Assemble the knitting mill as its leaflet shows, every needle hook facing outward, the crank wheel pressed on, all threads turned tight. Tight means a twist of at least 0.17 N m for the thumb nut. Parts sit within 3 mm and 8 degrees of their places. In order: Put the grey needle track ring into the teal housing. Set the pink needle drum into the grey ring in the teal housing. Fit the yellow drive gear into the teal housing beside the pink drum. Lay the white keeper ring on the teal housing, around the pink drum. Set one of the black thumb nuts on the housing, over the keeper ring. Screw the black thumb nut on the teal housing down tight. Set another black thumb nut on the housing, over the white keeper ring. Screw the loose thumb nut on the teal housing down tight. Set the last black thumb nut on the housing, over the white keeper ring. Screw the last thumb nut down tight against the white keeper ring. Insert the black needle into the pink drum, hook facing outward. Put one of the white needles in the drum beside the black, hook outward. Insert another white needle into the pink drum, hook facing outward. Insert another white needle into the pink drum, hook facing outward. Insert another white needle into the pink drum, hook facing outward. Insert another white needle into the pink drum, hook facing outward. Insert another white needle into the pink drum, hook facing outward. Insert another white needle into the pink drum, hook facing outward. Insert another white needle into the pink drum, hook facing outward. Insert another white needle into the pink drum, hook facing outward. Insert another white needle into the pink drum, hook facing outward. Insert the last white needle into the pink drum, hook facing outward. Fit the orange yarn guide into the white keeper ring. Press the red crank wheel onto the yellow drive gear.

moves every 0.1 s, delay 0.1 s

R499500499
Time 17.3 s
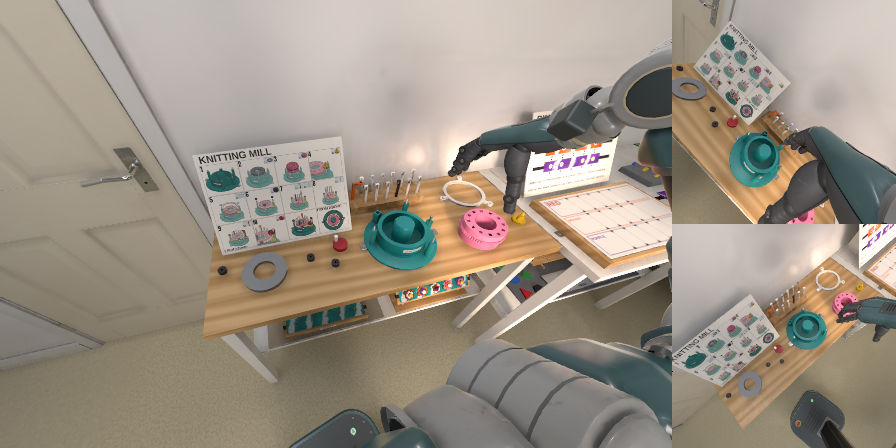C547 R568569337500600500454500589096t515488623i521606624m504606625r487607622l472604602e619577273

Rt500499499i500502499
Rt500492497i500509496m500505498r500503499
R499499499t498485492i500517490m500512493r500509495l499505497
Rt499480487i500522484m500520486r500516490l499511492
Rt500484488i500517487m500515489r500517488l498518484
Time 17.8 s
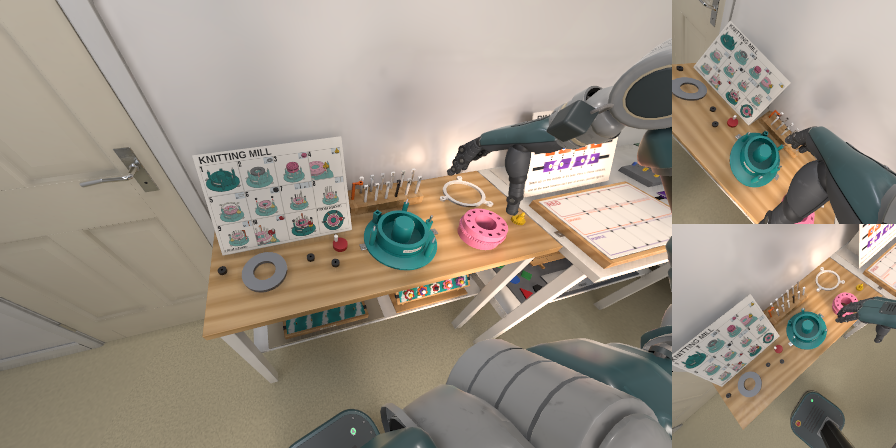C547 R568569337500600500454500589096t515481620i521612622m504611623r487610620l472605602e619577273

Rt499490490i500510490m500510491r500511491l499513487
Rt501496495i500504495m500506495r500507494
Rr500506495l499504495
hold
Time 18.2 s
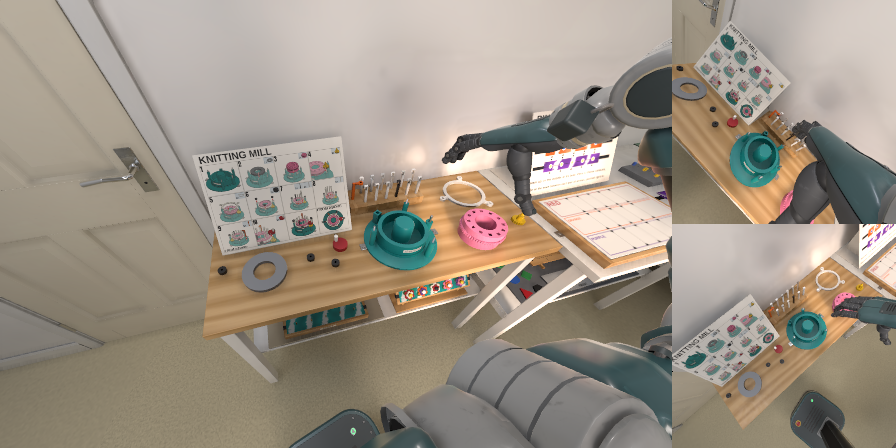C547 R568569337500600500454500589096t514464607i521629608m504628610r487627608l470622587e619577273

Rm500501499r500502498
R499501500l500501499
R499502500499499501500
R499504500499498501500
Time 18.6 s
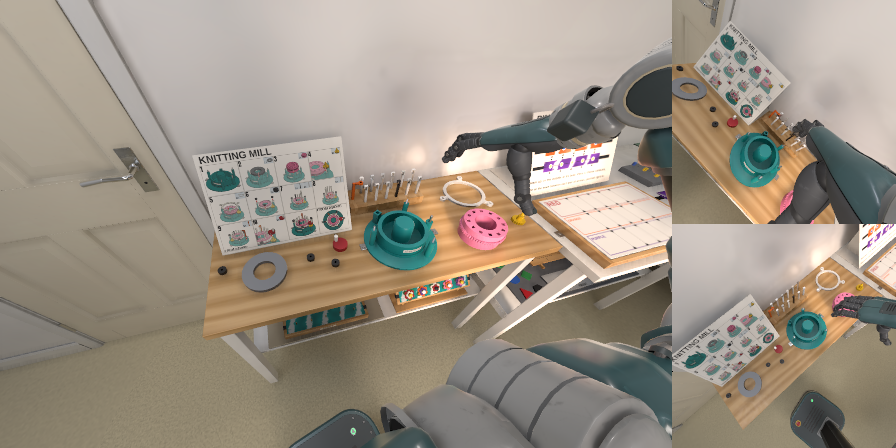C547 R568569337500600500454500589096t515464606i521629607m504630608r487631605l469625583e619577273

R498506501498497502500e499507499
R498509502498497502500e497509501
R497510502498496503500e497511500
R496512503497495503500e498511499
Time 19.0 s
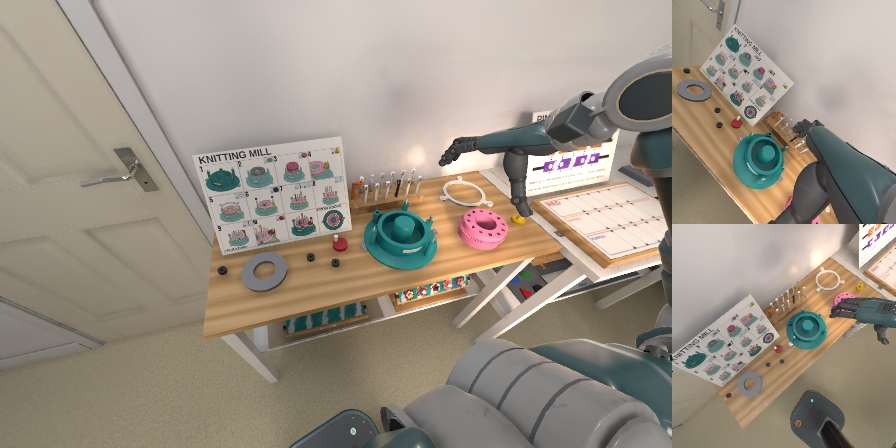C547 R567572338498600498451501587096t515464606i521629607m504630608r487631605l469625583e618579273

R495514503497494504500e496512501
R495516504497494505500e495513501
R493518504497493505500e494515502
R491519505496492506500e493516504
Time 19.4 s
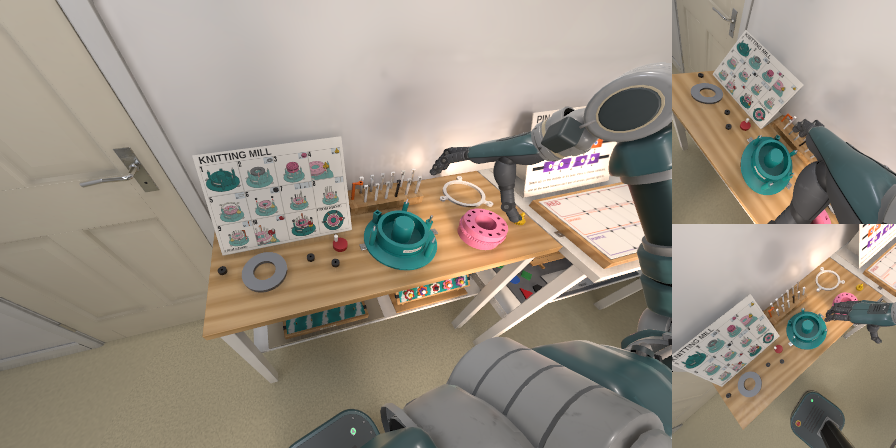C547 R565577340493599493444501583096t515464606i521629607m504630608r487631605l469625583e617583274

R488520506496491507500e492517505
R486522506497490507500e491518505
R483524506497489508500e490519506
R480525506497488508500e489520508
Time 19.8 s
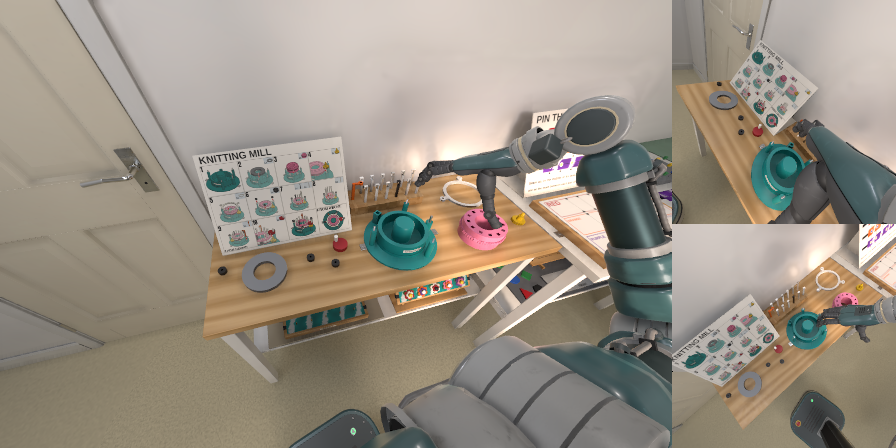C547 R561586342485598486433500574096t515464606i521629607m504630608r487631605l469625583e613590276

R477525506497487509500e487520510
R473525506498487510500e485521511
R469525506498486510500e483520513
R466525506499485510500e482520515
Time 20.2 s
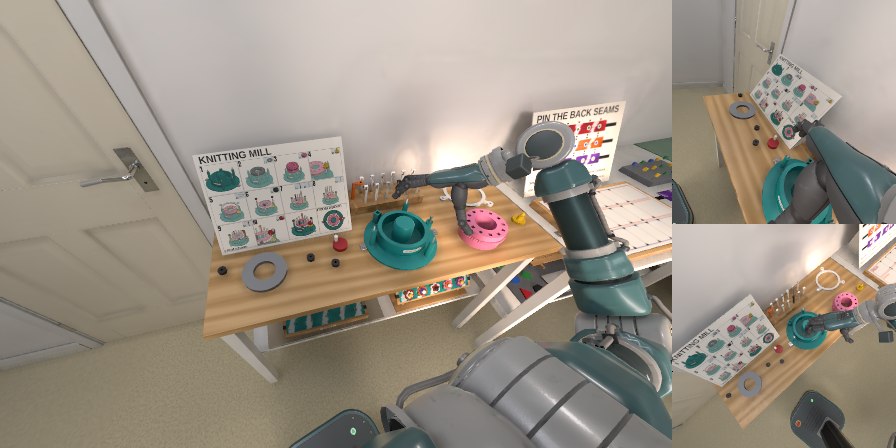C547 R551596344476595478421494561096t515464606i521629607m504630608r487631605l469625583e608598280

R462524505499485511500e480519516
R458524504500484511500e478519517
R454522502500484511500e477516519
R451520501501483510500
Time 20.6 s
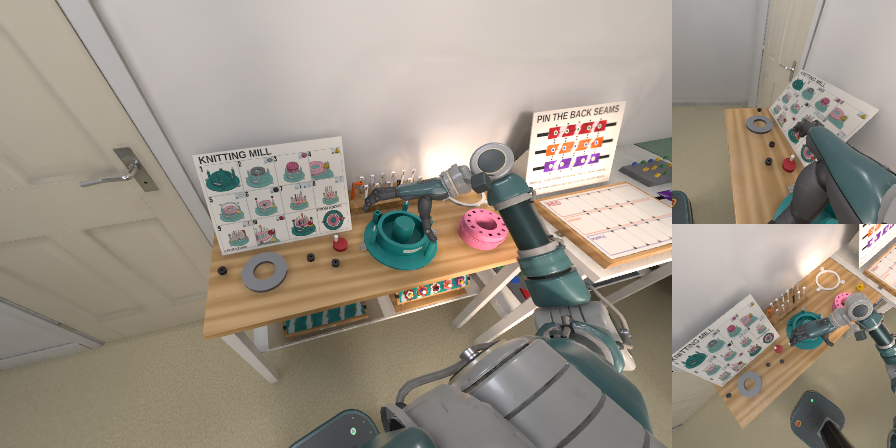C547 R535606347469590469411483541096t515464606i521629607m504630608r487631605l469625583e600605287

R449518499502483510500e474512522
R447517498502483510500e473510523
R446515496502483509500e473508524
R445514493503483509500e472505525
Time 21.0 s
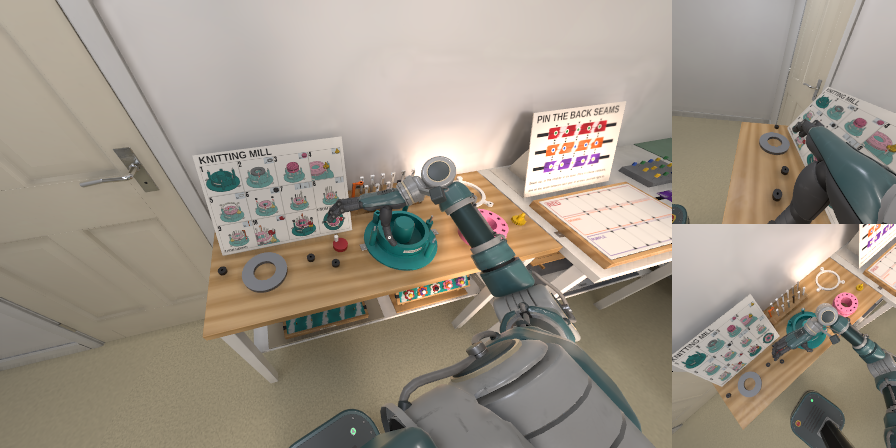C547 R514614346465586462406469517096t515464606i521629607m504630608r487631605l469625583e590610296

R445511491504483508500e471502525
R446511489505483507500e471499525
R448510488506483506500e471496525
R450510487506483506500e471493525
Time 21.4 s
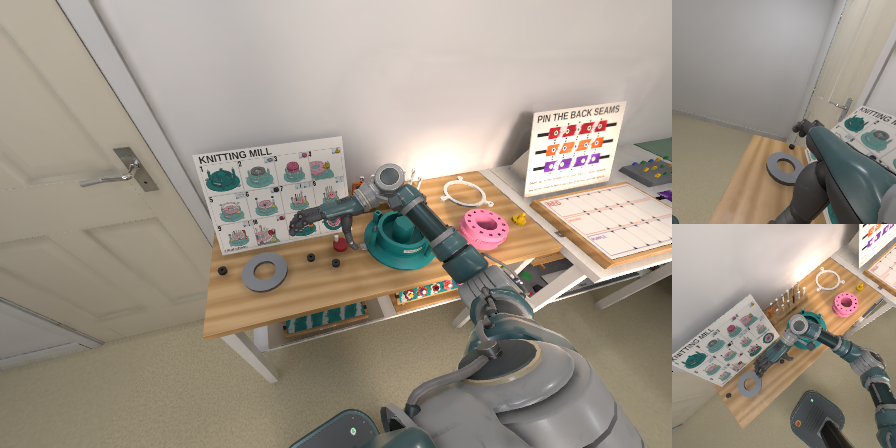C547 R492619343466584457409459492096t515464606i521629607m504630608r487631605l469625583e578611307

R453509486506484505500e471490525
R457509486507485503500e472488524
R461509486507485502500e473485523
R465510487508485501500e473483522
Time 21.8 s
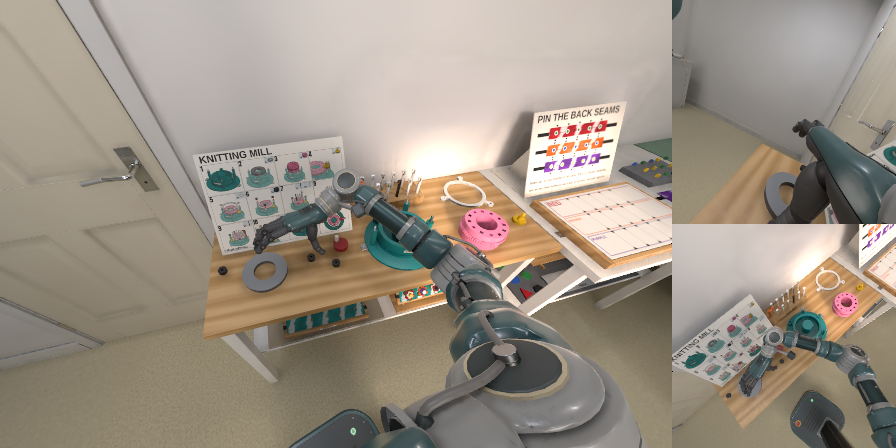C547 R473623338472586457417456467096t515464606i521629607m504630608r487631605l469625583e566607317

R469511489509487501500e474482520
R473511490509488500500e476481518
R477511492509488500500e477479517
R481510495509489499500e478478516
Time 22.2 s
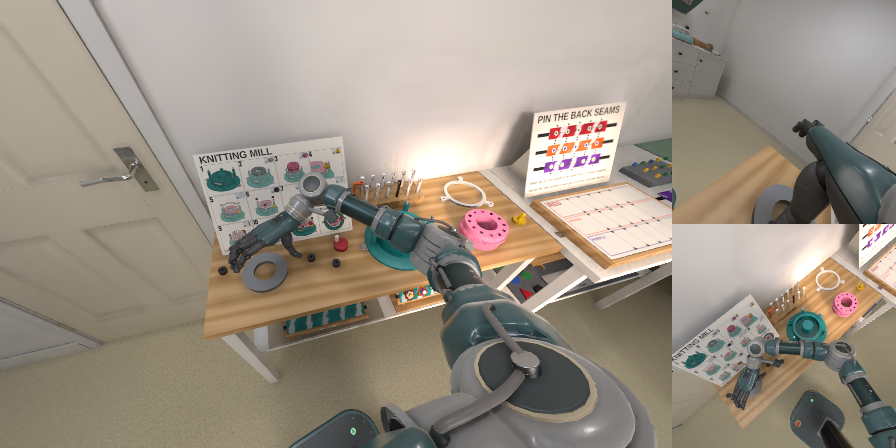C547 R460628333479590462426460446096t515464606i521629607m504630608r487631605l469625583e555600325

R485510498510490498500e479477515
R488510501510490498500e481477513
R491509503510491498500e482478511
R494509505509492497500e484479509
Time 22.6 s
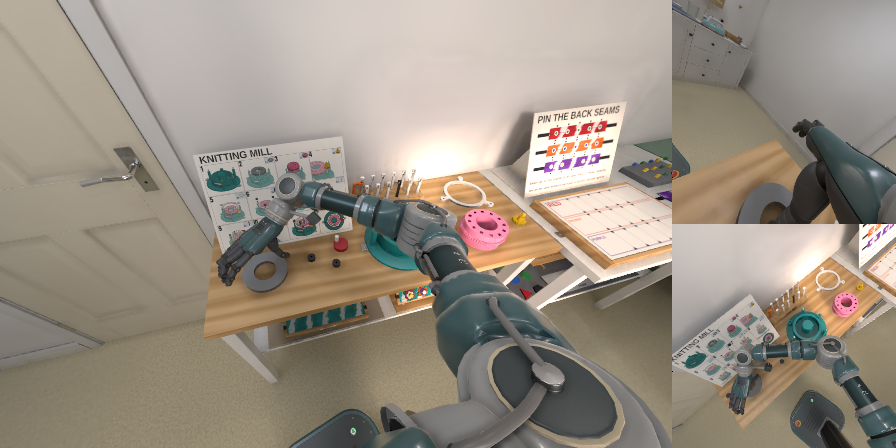C547 R454633333487595472435470430096t515464606i521629607m504630608r487631605l469625583e546590331

R497508507509493497500e485479508
R498506509509494497500e486480507
R499505510509494497500e487480506
R500504509508495498500e489483505
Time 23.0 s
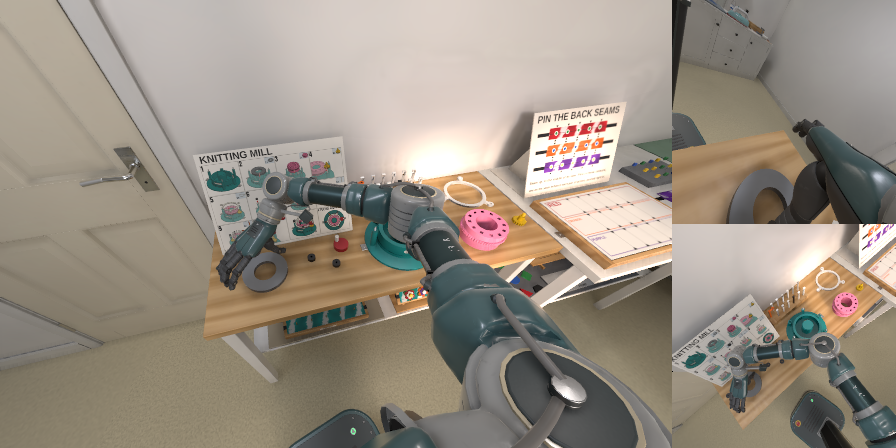C547 R452637337493598483442482420096t515464606i521629607m504630608r487631605l469625583e540582334

R501503509507496498500e491485504
R502502510506497498500e492487503
R502501509506497498500e491489503
R502500507505497498500e495491501
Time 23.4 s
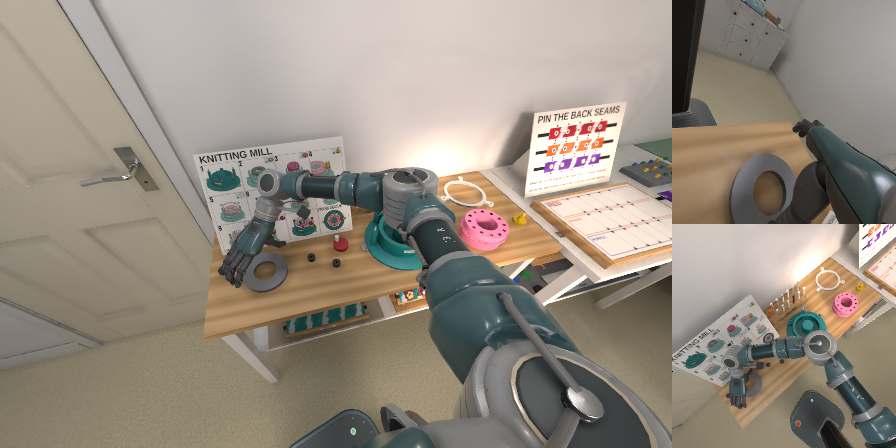C547 R453638342497600492447492415096t515464606i521629607m504630608r487631605l469625583e537575336

R501500504504498499500e496493501
R501500503502499499500e495495501
hold
R500500500
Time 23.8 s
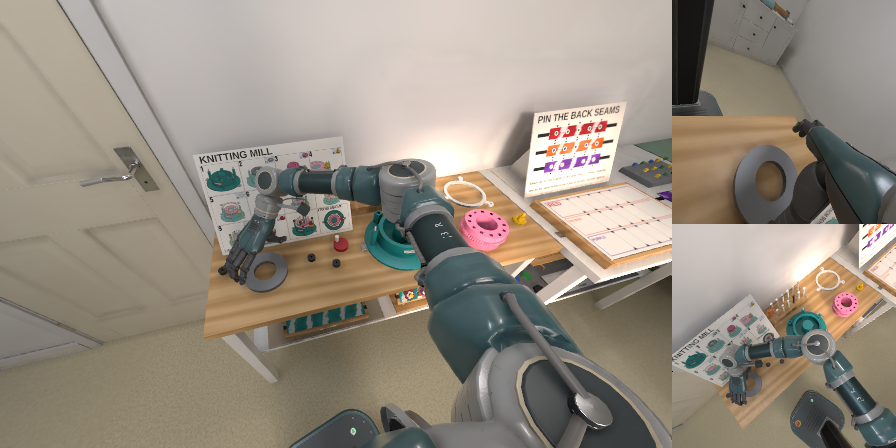C547 R453639345499600498450497414096t515464606i521629607m504630608r487631605l469625583e535571337

R500499499501500500500
R500499499
hold
hold
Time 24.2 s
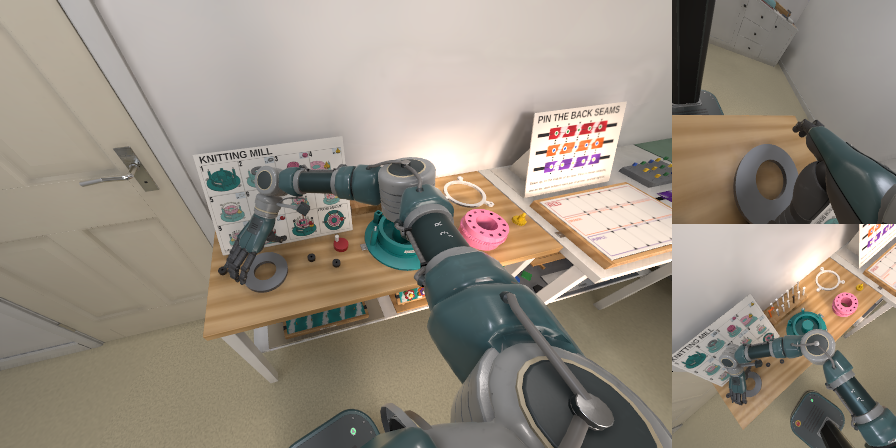C547 R454639345499600498450498414096t515464606i521629607m504630608r487631605l469625583e535571337

hold
hold
R499499497
hold
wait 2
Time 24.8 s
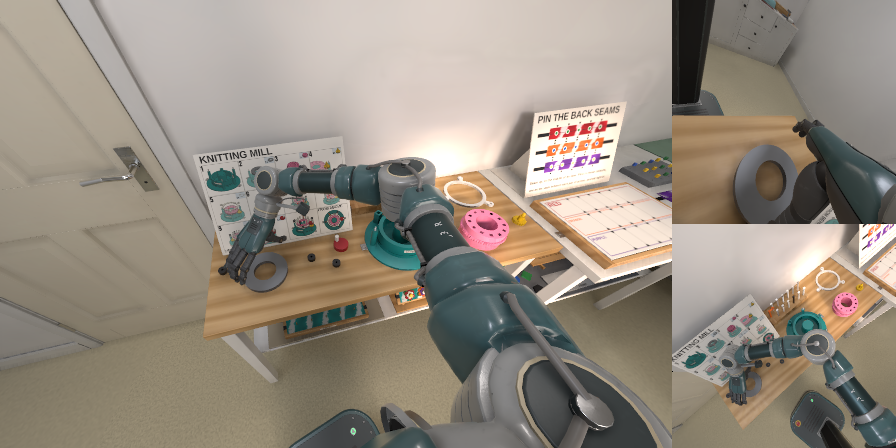C547 R453639345499600498450498414096t515464606i521629607m504630608r487631605l469625583e535571337

R499503499t500501501r500497503l501497503
R498507498t500505504i500497502m500498501
R496515497t500502502i500498502m500498502r500498502l500499502
R495520498t500503503m500499501r500499501l500500501
R496523498t500510507i500495504m500496502
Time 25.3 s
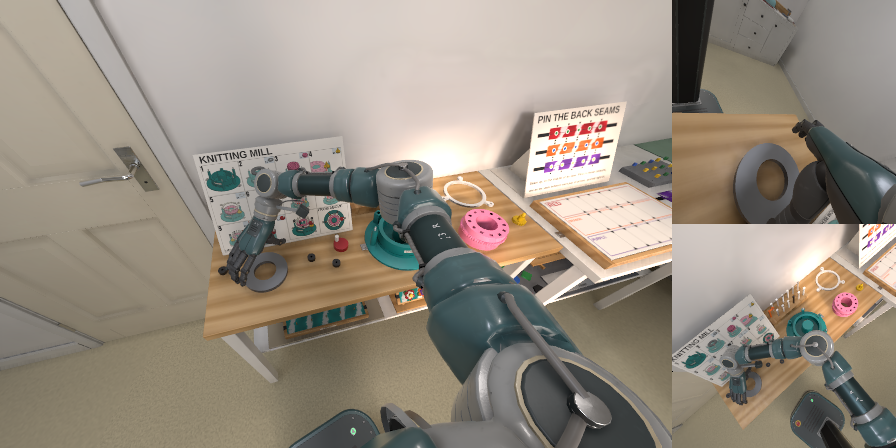C547 R453642345499600498450498414096t515467609i521627608m504629609r487628607l470623586e534573336

R498522498t500501500i500499500m500499500
R500517498t500506504i500496503m500497502
R500511498t500495496i500502499m500500501
Rt500496498
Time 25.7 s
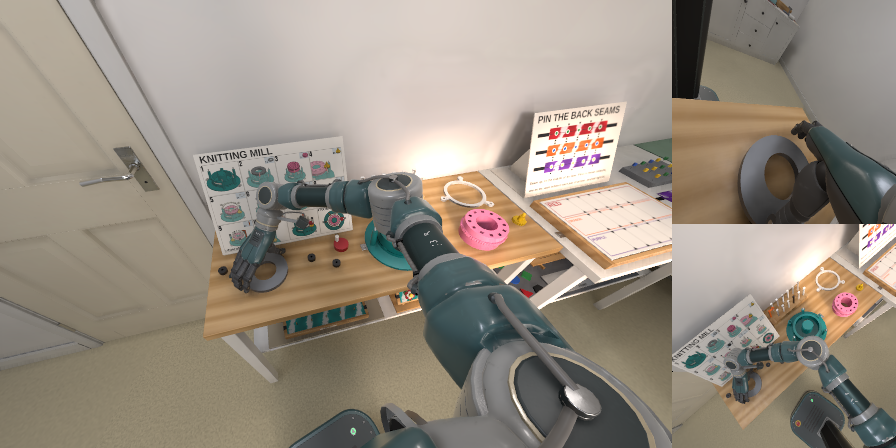C547 R452651344499600498450498414096t515471612i521625610m504627610r487627608l470622587e531578335

R499501499t500495497i500502499
hold
hold
Rt500502502i500497502m500498502r500496503l501497503
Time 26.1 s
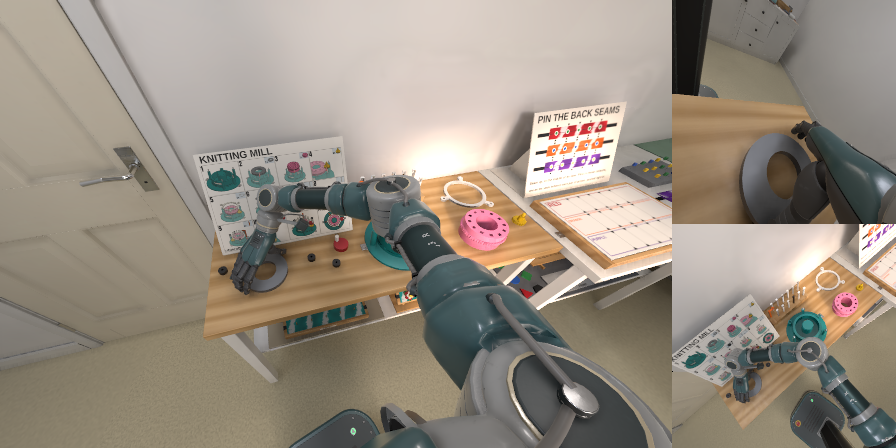C547 R452652344499600498450498414096t515467610i521626610m504627611r487627608l470622587e531579335

R499499498t500509506i500492506m500492506r500491507l502492508
Rt500512508i500488509m500488509r500487509l501488510
Ri500489508m500488508r500488508l500488509
Rt500500502i500488508m500488508r500488507l500489508
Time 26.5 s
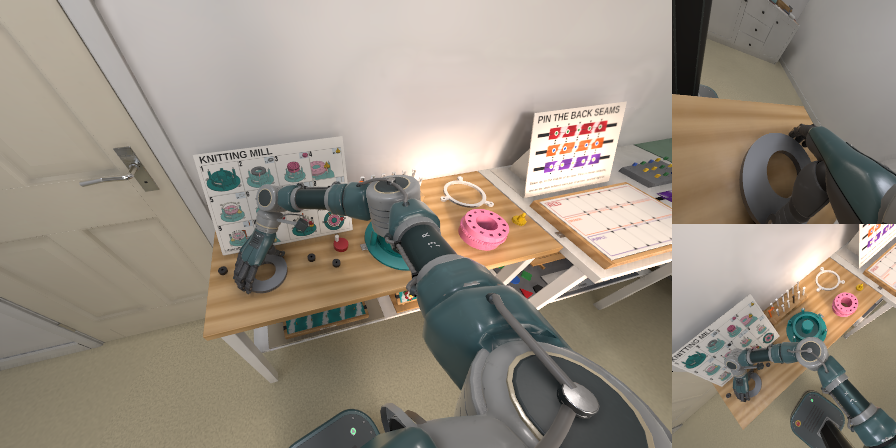C547 R451652344499600498450498414096t515475616i521618617m504619618r487617616l472611597e531579335

R500500499501500499500t500498498i500498500m500500499r500499501l500502499
Rt500507502i500497500m500501497r500502499
Rt500517506i499497499m500502496
Rt500515506i499495501m500497500r500500499
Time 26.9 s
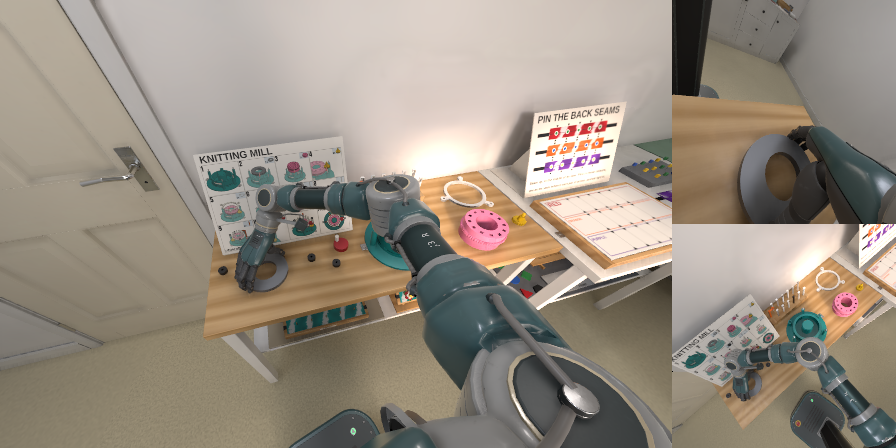C547 R451652344500600499450499414096t515476616i521616618m504617618r487613618l472610598e530579335

Rt500516505i499488505m500490504r500496501l500497502
R500500498i500486506m501489505r500497501l500496503
Rm501489504
R500499499t499515505
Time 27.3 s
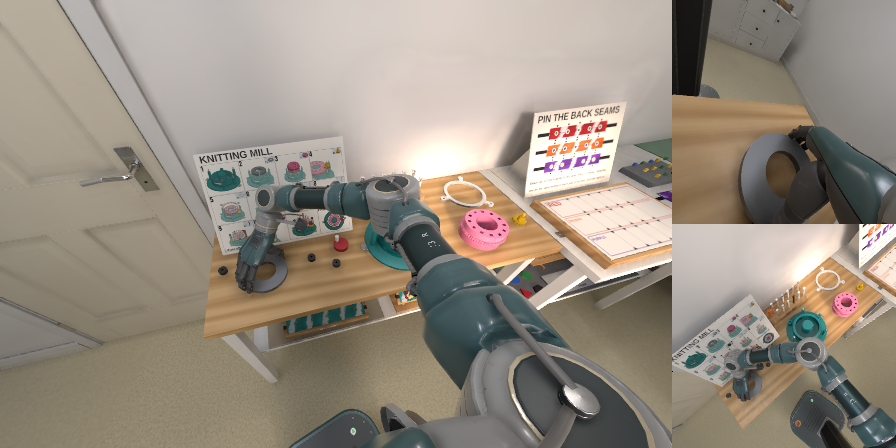C547 R451652344500600499450499414096t516479618i521616618m503616620r487613618l472607601e530579335

R500495499t498515505
R502489499e503492502
R508480501e510487504
R518474504e520486504
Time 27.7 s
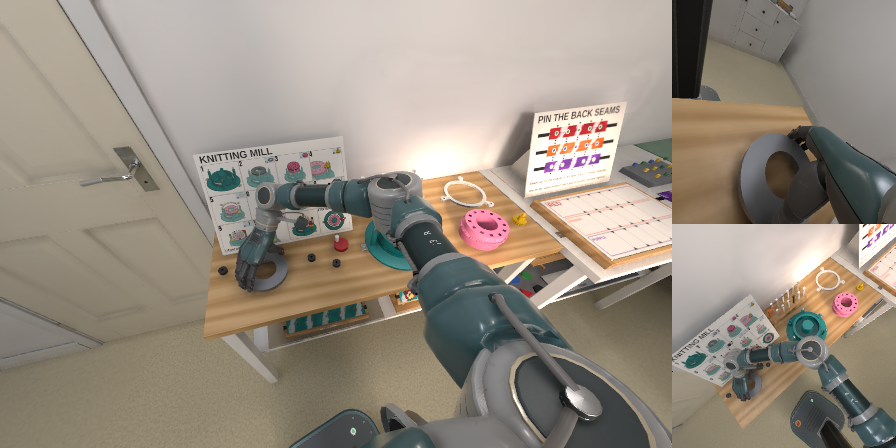C547 R452649344500600499450499414096t515478618i522615619m504616620r487612618l472607601e531577335

R531472508e529486504
R542474511e537485502
R546476512i499489504r501498501e539485500
R547477512e537487498
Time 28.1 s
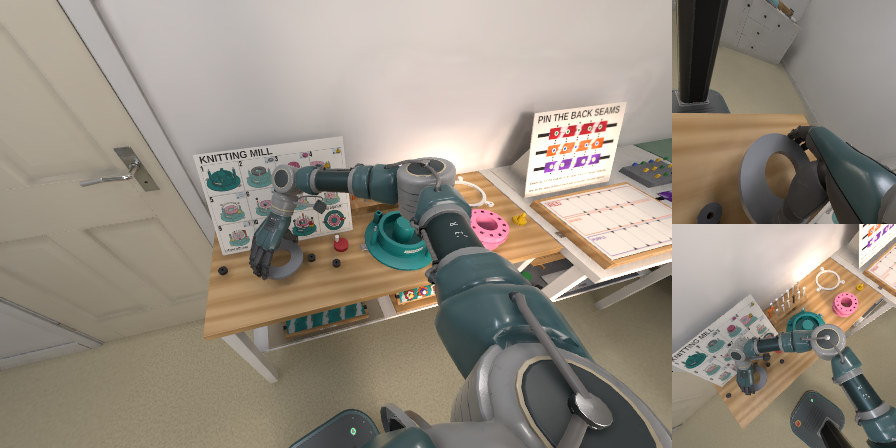C547 R466638349499600499450499414096t515478618i522615619m504616620r487612618l472607601e543571337

R546476513e535488496
R546477513499500500500e534488494
R547478512e532489493
R548481512e530491492
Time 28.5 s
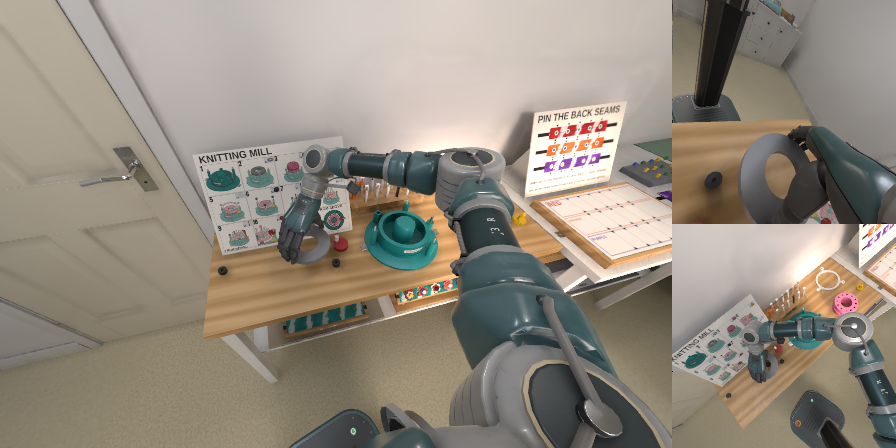C547 R485629354499600499450498414096t515478618i521615619m504616620r488612618l472607601e559565335

R549483513t498514504r500497501e528493491
R550487513e528495489
R550490514e525496489
R550492514e521496490
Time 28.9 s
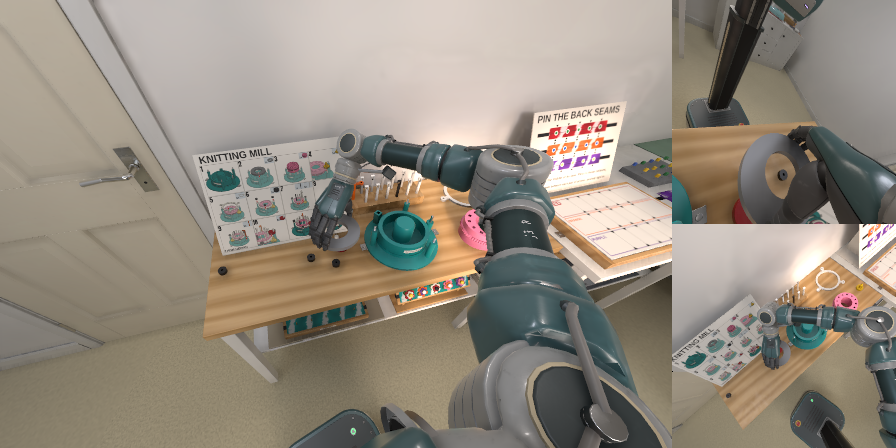C547 R506623361499600499450498414096t515478618i521615619m504616620r487612619l472607601e572562331

R551495514
R551498513
R552501513
R551502514
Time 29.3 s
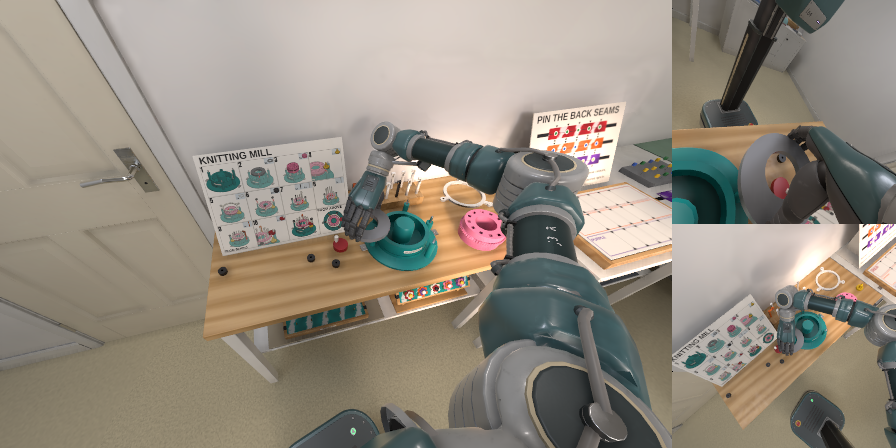C547 R526622367499600498450498414096t515478618i521615619m504616620r487612619l472607601e581561326

R551504514i498490504m501490503r501497501
R550504513e504500498
R546504512501500499500e502500499
R538503510e499502501
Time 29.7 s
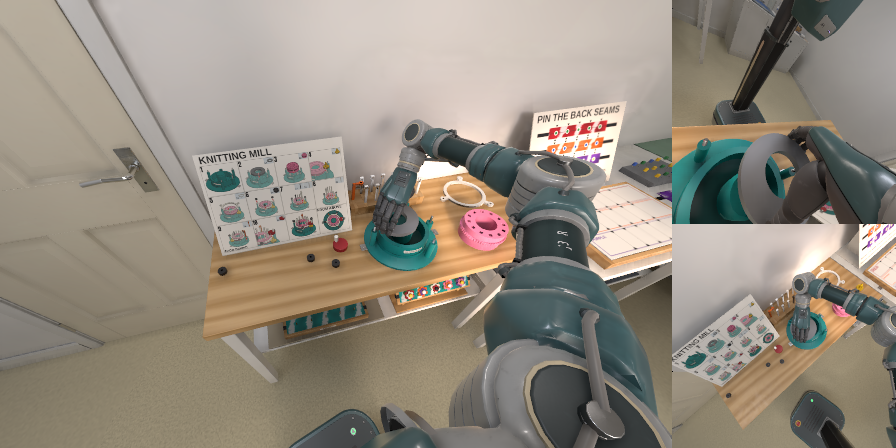C547 R547624373499600498450497414096t515478618i521616619m504616620r488612619l472607601e585562324

R524505505e497504502
R511506502e495501503
R503505500e495502503
R500501499
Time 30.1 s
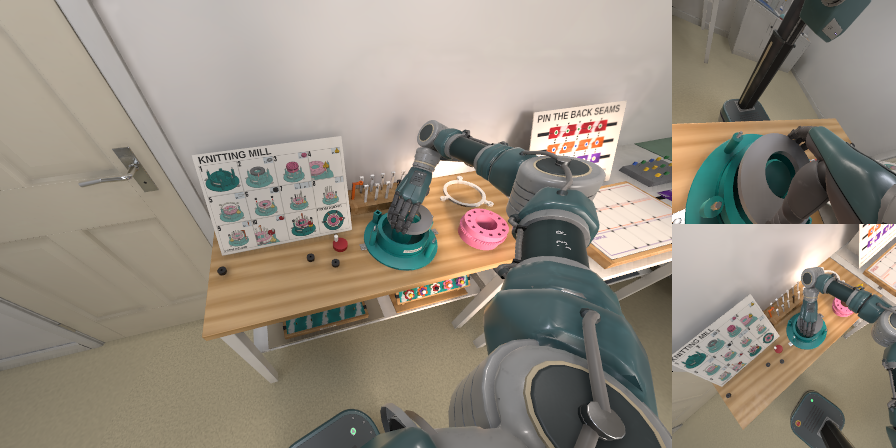C547 R556626376499600498450498414096t515478618i521616619m504616620r488612619l472607601e585562324

Rt498513504i499490504r501496502
hold
hold
Rt497513504r500494502
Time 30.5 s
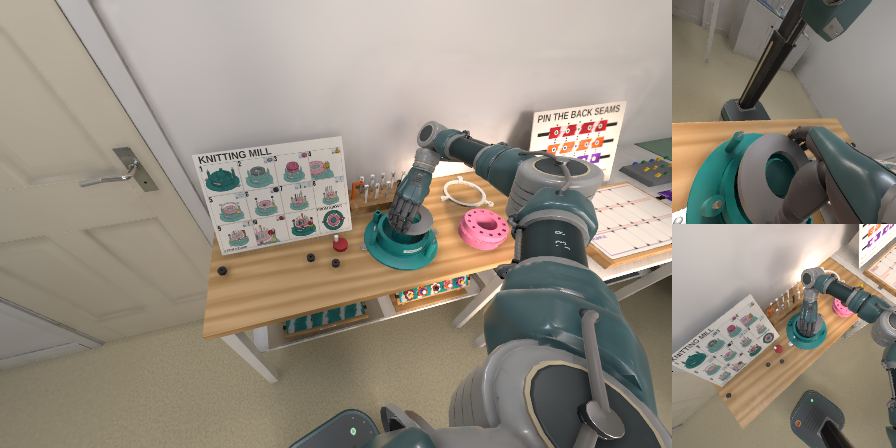C547 R557626376499600498450498414096t515478618i521616619m504616621r488612619l472607601e585562324

R498500498
R494503498501500501500
R493508499
R495515499
R497517498500500501500
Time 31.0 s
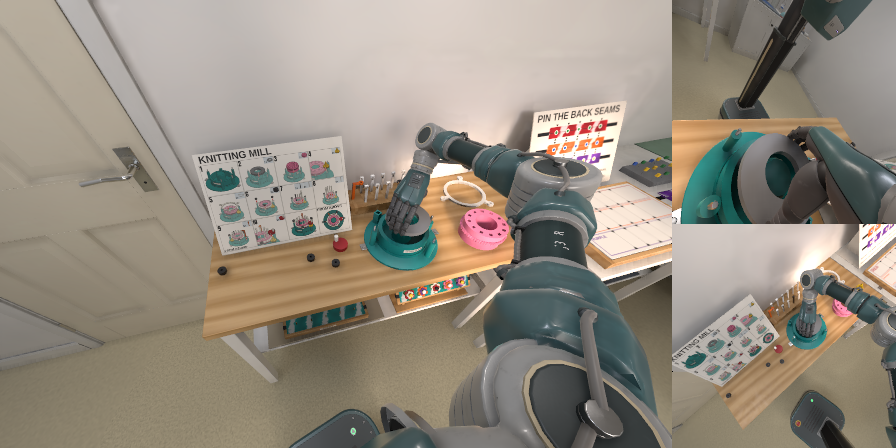C547 R555628376499600499450499414096t515478618i521615619m504615621r487611619l472607601e585563324

R499515498t498513504i499492503r501494502
R500509498
hold
hold
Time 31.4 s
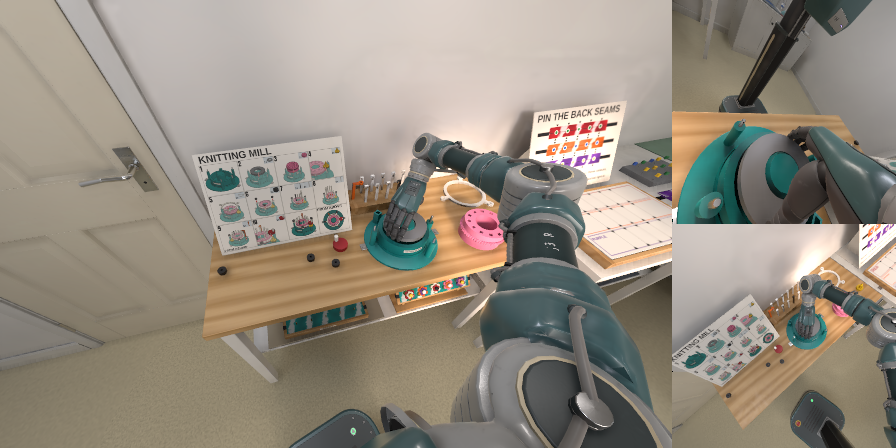C547 R554635376498600499450498414096t515478618i521615619m504615621r487611620l472607601e583566325

hold
hold
R499499499
R499500499
R498502498
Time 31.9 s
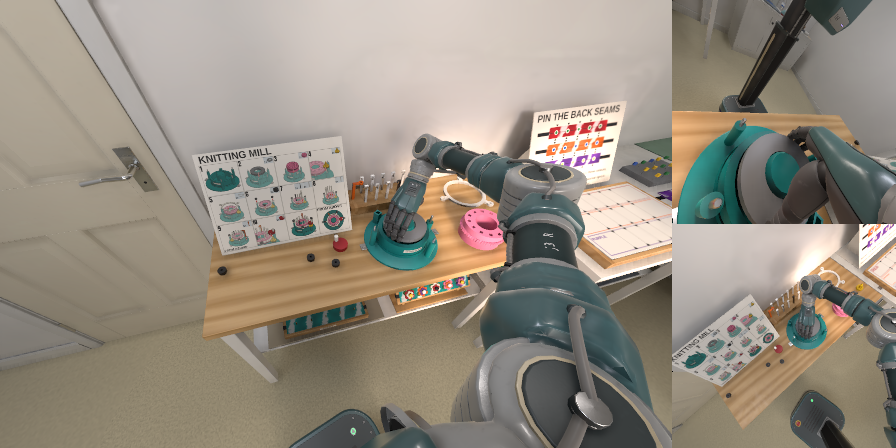C547 R554635377498600499450498414096t515478618i521615619m504615621r487611620l472607601e583566325

R499504498
R499504498
R499504498
R499504498
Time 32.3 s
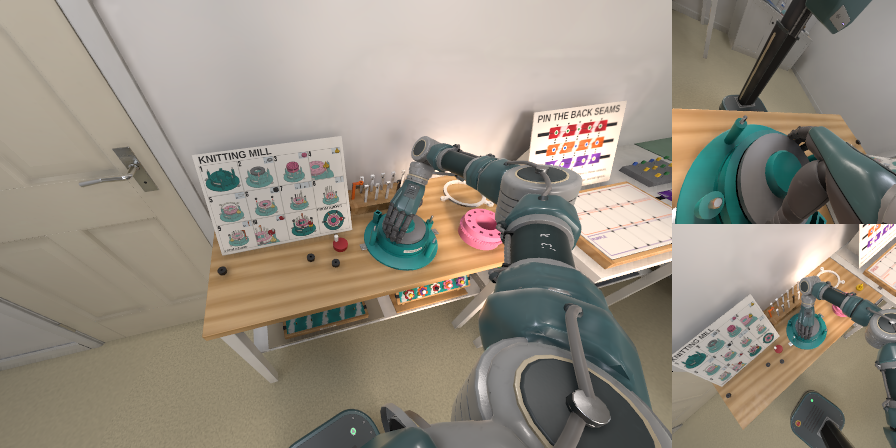C547 R554637376498600499450498414096t515478618i521615619m504615621r487611620l472607601e582567325

R500503499t497512504m501490503
R500498498
hold
hold
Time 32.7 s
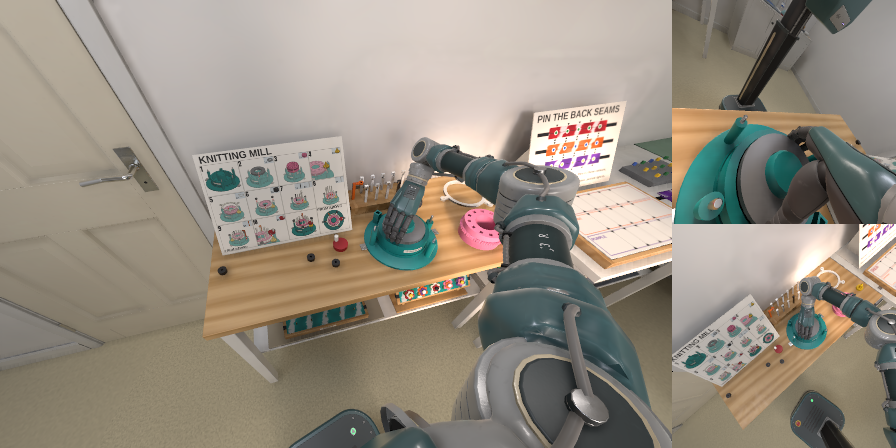C547 R554637376497600499450497414096t515477618i521615619m504615621r487611620l472607601e582567325

R499499499
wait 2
Rt499510504i499496502m500494502r501496501
Rt499502501i500499501m500498501r500499500
Rt500499500i500501500m500501500r500501500
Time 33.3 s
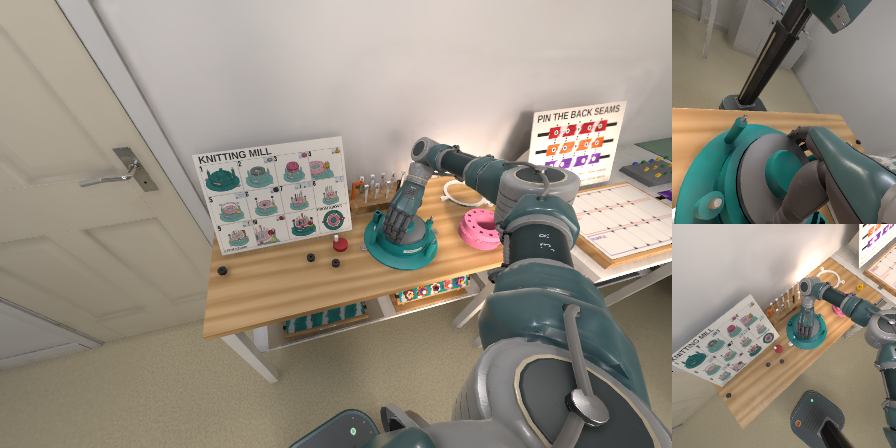C547 R554637377497600499450498414096t515477618i521615619m504615621r488611620l472607601e582567325

Rt500499499i500501499m500501499r500502499l500502499
Rt498498498i500502498m500502498r500502499l500503498
Rt499497497i500503497m500503497r500503498l500504497
Rt498495496i500506495m500507495r500509493l500509493
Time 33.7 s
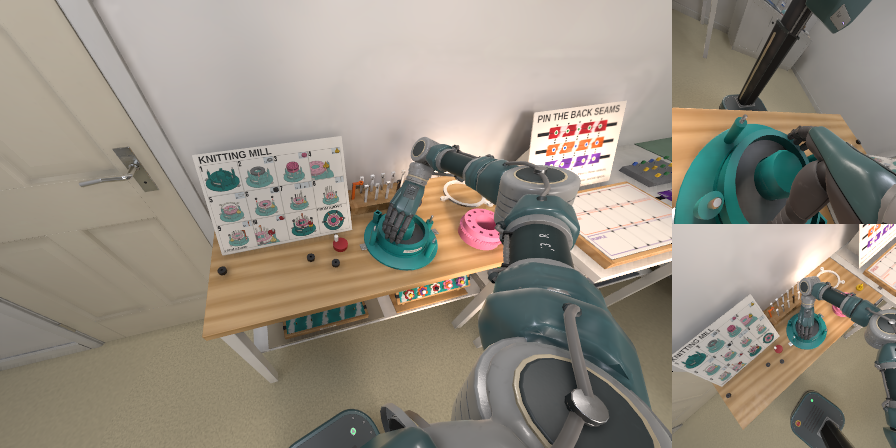C547 R554637377498600499450498414096t514475616i521617618m504617620r487613619l472608600e582567325

Rt500496497i500505496m500506495r500510493
Rt501498498r500508494l500506495
Rl499505495
hold
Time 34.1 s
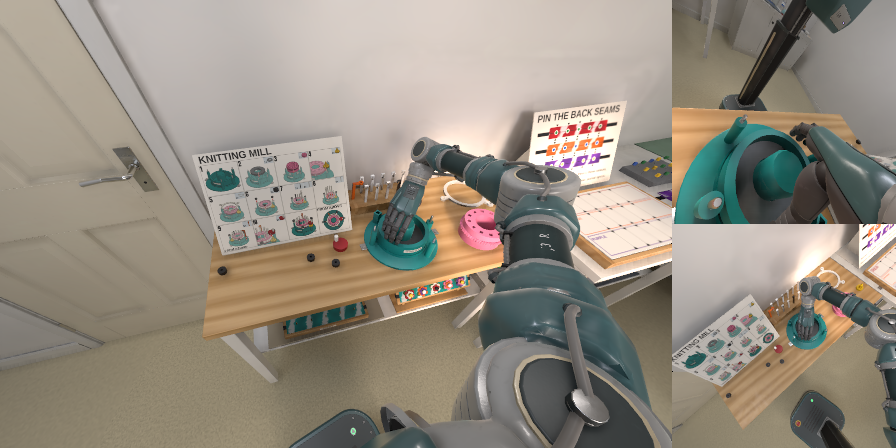C547 R554637377498600499450498414096t515470613i521622613m504623615r487623611l472616593e582567325

hold
R500498498m500499500
R500493498
R499485498l500502498
R495474495
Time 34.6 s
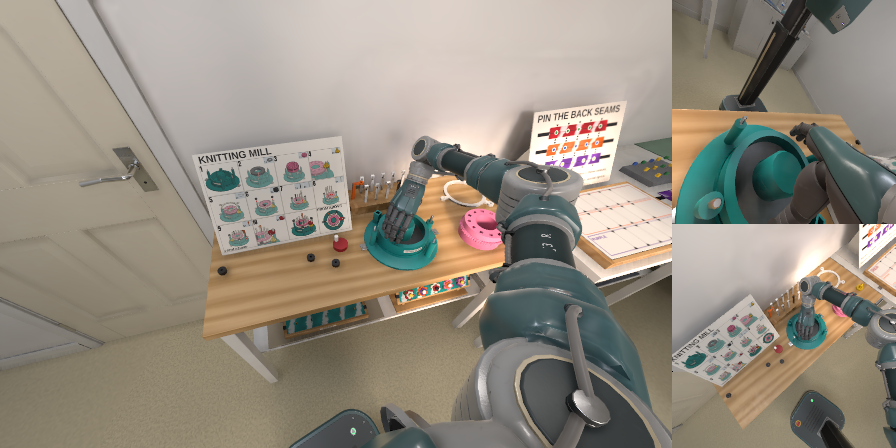C547 R554636376498600499450498414096t515471612i521623613m504623614r487624611l471617592e583566325

R488467489500499499500
R476466478500498499500
R467471470500497499500
R467477469e511490493
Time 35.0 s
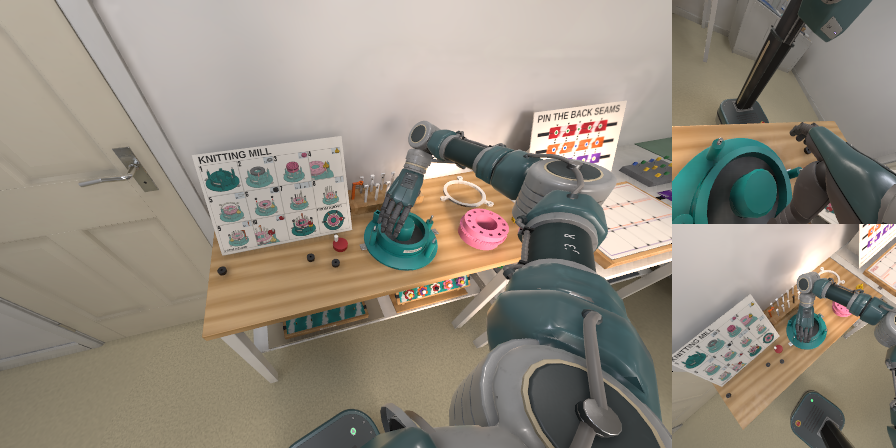C547 R548623371499600500451499413096t515471612i521623613m504623614r487624611l471619591e587562322

R472482474500498500500
R480487481
R488492488
hold
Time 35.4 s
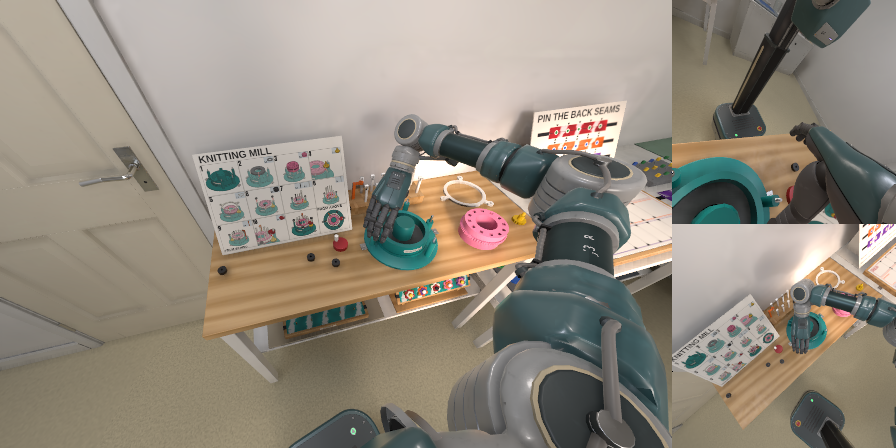C547 R538616362500600500454500411096t515471612i521623613m504623614r487624611l471619591e591559320

hold
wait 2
R499499498i500499500
Rt500503502i500497503m500499501r500496502
Rt502507506i501492507m501494505r500474506l500488509
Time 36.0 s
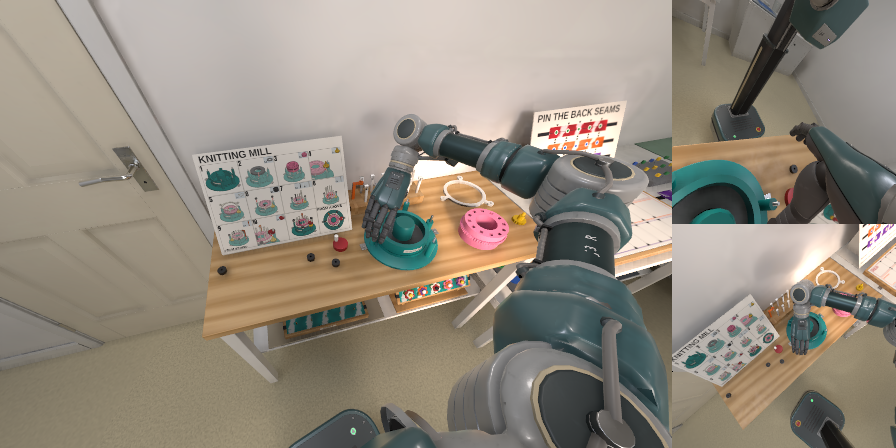C547 R537616361499600500454499411096t515471612i521622613m504623614r487624611l471619591e592559319

Rt501512508i502487509m502489508r501430490l503455515
Rt498514508i502488507m502486509r502425462l507427493
Rt500510505i501490505m502489506r502450453l507436459
Rt500506502i501495502m501494503r502484468l505468457
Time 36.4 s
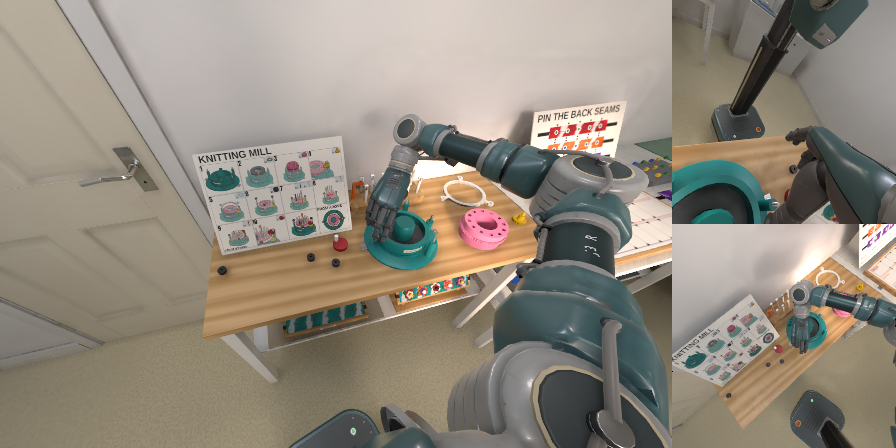C547 R537616361499600500454499411096t515482620i523611622m506612622r488556601l473570606e592559319

Rl501494476
hold
Rr500500498l501500498
Rr500500498l501500498
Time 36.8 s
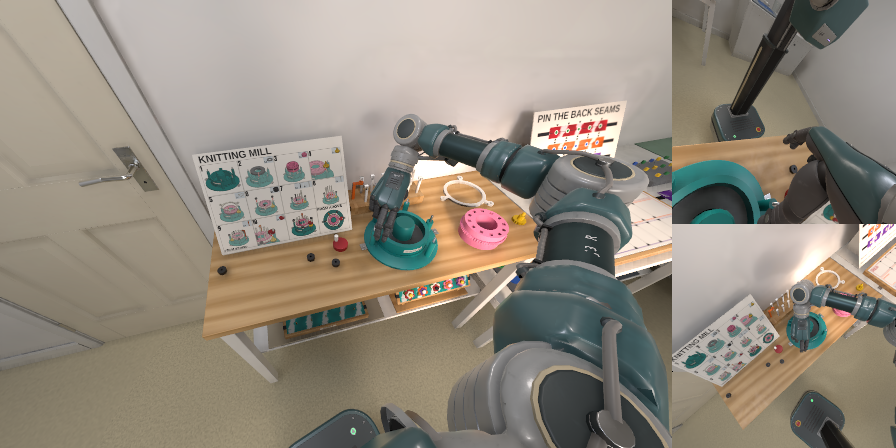C547 R537616361499600500454499411096t516488623i524606624m506607625r490540569l479538563e592559319

Rr500500498 B500497498
Rr500500498 B501491496
Rl500500499 B502483492
B502476489
Rl500501499 B503469486
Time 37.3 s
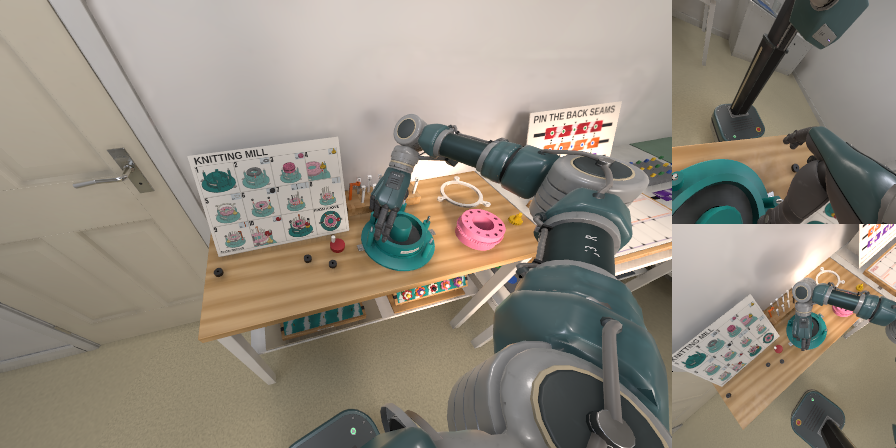C547 R538616361499600500454500411096t515488623i524606624m506607625r490540567l479538561e593559320

B503464483
B504459481
B503456479
B504453478
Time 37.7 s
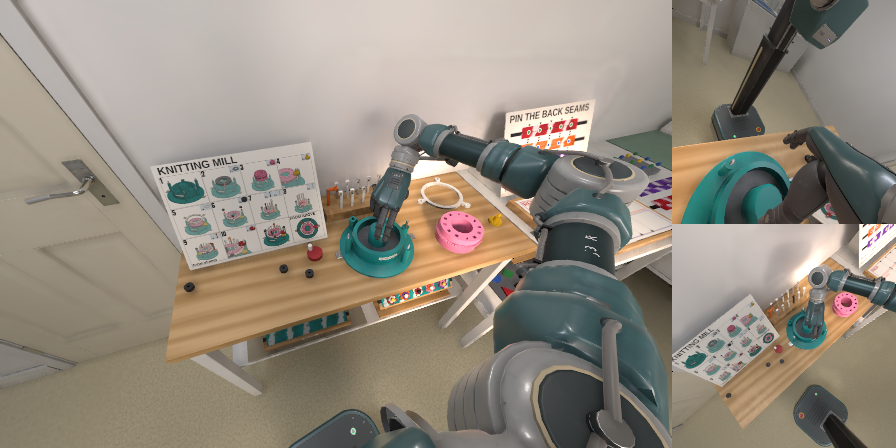C547 R538616361499600500454499411096t515488623i524606624m506607625r490540566l479539560e592559319

B504451477
B504449476
B504449476
B504450477
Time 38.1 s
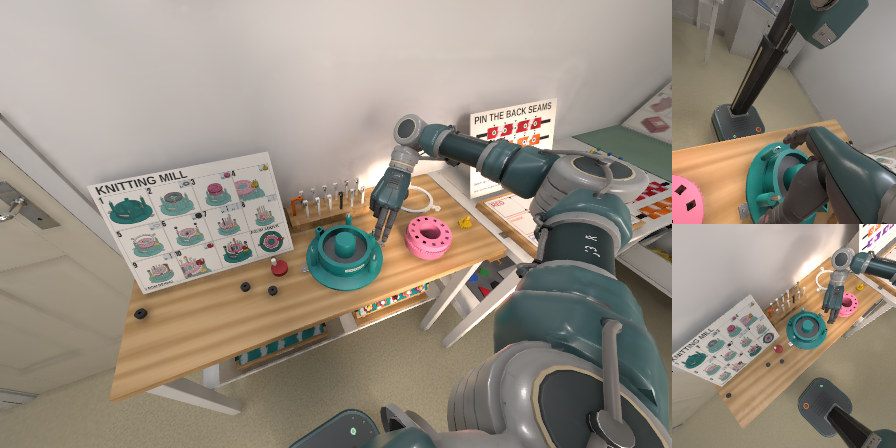C547 R537616361499600500454499411096t515488623i524606624m506607625r490540566l479539560e592559319

B504453478
B503456479
B503460481
B503465484
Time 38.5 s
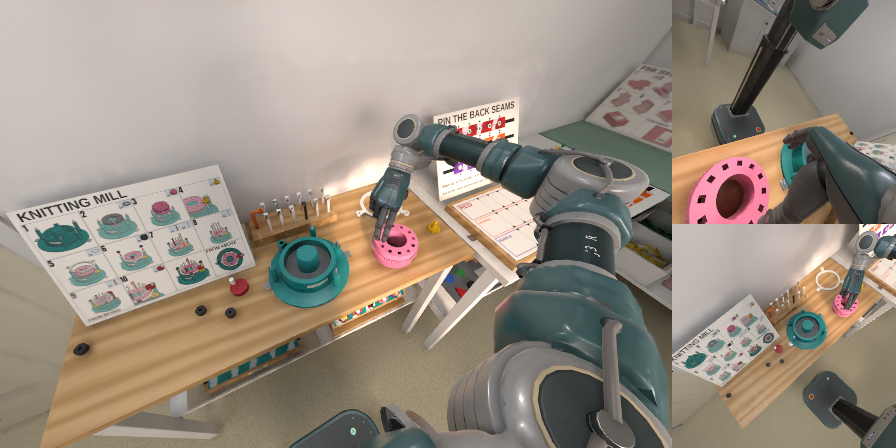C547 R537616361499600500454499411096t515488622i524606624m506607625r490540566l479539560e591559319

B503471486
B502477489
B502483492
B501490496
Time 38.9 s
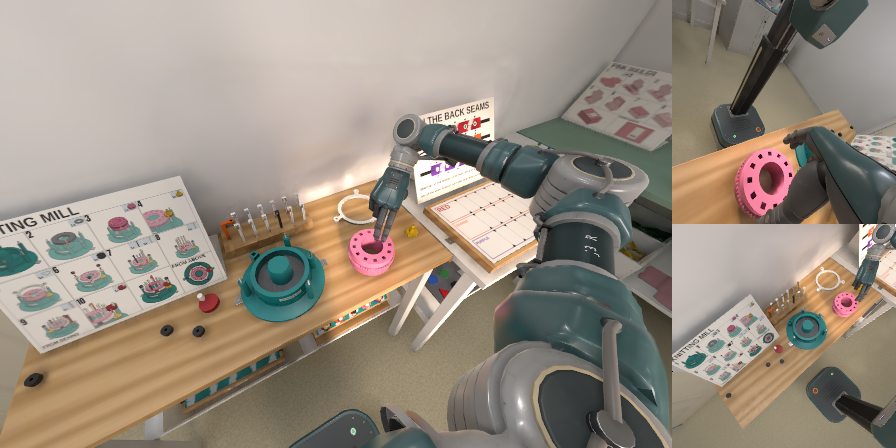C547 R537616361499600500454499411096t515488622i524606624m506607625r490540566l479539560e591559319

hold
hold
hold
hold
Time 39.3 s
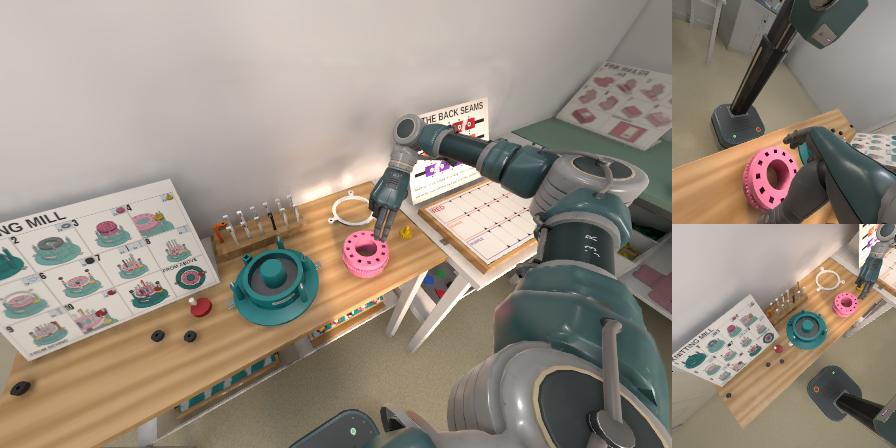C547 R537616361499600500454499411096t515488622i524606624m506607625r490540566l479539560e591559319

hold
hold
hold
hold
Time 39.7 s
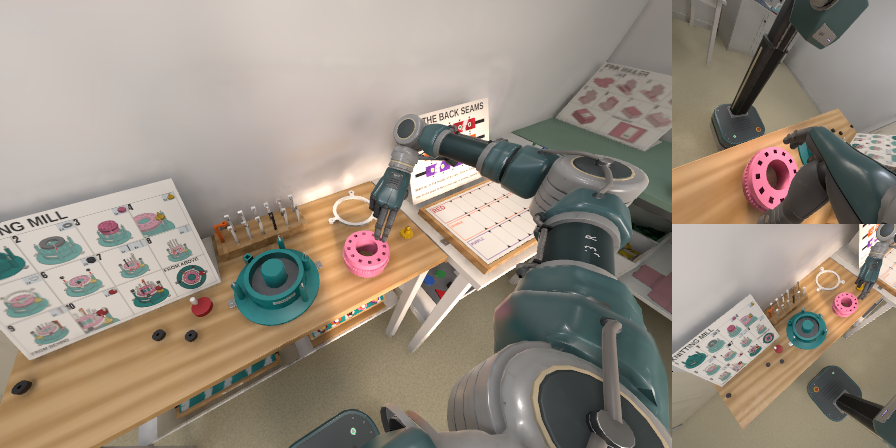C547 R537616361499600500454499411096t515488622i524606624m506607625r490540566l479539560e592559319

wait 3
R494501495t500504501i500497501m500499500
R487504490500499500500t500514502i500489501m500493500
R476509481500498500500t500518502i500484501m500488500
R466512474500498499500t500515501i500487500m500488500
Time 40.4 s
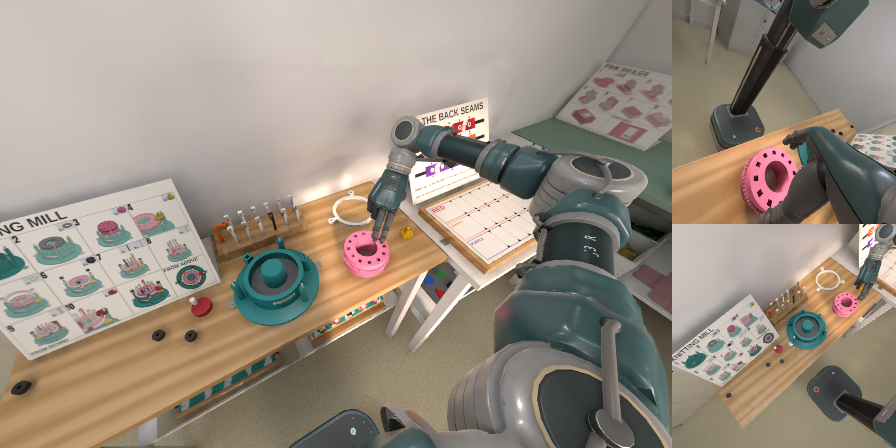C547 R535617359499600500454499411095t515493624i524601625m506604625r490540566l479539560e591559319

R461514470500498499500t500512500i500489500m500488500
R463514471500498500500t500505500i500495500m500488500
R474514479500498501500t500505500i500495500m500489500e492502506
R487512489i500496500m500495500
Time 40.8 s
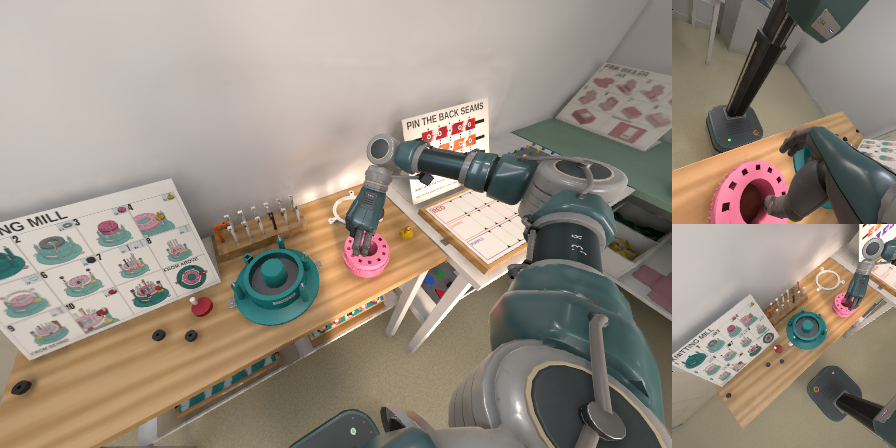C547 R521623349501600500457500410062t515510624i524585625m506588625r490540566l479539560e589561322

R496507496t500501500i500499500m499500500
R499503498500500500500t500508499i500496500m500497499r500501498l500500498
R500500498t500501500i500499500m500498500r500500499l500500499
Rt500508500i499494500m500494500r500500498l500500498
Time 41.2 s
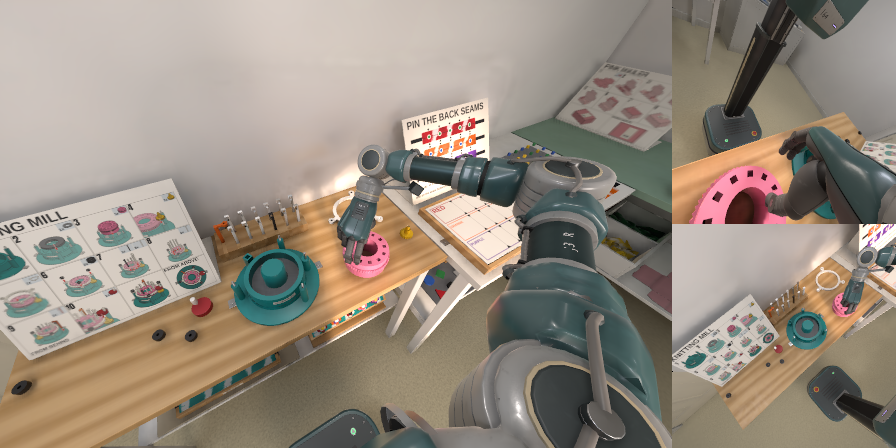C547 R517626346500600500458500409054t515513624i524582625m506583625r490540566l479539560e587562322

R500500498t500497500i500501500m500500501r500500501l500500501
R501505499i500501500
R503511499501499500500
R504520499
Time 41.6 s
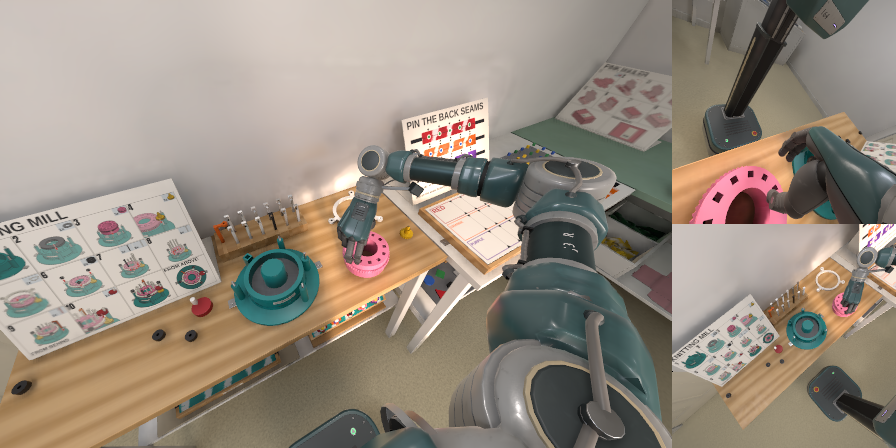C547 R518627346500600500458500409051t515515624i524580625m506580626r490540566l479539559e587562323

R504525499500499500500
R502524499500499500500
R501517499
R500508498
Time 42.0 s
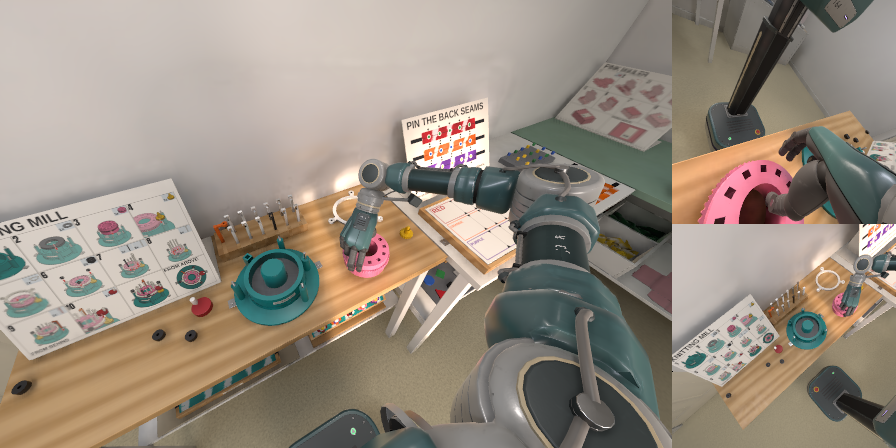C547 R519636346500600500459500409053t515513624i524581625m506581626r490540566l479539560e587565323

R500502498
hold
hold
R499499500t500505500i500495500m500495500
hold
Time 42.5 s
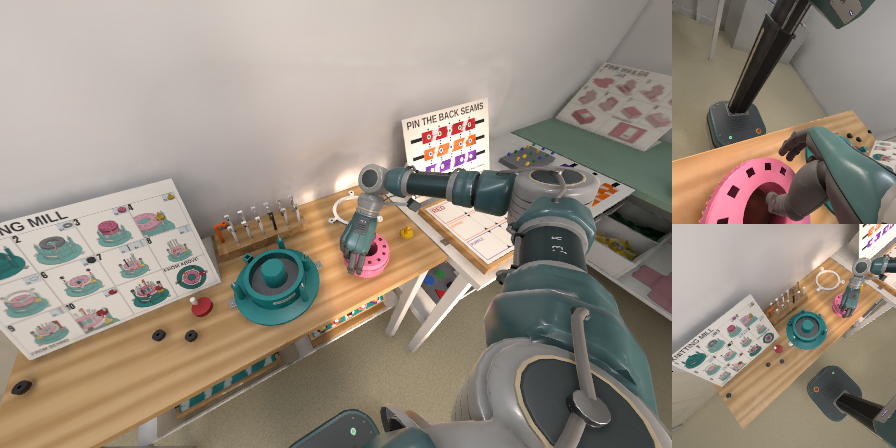C547 R519639346500600500459500409053t515513624i524581625m506581626r490540566l479539560e586566323

Rt500505500i500495500m500494500
Rt500504500i500495500m500494500
Rt500504500i500495500m500494500
Ri500495500m500494500
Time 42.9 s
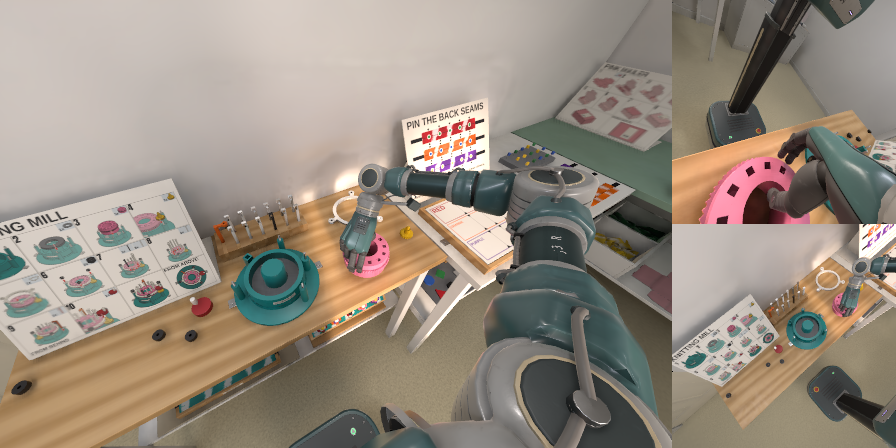C547 R519638346500600500459500409041t515518624i524575625m506574626r490540566l479539560e586566323

Rt500504500i500495500m500494500
Rt499504500i500495500m500494500
Ri500495500m500499499
Rt500504500i500499500m500500499
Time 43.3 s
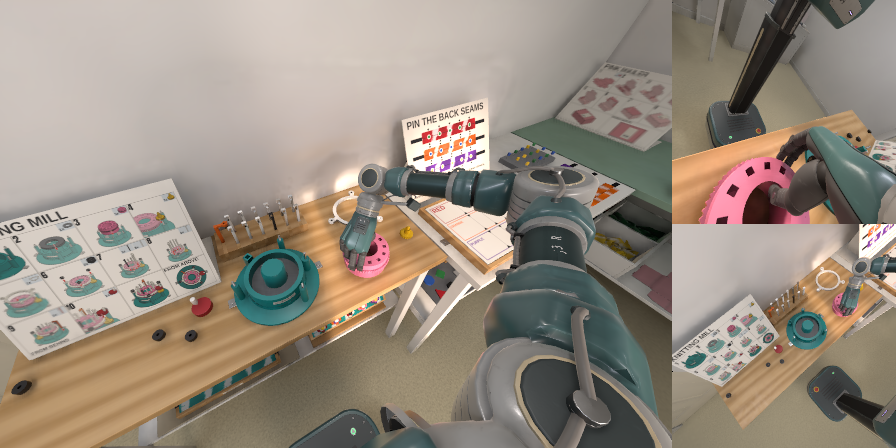C547 R519638346500600500459500409031t515523624i524569626m506568626r490540566l479539560e586566323

Rt500501500
Rt501513497i499493498m500491497r500500499l500500499
Rt502526492i498485496m500484495r500500497l501500497
Rt504535486i497479493m499480492
Rr500500497l501501497
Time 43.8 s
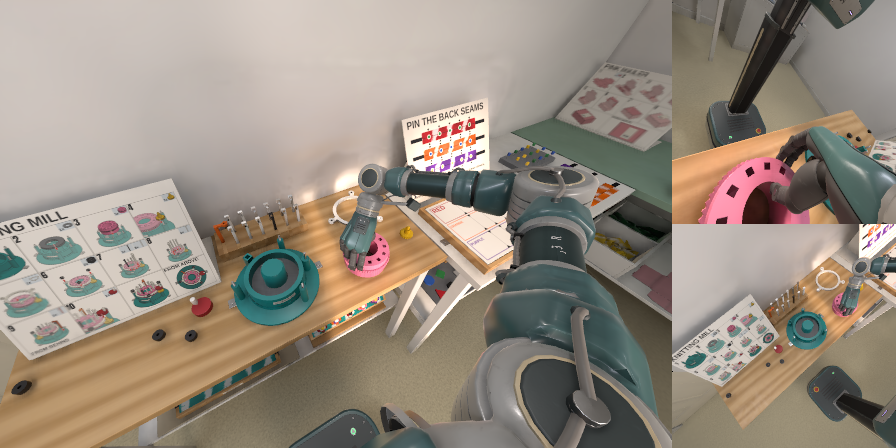C547 R519639346500600500459500409025t515526624i524566625m507566625r490540565l479539559e586566323

Rt504536485m499481492r500500497l501500497
R499498499r500500497l500500498
R499495499r500500497l500500498
R499489499
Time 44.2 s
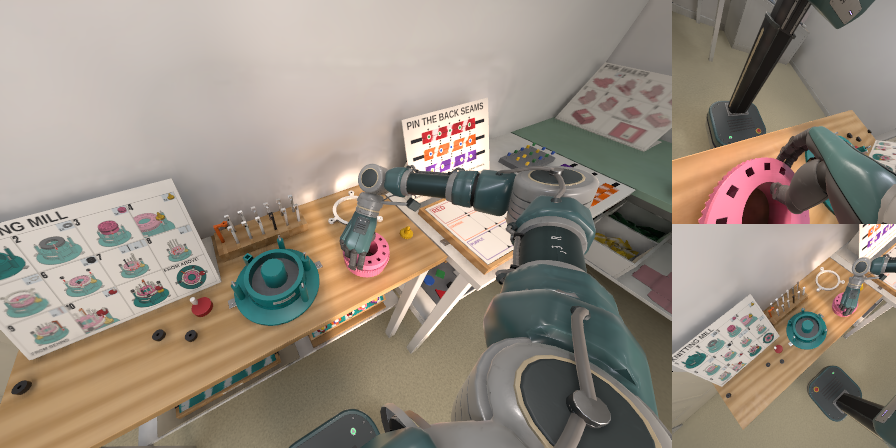C547 R519638346500600500459500409024t515527624i523566625m507566625r490540561l479539555e586566323

R496479498r500501497l500501498
R491472496500501500500
R480468493
R470467490501502499500t503537484r499501498l500501498e491489507
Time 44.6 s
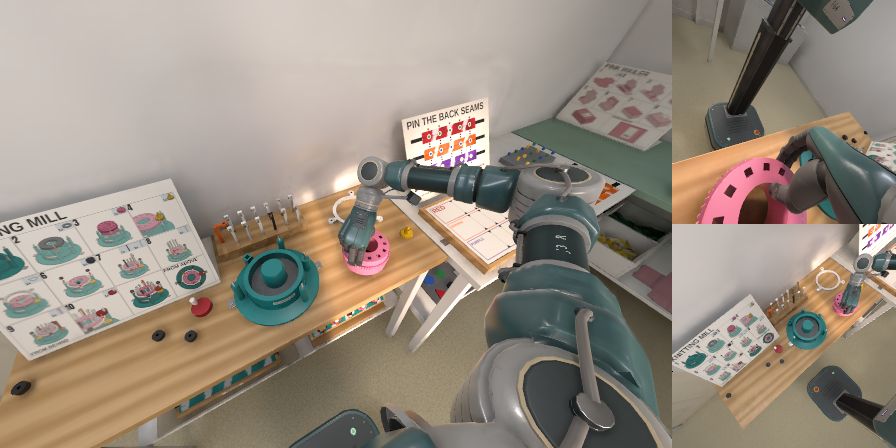C547 R517632346500600500459500409024t516525625i523565625m507564625r490541558l479540553e587564322

R464468488e486488510
R463470488502502499500
R464471487m498483493r500502499
R464472488502502499500
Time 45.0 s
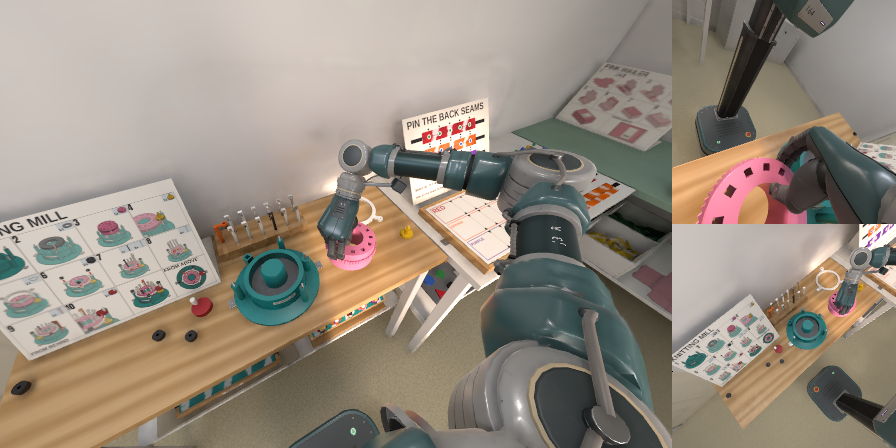C547 R505620342501600501457501410024t516525625i523565625m507564625r490541556l478541551e581560326

R462475487
R460479487502502499500
R458484486502502500500
R457488486502503500500
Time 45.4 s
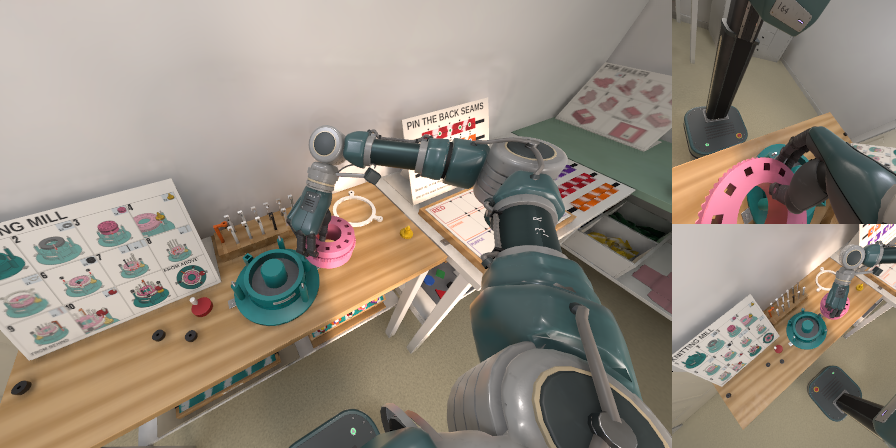C547 R489611337502600502455502411024t516525625i522565625m505564625r490543556l478541551e572558331

R456494485
R456498485502502499500t502538484i499482494l500501500
R456502485502502499500
R458504486502502499500
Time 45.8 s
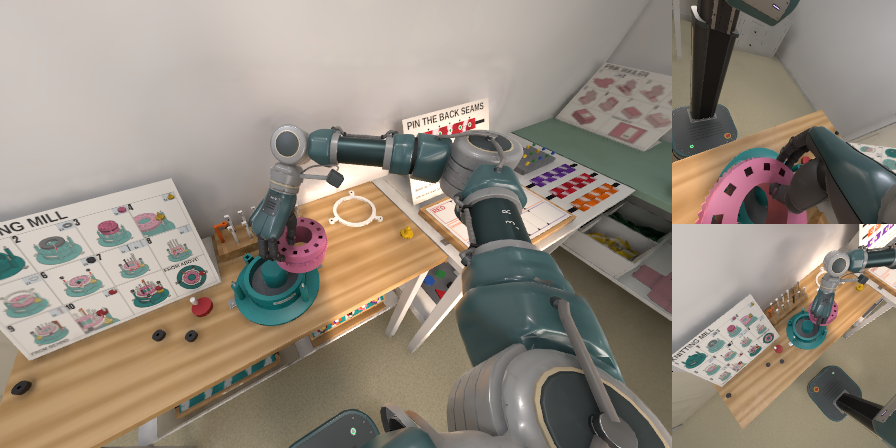C547 R472608331502600503452504412024t516525625i523565625m505564625r490543556l478542551e558558336

R462504487502502499500
R468504489
R480505492501501500500
R491506495501501500500e492489501
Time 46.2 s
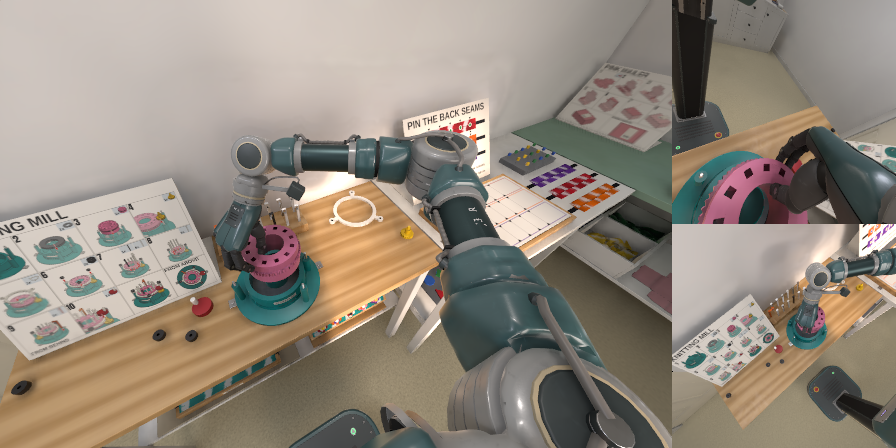C547 R456611326503600505450506414024t515525625i523564625m505564625r490543556l478542551e545559338

R498503498e497488500
Re498492500
hold
hold
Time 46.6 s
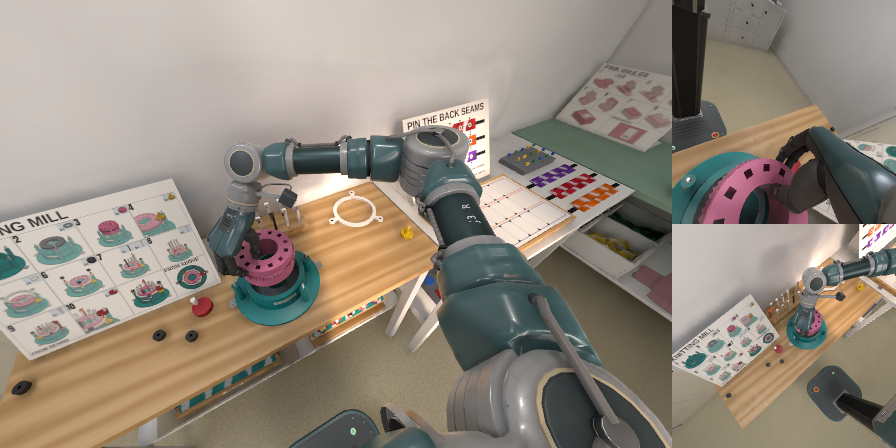C547 R454613325503600504449505414024t515525625i523564625m505564625r490543556l478542551e542557338

R502502498503499499500
R505506497505498499500
R504514497
R502519497503499499500
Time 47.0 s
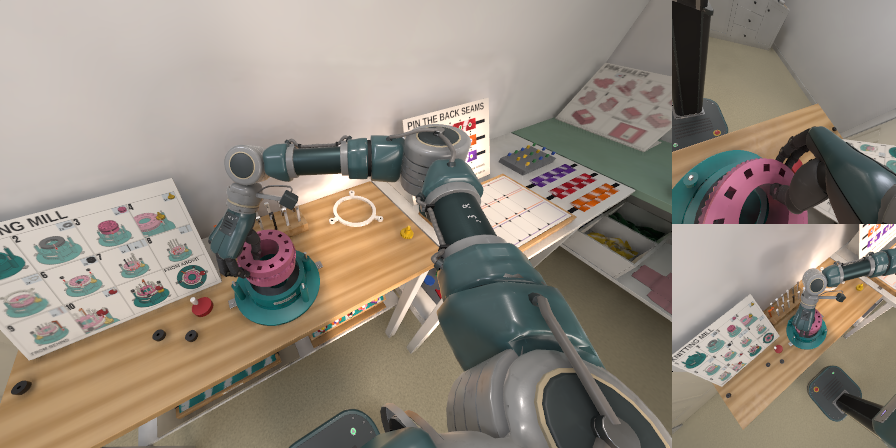C547 R455614325503600507450508414024t515525625i524564625m505564625r490543556l478542551e543557338

R500519498t502538483i498483494m500484493
R499512498501500499500
R500506499
hold
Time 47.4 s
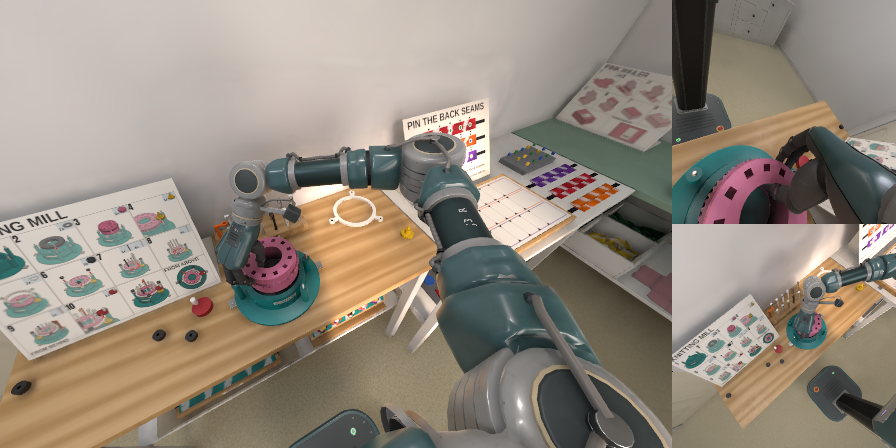C547 R455622325504600509451509413024t514525625i524564625m505564625r490543556l478542551e543561338

hold
hold
hold
R499499498
R499501497502501500500
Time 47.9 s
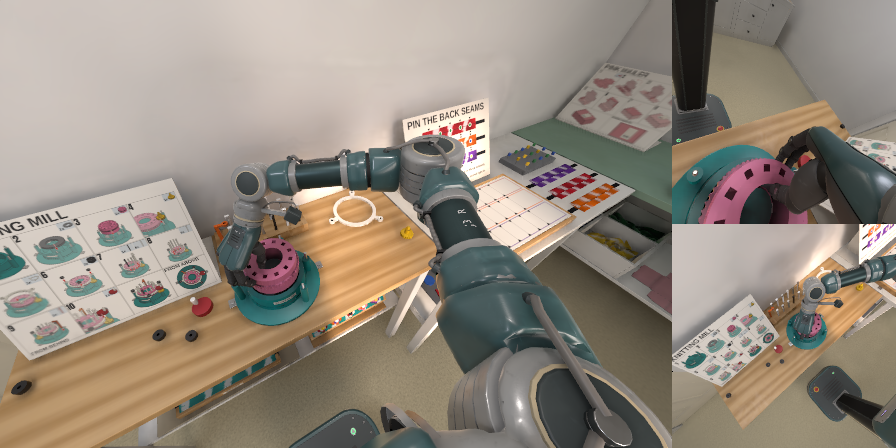C547 R455623325504600508451509413024t514525624i524564625m505564625r490543556l478542551e543561338

R500502497e501499500
R500503498e500500500
R500503499501500500500e499501500
R499504499e498502500
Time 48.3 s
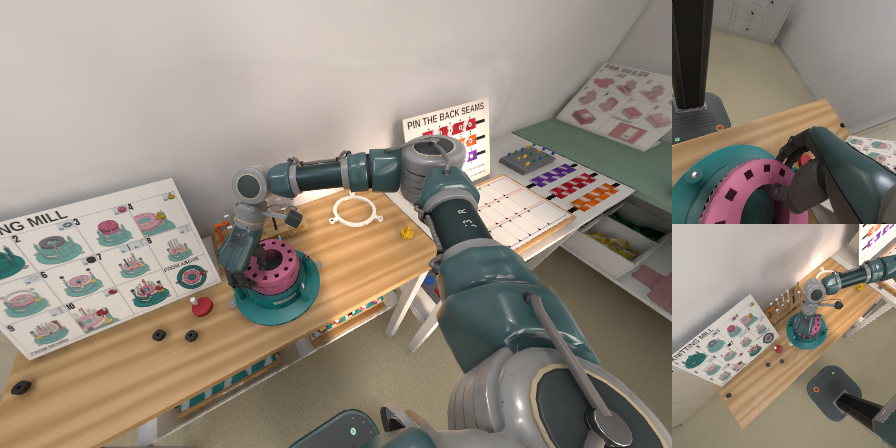C547 R455624325503600509450510414024t514525624i524564625m505564625r490543556l478542551e543561338

R500505499e499502500
R500506500e498503500
R499498499
R499496500
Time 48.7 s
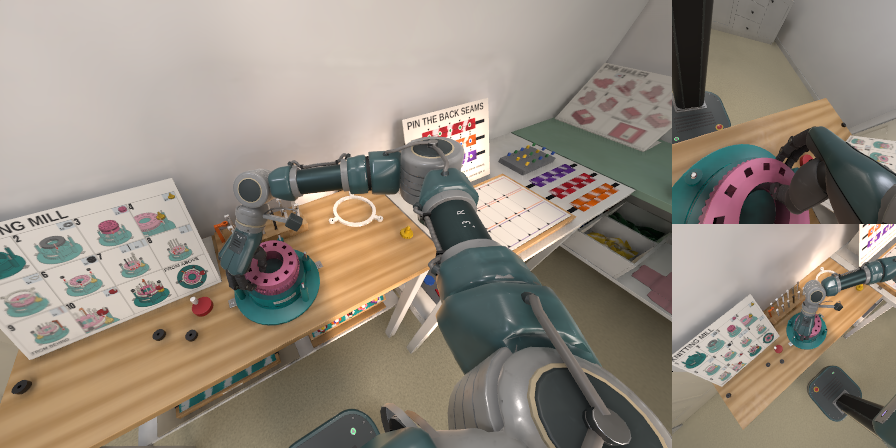C547 R455626325503600509450510414024t515526624i524565625m505565625r490543556l478542551e543562338

hold
hold
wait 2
R500496499
R500493499
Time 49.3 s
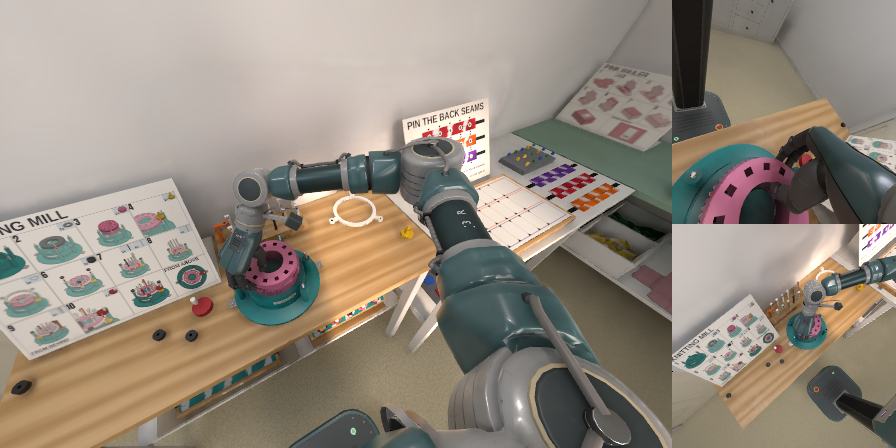C547 R455625325503600509450510414024t515526624i524566625m505565625r490543556l478542551e543562338

R499490499
R499490498
hold
hold
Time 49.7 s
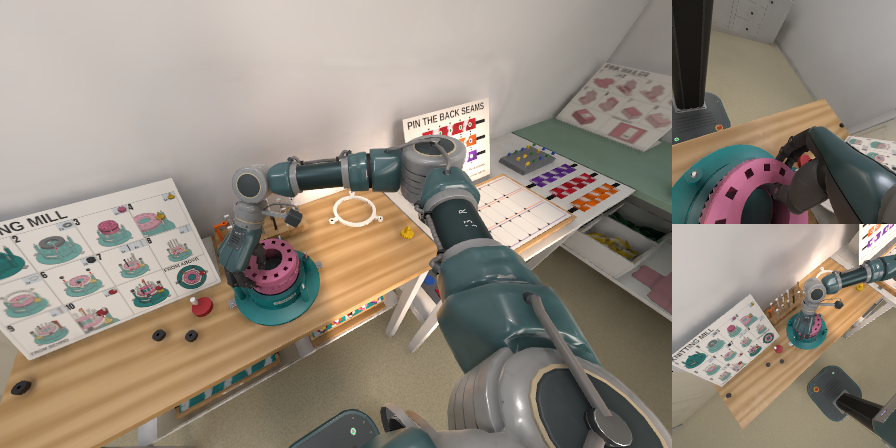C547 R455623325503600509450509414024t514526624i524565625m505565625r490543556l478542551e543561338

hold
hold
R500499500499501500500
R500500501497501500500
R500502501
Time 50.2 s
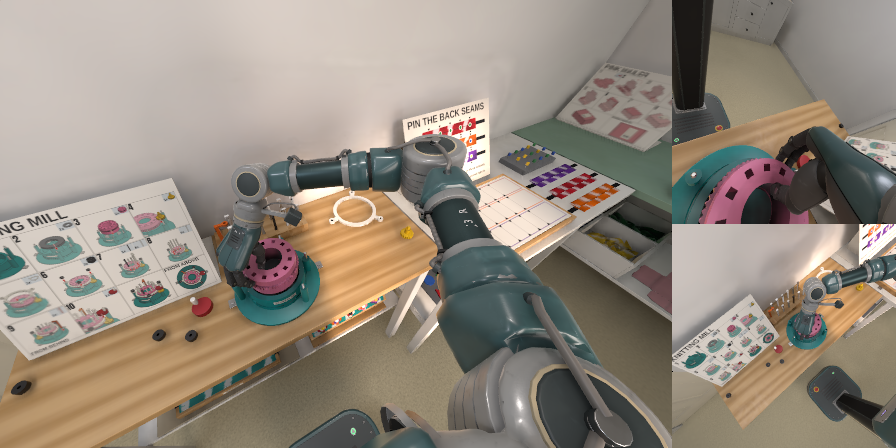C547 R455623325503600508449509414024t514526624i524565625m505565625r490543556l478542551e543561338

R500503499
R500504498i497482494m500484494
R500504499
R499505499
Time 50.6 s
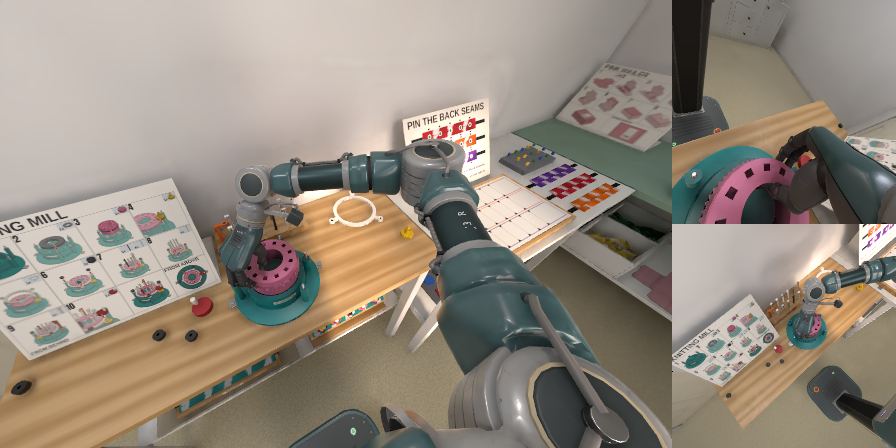C547 R455624325503600506449506414024t514526624i524565625m505565625r490543556l478542551e543563338

R499498499
R500496500t502536484i498480493m500483493
hold
R500498499
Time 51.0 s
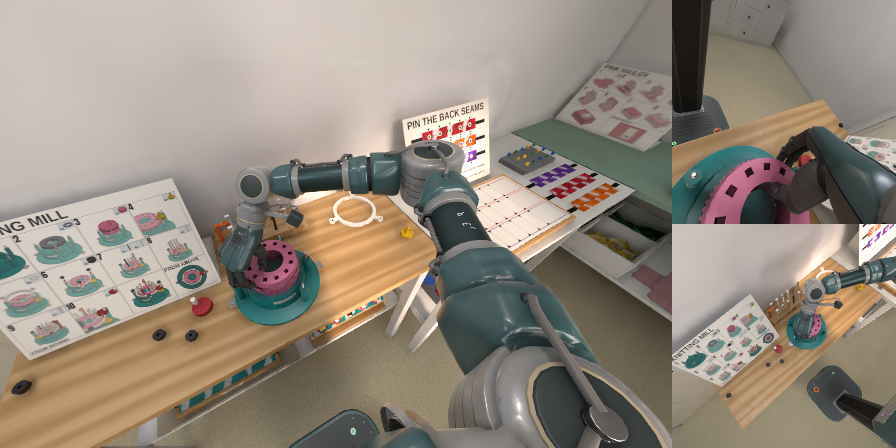C547 R455625325503600506449506414024t515527624i523566626m506566626r490543556l478542551e543563338

hold
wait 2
R499500499
R499502499
R499504499
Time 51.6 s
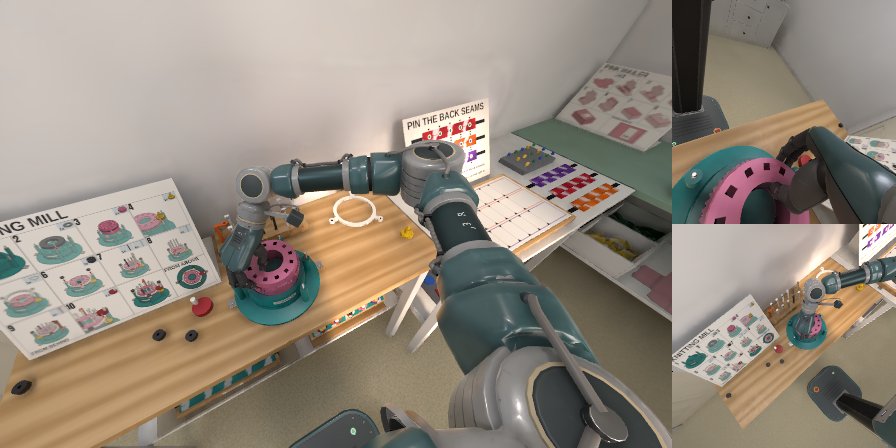C547 R455625325503600506449506414024t515527624i523566626m506566626r490543556l478542551e544563338

R499505500
R499498499
R499496501
hold
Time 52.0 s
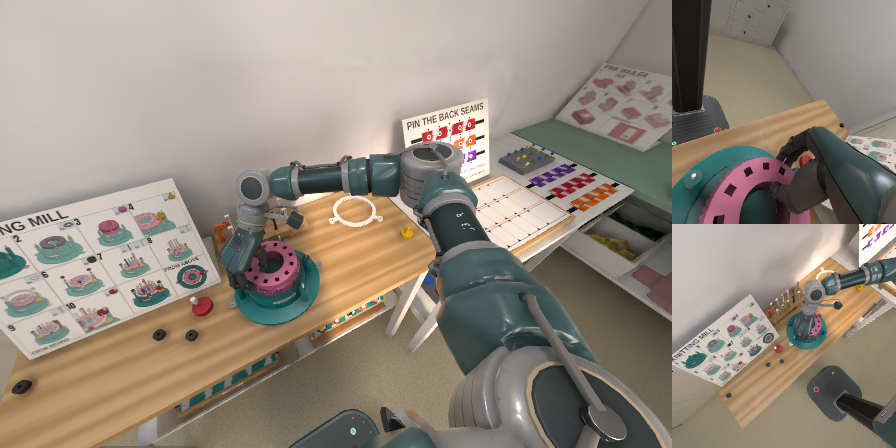C547 R455625325503600506449507414024t515527624i523566626m507566626r490543556l478542551e543564338

R500499499
hold
hold
R499496500
R499493500
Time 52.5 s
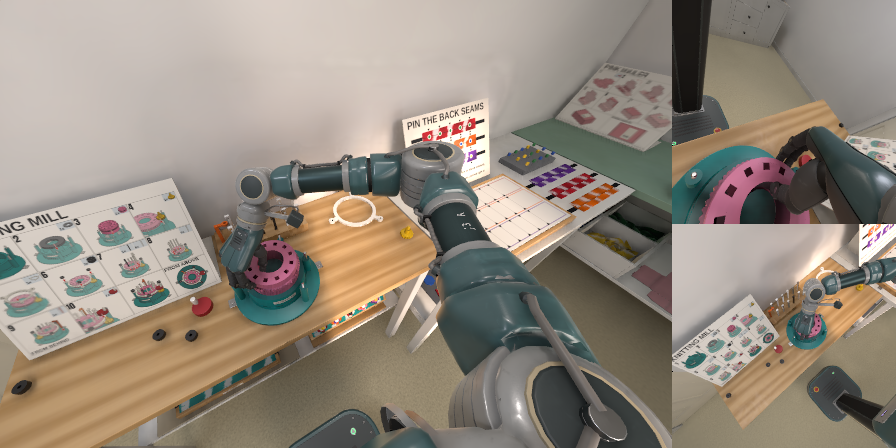C547 R455625325503600506449506414024t515527624i523566626m507566626r490543556l478542551e543564338

R499491500
R500492499
R500493498
hold
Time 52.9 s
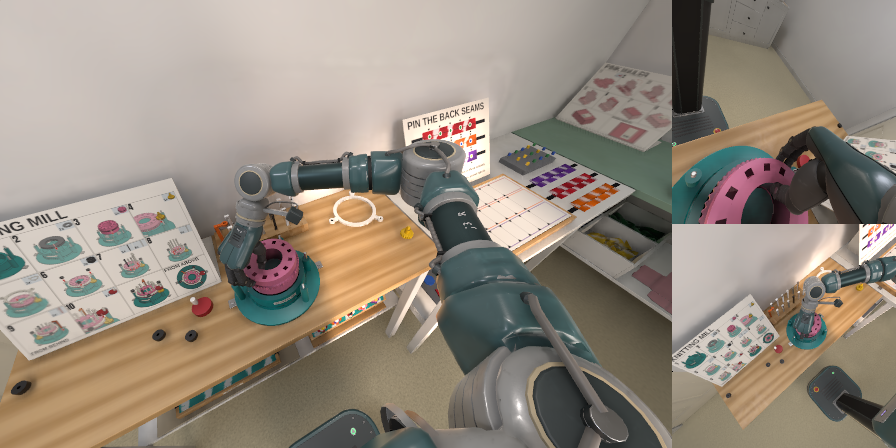C547 R455623325503600506449506414024t514526624i523565625m507566626r490543556l478542551e544563338

hold
hold
R500499499501501500500
R500501498500501501500
R500502498500501501500
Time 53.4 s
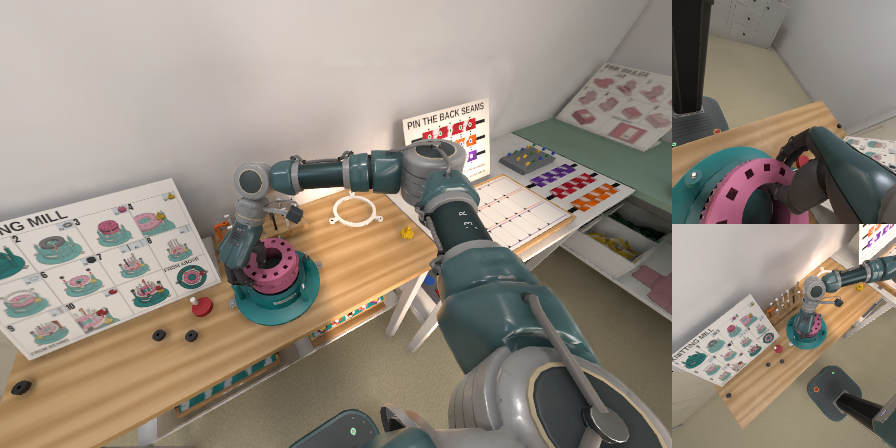C547 R455622325503600505449506414024t514526624i523565625m507566626r490543556l478542551e544563338

R500503498
R500503499
R500504499
R499498499
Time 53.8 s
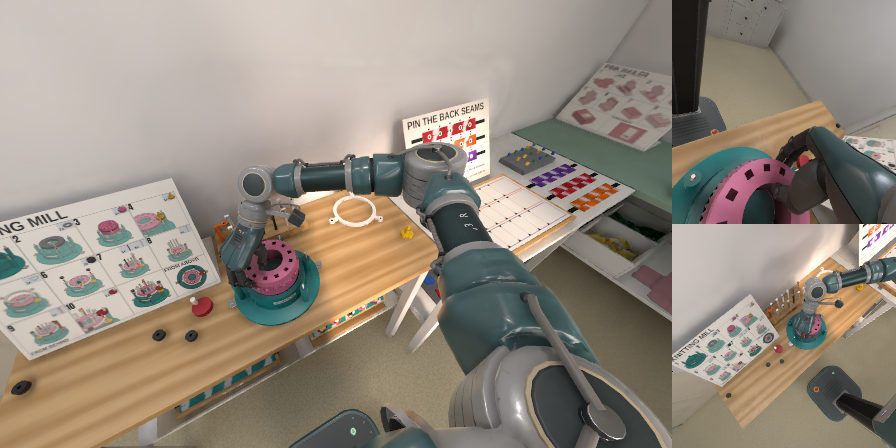C547 R455624325501600505448505415024t514526624i523565625m507566625r490543556l478542551e545564338

R499497499
hold
hold
Rt504537484i498482493m499484494
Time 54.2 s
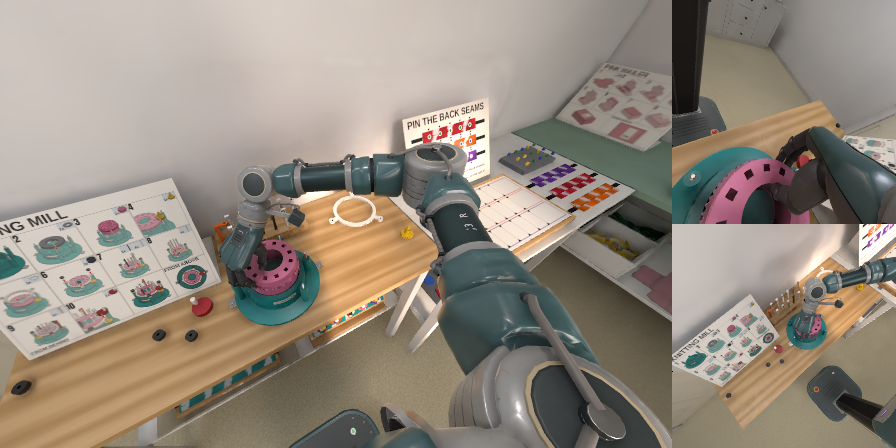C547 R455624325501600505448505415024t514526624i523565625m507565625r490543556l478542551e545564338

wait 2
R500500499
R500502499
R500504499
R499505499
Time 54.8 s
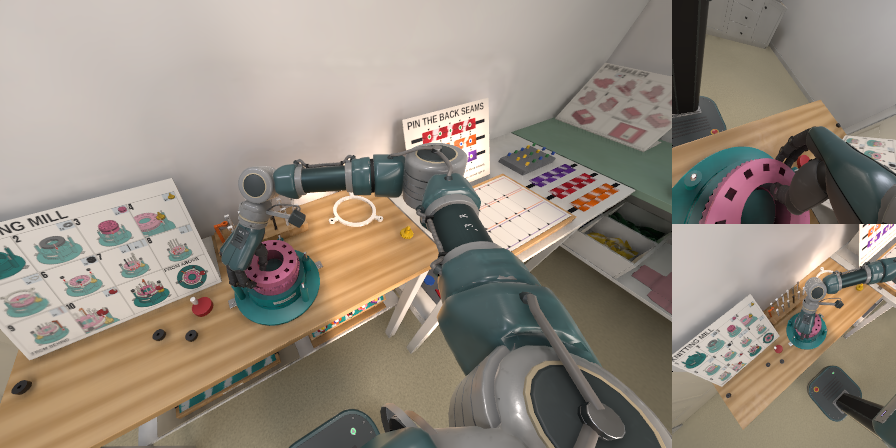C547 R456624325501600505448505415024t515526624i524565625m507565625r490543556l478542551e545565338

R499497499
hold
hold
hold
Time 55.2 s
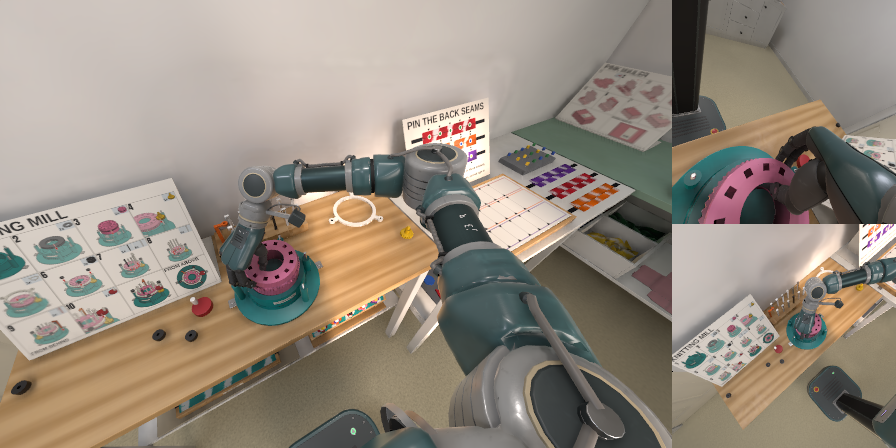C547 R456624325501600505448505415024t515526624i524565625m507565625r490543556l478542551e545565337

hold
hold
R499496499
R499494499
R499492499
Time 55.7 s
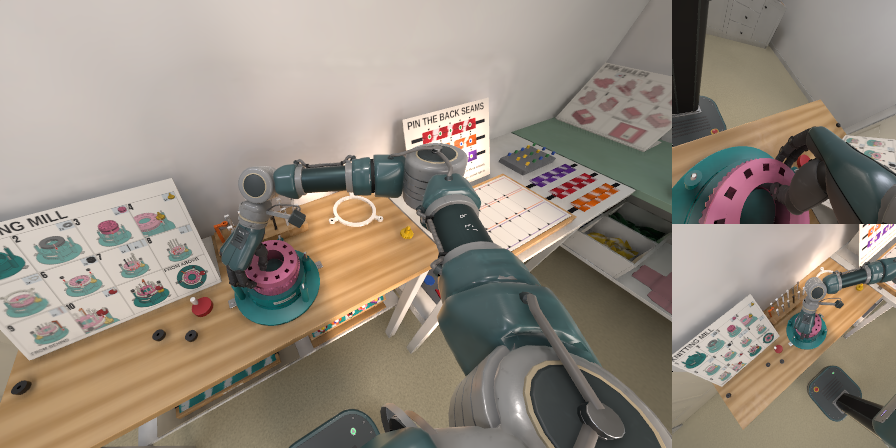C547 R456624325501600505448505415024t515526624i524565625m507565625r490543556l478542551e545565337

R500493498
hold
R500497499
hold
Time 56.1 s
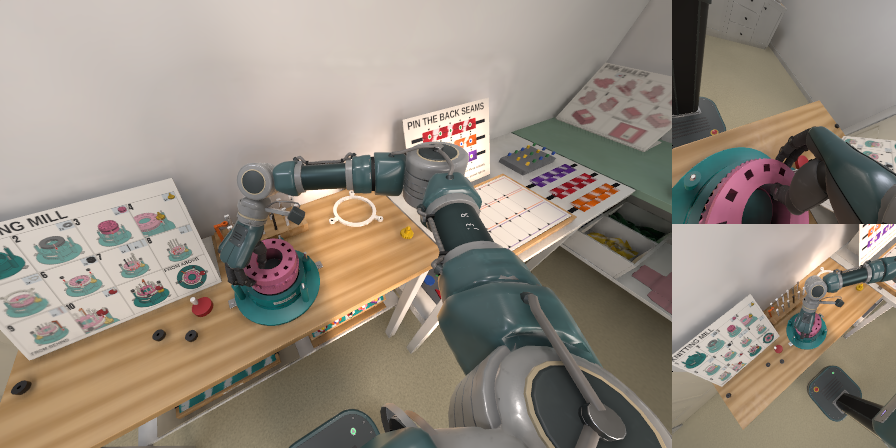C547 R456622325501600505448505415024t514526624i524565625m507565625r490543556l478542551e545564337

hold
Rt505537484
R499499497501501499500
R499501496502502499500
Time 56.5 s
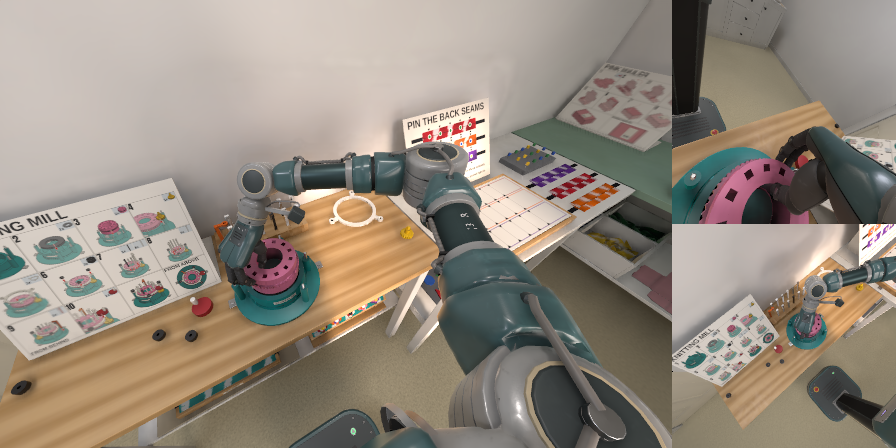C547 R456622325501600505448505415024t514526624i524565625m507565625r490543556l478542551e545564337

R499503497
R500504498
R500504499
R500505498
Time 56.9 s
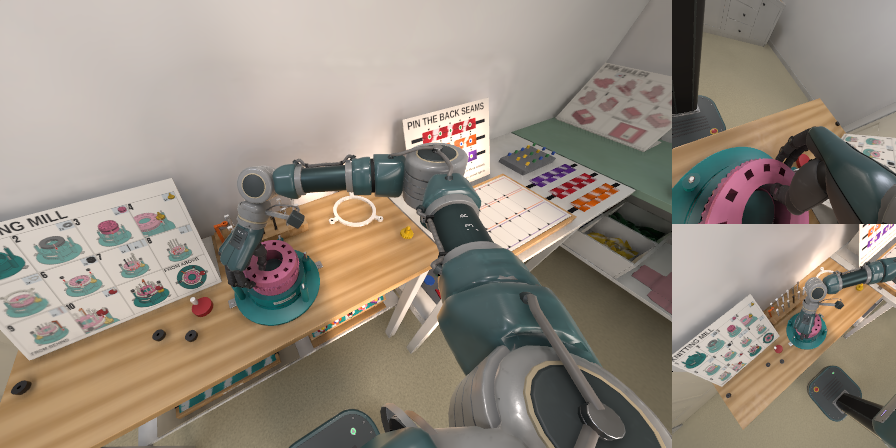C547 R455624325502600506446506416024t514526624i524565625m507565625r490543556l478542551e545564337

R500498499
hold
hold
Rt506538483
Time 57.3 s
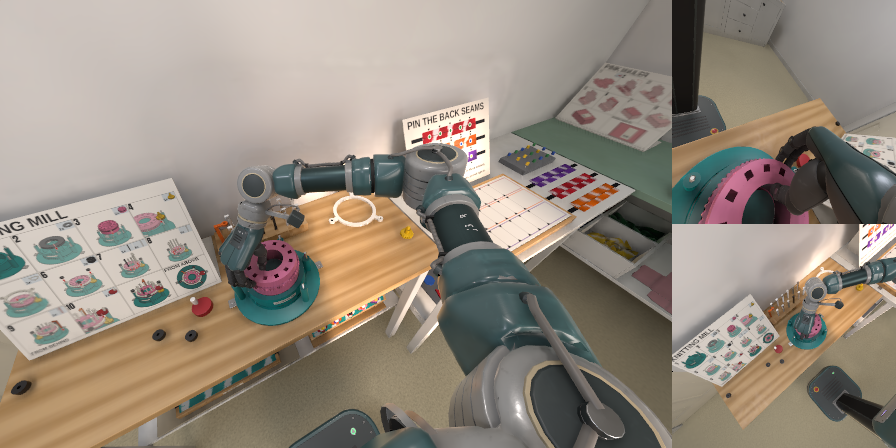C547 R455624325502600505446506416024t514526624i524564625m507565625r490543556l478542551e545565337

hold
hold
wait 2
R500500498501501501500
R500501498
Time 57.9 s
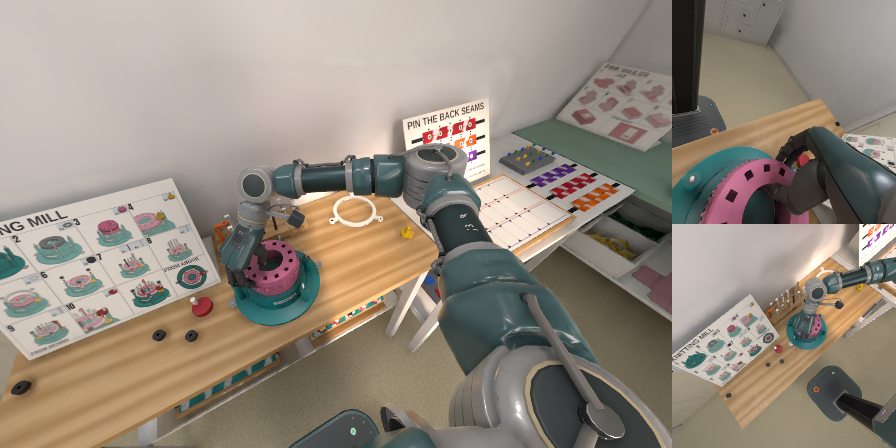C547 R455624325502600505446506416024t514526624i524564625m507565625r490543556l478542551e545565337

R500503498
R500505498
R500507498t508538483
R501508498
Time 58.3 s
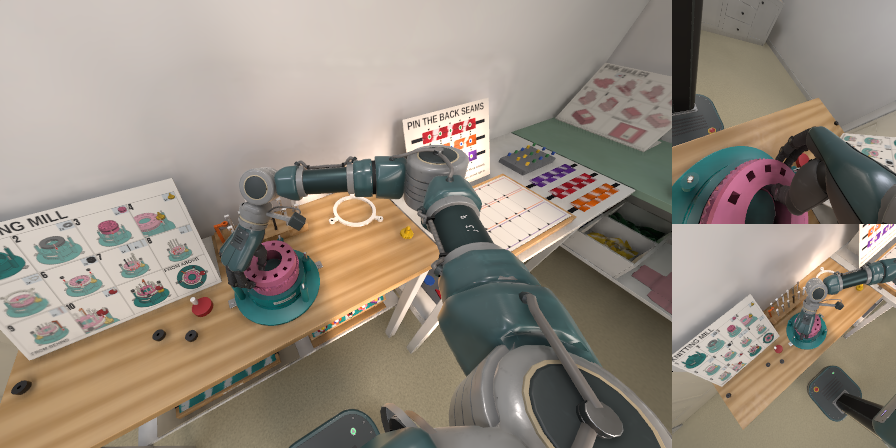C547 R455625325500600506446505416024t513526624i524564625m507566626r490543556l478542551e546566337

R501497498
hold
hold
hold
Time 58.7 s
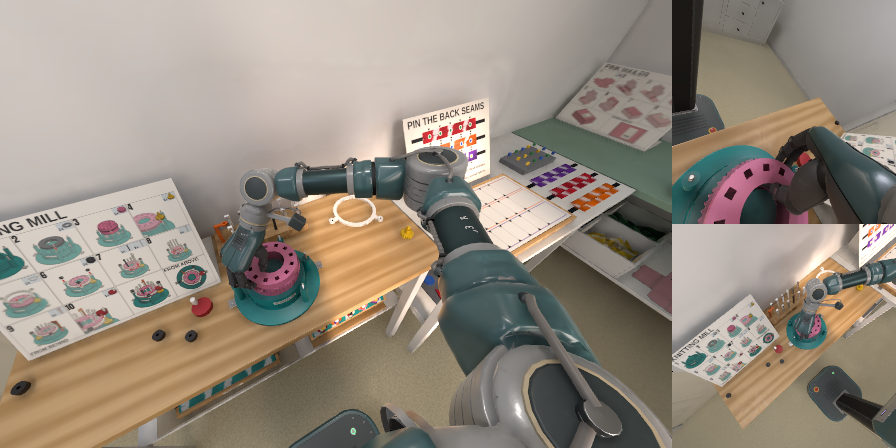C547 R455625325500600506446505416024t515525624i524565625m507565625r490543556l478542551e546566337

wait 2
Rt506535486i497484495m499486495
R500498498500499499500t506531488i498486496m499488496
R500499498500499498500t505528490i498488496m499490497
R499499498500498498500t505526491i498488496m499491497
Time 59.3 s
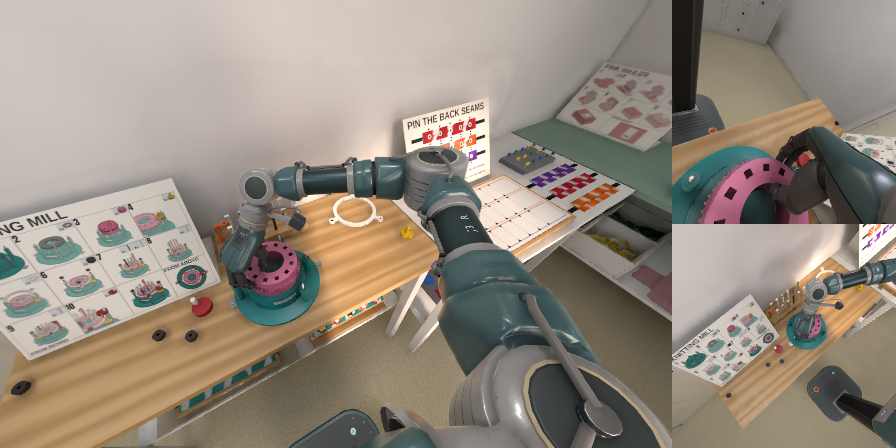C547 R455625325501600505446505416025t515525624i524565625m506565626r490543556l478542551e545566337

R499499498500498498500t504524492i498489497
R499500498500499498500t504523493i499490497m500492498
R499501498m500493498
R499502498501500499500t504522493
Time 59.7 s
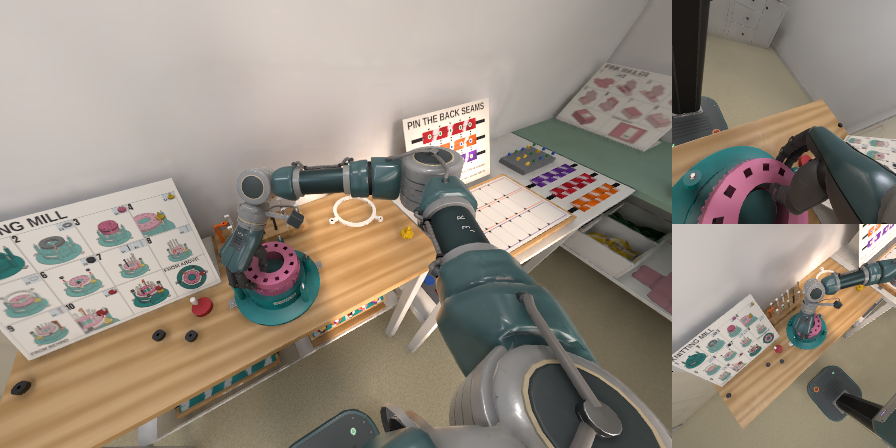C547 R455625325503600505448505415025t516525624i524565625m506565626r490543556l478542551e544566337

R500502498i499491497
R500503498
R500503498t503522494
R500503498i498492498m499494499
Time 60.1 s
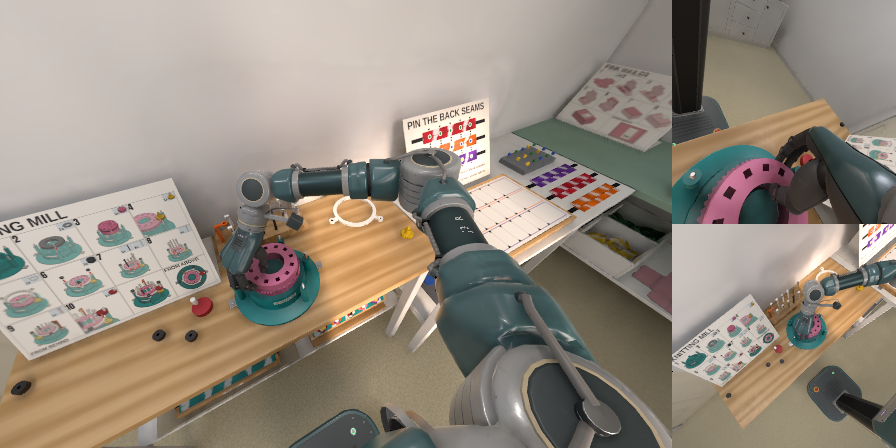C547 R455627325503600505449506414025t516524624i524565625m506565626r490543556l478542551e543567337

R500502498
R500502498
R500502498
R500502498
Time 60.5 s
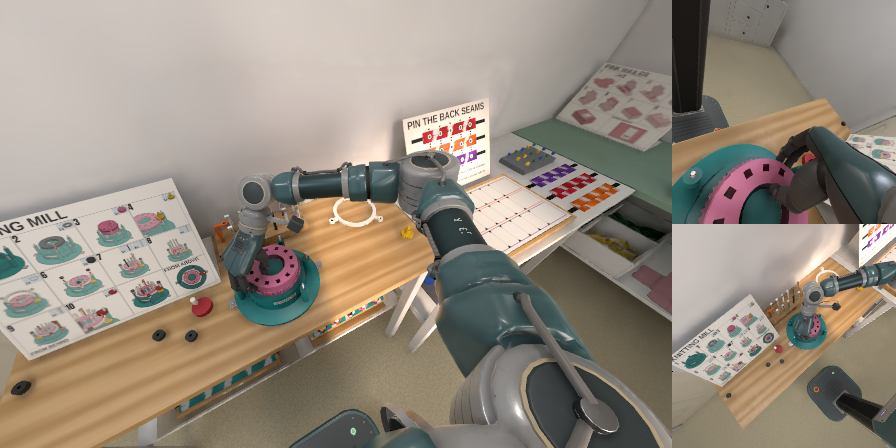C547 R455629325503600505448506414025t515525625i523565625m506565626r490543556l478542551e543568337

R499503498
hold
R500498499
hold
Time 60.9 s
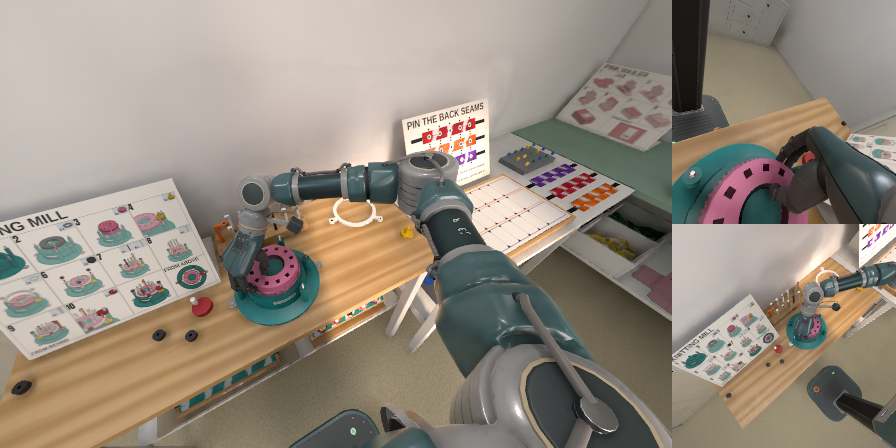C547 R455629325503600505448506415026t515525625i523565625m505565626r490543556l478542551e543568337

R500498498
hold
hold
hold
R500498497500498499500t502521494m500493498
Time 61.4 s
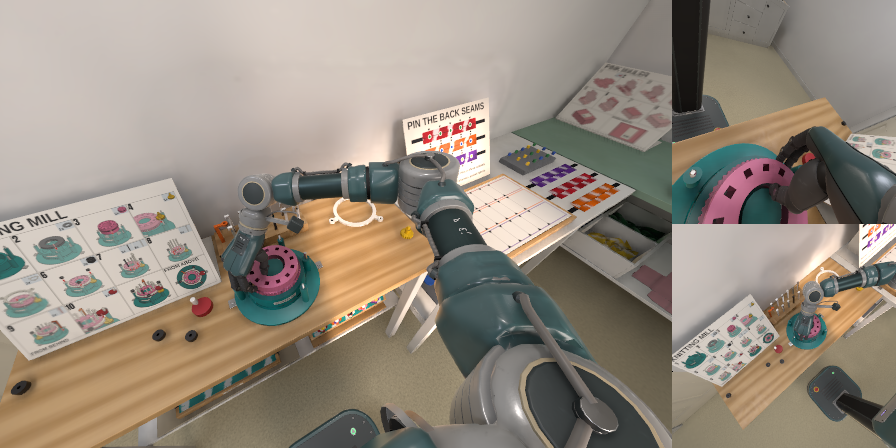C547 R455629325503600505448506415026t515525625i523565625m505565626r490543556l478542551e543568337

R501498497500496499500
hold
hold
hold
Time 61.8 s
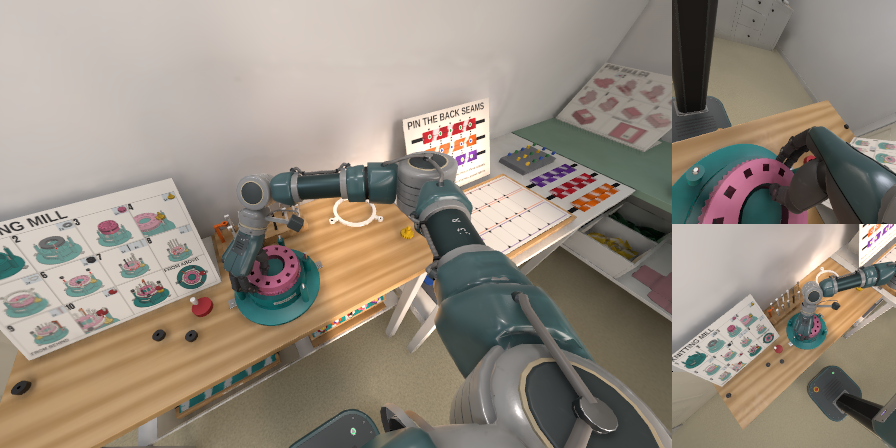C547 R456629325504600505452506413025t515525625i523565625m506565626r490543556l478542551e543568337

R500500498500500500500t501511497i500496499m500497499
Rt501500500i500499500m500499500
Rt500499500i500501500m500501500
Rt500499500i500502500m500502500
Rt500499500i500503500m500502500
Rt500498500i500503500m500503500
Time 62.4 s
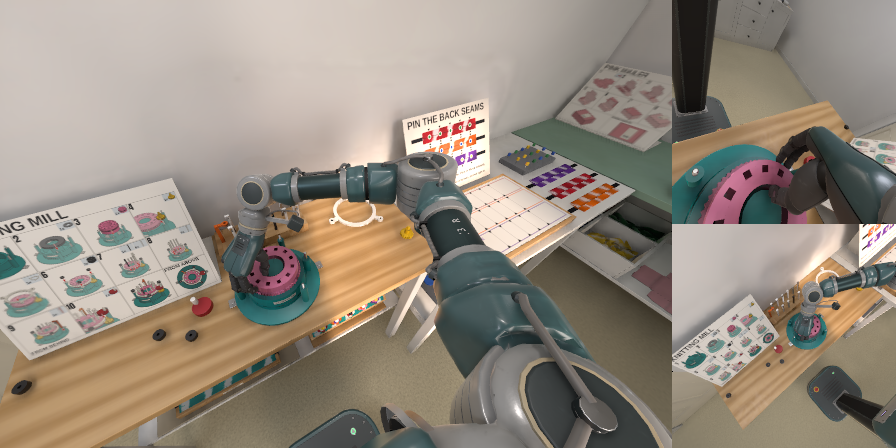C547 R456629325504600505452506413030t515522625i523567625m506567626r490543556l478542551e543568337

Rt500493500i500508500m500509499r500498504l501498503
Rt500489499i500510500m500512499l500499503
Rt500490499m500509499r500498507l500499503
Rt500497500l501497503
Rt500502501m501501500l501498504
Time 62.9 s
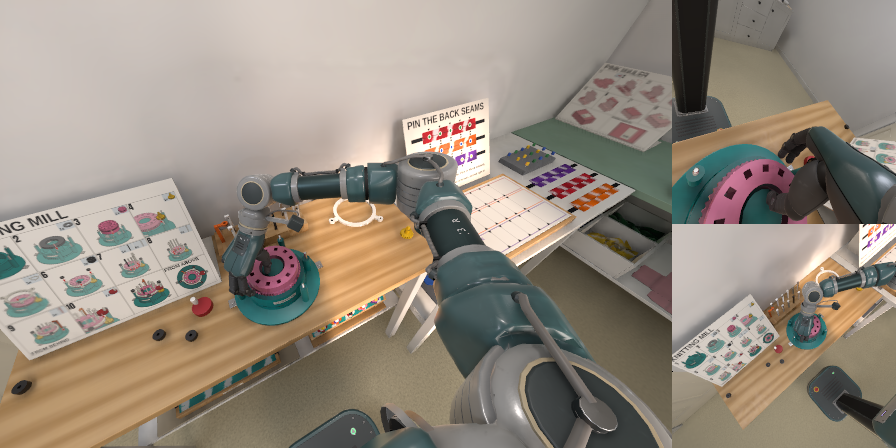C547 R456629325504600505452506413050t515513624i523577626m506578626r490541560l478541554e542568337

Rr500500502
Rt500502500r500500502
Rr500500502l500500502
Rr500500502
hold
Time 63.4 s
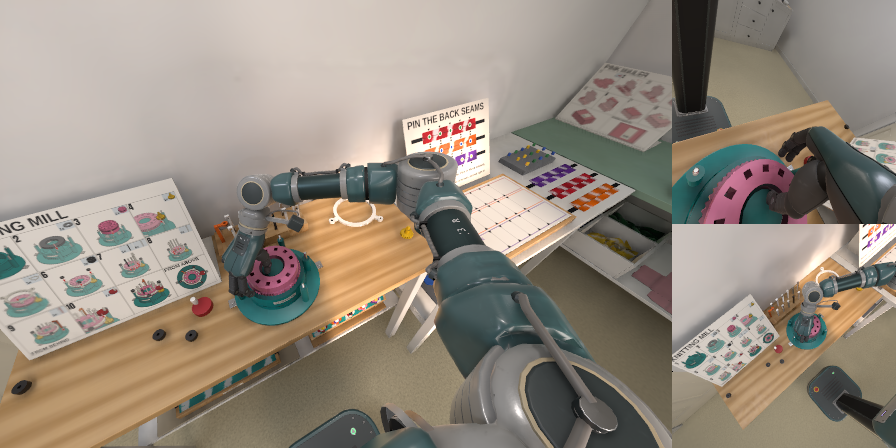C547 R456629325504600505452506413049t515515625i523578626m507579626r490541565l478539558e542568337

R500496498
R499490499
R499478499
R500465499
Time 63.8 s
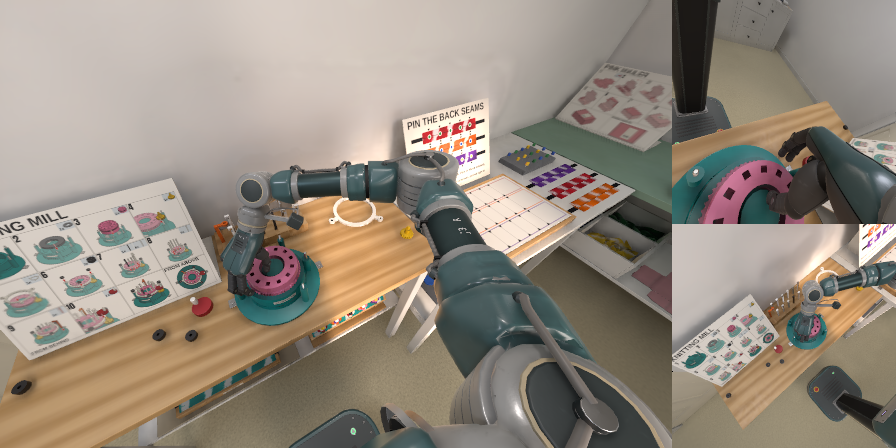C547 R456627325504600505452506413049t515515624i523578626m507579626r490541566l478539559e543568337

R509459505e510480501
R525464514e523483499
R541476523e536488496
R550489527e541496493
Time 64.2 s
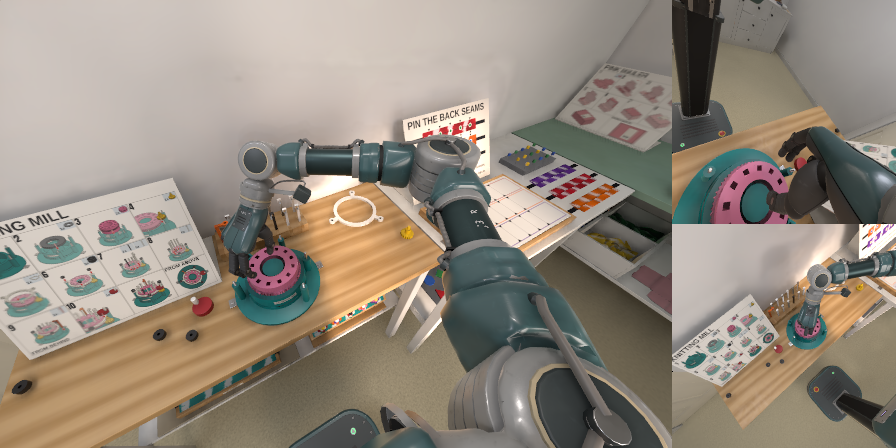C547 R462612329503600505452506413049t515515624i523578626m507579626r490541566l478539559e548561338

R553497530e540500491
R553500530500500500500e539501489
R554500530500501500500e536501488
R554500530500503500500e536499486
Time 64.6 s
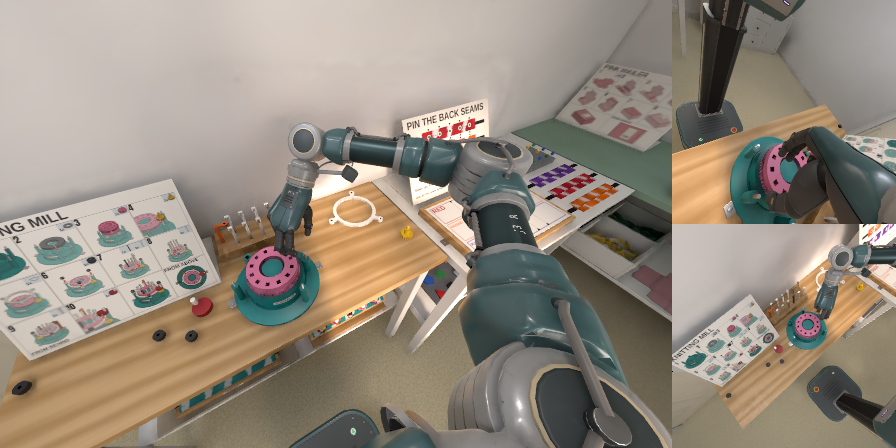C547 R484611342503600505451505413049t515515624i523578626m507579626r490541566l478539559e565560334

R554500530500506499500e532497486
R554500530500509499500
R553499530500511500500
R554500530500514500500
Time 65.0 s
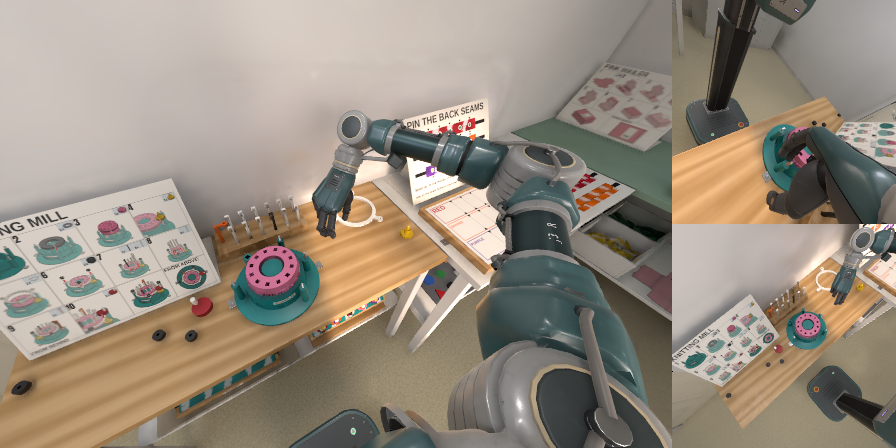C547 R506611355503600504443505418049t515515624i523578626m507579626r490541566l478539559e579559328

R554500530499518500500
R554500530499522500500e522499485
R554499530500524500500e521497484
R554499530500526500500e517498487
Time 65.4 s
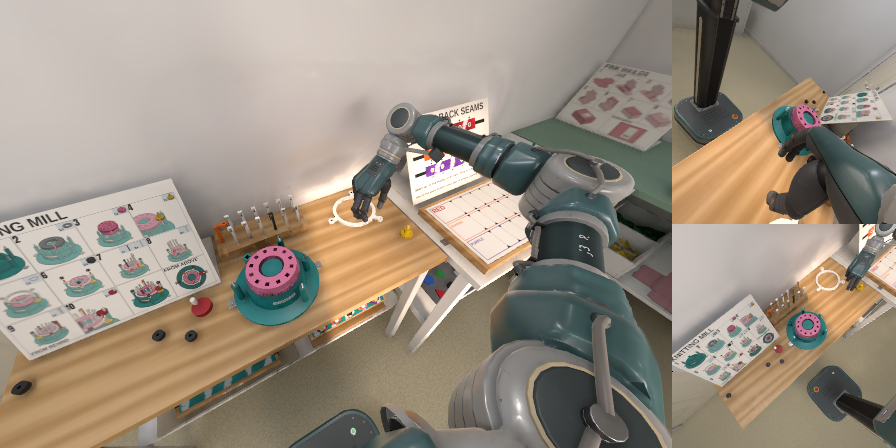C547 R528611368503600501423503436049t515515624i523578626m507579626r490541566l478539559e589560321

R554500530500527501500e514500489
R554502530500527501500e511501490
R549512527500524501500e506503494
R539530521500520500500
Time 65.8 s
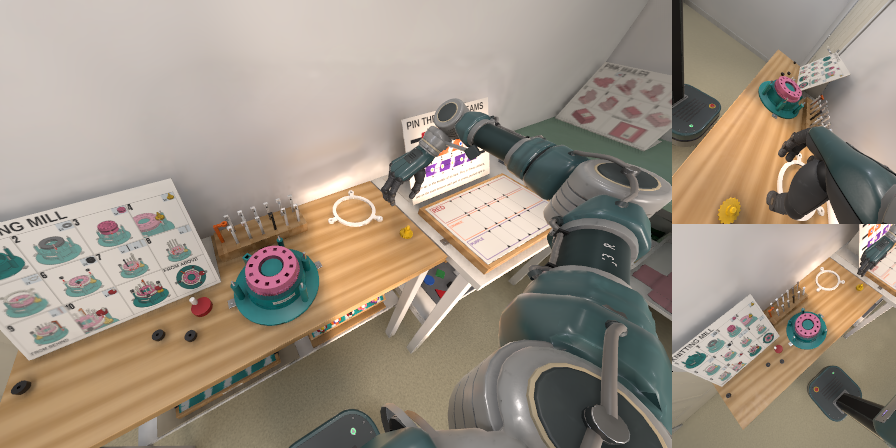C547 R550611381501600499405500470049t515515624i523578626m507579626r490541566l478539559e596559315

R525543513501513500500
R512547505501506499500
R503540500
R499527498
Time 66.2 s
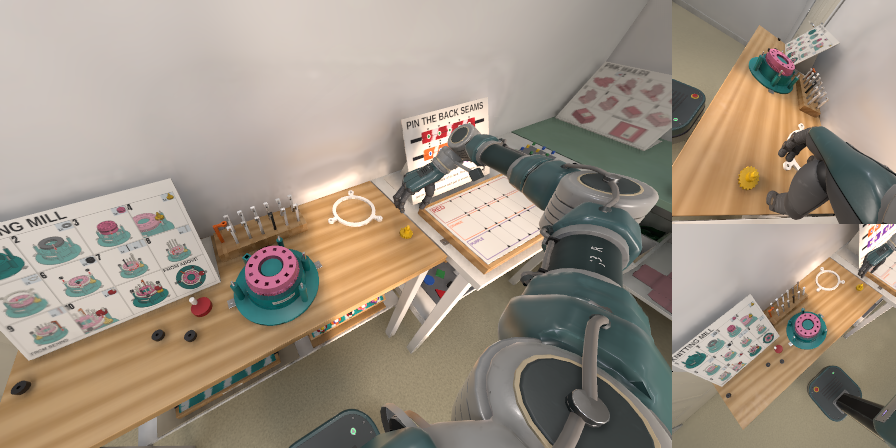C547 R559629387500600499401500485049t515515624i523578626m507579626r490541566l478539559e596563315

R499514497
R499505498
hold
hold
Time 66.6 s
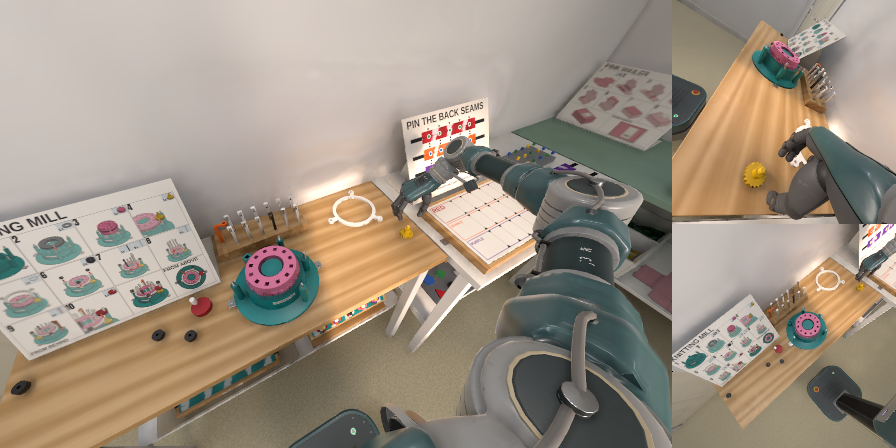C547 R559634387500600499401500485049t515515624i523578626m507579626r490541566l478539559e595566316

hold
hold
hold
R499498498
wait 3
R500502496t500505500i500495500m500495500
R500505493
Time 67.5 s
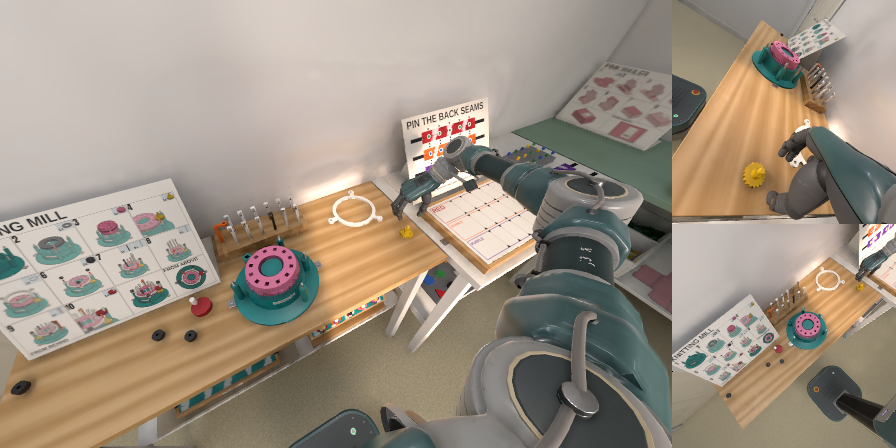C547 R559634387500600499401500485049t515515624i523578626m507579626r490541566l478539559e595566316

R500511489t500505500i500495500m500494500
R500517487t500504500i500496500m500496500
R500521489501500501500m500498499
R500521493t501509498i500495499m500496498r500500498l501501499
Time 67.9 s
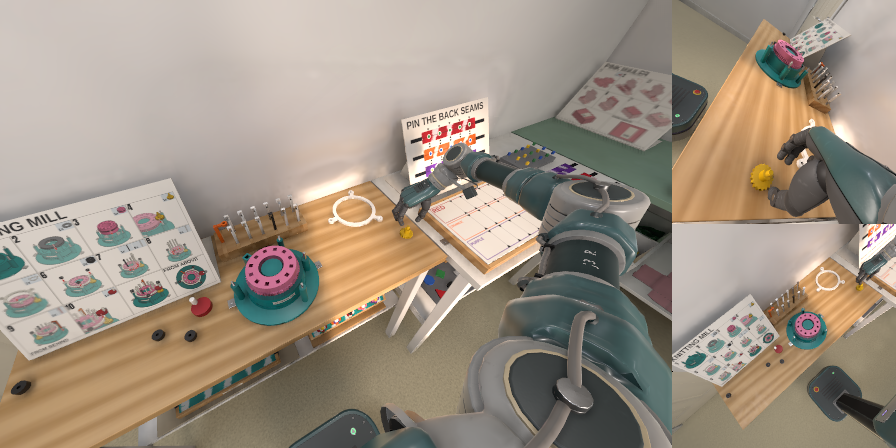C547 R559639383500600499401500485038t515520625i523573626m507573626r490541566l478539559e596566314

R499516496t500501500i500499500m500499500r500499500l501500501
R499510497i500501500
R499504498r500500501l500500501
hold
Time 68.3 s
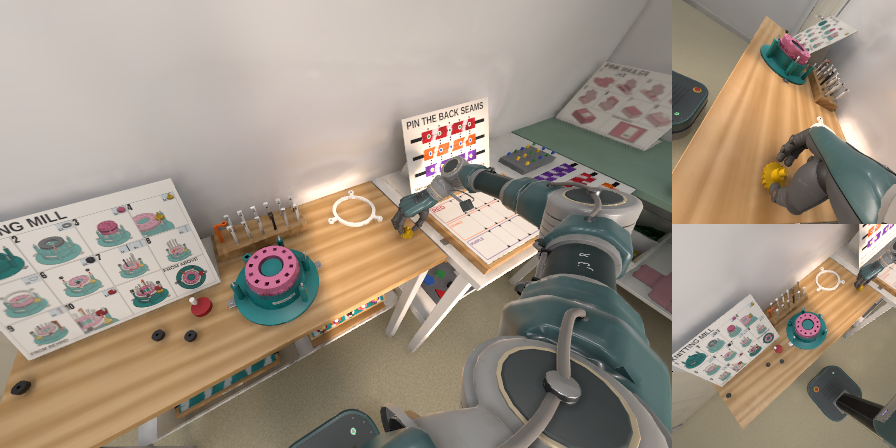C547 R559646382499600500401499485032t515524624i523570625m507571625r490540566l479539560e596569314

hold
R500499499500501499500t500503500i500497500m500497500
R500499500t500506500i500495500m500495500
Rm500495500
Rt500505500i500495500m500495500
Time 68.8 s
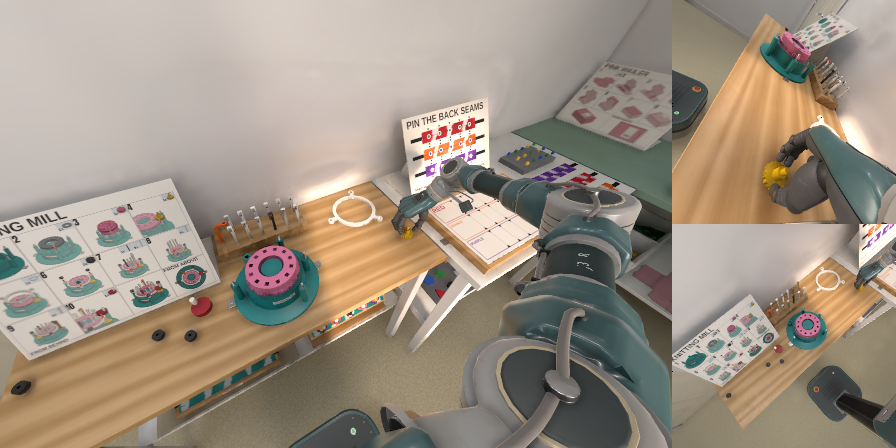C547 R559647382500600500401500486029t515525625i523569625m507569625r490540566l479539560e596569314

Rt500505500i500495500m500495500
Ri500495500m500495500
Rt500504500i500495500m500495500
Rt500505500i500495500m500495500
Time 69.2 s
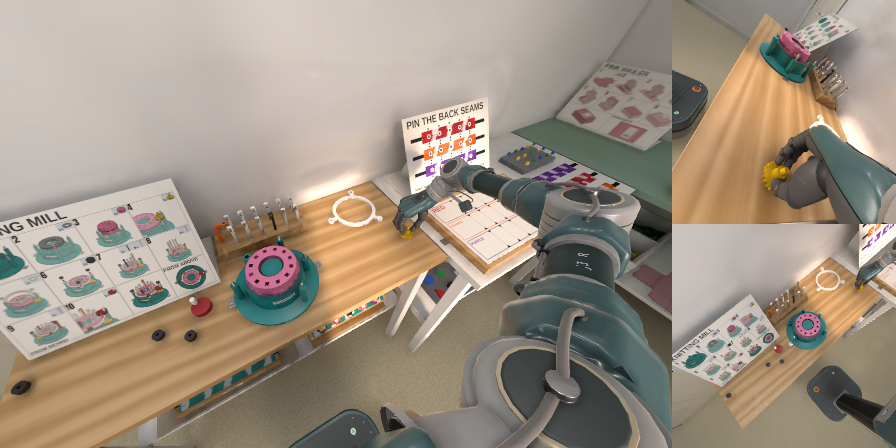C547 R559647382500600500401500486016t515531625i523562625m507562625r490540566l479539560e596569314

Rt500505500i500495500m500495500
Rt500502499i500499499m500499499
Rt500506498i500497499m499498499r500500499l500500499
Rt501511496i499496498m499496497r500500497l500500497
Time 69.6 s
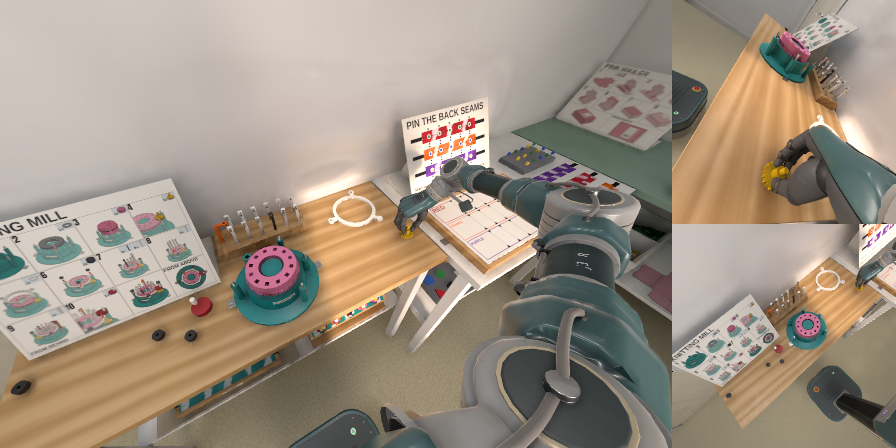C547 R559646382500600500401500486012t515532625i524559626m507559626r490540566l479539560e596569314

Rt501512496i499494498m499495497l501500497
Rm500494497r500500497
R499498498m500494498r500500497l501501497
R499493498
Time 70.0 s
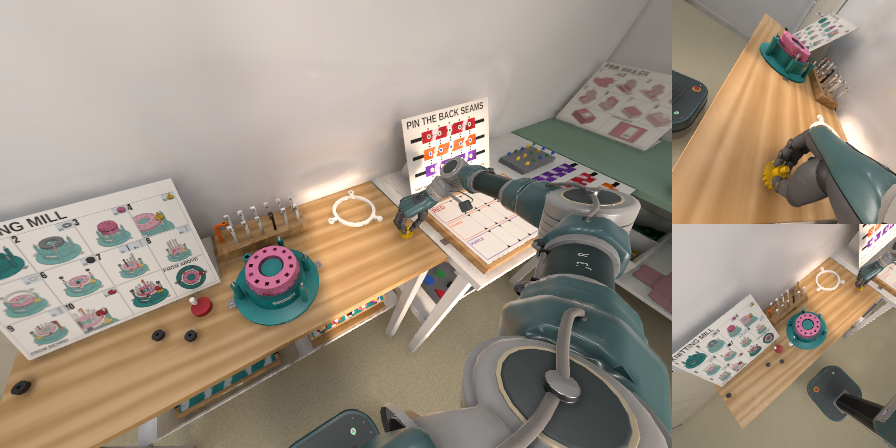C547 R559647382500600500401500486009t516535624i524559625m506559625r490540563l479539557e596569314

R498486498t500510497r500500497l500500498
R489480495500505500500r500500497l500500498e507489495
R478478490500510500500
R464480483500517499500r500501497l500501498
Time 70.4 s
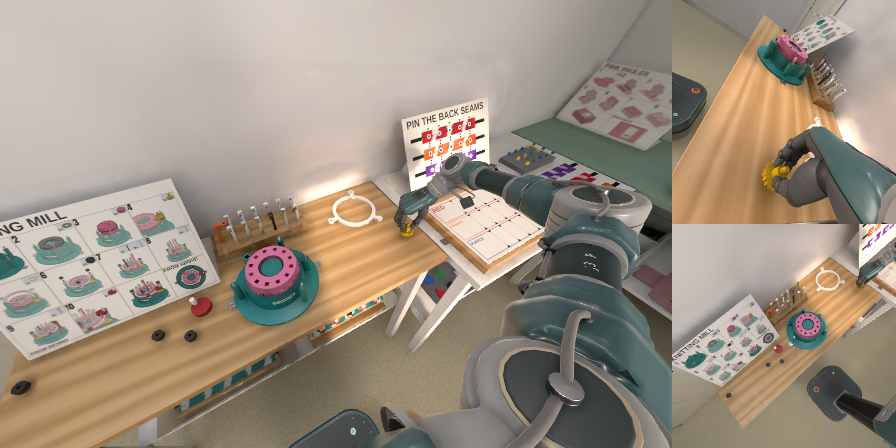C547 R558642381500600500401500488009t516535624i524559625m506558625r490540560l479540554e598566313

R453482478500523500500
R447483476500526501500
R446483476500527501500i499494498r499501499l500501499
R448484477500525501500
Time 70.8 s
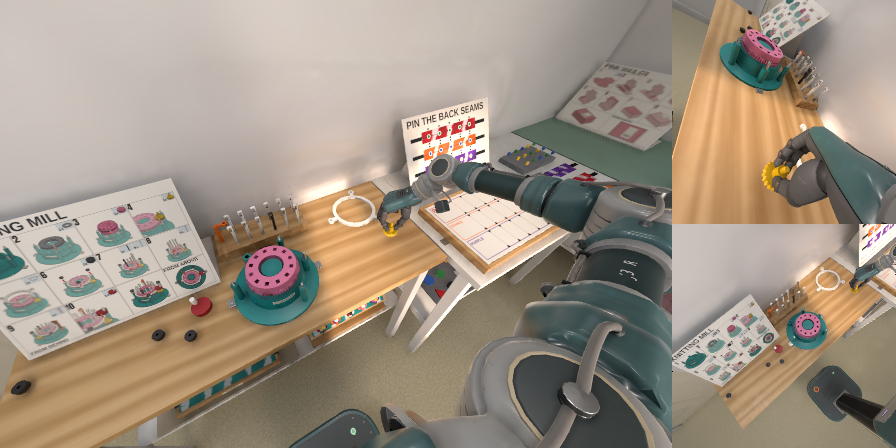C547 R541635374501600500402501518009t516535624i524559625m506558625r490541557l479541552e605562306

R452485478500523501500
R454486478499523500500r500502499
R454486478499522500500
R453486478499523500500
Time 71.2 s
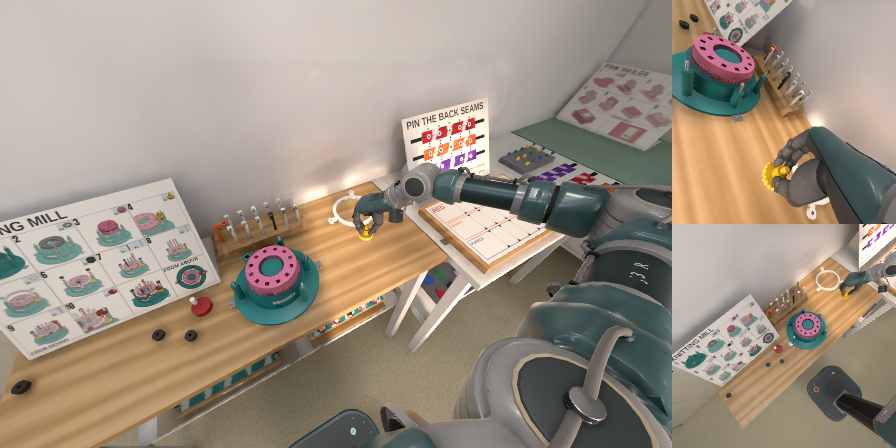C547 R521629365501600500413501550009t516535624i524558625m506558625r490542556l478542551e605561305

R451485477500525500500
R447485476500526500500
R446484476500527500500
R449485478500526500500
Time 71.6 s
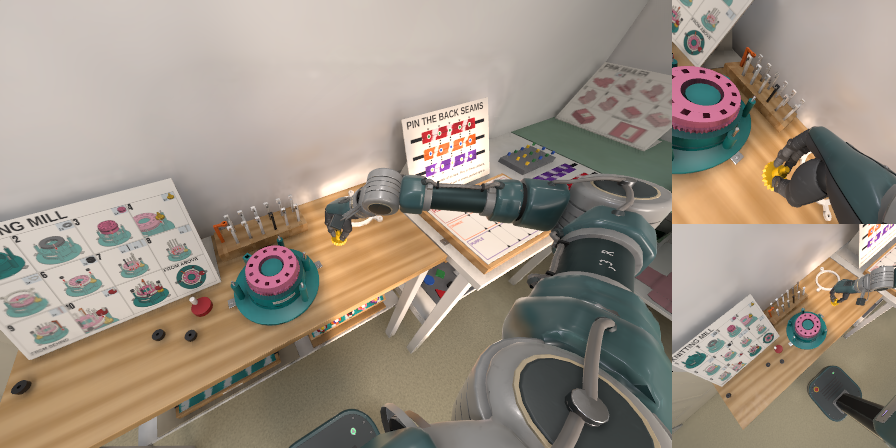C547 R501623356501600499435501576009t516535624i524558625m506558625r490543556l478542551e596563315

R456486481500522500500
R466491484500517499500
R479498489500511499500
R489504494500506500500
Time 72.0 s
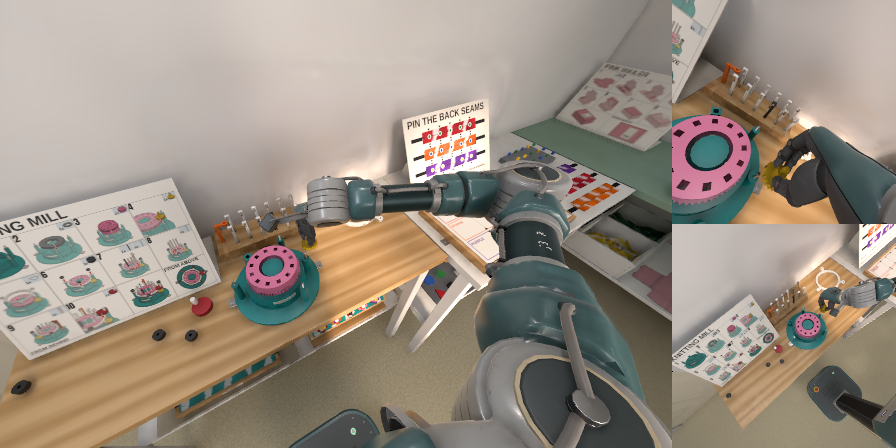C547 R484617348500600500462500592009t516535624i524558625m506558625r490543556l478542551e577567328

R497504497500502500500
hold
hold
hold
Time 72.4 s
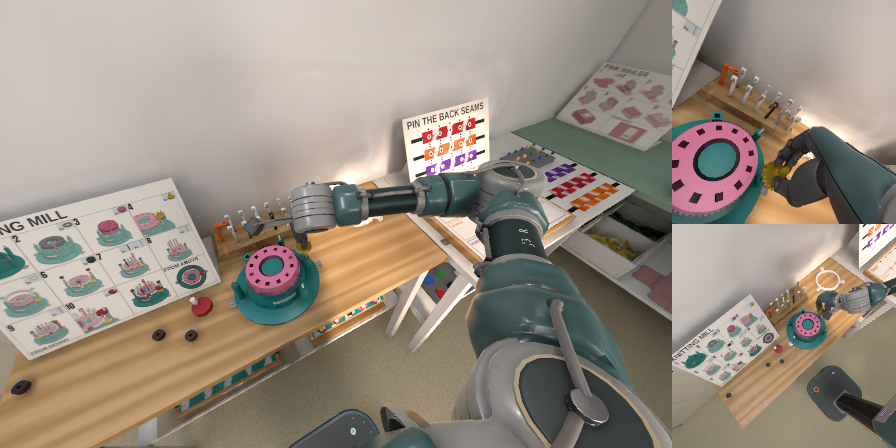C547 R481618347500600500467500594009t516535624i524558625m506558625r490543556l478542551e573568330

hold
hold
hold
R499500499e501497500
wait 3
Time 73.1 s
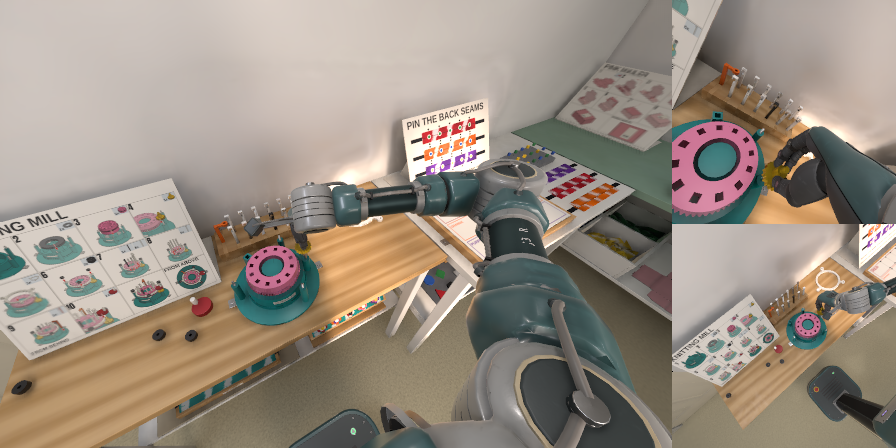C547 R481619347500600499467500594009t516535624i524558625m506558625r490543556l478542551e573567330

R501504499500500501500
R502509500
R502512500
R501511499t499510497i498494498
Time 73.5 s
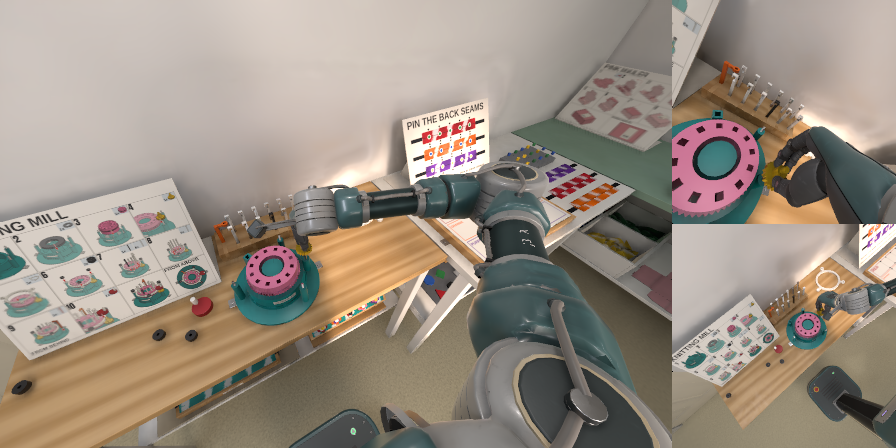C547 R481621347499600499467500594009t516535624i524558625m506558625r490543556l478542551e574568330

R500508498
hold
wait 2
R499500499500500501500
R499501499
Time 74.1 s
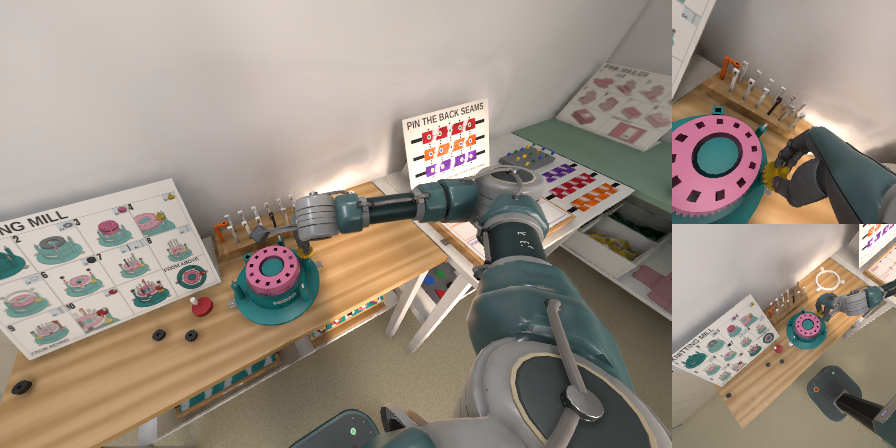C547 R481624347499600499467500594009t515534624i523558625m506558625r490543556l478542551e574570330

R499503499
R499504499
R499505498
R499505498
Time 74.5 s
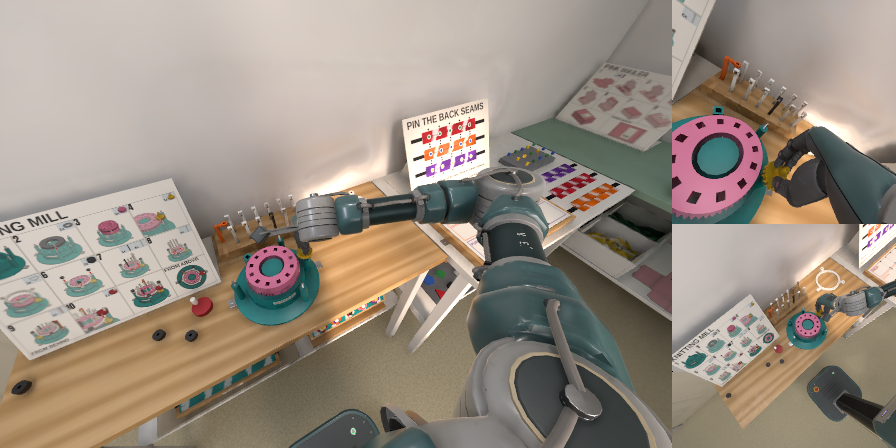C547 R481625347498600499467500594009t515534624i523558625m506558625r490543556l478542551e574570329

R500505499
R500505499
R500505499
R499505499
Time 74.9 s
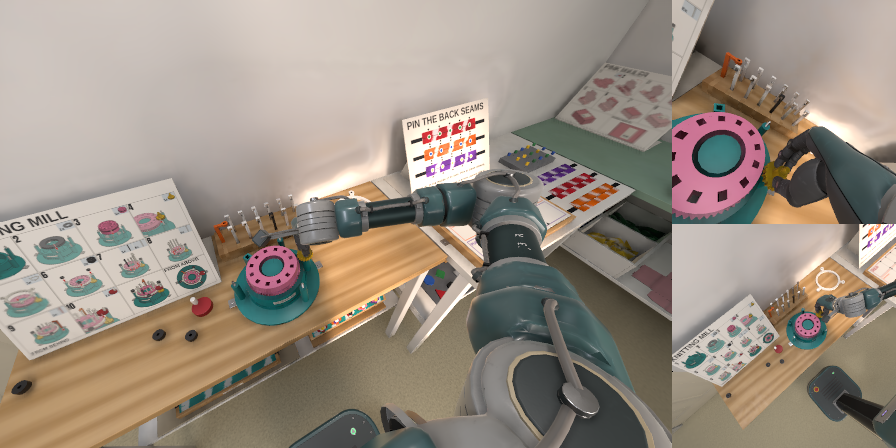C547 R481628347498600499467500594009t515534624i523558625m506558625r490543556l478542551e574572329

R499505499
R500505499
R500505499
R500505499
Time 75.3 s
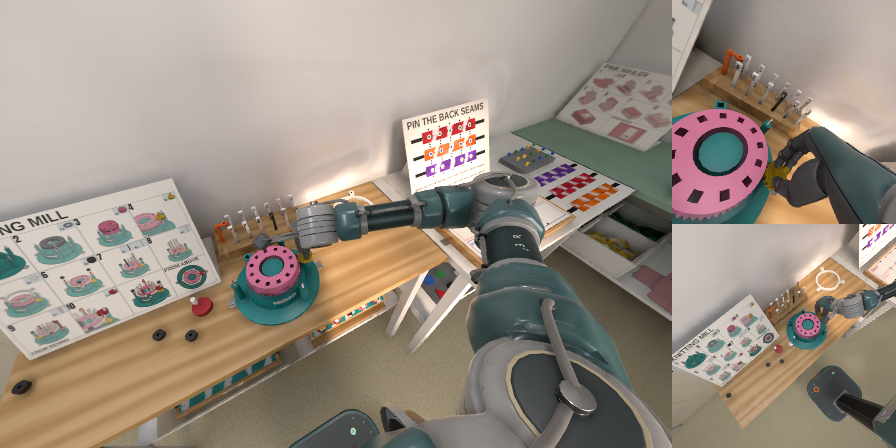C547 R481630347498600499467500594009t515534624i523558625m506558625r490543556l478542551e574573329

R500504499501500500500
hold
hold
R500500499
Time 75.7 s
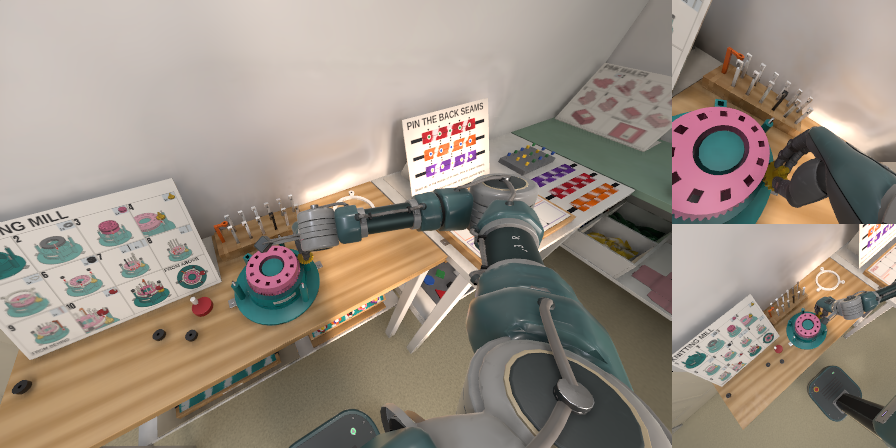C547 R481631348498600500467499594009t515534624i523558625m506558625r490543556l478542551e574573329

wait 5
Rt500507498i499497499m500497499
Rt500501500i500499500m500499500
Rt500499500i500501500m500501500
Rt500499500i500502500m500502500
Rt500498500i500502500m500503500
Rt500498500i500503500m500503500
Rt500493500i500508500m500508500r500498502l500499501
Ri500508500m500508500r500499504l500499503
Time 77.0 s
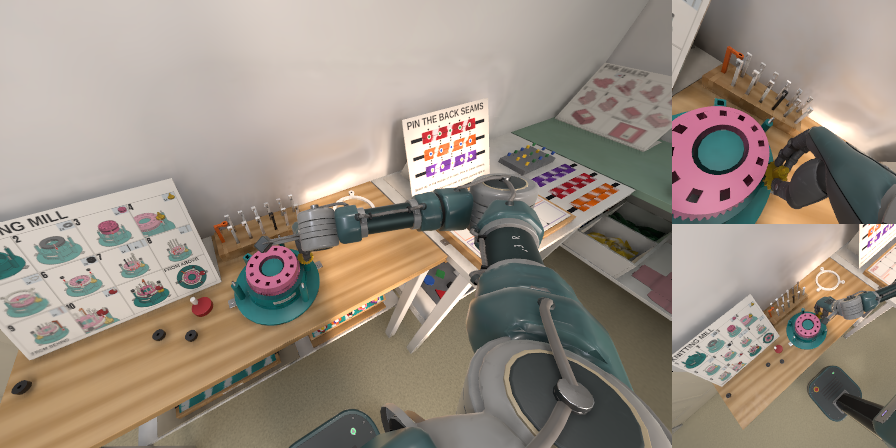C547 R481631347498600500467500594015t515531625i523561625m506561625r490543556l478542551e574573329

Rr500498507l500499503
Ri500503500l501499505
Rr500500504
Rr500500502l500500503
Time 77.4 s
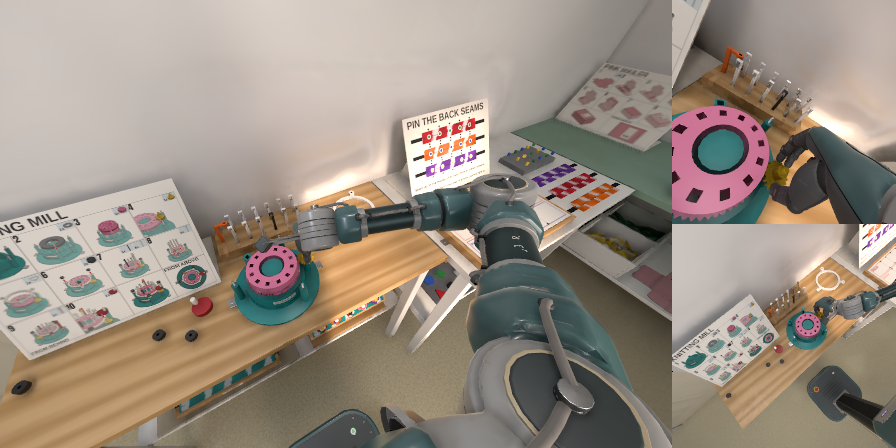C547 R481631347498600500467500594029t515525624i523569625m506569625r490541562l478540555e574573329

Rr500500502l500500502
Rl500500502
R500498499r500500502
R500494499r500499501
R499489499l501499501
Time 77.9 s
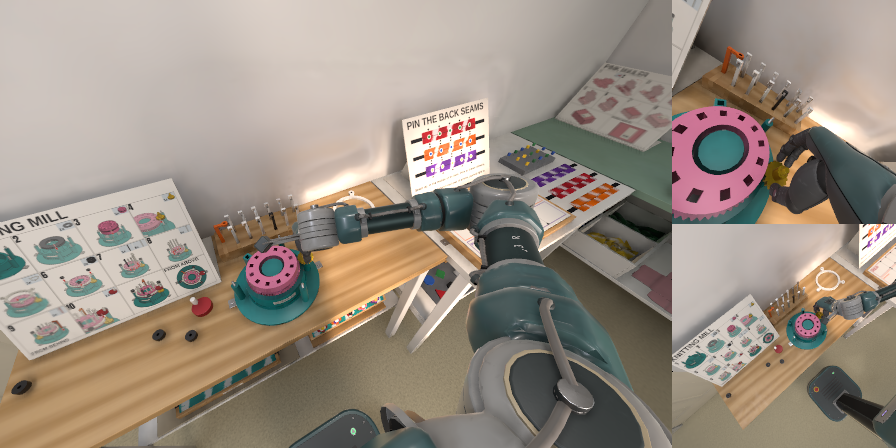C547 R481631347498600500467500594030t515525624i523569625m506569625r490541565l478540559e574573329

R499483498
R499480499
R500483499
R500489499
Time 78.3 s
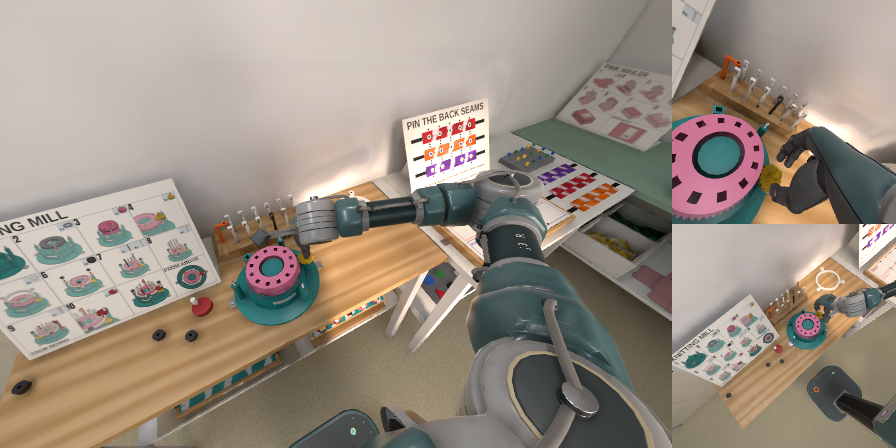C547 R481625347498600500467499594030t515524624i523569625m506569625r490540566l479539560e574571329

hold
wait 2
Rt500499500i500501500
R499499498t500493501i499508502m500494497
Rt500481502i497521502m499480481
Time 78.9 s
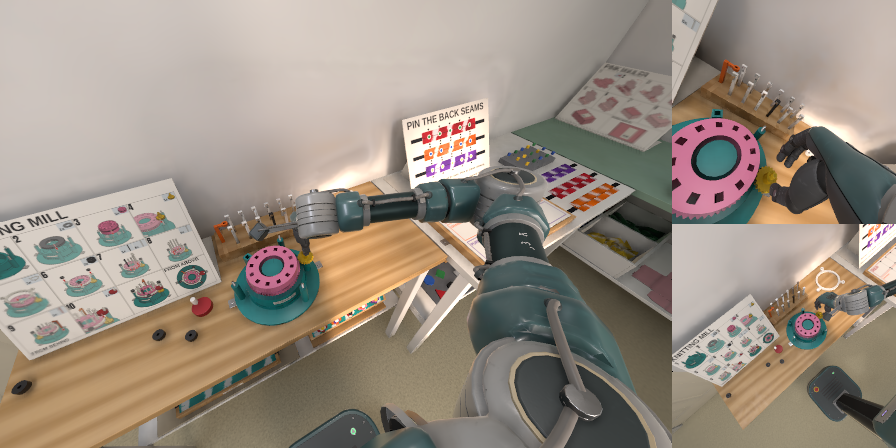C547 R481622347498600500467500594030t515524624i523570625m506569625r490540566l479539560e574570329

Rt500471500i494527500m500475464
Rt500471497i493525497m501483456
Ri495516496
hold
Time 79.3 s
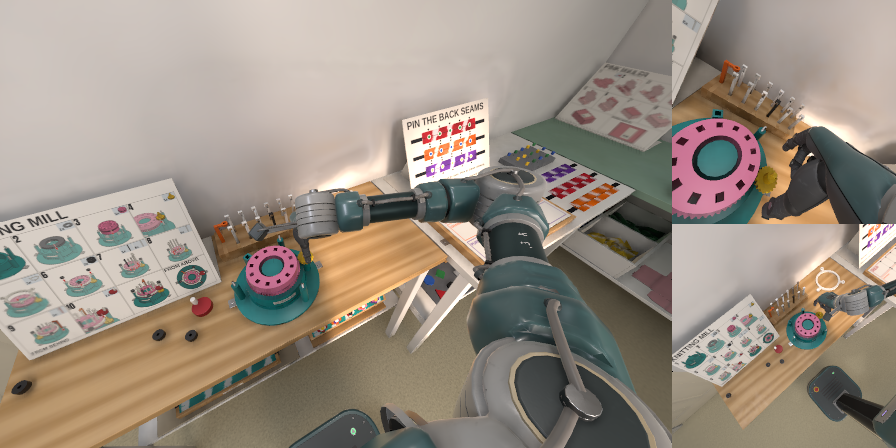C547 R481622347498600500467500594058t515497625i518598626m506543589r490540566l479539560e574570329

Ri499503499m500501496
hold
Rm500500499
hold
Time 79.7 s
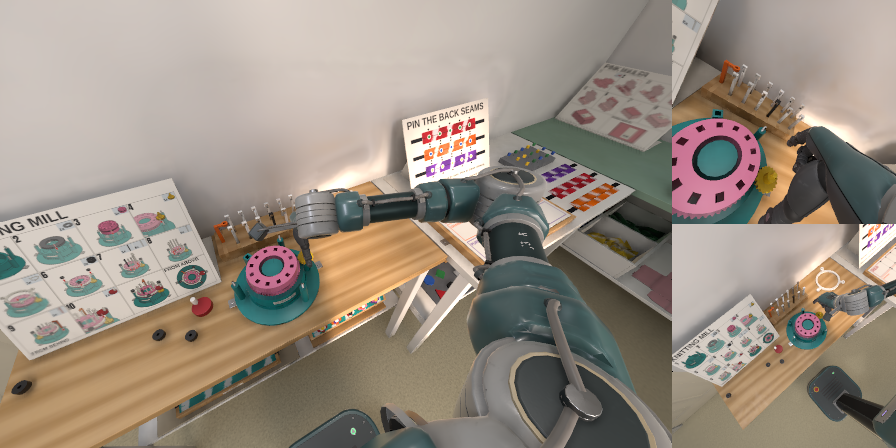C547 R481622347498600500467500594072t515488623i515606624m506544574r490540566l479539560e574570329

hold
R503501505500502500500t501506502i500493502
R507503512500503500500t501513502i500488502
R514506524500506500500t501515500i500484498
R520508534500509500500t500512497i500488495
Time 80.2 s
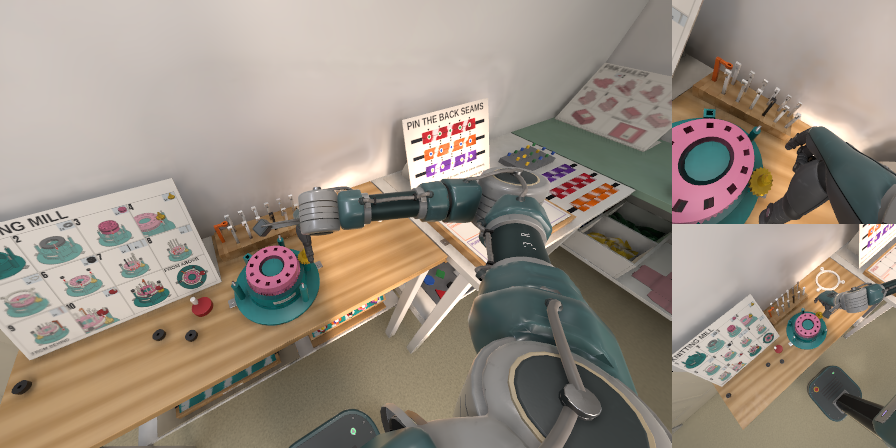C547 R483623351498600500469500595058t515497625i515596626m506543574r490540566l479539560e575570329

R526510545500512500500t500509492i500490488e512497494
R529511551500513500500t500511485i501489485e510497495
R531512554500513499500t500510486i501490488e506499497
R532513554500513499500t500511490i501490494e501503499
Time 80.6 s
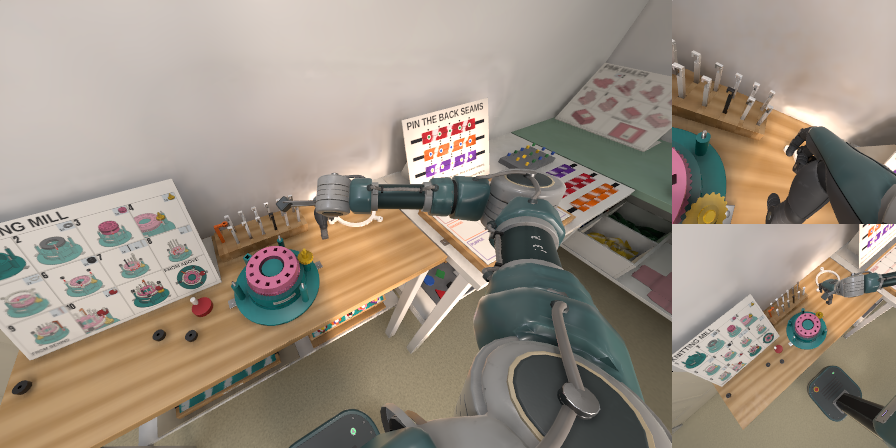C547 R494628370498600499486501599033t516513613i516578611m506543574r490540566l479539560e579570327

R532512554501513499500t501508497i500498500e498501501
R531512554501514500500t501505498i501497499m500500499r500500499l500500499
R531512554501514500500t500500499i500497500m500500501r500501500l500501500
R531512554500514499500t500502499i500496499m500500501
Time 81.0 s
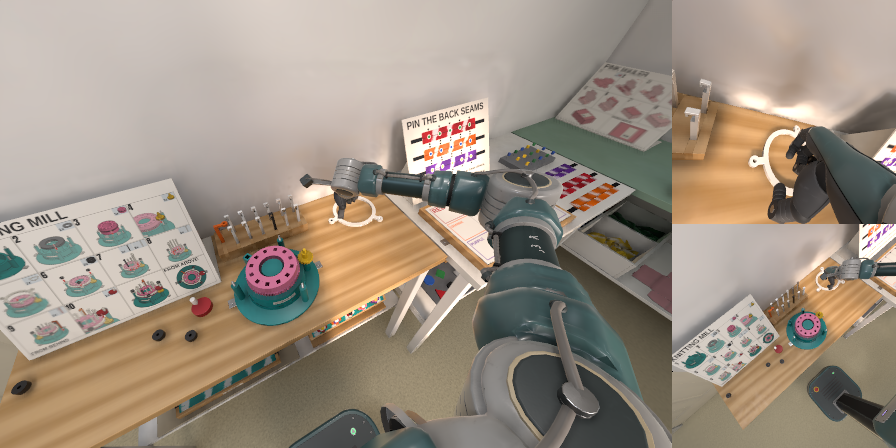C547 R507633394499600499505502600021t517522607i517573608m506543574r490540566l479539559e579570327

R531512554500513499500i500497500r500500501
R530511553501513499500
R527510548501512500500t500500499i500498500m500500499l500499500
R523509540501511500500t500502499i500496499m500500498r500500498l500500499
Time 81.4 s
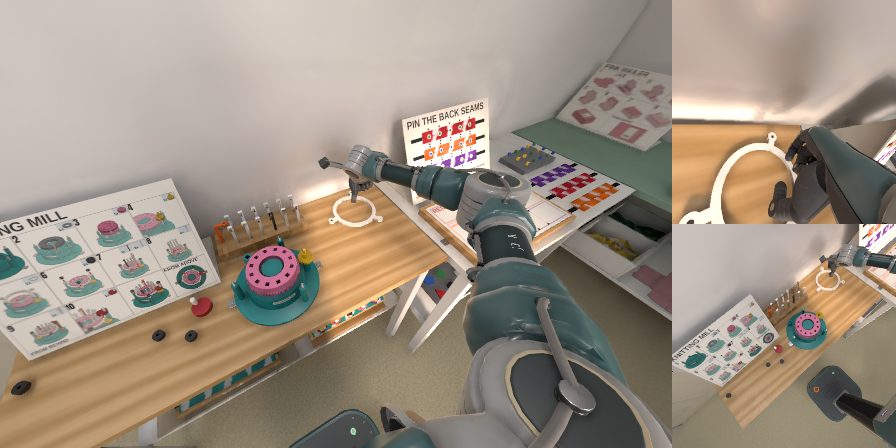C547 R519638416499600498524502597018t517523606i517569608m506543575r490540567l479540560e571573330

R515510526501507499500t500499500i500499500m500500499r500500499l500499500
R507510513501504499500t500502500i500498499l500500499
R501507503t501501501i500502501m500500501r500500501l500500501
hold
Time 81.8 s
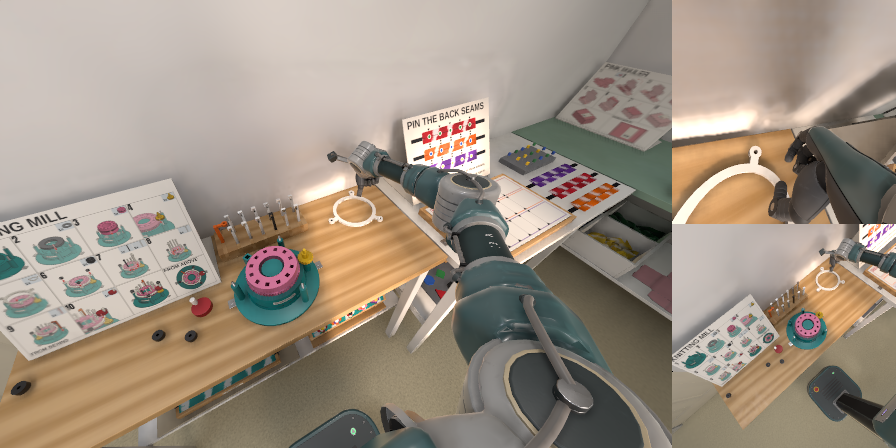C547 R525643426499600497532503595016t516524606i517567607m506543573r490540565l479539559e561576333

hold
Ri500501500
hold
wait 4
R498502498
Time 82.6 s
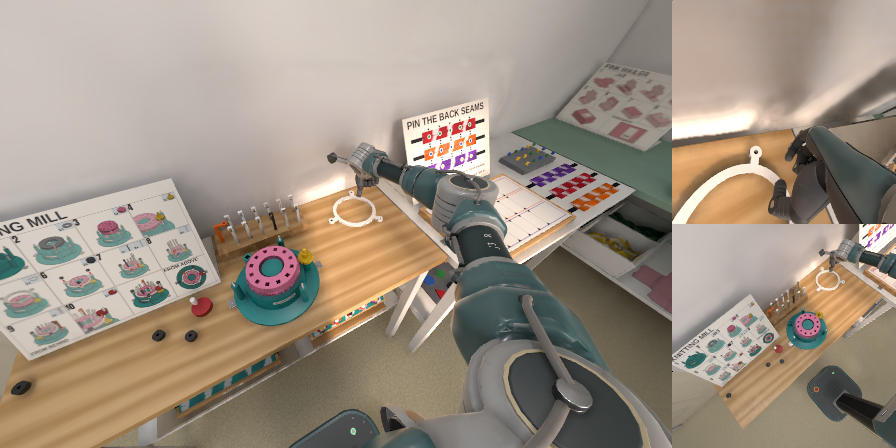C547 R525643426499600498532502595016t517525607i517569608m506543574r490540566l478539560e560577333

R497507499501499500500e494502501
R497515500e490505501
R497518500
R498517499
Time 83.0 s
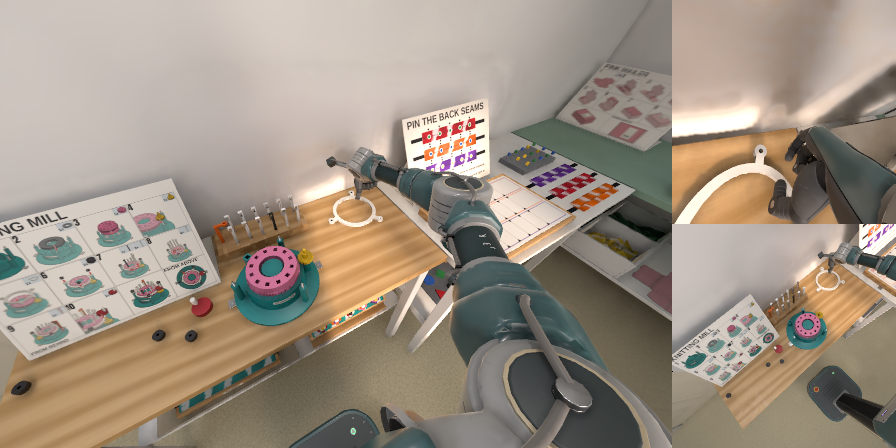C547 R524648427499600499532502595016t517525607i517569608m506543574r490540566l478539560e559577333

R499511498
R500505498
hold
hold
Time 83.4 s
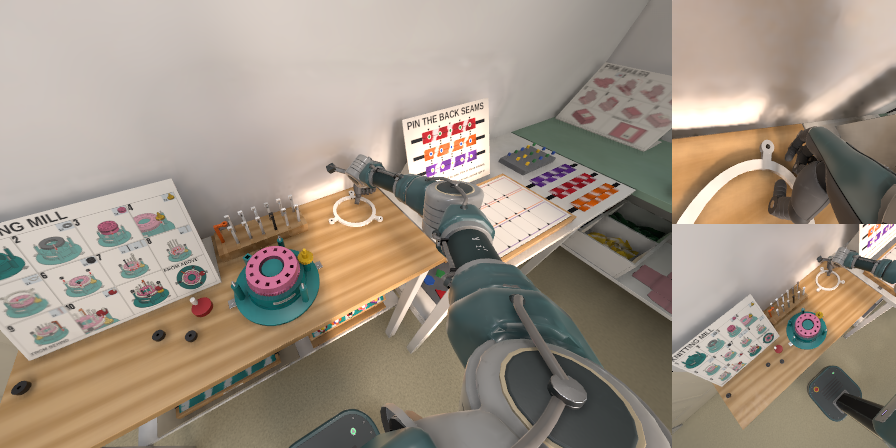C547 R524652427499600499532502595016t517525607i517569608m506543574r490540566l478539560e556580333

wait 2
R500499498
R501500499500499500500
R501501499
R500501499
R499501498
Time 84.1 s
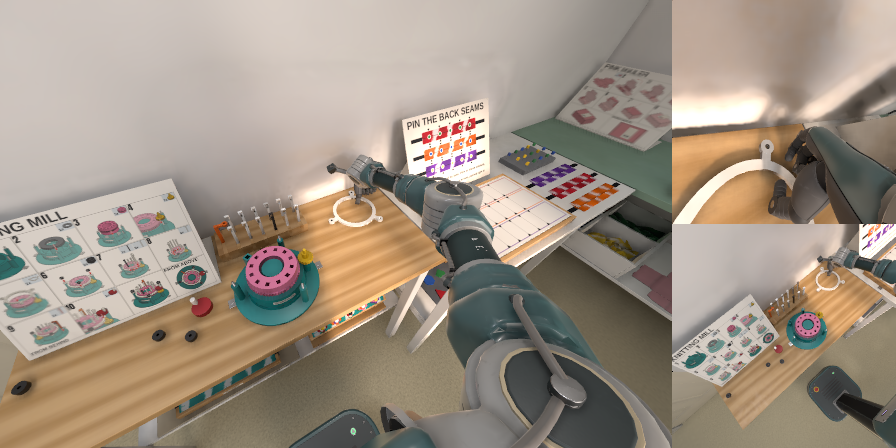C547 R524653427499600498531502595016t517525607i517569608m506543574r490540566l478539560e556580333

R500502498
R500502498
R499502498
R499502498
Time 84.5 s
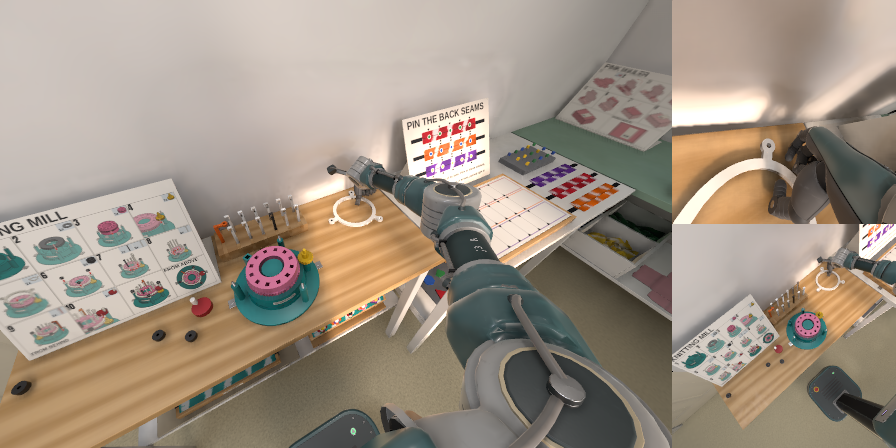C547 R524654427499600499531502595016t517525607i517569608m506543574r490540566l478539560e556581333

R500503498
R500499498
Ri499501501
hold
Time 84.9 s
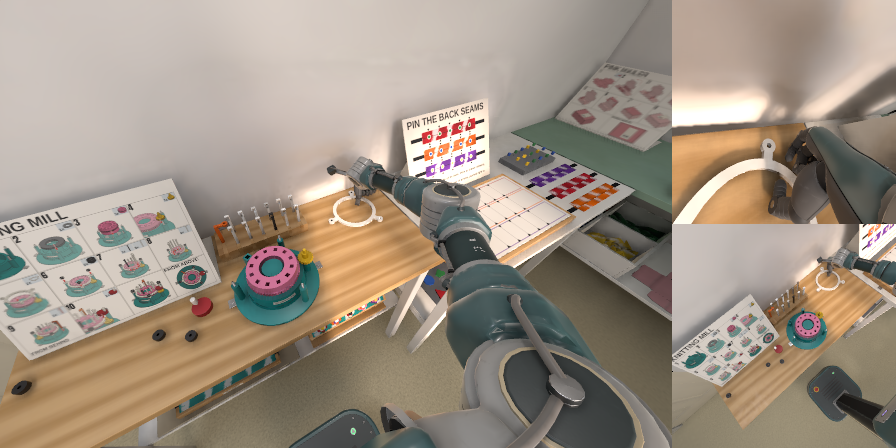C547 R524654427499600499531502595016t517525607i517569607m506543574r490540566l478539560e555581333

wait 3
Rt500504500i500497501
Rt500505500i500495501
R499499498i501495500
Ri501495500
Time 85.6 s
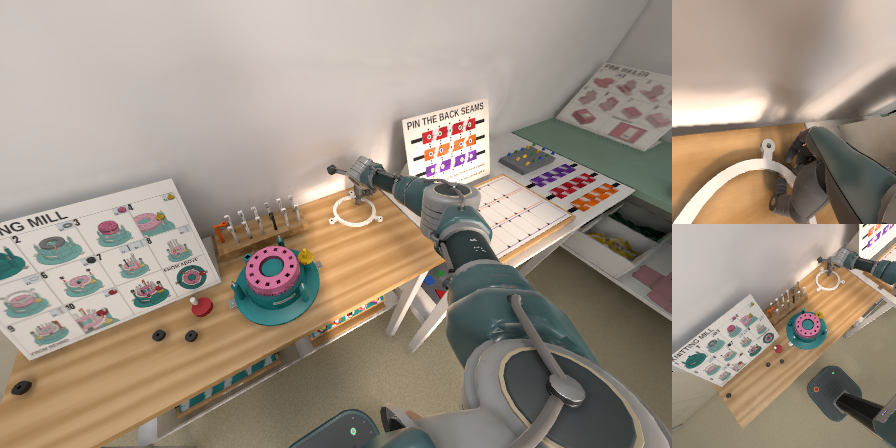C547 R524654427499600499531502595011t517529607i517566608m506543574r490540566l478539560e556581333

Ri501495500
Rt500501500i500495500
R500499498t500502500i500495500
Rt500504500i500495500
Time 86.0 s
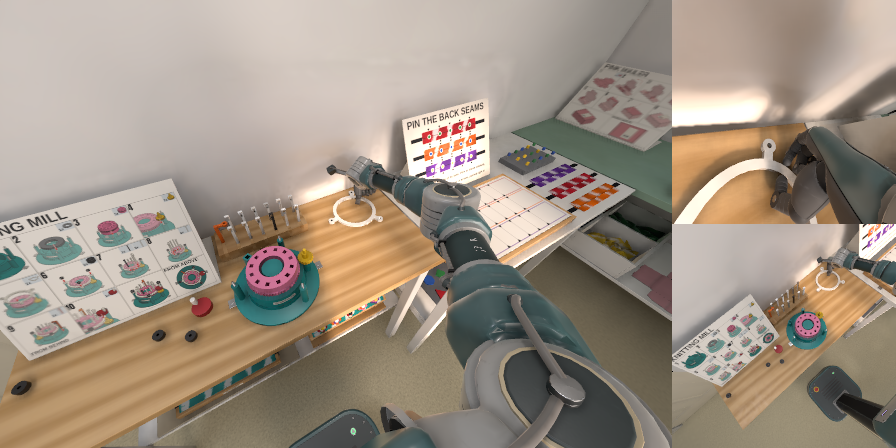C547 R524654427499600499531502595006t517531607i518560608m506543574r490540566l478539560e555581333

Rt500504500i501495500
Rt500504500i501495500
Rt500500499i500499499
Rt501508495i501492495m500500498r500500498l501500498
Rt502515490i503486490m500500497r500500497l501500497
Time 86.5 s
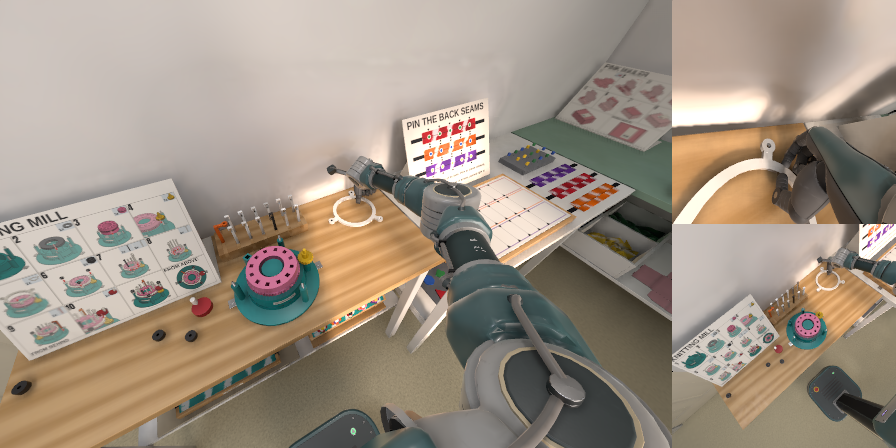C547 R524654427499600499531502595001t517534607i519556608m506543574r490540566l478539560e556581333

R499500498t503519488i504483488m500500497
Rt502518489m500500497r500500497l501500497
Rt502519489i504482488m500500497r500500497
Rm500500497r500500497l500500498
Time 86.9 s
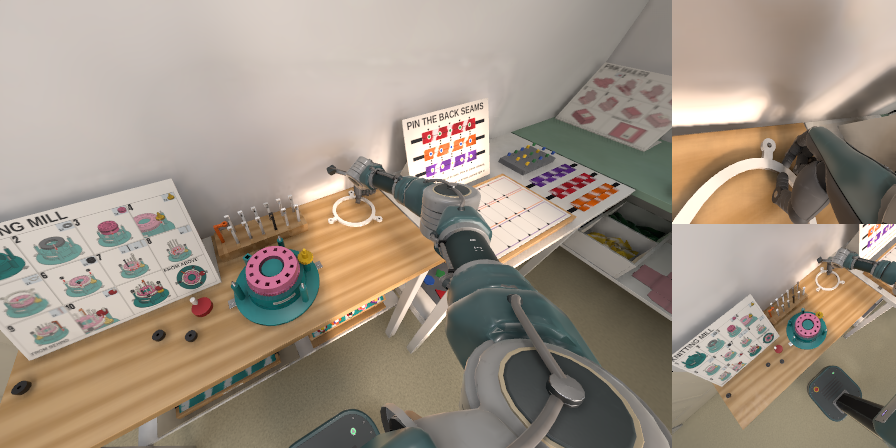C547 R524654427499600499531501595000t518534606i519556607m506543571r490540563l479539557e555581333

R500501498t502519488m500500497r500500497l500500498
hold
Rm500500497r500501497l500501498
hold
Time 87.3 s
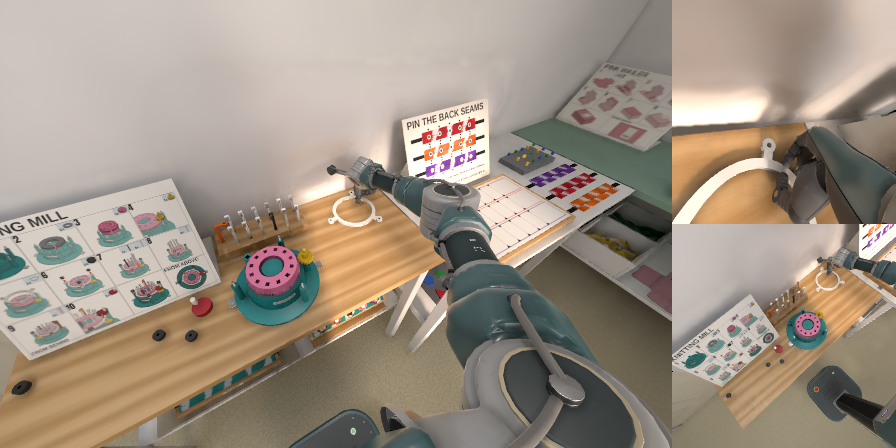C547 R524654427499600499531501595000t518535606i519556608m507544567r491540559l479539554e555581333

Rm500500497l500501498
Rm500501498r499501498
R500498498
R500495498
R499490497i504481487m500501499r500502499l500501499
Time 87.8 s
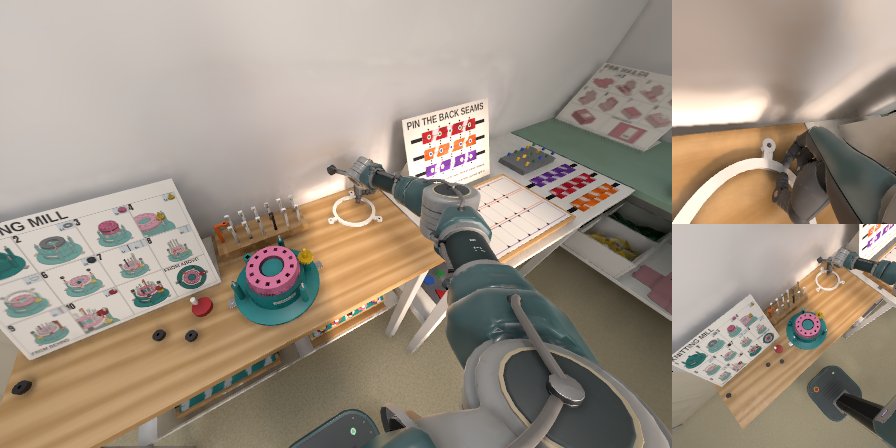C547 R524654427499600499531502595000t518535606i519556608m507544563r490541557l479541552e556581333

R496481494
R492474489
R485473480499501500500
R479475473
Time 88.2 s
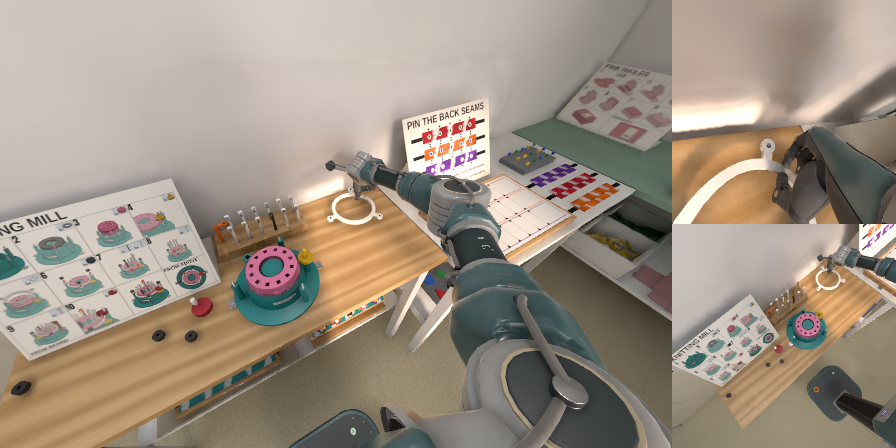C547 R523648425499600499531501595001t518534607i519555608m507545563r490543556l478542551e560578332

R476476470499501500500
R477476469500501500500
R477476469e507489500
R477476469499501500500
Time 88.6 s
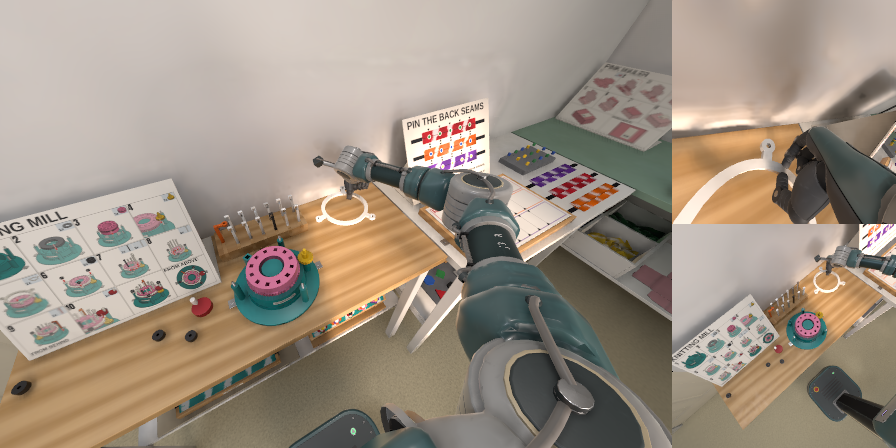C547 R514638414499600499532501595001t518534607i519555608m507545563r490543556l478542551e566574332

R476477470499502500500
R475478469
R475480468499501500500
R475483467
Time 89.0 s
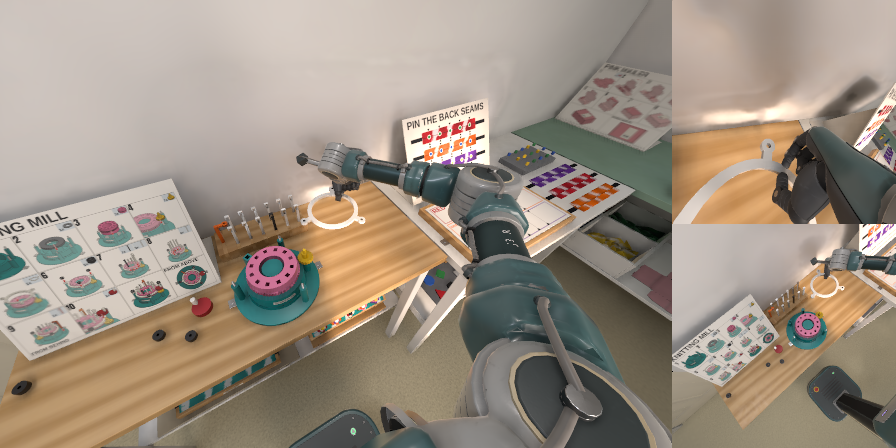C547 R505629402499600499534501594001t518534607i519555608m507545563r490543556l478542551e567571332

R474486466499501500500e491495504
R473488466499502499500
R473491465
R473494464499501500500
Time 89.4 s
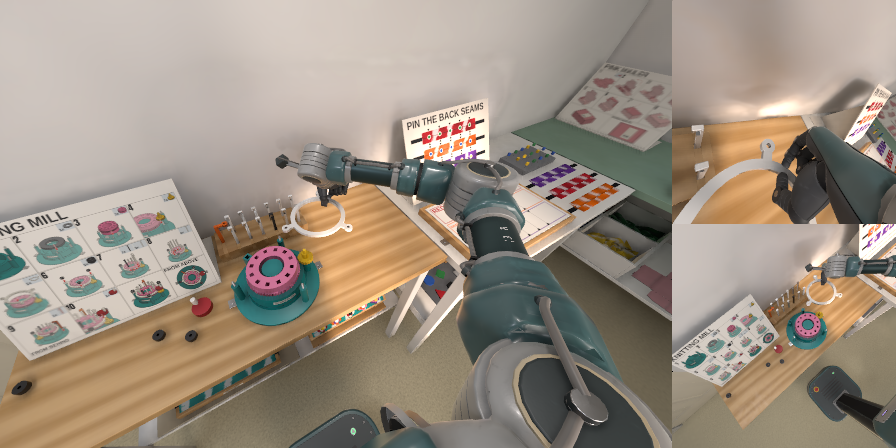C547 R495623388500600499536501593001t518534607i519555608m507545563r490543556l478542551e564569333

R474497464499501500500
R473500465499501500500
R473502465499501500500e479505504
R473503464499502500500e477504504
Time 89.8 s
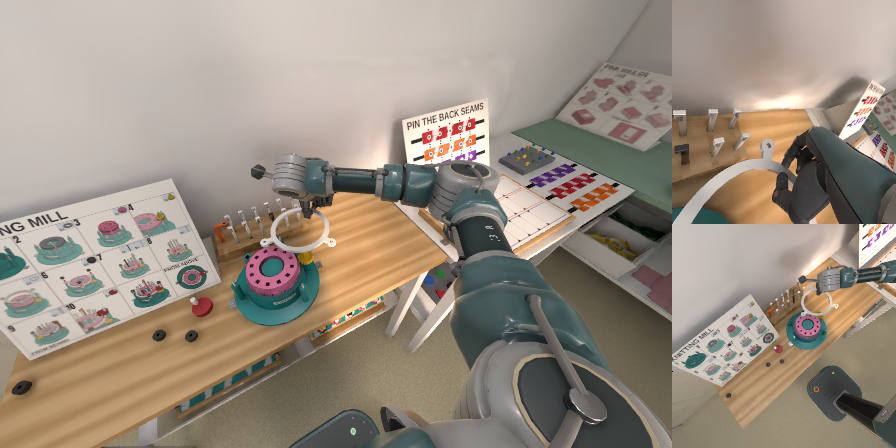C547 R484622374500600498538502593001t518534607i519555608m507545563r490543556l478542551e557571335

R474504464e476506503
R475505465500501499500e475508502
R478504469500501499500e477507501
R482504476e480499502
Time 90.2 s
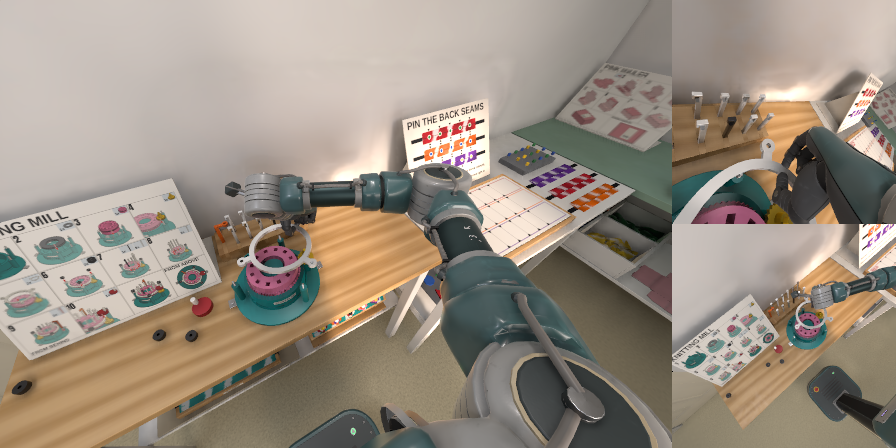C547 R474624360500600498539502592001t518534607i519555608m507545563r490543556l478542551e548574336

R489506485499501500500e488495502
R495506493e494497501
Re498499500
hold
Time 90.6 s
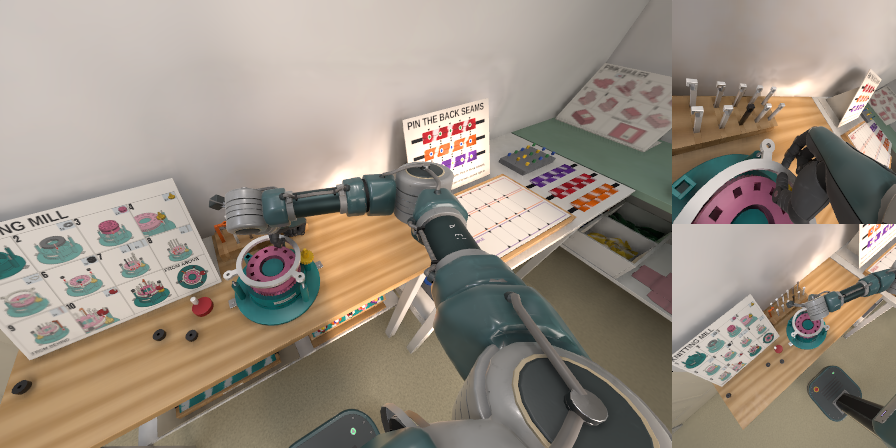C547 R469626353500600498541502591001t518534607i519555608m507545563r490543556l478542551e542573337

hold
hold
R500500498501499501500
R500500498503499501500
R501500498504499501500
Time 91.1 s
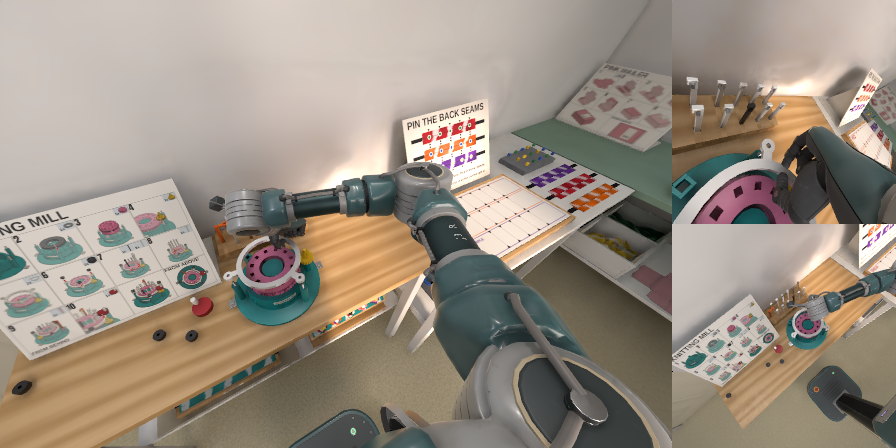C547 R469626353500600498540502592001t518534607i519555608m507545563r490543556l478542551e542573337

R501500498504499501500
hold
hold
hold
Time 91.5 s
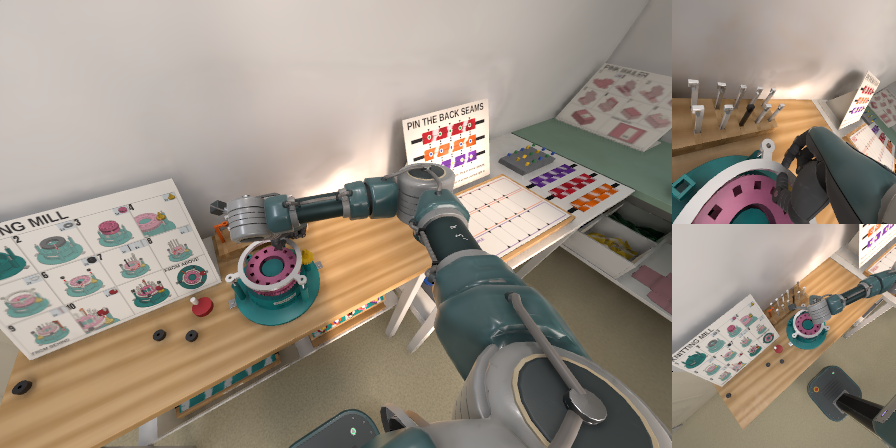C547 R469627353498600503539498592001t518534607i519555608m507545563r490543556l478542551e543573337

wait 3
R501500499
hold
hold
R499499499
hold
R499501499
R499503498
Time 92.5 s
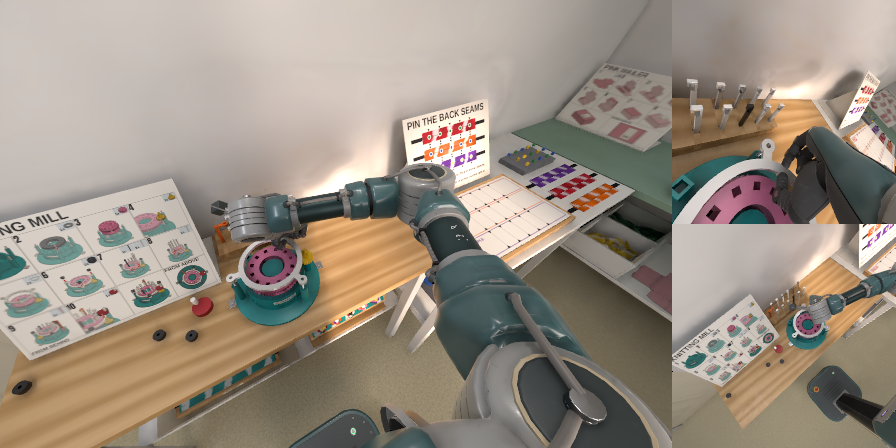C547 R470627353498600503539498592001t518534607i519555608m507545563r490543556l478542551e543573337

R499505498
R499505498
R500505499
R500504499
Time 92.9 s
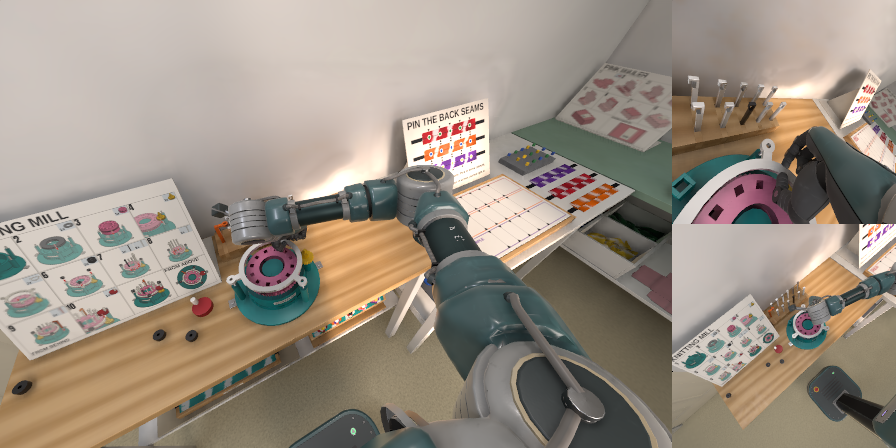C547 R469629353498600503539498592001t518534607i519555608m507545563r490543556l478542551e543574336

R500504499
R500505498
R500505498
R499504499
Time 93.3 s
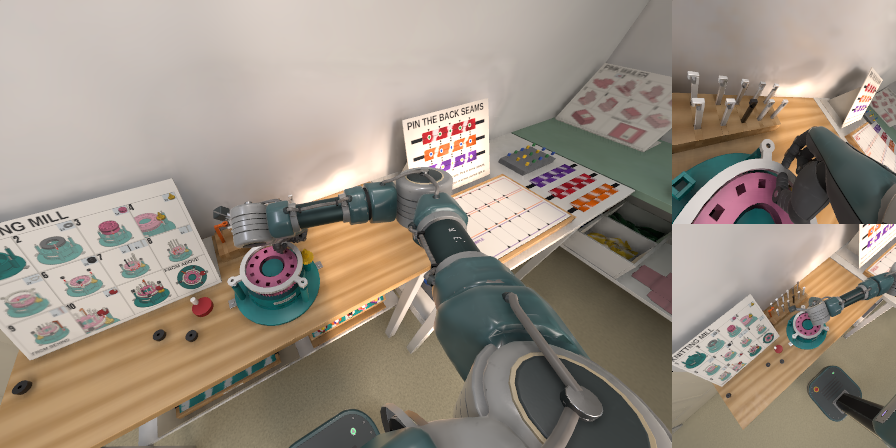C547 R470631353498600503539498592001t518535607i519555608m507545563r490543556l478542551e543576336

R500499499
hold
hold
hold
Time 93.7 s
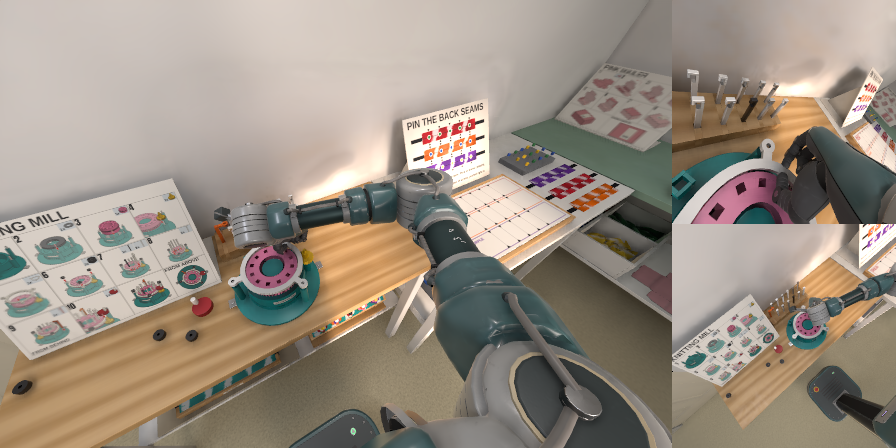C547 R470631353498600503539498592001t518534607i519555608m507545563r490543556l478542551e543576336

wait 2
R499500499t501514492i503486490
R499500499500500499500t501504498i501496498
Rt500499500i500501500
Rt500498500
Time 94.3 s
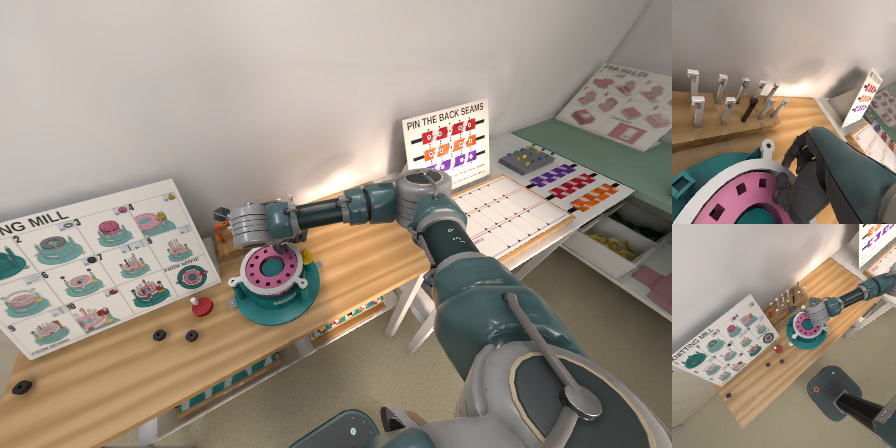C547 R469631353499600503539498592001t518534607i519555608m507545563r490543556l478542551e543576336

Rt500498500i500502500
Rt500497500i500503500
Rt500493501i499508499m500499502r500499502l500499501
Rt499490501i498509499m500498506r500498504l500499504
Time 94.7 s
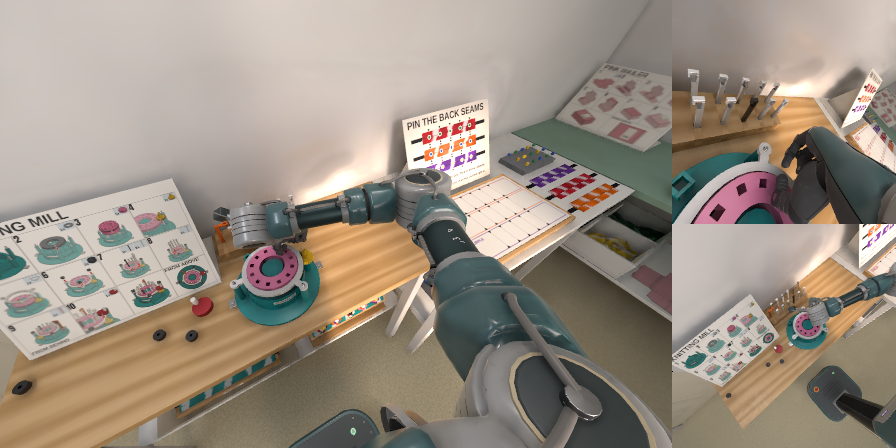C547 R469631353499600503539498592005t518531606i519558608m507545563r490543556l478542551e542576336

Rt499491502m500498507r500499503l500499503
Rt499494500m500499507r500499506l501499505
Rm500500506
Rr500500504l500500503
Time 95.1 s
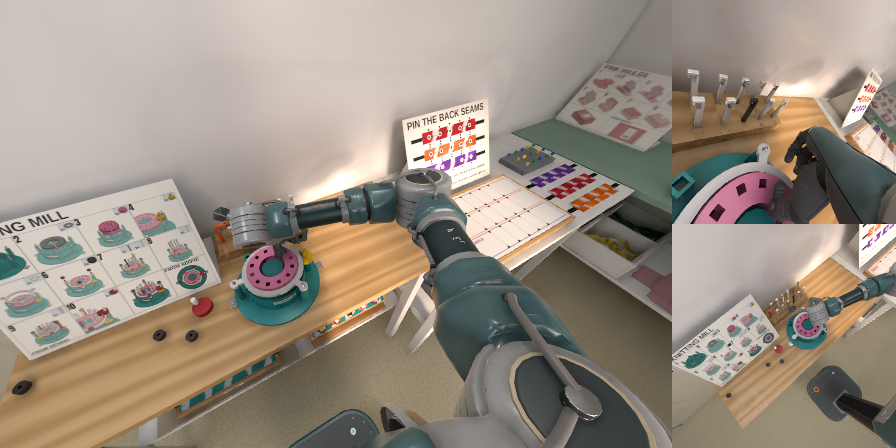C547 R469631353499600503539498592017t517522607i517566608m507543571r490541561l478540556e542576336

Rt500500499r500500502l500500502
Rt500501499r500500502
R499498498t500502500
R499494499t500504500l501500501
R499488499t500504500r500499501
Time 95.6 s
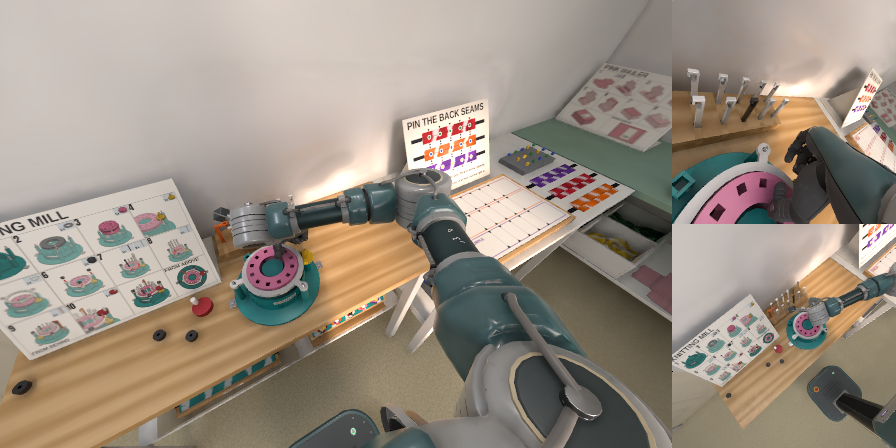C547 R469631353499600503539498592017t517523606i517566608m507543574r490541565l478540558e542576336

R500479499t500503500l500499501
R500474499m500500501e500483503
R499477499e501478504
R499485499e501481503
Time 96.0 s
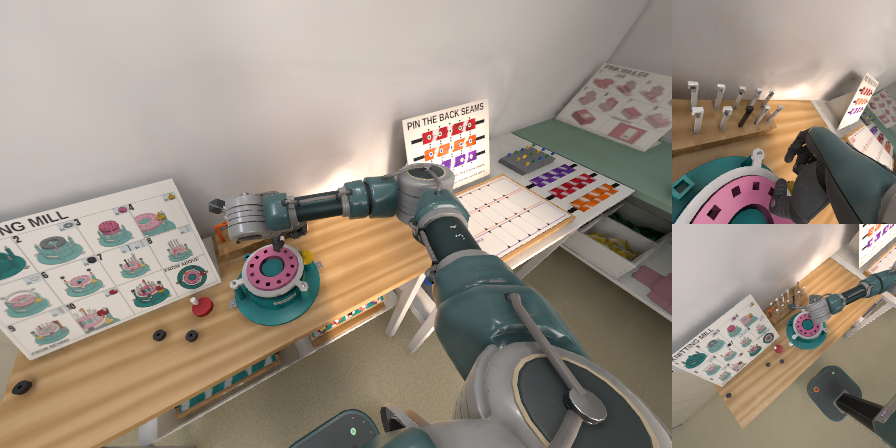C547 R469624353499600503539498592013t517527606i517566608m507543574r490540566l478539560e543572337

R500493498
R500497499
hold
hold
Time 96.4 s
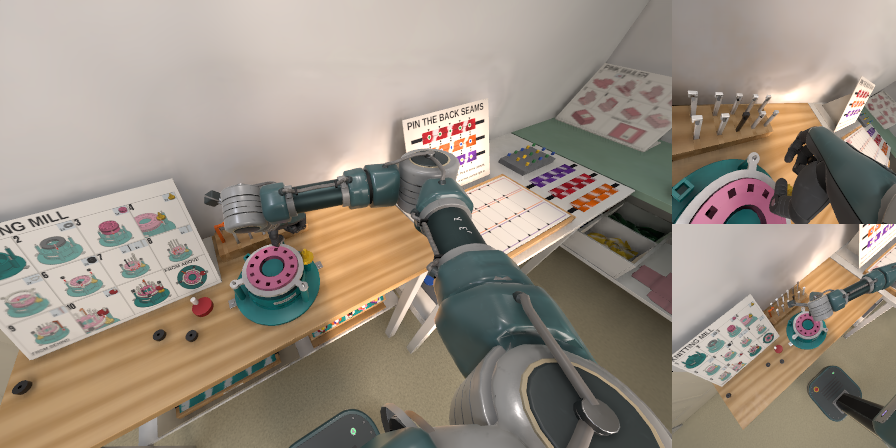C547 R469620353499600503539498592013t517527606i517567608m507543574r490540566l478539560e542567338

Ri500500501
Rt501497505i499505507
Rt501486515i498517516
Rt502473517i498531515
Rt500467511i499529508
Rt499475503
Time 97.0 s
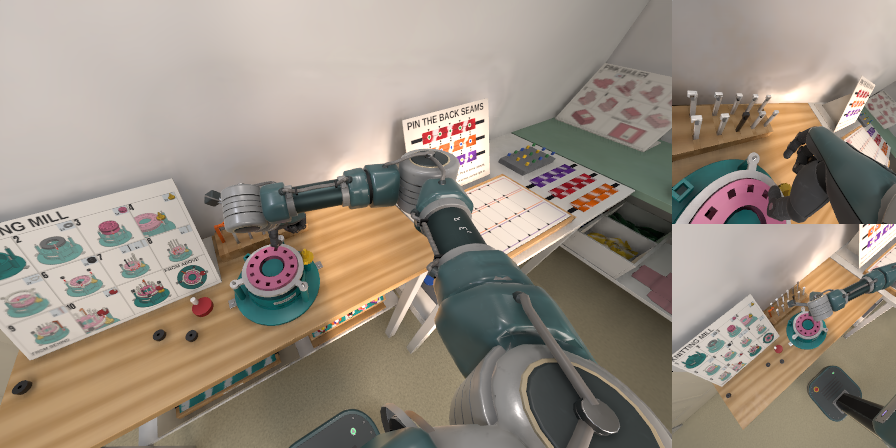C547 R469620353499600503539498592036t518513620i515585624m507543575r490540566l478539560e542567338

Rt497487499i501508498
hold
Ri500503499
Rt499499500
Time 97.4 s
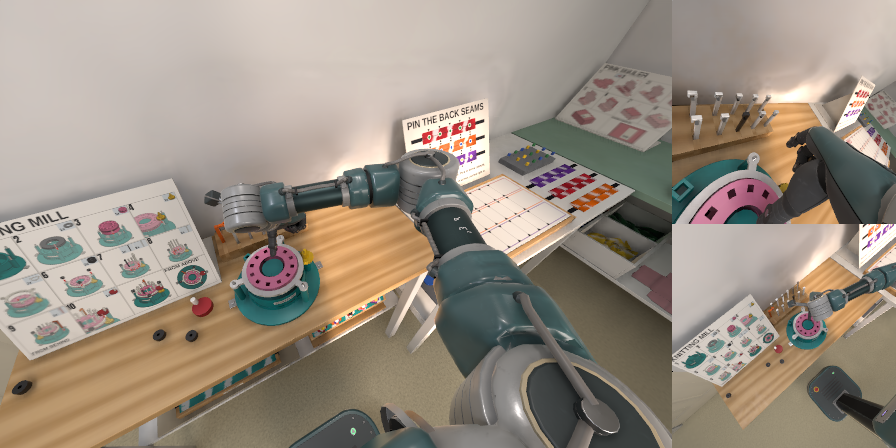C547 R469620353499600503539498592070t516488623i515604624m507543575r490540566l478539560e542567337

hold
hold
R499499498t500502501i500496502
R497499496500497500500t500508502i500488502
R493498493500491500500t500513501i500489501
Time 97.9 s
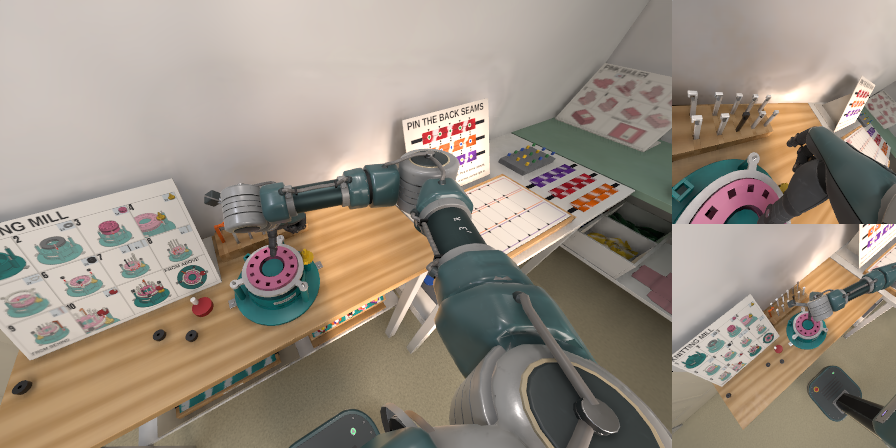C547 R469620353499600503539498592069t515489623i515604624m507543575r490540566l478539560e542567338

R487497488500482500500t500512501i500490500
R481496483500474501500t500510500
R473495476500464501500t500510499i500492499e503494500
R467494471500456500500t500510500i500489500e505491501
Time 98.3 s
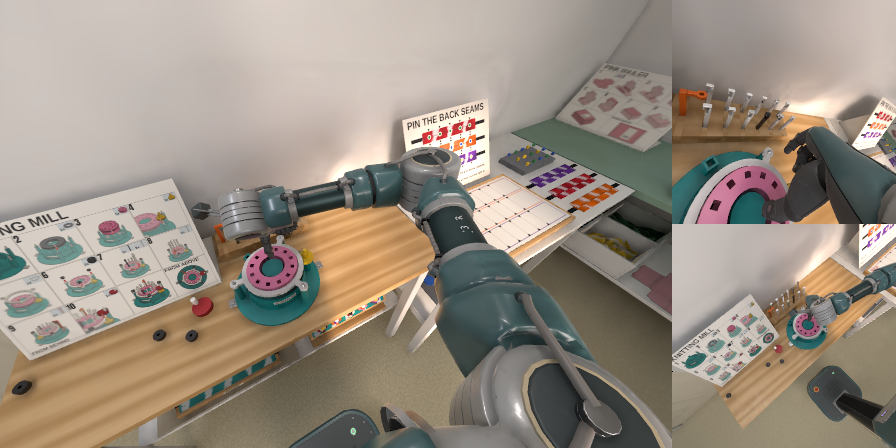C547 R463619348498600502511498599048t515504625i515590626m507543575r490540566l478539560e543566338

R463494468500450500500t500511500i500488500e505490501
R462495466500447501500t500503500i500496500e504494500
R461498465499446501500t500515498i501487498m500500498r500501498l501501498e501498500
R461502465499446501500t500501500i500497500m500501500r500501500l501500500e495500500
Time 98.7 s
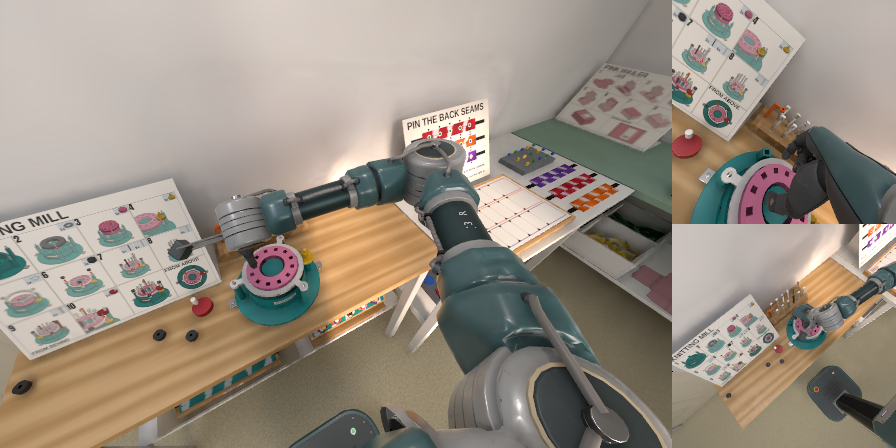C547 R449617335499600501443498582032t515514625i515579625m507543574r490540566l478539560e544563338

R460508466500446501500t500503500r500500501e487501500
R460512467500447501500m500500501l500500501e479501500
R463515468500451502500e474498500
R466516471499455502500e469498499
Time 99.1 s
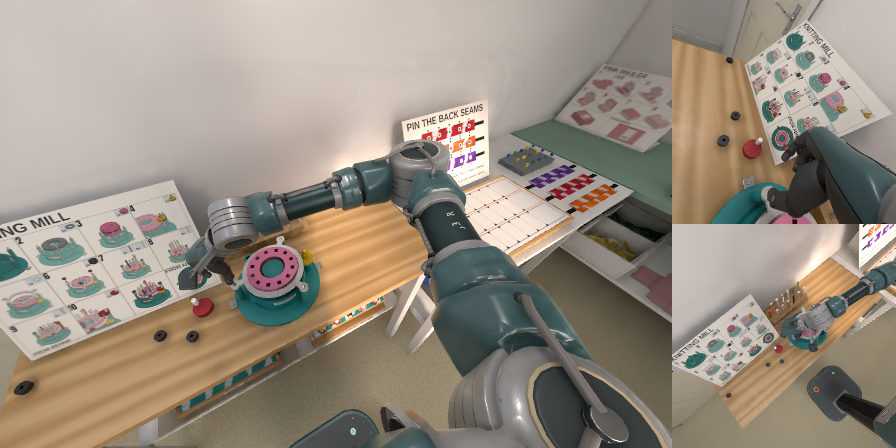C547 R433623321500600500402500520026t515518624i515575625m507544574r490540566l479539560e538563338

R468517473500457501500
R467518474500458501500
R469519474500460501500
R474518477500464501500
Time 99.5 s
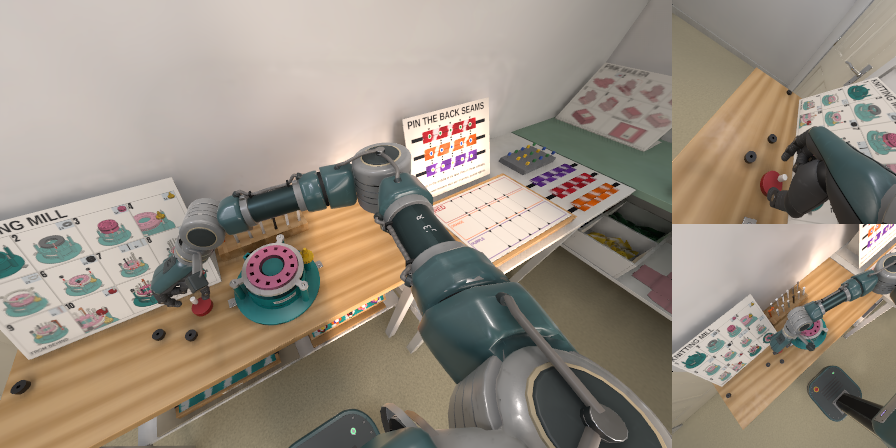C547 R420628310500600500408500460026t515519624i515576625m507543574r490540566l479539560e523564336

R481515482500472501500
R489513488500484501500
R495510494501493501500
R499506498
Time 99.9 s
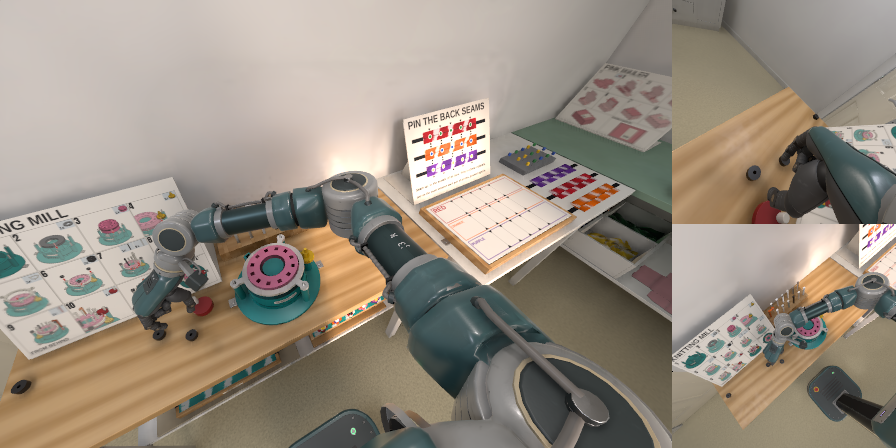C547 R414635304500600500426500432026t515519624i515576625m507543574r490540566l479539560e511575331

R500502499
hold
hold
R501503497
R503506495e501499500
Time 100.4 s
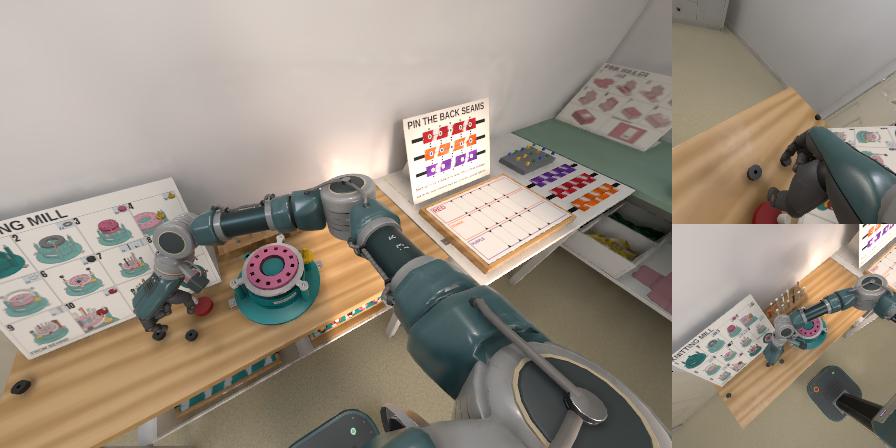C547 R413636304499600500427500431026t515519624i515576625m507543574r490540566l479539560e510576331

R507512491500500499500
R508517489
R508523490
R505522494
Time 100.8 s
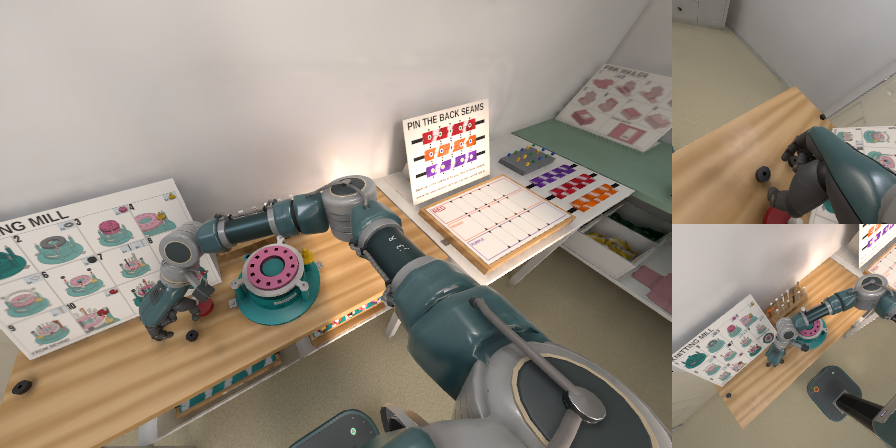C547 R416641301500600500427500432026t515519624i515576625m507543574r490540566l479539560e511577331

R502518496
R500512498
hold
hold
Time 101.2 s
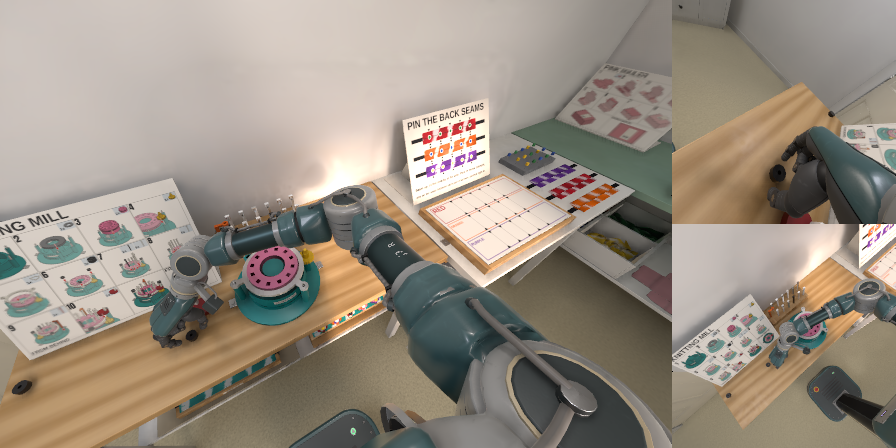C547 R417648300500600500427500432026t515519624i515576625m507543574r490540566l479539560e511582330

R500500498
hold
R500500499
hold
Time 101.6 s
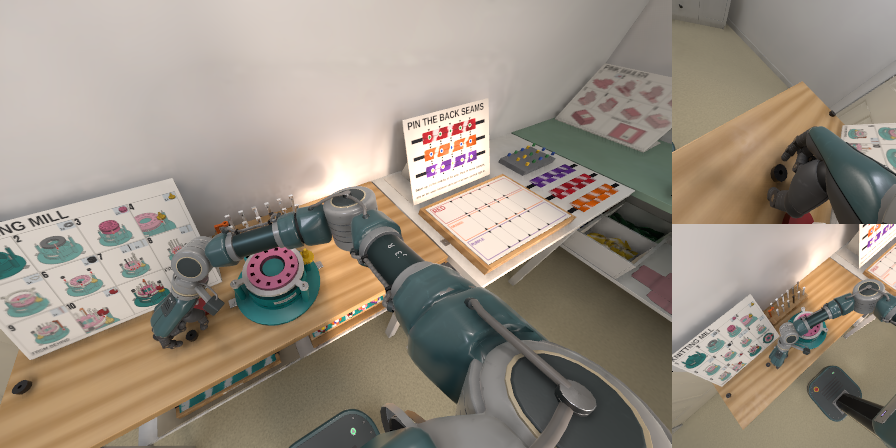C547 R417649300500600500427500431026t515519624i515576625m507543574r490540566l479539560e511582330

R500499499499500500500t500505500i500495500
R500499499499499500500
R500499499t500505500i500495500
Rt500504500i500495500
Rt500504500i500495500
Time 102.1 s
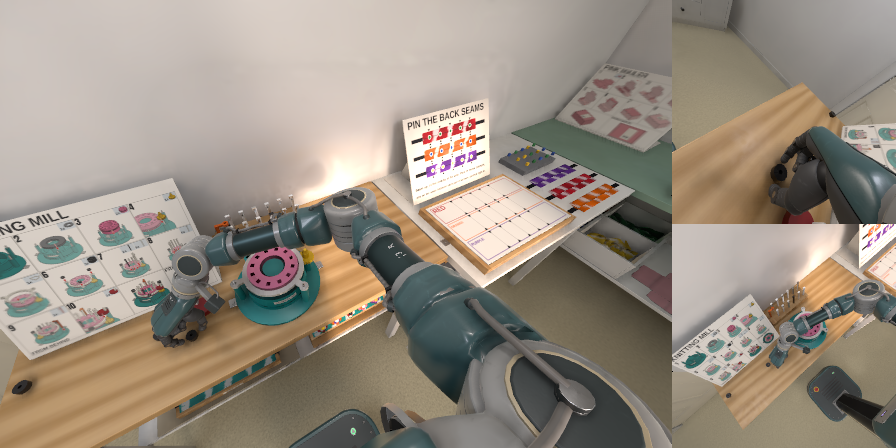C547 R417649300500600499428500431019t516523624i515571625m507543574r490540566l479539560e511583330

Ri500495500
Rt499504500i500495500
Rt499504500i500495500
Rt499504500i500494500
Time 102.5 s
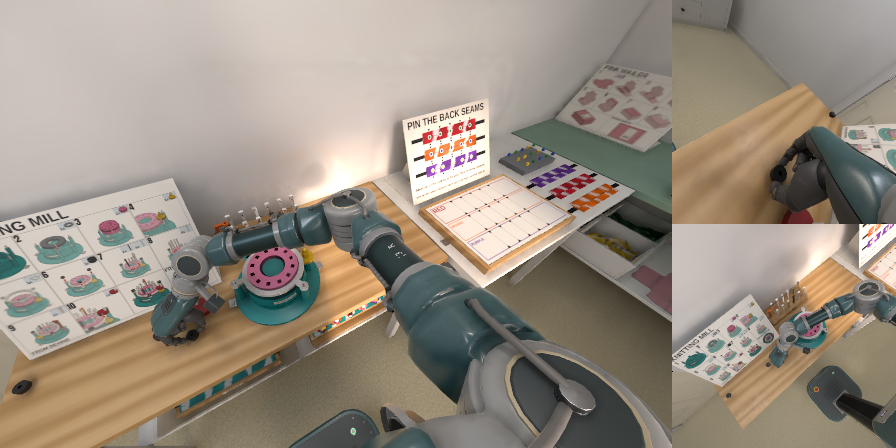C547 R417648300500600499428500431012t516527624i515565626m507543574r490540566l479539560e511582330

Rt500503499i500496499r500500499
Rt501507498i501492497m500500498r500500498l500500498
Rt502512497i502489496m500500497r500500497
Rm500500497r500500497l501500497
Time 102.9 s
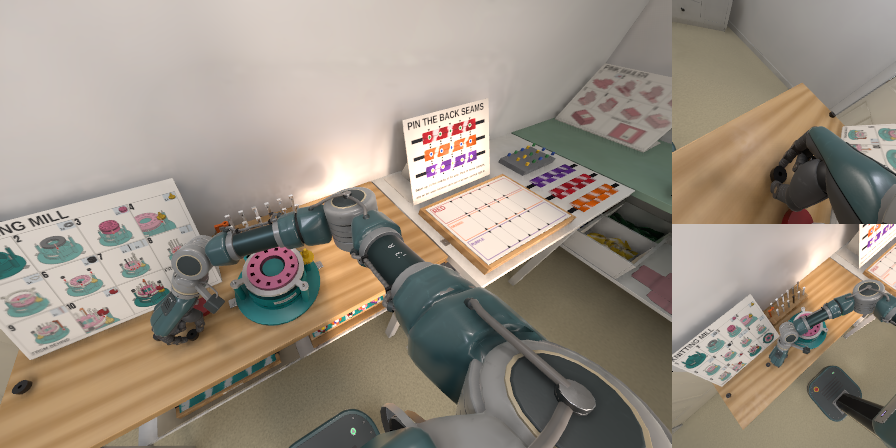C547 R417648300500600499428500431010t515528624i515563626m507543574r490540566l479539559e511582330

Rt502513497i502490497m500500497r500500497
Rm500500497r500500497l501501498
R500496499m500500497r500500497l500500498
R500490499
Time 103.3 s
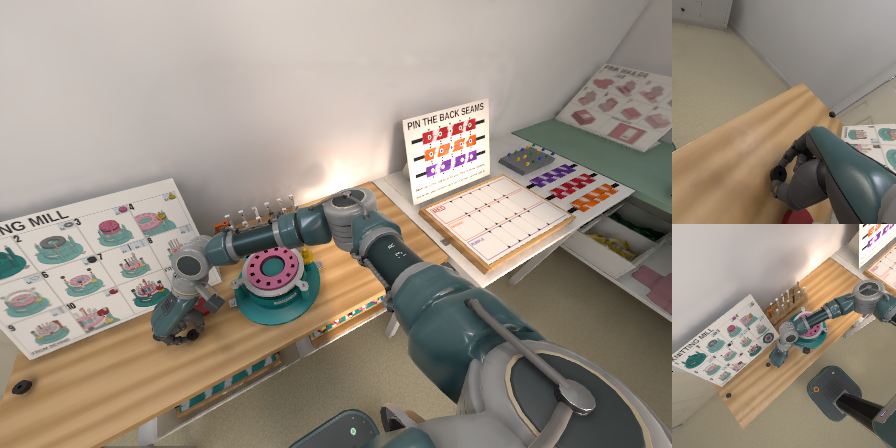C547 R417648300500600499428500431009t515529624i516562625m507544570r490540562l479540556e511582330

R503481504t502512497i501489497m500500497r500500497l500500498
R510472512e511485508
R518466523500499500500m500500497r500501497l500501498e520481511
R525464533e527480512
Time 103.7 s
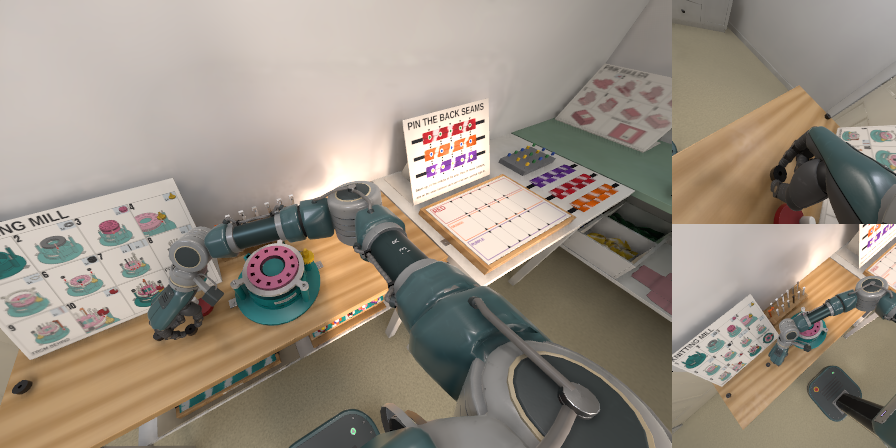C547 R419642302500600500428500431009t515529624i516563625m507544567r491540559l479540554e514579332

R529464539500498500500m500500497l500501498e530481511
R531464540m500501498r499501499
R532466541500498500500
R533471543
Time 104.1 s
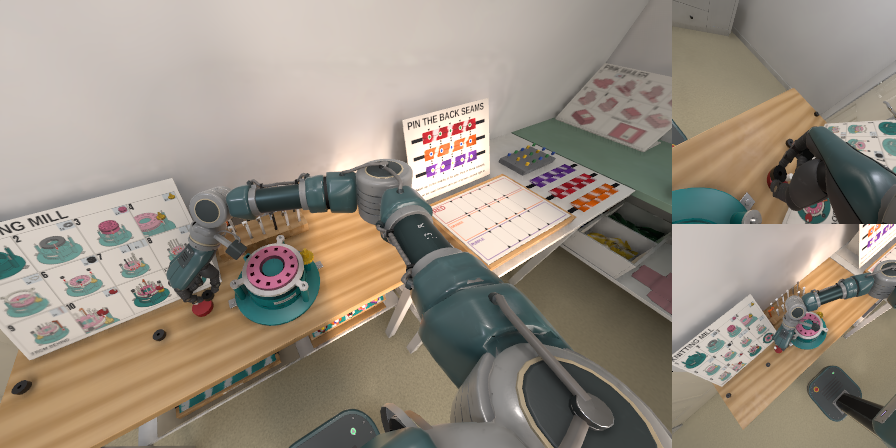C547 R430627317500600500429499429009t515529624i515563625m507544564r490541557l478541551e526570336

R534479546500498499500m500501499r500502499l500501500e524490503
R535487547500498499500e523493501
R536495548501498500500e519496501
R537502548501498500500
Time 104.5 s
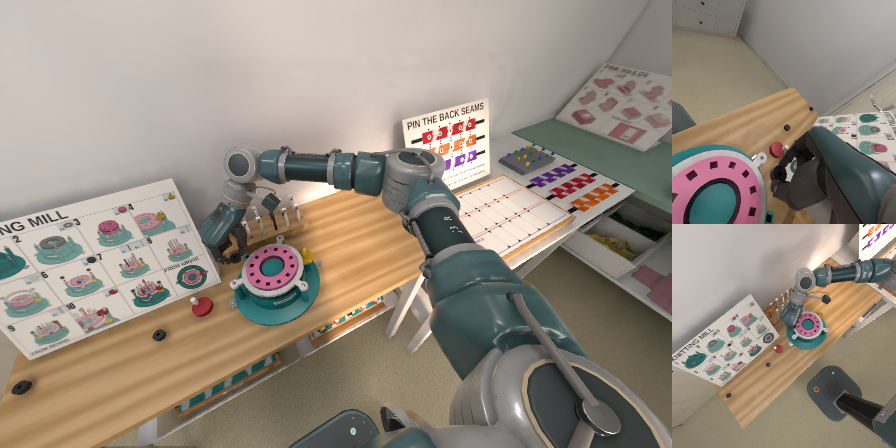C547 R444617336500600500431499427010t515529624i515563625m507545563r490543556l478542551e537567338

R535506546501498499500
R532507541500498499500
R524507531
R514508518501499500500
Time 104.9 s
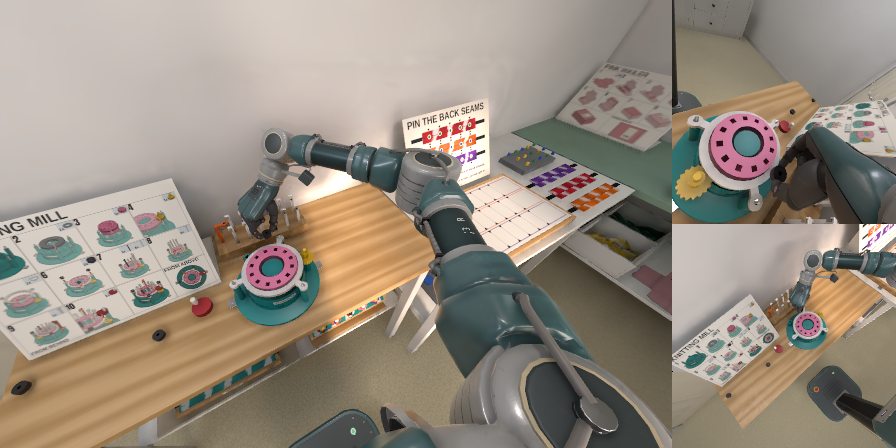C547 R458619356499600500433499426010t515529624i515563625m507546562r490543556l478542551e543568337

R505508506
R501504501
hold
hold
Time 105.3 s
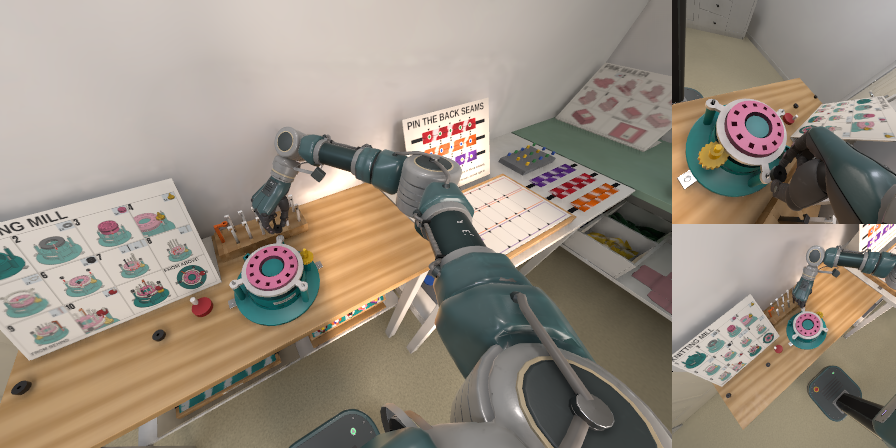C547 R462622361499600500434500425010t515529624i515563625m507546562r490543556l478542551e543569337

hold
R499500498500500499500
R499502497
R499504496499500499500
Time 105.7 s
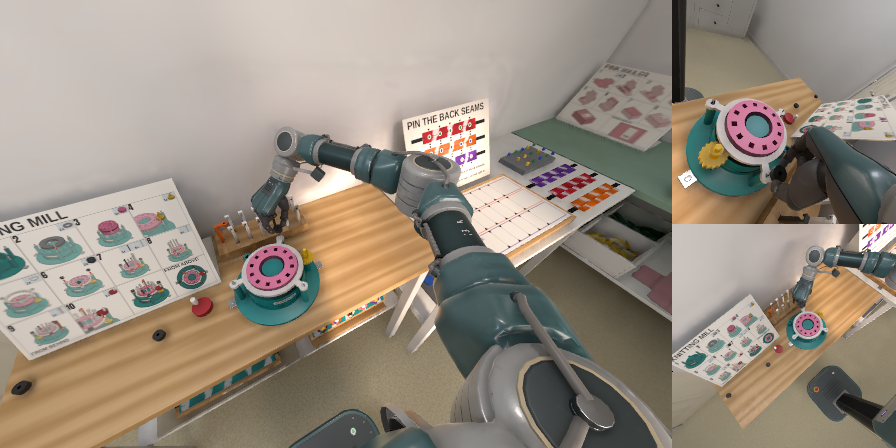C547 R462622361500600500434500425010t515529624i515563625m507546562r490543556l478542551e543569337

R500504496499500499500
R500504497
R500504497500500499500
R499505497e497499500
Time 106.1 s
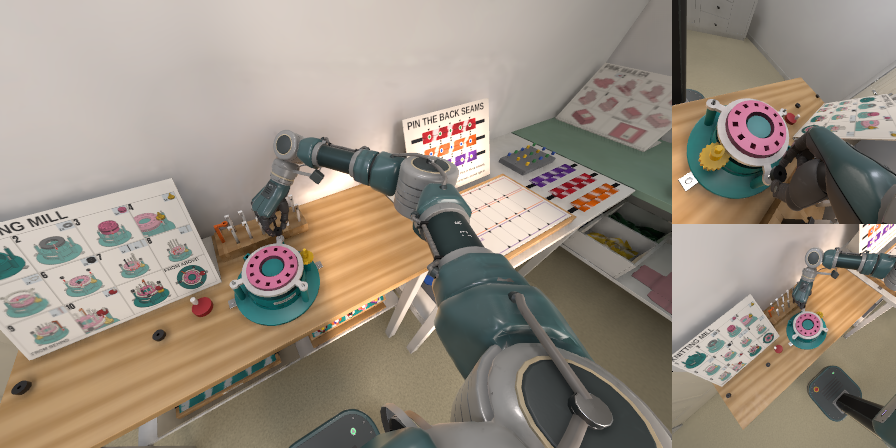C547 R462624360501600499434500425010t515529624i515563625m507546562r490543556l478542551e542570337

R498505497499500499500
R498504498
R499504498
R499505498
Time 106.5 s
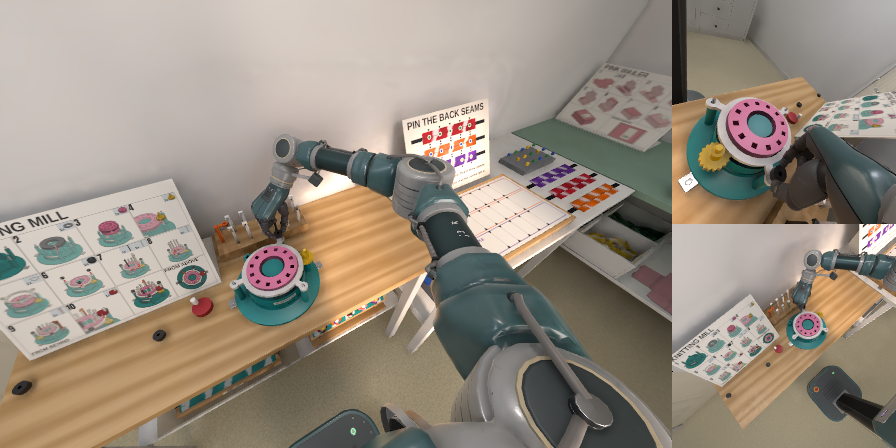C547 R461626360502600498434500425010t515529624i515562625m507546562r490543556l478542551e541570337

R499505498
R499503498
R499503498
hold
hold
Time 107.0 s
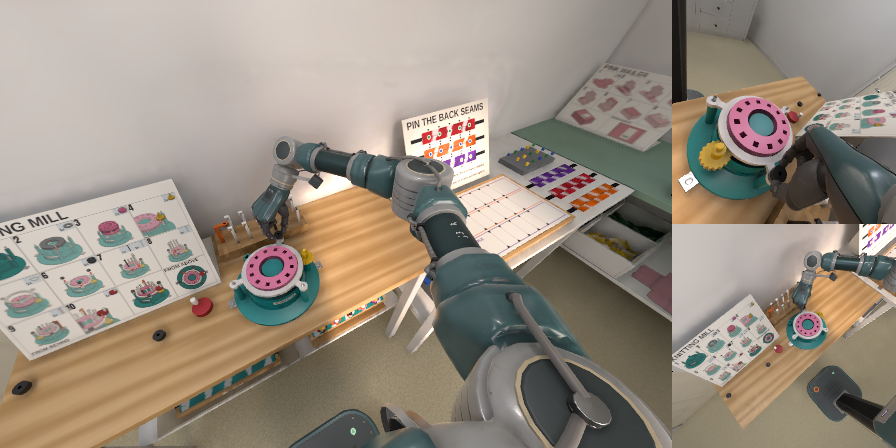C547 R461627360502600498434500425010t516529625i516562625m507546562r490543556l478542551e541571337

R499499498
R499496498
R499493498
R499491498
R499491498
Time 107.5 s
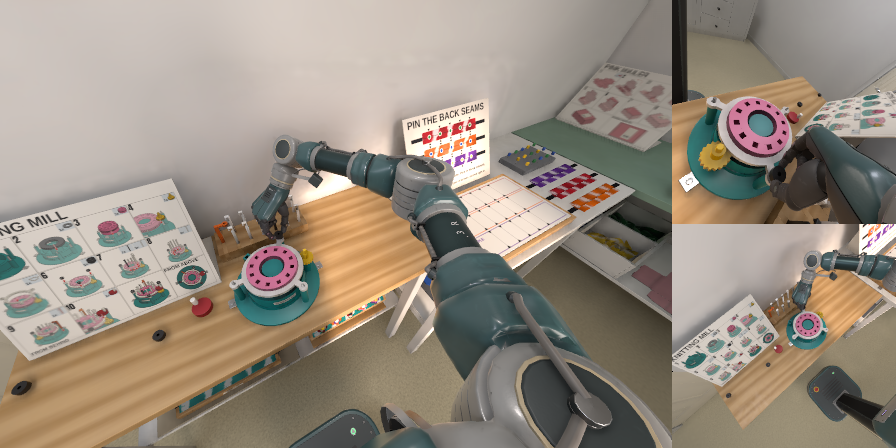C547 R462626360502600498434500425010t516528625i515562625m507546562r490543556l478542551e541570337

hold
Rt499506498
Rt499503499i500497499m500500501
Rt499494503i499507503m499498512r500497510l501497508
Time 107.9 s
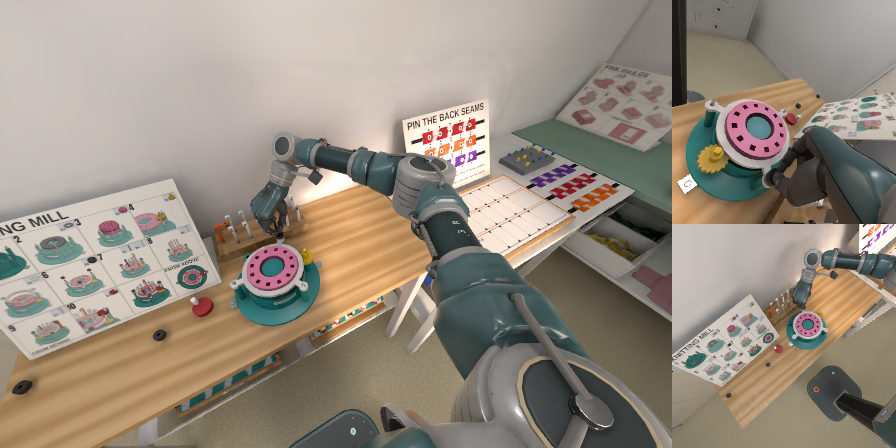C547 R461624360502600498434500425000t516540622i517553623m507545562r490543556l478542551e541570337

Rt499497503i499504503
Rt499499502i499502502
Rt499504501i500496501
Rt499501500i500498500l500500501
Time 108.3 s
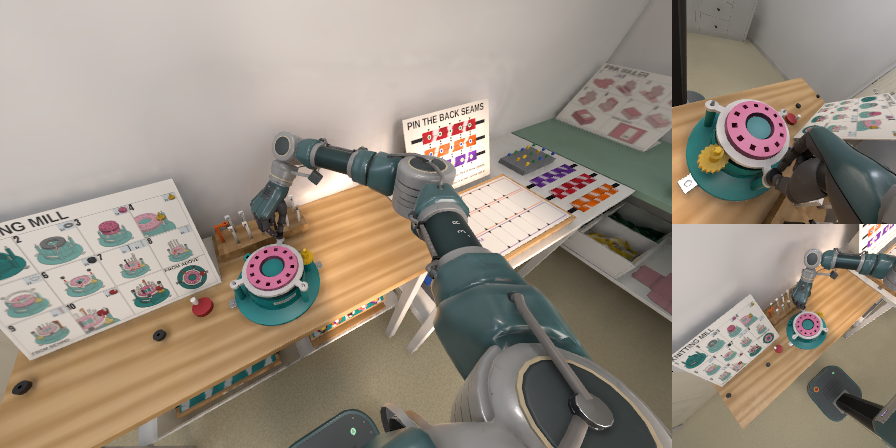C547 R461624360502600498434500425000t515537624i516556626m506543574r490540565l479539559e541570337

R500499499t499492499i499507499
R499498498t500483499i499516500
R500498498501500501500t500480499i499518499
R502498499502500502500t500489500
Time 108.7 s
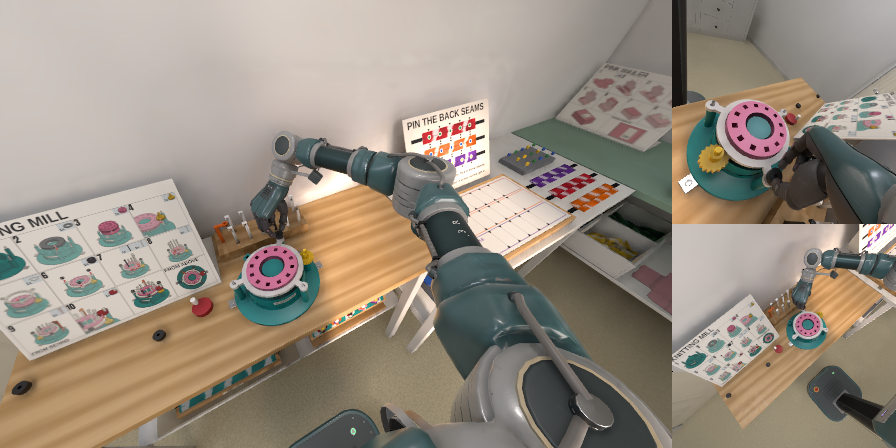C547 R461624360502600498434500425012t515527624i515565626m506544574r490540566l479539560e541570337

Rt500497500
R501499499501500501500
hold
hold
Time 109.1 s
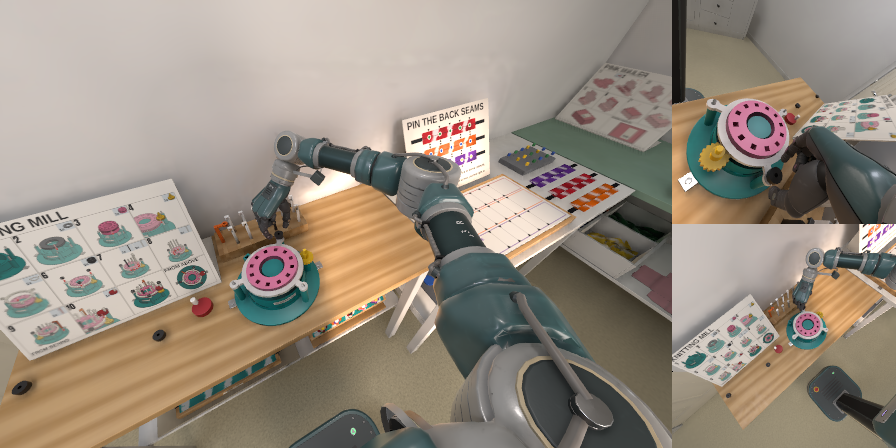C547 R462624360500600500434500425023t515520624i515573626m506544574r490540566l479539560e543570337

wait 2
R500502499
R500506499
R500509498
R500509498
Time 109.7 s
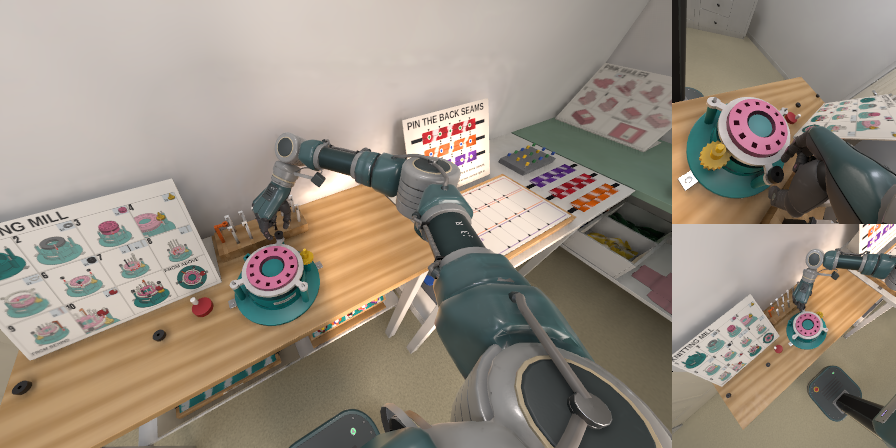C547 R462625360500600500434500425023t515521624i515573626m506544574r490540566l479539560e543570337

R500506498
hold
hold
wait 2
R499500499t500503501i500495500
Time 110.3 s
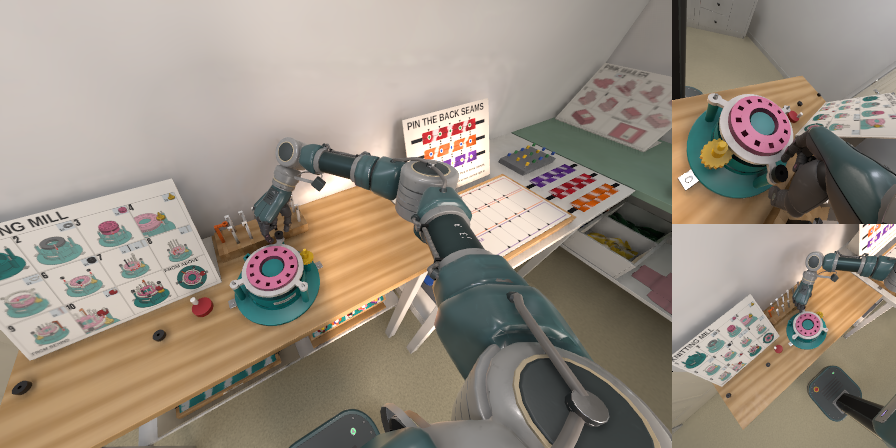C547 R462627360500600500434500425023t515521624i515573626m506544574r490540566l479539560e543572337

Rt500504501i500494500
Rt500505500i500494500
Rt500506500i500494500
Rt500506500i500494500
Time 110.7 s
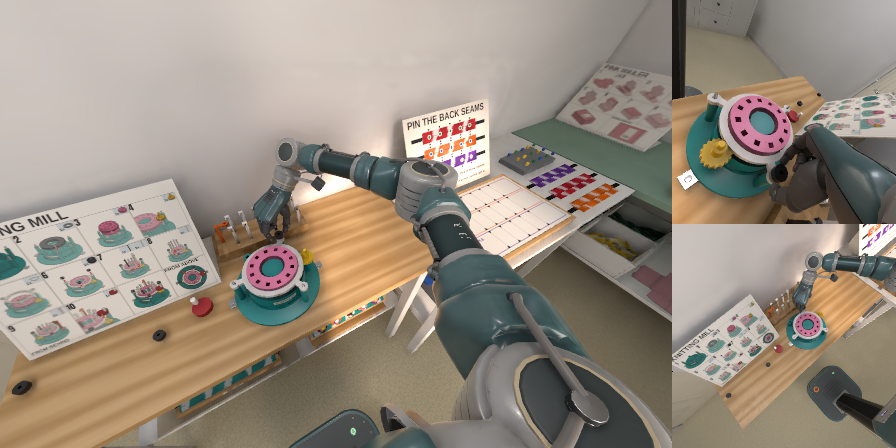C547 R462628360500600500434500425015t515525625i515568626m506543574r490540566l479539560e543572337

Rt500505500i500494500
Rt500501500i500493500
Rt500504498i500495498
Rt500509497i501491497m500500498r500501498l500501498
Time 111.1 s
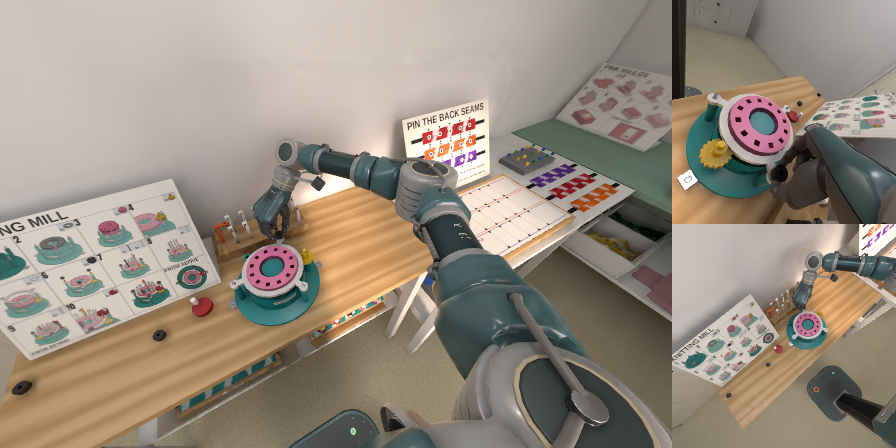C547 R462628360500600500434500425011t515528625i515563627m506543574r490540566l479539560e543572337

R500501499t501513496i502488495m500500497r500500497l501500497
Rr500500497l501501497
Rm500500497r500500497l501501497
Ri502489497m500500497r500500497
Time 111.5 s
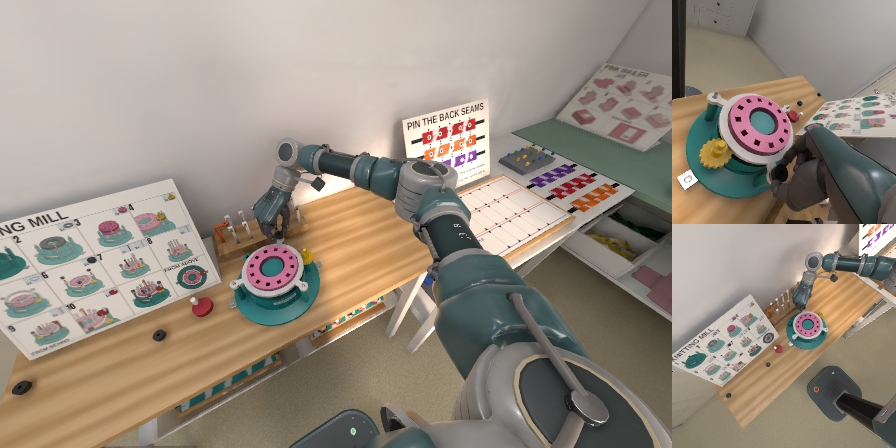C547 R462628360500600500434500425009t515529624i515562625m506544572r490540563l479540557e543572337

Rm500500497r500500497l500500498
R499499499500503500500m500500497r500500497l500500498
R500500499500521499500
R500500499500540499500m500500497r500501497l500501498e538495496
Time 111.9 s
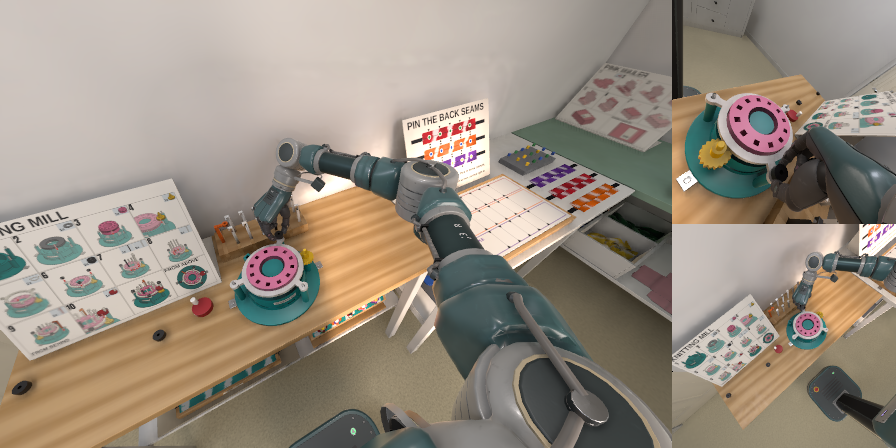C547 R462628360500600500431500428009t515529624i516563625m506544568r490540559l479540554e543572337

R501499499500548500500
R500499499500548500500m500500497l500501498
R500499498500544500500
R500499498501540500500i501488496m500501498r500501499
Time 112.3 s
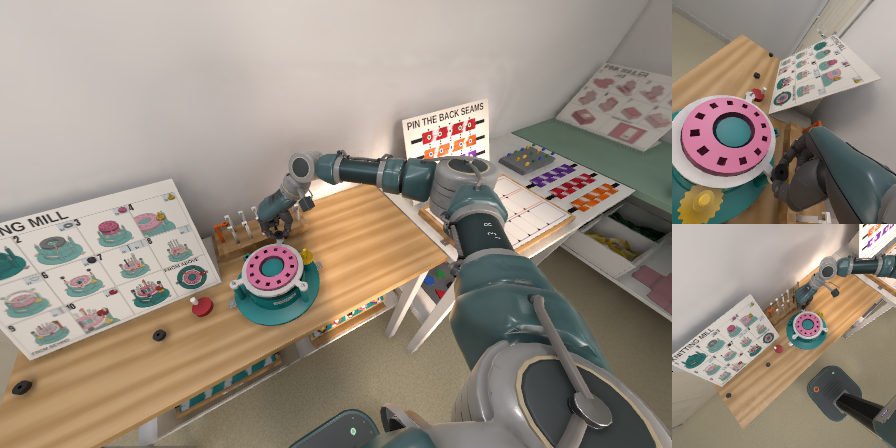C547 R462628360501600499401501485009t514530624i516563626m506544565r490541557l478541552e558569335

R499500498501537500500
R499500498500536500500t504510498m500501499r499502499
R500500497500537499500
R500500497500538499500
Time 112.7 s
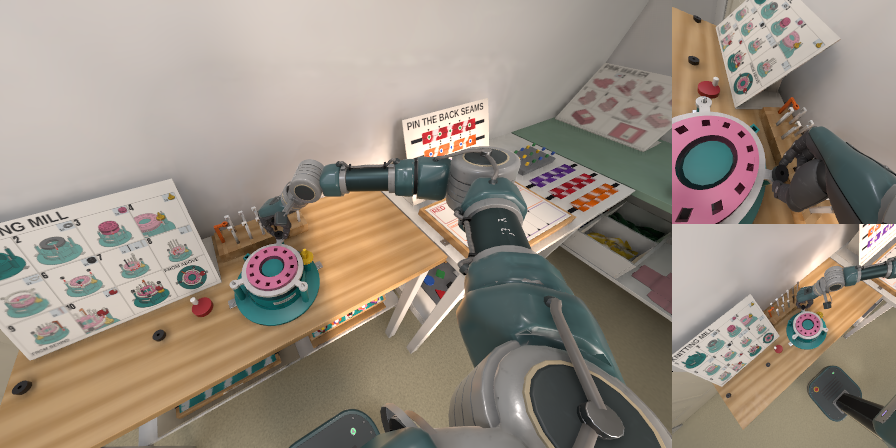C547 R462628360500600500407500538009t514529624i515563625m506545563r490543556l478542551e564564334

R500500497500542499500
R500501497500546499500
R499501497500549498500
R499501497500551498500
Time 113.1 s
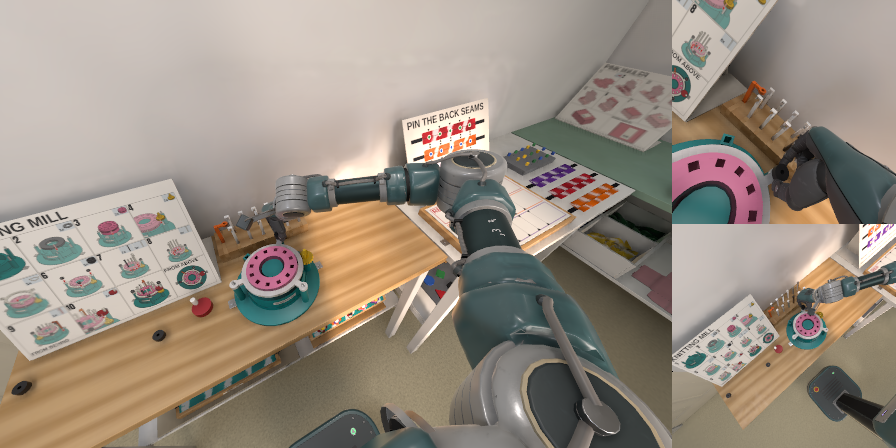C547 R462628360499600500446500584009t514530624i515564625m506545563r490543556l478542551e560566335

R499501497500553498500e455509506
R499501497501551498500
R499499497501534498500
R499497497500515498500
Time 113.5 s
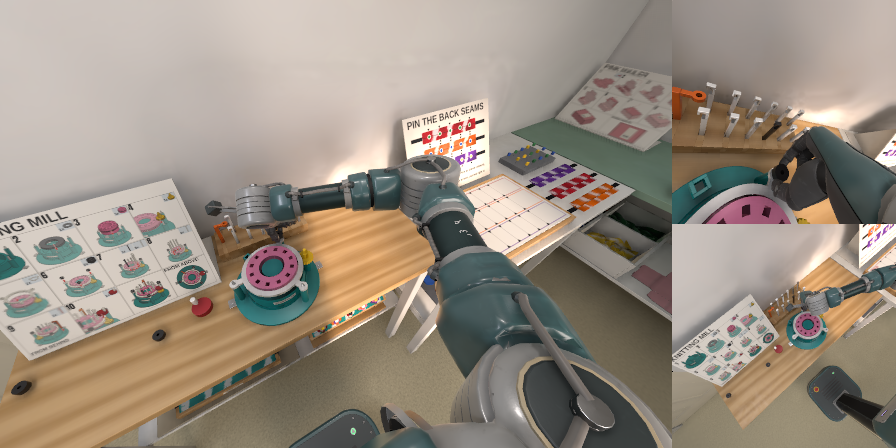C547 R462628360499600501514499599009t514530624i515564625m506545563r490543556l478542551e544570337

R500496497
hold
hold
R500499498500500500500
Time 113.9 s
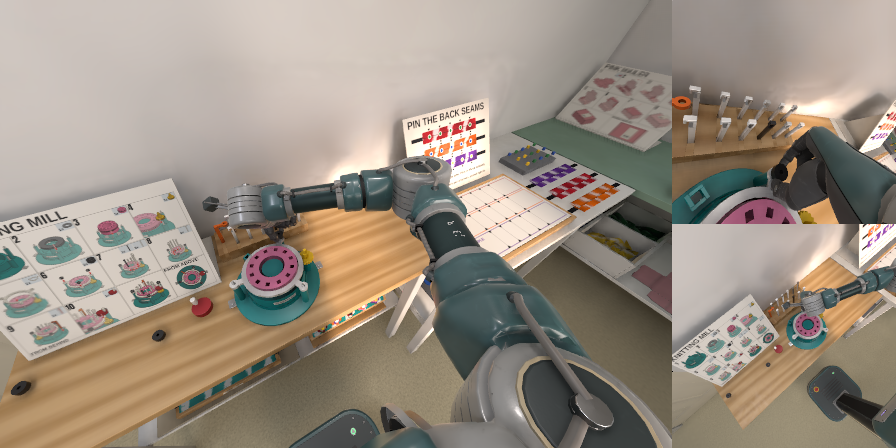C547 R462627360500600500520500598009t515530624i515564625m506545563r490543556l478542551e541570337

hold
hold
hold
R500499499500500500500
hold
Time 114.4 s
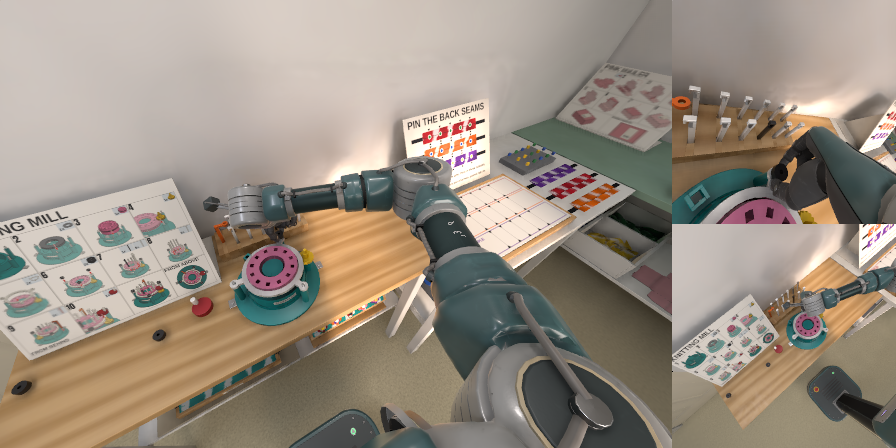C547 R462627360500600500520500598009t516530624i515564625m506545563r490543556l478542551e541571337

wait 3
R499499498t500505499i501494499
R498497497500499499500t500501500i500500501
Rt500499500i500501500
Rt500498500i500501499
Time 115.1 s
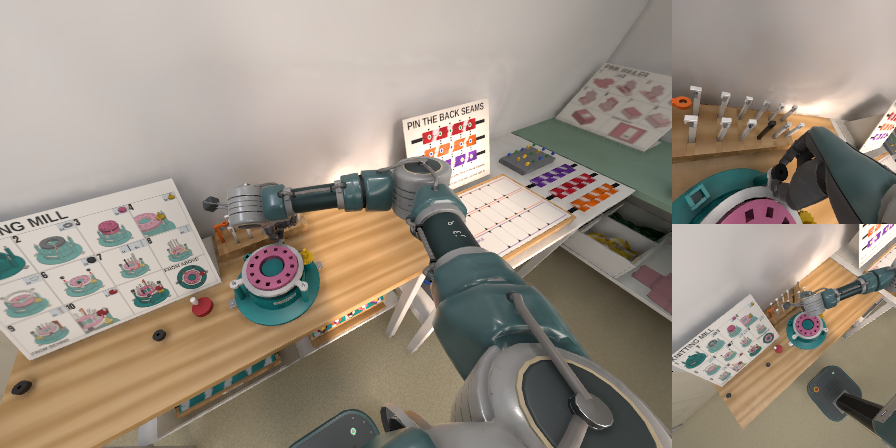C547 R462627360500600500519500598011t515530624i515566626m506545563r490543556l478542551e541571337

Rt500497500i500501499
Rt500496500i500501499
Rt500493500i500506500m500498503r500498504l501498502
R499499499m500499504r500499504l501497503
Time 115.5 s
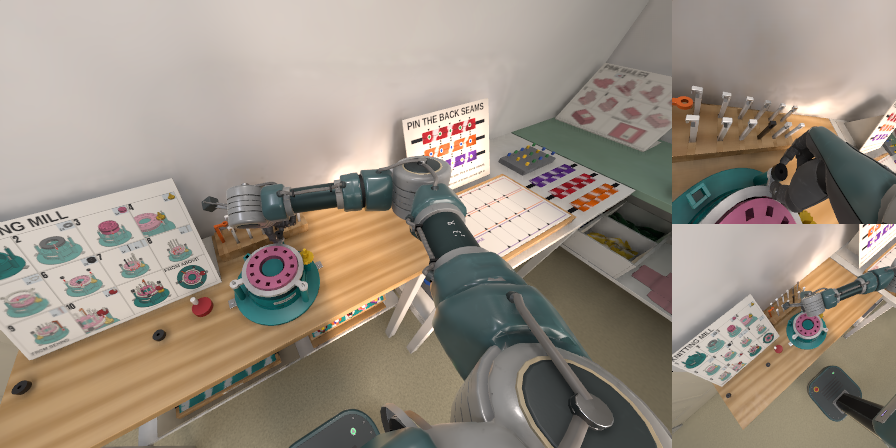C547 R462627360500600500519500598015t515526624i515568625m506545563r490543556l478542551e540570337

Ri500504500m500499508r500498507l500498505
Rt500499500m500499507
Rm500500506r500500503l500500502
Rm500500502r500500502l501500502
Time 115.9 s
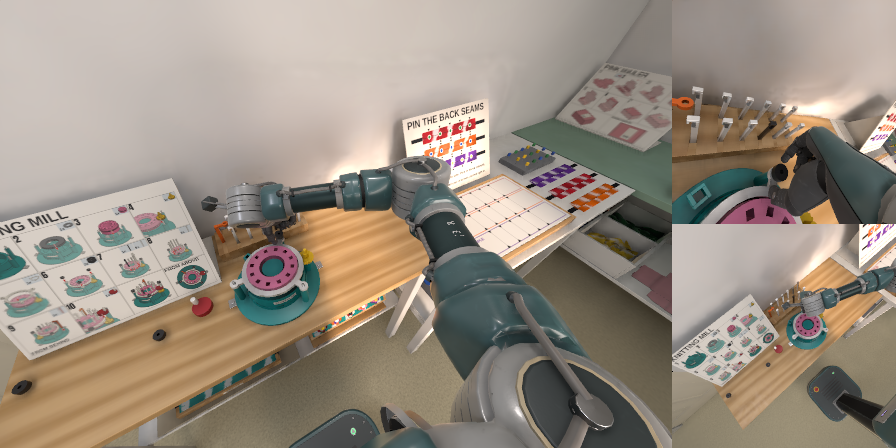C547 R462627360500600500519500598021t515521624i515573625m506543571r490541563l478539556e540570337

R500501498500490500500m500501502r500500502
R500503499500471500500l501500502
R501503499500457501500r500500502l500500502e540494497
R501501499500452501500m500500501
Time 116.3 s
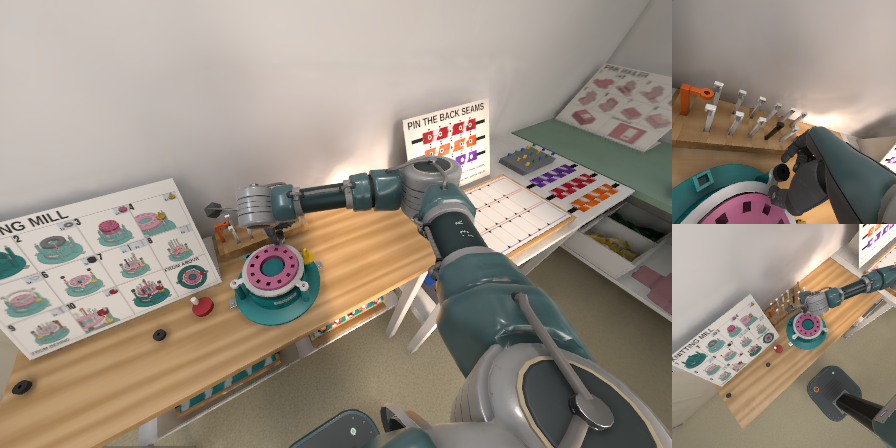C547 R462628360501600500494500600022t515521624i515573625m506544574r490541565l479539558e545570337

R500499499500451501500
R499500498500451501500e532490494
R500499499500453502500
R500498500500457502500e515486497
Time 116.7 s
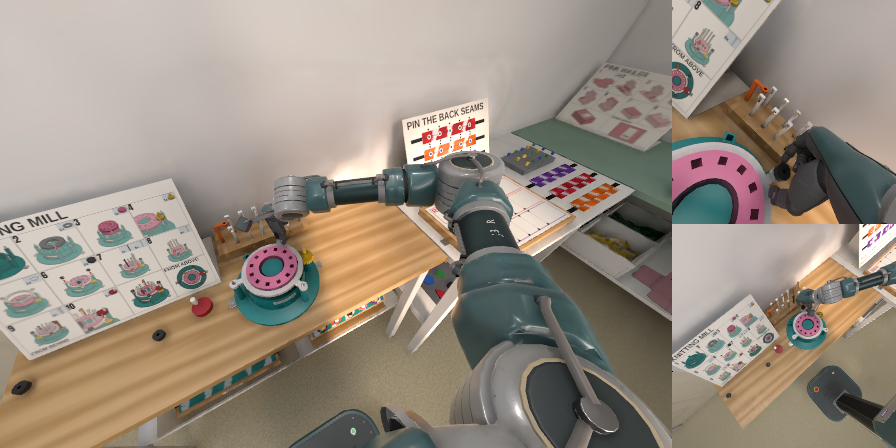C547 R462628360501600500432501573022t515521624i515573625m506543574r490541566l478539559e559566335

R500499500500461501500
R499499500500463501500
R499499500500464501500
R499498500500469502500
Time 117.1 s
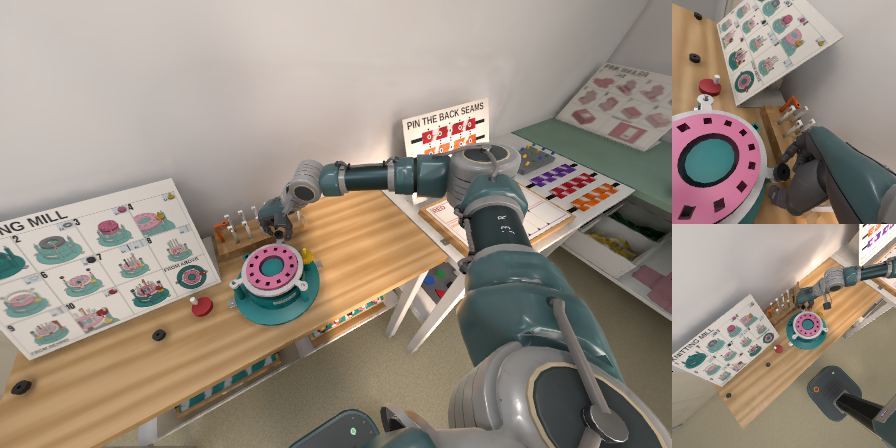C547 R462628360501600500403501525022t515521624i515573625m506543574r490541566l478539559e563563334

R499499499500481501500
hold
hold
R500500498500500500500
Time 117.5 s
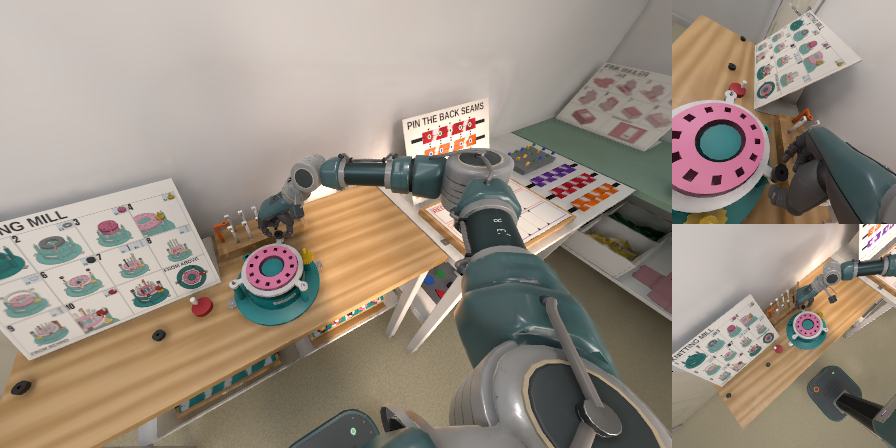C547 R462628360500600500400500503022t515521624i515573625m506543574r490541566l478539559e562565335

hold
hold
R505499501
R510499503
R515499505
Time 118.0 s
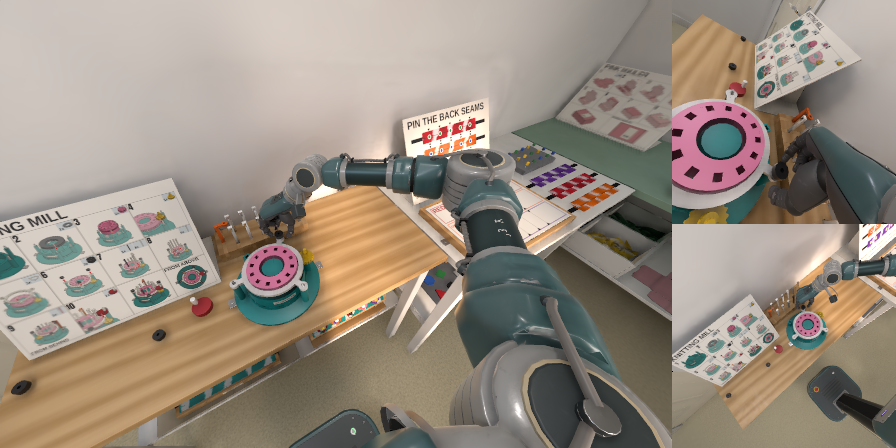C547 R463628361500600500400500503022t515521624i515573625m506543574r490541566l478539559e562565334

R516499506
R515500506i500496500
R513500504i501492500
R510500499i501491499e506497498
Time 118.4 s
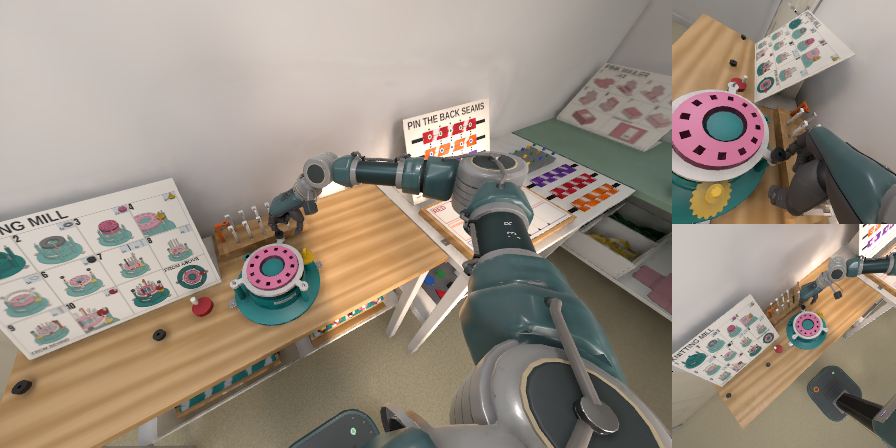C547 R469628364500600500400500503024t515521624i514578626m506544574r490541566l478539559e567566333

R507499494i502491499
R503499489
R499499485i501494499
R495500483
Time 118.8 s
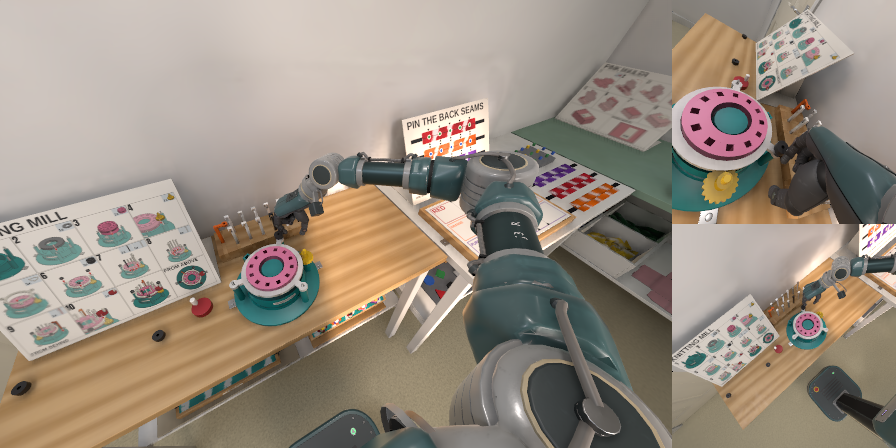C547 R471628362500600500400500503020t515521624i515568625m506544574r490541566l478539559e569565332

R491500483i501502501
R488501486i500506502
R487501490i500510502
R489501497i499512502
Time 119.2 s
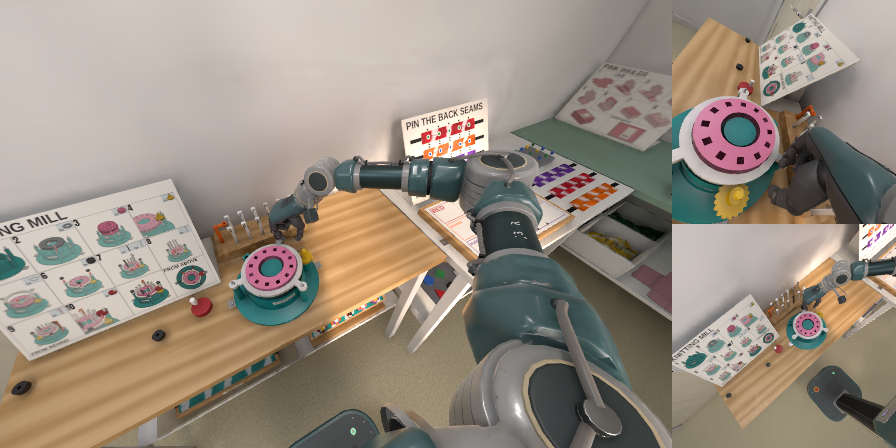C547 R468628357500600500400500503016t515522624i517562624m506544574r490541566l478539559e569564332

R491501504i498514502
R495500509i498512501
R499499513i497511501
R504500517i497508500
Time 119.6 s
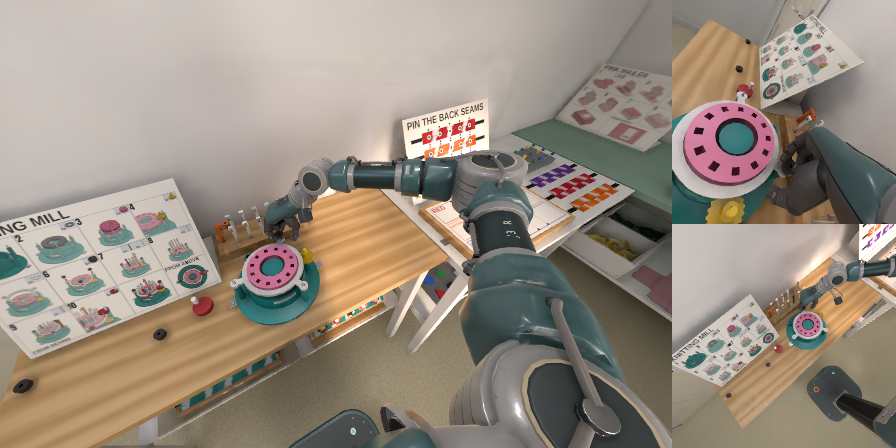C547 R466628359500600500400500502023t515522624i516575626m506544574r490541566l478539559e566565334

R508500515i498500500
R510499510i499495500
R511499505i500492500
R508499499i501492500
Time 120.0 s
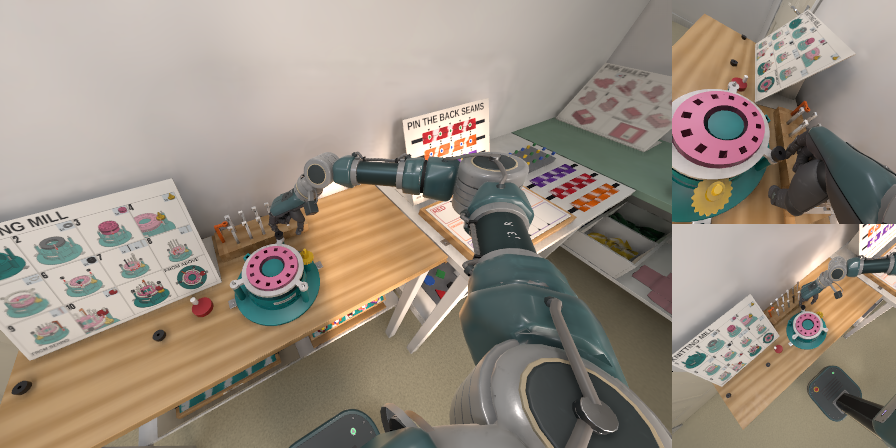C547 R469628364500600500400500502026t515521624i513581626m506544574r490541566l478539559e567566333

R506499494i501492499
R502499490i501493499
R499500486e503497499
R495500482i501495500e501496500
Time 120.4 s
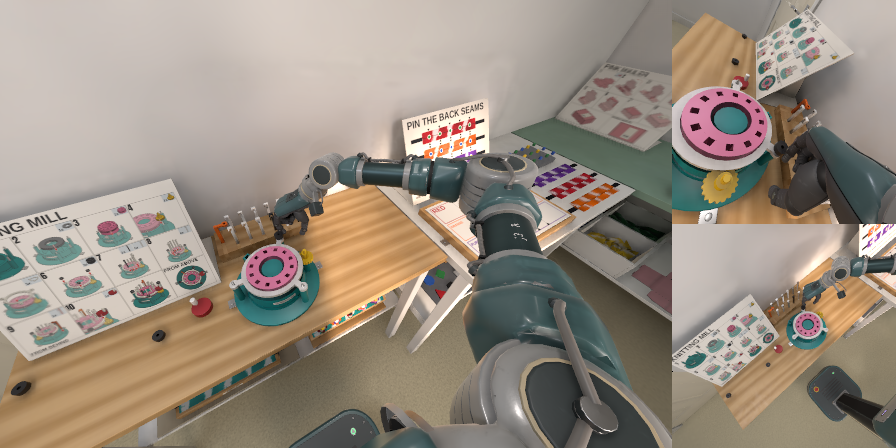C547 R471628362500600500400500503021t515521624i514572625m506543574r490541566l478539559e569566331

R491500481
R488501485i500505501
R487501491i500509502
R488501498i500511502
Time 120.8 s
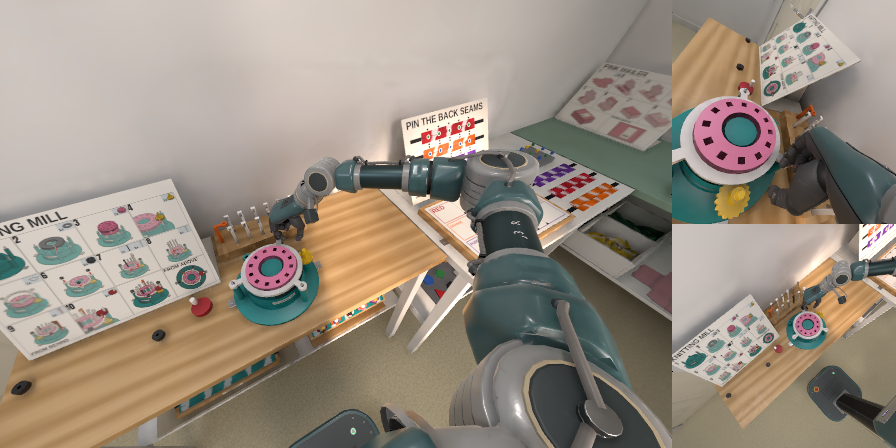C547 R469628357500600500400500503016t515521624i516563624m506543574r490541566l478539559e569564332

R491500504i499513502
R495499510i499512501
R499499514i498510501
R504500517i498507500
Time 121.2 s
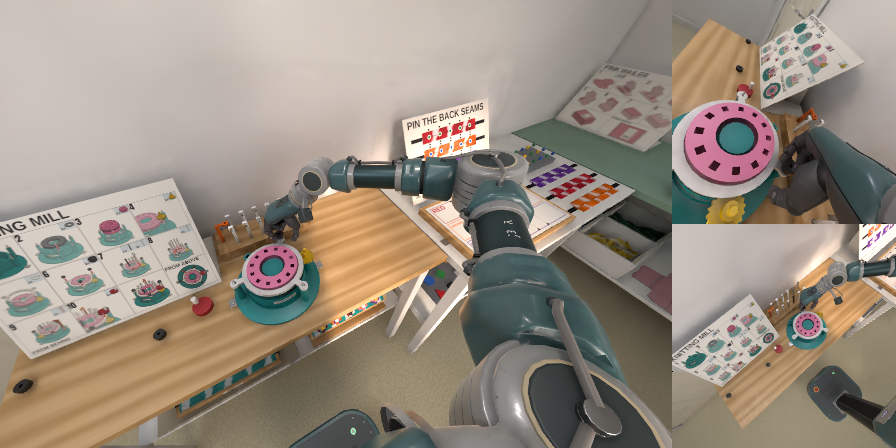C547 R466628359500600500400500502023t515522624i517575626m506544574r490541566l478539559e566565334

R508500515i498500500
R510500510i498495499
R511499506i499492499
R509499500i500489499
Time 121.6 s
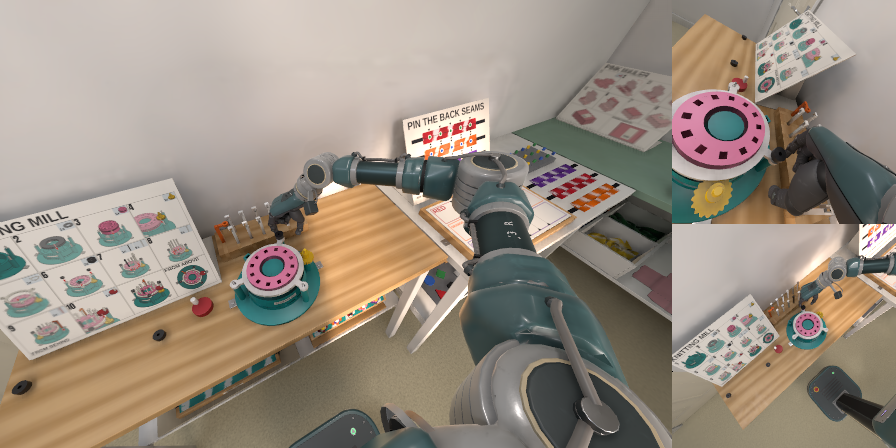C547 R469628363500600500400500502026t515521624i514582626m506544574r490541566l478539559e567565333

R507499495i501489499
R502499490i501493500
R499499486i501494500
R495500483
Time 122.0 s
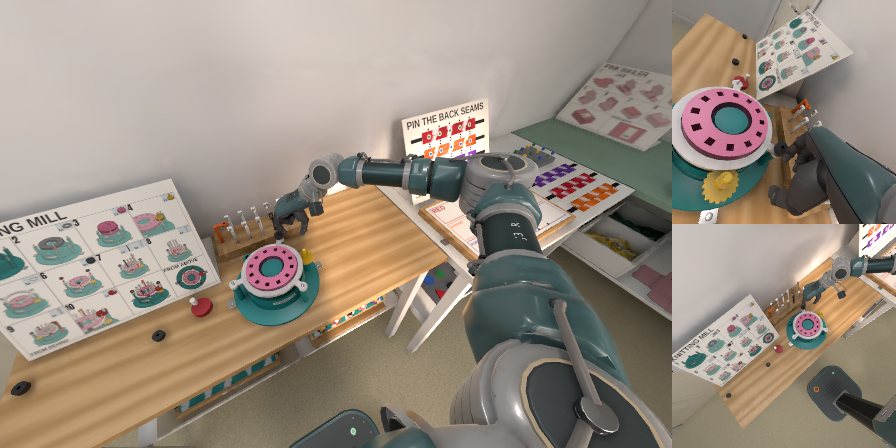C547 R471628362500600500400500503021t515521624i514571625m506543574r490541566l478539559e569565332

R491500483
R488500486i500504501e493498503
R487501491i500508502e493497503
R488501497i499511502
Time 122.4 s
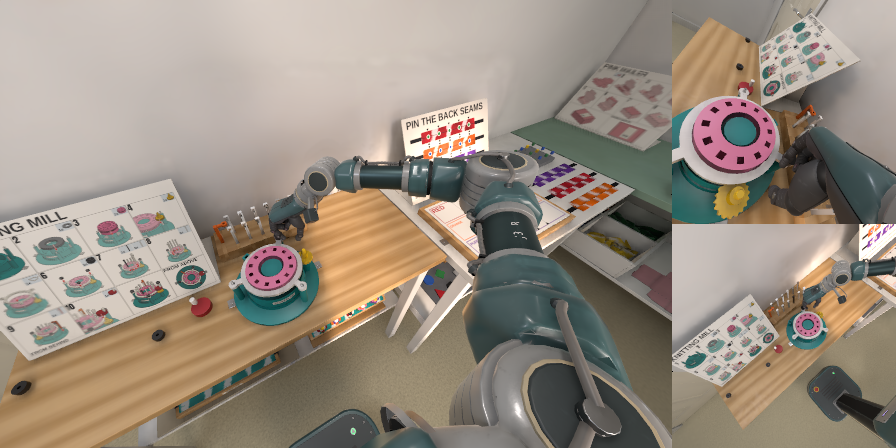C547 R469628357500600500400500503016t515521624i516562624m506543574r490541566l478539559e569565332

R491501504i499513502
R495500510i498513501
R499499514i498512501
R504499518i497509500
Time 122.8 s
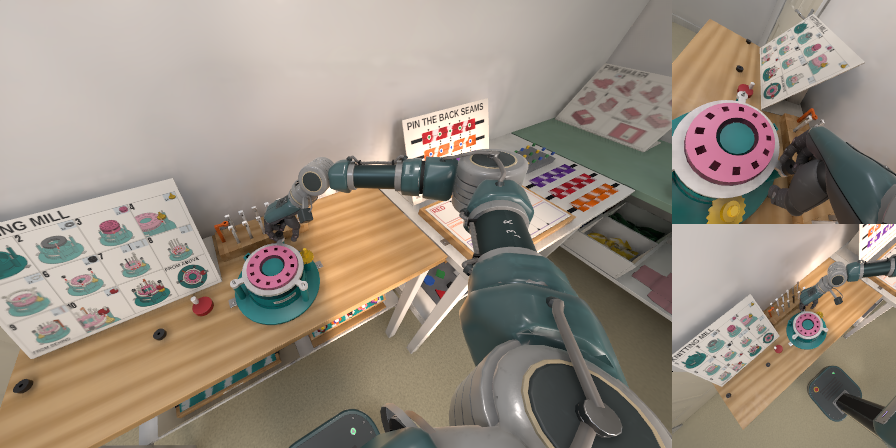C547 R466628358500600499400500502022t515522624i517574626m506544574r490541566l478539559e566565334

R508500516
R510500510i498496500
R511499505i499493500
R509499500i501491500
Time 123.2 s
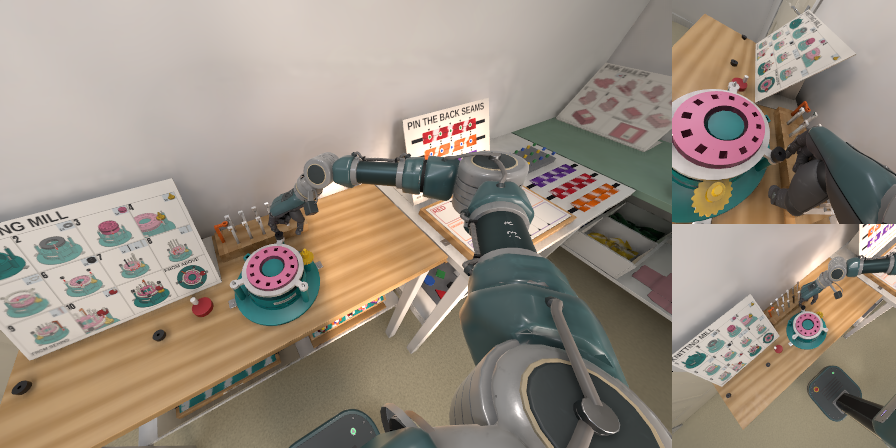C547 R469628363500600500400500502026t515521624i513581626m506544574r490541566l478539559e567565333

R506499495i501492499
R502499490i501492499
R499499486
R494500483i501496500
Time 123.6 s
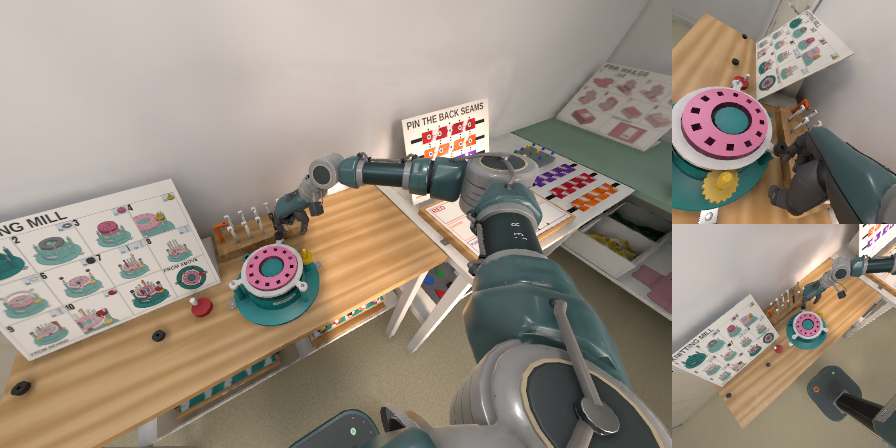C547 R471628362500600500400500503021t515521624i514571625m506543574r490541566l478539559e569565332

R491500482
R488501486i500505501
R487501491i500508502
R489501498i500511502
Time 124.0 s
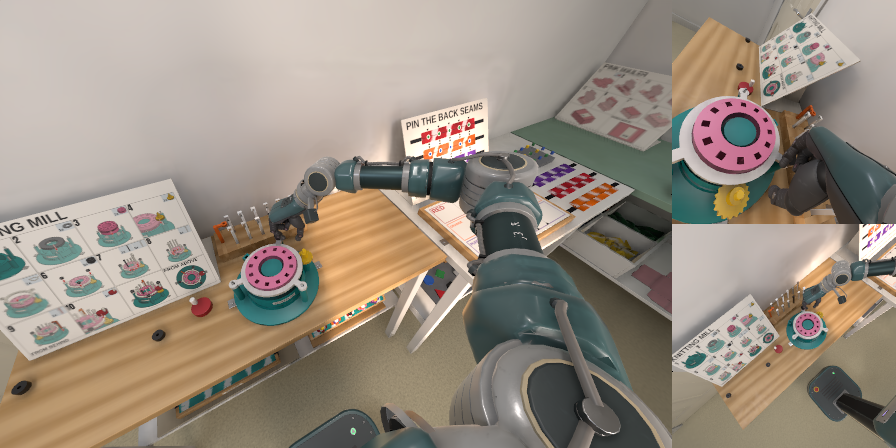C547 R468628357500600500400500503016t515522624i516562623m506543574r490541566l478539559e569565332

R491500504i499513502
R495500510i498514502e495498502
R499500513i498512501
R504500517
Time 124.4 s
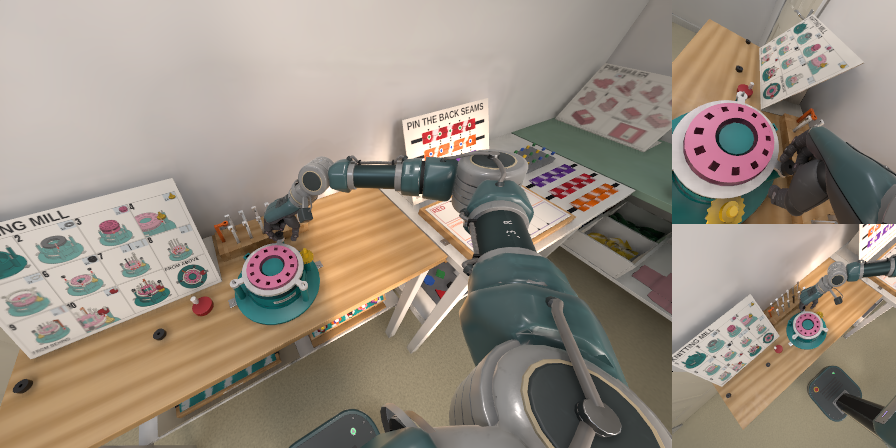C547 R466628359500600500400500502023t515522624i517576626m506544574r490541566l478539559e566565334

R508500515i498500500
R510499511i498496500
R511499506i498492500
R509499500i500490499
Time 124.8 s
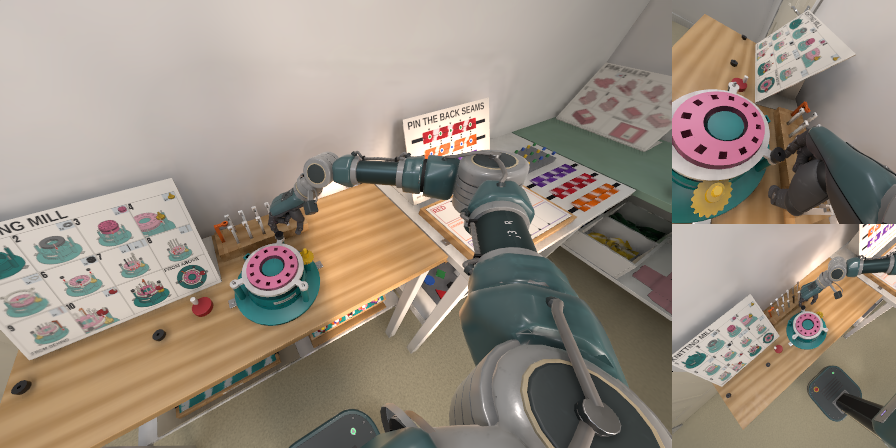C547 R469628364500600500400500502026t515521624i514581626m506544574r490541566l478539559e567565333

R506499494i501492499
R502499490i501493499
R499500486
R495500483i501496500
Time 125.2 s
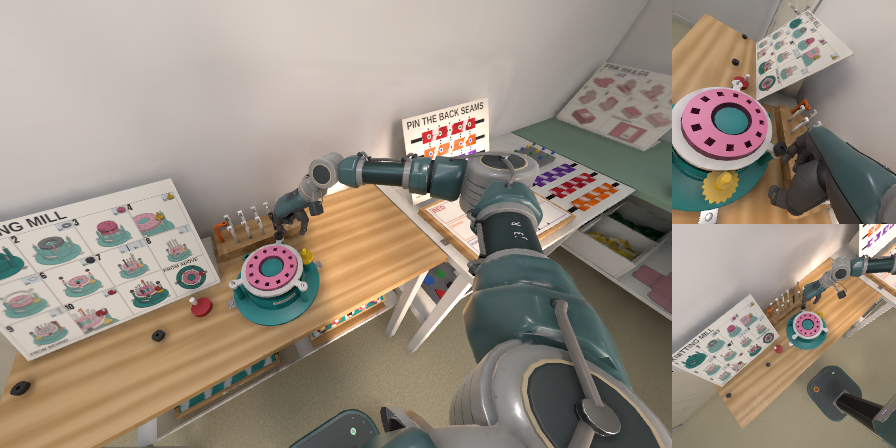C547 R471628362500600500400500503021t515521624i514571625m506543574r490541566l478539559e569565332

R491500482i500501500
R488501486i500505501
R487501491i500508502
R489501498i499511502
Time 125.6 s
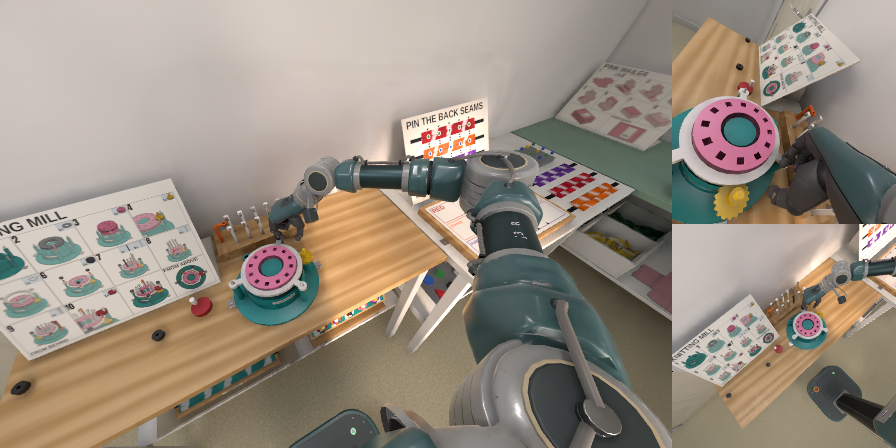C547 R468628357500600500400500503016t515522624i516562623m506543574r490541566l478539559e569564332

R491501502i499515503
R493500503i498519503
Ri497523503
Ri496525503
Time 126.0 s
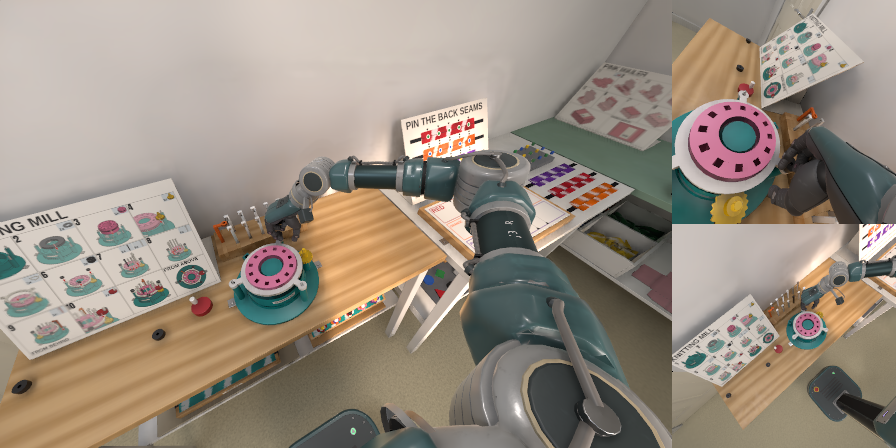C547 R466628357501600500400501502015t515522624i517559623m506544574r490541566l478539559e566565334

Ri496528503
Ri495529502
Ri495531502
R496501508i495532501
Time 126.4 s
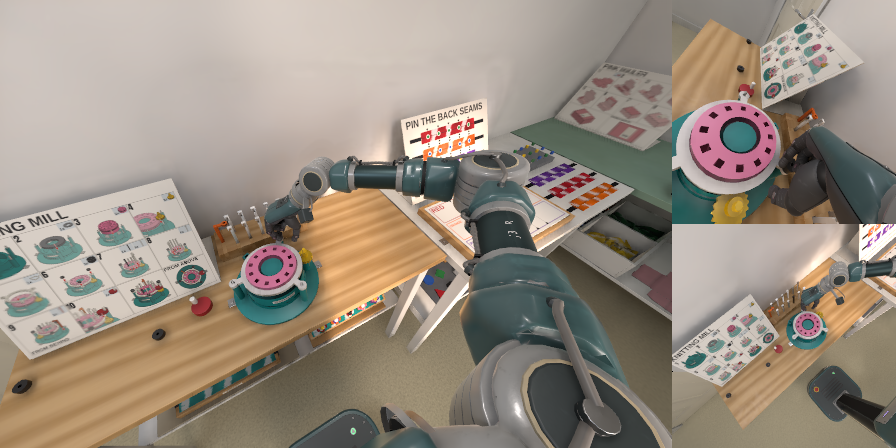C547 R466628357501600499400501502017t515522624i517563624m506544574r490541566l478539559e566565334

R496500513i494533500
R494498516i494534500
R491495516i493535499e495495502
R486494515i493536499
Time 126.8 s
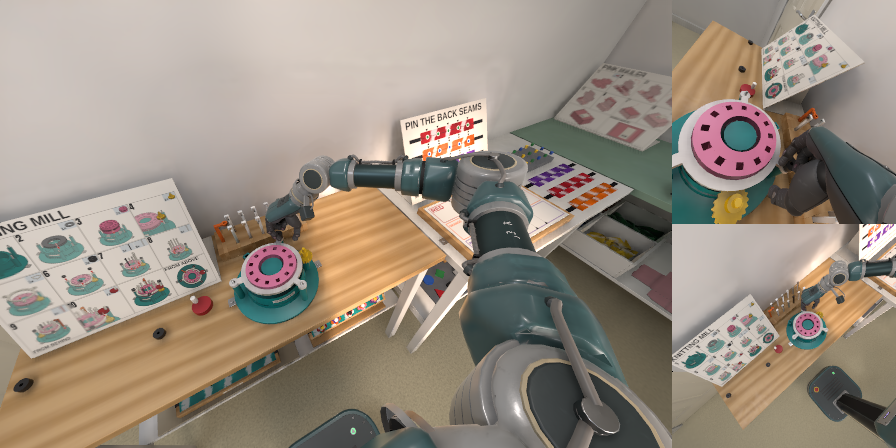C547 R466628359501600498400501500018t515522624i518565624m506544574r490541566l478539559e565566335

R480495514i491537498
R479498513i490538497
R483501512i489539497
R487502513i488542498
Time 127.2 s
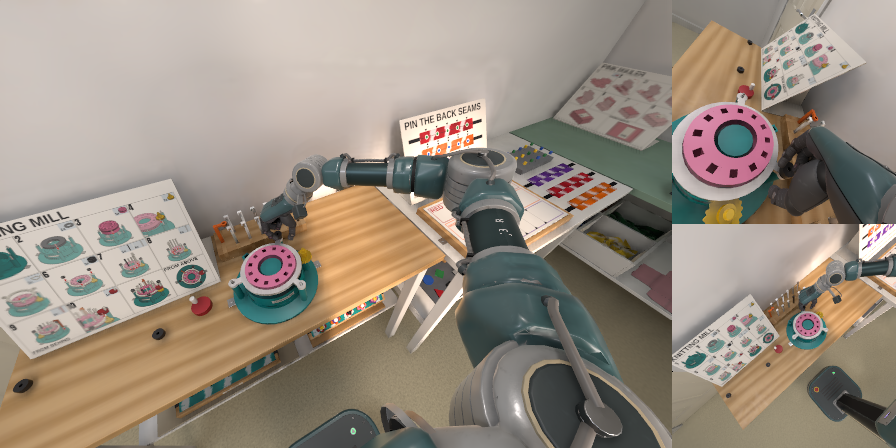C547 R463628359502600498400502500016t515521624i518561623m506544574r490541566l478539559e561565336

hold
Ri488544498
hold
Ri488545499
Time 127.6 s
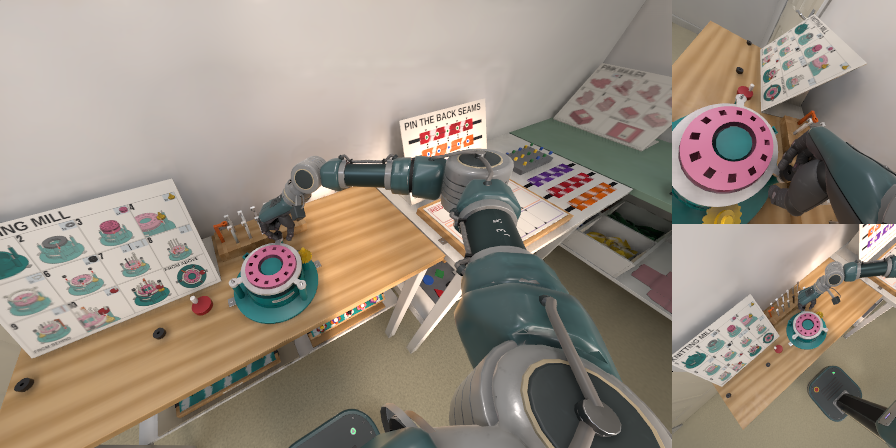C547 R462628359501600498400501501014t515521624i517558622m506544574r490541566l478539559e560566337

R491500514t500502500i488544500
R491497514t500499500i488547499
R492493514
R492489514
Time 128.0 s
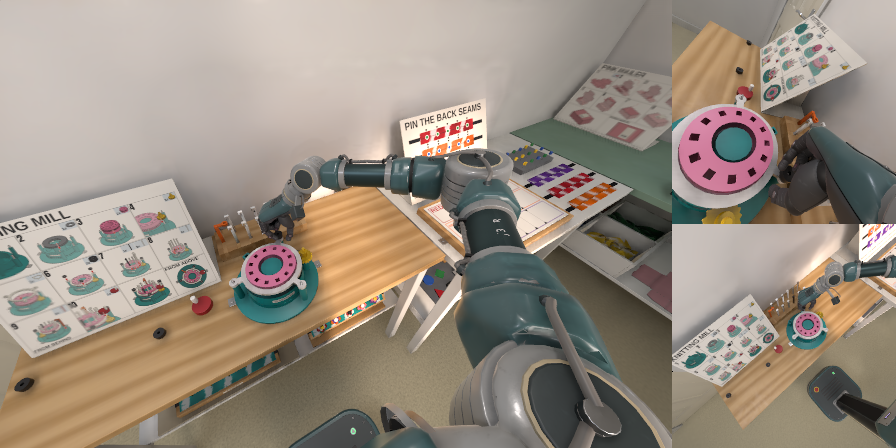C547 R462628359502600498400502501014t515522624i516558623m506544574r490541566l478539559e560565337

R491485514i489547498
R491486514
R499496499i502484501
Ri504472503
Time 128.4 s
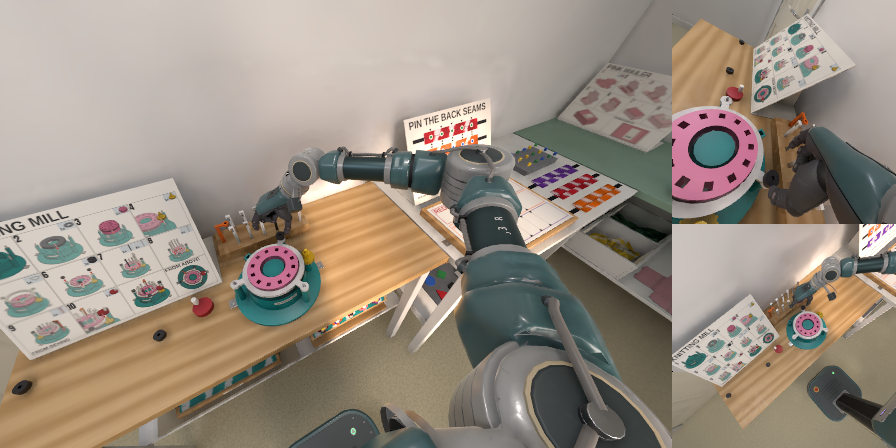C547 R461624361500600499400501502038t515521624i510604622m506544574r490541566l478539559e562563334

R502497496i504474502
hold
Ri501495500
hold
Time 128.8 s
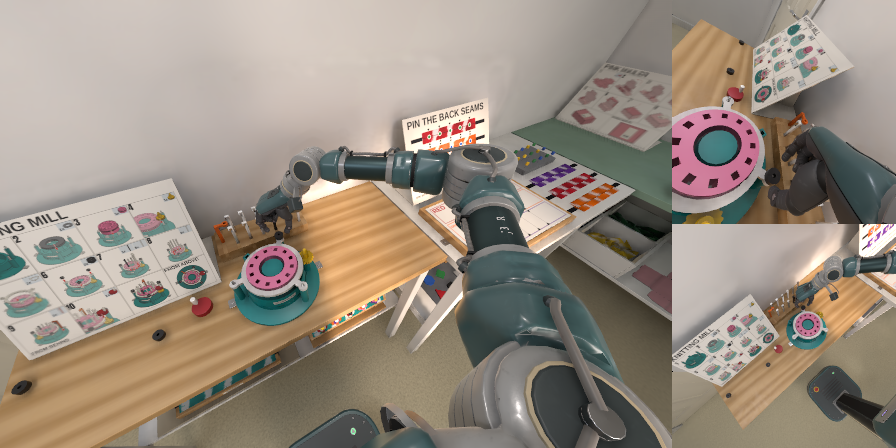C547 R461623361500600500400500503024t515521624i515575625m506544574r490541566l478539559e562563335

R499500499
R499500498
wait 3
R500504499
R500509499
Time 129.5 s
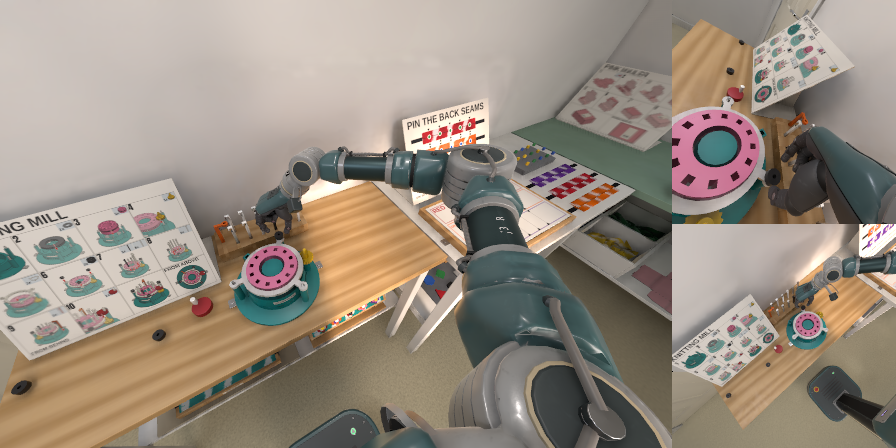C547 R461624360500600500400500503023t515521624i515574625m506544574r490541566l478539559e562563335

R501511499
R501510498
R500506498
hold
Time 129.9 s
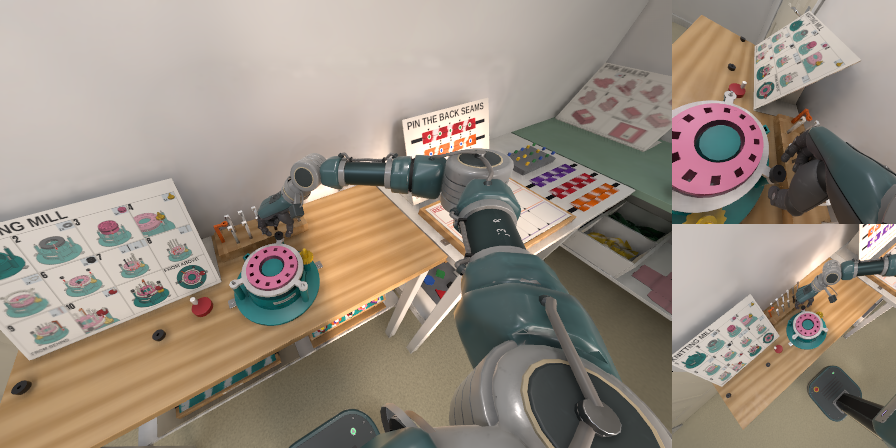C547 R462628361500600500400500502023t515521624i515574625m506544574r490541566l478539559e562565334

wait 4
R500499499
hold
hold
R500499498500499500500t500504500i500495500
hold
Rt500504500i500495500
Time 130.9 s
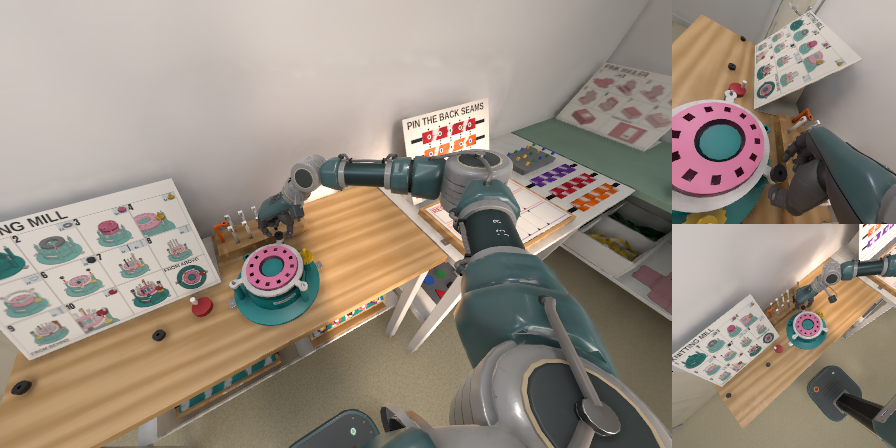C547 R462628361500600500400500502022t515521624i515573625m506544574r490541566l478539559e562566335

Rt500504500i500495500
Rt500504500i500495500
Rt500505500i500495500
Rt500505500i500495500
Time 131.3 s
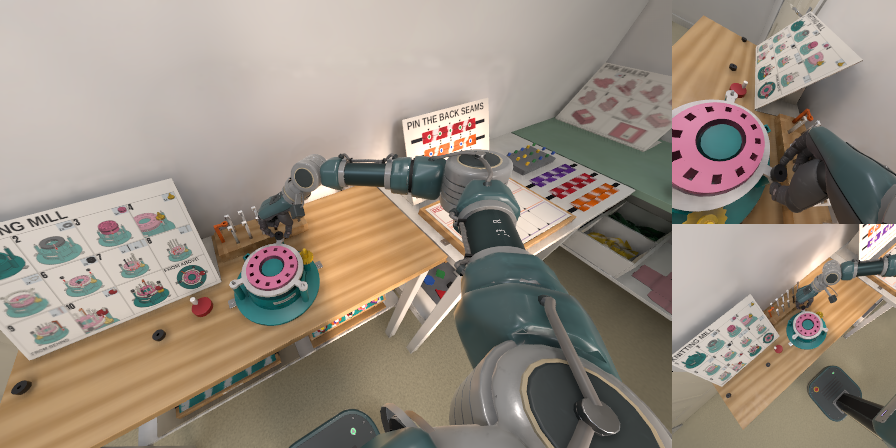C547 R462628360500600500400500502013t515526625i515566625m506544574r490541566l478539559e562566334

Rt499502500i500495500
Rt500506498i501493498r500500499
Rt501518494i503482493m500500497r500500497l501501498
Rt503529489i505473488
Rt503530488i505472487m500500497r500500497l501501497
R500499498500501500500t503531488i506471487m500500497r500500497
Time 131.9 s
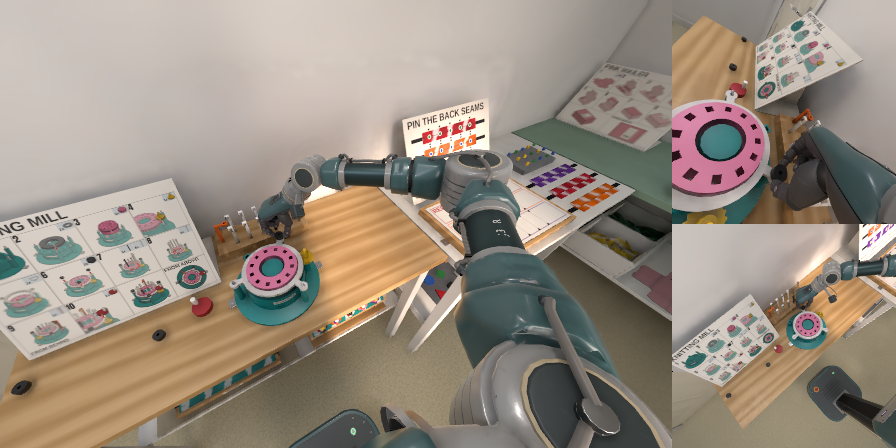C547 R462628360500600500400500502008t516530624i515562625m506544572r490541564l479540558e562566334

R500499498500506501500i505471487m500500497l500500498
R500499497500512500500m500500497r500500497l500500498e505492499
R500499498500516500500m500500497l500500498
R499499498500516500500
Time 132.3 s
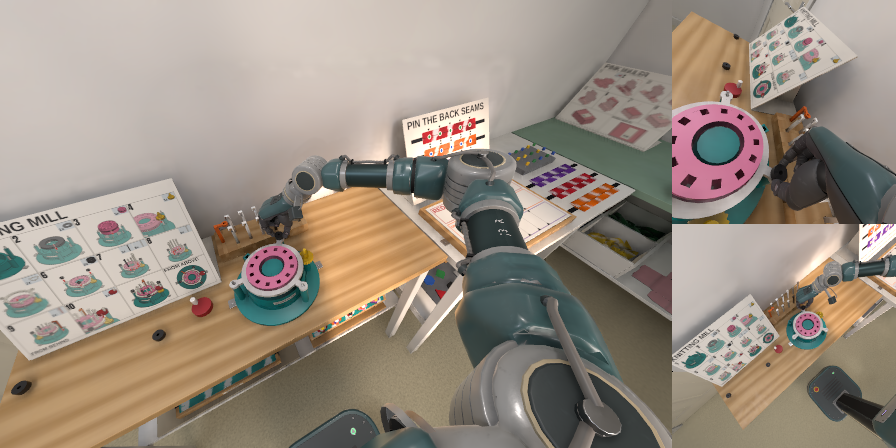C547 R462628360499600500401500510007t514530624i515562625m507544569r490541561l479540555e563565334

R500499499501516500500m500500497r500501497l500501498
R500499499501516499500
R500499499500517499500t509530488m500500497l500501498
R500499499500517500500r500501498l500501498
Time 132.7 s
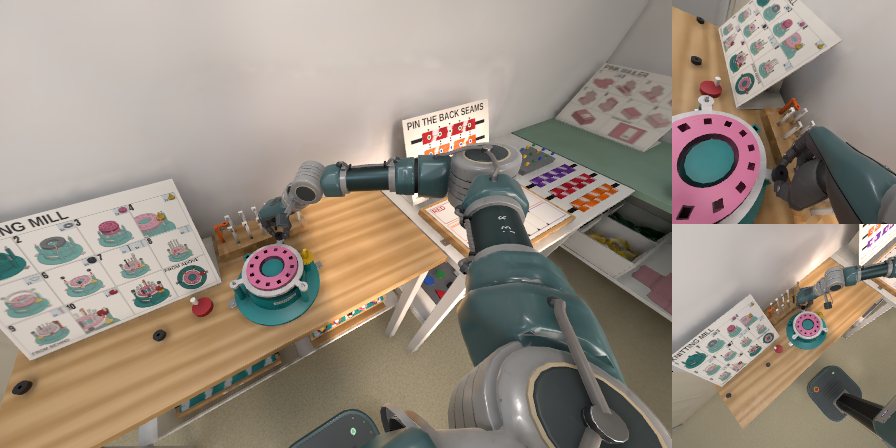C547 R462629360500600500405500533007t510531624i515562625m507544565r490541558l478541553e564562334

R500499499500516500500
R501499499500516500500t513530487m500501499r500501499
R501499500500517499500e497500501
R501499500500516499500t517530488
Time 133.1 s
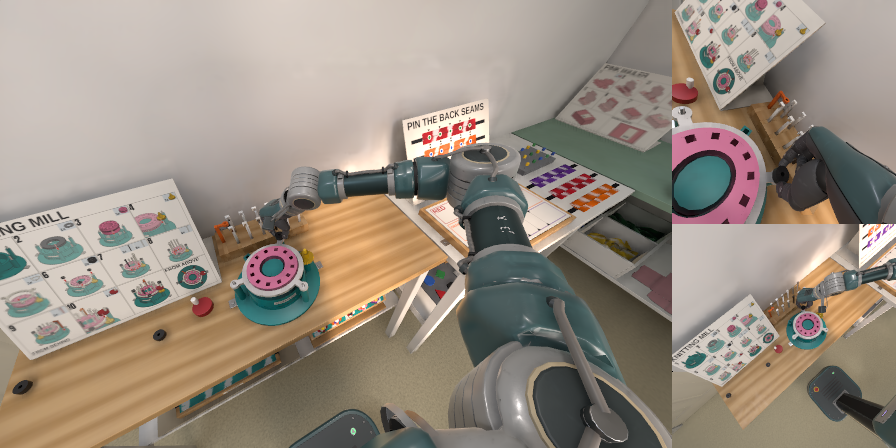C547 R462629360499600500415499553007t507531623i515561625m507544563r490542556l478542551e563563334

R501499500500511499500
Rt520530488i505473488
hold
Rt521531487
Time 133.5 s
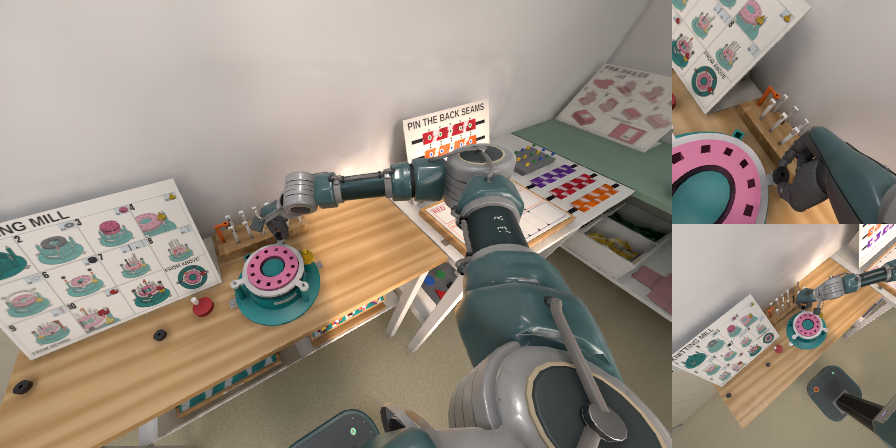C547 R462629360499600500424499565007t505531623i516561625m507545563r490542556l478542551e562563335

R500499499500500500500
Rt522531487i504474488
hold
Rt523531486
hold
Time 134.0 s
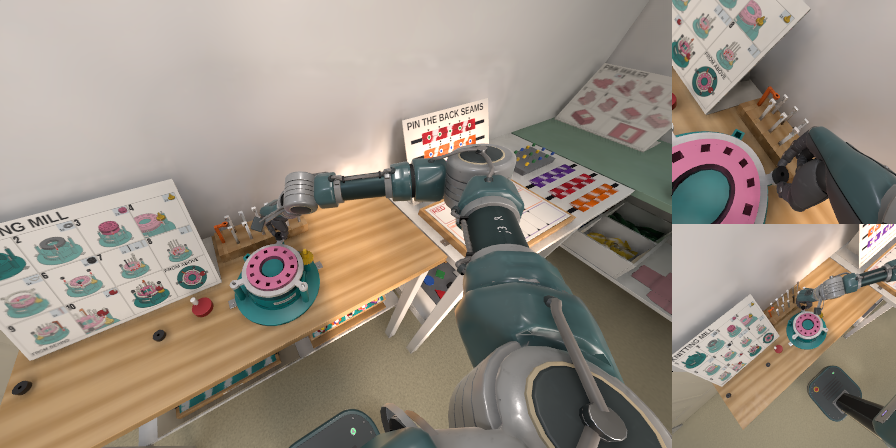C547 R461629360499600500423499564007t507531623i518561625m507545563r490542556l478542551e562563335

R500499499500500500500
hold
hold
R499499498
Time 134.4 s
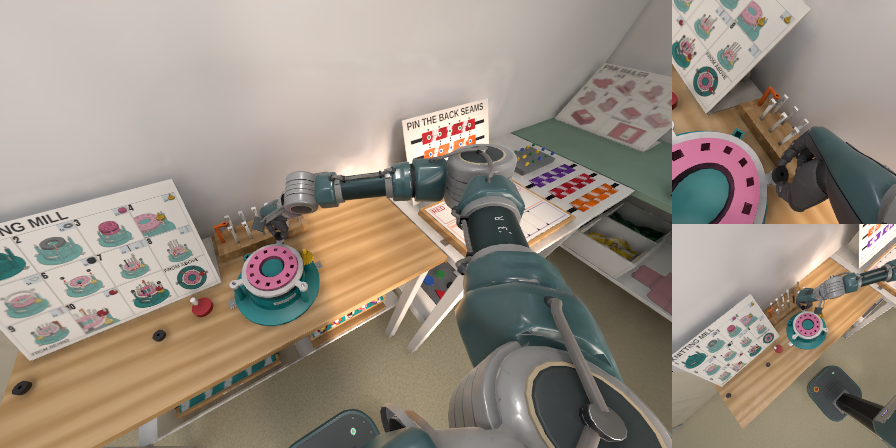C547 R461629360499600500423499564007t507531623i518561625m507545563r490542556l478542551e562563335

hold
R500499498t513518495i501484494
R500499498500502499500t501502500i500499500
R501499499501503498500t500499500i500501500
Rt501498500i500501500
R501500499t502498500i500502500
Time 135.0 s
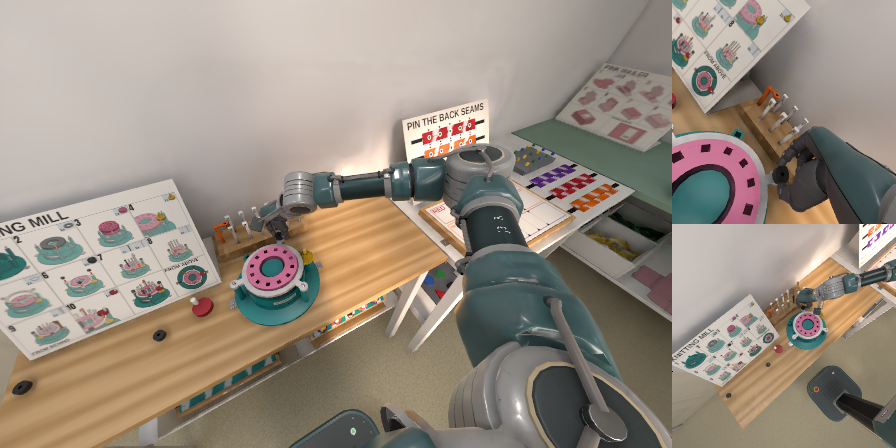C547 R462628360500600500424500565009t505530623i518563626m507545563r490542556l478542551e562563335

Rt502498500i500502500
Rt504492500i499508499m500499504r500498502l500499501
Rt505491501i498512500m500498507r500498506l501498505
Rt505494501i497510500m500498507r500500505l500499504
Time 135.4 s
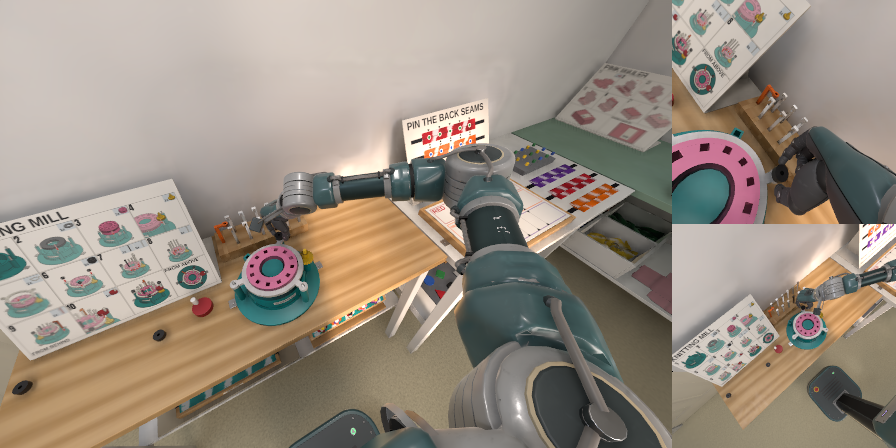C547 R462629360500600501424500565017t509524623i518568625m507544565r490541557l478541551e562563335

Rt504498501i498503500m500500506r500500503l501498504
Rt503500500m499501504r500500502l501498503
Rt502500500i500498500m499501503r500500502l501499503
Rm500500502r500500502
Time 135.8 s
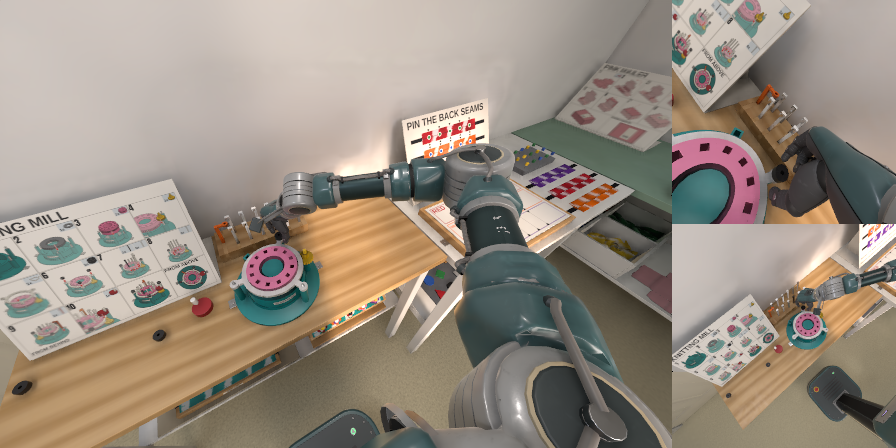C547 R462629360500600501424500566023t514520624i515574625m506544573r490541562l479538557e562563335

Rr500500502
R500496499r500500502l500500501
R500491499l500500501
R498482497r500499502l500500501
R494472493500498500500
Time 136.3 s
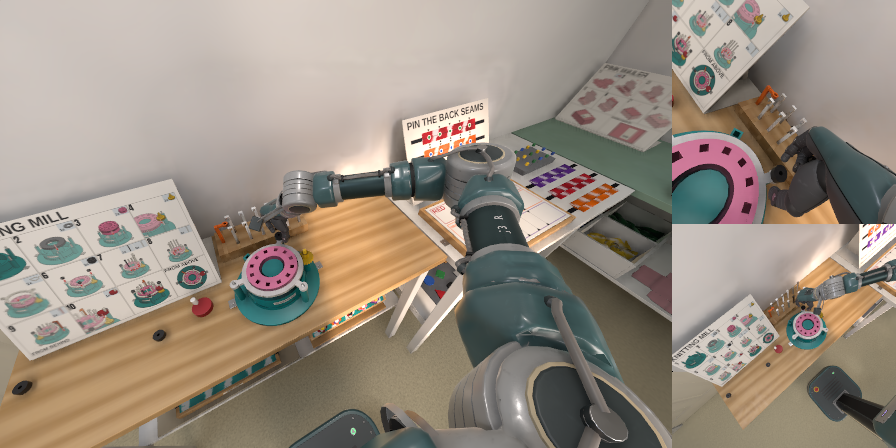C547 R462627360500600501424500566023t515520624i515574625m506543574r490541565l479539559e562563335

R486471483500494500500
R474481468500487500500e485490505
R465494456500483500500e475495506
R461499452500481500500
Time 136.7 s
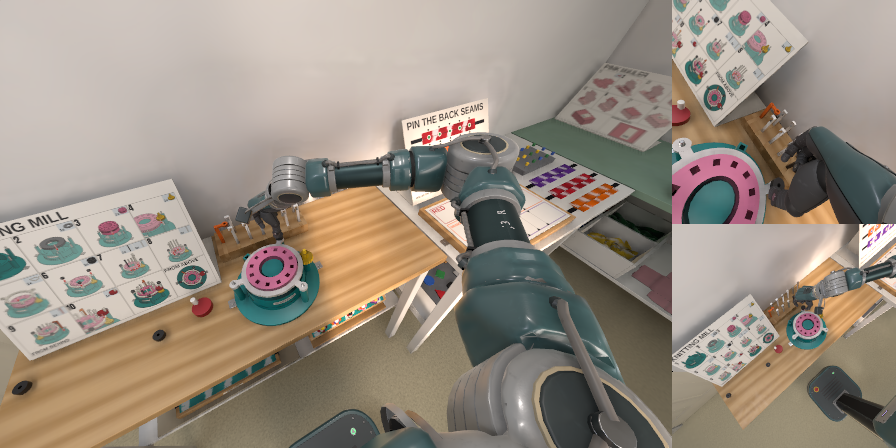C547 R456617354500600501419500559023t515520624i515574625m506543574r490540566l479539559e559558336

R460499452499481500500
R459499454499481500500
R456500456500481501500e460501503
R454500459500481501500e456499501
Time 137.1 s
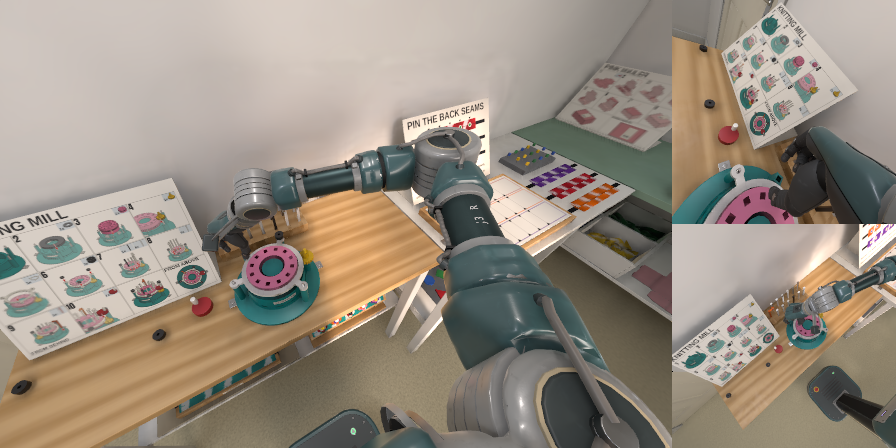C547 R440617335500600500406500535023t515520624i515574625m506543574r490540566l479539559e545558338

R452500462500481500500
R449499465500481500500
R447499467500481501500
R447500469500481501500
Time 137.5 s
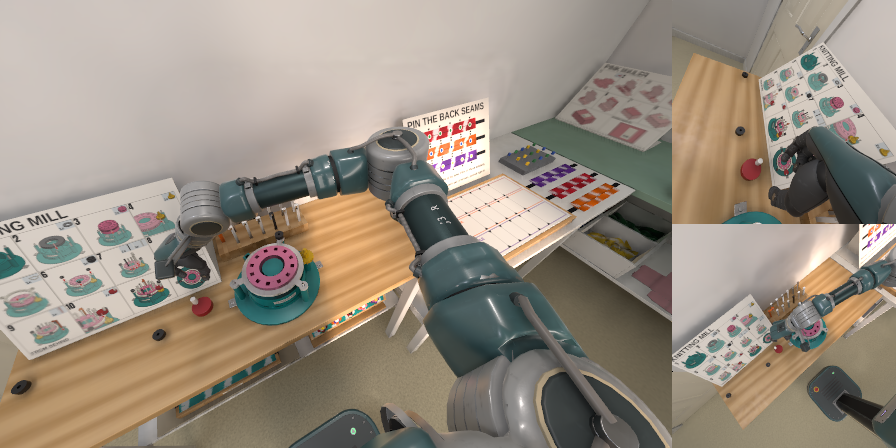C547 R421617319501600500400501508023t515520624i515574625m506543574r490540566l479539559e525558337

R450507472500482501500e450509484
R456521475500485501500
R468534482500489501500
R483541490500494501500
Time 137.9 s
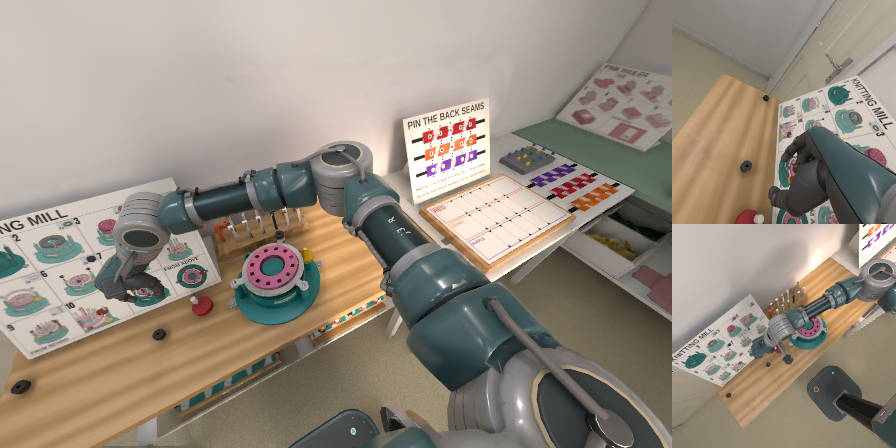C547 R401620307501600500402501482023t515520624i515574625m506543574r490540566l479539559e504562331

R495538497
R501528499
R502515499
R501506499501500500500
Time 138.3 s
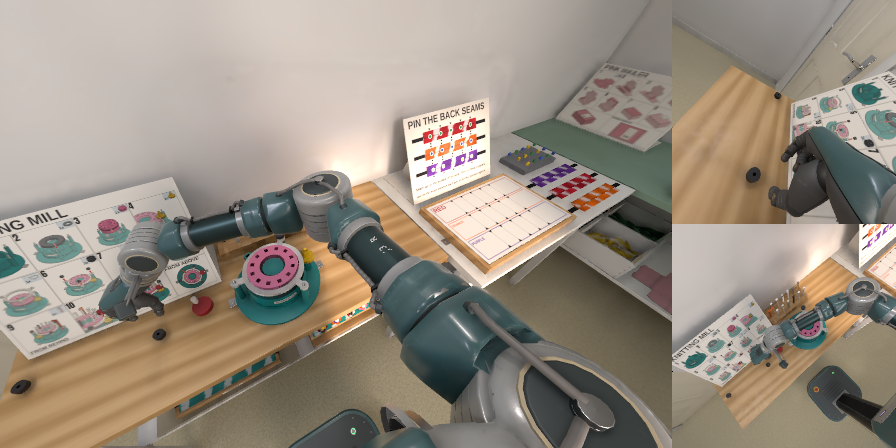C547 R396635305500600499403500477023t515520624i515574625m506543574r490540566l479539559e499572327

hold
R500500499
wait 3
R501500499
hold
R501500500
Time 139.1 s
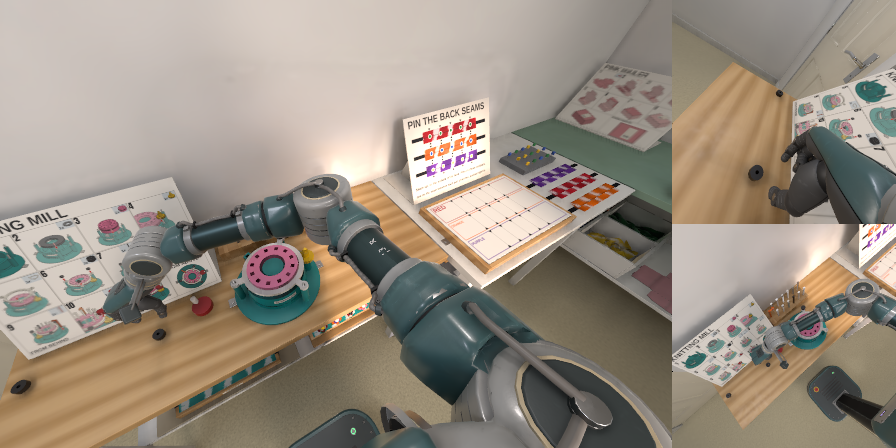C547 R396636305500600500403500477023t515520624i515574625m506543574r490540566l479539559e499573327

hold
hold
R501502496t500498500i499502500
R501506493
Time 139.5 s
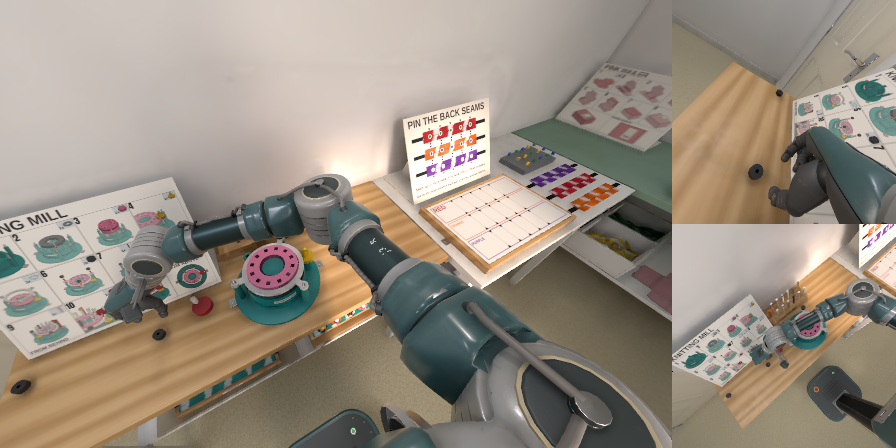C547 R397636305500600500403500477023t515520624i515574625m506543574r490540566l479539559e500573327

R502512488i500501500
R502517486
R501520488
R501521492
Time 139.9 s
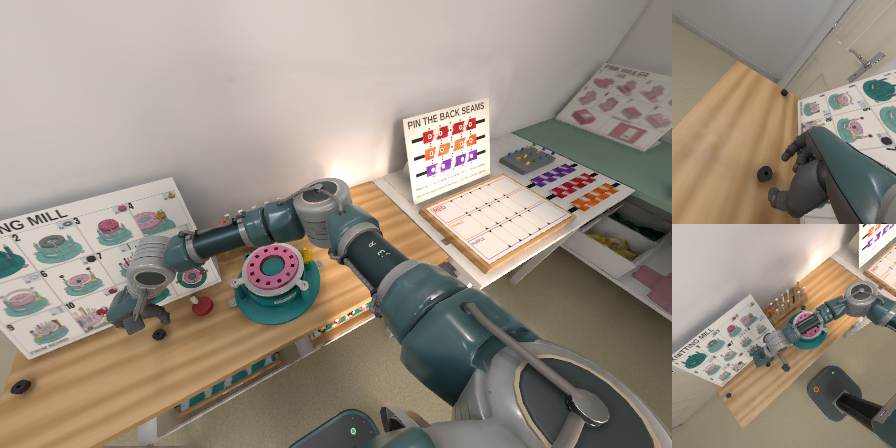C547 R397641302500600500403500477026t514519624i515575625m506543574r490540566l479539559e499576326

R501517496
R500511498
R500506499
hold
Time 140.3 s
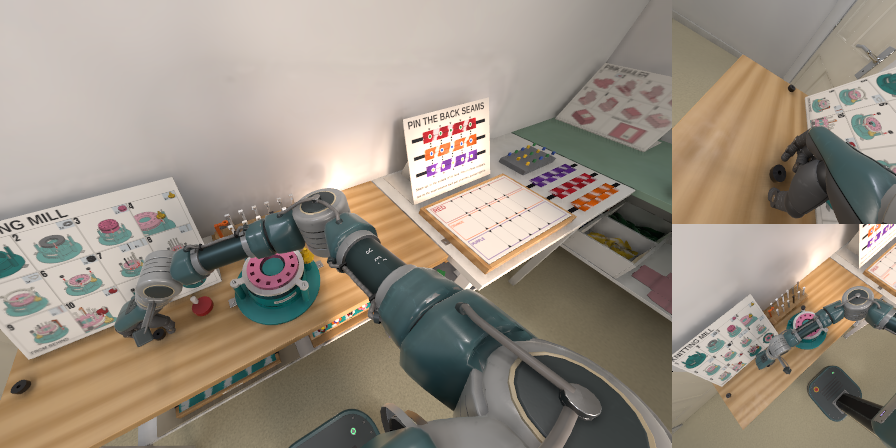C547 R397648300500600500403500477026t514519624i515575625m506543574r490540566l479539559e499580324

hold
hold
R500498499t501505500i500495500
hold
Ri500495500
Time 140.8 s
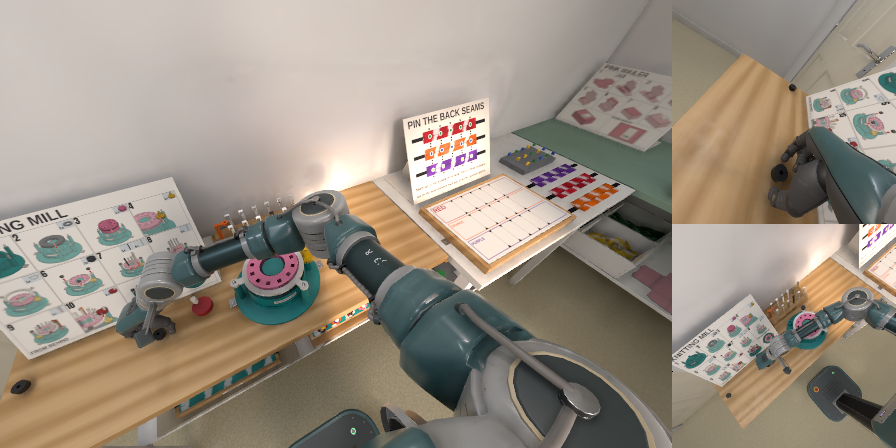C547 R397648300500600500403500477022t515521624i515573626m507543574r490540566l479539559e499580324

Rt500504500i500495500
Rt500504500i500495500
Ri500495500
Rt500504500i500494500
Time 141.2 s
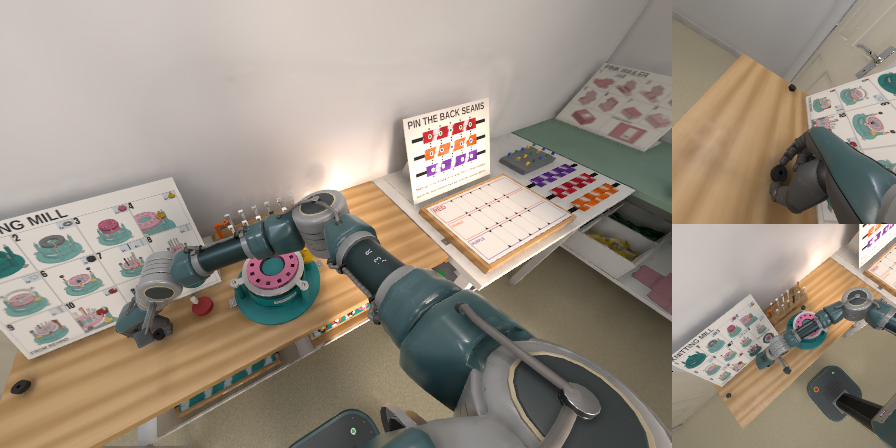C547 R397648300500600500403500477014t515526624i515567626m507543574r490540566l479539559e499580324

Rt500504500i500494500
Rt499504500i500494500
Rt500502499i501496499
Rt500507498i501492497m500500498r500501498l500501499
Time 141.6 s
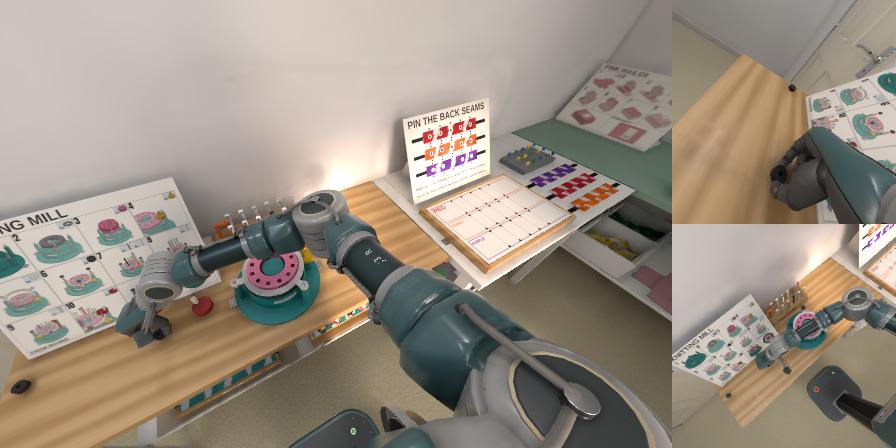C547 R397648300500600500403500477010t515528625i515563626m507543574r490540566l479539559e499580324

Rt501512497i502489496m500500497r500500497l501500497
Rm500500497l501500497
Rt501513497m500500497r500500497l501500497
R500498499i501489497m500500497r500500497
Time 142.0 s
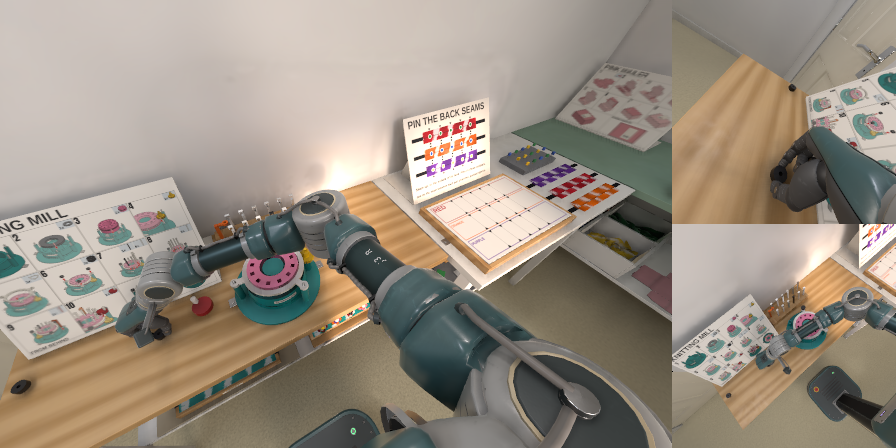C547 R397648300500600500403500477009t515528624i516561625m507544571r491540563l479539557e499580324

R500493499m500500497r500500497l500500498
R502486500m500500497r500500497l500500498
R511478502499497500500e509487509
R522471505499493500500m500500497r500501497l500501498e521483515
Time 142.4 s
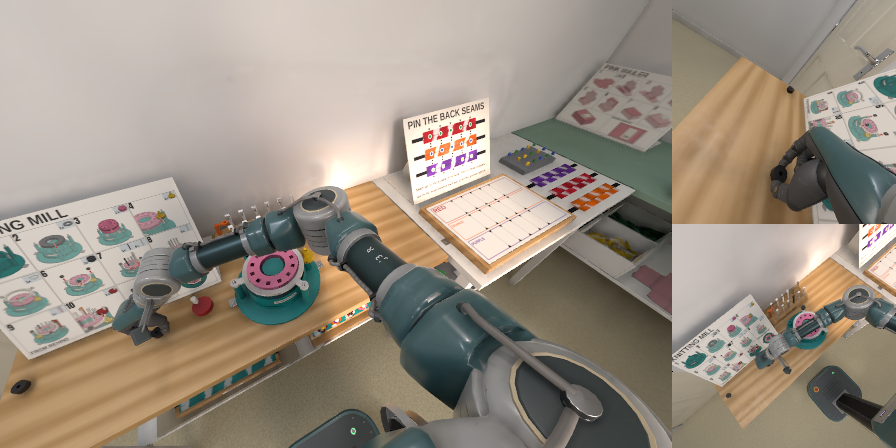C547 R398645300500600500403500476009t515529624i515562626m507544568r491540560l479539554e499579325

R536468510500488500500e533483519
R547468512500485500500m500500497l500501498e544485520
R552467513500483500500r499501499l500501499
R552468513500483500500
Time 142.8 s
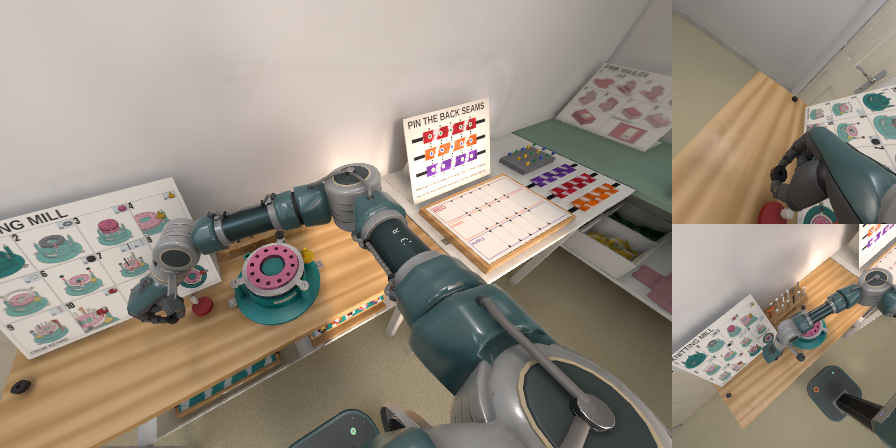C547 R414632305500600500408500460009t515529624i515562626m507544564r491541557l479540552e512572332

R553471513500482499500m500501499r499501499l500501499
R554475513500481499500
R557480513499481499500e546495504
R558485514499481499500r500502499e546497501
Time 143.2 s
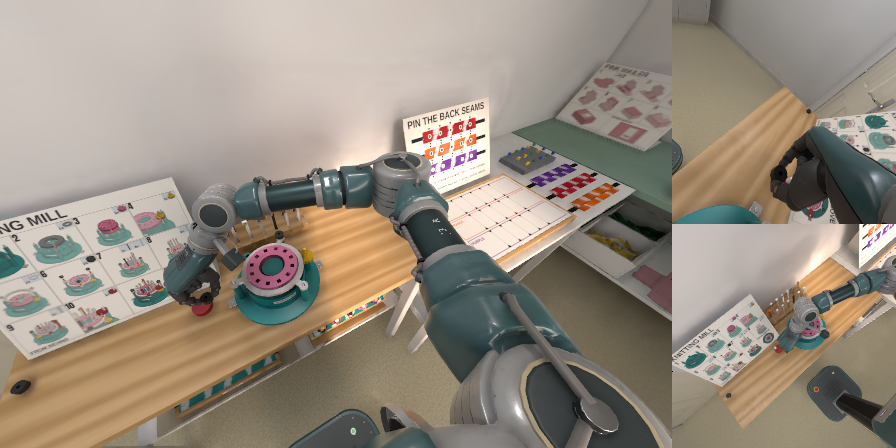C547 R435620311500600501422500438010t515529624i515562626m507545563r490542556l478542551e531568337

R559492515500480500500e545500498
R560498515500480500500e545504495
R560503515500480499500e543504493
R559505514499480499500e538502492
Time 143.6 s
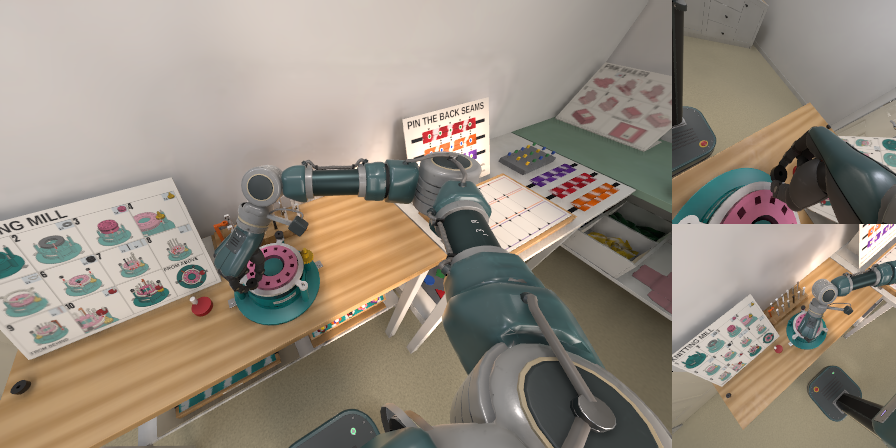C547 R460618317499600501441500419010t515529624i515562626m507545563r490543556l478542551e551568337

R552506512499482499500e531501492
R544506510500485499500e526502492
R529508506500490499500e517503494
R515510503500495499500e508502497
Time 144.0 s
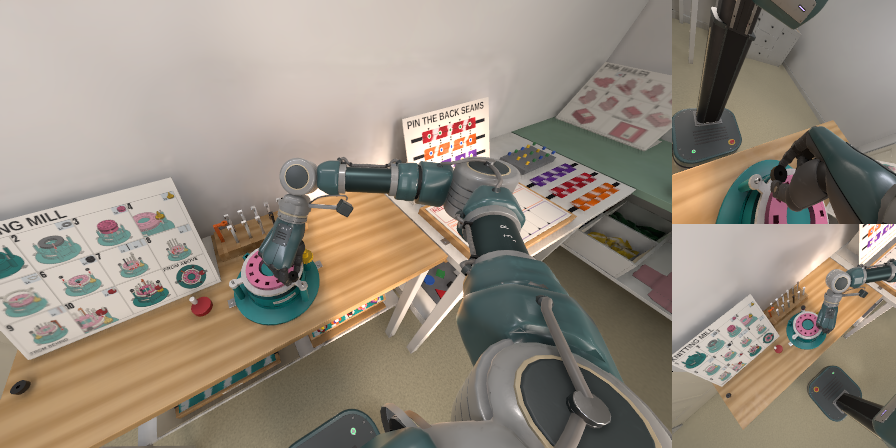C547 R480620323499600500462500408010t515529624i515562626m507545563r490543556l478542551e564568333

R505507501500498499500
hold
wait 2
R500501498500500499500
R500503498
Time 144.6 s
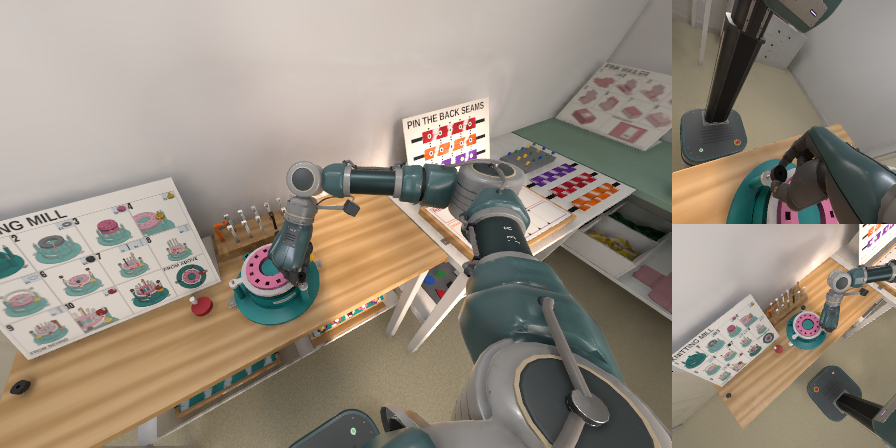C547 R482622324500600500464500407010t515529624i515562626m507545563r490543556l478542551e567569333

R500504498500500498500
R500504498500500498500
R499504498500500498500
R499505498
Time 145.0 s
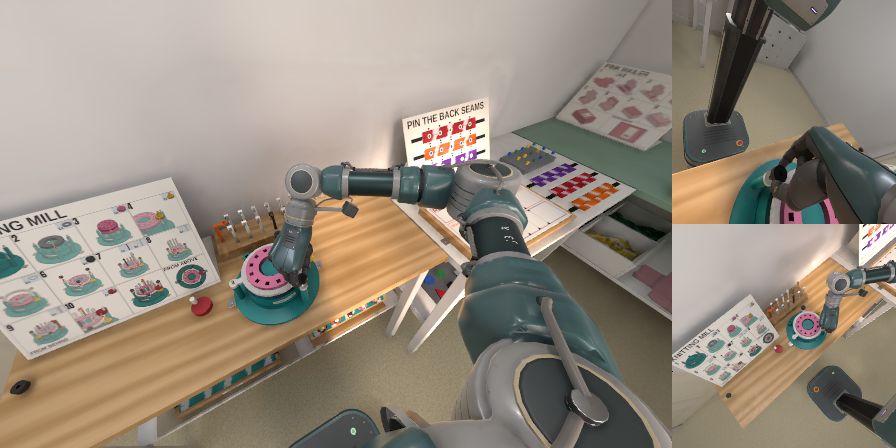C547 R482624323502600500464500407010t515529624i515562626m507545563r490543556l478542551e566569333

R499505498
R499505498
R499505499
R499504499
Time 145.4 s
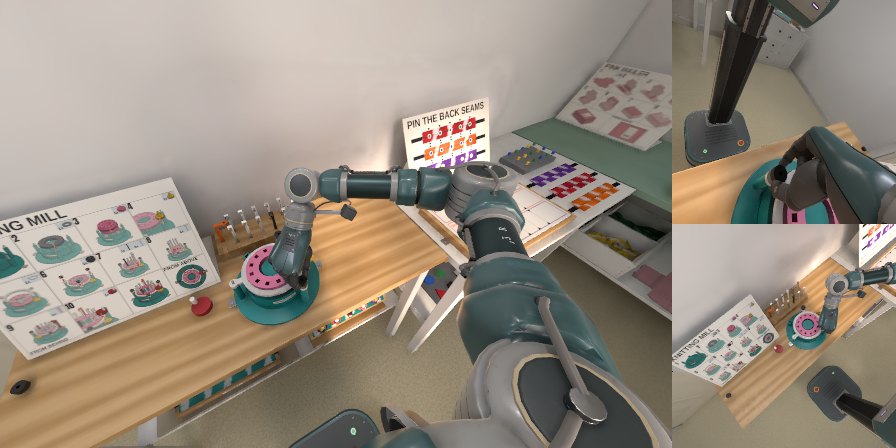C547 R482626323503600500464501407010t515529624i515562626m507545563r490543556l478542551e565570333

R499503499
hold
hold
R500501499501521500500
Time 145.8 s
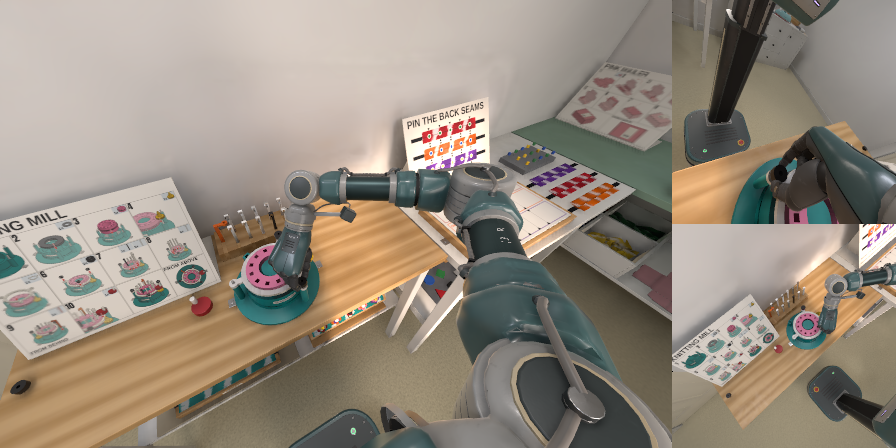C547 R482627323503600500464501407010t515529624i515562626m507545563r490543556l478542551e565571333

R500501500501541499500
R501500500500552500500e542493482
R501501500500552500500
R501501500500550500500
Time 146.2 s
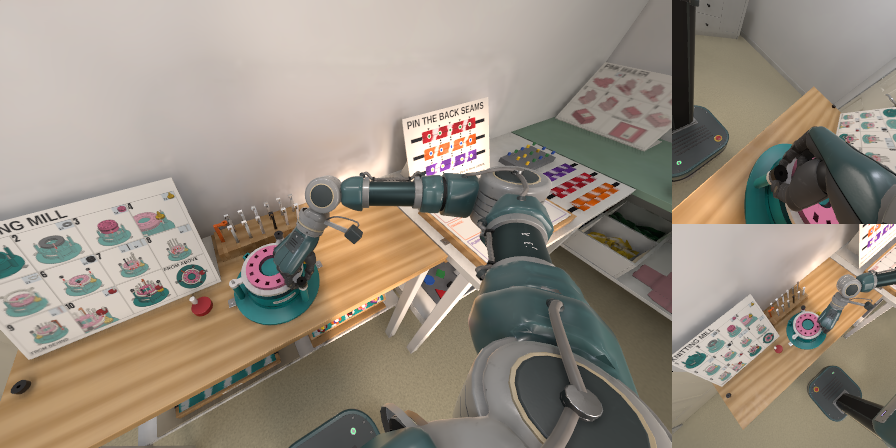C547 R482627323503600498421501439009t515529624i515562626m507545563r490543556l478542551e575570329

R501501500500547500500
R501501499500544500500
R501501499500542500500
R502501498500541499500t502511497
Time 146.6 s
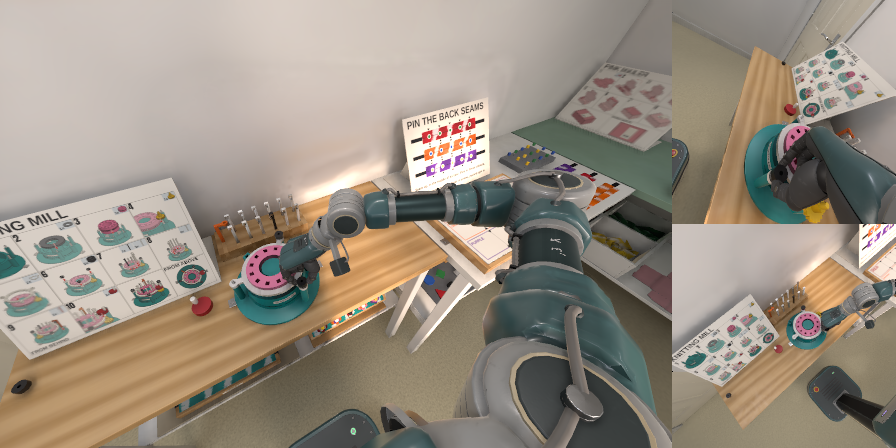C547 R482627324501600497400501499009t515529624i515562626m507545563r490543556l478542551e586567323

R502502498500542499500
R501502498500543499500
R501502498500546499500
R502502498500550498500
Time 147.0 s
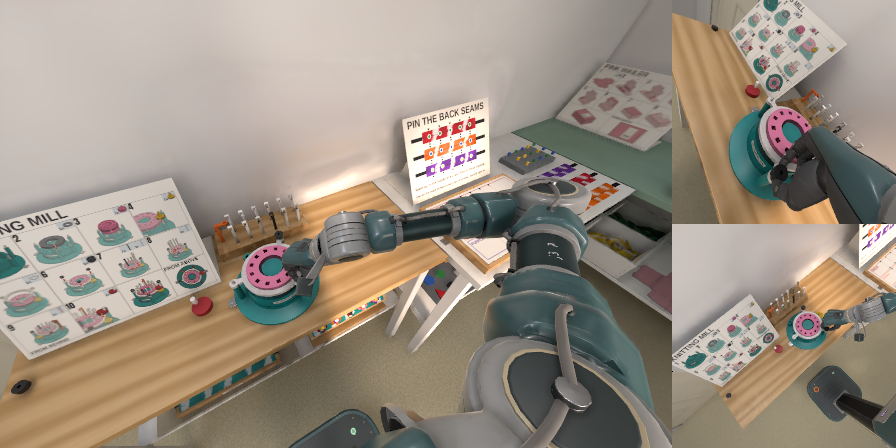C547 R482627324499600497417501555009t515530624i515563626m507545563r490543556l478542551e586570323

R502502498500553498500
R501502497500553498500e449526518
R501500497501540499500
R501496497501520499500
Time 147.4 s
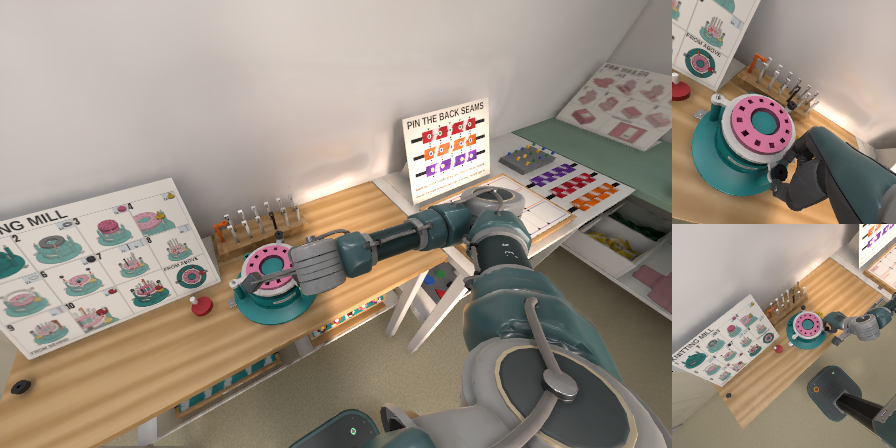C547 R482627324497600498474501597009t516530624i515563626m507545563r490543556l478542551e572579329

R501495498
R501496498500501499500
hold
Rt500509498
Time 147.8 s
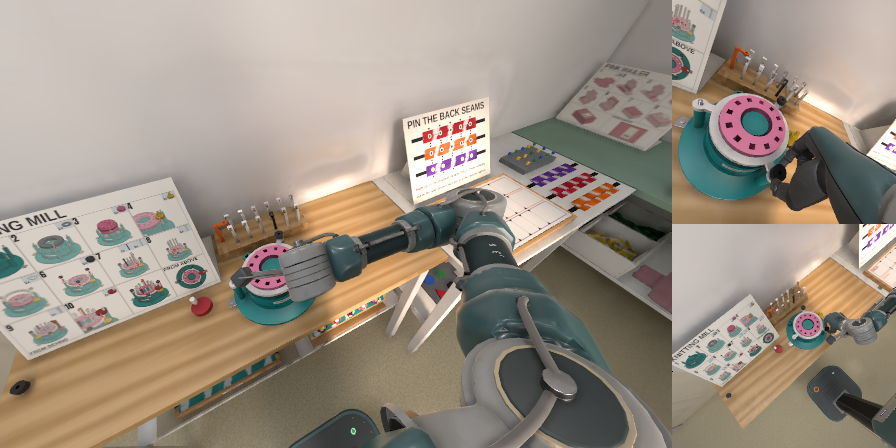C547 R483626324497600499484501599009t516530624i515563626m507545563r490543556l478542551e566582330

R500499498
hold
R500499498
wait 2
R500499499
Rt499509497i502486495
hold
R500499498
Rt500506499i502491498
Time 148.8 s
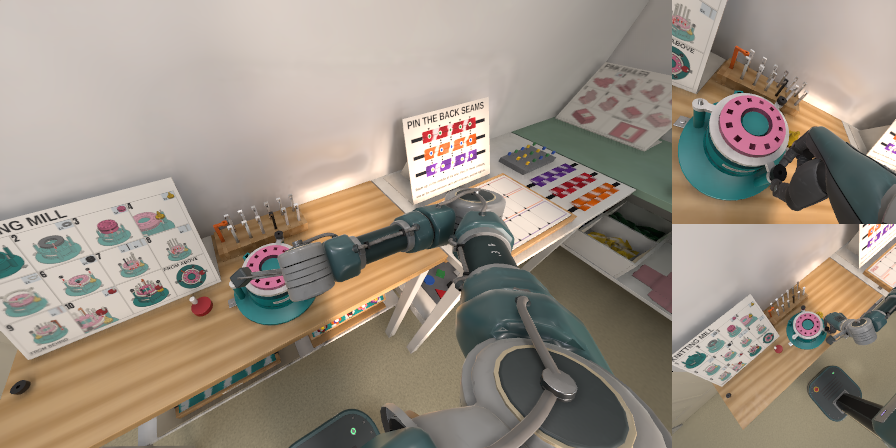C547 R483626324497600499484501599009t516530624i515563626m507545563r490543556l478542551e566582330

R501497498t500502500i500498500
Rt500499500i500501500
R501497498t500498500i500501500
Rt500498500i500501500
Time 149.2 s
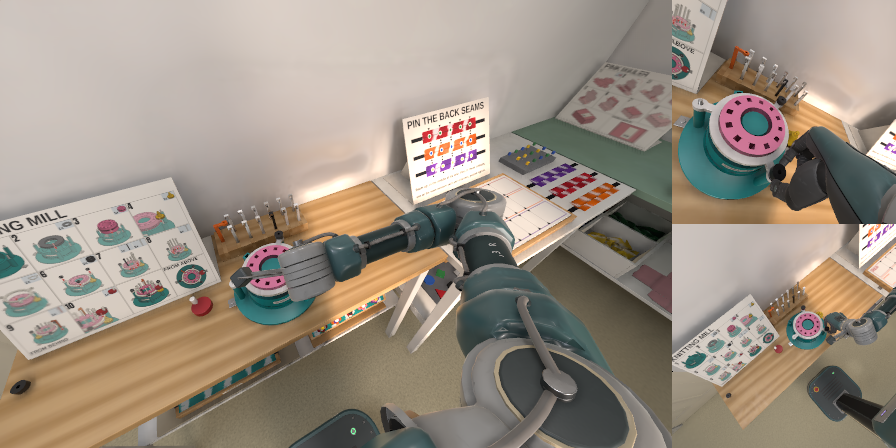C547 R483626324497600499484501599011t516529624i515565626m507545563r490543556l478542551e566582330

Rt500497500i500501500
Rt500493500i500507499m500500502r500499502l500499501
Ri500508499m500499506r500496504l501498505
Ri500505499r500499505l500499504
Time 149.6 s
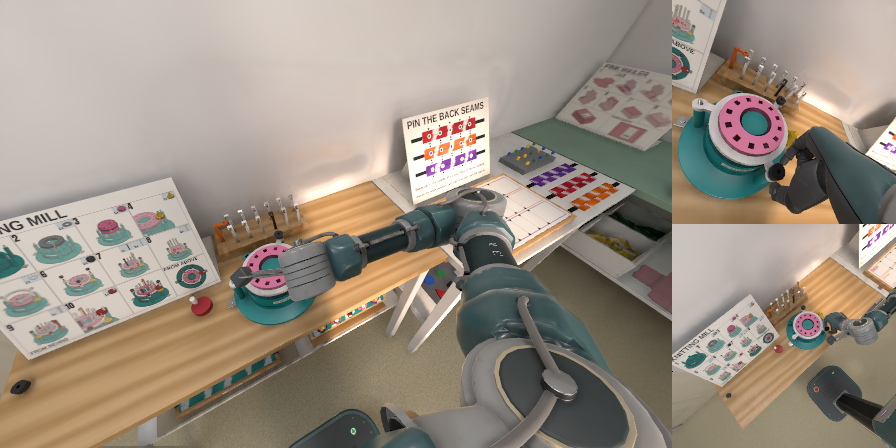C547 R483626324497600499484501599018t516524624i515570626m507545564r490543557l478541551e566582330

Rt499499500i500501500m499500506r500499503l501498504
Ri500499500m499500506r500501504l500499504
Rl501499504
R499501499500495500500m500500502r500501503l500501503
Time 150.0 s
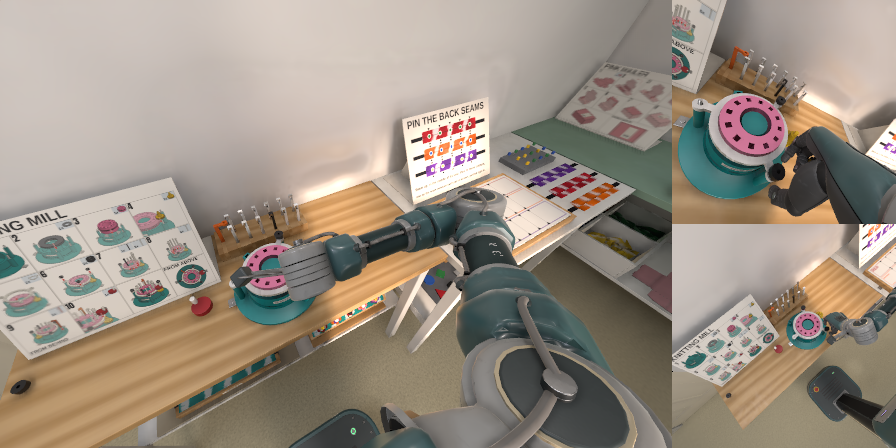C547 R483626324497600499484501599022t515522624i515573625m506544572r490541562l478539557e566582330

R499504499500477500500m500500501r500500502l500500502
R500505498500460500500l500500501
R501503498501453500500r500499501
R500501498501451501500r500499501e541476482
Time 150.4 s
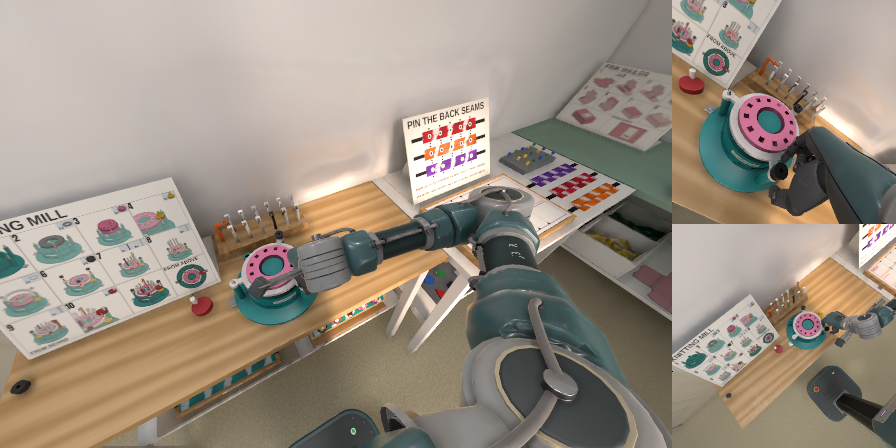C547 R483627324499600498449501586022t515522624i515573625m506543574r490541565l478539560e574579328

R498500499500452501500
R498499500500453502500
R499499500500456502500e514480494
R500498500501458502500
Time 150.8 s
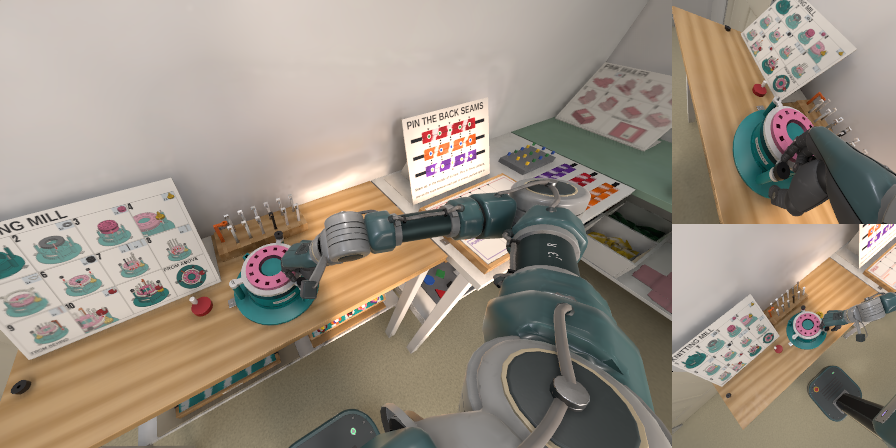C547 R483628324501600499406502535022t515522624i515573625m506543574r490540566l478539560e586571322

R499498500501460502500
R498499500500460502500
R498500499500465502500
R498499499500480502500
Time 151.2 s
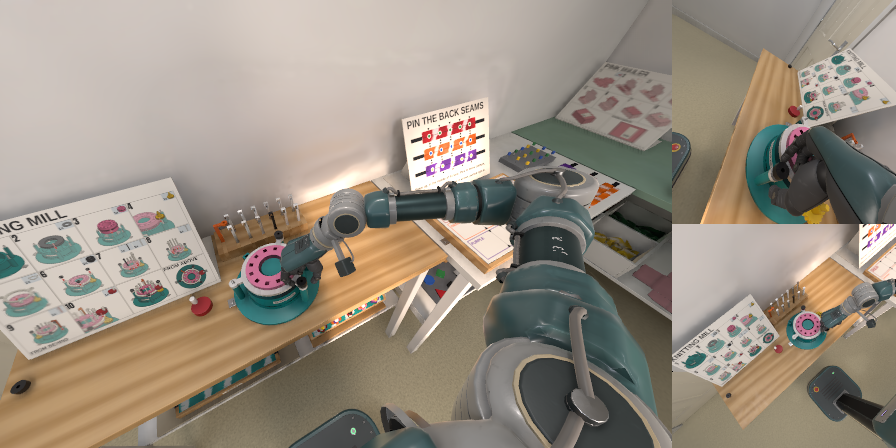C547 R483628324501600500402501478022t515522624i515573625m506543574r490540566l478539560e586566323

R500499498500493501500
hold
R500500498
hold
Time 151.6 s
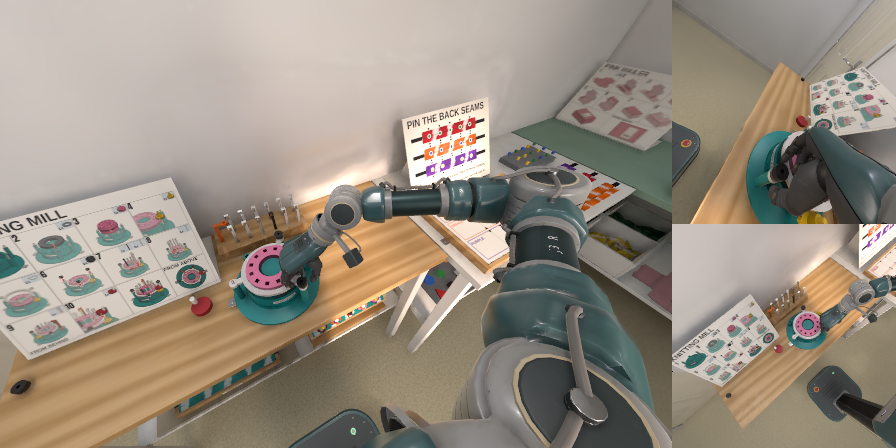C547 R482628324499600500406499467022t515522624i515573625m506543574r490540566l478539560e585567324

hold
R499501499500500499500
hold
hold
hold
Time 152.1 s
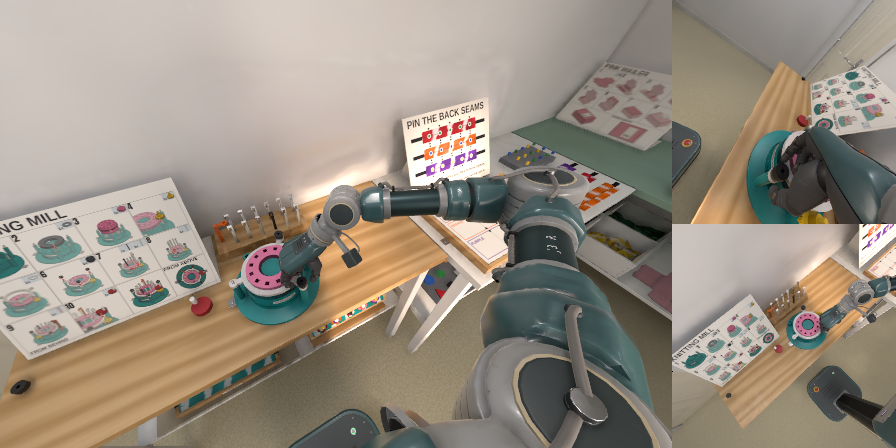C547 R482628324500600500406500467022t515522624i515573625m506543574r490540566l478539560e584567324

R504498502
R509497506
R512498510
R512499511
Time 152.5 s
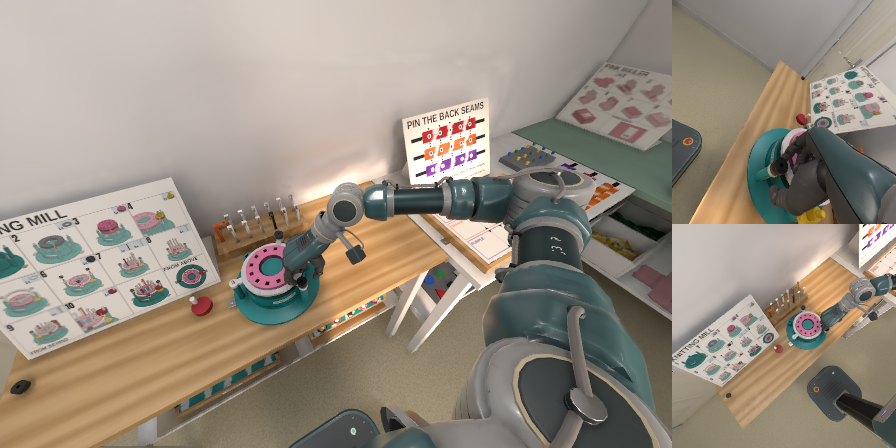C547 R485627326500600500406500467023t515522624i515575626m506544574r490540566l478539560e586566324

R511500511i500494499
R511500509i500491499
R510500503i501489499
R508500496i501491499
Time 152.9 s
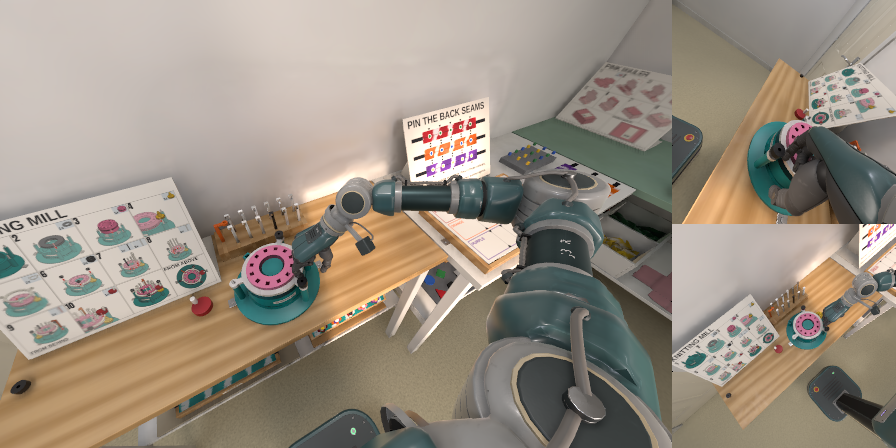C547 R489627330500600500406500467023t515522624i514575625m506543574r490540566l478539560e589566321

R505500490i501494500
R503499487i501497500
R500500484i501499500
R497500482i500503501
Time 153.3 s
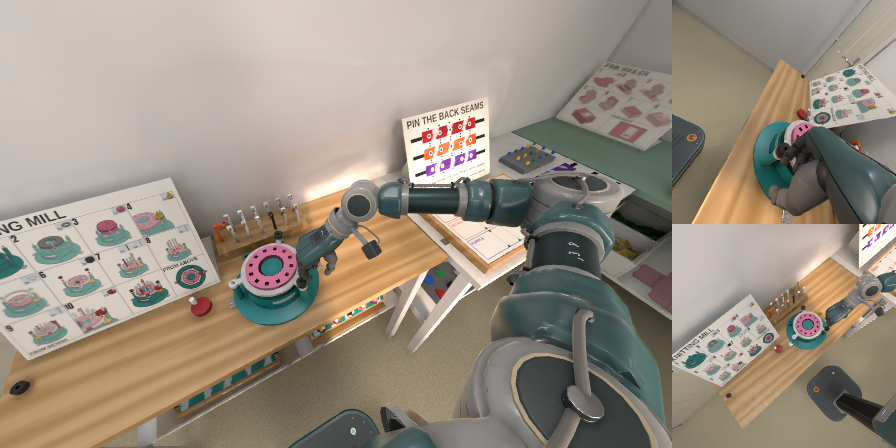C547 R491627327500600500405500467018t515522624i515565624m506543574r490540566l478539560e591566319

R494500484i500506501
R491500488i499509502
R490501495i499510502
R490501500i499512502
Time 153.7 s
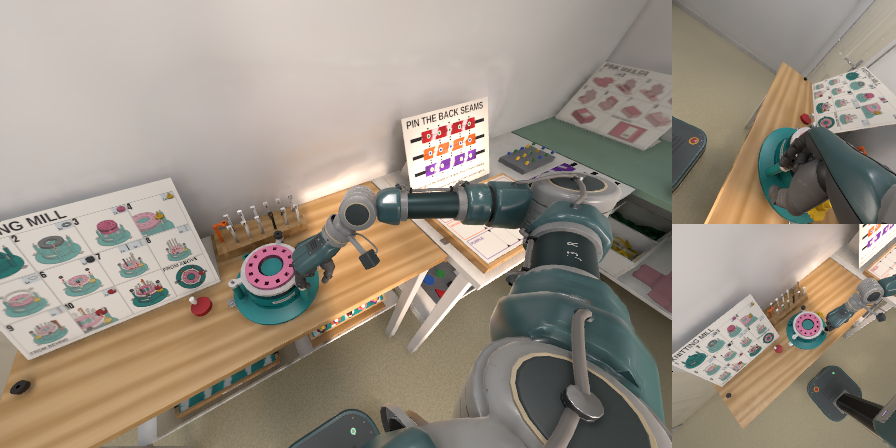C547 R489627322500600500406500467017t515522624i516564624m506544574r490540566l478539560e590566320

R491500507i498513501
R493500512i498512501e496497504
R496499518i497511500
R499500521i498505500
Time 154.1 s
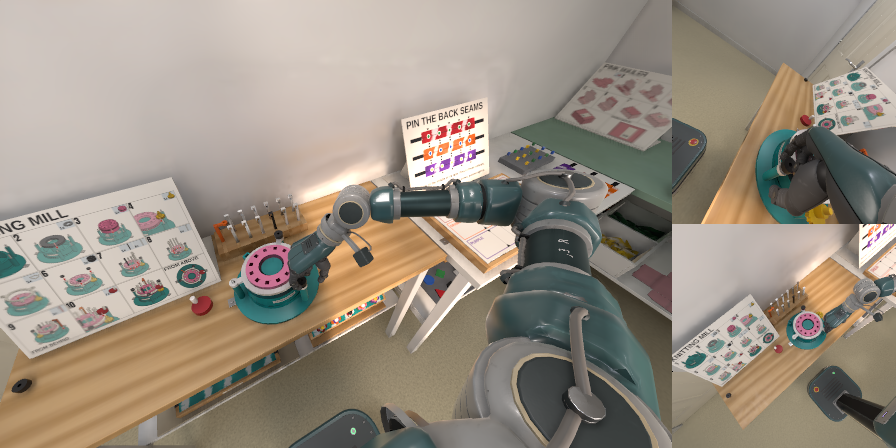C547 R487627324500600499406500466025t515522624i517580626m506544574r490540566l478539560e588566323

R504500517i498495499
R508500510501501500500i498491499
R509499502i499490499
R507499496i500492500
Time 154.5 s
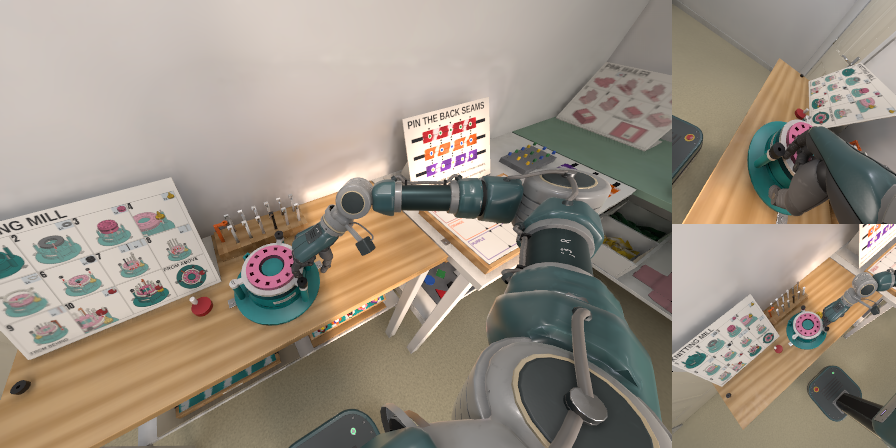C547 R489627330500600500406500467024t515522624i513579625m506544574r490540566l478539560e589566321

R505499491i501493500
R503500487i501494500
R501501483i501495500
R498501481
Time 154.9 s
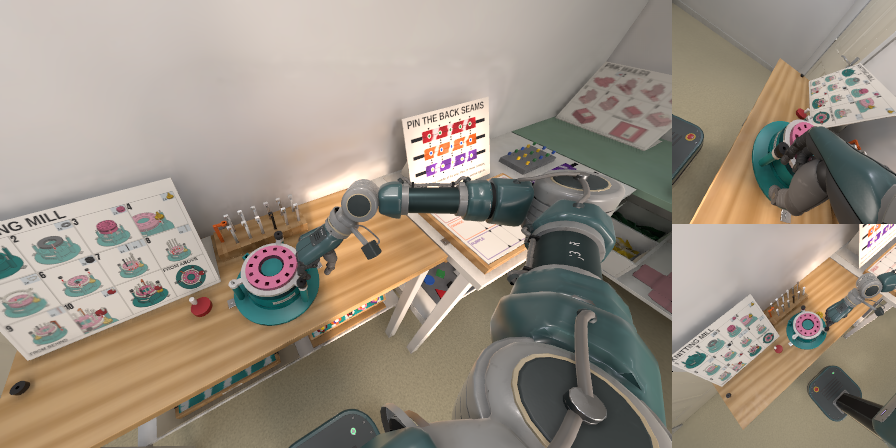C547 R491627327500600500405500468019t515522624i515567625m506543574r490540566l478539560e591565319

R494501483i500504501
R491501488i500507501
R490501494i499509501
R490500500i499511502
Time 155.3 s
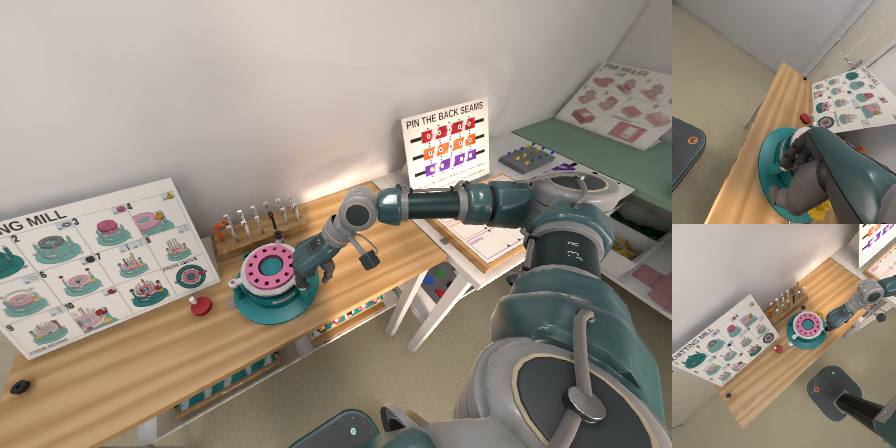C547 R489627322500600500405500467017t515522624i516564624m506543574r490540566l478539560e591566320

R491500507i498513502
R493500513i498512501
R496500518i497513501
R498500523i495512501
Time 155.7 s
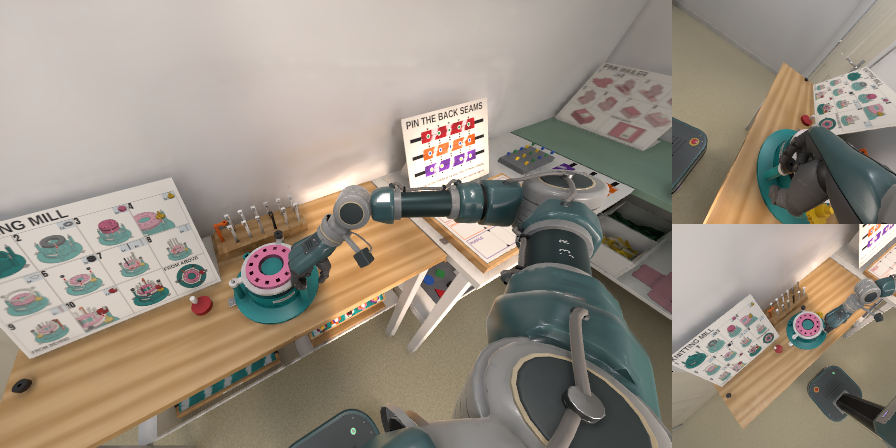C547 R487628324501600499406500466020t515522624i518570625m506544574r490540566l478539560e588566323

R500500524i494506500
R505500516i496493499
R509499505i499490499
R508498496i501492500
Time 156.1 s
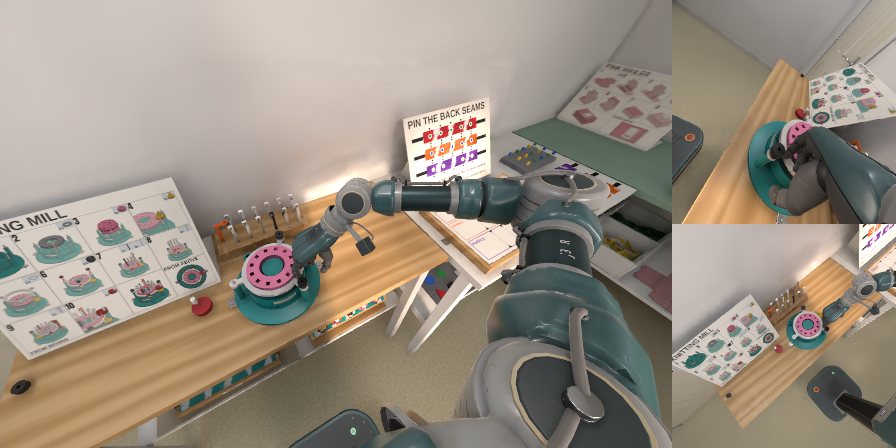C547 R489628330500600500406500467025t515522624i513581625m506544574r490540566l478539560e589566321

R505499490i502493500
R502500487i502494500
R500500483i502495500
R498500480
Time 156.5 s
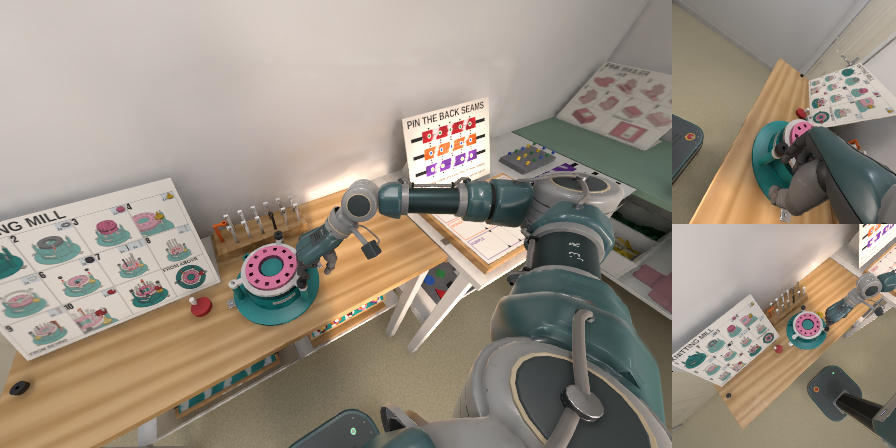C547 R491627327500600500405500468019t515522624i515569625m506543574r490540566l478539560e591566319

R494501482i500505501
R491501487i500508501e495499504
R490501494i499509501e494499505
R490500501i499510501e494500505
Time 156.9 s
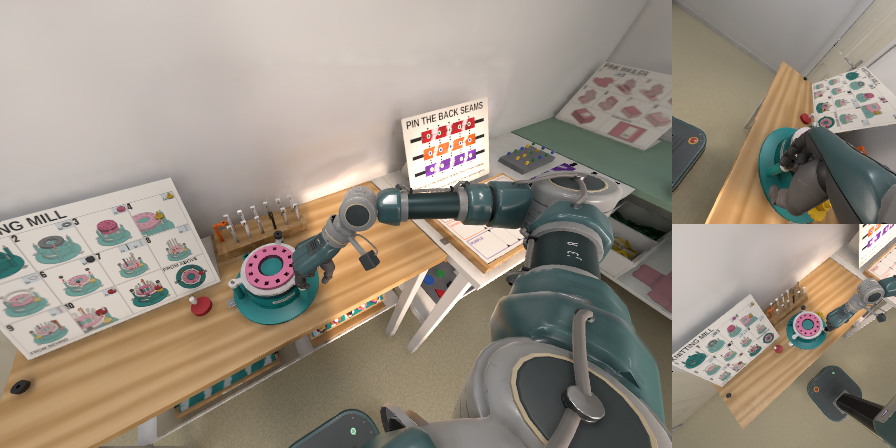C547 R489627322500600500405500467018t515522624i516566625m506544574r490540566l478539560e591566320

R492500508i498510501e495501504
R494500513i498510501e494500504
R496500518
R499501521i496502500
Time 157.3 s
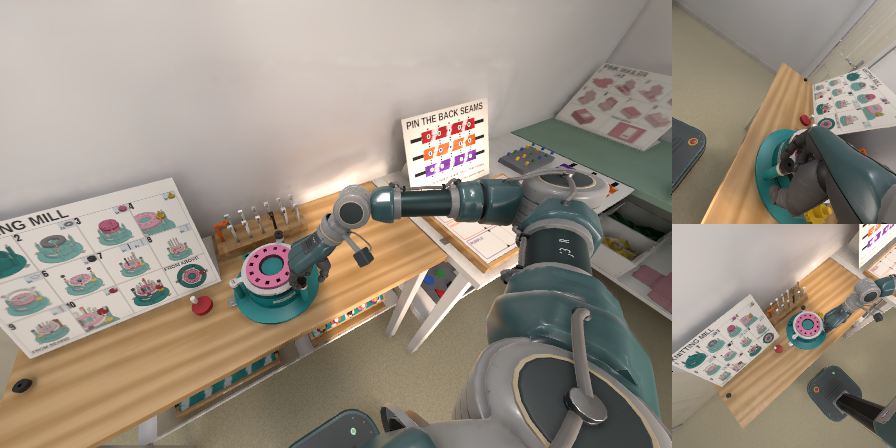C547 R487627325500600500406500466025t515522624i517580626m506544574r490540566l478539560e588566323

R504500517i498494500
R508500510i499490500
R509499502i500490500
R507499496i500492499
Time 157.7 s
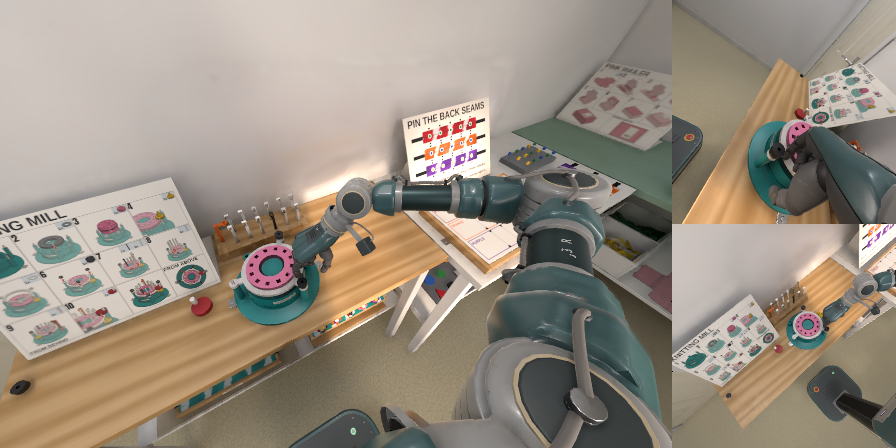C547 R489627330500600500406500467024t515522624i514578626m506543574r490540566l478539560e589566321

R505499491i501493499
R503500487i501495499
R500500484
R497500482
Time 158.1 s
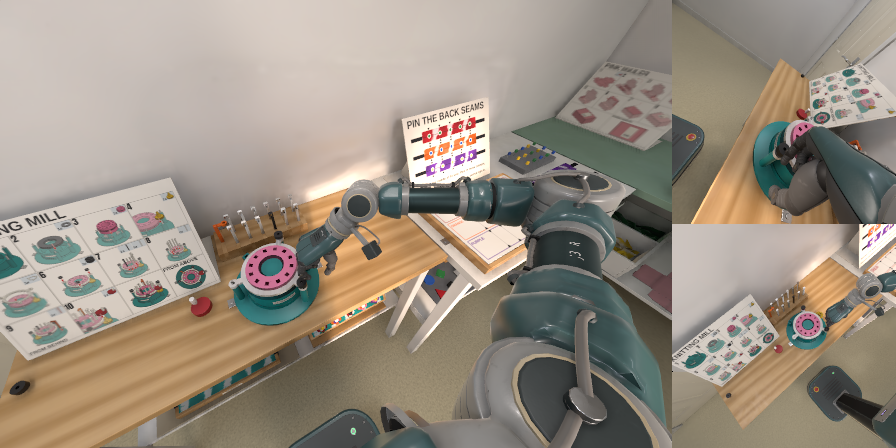C547 R491627327500600500405500468018t515522624i515567624m506543574r490540566l478539560e591565319

R494501484i500504501
R491501488i500507501
R490501494i499509502
R490500500i499511502
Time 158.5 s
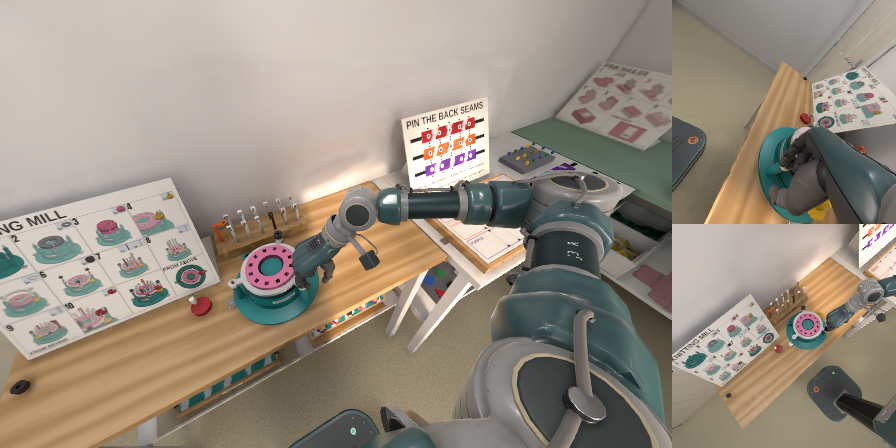C547 R489627322500600500405500467017t515522624i516564624m506543574r490540566l478539560e590565320

R491500507i498512502
R493500513i498511501
R496500518i497512501
R498500523i497511501
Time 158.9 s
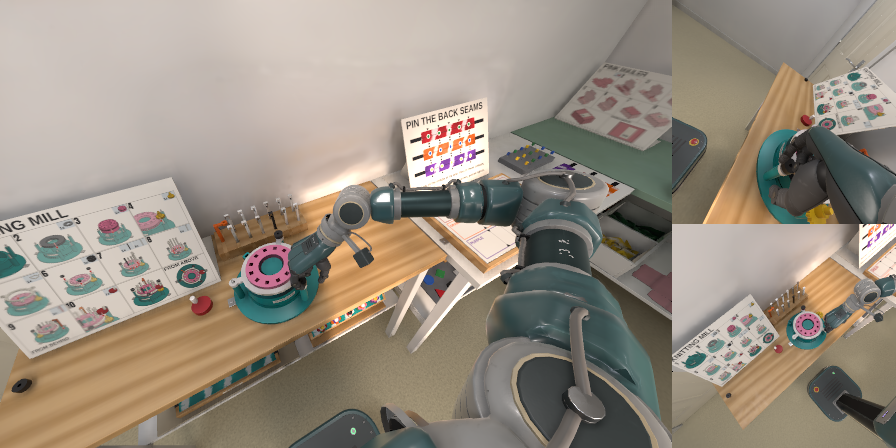C547 R487627324501600499406500466021t515522624i518573626m506544574r490540566l478539560e588566323

R502500522
R507500513i497492499
R509499503i498490499
R507499496i499491499
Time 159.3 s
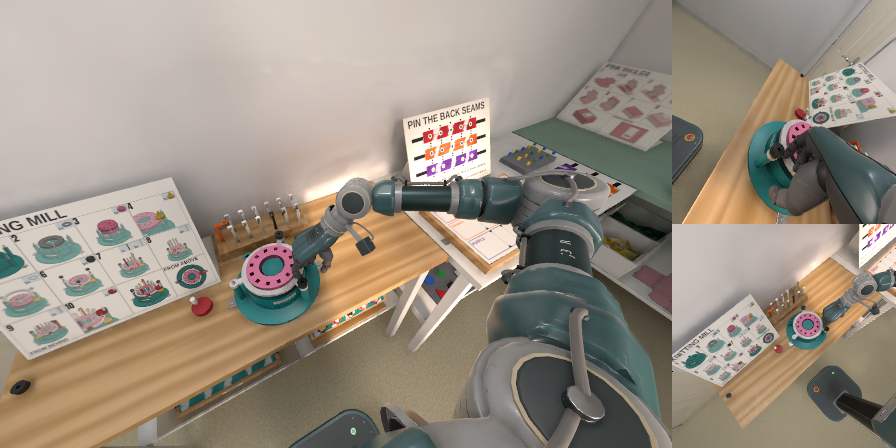C547 R489628330500600500406500467025t515522624i514580626m506544574r490540566l478539560e589566321

R505499491i500493500
R503500487i500493500
R501500483i501494500
R498500480
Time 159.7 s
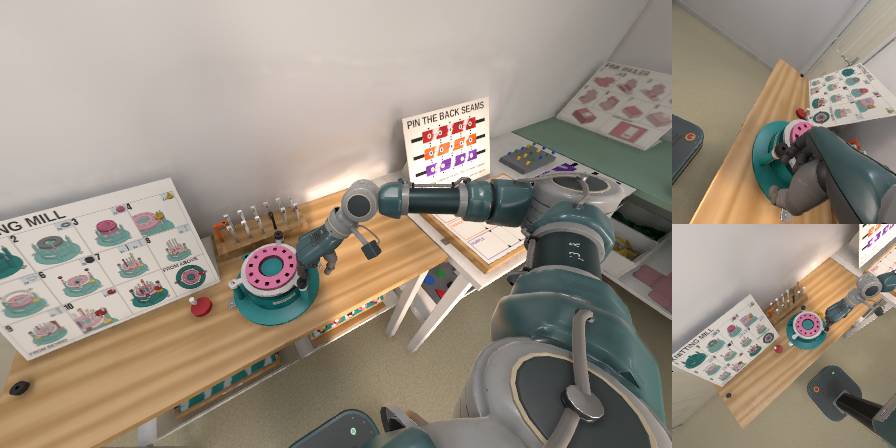C547 R491627327500600500405500468019t515522624i515568625m506543574r490540566l478539560e591566319

R494500483i500504500
R491501488i499506500
R490501495i499508501e494499505
R490500500i499511502e492498506
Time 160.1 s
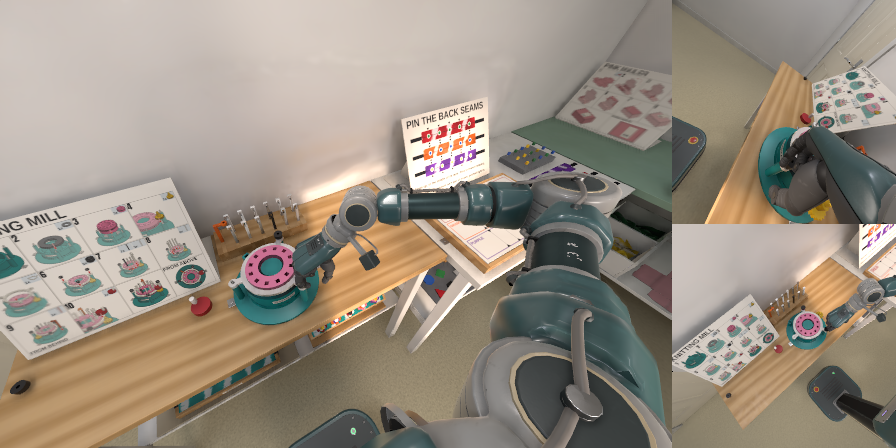C547 R489627322500600500405500467017t515522624i516564623m506543574r490540566l478539560e591566320

Ri498513502
R495500503i498514502
Ri497513501
Ri497511501
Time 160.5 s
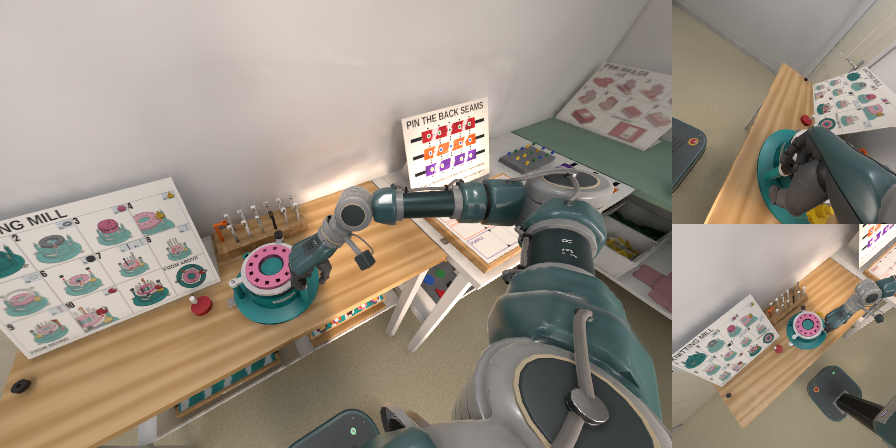C547 R488627322500600500406500467020t515522624i516571625m506544574r490540566l478539560e589565322

Ri497508500
hold
R497499506i498502500
R496499510i498500500
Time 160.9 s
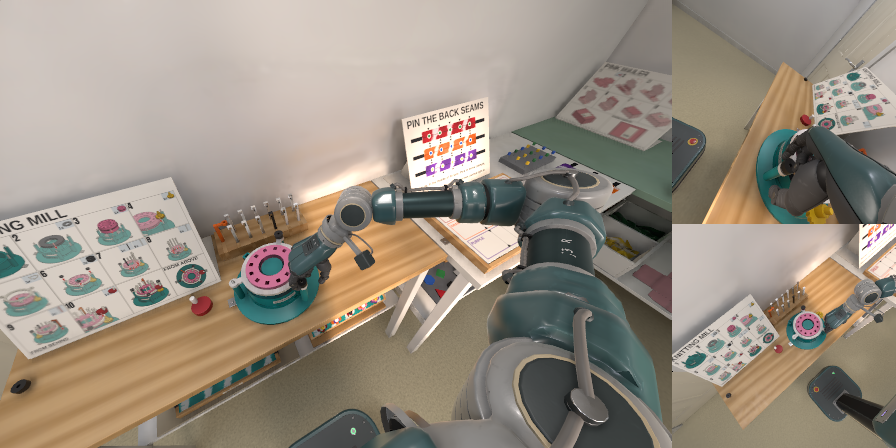C547 R488627322500600500406500467024t515522624i515578626m506544574r490540566l478539560e589565322

R494496511i498498500
R493493509i497496500
R490493505i497494499
R488498496i499492499
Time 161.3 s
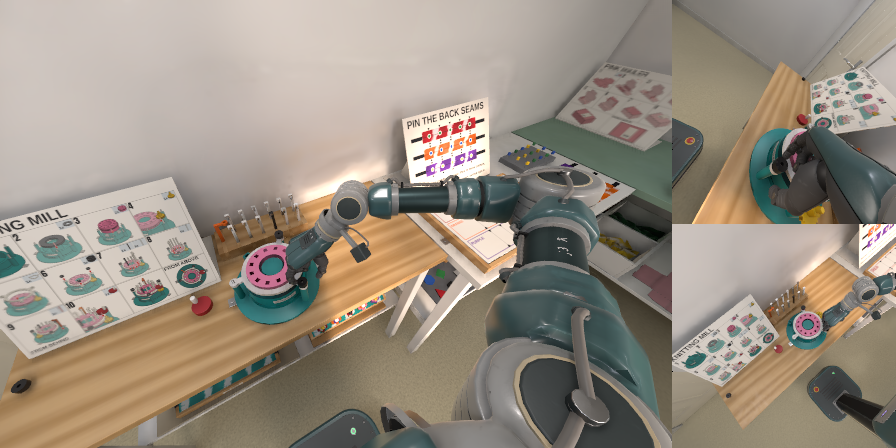C547 R486626325500600500406500467025t515522624i513579626m506543574r490540566l478539560e587565323

R489503493i500494499
R493505494i501497500
R497504497i501498500
hold
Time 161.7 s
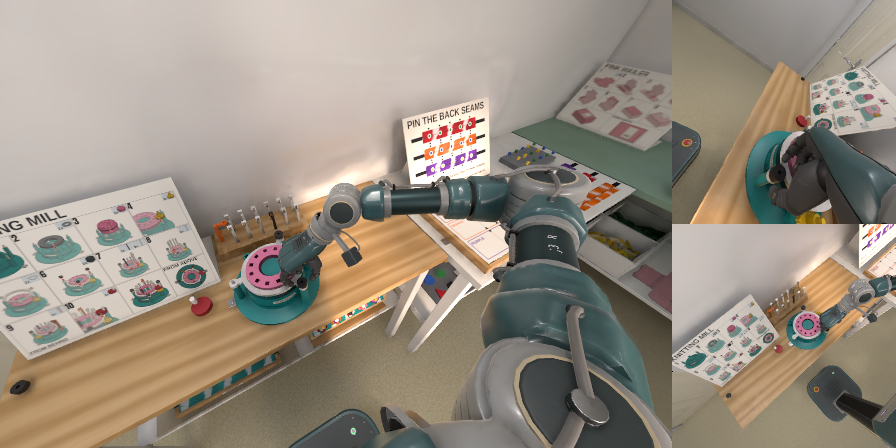C547 R482627324500600500406500467022t515522624i514573625m506543574r490540566l478539560e584566324

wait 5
R499499498
hold
hold
hold
R500501499t500504500i500496500
R500502499i500495500
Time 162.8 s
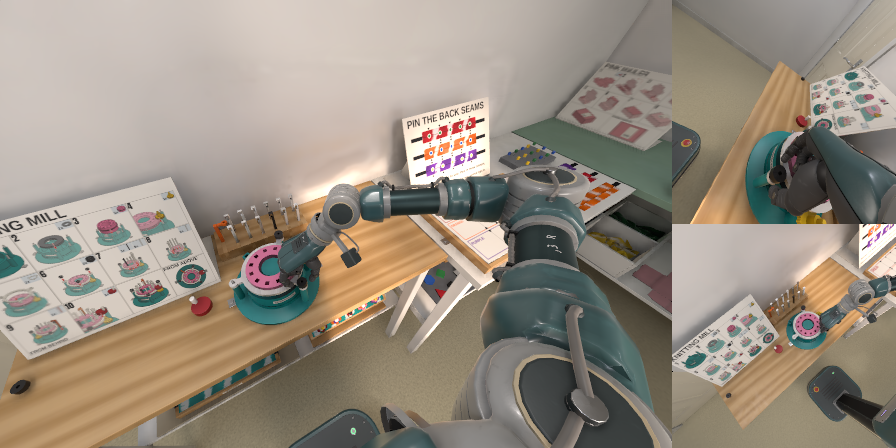C547 R482627323500600500405500467021t515522624i515573625m506543574r490540566l478539560e584566325

Rt500504500i500495500
Rt500504500i500495500
Rt500504500i500495500
Rt500504500i500495500
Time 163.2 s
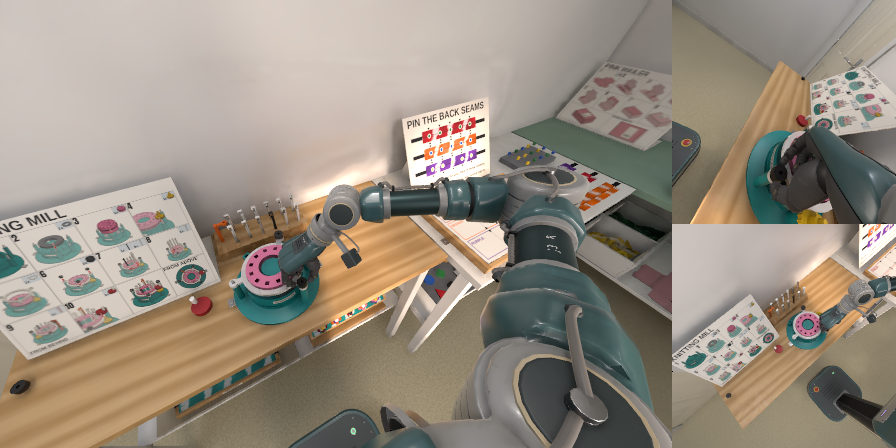C547 R482628324500600500406500467013t515527624i515567626m506543574r490540566l478539560e584567324

Rt500504500i500495500
Rt500500499i500498500
Rt501511497i502488496m500500499r500500499l501500499
Rt502522492i504477491m500500497r500500497l501500497
Rt503530488i505470486
Ri505472487m500500497r500500497l501500497
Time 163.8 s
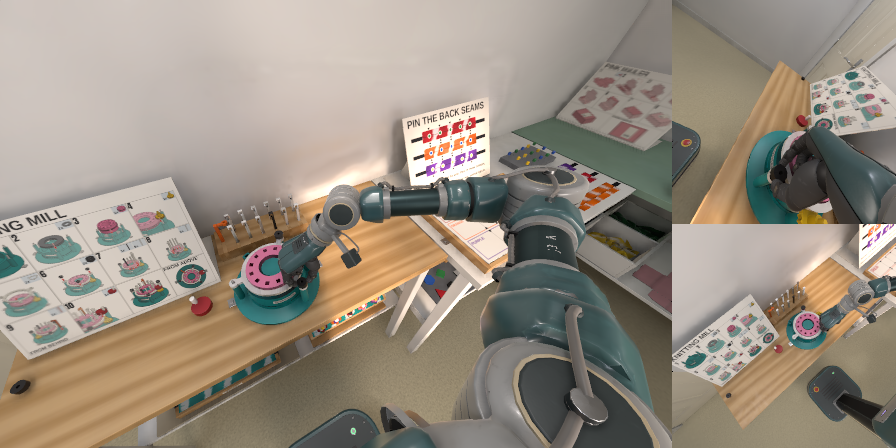C547 R482628324500600500405500467008t515530624i516563625m506544573r490540565l479539558e584567324

R500499499500501500500t503529488i505471487m500500497r500500497l501500497
R500499498500506500500m500500497
R499499498500512500500m500500497r500500497l500500498
R499499499500515500500m500500497l500500498
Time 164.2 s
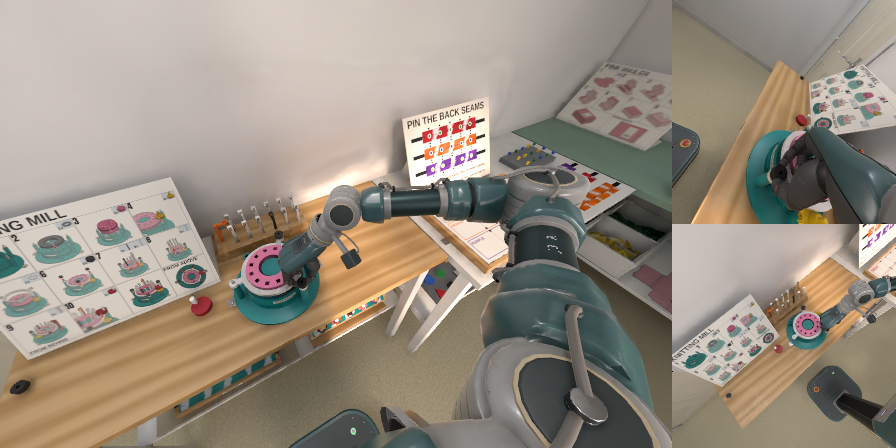C547 R482628323500600500404500470007t515531624i515562625m506544569r490540561l480539555e585567324

R499499499500516500500t505529488m500500497r500501497
R499499499500516500500
R500499500500517500500t508529488m500500497l500501499
R500499500500517499500
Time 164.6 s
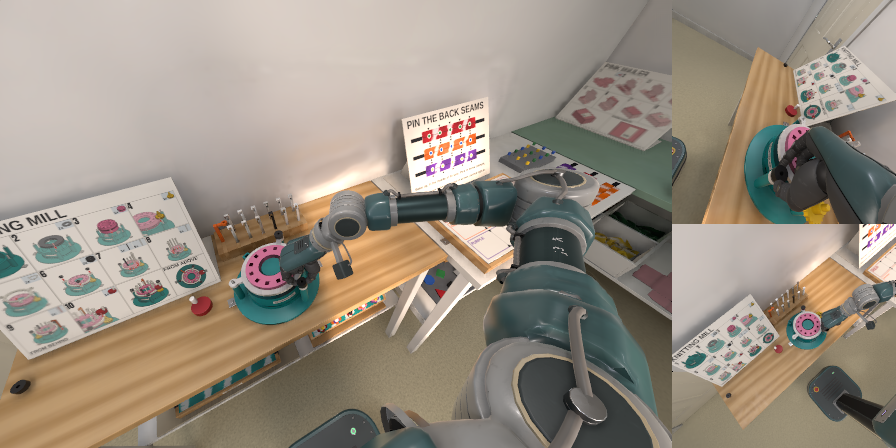C547 R482628323500600500400500492007t511531624i515562625m506544565r490541558l479539553e587566323

R500499500501516499500t510529488m500501498r499501499l500501499
R500500500501516499500
R500499499500517500500
R500500499500517500500i505472487r500501499l500501499e500499500
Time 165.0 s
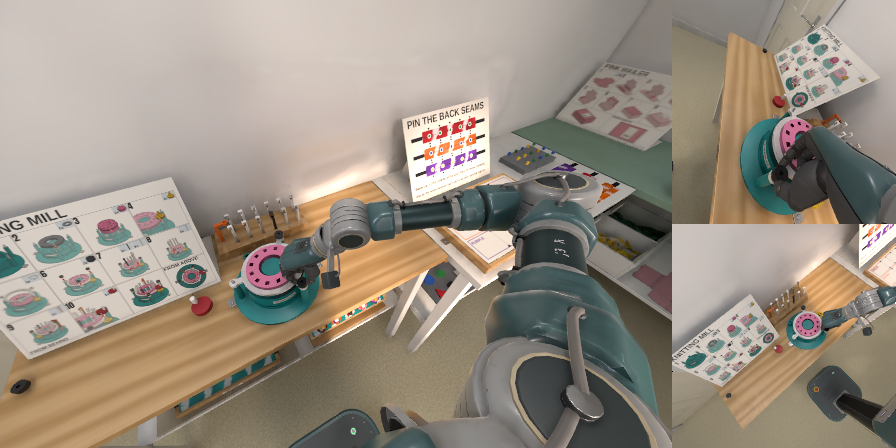C547 R482628324500600500401500515008t511531624i515562625m506545563r490542557l479540552e588567322

R500500499500516500500
R500499499501510499500t512530488r500501499
hold
R500500499500501500500
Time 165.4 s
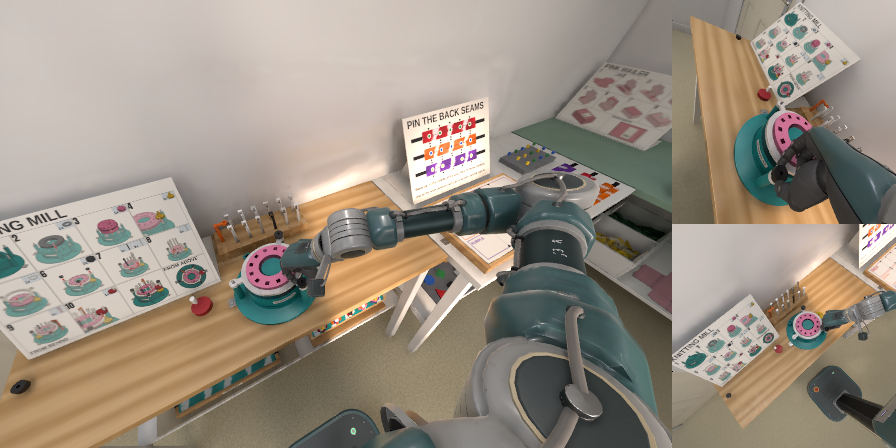C547 R482628324499600500406500535007t510531623i518562625m506545563r490543556l478541551e587568323

Rt514529488l500501500
hold
R500499499500501499500
R500500499500506499500t515530487i502472487
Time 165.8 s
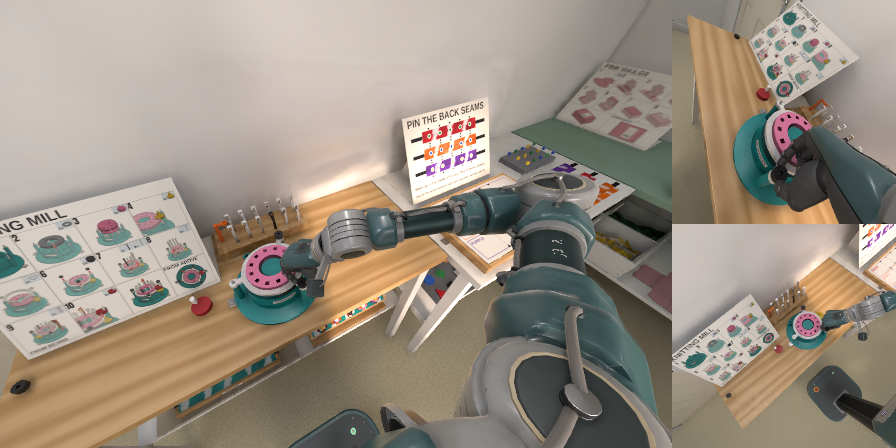C547 R482628324499600500406499535007t510531623i519562625m506545563r490543556l478542551e587568322

R500500499500512499500
R500500498500515499500
R500500499500515499500t516530487
R500500499500515500500
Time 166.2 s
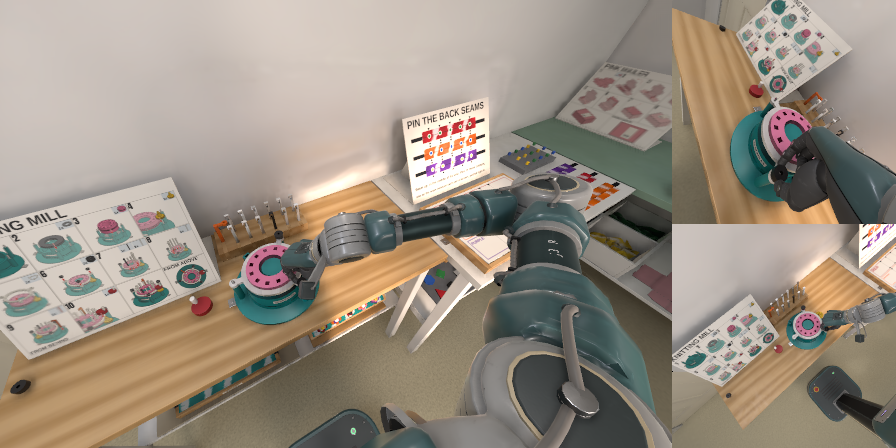C547 R482628324500600500412500547007t511531623i518562625m506545563r490543556l478542551e586569323

R500500498501515500500
R500500498501516499500
R500500498500516499500t518530487
R500500498500515499500
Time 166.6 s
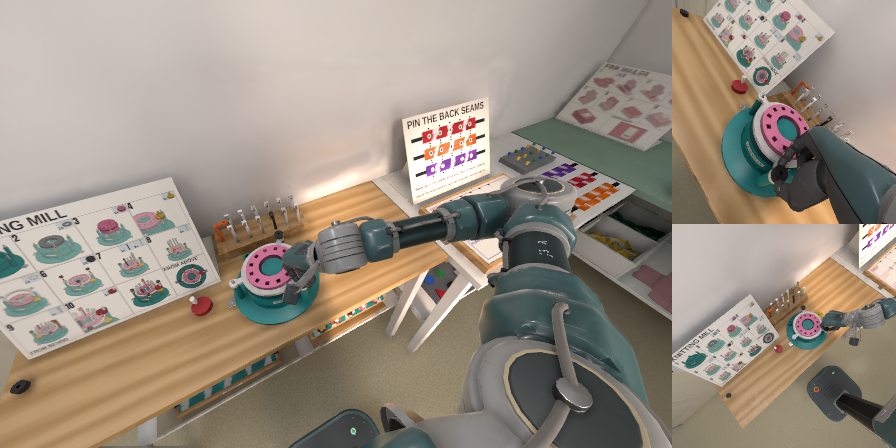C547 R482628324499600500423499564007t511531623i518562625m506545563r490543556l478542551e583571325

R500500498500514499500
R500500498500510499500t519531486
hold
hold
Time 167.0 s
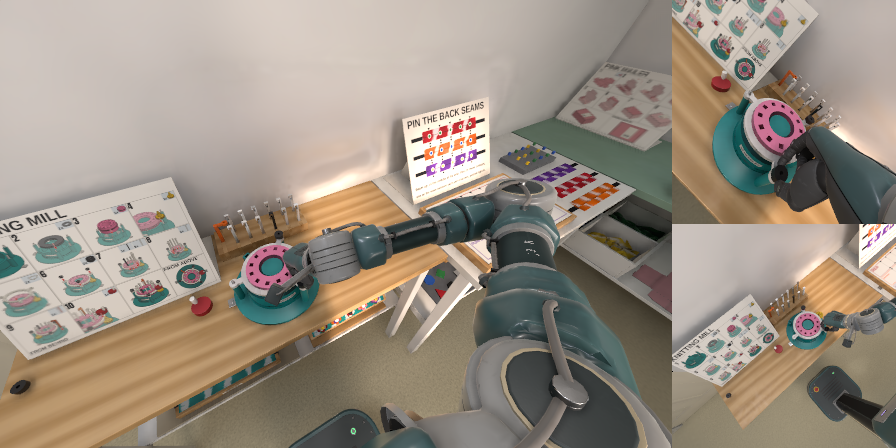C547 R482627324500600500436500577007t510531623i518562625m506545563r490543556l478542551e579574326

Rt513524491i501477490
Rt506508498i500492498
Rt500499500i501500500
Rt502499500i503501500
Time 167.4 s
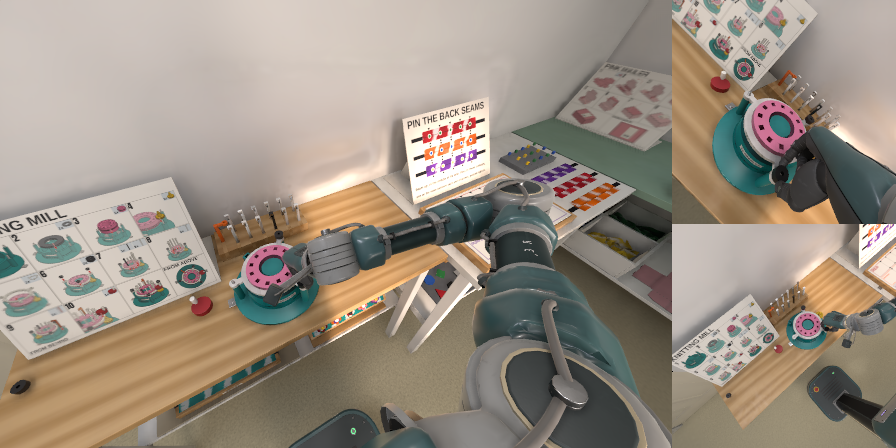C547 R482627324500600500436500577008t509530623i515562625m506545563r490543556l478542551e579574326

R501500499t502498500i501502500
Rt501498500i500502500
Rt502494500i500505500m500500502r500499501l500499501
Rt503491501i498509500m500499506r500499502
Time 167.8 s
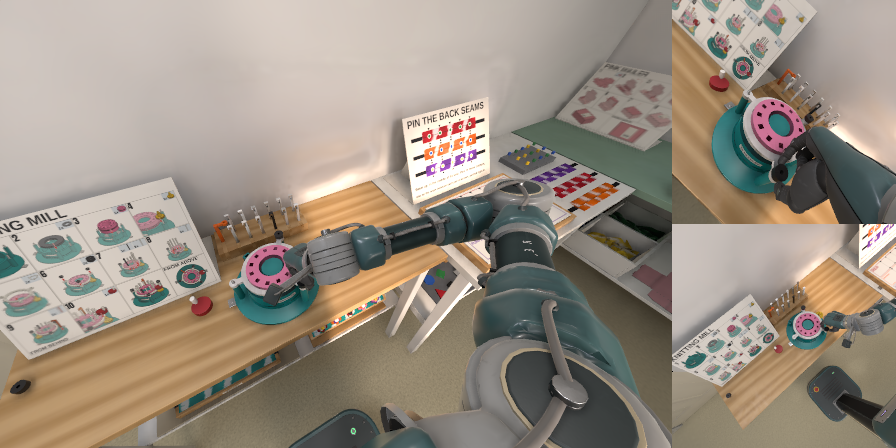C547 R482628324500600500437500577012t510528623i519566626m506545563r490543556l478542551e579574327

Rt504493501i497509500r500498506l500499504
Ri497504500m500500506r500499504l501497505
Ri498500500m500500506r500498504l501498506
Rt501500500r500498503
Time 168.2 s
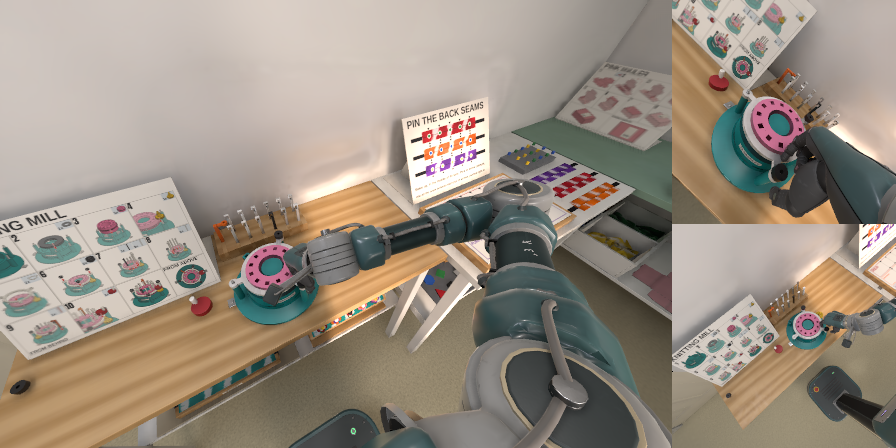C547 R482628324500600500437500577024t514520624i516575626m506544569r490541561l478540555e579574327

Rr500499503l501501503
Rm500500501l501500502
Rr500500502
R500494499r500501502
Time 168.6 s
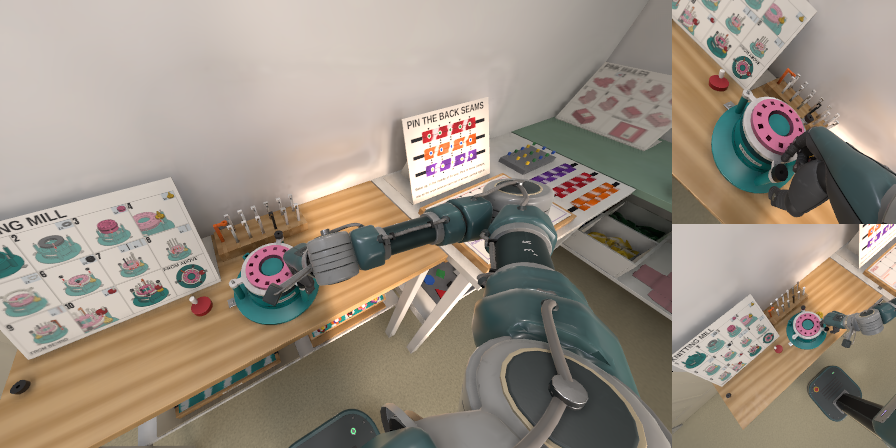C547 R482628324500600500437500577023t515520624i515574626m506544574r490539564l479539559e579574327

R499487499
R495476500500499500500
R488470503500498500500
R471477511500494500500e479488513
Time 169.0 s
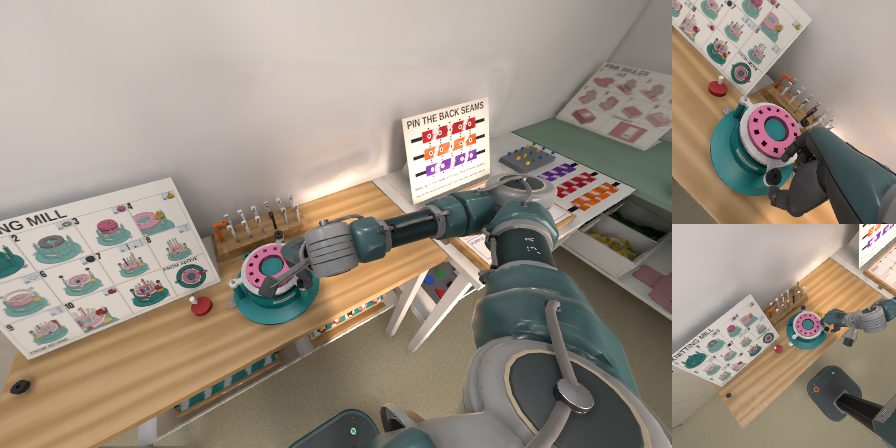C547 R481621324500600500436500577023t515520624i515574626m506544574r490540566l479539560e578572327

R454489517500490500500
R444498517500488500500
R442499510500488501500
R444500497501487501500
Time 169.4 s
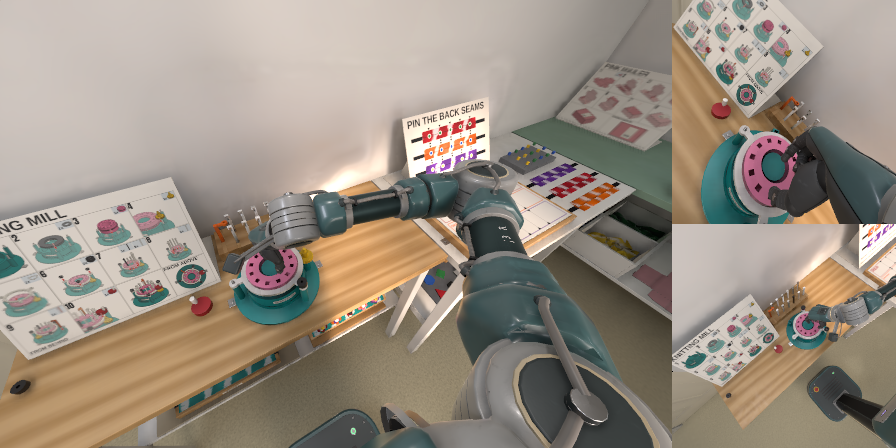C547 R463617330501600499426501567023t515520624i515574626m506544574r490540566l479539560e565569333

R446499483501487501500e452502509
R450500469500487501500e452500506
R456500462500488501500
R464504463501490500500
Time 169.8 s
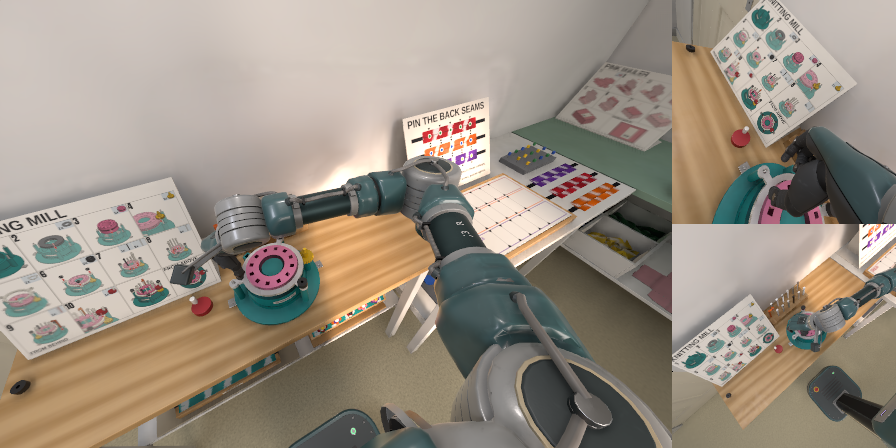C547 R441617322500600499415501553023t515520624i515574626m506544574r490540566l479539560e544570337

R473508470501493500500
R485512483500496500500
R495512493
R500508498
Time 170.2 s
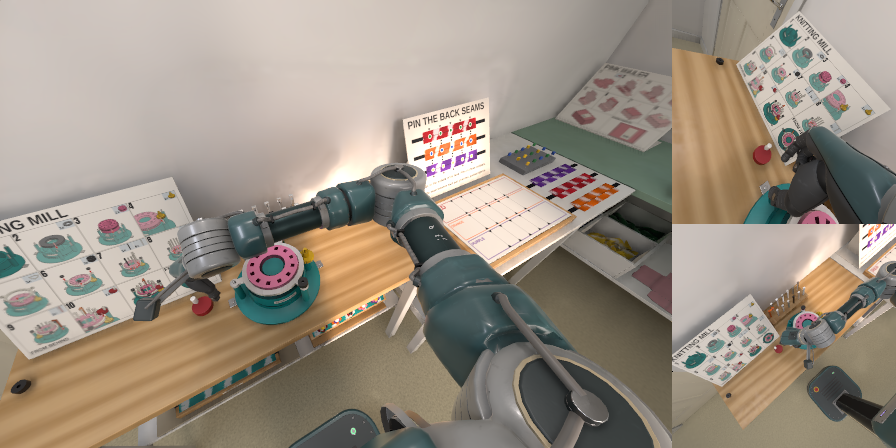C547 R432620313501600500411501545023t515520624i515574626m506544574r490540566l479539560e531573336

hold
hold
hold
B500503500
B500514501
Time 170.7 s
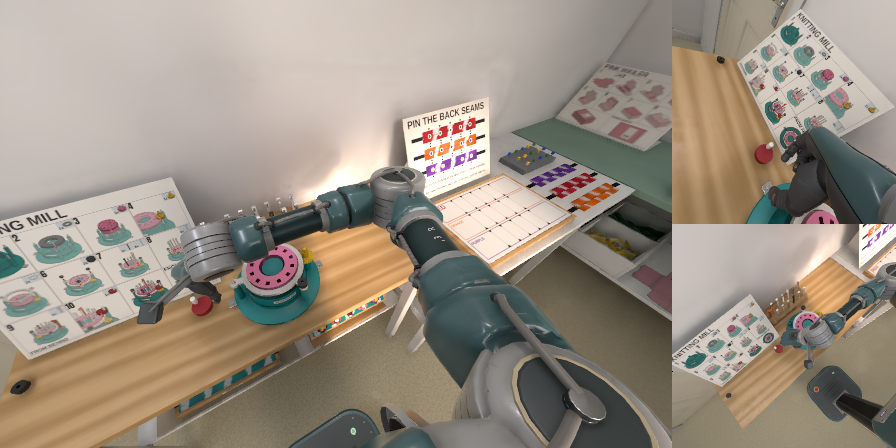C547 R432622312500600500411500545023t515520624i515574626m506544574r490540566l479539560e531575336

B501529501
B501544502
B502554502
B502560503
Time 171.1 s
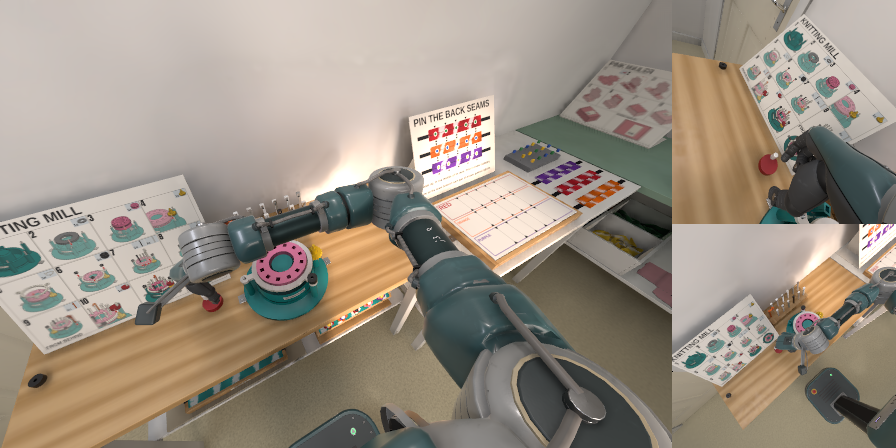C547 R431622312500600500411500545023t515520624i515574626m506544574r490540566l479539560e528575335

B502561502
B501558502
B501550502
B501538502
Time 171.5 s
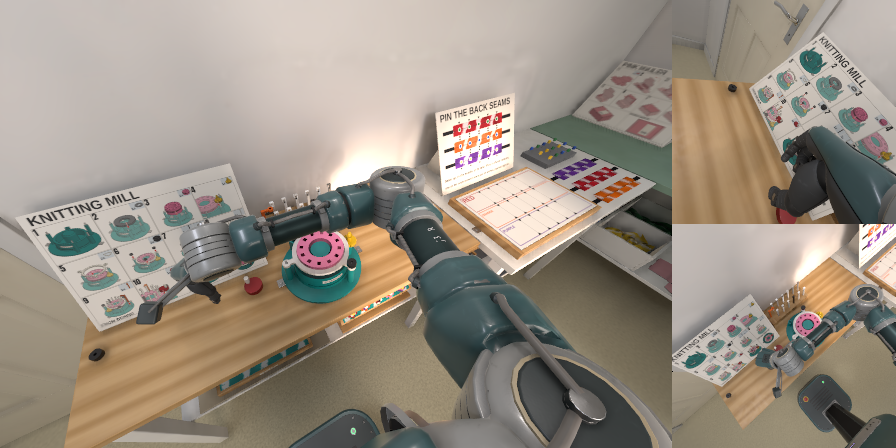C547 R432622312501600500411501545023t515520624i515574626m506544574r490540566l479539560e531575336

B501524501
hold
hold
hold
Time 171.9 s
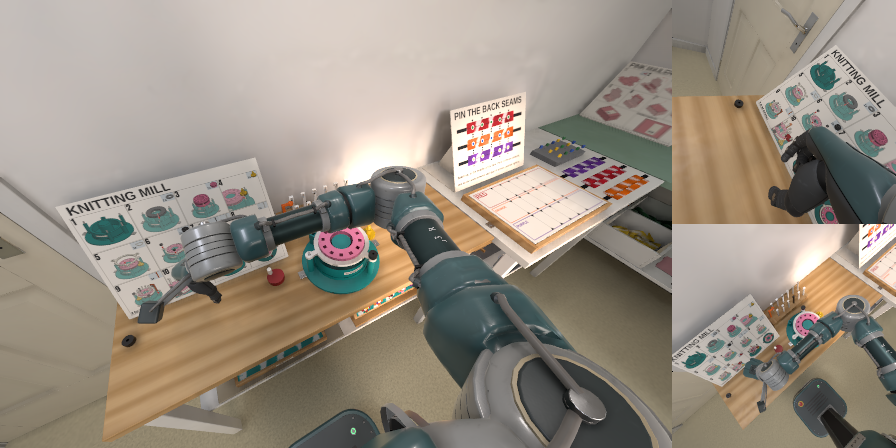C547 R433622313501600500411501545023t515520624i515574626m506544574r490540566l479539560e532575337

hold
hold
hold
hold
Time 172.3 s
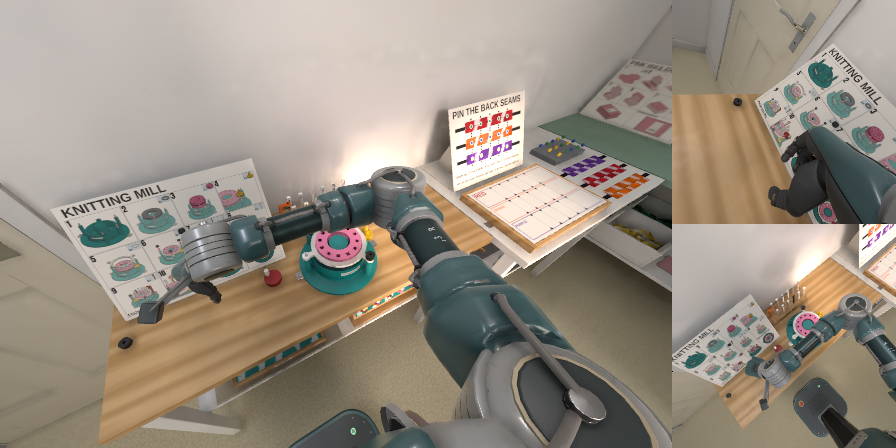C547 R432622312500600500411500545023t515520624i515574626m506544574r490540566l479539560e530575336

hold
R499500499t500499500
R495501498500499500500t500498500i500501500
R489502496500497500500
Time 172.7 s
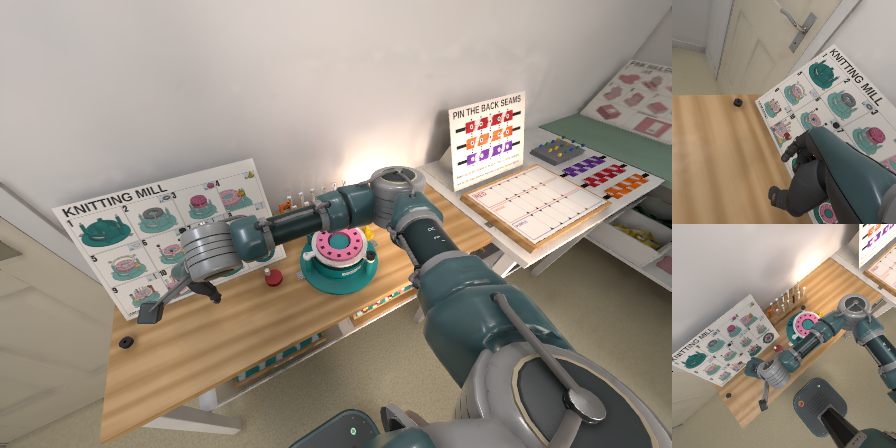C547 R432622312500600500411500545023t515520624i515574626m506544574r490540566l479539560e530575336

R479505494500495500500
R468507492500493500500
R457510490500490500500
R451511488501488501500e459503489
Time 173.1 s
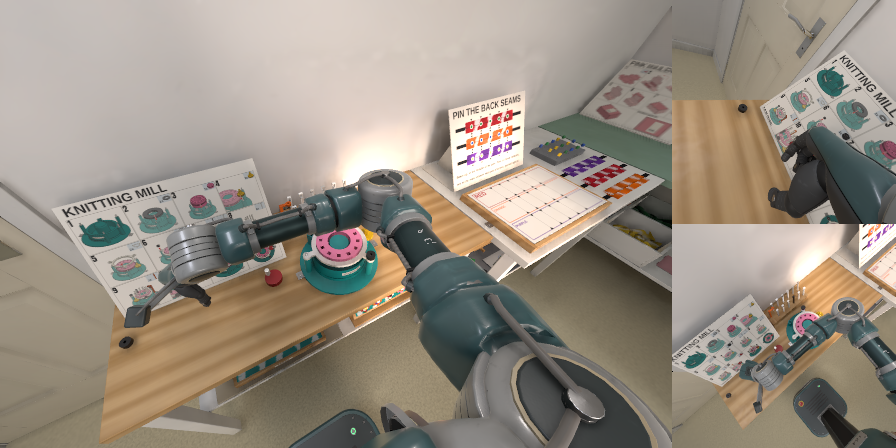C547 R424624311501600500408501539026t514519624i515575626m506544574r490540566l479539560e523576335

R447512488501487501500e456502486
R446511488500487501500e455503482
R446512488500488501500e455505478
R448512488501488502500e455506475
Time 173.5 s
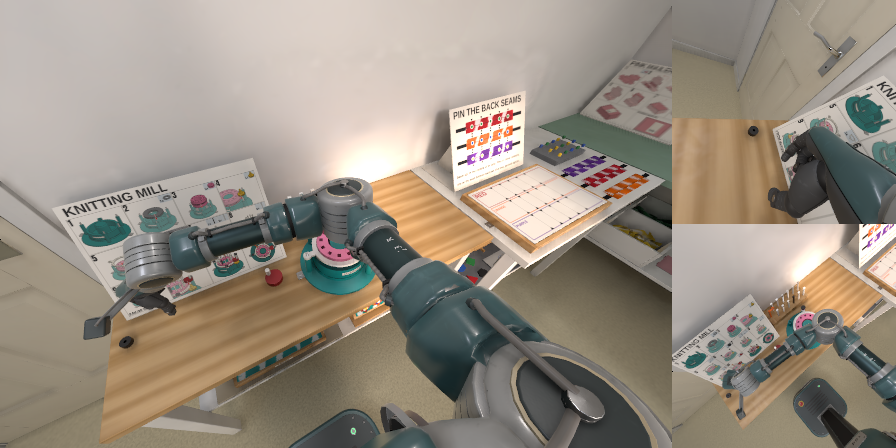C547 R403629306501600500402501522026t514519624i515575626m506544574r490540566l479539560e506577329

R454511489501489501500e461504475
R463510492500491501500
R478510495500495501500
R491510497
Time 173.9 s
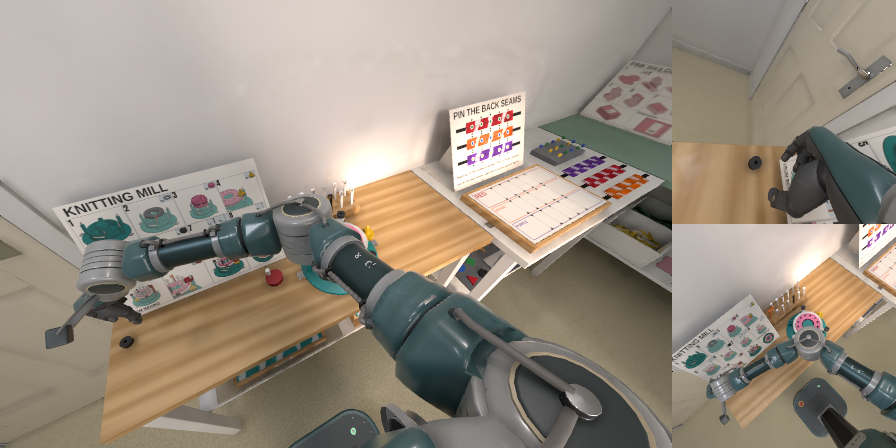C547 R384633302501600500400501506026t515519624i515575626m506544574r490540566l479539560e490579319

R498506499
hold
hold
hold
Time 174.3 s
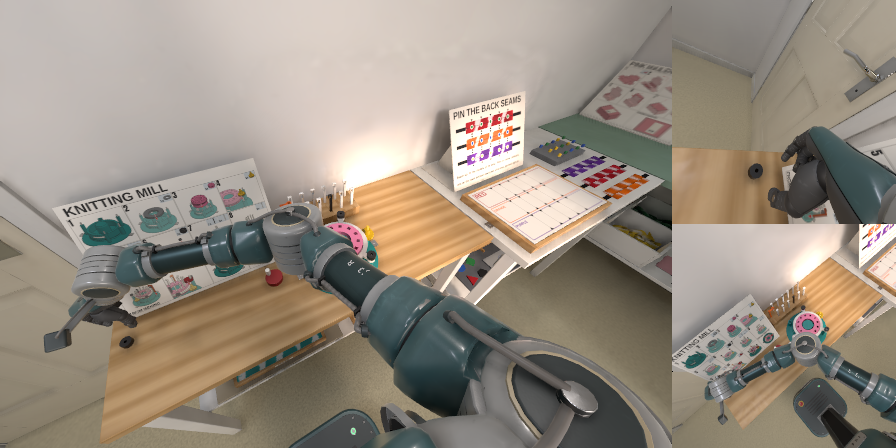C547 R382636301500600500400500504026t515519624i515575626m506544574r490540566l479539560e487580316

hold
hold
R502500500
hold
hold
R501499499
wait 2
R500502496500499500500
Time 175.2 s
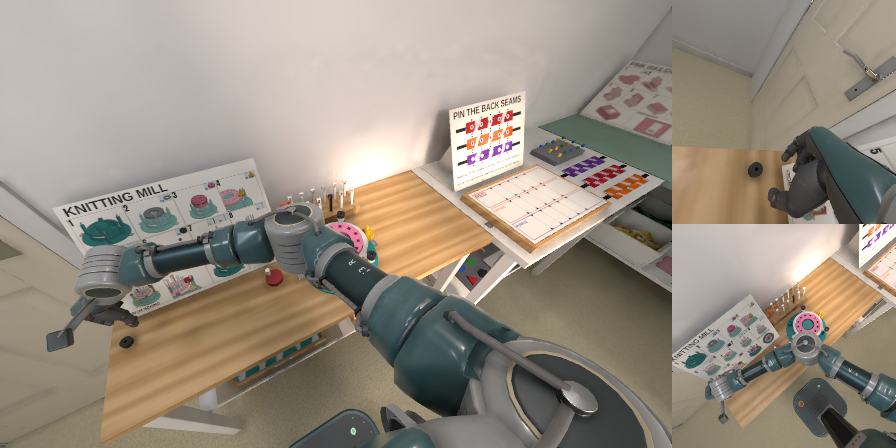C547 R382636302500600500400500505026t515519624i515575626m506544574r490540566l479539560e488580317

R499505493
R498512488
R497517486
R497521487
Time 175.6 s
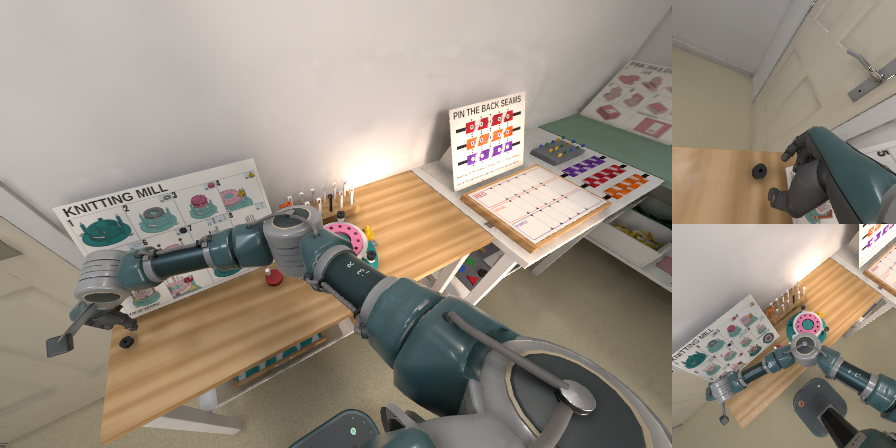C547 R382639299500600500400500504026t515519624i515575626m506544574r490540566l479539560e487582315

R498521491
R500517495
R501512498
hold
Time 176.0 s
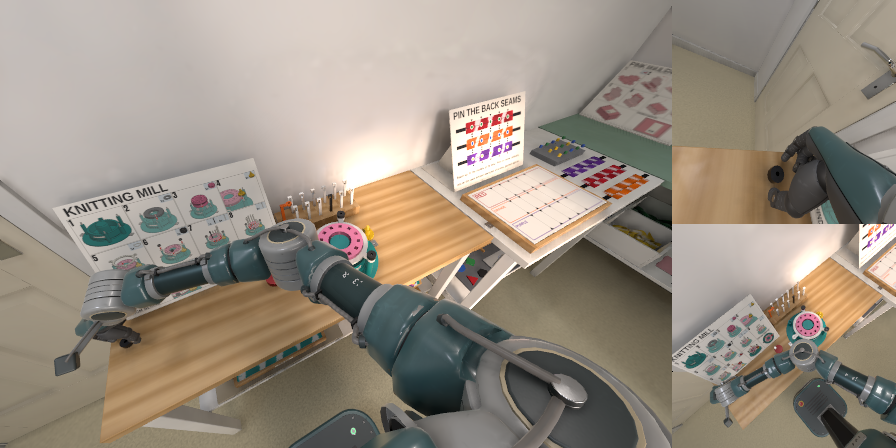C547 R381647296501600500400501504026t515519624i515575626m506544574r490540566l479539560e486587312

hold
hold
Rt501505500i500494500
R500499499501500501500
Rt500505500i500494500
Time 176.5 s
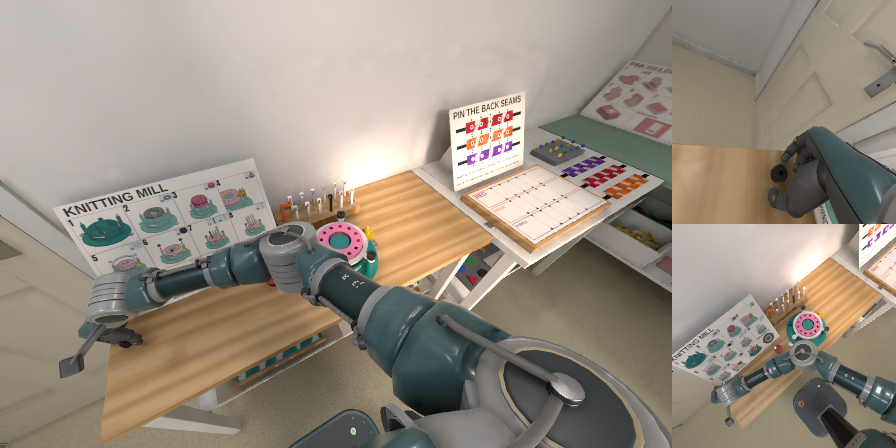C547 R381648296500600500400500504024t515519624i515574626m506544574r490540566l479539560e485587312

Rt500504500i500494500
Rt500504500i500494500
Rt500504500i500494500
Rt500504500i500493500
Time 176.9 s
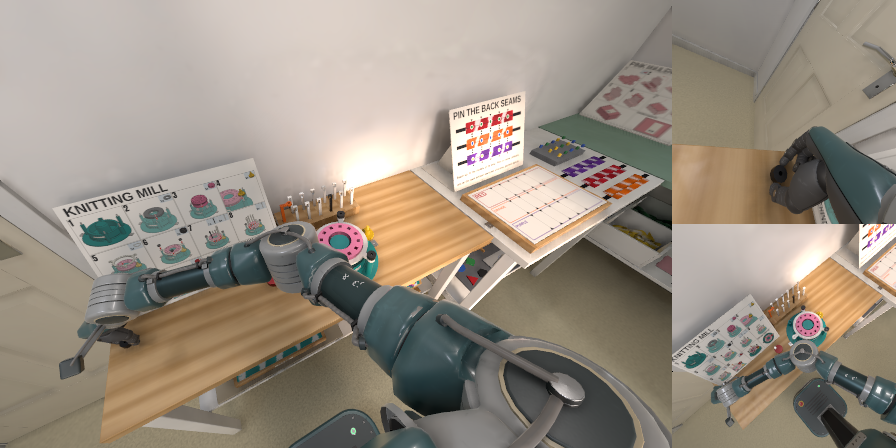C547 R380648296499600501400499504014t515525624i515566626m506544574r490540566l479539560e486587312

Rt500504500i501494500
Rt500502500i501496499
Rt500506498i501493497m500500499r500500499l500500499
Rt501511497i502489496m500500497r500500497l500500497
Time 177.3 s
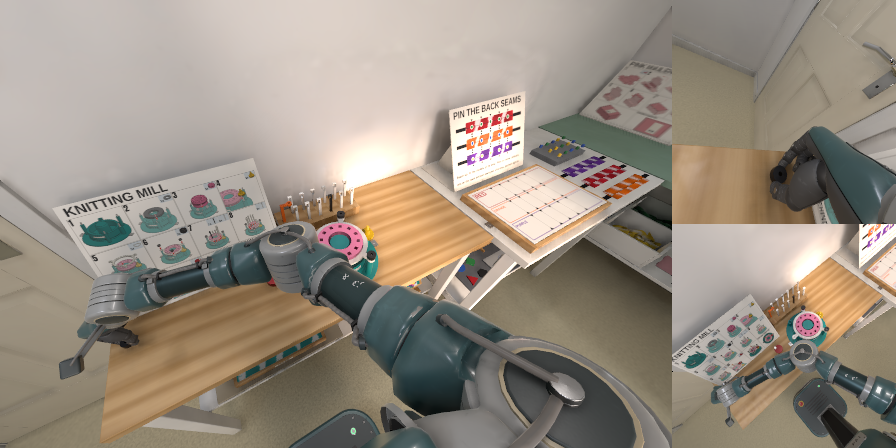C547 R380648296499600501400499504011t515527625i516562626m506544574r490540566l479539560e486587312

Rt501513496l501500497
Rt501513497i501489497m500500497r500500497
Rm500500497r500500497l501501497
R501499499i501488496m500500497
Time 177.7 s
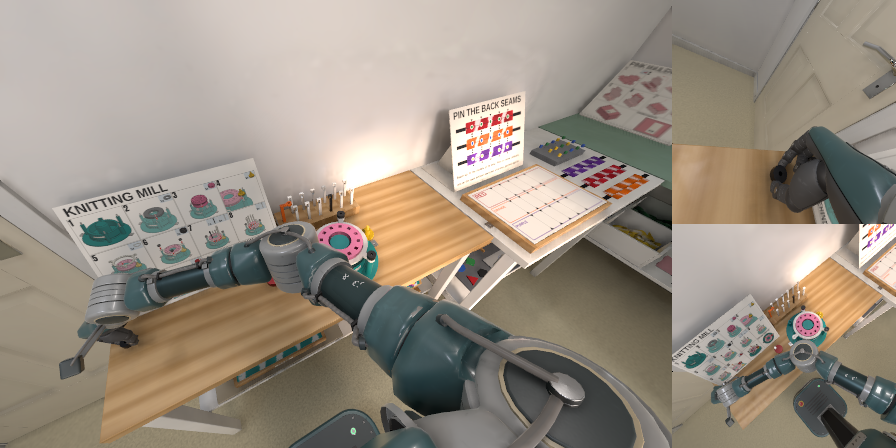C547 R380648296499600501400499504009t515528624i516561626m506544571r490540563l479539557e486587312

R501494499t501511497m500500497r500500497l500500498
R502487500500499500500m500500497r500500497l500500498
R511482505500496500500e510489513
R523480511500493500500m500500497r500501498l500501498e521488522
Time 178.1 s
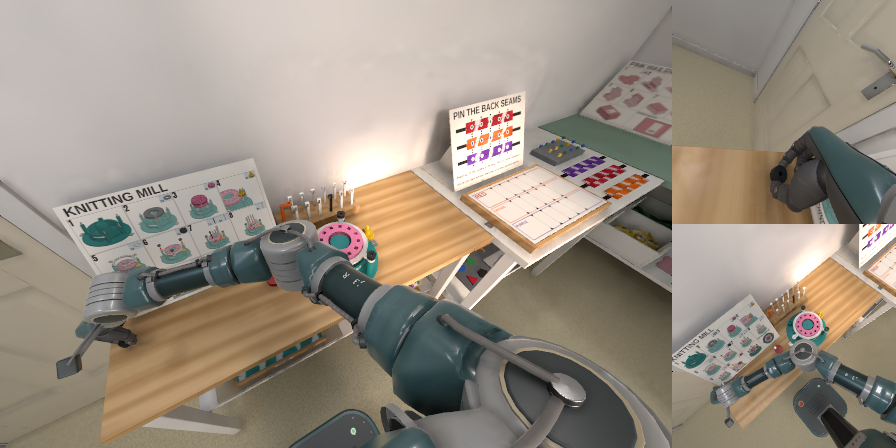C547 R381646295499600501400499503010t515528624i515561625m507544567r490540559l479539554e486586313

R538482518500488500500e535490530
R548485522499484500500e545492532
R554488525499482500500m500501498r499501499l500501499
R555488525500481500500
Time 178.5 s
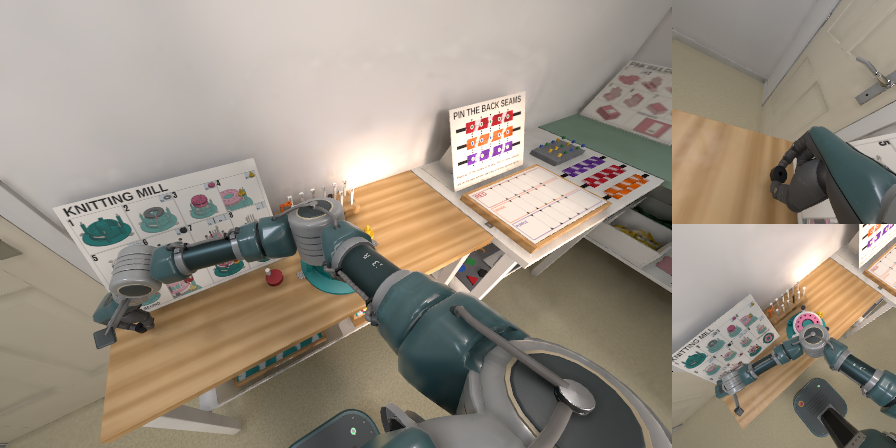C547 R394639302499600501401500488010t515528624i515561625m507544564r490541558l479540552e499582324

R555488524500481500500
R554488524499481499500r500501499l500501499
R554489524499481499500
R554489525500481499500e544497508
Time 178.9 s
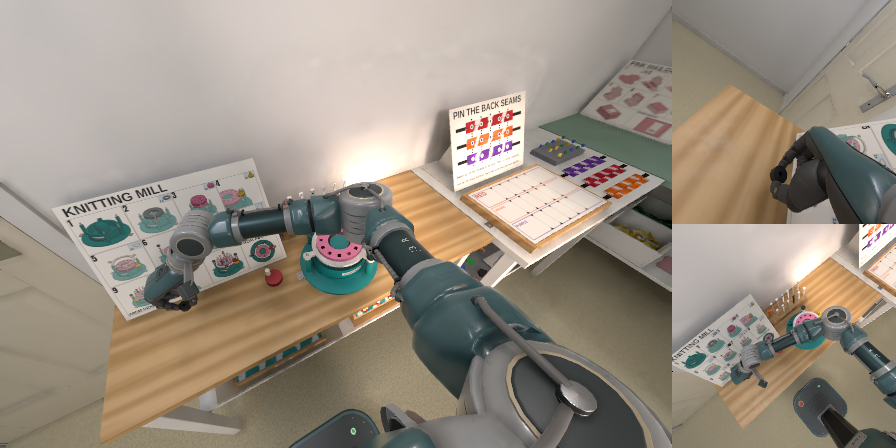C547 R416634313499600501407499462010t515528624i515561625m507545563r490542557l478541551e520581333

R554489525500482500500e542495506
R554488525500482500500e540494504
R554489524500481499500e537496501
R554488524500481499500e533495500
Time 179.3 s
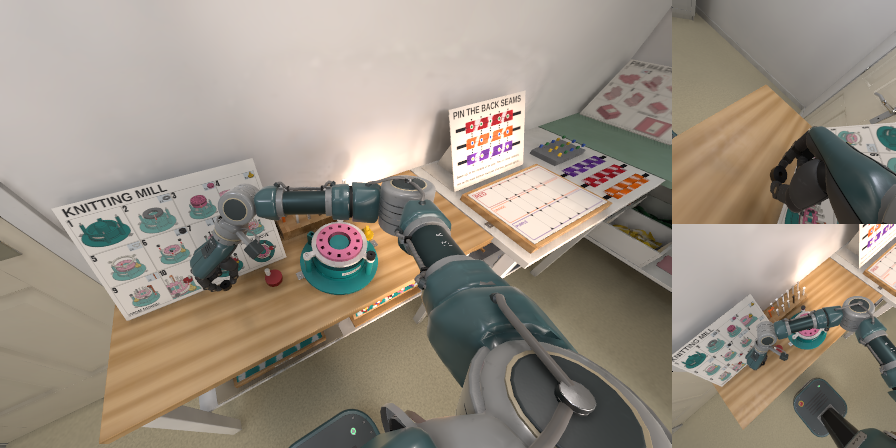C547 R438629324499600501420500440010t515528624i515561625m507545563r490542556l478542551e538579335

R553489524499481499500e530494499
R554489525499481499500e529492498
R553488525500481499500
R552488524500482499500
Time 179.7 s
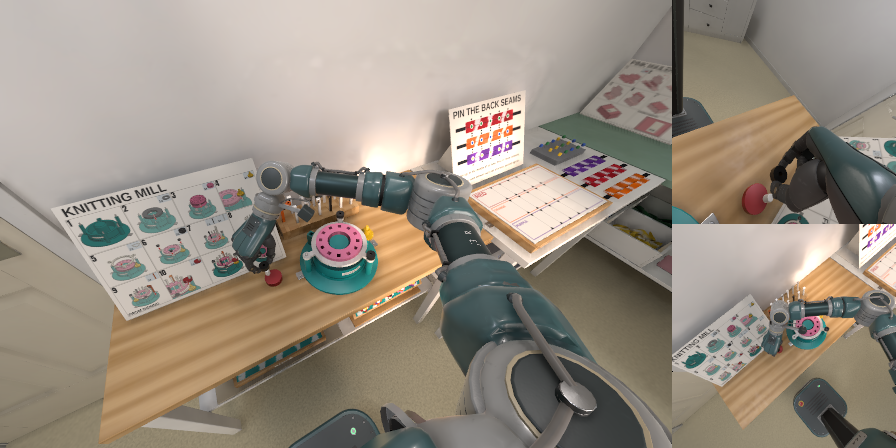C547 R460625334499600500439500421010t515528624i515561625m507545563r490542556l478542551e551576335

R546490521500484499500
R539493517500486499500
R525499511500491499500
R513504506500495499500
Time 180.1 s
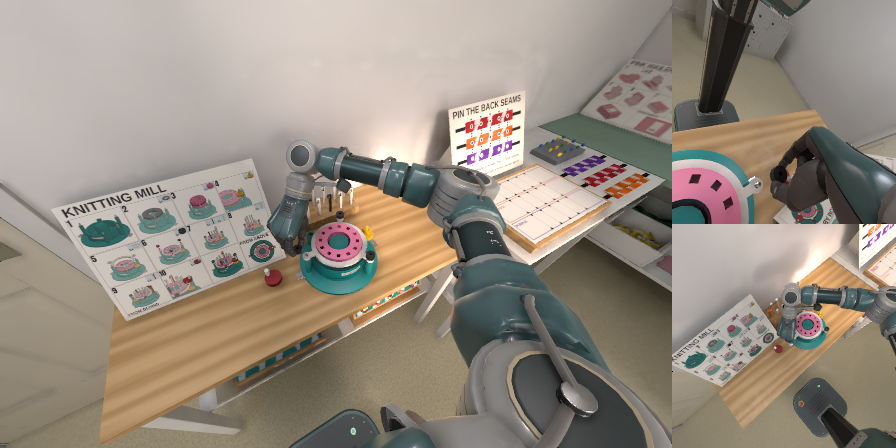C547 R479621343499600500459500409010t515528624i515561625m507545563r490542556l478542551e560574334

R505504501
hold
hold
hold
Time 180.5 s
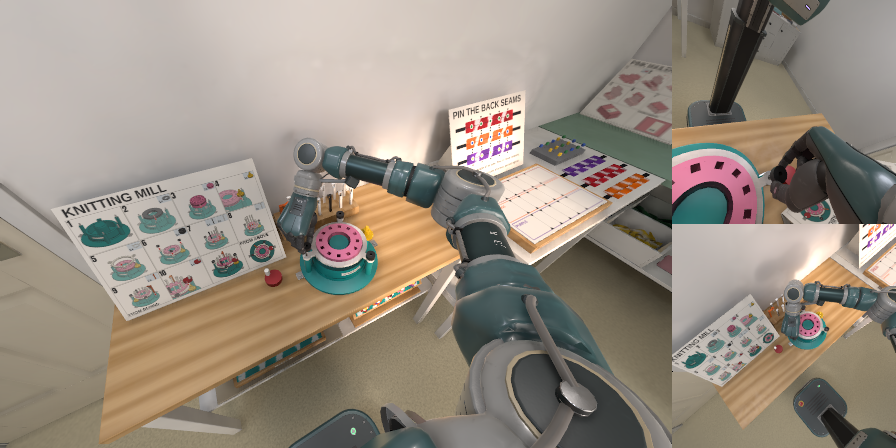C547 R483622345500600500463500407010t515528624i515561625m507545563r490542556l478542551e561574333

hold
R499500499
R499501499
R499502498
R498504498e498498501
R498504498
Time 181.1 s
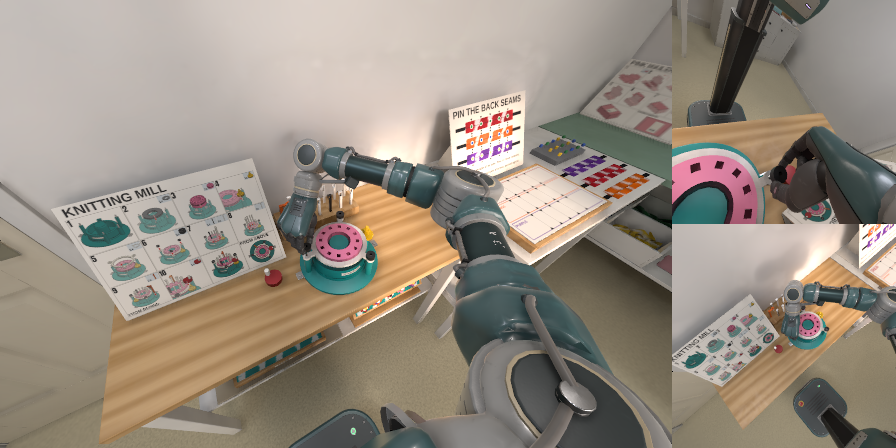C547 R483623345500600500463500407010t515528624i515561625m507545563r490542556l478542551e561574333

R498504498500500499500
R498505498
R498505498
R498505498
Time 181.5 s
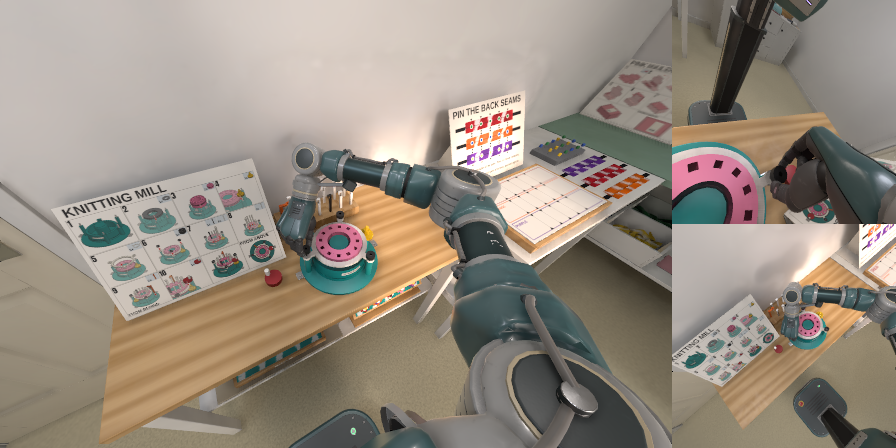C547 R482625345501600500463500407010t515528624i515561625m507545563r490542556l478542551e560574334

R499504498
R500504499
R500503499
hold
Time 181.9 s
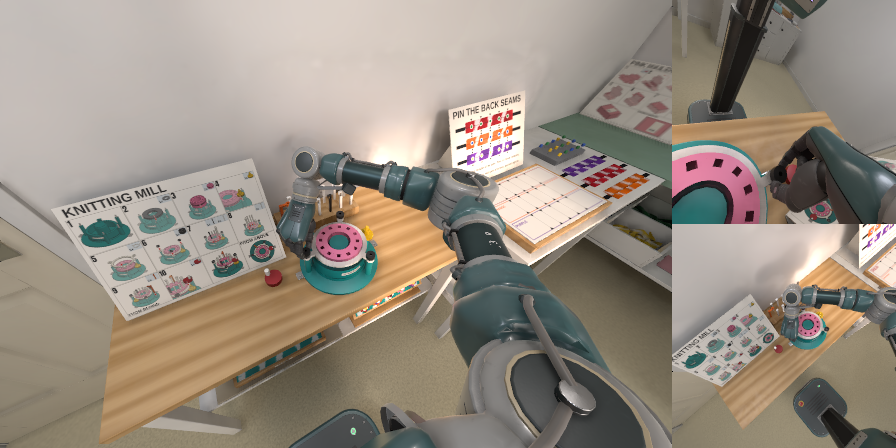C547 R482627345501600500463500407010t515528624i515561625m507545563r490542556l478542551e559575334

hold
R500500500500521500500
R500500500500541500500
R501500500500552500500
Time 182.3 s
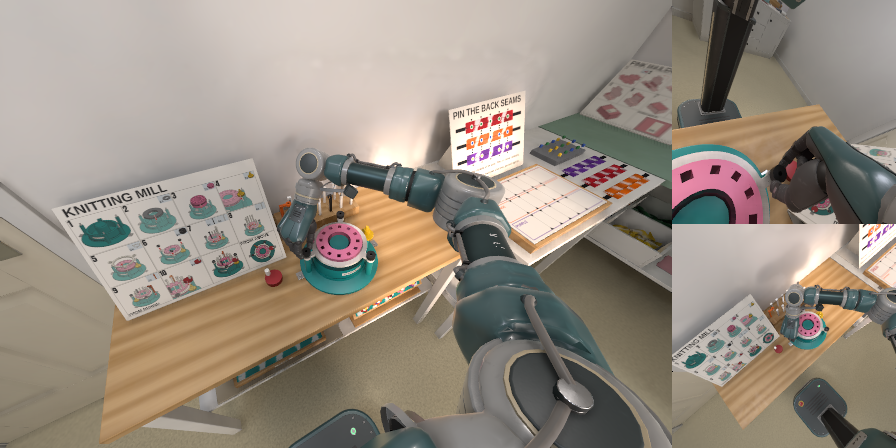C547 R482627345501600500447500415010t516528624i515561625m507545563r490542556l478542551e562575333

R500500501500553500500e543492483
R500500501500552500500
R501500500500550500500
R501500499500548500500
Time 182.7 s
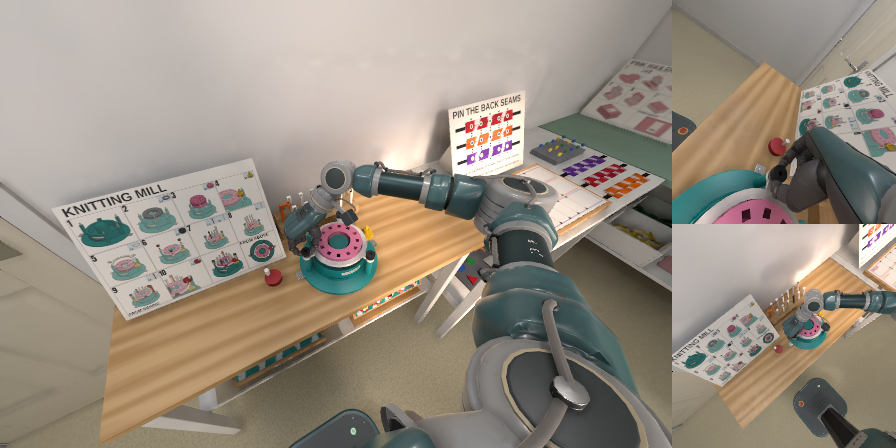C547 R482627346501600499404501473010t515528624i515561625m507545563r490542556l478542551e578573327

R501500499500545500500
R501500498500543500500e511506491
R500500498501543499500e505522492
R501501498501545499500e496528495
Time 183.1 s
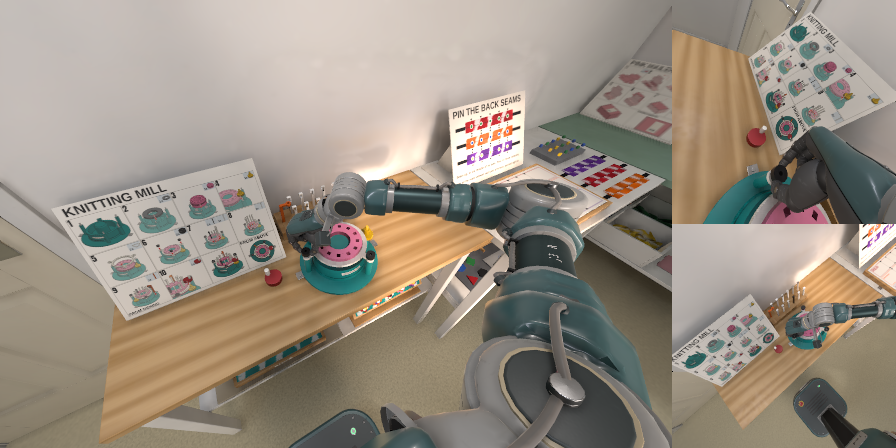C547 R482627346500600499406500535010t515529624i515562626m507545563r490542556l478542551e586572323

R501501498500549499500
R501501498500552499500
R501501498500553498500
R501501497500548498500e462517514
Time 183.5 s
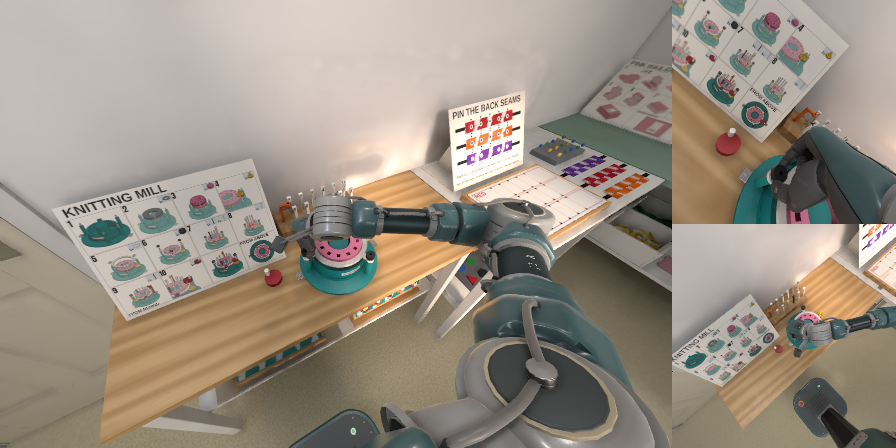C547 R482627346498600499451500587010t515529624i515562626m507545563r490542556l478542551e581582323

R500498497501530498500
R500496498
R501496498500502499500t503511497r500501500
hold
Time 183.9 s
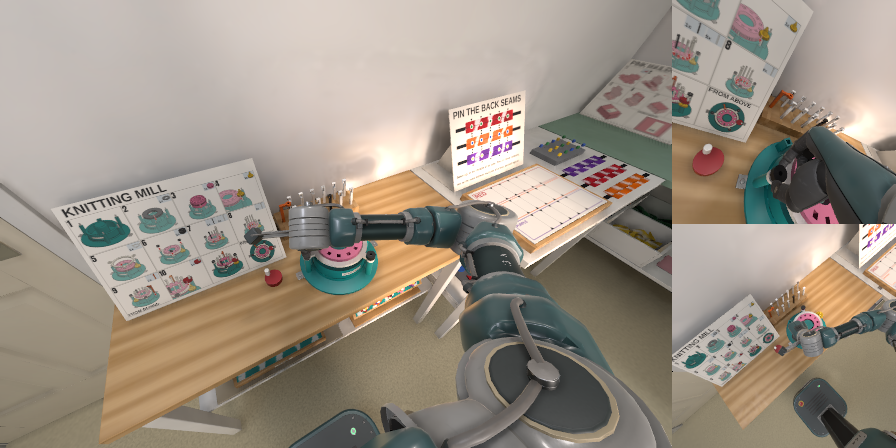C547 R483626346499600500485500599010t515529624i515562626m507545563r490542556l478542551e571586326

hold
R500499498500500500500
hold
hold
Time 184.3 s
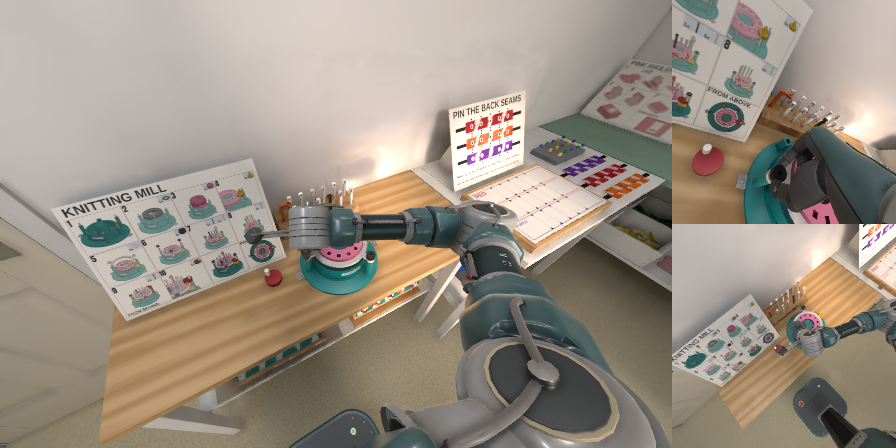C547 R483626346498600500486500599010t516529624i515562626m507545563r490543556l478542551e571586326

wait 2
R500499499500500500500
hold
Rt500511497
hold
Rt500507499i501492498
R500497498t500502500i500498500
R499496498500500499500t500499500i500501500
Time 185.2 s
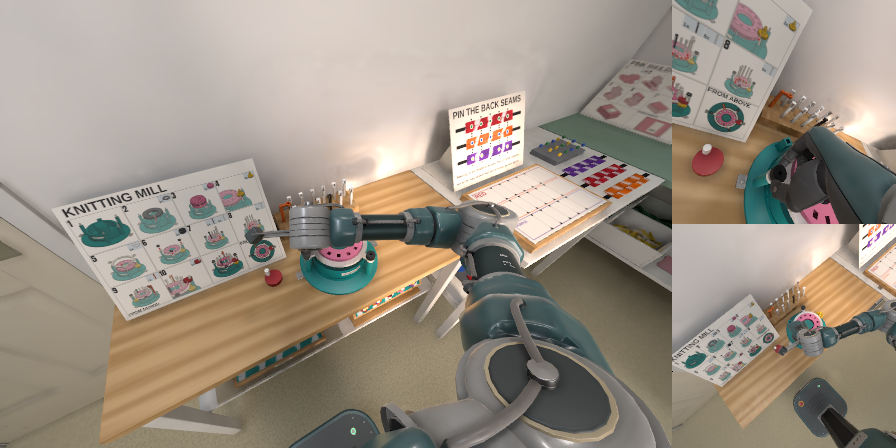C547 R483626346498600500486500599010t516528624i515562626m507545563r490543556l478542551e571587326

Rt500499500i500501500
R499498498t500498499i500501499
Rt500497500i500502500
Rt500493500i500509499m500500502r500499502l500499501
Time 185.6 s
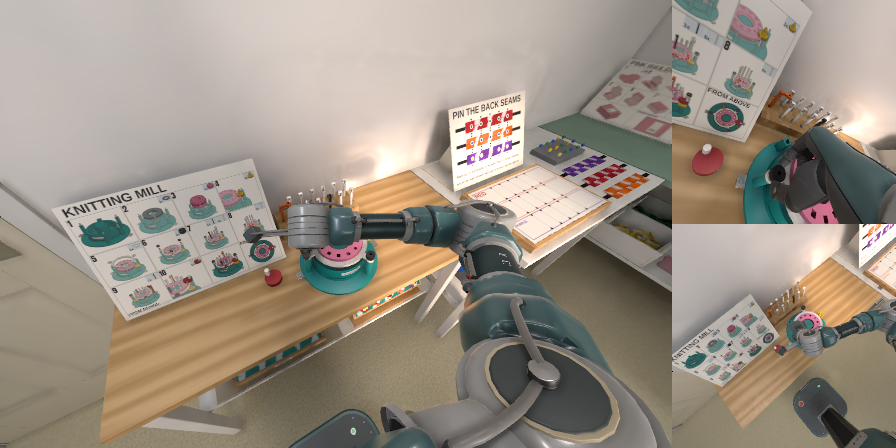C547 R483626346499600500486500599013t516527624i515564626m507545563r490543556l478542551e570586327

Rt500495500m500501504r500500504l501497503
Rt499497500i500506500m500500506r500499504l500499504
Ri500501500m500500506r500497504l500499503
Rm499499505r500498504l501499506
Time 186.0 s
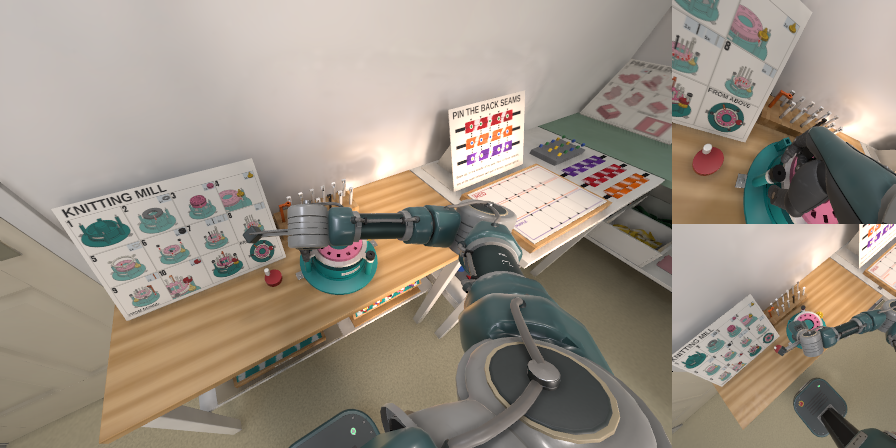C547 R483626346499600500486500599023t516521624i515573625m507545567r490542560l478540553e570586327

Rm499499504r500498504
R500500499499494500500m500499504r500500502
R500503499497477499500r500500502
R501504499495460499500
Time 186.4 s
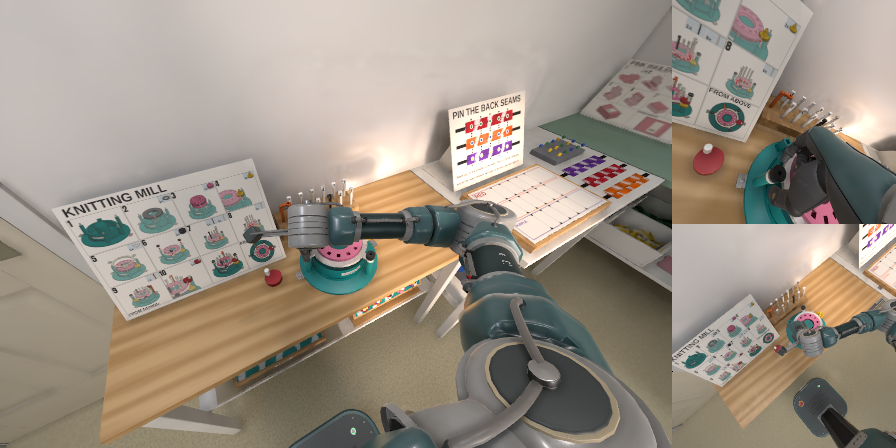C547 R483626346499600499483501599022t515521624i515572625m506544573r490540564l479539559e571586327

R501503499495452498500
R499500499495451498500r500500501
R497499500496451497500
R497499500497451496500
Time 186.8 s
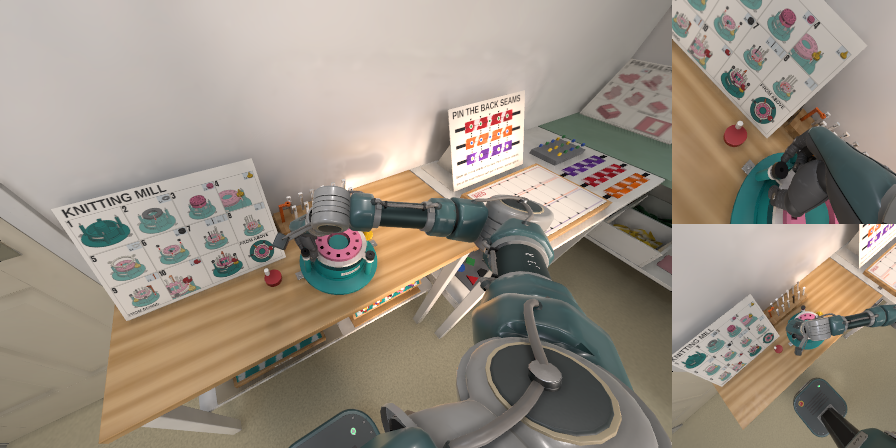C547 R483627345507600494429509570022t515521624i515572625m507544574r490540565l479539559e580580324

R498499499498451495500e493491507
R498499498499451495500
R498500497500451495500
R498500497500457496500
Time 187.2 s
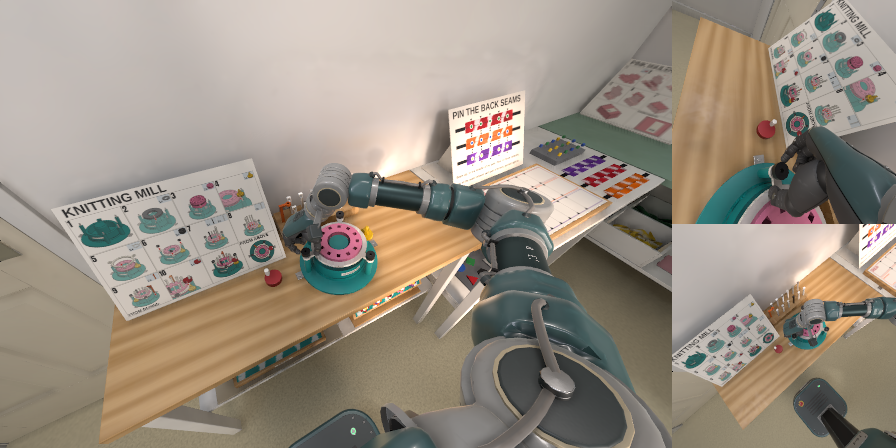C547 R483627346518598499402518508022t515521624i515572625m507544574r490540566l479539559e577577326

R499500497500474497500
R499499498
hold
R500499499
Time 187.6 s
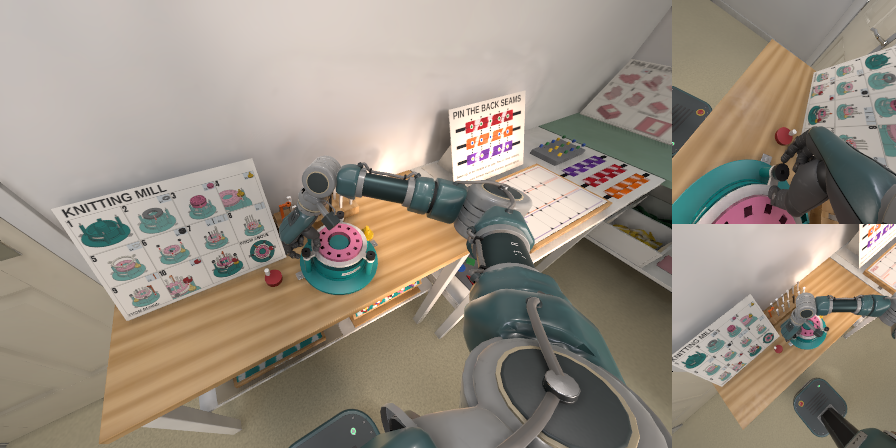C547 R483628345522597507408523469022t515521624i515572625m507544574r490540566l479539559e572578329

hold
hold
R499500498
hold
hold
R499500499
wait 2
R502497501
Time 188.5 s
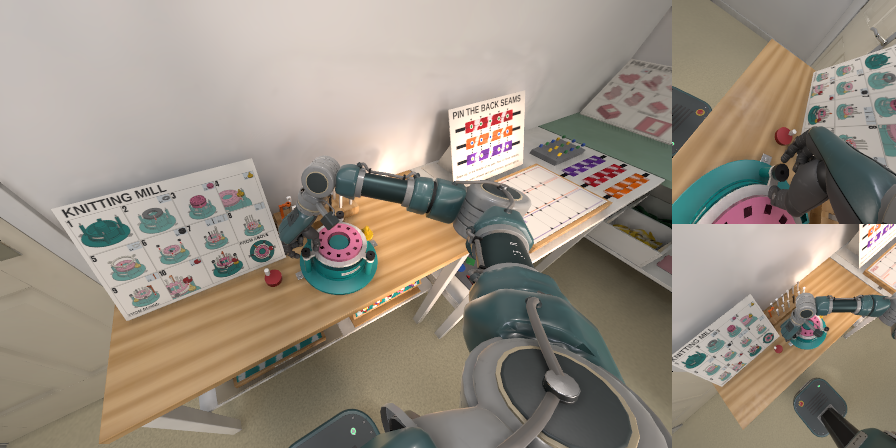C547 R482628345522597507408523469022t515521624i515572625m507544574r490540566l479539559e571578329

R506494504
R510493509
R512496511501500500500
R512499511501500500500
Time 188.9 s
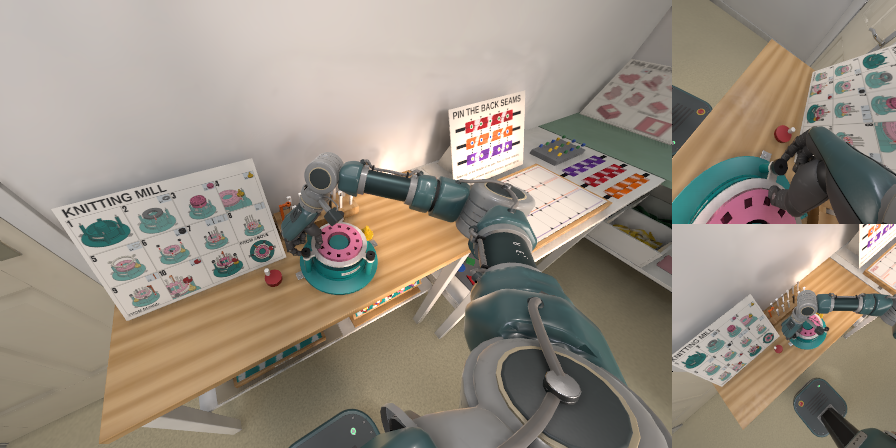C547 R484626347521597507408522469023t515521624i515575625m507544574r490540566l479539559e573577329

R511500510i500493499
R511500505i501491499
R510500499i502491499
R507500492i502493500
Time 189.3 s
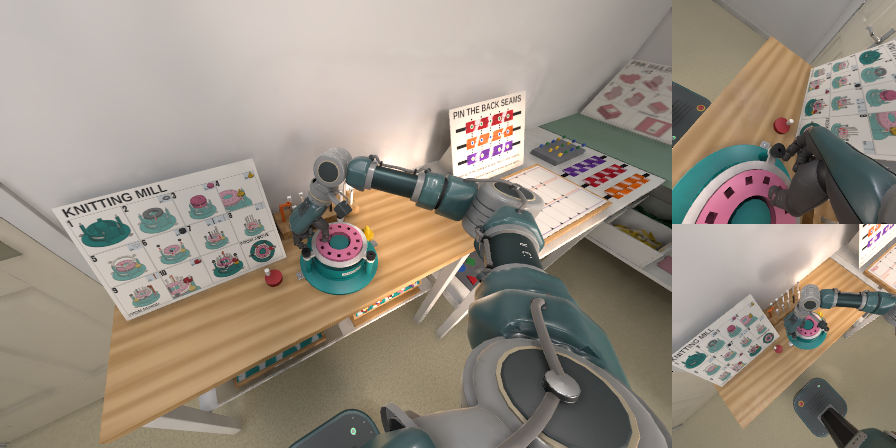C547 R489626351521597507407522470023t515521624i514575625m507544574r490540566l479539559e576576327

R504500487i502493500
R501500483
R498500481i501502501
R494501483i500506501
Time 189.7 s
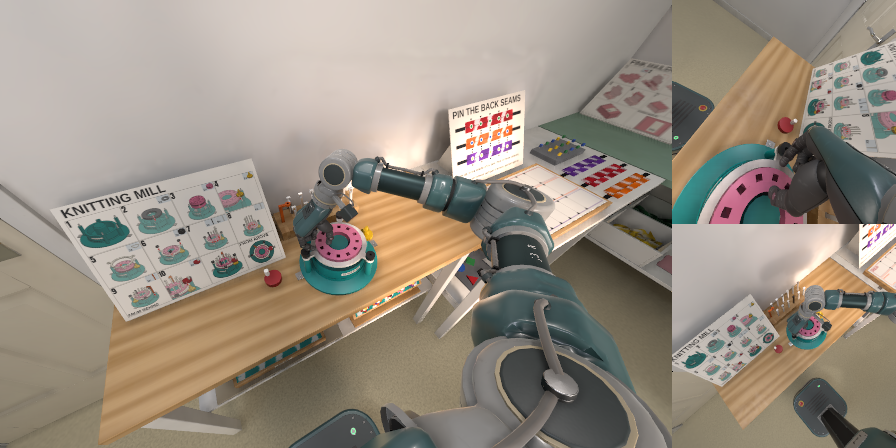C547 R491626348521597508407522470018t515521624i516564624m507544574r490540566l479539559e578576326

R492501487i499509502
R490501492i499511502
R490501498i498513502
R491501505i498514502e493499504
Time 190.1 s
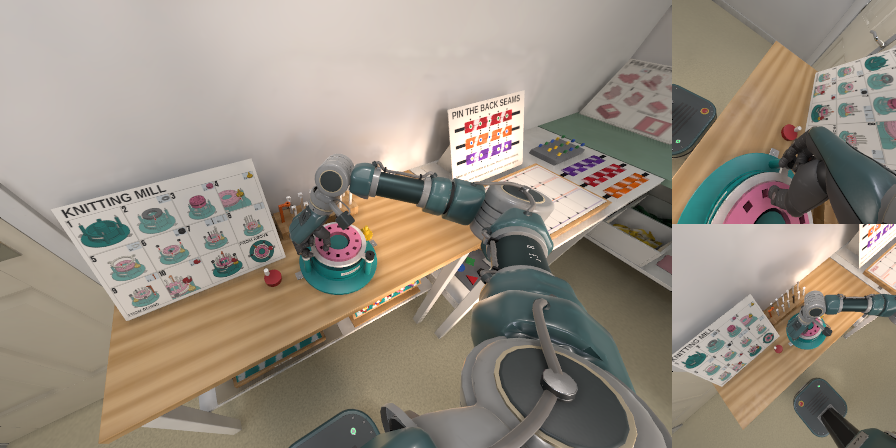C547 R489626344521597507407523469017t515521624i517563624m507544574r490540566l479539559e577576327

R493501511i497513501e494497504
R495500516i497515501
R497501521i495516501
R499501524i494516500
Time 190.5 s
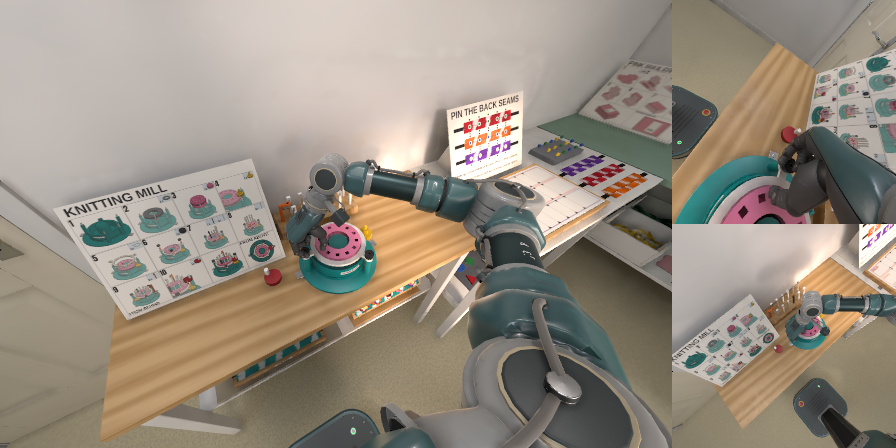C547 R487626346522597506408523468019t515521624i519566625m507544574r490540566l479539559e574576329

R501502525i491515500
R502502522i489513500
R502502518i487509500
R501503512i485504499
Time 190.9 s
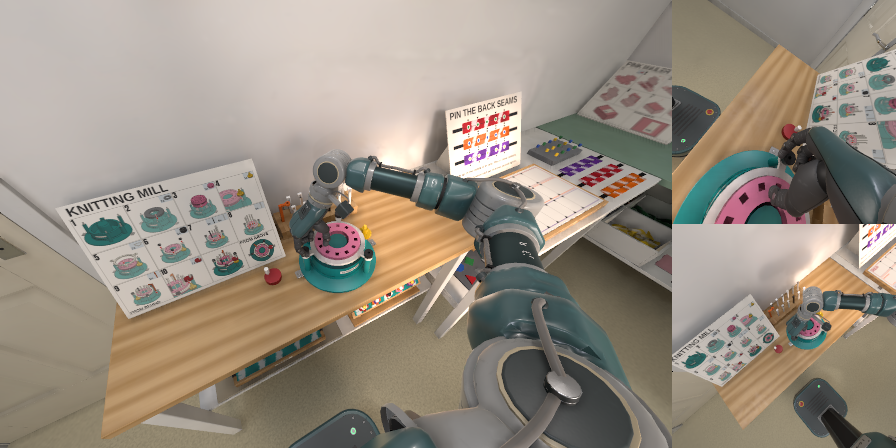C547 R489625350522597505409522465025t515521624i523578626m507544574r490540566l479539559e574576331

R500503506i484500498
R498503500i483497498
R496503496i484495498
R493502496i488494499
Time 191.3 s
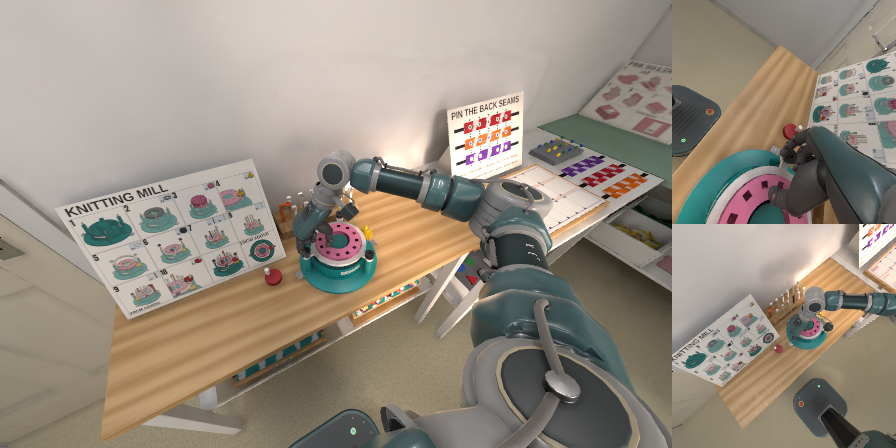C547 R491625347521598506409522465026t515521624i519580626m507544574r490540566l479539559e577576328

R491501498i491495499
R490501501i493497499
R490501503
R492500508i493502499
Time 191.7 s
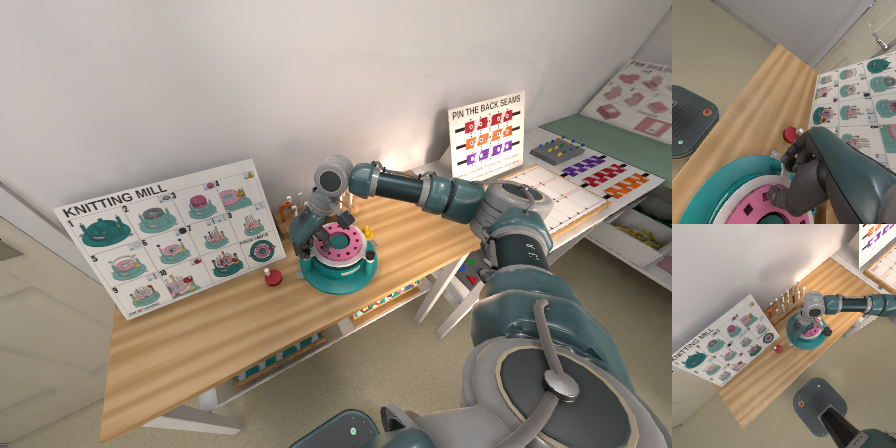C547 R489626343521597507408522468021t515521624i514570626m507544574r490540566l479539559e577576327

R493499514i493505499
R495499519
R499500524i493502499
R505501519i495494499
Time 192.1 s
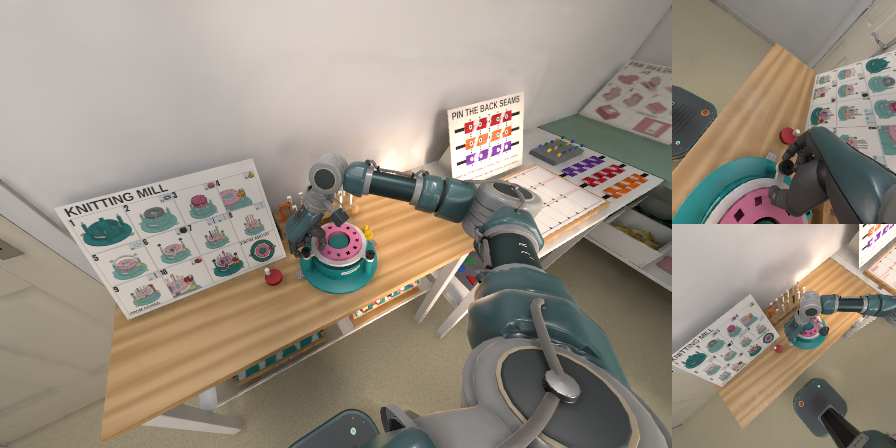C547 R486625347521598507408522468025t515521624i513579626m507544574r490540566l479539559e574577329

R509500511i496491499
R509499502i496492499
R507499497i498495499
R505499493i499495499
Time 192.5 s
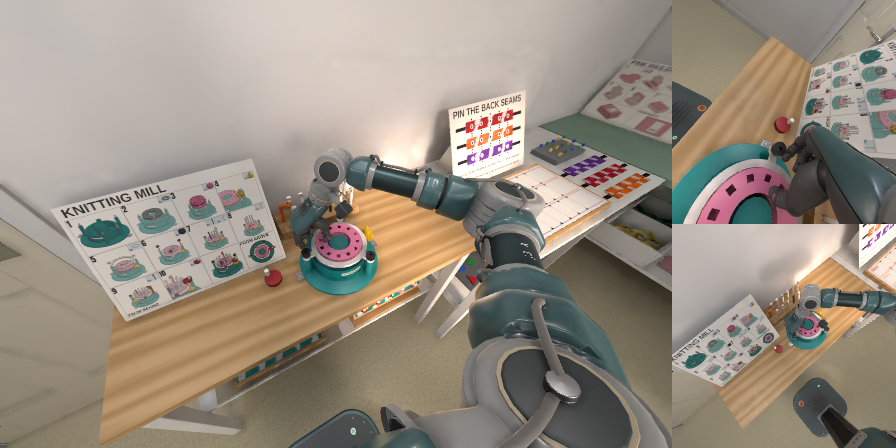C547 R489626351521597507407522469024t515521624i513575626m507544574r490540566l479539559e575576327

R504499488i499494499
R502500483
R498500480
R494501482i498504500
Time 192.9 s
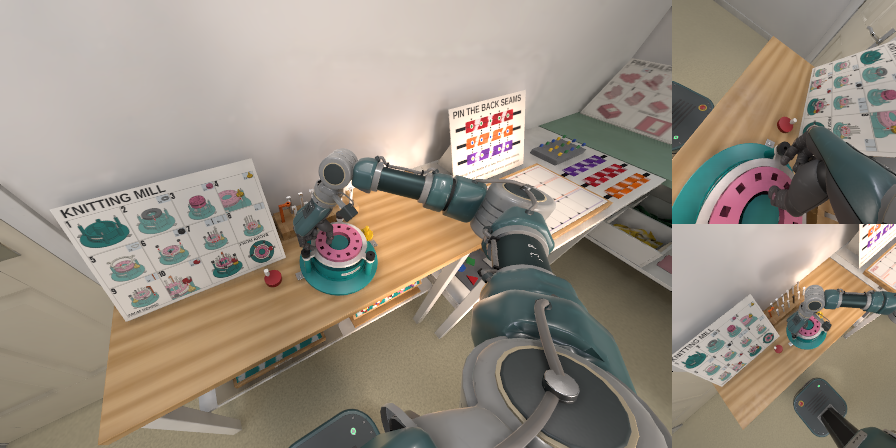C547 R491625348521597508407523470019t515521624i515566624m507544574r490540566l479539559e578575325

R491501486i498507501
R490502492i497510501
R489501498i497512502
R491501505i497514502
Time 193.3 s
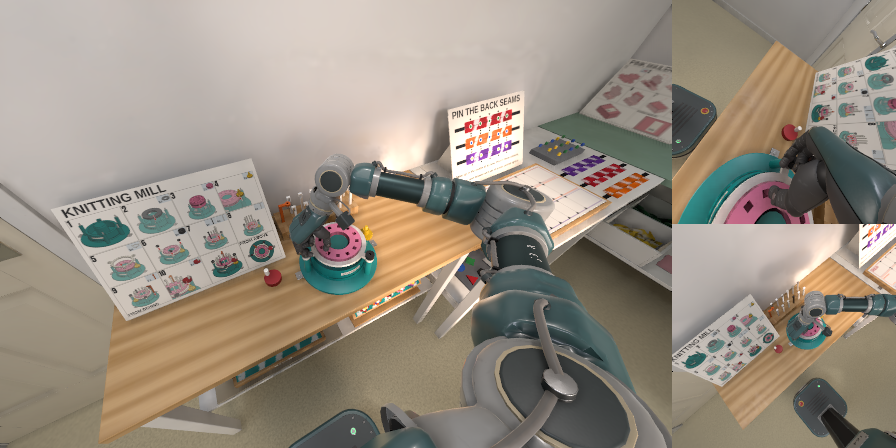C547 R489626344521597507408523469017t515521624i515563623m507544574r490540566l479539559e577576327

R492500512i497517502
R494500517i496520503
R495501522i495522502
R497501524i494524502
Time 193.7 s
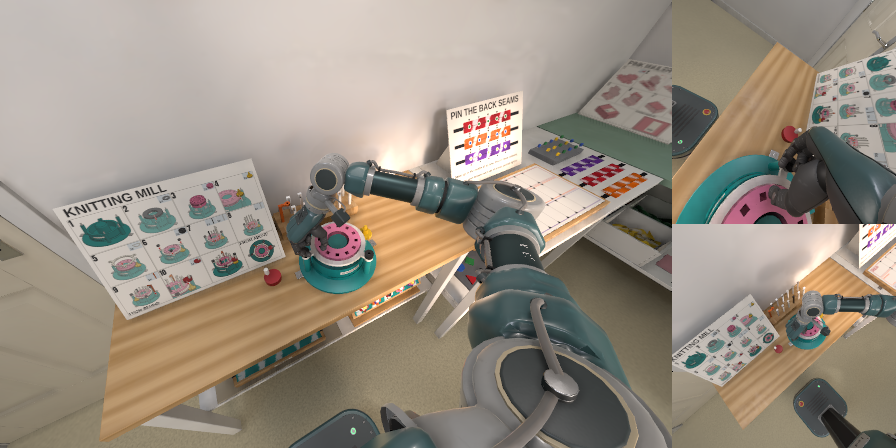C547 R487626346522597506408523468017t515521624i518562623m507544574r490540566l479539559e574577329

R499501524i491525502e500496501
R499502514i491529502e504496499
R503503499i494524500
R506499491i499501499
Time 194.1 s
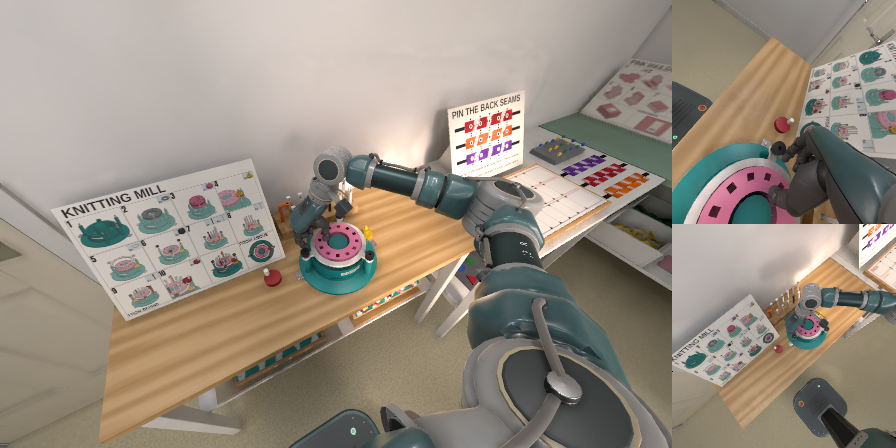C547 R489626351521597507408522469027t515521624i513582626m507544574r490540566l479539559e575576327

R506497487i502487500
R502499485i503483500
R500500481i504478500
R500500480i504475499
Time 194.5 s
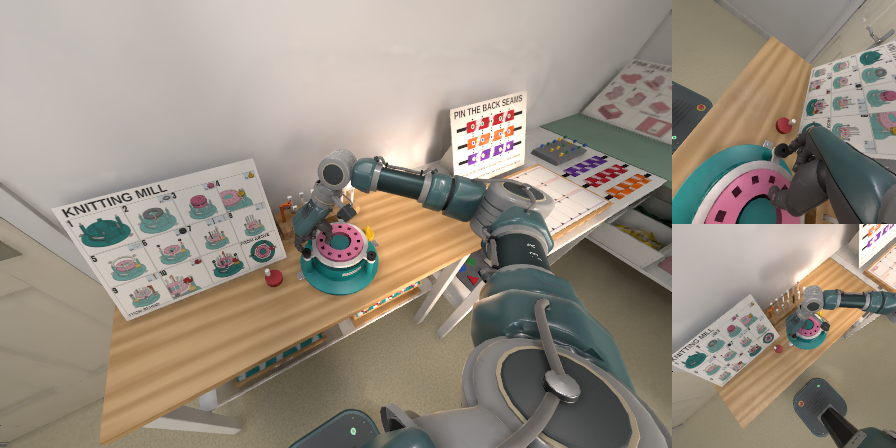C547 R490626349521597508407522471031t515521624i512591625m507544574r490540566l479539559e578575326

R499500484i505471498
R497500493i505471497
R493501501i502478496
R492501507i501491498
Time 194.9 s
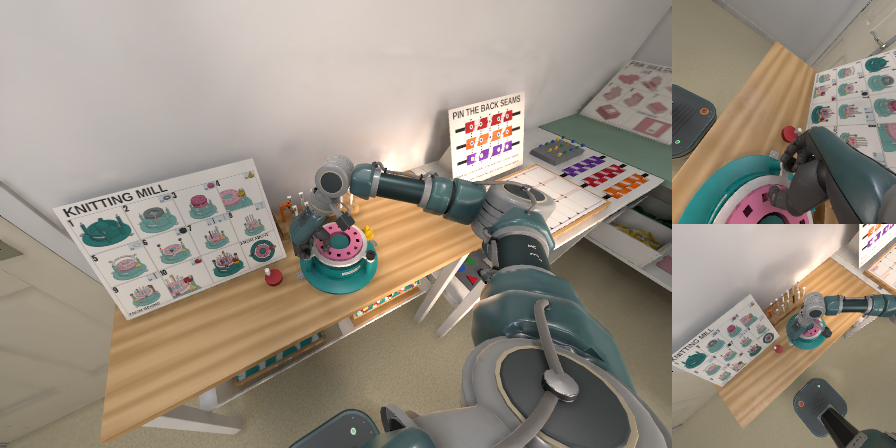C547 R489626344521597508407523470019t515521624i517566624m507544574r490540566l479539559e578576327

R493500510i498507502
R496499514i497515504
R498499516i496521505
R500501514i496525505
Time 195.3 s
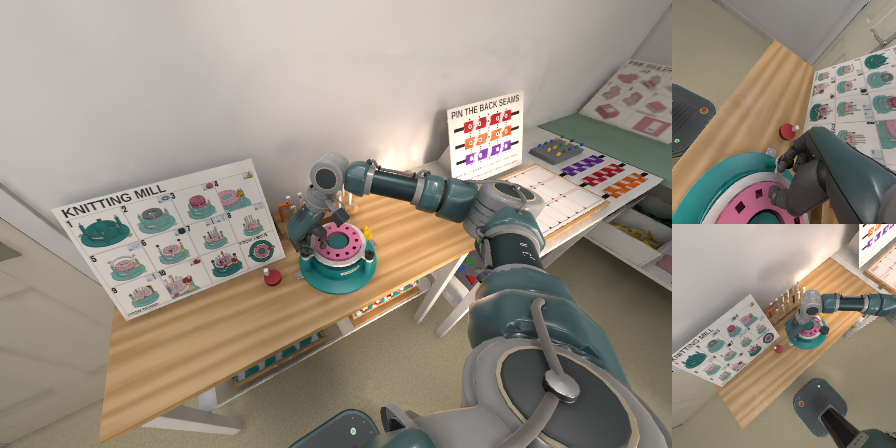C547 R487626347522597507408523469012t515521624i518553621m507544574r490540566l479539559e574576328

R503502509i496526504
R506502503i496524502
R507502497i498518501
R506500492
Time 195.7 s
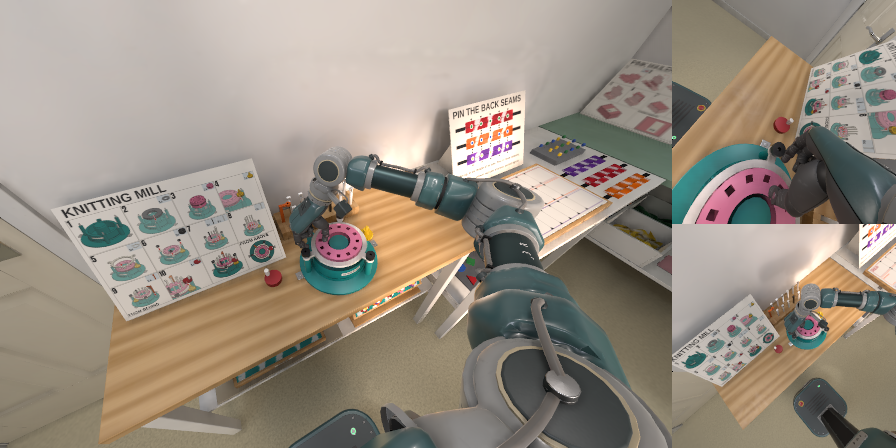C547 R489626351521597507407522469025t515521624i513578626m507544574r490540566l479539559e575576327

R505499487i501502500
R502500483i502497500
R500500478i502492500
R497500475i503488500
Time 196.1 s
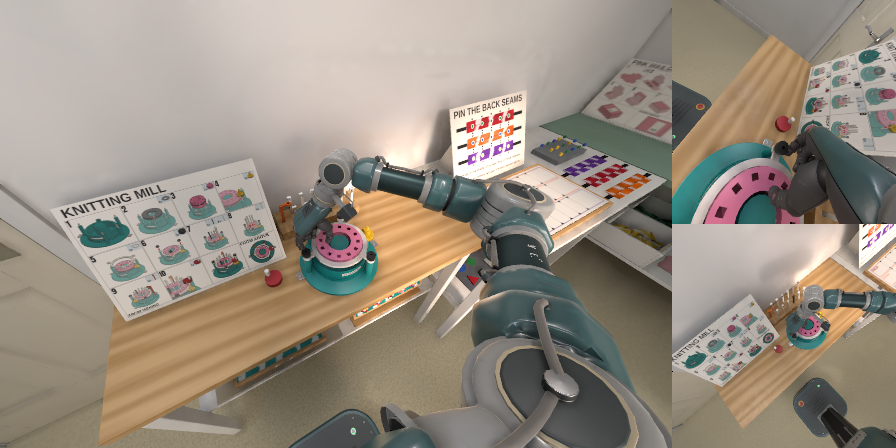C548 R491625349521597509407522472030t515521624i512588625m507544574r490540566l479539559e579576325

R497500477i504482500
R496501491i504478500
R493501501i503482499
R493501503i501489499
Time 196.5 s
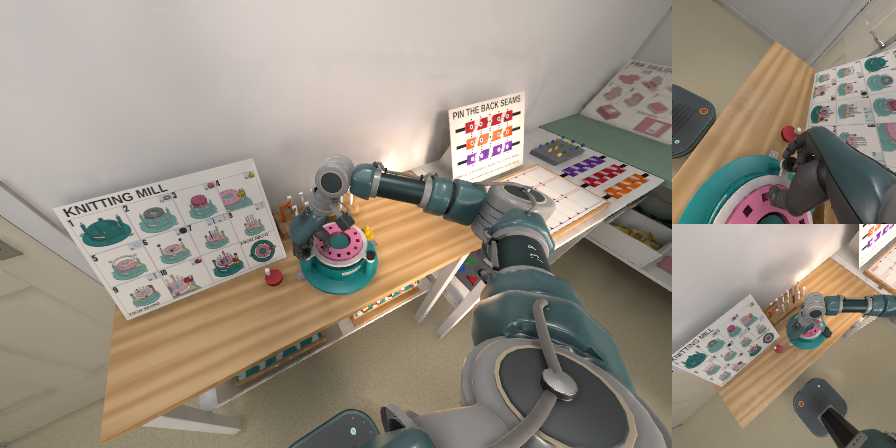C547 R489626344521597508407523470024t515521624i515576625m507544574r490540566l479539559e578576327

hold
hold
Ri499498499
Ri499499500
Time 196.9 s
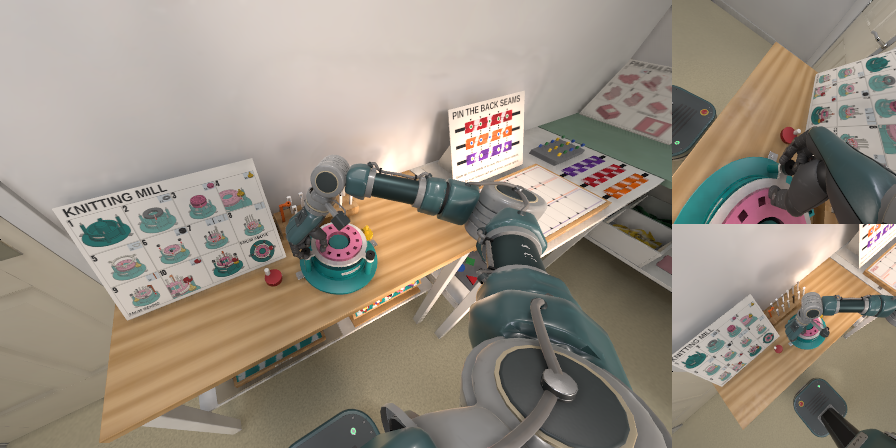C547 R487626344521597507408522469020t515521624i517568625m507544574r490540566l479539559e576577327

R499499506i498499500
R497499511i498500500e496496503
R495496512i498501500
R494493511i497501500
R492494507
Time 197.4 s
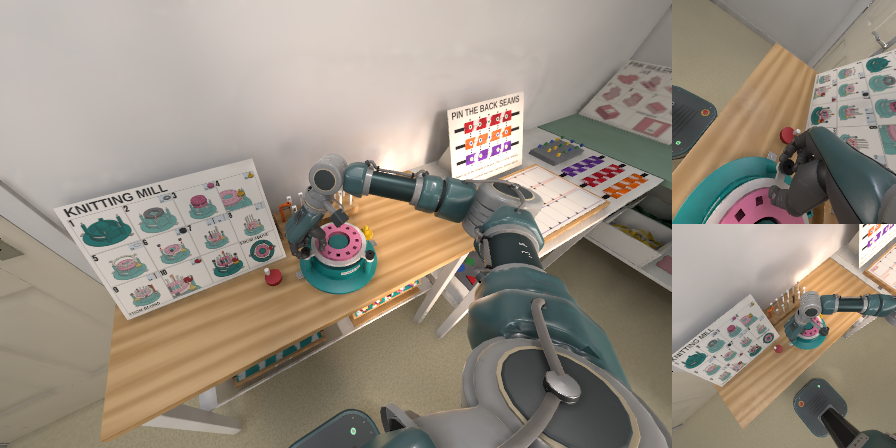C547 R486626346521597507408522468022t515521624i518573626m507544574r490540566l479539559e574576329

R489497499i497493498
R490501494i498493498
R493504494i499496499
R497504497i500501500
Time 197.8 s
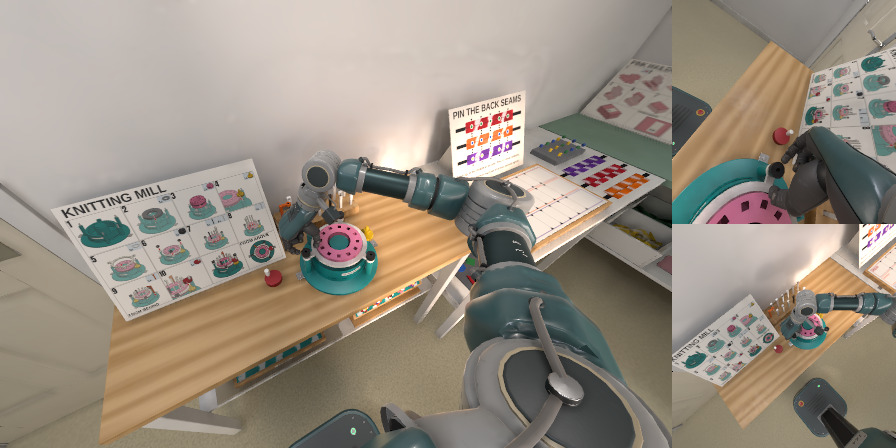C547 R482625345521597507408523469021t515521624i514570625m507544574r490540566l479539559e572576329

Ri500502501
hold
hold
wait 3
R499499498
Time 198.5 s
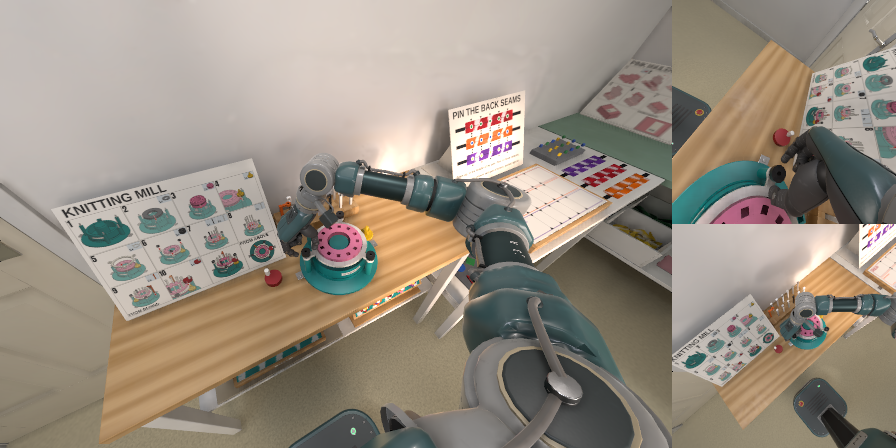C547 R482626345521597507408523469022t515521624i515572625m507544574r490540566l479539559e571577329

hold
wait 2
R505500502
R510500506
R513499510
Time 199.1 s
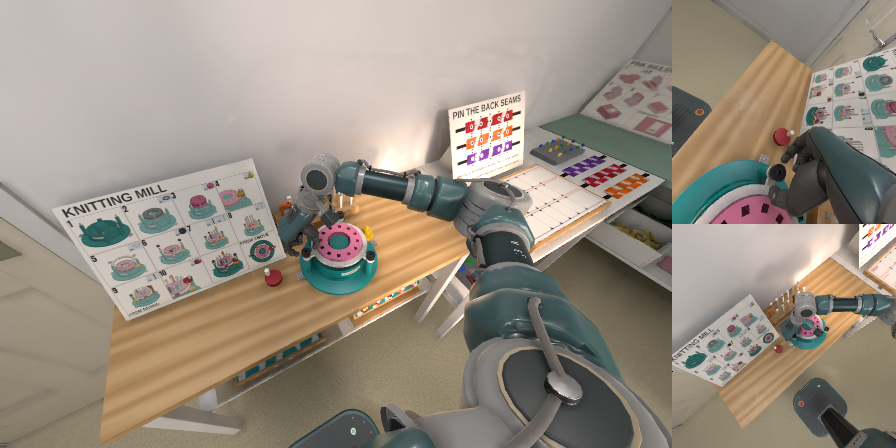C547 R483626346521597507408523469022t515521624i515572625m507544574r490540566l479539559e572577329

R513499511
R512500511i501496499
R511501508i502493499
R510500503i502491499
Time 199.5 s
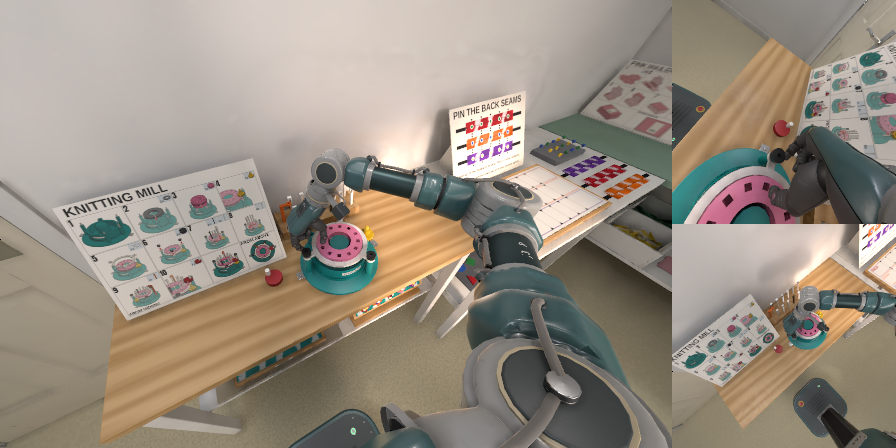C547 R487626351521598507407522469025t515521624i514578626m507544574r490540566l479539559e575576328

R509500497i502492499
R507500490i502492499
R504500485
R501500482
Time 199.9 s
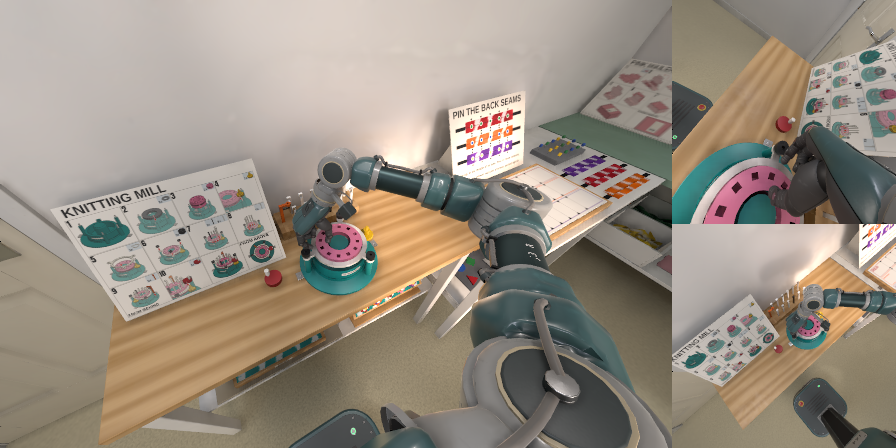C547 R491625350521597508407522470019t515521624i515567624m507544574r490540566l479539559e577576326

R497501482i500503501
R493501484i500506502
R491501488i499509502
R490501494i499511503
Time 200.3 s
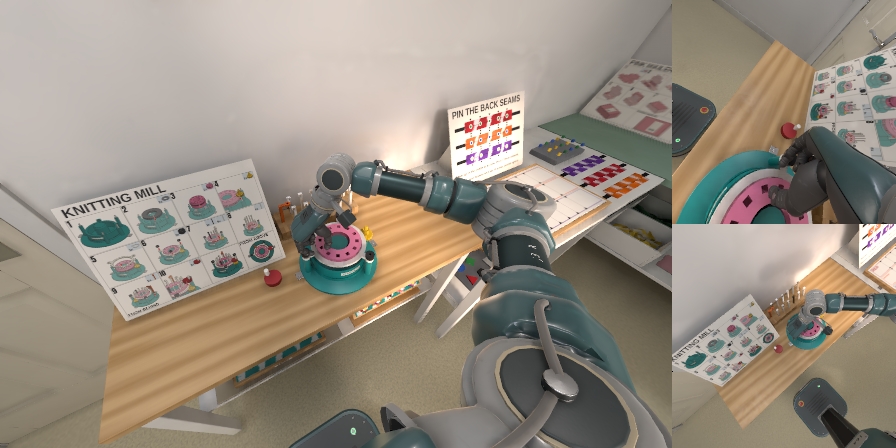C547 R489625345521597508407523470017t515521624i517563624m507544574r490540566l479539559e578576326

R490501500i498512502
R492501506i498514502
R494501512i497513501
R496501517i497515502
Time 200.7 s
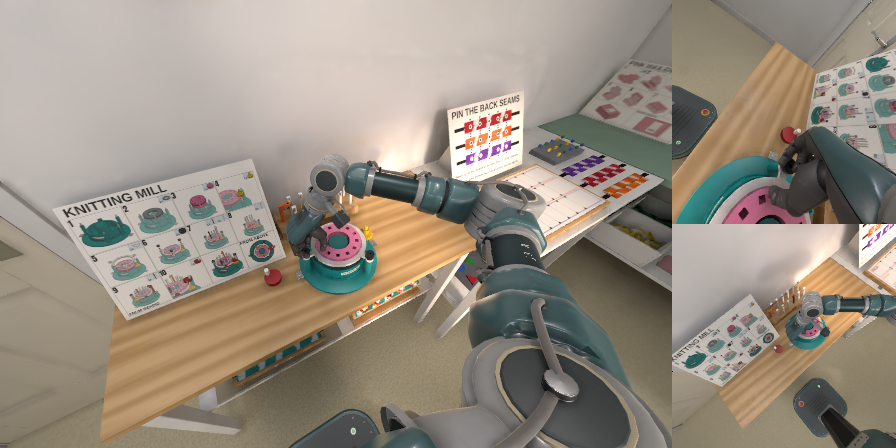C547 R487626345522597507408523468018t515521624i518565625m507544574r490540566l479539559e575577328

R498501522i496517501
R500501524i494517501
R502502524
R502503520i489512500
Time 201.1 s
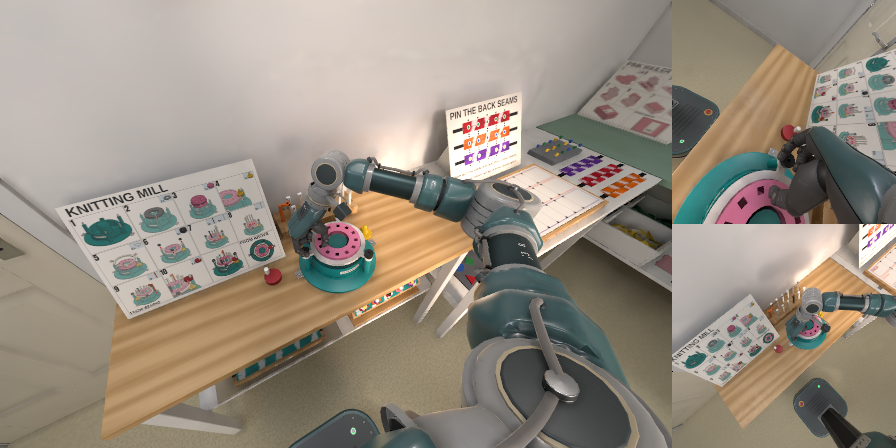C547 R488625349522597505409522466023t515521624i523574626m507544574r490540566l479539559e573577330

R502503515i487508499
R501504509i485503499
R500504503i484499499
R497504498i484496499e508496497
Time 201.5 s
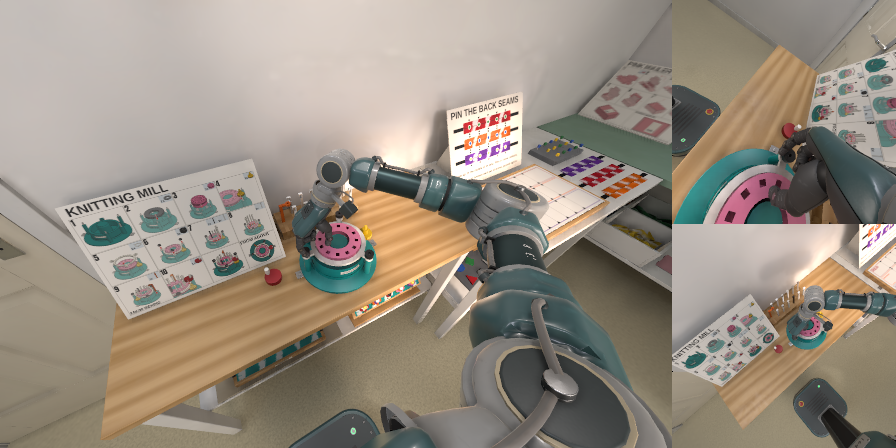C547 R490625349521598505409521465027t515521624i522581626m507544574r490540566l479539559e576577329

R496503496i486496498
R494503497i490496498
R492502498i491497498
R490501501i493498499
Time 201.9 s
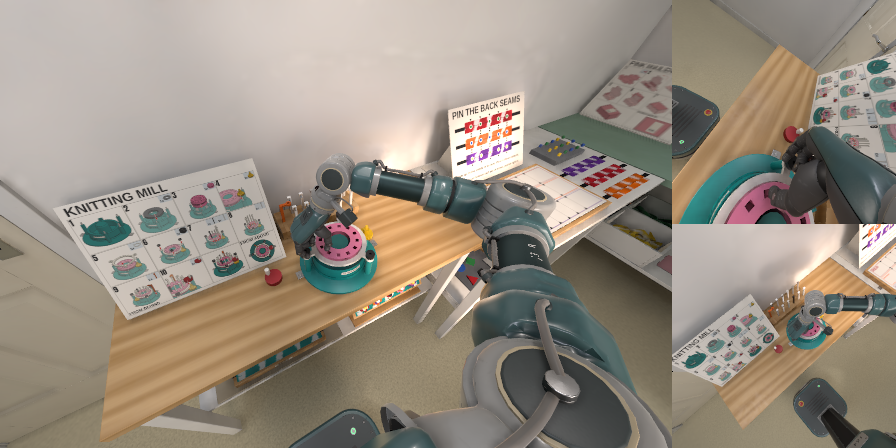C547 R490625344521598506408522467023t515521624i514574625m507544574r490540566l479539559e578575327

R490500504
R491500509
R493499515
R497500521i493505499
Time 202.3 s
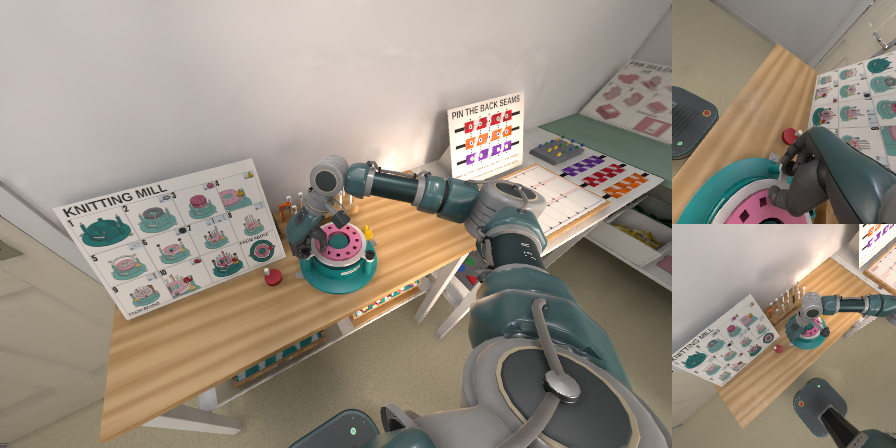C547 R487626344522597506408522467022t515521624i514571625m507544574r490540566l479539559e575576329

R502501522i494499499
R507501515i495493499
R508499508i496491499
R508498501i496491498
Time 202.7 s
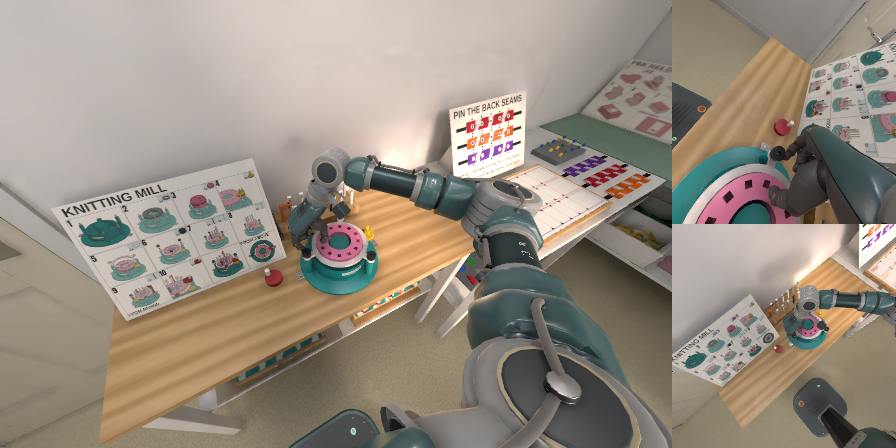C547 R488626351521597507408522469025t515521624i513578626m507544574r490540566l479539559e575576328

R507499496i496492498
R505500491i497492498
R503499486
R501499482
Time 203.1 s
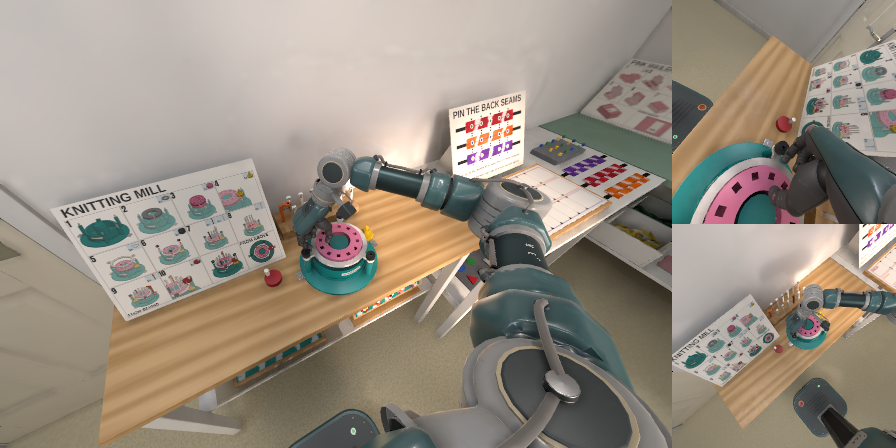C547 R490625350521597508407523470020t515521624i514569625m507544574r490540566l479539559e577575326

R497500481i496501500
R493502484i495504501
R491502488i495507501
R490502494i495510501
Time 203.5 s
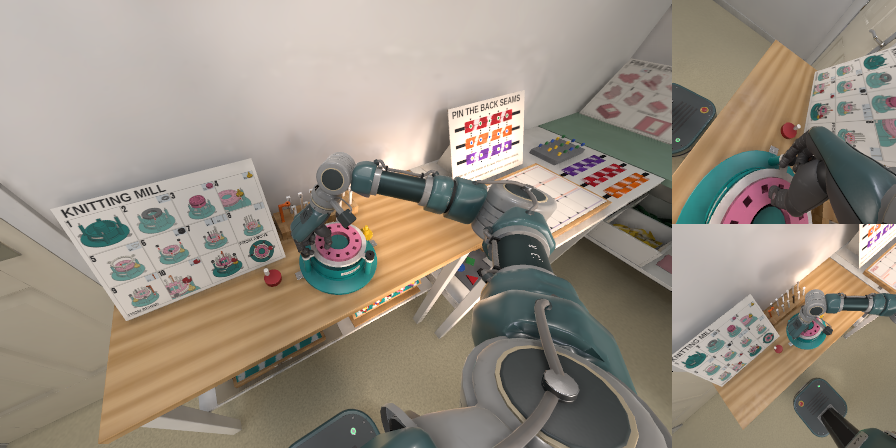C547 R490625345521597508407523470017t515521624i515562624m507544574r490540566l479539559e578576326

R490501499i494513501
R491500506i494515502
R493500513i494518502
R494500519i494520502
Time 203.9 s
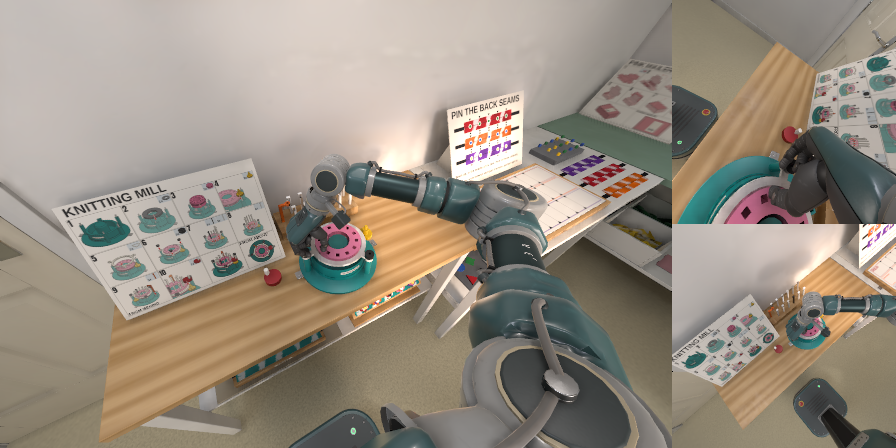C547 R487626344522597506408523468016t515521624i516561623m507544574r490540566l479539559e575577328

R496500524i493522502
R498501526i492524501
R499501525i491526501
R500503509i491528501
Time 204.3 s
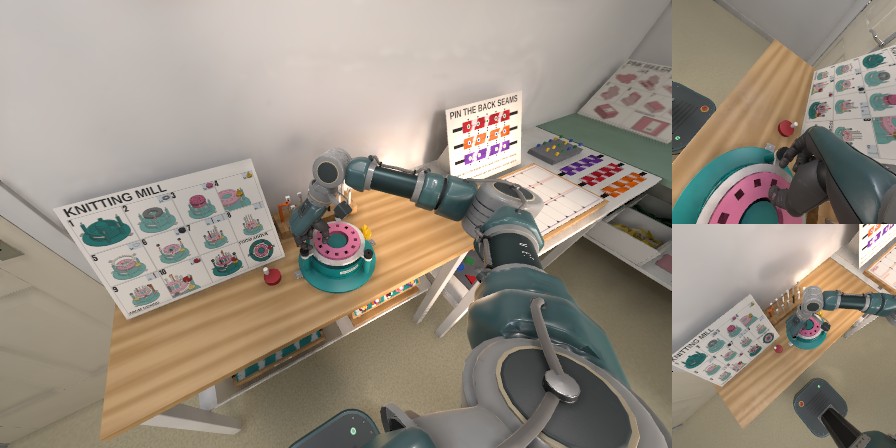C547 R488625352521597507408522469019t515521624i515566624m507544574r490540566l479539559e574577329

R504502495i493521500
R506498489i500495500
R505498486i503484500e509496496
R502499484i503480500e505496498
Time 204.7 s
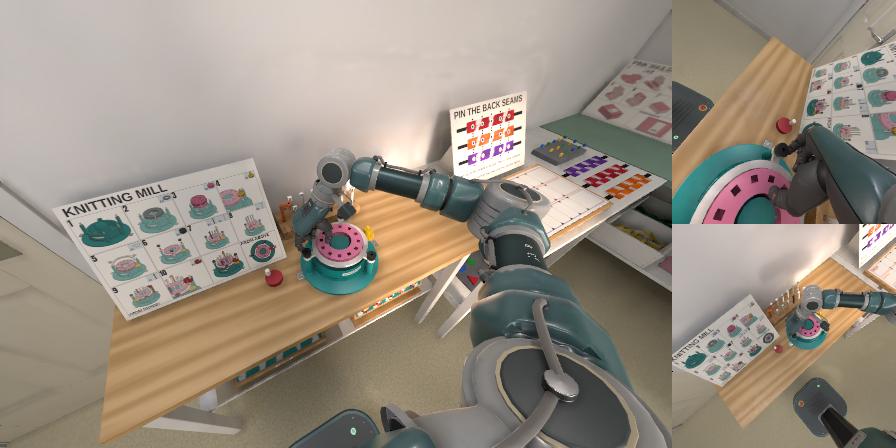C547 R490625350521597508407522470032t515521624i512591625m507544574r490540566l479539559e577576327

R501500481i504476499
R500500482i505473498
R498500488i505470497
R495500497i503474496
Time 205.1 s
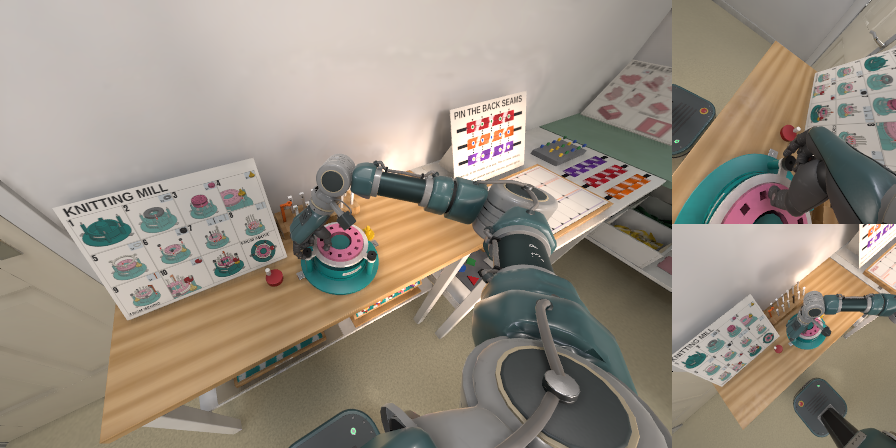C547 R490625344521597508407522470025t515521624i515578625m507544574r490540566l479539559e579575326

R492500503i501485497
R491500507i499503501
R493499509i498511503
R494495510i497517504
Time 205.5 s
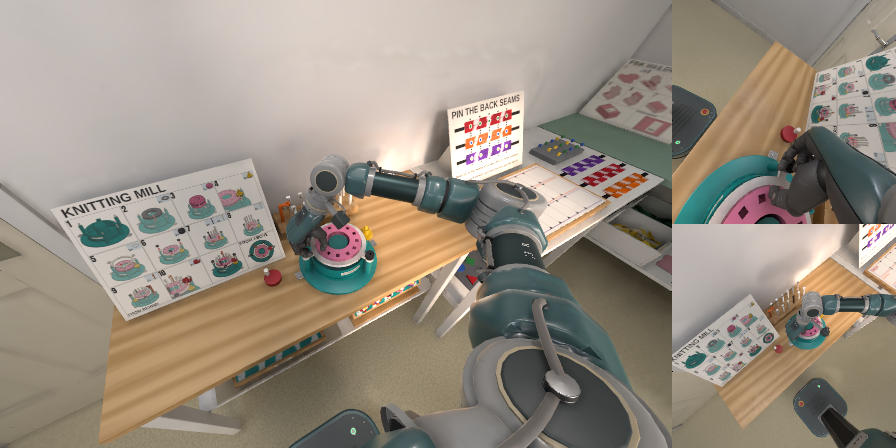C547 R487626345522597507408523469013t515521624i518555621m507544574r490540566l479539559e576576328

R491492509i496521505
R484493503i496524505
R478495497i495528504
R479498493i494533504
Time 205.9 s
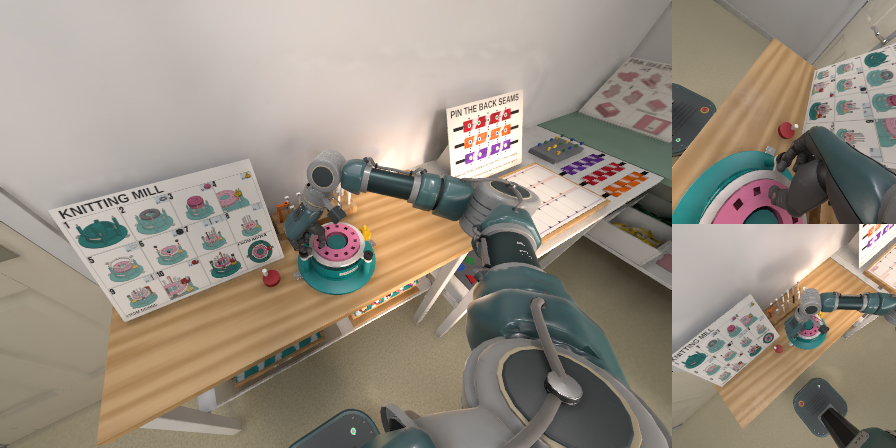C547 R485625346523597507408524469012t515521624i518552621m507544574r490540566l479539559e572576328

R481499494i493541505
Ri492548505
Ri491554504
Ri491558504
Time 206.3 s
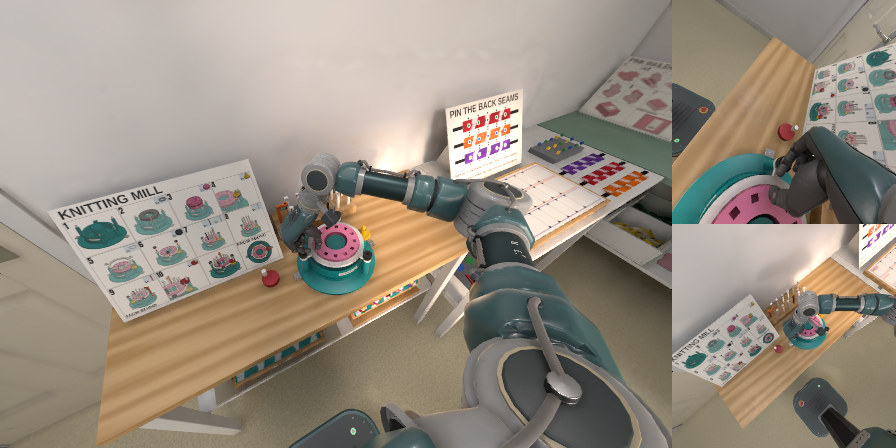C547 R483626346524597507408525470009t515521624i518546618m507544574r490540566l479539559e569577329

R485496496
Ri492560504
Ri492560504
hold
hold
Ri493561504
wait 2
R489499497496499514500
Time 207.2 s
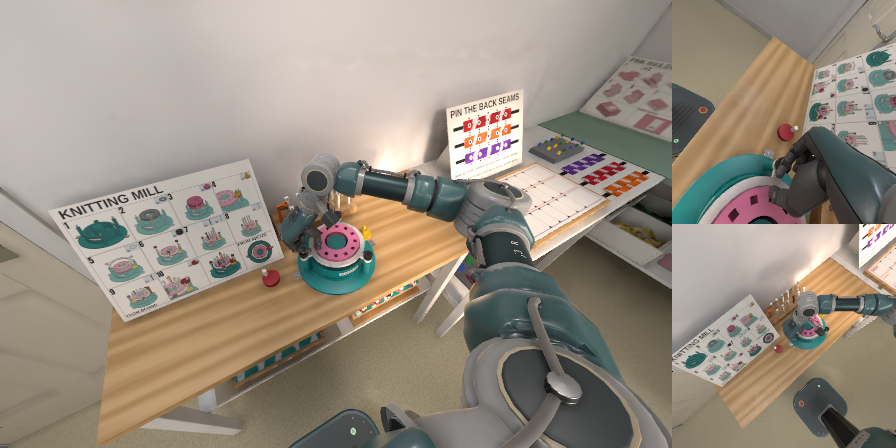C547 R483627346523597507408525470008t515521624i519544618m507544574r490540566l479539559e569577329

R492502498493500524500
R493501498495500521500
hold
Ri493561504
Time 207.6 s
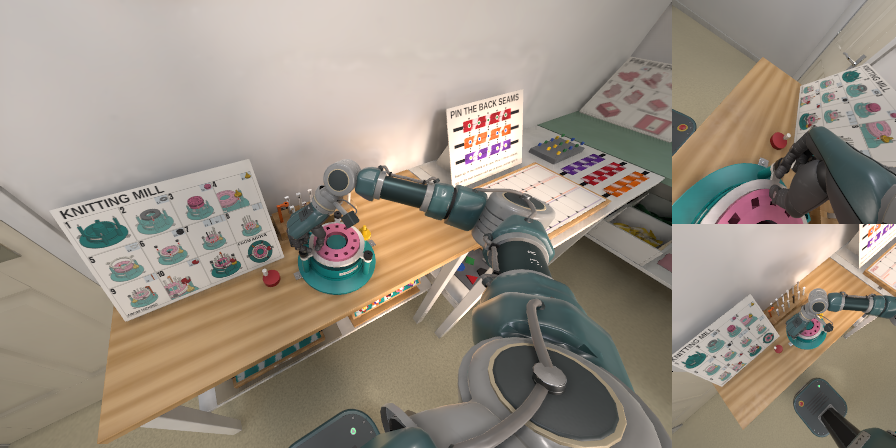C547 R483627346502600501405502469006t515522624i519543618m507544574r490540566l479539559e577579325

R488503497499500502500
Rt500499501
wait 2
R488498497t501503501i493557505
R488494497t501497501i493562503
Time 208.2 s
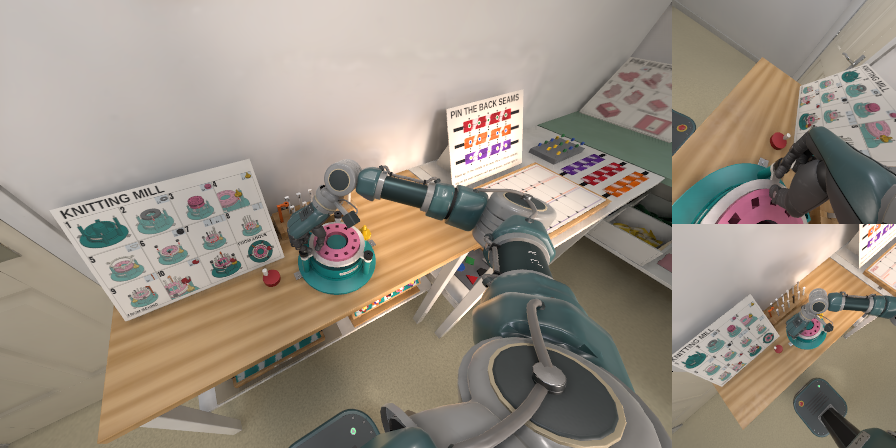C547 R483627346503600501405503469006t515523624i519544618m507544574r490540566l479539559e578579325

R488490497i493562503
R487486497t501495501
R487485497
Rt500499500i496543499
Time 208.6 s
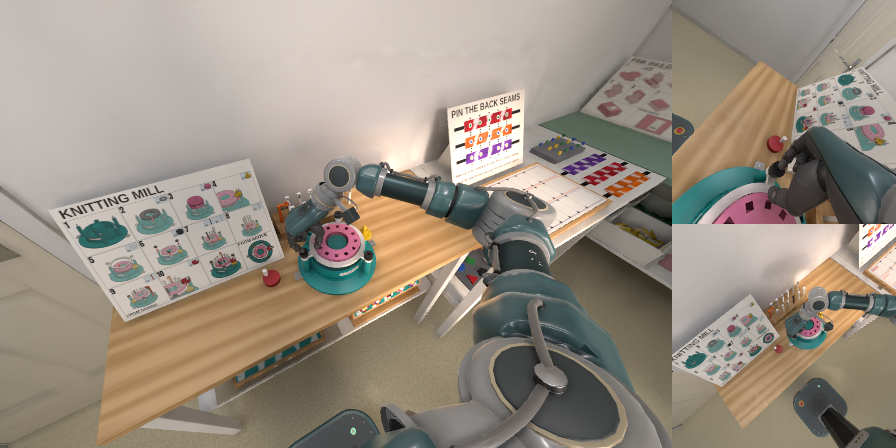C547 R482623345500600500405500468030t515520625i514585626m507544574r490540566l479539559e579579324

Rt500501499i502484501
Ri503472503
Ri502476502
Ri501489500
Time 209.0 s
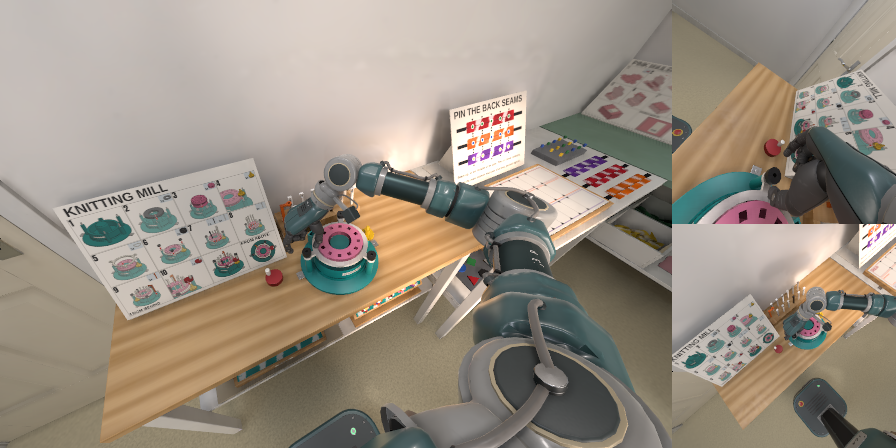C547 R483623345500600500405500469027t516520624i514580625m507544574r490540566l479539559e579579325

R499500498
R500500499i500498500
R501500499
hold
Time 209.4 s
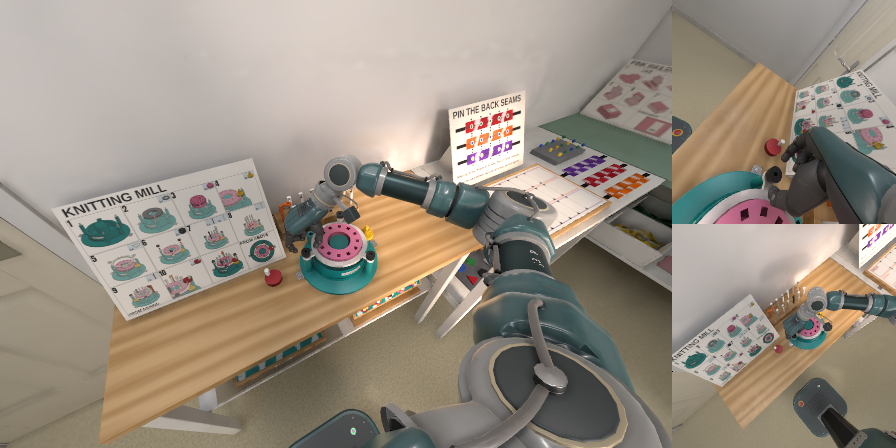C547 R483623345500600500405500469024t515520624i515574625m507544574r490540566l479539559e580579324

hold
hold
R499503498
R498508498
R498511498
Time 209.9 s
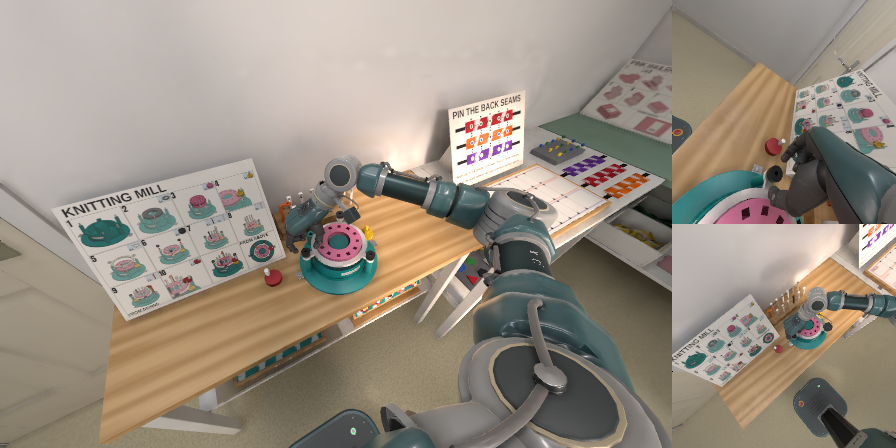C547 R483624345500600500405500469023t515520624i515573626m507544574r490540566l479539559e580579324

R498510498
Re500499500
R499501499
R500499499
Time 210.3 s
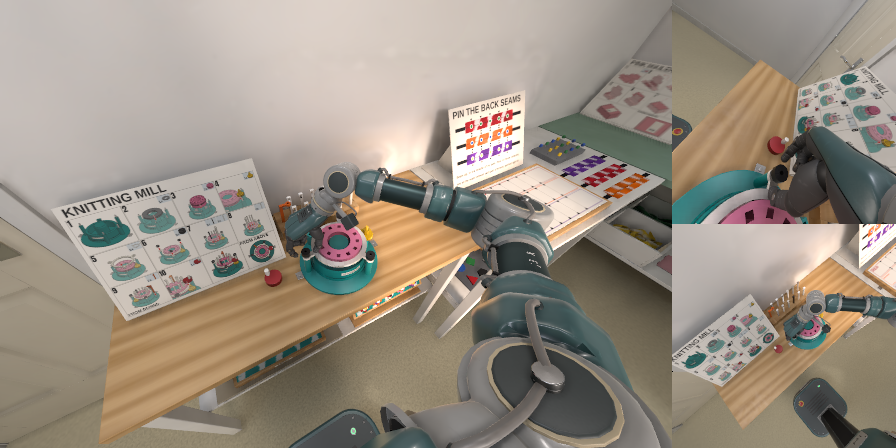C547 R482627345500600500405500469023t515520624i515573626m507544574r490540566l479539559e579580324

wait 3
R499500499
R498499499
hold
hold
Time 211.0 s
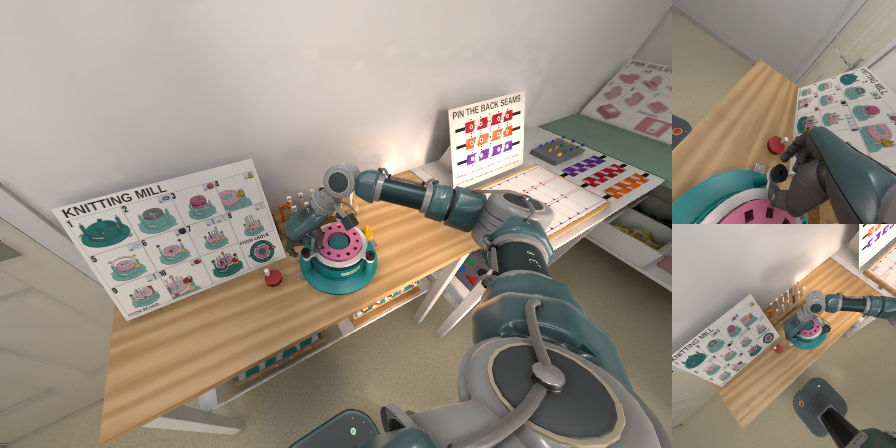C547 R482628345500600500405500469023t515520624i515573626m507544574r490540566l479539559e579580324

hold
R500500498t500504500i500494500
R501501498
Ri500494500
Rt499504500i500494500
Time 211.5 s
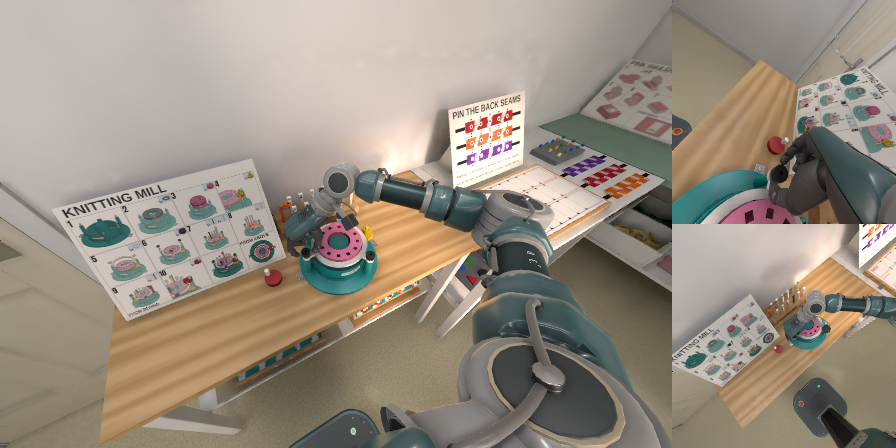C547 R482628345500600500405500469018t516523624i515568626m507544574r490540566l479539559e579580324

Ri500494500
Rt500504500i501494500
Rt500504500i500498499
Rt500504500i500499499
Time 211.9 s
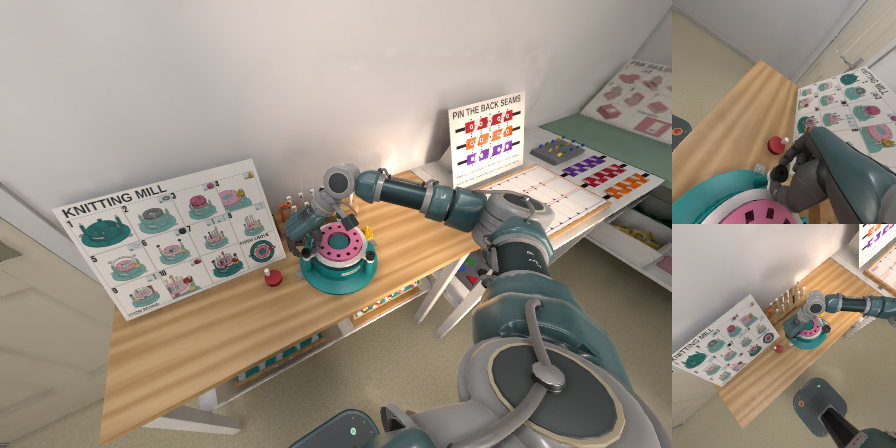C547 R482628345500600500405500469012t515527624i515564626m507544574r490540566l479539559e580580324

Rt500506499i501490498
Rt501516495i503479493m500500497r500501498l500501498
Rt503527490i506469487r500500497l500500497
Rt503529489i506468485m500500497r500500497
Rt503526490i506471487m500500497r500500497l501500497
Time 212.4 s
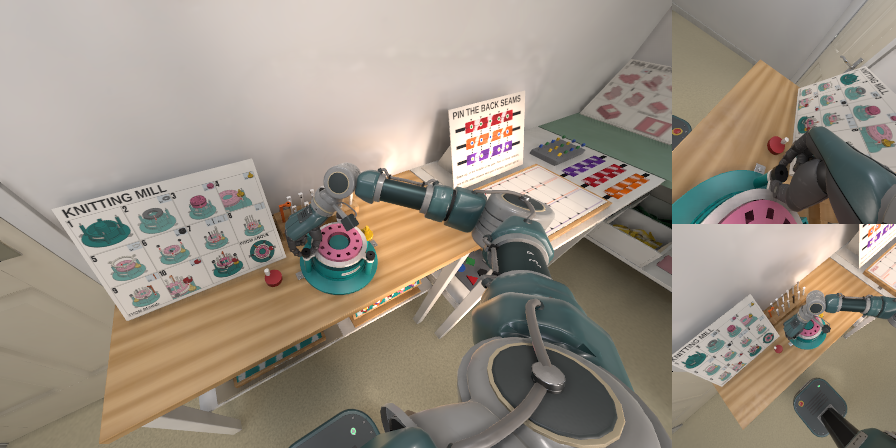C547 R482628345500600500405500469009t515529624i515562626m507544572r490540564l479539558e580580324

R500499499500506500500t502518494i504479492m500500497r500500497
R500499498500512500500t501514496i503483494m500500497r500500497l501501498
R500499498500516500500t501513497i502484495m500500497r500500497l500500498
R500499498500516500500i502484495m500500497l500500498
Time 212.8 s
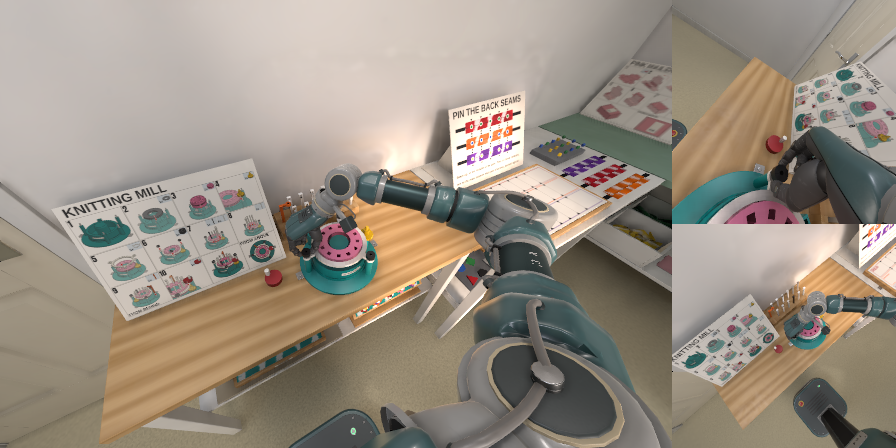C547 R482628345500600500403500476009t514529624i516562626m507544569r490540561l479540555e581579323

R500499499500516500500t504516495i503481493m500500497r500501497l500500498
R500500499500516499500t505520494i504478492m500500497l500501498
R500500499501517499500t506523492i504475490m500500497
R500499498501517500500t506525491i505473488m500501498r499501499l500501499
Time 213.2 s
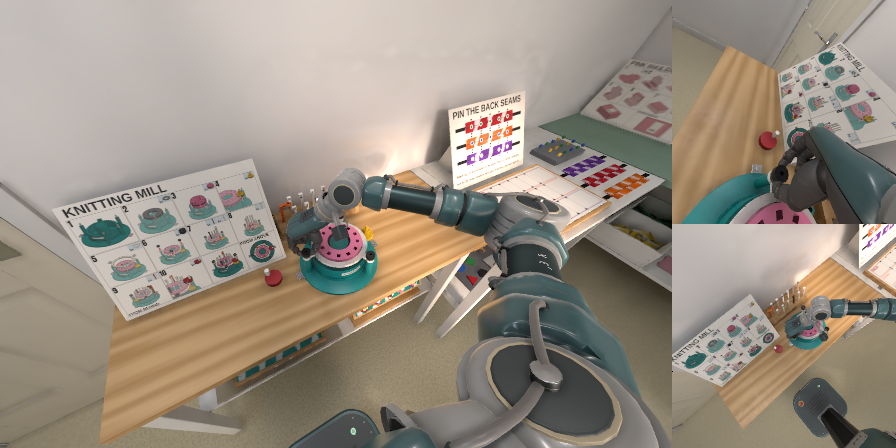C547 R482628345500600500400500499009t513529624i516562626m507544565r491541557l479540552e584579322

R500500498500516500500t507528489i505470486l500501499
R500500498500516500500t506530488i506469486r499502499
R500499498500516500500
R500499498500515500500t506529488
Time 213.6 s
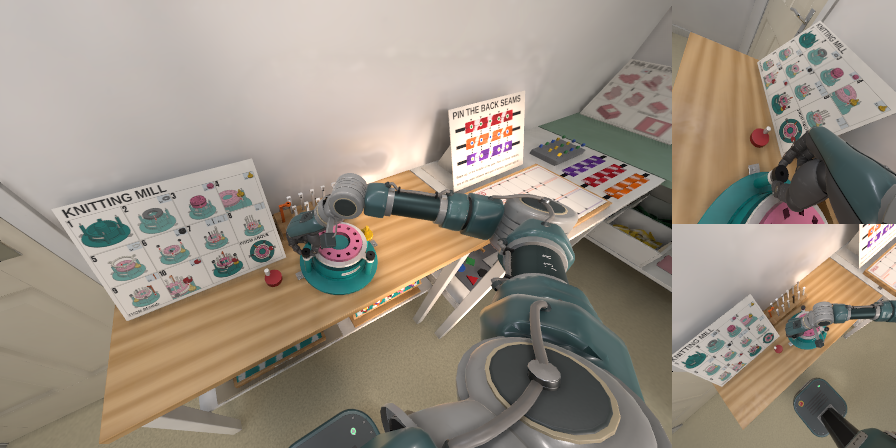C547 R482628345500600500403500523009t514529624i515561626m507545563r490542556l478541551e586578321

R500500498500510499500
hold
hold
hold
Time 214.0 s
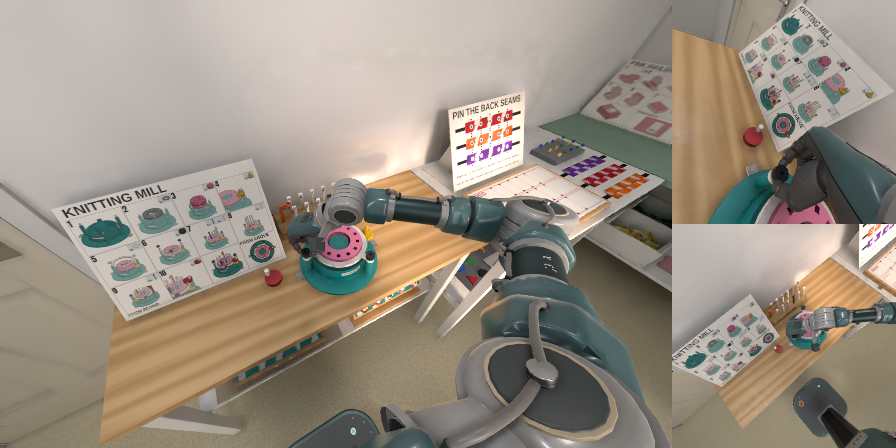C547 R482628345500600500407500537008t513530624i516562626m507545563r490543556l478541551e586579320

R500500498500506500500
R500500498500513500500
R500500498500516499500t508528488e499501501
R500500498500516499500
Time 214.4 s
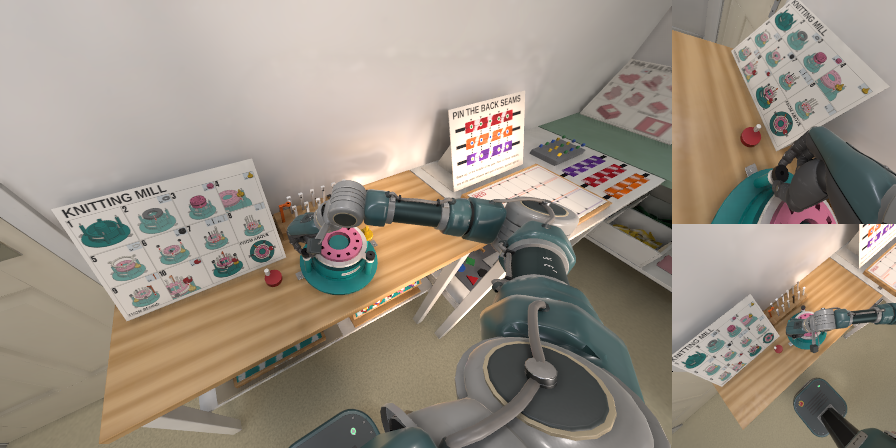C547 R482628345499600500411499545008t513530624i516562626m507545563r490543556l478541551e586579320

R500500497500516499500
R499500497500516499500
R499500497499516499500
R499500497499516499500
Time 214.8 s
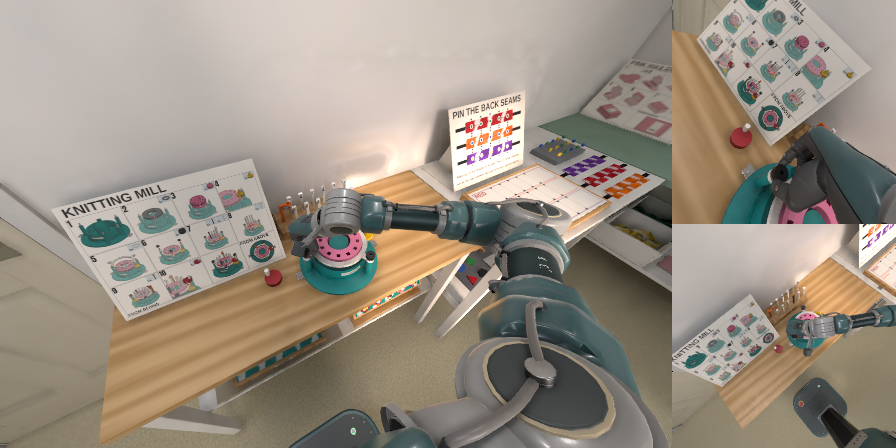C547 R482628345499600501423499564009t515530624i516562626m507545563r490543556l478541551e584581321

R499500496500516499500
R499500496500516499500
R499500496500516499500
R499500497500515499500
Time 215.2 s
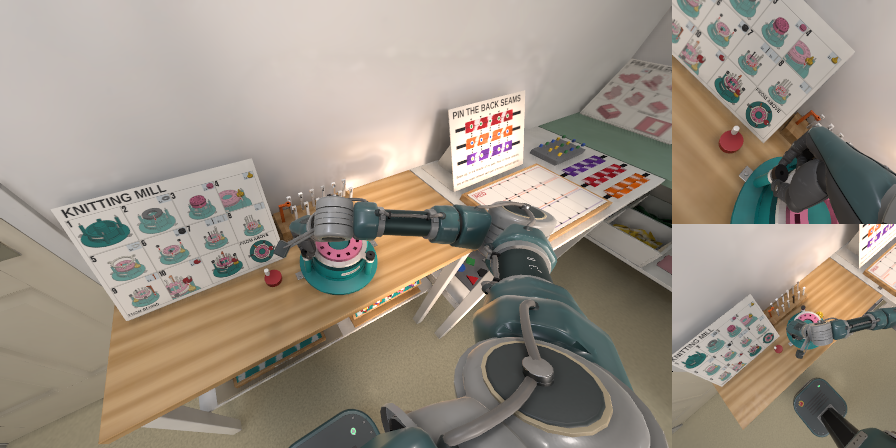C547 R482627345499600501440499580009t515530624i516562626m507545563r490543556l478541551e581583322

R499500497499509499500
hold
hold
R499500496500506500500
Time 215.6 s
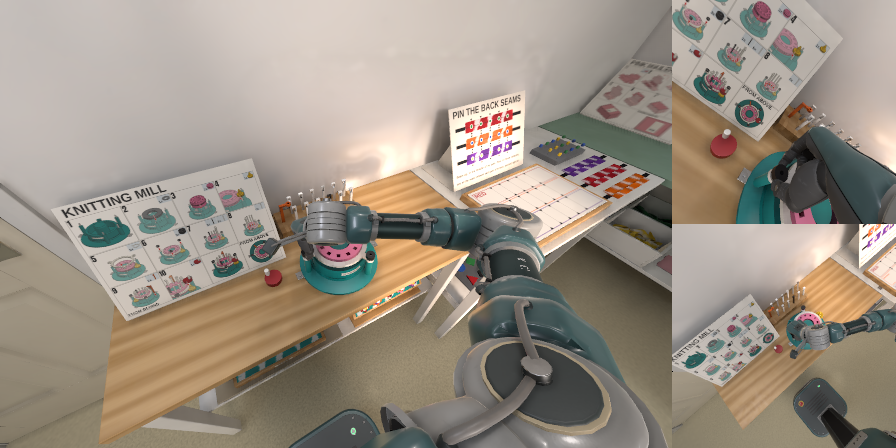C547 R482627346500600500452499588009t515530624i516562626m507545563r490543556l478541551e578585323

R498500496500512499500e490503505
R498501496499515499500
R498501496499515499500
R499501496499516499500
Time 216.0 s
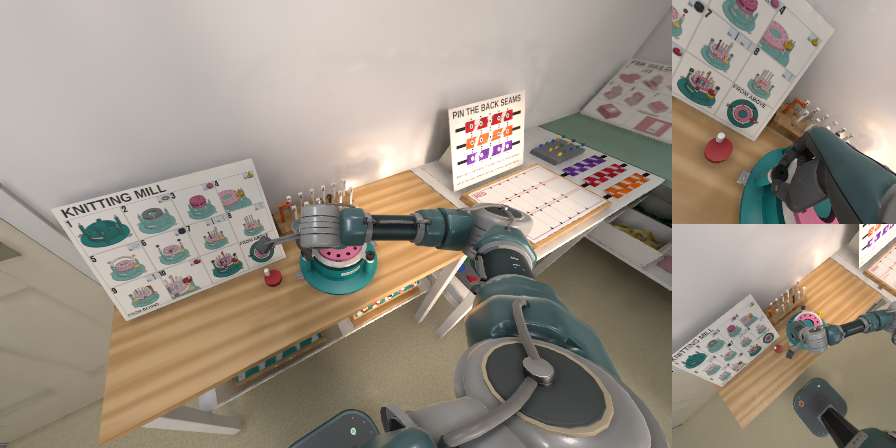C547 R482627345499600501465499594009t515530623i516562626m507545563r490543556l478541551e575586324

R498501497499516499500
R498501497500515499500
R498500497500515499500
R498501497499515499500
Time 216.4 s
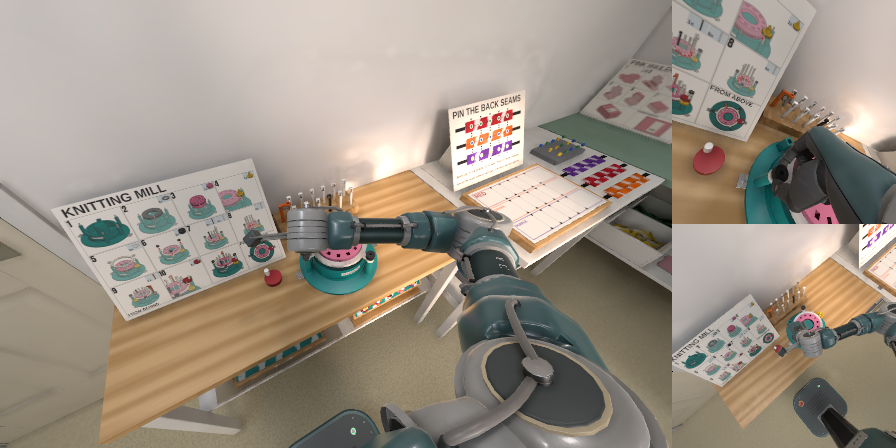C547 R482627346499600501487499599009t515530623i516562626m507545563r490543556l478541551e569590326

R498501497499514499500
R498500497499509499500
hold
hold
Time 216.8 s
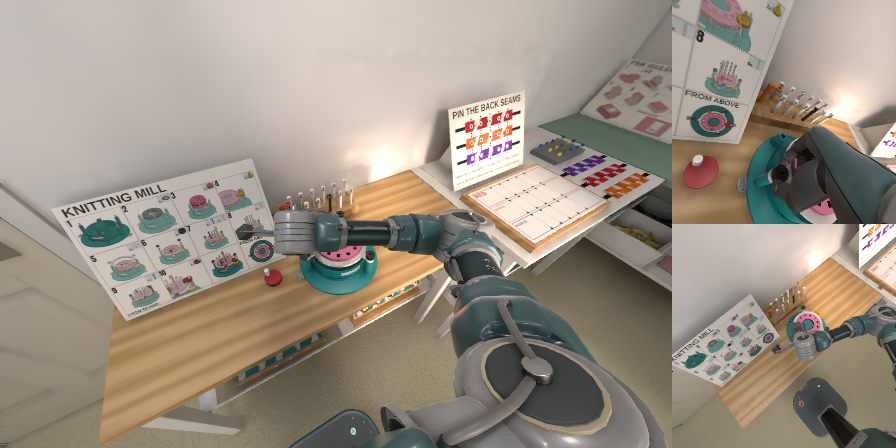C547 R482627346500600501506499600009t515530623i516562626m507545563r490543556l478541551e563592327

R500499499500500500500
hold
hold
hold
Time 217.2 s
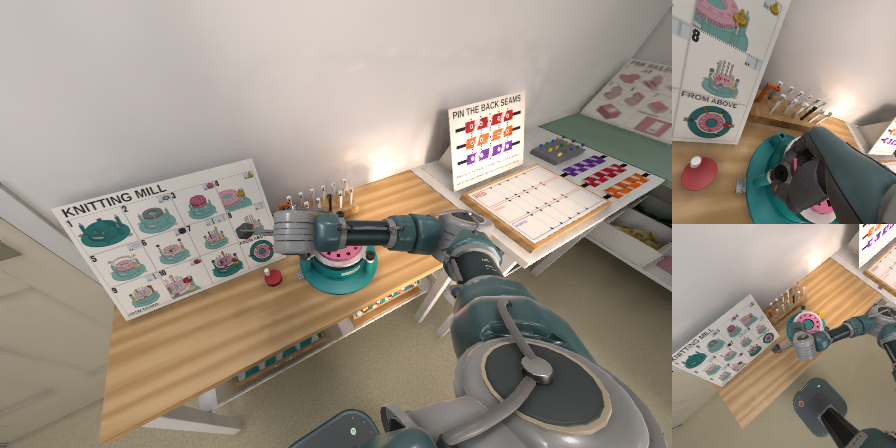C547 R483627346500600501507499600009t516529624i516561626m507545563r490543556l478541551e563592327

R500499499500500500500
hold
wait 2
Rt504528490i505471486
R498500498t502514496i502485495
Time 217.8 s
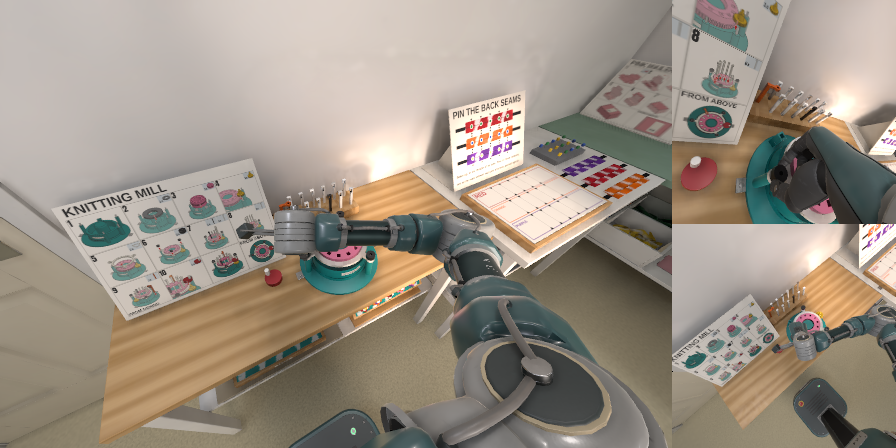C547 R483627346500600501507499600009t516529624i516561626m507545563r490543556l478541551e563592327

R497501497499500500500t500500499i499500500
R497501496t500499500i499501500
R498501496499499500500t501498500i500501500
Rt501498500i501501499
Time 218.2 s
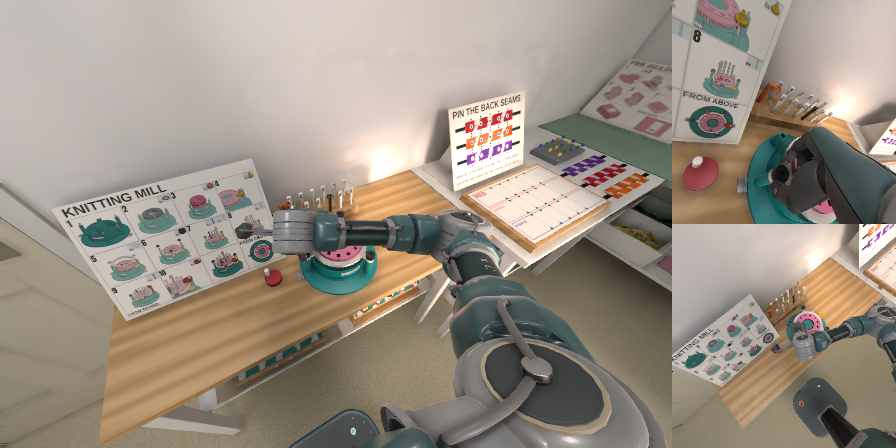C547 R482627346500600501507499600012t516527624i515564626m507545563r490543556l478541551e563593327

Rt500497500i500501499
Rt500492500i501508499m500500503r500498503l501498502
Rt499494501i500509499m500499506r500498506l500498505
R500499499t499497501r500498506l500499504
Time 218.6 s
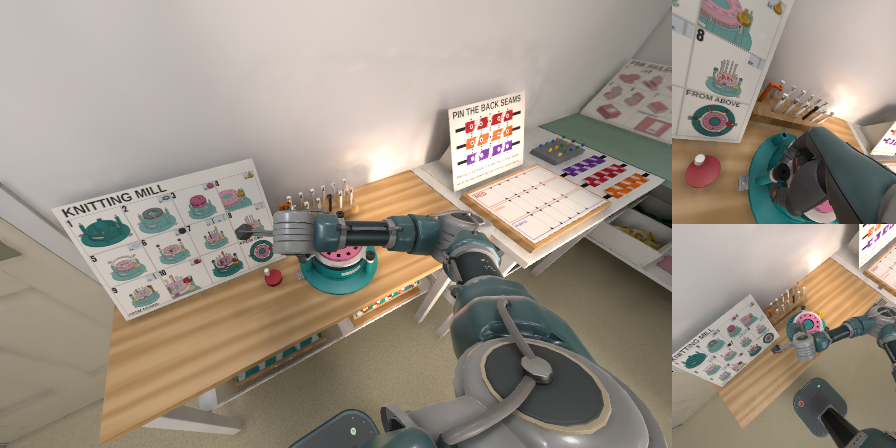C547 R482628345500600500506500600020t516522624i515570625m507545565r490541558l479540552e563593327

Ri499501500m499500506r500500503l500501504
Rm499499505r500500502l501500504
Rt500501500m500499505r500500502l501499504
hold
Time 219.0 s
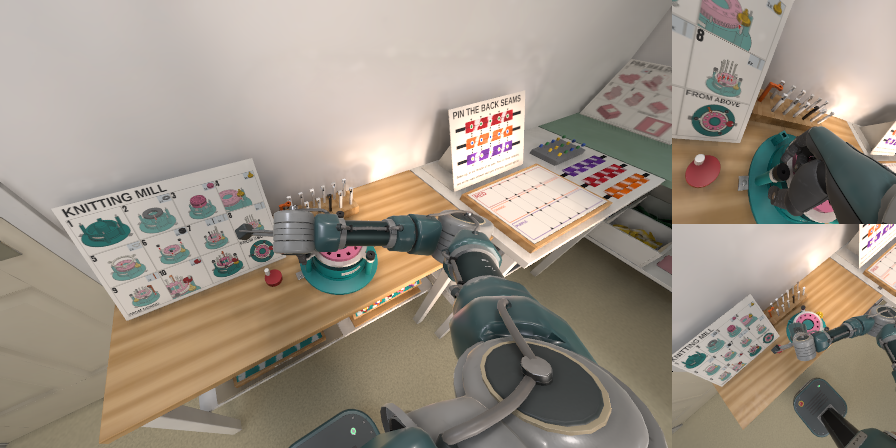C547 R482628345500600500506500600023t515521625i515574625m506544572r490540563l479540558e563593327

Ri500499500r500500502
R500499499500488500500r500500502
R501499499500469500500
R503499499500455501500
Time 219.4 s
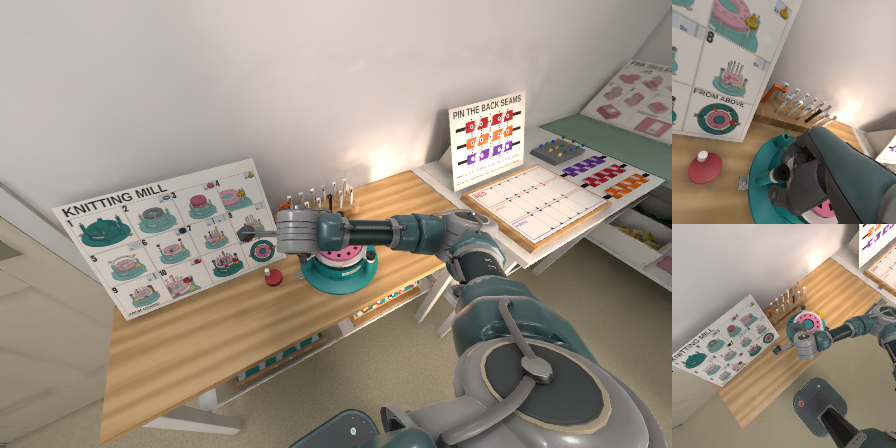C547 R482627345500600500495500600022t515521625i515573625m507543574r490540565l479539560e565592326

R502499498500451501500
R500498499500450501500e539475488
R499498499500450502500
R499498500500452502500
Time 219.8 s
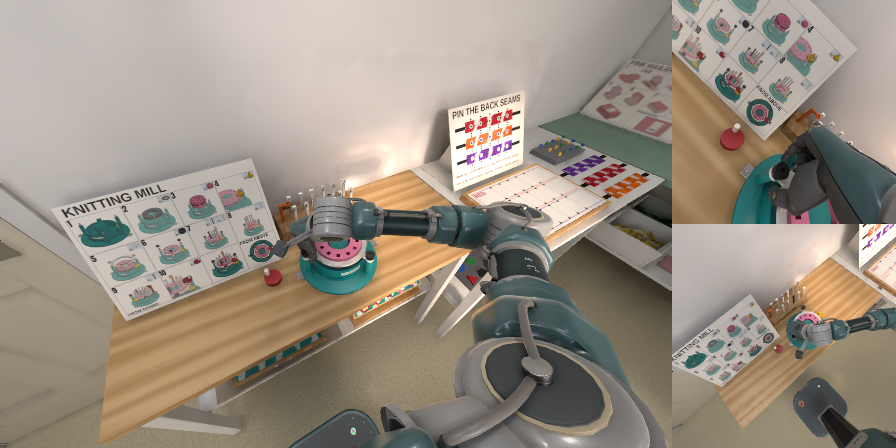C547 R483627345501600500432501573022t515521625i515573625m507543574r490540566l479539560e581584322

R500498500500455502500e512482497
R499498501500457502500
R499499501500458502500
R499500499500457501500
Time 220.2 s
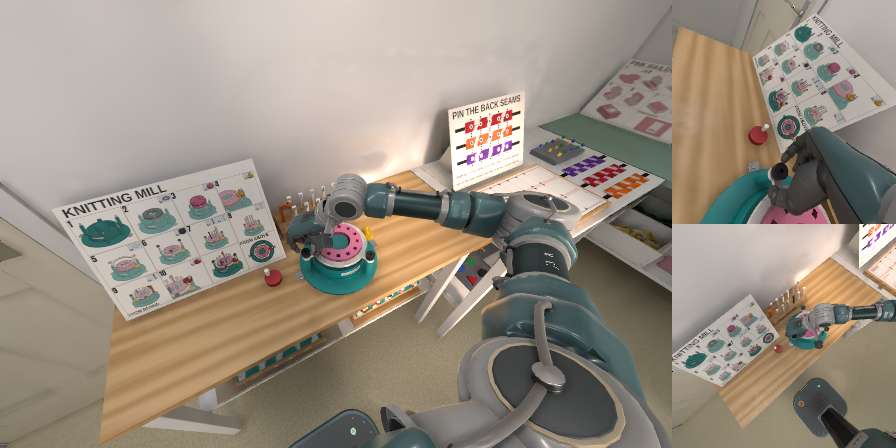C547 R483628345501600500402501518022t515521625i515573625m507543574r490540566l479539560e586577321

R499499499500454501500
R499499499500452501500
R498499499500450501500
R499499498500450501500e461504518
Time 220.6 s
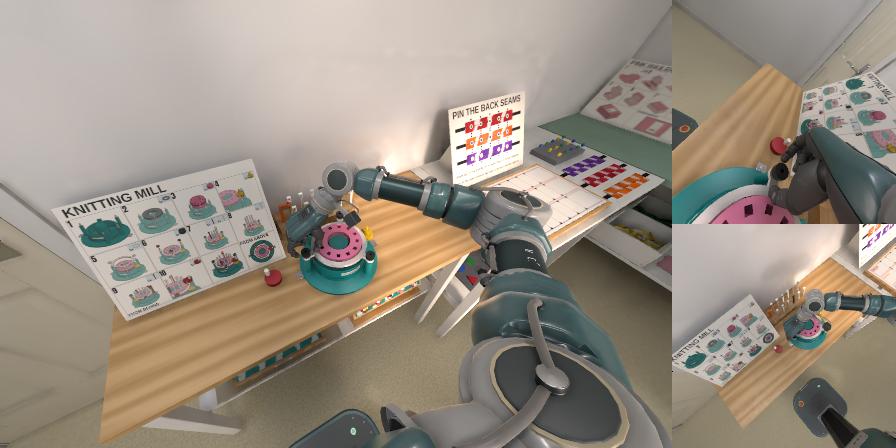C547 R483628345500600500411500454021t515522625i515573625m507543574r490540566l479539560e578579325

R499500498500450500500
R499500498500454500500
R499500498500470500500
R500499498500487499500
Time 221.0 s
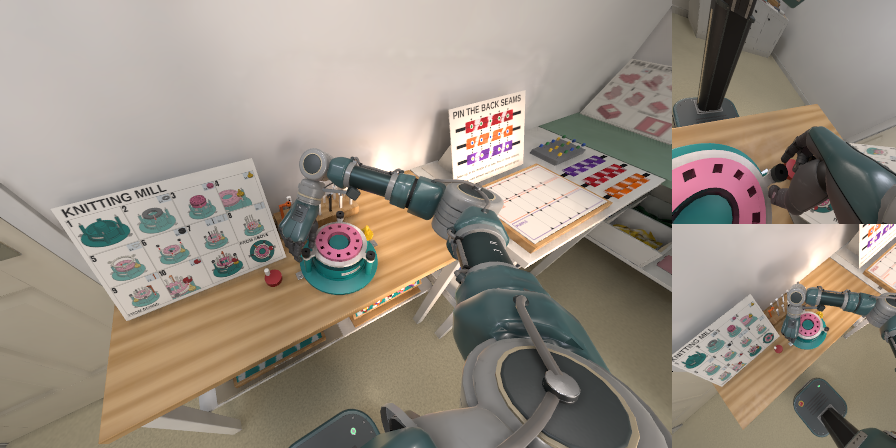C547 R482627345499600499459499409021t515522625i515573625m507543574r490540566l479539560e563580331

hold
R501500499501500499500
hold
Rt500503500i500497500
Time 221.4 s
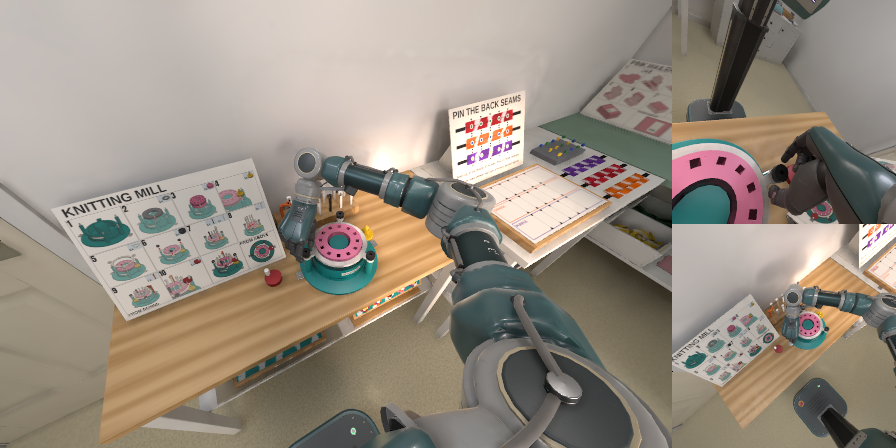C547 R483627345500600500463500407021t515522625i515573625m507543574r490540566l479539560e560580332

R499500499t500505500i500495500
Rt500505500i500495500
Rt500505500i500495500
R500500498t500505500i500495500
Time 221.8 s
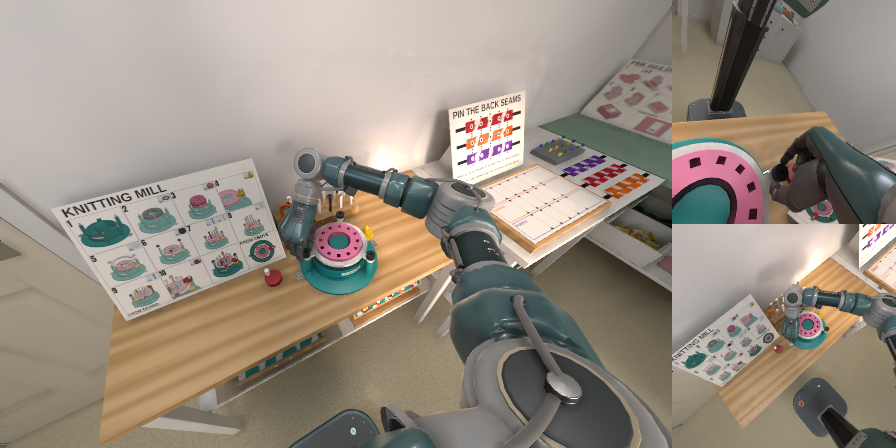C547 R483628345500600500463500407014t515526625i515568625m507543574r490540566l479539560e560580332

Rt499505500i500495500
Rt500502500i501495500
Rt501505499i501495499
R499500499t502517495i503484495m500500498r500500498l500501498
Rt503528489i504474489m500500497r500500497l501500497
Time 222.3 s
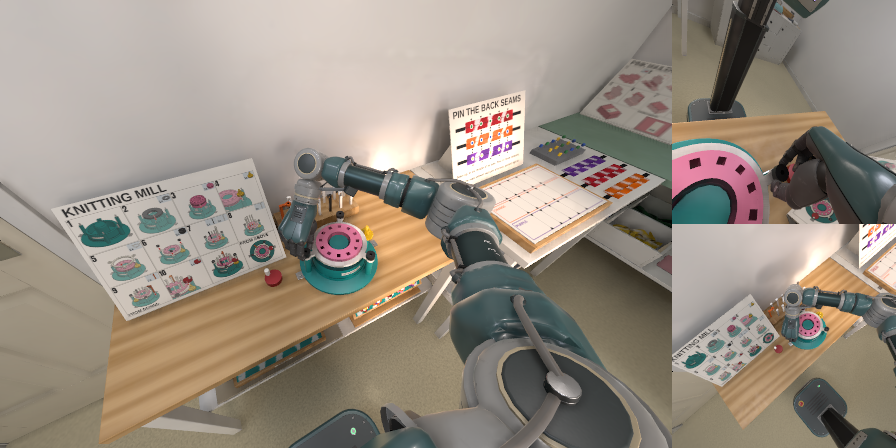C547 R483628345500600500463500407009t515529625i515564626m507543574r490540566l479539559e560580332

Rt503531487i505471487m500500497l501500497
Rt504531487i506470487m500500497r500500497l501500497
Rm500500497r500500497
R499499498501502500500m500500497l500500498
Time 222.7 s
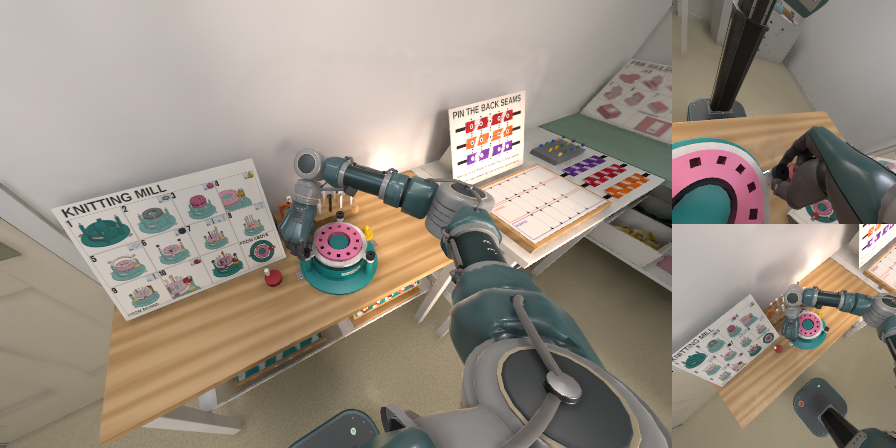C547 R483628345500600500463500407007t515531624i515563625m507543570r490540562l479539556e560580332

R499499499501507500500m500500497r500501497l500500498
R500499499500512500500
R500499499500515500500t503531487m500500497r500501497l500501498
R500499499500517500500
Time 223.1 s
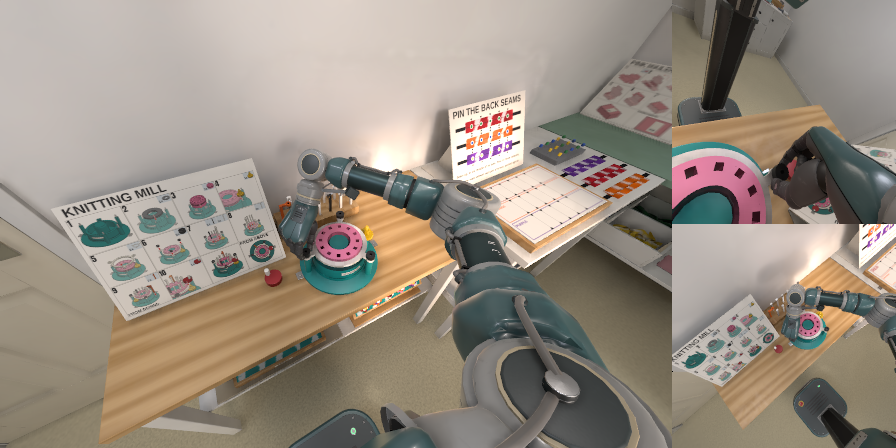C547 R482628345500600500453500412007t516531624i515563625m507544567r490541559l479539553e562581331

R500499499500517500500m500500497r500501498l500501498
R499499499500516500500e514496496
R499499499500516500500
R499499499500516500500t503530487m500501499r499501499l500501499
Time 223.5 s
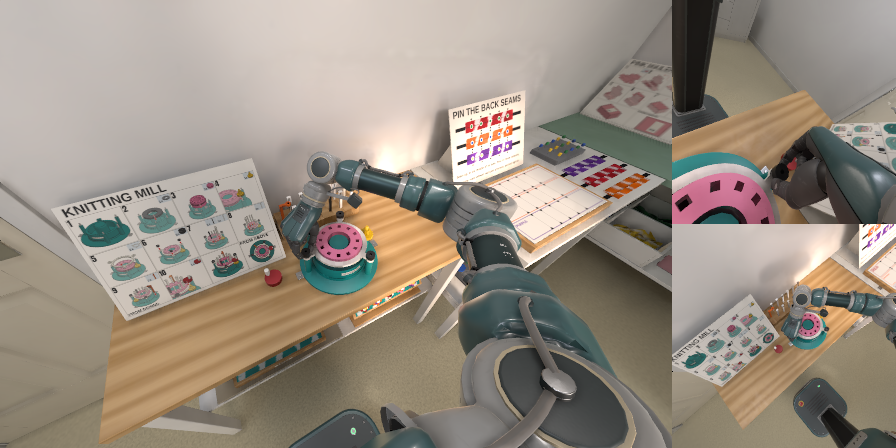C547 R482628345500600500433500425007t516531624i515563625m507544564r490542557l478541551e568580330

R500499499501516500500
R500499499501516500500
R500499499500516500500
R499499499500515500500
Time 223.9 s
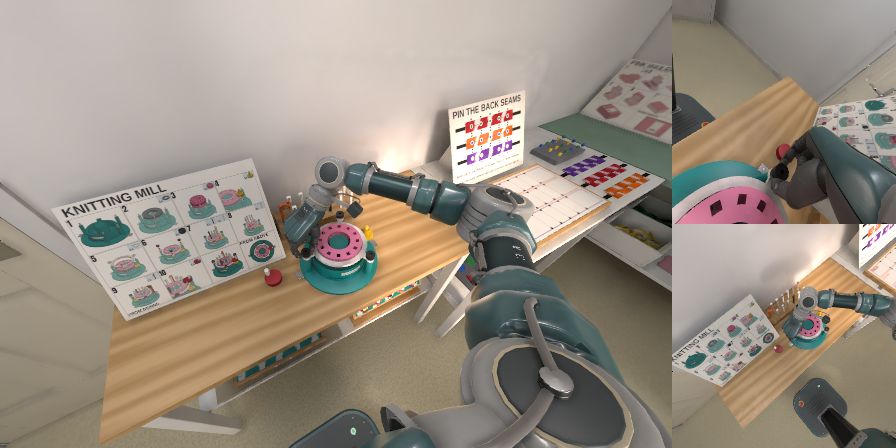C547 R482628345500600501418501443007t516531624i515563625m507545563r489542556l478542551e573579328

R499499499500510500500
hold
hold
R499499499501506500500
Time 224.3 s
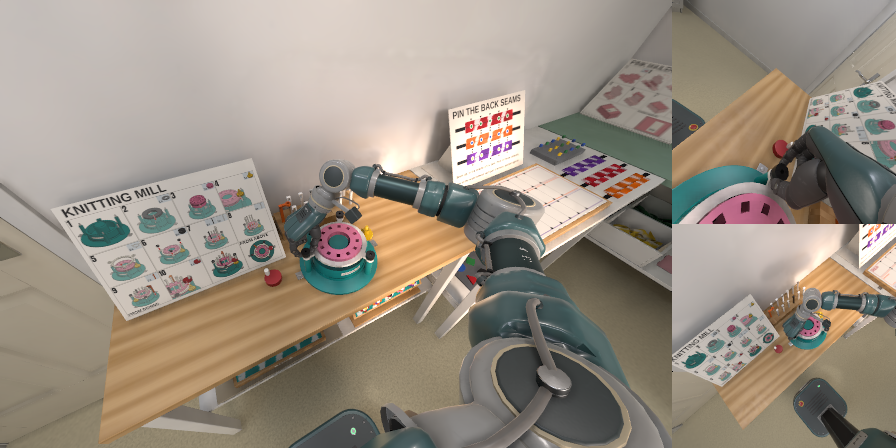C547 R482628345500600500412500453007t516531624i515563625m507545563r489542556l478542551e576579326

R499499499501513500500
R500499499500516500500
R500499499500516500500
R500499499500516500500
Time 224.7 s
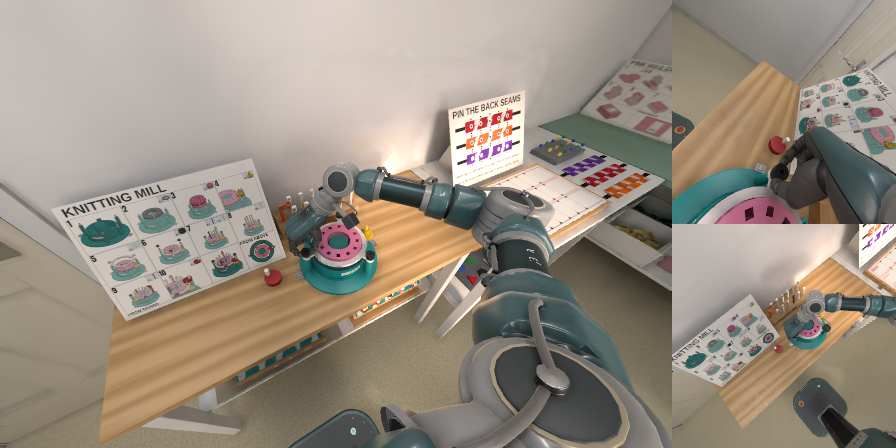C547 R482628345500600500405500469007t516531624i515563625m507545563r489542556l478542551e579579325

R500499499500517500500
R499499499500517500500
R499499499500516499500
R500499499500516499500
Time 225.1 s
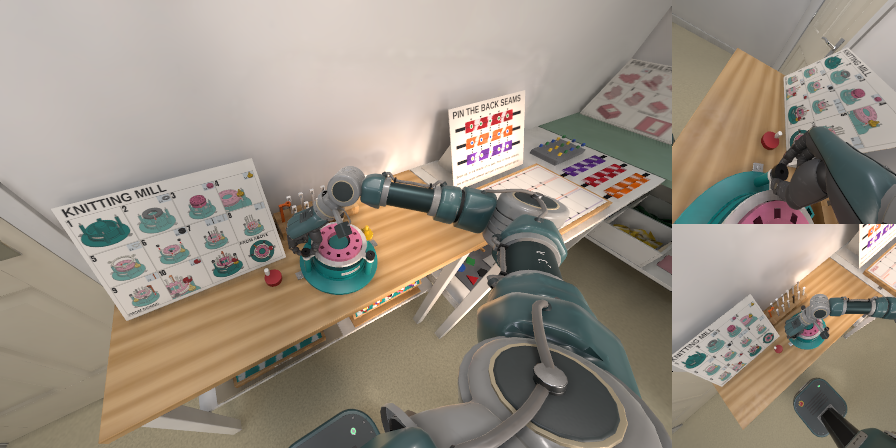C547 R482628345500600500400500492007t516531624i515563625m507545563r489542556l478542551e583578323

R500499499500516500500
R500499498501516500500
R500499499501515500500t501530487i506470486r500501500e504495498
R499499499500510500500
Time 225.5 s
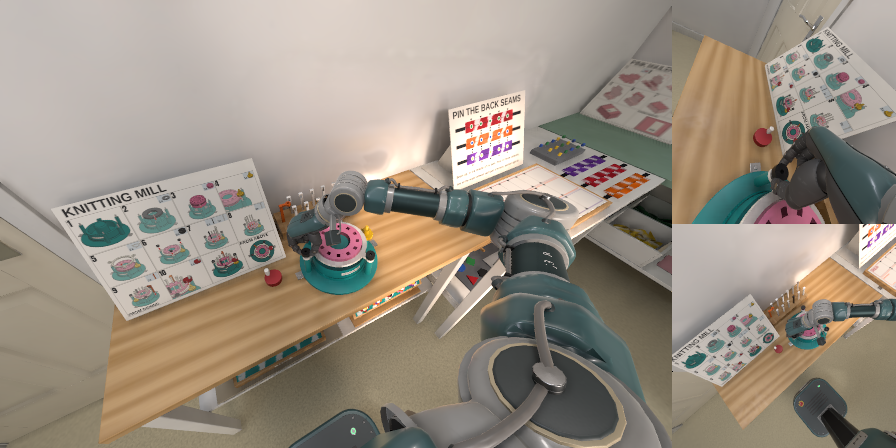C547 R482628345500600500401500515007t516531624i515563625m507545563r489542556l478542551e585577322

hold
hold
hold
R500499499500506499500
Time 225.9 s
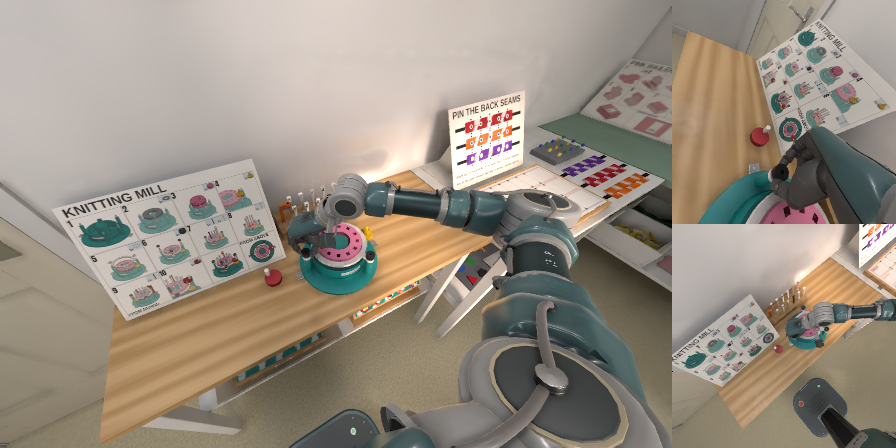C547 R482628345500600500402500521008t515531624i515563625m507545563r490543556l478542551e586576321

R500499499500513499500
R500499499500516500500
R500499499501516500500
R500499499501516499500
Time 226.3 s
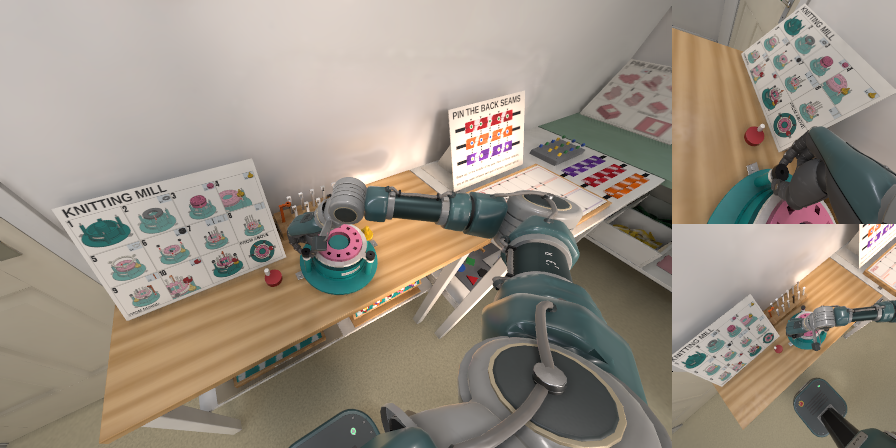C547 R482628346500600500407500537008t515531624i515563625m507545563r490543556l478542551e586576321

R500499499500516499500
R500499499500516500500
R500499499500516500500
R500499499500516499500
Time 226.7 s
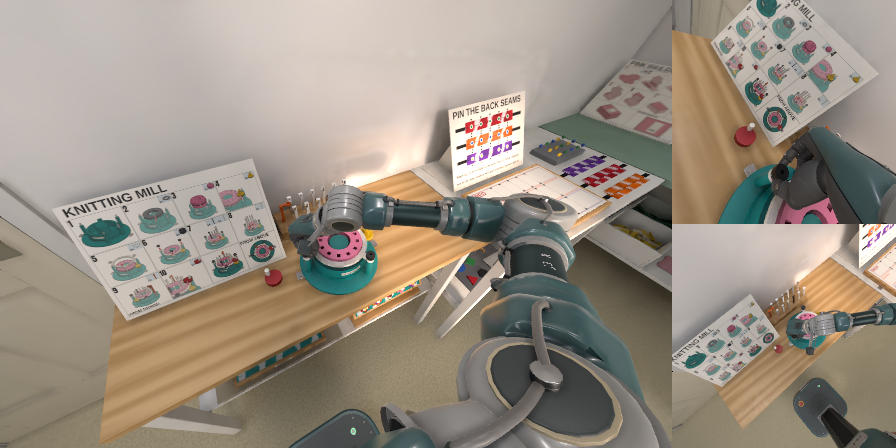C547 R482628346500600500418500558007t515531624i515563625m507545563r490543556l478542551e586578321

R500499499500516499500
R500500499500516499500
R500500499500515499500
R500499499500510499500
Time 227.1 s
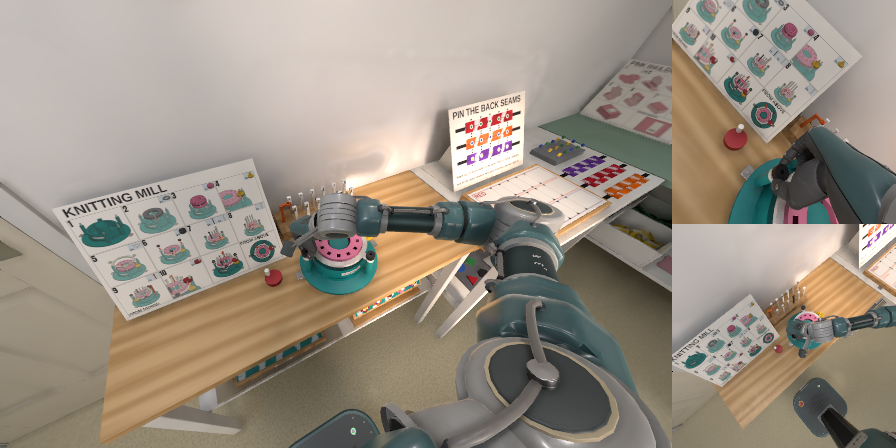C547 R482628346500600500434500575008t515531624i515563625m507545563r490543556l478542551e583580322

hold
hold
R501500499500506500500
R501500499500513500500
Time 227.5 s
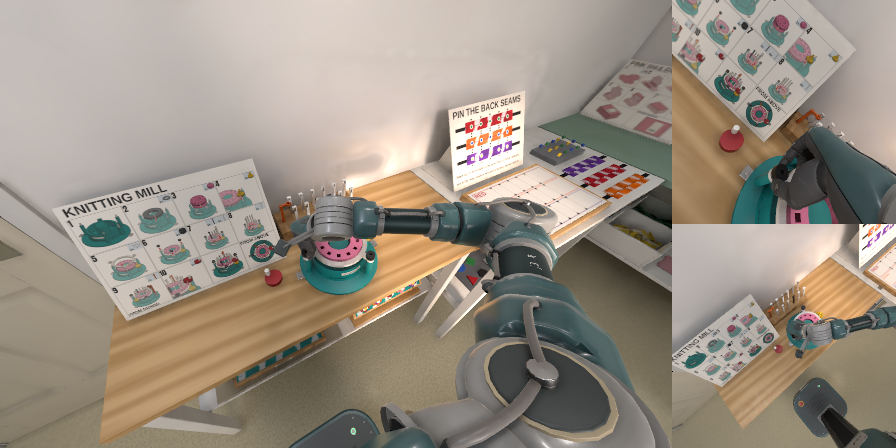C547 R483628346500600500439500579008t515531624i515563625m507545563r490543556l478542551e582581323

R501500499500516499500
R501500499500516499500e489504505
R501500498500516499500
R501500498500516499500
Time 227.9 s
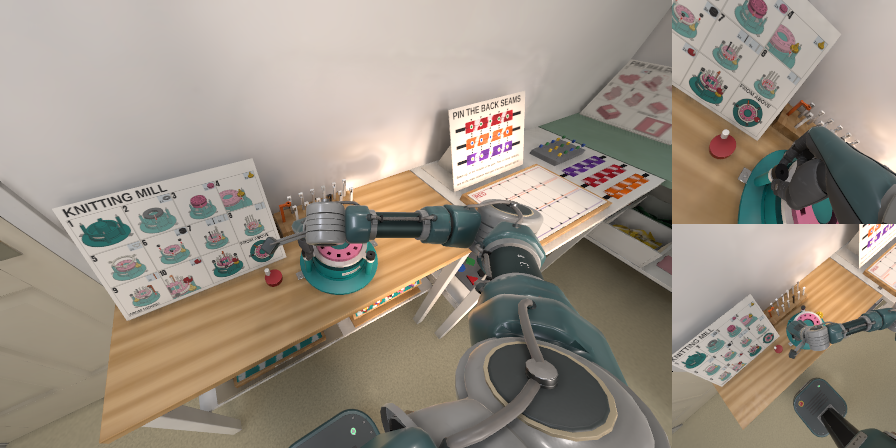C547 R483628346499600500458500591008t515531624i515563625m507545563r490543556l478542551e578584324

R501500498500516499500
R501500498500516499500
R501500498500516499500
R501500498500516499500
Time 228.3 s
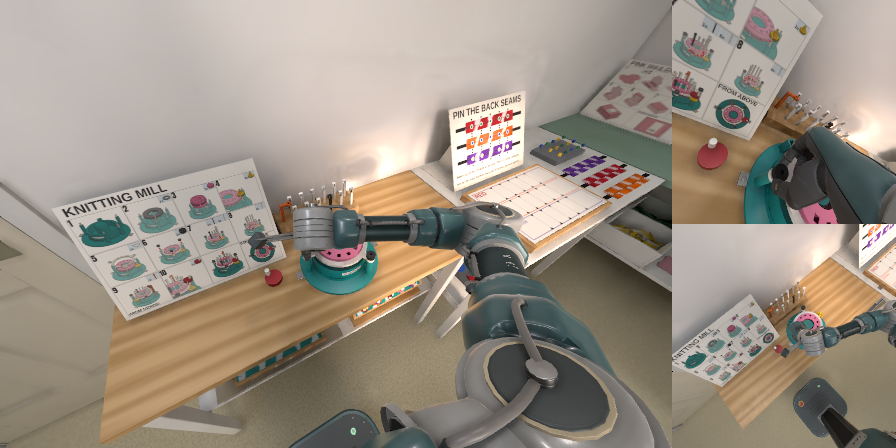C547 R483628346499600500480500598008t515531624i515563625m507545563r490543556l478542551e573586326

R501500498500516499500
R501500498499515499500e485504504
R501500498499510499500
hold
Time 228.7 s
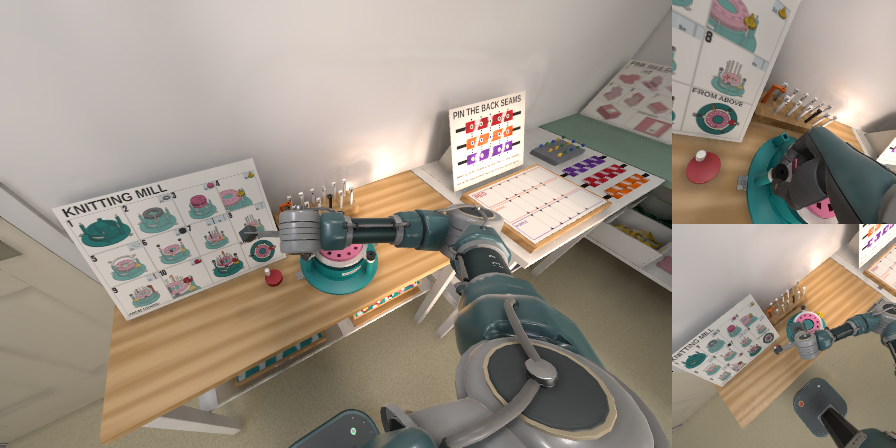C547 R483627345499600500502500600008t515531624i515563625m507545563r490543556l478542551e567589327

hold
R500499499500500500500
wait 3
Rt502526490i505475489
R501500498t501511497i502489497
Rt500499500i500501500
Ri500501500
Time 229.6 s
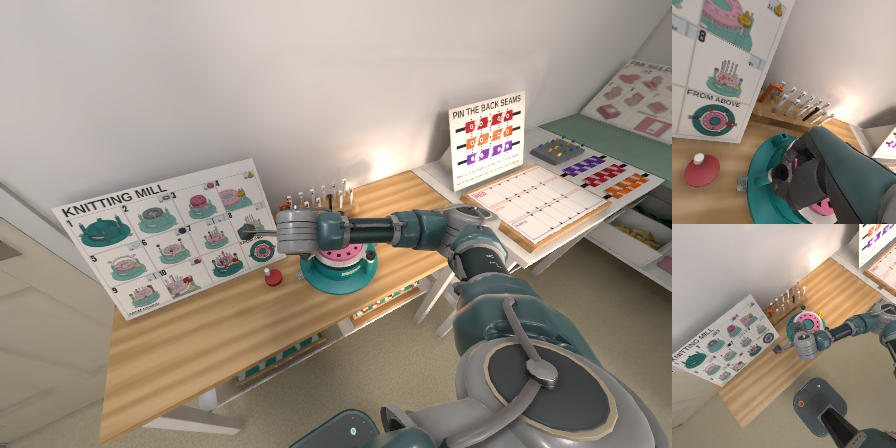C547 R483627346499600500504500600008t515530624i515563625m507545563r490543556l478542551e565589327

Rt499499500i500502500
Rt499498500
Rt500495500i500504500m500500501
Rt500492500i500509500m500499505r500500503l500499501
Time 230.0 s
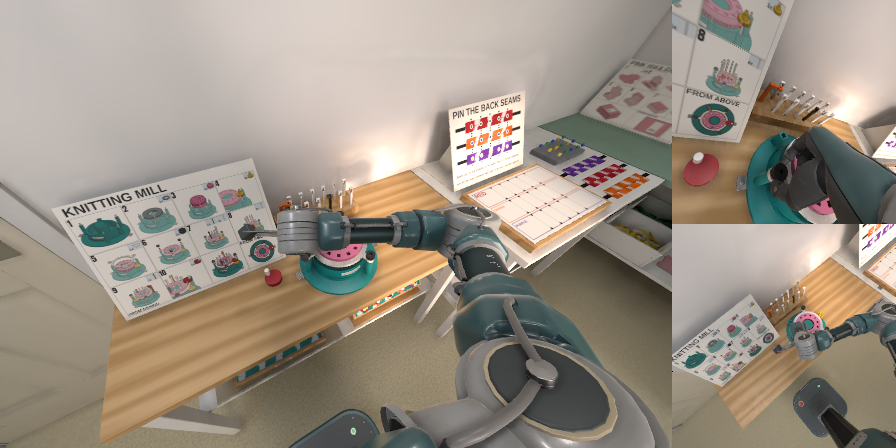C547 R483628345499600500504500600012t515528625i515566626m507545563r490543556l478542551e565589327

Rt500494500i500507500m499498507r500499504l501498505
Ri500503500m499499507r500498507l501499504
Rm499500506r500499504l501499506
Rm500501504r500500503
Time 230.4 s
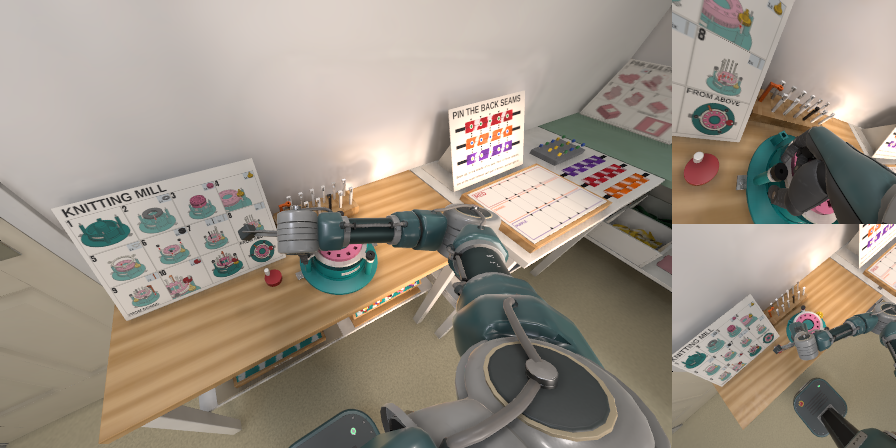C547 R483628345499600500504500600022t515521625i515573626m506543570r490542560l478540554e565589327

R499499499500499499500r500500502l500499504
R499498499498486499500r500500502l500500502
R499497499496468500500
R500497500495458500500r500499501
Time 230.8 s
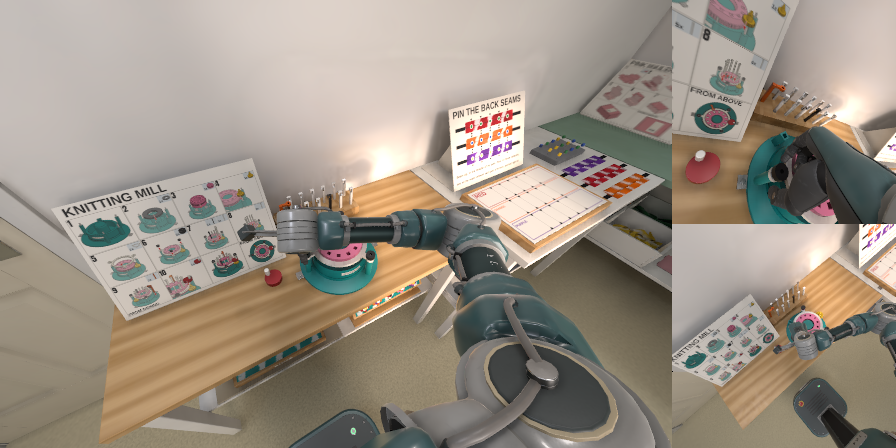C547 R483628345501600499497501600022t515521625i515573626m506544574r490541564l478539559e567589327

R500497500495455500500
R498498499496455499500r500499501
R498498499496455498500e517483496
R498499499497455498500
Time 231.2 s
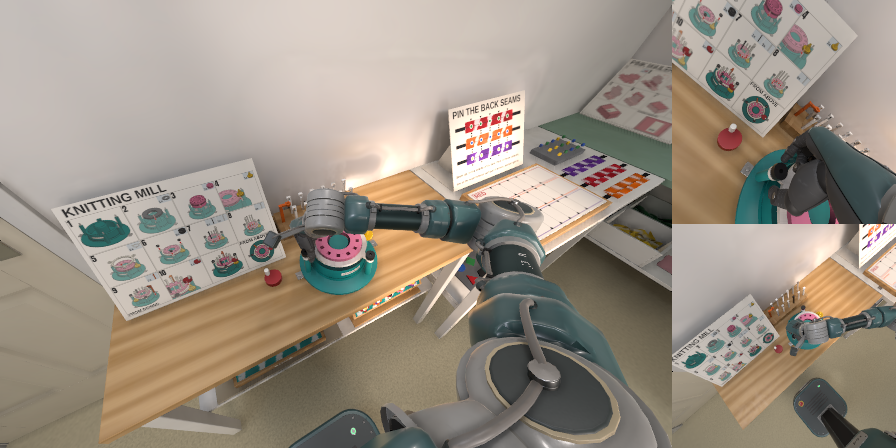C547 R483627345506600493440509579022t515521625i515573626m506544574r490541565l478539559e578582324

R498499500497455497500
R498500499498455497500
R497499498499455496500
R498500497500455496500
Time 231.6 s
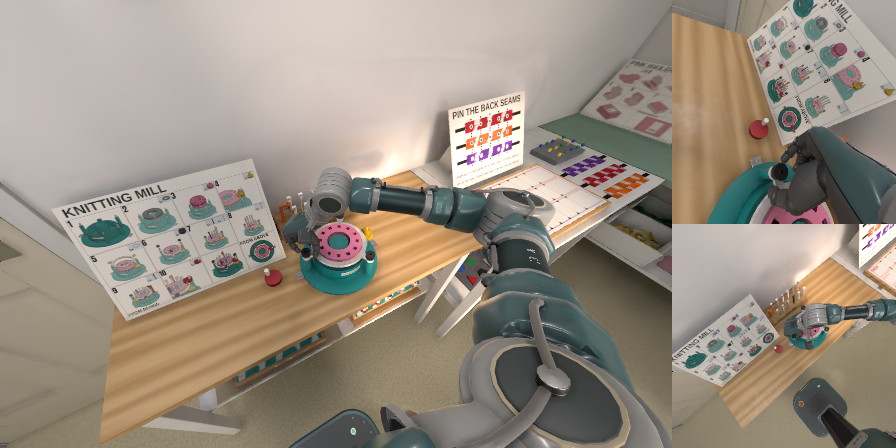C547 R483627346516599496405516527022t515521625i515573626m506544574r490540566l478539559e579578325

R498500497500456496500
R499500498500469497500
hold
hold
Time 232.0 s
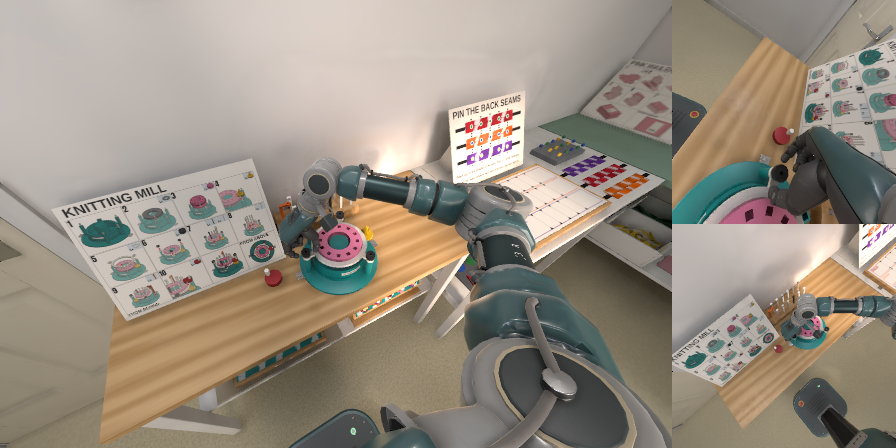C547 R482628345521598506407522472022t515521625i515573626m506544574r490540566l478539559e572579328

R500499498
hold
R503497501
R507494505
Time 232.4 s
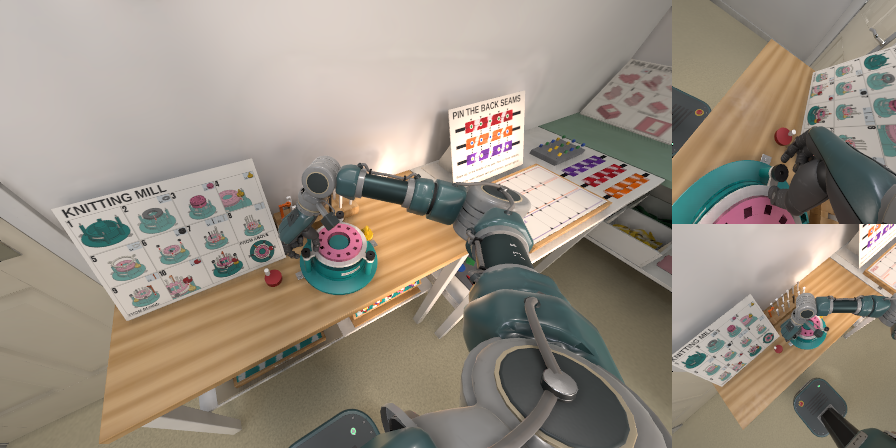C547 R482627345521597507407522470022t515521625i515573626m506544574r490540566l478539559e572578329

R511494508
R513497510
R512499511
R511500510i500491499
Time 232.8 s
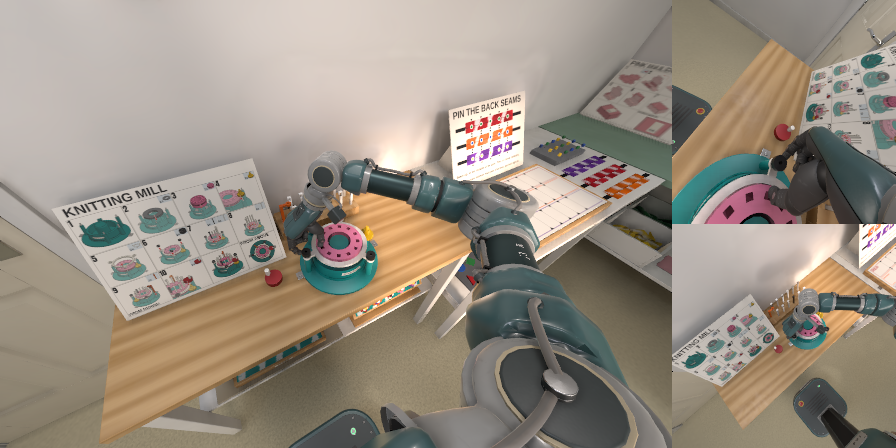C547 R486626348521598507407522470026t515521625i515580626m506544574r490540566l478539559e574577328

R511500505i501488499
R510500498i502488499e507495498
R507500491i502490499
R504499486t500501500
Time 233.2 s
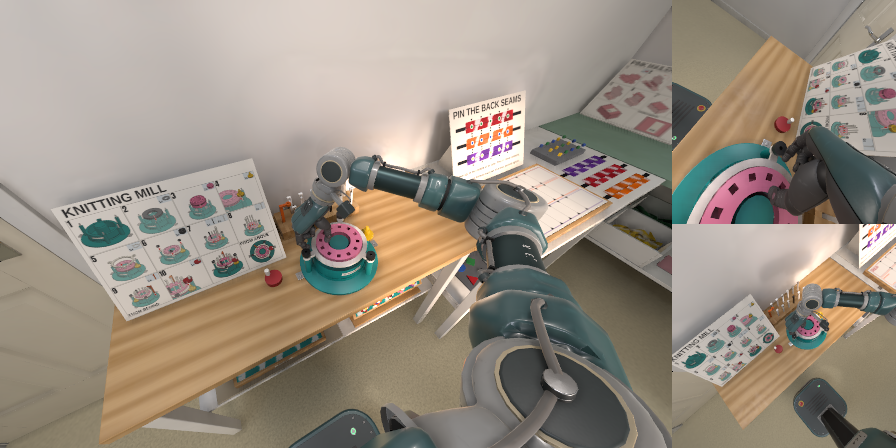C547 R490625351521598507407522470023t515521625i514573625m506544574r490540566l478539559e577576327

R501500483
R497501483i500501500
R494501486i500503501
R492500489i500506501
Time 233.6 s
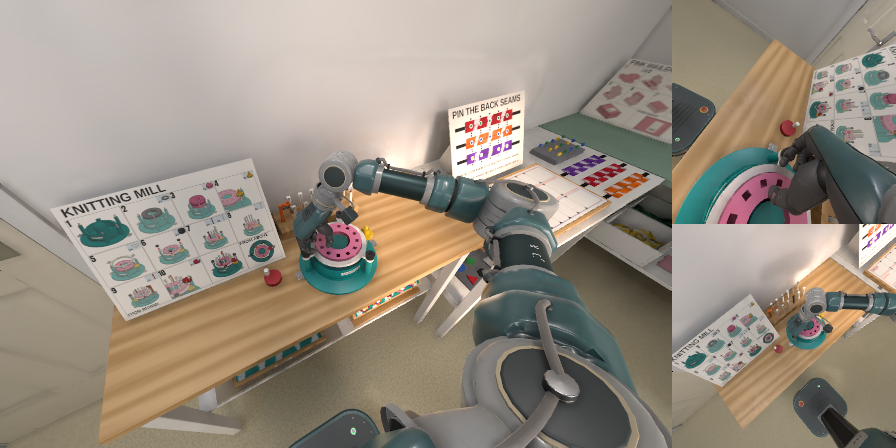C547 R491625346521597507407522470017t515521625i516564624m506544574r490540566l478539559e579575326

R491500494i499508502
R491500499i499509502
R493500505i498511502
R494500511i498511501
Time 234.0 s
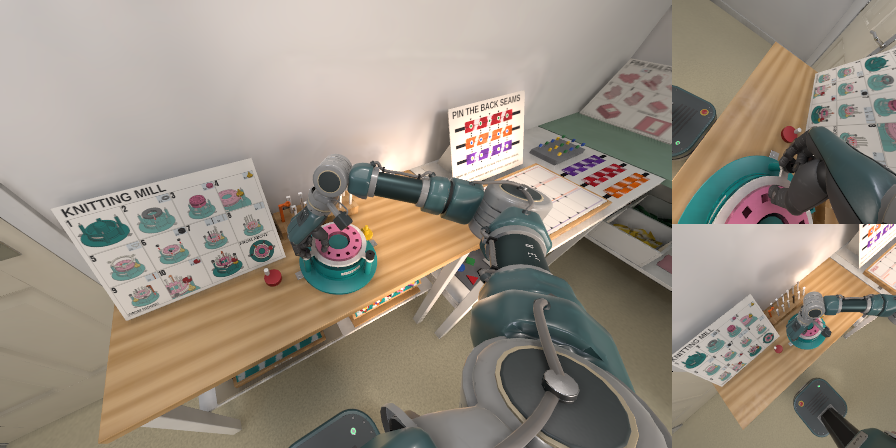C547 R488625343521597507407522470018t515522625i517565625m506544574r490540566l478539559e577576327

R494497511501500500500i497512501
R492494511i497513501
R488494508i496511500
R487499500i496502499
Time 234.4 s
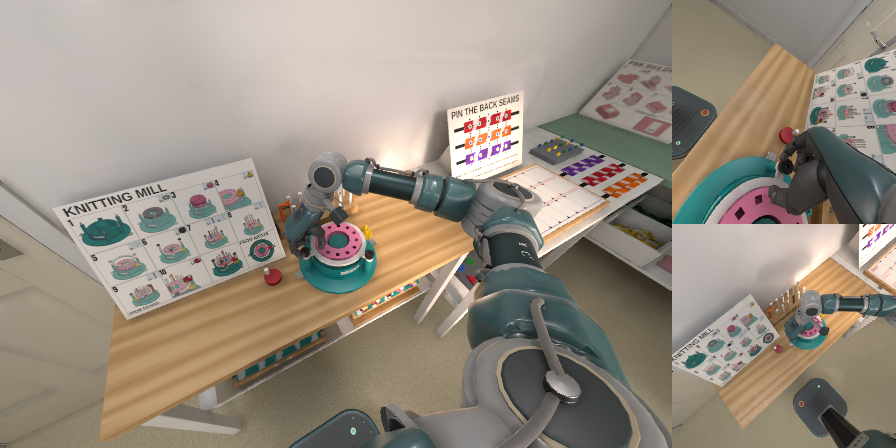C547 R486624346521597507408522468024t515522625i517578626m506544574r490540566l478539559e574576329

R489502494i498497500
R494504494i500494500
R498503497i502493500
hold
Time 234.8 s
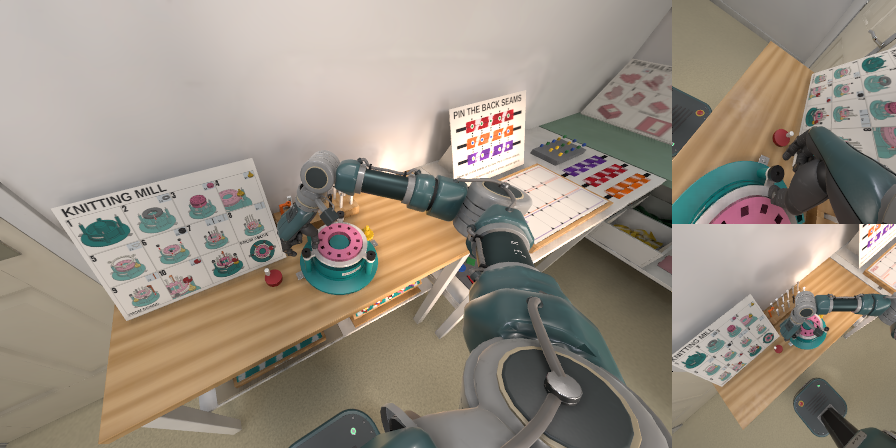C547 R482625345522597507408523470024t515522625i514577626m506544574r490540566l478539559e571577329

R500500499
Ri500499500
R500500498500500501500
R502502500497500510500
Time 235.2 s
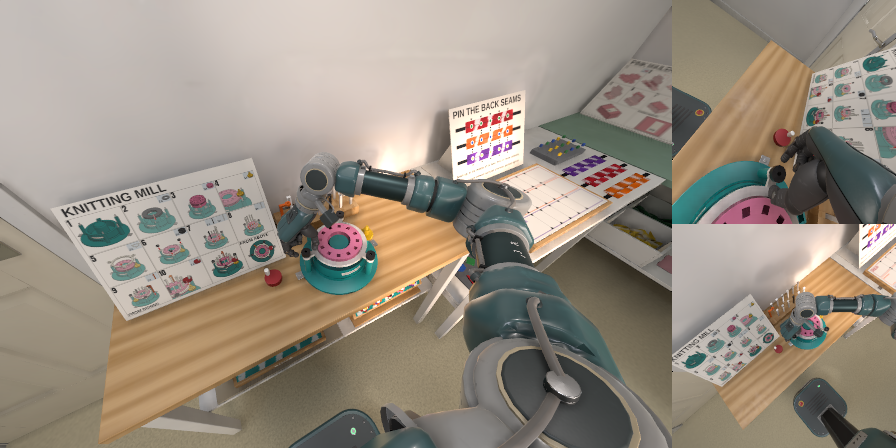C547 R482625345521597507407522470022t515522625i515573626m506544574r490540566l478539559e571577329

R505505502494500520500
R506505502495501518500
R503502501498501509500
hold
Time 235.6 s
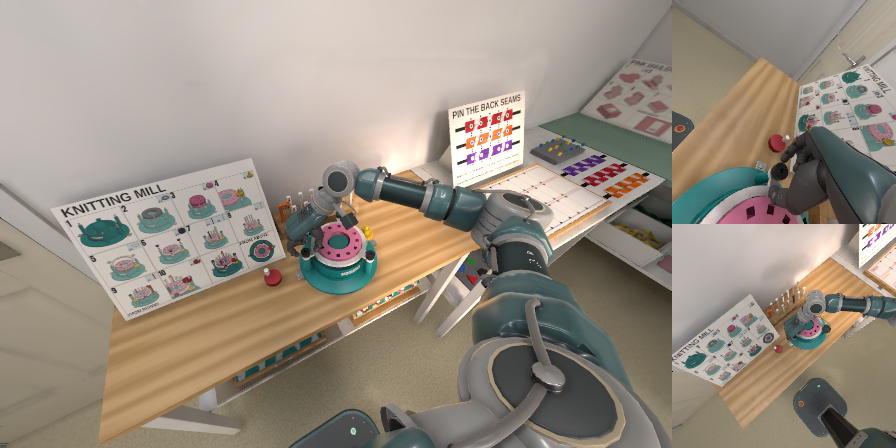C547 R483627345501600501405501469021t515522625i515573626m506544574r490540566l478539559e579580324

hold
hold
hold
R499499497499499500500t500505500i500495500
Ri500494500
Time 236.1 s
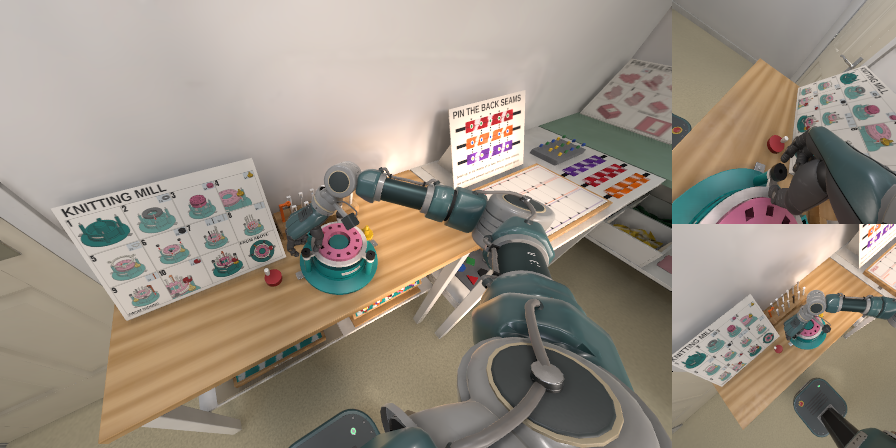C547 R483627346500600501405500469021t515522625i515573626m506544574r490540566l478539559e580580324

Rt500505500i500494500
Rt500505500i500494500
R500500498t500505500i500494500
Rt499505500i500494500
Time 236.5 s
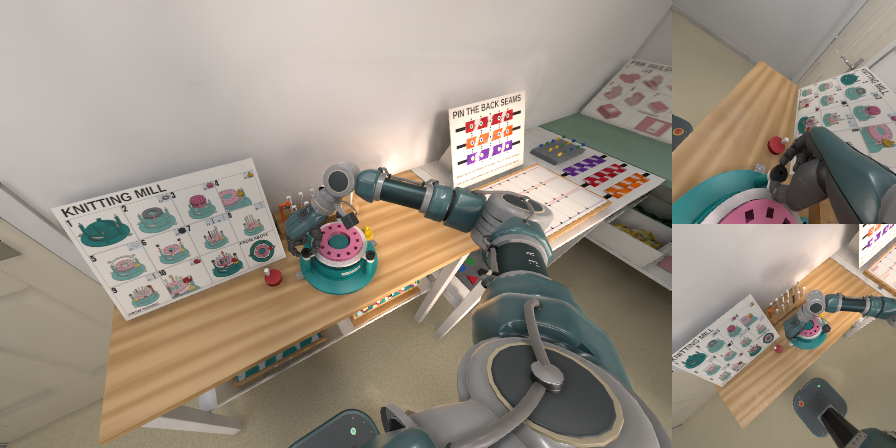C547 R482627345500600500405500468012t515528625i515566626m506544574r490540566l478539559e579580324

Rt500506498i501493498
Rt502517494i503482493m500500498r500500498l501500498
Rt503528489i505472488m500500497r500500497
Rt503530487i505470486m500500497l501500497
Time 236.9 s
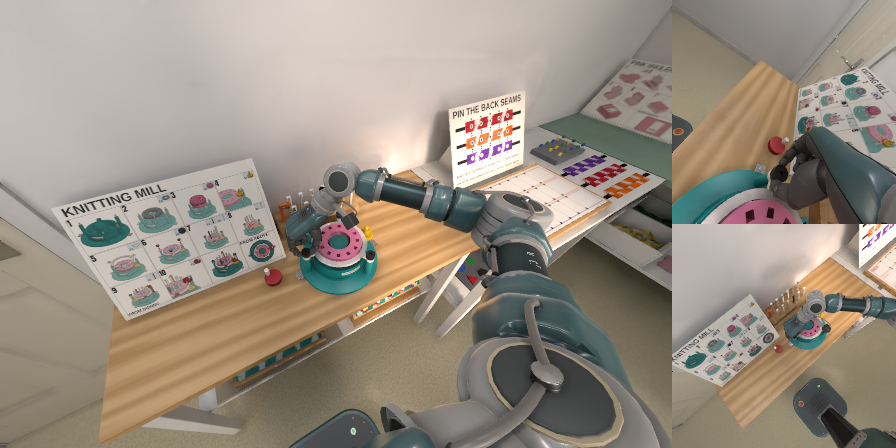C547 R482627345500600500405500468009t515530624i515563626m506544573r490540565l478539559e579580324

Rt503530488m500500497r500500497
Rm500500497r500500497l501500498
R499499498500501500500i504470486m500500497l500500498
R499499498500506500500t506529488m500500497r500500497l500500498
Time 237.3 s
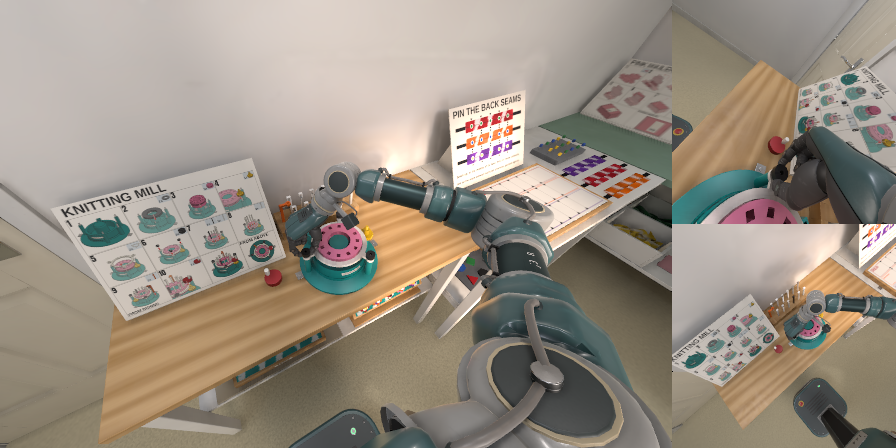C547 R482627345500600500405500468007t513531624i517563625m506544569r490540561l479539556e580580324

R499499498500512500500
R500499499500516500500t507530488i504471487m500500497r500501497l500501498
R500499499500516500500
R499499499500516500500t508530488m500500497r500501498l500501498e509494496
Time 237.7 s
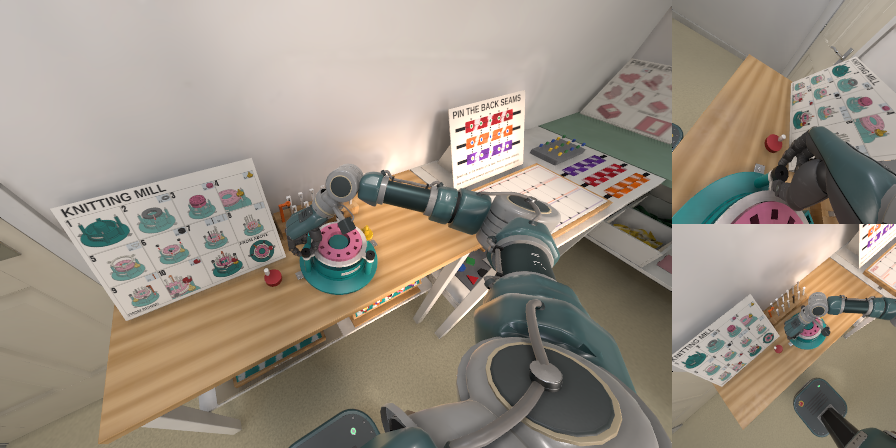C547 R482627345500600499402500482007t513531624i517562625m506544566r490540559l479540554e582580323

R499499499501516500500
R500499498501516500500
R500499498500516500500t507530487m500501499r500501499l500501499
R500499498500516500500
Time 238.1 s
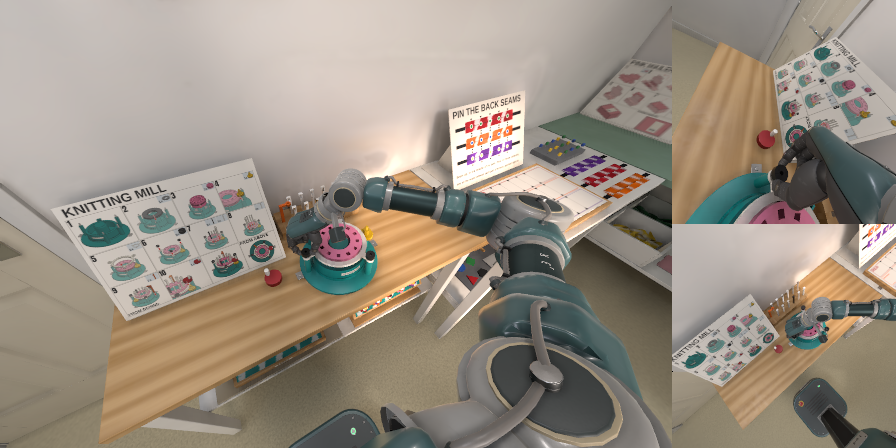C547 R482627345500600500400500505008t514530624i516562625m506544563r490541557l478541552e585578321

R499499498500516500500
R499499498500516500500r499501499
R499499498500515500500
R499499498500510500500
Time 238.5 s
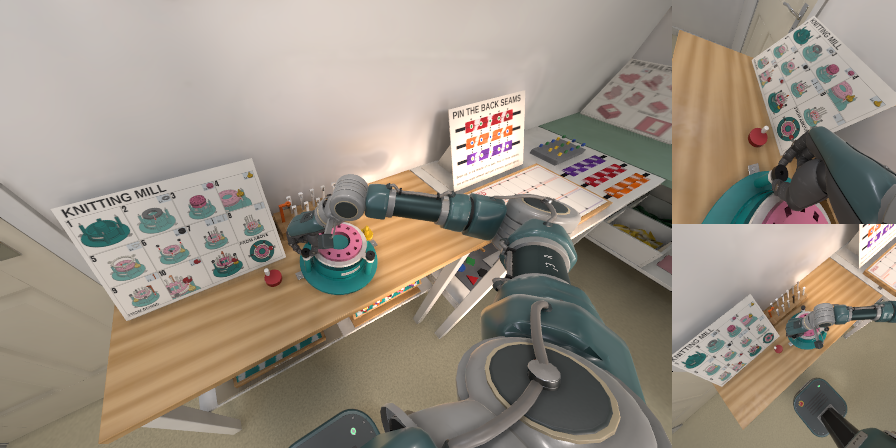C547 R482627345499600500404499528008t514531624i516562625m506545563r490542556l478542551e586578320

hold
hold
hold
R499499498500506499500t508530488i505471487r500501500
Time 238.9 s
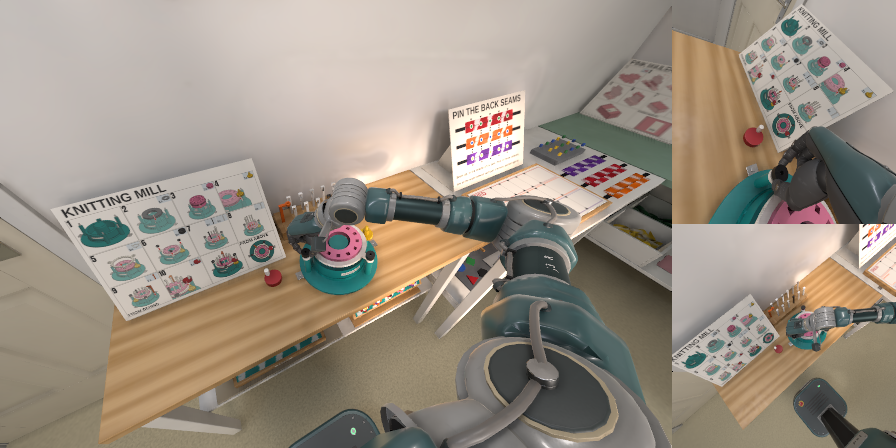C547 R482627345499600500407499537008t514531624i516562625m506545563r489543556l478542551e586578320

R499499497500513499500
R499500497500516499500
R499500497500516500500
R499500497500516500500
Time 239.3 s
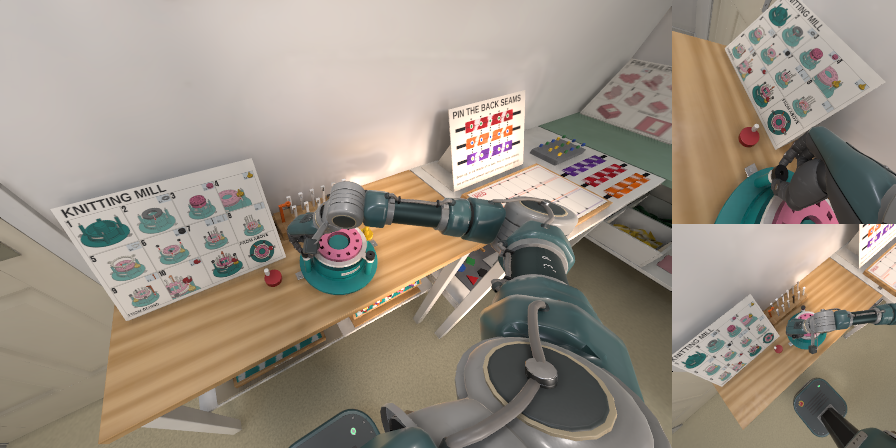C547 R482627345499600500413500549008t515531624i515562625m507545563r490543556l478542551e586579320

R499500497500517500500
R499500497500517499500
R499500497500516499500
R499500497500516499500
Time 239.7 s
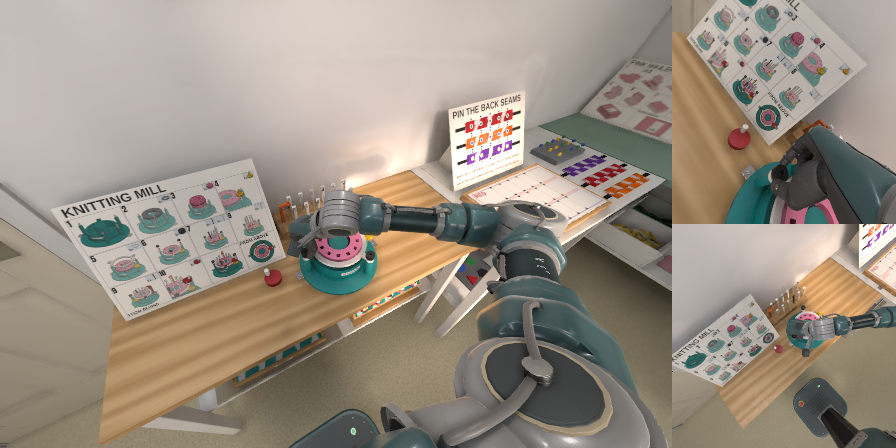C547 R482627345499600500427499569008t515531624i515563625m507545563r490543556l478542551e584582321

R499500497500516500500e491504504
R499500497500516500500
R499500497500515499500
R499500497500510499500
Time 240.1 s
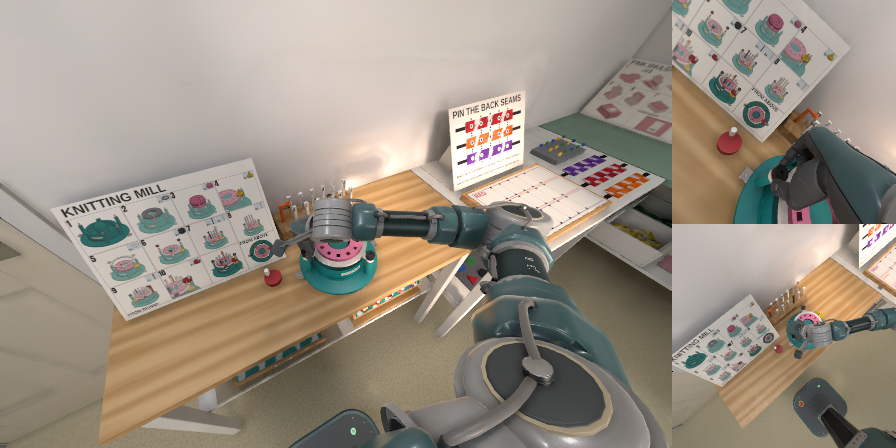C547 R482627345499600501445499583008t516531624i515563625m507545563r490543556l478542551e580584322

hold
hold
R498500497499506500500
R498500497499512500500
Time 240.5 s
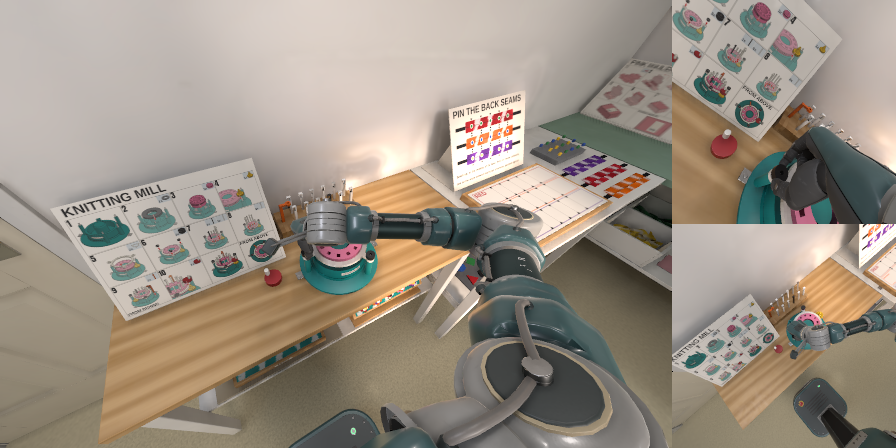C547 R482627345499600501453499588008t516531624i515563625m507545563r490543556l478542551e578585323

R498500497500515499500
R498500497500515499500
R498501497500516499500
R498500497500516500500
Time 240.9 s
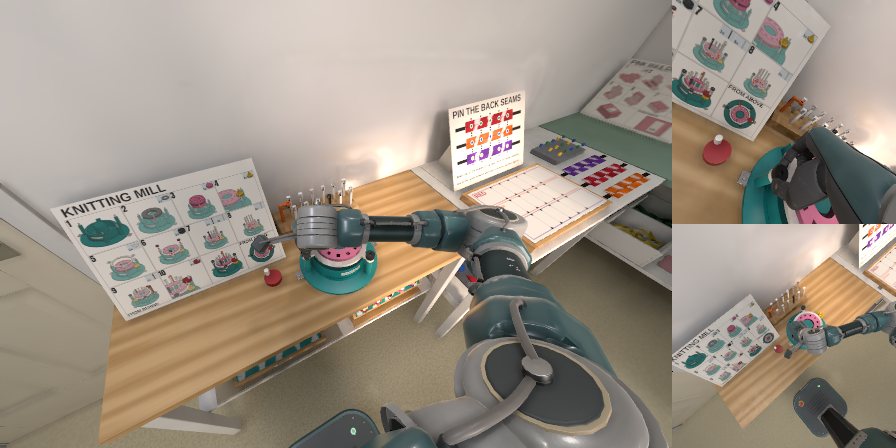C547 R482627345499600501470499595008t516531624i515563625m507545563r490543556l478542551e573588324

R498500497500516500500
R498501497500516499500
R498501497500516499500e484504504
R498500497499514499500
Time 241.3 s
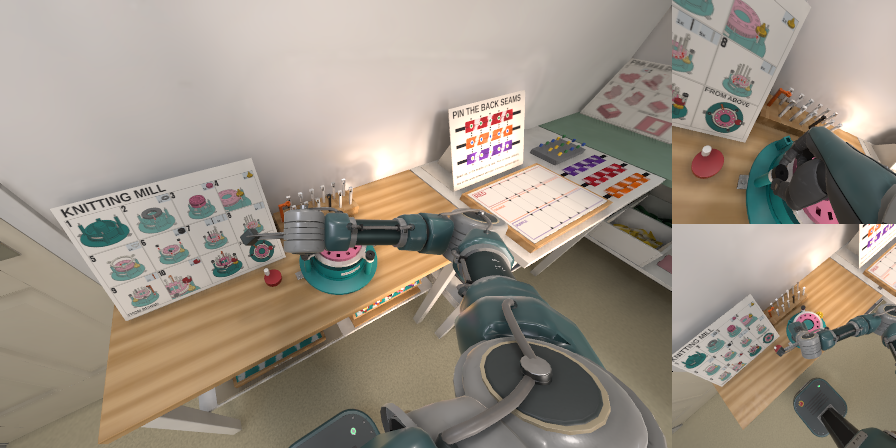C547 R482627345499600501493499600008t515531624i515563625m507545563r490543556l478542551e567591326

R498500498499509500500
hold
hold
R499499499500500500500
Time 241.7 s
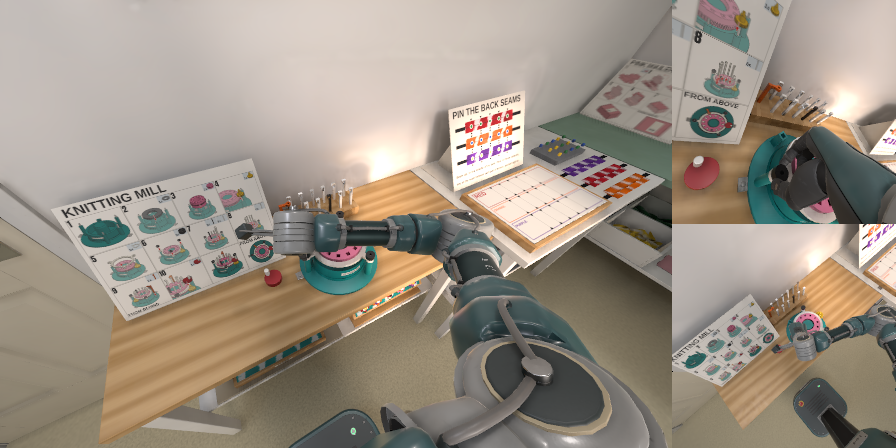C547 R482627345499600501507499600008t515531624i515563625m507545563r490543556l478542551e563592327

hold
hold
R499500498
Rt505525490i505474489
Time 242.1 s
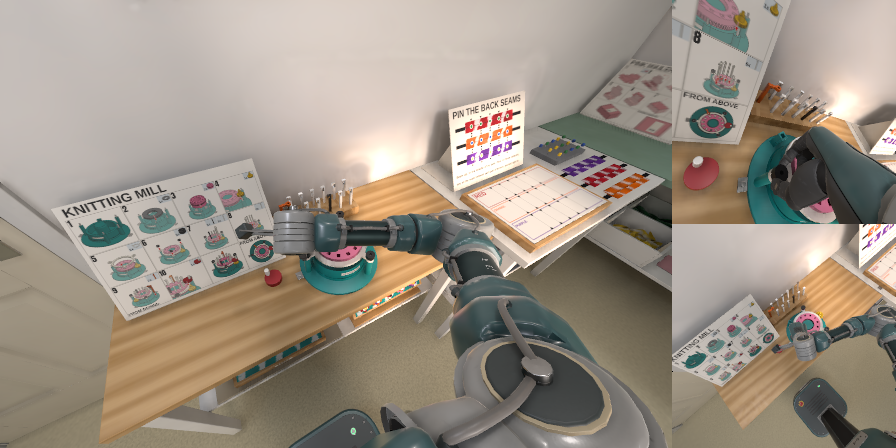C547 R482627345499600501507499600008t516531624i515563625m507545563r490543556l478542551e563592327

R498500498t502511497i502489497
R497500498t500499500i500501500
Rt500499500
R498501498t501498500i500501500
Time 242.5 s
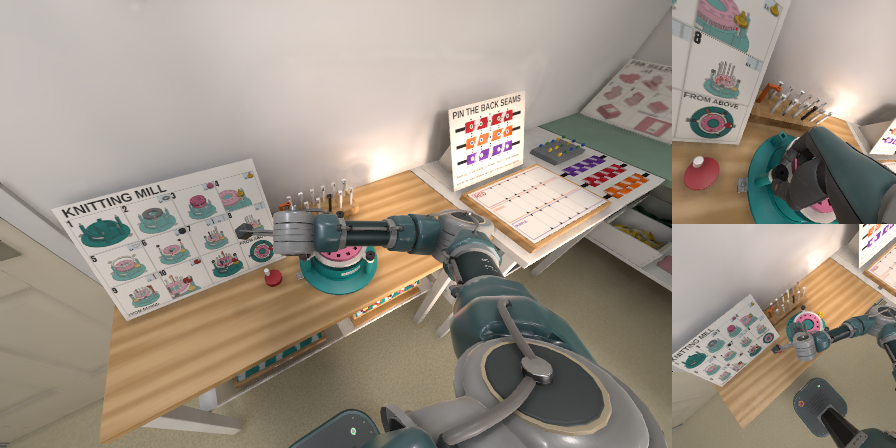C547 R482627345499600501507499600009t515530624i515564626m507545563r490543556l478542551e563593327

Rt501498500i500501500
Rt500495500i500503500m500500501
Rt500492500i500507499m500500502r500499502l500499501
Ri500507499m500499507r500498506l501498505
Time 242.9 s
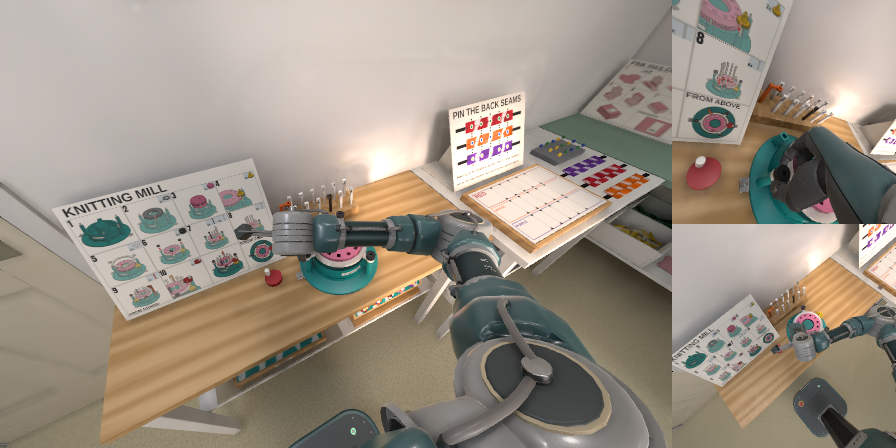C547 R482628345499600501507499600014t516527624i515567626m506545563r490543556l478542551e563593327

Ri500503500m500500506r500498504l501499504
Rm500500506r500498506l501499506
Rm500499505r500499505
Rl500499504
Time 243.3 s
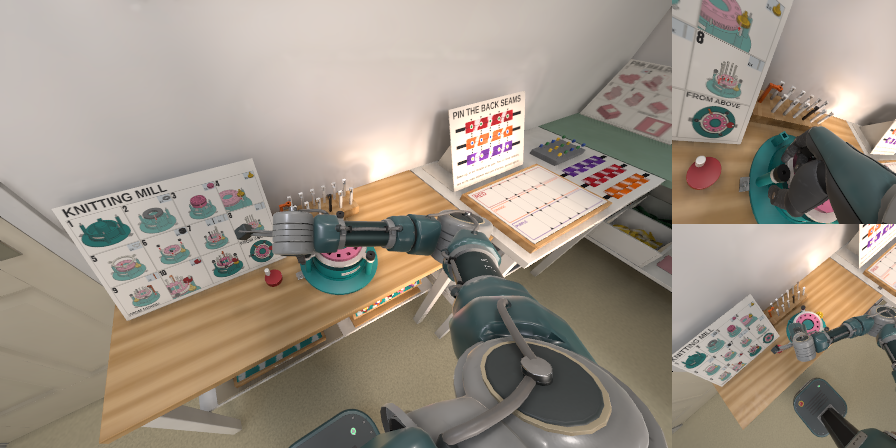C547 R482628345499600501507499600023t516521624i515573626m507545570r490541561l478540556e563593327

Rt499500500m500499503
R500499498500498499500r500500501
R501499499500484499500
R502499499500466500500r500500501l501500500
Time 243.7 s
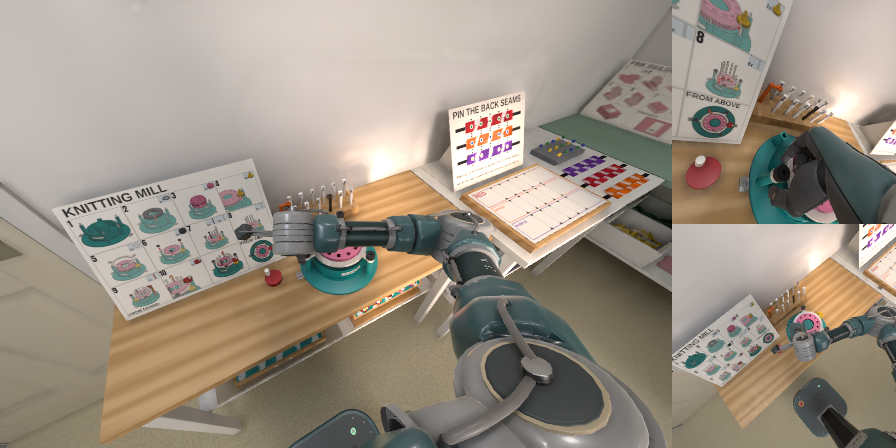C547 R482628345499600501506500600022t515521624i515573626m507543574r490540565l478539560e563593327

R503499499500454501500
R502498499500450501500
R500499499500450501500e537475488
R499499500500450501500
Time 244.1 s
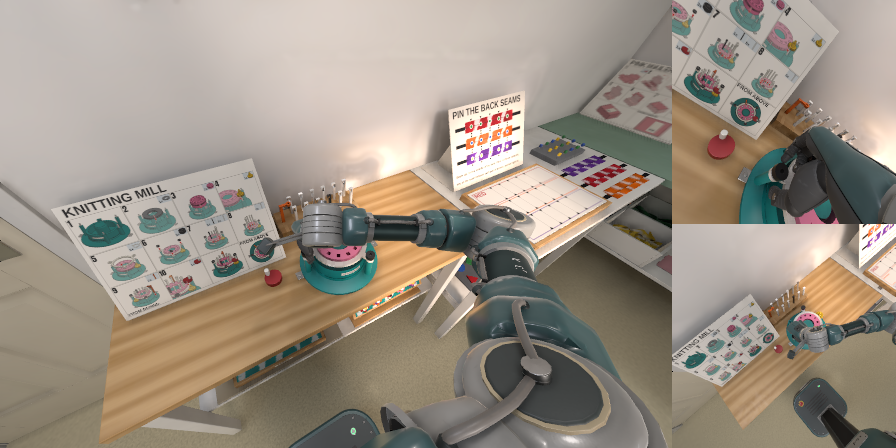C547 R483628345501600500451500587022t515521624i515573626m507543574r490540566l479539560e578586323

R499498500500452502500
R499498500500455502500e510483498
R499498500500457502500
R499498500500457501500
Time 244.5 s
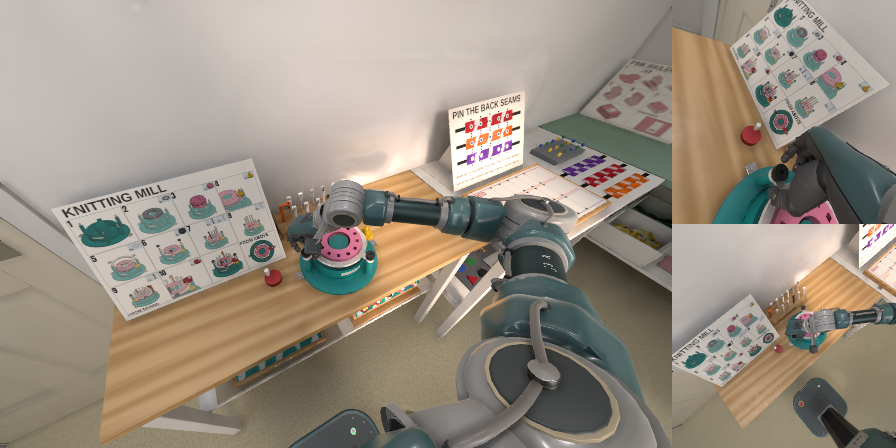C547 R482628345501600500407501537022t515521624i515573626m507543574r490540566l479539560e586578321

R499499500500456501500
R499499500500454501500
R498499499500452501500
R498500498500451501500
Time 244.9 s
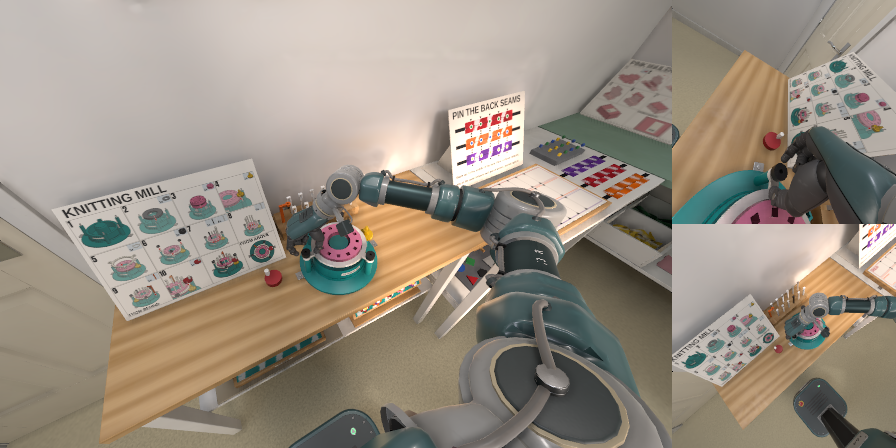C547 R482628346501600501403501475022t515521624i515573626m507543574r490540566l479539560e581578324

R499500498500450500500
R499500498500450500500e457502517
R499499498500456500500
R500499498500474500500
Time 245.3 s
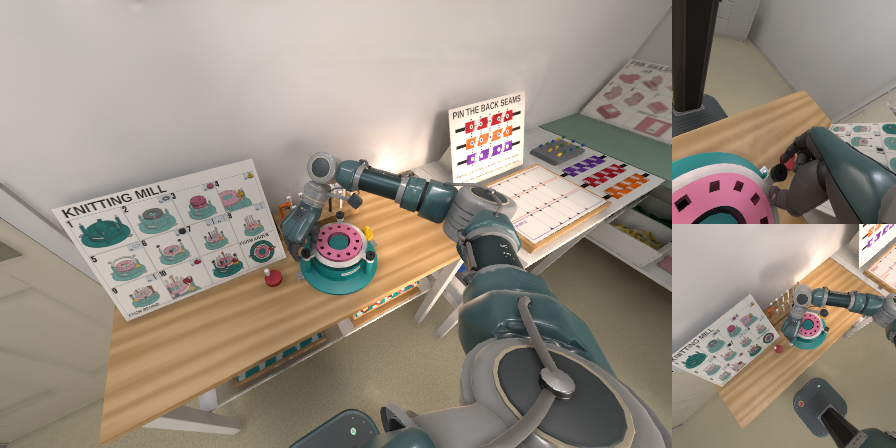C547 R482628345500600500442500418022t515521624i515573626m507543574r490540566l479539560e566580330

R501500498500490499500
hold
hold
Rt500503500i500495500
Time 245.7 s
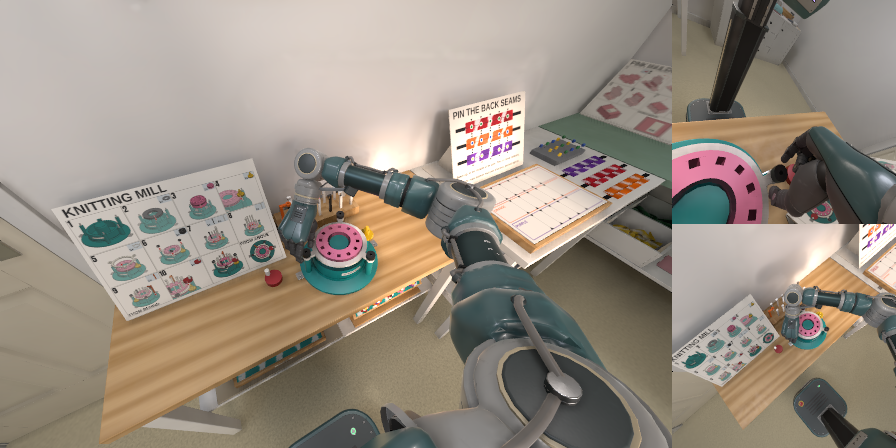C547 R482628345500600500463500407022t515521624i515573626m507543574r490540566l479539560e560580332

Rt500504500i500494500
Rt500504500i500494499
Rt500504500i500494499
Rt500504500i500495500
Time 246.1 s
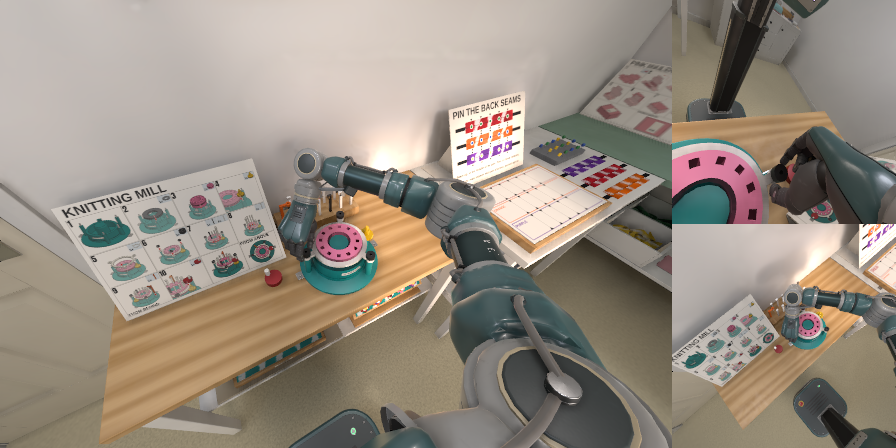C547 R482628345500600500463500407016t515524624i515567626m507543574r490540566l479539560e560580332

hold
Rt500504500i500502500
Rt500504500
Ri501493498
Rt502515496i503481495m500500498r500500498l500500498
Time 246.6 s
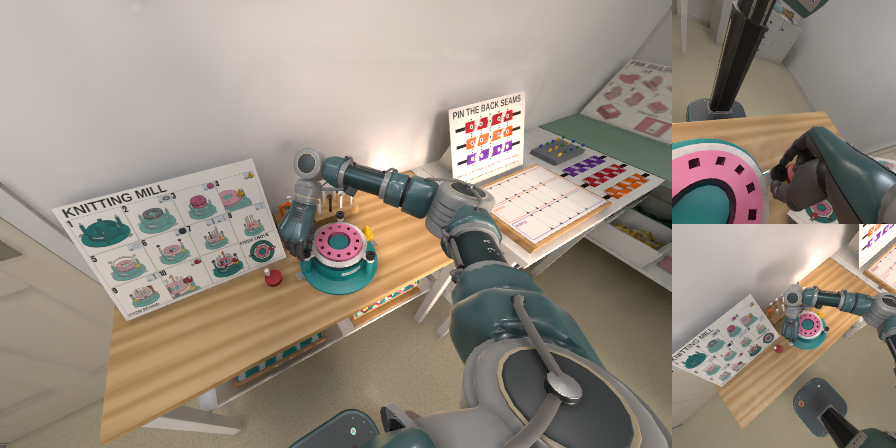C547 R482628345500600500463500407011t515529624i515566625m507543574r490540566l479539560e560580332

Rt503524491i505473490m500500497r500500497
Rt503525490i505474490m500500497l501500497
R501500499500501499500t504528488i501472487m500500497r500500497
R502499498500507499500t510527488i491475487m500500497r500500497l501501497
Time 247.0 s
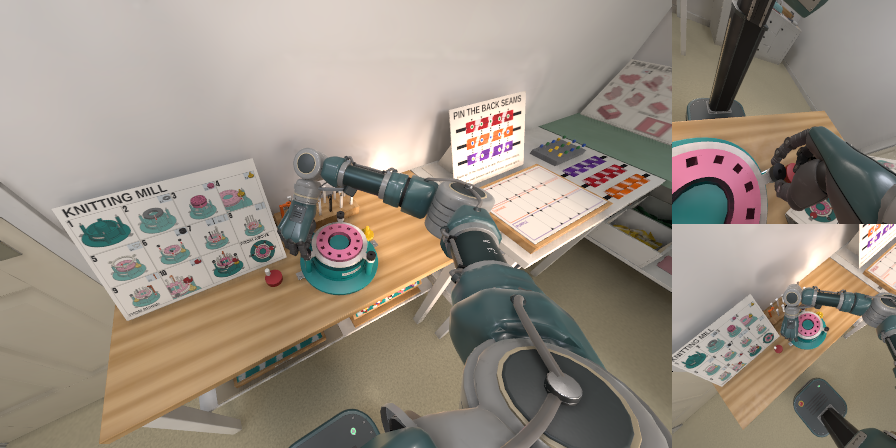C547 R482628345500600500463500407002t508533623i531557624m507543571r490540563l479539557e560580332

R501498498501513500500t515525489i492474486m500500497
R499499500501516500500t516527489i501472487m500500497r500500497l500500498
R499499500500516500500i503472487m500500497l500500498
R500499499500516500500i504472487m500500497r500501497l500500498
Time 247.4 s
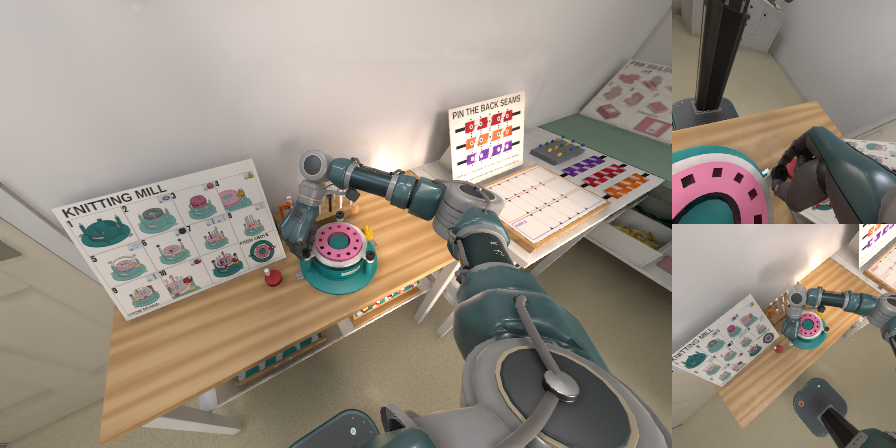C547 R482628345501600500447500415007t517530624i516562625m507543567r490540560l479540554e563580331

R501499499500517500500t503529488i505473488m500500497l500501498
R502499498500517500500
R501499498500517500500e515496495
R501499498500516500500t502528489i505472487m500501499r500501499l500501499
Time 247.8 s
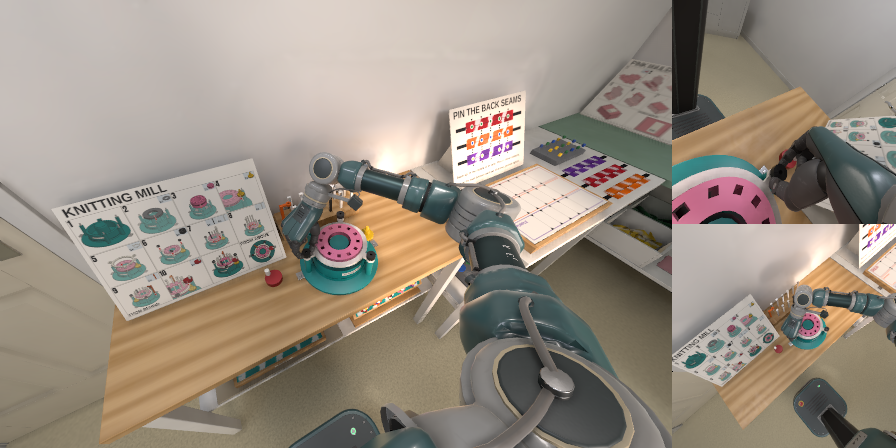C547 R483628345500600500429500429007t519531624i516562625m507543564r490541558l479541552e569581329

R501499498500516500500
R500499498500517499500
R500499498500516499500t502528489m500501499r500501499
R500499498501510500500
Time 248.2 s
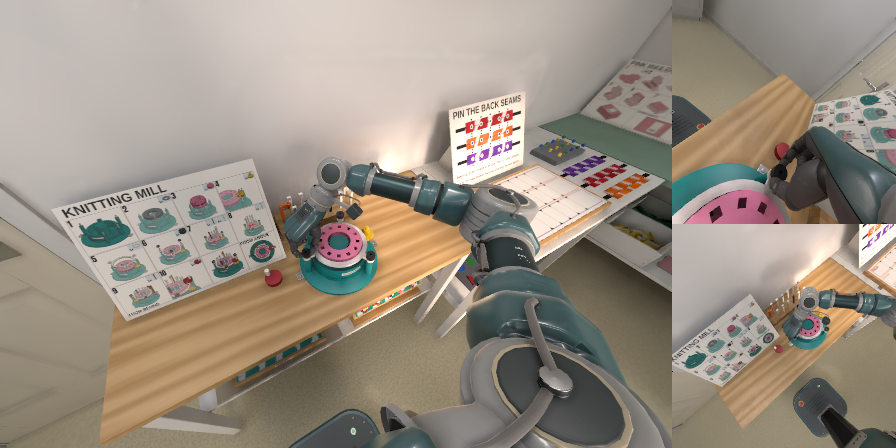C547 R482628345501600500415500448008t518531624i515562625m507544563r490542557l478541551e575579327

hold
hold
R500499498500507500500
R501499498500513500500
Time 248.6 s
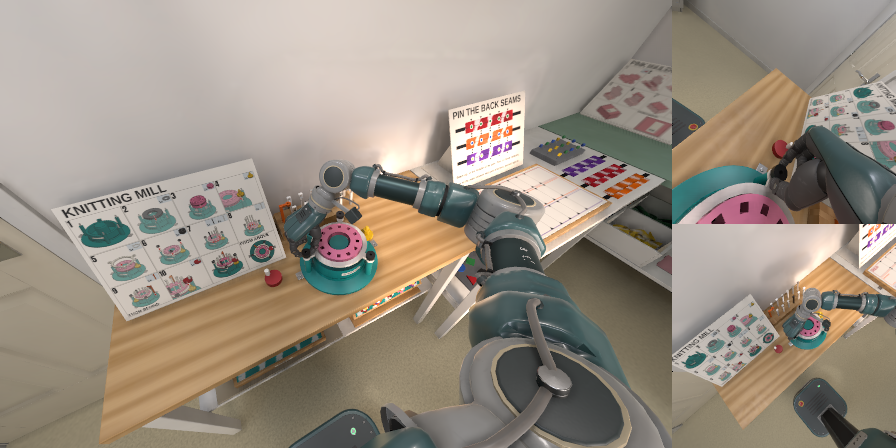C547 R482628345500600500412500453008t518531624i515562625m507545562r490542556l478541551e577579326

R501499498500516500500t501528489i506471487r499501499
R500499498500516499500
R500499498500516499500
R500499498500517500500
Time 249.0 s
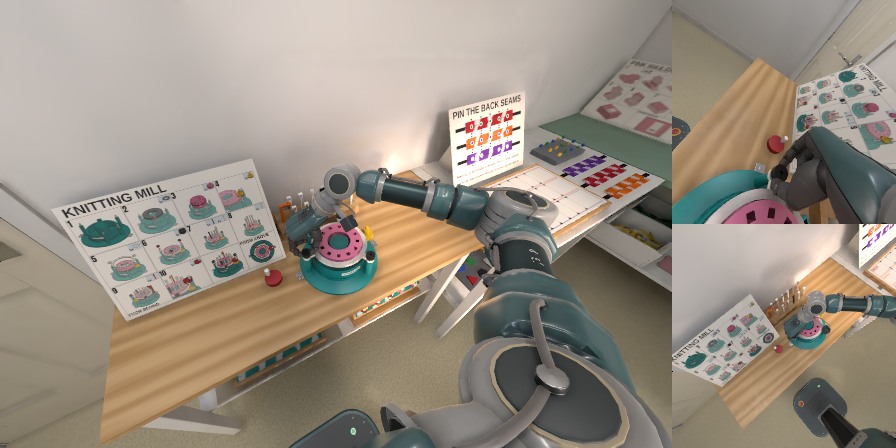C547 R482628345501600500403501474008t516531624i515562625m507545562r490543556l478542551e580578324

R500499498500517500500
R500499498500516500500
R500499498500516500500
R500499498500516500500
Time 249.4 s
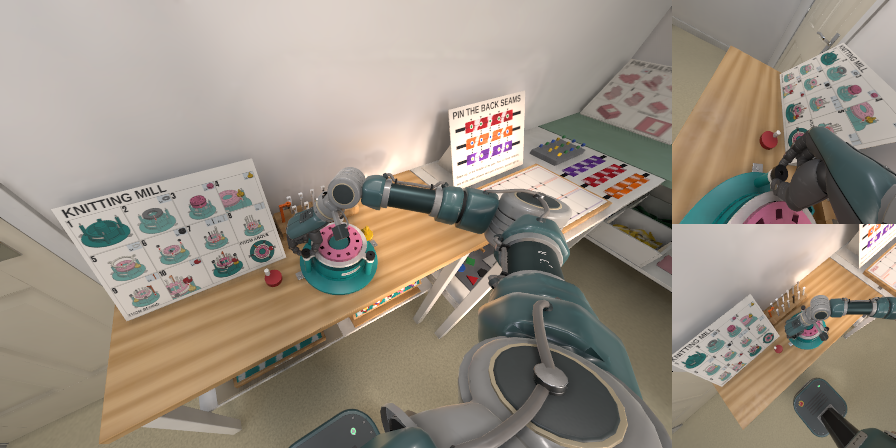C547 R482628345500600500400500497008t516531624i515562625m507545562r490543556l478542551e584577322

R500499498500516500500e505495498
R500499498500515500500
R500499498501510500500
hold
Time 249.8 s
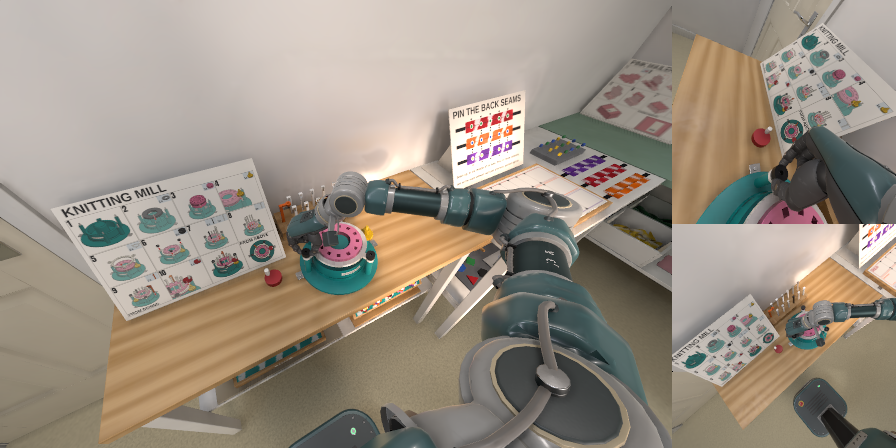C547 R482627345500600500402500519008t515531624i515562625m507545562r490543556l478542551e586575321

R500499498500501499500
hold
hold
R500499498500506500500
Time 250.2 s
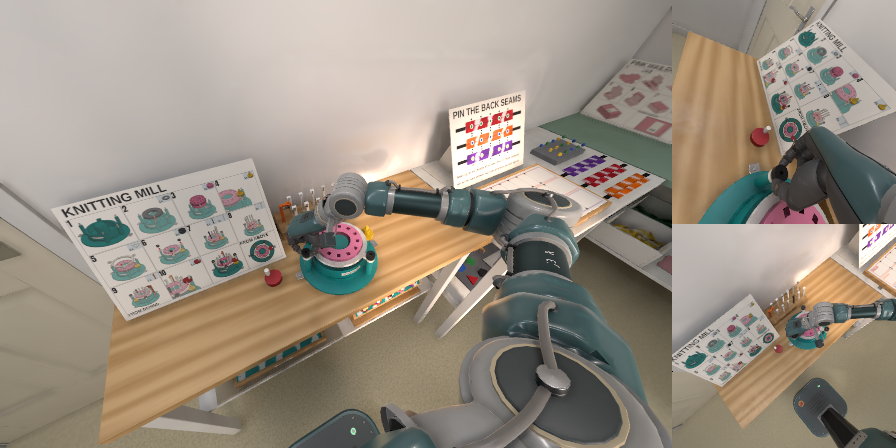C547 R482628345500600500402500521008t515531624i515562625m507545562r490543556l478542551e586575321

R499499498500513500500
R499499498500516500500
R499499498500516499500
R499499497500516499500
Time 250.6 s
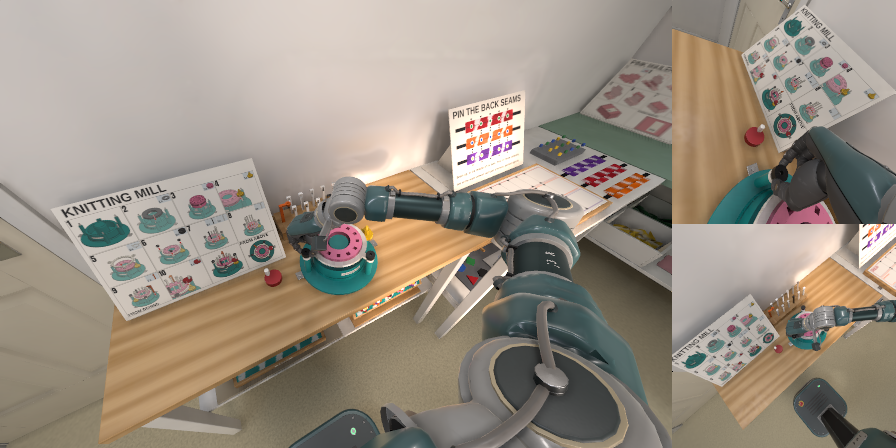C547 R482627345500600500407500537008t515531624i515562625m507545562r490543556l478542551e586576321

R499499497500516499500
R499499497500516500500
R499499498500517500500
R499499498500517499500
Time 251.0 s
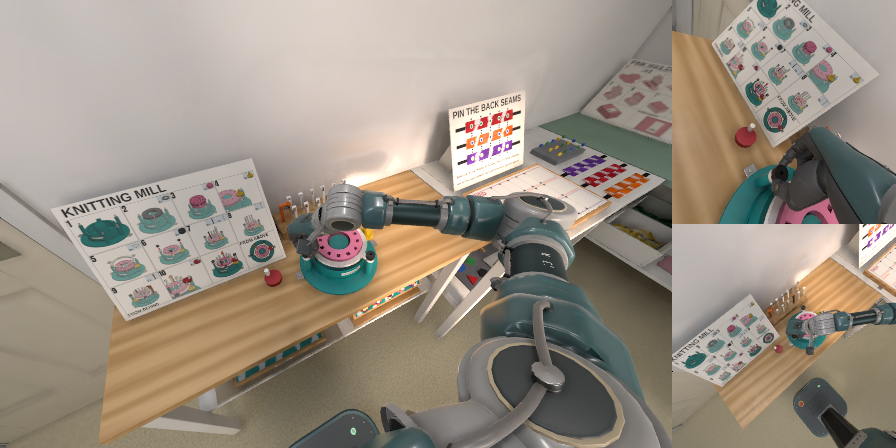C547 R482627345500600500418500557008t515531624i515562625m507545562r490543556l478542551e585577321

R499499498500516499500
R499500497500516499500
R499500497501515499500
R499499498501510500500
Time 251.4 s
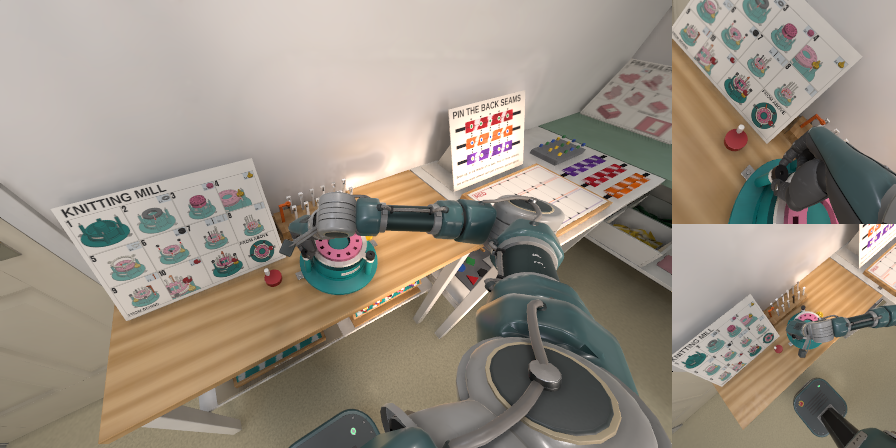C547 R482627345500600500434500575008t515531624i515562625m507545562r490543556l478542551e583580322

R499499498500504500500
hold
hold
R499500497500506499500
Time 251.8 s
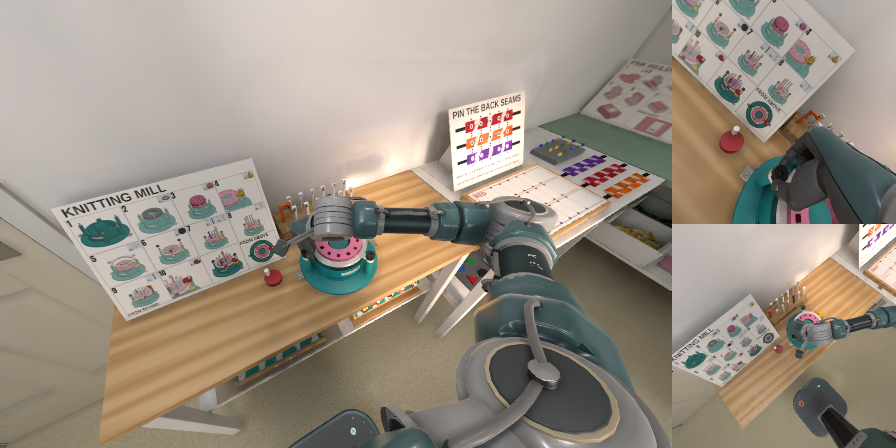C547 R482627345500600500439500579008t515531624i515562625m507545562r490543556l478542551e581581323

R499500497500513499500
R499500497500516500500e490504504
R499500498500516500500
R499500498500516499500
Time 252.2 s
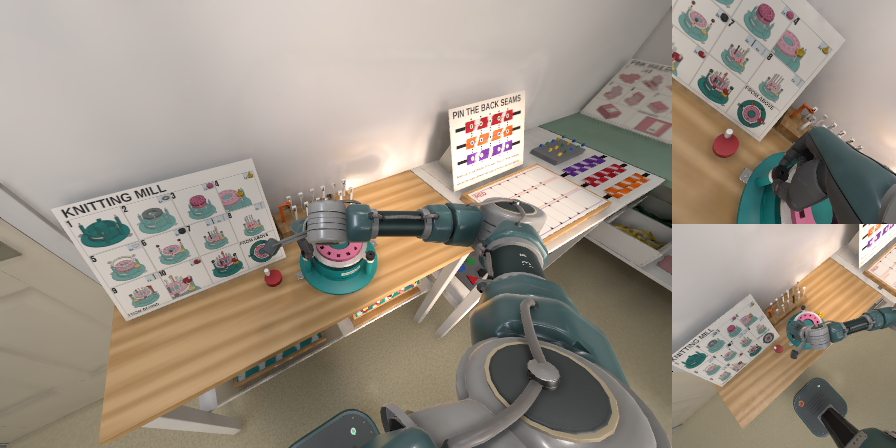C547 R482628345499600500453500588008t514531624i515562625m507545562r490543556l478542551e578583324

R499500498500517499500
R499500498500517499500
R499500498500516499500
R499500498500516500500
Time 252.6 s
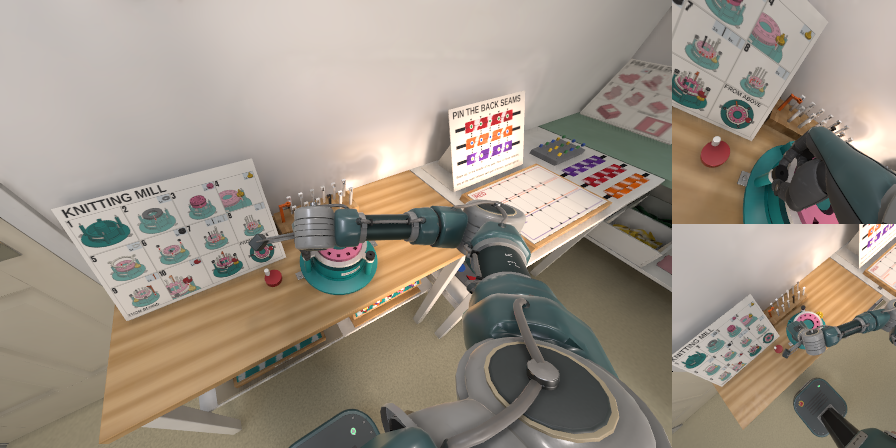C547 R482627345500600500474500597008t514531624i515562625m507545562r490543556l478542551e573585326

R499500498500517500500
R499500498500517499500
R499500498500515499500e485504504
R499500498500510499500
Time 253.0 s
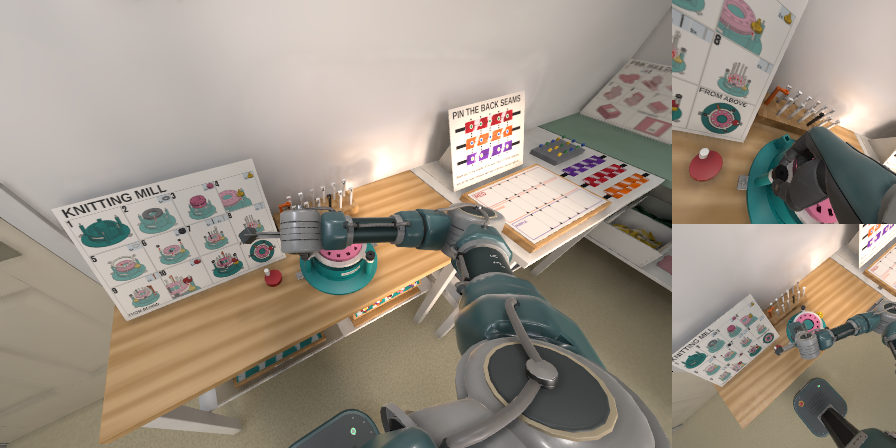C547 R482627345500600500497500600008t514531624i515562625m507545562r490543556l478542551e567589327

hold
R499500498499501500500
hold
hold
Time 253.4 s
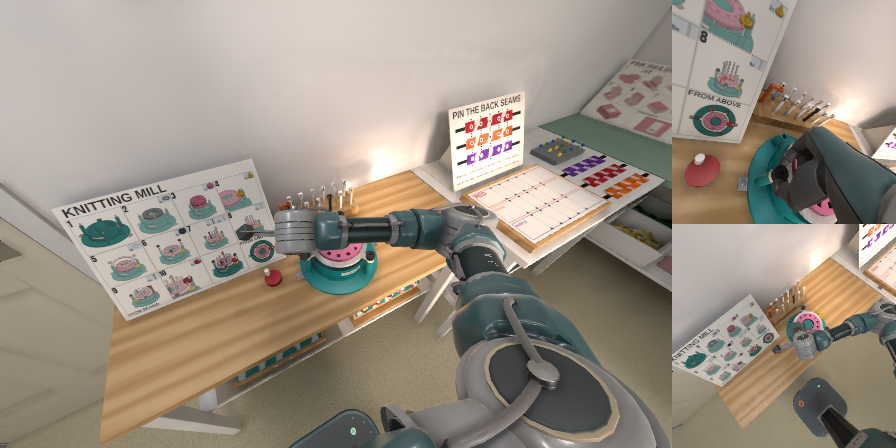C547 R482627345500600500504500600008t514531624i515562625m507545562r490543556l478542551e564589328

Rt504521493i504477491
Rt501507498i501492498
Rt500499500i500501500
Rt500499500i500501500
R499500498t500498500i500501500
Rt500498500i500501500
Rt500495500i500504500m500500502r500499501l500499501
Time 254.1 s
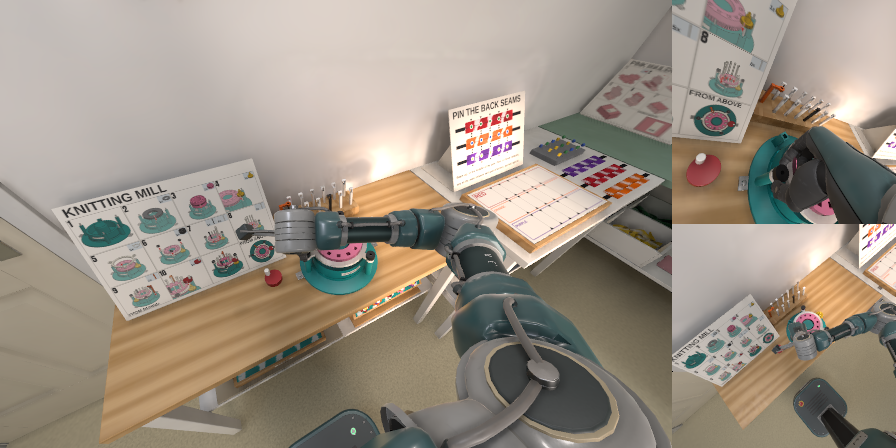C547 R482627345500600500503500600012t514528624i515566626m507545562r490543556l478542551e564589328

Rt501493500i500508499r500499502l500499504
Ri500506499m500498507r500498506l500499503
Ri500503500m500498508r500499504l501499505
Rm499499508r501497504l501499504
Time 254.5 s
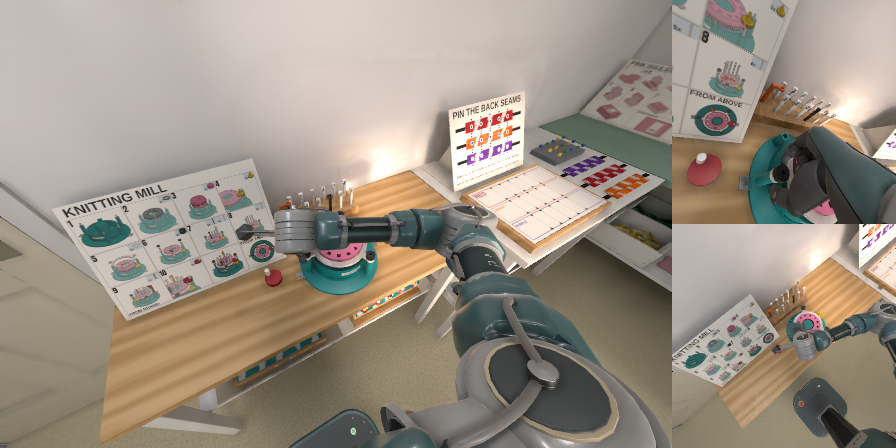C547 R482628345500600500503500600021t515522624i515572625m507544567r490541560l478540554e564589328

Rr500498503l501499504
R500499499500497500500r500499503
R501498499498482500500m500501501
R502497499496466500500r500500502l500500501
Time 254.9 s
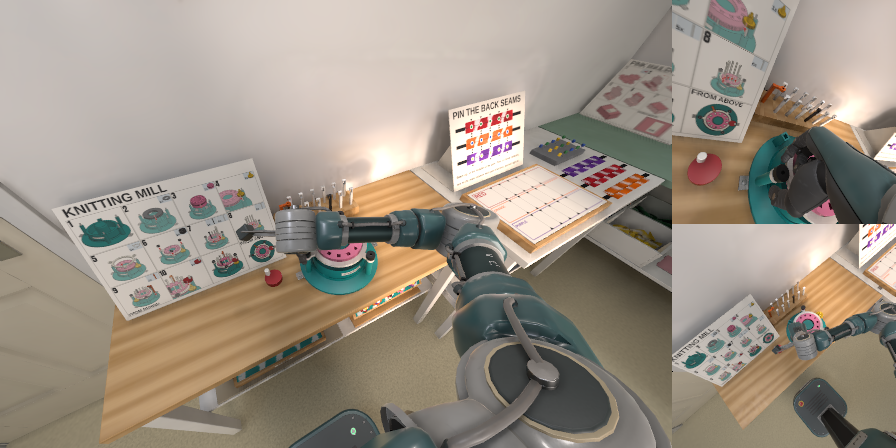C547 R482628345500600499500501600022t515521624i515573626m506543573r490539564l479539559e565589328

R502497499495457499500m500500501r500501502
R500498499495455499500m500500501e531479492
R498498500496455499500
R498498500496455499500
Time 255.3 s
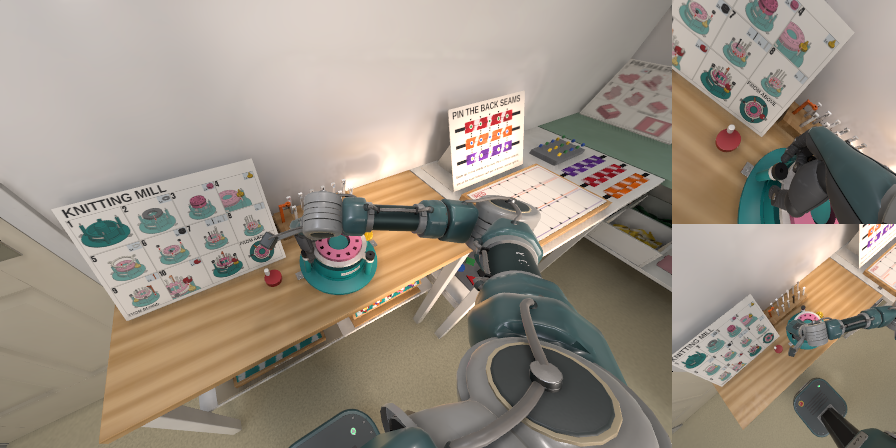C547 R483627345506600493444509582022t515521624i515573626m506543574r490540566l478539560e576582325

R498499500497455498500
R497499499497455497500
R497500499498455496500
R497499498499455496500
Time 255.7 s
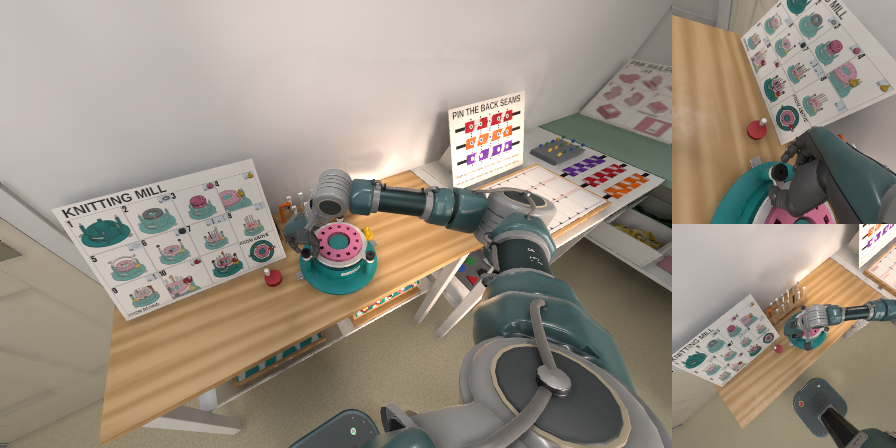C547 R482627345515599495407516532022t515521624i515573626m506543574r490540566l478539560e579578325

R498499498500455496500
R499500497500458496500
R499500497500473497500
R499499498501489499500
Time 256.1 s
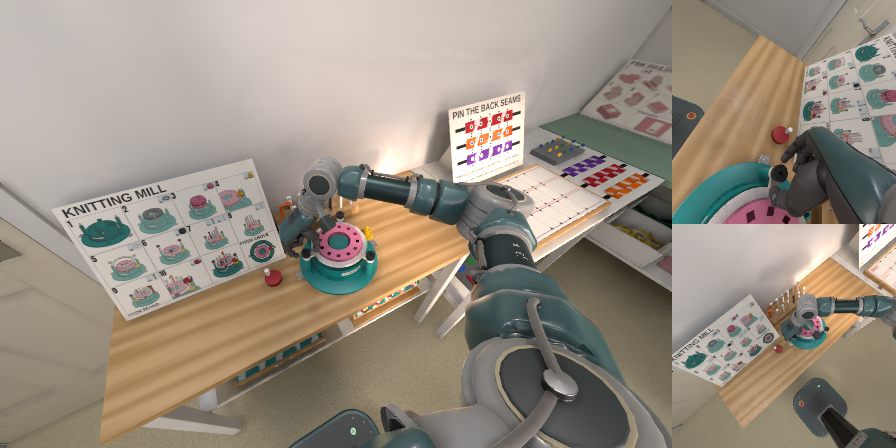C547 R482627345521598506406522473022t515521624i515573626m506543574r490540566l478539560e573578328

R500499499
hold
R500500499
hold
R502498501
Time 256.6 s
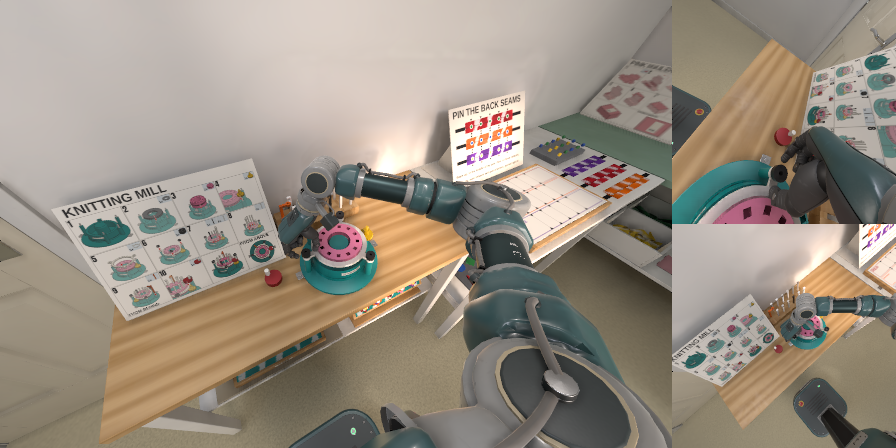C547 R482627345521597507407523470022t515521624i515573626m506543574r490540566l478539560e571578329

R506495505
R511494509
R513497511e508494498
R513499511
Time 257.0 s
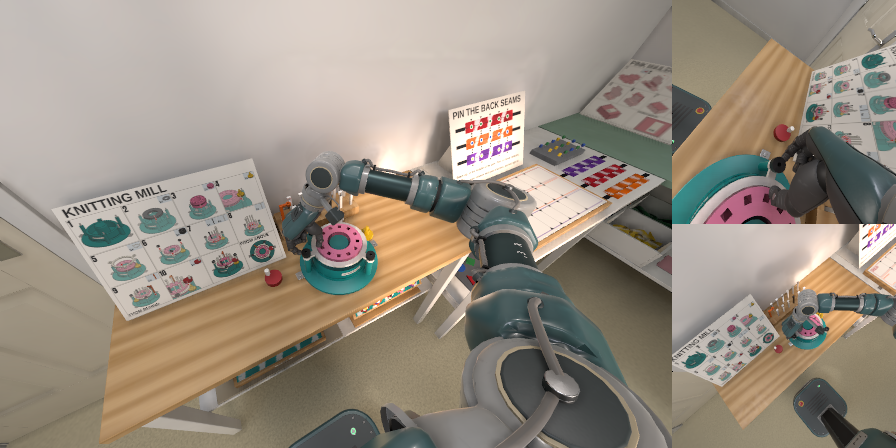C547 R485626348521597507407522470024t515521624i515577626m506544574r490540566l478539560e573577328

R512500510i500493499
R511500505i501490499
R509500499i501490499
R506499493i501493499
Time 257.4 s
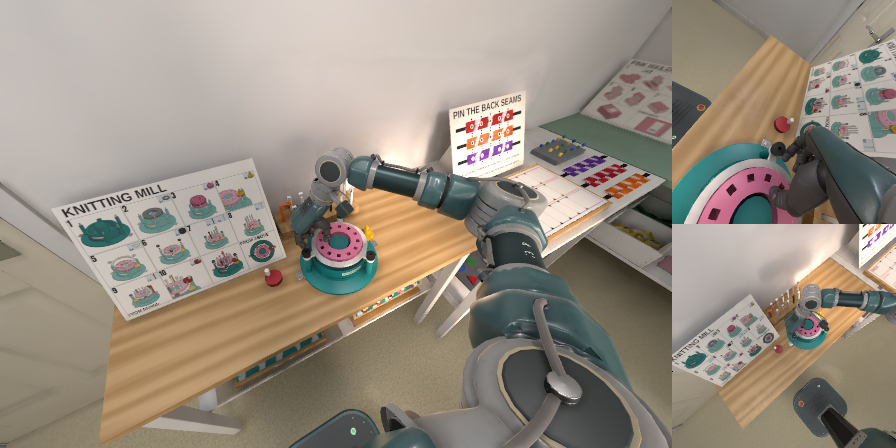C547 R490626351521597507407522470022t515521624i514573625m506543574r490540566l478539560e576575327

R503499489i501496499
R501500486i501499500
R499500484i500502501
R496500485i500504501
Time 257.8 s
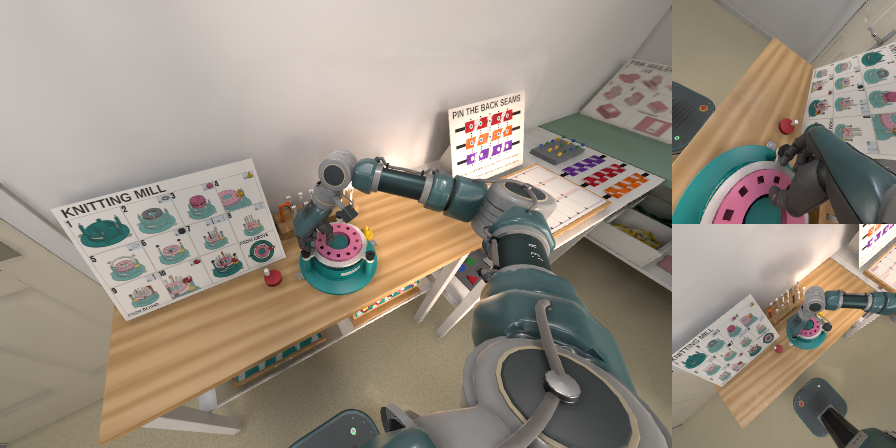C547 R491625348521597508407523470018t515521624i516565624m506543574r490540566l478539560e578575326

R493501487i500507501
R491501491i499508501
R490500496i499511502
R490500503i498512502
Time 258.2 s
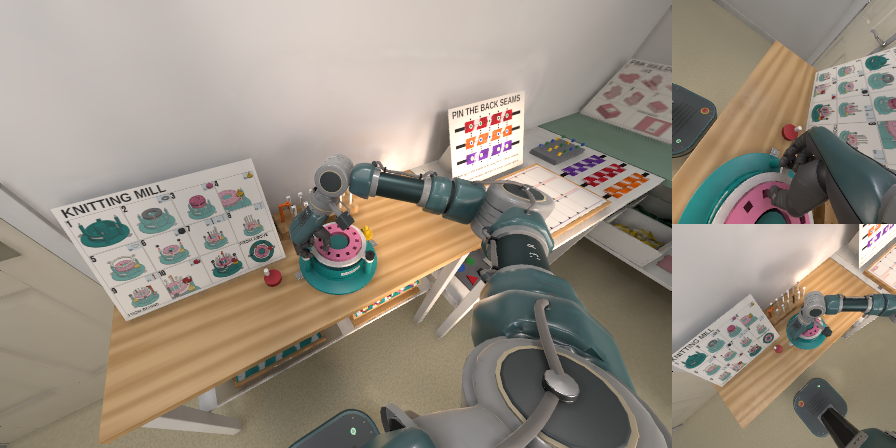C547 R489626344522597507408523470018t515521624i516564624m506544574r490540566l478539560e578576326

R492500510i498513502
R493498513i497513502
R492494512i497515502
R488493509i496516501
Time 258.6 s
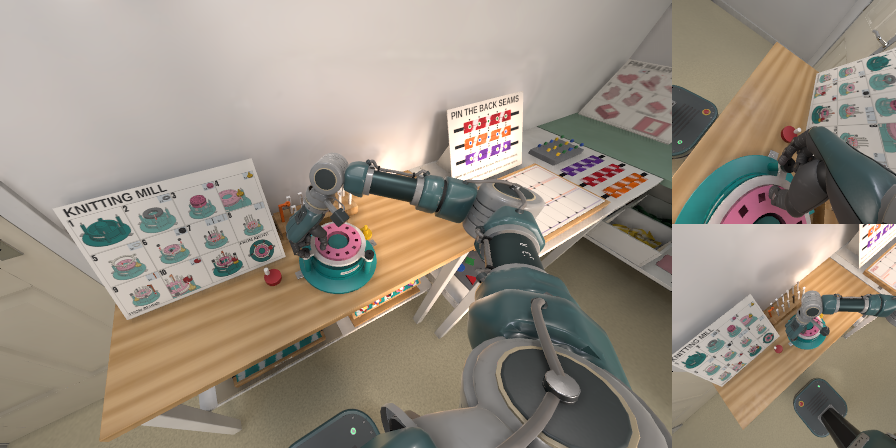C547 R487625346523597506408523468019t515521624i519566625m506544574r490540566l478539560e574576329

R482495506i495516501
R484502502i494508499
R491506496i498495499
R498503496i500491499
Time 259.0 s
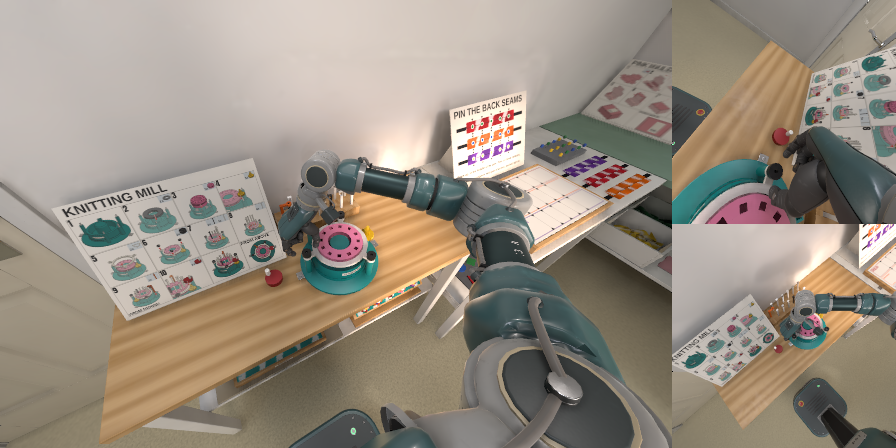C547 R482625346522597507408523469027t515521624i513582626m506544574r490540566l478539560e572577329

R500501497i501491500
Ri501495500
Ri501497500
hold
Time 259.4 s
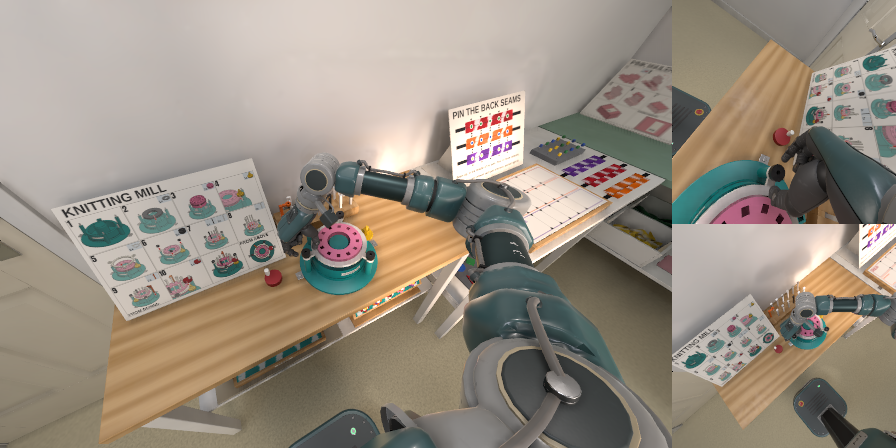C547 R482626345521597507407523470022t515521624i515573625m506543574r490540566l478539560e571577329

R501501499498500506500
R503503499494500518500
R505504500494501520500
R504502500497501512500
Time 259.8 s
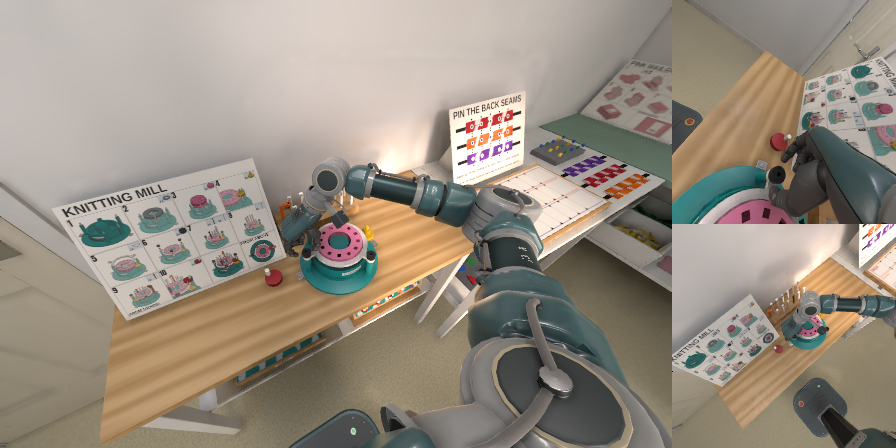C547 R482627345507600502405507469022t515521624i515573625m506543574r490540566l478539560e576579327

R500500499499500504500
R498500499
hold
hold
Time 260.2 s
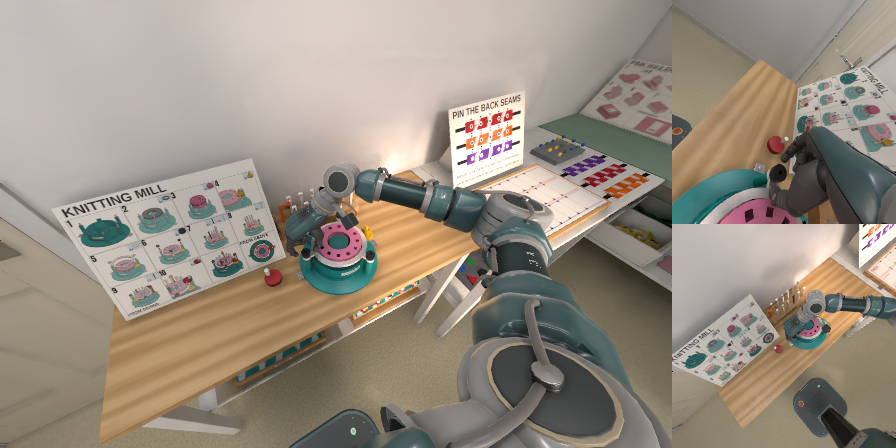C547 R482627345500600500405500469022t515521624i515573625m506543574r490540566l478539560e580580324

Rt500503500i500495500
R499500498
R499500498t500503500i500495500
R499500498500499500500t500503500i500495500
Rt500503500i500495500e501498500
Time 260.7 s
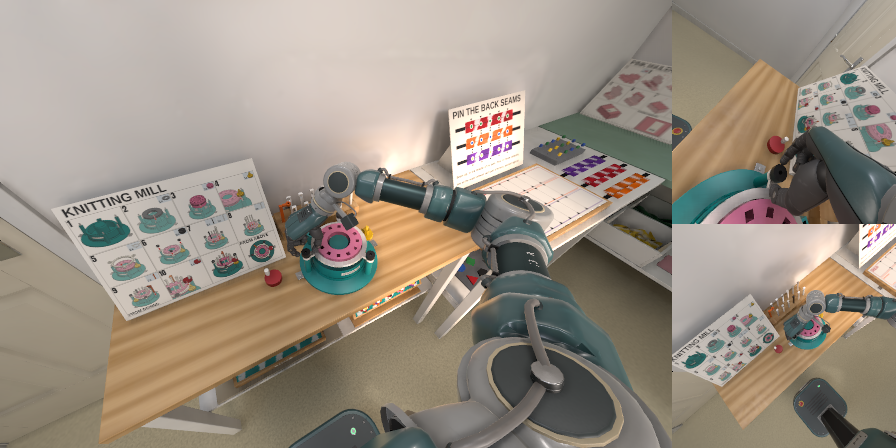C547 R482627345500600500405500469017t515524624i515568625m506543574r490540566l478539560e579580324

Rt500503500i500495500
Rt500503500i500495500
Rt500503501i500499500
Rt500504500
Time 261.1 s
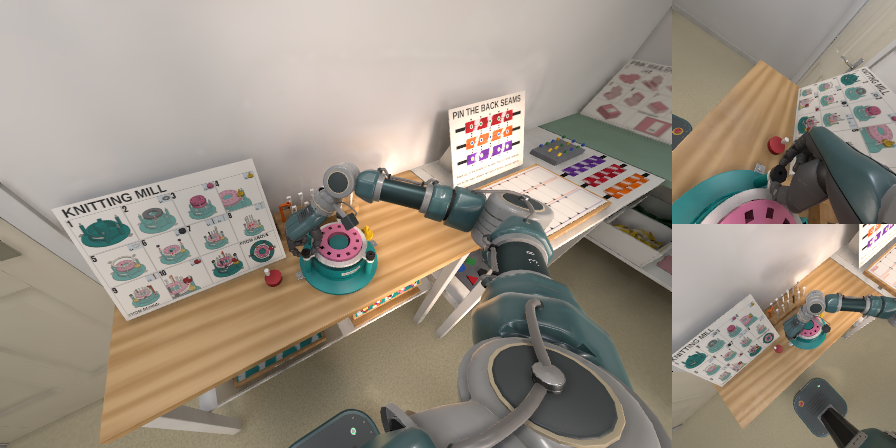C547 R482628345500600500405500468012t515527624i515564626m506544574r490540566l478539560e579580324

Rt500505499i501492498
Rt501515495i503480493m500500497r500501498l501500498
Rt503525490i505469487r500500497
Rt504528488i506468485m500500497r500500497l501501497
Rt504529489m500500497r500500497
Rm500500497r500500497l501500498
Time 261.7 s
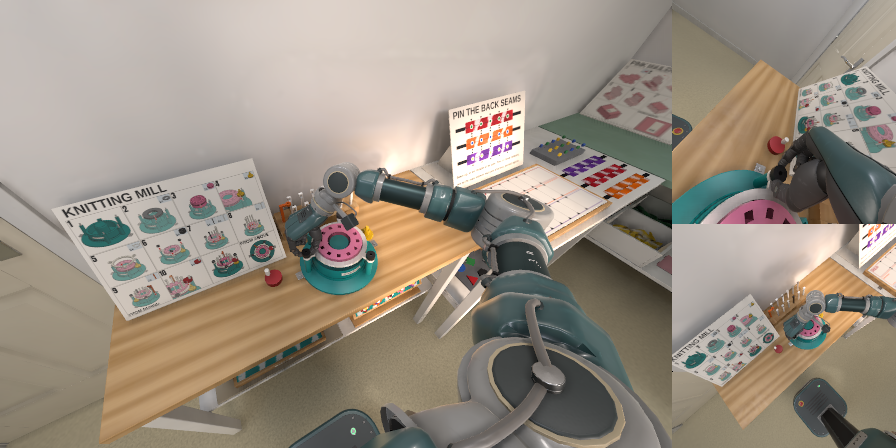C547 R482628345500600500405500468008t515530624i516561625m506544571r490540563l479540557e579580324

Rm500500497r500500497l500500498
Rm500500497r500500497l500500498
hold
Rm500500497r500501497l500501498
R500499499500501500500
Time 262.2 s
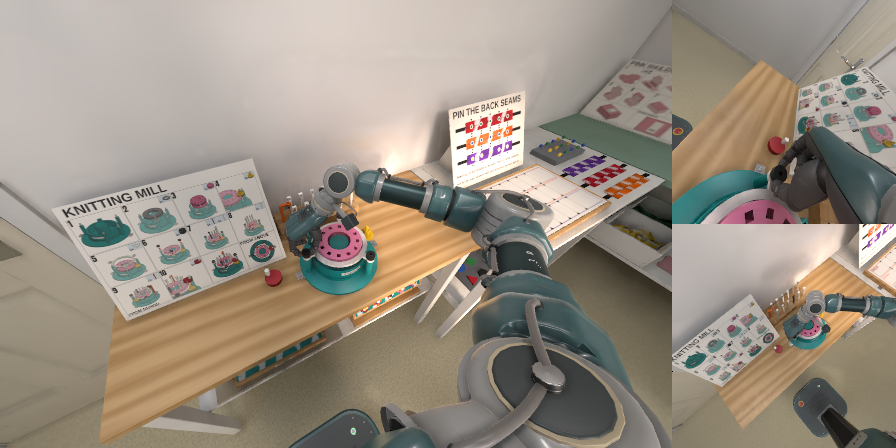C547 R482628345500600500405500468008t514529624i516561625m506544567r490540559l479540554e580580324

R500499499500507500500m500500497l500501498
R500499499501513500500
R500499499501516500500t505529488m500501498r499501499l500501499
R500499499500516500500
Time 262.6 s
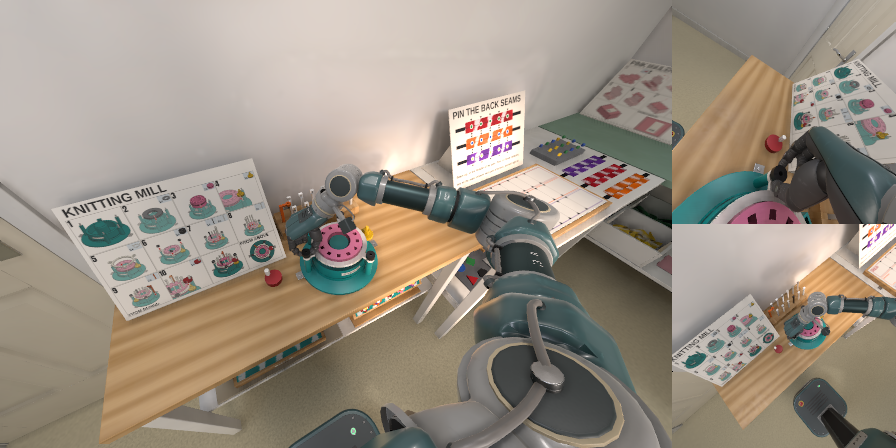C547 R482628345500600500402500479008t514529624i516562625m506544564r490541557l478541552e581579324

R500499499500516500500
R500499499500517500500r500501499l500500499
R500499499500517500500
R500499499500516500500
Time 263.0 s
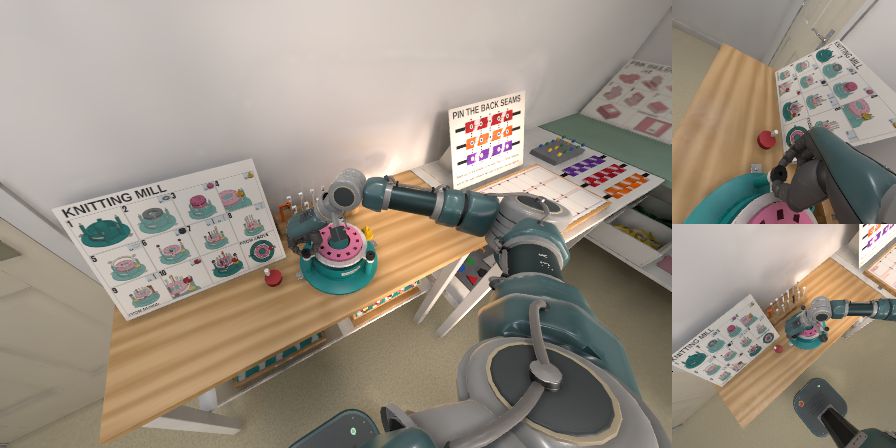C547 R482628345500600500400500503009t513530624i516562625m506545563r490542556l478542551e584579322

R500499499500516499500
R500499499500517499500t508529488i505469486
R500499499501517500500
R501499499501515500500e502497499
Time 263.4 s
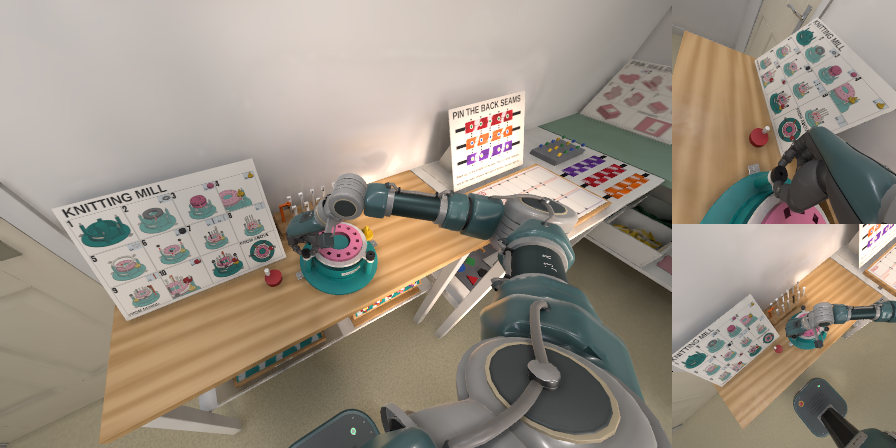C547 R482628345500600500403500526009t511530624i517561626m506545563r490543556l478542551e586578321

R500499499500510500500t510529488
hold
hold
Rt512529488
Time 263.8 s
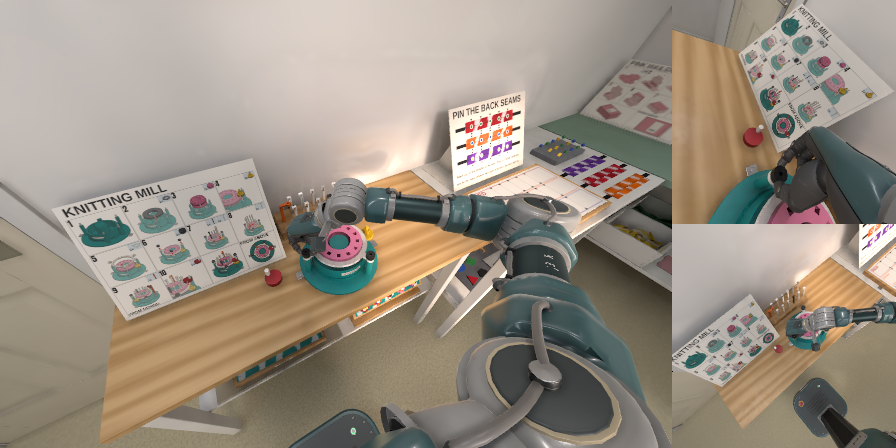C547 R482628345499600500407499537008t511530623i518561626m506545563r490543556l478542551e586578321

R500499499500501499500
R500499499500506499500
R500500498500512499500
R501500498500516499500t512530488
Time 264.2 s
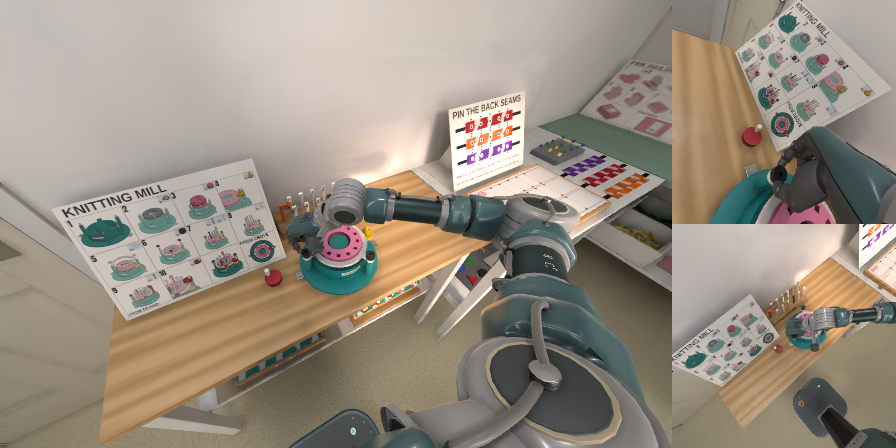C547 R482628346500600500409500541009t512529624i518561626m506545563r490543556l478542551e586578321

R501499498500517499500
R500500498500517499500
R500500498500516500500
R501500498500516499500t514530488
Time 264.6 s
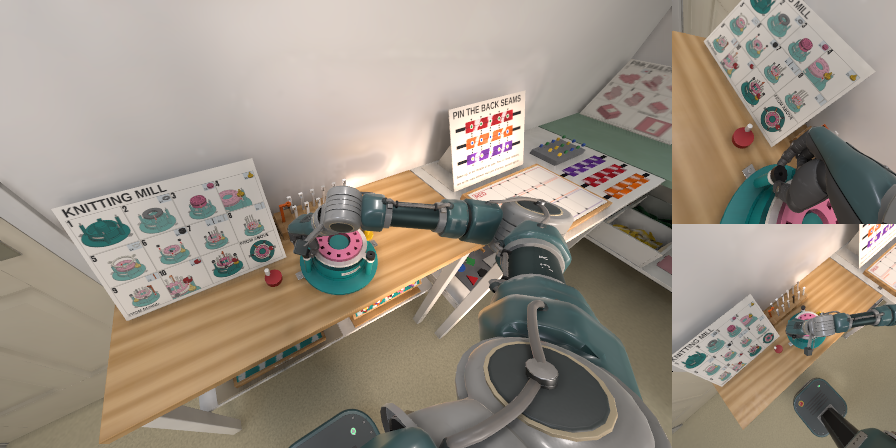C547 R482627346500600500421500561009t511529624i518561626m506545563r490543556l478542551e585580321

R500500498500515499500
R500500498500511499500
Rt516530487i504470485
hold
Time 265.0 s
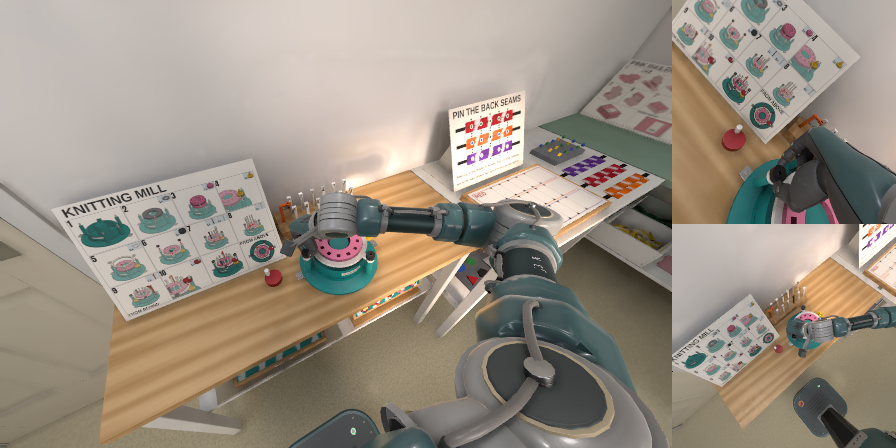C547 R483627346500600501433499574008t513530624i517561626m506545563r490543556l478542551e583582321

Ri505471487
R497499494500500500500
R497499494500505500500
R496500494500511500500
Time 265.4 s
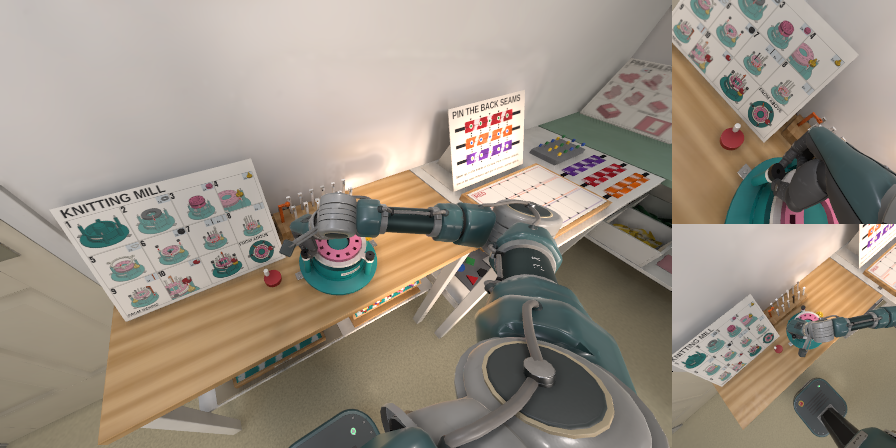C547 R483627346500600501433499575007t515531623i515561626m506545563r490543556l478542551e583582321

R495500494499514500500
R496500494499514500500
R496500495499515500500
R496500495500515499500
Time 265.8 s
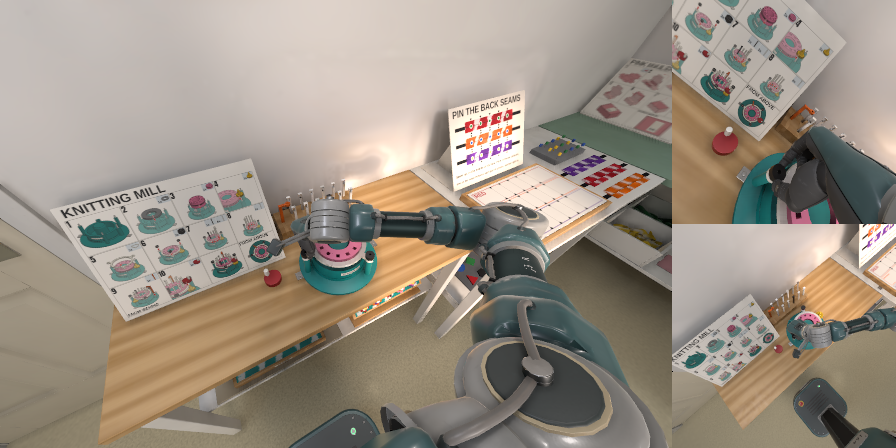C547 R482627346500600501449499586008t516530624i515562626m506545563r490543556l478542551e579584322

R497500496500515499500
R497500496500513500500
R498500496499509500500e493501503
hold
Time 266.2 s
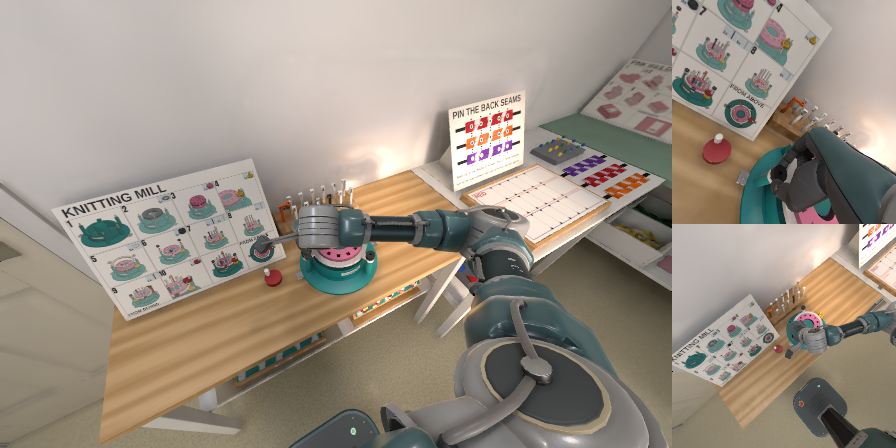C547 R482627346500600501467499594008t515530624i515562626m506545563r490543556l478542551e574587324

hold
hold
R500499499500500500500
hold
hold
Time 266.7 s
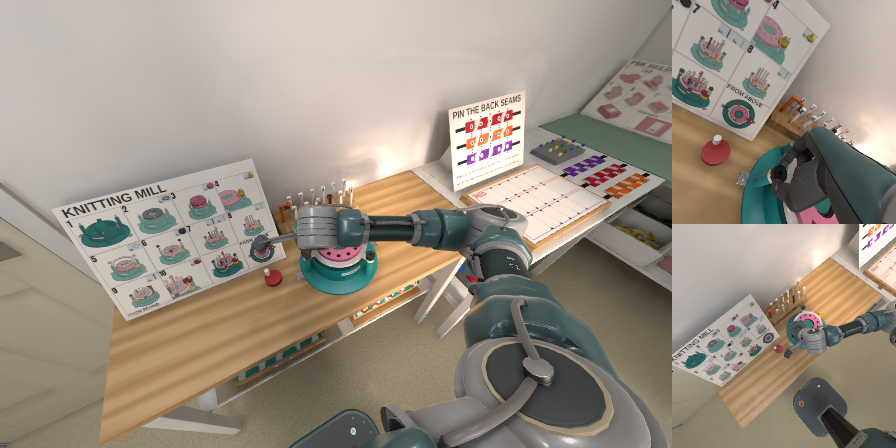C547 R482627346500600501468499595009t515530624i515562626m506545563r490543556l478542551e574587324

hold
R499500498t507518494i503481493
R498500497t501503499i500497499
R498500496t500499500i500501500
Rt501499500i500501500
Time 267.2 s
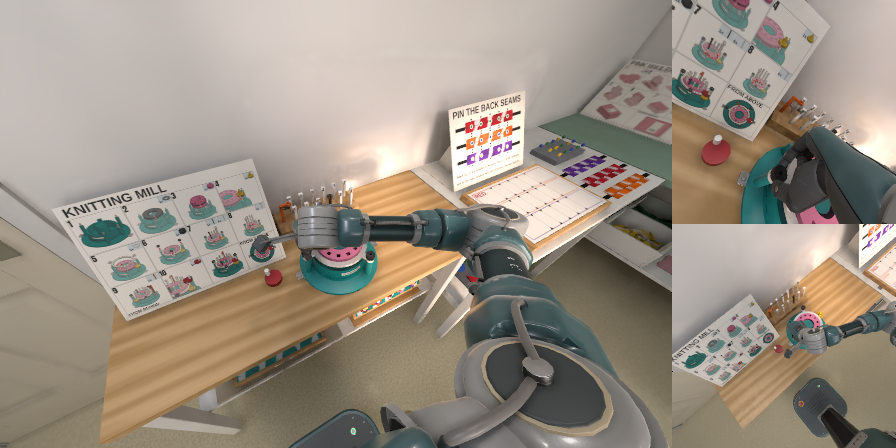C547 R482627346499600501468499595010t514529624i515563626m506545563r490543556l478542551e574587324

Rt502498500i500501500
Rt501497500i500501500
Rt501493500i500507499m500499503r500499502l501499502
Rt500492501i500511499m500500504r500499503l500499503
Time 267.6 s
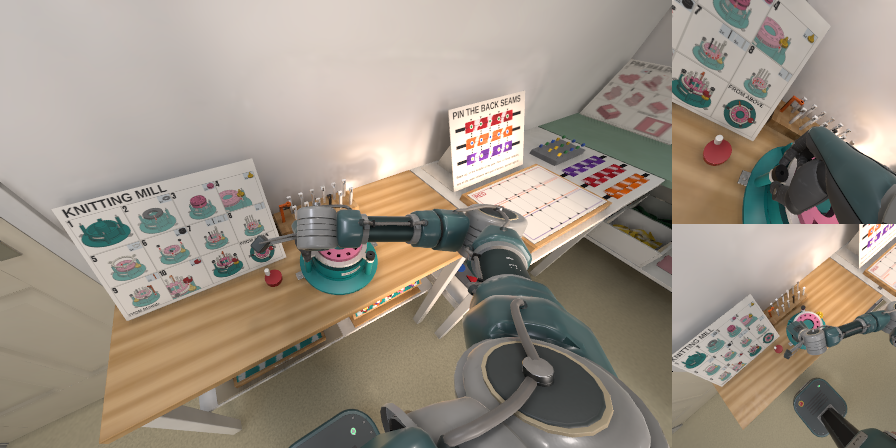C547 R482627345500600501468499595014t515526624i515566626m506545563r490543556l478542551e574587325

Rt500495501i500509499m500499508r500498507l501498506
Ri500503500m500499507
Ri500499500m500500506l500500503
Ri500498500m500500504r500500502l500500502
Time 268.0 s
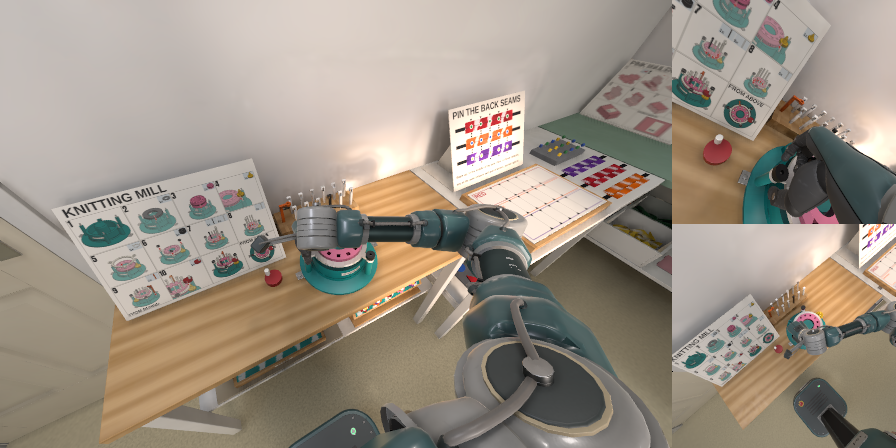C547 R482628345500600501468499595024t515520625i515575625m506543571r490540562l478540557e574587325

Rr500500502l501499502
Rr500500502l501499502
R499498499r500500502
R499494499l500500501
R499486499
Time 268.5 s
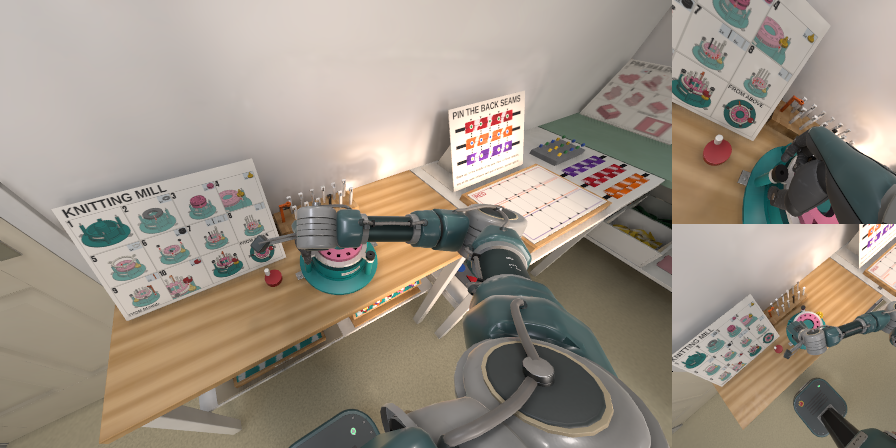C547 R482627345500600501468499595024t515520625i515574625m506543574r490540565l479539559e574587325

R497475500500499500500
R491471506500497500500
R477479518500492500500
R467489526500489500500
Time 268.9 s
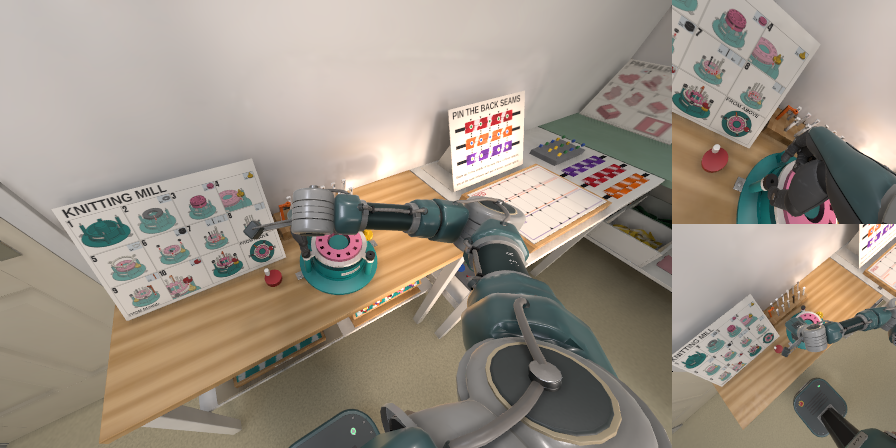C547 R480618347500600501465499594024t515520625i515574625m506543574r490540566l479539560e572584327

R467497526500488500500
R474499520500490500500
R483499513501493500500e488496505
R490499507
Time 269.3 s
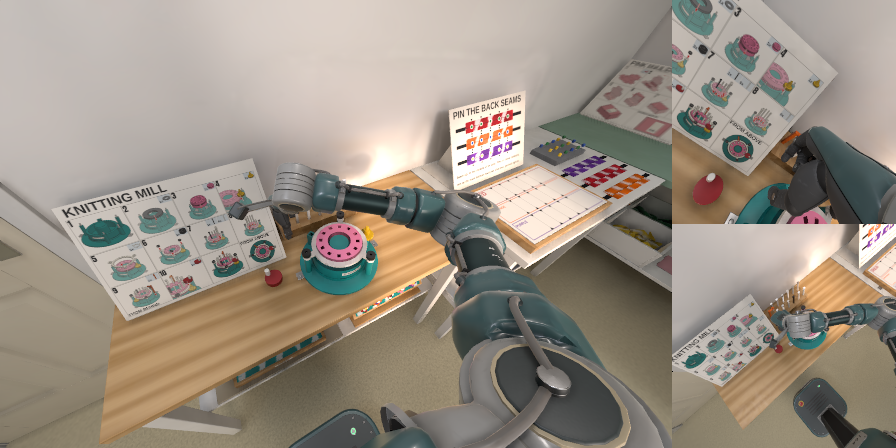C547 R468616357500600500451500587024t515520625i515574625m506543574r490540566l479539560e563584330

hold
R498500500
hold
hold
B501499497
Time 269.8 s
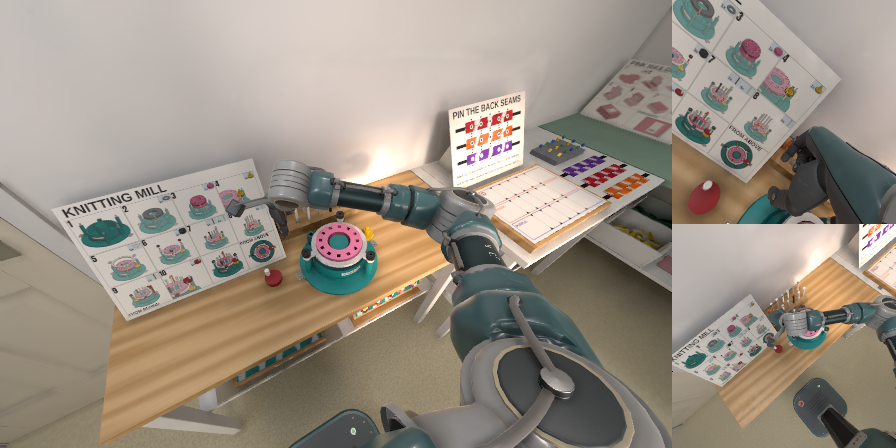C547 R466616358500600501450500587024t515520625i515574625m506543574r490540566l479539560e561583331

B506495486
B513489468
B519482450
B523478439
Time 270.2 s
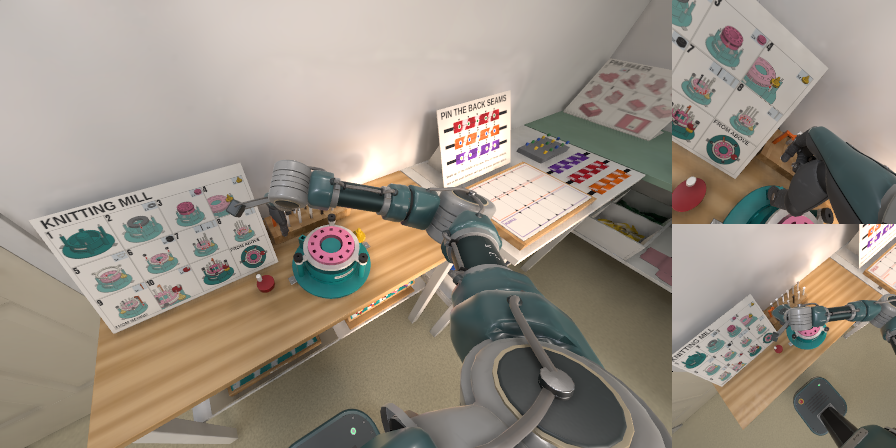C547 R466616359501600501450500587024t515520625i515574625m506543574r490540566l479539560e559583332

B524477436
B522479441
R499498496500499500500 B518483454
B511490472
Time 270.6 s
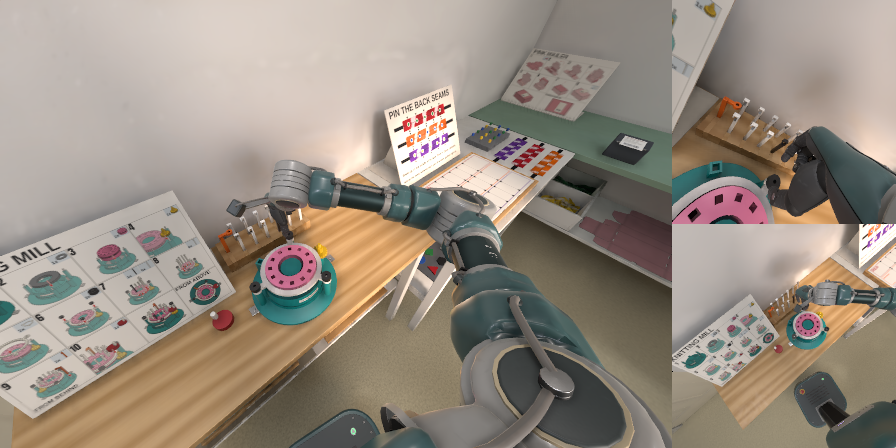C547 R466617358500600500450500587024t515520625i515574625m506543574r490540566l479539560e558583330

hold
hold
hold
R500500500
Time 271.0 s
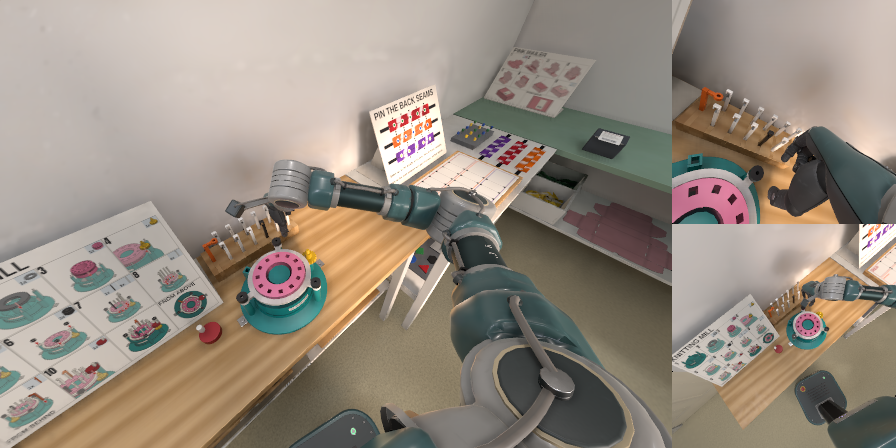C547 R466616358500600500449500586024t515520625i515574625m506543574r490540566l479539560e561583331

hold
hold
hold
hold
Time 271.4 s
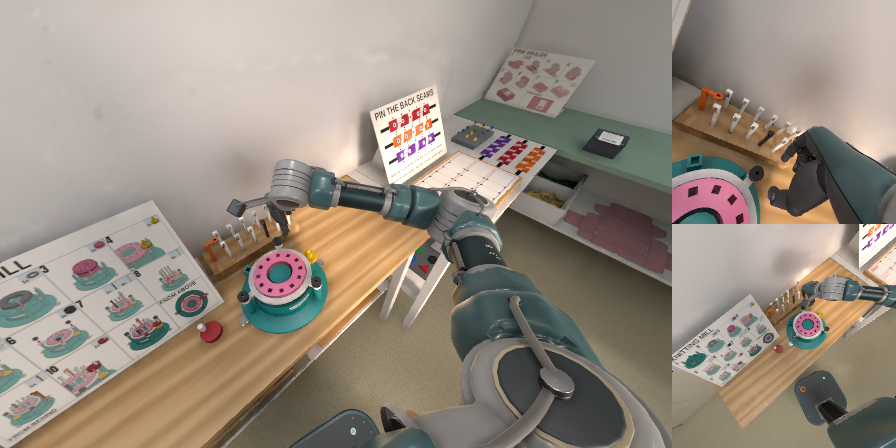C547 R466616358500600500450500586024t515520625i515574625m506543574r490540566l479539560e561583331

R495499502500498500500t500502500i500499500
R489500507500496500500t500505500i500495500
R479500515500493500500t500505500
R470500521500490500500t500504500i500495500
R466501524500488501500t500504499i501496499
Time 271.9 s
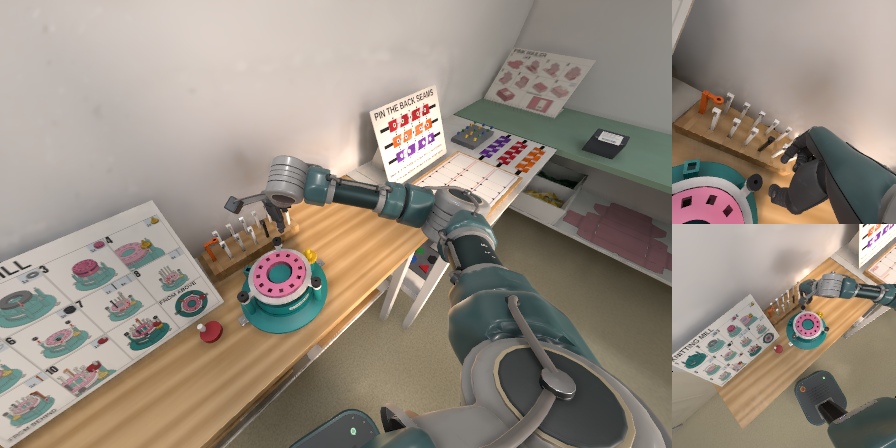C547 R462616362501600500445500583018t516524625i515570625m506543574r490540566l479539560e557583332

R467503523501488501500t500512497i501489497m500500497r500500498l500501498
R479508515501492501500t500503499i500497499m499500500r500500501l501500500
R491510506t500507499i500494499m500500498r500500498l501500499
R499508500t499494502i499505502m500500502r500500501l500500501
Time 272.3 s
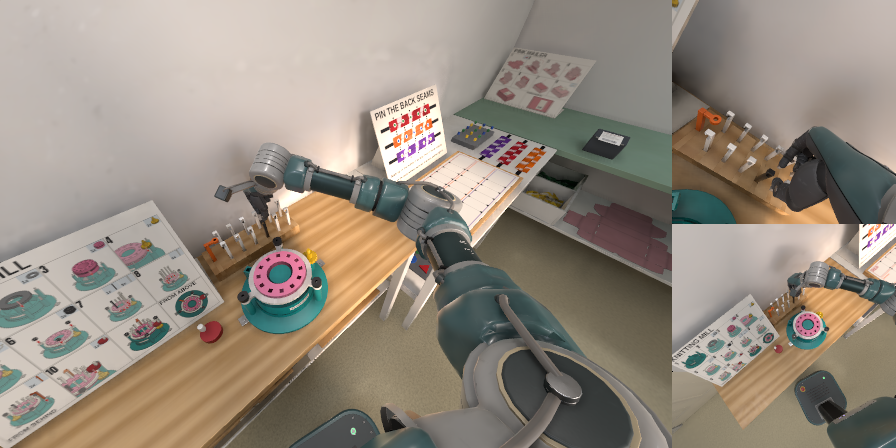C547 R449618371500600500433501574005t516532623i516562623m506543572r490540565l479539559e547583334

hold
Ri499505501l500500501
hold
hold
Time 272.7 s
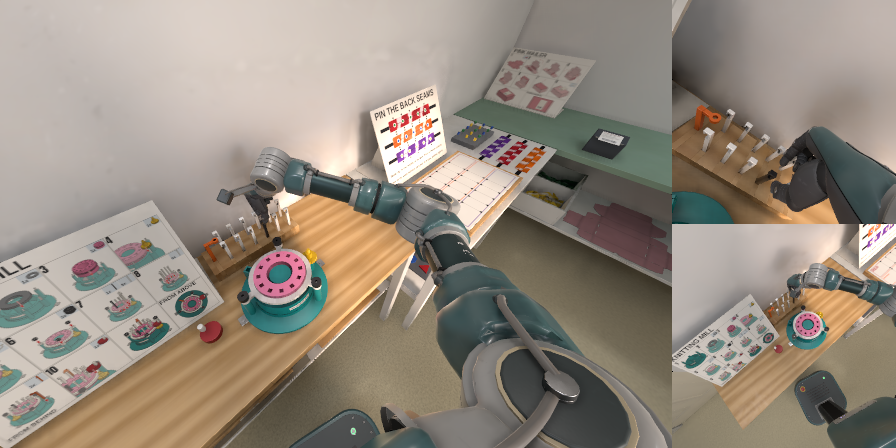C547 R449620371500600500433500574013t515527625i515567625m506543574r490540566l479539560e546584333

hold
R498510500t500507499i500496500
R497518501500499500500
R498516500t500506500i500496500
Rt500503500i500496500
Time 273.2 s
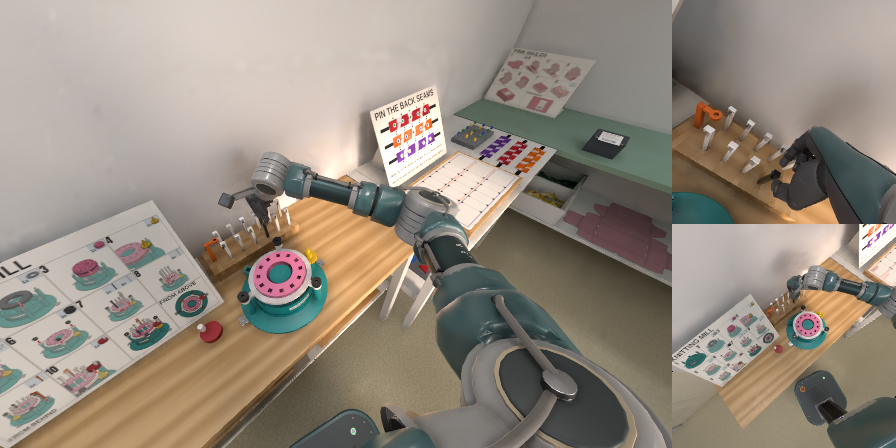C547 R448624372500600500432500573008t515531624i515564625m506543574r490540566l479539560e546586333

Rt500503500i500496500
Rt500504500i500496500
Ri500495500
Rt500504500i500495500
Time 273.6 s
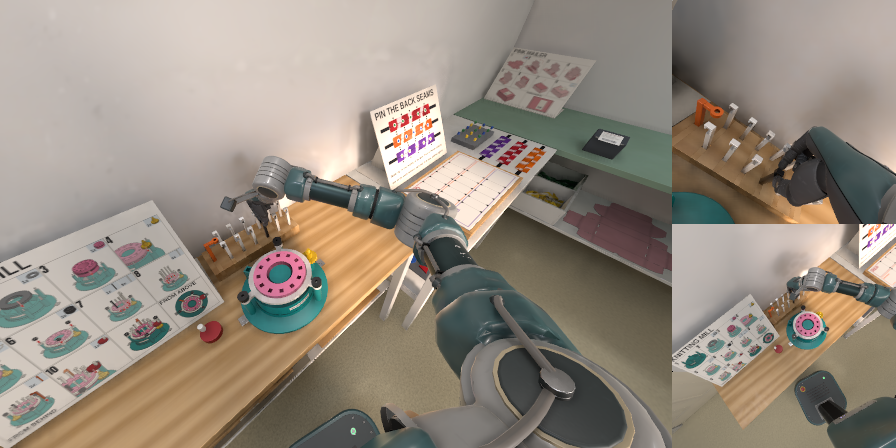C547 R448626372500600500432500573001t515535624i516560625m506543574r490540566l479539560e546587333

Rt500504500i500495500
R500498499t500502499i500498499
R499494499t501503499i501497499m500500498r500500498l500500498e499494502
R499488499m500500497r500500497
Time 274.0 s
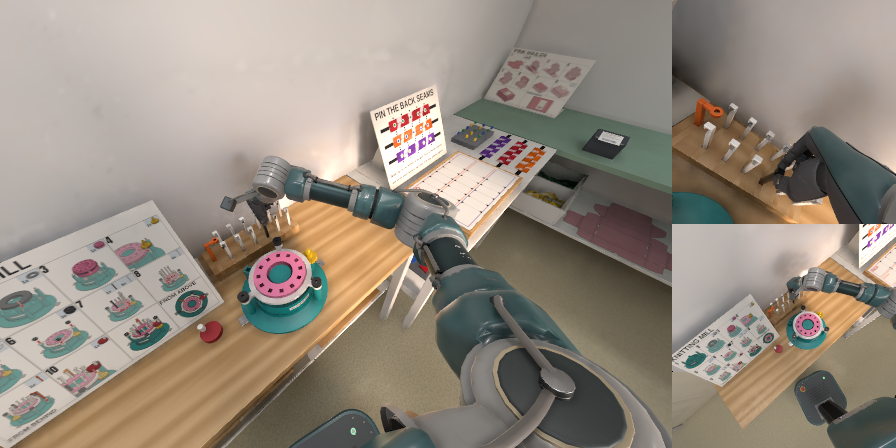C547 R448625372500600500432500573000t515537625i516557626m506543574r490540566l479539560e546587333

R500476498t501505499i501495499m500500497l500500498
R501464496500497500500m500500497r500501498l501501498
R506456489500489500500
R511453480500479500500
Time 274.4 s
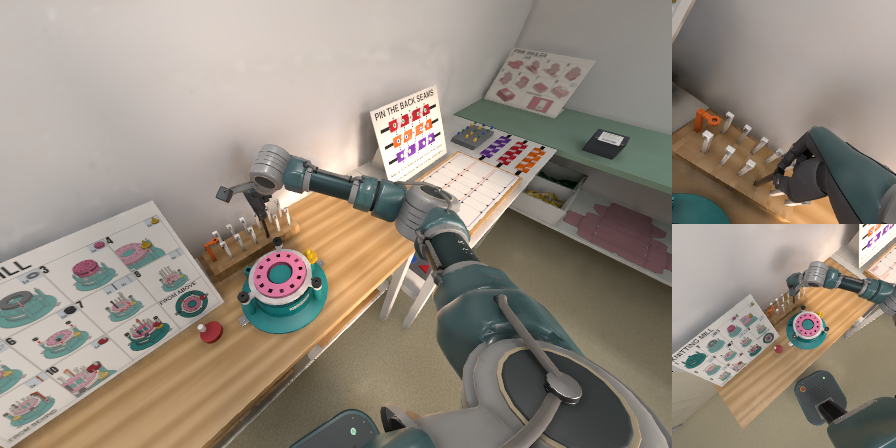C547 R449617371500600500431500572000t515538624i516557626m506544571r490540563l479539557e546582334

R516452473500471500500
R518454469500466500500
R520457465500462500500
R522461463499459500500
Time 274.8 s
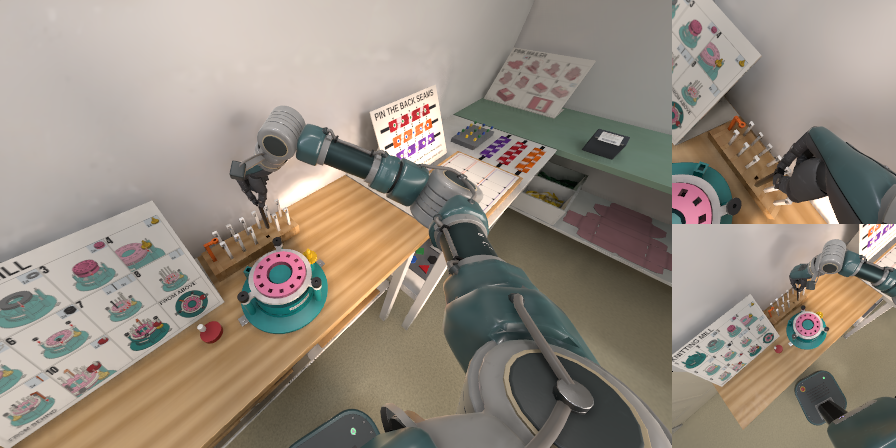C547 R455598362500600501409500542000t515538625i516556626m506544570r490541562l479540556e554575335

R524471459499456501500
R525483457499453501500
R524495457499454500500e507502498
R523502461499458500500
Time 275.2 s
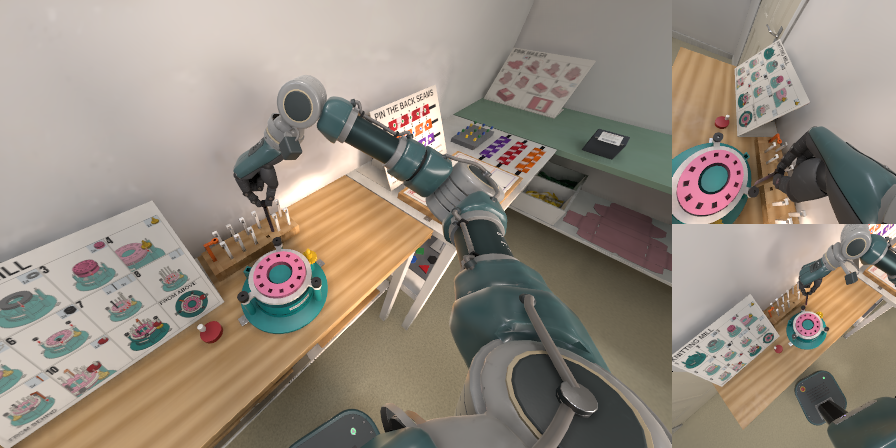C547 R465586346500600501402500482000t515538625i516556626m506544570r490541562l479540556e560572334

R519506467499465500500
R514507474499472500500
R508508484499482500500
R504509491499491500500
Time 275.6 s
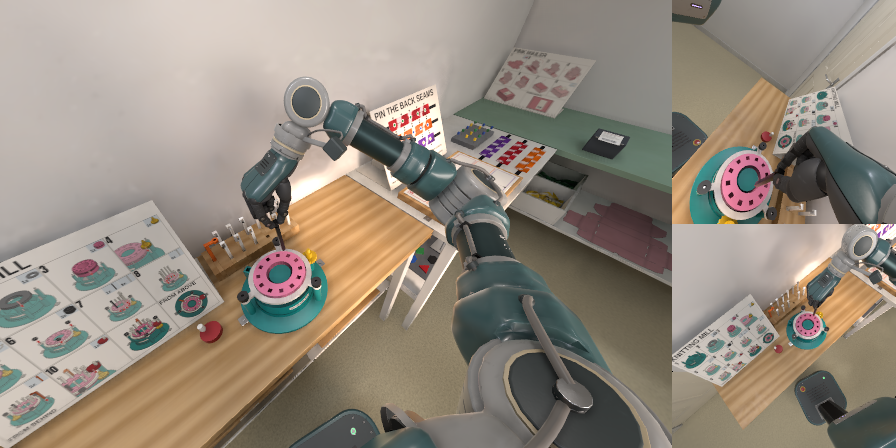C547 R473588333499600501423500437000t515538625i516556626m506544570r490541562l479540556e561574333

R502506496
R501502497500499499500
R499500498
hold
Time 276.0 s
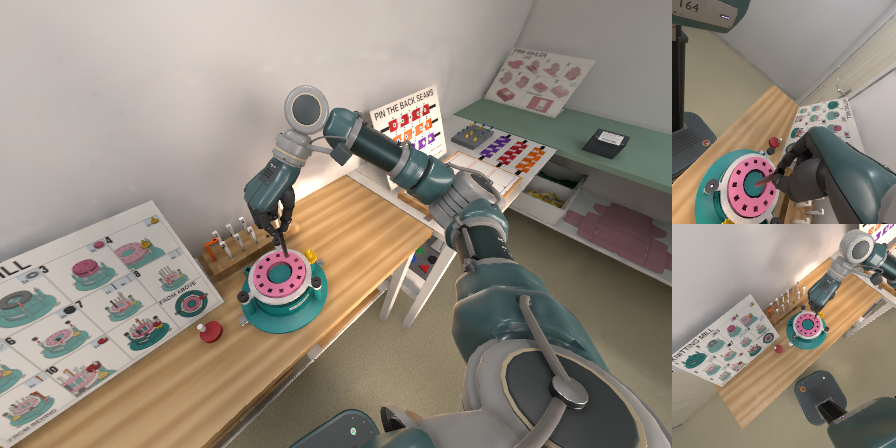C547 R474590331500600500428500430000t515538625i516556626m506544570r490541562l479540556e561576333

R499500498
R501500494500501500500
R503500488500502500500
R505500479500503500500
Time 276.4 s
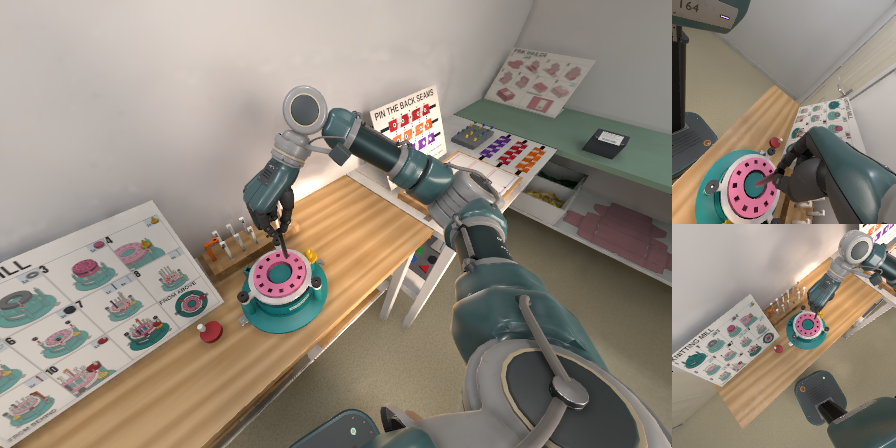C547 R474590330500600500428500430000t515538625i516556626m506544570r490541562l479540556e561576333

R506503472500504500500
R505516477500503500500
R502529487500502500500
R500531496e511510493
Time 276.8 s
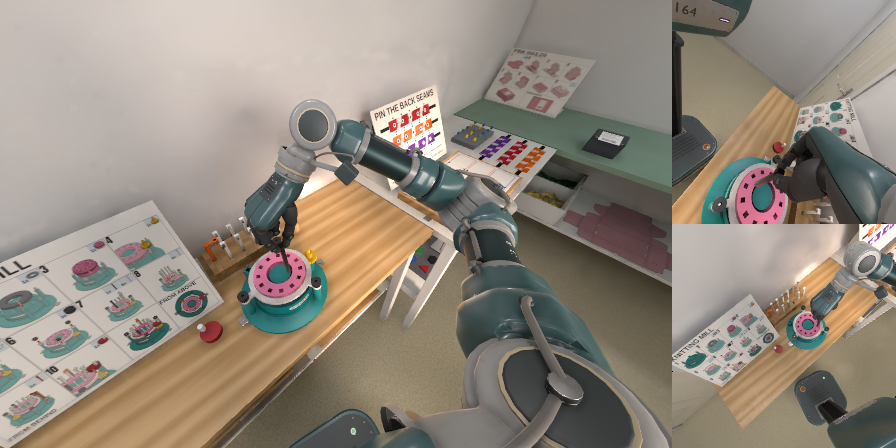C547 R477593322500600500425500434000t515538625i516556626m506544570r490541562l479540556e566577331

R500523498
R500514499
R499509498
R498506499
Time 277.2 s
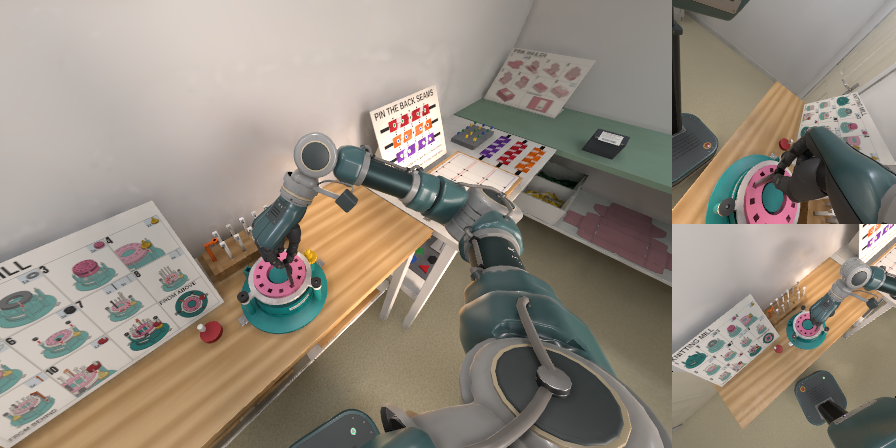C547 R477603321500600500425500434000t515538625i516556626m506544570r490541562l479540556e569581329

R498505499
R499503499
hold
hold
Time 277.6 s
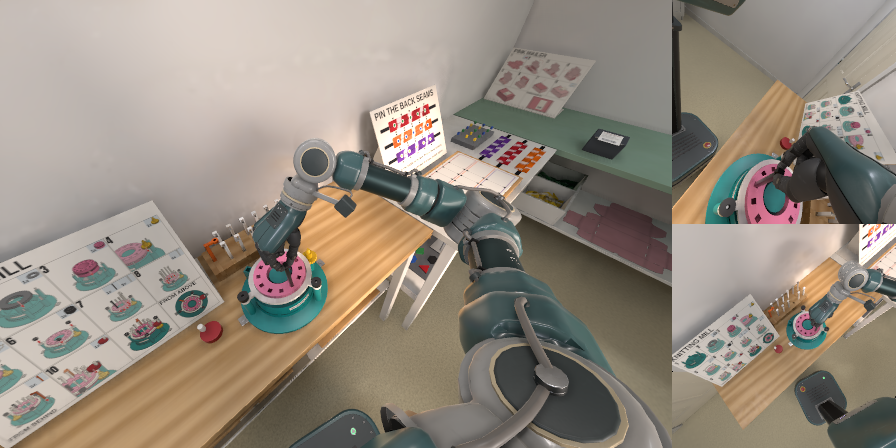C547 R476606321500600500425500434000t515538625i516556626m506544570r490541562l479540556e569582329

R500503499499500500500
R500507500
R500514501498500500500
R499521501
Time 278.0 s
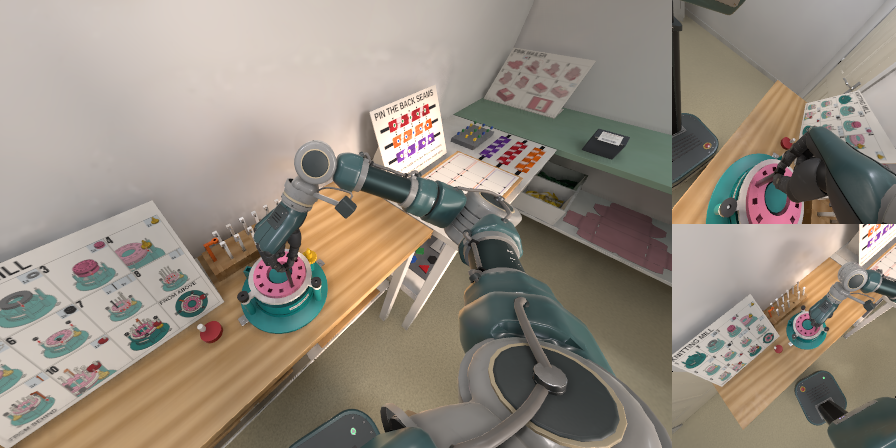C547 R477607321500600499425499434000t515538625i516556626m506544570r490541562l479540556e569583328

R499525500499500500500
R500525498
R500519498
R500512498
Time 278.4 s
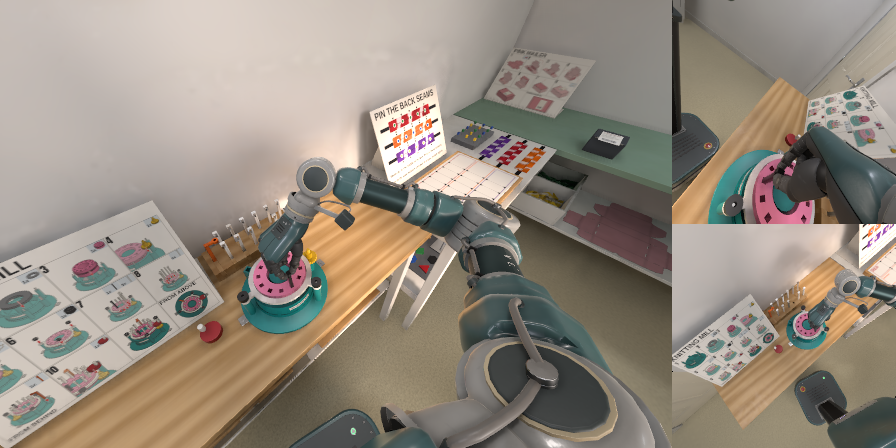C547 R476616322500600497425498434000t515538625i516556626m506544570r490541562l479540556e570587326

R499505499
hold
hold
hold
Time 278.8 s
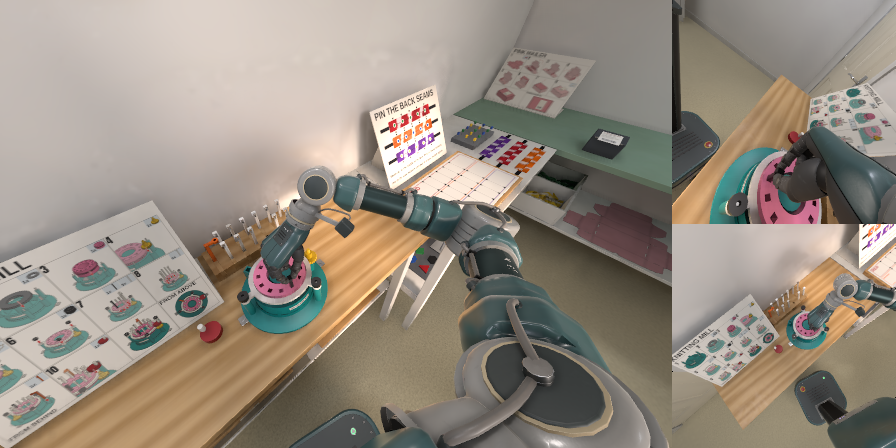C547 R476620322500600497425498434000t515538625i516556626m506544570r490541562l479540556e571588326

Rt500502499i500498499
Rt499500500i500499500
Rt500499500i500501500
Rt500498500i500502500
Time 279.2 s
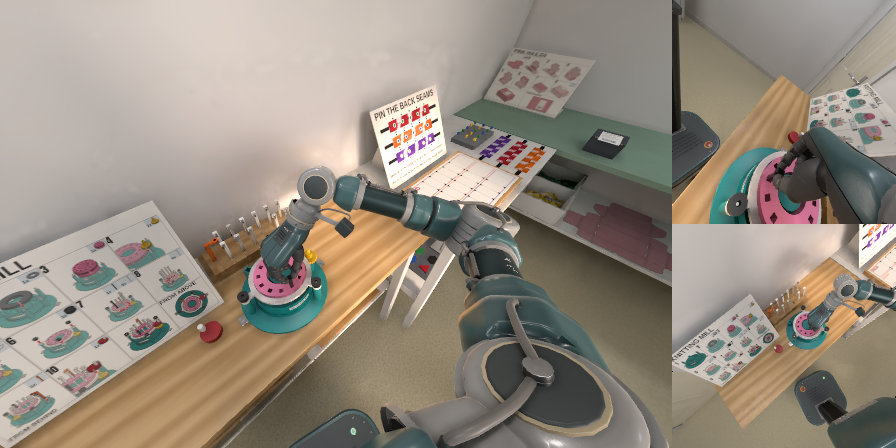C547 R476620322500600497425498434000t515537625i516557626m506544570r490541562l479540556e571588326

Rt501498500i500503500
Rt501497500i500503500
Rt500492500i499508500m500500502r500500501l500500501
Rt500491500i499508500r500500502l500500502
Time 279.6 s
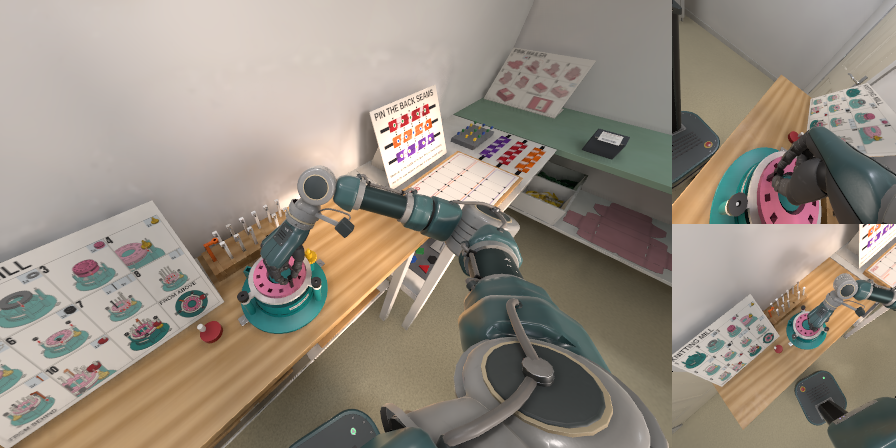C547 R476620322500600497425498434003t515534625i516560626m506544570r490541562l479540556e571588326

Rm500500502
Rt500497500m500500502r500500502
Rm500500502l500499501
Rr500499501
Rr500499501l500499501
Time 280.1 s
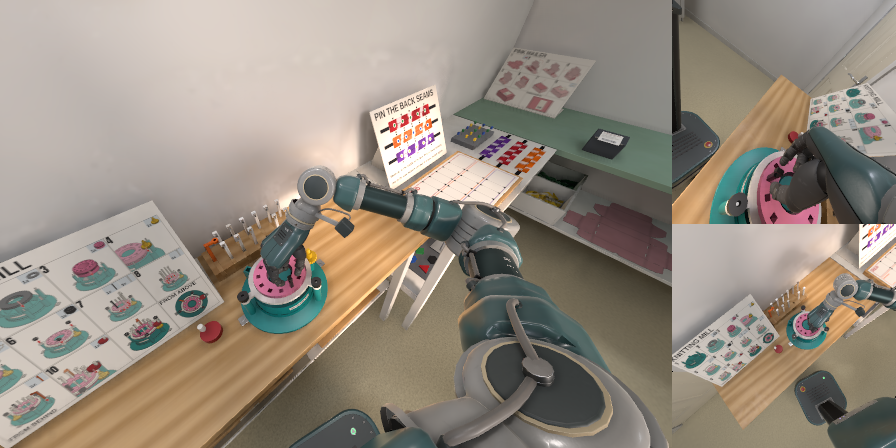C547 R476620322500600497425498434014t515526625i515568626m506544574r490540565l479539559e571588326

hold
R500496499
R500491499
R499481501500501500500
R497471506500502500500
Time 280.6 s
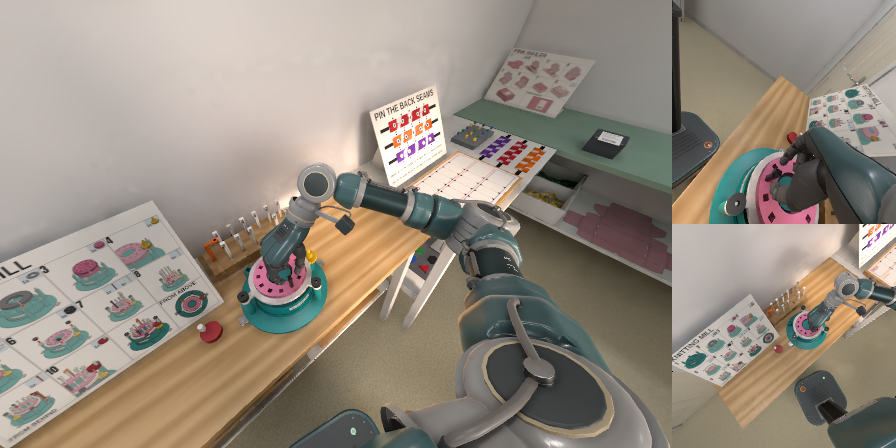C547 R476617322500600497425498434014t515526625i515568626m506544574r490540566l479539559e571587326

R493471520500505500500
R488484539500510499500
R485495553500513499500e484492509
R483500558501515500500
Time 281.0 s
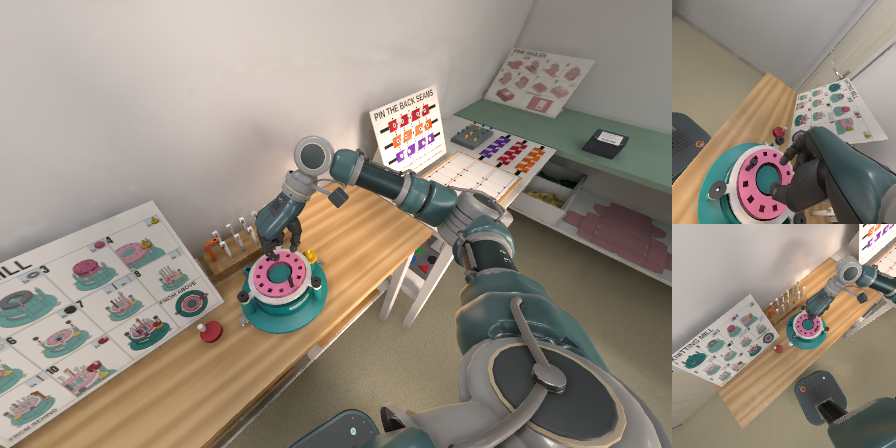C547 R473608334500600497418498442014t515526625i515568626m506544574r490540566l479539559e567584329

R484500558502519500500
R484500557502525500500
R484500557502532499500
R484500557502540499500
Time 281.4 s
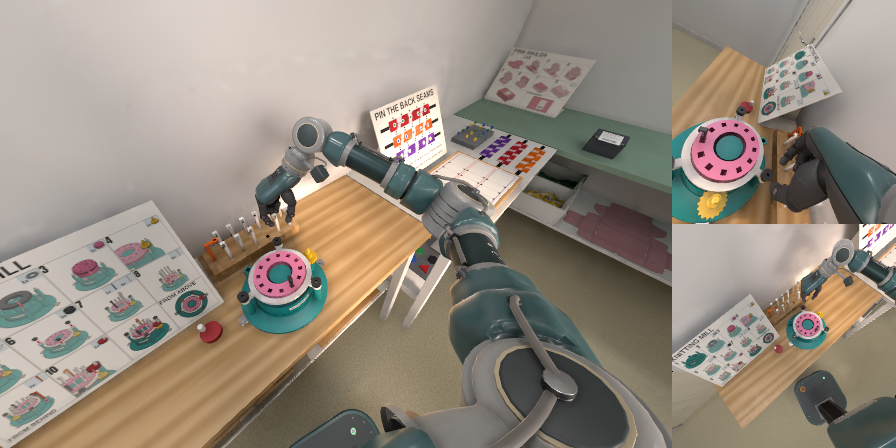C547 R466608358499600497405498469014t515526625i515568626m506544574r490540566l479539559e559581332

R484501556502546499500
R485501554502550499500
R485501551502551499500e481490506
R485503547502548499500
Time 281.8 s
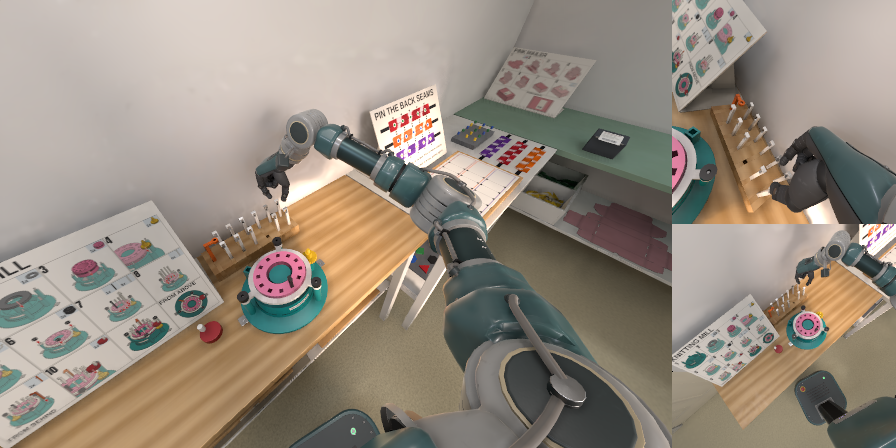C547 R460609381500600498406500534014t515526625i515568626m506544574r490540566l479539559e553579334

R488512537502538499500
R493527522502524499500
R498532509502511500500
R500526501501504500500
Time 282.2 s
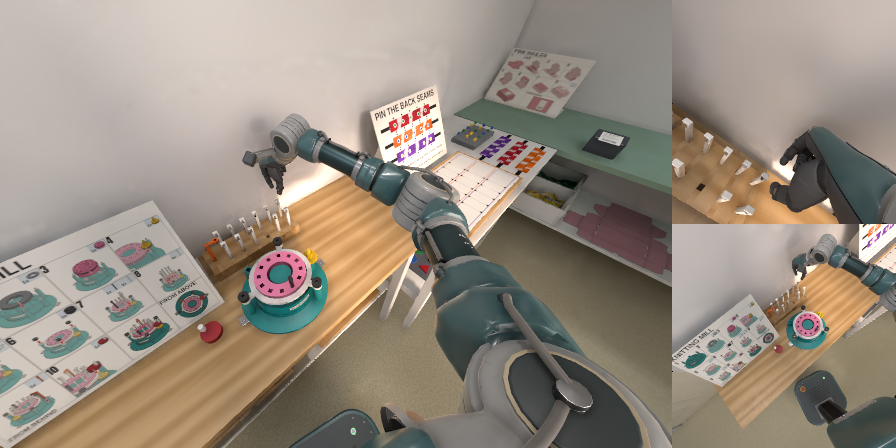C547 R456616394500600499431501572014t515526625i515568626m506544574r490540566l479539559e544578335

R500514499
R499506498
hold
hold
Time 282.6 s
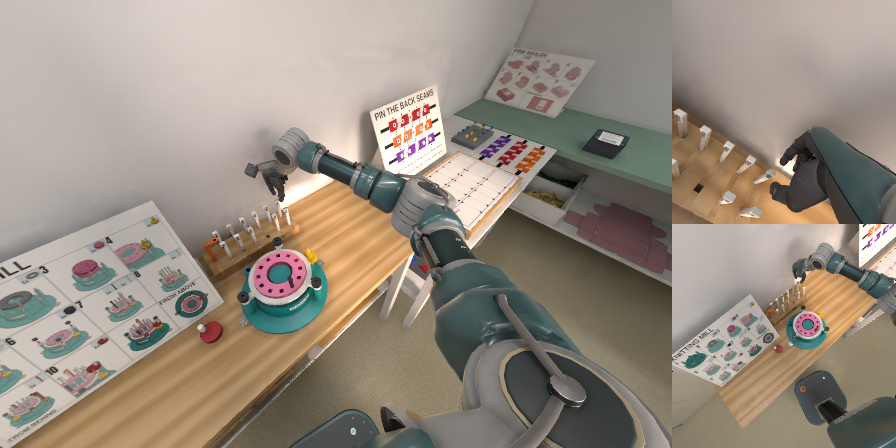C547 R456621395500600500432500574014t515526625i515568626m506544574r490540566l479539559e544581334

hold
R498508497t500506500i500493500
R497515497501500500500
R497513497t500506500i501492500
Rt500505500i501492500
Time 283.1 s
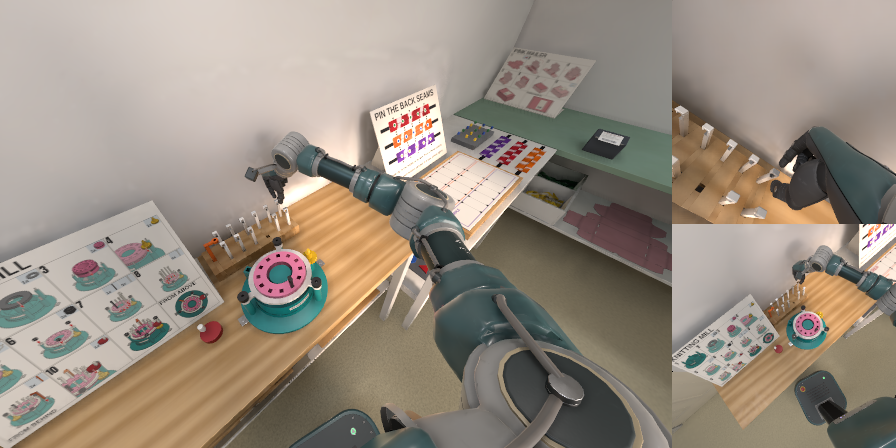C547 R455624394500600500432500574008t515530625i515563626m506544574r490540566l479539559e543583334

R499500498t500505500i501492500
Rt500505500i501492499
Rt500506500
Rt500504498i501494498r500500499
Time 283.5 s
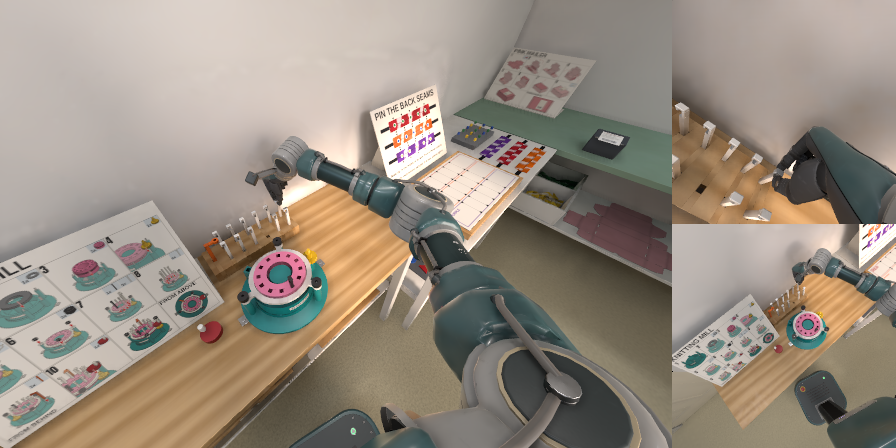C547 R455626394500600501432500574000t515535625i516555627m506544574r490540566l479539559e543584334

Rm500500498r500501498l500501498
R500498498m500500497
R500493498r500500498l501501498
R500486499
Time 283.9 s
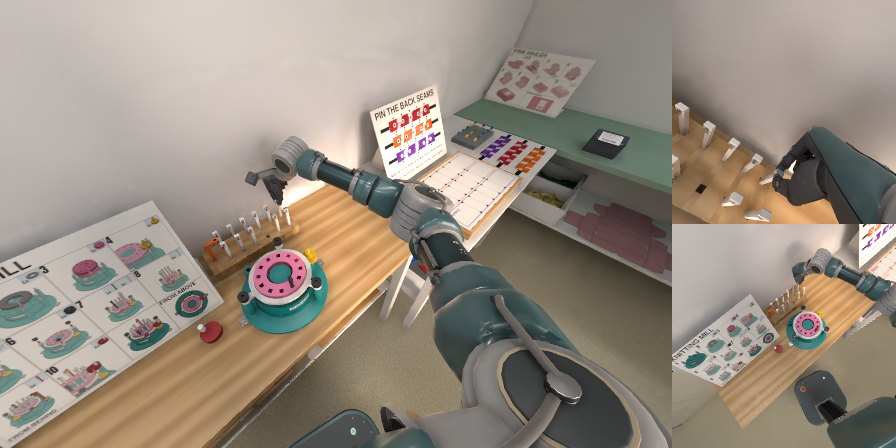C547 R455626394500600500432500574000t515535624i517554626m506544572r490541564l478540558e543584334

R499475499500499500500
R499465496500497500500e501483505
R500456487500489500500t501505499i500496499m500500499r500501499l500500499
R501451478500480500500
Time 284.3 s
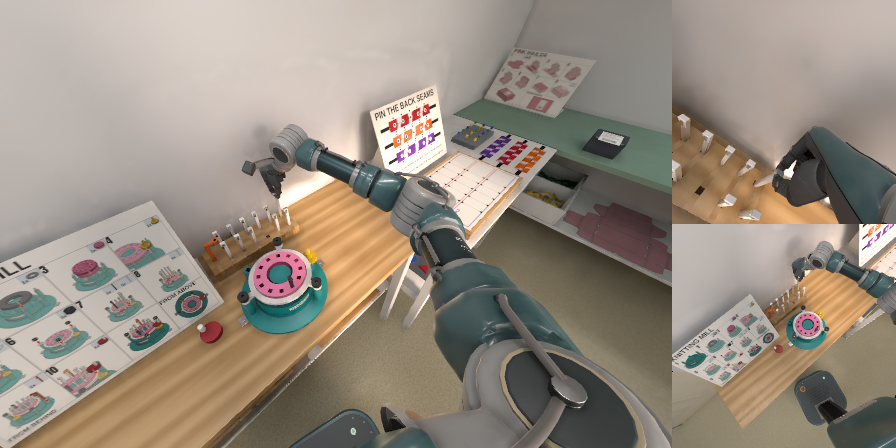C547 R455617394500600500431500572000t515534624i517553626m506544571r490540563l479540557e544579335

R501450470500473500500
R500451466500469500500
R500453464499467500500
R500453463499465501500
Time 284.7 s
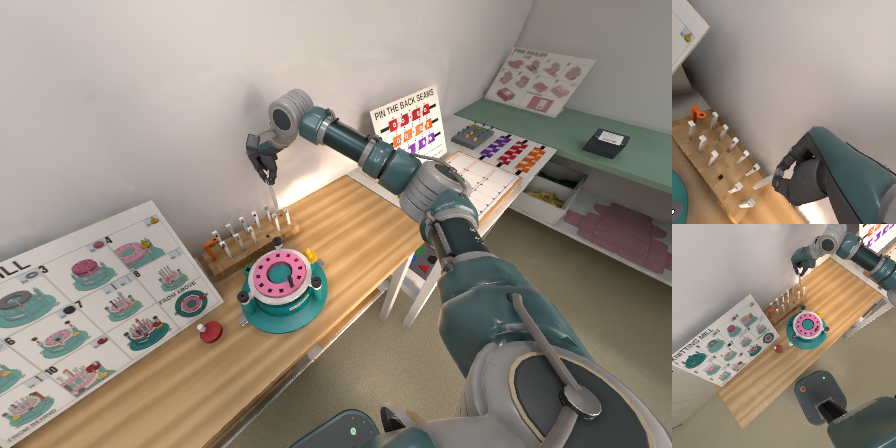C547 R455597383500600501411500545000t515535624i516554626m507544570r490541562l479540556e548572336

R503456460499462501500
R506461457499459500500
R510473454499455500500e492490502
R515486453500452500500
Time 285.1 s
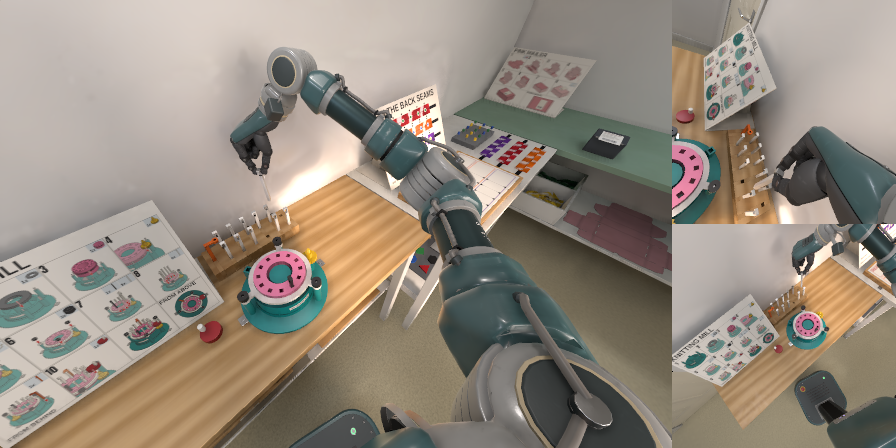C547 R457579367500600501400500494000t515535624i516554626m507544570r490541562l479540556e546567337

R521503453500451500500
R524516454499452500500
R524523458498455500500e501515498
R522524463499459500500e506504499
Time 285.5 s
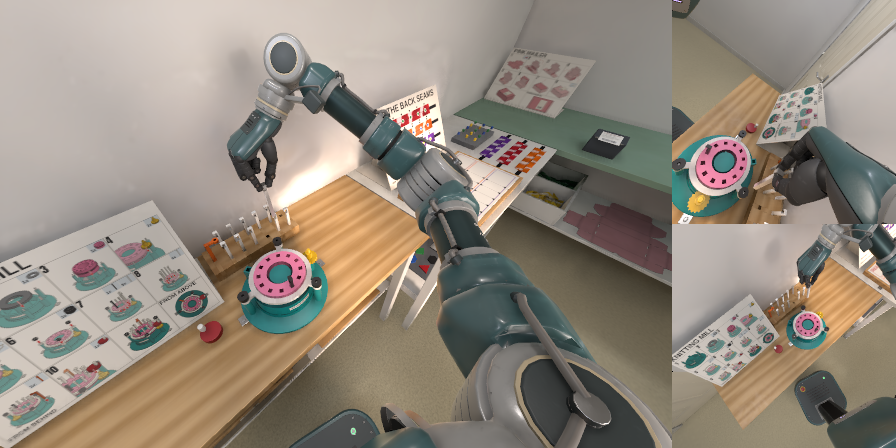C547 R465579349500600501426501432000t515535624i516554626m507544570r490541562l479540556e546569337

R518522470499467499500e508495500
R514518476499474499500e509491500
R509515485499484500500e507494500
R504511492500492500500e504496500
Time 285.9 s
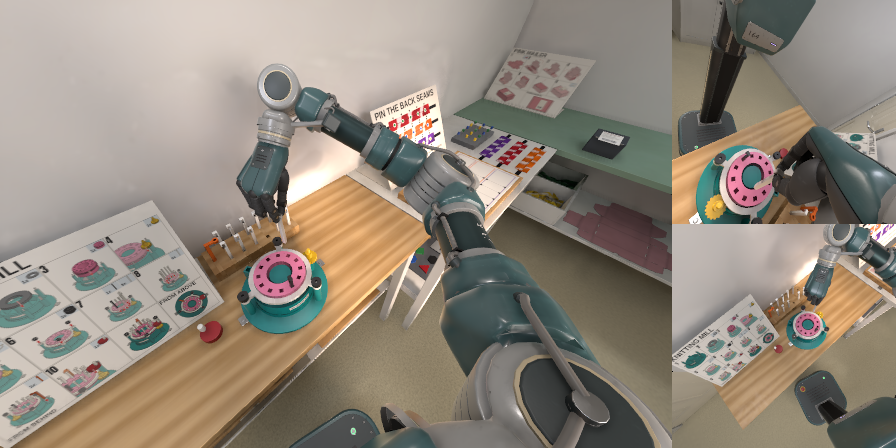C547 R473588337500600501467501406000t515535624i516554626m507544570r490541562l479540556e549568337

R501507496
hold
hold
hold
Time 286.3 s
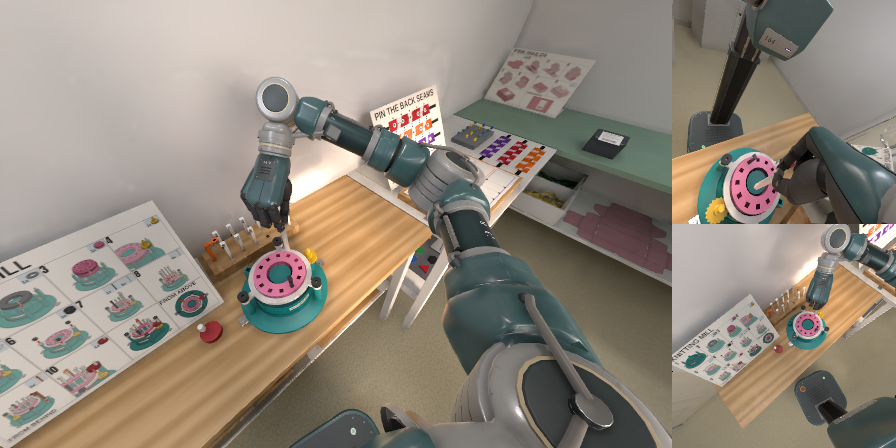C547 R475591335500600501474500403000t515535624i516554626m507544570r490541562l479540556e551567337

R503500495499501500500
R506500490499502500500
R512500481500503500500
R515502474500504500500
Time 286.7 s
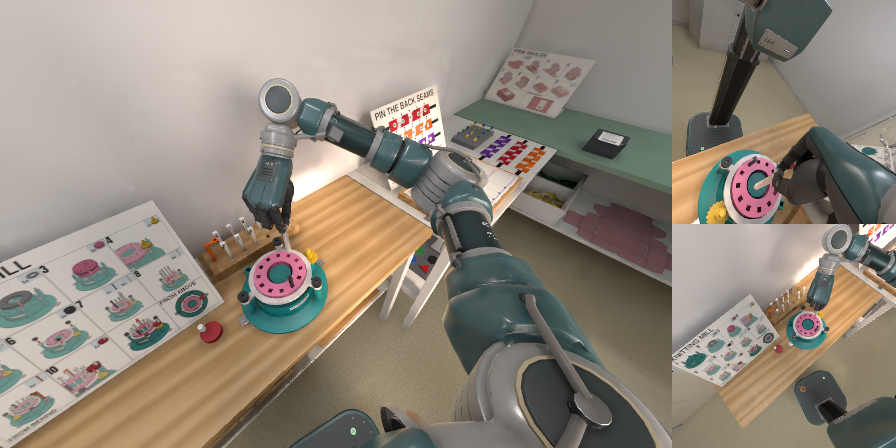C547 R476591334500600500472500404000t515535624i516554626m507544570r490541562l479540556e553568336

R513514478500504500500
R507526487500503500500
R502529494
R500523497e506507497
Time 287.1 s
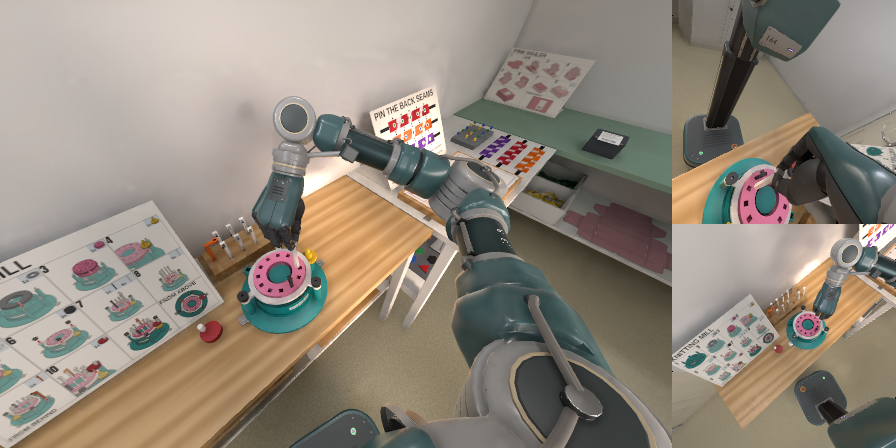C547 R481597327500600500468500405000t515535624i516554626m507544570r490541562l479540556e560572334

R500514498
R499508499
R499506499
R499506499
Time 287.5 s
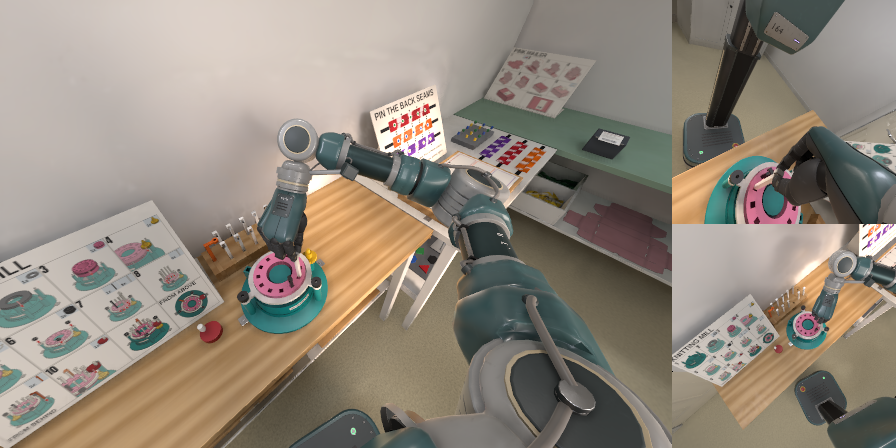C547 R481604326500600500468500405000t515535624i516554626m507544570r490541562l479540556e562574333

hold
hold
hold
R499502499499500499500
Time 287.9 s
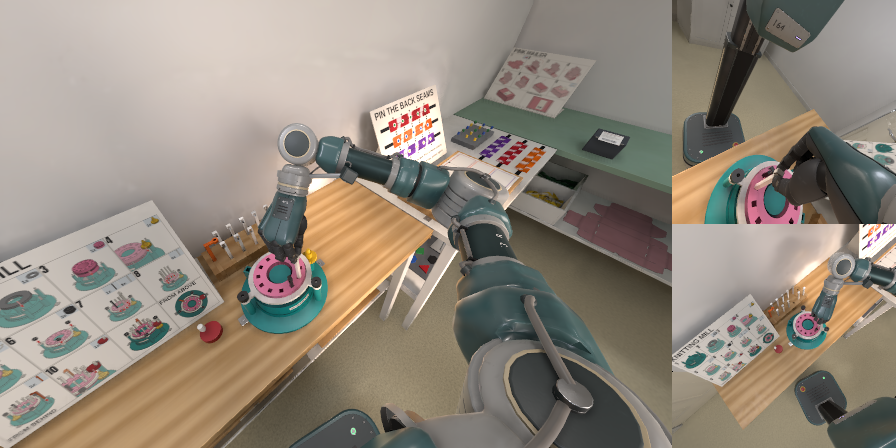C547 R481605326500600500468500405000t515535624i516554626m507544570r490541562l479540556e562574333

R498507501498500498500
R497514502497500498500
R497520501497500498500
R498525500
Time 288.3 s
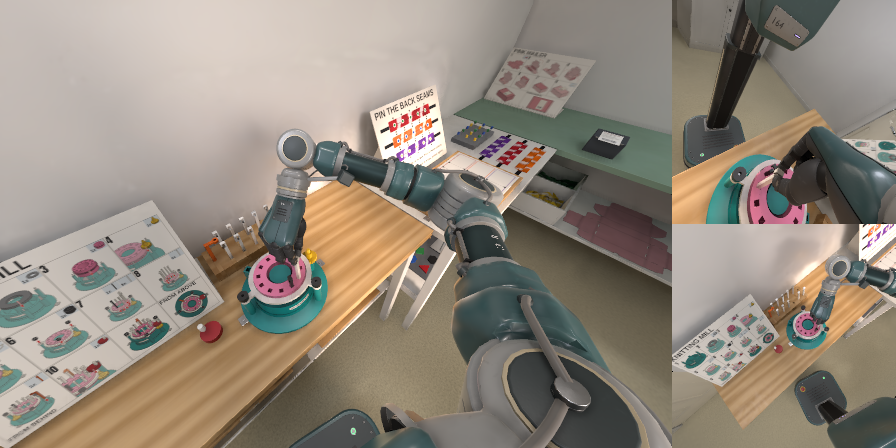C547 R480609327502600496467497406000t515535624i516554626m507544570r490541562l479540556e561576333

R499525499
R500519499
R500512498
R500506499
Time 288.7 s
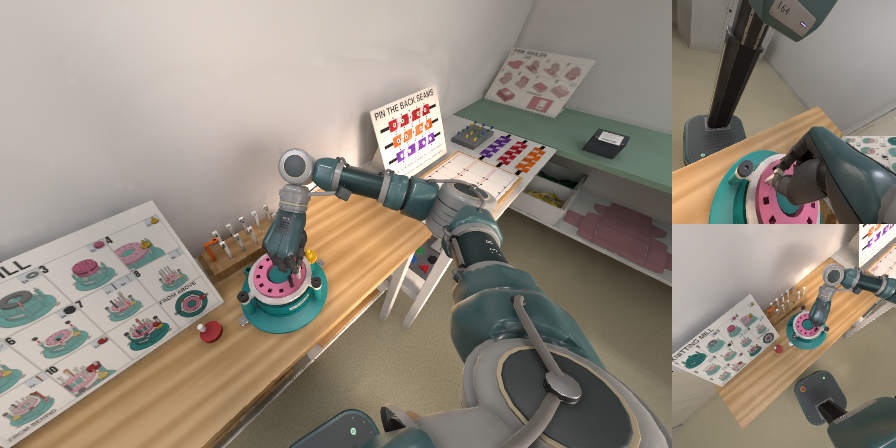C547 R480618327503600495467496406000t515535624i516554626m507544570r490541562l479540556e560580332

hold
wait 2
Rt500502499i500498499
Rt500499500i500499500
Ri500501500
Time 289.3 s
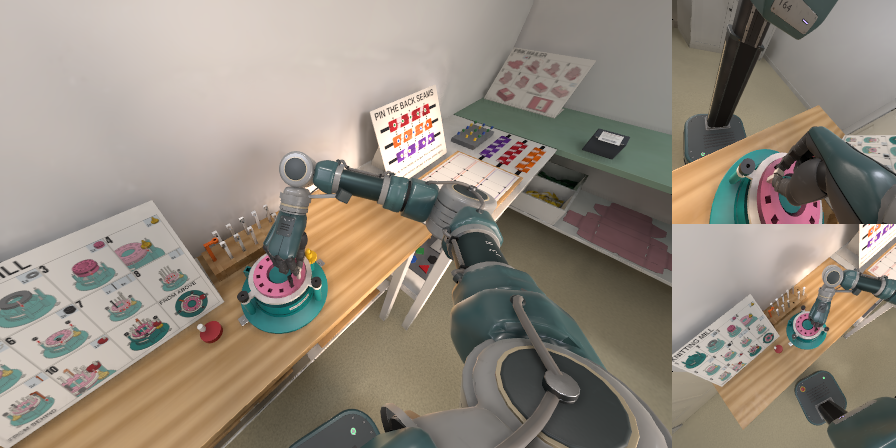C547 R480620327503600495467497406000t515535624i516554626m507544570r490541562l479540556e560581332

Rt500498500i500502500
Rt500498500i500503500
Rt500497500
Ri499506500m500500502r500500501l500500501
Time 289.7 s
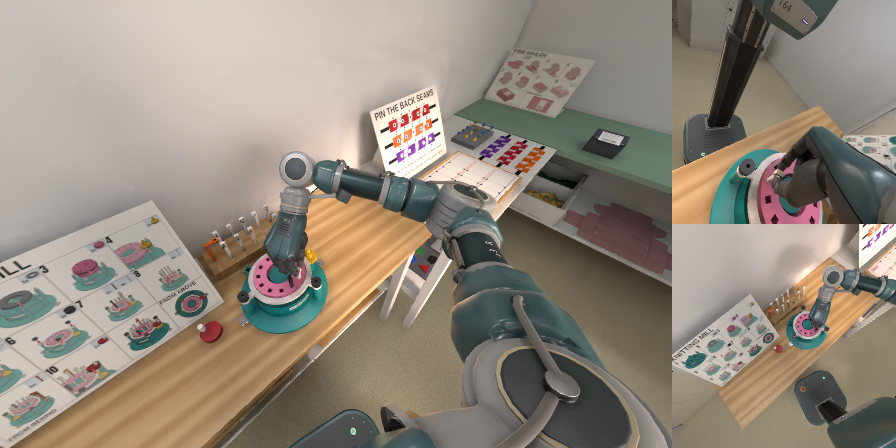C547 R480620327503600495467497406003t515532624i516557626m507544570r490541562l479540556e560581332

Rt500499500i499505499m500500503r500500502l500500502
Rt500502500i499503499
Rm500500502r500500502
R499496498l500499501
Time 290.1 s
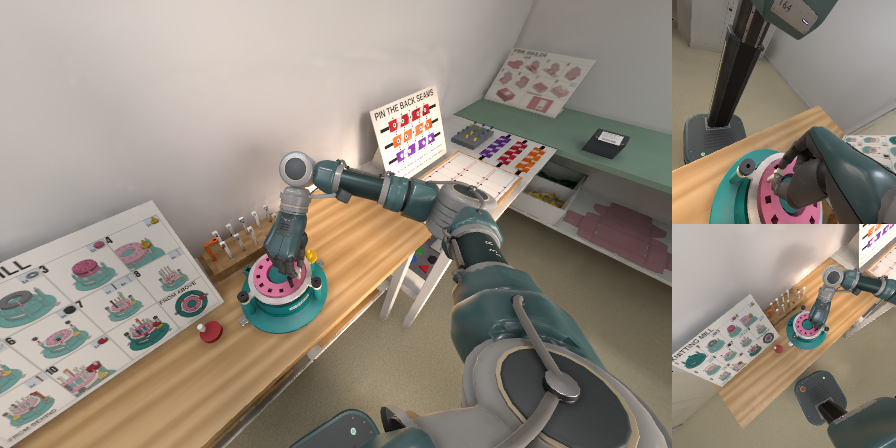C547 R480620327503600495467497406006t515532624i515561625m507544573r490541564l479540558e560581332

R499490498r500499501
R499486499r500499501
R500484499l500500501
R500487499
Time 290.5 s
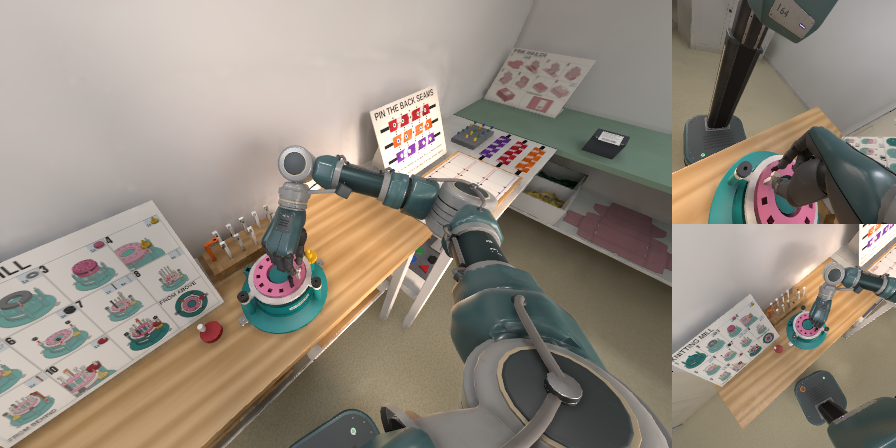C547 R480616327503600496467497406004t515533624i515561625m507544574r490540566l478539559e560580332

hold
hold
hold
Rm500500501
hold
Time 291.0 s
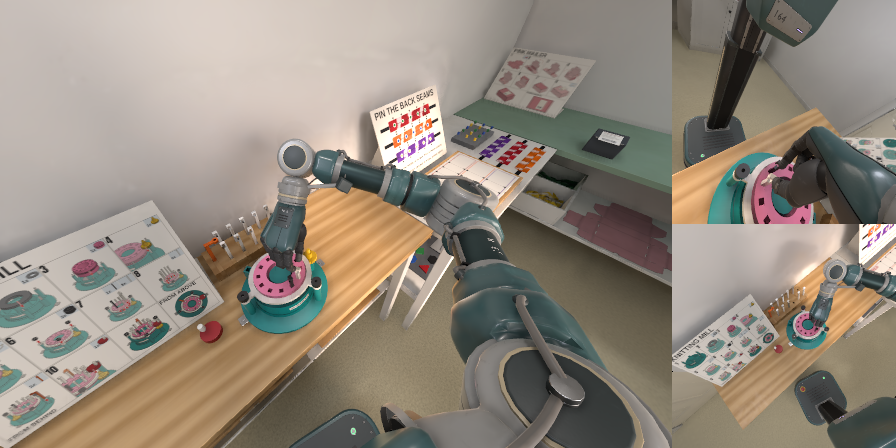C547 R480613327503600496467497406004t515533624i515561625m507544574r490540566l478539560e560579333

R499500498
hold
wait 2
R497499501500504501500t500494500i500506500e503496500
R494498505501510502500t500493500
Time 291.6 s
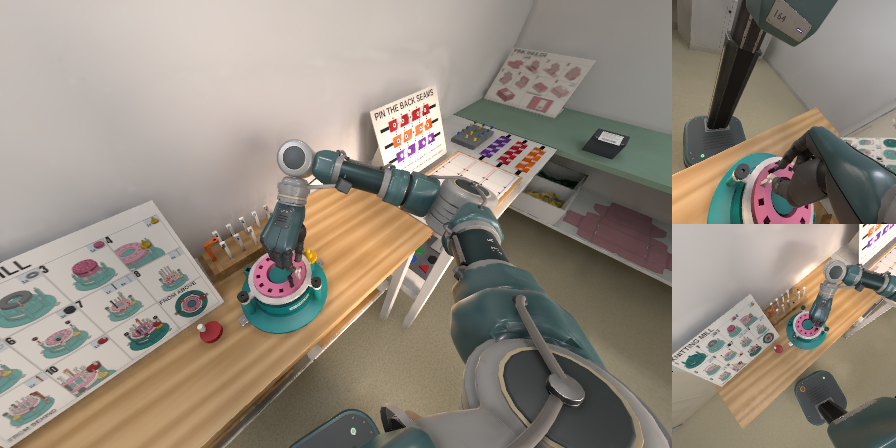C547 R480613327503600495467497406005t515533624i515561625m507544575r490540566l478539560e560579333

R488496511503520503500
R482495516504529505500
R475493523506539506500
R470493527509547506500
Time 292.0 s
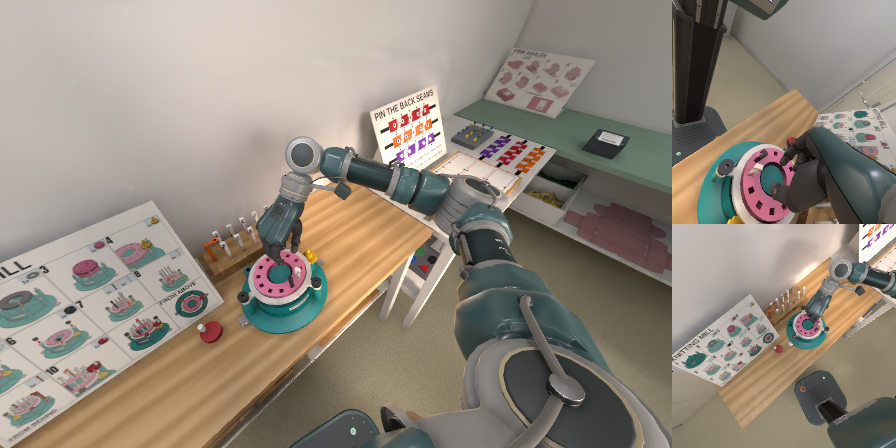C547 R474612333496600499439497421014t515526624i515567625m507544575r490540566l478539560e564578332

R467495529511550505500
R466498528511550504500
R466502527512549502500
R466506526512548500500
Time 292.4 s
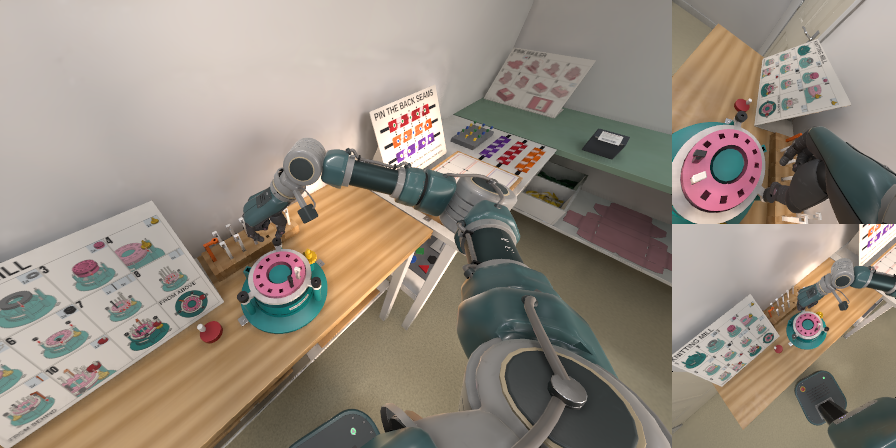C547 R460611346496598517402500479014t515526624i516567625m507544575r490540566l478539560e566576332

R465510527512548499500
R463513529512550496500
R465514528511547495500e429505506
R470512524510540494500
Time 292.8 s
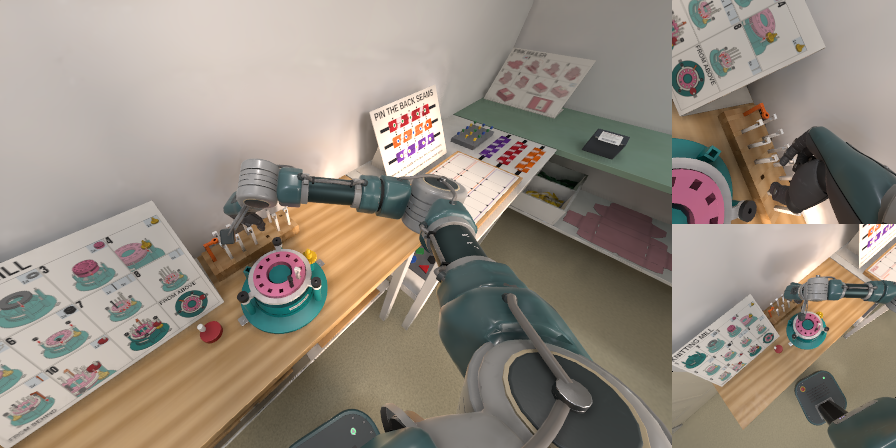C547 R447615358516595528411501546014t515526624i516567625m507544575r490540566l478539560e548578335

R480512517507528495500
R490513507504515497500
R497512501
R500506499
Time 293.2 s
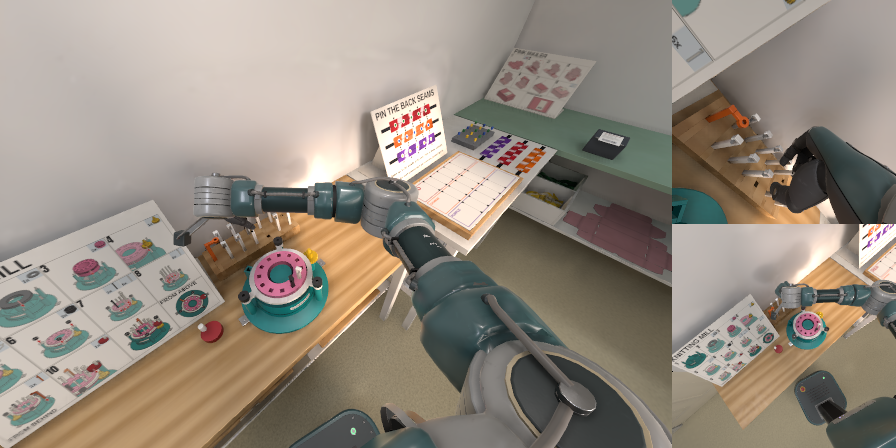C547 R441620364530592527432501573014t515526624i515567625m507544575r490540566l478539560e528579334

R499501499501500500500
hold
hold
hold
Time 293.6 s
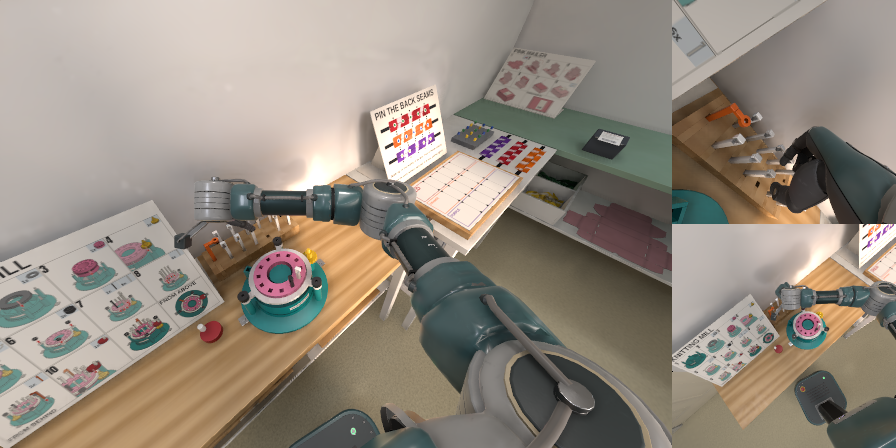C547 R441621364530591528432500573014t515526624i515567625m507544575r490540566l478539560e527580334

R501508499t500504500i499498500
R501515500500501500500t500506500i500495500
R501513500
Rt500505500i500495500
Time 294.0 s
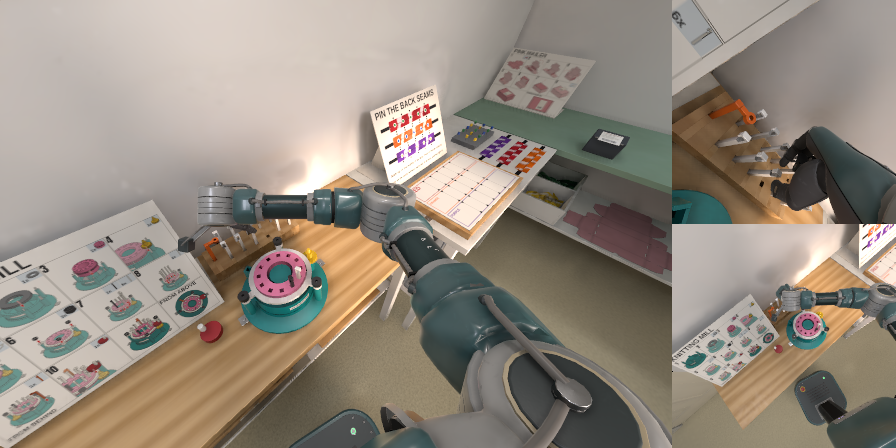C547 R441625365530591527433500574009t515530624i515564625m507544575r490540566l478539560e527582334

Rt500504500i500495500
R500499498t500504500i500495500
Rt500504500i501494500
Rt500504500i501494500
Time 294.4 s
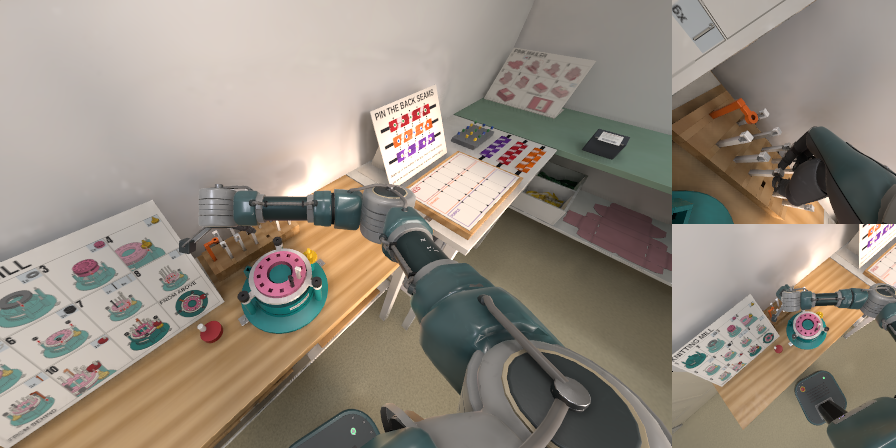C547 R441625365530591527433500574001t515535624i516558626m507544575r490540566l478539560e527582333

Rt500505500i501494500
R500499499t500503499i500496499m500500499l501500499
R500494499t501503498i501497498m500500497r500500498l501500498
R499487499i501497498
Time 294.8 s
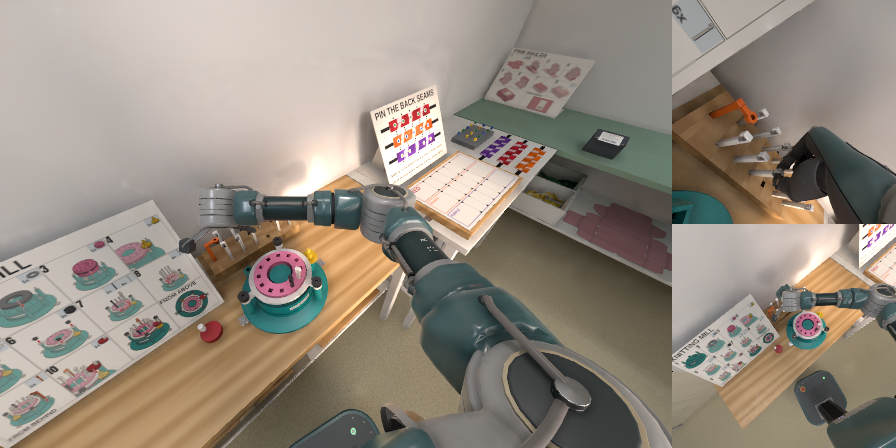C547 R441625365530591527433500574000t515535625i516555626m507544574r490540566l479539559e527582334

R499474498500499500500i500500499m500500497r500500497l500500498
R501465497500496500500
R508459493500484500500e523481507
R516459488500470500500e543480507
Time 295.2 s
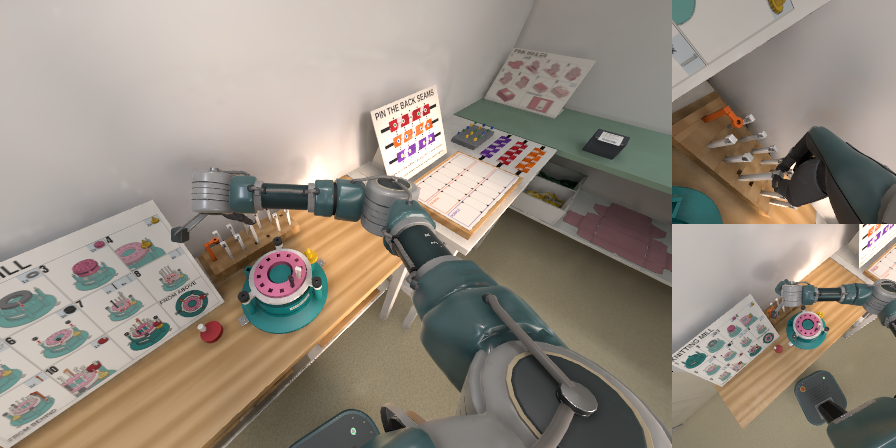C547 R442614364529591529429500571000t515534624i516553626m507544571r491540563l479539557e528579335

R523460484500459501500e557481504
R526462482500453501500e560482500
R526464482500450501500
R525467483499450501500
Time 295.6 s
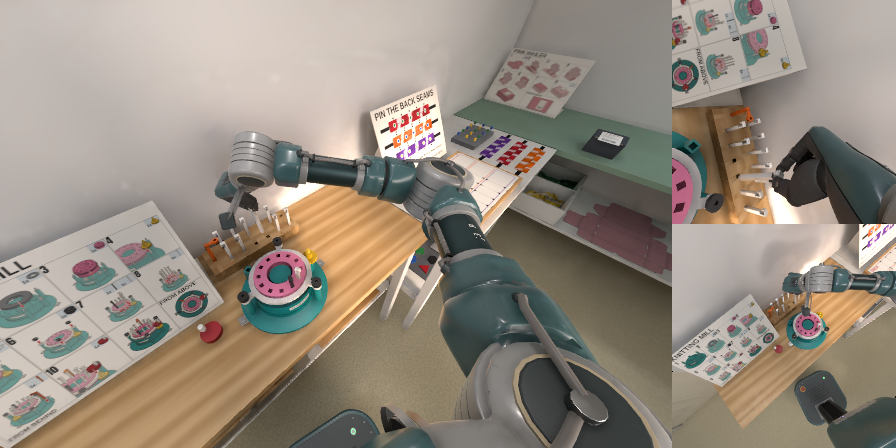C547 R450598358508591541402500519000t515534624i516553626m507544571r491540563l479539557e548570337

R525471484499450501500
R525477484499450501500
R525484485499450501500
R525491485499450501500
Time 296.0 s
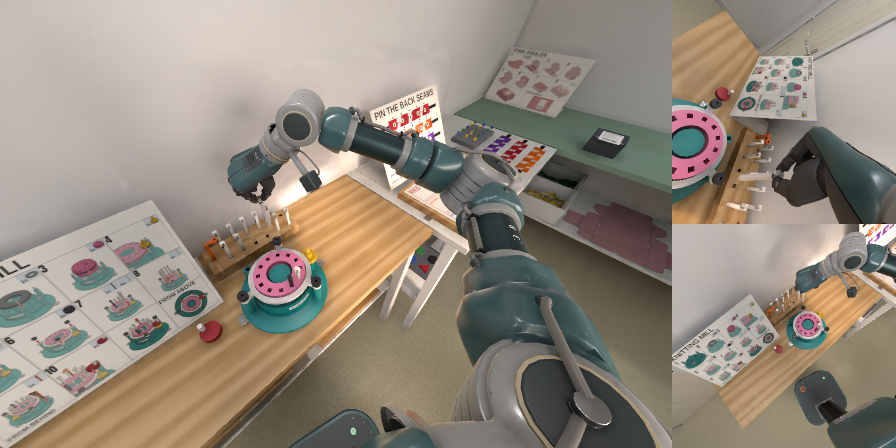C547 R460588352481591536413501451000t515534624i516553626m507544571r491540563l479539557e564567334

R525497485499450501500
R524501485499450500500
R523504485499450500500e482503505
R521506486499452500500e480502505
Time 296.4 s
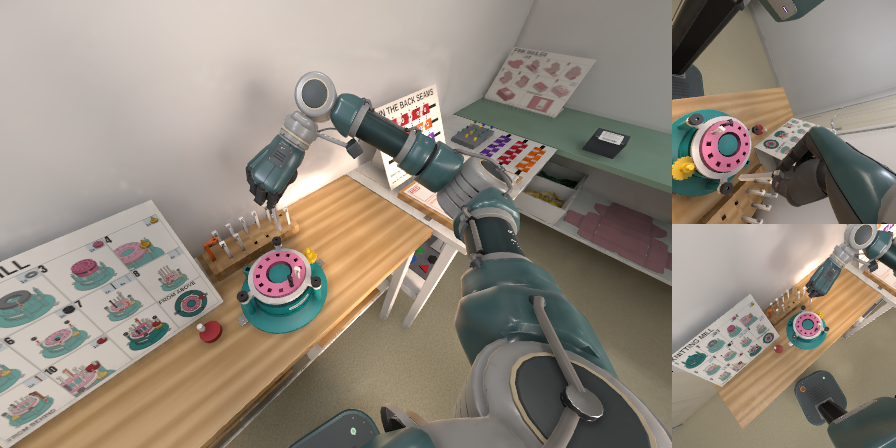C547 R469587346462591515466501406000t515534624i516553626m507544571r491540563l479539557e563569333

R519505488500459500500e481500505
R515505490500467499500e485497504
R509507493500478499500e491494503
R504509495499488499500e497496501
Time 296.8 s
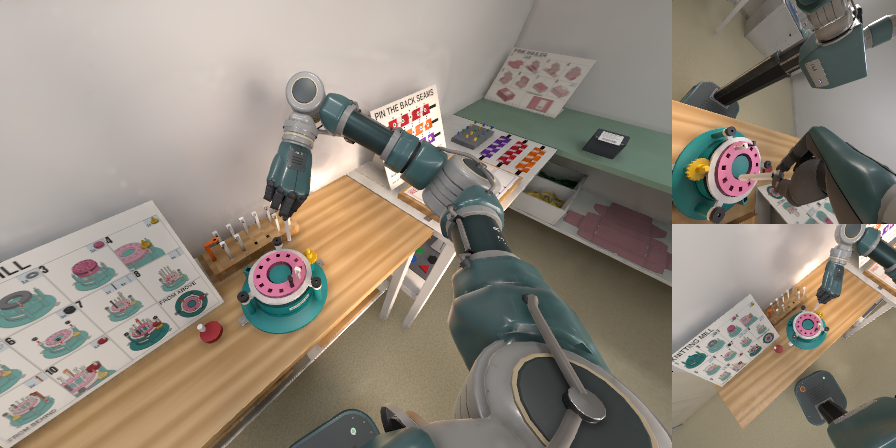C547 R477589341460591493519501402000t515534624i516553626m507544571r491540563l479539557e557569335

hold
R501502498
hold
hold
R501500495500501500500
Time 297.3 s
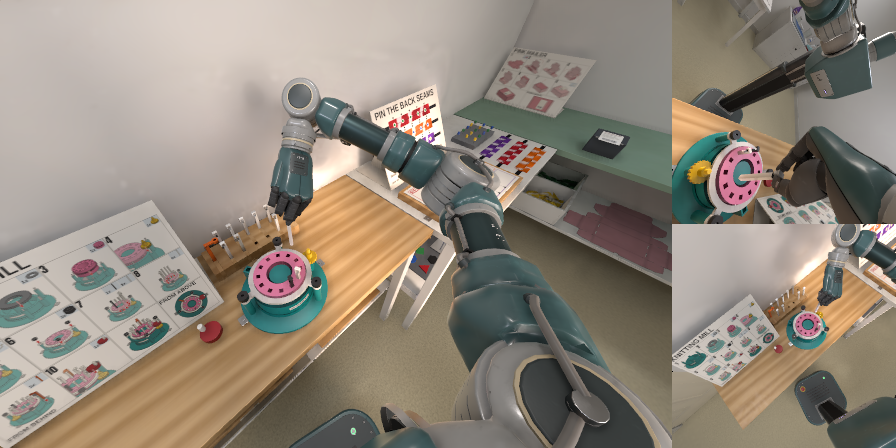C547 R478591340461591489525500403000t515534624i516553626m507544571r491540563l479539557e556568335

R504500490500502500500
R510501482500504500500
R513505478500505500500
R511517483
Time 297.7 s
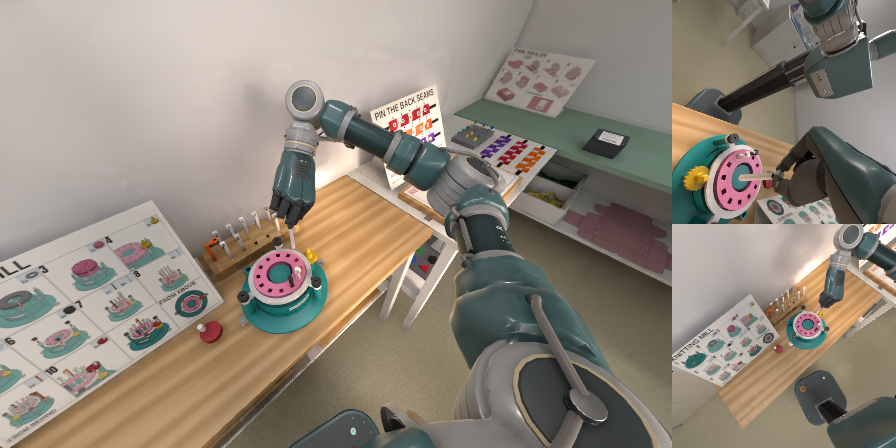C547 R480592337460591491523500403000t515534624i516553626m507544571r491540563l479539557e561569334

R505527491500502500500
R500527497e507508496
R499520499
R499512498
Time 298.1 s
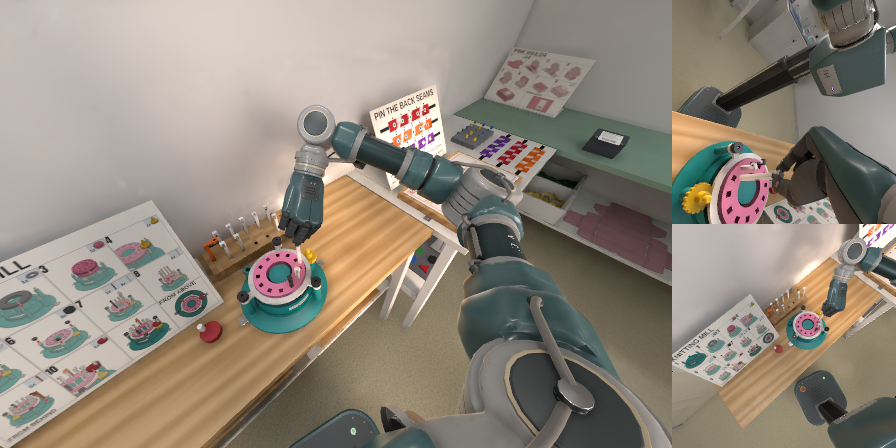C547 R482601333460591492519500402000t515534624i516553626m507544571r491540563l479539557e566573332

R499508497
R499505497
R499505498
hold
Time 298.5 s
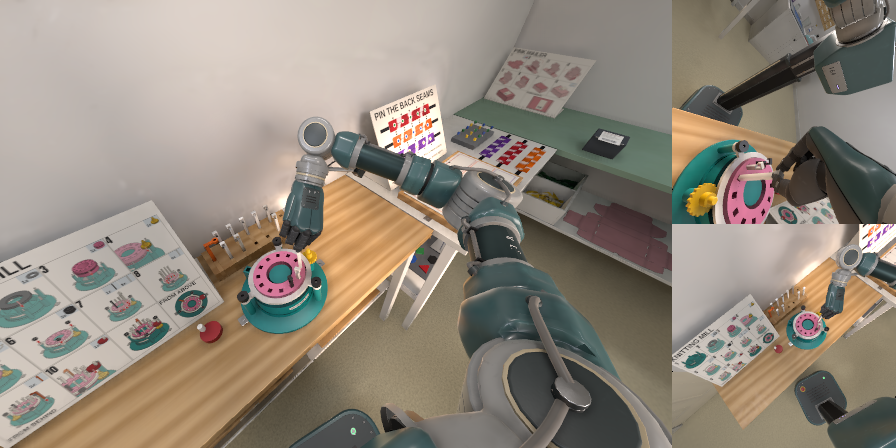C547 R482605332460591492519500402000t515534624i516553626m507544571r491540563l479539557e567574332

hold
hold
hold
R498502500499500499500
R497507501499500498500
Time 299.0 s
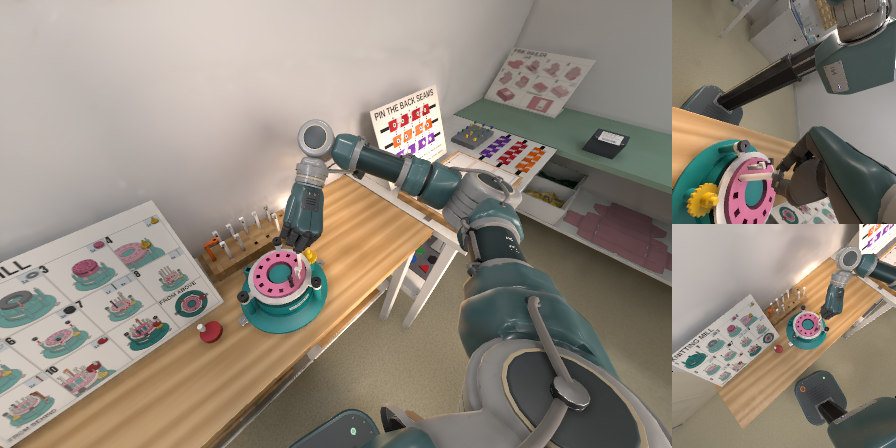C547 R482606332460591492519500402000t515534624i516553626m507544571r491540563l479539557e567575331

R496514501498500497500
R497520500498500497500
R498525499
R500525499
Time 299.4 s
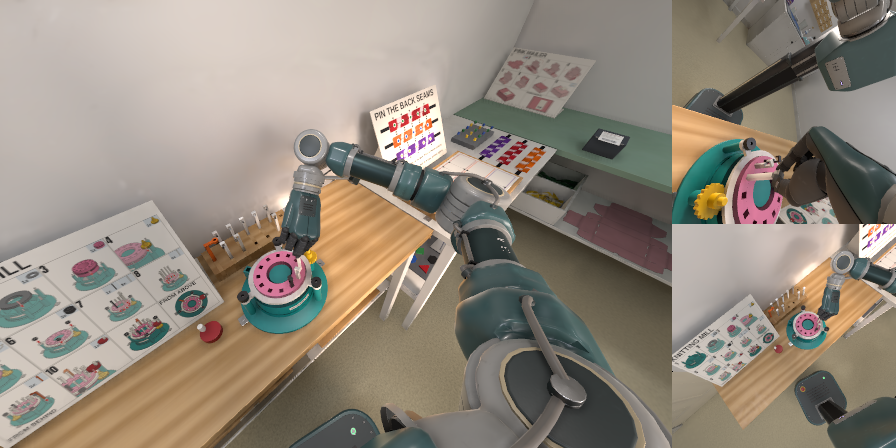C547 R481612333463592489519496402000t515534624i516553626m507544571r491540563l479539557e564577332

R500519499
R500512499
R499506498
hold
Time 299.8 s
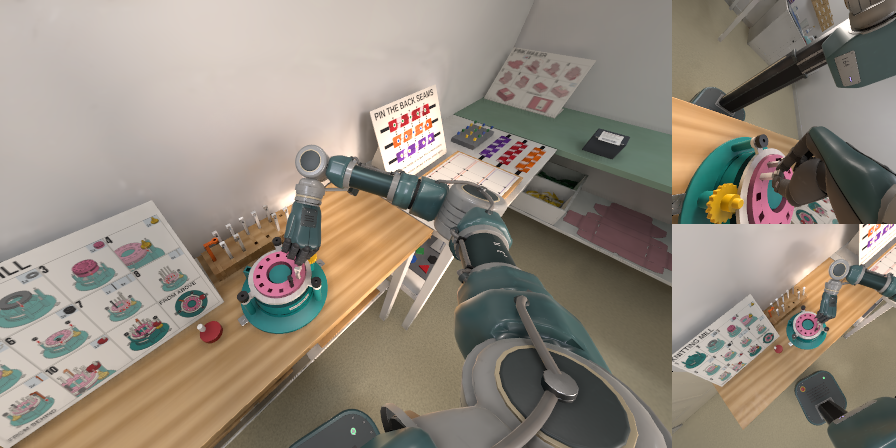C547 R481620333463592489519496402000t515534624i516553626m507544571r491540563l479539557e564580331

hold
hold
Rt501502500
Rt500499500
Ri500501500
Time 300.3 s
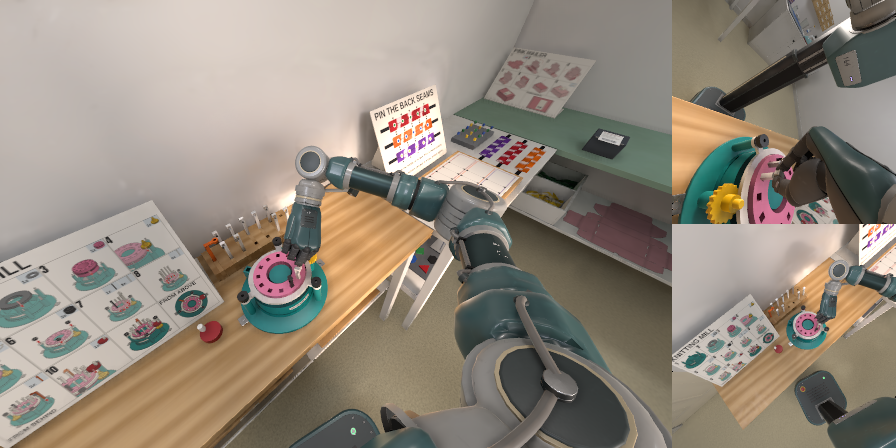C547 R481620333463592489519496402000t515533625i516553626m507544571r491540563l479539557e564581331

Rt500499500i499503501
Rt500499500i499504501
Rt500498500i499505501
Rt501497500i499510500m500500501r500500501l500500501
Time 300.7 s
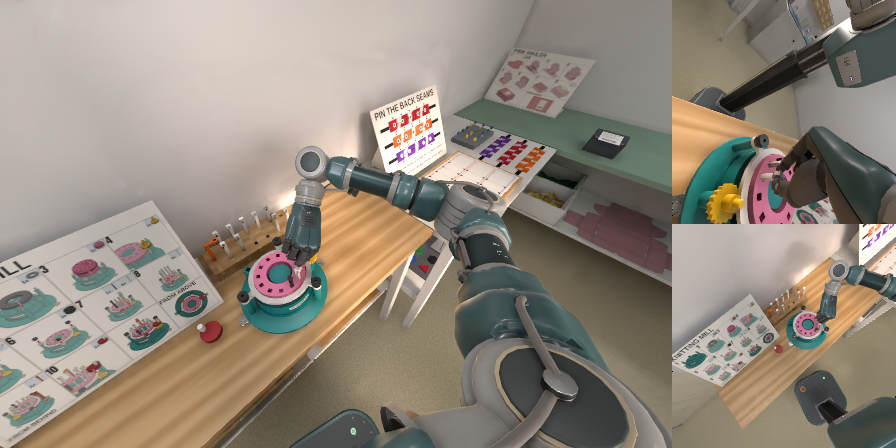C547 R481620333463592489519496402002t515531625i516554626m507544571r491540563l479539557e564581331

Rt501499500m500500502r500500502l500500502
Rt500501500i499505499m500500503
Rt500503500i500501499r500500502l500500502
R500496499
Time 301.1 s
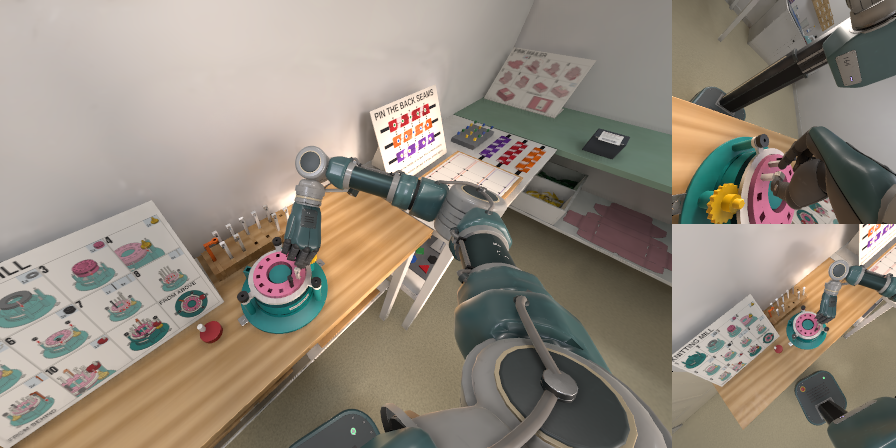C547 R481620333463592489519496402007t515530625i515561626m507544573r491540564l479539559e564581331

R500490499
R499485499
R499484498e498492503
R499488498e499494502
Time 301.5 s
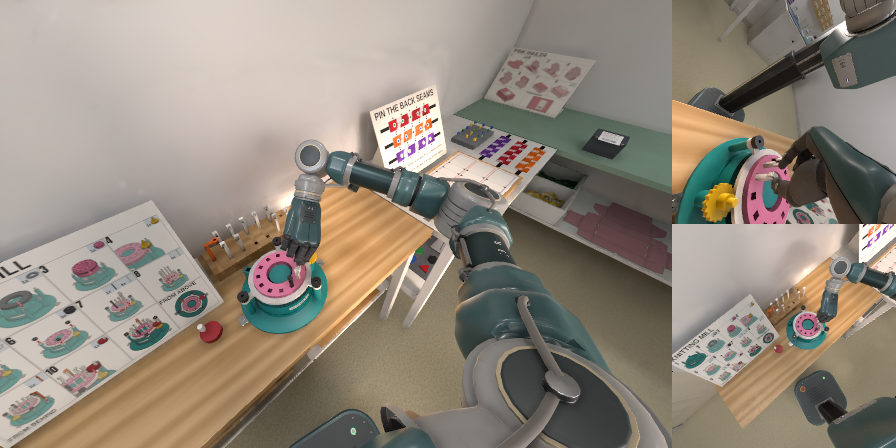C547 R481616333463592489519496402005t515532625i516561625m507544574r491540565l479539560e564580331

Re500496501
hold
hold
hold
R499499500500505499500t500495500i500505500
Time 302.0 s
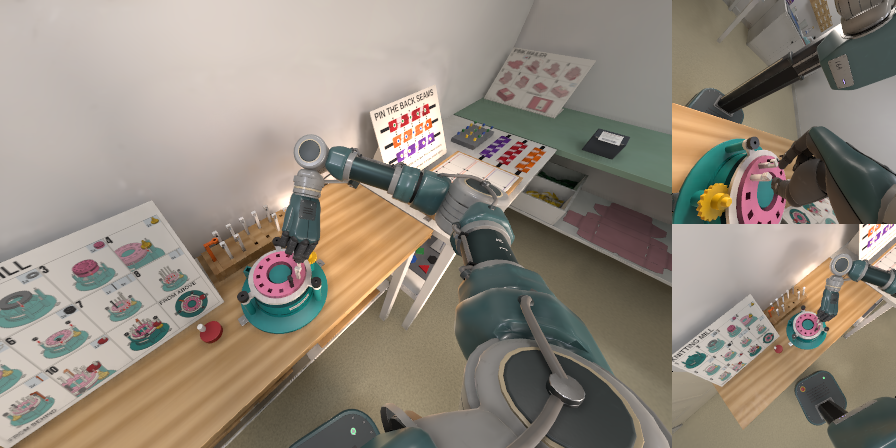C547 R481614333463592489519496402005t515532625i516561625m507544574r491540565l479539560e564578332

R497498503500511498500t500494500i500506500
R495497506500522496500
R493497509500532495500i499503500
R490496513499543494500
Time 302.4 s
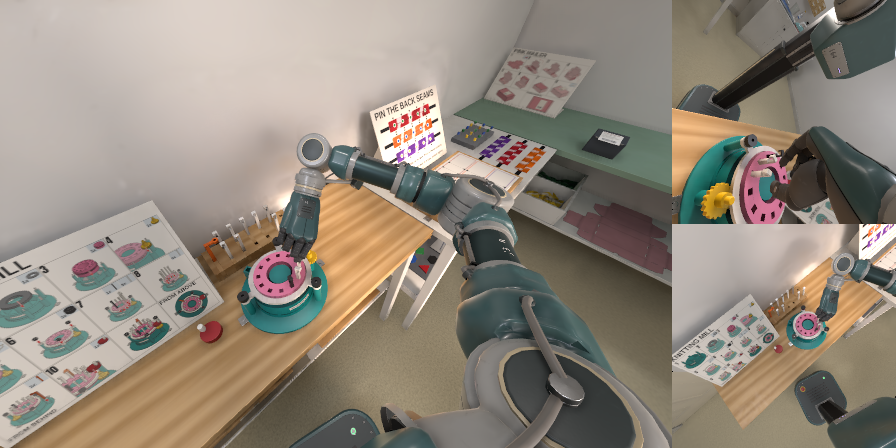C547 R480613335465594495503496400013t515527625i516566625m507544574r491540565l479539560e566577331

R488495516498550493500e522491493
R486494517497553493500e520488494
R486494518496554493500
R486495518495554494500
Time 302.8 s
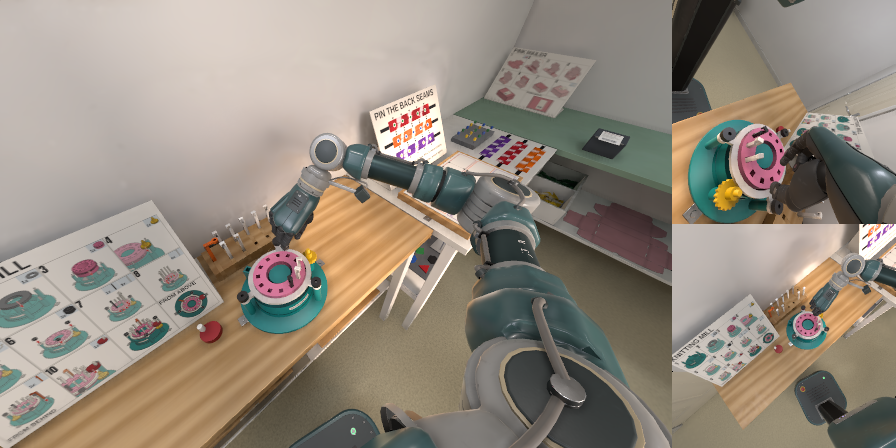C547 R476612342477597513440496420014t515526625i515567625m507544574r491540565l479539560e574574329

R487496518494553496500
R487497518494551498500
R488498518494550499500
R487499518493551500500e487505505
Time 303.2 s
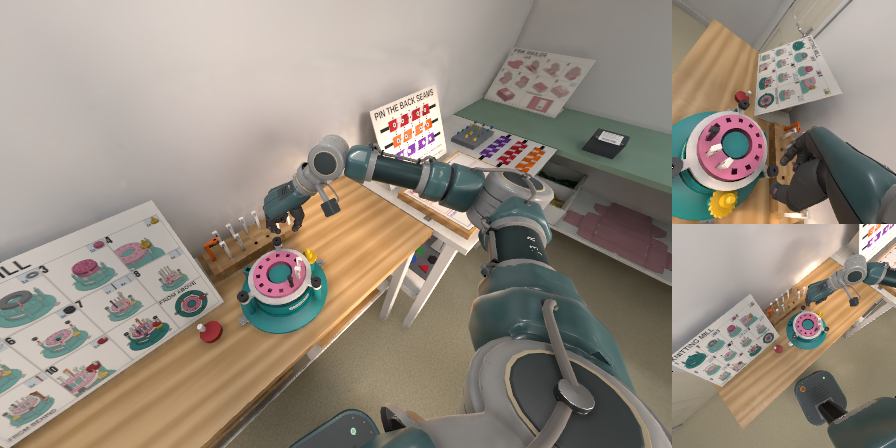C547 R471610350495599515401498483014t515526625i515567625m507544574r491540565l479539560e575571329

R487501519493553501500e480509507
R487503520493555502500e476510508
R488503521494555503500
R489505521495555504500
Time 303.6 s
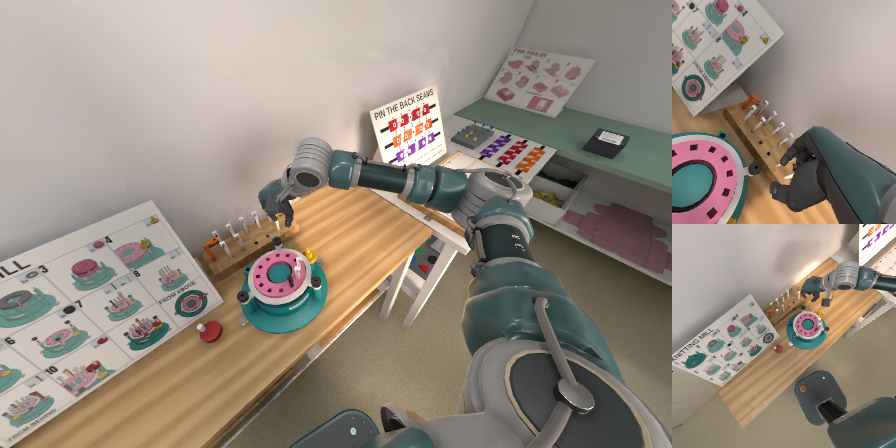C547 R466611358501600504416498555014t515526625i515567625m507544574r491540565l479539560e568573331

R489507520497556505500
R489507520498556505500e457512507
R489507519499556506500e453504507
R489508519501555506500e450505504
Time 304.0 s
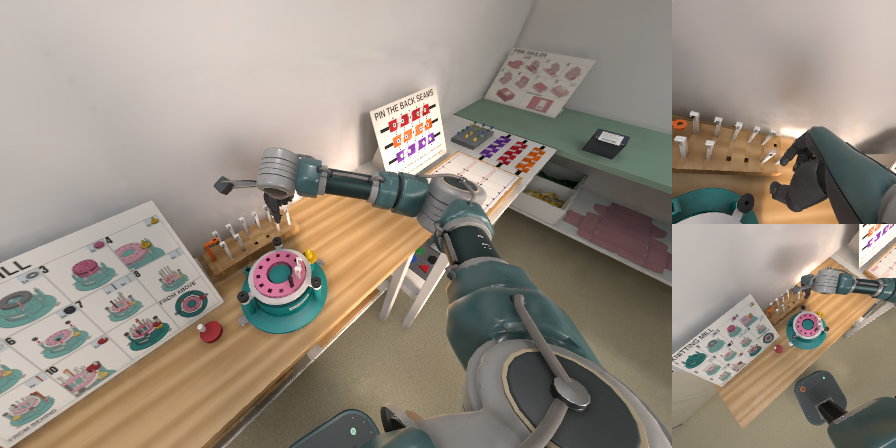C547 R462613367493600499480499598014t515526625i515567625m507544574r491540565l479539560e553578334

R489508518502555506500e446508500
R490508515503550505500e448511496
R492508513504543504500e453506495
R495510508503529502500e467505495
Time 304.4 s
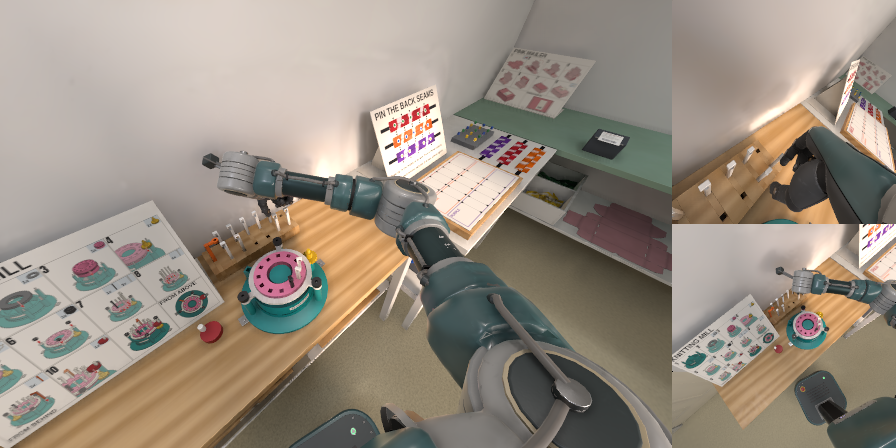C547 R457616375485598509552500585014t515526625i515567625m507544574r491540565l479539560e533581335

R497512503502515501500
R499510499
R500505499
hold
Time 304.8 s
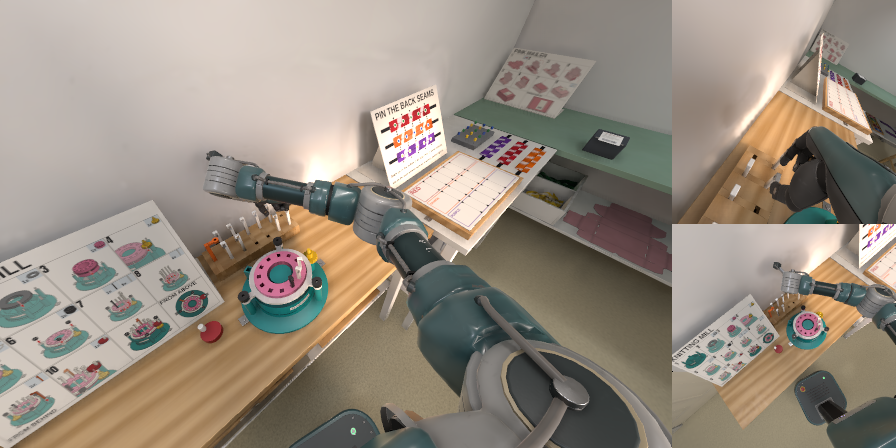C547 R456621378486598516574500568014t515526625i515567625m507544574r491540565l479539560e525583333

hold
R500507497t500503500i500499500
R501513496t500507500i501495500
R502511497
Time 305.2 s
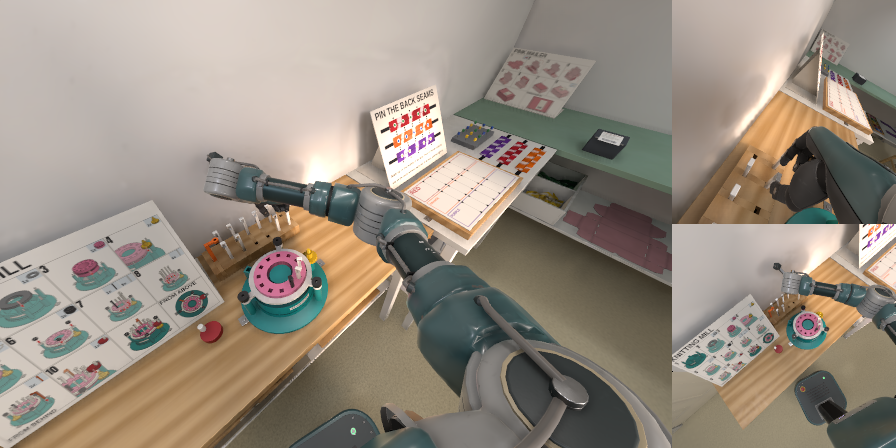C547 R456622378486598516573500568014t515527625i515567625m507544574r491540565l479539560e525584333

Rt500506500i500495500
Rt500506500i500495500
Rt500505500i500495500
hold
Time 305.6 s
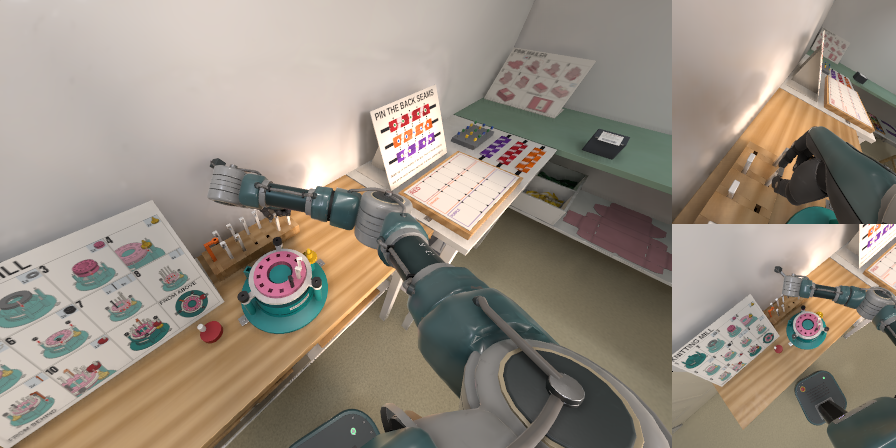C547 R456625378486598516573500568003t515535625i515561626m507544574r491540565l479539560e525585332

R499498498t500504498i501496498l500500499
R499493498m500500498r499501498l500500498
R500486498i500497499m500500497
R500473499500499500500r500500498l501500498
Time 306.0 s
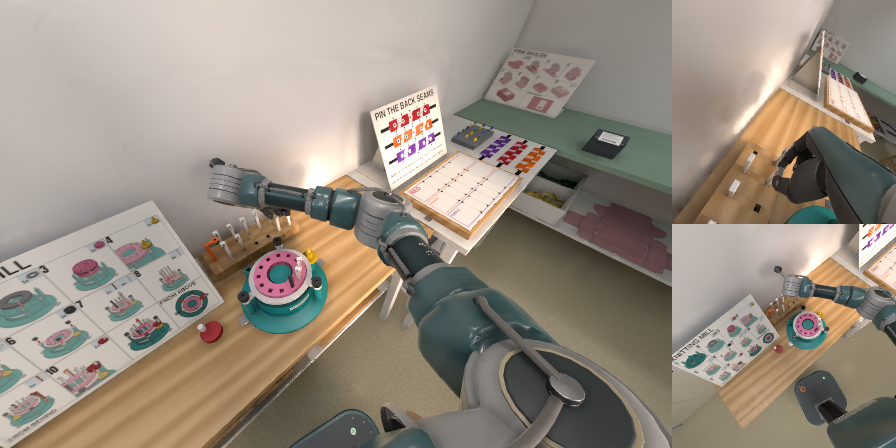C547 R456624377486598516573500568001t515535625i516560625m507544573r490540565l478539559e525585332

R501461498500495500500
R506453492500482500500m500500499r500500498
R513452486499467500500e543476510
R518452482499456500500
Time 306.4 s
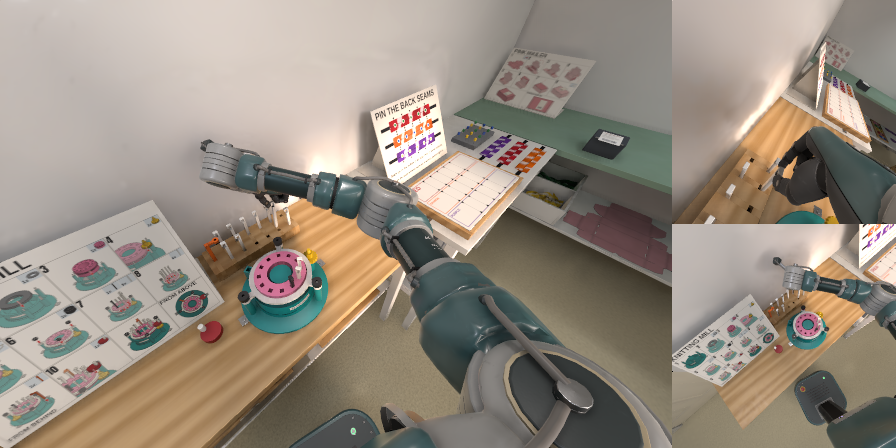C547 R457610376484598514566500575001t515536624i515561626m507544571r490540563l479539557e529579334

R519452480500450501500
R518453478500448501500
R518454478500448501500
R515460478500447501500e548485490
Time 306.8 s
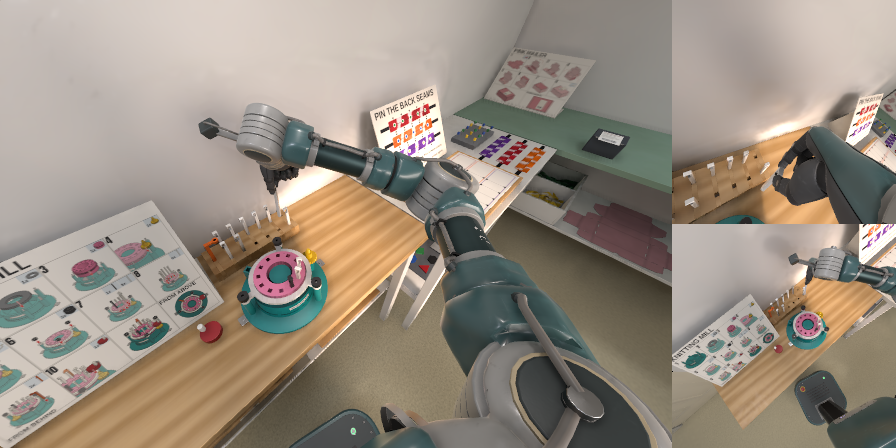C547 R465591368480598501505500600001t515536624i515560626m507544570r490540562l479539557e553571336

R513468477500447501500
R510478476499448501500
R508486476499448501500
R505495475499448502500
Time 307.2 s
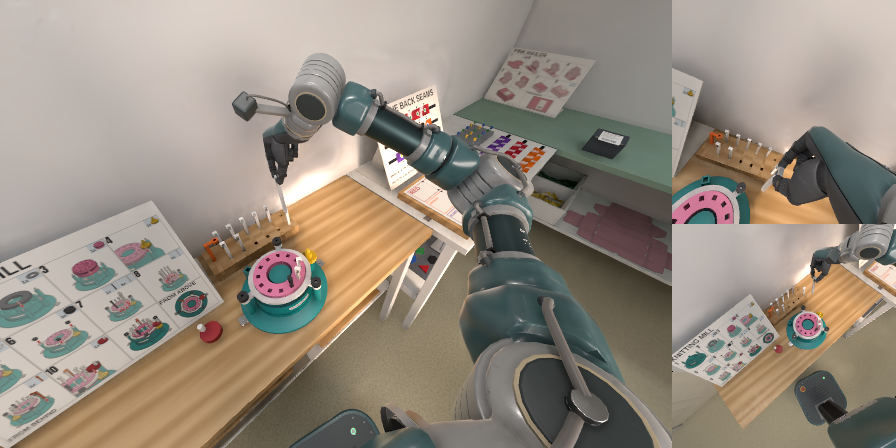C547 R471578359485598487436500577001t515536624i515560626m507544570r490540562l479539557e568567332

R503503473499447502500
R501512471499447501500
R499518470499448501500
R498521470499449501500
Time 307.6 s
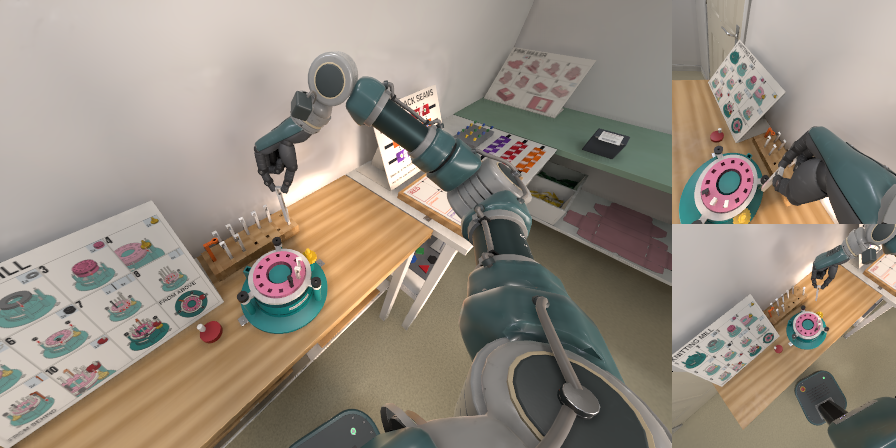C547 R473579348498598481401500512001t515536624i515561626m507544570r490540562l479539557e567570332

R498521471499451500500
R498519474499457500500e470508506
R498516479499465500500
R499513486500478500500
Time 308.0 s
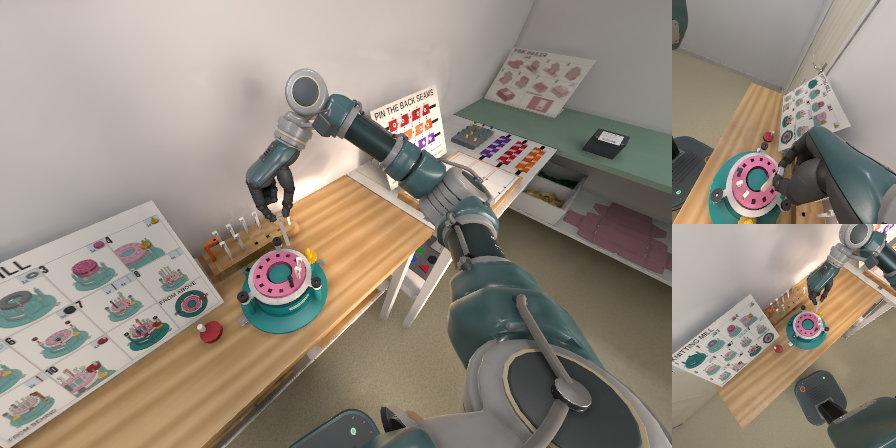C547 R474587337511598483415500447001t515536624i515561626m507544570r490540562l479539557e556575334

R500512492500489500500
hold
R500502498
R499500498500500499500
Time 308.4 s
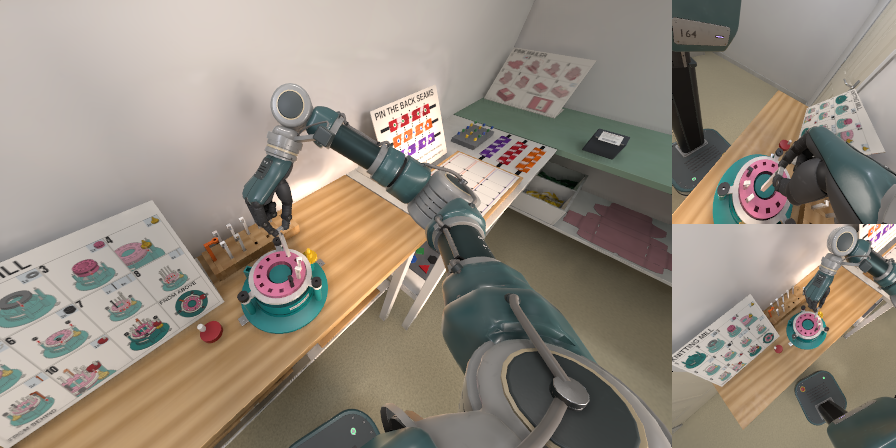C547 R474592334514598485429500430001t515536624i515561626m507544570r490540562l479539557e552577335

hold
R499500499500500500500
hold
hold
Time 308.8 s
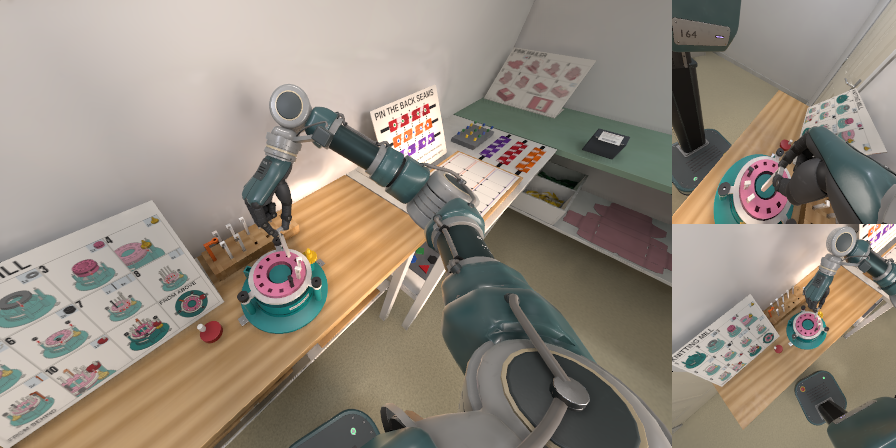C547 R474592334515598485429500430001t515536624i515561626m507544570r490540562l479539557e552577335

R502499503
R503501509500501500500
R505510514500502500500
R505520514
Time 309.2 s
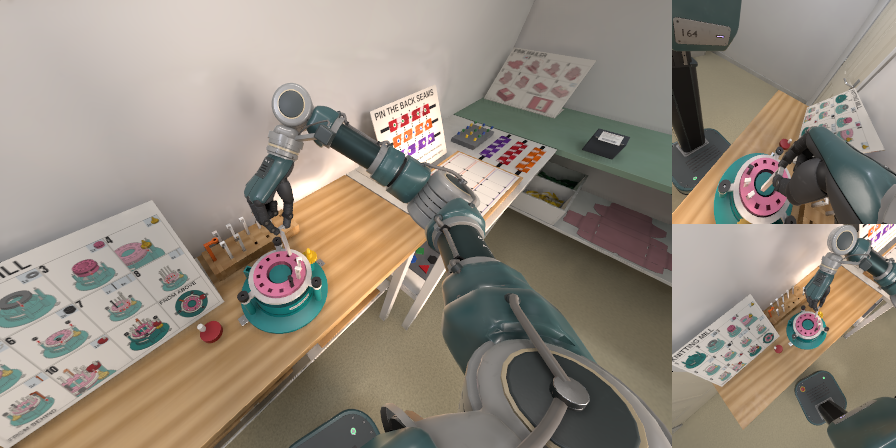C547 R475592336514598485428500430001t515536624i515561626m507544570r490540562l479539557e552577335

R504525509
R501524502501500500500
R499518499
R499511498
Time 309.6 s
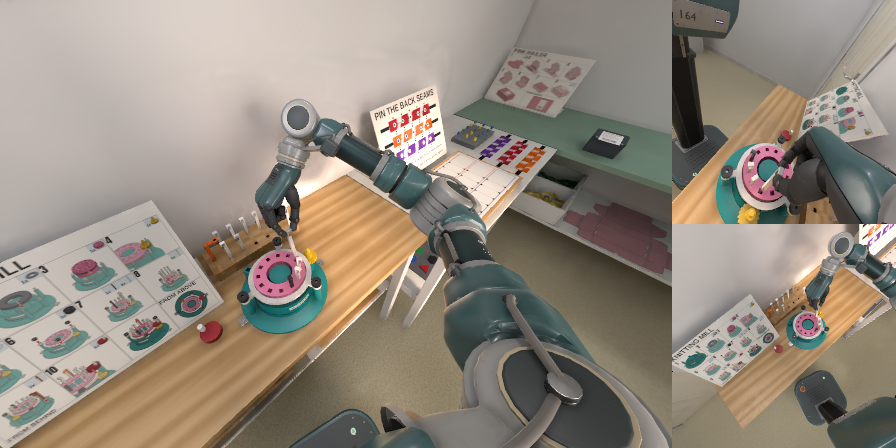C547 R476601340514598485428500431001t515536624i515561626m507544570r490540562l479539557e554581333

R499507498
R499506498
R499504499
hold
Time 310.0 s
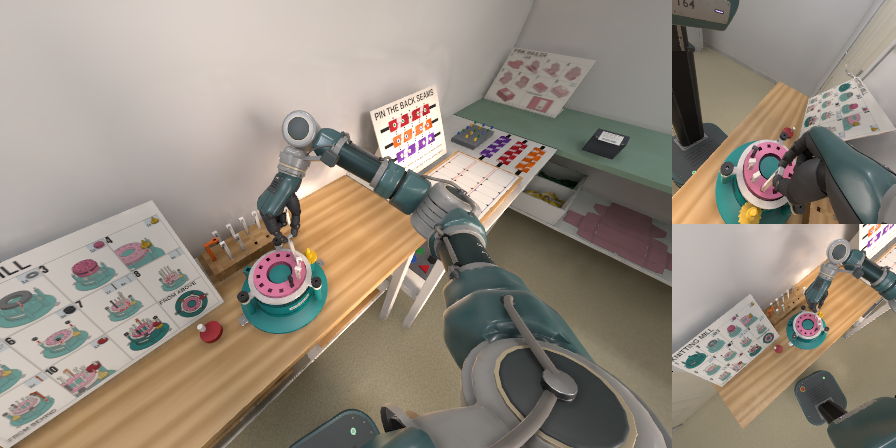C547 R476605340514598485428500431001t515536624i515561626m507544570r490540562l479539557e554583333

hold
hold
R501502499499500501500
R502506501498501502500
R503513502497501503500
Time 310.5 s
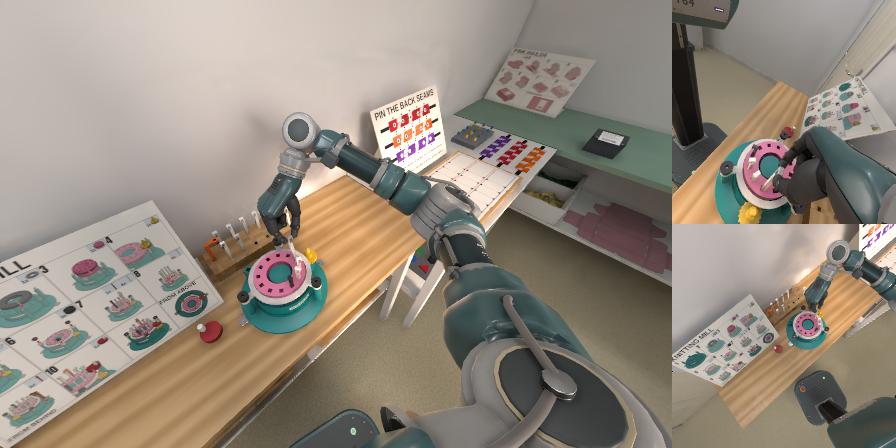C547 R476606340514598485428499431001t515536624i515561626m507544570r490540562l479539557e554583333

R503519502497500503500
R502524501e504508496
R501526499499500501500
R500520498
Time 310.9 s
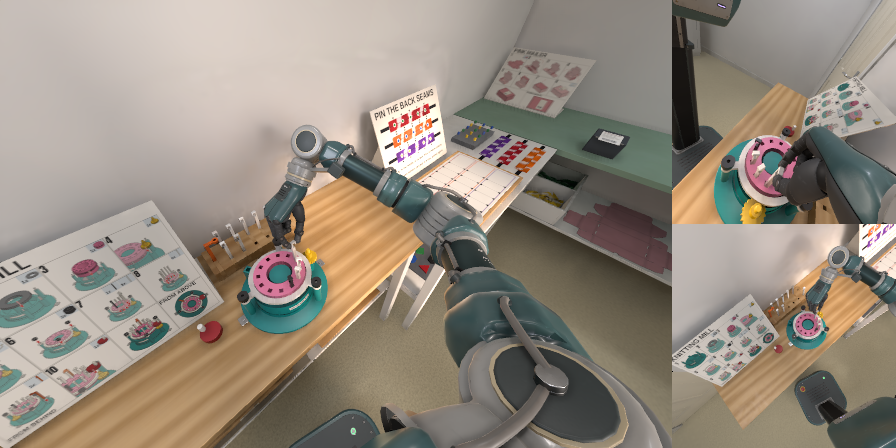C547 R477613341510598481427494431001t515536624i515561626m507544570r490540562l479539557e556587331

R500513498
R500505499
hold
hold
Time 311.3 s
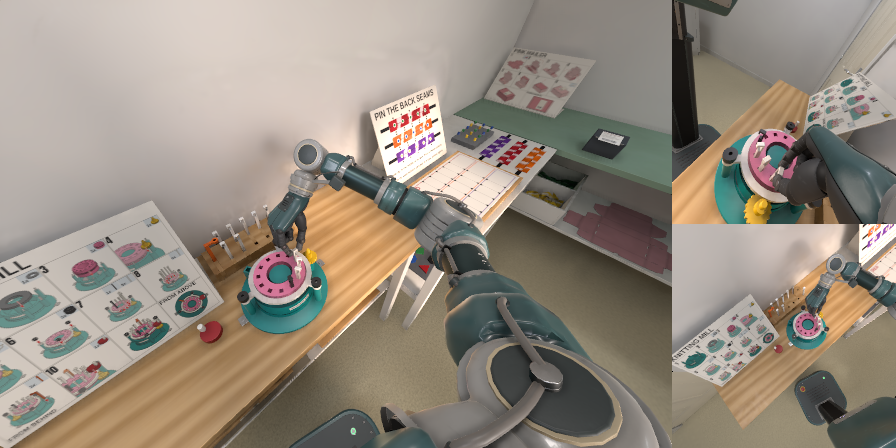C547 R477619341510598480427493432001t515536624i515560626m507544570r490540562l479539557e557589330

Rt500502500
Rt500501500i500499500
Rt500499500i500501500
Ri500502500
R499500499t500498500i500502500
Rt500497500i499503500
Rt500494500i499505500m500500501r500500501
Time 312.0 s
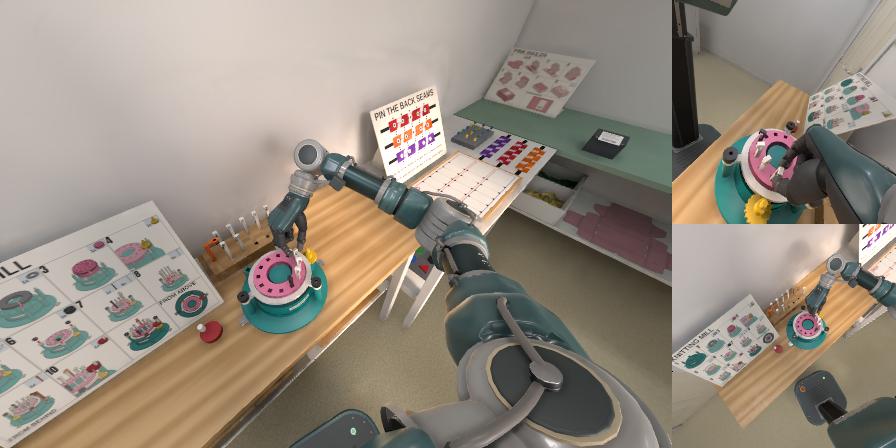C547 R477619341510598480427493432004t515534624i515562626m507544570r490540562l479539557e557589330

Rt500493500m500500502r500500502l500500502
hold
Rm499500502r500500502
Rr500500502l500500501
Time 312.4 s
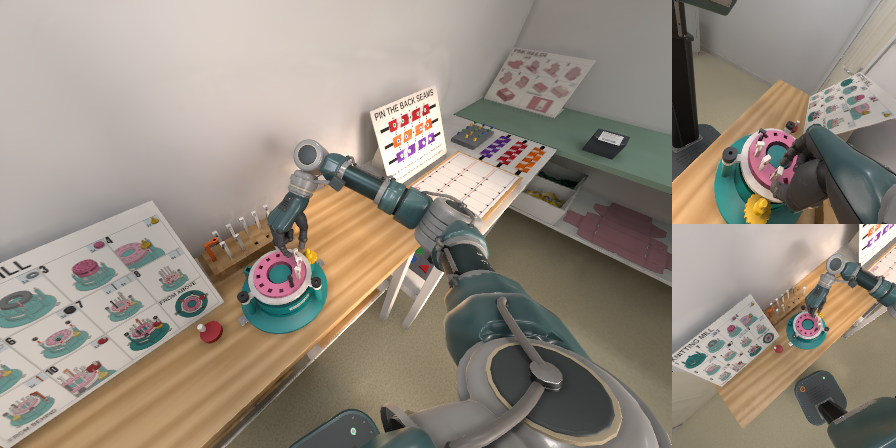C547 R477620341510598480427493432013t515527624i515567626m507544572r490540564l479539558e557589330

Rm500500502l500500501
R500499498
R500497498
R500494498
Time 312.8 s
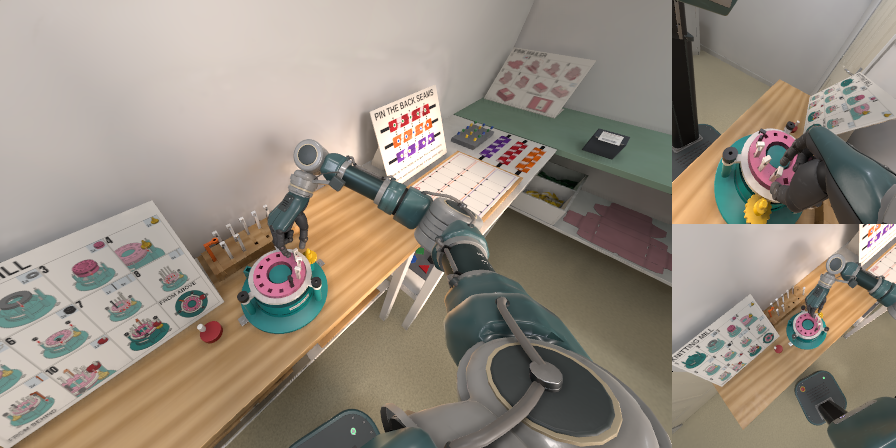C547 R477619341510598480427493432014t515526624i515567626m507544574r490540566l478539559e557589330

R499489499
R499485499
R499486499
R500491499
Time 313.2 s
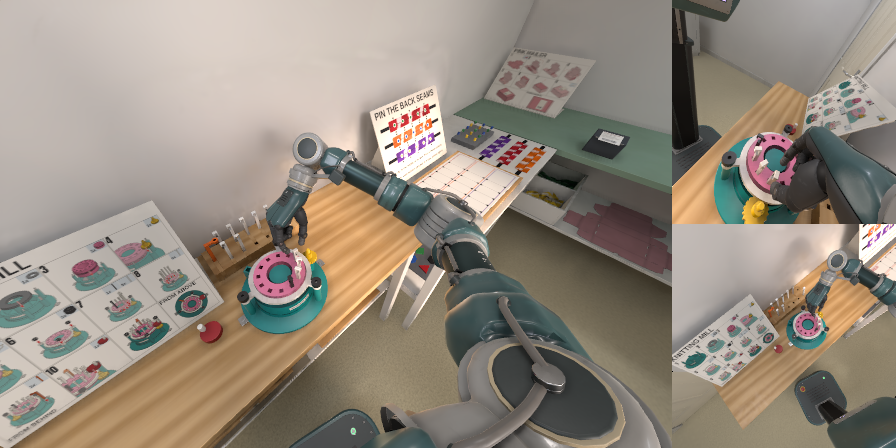C547 R477615341510598480427493432014t515526624i515567626m507544574r490540566l478539559e557588330

R500496498
hold
hold
hold
R499499499e502493502
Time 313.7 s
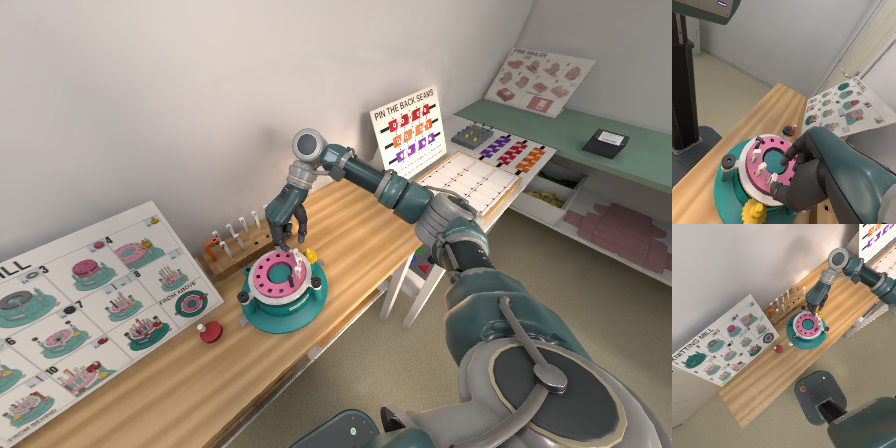C547 R477613341510598480427493432014t515526624i515567626m507544574r490540566l478539559e557587331

Re505483505
Re508475506
Re507473506
Re506473505
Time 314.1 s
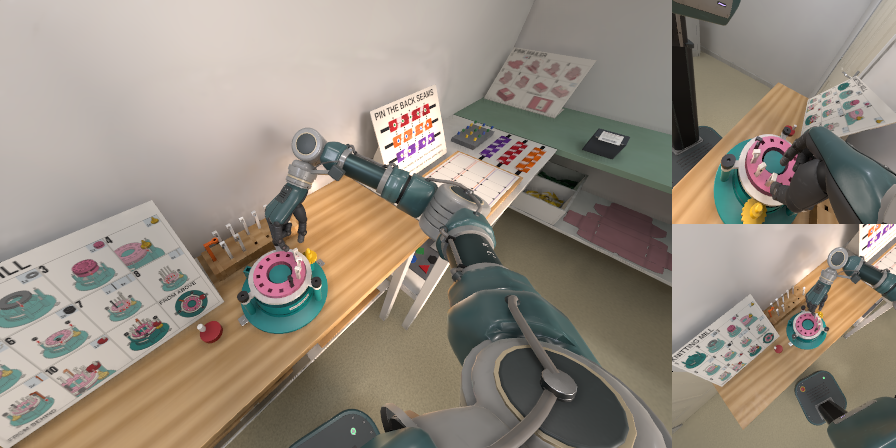C547 R477613341510598480428493431014t515526624i515567626m507544574r490540566l478539559e558581332

Re505475504
Re503475504
Re502476503
R500499499e500475503
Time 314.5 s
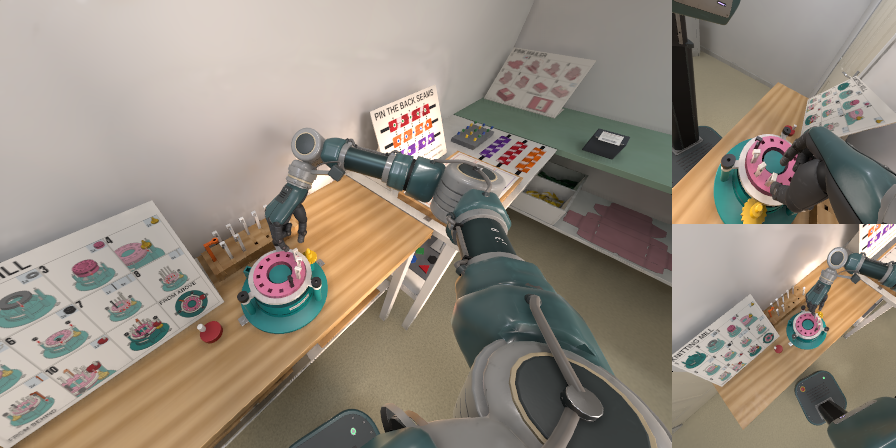C547 R477613341510598480428493431014t515526624i515567626m507544574r490540566l478539559e560570334

Re500475502
Re498475502
hold
R499500499
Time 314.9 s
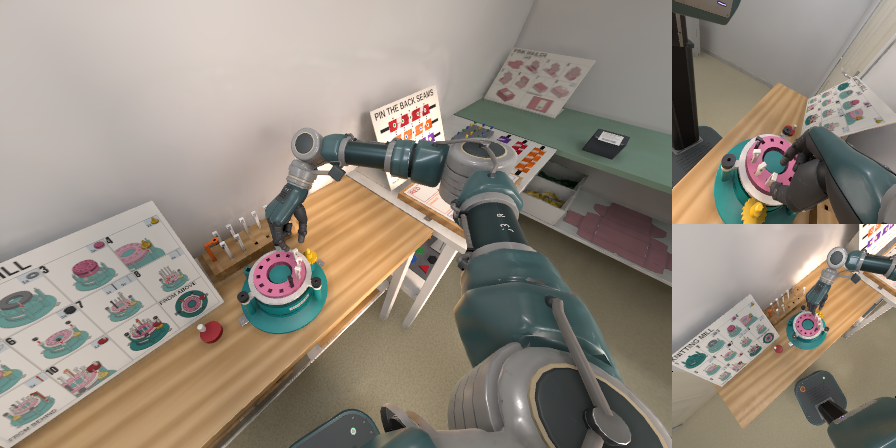C547 R477614341510597480428493431014t515526624i515567626m507544574r490540566l478539559e560560335

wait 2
Re498481500
Re498481500
Re498481500
R500499499
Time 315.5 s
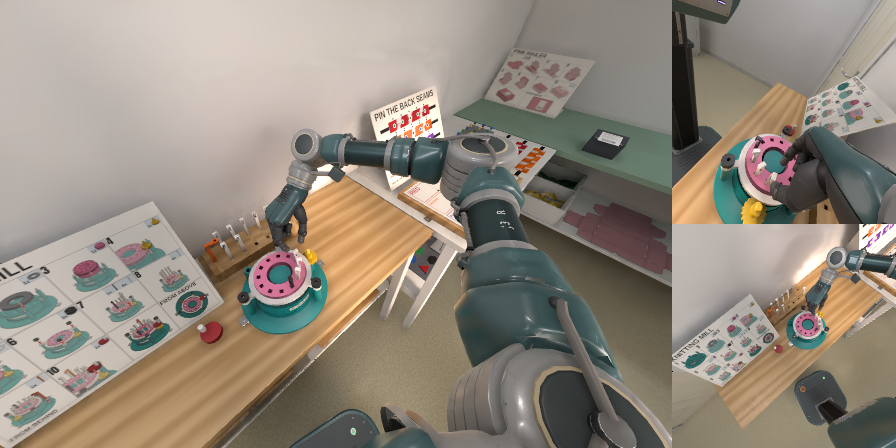C547 R477614341510598480428493431014t515526624i515567626m507544574r490540566l478539559e560559335

hold
R500499500501502500500
R499499501501506500500
R498500505500514500500
R497500510500523499500
R497501515501533499500
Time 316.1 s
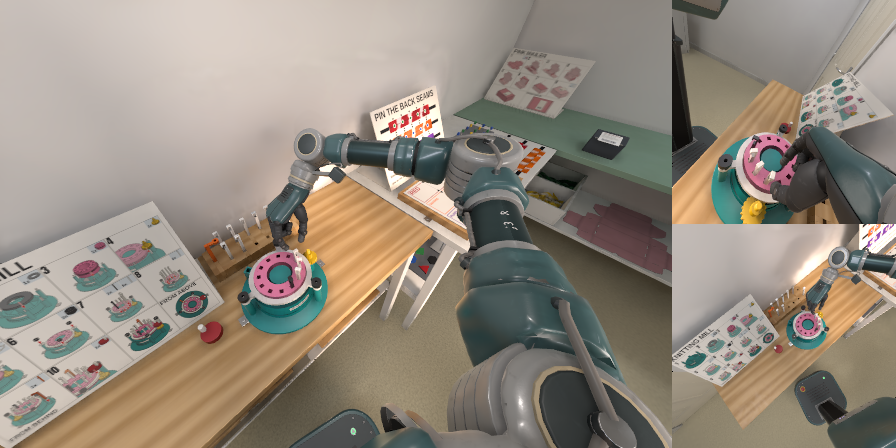C547 R477614342508598480421494438014t515526624i515567626m507544574r490540566l478539559e562559335

R496501520501543499500e528493491
R495501522501548499500e527489489
R494500521500548499500e522485490
R494500519500545500500e513480493
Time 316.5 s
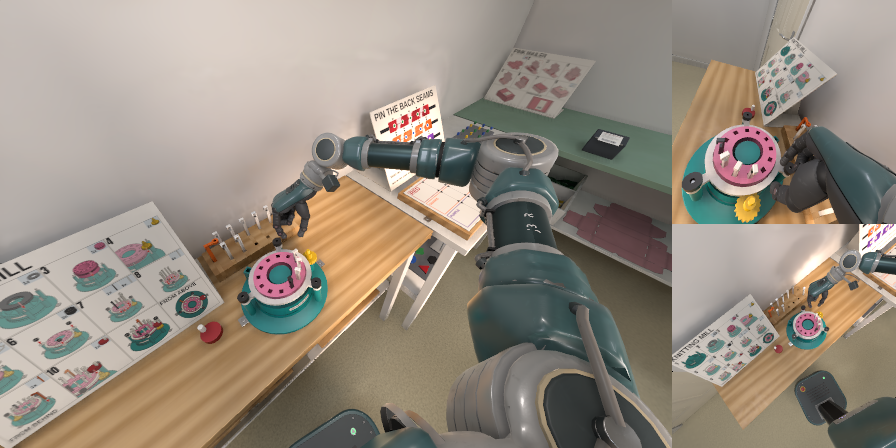C547 R474615350498598479401496490014t515526624i515567626m507544574r490540566l478539559e572556331

R494500517500539500500e505476496
R495500514500534500500
R496501512500532499500
R496502512500532498500e495498502
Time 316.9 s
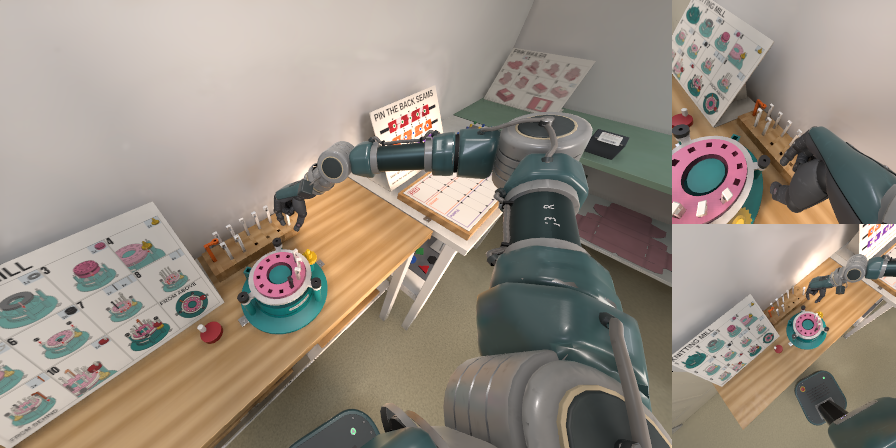C547 R472615358487598483411496545014t515526624i515567626m507544574r490540566l478539559e575548329

R495501513500534498500e495514504
R495502514500536499500e493527506
R494501517500541499500
R493502520499548499500
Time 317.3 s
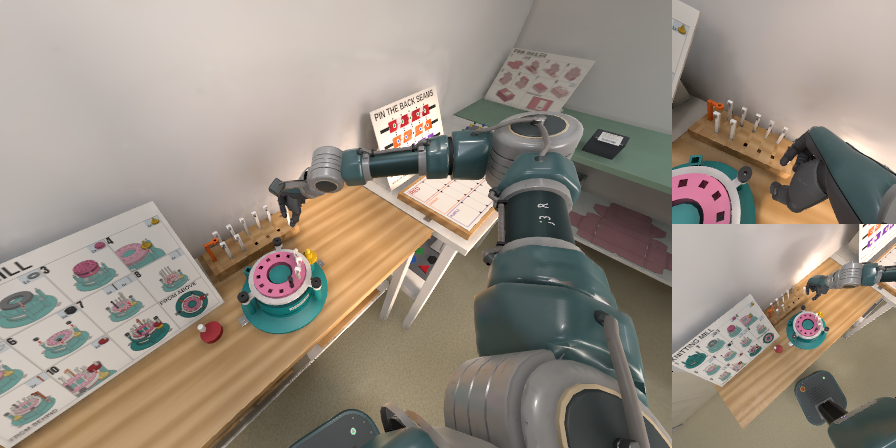C547 R470616365481598490442497581014t515526624i515567626m507544574r490540566l478539559e572551331

R491501523499552499500
R491502523499553499500e448502514
R492502522499552498500
R492502521499551498500
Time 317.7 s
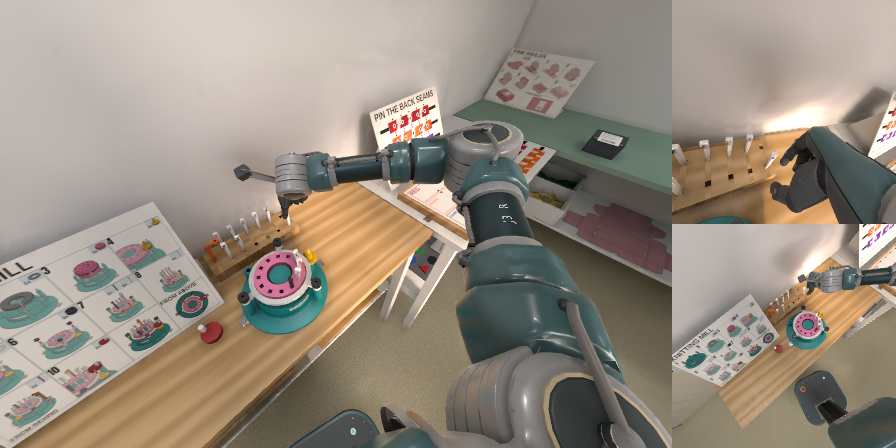C547 R467616375478598503508499600014t515526624i515567626m507544574r490540566l478539559e557554336

R493502518499546499500
R494504515500538499500e451509501
R497508509500525499500e467507499
R498511503500512499500
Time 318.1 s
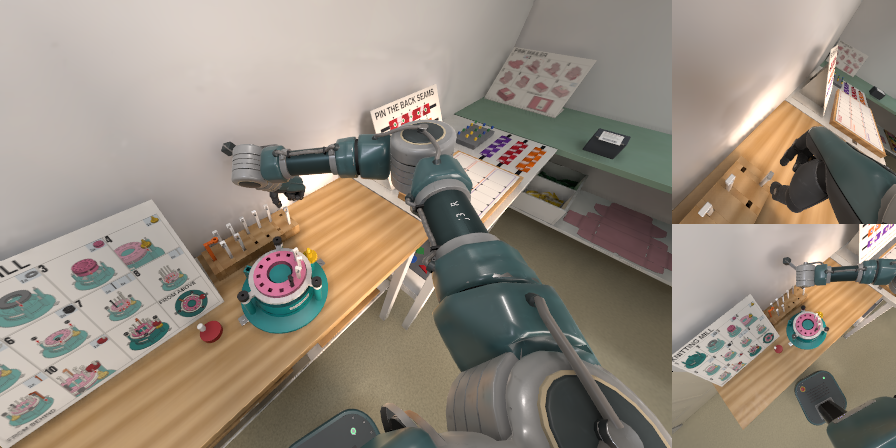C547 R464616383484598514566500575014t515526624i515567626m507544574r490540566l478539559e535556338

R500509499
R500503498
R500500498
hold
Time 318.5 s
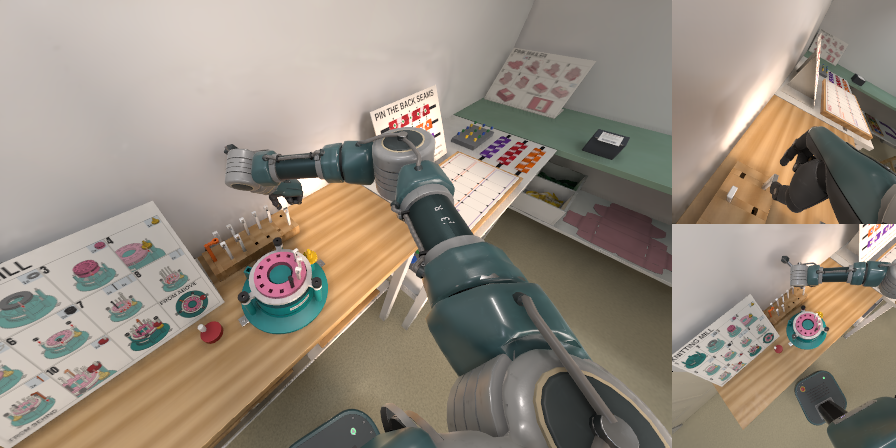C547 R464620385486598516574500567014t515526624i515567626m507544574r490540566l478539559e531558338

R499500499t500502500i500496500
R499508498t500506500i501493500
R499517498500499500500i501493500
R499515498t500505500i501493500
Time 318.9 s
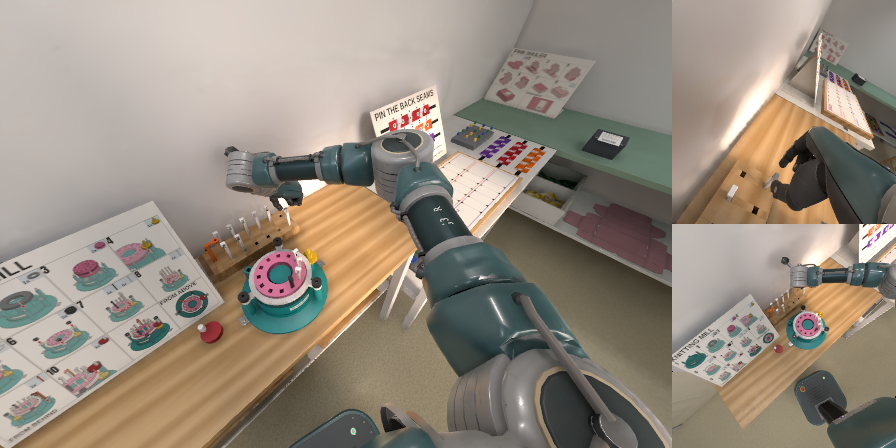C547 R464623384486598516574500568008t515530625i515563626m507544574r490540566l478539559e531559338

R499506499500499500500t500505500i501493500
R500500498t500505500i501493500
Rt500502499i500496498
Rt501503499i501495498m500500498r500500499l500500499
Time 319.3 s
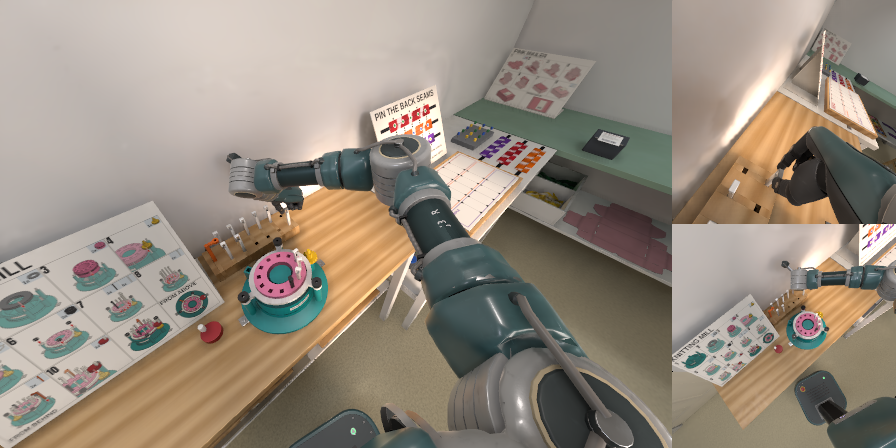C547 R464625384486598515573500568002t515533625i516557627m507544574r490540566l478539559e530561337

Rm500500497r500500498l500500498
R499495499t501504499i501497499m500500497r500500497
R499489499i500497499m500500497l501500498
R500477498
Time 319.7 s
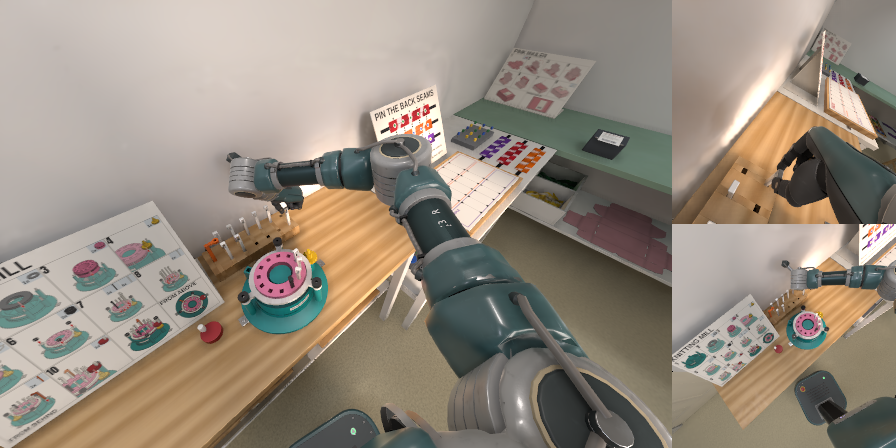C547 R464624384486598515573500568002t515533625i516556626m507544571r490540563l478539557e531561337

R501466498500498500500
R505458494500487501500e522474501
R511457489500473501500
R517457484500461500500t500504499i501497499r500501499l500501499
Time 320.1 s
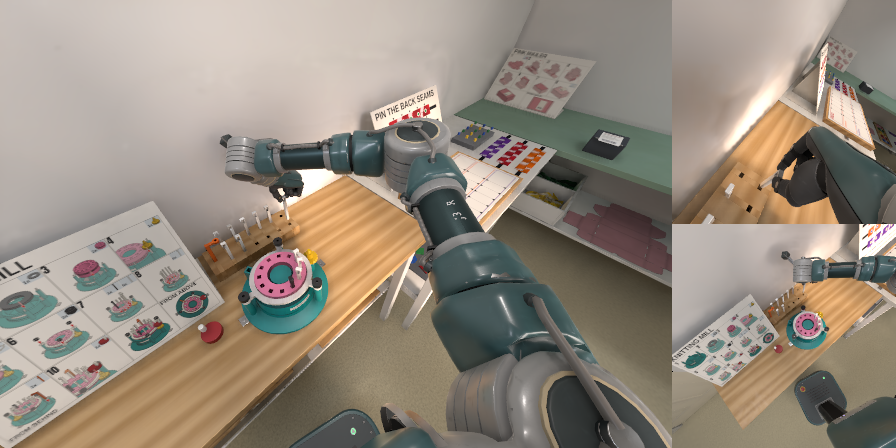C547 R465611383484598513564500577001t515534624i516556626m507544570r490540563l479539557e535555338

R519459482500454500500
R519459481500451501500e566488485
R518459481500450501500e564490480
R517460481500450501500e555496479
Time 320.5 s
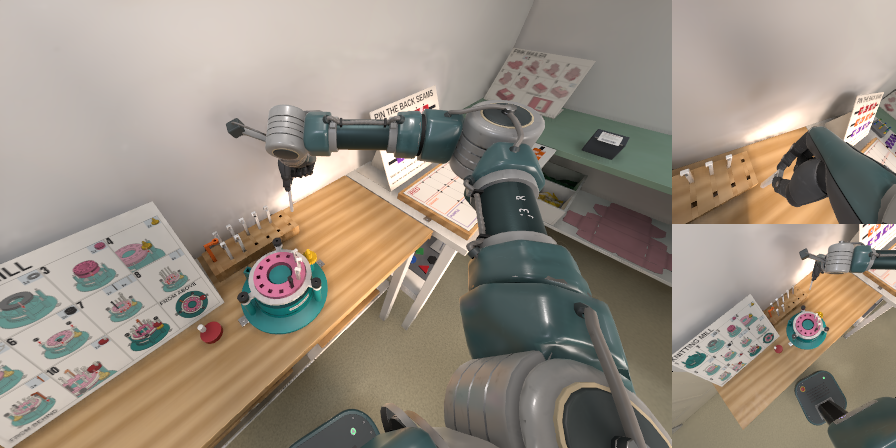C547 R473594376480598501505500600001t515534624i517556626m507544570r490541562l479540556e561547335

R516463481500450501500e545500480
R513469481500451501500
R509474480500451501500
R505482479500450501500
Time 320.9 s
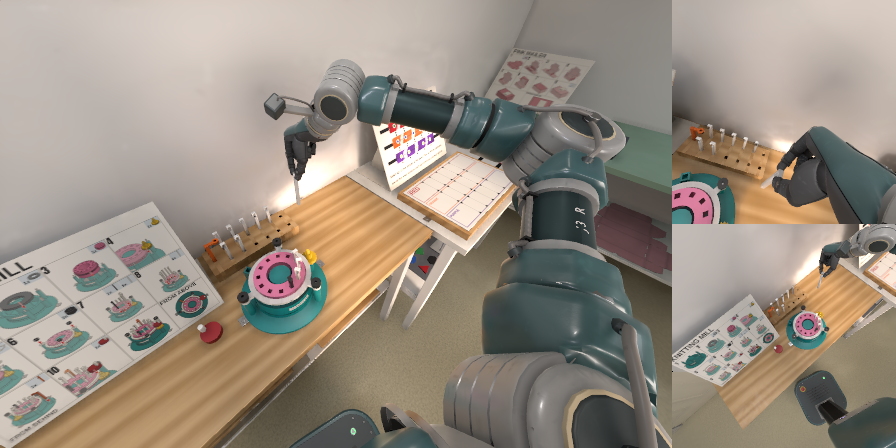C547 R479581368484598488439500579001t515534624i517556626m507544570r490541562l479540556e579546327

R502487479499450501500
R498494478499450501500
R494499476499450501500e478506512
R491506475499450500500e471506514
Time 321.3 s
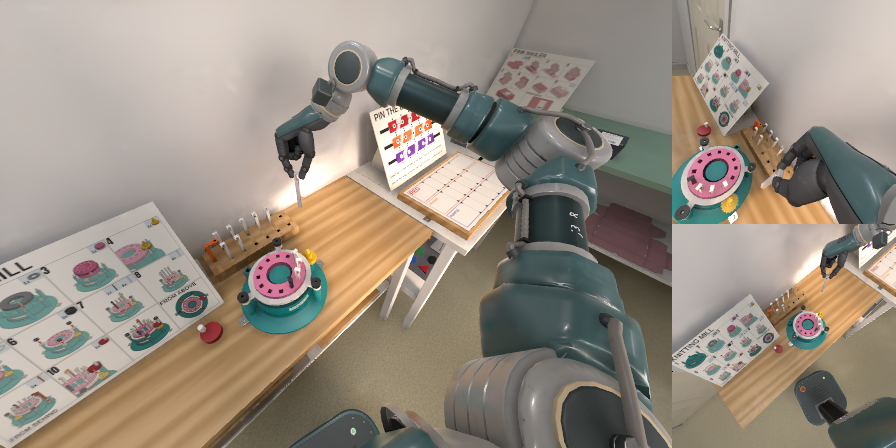C547 R481577358496598481402500520001t515534624i517556626m507544570r490541562l479540556e578549328

R489510474499450500500e462507517
R487515473499450500500e457511517
R486518472500450500500e454509515
R486519472500451500500e453508512
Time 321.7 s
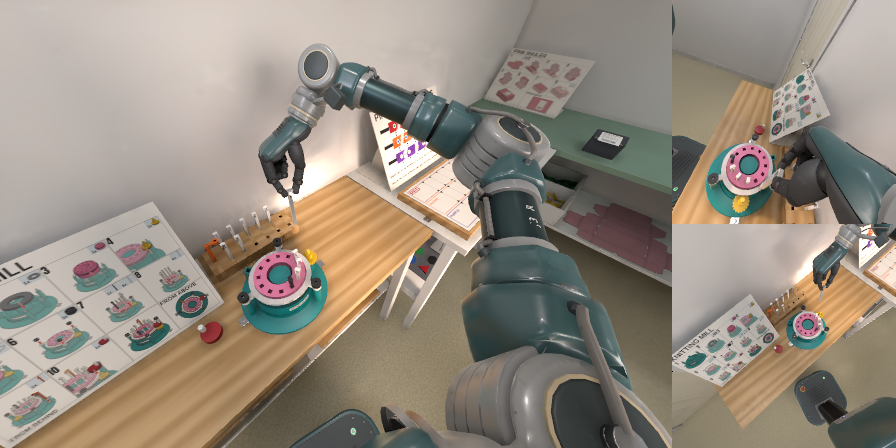C547 R477581348510598483413500451001t515534624i517557626m507544570r490541562l479540556e564551334

R486517473500453500500e454508509
R488515476500459500500e460507506
R491512480500467500500
R495512487500478500500
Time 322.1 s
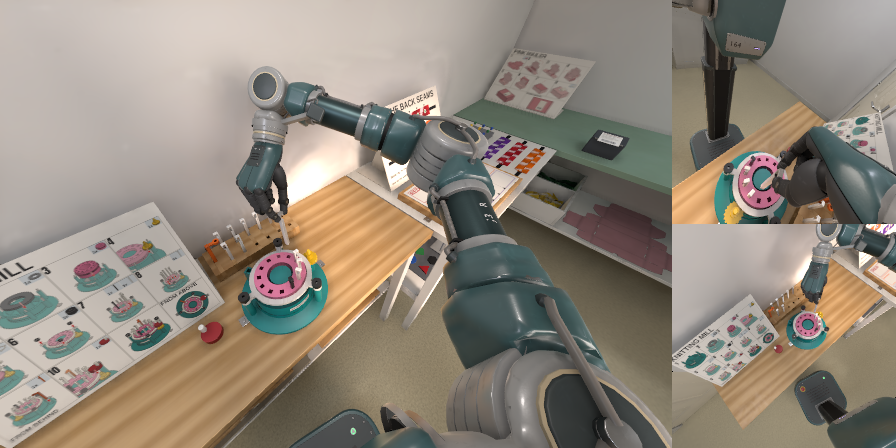C547 R473589339519598492459500409002t515534624i516557626m507544570r490541562l479540556e547555338

R497511493500488500500
R499507497t502504499i500495499
hold
hold
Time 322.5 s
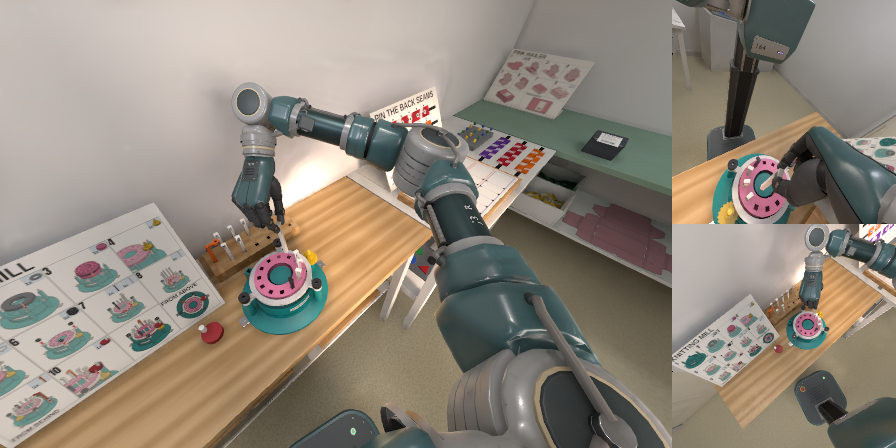C547 R472593337520598495474500404002t516534624i516557626m507544570r490541562l479540556e541557338

hold
R498500503
R496502508500501500500
R495512511500502500500
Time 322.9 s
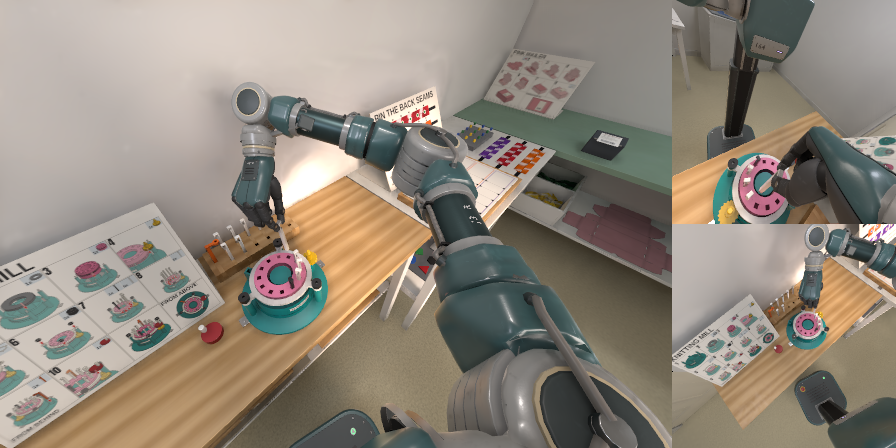C547 R472593338520598495473500404001t517534624i516556626m507544570r490541562l479540556e540557338

R496522511
R498527507t499504499
R499524501e498509500
R500517498
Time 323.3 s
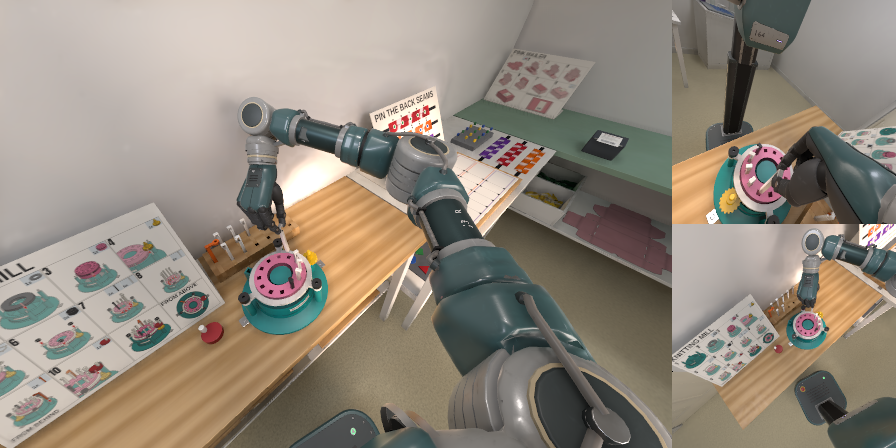C547 R470601342520598494472500404001t516534624i516556626m507544570r490541562l479540556e538561338

R500510498
R499507498
R499506498
hold
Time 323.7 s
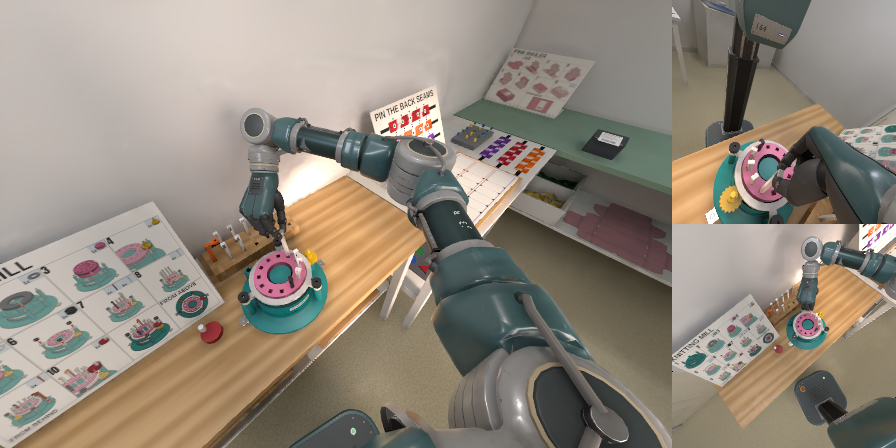C547 R470605342520598494472500404000t515534624i516556626m507544570r490541562l479540556e538562338

hold
hold
hold
R500503500499501501500
R501507501498501501500
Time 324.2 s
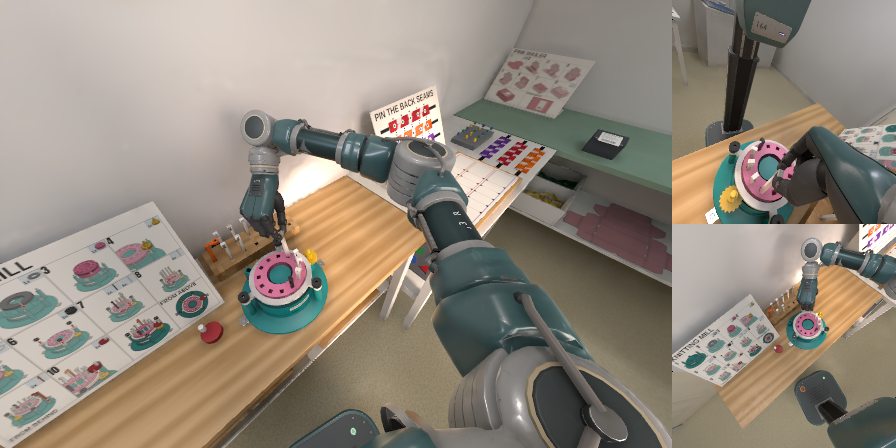C547 R470606342519598494472500404000t515534624i516556626m507544570r490541562l479540556e538563338

R503514501498500502500
R502520501498500502500
R502525500
R500525499
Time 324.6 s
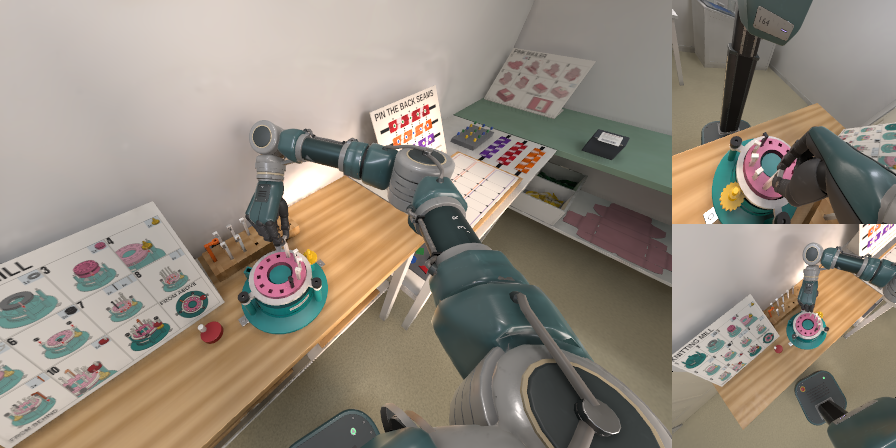C547 R471613343517598491471496404000t515534624i516556626m507544570r490541562l479540556e539566338

R500519498e499506499
R500512498
R500505499
hold
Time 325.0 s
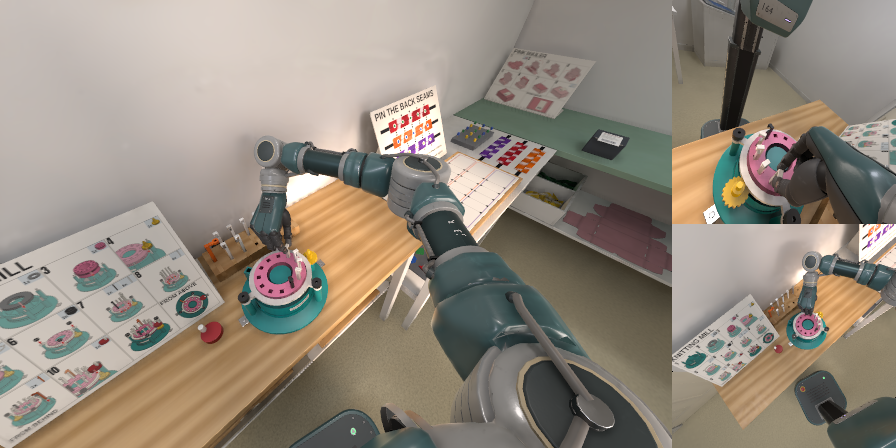C547 R471620343517598491471496404001t515534624i516556626m507544570r490541562l479540556e539569337

hold
hold
hold
Rt500502499i500497499
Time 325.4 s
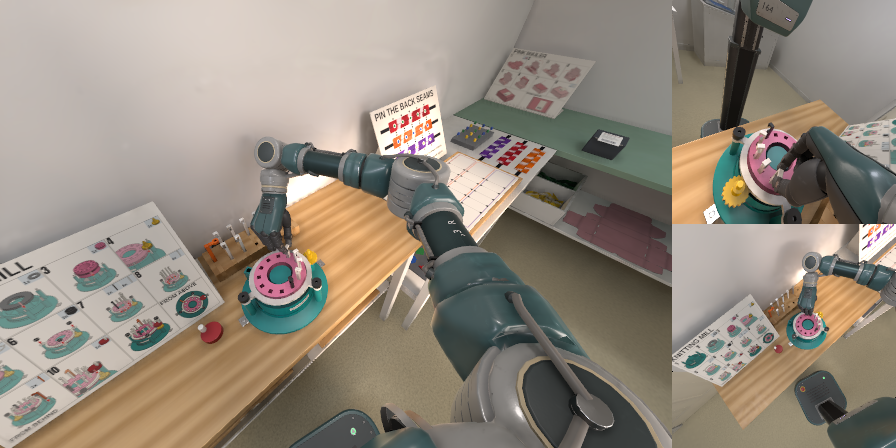C547 R471620343517598491471496404001t515534624i516556626m507544570r490541562l479540556e539570337

Rt500501500i500499500
Rt500499500i500501500
Rt500499500i500501500
Rt500498500i500502500
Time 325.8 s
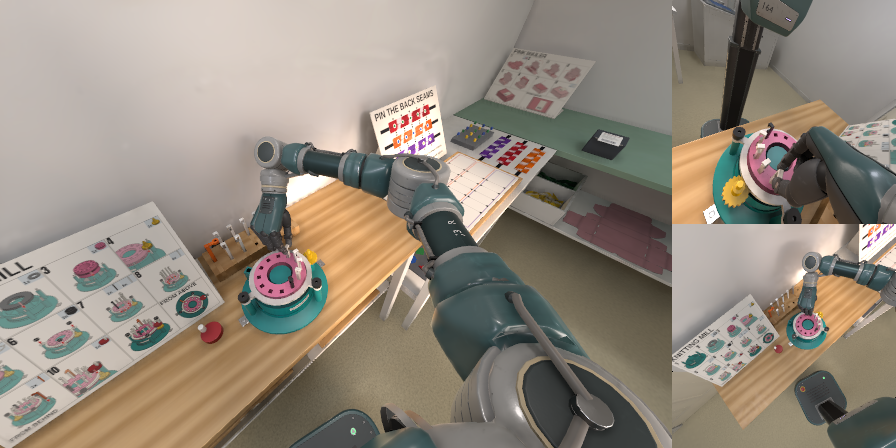C547 R471620343517598491471496404002t515533624i516557626m507544570r490541562l479540556e539570337

Rt500498500i499503500
Rt500495500i499507500m500500501r500500501l500500501
Rt500493500i499510499m500500502r500500502l500500502
Rt500495500i499508499m500499503l500499503
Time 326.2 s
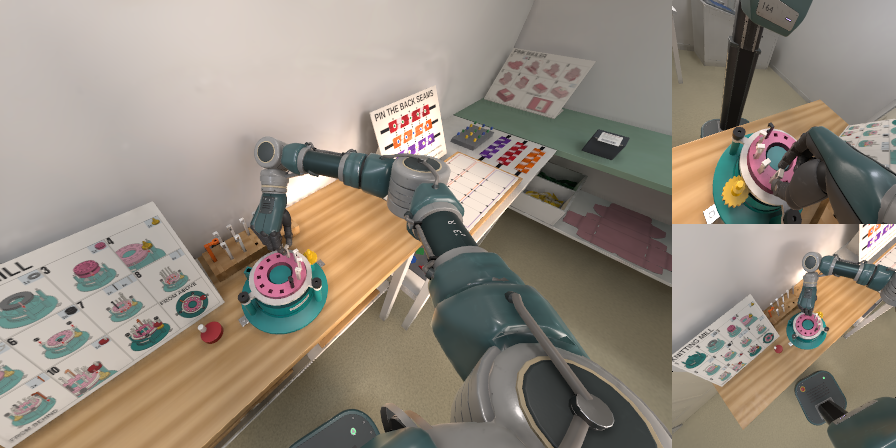C547 R471620343517598491471496404009t515529624i515562626m507544570r490541562l479540556e539570337

Rt500498500i500504500m500500502r500500502
Ri500501500m499500502r500500502
hold
R500498499r500499501l501500501
R500494499m500500501r500499501
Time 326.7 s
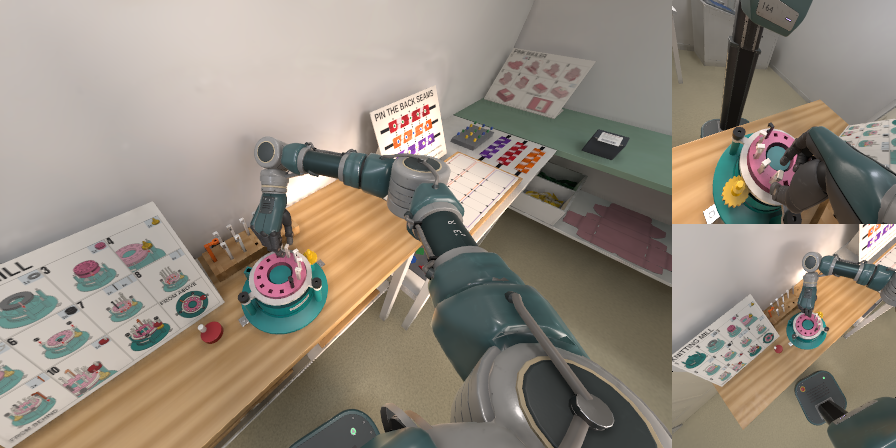C547 R471620343517598491471496404015t515526624i515567625m506544574r490541565l478539559e539570337

R499487499
R496476499500501501500
R490469502500504501500
R474476509502511503500
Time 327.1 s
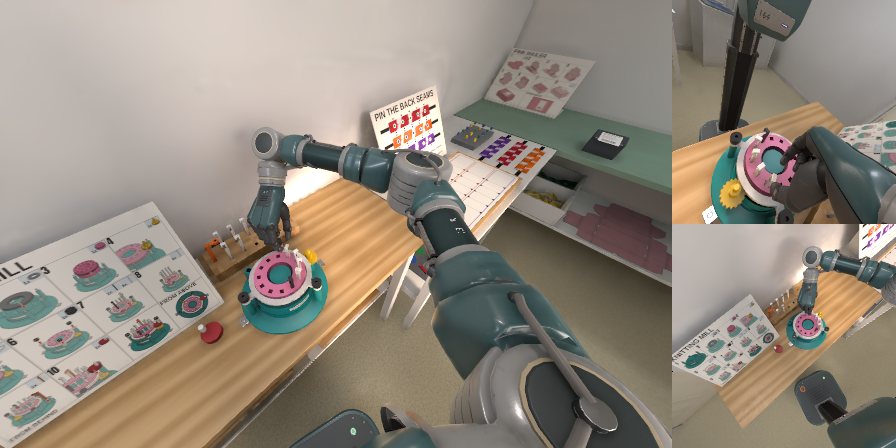C547 R470613343516598491470496405015t515526624i515568625m506544574r490540566l479539560e539568337

R457489516504518505500e477492500
R448498520506522506500
R446500522507523506500
R448503521507523505500
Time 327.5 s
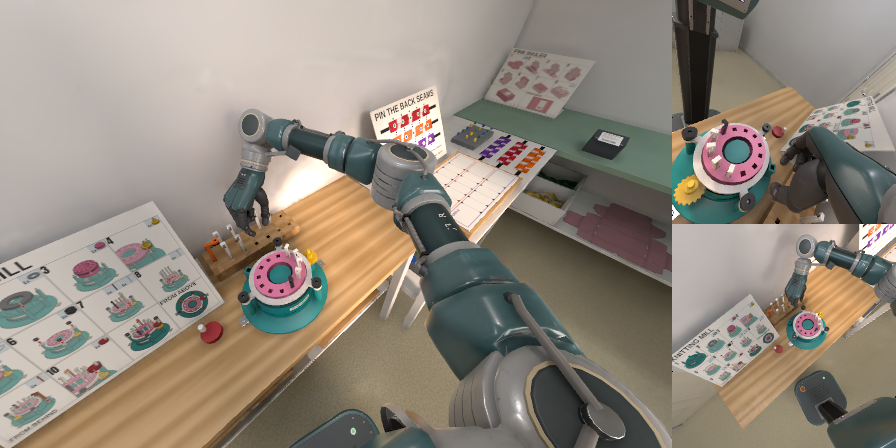C547 R453608350507600493447498415015t515526624i515568625m506544574r490540566l479539560e531564337

R451507518507521504500
R465519512505515503500
R481530506504508502500e488512496
R494529502502504501500
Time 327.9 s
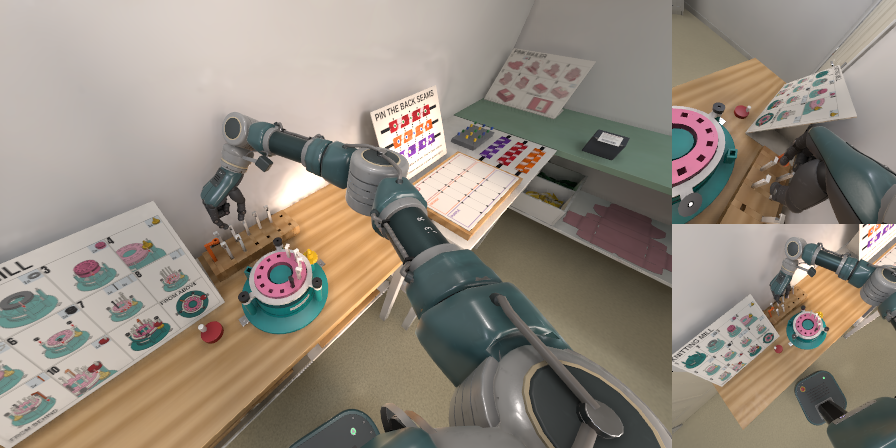C547 R435614357501600499428500431015t515526624i515568625m506544574r490540566l479539560e520565336

R499519500
R500509499
hold
hold
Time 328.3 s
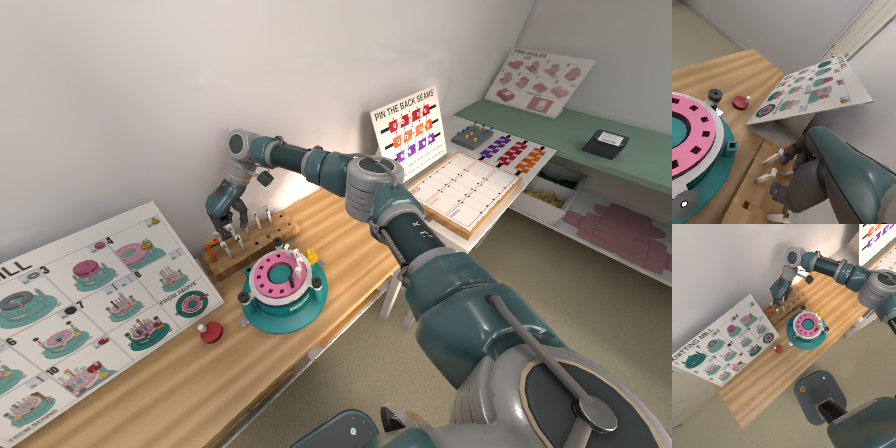C547 R434620358500600500426500432015t515526624i515568625m506544574r490540566l479539560e519569335

hold
R499510496500498501500t500505500i500495500
R498518493
R499515494500498500500t500505500i500495500
R499504497t500505500i500495500
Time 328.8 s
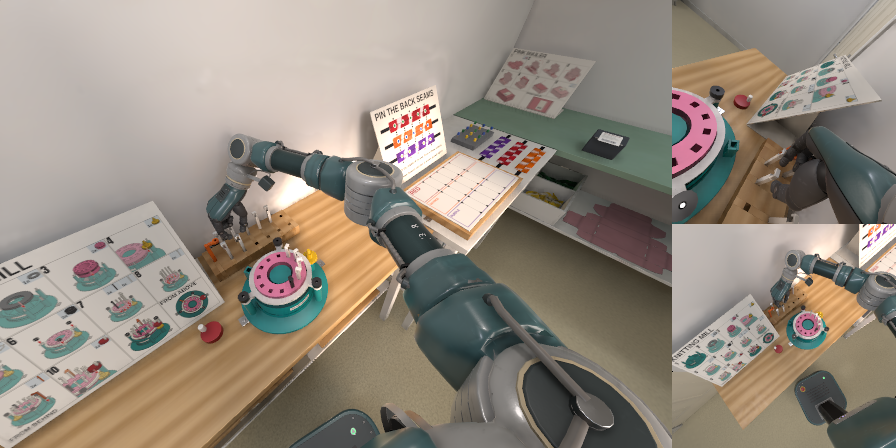C547 R434624357500600500428500431010t515529624i515564625m506544574r490540566l479539560e519571334

R500500498t500504500i500495500
Rt500504500i501495500
Rt500505500i501494500
R500499499t501503499i501496499m500500499l500500499
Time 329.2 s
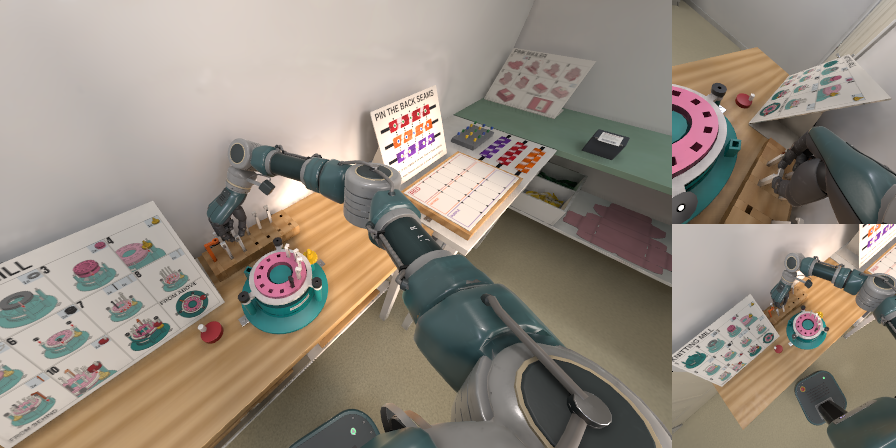C547 R434626356500600500428500430003t515533625i516559626m506544574r490540566l479539560e519572334

R500494499m500500498r500501498l500500498
R500488499m500500497r500500497
R500476498500501500500i500498499m500500497l500500498
R502466498500503500500e506482504
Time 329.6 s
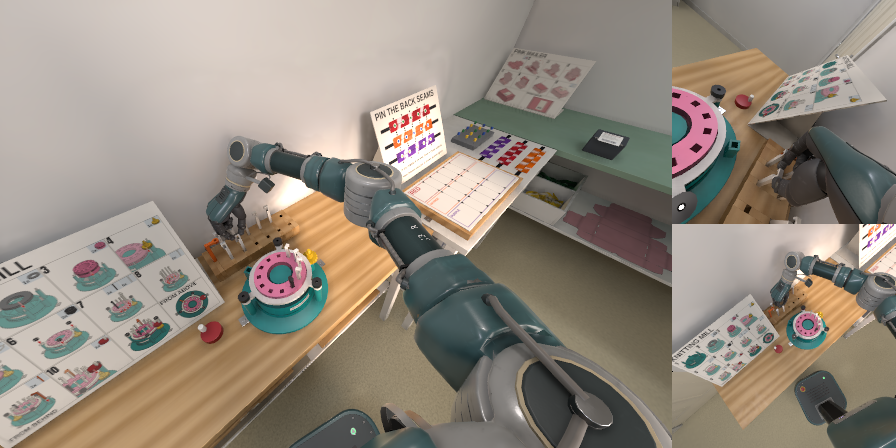C547 R434623357500600500428500430003t515533625i516558626m506544572r490540564l479539558e519571334

R511458498500513500500t500504499m500500498r499501498e527479508
R522456496500524500500e551476509
R533457494500534500500
R538458492500541500500
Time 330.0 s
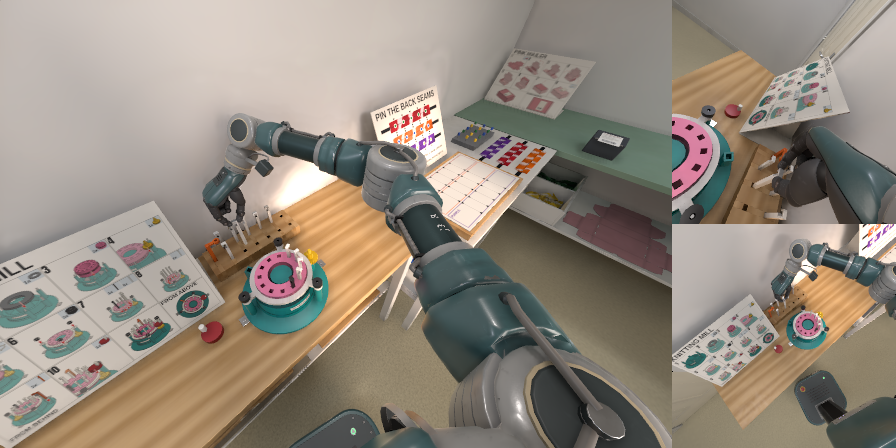C547 R439608356500600501417500444003t515534624i516559626m506544570r490541562l479539557e531563337

R538461490499545500500
R535464486499546500500
R528472481498544500500
R522480477498543500500
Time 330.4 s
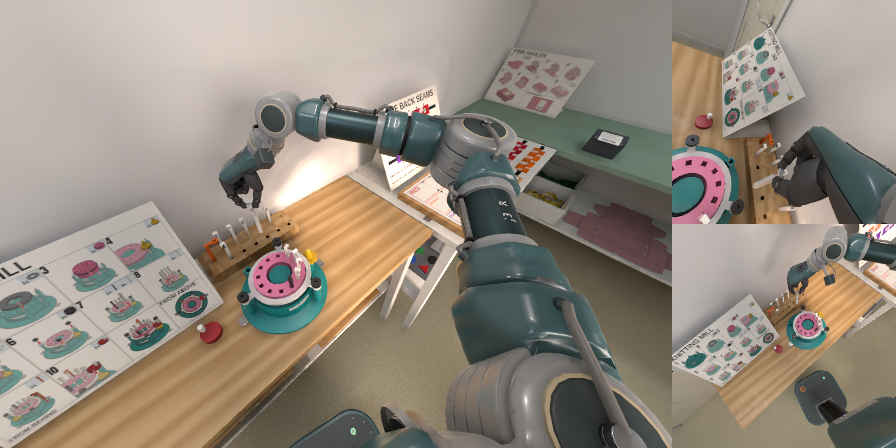C547 R454592353500600501400500502002t515534624i516559626m506544570r490541562l479539557e558551336

R515490472498542499500
R510496468499541498500
R506501465499541498500
R504504462500542499500
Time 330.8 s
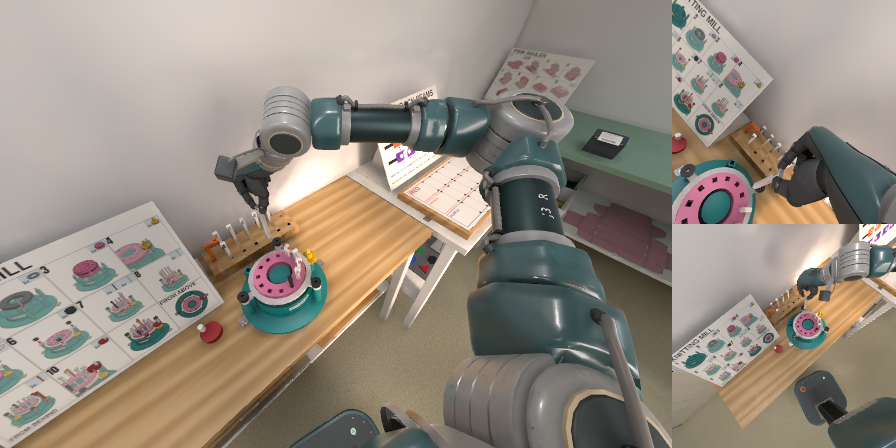C547 R461587343500600500419500558002t515534624i516559626m506544570r490541562l479539557e565542333

R503505463500540499500
R502506468500534499500
R501506476499525498500
R500508485499515498500
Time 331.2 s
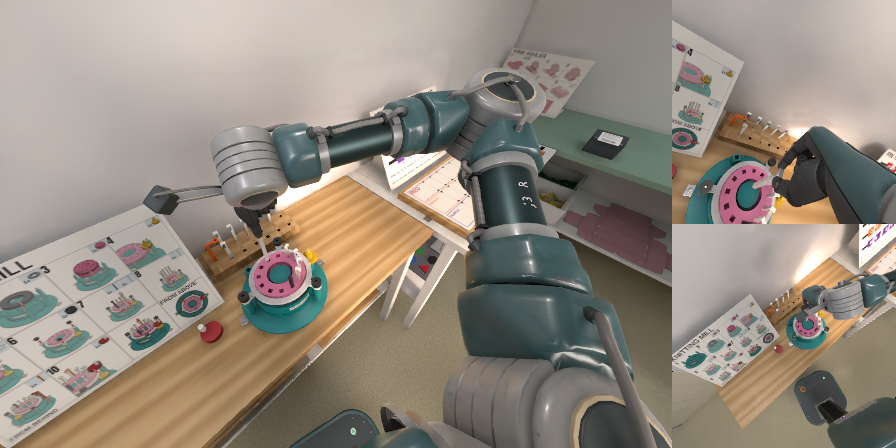C547 R464589330498600501461499592002t515534624i516559626m506544570r490541562l479539557e553537335

R500508492499507499500
R500505496
R500501497500501499500
R499500498
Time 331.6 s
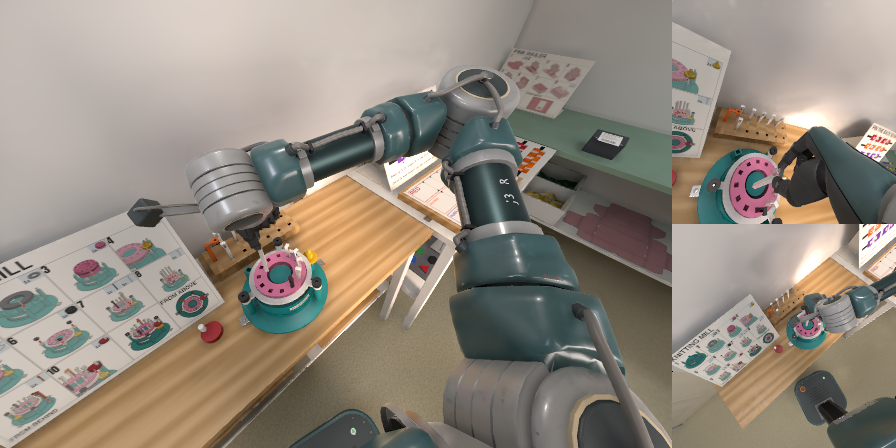C547 R464591326499600500474500597002t515534624i516559626m506544570r490541562l479539557e547537335

hold
hold
R500500503
R500500509
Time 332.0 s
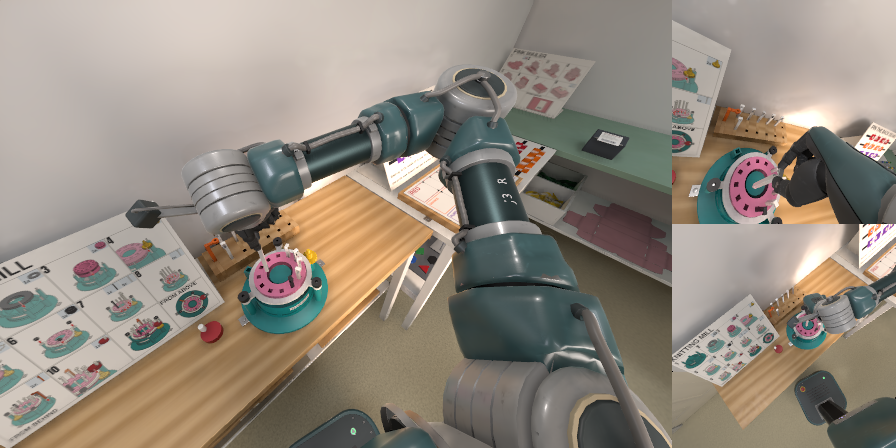C547 R464591326500600500475500597002t515534624i516559626m506544570r490541562l479539557e546537335

R500500519500501500500e509500499
R500500528
R501500536501502500500
R501504539
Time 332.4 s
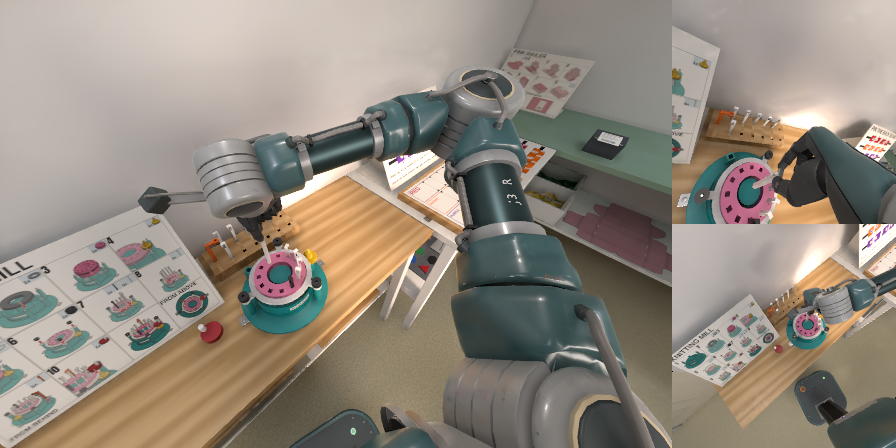C547 R464592333500600500476500597002t515534624i516559626m506544570r490541562l479539557e549537335

R501516527
R500527512
R500527501e500511502
R499521499
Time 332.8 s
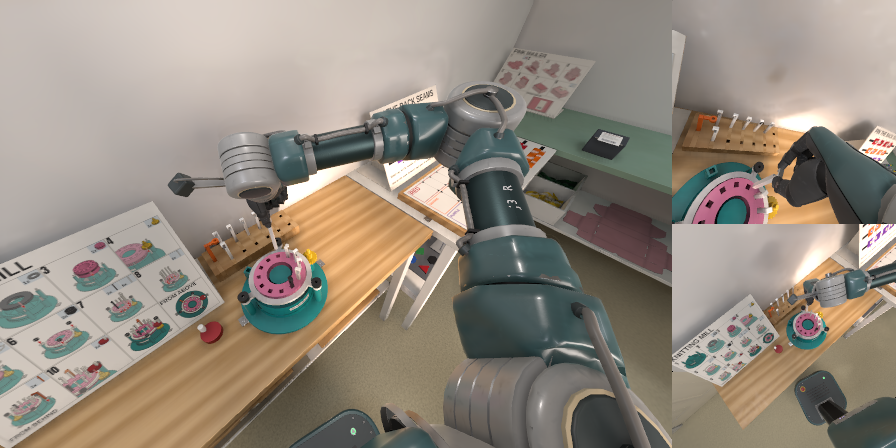C547 R464598345500600500477500597002t515534624i516559626m506544570r490541562l479539557e552542336

R500513498500501500500
R500509499
R500505499
R500505499
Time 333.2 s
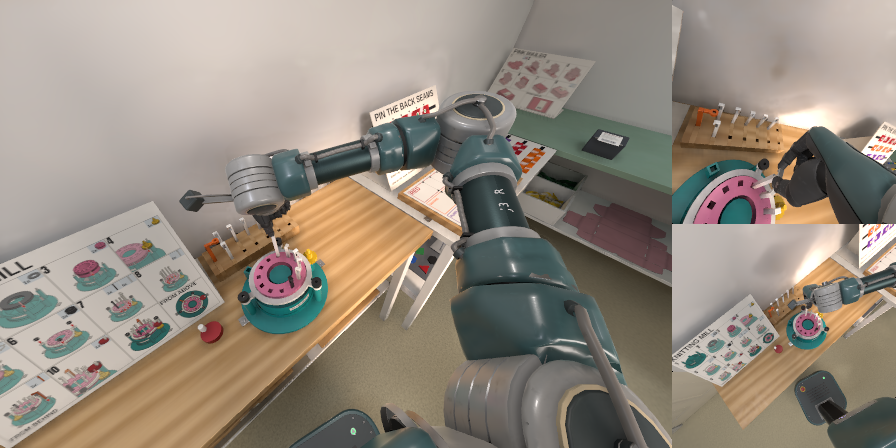C547 R464604345500600500478500598002t515534624i516559626m506544570r490541562l479539557e551545336

hold
hold
hold
hold
R500503498501500500500
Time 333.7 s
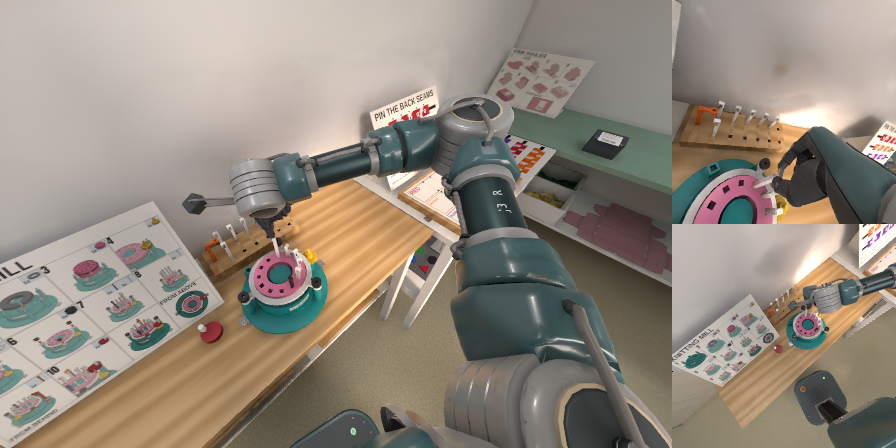C547 R464606345500600500478500598002t515534624i516559626m506544570r490541562l479539557e551546336

R500507497502500501500
R500515496502500501500
R500521496502500500500
R500525497
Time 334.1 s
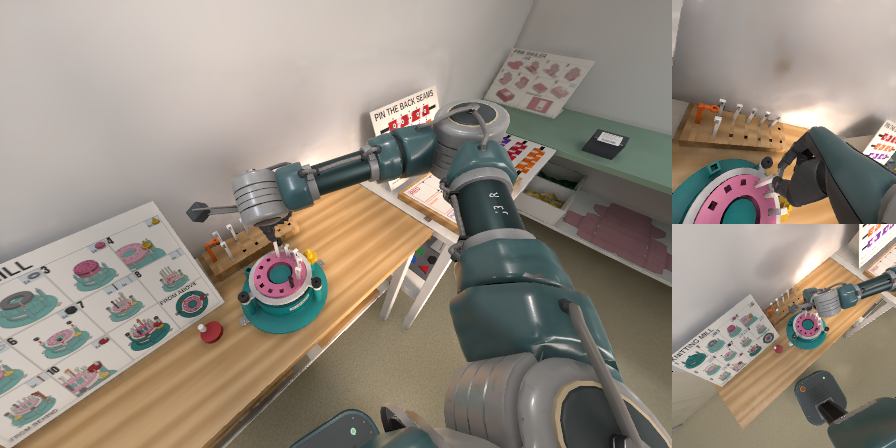C547 R464610345499600502478498598002t515534624i516559626m506544570r490541562l479539557e551547337

R500524498501500500500
R500519499e500509501
R500512498e498504500
hold
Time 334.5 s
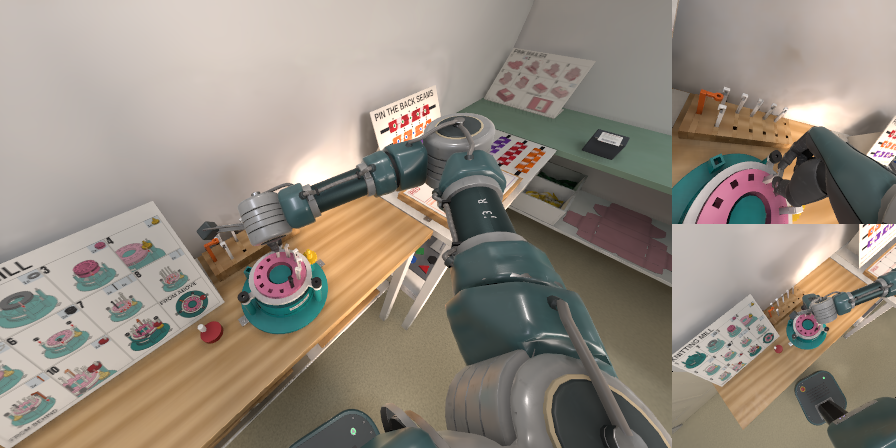C547 R464619345499600503478497597002t515534624i516559626m506544570r490541562l479539557e550552337

R500501498
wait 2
Rt500501500i500499500
Rt499500500i500500501
Rt500499500i500501500
Rt500498500i500502500
Rt501497500i500502499
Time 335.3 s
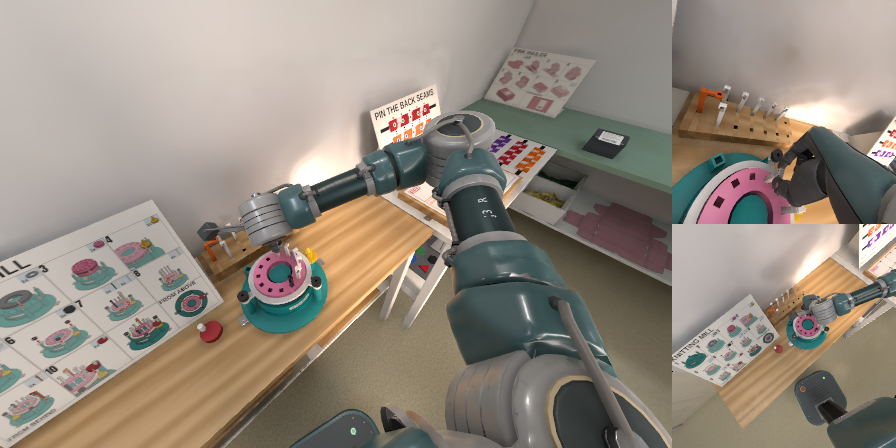C547 R465619345499600503478497597004t515533624i516560626m506544570r490541562l479539557e550552337

Rt500497500i499503500
Rt500495500i499507500m500500502r500500502l500500501
Rl500500502
Rt500497500m500499503r500499503
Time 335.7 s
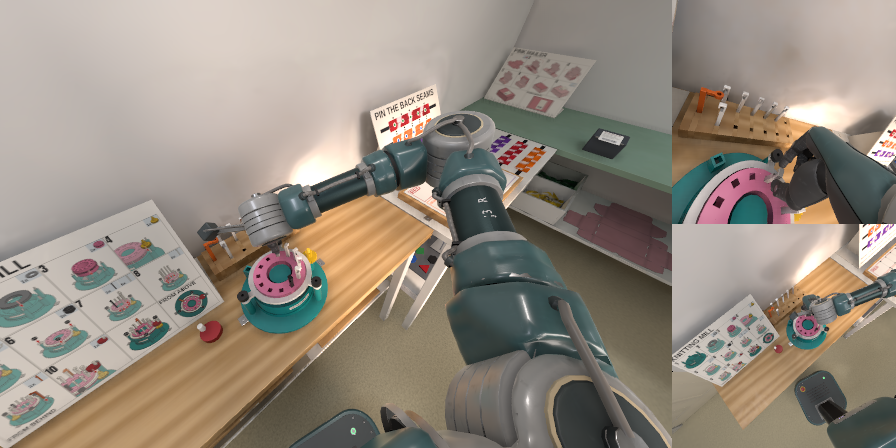C547 R465619345499600503478497597011t515529624i515564626m506544571r490541563l478539557e550552337

Rm500500502r500500502
Rm500500502r500500502l501500501
hold
R499497499m500500501
R499491499
R498481499500498500500
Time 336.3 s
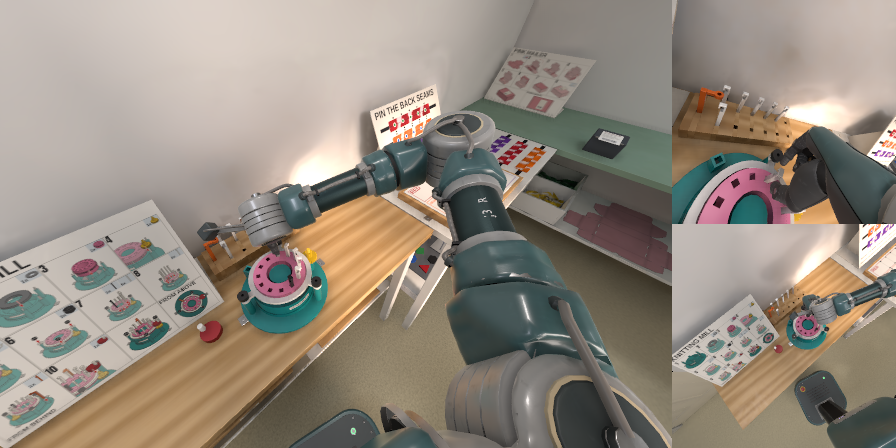C547 R464619345499600503478497597014t515527624i515568626m506544574r490541566l479539559e550552337

R497471500500495500500
R492472501500483499500
R485483504501467497500e514489496
R479494506502455496500e514495497
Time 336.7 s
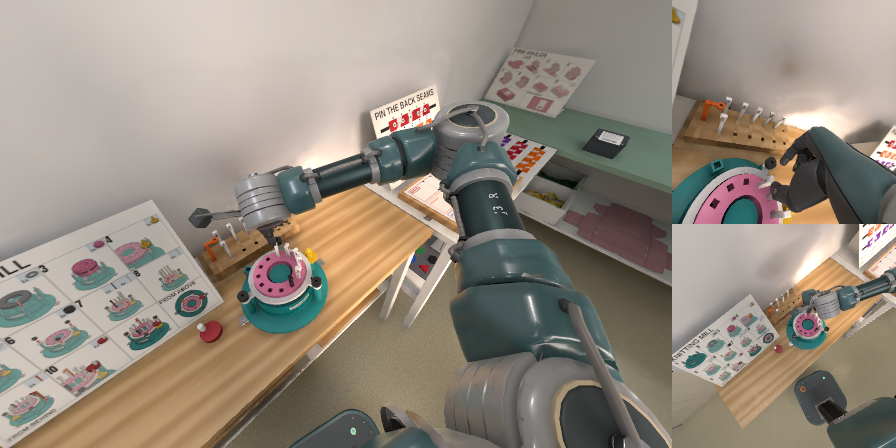C547 R463609345500600503468497595014t515527624i515568626m506544574r490541566l479539559e552547337

R477498507503450497500e511497497
R478499506503451498500
R480499506504455499500e500495499
R481498506504459499500
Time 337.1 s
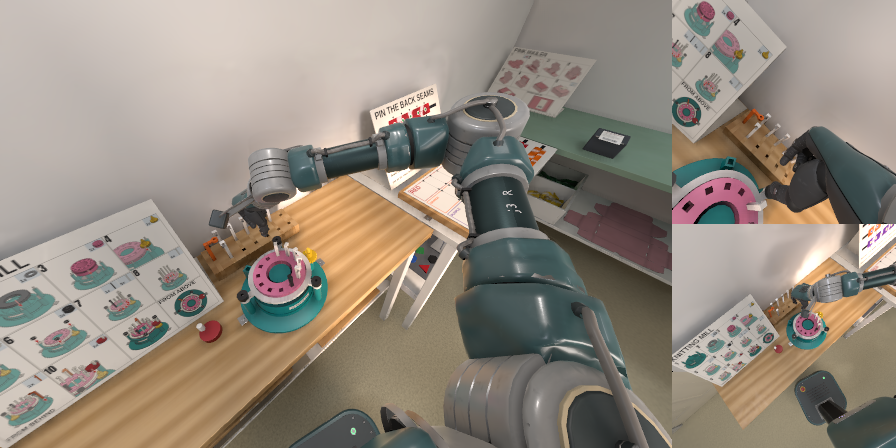C547 R454607348503600507416499554014t515527624i515568626m506544574r490541566l479539559e556545336

R482499506504461500500
R482500507504462501500
R483500511505463501500e484528506
R481500519505464500500e476541507
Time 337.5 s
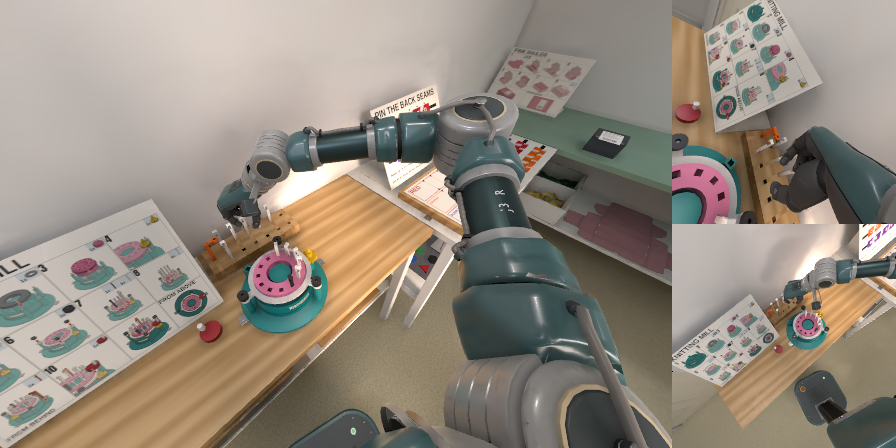C547 R447607351499599513400499501014t515527624i515568626m506544574r490541566l479539559e552546336

R479501526504464500500e464546504
R479503531503467501500e454540501
R481503533503472502500e450524498
R484505533503477502500
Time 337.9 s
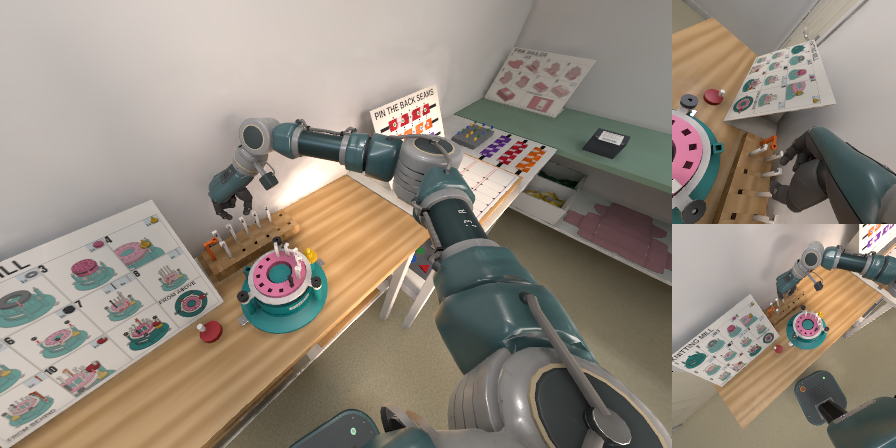C547 R438608361491598516412500452014t515527624i515568626m506544574r490541566l479539559e538563338

R488515525503484501500
R493528515502490500500
R498529507
R500520502502499500500
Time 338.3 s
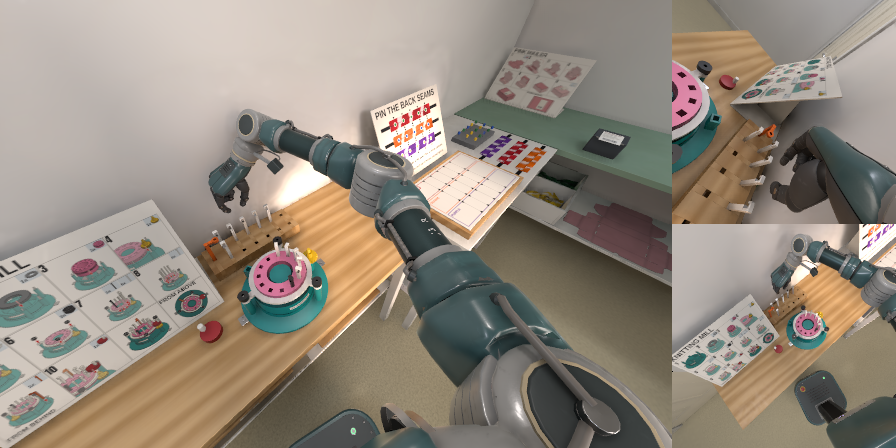C547 R433614372486598514427499432014t515527624i515568626m506544574r490541566l479539559e521568335

R500509500
R500503499501500500500
hold
hold
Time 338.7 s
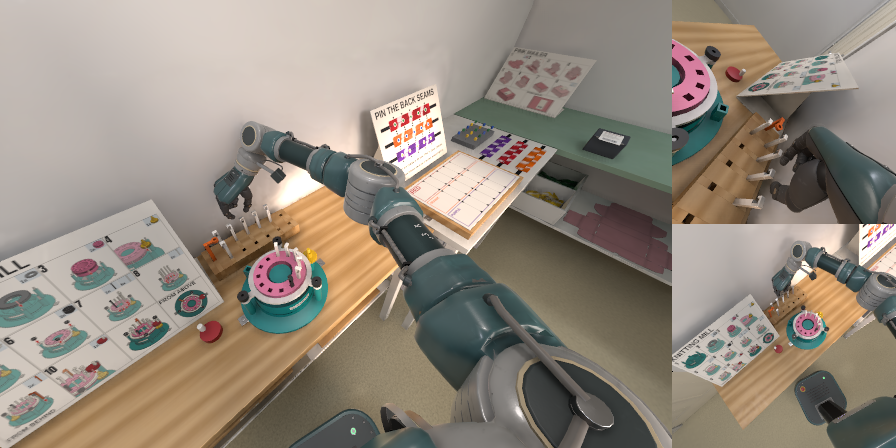C547 R433620373485598516428500431014t515527624i515568626m506544574r490541566l479539559e519570335

hold
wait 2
R501499498
hold
hold
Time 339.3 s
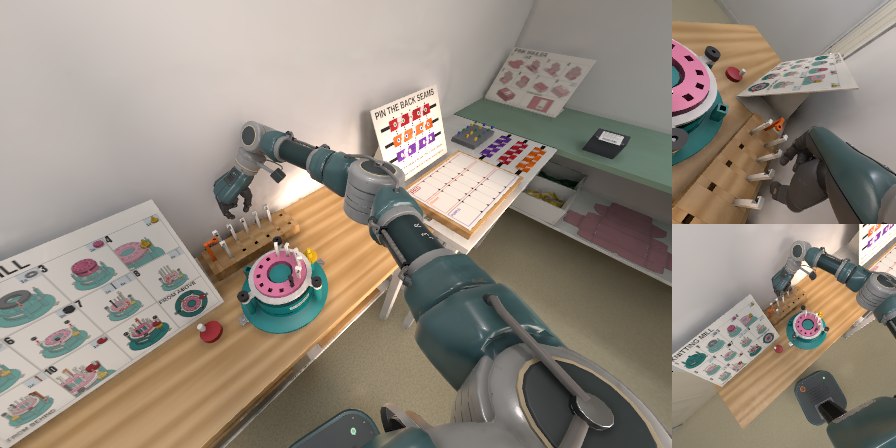C547 R433619373486598516428500431014t515527624i515568626m506544574r490541566l479539559e519570335

hold
R499510497t500505500i500494500
R499518497499500500500i500493500
R499516497t500505500i501493500
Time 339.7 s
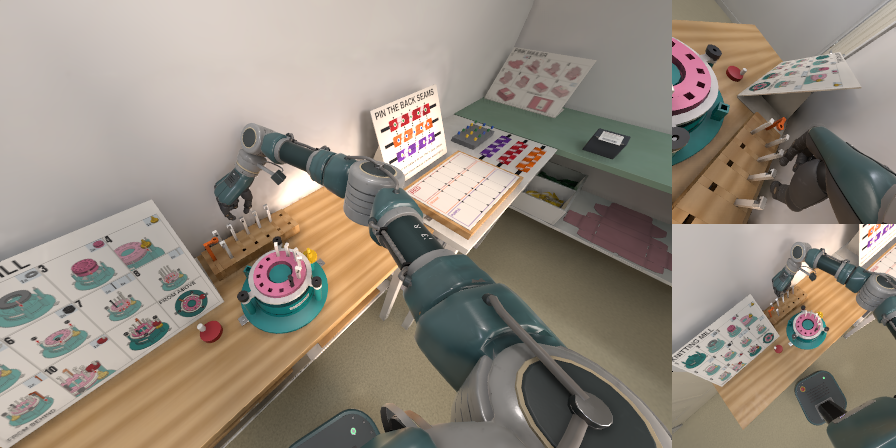C547 R433622373486598515428500431010t515529625i515565626m506544574r490541566l479539559e519571335

Rt500505500i501493500
Rt500504500i501493500
Rt500505500i501493500
Rt500503499i500495498
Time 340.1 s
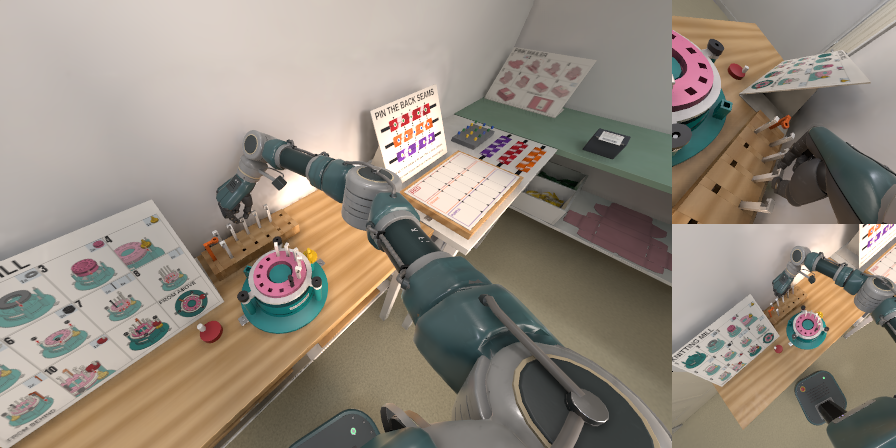C547 R433625372485598514428499431003t515533625i516558627m506544574r490541566l479539559e518573334

R500499499t500504498i500496497m500500498r500500498l500500498
R500495499m500500497r500500497
R500487498t501504499i501497498m500500497l500500498
R500475497
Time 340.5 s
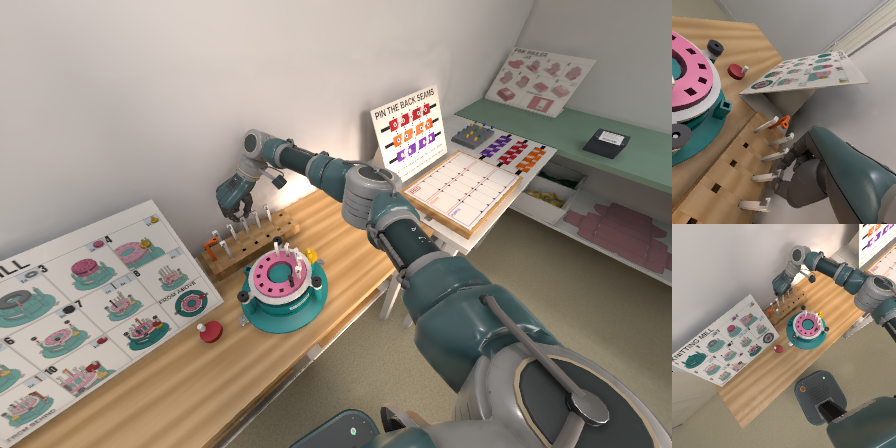C547 R433623372485598515427499431003t515533624i516557625m506544572r490541564l479539558e518573334

R502466495500503500500e507482506
R507467488500510499500
R512473479500517499500
R516478472500523500500
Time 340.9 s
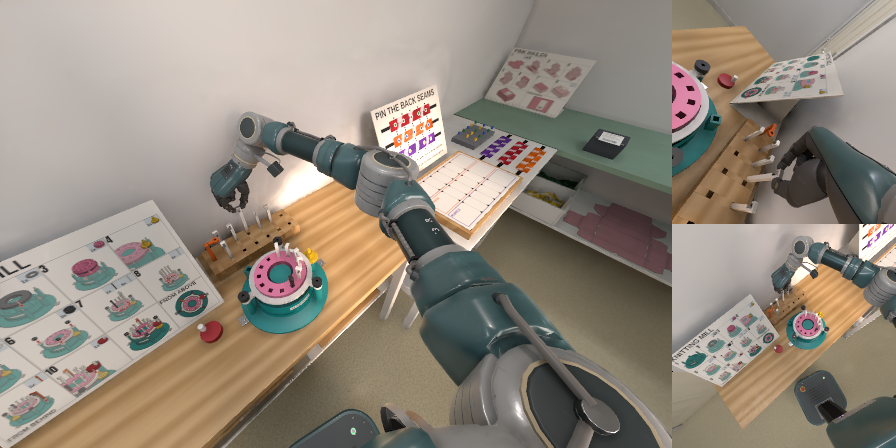C547 R435612370488598516421501438003t515532625i516557626m506544571r490540563l479539557e525567336

R519479467500528500500
R521481461500532500500i500497499m500500499r500501499l500501499
R521482458499533501500e544475497
R521482458498533501500
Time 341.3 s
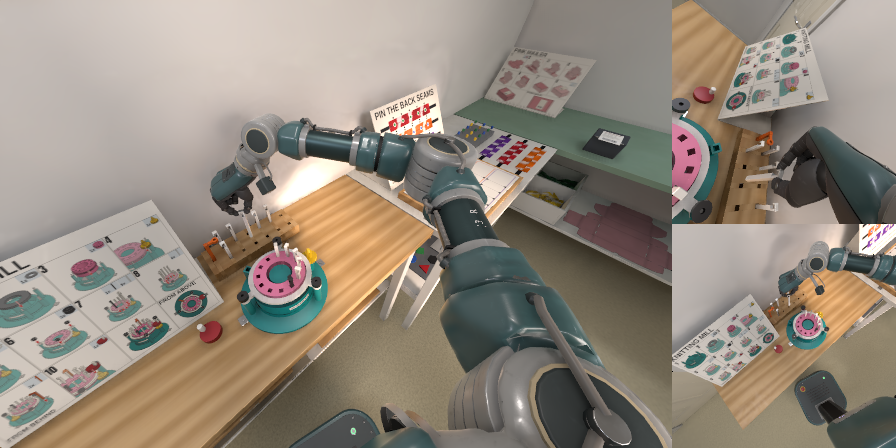C547 R443604357495598521403501475003t515532625i516557626m506544570r490541562l478540557e546561338

R522482459498533500500e523486495
R523482458499536499500e514493497
R525481457499538498500
R524479457500538499500
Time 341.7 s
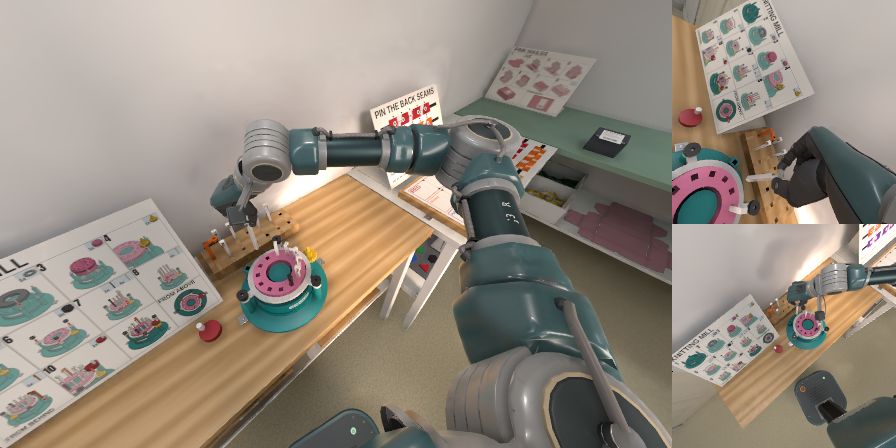C547 R453596341504598521403499524003t515532625i516557626m506544570r490541562l478540556e557554336

R522483460500535499500
R518484467500530499500e482482501
R514489475499523498500e484479500
R509498484499514498500e488485499
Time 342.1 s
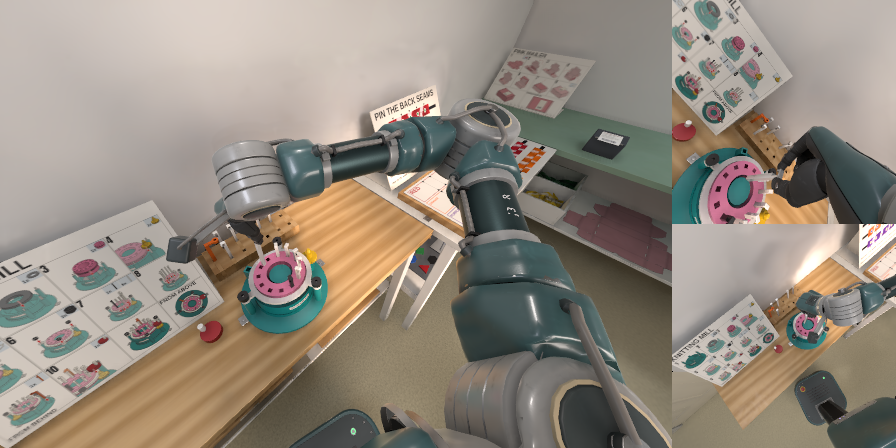C547 R463590326512598517424498565003t515532625i516557626m506544570r490541562l478540556e553547337

R504503491499507498500e492494500
hold
R500501498500501499500
hold
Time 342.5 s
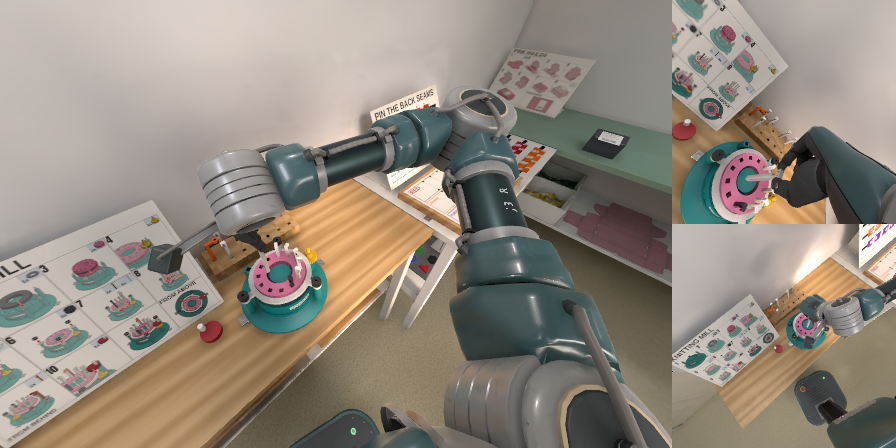C547 R465590323514598515430500572003t515532625i516557626m506544570r490541562l478540556e550543336

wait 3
R499500499
hold
hold
R498500502
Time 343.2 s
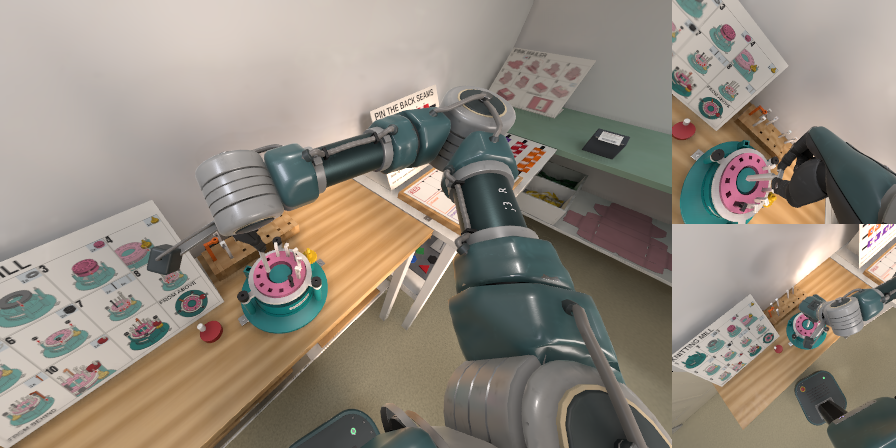C547 R465590323515598515430500572003t515532625i516557626m506544570r490541562l478540556e549543336

R496500508500501500500
R492500517
R489500525500501500500
R487502533500501500500
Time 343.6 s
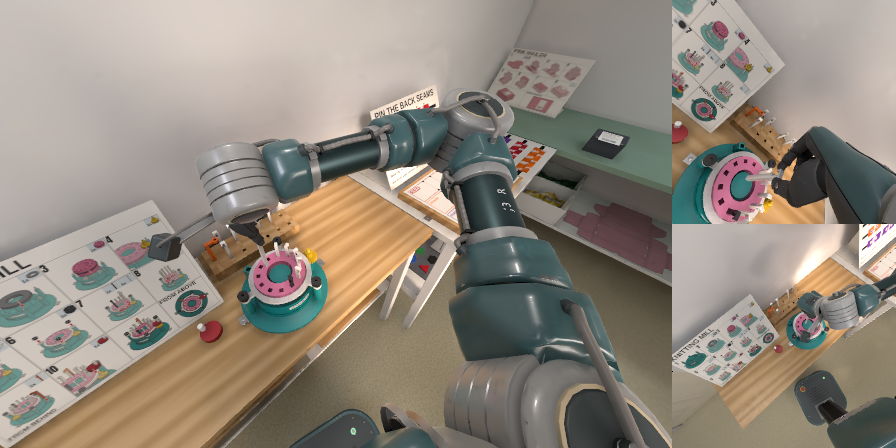C547 R463590329515598514431500572003t515532625i516557626m506544570r490541562l478540556e549544337

R487506535501502500500
R491518523
R495528508e500513502
R499527500
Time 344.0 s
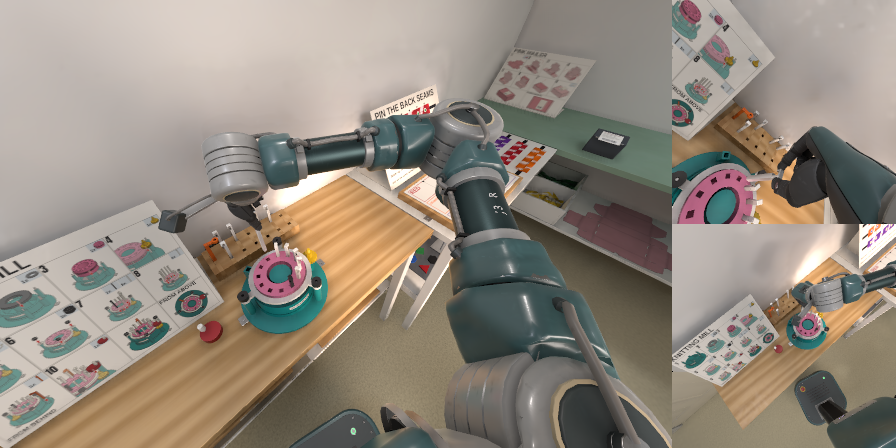C547 R458596340516598514432500574003t515532625i516557626m506544570r490541562l478540556e548547337

R500519498
R500512499
R500509500
R500506500
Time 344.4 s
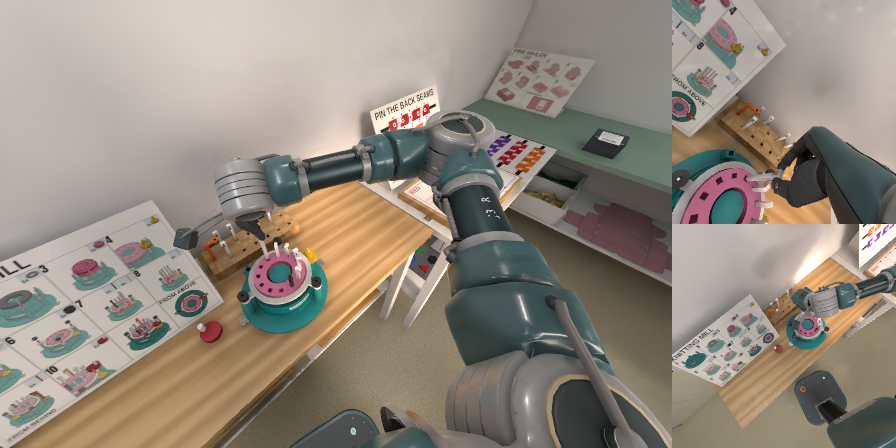C547 R458603341515598515432500574003t515532625i516557626m506544570r490541562l478540556e548551338

R500505499
hold
hold
hold
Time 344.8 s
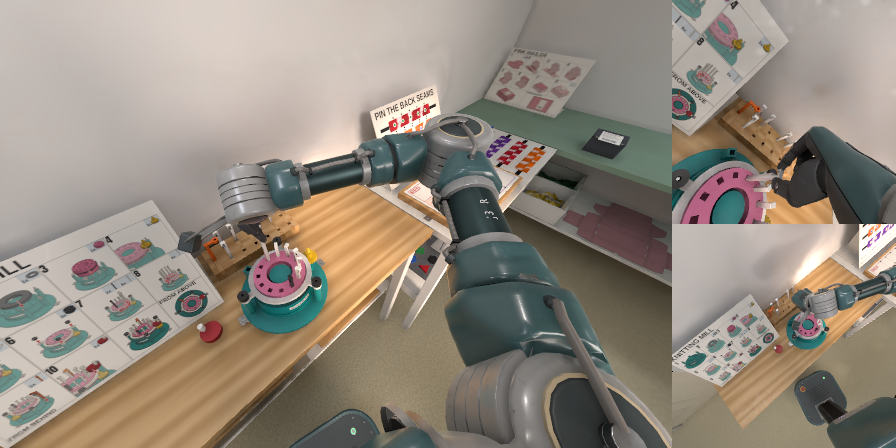C547 R458605341515598515432499574003t515532625i516557626m506544570r490541562l478540556e548553338

R499503500499500500500
R499507501498500499500
R499515501498500498500
R498520500
R498524499499500499500
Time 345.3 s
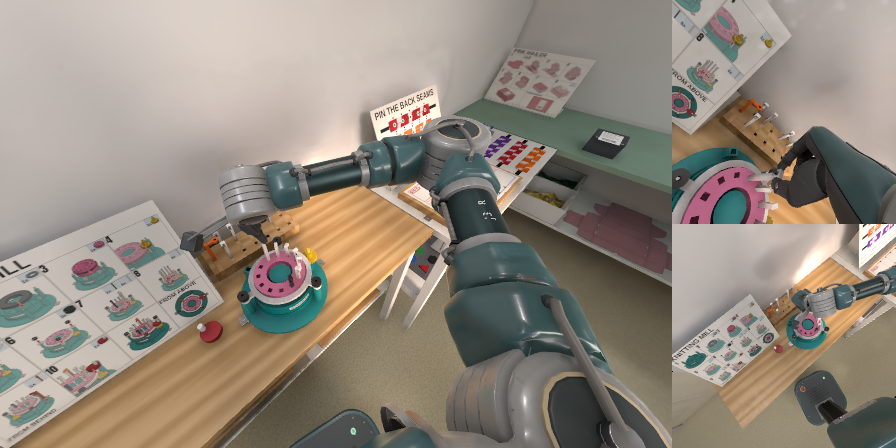C547 R458608342517598513433502574003t515532625i516557626m506544570r490541562l478540556e548554338

R499525499e499509501
R500520499
R500512498
R500505498
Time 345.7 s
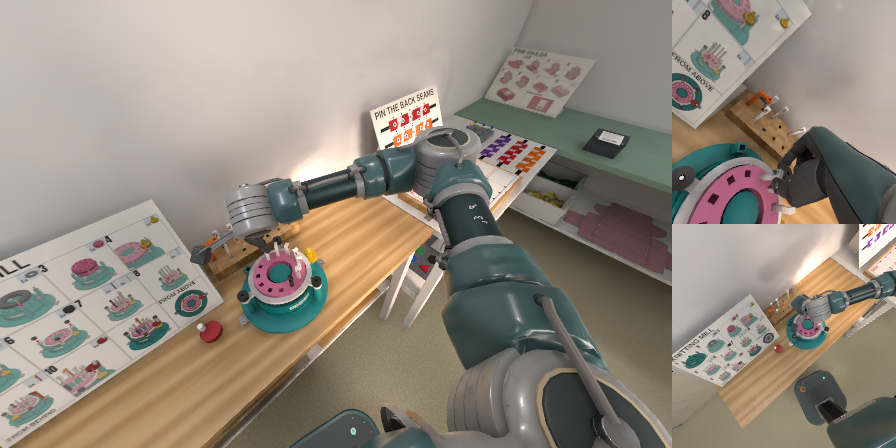C547 R458617342518598512433503574003t515532625i516557626m506544570r490541562l478540556e547558338

hold
hold
Rt500502499i500499499
Rt499500500i500499500
Rt500499500i500501500
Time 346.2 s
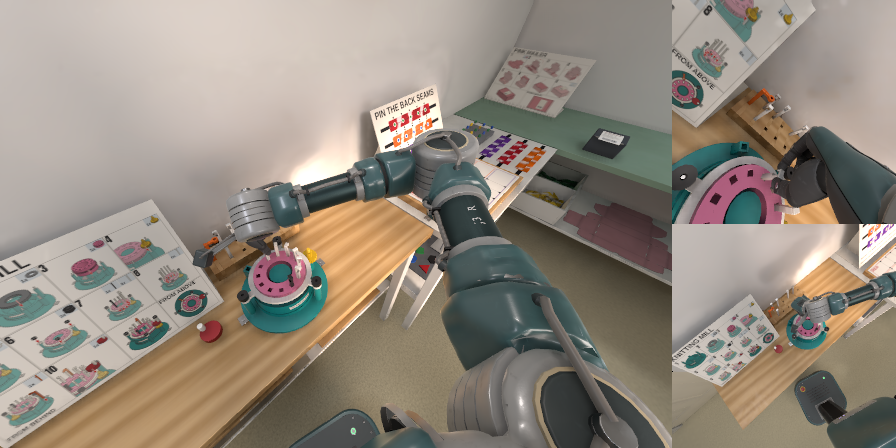C547 R458619342517598512433503574003t515532625i516557626m506544570r490541562l478540556e547559338

Rt500498500i500502500
Rt501497500i500503500
Rt500497500i499503500
Rt500494500i499509500m500500502r500500502l500500501
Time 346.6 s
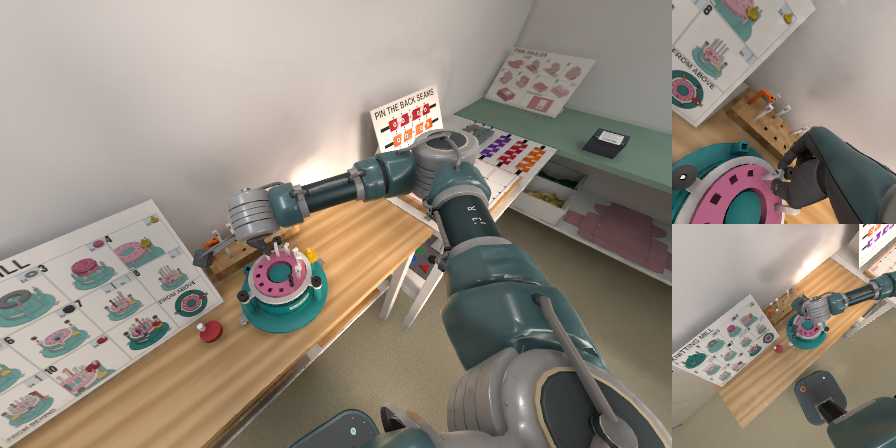C547 R458619342517598512433503574006t515530625i516559626m506544570r490541562l478540556e547559338

Rt500496500l500499502
Rt500498500i500506500m500500502r500499503l501499503
Rm500500502r500500502
Rr500499501
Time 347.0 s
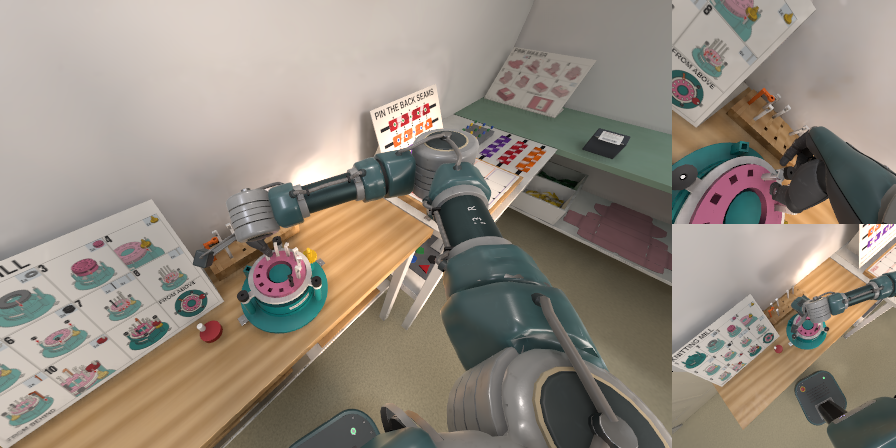C547 R458619342517598512433503574015t515526625i515567626m506544572r490541564l478539558e547559338

Rm500500502r500500501
R499496499
R499491499i500499500
R498481499500498501500
R496470499500494501500
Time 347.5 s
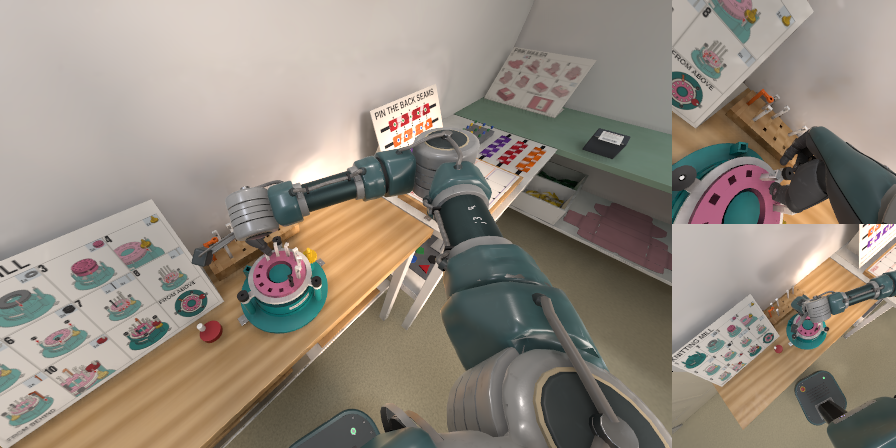C547 R458617342517598512433503574015t515526625i515568626m507544574r490541566l479539559e547558338

R489471502499483502500
R478483505497467503500
R472495508495458504500
R471498509495458504500
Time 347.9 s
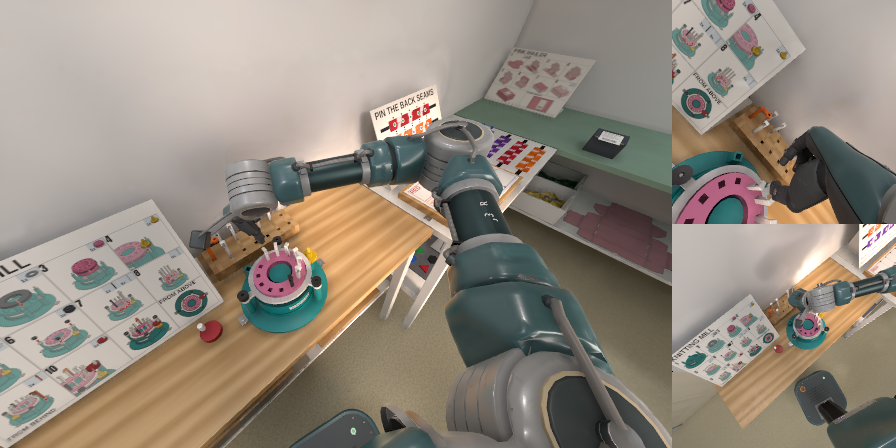C547 R453608343512598513416503555015t515526625i515567626m507544574r490541566l479539559e550555338

R473499508496460504500
R473499507496461503500
R474500508495462502500e472510502
R473501508495462501500e459520501
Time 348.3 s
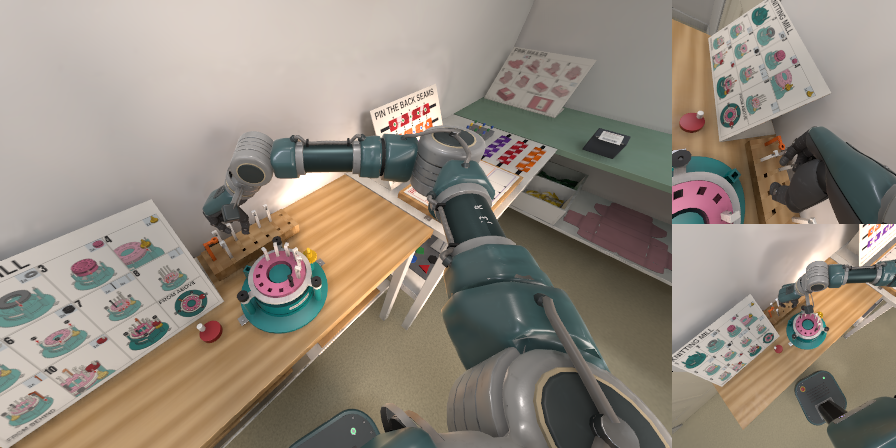C547 R441607346503599511400503499015t515526625i515567626m507544574r490541566l479539559e546558338

R473502508495462500500e449527497
R473505507495461499500
R478512505496468500500
R486527501498479500500
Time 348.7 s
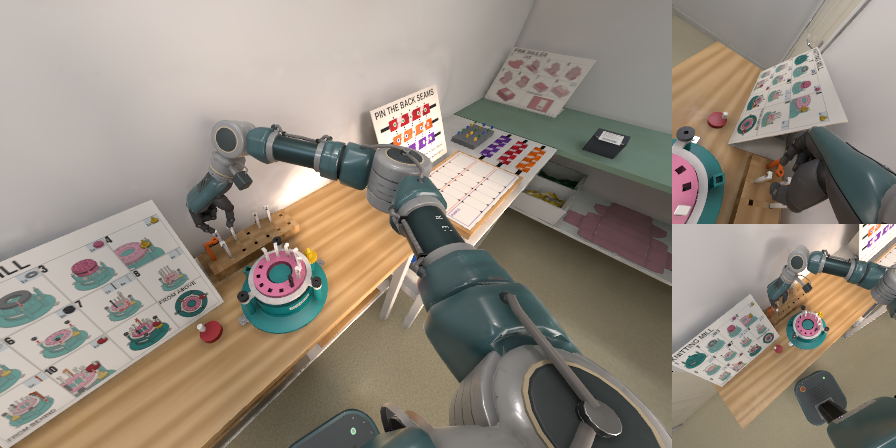C547 R430608349500600502415501447015t515526625i515567626m507544574r490541566l479539559e526566336

R495531500500490500500
R499523500
R500512500
hold
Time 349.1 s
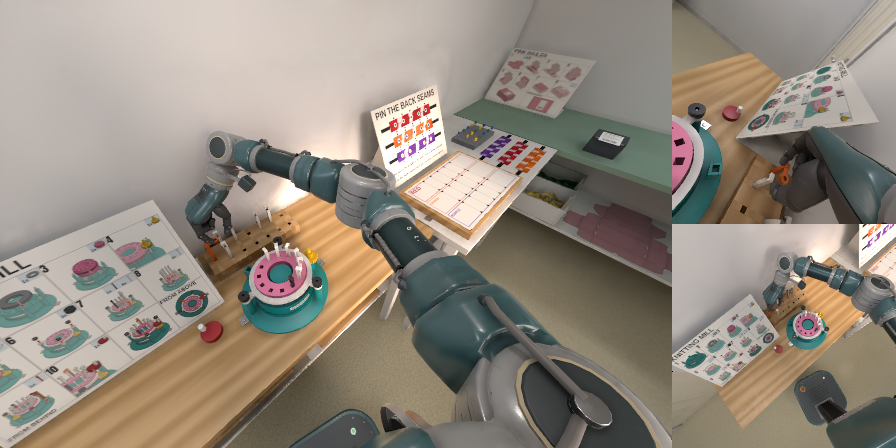C547 R427619350500600500427500431015t515526625i515567626m507544574r490541566l479539559e516572333

hold
hold
R500509498500499499500t500504500i500496500
R500517498t500506500i500494500
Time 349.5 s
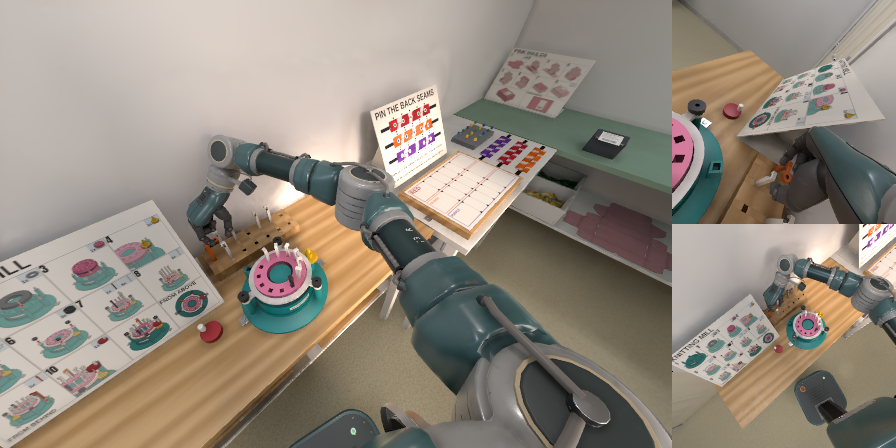C547 R427620350500600500427500432015t515526625i515567626m507544574r490541566l479539559e515572333

R500515498t500506500i500494500
Rt500505500i500493500
R500500498t500505500i501494500
Rt500505500i501493500
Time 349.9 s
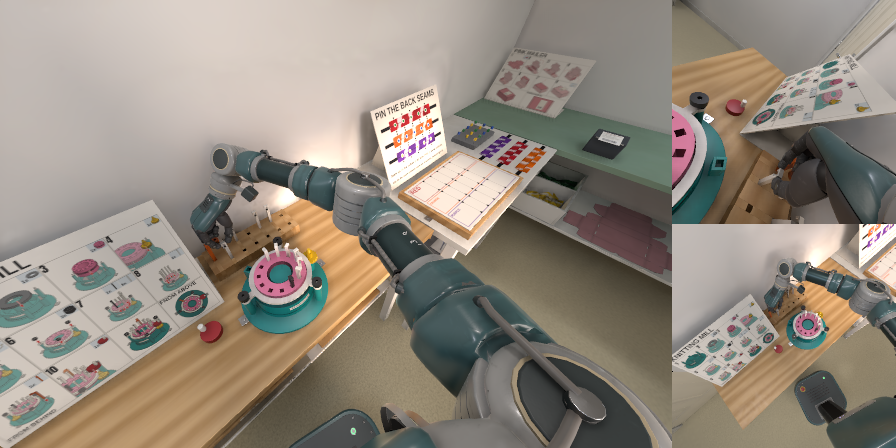C547 R427625350500600500428500431004t515533625i516559626m507544574r490541566l479539559e514575332

Rt500502499i501496499
R500499499t500504498i500495498m500500498r500500498l500500499
R500494499m500500497r500500497l500500498
R500486499m500500497e499490502
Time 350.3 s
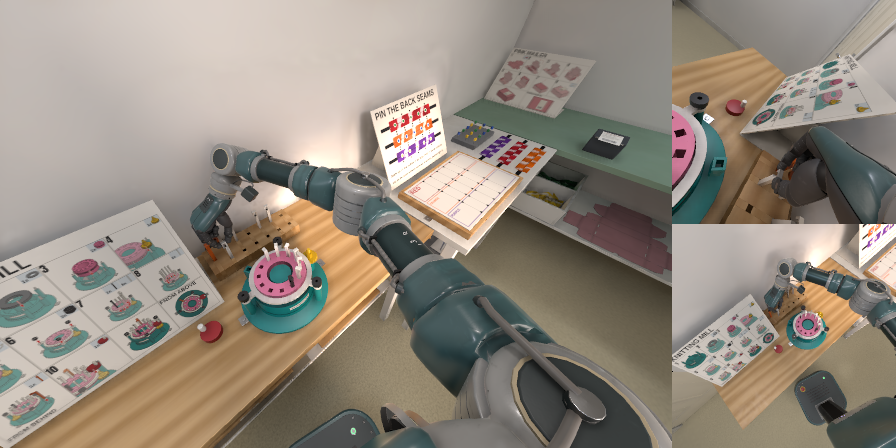C547 R427625350501600500428500431003t515533624i516557626m507544573r490541565l479539559e514575332

R501473497t501504499m500500497r500500498l500500498
R505463495500501500500
R519460488500505500500
R534464480500510500500
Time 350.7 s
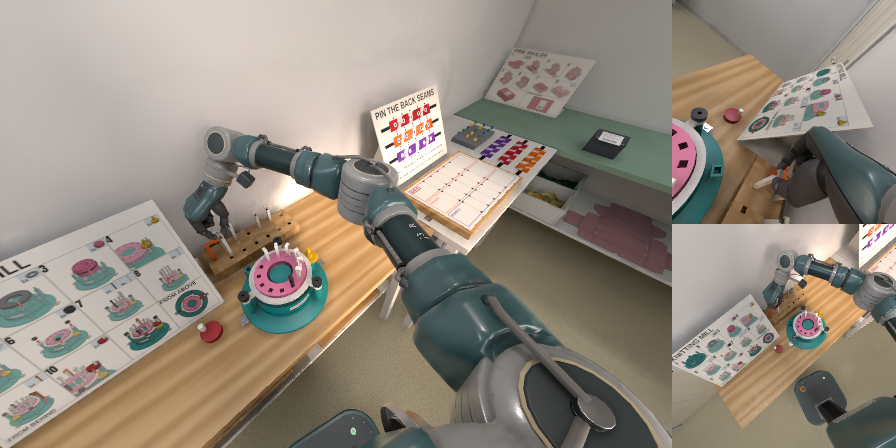C547 R428613349500600500427500432003t515533624i516557626m507544570r490541563l478539557e517570334

R545469474500514500500e567487509
R547472471500518500500
R547474470499527500500
R546475471499535500500
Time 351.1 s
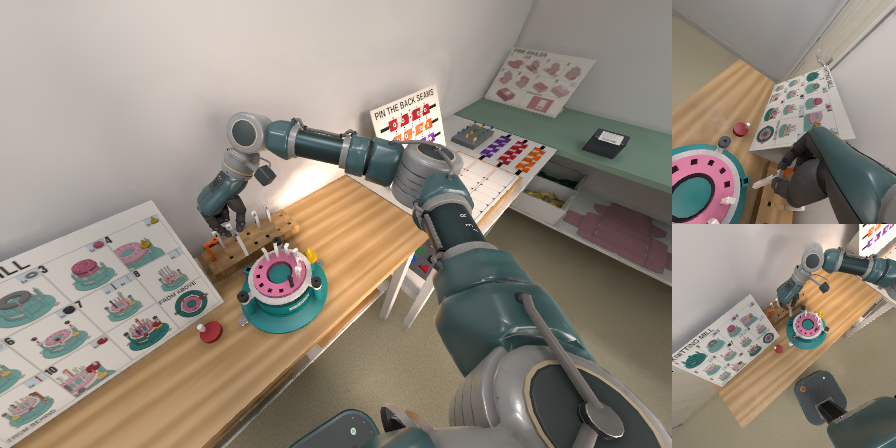C547 R446601339500600501413501450003t515533624i516557626m507544570r490540562l478539557e541564338

R544476473499539500500
R539478474499540499500
R531482478499536499500
R524487483499529500500
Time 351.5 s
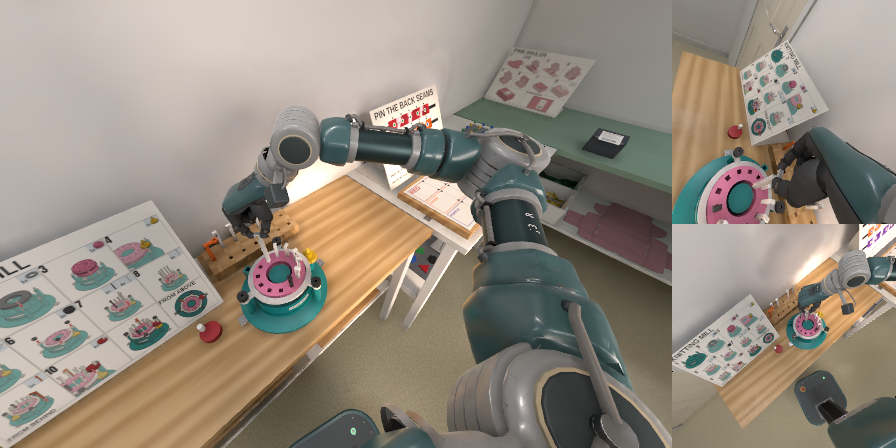C547 R464592329500600501400500503003t515533624i516557626m507544570r490540562l478539557e567557333

R515495489499519500500
R508502494499510499500
R503503497499504499500
hold
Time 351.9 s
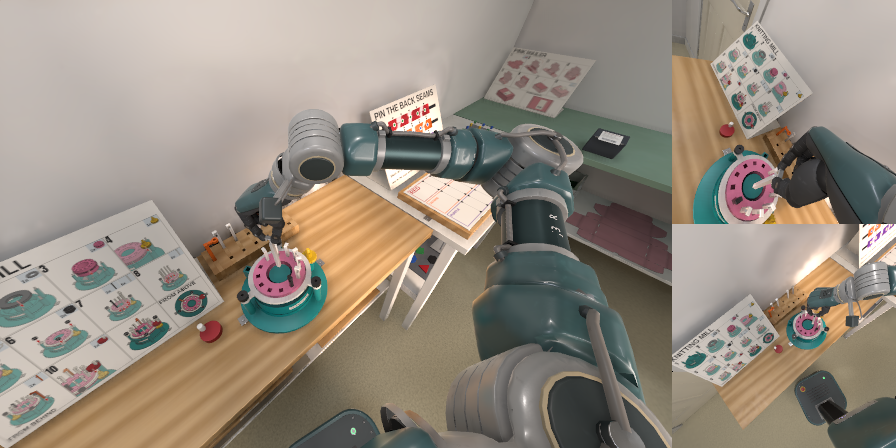C547 R470590326500600501404500527003t515533624i516557626m507544570r490540562l478539557e574554330

R500500498
hold
R498500499
R495500501
R491500503e492498503
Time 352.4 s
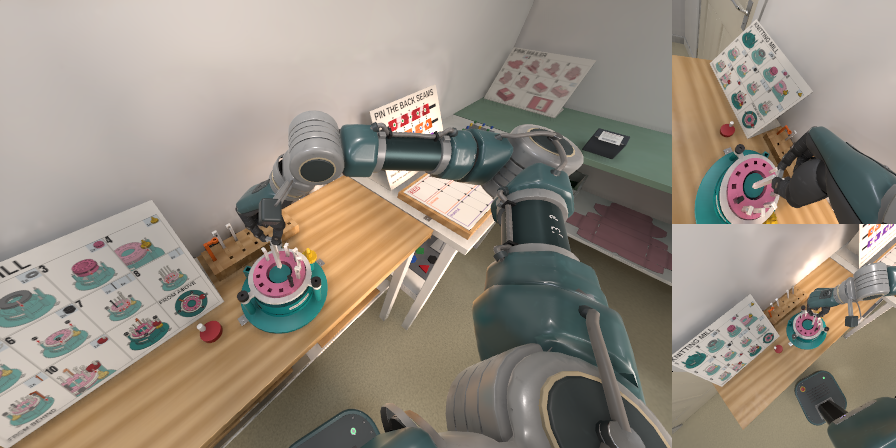C547 R470590326500600500404500527003t515533624i516557626m507544570r490540562l478539557e575554330

R483500508500501500500e485496506
R474500513
R467502517501501500500
R466507517501501500500
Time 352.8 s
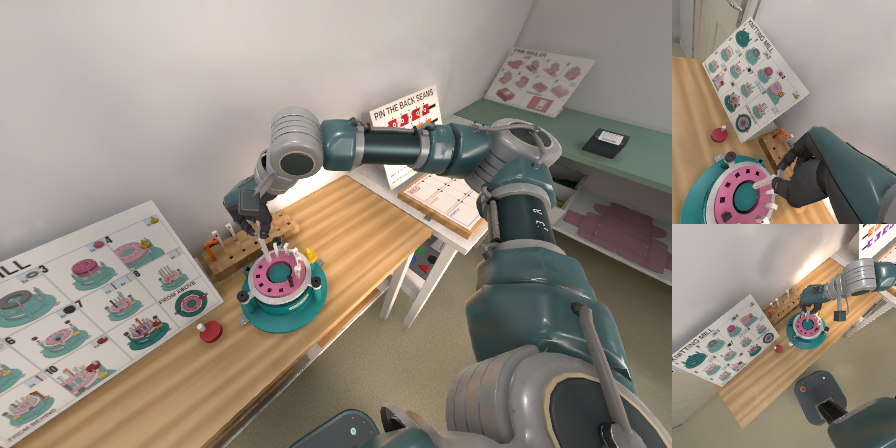C547 R462591331500600500404500528003t515533624i516557626m507544570r490540562l478539557e568553333

R477518511
R490528504
R499527499
R501520498
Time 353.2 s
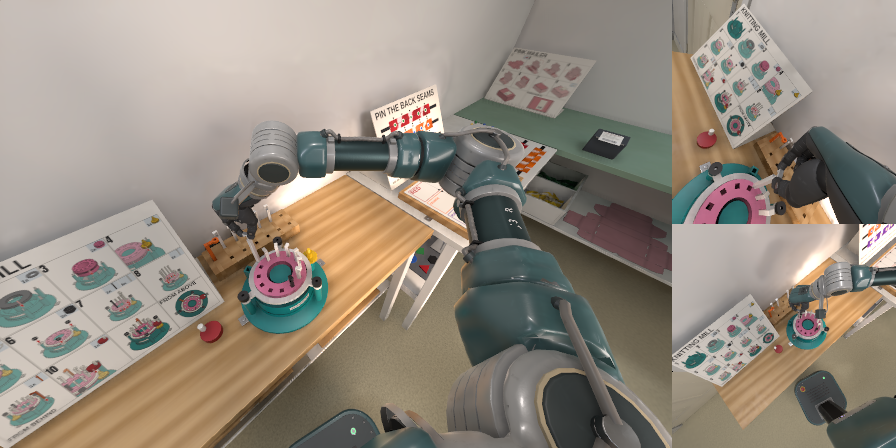C547 R454599335500600500404500529003t515533624i516557626m507544570r490540562l478539557e560556336

R500513499
R499509499
R499506499
R499504499
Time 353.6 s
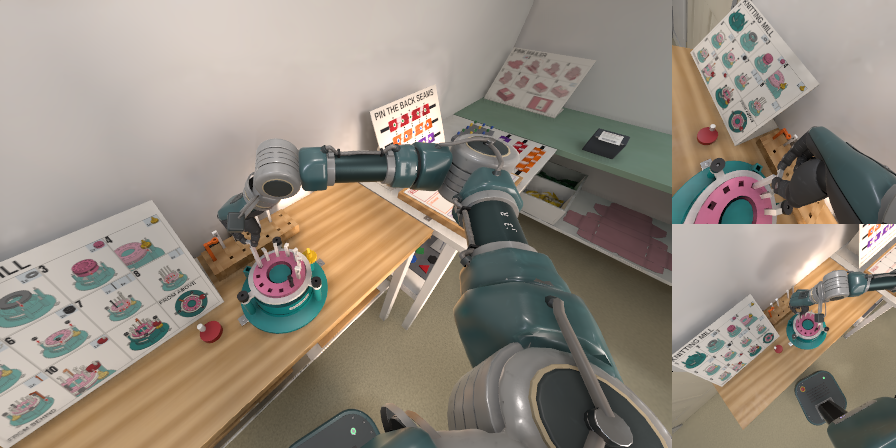C547 R454604335500600500404500529003t515533624i516557626m507544570r490540562l478539557e560560335

R500502499
hold
hold
hold
R500504498e502498500
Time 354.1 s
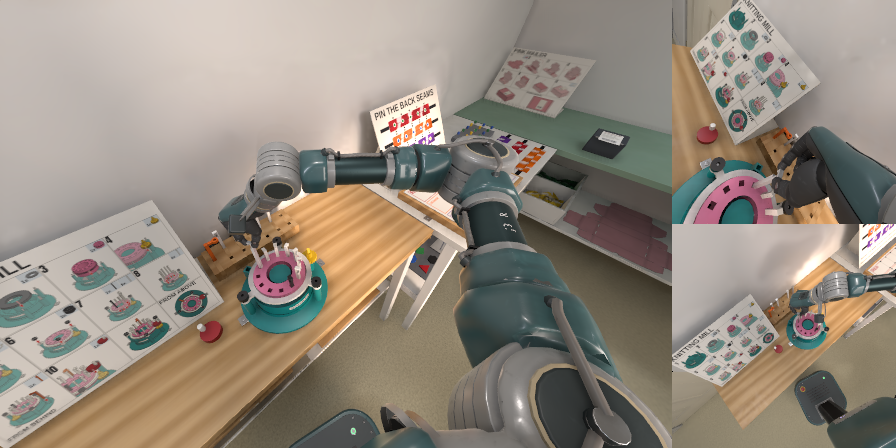C547 R454605335500600501404500529003t515533624i516557626m507544570r490540562l478539557e560560335

R500508498500501501500
R501514499
R501520499500500501500
R501525498
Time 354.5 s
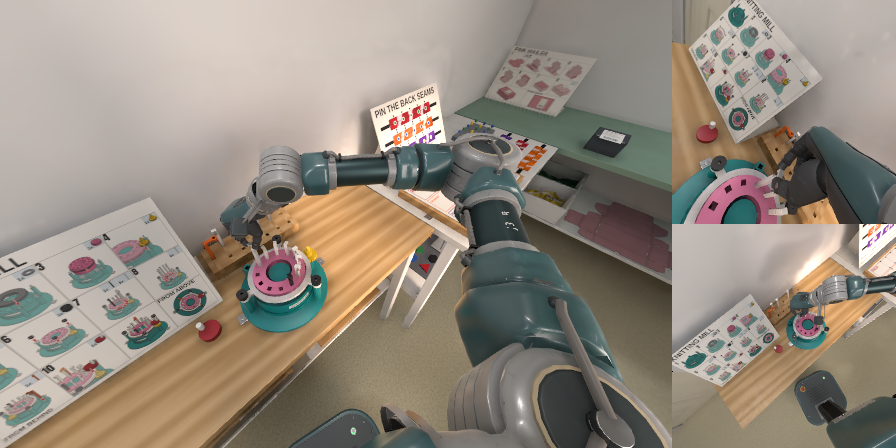C547 R454608335499600500405499530003t515533624i516557626m507544570r490540562l478539557e561559335

R500525498
R500519499
R499512499
R499505499
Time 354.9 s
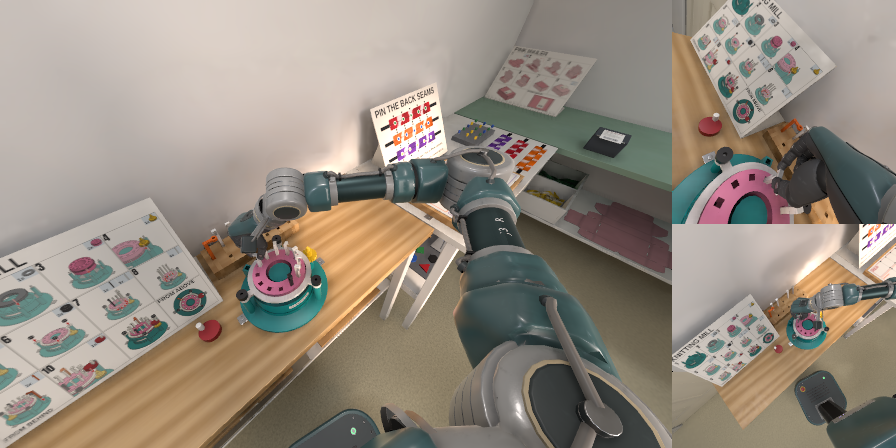C547 R454617335498600500404498530003t515533624i516557626m507544570r490540562l478539557e561564335

hold
hold
Rt500502500i500498500
Rt500499500i500500501
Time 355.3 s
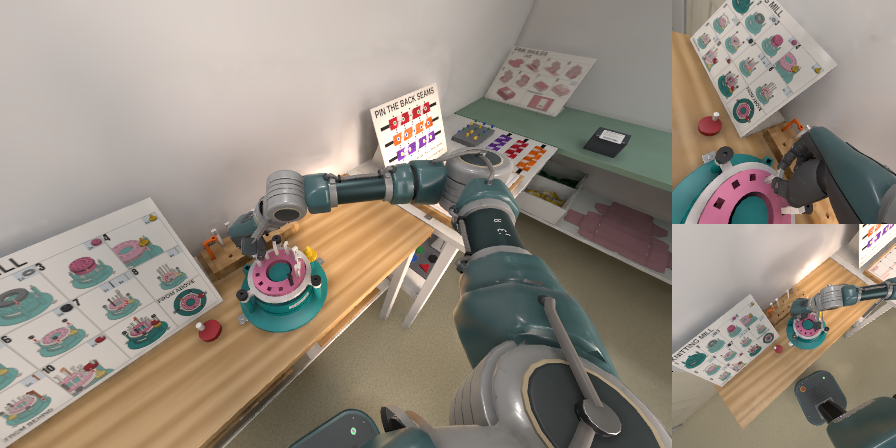C547 R454617335498600500404498529003t515533624i516557626m507544570r490540562l478539557e561565335

Ri500501500
Rt500498500i500501499
Rt500498500i500502499
R500499498t500497500i499503500
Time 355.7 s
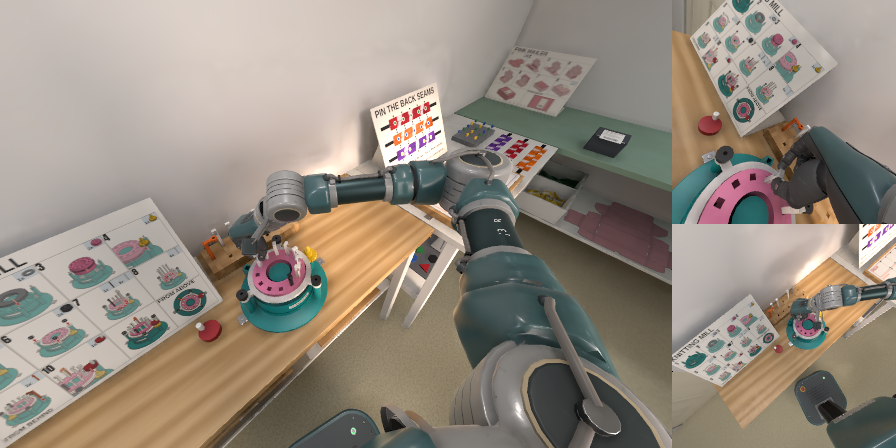C547 R454618335498600500404498530005t515531625i516558626m507544570r490540562l478539557e561565335

Rt500494500i499509500m500500502r500500501l500500501
Rt500496500r500500502l500500502
Rm500500502
Rm500500502r500500502
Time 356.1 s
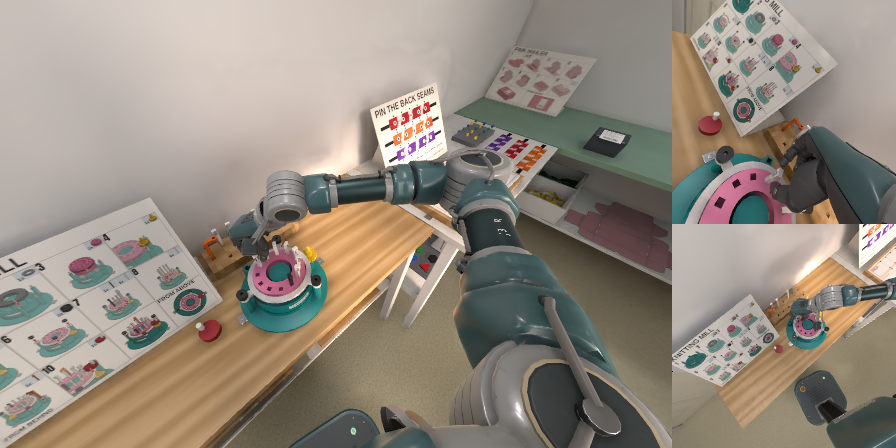C547 R454618335498600500404498530014t515526625i515566626m507544572r490540564l478539558e561565335

Rr500500502l501500501
Rm500500502
R499496499
R499491499
R498481501500501500500
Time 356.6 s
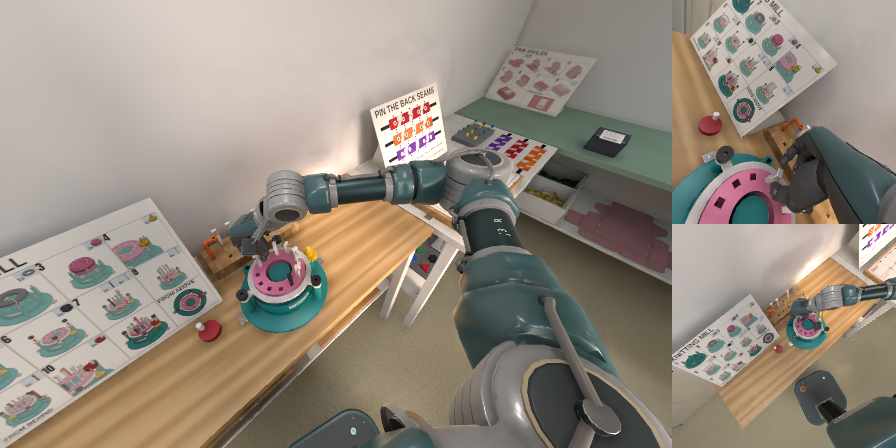C547 R454617335498600500404498530015t515526624i515568626m507544574r490540566l479539559e561565335

R495471504500504500500
R485471514500511499500
R473484528500522499500
R463496539500527499500e454494508
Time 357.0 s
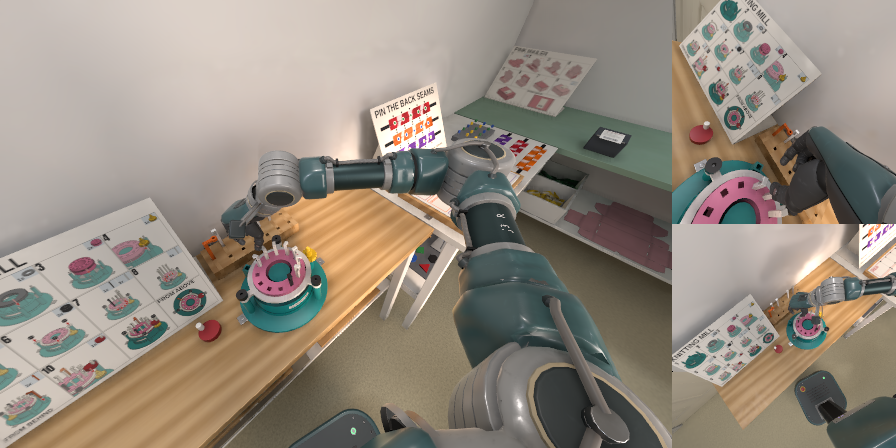C547 R451607338498600500407498536015t515526624i515568626m507544574r490540566l479539559e558561336

R459500544500526499500
R459500544501520499500
R459502544501514499500
R466511537501509500500
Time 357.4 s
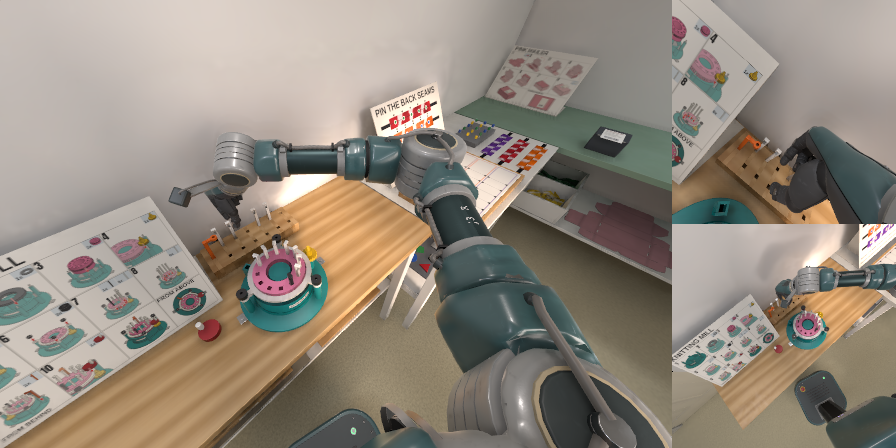C547 R436605355500600500425500566015t515526624i515568626m507544574r490540566l479539559e539559338

R478526524501506500500e473512496
R490532511e486514497
R497525503
R500515499
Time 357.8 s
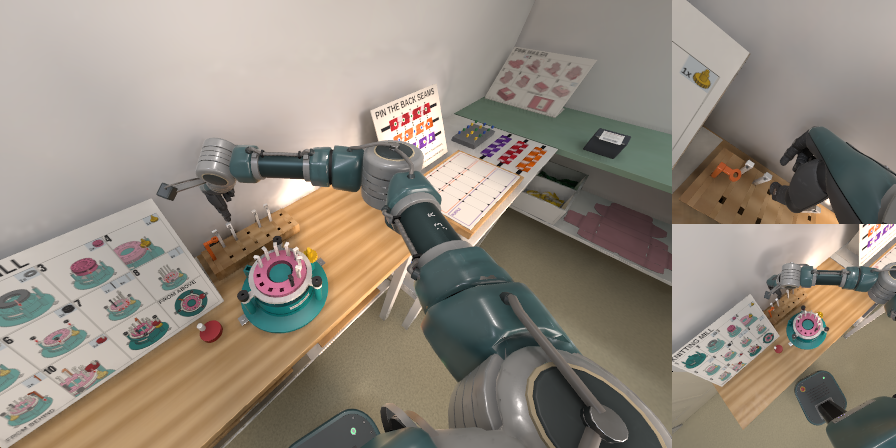C547 R426615366501600500431501573015t515526624i515568626m507544574r490540566l479539559e526564337

R500505498
hold
hold
hold
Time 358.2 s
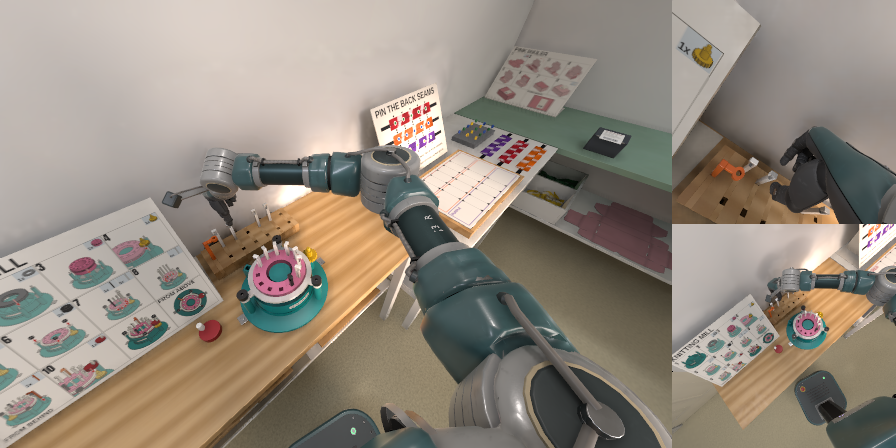C547 R426618367500600500431500573015t515526624i515568626m507544574r490540566l479539559e526565337

R499510499500501500500t500506500i500494500e499502498
R499517500
R499515499i501493500
Rt500505500i501493500
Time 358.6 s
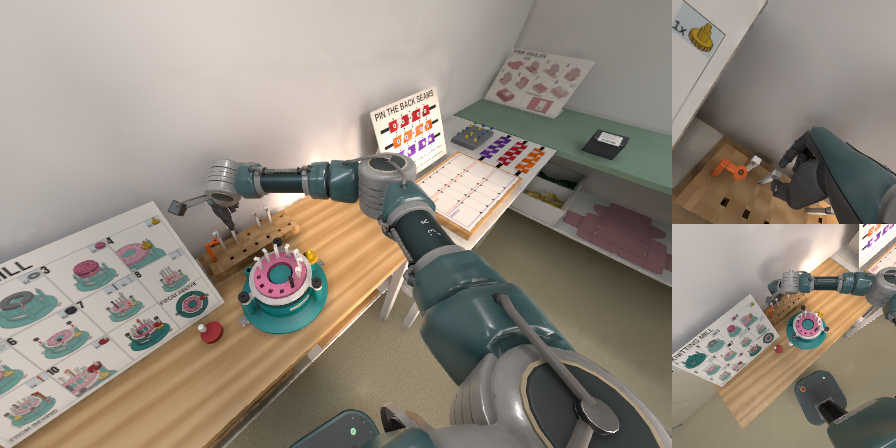C547 R425625367500600500432500573008t515531625i515563626m507544574r490540566l479539559e525568336

R500499499t500504500i501494500
Rt500505500i501493500
Rt500505500i501493500
Rt500505500
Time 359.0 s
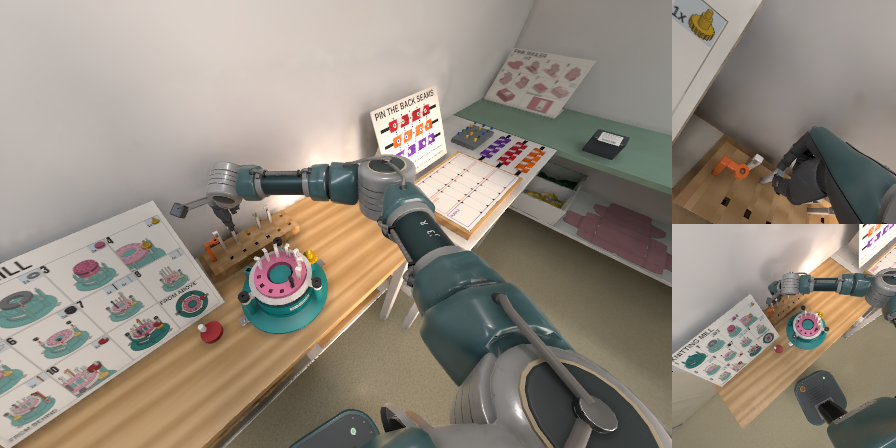C547 R426626367500600500432500573000t515535625i516556626m507544574r490540566l479539559e525569336

Rt500504499i500495498m500500499r500500499
R500499498m500500497r500500498l500500498
R500494499i500498499r500500497
R500487499m500500497l500500498
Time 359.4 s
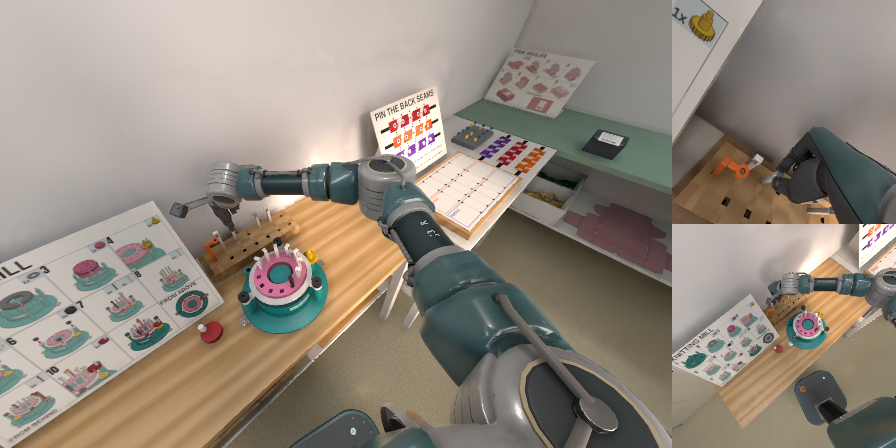C547 R426625367500600500432500573000t515534625i516552626m507544572r490540565l479539558e525569336

R500475498
R501465496500501500500
R508458488500504500500e508478503
R516455480500507500500
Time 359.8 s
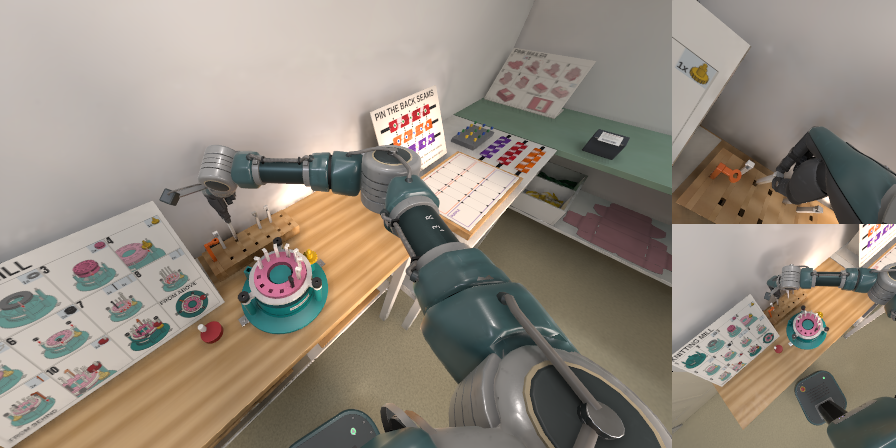C547 R426614366500600500433500574000t515533625i517552626m507544570r490540563l479539557e526565337

R523456473500509500500
R526458469500510500500
R527461467500510499500e518476500
R528463466499511499500
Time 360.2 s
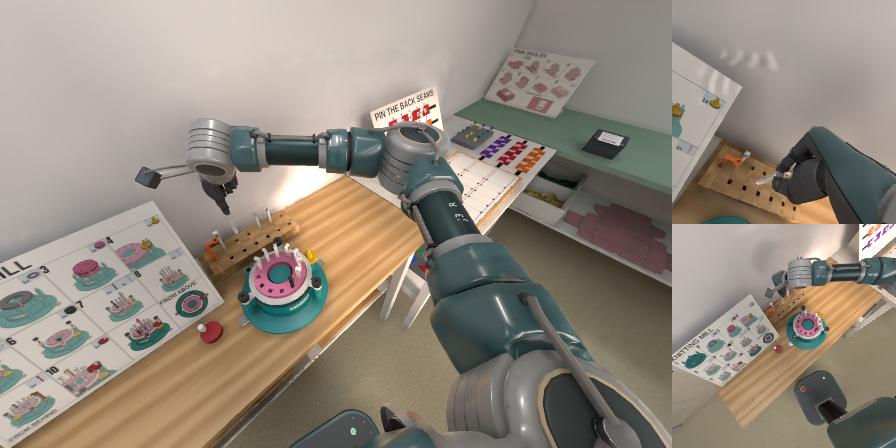C547 R436597355499600501443499582000t515533625i517552626m507544570r490540563l479539557e534556338

R532472462499512499500
R535481459499514499500
R537493457499514498500
R536501458499514498500
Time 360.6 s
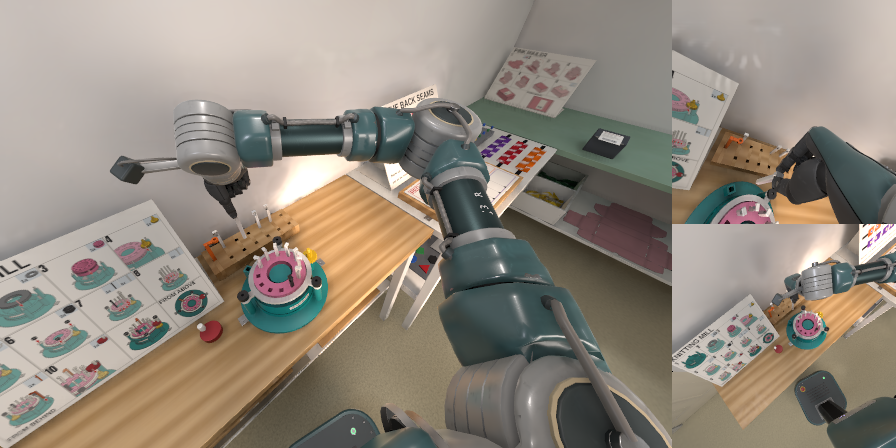C547 R450586341499600501459499591000t514533625i517552626m507544570r490540563l479539557e541547338

R532507462499513498500e509497500
R526508469500511499500
R516509479500507499500
R508510488
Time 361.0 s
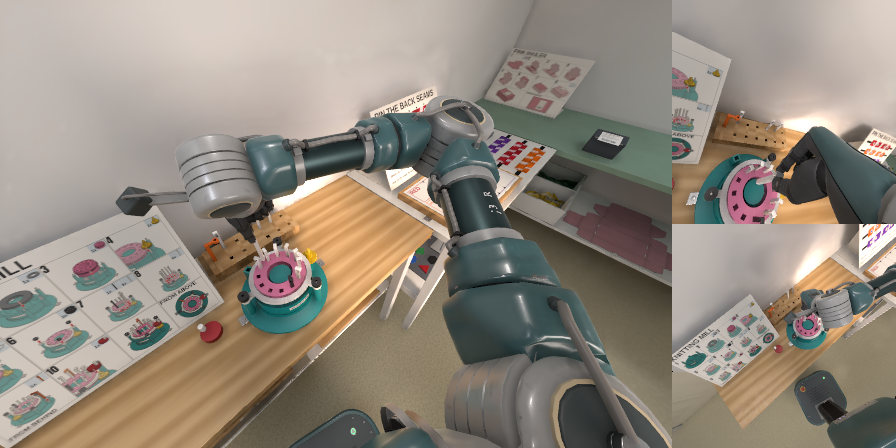C547 R462589327499600501474499597000t514533625i517552626m507544570r490540563l479539557e544547337

R502507495
hold
hold
hold
R495499499500501500500
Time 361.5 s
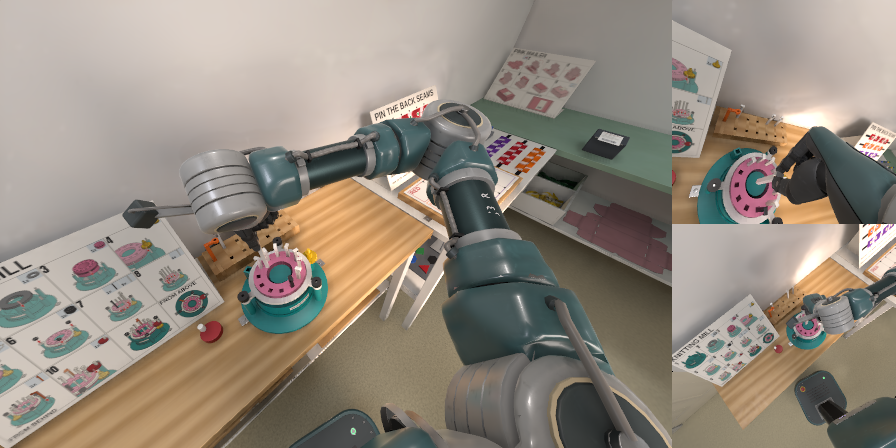C547 R463591326500600501475499597000t514533625i517552626m507544570r490540563l479539557e544548338

R490500501500502500500
R481502502499504500500
R476506503499505500500
R481517501
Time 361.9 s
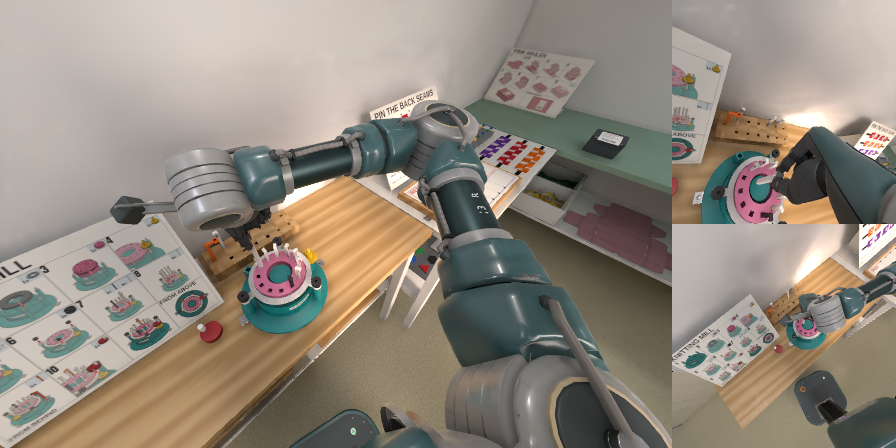C547 R458592327500600499479501598000t514533625i517552626m507544570r490540563l479539557e540548338

R491527500
R498527499
R500519499e500507500
R500513498
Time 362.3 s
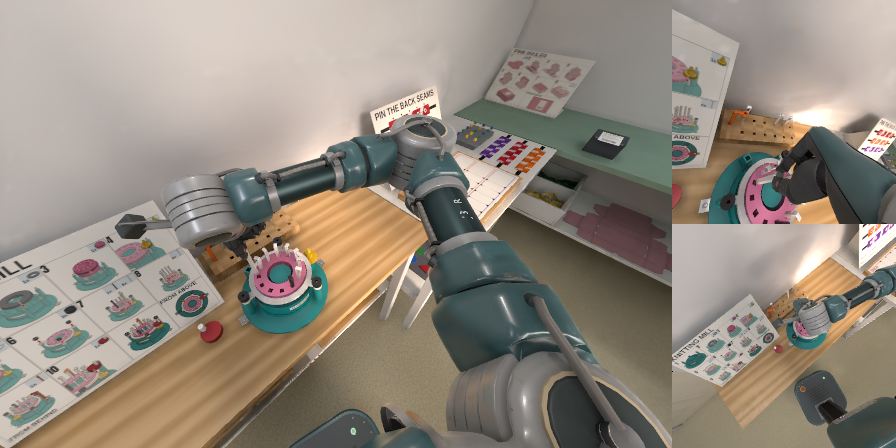C547 R455601327500600499481501598000t514533625i517552626m507544570r490540563l479539557e535553338

R500508499
R500506499
R500505499
hold
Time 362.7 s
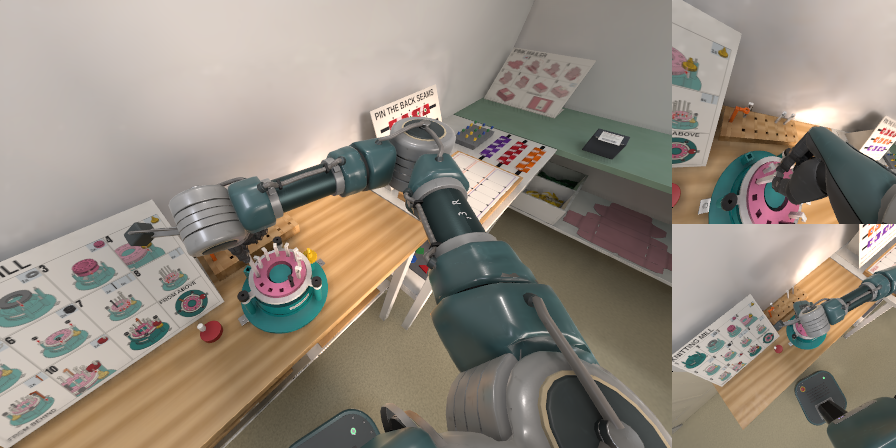C547 R455604327500600499481501598000t514533625i517552626m507544570r490540563l479539557e535554338

hold
hold
R500502501498501501500
R500506503496501501500
R501513505494500501500
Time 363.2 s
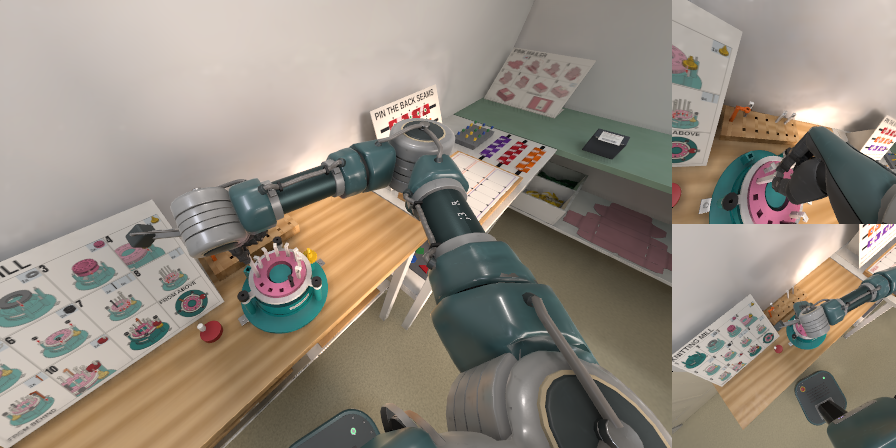C547 R455605328499600498481501598000t514533625i517552626m507544570r490540563l479539557e536555338

R501519505494500501500
R501524503
R500526500499500500500
R500521499
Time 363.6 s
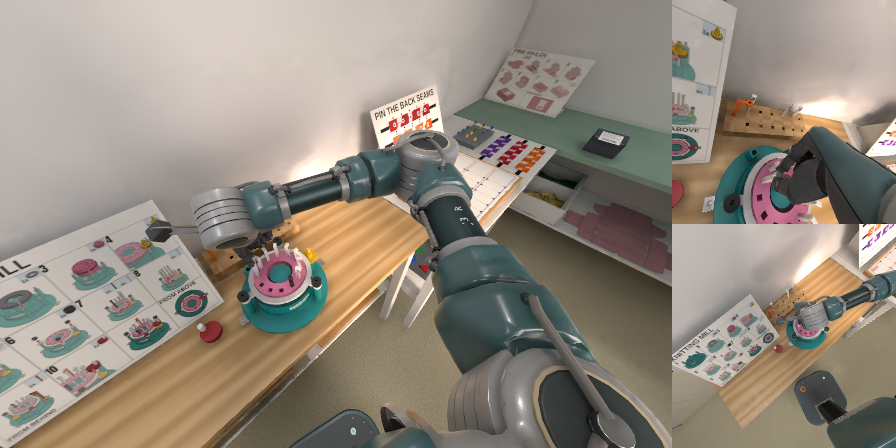C547 R455612330498600491482509598000t514533625i517552626m507544570r490540563l479539557e539560338

R499513499
R500506499
hold
hold
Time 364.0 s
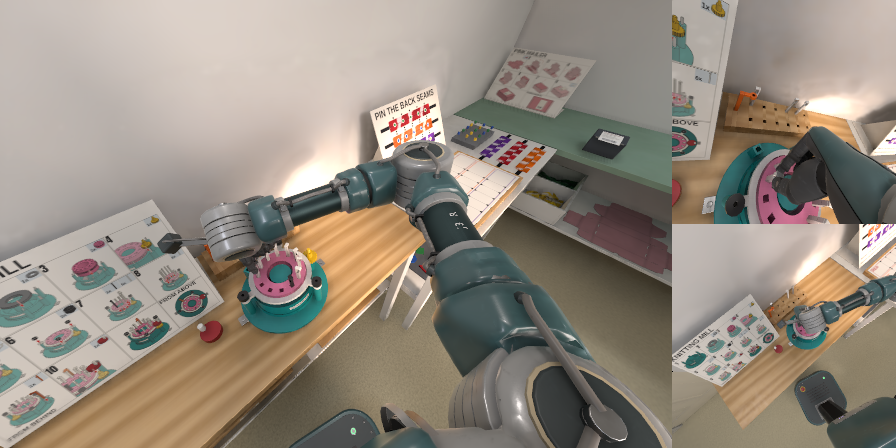C547 R455619330498600491481509598000t515533625i517552626m507544570r490540563l479539557e539564338

Rt501505499r500500499l500500499
Rt500502499l500500499
Rt500499500i500501500r500500501l500500501
Rt500499500i500502501r500500501l500500501
Rt500499500i499504501
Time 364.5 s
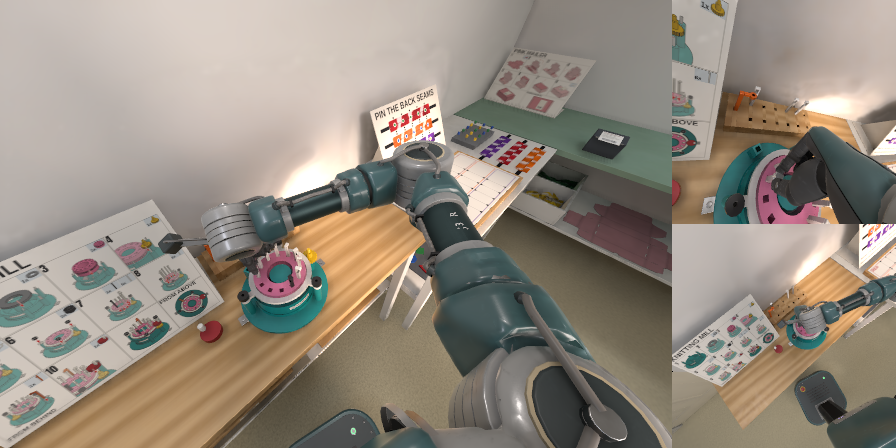C547 R455619330498600491482509598001t515531626i517551625m507544570r490540563l478539557e539564338

Rt500499500i499505501
Rt500496499i499509500m500500501
Ri498513501m500500502r500500501l501500501
Rt500499499i499508499m500500503r500500502l501500502
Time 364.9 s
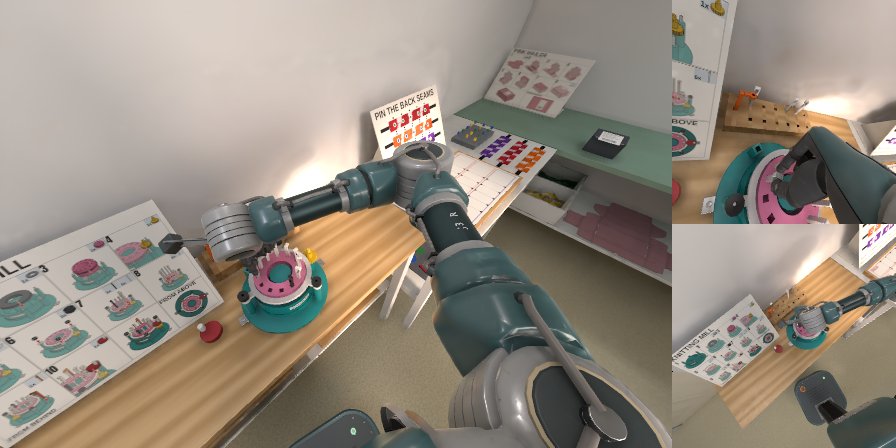C547 R455619330498600491482509598006t515529625i516555626m507544571r490540563l478539557e539564338

Rt500503500
R500499500t500505500i499505500r500500502
R500495500m499500501
R500489500i499506501e500492500
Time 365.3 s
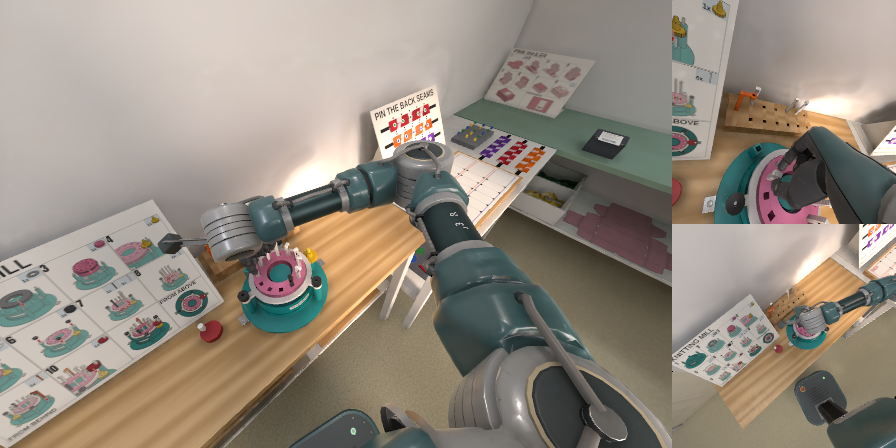C547 R455618330498600491481509598005t515531625i516558624m507544573r490540566l479539559e539564338

R499485499e502490501
R499485498e502490501
R499491498i500499501
R499495499i500498500
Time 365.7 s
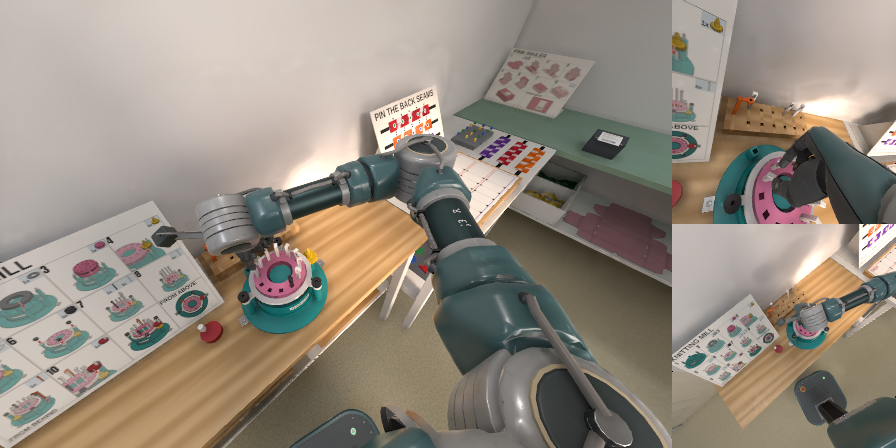C547 R455614330498600491482508598006t515532625i515563625m506544574r490540566l479539559e539561338

hold
hold
R497499501500495500500t501498500i500502500
R493498504501489499500t500494500i499506500
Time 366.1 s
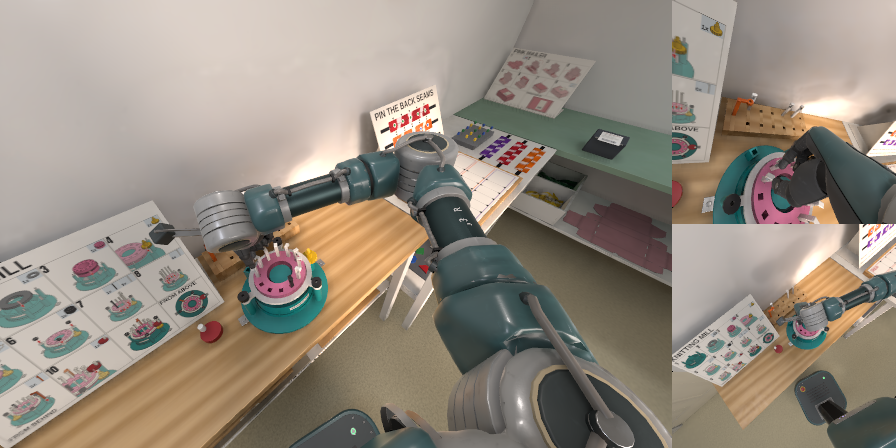C547 R455613330498600491481509598005t515532625i515561625m506544574r490540566l479539559e539560338

R487496509502480498500
R481495513503470498500
R475493519504459498500i500502500
R471493522505452498500e504493500
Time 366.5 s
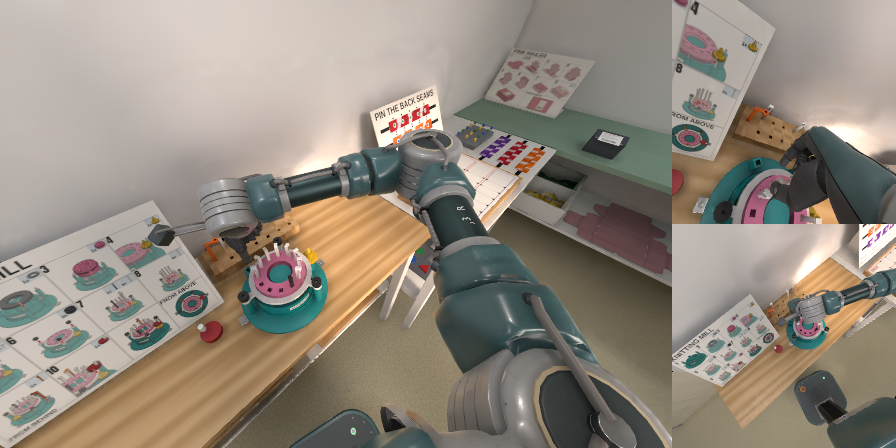C547 R449612335504600494450507586013t515527625i515566625m506544574r490540566l479539559e540559338

R469494523506450499500
R470496522506452500500
R473500521506455501500e492500501
R475503520506458503500
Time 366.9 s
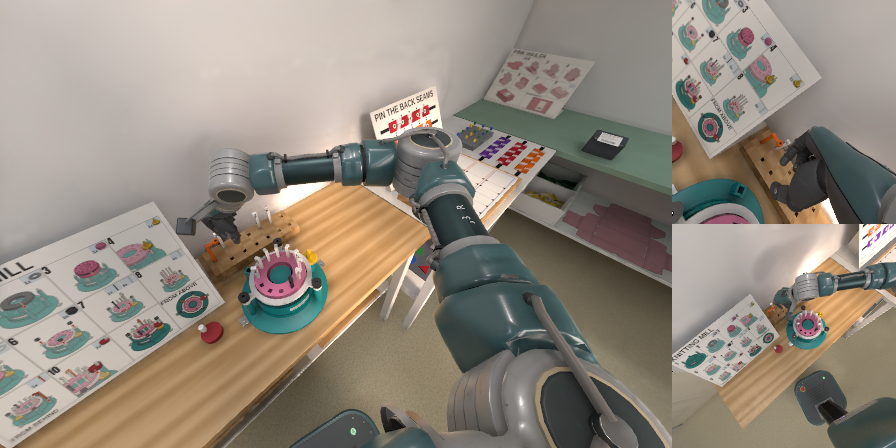C547 R437611344508599506406506535014t515527625i515567625m506544574r490540566l479539559e540558338

R476504519505460503500
R477507518504460503500
R477509519505460504500
R478511519505461504500
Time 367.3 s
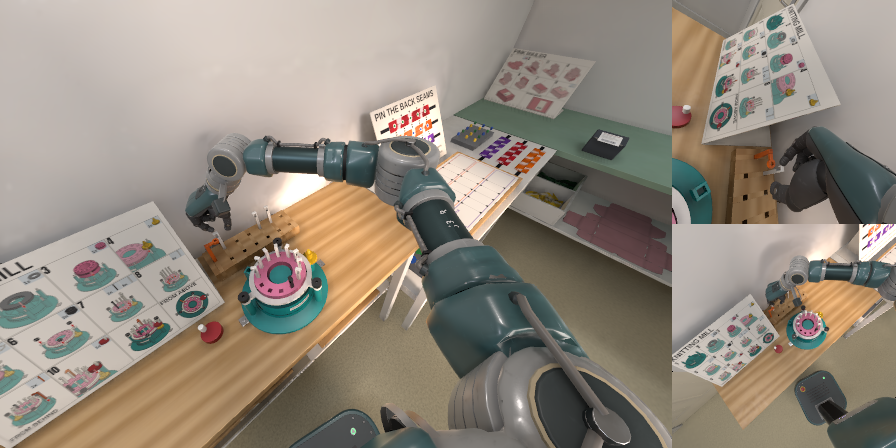C547 R427613353499599515402503478014t515527625i515567625m506544574r490540566l479539559e532562338

R480511517504464504500
R483512514503469503500
R489513508502480502500
R495513502502491501500
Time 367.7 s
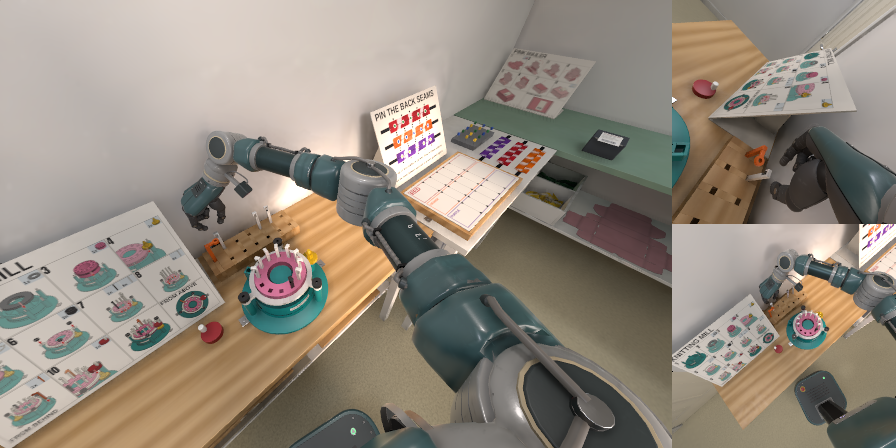C547 R419618360488598515423500436014t515527625i515567625m506544574r490540566l479539559e516570334

R500508500502497501500
hold
hold
hold
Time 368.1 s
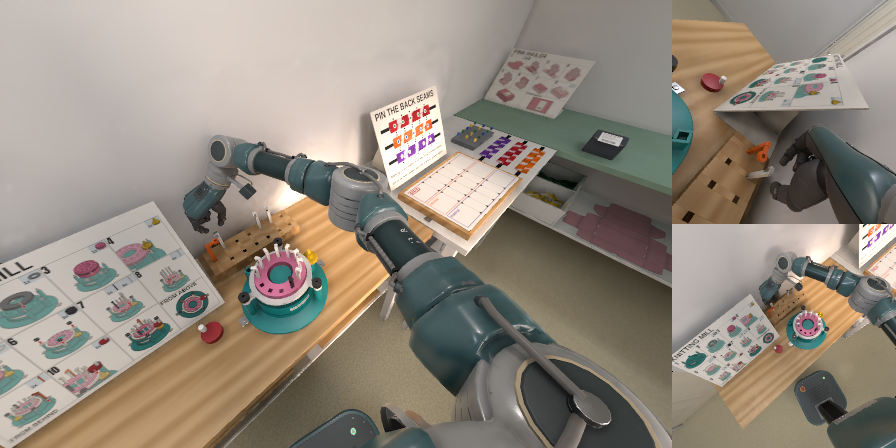C547 R418621360485598516427500432014t515527625i515567625m506544574r490540566l479539559e512572332

R499510495500500499500t501505500i500497500
R499518493499499499500t500507500i500495500
R500516494
Rt500505500i500495500
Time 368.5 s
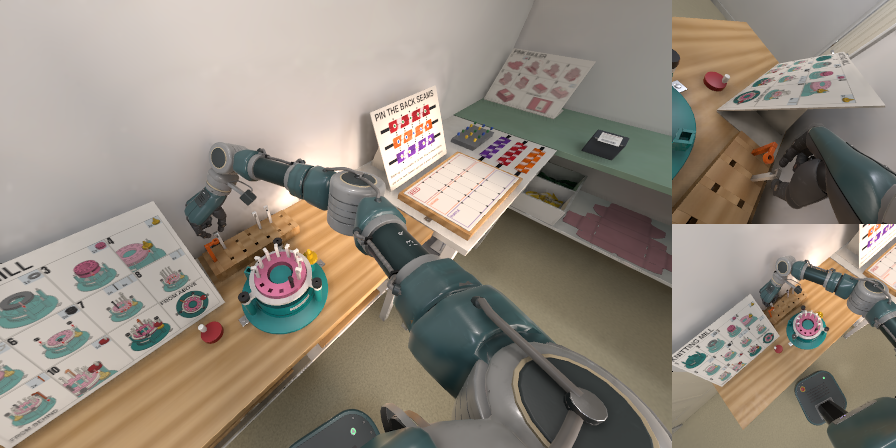C547 R418625359486598515427500432007t515532625i515563625m506544574r490540566l479539559e512574332

Rt500505500i500495500
Rt500505500i500495500
Rt500502499i500498499
R500499499t501504498i501496498m500500498r500500498l500500499
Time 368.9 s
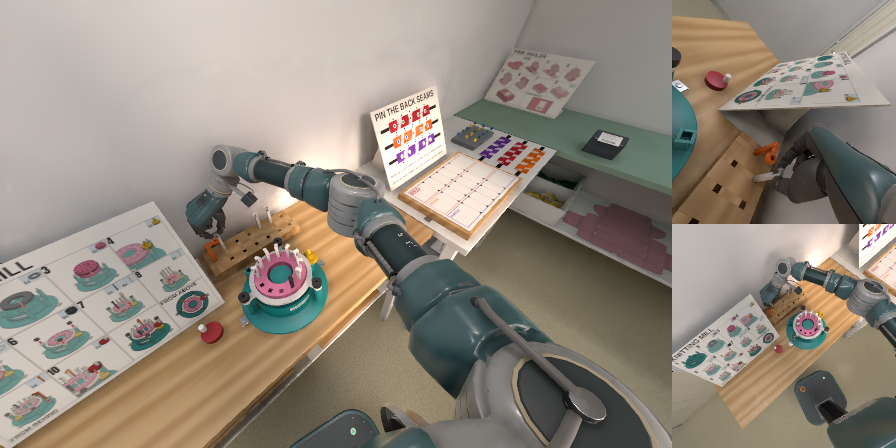C547 R418626359486598515427500432002t515535625i515560626m506544574r490540566l479539559e512575331

R499494499m500500497r500500497l500500498
R499487498i500497499
R500475498t500503499m500499498r500501498l500500498
R504465498
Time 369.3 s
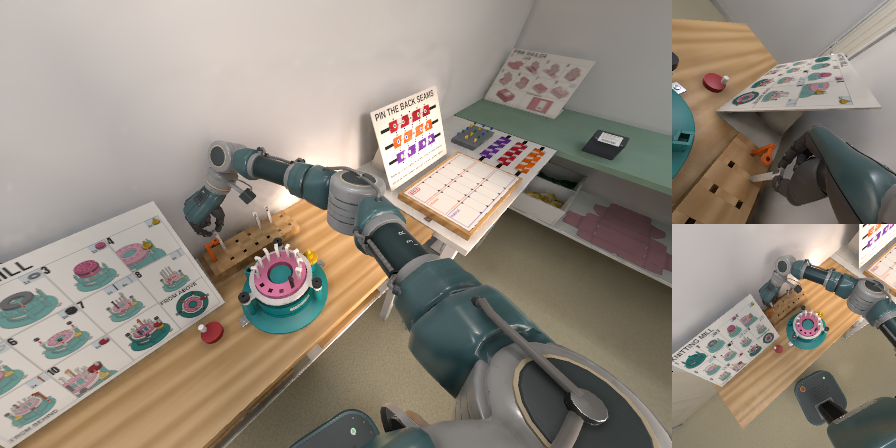C547 R418623359486598515427500432002t515535624i516560625m506544571r490540563l479539557e512574332

R516458499
R530458499e533481511
R541460500e541480512
R545463499500499500500
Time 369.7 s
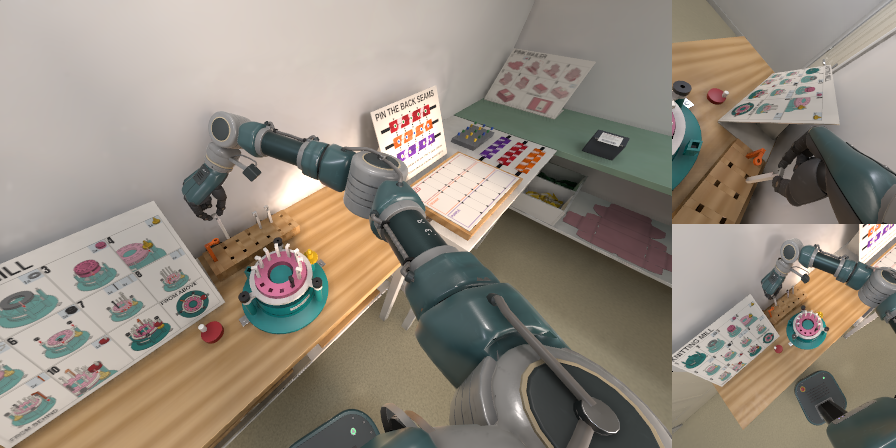C547 R427606359486598516427500432002t515535624i516560625m506543571r490541563l479539556e520567335

R546465498
R545466496
R546470489
R547476481
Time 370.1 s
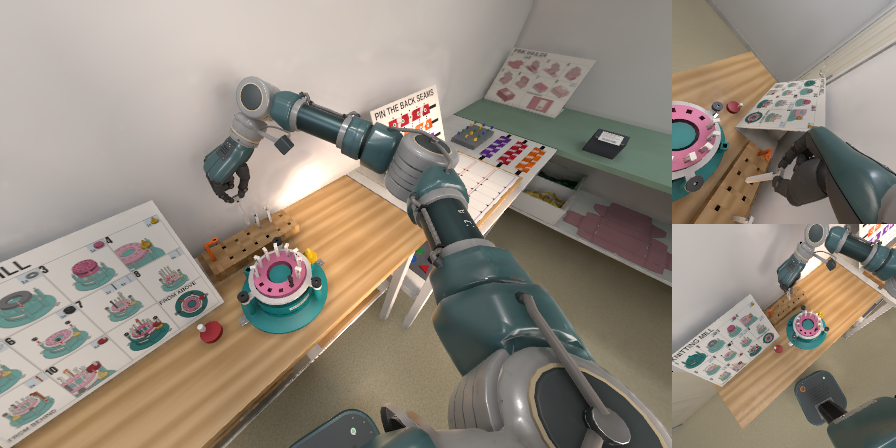C547 R445591359486598516427501431002t515535624i516560625m506543571r490541563l479539556e538560338

R546484471e549495494
R543491463499499500500e551497490
R538499456
R533505454
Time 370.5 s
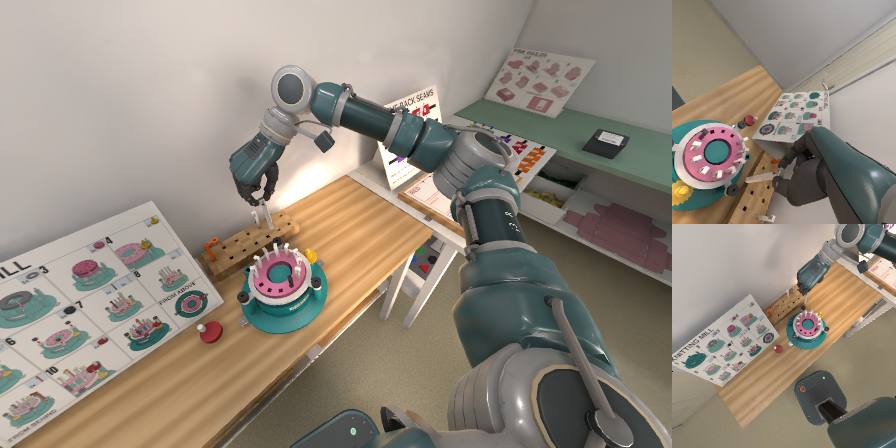C547 R464586347485598516428500431002t515535624i516559625m506543571r490541563l479539556e559558336

R527507457
R522506464
R514508476
R507509487
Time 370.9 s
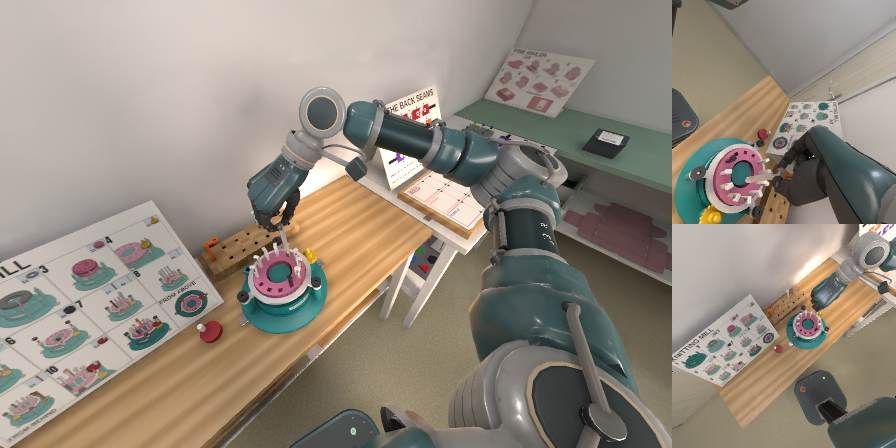C547 R475588332485598516428500431002t515535624i516559625m506543571r490541563l479539556e574560331

hold
R500502498
hold
hold
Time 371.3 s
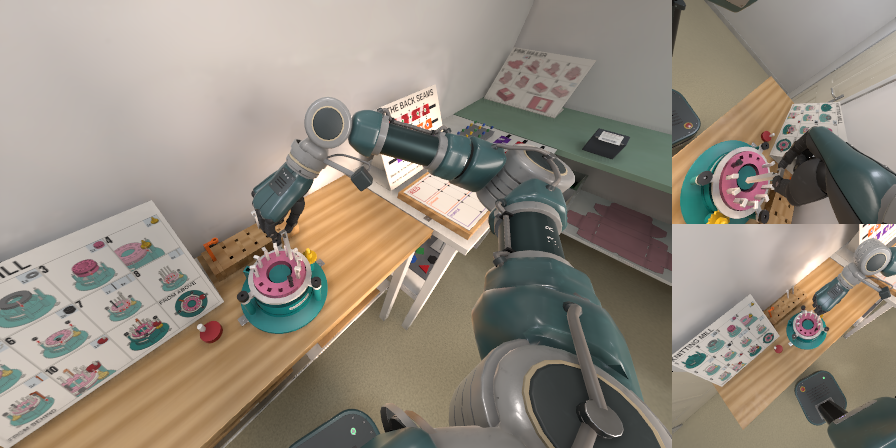C547 R476591330486598515428500431002t515535624i516559625m506543571r490541563l479539556e577561329

R496499496
R490500494
R480500490e486497507
R471500486500501500500
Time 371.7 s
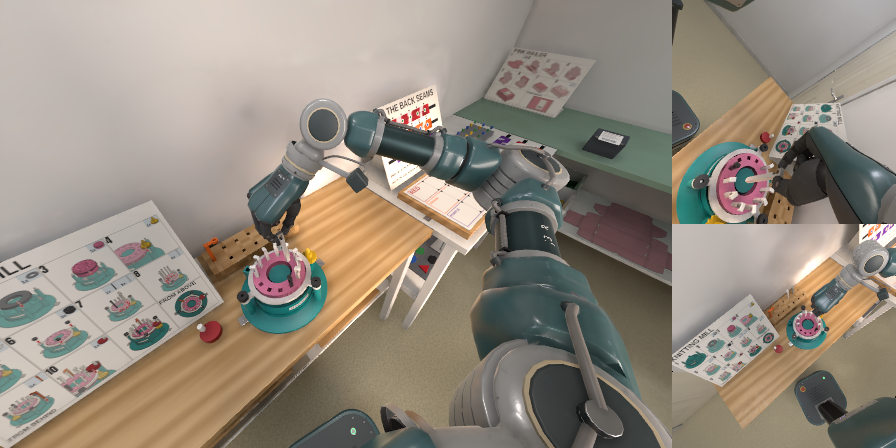C547 R474591329486598515428500431002t515535624i516559625m506543571r490541563l479539556e575561330

R463500481500502500500
R461504480501502500500
R473517486
R488529493500501500500
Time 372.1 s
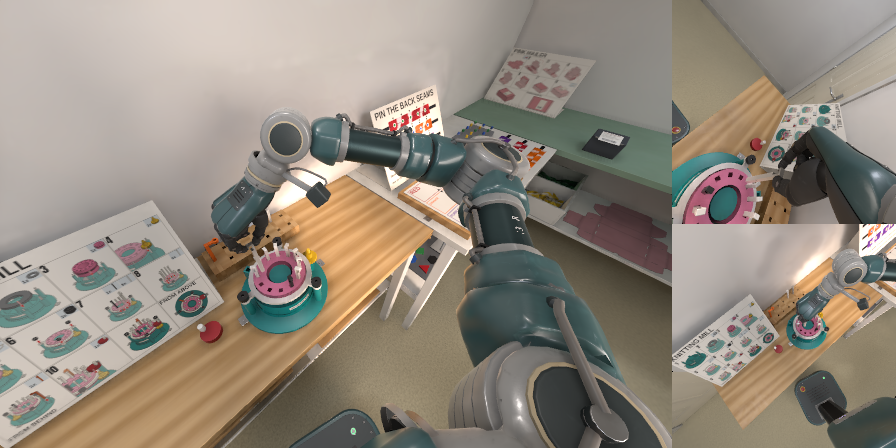C547 R460592322486598516426501432002t515535624i516559625m506543571r490541563l479539556e563560335

R499530497
R501522498e505509498
R499514499e503503499
R498509499
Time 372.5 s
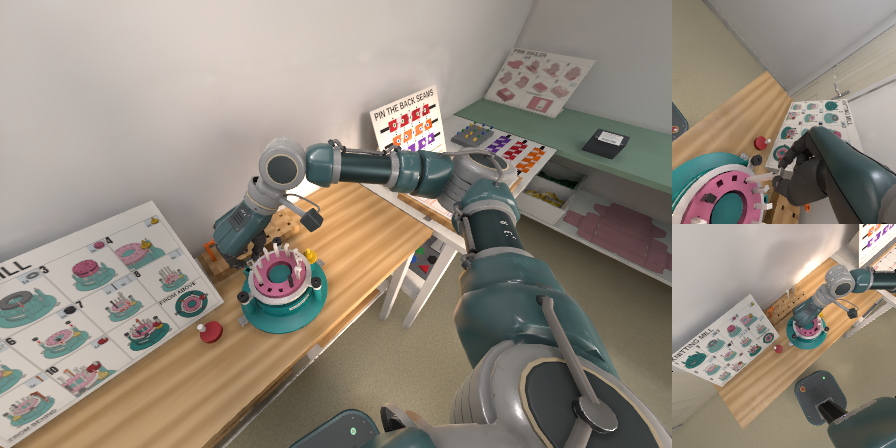C547 R458603321486598516426500433002t515535624i516559625m506543571r490541563l479539556e561565335

R498506499
R499505498
hold
hold
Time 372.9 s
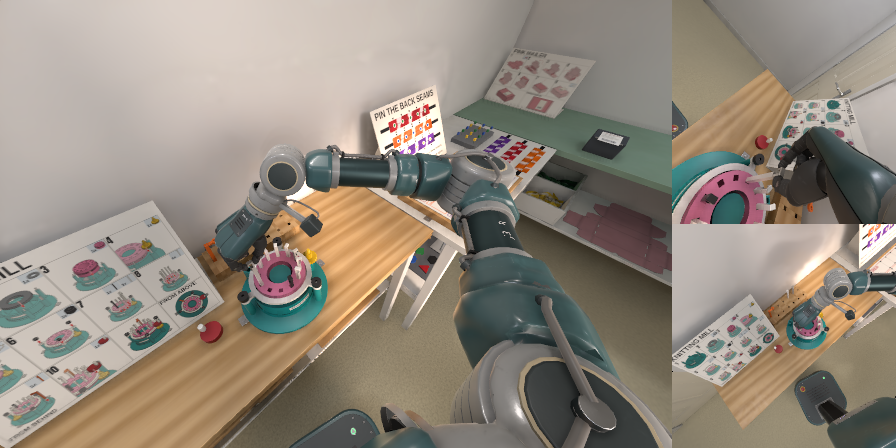C547 R458606321486598516426500433002t515535624i516559625m506543571r490541563l479539556e561566335

hold
hold
hold
hold
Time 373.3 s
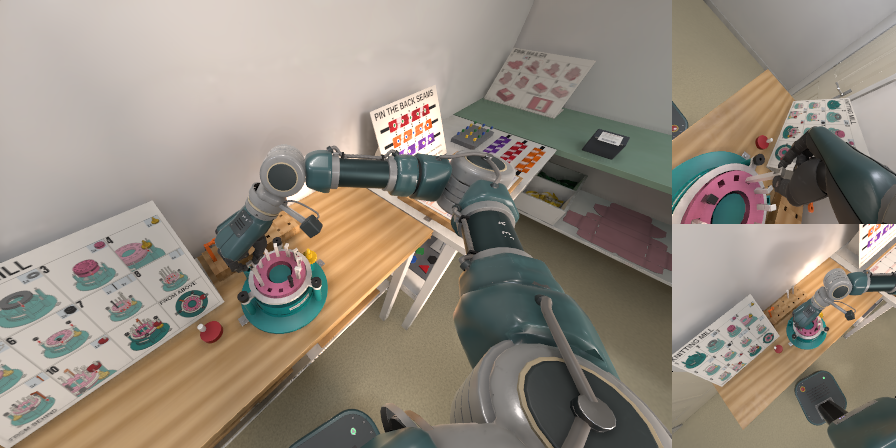C547 R458606321486598516426500433002t515535624i516559625m506543571r490541563l479539556e561566335

hold
hold
R500495499
R500487499
R500474499
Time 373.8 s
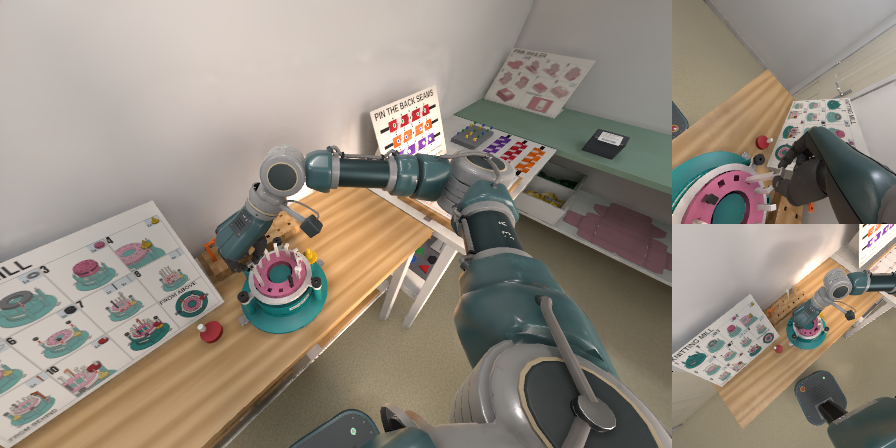C547 R458605321486598515426500433001t515535624i516559625m506543571r490541563l479539556e561566335

R502465500
R515469506500499501500
R529481512500498501500
R538492516500498500500
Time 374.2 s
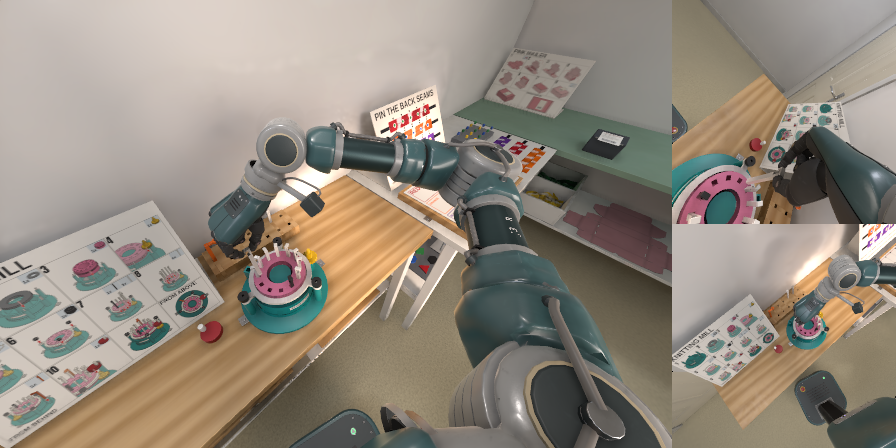C547 R461594322486598516426500432001t515535624i516559625m506543571r490541563l479539556e563562335

R537498516500498499500e532498487
R527500512
R516500507500499500500
R506500502
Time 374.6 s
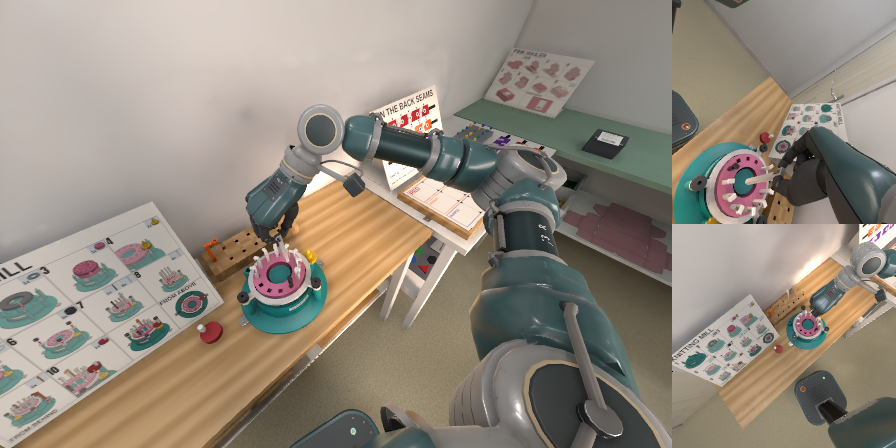C547 R474592329485598515428500431001t515535624i516559625m506543571r490541563l479539556e575562330

Rt501504499m500500499r500500499
hold
R500499499501500499500
hold
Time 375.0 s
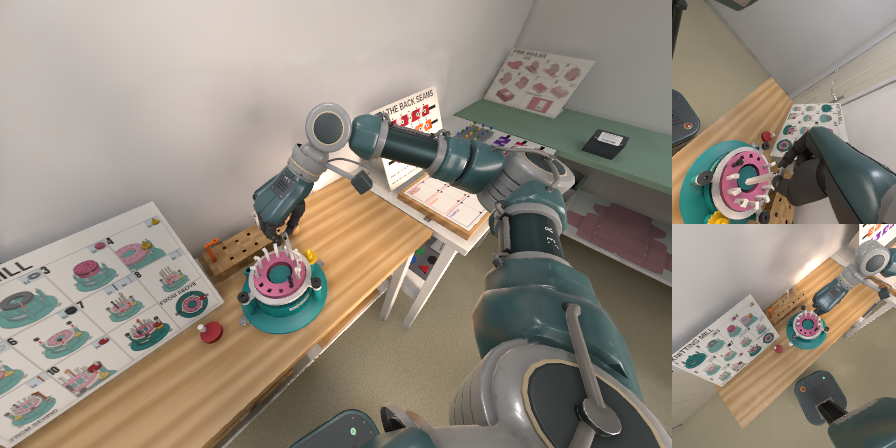C547 R476592330485598515428499430001t515535624i516559625m506544570r490541562l479539556e577562329

hold
R495500496t501502500
R489500493
R480500489500501500500
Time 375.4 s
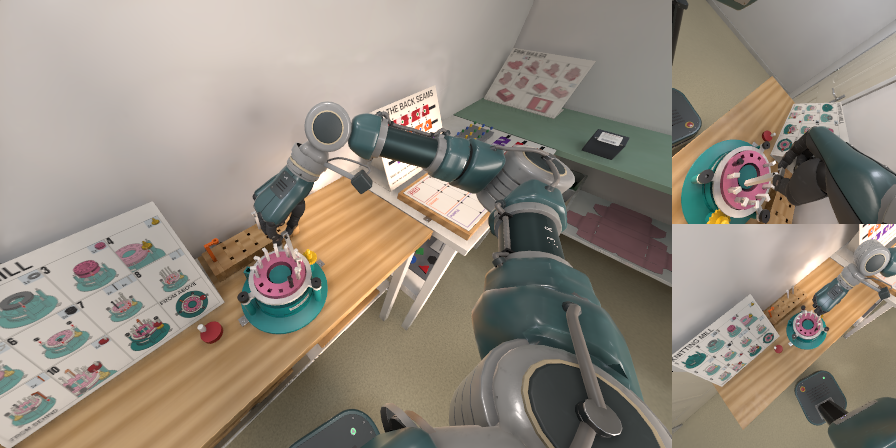C547 R476592330486598515428500430000t516536624i516558625m506544570r490541562l479539556e576562329

R472499485500502500500
R465499481500502500500
R462502479500502501500e470497511
R470514483500502501500
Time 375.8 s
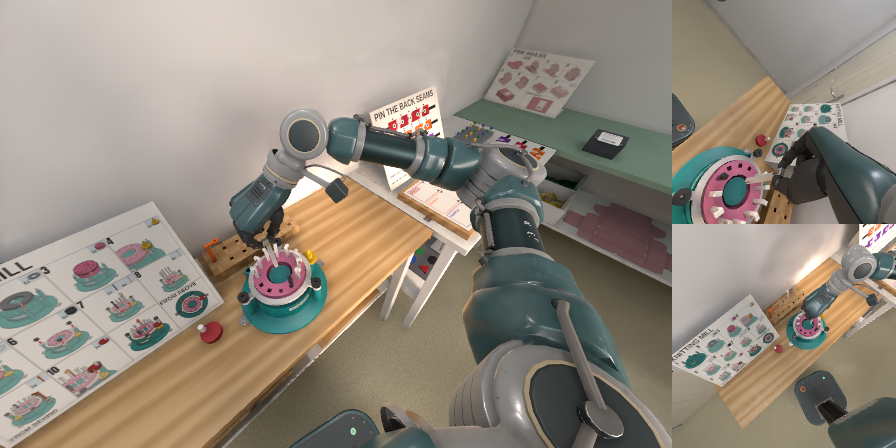C547 R466592324486598516427500432000t516536624i516558625m506544570r490541562l479539556e567562333

R482525489
R494528495
R499524498t499502499
R500516499
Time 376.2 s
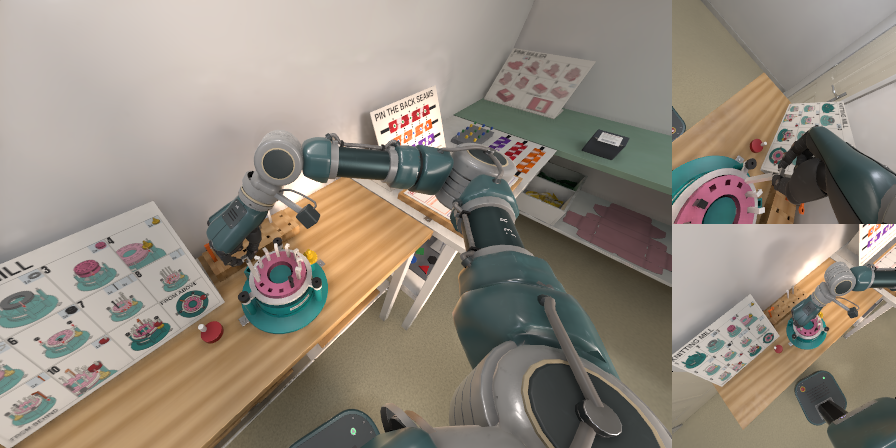C547 R457600320486598516426500433000t516536624i516558625m506544570r490541562l479539556e561564335

R499508499
R498504499
R498504498
R499504498
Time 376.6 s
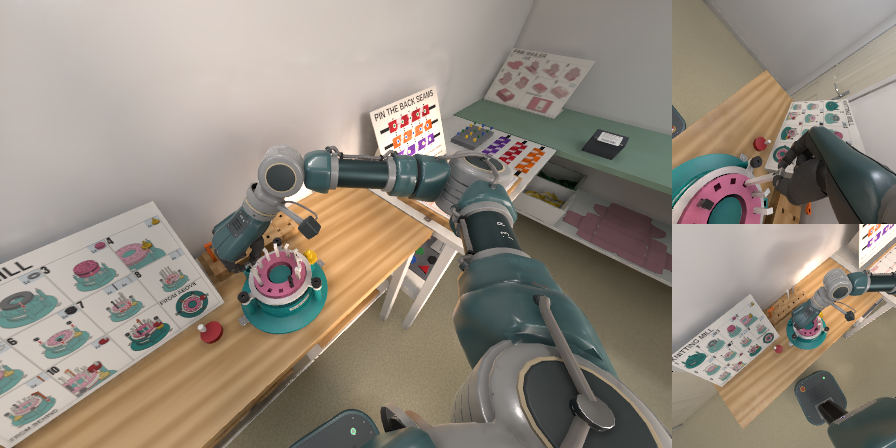C547 R457605320485598516426500433000t515536624i516558625m506544570r490541562l479539556e561567335

R500504499
hold
hold
hold
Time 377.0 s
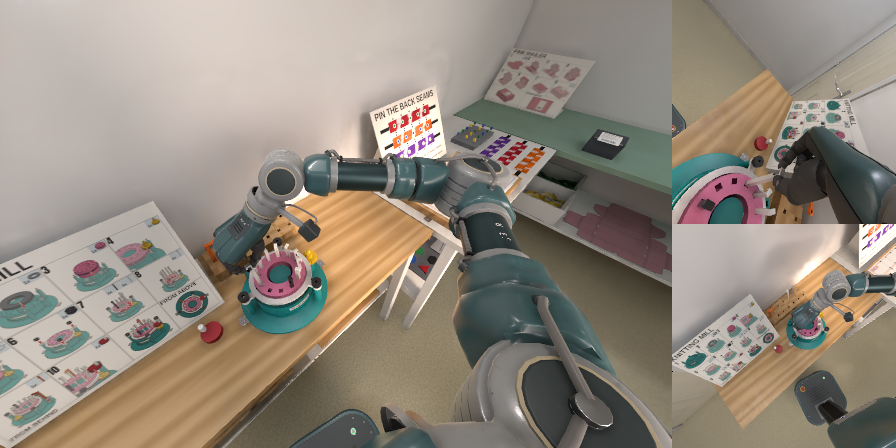C547 R457607320485598516426500433000t515536624i516558625m506544570r490541562l479539556e561567335

R500503500499500500500
R501507501498501501500
R502514502497501502500
R503519502496500503500
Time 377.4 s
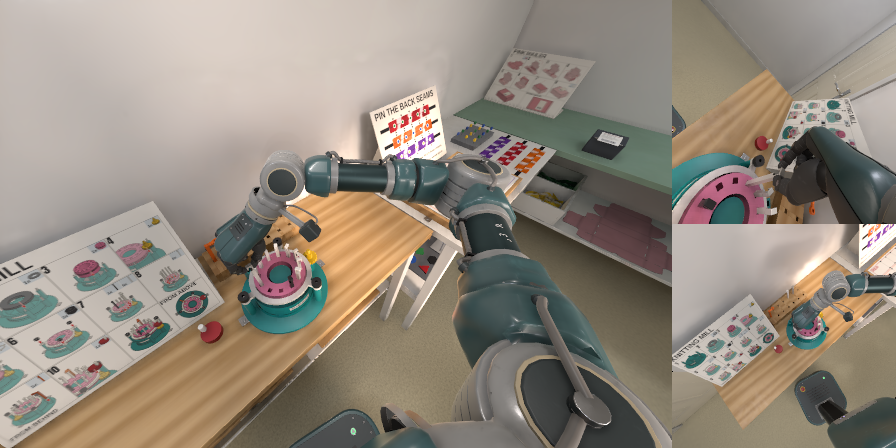C547 R457608321485598514426498433000t515536624i516558625m506544570r490541562l479539556e561568334

R502524501
R500526500
R499521499e501506499
R499513498
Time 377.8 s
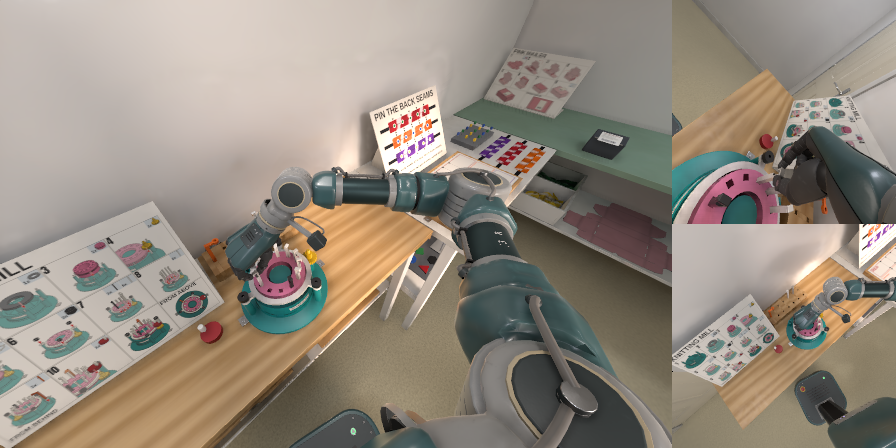C547 R458617322482598510426494433000t515536624i516558625m506544570r490541562l479539556e563574333

R500505499
hold
hold
hold
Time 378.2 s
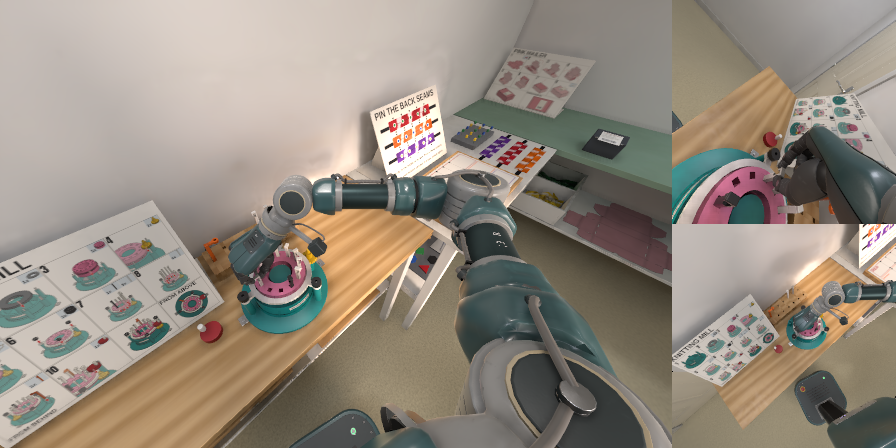C547 R458620322482598511426494433000t515536624i516559625m506544570r490541562l479539556e564574333

Rt500501500i500499500
Rt500501500i500499500
Rt500499500i500501500
Rt500499500i500501500
Rt500498500i500502500
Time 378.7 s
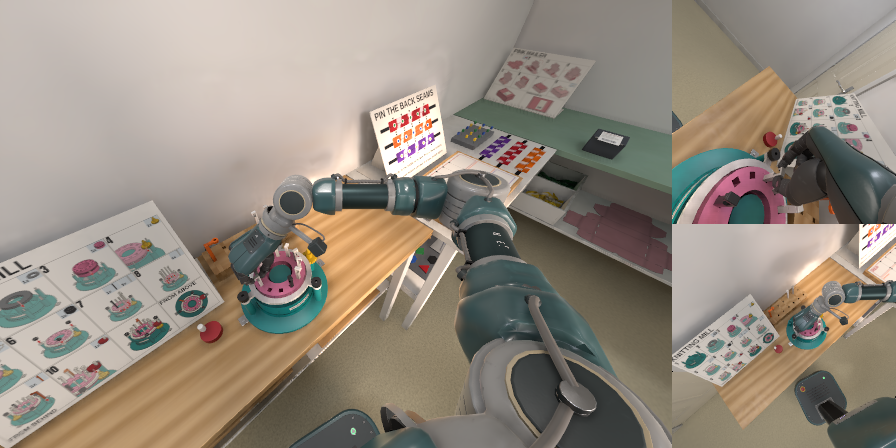C547 R458620322482598511426494433002t515535624i516560625m506544570r490541562l479539556e564574333

Rt500498500i499503500
Rt500493500i499507500m500500502r500500502l500500501
Ri499506500l500500502
Ri500504500m500500502
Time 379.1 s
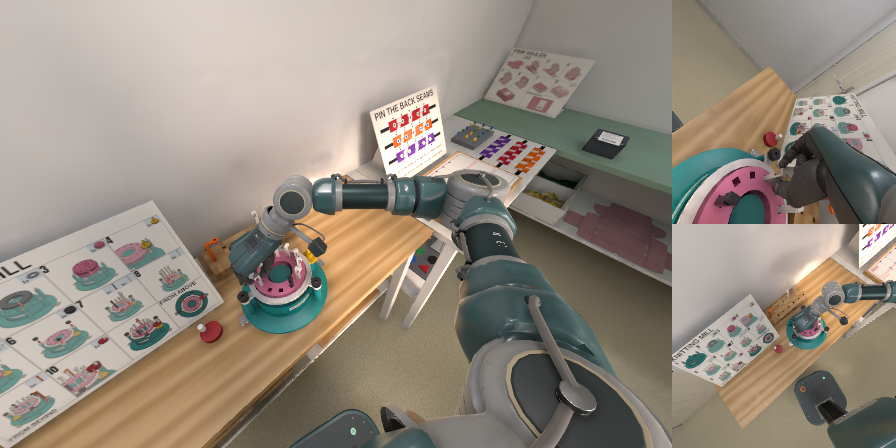C547 R458620322482598511426494433007t515531624i515563625m506543570r490541562l479539556e564574333

Rm500500502r500500502l500500502
Rm500500502
hold
R499496498m500500501r500499501
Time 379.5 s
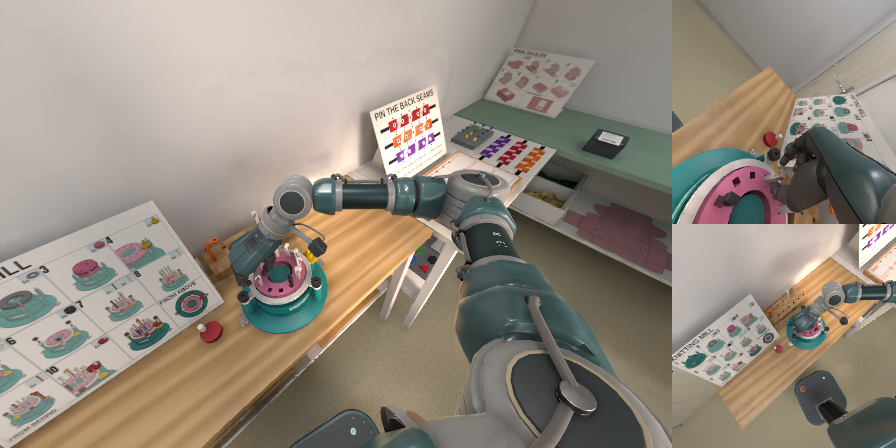C547 R458620322482598511426494433013t515527624i515567625m506543573r491541565l478539559e564574333

R499491498
R497481500
R494471504
R484471514
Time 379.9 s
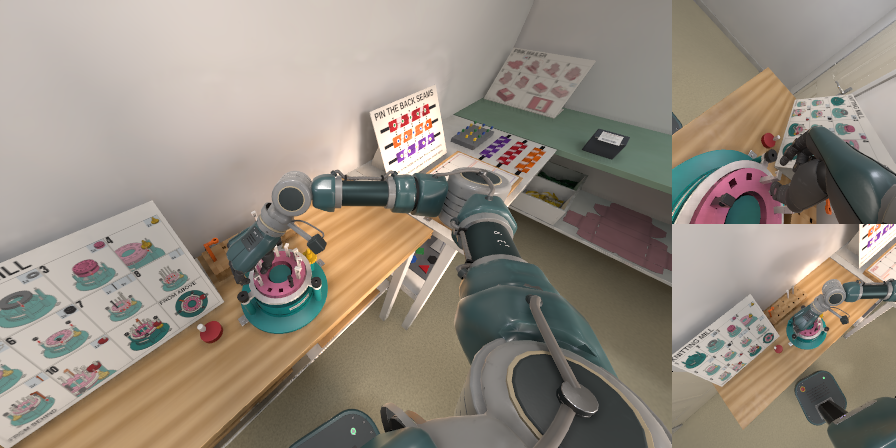C547 R457617322482598511426494433014t515527624i515567625m506543574r491540566l478539559e563573333

R470483527501500499500
R460495538502499499500e457498509
R458500543502499499500e454498507
R465500547e455497505
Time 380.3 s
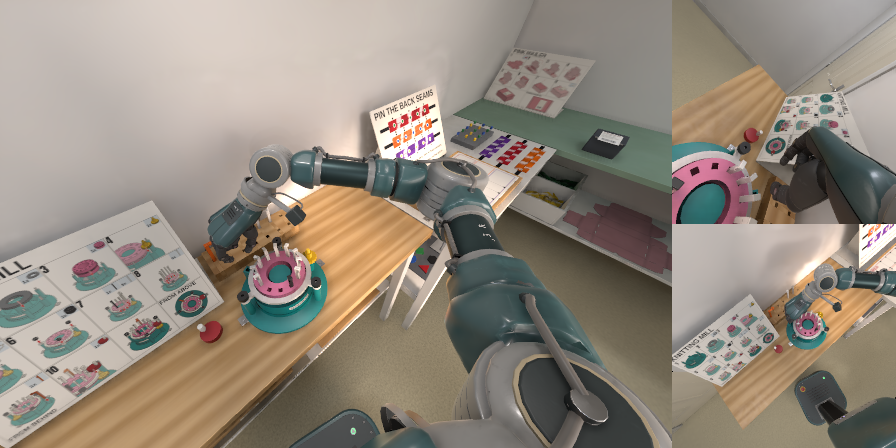C547 R447609332483598511426495433014t515527624i515567625m506543574r491540566l478539559e551570336

R475500551502500499500e460498502
R487500555503500499500e467497500
R498499558e472496499
R506500558503499499500e472496498
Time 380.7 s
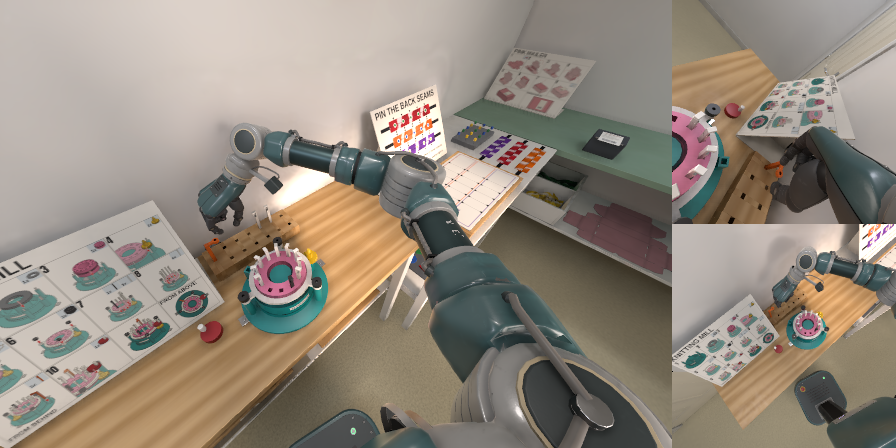C547 R436609353485598513427497432014t515527624i515567625m506543574r491540566l478539559e535569337

R511503558e468494497
R510512546
R508525529502500499500
R504530513
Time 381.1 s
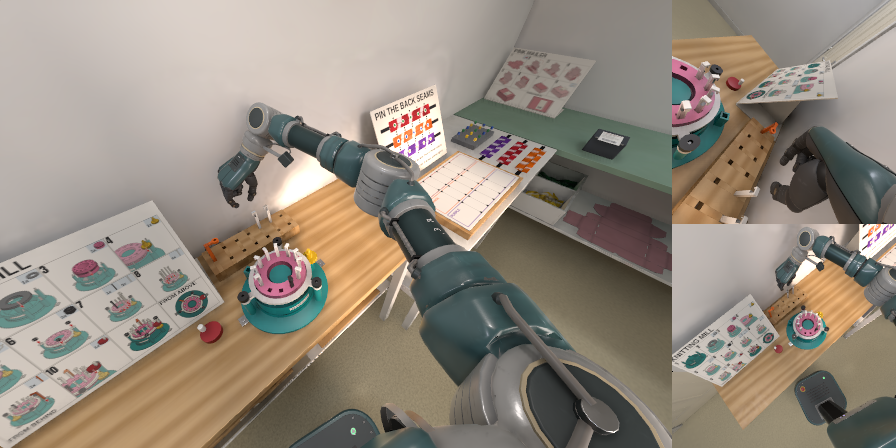C547 R439611376485598514427499431014t515527624i515567625m506543574r491540566l478539559e523567336

R502524504
R501513499
R500505498
hold
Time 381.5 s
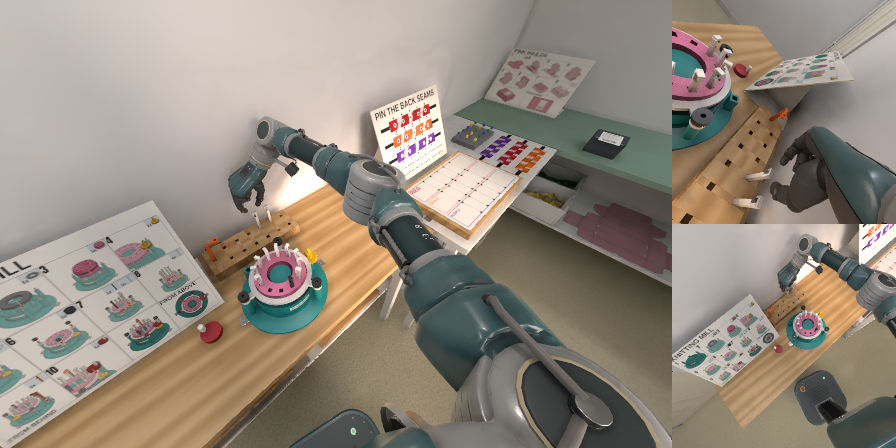C547 R440621380486598515428500431014t515527624i515567625m506543574r491540566l478539559e519571334

hold
hold
R501508496t501505500i500495500
R502515495
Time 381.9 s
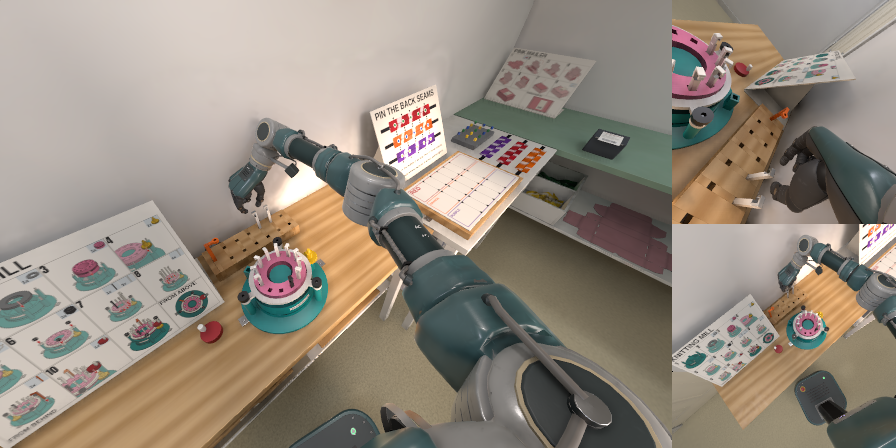C547 R440621380486598515428500431014t515527624i515567625m506543574r491540566l478539559e519571334

R502513496t500505500i500495500
Rt500504500i500495500
Rt500504500i501495500
Rt500504500i501495500
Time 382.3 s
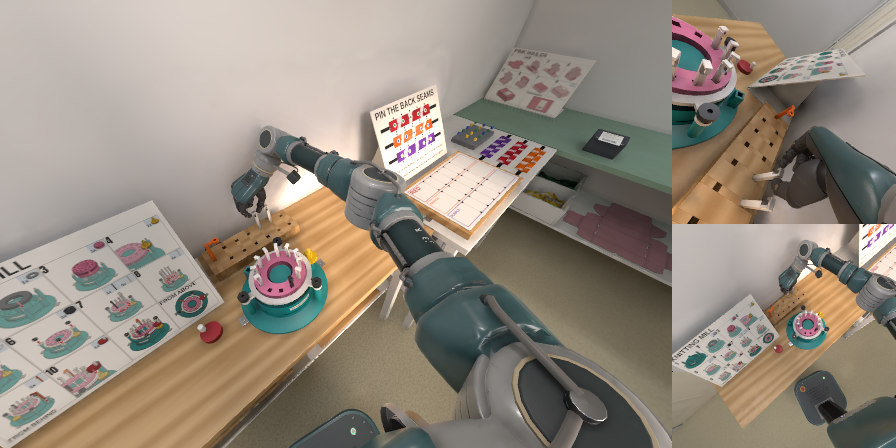C547 R440625379486598515427500431005t515532624i515562626m506543574r491540566l478539559e520574334

Rt500502500
R500499498t500503499i500496499m500500499r500500499
R500494498m500500498r499501498l501500498
R500487498t500505499i500495499m500500497
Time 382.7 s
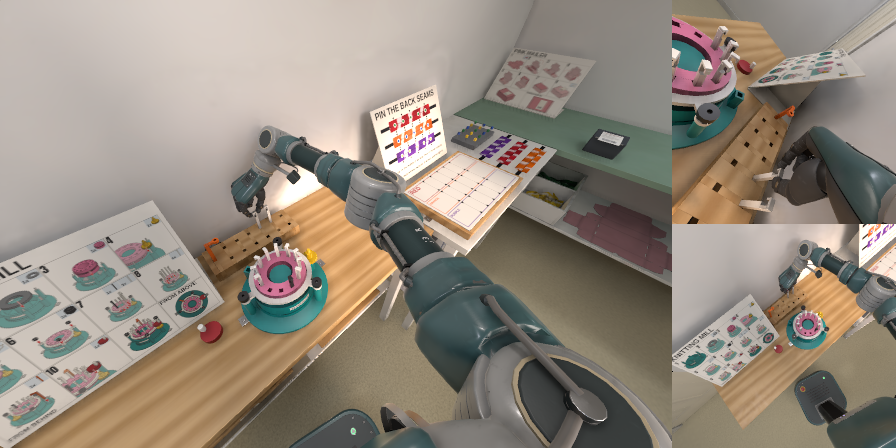C547 R440625379486598515427500431002t515534625i516559626m506543574r491540566l478539559e520574334

R500475497m500500497r500501498
R502464495e506481505
R509456487500496500500
R517454477500493500500
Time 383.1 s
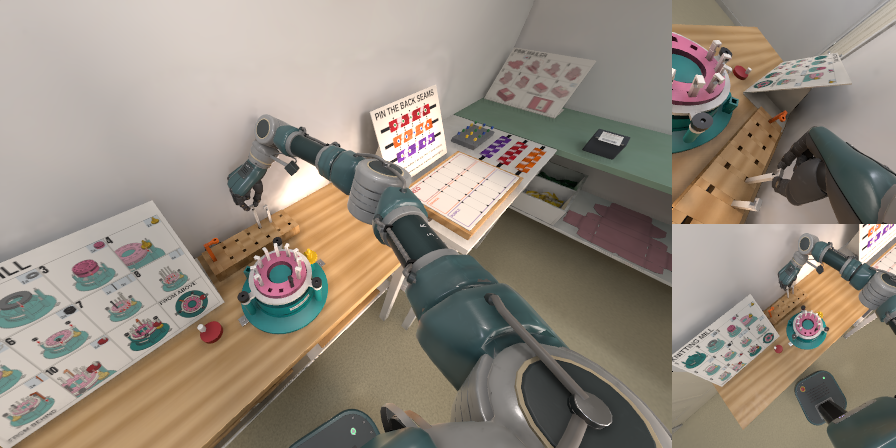C547 R440616379486598515428500431002t515534625i516558626m506544571r490541563l479539557e523569335

R523456469500491500500
R526458466499489500500m500500499r500500499l500501499
R527461464499488500500
R528465462499488500500e531489500
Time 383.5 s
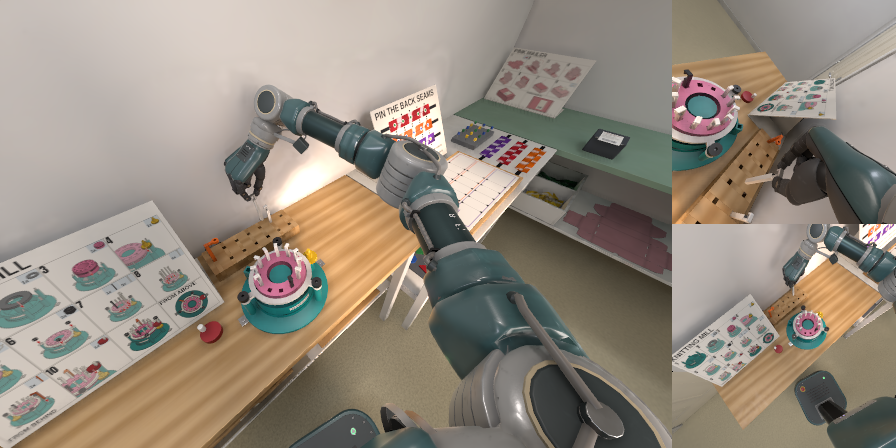C547 R449598368484598514436501423002t515534625i516558626m506544570r490541563l479539557e536563338

R531473459499487500500e534492498
R534482456499485500500e535497496
R535494454499485500500e533505495
R534502455499485499500e533506493
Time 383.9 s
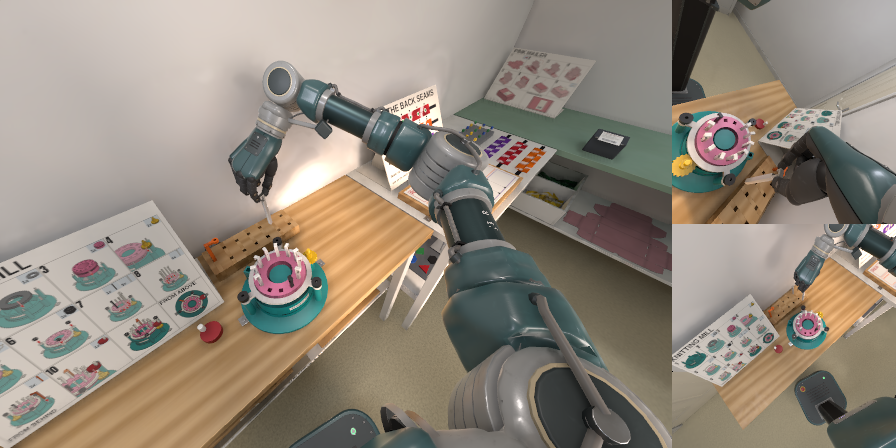C547 R462587352481598511451501413002t515534625i516558626m506544570r490541562l479540556e551560337

R530506460499487499500
R525506467499489500500
R516509478499493500500
R508509488499496500500
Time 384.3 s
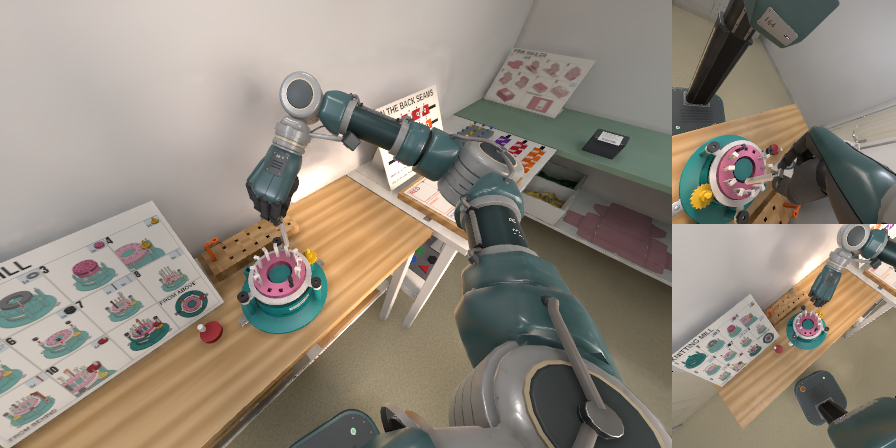C547 R475589337480598508468501405002t515534625i516558626m506544570r490541562l479540556e563562334

R502507495
hold
hold
hold
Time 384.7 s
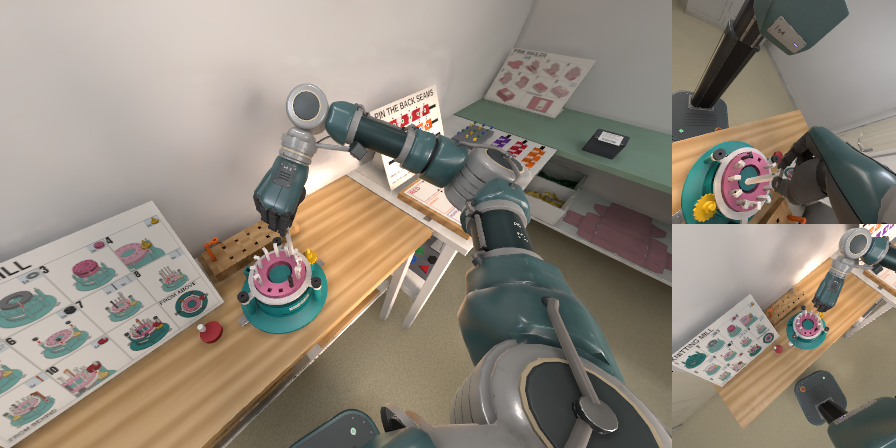C547 R477592334480598506471500404002t515534625i516558626m506544570r490541562l479540556e565564334

R496499495
R493499490
R486499482
R481500474500501500500e491498503
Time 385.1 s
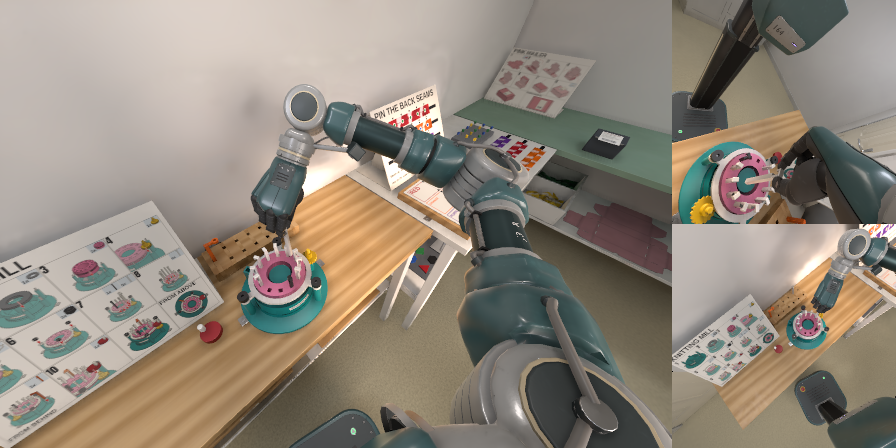C547 R476592332480598506471500404002t515534625i516558626m506544570r490541562l479540556e564564334

R475500467
R474502465500502500500
R481515473t502505498
R491527485
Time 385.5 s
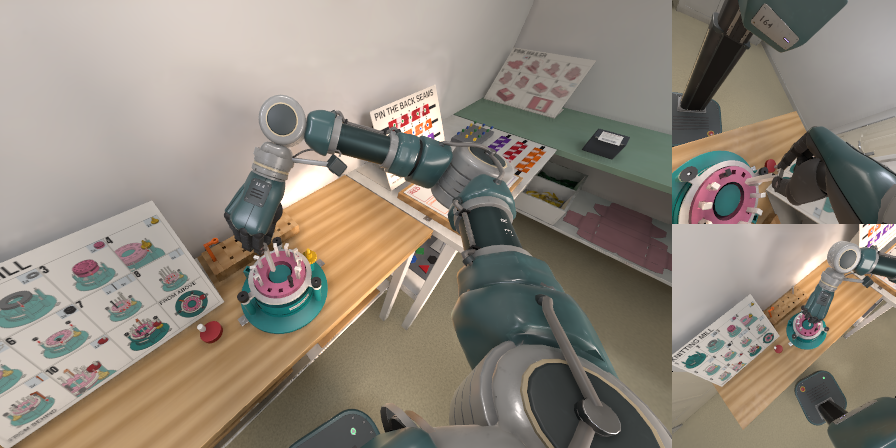C547 R467592321480598507470500405002t515534625i516558626m506544570r490541562l479540556e558564336

R498528495
R499521498
R499514498
R498509498t500504499i501495498
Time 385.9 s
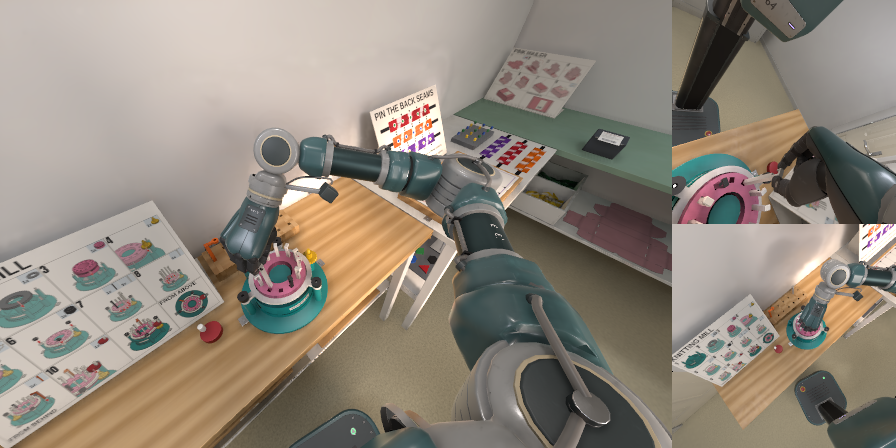C547 R465602317480598506469500405002t516534624i516558626m506544570r490541562l479540556e558569335

R498506498
R499505499
R500503499
R500502499
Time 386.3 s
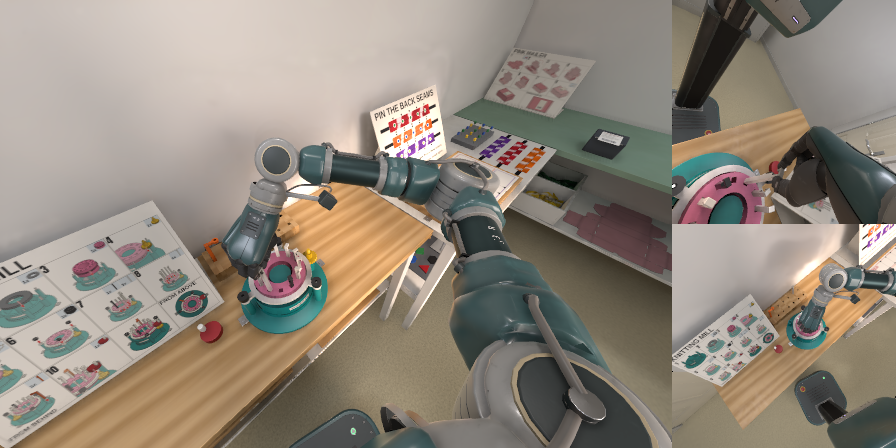C547 R464605317480598506469500405002t516534624i516558626m506544570r490541562l479540556e558570335

hold
hold
R500495499e499493501
R500487499e501492501
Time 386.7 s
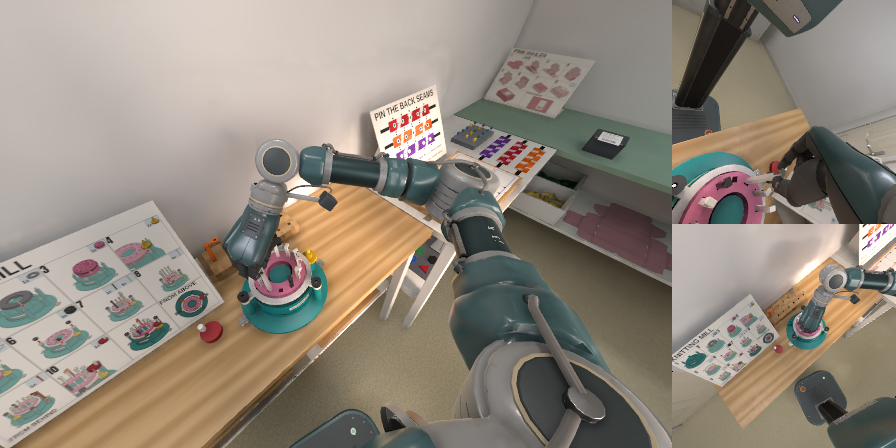C547 R464605317480598506469500405002t515534624i516558626m506544570r490541562l479540556e558571335

R500474499e498487502
R502465501
R511471513
R521483526500499500500
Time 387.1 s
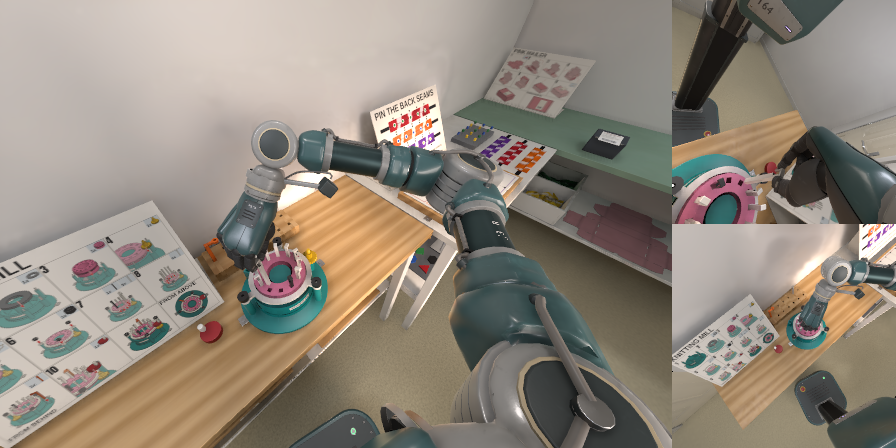C547 R465596317480598507469500405002t516534624i516558626m506544570r490541562l479540556e557565336

R526494533
R525498532500498500500
R518500523
R511500514
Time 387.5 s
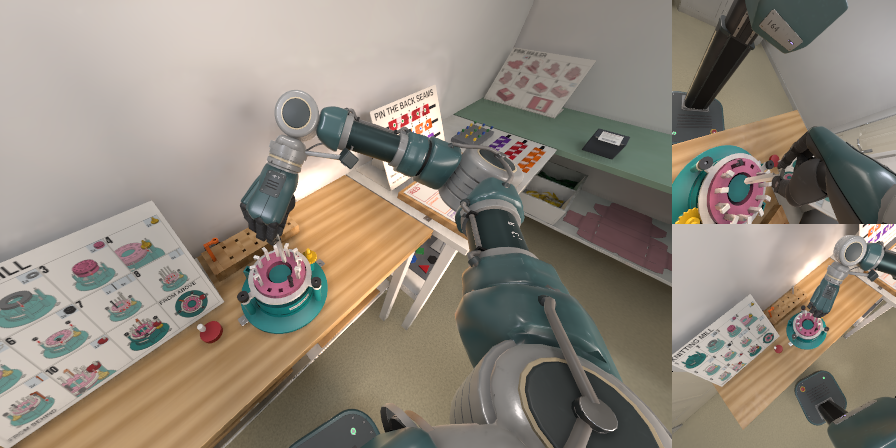C547 R474592330479598506471499404002t516534624i516558626m506544570r490541562l479540556e563565334

R504500505501500499500
hold
hold
R497499495e501496500
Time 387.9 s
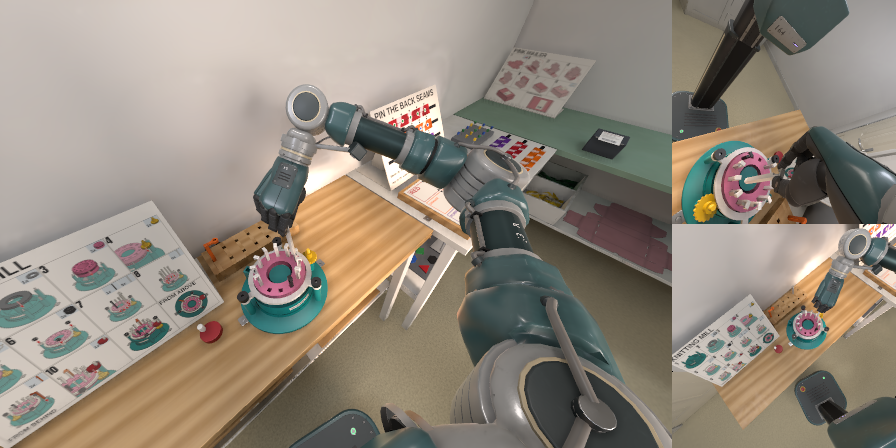C547 R477592334480598506471500404002t516534624i516558626m506544570r490541562l479540556e565565334

R493499491
R487499483
R480500476500501500500
R475500469
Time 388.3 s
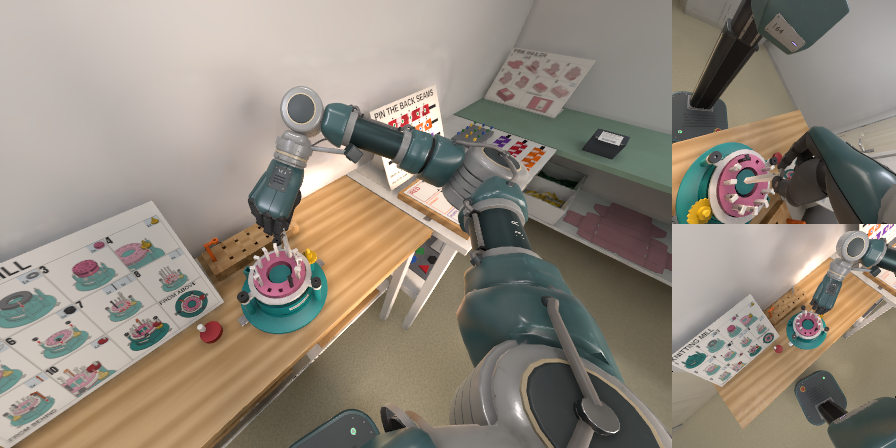C547 R474592331480598506471500404002t516534624i516558626m506544570r490541562l479540556e563564334

R473502466500502500500
R479513473
R488524483e496510500
R495527493e500509499
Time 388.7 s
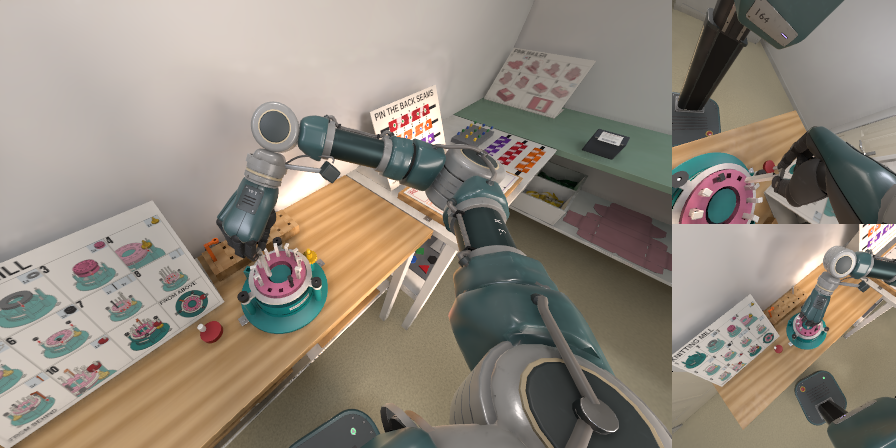C547 R465594319481598507469501405002t516534624i516558626m506544570r490541562l479540556e557565336

R499523497
R500514499
R499508498
R498504498
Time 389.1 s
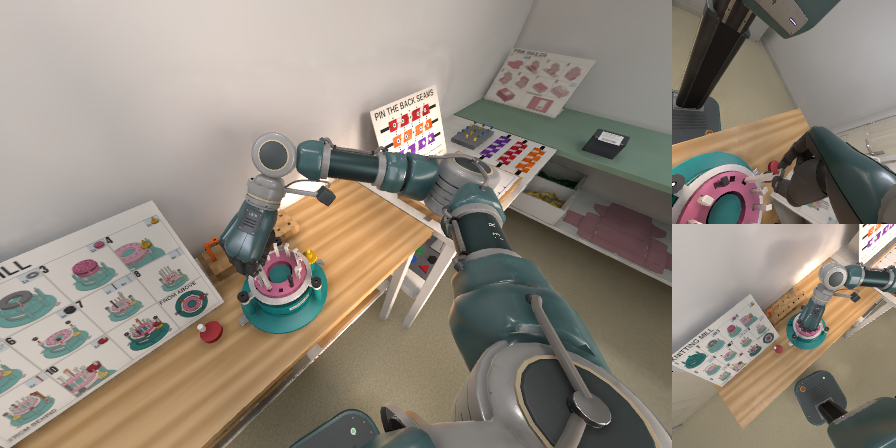C547 R464603317480598507469500405002t516534624i516558626m506544570r490541562l479540556e557569335

R498504498
R499504499
R500504499
hold
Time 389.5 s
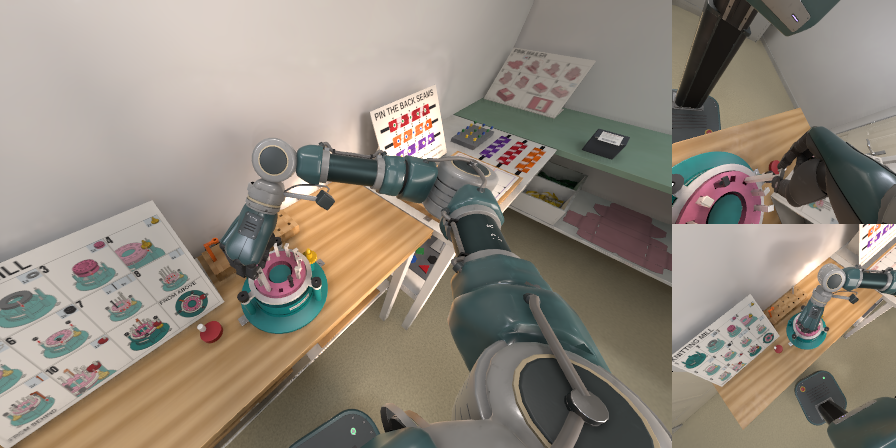C547 R463605317480598507469500405002t516534624i516558626m506544570r490541562l479540556e557570335

hold
hold
R500503499500500501500
R501507500499500502500
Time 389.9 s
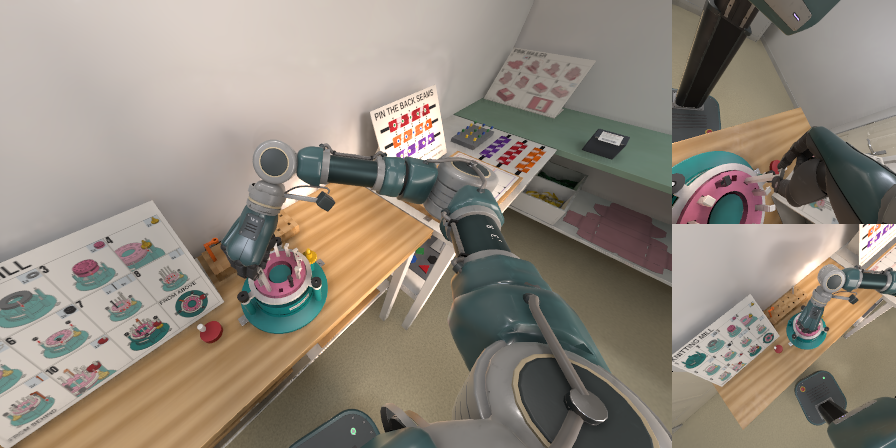C547 R463606317480598507469500405002t516534624i516558626m506544570r490541562l479540556e557570335

R502515501498500502500
R502520501498500502500
R501525500
R501525499
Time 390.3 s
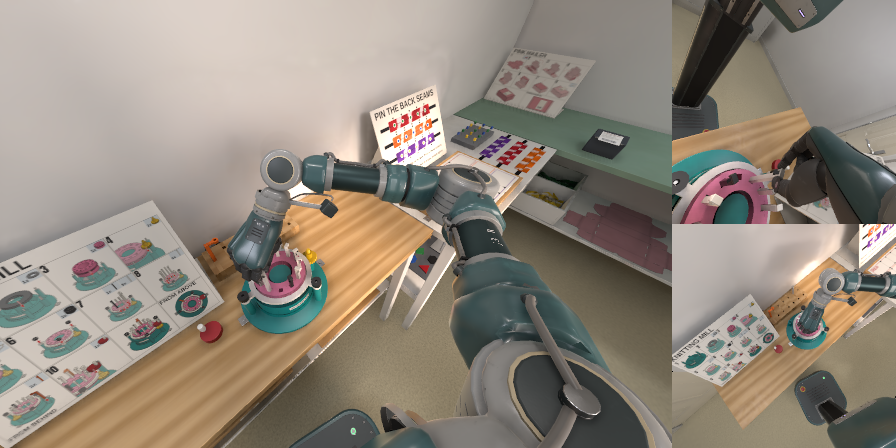C547 R464612318478597504469497405002t516534624i516558626m506544570r490541562l479540556e559573334

R500520498
R500513498
hold
R499502499
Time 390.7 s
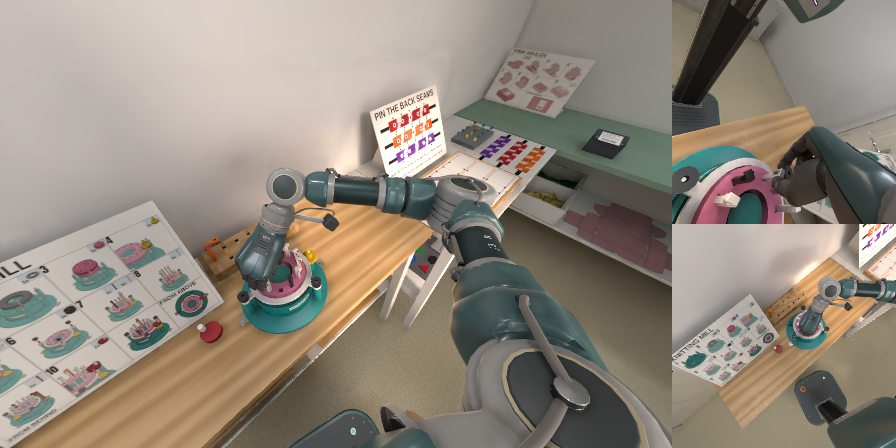C547 R464620318477597504469497405002t516534624i516558626m506544570r490541562l479540556e560577333

hold
hold
R500500499t500503499i501497499
Rt500501500i500499500
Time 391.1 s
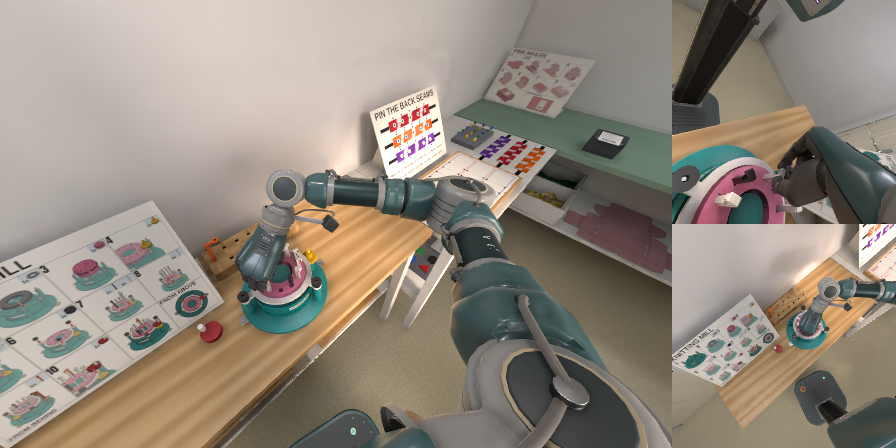C547 R464620318477597504469497405002t515534624i516558626m506544570r490541562l479540556e559578333

Rt500499500i500501500
Rt500499500
Rt501498500i500502500
Rt500497500i499503500
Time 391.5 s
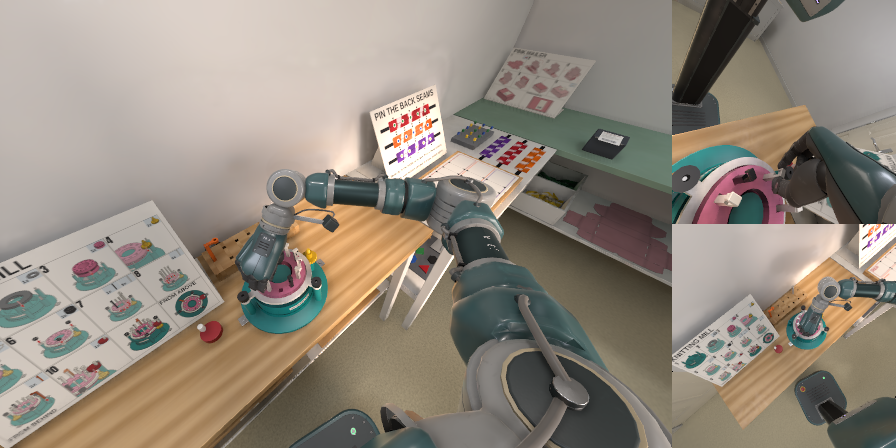C547 R464620318477597504469497405004t515533624i516559626m506544570r490541562l479540556e559578333

Rt500494500i499507500m500500501r500500501l500500501
Ri499507500m500500502r500500502
Rm500500502l500499502
Rm500500502r500500502l500499502
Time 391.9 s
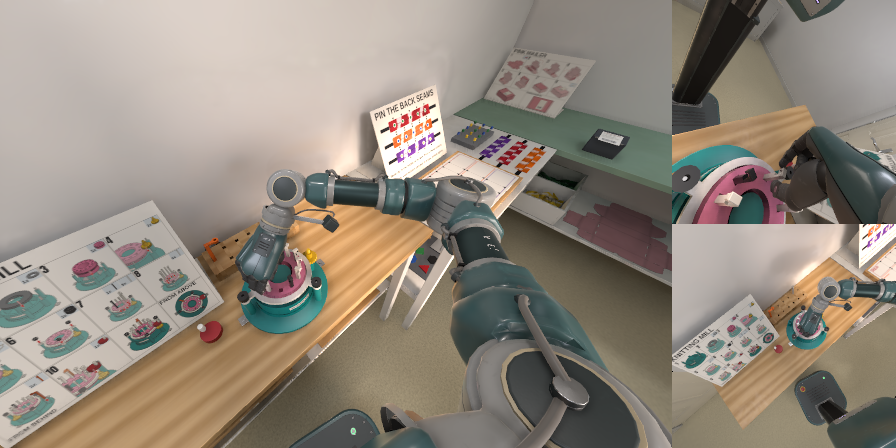C547 R464620318477597504469497405012t515527624i515565626m506544571r490541563l479540557e560578333

Rm500500502
Rm500500502r500499501l500500501
R500498498r500499501
R500493498
R500485500e502490502
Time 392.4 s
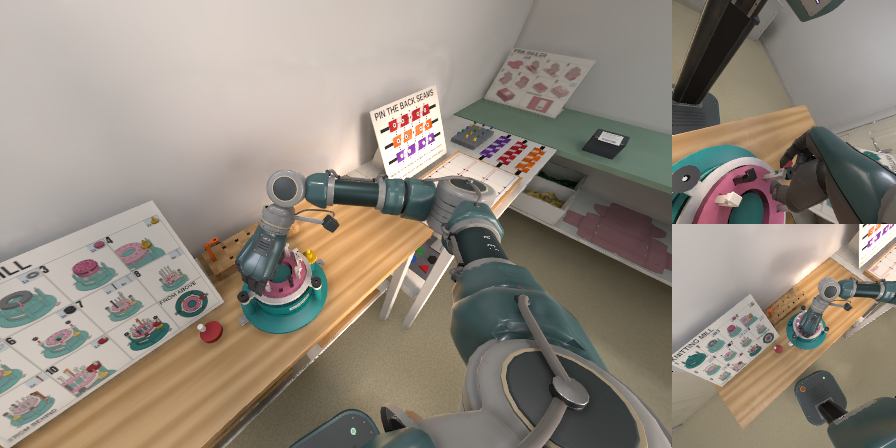C547 R464620318477597504469497405014t515526624i515567626m506544574r490540565l478539559e560578333

R501475507500502501500
R503469518500504502500
R508478536501507502500
R512491552503510503500
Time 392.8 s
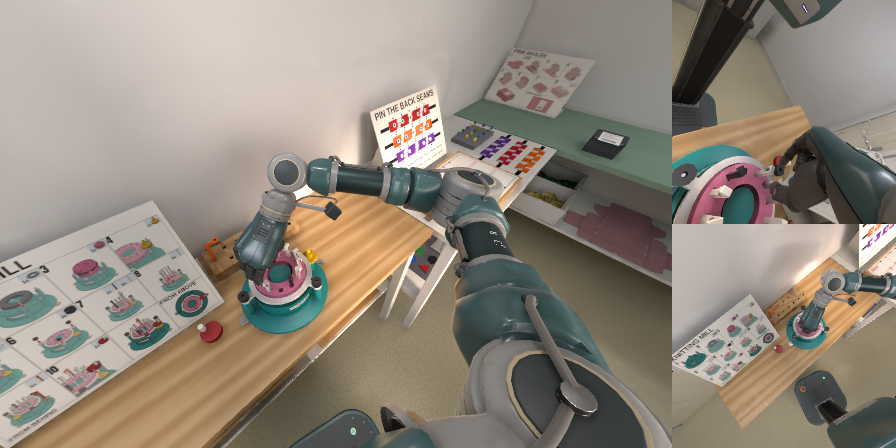C547 R465611322476597505467496406014t515526624i515567626m506544574r490540566l478539559e561573334

R512499561503512503500
R508500562503513504500e505497499
R499501561504513503500e493496503
R489500560505513503500e482498506
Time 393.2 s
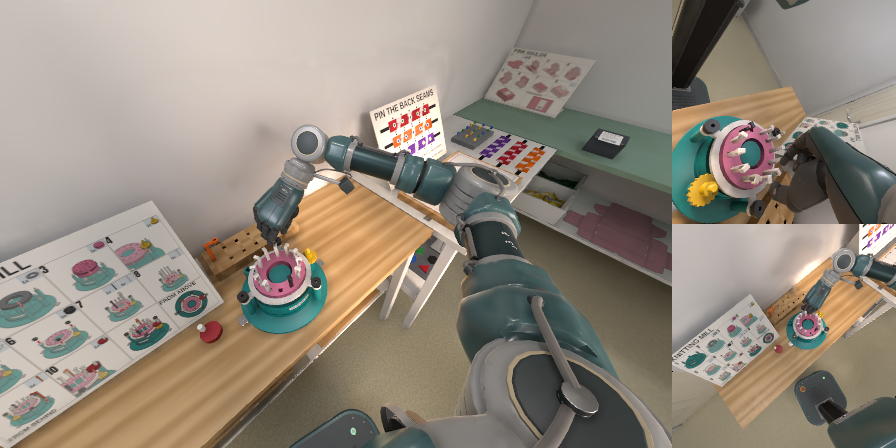C547 R469609345473596511453497412014t515526624i515567626m506544574r490540566l478539559e565572333

R476500557505513503500e470499508
R468500553505513503500e460499510
R462500550505512503500e454499508
R460504546505512503500e450497507
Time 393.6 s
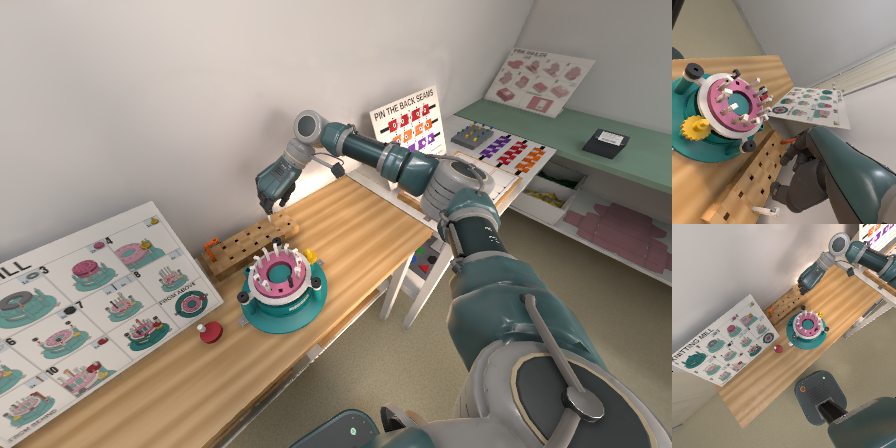C547 R461609370471593521437499422014t515526624i515567626m506544574r490540566l478539559e554571335

R468517534504509502500e458504502
R480529520503506501500
R491529508
R496521501
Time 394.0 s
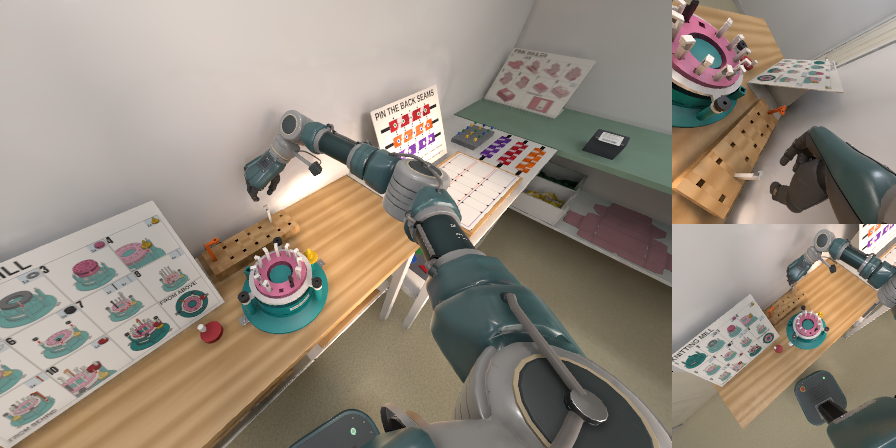C547 R448615385472592528428499431014t515526624i515567626m506544574r490540566l478539559e538573336

R498510498
hold
hold
hold
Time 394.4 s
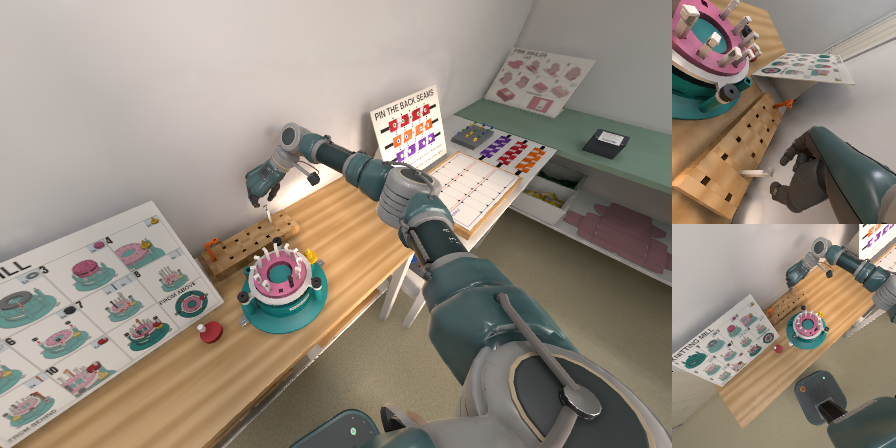C547 R447621386472591529428500431014t515526624i515567626m506544574r490540566l478539559e536575336

R499509498t500503500i500495500
R499516498501501499500t500505500i500493500
R499514498t500505500i501493500
Rt500504500i501493500
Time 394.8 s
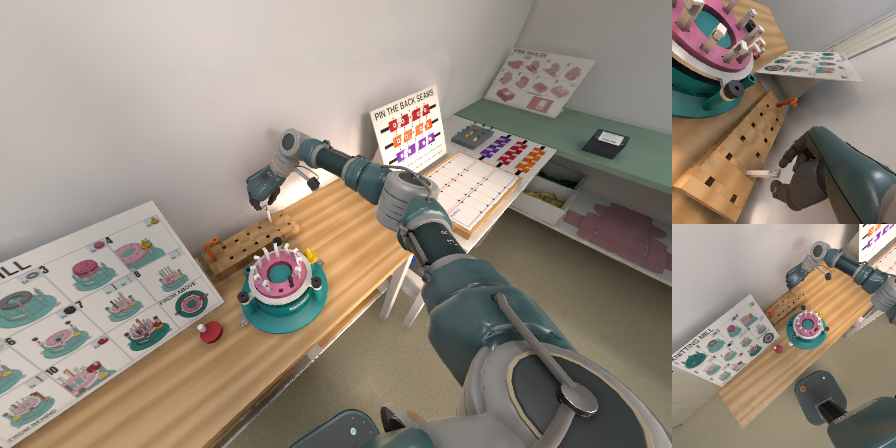C547 R447625386473591530427501432008t515530624i515562626m506544574r490540566l478539559e536577335

Rt500504500i501493500
R500499498t500504500i501493500
Rt500501500i500496499
R500499498t500503499i501495498m500500499r500501499l501500499
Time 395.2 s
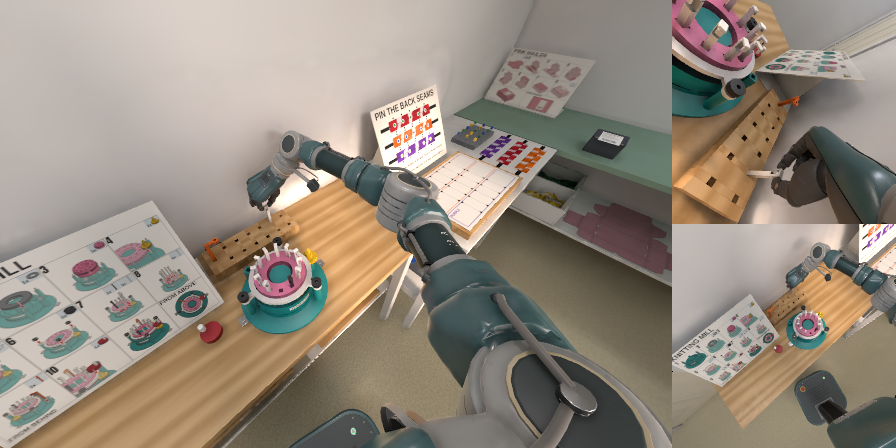C547 R447626386473591530427501432003t515532625i516557627m506544574r490540566l478539559e536578335

R500495498i500496498m500500498r500501498l501500498
R500488498i500498498m500500497r500500497
R500475498500499500500m500500497r499500497l500500498
R501464496500497500500e500482504
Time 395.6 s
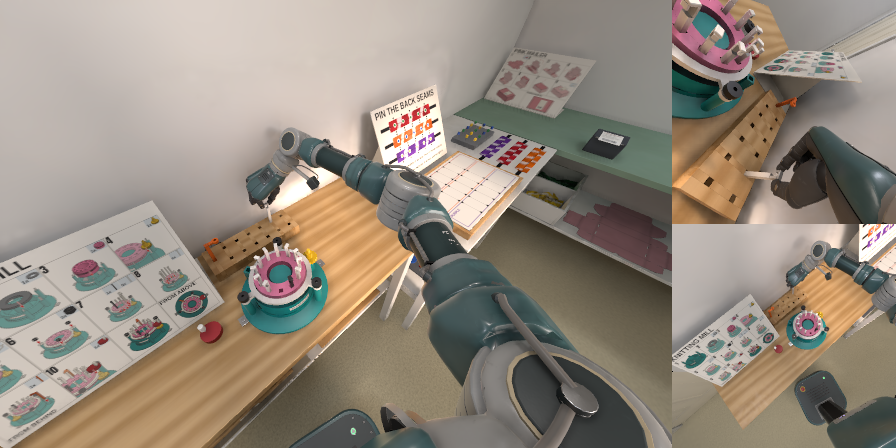C547 R447623386473591530427501432004t515530625i516555626m506544571r491540563l479539557e536577336

R506457488500489500500e503479504
R513455479500479500500e504480503
R519456471500471501500e503483503
R521458468499466501500e500483501
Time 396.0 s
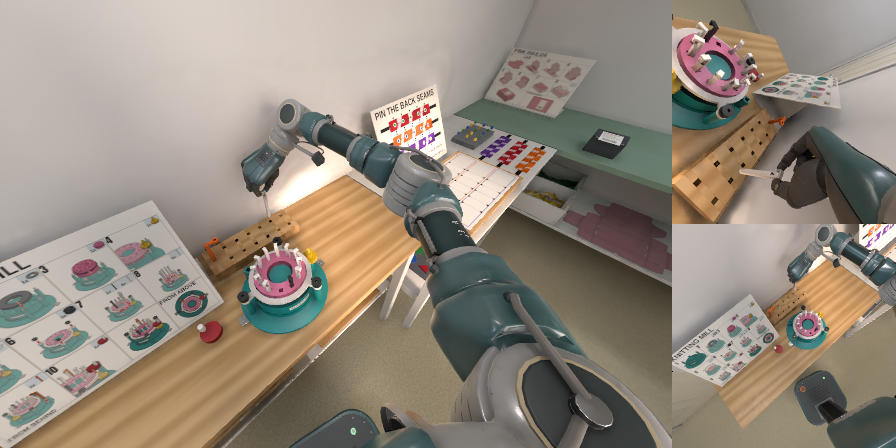C547 R451605380467591524442501418004t515531625i516556625m506544570r490540562l479539556e538569337

R522460465499464500500
R523463463500465499500
R525471459500468500500
R528481455499472500500
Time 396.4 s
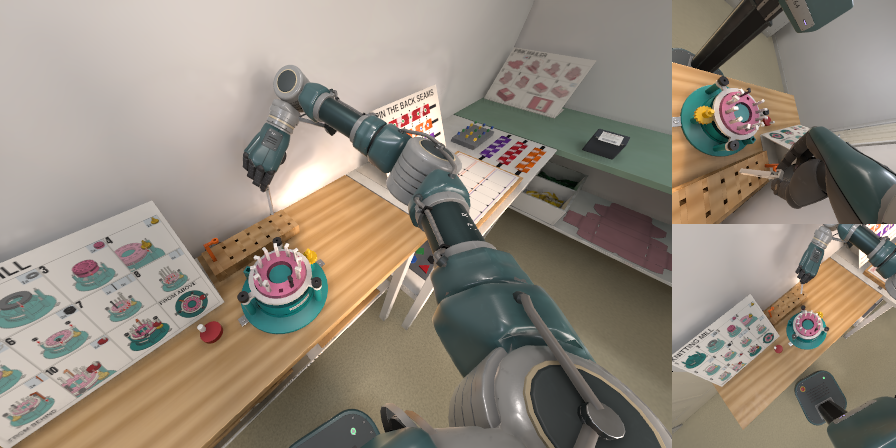C547 R460590366459591507487502401004t515531625i516556625m506544570r490540562l479539556e540563338

R530494452499478499500e526505498
R530502453499483499500e532506496
R527507457499488499500t501505499i500498500e531506495
R521507464499491500500
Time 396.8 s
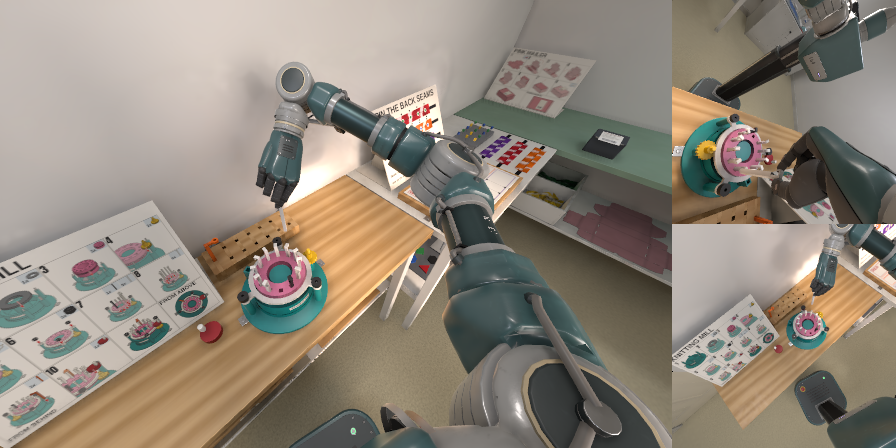C547 R473588347460591495516502401004t515531625i516556625m506544570r490540562l479539556e551564337

R513509476499494500500
R506509488
R501507495499499499500i501495498
hold
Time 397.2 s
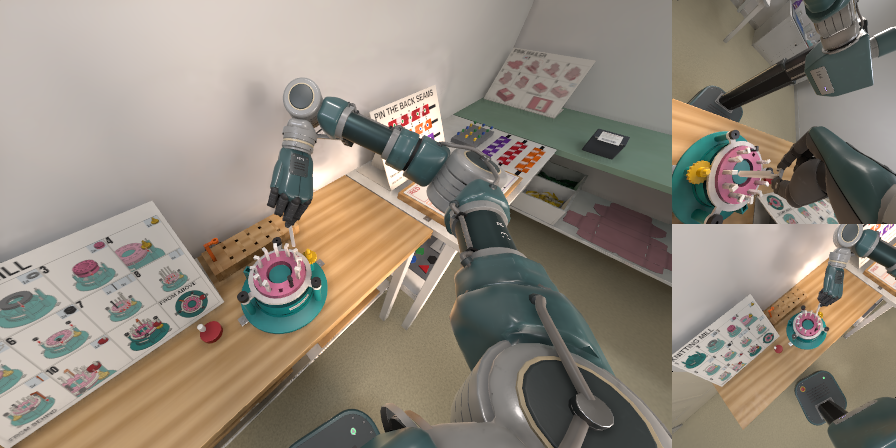C547 R478591340460591492523501403003t515532624i516557626m506544570r490540562l479539556e558566335

hold
hold
R498499494
R496499488
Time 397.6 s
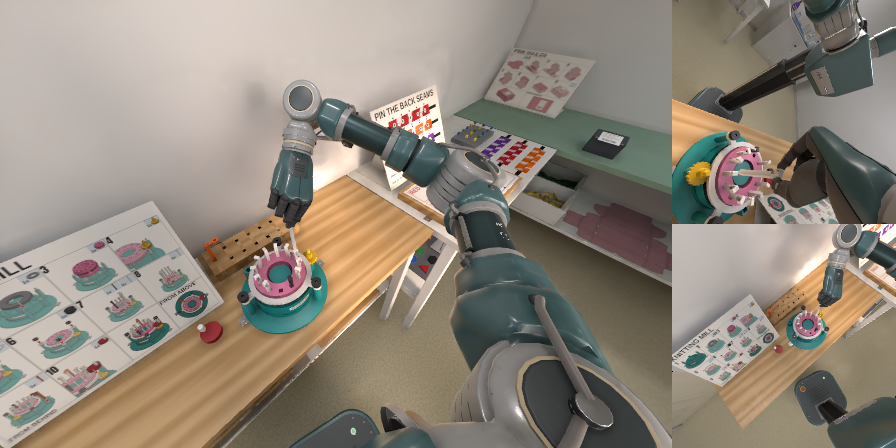C547 R478592339461591491523500403003t515532625i516557626m506544570r490540562l479539556e558567335

R493499477
R490500468
R487500460500501500500
R486502457
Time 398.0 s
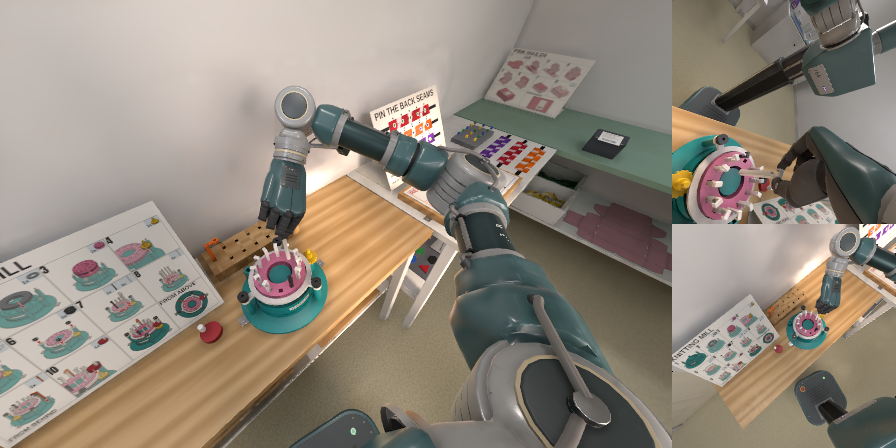C547 R475592330461592491523501403003t515532625i516557626m506544570r490540562l479539556e558568335

R489514467499501500500e501507499
R494526481
R498528493
R500522497
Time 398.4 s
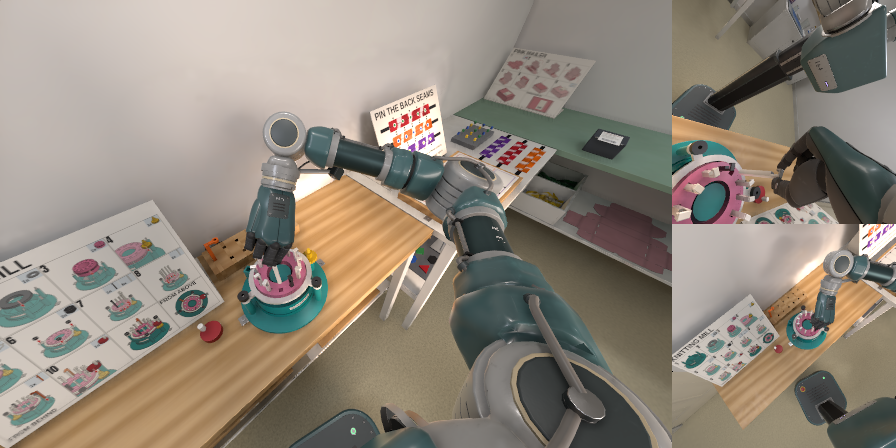C547 R471599319461592491522500402003t515532625i516557626m506544570r490540562l479539556e559570335

R499515498
R499509497
R499506497
R499505498
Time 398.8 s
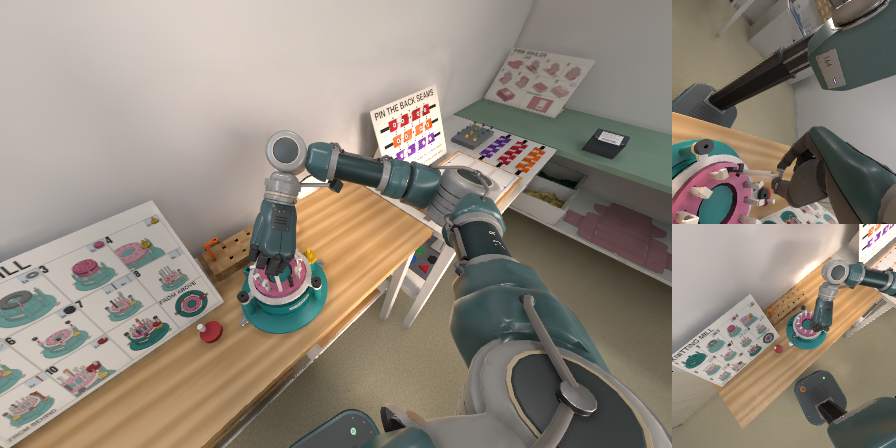C547 R471604318461591491522500402003t515532625i516557626m506544570r490540562l479539556e559574334

R499503499
hold
hold
hold
R501503498502500501500
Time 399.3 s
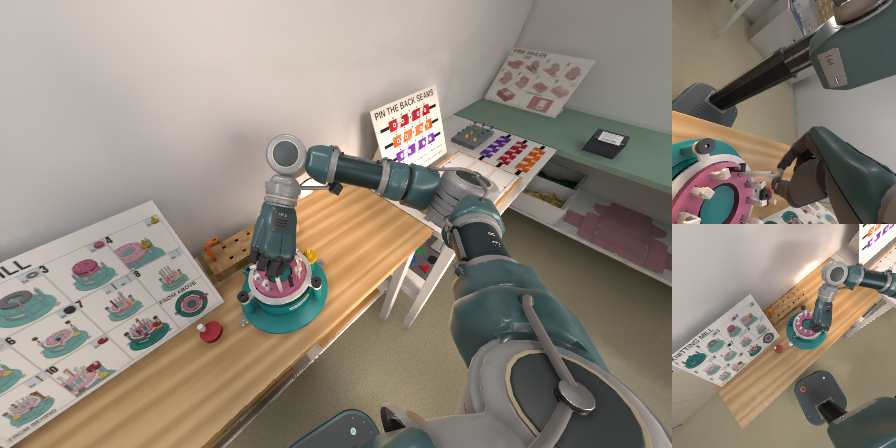C547 R471606318461591491522500402003t515532625i516557626m506544570r490540562l479539556e559574334

R502507497503500502500
R502514496503500503500
R502520495502500503500
R501525496e507507496
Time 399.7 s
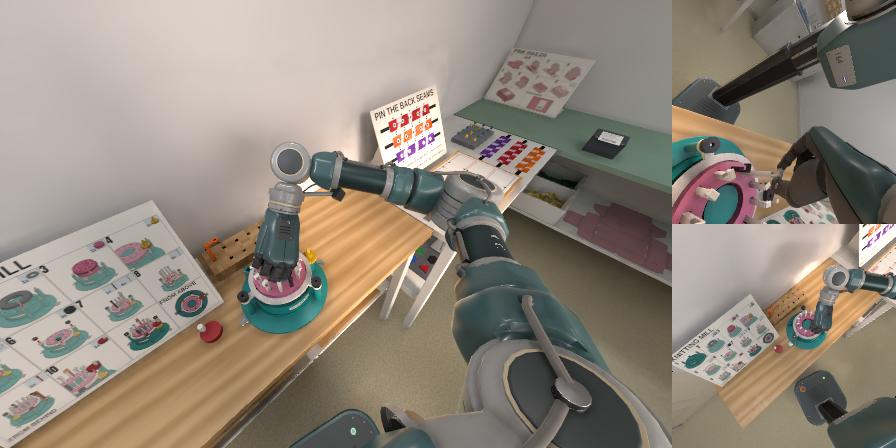C547 R471610317458590494522504402003t515532625i516557626m506544570r490540562l479539556e561576333

R501525498501500500500
R500520499
R500513499
R500506499
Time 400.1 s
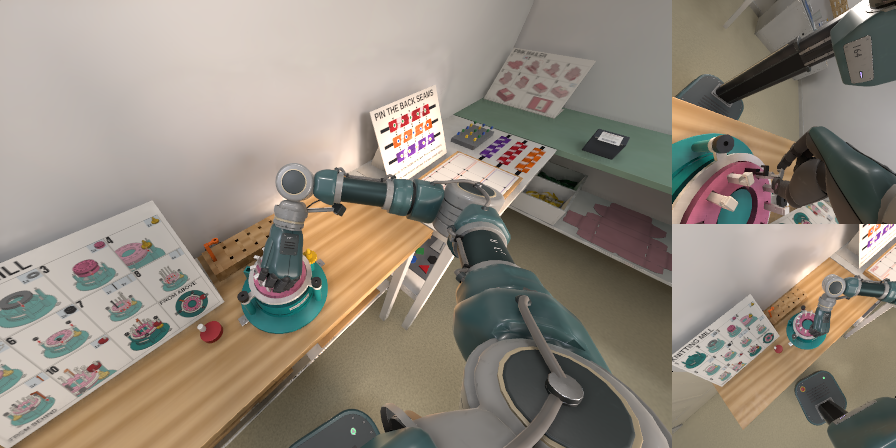C547 R472619317457590495522505402003t515532625i516557626m506544570r490540562l479539556e563579332

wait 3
Rt501502500i500498500
Rt501500500i500499500
Rt500499500i500501500
Rt500498500i500502500
Rt500498500i500503500
Rt500497500i500503500
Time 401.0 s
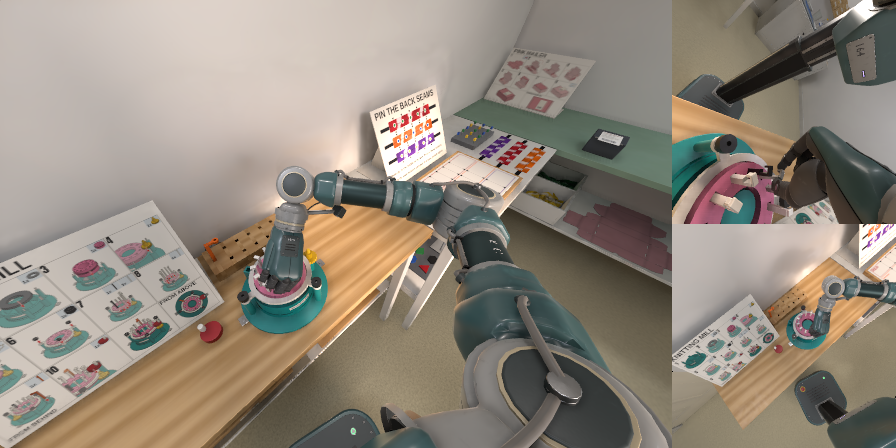C547 R472620317457590495522505402005t515530625i516558626m506544570r490540562l479539556e563580332

Rt500494500i499509500m500500502r500500502l500500501
Rt500496500l500500502
Rt500499500m500500502
Ri500502499m500500502r500500502l500500502
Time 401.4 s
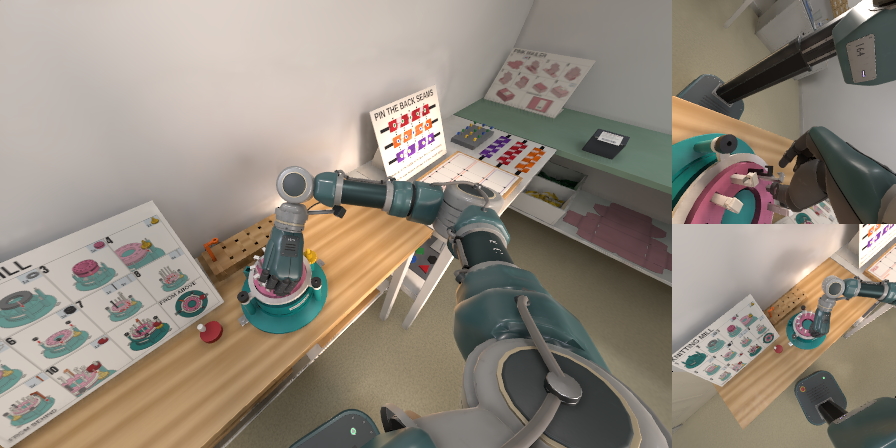C547 R472620317457590495522505402014t514525625i515565626m507544572r490540563l478539557e563580332

hold
Rt501500500m500500502l501500501
R500497498r500500501
R500491498
R498481499500502500500
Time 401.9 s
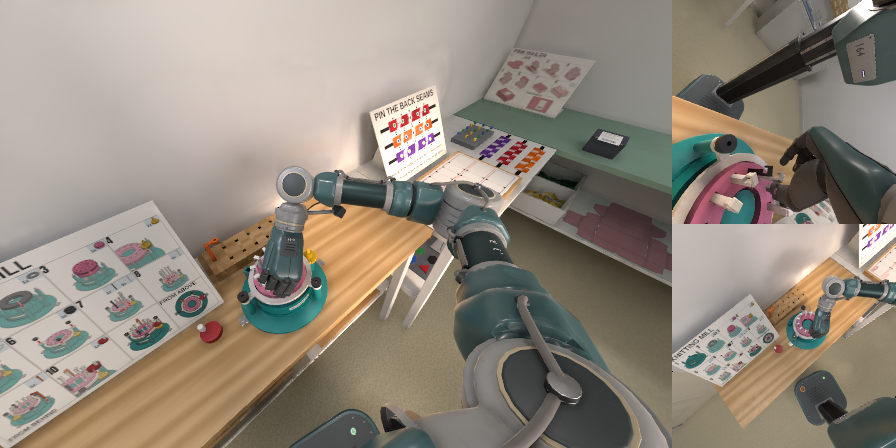C547 R472620317457590495522505402014t515526625i515567625m507544574r490540566l479539559e563580332

R495470501500506499500
R486472505501516496500
R474483510501531491500
R465495515500543488500e484487507
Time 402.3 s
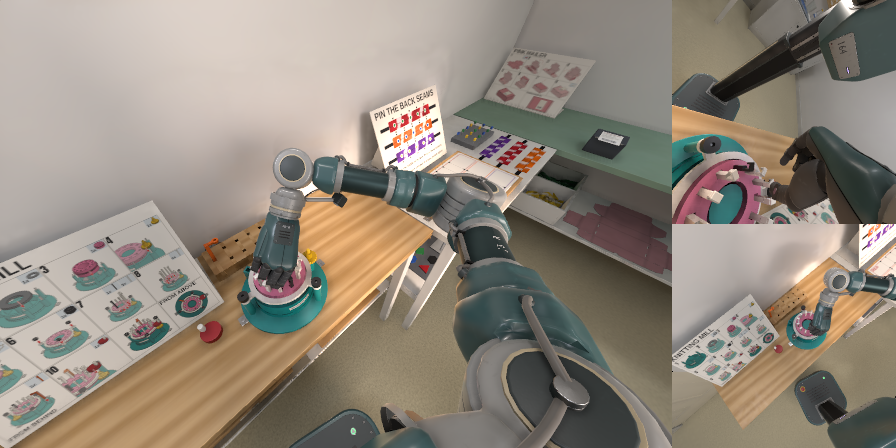C547 R469610318459591500511505401014t515526625i515567625m507544574r490540566l479539559e562576333

R461499517499549487500
R459499519497551488500
R458499520495552489500
R459499521493552490500
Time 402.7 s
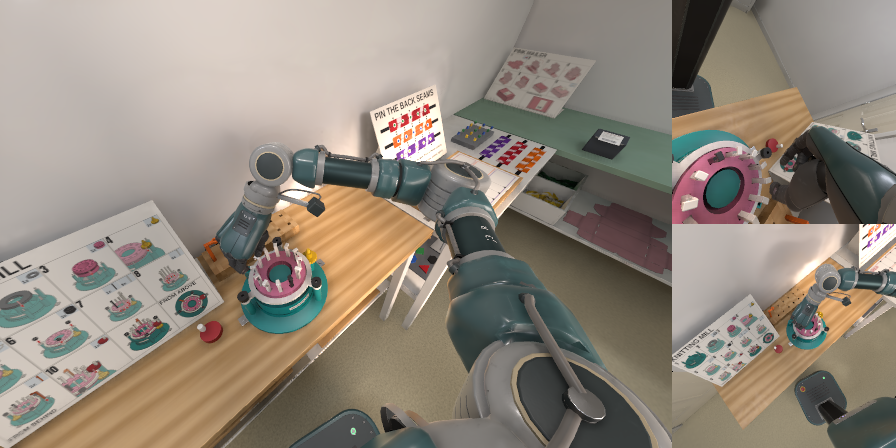C547 R455609326482597518449507414014t515526625i515567625m507544574r490540566l479539559e553571336

R459500522491552491500e466485505
R460500522490552493500
R460500523489552495500
R462500523488552497500
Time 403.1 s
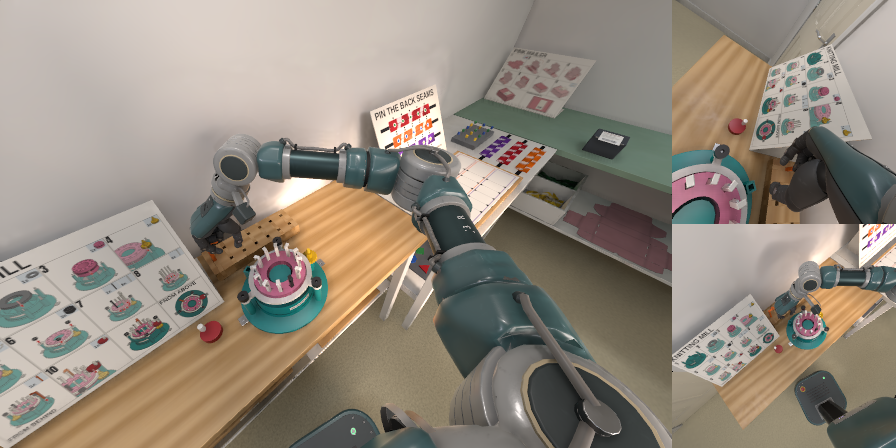C547 R439608335507599509405510470014t515526625i515567625m507544574r490540566l479539559e540565338

R462500524488553499500
R464502523488552501500
R466505522489550503500e471500495
R474514517492540504500e477505495
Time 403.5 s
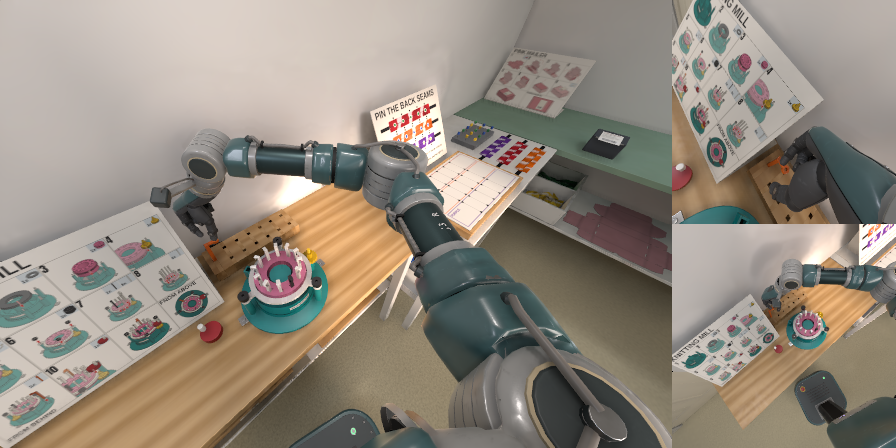C547 R424608344507599485409513540014t515526625i515567625m507544574r490540566l479539559e526563337

R484528510496525503500e485511496
R494534503499512501500
R498526500
R499513499
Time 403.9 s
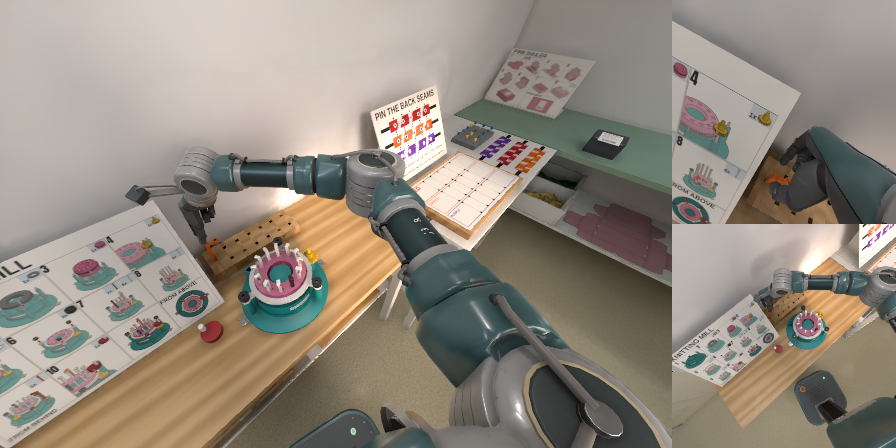C547 R416617349495597476432514572014t515526625i515567625m507544574r490540566l479539559e519567335

R500506499
hold
hold
hold
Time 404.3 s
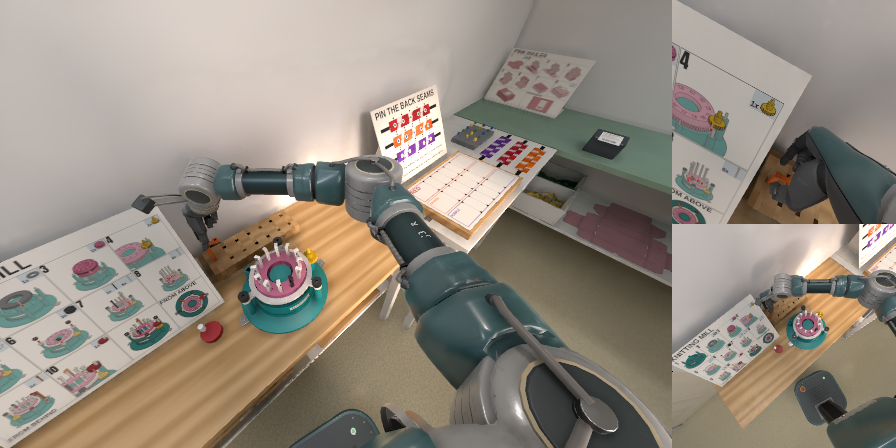C547 R416621349494597476432514572014t515526625i515567625m507544574r490540566l479539559e519569335

R501509500499501500500t500507499i500497500
R502517501
R502515501t500506500i500497501
Rt500503500i500497500
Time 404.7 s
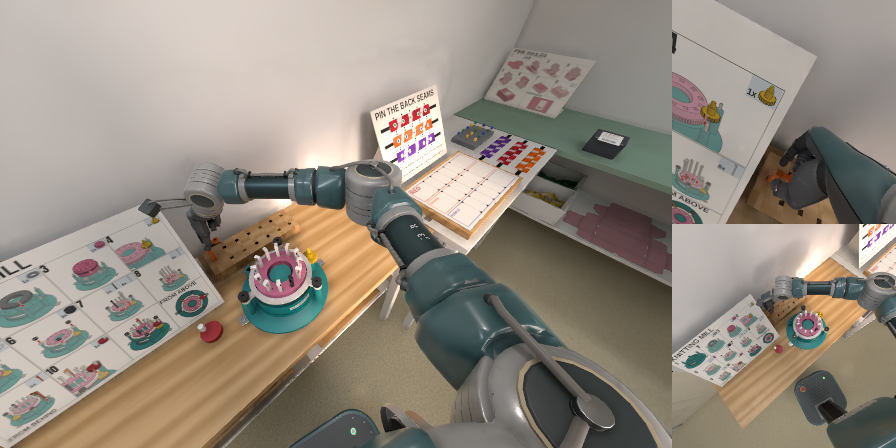C547 R416626350494597475433515572008t515532624i516565625m507544574r490540566l479539559e519571335

Rt500503500i500495500
Rt499504500i500494500
hold
Rt500504500i501495500
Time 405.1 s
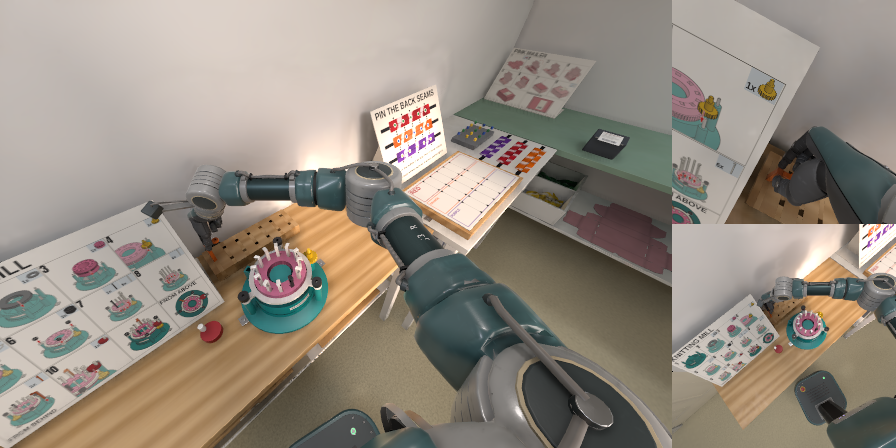C547 R416626350494597475433514572001t515535624i516560626m507544574r490540566l479539559e519571335

Rt500501499i500497499
Rt501503499i501495499m500500498r500500498l500500499
R500495499m500500497r500500497l500500498
R500488498t501505499m500500497l500500497
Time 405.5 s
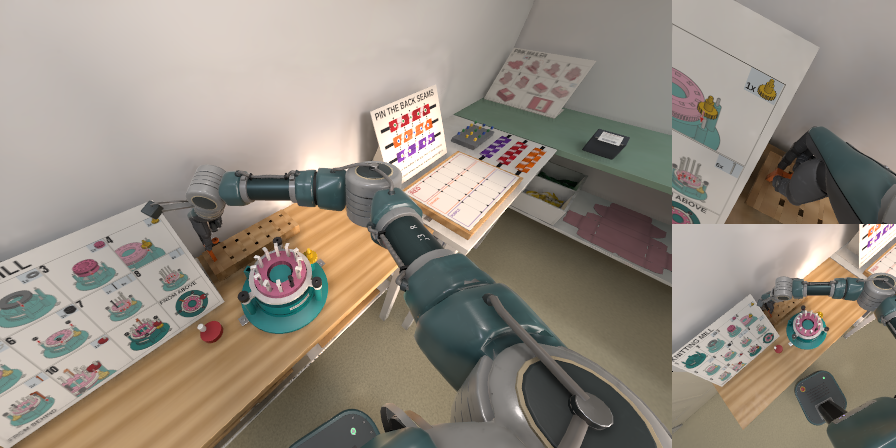C547 R416626350494597475433514572000t515535624i516558626m507544573r490540565l479539559e519571335

R500476498m500500497r500501498
R502466497500502501500t500505499r500501498
R511459494500507500500e510477505
R521456490500513500500
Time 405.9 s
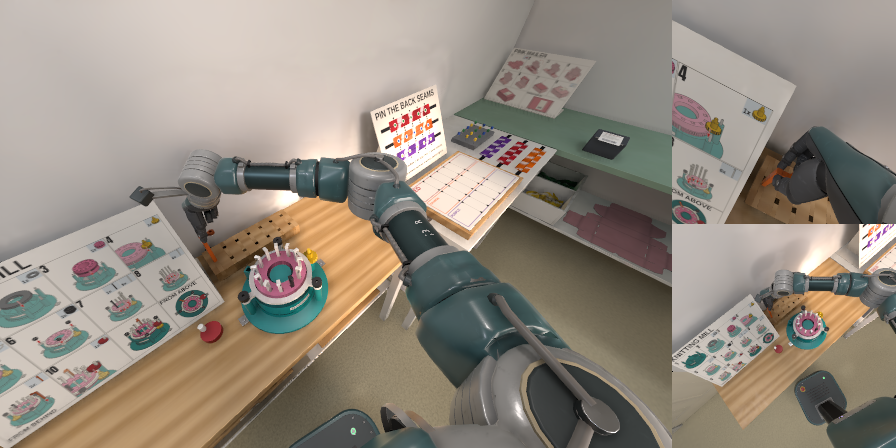C547 R417615349493597476434514574000t515536624i516558626m507544570r490541562l478539556e521568335

R530455487500518499500
R535457485500521499500
R538461483500523499500
R540465482500525499500
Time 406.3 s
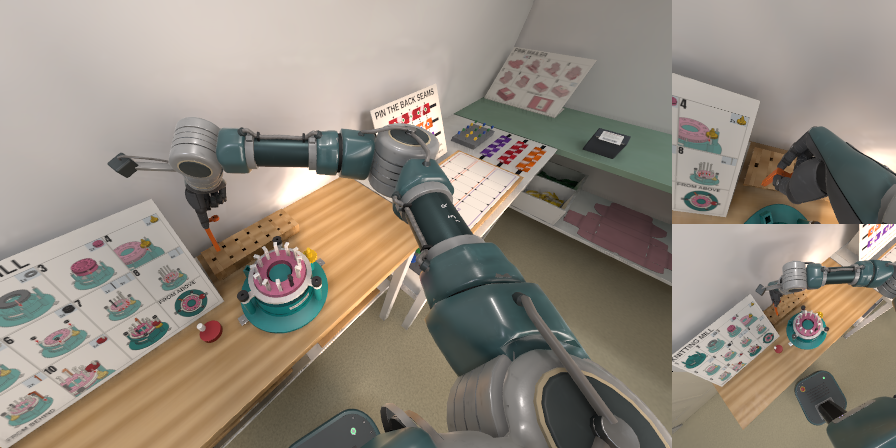C547 R430597345487597479456513589000t515536624i516558626m507544570r490541562l478539556e530557338

R544473481499527499500
R548482479499529499500
R549494478499530498500e521489499
R547503479499529498500
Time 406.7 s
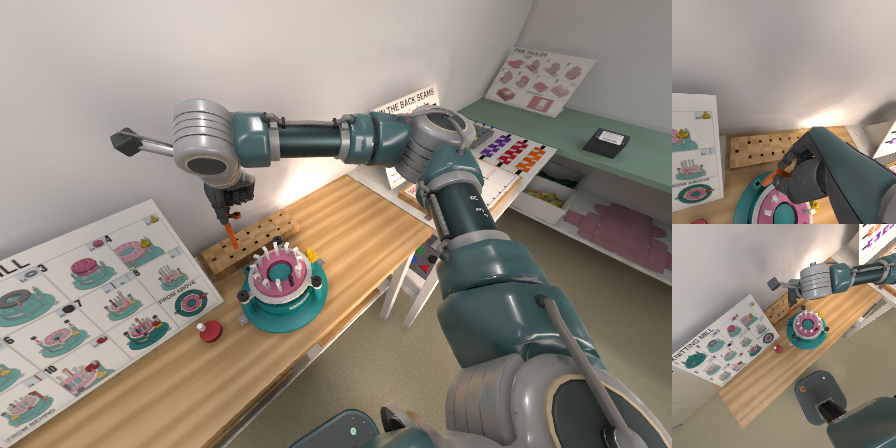C547 R448587338479597486493513599000t515537624i516558626m507544570r490541562l478539556e540550338

R539507482500525498500e514495499
R531508486500519498500e512491498
R519508491499512499500e508492498
R509509494499506499500e506499500
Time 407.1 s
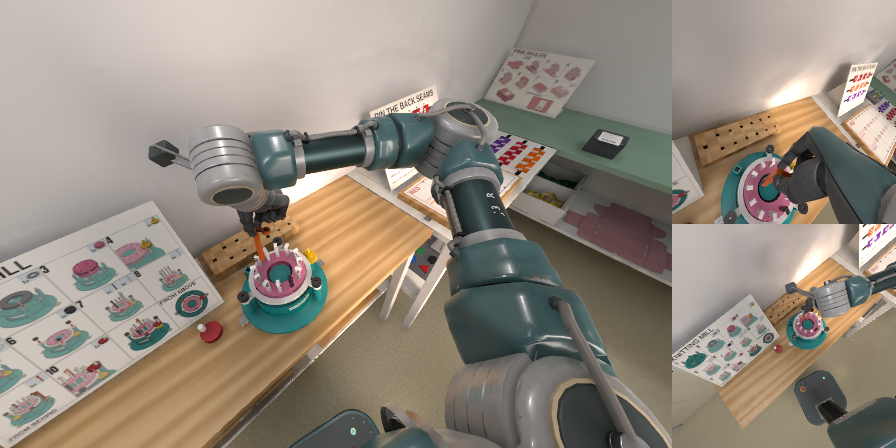C547 R463590332476597493525513596000t515537624i516558626m507544570r490541562l478539556e546547337

R503507497
hold
hold
hold
R495499500500501500500
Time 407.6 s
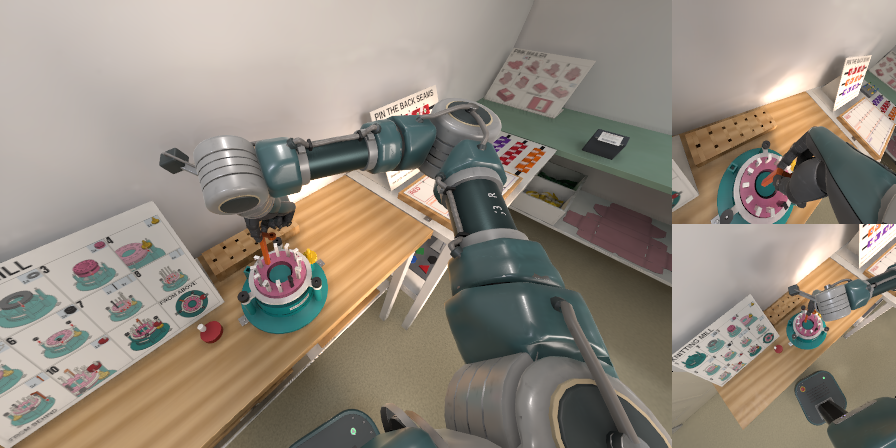C547 R465593331476597493528514595000t515537624i516558626m507544570r490541562l478539556e547547337

R489499503
R478500508500502500500
R469500512
R462501516501503500500
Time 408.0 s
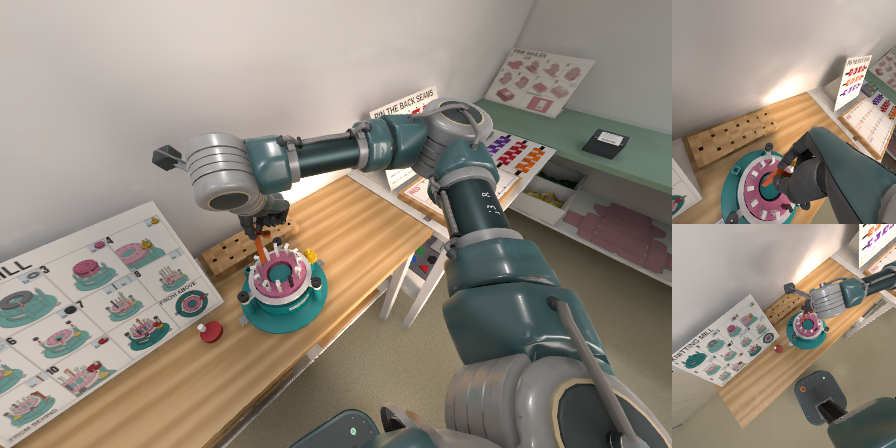C547 R460593333476597493529514595000t515537624i516558626m507544570r490541562l478539556e543547338

R460504516501503500500
R472519511t501504499i500495498m500500499e475507499
R487533505500501500500
R497539501
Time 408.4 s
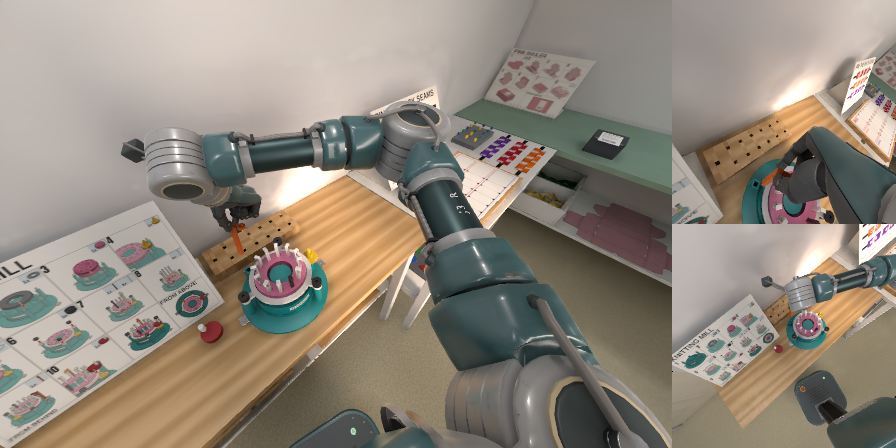C547 R446596339477597494532514594000t515536624i516558626m507544570r490541562l478539556e530549337

R500537499
R500528498
R500519498
R500511498
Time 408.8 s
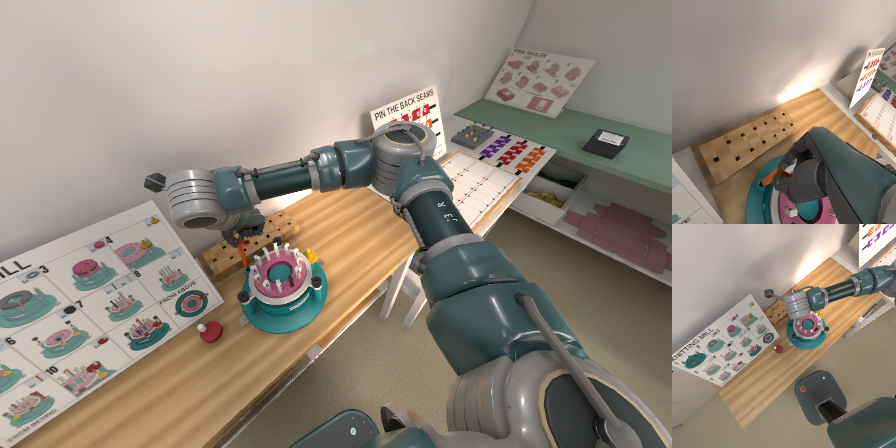C547 R445610340476597494533514593000t515536625i516558626m507544569r490541562l478539556e529556337

R500508498
R500506499
R500506499
Re500499500
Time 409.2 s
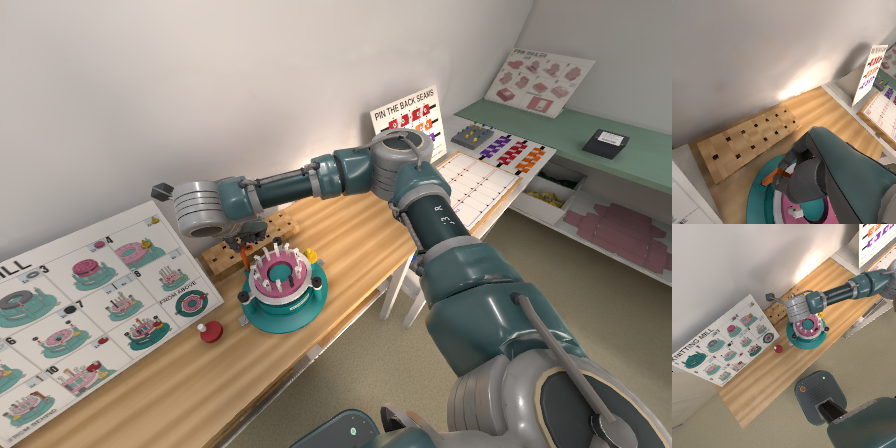C547 R445615340476597494533514593000t515536625i516558626m507544569r490541562l478539556e529559338

hold
hold
hold
R499501497502500499500
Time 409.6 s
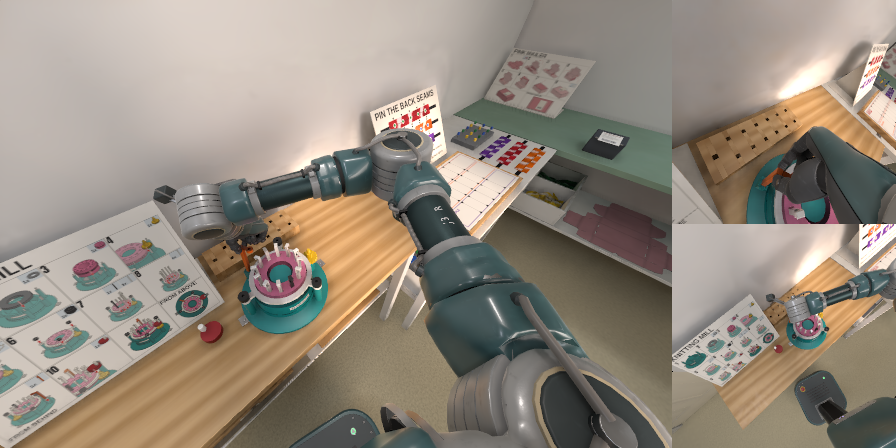C547 R445616340476597494533514593000t515536625i516558626m507544569r490541562l478539556e529559338

R498504496504500498500
R497508493505500497500
R497511493506500497500
R498510494
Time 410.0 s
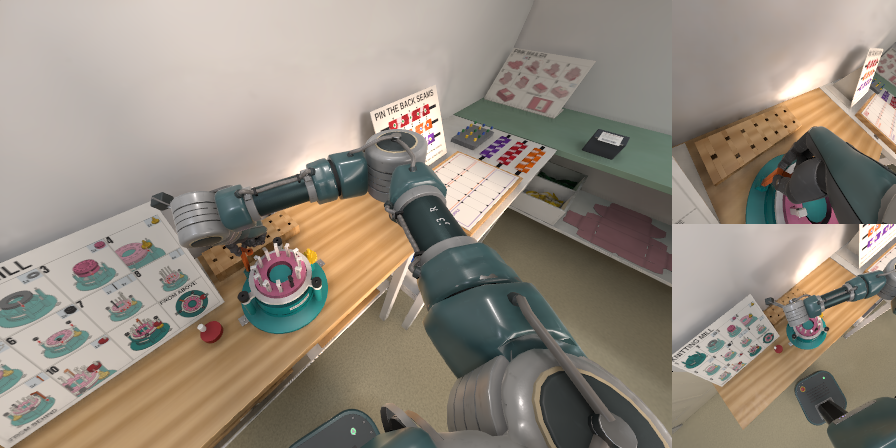C547 R445617339478598498533509594000t515536625i516558626m507544569r490541562l478539556e527559337

R499508497502500499500
hold
R500502499
hold
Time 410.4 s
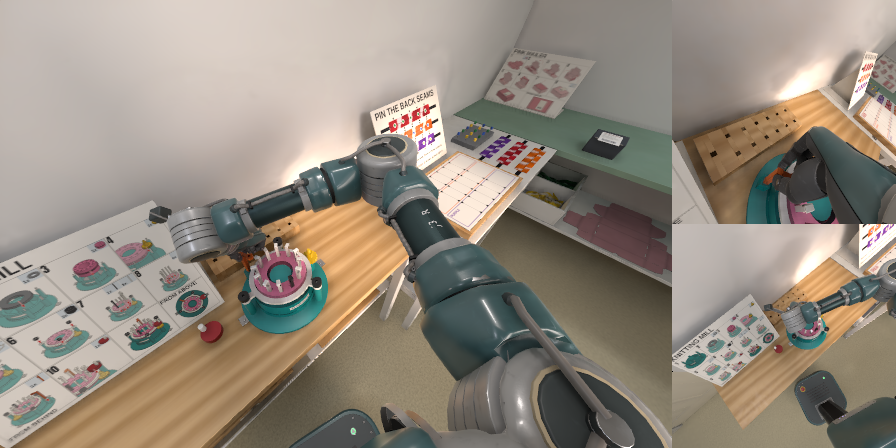C547 R445621338480598502533505594000t515536625i516558626m507544569r490541562l478539556e524561337

hold
Rt500502500i500498500
Rt499500500i500501500
Rt500499500
Rt500498500i500502500
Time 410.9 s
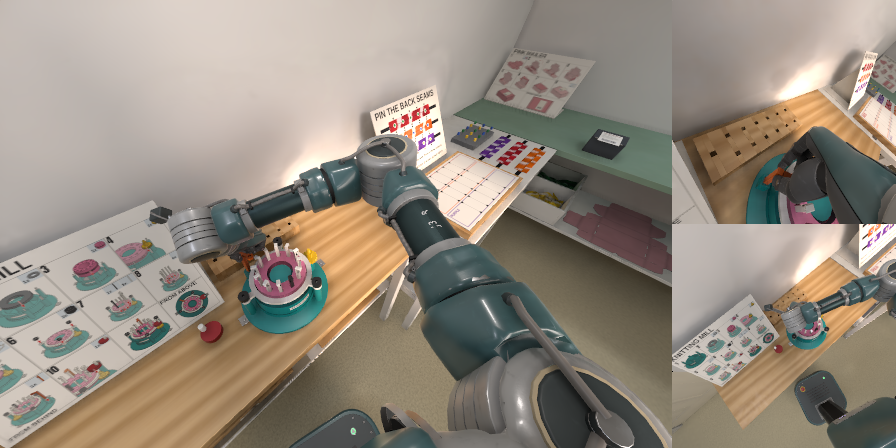C547 R445621338480598502533505594001t515535625i516558626m507544569r490541562l478539556e524561337

Ri500502500
Rt500497500i499503500
Rt500492500i499508500m500500502r500500502l500500501
Rm500499503l500500502
Rm500499503r500500502
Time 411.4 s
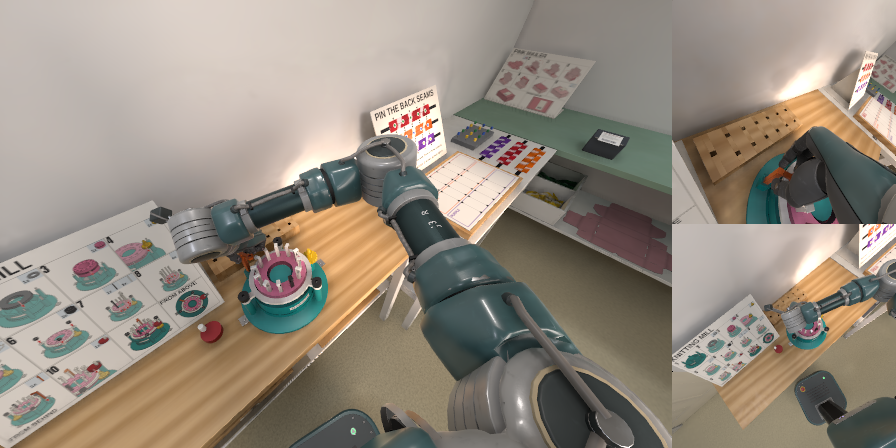C547 R445621338480598502533505594009t515530625i515564626m507544570r490541563l478539557e524561337

Rm499500502r500500502l500500502
Rm499500502
Rl501500501
Rr500499501
hold
R499496498
R499491498
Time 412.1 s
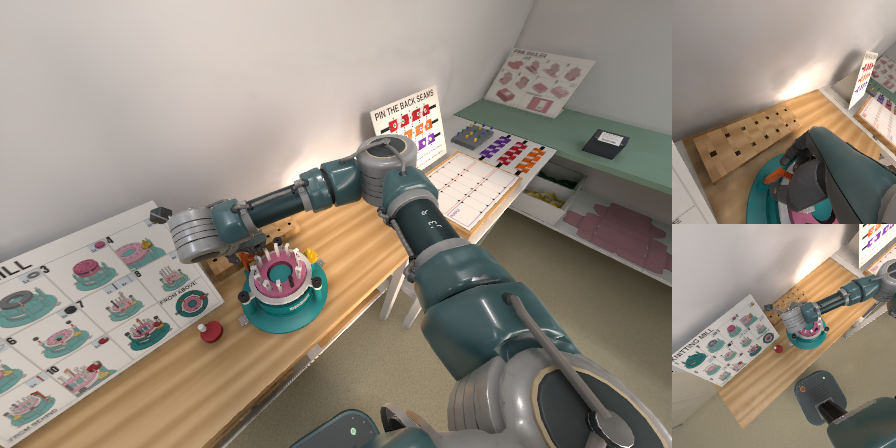C547 R445621338480598502533505594014t515526625i515567626m506543574r490540566l479539559e524561337

R499486498
R500484499
R500487499
hold
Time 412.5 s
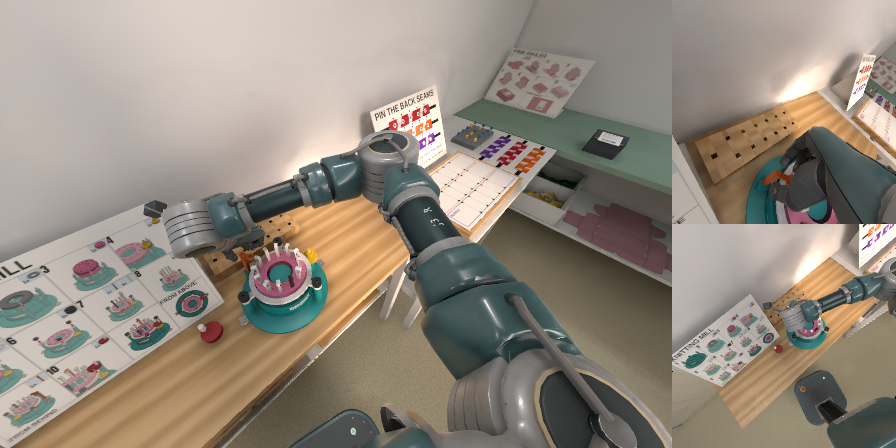C547 R445616338480598502533505594014t515526625i515567626m506543574r490540566l479539559e525559337

hold
hold
Rt500499500i500502500m500500501
Rt500491501i500511502m500501510
Rt500478501i502524501m499515535
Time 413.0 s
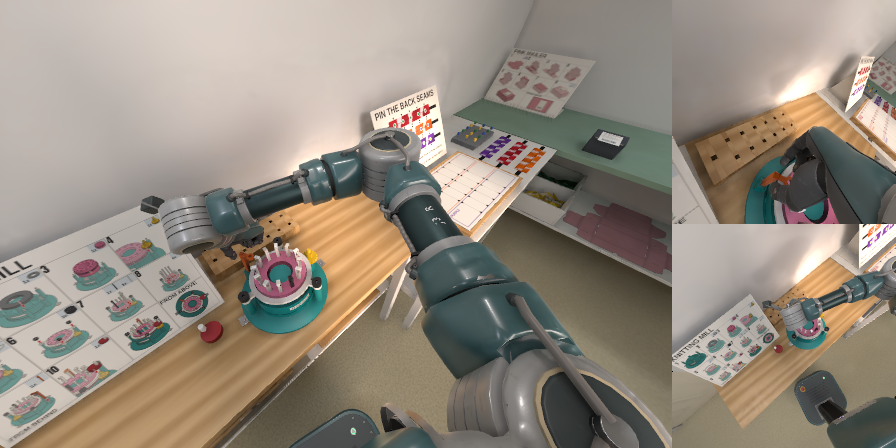C547 R445615338480598502533505594014t515526625i515568626m506543574r490540566l479539559e525558337

Rt500468499i506531499m498537547
Rt500471497i506524497m499558538
Ri506515497m501544516
Rm502526502
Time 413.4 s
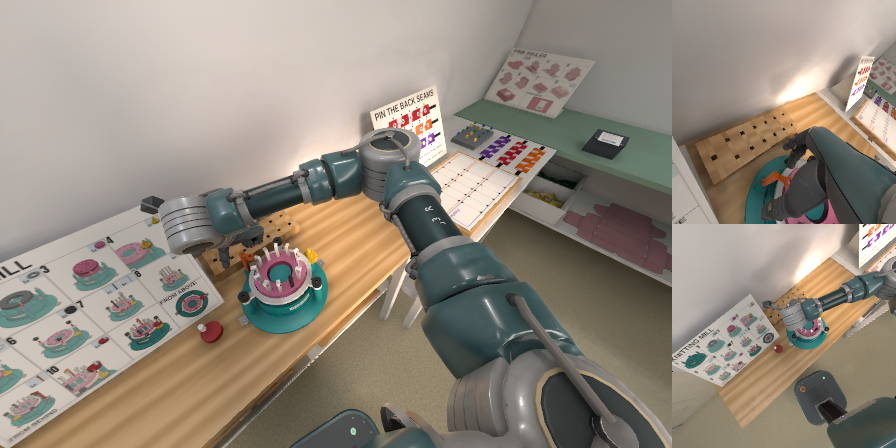C547 R445615338480598502533505594078t515496625i520599626m504578623r490540566l479539559e525558337

Rm502511499
Ri501500500
hold
hold
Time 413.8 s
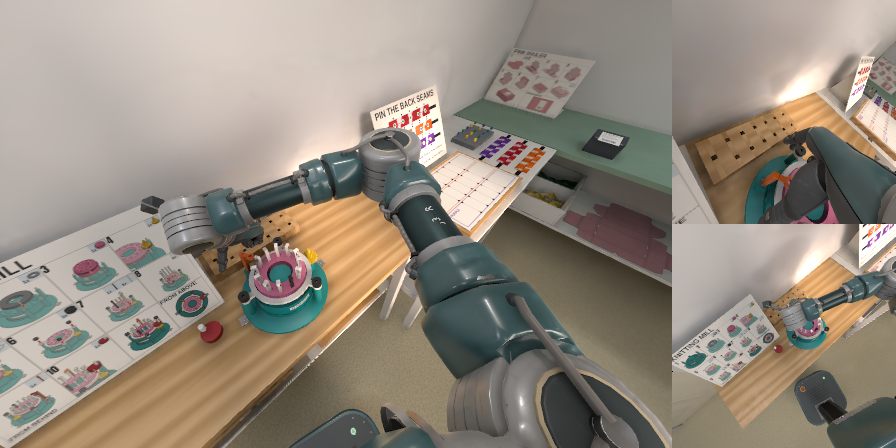C547 R445615338480598502533505594096t515488623i523606624m506606625r490540566l479539559e525558337

hold
R498498497500495500500t500509501i500493501m500495500e503495501
R497496495500488500500t500515501i500487501m500489500
R495493491501477499500t500515501i500486500m500488500
R492491487501467498500t500506500i500491500m500488500
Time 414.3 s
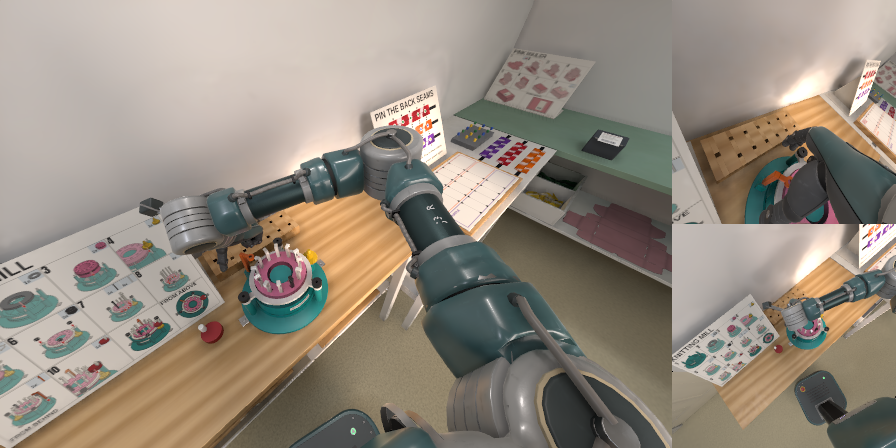C547 R444615337480598500526505596088t515496624i524598626m506601625r490540566l479539559e526557337

R489488483501456498500t500504500m500495500e520488501
R486486480501449498500m500499500e523487501
R486488478502445498500i500499500m500498500e524492501
R485490478503444499500e518495500
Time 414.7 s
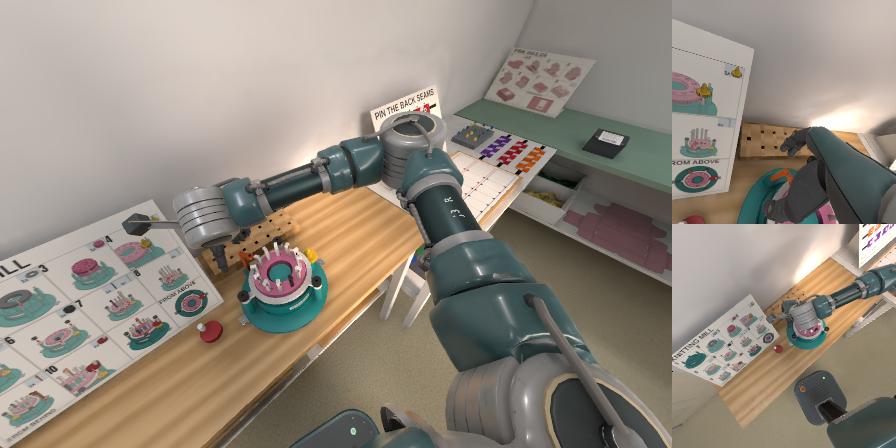C547 R440610331487599492469504595070t515505624i524589626m506591625r490540566l479539559e533551338

R485498478503445499500e512500500
R485502479503446500500e504502500
R486508480503449501500e498501500
R488512481503453502500e492505500
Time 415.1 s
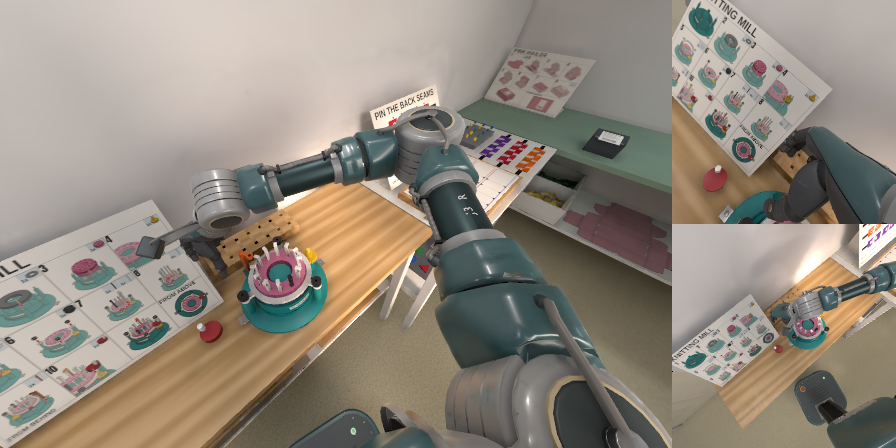C547 R435608322499600490411503545068t515505624i524588625m506589625r490540566l479539559e538550338

R489518481503455502500
R488522481502456502500
R488527481502455502500e479546498
R488532480503452502500e472556493
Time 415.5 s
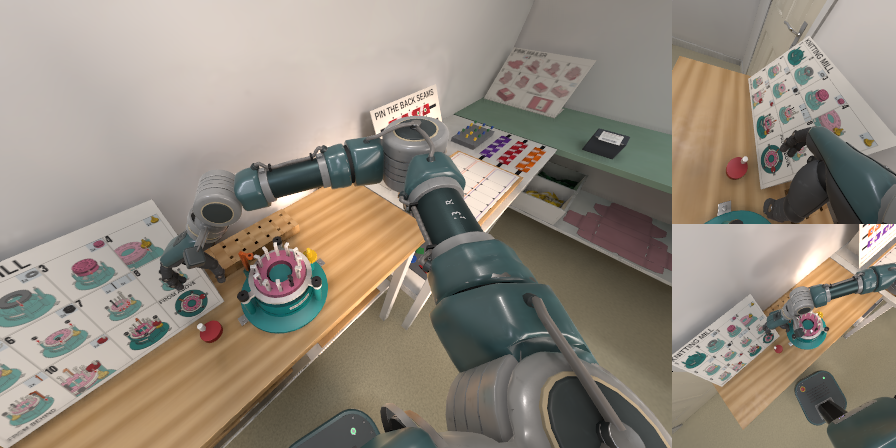C547 R430615315503600495402502481068t515505624i524588625m506589625r490540566l479539559e533556338

R489535478503449503500e463551488
R489532480502454504500e461536486
R491527483501462503500e467522487
R495521489501475502500
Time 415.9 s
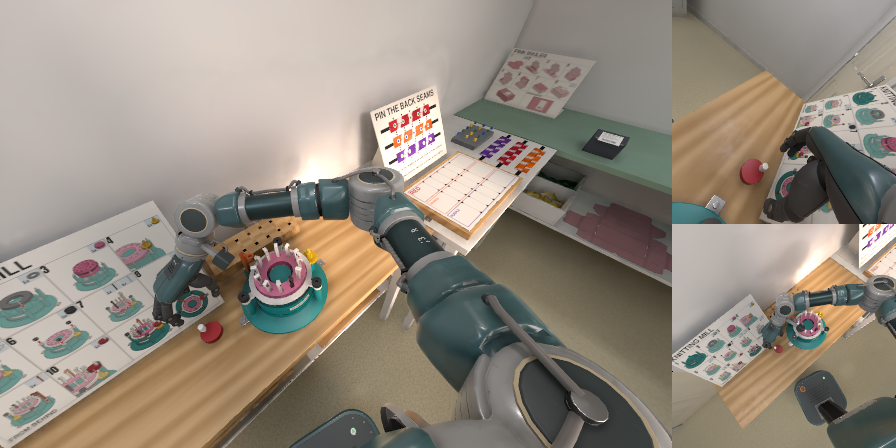C547 R426629307502600499436500423068t515505624i524588625m506589625r490540566l479539559e519575334

R498516494501487501500
R500509498
R500504499
hold
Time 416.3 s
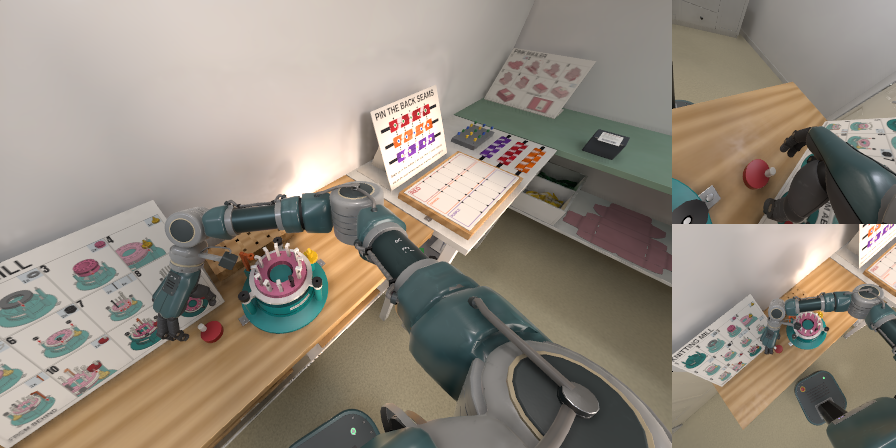C547 R425636304500600500456500410068t515505624i524588625m506589625r490540566l479539559e513580331

R499500499
hold
R501501498500498500500
R503505496500497500500
R506512494500495500500
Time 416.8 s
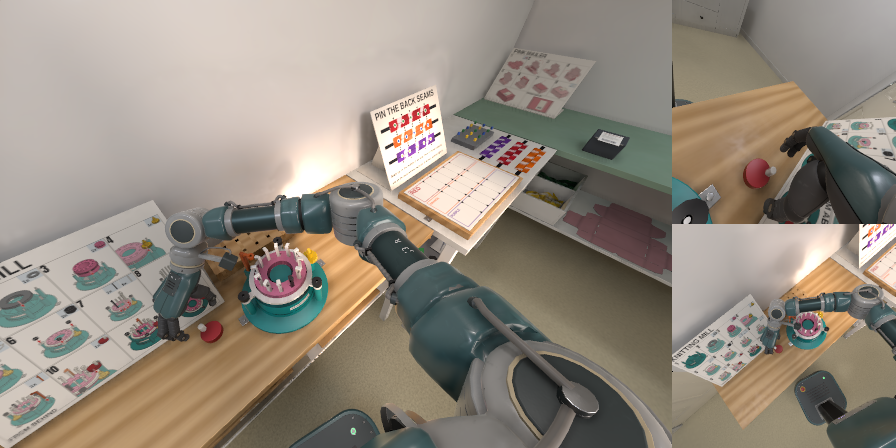C547 R425636305500600500457500410068t515505624i524588625m506589625r490540566l479539559e513580331

R508518492501493500500
R507521493500494500500
R504522495500496500500
R502518497
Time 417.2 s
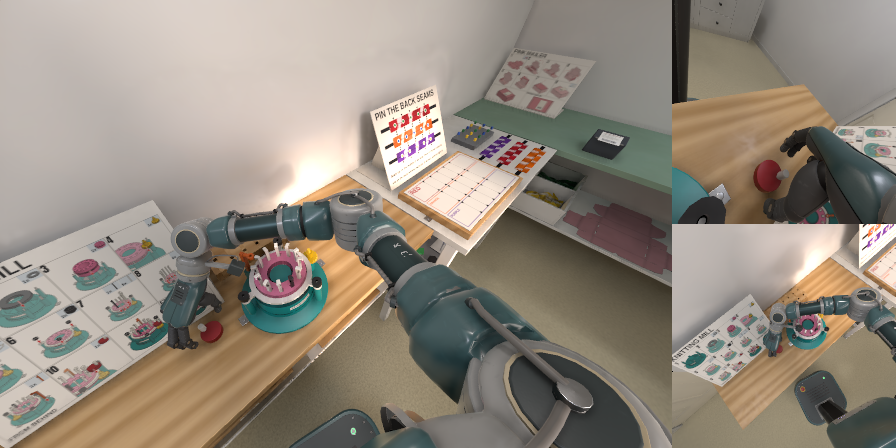C547 R427643302500600500464500407068t515505624i524588625m506589625r490540566l479539559e513584330

R500512498
R500506499
hold
R500500499
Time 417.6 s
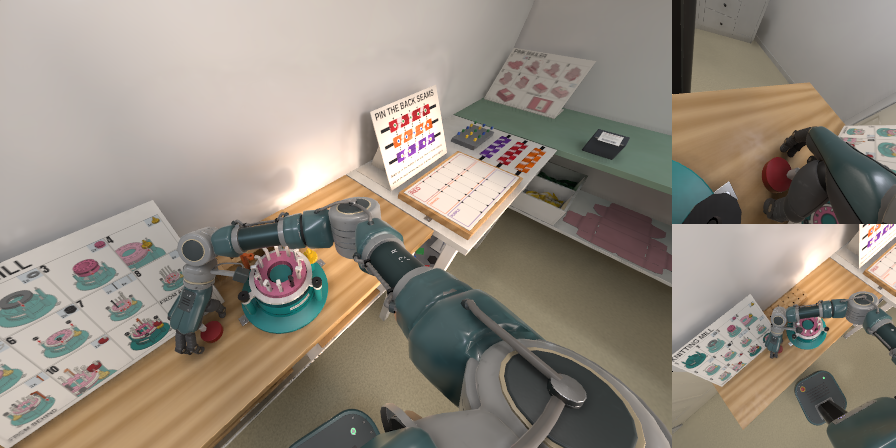C547 R428648302500600500465500406068t515505624i524588625m506589625r490540566l479539559e513587328

hold
Rt500502500i500498500m500498500
R500500498500499500500t500505500i500495500m500495500
R500500498500498500500t500505500m500495500
R500499498500498500500t500505500i500495500m500495500
Rt500505500i500495500m500495500
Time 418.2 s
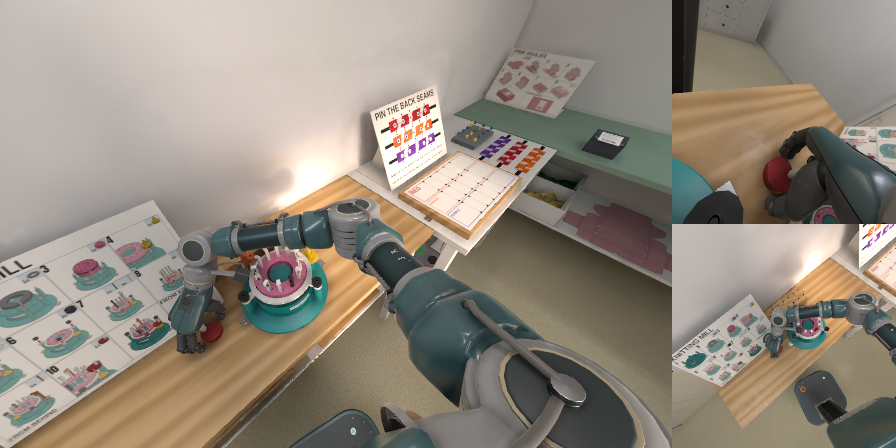C547 R428649302500600500467500406059t515510624i524584625m506584625r490540566l479539559e513587328

Ri500495500m500495500
R499500499t500504500i500495500m500495500
Rt500504500i500495500m500495500
Rt500504500i500495500m500495500
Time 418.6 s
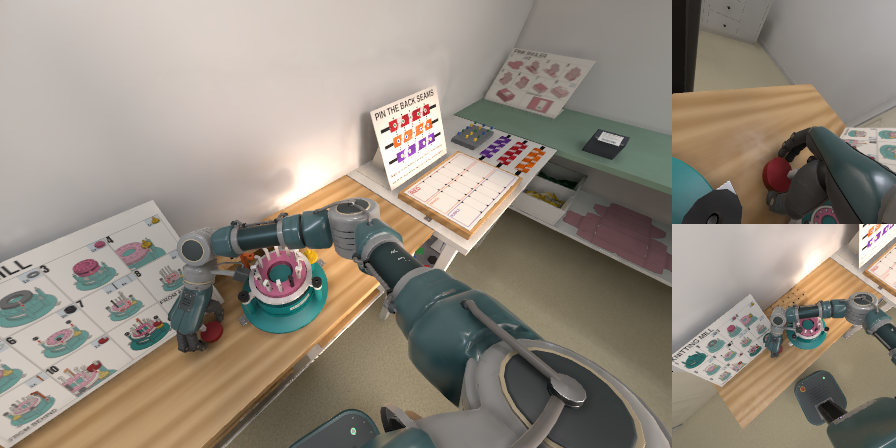C547 R428648302500600500467500405048t515515624i524578625m506578625r490540566l479539559e513587328

Rt500504500i500495500m500495500
Rt500499500i500500499m500495500
Rt500506499i500497499m500498499
Rt502522496i499491498m500492497r500501498l500500498
Rt503536490i498484497m499486495r500500497
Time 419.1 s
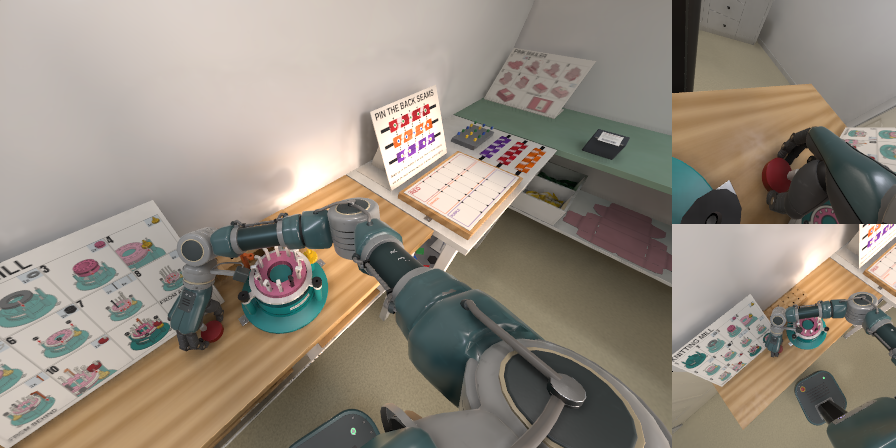C547 R428649302500600500467500405044t515515624i524575625m506573625r490540566l479539559e513587328

Rt503538488i498481496m499483494r500500497l501500497
Rt503537488i498479495m499481494r500500497
Ri498478495r500500497l501501498
R500499499r500500497l500500498
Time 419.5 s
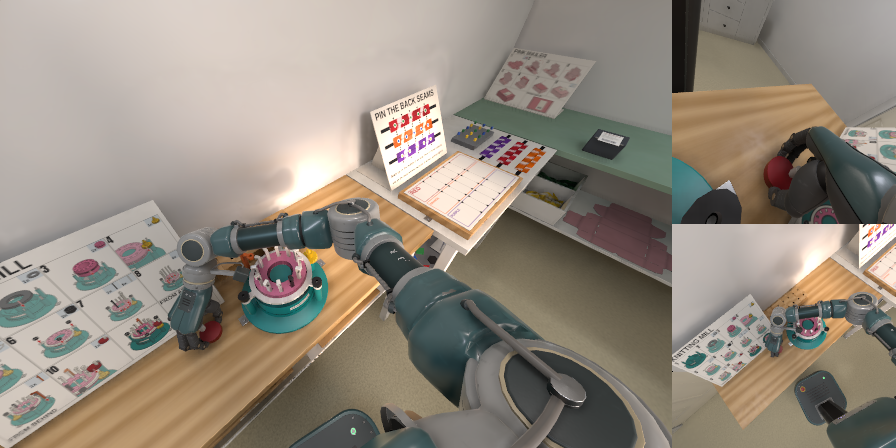C547 R428649302500600500467500405038t515520624i524574625m505573625r490540562l479539556e513587328

R500495499t503537487r500500497l500500498e499494502
R500488499
R502479504501505500500r500501497l500501498
R505471510500511500500
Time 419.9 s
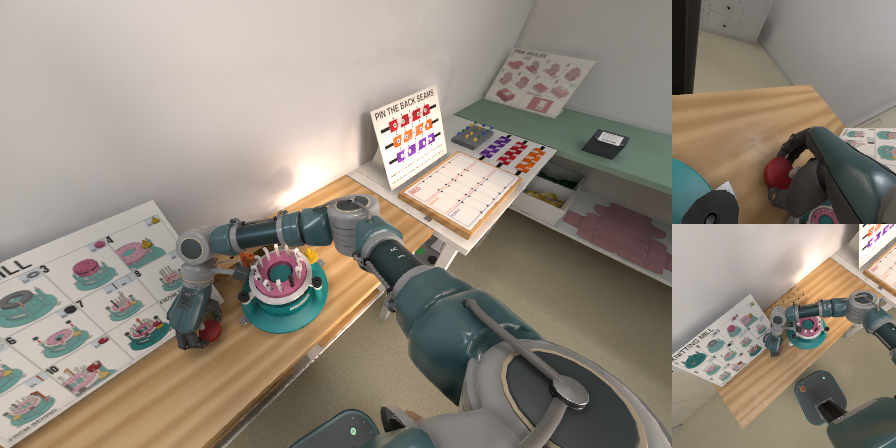C547 R428646302500600500467500405038t515520624i524573625m505572625r490540559l479540554e513585329

R511464521500519500500
R515462529500526499500r500501499l500501499
R517459535500532500500e542473514
R517458535499533500500
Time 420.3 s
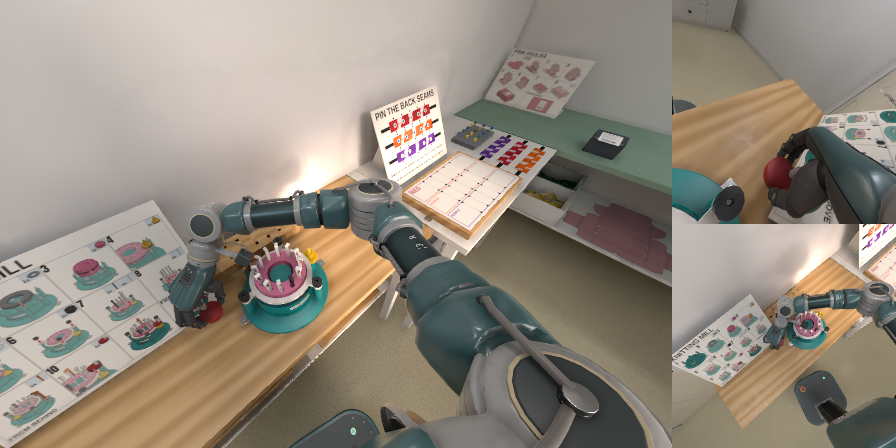C547 R432633310500600501445501417038t515520624i524573625m505572625r490541557l478541552e524578334

R518458535500534500500r499501499l500501499
R519459534500534499500
R523461534500537499500
R528464534500540500500e543469498
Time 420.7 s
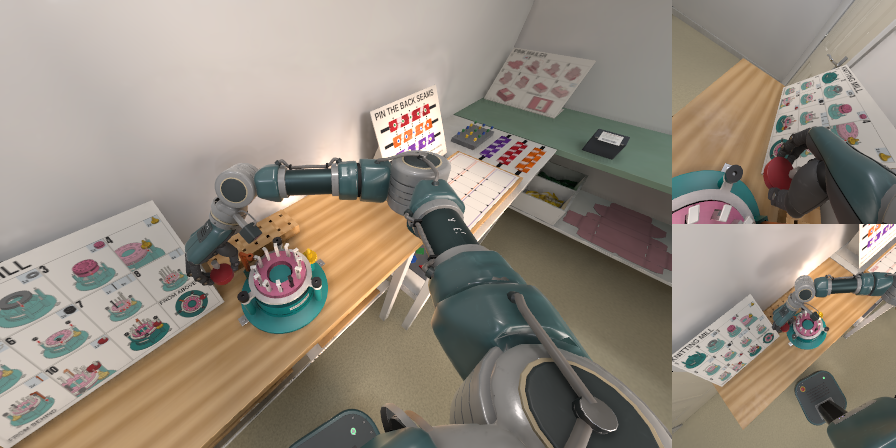C547 R439616325500600500412500452038t515520624i524573625m505572625r490542556l478542551e541566338

R536472531500544500500
R543479526499547499500
R549489521499549499500
R552497516500549499500
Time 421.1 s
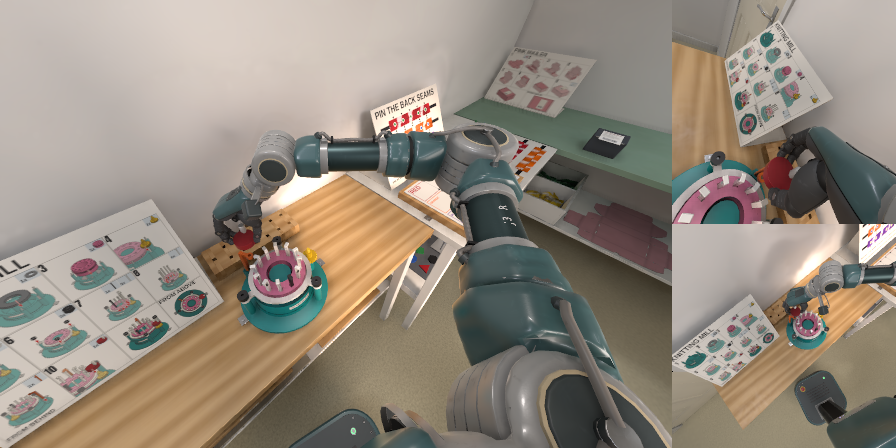C547 R453603338500600500401500512038t515520624i524573625m505572625r490542556l478542551e560555335

R551504512500546499500
R548506510500542499500
R541506508499536498500
R532505506499528498500
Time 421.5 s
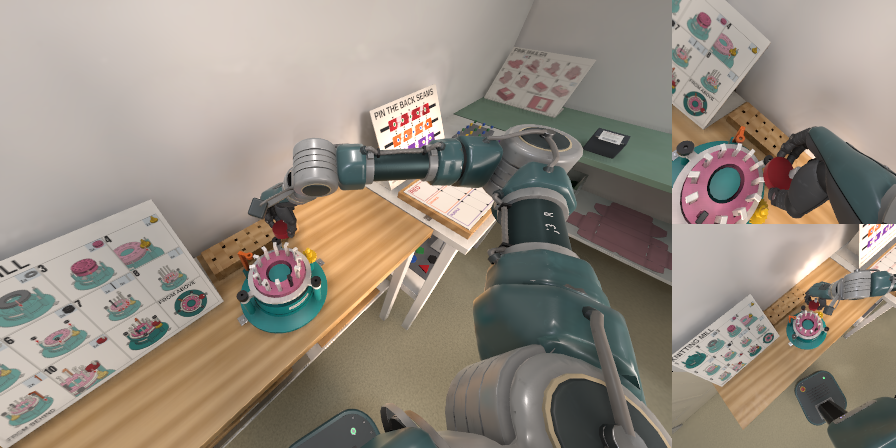C547 R474603345499600501428499570038t515520624i524573625m505572625r490542556l478542551e576554330

R520507503500518498500
R510510501500509499500
R504508499500504499500
hold
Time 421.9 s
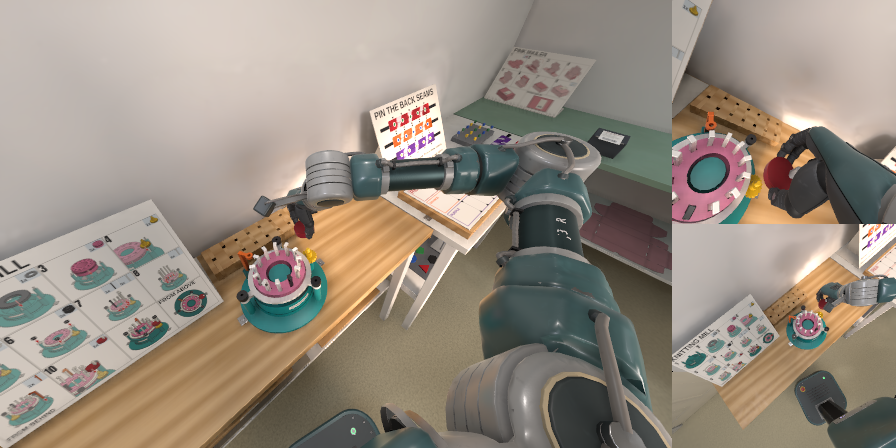C547 R484606348499600500451499587038t515520624i524573625m505572625r490542556l478542551e580555328

hold
hold
R499502499
R499507498501501501500e500500500
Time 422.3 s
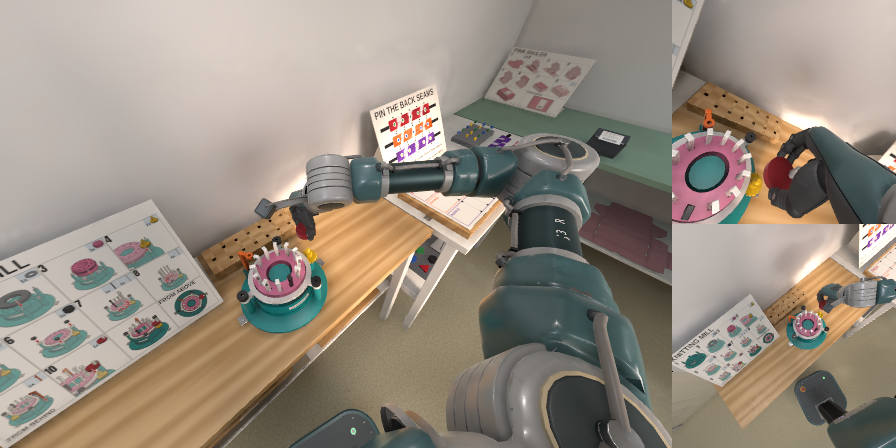C547 R484607348500600500453500588038t515520624i524573625m505572625r490542556l478542551e580556328

R499515498501503501500
R499521497501503502500
R500526498501502501500
R500525498
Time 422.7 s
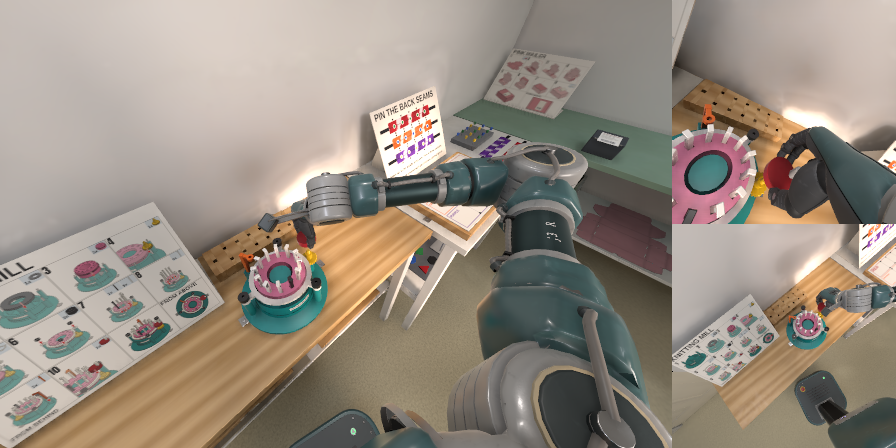C547 R484615347498600501455498589038t515520624i524573625m505572625r490542556l478542551e579559328

R499518498
R499511498i497479493m501483494r500501500
R500505499
hold
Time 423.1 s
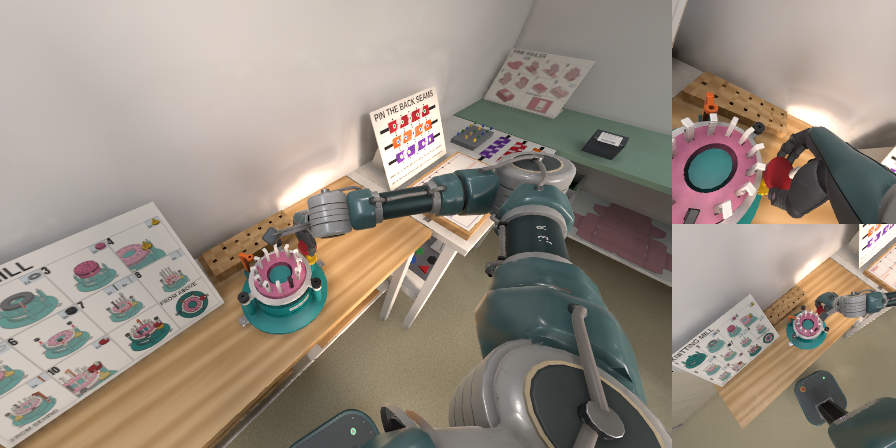C547 R484622347498600502456497590038t515520624i524573625m506572625r490543556l478542551e579563328

hold
hold
R499500498501497500500
R499502498501494500500
R499504498500493500500
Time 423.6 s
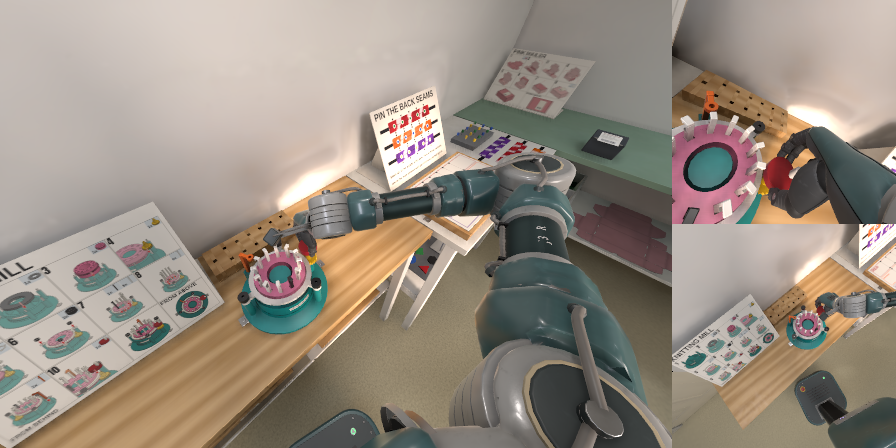C547 R484623347498600502455497589038t515520624i524573625m506572625r490543556l478542551e579563328

R499506498500495500500
R500507498
R500506499
R500503499
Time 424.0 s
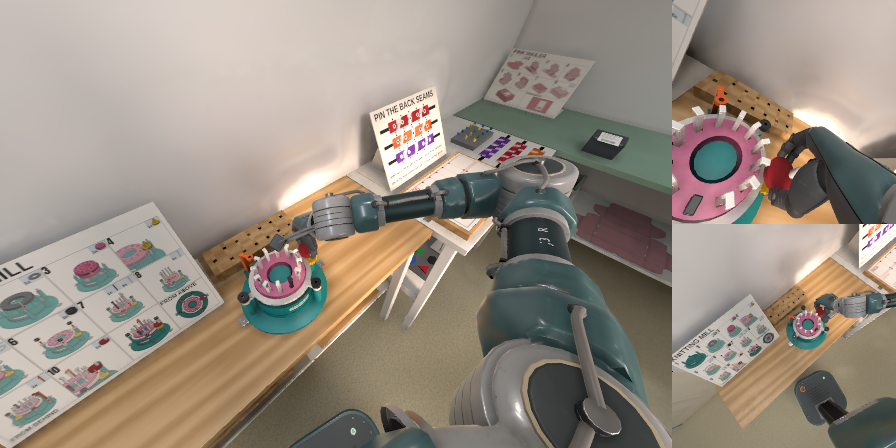C547 R483625347498600502448497585038t515520624i524573625m506572625r490543556l478542551e580564327

hold
hold
R499500499
R499502499
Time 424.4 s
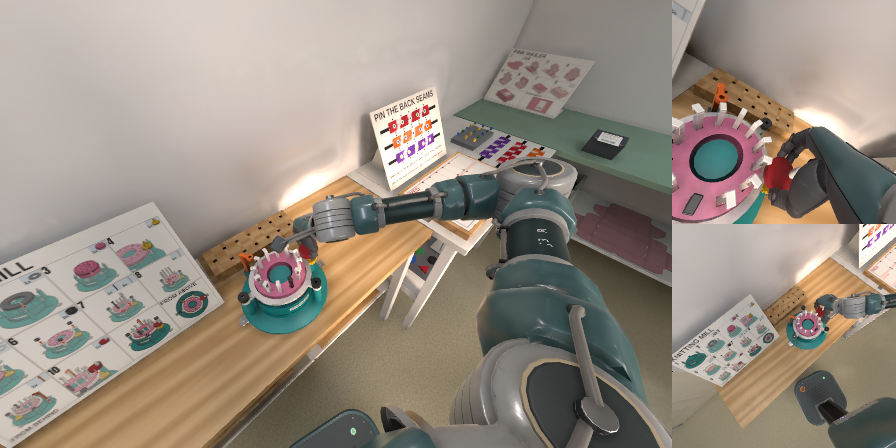C547 R484626347498600502448497586038t515520624i524573625m506572625r490543556l478542551e580564327

R500504499
R500505499
R500505499
R500507498
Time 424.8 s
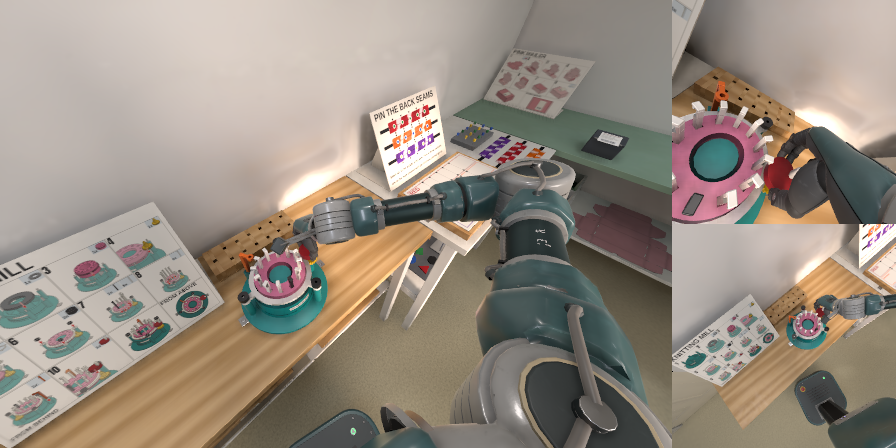C547 R483627347497600502448496586038t515519624i524572625m506572625r490543556l478542551e580565327

R500509499
R500511499
R500513498
R500514499t504538487i498482496m499483494e499501501
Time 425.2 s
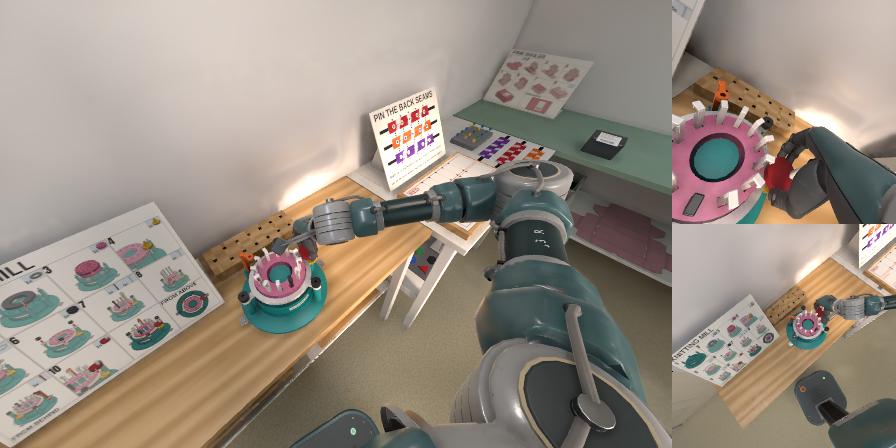C547 R483628348497600503448496585037t514519624i524571624m506571624r490543556l478542551e580566328

R501516499
R500500500500500499500
hold
R499501500
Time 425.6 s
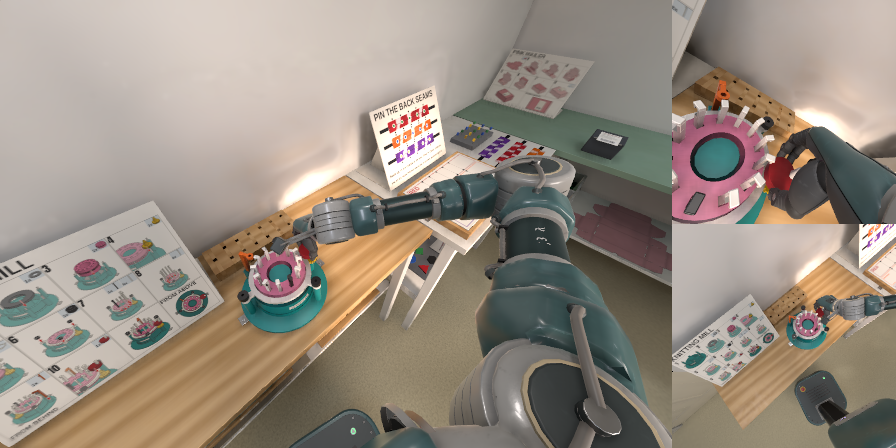C547 R483627348497600503448496585037t515519624i524572625m505572625r490543556l478542551e580564328

R500501499500500500500
R500501499
hold
R500500498
R500499498
R500498498
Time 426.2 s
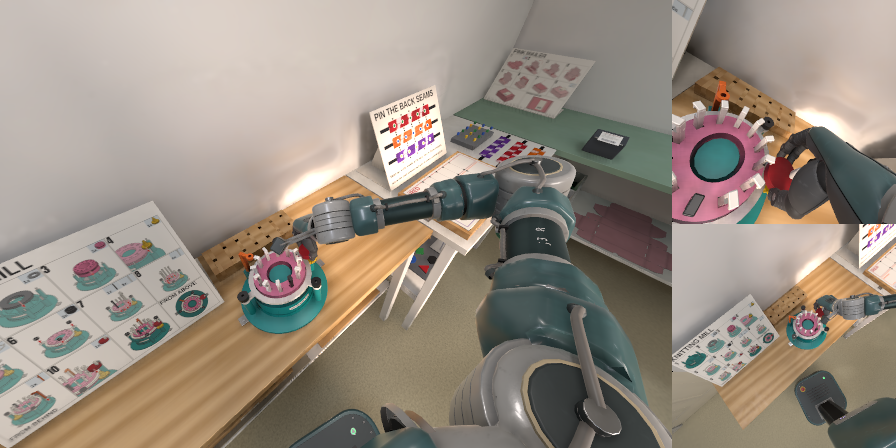C547 R483627347497600503448496585037t515519624i524571625m505571625r490543556l478542551e580564328

R500496499t503532490i498485496m500486495r500500499
R500495499t502527493i498488497m500488496
hold
Rt502529493i498486497m500487496
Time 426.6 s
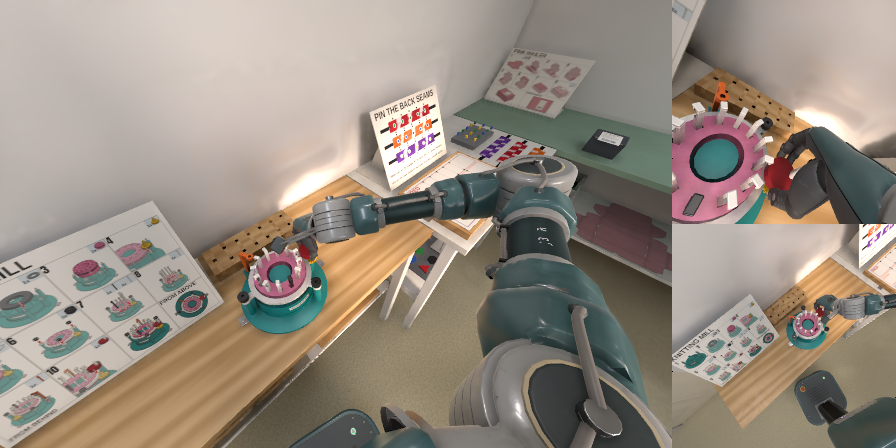C547 R483626347497600502448496585038t515519624i524572625m505572625r490543556l478542551e580564327

Rt502532490i498484496m500485495
Rt503536488i497482495m500484494
R500499499t503537487i497481495m500482493
R500500499
R500502499
R500503499
R500503499t502531491i498484496m500485495
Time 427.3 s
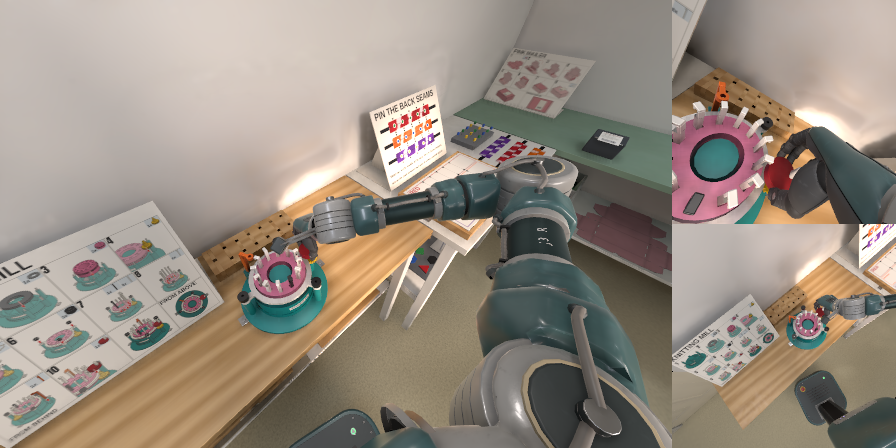C547 R483627347497600503448496585037t515520624i524572625m505572625r490543555l478542551e580564327

Rt501526493i498487497m500487496
Rt501528492i498486496m500487495
Rt501532490i498484496m500485494
Rt502535488i498482495m500483493
Rt501522495i498489498m500489497
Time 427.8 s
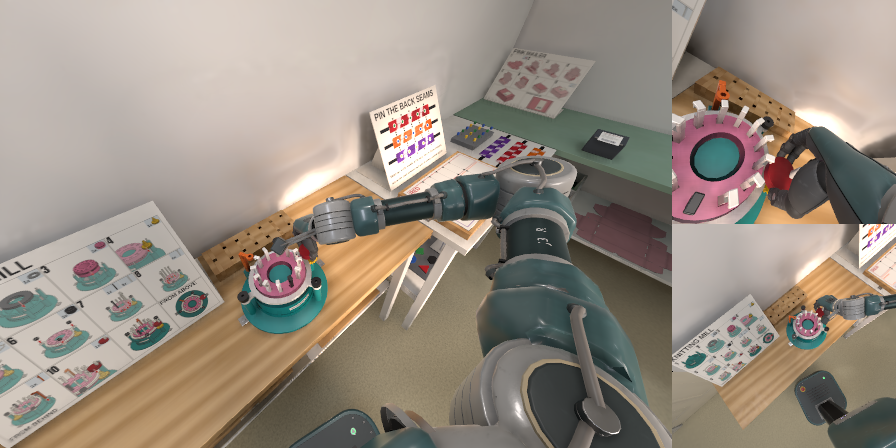C547 R483627347497600503448496585037t515519624i525572625m505572625r490543555l478542551e580564327

Rt500504500i499498500m500498500
Rt500499500i500501500m500501500
Rt500499500i500502500m500502500
Rt500499500i500502500m500502500
Rt500498500i500502500m500502500
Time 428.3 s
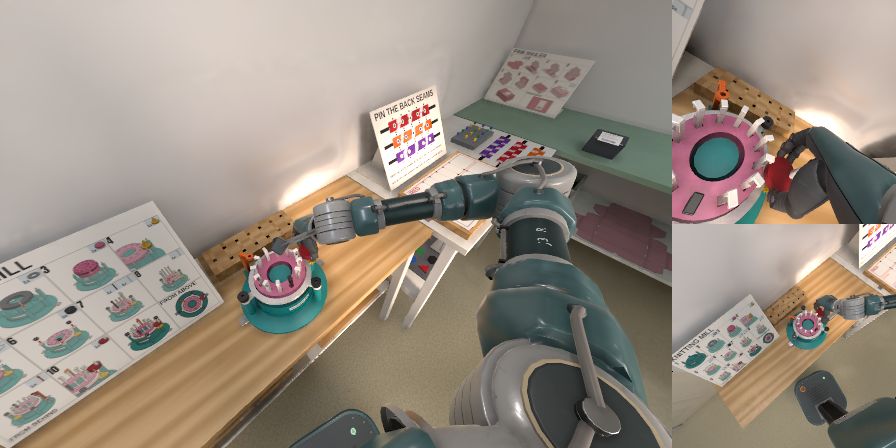C547 R484627347497600503448496585042t515517624i525574625m505574625r490543555l478542551e580564327

R499500498t500493500i499507500m500507500r500498502l500499502
Rt500489500i499513500m500512500r500499504l500499503
Rt500491500i499510500r500498507l500499504
Rt500496500m501506500l501498506
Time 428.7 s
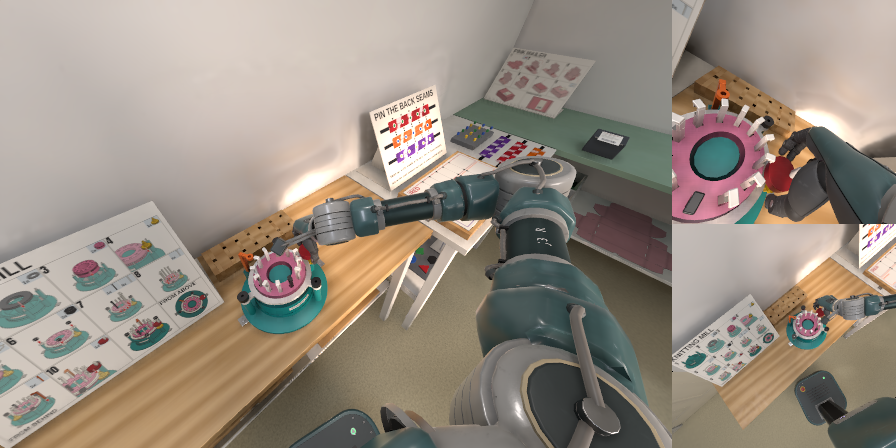C547 R483628347497600503448496585060t515508625i524584625m506583625r490541558l478541553e580564327

Rr500500503
Rr500500502l500500502
Rr500500502l500500502
Rr500500502
Rr500500502
hold
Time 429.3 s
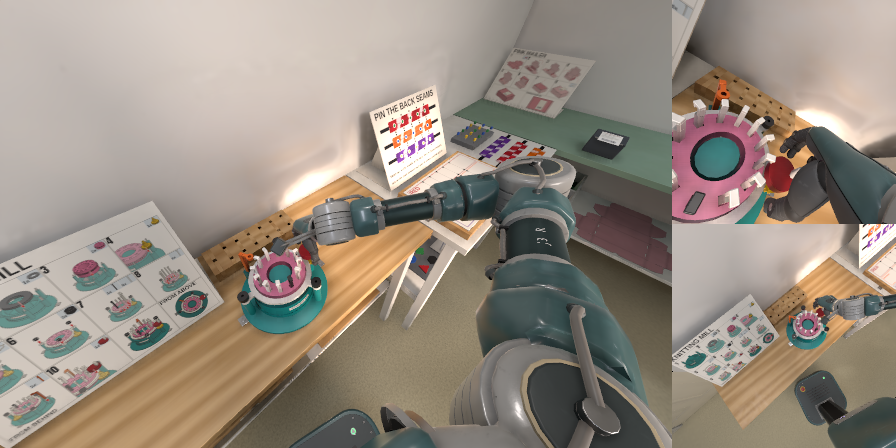C547 R483627347497600503448496585065t515506624i524587625m506587625r490541565l478540559e580564327

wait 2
R500498499
R500493499
R499485499
R499475499
R500467498
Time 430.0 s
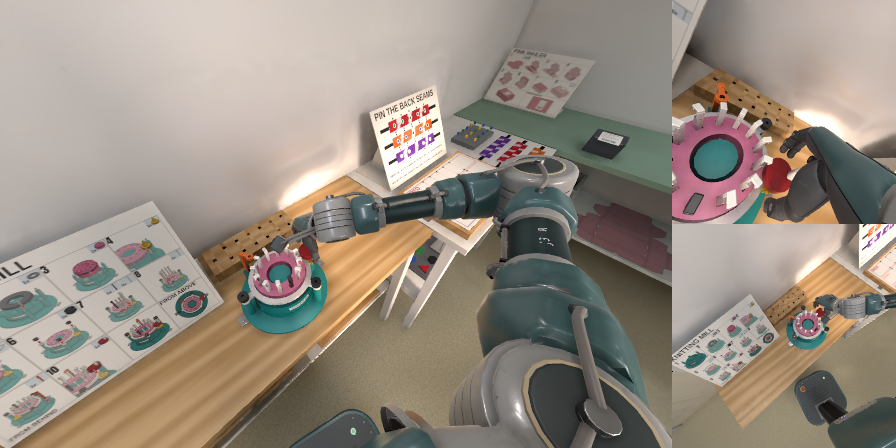C547 R483625347497600503448496585065t515506624i524587625m506587625r490540566l478540559e580563327

R502463494
R504464489
R505469485
R507474483
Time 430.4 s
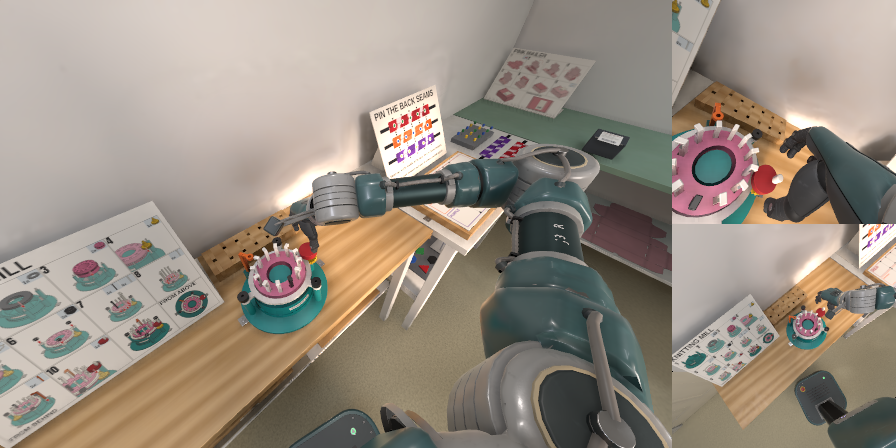C547 R484611345497600503448496585065t515506624i524587625m506587625r490540566l478540559e582558326

R508475481
R508475482
R506481486
R503489491
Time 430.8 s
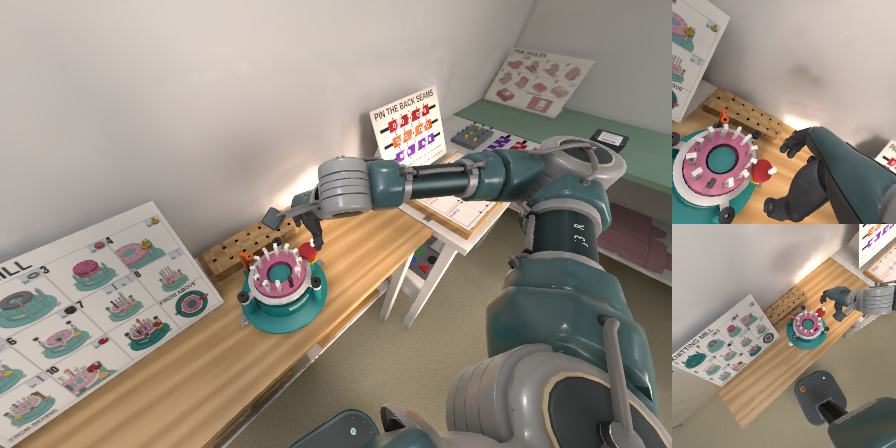C547 R488600338497600503448496585065t515506624i524587625m506587625r490540566l478540559e586555324

R501496495
hold
hold
hold
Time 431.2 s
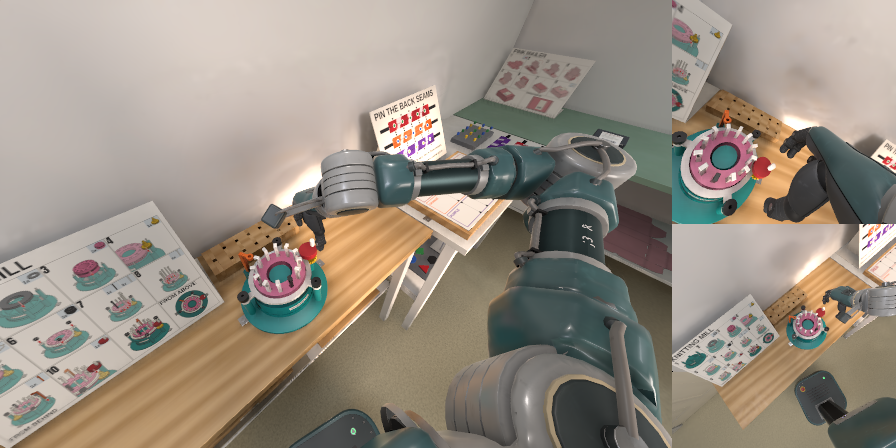C547 R489598336497600503448496585065t515506624i524587625m506587625r490540566l478540559e586554324

hold
hold
hold
hold
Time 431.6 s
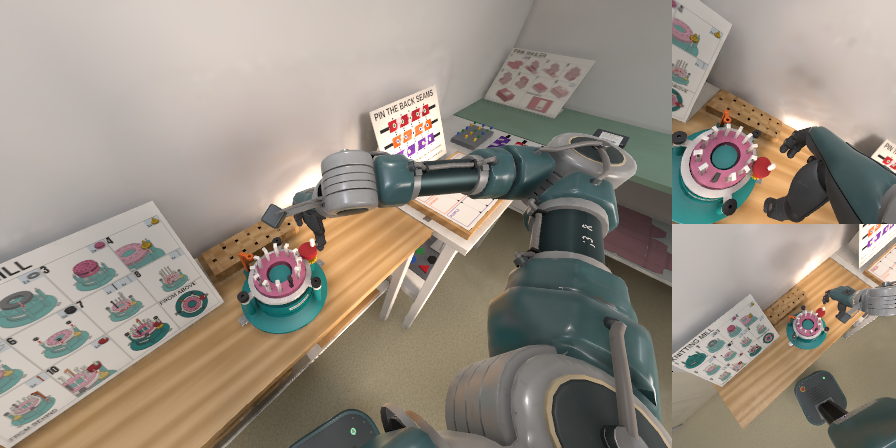C547 R489598336497600503448496585065t515506624i524587625m506587625r490540566l478540559e586554324

hold
hold
hold
hold
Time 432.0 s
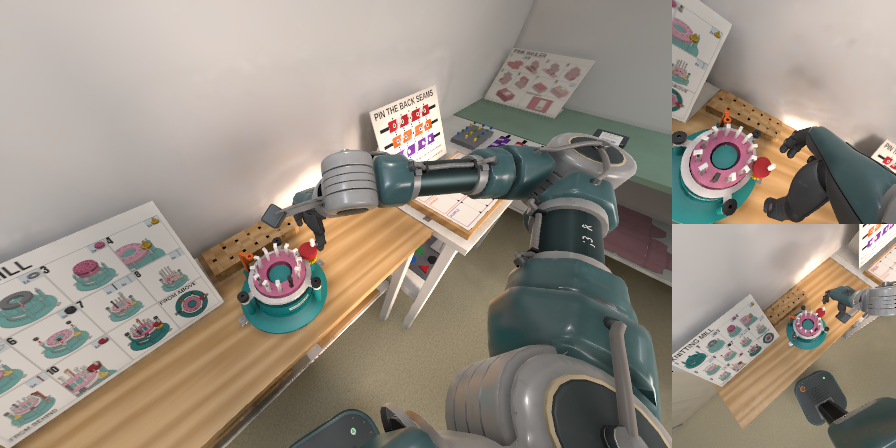C547 R489598336497600503448496585065t515506624i524587625m506587625r490540566l478540559e586554324

done
